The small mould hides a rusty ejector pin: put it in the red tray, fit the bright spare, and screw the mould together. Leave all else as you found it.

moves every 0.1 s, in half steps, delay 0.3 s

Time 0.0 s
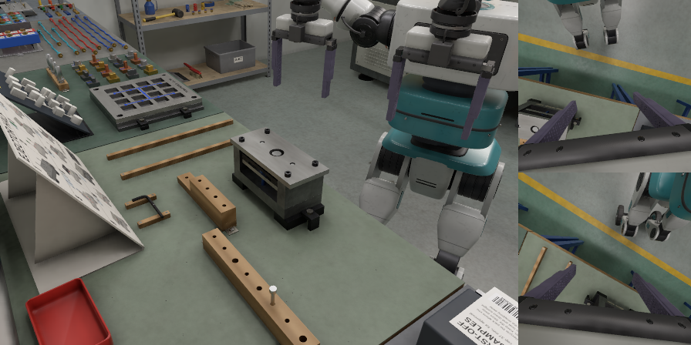C533 R527601500500600500584500445128e515537574 L580590427500600500584500445128e654535416

hold
R500496500 L500496500
R500482500e500482500 L500482500e500482500
R500466500e500464500 L500466500e500464500
R500454500e500456500 L500454500e500456500
R500448500e502454500 L500448500e500454502
R500450500e502454500 L500450500e500456502
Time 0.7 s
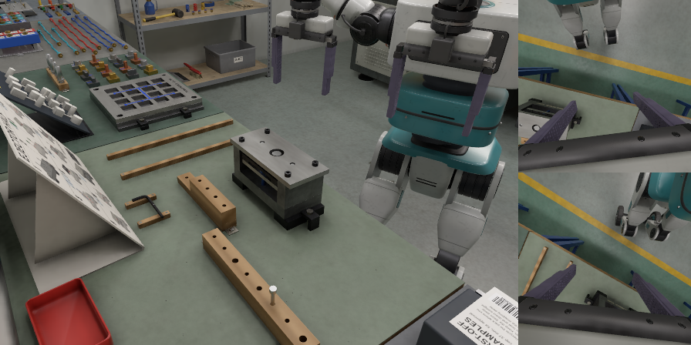C533 R527598500500600500584500445128e515535574 L580587427500600500584500445128e654533416

R500458500e500458500 L500458500e500458500
R500462500e500460500 L500462500e500460500
R500464500e500462500 L500464500e500462500
R500472500e498466500 L500472500e500466498
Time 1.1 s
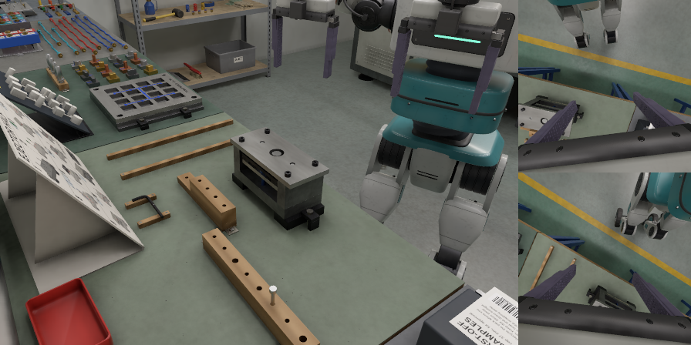C533 R527587500500600500584500445128e515525574 L580576427500600500584500445128e654523416

Re496480500 Le502480496
R500498500 L500498500
hold
L500498500
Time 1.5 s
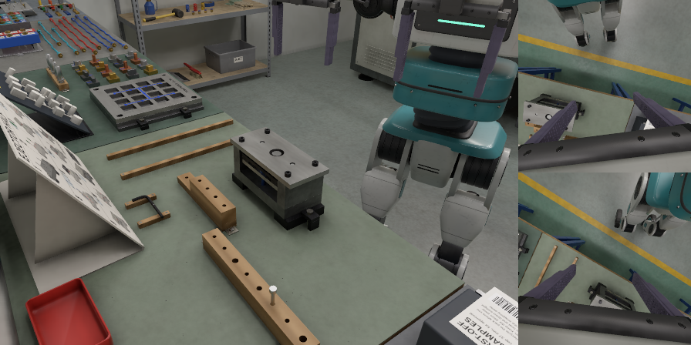C533 R527580500500600500584500445128e515517574 L580569427500600500584500445128e654515416

hold
B500500499
B503500492
R500500500 B509500479
B516499464
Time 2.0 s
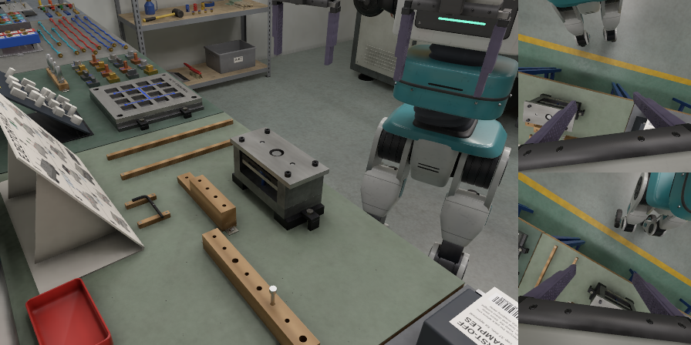C533 R527580500500600500584500445128e515516574 L580569427500600500584500445128e654514416

R498502500 L496502500 B522499450
B527499440
R498500502 B530499433
L498500500 B531498430
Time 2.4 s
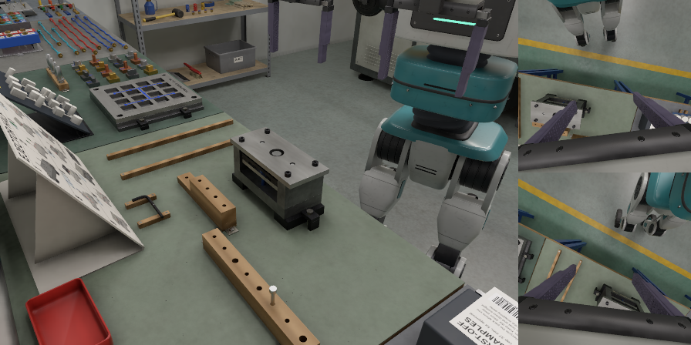C533 R523580505500600500579500439128e516516578 L570569428500600500579500439128e645514412

B531498429
B529498433
B526498440
B521498450
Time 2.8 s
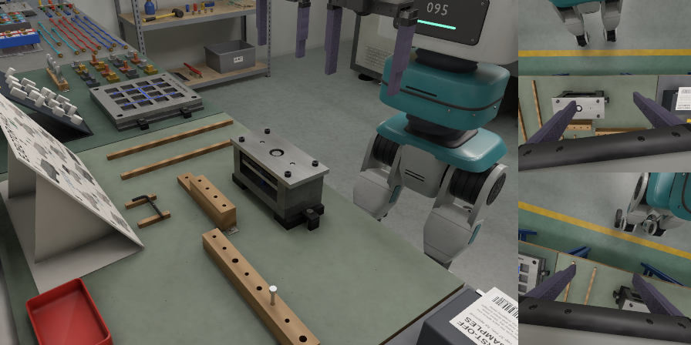C533 R513580518500600500565500424128e522517591 L543569433500600500565500424128e615514402

B516499462
L502498500 B510500477
R502498498 L504498498 B505500491
R502498496 L504498496 B510500495
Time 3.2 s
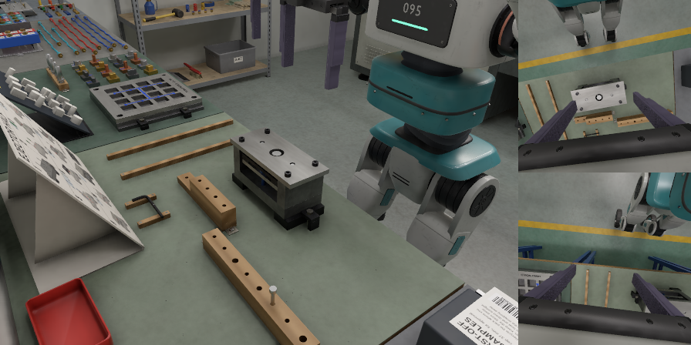C533 R507580531500600500550500414128e529517602 L522569442500600500551500414128e586514399

B524500491
B540500485
B550499481
B552499480
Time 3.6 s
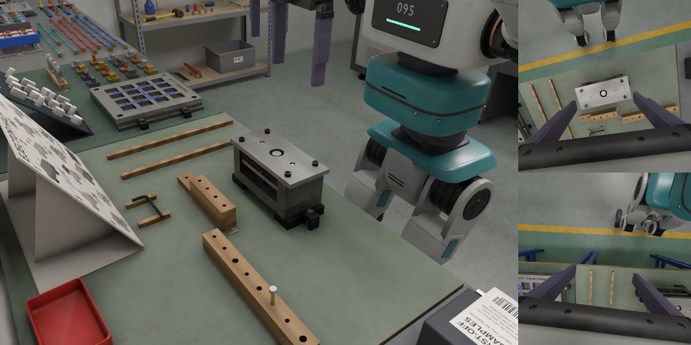C533 R506580533500600500547500412128e530516604 L518569443500600500548500412128e577514398

B547499482
R502500502 B535500486
B519500492
B508500498
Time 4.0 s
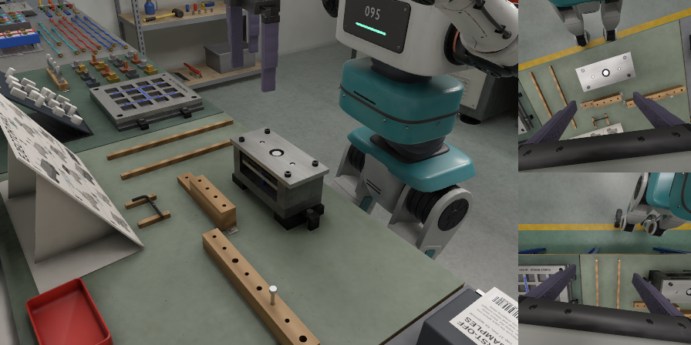C533 R488580528500600500542500409128e518516599 L494569438500600500543500410128e555514391

B511500500
B519500500
B521500500
hold
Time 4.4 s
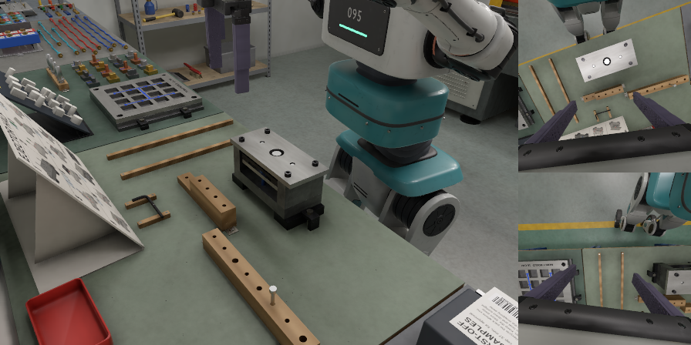C533 R481580527500600500540500409128e511516596 L486569437500600500541500409128e542514388

L504498502
hold
hold
hold
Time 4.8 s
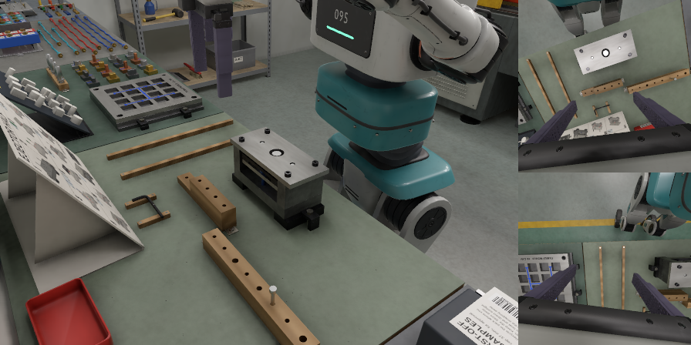C533 R474581524501600500540500408128e505516593 L479570434501600500541500409128e536514385

hold
hold
hold
L498502500
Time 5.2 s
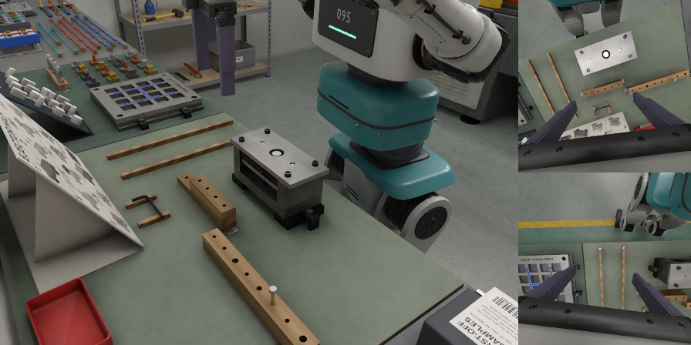C533 R475580525500600500540500409128e505516593 L480569434500600500541500409128e536514385

L494506500500502502500
L490510502500504506500
L484514502500506508500
L478518504500508510500e500502498
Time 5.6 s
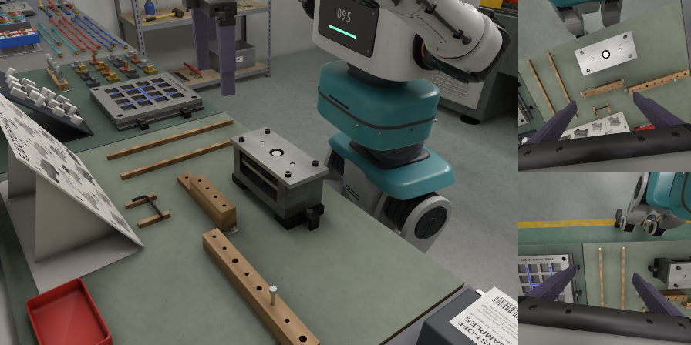C533 R475580525500600500540500408128e505516593 L480569434500600500541500409128e536514385

L472524504500512512500e502502496
L470526506500514516500e502506492
L466530508502516518500e502508490
L464532509502520520500e502508490
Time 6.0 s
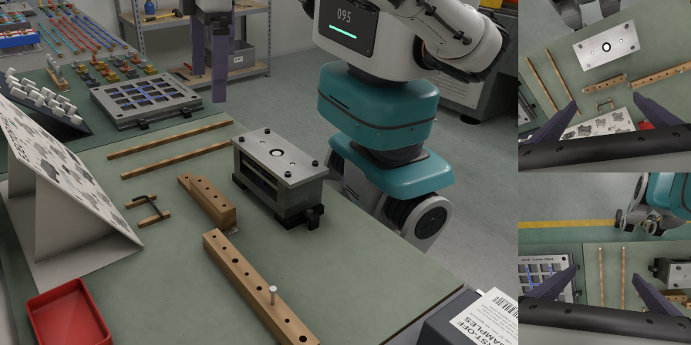C533 R475580525500600500540500409128e505516593 L476573435493600500535502407128e536515385

L460534511500524522500e502508490
L458534515500526524500e500512490
L456532521500530526500e502510490
L452524525500534532500e502510490
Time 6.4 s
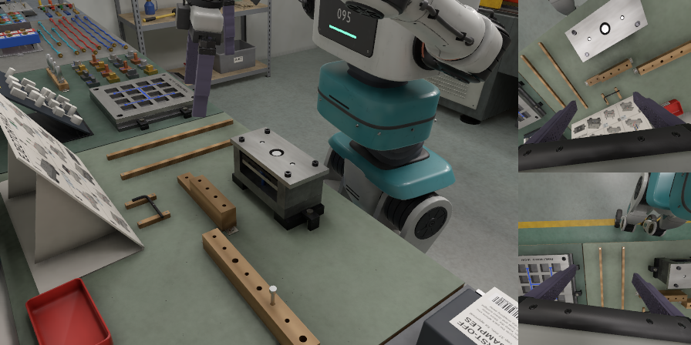C533 R475580525500600500540500409128e505516593 L468580437480598502521507403128e536516383

L440506527499538538500e504512486
L426484529497542546500e504512486
L416462533495544554500e504510488
L417446541491548558500e504510488
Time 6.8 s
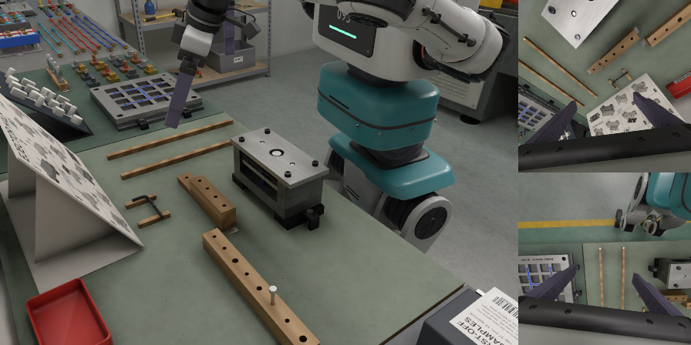C533 R475580525500600500540500409128e505516593 L458586442460591509495508400128e536519381

L427432547487552562500e504510488
L443424557485556564500e504510488
L465422566483558566500e504512488
L487424572479562568500e506512486
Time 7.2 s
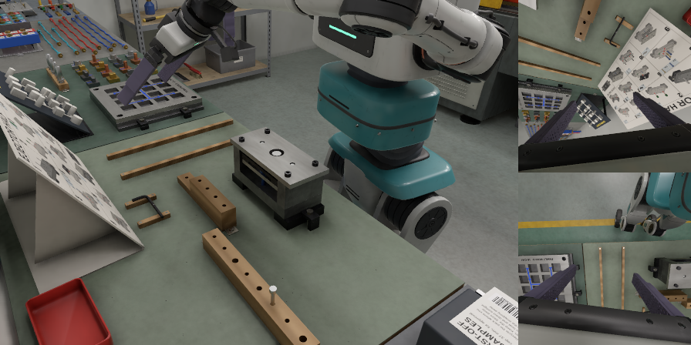C533 R475580525500600500540500408128e505516593 L440577450433570524460493409128e537521379

L513428580475564570500e504514488
L539436585475566570500
L565450585473570570500
L589466581471572570500
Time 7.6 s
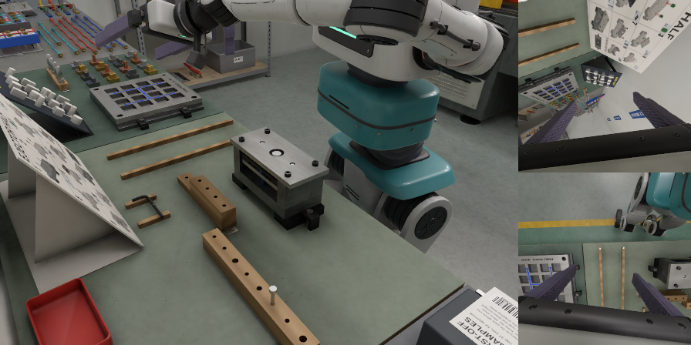C533 R475580525500600500540500409128e505516593 L434560464423539550436454438128e538523377

L613488576471574570500
L633510562471576568500
L647532544469578566500e504516488
L660554524469580564500
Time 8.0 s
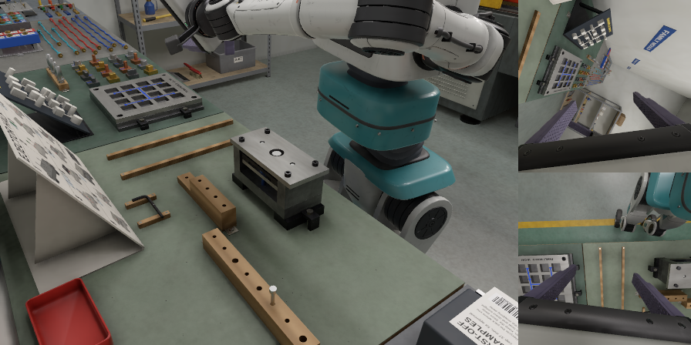C533 R475580525500600500540500409128e505516593 L451551483445517582451414485128e539526374

L666566502471584570500
L654558482475584584500
L626542472483576594500
L601532465491570596500
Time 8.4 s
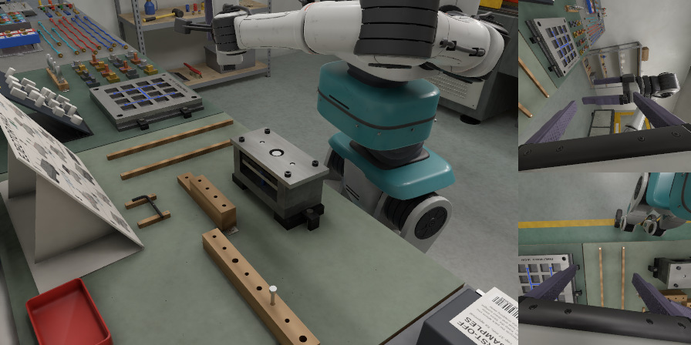C533 R475580525500600500540500408128e505516593 L484560491490521597503402522128e540529371

L585532459495568592500e512506488
L571536453497568588500e512506488
L559540447497570584500e510506490
L549544441497570578500
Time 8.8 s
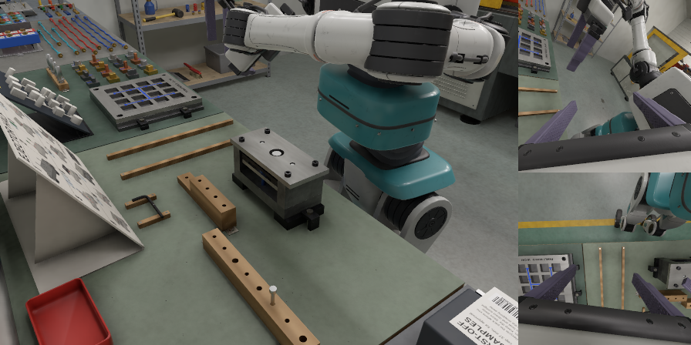C533 R475580525500600500540500409128e505516593 L510569484523539589575435510128e543532367

L537544437495568574500
L527544432493566570500
L517542430491566564500
L507540430491566558500
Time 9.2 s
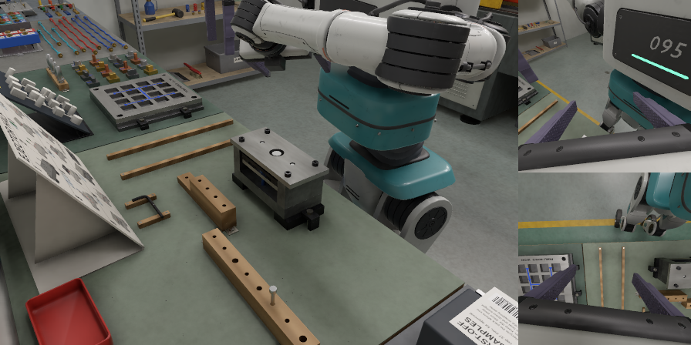C533 R475580525500600500540500409128e505516593 L523579472534560572593490464128e546534364

L499536430489564552500
L495530430487560548500
L489526432485556544500
L487520434485552538500e510508492
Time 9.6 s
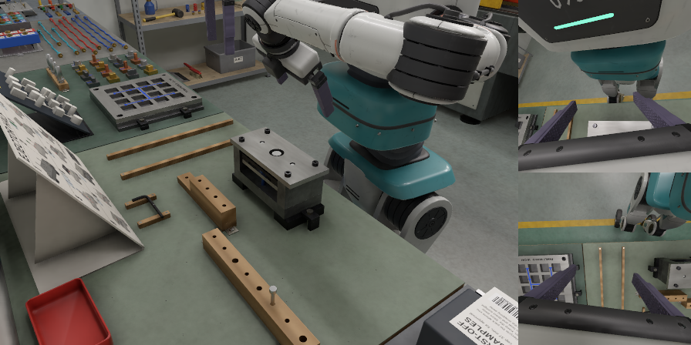C533 R475580525500600500540500408128e505516593 L525588456532580551560525424128e549535362

L483516436484550532500e508508492
L481512440484546530500e508506494
L481508444484542526500e510502494
L483504448484536522500e508502496
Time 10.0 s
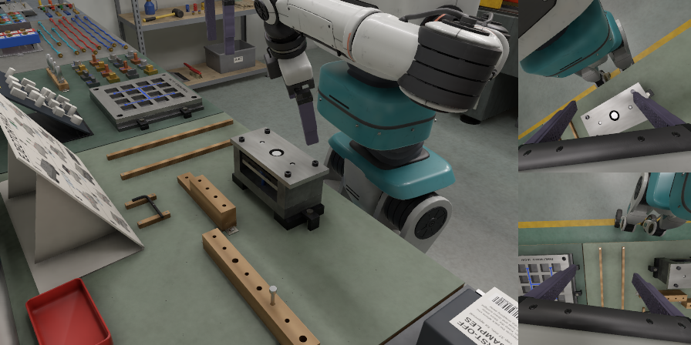C533 R475580525500600500540500409128e505516593 L523593441521593531514529405128e552536359

L483500454484532518500e506500496
L485500458484528516500e506500496
L487500462486524514500e506504496
L488498468488520510500
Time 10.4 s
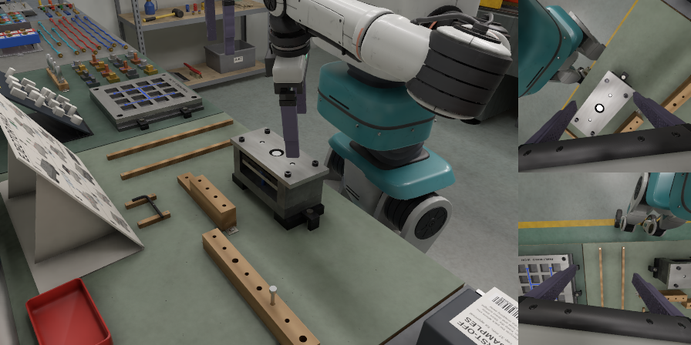C533 R475580525500600500540500409128e505516593 L519594429510598515480516403128e554538358

L490498476490516508500
L492496482492514506500
L496498486494510504500
L496498492
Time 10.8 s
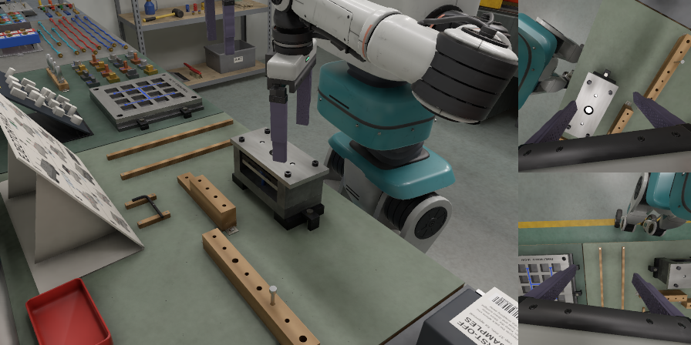C533 R475580525500600500540500408128e505516593 L516594421503600504462504408128e556538357

hold
L500500500
hold
hold
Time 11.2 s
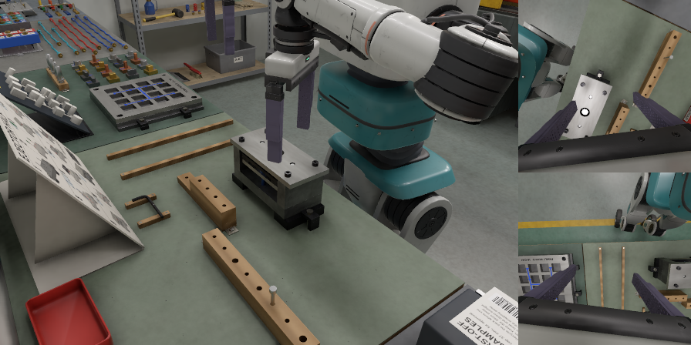C533 R475580525500600500540500409128e505516593 L515594419500600500456500410128e556538357

hold
R500500498
R504502494496504498500
R508504488490510494500
R512504484486514492500e508510510
R514504476482520488500e510508510
R518502466478526484500e506516512
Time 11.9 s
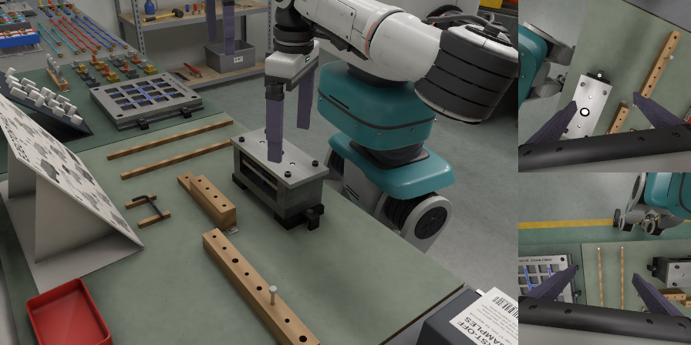C533 R476581524501600498538498408128e505516594 L515594419500600500457500410128e556538357

R521500458472530480500e506524516
R521496452468534476500e510526518
R521488444466540472500e510532520
R519480436462544465500e508538520
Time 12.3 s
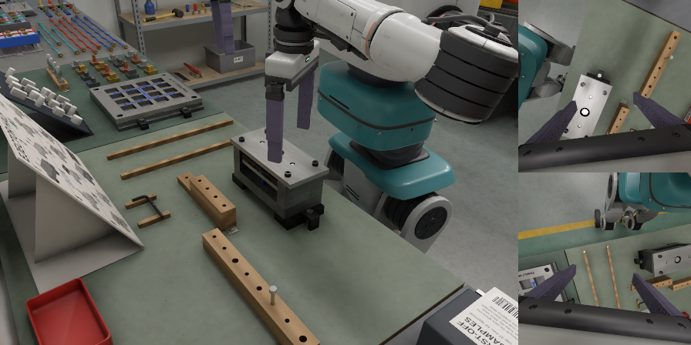C533 R479581518510598482521480404128e507519596 L515594419500600500457500410128e556538357

R515470430461548459500e506542520
R507458428459550451500e506544520
R501444426455552443500e504550516
R491432428455552437500e502556516
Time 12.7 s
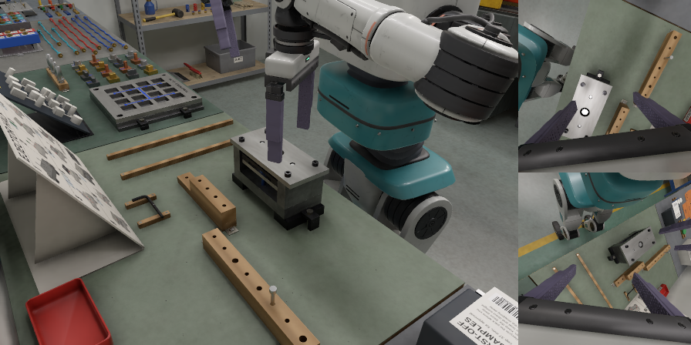C533 R484578505522585452483455412128e509526600 L515594419500600500457500410128e556538357

R479424432455552427500e496562512
R463420437455550417500e492562508
R449418445455546409500e486564502
R435422453457542401500e484566498
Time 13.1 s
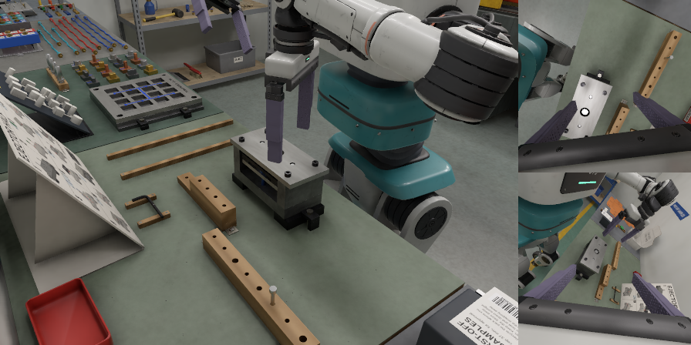C533 R483565489526552419431451446128e509536604 L515594419500600500457500410128e556538357

R425432461459538395500e478562492
R414450465464532387500e474556486
R408472465466524381500e466554476
R407498459470518378500e462552471
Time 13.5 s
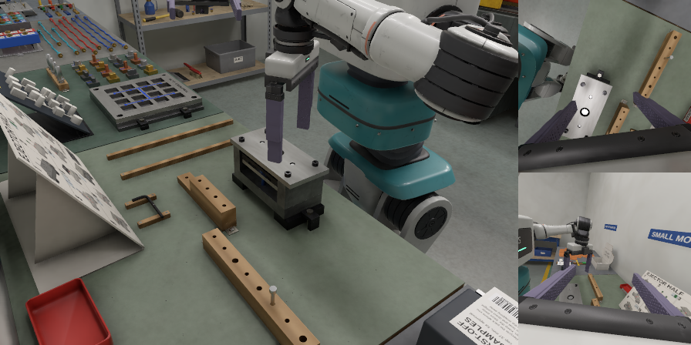C533 R471548477515505401401504486128e506550604 L515594419500600500457500410128e556538357

R413530451476512374500e458544465
R427558441482506372500e455540457
R443586429488504370500e453534453
R459610421496504366500
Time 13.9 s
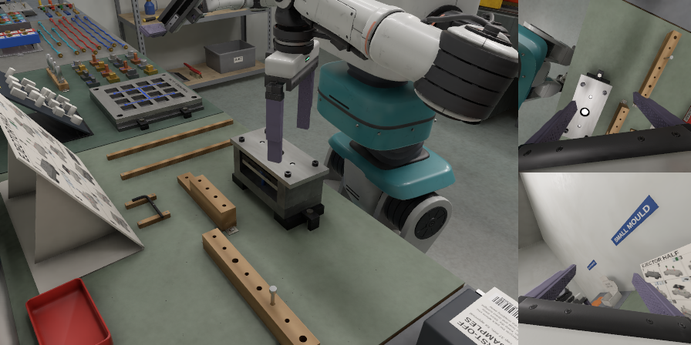C533 R451544469489479403441580490128e499562599 L515594419500600500457500410128e556538357

R467616428504508366500
R465598449508516374500e457498453
R466576476512522386500e465484463
R474558494513526398500e470478470
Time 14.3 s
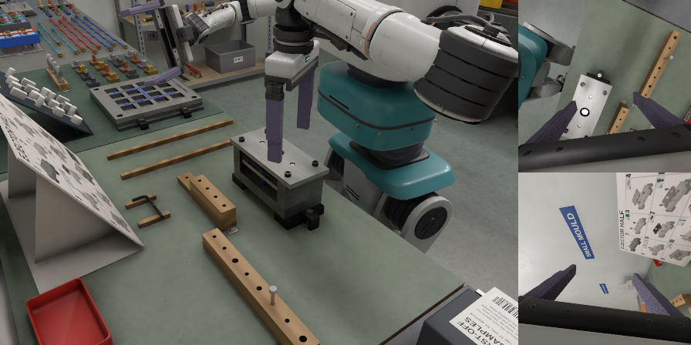C533 R439564453470494405535592483128e489570589 L515594419500600500457500410128e556538357

R492550506519526408500e472472472
R506548518525526418500e474464474
R516546530531524430500e478452480
R519540542535522444500e482450482
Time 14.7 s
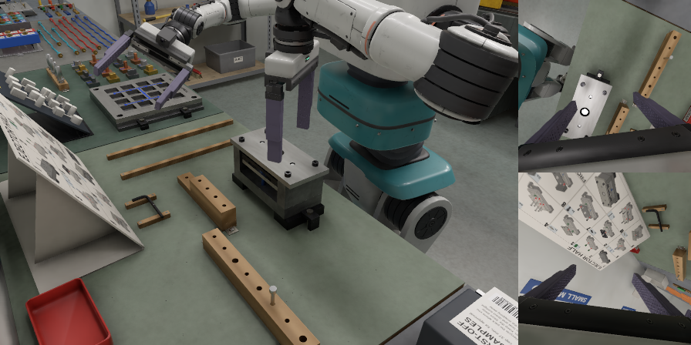C533 R433580448465531412590537477128e480568580 L515594419500600500457500410128e556537357

R521532552539522455500e484450482
R521526560539524461500e486448484
R523516566539524465500e492448486 Le500502500
R527506570536524469500e494452486
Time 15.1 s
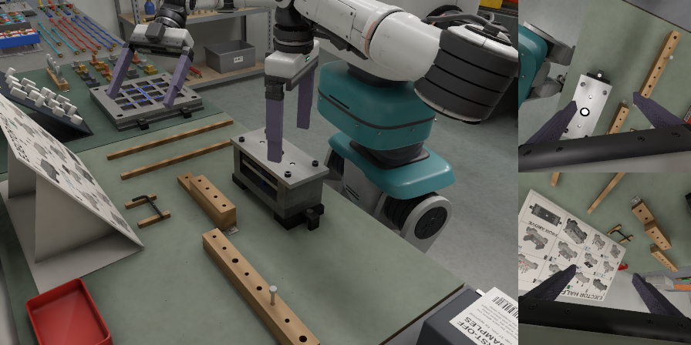C533 R437589455474565429593497464128e476559575 L515594419500600500457500410128e556537357

R527498572534524472500e498452490
R527492572534524476500e500450490
R527486570532522478500e502456492
R527482566530520480500e504460494
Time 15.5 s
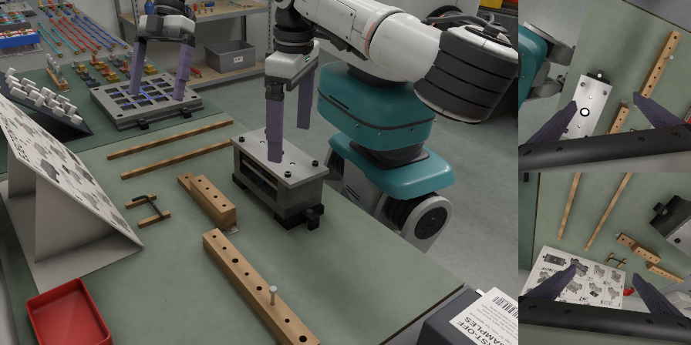C533 R443592470483587454582487445128e474548572 L515594419500600500457500410128e556538357

R525480562528520484500e504464494
R523478556524518488500e506468498
R521478550522516488500e506472498
R519478544518514490500e506476498
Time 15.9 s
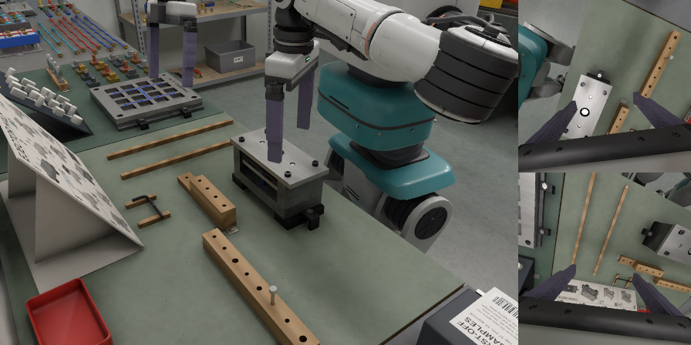C533 R449588485492597478569490429128e475538571 L515594419500600500457500410128e556538357

R515480536516510492500e504482498
R514484530514508494500e504484498
R510488522510506496500e504486498
R506492514506504498500
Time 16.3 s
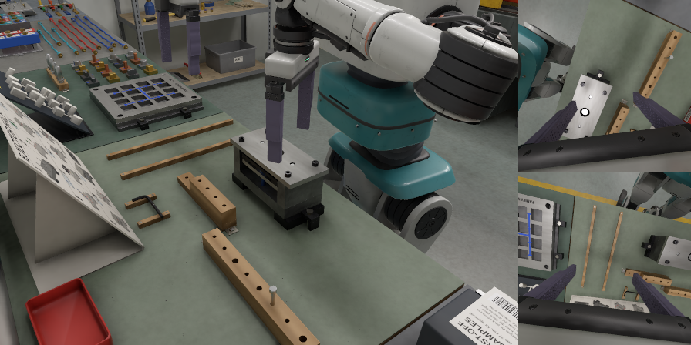C533 R453584496497600493560496420128e476532571 L515594419500600500457500410128e556538357

R504496506
hold
hold
L500524500500500500460
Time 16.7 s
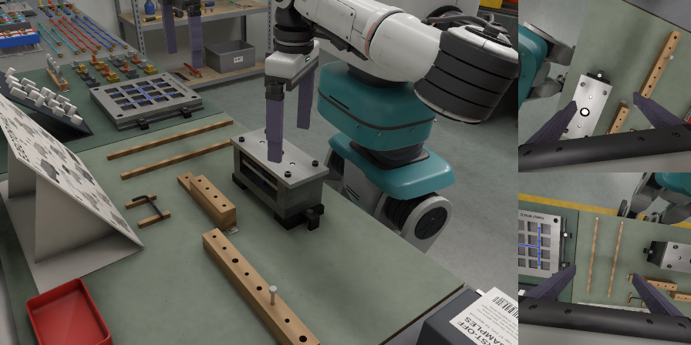C533 R455581500500600500556500417128e477529571 L515594419500600500457500410128e556538357

L500550500500502500460
L500566500500502500460
L498568500500500500460
L498556500500500500460
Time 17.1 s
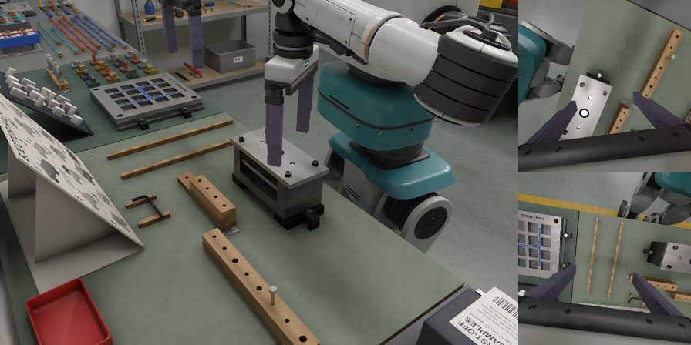C533 R455581500500600500557500418128e477529571 L515597419500600500457500410124e556539357

L500536500500500500460
L502518500500500500467
hold
L500500500
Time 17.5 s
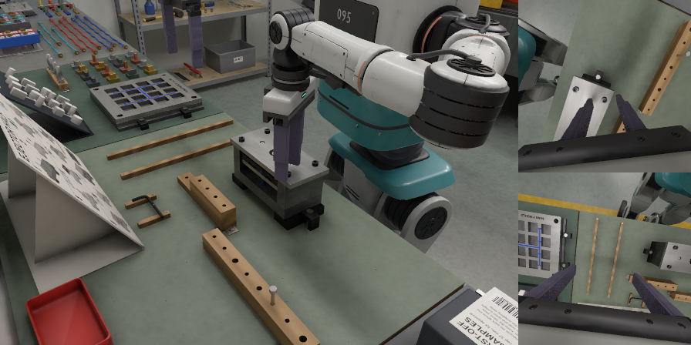C533 R455581500500600500557500418128e477529571 L515610419501600500456500410042e556546356

L500498500500500500481
hold
hold
hold
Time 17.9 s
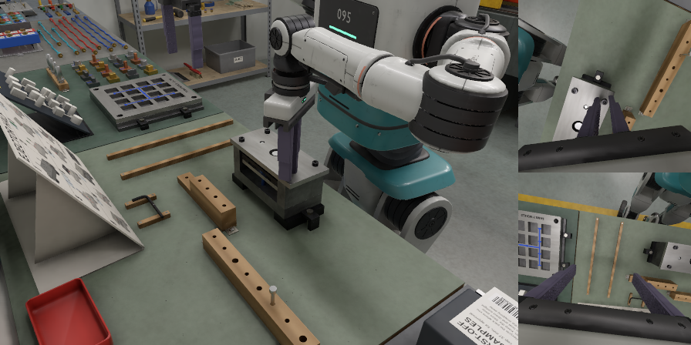C533 R455581500500600500557500418128e477529571 L515612419500600500456500410012e556547356

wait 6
L500498500500454502500
L500498500500408502500
L500498500500390500500e500492500
L500498500500390500500
R500502502500502500500 L500498500500390500500
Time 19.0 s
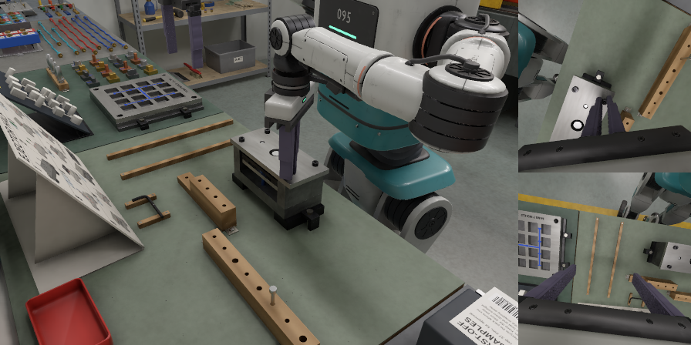C533 R455581500500600500557500418128e477529571 L515612419500600500468500405011e556547356

L500498500500390500500e502488500
R500500500 L500498500500390500500
L500498500500390500500
L500498500500390500500
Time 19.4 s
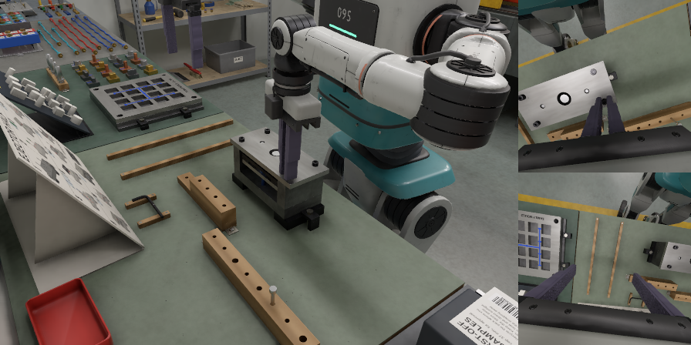C533 R455581500500600500556500417128e477528571 L515612419500600500549500413011e556546356

L500498500500390500500
L500496500500390500500e502486500
L500496500500390500500
L500496500500390500500
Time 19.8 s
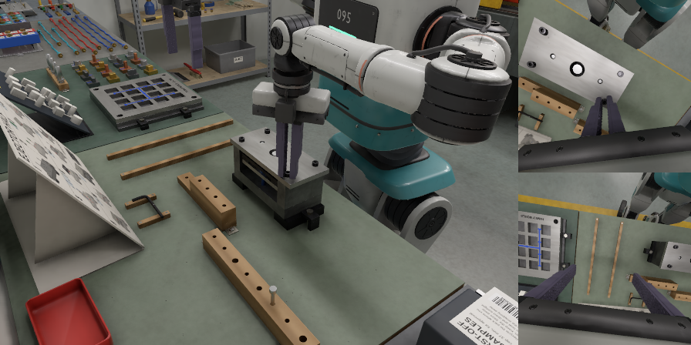C533 R455581500500600500556500417128e477529571 L515612419500600500597500477011e556545356

L500496500500390500500
L500496500500390500500
L500496500500390500500e504484500
L500496500500390500500
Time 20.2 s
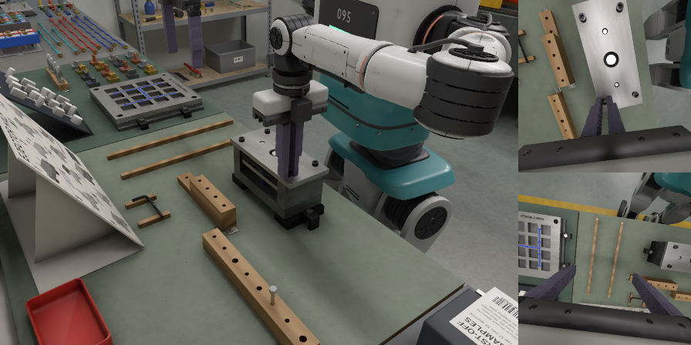C533 R455581500500600500556500417128e477529571 L515612419500600500582500557011e556543356

L500496500500390500500
L500496500500390500500
L500496500500390500500
L500496500498390500500
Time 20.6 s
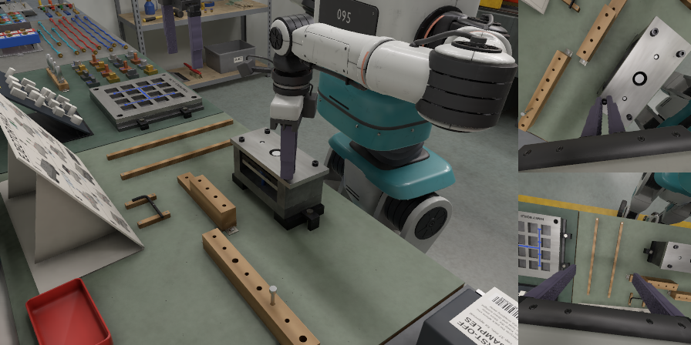C533 R455581500500600500556500417128e477529571 L515611419500600500513500599011e557541356

L500496500498390500500e500482502
L500496500500390500500
L500496500500390500500
L500496500500390500500
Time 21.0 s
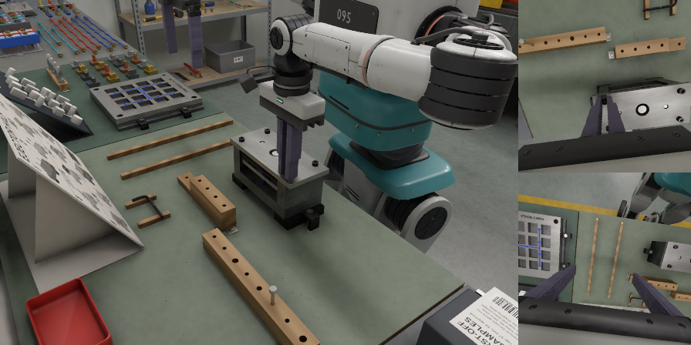C533 R455581500500600500556500417128e477529571 L515611419500600500435500576011e557540356

L500496500500398500510
L500496500500436500509
L500496500500476500500
hold
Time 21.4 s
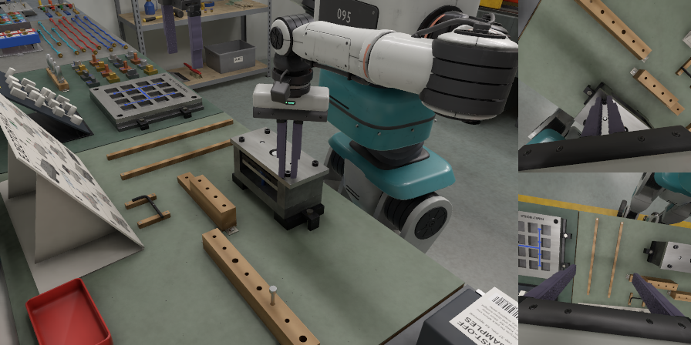C533 R455581500500600500556500417128e477529571 L515611419500600500400500503011e557538357

hold
hold
L500502500500508500500
L500502500500546500500e498498502
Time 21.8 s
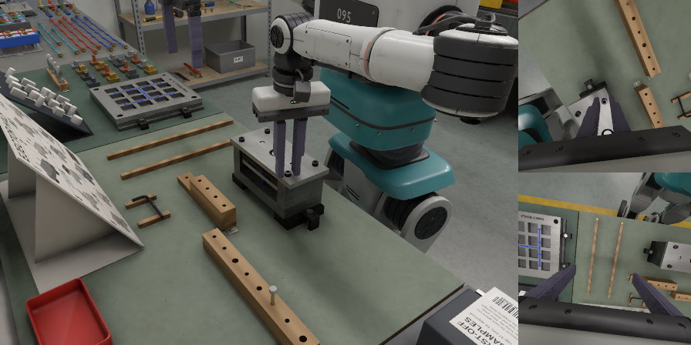C533 R455581500500600500556500417128e477529571 L515611419500600500403500474021e557537357

L502502500500586500500
L500500500500602500500
L500500500500606500500
L500500500500606500500
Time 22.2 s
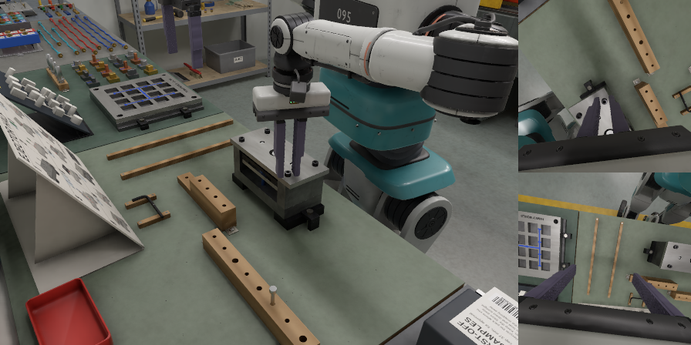C533 R455581500500600500556500417128e477529571 L515611419500600500401500489020e557537357

L500500500500606500500e500504500
L500500500500606500500
L500500500500606500500
L500500500500606500500
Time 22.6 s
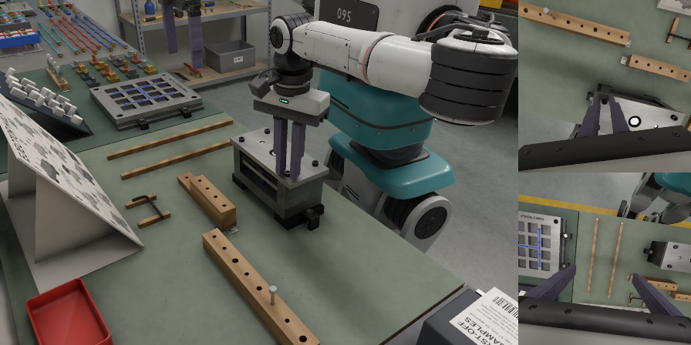C533 R455581500500600500556500417128e477529571 L515611419500600500422500563020e557539356

L500500500500606500500e500504498
L500500500500606500500
L500500500500606500500
L500500500500606500500
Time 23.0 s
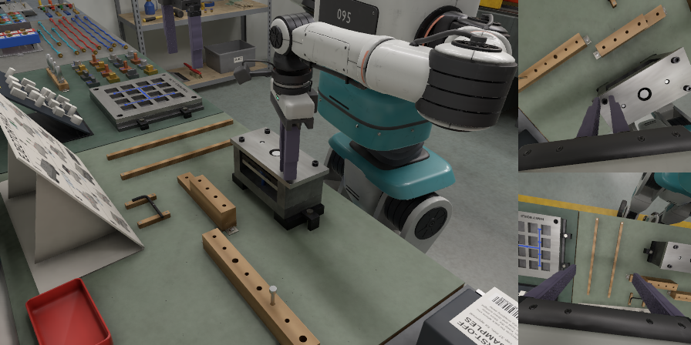C533 R455581500500600500556500417128e477529571 L515611419500600500491500600020e556541356

L500500500500606500500e502502498
L500500500502606500500
L500500500500606500500
L500502500500606500500
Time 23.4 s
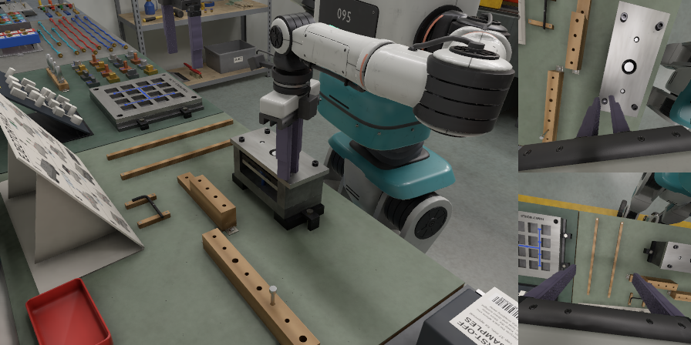C533 R455581500500600500556500417128e477529571 L515611419500600500566500575020e556543356

L500502500500608500500e498502502
L500500500500606500500
L500500500500606500500
L500500500500606500500
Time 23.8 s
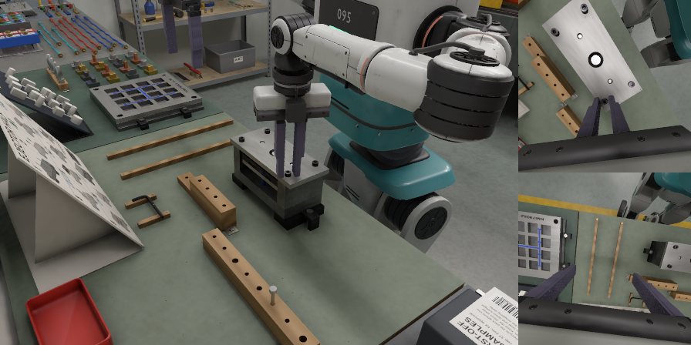C533 R455581500500600500556500417128e477529571 L515611419500600500600500505020e556544356

L500500500500606500500
L500500500500606500500e498502502
L500500500500606500500
L500500500500606500500
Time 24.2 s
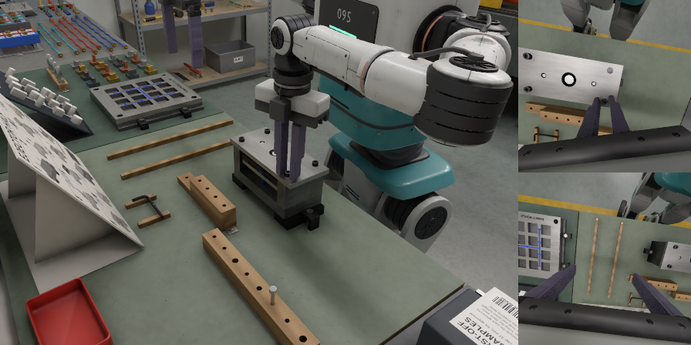C533 R455581500500600500556500417128e477529571 L515611419500600500572500431020e556545356

L500500500498600500500
L500500500498562500500
L500500500500522500500
hold
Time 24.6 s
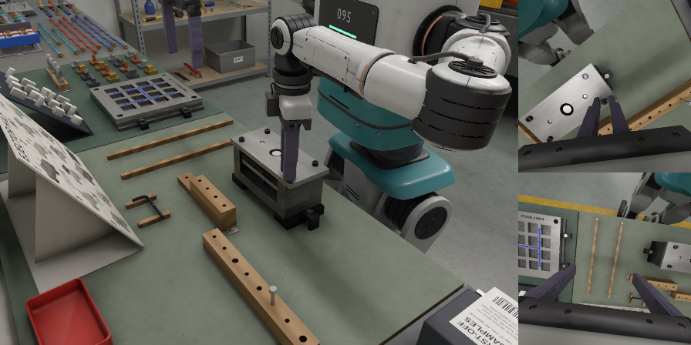C533 R455581500500600500556500417128e477529571 L515611419500600501501501400020e556547356

hold
hold
hold
L500502500
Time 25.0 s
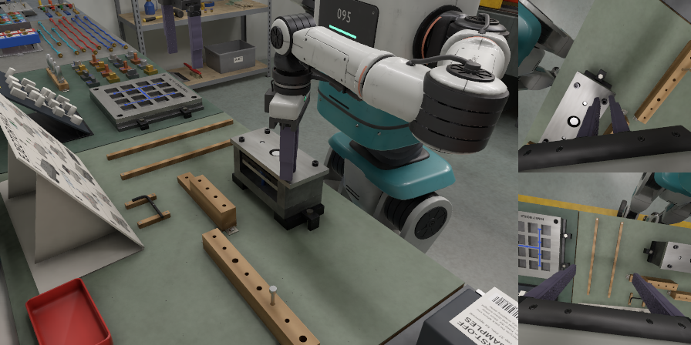C533 R455581500500600500556500417128e477529571 L515611419500600500473500404020e556547356

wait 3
L500500502500500500480
hold
L500500500
hold
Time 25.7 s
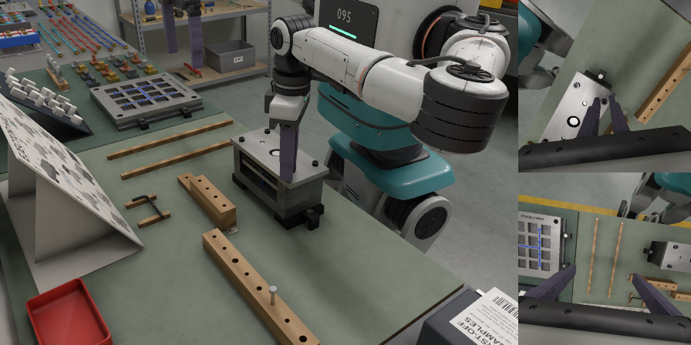C533 R455581500500600500556500417128e477529571 L515612419500600500473500404020e556547356

hold
hold
L500500500500476500500
L500500500500432500500e500488502
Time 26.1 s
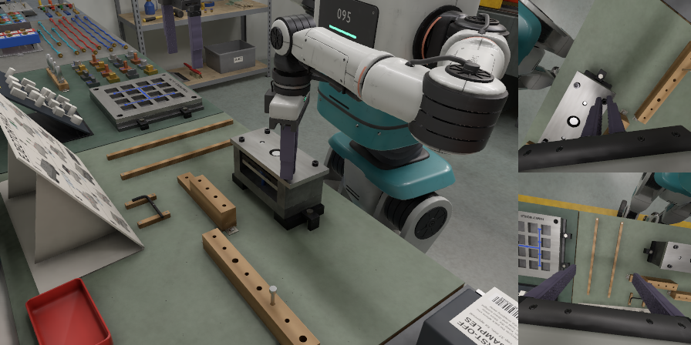C533 R455581500500600500556500417128e477529571 L515612419500600500473500404011e556547356

L500500500500404500500
L500500500500396500500
L500500500500394500500
L500500500500394500500
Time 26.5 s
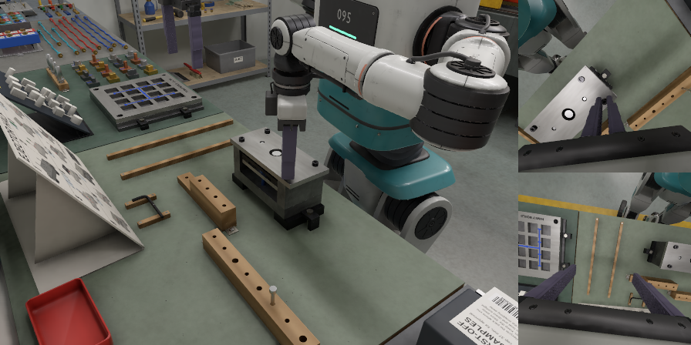C533 R455581500500600500556500417128e477529571 L515612419500600500506500400011e556546356

L500500500500394500500e500492500
L500500502500394500500
L500500502500394500500
L500500502500394500500e502494498
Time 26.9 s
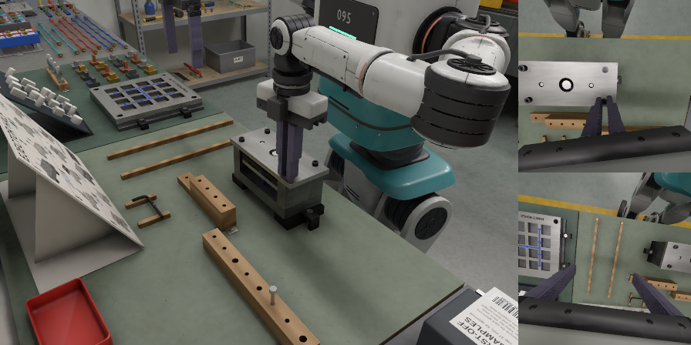C533 R455581500500600500556500417128e477529571 L515611419500600500576500435011e556546356

L500500500500394500500
L500500500500394500500
L500500500500392500500e502492500
L500500500500392500500
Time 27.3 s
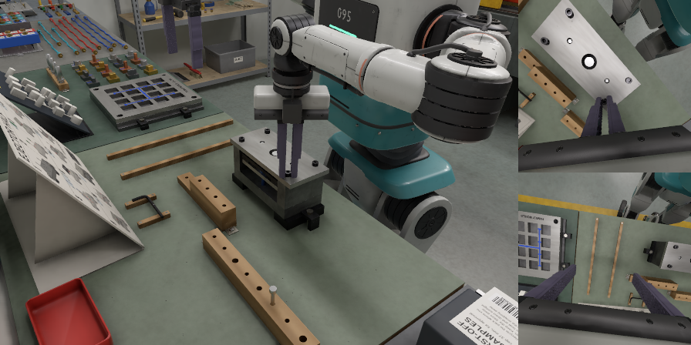C533 R455581500500600500556500417128e477529571 L515611419500600500600500509011e556544356

L500500500500394500500
L500500500500394500500e502490500
L500500500500394500500
L500500500500394500500
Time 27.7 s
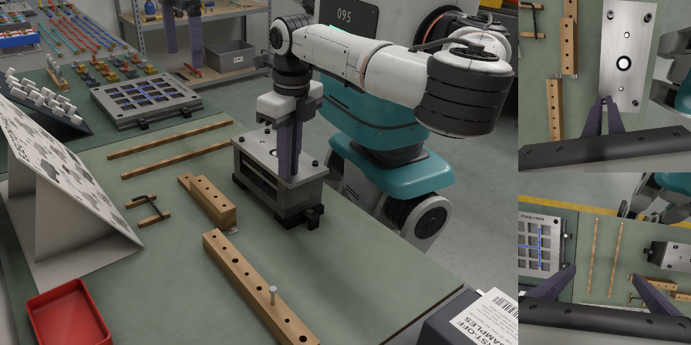C533 R455581500500600500556500417128e477529571 L515611419500600500562500579011e556543356

L500500500500394500500
L500500500500394500500e502486502
L500500500500394500500
L500500500498394500500
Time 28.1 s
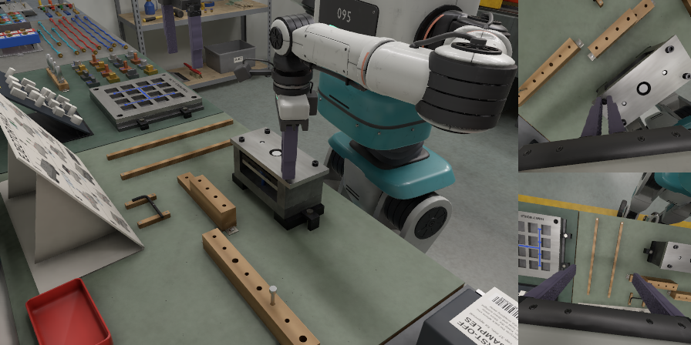C533 R455581500500600500556500417128e477529571 L515611419500600500486500599011e557541356

L500500500498394500500
L500500500500394500500
L500500500500394500500
L500500500500394500500e502486502
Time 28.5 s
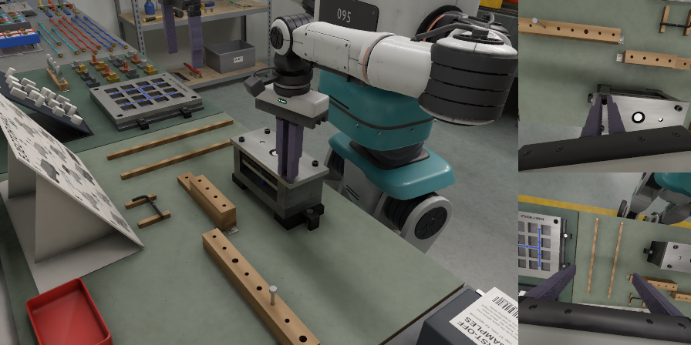C533 R455581500500600500556500417128e477529571 L515611419500600500419500559011e557539356

L500500500500418500510
L500500500500460500509
hold
hold
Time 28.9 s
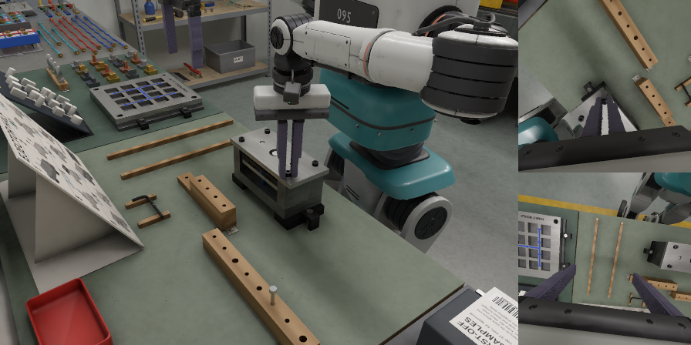C533 R455581500500600500556500417128e477529571 L515611419500600500401500485011e557537357

hold
L500500500500500500500
L500500500500524500500
L500500500500566500500
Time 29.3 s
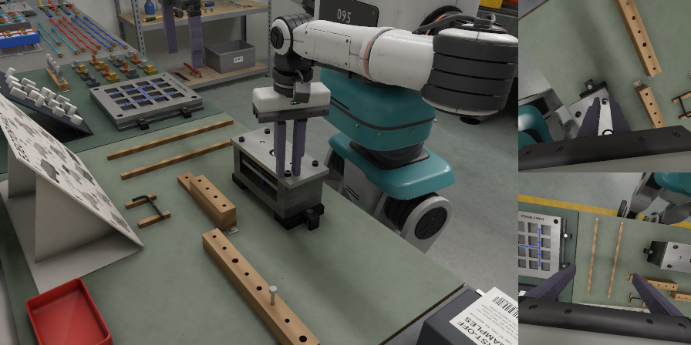C533 R455581500500600500556500417128e477529571 L515611419500600500403500475020e557537357

L500500500500596500500
L500500500500606500500
L500500500500606500500e498506500
L500500500500606500500
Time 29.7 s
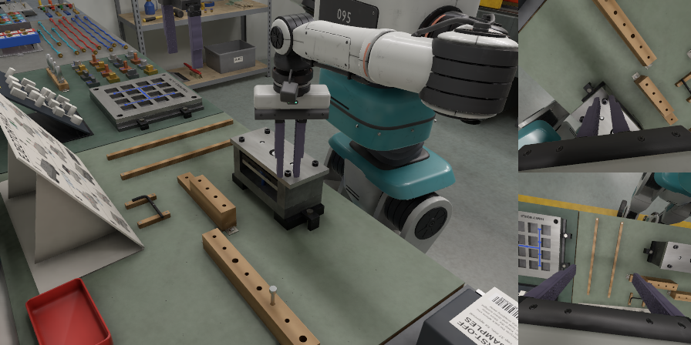C533 R455581500500600500556500417128e477529571 L515611419500600500400500508020e557538357

L500500500500606500500
L500500500500606500500e500502500
L500500500500606500500
L500500500500606500500
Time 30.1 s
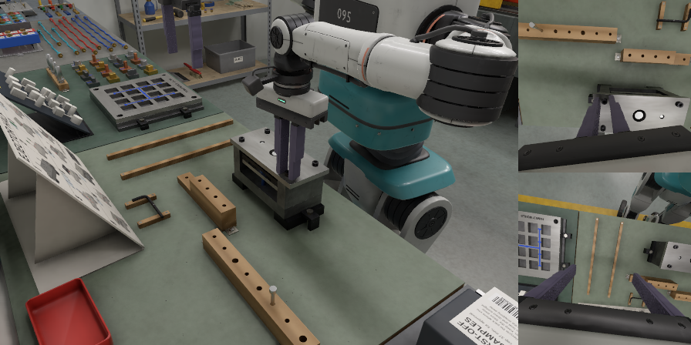C533 R455581500500600500556500417128e477529571 L515611419500600500436500577020e556539356

L500500500500606500500
L500502500500606500500
L500500500500606500500e502506496
L500500500500606500500
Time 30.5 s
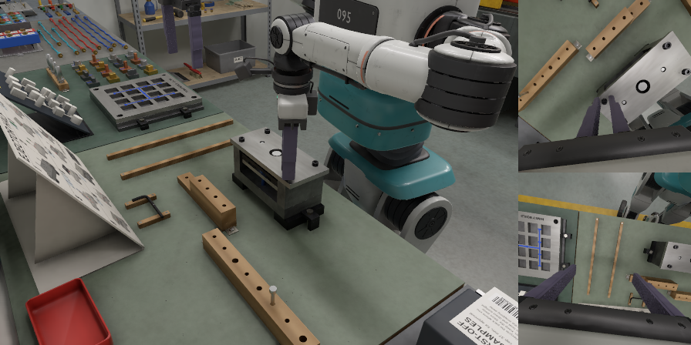C533 R455581500500600500556500417128e477529571 L515611419500600500511500599020e556541356

L500500500500606500500
L500502500500606500500e500504500
L500500500500606500500
L500500500500606500500
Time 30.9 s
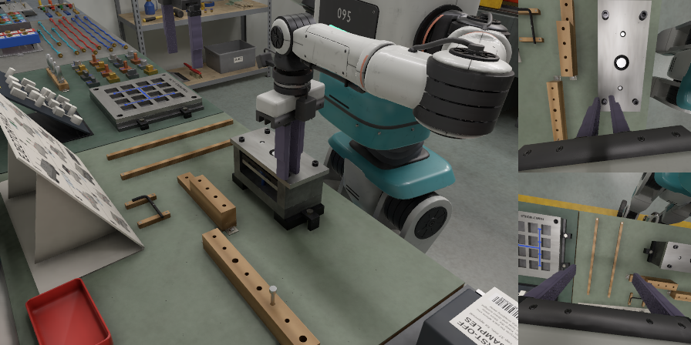C533 R455581500500600500556500417128e477529571 L515611419500600500580500561020e556543356

L500500500500606498500
L500500500500606498500e498504500
L498500500500608500500
L500500500500608500500
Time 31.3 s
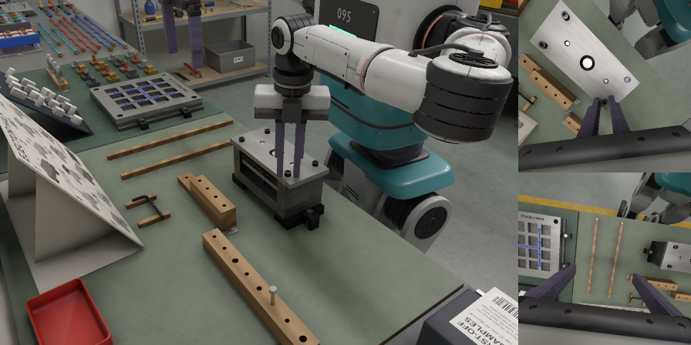C533 R455581500500600500556500417128e477529571 L515611419500600500599500485020e556544356

L500500500500606500500
L500502500500606500500e500504500
L500500500500606500500
L500500500500606500500
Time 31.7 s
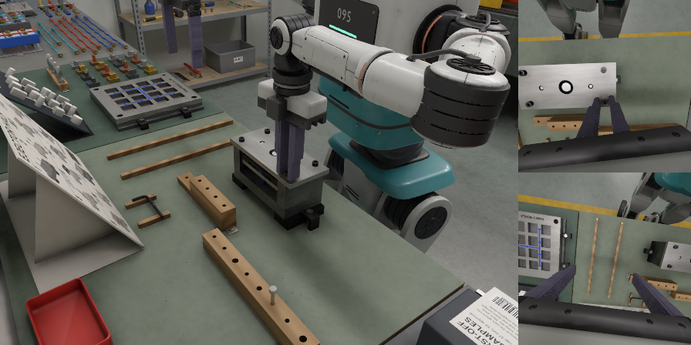C533 R455581500500600500556500417128e477529571 L515611419500600500557500418020e556546356

L500500500500582500500
L500500498500540500500
L500500500
hold
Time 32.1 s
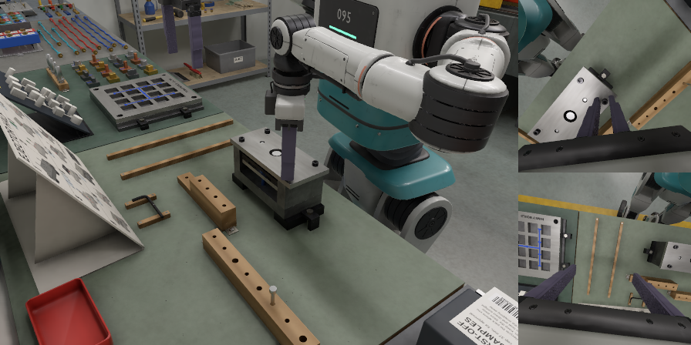C533 R455581500500600500556500417128e477529571 L515612419500600500482500402020e556547356

hold
L500500500500498500480
hold
L500500500500500500500
hold
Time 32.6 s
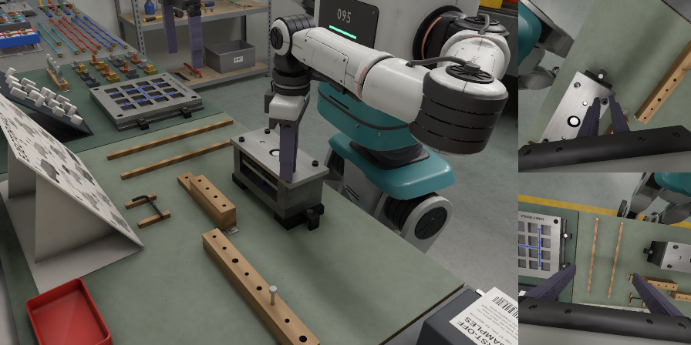C533 R455581500500600500556500417128e477529571 L515612419500600500473500404020e556548356

hold
hold
L500500500500476500500e500488502
L500500500500434500500
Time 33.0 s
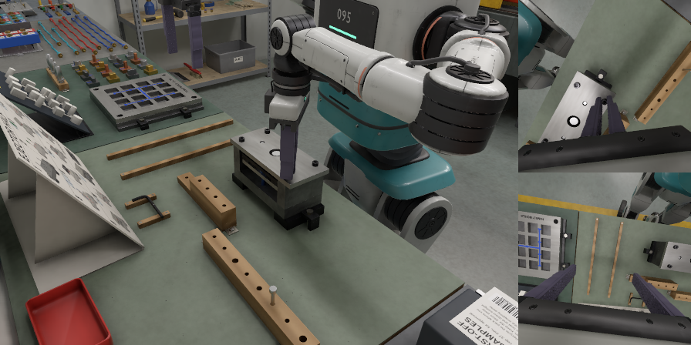C533 R455581500500600500556500417128e477529571 L515612419500600500473500404011e556548356

L500500500500404500500
L500500500500394500500
L500500500500394500500
L500500500500394500500
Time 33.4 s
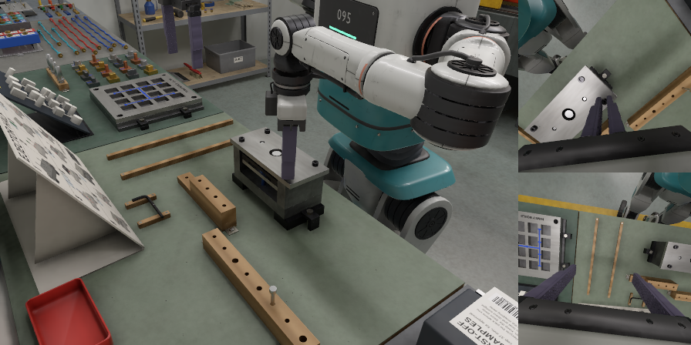C533 R455581500500600500556500417128e477529571 L515612419500600500506500400011e556546356

L500500500500394500500e500492500
L500500502500394500500
L500500502500394500500
L500500502500394500500e502488500
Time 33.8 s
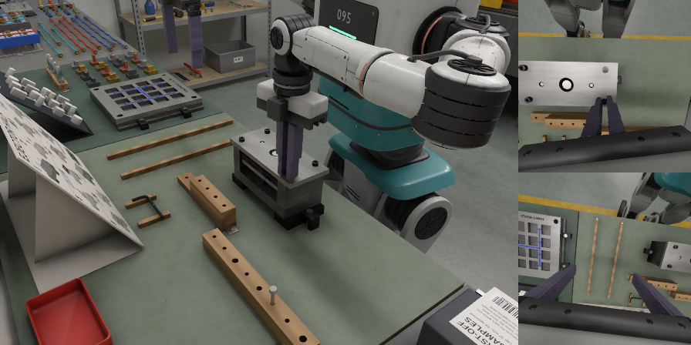C533 R455581500500600500556500417128e477529571 L515611419500600500576500435011e556546356

L500500502500392500500
L500500502500392500500
L500500502502394500500
L500500502502394500500
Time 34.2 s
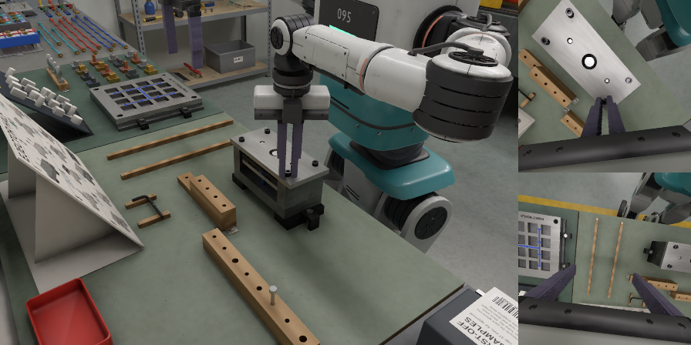C533 R455581500500600500556500417128e477529571 L515611419500600500600500510011e556544356

L500500502500394500500e502492498
L500500502500394500500
L500500500500394500500
L500500500500394500500e502492500
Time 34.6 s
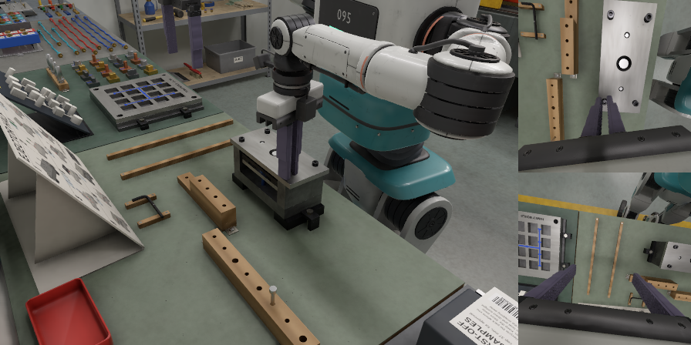C533 R455581500500600500556500417128e477529571 L515611419500600500561500579011e556543356

L500500500500394500500
L500500500500394500500
L500500500500392500500e500486504
L500500500500392500500
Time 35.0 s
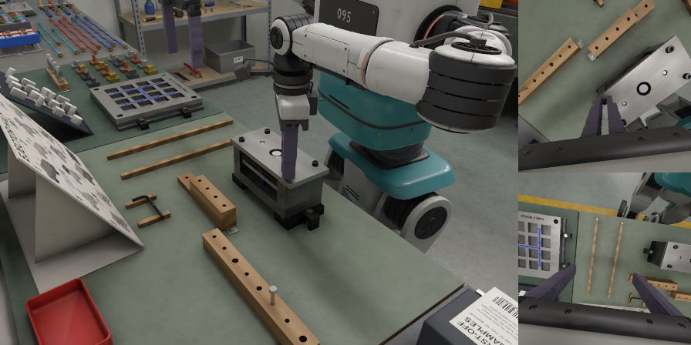C533 R455581500500600500556500417128e477529571 L515611419500600500486500599011e556541356

L500500500500394500500
L500500500500394500500
L500500500500394500500
L500500500500394500500
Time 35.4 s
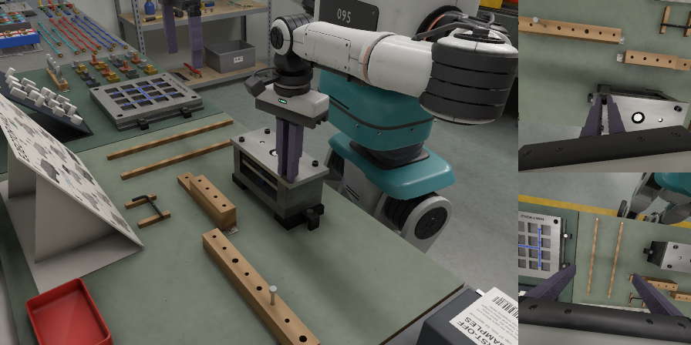C533 R455581500500600500556500417128e477529571 L515611419500600500418500558011e557539356

L500500500500418500510e500490502
L500500500500460500508
hold
hold
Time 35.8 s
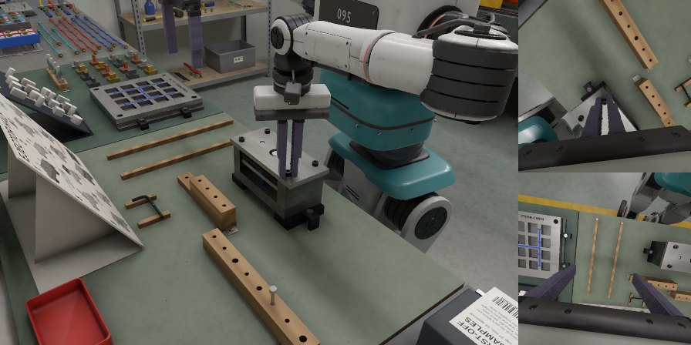C533 R455581500500600500556500417128e477529571 L515611419500600500401500484011e557538357

L500500500500524500500
L500500500500568500500
L500500500500598500500
L500500500500604500500e498502502
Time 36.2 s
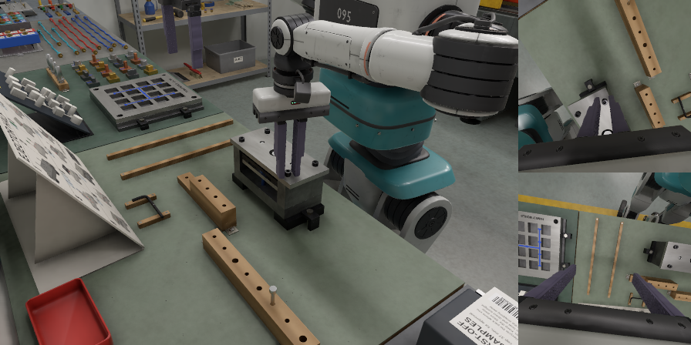C533 R455581500500600500556500417128e477529571 L515611419500600500403500476019e557537357

L500500500500606500500
L500500500500606500500
L500500500500606500500
L500500500500606500500
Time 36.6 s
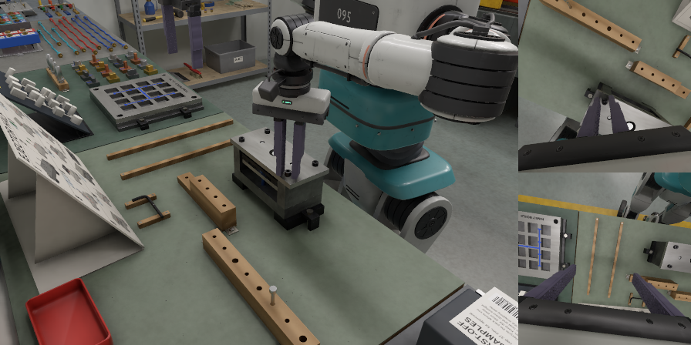C533 R455581500500600500556500417128e477529571 L515611419500600500411500545019e557538357

L500500500500606502500
L500500500500606500500e502504496
L500500500500606500500
L498500500500606500500
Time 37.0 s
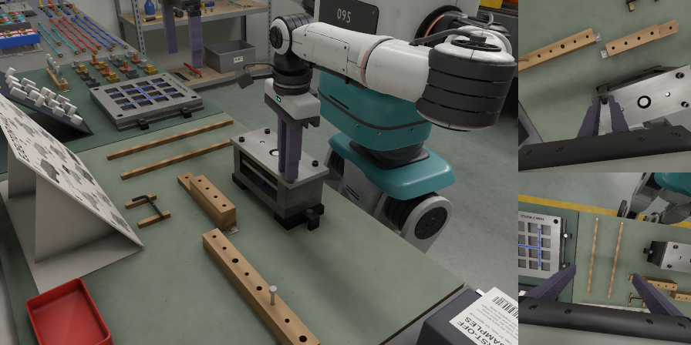C533 R455581500500600500556500417128e477529571 L515611419500600500471500596019e556541356

L500502500500606500500
L500500500500606500500e500502500
L500500500500606500500
L500500500500606500500
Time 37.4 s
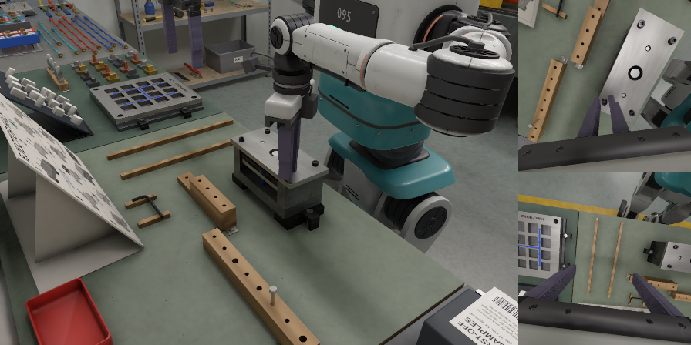C533 R455581500500600500556500417128e477529571 L515611419500600500549500587019e556542356

L500500500500608500500
L500500500500608500500e500504500
L500500500500606500500
L500500500500606500500
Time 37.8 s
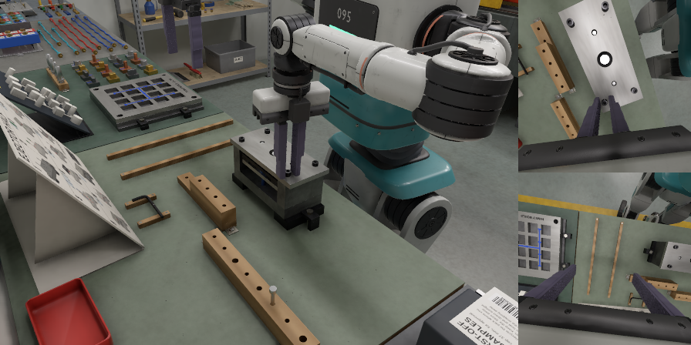C533 R455581500500600500556500417128e477529571 L515611419500600500597500525019e556544356

L500502500500606500500
L500502498500606500500e500504500
L500500500500606500500
L500500500500606500500
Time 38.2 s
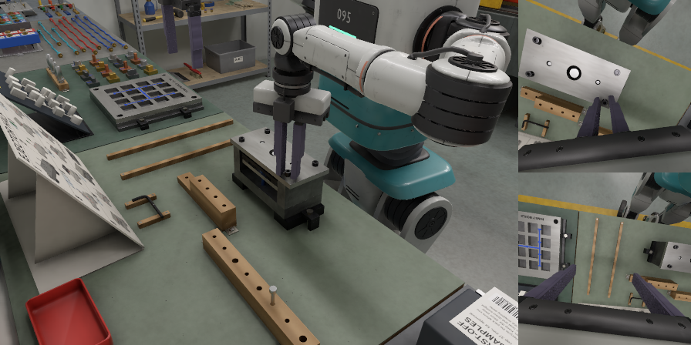C533 R455581500500600500556500417128e477529571 L515611419500600500585500447019e556545356

L500500500500606500500
L500500500498606500500e498500500
L500500500498582500500
L500500500500540500500
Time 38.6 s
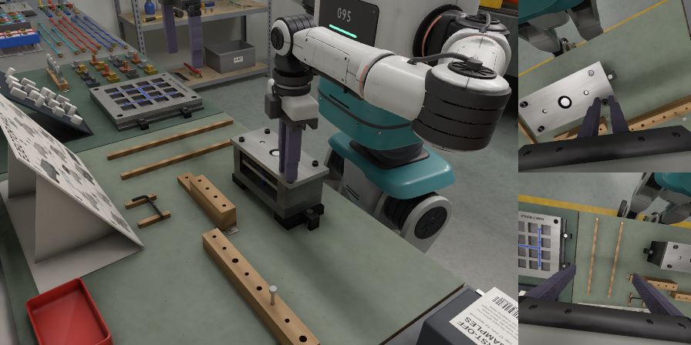C533 R455581500500600500556500417128e477529571 L515612419500600501521501402019e556547356

hold
hold
hold
L500500500500500500480
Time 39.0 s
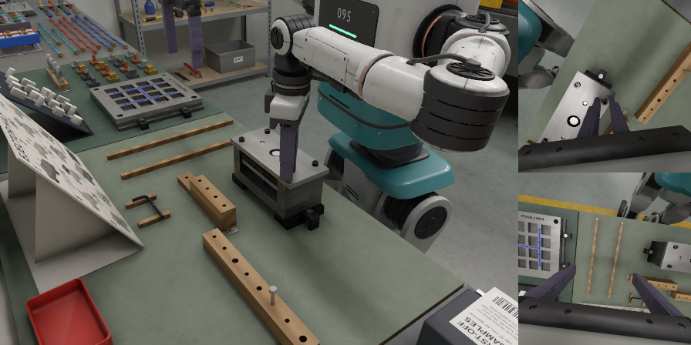C533 R455581500500600500556500417128e477529571 L515612419500600500473500404019e556547356

hold
hold
hold
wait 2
L500500500500476500500
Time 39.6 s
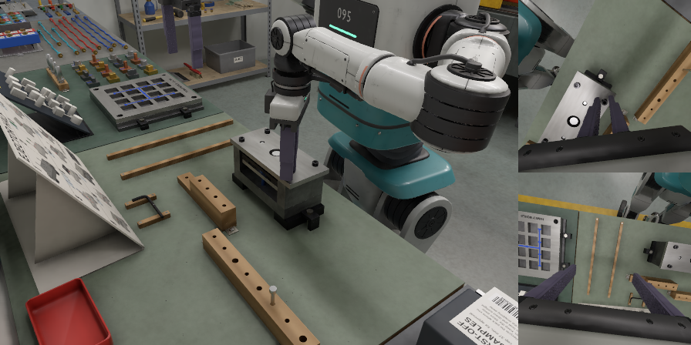C533 R455581500500600500556500417128e477529571 L515612419500600500473500404012e556547356

L500500500500432500500
L500500500500404500500
L500500500500396500500e498488504
L500500500500394500500
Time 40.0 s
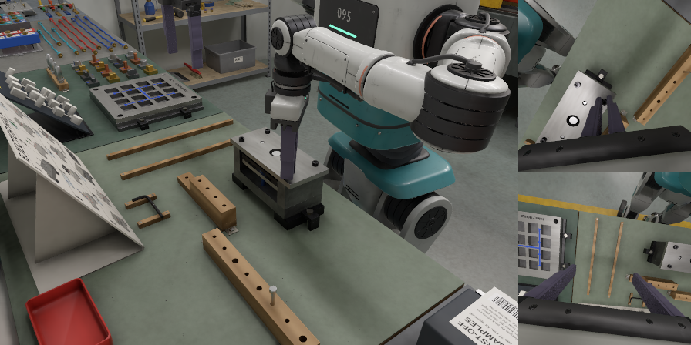C533 R455581500500600500556500417128e477529571 L515612419500600500480500402011e556547356

L500500500500394500500
L500500500500394500500
L500500500500394500500
L500500500500394500500e500488502
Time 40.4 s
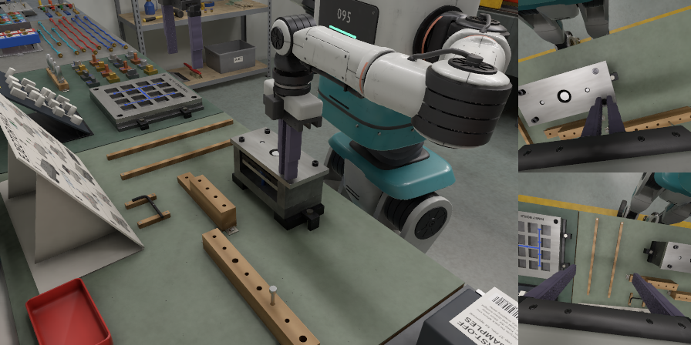C533 R455581500500600500556500417128e477529571 L515612419500600500554500416011e556546356

L500500500500394500500
L500500500500392500500
L500500500500392500500
L500500500500394500500
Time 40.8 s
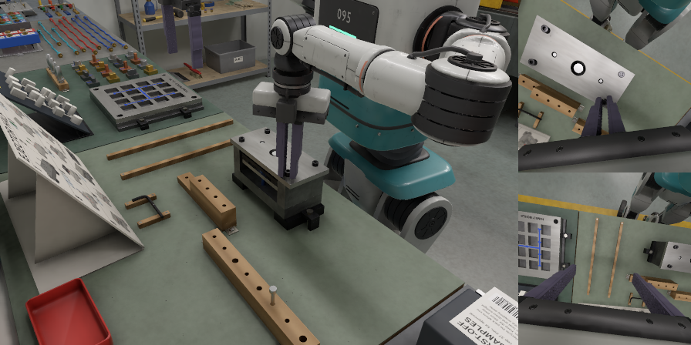C533 R455581500500600500556500417128e477529571 L515611419500600500598500480011e556544356

L500500500500394500500e502486500
L500500500500394500500
L500500500500394500500
L500500500500394500500
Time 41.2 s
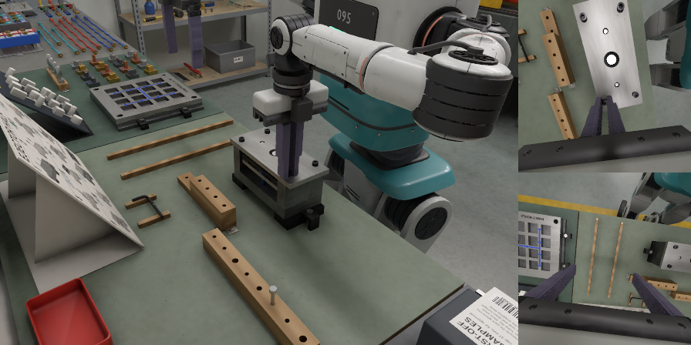C533 R455581500500600500556500417128e477529571 L515611419500600500582500557011e556543356

L500500500500394500500
L500500500500394500500
L500500500500394500500e502488500
L500500500500394500500
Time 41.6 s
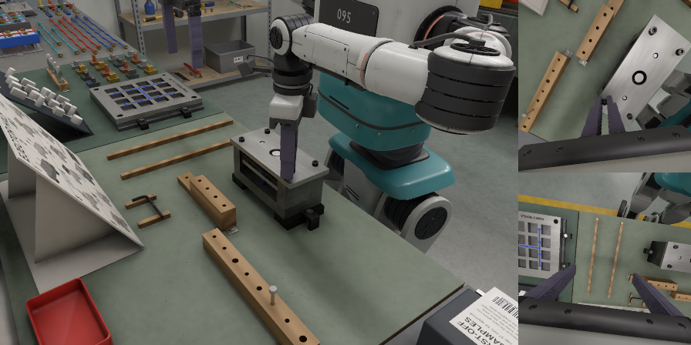C533 R455581500500600500556500417128e477529571 L515611419500600500516500599011e556541356

L500500500500394500500
L500500500500394500500
L500500500500394500500e502488502
L500500500500394500500
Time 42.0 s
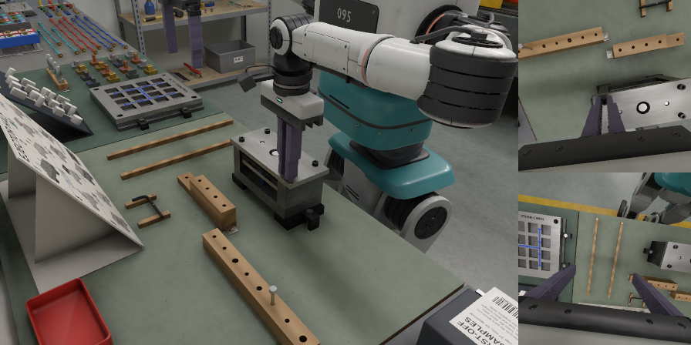C533 R455581500500600500556500417128e477529571 L515611419500600500440500580011e557540356

L500500500498394500500
L500500500500418500510
L500500500500460500508
hold
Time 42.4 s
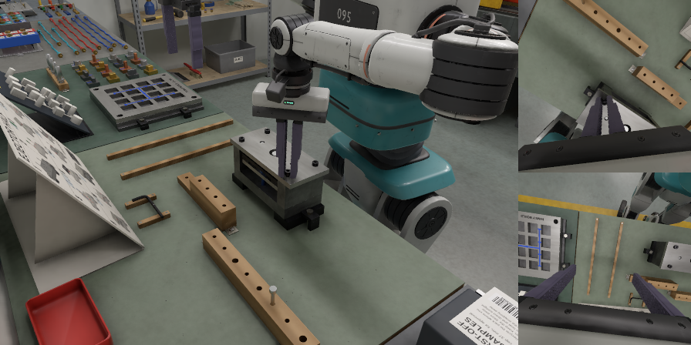C533 R455581500500600500556500417128e477529571 L515611419500600500401500512011e557538357

hold
L500500500500524500500
L500500500500568500500
L500500500500596500500e500502500
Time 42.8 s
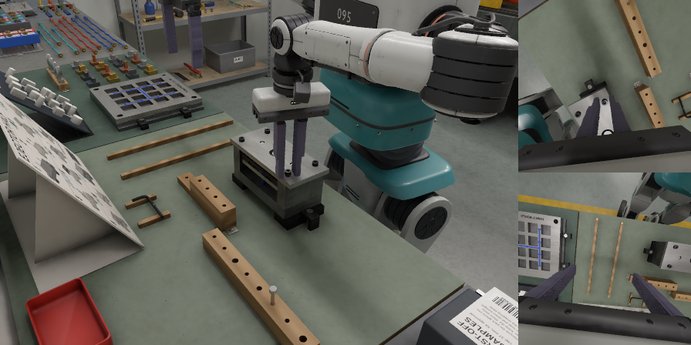C533 R455581500500600500556500417128e477529571 L515611419500600500403500474019e557537357

L500498500500604500500
L500498500500606500500
L500500500500608500500
L500502500500606500500
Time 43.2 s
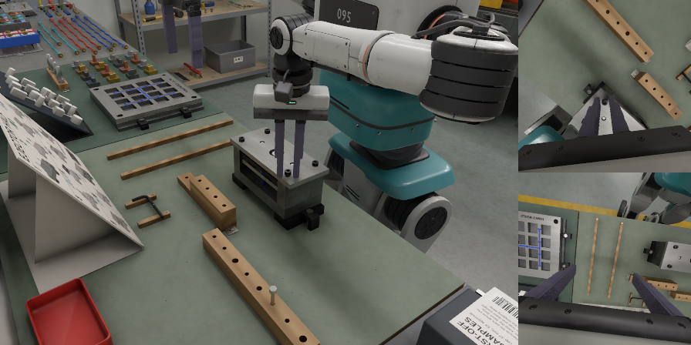C533 R455581500500600500556500417128e477529571 L515611419500600500401500517019e557538357

L500500500500606500500e500504498
L500500500500606500500
L500500500500606500500
L500502500500606500500
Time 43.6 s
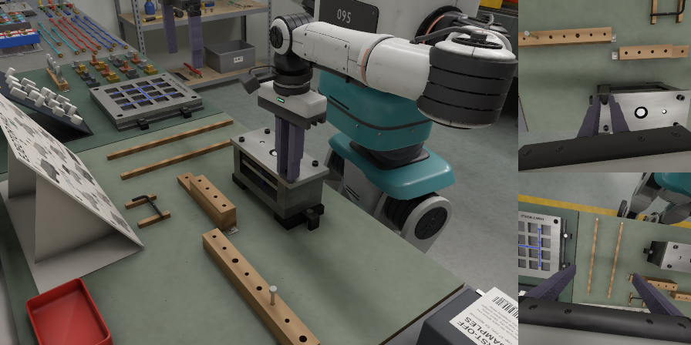C533 R455581500500600500556500417128e477529571 L515611419500600500444500583019e556540356

L500500500502606500500e502502500
L500500500500606500500
L500500500500606500500
L500500500500606500500
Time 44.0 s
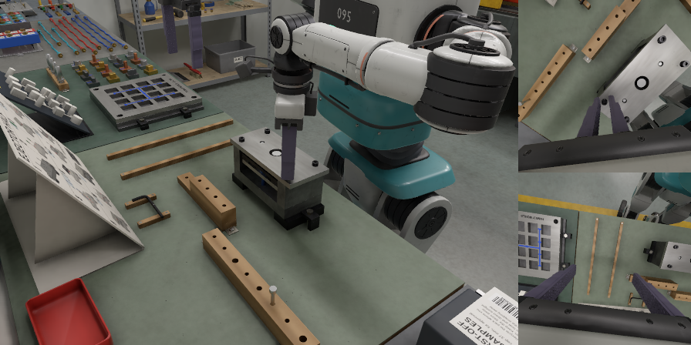C533 R455581500500600500556500417128e477529571 L515611419500600500521500598019e556542356

L500500500500606500500
L500500500500606500500
L500500500500606500500e500502500
L500500500500606500500
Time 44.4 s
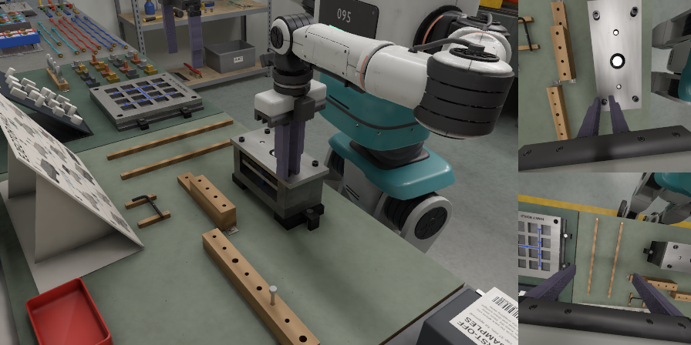C533 R455581500500600500556500417128e477529571 L515611419500600500585500553019e556543356

L500500500500606500500
L500500500500606500500
L500500500500606500500e500504500
L500500500500608500500
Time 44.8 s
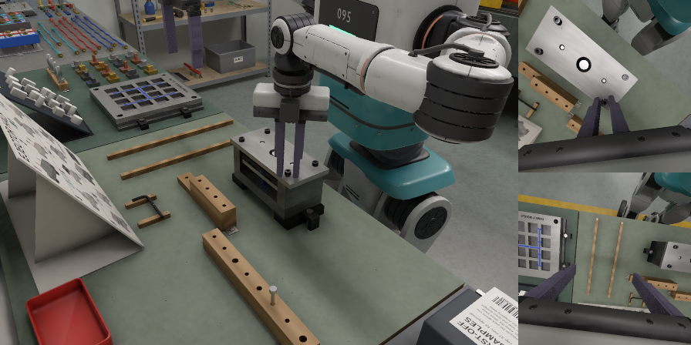C533 R455581500500600500556500417128e477529571 L515611419500600500597500475019e556544356

L500500500500608500500
L500500500498606500500
L500500500498606500500e496502502
L500500500500582500500
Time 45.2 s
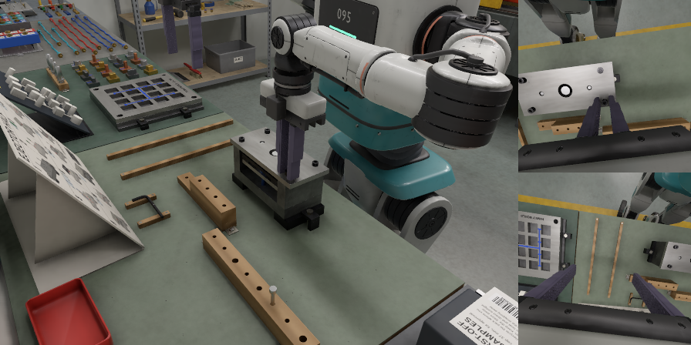C533 R455581500500600500556500417128e477529571 L515611419500600500549500413019e556546356

L500500500500538500500
hold
hold
L500500500500500500480
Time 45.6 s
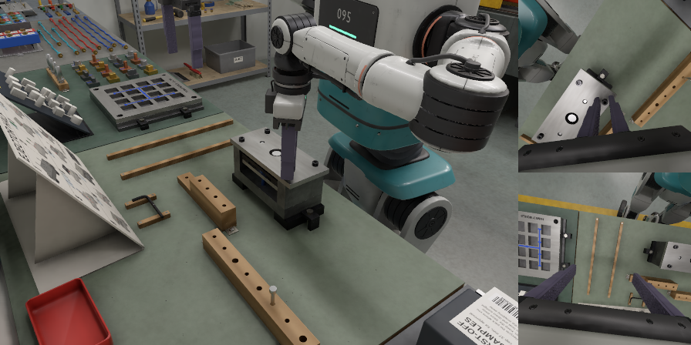C533 R455581500500600500556500417128e477529571 L515611419500600500478500403019e556547356

hold
hold
hold
hold
hold
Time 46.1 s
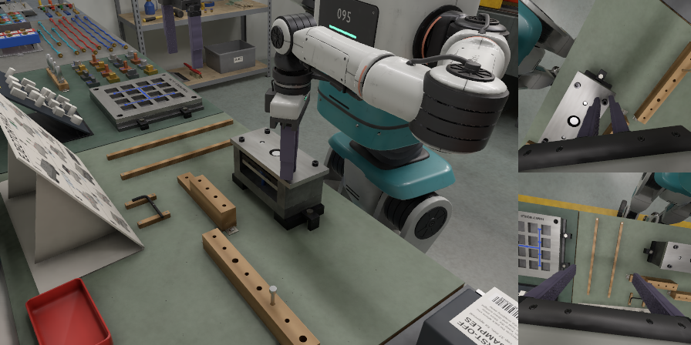C533 R455581500500600500556500417128e477529571 L515611419500600500474500404019e556547356

L500500500500492500500
L500500500500454500500
L500500500500412500500e500494500
L500500500500394500500
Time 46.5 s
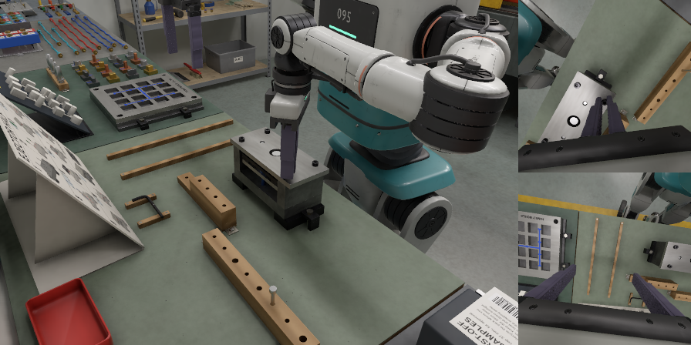C533 R455581500500600500556500417128e477529571 L515611419500600500474500403011e556547356

L500500500500390500500e500488502
L500500500500390500500
L500500500500390500500
L500500500500390500500
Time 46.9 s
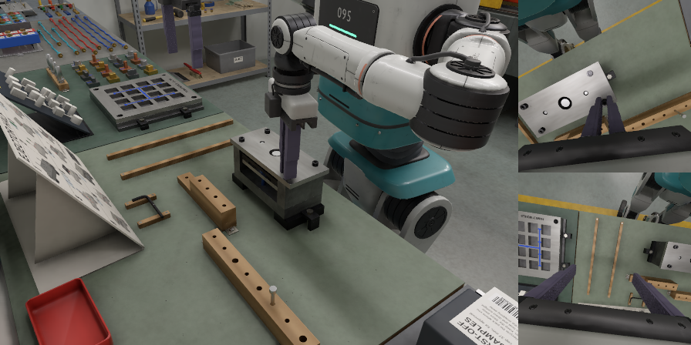C533 R455581500500600500556500417128e477528571 L515611419500600500538500407011e556546356

L500500500500388500500
L500500500500388500500e502488500
L500500500500390500500
L500500500500390500500
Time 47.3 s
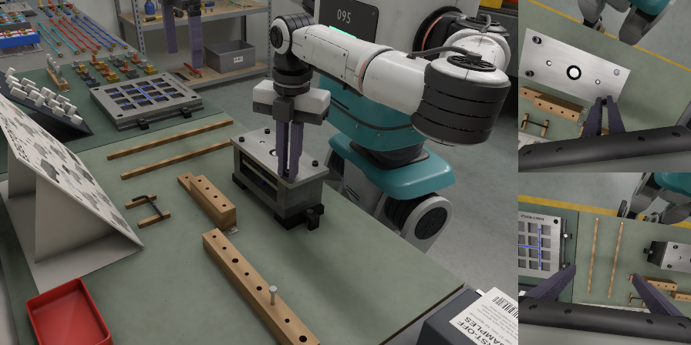C533 R455581500500600500556500417128e477529571 L515611419500600500594500466011e556545356

L500500500500390500500
L500500500500390500500
L500500500500390500500e502488500
L500500500500388500500
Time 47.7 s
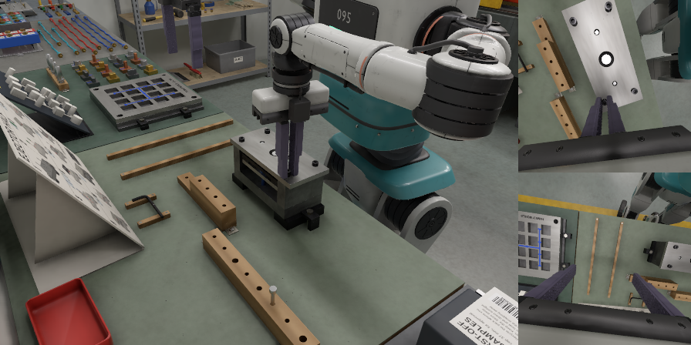C533 R455581500500600500556500417128e477529571 L515611419500600500588500547011e556543356

L500500500500388500500
L500500500500390500500
L500500500500390500500e502486502
L500500500500390500500
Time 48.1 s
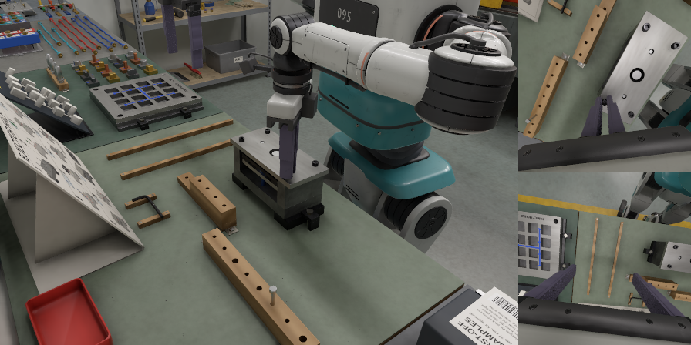C533 R455581500500600500556500417128e477529571 L515611419500600500523500597011e556541356

L500500500498390500500
L500500500500390500500
L500500502500396500500
L500496500500436500500
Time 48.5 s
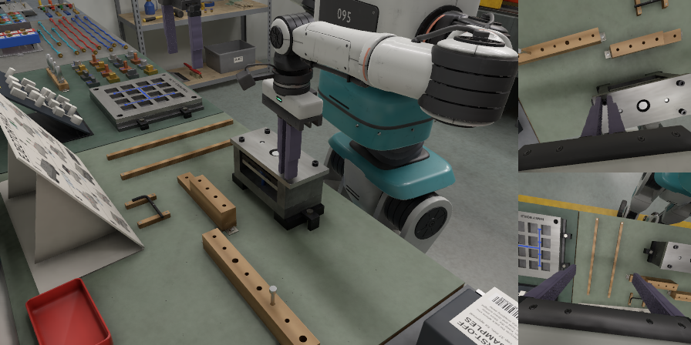C533 R455581500500600500556500417128e477529571 L515611419500600500444500583011e557539356

L500494500500478500500
hold
hold
hold
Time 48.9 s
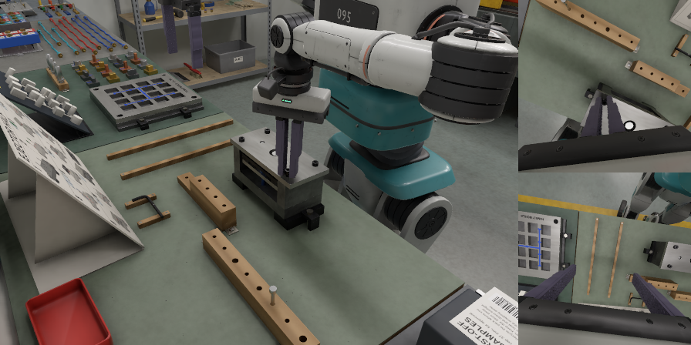C533 R455581500500600500556500417128e477529571 L515611419500600500407500537011e557539356

L500472500
L500442500
L500422500
L500416500e506456510
L492424500500508498500
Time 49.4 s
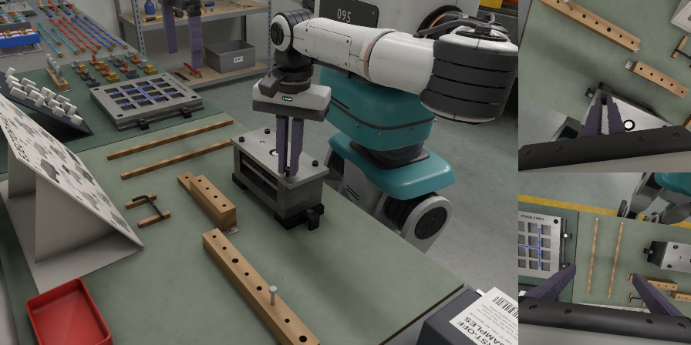C533 R455581500500600500556500417128e477529571 L515608419500600500407500536011e557537357

L484440500500522498500
L472464500500556500500
L462484497500592502500
L456498495500606500500
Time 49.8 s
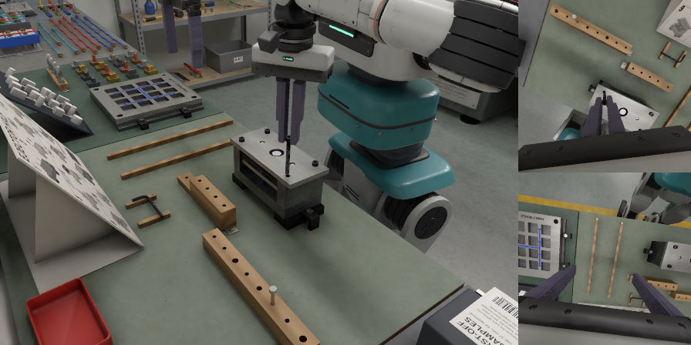C533 R455581500500600500556500417128e477529571 L514591419500600500408500538011e558529358

L452500497500610500500
L450502497500610502500e470514516
L452504497500610502500e472512516
L454508497500610502500e472520514
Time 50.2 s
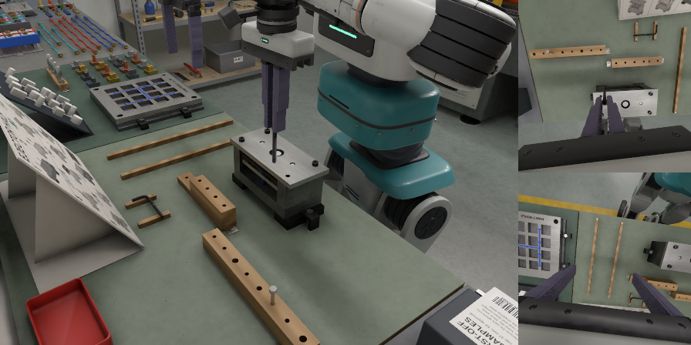C533 R455581500500600500556500417128e477529571 L507586418501600500445500584011e553531361

L454514497500608502500e474520514
L452526495500594500500
L448534495500578500500
L452540497500562502500
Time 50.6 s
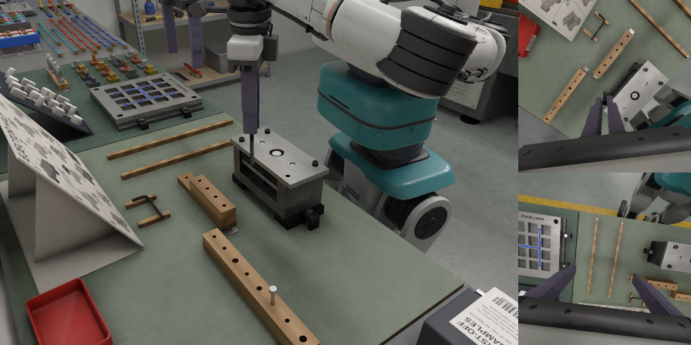C533 R455581500500600500556500417128e477529571 L496587418500600500525500597011e546535364

L464540497500546502500
L482524498500524502500
L494508500500508500500
hold
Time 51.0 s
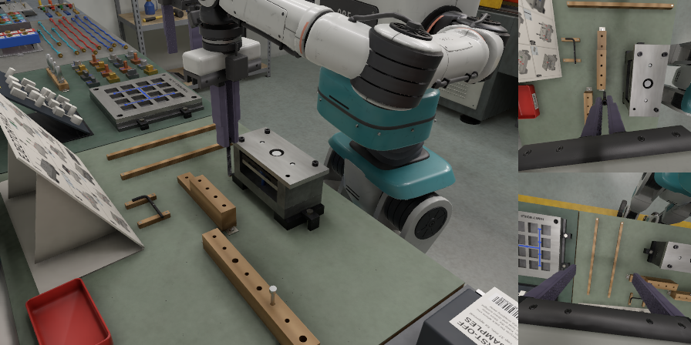C533 R455581500500600500556500417128e477529571 L485594417501600500576499565011e540540368

L500500500500500500500
L500502500
L500514500
L502530502
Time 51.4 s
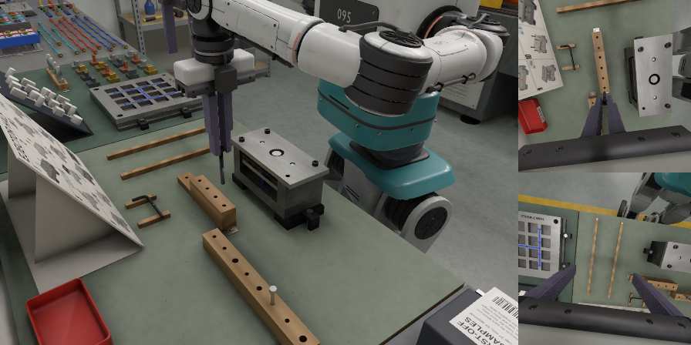C533 R455581500500600500556500417128e477529571 L483597417501600500583500556011e539542368

L502542502
L500544500
L500538500
L500528502
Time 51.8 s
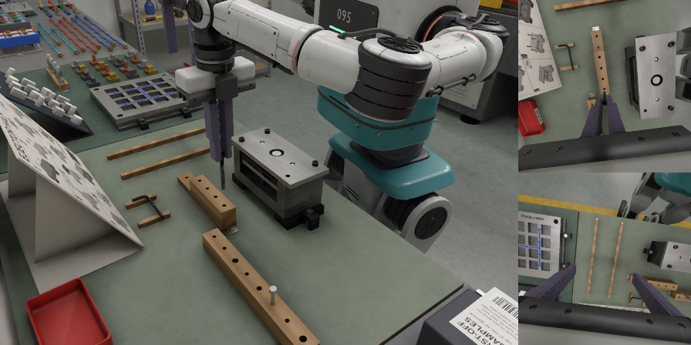C533 R455581500500600500556500417128e477529571 L483601417500600500583500556011e539543368

L500516502
L500506500
hold
hold
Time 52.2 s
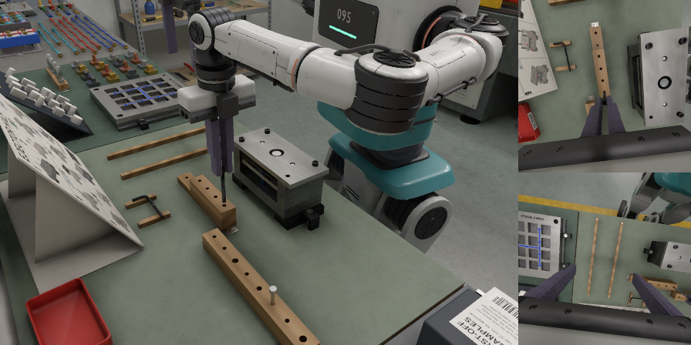C533 R455581500500600500556500417128e477529571 L483609417500600500583500556011e539547368

hold
L500504500
L500508500
L500510500
L500510500
L500512500
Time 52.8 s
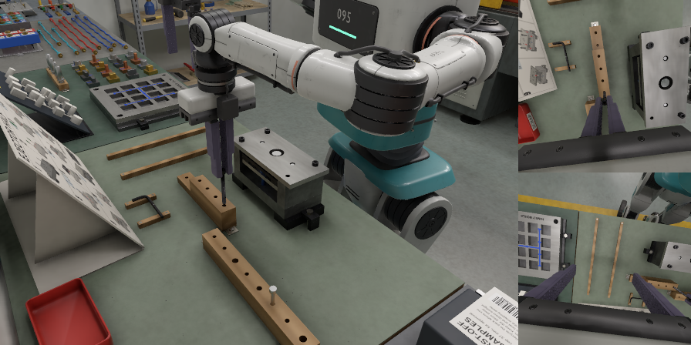C533 R455581500500600500556500417128e477529571 L483610417500600500583500556011e539548368

L500512500
L500510500
L500510500
L500510500
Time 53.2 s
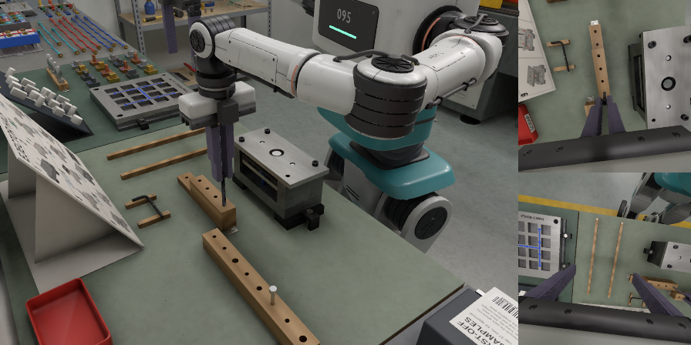C533 R455581500500600500556500417128e477529571 L483612417500600500583500556011e539549367

L500510500
L500510500
L500512498
L500512498
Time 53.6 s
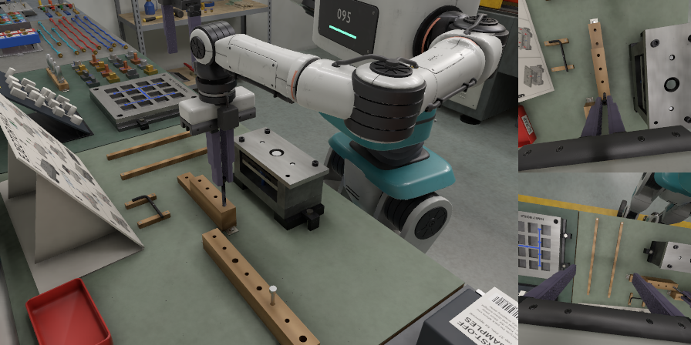C533 R455581500500600500556500417128e477529571 L483614417500600500583500556011e539550367

L500510500
L500510500
L500510500
L500510500
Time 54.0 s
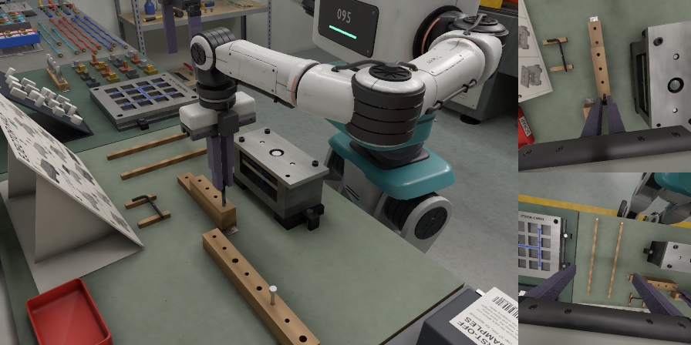C533 R455581500500600500556500417128e477529571 L483617417500600500583500556011e539552367

L500510500
L500510500
L500510500
hold
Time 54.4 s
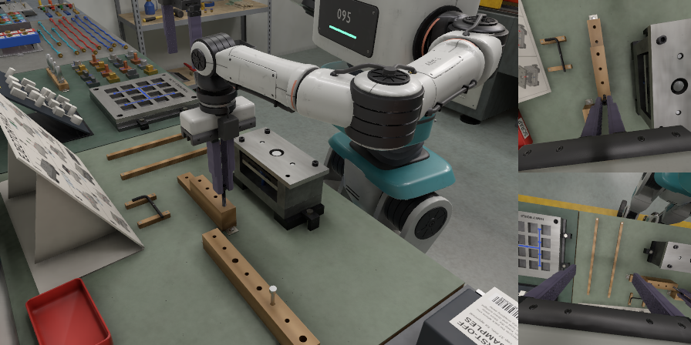C533 R455581500500600500556500417128e477529571 L483619417500600500583500556011e539553367

L500502500
hold
hold
L500500500500500500510
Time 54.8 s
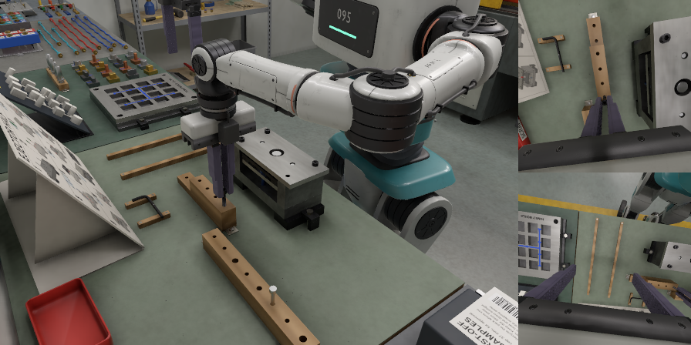C533 R455581500500600500556500417128e477529571 L483621417500600500583500556011e539554367

L500500500500500500508
hold
hold
hold
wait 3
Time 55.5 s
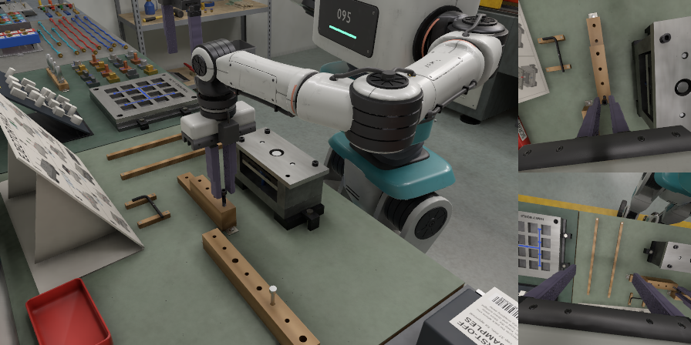C533 R455581500500600500556500417128e477529571 L483621417500600500583500556019e539554367

L500472500
L502442500
L506422502
L514418504500506500500
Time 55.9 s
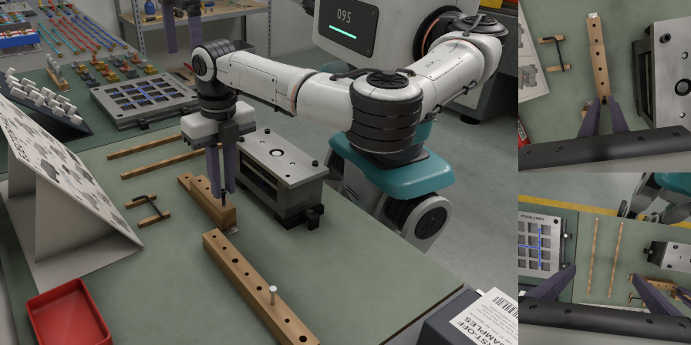C533 R455581500500600500556500417128e477529571 L483621417501600500583500556019e539554367

L526434506500532500500
L536460509500564500500
L548482511500588500500e518490486
L556494515500600498500
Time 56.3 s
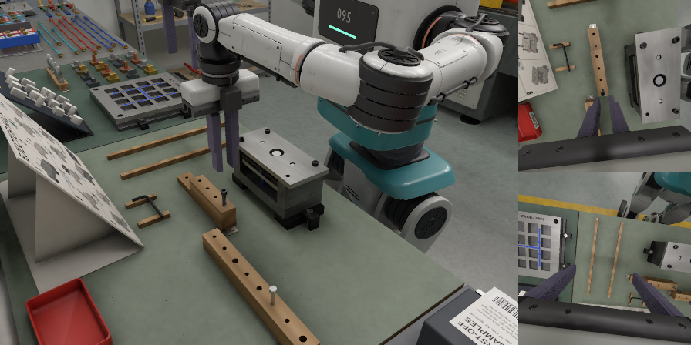C533 R455581500500600500556500417128e477529571 L485604418500600500585500552019e540547367

L560500517500604498500
L564504517500606498500
L566504515500608500500
L566504515500608500500
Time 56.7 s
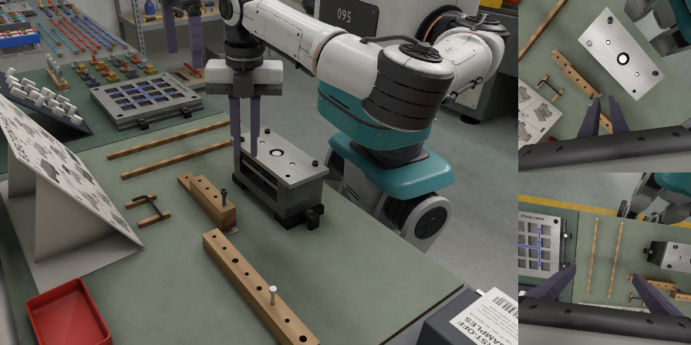C533 R455581500500600500556500417128e477529571 L496600420500600500599500487019e544544364

L564504517500606498500
L564504517500606498500e512502494
L564504517500606498500
L564504517500604498500
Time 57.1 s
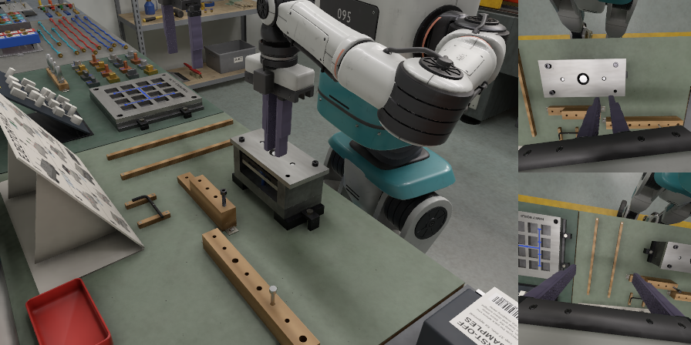C533 R455581500500600500556500417128e477529571 L510601424499600500558501419019e548547360

L558504515500594498500
L548502513500578498500
L526500506500544500500
L508502502500514500500
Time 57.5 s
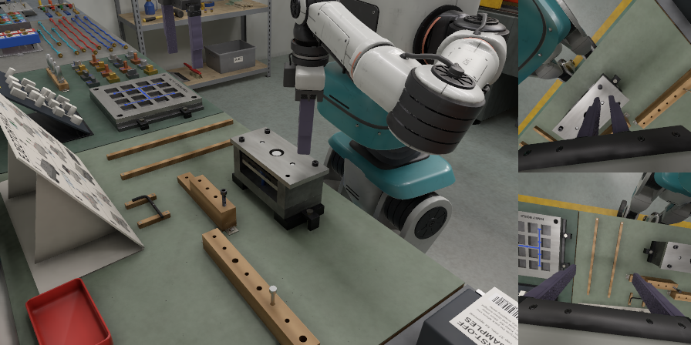C533 R455581500500600500556500417128e477529571 L524602427500600500483500401019e551549359

hold
L500500500
L500502500
L500520498
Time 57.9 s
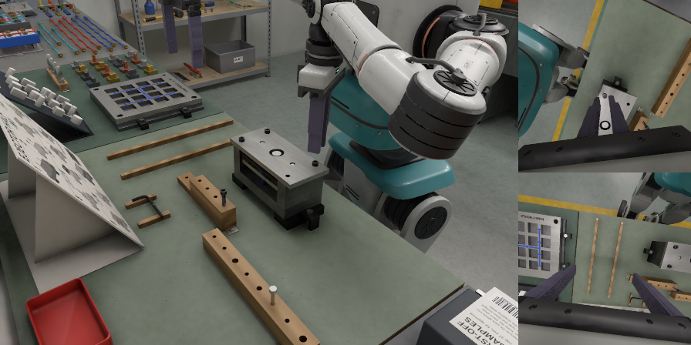C533 R455581500500600500556500417128e477529571 L529602429499600500456500410019e551550358

L500540498
L500542500
L500532500
L500518500
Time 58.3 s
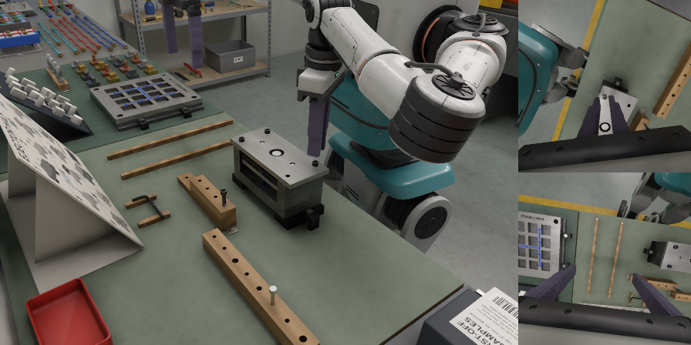C533 R455581500500600500556500417128e477529571 L529605428500600500457500410019e552551358

L500506500
hold
L500500500500500500480
hold
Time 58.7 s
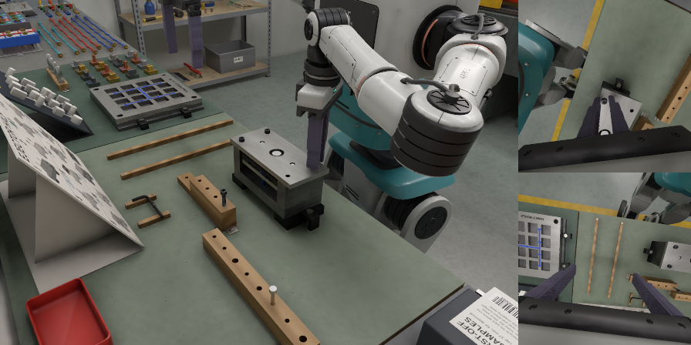C533 R455581500500600500556500417128e477529571 L529611428500600500457500410019e552556358

hold
hold
hold
hold
hold
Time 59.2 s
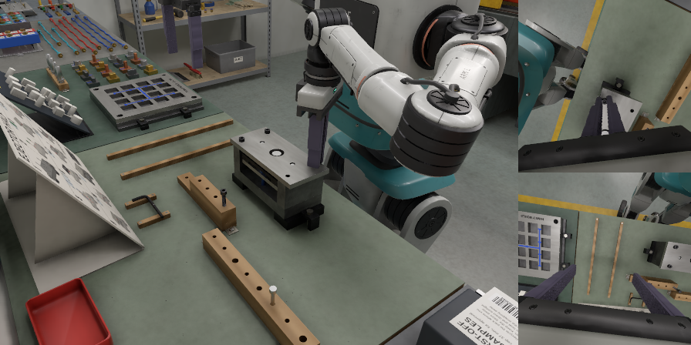C533 R455581500500600500556500417128e477529571 L529611429500600500457500410010e552556358

hold
L500500500498456500500e498488498
L500500500498412498500
L500500500500398500500
L500500500500396500500
L500500500500396500500
L500500500500396500500
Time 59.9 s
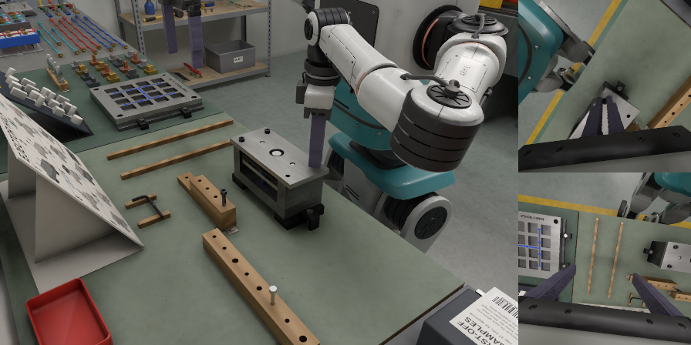C533 R455581500500600500556500417128e477529571 L529611429500600500488500401010e552554358

L500500500500396500500e502488498
L500500500500396500500
L500500500500396500500
L500500500500396500500
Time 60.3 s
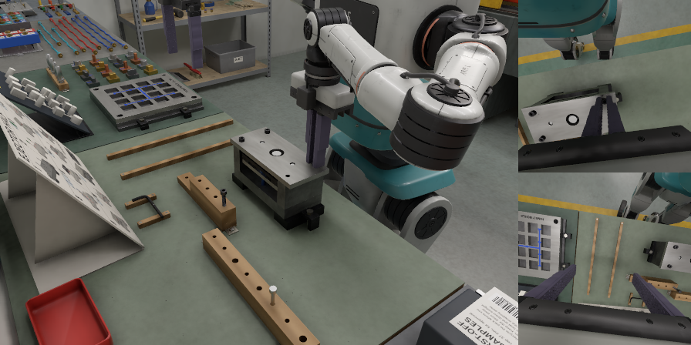C533 R455581500500600500556500417128e477529571 L529611428500600500562500421010e552554358

L500500500500394500500
L500500500500394500500
L500500500500396500500e502488500
L500500500500396500500
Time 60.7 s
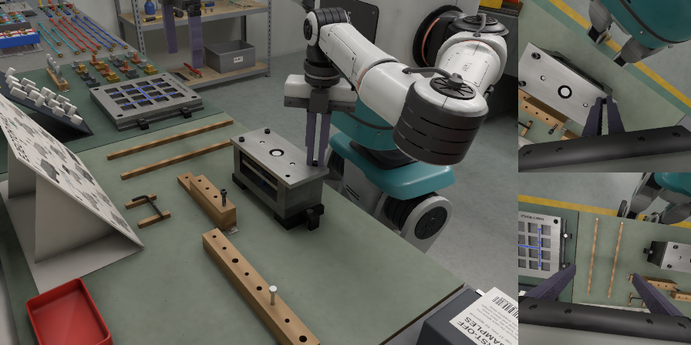C533 R455581500500600500556500417128e477529571 L529611428500600500599500488010e553552357

L500500500498396500500
L500500500498396500500
L500500500500396500500
L500500500500396500500e502488500
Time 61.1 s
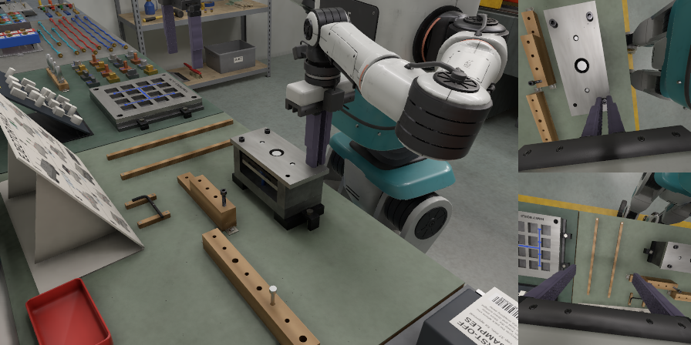C533 R455581500500600500556500417128e477529571 L529611428500600500578500563010e553550357

L500500500500396500500
L500500500500394500500
L500500500500394500500
L500500500498396500500
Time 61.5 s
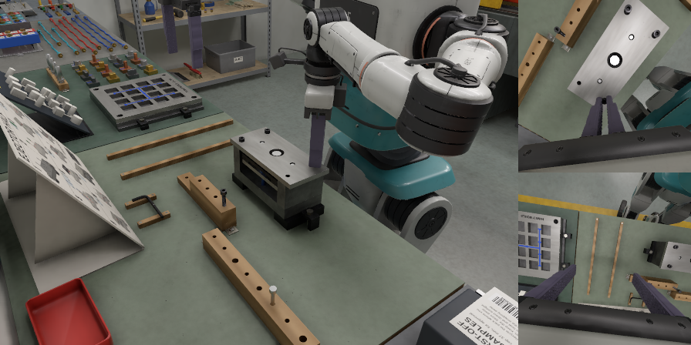C533 R455581500500600500556500417128e477529571 L529611428500600500511500599010e553548357

L500500500498396500500e498484502
L500500500500396500500
L500500500500396500500
L500500500500402500510
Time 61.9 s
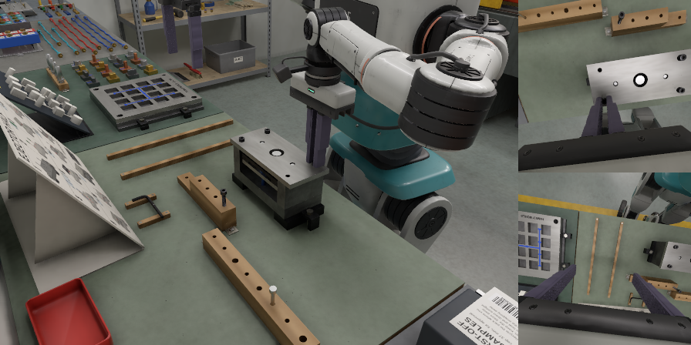C533 R455581500500600500556500417128e477529571 L529611429500600500436500577010e553547357

L500500500500440500500
L500500500500480500500
hold
L500500498500508500500
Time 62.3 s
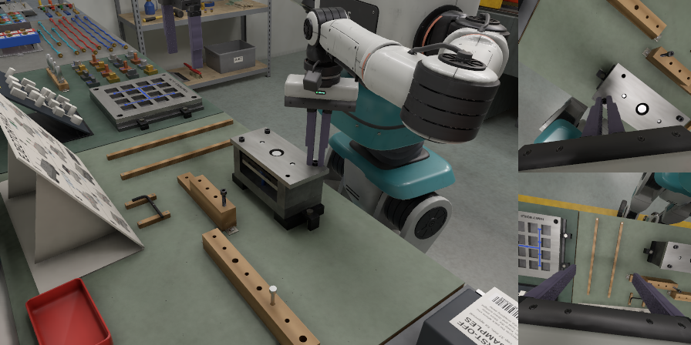C533 R455581500500600500556500417128e477529571 L529611429500600500401500511010e553545357

L500500498500544500500
L500500500500584500500
L498500502500604500500
L500500500500606500500e498502502
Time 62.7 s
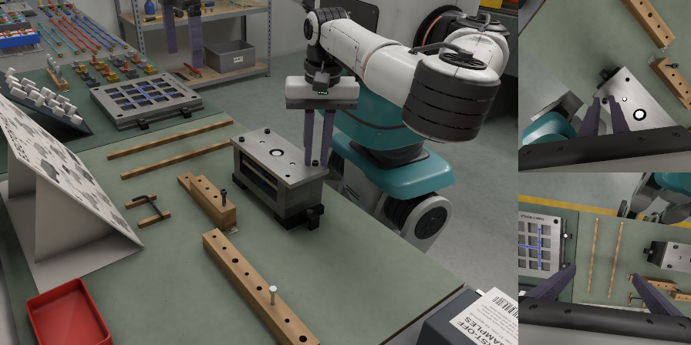C533 R455581500500600500556500417128e477529571 L529611428500600500400500504020e554545357

L500500500500606500500
L500500500500606500500
L500500500500606500500
L500500500500606500500
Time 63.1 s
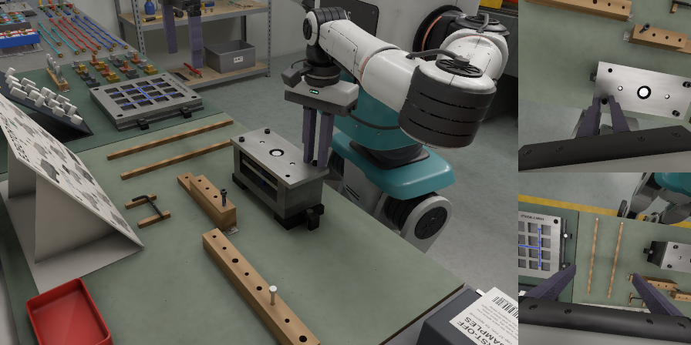C533 R455581500500600500556500417128e477529571 L529611428500600500427500568020e553546357

L500502500500606500500e502502496
L500500500502606500500
L500500500500606500500
L500500500500606500500
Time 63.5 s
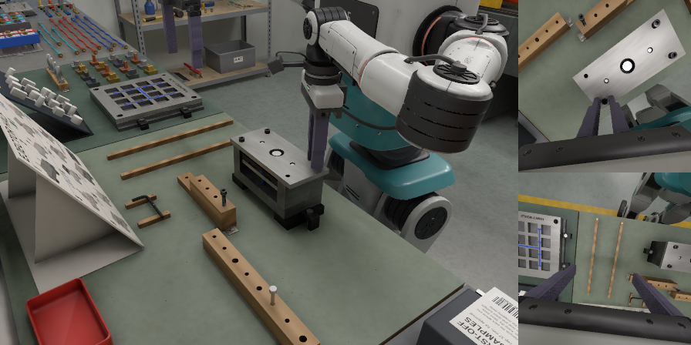C533 R455581500500600500556500417128e477529571 L529611428500600500498500600020e553548358

L500500500500606500500
L500500500500606500500
L500500500500608500500
L500502500500606500500e500504500
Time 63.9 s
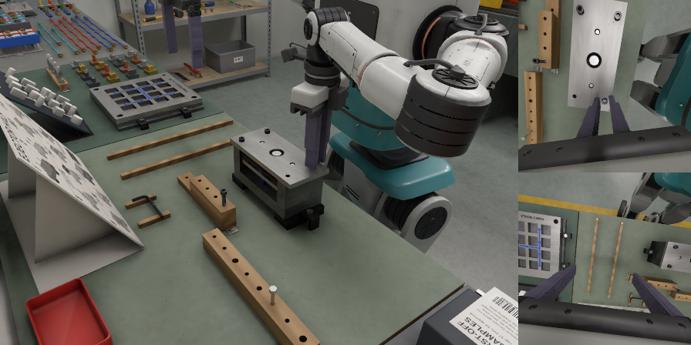C533 R455581500500600500556500417128e477529571 L529611428500600500571500571020e553550357

L500502500500606500500
L500500500500606500500
L500500500500606498500
L500500500500606498500
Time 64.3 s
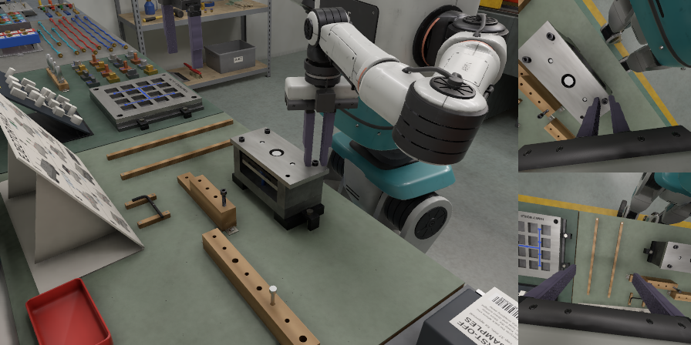C533 R455581500500600500556500417128e477529571 L529611428500600500600500498020e552552358

L500500500500606500500e500502500
L500500500500606500500
L500500500500606500500
L500500500500606500500
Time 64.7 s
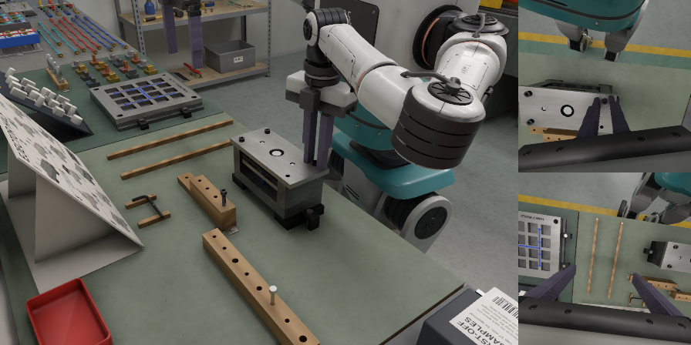C533 R455581500500600500556500417128e477529571 L529611428500600500568500426020e552554358

L500500500500606500500
L500500500500600500500
L500500500500562500500e500496500
L500500500500522500500
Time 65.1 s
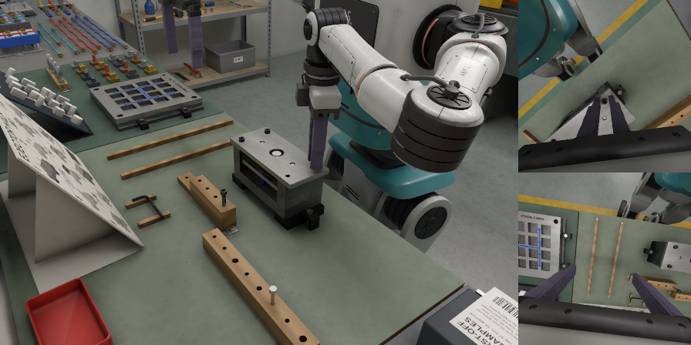C533 R455581500500600500556500417128e477529571 L529611428500600500494500400020e552555358

hold
hold
L500500500500498500480
hold
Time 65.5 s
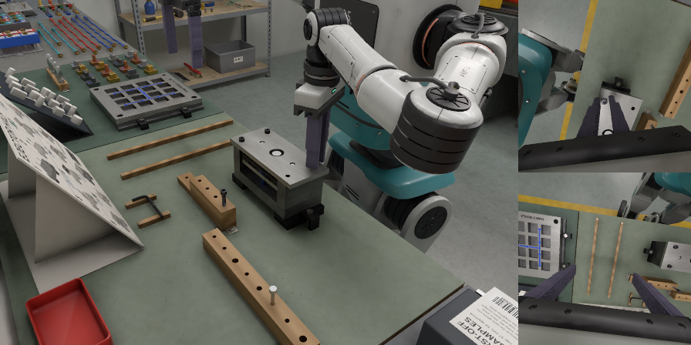C533 R455581500500600500556500417128e477529571 L529611428500600500448500415020e552555358

L500502500
hold
hold
hold
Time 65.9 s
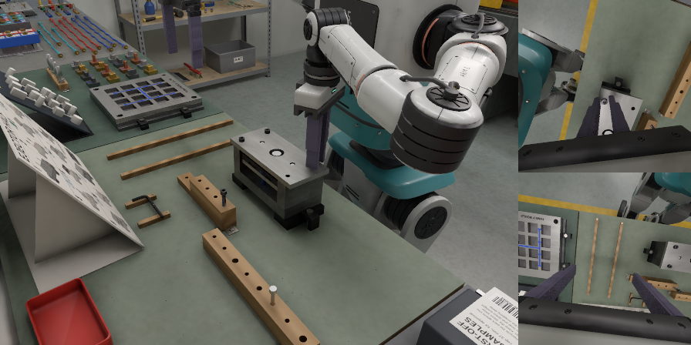C533 R455581500500600500556500417128e477529571 L529611428500600500449500414020e552555358

hold
hold
L500500500500494500500
L500500500500456500500
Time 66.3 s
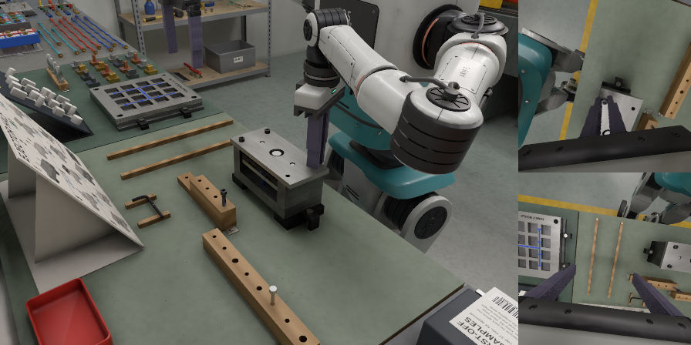C533 R455581500500600500556500417128e477529571 L529611429500600500449500414011e552555358

L500500500500416500500
L500500500500398500500
L500500500500394500500
L500500500498392500500e498488498
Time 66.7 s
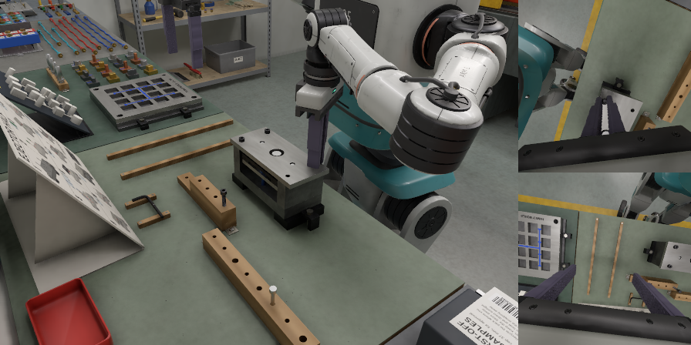C533 R455581500500600500556500417128e477529571 L529611429500600500461500408011e552555358

L500500500498394500500
L500500500500394500500
L500498500500394500500
L500498500500394500500
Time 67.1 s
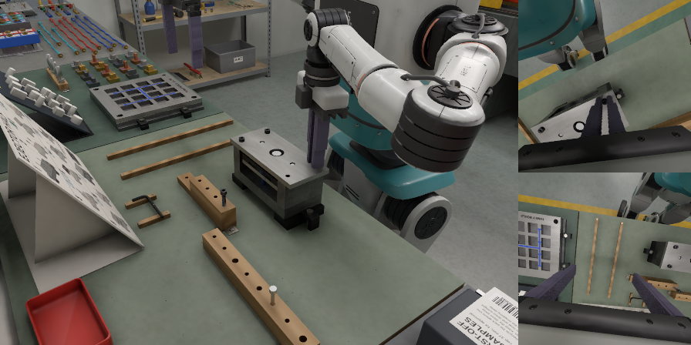C533 R455581500500600500556500417128e477529571 L529611429500600500538500408011e552554358

L500498500500394500500
L500498500500392500500
L500498500500392500500e502484500
L500498500500394500500
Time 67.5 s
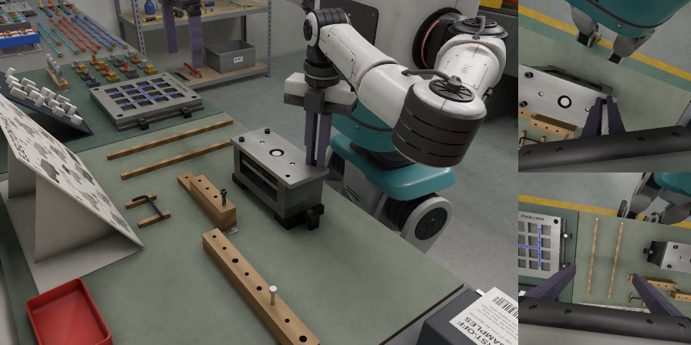C533 R455581500500600500556500417128e477529571 L529611428500600500593500463011e552553358

L500498500500394500500
L500498500498394500500
L500498500498394500500
L500498500500394500500
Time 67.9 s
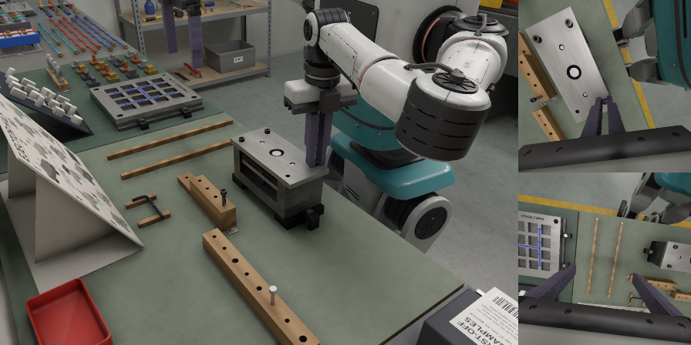C533 R455581500500600500556500417128e477529571 L529611429500600500591500542011e553550357

L500498500500394502500
L500498500500394502500e504486498
L500498500500392500500
L500498500500392500500
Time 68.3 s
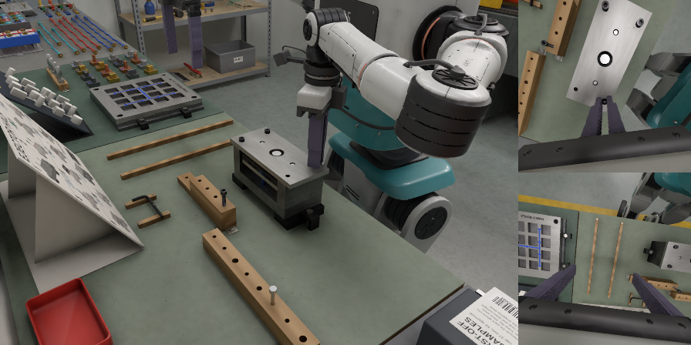C533 R455581500500600500556500417128e477529571 L529611429501600500532500595011e553549357

L500498500500394500500
L500498500500394500500
L500498500500394500500e500488502
L500498500500394500500
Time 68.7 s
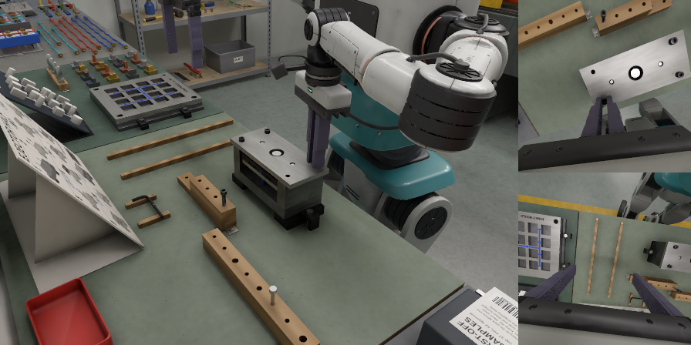C533 R455581500500600500556500417128e477529571 L529611429500600500454500589011e553547357

L500498500500400500510
L500498500500438500509
L500498500500478500500
hold
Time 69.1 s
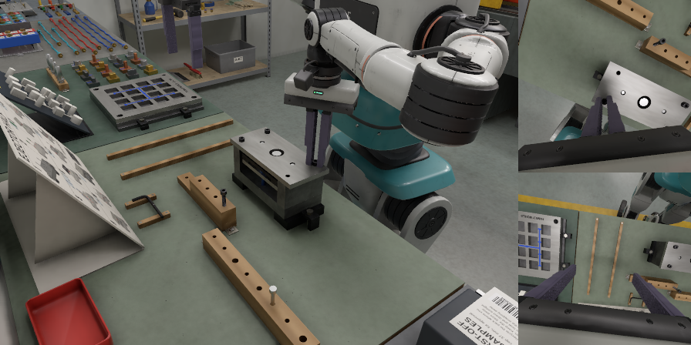C533 R455581500500600500556500417128e477529571 L529611429500600500404500528011e553546357

hold
hold
L500502500500508500500
L500502500500546500500
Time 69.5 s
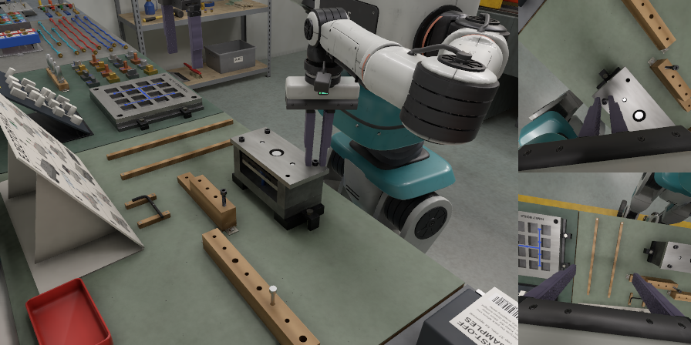C533 R455581500500600500556500417128e477529571 L529611429500600500400500500020e553545357

L500500500500586500500e500502500
L500500500500602500500
L500500500500606500500
L500500500500606500500
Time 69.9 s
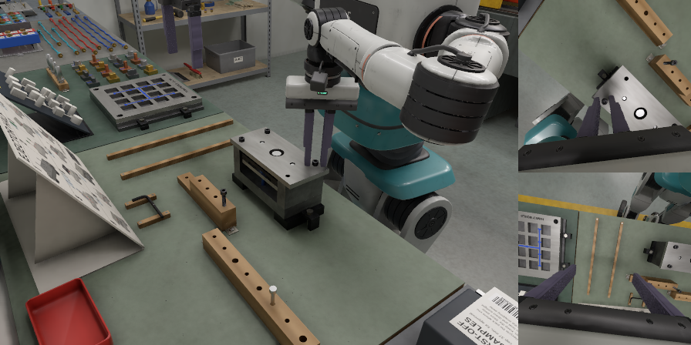C533 R455581500500600500556500417128e477529571 L529611429500600500401500515020e553546357

L500500498500606500500
L500500500500606500500
L500500500500606500500e500502500
L500500500500606500500
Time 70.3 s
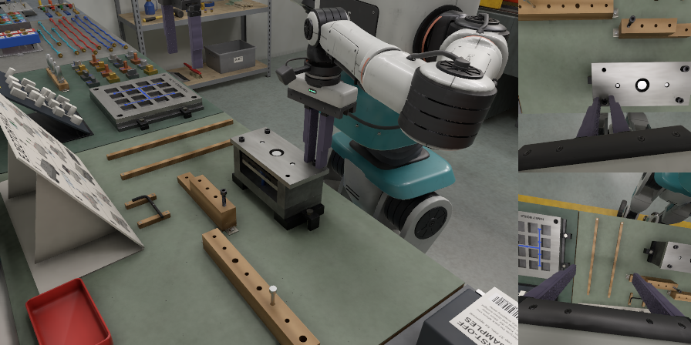C533 R455581500500600500556500417128e477529571 L529611429500600500441500581020e553547357

L500500500500606500500
L500500500500606500500
L500502500500606500500
L500502500500606500500e500502500
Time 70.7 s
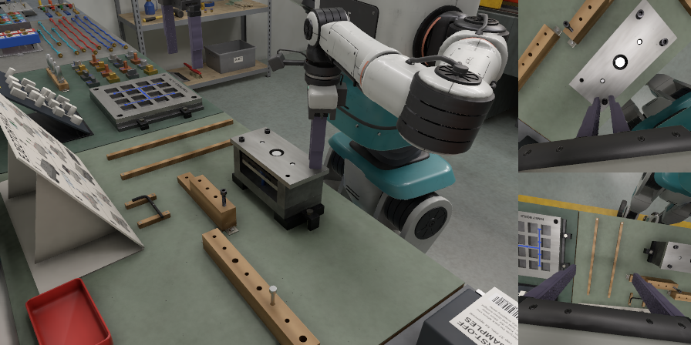C533 R455581500500600500556500417128e477529571 L529611428500600500517500598020e553549357

L500500500500606500500
L500500500500606500500
L500500500500608500500
L500500500500608500500
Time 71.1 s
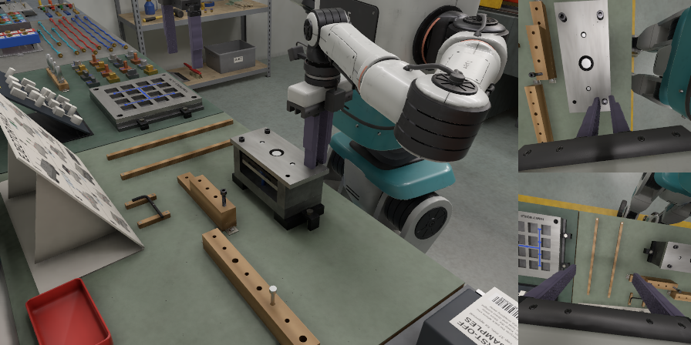C533 R455581500500600500556500417128e477529571 L529611428500600500583500556020e553550357

L500500500500606500500
L500500500500606500500e500500500
L500500500500606500500
L500500500500606500500
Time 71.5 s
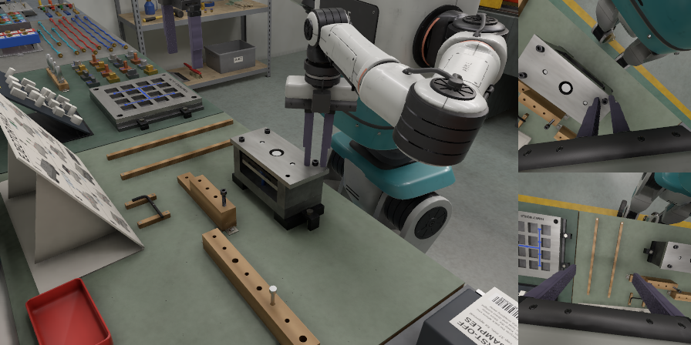C533 R455581500500600500556500417128e477529571 L529611428500600500598500478020e553552357

L500500500500606500500
L500500500500606500500
L500500500498606500500
L500500500498606500500
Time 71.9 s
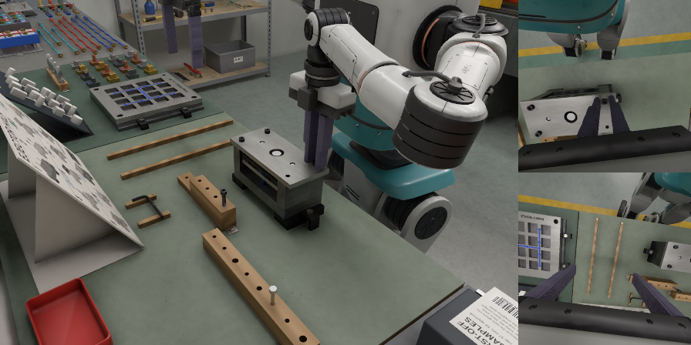C533 R455581500500600500556500417128e477529571 L529611428500600500552500415020e553553357

L500500500500598500500e500502500
L500502500500562500500
hold
L500500500
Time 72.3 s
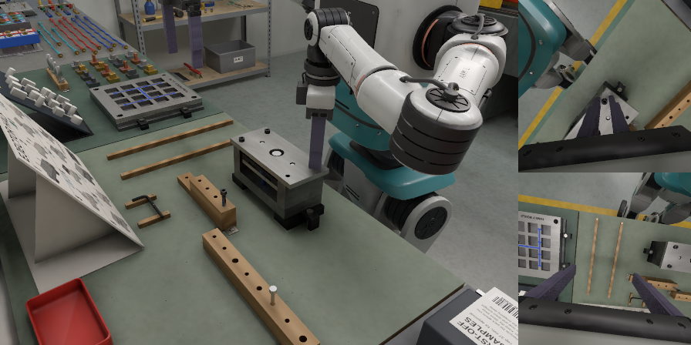C533 R455581500500600500556500417128e477529571 L529611429500600500474500403020e552555358

hold
L500500500500500500480
hold
hold
hold
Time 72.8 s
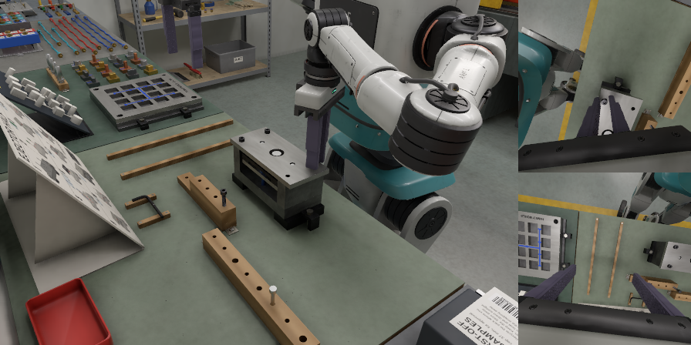C533 R455581500500600500556500417128e477529571 L529611428500600500449500414020e552555358

hold
hold
L500498500500492500500
L500498500500456500500
L500498500500416500500
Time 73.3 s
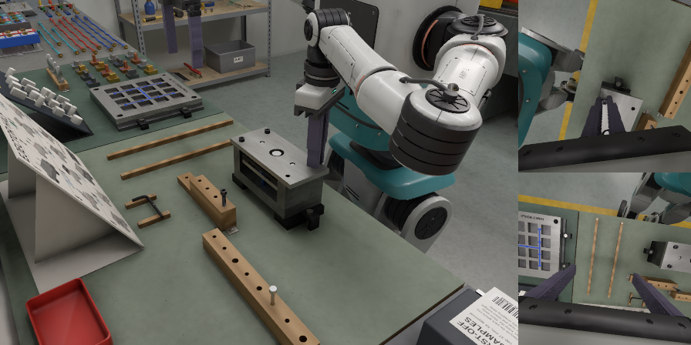C533 R455581500500600500556500417128e477529571 L529611429500600500449500414011e552555358

L500498500500398500500
L500498500500394500500e502486498
L500498500500394500500
L500498500500394500500
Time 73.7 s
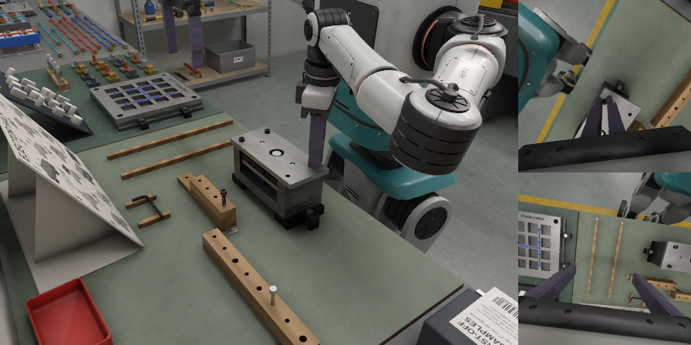C533 R455581500500600500556500417128e477529571 L529611428500600500480500402011e552555358

L500498500500394500500
L500498500500394500500
L500498500500394500500e502488498
L500498500500394500500
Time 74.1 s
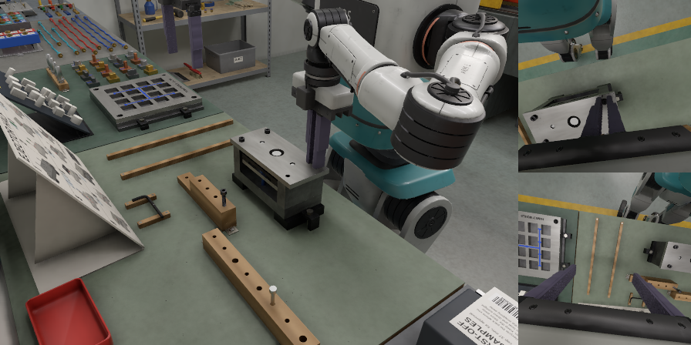C533 R455581500500600500556500417128e477529571 L529611428500600500556500417011e552553358

L500498500500394500500
L500498500500394500500
L500498500500394500500
L500498500500394500500e502488500
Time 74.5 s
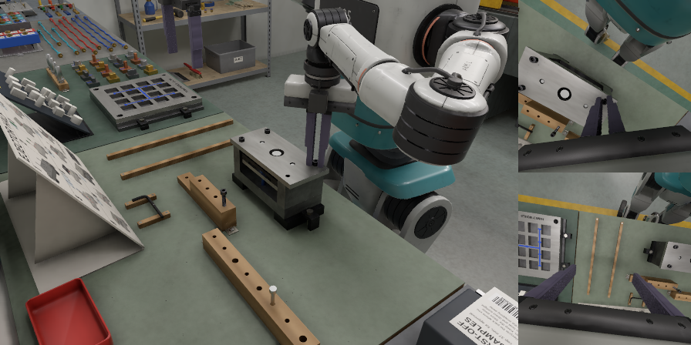C533 R455581500500600500556500417128e477528571 L529611428500600500599500483011e553552357

L500498500500394500500
L500498500500392500500
L500498500498392500500
L500498500498394500500
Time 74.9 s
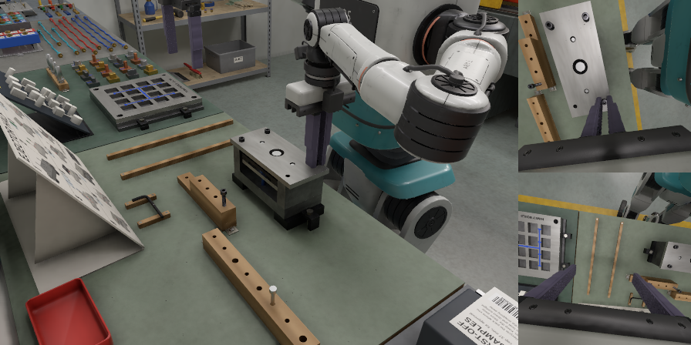C533 R455581500500600500556500417128e477529571 L529611428500600500581500559011e553550357

L500498500500394500500e502488500
L500498500500394500500
L500498500500394500500
L500498500500394500500
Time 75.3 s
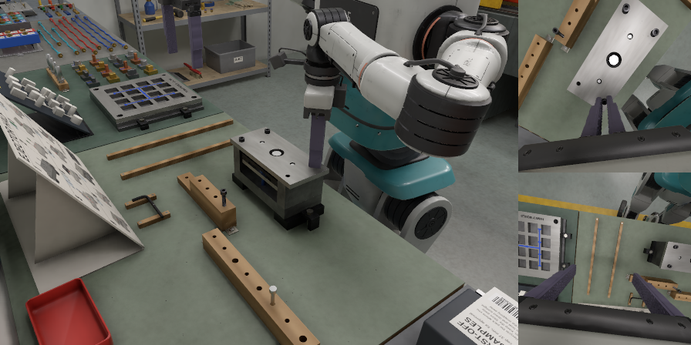C533 R455581500500600500556500417128e477529571 L529611428500600500513500599011e553549357

L500498500498394500500e500488498
L500498498498394500500
L500498498500394500500
L500498498500402500510
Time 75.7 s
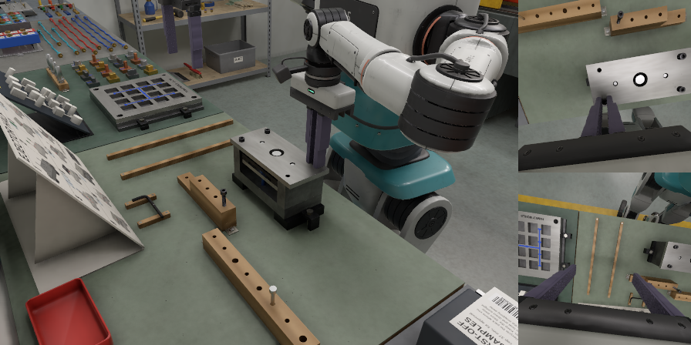C533 R455581500500600500556500417128e477529571 L529611429500600500437500578011e553547357

L500498498498438500509e498490502
hold
hold
L500500500500508500500
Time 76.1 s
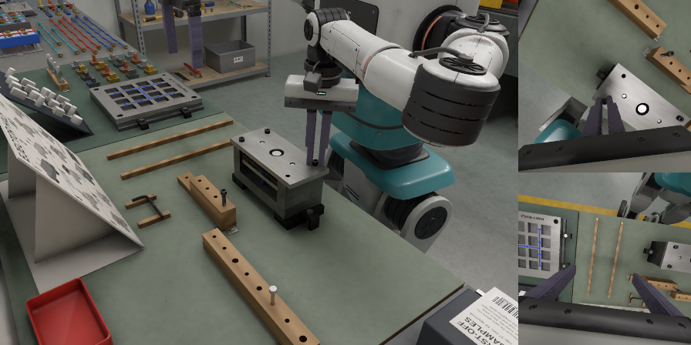C533 R455581500500600500556500417128e477529571 L529611429500600501401500511011e554546357

L500500502500544500500
L500500502500584500500
L500500500500604500500
L500502498500606500500e500502502
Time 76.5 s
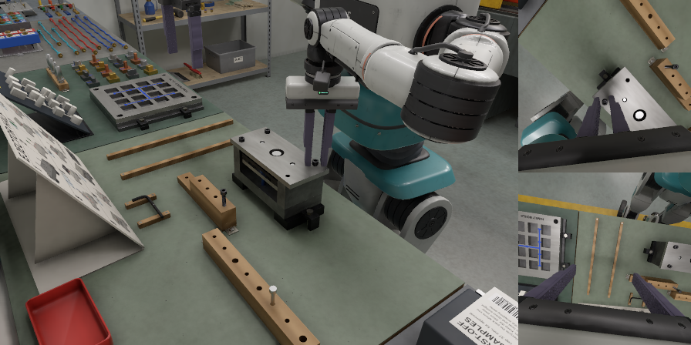C533 R455581500500600500556500417128e477529571 L529611428500600500400500504020e554545357

L500502500500606500500
L500500500500606500500
L500500500500606500500
L500500500500606500500
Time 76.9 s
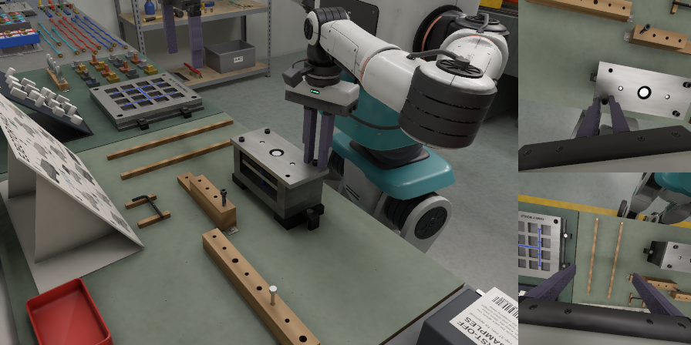C533 R455581500500600500556500417128e477529571 L529611428500600500426500568020e553546357

L500500500500608500500
L500500500500608500500
L500500500500606500500e500504500
L500500500500606500500
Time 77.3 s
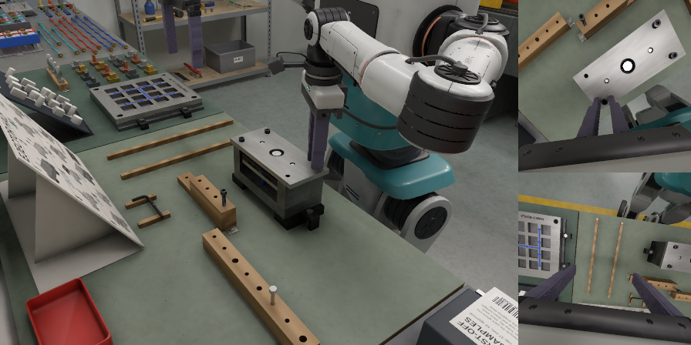C533 R455581500500600500556500417128e477529571 L529611428500600500498500600020e553548357

L500500500500606500500
L500500500500606498500
L500500500500606498500
L500500500500606500500e500500502
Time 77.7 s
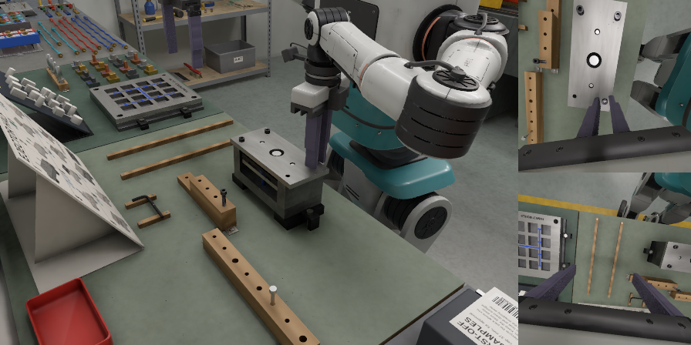C533 R455581500500600500556500417128e477529571 L529611428500600500571500570020e553550357

L500502500500606500500
L500500500500606500500
L500500500500606500500
L500500500500606500500
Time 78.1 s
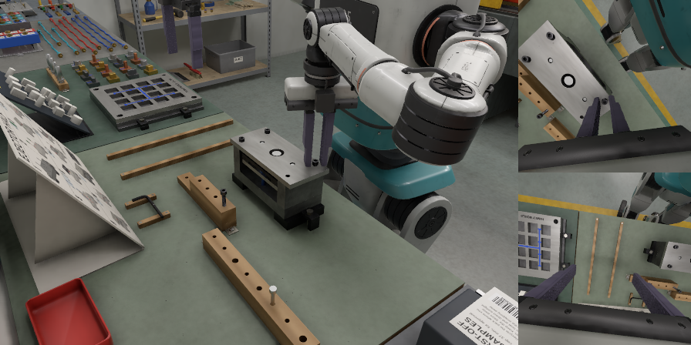C533 R455581500500600500556500417128e477529571 L529611428500600500600500498020e552552358

L500500500500606500500
L500500500500606500500e500504500
L500500500500606498500
L500500500500606498500
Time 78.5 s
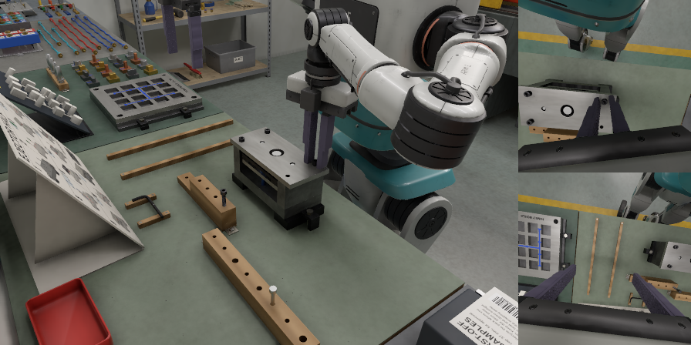C533 R455581500500600500556500417128e477529571 L529611428500600500568500426020e552554358

L500502500500606500500e500504500
L500502500500600500500
L500500500500562500500
hold
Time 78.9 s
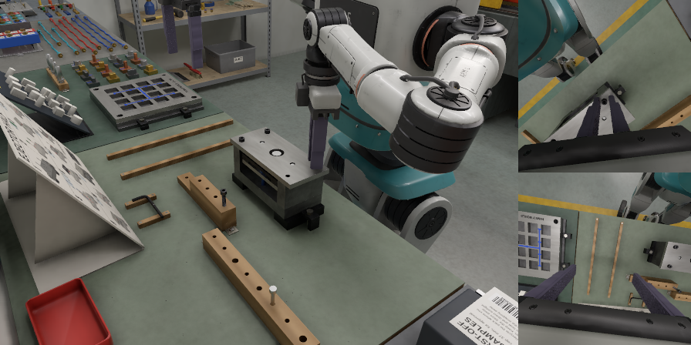C533 R455581500500600500556500417128e477529571 L529611428501600500494500400020e552555358

hold
L502500500500500500500
hold
L500500500500500500480
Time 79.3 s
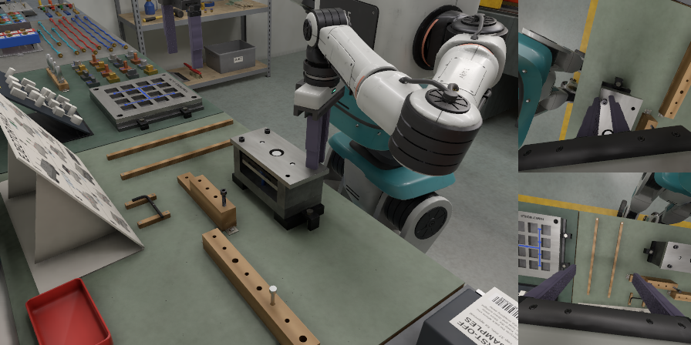C533 R455581500500600500556500417128e477529571 L529611428500600500449500414020e552556358

hold
hold
hold
hold
hold
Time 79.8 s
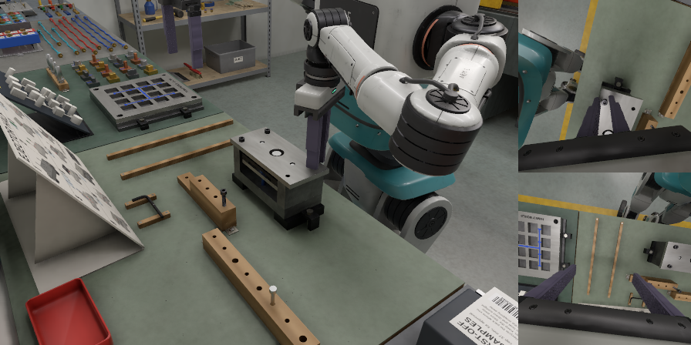C533 R455581500500600500556500417128e477529571 L529611428500600500449500414020e552556358

L500500500500492500500
L500500500500456500500
L500500500500416500500
L500500500500398500500
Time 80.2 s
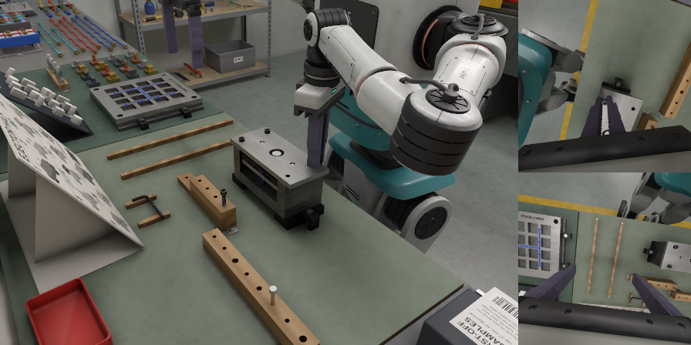C533 R455581500500600500556500417128e477529571 L529611428500600500449500414011e552556358

L500500500500394500500e500488502
L500500500500394500500
L500500500500394500500
L500500500498394500500
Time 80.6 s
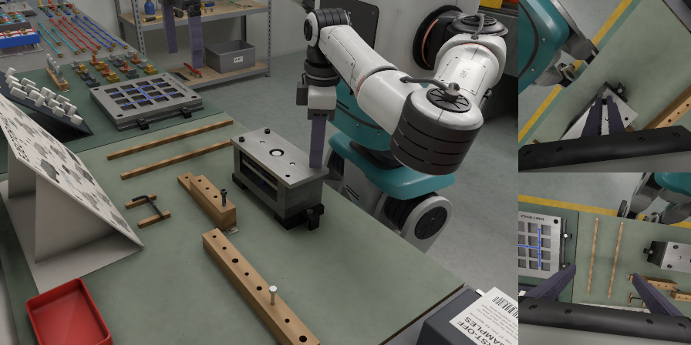C533 R455581500500600500556500417128e477529571 L529611429500600500499500400011e552555358

L500500498498394500500
L500500498500394500500e502488498
L500500498500392500500
L500500498500392500500
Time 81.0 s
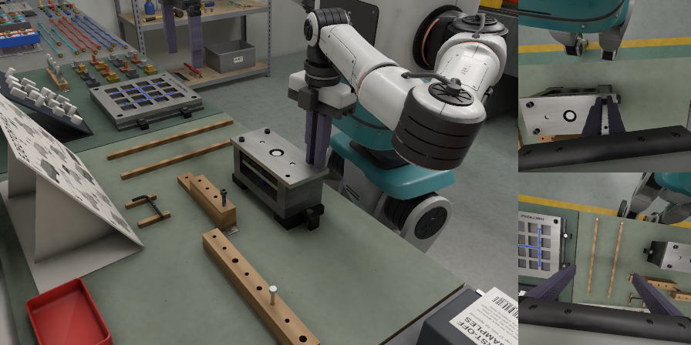C533 R455581500500600500556500417128e477529571 L529611429500600500571500430011e552553358

L500500498500394500500
L500500498500394500500
L500500498498394500500e498486502
L500500498498394500500
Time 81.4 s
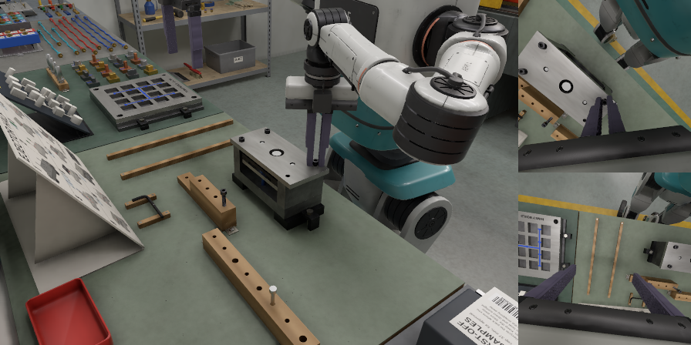C533 R455581500500600500556500417128e477529571 L529611429500600500600500503011e553552357

L500500498500394500500
L500498498500394500500
L502498500500394500500
L502498500498394500500e500486498
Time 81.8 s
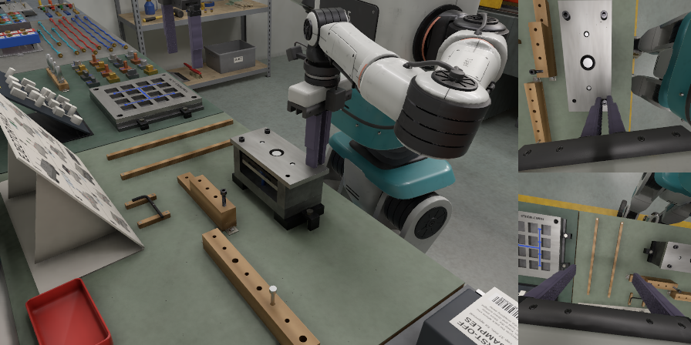C533 R455581500500600500556500417128e477529571 L529611429500600500567500574011e553550357

L502498500498394500500
L502498500500394500500
L502498500500394500500
L502498500500394500500
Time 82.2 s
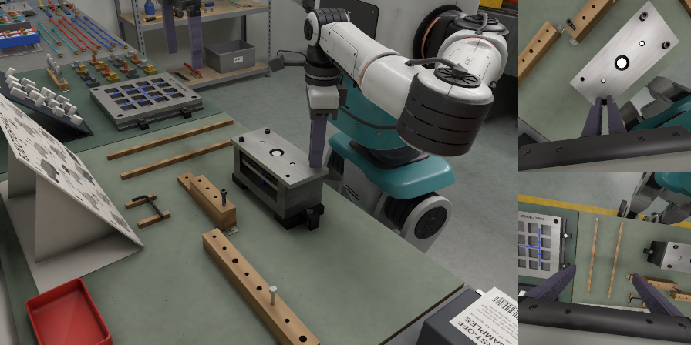C533 R455581500500600500556500417128e477529571 L529611428500600500493500600011e553548357

L500498500500394500500e500486502
L500498500500394500500
L500498500500400500510
L500498500500438500508
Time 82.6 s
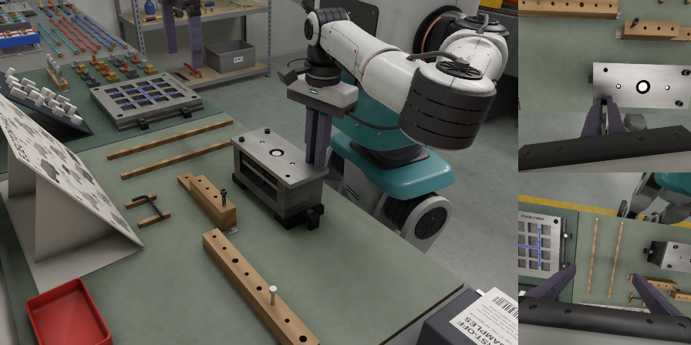C533 R455581500500600500556500417128e477529571 L529611428500600500423500564011e553547357

L500500500500478500500
hold
L500500500500508500500
L500500500500546500500
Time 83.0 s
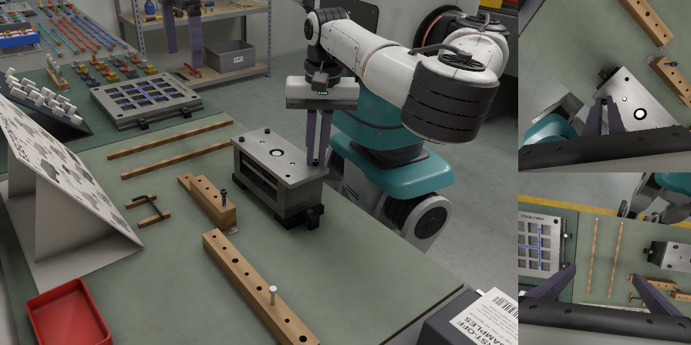C533 R455581500500600500556500417128e477529571 L529611428500600500400500503011e553545357

L500500500500584498500
L500500500500602498500e498506500
L500500500500606500500
L500500500500606502500
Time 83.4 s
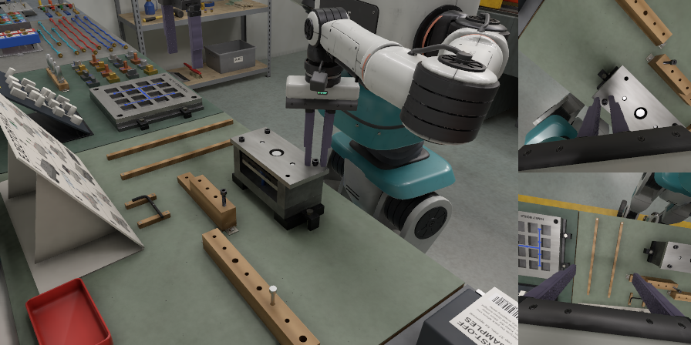C533 R455581500500600500556500417128e477529571 L529611428500600500401500516019e553545357

L500500500500606500500
L500500500500606500500e500504500
L500500500500608500500
L500500500500608500500
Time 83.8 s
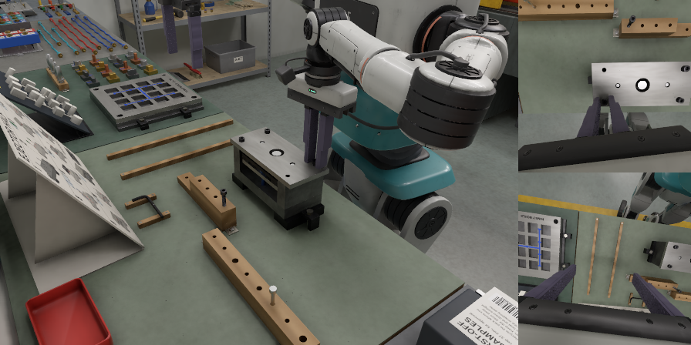C533 R455581500500600500556500417128e477529571 L529611428500600500441500581019e553547357

L500500500500606500500
L500500500500606500500
L500500500500606500500e500504500
L500500500500606500500
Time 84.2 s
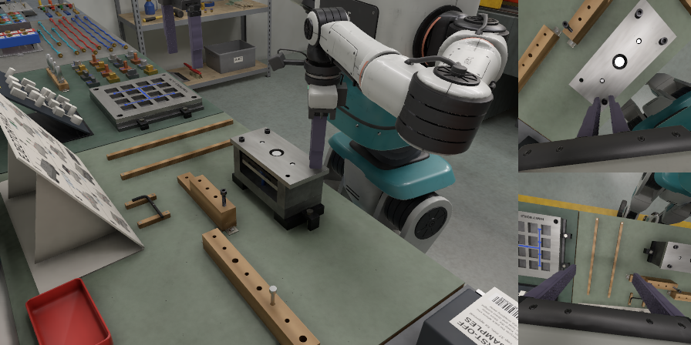C533 R455581500500600500556500417128e477529571 L529611428500600500519500598019e553549357

L500500500500606498500
L500500500500606498500
L500500500500606500500
L500500500500606500500e500504498
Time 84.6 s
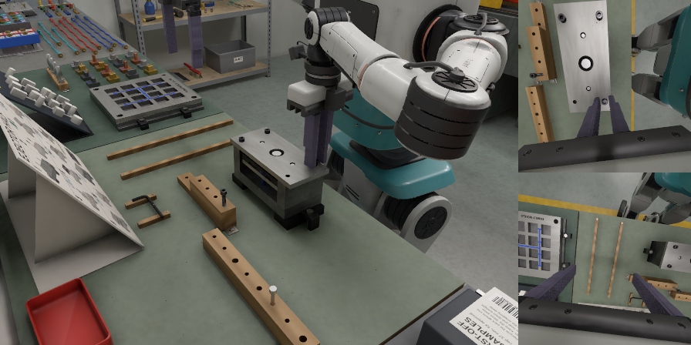C533 R455581500500600500556500417128e477529571 L529611428500600500584500555019e553550357

L500500500500606500500
L500500500500606500500
L500500500500606500500
L500500500500606498500e500500498
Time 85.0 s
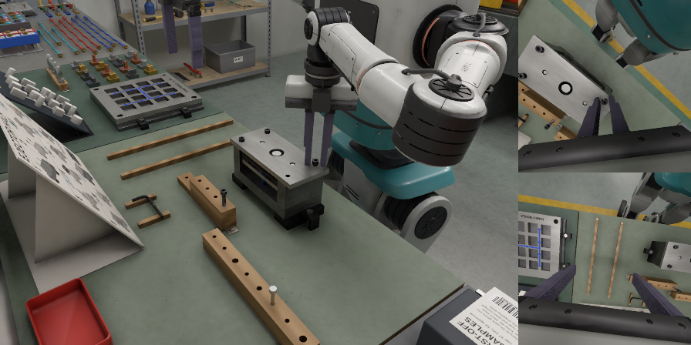C533 R455581500500600500556500417128e477529571 L529611428500600500598500478019e552552358

L500500500500606498500
L500500500500606500500
L500500500500606500500
L500500500500606500500
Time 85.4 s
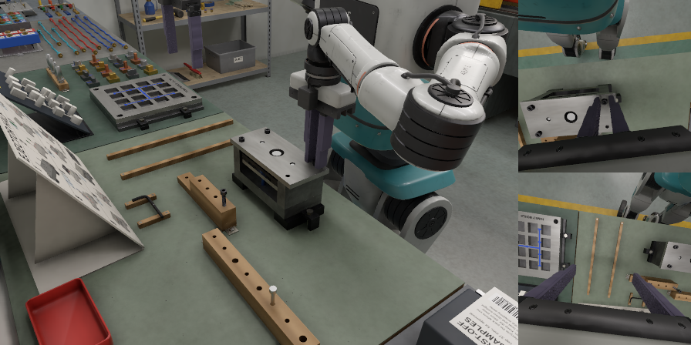C533 R455581500500600500556500417128e477529571 L529611428500600500552500414019e552553358

L500500500500600500500
L500500500500562500500
L500500500500522500500
hold
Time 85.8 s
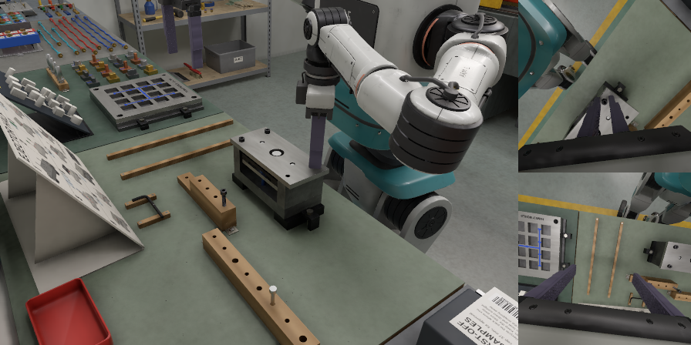C533 R455581500500600500556500417128e477529571 L529611428500600500474500403019e552555358

hold
L500500500500498500480
hold
L500502500
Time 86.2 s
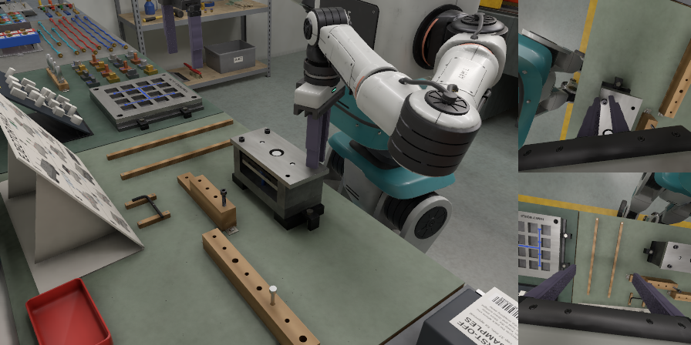C533 R455581500500600500556500417128e477529571 L529611428500600500448500415019e552556358

hold
hold
hold
L500500500500494500500
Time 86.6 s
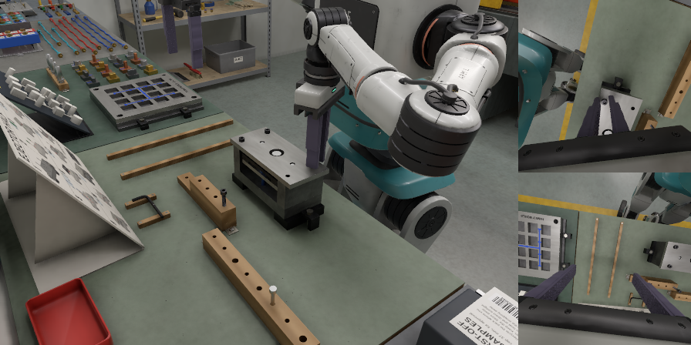C533 R455581500500600500556500417128e477529571 L529611428500600500449500414018e552556358

L500500500500456500500
L500500500500414500500e502486498
L500500500500396500500
L500500500500394500500
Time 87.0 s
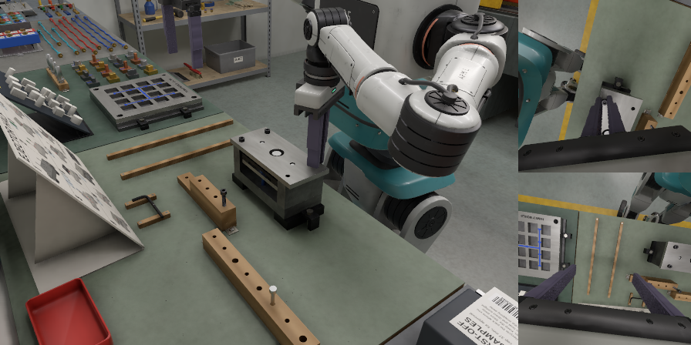C533 R455581500500600500556500417128e477529571 L529611429500600500450500413011e552556358

L500500500500392500500
L500500500500392500500
L500500500498392500500
L500500500498392500500e498488498
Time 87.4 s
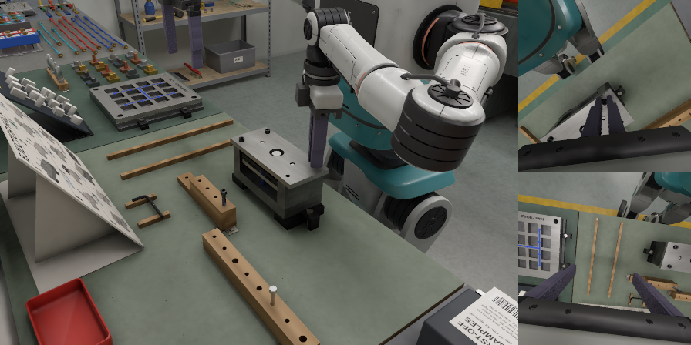C533 R455581500500600500556500417128e477529571 L529611429500600500520500402011e552554358

L500500500500394500500
L500500500500394500500
L500500500500392500500
L500500500500392500500
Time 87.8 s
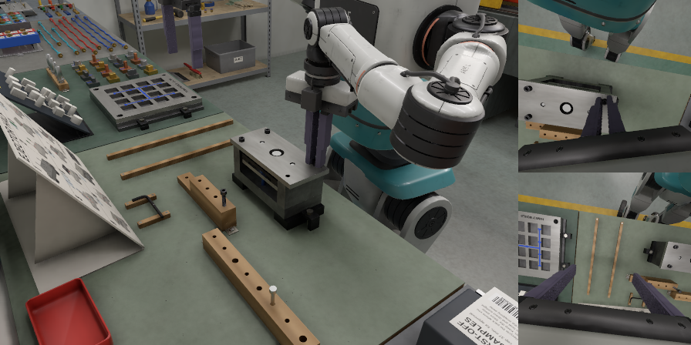C533 R455581500500600500556500417128e477529571 L529611428500600500585500447011e552553358

L500500500500392500500
L500500500500392500500e502486500
L500500500500394500500
L500500500500394500500
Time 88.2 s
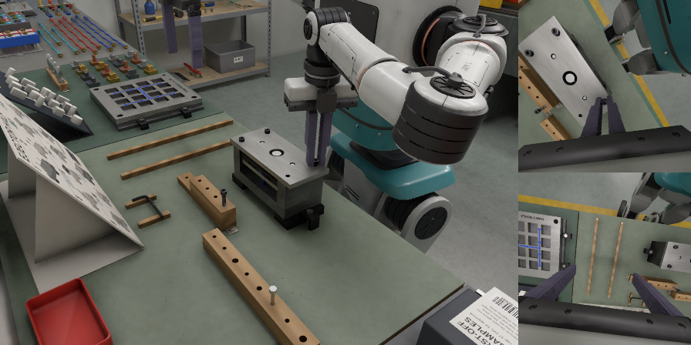C533 R455581500500600500556500417128e477529571 L529611428500600500597500525011e552552358

L500500500500392500500
L500500500498392500500
L500500500498392500500
L500500500500392500500e504486498
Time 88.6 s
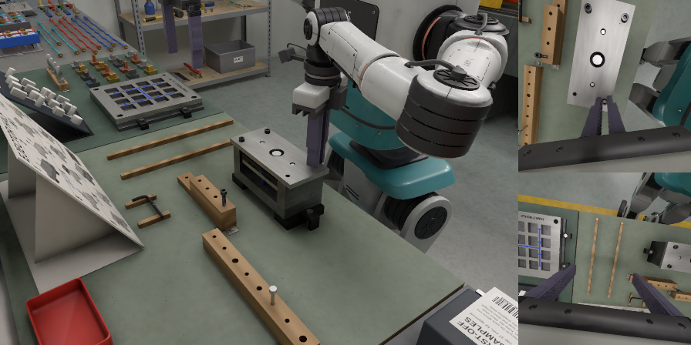C533 R455581500500600500556500417128e477529571 L529611429500600500548500588011e553549357

L500500500500394500500
L500500500498394500500
L500500500500392500500
L500498500500400500500
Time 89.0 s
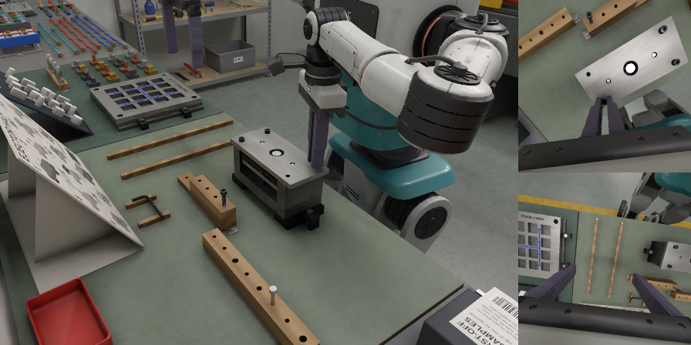C533 R455581500500600500556500417128e477529571 L529611429500600500469500595011e553548357

L500496498500438500500
L500494500498478500500
hold
L500498500500500500500
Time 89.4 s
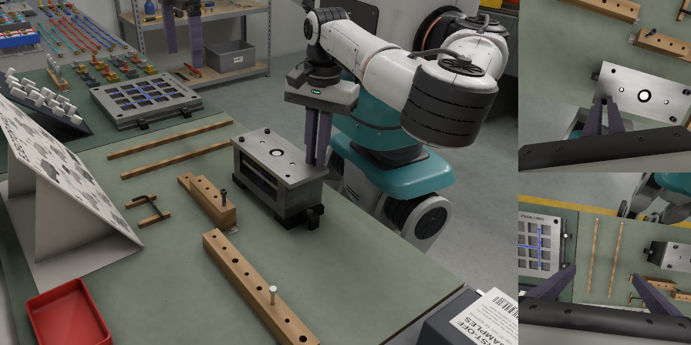C533 R455581500500600500556500417128e477529571 L529611429500600500411500545011e553546357

hold
hold
L500476500
L500450500
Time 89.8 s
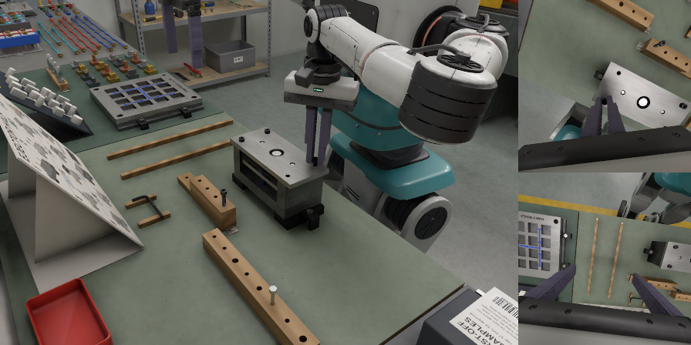C533 R455581500500600500556500417128e477529571 L529610428500600500407500536011e553545357

L500432500
L500424500e504452508
L494424500
L486432500500508500500
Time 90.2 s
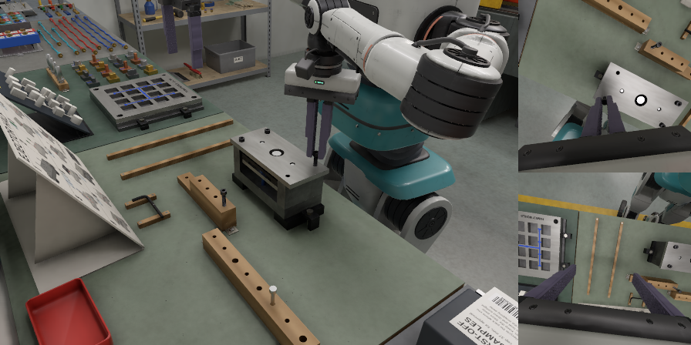C533 R455581500500600500556500417128e477529571 L529605428500600500407500536011e554543358

L468454498500544500500
L448478495500580500500e474508514
L434494495500594500500e474502516
L428500495500598500500e476498516
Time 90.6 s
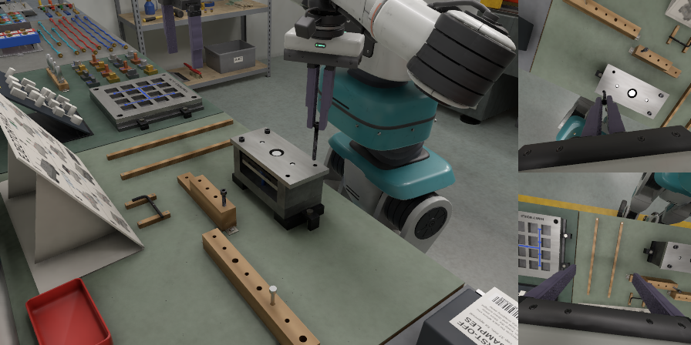C533 R455581500500600500556500417128e477529571 L528588428500600500408500538011e554534359

L428502495500600502500e478492518
L426502493500600502500e474502518
L426500493500600502500e474500520
L428504493500600502500e476498520
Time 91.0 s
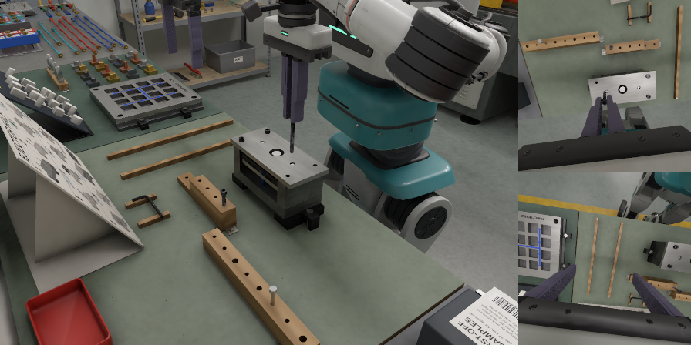C533 R455581500500600500556500417128e477529571 L515585427501600500451501587011e548534363

L430508495500596502500e474506520
L432518495500590502500e470518522
L428532493500578502500e470526522
L428542493500564502500e470526524
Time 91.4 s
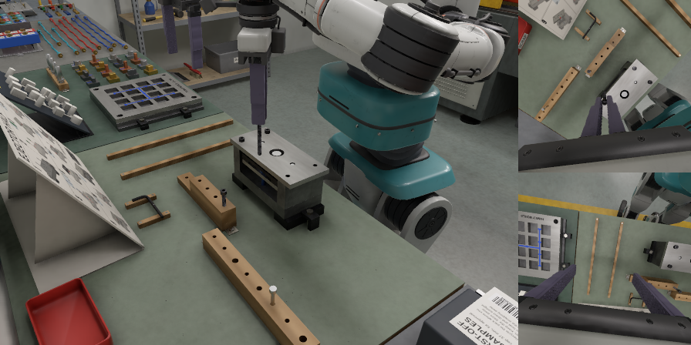C533 R455581500500600500556500417128e477529571 L499586426501600500524500597011e542534367

L442540495500546500500
L460532497500532502500
L480518500500516502500
hold
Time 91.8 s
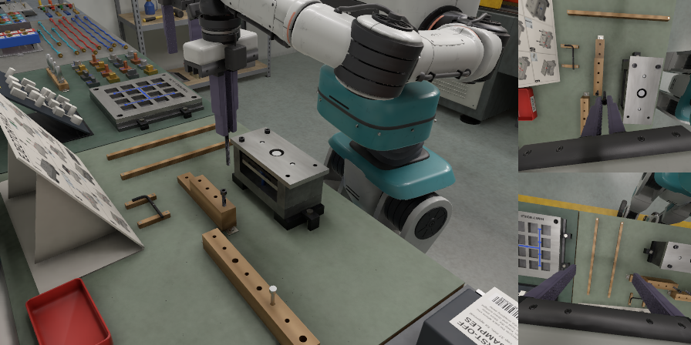C533 R455581500500600500556500417128e477529571 L483592425501600500574500568011e535538373

hold
L500498500
L500502500
L500516500
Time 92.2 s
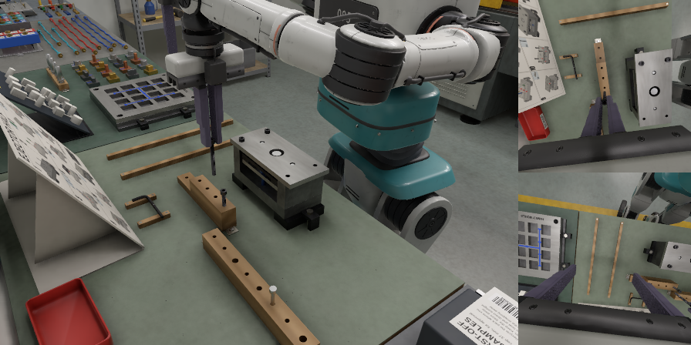C533 R455581500500600500556500417128e477529571 L478597424500600500583500556011e533541375

L500530500
L500542500502500500500
L500546500
L500540500
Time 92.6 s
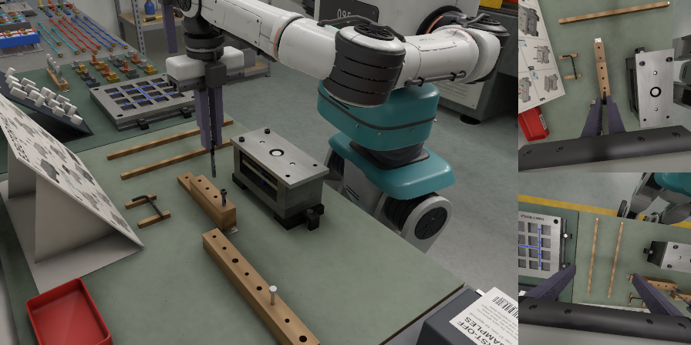C533 R455581500500600500556500417128e477529571 L478599424500600499583500556011e533542375

L500530500
L500516500
hold
hold
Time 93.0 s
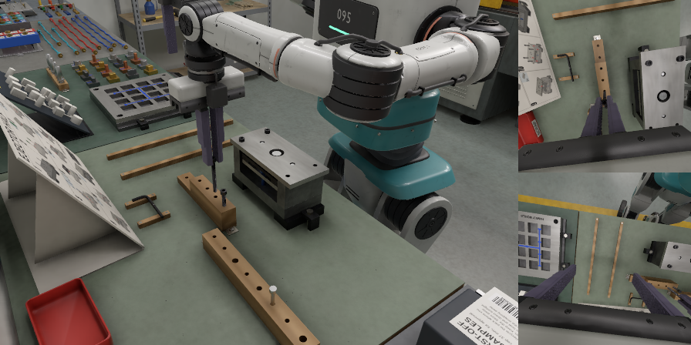C533 R455581500500600500556500417128e477529571 L478608424500600500583500556011e533546374

L500500500
L500504500
L500508500
L500510500
L500512500
L500512500
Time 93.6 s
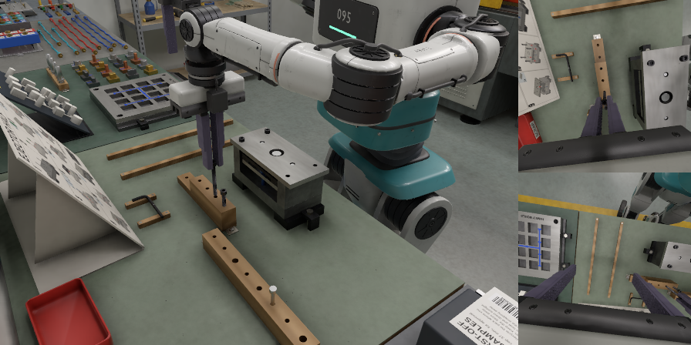C533 R455581500500600500556500417128e477529571 L478610424500600500583500556011e533548373

L500510500
L500510500
L500510500
L500512500
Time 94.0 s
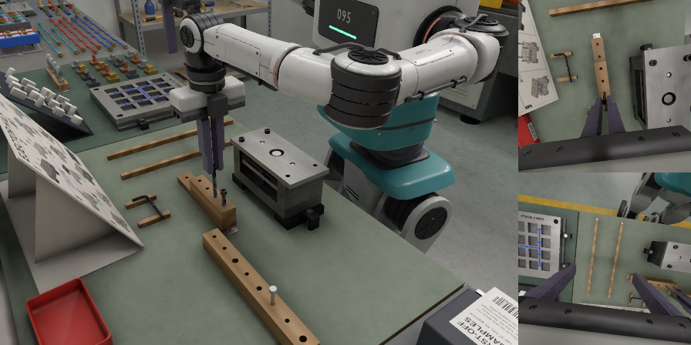C533 R455581500500600500556500417128e477529571 L478612424500600500583500556011e533549373

L500512500
L500510500
L500510500
L500510500
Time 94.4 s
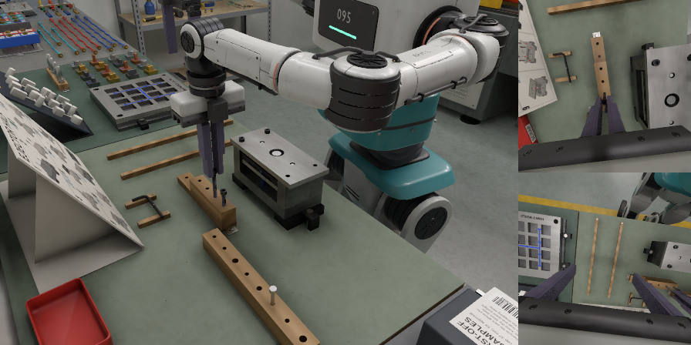C533 R455581500500600500556500417128e477529571 L478615424500600500583500556011e533550373

L500510500
L500510500
L500512502
L500512502
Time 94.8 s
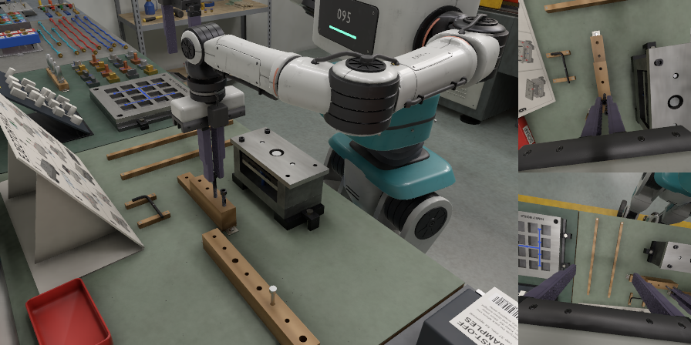C533 R455581500500600500556500417128e477529571 L478617424500600500583500556011e533551373

L500510500
L500510500
L500510500
hold
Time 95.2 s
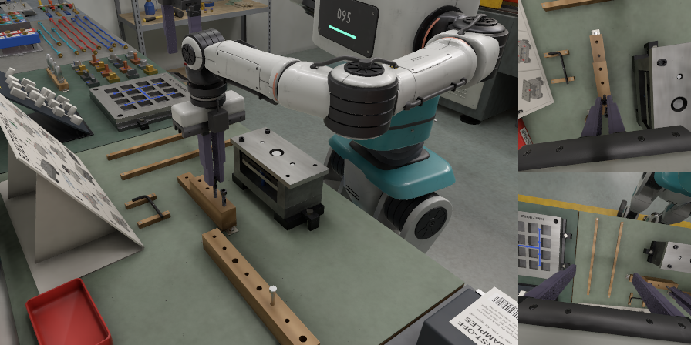C533 R455581500500600500556500417128e477529571 L478619424500600500583500556011e533552373

hold
hold
L500500500500502500510
L500500500500502500508
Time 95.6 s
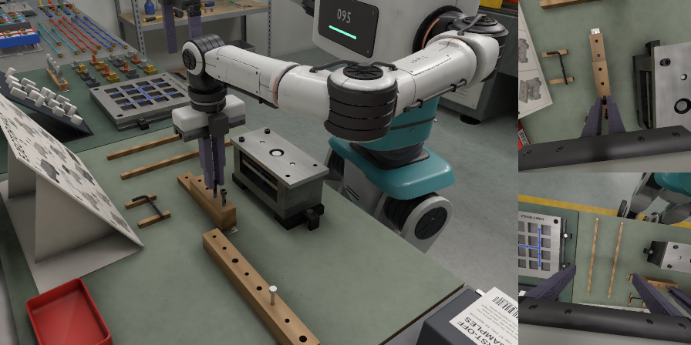C533 R455581500500600500556500417128e477529571 L478621424500600500583500556011e533553373

hold
hold
hold
hold
hold
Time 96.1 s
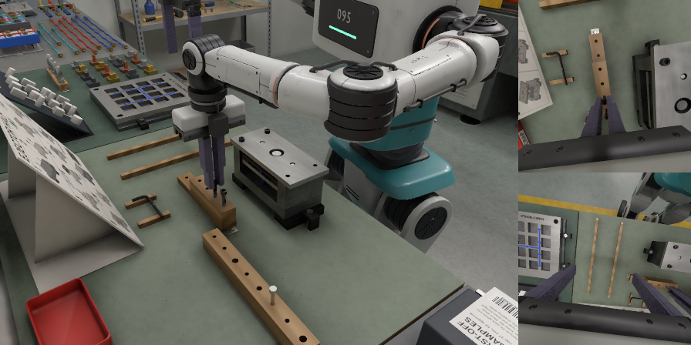C533 R455581500500600500556500417128e477529571 L478621424500600500583500556015e533553373

hold
L500472500
L500442500
L502422506
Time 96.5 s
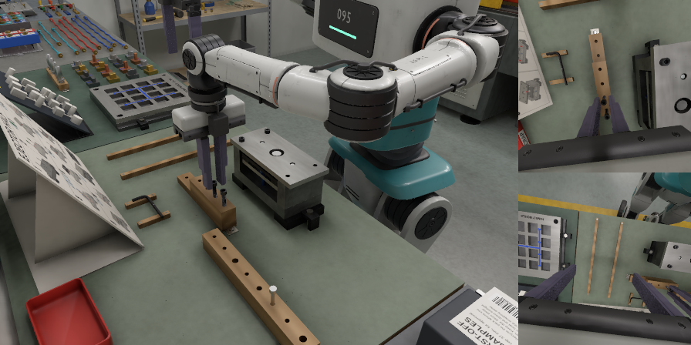C533 R455581500500600500556500417128e477529571 L478621424500600500583500556019e533553373

L506420510500504500500
L508438518500526500500
L510464524500554500500
L512482528500580500500
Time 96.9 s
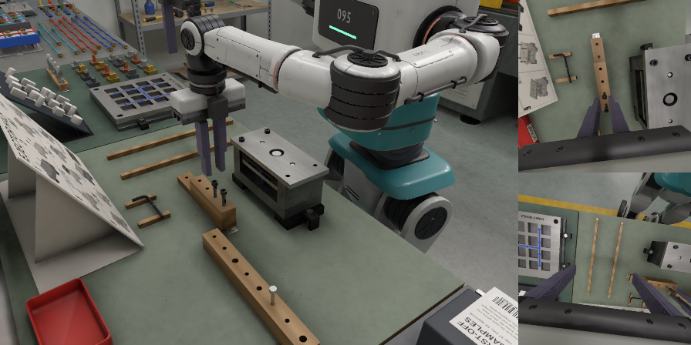C533 R455581500500600500556500417128e477529571 L478611425500600500583500556019e533548374

L514490530498598500500
L516496534498604500500
L517500538500606498500
L517504540500608498500
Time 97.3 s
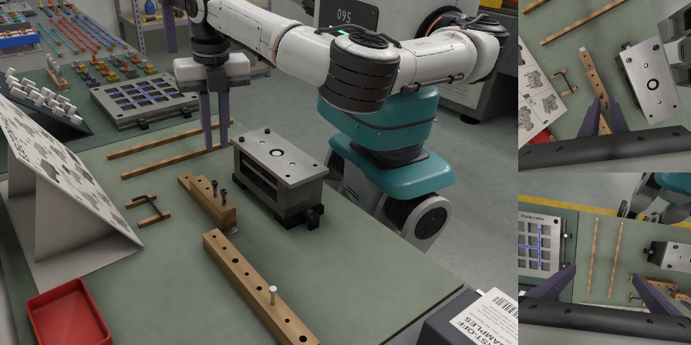C533 R455581500500600500556500417128e477529571 L480601430499600500598500521019e532544375

L517504540500606500500
L519504542500606500500
L519504542500606500500
L517504542500608500500
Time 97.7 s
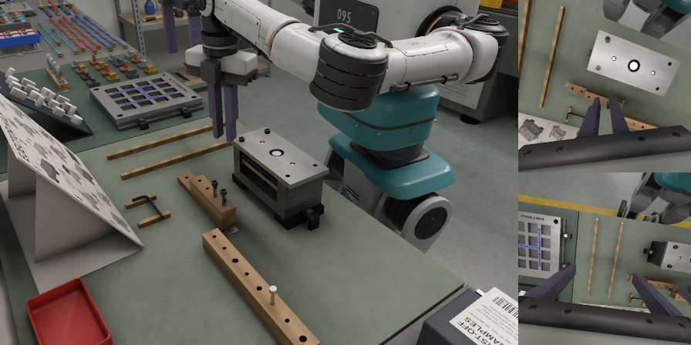C533 R455581500500600500556500417128e477529571 L484601438500600500583500444019e529545379

L517504540500606498500
L517504538500600498500
L514502534500588500500
L508502520500552500500
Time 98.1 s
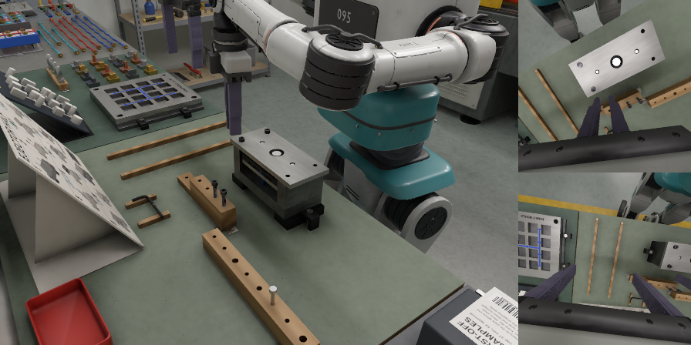C533 R455581500500600500556500417128e477529571 L488602447499600500516500401019e526546383

L504500506500518500500
L500500500
hold
L500504500
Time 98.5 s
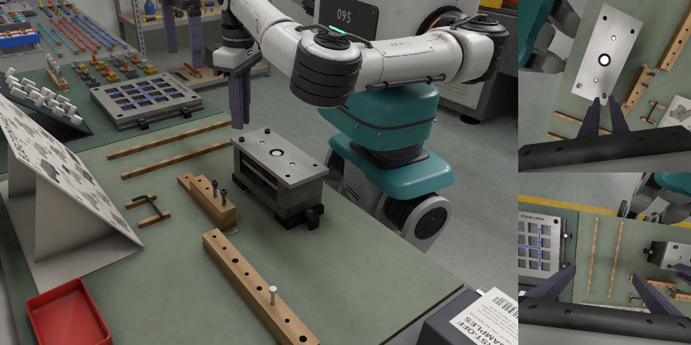C533 R455581500500600500556500417128e477529571 L491602454500600500457500410019e523547388

L500522500
L500540498
L500542498
L500534500
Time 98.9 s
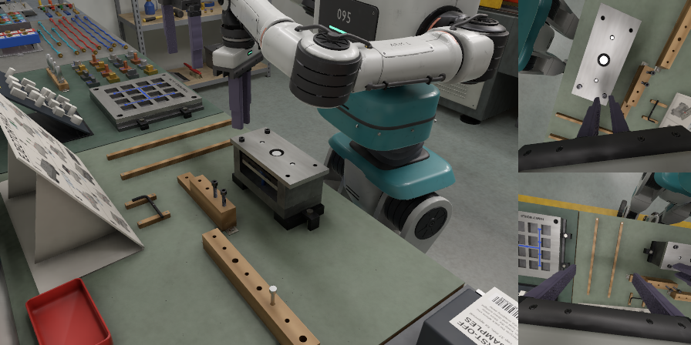C533 R455581500500600500556500417128e477529571 L491602454500600500456500410019e523548388

L500518502
L500506500
hold
L500500500500500500480
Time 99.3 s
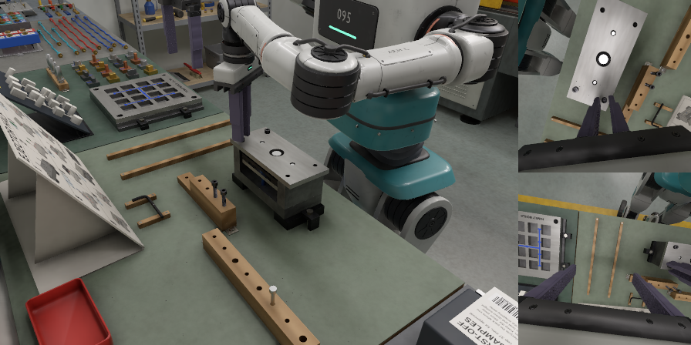C533 R455581500500600500556500417128e477529571 L491611454500600500456500410019e523552387

hold
hold
hold
hold
hold
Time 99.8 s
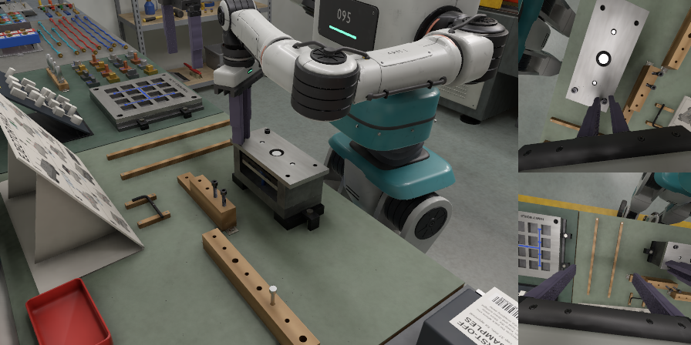C533 R455581500500600500556500417128e477529571 L491611454500600500456500410018e523552387

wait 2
L500500500500454500500
L500500500500408500500
L500500500500394500500
L500500500500394500500
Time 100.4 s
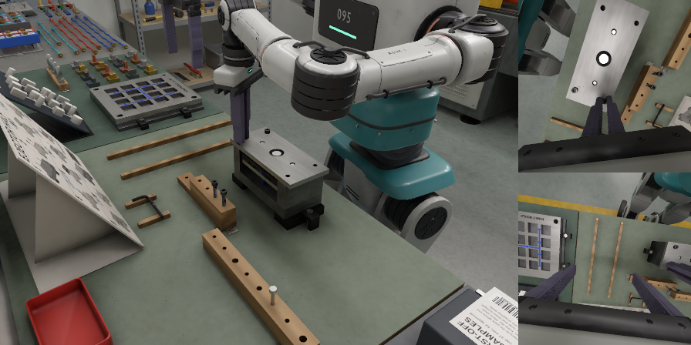C533 R455581500500600500556500417128e477529571 L491611454500600500460500408010e523552387

L500500500500392500500e502494496
L500500500500392500500
L500500500500394500500
L500500500500394502500
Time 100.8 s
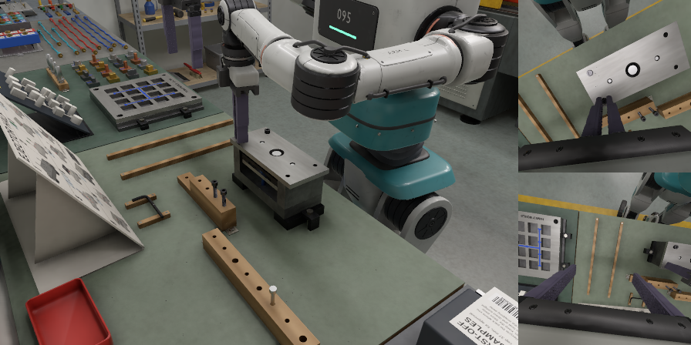C533 R455581500500600500556500417128e477529571 L491611454500600500538500407010e523552387

L500500500500392502500
L500500500500392500500
L500500500500392500500
L500500502500392500500
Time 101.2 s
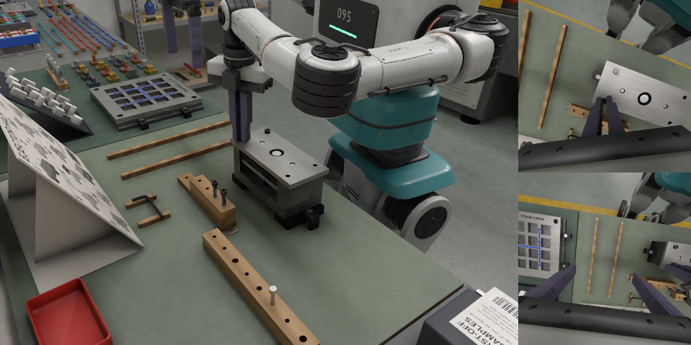C533 R455581500500600500556500417128e477529571 L491611454500600500593500464010e524551387

L498500502500392500500
L498500500500394500500
L498500500500394502500
L498500500500392502500
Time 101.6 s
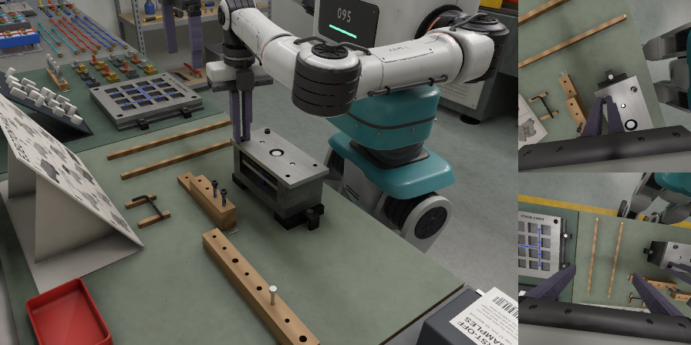C533 R455581500500600500556500417128e477529571 L491611454500600500590500543010e523551387

L498500500500392500500
L498500500500392500500
L498500500500392502500
L498500500500392502500
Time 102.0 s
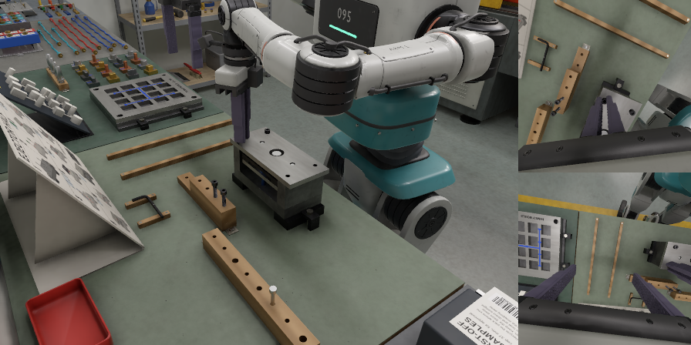C533 R455581500500600500556500417128e477529571 L491611454500600500531500595010e524550387

L498500500500392500500
L498500500500392500500
L498500500500394500500e500486502
L498500498500394500500
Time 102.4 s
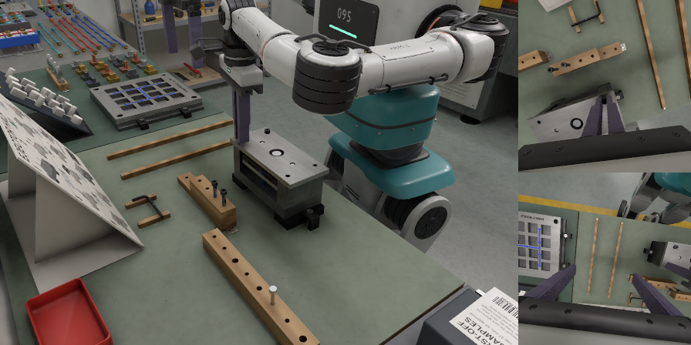C533 R455581500500600500556500417128e477529571 L491611454500600500452500588010e524550386

L498500498500392500500
L498500498500400500510
L498500498500438500500
L498500498498478500500
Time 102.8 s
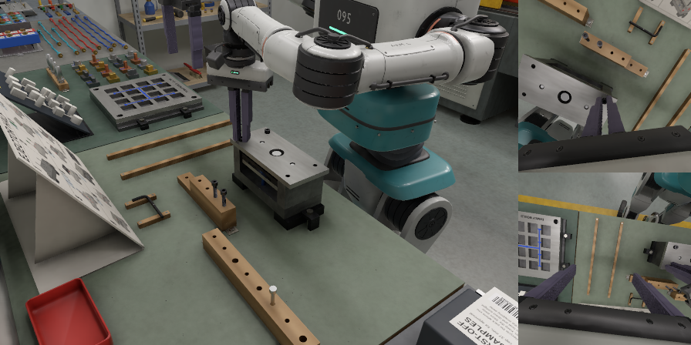C533 R455581500500600500556500417128e477529571 L491611454500600501403500525010e524548386

hold
L500502500500500500500
hold
L500500500500508500500
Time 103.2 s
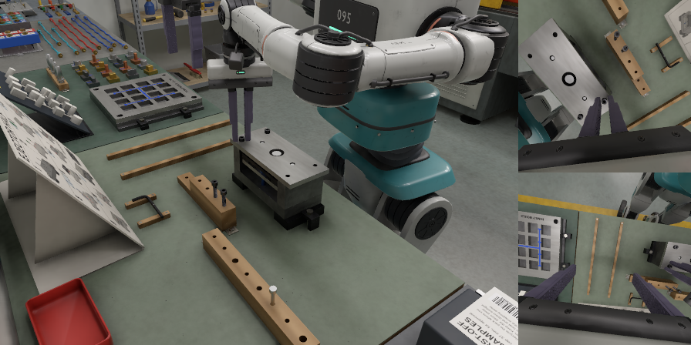C533 R455581500500600500556500417128e477529571 L491611454500600500401500487020e524547386

L500498500500546500500
L500500500500586500500
L500500500500602500500
L500500500500604500500
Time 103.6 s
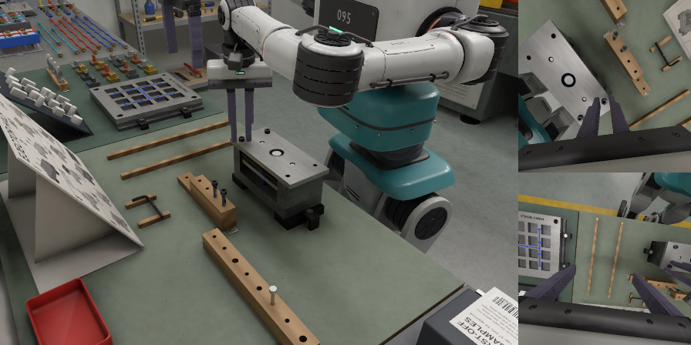C533 R455581500500600500556500417128e477529571 L491611454500600500400500494020e524547386

L500500500500606500500
L500500500500608500500
L500500500500606500500
L500502500500606500500
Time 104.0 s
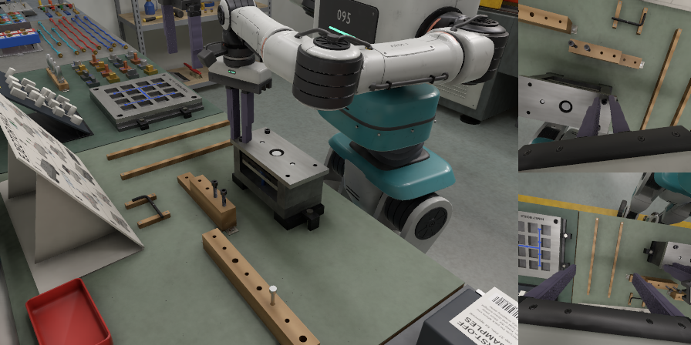C533 R455581500500600500556500417128e477529571 L491611454500600500424500565020e524548386

L500502500500606500500
L500500500500606500500
L500500500500606500500
L500500500500606500500
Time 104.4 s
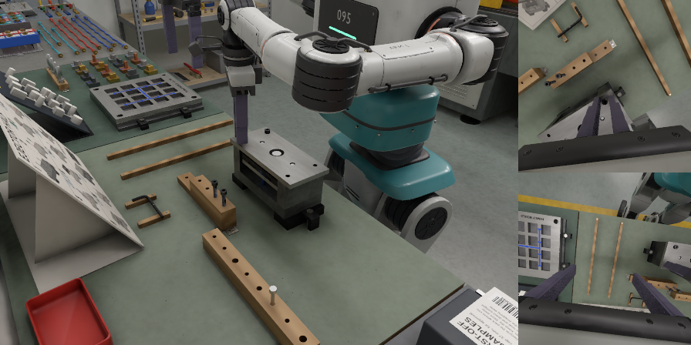C533 R455581500500600500556500417128e477529571 L491611454500600500494500600020e524549387

L500500500500606500500
L500500500500606500500
L500500500500606500500
L500500500500606500500
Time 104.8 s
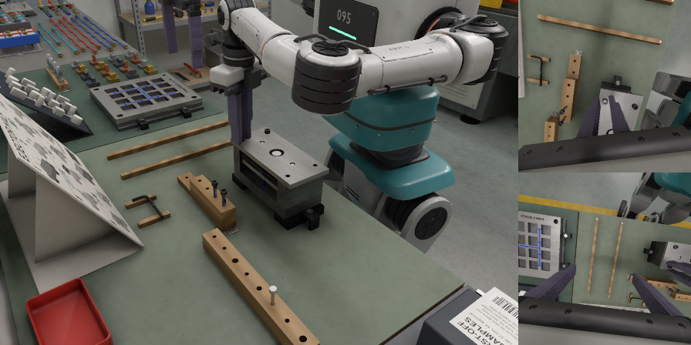C533 R455581500500600500556500417128e477529571 L491611454500600500568500574020e523550387

L502500500500606500500
L502500500500606500500
L500500500500608500500
L500500500500608500500
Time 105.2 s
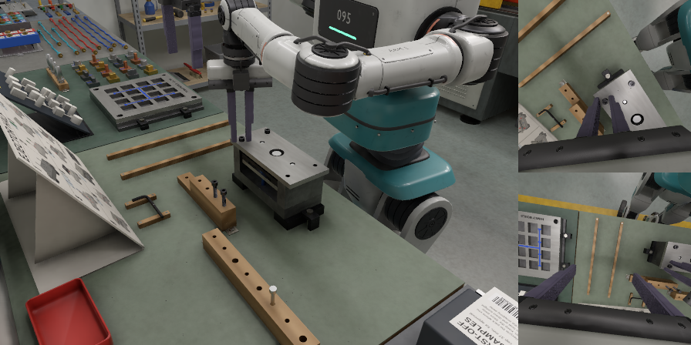C533 R455581500500600500556500417128e477529571 L491611454500600500600500502020e523551387

L500500500500606500500
L500502500500606500500
L500502500500606500500
L498500500500606500500
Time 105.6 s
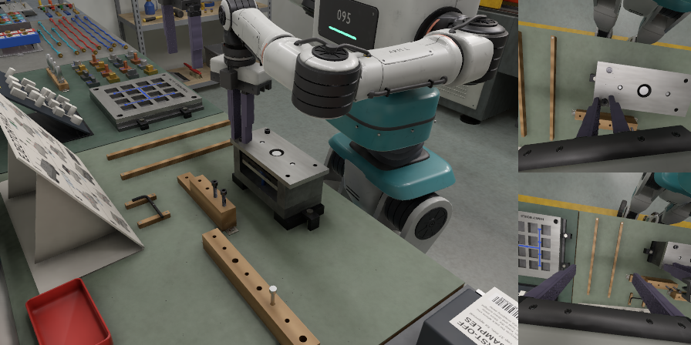C533 R455581500500600500556500417128e477529571 L491611454500600500570500429020e524551386

L498500500498606500500
L500500500498598500500
L500500500500562500500
hold
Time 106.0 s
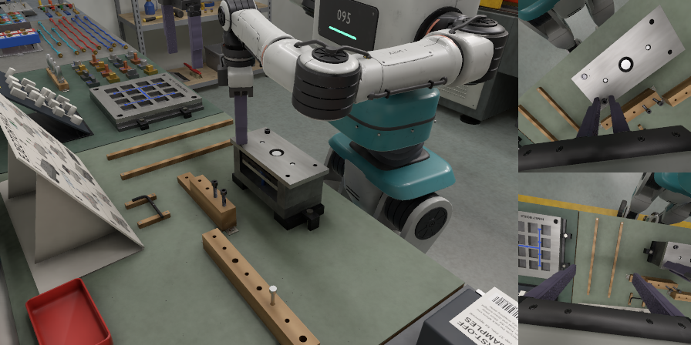C533 R455581500500600500556500417128e477529571 L491611454500600500498500400020e524552386

hold
hold
hold
L502500500500500500480
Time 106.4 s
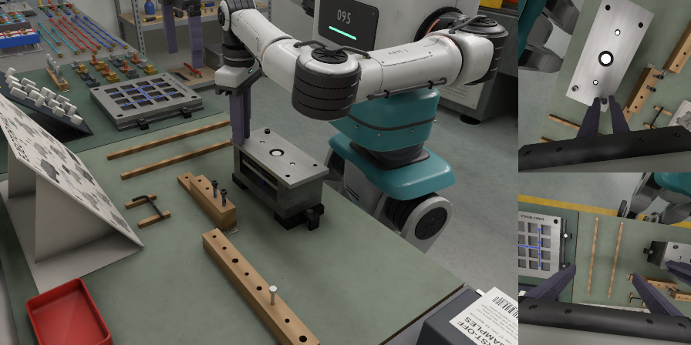C533 R455581500500600500556500417128e477529571 L491611454500600500461500408020e524552387

hold
hold
hold
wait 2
L500500500500492500500
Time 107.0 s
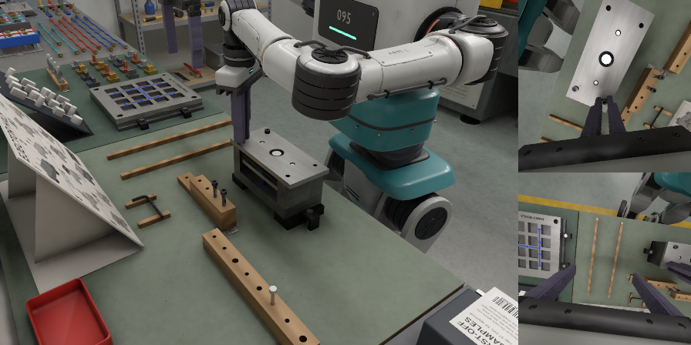C533 R455581500500600500556500417128e477529571 L491611454500600500461500408011e524552386

L500500500500456500500
L500500500500416500500
L500500500500398500500
L500500500500394500500
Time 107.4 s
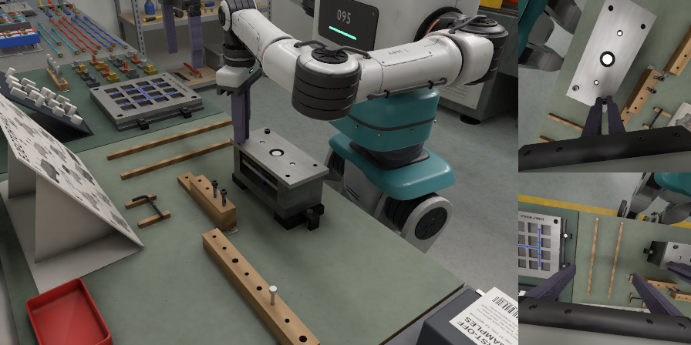C533 R455581500500600500556500417128e477529571 L491611454500600500468500405011e524552386

L500500500500394500500
L500500500500394500500
L500500500500394500500
L500500500500394500500
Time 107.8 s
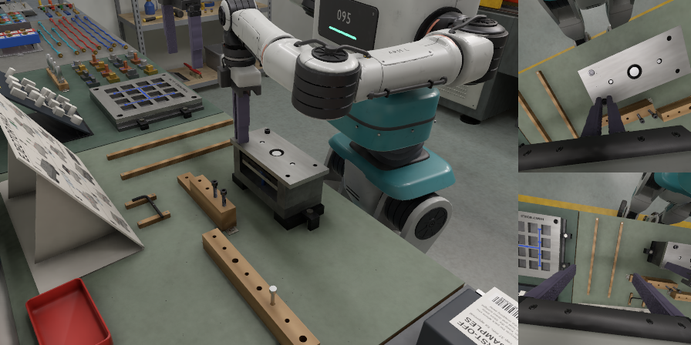C533 R455581500500600500556500417128e477529571 L491611454500600500542500409011e524552386

L500500500500394500500
L500500500500394500500
L500500500500394500500
L500500500500394500500
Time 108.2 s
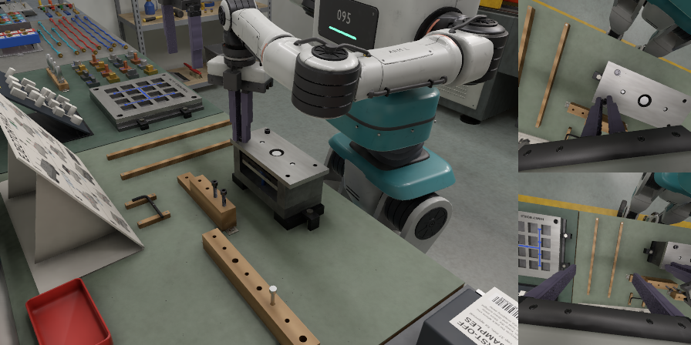C533 R455581500500600500556500417128e477529571 L491611454500600500594500467011e524551387

L500500500500392500500
L500500500500392500500
L500500500500394500500
L500500500500394500500
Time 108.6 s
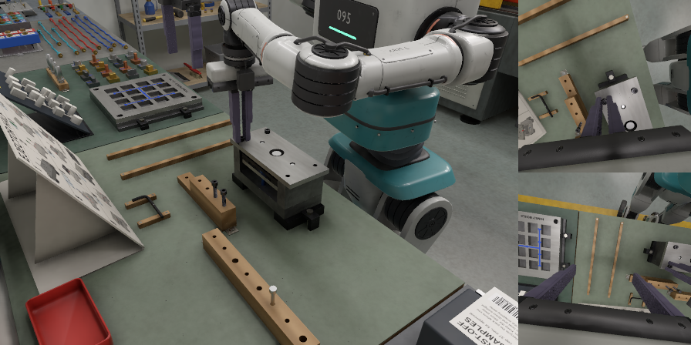C533 R455581500500600500556500417128e477529571 L491611454500600500589500545011e523551387

L500500500500394500500
L500498500500394500500
L500498500500394500500
L500498500500394500500
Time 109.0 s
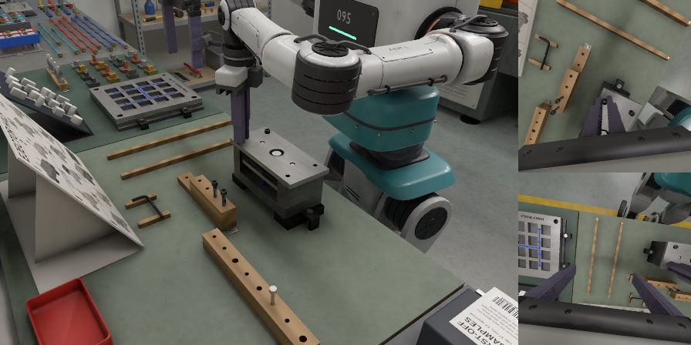C533 R455581500500600500556500417128e477529571 L491611454500600500529500596011e523550387

L500498500500394500500
L500498500500394500500
L500498500500394500500
L500498500500394500500
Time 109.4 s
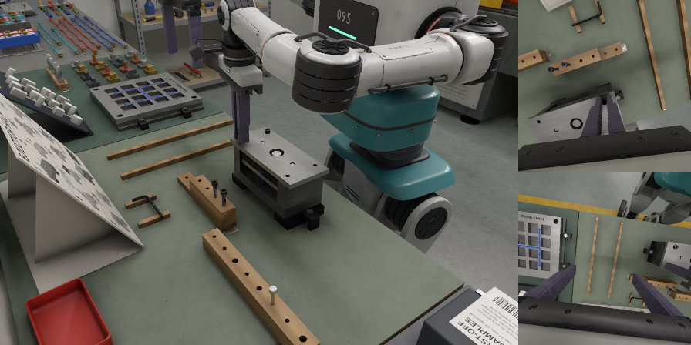C533 R455581500500600500556500417128e477529571 L491611454500600500451500587011e524549386

L500498500500394500500
L500498500500400500510
L500498500500438500509
L500498500500478500500
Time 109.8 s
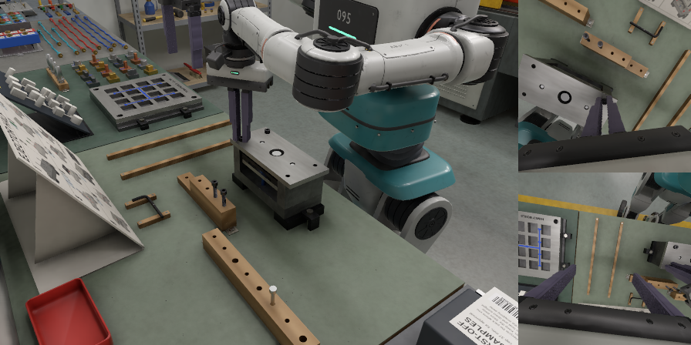C533 R455581500500600500556500417128e477529571 L491611454500600500403500525011e524549386

hold
L500500500500508500500
L500502500500546500500
L500502500500586500500
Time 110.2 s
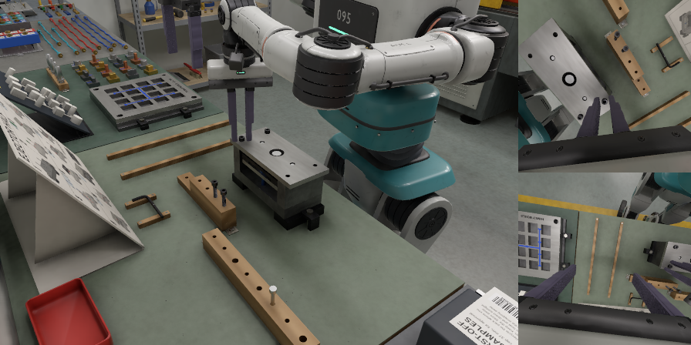C533 R455581500500600500556500417128e477529571 L491611454500600500401500487020e524548386

L500500500500602500500
L500500500500606500500
L500500500500606500500
L500500500500606502500
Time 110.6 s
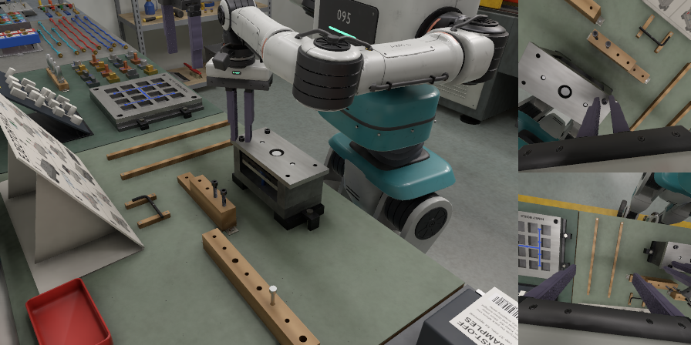C533 R455581500500600500556500417128e477529571 L491611454500600500405500530020e524548386

L500500500500606502500
L500502500500606500500
L500502500500606500500
L500500500500606500500
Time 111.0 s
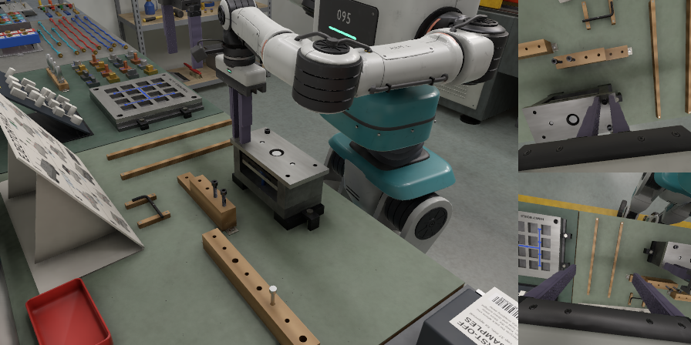C533 R455581500500600500556500417128e477529571 L491611454500600500455500589020e524549386

L500500500500606500500
L500500500500606500500
L500500500500606500500
L500500500500608500500
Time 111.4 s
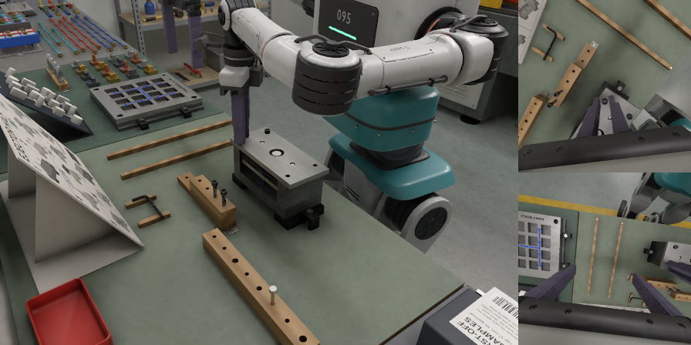C533 R455581500500600500556500417128e477529571 L491611454500600500533500594020e524550386

L500500500500608500500
L500500500500606500500
L500500500500606500500
L500500500500606500500
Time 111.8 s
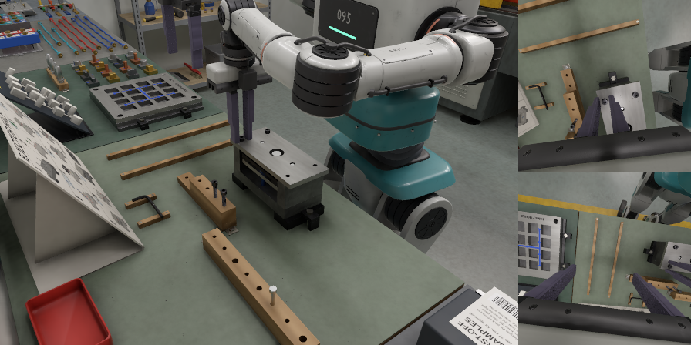C533 R455581500500600500556500417128e477529571 L491611454500600500591500541020e524551386

L500500500500606500500
L500500500500606500500
L500500500500606500500
L500500500500606500500
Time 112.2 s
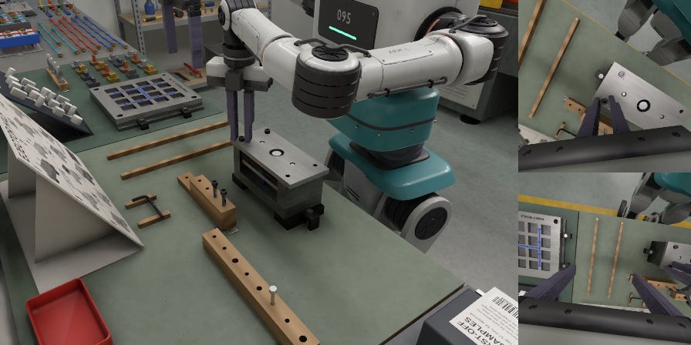C533 R455581500500600500556500417128e477529571 L491611454500600500593500462020e524551386

L500500500500606500500
L500502500500606500500
L500502500500606500500
L500500500500598500500
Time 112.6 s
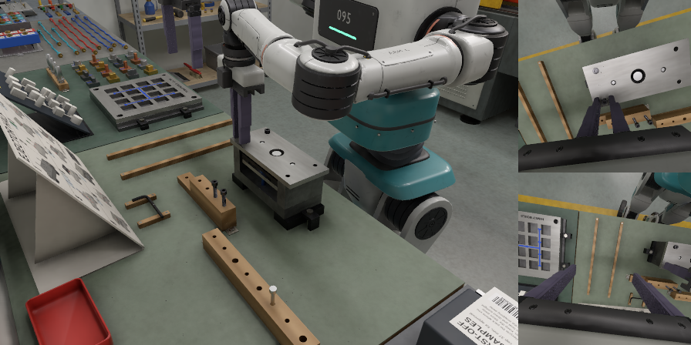C533 R455581500500600500556500417128e477529571 L491611454500600500537500407020e524552386

L500498500500562500500
hold
hold
hold
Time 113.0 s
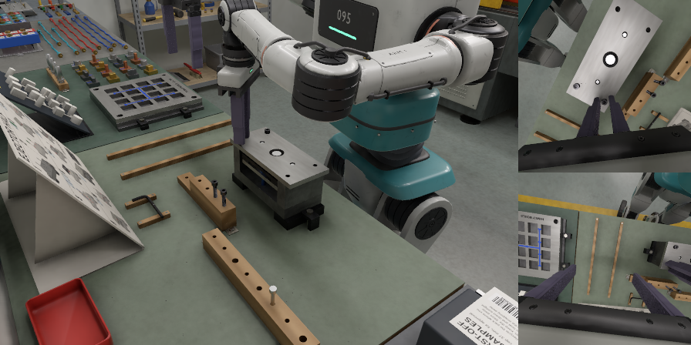C533 R455581500500600500556500417128e477529571 L491611454500600500465501406020e524552386

L500500500500500500480
L500502500
hold
hold
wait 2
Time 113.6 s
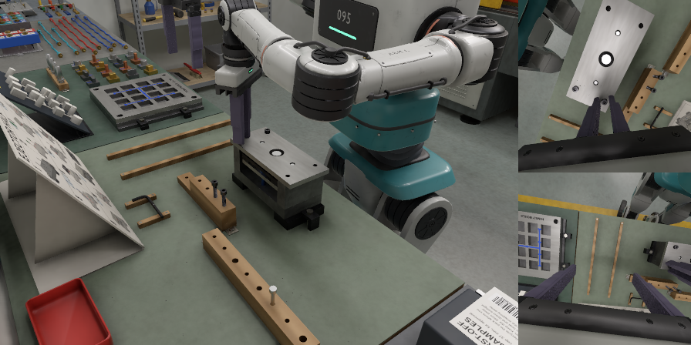C533 R455581500500600500556500417128e477529571 L491611454500600500461501408020e524552386

L500500500500476500500
L500500500500434500500
L500500500500404500500
L500500500498394500500
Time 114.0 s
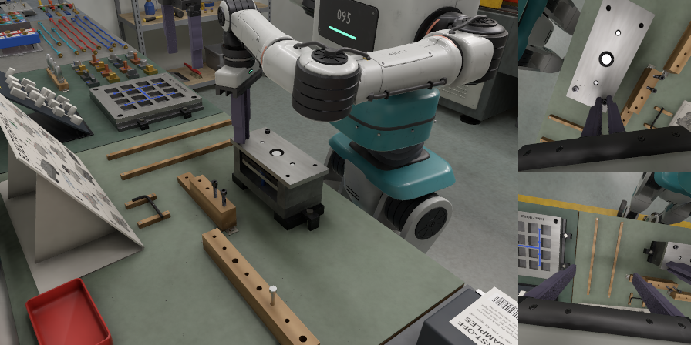C533 R455581500500600500556500417128e477529571 L491611454500600500461501408011e524552386

L500500500498394500500
L500500500500394500500
L500500500500394500500
L500500500500394500500
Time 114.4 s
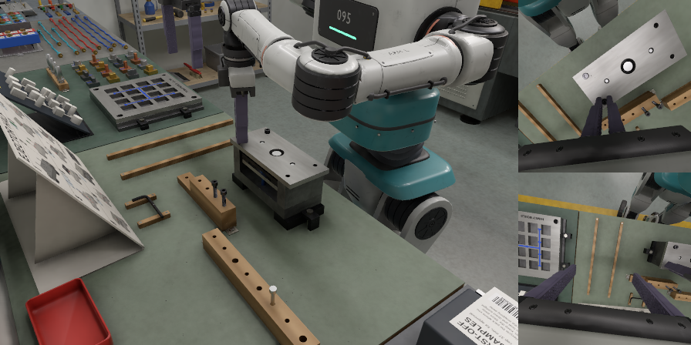C533 R455581500500600500556500417128e477529571 L491611454500600500523500403011e524552387

L500500500500394500500
L500500500500394500500
L500500500500394500500
L500500500500394500500
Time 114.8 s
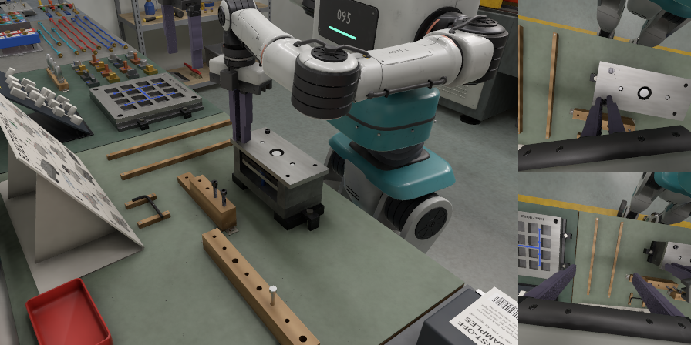C533 R455581500500600500556500417128e477529571 L491611454500600500586500449011e523552387

L500500500500394500500
L500500500500394500500
L500500500500394500500
L500498500500392500500
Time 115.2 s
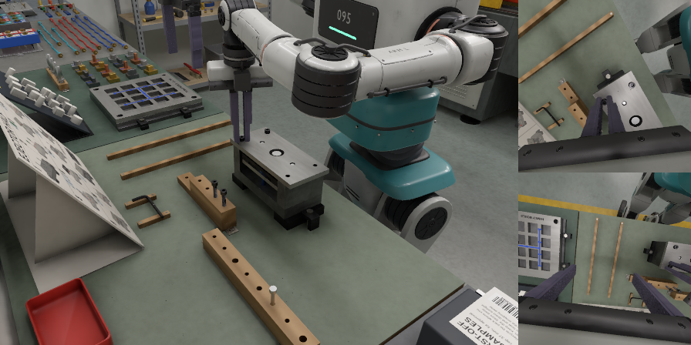C533 R455581500500600500556500417128e477529571 L491611454500600500596500527011e523551387

L500498500500392500500
L500498500500394500500
L500498500500394500500
L500498500500394500500
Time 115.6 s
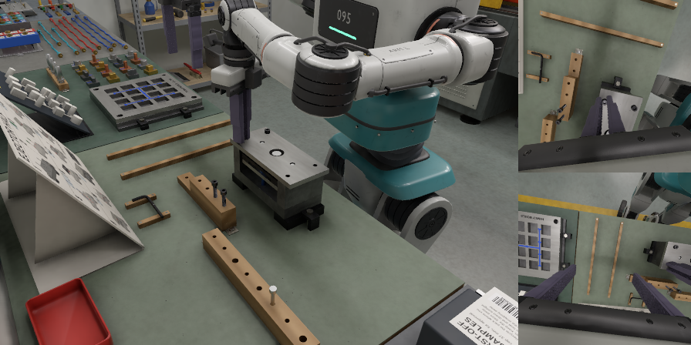C533 R455581500500600500556500417128e477529571 L491611454500600500547500588011e524551386

L500498500500394500500
L500498500500394500500
L500498500500394500500
L500498500500394500500
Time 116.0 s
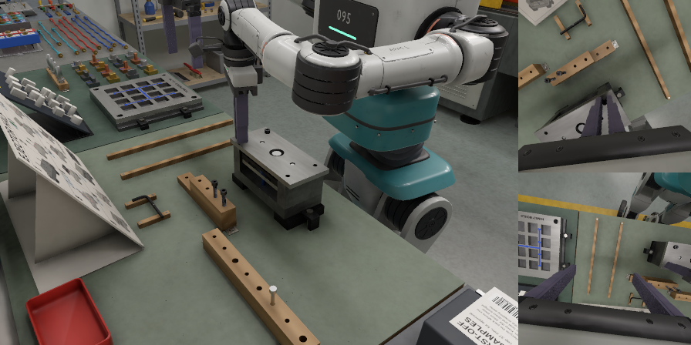C533 R455581500500600500556500417128e477529571 L491611454500600500469500595011e524550386

L500498500500394500500
L500498500500394500500
L500498500500418500510
L500498500500460500509
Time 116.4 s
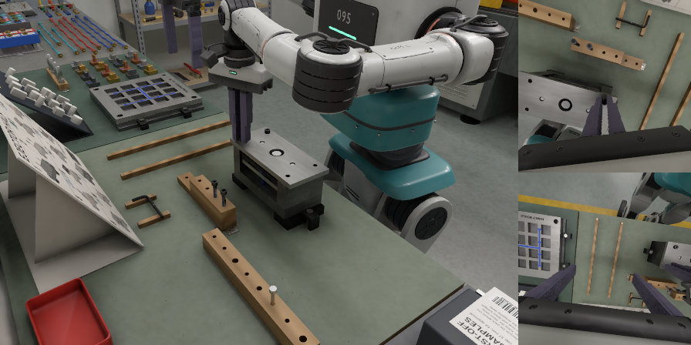C533 R455581500500600500556500417128e477529571 L491611454500600500410500544011e524549386

hold
hold
hold
hold
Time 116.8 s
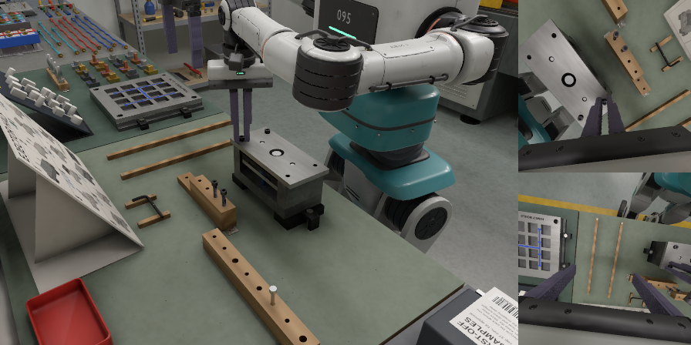C533 R455581500500600500556500417128e477529571 L491611454500600500401500488011e524549386

L500502500500524500500
L500502500500566500500
L500500500500596500500
L500500500500606500500
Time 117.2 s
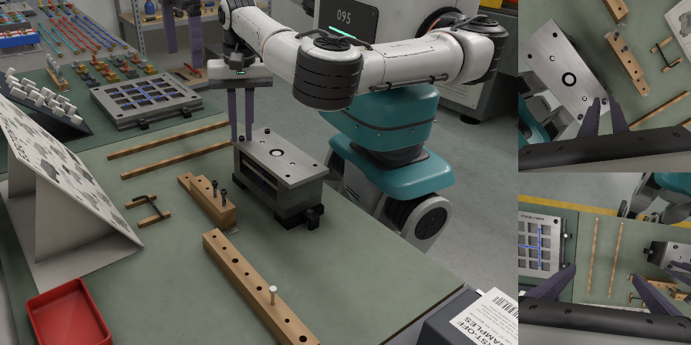C533 R455581500500600500556500417128e477529571 L491611454500600500401500490020e524548386

L500500500500606500500
L500500502500606500500
L500500502500606500500
L500500500500606500500
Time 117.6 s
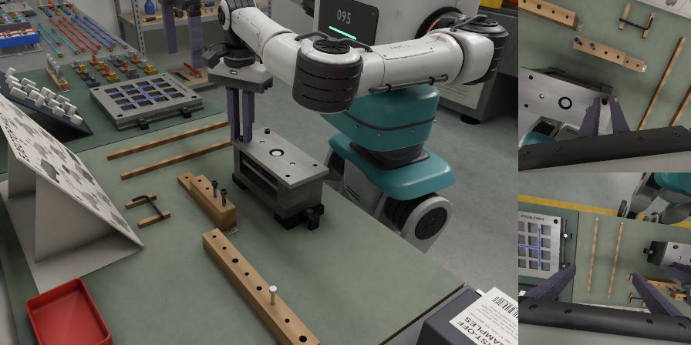C533 R455581500500600500556500417128e477529571 L491611454500600500418500557020e524549386

L500500500500606500500
L500500500500606500500
L500500500500606500500
L500500500500606500500
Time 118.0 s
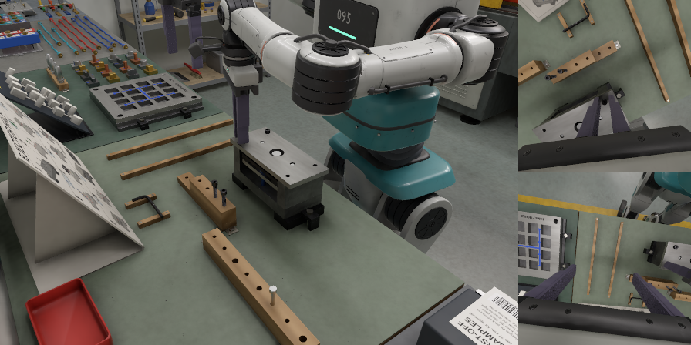C533 R455581500500600500556500417128e477529571 L491611454500600500484500599020e524550387

L500502500500606500500
L500502500500606500500
L500500500500608500500
L500500500500608500500
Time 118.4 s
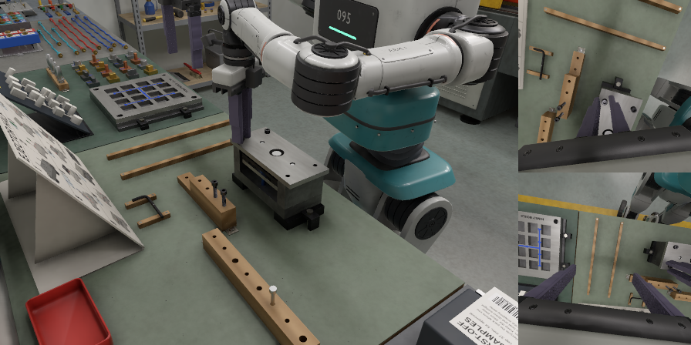C533 R455581500500600500556500417128e477529571 L491611454500600500560500580020e523551387

L500500500500606500500
L500500500500606500500
L500500500500606500500
L500500500500606500500
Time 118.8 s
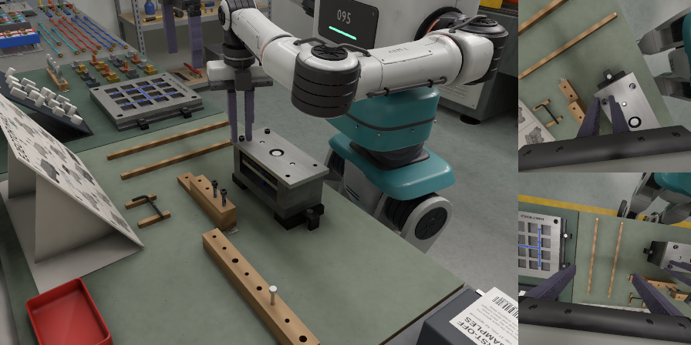C533 R455581500500600500556500417128e477529571 L491611454500600500599500512020e523551387

L500500500500606500500
L500500500500606500500
L500500500500606500500
L500500500500606500500
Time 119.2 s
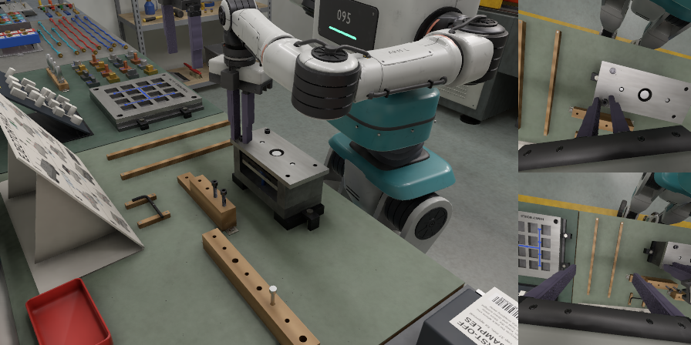C533 R455581500500600500556500417128e477529571 L491611454500600500577500436020e523552387

L500500500500606500500
L500500500500606500500
L500500500498582500500
L500500500498540500500
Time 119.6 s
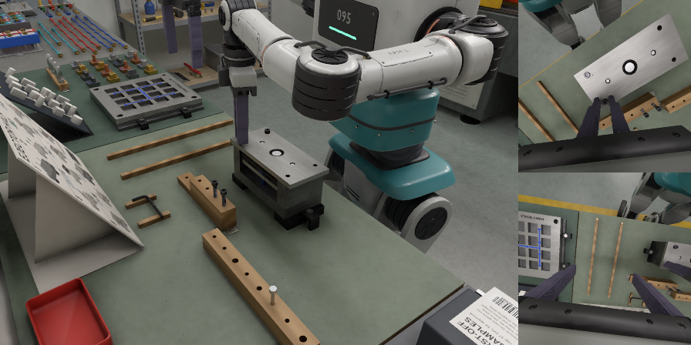C533 R455581500500600500556500417128e477529571 L491611454500600501508501400020e524552386

hold
hold
L500500500500498500480
hold
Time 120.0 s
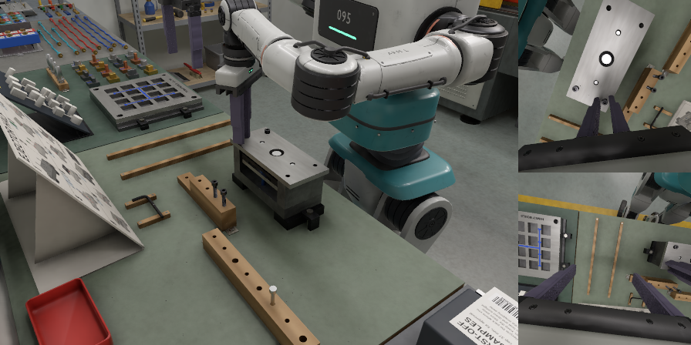C533 R455581500500600500556500417128e477529571 L491611454500600500461500408020e523552387

L500500498
hold
L500500500500494500500
L500500500500456500500
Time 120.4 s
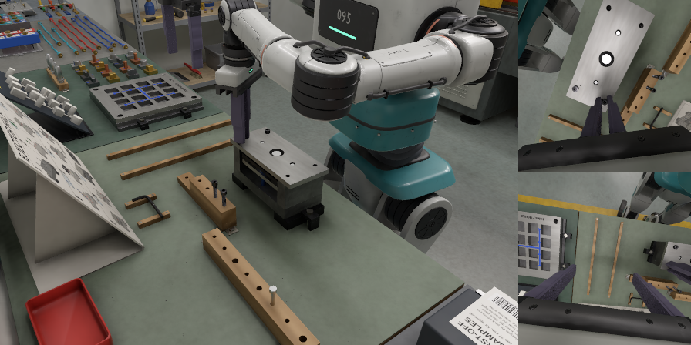C533 R455581500500600500556500417128e477529571 L491611454500600500461500408012e523552387

L500500500500414500500
L500500500500398500500
L500500500500394500500
L500500500500394500500
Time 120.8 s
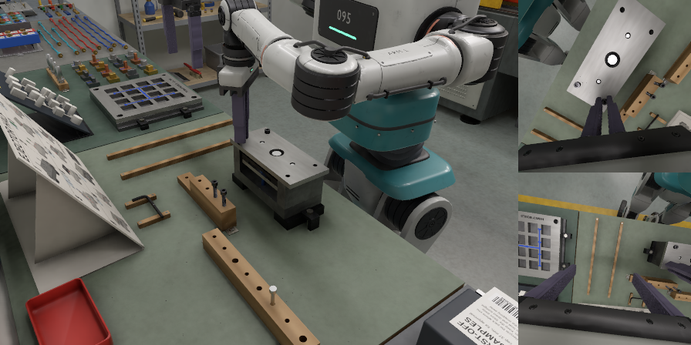C533 R455581500500600500556500417128e477529571 L491611454500600500484500401011e523552387

L500500500500394500500
L500500500500394500500
L500500500500394500500
L500500500500394500500
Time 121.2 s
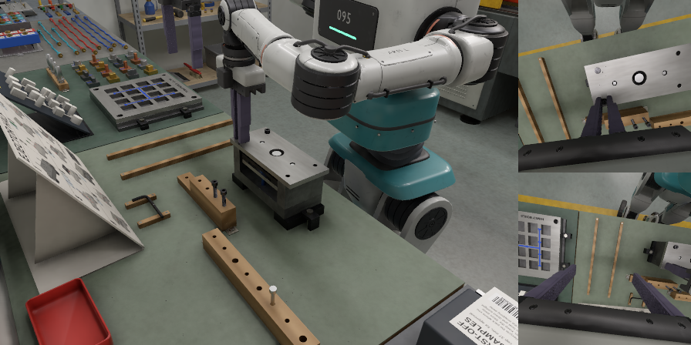C533 R455581500500600500556500417128e477529571 L491611454500600500559500419011e523552387

L500500500500394500500
L500500500500394500500
L500500500500394500500
L500500500500394500500
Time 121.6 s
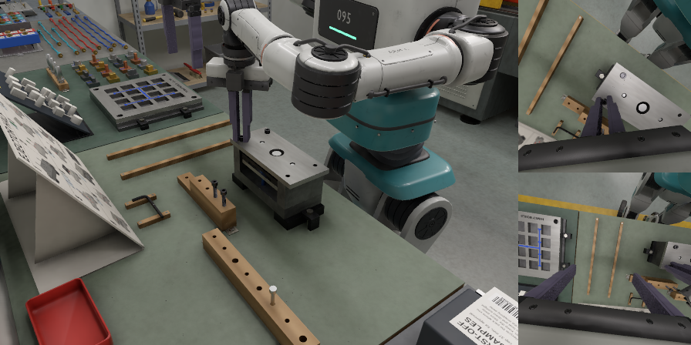C533 R455581500500600500556500417128e477529571 L491611454500600500599500487011e523551387

L500500500500392500500
L500500500500392500500
L500500500500394500500
L500500500500394500500
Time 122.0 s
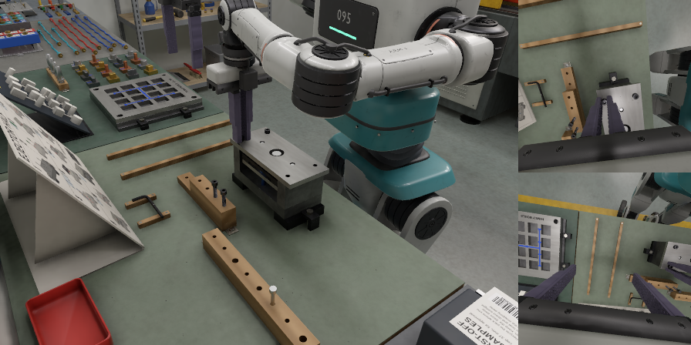C533 R455581500500600500556500417128e477529571 L491611454500600500578500562011e524551386

L500500500500394500500
L500500500500394500500
L500500500500394500500
L500500500500394500500
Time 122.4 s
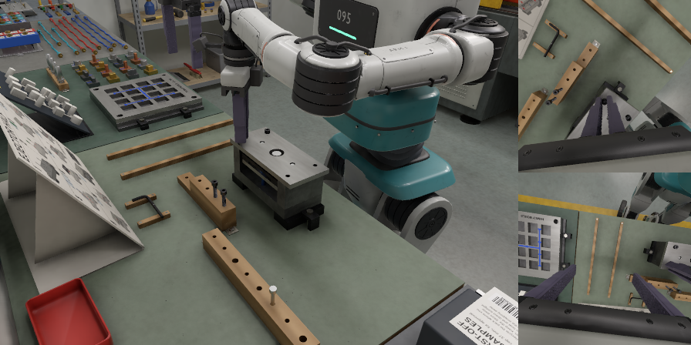C533 R455581500500600500556500417128e477529571 L491611454500600500509500600011e524550386

L500500500500394500500
L500500500500394500500
L500500500500394500500
L500500500500394500500
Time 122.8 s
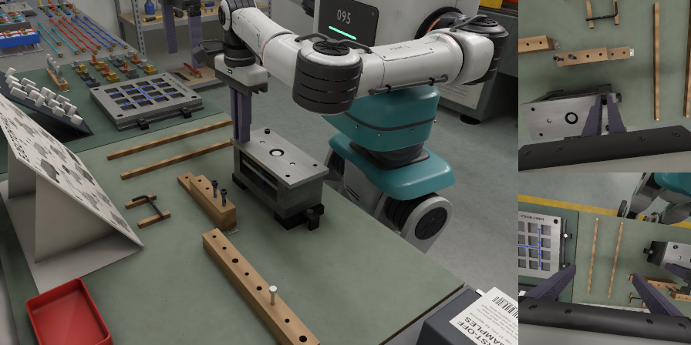C533 R455581500500600500556500417128e477529571 L491611454500600500434500575011e524550386

L500500500500400500510
L500500500500438500508
L500500500500478500500
hold
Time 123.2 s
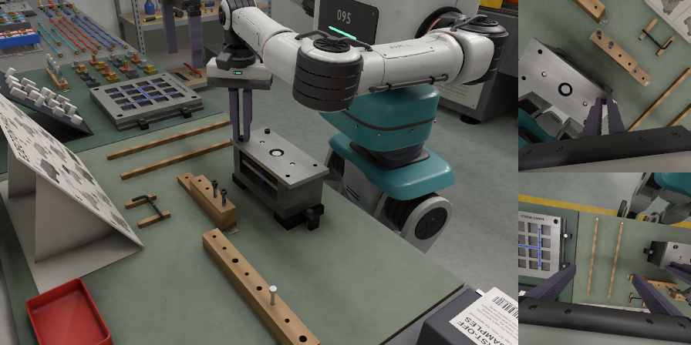C533 R455581500500600500556500417128e477529571 L491611454500600500400500506011e524549386

hold
hold
L500500500500508500500
L500500500500546500500
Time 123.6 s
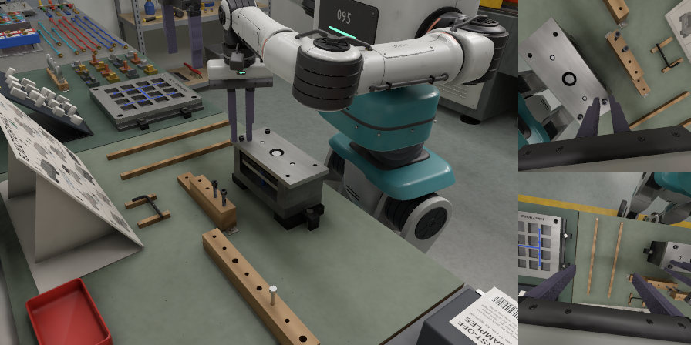C533 R455581500500600500556500417128e477529571 L491611454500600500401500487019e524549386

L500500500500586500500
L500500498500602500500
L500500500500606500500
L500500500500606500500
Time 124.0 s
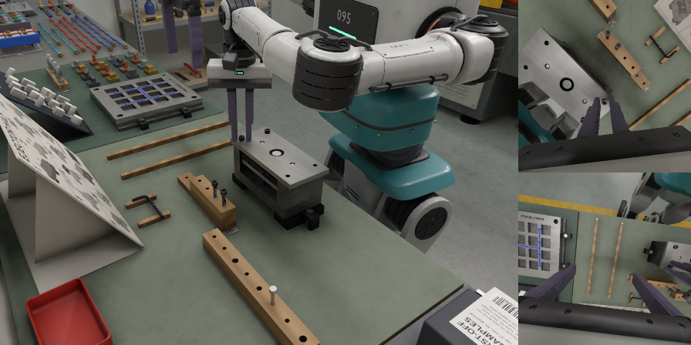C533 R455581500500600500556500417128e477529571 L491611454500600500401500511019e524549386

L500500500500606500500
L500500500500606500500
L500500500500606500500
L500500500500606500500
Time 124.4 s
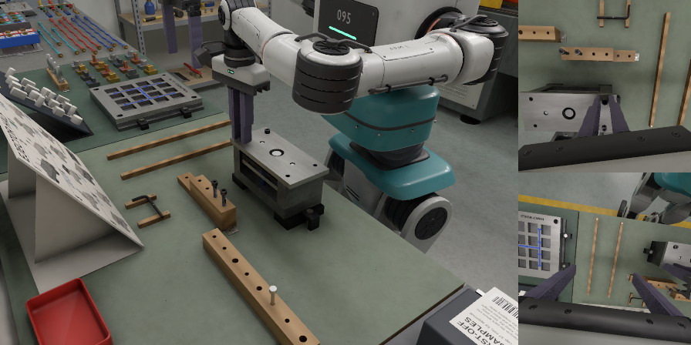C533 R455581500500600500556500417128e477529571 L491611454500600500438500579019e524550386

L500500500500606500500
L500500500500606500500
L500500500500606500500
L500500500500606500500
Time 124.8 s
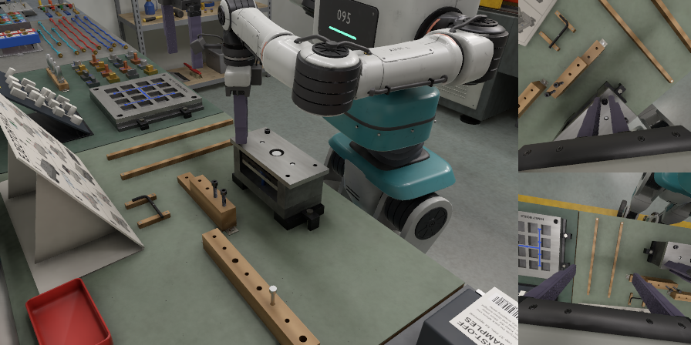C533 R455581500500600500556500417128e477529571 L491611454500600500514500599019e524550386

L500500500500606500500
L500500500500606500500
L500500500500608500500
L500500500500608500500
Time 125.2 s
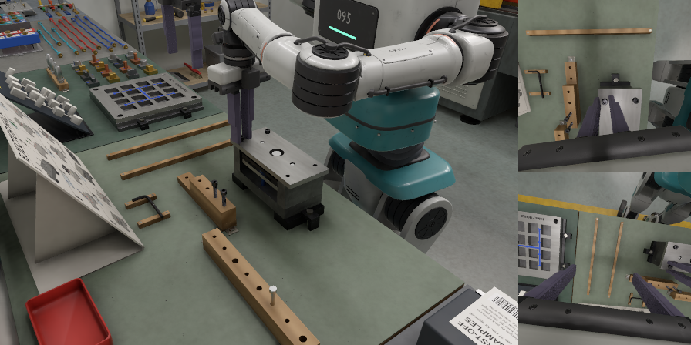C533 R455581500500600500556500417128e477529571 L491611454500600500581500559019e524551387

L500500500500606500500
L500500500500606500500
L500500500500606500500
L500500500500606500500
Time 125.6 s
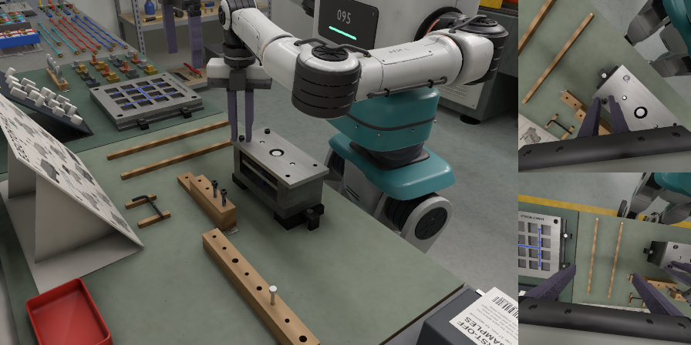C533 R455581500500600500556500417128e477529571 L491611454500600500598500481019e524551386

L500500500500606500500
L500500500500606500500
L500500500500606500500
L500500500500606500500
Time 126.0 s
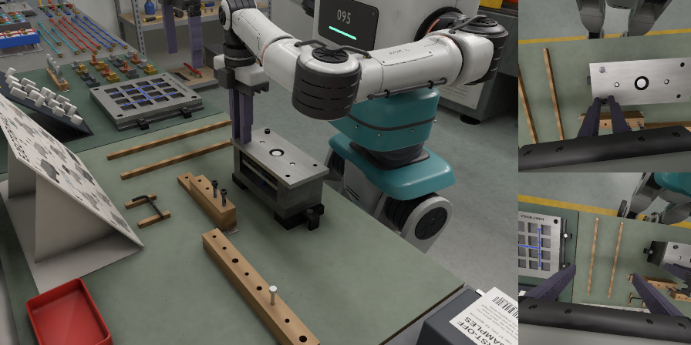C533 R455581500500600500556500417128e477529571 L491611454500600500555500416019e524552386

L500500500500598500500
L500500500498562500500
hold
hold
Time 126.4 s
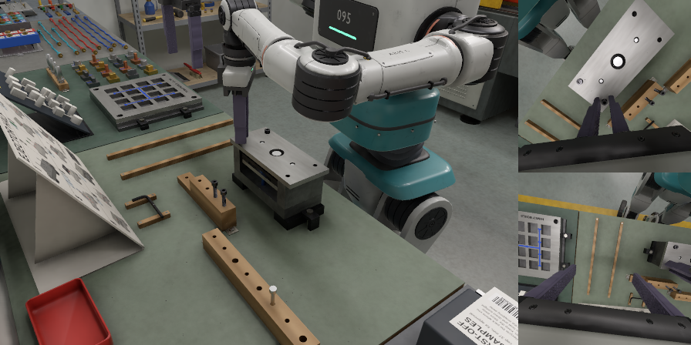C533 R455581500500600500556500417128e477529571 L491611454500600501478501402019e524552386

hold
L500500500500500500480
hold
hold
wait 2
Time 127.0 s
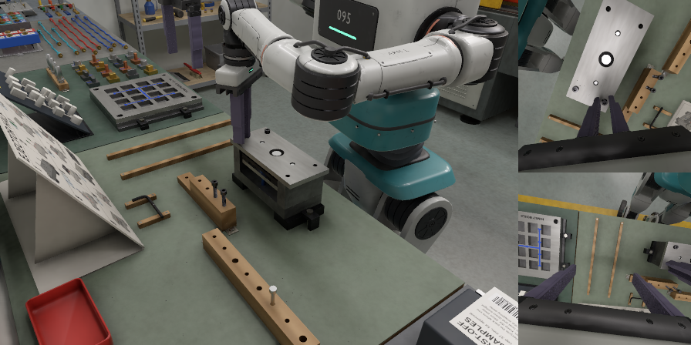C533 R455581500500600500556500417128e477529571 L491611454500600500461500408019e523552387

hold
L500500500500476500500
L500500500500434500500
L498500500500406500500
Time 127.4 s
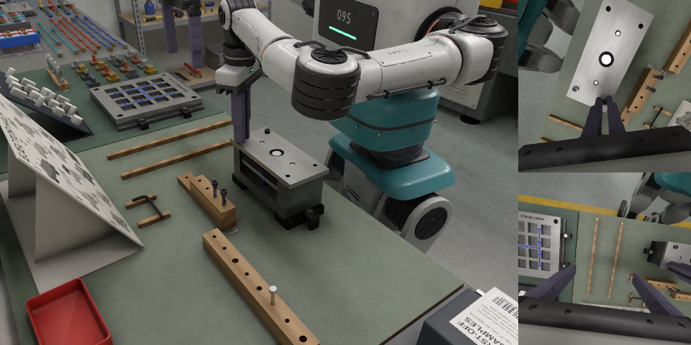C533 R455581500500600500556500417128e477529571 L491611454500600500461500408011e523552387

L498500500500398500500
L498500500500396500500
L500500500500396500500
L500500500500396502500
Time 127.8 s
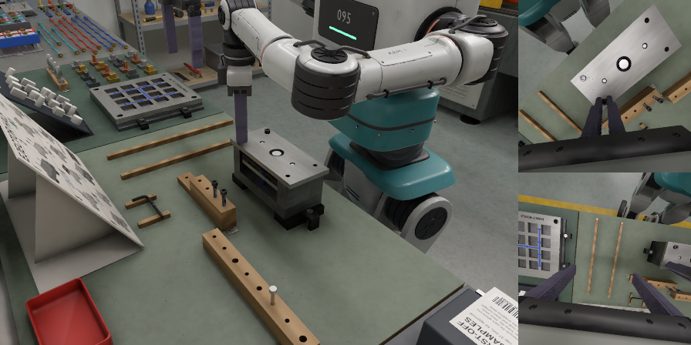C533 R455581500500600500556500417128e477529571 L491611454500600500512500401011e523552387

L500500498500396500500
L500500498500396500500
L500500498500394500500
L500500498500394500500
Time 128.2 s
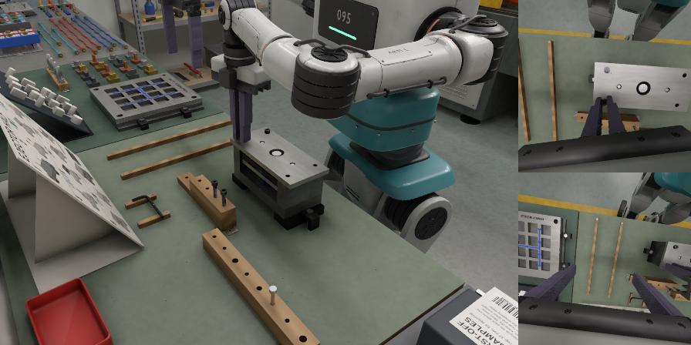C533 R455581500500600500556500417128e477529571 L491611454500600500579500438011e523552387

L500500498500396500500
L500500498500396500500
L500500498500396500500
L500500498500396500500
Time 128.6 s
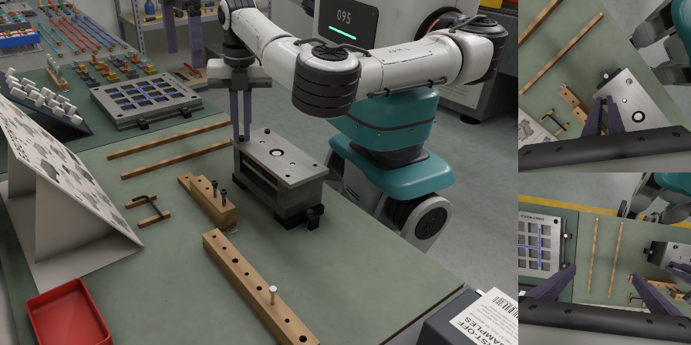C533 R455581500500600500556500417128e477529571 L491611454500600500599500513011e524551387

L500500498500396500500
L500500498500396500500
L500500498500396500500
L500500500500396500500
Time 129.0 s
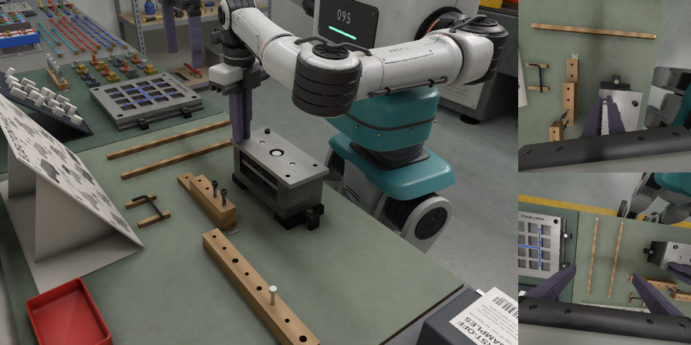C533 R455581500500600500556500417128e477529571 L491611454500600501560500580011e524551386

L500500500500396500500
L500500500500396500500
L500500500500396500500
L500500500500396500500
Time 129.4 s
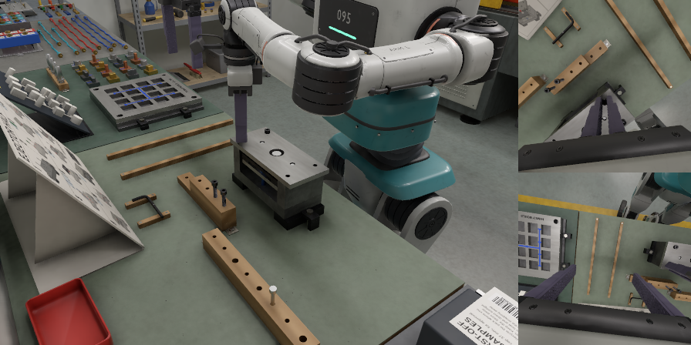C533 R455581500500600500556500417128e477529571 L491611454500600500486500599011e524550386

L500500500500396500500
L500498500500418500500
L500496500500460500500
L500494500
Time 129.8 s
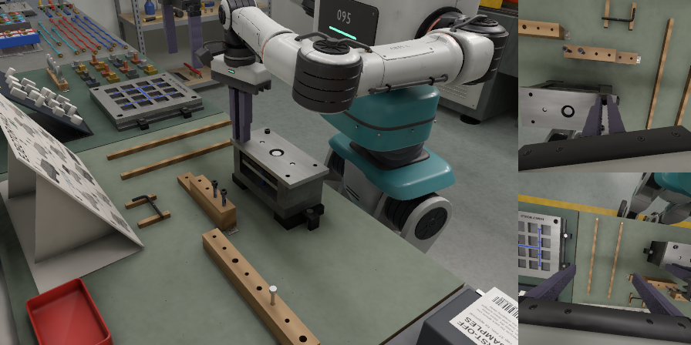C533 R455581500500600500556500417128e477529571 L491611454500600500420500560011e524549386

hold
hold
hold
L500476502
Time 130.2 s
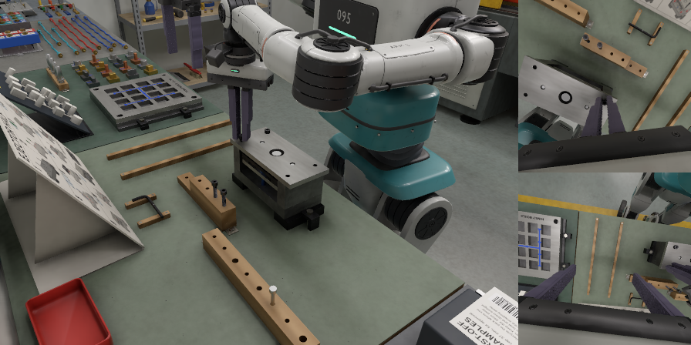C533 R455581500500600500556500417128e477529571 L491610454500600500407500536011e524549386

L500450500
L502432500
L500424500
L498424498e506448504
L496434494500506498500e510440504
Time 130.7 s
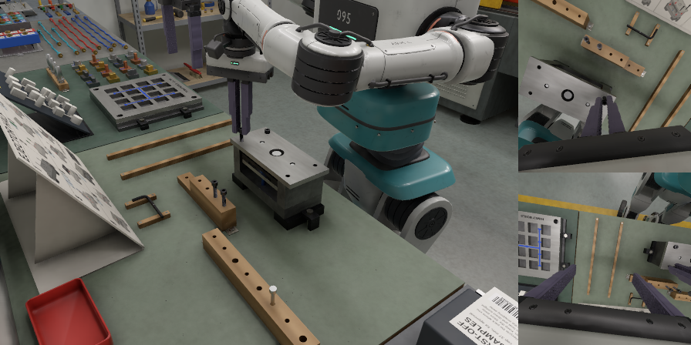C533 R455581500500600500556500417128e477529571 L491605454499600500407500536011e524546387

L490456488500534500500e510462498
L484478482500566500500e508484494
L478492476500586500500e510486490
L476496470500596500500e508496488
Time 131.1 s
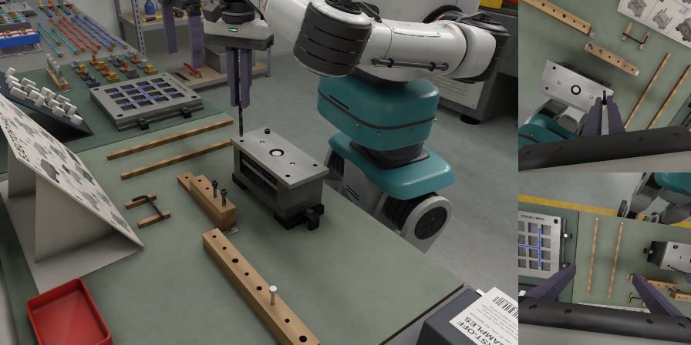C533 R455581500500600500556500417128e477529571 L491589453500600500407500538011e525535388

L474500470500598500500
L474502470500598500500
L474504470500600502500e508498488
L476506472500600502500e508494490
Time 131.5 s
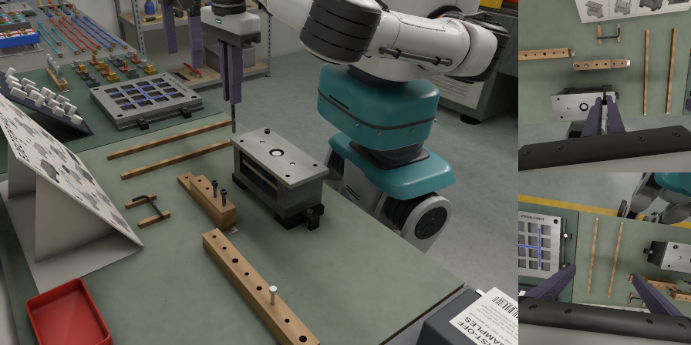C533 R455581500500600500556500417128e477529571 L486586448500600500445500584011e527532386

L478508472500600500500e502510492
L478514472500596500500e500518492
L474526468500582500500
L470536466498566502500
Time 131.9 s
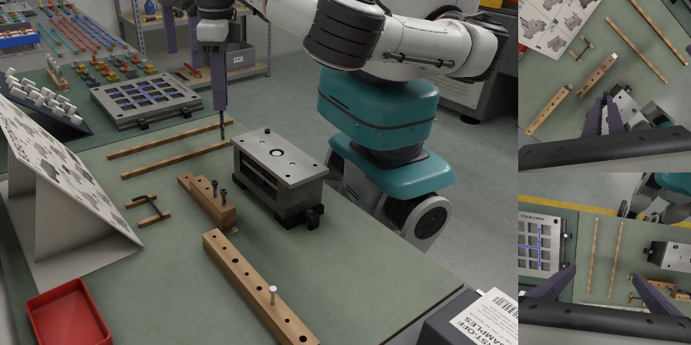C533 R455581500500600500556500417128e477529571 L481586442500600500517500599011e528533384

L474540470500552502500
L482536478500538500500
L490522488500520500500
hold
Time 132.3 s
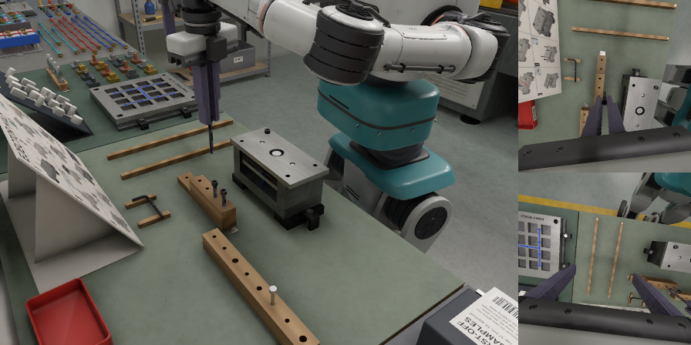C533 R455581500500600500556500417128e477529571 L475592435500600500571500570011e528538382

L500500500500502500500
hold
hold
L500514502
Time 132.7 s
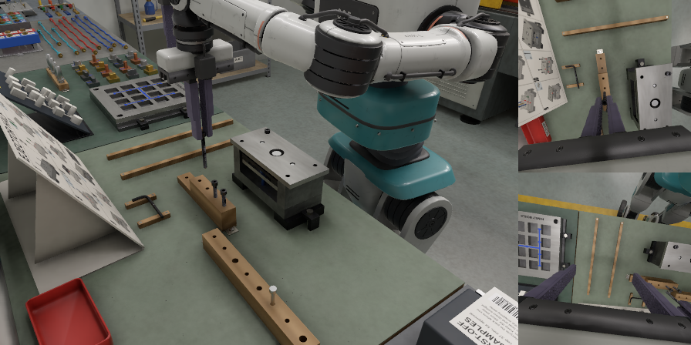C533 R455581500500600500556500417128e477529571 L473597432500600500583500556011e528541381

L500530502
L500542502
L500546500
L500542500
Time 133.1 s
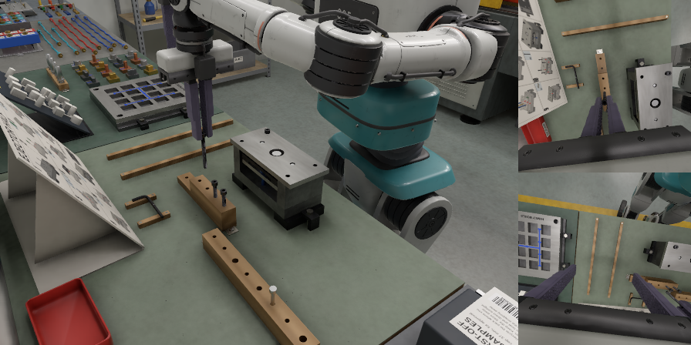C533 R455581500500600500556500417128e477529571 L473598432500600500583500556011e528542381

L500530500
L502516500
hold
hold
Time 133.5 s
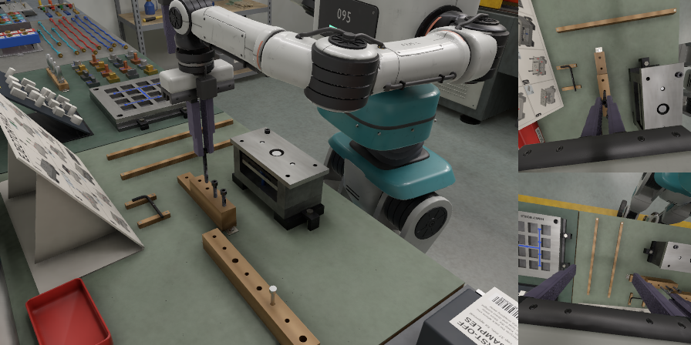C533 R455581500500600500556500417128e477529571 L473607432500600500583500556011e527547381

hold
L500504500
L498508500
L500510500
L500510502
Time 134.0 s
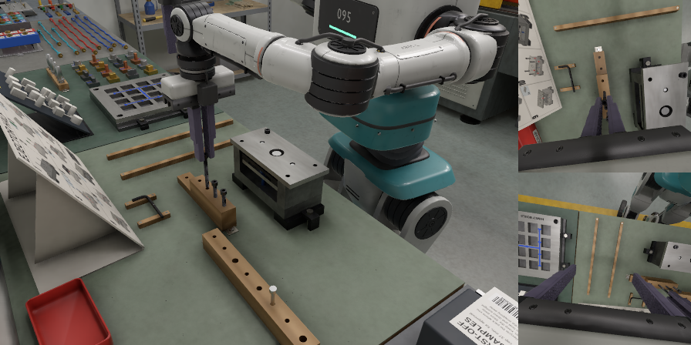C533 R455581500500600500556500417128e477529571 L473609432500600501583500556011e528548380

L500512500
L500512500
L500510500
L500510500
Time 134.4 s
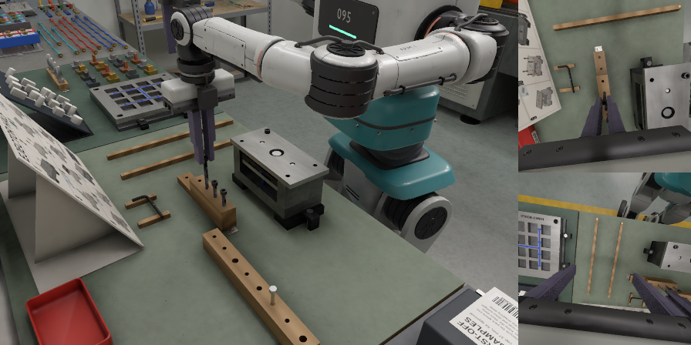C533 R455581500500600500556500417128e477529571 L473611432500600500583500556011e527549380

L500510500
L500510500
L500510500
L500512500
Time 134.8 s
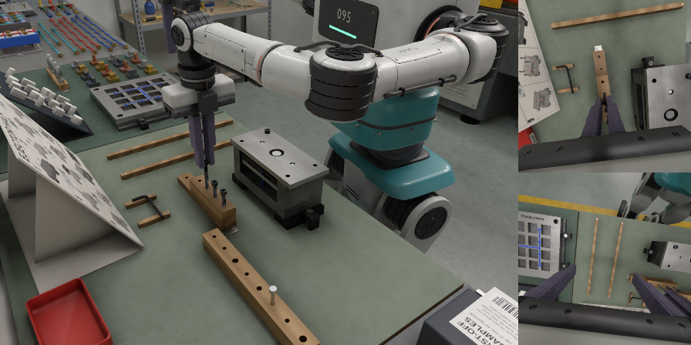C533 R455581500500600500556500417128e477529571 L473614432500600500583500556011e527550380

L500512500
L500510500
L500510500
L500510500
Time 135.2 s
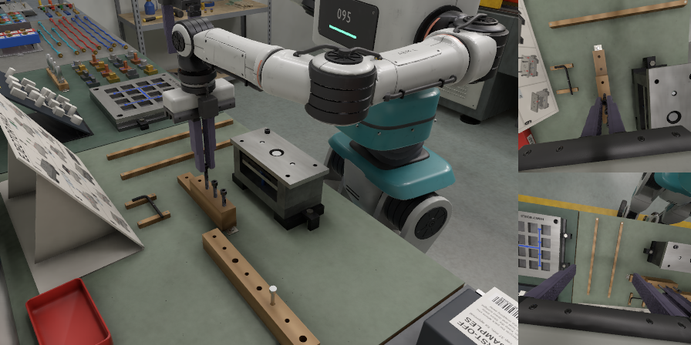C533 R455581500500600500556500417128e477529571 L473616432500600500583500556011e527551380

L500510500
L500510500
L500510500
L500510498
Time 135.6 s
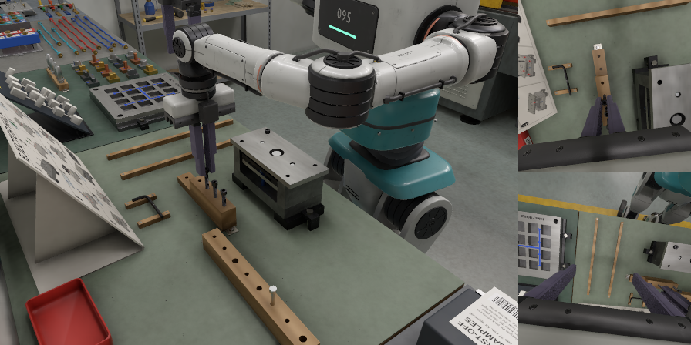C533 R455581500500600500556500417128e477529571 L473619432500600500583500556011e527552380

hold
L500502500
hold
hold
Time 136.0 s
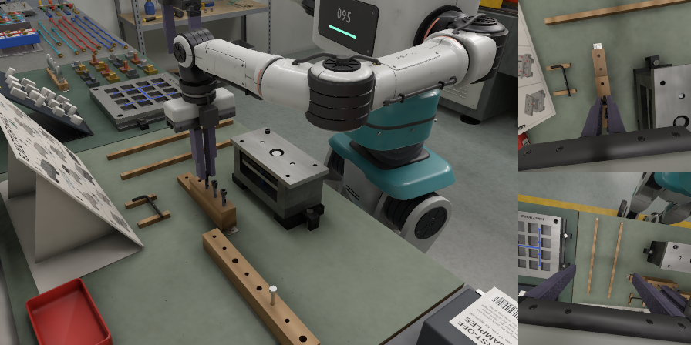C533 R455581500500600500556500417128e477529571 L473621432500600501583500556011e528553380

L500500500498500500510
L500500500498500500508
hold
hold
hold
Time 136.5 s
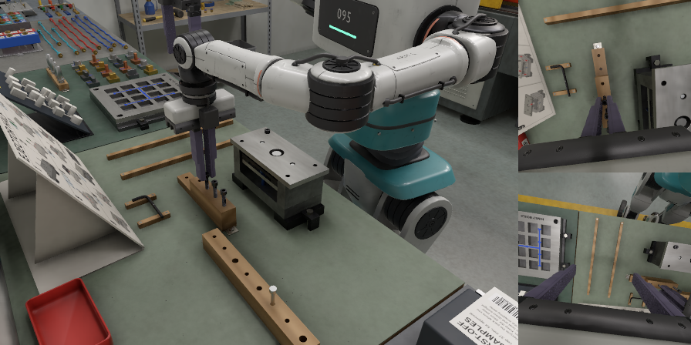C533 R455581500500600500556500417128e477529571 L473621432500600500583500556011e527554380

hold
hold
hold
L502472500
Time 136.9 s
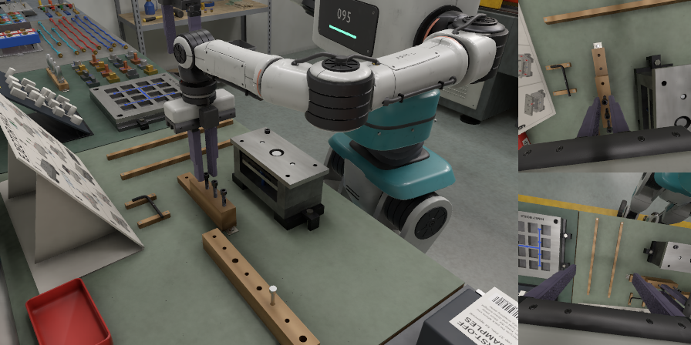C533 R455581500500600500556500417128e477529571 L473621432500600500583500556019e527553380

L502444500
L504422504
L510418510500506500500
L518434518500532500500
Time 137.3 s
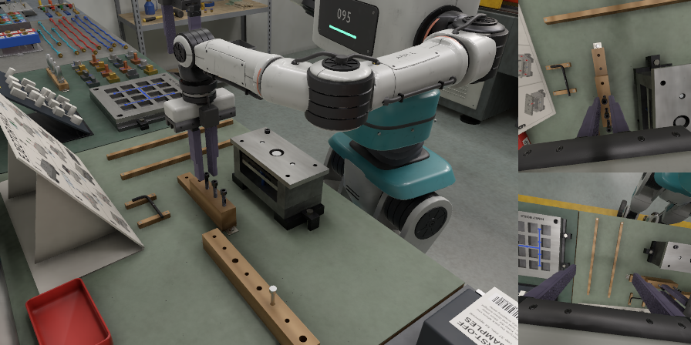C533 R455581500500600500556500417128e477529571 L473619432500600500583500556019e527552380

L526460524500562500500
L532482532500586498500
L537494539500600498500
L543500543500606500500
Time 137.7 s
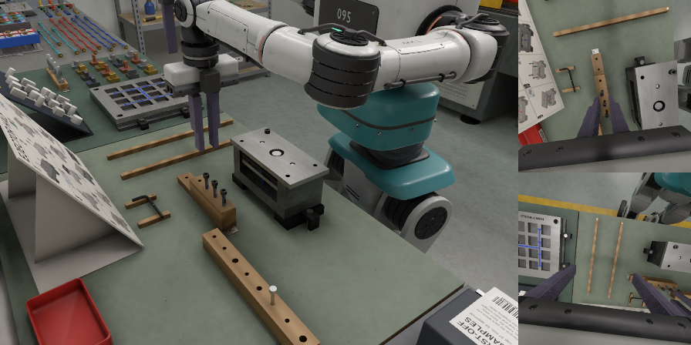C533 R455581500500600500556500417128e477529571 L475603434499600500588501547019e528545381

L545502543500608500500
L545504545500606498500
L545504545500606498500
L545504545500606498500
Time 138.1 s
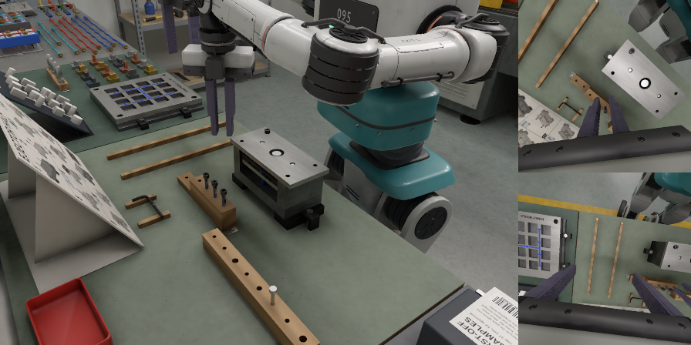C533 R455581500500600500556500417128e477529571 L483600442499600500597501477019e527544382

L545504545500606498500
L547504545500606500500
L545504545500604500500
L539502541500596498500
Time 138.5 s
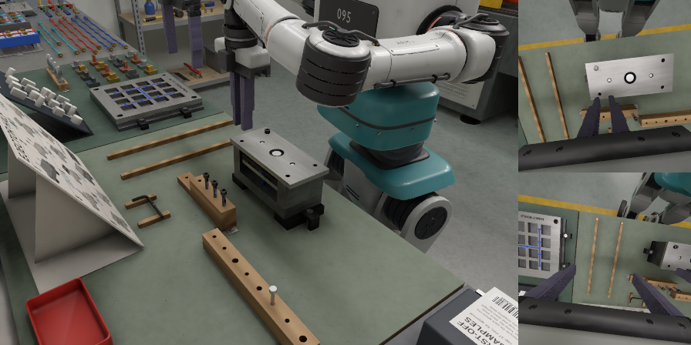C533 R455581500500600500556500417128e477529571 L493601452500600500550500414019e525546385

L534502532500580498500
L520502518500546500500
L506502506
hold
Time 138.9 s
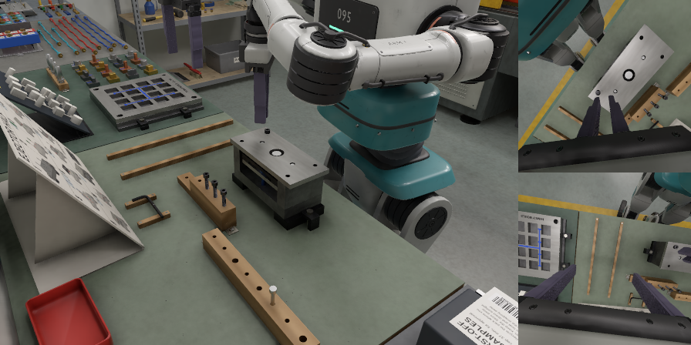C533 R455581500500600500556500417128e477529571 L503602461500600500475500403019e522547390

hold
hold
L500522500
L500542500
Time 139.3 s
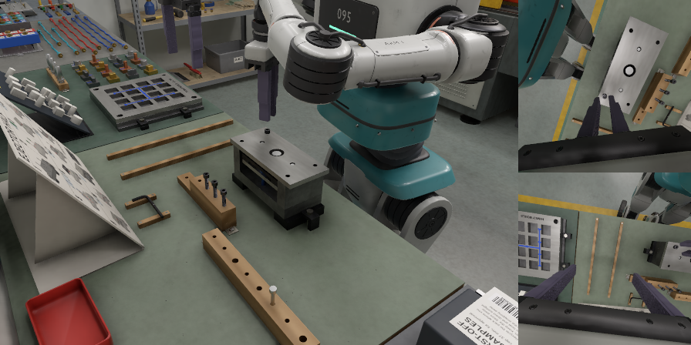C533 R455581500500600500556500417128e477529571 L505602464500600500456500410019e521548392

L500542498
L500532500
L500518500
hold
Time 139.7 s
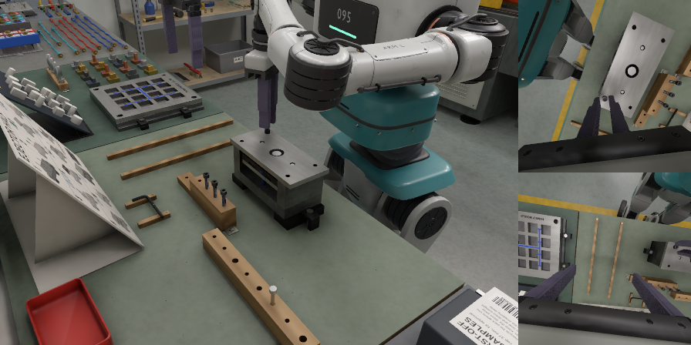C533 R455581500500600500556500417128e477529571 L505608464500600500456500410019e521550391

hold
L500500500500500500480
hold
hold
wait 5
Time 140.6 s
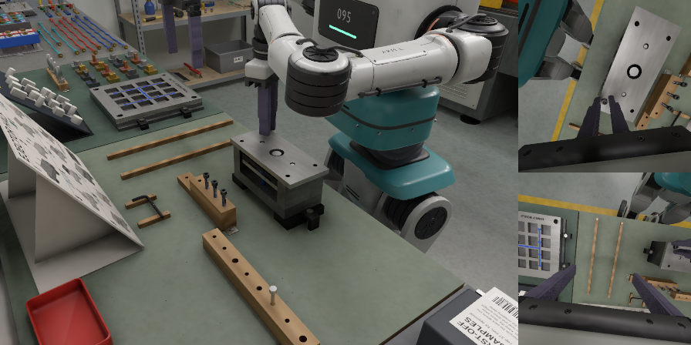C533 R455581500500600500556500417128e477529571 L506611464500600500456500410019e521553391

hold
hold
L500500500500458500500
L500500500500414500500
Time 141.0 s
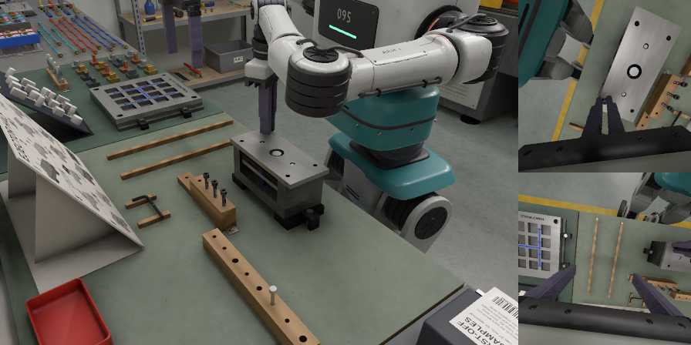C533 R455581500500600500556500417128e477529571 L506611464500600500456500410010e521553391

L500500500500398500500
L500500500500398500500
L500500500500398500500
L500500500500398500500
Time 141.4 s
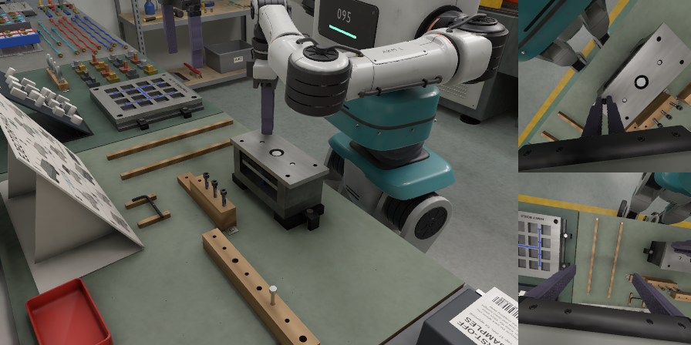C533 R455581500500600500556500417128e477529571 L506611464500600500496500400010e521553391

L500500500500398500500
L500500500500398500500
L500500500500396500500
L500500500500396500500
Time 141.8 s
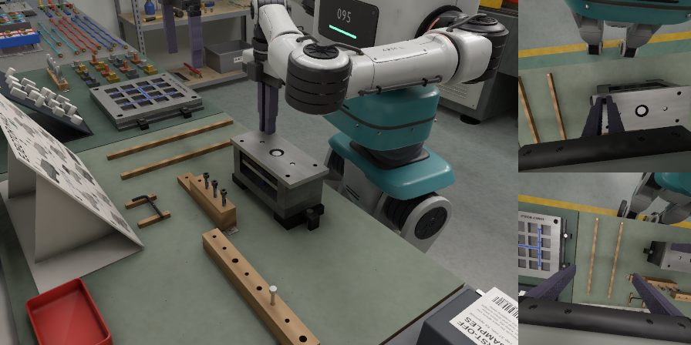C533 R455581500500600500556500417128e477529571 L506611464500600500567500426010e521552391

L500500500500398500500
L500500500500398500500
L500500500500398500500
L500500500500398500500
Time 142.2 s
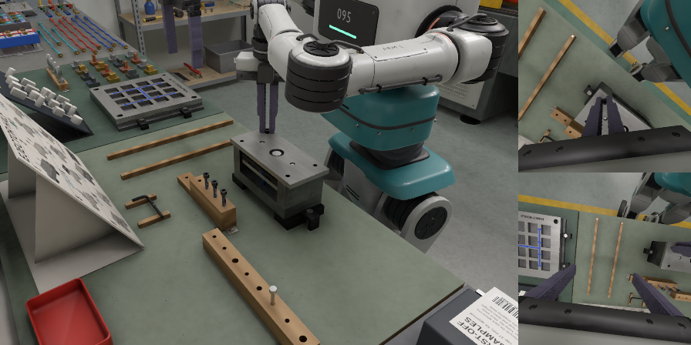C533 R455581500500600500556500417128e477529571 L505611464500600500600500495010e521551391

L500500500500398500500
L500500500500398500500
L500500500500398500500
L500500500500398500500
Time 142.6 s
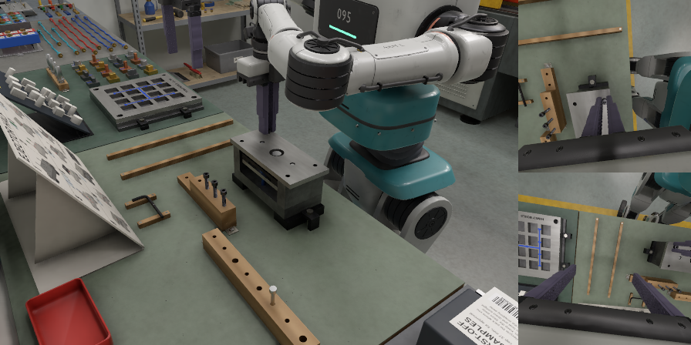C533 R455581500500600500556500417128e477529571 L505611464500600500575500566010e521550391

L500500500500396500500
L500500500500396500500
L500500500500398500500
L500500500500398500500
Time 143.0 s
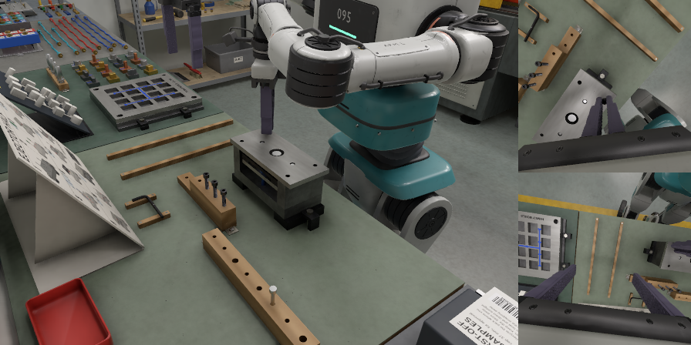C533 R455581500500600500556500417128e477529571 L505611464500600500508500600010e521549390

L500500500500398500500e502486498
L500500500500398500500
L500500500500398500500
L500500500500404500510
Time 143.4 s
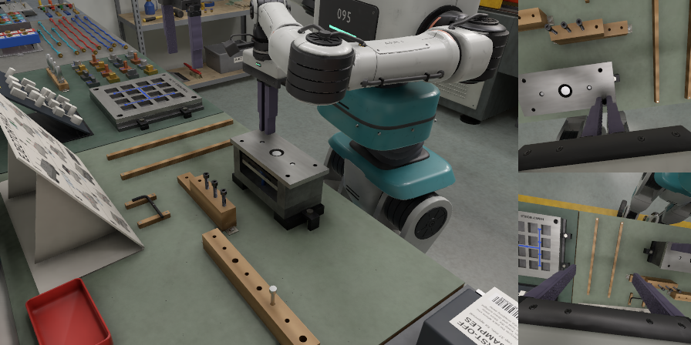C533 R455581500500600500556500417128e477529571 L505611464500600500435500576010e522548390

L500500500500440500500
hold
hold
L500500500500500500500
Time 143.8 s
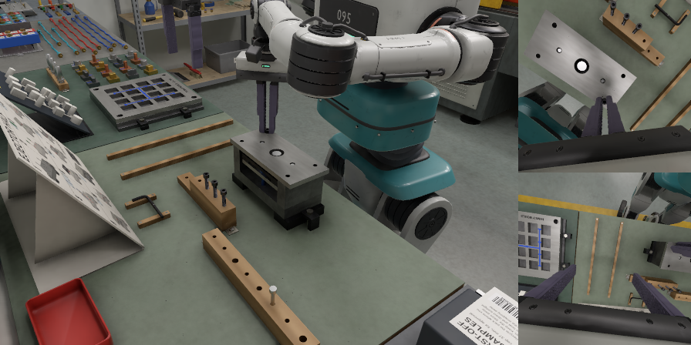C533 R455581500500600500556500417128e477529571 L505611464500600500401500515010e522545390

hold
L500500500500508500500
L500500500500546500500
L500500500500584500500
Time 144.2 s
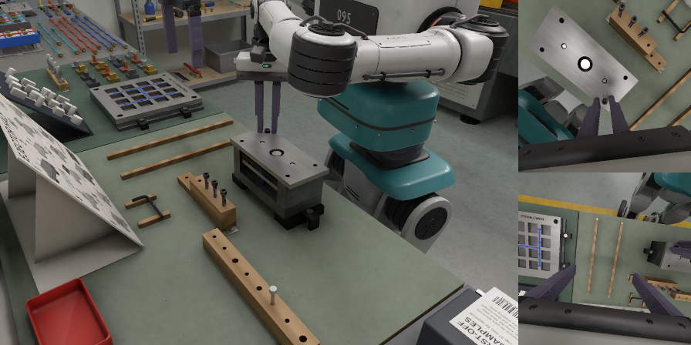C533 R455581500500600500556500417128e477529571 L505611464500600500401500512020e522545390

L500500500500602500500
L500500500500606500500
L500500500500606500500
L500500500500606500500
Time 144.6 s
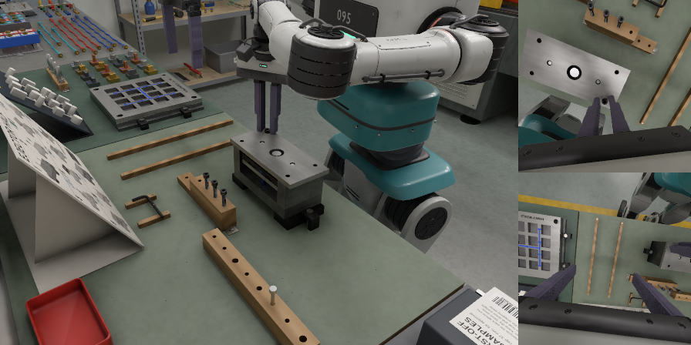C533 R455581500500600500556500417128e477529571 L505611464500600500415500552020e522546390

L500502500500606500500
L500500500500606500500
L500500500500606500500
L500500500500606500500
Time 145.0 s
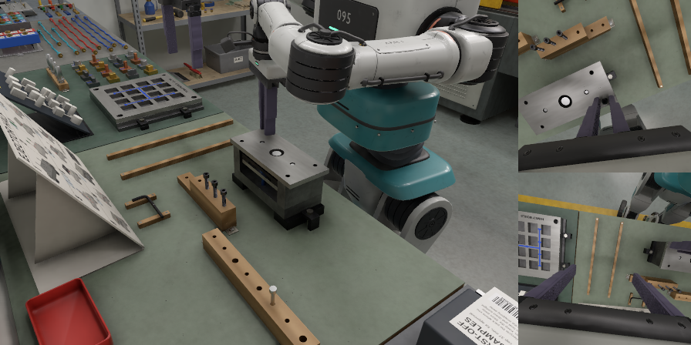C533 R455581500500600500556500417128e477529571 L506611464500600500478500598020e522548390

L500500500500606500500
L500500500502606500500
L500502500502606500500
L500502500500606500500
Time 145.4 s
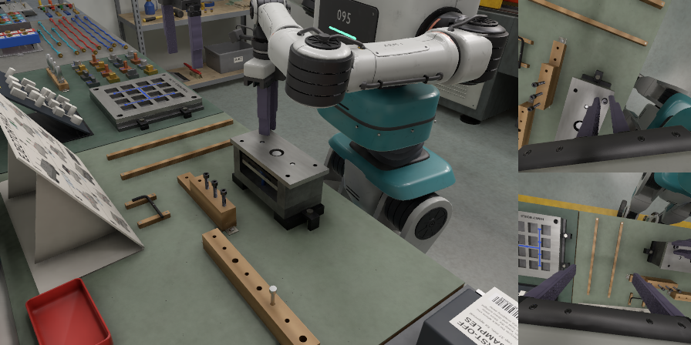C533 R455581500500600500556500417128e477529571 L505611464500600500555500583020e521549391

L500500500500608500500
L500500500500608500500
L500500500500606500500
L500500500500606500500
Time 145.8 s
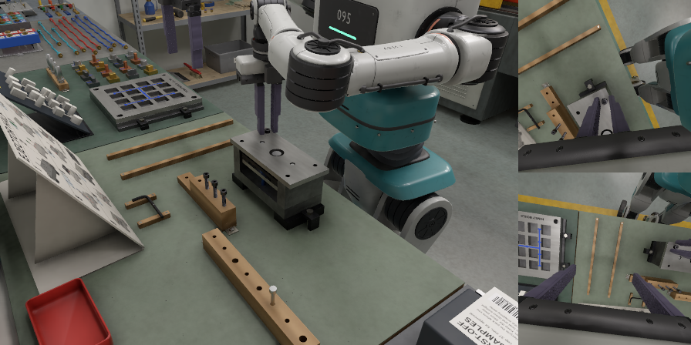C533 R455581500500600500556500417128e477529571 L506611464500600500598500518020e521551390

L500500500500606500500
L500500500500606500500
L500500500500606500500
L500500500500606500500
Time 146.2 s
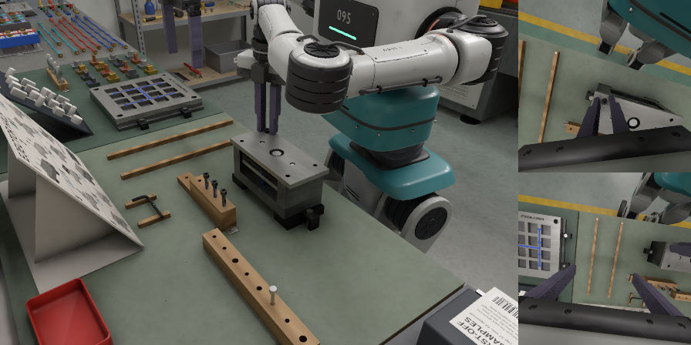C533 R455581500500600500556500417128e477529571 L506611464500600500581500441020e521551391

L500500500500606500500
L500500500500606500500
L500500500500606500500
L500500500500598500500
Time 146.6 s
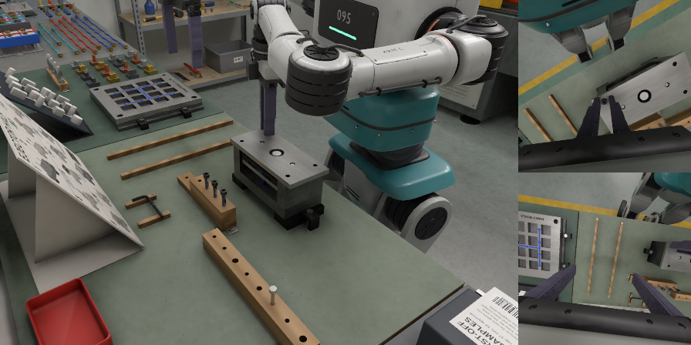C533 R455581500500600500556500417128e477529571 L505611464500600500514500401020e521552391

L500500500500562500500
hold
hold
L500500500500500500500
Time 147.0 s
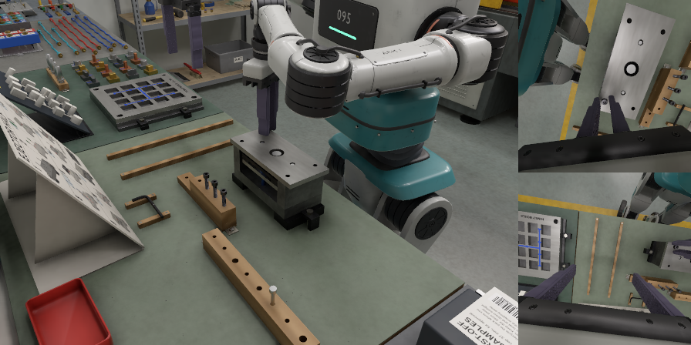C533 R455581500500600500556500417128e477529571 L505611464500600500443500418020e521553391

hold
hold
L500500500500500500480
hold
L500502500
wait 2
L500500500
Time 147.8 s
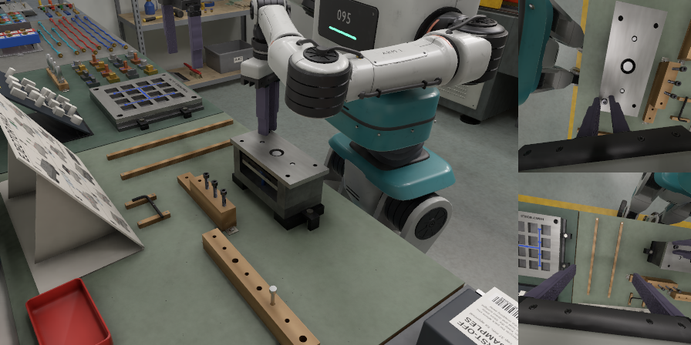C533 R455581500500600500556500417128e477529571 L505611464500600500440500420020e521553391

L500500500500492500500
L500500500500454500500
L500500500500416500500
L500500500500398500500
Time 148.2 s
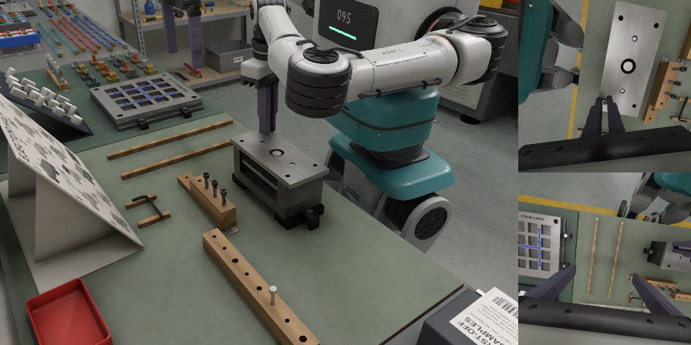C533 R455581500500600500556500417128e477529571 L505611464500600500440500420011e521553391

L500500500500394500500
L500500500500394500500
L500500500500394500500
L500500500500392500500
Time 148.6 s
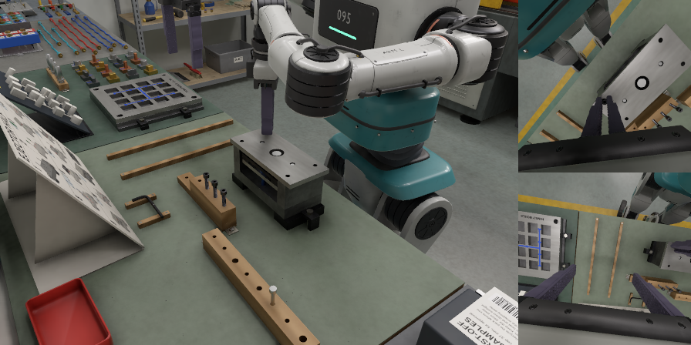C533 R455581500500600500556500417128e477529571 L505611464500600500499500400011e521553391

L500500500500392500500
L500500500500394500500
L500500500500394500500
L500500500500394500500
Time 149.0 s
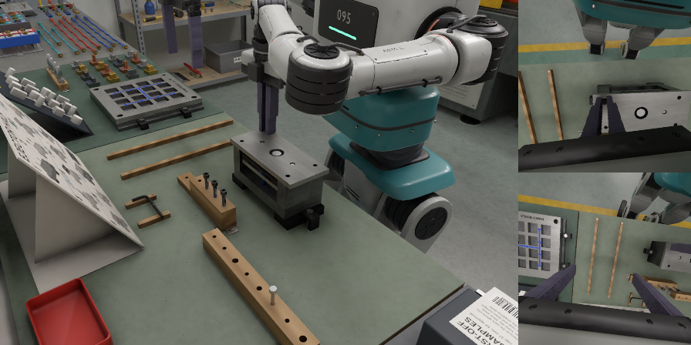C533 R455581500500600500556500417128e477529571 L505611464500600500572500430011e521552391

L500500500500394500500
L500500500500394500500
L500500500500394500500
L500500500500394500500
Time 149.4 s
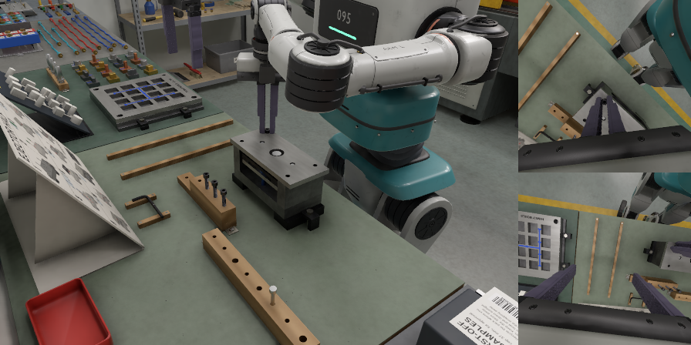C533 R455581500500600500556500417128e477529571 L505611464500600500600500503011e521551391

L500500500500392500500
L500500500500392500500
L500500500500394500500
L500500500500394500500
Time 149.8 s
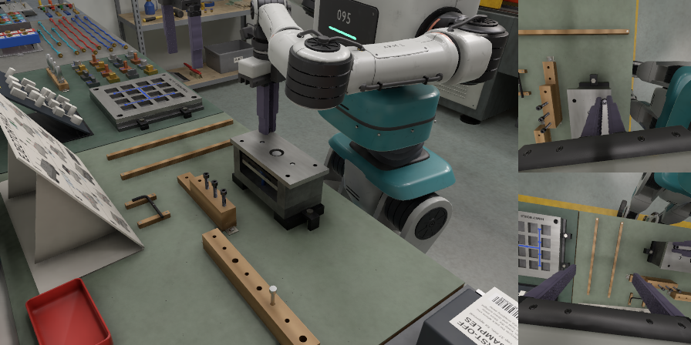C533 R455581500500600500556500417128e477529571 L505611464500600500567500574011e521550391

L500500500500394500500
L500500500500394500500
L500500500500394500500
L500500500500394500500
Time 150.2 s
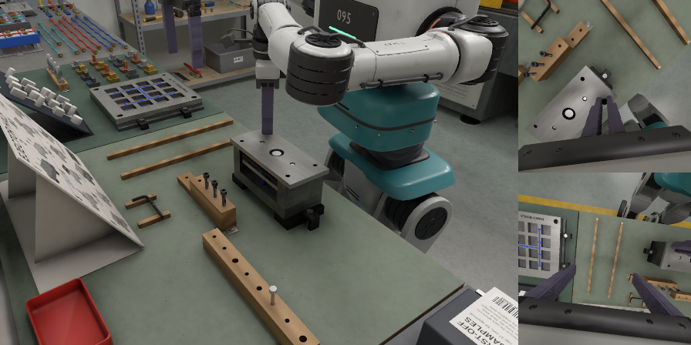C533 R455581500500600500556500417128e477529571 L505611464500600500492500600011e521549391

L500500500500394500500
L500500500500392500500
L500500500500400500510
L500500500500438500509
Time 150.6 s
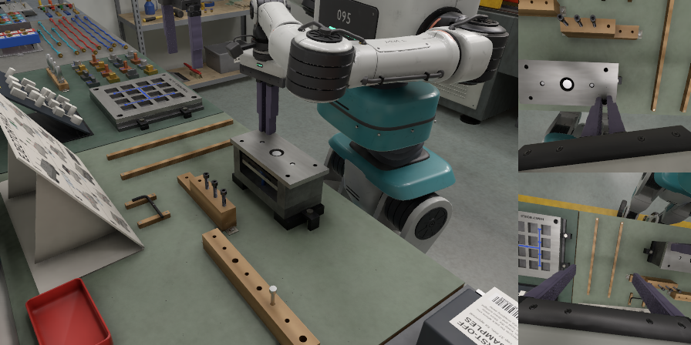C533 R455581500500600500556500417128e477529571 L505611464500600500423500564011e522547390

hold
hold
L500498500500508500500
L500500500500544500500
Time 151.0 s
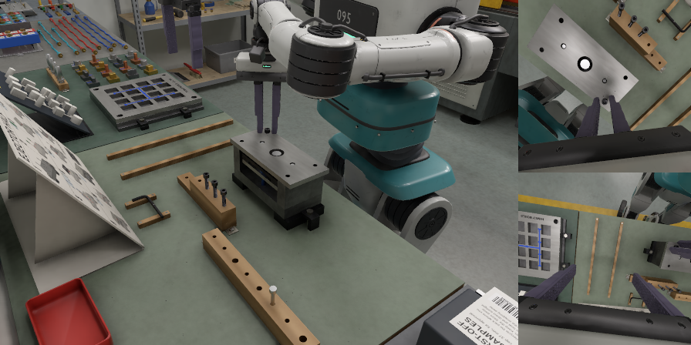C533 R455581500500600500556500417128e477529571 L505611464500600500401500511021e522546390

L500500500500584500500
L500500500500604500500
L500500500500606500500
L500502500500606500500
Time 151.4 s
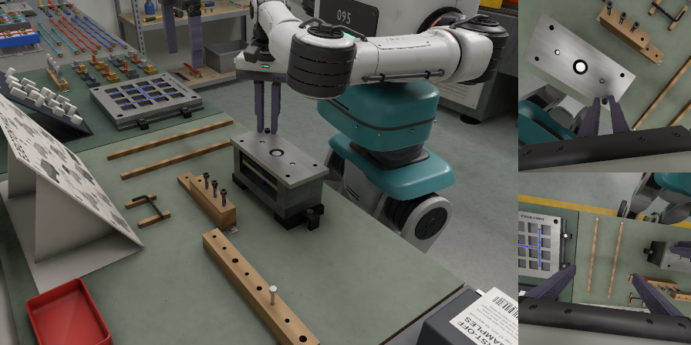C533 R455581500500600500556500417128e477529571 L506611464500600500406500533020e522546390

L500500500500606500500
L500500500500606500500
L500500500502606500500
L500500500502606500500
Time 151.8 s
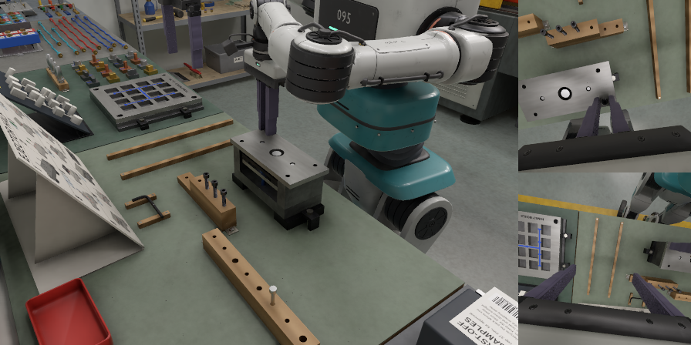C533 R455581500500600500556500417128e477529571 L506611464500600500458500591020e522548390

L500500500500606500500
L500500500500606500500
L500500500500606500500
L500502500500606500500
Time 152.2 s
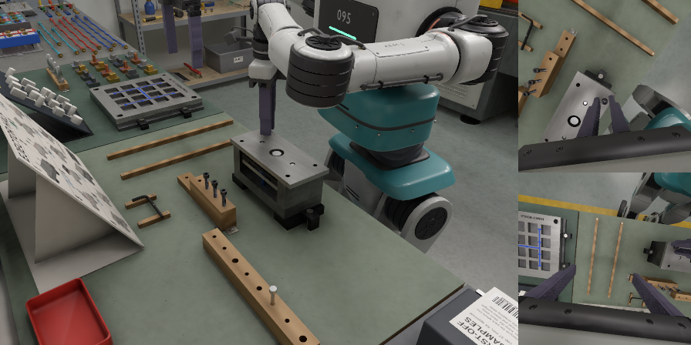C533 R455581500500600500556500417128e477529571 L505611464500600500537500593020e522549390

L500502500500606500500
L500500500500606500500
L500500500500608500500
L500500500500608500500
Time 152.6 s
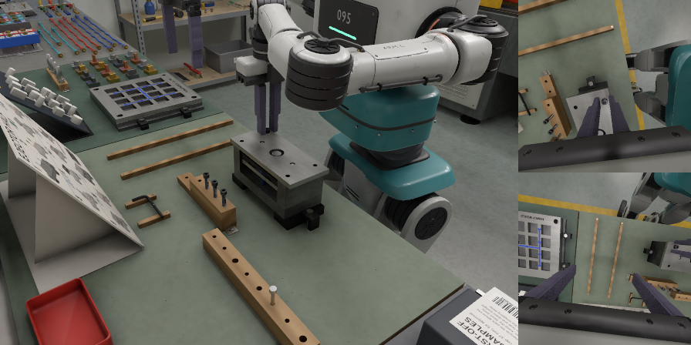C533 R455581500500600500556500417128e477529571 L506611464500600500592500538020e521550391

L500500500500606500500
L500500500500606500500
L500500500500606500500
L500500500500606500500
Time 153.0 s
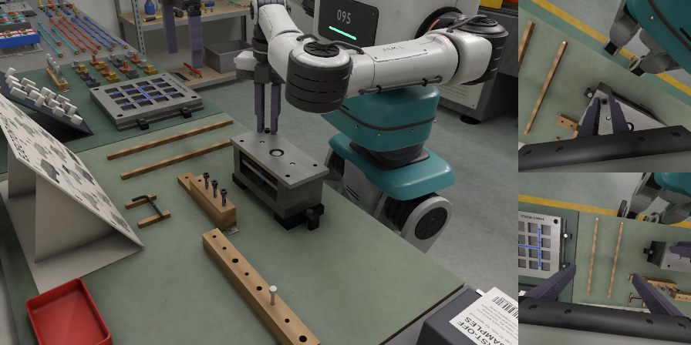C533 R455581500500600500556500417128e477529571 L505611464500600500591500459020e521551391

L500500500500606500500
L500500500500606500500
L500500500500606500500
L500500500500606500500
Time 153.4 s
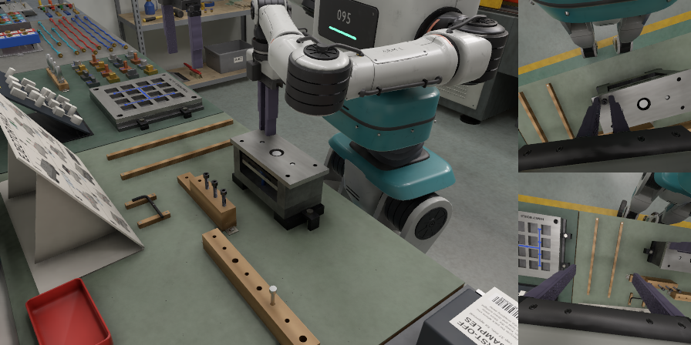C533 R455581500500600500556500417128e477529571 L505611464500600500534500406020e521552391

L500500500500598500500
L500500500500562500500
hold
hold
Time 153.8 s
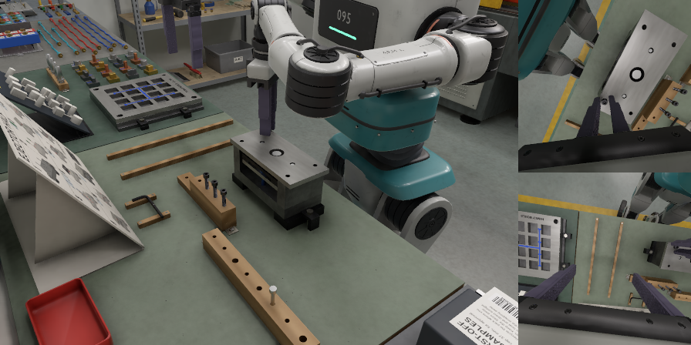C533 R455581500500600500556500417128e477529571 L505611464500600501456500410020e521553390

L500502500498500500500
hold
L500500500
L500498500500500500480
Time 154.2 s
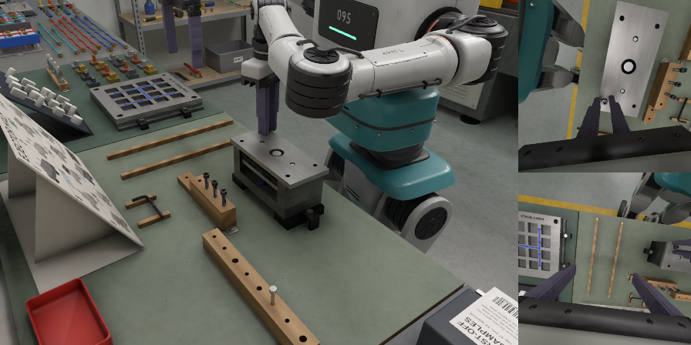C533 R455581500500600500556500417128e477529571 L505611464500600500441500419020e521553390

hold
hold
hold
hold
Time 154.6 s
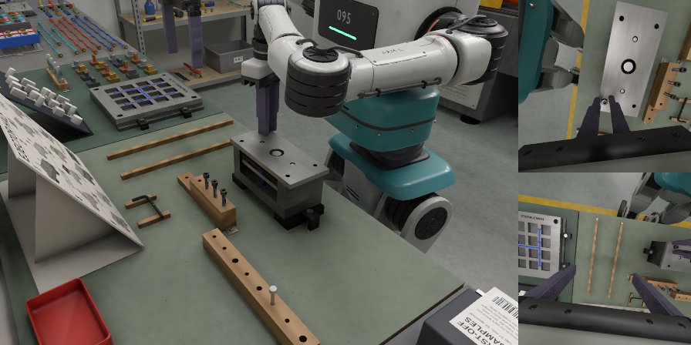C533 R455581500500600500556500417128e477529571 L505611464500600500441500420020e521553391

hold
L500500500500492500500
L500500500500454500500
L500500500500416500500
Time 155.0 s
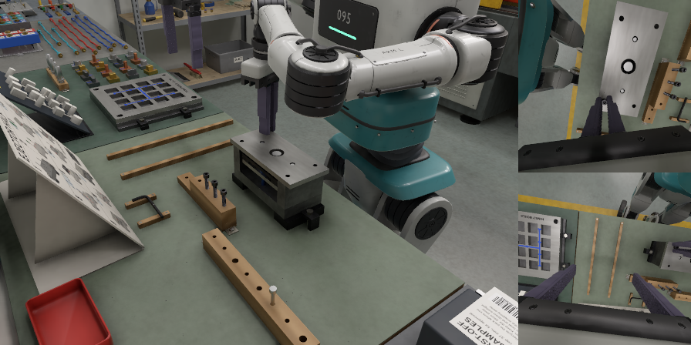C533 R455581500500600500556500417128e477529571 L505611464500600500441500420011e521553391

L500500500500398500500
L500500500500394500500
L500500500500394500500
L500500500500394500500
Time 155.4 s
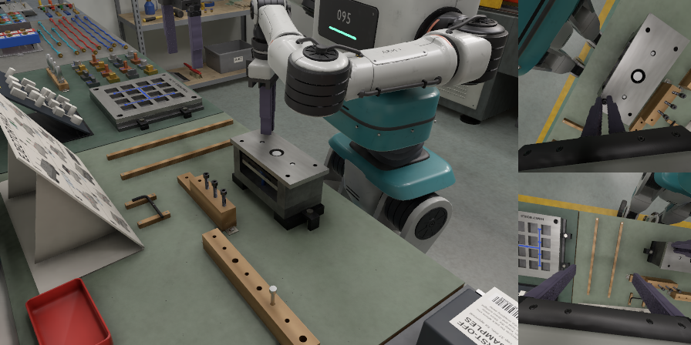C533 R455581500500600500556500417128e477529571 L505611464500600500480500402011e521553391

L500500500500394500500
L500500500500394500500
L500500500500394500500
L500500500500394500500
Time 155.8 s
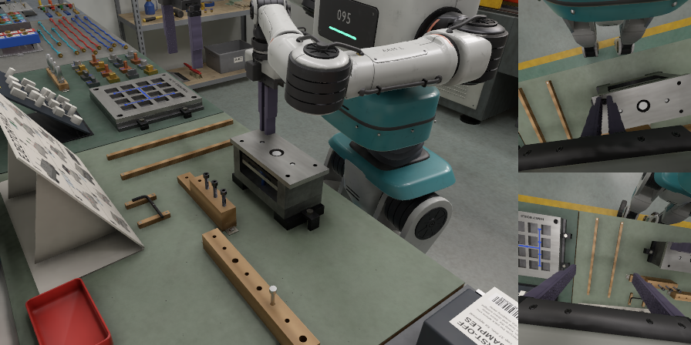C533 R455581500500600500556500417128e477529571 L505611464500600500556500417011e521552391

L500500500500394500500
L500500500500394500500
L500500500500394500500
L500500500500394500500
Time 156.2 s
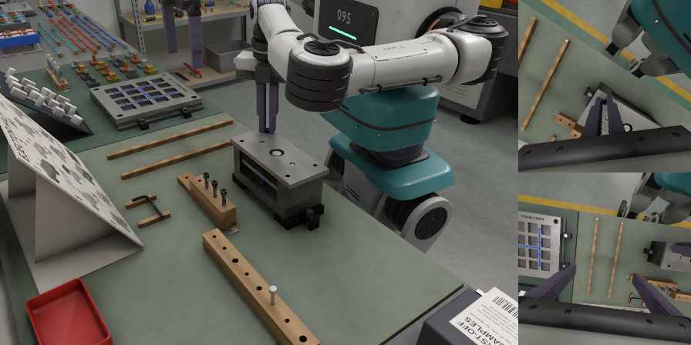C533 R455581500500600500556500417128e477529571 L505611464500600500599500483011e521551391

L500500500500394500500
L500500500500394500500
L500500500500394500500
L500500500500394500500
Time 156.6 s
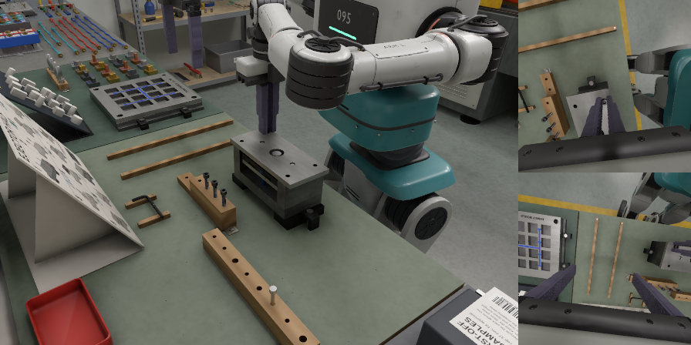C533 R455581500500600500556500417128e477529571 L505611464500600500580500559011e522550390

L500500500500394500500
L500500500500394500500
L500500500500392500500
L500500500500392500500
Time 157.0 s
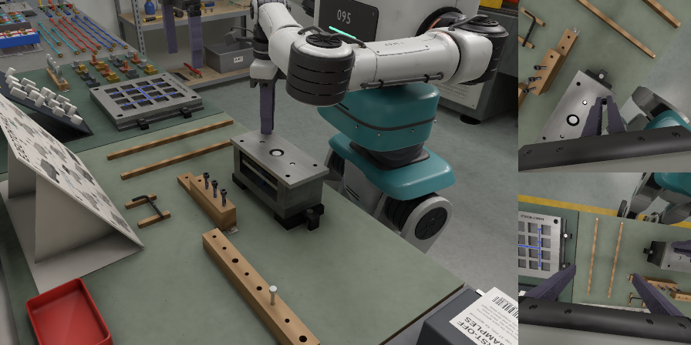C533 R455581500500600500556500417128e477529571 L505611464500600500513500599011e522549390

L500500500500394500500
L500500500500394500500
L500500500500394500500
L500500500500402500510
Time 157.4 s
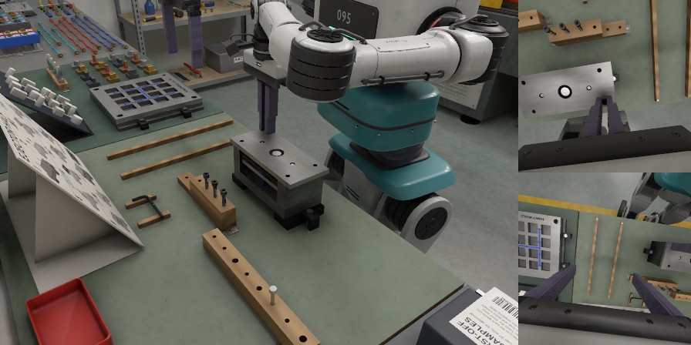C533 R455581500500600500556500417128e477529571 L505611464500600500437500578011e522547390

L500500500500438500509
hold
hold
hold
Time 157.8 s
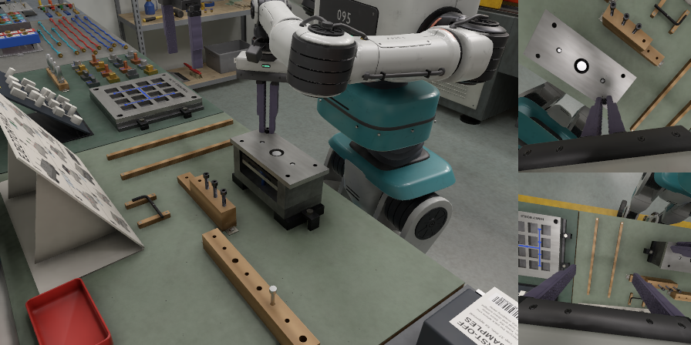C533 R455581500500600500556500417128e477529571 L505611464500600500401500515011e522545390

hold
L500500500500508500500
L500500500500544500500
L500500500500584500500
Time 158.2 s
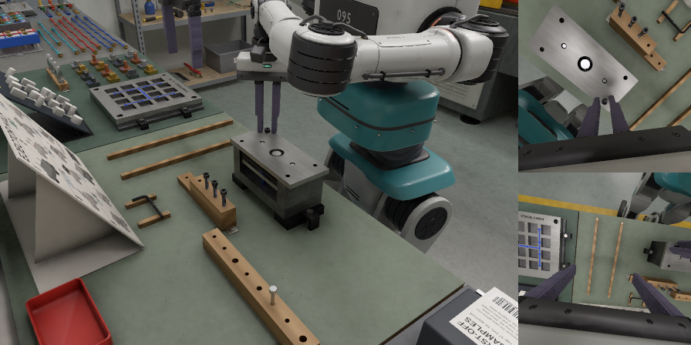C533 R455581500500600500556500417128e477529571 L505611464500600500401500512020e522545390

L500500500500602500500
L500500500500606500500
L500500500500606500500
L500500500500606500500
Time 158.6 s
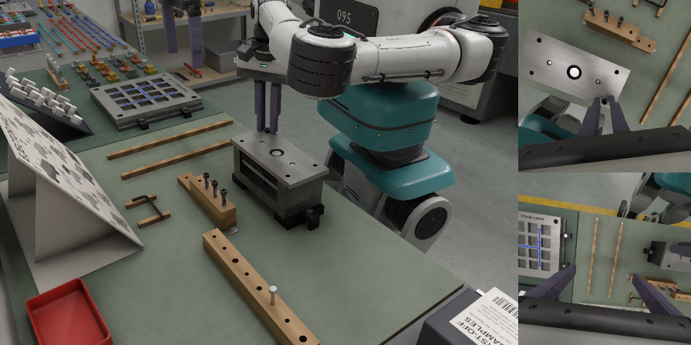C533 R455581500500600500556500417128e477529571 L505611464500600500414500552020e522546390

L500500500500606500500
L500500500500606500500
L500500500500606500500
L500500500500608500500
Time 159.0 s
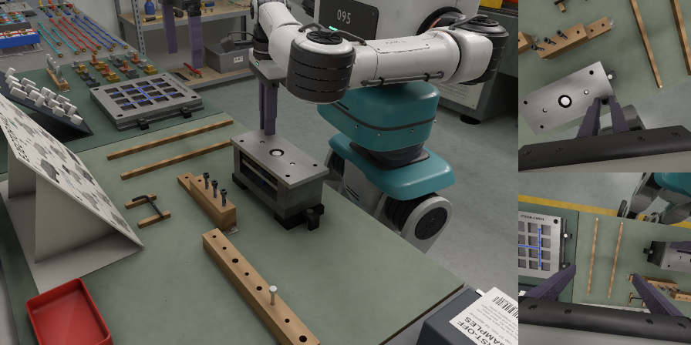C533 R455581500500600500556500417128e477529571 L506611464500600500478500598020e522547390

L500500500500608500500
L500502500500606500500
L500502500500606500500
L500500500500606500500
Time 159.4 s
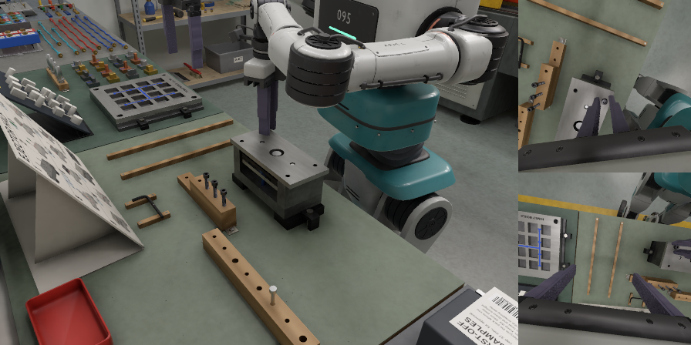C533 R455581500500600500556500417128e477529571 L505611464500600500556500583020e522549390

L500500500500606500500
L500500500500606500500
L500500500500606500500
L500500500500606500500
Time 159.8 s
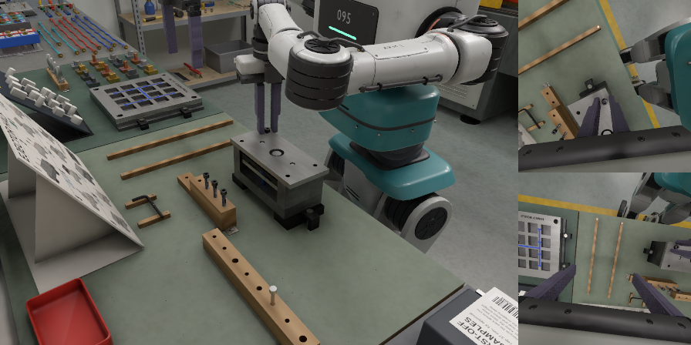C533 R455581500500600500556500417128e477529571 L505611464500600500598500518020e521550391

L500500500500606500500
L500500500500606500500
L500500500500606500500
L500500500500606500500
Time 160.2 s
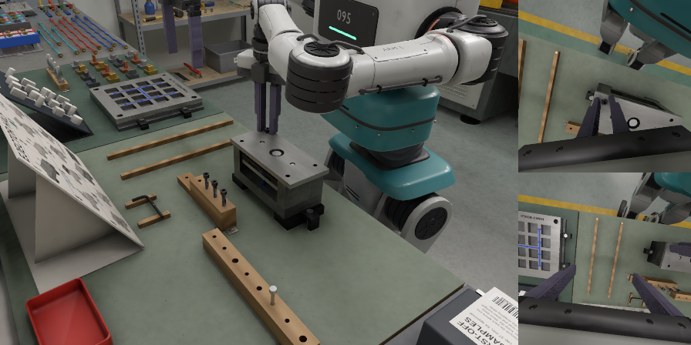C533 R455581500500600500556500417128e477529571 L505611464500600500581500441020e521551391

L500500500500606500500
L500500500500606500500
L500502500500606500500
L500502500500600500500
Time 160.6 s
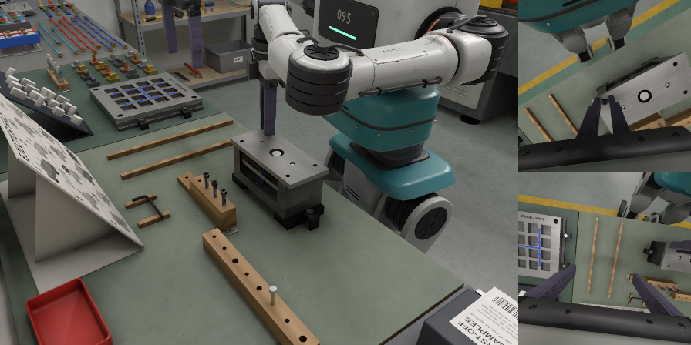C533 R455581500500600500556500417128e477529571 L505611464500600500514500401020e521552391

L500500500500562500500
hold
L500500500498502500500
hold
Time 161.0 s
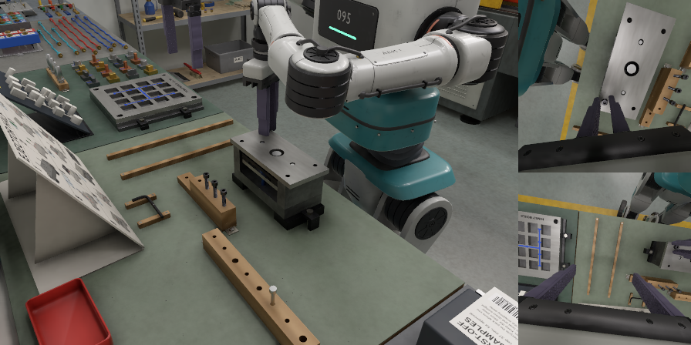C533 R455581500500600500556500417128e477529571 L505611464500600501443501418020e521553390

L500500500500500500500
hold
L500500500500500500480
hold
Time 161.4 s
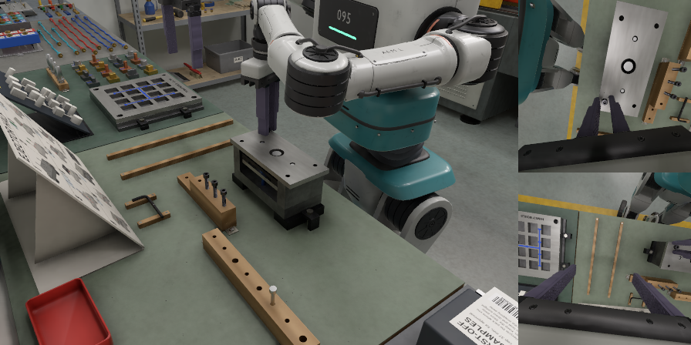C533 R455581500500600500556500417128e477529571 L505611464500600500440500420020e521553391

hold
L500500498
hold
hold
L500500498500492500500
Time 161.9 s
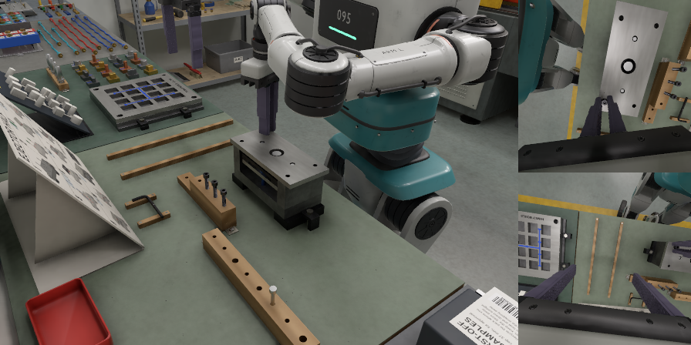C533 R455581500500600500556500417128e477529571 L505611464500600500440500420012e521553391

L500500500500456500500
L500500500500416500500
L502500500500398500500
L502500498500394500500
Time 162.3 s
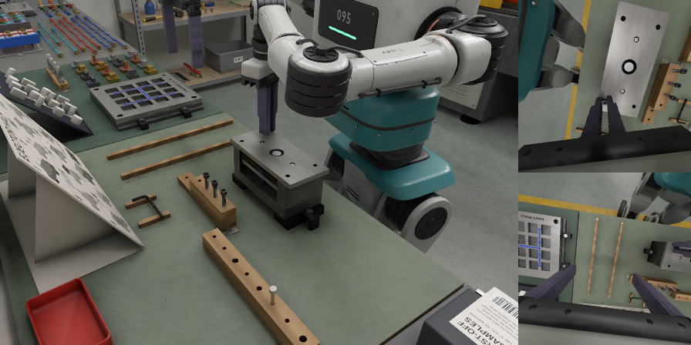C533 R455581500500600500556500417128e477529571 L505611464500600500446500416011e521553391

L502500500500394500500
L500500500500394500500
L500500500500394500500
L500500500500394500500
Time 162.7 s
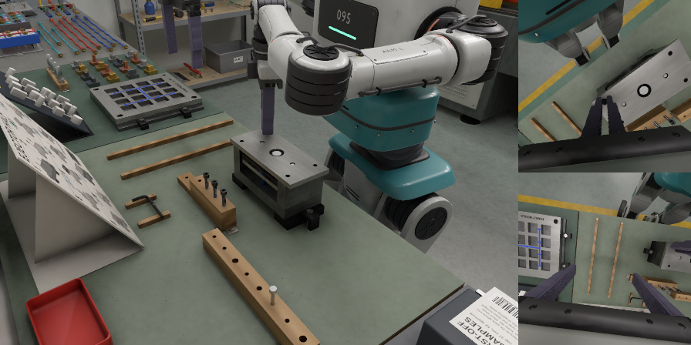C533 R455581500500600500556500417128e477529571 L505611464500600500519500402011e521552391

L500500500500394500500
L500500500500392500500
L500500500500392500500
L500500500500394500500
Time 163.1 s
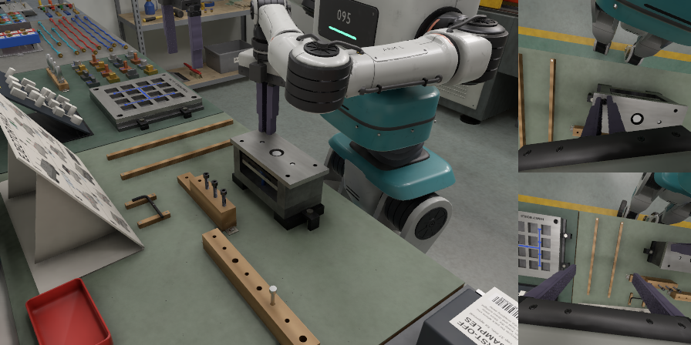C533 R455581500500600500556500417128e477529571 L505611464500600500584500445011e521551391

L500500500500394500500
L500500500500394500500
L500500500500394500500
L500500500500394500500
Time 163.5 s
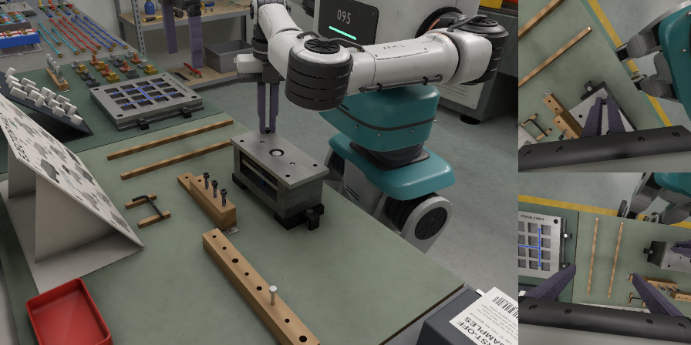C533 R455581500500600500556500417128e477529571 L505611464500600500597500523011e521550391

L500500500500394500500
L500500500500394500500
L500500500500394500500
L500500500500394500500
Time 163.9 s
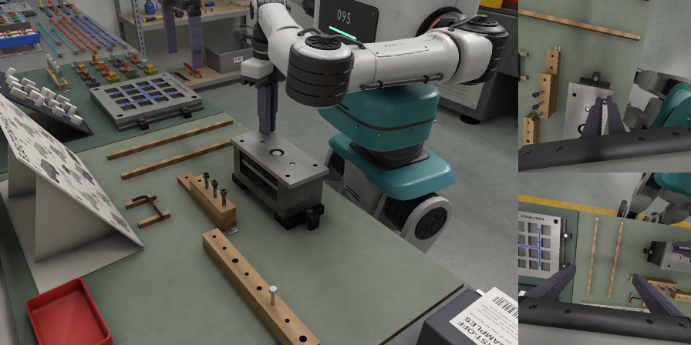C533 R455581500500600500556500417128e477529571 L505611464500600500551500586011e522549390

L500500500500394500500
L500500500500394500500
L500500500500394500500
L500500498500392500500
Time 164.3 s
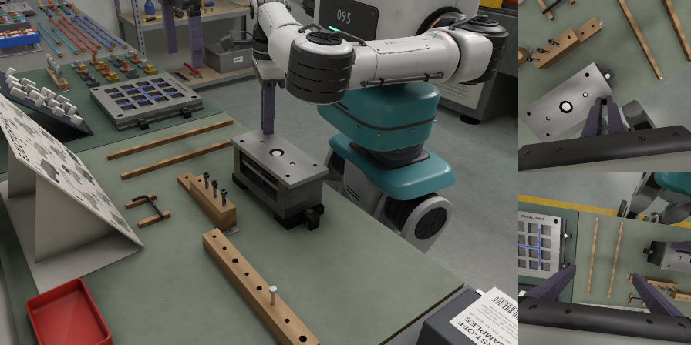C533 R455581500500600500556500417128e477529571 L506611464500600500473500596011e522548390

L500500498500392500500
L500500498500402500510
L500500498498440500508
L500500498498478500500
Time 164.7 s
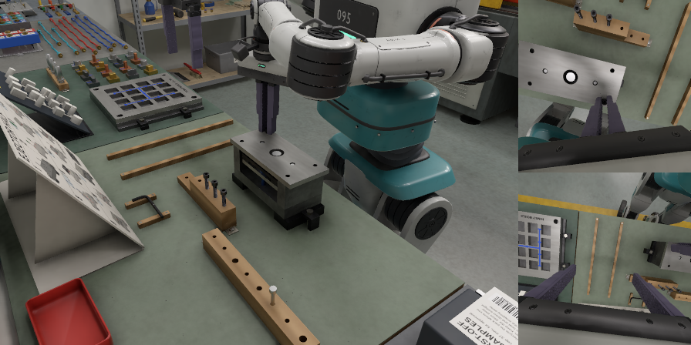C533 R455581500500600500556500417128e477529571 L505611464500600501412500547011e522546390

hold
hold
hold
L500498502500508500500
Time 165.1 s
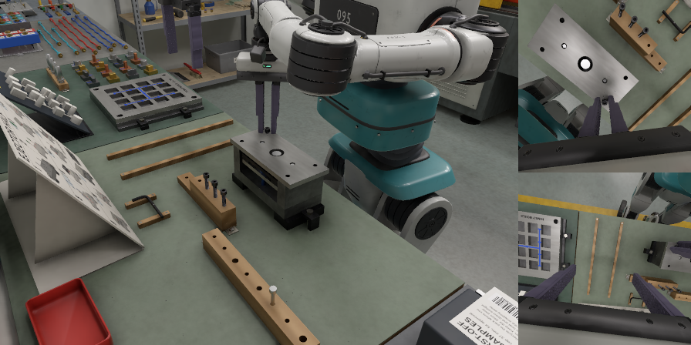C533 R455581500500600500556500417128e477529571 L505611464500600500401500511021e522545390

L500500502500546500500
L500500500500584500500
L500500500500602500500
L500500500500606500500
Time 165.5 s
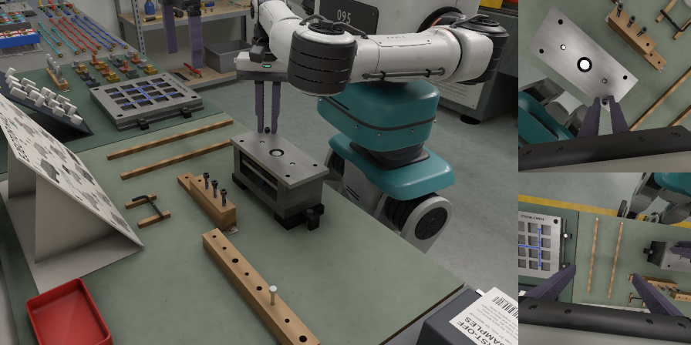C533 R455581500500600500556500417128e477529571 L505611464500600500402500518019e522545390

L500500500500606500500
L500500500500606500500
L500500500500606500500
L500500500500606500500
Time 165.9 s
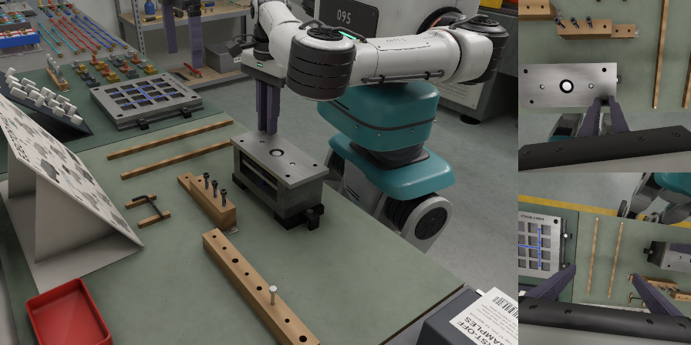C533 R455581500500600500556500417128e477529571 L505611464500600500442500581019e522546390

L500500500500606500500
L500500500500606500500
L500500500500608500500
L500500500500608500500
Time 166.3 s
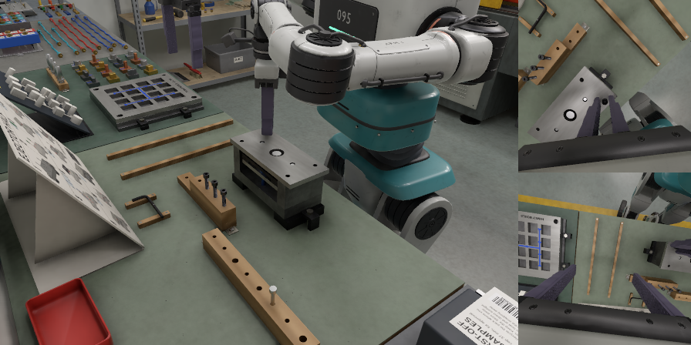C533 R455581500500600500556500417128e477529571 L506611464500600500518500598019e522548390

L500500500500606500500
L500500500500606500500
L500500500500606500500
L500500500500606500500
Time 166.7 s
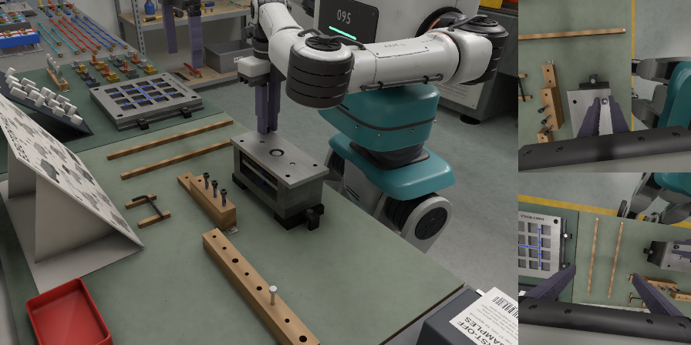C533 R455581500500600500556500417128e477529571 L505611464500600500584500555019e522549390

L500500500500606500500
L500500500500606500500
L500500500500606500500
L500500500500606500500
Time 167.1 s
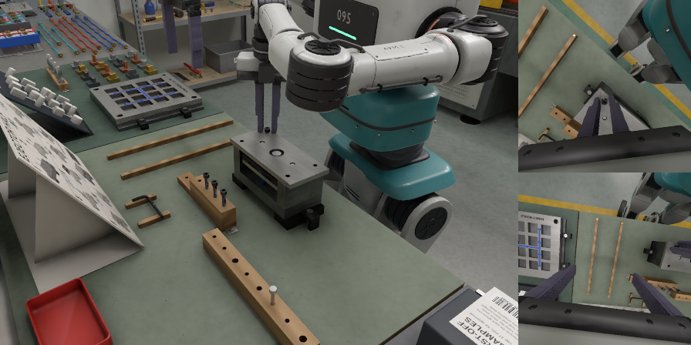C533 R455581500500600500556500417128e477529571 L506611464500600500597500478019e522551390

L500500500500606500500
L500500500498606500500
L500500500498606500500
L500500500500606500500
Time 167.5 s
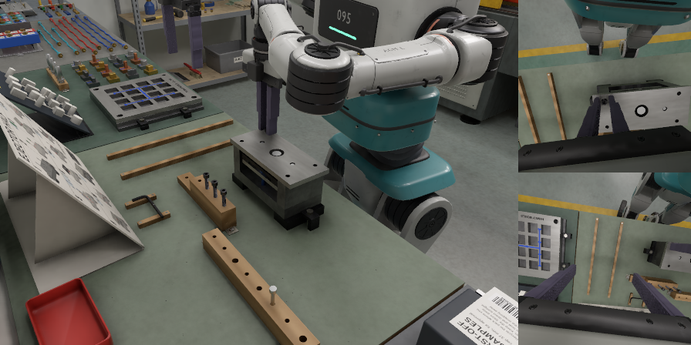C533 R455581500500600500556500417128e477529571 L506611464500600501551501414019e522552390

L500500500500606500500
L500500500500598500500
L500500500500562500500
L500500500500522500500
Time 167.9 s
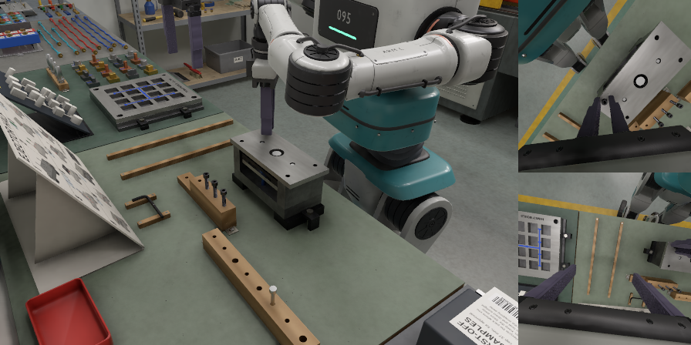C533 R455581500500600500556500417128e477529571 L506611464500600500474500403019e521552391

hold
hold
hold
L500502500500500500480
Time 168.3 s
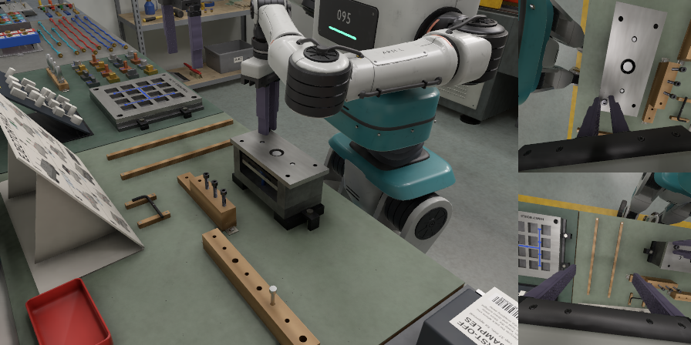C533 R455581500500600500556500417128e477529571 L506611464500600500440500420019e521553391

hold
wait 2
L500500500500492500500
L500500500500454500500
L500500500500412500500
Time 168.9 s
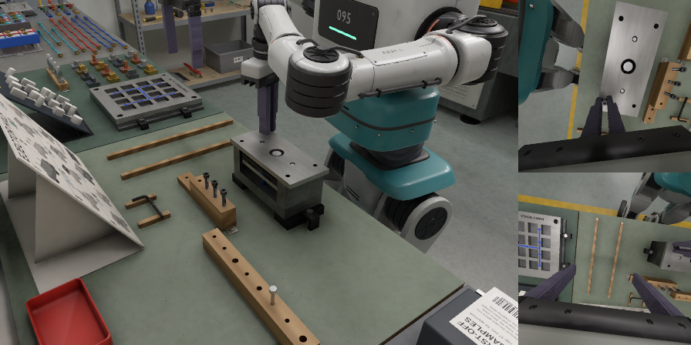C533 R455581500500600500556500417128e477529571 L506611464500600500440500420011e521553391

L500500500500394500500
L500500500500392500500
L500500500500390500500
L500500500500390500500
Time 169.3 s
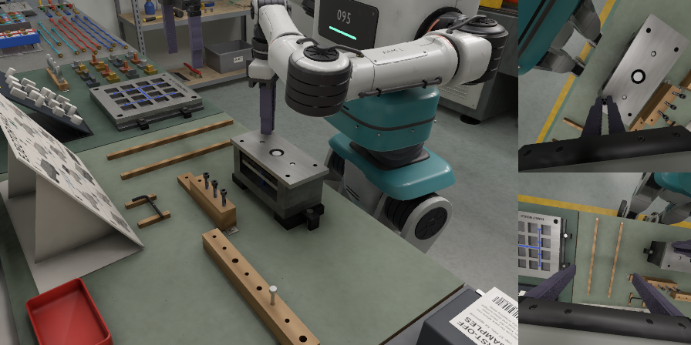C533 R455581500500600500556500417128e477529571 L506611464500600500481500402011e521553391

L500500500500390500500
L500500500500390500500
L500500500500390500500
L500500498500392500500
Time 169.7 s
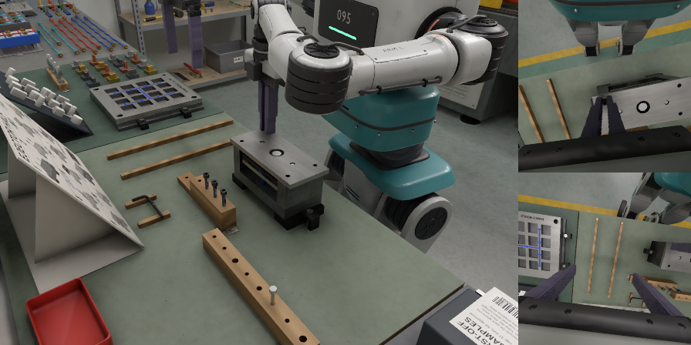C533 R455581500500600500556500417128e477529571 L506611464500600500559500419011e521552391

L500500498500392500500
L500500498500390500500
L500500498500390500500
L502500498500390500500
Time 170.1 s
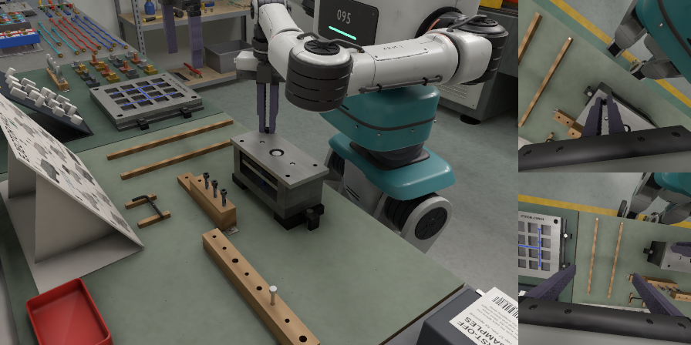C533 R455581500500600500556500417128e477529571 L505611464500600500599500489011e521551391

L502500498500390500500
L502500498500390500500
L502500500500390500500
L502500500500390498500
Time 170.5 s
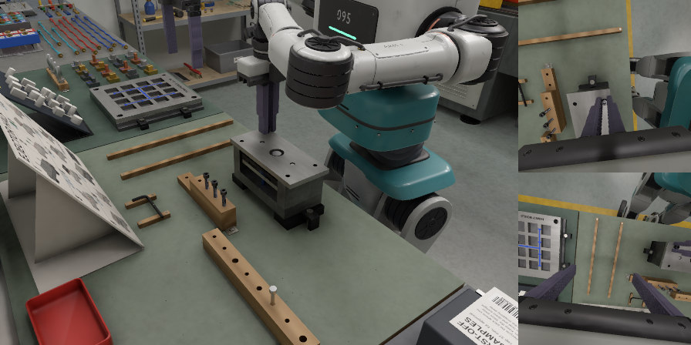C533 R455581500500600500556500417128e477529571 L505611464500600500575500566011e522550390

L502500500500390498500
L502500500500390500500
L502500500500392500500
L502500500500392500500
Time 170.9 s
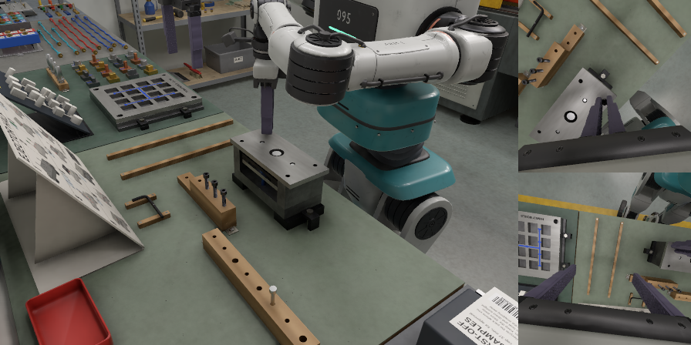C533 R455581500500600500556500417128e477529571 L505611464500600500501500600011e522548390

L502500500500390500500
L502498500500398500500
L500496500500436498500
L500494500
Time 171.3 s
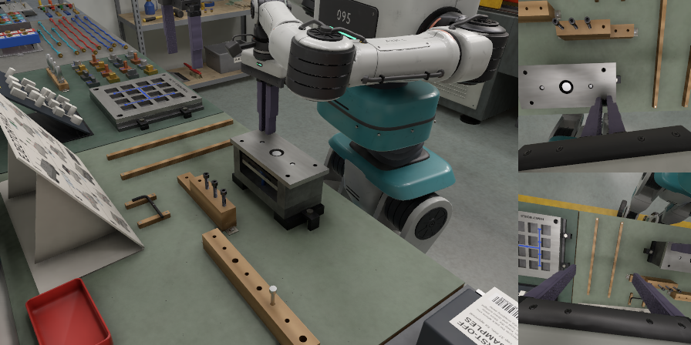C533 R455581500500600500556500417128e477529571 L506611464500600500427500569011e522546390

L500496500500496500500
L500498500
hold
hold
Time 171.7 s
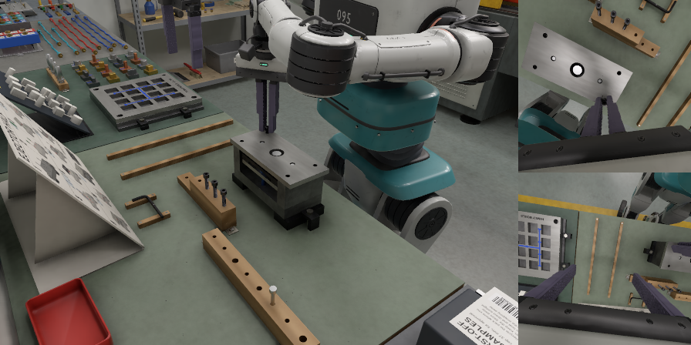C533 R455581500500600500556500417128e477529571 L506610464501600500407501536011e522545390

L500472500
L500442500
L500422500
L498416498500502500500
L492424494500514500500e510450502
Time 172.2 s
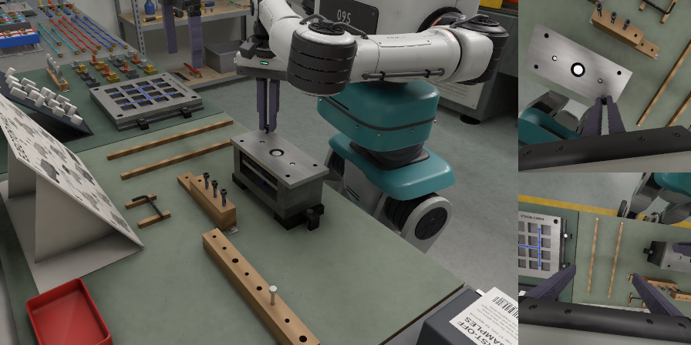C533 R455581500500600500556500417128e477529571 L506608464500600500407500536011e522544390

L482438490500530500500e510456500
L466464480500562500500
L450486469500592500500
L443498461500606500500
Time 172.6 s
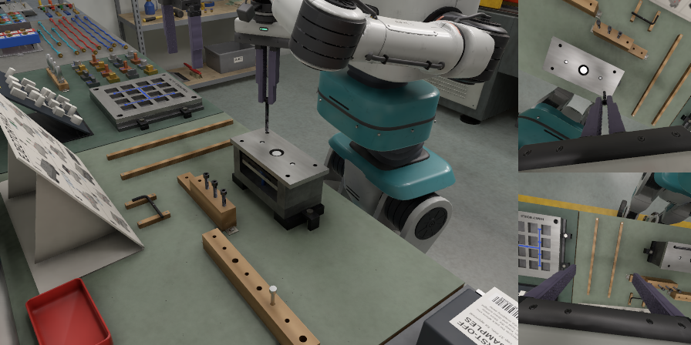C533 R455581500500600500556500417128e477529571 L505591463500600500408500540011e524534391

L441500461500610500500
L443502463500612502500
L443502463500612502500
L443506463500610502500
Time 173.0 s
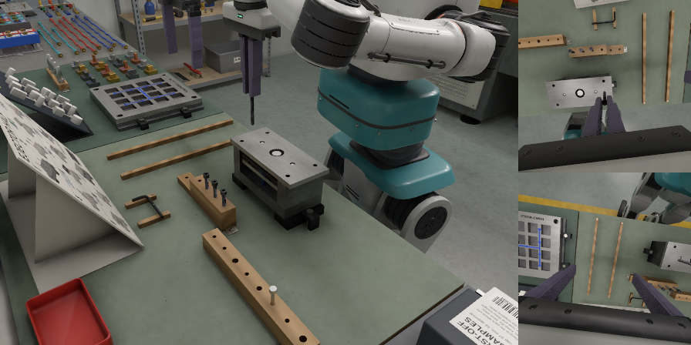C533 R455581500500600500556500417128e477529571 L495586457501600500448500585011e524535389

L445514463500608502500
L443528463500594502500e502504496
L441540461500576502500e500500500
L448542465500558502500
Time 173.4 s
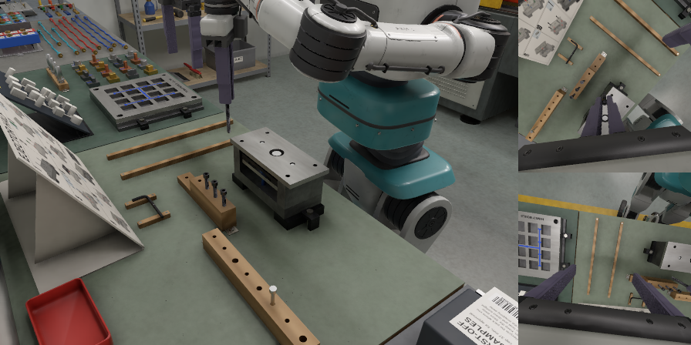C533 R455581500500600500556500417128e477529571 L482586449501600500528499596011e523539389

L462536475500542502500
L480522488498522502500
hold
L500500502500500500500
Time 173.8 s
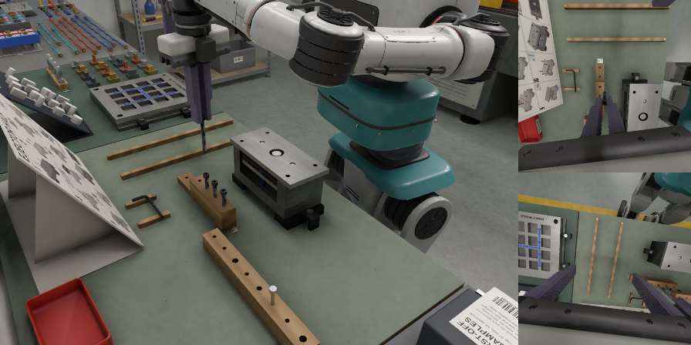C533 R455581500500600500556500417128e477529571 L470594441500600501577499564011e523541389

hold
hold
L500514500
L500530500
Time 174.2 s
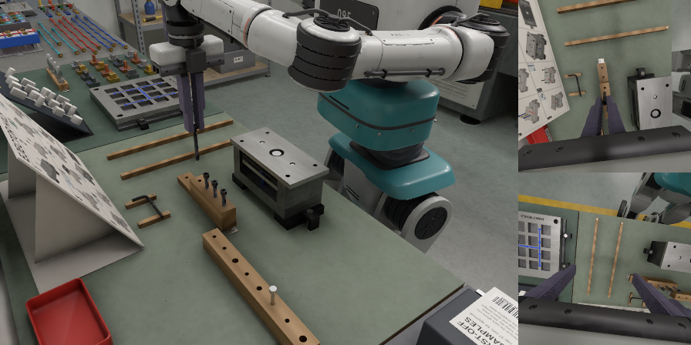C533 R455581500500600500556500417128e477529571 L468597439500600500583500556011e523543389

L502544502
L502546502
L500540500
L500530500
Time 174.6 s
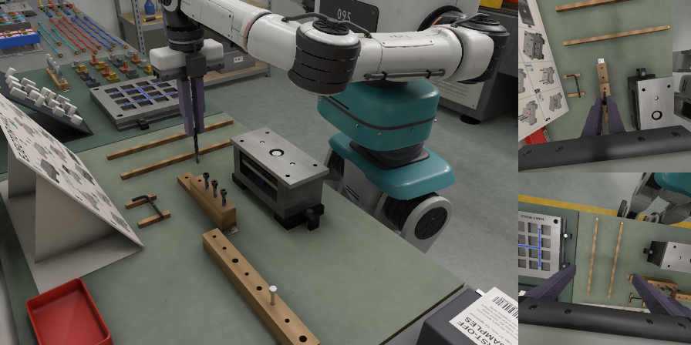C533 R455581500500600500556500417128e477529571 L468600439500600500583500556011e523544389

L500516500
hold
L500500500
hold
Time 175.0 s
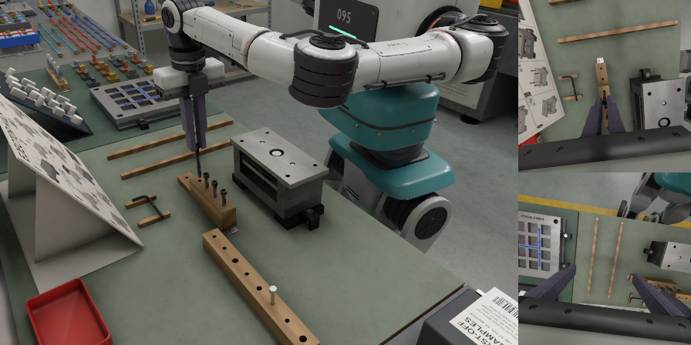C533 R455581500500600500556500417128e477529571 L468609439500600500583500556011e523549388

hold
L500504500
L500508500
L500510500
L500510500
L500512500
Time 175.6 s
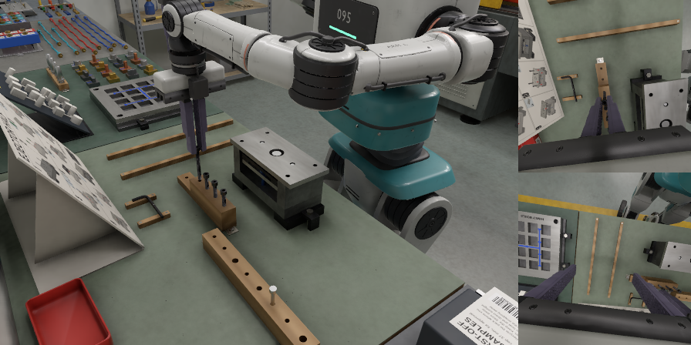C533 R455581500500600500556500417128e477529571 L468610439500600500583500556011e523549388

L500512500
L500510500
L500510500
L500510500
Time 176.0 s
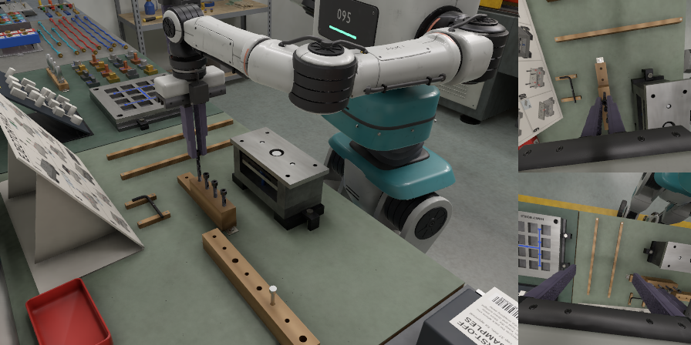C533 R455581500500600500556500417128e477529571 L468613439500600500583500556011e523550388

L500510500
L500512500
L500512500
L500510500
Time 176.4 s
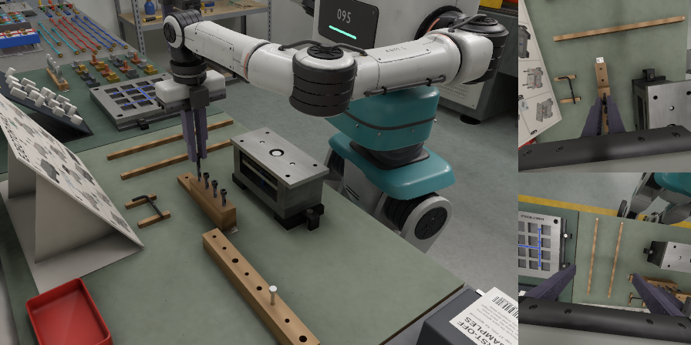C533 R455581500500600500556500417128e477529571 L468615439500600500583500556011e523552388

L500510500
L500510500
L500510500
L500510500
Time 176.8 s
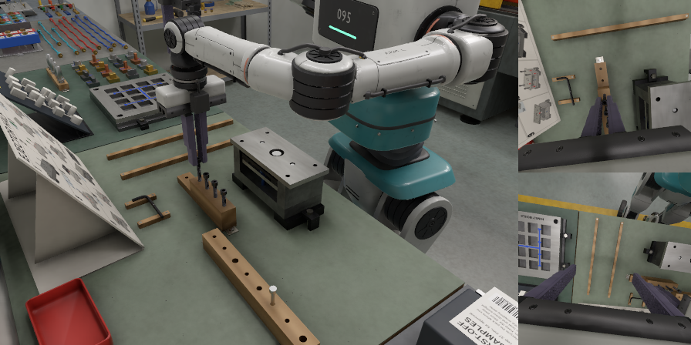C533 R455581500500600500556500417128e477529571 L468617439500600500583500556011e523553388

L500512500
L500512500
L500510500
hold
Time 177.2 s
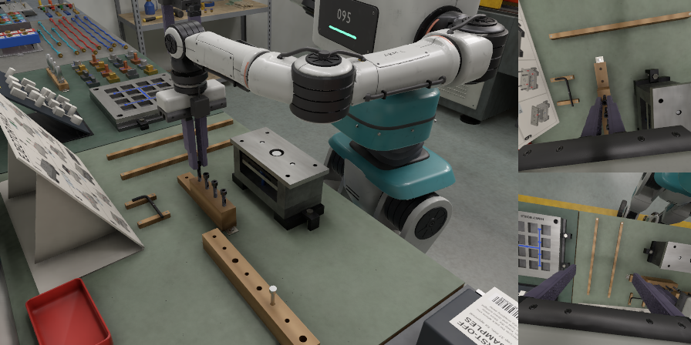C533 R455581500500600500556500417128e477529571 L468620439500600500583500556011e523554388

hold
hold
L500500500500500500510
L500500500500500500508
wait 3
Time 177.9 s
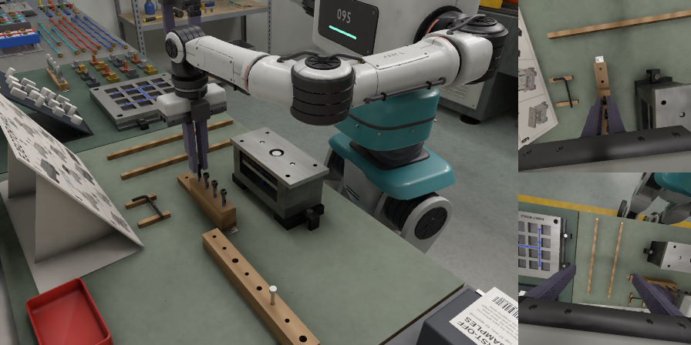C533 R455581500500600500556500417128e477529571 L468621439500600500583500556011e523555388

hold
hold
hold
hold
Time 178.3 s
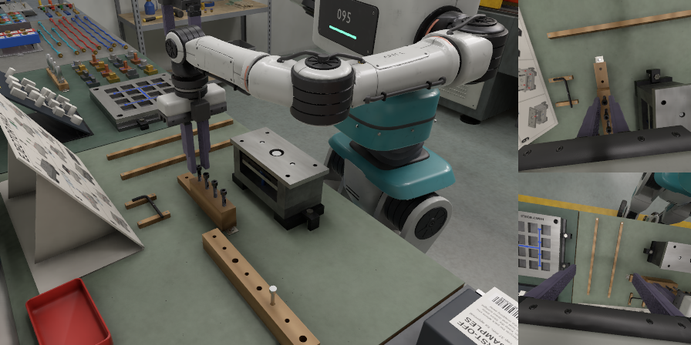C533 R455581500500600500556500417128e477529571 L468621439500600500583500556019e523555388

L500472500
L502442500
L510418500
L524410500500500500540
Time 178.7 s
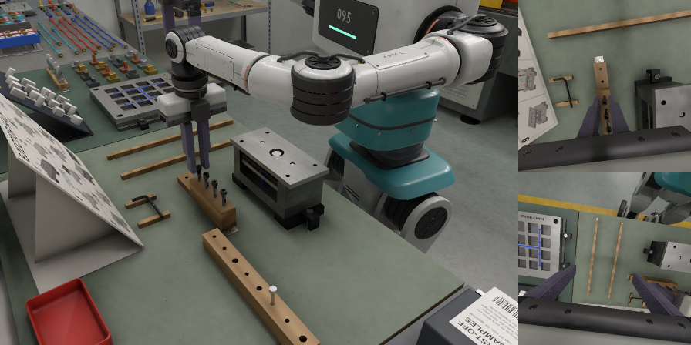C533 R455581500500600500556500417128e477529571 L468621439500600500583500556019e523555388

L554432503500500500540
L586464503500500500540
L602490503500500498540
L606502506500500498540
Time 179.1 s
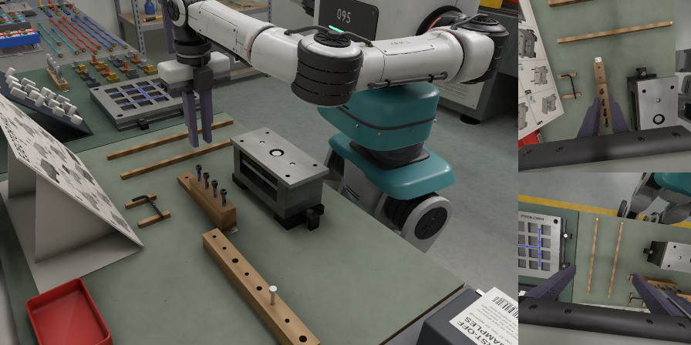C533 R455581500500600500556500417128e477529571 L472603440499600500583500556019e524547387

L606508506500500498540
L602508505500500498540
L584508503500500496540
L562506503500500496540
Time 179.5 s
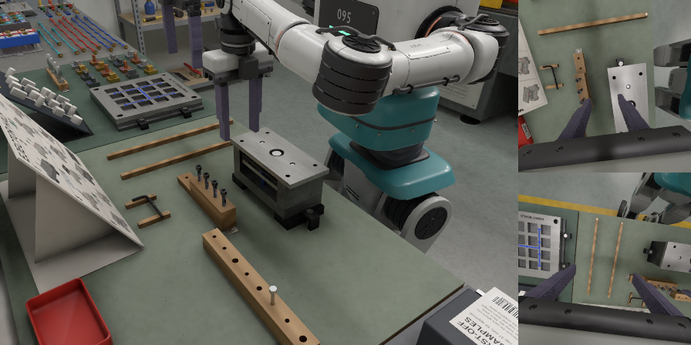C533 R455581500500600500556500417128e477529571 L494601441499600500583501556059e530545377

L532504502500500498529
L510502502
hold
hold
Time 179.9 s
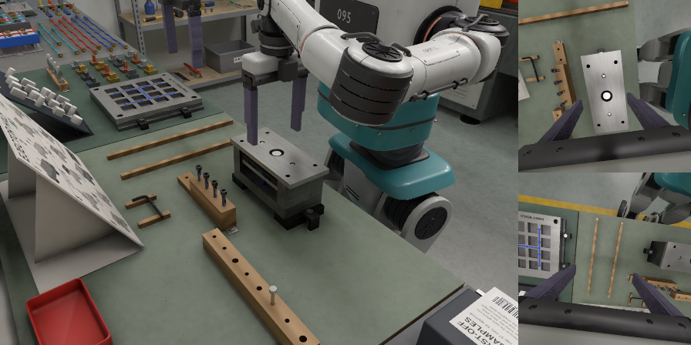C533 R455581500500600500556500417128e477529571 L510602441499600500583501556100e535546372

hold
hold
L500518500
L500536500
L500544500
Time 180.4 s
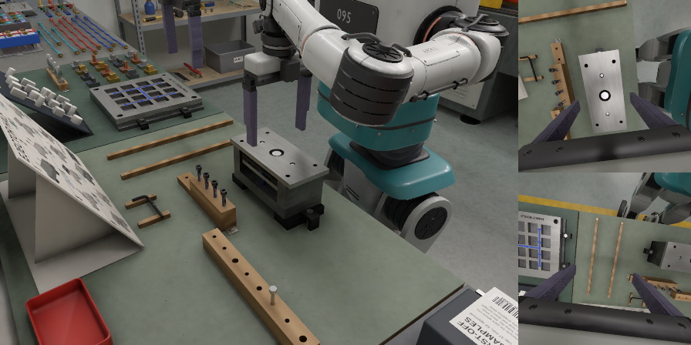C533 R455581500500600500556500417128e477529571 L510602441500600500583500556114e535546371

L502544500
L502536500
L500524500
L500512500
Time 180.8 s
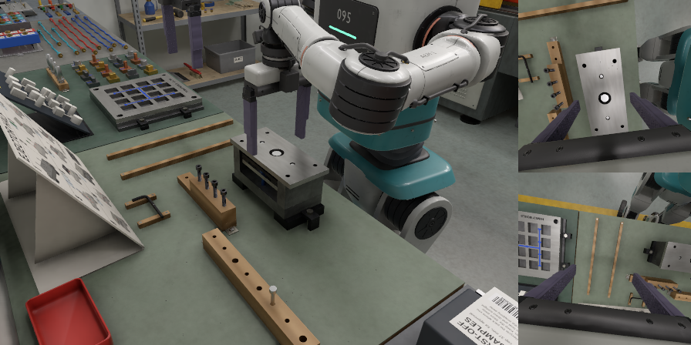C533 R455581500500600500556500417128e477529571 L510608441500600500583500556114e535550371

L500504500
hold
L500500500502500500460
L500500500500500500460
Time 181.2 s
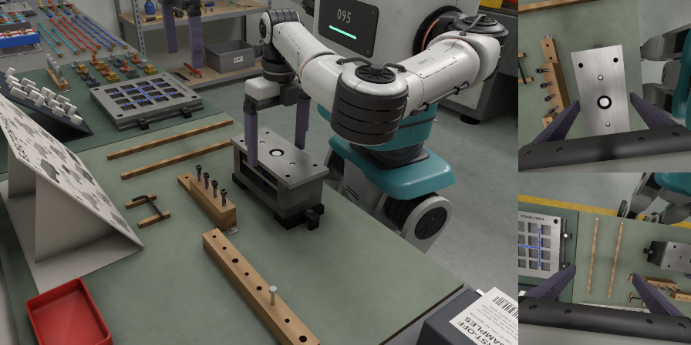C533 R455581500500600500556500417128e477529571 L510614441500600500583500556114e535553371

L500500500500500500460
hold
hold
L502500500500500500460
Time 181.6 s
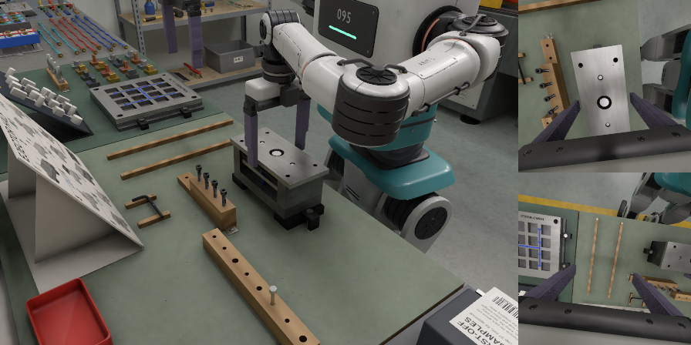C533 R455581500500600500556500417128e477529571 L510614441500600500583500556114e536553371

L502500500500500498490
L502500500500500498490
L500500500500500498490
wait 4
L500486500
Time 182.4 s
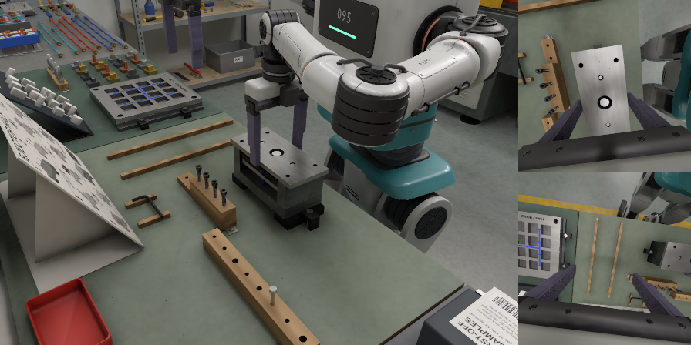C533 R455581500500600500556500417128e477529571 L510614441500600500583500556100e536553371

L500474500
L500458500500500500500
L502448494
L512452470
L521450442
L529464420
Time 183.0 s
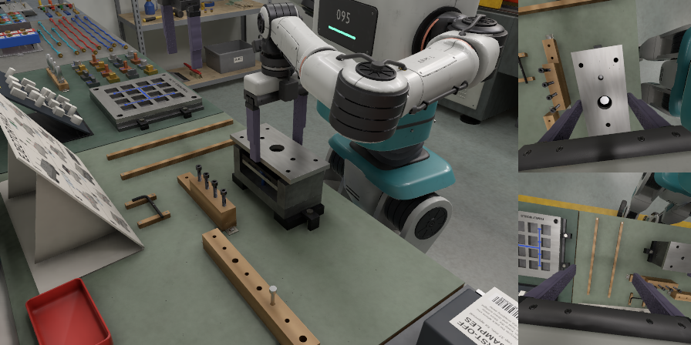C533 R455581500500600500556500417128e477529571 L510610441501600500583499556100e535552371

L533482414
L537494411
L533492410e597498451
L533492412e599496459
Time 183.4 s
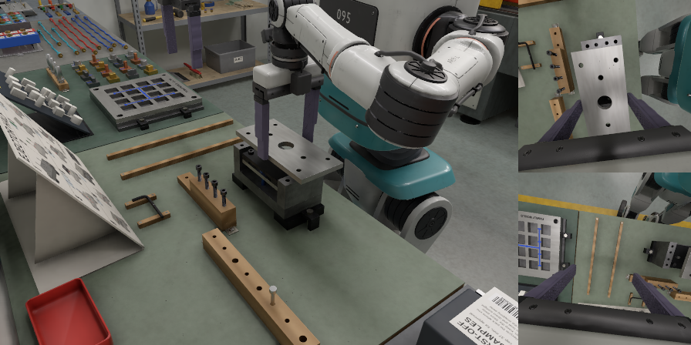C533 R455581500500600500556500417128e477529571 L515604427500600501583500556100e545549362

L535492412
L535492410
L533494412
L531502414
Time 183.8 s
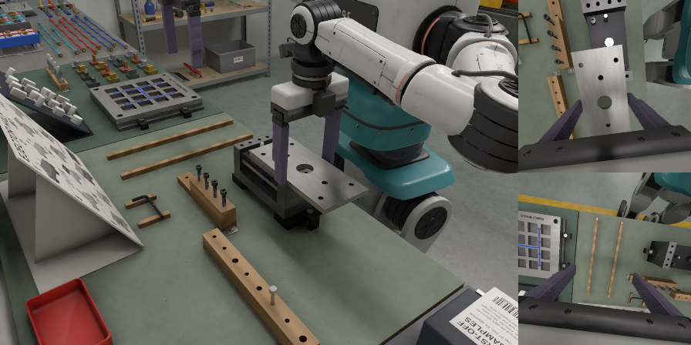C533 R455581500500600500556500417128e477529571 L523605408500600501583500556100e567550351

L531516416
L529538424
L527558436
L519574454
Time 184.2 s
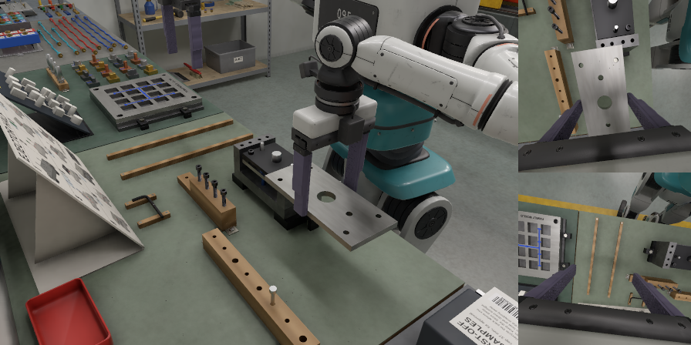C533 R455581500500600500556500417128e477529571 L530607388500600501583500556100e590552347

L510582470
L504578488
L502564498
L498540504
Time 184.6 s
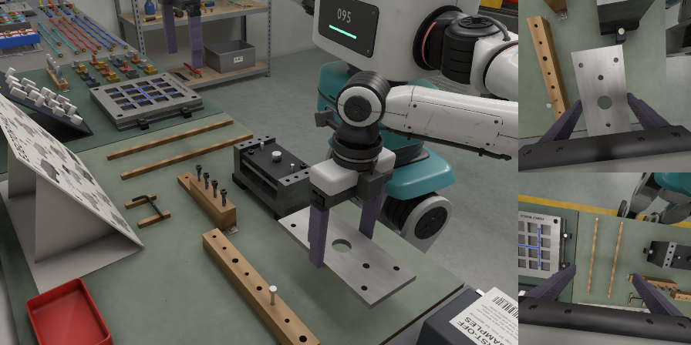C533 R455581500500600500556500417128e477529571 L535623375500600500583500556100e605554349

L498520504
L498510504
L500508504
L500500504
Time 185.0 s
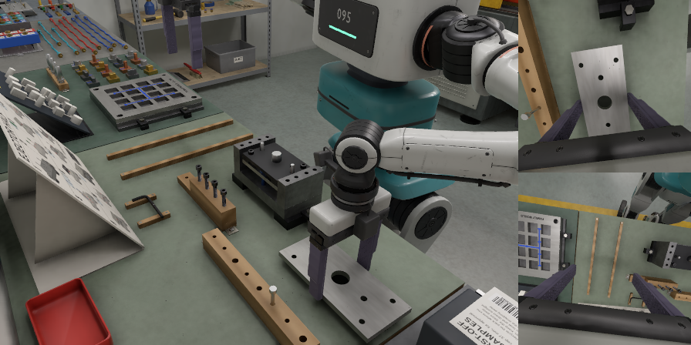C533 R455581500500600500556500417128e477529571 L536638374500600500583500556100e605558349

hold
hold
L500500502500500500516
hold
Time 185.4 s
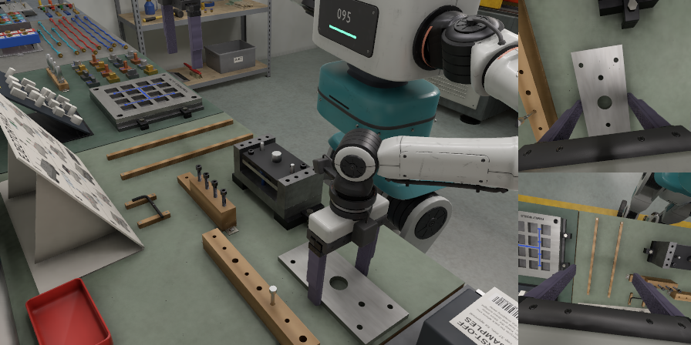C533 R455581500500600500556500417128e477529571 L535641374500600500583500556100e605559349

hold
hold
hold
hold
hold
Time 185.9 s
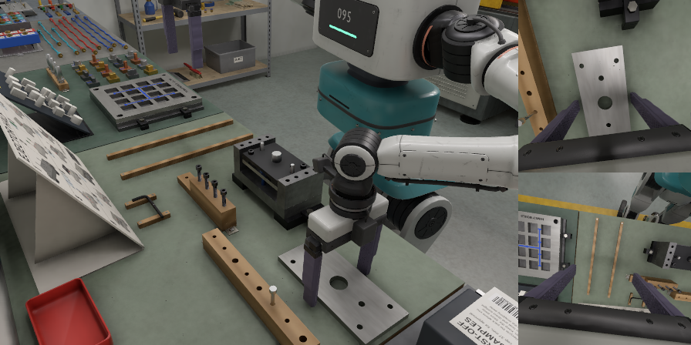C533 R455581500500600500556500417128e477529571 L535641374499600500583501556116e605559349

L502474500
L498442500
L490418506
L480406512e478480494
L470402518
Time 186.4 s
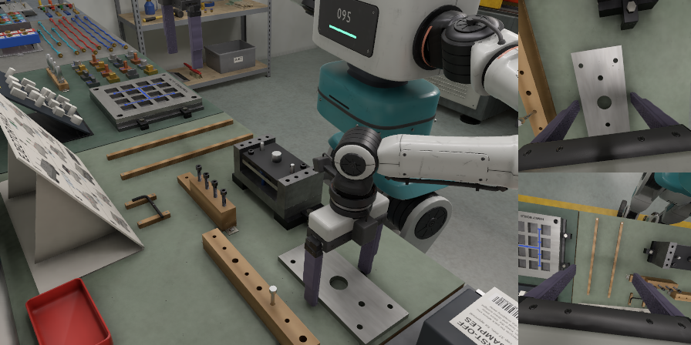C533 R455581500500600500556500417128e477529571 L535639374500600500583500556116e605558349

L462404521500500498460
L450416529500500498460
L435432537500500500460
L421456545
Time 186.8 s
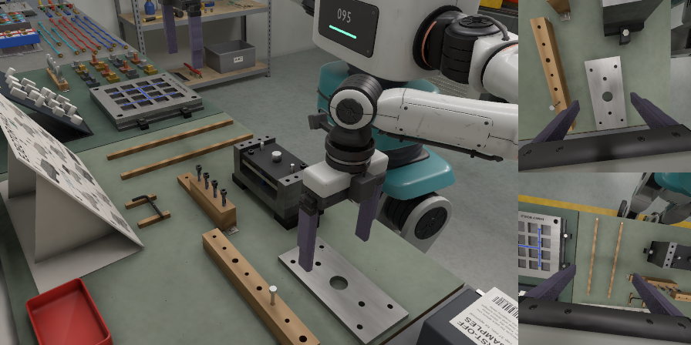C533 R455581500500600500556500417128e477529571 L531619377499600500583501556116e601554348

L411476551500500500460
L407492553500500500460e390492524
L407502553500500500460e400490531
L407504553500500502460
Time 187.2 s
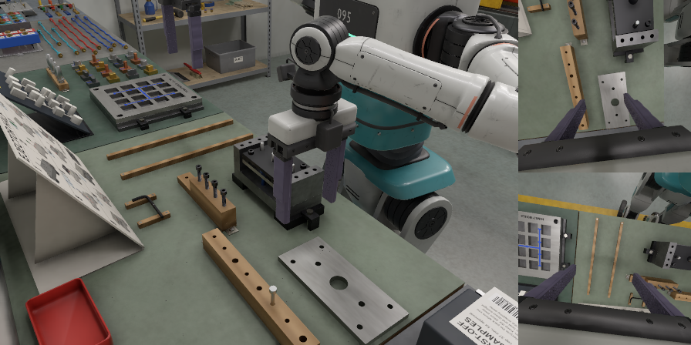C533 R455581500500600500556500417128e477529571 L518604385500600500583500556076e581552348

L407504553500500502467
L407504551
L407504551
L407504553
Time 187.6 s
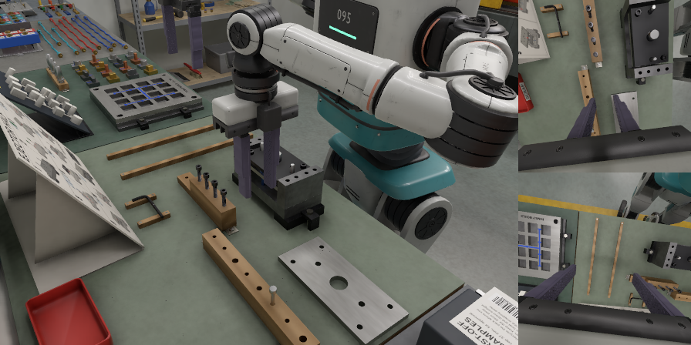C533 R455581500500600500556500417128e477529571 L498603396501600500583499556032e558550355

L407504553
L407504551
L407508551
L409522549
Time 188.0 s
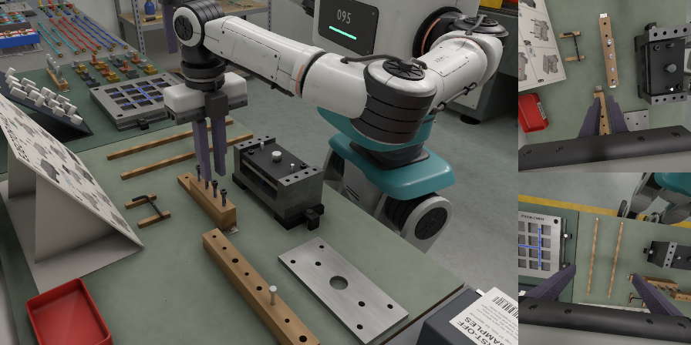C533 R455581500500600500556500417128e477529571 L477604408501600500583499556017e539549368

L415540545
L431566535
L450582525
L466574514
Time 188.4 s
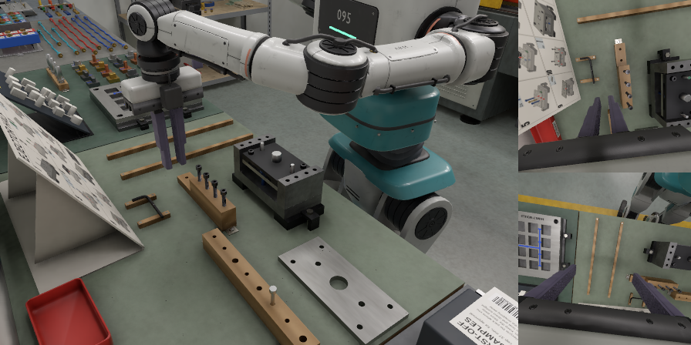C533 R455581500500600500556500417128e477529571 L458606420501600500583499556017e523549387

L478556508
L488532502
L494510500
hold
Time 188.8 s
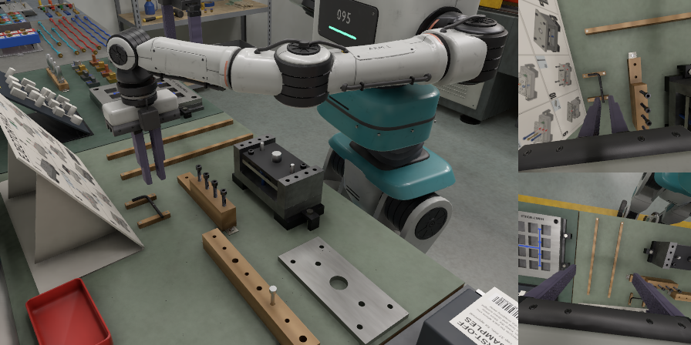C533 R455581500500600500556500417128e477529571 L446621426501600500583499556017e517555402

L500500500
L500504500
L500524498
L500544498
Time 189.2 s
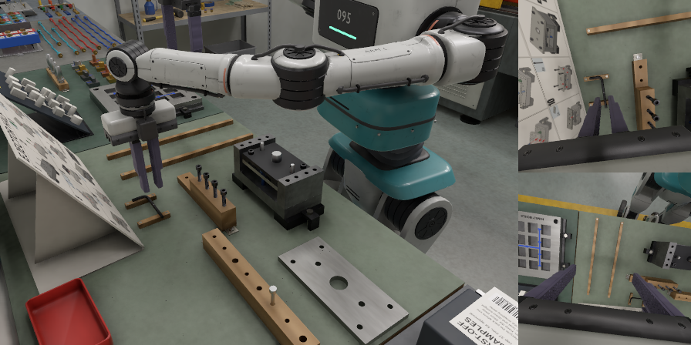C533 R455581500500600500556500417128e477529571 L445625427500600500583500556017e516557405

L500552498
L500550498
L500540498
L500528500
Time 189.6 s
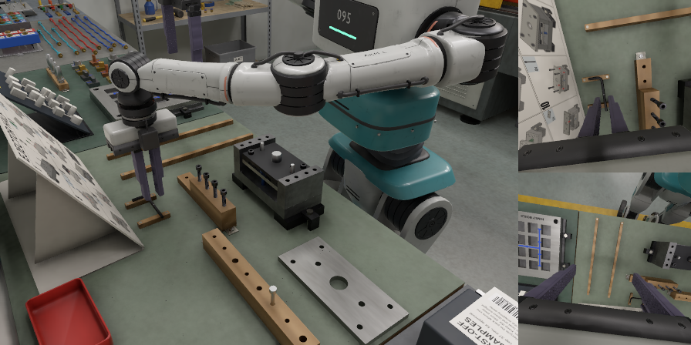C533 R455581500500600500556500417128e477529571 L445631427500600500583500556017e516559405

L498514500
hold
hold
L500500500500500500482
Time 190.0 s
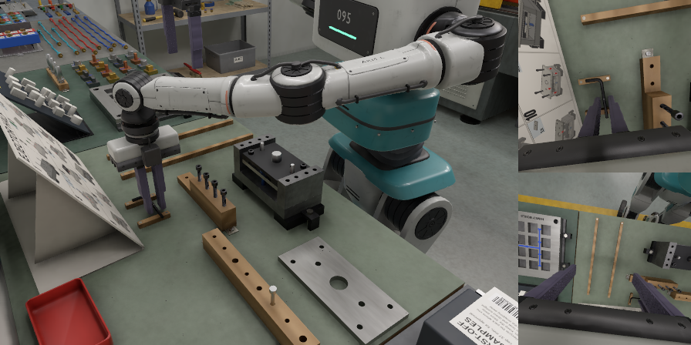C533 R455581500500600500556500417128e477529571 L445639426500600500583500556017e517564406

hold
hold
hold
hold
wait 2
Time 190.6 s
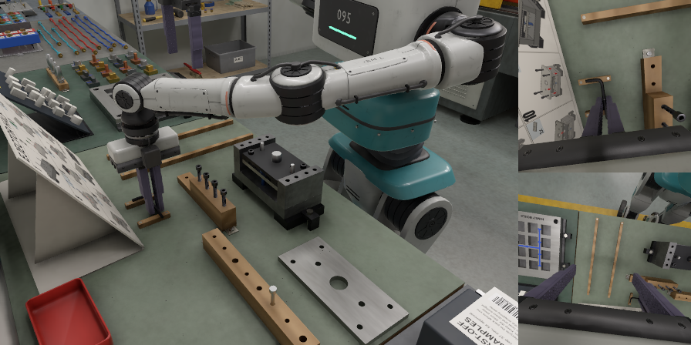C533 R455581500500600500556500417128e477529571 L445639426500600500583500556006e516564406

hold
R500500500500500500460 L500474500
R502500496500500498460 L502446500
R512502474492500494460 L512422500504500502500
R525504450484500490460 L524416502506500504500
R531506436478500486460 L536430507514500510500
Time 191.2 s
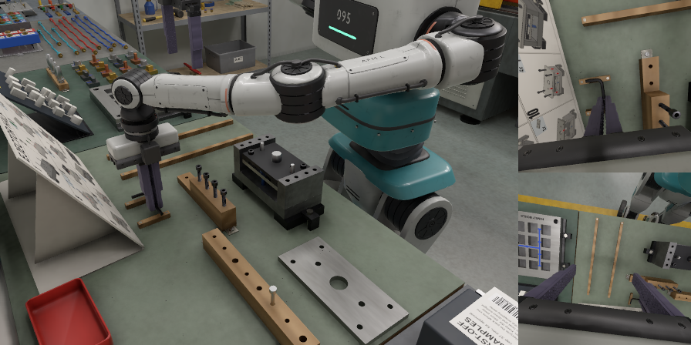C533 R455581500500600500556500417128e477529571 L445636426500600500583500556005e516563406

R533506430476500484460e490506488 L548452511524500514500
R535506426476500484460 L556462513530500516500
R541506415472500482468 L570460515534502518500
R547506405468500478500 L582456519538502523500
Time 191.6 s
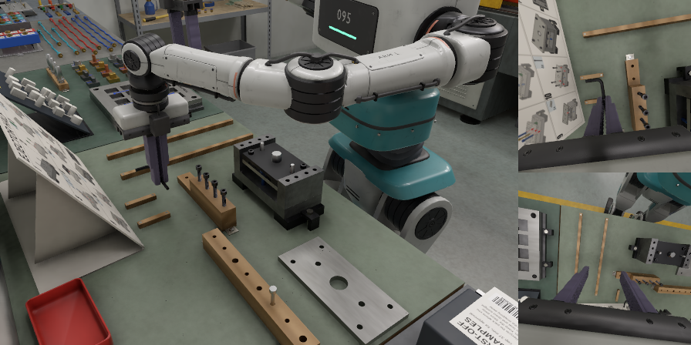C533 R460582489509599487555484418061e475531569 L451620428493600507583501556005e521556392

R547504401466500478500e486526482 L586454519538500523500
R547504401464500477500e486528480 L588454517538500523500
R547504403464500477500e486534482 L586454517538500523500
R545502409466502478500e486536480 L580456517538502521500
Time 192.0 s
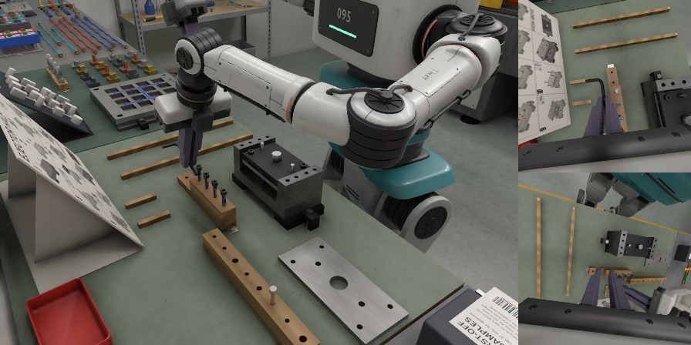C533 R470583470523591467551460424018e472534565 L466610431478592531583501556005e538560368

R535502426474502484500 L564464513530502516500
R523502450482500490500 L544474509520500512500
R512500474490500494500 L522488506510500506500
hold
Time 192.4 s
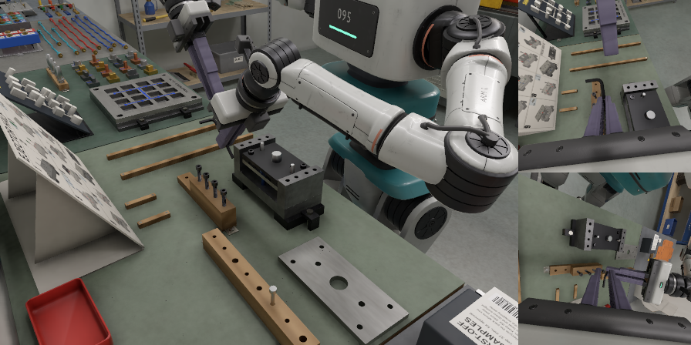C533 R480584449537576446542435437018e469541560 L484601434463576554583500556005e564566353

hold
hold
hold
R502504500
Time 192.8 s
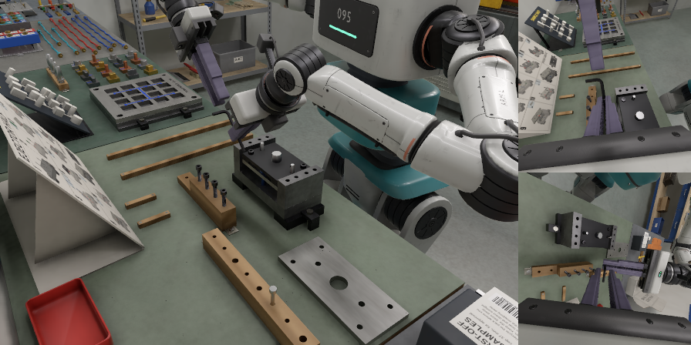C533 R482584444539571442539430441018e468544557 L489598435460571558583500556005e574567351

R508516490
R514528478
R518532472
R518528474
R514524480498498500500
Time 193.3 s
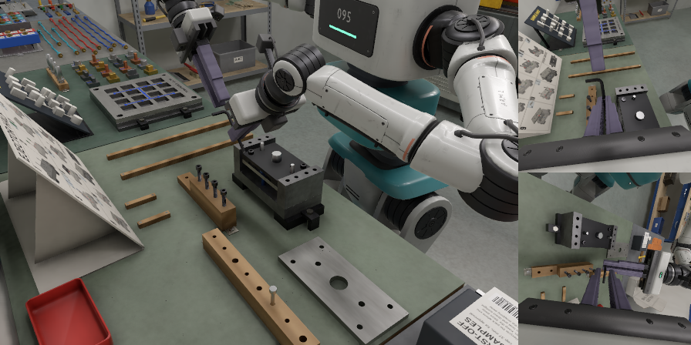C533 R483586444539571442539430441018e468545557 L489598435460571558583500556005e573567351

R512518486
R506510494
hold
hold
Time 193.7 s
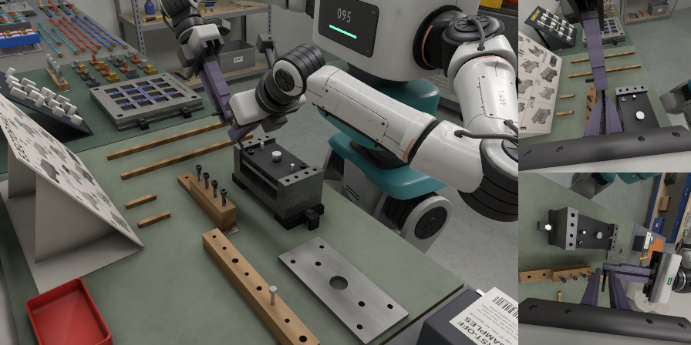C533 R486592438540571442539429441018e466547552 L489598435460571558583500556005e573567351

R498500500500502500482
hold
hold
hold
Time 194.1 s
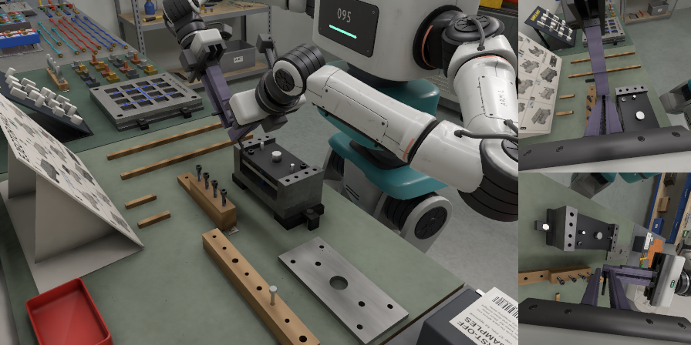C533 R487593437540570441539429442018e466548552 L489598435460571558583500556005e573567351

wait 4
R500500500 L500498500500500500514
hold
hold
hold
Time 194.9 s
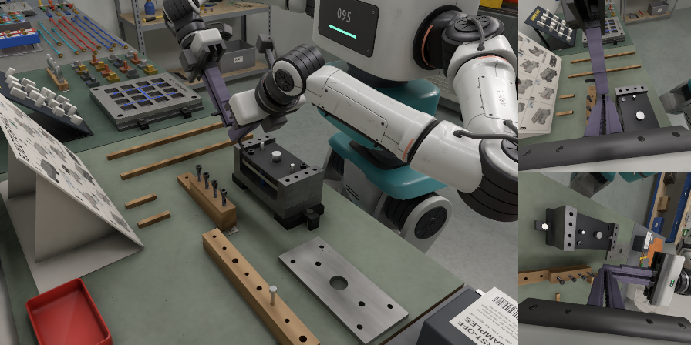C533 R487593437540570441539429442005e466548552 L489598435460571558583500556005e573567351

hold
hold
hold
hold
L512482484
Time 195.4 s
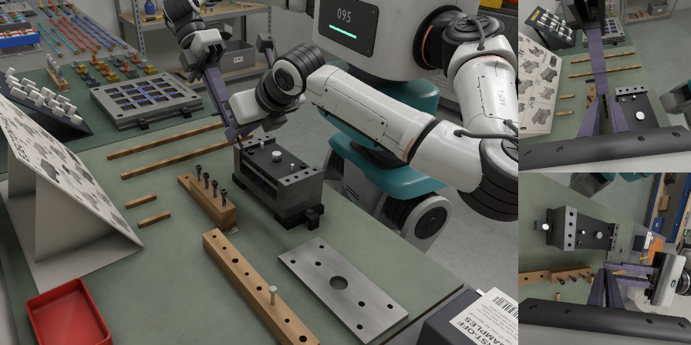C533 R487593437540571441539429441005e466548552 L489598435460571558583500556019e573567351

L525462464
L539454443496500498500
L549460429490500492500
L557480419482502486500
L563500411474502482500
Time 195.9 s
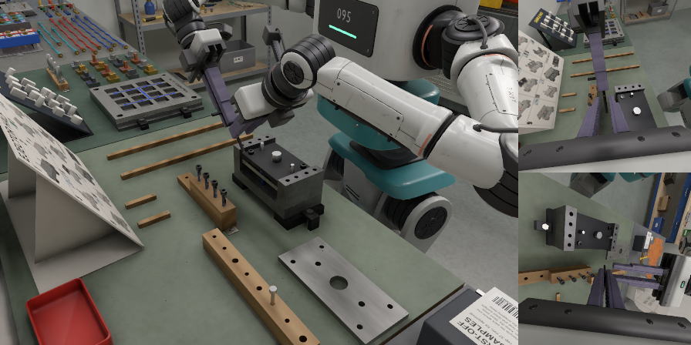C533 R487593437540570441539429441005e466548552 L492593430460571558583500556019e577565350

L565510407470500480500
L565514405470500480500
L565512405470500480500
R502500502504500502500 L567512405470500478500
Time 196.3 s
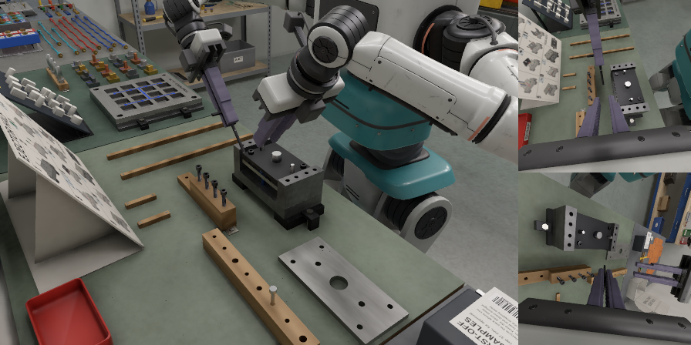C533 R487593437540570441539429441005e466548552 L505589411468583547583500556019e588558348

R510492510524498516500e500442468 L567510405468500478500
R516482520546498531500 L567510403468500480500
R520474526561500543500 L567510401470500480500
R520472530567502547500 L563508407472500480500
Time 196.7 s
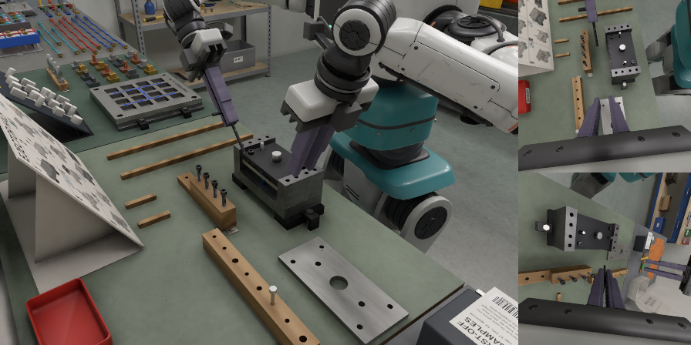C533 R487593438538573444540432439005e466547552 L519592391482594527583500556019e597555348

R516472530561502541500e548394385 L551506427476500482500
R514476524548500531500e547426407 L537504449482500488500
R508486514526500518500 L518502472490500494500
R502496506 L506502492
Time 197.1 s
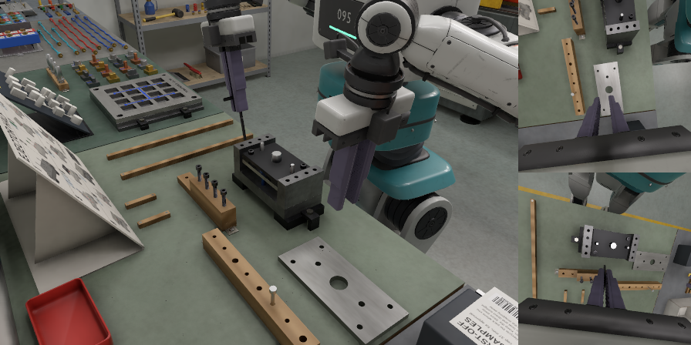C533 R492587444511598484554480418005e470523532 L533593371496600507583500556019e603553348

hold
hold
hold
hold
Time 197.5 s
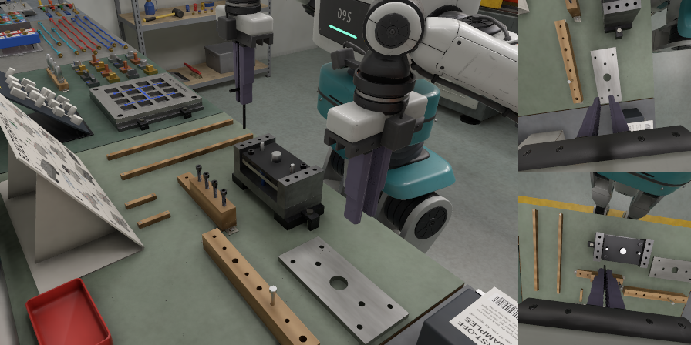C533 R493585447499600500555501417005e477512519 L537594366500600501583500556019e606552349

R500500498
R502500498
hold
hold
hold
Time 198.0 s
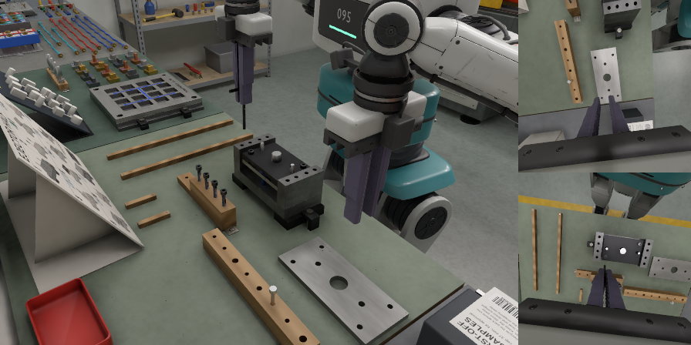C533 R493585446500600500555500417005e477513519 L537594366500600500583500556019e606552349

R504518502500540500500
R508538506500584500500e508488498
R510544508500600500500e512482498
R510544506500602500500e512482496
R510542506500598500500e512484494
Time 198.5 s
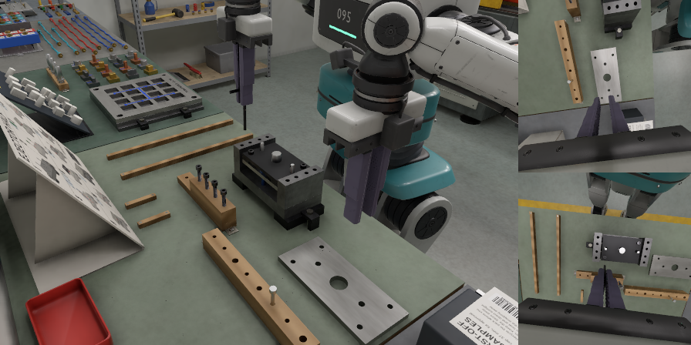C533 R493587446500600500545500411005e477512519 L537594366500600500583500556019e606552349

R508536506498586500500e512486494
R504522504498552500500e508490498
R502506502500518500500
R500500500
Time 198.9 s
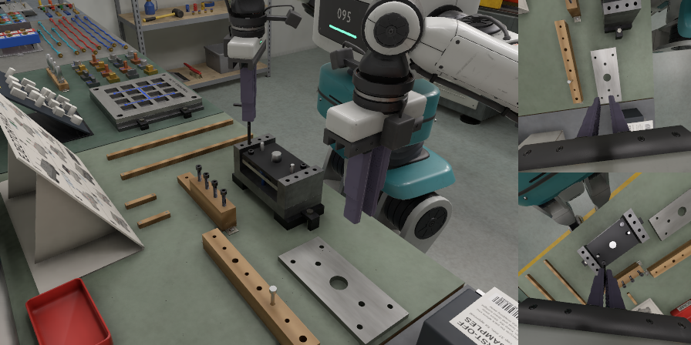C533 R496596448500600501472501404005e480509518 L537594366500600500583500556019e606552349

hold
hold
hold
hold
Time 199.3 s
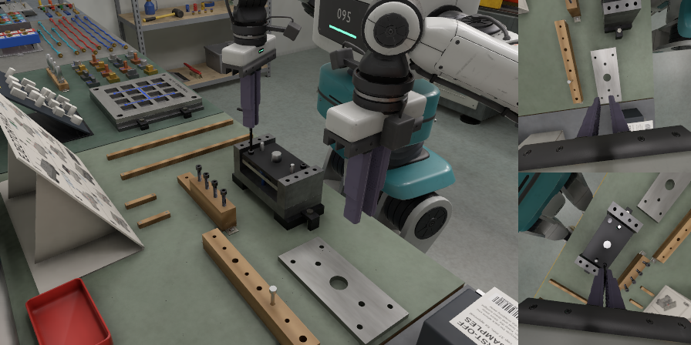C533 R496599448500600500450500413005e481507517 L537594366500600500583500556019e606552349

R498498502
hold
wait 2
R502502498
R502504498
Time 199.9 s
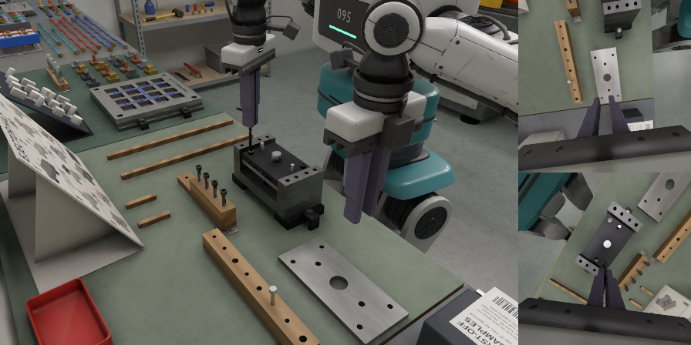C533 R496599449500600500450500413005e481507518 L537594366500600500583500556019e606552349

R502508498500494498500
R500508500500486498500
R500506500500482500500
R500502500500482500500
hold
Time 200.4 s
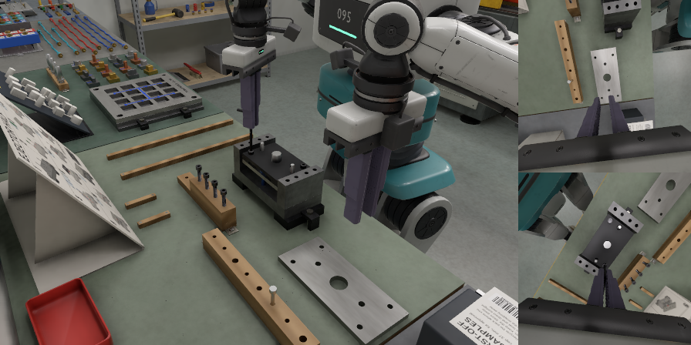C533 R496600448500600500452500412005e481508517 L537594366500600500583500556019e606552349

R500500500500496500500
hold
hold
R500504500500504500500
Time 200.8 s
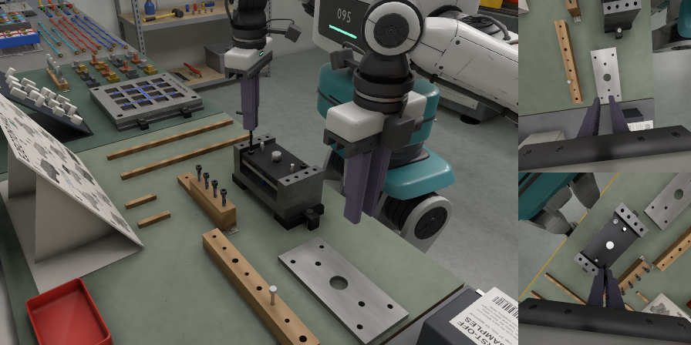C533 R496601448500600500462500408005e480509517 L537594366500600500583500556019e606552349

R500508500500510500500
R500508500500514500500
R500508500500512498500
R500508500500500498500
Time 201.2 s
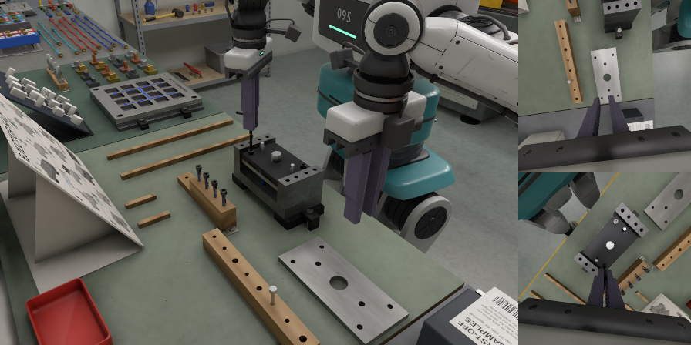C533 R496601448500600500461500408005e480509517 L537594366500600500583500556019e606552349

R502508500500490500500
hold
R500508500500496500500
R500508500500498498500
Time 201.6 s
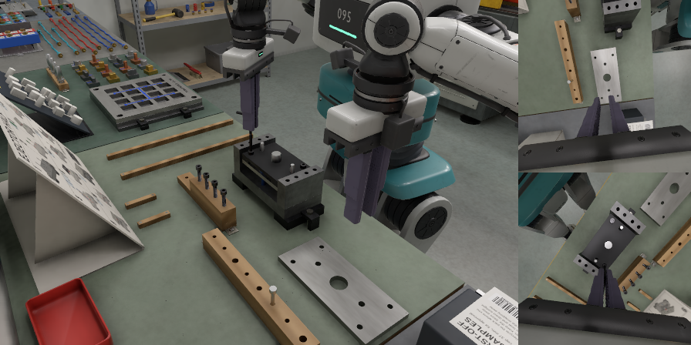C533 R496601448500600500456500410005e480509517 L537594366500600500583500556019e606552349

hold
R502506500500498500500
R502504500500484500500
R502502500500468498500
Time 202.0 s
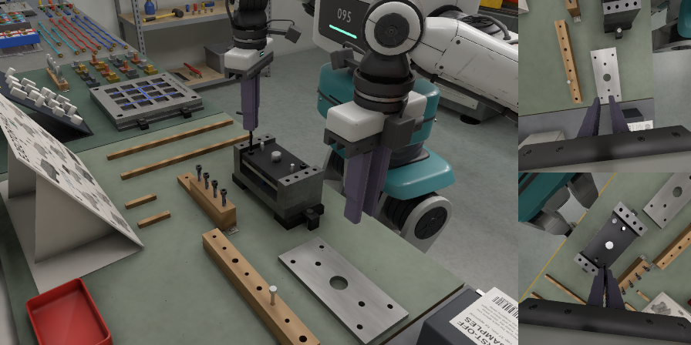C533 R496601448500600500460500409005e480509517 L537594366500600500583500556019e606552349

R500502500500452498500e490512504
R502502500500436498500
R502502500500416500500
R500502500500402500500e484526504
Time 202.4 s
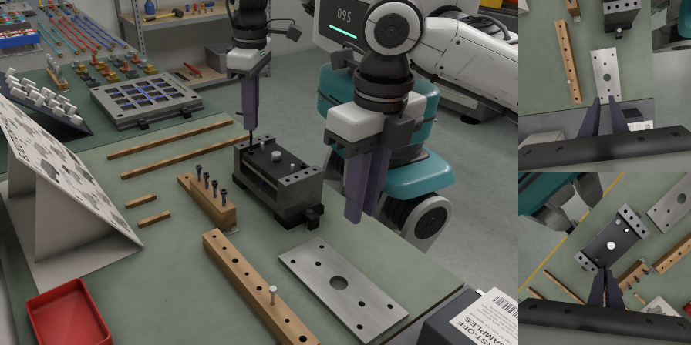C533 R496601448500600500470500405005e479511517 L537594366500600500583500556019e606552349

R500500500500396498500
R500500500500396498500
R500502500500396498500e486526504
R500500500500396500500
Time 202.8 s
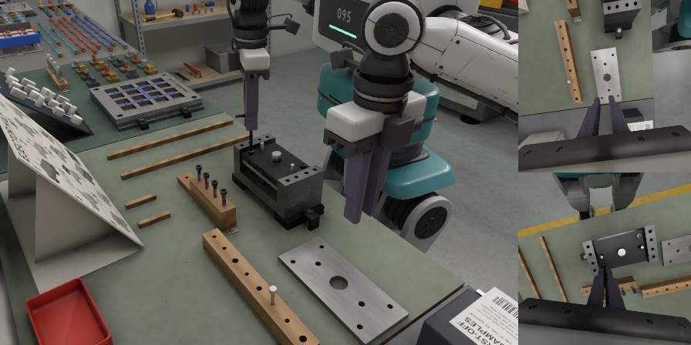C533 R496601448499600500530500405005e476515518 L537594366500600500583500556019e606552349

R500500500500396500500
R500500500500396500500e490524502
R500500500500396498500
R500500500500396498500e492520502
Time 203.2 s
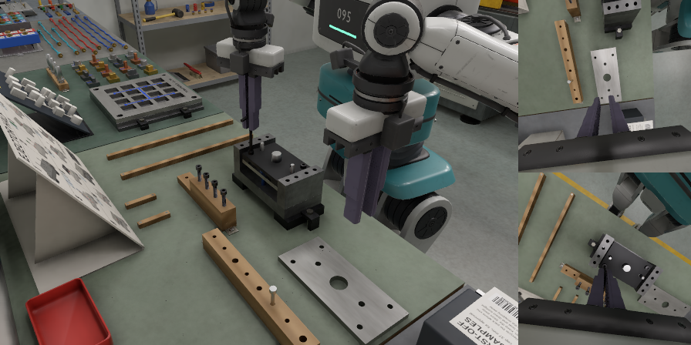C533 R496601448500600500589500454005e473521518 L537594366500600500583500556019e606552349

R500500500500398500500
R500500500500398500500
R500500500500396500500e494520498
R498500500500396498500
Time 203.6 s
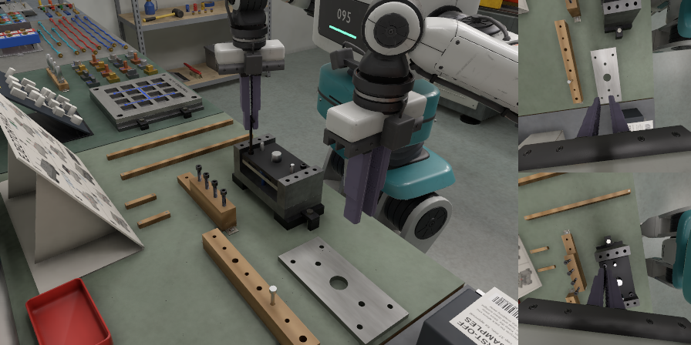C533 R496601448501600500595499531005e471526518 L537594366500600500583500556019e606553349

R500500500498396500500
R500500500498396500500e496514500
R500500498500396500500
R500500498500396500500
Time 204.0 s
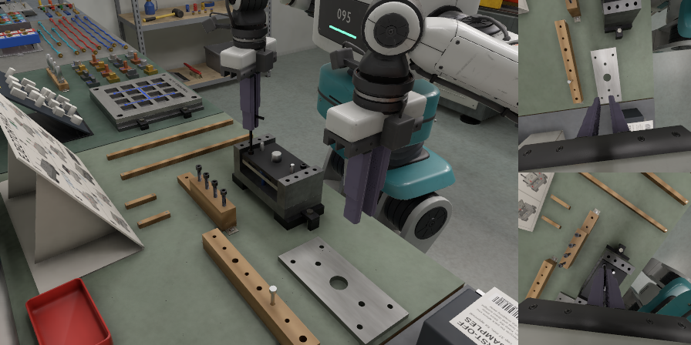C533 R496601448500600501546499589005e469531518 L537594366500600500583500556019e605552349

R500500500500396500500e498514496
R500500500498396500500
R500500500498396500500
R500500498500396500500e498512498
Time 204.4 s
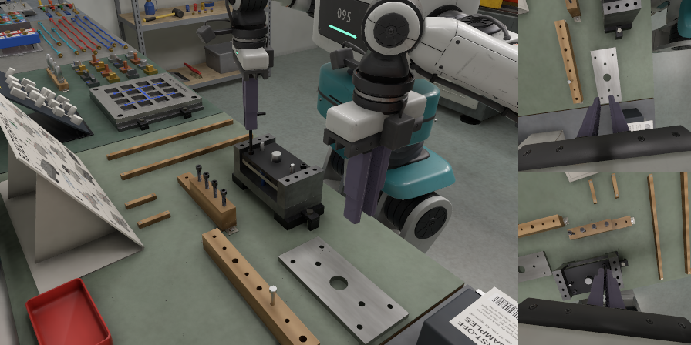C533 R496601448500600501469499595005e468535518 L537594366500600500583500556019e606552349

R500500498500396500500
R500500498500404500500
R500492500
R500486500500500498500
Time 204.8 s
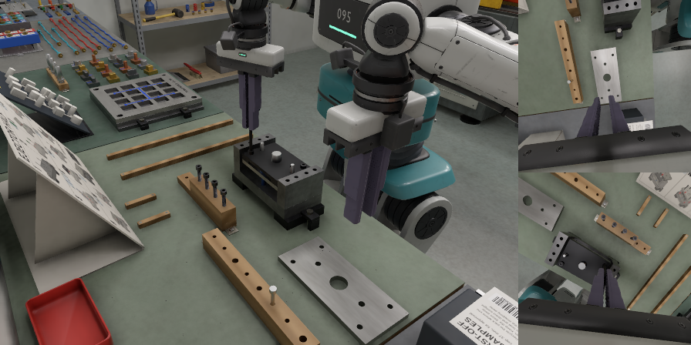C533 R496601448500600500411500545005e468538517 L537594366500600500583500556019e606552349

R500490500498552500500e502484504
R500498500500590500500e502480506
R500500500500604500500
R500500500500606500500
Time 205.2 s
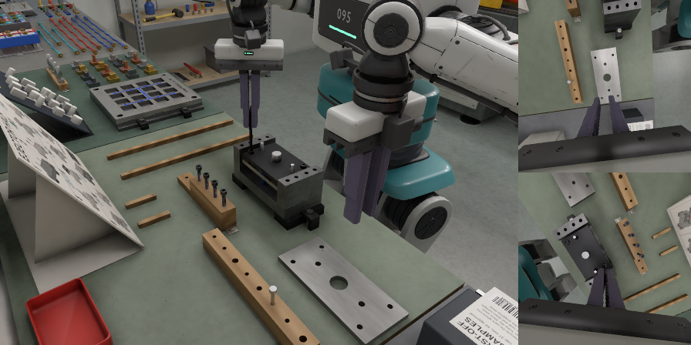C533 R496599448500600500400500508005e468539517 L537594366500600500583500556019e606552349

R500500502500606500500e504482502
R500500500500608500500
R500500500500608500500
R500500500502606500500e506478500
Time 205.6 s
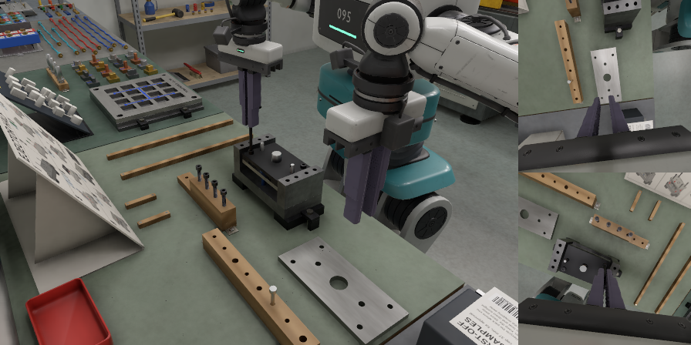C533 R496599448500600500431500573005e468536518 L537594366500600500583500556019e606552349

R500498500502606500500
R500498500500608500500
R500500500500608500500e506478504
R500500502500608500500
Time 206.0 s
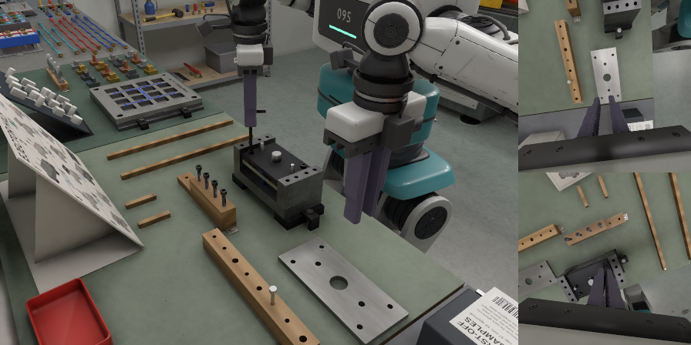C533 R496599448500600500505500600005e469531518 L537594366500600500583500556019e606552349

R502500500500608500500
R500500500500608500500e508478500
R500500500500606500500
R500500500500606500500e512472500
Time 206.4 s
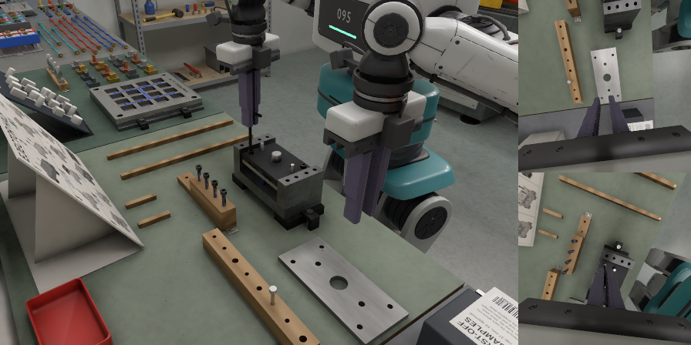C533 R496599448500600500577500564005e470527519 L537594366500600500583500556019e605552349

R500500500500608500500
R500498500500608500500
R500500500500608500500e514472498
R502500500500608500500
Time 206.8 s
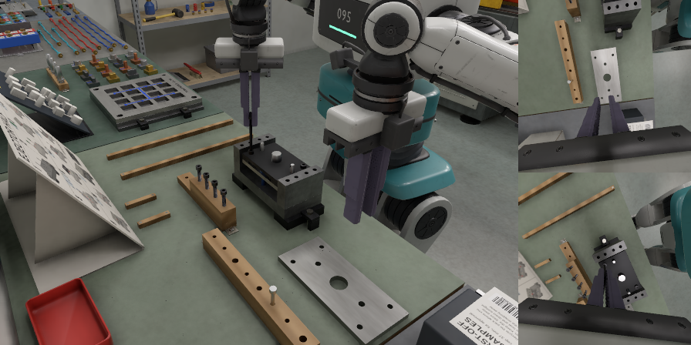C533 R496599448500600500599500489005e472522519 L537594366500600500583500556019e606552349

R502498500500608500500e518468498
R500500500500606500500
R500500500500606500500
R500500500500608500500e522468496
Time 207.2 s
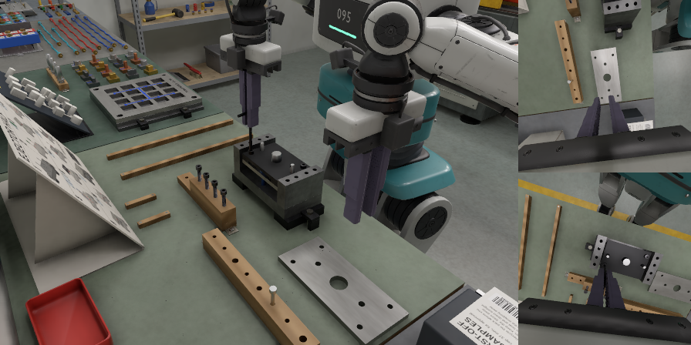C533 R496599448500600500559500419005e475516519 L537594366500600500583500556019e605552349

R500500500500608500500
R500500498500600500500
R500500500500562500500
hold
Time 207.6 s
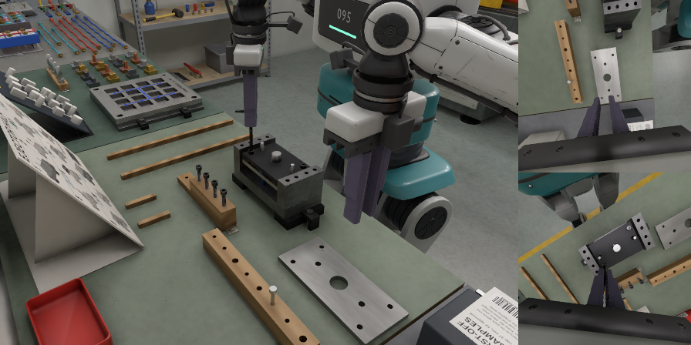C533 R496599448500600500482501402005e480509518 L537594366500600500583500556019e605552349

R500500500500502500500
hold
R500500500500500500500
R500502502
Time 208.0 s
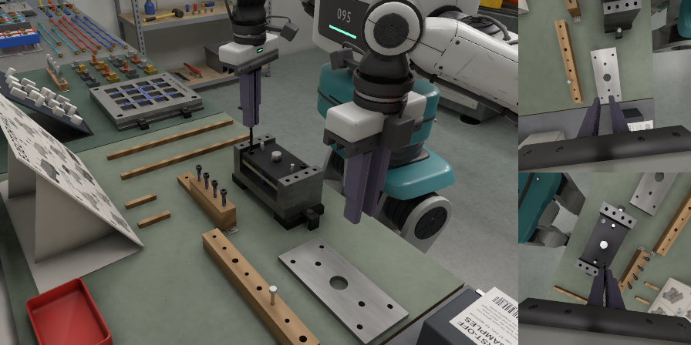C533 R496599448500600500439501421005e482505517 L537594366500600500583500556019e605552349

R498504500e504494498
R498508500500490500500e502500496
R500510500500478500500
R500508500500448500500
R500502500500414500500
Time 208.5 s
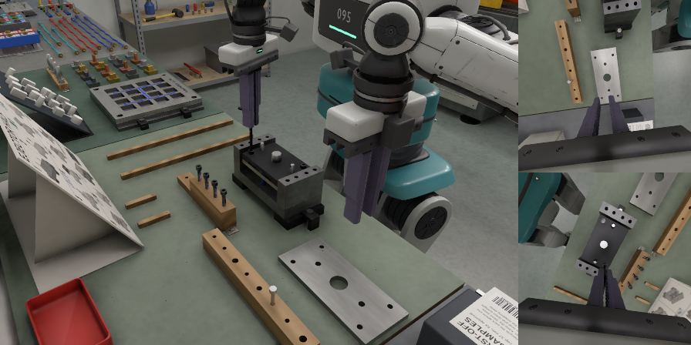C533 R496599448500600500439501421005e483505517 L537594366500600500583500556019e606552349

R500500500500398500500e478528506
R500500500500396500500
R500500500500394500500
R500500500500394500500e482530504
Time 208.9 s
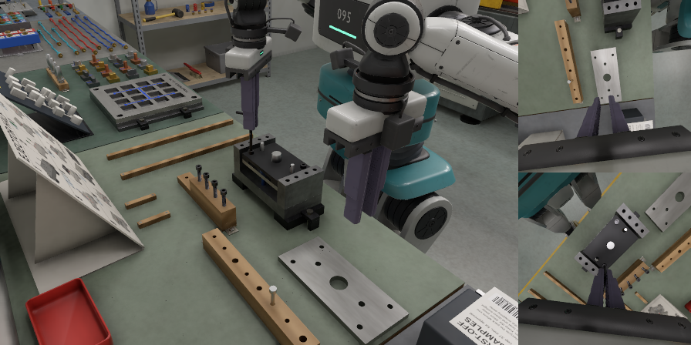C533 R496600448500600500474500404005e480509517 L537594366500600500583500556019e606553349

R498500500500394498500
R498500500500394498500e486526504
R500500500500394500500
R500500500500396502500
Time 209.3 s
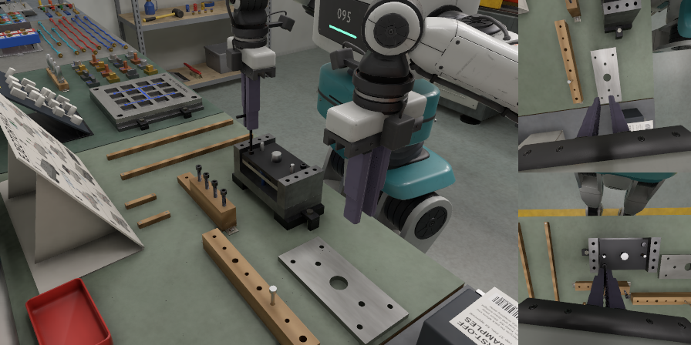C533 R496600448500600500551500414005e476516518 L537594366500600500583500556019e606552349

R500500500500396500500e490522500
R498500500500394500500
R498500500500394500500
R498500500500394500500e492522500
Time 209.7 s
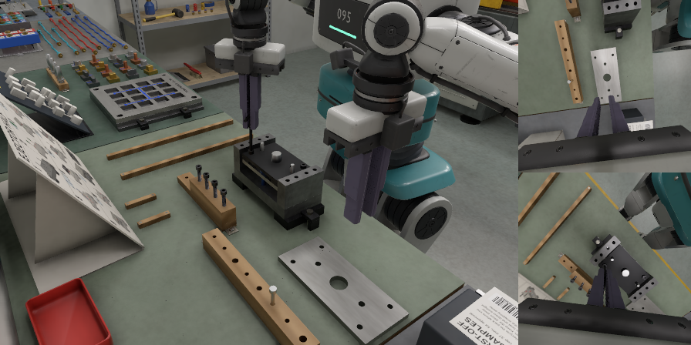C533 R496600448500600500597500477005e472522518 L537594366500600500583500556019e606552349

R498500500500394500500
R500500500500394500500e494518500
R500500500500394500500
R498500500500394502500e496516498
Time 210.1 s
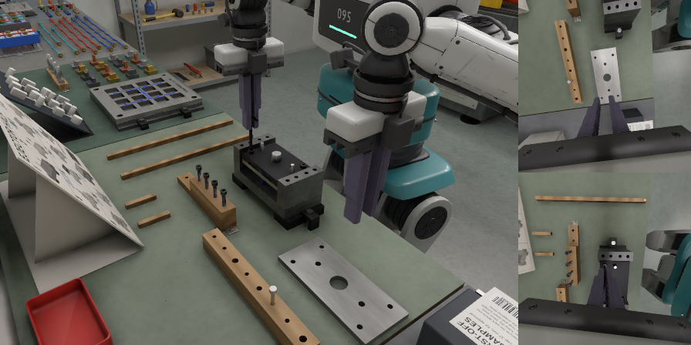C533 R496600448500600500584499554005e470527519 L537594366500600500583500556019e606552349

R498500500500394500500
R498500500500394500500
R500500500500394500500e496514500
R500500500498394502500
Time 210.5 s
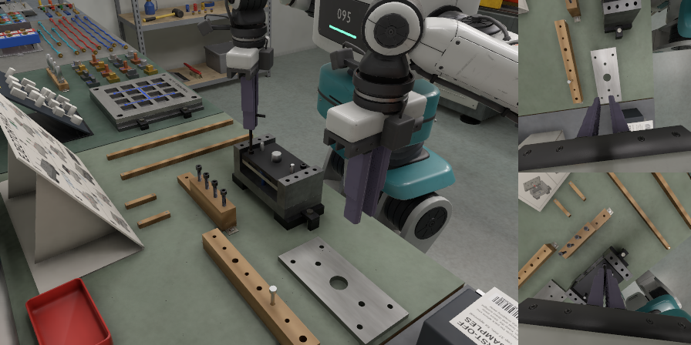C533 R496600448500600500520500598005e469531518 L537594366500600500583500556019e606553349

R500500500500394502500
R498500498500394500500e498512496
R498500498500394500500
R500500500500398500500
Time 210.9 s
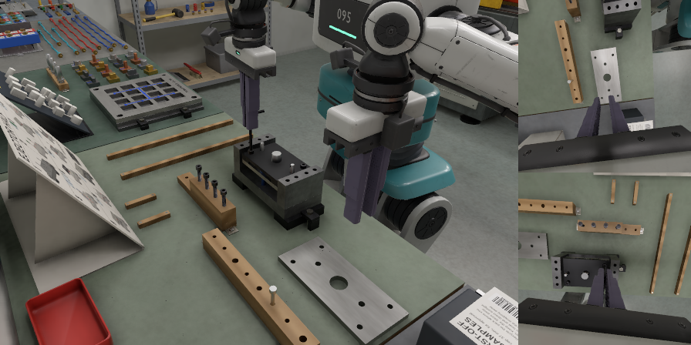C533 R496600448500600500443500582005e468535518 L537594366500600500583500556019e605553349

R500496500500434500500
R500492500500482500500
R500488500500508500500
R500492500500540502500e502484504
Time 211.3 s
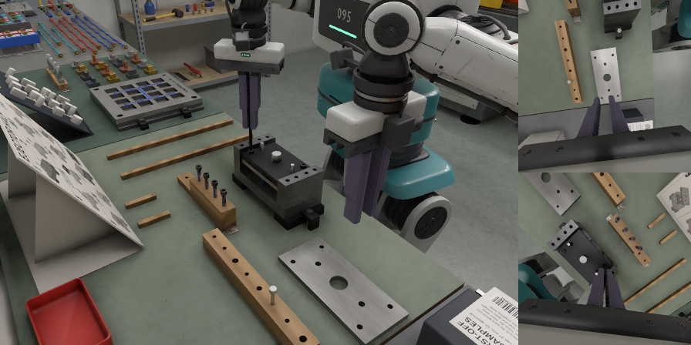C533 R496600448500600500402500517005e468539517 L537594366500600500583500556019e606552349

R500496500500580500500e504480502
R500500500500602500500
R500500500500606500500
R500500500500606500500e504480504
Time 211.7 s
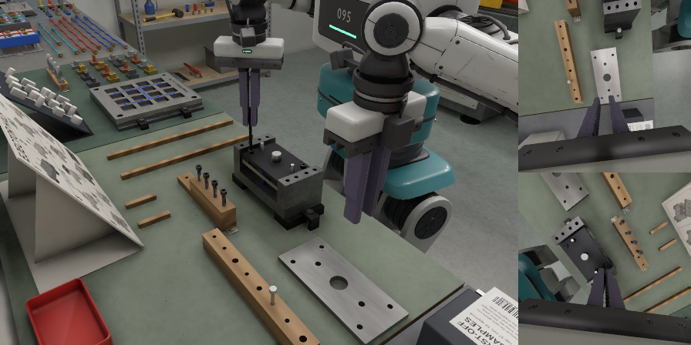C533 R496598448500600500402500521005e468537517 L537594366500600500583500556019e606552349

R500500500500606500500
R500500500500608500500
R500500500500608500500e504480504
R500500502500608500500
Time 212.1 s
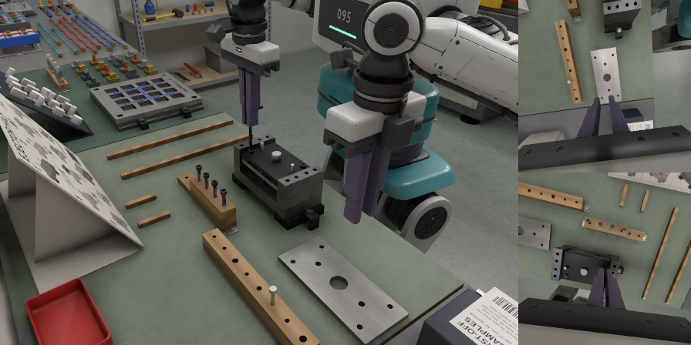C533 R496598448500600500446500584005e469534518 L537594366500600500583500556019e605553349

R500498502500606500500
R500500500500606500500e508476500
R500500500500608500500
R502500500502608500500
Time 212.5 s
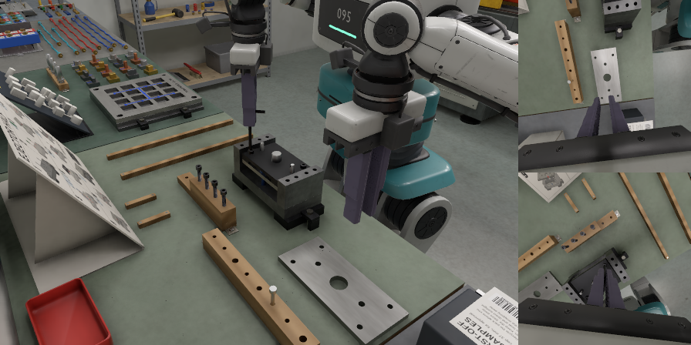C533 R496598448500600500525500597005e469529519 L537594366500600500583500556019e606552349

R500500500500608500500e510476500
R500500500500608500500
R500498500500608500500e512472500
R500498500500608500500
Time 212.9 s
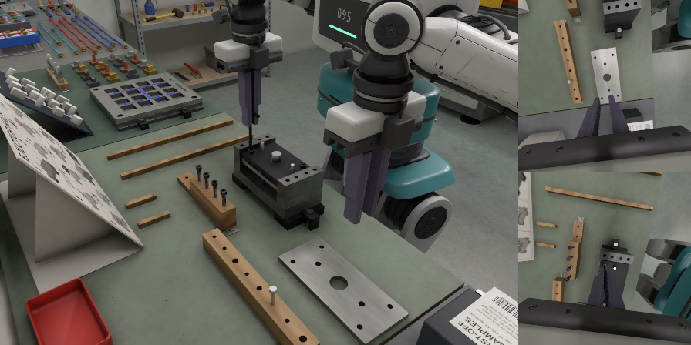C533 R496598448500600500587500549005e471525519 L537594366500600500583500556019e606552349

R500500500500606500500
R502500500500606500500e516472498
R500500500500608500500
R500500500500608500500e518468498
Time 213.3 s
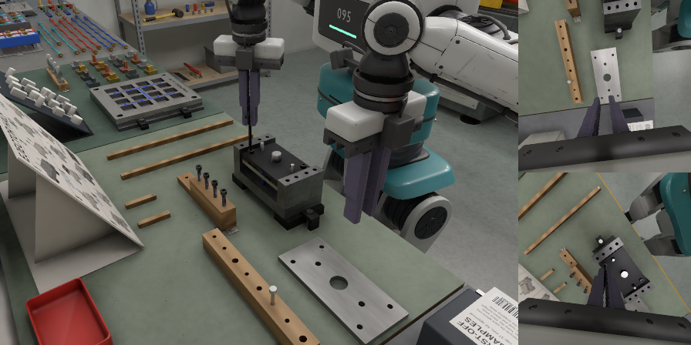C533 R496598448500600500595500469005e474519519 L537594366500600500583500556019e606552349

R500500500500608500500
R500500500500608500500
R500500500500606500500e524468496
R502498498500606500500
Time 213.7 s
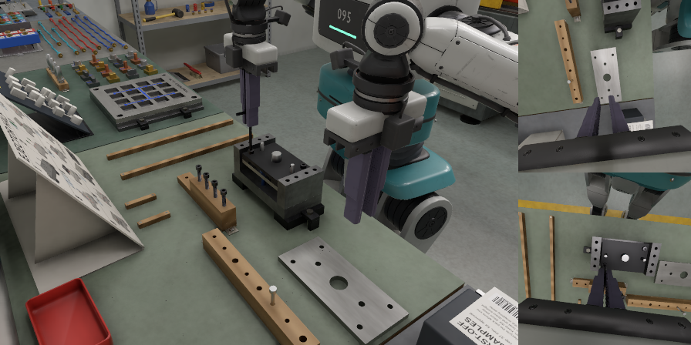C533 R496598448500600500543500410005e477513519 L537594366500600500583500556019e606552349

R502498498500606500500
R500500500498576500500
R500500502500532500500
R500500500500506500500
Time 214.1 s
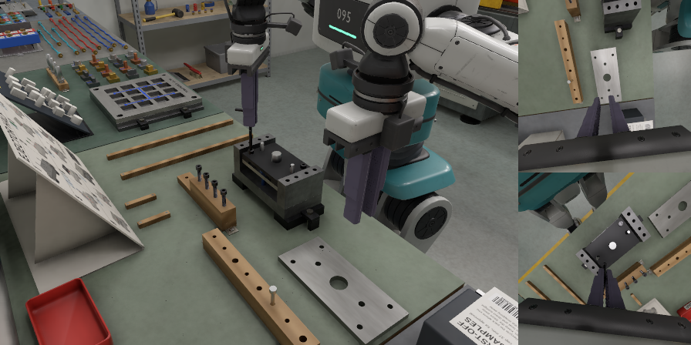C533 R496598448500600501464501407005e482506517 L537594366500600500583500556019e606552349

hold
R500500500
hold
hold
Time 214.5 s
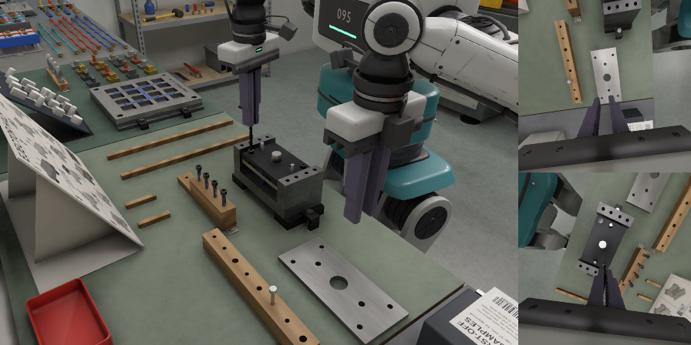C533 R496598448500600500435500424005e484503517 L537594366500600500583500556019e606552349

R500502500e506494496
R500506502500498500500e504496496
R500508502500488500500
R500510500500474500500
R500508500500442500500
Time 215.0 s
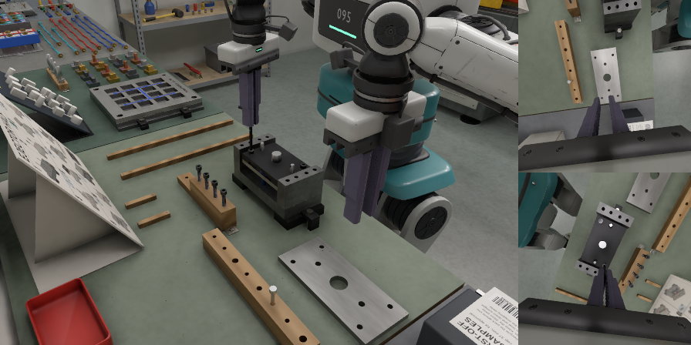C533 R496599448500600500435500424005e484503517 L537594366500600500583500556019e606552349

R500502500502410500500
R500502502502396500500e478530504
R500502502500394500500
R500500502500394498500
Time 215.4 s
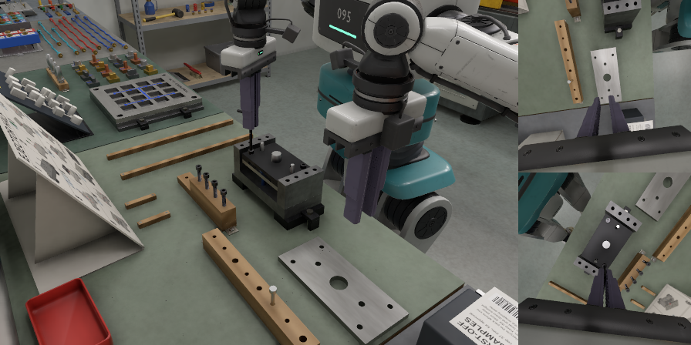C533 R496600448500600500455500411005e482506517 L537594366500600500583500556019e606552349

R500500502502394498500e480530502
R498502500502394500500
R500500502500394500500
R500500502500394500500e488526502
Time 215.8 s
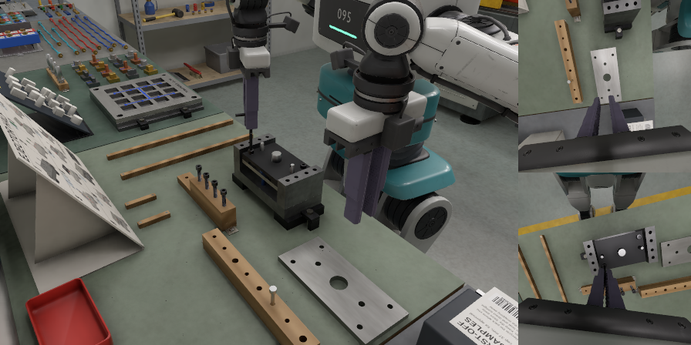C533 R496600448500600500532500405005e477513518 L537594366500600500583500556019e606552349

R498500500500392500500
R500500500502392500500e490524498
R498500500502394500500
R498500502500394500500
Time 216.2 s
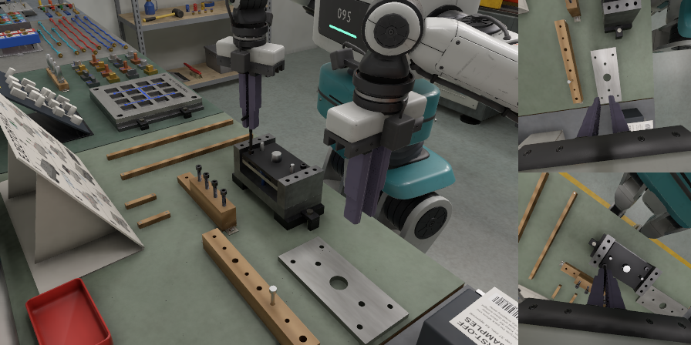C533 R496600448500600500590500457005e474519519 L537594366500600500583500556019e606552349

R498500502500394500500e492520502
R500500500500394500500
R500500500502394502500
R498500500500394502500e494518498
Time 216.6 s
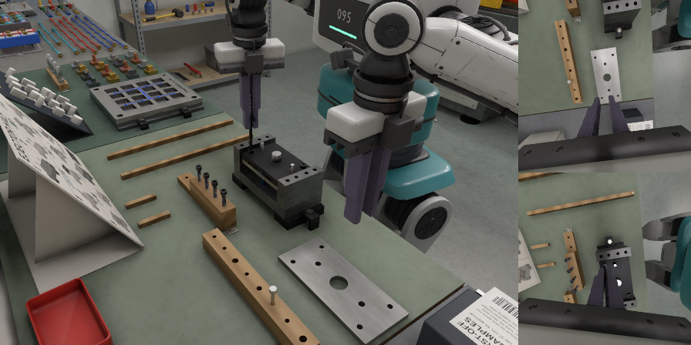C533 R496600448500600500593500536005e471525519 L537594366500600501583500556019e605553349

R498500500500394500500
R498500500500394500500e496516498
R498500500500394500500
R500500500500394502500
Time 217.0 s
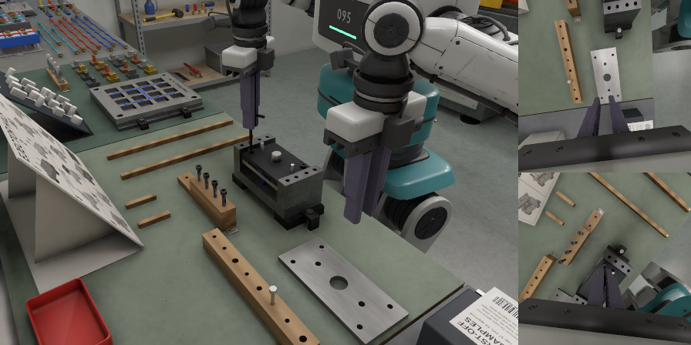C533 R496600448500600500538500592005e470529519 L537594366500600501583500556019e605553349

R500500500500392502500e498512494
R500500500500392500500
R498500500500394500500
R500500500500394500500e498514498
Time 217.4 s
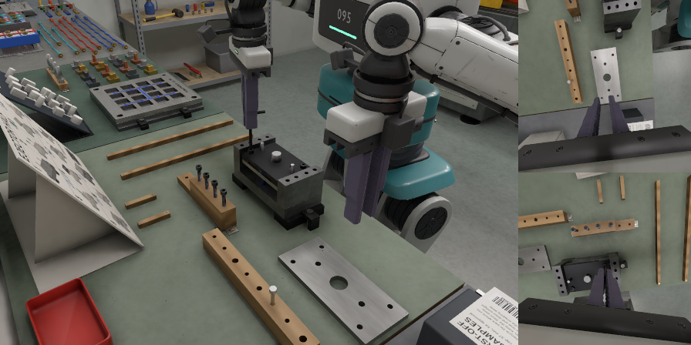C533 R496600448500600500460500592005e468534518 L537594366500600500583500556019e605553349

R500500500500402500500
R500496500500444500500
R500490500500488500500
R500488500500512500500
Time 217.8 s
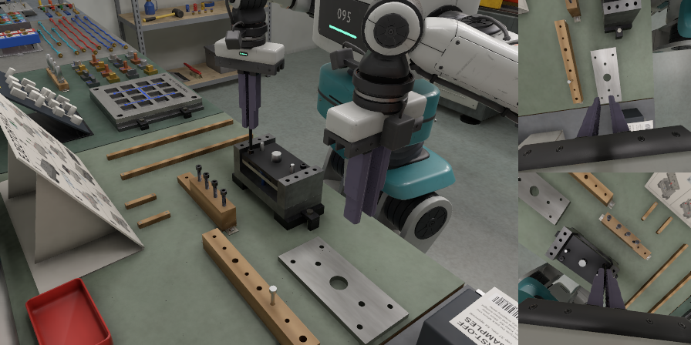C533 R496600448500600500406500534005e468537518 L537594366500600500583500556019e606553349

R500492500500548502500
R500498500500586500500e504480502
R500500500500604500500
R498500500500606500500
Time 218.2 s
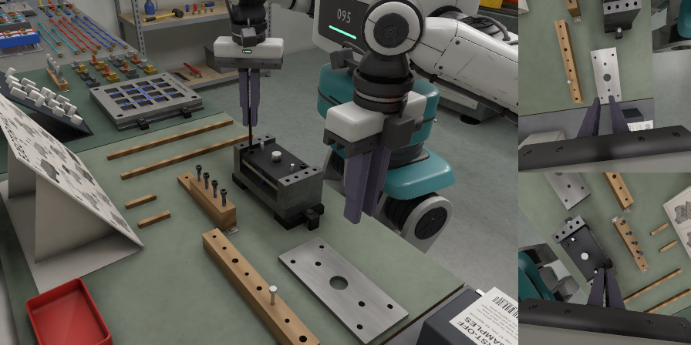C533 R496598448500600500401500514005e468537518 L537594366500600500583500556019e605553349

R500500500500606500500e504482502
R500500500500608500500
R500500500500608500500e506478502
R500500502500608500500
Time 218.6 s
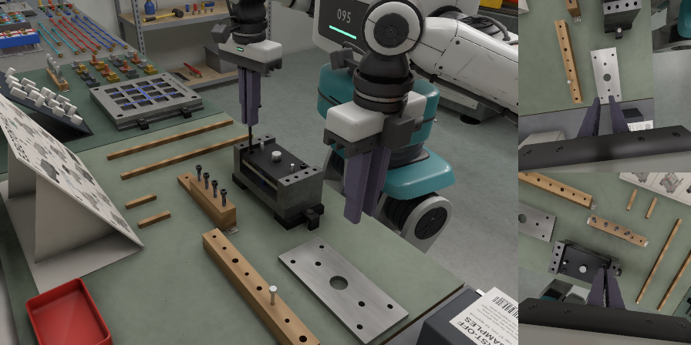C533 R496598448500600500435500576005e469534518 L537594366500600500583500556019e605553349

R502498502500608500500
R500500500500606500500e508474502
R500500500500606500500
R500498500500608500500
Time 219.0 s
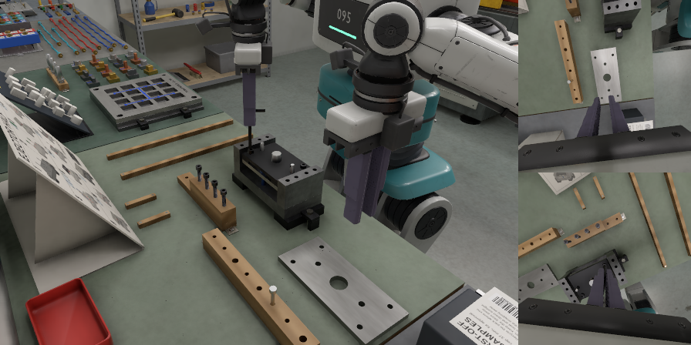C533 R496598448500600500511500599005e470529519 L537594366500600500583500556019e605553349

R500500500500608500500
R500500500500608500500e510474500
R502500500500608500500
R502500502500606500500e514472500
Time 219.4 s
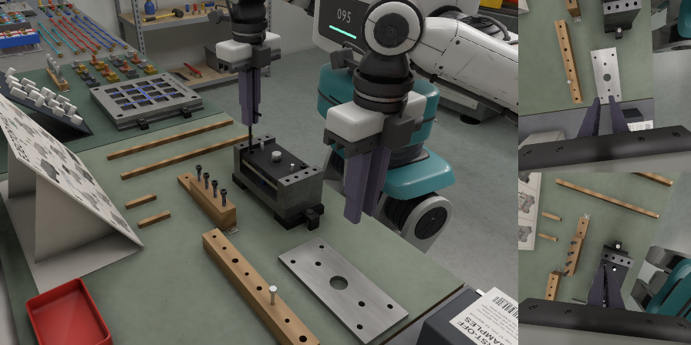C533 R496598448500600500580500560005e471524519 L537594366500600500583500556019e605553349

R500500500500606500500
R500498500500608500500e514472500
R500500500500608500500
R500500500500608500500e518468498
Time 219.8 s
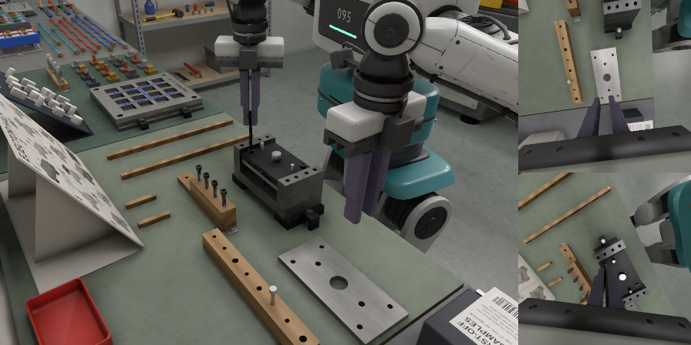C533 R496598449500600500599500484005e474519519 L537594366500600500583500556019e606553349

R500500500500608500500
R500498500500608500500
R500500500500606500500e524468496
R500500498498606500500
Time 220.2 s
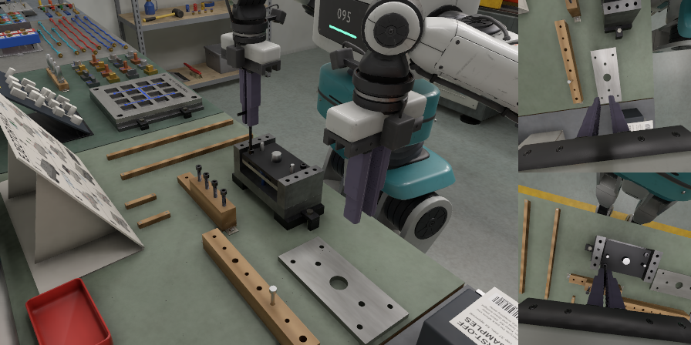C533 R496598449500600501555500417005e477513519 L537594366500600500583500556019e606552349

R502500498498608500500
R502500500500602500500e530466492
R500500500500566500500
R500498500500524500500
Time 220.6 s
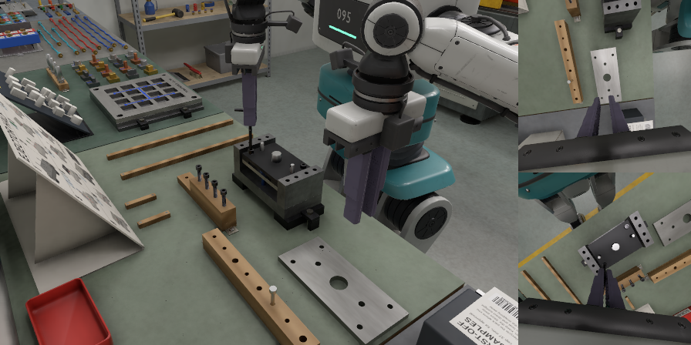C533 R496598448500600500477500403005e482506518 L537594366500600500583500556019e605553349

R500500502500504500500
hold
hold
R500500498
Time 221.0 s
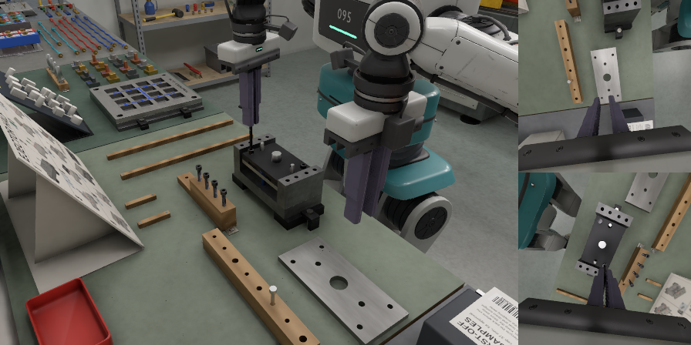C533 R496598448500600500433500426005e486501517 L537594366500600500583500556019e605552349

R500504498
R500508498500490500500
R500510500500480500500
R500508500500452500500
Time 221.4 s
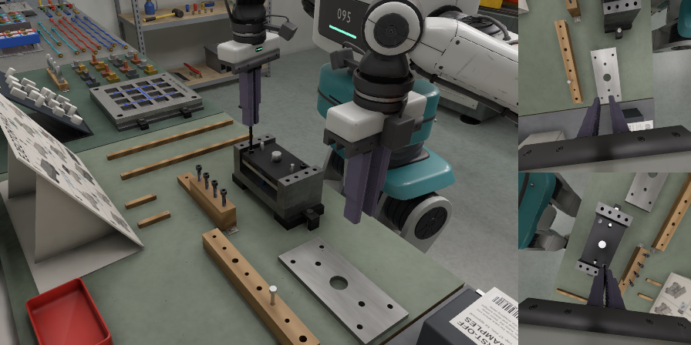C533 R496598448500600500433500426005e486501517 L537594366500600500583500556019e606552349

R500504500500418500500
R500502500500398500500e474530506
R500502500500394500500
R500500500500394500500
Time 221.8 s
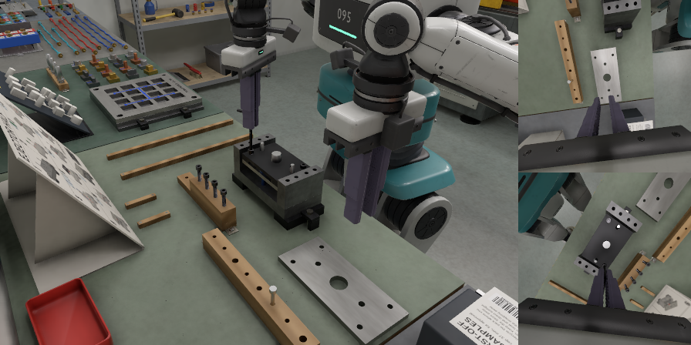C533 R496600448500600500456500410005e484504516 L537594366500600500583500556019e606552349

R498500500500394498500e478532506
R498502500500394498500
R498500500500394500500
R500500500500394500500e486526502
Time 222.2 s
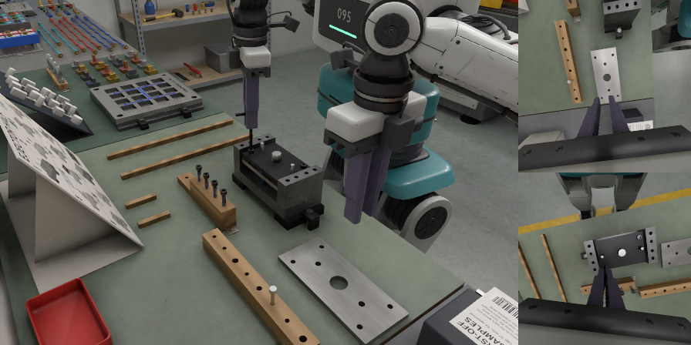C533 R496600448500600500534500406005e479511518 L537594366500600500583500556019e606552349

R498500500500394500500
R500500500500394500500
R498500500500394502500e488524500
R498500500500394500500
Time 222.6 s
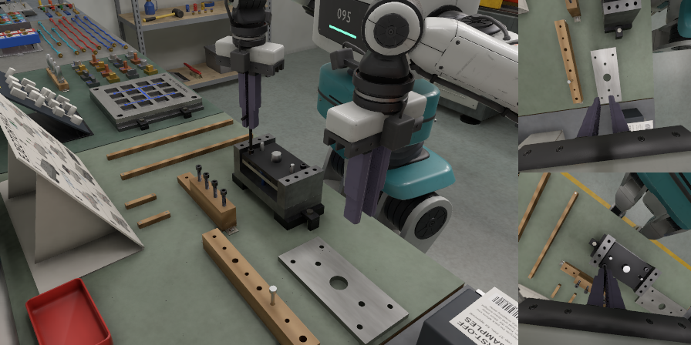C533 R496600448500600500591500459005e475517519 L537594366500600500583500556019e606552349

R498500500500394500500e492520502
R498500500500394500500
R498500500500394502500
R498500500500394502500e492520500
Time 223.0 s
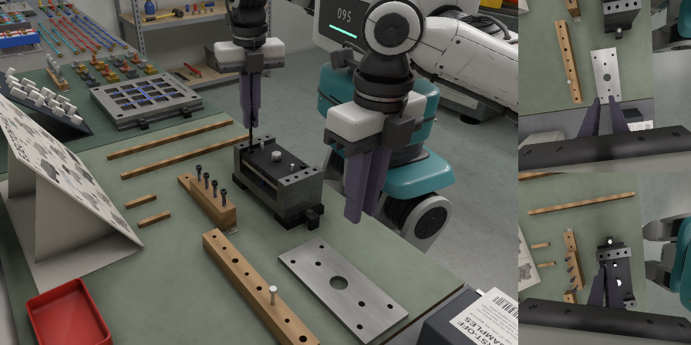C533 R496600448500600500593500537005e472523519 L537594366500600500583500556019e606552349

R498500500500394500500
R498500500500394500500e496516498
R498500500500394502500
R500500500500394502500
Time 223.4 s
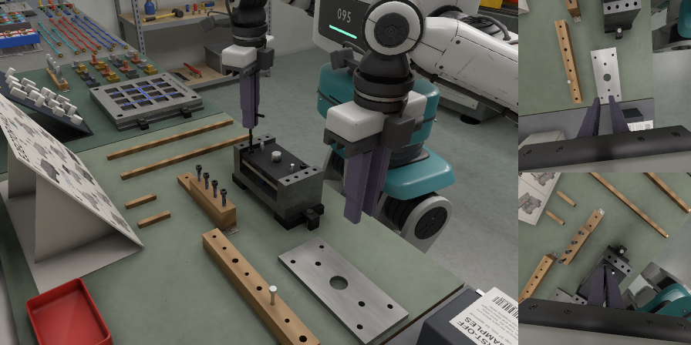C533 R496600448500600500538500593005e470528519 L537594366500600500583500556019e605552349

R500500500500392500500e496514498
R498500500500392500500
R498500500500394500500
R500500500500394502500e498514496
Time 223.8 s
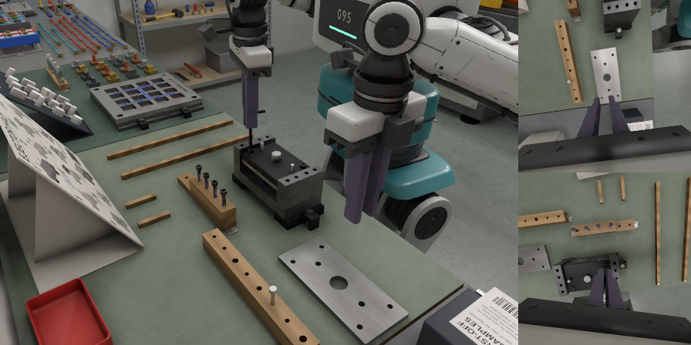C533 R496600448500600500459500591005e469533518 L537594366500600500583500556019e605553349

R500500500500396502500
R500496500500430500500
R498492500500476500500
R500490500500504500500
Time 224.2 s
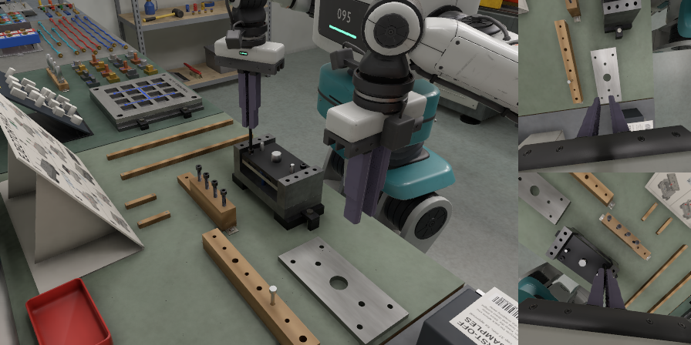C533 R496600448500600500406500534005e468536518 L537594366500600500583500556019e606552349

R500492500500538502500
R500496500500576500500e504482500
R500498500500600500500
R500498500500606500500e504478504
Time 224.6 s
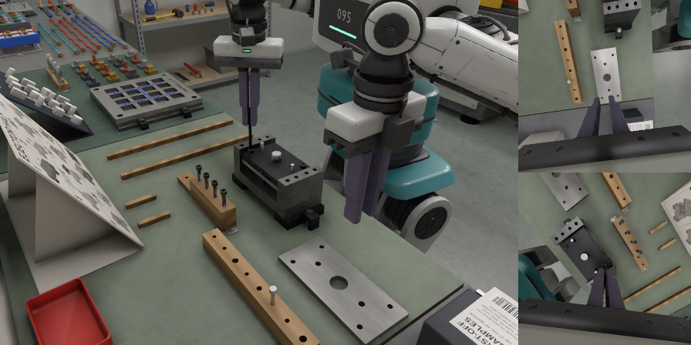C533 R496598448500600500402500519005e468537518 L537594366500600500583500556019e605553349

R500500500500606500500
R500500500500608500500
R500500500500608500500e506478504
R500500500500608500500
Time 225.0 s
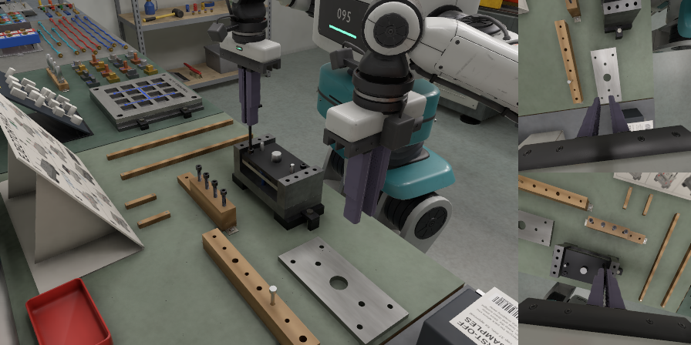C533 R496598448500600500441500580005e469533518 L537594366500600500583500556019e606552349

R500500500500608500500
R500500502500606500500e508476502
R502500502500606500500
R502500500500608500500
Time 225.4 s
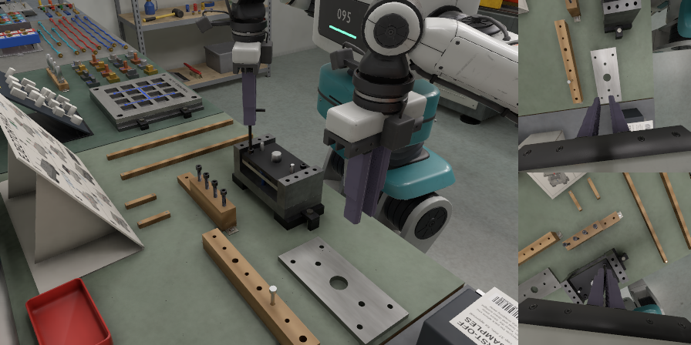C533 R496598448500600500518500598005e470529519 L537594366500600500583500556019e606553349

R500500500500608500500e510474500
R500500500500608500500
R500498500500608500500
R500500500500606500500e514472500
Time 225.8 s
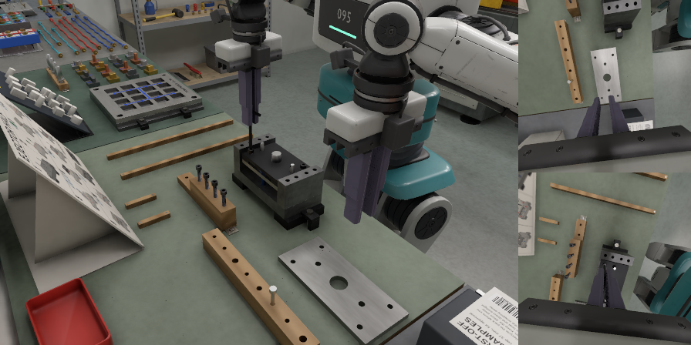C533 R496598448500600500584500554005e471524519 L537594366500600500583500556019e605553349

R500500500500606500500
R500498500500608500500
R500500500500608500500e518468498
R500500500500608500500
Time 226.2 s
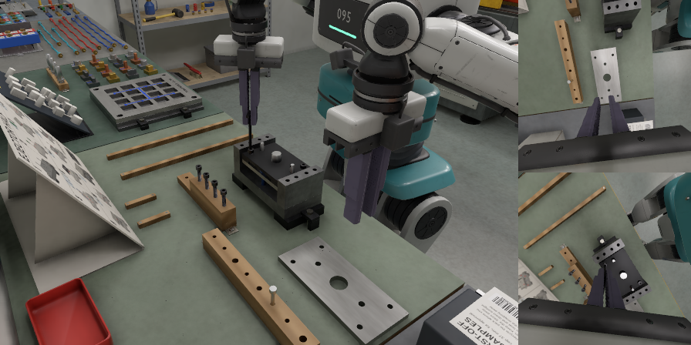C533 R496598448500600500597500476005e474518519 L537594366500600500583500556019e606552349

R502500500500608500500
R502500500500606500500e522468496
R500500500500606500500
R500498500500608500500
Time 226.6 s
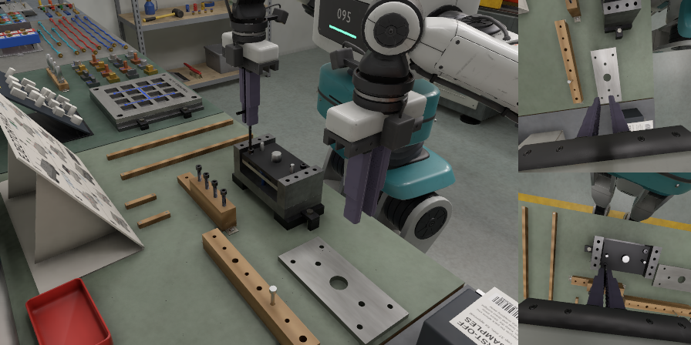C533 R496598448500600500549500413005e478512519 L537594366500600500583500556019e605552349

R500500500500608500500e530466494
R500500498500606502500
R500498498500578502500
R500500500498536500500
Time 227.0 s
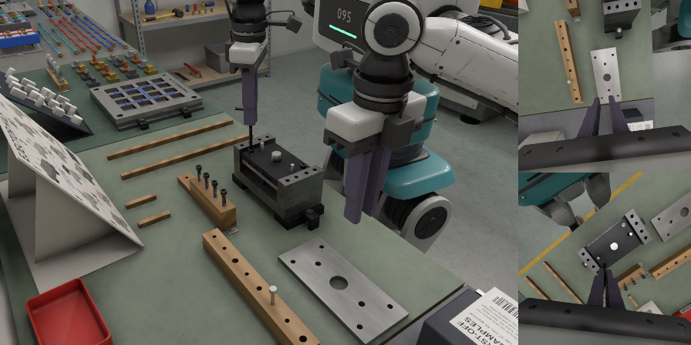C533 R496598448500600500470501405005e483505518 L537594366500600500583500556019e606552349

hold
R498500502500500500500
R500498500
hold
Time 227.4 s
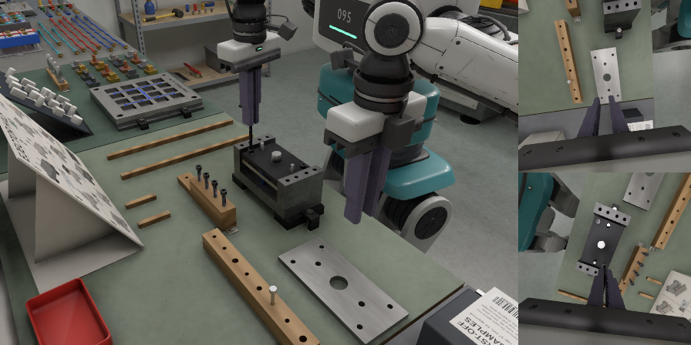C533 R496598448500600500431500428005e488500516 L537594366500600500583500556019e606552349

R500502498
R502504498
R502506500500494500500
R502510500500484500500
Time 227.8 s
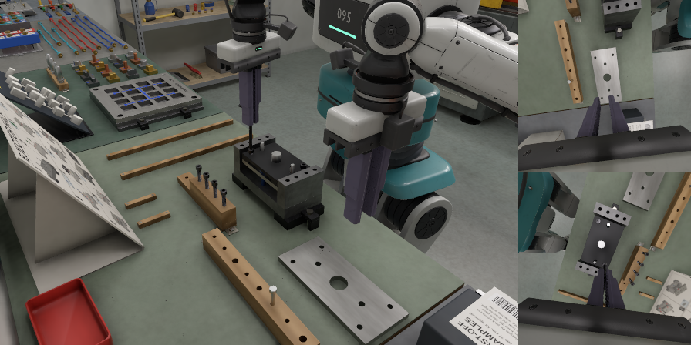C533 R496598448500600500431500428005e488500516 L537594366500600500583500556019e606552349

R500510500500462500500
R500506500500426498500e478522504
R500500500500400498500
R500500500500392498500
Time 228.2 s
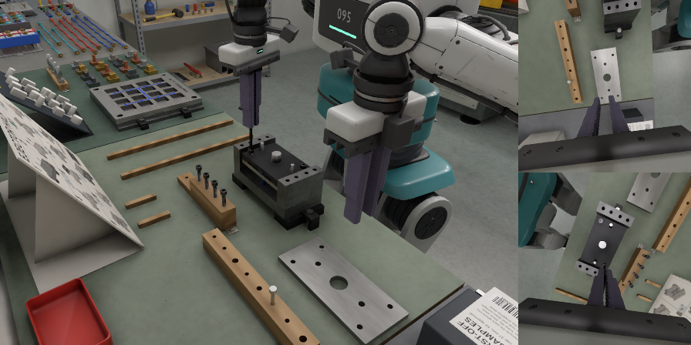C533 R496600448499600500438500422005e487501516 L537594366500600500583500556019e606552349

R500500500500390500500e474534508
R500500500500390500500
R500500500500392498500e478532506
R500500500500392498500
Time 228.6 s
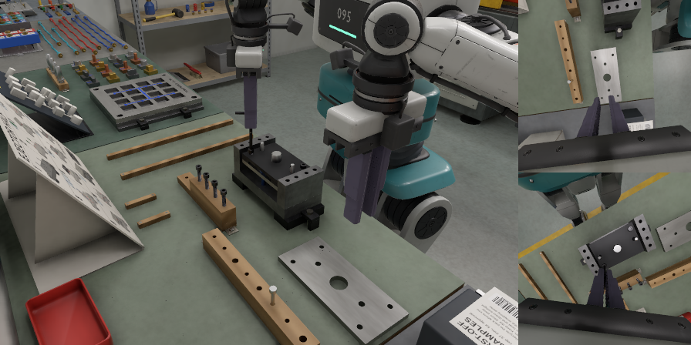C533 R496600448500600500507500400005e481507517 L537594366500600500583500556019e606552349

R500500500500390500500
R500500500500390500500e484528502
R500500500500392500500
R500500500500392500500e488524502
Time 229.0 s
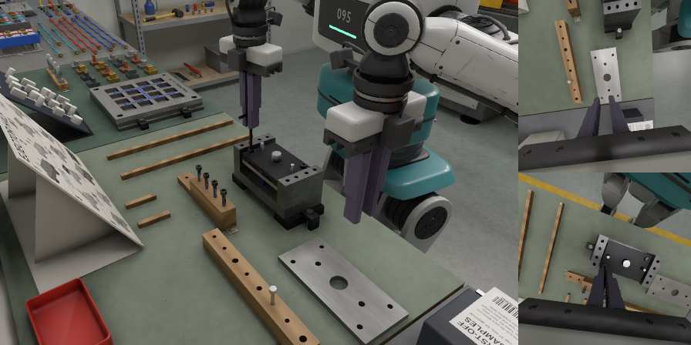C533 R496600448500600500578500438005e476514518 L537594366500600500583500556019e606552349

R500500500500390498500
R500500498500390498500e490524500
R500500498500392500500
R500500500500392500500
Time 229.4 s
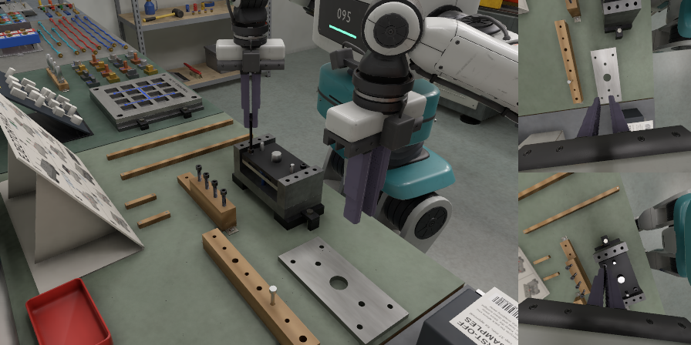C533 R496600448500600500599500516005e473520519 L537594366500600500583500556019e606552349

R500500500500390500500e492522500
R500500500500390498500
R500500500500390500500
R500500498500390500500e494518500
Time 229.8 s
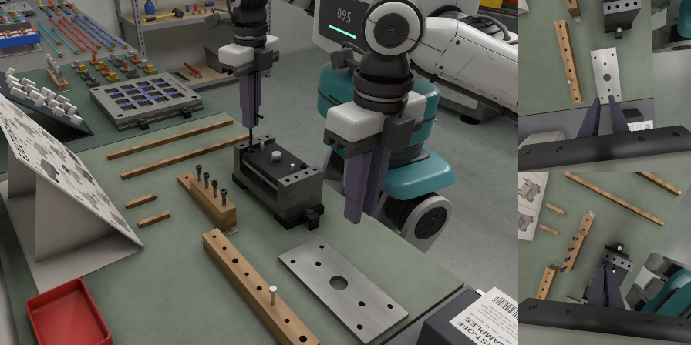C533 R496600448500600501555500583005e471526518 L537594366500600500583500556019e606552349

R500500498500392498500
R500500498500392498500
R500500500498390500500e496516500
R500500500498390500500
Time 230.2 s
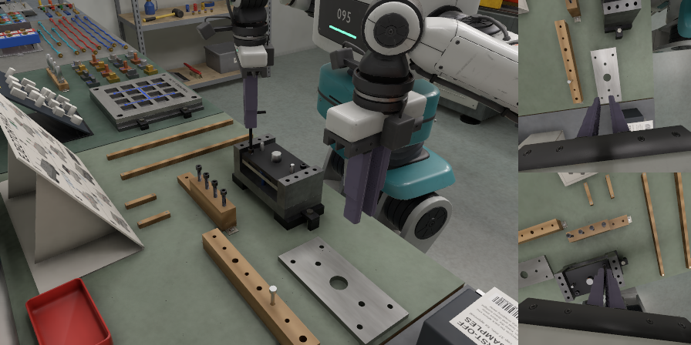C533 R496600448500600501476499597005e469530518 L537594366500600500583500556019e606552349

R500500500500412500500
R500500500500454500500
hold
hold
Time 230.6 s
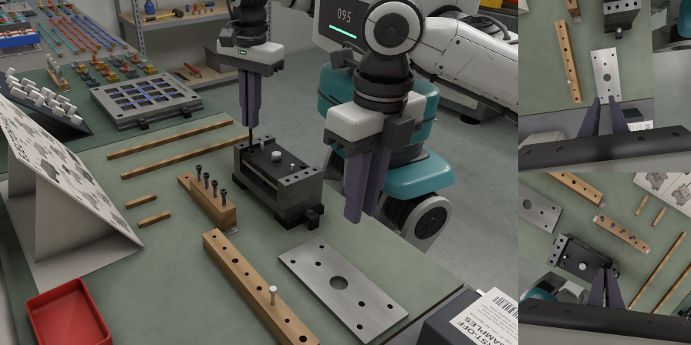C533 R496599448500600500413500549005e468535518 L537594366500600500583500556019e606552349

R500486500500506500500
R502472498500516500500
R506472496500534500500e508472496
R510480496502552500500
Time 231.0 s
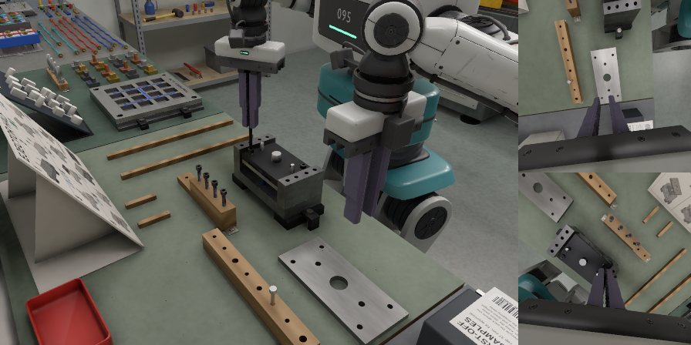C533 R496599448500600500408500539005e468536518 L537594366500600500583500556019e606552349

R516488492502578500500
R520496490500598500500e510476488
R522500488498606500500e512472488
R522500490500608500500e514470488
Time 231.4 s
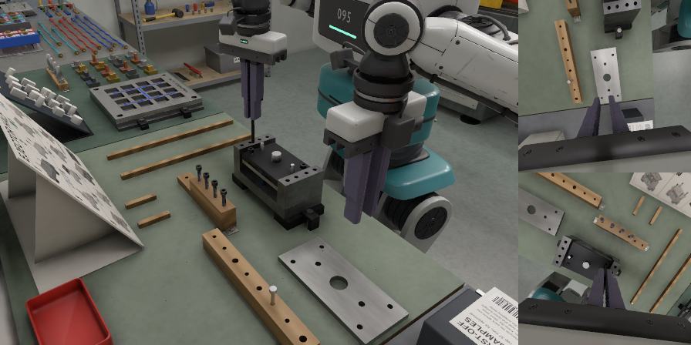C533 R498594447500600500425500566005e469531517 L537594366500600500583500556019e606552349

R522500490500610500500e514474486
R522500488500610500500e516472486
R522500488500610500500e518470486
R522500488500610500500e520468486
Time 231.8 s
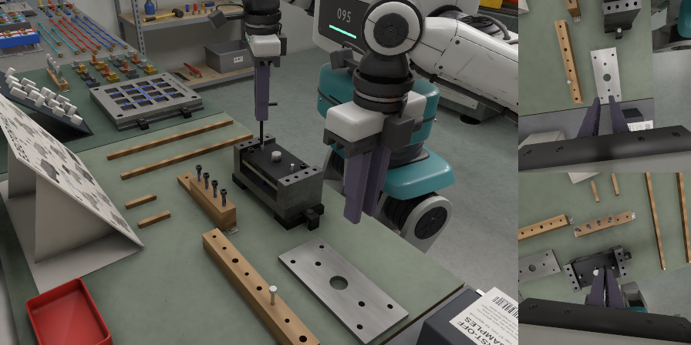C533 R502594445500600500495500600005e472525514 L537594366500600500583500556019e606552349

R522500488500610500500e520468486
R522500488500610500500e522468486
R522500490500610500500e524468486
R522500490500608500500e528466486
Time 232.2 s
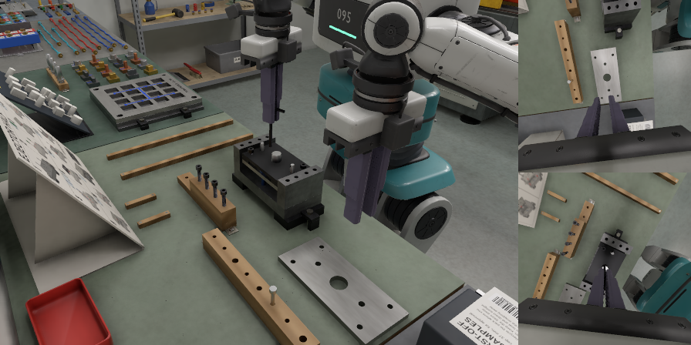C533 R507594442500600500571500570005e476519511 L537594366500600500583500556019e605553349

R522500488500608500500e530464486
R522500488500610500500e534464486
R522500488498610500500e536464487
R522500488498610500500e538464487
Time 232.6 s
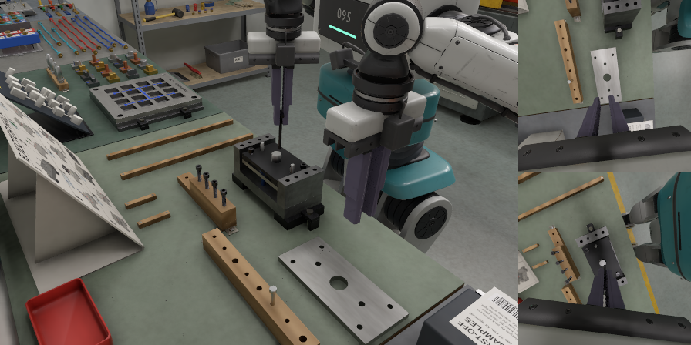C533 R512594440500600501600500495005e482511507 L537594366500600500583500556019e606552349

R522500490500610500500e542464485
R522500490500610500500e548464485
R522500488500610500500e550466487
R522500488500608500500e540476487
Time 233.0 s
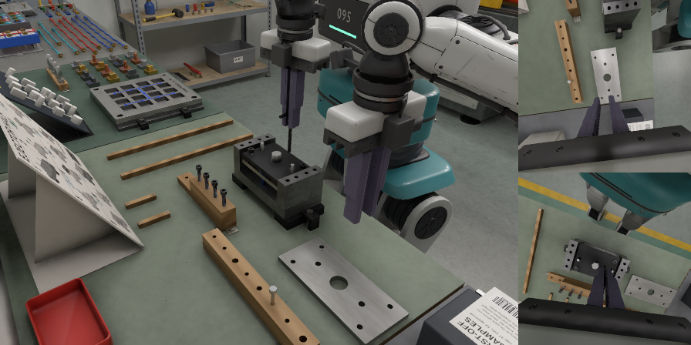C533 R517594437500600500564500423005e490503504 L537594366500600500583500556019e605552349

R520500488498608500500e520492486
R518500490498600500500e514496488
R512500494500562500500e512496492
hold
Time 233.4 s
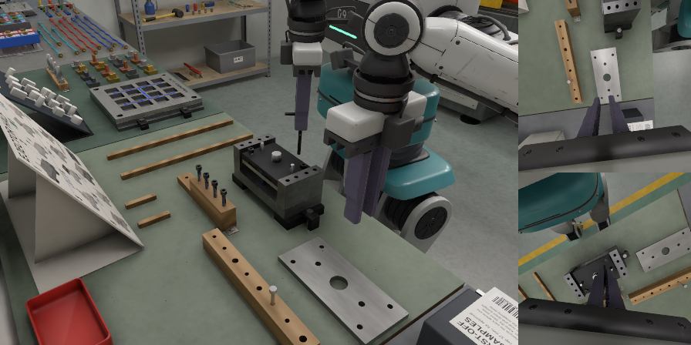C533 R522594435500600501486501401005e500496500 L537594366500600500583500556019e605552349

hold
hold
R500510500500500500500
R502520500
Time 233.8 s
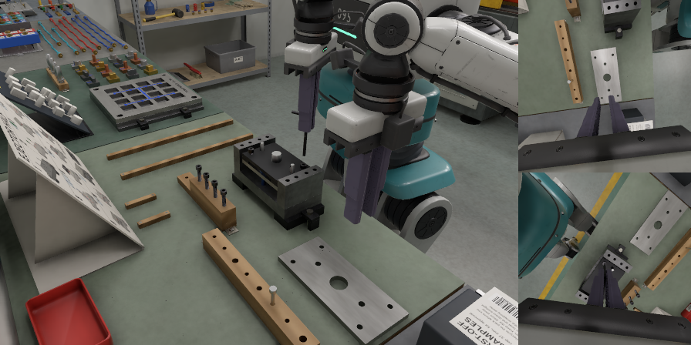C533 R524594434500600500450500413005e503496499 L537594366500600500583500556019e606552349

R500524500
R500518500
R500510500
hold
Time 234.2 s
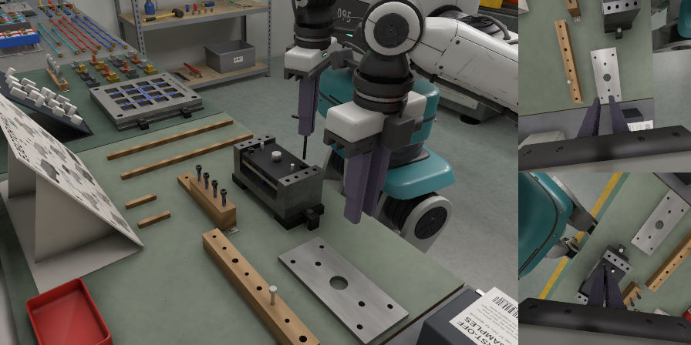C533 R524597434500600501450500413005e502496498 L537594366500600500583500556019e606552349

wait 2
R500502500
R500504500
R500506500500494500500
R500508500500486500500
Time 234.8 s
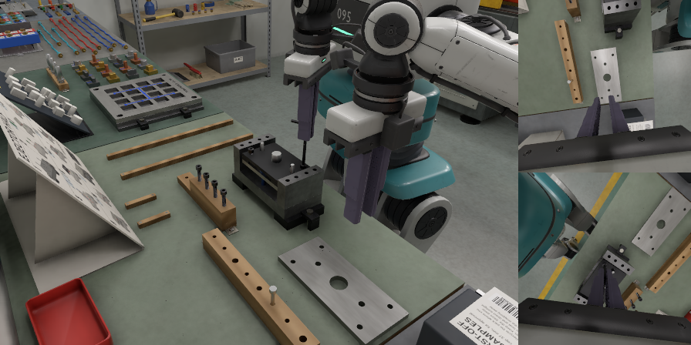C533 R524599434500600500450500413005e502497497 L537594366500600500583500556019e606552349

R500506502500482500500
R500502502500482500500
hold
R500500500
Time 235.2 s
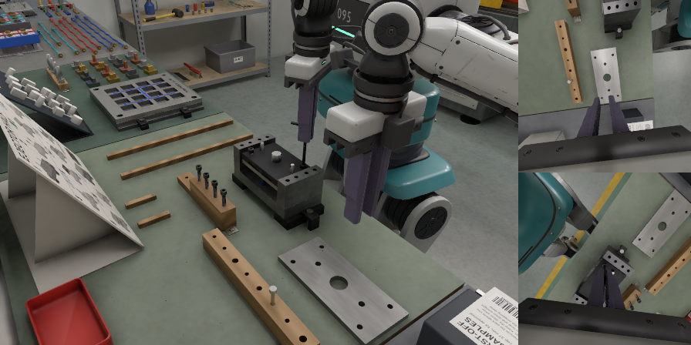C533 R524600434500600500455500411005e501498496 L537594366500600500583500556019e606552349

hold
hold
R500502500500484500500
R500502500500466500500
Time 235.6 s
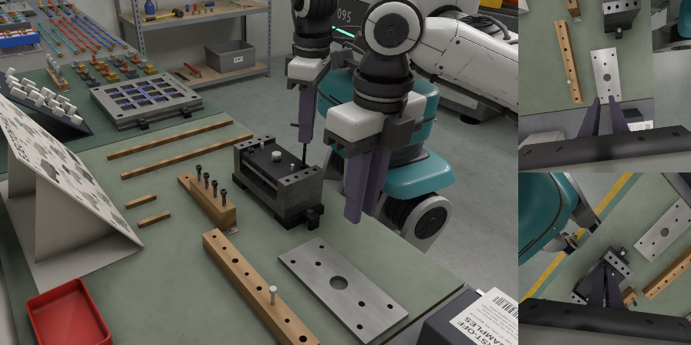C533 R524600434500600500462500408005e500499496 L537594366500600500583500556019e606552349

R500504500500448500500e482516500
R500504500500432500500
R500502500500416500500e472528500
R500502500500402498500
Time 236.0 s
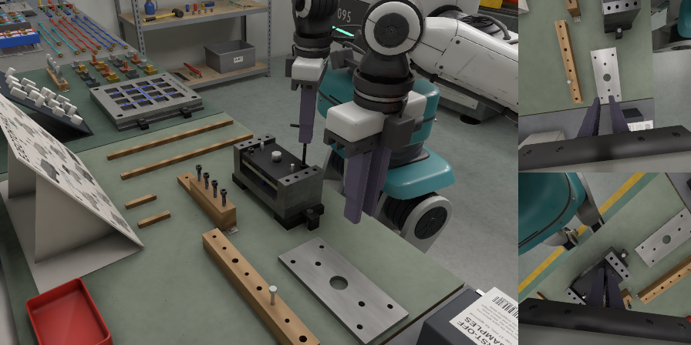C533 R524600434500600500478500402005e499500496 L537594366500600500583500556019e606552349

R498502500502394498500e468534500
R498502500500394500500
R500502500500394500500
R500502500500394500500e476534498
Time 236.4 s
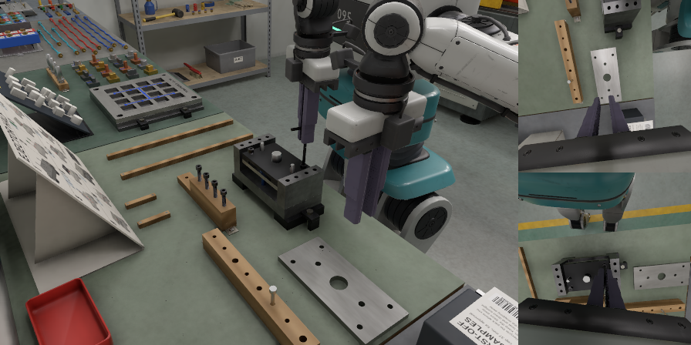C533 R524601434500600500543500410005e493506497 L537594366500600500583500556019e606553349

R498502500500394500500
R500502500500394500500e480532498
R498502500500394500500
R498500500500394500500e486528498
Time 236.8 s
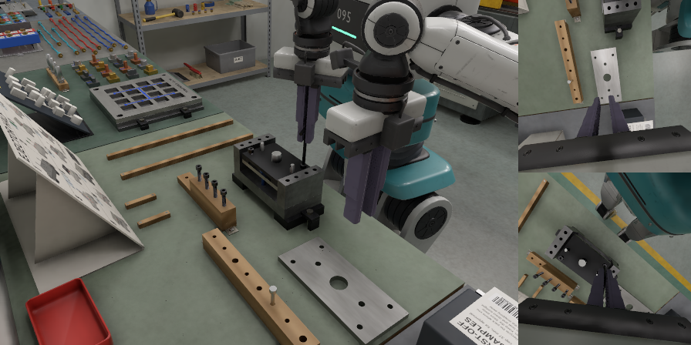C533 R524601434500600500595500468005e487513496 L537594366500600500583500556019e606552349

R498500500500394500500
R500500500500394500500
R500500500500394500500e490526496
R500500500500394500500
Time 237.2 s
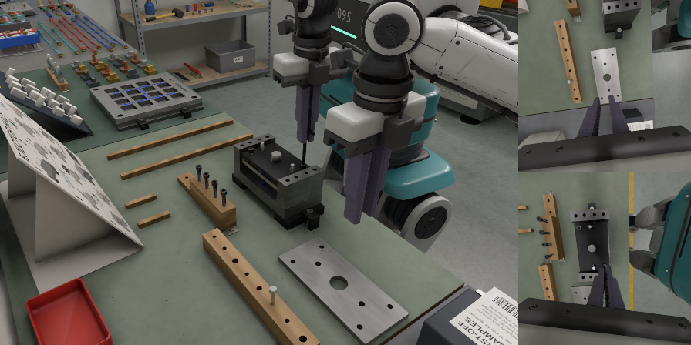C533 R524601434500600500589500546005e483520496 L537594366500600500583500556019e606552349

R500500500500394500500
R500500500500394500500e494522496
R500500500500396500500
R500500498500394500500
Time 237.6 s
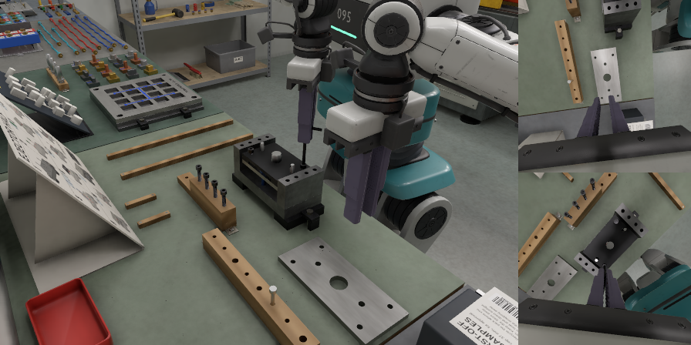C533 R524601434500600500528500596005e481526495 L537594366500600500583500556019e606552349

R500500500500394500500e496518498
R500500500500394500500
R500500500500394500500
R500500500500394500500e498516496
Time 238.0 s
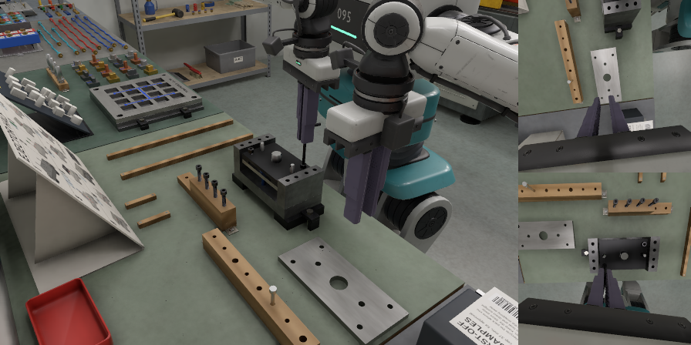C533 R524601434500600500450500587005e479532494 L537594366500600500583500556019e606552349

R500500500500394500500
R500500500500404500500
R500494500500446500500
R500486500500498500500
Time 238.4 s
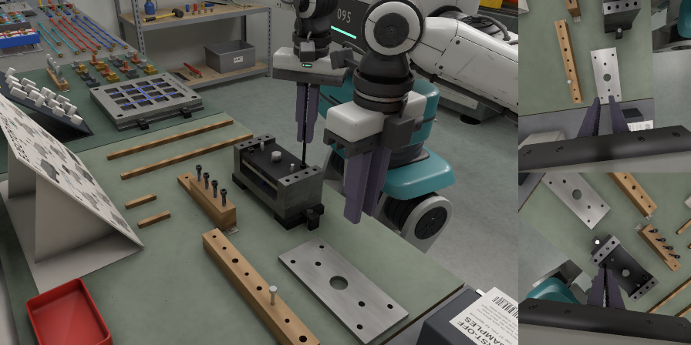C533 R524601434500600500403500525005e479536494 L537594366500600500583500556019e605552349

R500488500500552500500e504478502
R500496500500590500500e504474504
R500500500500604500500
R500500500500606500500
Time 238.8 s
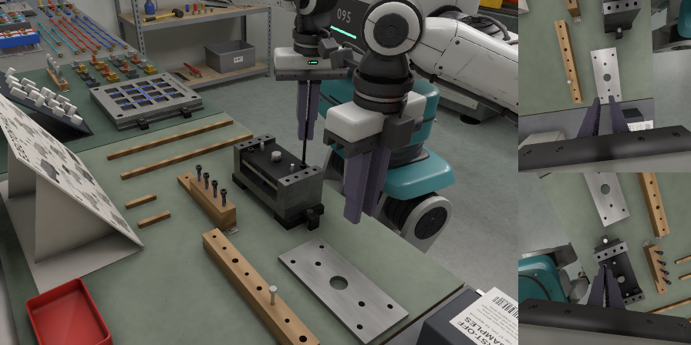C533 R524599434500600500400500500005e478537493 L537594366500600500583500556019e605552349

R498500500500608500500e504480504
R500500500500608500500
R500500500500608500500
R500500500500608500500e506474504
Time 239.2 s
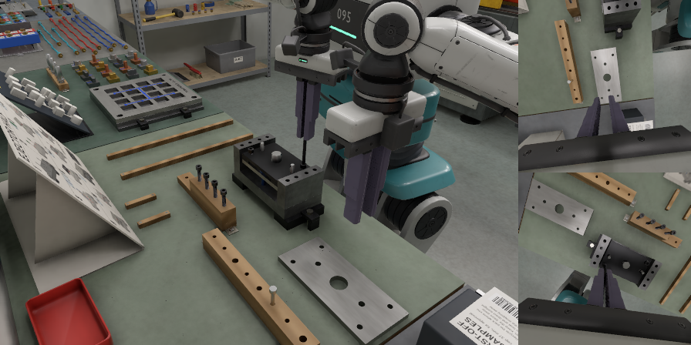C533 R524599434500600500429500571005e479533494 L537594366500600500583500556019e606552349

R500500500500606500500
R500500500500606500500e508472506
R500500502500608500500
R500500502500608500500
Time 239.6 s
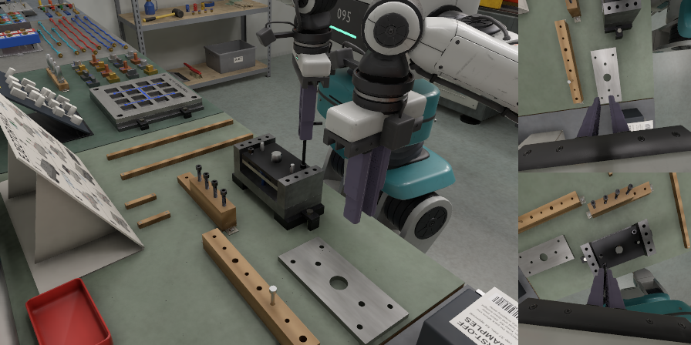C533 R524599434500600500503500600005e480528495 L537594366500600500583500556019e606552349

R500498500500608500500e512470504
R500500500500608500500
R502500500500606500500e516468502
R502500500500606500500
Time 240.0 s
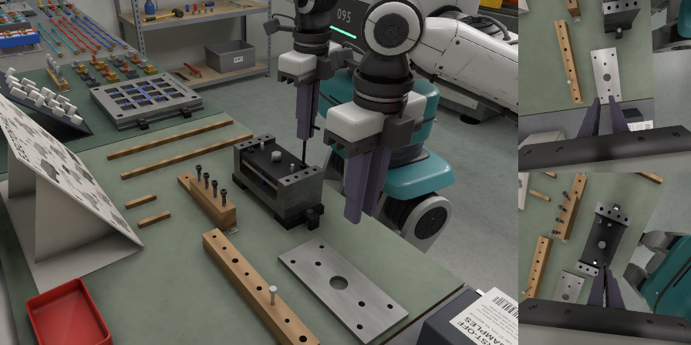C533 R524599434500600500575500566005e482523496 L537594366500600500583500556019e606552349

R500500500500608500500e520466504
R500500500500608500500
R500498500500608500500
R500498500500608500500e526464504
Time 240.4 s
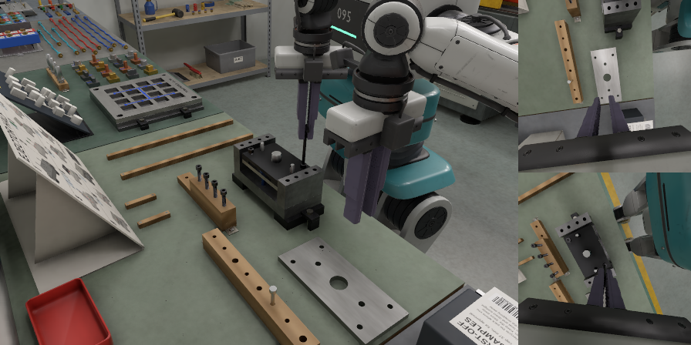C533 R524599434500600500600500491005e485515496 L537594366500600500583500556019e606552349

R500500500498606500500
R500500500498606500500e532464502
R502500500500608498500
R500500500500608498500e538466499
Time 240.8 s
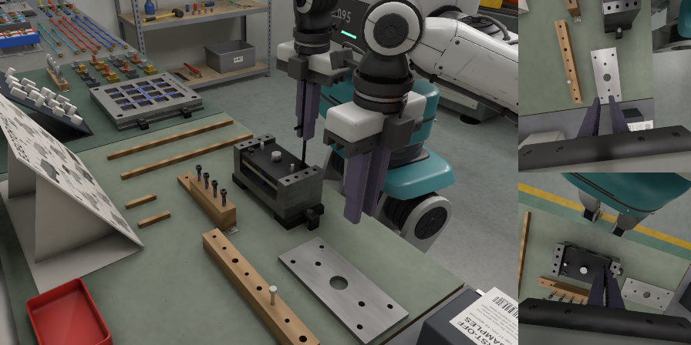C533 R524599434500600500561500421005e491508497 L537594366500600500583500556019e606552349

R500500500500606500500
R500500500500600500500
R500500500500562500500
R500498498500522500500
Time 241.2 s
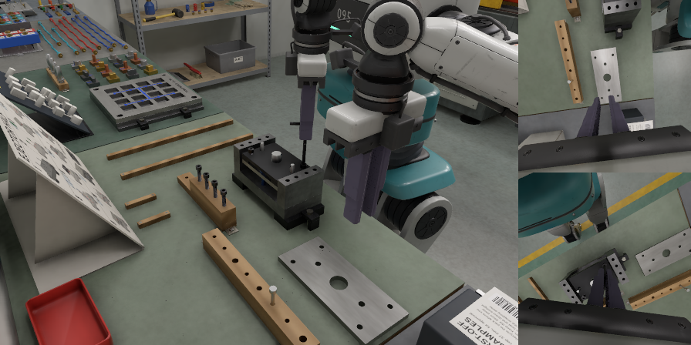C533 R524599434500600500485500401005e498500497 L537594366500600500583500556019e606552349

hold
R500500500
hold
R500502500
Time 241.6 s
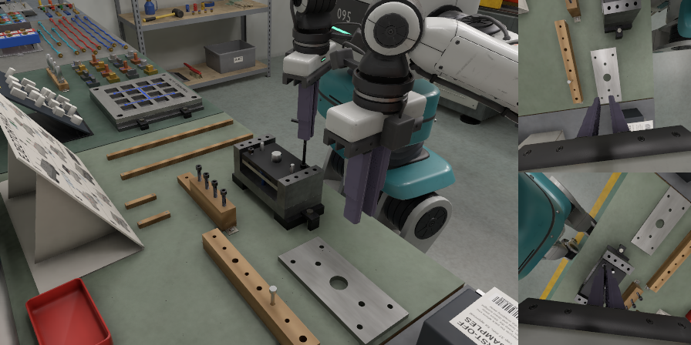C533 R524599434500600500449500414005e503496497 L537594366500600500583500556019e606552349

R500506500500498500500
R500510500500490502500
R500510500500478502500
R500506502500448500500e482516500
R500502502500414498500
R500502500500398498500e460532501
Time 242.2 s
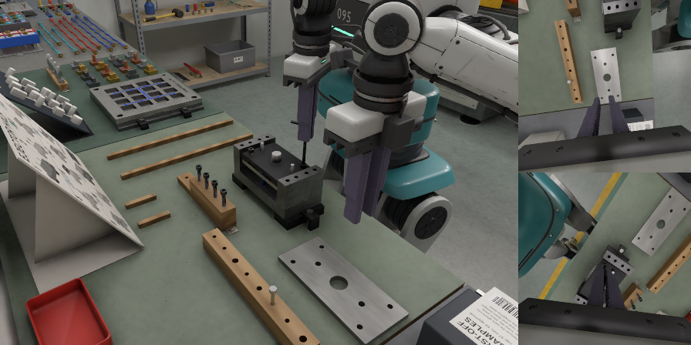C533 R524600434500600500452500413005e503497497 L537594366500600500583500556019e606552349

R500502500500396500500
R500502500500396500500
R500502500500394500500e468536500
R498502500502394500500
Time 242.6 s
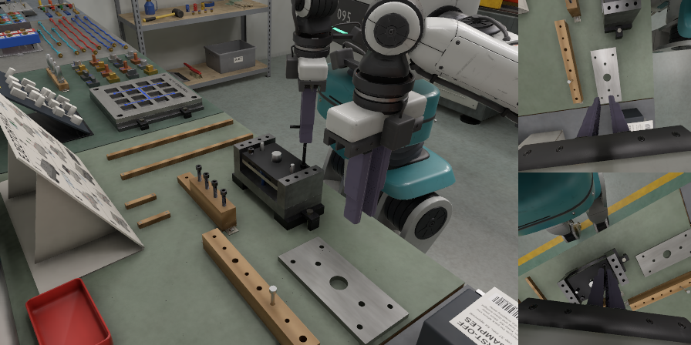C533 R524600434500600500506500400005e497502497 L537594366500600500583500556019e606553349

R498502500500394500500e474534498
R498502500500394500500
R498502500500394500500
R498502500500394500500e482530498
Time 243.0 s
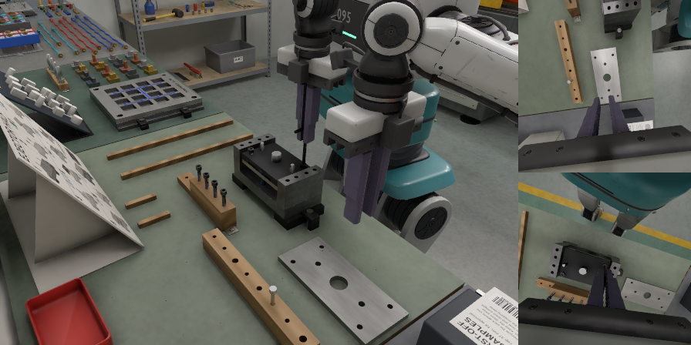C533 R524600434500600500576500435005e490510496 L537594366500600500583500556019e606553349

R498502500500394500500
R500500500500394500500
R500500500500396500500e488528496
R500500500500396500500
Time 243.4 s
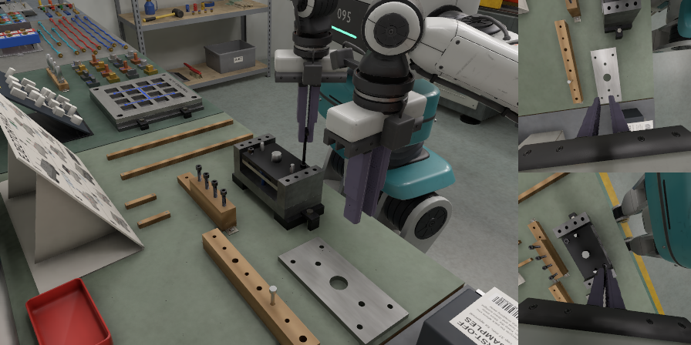C533 R524600434500600500600500509005e485517496 L537594366500600500583500556019e606552349

R500500500500394500500
R498500500500394500500e492524496
R498500500500394500500
R500500500500394500500
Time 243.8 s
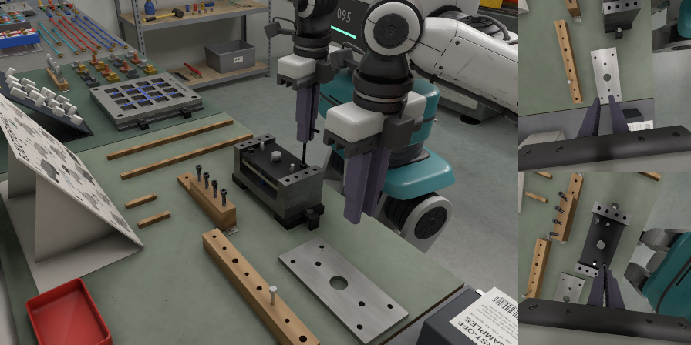C533 R524600434500600500563500578005e482523495 L537594366500600500583500556019e606552349

R500500500500394500500e496520496
R500500500500394500500
R500500500500396500500
R500500500500394500500e496514498
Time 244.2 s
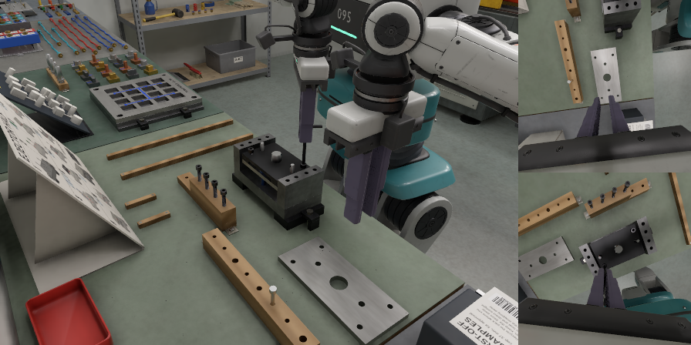C533 R524600434500600500487500599005e480529495 L537594366500600500583500556019e606552349

R500500500500394500500
R500500500500394500500
R500500500500398500500
R500496500500436500500
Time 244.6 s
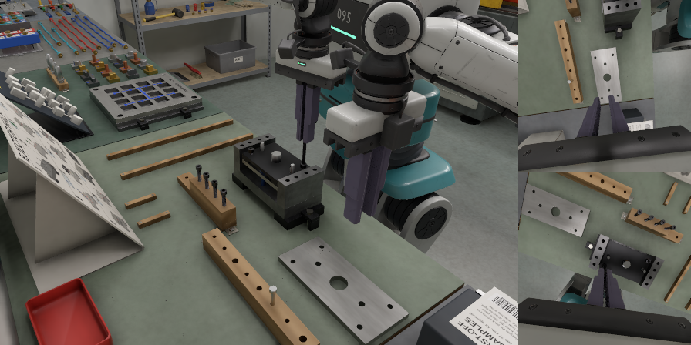C533 R524600434500600500420500560005e479533494 L537594366500600500583500556019e605552349

R500492500500482500500
R500488500500506500500
R500492500500540502500e504480502
R500498500500580500500e504480502
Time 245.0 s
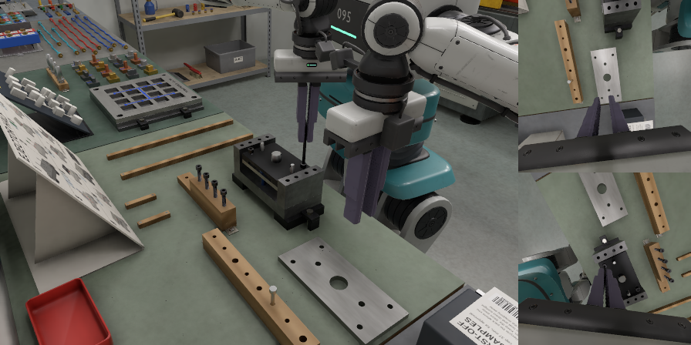C533 R524600434500600500400500497005e478537493 L537594366500600500583500556019e606552349

R500500500500602500500
R500500500500606500500e504478504
R500500500500606500500
R500498500500606500500
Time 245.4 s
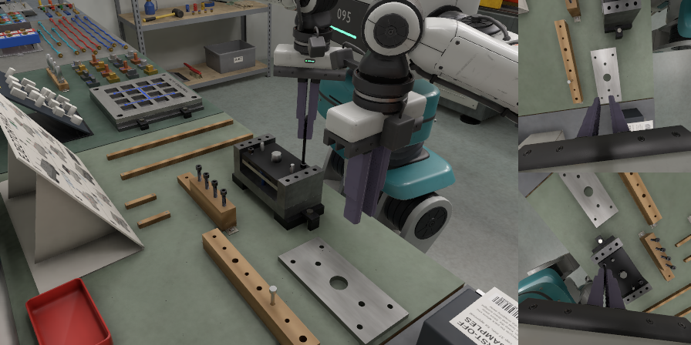C533 R524598434500600500404500527005e479534494 L537594366500600500583500556019e606552349

R498500500500608500500e506476504
R500500500500608500500
R500500500500608500500
R500500502500608500500e508472506
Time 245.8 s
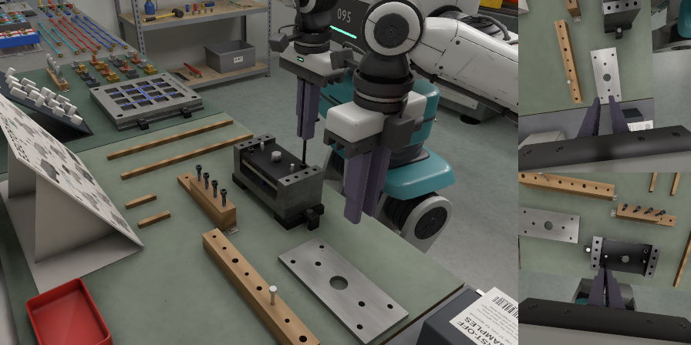C533 R524598434500600500453500588005e480530494 L537594366500600500583500556019e606552349

R500498502500606500500
R500500500500606500500
R500500500500608500500e514470504
R500500500500608500500
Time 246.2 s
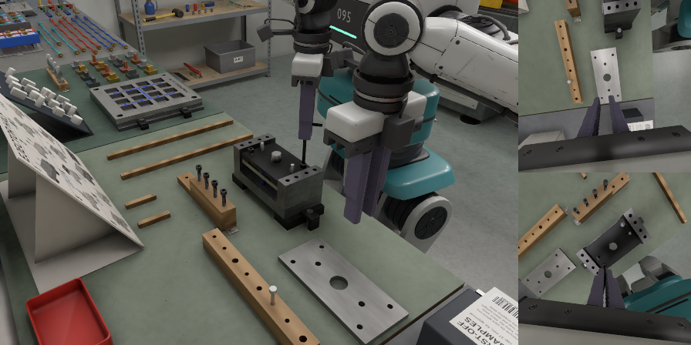C533 R524599434500600500533500595005e481524495 L537594366500600500583500556019e606552349

R502500500500608500500
R502500500500608500500e518466504
R500500500500606500500
R500498500500606500500e522464504
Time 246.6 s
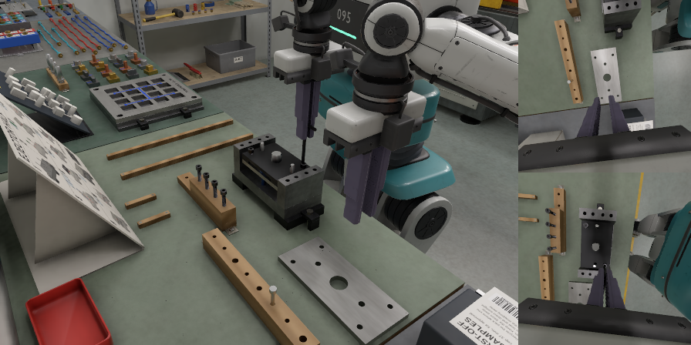C533 R524599434500600500591500541005e484518496 L537594366500600500583500556019e605553349

R500500500500608500500
R500500500500608500500
R502500500500608500500e530464504
R502498500498608500500
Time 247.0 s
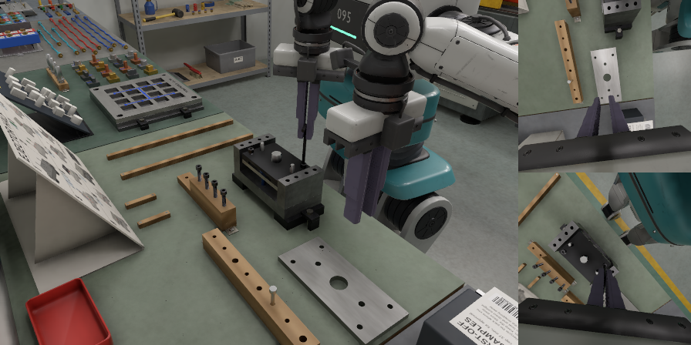C533 R524598434500600500593500462005e488511497 L537594366500600500583500556019e605552349

R500500500498606500500e536464503
R500500500500606500500
R500500500500608500500e528476498
R500500500500606500500
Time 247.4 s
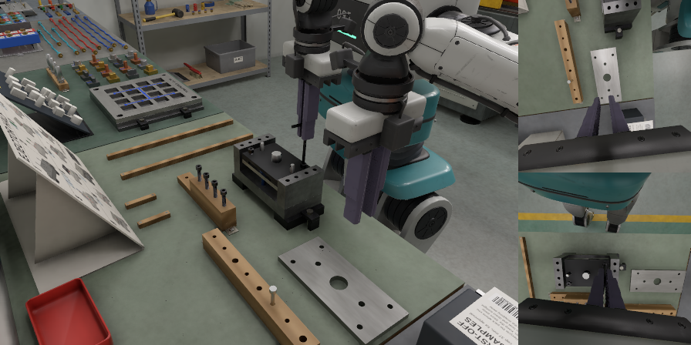C533 R524598434500600500535500406005e495503497 L537594366500600500583500556019e605553349

R500500500500574500500
R500500500500532500500
hold
hold
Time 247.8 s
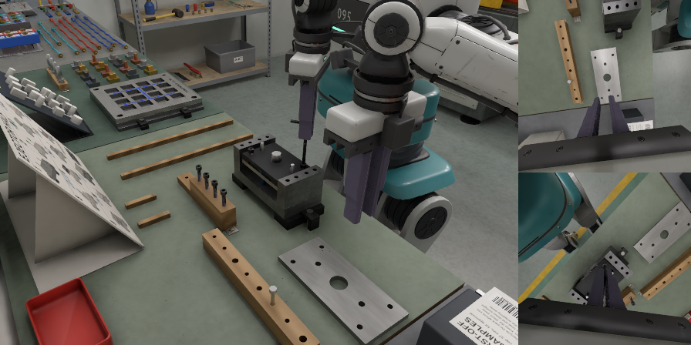C533 R524599434500600500456500410005e502497497 L537594366500600500583500556019e606552349

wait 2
R500502498
R500506498500492500500
R500510500500482500500
R500508500498458500500
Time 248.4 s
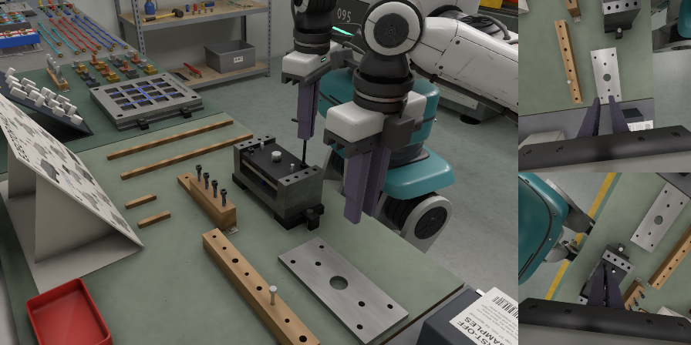C533 R524599434500600500444500417005e503496497 L537594366500600500583500556019e606552349

R500504500500424500500
R500502500500400500500
R500502500500394498500e460536501
R500500500500394498500
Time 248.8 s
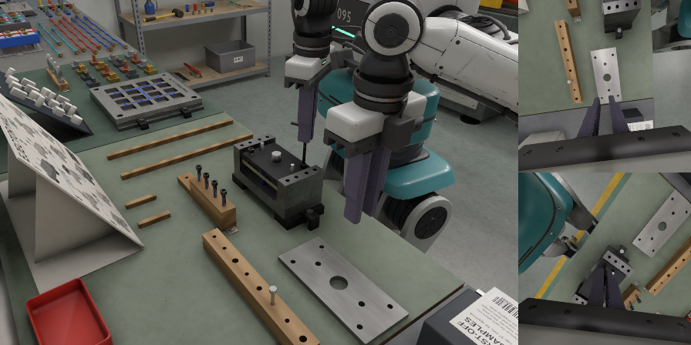C533 R524600434500600500459500409005e501498497 L537594366500600500583500556019e606552349

R500500500500394500500
R500500500500392500500e472534500
R500500500500392500500
R498500500500394500500
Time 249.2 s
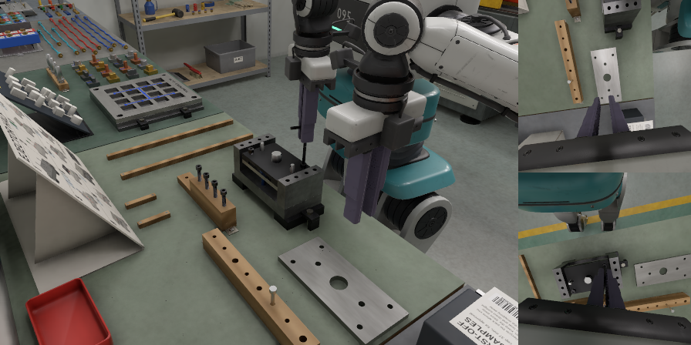C533 R524600434500600500534500406005e492506497 L537594366500600500583500556019e606552349

R498500500500394500500e480532498
R498500500500394500500
R500500500500394500500e484528498
R500500500500392500500
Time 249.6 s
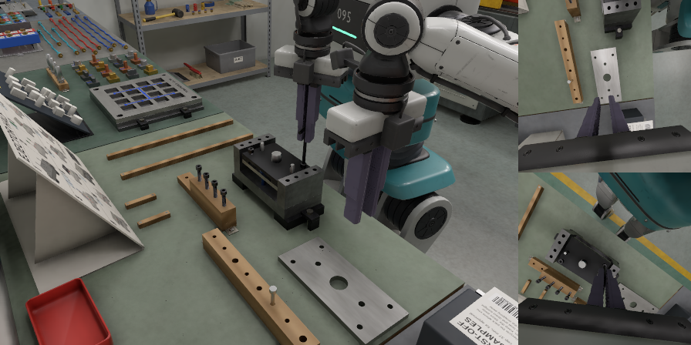C533 R524600434500600500592500461005e486514496 L537594366500600500583500556019e606552349

R500500500500392500500
R500500500500394500500e490526496
R500500500500394500500
R500500500500394500500
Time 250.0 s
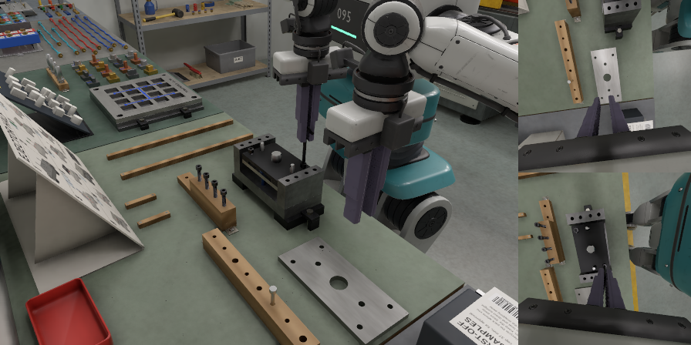C533 R524600434500600500592500540005e483521496 L537594366500600500583500556019e606552349

R500500500500394500500e494520498
R500500500500394500500
R500500500500392500500
R500500498500392500500e494520498
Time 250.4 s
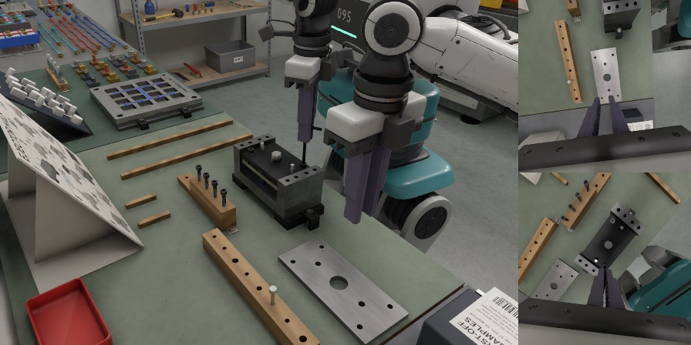C533 R524600434500600500535500594005e480527495 L537594366500600500583500556019e606552349

R500500498500394500500
R500500500500394500500
R500500500498392500500e496520498
R500500500498392500500
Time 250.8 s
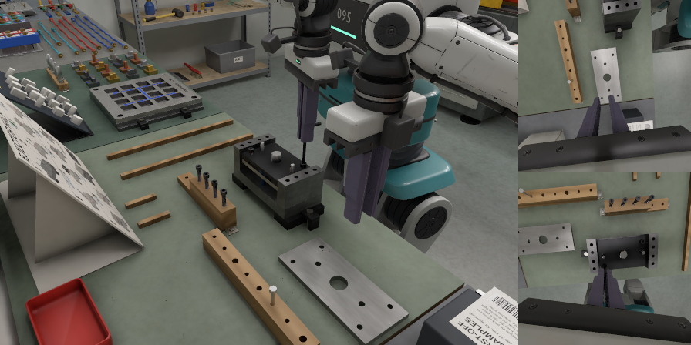C533 R524600434500600500456500590005e479532494 L537594366500600500583500556019e606552349

R500500498500394500500
R500498498500420500500e500506498
R500492500500468500500
R500488500498500500500
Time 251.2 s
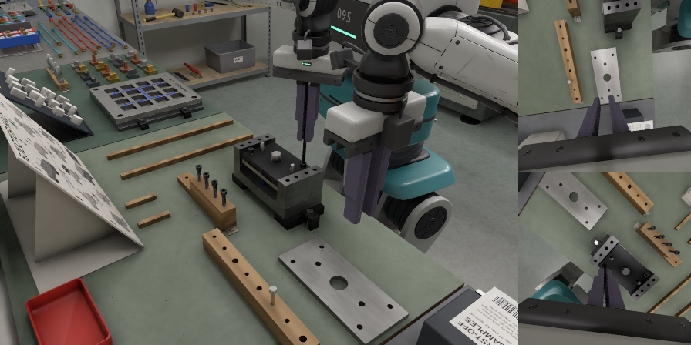C533 R524600434500600500405500530005e478536494 L537594366500600500583500556019e606552349

R500490500500530500500
R500496500500568500500
R500500500500596500500
R500500500500606500500e504478504
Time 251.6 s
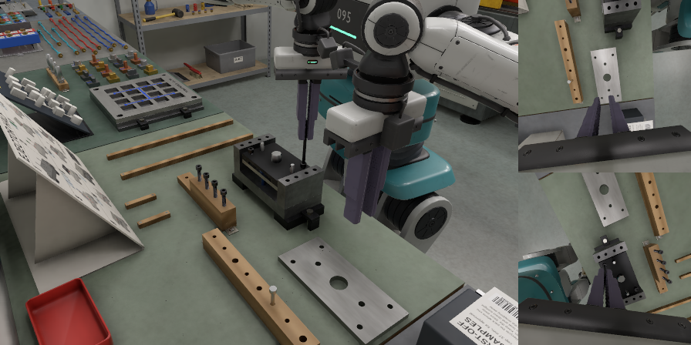C533 R524599434500600500400500497005e478536494 L537594366500600500583500556019e606552349

R500500500500606500500
R498500500500606500500
R500500500500608500500e504478504
R500498500500608500500
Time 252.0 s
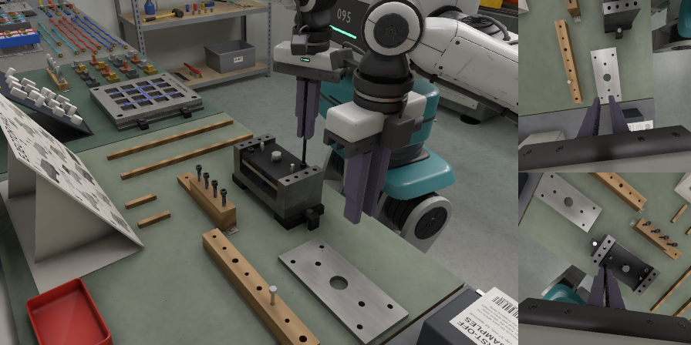C533 R524598434500600500418500558005e479533494 L537594366500600500583500556019e605553349

R500500502500608500500e506476504
R500500502500608500500
R500500500500608498500e508472506
R500500500500606500500
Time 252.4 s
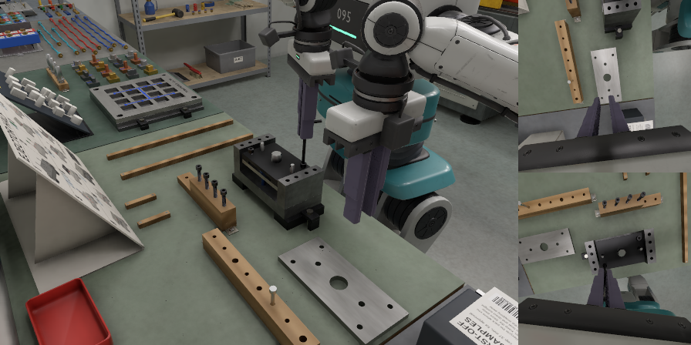C533 R524598434500600500486500599005e480529495 L537594366500600500583500556019e605552349

R500500500500606500500
R502500500500608500500e512470504
R500500502500608500500
R500498500500608500500e516468506
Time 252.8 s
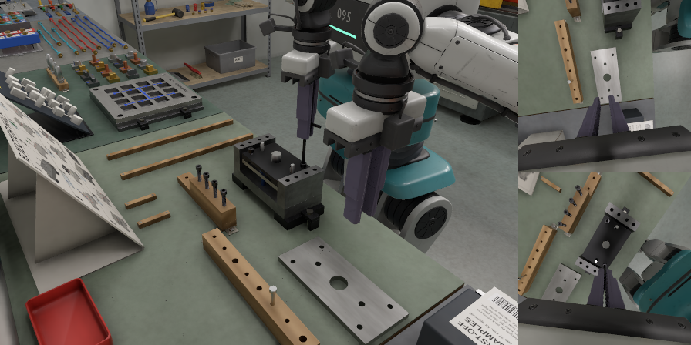C533 R524598434500600500562500578005e482523496 L537594366500600500583500556019e606552349

R500500500500608498500
R500500500500606498500e520466504
R502500500500606500500
R502498500500608500500
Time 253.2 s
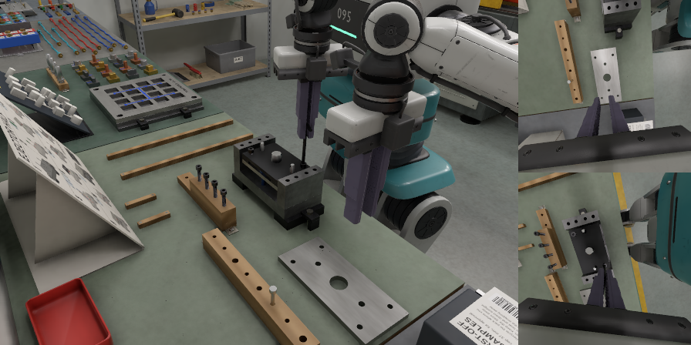C533 R524598434500600500600500508005e485516496 L537594366500600500583500556019e606552349

R500500500500608500500e526466502
R500500500500608500500
R500500500500606500500e534464502
R500500500500606500500
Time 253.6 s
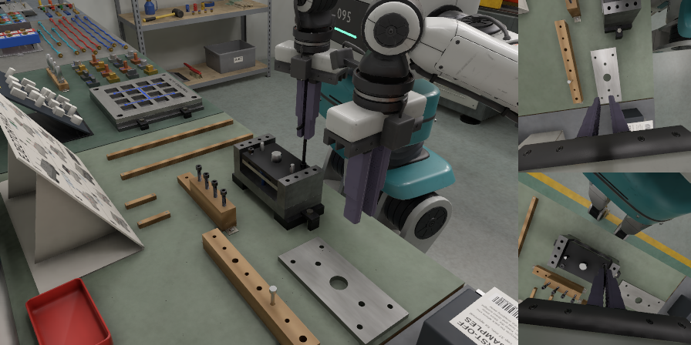C533 R524598434500600500574500433005e489509497 L537594366500600500583500556019e606552349

R500498500500608500500
R500498500500608500500e542466501
R500500500498586500500
R500500498498544500500
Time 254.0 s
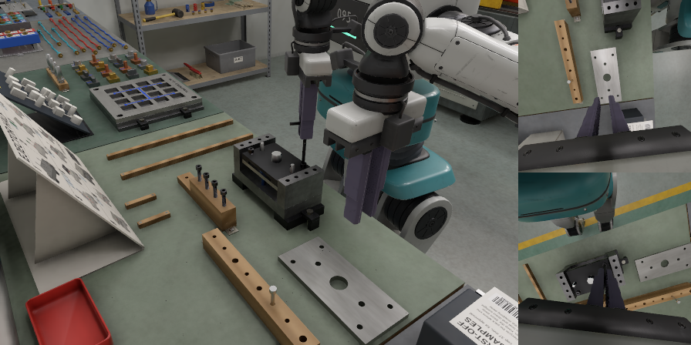C533 R524598434500600500502500400005e497502497 L537594366500600500583500556019e606553349

R500500500500512500500
hold
hold
hold
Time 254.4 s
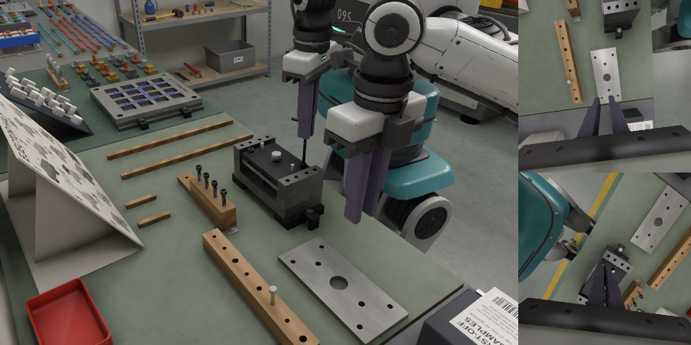C533 R524598434500600499445500416005e503496498 L537594366500600500583500556019e605553349

R502504500
R502508500500496500500
R500510500500486500500
R498510500500466500500
R500500500500502500500
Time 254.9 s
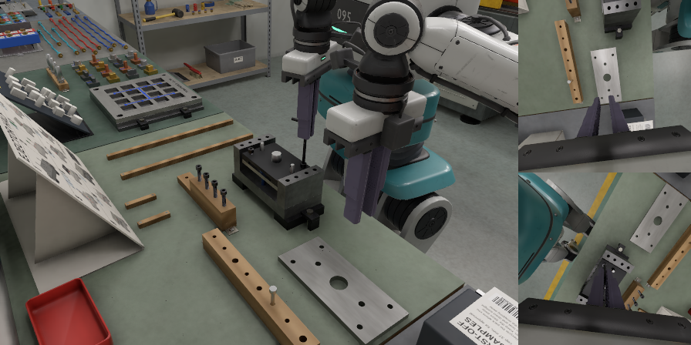C533 R524598434500600500445500417005e503496497 L537594366500600500583500556019e605553349

hold
hold
hold
hold
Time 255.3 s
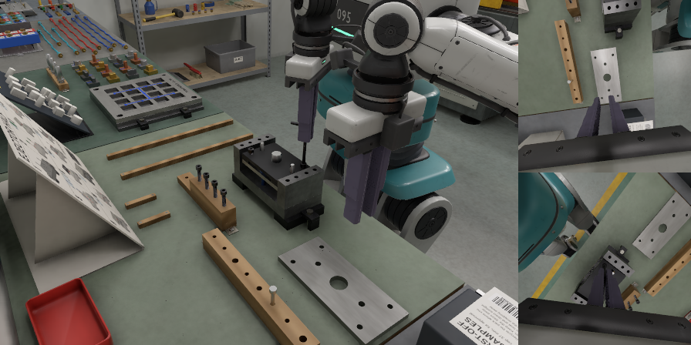C533 R524599434500600500451500413005e502497497 L537594366500600500583500556019e606553349

hold
R500496500500496500500
R500494500500494498500
R500494500
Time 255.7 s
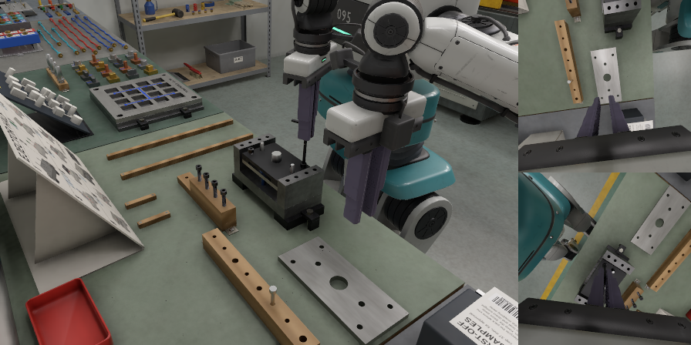C533 R524599434500600500448500415005e503497497 L537594366500600500583500556019e605553349

hold
hold
hold
R498502504486500502500
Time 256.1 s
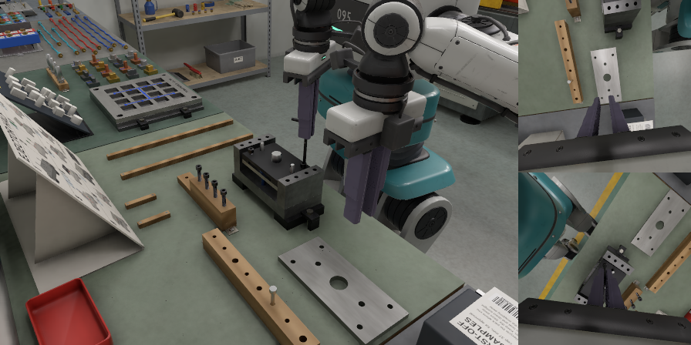C533 R524598434501600500450500413005e502497498 L537594366500600500583500556019e605553349

R498506510472500502500
R500506510478500500500e501476540
R500504504
R500504500
R500502502
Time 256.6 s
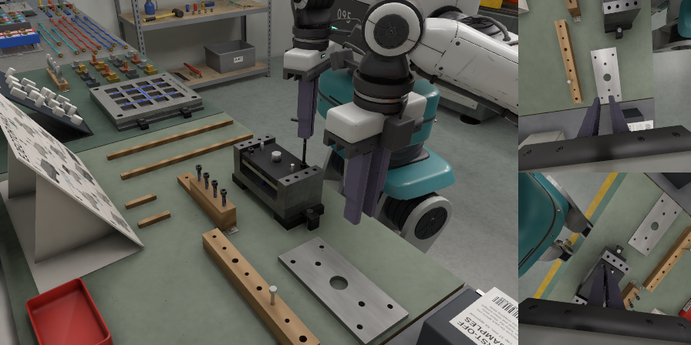C533 R524599435500599489450491414005e501494503 L537594366500600501583500556019e605553349

R500502506
R500502506502500500500
R500502500508500500500
R500502494516498500500
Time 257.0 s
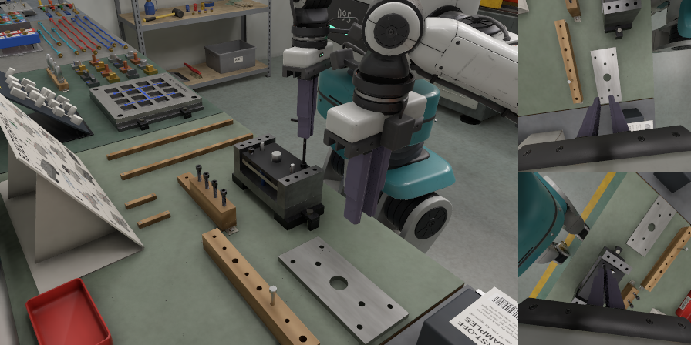C533 R524599436500599486450488414005e502493505 L537594366500600501583500556019e605553349

R500504492520490500500
R500504492518480500500
R500502494510478500500
R500502498504482500500
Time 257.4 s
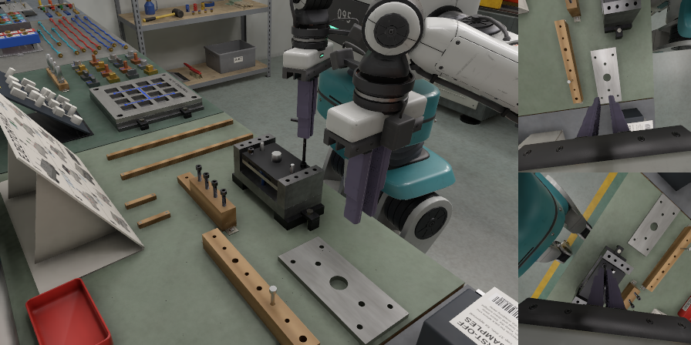C533 R524599435500600491450493413005e502494502 L537594366500600500583500556019e605553349

R500500500500502500500
R500500500500522500500
R500500498500520500500
hold
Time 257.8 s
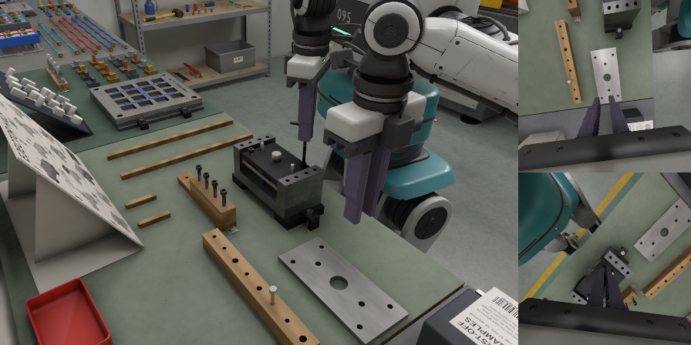C533 R524600434500600500463500407005e500499497 L537594366500600500583500556019e605553349

hold
R500502500500484500500
R500504500500466500500
R500502500500450500500e484512502
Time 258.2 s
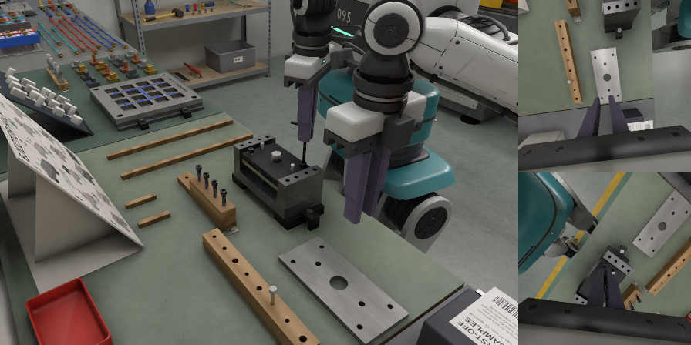C533 R524600434500600500453500412005e501498497 L537594366500600500583500556019e605553349

R500502500500434500500
R500502500500416500500
R500500500500400498500e466530502
R500500500500394498500
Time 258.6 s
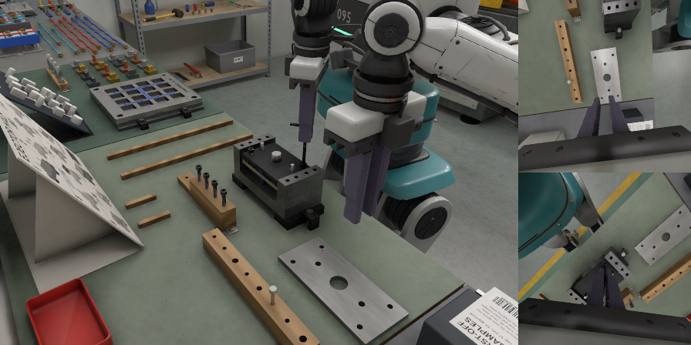C533 R524600434500600500475500403005e499500497 L537594366500600500583500556019e605553349

R500500500500394500500
R500500500500394500500e472534500
R500500500500392498500
R500500500500392498500e476534500
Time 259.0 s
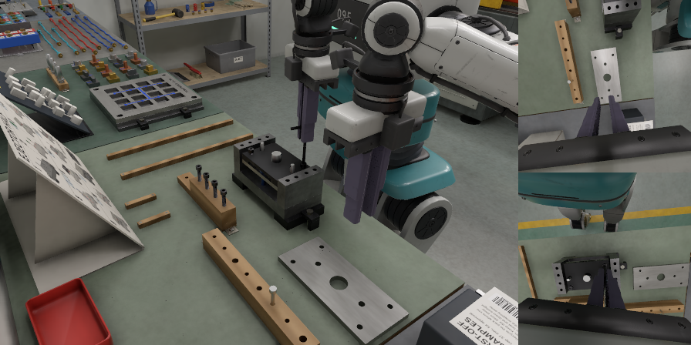C533 R524600434500600500544500410005e492507497 L537594366500600500583500556019e605553349

R500500500500394500500
R500500500500394500500e482530498
R500500500500392500500
R500500500500392500500e484530498
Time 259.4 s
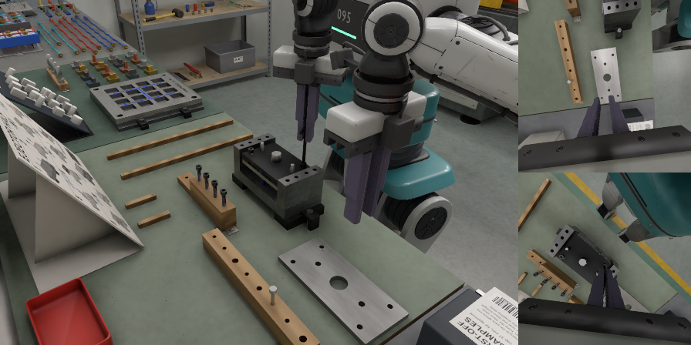C533 R524600434500600500596500471005e486514496 L537594366500600500583500556019e605553349

R500500500500394500500
R500500500500394500500e490526496
R500500500500392500500
R500500500500392500500e492524498
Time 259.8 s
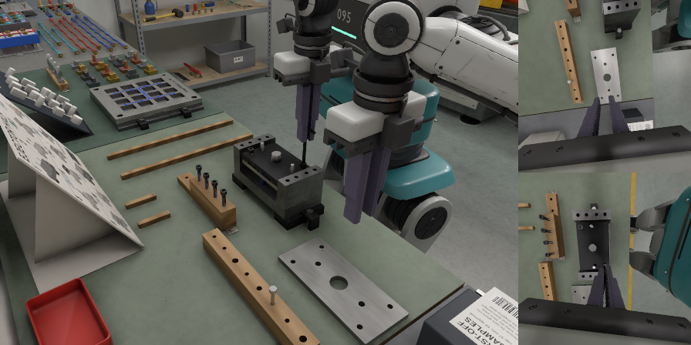C533 R524600434500600500587500549005e483521496 L537594366500600500583500556019e605553349

R500500500500394500500
R500500500500394500500e492522498
R500500500500392500500
R500500500500392500500
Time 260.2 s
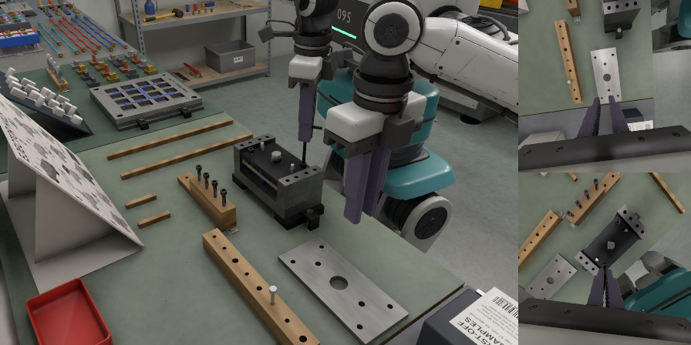C533 R524600434500600500524500597005e481527495 L537594366500600500583500556019e605553349

R500500500500392500500e496518498
R500500500500394500500
R500500500500394500500
R500500500500392500500e498518496
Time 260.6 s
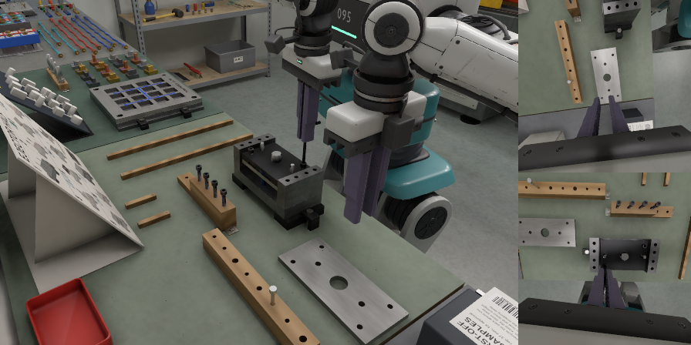C533 R524600434500600500446500584005e479533494 L537594366500600500583500556019e606552349

R500498500500400500500
R500492500500446500500
R500486500500500500500
R500490500500552500500
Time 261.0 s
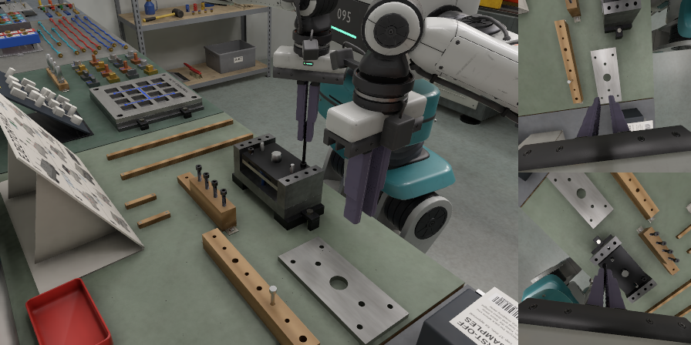C533 R524600434500600500402500519005e478536494 L537594366500600500583500556019e606552349

R500498500500588500500e504480502
R500500500500604500500
R500498500500606500500e504476504
R500500500500606500500
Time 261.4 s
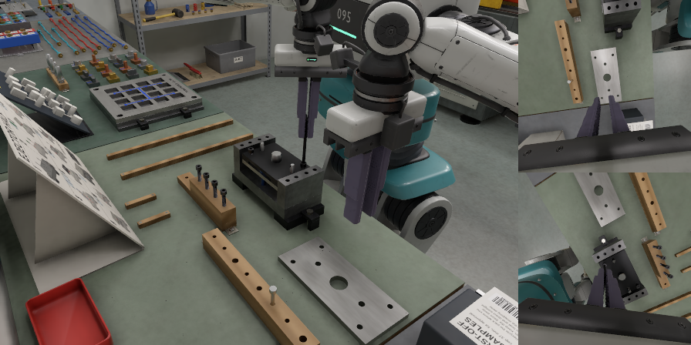C533 R524598434500600500401500512005e478536494 L537594366500600500583500556019e606552349

R498500500500608500500e506476504
R500500500500608500500
R500500500500608500500
R500500500500608500500e508474504
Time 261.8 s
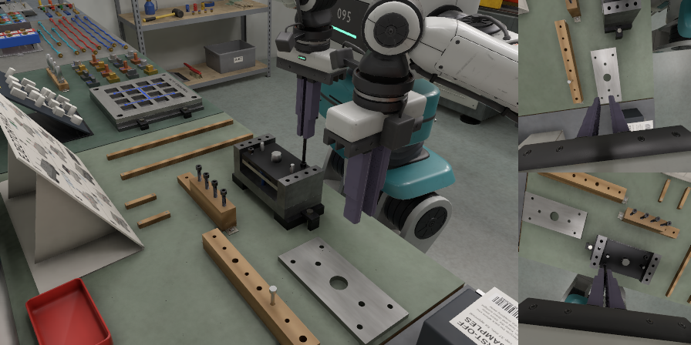C533 R524598434500600500439500579005e479531494 L537594366500600500583500556019e606552349

R500500500500606500500
R500498500500606500500e510470504
R500500500500608498500
R500500500500608500500e512470504
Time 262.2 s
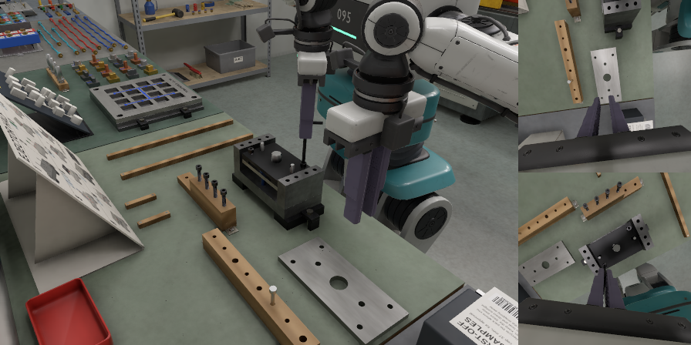C533 R524598434500600500517500599005e481526495 L537594366500600500583500556019e605553349

R500500502500608500500
R502500500500608500500e516468504
R500500500500608500500
R500498500500606500500e520468504
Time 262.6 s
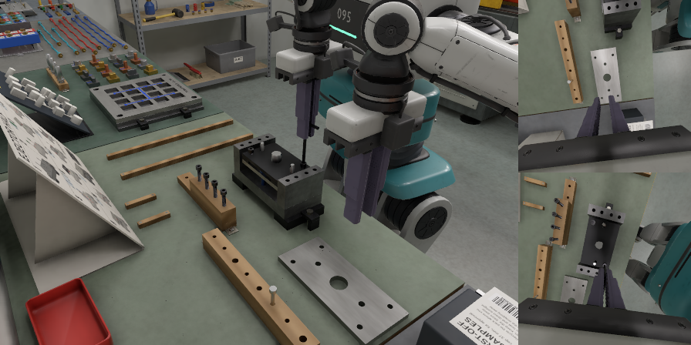C533 R524598434500600500583500556005e483520496 L537594366500600500583500556019e606552349

R500500500500606500500
R500500500500608500500e524466502
R502500500500608498500
R502500500500608498500e530464504
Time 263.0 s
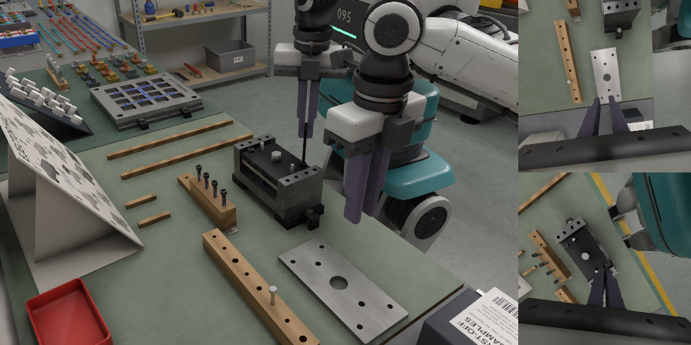C533 R524598434500600500597500478005e487513497 L537594366500600500583500556019e606553349

R500500500500606500500
R500498500500606502500
R500500500500608500500e538464501
R500500500500608500500
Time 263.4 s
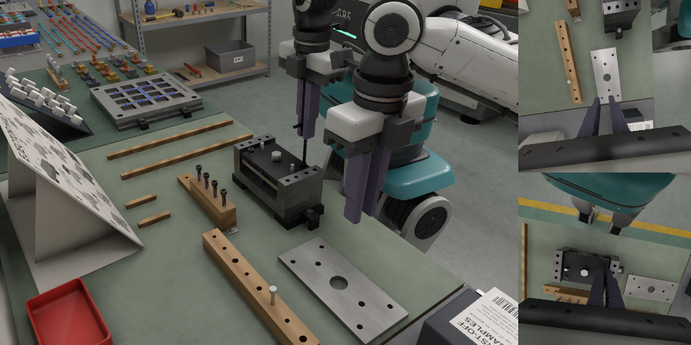C533 R524598434501600500550500414005e493506497 L537594366500600500583500556019e605553349

R500498500500600500500
R500500500500562500500
hold
R500500500500502500500
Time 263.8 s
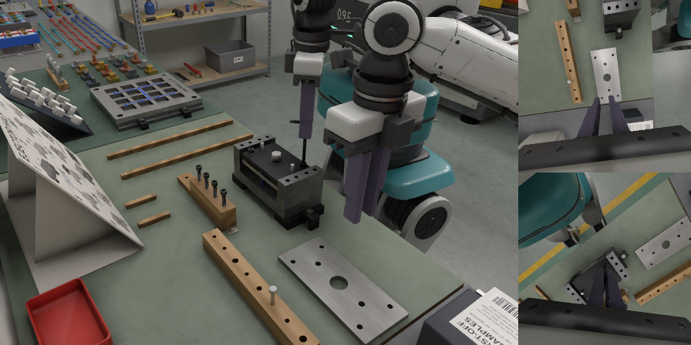C533 R524598434500600500471500404005e501498497 L537594366500600500583500556019e605552349

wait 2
R500502500
R500504500
R500508500500490500500
R500510500500478500500
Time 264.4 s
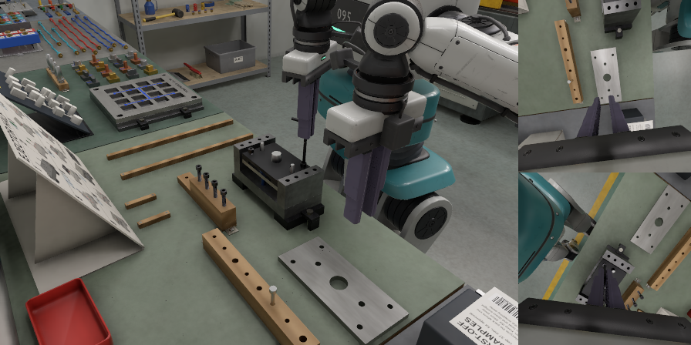C533 R524598434500600500446500416005e504496497 L537594366500600500583500556019e605553349

R500508500500448500500e484514498
R500502500500416500500e470522502
R500502500500400500500
R500502500500396498500e460534501
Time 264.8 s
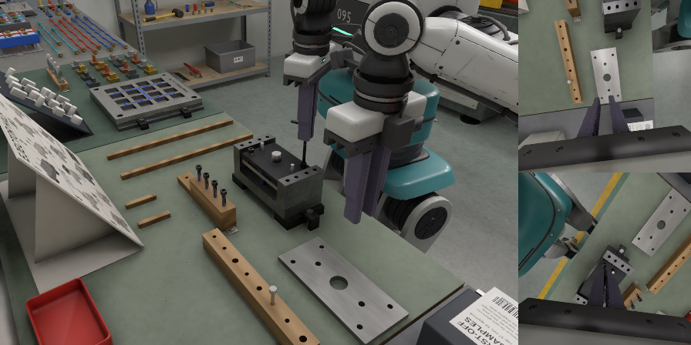C533 R524599434500600500454500411005e502497497 L537594366500600500583500556019e605553349

R500502500500396498500
R500500500500394500500
R500500500500394500500e470534500
R500500500500396498500
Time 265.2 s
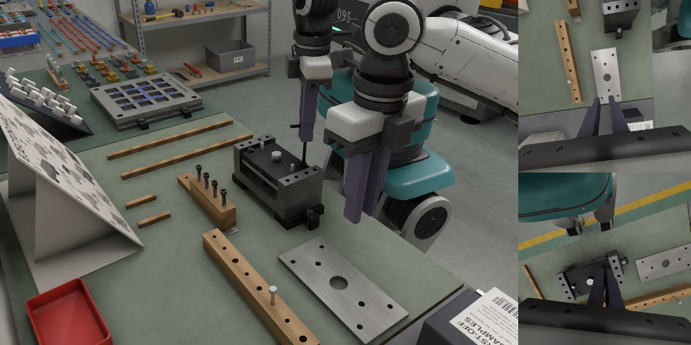C533 R524600434500600500522500402005e495503497 L537594366500600500583500556019e606552349

R500500500500396500500e476532500
R500500500500396500500
R500500500500396500500e480530500
R500500500500396500500
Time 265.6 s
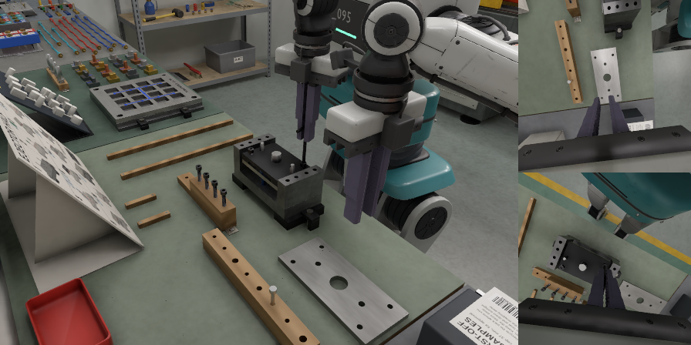C533 R524600434500600500585500447005e488511497 L537594366500600500583500556019e606552349

R500500500500394500500e484528498
R500500500500394500500
R500500500500396500500
R500500500500396500500e490526496
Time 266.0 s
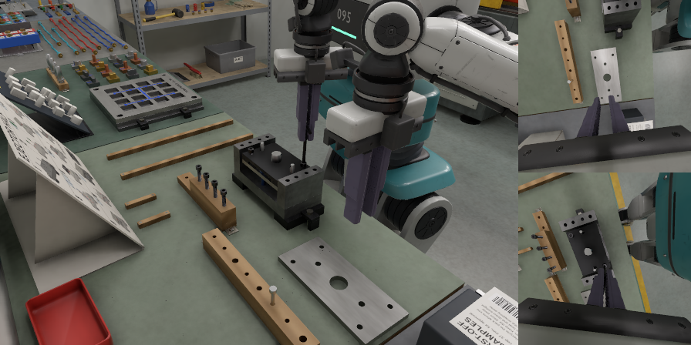C533 R524600434500600500597500524005e484518496 L537594366500600500583500556019e606553349

R500500500500396500500
R500500500500396500500e492522498
R500500500500394500500
R500500500500394500500
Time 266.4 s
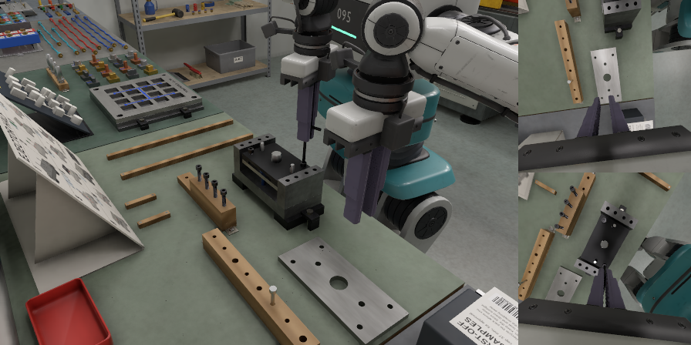C533 R524600434500600500551500586005e481524495 L537594366500600500583500556019e606552349

R500500500500396500500e496520496
R500500500500396500500
R500500500500394500500
R500500500500398500500e498516496
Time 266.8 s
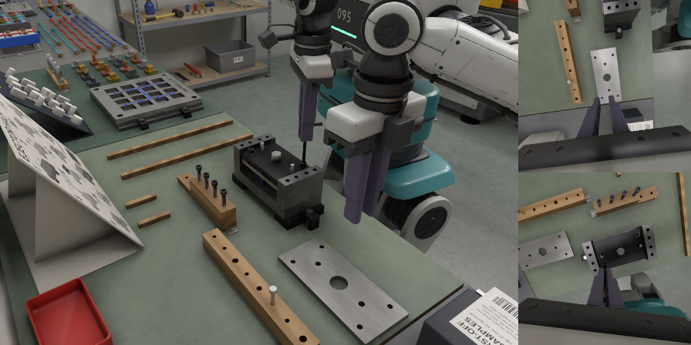C533 R524600434500600500474500597005e479530495 L537594366500600500583500556019e606552349

R500500498500432500500
R500500500500472500500
R500500500
hold
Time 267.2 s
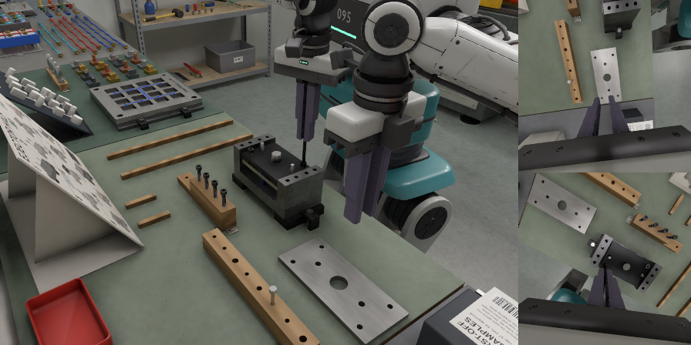C533 R524600434500600500413500550005e479534494 L537594366500600500583500556019e606553349

L500500500500500500540
R500490500500506500500 L500500500500500500540
R500474500500510500500 L500500500500500500540
R498450502500508500500 L500500500500500500540
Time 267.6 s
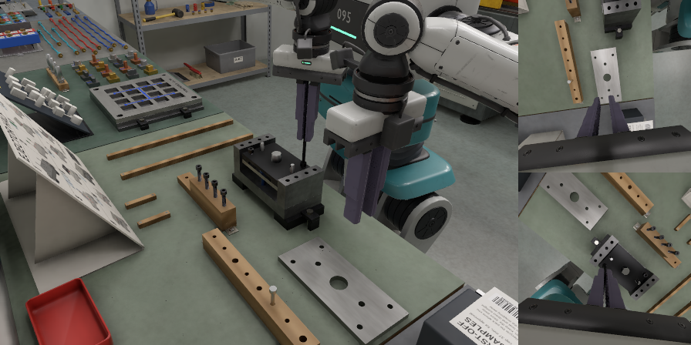C533 R524599434500600500408500539005e479535494 L537594366500600500583500556019e605553349

R496428504500504500500 L500500500500500500540
R474436526500512500500 L500500500500500500540
R447460551502524500500e473478562 L500500502500500500540
R431480567502530500500e463490581 L492502522500500500540
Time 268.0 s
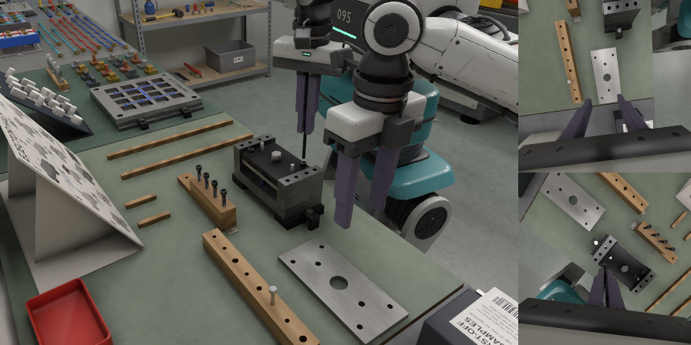C533 R524594434500600500410500543005e479532494 L537594366500600500583500556059e605553349

R425492571500532500500e463500589 L483504548500500500523
R425498573500532500500e467506594 L473506572
R425498573502532500500e475508592 L467508590
R425496571502532500500e483508590 L465508600
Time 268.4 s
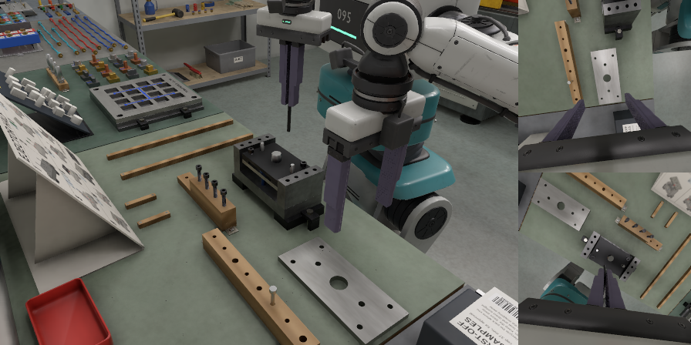C533 R514584443500600500417500556005e474527506 L536594367499600501583500556100e604553348

R425496571502532500500e489508590 L465508600e410492503
R427496571502532500500e495508588 L465508600e410476509
R427496571502532502500 L465508600e406476517
R425496571502532502500 L465508600e402472527
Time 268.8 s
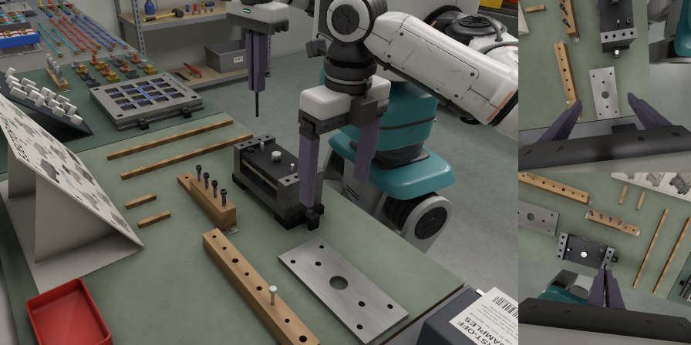C533 R497583459500600499434501575005e468529528 L530596386500600500583500556103e589555347

R425496571500534500500 L465508598e404474533
R425496571500534500500 L465510598e403484541
R427496571502532502500 L465512598e403492551
R427498571502530502500 L467522596e409498557
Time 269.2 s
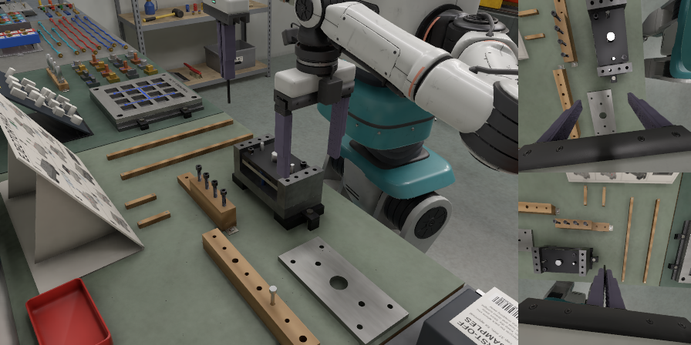C533 R481582475500600500454500589005e468531547 L522597408500600500583500556103e567549351

R427496569500530502500 L467532590e419506559
R439496557500526500500 L473534574e437516551
R457498543502520500500 L481530552e459516535
R476498522502510502500 L492518526
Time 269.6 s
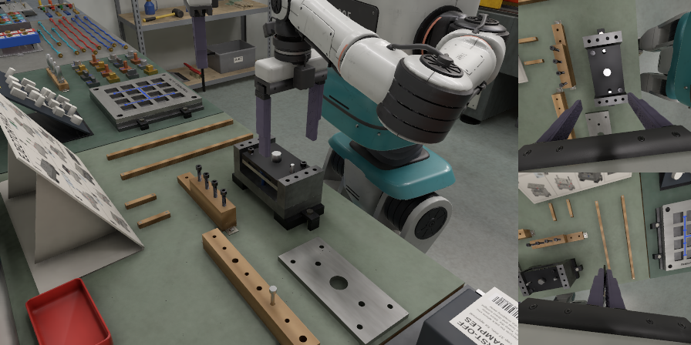C533 R465581491500600500478500597005e472535563 L514601429500600500583500556103e546546362

R492500506 L498508508
R500500500
R502500500500500500500
hold
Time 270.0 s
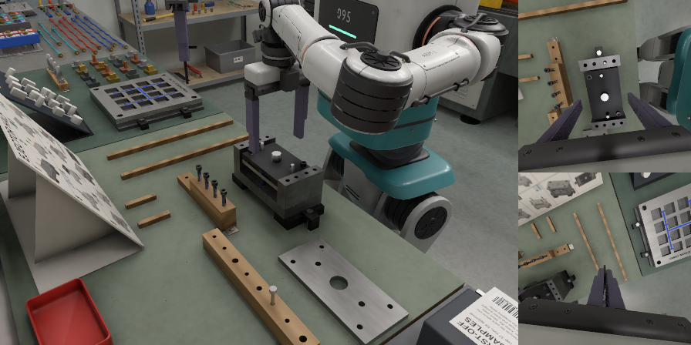C533 R455581501500600500493500600005e474536569 L510607441500600500583500556103e535549371

L500514500
L500532498
L500544498
L502548500
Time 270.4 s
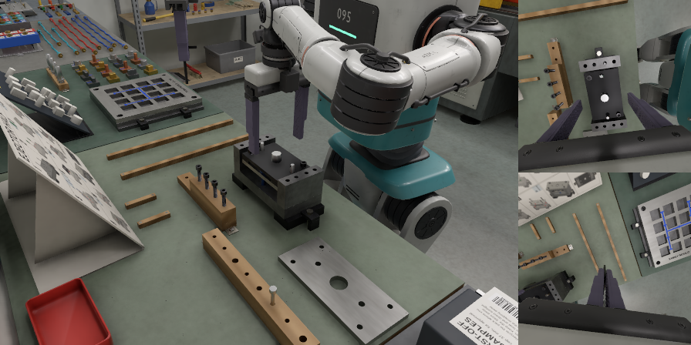C533 R455581501500600500493500600005e474536569 L510607441499600501583500556103e535549371

L500540500
L500530500
L500516500
hold
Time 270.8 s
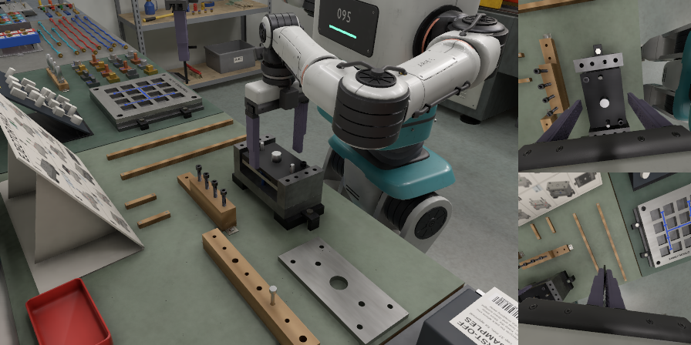C533 R455581501500600500493500600005e474536569 L510617441500600501583500556103e536554370

hold
L500500500500500500460
L500500500500500500460
L500500500500500500460
L500500500500500500460
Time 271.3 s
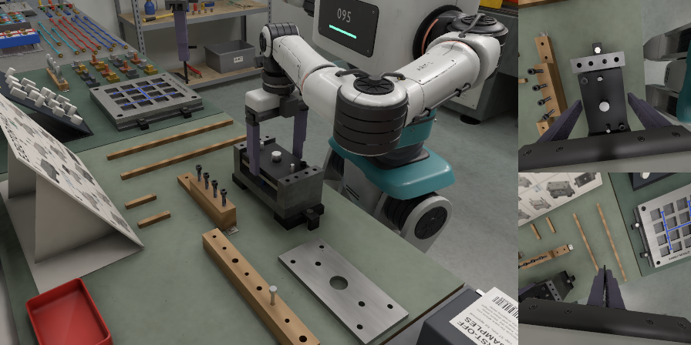C533 R455581501500600500493500600005e474536569 L510620441500600501583500556103e536556370

L500500500500500500490
L500500500500500500490
L500500500500500500490
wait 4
L500486500
L500474500
R500498500 L498462500
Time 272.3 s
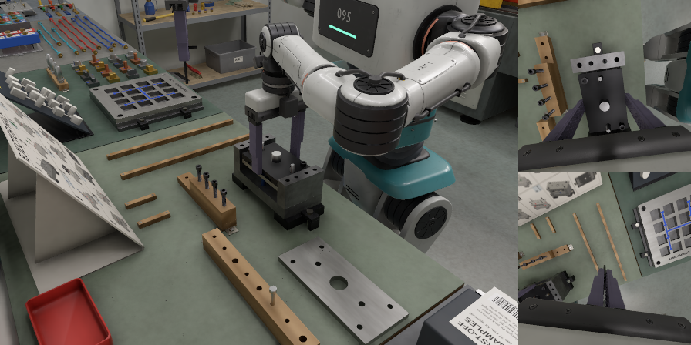C533 R455581501500600500493500600005e474536569 L510620441500600501583500556089e536556370

L500460502
L500454502
L500456498
L504454488
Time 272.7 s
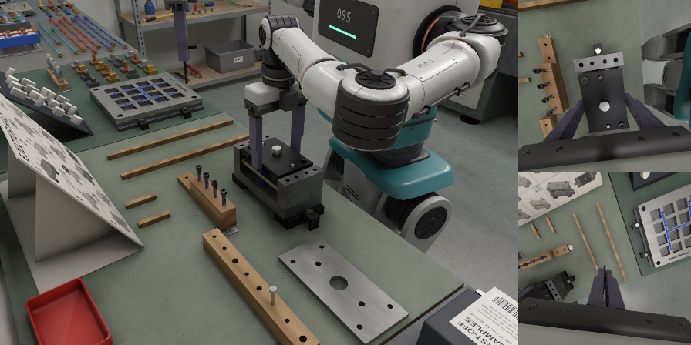C533 R455581501500600500493500600005e474536569 L510615441500600501583500556089e536554370

L510452472
L521466444
L531486420
L535498410
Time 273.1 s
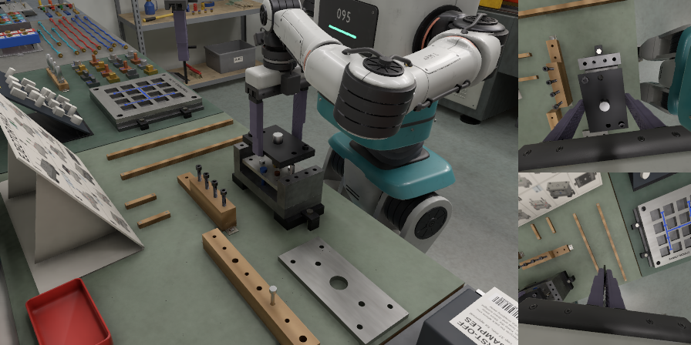C533 R455581501500600500492500600005e474536569 L511607439500600501583500556089e536550370

L535498410
L533496412
L535496412
L535496410e604500467
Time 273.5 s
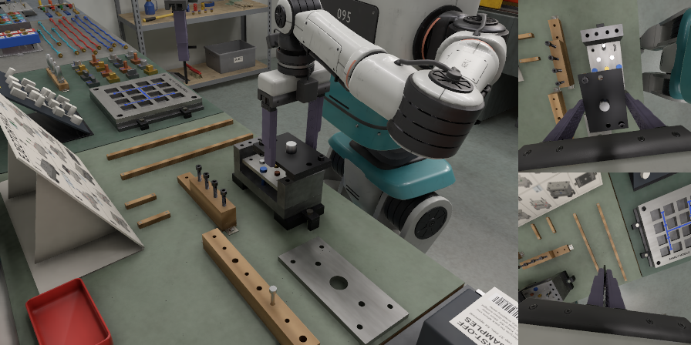C533 R455581500500600500492500600005e474536569 L517605422499600501583500556089e551550358

L533498410e602496477
L533504412
L533512414
L533528416
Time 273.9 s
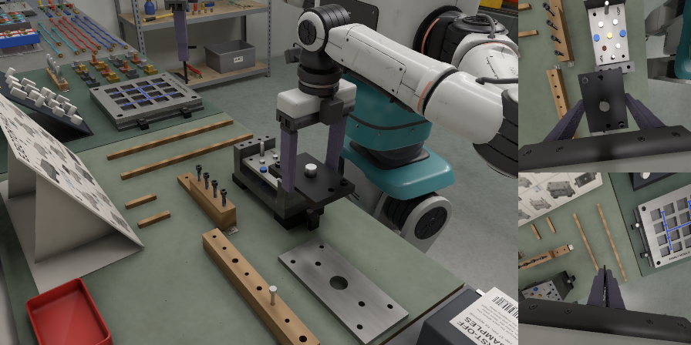C533 R455581500500600500493500600005e474536569 L525605402499600501583500556089e574551349

L531546422
L525564436
L519576452
L510578474
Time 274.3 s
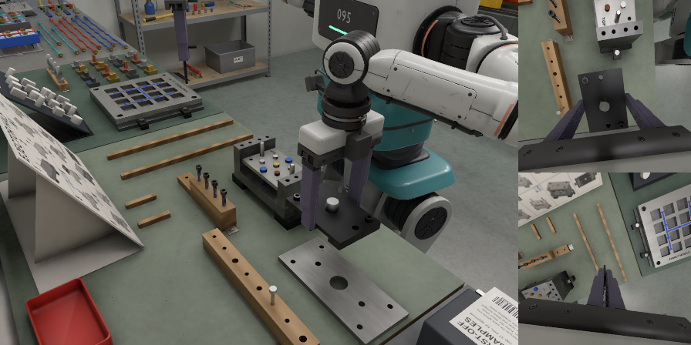C533 R455581500500600500493500600005e474536569 L532611383499600501583500556089e596553347

L504570490
L500548500
L498528504
L498516504
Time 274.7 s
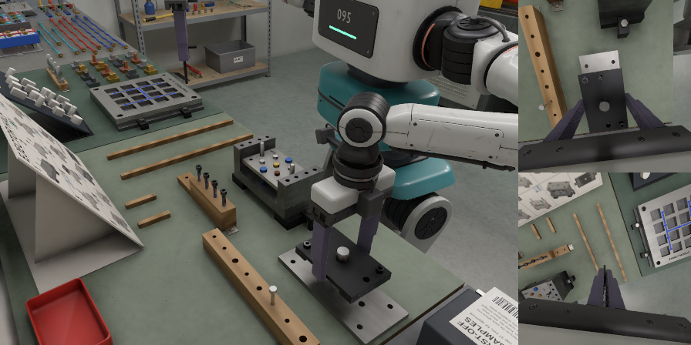C533 R455581500500600500493500600005e474536569 L536629374500600501583500556089e606555349

L500512502
L500504502
hold
hold
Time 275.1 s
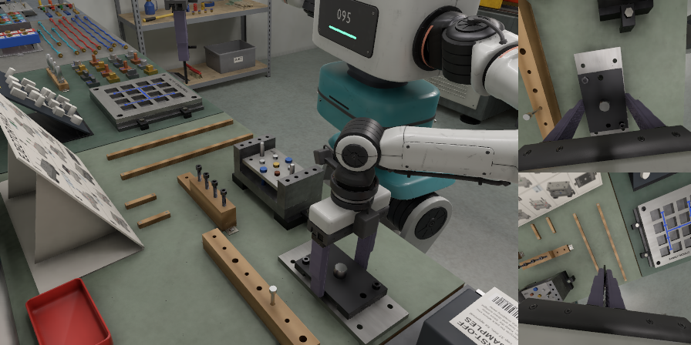C533 R455581500500600500493500600005e474536569 L535637374500600501583500556089e606557349

L500492500
hold
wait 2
L500500500500500500516
hold
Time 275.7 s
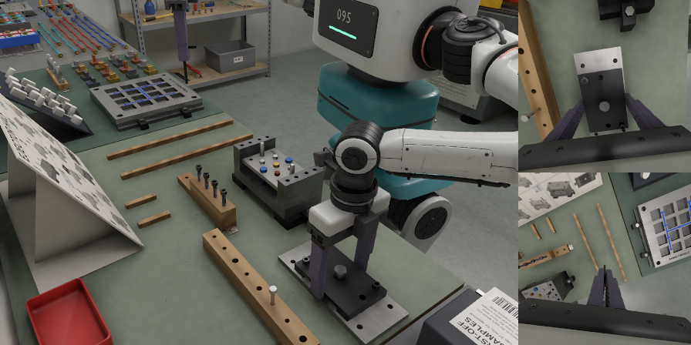C533 R455581500500600500493500600005e474536569 L535638374500600501583500556089e605558349

hold
hold
hold
R500500500
hold
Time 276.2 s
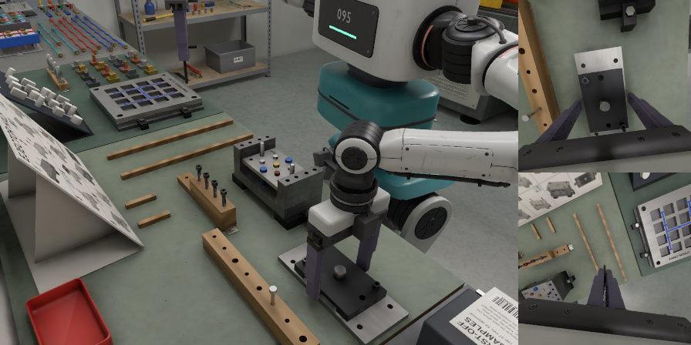C533 R455581501500600500493500600005e474536569 L535637374500600501583500556105e605558349

hold
L500474502
L500444504
L496420514
L492410528
L485406540
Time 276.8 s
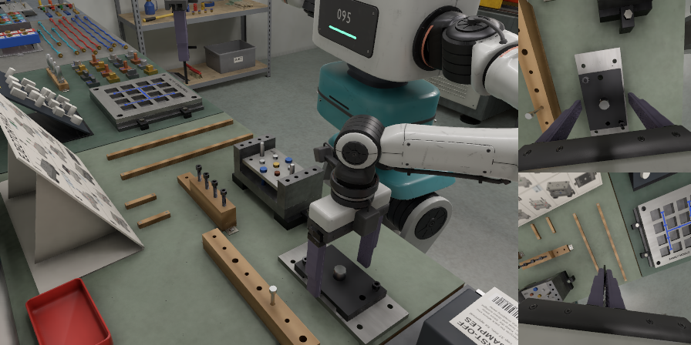C533 R455581500500600500493500600005e474536569 L535634375500600501583500556105e606557349

L483410550500500500460
L479424564500500500460
L475442578500500498460e408486497
L471466592e394486502
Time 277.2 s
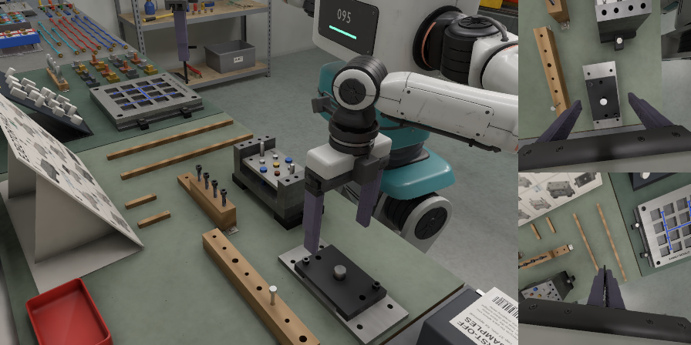C533 R455581501500600500493500600005e474536569 L533614381499600500583500556105e602555348

L467484598e388490510
L467496600502500500460e386496522
Re500500498 L467500600502500502460e390494532
L467504600502500502460e391496542
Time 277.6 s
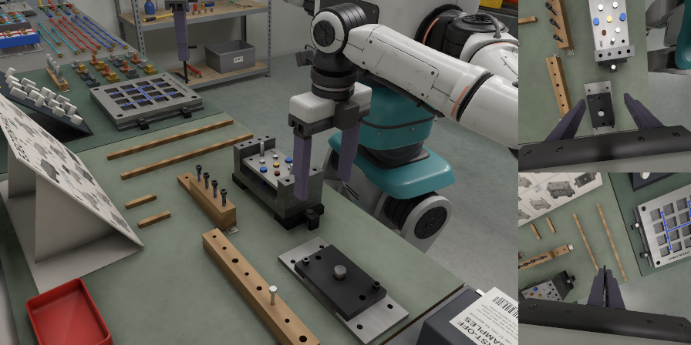C533 R455581501500600500493500600005e474536569 L527603399500600500583500556076e583552348

L467502598502500500460e397494549
L473502580
L483502556
L492500528502500502460
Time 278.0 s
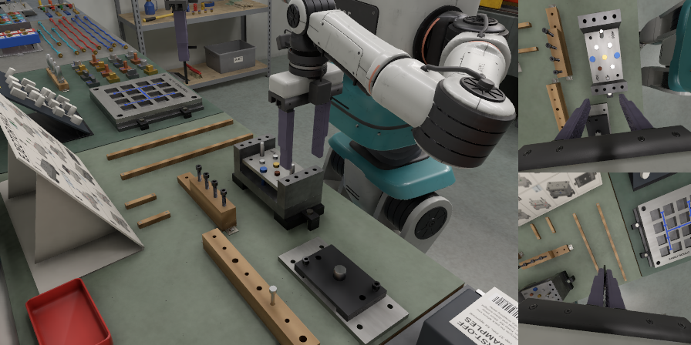C533 R455581501500600500493500600005e474536569 L520603421500600500583500556065e558551355

L498500508500500502475
hold
hold
hold
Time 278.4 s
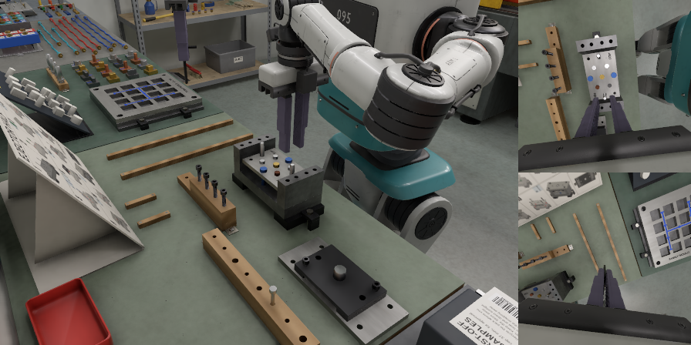C533 R455581501500600500492500600005e474536569 L517603431500600500583500556017e545550363

hold
L486522502
L474544506
L470562508
L472566508
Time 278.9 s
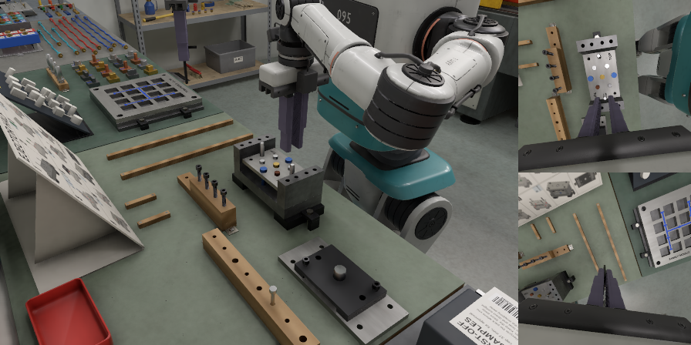C533 R455581501500600500492500600005e474536569 L516604431499600500583501556017e545550363

L484554506
L494534502
L498516500
hold
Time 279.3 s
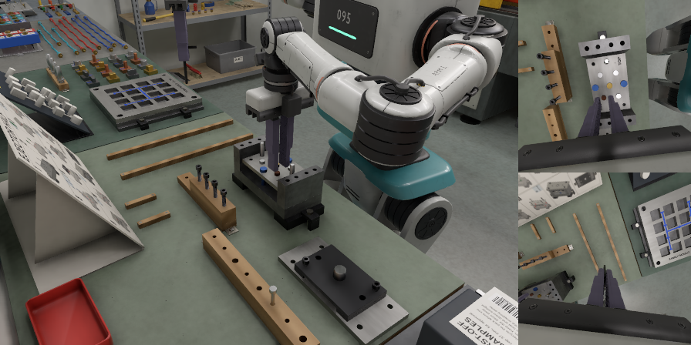C533 R455581501500600500493500600005e474536569 L510617433500600500583500556017e542556365

hold
L502500500502500500482
hold
L500500500
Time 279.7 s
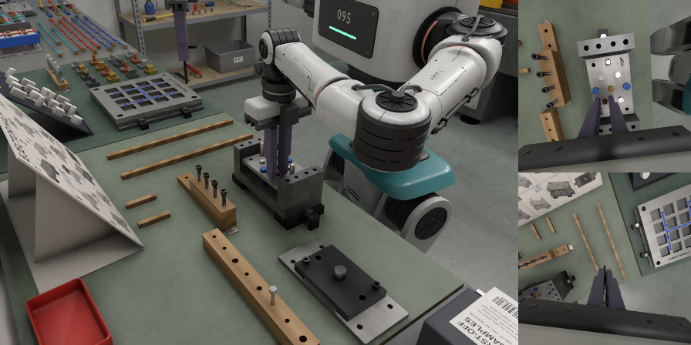C533 R455581501500600500493500600005e474536569 L510620433500600500583500556017e542559365

hold
hold
hold
L500480500
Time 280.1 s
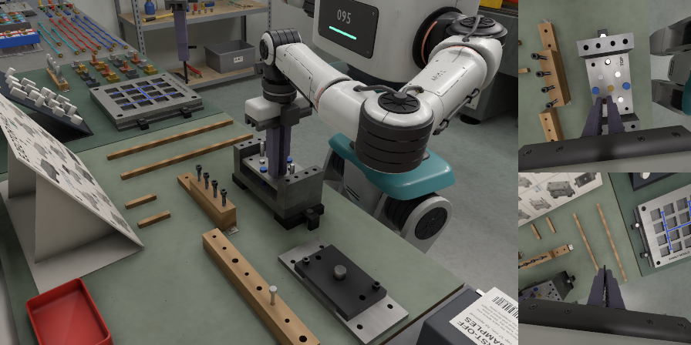C533 R455581501500600500493500600005e474536569 L510620433500600501583500556010e543559365

L500460500
L500450500
L500450500
L500450500
L500450500
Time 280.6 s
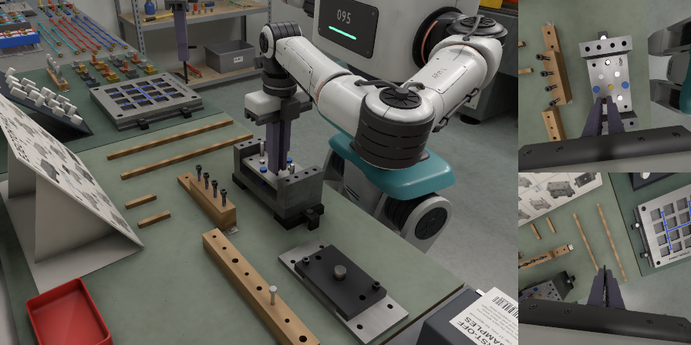C533 R455581501500600500493500600005e474536569 L510616433499600501583500556010e542557365

L500438498e500444504
L496426494e508432498
L474440470504494506500e528458482
L451464441510488514500
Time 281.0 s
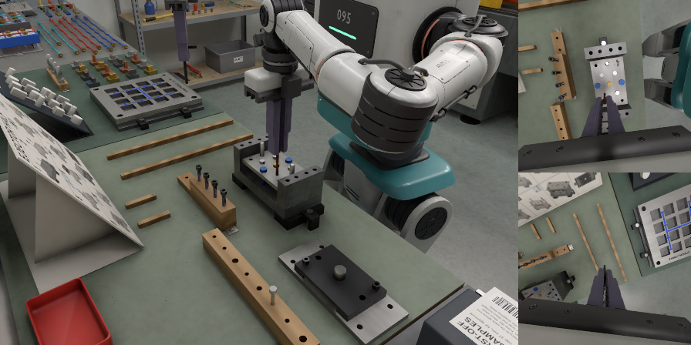C533 R455581501500600500493500600005e474536569 L510605433500600501583500556010e541551365

L437486423514486518500
L431498417514486518500
L429502415512484520500
L429502417512484520500
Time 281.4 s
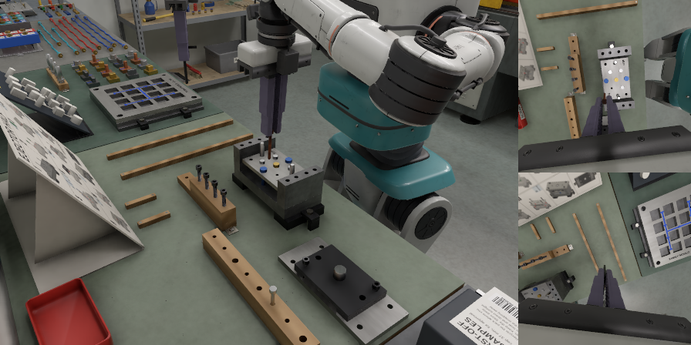C533 R455581501500600500493500600005e474536569 L505592426494600504580502560010e547542361

L429502417514484520500
L429502415514484520500
L431506415512484520500
L431510417512484520500
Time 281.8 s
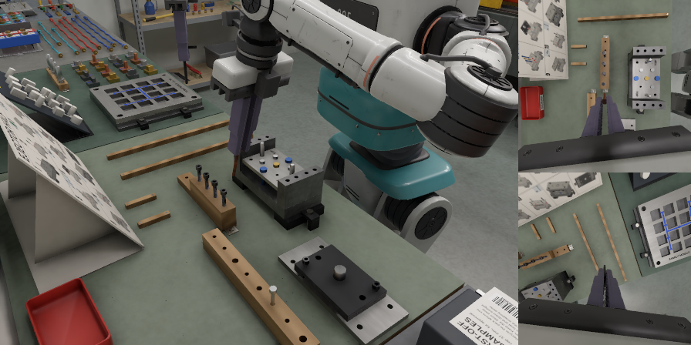C533 R455581501500600500493500600005e474536569 L489592408480597513572506569010e559548354

L431516417514482522500
L429520417516482524500
L431524419518480526500
L431530421518478526500
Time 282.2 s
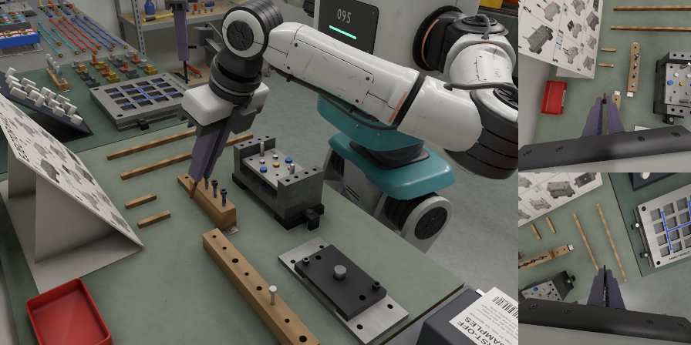C533 R455581501500600500493500600005e474536569 L474594389464591520563508578010e566553351

L431534423518478528500
L433538425520478528500
L433540425520478528500
L437538429518480526500
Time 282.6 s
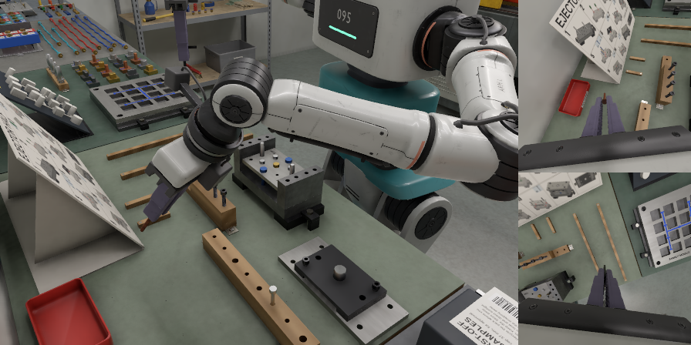C533 R455581501500600500493500600005e474536569 L459599371445580524549507587010e569560351

L449532441514482520500
L463522459510486516500
L478510480506492510500
hold
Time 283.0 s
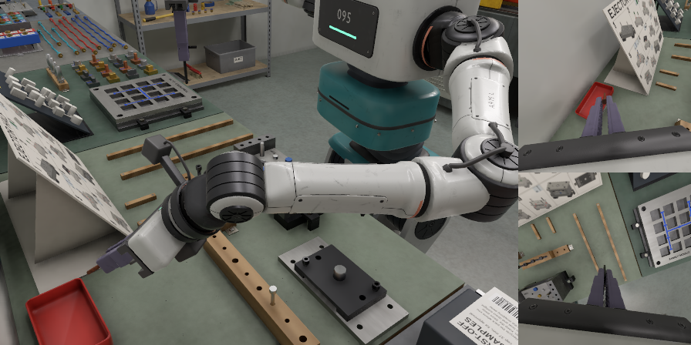C533 R455581500500600500493500600005e474536569 L445608354427564525534502594010e568569353

hold
hold
hold
hold
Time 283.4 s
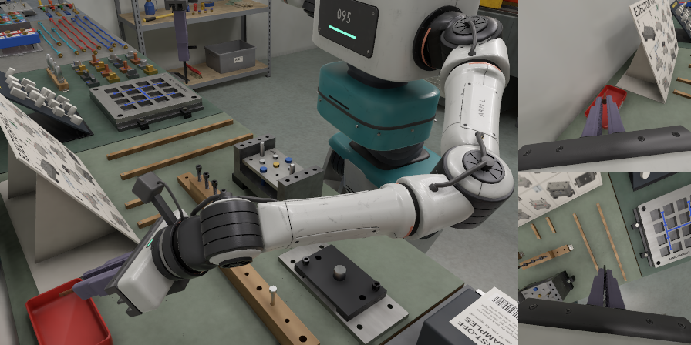C533 R455581500500600500493500600005e474536569 L440611348421557523527500596010e565573355

L490520504
L478542508
L472556510
L472556508
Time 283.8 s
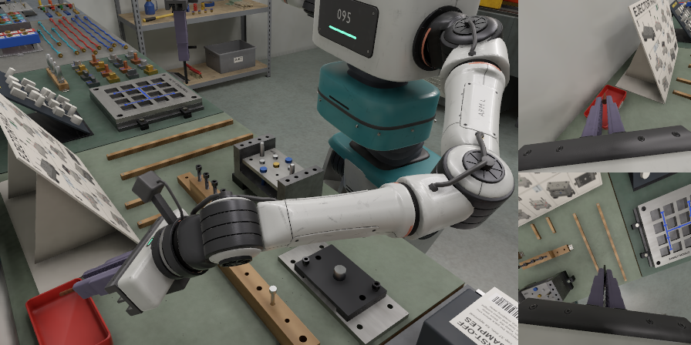C533 R455581501500600500493500600005e474536569 L440611348421557523527500596010e565573355

L480546506
L486532504
L490524502
L490524504
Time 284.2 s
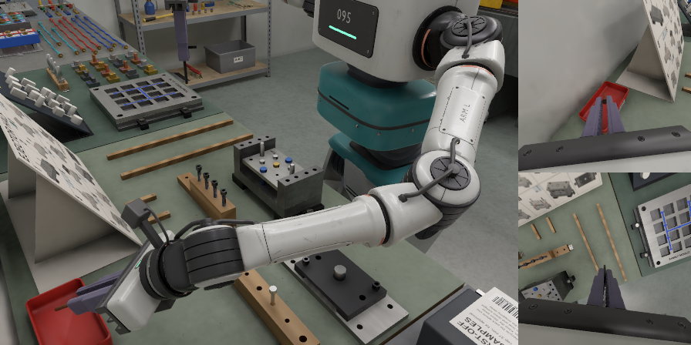C533 R455581501500600500493500600005e474536569 L434623350421557523528500596010e559578359

L490524504
L492522502
L496514502
hold
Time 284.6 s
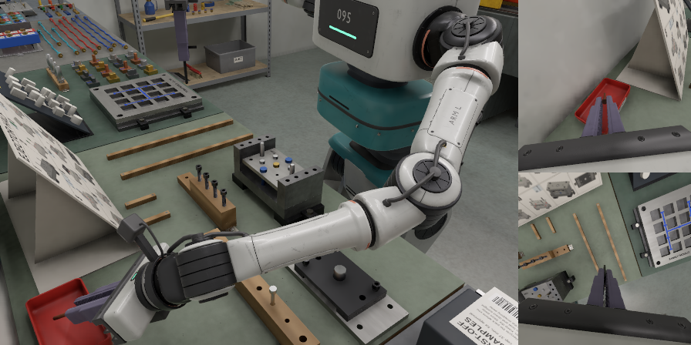C533 R455581501500600500493500600005e474536569 L432628351421557523528500596010e555581362

hold
hold
hold
hold
L500498498
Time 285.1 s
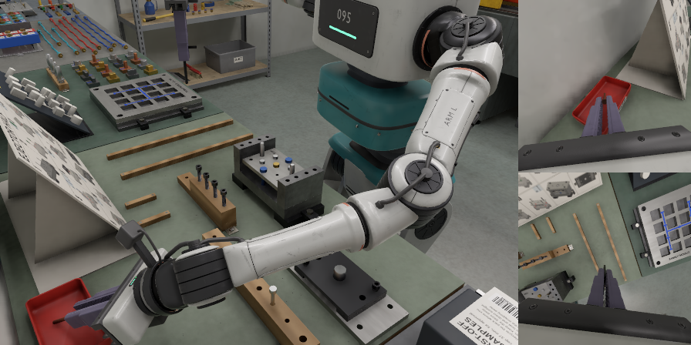C533 R455581501500600500493500600005e474536569 L431631351421557523528500596010e553582364

L498498498
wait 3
L500500500500500500510
L500500500500500500508
hold
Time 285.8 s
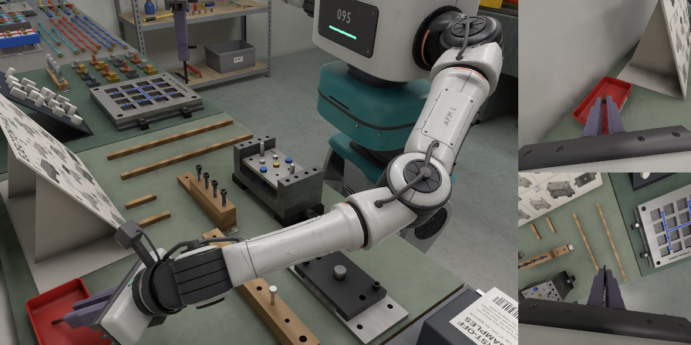C533 R455581501500600500493500600005e474536569 L430631351421557523527500596010e552581364

hold
hold
hold
hold
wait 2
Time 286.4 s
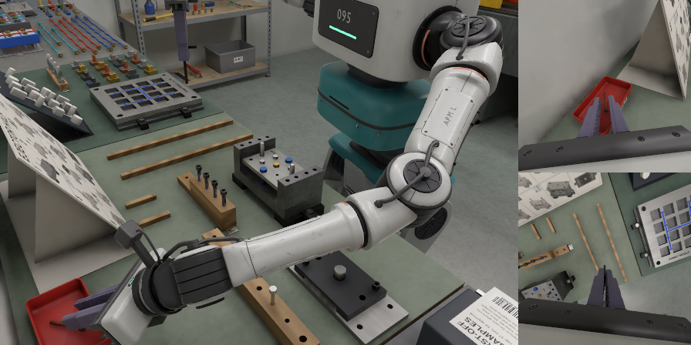C533 R455581501500600500493500600005e474536569 L430631351421557523527500596018e552581364

hold
L502502500
hold
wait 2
L506474498
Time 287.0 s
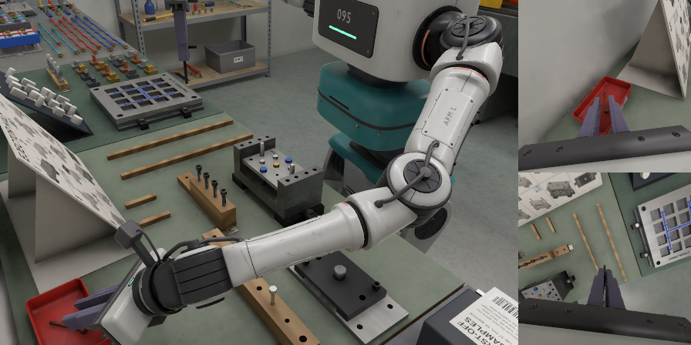C533 R455581501500600500493500600005e474536569 L431631351421557523528500596018e553582364

L516444496
L530422494
L544416499498504496500
L568438505488516482500
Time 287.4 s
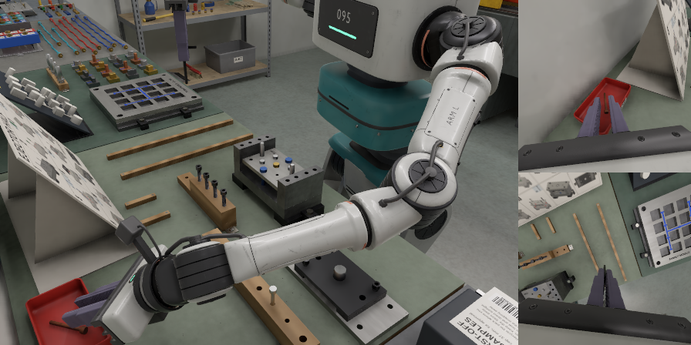C533 R455581500500600500493500600005e474536569 L431627351421557523527500596018e554581363

L592468511478526468500
L608490516473530462500
L616500516473532462500
L618504516475532462500
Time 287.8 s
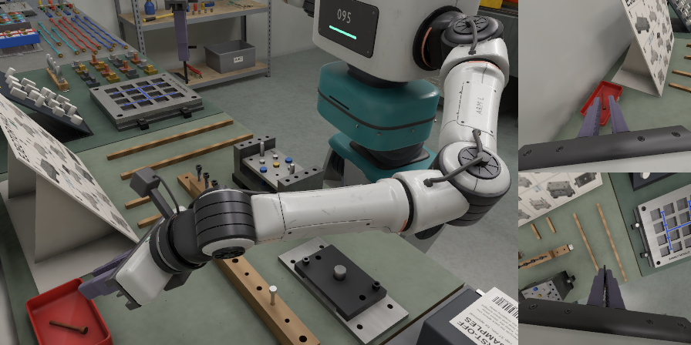C533 R455581501500600500493500600005e474536569 L444612351428565524534503594018e564572355

L618504514475532460500
L618502514473532460500
L618500514473532460500
L618498512473532460500
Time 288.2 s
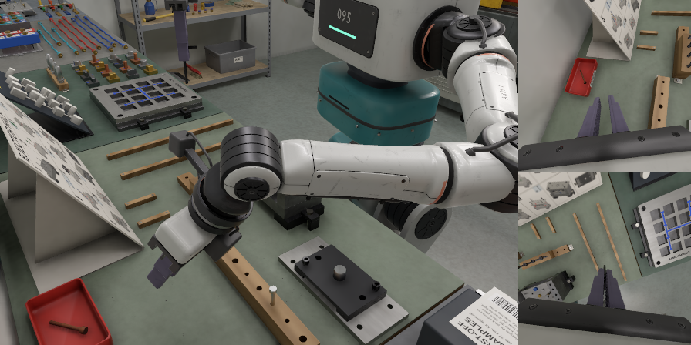C533 R455581501500600500493500600005e474536569 L469612354455587521556509582018e572563350

L612496510475532462500e512476496
L590496509480526468500e512478496
L566498507486518476500e508486498
L534500502492510486500e502498500
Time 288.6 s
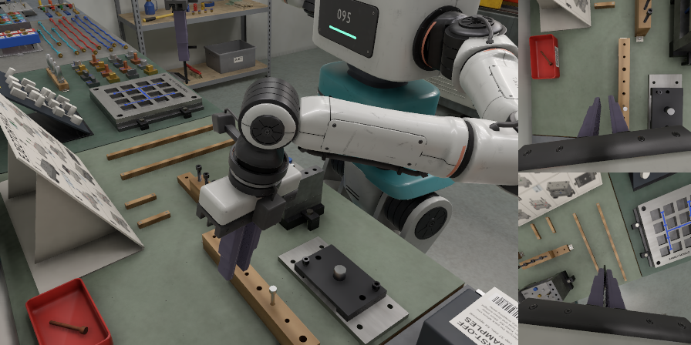C533 R455581501500600500493500600005e474536569 L494612357485599508576506565018e578558349

L510498500
hold
hold
hold
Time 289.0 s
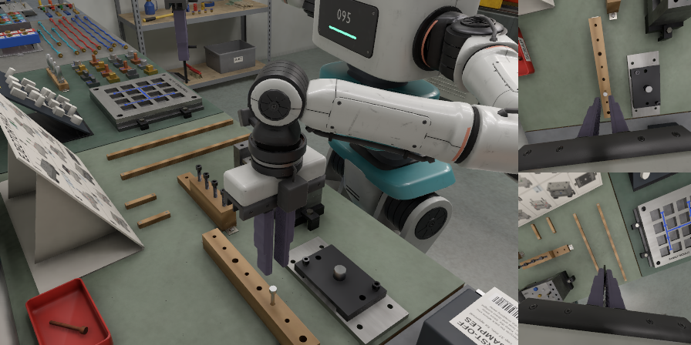C533 R455581500500600500492500600005e474536569 L506611358499600500583501556018e580555348

hold
L500522502
L500542502
L500552500
L500550500
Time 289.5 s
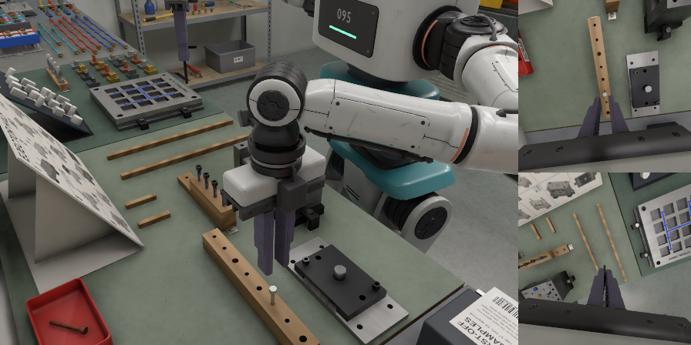C533 R455581501500600500493500600005e474536569 L506611358500600500583500556018e580555348

L502540500
L500526500
L500514500
hold
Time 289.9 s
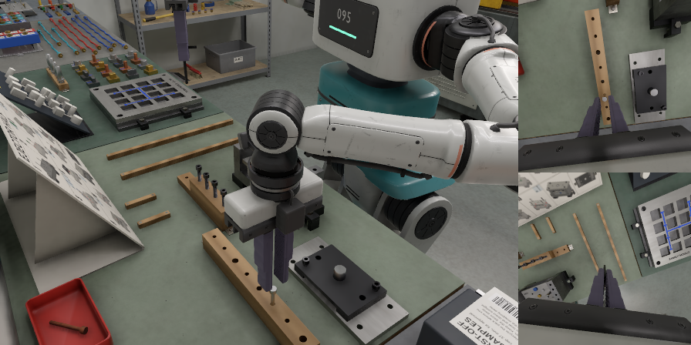C533 R455581501500600500493500600005e474536569 L506621358500600500583500556018e580558348

hold
L500498500500500500482
hold
hold
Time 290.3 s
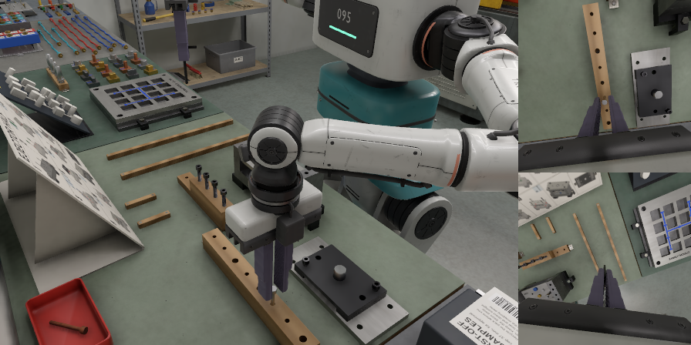C533 R455581501500600500493500600005e474536569 L506625358500600500583500556018e581559348

hold
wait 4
L500482500
L500462500
L500452500
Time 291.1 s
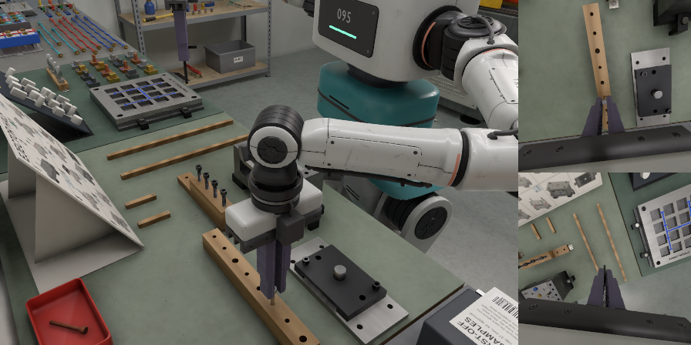C533 R455581501500600500493500600005e474536569 L506625358500600500583500556010e581559348

L500448502
L500432510
L502420522
L503430552
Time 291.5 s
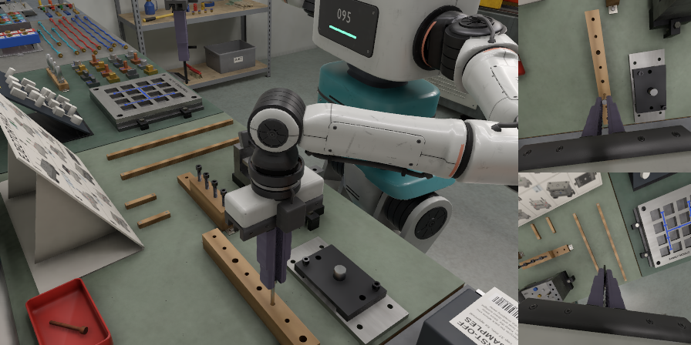C533 R455581501500600500493500600005e474536569 L506618358500600500583500556010e580557348

L505448580
L505464594
L505472600e468484508
L507478602e464474509
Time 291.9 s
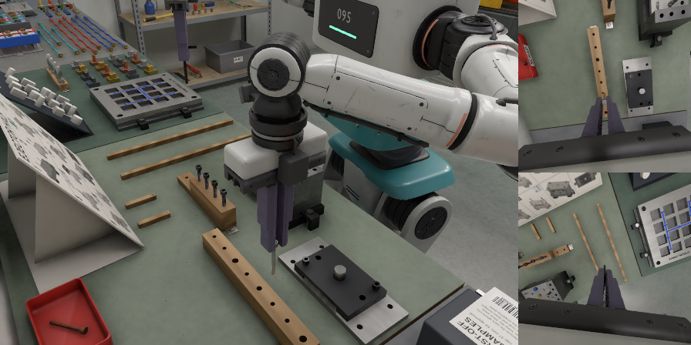C533 R455581501500600500493500600005e474536569 L506603364500600500583500556010e578553348

L507480602e458470513
L507484604e452472517
L505488604
L505494604
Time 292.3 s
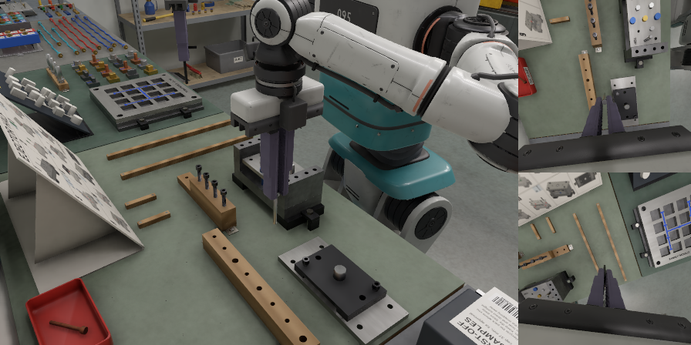C533 R455581501500600500493500600005e474536569 L508596385500600499583501556010e570549350

L507500604
L507504604
L505508600
L503508580
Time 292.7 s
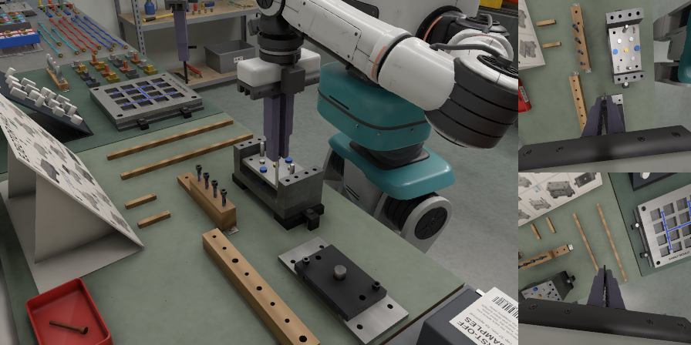C533 R455581501500600500493500600005e474536569 L509593408500600499583500556010e558544355

L503506556
L502504528
L500502508
hold
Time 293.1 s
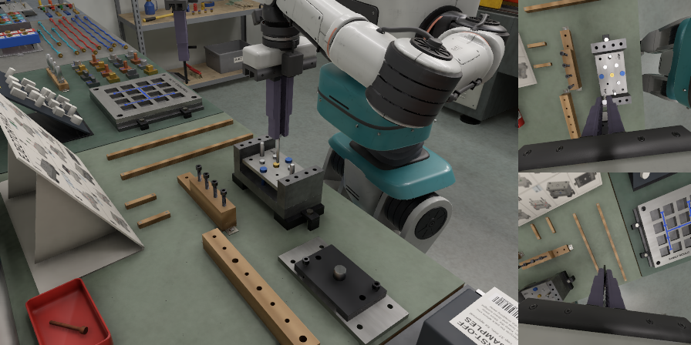C533 R455581501500600500493500600005e474536569 L510595429500600499583500556010e544542364

L500500500
L500504500
L500520500
L500538500
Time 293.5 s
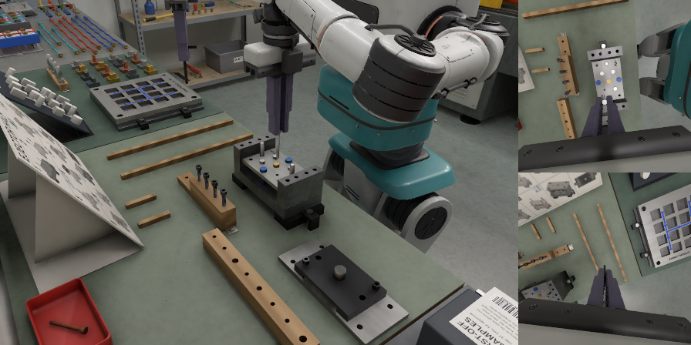C533 R455581500500600500492500600005e474536569 L510595433500600500583500556010e541542366

L500542500
L500538500
L500522500
hold
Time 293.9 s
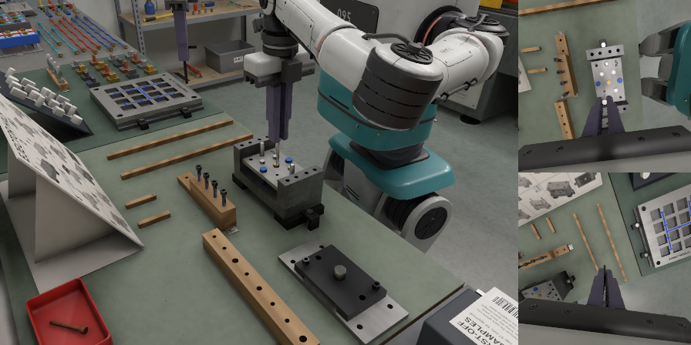C533 R455581501500600500493500600005e474536569 L510601433500600500583500556010e541545366

L500500500
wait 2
L500504500
L500510500
L500512498
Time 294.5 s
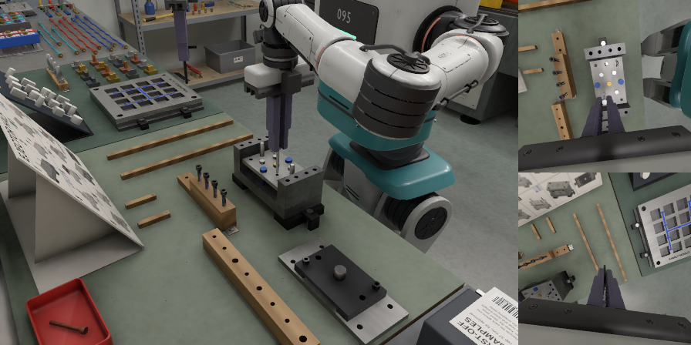C533 R455581501500600500493500600005e474536569 L510605433500600500583500556010e541548365

L500510498
L500510500
L500510500
L500510500e502498498
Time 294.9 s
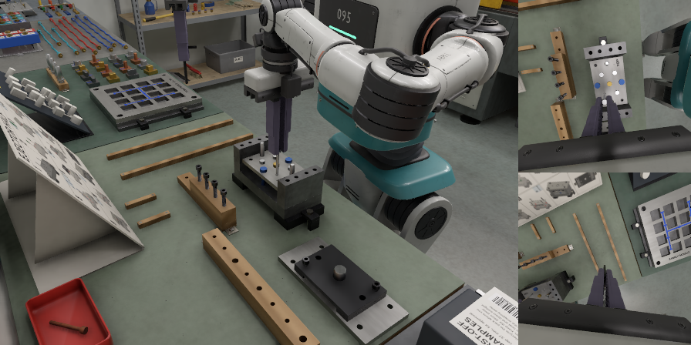C533 R455581501500600500493500600005e474536569 L510607433500600500583500556010e541549365

L500512500
L500510500
L500510500
L500510500
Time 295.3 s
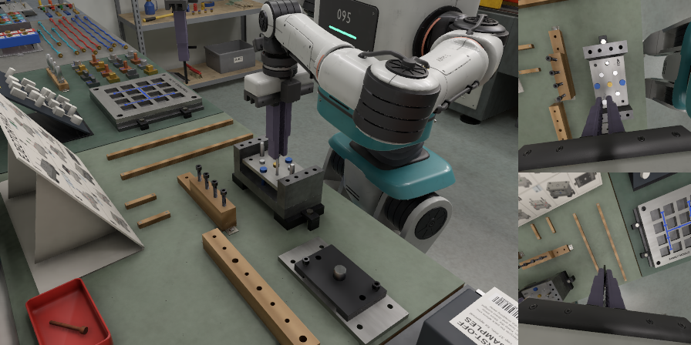C533 R455581501500600500493500600005e474536569 L510609433500600500583500556010e542549365

L500512500
L500512500
L500510502
L500510502
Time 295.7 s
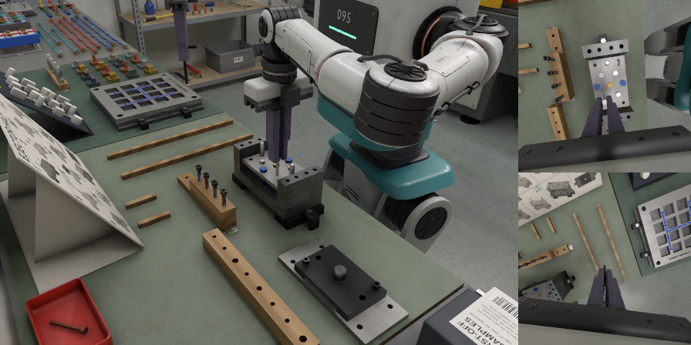C533 R455581501500600500493500600005e474536569 L510611433500600500583500556010e542550365

L500510500
L500510500
L500512500
L500512500
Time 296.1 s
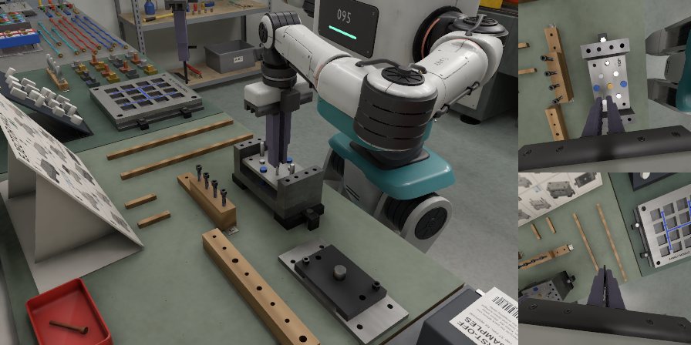C533 R455581501500600500493500600005e474536569 L510614433500600500583500556010e542551365

L500510500
L500510500
L500510500
L500510500
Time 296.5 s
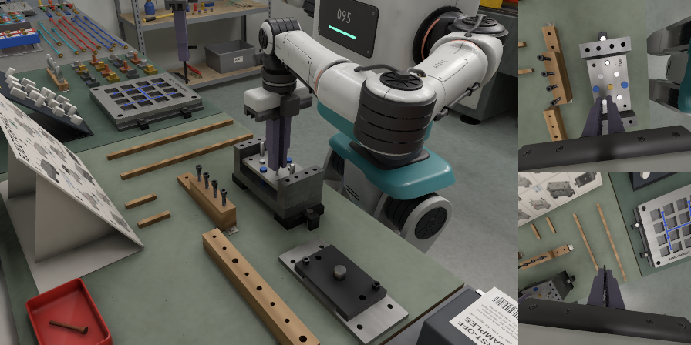C533 R455581501500600500493500600005e474536569 L510616433500600500583500556010e542553365

L500512500
L500512500
L500510500
hold
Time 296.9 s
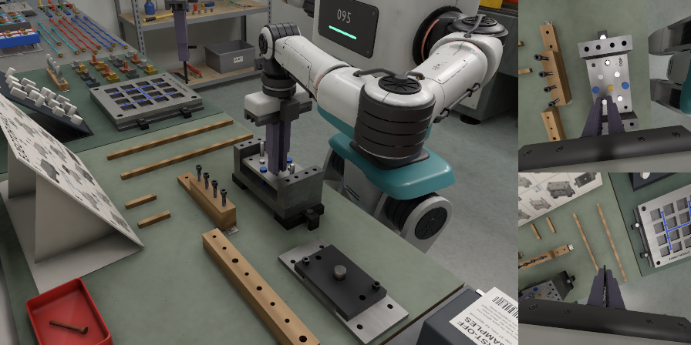C533 R455581501500600500493500600005e474536569 L510619433500600500583500556010e542554365

hold
hold
L500500500500500500510
L500500500500500500508
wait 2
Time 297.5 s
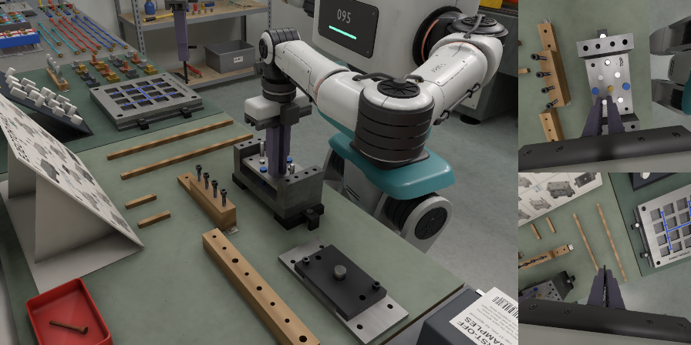C533 R455581501500600500493500600005e474536569 L510620433500600500583500556010e542555365

hold
hold
hold
hold
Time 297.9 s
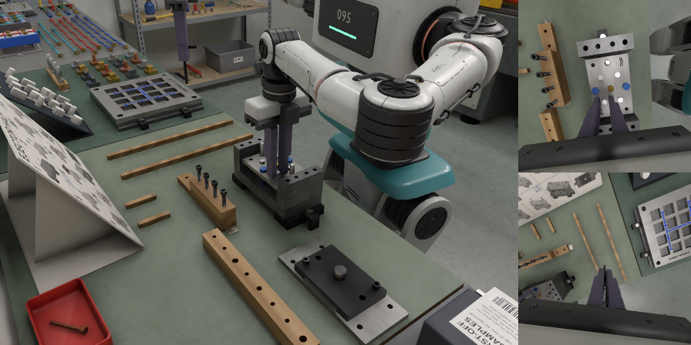C533 R455581501500600500493500600005e474536569 L510620433500600500583500556018e542555365

L500472500
L502442496500500500540
L506424484500500500540
L514424466500500500540
L527450438500500500540
L539480415500500498540
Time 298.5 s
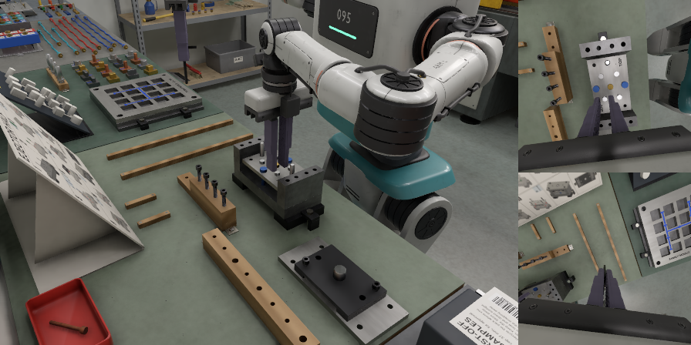C533 R455581501500600500493500600005e474536569 L510614433500600500583500556018e542552365

L543496405500500498540
L545500403500500500540
L543502405500500500540e615506464
L543510405498500498540e612506474
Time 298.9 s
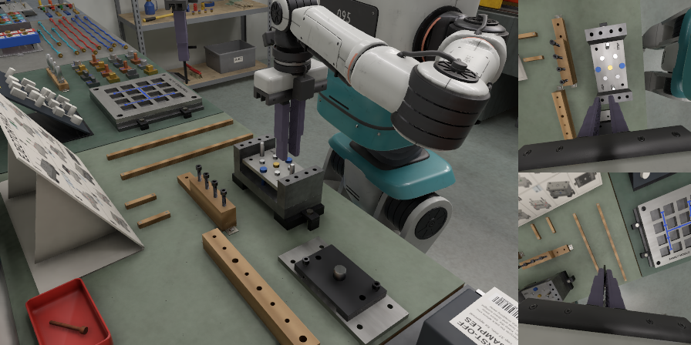C533 R455581501500600500493500600005e474536569 L516603420500600500583500556018e555548356

L541522407498500498540e606508486
L537534409498500498540
L535546414498500500527
L531556422
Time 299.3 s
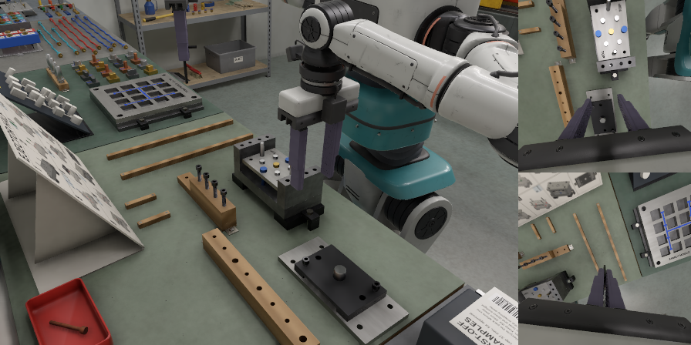C533 R455581501500600500493500600005e474536569 L525604399500600501583500556058e580550348

L523550438
L515538458
L508520480
L502506494
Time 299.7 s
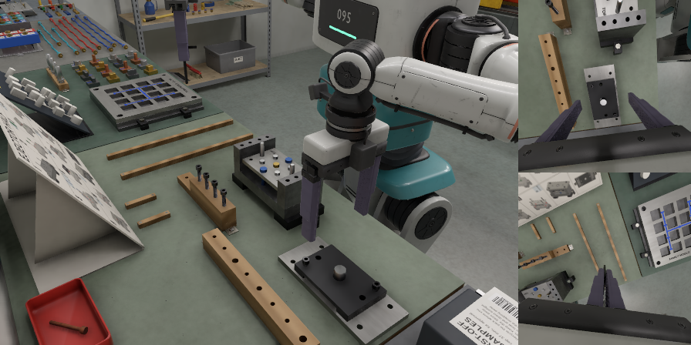C533 R455581501500600500493500600005e474536569 L533613380500600501583500556106e601553348

hold
hold
hold
hold
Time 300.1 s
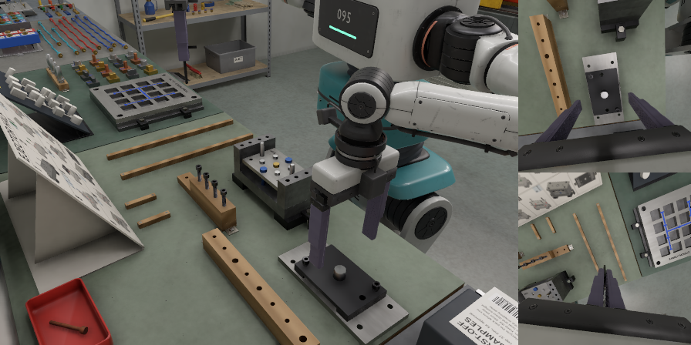C533 R455581501500600500493500600005e474536569 L535619374500600500583500556106e606553349

hold
L498498500
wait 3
L502526502
L502554502
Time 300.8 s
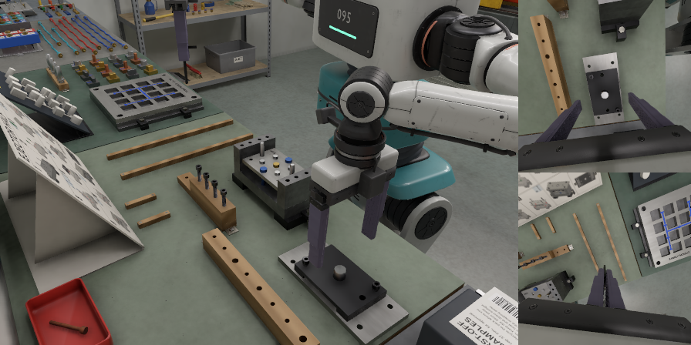C533 R455581501500600500493500600005e474536569 L535618374500600500583500556106e606553349

L500572500
L500574498
L502560500
L500538500
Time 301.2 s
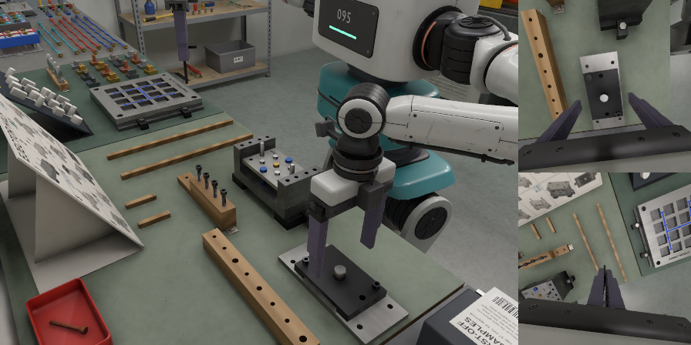C533 R455581501500600500492500600005e474536569 L535626375500600500583500556106e606555349

L500518500
hold
L500500500
L500500500500500500460
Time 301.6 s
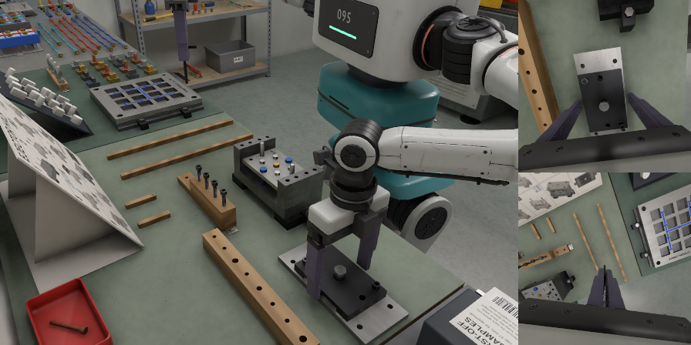C533 R455581501500600500493500600005e474536569 L535638375500600500583500556106e605557349

L500500500500500500460
L500500500500500500460
hold
L500500500500500500460
L500500500502500500490
L500500500502500500490
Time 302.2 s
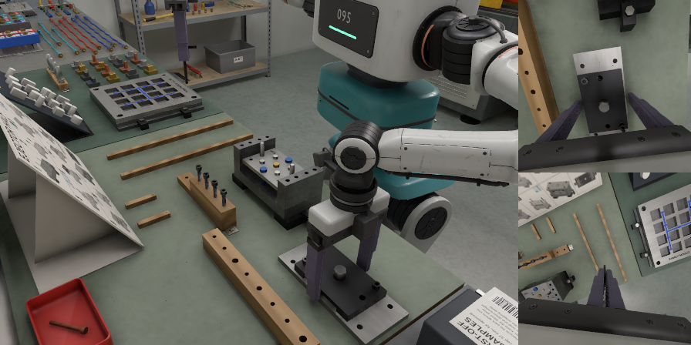C533 R455581501500600500493500600005e474536569 L535638375500600500583500556098e605557349

L500500500500500500490
hold
hold
hold
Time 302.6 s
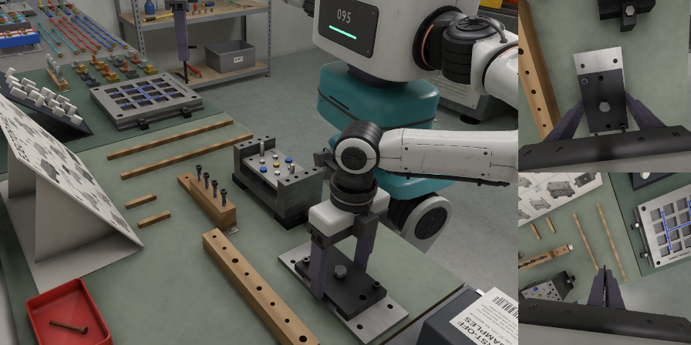C533 R455581500500600500493500600005e474536569 L535638375500600500583500556089e605557349

hold
L500484500
L500466500
L498446500500500500500
L498426502
L494410510
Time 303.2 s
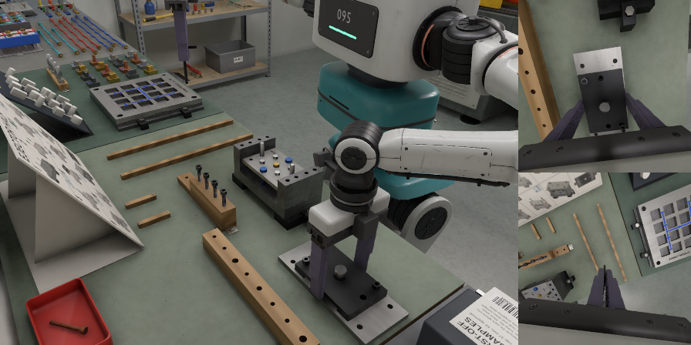C533 R455581500500600500493500600005e474536569 L536637375500600500583500556089e605557349

L492404522
Re500500500 L483412542e462482493
L477426560e440482493
L471444576e422486495
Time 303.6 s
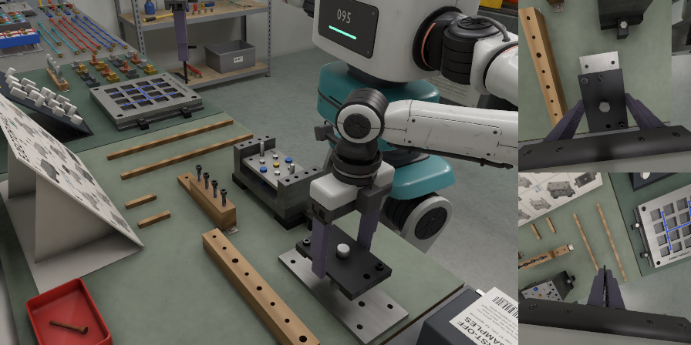C533 R455581500500600500493500600005e474536569 L535623375500600501583499556089e605555349

L469458584e412486499
L465472592e400488505
L463484595e392486514
L463490599
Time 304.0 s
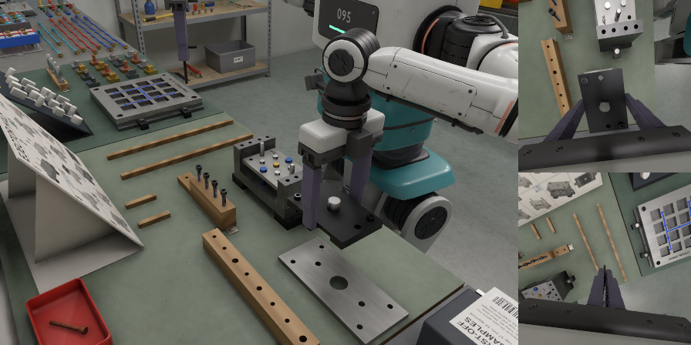C533 R455581500500600500493500600005e474536569 L531608387500600500583500556089e593552347

L463492599
L463494599
L463496597
L463498597
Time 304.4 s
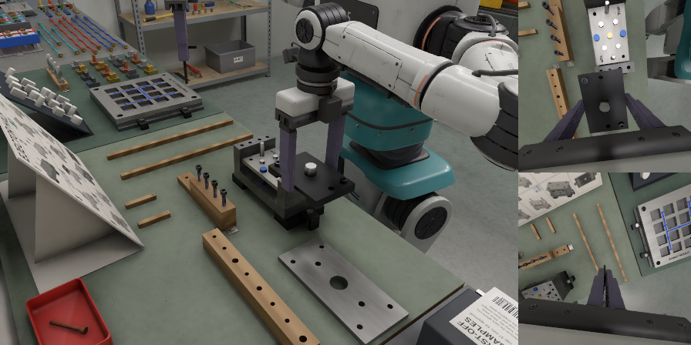C533 R455581500500600500493500600005e474536569 L523605408500600500583500556089e569549350

L465500594
L473506574
L481510550
L492506524
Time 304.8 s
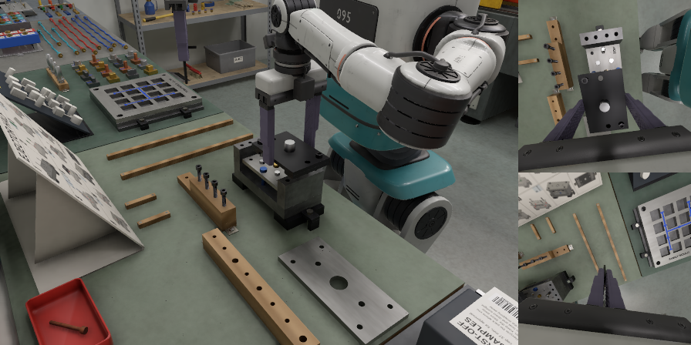C533 R455581500500600500493500600005e474536569 L515605430501600500583500556089e545548362

hold
hold
hold
hold
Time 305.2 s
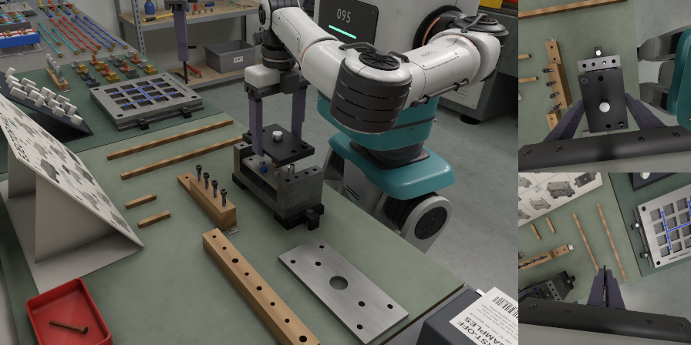C533 R455581500500600500492500600005e474536569 L510608442500600500583500556089e535549371

hold
L500496500
L500500500
L500504500
L500504500
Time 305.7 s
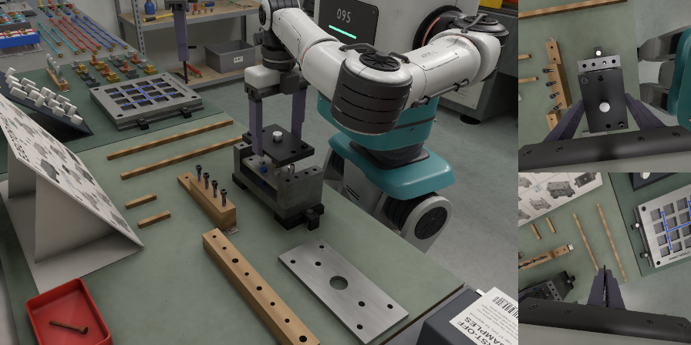C533 R455581500500600500493500600005e474536569 L510608441500600500583500556089e535549371

L500504500
L500504500
L500504500
L500504500
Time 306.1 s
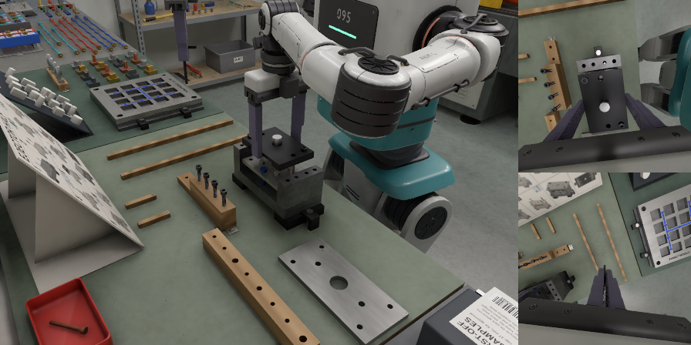C533 R455581500500600500493500600005e474536569 L510610441500600500583500556089e535550371

L500504502
L502504502
L500504500
L500504500
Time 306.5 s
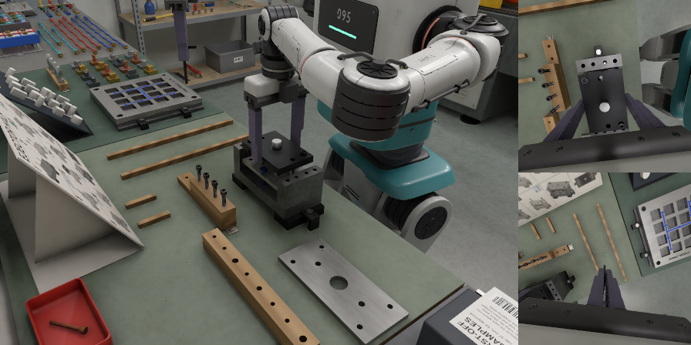C533 R455581500500600500493500600005e474536569 L510613441500600500583500556089e536551371

L500504500
L502504502
L502504502
L500504500
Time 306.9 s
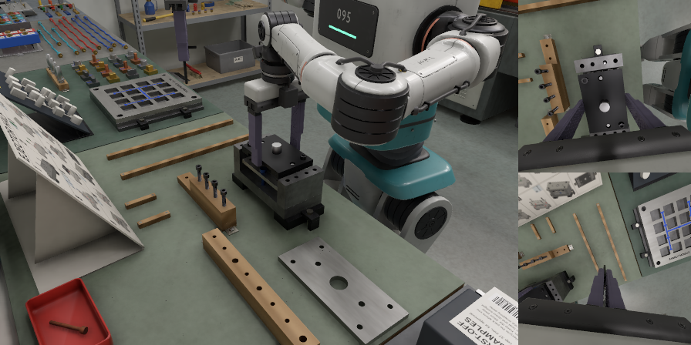C533 R455581500500600500493500600005e474536569 L510615441500600500583500556089e536553371

L500504500
L500504500
L500504500
L500504502
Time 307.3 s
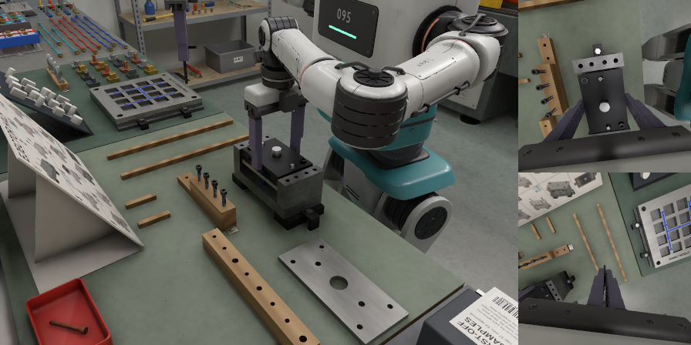C533 R455581500500600500493500600005e474536569 L510618441500600500583500556089e535554371

L500500502
hold
hold
L500500500500500500514
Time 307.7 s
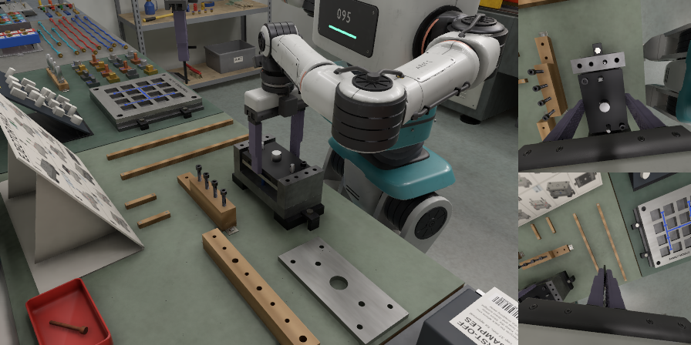C533 R455581500500600500493500600005e474536569 L510620441500600500583500556090e536555371

hold
hold
hold
L502502500
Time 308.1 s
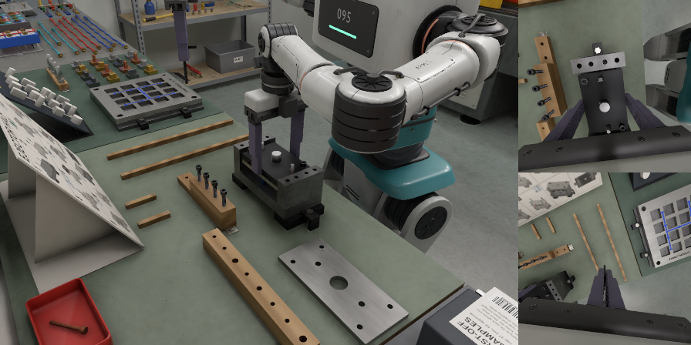C533 R455581500500600500493500600005e474536569 L510620441500600500583500556089e535556371

hold
hold
hold
hold
hold
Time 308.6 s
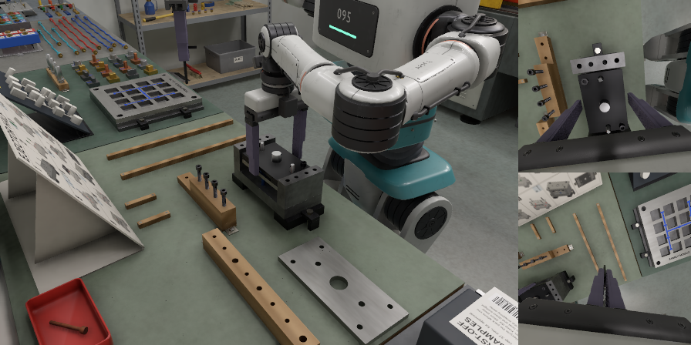C533 R455581501500600500493500600005e474536569 L510620442500600500583500556103e535556371

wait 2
L502472500
Re500500500 L502440498500500500512e502460498
L504418486
R502500496 L510414468
R516504478500488500500 L521438438
R533508458500476500500 L531466412
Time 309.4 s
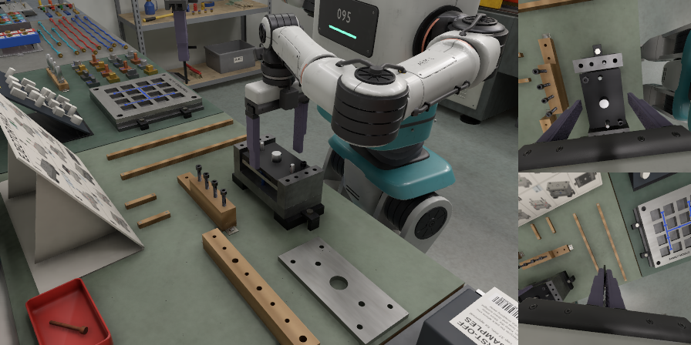C533 R455581501500600500493500600005e474536569 L510614441500600500583500556103e536552371

R549512439500464500500 L535484400
R557516427500456500500 L537490399
R561518423500454500500 L537490399
R563518423498454498500e483494432 L537490399
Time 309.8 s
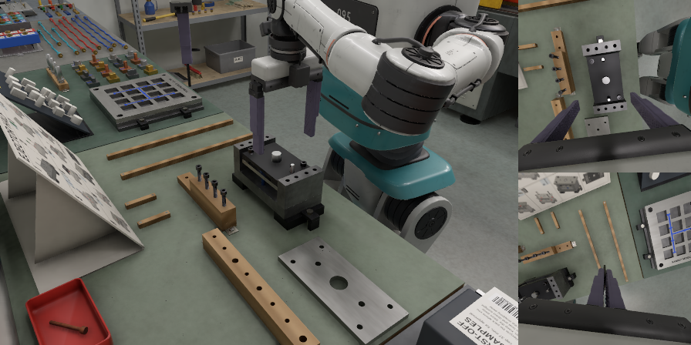C533 R458582496500600500484500599005e473536566 L514600429500600501583500556115e547545362

R563518423500454498500e485494428 L537490399
R561518423500454500500e487498420 L535490398
R561518421498454500500e491502418 L535490398
R563516421498454498500e497500416 L535490398
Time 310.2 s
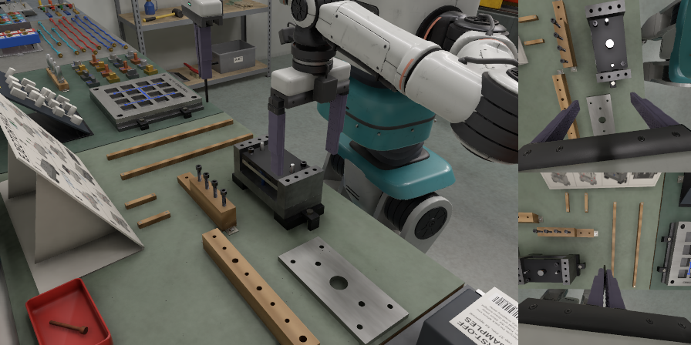C533 R471586480500600500451499587005e468535552 L523598406500600501583500556115e570548350

R561516423498454498500 L535490400
R557516427498456500500 L533490404
R547514441500464500500 L527492420
R535510458500474500500 L521494444
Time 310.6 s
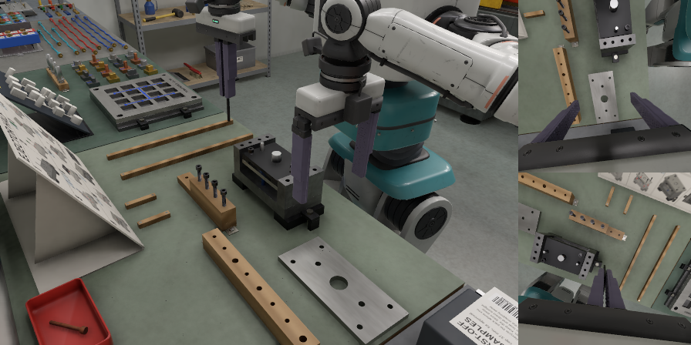C533 R485590462500600501424500565005e466535533 L531596384500600501583499556115e593549347

R516504480498488500500 L510496472
L502498492
hold
hold
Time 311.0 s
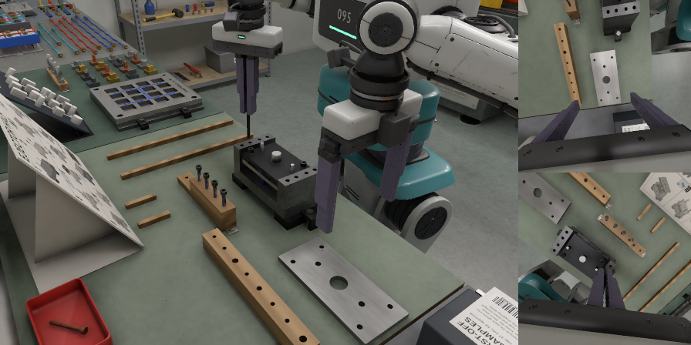C533 R496593449500600501409499541005e468536518 L537594367500600501583499556115e606550349

hold
R500500500 L500500500
R500506500
R500516498
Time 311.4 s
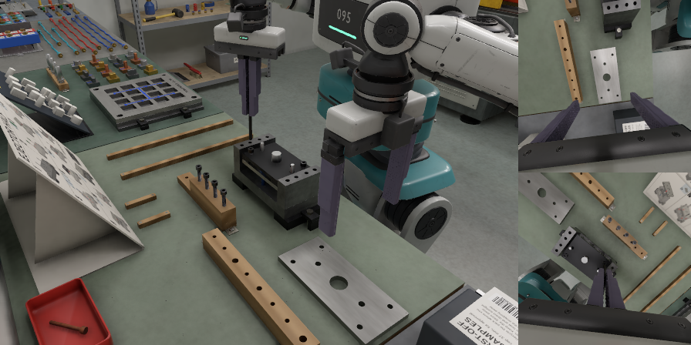C533 R496593448500600500409500540005e468536517 L537594366500600500583500556115e606550349

R502522498
R502522500
R500516500
hold
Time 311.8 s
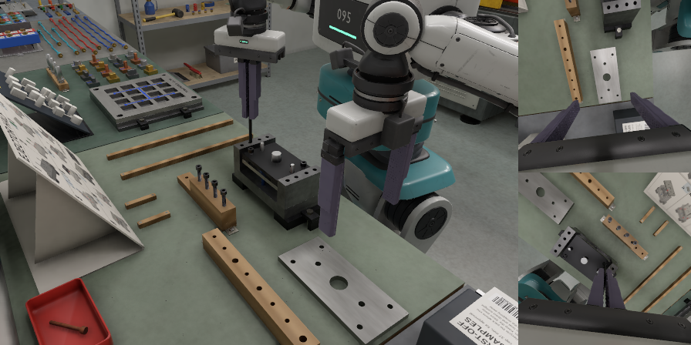C533 R496595448500600500409500541005e468537517 L537594366500600500583500556115e606550349

hold
hold
R506500502498500514500
R510502502498500528500e510470482
R508504500498498522500e510474482
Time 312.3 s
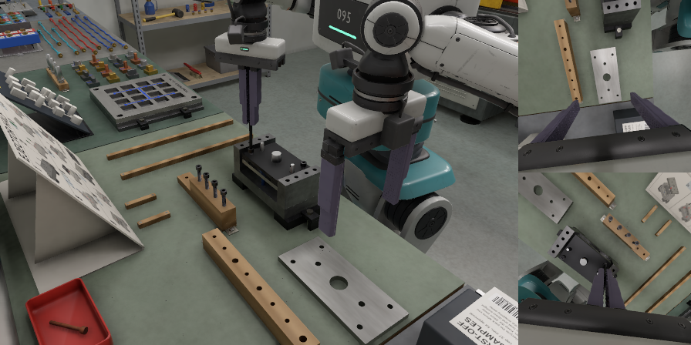C533 R496598448500600500409500541005e468539517 L537594366500600500583500556115e606550349

R504504498
R502504500
R504502502
R508502500
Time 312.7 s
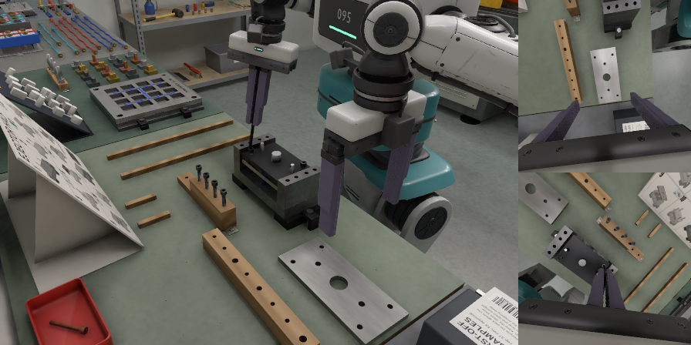C533 R498598448486599498409488540005e469535514 L537594366500600500583500556115e606550349

hold
R500500500502500492500
R496502500502502482500
R492502500500510478500
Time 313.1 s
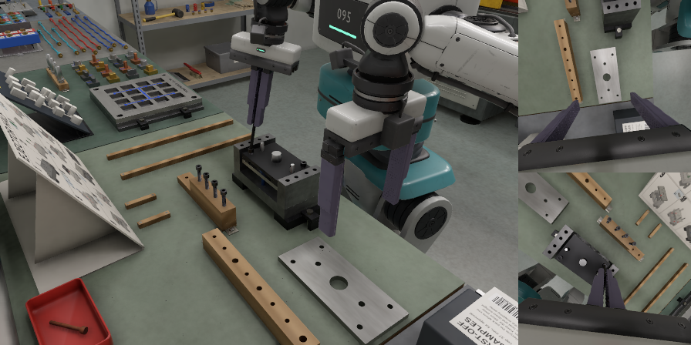C533 R498599449486599498409488540005e469535514 L537594366500600500583500556115e606550349

R492504500500518480500
R496504500502522488500
R500502500502520496500
R500500500500498500500
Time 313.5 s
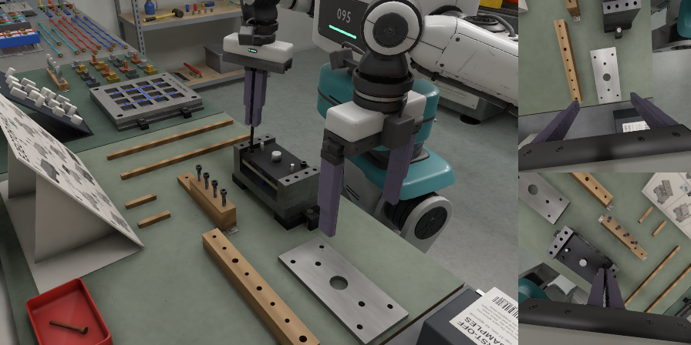C533 R497599448495600499410496543005e468538516 L537594366500600500583500556115e606550349

R500500500500478500500
R500500500500480498500
hold
hold
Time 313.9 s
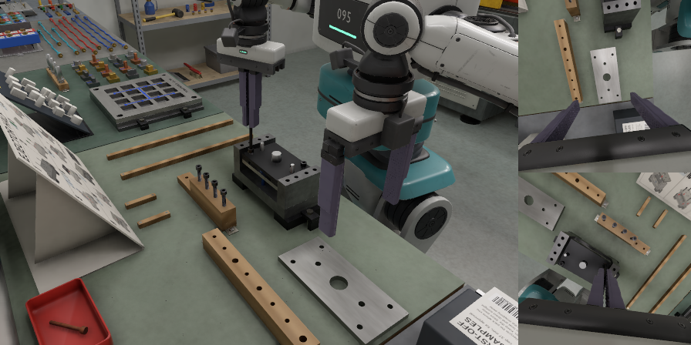C533 R496599448499600500414499551005e468539517 L537594366500600500583500556115e606550349

R500502500500516500500
R500504500500534500500
R500502500500548500500e502488502
R500502500500562500500
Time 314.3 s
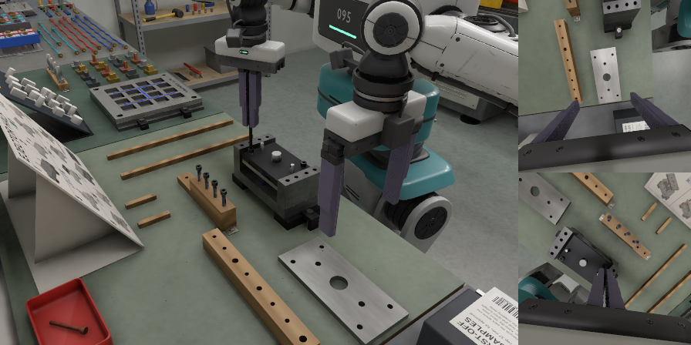C533 R496599448500600500410500543005e468539517 L537594366500600500583500556115e606550349

R500502500500580500500
R500502500500594500500
R500502500500602500500e502484504
R500502502500604500500
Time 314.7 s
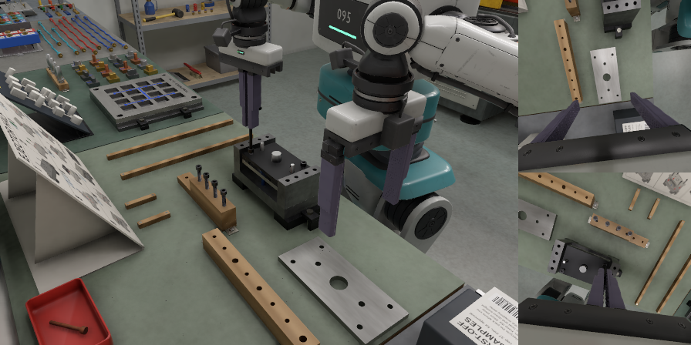C533 R496600448500600500431500572005e468538517 L537594366500600500583500556115e606550349

R500502502500602500500
R500502500500602500500e504482502
R500502500502604500500
R500502500502604500500
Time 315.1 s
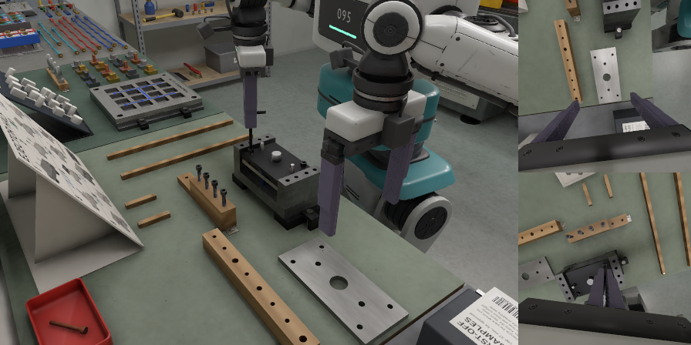C533 R496600448500600500498500600005e468535518 L537594366500600500583500556115e606550349

R500502500500602500500e506480502
R500502502500602500500
R502502502500604500500
R502502500500604500500e508476500
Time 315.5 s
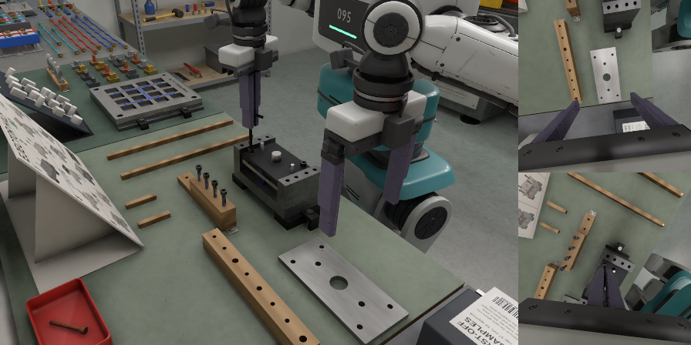C533 R496600448500600500569500572005e469531518 L537594366500600500583500556115e606550349

R500502500502602500500
R500502500502602500500
R500502500500602500500e508478500
R502502502500602500500
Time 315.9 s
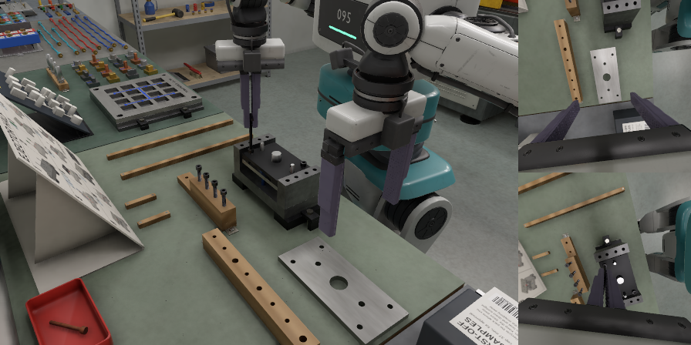C533 R496600448500600500600500503005e471527519 L537594366500600500583500556115e606550349

R502502500500604500500
R500502500500604498500e512476500
R500502500500602498500
R502502500500602500500
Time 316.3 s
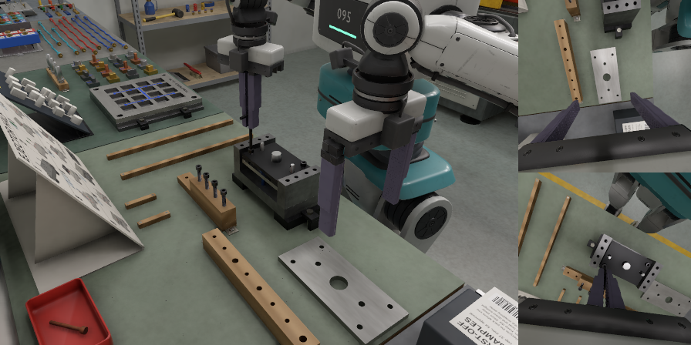C533 R496600448500600500573500432005e472522519 L537594366500600500583500556115e606550349

R502502500500604500500e516472496
R502502500500604500500
R502502500500602500500
R502500500500594500500e520472496
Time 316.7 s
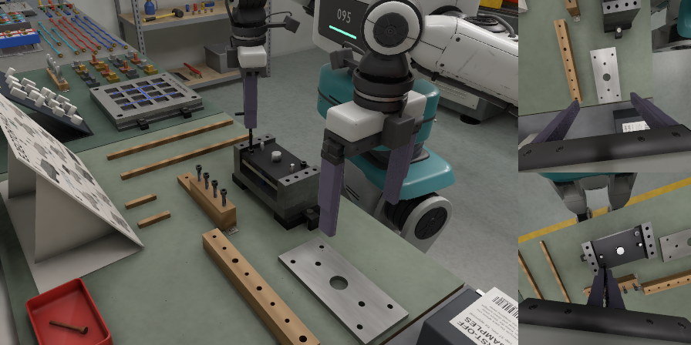C533 R496600448500600500504500400005e475516519 L537594366500600500583500556115e606550349

R500494500500552498500
R500488500500500498500
R500488500500448500500
R500496500500410500500e484522502
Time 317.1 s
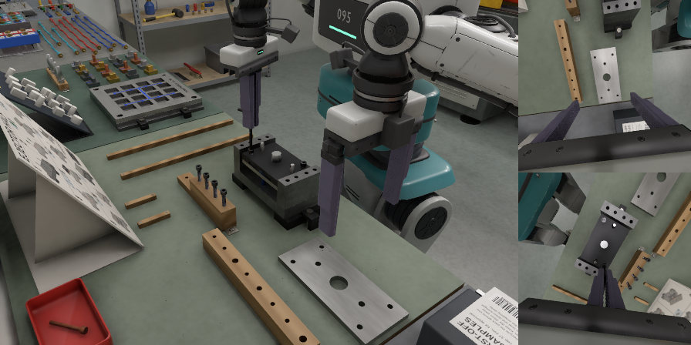C533 R496600448500600500434500425005e479510518 L537594366500600500583500556115e606550349

R500500500500394500500
R500500500500394500500
R500500500500394500500e486528500
R500500500500392500500
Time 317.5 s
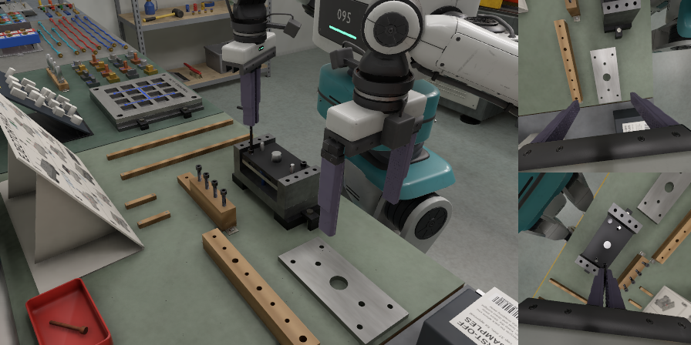C533 R496598448500600500460500408005e478512519 L537594366500600500583500556115e606550349

R500500500500392500500
R500500500500394500500e488524498
R500500500500394500500
R498498500500392500500
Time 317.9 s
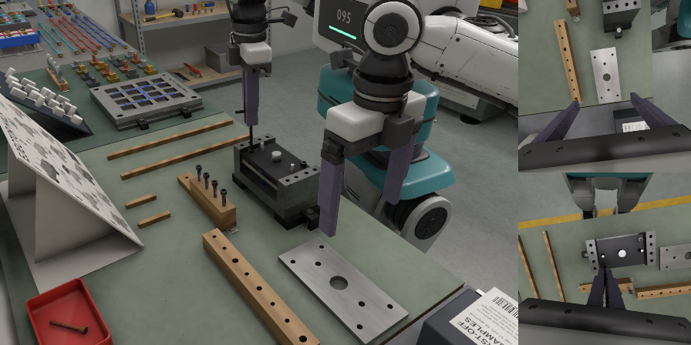C533 R496598448500600500539500408005e474519519 L537594366500600500583500556115e606550349

R498500500500392500500e492522498
R500500500500392502500
R502500500500392502500
R500500500500392500500e494520498
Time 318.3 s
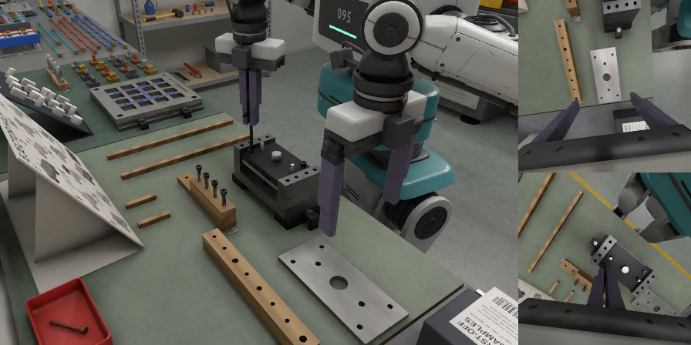C533 R496598448501600500594500465005e471525519 L537594366500600500583500556115e606550349

R500500500500394500500
R500500500500394500500
R500500500500392500500e496518498
R498500500500392500500
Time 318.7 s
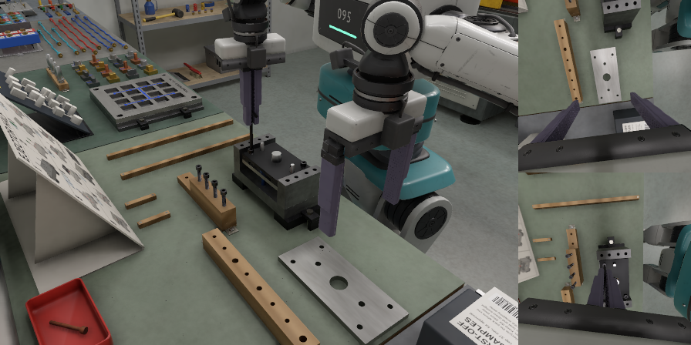C533 R496598448500600500589500545005e470529519 L537594366500600500583500556115e606550349

R500500500500392500500
R500500500500392500500e498514496
R500500500500392500500
R500500500500392500500
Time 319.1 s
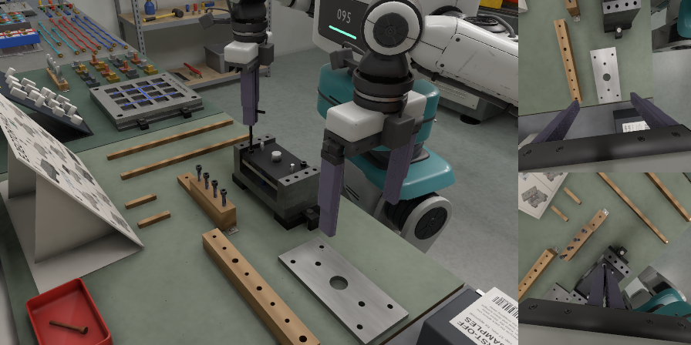C533 R496598448500600500529500596005e469534518 L537594366500600500583500556115e606550349

R500500498500392500500e498514496
R500500500500394500500
R500500500500394500500
R500500500500400500500e498510500
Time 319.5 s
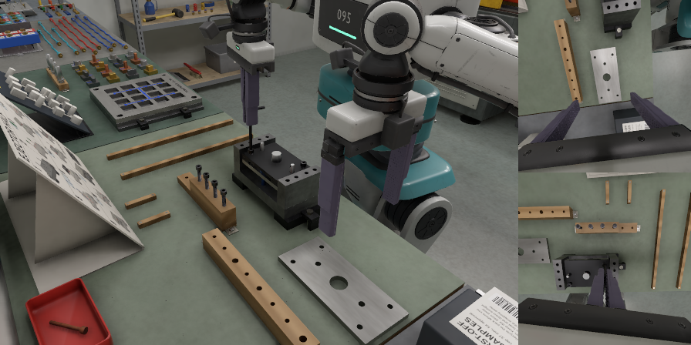C533 R496598448500600500450500586005e468538518 L537594366500600500583500556115e606550349

R500500500500436500500
R500500500
hold
hold
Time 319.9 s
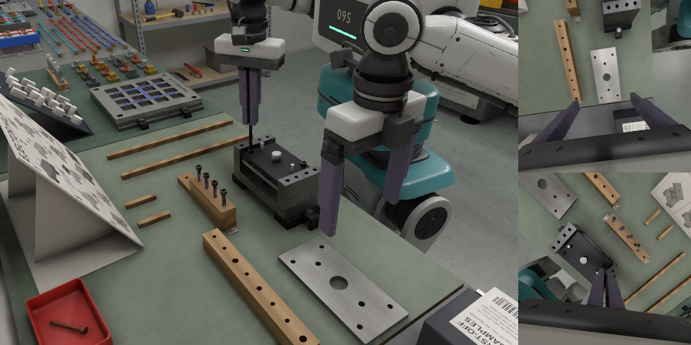C533 R496598448500600500403500525005e467540517 L537594366500600500583500556115e606550349

R500500500500500500500
R500502500
R502504500500502500500
R502508500500510500500
R500510500500522500500
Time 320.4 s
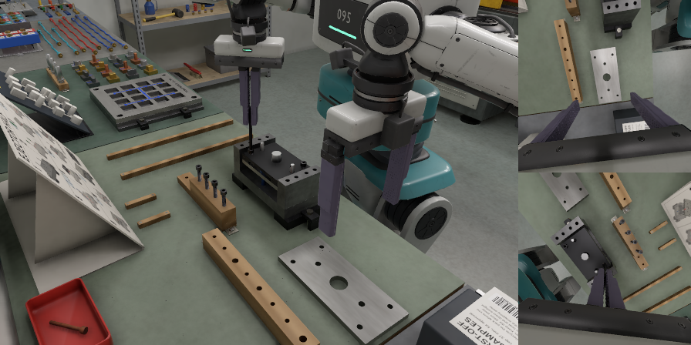C533 R496598448500600500401500515005e467541517 L537594366500600500583500556115e606550349

R500508500500552498500
R500504500500586498500
R500502500500602500500e502484502
R500502500500606500500
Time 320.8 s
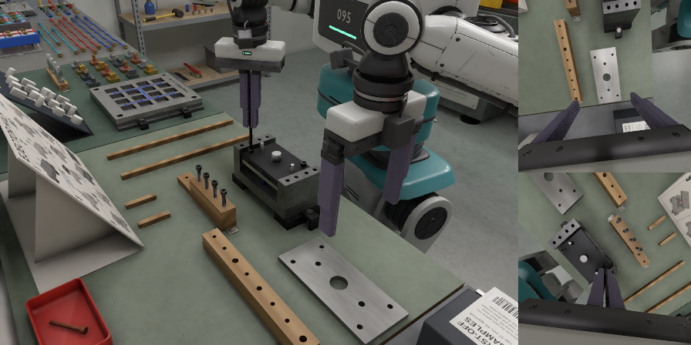C533 R496600448500600500404500528005e467541517 L537594366500600500583500556115e606550349

R500502500500606500500
R500502500500606500500e504482500
R500502500500606500500
R500502500500608500500
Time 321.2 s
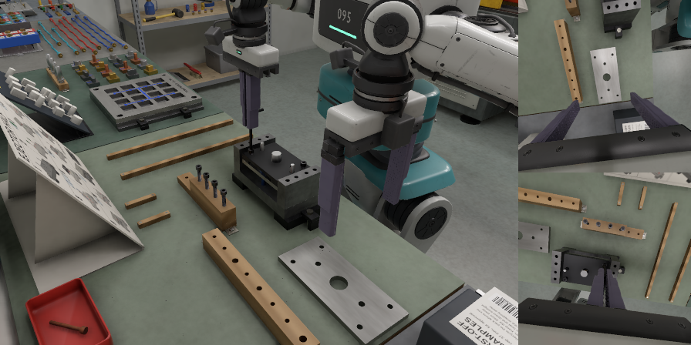C533 R496600448500600500451500587005e468539518 L537594366500600500583500556115e606550349

R502502500500608500500
R502502500500606500500e504480502
R502502500500606500500
R500502500500606500500
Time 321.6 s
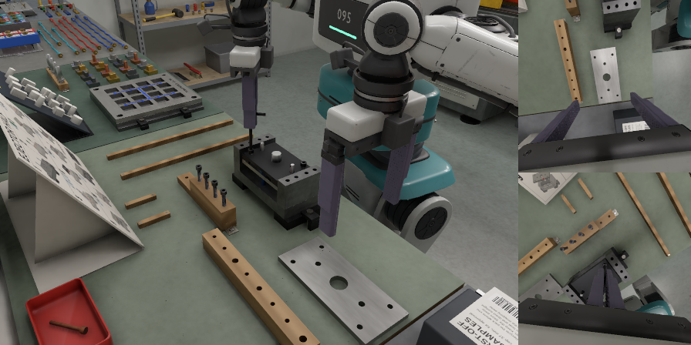C533 R496600448500600500529500596005e468536518 L537594366500600500583500556115e606550349

R500502500500606498500e506482500
R500502500500608498500
R502502500500608500500
R502502500500606500500e506480500
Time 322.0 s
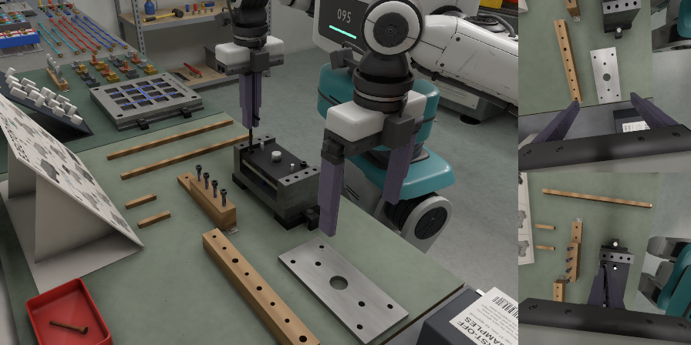C533 R496600448500600500589500545005e469532518 L537594366500600500583500556115e606550349

R502502500500606500500
R502502500500606498500e508478500
R500502500500606498500
R500502500500608498500
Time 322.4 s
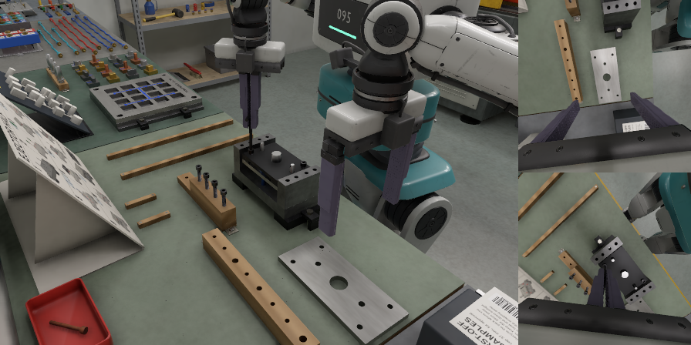C533 R496600448500600500594500466005e470527519 L537594366500600500583500556115e606550349

R502502500500608500500e512472498
R502502500500606500500
R502502500500606500500
R502502500500606498500e516472498
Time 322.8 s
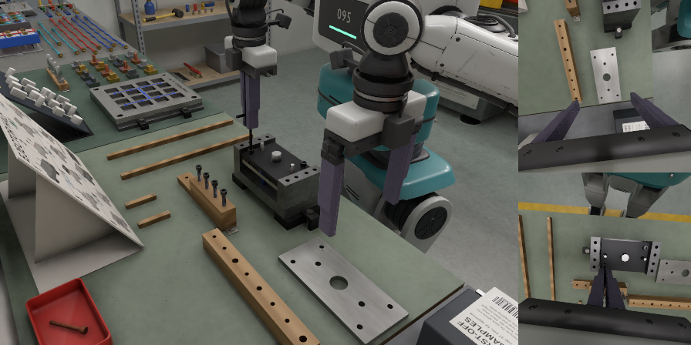C533 R496600448500600500540500408005e472523519 L537594366500600500583500556115e606550349

R500502500500606498500
R502502500500604500500
R502498500500568500500
R502494500500520500500
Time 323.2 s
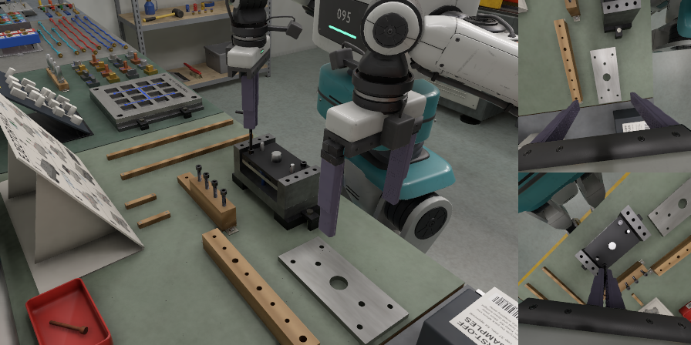C533 R496600448500600500462500407005e475516519 L537594366500600500583500556115e606550349

R500488500500492498500
R500488500500458498500
R500496500500420500500e488518502
R500500500500400500500
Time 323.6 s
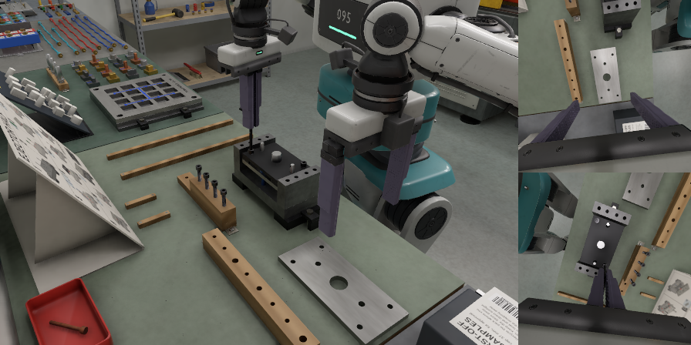C533 R496599448500600500430500428005e477512518 L537594366500600500583500556115e606550349

R500500500500394500500
R498500500500392500500e488526500
R500500500500392500500
R500500500500394500500
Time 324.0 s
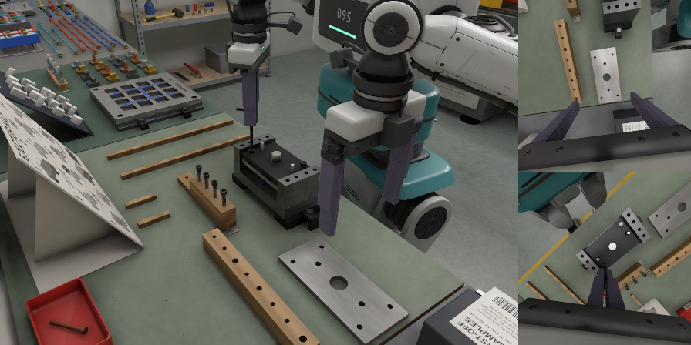C533 R497598448500600500484500401005e475516519 L537594366500600500583500556115e606550349

R500500502500394500500e490524498
R500500500500392500500
R500500500500392500500
R500500500500392502500e494520498
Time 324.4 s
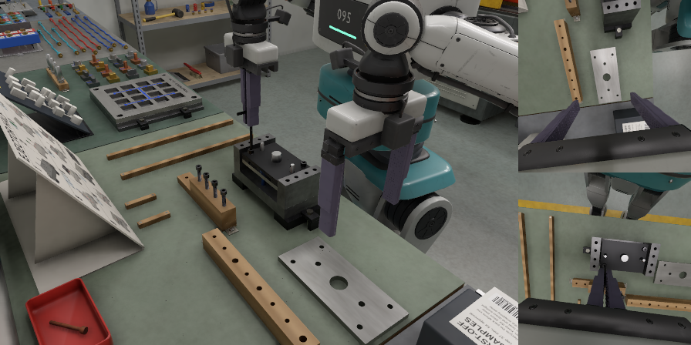C533 R496598448501600500560500420005e472523519 L537594366500600500583500556115e606550349

R500500500500392502500
R500500500500392500500e494518498
R500500500500394500500
R498500500500394500500
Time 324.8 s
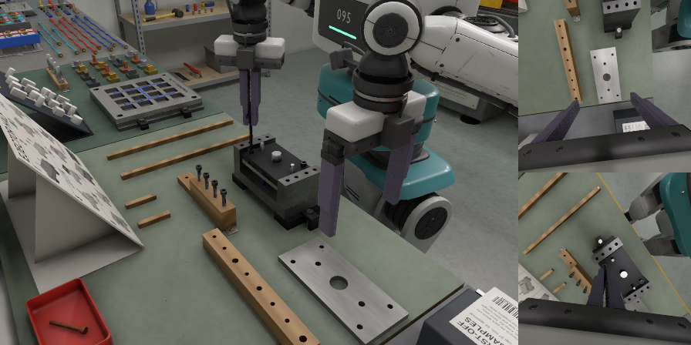C533 R496598449500600500599500490005e470528519 L537594366500600500583500556115e606550349

R500502500500392500500e496518498
R500500498500392500500
R500500500500392500500
R500500500500392500500e498514496
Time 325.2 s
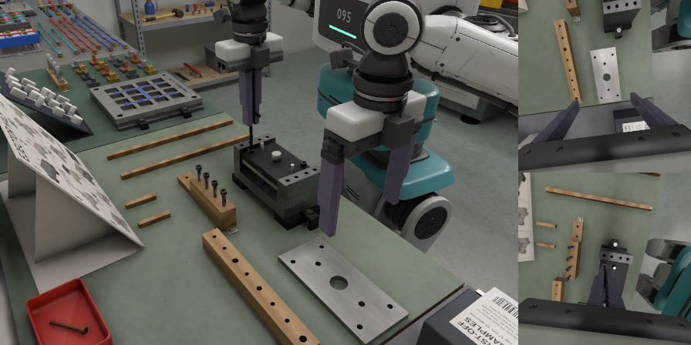C533 R496598449500600500576500565005e469532518 L537594366500600500583500556115e606550349

R500500500500392500500
R500500500500392500500
R500500500500394500500
R500500500500394500500e498512498
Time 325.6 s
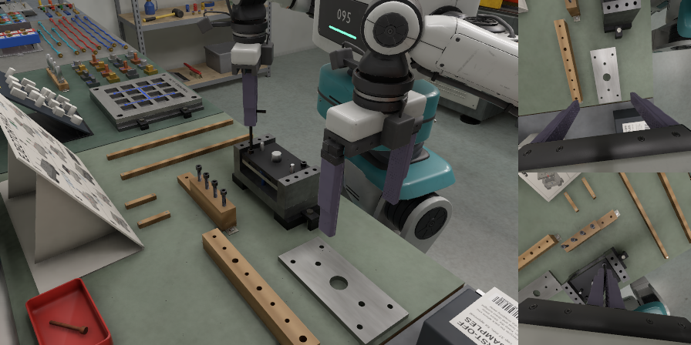C533 R496598448500600500504500600005e468536518 L537594366500600500583500556115e606550349

R500500498500392500500
R500500500500392500500
R500500500500394500500e498512500
R500500500500424500500
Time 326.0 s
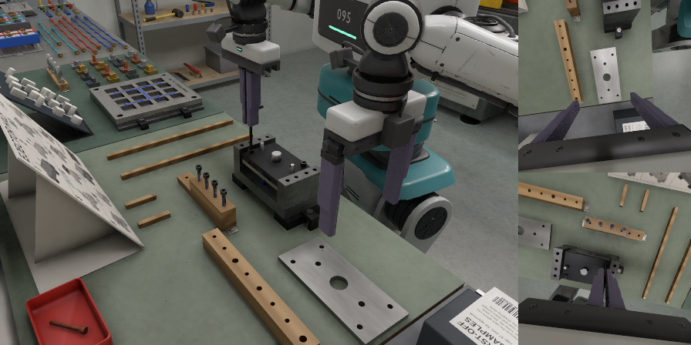C533 R496598448500600500430500572005e468540517 L537594366500600500583500556115e606550349

R500500500500468500500
hold
hold
hold
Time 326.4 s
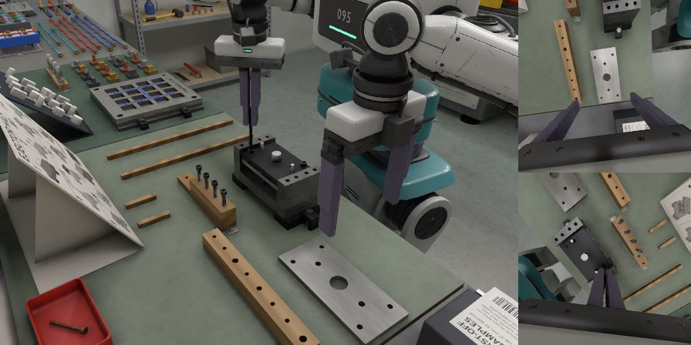C533 R496598448500600500401500516005e467542517 L537594366500600500583500556115e606550349

hold
R500504500
R500506500500506500500
R500510502500518500500
R500508500500542500500
R500504500500576500500e500490504
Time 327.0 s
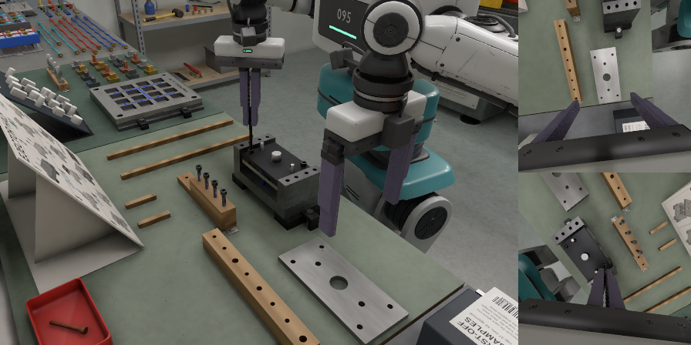C533 R496599448500600500401500515005e467542517 L537594366500600500583500556115e606550349

R500502500500598500500
R500502500500606500500
R500502500500606500500e502486502
R500502500500606500500
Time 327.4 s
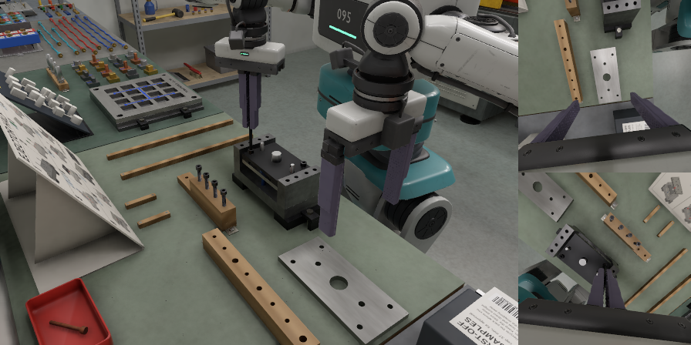C533 R496600448500600500412500547005e467542517 L537594366500600500583500556115e606550349

R500502500500608500500
R500502500500608500500e502484504
R502502500500606500500
R502502500500606500500
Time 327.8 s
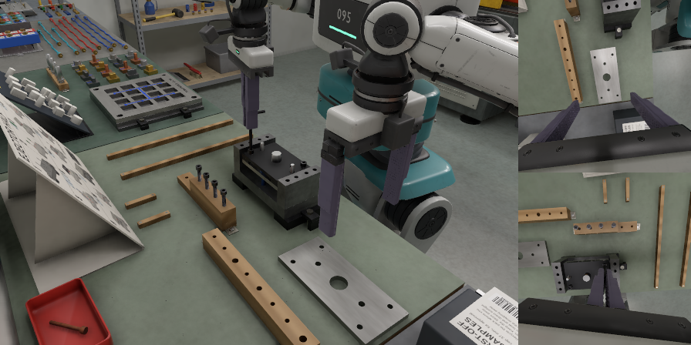C533 R496600448500600500472500596005e468539518 L537594366500600500583500556115e606550349

R500502500500606500500e504482502
R500502500500606498500
R500502500500608500500
R502502500500608500500e504480502
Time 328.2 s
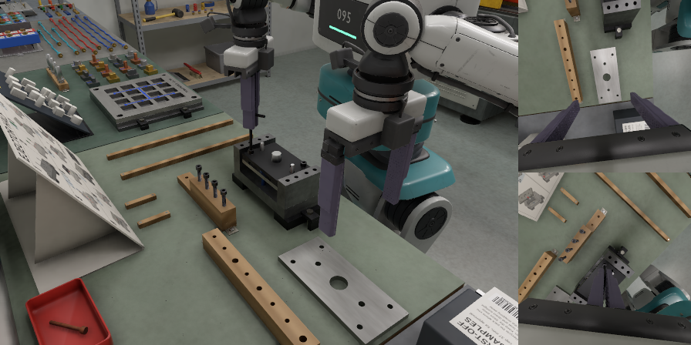C533 R496600448500600500551500586005e468536518 L537594366500600500583500556115e606550349

R502502500500606500500
R502502500500606500500
R500502500500606498500e506482500
R500502500500606498500
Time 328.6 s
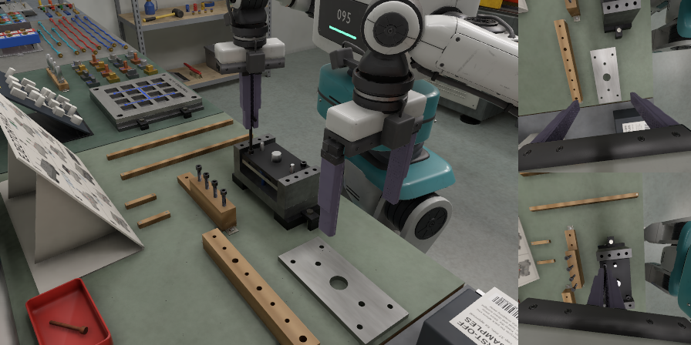C533 R496600448500600500597500522005e469532519 L537594366500600500583500556115e606550349

R502502500500608500500
R502502500500608500500e508478500
R500502500500606500500
R500502500500606498500e510476500
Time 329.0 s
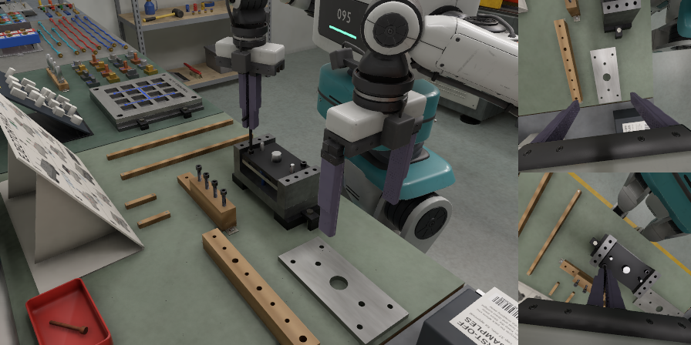C533 R496600448500600500584500445005e470528519 L537594366500600500583500556115e606550349

R500502500500606498500
R502502500500606500500
R502502500500608500500e514472498
R502502500500608500500
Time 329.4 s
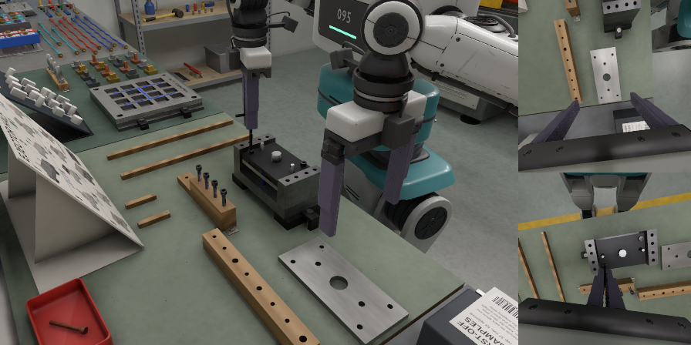C533 R496600448500600500518500402005e472523519 L537594366500600500583500556115e606550349

R502500500500580500500
R500496500500532500500
R500490500500498498500
R500488500500470498500
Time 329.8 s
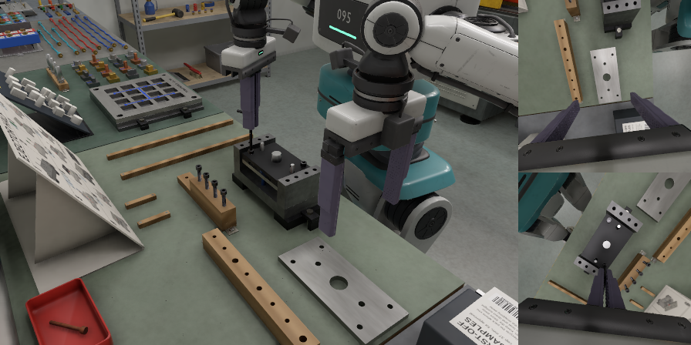C533 R496600448500600500441500420005e475517519 L537594366500600500583500556115e606550349

R502494500500432500500
R500498500500404500500e490520500
R498500500500394500500
R498500500500392500500
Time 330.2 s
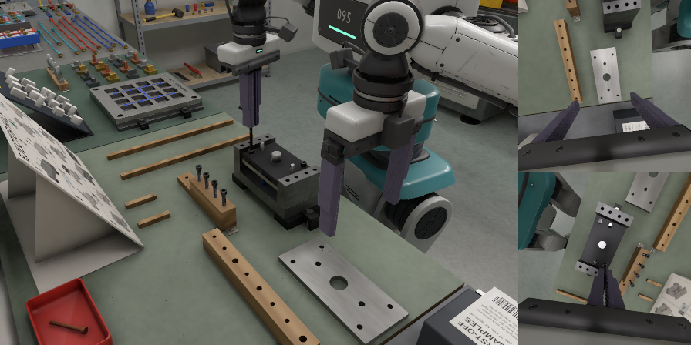C533 R496599448500600500437500422005e475516519 L537594366500600500583500556115e606550349

R500500502500392500500e490522500
R500500500500394500500
R500500500500394500500
R500500500500392500500
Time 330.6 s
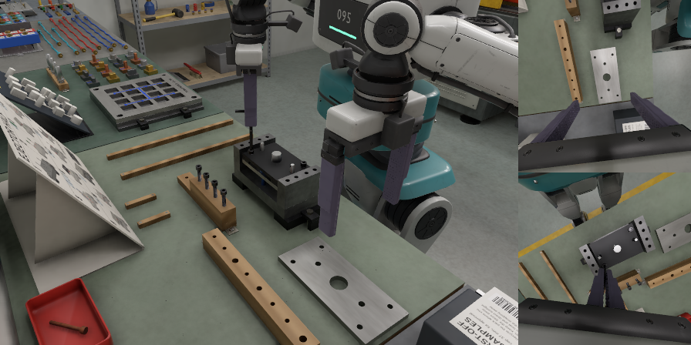C533 R496599448500600500509500400005e472522519 L537594366500600500583500556115e606550349

R500500500500392500500e494518498
R500500500500392502500
R500500500500392502500
R500500500500392500500
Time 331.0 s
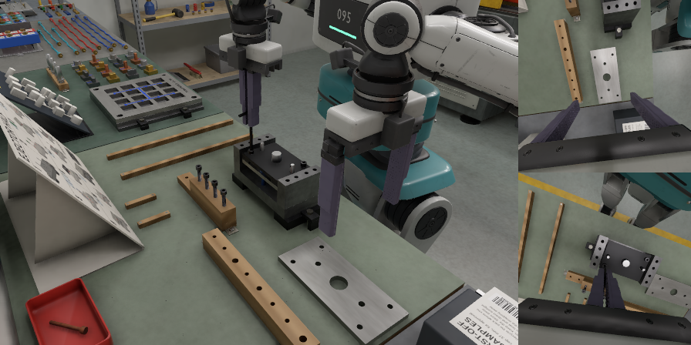C533 R496599449501600500578500438005e470527519 L537594366500600500583500556115e606550349

R500500500500394500500e496516498
R498500500500394500500
R500500500500392500500
R500500500500392500500e498514496
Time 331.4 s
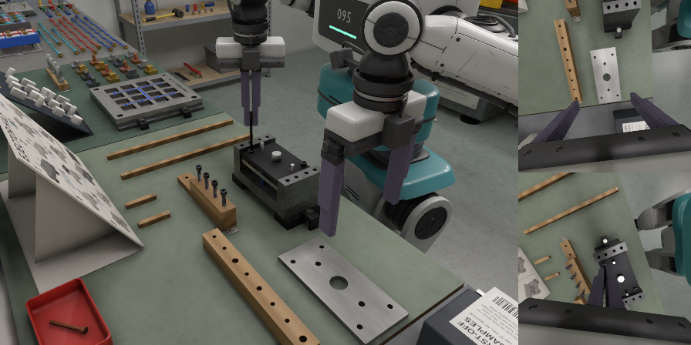C533 R496599449500600500599500515005e469532518 L537594366500600500583500556115e606550349

R500500500500392500500
R500500500500392500500
R500500500500392500500
R500500498500392500500e498510498
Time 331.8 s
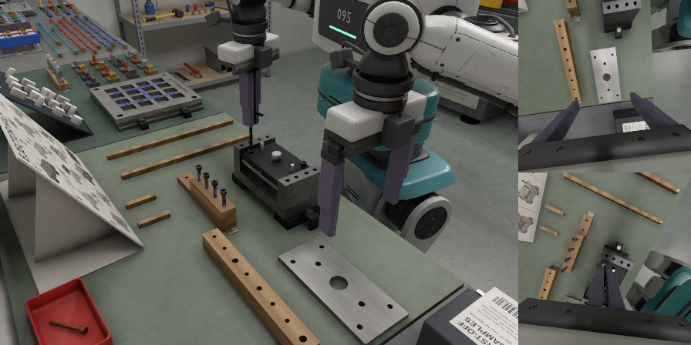C533 R496599449500600500557500582005e468536518 L537594366500600500583500556115e606550349

R500500498500394500500
R500500500500394500500
R500500500500392500500
R500500500500392500500e498510502
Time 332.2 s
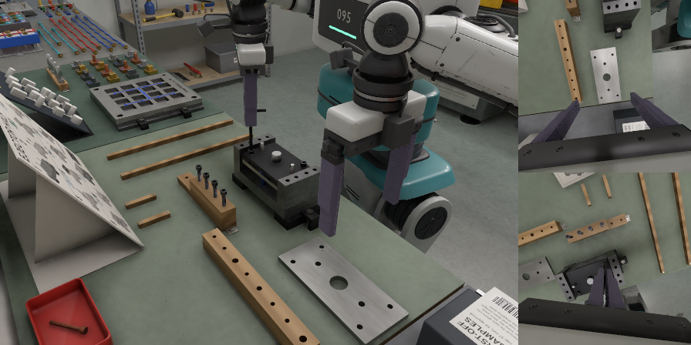C533 R496599448500600500479500598005e468539517 L537594366500600500583500556115e606550349

R500500500500392500500
R500500500500414500500
R500500500500456500500
R500500500
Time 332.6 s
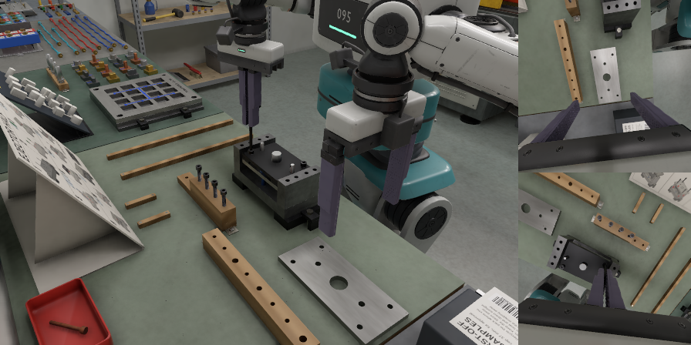C533 R496599448500600500415500552005e467542517 L537594366500600500583500556115e606550349

R500500500500498500500
hold
R500500500
hold
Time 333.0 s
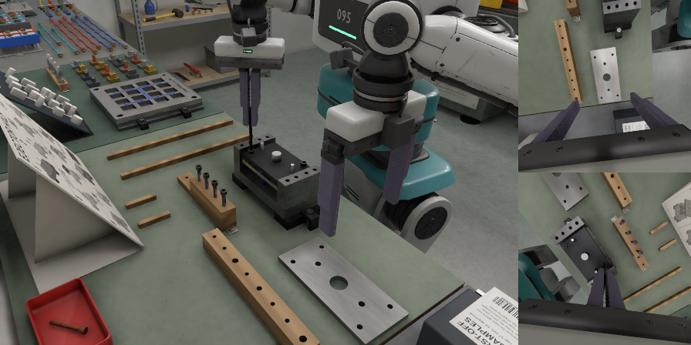C533 R496599448500600500401500515005e467543516 L537594366500600500583500556115e606550349

R500502500
R500506500500504500500
R500510500500514500500
R500510500500534500500
R500506500500566500500e500490504
R500502500500594500500
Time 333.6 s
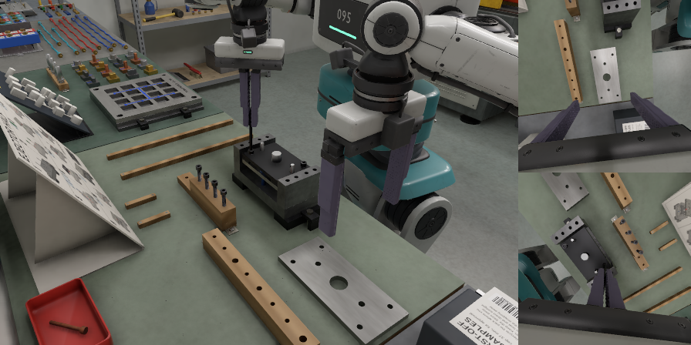C533 R496599448500600500401500516005e467544516 L537594366500600500583500556115e606550349

R500502500500604500500
R500502500500606500500
R500502500500608500500e502484502
R500502502500608500500
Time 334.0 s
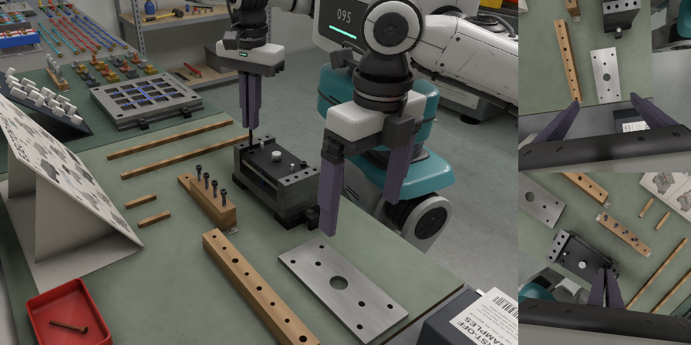C533 R496600448500600500419500558005e467542517 L537594366500600500583500556115e606550349

R500502502500606500500
R500502500500606500500
R500502500500606500500e502486502
R502502500500608500500
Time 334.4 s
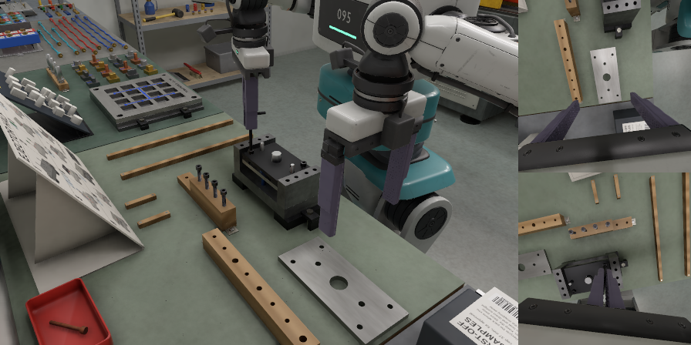C533 R496600448500600500486500599005e467540518 L537594366500600500583500556115e606550349

R502502500500608500500e504482500
R500502500500606500500
R500502500500606498500
R500502500500606498500e504482502
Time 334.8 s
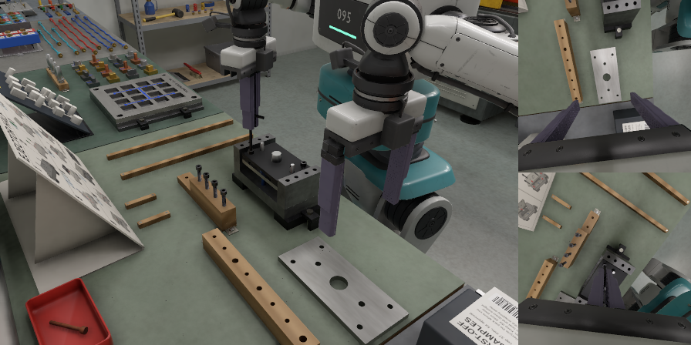C533 R496600448500600500562500578005e468537518 L537594366500600500583500556115e606550349

R502502500500606500500
R502502500502608500500
R502502500500608500500e506480500
R500502500500606498500
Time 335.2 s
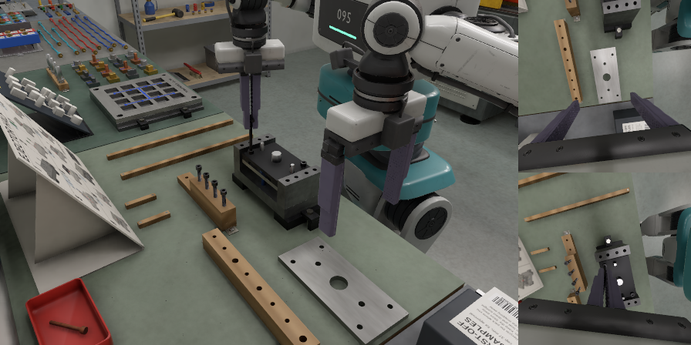C533 R496600448500600500600500509005e468534519 L537594366500600500583500556115e606550349

R500502500500606498500
R502502500500606500500e506480500
R502502500500606500500
R502502500500608500500e510474500
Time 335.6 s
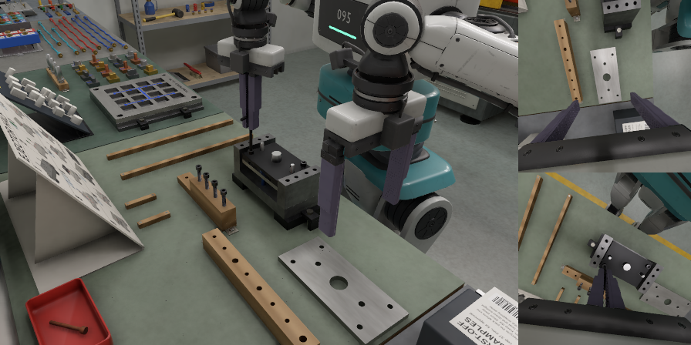C533 R496600448500600500575500434005e470529519 L537594366500600500583500556115e606550349

R500502500500608498500
R500502500500606498500
R502502500500606500500e512474498
R502500500500592500500
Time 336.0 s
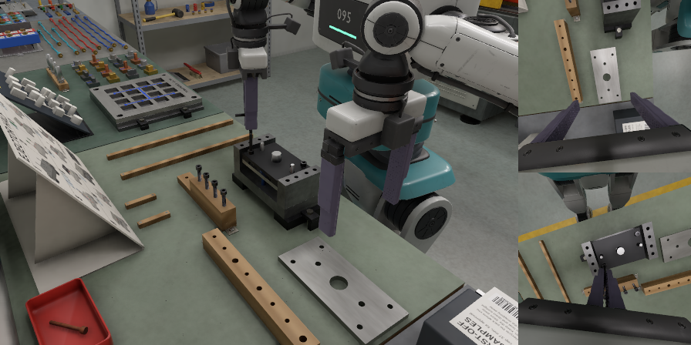C533 R496600448500600500504500400005e471524519 L537594366500600500583500556115e606550349

R502496500500548500500
R500492500500506498500
R500488500500480498500
R500492500500444500500
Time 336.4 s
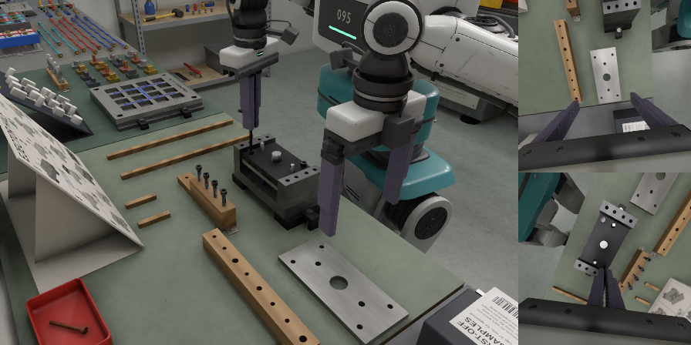C533 R496601448500600500434500425005e474519519 L537594366500600500583500556115e606550349

R500498500500410500500e490520500
R500500500500396500500
R498500500500394500500
R500500500500392500500e492520498
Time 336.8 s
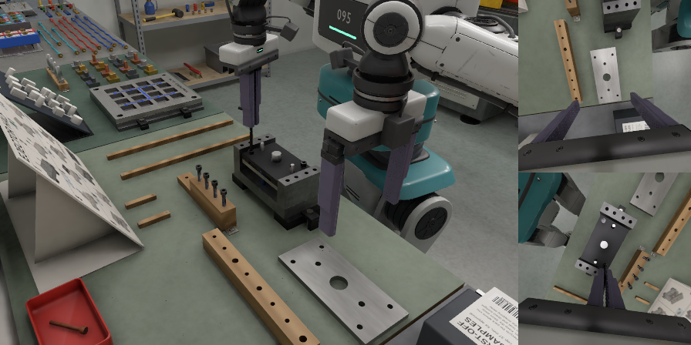C533 R496599448500600500446500416005e473520519 L537594366500600500583500556115e606550349

R500500500500392500500
R500500500500394502500
R500500500500394500500
R500500500500392500500e496518498
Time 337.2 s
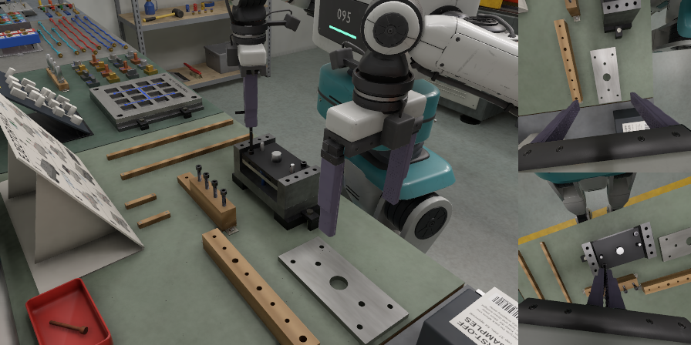C533 R496599448501600500523500403005e471525519 L537594366500600500583500556115e606550349

R500500500500392500500
R500500500500392500500
R500500500500392500500e496514498
R500500500500392502500
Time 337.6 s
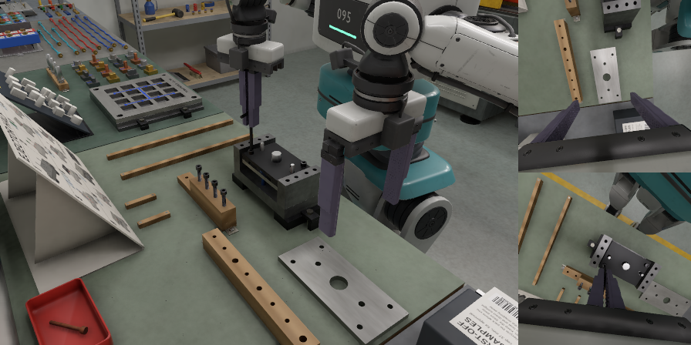C533 R496599448500600500586500450005e469530519 L537594366500600500583500556115e606550349

R500500500500392502500
R500500500500394500500
R500500500500394500500e496516500
R500500500500392500500
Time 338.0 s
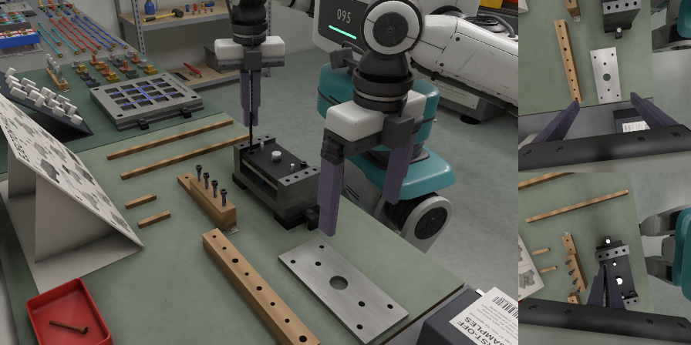C533 R496599448500600500596500529005e468534518 L537594366500600500583500556115e606550349

R500500500500392500500
R500500500500392500500e498512500
R500500500500392500500
R500500500500392500500
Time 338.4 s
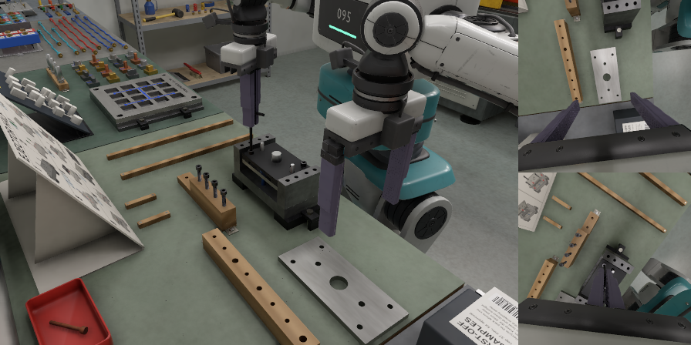C533 R496599449500600500545500589005e468538518 L537594366500600500583500556115e606550349

R500500500500394500500e498512500
R500500498500394500500
R500500498500392500500
R500500500500392500500e500506498
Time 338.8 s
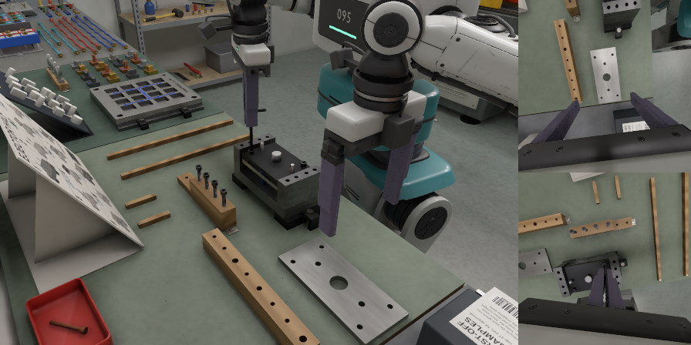C533 R496599449500600500465500594005e467541517 L537594366500600500583500556115e606550349

R500500500500402500500
R500500500500442500500
R500500500
R500500500500498500500
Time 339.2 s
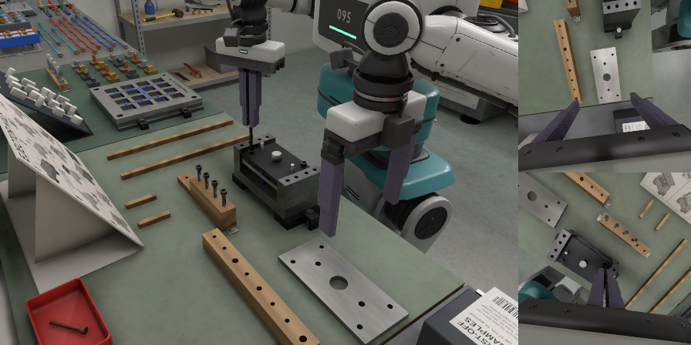C533 R496599448500600500408500539005e467544516 L537594366500600500583500556115e606550349

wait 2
R500502500
R498504500500502500500
R498508500500510500500
R500510500500524500500
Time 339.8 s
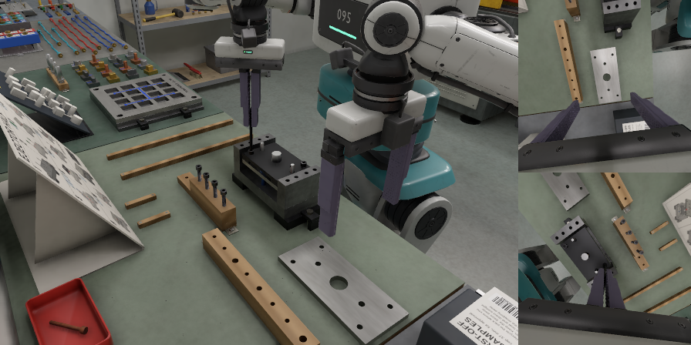C533 R496599448500600500401500515005e467544516 L537594366500600500583500556115e606550349

R500506500500554500500
R500502500500584500500
R500502500500598500500e500488504
R500502502500602500500
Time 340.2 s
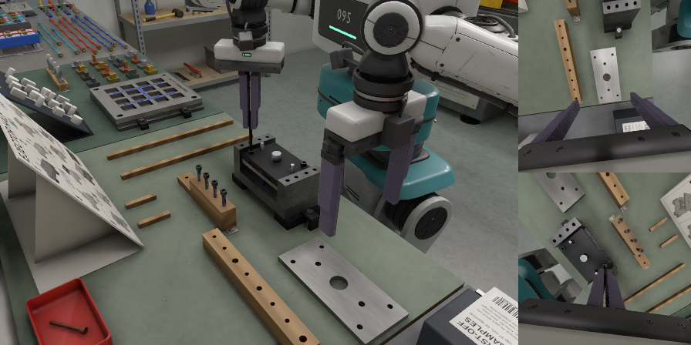C533 R496601448500600500403500523005e467545516 L537594366500600500583500556115e606550349

R500502502500602500500
R500502500500602500500
R500502500500602500500e502484502
R500502500500602500500
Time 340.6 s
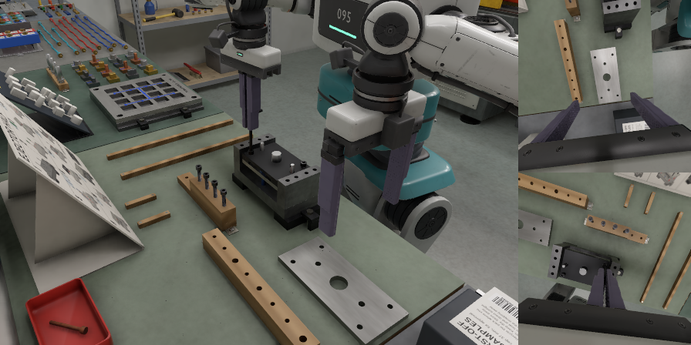C533 R496601448500600500440500580005e467543517 L537594366500600500583500556115e606550349

R500502500500602500500
R500502500500602500500
R500502500500602500500
R500502500500602500500e504480500
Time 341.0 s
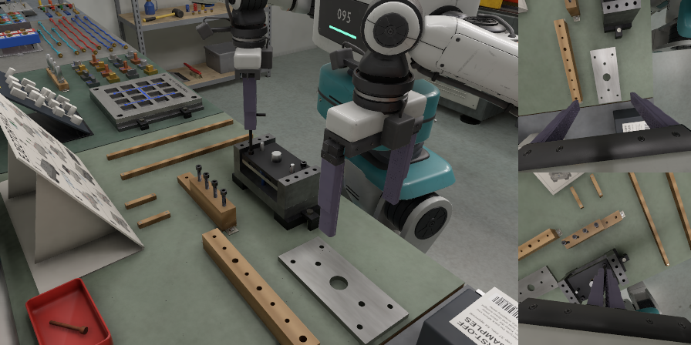C533 R496601448500600500514500599005e467541518 L537594366500600500583500556115e606550349

R500502500502602500500
R500502500500602500500
R500502502500602500500
R500502500500602500500
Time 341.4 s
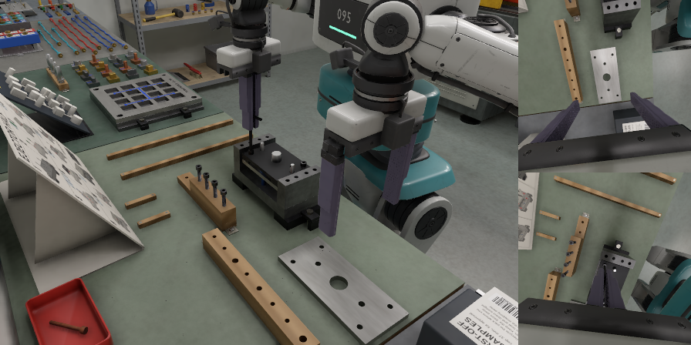C533 R496601448500600500579500561005e468538518 L537594366500600500583500556115e606550349

R500502500500602500500e504482500
R500502500500602500500
R500502500500602500500
R500502500500596500500e506480500
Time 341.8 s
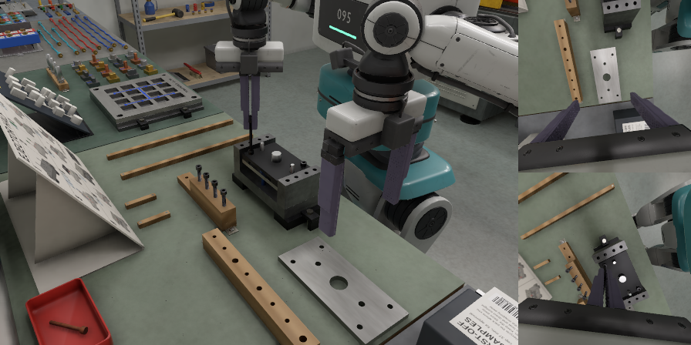C533 R496601448500600500599500488005e468535518 L537594366500600500583500556115e606550349

R500502500500562500500
R500502500500524500500
hold
hold
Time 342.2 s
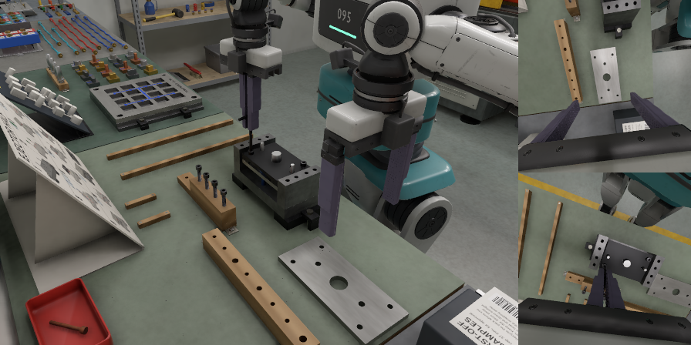C533 R496601448500600500564500423005e469531519 L537594366500600500583500556115e606550349

R500502500500512500500
R500502500500524500500
R500502500500528500500
R500502500500528500500
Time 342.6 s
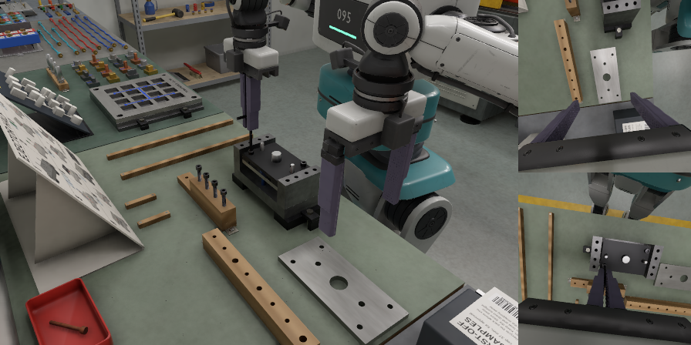C533 R496601448500600500555500417005e469530519 L537594366500600500583500556115e606550349

R500502500500530500500
R500502500500530500500
R500502500500528500500
R500502500500528500500
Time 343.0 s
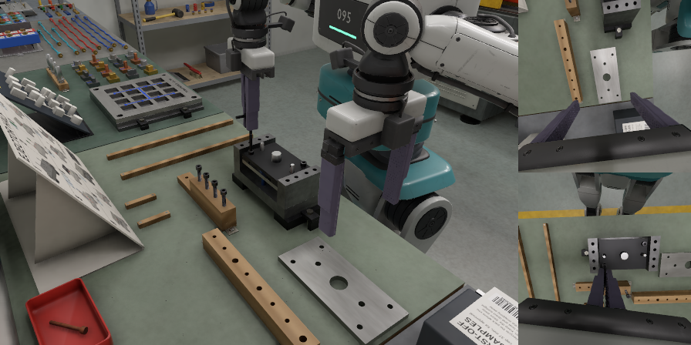C533 R496601448500600500537500407005e470529519 L537594366500600500583500556115e606550349

R500502500500530500500
R500502500500530500500
R500502500500530500500e504488500
R500502500500530500500
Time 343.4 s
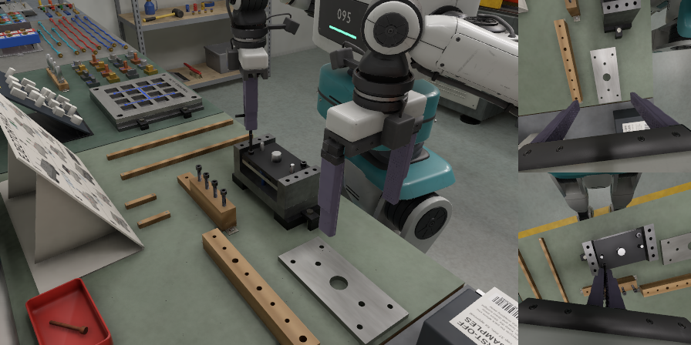C533 R496601448500600500515500401005e470529519 L537594366500600500583500556115e606550349

R500502500500530500500
R500502500500528500500
R500502500500522500500
R500502500500516500500
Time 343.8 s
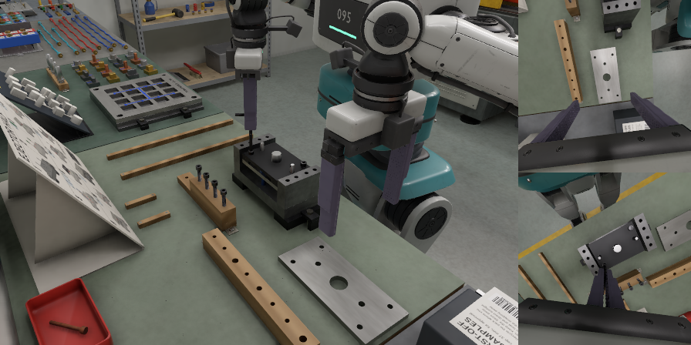C533 R496601448500600500493500400005e471527519 L537594366500600500583500556115e606550349

R500502500500512500500
R500502500500510500500
R500500500500498500500
hold
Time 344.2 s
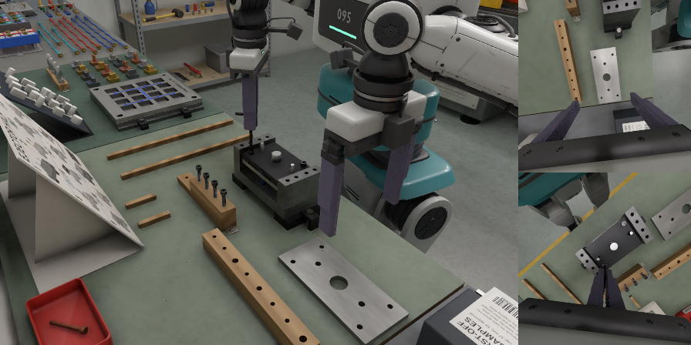C533 R496601448500600500477500403005e471526519 L537594366500600500583500556115e606550349

hold
hold
hold
R500500500500510500500
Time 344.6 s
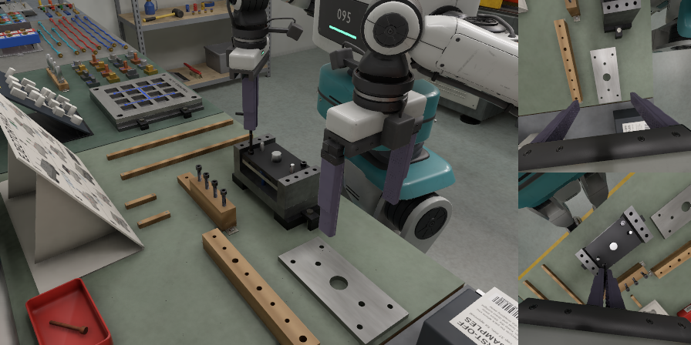C533 R496601448500600500476500403005e471526518 L537594366500600500583500556115e606550349

R500502500500520500500
R500502498500516500500
hold
hold
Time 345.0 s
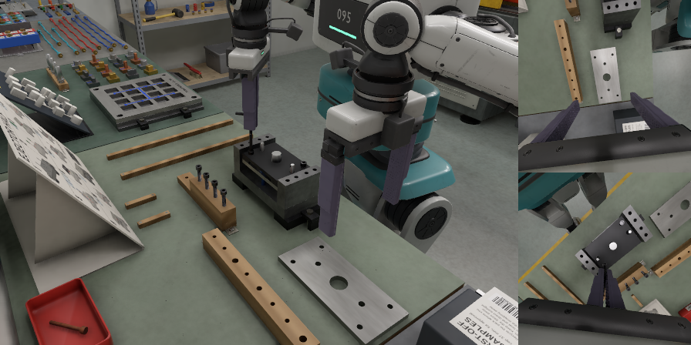C533 R496601448500600500472500404005e471526518 L537594366500600500583500556115e606550349

R500502500498490498500
R500500500498478498500
R500500500498480500500
R500498500500490500500
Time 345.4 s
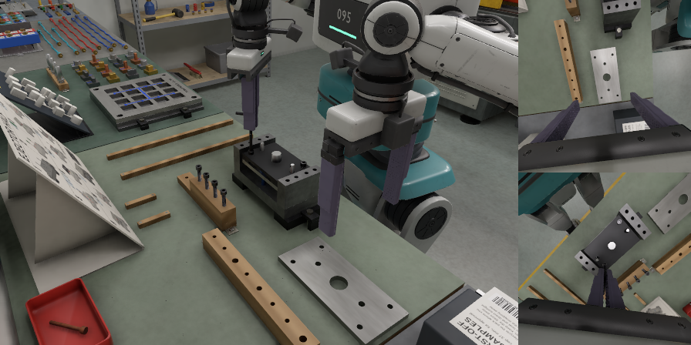C533 R496601448500600501469501405005e471525518 L537594366500600500583500556115e606550349

R500496500500502500500
R500494500500508500500
R500494500500504500500
R500494500500498500500
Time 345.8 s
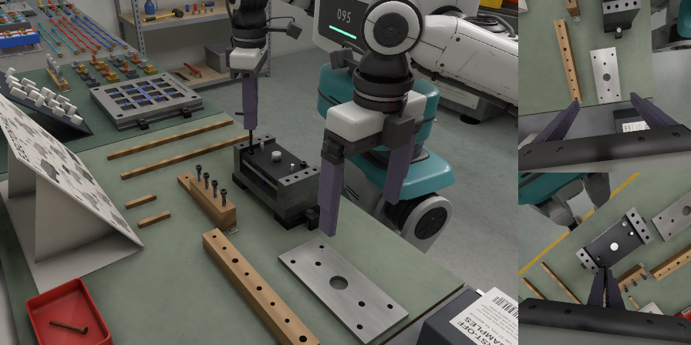C533 R496601448500600500479500402005e471526519 L537594366500600500583500556115e606550349

R500494500500496500500
hold
R500500500
hold
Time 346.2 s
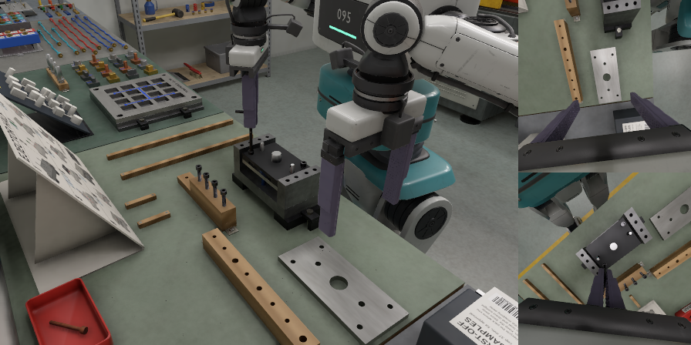C533 R496599448500600500478500403005e471526519 L537594366500600500583500556115e606550349

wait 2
R500480500
R502462498500496500500
R508466496500470500500
R514482494500440500500e504498488
R516494490500416500500e500508484
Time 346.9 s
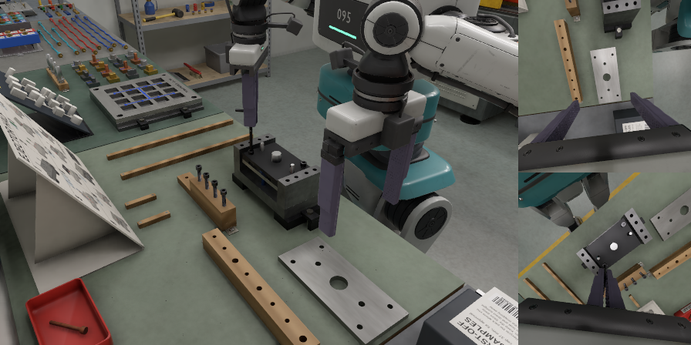C533 R496598448500600500478500402005e471525519 L537594366500600500583500556115e606550349

R518498488500404500500e498516480
R522500488500400500500e498520478
R522500490500400500500e500520478
R522500490500398500500e500518480
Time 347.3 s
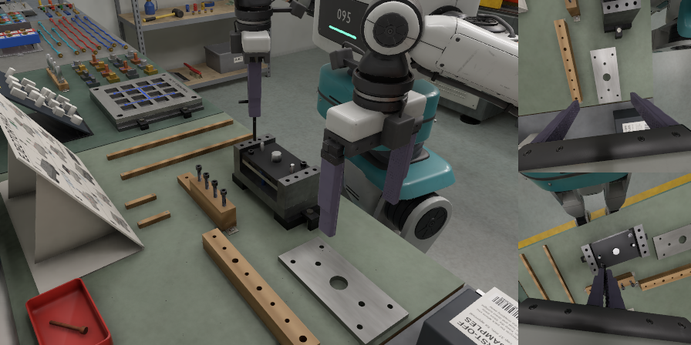C533 R499593447500600500519500402005e472525517 L537594366500600500583500556115e606550349

R520502488500398500500e502518476
R520500488500400500500e502518478
R522500488500398500500e502518478
R522500488500398500500e504516476
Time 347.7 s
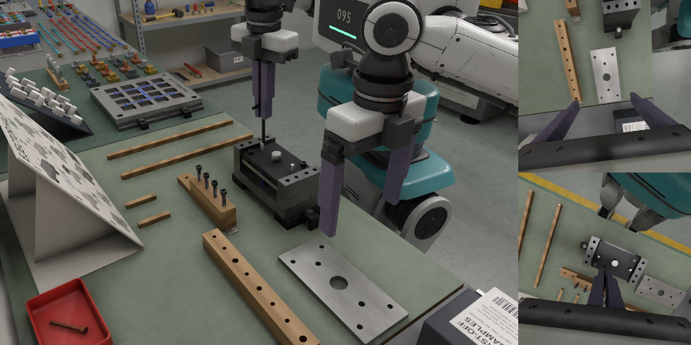C533 R504593445500600500582500442005e471529513 L537594366500600500583500556115e606550349

R522500488500398500500e504516478
R520500490500398500500e504516480
R522500488498398500500e504516480
R522502488498398500500e506516478
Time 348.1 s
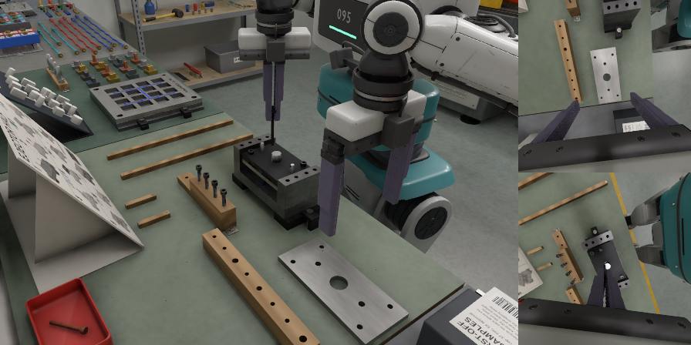C533 R508593442500600500599500515005e472533507 L537594366500600500583500556115e606550349

R522500490500398502500e508514476
R520500488500400500500e508516476
R520500488500400500500e508512478
R520500488500398500500e508512480
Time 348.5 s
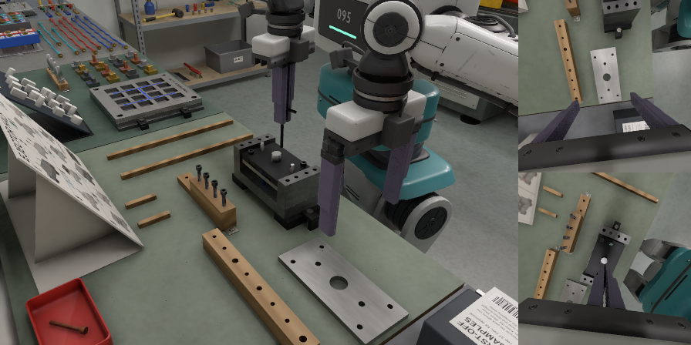C533 R513593440500600500560500580005e473536503 L537594366500600500583500556115e606550349

R522500490500398500500e512492482
R522500490500398500500e512482486
R522500488498398500500e510496484
R522500488498400500500e510510480
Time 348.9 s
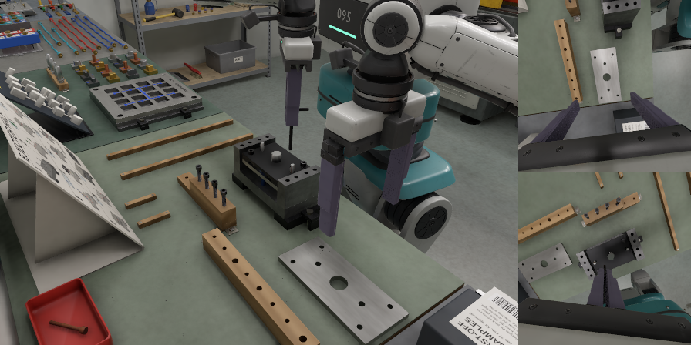C533 R518593437500600500487500599005e475539498 L537594366500600500583500556115e606550349

R518500490500408500500e510514480
R510500494500444500500e506508488
R504500498500480500500
hold
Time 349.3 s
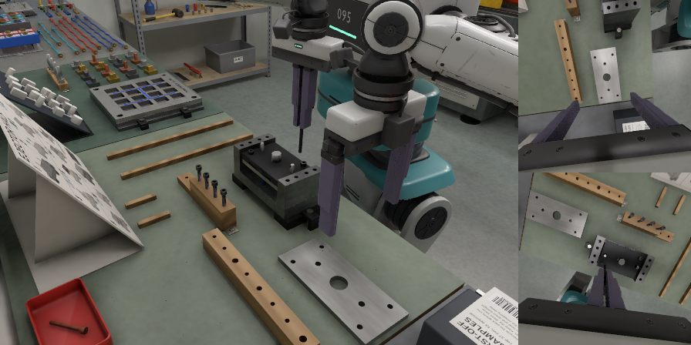C533 R523593435500600500422500562005e478538494 L537594366500600500583500556115e606550349

hold
R500512500
R500522500
R500522500
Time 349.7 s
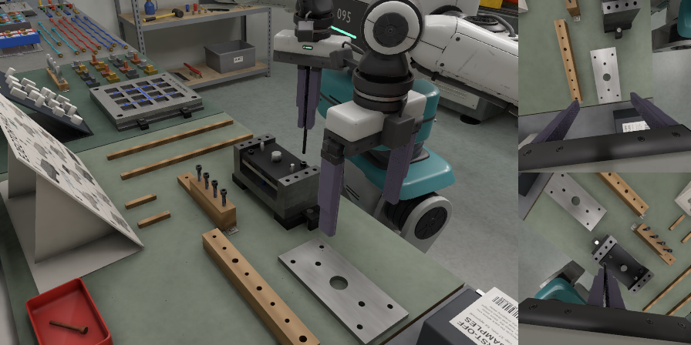C533 R524593434500600500408500540005e479539492 L537594366500600500583500556115e606550349

R500518500
hold
hold
R500500500
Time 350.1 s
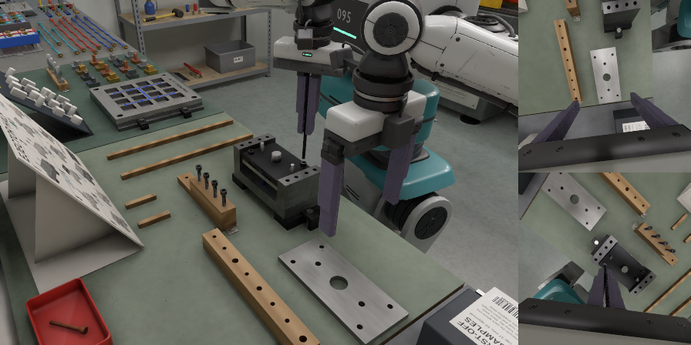C533 R524596434500600500409500540005e478541492 L537594366500600500583500556115e606550349

hold
R502500500500500502500
R506502500500500514500
R510502502498500526500e526456476
R508504500498500520500e522454484
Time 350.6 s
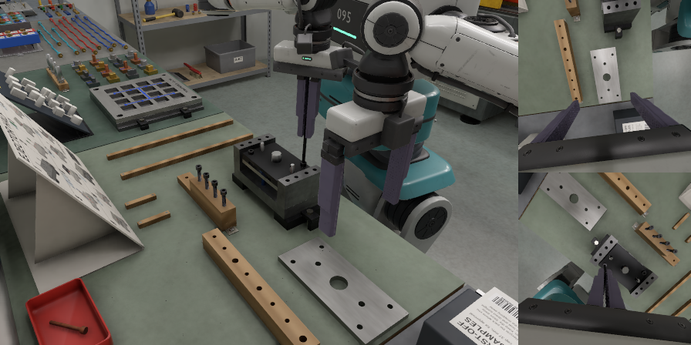C533 R524598434500600500409500541005e478542492 L537594366500600500583500556115e606550349

R504506500e510474496
R502504500500500500500e504488500
R504502502
R506502502
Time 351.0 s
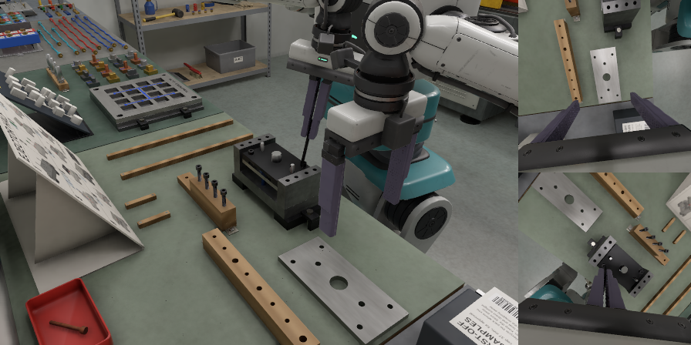C533 R526598434486599499409488541005e482535489 L537594366500600500583500556115e606550349

R504502500500500498500
R500502500502500492500
R494502500502502484500
R492502500502510480500
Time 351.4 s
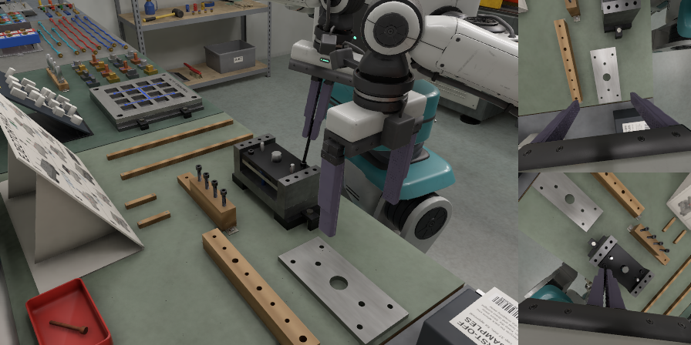C533 R526599434486599498410488541005e483533489 L537594366500600500583500556115e606550349

R492504500500518480500
R494504500500522488500
R498502500500518496500
R500500500500498500500
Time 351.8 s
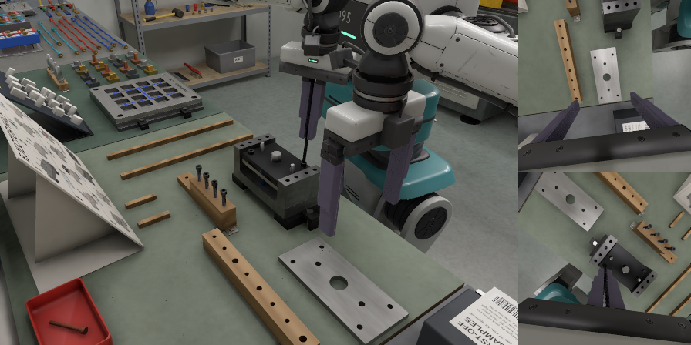C533 R525599434496600500411497545005e480536491 L537594366500600500583500556115e606550349

R500500500500478500500
R500500500500480500500
hold
R500500500
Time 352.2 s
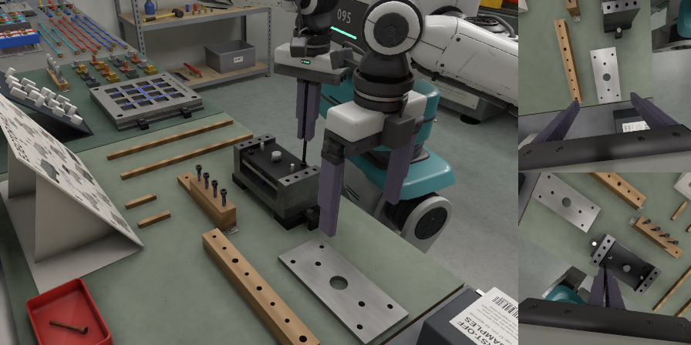C533 R524599434500600500413500549005e478538493 L537594366500600500583500556115e606550349

hold
R500500500500502498500
R500502500500516498500
R500504500500532500500
R500502500500548500500
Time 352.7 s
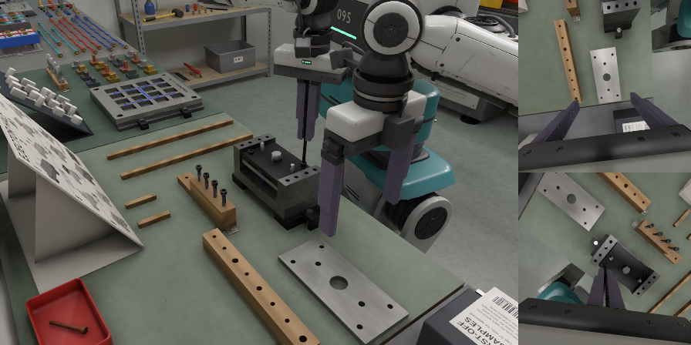C533 R524599434500600500410500544005e478539493 L537594366500600500583500556115e606550349

R500502500502564500500e502484502
R500502500502584500500
R500502500500598500500
R500502500500604500500
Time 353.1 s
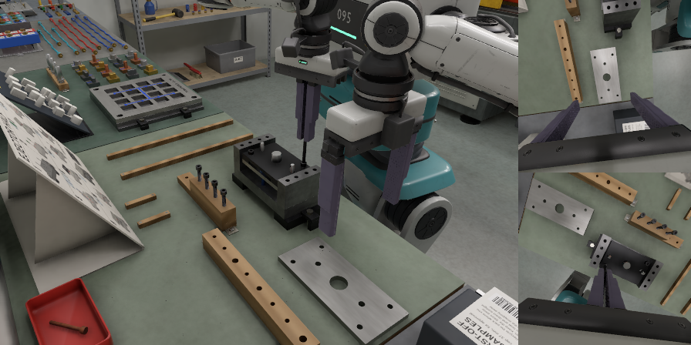C533 R524600434500600500426500568005e478538493 L537594366500600500583500556115e606550349

R500502500500604500500e504480502
R502502500500606500500
R500502500500606500500
R500502500500606500500e506478502
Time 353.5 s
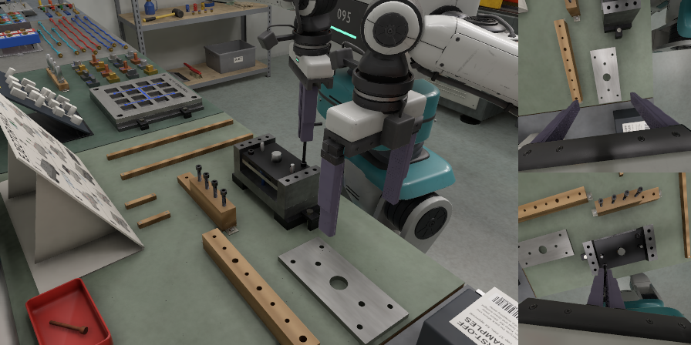C533 R524600434500600500491500600005e478535494 L537594366500600500583500556115e606550349

R500502500502606500500
R502502500502604500500e508476502
R502502500500604500500
R502502500500606500500
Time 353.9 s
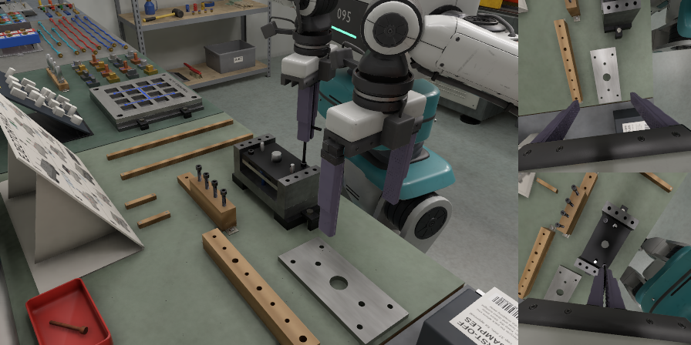C533 R524600434500600500565500576005e479530495 L537594366500600500583500556115e606550349

R500502500500606498500e510474504
R500502500500606498500
R502502500500606500500
R502502500500604500500e514470502
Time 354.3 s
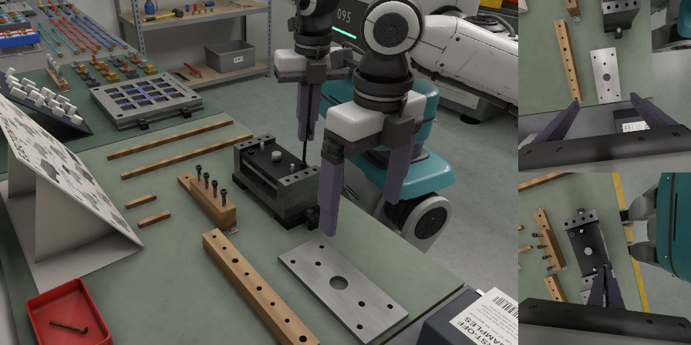C533 R524600434500600500600500506005e481525495 L537594366500600500583500556115e606550349

R502502500500604500500
R502502500500606500500
R502502500500606498500e518468504
R502502500500606498500
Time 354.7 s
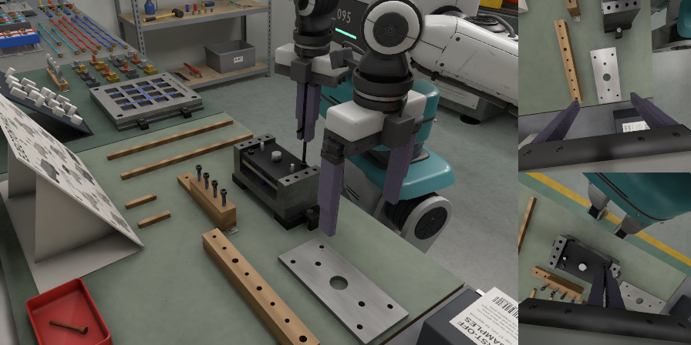C533 R524600434500600500574500433005e484518496 L537594366500600500583500556115e606550349

R502502500500606500500
R502502500500604500500e526468502
R502502500500596498500
R502496500500554498500
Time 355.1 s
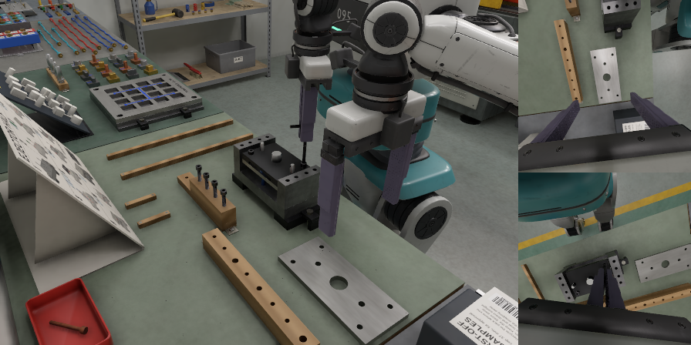C533 R524600434500600500503500400005e488511496 L537594366500600500583500556115e606550349

R502488500500500500500
R502488500500448500500
R500494500500410498500e476526502
R498500500500394498500
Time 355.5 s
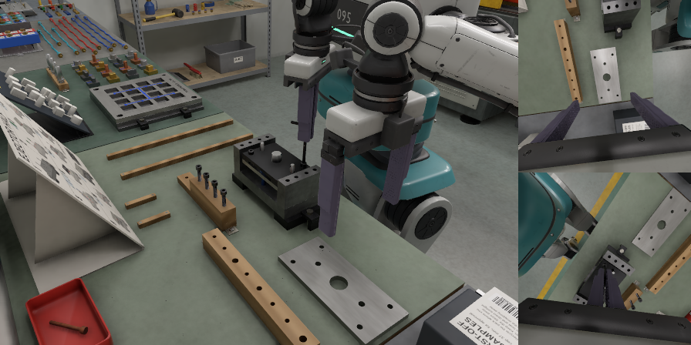C533 R524599434500600500452500412005e493506497 L537594366500600500583500556115e606550349

R500500500500394500500
R500500500500394500500e480532496
R500500500500392500500
R500500500500392500500
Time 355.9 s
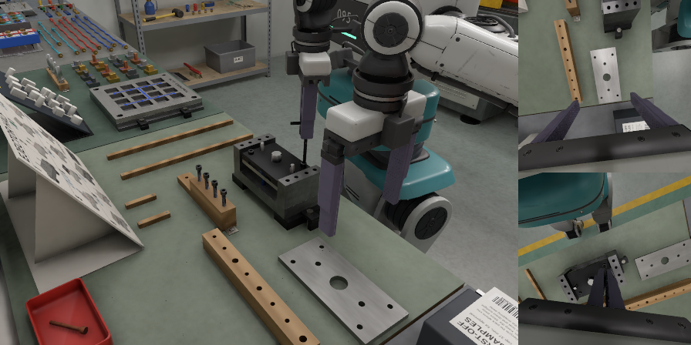C533 R524598434501600500517500401005e488511497 L537594366500600500583500556115e606550349

R500500500500394500500e486528496
R498500500500394500500
R498500500500392502500
R500500500500392500500e490526496
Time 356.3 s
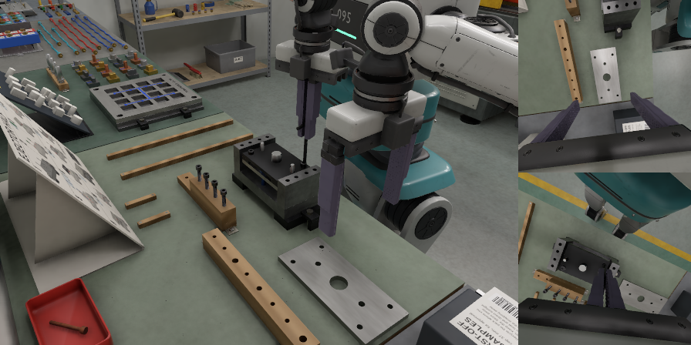C533 R524598434501600500583500444005e484519496 L537594366500600500583500556115e606550349

R502500500500392500500
R500500500500394500500
R500500500500394500500e492522498
R500500500500392500500
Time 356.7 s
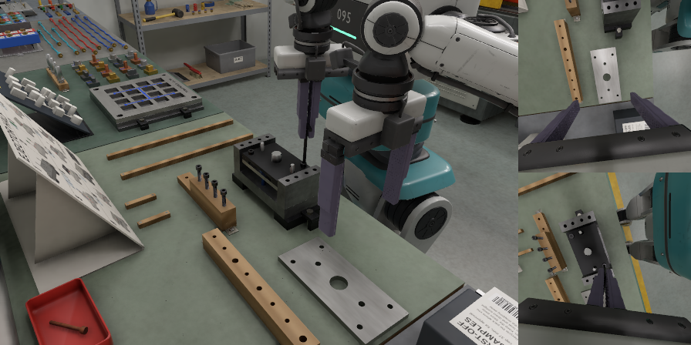C533 R524598434500600501597500522005e481525495 L537594366500600500583500556115e606550349

R500500500500392500500
R500500500500392500500e494522498
R500500500498392500500
R500500500500392500500e496514500
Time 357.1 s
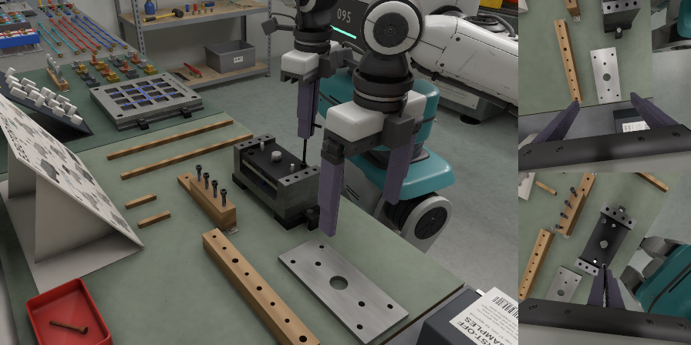C533 R524598434500600500551500586005e480530494 L537594366500600500583500556115e606550349

R500500500500392500500
R500500498500392500500
R500500500500394500500
R500500500500394500500e498514498
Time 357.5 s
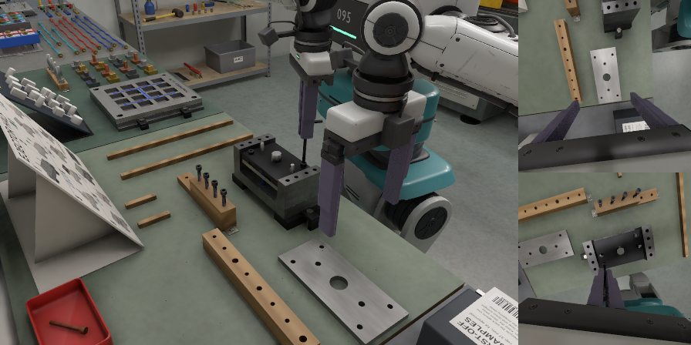C533 R524598434500600500472500596005e479535494 L537594366500600500583500556115e606550349

R500500500500392500500
R502500500500392500500
R500500500500400500500
R500500500500438500500
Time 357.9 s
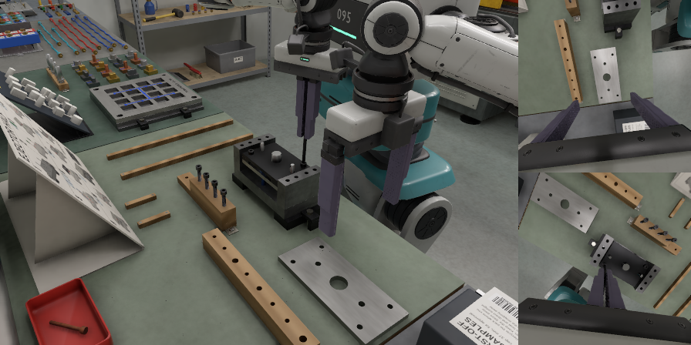C533 R524598434500600500411500545005e478539493 L537594366500600500583500556115e606550349

R500500500500478500500
R500500500
hold
hold
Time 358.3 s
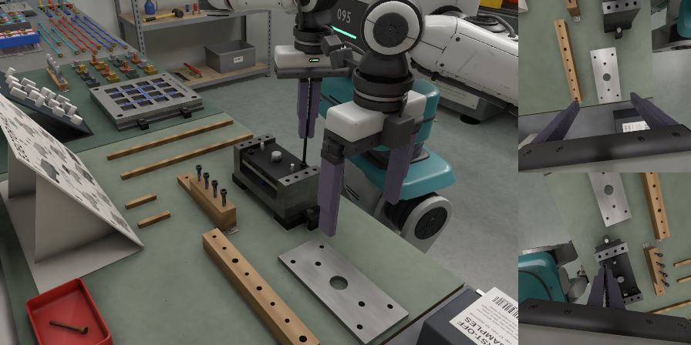C533 R524598434500600500401500489005e478542492 L537594366500600500583500556115e606550349

R500502500
R500504500
R500508500500510498500e498496504
R500510500500522498500
R500508500500552500500
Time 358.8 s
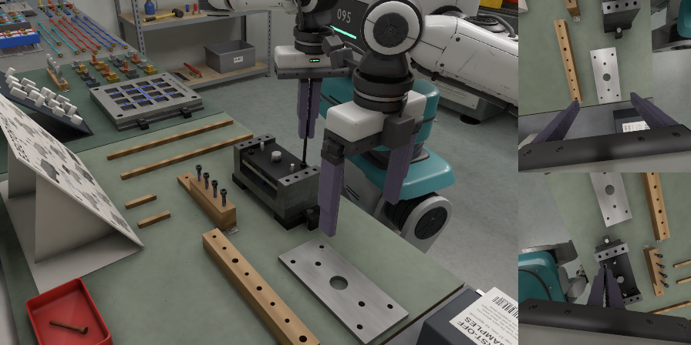C533 R524598434500600500401500489005e478542492 L537594366500600500583500556115e606550349

R500504500500586500500
R500502500500602500500
R500502500500606500500e502484502
R500502500500606500500
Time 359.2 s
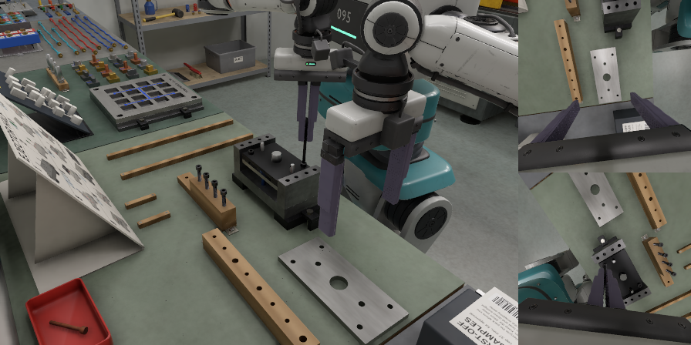C533 R524600434500600500402500518005e478541493 L537594366500600500583500556115e606550349

R500502500500606500500
R500502500500606500500e502480504
R500502500500608500500
R500502500502608500500
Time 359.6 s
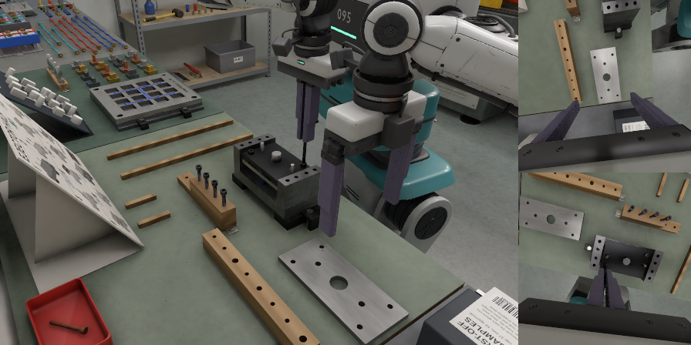C533 R524600434500600500445500583005e478539493 L537594366500600500583500556115e606550349

R500502500502606500500
R500502500500606500500e504478504
R500502500500606500500
R500502500500606500500
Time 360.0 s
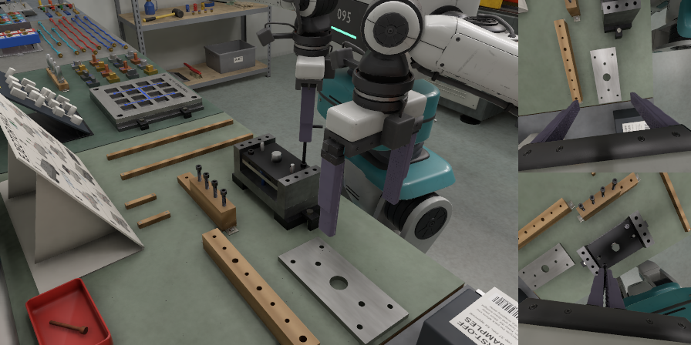C533 R524600434500600500522500597005e479535494 L537594366500600500583500556115e606550349

R500502500500608500500e506476504
R502502500500608500500
R502502500500606500500
R500502500500606500500e508476502
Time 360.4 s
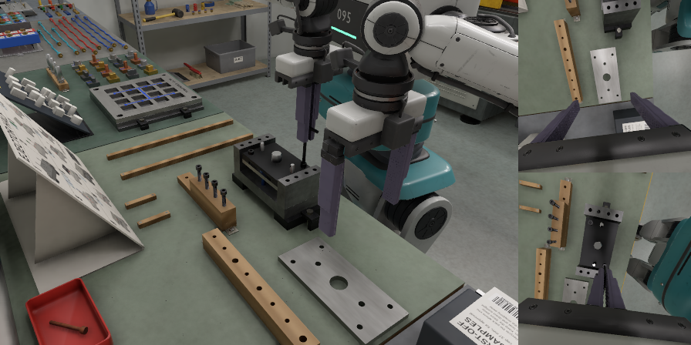C533 R524600434500600500586500551005e479530495 L537594366500600500583500556115e606550349

R500502500500606498500
R500502500500606498500e512472504
R502502500500606500500
R502502500500608500500
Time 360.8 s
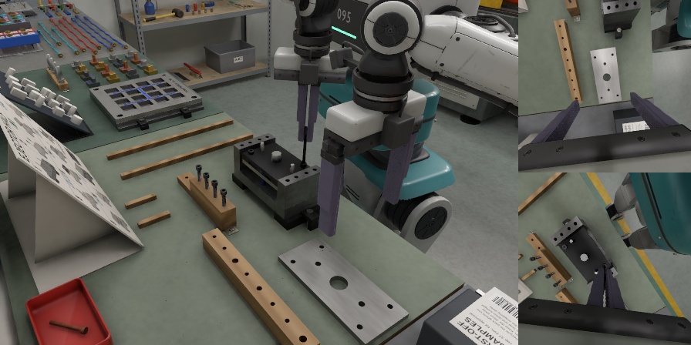C533 R524600434500600500596500473005e481525495 L537594366500600500583500556115e606550349

R502502500500608500500
R502502500500606498500e518468500
R500502500500606498500
R502502500500606500500
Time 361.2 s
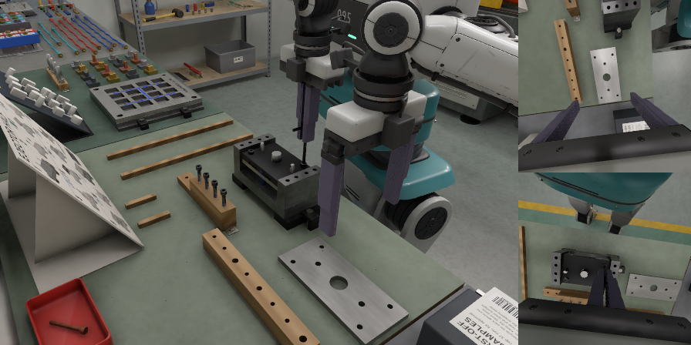C533 R524600434500600500547500412005e484519496 L537594366500600500583500556115e606550349

R502502500502604500500e526468500
R500498500500566498500
R500494500500518500500
R502490500500492500500
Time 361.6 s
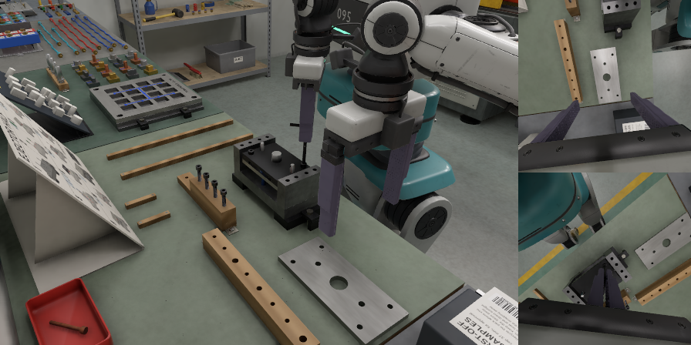C533 R524600434500600500469500405005e488512497 L537594366500600500583500556115e606550349

R502490500500460500500
R500494500500420498500
R498500500500398500500e478532498
R498500500500394500500
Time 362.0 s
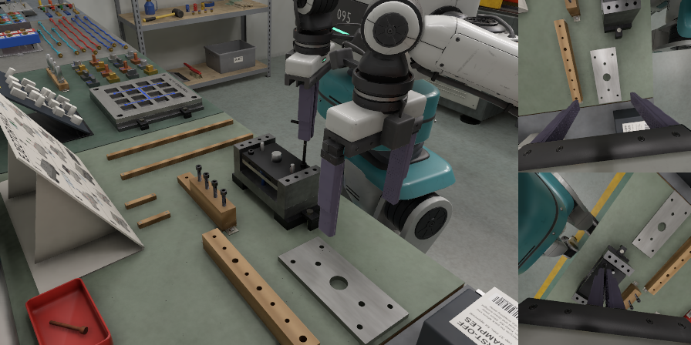C533 R524599434500600500457500409005e490509497 L537594366500600500583500556115e606550349

R502500500500394500500
R500500500500394500500e484530494
R498500500500392500500
R500500500500392500500
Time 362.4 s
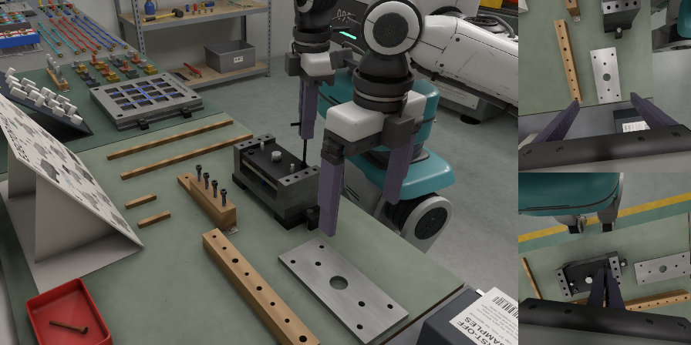C533 R524598434501600500531500405005e485515497 L537594366500600500583500556115e606550349

R500500500500392502500e490526496
R500500500500392502500
R500500500500394500500
R500500500500394500500e492524498
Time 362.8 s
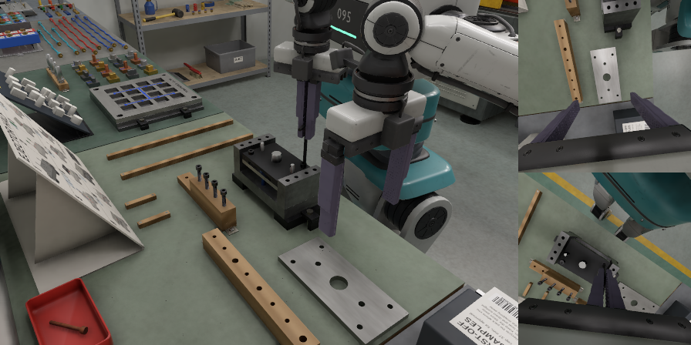C533 R524598434501600500590500457005e482523496 L537594366500600500583500556115e606550349

R498500500500392500500
R500500500500392500500e494520498
R500500500500392500500
R500500500500392500500
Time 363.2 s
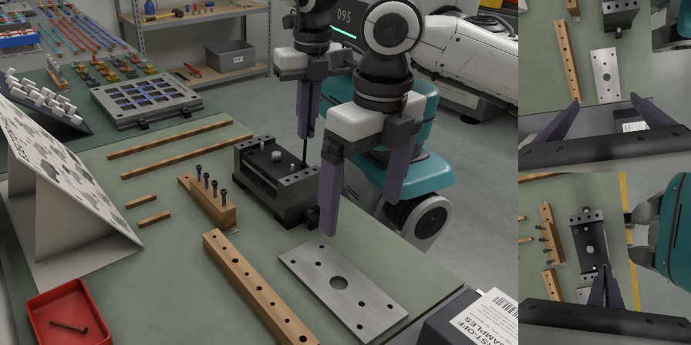C533 R524598434500600500593500536005e480528495 L537594366500600500583500556115e606550349

R500500500500392500500e496518498
R500500500500394500500
R500500500498394500500
R500500498498392500500
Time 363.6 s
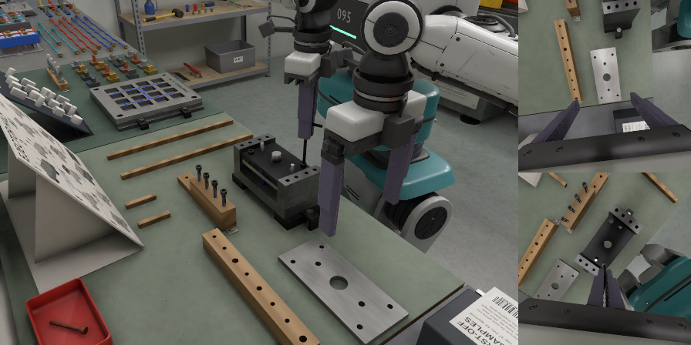C533 R524598434500600500537500593005e479534494 L537594366500600500583500556115e606550349

R500500500500392500500e500512496
R500500500500392500500
R500500500500392500500
R500500500500392500500
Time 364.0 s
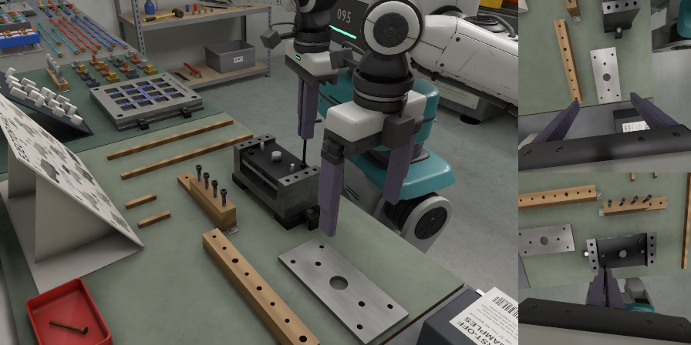C533 R524598434500600500458500591005e478538493 L537594366500600500583500556115e606550349

R500500500500392500500e500508498
R502500500500394500500
R500500500500426500500
R500500500500468500500
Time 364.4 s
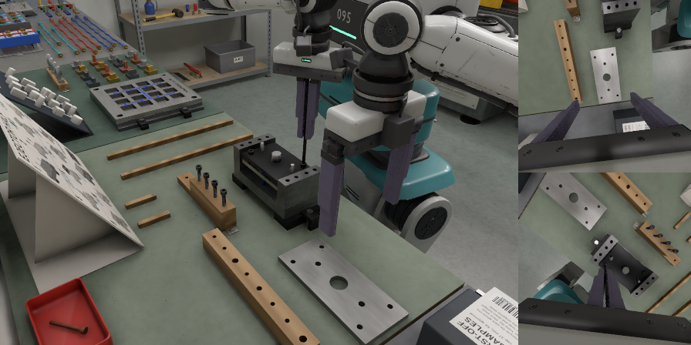C533 R524598434500600500405500531005e478541492 L537594366500600500583500556115e606550349

hold
hold
hold
R500502500
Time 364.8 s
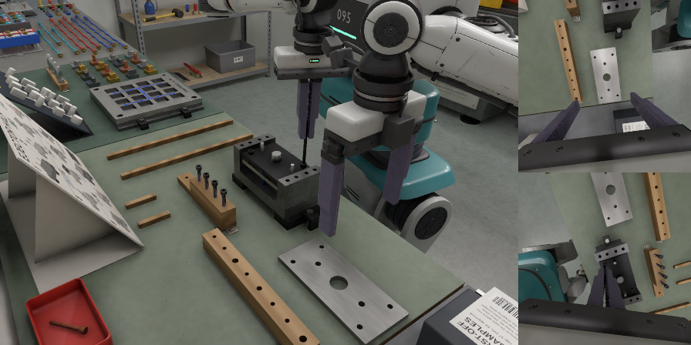C533 R524598434500600500401500487005e478543492 L537594366500600500583500556115e606550349

R500506500500504500500
R500508500500512500500
R500510500500526500500
R500508500500560500500
R500502500500590500500
R500502500500604500500e500484504
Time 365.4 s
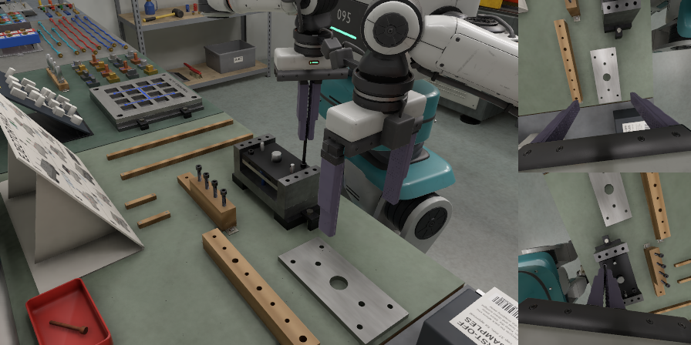C533 R524599434500600500400500491005e478543492 L537594366500600500583500556115e606550349

R500502500500608500500
R500502500500608500500
R500502500500606500500
R500502500500606500500e500480506
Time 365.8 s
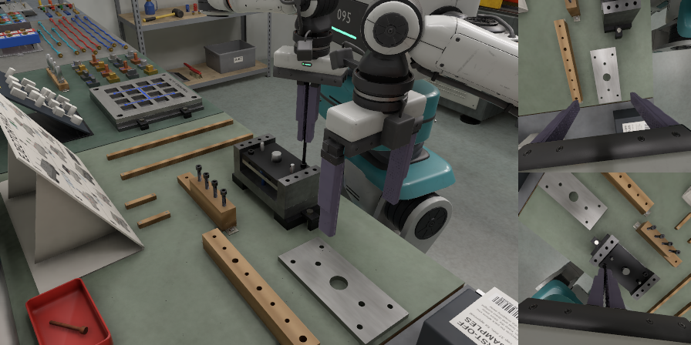C533 R524600434500600500413500549005e478541493 L537594366500600500583500556115e606550349

R500502500500606500500
R500502500500608500500
R500502500500608500500
R500502500500606500500
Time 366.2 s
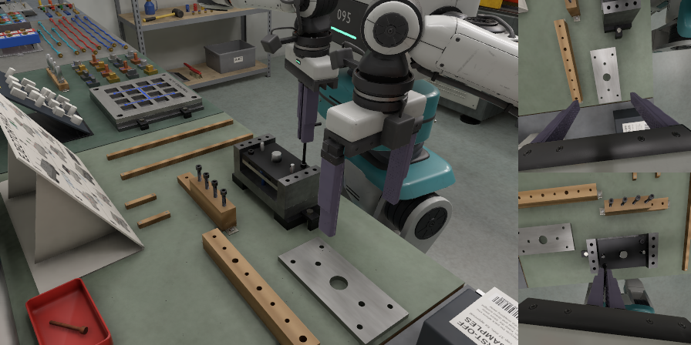C533 R524600434500600500475500597005e478538493 L537594366500600500583500556115e606550349

R500502500500606500500e504476504
R500502500500608500500
R500502500500608500500
R500502500500606500500
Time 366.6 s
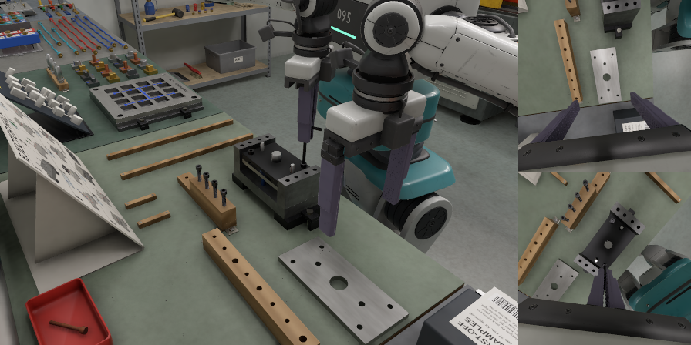C533 R524600434500600500553500585005e479535494 L537594366500600500583500556115e606550349

R500502500500606500500e506476504
R500502500500608500500
R500502500500608500500
R500502500500606498500e510474502
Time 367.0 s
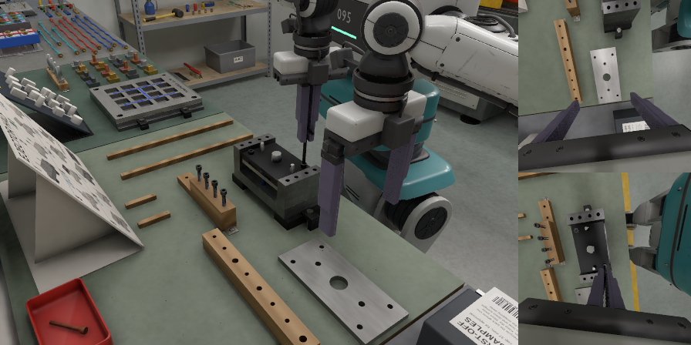C533 R524600434500600500598500519005e479530495 L537594366500600500583500556115e606550349

R500502500500606498500
R502502500500608500500
R502502500502608500500
R500502500502606500500e516468502
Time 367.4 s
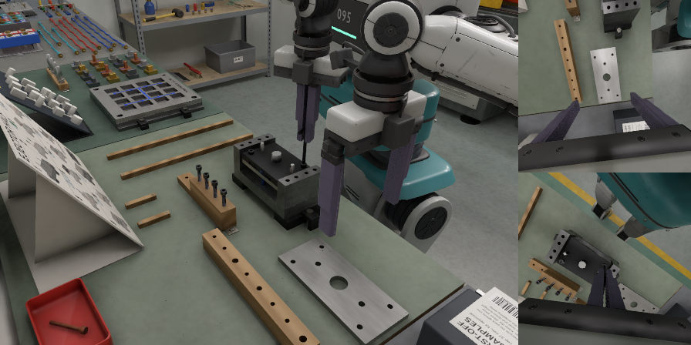C533 R524600434500600500582500442005e481525495 L537594366500600500583500556115e606550349

R500502500500606500500
R502502500500606500500
R502502500500598500500
R500498500500558500500
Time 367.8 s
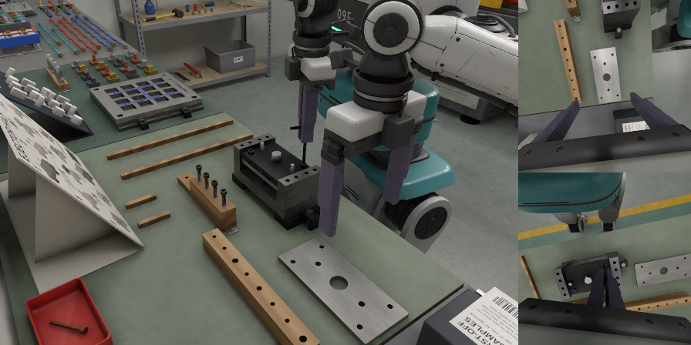C533 R524600434500600500514500401005e484518496 L537594366500600500583500556115e606550349

R500492500500512500500e506488502
R500488500500486500500
R500492500500452500500
R500498500500414500500
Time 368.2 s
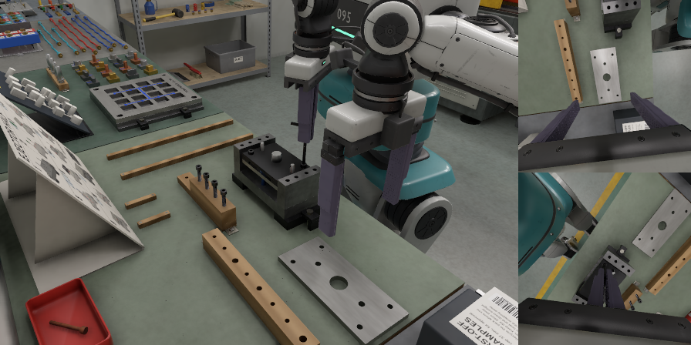C533 R524600434500600500451500413005e487513496 L537594366500600500583500556115e606550349

R500500500500396498500
R500500500500394500500e486528498
R500500500500394500500
R502500500500392500500
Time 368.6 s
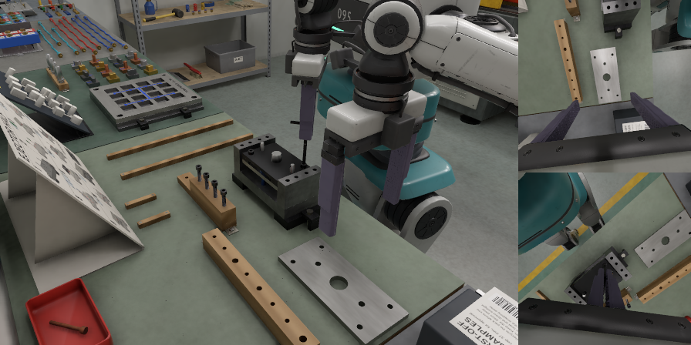C533 R524599434500600500485500401005e485516496 L537594366500600500583500556115e606550349

R500500500500392500500e490526496
R498500500500394502500
R500500500500394500500
R500500500500392500500
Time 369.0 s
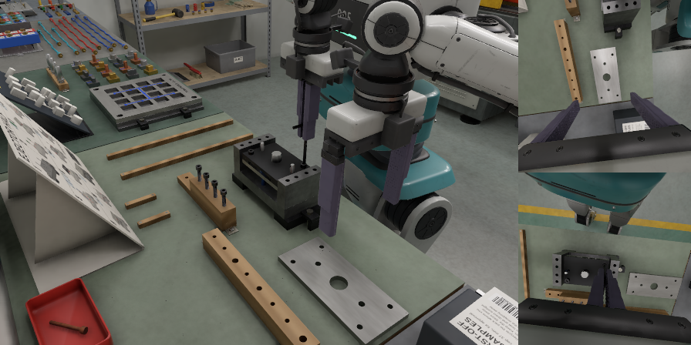C533 R524599434501600500561500421005e482523496 L537594366500600500583500556115e606550349

R498500500500392500500e494520496
R500500500500392500500
R500500500500392500500
R500500500500394500500
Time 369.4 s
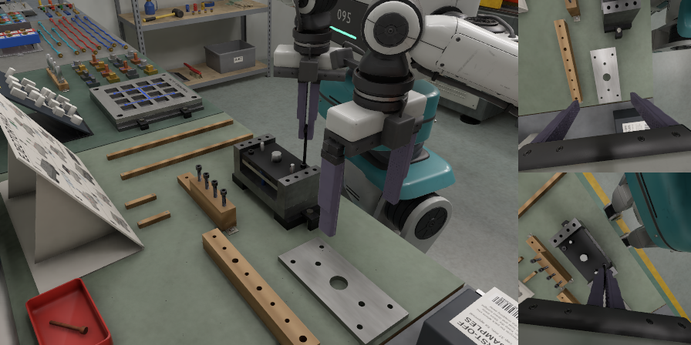C533 R524599434500600500600500490005e480529495 L537594366500600500583500556115e606550349

R500500500498394502500e498518496
R500500500498392500500
R500500500500392500500e498514498
R500500500500392500500
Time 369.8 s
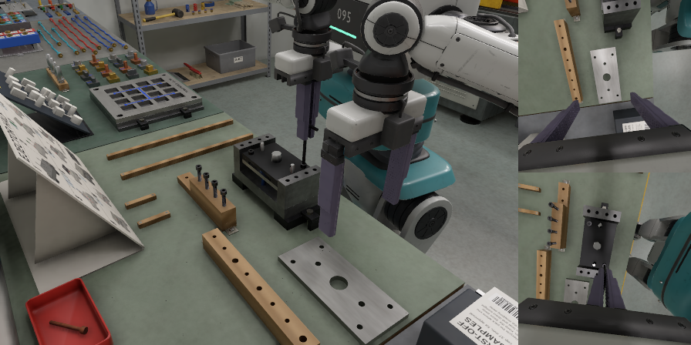C533 R524599434501600500576499565005e479534494 L537594366500600500583500556115e606550349

R500500500500392500500
R502500500500392500500
R500500500500392500500e500510496
R500500500500392500500
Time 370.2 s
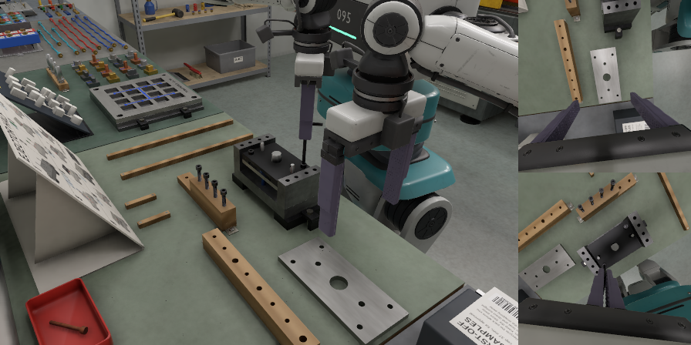C533 R524599434500600500504500600005e478537494 L537594366500600500583500556115e606550349

R500500498500394500500
R500500498498394500500
R500500500498392500500
R500500502500396500500e500504500
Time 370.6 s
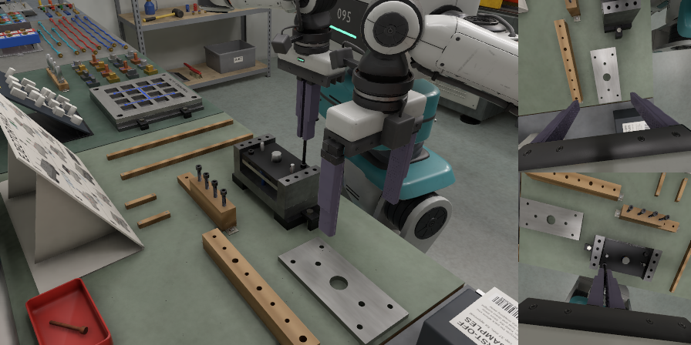C533 R524599434500600500430500571005e478541493 L537594366500600500583500556115e606550349

R500500500500434500500
R500500500500476500500
R500500500
hold
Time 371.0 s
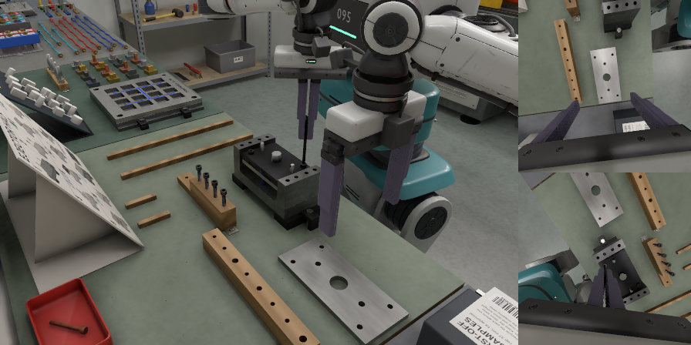C533 R524599434500600500400500499005e478543492 L537594366500600500583500556115e606550349

R500500500500500500500
hold
R500502500
R500508500500510500500
R500510500500520500500
R500508500500548500500
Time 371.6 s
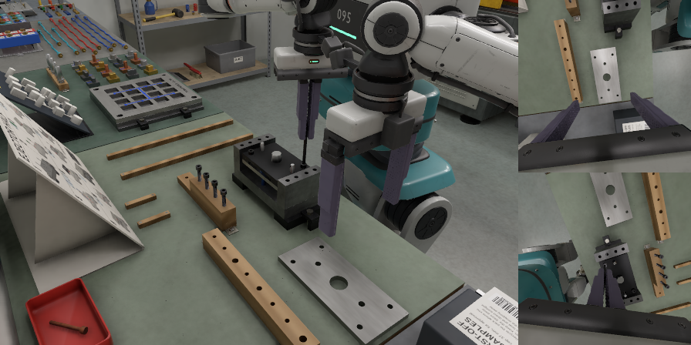C533 R524599434500600500401500488005e478543492 L537594366500600500583500556115e606550349

R500504500500582500500
R500502500500602500500
R500502500500606500500
R500502500500606500500e500484504
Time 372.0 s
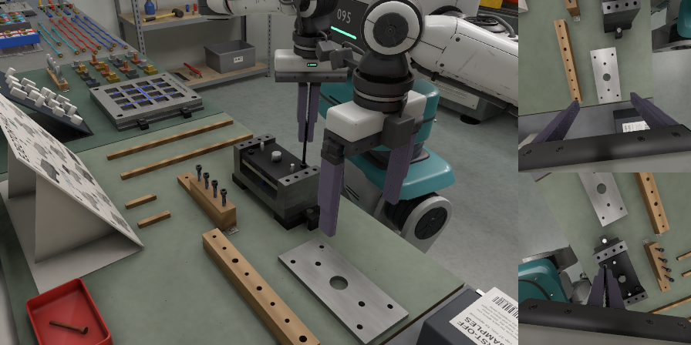C533 R524600434500600500400500507005e478544492 L537594366500600500583500556115e606550349

R500502500500608500500
R500502500500608500500
R500502500500606500500
R500502500500606500500e502484502
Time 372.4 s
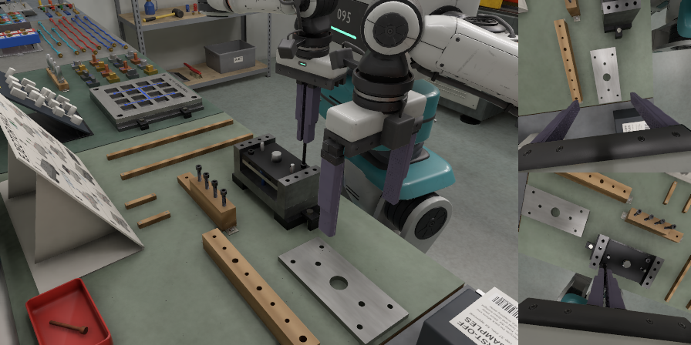C533 R524600434500600500435500576005e478542493 L537594366500600500583500556115e606550349

R500502500500606500500
R500502500500606500500
R500502500500608500500e504482500
R500502500500608500500
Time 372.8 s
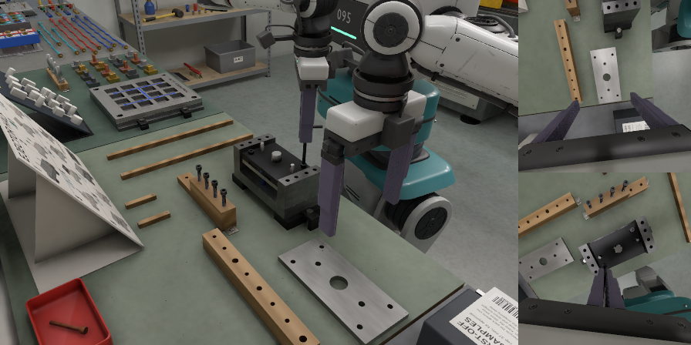C533 R524600434500600500510500600005e478539493 L537594366500600500583500556115e606550349

R500502500500606500500
R500502500500606498500e504480504
R500502500500606498500
R500502500500608500500
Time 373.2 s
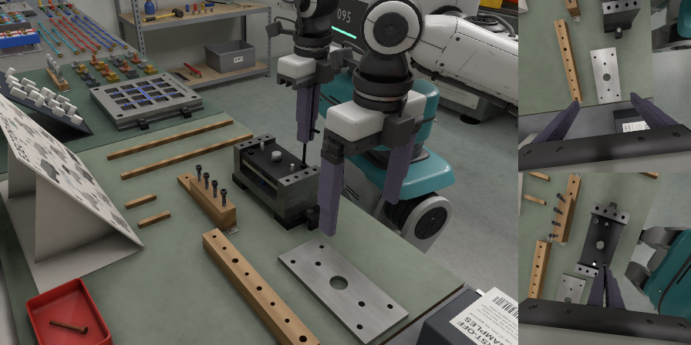C533 R524600434500600500579500561005e479535494 L537594366500600500583500556115e606550349

R500502500500608500500
R500502500500606500500e508474502
R500502500500606500500
R500502500500606500500
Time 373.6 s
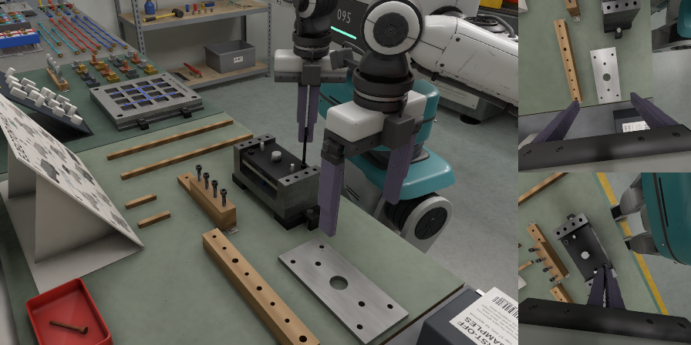C533 R524600434500600500599500485005e479531495 L537594366500600500583500556115e606550349

R500502500500606500500e510474502
R500502500500608500500
R500502500500608500500
R500502500500606500500e516470502
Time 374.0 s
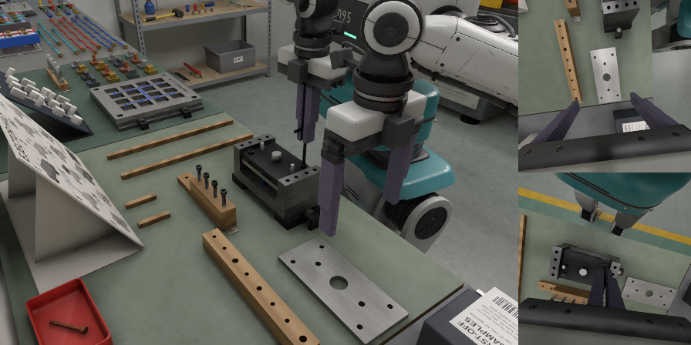C533 R524601434500600500558500418005e481525495 L537594366500600500583500556115e606550349

R500502500500604500500
R500498500500570500500
R500494500500524500500
R500490500500496500500
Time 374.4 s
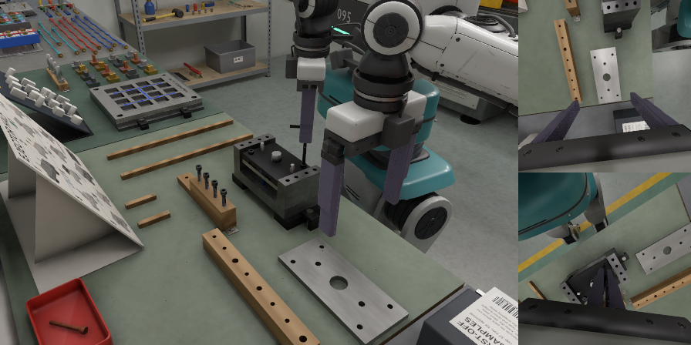C533 R524601434500600500480500402005e484519496 L537594366500600500583500556115e606550349

R500490500500462500500
R500494500500422500500e490518498
R500498500500400500500
R500500500500394500500
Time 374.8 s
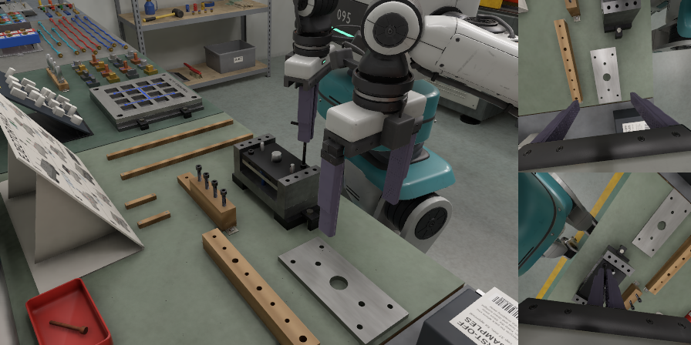C533 R524600434500600500453500412005e485516496 L537594366500600500583500556115e606550349

R500502500502394500500e490528494
R500500500502394500500
R500500500500392500500
R500500500500392500500e492522498
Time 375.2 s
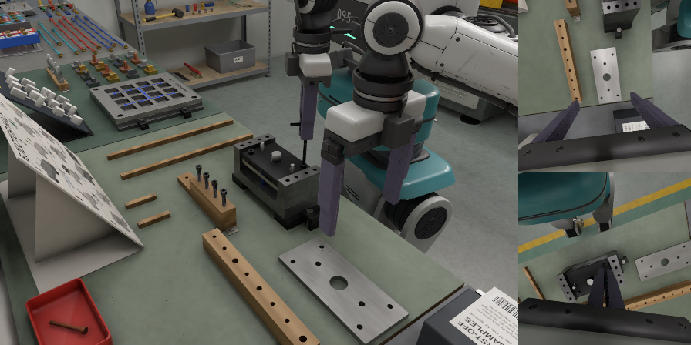C533 R524599434500600500520500402005e482522496 L537594366500600500583500556115e606550349

R500500500500394500500
R500500500500392500500
R500500500500392500500
R500500500500392500500e496518496
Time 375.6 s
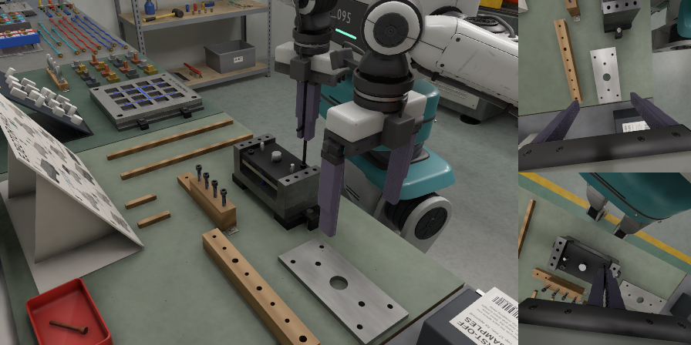C533 R524599434500600500585500447005e480528495 L537594366500600500583500556115e606550349

R500500500500392500500
R500500500500394500500
R500500500500394500500
R500500500498392500500e498514498
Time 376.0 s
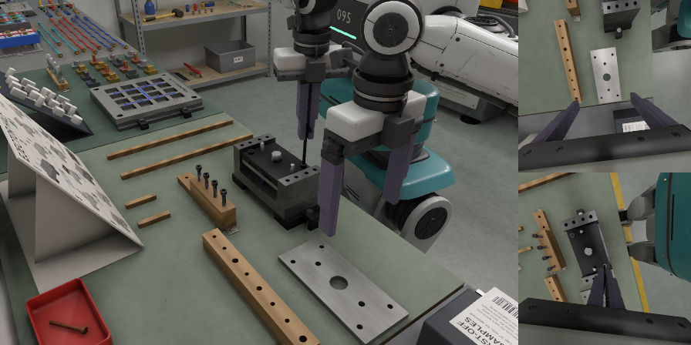C533 R524599434500600500597500525005e479533494 L537594366500600500583500556115e606550349

R500500500498392500500
R500500500500392500500
R500500500500392500500
R500500498500392500500e498510500
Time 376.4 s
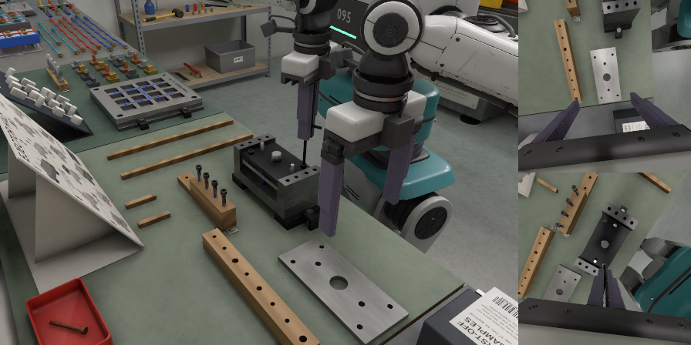C533 R524599434500600500548500588005e478537493 L537594366500600500583500556115e606550349

R500500500500392500500
R500500500500394500500
R500500500500394500500
R500500500500392500500
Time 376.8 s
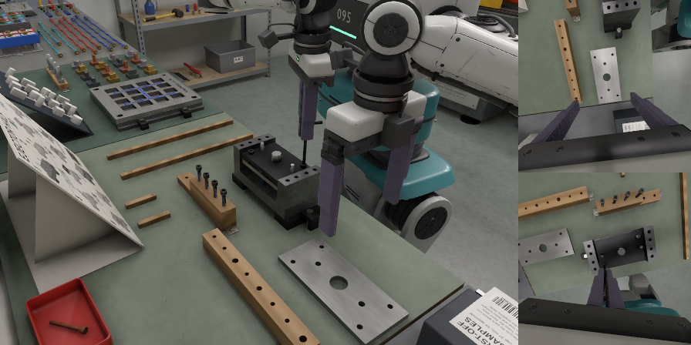C533 R524599434500600500469500595005e478541493 L537594366500600500583500556115e606550349

R500500500498392500500e498506502
R500500500498392500500
R500500500500420500500
R502500500502464500500
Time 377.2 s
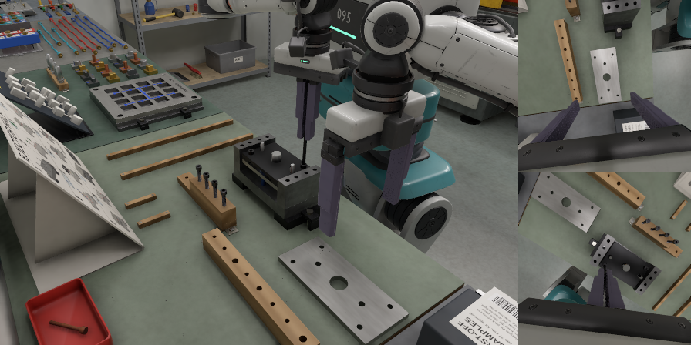C533 R524599434500600500410500543005e478544492 L537594366500600500583500556115e606550349

hold
hold
hold
hold
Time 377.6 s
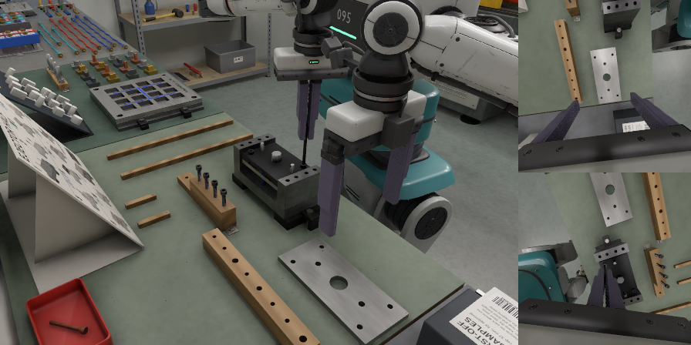C533 R524599434500600500401500487005e478545492 L537594366500600500583500556115e606550349

R498502500
R498506500498506500500
R500510500498516500500
R500510500500540500500
R500506498500574500500
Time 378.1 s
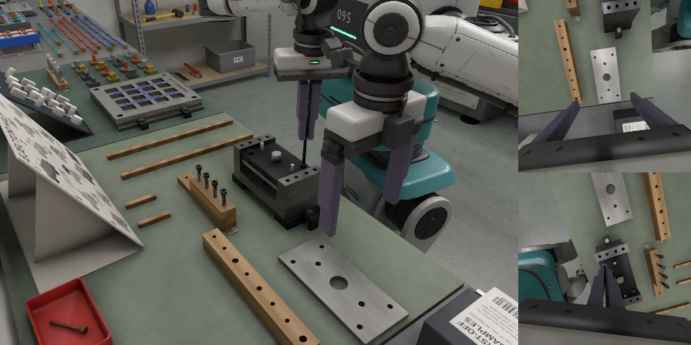C533 R524599434500600500401500488005e478545492 L537594366500600500583500556115e606550349

R500502500500600500500
R500502500500608500500e500488502
R500502500500608500500
R500502500500610500500
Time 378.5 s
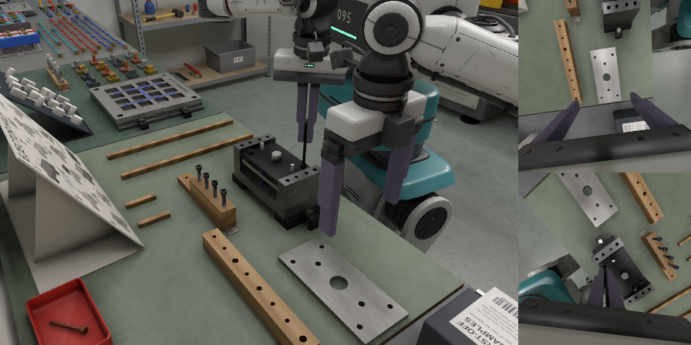C533 R524601434500600500404500529005e478545492 L537594366500600500583500556115e606550349

R500502500500610500500e502486500
R500502500500608500500
R500502500500608500500
R500502500500610500500e500486504
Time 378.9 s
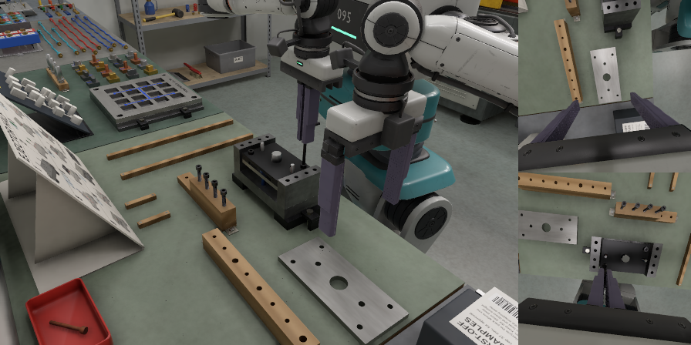C533 R524601434500600500457500590005e478543492 L537594366500600500583500556115e606550349

R500502500500610500500
R500502500500610500500
R500502500500610500500e502480504
R500502500500608500500
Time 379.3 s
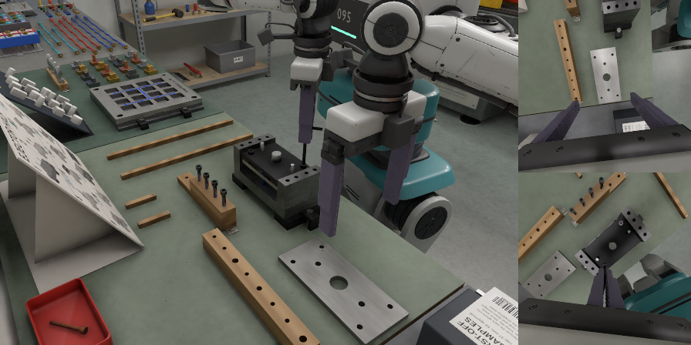C533 R524601434500600500537500593005e478540493 L537594366500600500583500556115e606550349

R500502500500608500500
R500502500500610500500
R500502500500610500500e504478504
R500502500500610500500
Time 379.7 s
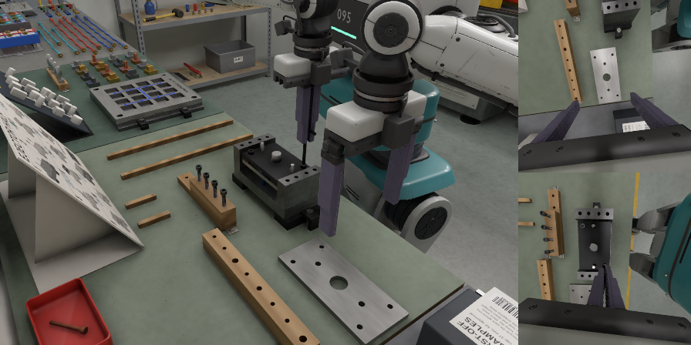C533 R524601434500600500593500536005e478536494 L537594366500600500583500556115e606550349

R500502500500608500500
R500502500500608500500
R500502500500588500500e506480502
R500502500500546500500
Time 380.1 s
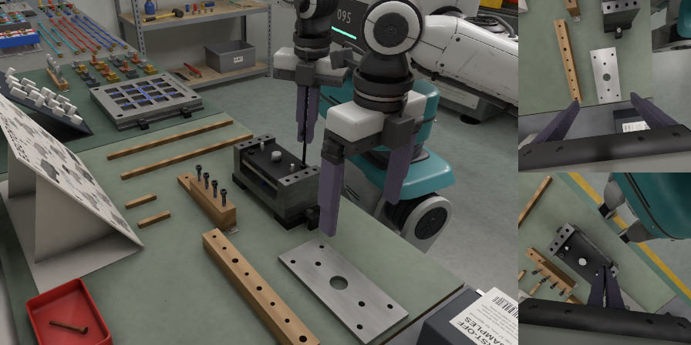C533 R524601434500600500589500455005e479532494 L537594366500600500583500556115e606550349

hold
hold
R500502500500512500500
R500502500500524500500
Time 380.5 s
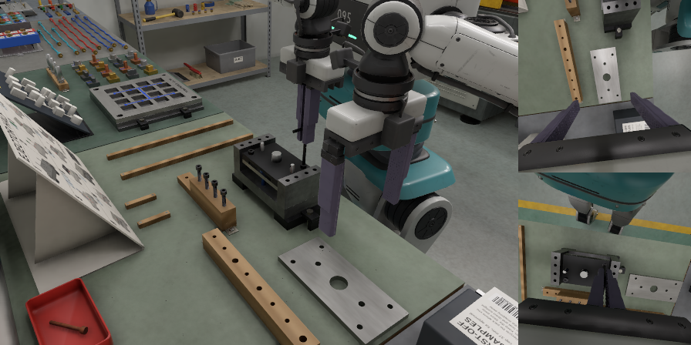C533 R524601434500600500556500417005e480528495 L537594366500600500583500556115e606550349

R500502500500528500500
R500502500500528500500
R500502500500528500500
R500502500500528500500
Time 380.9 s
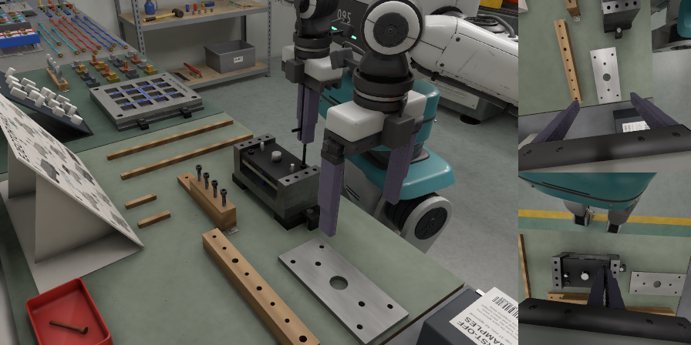C533 R524601434500600500545500411005e480528495 L537594366500600500583500556115e606550349

R500502500500528500500
R500502500500528500500
R500502500500528500500
R500502500500530500500e504488502
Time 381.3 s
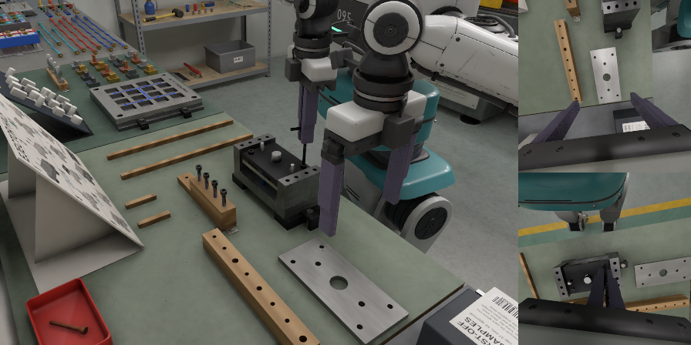C533 R524601434500600500525500403005e481526495 L537594366500600500583500556115e606550349

R500502500500530500500
R500502500500528500500
R500502500500522500500
R500502500500514500500
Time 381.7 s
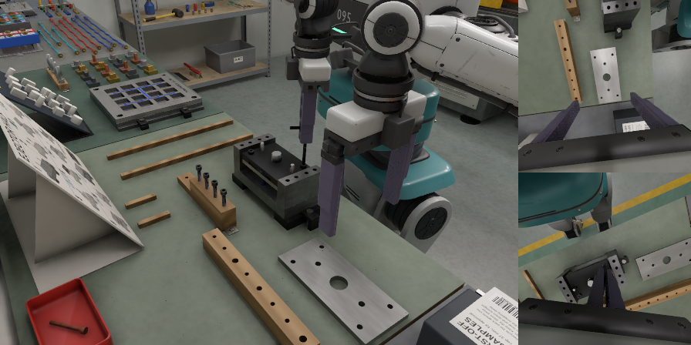C533 R524601434500600500503500400005e481525495 L537594366500600500583500556115e606550349

R500502500500512500500
R500502500500512500500
R500502500498510500500
R500500500500498500500
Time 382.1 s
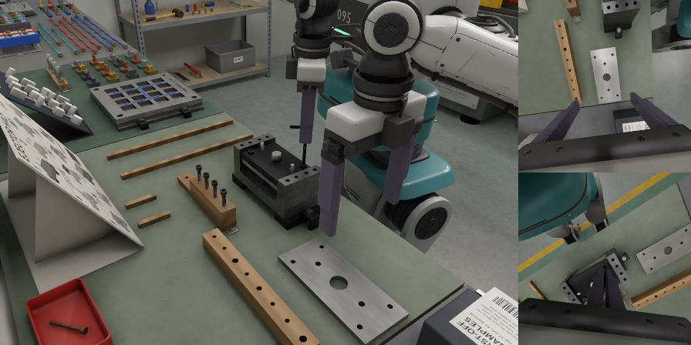C533 R524601434500600500489500401005e482523495 L537594366500600500583500556115e606550349

hold
hold
hold
hold
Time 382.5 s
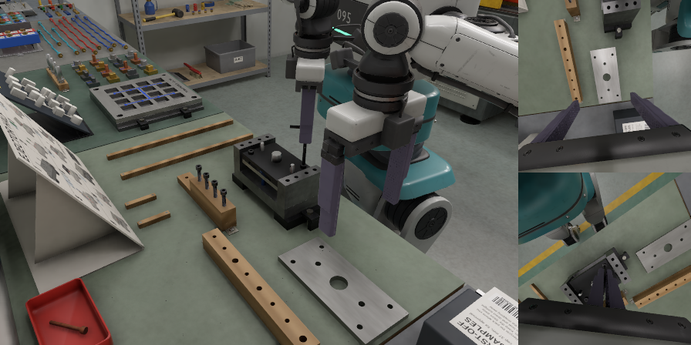C533 R524601434500600501487501401005e482523495 L537594366500600500583500556115e606550349

R500500500500510500500
R500502500498520500500
R500502500498516500500
hold
hold
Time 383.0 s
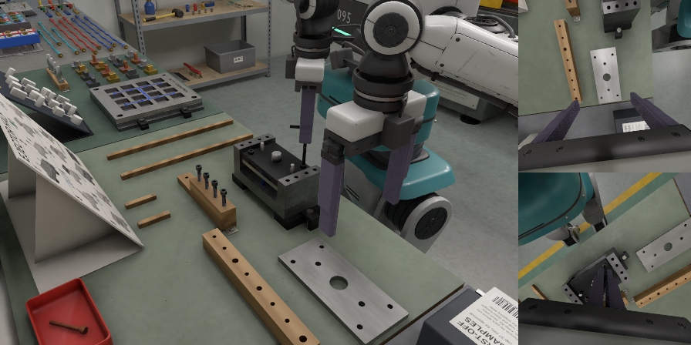C533 R524601434500600501483500402005e482523495 L537594366500600500583500556115e606550349

R500502500500490498500
R500500500500480498500
R500500500500480500500
R500498500
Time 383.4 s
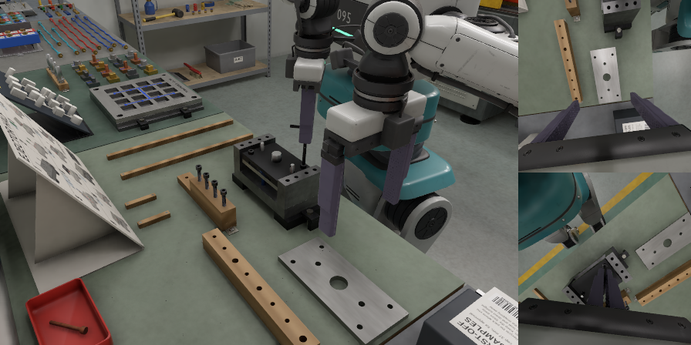C533 R524601434500600500480500402005e482523495 L537594366500600500583500556115e606550349

R502496500500500500500
R500494500500508500500
R500494500500504500500
R500492500500498500500
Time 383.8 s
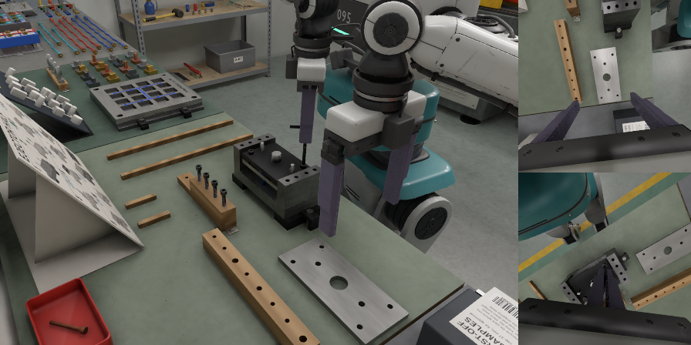C533 R524601434500600500490500400005e482524495 L537594366500600500583500556115e606550349

hold
R500498500500498500500
hold
hold
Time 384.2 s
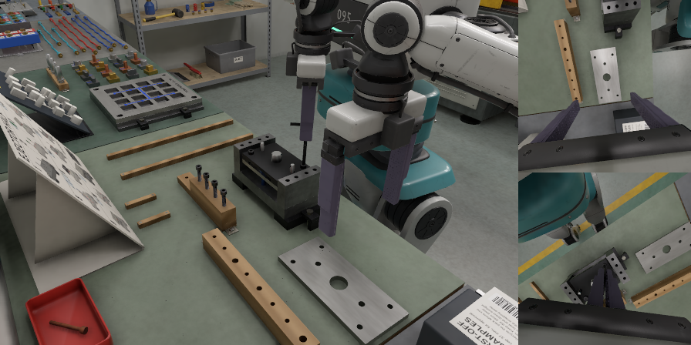C533 R524599434500600500489500401005e482523495 L537594366500600500583500556115e606550349

R500472500
R496444504500498500500
R480430518500488500500
R459434537500474500500
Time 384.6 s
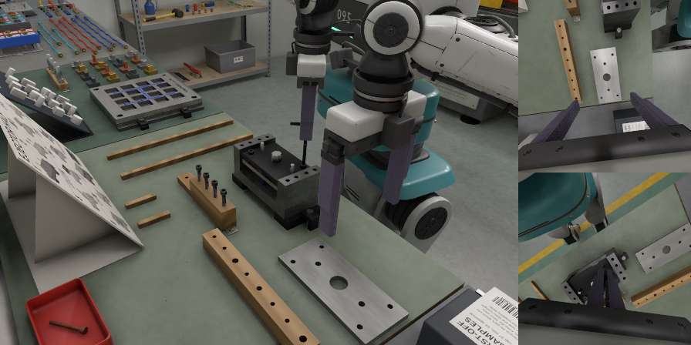C533 R524599434500600500489500401005e482523495 L537594366500600500583500556115e606550349

R441458557500462500500e465496572
R429484571502454500500e457514583
R423496575502450500500e457528587
R421498575502448500500e465528590
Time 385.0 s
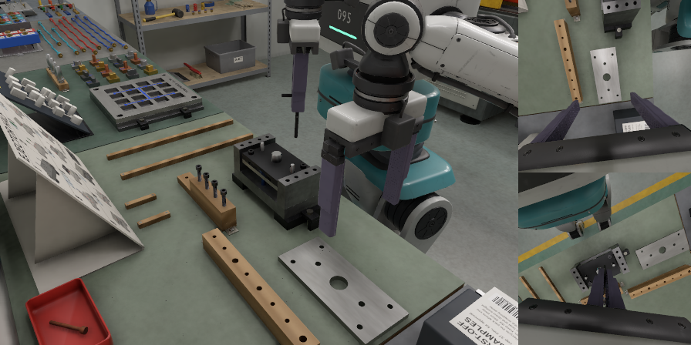C533 R518584440500600499503499400005e480519502 L537594366500600500583500556115e606550349

R421498575502448500500
R421498575502448502500
R421498573502450502500
R423496573502450500500 L500504500
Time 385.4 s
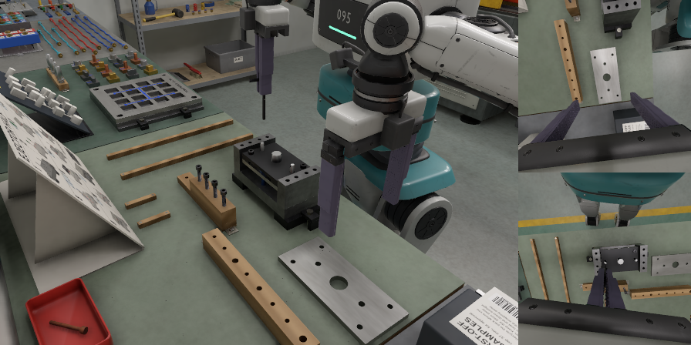C533 R501583456500600499540499408005e471524522 L537594366500600500583500556115e606550349

R423496575502448500500 L500520506
R421496575502448502500e509514584 L498542514
R421496573502448502500e517500580 L496562522
R423496573500448502500e519508572 L496576524
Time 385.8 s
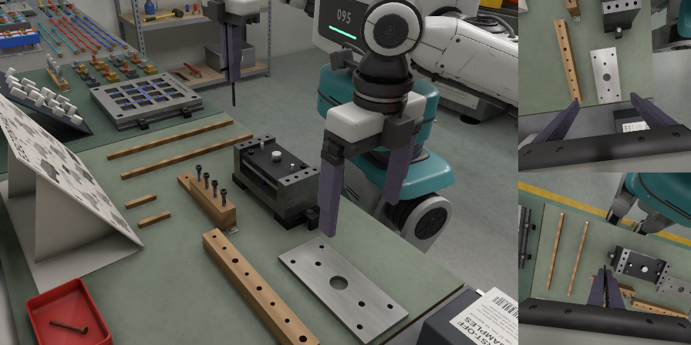C533 R484582473501600500572499430005e468531542 L537594366500600500583500556115e606550349

R423496573500450502500e519514566 L498582526
R425496571502452500500e521504556 L498578526
R439496557502460500500e517498540 L498560520
R457498541502470502500 L498542512
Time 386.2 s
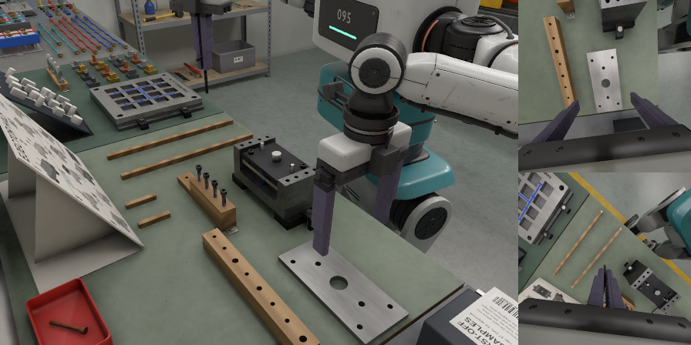C533 R467582489500600499593499463005e471534560 L536609371500600500583500556115e607552349

R478500522502484502500 L498522506
R494500506500494502500
hold
R502500498500500500500
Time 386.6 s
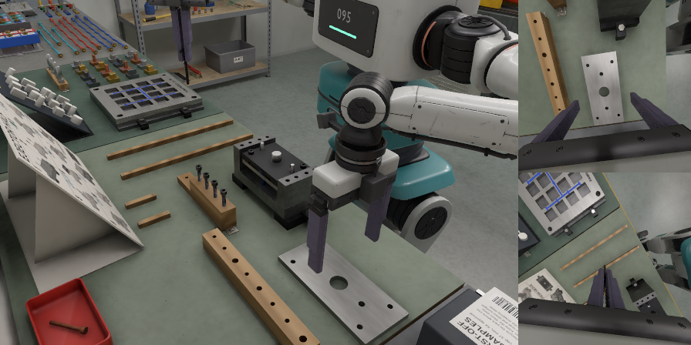C533 R455581500500600500599500489005e474535569 L536621374501600500583500556115e606554349

R500500500
R500500500 L500500500
L500514500
L500540500
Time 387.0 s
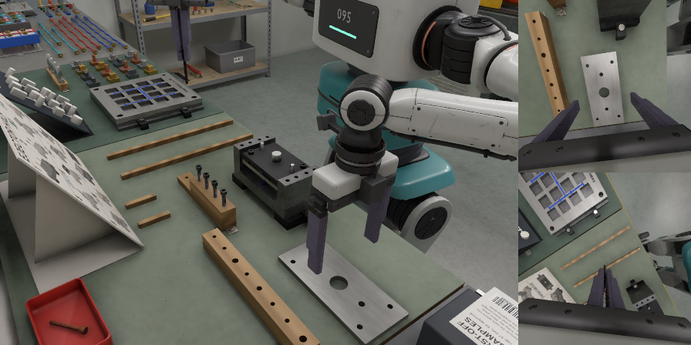C533 R455581500500600500599500490005e474536570 L536621374500600500583500556115e606554349

L500562500
L500576500
L500570500
L500550500
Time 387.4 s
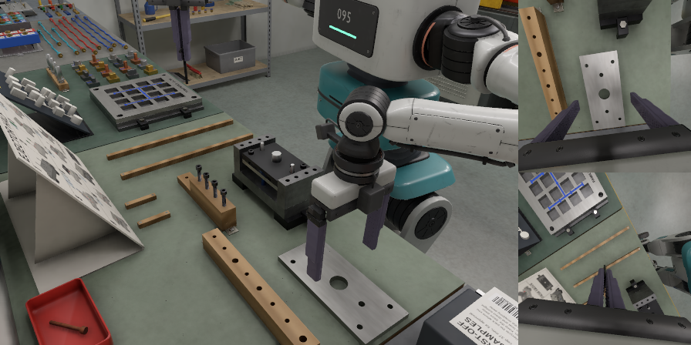C533 R455581501500600500599500490005e474536570 L536627374500600500583500556115e606555349

L500528500
L500512500
hold
hold
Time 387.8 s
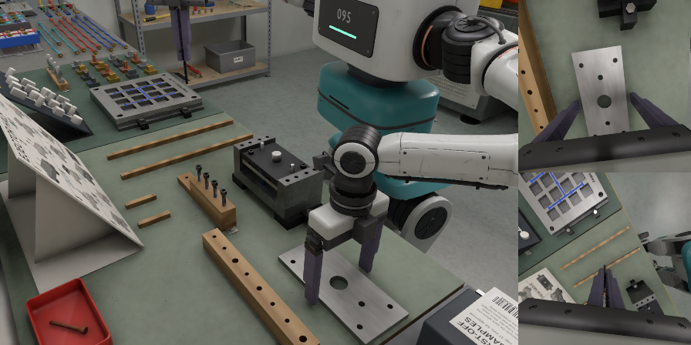C533 R455581500500600500599500490005e474536570 L536640375501600500583499556115e605558349

L500498500500500500460
L500498500500500500460
L500500500500500500460
hold
L500500500500500500460
L502500502500500500490
L502500502500500500490
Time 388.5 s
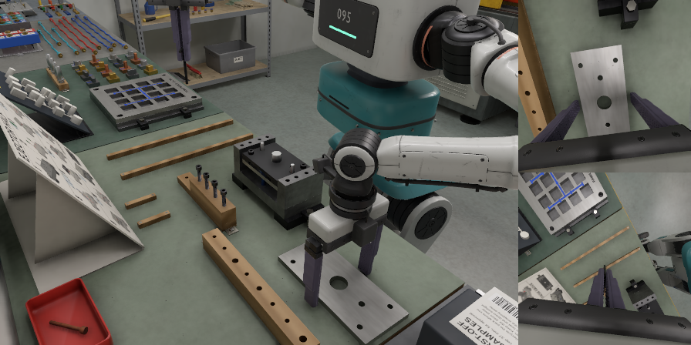C533 R455581500500600500599500490005e474536569 L536641374500600500583500556110e605559349

L502500502500500500490
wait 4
L500488500
L500474500
L500460500
L496450502
L498424502
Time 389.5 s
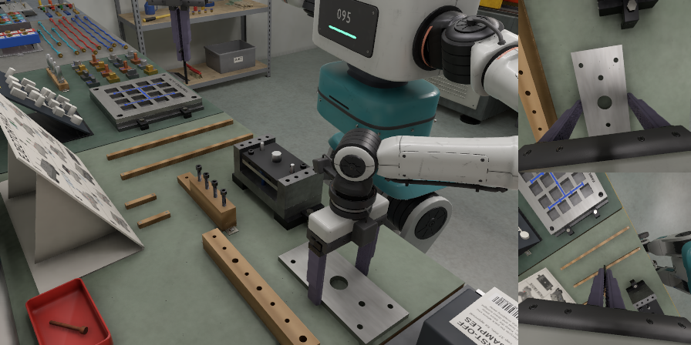C533 R455581500500600500599500490005e474536570 L536641374500600500583500556100e605559349

L496406502
L492398512
L490402528
L481410546
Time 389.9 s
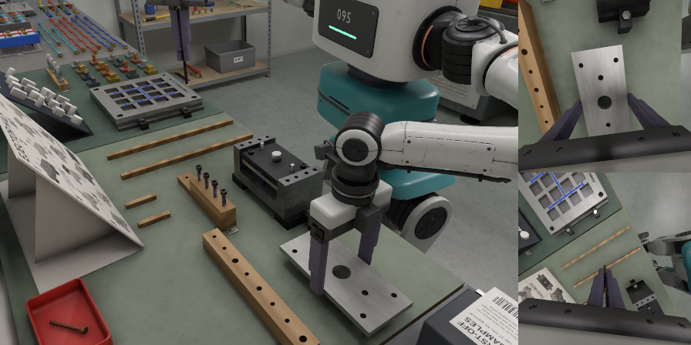C533 R455581500500600500599500490005e474536569 L536632375501600501583499556100e606557349

L475424562e434484491
L469442578e416484493
L467458586e408492501
L465474594e396496507
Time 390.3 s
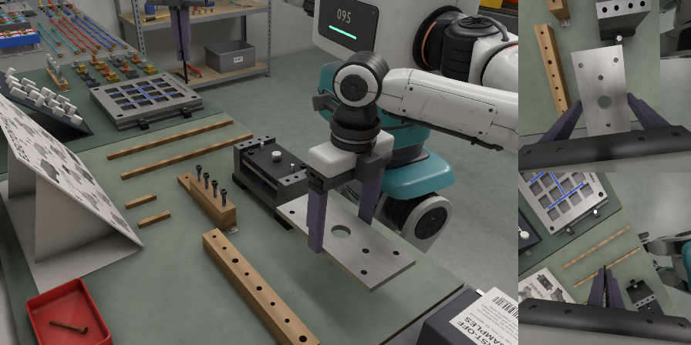C533 R455581500500600500599500490005e474536569 L534613380501600500583500556100e601554348

Re500500500 L463484597e392492516
L463488599e388488526
L463490597e391492534
Re500502500 L463490597e395492545
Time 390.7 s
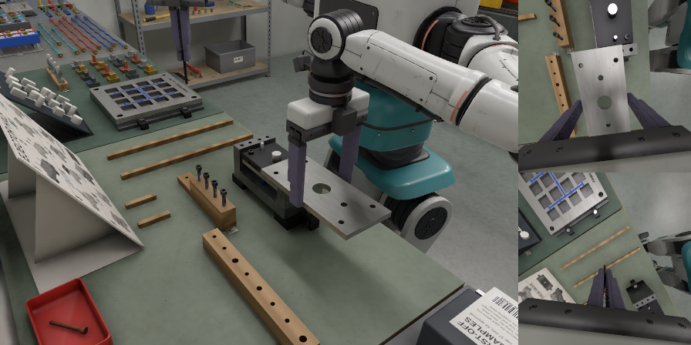C533 R455581500500600500599500490005e474536569 L527605398500600500582500557100e580553348

L463492597e397488555
L463492597e403486563
L465498592e417490563
L473506572
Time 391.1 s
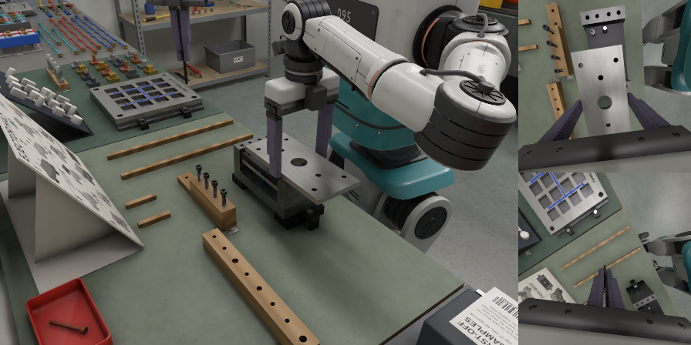C533 R455581500500600500599500490005e474536569 L519605419501600500583500556100e555551356

L483512546
L492504522
hold
hold
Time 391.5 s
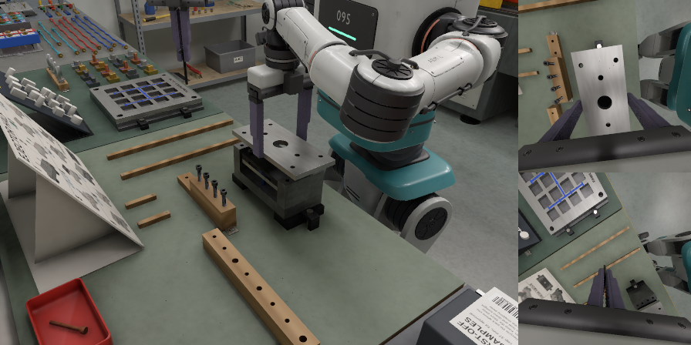C533 R455581501500600500599500490005e474536569 L511607439501600499583500556100e537550369

L500490498
L500494500
L500496500
L500498500
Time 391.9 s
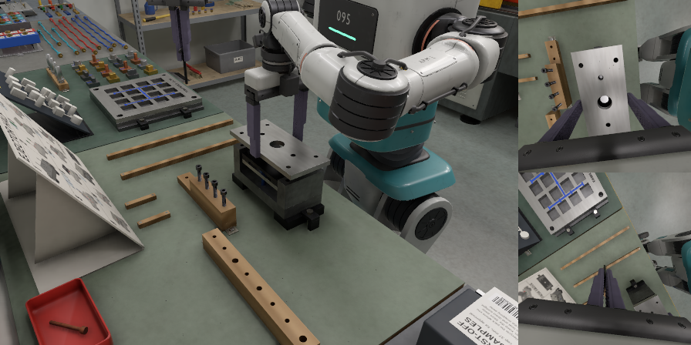C533 R455581500500600500599500490005e474536569 L510609441500600500583500556100e535551371

L500498500
L502498500
L502498502
L500498502
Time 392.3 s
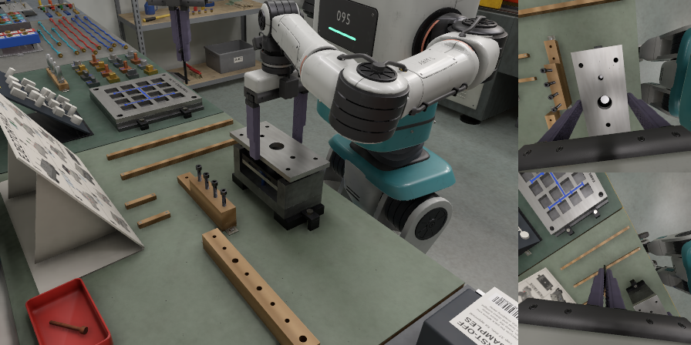C533 R455581500500600500599500490005e474536569 L510611441500600500583500556100e535552371

L500498500
L500498500
L500498500
hold
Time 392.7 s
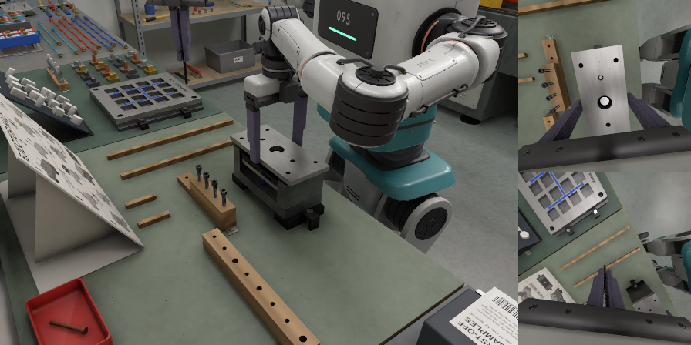C533 R455581500500600500599500490005e474536569 L510613441500600500583500556100e535553371

hold
L500502500500500500514
hold
hold
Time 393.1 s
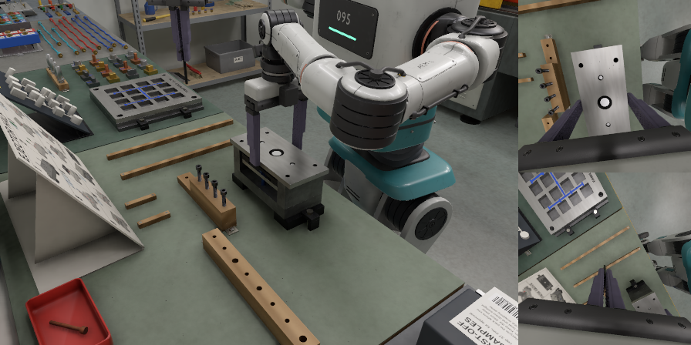C533 R455581500500600500599500490005e474536569 L510614441500600500583500556100e535554371

hold
hold
hold
hold
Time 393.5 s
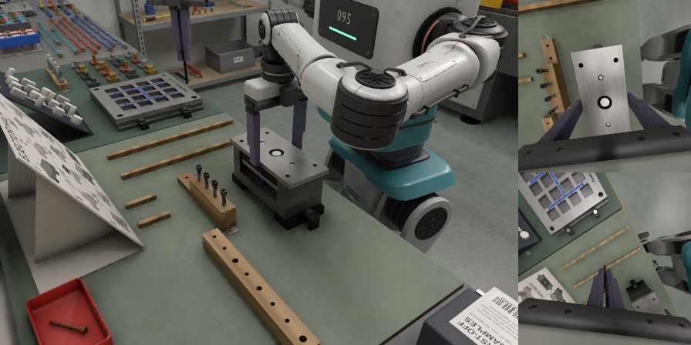C533 R455581500500600500599500490005e474536569 L510614441500600500583500556110e535554371

hold
L502476500
L500452498500500500460
L488436490500500500460
L476432478500500500460
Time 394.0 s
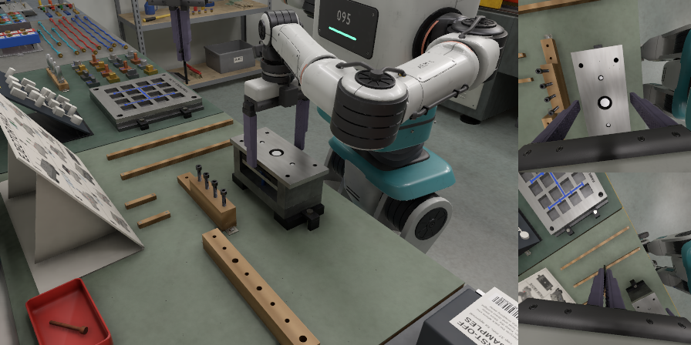C533 R455581501500600500599500490005e474536569 L510614441500600500583500556114e535554371

L457454461
L439484445500500500460e516480486
L431504437500500500460e516478488
L431516437500500500461e512490490
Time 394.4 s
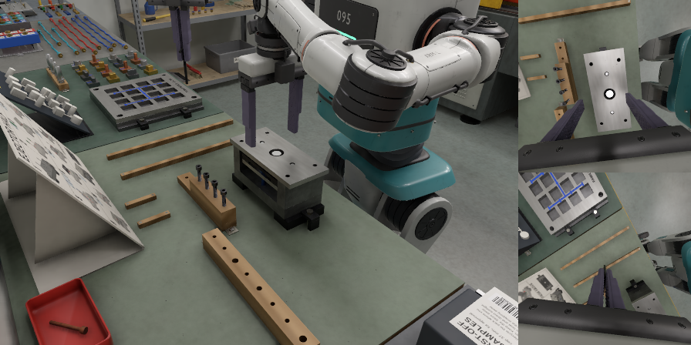C533 R455581501500600500599500490005e474536569 L506600438500600500583500556084e536548370

L437530441e504510496
L443540449e500520498
L457540461e498522500
L472530476e498516500
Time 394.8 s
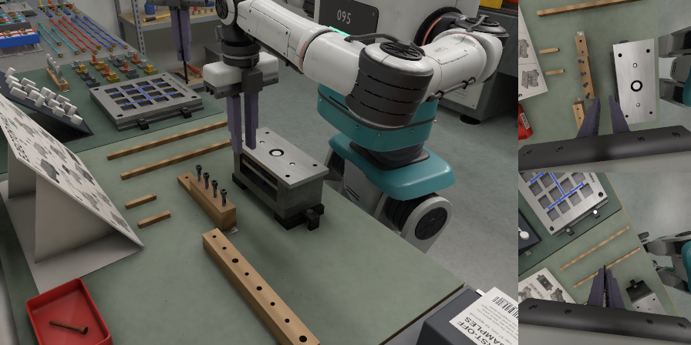C533 R455581501500600500599500490005e474536569 L491602424501600501583499556020e539545368

L486518488
hold
hold
hold
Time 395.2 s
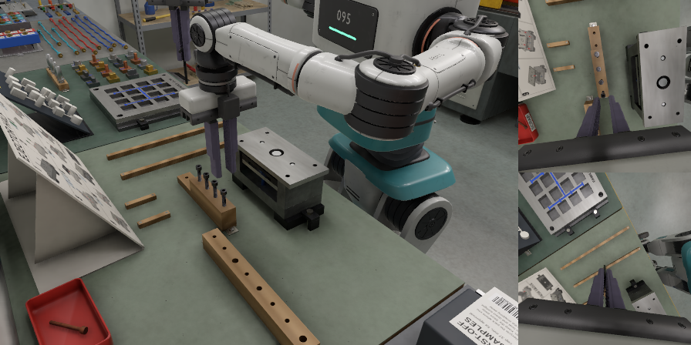C533 R455581500500600500599500490005e474536569 L483609417501600501583499556020e539549367

hold
hold
L500516500
L500532500
L500542500
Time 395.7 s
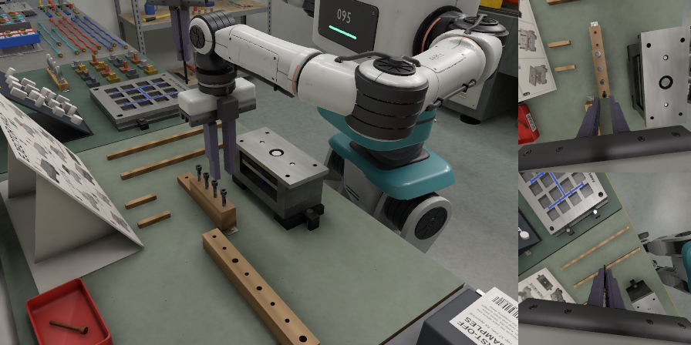C533 R455581500500600500599500490005e474536569 L483610417500600501583499556020e539549367

L500542500
L502536500
L500524502
L500512500
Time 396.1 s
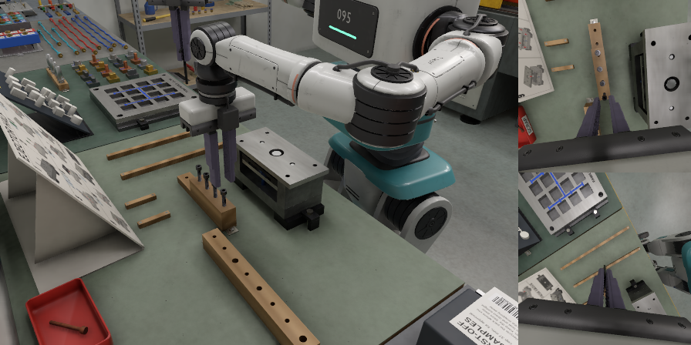C533 R455581500500600500599500490005e474536569 L483616417500600501583500556020e539552367

hold
hold
L500500500500500500480
hold
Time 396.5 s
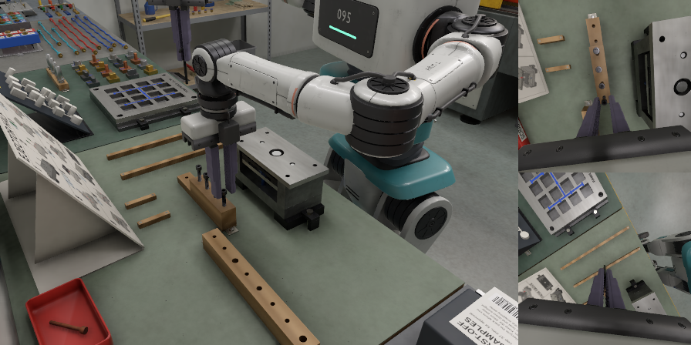C533 R455581500500600500599500490005e474536569 L483621417500600501583499556020e539555367

hold
hold
hold
hold
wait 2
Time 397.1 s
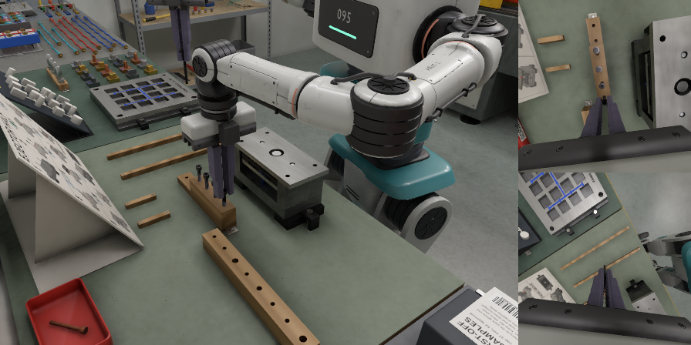C533 R455581500500600500599500490005e474536569 L483621417500600501583499556011e539555367

L500478500
L500454500
L500440500
L500436500
L500426500
L502414500
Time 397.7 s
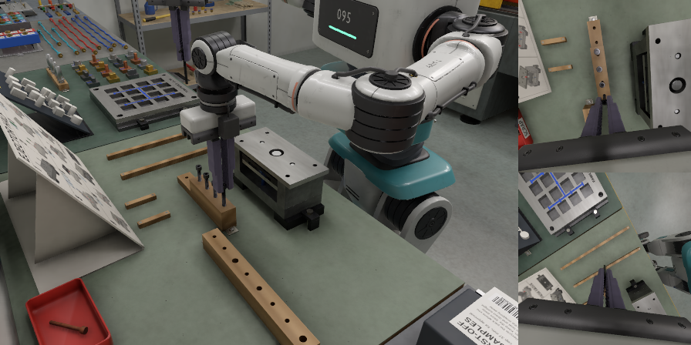C533 R455581500500600500599500490005e474536569 L483617417500600501583500556011e539553367

L508412502
L514418502498496500500e508442504
L522438500498470500500e514444500
L528460500500442500500e522458492
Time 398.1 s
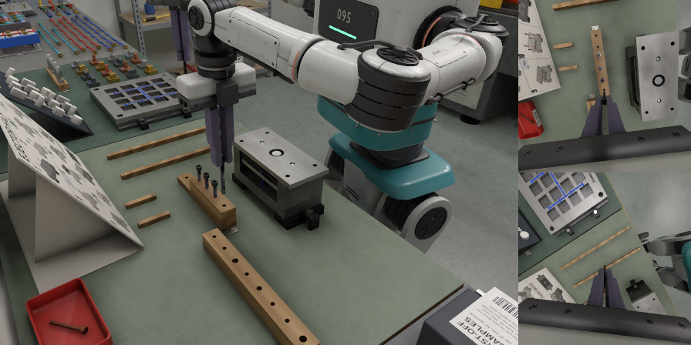C533 R455581500500600500599500490005e474536569 L483600417500600501583500556011e539545368

L536478503502420500500
L540484503502406498500
L546490503500400498500
L550492503500400498500
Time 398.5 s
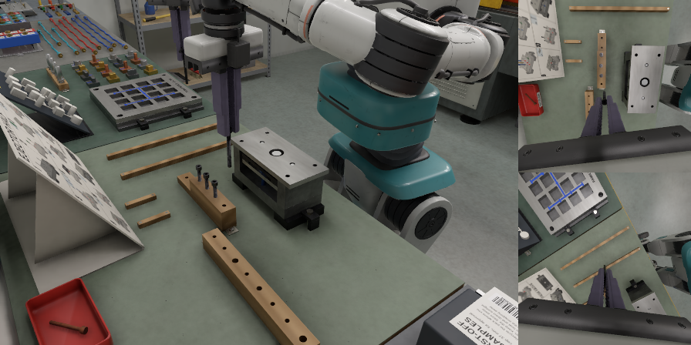C533 R455581501500600500599500490005e474536569 L488586417500600500568500573011e542534367

L554494503500398500500
L554496503500398500500
L554496503500398498500e536474489
L552494503500400498500
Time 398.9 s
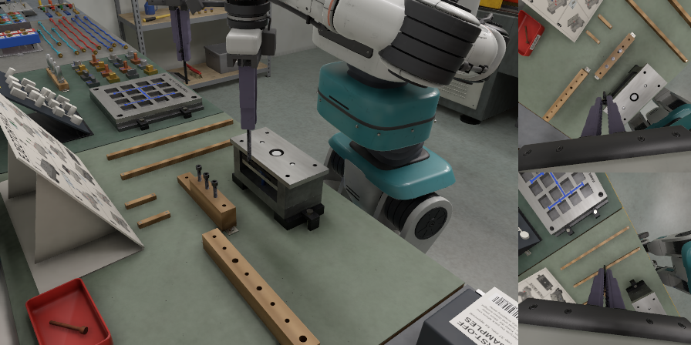C533 R455581501500600500599500490005e474536569 L498584418500600500502500600011e548531364

L546494503500408498500
L540496503500422500500
L524498502500454500500
hold
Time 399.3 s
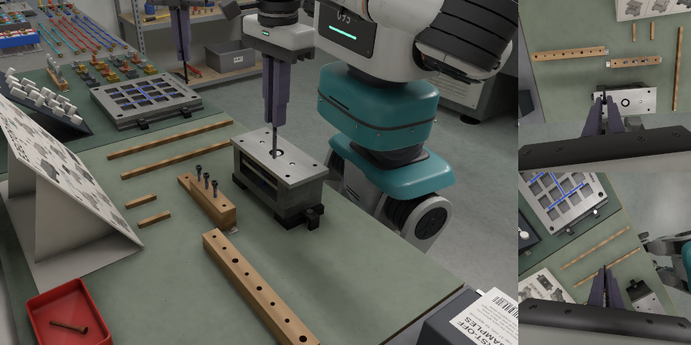C533 R455581501500600500599500490005e474536569 L509583418500600500432500573011e557526361

L500500500500498498500
hold
L500504500
L500522500
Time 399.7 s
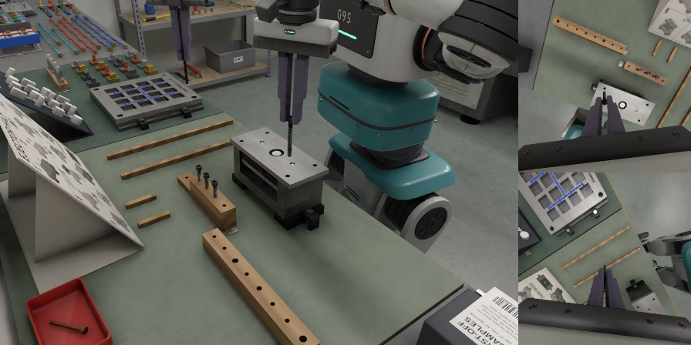C533 R455581501500600500599500490005e474536569 L515582419499600500410500544011e561524360

L498540500
L498546500
L500542500
L500524502
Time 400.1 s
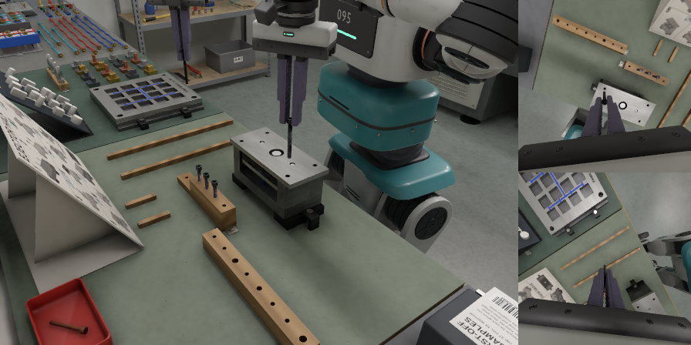C533 R455581501500600500599500490005e474536569 L515584419500600500410500544011e560524359

hold
L500500500
hold
hold
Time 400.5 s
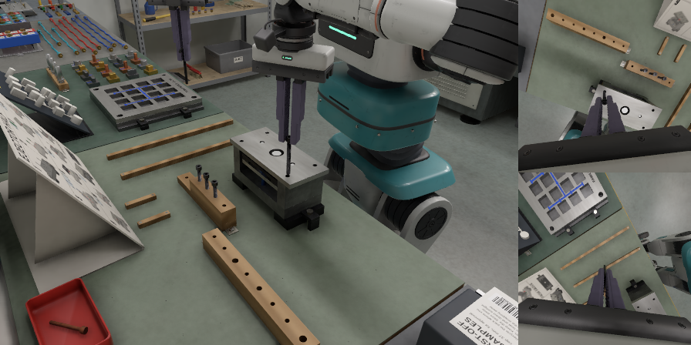C533 R455581500500600500599500490005e474536569 L515592419500600500410500544011e559528358

L500504500
L498510500
L498512500
L500510500
L500510500
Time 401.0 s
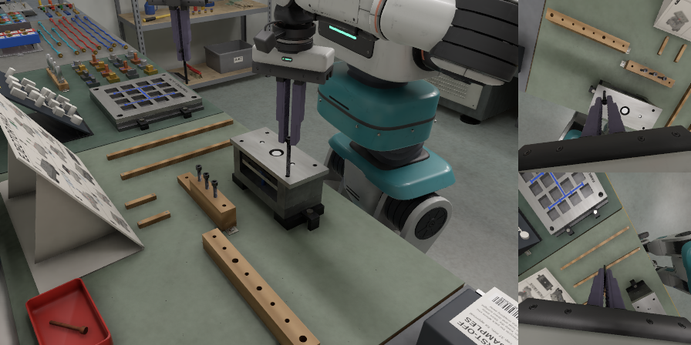C533 R455581501500600500599500490005e474536569 L515593419500600500410500544011e559528358

L500512500
L500512500
L500510500
L500510500
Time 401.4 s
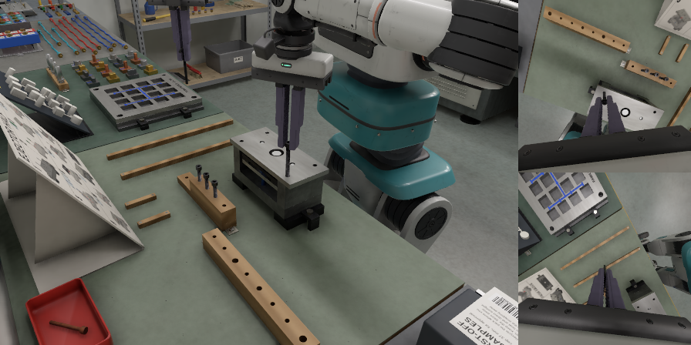C533 R455581501500600500599500490005e474536569 L514596419500600500410500544011e559529358

L500510500
L500512500
L500512500e502498498
L502510500
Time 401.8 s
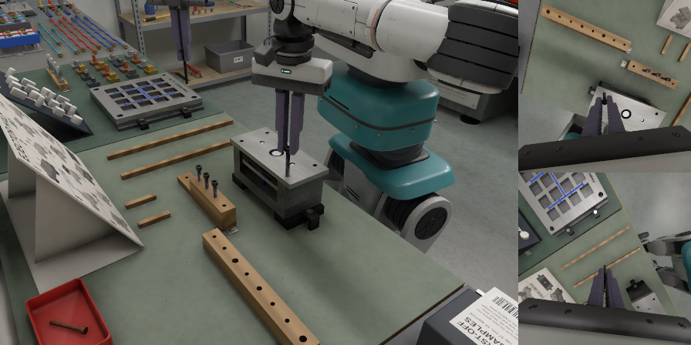C533 R455581500500600500599500490005e474536569 L514598419500600500410500544011e558531358

L500510500
L500512500
L500512500
L500510500
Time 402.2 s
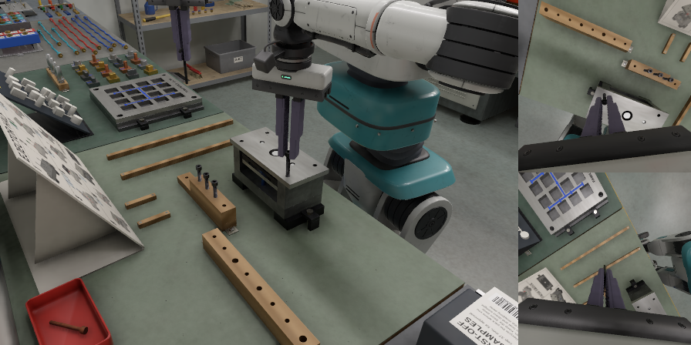C533 R455581500500600500599500490005e474536569 L515601419500600500410500544011e558531358

L500510498
L500512498
L500512500
L500510500
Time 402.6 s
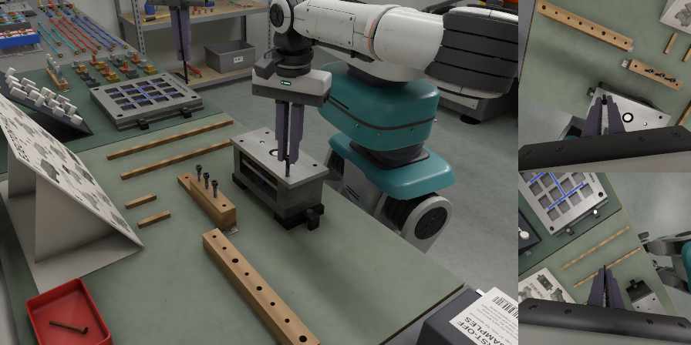C533 R455581500500600500599500490005e474536569 L514603419500600500410500544011e558532358

L500510500
L500510500
L500512502
L502512502
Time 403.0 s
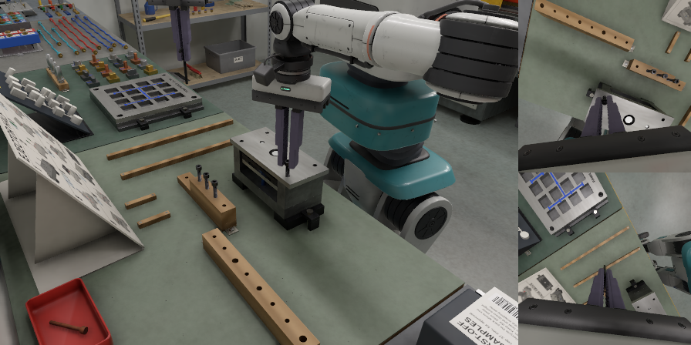C533 R455581501500600500599500490005e474536569 L514606419500600500410500544011e558533357

L502510500
L500510498
L500512500
L500512500
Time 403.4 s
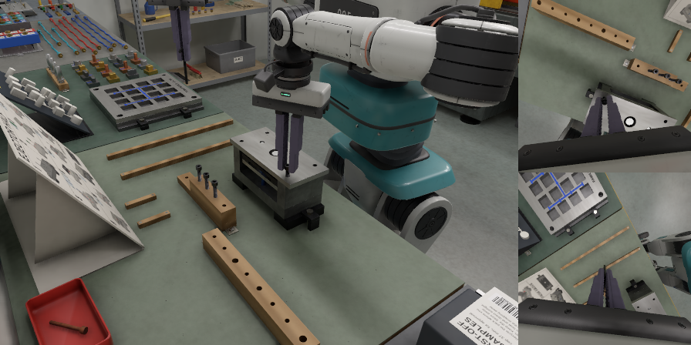C533 R455581501500600500599500490005e474536569 L515608419500600500410500544011e557534357

L500510500
hold
L500500500
hold
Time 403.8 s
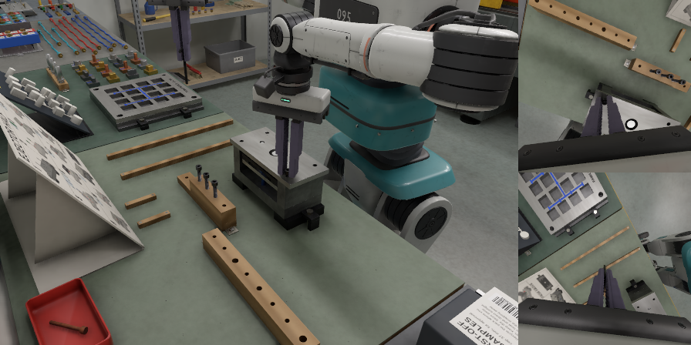C533 R455581500500600500599500490005e474536569 L515611419500600500410500544011e557536357

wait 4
L498500500500542500500
L498500500502586500500
L498500500502602500500
L498500500500602500500
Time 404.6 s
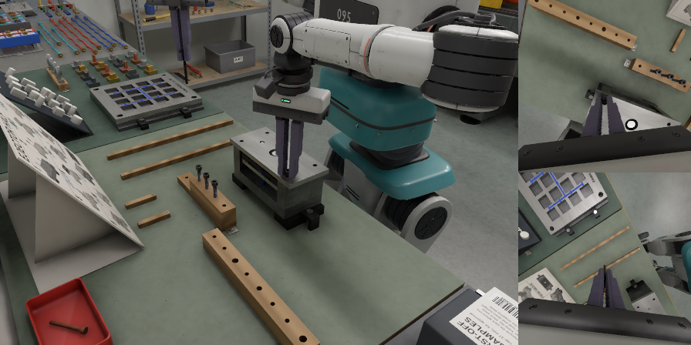C533 R455581501500600500599500490005e474536569 L515611419500600500412500547011e557536357

L498500500500602502500e500504500
L498500500500602502500
L498500500500602500500
L498500500502602500500
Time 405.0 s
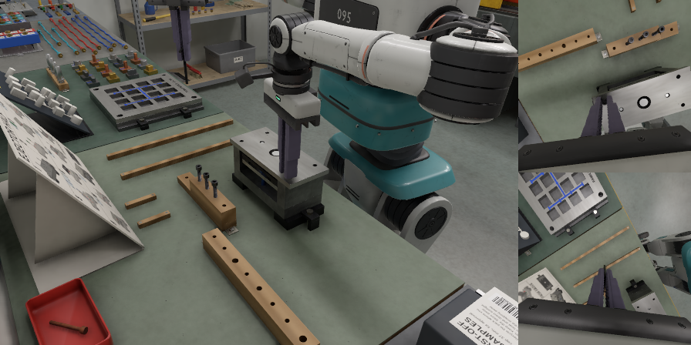C533 R455581500500600500599500490005e474536569 L515611419501600500469500595011e556539357

L498500500502602500500e502504498
L498500500500602502500
L498500500500602502500
L498500500502602500500
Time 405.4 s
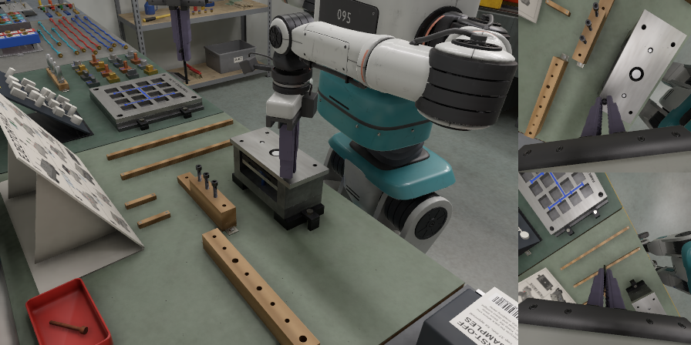C533 R455581501500600500599500490005e474536569 L515611419501600500544500590011e556540356

L498500500500602500500
L498500500500602500500e500504498
L498500500500602500500
L498500500500602500500
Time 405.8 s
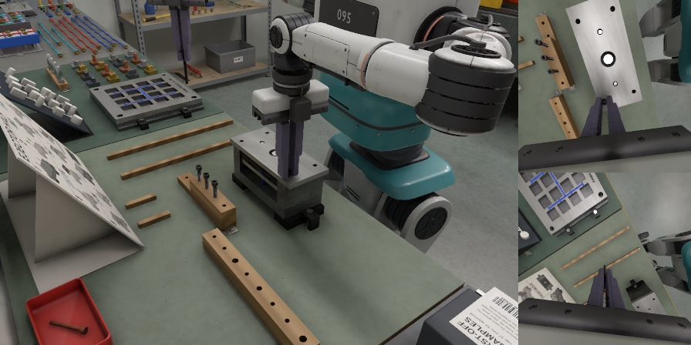C533 R455581500500600500599500490005e474536569 L515611419500600500594500533011e556542356

L498500500500602500500e500506498
L498500500502602500500
L498500500502602500500
L498500500500602502500e500504500
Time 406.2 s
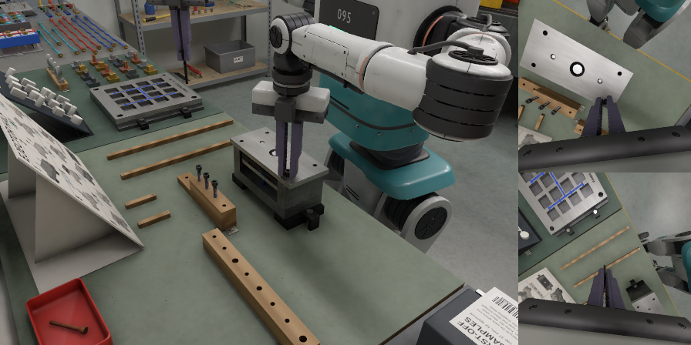C533 R455581500500600500599500490005e474536569 L515611419500600500591500458011e556544356

L498500500500602502500
L498500500500602500500
L498500500500602500500e500500500
L498500500500602502500
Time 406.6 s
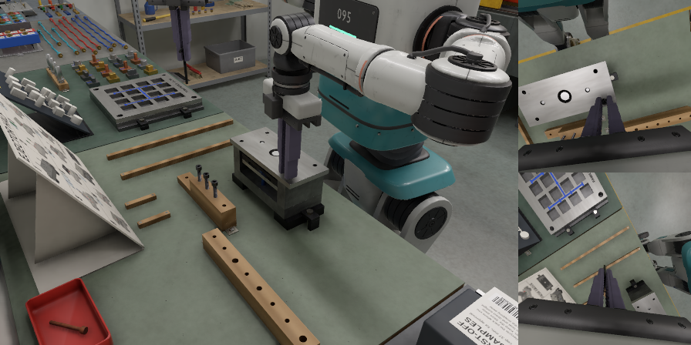C533 R455581500500600500599500490005e474536570 L515611419500600500535500406011e556545356

L498500500500602502500
L498500500500596500510
L498500500500560500508
hold
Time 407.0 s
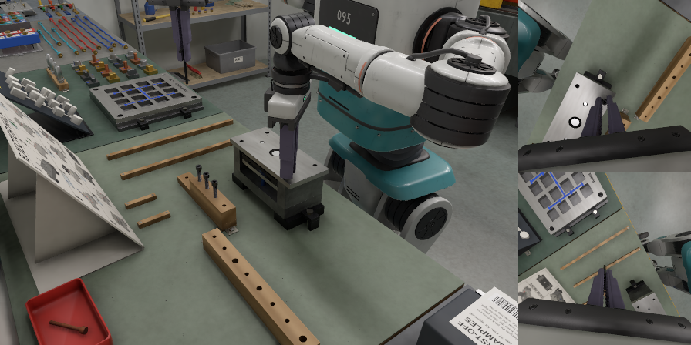C533 R455581501500600500599500490005e474536569 L515611419500600500460500408011e556546356

hold
L502502500500492500500
L502500500500456500500
L500500500500416500500e502488500
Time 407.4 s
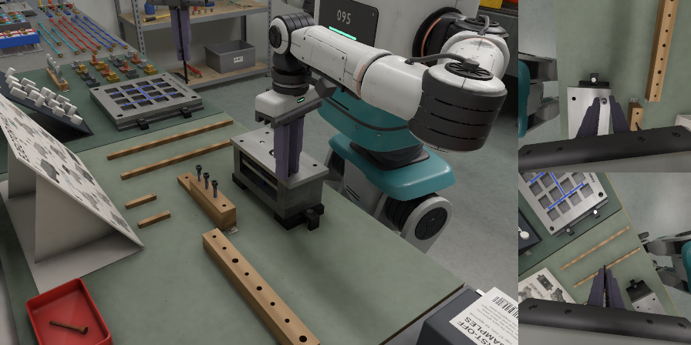C533 R455581501500600500599500490005e474536569 L514611419500600500430500429021e556547356

L500500500500396500500
L500500500500394500500
L500500500500394500500
L500500500500394500500
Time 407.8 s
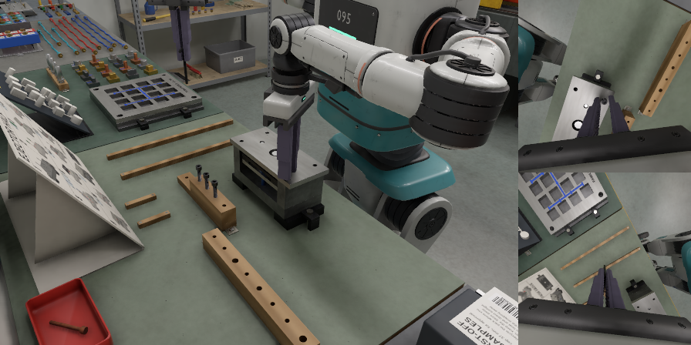C533 R455581500500600500599500490005e474536569 L514611419500600500466500406019e556546356

L500500500500394500500e502488500
L502500500500394500500
L502500500500394500500
L500500500500394500500
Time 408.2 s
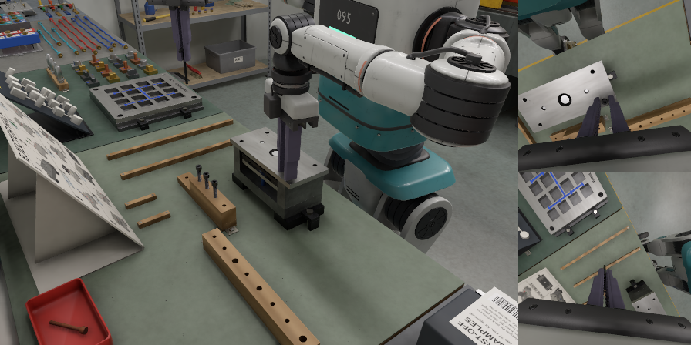C533 R455581500500600500599500490005e474536569 L514611419500600500544500410019e556545356

L500500500500394500500
L500500500500394500500e502488500
L500500500500394500500
L500500500500394500500
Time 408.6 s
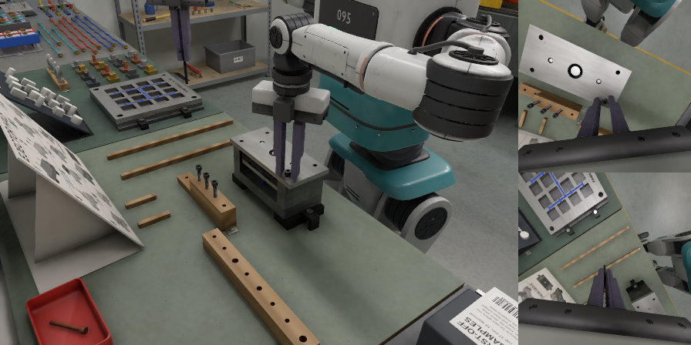C533 R455581500500600500599500490005e474536569 L515611419500600500595500470019e556543356

L500500500500394500500
L500500500500392500500
L500500500500392500500e502490500
L500500500500394500500
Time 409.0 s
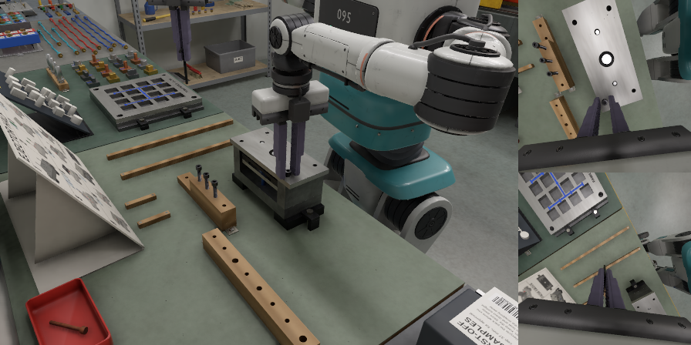C533 R455581500500600500599500490005e474536569 L515611419501600500588500548019e556542356

L500500500500394500500
L500500500500394500500e502490502
L500500500498394500500
L500500500498394500500
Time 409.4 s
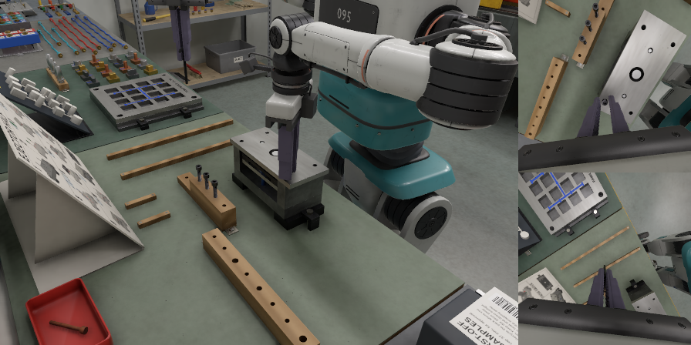C533 R455581500500600500599500490005e474535570 L515611419500600500526499597019e557540356

L500500500500394500500
L500500500500394500500e502490500
L500500500500394500500
L500500500500402500500
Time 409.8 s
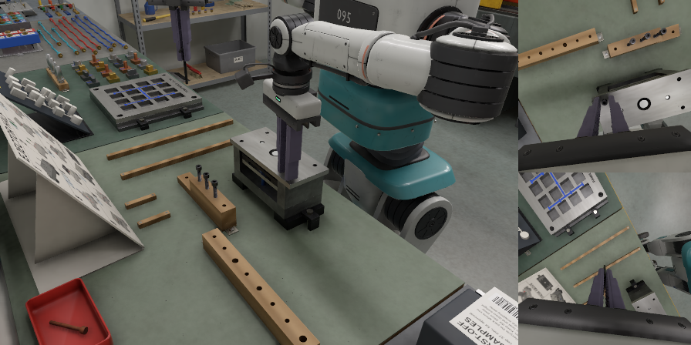C533 R455581501500600500599500490005e474536569 L515611419500600500448500586019e557538357

L500500500500438500500
hold
hold
hold
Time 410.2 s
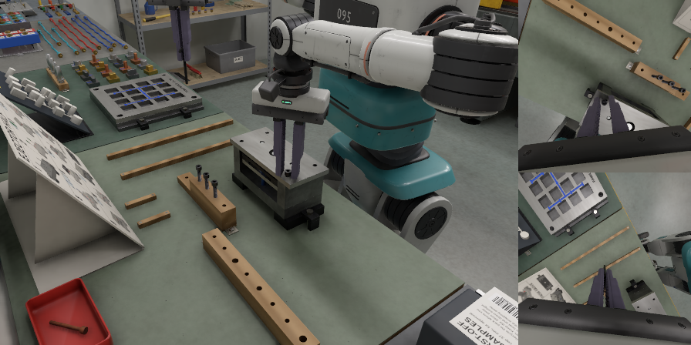C533 R455581501500600500599500490005e474536569 L515611419500600500404500529019e557537357

L500500500500500500480
hold
hold
hold
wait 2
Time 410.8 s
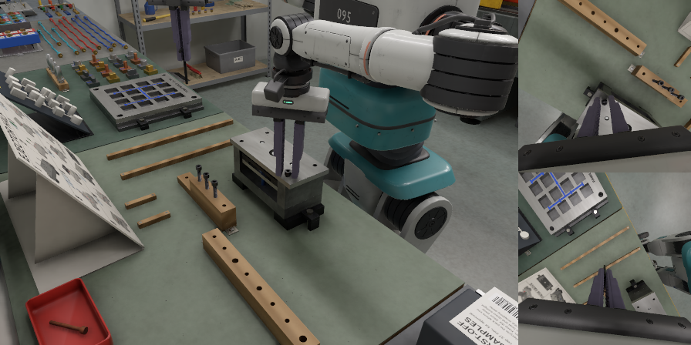C533 R455581500500600500599500490005e474536570 L515611419500600500403500525019e557537357

L500500500500524500500e500494502
L500500500500566500500
L500500500500596500500
L500500500500606500500
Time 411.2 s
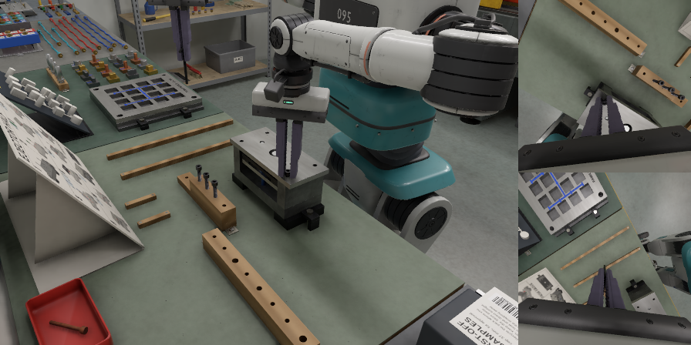C533 R455581500500600500599500490005e474536570 L515611419500600500404500527011e557537357

L500500500500606500500
L500500500500606500500e500506498
L500500500500606500500
L500500500500606500500
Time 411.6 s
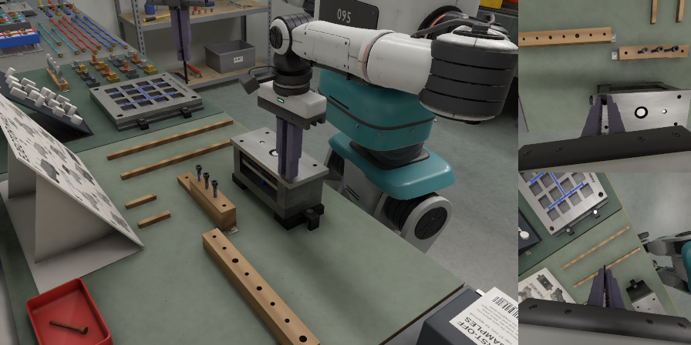C533 R455581501500600500599500490005e474536569 L515611419500600500445500583011e557538357

L500500500502606500500e502506498
L500500500502606500500
L500500500500606500500
L500500500500606500500
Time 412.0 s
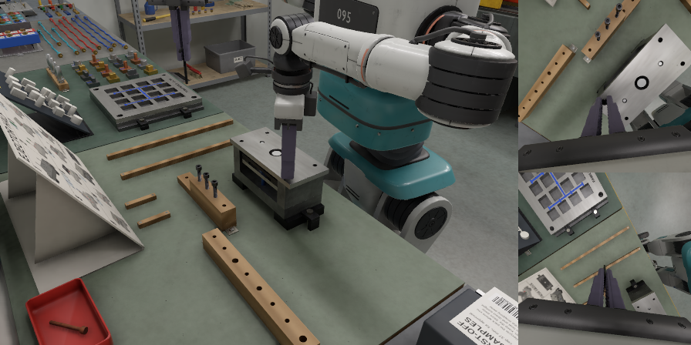C533 R455581500500600500599500490005e474536569 L515611419500600500521500598011e556540357

L500500500500606500500e500504500
L500500500500606500500
L500500500500606500500
L500500500502606500500
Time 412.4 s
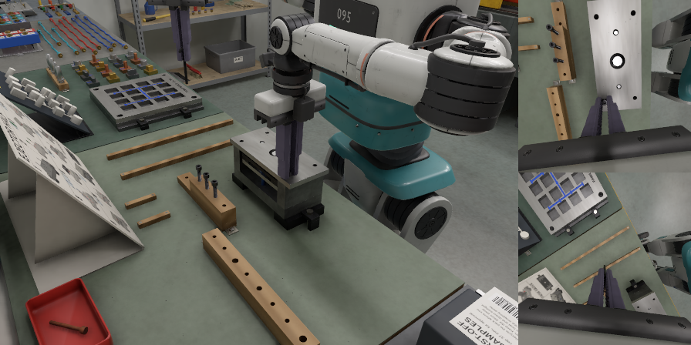C533 R455581500500600500599500490005e474536570 L515611419500600500585500552011e556542356

L498500500500606500500e498506500
L498500500500606500500
L498500500500608500500
L498500500500606500500e500500500
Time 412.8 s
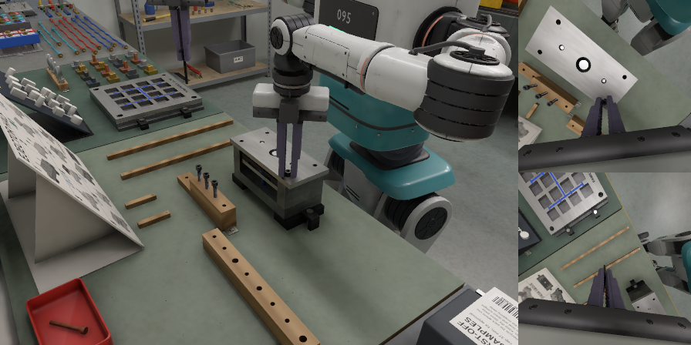C533 R455581500500600500599500490005e474536569 L515611419500600500597500475011e556544356

L498500500500606500500
L498500500500606500500
L498500500500606500500
L498500500500606502500
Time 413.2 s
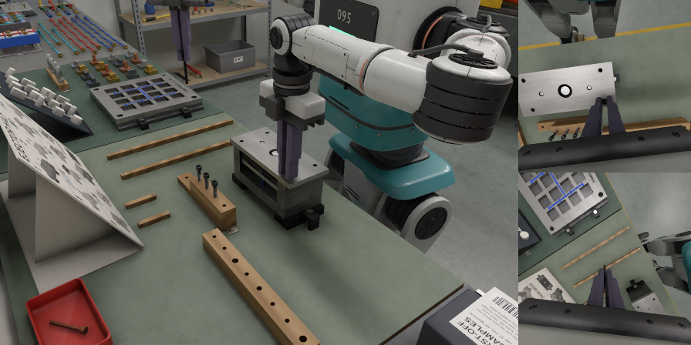C533 R455581501500600500599500490005e474536569 L515611419500600500549500413011e556544356

L498500500500606502500e502502498
L498500500500606500500
L498500500500582500510
L498500500500540500508
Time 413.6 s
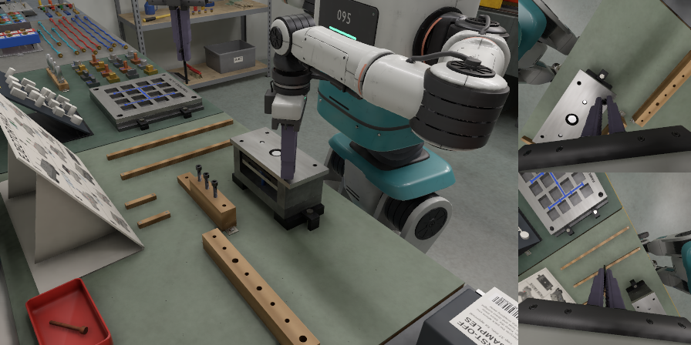C533 R455581500500600500599500490005e474536569 L515611419500600500471500404011e556546356

hold
hold
hold
hold
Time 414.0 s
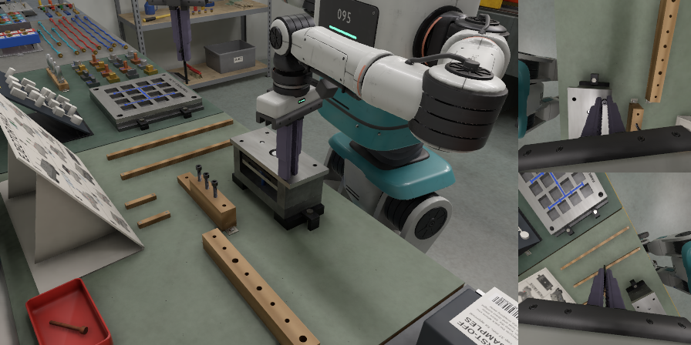C533 R455581500500600500599500490005e474536569 L515611419500600500430500429011e556547356

L502500500500476500500
L502500500500434500500
L500500500500404500500e502488500
L500500500500394500500
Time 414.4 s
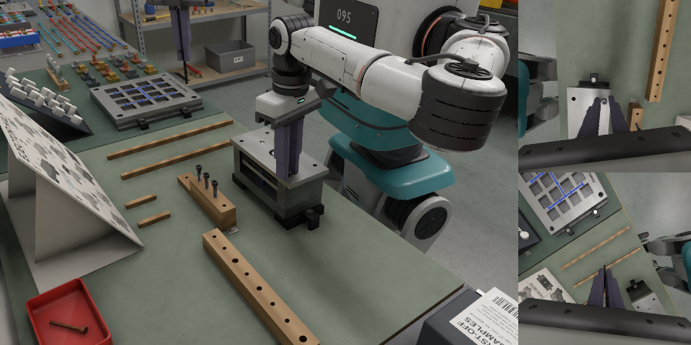C533 R455581501500600500599500490005e474536569 L514611419500600500432500427019e556547356

L500500500500394500500
L500500500500394500500
L500500500500394500500
L500500500500394500500e502490500
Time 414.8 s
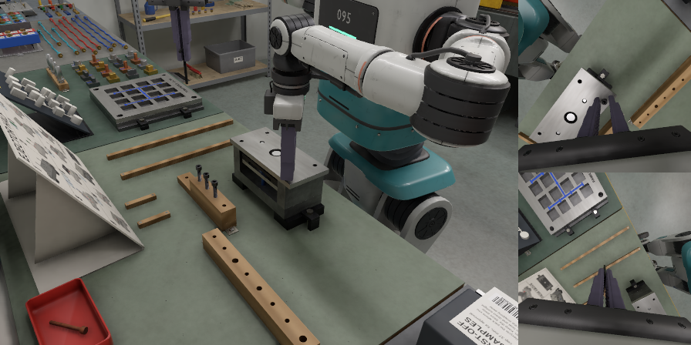C533 R455581501500600500599500490005e474536569 L515611419500600500496500400019e556545356

L500500500500394500500
L500498500500394500500
L500500500500394500500
L500500500500394500500e502490500
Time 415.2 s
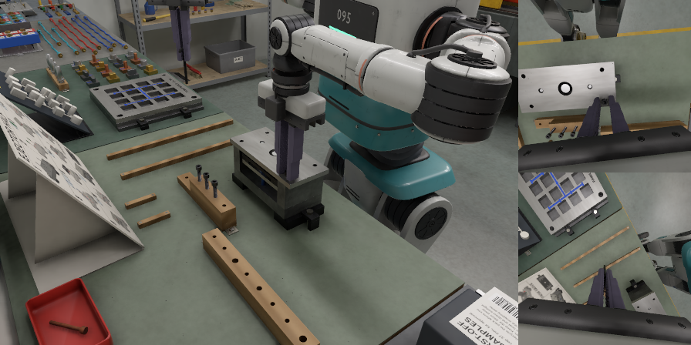C533 R455581500500600500599500490005e474536569 L515611419500600500569500428019e556544356

L500500500500394500500
L500498502500394500500
L500500500500392500500
L500500500500392500500e502490500
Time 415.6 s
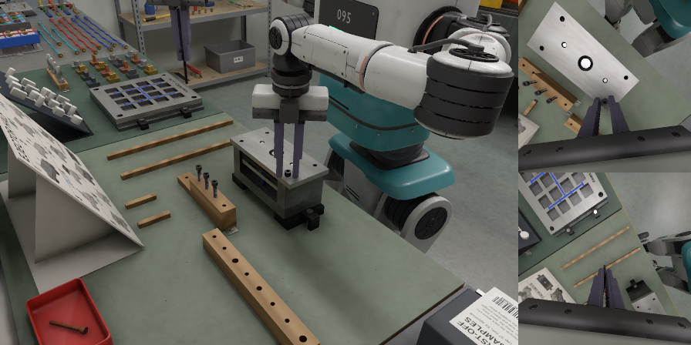C533 R455581500500600500599500490005e474536569 L515611419500600500600500499019e556543356

L500500500500394500500
L500500500500394500500
L500500500500394500500
L500500500498394500500e500486502
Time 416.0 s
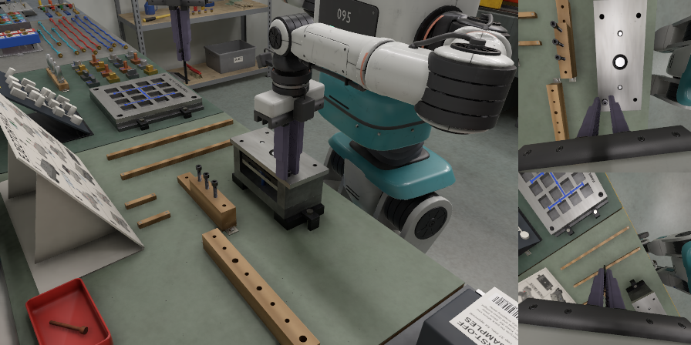C533 R455581500500600500599500490005e474536569 L515611419501600500569499572019e556541356

L500500500498394500500
L500498500500394500500
L502500500500394500500
L502500500500394500500e502488502
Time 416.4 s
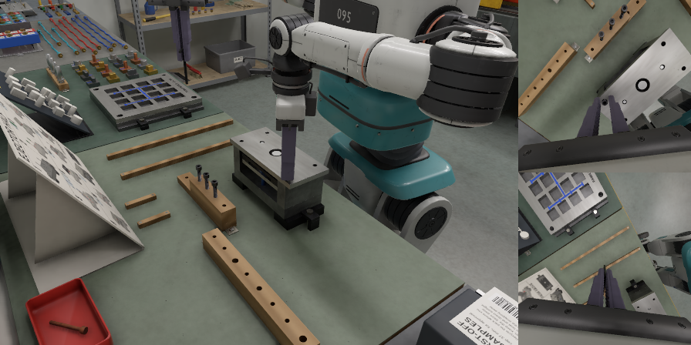C533 R455581500500600500599500490005e474536570 L515611419500600500496500600019e557540356

L500500500500394500500
L498498500500394500500
L500500500500418500500
L500500500500460500500
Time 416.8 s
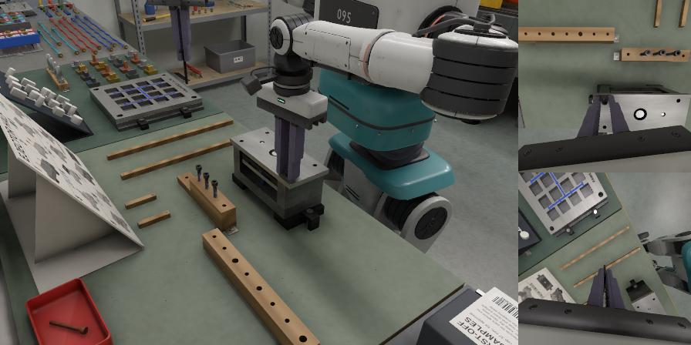C533 R455581500500600500599500490005e474536569 L515611419500600500425500566019e557538357

hold
hold
hold
L500500500500502500480
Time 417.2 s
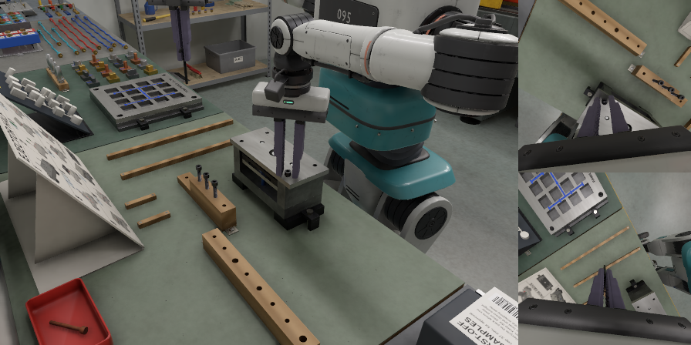C533 R455581500500600500599500490005e474536569 L515611419500600500403500524019e557537357

hold
hold
hold
hold
hold
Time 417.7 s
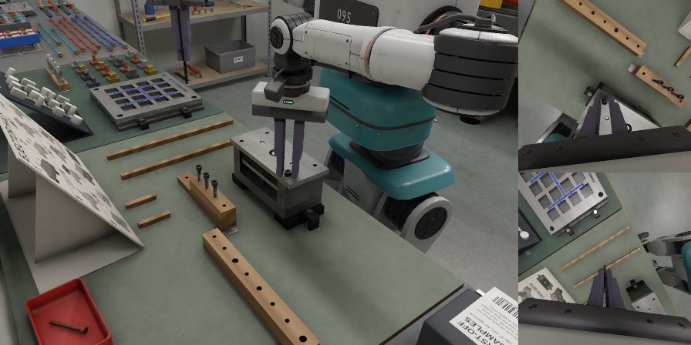C533 R455581500500600500599500490005e474536569 L515611419500600500403500525012e557537357

L498500500500524500500
L498500500500566500500
L498500500500596500500e498502500
L500500500500606500500
L500500500500606502500
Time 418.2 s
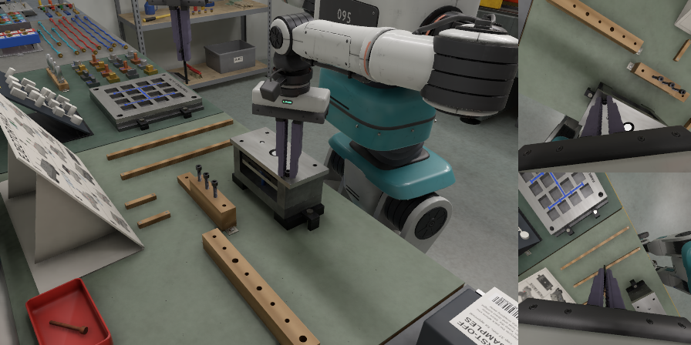C533 R455581500500600500599500490005e474536569 L515611419500600500408500538011e557537357

L500500500500606502500
L500500500500606500500
L500500500500606500500e500504500
L500500500500606500500
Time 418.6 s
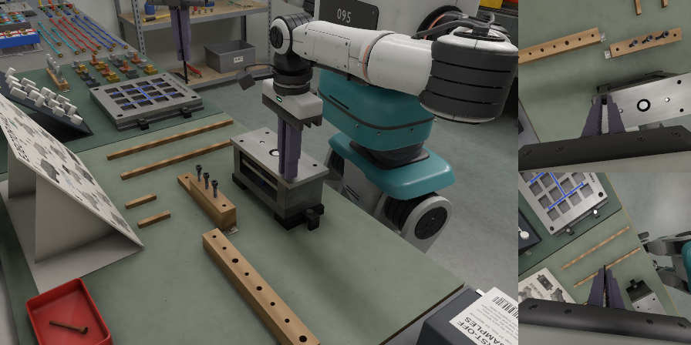C533 R455581500500600500599500490005e474536570 L515611419500600500462500593011e557538357

L500500500500606500500
L500500500500606500500
L500500500500606500500e498506500
L500500500500606500500
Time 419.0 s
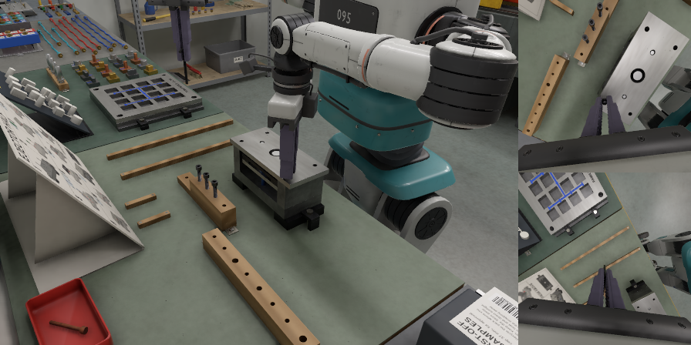C533 R455581501500600500599500490005e474536569 L515611419500600500541500591011e557540356

L500500500500606500500
L500500500500606500500e500504500
L500500500500606500500
L500500500500606500500
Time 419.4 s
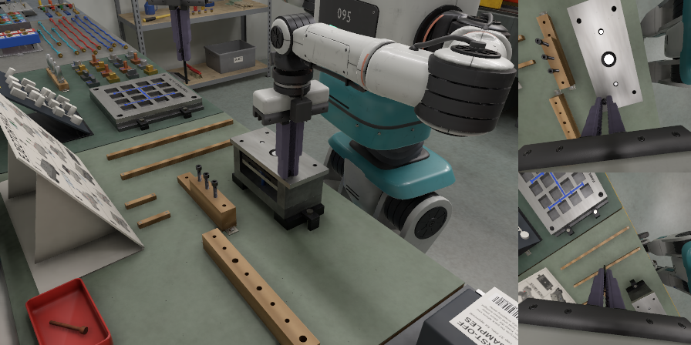C533 R455581500500600500599500490005e474535569 L515611419500600500594500534011e556542356

L500500500500606500500
L500500500500606500500e500502500
L498500500500608500500
L498500500500608500500
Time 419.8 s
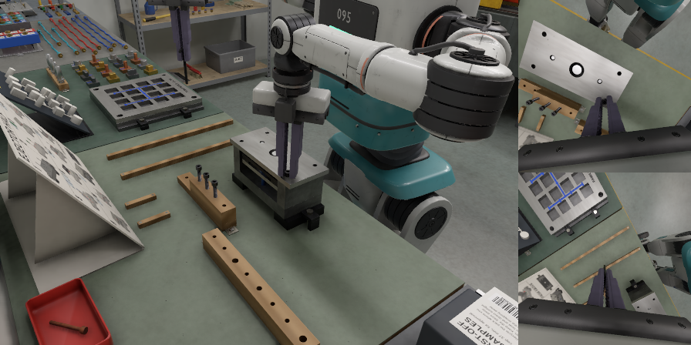C533 R455581501500600500599500490005e474536570 L515611419500600500590500456011e556544356

L498500500500606500500
L498502500500606500500e498506500
L498502500500606500500
L498502500500606500500
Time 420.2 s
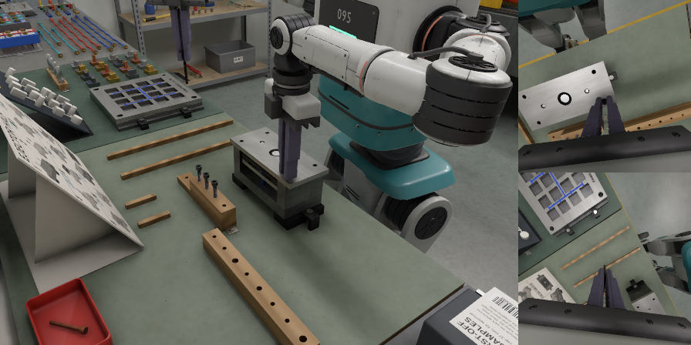C533 R455581500500600500599500490005e474536569 L515611419500600500530500405011e556545356

L498502500500606500500e500500500
L498502500500582502510
L498500500500540502509
hold
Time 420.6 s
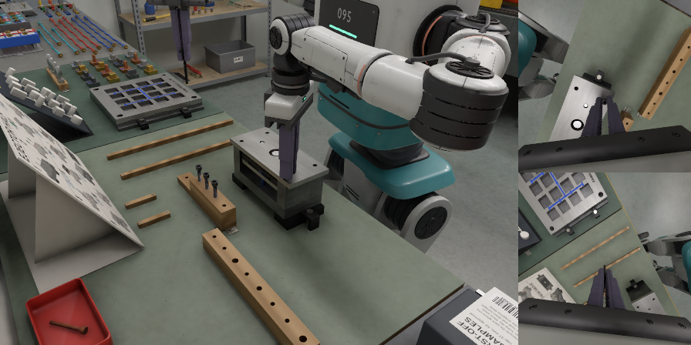C533 R455581500500600500599500490005e474535570 L515611419501600500452500412011e556547356

hold
hold
L502502500
L502502500500476500500
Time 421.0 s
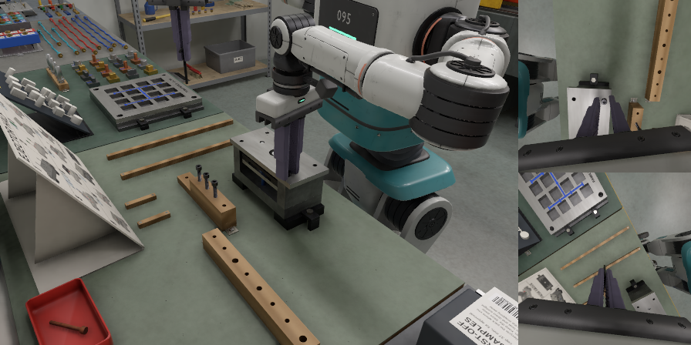C533 R455581501500600500599500490005e474536569 L514611419500600500430500429021e556546356

L500500500500432500500
L500500500500404500500
L500500500500396500500
L500500500502394500500e504492498
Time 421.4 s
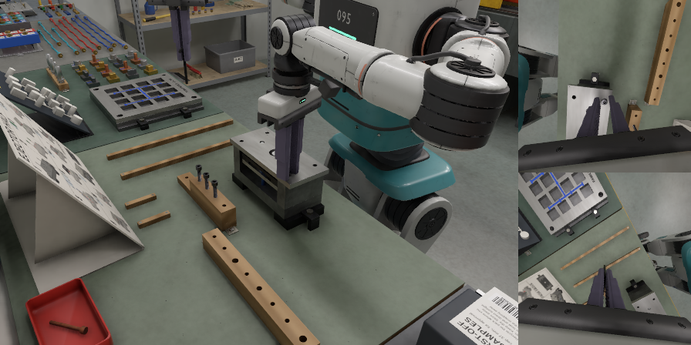C533 R455581500500600500599500490005e474536569 L515611419500600500441500420020e556546356

L500498500502394500500
L500500500500394500500
L500500500500394498500
L500500500500394500500e500490502
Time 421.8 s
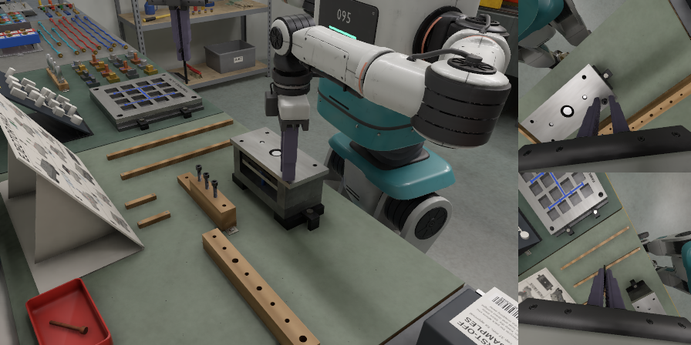C533 R455581500500600500599500490005e474536569 L515611419500600500515500401020e556546356

L500500500500392500500
L500498500500394500500
L500500500500394500500
L500500500500394500500e502488500
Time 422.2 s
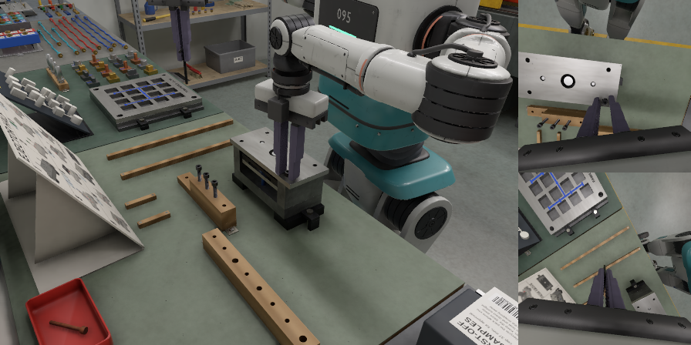C533 R455581501500600500599500490005e474536570 L515611419500600500582500443020e556544356

L500500500500394500500
L500498502500394500500
L502500500500394500500
L500500500500394500500e502492500
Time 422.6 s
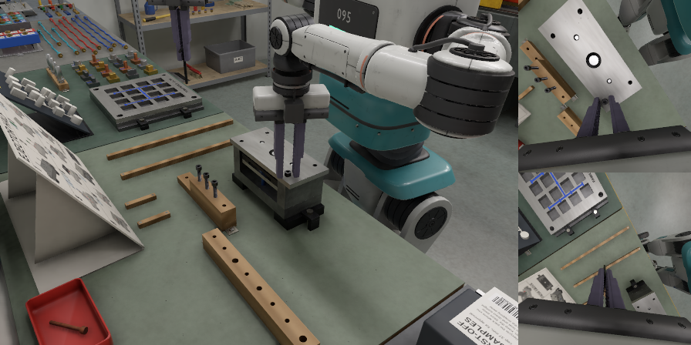C533 R455581500500600500599500490005e474536570 L514611419500600500598500519020e556543356

L500500500500394500500
L500500500500394500500
L500500500500394500500e502486502
L500500500500394500500
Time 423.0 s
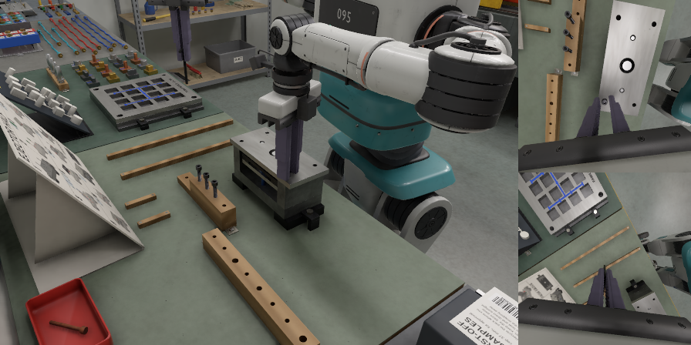C533 R455581500500600500599500490005e474536570 L515611419500600500554500584020e556541356

L500498500500394500500
L500500500500392500500
L500500500500392500500
L500500500500394500500e502486502
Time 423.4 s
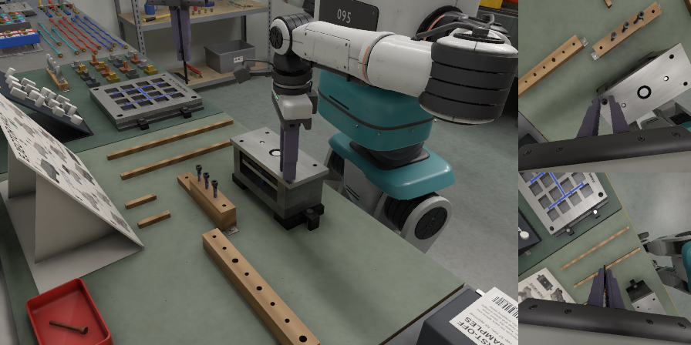C533 R455581501500600500599500490005e474536569 L515611419500600500477500597020e557539357

L500500500500394500500
L500500500500418500500
L500500500500462500500
hold
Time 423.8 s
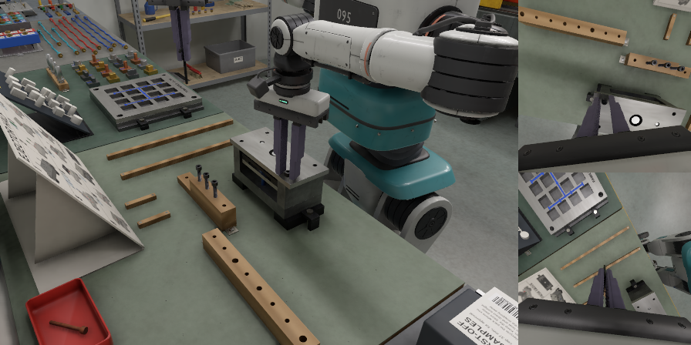C533 R455581500500600500599500490005e474536569 L515611419500600500413500550020e557537357

hold
L500500500500500500480
hold
L498498500
hold
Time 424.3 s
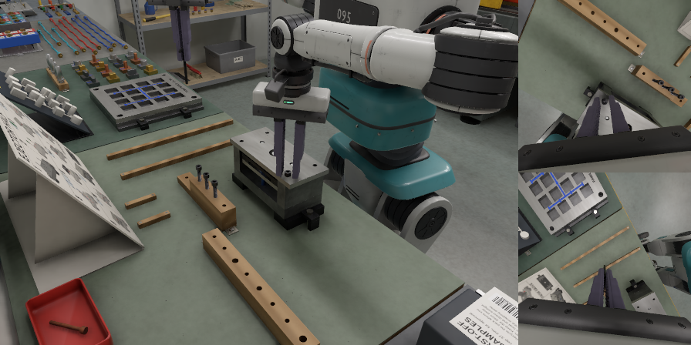C533 R455581500500600500599500490005e474536569 L515611419500600500403500525020e557536357

hold
hold
L498498500500508500500
L498498500500544500500
L498498500500584500500
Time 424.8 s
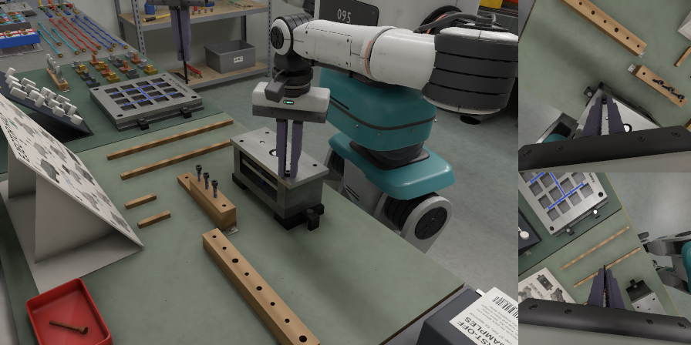C533 R455581500500600500599500490005e474536569 L515611419500600501403500525011e557536357

L498498500500602500500
L498498500500606500500e498504500
L498498500500608502500
L498498500500608502500
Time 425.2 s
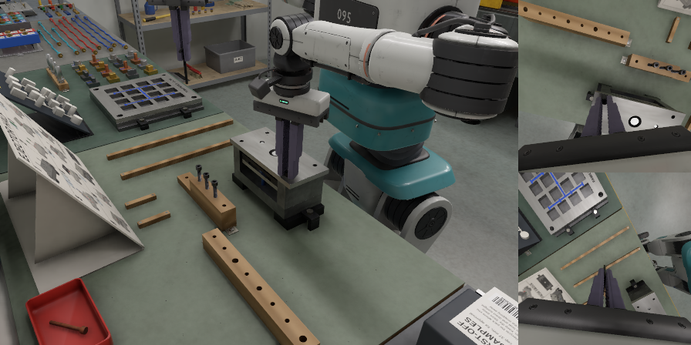C533 R455581500500600500599500490005e474536569 L515611419501600501422500563011e557538357

L498498500500608502500
L498500500500608500500e498504500
L498500500500606500500
L498500500502606500500
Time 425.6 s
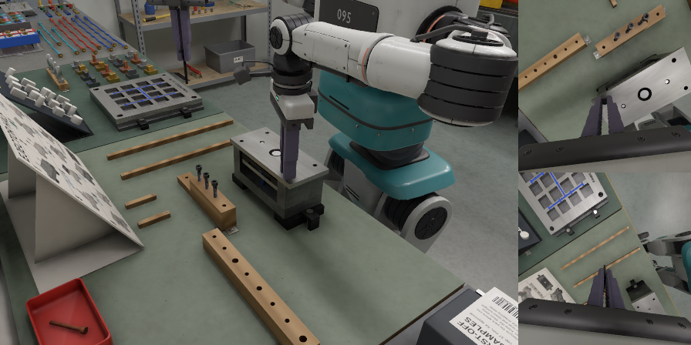C533 R455581500500600500599500490005e474536569 L515611419500600500491500600011e557539357

L498500500502608500500
L498500500502608502500e504502498
L498500500500606502500
L498500500500606500500
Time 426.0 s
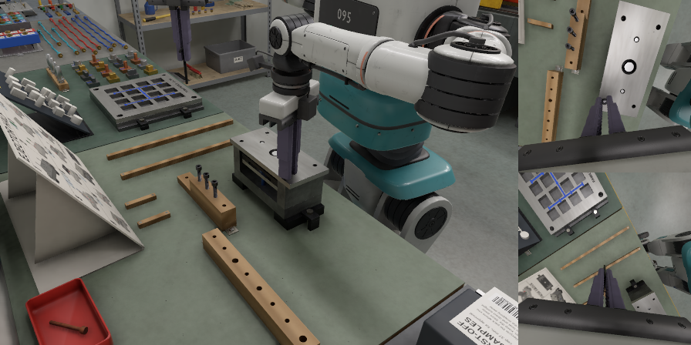C533 R455581500500600500599500490005e474536569 L515611419501600500566499575011e556541356

L498500500500608500500
L498500500500608500500
L498500500500606500500
L498500500502606500500e502504498
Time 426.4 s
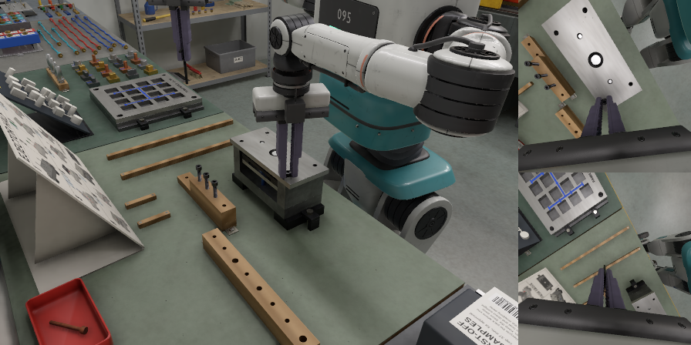C533 R455581500500600500599500490005e474536569 L515611419501600500600499505011e556542356

L498500500502606500500
L498500500500606502500
L498500500500608502500
L498500500500608502500e500504500
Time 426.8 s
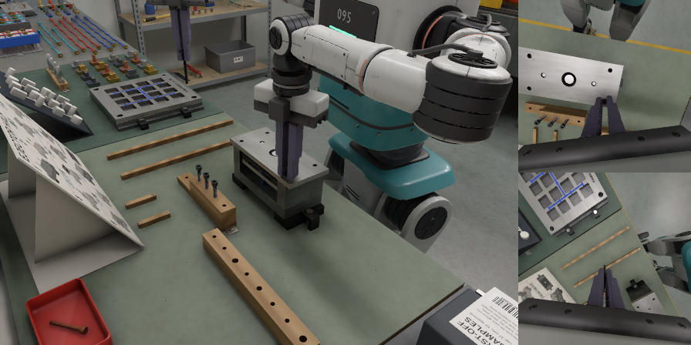C533 R455581500500600500599500490005e474536569 L515611419501600500573500432011e556544356

L498500500500606500500
L498500500500606500500
L498500500502608500500e502504498
L498500500502600502510
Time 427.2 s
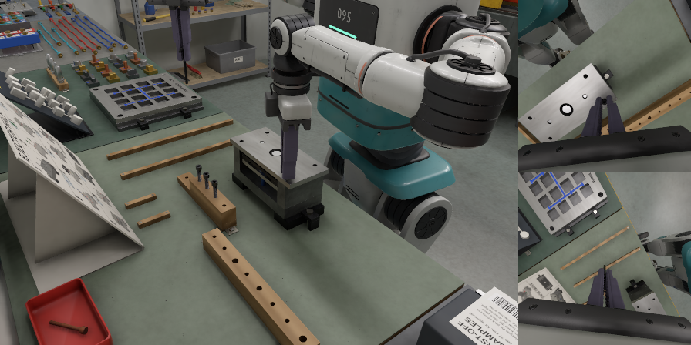C533 R455581500500600500599500490005e474536570 L515611419500600500501500400011e556546356

L498500500500562502509
hold
L498500500500504500500
hold
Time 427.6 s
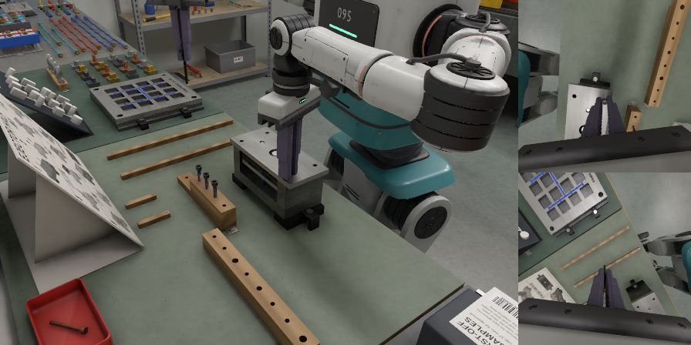C533 R455581500500600500599500490005e474535570 L515611419500600500433500425011e556547356

hold
L502500500500492500500
L502500500500454500500
L502500500500412500500
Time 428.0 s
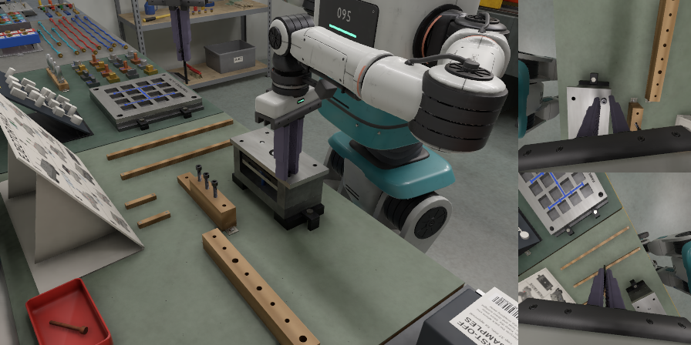C533 R455581501500600500599500490005e474535570 L514611419500600500430500428020e556547356

L500500500500392500500e500492502
L500500500500390500500
L500498500500390500500
L500498500500390500500e500486502
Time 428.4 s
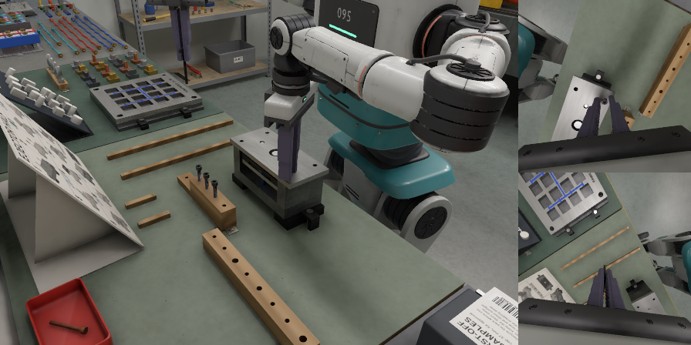C533 R455581501500600500599500490005e474535570 L515611419500600500468500405020e556547356

L500500500500390500500
L500500500500388500500
L500500500500388500500
L500500500500390500500
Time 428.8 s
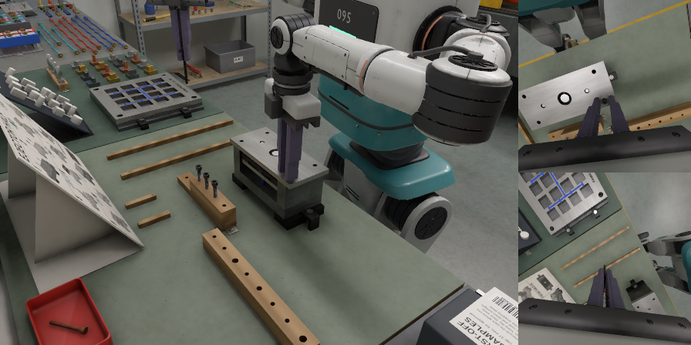C533 R455581500500600500599500490005e474536569 L515611419500600500549500413020e556545356

L500500500500390500500e502488500
L500500500502390500500
L500500500502390500500
L500500500500390500500
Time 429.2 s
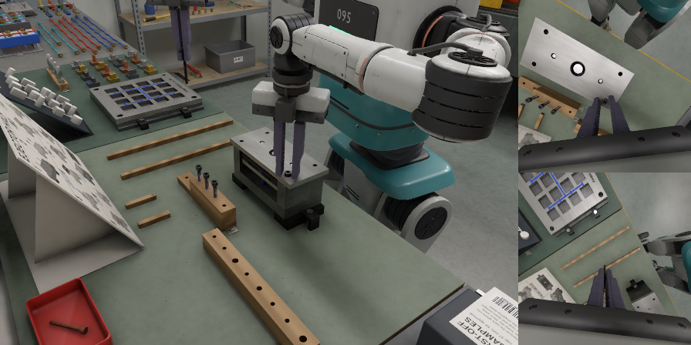C533 R455581500500600500599500490005e474536569 L515611419500600500598500478020e556544356

L500500500500390500500e500490502
L500500500500390500500
L500498500500388500500
L500498500500388500500
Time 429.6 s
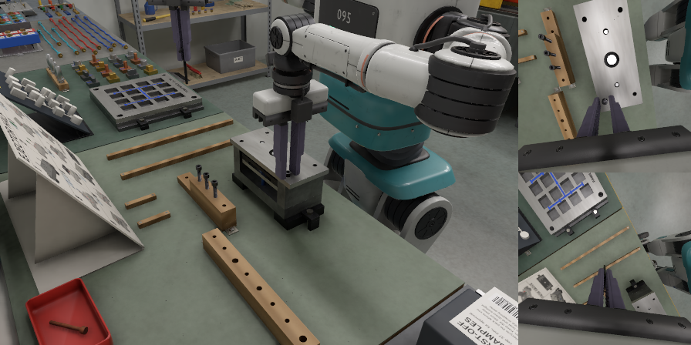C533 R455581500500600500599500490005e474536569 L515611419500600500582500558020e556542356

L500500500500390500500e502484502
L500500500500398500500
L500500500500436500500
hold
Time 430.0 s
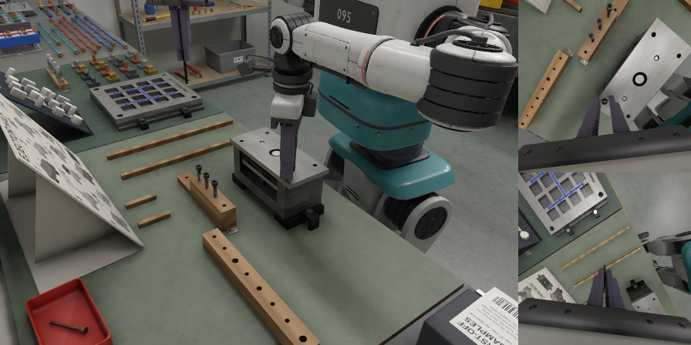C533 R455581500500600500599500490005e474536569 L515611419500600500511500599020e557541356

hold
L500500500500500500500
hold
L500500500500500500480
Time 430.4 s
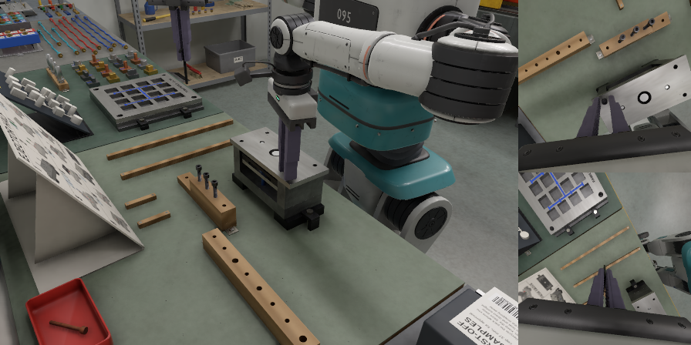C533 R455581501500600500599500490005e474536569 L515611419500600500473500596020e557539356

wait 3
L500500500500508500500
L500500500500544500500
L500500500500580500500
L500500500500598500500
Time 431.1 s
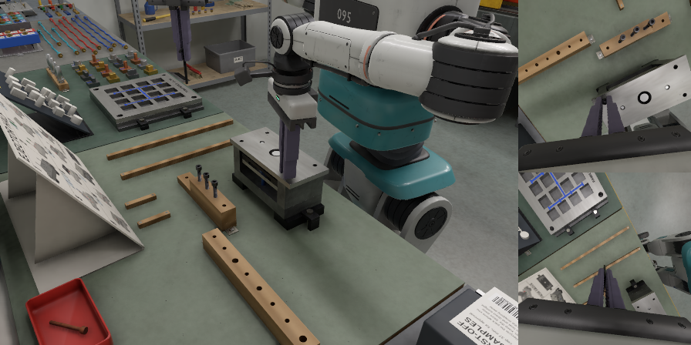C533 R455581500500600500599500490005e474536569 L515611419500600500473500596010e557539356

L500500500500602500500
L500500500500602500500e500502500
L500500500500602500500
L500500500500602500500
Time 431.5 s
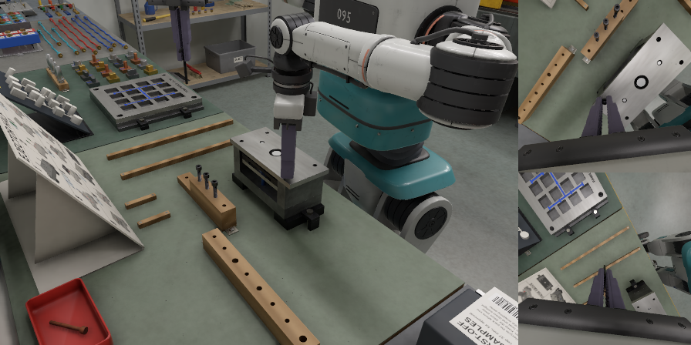C533 R455581500500600500599500490005e474536570 L515611419500600500523500597010e557540356

L500500498500602500500
L500500498500602500500
L500502498500602500500e500502500
L500502498500602500500
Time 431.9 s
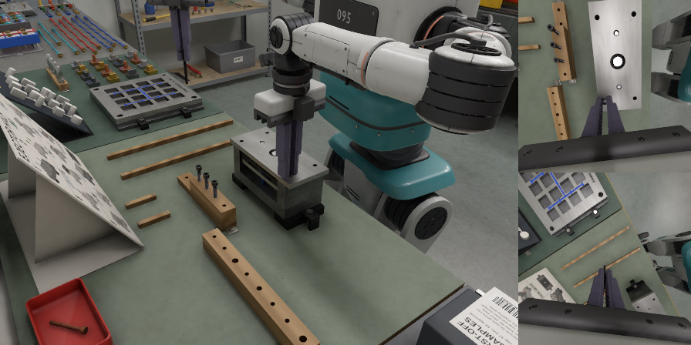C533 R455581501500600500599500490005e474536569 L515611419500600500585500553010e556542356

L498502498500602500500
L498502498500600500500
L498502498500600500500
L498502498500602500500e500500500
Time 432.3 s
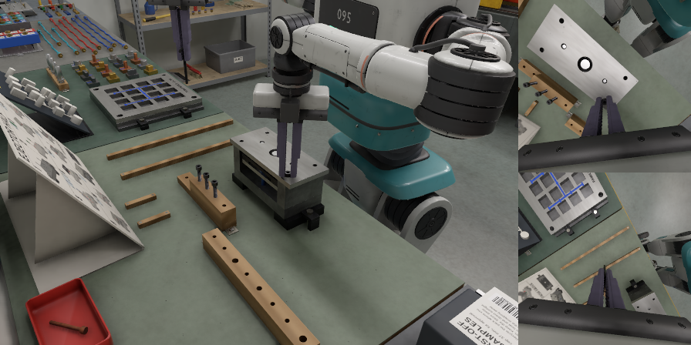C533 R455581501500600500599500490005e474536569 L515611419500600500598500479010e556543356

L498502498500602502500
L498502500500602502500
L498502500500602500500
L498502500500602500500
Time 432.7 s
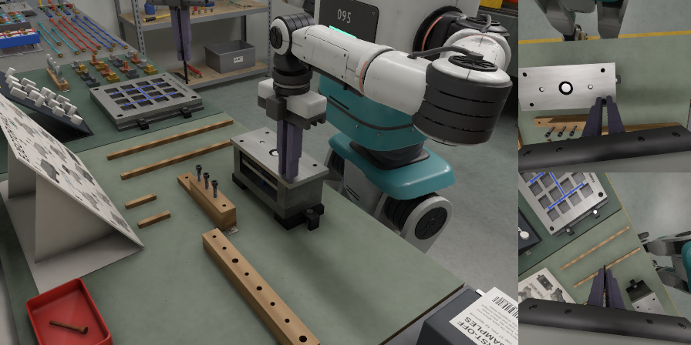C533 R455581501500600500599500490005e474536569 L515611419501600500556500417010e556545356

L498502500500596502500e500502500
L498502500500560502500
hold
L498502500500502500500
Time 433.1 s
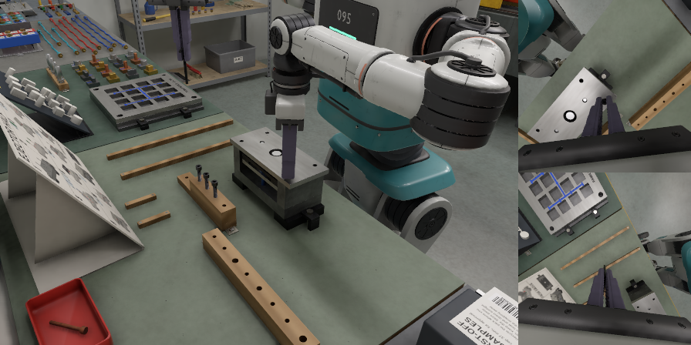C533 R455581500500600500599500490005e474536569 L515611419501600500482500402010e556547356

hold
L500500500
hold
hold
hold
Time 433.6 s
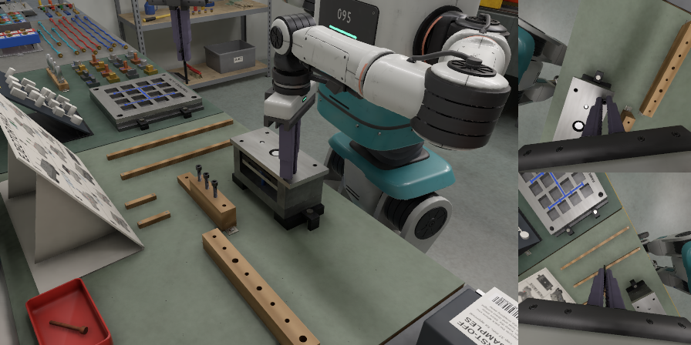C533 R455581501500600500599500490005e474536569 L515611419500600500456500410010e556546356

L500500500500500500510
hold
hold
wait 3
L498474500
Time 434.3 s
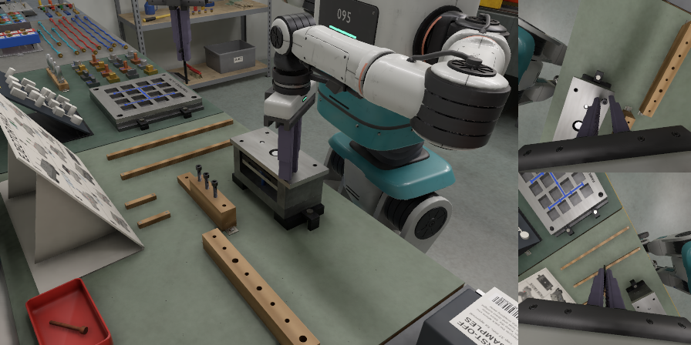C533 R455581501500600500599500490005e474536570 L515611419500600500456500410020e556546356

L496450500500496500500
L488450502500482500500
L480462504500462500500
L472476504500434500500
L468488502500408500500e484478514
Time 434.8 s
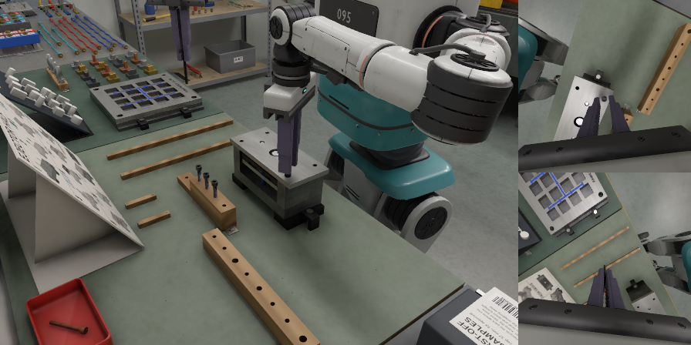C533 R455581500500600500599500490005e474536569 L514606419500600500458500409020e556544356

L464496501500396500500
L460498503500394500500
L458500503500394500500
L458502503500394500500
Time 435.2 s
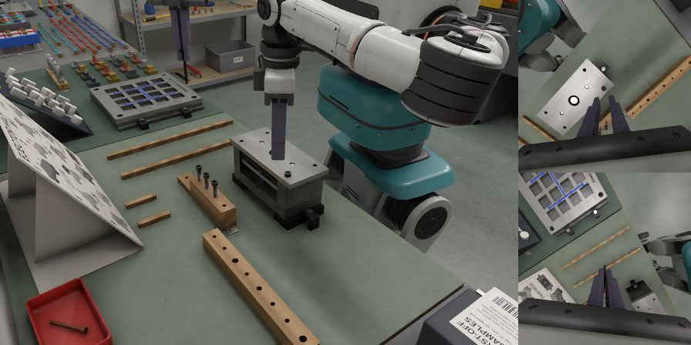C533 R455581500500600500599500490005e474536569 L509600419500600500504500400020e553539359

L458504503500394502500e480486518
L460504503500394502500e482482518
L462506505500398502500
L458512507500406500500
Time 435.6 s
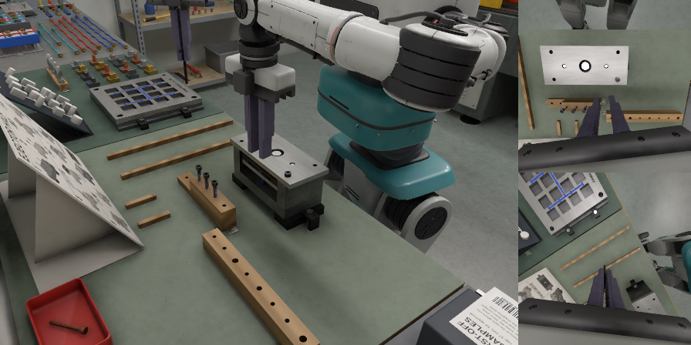C533 R455581500500600500599500490005e474536569 L500600420501600500575499434020e548537362

L446526511500412500500
L436538515500418500500
L442538515500432502500
L456532511498450502500
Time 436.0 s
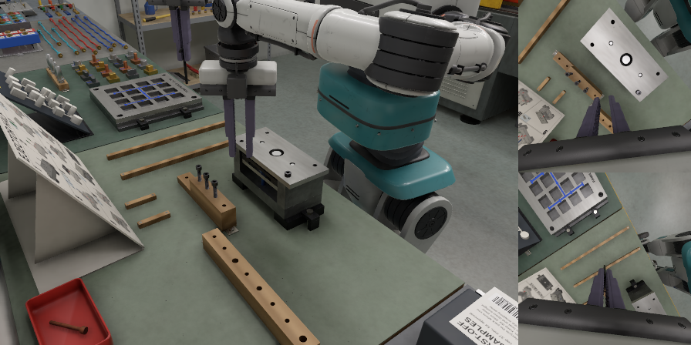C533 R455581500500600500599500490005e474536569 L491602421501600500600499504020e542535367

L476516506500474502500
L494504504500492502500
L500500500
hold
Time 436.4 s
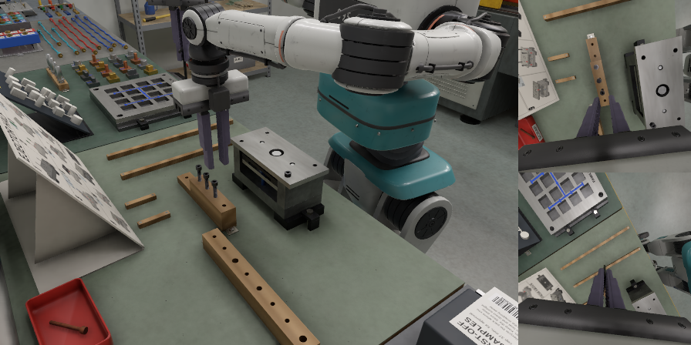C533 R455581501500600500599500490005e474536569 L479609424501600500585499553020e534538374

L500502500
L502516500
L502532500
L500542500
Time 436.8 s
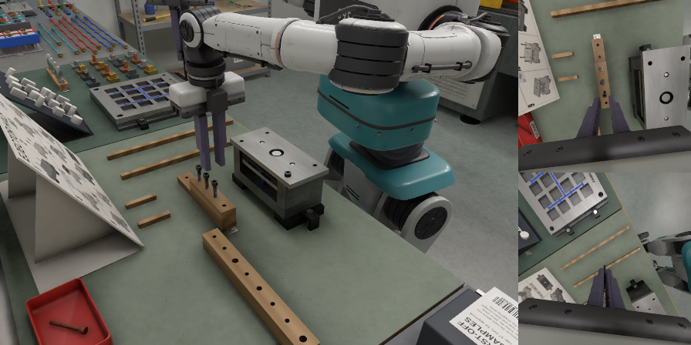C533 R455581500500600500599500490005e474536570 L478610424500600500583500556020e534538374

L500542500
L500536500
L500524500
L500512500
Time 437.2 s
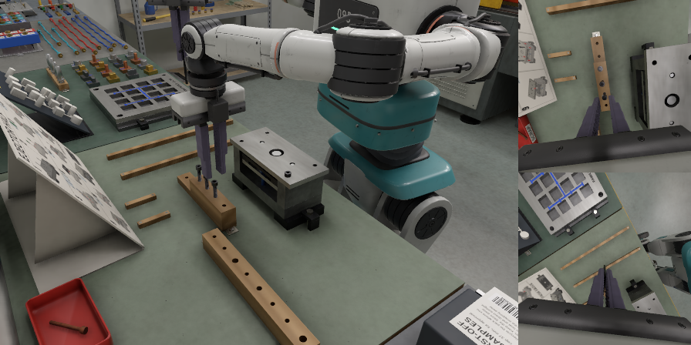C533 R455581500500600500599500490005e474536570 L478616424500600500583500556020e533541374

L500504500
hold
L500500500500500500480
hold
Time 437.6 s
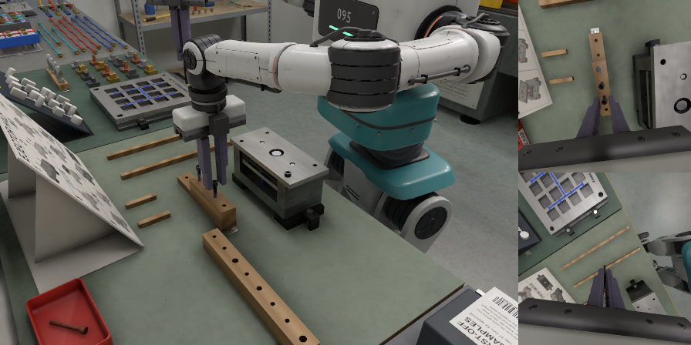C533 R455581500500600500599500490005e474536570 L478621424500600500583500556020e533544374

hold
hold
hold
hold
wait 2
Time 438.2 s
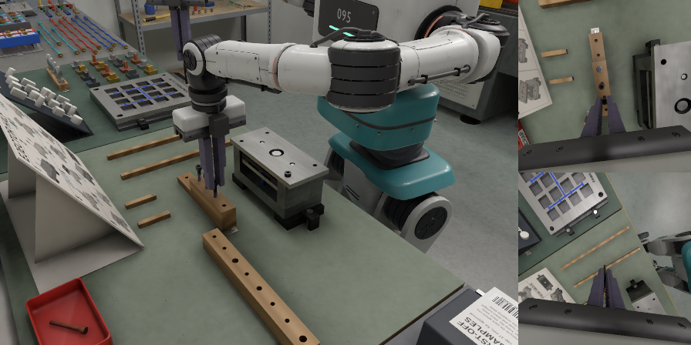C533 R455581500500600500599500490005e474536570 L478622424500600500583500556011e533544374

L500478500
L500454500e504468502
L500440500e506462502
L500436500
L500424500
L502414500
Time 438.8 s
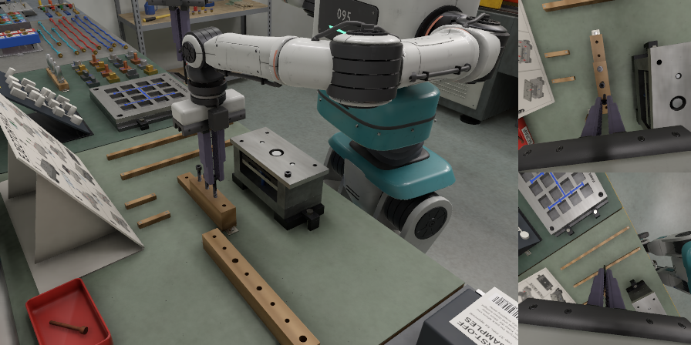C533 R455581500500600500599500490005e474536569 L478617424500600500583500556011e533541374

L508408500
L518414500500494500500
L536436503500462500500
L552460505500428498500
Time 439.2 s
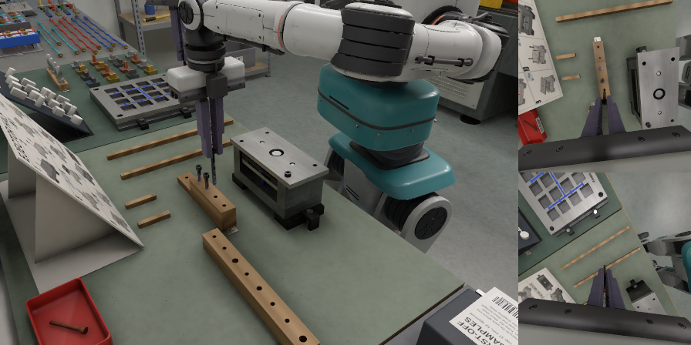C533 R455581500500600500599500490005e474536569 L478600424500600500583500556011e535533375

L568478505500410498500
L580488507500402500500e548466475
L584494507500398500500e552464477
L586494507502398498500e552466479
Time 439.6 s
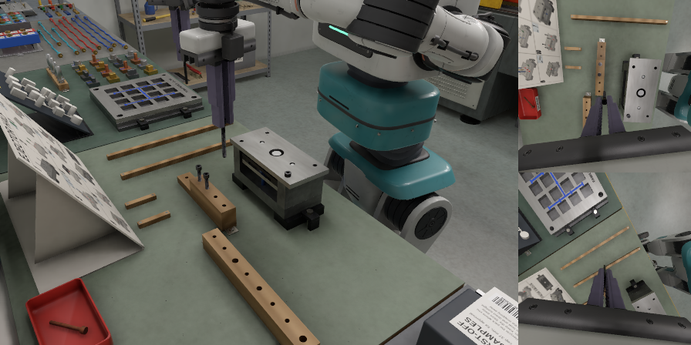C533 R455581500500600500599500490005e474536569 L485586425500600500564500577011e540525373

L586496507502398498500
L586496507500398498500
L586496507500398498500
L582494507500400498500e558466495
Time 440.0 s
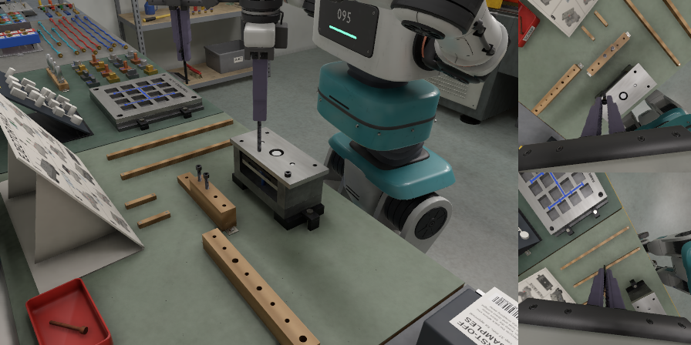C533 R455581501500600500599500490005e474536570 L503584426499600500494500600011e551518368

L570494505500416498500
L552496505500438498500
L526498502500466498500
L506500500
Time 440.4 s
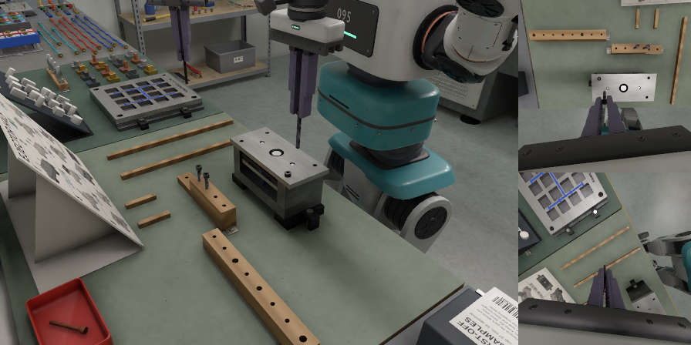C533 R455581501500600500599500490005e474536570 L522583428499600500427500568011e564511365

L500500500
hold
L500502500
L500522502
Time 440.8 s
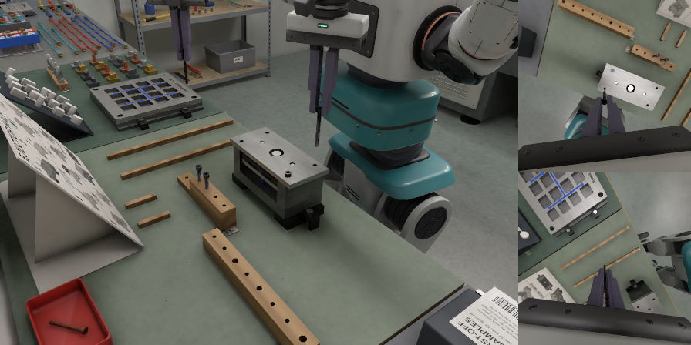C533 R455581501500600500599500490005e474536570 L529582428500600500410500544011e569508365

L500542502
L498546500
L500540500
L500524500
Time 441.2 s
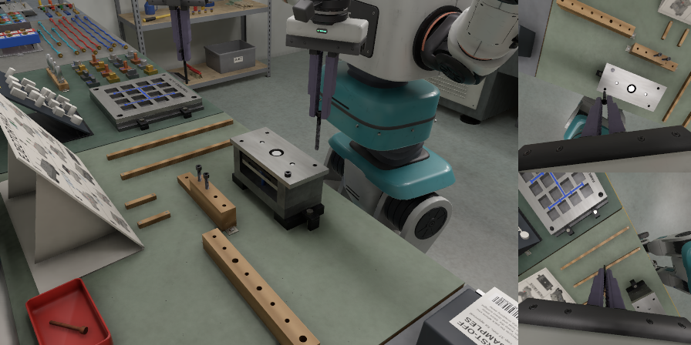C533 R455581501500600500599500490005e474536569 L529586429500600500410501544011e568509365

hold
L500500500
hold
hold
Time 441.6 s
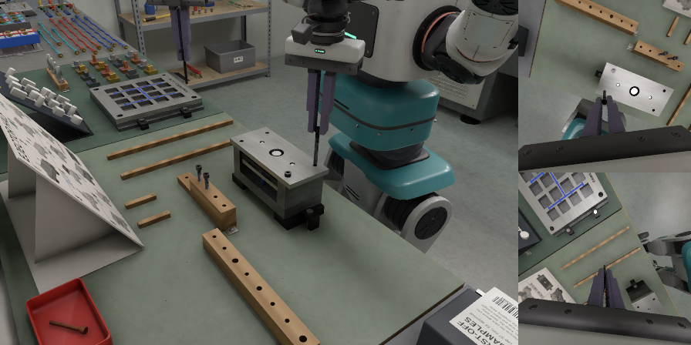C533 R455581500500600500599500490005e474536569 L529593429500600500410501544011e565511364

L500504500
L498508500
L500512500
L500512500
L500510500
L500510500
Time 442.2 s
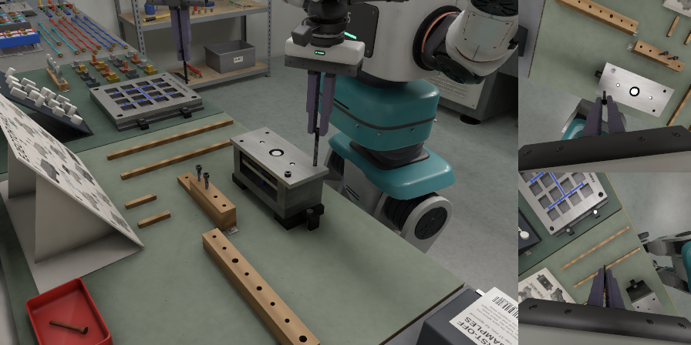C533 R455581500500600500599500490005e474536569 L529594429500600500410500544011e565512364

L500512500
L500512500
L500510500
L500510500
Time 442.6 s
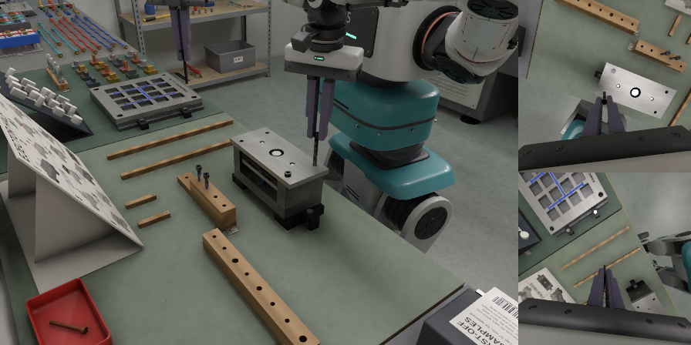C533 R455581500500600500599500490005e474536569 L529596429500600500410500544011e564512364

L500510500
L500510500
L500512500e500498500
L500512500
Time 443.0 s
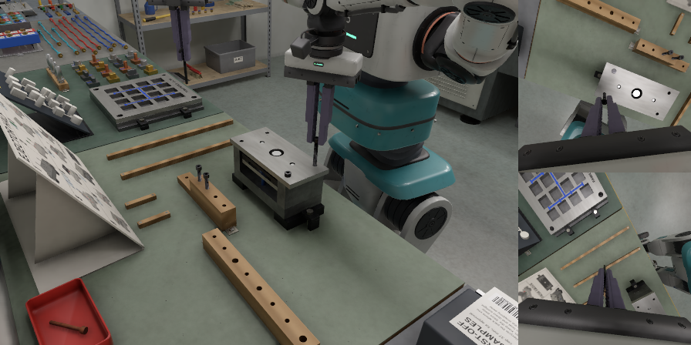C533 R455581500500600500599500490005e474536569 L529599429500600500410500544011e563513364

L500510500500500502500
L500510500
L500510500
L500510500
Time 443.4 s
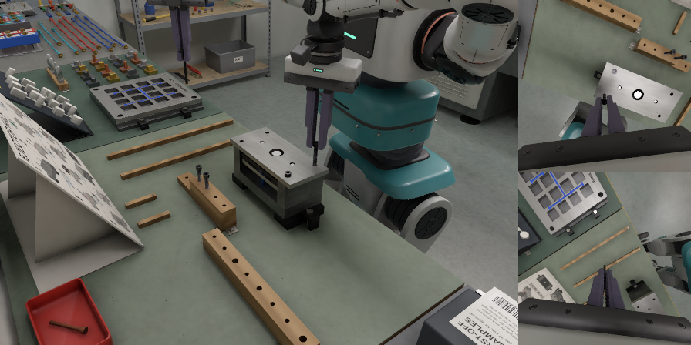C533 R455581501500600500599500490005e474536569 L529601428500600500410500544011e562513364

L500512500
L500512500
L500510500
L500510500
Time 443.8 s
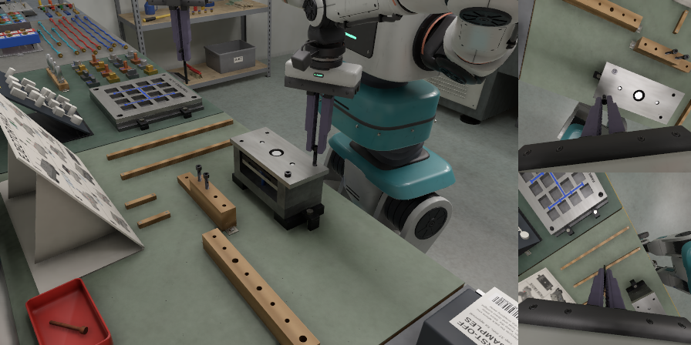C533 R455581500500600500599500490005e474536569 L529603429500600500410500544011e561514364

L500510500
L500510500
L500512500
L500512500
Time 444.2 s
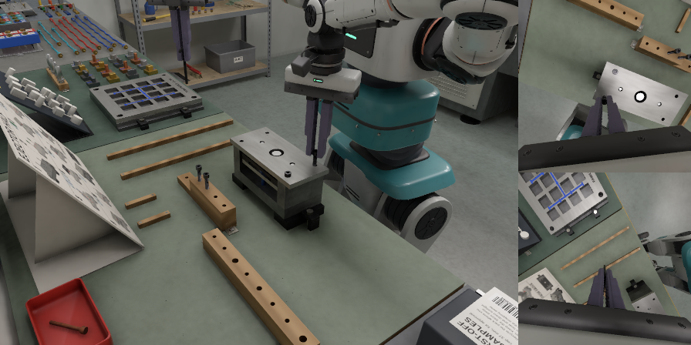C533 R455581500500600500599500490005e474536569 L529606429500600500410500544011e560515364

L500510500
L500510500
L500510500
L500510500
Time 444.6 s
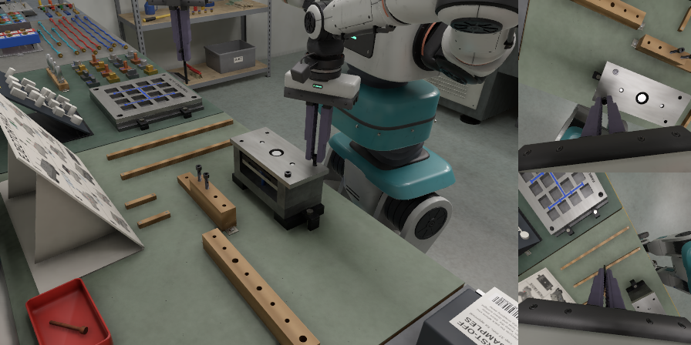C533 R455581500500600500599500490005e474536569 L529609429500600500410500544011e559516364

L500506500
hold
hold
L498500500500544500500
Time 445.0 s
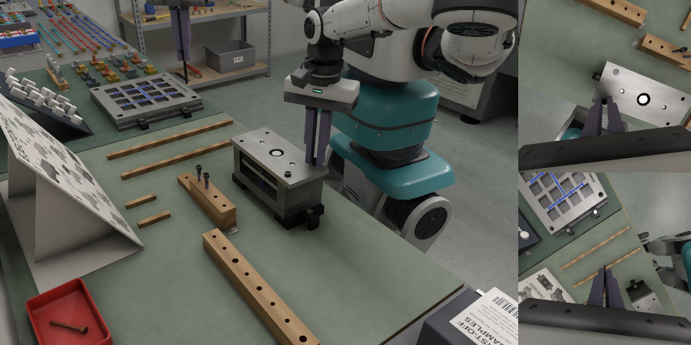C533 R455581500500600500599500490005e474536569 L529611429499600500410500544012e558517364

L498500500500588500500e496514494
L498500500500604500500
L498500500500606500500
L498500500500606500500e498518494
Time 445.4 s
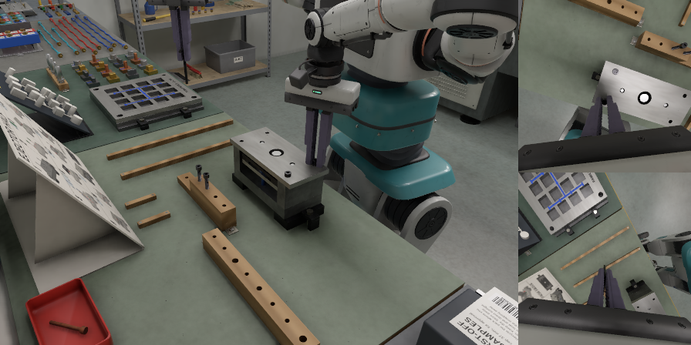C533 R455581501500600500599500490005e474536569 L529611429500600500417500555011e558518364

L498500500500606500500
L498500500500606500500
L498500500500606500500e496514496
L498500500500606500500
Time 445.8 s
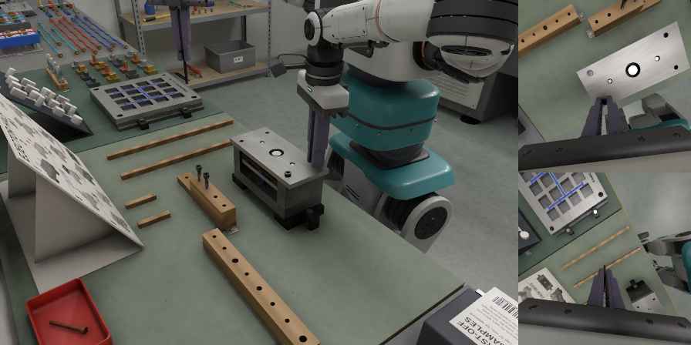C533 R455581500500600500599500490005e474536570 L529611429500600500481500598011e557522362

L498500500500606500500
L498500502500606500500e496512496
L498500502500606500500
L498500502500606500500
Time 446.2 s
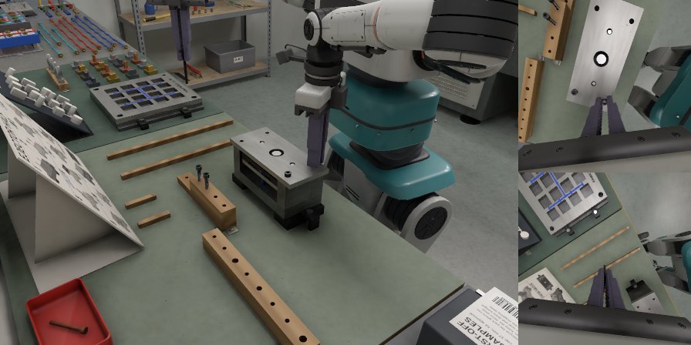C533 R455581501500600500599500490005e474536569 L529611428500600500558500582011e556526361

L498500502502606500500e500512496
L498500502502606500500
L498500502500606500500
L498500502500606500500e498510496
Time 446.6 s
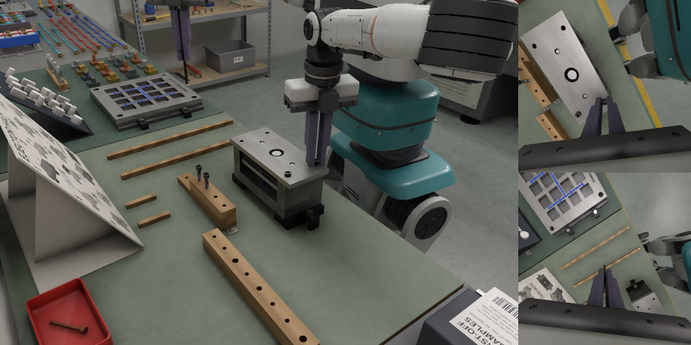C533 R455581500500600500599500490005e474536569 L529611428500600499599500515011e555529360

L498500502502606500500
L498500502502606500500
L498500500500606500500e496512500
L498500500500606502500
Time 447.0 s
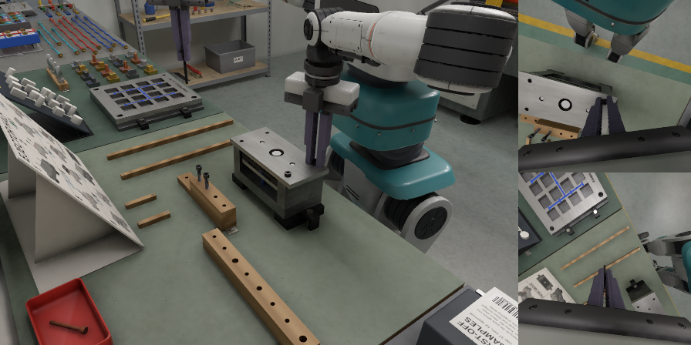C533 R455581500500600500599500490005e474536569 L529611428500600500579500439011e555532359

L498500500500606502500e500510498
L498500500500606500500
L498500500500606500500
L498500500500606502500e500508498
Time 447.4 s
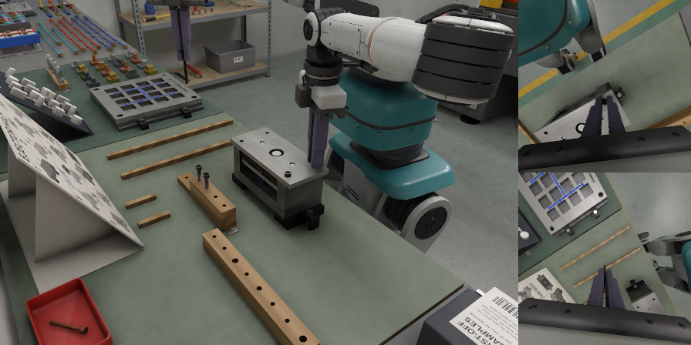C533 R455581501500600500599500490005e474536570 L529611428500600500511500401011e555535358

L498502500500598502510
L498502500500562500508
hold
hold
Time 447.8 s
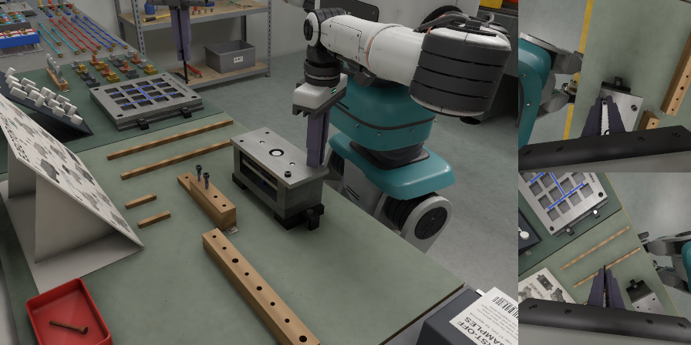C533 R455581500500600500599500490005e474536570 L529611429500600500436500423011e554537358

hold
hold
L502500500500492500500
L502500500500456500500
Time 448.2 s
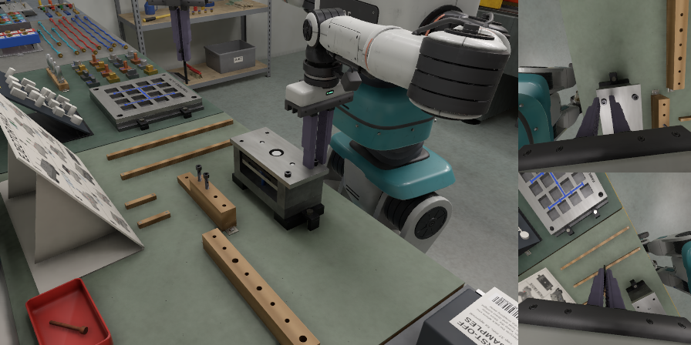C533 R455581500500600500599500490005e474536570 L529611428500600500418500443019e554538358

L500498500500416500500e502488502
L500498500500398500500
L500500500500394500500e502486502
L500500500500394500500
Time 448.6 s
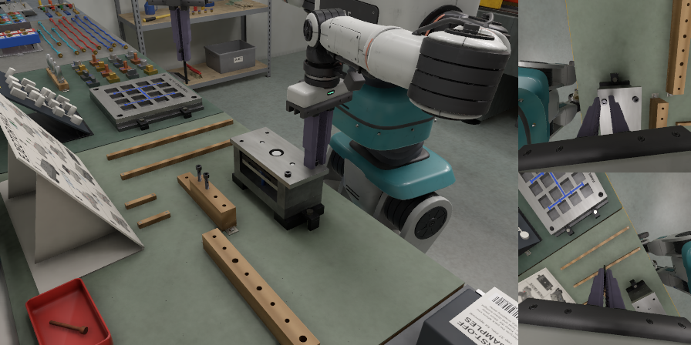C533 R455581501500600500599500490005e474536570 L529611429500600500427500432019e554538358

L500500500500394500500
L500500500500394500500e504486500
L500500500500394500500
L500500502500394500500
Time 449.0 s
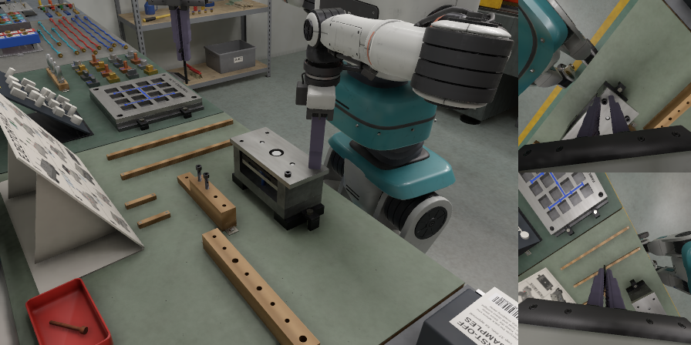C533 R455581500500600500599500490005e474536569 L529611429500600500497500400019e555535358

L500500500502394500500e506486502
L500500500502394500500
L500498500500392500500
L500498500500394500500e502486504
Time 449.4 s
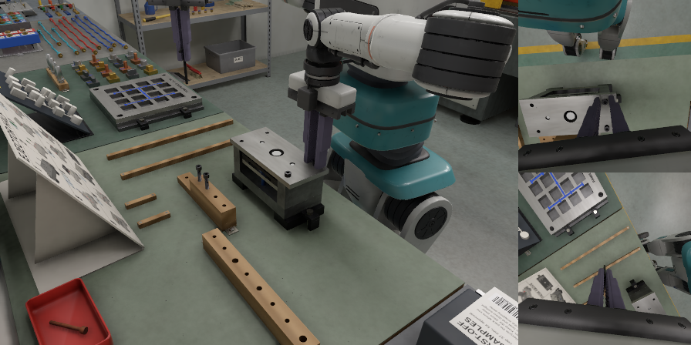C533 R455581501500600500599500490005e474536570 L529611429500600500570500428019e555533359

L500500500500394500500
L502500500500394500500
L500500500500394500500e502482506
L500500500500394500500
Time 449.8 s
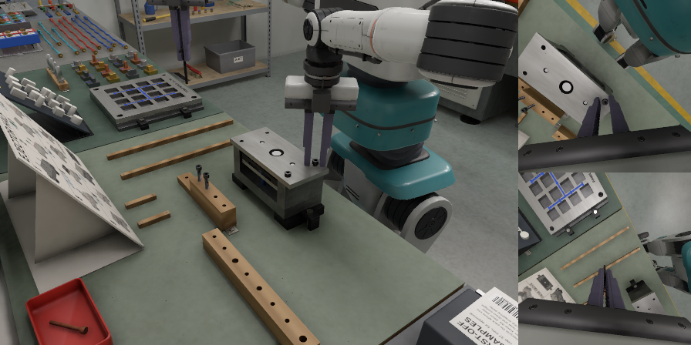C533 R455581500500600500599500490005e474536569 L529611429500600500600500501019e556529360

L500500500500394500500
L500500500500394500500e502484506
L500500500500394500500
L500498500500394500500
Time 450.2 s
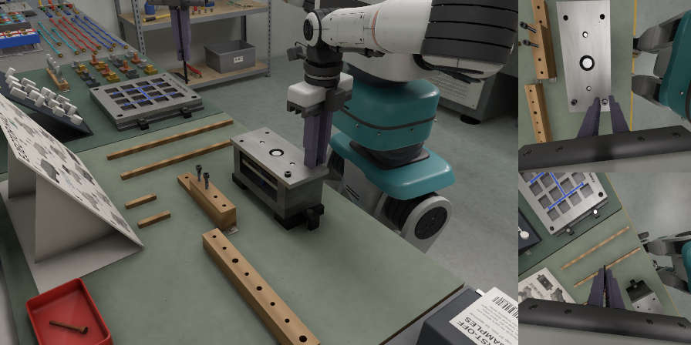C533 R455581500500600500599500490005e474536569 L529611429500600500569500573019e556526361

L500500500500394500500e504482506
L500500500500394500500
L500500500500394500500
L500500500500394500500e504478510
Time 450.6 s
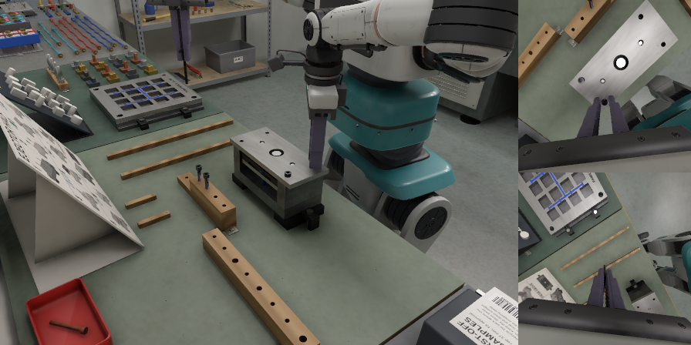C533 R455581501500600500599500490005e474536570 L529611429500600500495500600019e557523362

L500500500500400500500
L500498500500438500500
L500500500500478500500
L500500500
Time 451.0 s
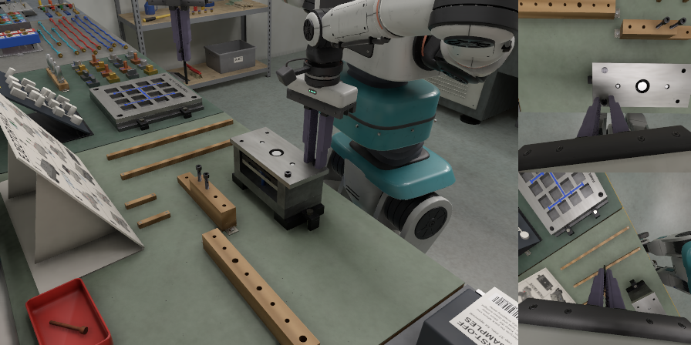C533 R455581500500600500599500490005e474536570 L529611428500600500425500566019e557519363

hold
L500500500500502500480
L500500500
hold
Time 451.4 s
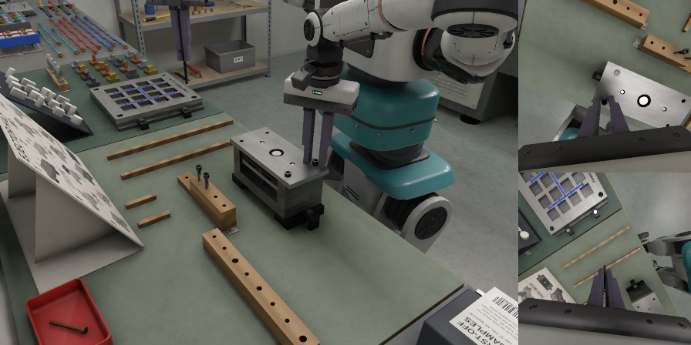C533 R455581500500600500599500490005e474536569 L529611429500600500409500542019e558517364

hold
hold
hold
L500500502500508500500
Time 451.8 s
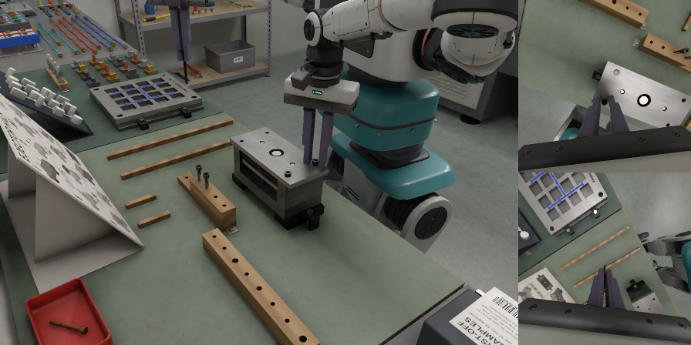C533 R455581500500600500599500490005e474536569 L529611429500600500410500543014e558517364

L500500502500544500500
L500500502500584500500
L500500502500604500500e496516492
L500500500500608500500
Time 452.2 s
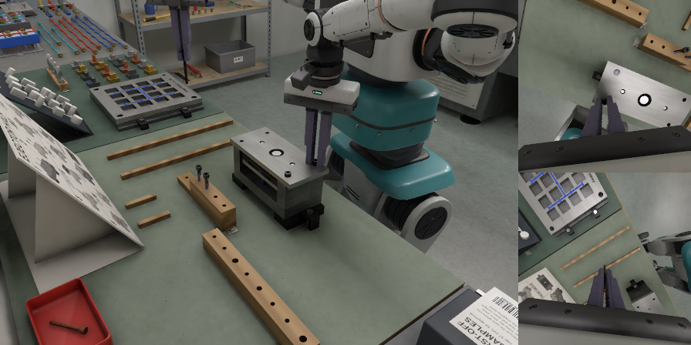C533 R455581500500600500599500490005e474536569 L529611428500600500410500545011e558517364

L500500500500606500500
L500500500500606500500e498516494
L500500500500606500500
L500500500500606500500
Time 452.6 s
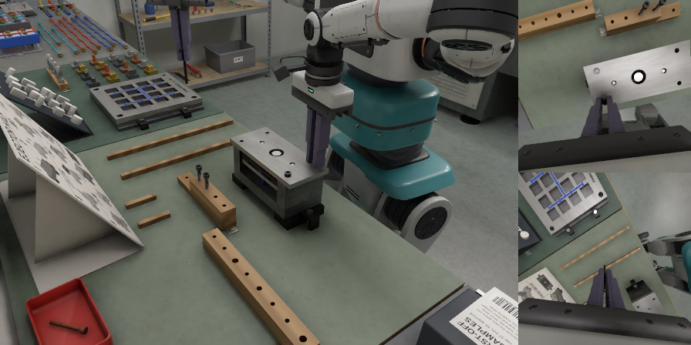C533 R455581500500600500599500490005e474536569 L529611428500600500461500592011e557521362

L500500500500606500500e498514494
L500500500500606500500
L500500500500606500500
L500500500500606500500e500512496
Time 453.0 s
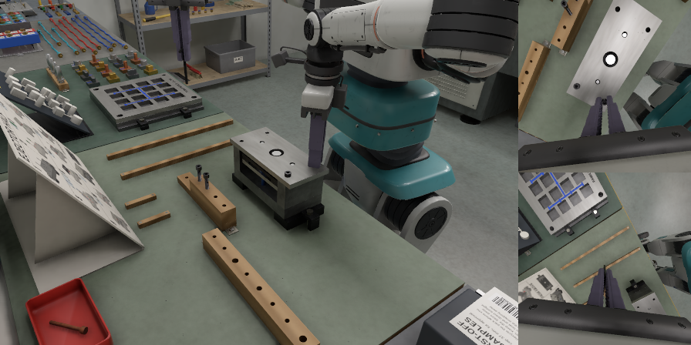C533 R455581501500600500599500490005e474536570 L529611429500600500539500592011e556525361

L500500500500606500500
L500500500500606500500
L498500500500606500500e498512496
L498500500500608500500
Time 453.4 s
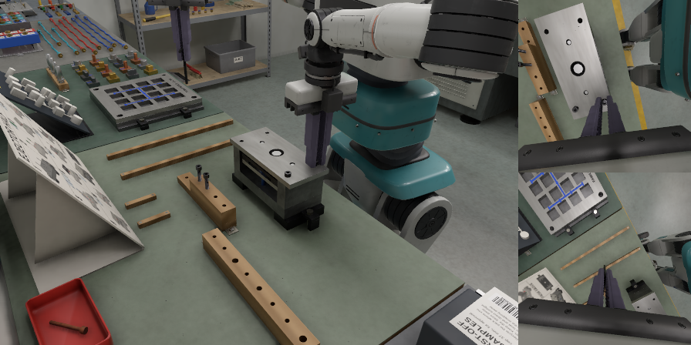C533 R455581500500600500599500490005e474536570 L529611429500600500594500535011e556528360

L498500500500608500500
L498500500500606500500e498510498
L498500500500606500500
L498500500500606500500
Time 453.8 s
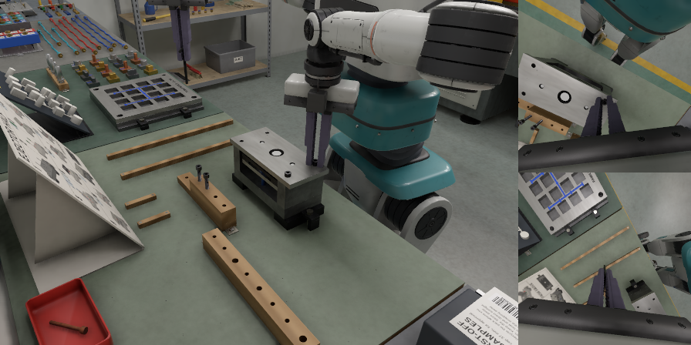C533 R455581501500600500599500490005e474536569 L529611429500600500590500457011e555531359

L498500500500606500500e498508498
L498500500500606502500
L498500500500606502500
L498500500500606500500e498510498
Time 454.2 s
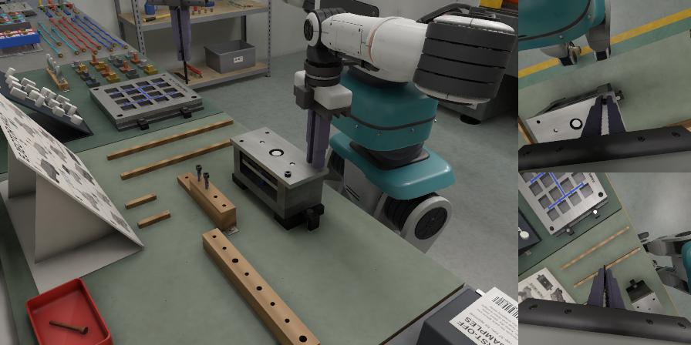C533 R455581501500600500599500490005e474536569 L529611429500600500531500405011e555535358

L498500500500606500500
L498500500500598500510
L498500500500562500508
L498500502500522502500
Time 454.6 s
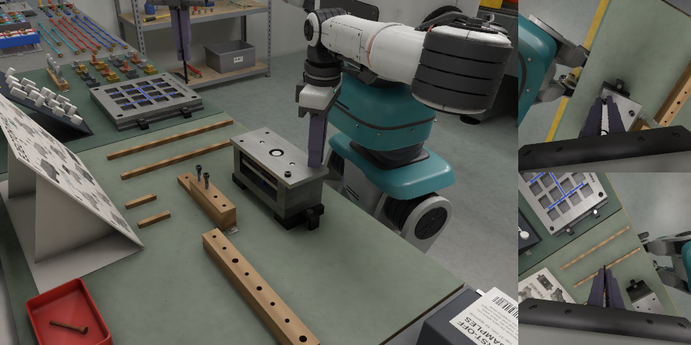C533 R455581500500600500599500490005e474536569 L529611428500600500453500412011e555537358

hold
L502500500500492500500
L502500500500456498500e502488500
L502500500500416500500
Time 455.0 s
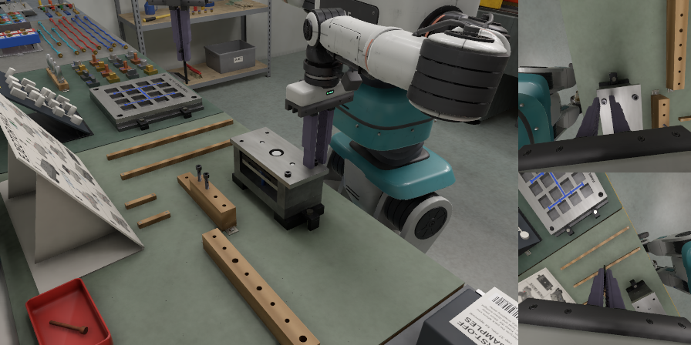C533 R455581501500600500599500490005e474536570 L529611429500600500418500443021e554539358

L500500500500396500500
L500500500500394500500e502488500
L500500500500394500500
L500500500500394500500
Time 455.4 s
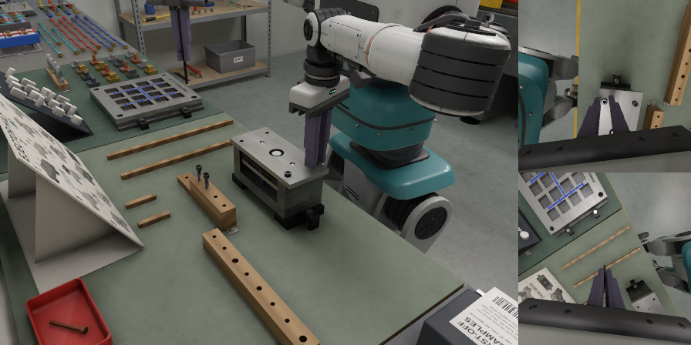C533 R455581501500600500599500490005e474536569 L529611429500600500440500420019e554537358

L500500500502394500500e504488504
L500500500502394500500
L500500500500394500500
L500500500500394500500e500484506
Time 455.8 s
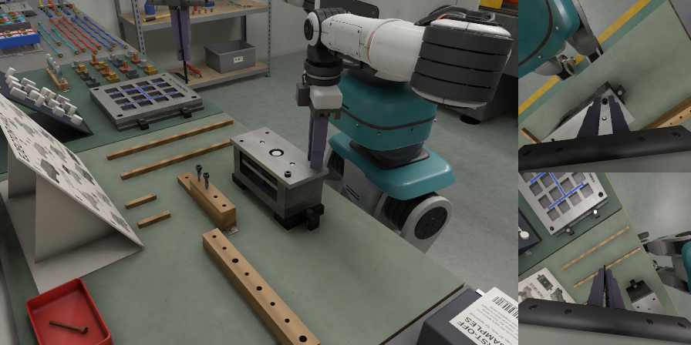C533 R455581501500600500599500490005e474536569 L529611429500600500517500401019e555535359

L500500500500394500500
L500498500502394500500
L500500500502394500500e506486502
L500500500500394500500
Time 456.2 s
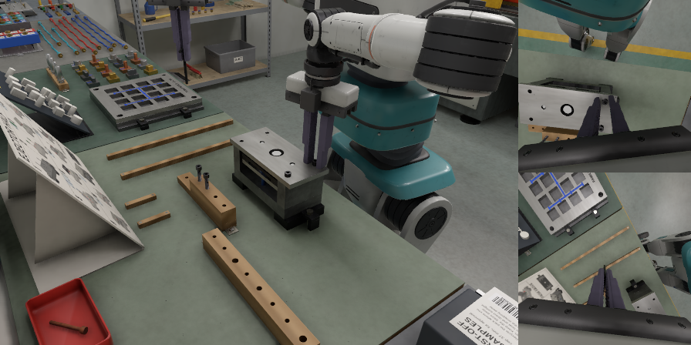C533 R455581500500600500599500490005e474536570 L529611429500600500583500444019e555532359

L500500500500394500500
L500498500500392500500e502484504
L500500500500392500500
L500500500500394500500
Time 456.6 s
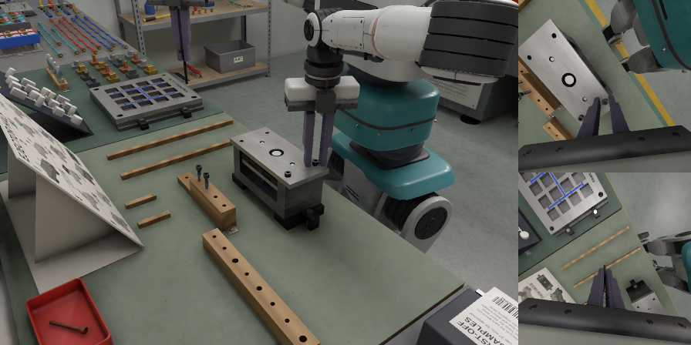C533 R455581500500600500599500490005e474536569 L529611429500600500598500520019e556529360

L500500500500394500500e504482506
L500500500500394500500
L500498500500394500500
L500500500500394500500e504482504
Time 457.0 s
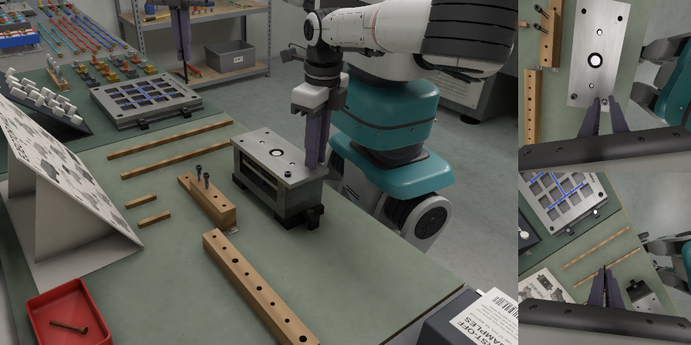C533 R455581500500600500599500490005e474536570 L529611429500600500553500585019e556526361

L500500500500394500500
L502500500500394500500
L500500500500394500500e504480508
L500500500500402500500
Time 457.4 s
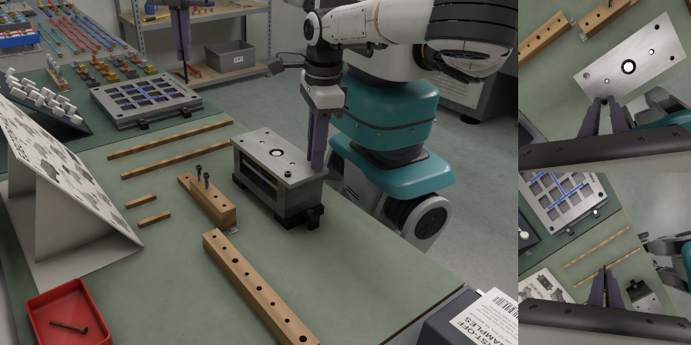C533 R455581500500600500599500490005e474536570 L529611428500600500475500597019e557522362

L500498500500438500500
hold
L500500500
hold
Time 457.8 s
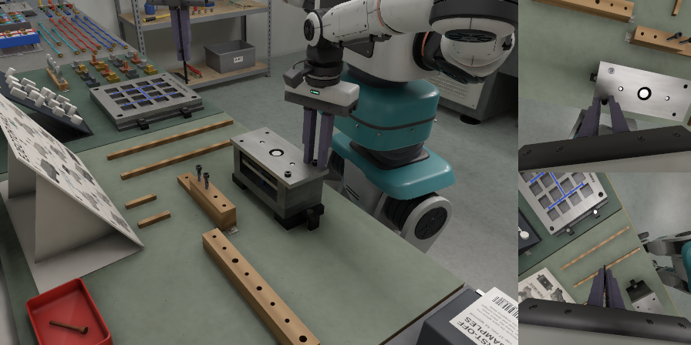C533 R455581500500600500599500490005e474536569 L529611428500600500414500551019e558518364

L500500500500500500480
hold
hold
hold
L498500500
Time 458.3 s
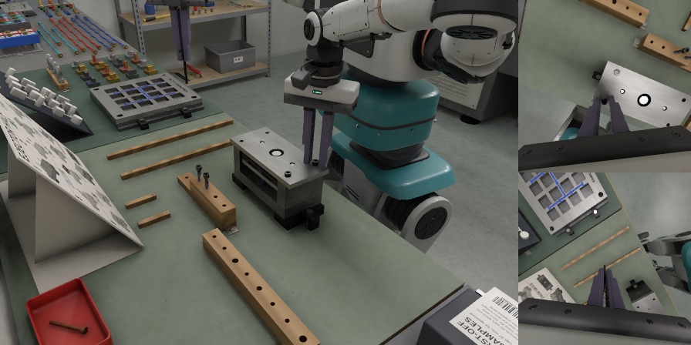C533 R455581500500600500599500490005e474536569 L529611429500600500409500542019e558518364

hold
L498500500500508500500
L498500500500544500500
L498500500500584500500e498512494
L498500500500604502500
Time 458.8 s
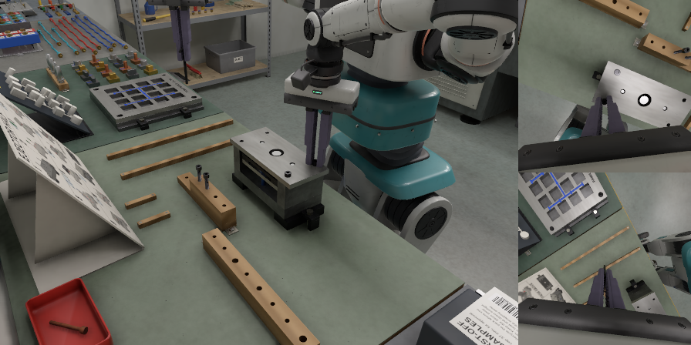C533 R455581501500600500599500490005e474536569 L529611429500600500410500543011e558518364

L498502500500606502500
L498502500500606500500e496516494
L498502500500606500500
L498502500500606500500
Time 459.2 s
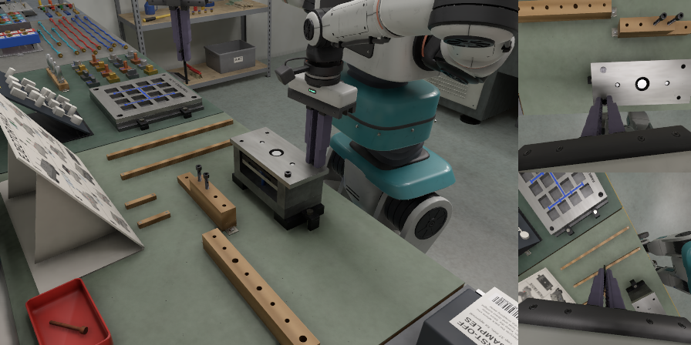C533 R455581501500600500599500490005e474536569 L529611429500600500444500583011e557520363

L498502500500606500500e496516494
L498502500500606500500
L498502500500606500500
L498502500502606500500e500514494
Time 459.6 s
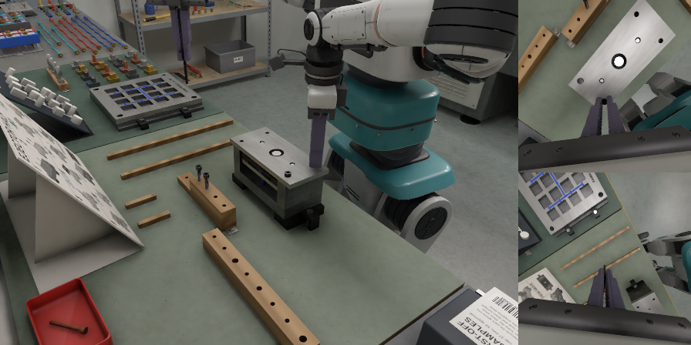C533 R455581500500600500599500490005e474536569 L529611428500600500520500598011e556524361

L498502500502608500500
L498502500500608500500
L498502500500606500500
L498502500500606500500e500510496
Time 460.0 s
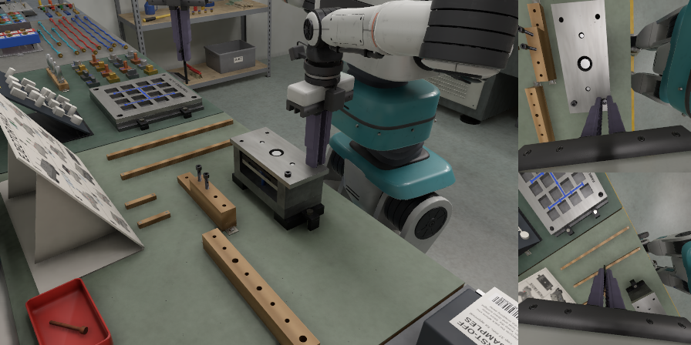C533 R455581500500600500599500490005e474536569 L529611428500600500585500553011e556527360

L498502500500606502500
L498502500500606500500
L498502500500606500500e498512496
L498502500500606500500
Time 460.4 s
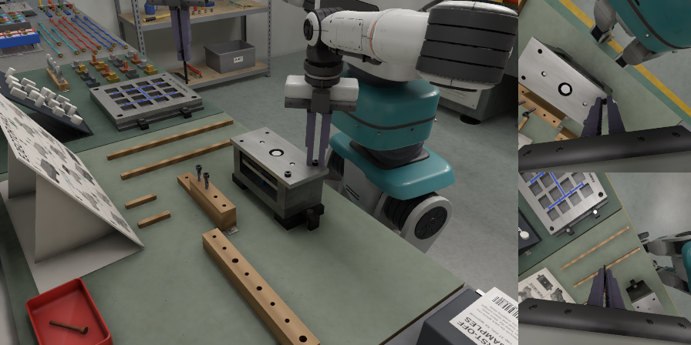C533 R455581501500600500599500490005e474536570 L529611428500600500597500475011e555531359

L498502500500606500500
L498502500500606500500e498508498
L498502500500606500500
L498502500500606500500
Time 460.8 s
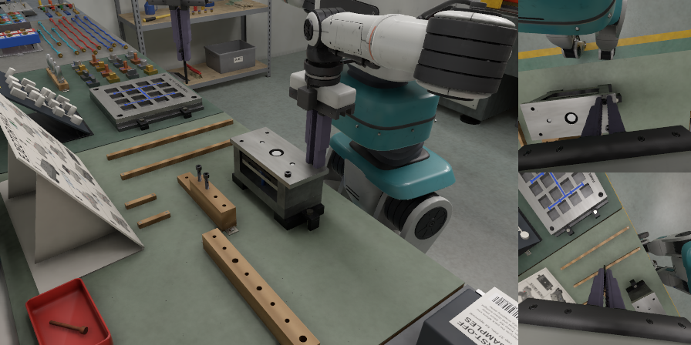C533 R455581501500600500599500490005e474536569 L529611428500600500550500413011e555533359

L498502500500606500500
L498502500500606500500e498510498
L498502500502600502510
L498502500502562502509
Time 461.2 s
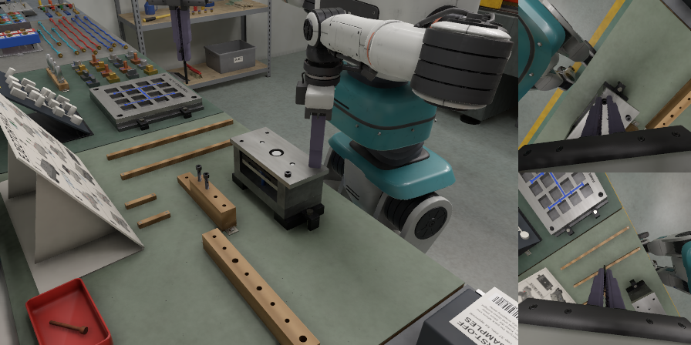C533 R455581500500600500599500490005e474536569 L529611428500600500472500404011e554536358

L498502500500522500500
hold
hold
L502500500
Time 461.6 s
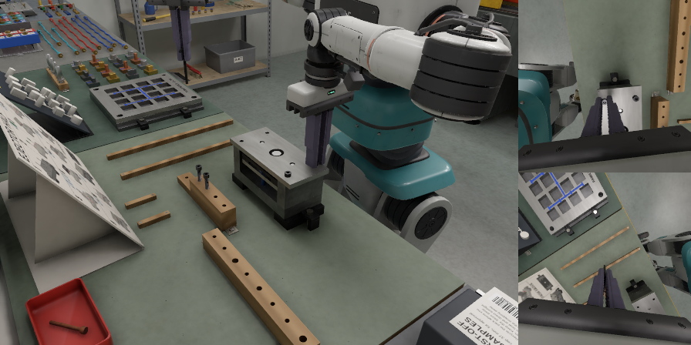C533 R455581501500600500599500490005e474536570 L529611429500600501419500442011e555538358

L502500500500492500500
L500500500500454500500e502490500
L500500500500414500500
L500498500500398500500
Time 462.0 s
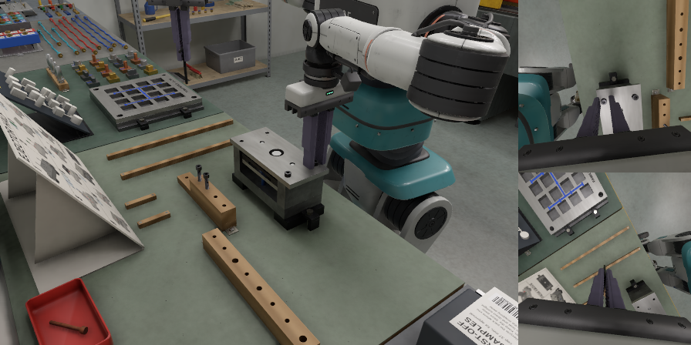C533 R455581501500600500599500490005e474536570 L529611429500600500418500443020e554538358

L500500500500394500500e502486502
L500500500500394500500
L500500500500394500500
L500500500500394500500e502488502
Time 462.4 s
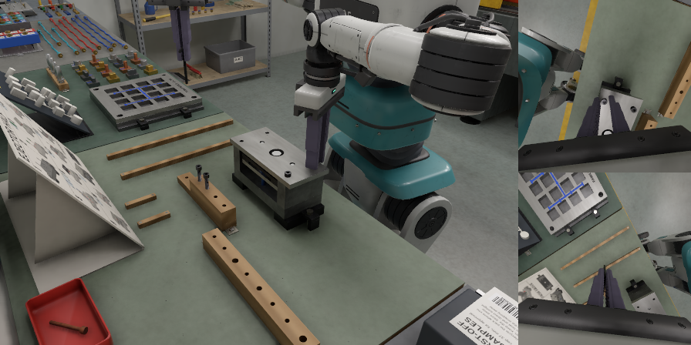C533 R455581500500600500599500490005e474536570 L529611429500600500458500409020e555537358

L500500500500394500500
L500500502500394500500
L502500500502394500500e506486502
L500500500502394500500
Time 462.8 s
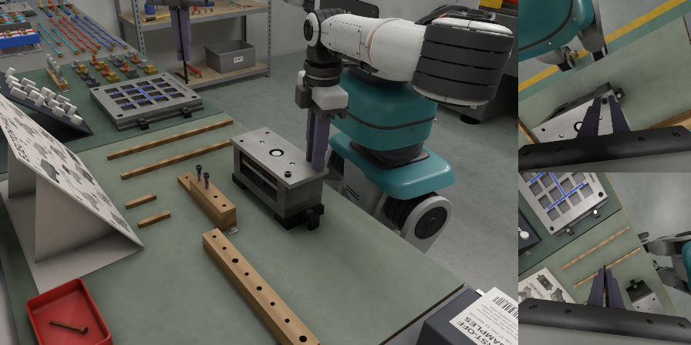C533 R455581500500600500599500490005e474536570 L529611428500600500536500407020e555534359

L500498500500394500500
L500500500500394500500e502484504
L500500500500394500500
L500500500500394500500
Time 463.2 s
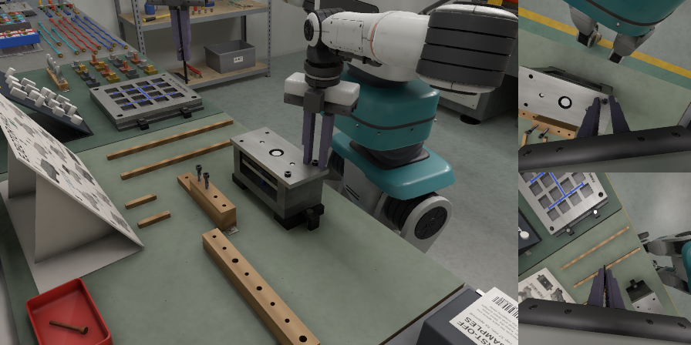C533 R455581500500600500599500490005e474536570 L529611429500600500592500462020e556531359

L500500500500392500500e502486504
L500498500500392500500
L500498500500394500500
L500500500500394500500e504482504
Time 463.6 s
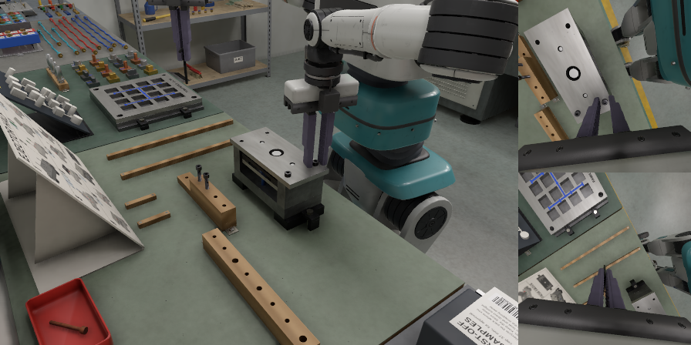C533 R455581500500600500599500490005e474536570 L529611429500600500592500540020e556528360

L500500500500394500500
L500500500500394500500
L500500500500394500500e504482506
L500500500500394500500
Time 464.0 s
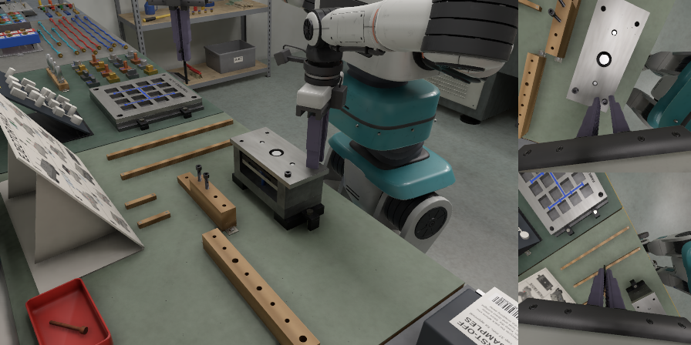C533 R455581500500600500599500490005e474536570 L529611428500600500534500594020e556525361

L500500500500394500500
L500500500500394500500e504480508
L500500500500402500500
L500500500500438500500
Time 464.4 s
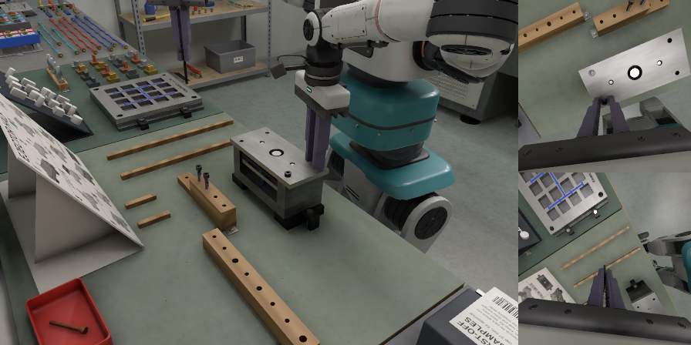C533 R455581500500600500599500490005e474536569 L529611429500600500456500590020e557521362

hold
hold
hold
L500498500500500500480
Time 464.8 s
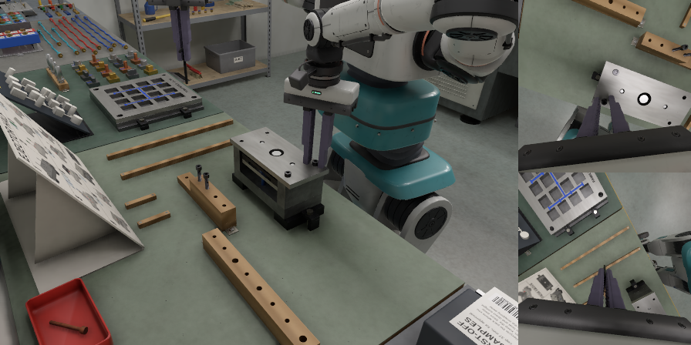C533 R455581501500600500599500490005e474536569 L529611429500600500410500543020e558518364

hold
hold
hold
hold
hold
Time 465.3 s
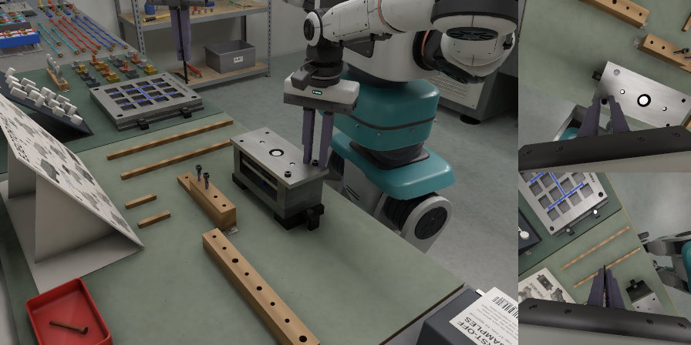C533 R455581500500600500599500490005e474536569 L529611429500600500409500542017e558518364

L500500500500524500500
L500500500500568500500
L500500500500596500500e496514494
L500500500500604502500
L500500500500606502500
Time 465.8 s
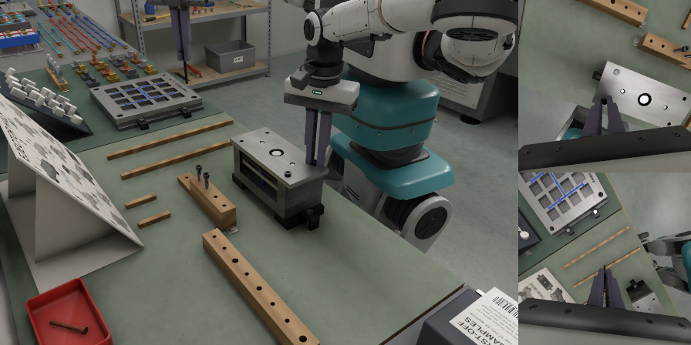C533 R455581500500600500599500490005e474536569 L529611428500600500413500549011e558518363

L500500500500606500500e498516494
L500500500500606500500
L500500500500606500500
L500500500500606500500e496514498
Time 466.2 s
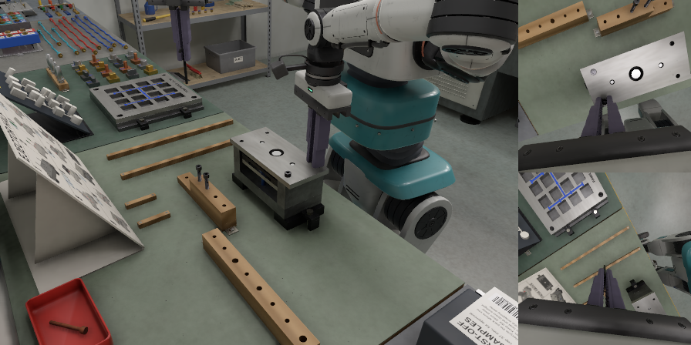C533 R455581501500600500599500490005e474536570 L529611428500600500470500596011e557522362

L500500500500606500500
L500500500500606500500
L500500500500606500500e498512496
L500500500500608500500
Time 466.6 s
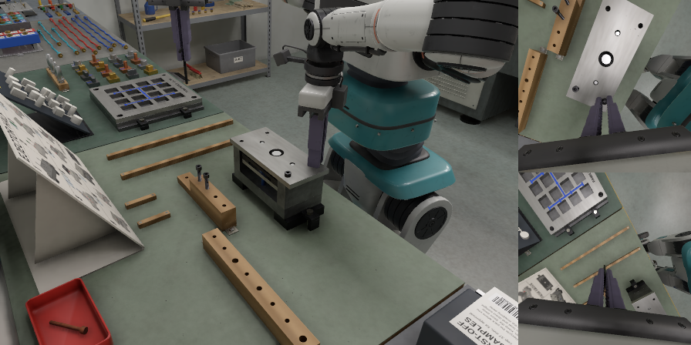C533 R455581500500600500599500490005e474536570 L529611429500600500548500588011e556526361

L500500500500608500500
L500500500500606500500e498512498
L500500500500606500500
L498500500500606500500
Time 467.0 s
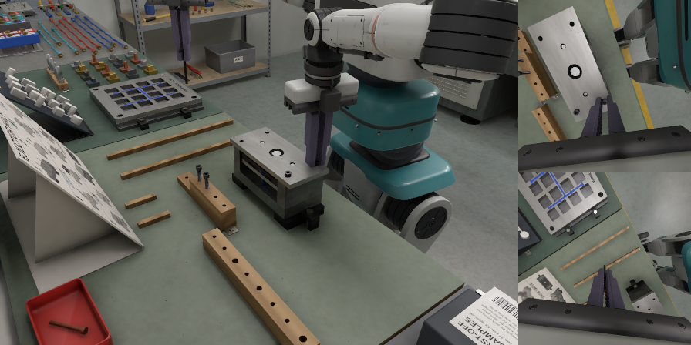C533 R455581501500600500599500490005e474536569 L529611429500600500597500525011e556529360

L498500500500606500500e498508496
L498500500500606502500
L498500500500606502500
L498500500500606500500e498512498
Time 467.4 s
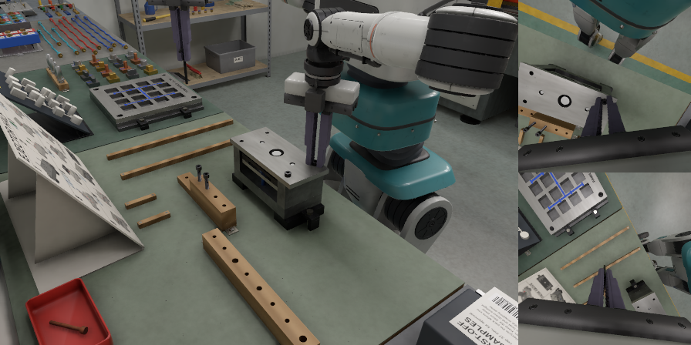C533 R455581501500600500599500490005e474536569 L529611429500600500585500448011e555532359

L498500500500606500500
L498500500500606500500
L498500500500606502500e500508498
L498500500500606502500
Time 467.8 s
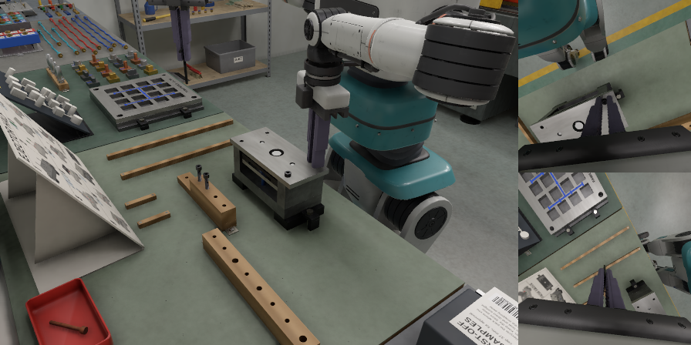C533 R455581500500600500599500490005e474536570 L529611429500600500522500402011e555535358

L498500500500606500500
L498500500500582500510e498506500
L498500500500540500509
hold
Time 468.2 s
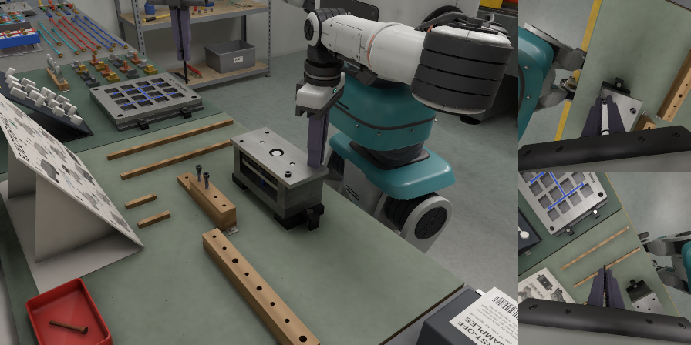C533 R455581500500600500599500490005e474536569 L529611428500600500445500417011e555537358

hold
hold
hold
L502500500500476500500
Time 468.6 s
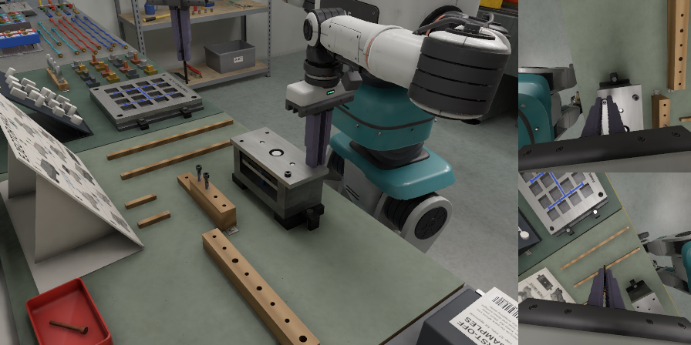C533 R455581500500600500599500490005e474536569 L529611428500600500418500443014e554538358

L502500500500430500500
L500500500500400500500e504490498
L500500500500390500500
L500500500500390500500e502486502
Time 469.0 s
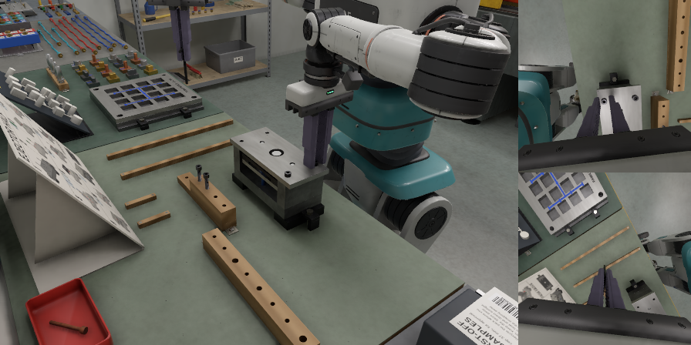C533 R455581500500600500599500490005e474536569 L529611428500600500422500437020e554538358

L500500500500390500500
L500500500500390500500
L502500500500390500500e504486500
L502500500500390500500
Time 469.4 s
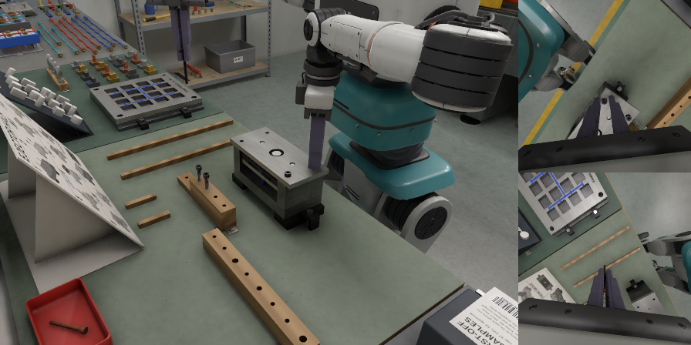C533 R455581500500600500599500490005e474536570 L529611428500600500490500400020e555536358

L500500502500388500500
L500500502502388500500e504484504
L500500500502390500500
L500500500500390500500
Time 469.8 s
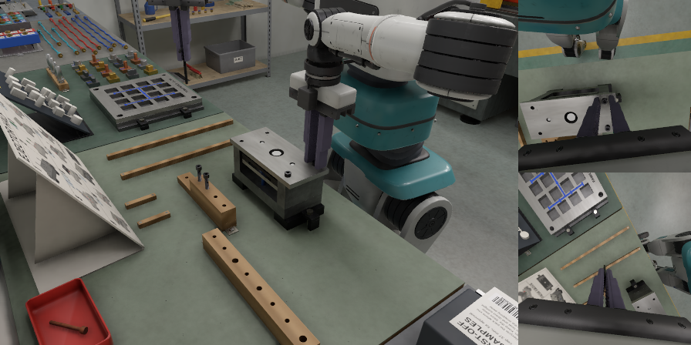C533 R455581500500600500599500490005e474536570 L529611428500600500567500426020e555533359

L500500500500390500500e502484504
L498498500500390500500
L500498500500390500500
L500500500500390500500e504484504
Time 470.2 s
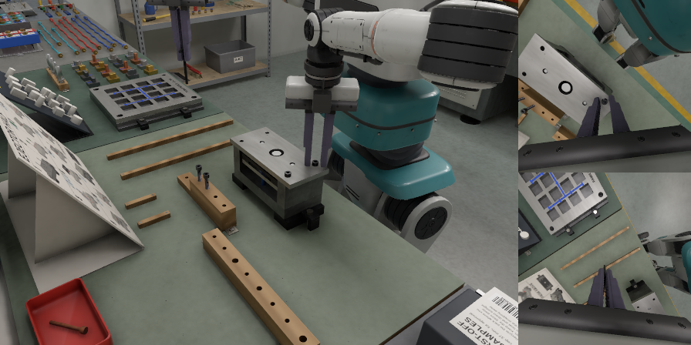C533 R455581501500600500599500490005e474536570 L529611429500600500600500501020e556530359

L502502500500390500500
L500500500500388500500
L500500500500388500500e504482504
L498498500500414500500
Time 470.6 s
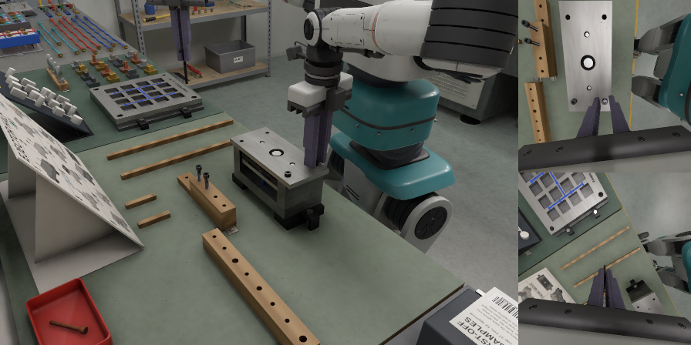C533 R455581500500600500599500490005e474536569 L529611429500600500567500575020e556527360

L500498500500460500500
hold
hold
hold
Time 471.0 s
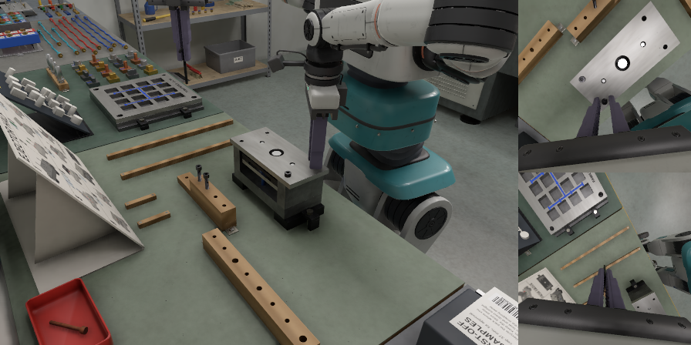C533 R455581500500600500599500490005e474536569 L529611429500600500496500600020e557523362

L500502500500500500480
hold
hold
hold
hold
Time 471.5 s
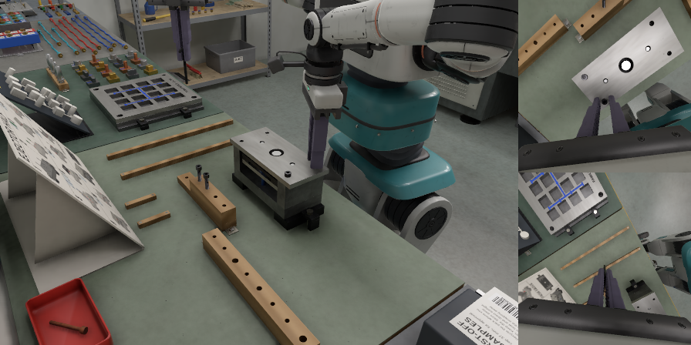C533 R455581501500600500599500490005e474536569 L529611429500600500491500600020e557523362

hold
L500500500500524500500
L500500500500568500500
L500500500500598500500e498512494
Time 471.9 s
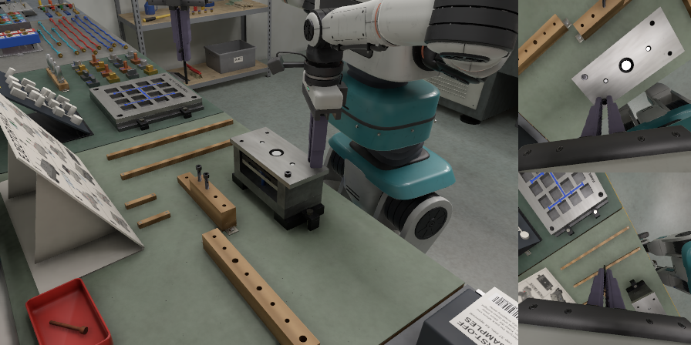C533 R455581500500600500599500490005e474536569 L529611428500600500491500600011e557523361

L500500500500606500500
L500500500500608500500
L500500500500608500500e498512496
L500500500500608500500
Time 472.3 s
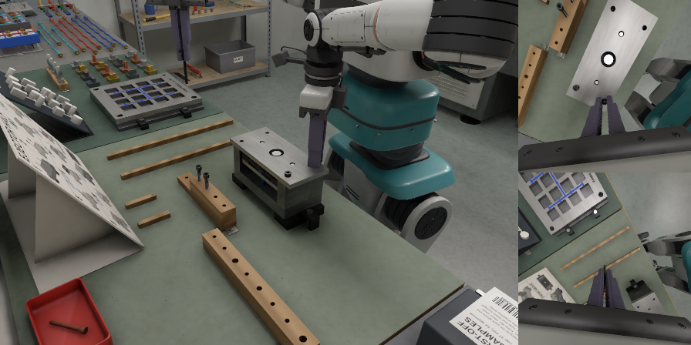C533 R455581500500600500599500490005e474536569 L529611429500600500544500590011e556525361

L500500498500608500500
L500500498500608500500e500512496
L500500498500608500500
L498500498500606500500
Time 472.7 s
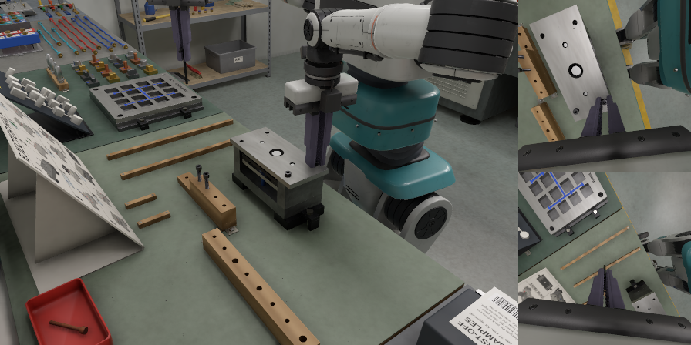C533 R455581501500600500599500490005e474536570 L529611429500600500596500529011e556528360

L498500498500606502500e500508498
L498500500500608502500
L498500500500608502500
L498500500500608500500
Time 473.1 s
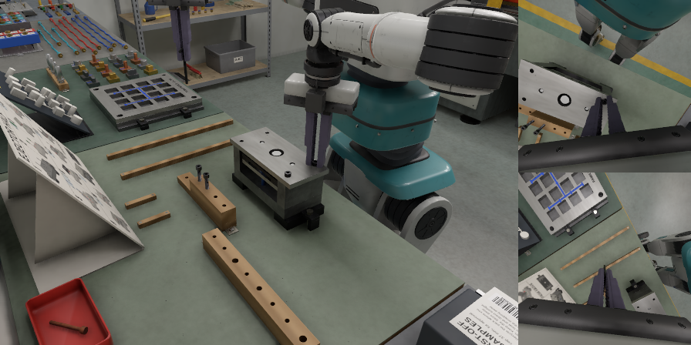C533 R455581501500600500599500490005e474536570 L529611429500600500587500451011e555532359

L498500500500608500500e498508498
L498500500500608502500
L498500500500608502500
L498500500500584502500
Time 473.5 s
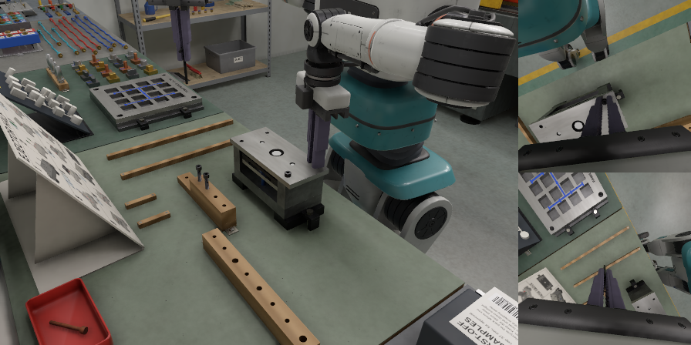C533 R455581500500600500599500490005e474536569 L529611429500600500523500403011e555535358

L498500500500540500500
hold
hold
L498500500500498502510
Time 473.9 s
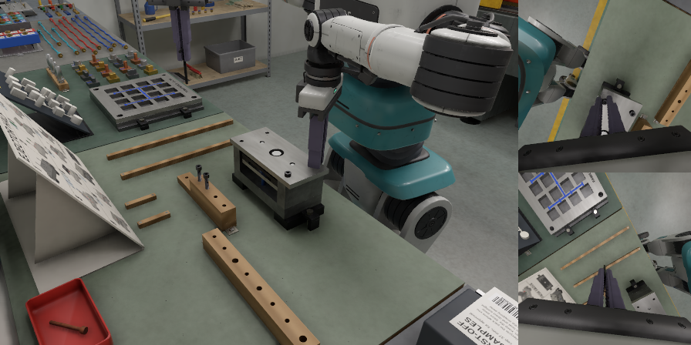C533 R455581500500600500599500490005e474536570 L529611428500600500457500410011e555537358

L498500500500498502509
hold
hold
hold
hold
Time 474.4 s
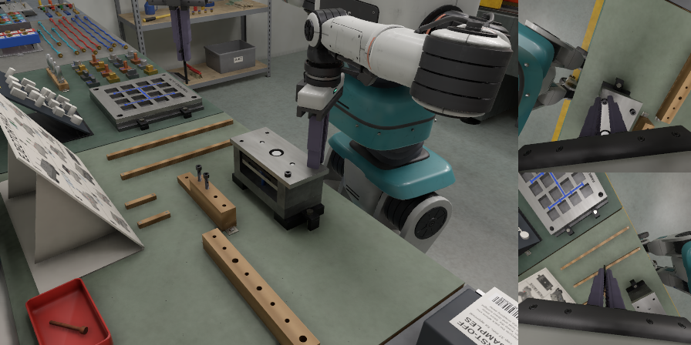C533 R455581501500600500599500490005e474536570 L529611428500600500456500410021e555537358

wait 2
L500472500
L496446500500496500500e510466504
L482446498500474500500e508462506
L466460494500448498500
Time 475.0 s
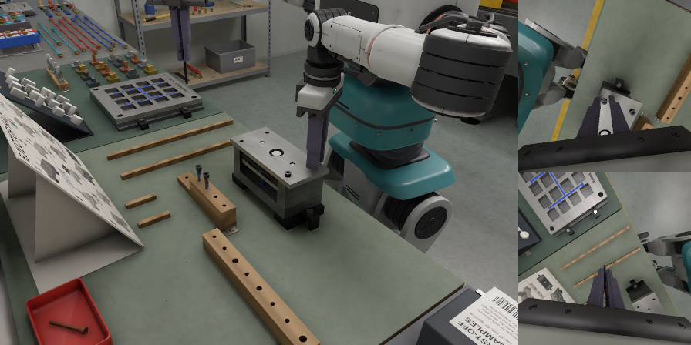C533 R455581500500600500599500490005e474536570 L529611428500600500457500410020e555537358

L450478489500420498500
L438492487500400500500
L432498485500394500500e484484516
L430500485500392500500e482482518
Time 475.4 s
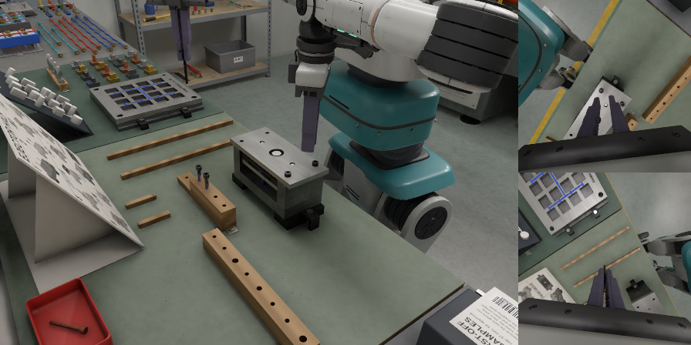C533 R455581501500600500599500490005e474536569 L524600427500600500483500401020e556531359

L430500485500390502500e480484520
L430500487500390502500e478486520
L432502489500392502500e474488524
L434504493500394500500e470490528
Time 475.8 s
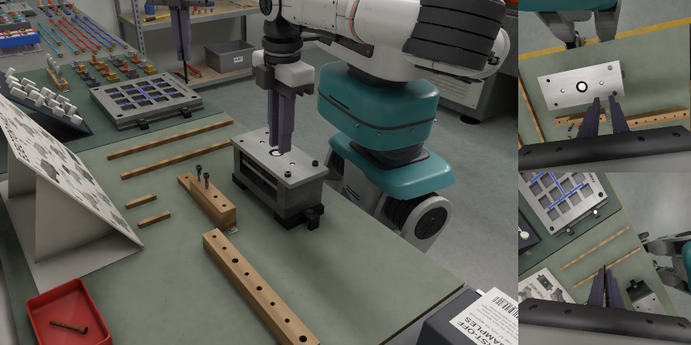C533 R455581501500600500599500490005e474536569 L509600424501600500560500420020e552528362

L432510501500402500500
L428518511498412502500
L424532529498422502500
L421538543500430502500
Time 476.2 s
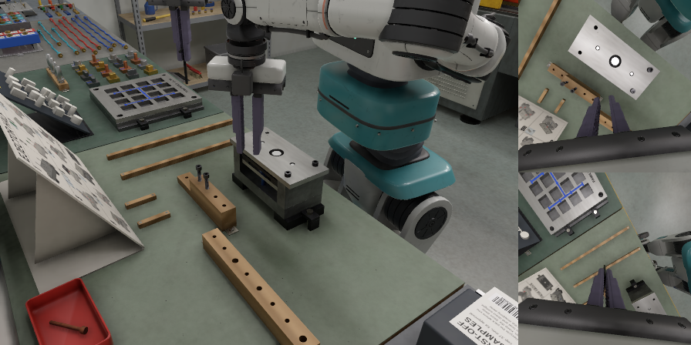C533 R455581501500600500599500490005e474536569 L494600422501600500599499489020e546525367

L435536539500446502500
L454526529500462502500
L476514518500480502500
hold
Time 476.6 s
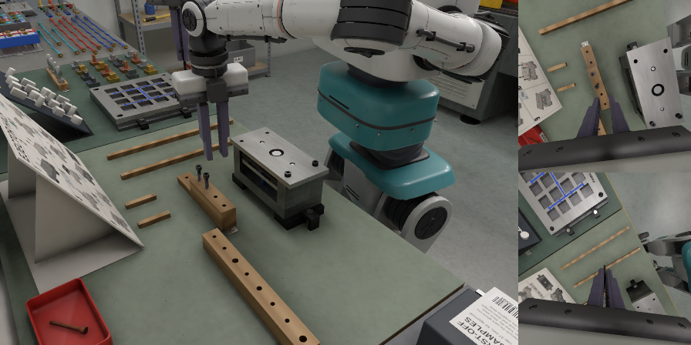C533 R455581501500600500599500490005e474536569 L477607429501600500589499545020e534527379

hold
hold
L500516498
L500532498
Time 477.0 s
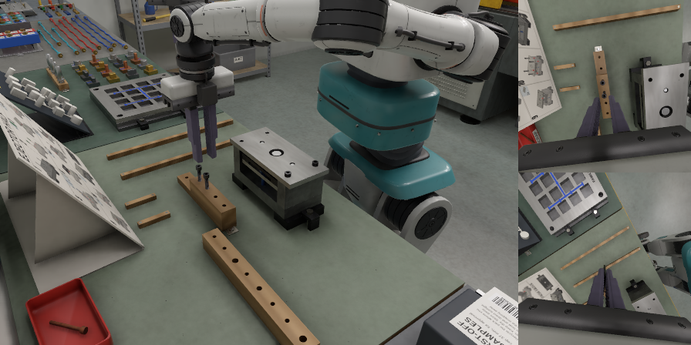C533 R455581500500600500599500490005e474536569 L473610432501600500583500556020e529529384

L500542500e496514500
L500542500e494514502
L500536500e496514500
L500524500
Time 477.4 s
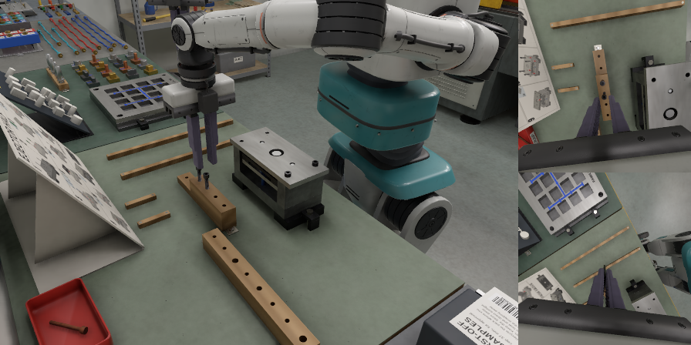C533 R455581500500600500599500490005e474536570 L473615432500600500583500556020e529531384

L500512500
hold
hold
L500500500500500500480
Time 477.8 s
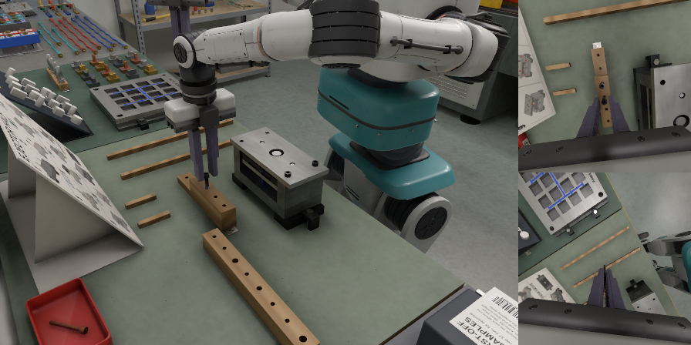C533 R455581500500600500599500490005e474536570 L473621432500600500583500556020e527533384

hold
hold
hold
hold
hold
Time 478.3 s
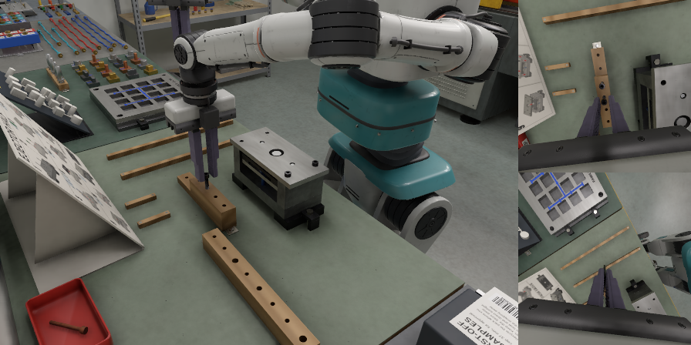C533 R455581500500600500599500490005e474536569 L473622432500600500583500556012e527534384

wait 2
L500478500
L500454500
L500440500
L500436500
L498424498
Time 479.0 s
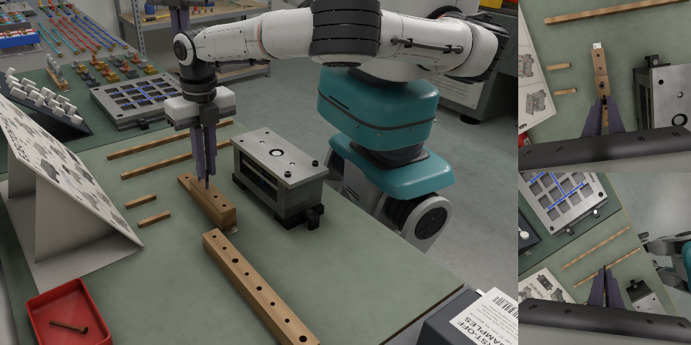C533 R455581500500600500599500490005e474536569 L473618432500600500583500556011e528533384

L500414500
L506412506
L510418512500494500500
L512440516500472500500e512460514
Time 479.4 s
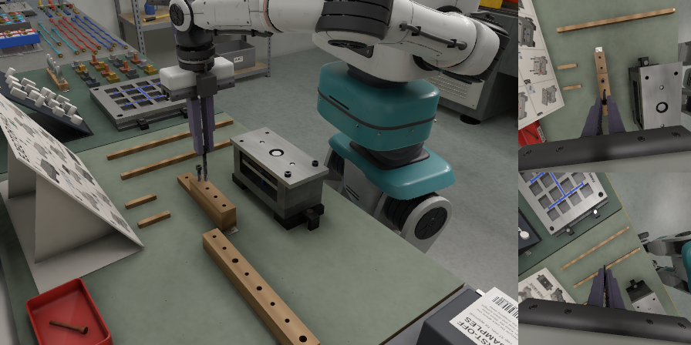C533 R455581500500600500599500490005e474536569 L473603432500600500583500556011e530526384

L516462520500446500500
L520478524500422500500
L524484528500406500500
L526490532500400500500
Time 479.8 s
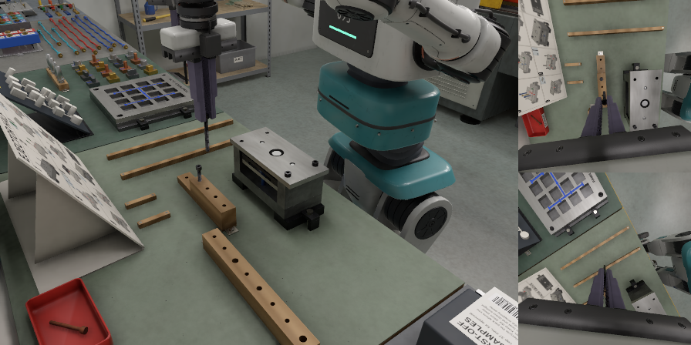C533 R455581500500600500599500490005e474536569 L475587434500600500574500567011e533518386

L528492534500400500500e516460524
L529494536502400500500e518458526
L529494536502400500500e518460528
L529496536500398500500
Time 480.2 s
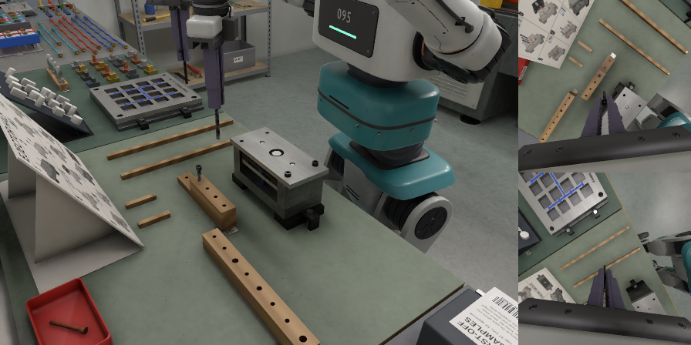C533 R455581500500600500599500490005e474536569 L480584441500600500513500599011e535511390

L529496536500400500500
L528494534500408500500
L524494528500420498500
L516498516502452498500
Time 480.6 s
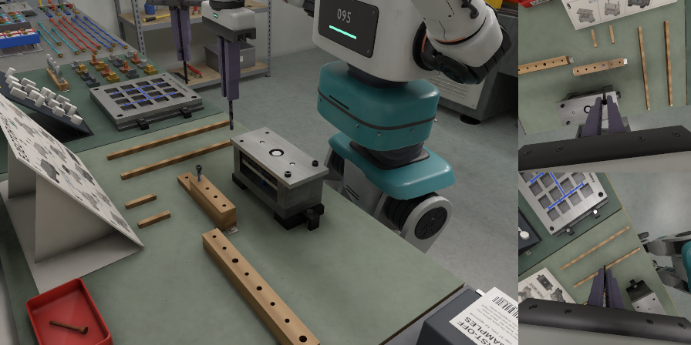C533 R455581500500600500599500490005e474536569 L487583449500600500441500580011e539502396

L506500504502482500500
hold
hold
L498522502
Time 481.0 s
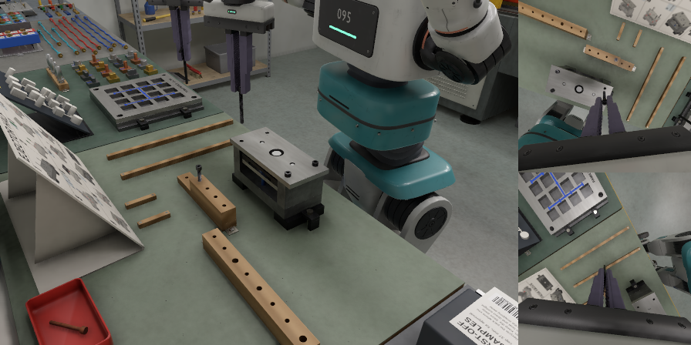C533 R455581501500600500599500490005e474536569 L491582454500600500410500544011e543495403

L496542502
L498548502
L500542500
L500524500
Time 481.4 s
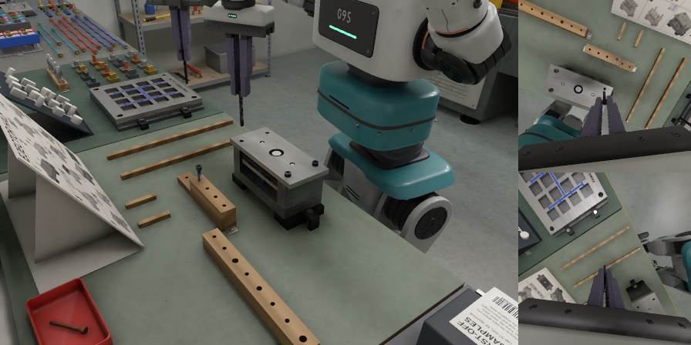C533 R455581501500600500599500490005e474536569 L491586454500600500410500544011e542496403

hold
L500500500
hold
hold
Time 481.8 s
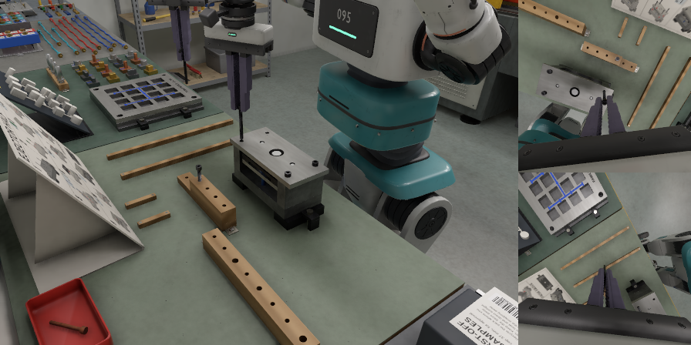C533 R455581500500600500599500490005e474536569 L491593454500600500410500544011e539498403

L500504500498500500500
L500510500
L500512500
L500512498
L500510498
L500510500
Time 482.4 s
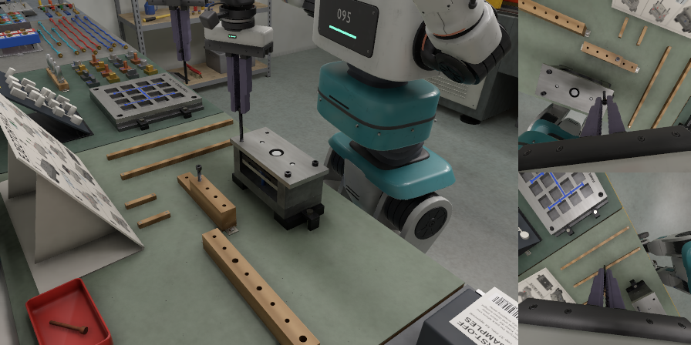C533 R455581501500600500599500490005e474536569 L491594454500600500410500544011e539499404

L500510500
L500512500
L500512500
L500510500
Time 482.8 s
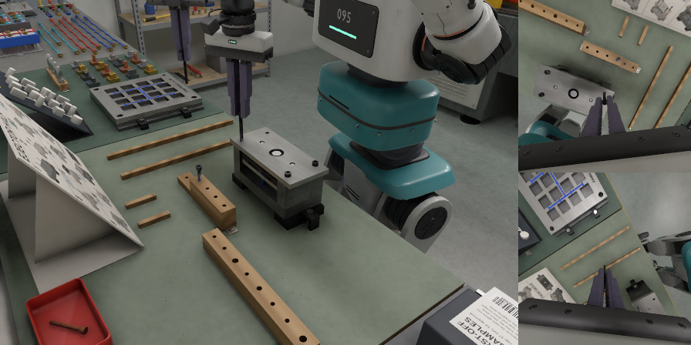C533 R455581500500600500599500490005e474536569 L491596454500600500410500544011e538499404

L500500500
hold
hold
hold
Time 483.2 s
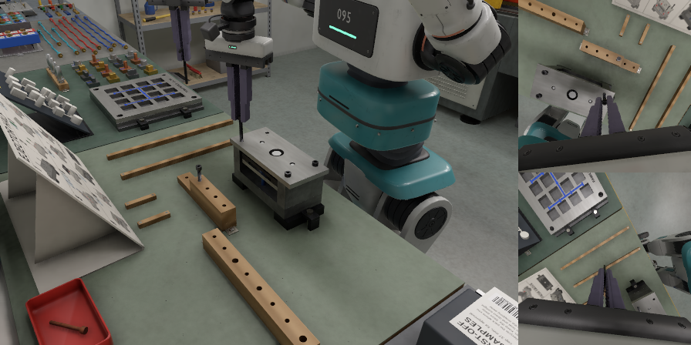C533 R455581500500600500599500490005e474536569 L491599454500600500410500544011e537500404

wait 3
L500502500
L500506500
L500510500
L500512500
L500512500
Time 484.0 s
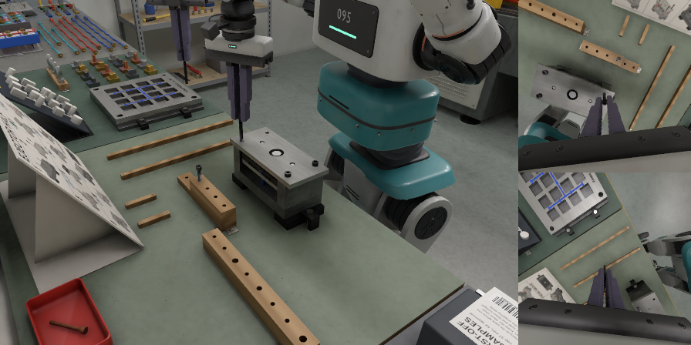C533 R455581500500600500599500490005e474536569 L491598454500600500410500544011e537500404

L500510500
L500510500502500500500
L502510500
L502510498
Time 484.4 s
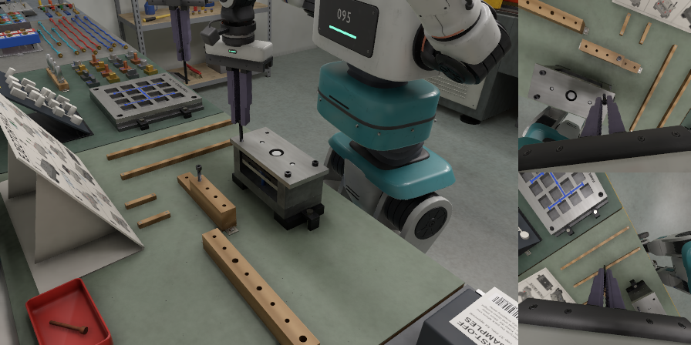C533 R455581500500600500599500490005e474536569 L491601454500600500410500544011e537501404

L500510500
L500510500
L500510500
L500510500
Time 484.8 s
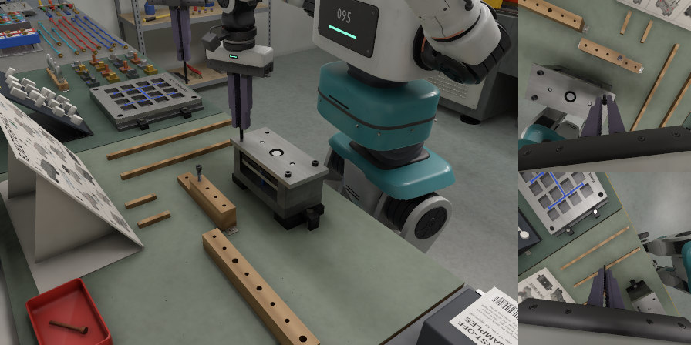C533 R455581500500600500599500490005e474536569 L491603454500600500410500544011e536502404

L500510500
L500512500
L500512500
L500510500
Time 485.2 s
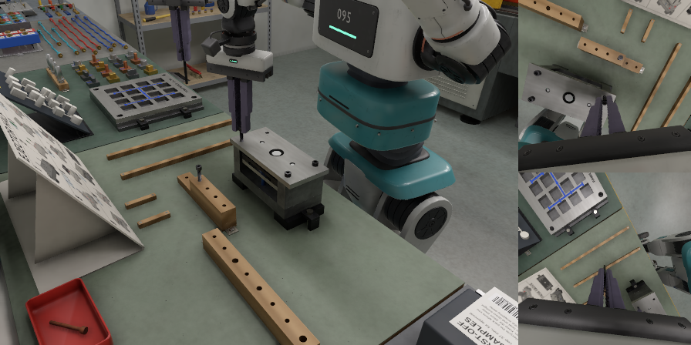C533 R455581500500600500599500490005e474536569 L491605454500600501410500544011e535502404

L500510500
L500510500
L500510500
L500510500
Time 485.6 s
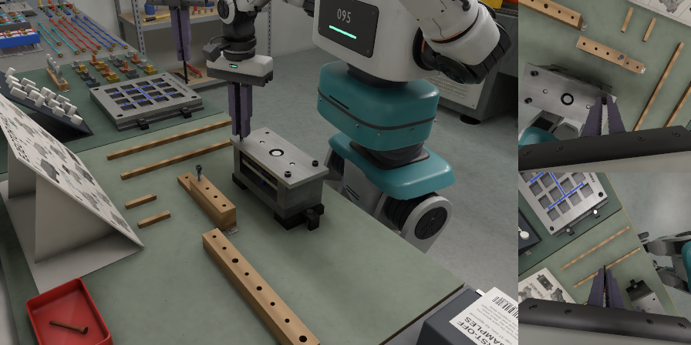C533 R455581500500600500599500490005e474536569 L491608454500600500410500544011e534503404

L500510500
L500508500
hold
L500500500
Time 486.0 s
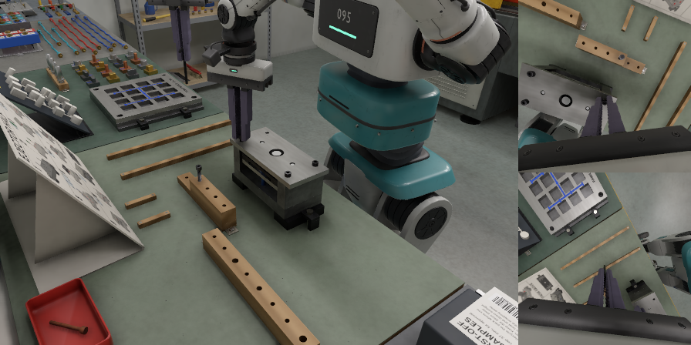C533 R455581500500600500599500490005e474536569 L491610454500600500410500544011e533504405

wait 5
L500500502500544500500
L500500502500590500500
L500500500502606500500
L500500500502608500500
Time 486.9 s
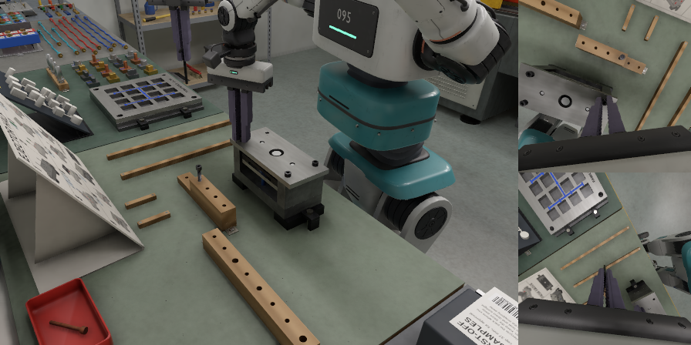C533 R455581501500600500599500490005e474536569 L491611454500600500412500548011e533505405

L500500500500608500500
L500500500500608500500
L500500500500608500500e492526482
L502500500500608500500
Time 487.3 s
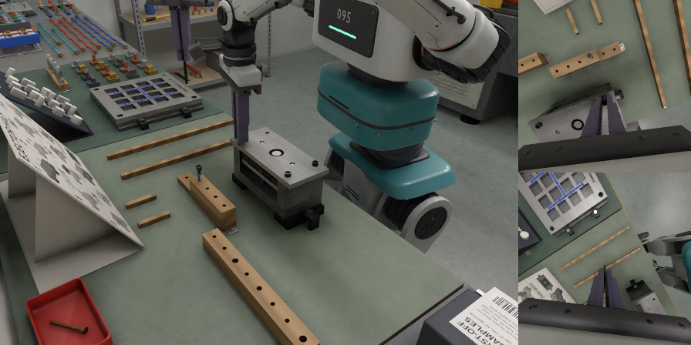C533 R455581501500600500599500490005e474536570 L491611454500600500473500596011e530511398

L500500498500608500500
L500500498500608500500
L500500498500606500500
L500500498500606500500e496520490
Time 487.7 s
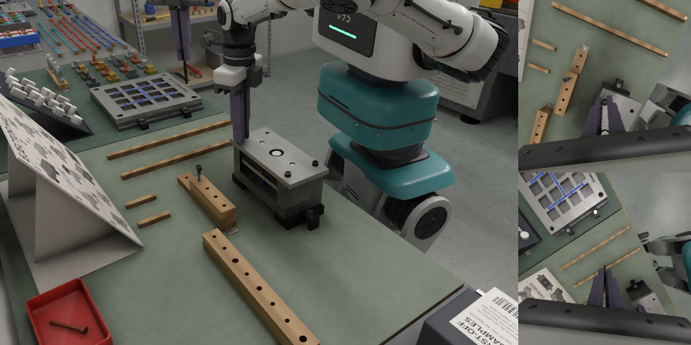C533 R455581501500600500599500490005e474536570 L491611454500600500552500585011e529518394

L500500498500608500500
L500500498500608500500
L500500496500608500500
L498500496500608500500e498518492
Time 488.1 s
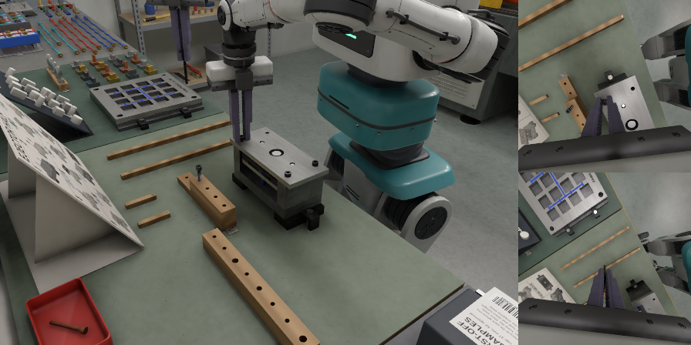C533 R455581501500600500599500490005e474536570 L491611454500600500598500521011e527524391

L498500498500608500500
L498500498500608502500
L498500498500608502500
L498500498500608500500e498512496
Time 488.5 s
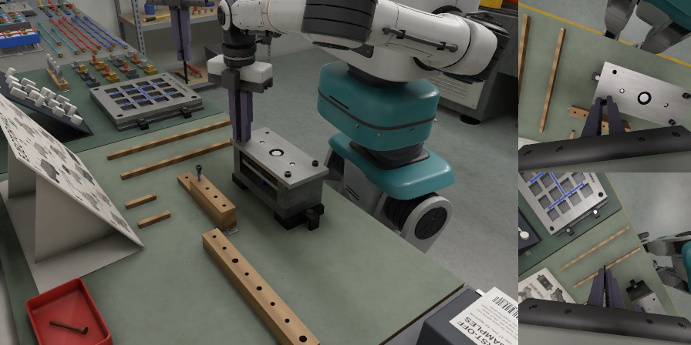C533 R455581501500600500599500490005e474536570 L491611454501600500582500442011e526529389

L496500498500606500500
L496500498500608502500
L496500498502608502500
L496500500500600502510
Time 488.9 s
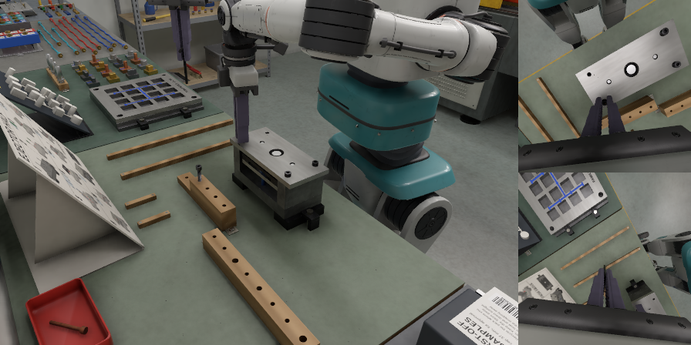C533 R455581501500600500599500490005e474536569 L491611454501600500514500401011e526533388

L496500500500562502508
L498500500500522502500
hold
L500500502500492500500
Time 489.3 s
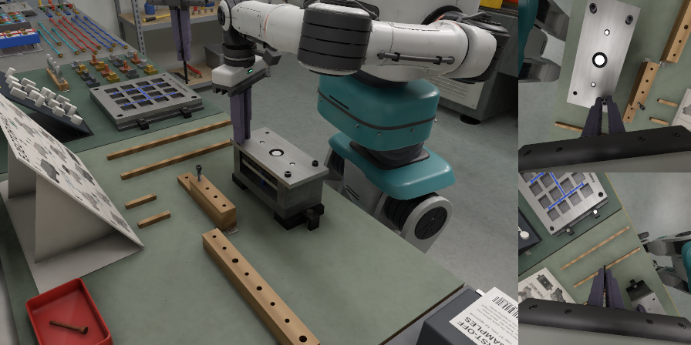C533 R455581500500600500599500490005e474536569 L491611454501600500443500418011e525537387

L500500502500454500500e502486502
L500500500500416500500
L500500500500398500500
L500502500500394498500
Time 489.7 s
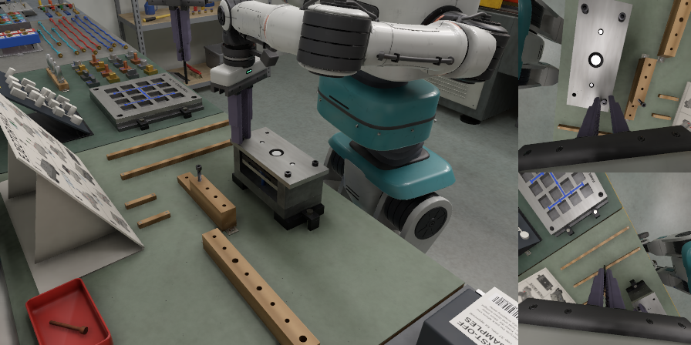C533 R455581500500600500599500490005e474536569 L491611454500600500445500417019e525537387

L500500500500394500500e502480506
L500498502500394500500
L500500500500394500500
L500500500500394500500
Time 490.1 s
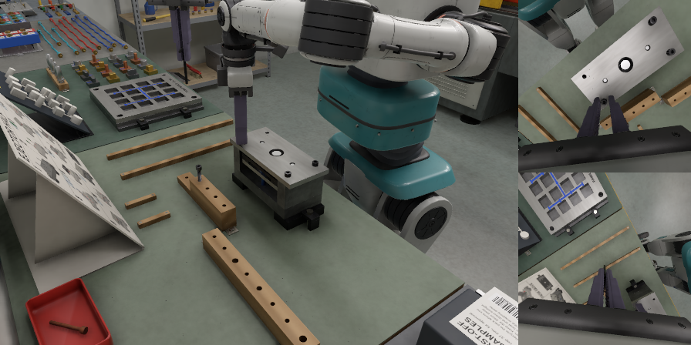C533 R455581500500600500599500490005e474536569 L491611454500600500518500402019e525534388

L502500500500394500500e506478504
L500500500500394500500
L500500500500394500500
L500500500500394500500e506476508
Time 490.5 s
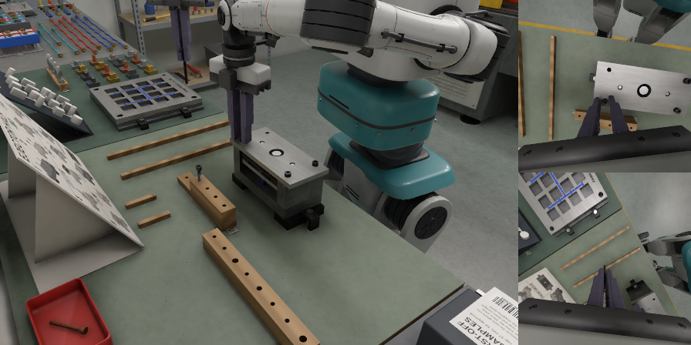C533 R455581500500600500599500490005e474536570 L491611454500600500583500445019e526530389

L500500500500394500500
L500498500500394500500
L500500500500394500500
L500500500500394500500e506474512
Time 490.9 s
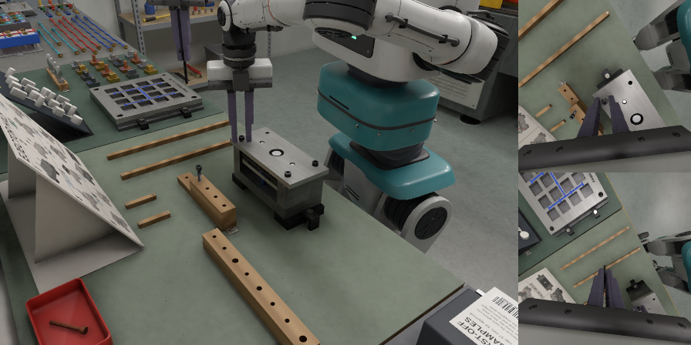C533 R455581500500600500599500490005e474536569 L491611454500600500598500522019e527525391

L500500500500394500500
L500500500500394500500
L500500500500394500500e510470518
L500500500500394500500
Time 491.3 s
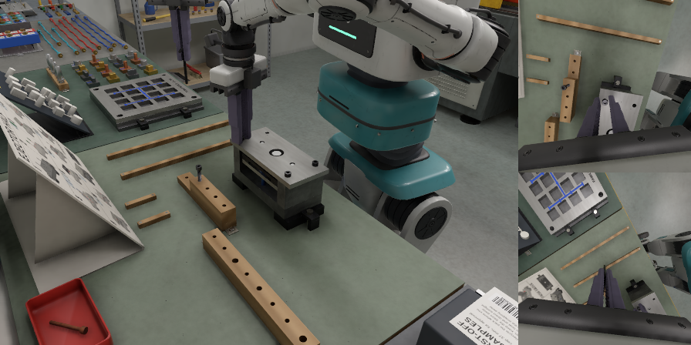C533 R455581500500600500599500490005e474536569 L491611454500600500552500585019e528520393

L500500500500394500500
L500500500500394500500
L500500500500394500500
L500498500500394500500
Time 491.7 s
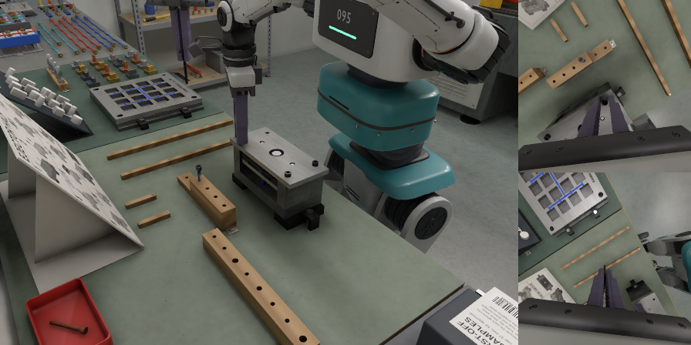C533 R455581501500600500599500490005e474536569 L491611454500600500474500597019e530513397

L500500500500394498500
L500500500500402498500e511468538
L500500500498438500500
hold
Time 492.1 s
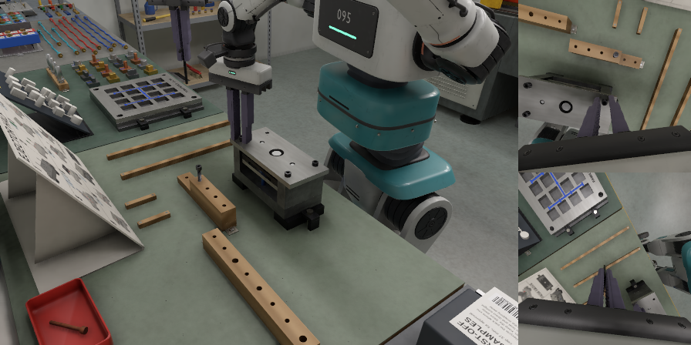C533 R455581500500600500599500490005e474536569 L491611454500600501412500548019e532507402

L500500500500498500500
hold
L500500500500500500480
hold
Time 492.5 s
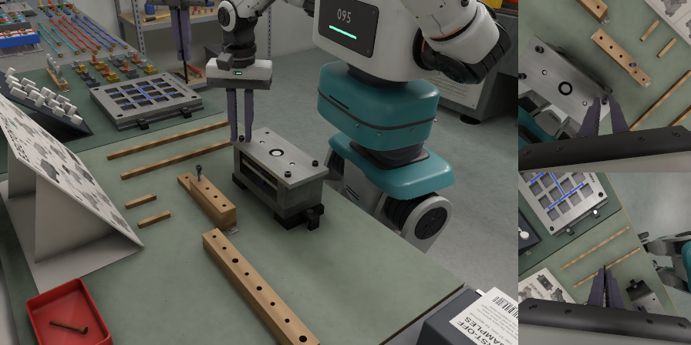C533 R455581501500600500599500490005e474536569 L491611454500600500401500512019e534503408

hold
hold
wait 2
L500500500500508500500
L500500500500544500500
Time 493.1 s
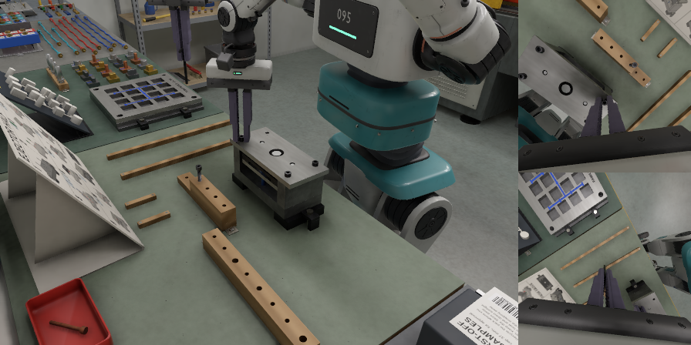C533 R455581500500600500599500490005e474536569 L491611454500600500401500512012e534503408

L500500500500584500500
L500500500502602500500
L500500500502606500500
L500500500500606500500
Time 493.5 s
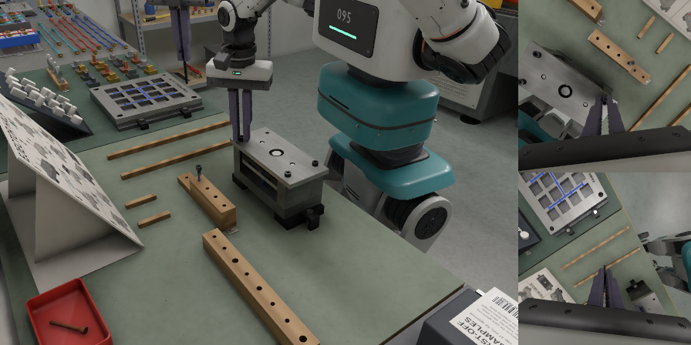C533 R455581501500600500599500490005e474536569 L491611454500600500404500526011e533504406

L500500500500604500500
L500500500502604500500
L500500500502606500500
L500500500500606500500
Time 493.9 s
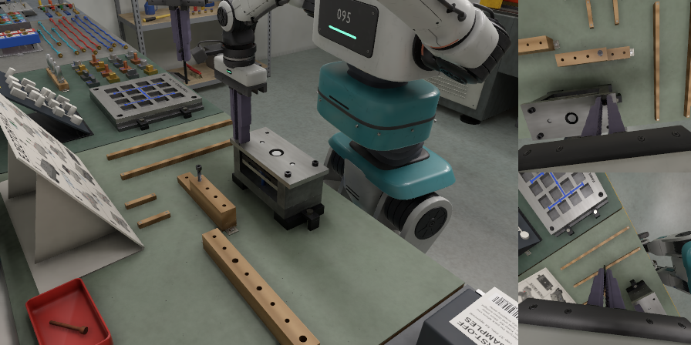C533 R455581501500600500599500490005e474536570 L491611454500600500451500587011e531511399

L500500500500604500500
L500500498502604500500e496522484
L500500498502606500500
L500500498500606500500
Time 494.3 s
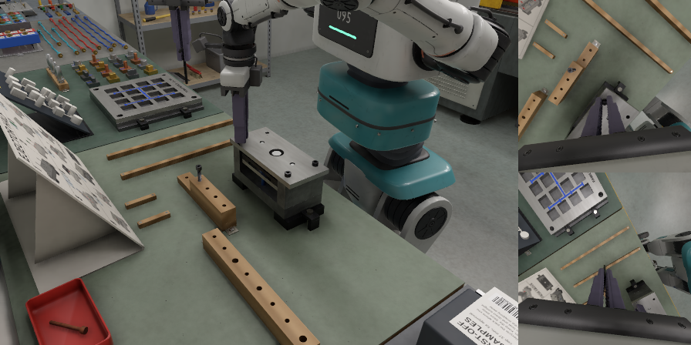C533 R455581501500600500599500490005e474536570 L491611454500600500528500596011e528518394

L500500498500606500500
L500500498500606500500
L500500498500604500500e496516494
L500500498500604500500
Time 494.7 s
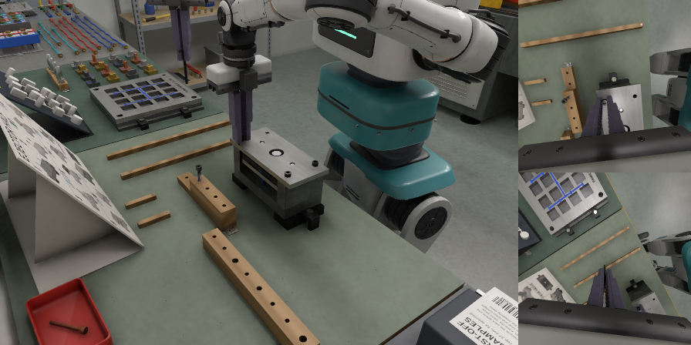C533 R455581501500600500599500490005e474536570 L491611454500600500588500547011e527523391

L498500498500606502500
L498500498500606502500
L498500498500604500500
L498500498500604500500e498514496
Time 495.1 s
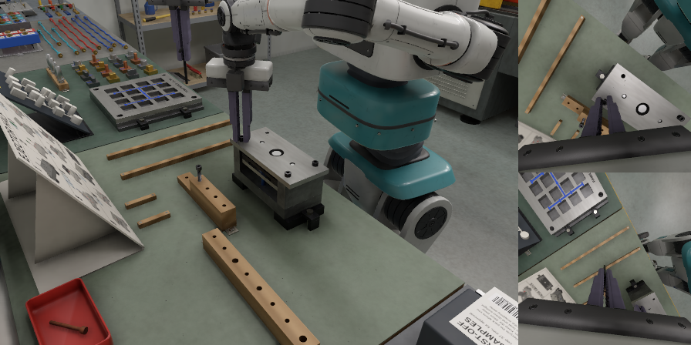C533 R455581501500600500599500490005e474536570 L491611454500600500595500469011e526528389

L498500498500606502500
L498500498500606502500
L498500498500606500500
L498500500500606500500
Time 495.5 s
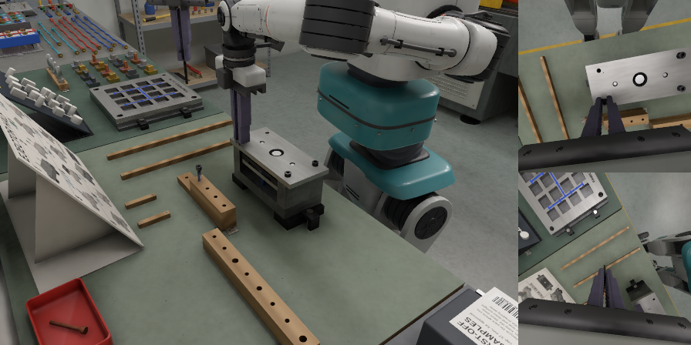C533 R455581501500600500599500490005e474536570 L491611454501600501545500411011e526532388

L498500500500598502510e500506498
L498500500500560502508
L498500500500522500500
hold
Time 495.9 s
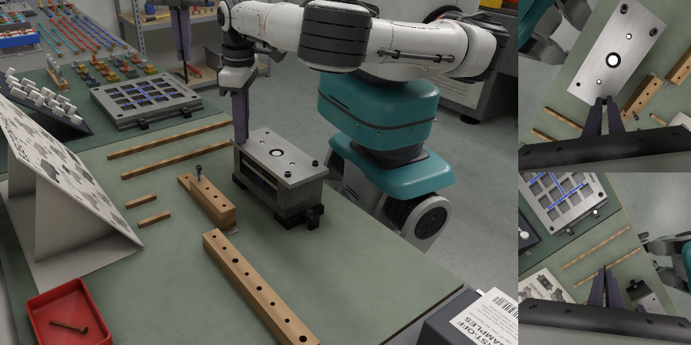C533 R455581501500600500599500490005e474536570 L491611454501600500466500406011e525536387

L500500500500492500500
L502500500500454500500
L502500502500414500500
L500500502500398500500
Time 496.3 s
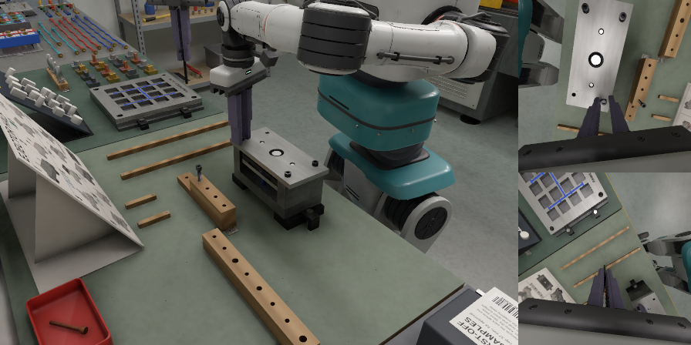C533 R455581500500600500599500490005e474536569 L491611454501600500442501419019e525536387

L500500500500394500500
L500500500500394500500e504478504
L500500500500394500500
L500500500500394500500
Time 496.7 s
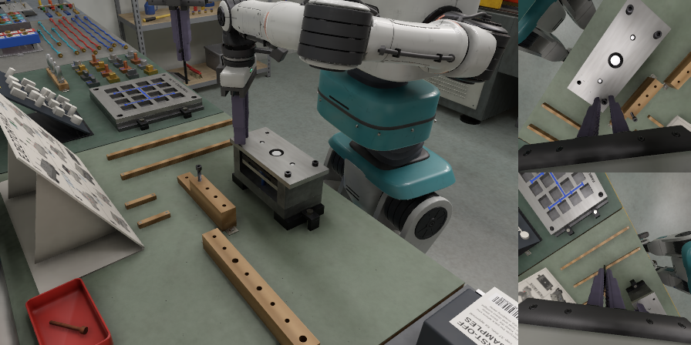C533 R455581500500600500599500490005e474536569 L491611454500600500491500400019e525535387

L500498500500394500500
L502500500500394498500
L500500500500394500500e504476508
L500500500500394500500
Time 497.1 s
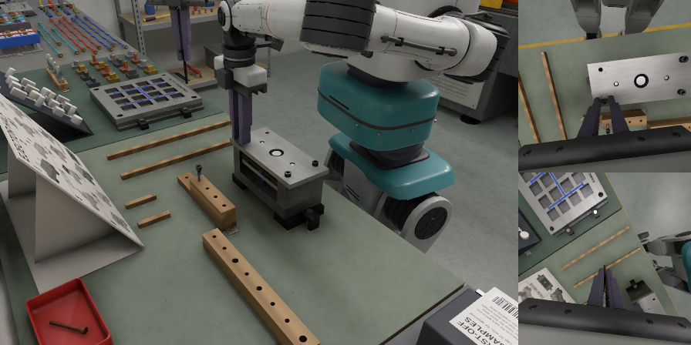C533 R455581501500600500599500490005e474536569 L491611454500600500566500425019e526531388

L500500500500394500500
L500500500500394500500
L500498500500394500500e506474510
L500500500500394500500
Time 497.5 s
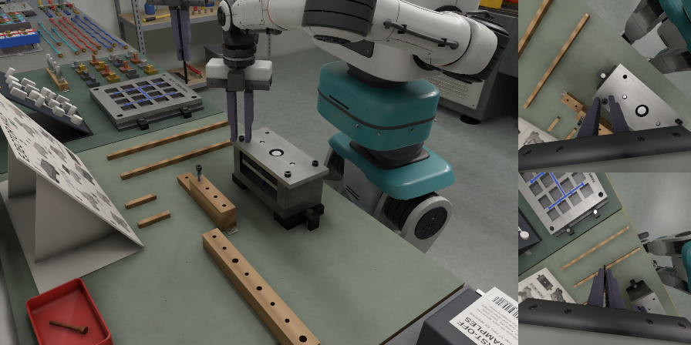C533 R455581500500600500599500490005e474536569 L491611454500600500600500495019e527526390

L500500500500394500500
L500500500500394500500
L500498500500394500500e508470516
L500498500500394500500
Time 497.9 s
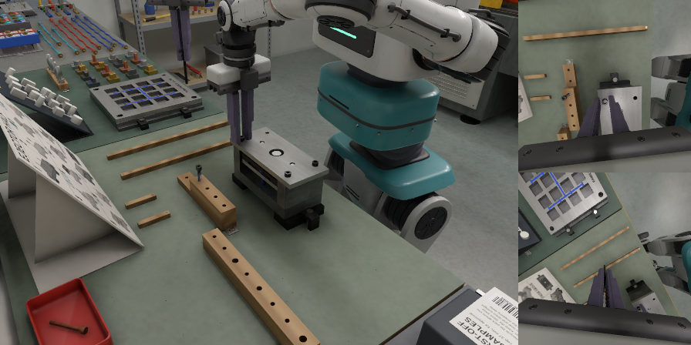C533 R455581501500600500599500490005e474536569 L491611454500600500573500569019e528521392

L500500500500394500500
L500500500500394500500
L500500500500394500500e510468526
L500500500500394500500
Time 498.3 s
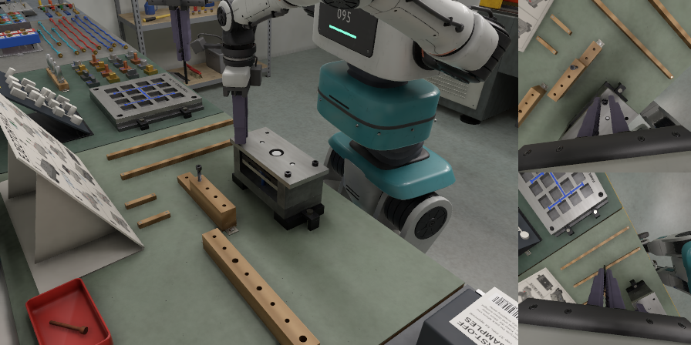C533 R455581501500600500599500490005e474536569 L491611454500600500501500600019e529515395

L500500500500394500500
L502500500500394498500
L500500500500400498500
L500498500500438500500
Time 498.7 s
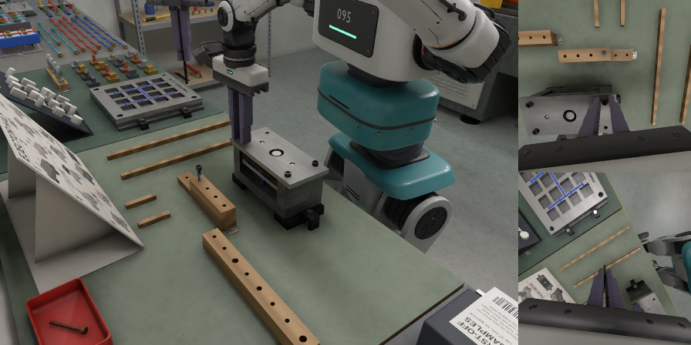C533 R455581501500600500599500490005e474536569 L491611454500600500428500570019e531509400

L500498500
L500500500500498500500
hold
L500500500500500500480
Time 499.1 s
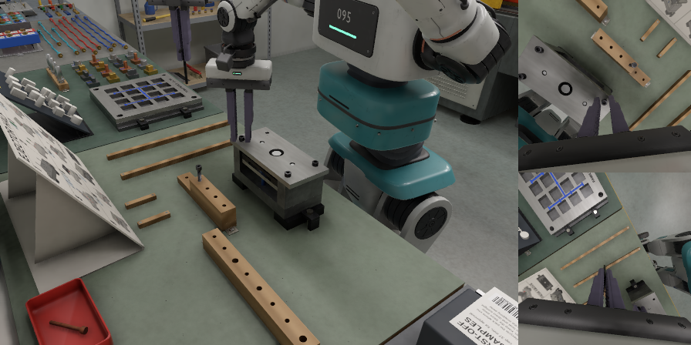C533 R455581501500600500599500490005e474536569 L491611454500600501400500510019e533504406

hold
L500500500
hold
hold
hold
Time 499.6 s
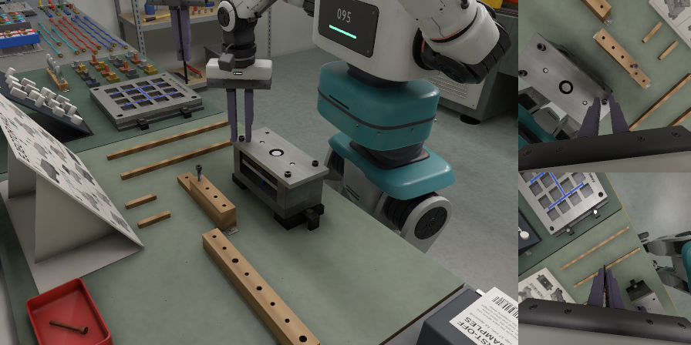C533 R455581500500600500599500490005e474536570 L491611454500600501400500508019e533504406

L498500502500508500500
L500500502500546500500
L500500502500586500500
L500500502500604500500
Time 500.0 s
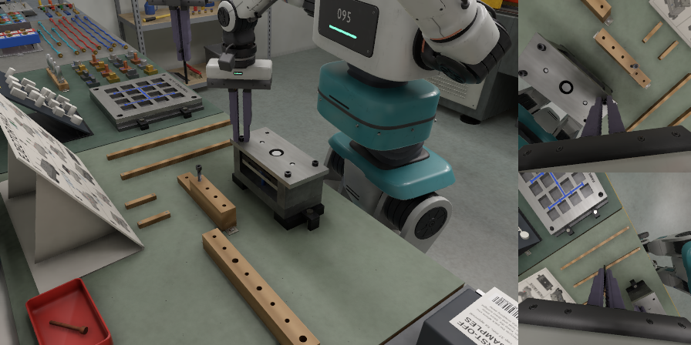C533 R455581500500600500599500490005e474536570 L491611454500600501400500509011e533504406

L500500502502606500500
L500500502502606500500
L500500500502608500500e492528478
L500500500502608500500
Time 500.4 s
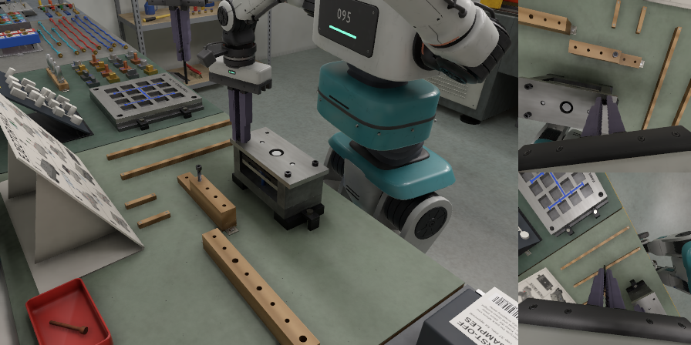C533 R455581500500600500599500490005e474536570 L491611454500600500425500566011e531508402

L500500500500606500500
L500500500500606500500
L500500500502606500500
L500500500502606500500
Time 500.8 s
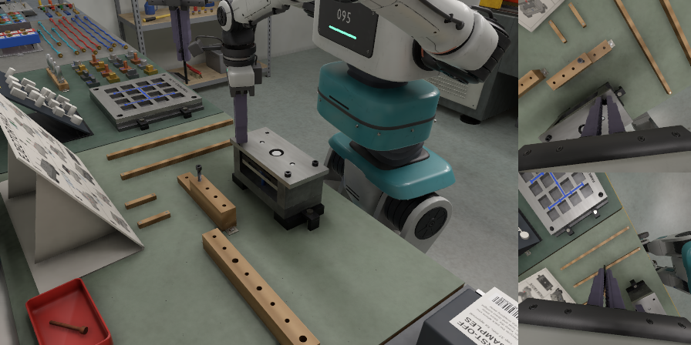C533 R455581501500600500599500490005e474536570 L491611454500600500497500600011e529515396

L500500500500606500500e494524488
L500500498500606500500
L500500498500606500500
L500500498500606500500e498516490
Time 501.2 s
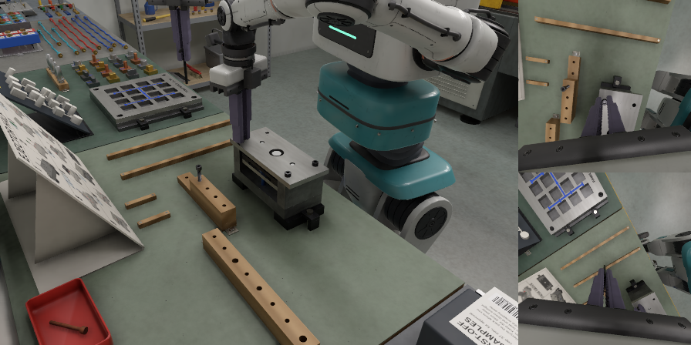C533 R455581501500600500599500490005e474536570 L491611454500600500570500572011e528521392

L500500498500606500500
L498500498500608500500
L498500498500608500500
L498500498500606500500
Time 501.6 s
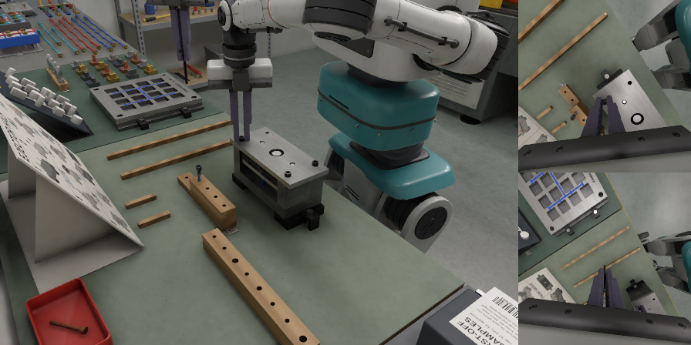C533 R455581501500600500599500490005e474536570 L491611454500600500600500499011e527526390

L498500498500606500500e498514496
L498500498500606502500
L498500498500606502500
L498500500500606500500
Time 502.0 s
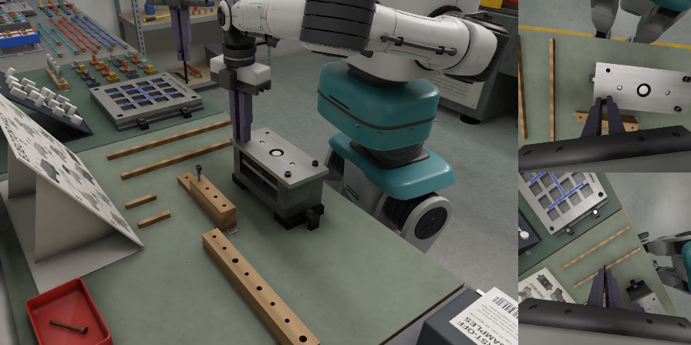C533 R455581501500600500599500490005e474536570 L491611454501600500568500427011e526531389

L498500500500606500500e498512498
L498500500500608502500
L498500500502600502510
L498500500500562500509
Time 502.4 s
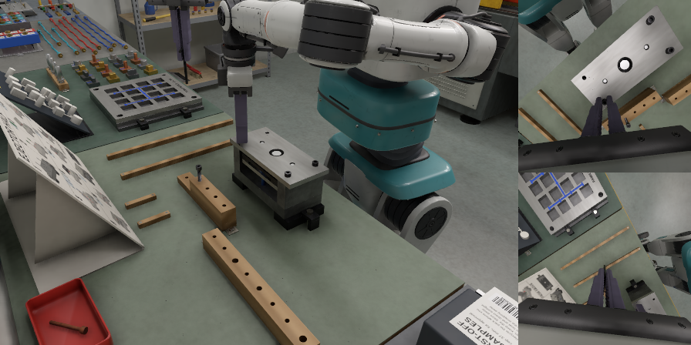C533 R455581501500600500599500490005e474536569 L491611454501600500495500400011e525535388

L498500500500522500500
hold
L500502500500492500500
L500502500500454500500
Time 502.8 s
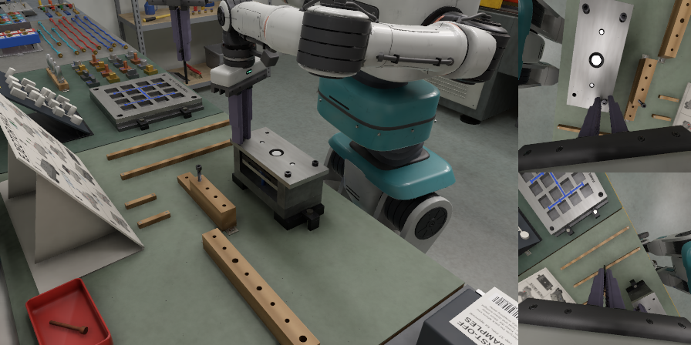C533 R455581500500600500599500490005e474536569 L491611454500600500441500420021e525537387

L500500502500416500500e502484502
L502498502500398500500
L502498500500394500500
L500502500500394500500
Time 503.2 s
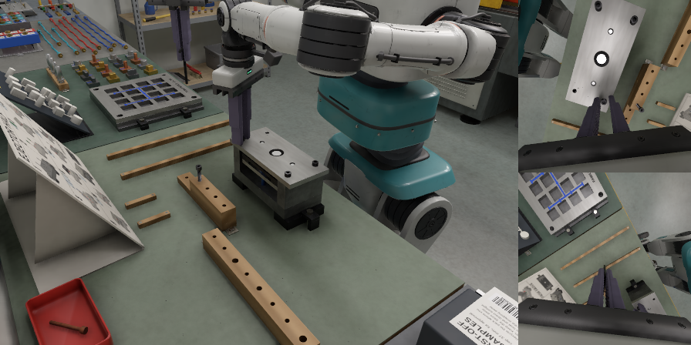C533 R455581500500600500599500490005e474536569 L491612454500600500461500408020e525537387

L498500500500394500500e502482506
L500498500500394500500
L500500500500394500500
L500500500500394500500e504480506
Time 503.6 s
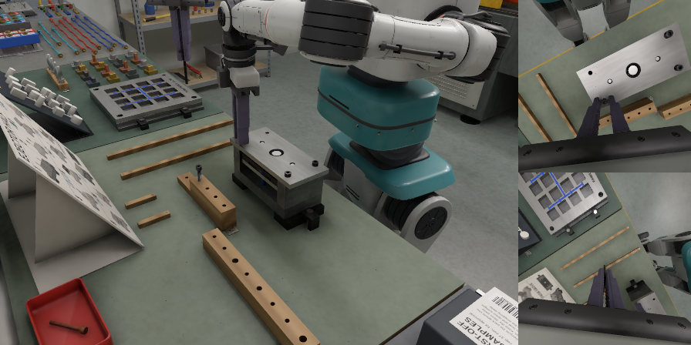C533 R455581500500600500599500490005e474536570 L491612454500600500538500408020e525534388

L500500500500392500500
L500498500500394500500
L502500500502394500500e504478508
L500500500502394500500
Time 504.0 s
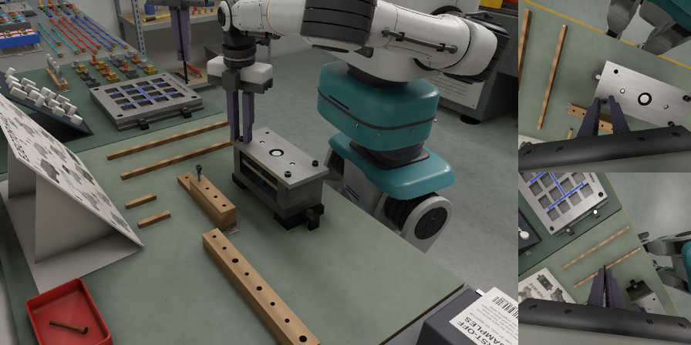C533 R455581500500600500599500490005e474536570 L491611454500600500593500464020e526529389

L500500500500394500500
L500500500500394500500
L500500500500394500500e506474514
L500498500500394500500
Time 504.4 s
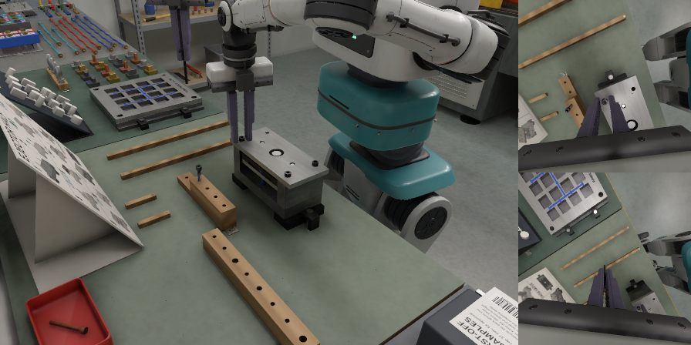C533 R455581500500600500599500490005e474536569 L491611454500600501591500542020e527525390

L500498500500394500500
L500500500500394498500
L500500500500394498500e508470520
L500500500500394500500
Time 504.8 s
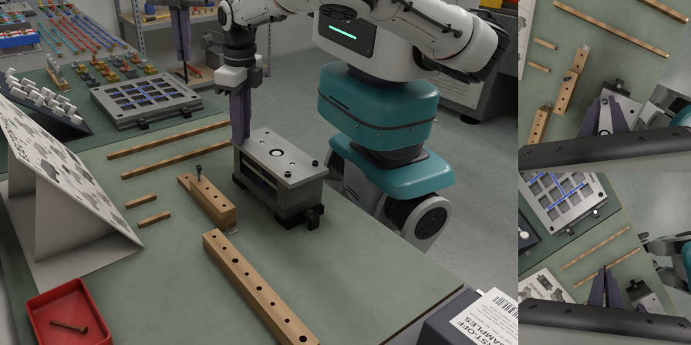C533 R455581501500600500599500490005e474536569 L491611454500600500532500595020e528519393

L500500500500394500500
L500500500500394500500
L500500500498394500500
L500498500498394500500
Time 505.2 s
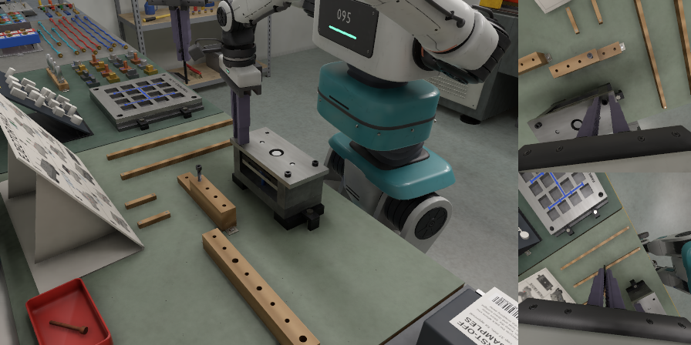C533 R455581501500600500599500490005e474536569 L491611454500600501454500589020e530513397

L500498500500402500500
L500500500500440500500
L500500500500478500500
hold
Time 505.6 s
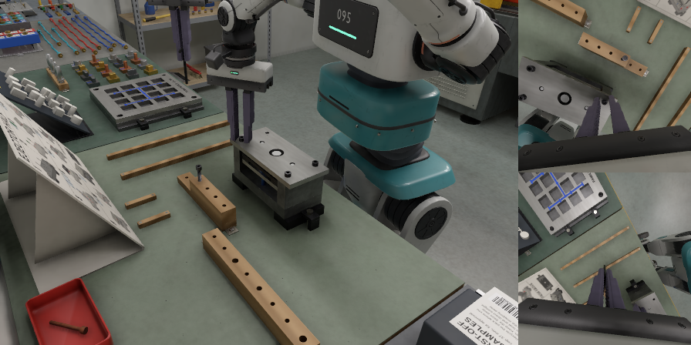C533 R455581501500600500599500490005e474536569 L491611454500600500404500529020e532507403

hold
L502500500500502500480
hold
hold
hold
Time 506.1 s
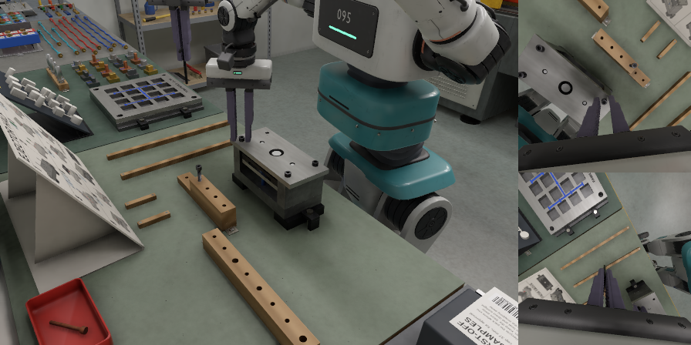C533 R455581500500600500599500490005e474536569 L491611454500600500401500511020e533505405

L500500500500508500500
L500500500500544500500
L500500500500584500500
L500502500500604500500
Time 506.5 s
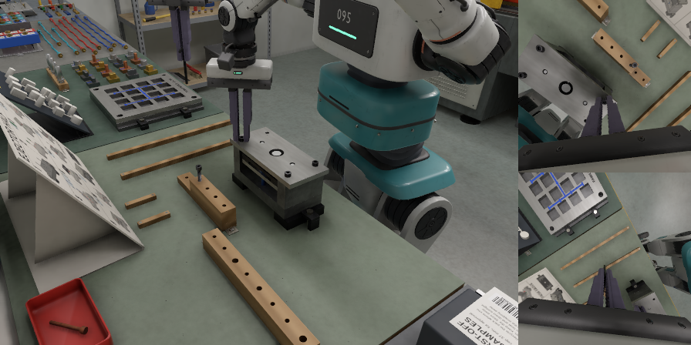C533 R455581500500600500599500490005e474536569 L491611454500600500401500511011e533505405

L500502500500606500500
L500502500500606500500e490528476
L500502500500606500500
L500502500500606500500
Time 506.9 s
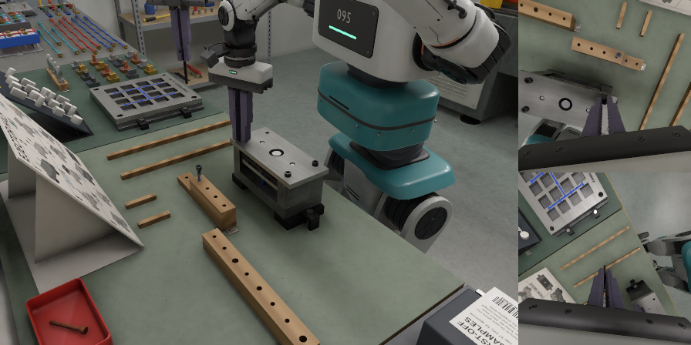C533 R455581500500600500599500490005e474536569 L491611454500600500420500560011e531509400

L500502500500606500500
L500502500500606498500
L500502500500608498500e494524486
L500502500502608500500
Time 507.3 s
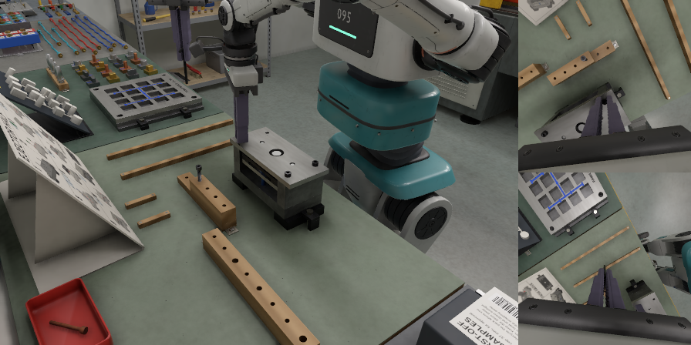C533 R455581500500600500599500490005e474536570 L491611454500600500488500599011e529516395

L500502500502606500500
L500502500500606500500
L500502500500606500500
L500502500500606500500e496520492
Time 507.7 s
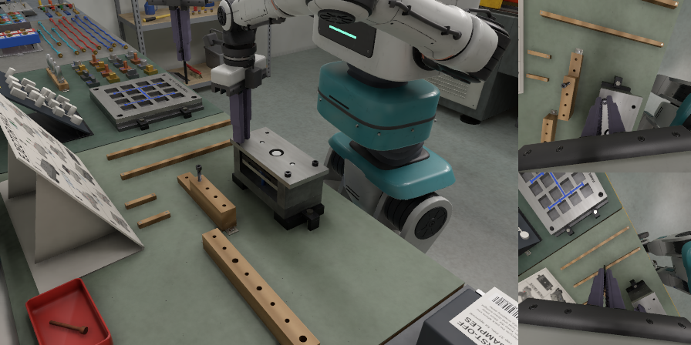C533 R455581501500600500599500490005e474536570 L491611454500600500564500577011e528521392

L500502500500608500500
L500502500500608500500
L500502500502606500500
L500502500502606500500e498516494
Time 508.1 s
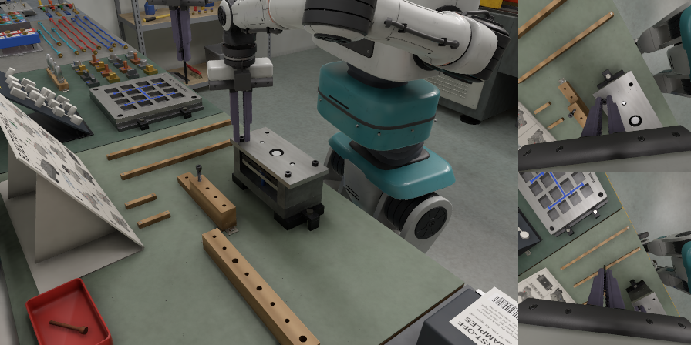C533 R455581501500600500599500490005e474536570 L491611454500600500600500507011e527527390

L500502500500606500500
L500502500500606500500
L500502500500608500500
L500502500500608500500
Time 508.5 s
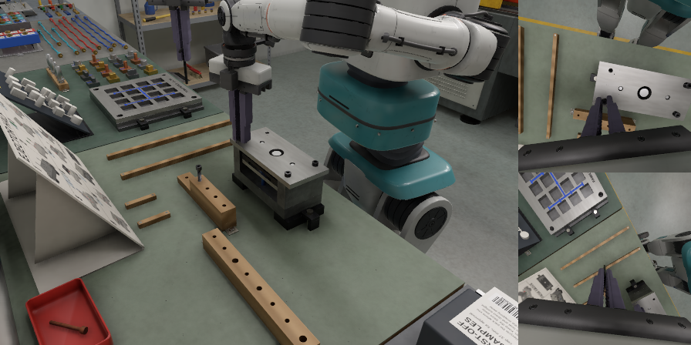C533 R455581500500600500599500490005e474536570 L491611454500600501574500433011e526531388

L500502500500606500500e498510498
L500502500500606500500
L500502500500600502510
L500502500500562500509
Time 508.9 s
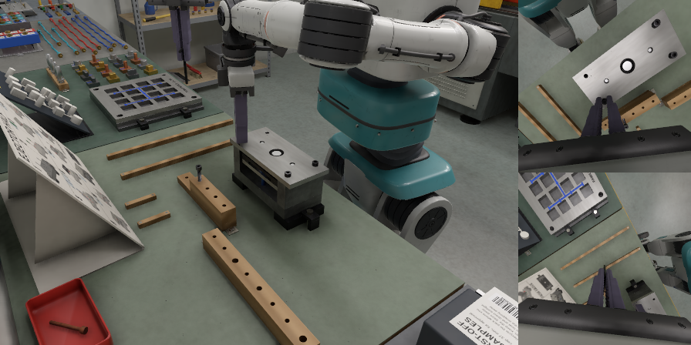C533 R455581501500600500599500490005e474536569 L491611454500600500502500400011e525535387

L500502500500522500500
hold
hold
hold
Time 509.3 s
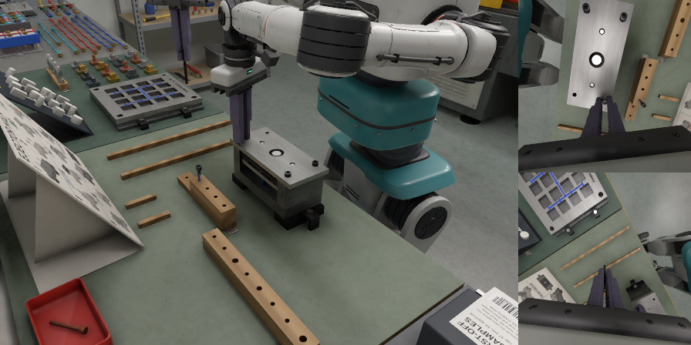C533 R455581500500600500599500490005e474536570 L491611454500600500440500420011e525537387

L500498500500492500500
L500498500500452500500
L500500500500412500500
L500500500500394500500e504482502
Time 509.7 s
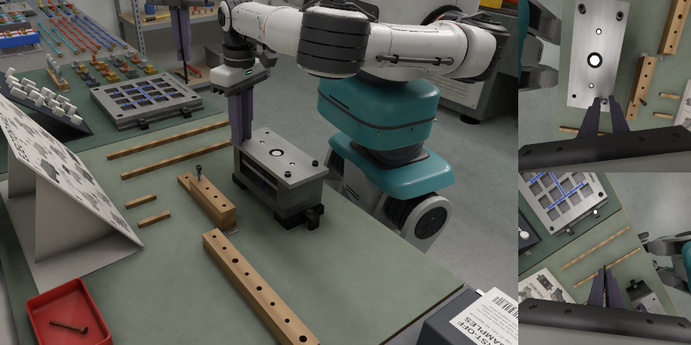C533 R455581500500600500599500490005e474536570 L491612454500600500438500421020e525538387

L500500500500390500500
L500500500500390500500
L500498500500390500500
L500498500500388500500e504480502
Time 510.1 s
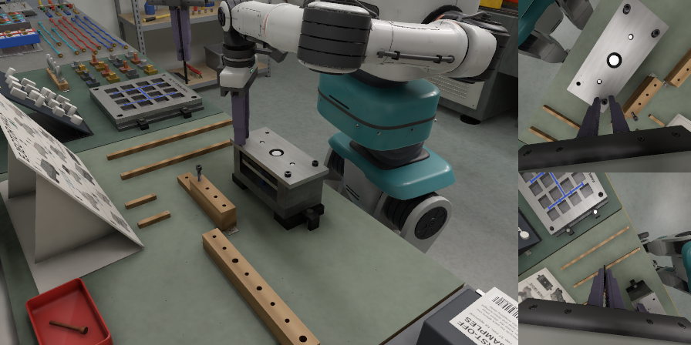C533 R455581500500600500599500490005e474536570 L491612454500600500489500401020e525535387

L500500500500388500500
L500500502502390500500
L500500500502390500500e504478508
L500500498500390500500
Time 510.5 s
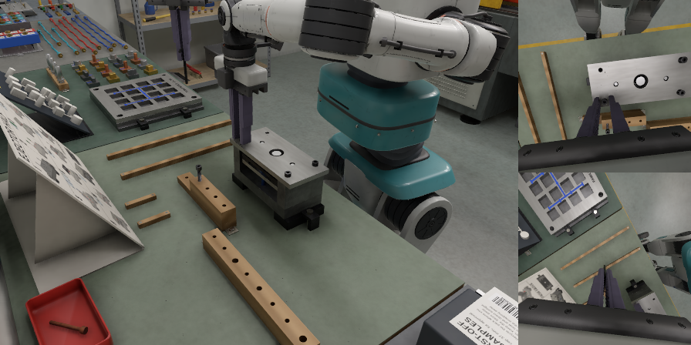C533 R455581500500600500599500490005e474536569 L491611454500600500567500426020e526532388

L500500500500390500500
L500500500500390500500
L500500500500390498500e506474510
L500498500500390500500
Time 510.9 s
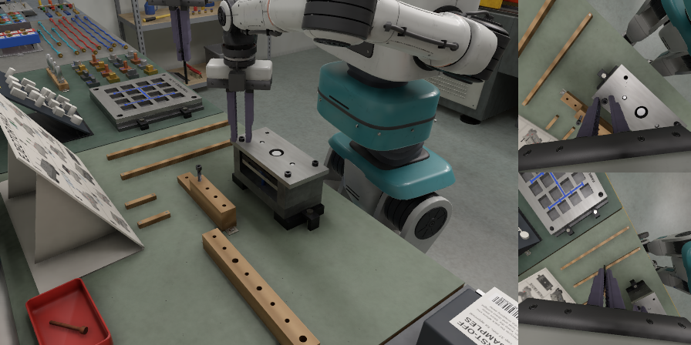C533 R455581501500600500599500490005e474536569 L491611454500600500600500500020e527527390

L500500500500390500500
L500500500500390500500
L498498500500388500500
L500500500500388500500e508468518
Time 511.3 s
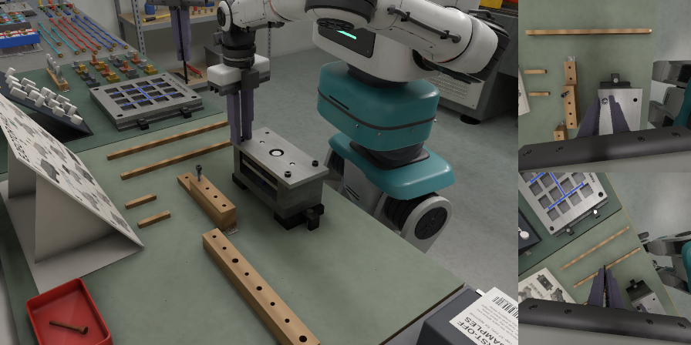C533 R455581500500600500599500490005e474536569 L491611454500600500567500574020e528522392

L502500500500398500500
L500500500500438500500
L500500500500478500500
L500500500
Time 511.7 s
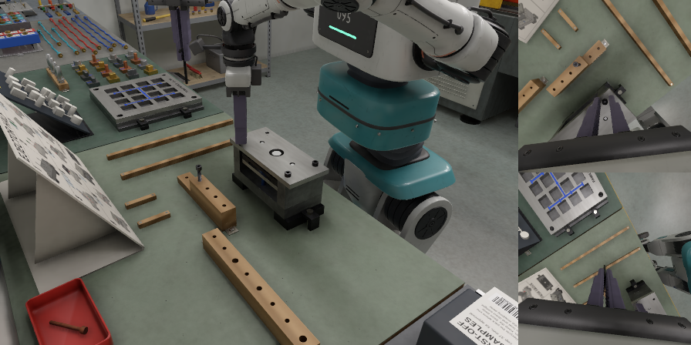C533 R455581500500600500599500490005e474536569 L491611454500600500489500599020e529516395

hold
L500500500500500500480
hold
L500500500
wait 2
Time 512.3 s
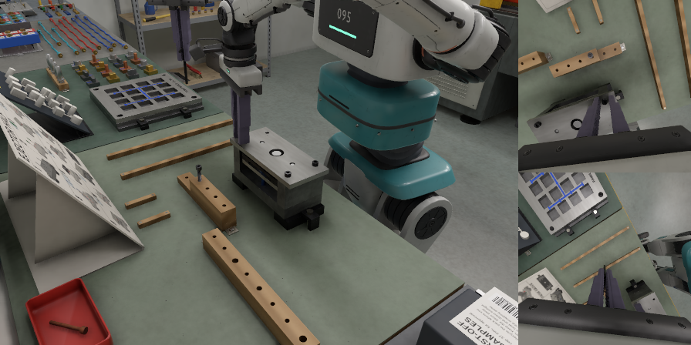C533 R455581501500600500599500490005e474536570 L491611454500600500462500592020e530514396

hold
L500500500500508500500
L500500500500544500500
L500500500500584500500
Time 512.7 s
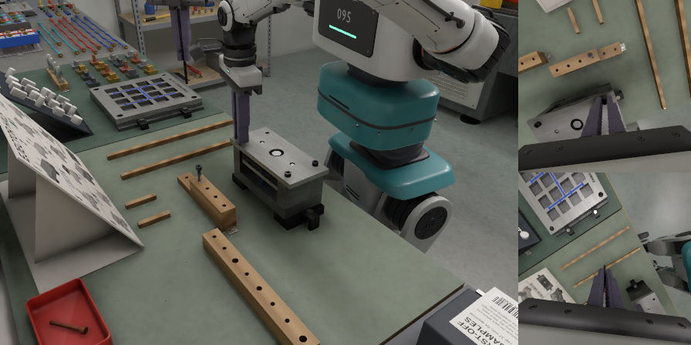C533 R455581501500600500599500490005e474536570 L491611454500600500462500592011e530514396

L500500500500602500500
L500500500500604500500
L500500500500604500500e496522488
L500500500500604500500
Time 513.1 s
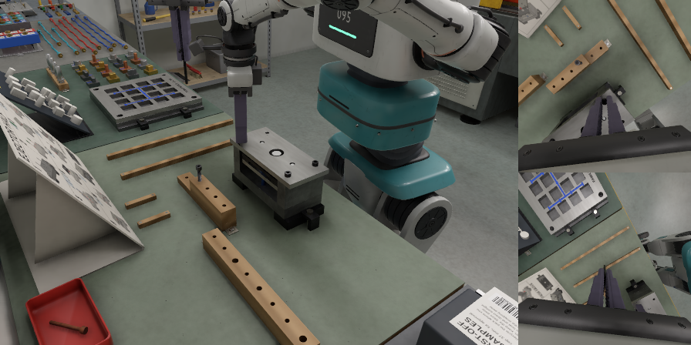C533 R455581500500600500599500490005e474536570 L491611454500600500504500600011e529517395

L500500498500606500500
L500500498500606500500
L500500498500604500500
L500500498500604500500e496516494
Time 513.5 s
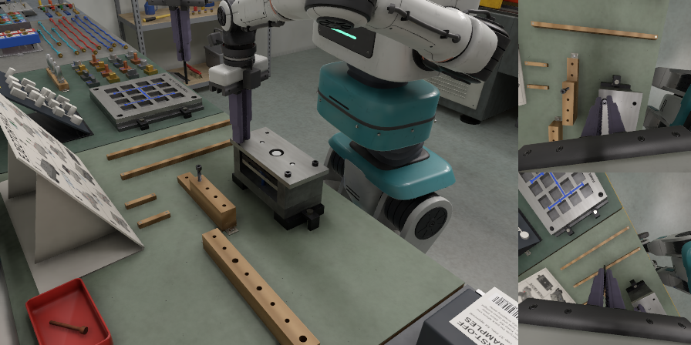C533 R455581501500600500599500490005e474536569 L491611454500600500574500567011e527522392

L500500498500604500500
L500500498500604500500
L498500498500606500500
L498500498500606500500
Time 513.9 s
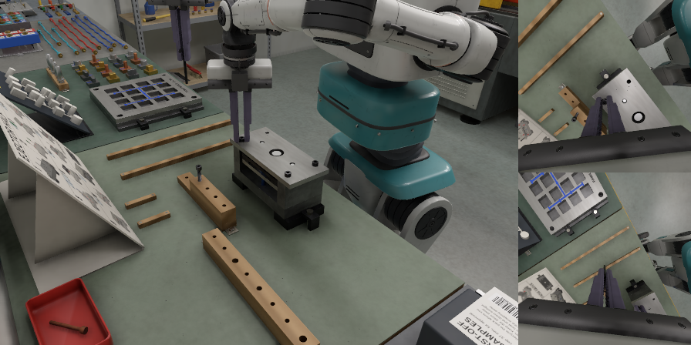C533 R455581501500600500599500490005e474536569 L491611454500600500600500494011e526527390

L498500498500604500500e498512496
L498500498500604500500
L498500500500604502500
L498500500500604502500
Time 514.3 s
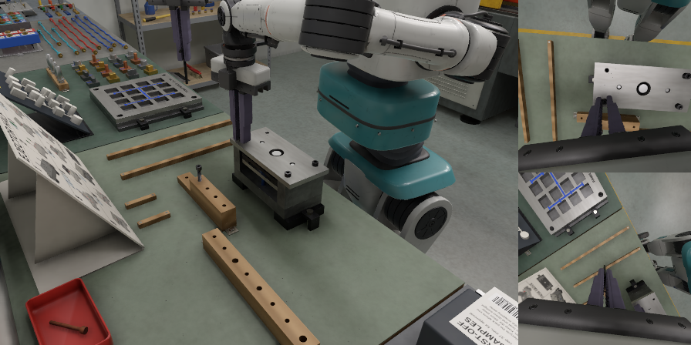C533 R455581501500600500599500490005e474536570 L491611454501600500566500424011e526532388

L498500500502606500500
L498500500502598500500
L498500500500560502500
L498500500500522502500
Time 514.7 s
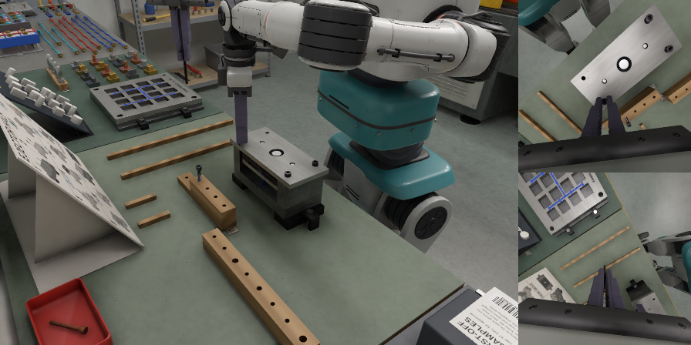C533 R455581500500600500599500490005e474536570 L491611454500600500492500400011e525535387

Le502492500
hold
hold
L498500500500498500510
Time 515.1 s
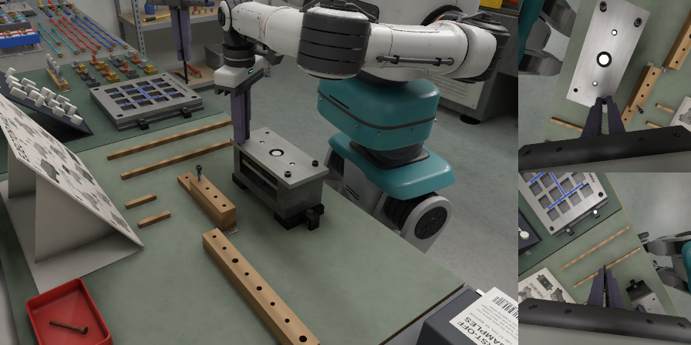C533 R455581501500600500599500490005e474536570 L491611454500600500456500410011e525538387

L498500500500498500509
hold
hold
hold
hold
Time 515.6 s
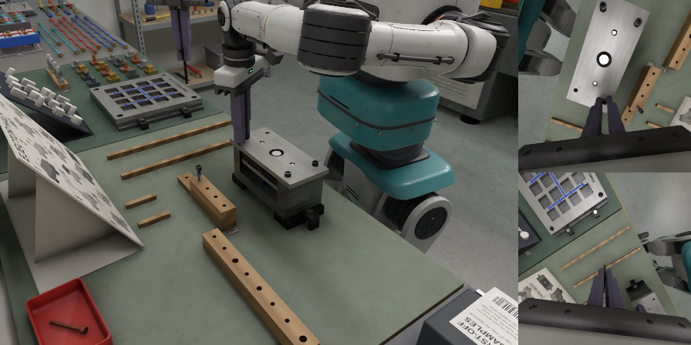C533 R455581501500600500599500490005e474536570 L491611454501600500456501410012e525537387

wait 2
L500472500
L500446498500498500500
L496448490500480500500
L494462480500456500500
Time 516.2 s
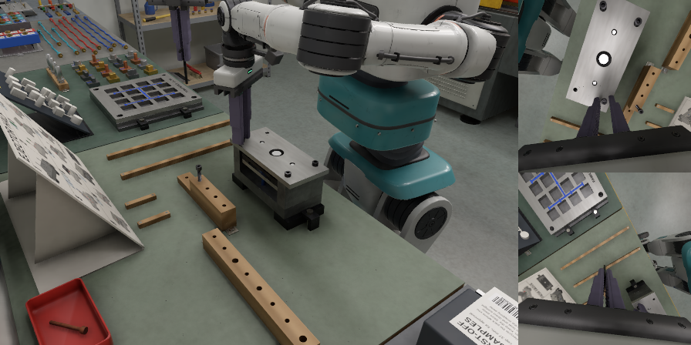C533 R455581500500600500599500490005e474536569 L491611454500600500457500410020e525537387

L490478470500428500500
L490490468500404500500e516478486
L489496464500392500500e518476486
L489498460500390500500
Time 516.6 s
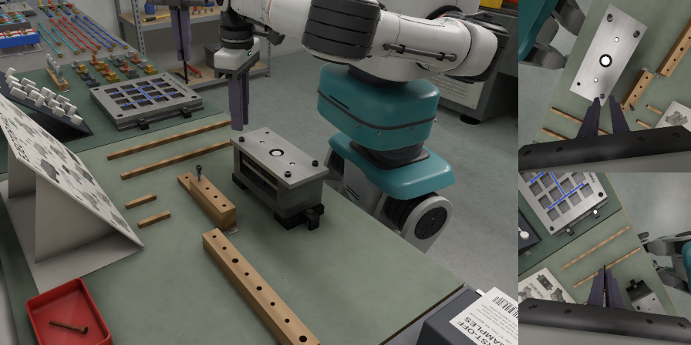C533 R455581501500600500599500490005e474536570 L490601452500600500472500404020e527532386

L487502460500390498500
L487502460500392498500
L484502466498392500500
L482504472498392500500e510482498
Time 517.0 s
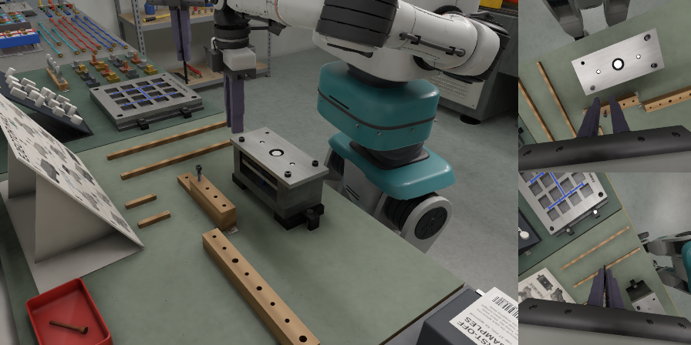C533 R455581501500600500599500490005e474536570 L488600444500600500547500412020e531527382

L478508480500402500500e504484504
L470514488500412500500
L450528503500418500500
L436538519500424500500
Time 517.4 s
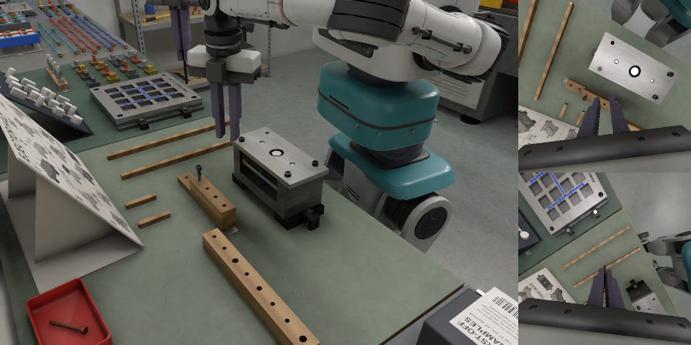C533 R455581500500600500599500490005e474536570 L484600436500600500597500475020e534525380

L440538525498438502500
L454528523498456502500
L476516514500476502500
hold
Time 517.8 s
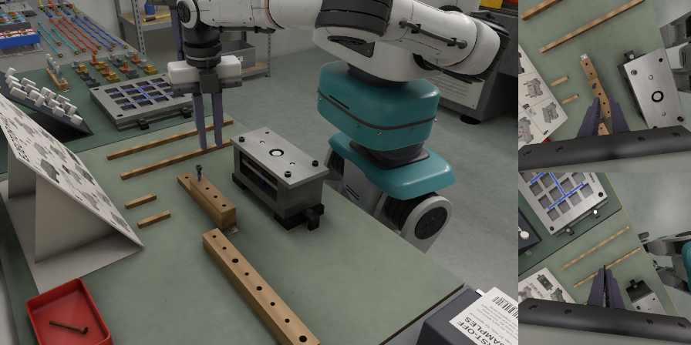C533 R455581500500600500599500490005e474536569 L474606436501600500593499537020e529526386

hold
hold
L500516500
L500532500
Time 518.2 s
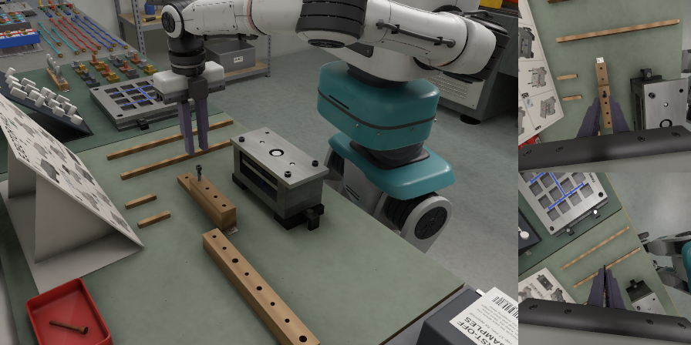C533 R455581500500600500599500490005e474536569 L468610439501600500583500556020e524529392

L500542500
L498542500
L500536500
L500524500
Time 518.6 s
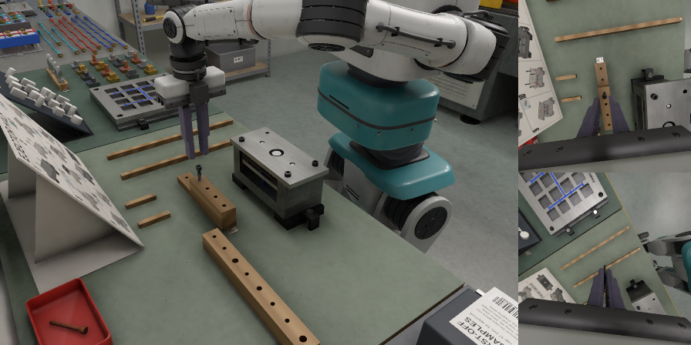C533 R455581501500600500599500490005e474536570 L468613439500600500583500556020e524530392

L500512500
hold
hold
L500500500500500500480
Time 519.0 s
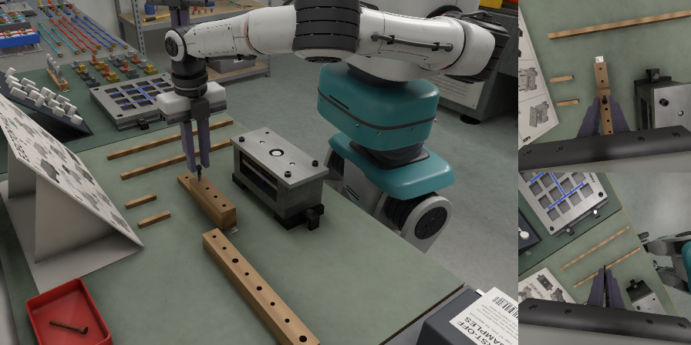C533 R455581500500600500599500490005e474536570 L468621439500600500583500556020e523534392

hold
hold
hold
hold
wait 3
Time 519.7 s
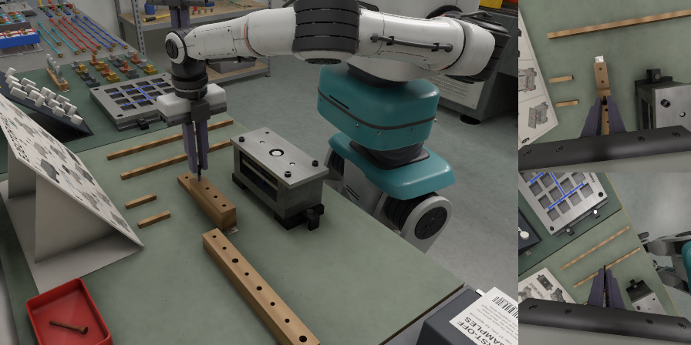C533 R455581500500600500599500490005e474536570 L468622439500600500583500556012e523535392

L500478500
L500454500e508470502
L500440500
L500436500
L500424500
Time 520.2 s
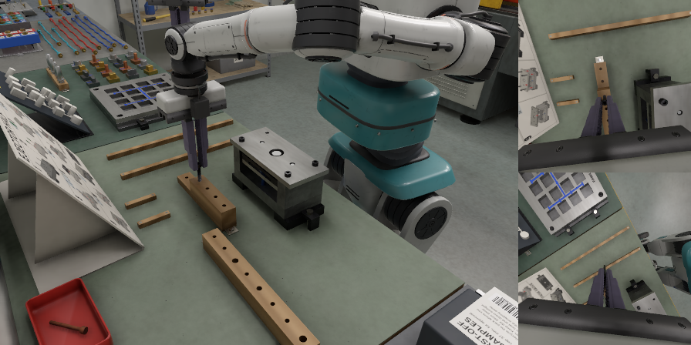C533 R455581500500600500599500490005e474536570 L468618439500600500583500556011e523534392

L502414500
L508410504
L514414508500494500500
L524436516500464500500
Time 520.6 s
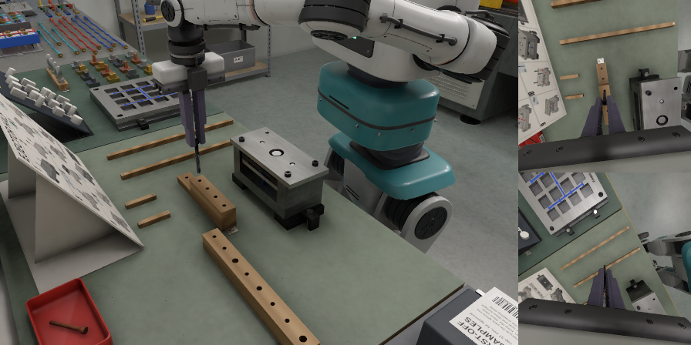C533 R455581500500600500599500490005e474536570 L468603439500600500583500556011e525526392

L536460525500432498500
L548478531500414498500e524454510
L556488535500404500500
L561492539500400500500
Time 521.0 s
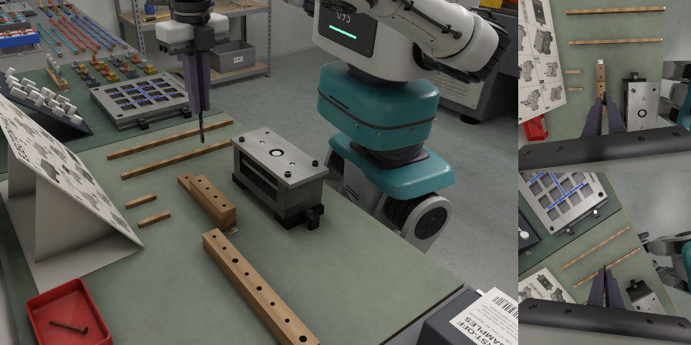C533 R455581500500600500599500490005e474536569 L472587442500600500571500570011e529517393

L561494541500398498500
L561494541500398498500
L563494541500398500500e538444533
L563494541500398500500e543442539
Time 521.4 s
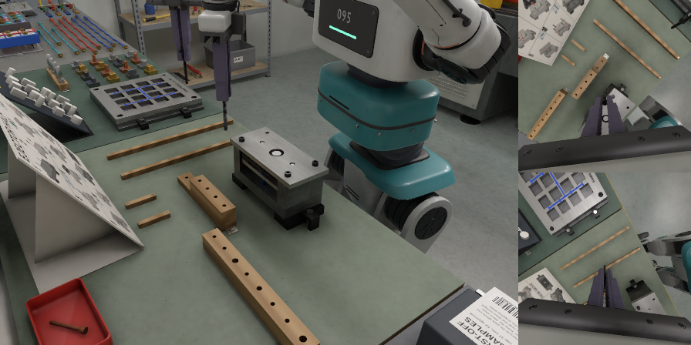C533 R455581500500600500599500490005e474536569 L484584450500600500507500600011e535507396

L561496539500400500500e543446543
L552496533500414498500e539456539
L540496527500434498500
L522498514500462500500
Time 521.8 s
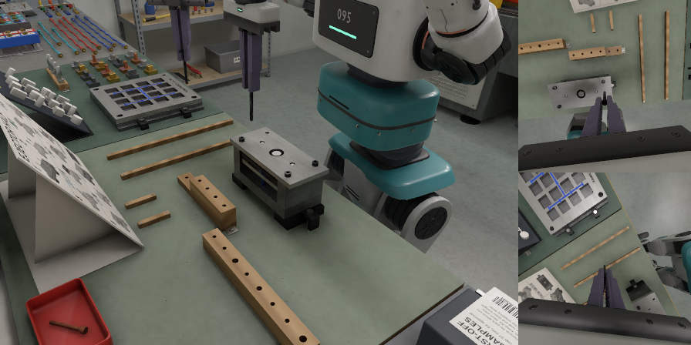C533 R455581501500600500599500490005e474536569 L498583459500600500435500576011e543495402

L508500504
L500500500502498498500
hold
L500498500
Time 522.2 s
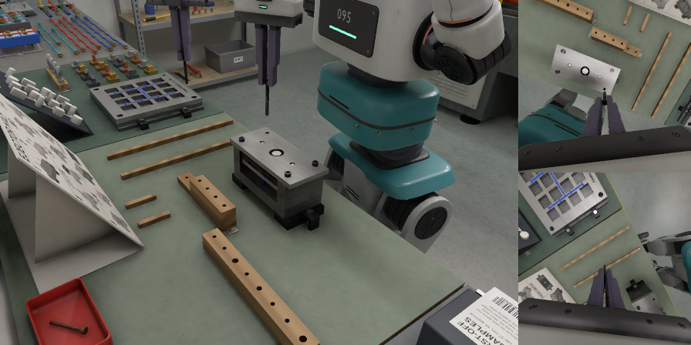C533 R455581501500600500599500490005e474536569 L505582464500600499410500544011e550488410

hold
hold
L500522500
L500544500
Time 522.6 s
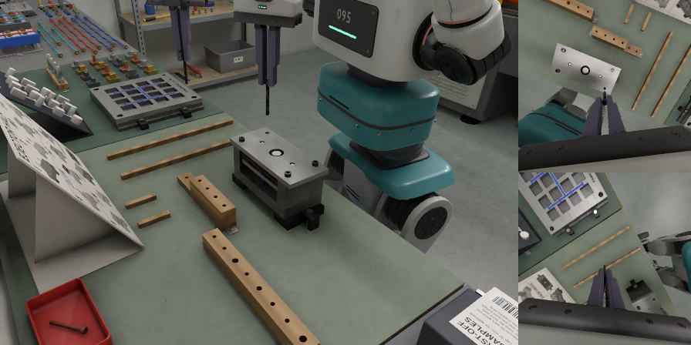C533 R455581501500600500599500490005e474536569 L505582464501600500410500544011e550488409

L500550500
L498542498500500502500
L500524500
hold
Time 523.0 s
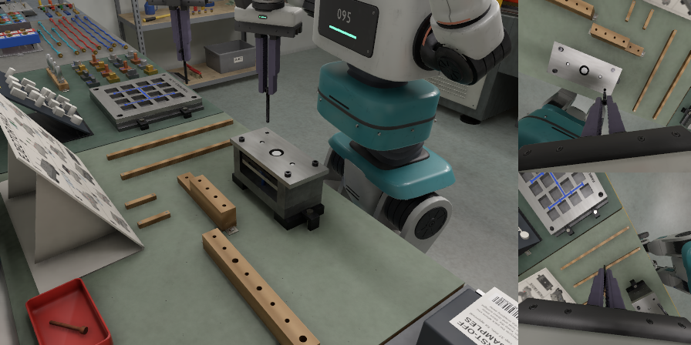C533 R455581501500600500599500490005e474536570 L505588464501600500410501544011e548489410

hold
hold
L500502498
L500506498
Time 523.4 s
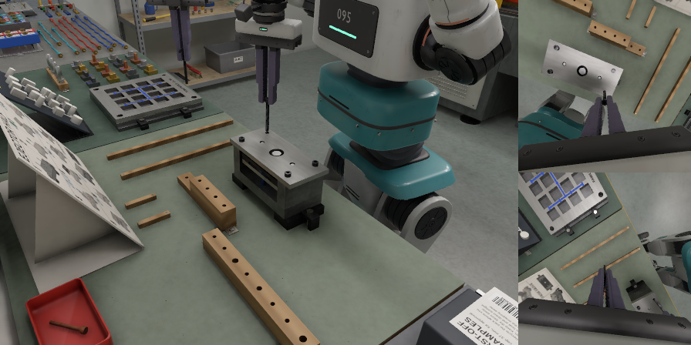C533 R455581500500600500599500490005e474536569 L505593464500600500410500544011e546490411

L500510500
L500512500
L500512500
L500510500
L500510500
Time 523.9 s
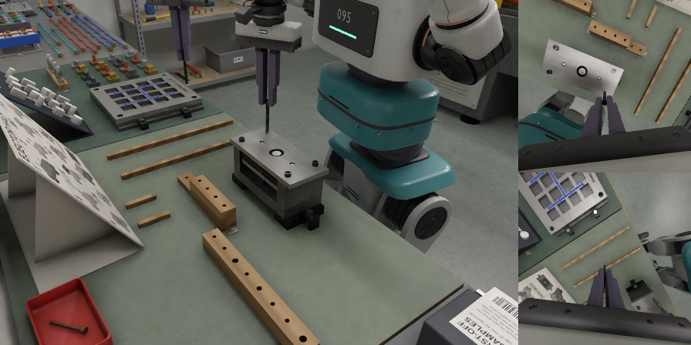C533 R455581500500600500599500490005e474536569 L505594463500600500410500544011e546490411

L500512500
L500512500
L500510500
L500510500
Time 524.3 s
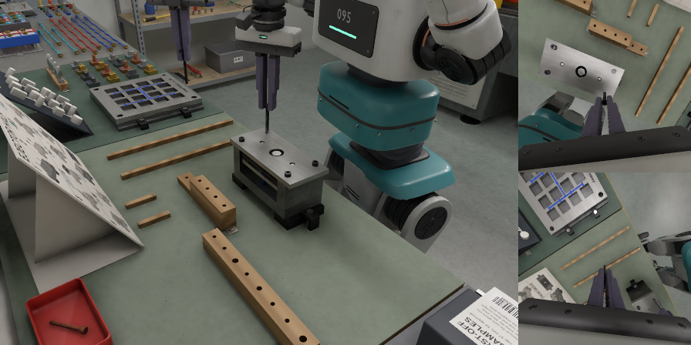C533 R455581500500600500599500490005e474536569 L505597463500600500410500544011e545491412

L500510500
L500510500
L500510500
L500512502
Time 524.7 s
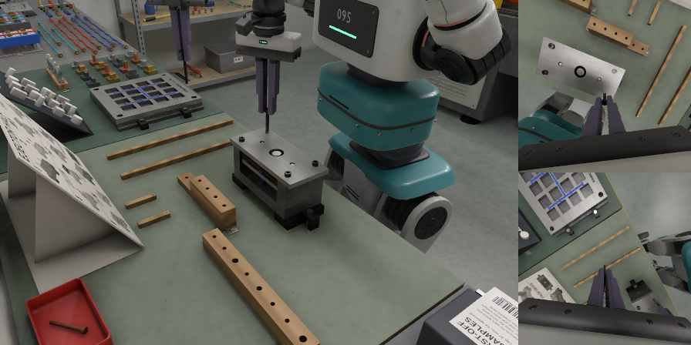C533 R455581500500600500599500490005e474536569 L505599463500600500410500544011e544492412

L500512502
L500500500
hold
hold
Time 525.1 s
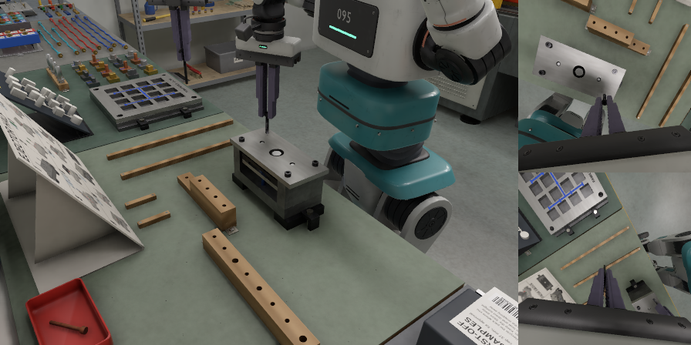C533 R455581500500600500599500490005e474536569 L505602464500600500410500544011e543492413

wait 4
L500502500
L500508500
L500512500
L500512500
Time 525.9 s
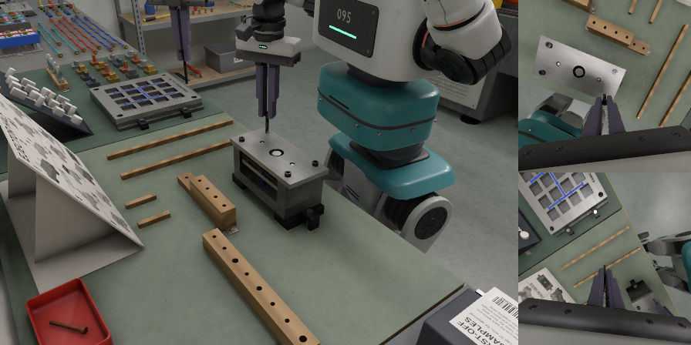C533 R455581500500600500599500490005e474536569 L505601464500600500410500544011e543492413

L500510500
L500510500
L500510500
L500510500
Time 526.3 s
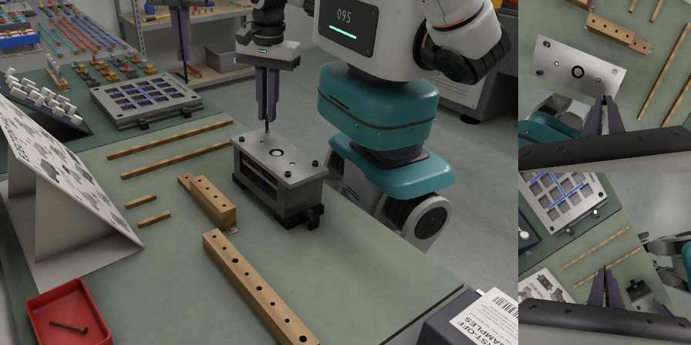C533 R455581500500600500599500490005e474536569 L505604464500600500410500544011e542493414

L500512500
L500512500
L500510500
L500510500
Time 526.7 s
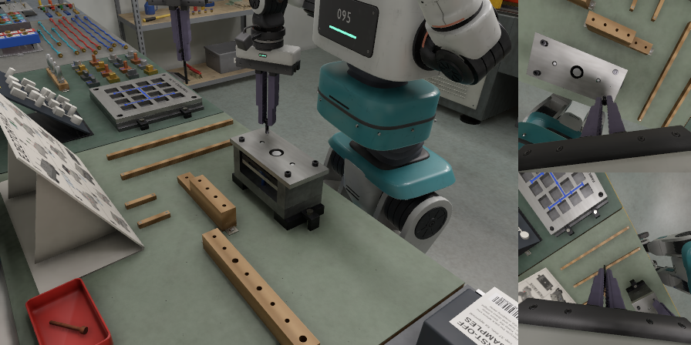C533 R455581500500600500599500490005e474536569 L505606464500600500410500544011e541494414

L500512500
L500512500
L500510500
L500510500
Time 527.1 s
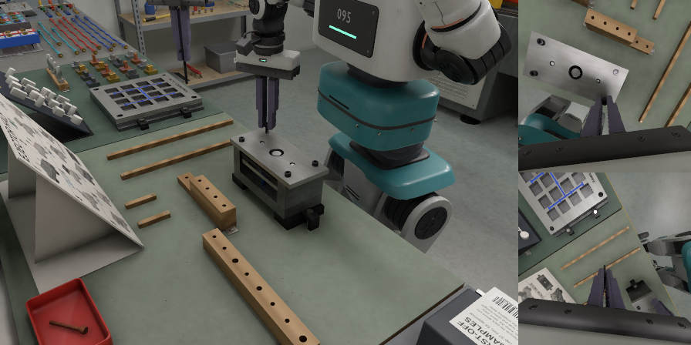C533 R455581500500600500599500490005e474536569 L505609464500600500410500544011e540495415

L500508500
hold
L500500500
hold
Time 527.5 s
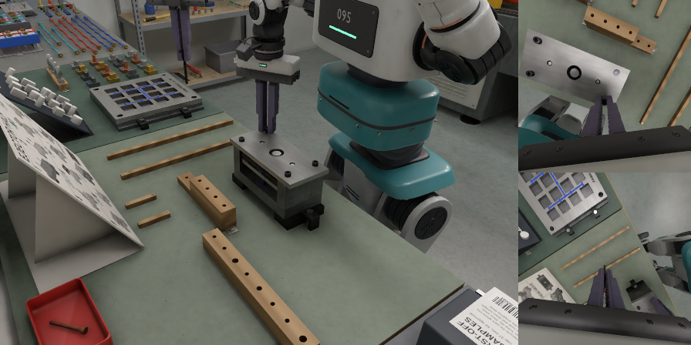C533 R455581500500600500599500490005e474536569 L505611464500600500410500544011e539495416

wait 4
L500500500500548500500
L500500500500594500500
L500500500500608498500
L500500500500608498500
L500500500500610500500
L500500500502610500500
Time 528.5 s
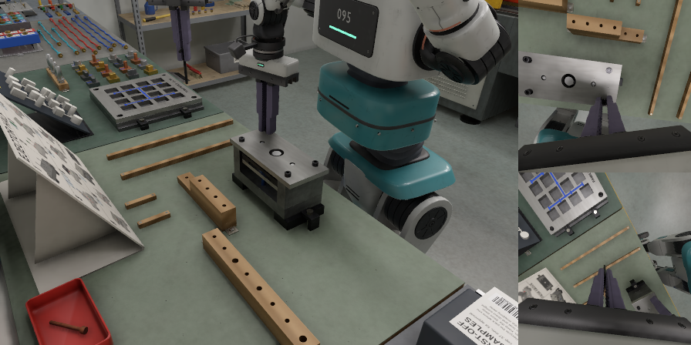C533 R455581501500600500599500490005e474536570 L505611464500600500431500572011e536498412

L500500500502610498500
L500500500500610498500e486532476
L500500500500610500500
L500500498502608500500
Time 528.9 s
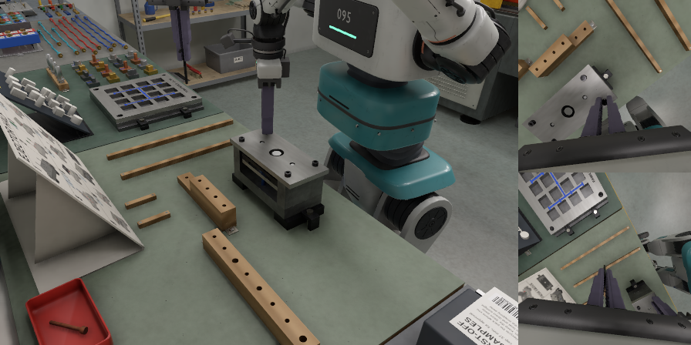C533 R455581501500600500599500490005e474536570 L505611464500600500506500600011e532506404

L500500498500610500500
L500500498500610500500
L500500498500610498500e490528486
L500500498500610500500
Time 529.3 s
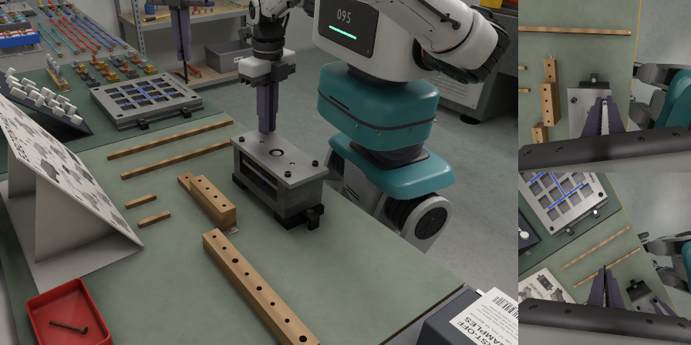C533 R455581501500600500599500490005e474536569 L505611464500600500578500563011e529514399

L498500498500610500500
L498500498500610500500
L498500498500610500500e494522494
L498500498500610500500
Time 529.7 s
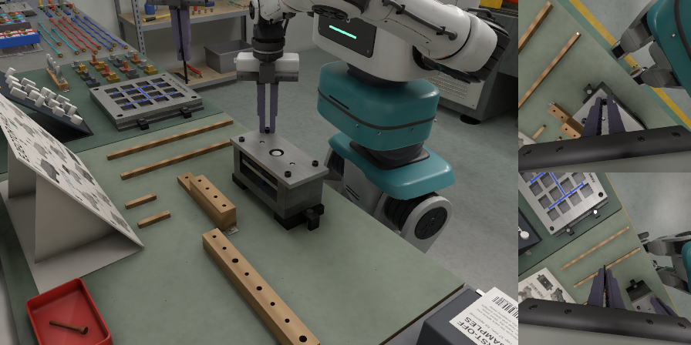C533 R455581501500600500599500490005e474536569 L505611464500600500599500484011e526521395

L498500498500610500500
L498500498500610500500
L498500498500610500500e496516498
L498500500500610502500
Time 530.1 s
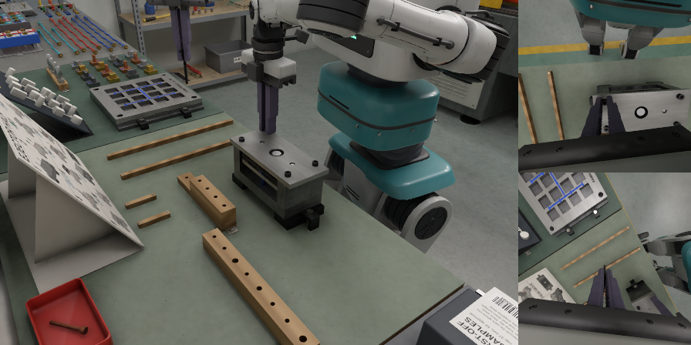C533 R455581501500600500599500490005e474536570 L506611464500600500554500416011e525527393

L498500500500610502500
L498500500500604500510
L498500500500564500508
L498500500500522500500
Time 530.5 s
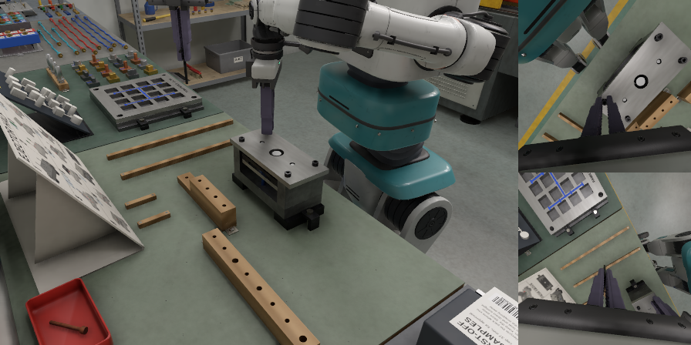C533 R455581501500600500599500490005e474536569 L506611464501600500474500403011e524531392

hold
hold
hold
L502500500500492502500
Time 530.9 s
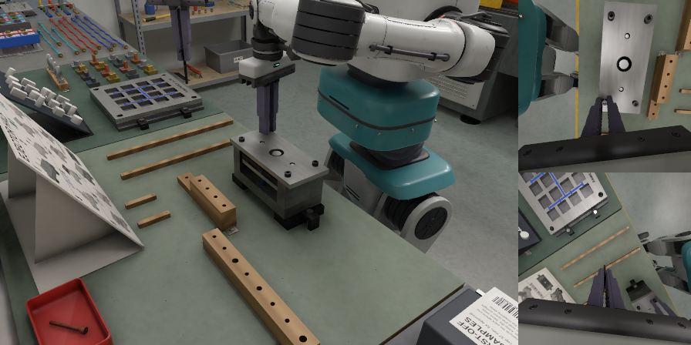C533 R455581501500600500599500490005e474536569 L505611464501600500431500428017e523534391

L500500500500456502500e502486504
L500500500500416500500
L500500500500398500500
L500500500500394500500e504478506
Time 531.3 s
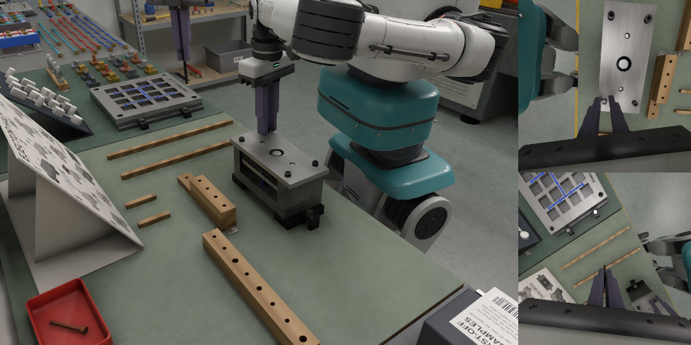C533 R455581500500600500599500490005e474536569 L505611464500600500433500426019e523534391

L500500502500392500500
L500500500500394500500
L500500500500394500500
L500500500500394500500e508474506
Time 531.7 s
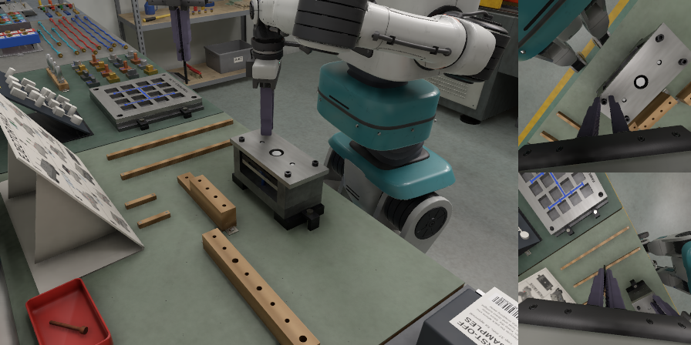C533 R455581500500600500599500490005e474536569 L505611464500600500497500400019e524530392

L500500500500394500500
L502500500500394500500
L500500500500394500500
L500500500500394502500e508470510
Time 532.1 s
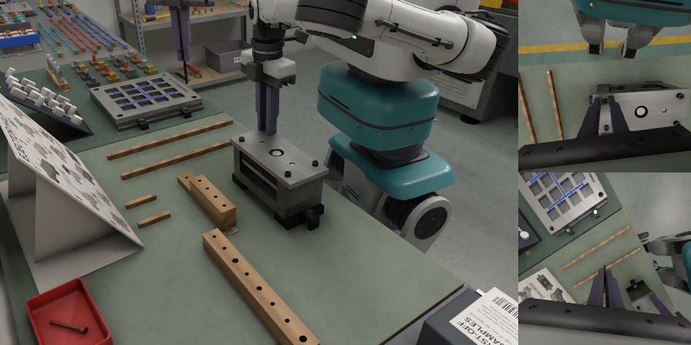C533 R455581500500600500599500490005e474536570 L505611464500600500570499429019e525525394

L500500500500394502500
L500500500500394500500
L500500500500394500500e512470516
L500500500500394500500
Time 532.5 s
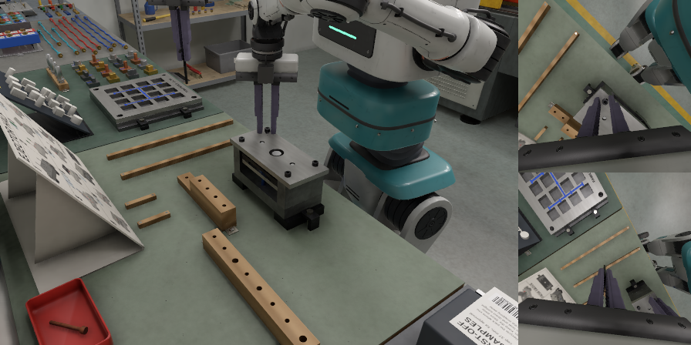C533 R455581500500600500599500490005e474536569 L505611464500600500600500501019e527520396

L502498500500394500500
L500498500500394500500
L500500500500394500500e516464526
L500500500500394502500
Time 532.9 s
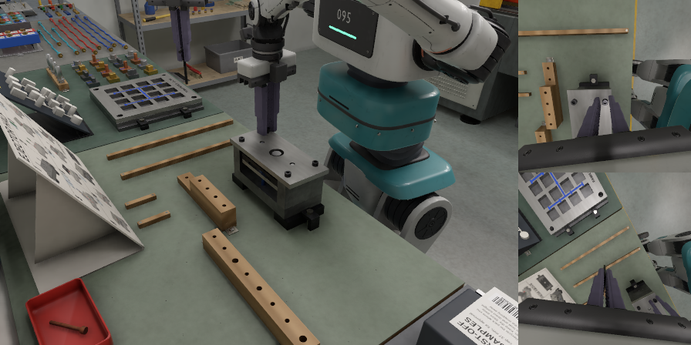C533 R455581501500600500599500490005e474536569 L505611464500600500568500573019e529513399

L500500500500394502500
L500500500500394500500
L500500500500394500500
L500500502500394500500
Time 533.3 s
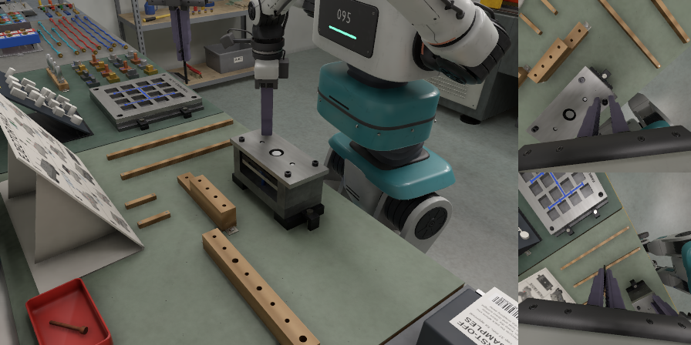C533 R455581500500600500599500490005e474536569 L505611464500600500495500600019e532506405

L500500500500394500500
L500500500500402500500
L500500500500440500500
L500500500500480500500
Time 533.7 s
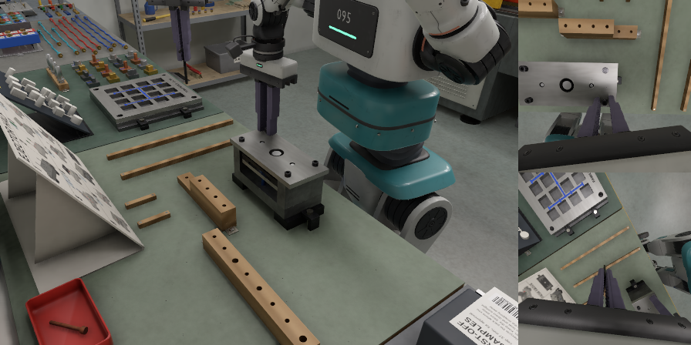C533 R455581500500600500599500490005e474536569 L505611464500600500424500565019e536499412

hold
hold
L500500500500500500480
L500498500
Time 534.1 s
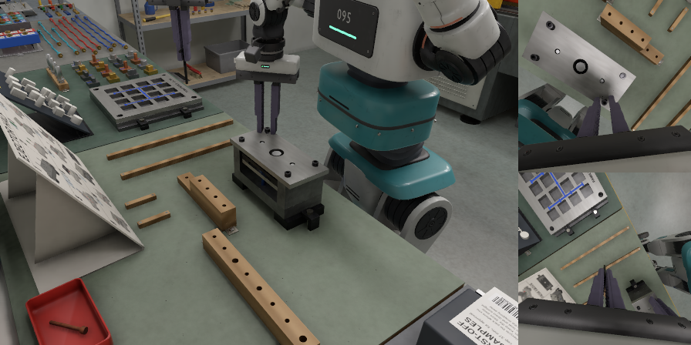C533 R455581501500600500599500490005e474536569 L505611464500600500403500523019e539495417

hold
hold
hold
hold
L500500500500524500500
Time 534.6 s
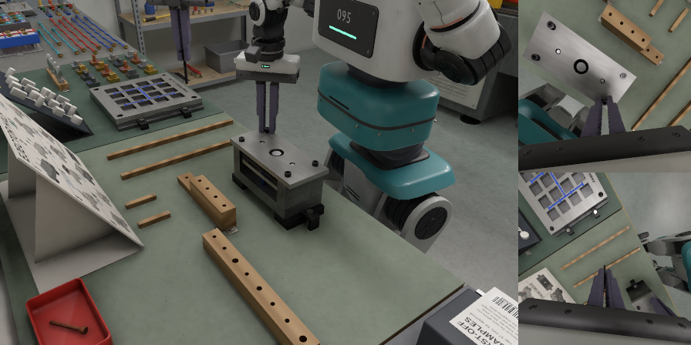C533 R455581500500600500599500490005e474536569 L505611464500600500403500523011e539495417

L500500500500568500500
L500500500500596500500
L500500500500604500500
L500500500500604498500
L500500500500606498500
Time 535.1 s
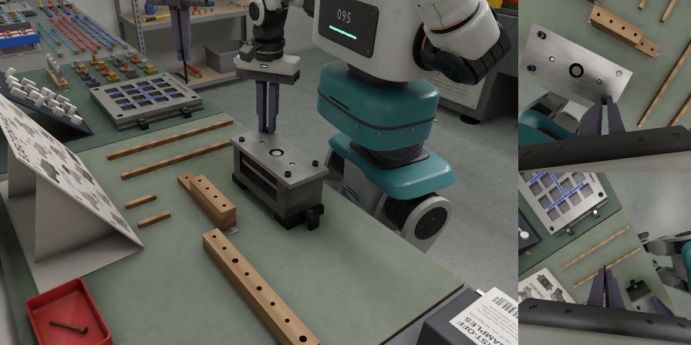C533 R455581501500600500599500490005e474536569 L505611464500600500411500545011e538497414

L500500500500606500500
L500500500500606500500e486528474
L500500500500604498500
L500500500500604498500
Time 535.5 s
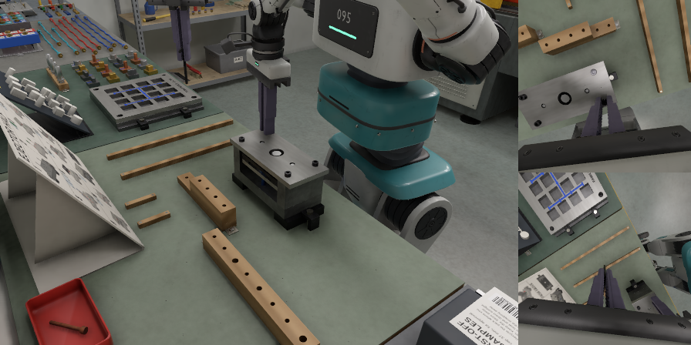C533 R455581501500600500599500490005e474536570 L505611464500600500470501595011e533504406

L500500500502606500500
L500500498502606500500
L500500498500606500500e490526484
L500500498500606498500
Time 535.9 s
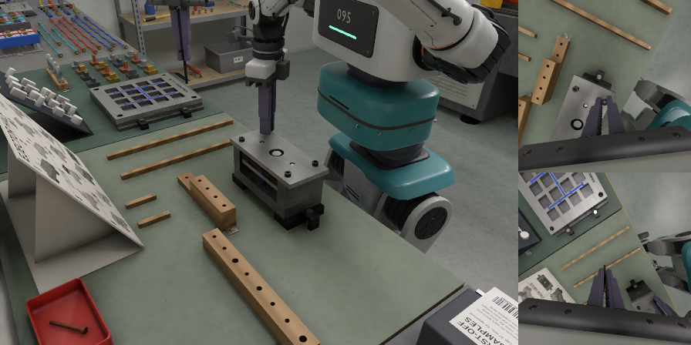C533 R455581501500600500599500490005e474536570 L505611464500600499548501588011e529511401

L500500498500606498500
L500500498500604500500
L500500498500604500500e494522492
L500500498500606500500
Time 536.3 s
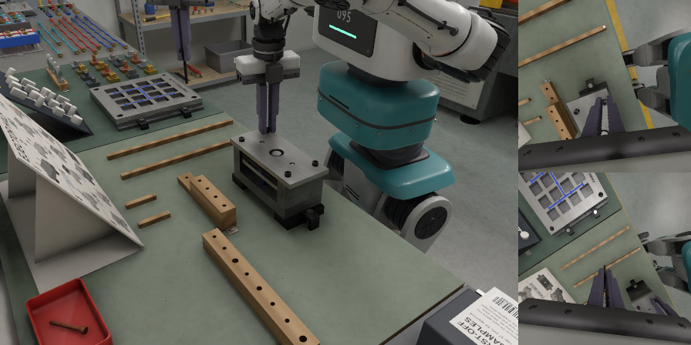C533 R455581501500600500599500490005e474536570 L505611464500600500596500526011e527518396

L498500498500606500500
L498500498500606500500
L498500498500606500500
L498500498500606500500e496516498
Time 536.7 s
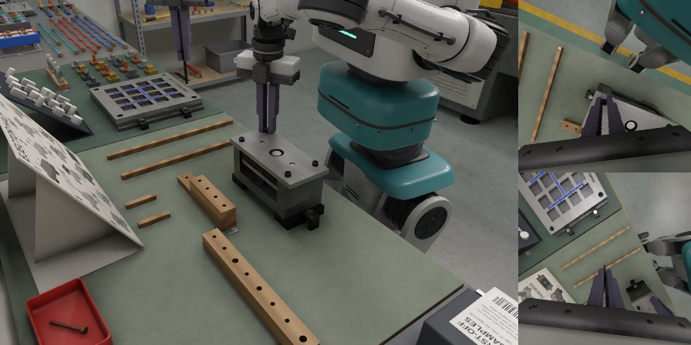C533 R455581501500600500599500490005e474536570 L506611464500600500586500449011e525524394

L498500498500604500500
L498500500500604500500
L498500500500606500500
L498500500500606500500e498512496
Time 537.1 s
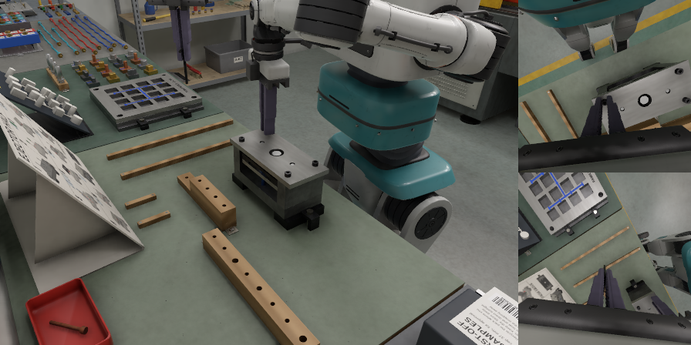C533 R455581501500600500599500490005e474536570 L506611464501600500523500403011e524529392

L498500500500582500510
L498500500500540500508
hold
hold
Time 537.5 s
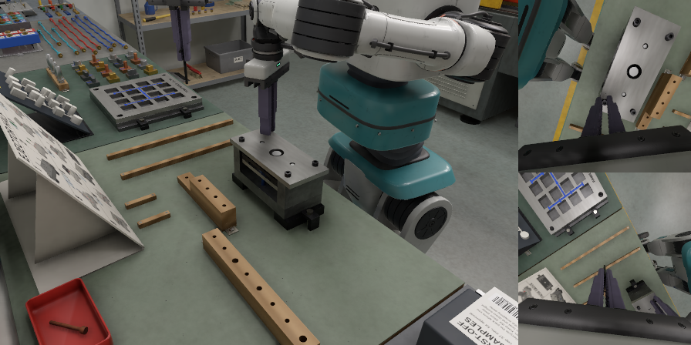C533 R455581500500600500599500490005e474536569 L506611464501600500447500415011e523533392

L502500502500476500500
L502500502500432502500
L500500500500404502500
L500500500500396500500
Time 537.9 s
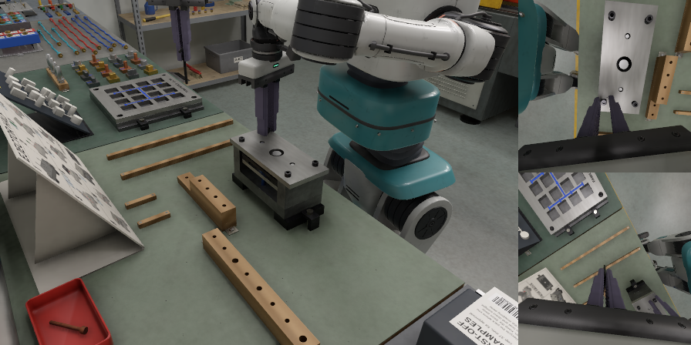C533 R455581500500600500599500490005e474536569 L505611463501600500432500426019e523534392

L500500500500394500500e504478504
L500500500500392500500
L500500500500394500500
L500500500500394500500e506476506
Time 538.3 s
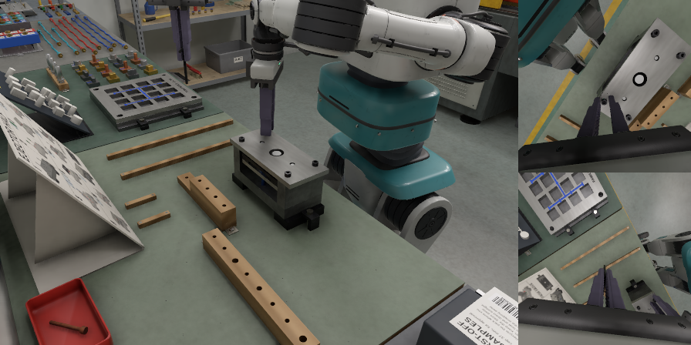C533 R455581500500600500599500490005e474536569 L505611464500600500489500401019e524532392

L500500500500394500500
L500498502500394500500
L500500500500394500500
L500500500500394502500e510470508
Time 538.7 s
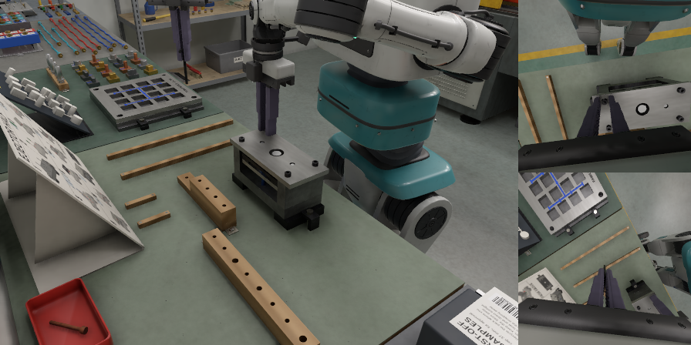C533 R455581500500600500599500490005e474536570 L505612464500600499564499423019e525526394

L502500500500394502500
L500498500500394500500
L500500500500394500500e510470512
L500500500500394500500
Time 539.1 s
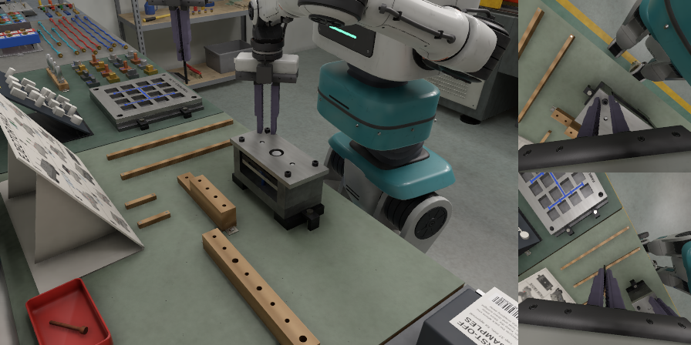C533 R455581500500600500599500490005e474536570 L505611464500600500600500493019e526521396

L500500500500394500500
L500498500500394500500
L500498500500394500500e516464524
L500500500500394502500
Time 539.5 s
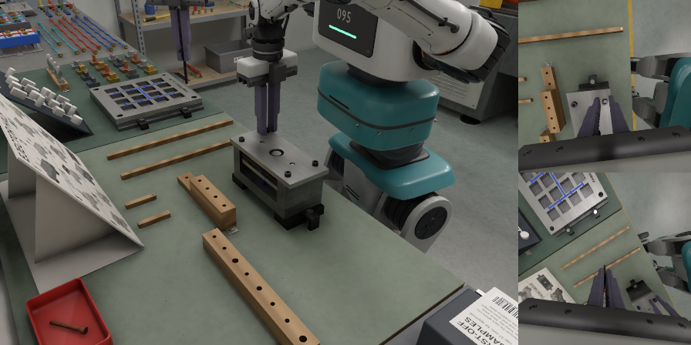C533 R455581500500600500599500490005e474536569 L505611464500600500574500567019e528515399

L500500500500394502500
L502500500500394500500
L500500500500394500500
L500500500500394500500
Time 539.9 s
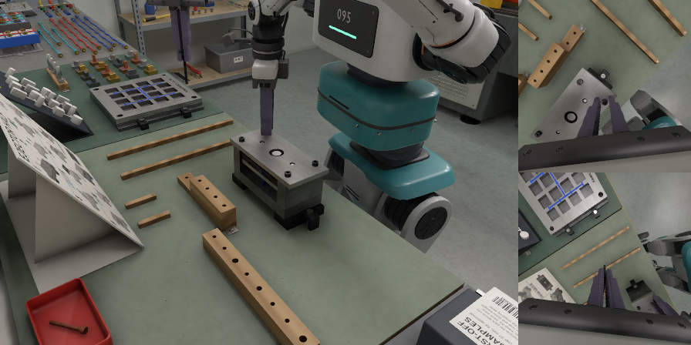C533 R455581501500600500599500490005e474536569 L505611464500600500503500600019e531507403

L500498500500394500500
L500498500500394500500
L500500500500418500500
L500500500500462500500
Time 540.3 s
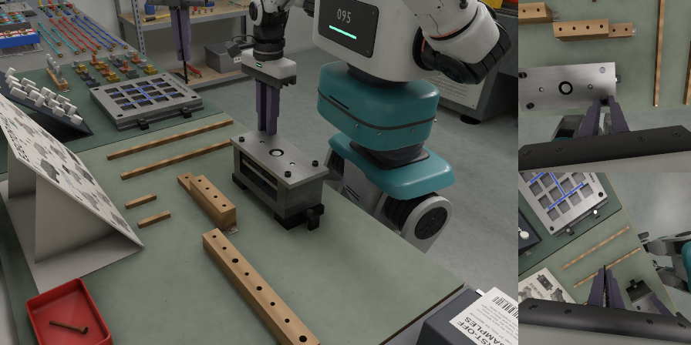C533 R455581501500600500599500490005e474536569 L505611464500600500430500571019e535500410

hold
hold
hold
L500500500500500500480
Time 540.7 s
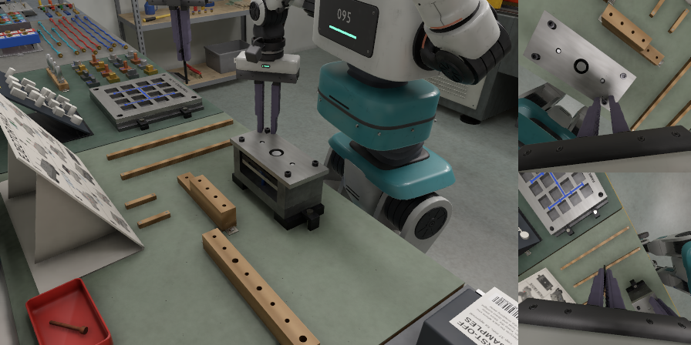C533 R455581501500600500599500490005e474536569 L505611464500600500402500521019e539495416

hold
hold
L500500502
L500500502500524500500
L500500502500568500500
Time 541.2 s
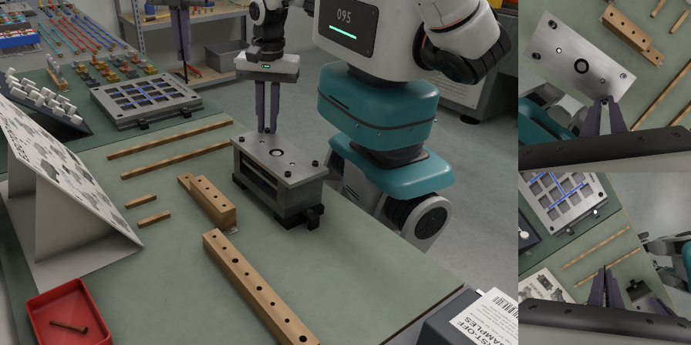C533 R455581500500600500599500490005e474536569 L505611464500600500402500521012e539495416

L500500502500596498500
L500500502500606498500
L500500502502608500500
L500500500502606500500
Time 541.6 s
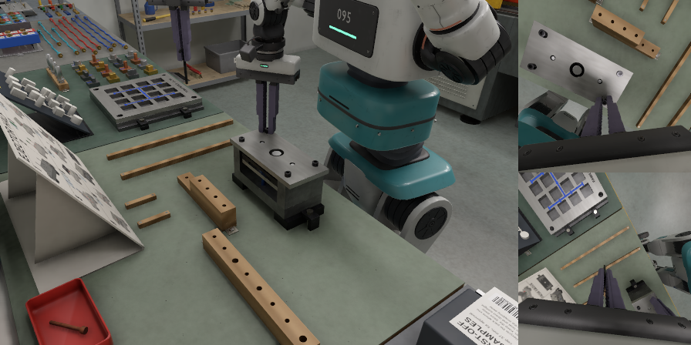C533 R455581500500600500599500490005e474536569 L505611464500600500410500543011e537497414

L500500500502606498500e484532470
L500500500500606498500
L500500500500606500500
L500500500502606500500
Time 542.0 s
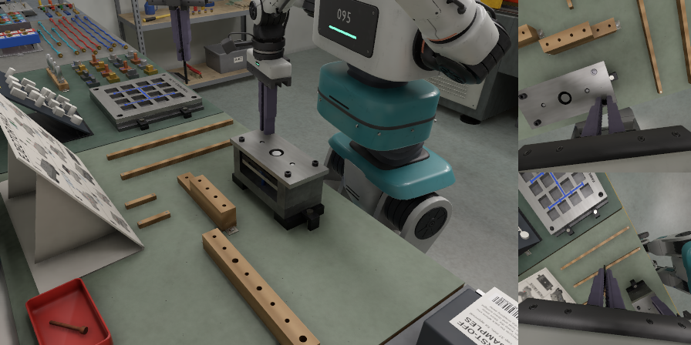C533 R455581500500600500599500490005e474536570 L505611464500600499469500595011e532505405

L500500500500606500500
L500500500500606500500
L500500500500606498500
L500500500500606498500e492526486
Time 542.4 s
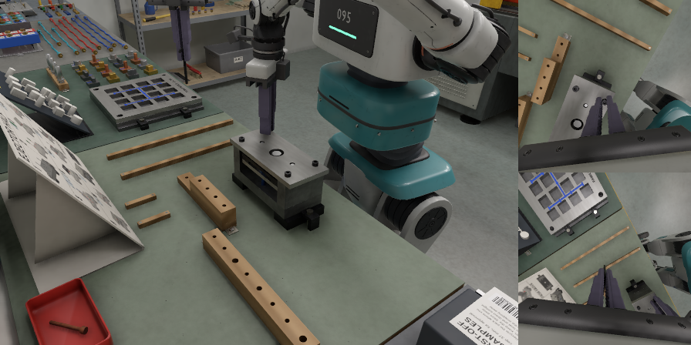C533 R455581501500600500599500490005e474536570 L505611464500600500547500588011e529512400

L500500500500608498500
L500500498500608500500
L500500498502606500500
L500502498500606498500e494522490
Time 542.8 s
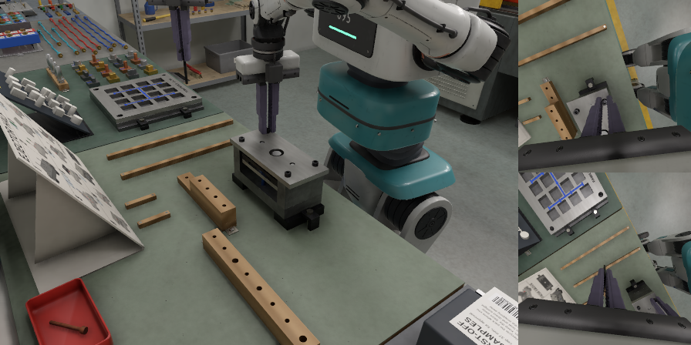C533 R455581501500600500599500490005e474536570 L505611464500600500596500527011e527519396

L500502498500606500500
L498502500500606500500
L498502500500606500500
L498502500500608500500e494520498
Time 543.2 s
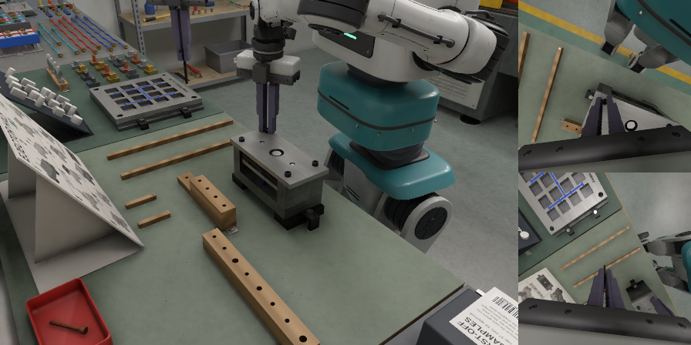C533 R455581500500600500599500490005e474536569 L506611464500600500586500449011e525525394

L498502500500608500500
L498502500500606500500
L498502500500606500500
L498502500500606500500e498512498
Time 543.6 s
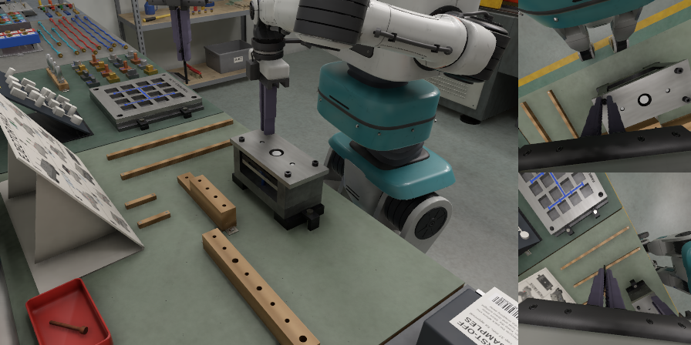C533 R455581500500600500599500490005e474536569 L506611464500600500522500402011e524530392

L498502500500582500510
L498502500500540500509
hold
hold
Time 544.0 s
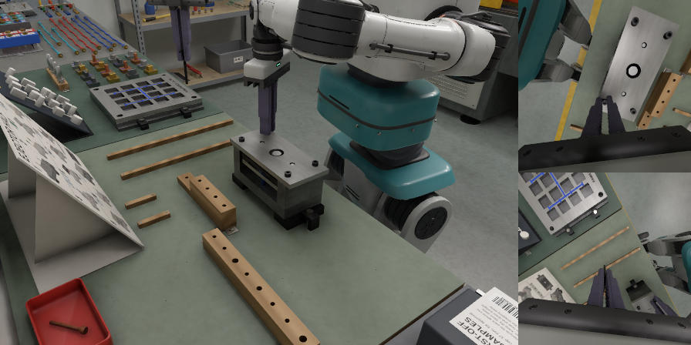C533 R455581501500600500599500490005e474536570 L506611464501600500445500417011e523534391

hold
hold
L502498502500476500500
L502498502500434500500
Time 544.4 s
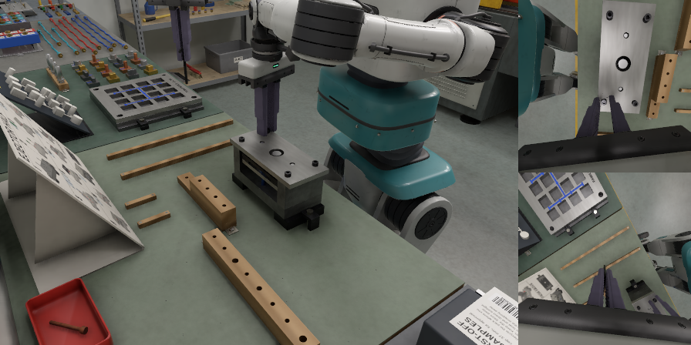C533 R455581500500600500599500490005e474536569 L505612463500600500431500428021e523535391

L500500500500404502500
L500500500500394502500
L500500500500394500500e504478504
L500500500500394500500
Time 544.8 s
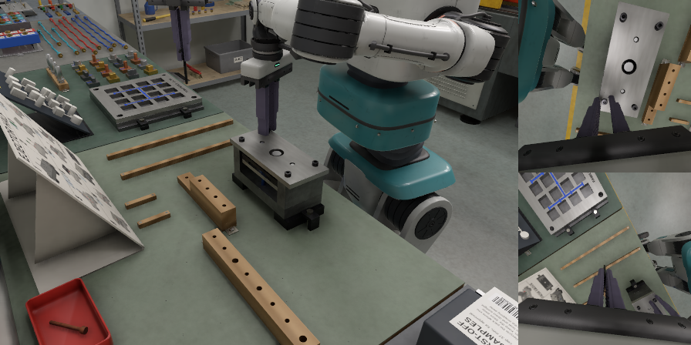C533 R455581500500600500599500490005e474536569 L505611464501600500449500414020e523534392

L500500500500394500500
L500500500500394500500e506476506
L500500500500394500500
L500498500500394500500
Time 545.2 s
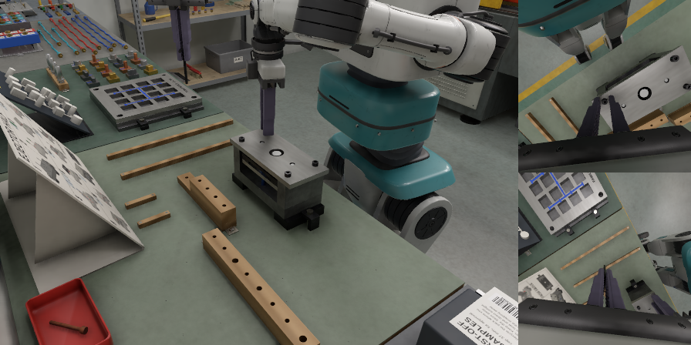C533 R455581500500600500599500490005e474536569 L505611464500600499527499404020e524529393

L500500500500394500500
L500500500500394502500
L500500500500394500500e510470510
L500500500500394500500
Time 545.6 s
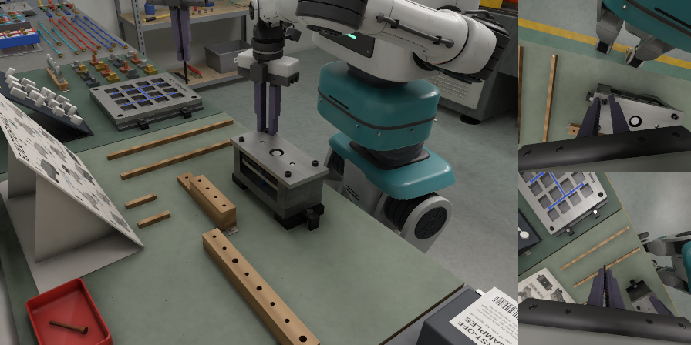C533 R455581501500600500599500490005e474536569 L505611464501600499588499452020e525525394

L500498500500394502500
L500498500500394502500
L500500500500394500500
L500500502500394500500e512468518
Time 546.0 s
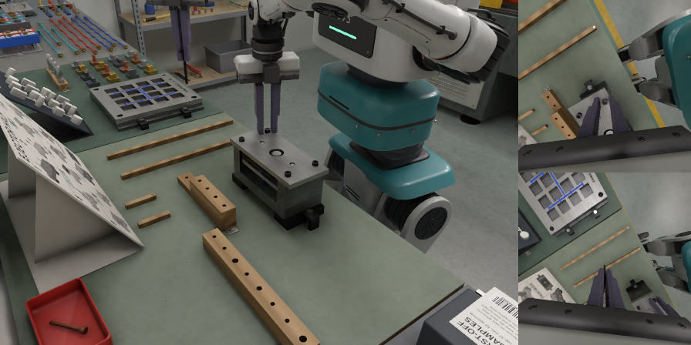C533 R455581501500600500599500490005e474536569 L505611464501600499595500531020e527519397

L500500500500394500500
L500500500500394500500
L500500500500394500500
L500500500500394500500e518462530
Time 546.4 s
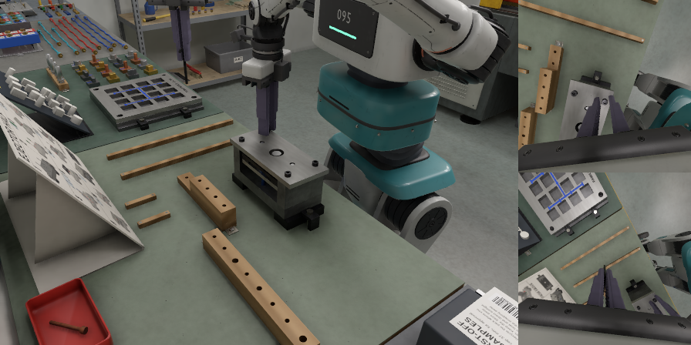C533 R455581500500600500599500490005e474536569 L505611464500600500544500590020e529512400

L500500500500394500500
L500498500498394502500
L502498500498394500500
L500500500500394500500
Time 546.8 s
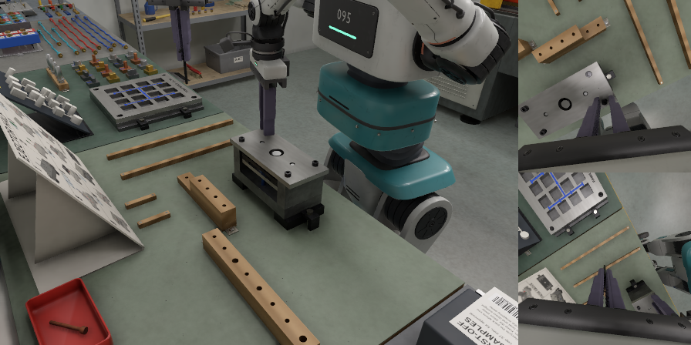C533 R455581500500600500599500490005e474536569 L505611464501600500465500594020e532505405

L498500500500418500500
L500500500500462500500
hold
L502500498500500500500
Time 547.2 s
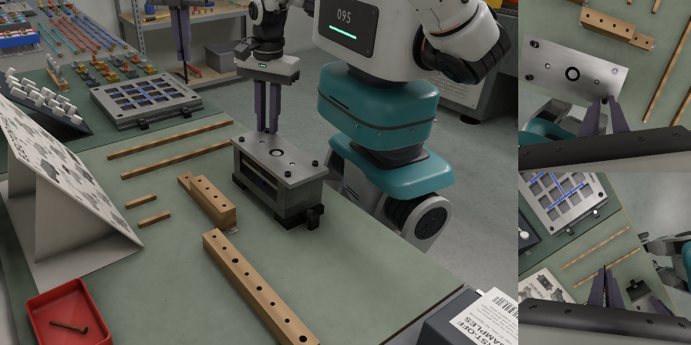C533 R455581501500600500599500490005e474536569 L505611464500600500408500540020e537498414

hold
L500500500
L500500500500500500480
hold
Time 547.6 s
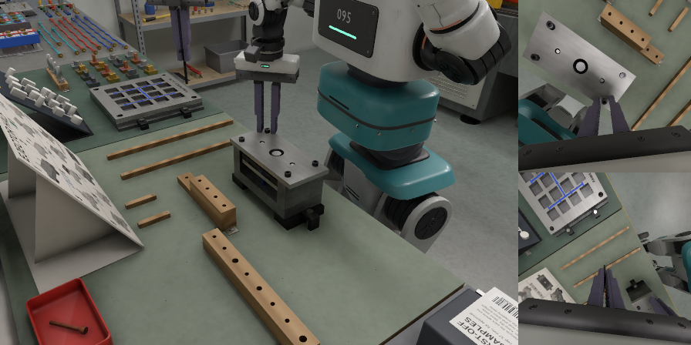C533 R455581500500600500599500490005e474536569 L505611464500600500403500523020e538496415

L500500500
hold
hold
hold
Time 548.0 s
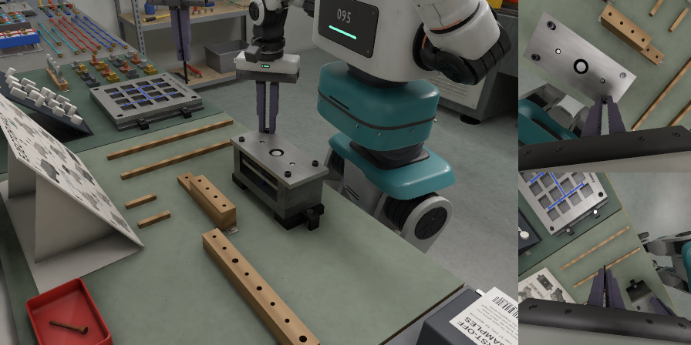C533 R455581500500600500599500490005e474536569 L505611464500600500403500523011e538496415

L500500500500524500500
L500500500500568500500
L500500500500598500500
L500500500500606500500
L500500500500606498500
L500500500500606498500
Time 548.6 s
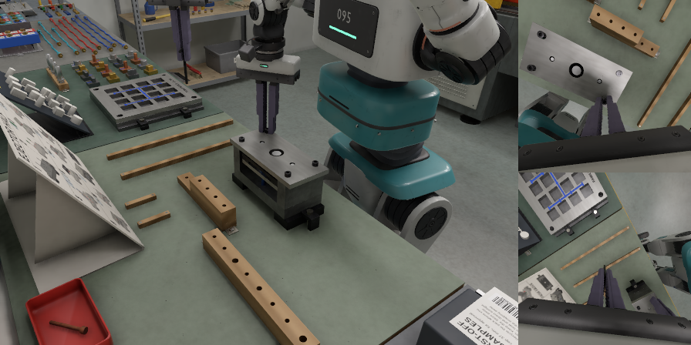C533 R455581501500600500599500490005e474536570 L505611464500600500411500545011e537498413

L500500500502606498500
L500500500502606500500
L500500500500606500500
L500500500500606500500e488528482
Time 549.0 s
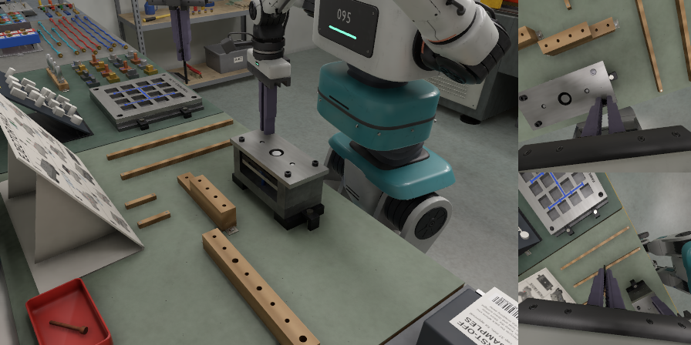C533 R455581500500600500599500490005e474536570 L505611464500600499471501596011e532506405

L500500500500606498500
L500500500500606498500
L500500500502606500500
L500500500502606500500
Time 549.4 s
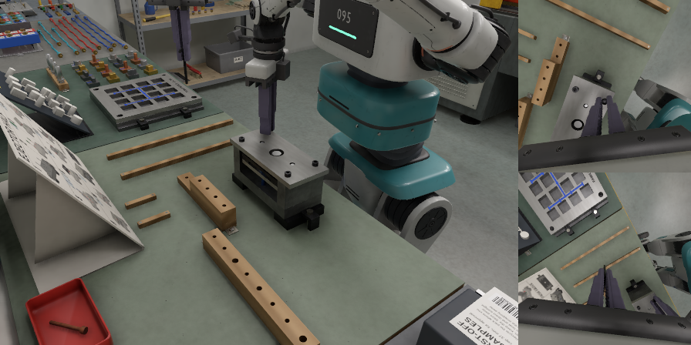C533 R455581500500600500599500490005e474536570 L505611464500600500549500587011e529513399

L500500500500606500500e492524490
L500500500500606498500
L500500500500606498500
L500500500500606500500
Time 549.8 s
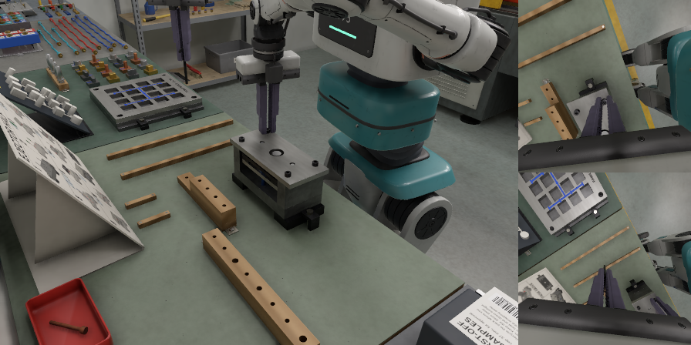C533 R455581500500600500599500490005e474536570 L505611464500600500597500525011e527520395

L500500500500606500500e496520494
L498500500500606500500
L498500500500606500500
L498500500500606500500e496516496
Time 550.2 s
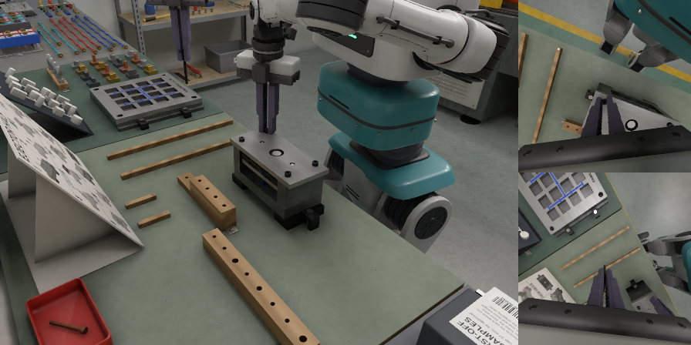C533 R455581500500600500599500490005e474536570 L506611464500600500585500447011e525526394

L498500500500606500500
L498500500500608500500
L498500500500608500500
L498500500500606500500
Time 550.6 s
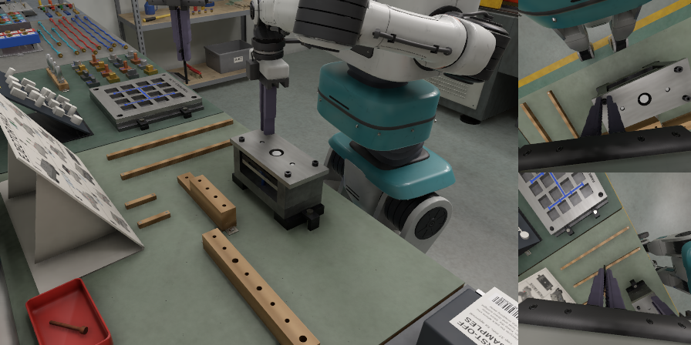C533 R455581500500600500599500490005e474536569 L506611464500600500521500402011e524530392

L498500500500582500510
L500500500500540500509
hold
hold
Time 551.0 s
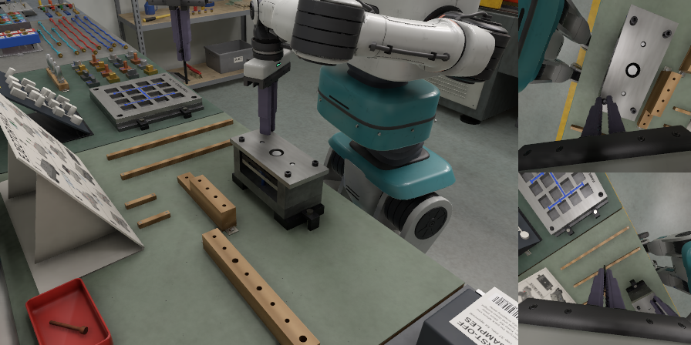C533 R455581500500600500599500490005e474536569 L505611464500600500443500418011e523535391

hold
hold
L500500500500474500500e502488502
L500500500500430500500
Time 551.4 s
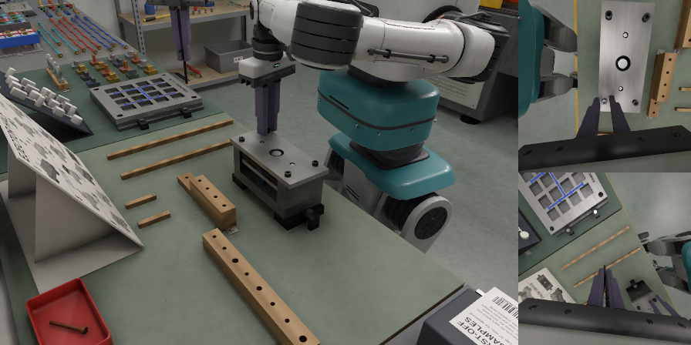C533 R455581500500600500599500490005e474536569 L505611464500600500430500429021e523536391

L500500500500400500500
L500500500500392500500
L500500500500390500500e504478504
L500500502500390500500
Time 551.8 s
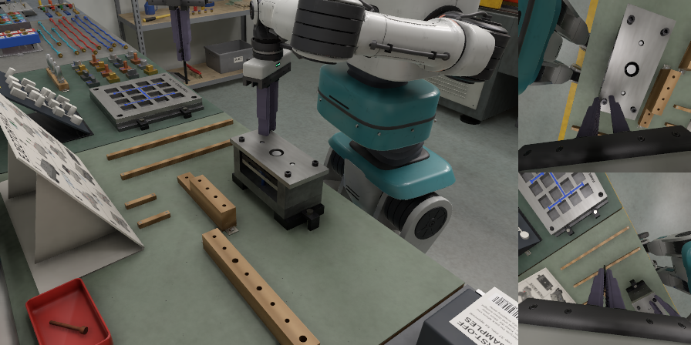C533 R455581501500600500599500490005e474536569 L505611464500600500458500409020e523534392

L500500502500390500500
L500500500500388500500
L500500500500388500500e508472506
L502500500500390500500
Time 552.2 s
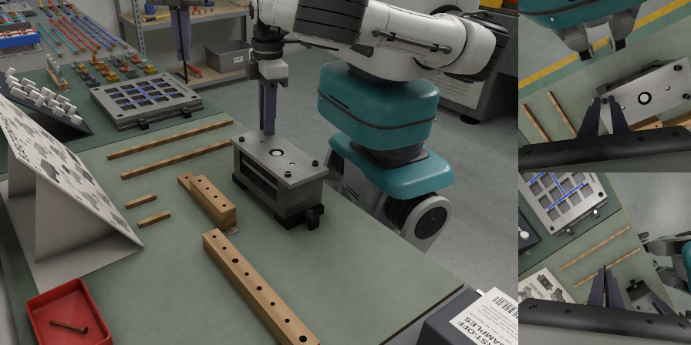C533 R455581500500600500599500490005e474536570 L505611464500600499539499408020e524530393

L500498500500390502500
L500498500500390502500
L500500500500390500500
L500500500500390500500e510470512
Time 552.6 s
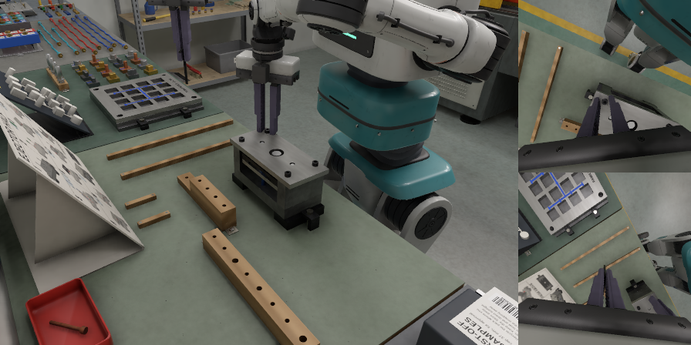C533 R455581501500600500599500490005e474536569 L505611464500600500595500468020e525525394

L500500500500390500500
L500500500500390500500
L500500500500390500500
L500498500500390500500e514462520
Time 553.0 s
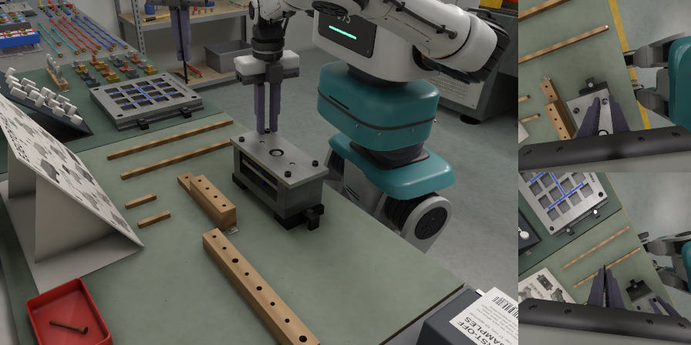C533 R455581500500600500599500490005e474536569 L505611464500600499587500549020e527519396

L500500500500390502500
L500500500500390502500
L500500500500414500500
L500498500500458500500
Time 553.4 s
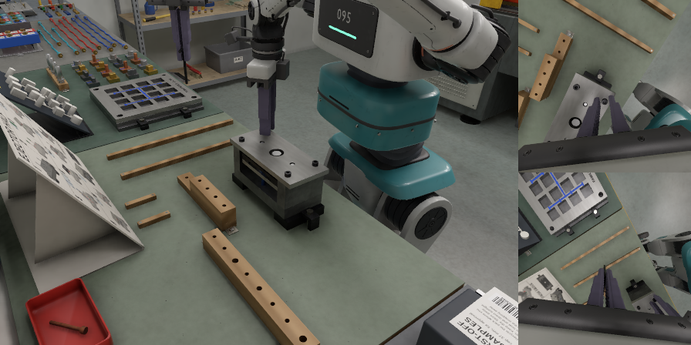C533 R455581500500600500599500490005e474536569 L505611464500600500522500597020e529512400

L500500500
hold
hold
L500500500500502500480
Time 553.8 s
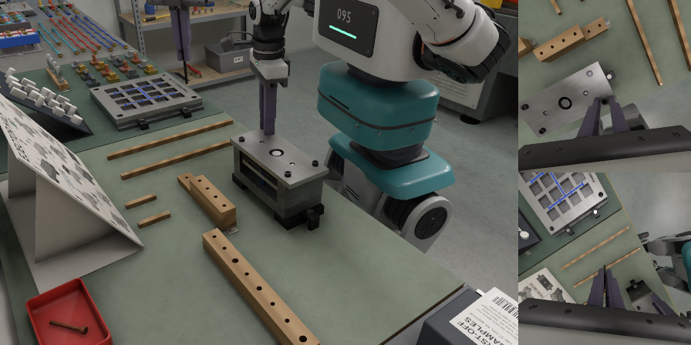C533 R455581500500600500599500490005e474536569 L505611464500600500473500596020e532507404

hold
L500500500500500500500
hold
hold
hold
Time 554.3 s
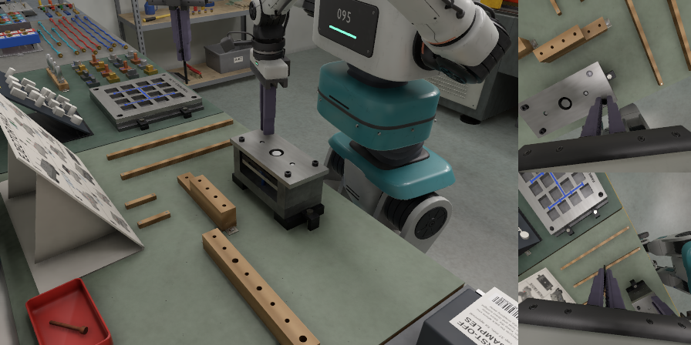C533 R455581500500600500599500490005e474536570 L505611464500600500473500596011e532507404

L500500500500522500500
L500500500500564500500
L500500500500592500500
L500500500500600500500
L500500500500602498500
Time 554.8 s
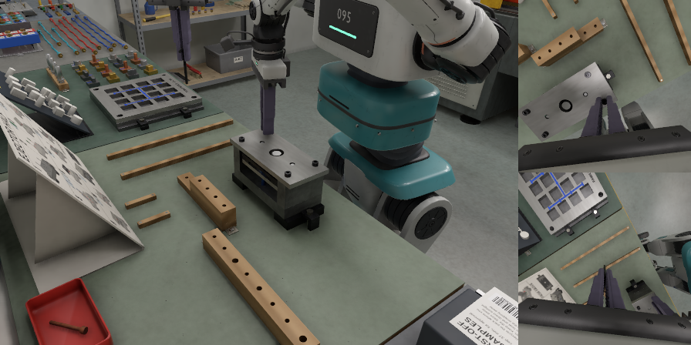C533 R455581501500600500599500490005e474536570 L505611464500600500486500599011e531507403

L500500500500602498500e490528484
L500500500500602500500
L500500500500602500500
L500500500500602500500
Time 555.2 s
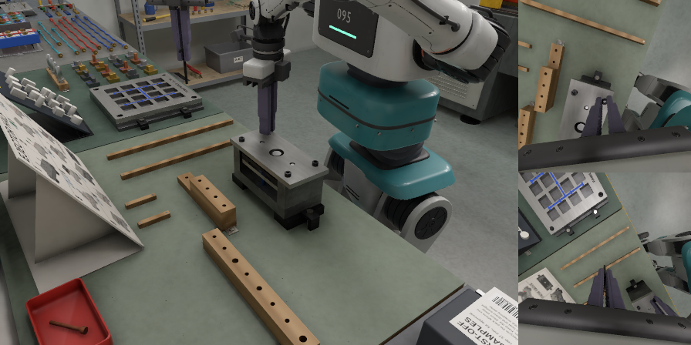C533 R455581501500600500599500490005e474536570 L505611464500600500559500581011e528514399

L500500500500602500500
L500500500500602498500e494522490
L500500500500602498500
L500500500500602498500
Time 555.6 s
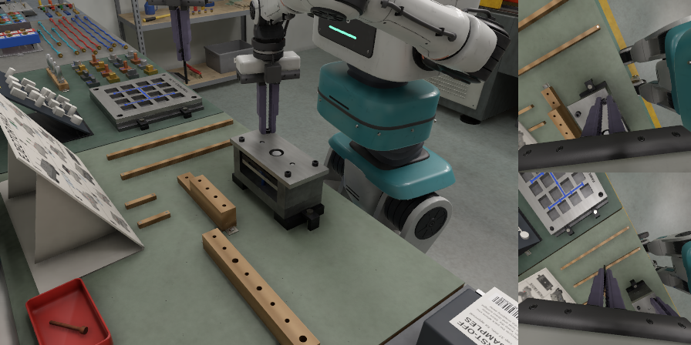C533 R455581501500600500599500490005e474536570 L505611464500600499599500517011e526520396

L498500500500602500500
L498500500502600500500e496518492
L498500500500600500500
L498500500500602500500
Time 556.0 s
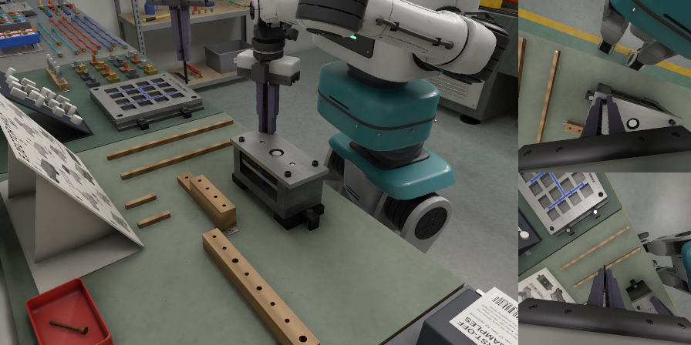C533 R455581500500600500599500490005e474536569 L506611464500600499582500443011e525526394

L498500500500602500500
L498500500500602500500
L498500500500602500500e498514496
L498500500500580500500
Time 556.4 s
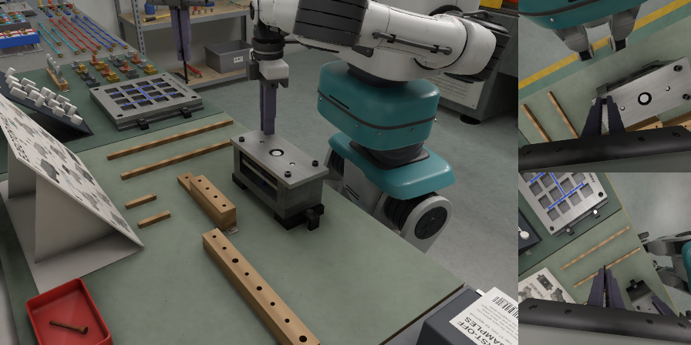C533 R455581500500600500599500490005e474536570 L506611464500600500520500402011e524530392

L498500500500538500500
hold
hold
L498500500500500500510
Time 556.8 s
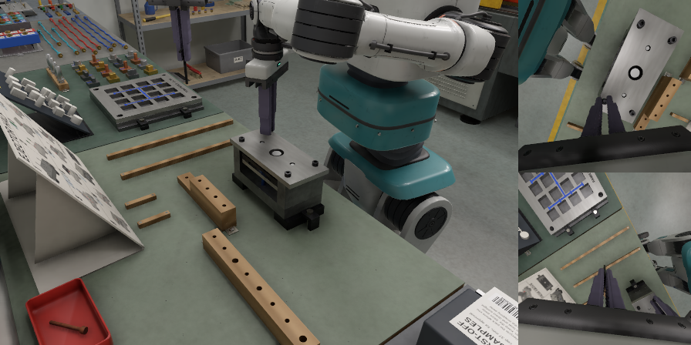C533 R455581501500600500599500490005e474536570 L506611464500600500457500410011e523534392

L498500500500500500509
hold
hold
hold
hold
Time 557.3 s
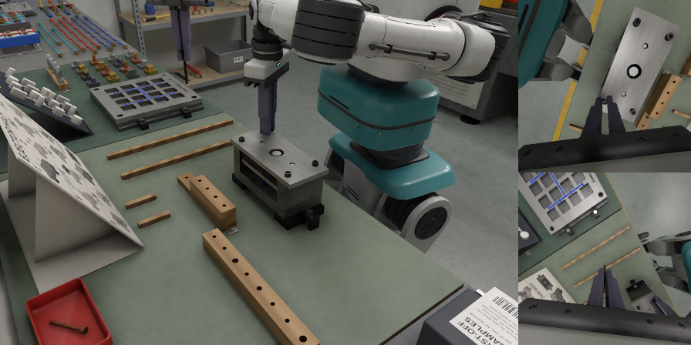C533 R455581501500600500599500490005e474536569 L505611464500600499456500410021e523534392

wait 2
L502472500
L502442498500498500500
L504424484500488500500
L510422466500476500500
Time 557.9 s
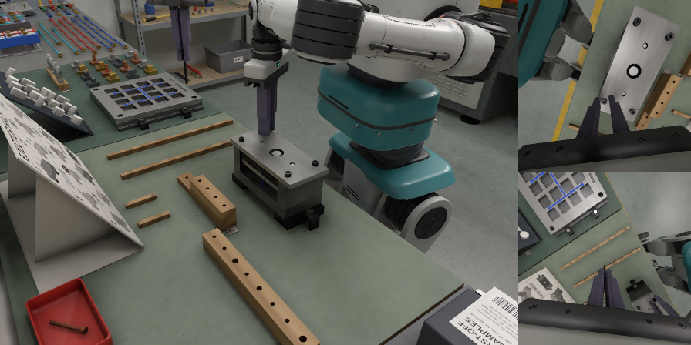C533 R455581500500600500599500490005e474536569 L505611464500600500456500410020e523534392

L521446436500452500500e549464445
L529478412500430500500e565476423
L533496400500422500500e573488417
R504498498500498500500 L533500398500422498500e579496421
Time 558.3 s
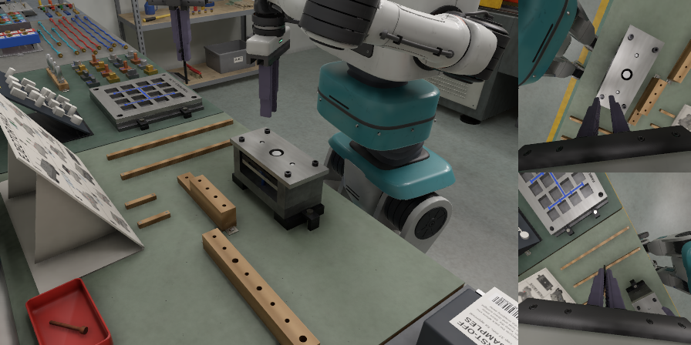C533 R455581501500600500599500490005e474536570 L506596460500600500464500407020e528527388

R518500486500486500500 L533500398500422498500e587500427
R538500473500474500500 L531500400498424498500e591504433
R559500457502460500500 L531500398498424500500e593510441
R571500449500452500500 L533500398498422500500e599514447
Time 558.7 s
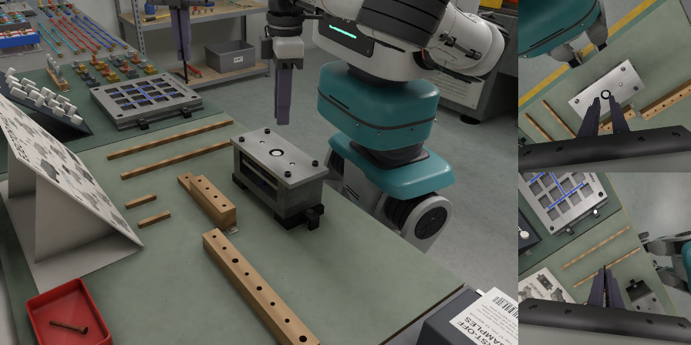C533 R455581500500600500600500490005e474536570 L513594439500600500520500402020e544524370

R577500445500448498500 L533500398498422498500e599520455
R577500445500446498500 L531500400498424498500e599524463
R577500443500446498500 L531498400498424500500
R577500443500446500500 L531500400498424500500
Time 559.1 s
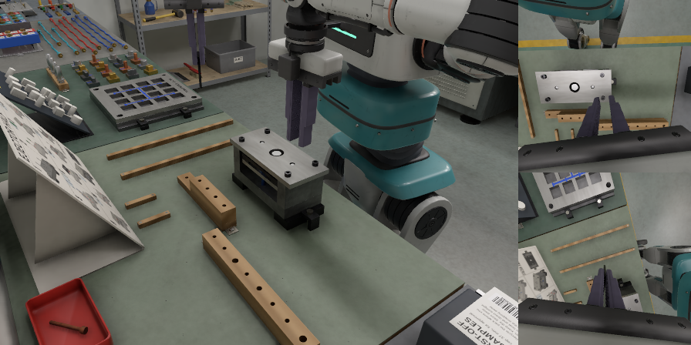C533 R467581492499600500598501518005e472534564 L520594417499600500571501430020e565526356

R577498445498446500500 L531500398498424500500
R575500445498448498500 L531500398498424500500
R575500445500448498500e497486424 L531500400500424498500
R571500449500450498500 L531500404500426498500
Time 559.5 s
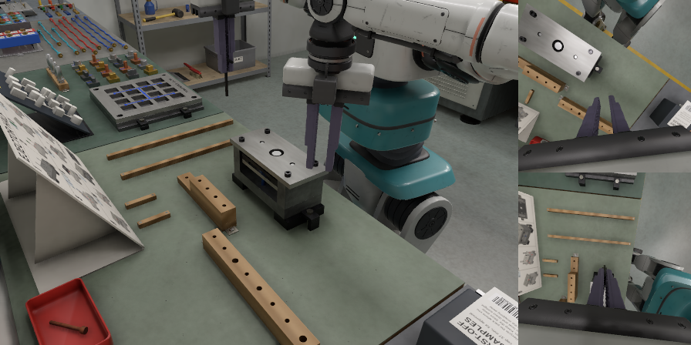C533 R484581479499600501583500556005e469532550 L527593395500600500598500481020e587533350

R557500459500462498500 L525498422498440500500
R540500471498474498500 L517498444496458500500
R520500486498486500500 L506498470496478500500
L502500492
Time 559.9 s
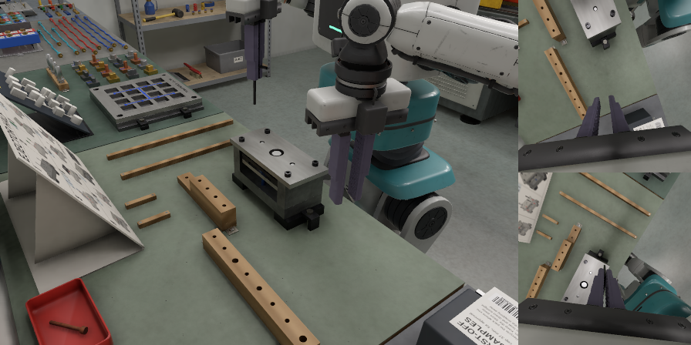C533 R500581468500600501554500584005e468529533 L534594373500600501592499538020e604541349

hold
hold
hold
hold
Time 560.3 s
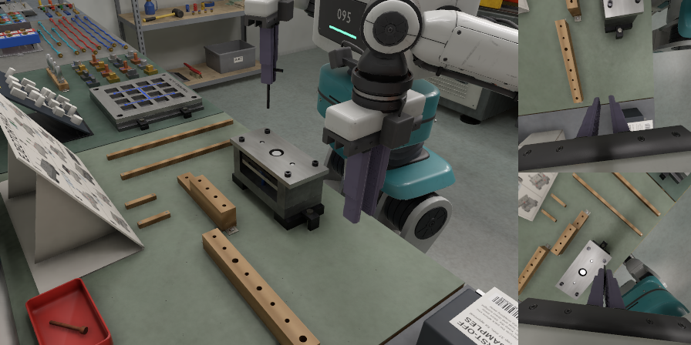C533 R506581464500600500543500590005e468529527 L537593366500600500583500556020e608544350

R498514500
R498532500
R500544500
R500544498
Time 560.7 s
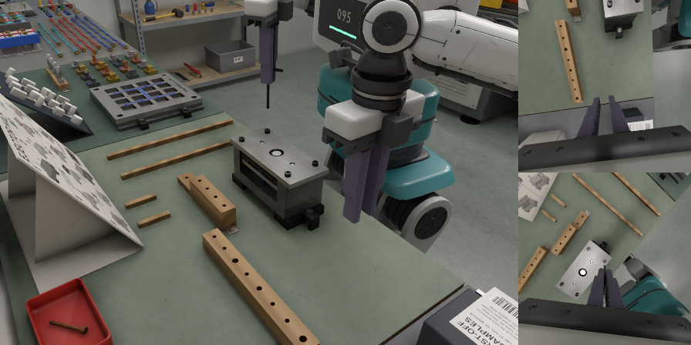C533 R506581464500600500544500590005e468529527 L537593366500600499583500556020e608544350

R498538498
R500532500
R500518500
hold
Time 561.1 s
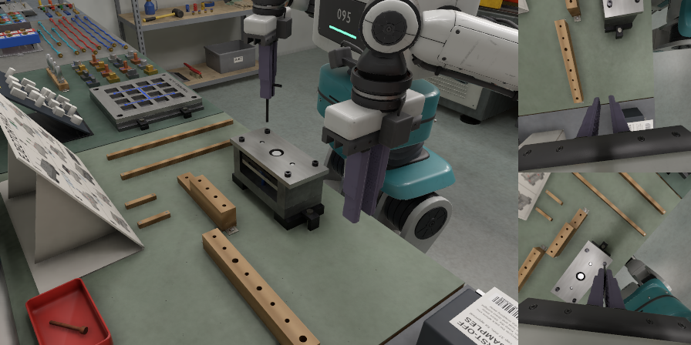C533 R505591464500600500544500590005e467533527 L537593366500600499583500556020e608544350

hold
hold
R502500494516500500500
R502502490528500502500
R502504492522500502500
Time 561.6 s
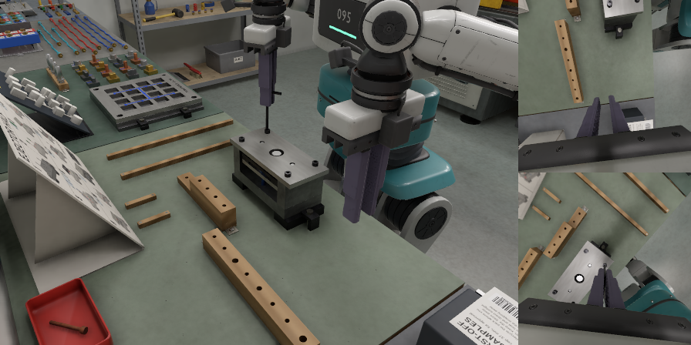C533 R505594464500600500544500590005e467536527 L537593366500600499583500556020e608544350

R500506498
R500504500e500498500
R500502496e502494498
R500502492
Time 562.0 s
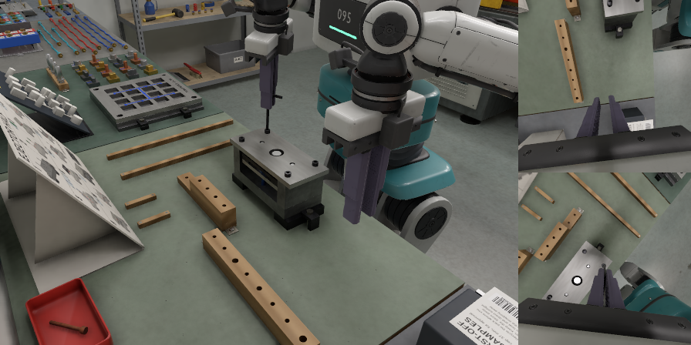C533 R506594462499599515544487589005e469534517 L537594365500600499583500556020e608544350

R500502494498498500500
R500500500490500500500
R500500506482502500500
R498502508480510498500
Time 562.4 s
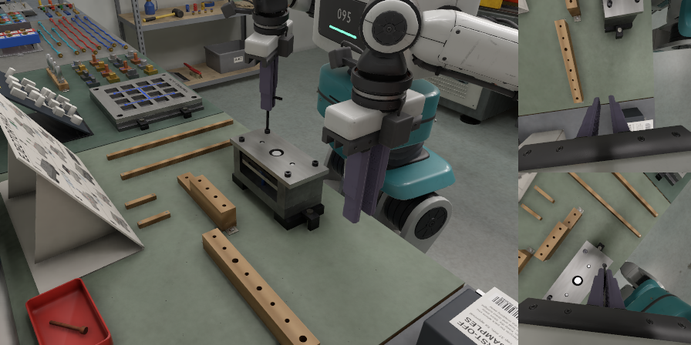C533 R506595461499599515544487589005e469534517 L537593366500600499583500556020e608544350

R498502508482518498500
R500502506488522500500
R500502502496518502500
R500500500500498500500
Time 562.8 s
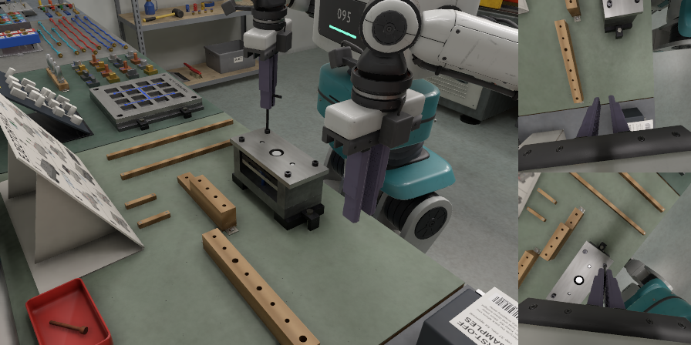C533 R505595463500600503548497588005e467535524 L537593366500600499583500556020e608544350

R500500500500478500500
R500500500500480500500
hold
hold
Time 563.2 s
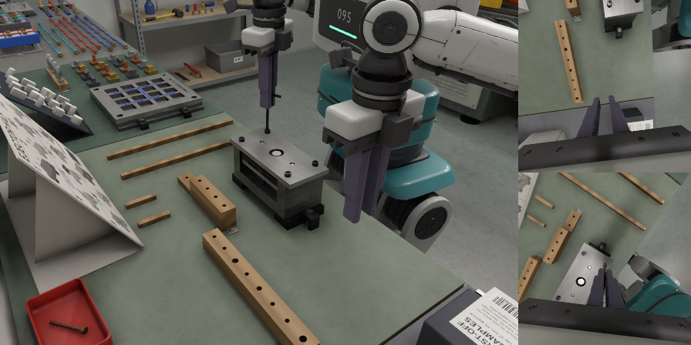C533 R505595464500600500552500585005e467535528 L537593366500600499583500556020e608544350

R500502500
R500504500500502500500
R500504500500514500500
R500502500500524500500
R500500500500530500500
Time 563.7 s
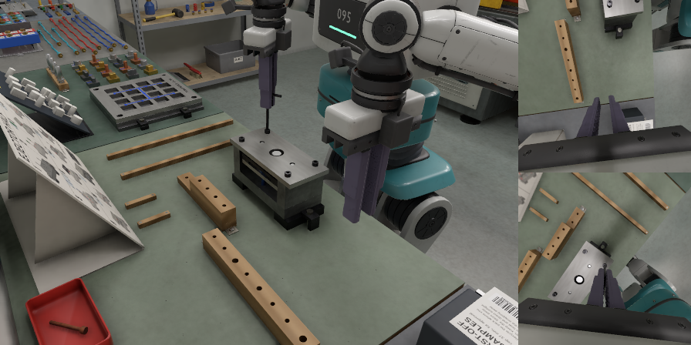C533 R505595464500600500546500589005e466536527 L537593366500600499583500556020e608544350

R500500500500530500500
R500500500500530500500e502488504
R500500500500530500500
R500500500500530500500
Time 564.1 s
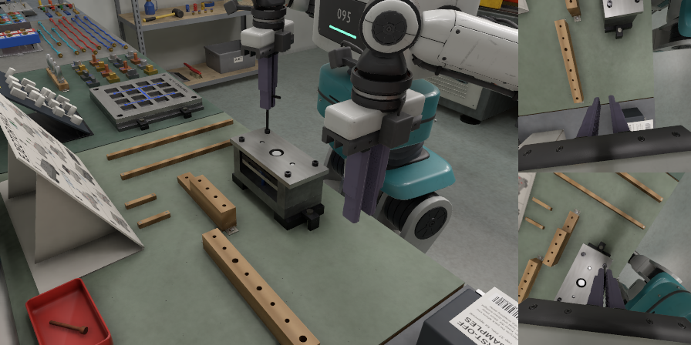C533 R505596464500600500560500580005e467535527 L537593366500600499583500556020e608544350

R500500500500530500500
R500500500500530500500
R500500500500530500500
R500500500500532500500
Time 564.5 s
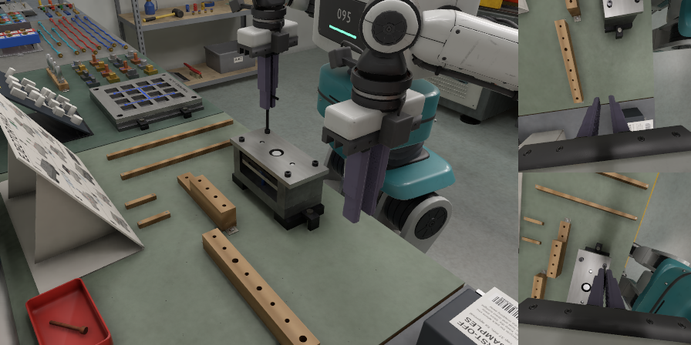C533 R505596464500600500576500565005e467533528 L537593366500600499583500556020e608544350

R500500500500530500500
R502500500500522500500
R502500500500516500500
R500500500500512500500
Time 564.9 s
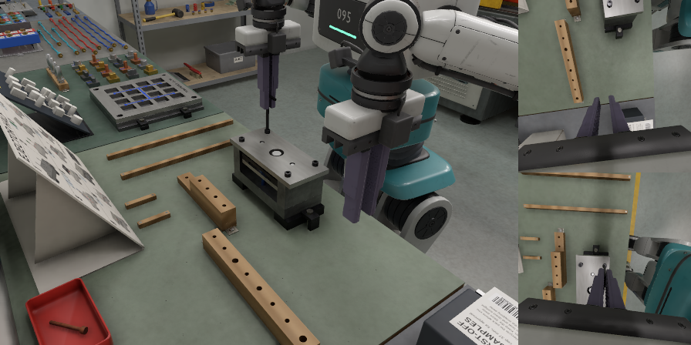C533 R505596464500600500589500545005e467532528 L537593366500600499583500556020e608544350

R500500500500512498500
R500500500500512498500
R500500500502512500500
R500500500500498500500
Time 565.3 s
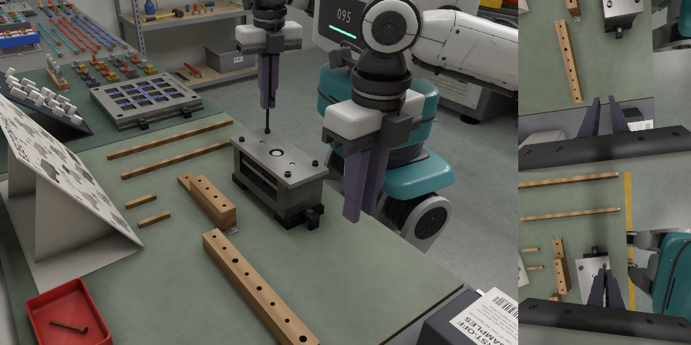C533 R505596464500600500594500534005e467532528 L537593366500600499583500556020e608544350

hold
hold
hold
hold
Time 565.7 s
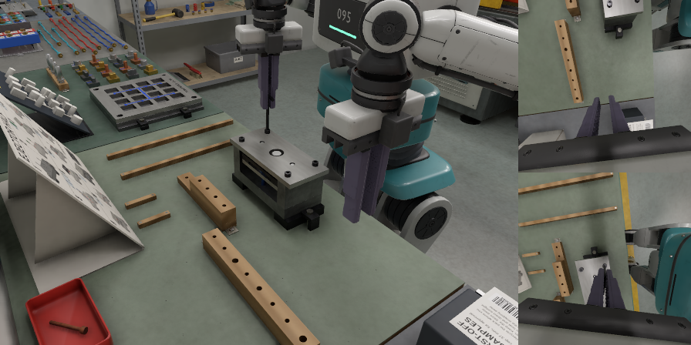C533 R505596464500600500595500530005e467531529 L537593366500600499583500556020e608544350

R500500500500510500500
R502500500502518500500
R502502500502516500500
hold
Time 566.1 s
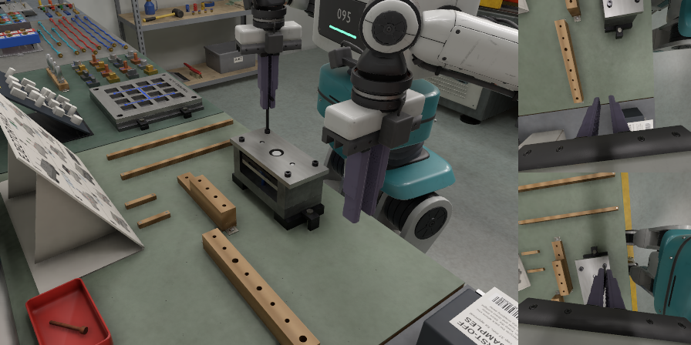C533 R505596464500600500595500530005e467532529 L537593366500600499583500556020e608544350

hold
R500502500500514498500
R500502500500522498500
R502502500502518498500
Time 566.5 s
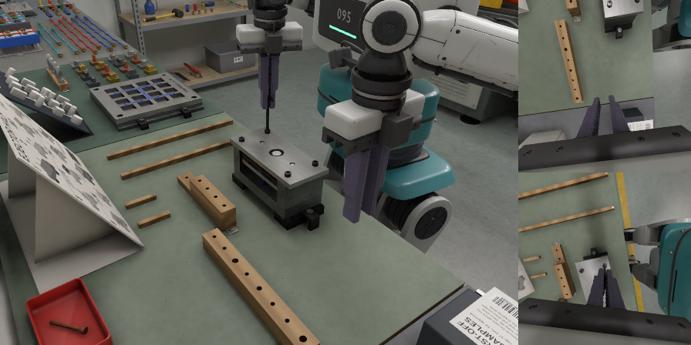C533 R506596464499600500597501523005e468531528 L537593366500600499583500556020e608544350

hold
hold
R502502500500514498500
R502502500500522498500
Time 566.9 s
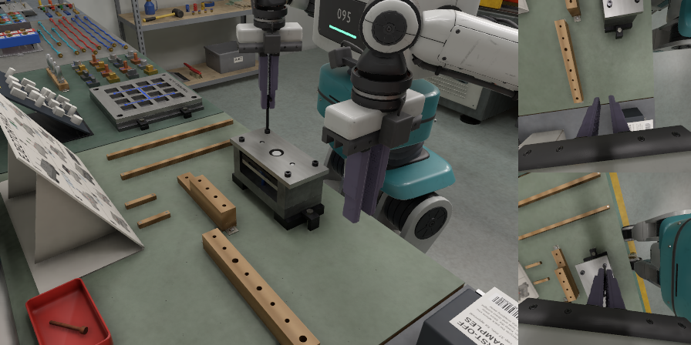C533 R505596464499600500599501513006e468530528 L537593366500600499583500556020e608544350

R502502500502518498500
hold
hold
R500500500500484498500
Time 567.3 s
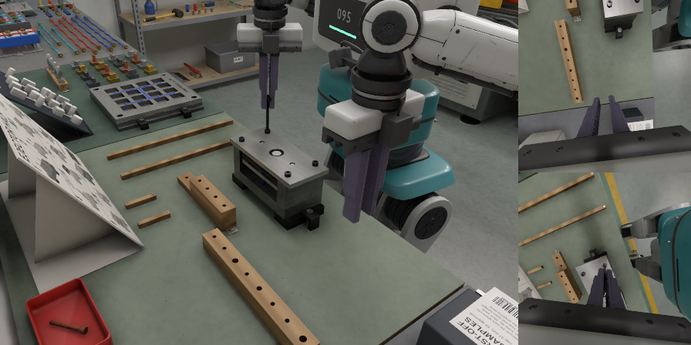C533 R506596464499600500600501505006e468530529 L537593366500600499583500556020e608544350

R500500500500468498500
R500498500500474498500
R500498500500488500500
R502496500500500500500
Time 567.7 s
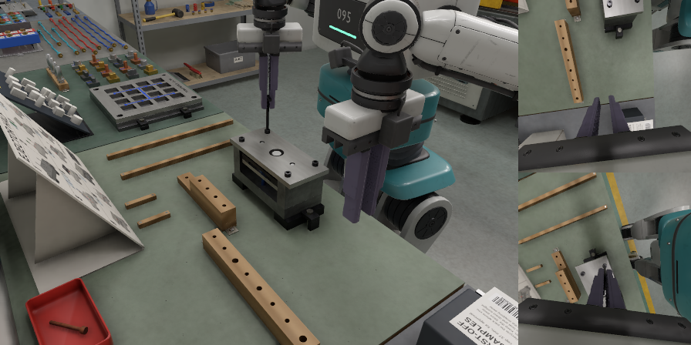C533 R506596464500600500599501512006e468530528 L537593366500600499583500556020e608544350

R502494500500508500500
R500494500500504500500
R500494500500498498500
R500496500500496498500
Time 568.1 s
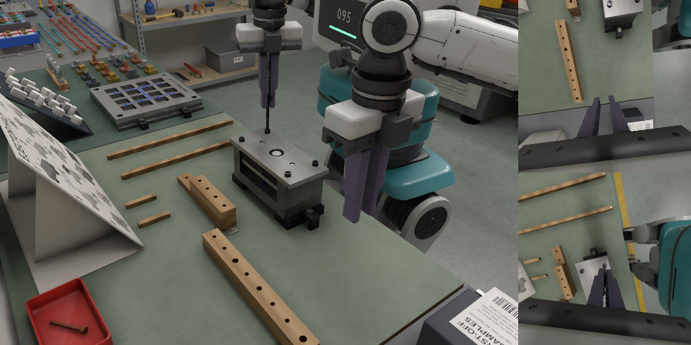C533 R506595464500600500598500519005e468531528 L537593366500600499583500556020e608544350

R500498500500498500500
hold
hold
R500478496
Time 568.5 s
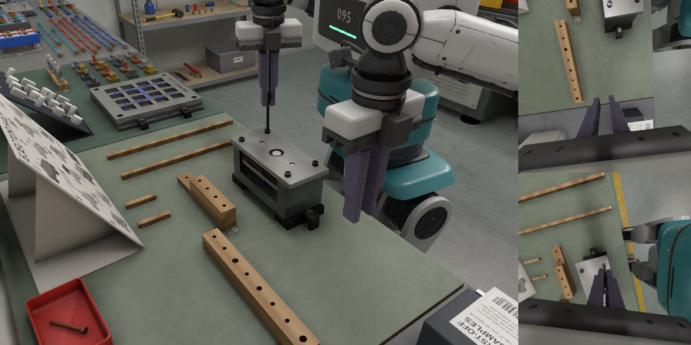C533 R506594464501600500598499519005e468531529 L537593366500600499583500556020e608544350

R502456488500496500500e510472488
R511456458500476500500e515474458
R515470428500454500500e517488426
R517480412500446500500
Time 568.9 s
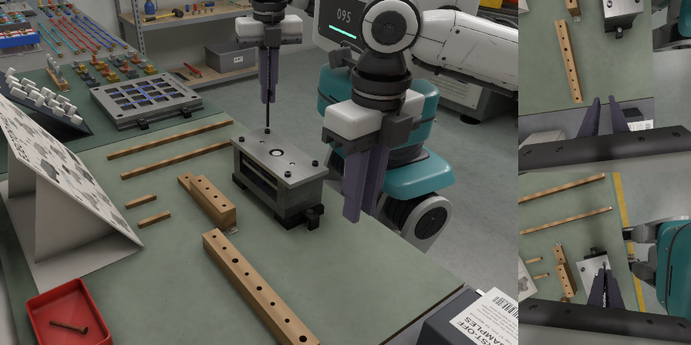C533 R506591463500600500598500520005e468530528 L536593366500600499583500556020e608544350

R519486408500446502500
R521488408498446502500
R519488408498444500500
R519490408498446500500
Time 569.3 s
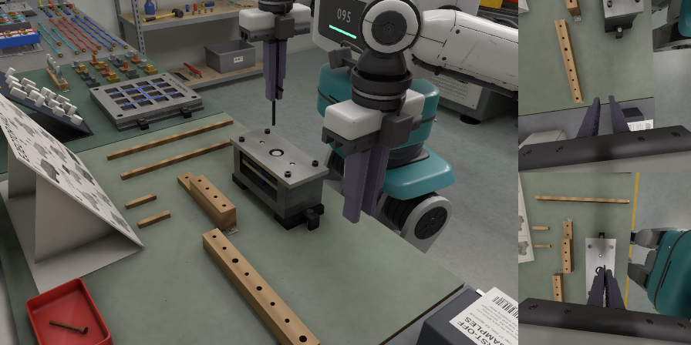C533 R509584447500600501586499551005e472526514 L536593366500600499583500556020e608544350

R517492414498450500500e545500431
R515492430498460500500
R509494452498470500500
R502496476
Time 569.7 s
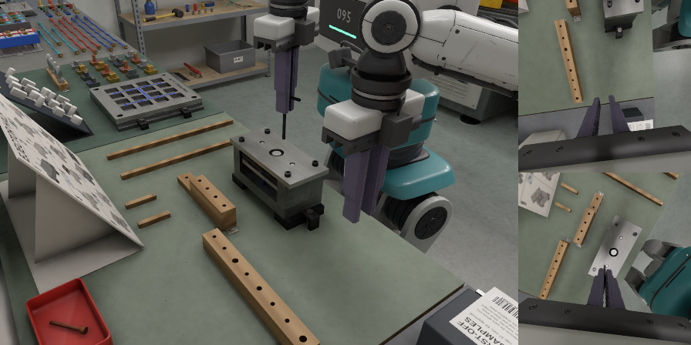C533 R513582428500600501559499581005e480528495 L536593366500600499583500556020e608544350

R500500492498496500500
R500500500
hold
R500502500
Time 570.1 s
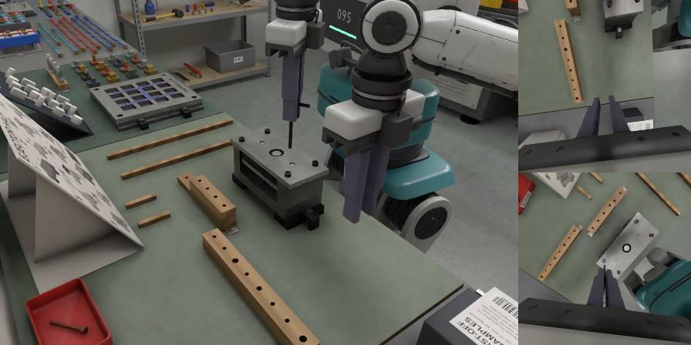C533 R515581419500600501543499590005e487528486 L537593366500600499583500556020e608544350

R498516500
R498532500
R498542500
R498544500
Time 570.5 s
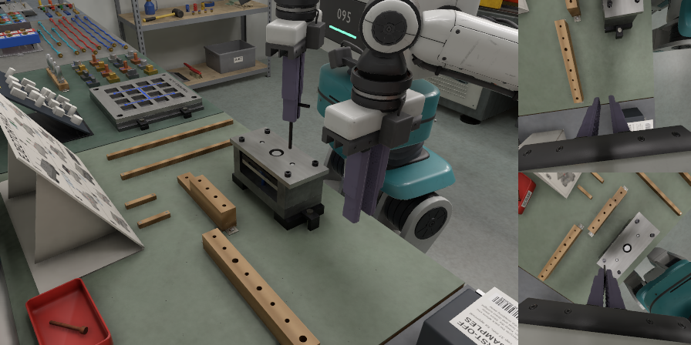C533 R515581419500600500543500590005e486528487 L537593366500600499583500556020e608544350

R498540500498502500500
R498532498
R498516500
hold
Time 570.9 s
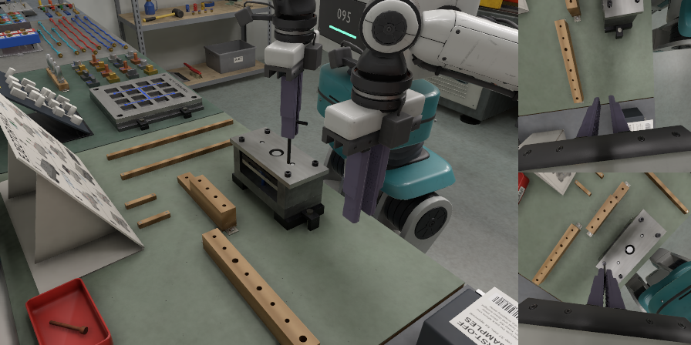C533 R515591419500600500543500590005e485533487 L537593366500600499583500556020e608544350

R500500500
hold
R502500500500500504500
R506502502492500514500e502480506
R508502506486500522500
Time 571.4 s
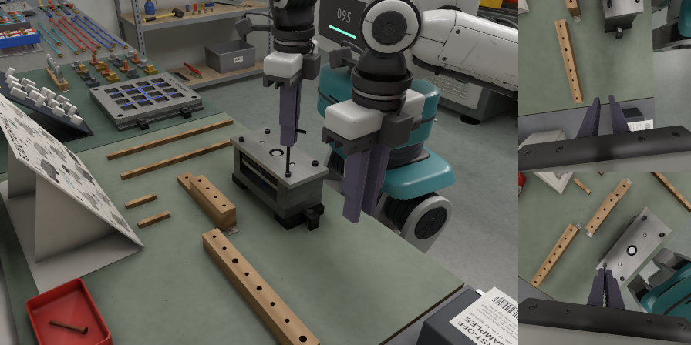C533 R514594419500600499544500590005e484535487 L537593366500600499583500556020e608544350

R506502506488500516500
R502506502
R500506500
R504502502502500500500
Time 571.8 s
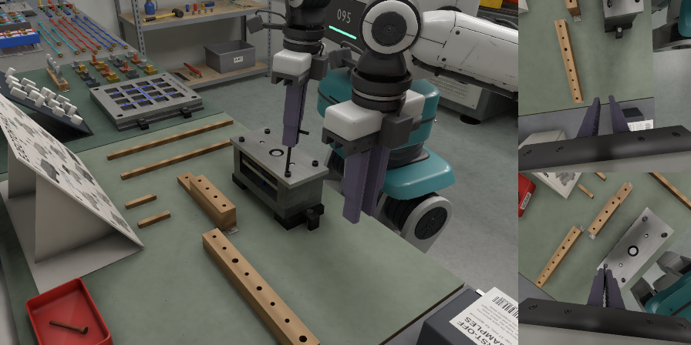C533 R515594419491599494543510590005e484532488 L537593366500600499583500556020e608544350

R506502504
R504502504502500498500
R498502500504500492500
R494502498508500486500
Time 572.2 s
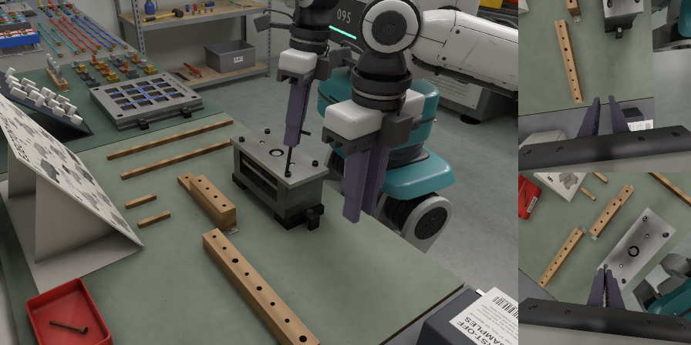C533 R516595420488599492543512589005e484531488 L536593366500600499583500556020e608544350

R492502496510508484500
R492502496510518486500
R496502496506522492500
R498502498502520498500
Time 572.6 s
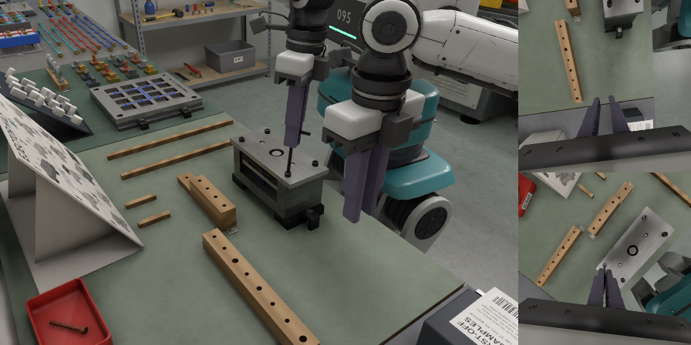C533 R516595420493600495543508590005e483533488 L537593366500600499583500556020e608544350

R498500500500498500500
R498500500500478500500
R498500500500480500500
hold
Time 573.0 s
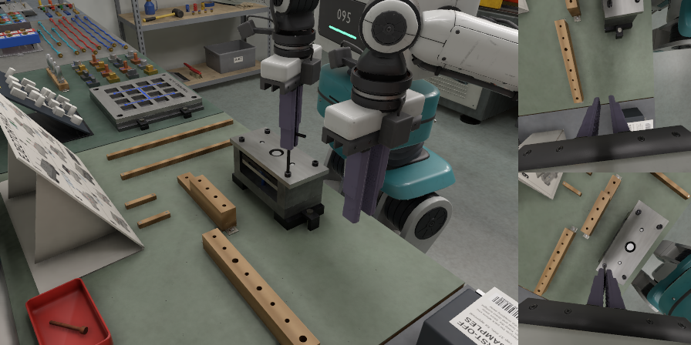C533 R515595419500600500556500583005e484535487 L537593366500600499583500556020e608544350

R498500500500500502500
hold
hold
R498502500
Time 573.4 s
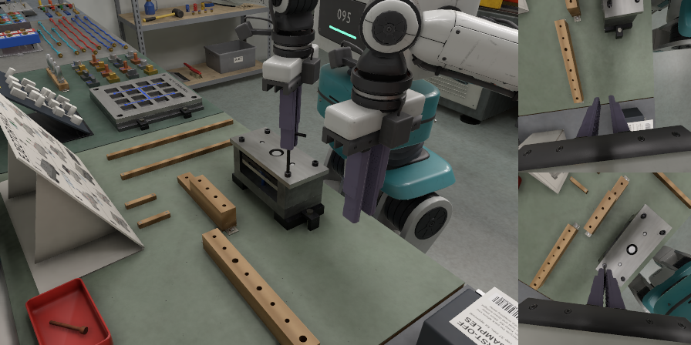C533 R515595419501600500546500589005e483535487 L537593366500600499583500556020e608544350

R500504500500502502500
R500504500500512502500
R500502500500524500500e502490500
R500500500500530500500
R500500500500530500500
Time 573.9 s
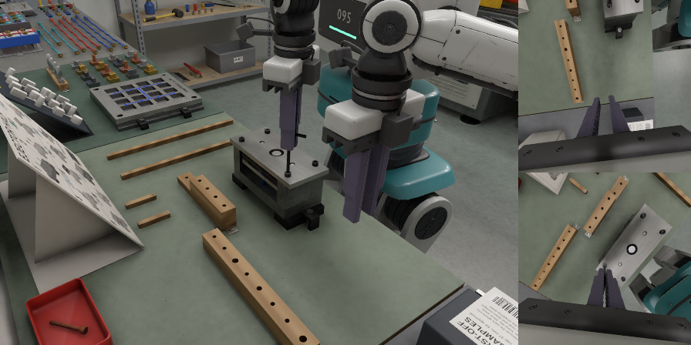C533 R515596419500600500548500588005e484535487 L537593366500600499583500556020e608544350

R500500500500530500500
R500500500500530500500
R500500500500530500500
R500500500500530500500
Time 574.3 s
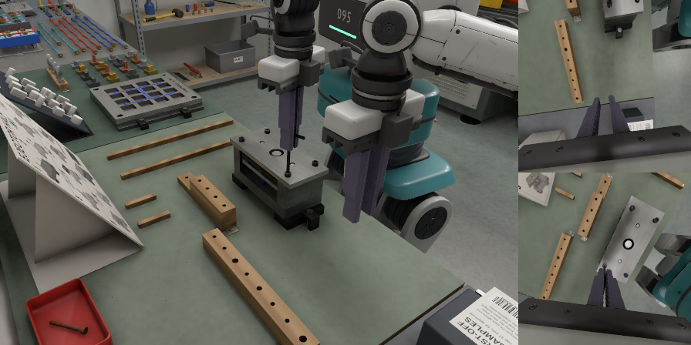C533 R515596419500600500566500575005e484534487 L537593366500600499583500556020e608544350

R500500500500530500500
R500500500500532500500
R500500500500532500500
R500500500500530500500
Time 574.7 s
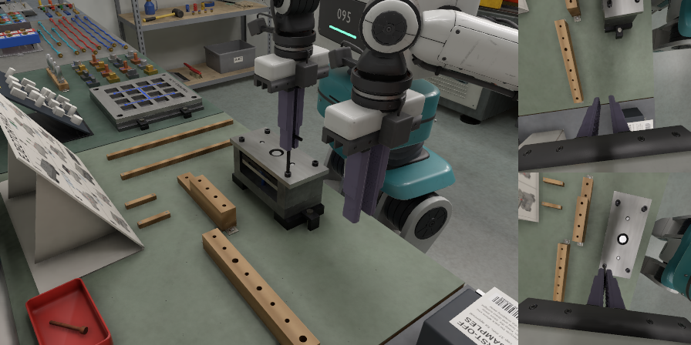C533 R515596419500600500582500558005e484533487 L537593366500600499583500556020e608544350

R500500500500522500500
R500500500500516500500e502492500
R500500500502512500500
R500500500502512500500
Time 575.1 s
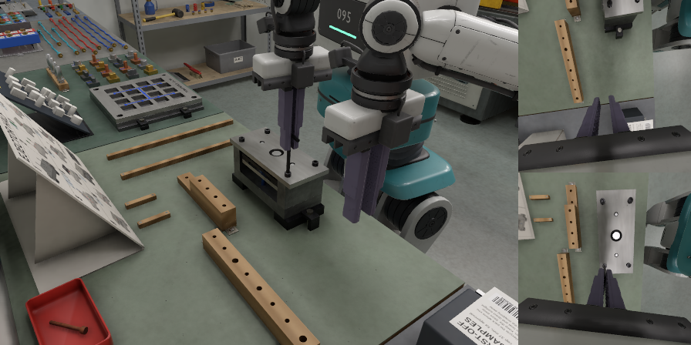C533 R515596419500600500592500538005e484533487 L537593366500600499583500556020e608544350

R500500502500512500500
R500500502500512500500
R500500500502514498500
R500500500500498500500
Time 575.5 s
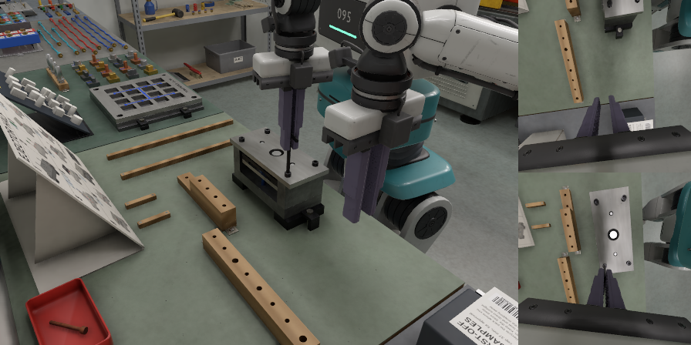C533 R515596419499600500595501531005e484532487 L537593366500600499583500556020e608544350

R500500500500494500500
hold
hold
R500500500500498500500
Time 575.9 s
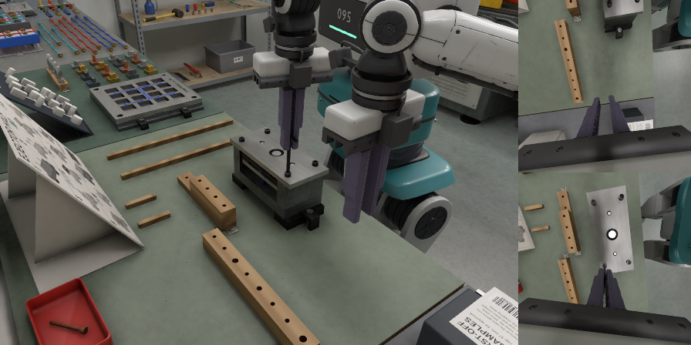C533 R515596419499600499596501529005e484532487 L537593366500600499583500556020e608544350

R500500500500502500500
R500500500500514500500
R502500500500518500500
R502502500500514500500
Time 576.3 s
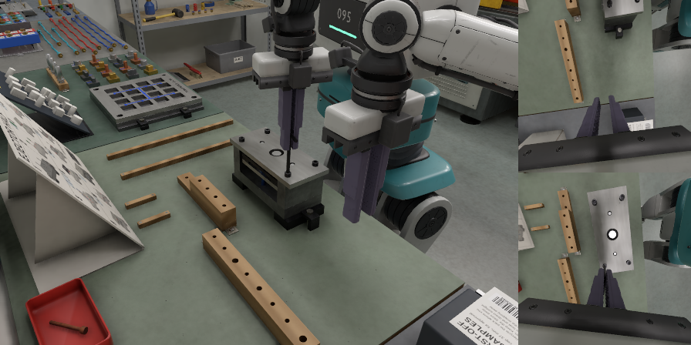C533 R515596419500600500596500529005e484532487 L537593366500600499583500556020e608544350

hold
hold
R500500500502514498500
R500500500502522498500
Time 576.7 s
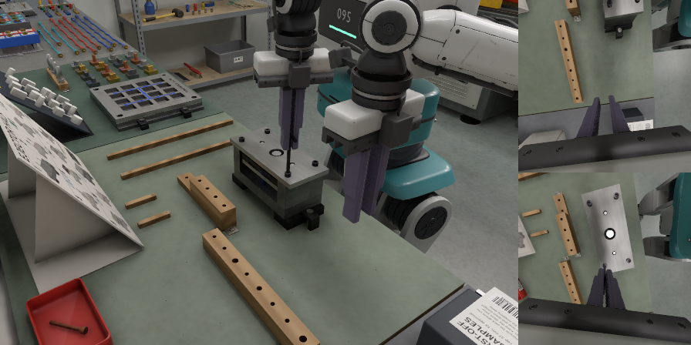C533 R515596419499600499598501521006e484532487 L537593366500600499583500556020e608544350

R502500502500518498500
hold
hold
R502500500502486498500
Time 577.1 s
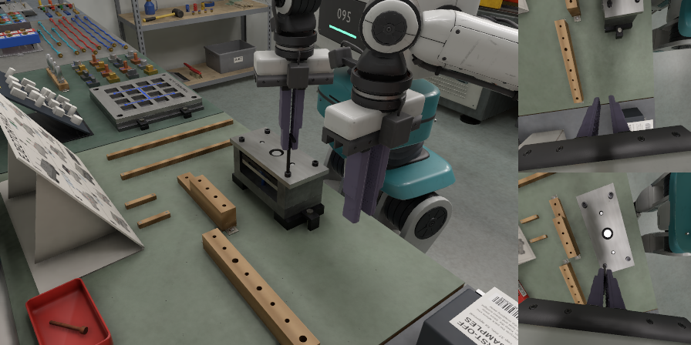C533 R515596419499600500599501512006e484532487 L537593366500600499583500556020e608544350

R500500500502472498500
R500498500502476498500
R500498500500488500500
R502496500500500500500
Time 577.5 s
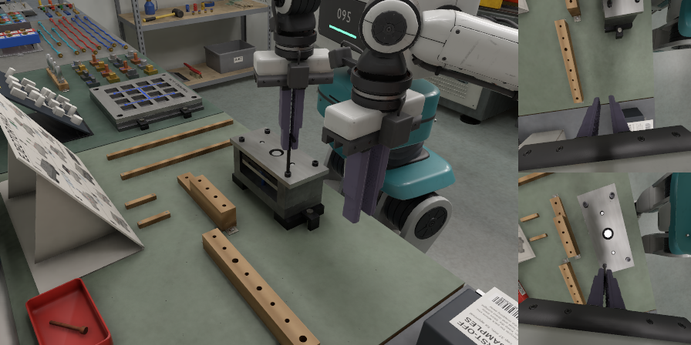C533 R515596419499600500598501518006e484532487 L537593366500600499583500556020e608544350

R500496500500508500500
R500494500500504500500
R500492500498498500500
R500494500498496500500
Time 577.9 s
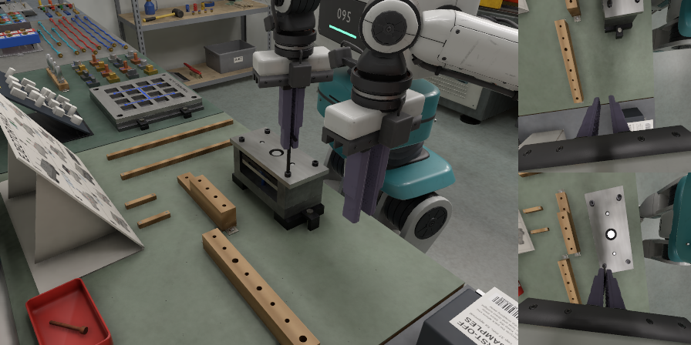C533 R515595419500600500597500524005e484532487 L537593366500600499583500556020e608544350

R500498500500498500500
R500500500e504492498
hold
hold
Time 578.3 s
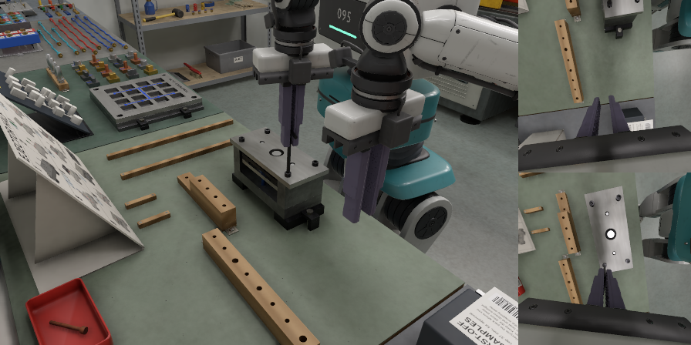C533 R515594419500600499597500525005e484532487 L537593366500600499583500556020e608544350

R502478502
R506458506500494500500
R520456514500466500500
R534464522500436500500
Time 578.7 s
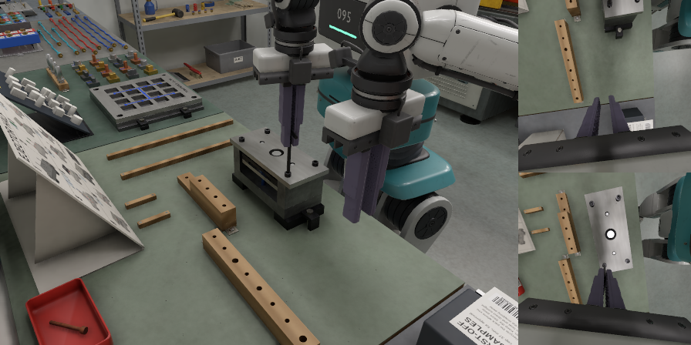C533 R515594419500600500597500525005e485531487 L537593366500600499583500556020e608544350

R546470531500418500500
R550476535502412500500e502494500
R544482531502422500500e504490500
R536488523500438500500e506476506
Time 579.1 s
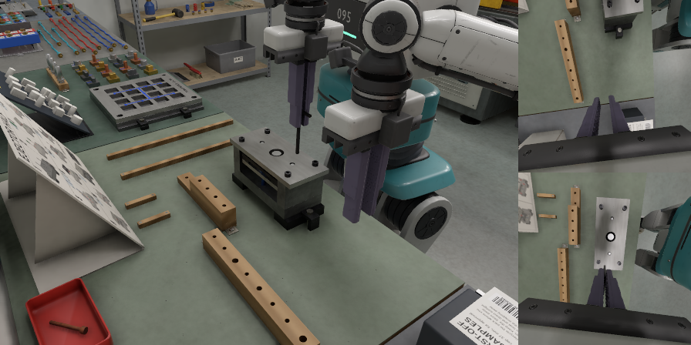C533 R520585423500600499583501555005e485528488 L537593366500600499583500556020e608544350

R520494514500466500500e506478506
Re502490504
hold
hold
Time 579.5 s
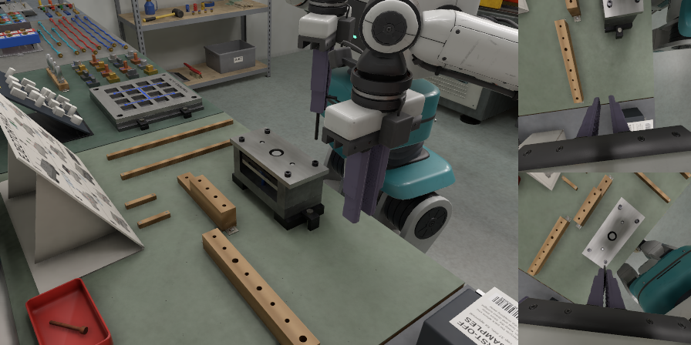C533 R529581428499600499544501590005e486525489 L537593366500600499583500556020e608544350

R500500500500500500500
R500502500
R500516498
R500532498
R500542500
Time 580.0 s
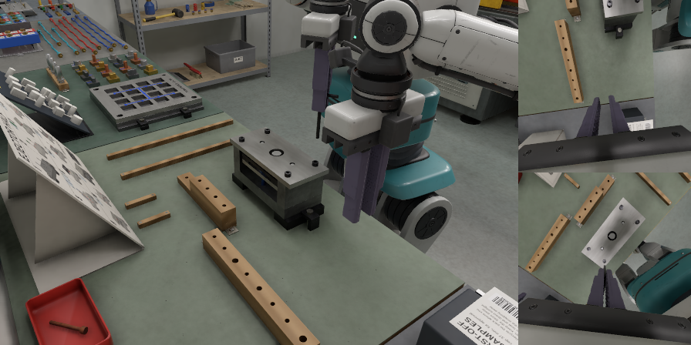C533 R529581429500600500542501591005e486524489 L537593366500600499583500556020e608544350

R498546500
R498540498
R500532500
R500516500
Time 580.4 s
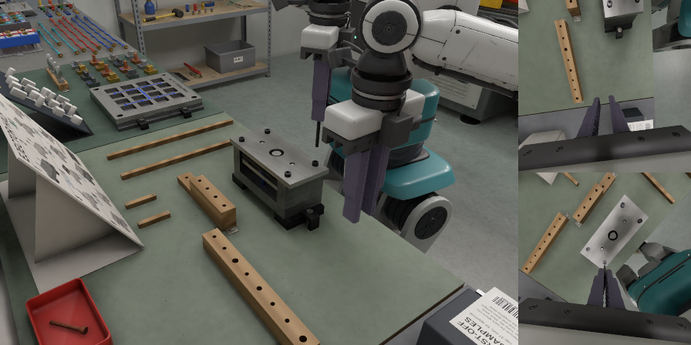C533 R529587429500600500542500591005e485527489 L537593366500600499583500556020e608544350

hold
R500500500
hold
R500500498504500500500
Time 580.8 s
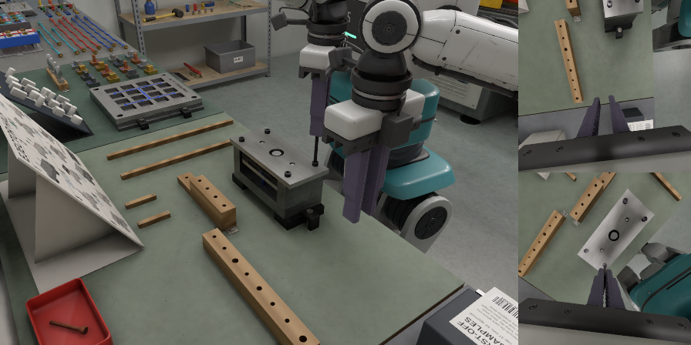C533 R529594429500600500542501591005e484530488 L537593366500600499583500556020e608544350

R500502494516502500500
R500502492524502502500
R502504492518500502500
R500504498
R500504500
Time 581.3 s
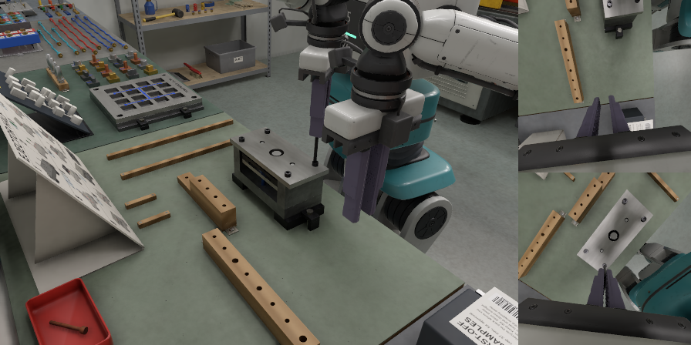C533 R529594428500600505543496590005e486531486 L536593366500600499583500556020e608544350

hold
R500502498
R500502498498500500500
R498502502492500500500
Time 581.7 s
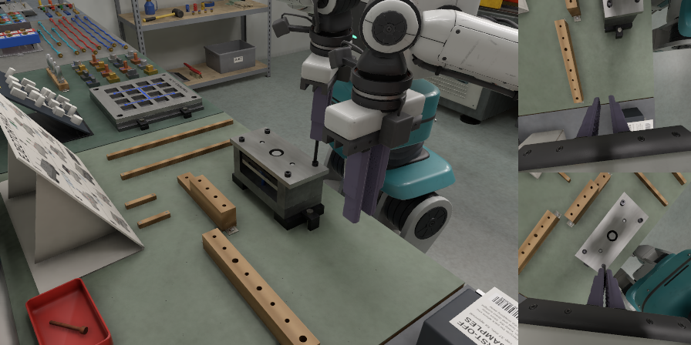C533 R529595427499599513543489590005e490531482 L537593366500600499583500556020e608544350

R498502508484502498500e474490532
R498504512480510498500e467492540
R500506512484518500500
R500506508492522500500
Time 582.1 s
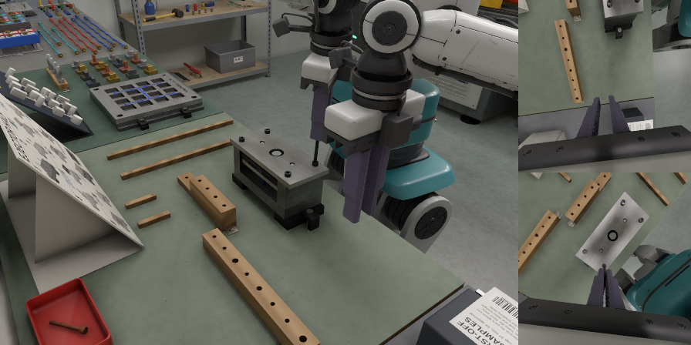C533 R529595427499599511543491590005e489531483 L537593366500600499583500556020e608544350

R500506506498520500500
R500508504502498500500
R500508504502478500500
R500508504502480500500
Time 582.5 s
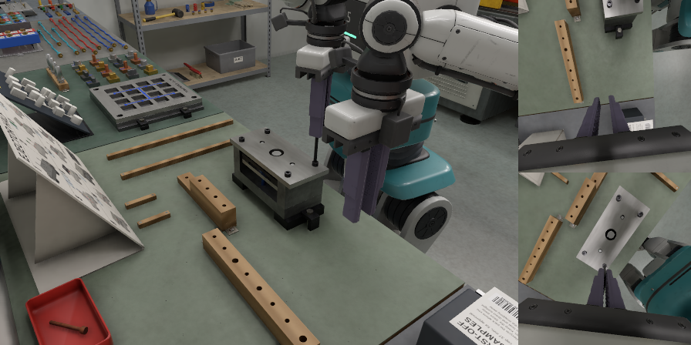C533 R529595429500600498553502585005e483529490 L537593366500600499583500556020e608544350

hold
hold
R498502502
R498496502504496498500
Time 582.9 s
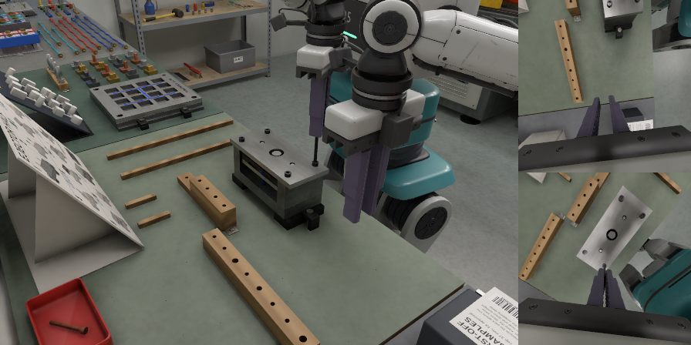C533 R529595429500600497547502588005e483530490 L537593366500600499583500556020e608544350

R496496496512474488500
R494500494518456480500
R496504494512468486500
R498506498504488496500
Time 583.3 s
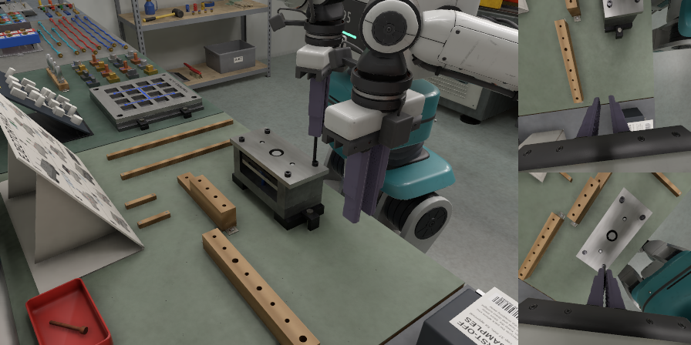C533 R529594429501600499545501589005e483530490 L537593366500600499583500556020e608544350

R498504498500498500500
hold
R494502496
R494504496498500502500
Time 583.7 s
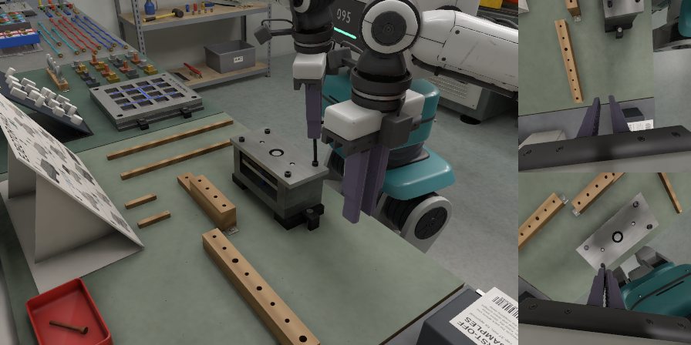C533 R528595428510599509524489596005e483535487 L536593366500600499583500556020e608544350

R500504500494500506500
R504504504488502512500
R506506506486512514500e496476514
R506506506488520514500
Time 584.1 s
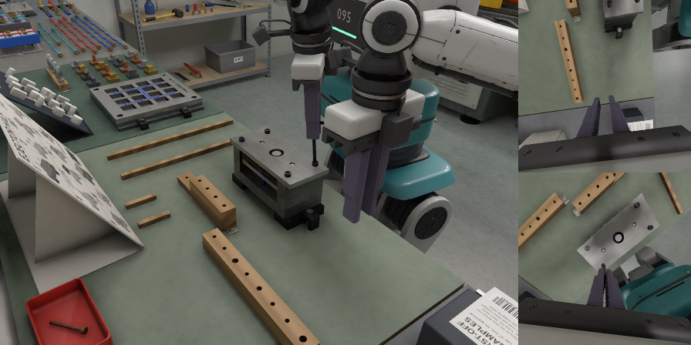C533 R527595428510599509524489596005e483536487 L537593366500600499583500556020e608544350

R504506504494522508500
R502508502498520502500
R500508502500500500500
R500508502500478500500
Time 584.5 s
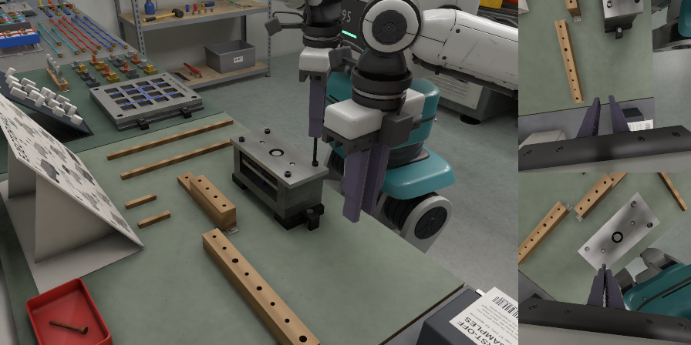C533 R529595429501600499532500595005e483531489 L537593366500600499583500556020e608544350

R500508502500480500500
hold
hold
R500502500
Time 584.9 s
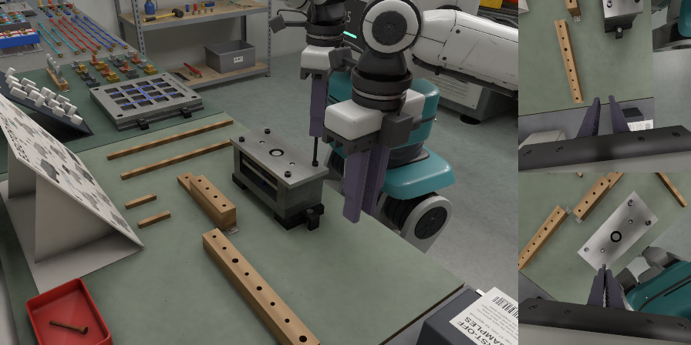C533 R529595429500600498532502595005e483531490 L537593366500600499583500556020e608544350

R500496500502506500500
R500496502502538500500
R500498502500568500500
R500500500500550500500e502486504
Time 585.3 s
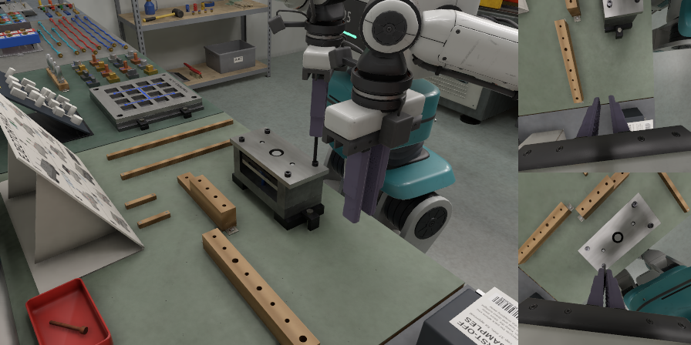C533 R529595429500600499529501596005e483531490 L537593366500600499583500556020e608544350

R500498500500518500500
hold
hold
R506502498494500514500
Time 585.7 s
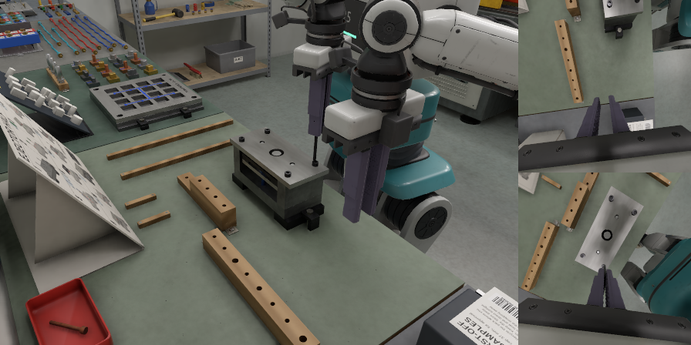C533 R529594430500600499559501581005e483529490 L537593366500600499583500556020e608544350

R510502496488500526500
R510504498492500520500
R504506500
R500504502
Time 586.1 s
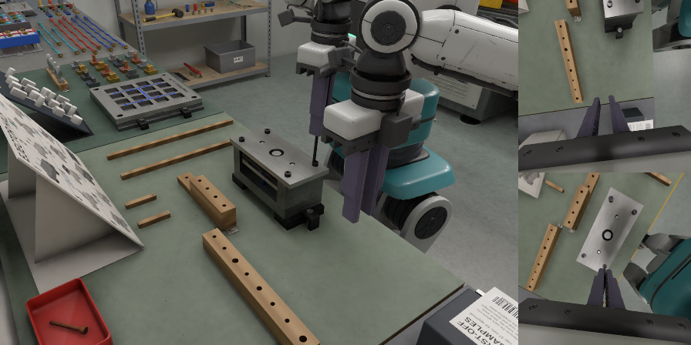C533 R530594429493600496560507580005e484527489 L536593366500600499583500556020e608544350

R504502502
R506502502
R506502502
R498502500502500492500
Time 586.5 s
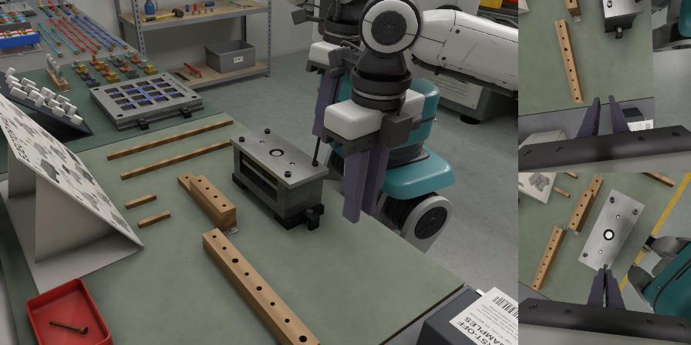C533 R530595429487599493559513580005e487524488 L536593366500600499583500556020e608544350

R494502498506500484500
R492502496508508480500
R492502496506518484500
R496502498504522490500
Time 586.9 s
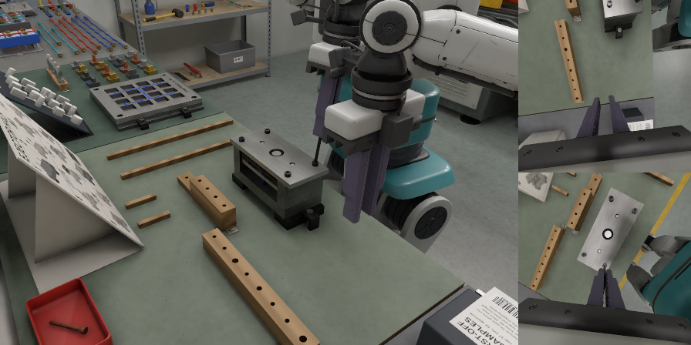C533 R531595429490599495559510580005e487525488 L537593366500600499583500556020e608544350

R498502500500520496500
R500502500500498500500
R498502500500478500500e500500500
R498500500500480500500
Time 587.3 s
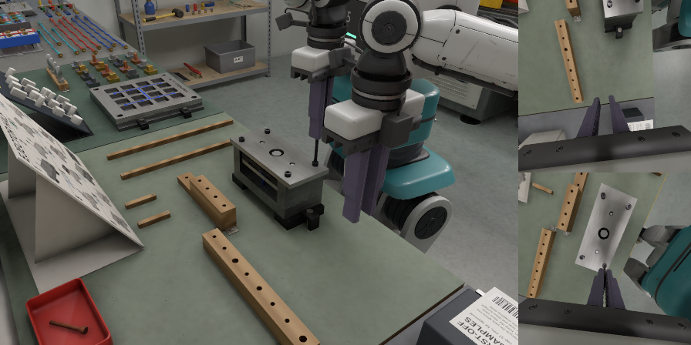C533 R529595429500600499570500572005e484529489 L537593366500600499583500556020e608544350

hold
hold
R500500500
R500502500500502500500
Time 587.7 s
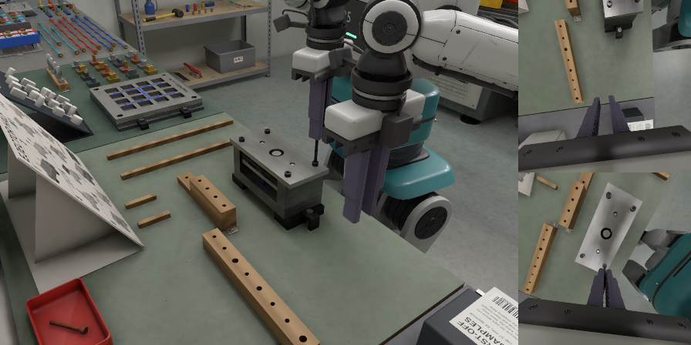C533 R529596429500600499562501578005e484529489 L537593366500600499583500556020e608544350

R502502500500512500500
R502502500500524500500
R500502500500530500500
R500502500500530500500
R500502500500530500500
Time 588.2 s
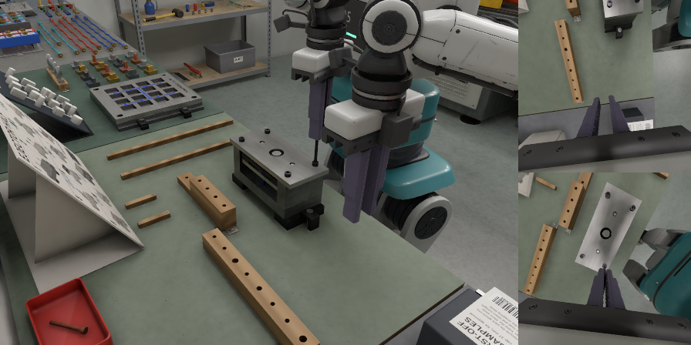C533 R529596429500600499565501576005e484529489 L537593366500600499583500556020e608544350

R500502500500530500500
R500502500500530498500
R500502500500530498500e504488502
R500502500500530500500
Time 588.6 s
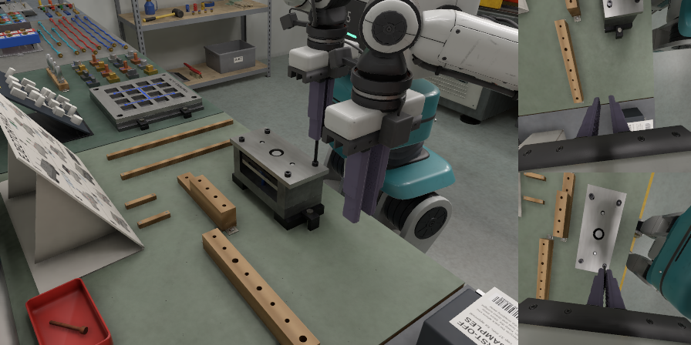C533 R529596429500600499581501559005e484528489 L537593366500600499583500556020e608544350

R502502500500530500500
R502502500500530500500
R500502500500530500500
R500502500500530498500
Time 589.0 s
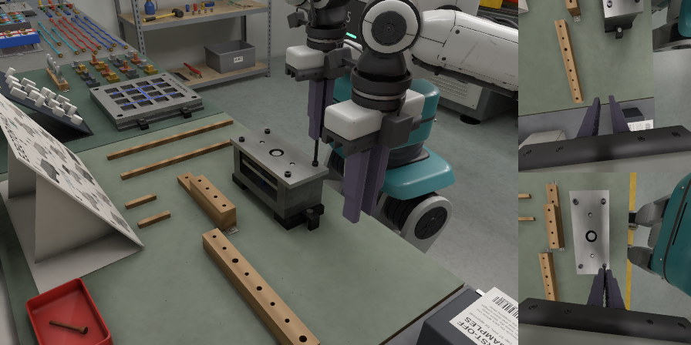C533 R529596429500600499592500539005e485526490 L537593366500600499583500556020e608544350

R502502502500530498500
R502502502500522498500
R502502502500516498500
R500500500500500500500
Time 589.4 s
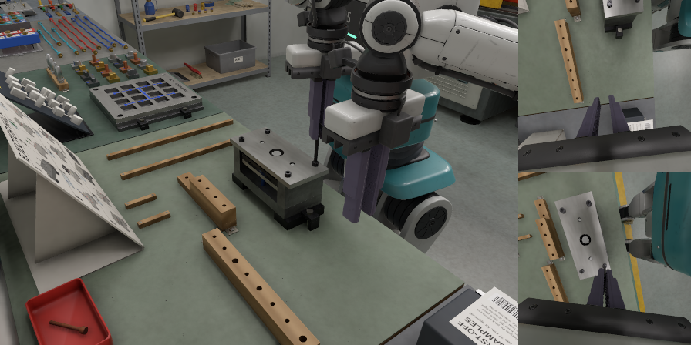C533 R529596429500600499598500518005e485525490 L537593366500600499583500556020e608544350

hold
hold
hold
hold
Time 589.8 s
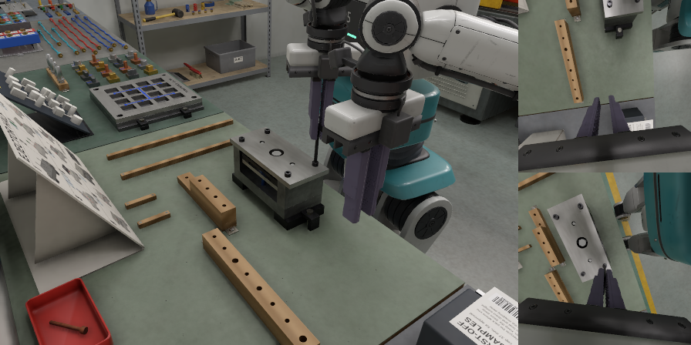C533 R529596429499600499600501509005e485524490 L537593366500600499583500556020e608544350

R500500500500502500500
R500500500502512500500
R502500500502520498500
R502500502502516498500
hold
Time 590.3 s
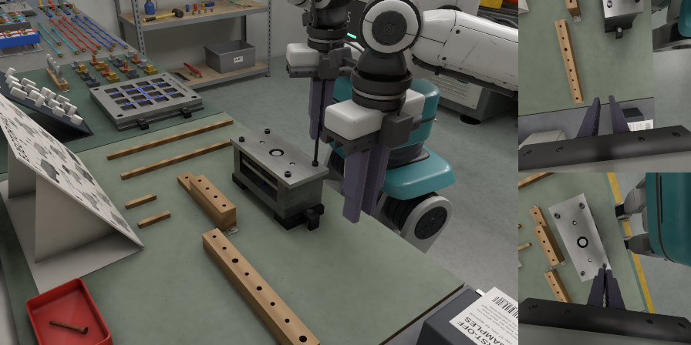C533 R529596429500600499600501509005e485524490 L537593366500600499583500556020e608544350

hold
R502500502500488498500
R502500502500476498500
R500498500502480498500
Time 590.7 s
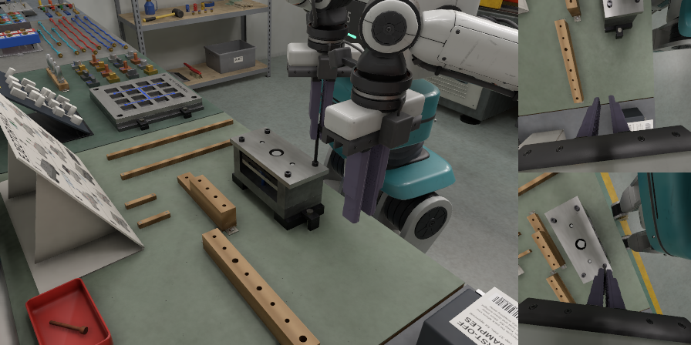C533 R529596429499600500600501501005e486524490 L537593366500600499583500556020e608544350

R500498500502490500500
R502496500500500500500
R502494500500508500500
R500492500500504500500
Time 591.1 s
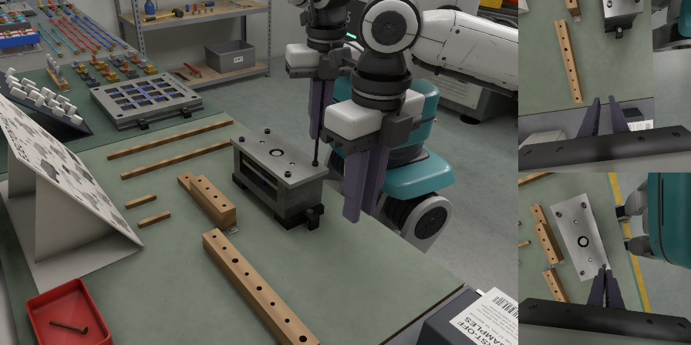C533 R529596429500600500599500514005e485525490 L537593366500600499583500556020e608544350

R500492500500498500500
hold
R500498500500498500500
R500500500
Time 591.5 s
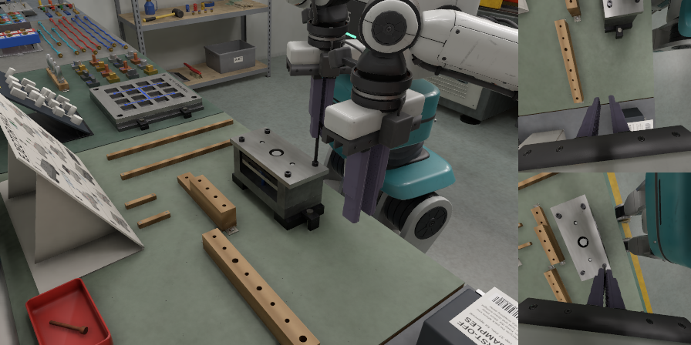C533 R529594429500600500599500512005e486524489 L537593366500600499583500556020e608544350

hold
R498498500
R496478502
R490458508500496500500
R466458524500474500500e481486536
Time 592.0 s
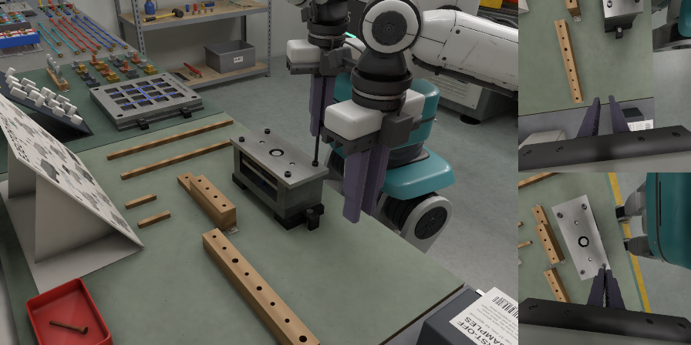C533 R529594429500600500599500513005e486524490 L537593366500600499583500556020e608544350

R439468539500452500500e463500553
R423480549500444500500e453514563
R421486553502442500500e455520565
R421490553502440500500e461522565
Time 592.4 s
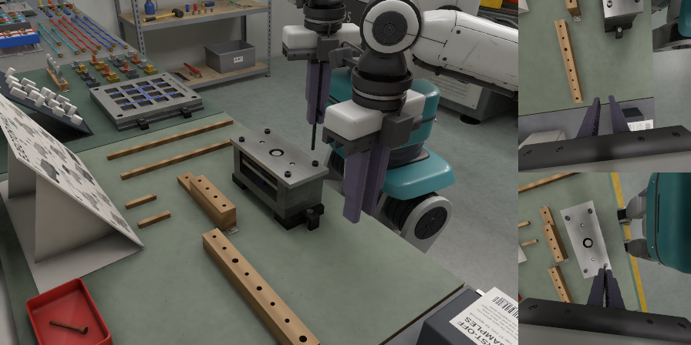C533 R526587431500600500598500521005e484522493 L537593366500600499583500556020e608544350

R421488551502440500500e467520568
R423488551500442502500
R427490547500446502500
R441492537502456502500
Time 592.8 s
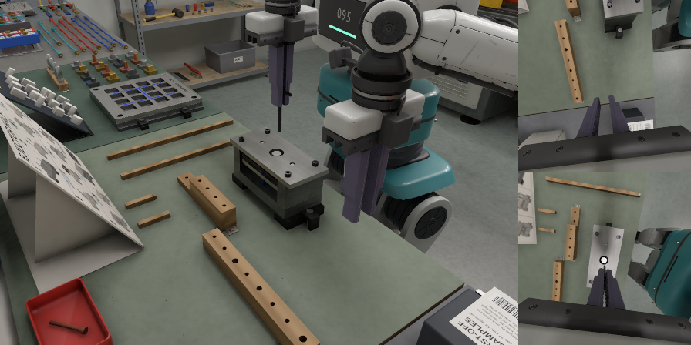C533 R509584442501600500579500561005e474526508 L537593366500600499583500556020e608544350

R460494527502470500500e494498534
R480496514500484500500e500490520
hold
hold
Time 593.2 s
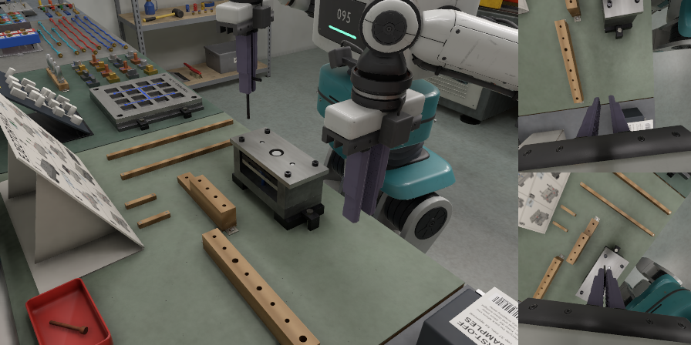C533 R494581452500600500550500587005e469530521 L536593366500600499583500556020e608544350

hold
hold
R500516500
R500534498
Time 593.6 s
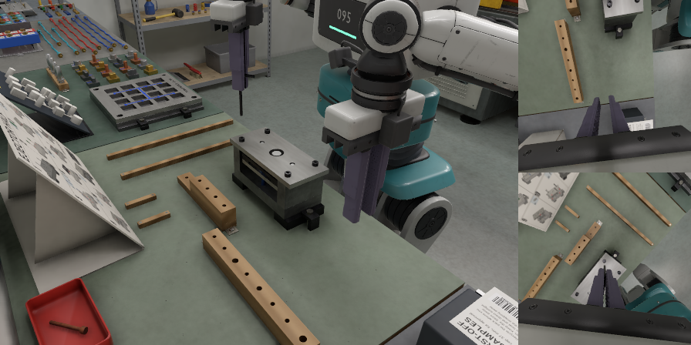C533 R491581454500600500543500590005e469529524 L537593366500600499583500556020e608544350

R498544498
R498546500
R498540500
R500530500
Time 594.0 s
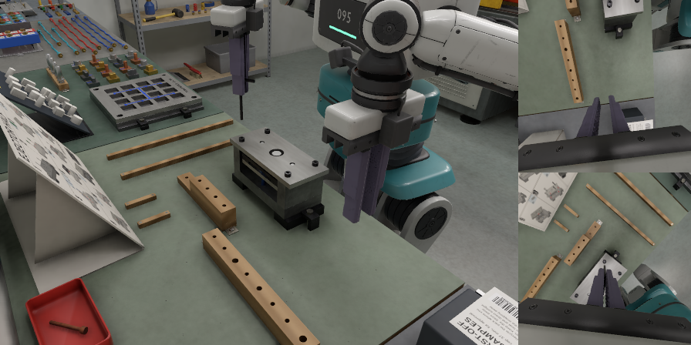C533 R491584454500600500543500590005e468531524 L537593366500600499583500556020e608544350

R500518500
hold
hold
hold
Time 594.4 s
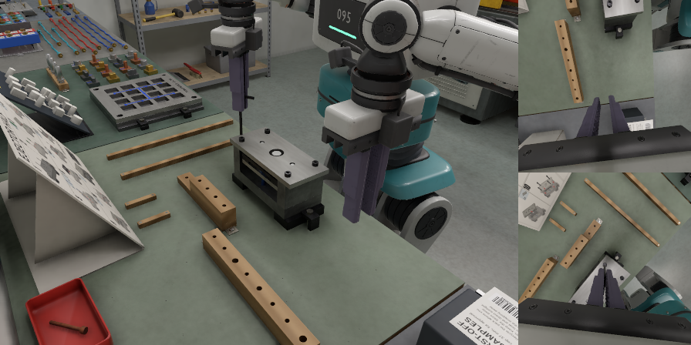C533 R491593454500600500543500590005e467536524 L537593366500600499583500556020e608544350

R500500494516500502500
R500502490528500502500
R502504490522500502500
R500506496
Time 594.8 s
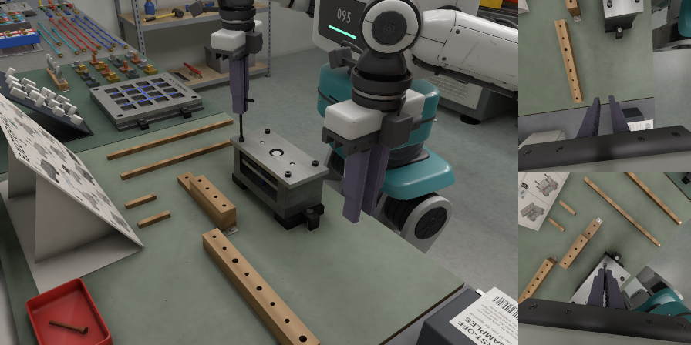C533 R491594454500600501544499590005e467536525 L537593366500600499583500556020e608544350

R500502500
R500502498
R500502494
R500502494e502494498
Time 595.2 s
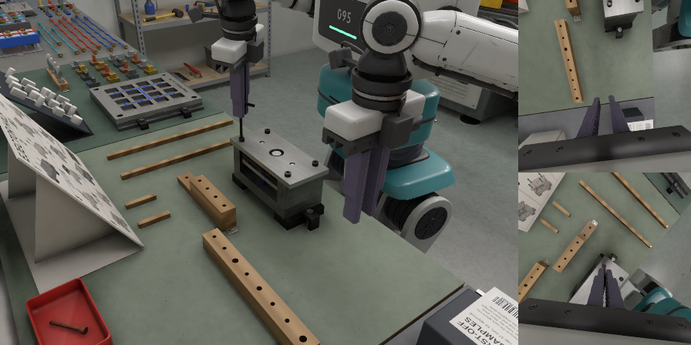C533 R491595452499599514544488589005e469535514 L537593366500600499583500556020e608544349

R500502500492500500500
R498502506484500500500
R498504508480510500500
R498504508480518500500
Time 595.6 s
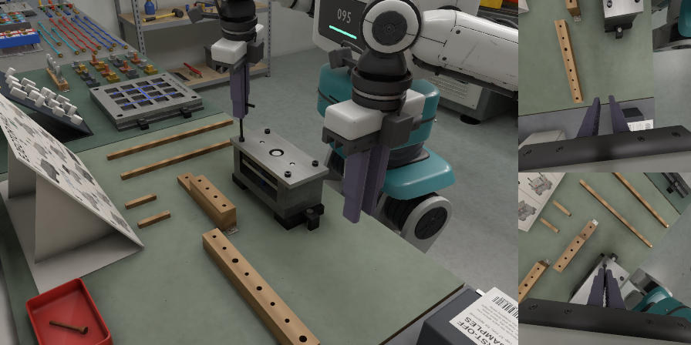C533 R491595452499599514544488589005e470534513 L537593366500600499583500556020e608544350

R498502506488522500500
R500500502496520500500
R500500500500498500500
R500500500500478502500
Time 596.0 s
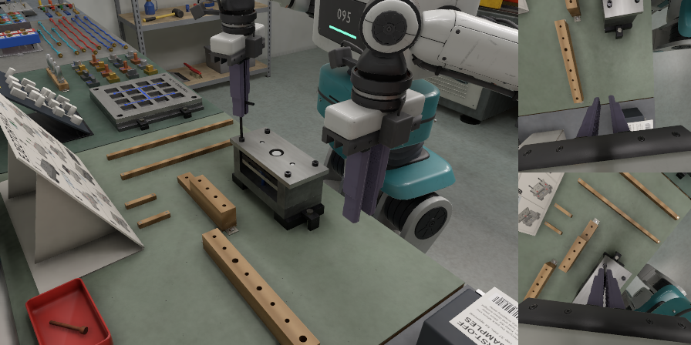C533 R491595454500600500551500586005e467536523 L537593366500600499583500556020e608544350

R498500500500480500500
R498500500
hold
hold
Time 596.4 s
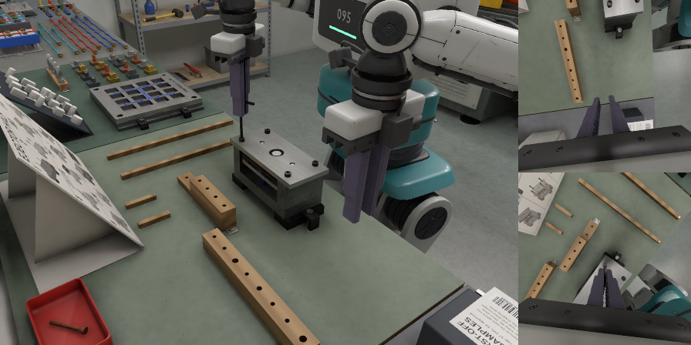C533 R491595454500600500548500588005e467536524 L537593366500600499583500556020e608544350

R500502500
R500504500500502502500
R500504500500514502500
R500500500500526500500
R500500500500530500500
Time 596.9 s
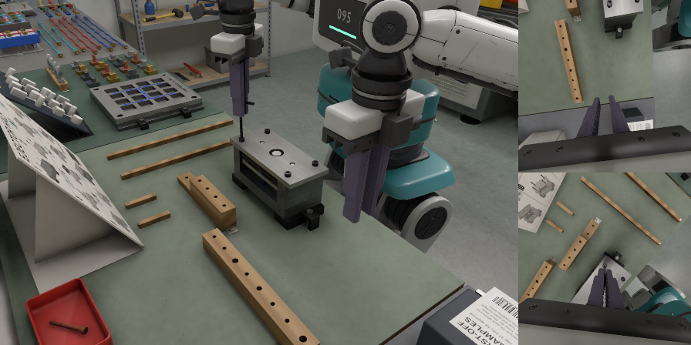C533 R491596454500600500547500589005e467537524 L537593366500600499583500556020e608544350

R500500500500530500500e502488502
R500500500500530500500
R500500500500530500500
R500500500500530500500
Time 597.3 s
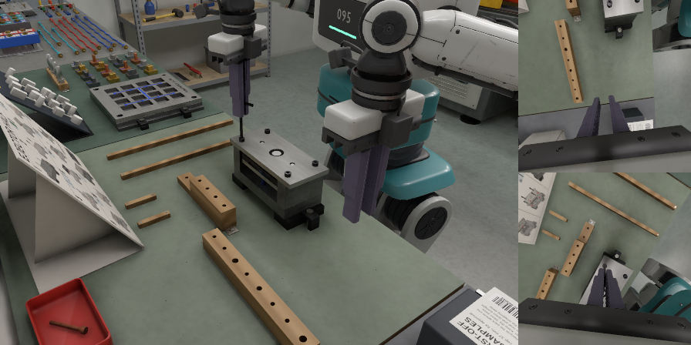C533 R491596454500600500562500578005e467536524 L537593366500600499583500556020e608544350

R500500500500530500500
R500500500500530500500
R500500500500530500500
R500500500500530500500
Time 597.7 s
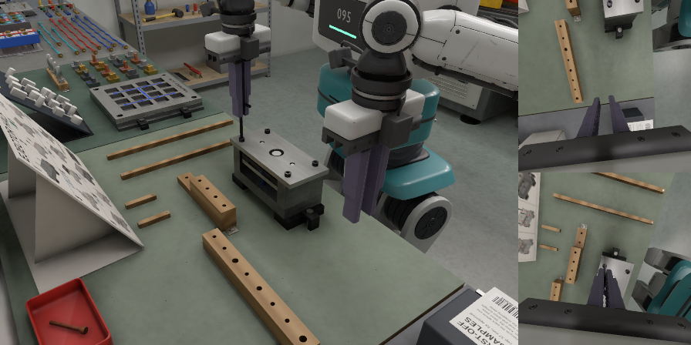C533 R491596454500600500578500562005e467535525 L537593366500600499583500556020e608544350

R500500500500530500500
R500500500500532500500
R500500500500532500500
R500500500500532500500e502490502
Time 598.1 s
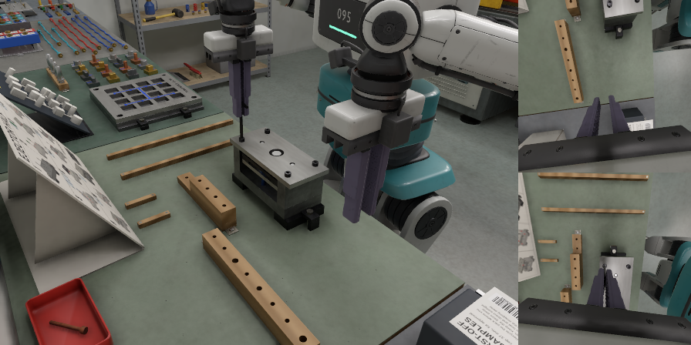C533 R491596454500600500590500543005e467534525 L537593366500600499583500556020e608544350

R500500500500532500500
R500500500500500500500
hold
hold
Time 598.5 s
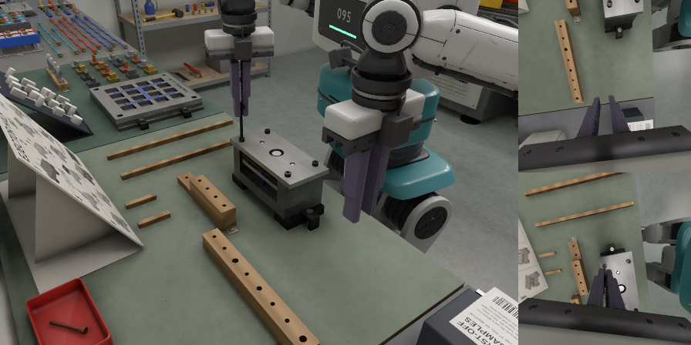C533 R491596454500600500598500521005e467533525 L537593366500600499583500556020e608544350

hold
hold
R500500500500510500500
R500500500500518500500
R500500500500514500500
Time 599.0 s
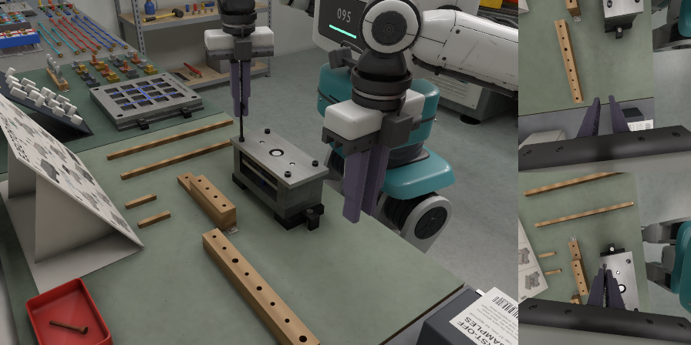C533 R491596454500600500597500524005e467533525 L537593366500600499583500556020e608544350

R500500500500508498500
hold
R500500500502504498500
hold
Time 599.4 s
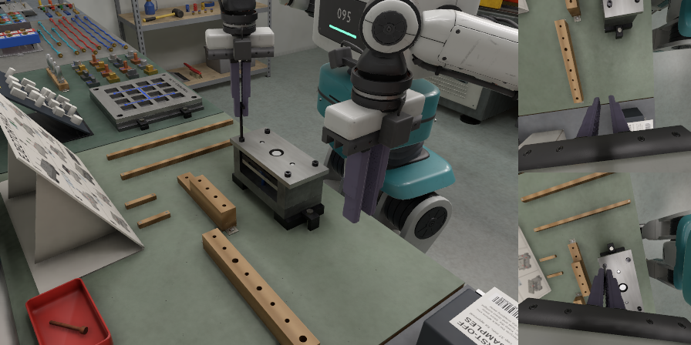C533 R491596454499600500599501517005e468532525 L537593366500600499583500556020e608544350

hold
R500500500500490498500
R500500500500478498500
R500498500500480500500
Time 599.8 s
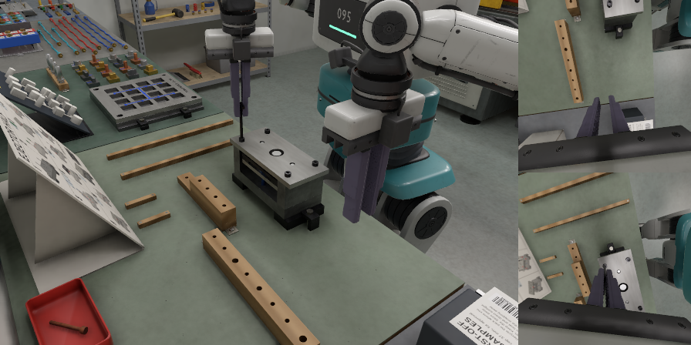C533 R491596454500600500599500516006e468532525 L537593366500600499583500556020e608544350

R502498500500488500500
R502496500500500500500
R500494500500506500500
R500492500
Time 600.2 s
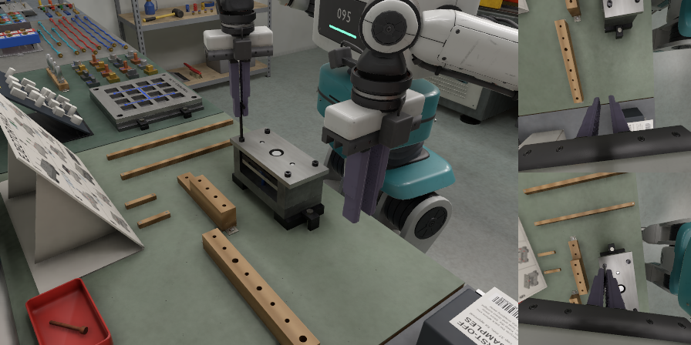C533 R491596454500600500596500527005e467533525 L536593366500600499583500556020e608544350

R500494500500498500500
R500496500
R500498500500498500500
hold
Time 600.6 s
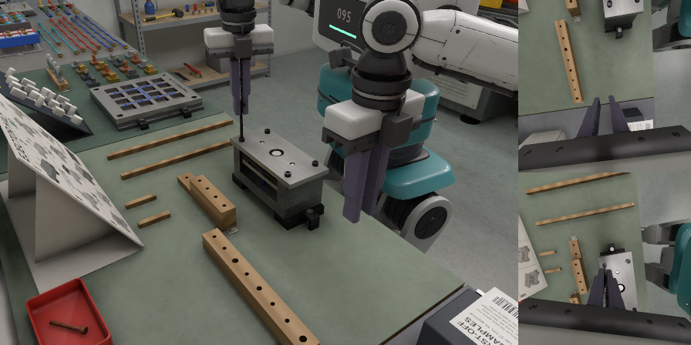C533 R491595454500600500597500526005e467533525 L537593366500600499583500556020e608544350

hold
R500478500 L484500524508500504500
R500458498 L465498552516500510500
R498460494498508496500 L449496573522500514500
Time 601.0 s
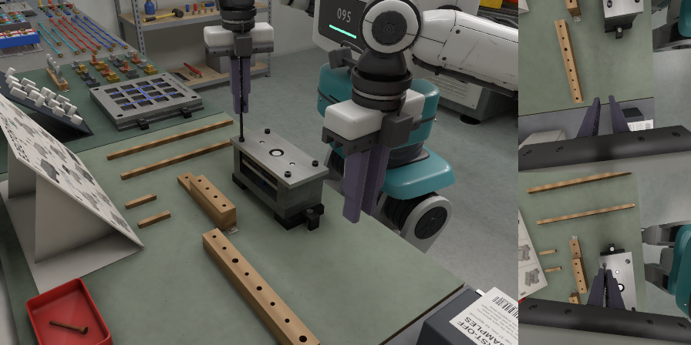C533 R491594454500600500596500527005e467533525 L537593366500600499583500556020e608544350

R496474488496518488500 L439496587526500518500
R498488484492534476500 L435496593528500520500
R500500480488550466500e490524534 L435496595530500520500
R500508478485558462500 L435494595530500520500
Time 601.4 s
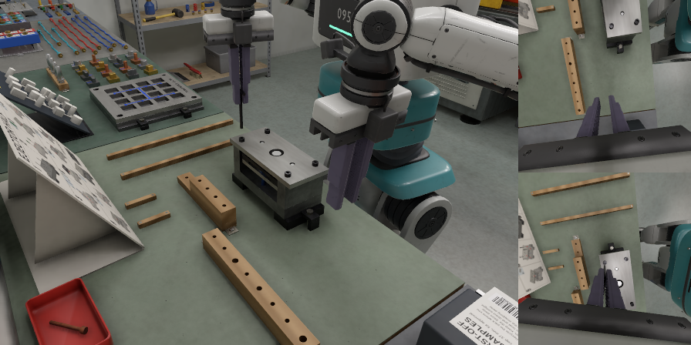C533 R491587453501600499597499525005e468530525 L530593375494599509583500556020e605542349

R498514474485560462500 L435492593530500520500e470492500
R496516472485560460500 L435494593530500520500e470492500
R494516470485558460500 L435492593530500520500
R492516470487558460500 L435492593530500520500
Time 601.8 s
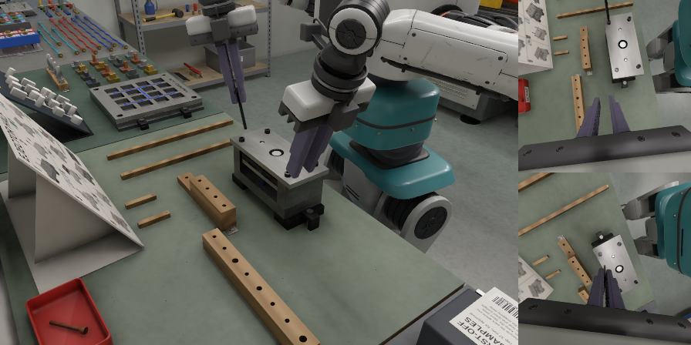C533 R491587449522597487597477493005e466535531 L516592396480593530583500556020e598541348

R490516470487558462500 L439490587528500520500
R488514470487558464500e505536556 L451492569522500516500
R490512474486552466500 L463494549516500512500
R494506484492530478500 L480496528510500506500e486500500
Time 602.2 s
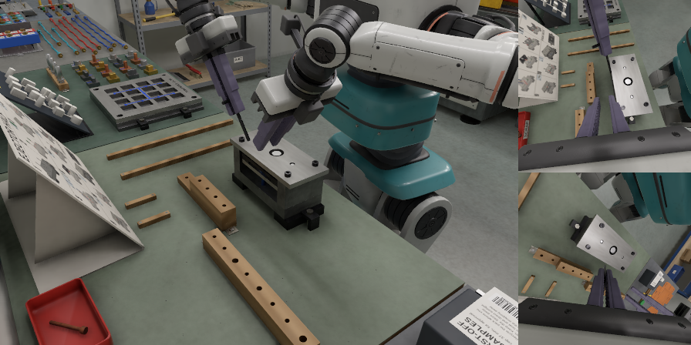C533 R489590443539584463573447457005e465546542 L501591416467581549583500556020e590540348

hold
hold
R500502500500500502500
hold
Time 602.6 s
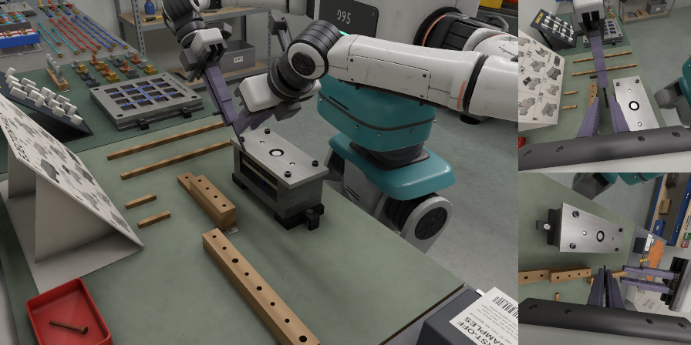C533 R487593437540571442540429442005e466553551 L493589428461572558583500555020e583541348

hold
L492516510
L486530522500498502500
L482532526
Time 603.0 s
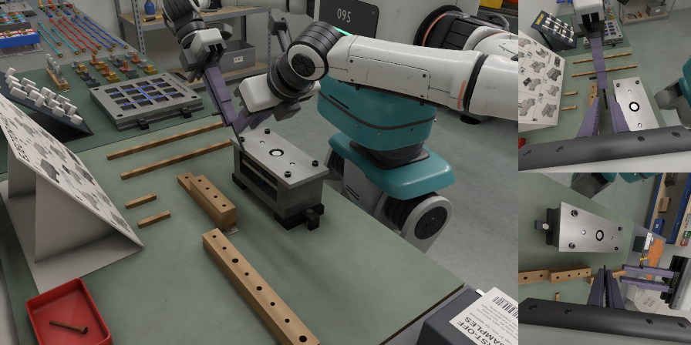C533 R487593437540571442540429442005e466552551 L493589428461571558583500556020e583541348

L484528524
L488524520
L490518514
L494510508
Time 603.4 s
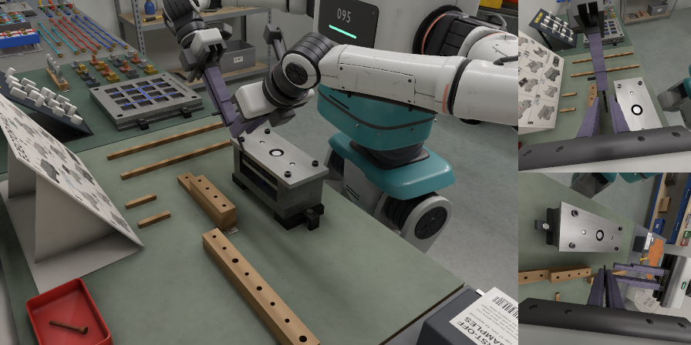C533 R487593437540571442540430442005e466552551 L491594432460571558583501556020e579542349

hold
hold
L500498498502500500480
hold
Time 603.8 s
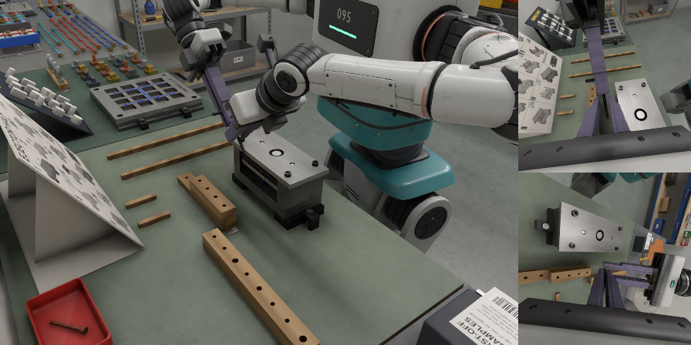C533 R487593437540571442540430442005e466552551 L489598435460571558583501556020e574542350

L500500500
hold
hold
hold
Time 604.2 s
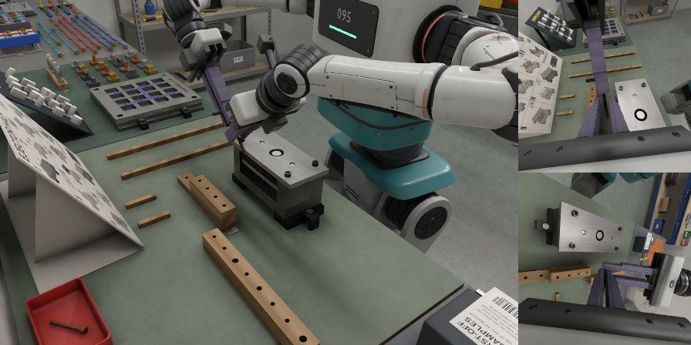C533 R487593437540571442540430442005e466552551 L489598435460570559583500556008e575543350

R502498500500500500513
hold
hold
R500500500
hold
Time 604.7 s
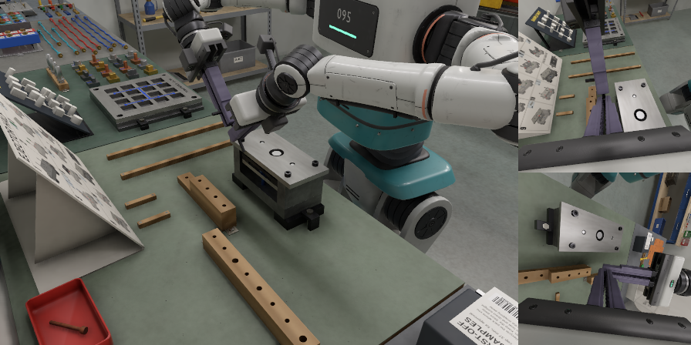C533 R487593437539571442540430441005e466552551 L489598435460570559583500556005e575543350

hold
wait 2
R490482516
R478462534
R465452556504496504500
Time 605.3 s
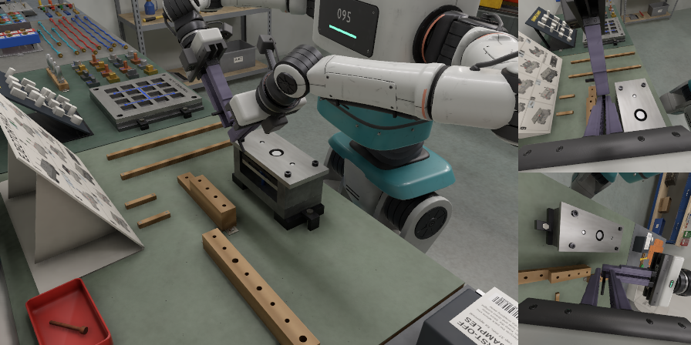C533 R487593437540571442540430442018e466552551 L489598435460570559583500556005e575543350

R459456571508490510500 L496502500498500498500
R455472587518484520500 L478510494488500494500
R453490599526476528500e510460520 L456520489478500486500
R449498603530472532500 L432530485470500480500e397458545
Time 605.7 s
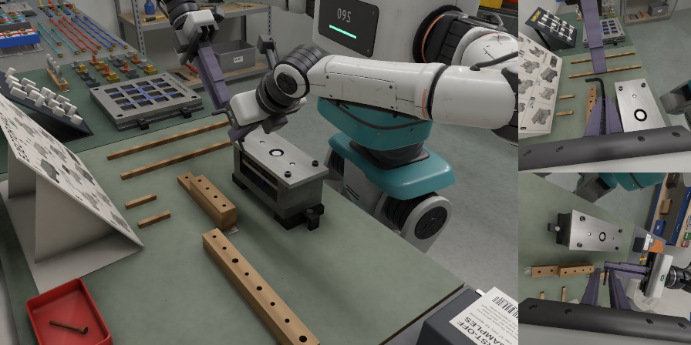C533 R482585446539573444543432441018e467550556 L489598435460571559583500556005e575543350

R449500603530472532500 L418538483462500475500
R448500605530472534500 L414538481458500473500
R446500605530474534500 L414538479458498475500
R449498599530474532500 L418536479460498475500
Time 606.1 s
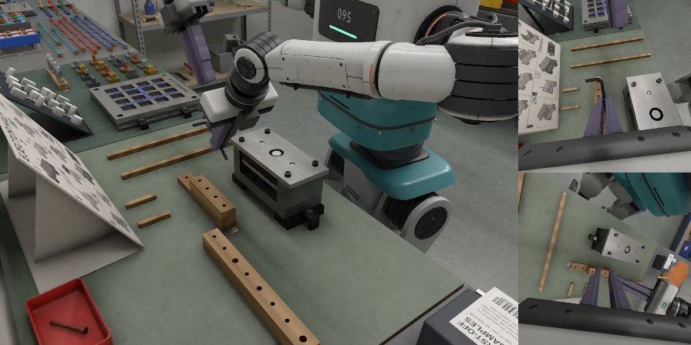C533 R471582467530588464566454441018e470542561 L477603432470584545583500556005e560537355

R453498593530476530500e514476520 L422536479462500477500
R461498577524480524500 L430544483466500480500
R469496558518484518500 L442554487470500484500
R482498534512490512500 L454568491480500490500
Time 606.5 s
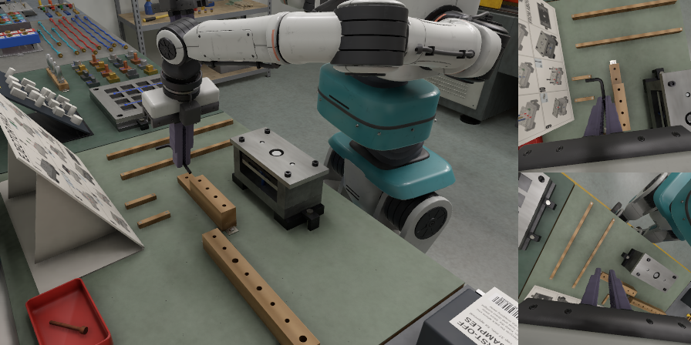C533 R460581489512599488585484449018e472538566 L459612428489598518583499556005e534533376

R492500514 L464584495
R500500502 L476582498
L486568500
L492548498
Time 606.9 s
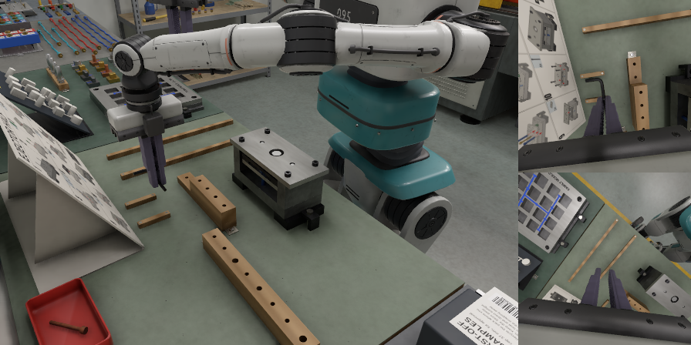C533 R455581500500600500590500457018e474536569 L447624426501600500583499556005e518542401

R500500500 L498534498
L500518500
L500508500
hold
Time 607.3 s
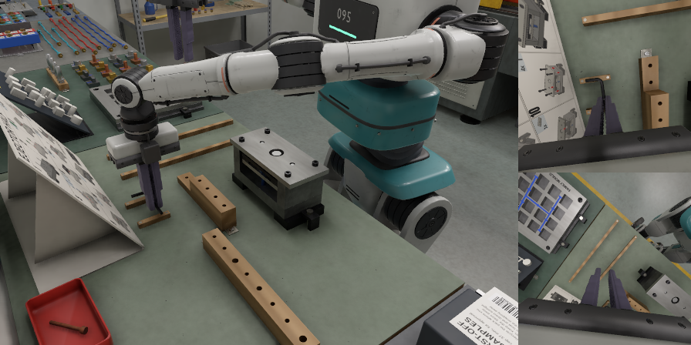C533 R455581500500600500590500457018e474536569 L445637426500600500583500556005e515553407

hold
L500500500498500500512
hold
L500500500500500500500
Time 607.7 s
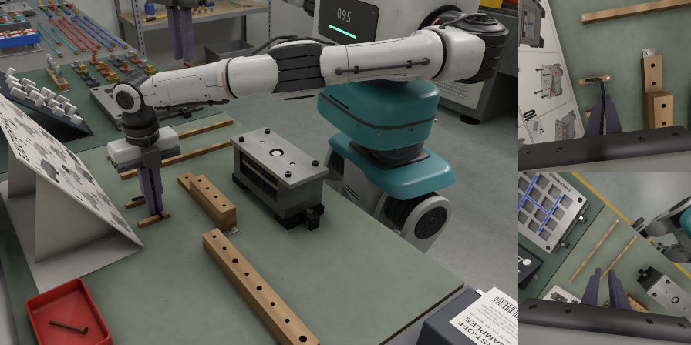C533 R455581500500600500590500457018e474536569 L445639426500600500583500556005e515554407

hold
hold
hold
hold
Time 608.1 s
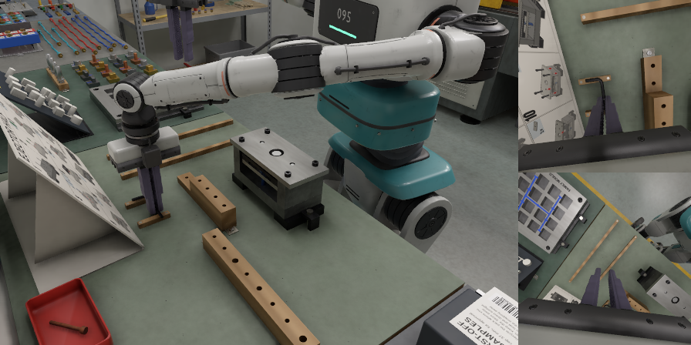C533 R455581500500600500590500457018e474536569 L445639426500600499583500556015e515554408

hold
L500474500
L500446500
L500422500
L504412500
L514408490
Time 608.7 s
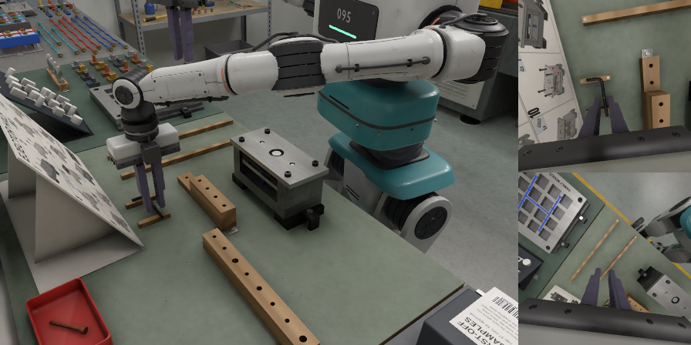C533 R455581500500600500590500457018e474536569 L444635426500600499583501556017e515553407

L530414478e523434456
L549430465
L565450453
L573464447
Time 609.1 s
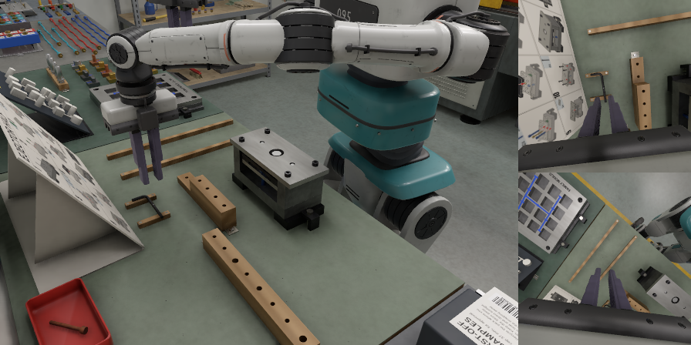C533 R455581500500600500590500457018e474536569 L447616425499600499583501556017e517542403

L575470445
L577472443
L577472443
L577472443
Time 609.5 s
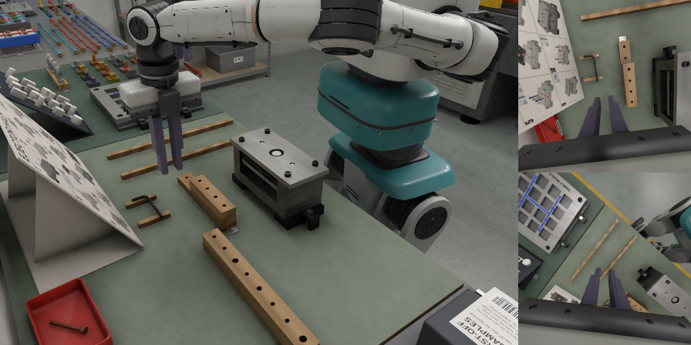C533 R455581500500600500590500457018e474536569 L461605414499600499583501556017e528529386

L577474443e573478447
L575474443
L571474447
L559480457
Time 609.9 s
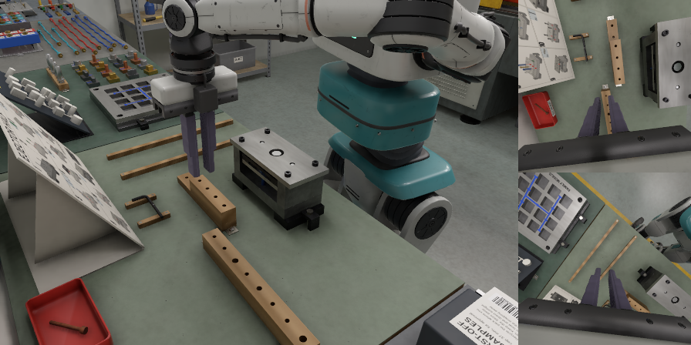C533 R455581500500600500590500457018e474536569 L477599402499600500583501556017e543524371

L540488469
L520494484
hold
L500500500
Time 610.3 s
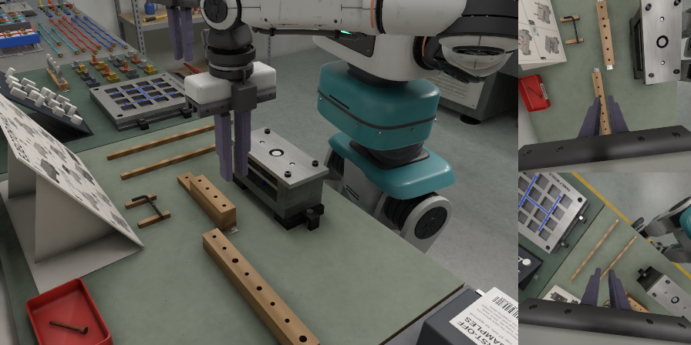C533 R455581500500600500590500457018e474536569 L491594392499600500583501556017e559521361

hold
hold
hold
hold
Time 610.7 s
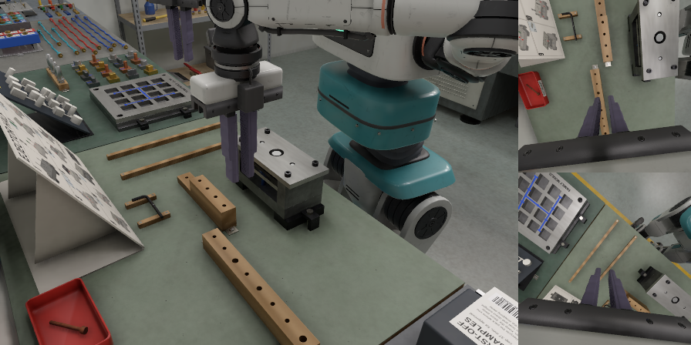C533 R455581500500600500590500457018e474536569 L493593390500600500583500556017e562521360

hold
hold
hold
hold
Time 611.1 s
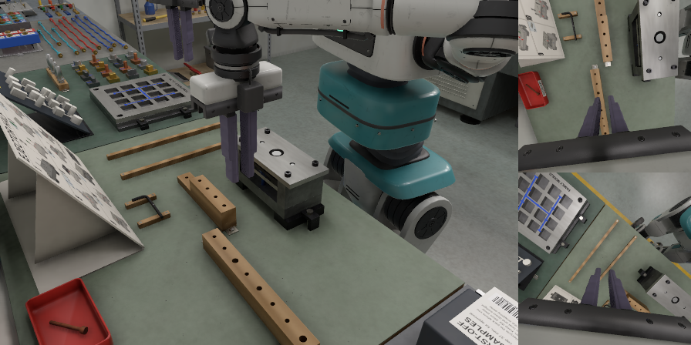C533 R455581500500600500590500457018e474536569 L493593390500600500583500556017e561521360

hold
hold
hold
hold
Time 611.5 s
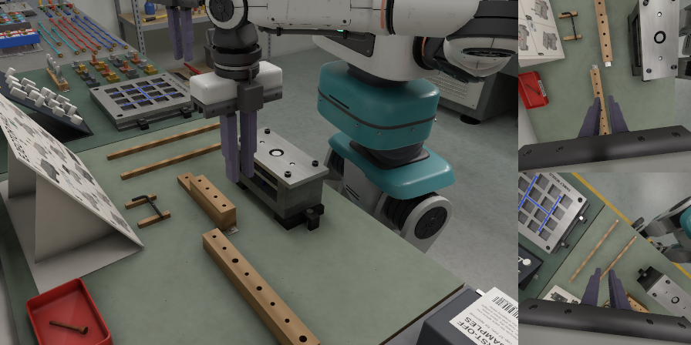C533 R455581500500600500590500457018e474536569 L493593390500600500583500556017e561521360

done
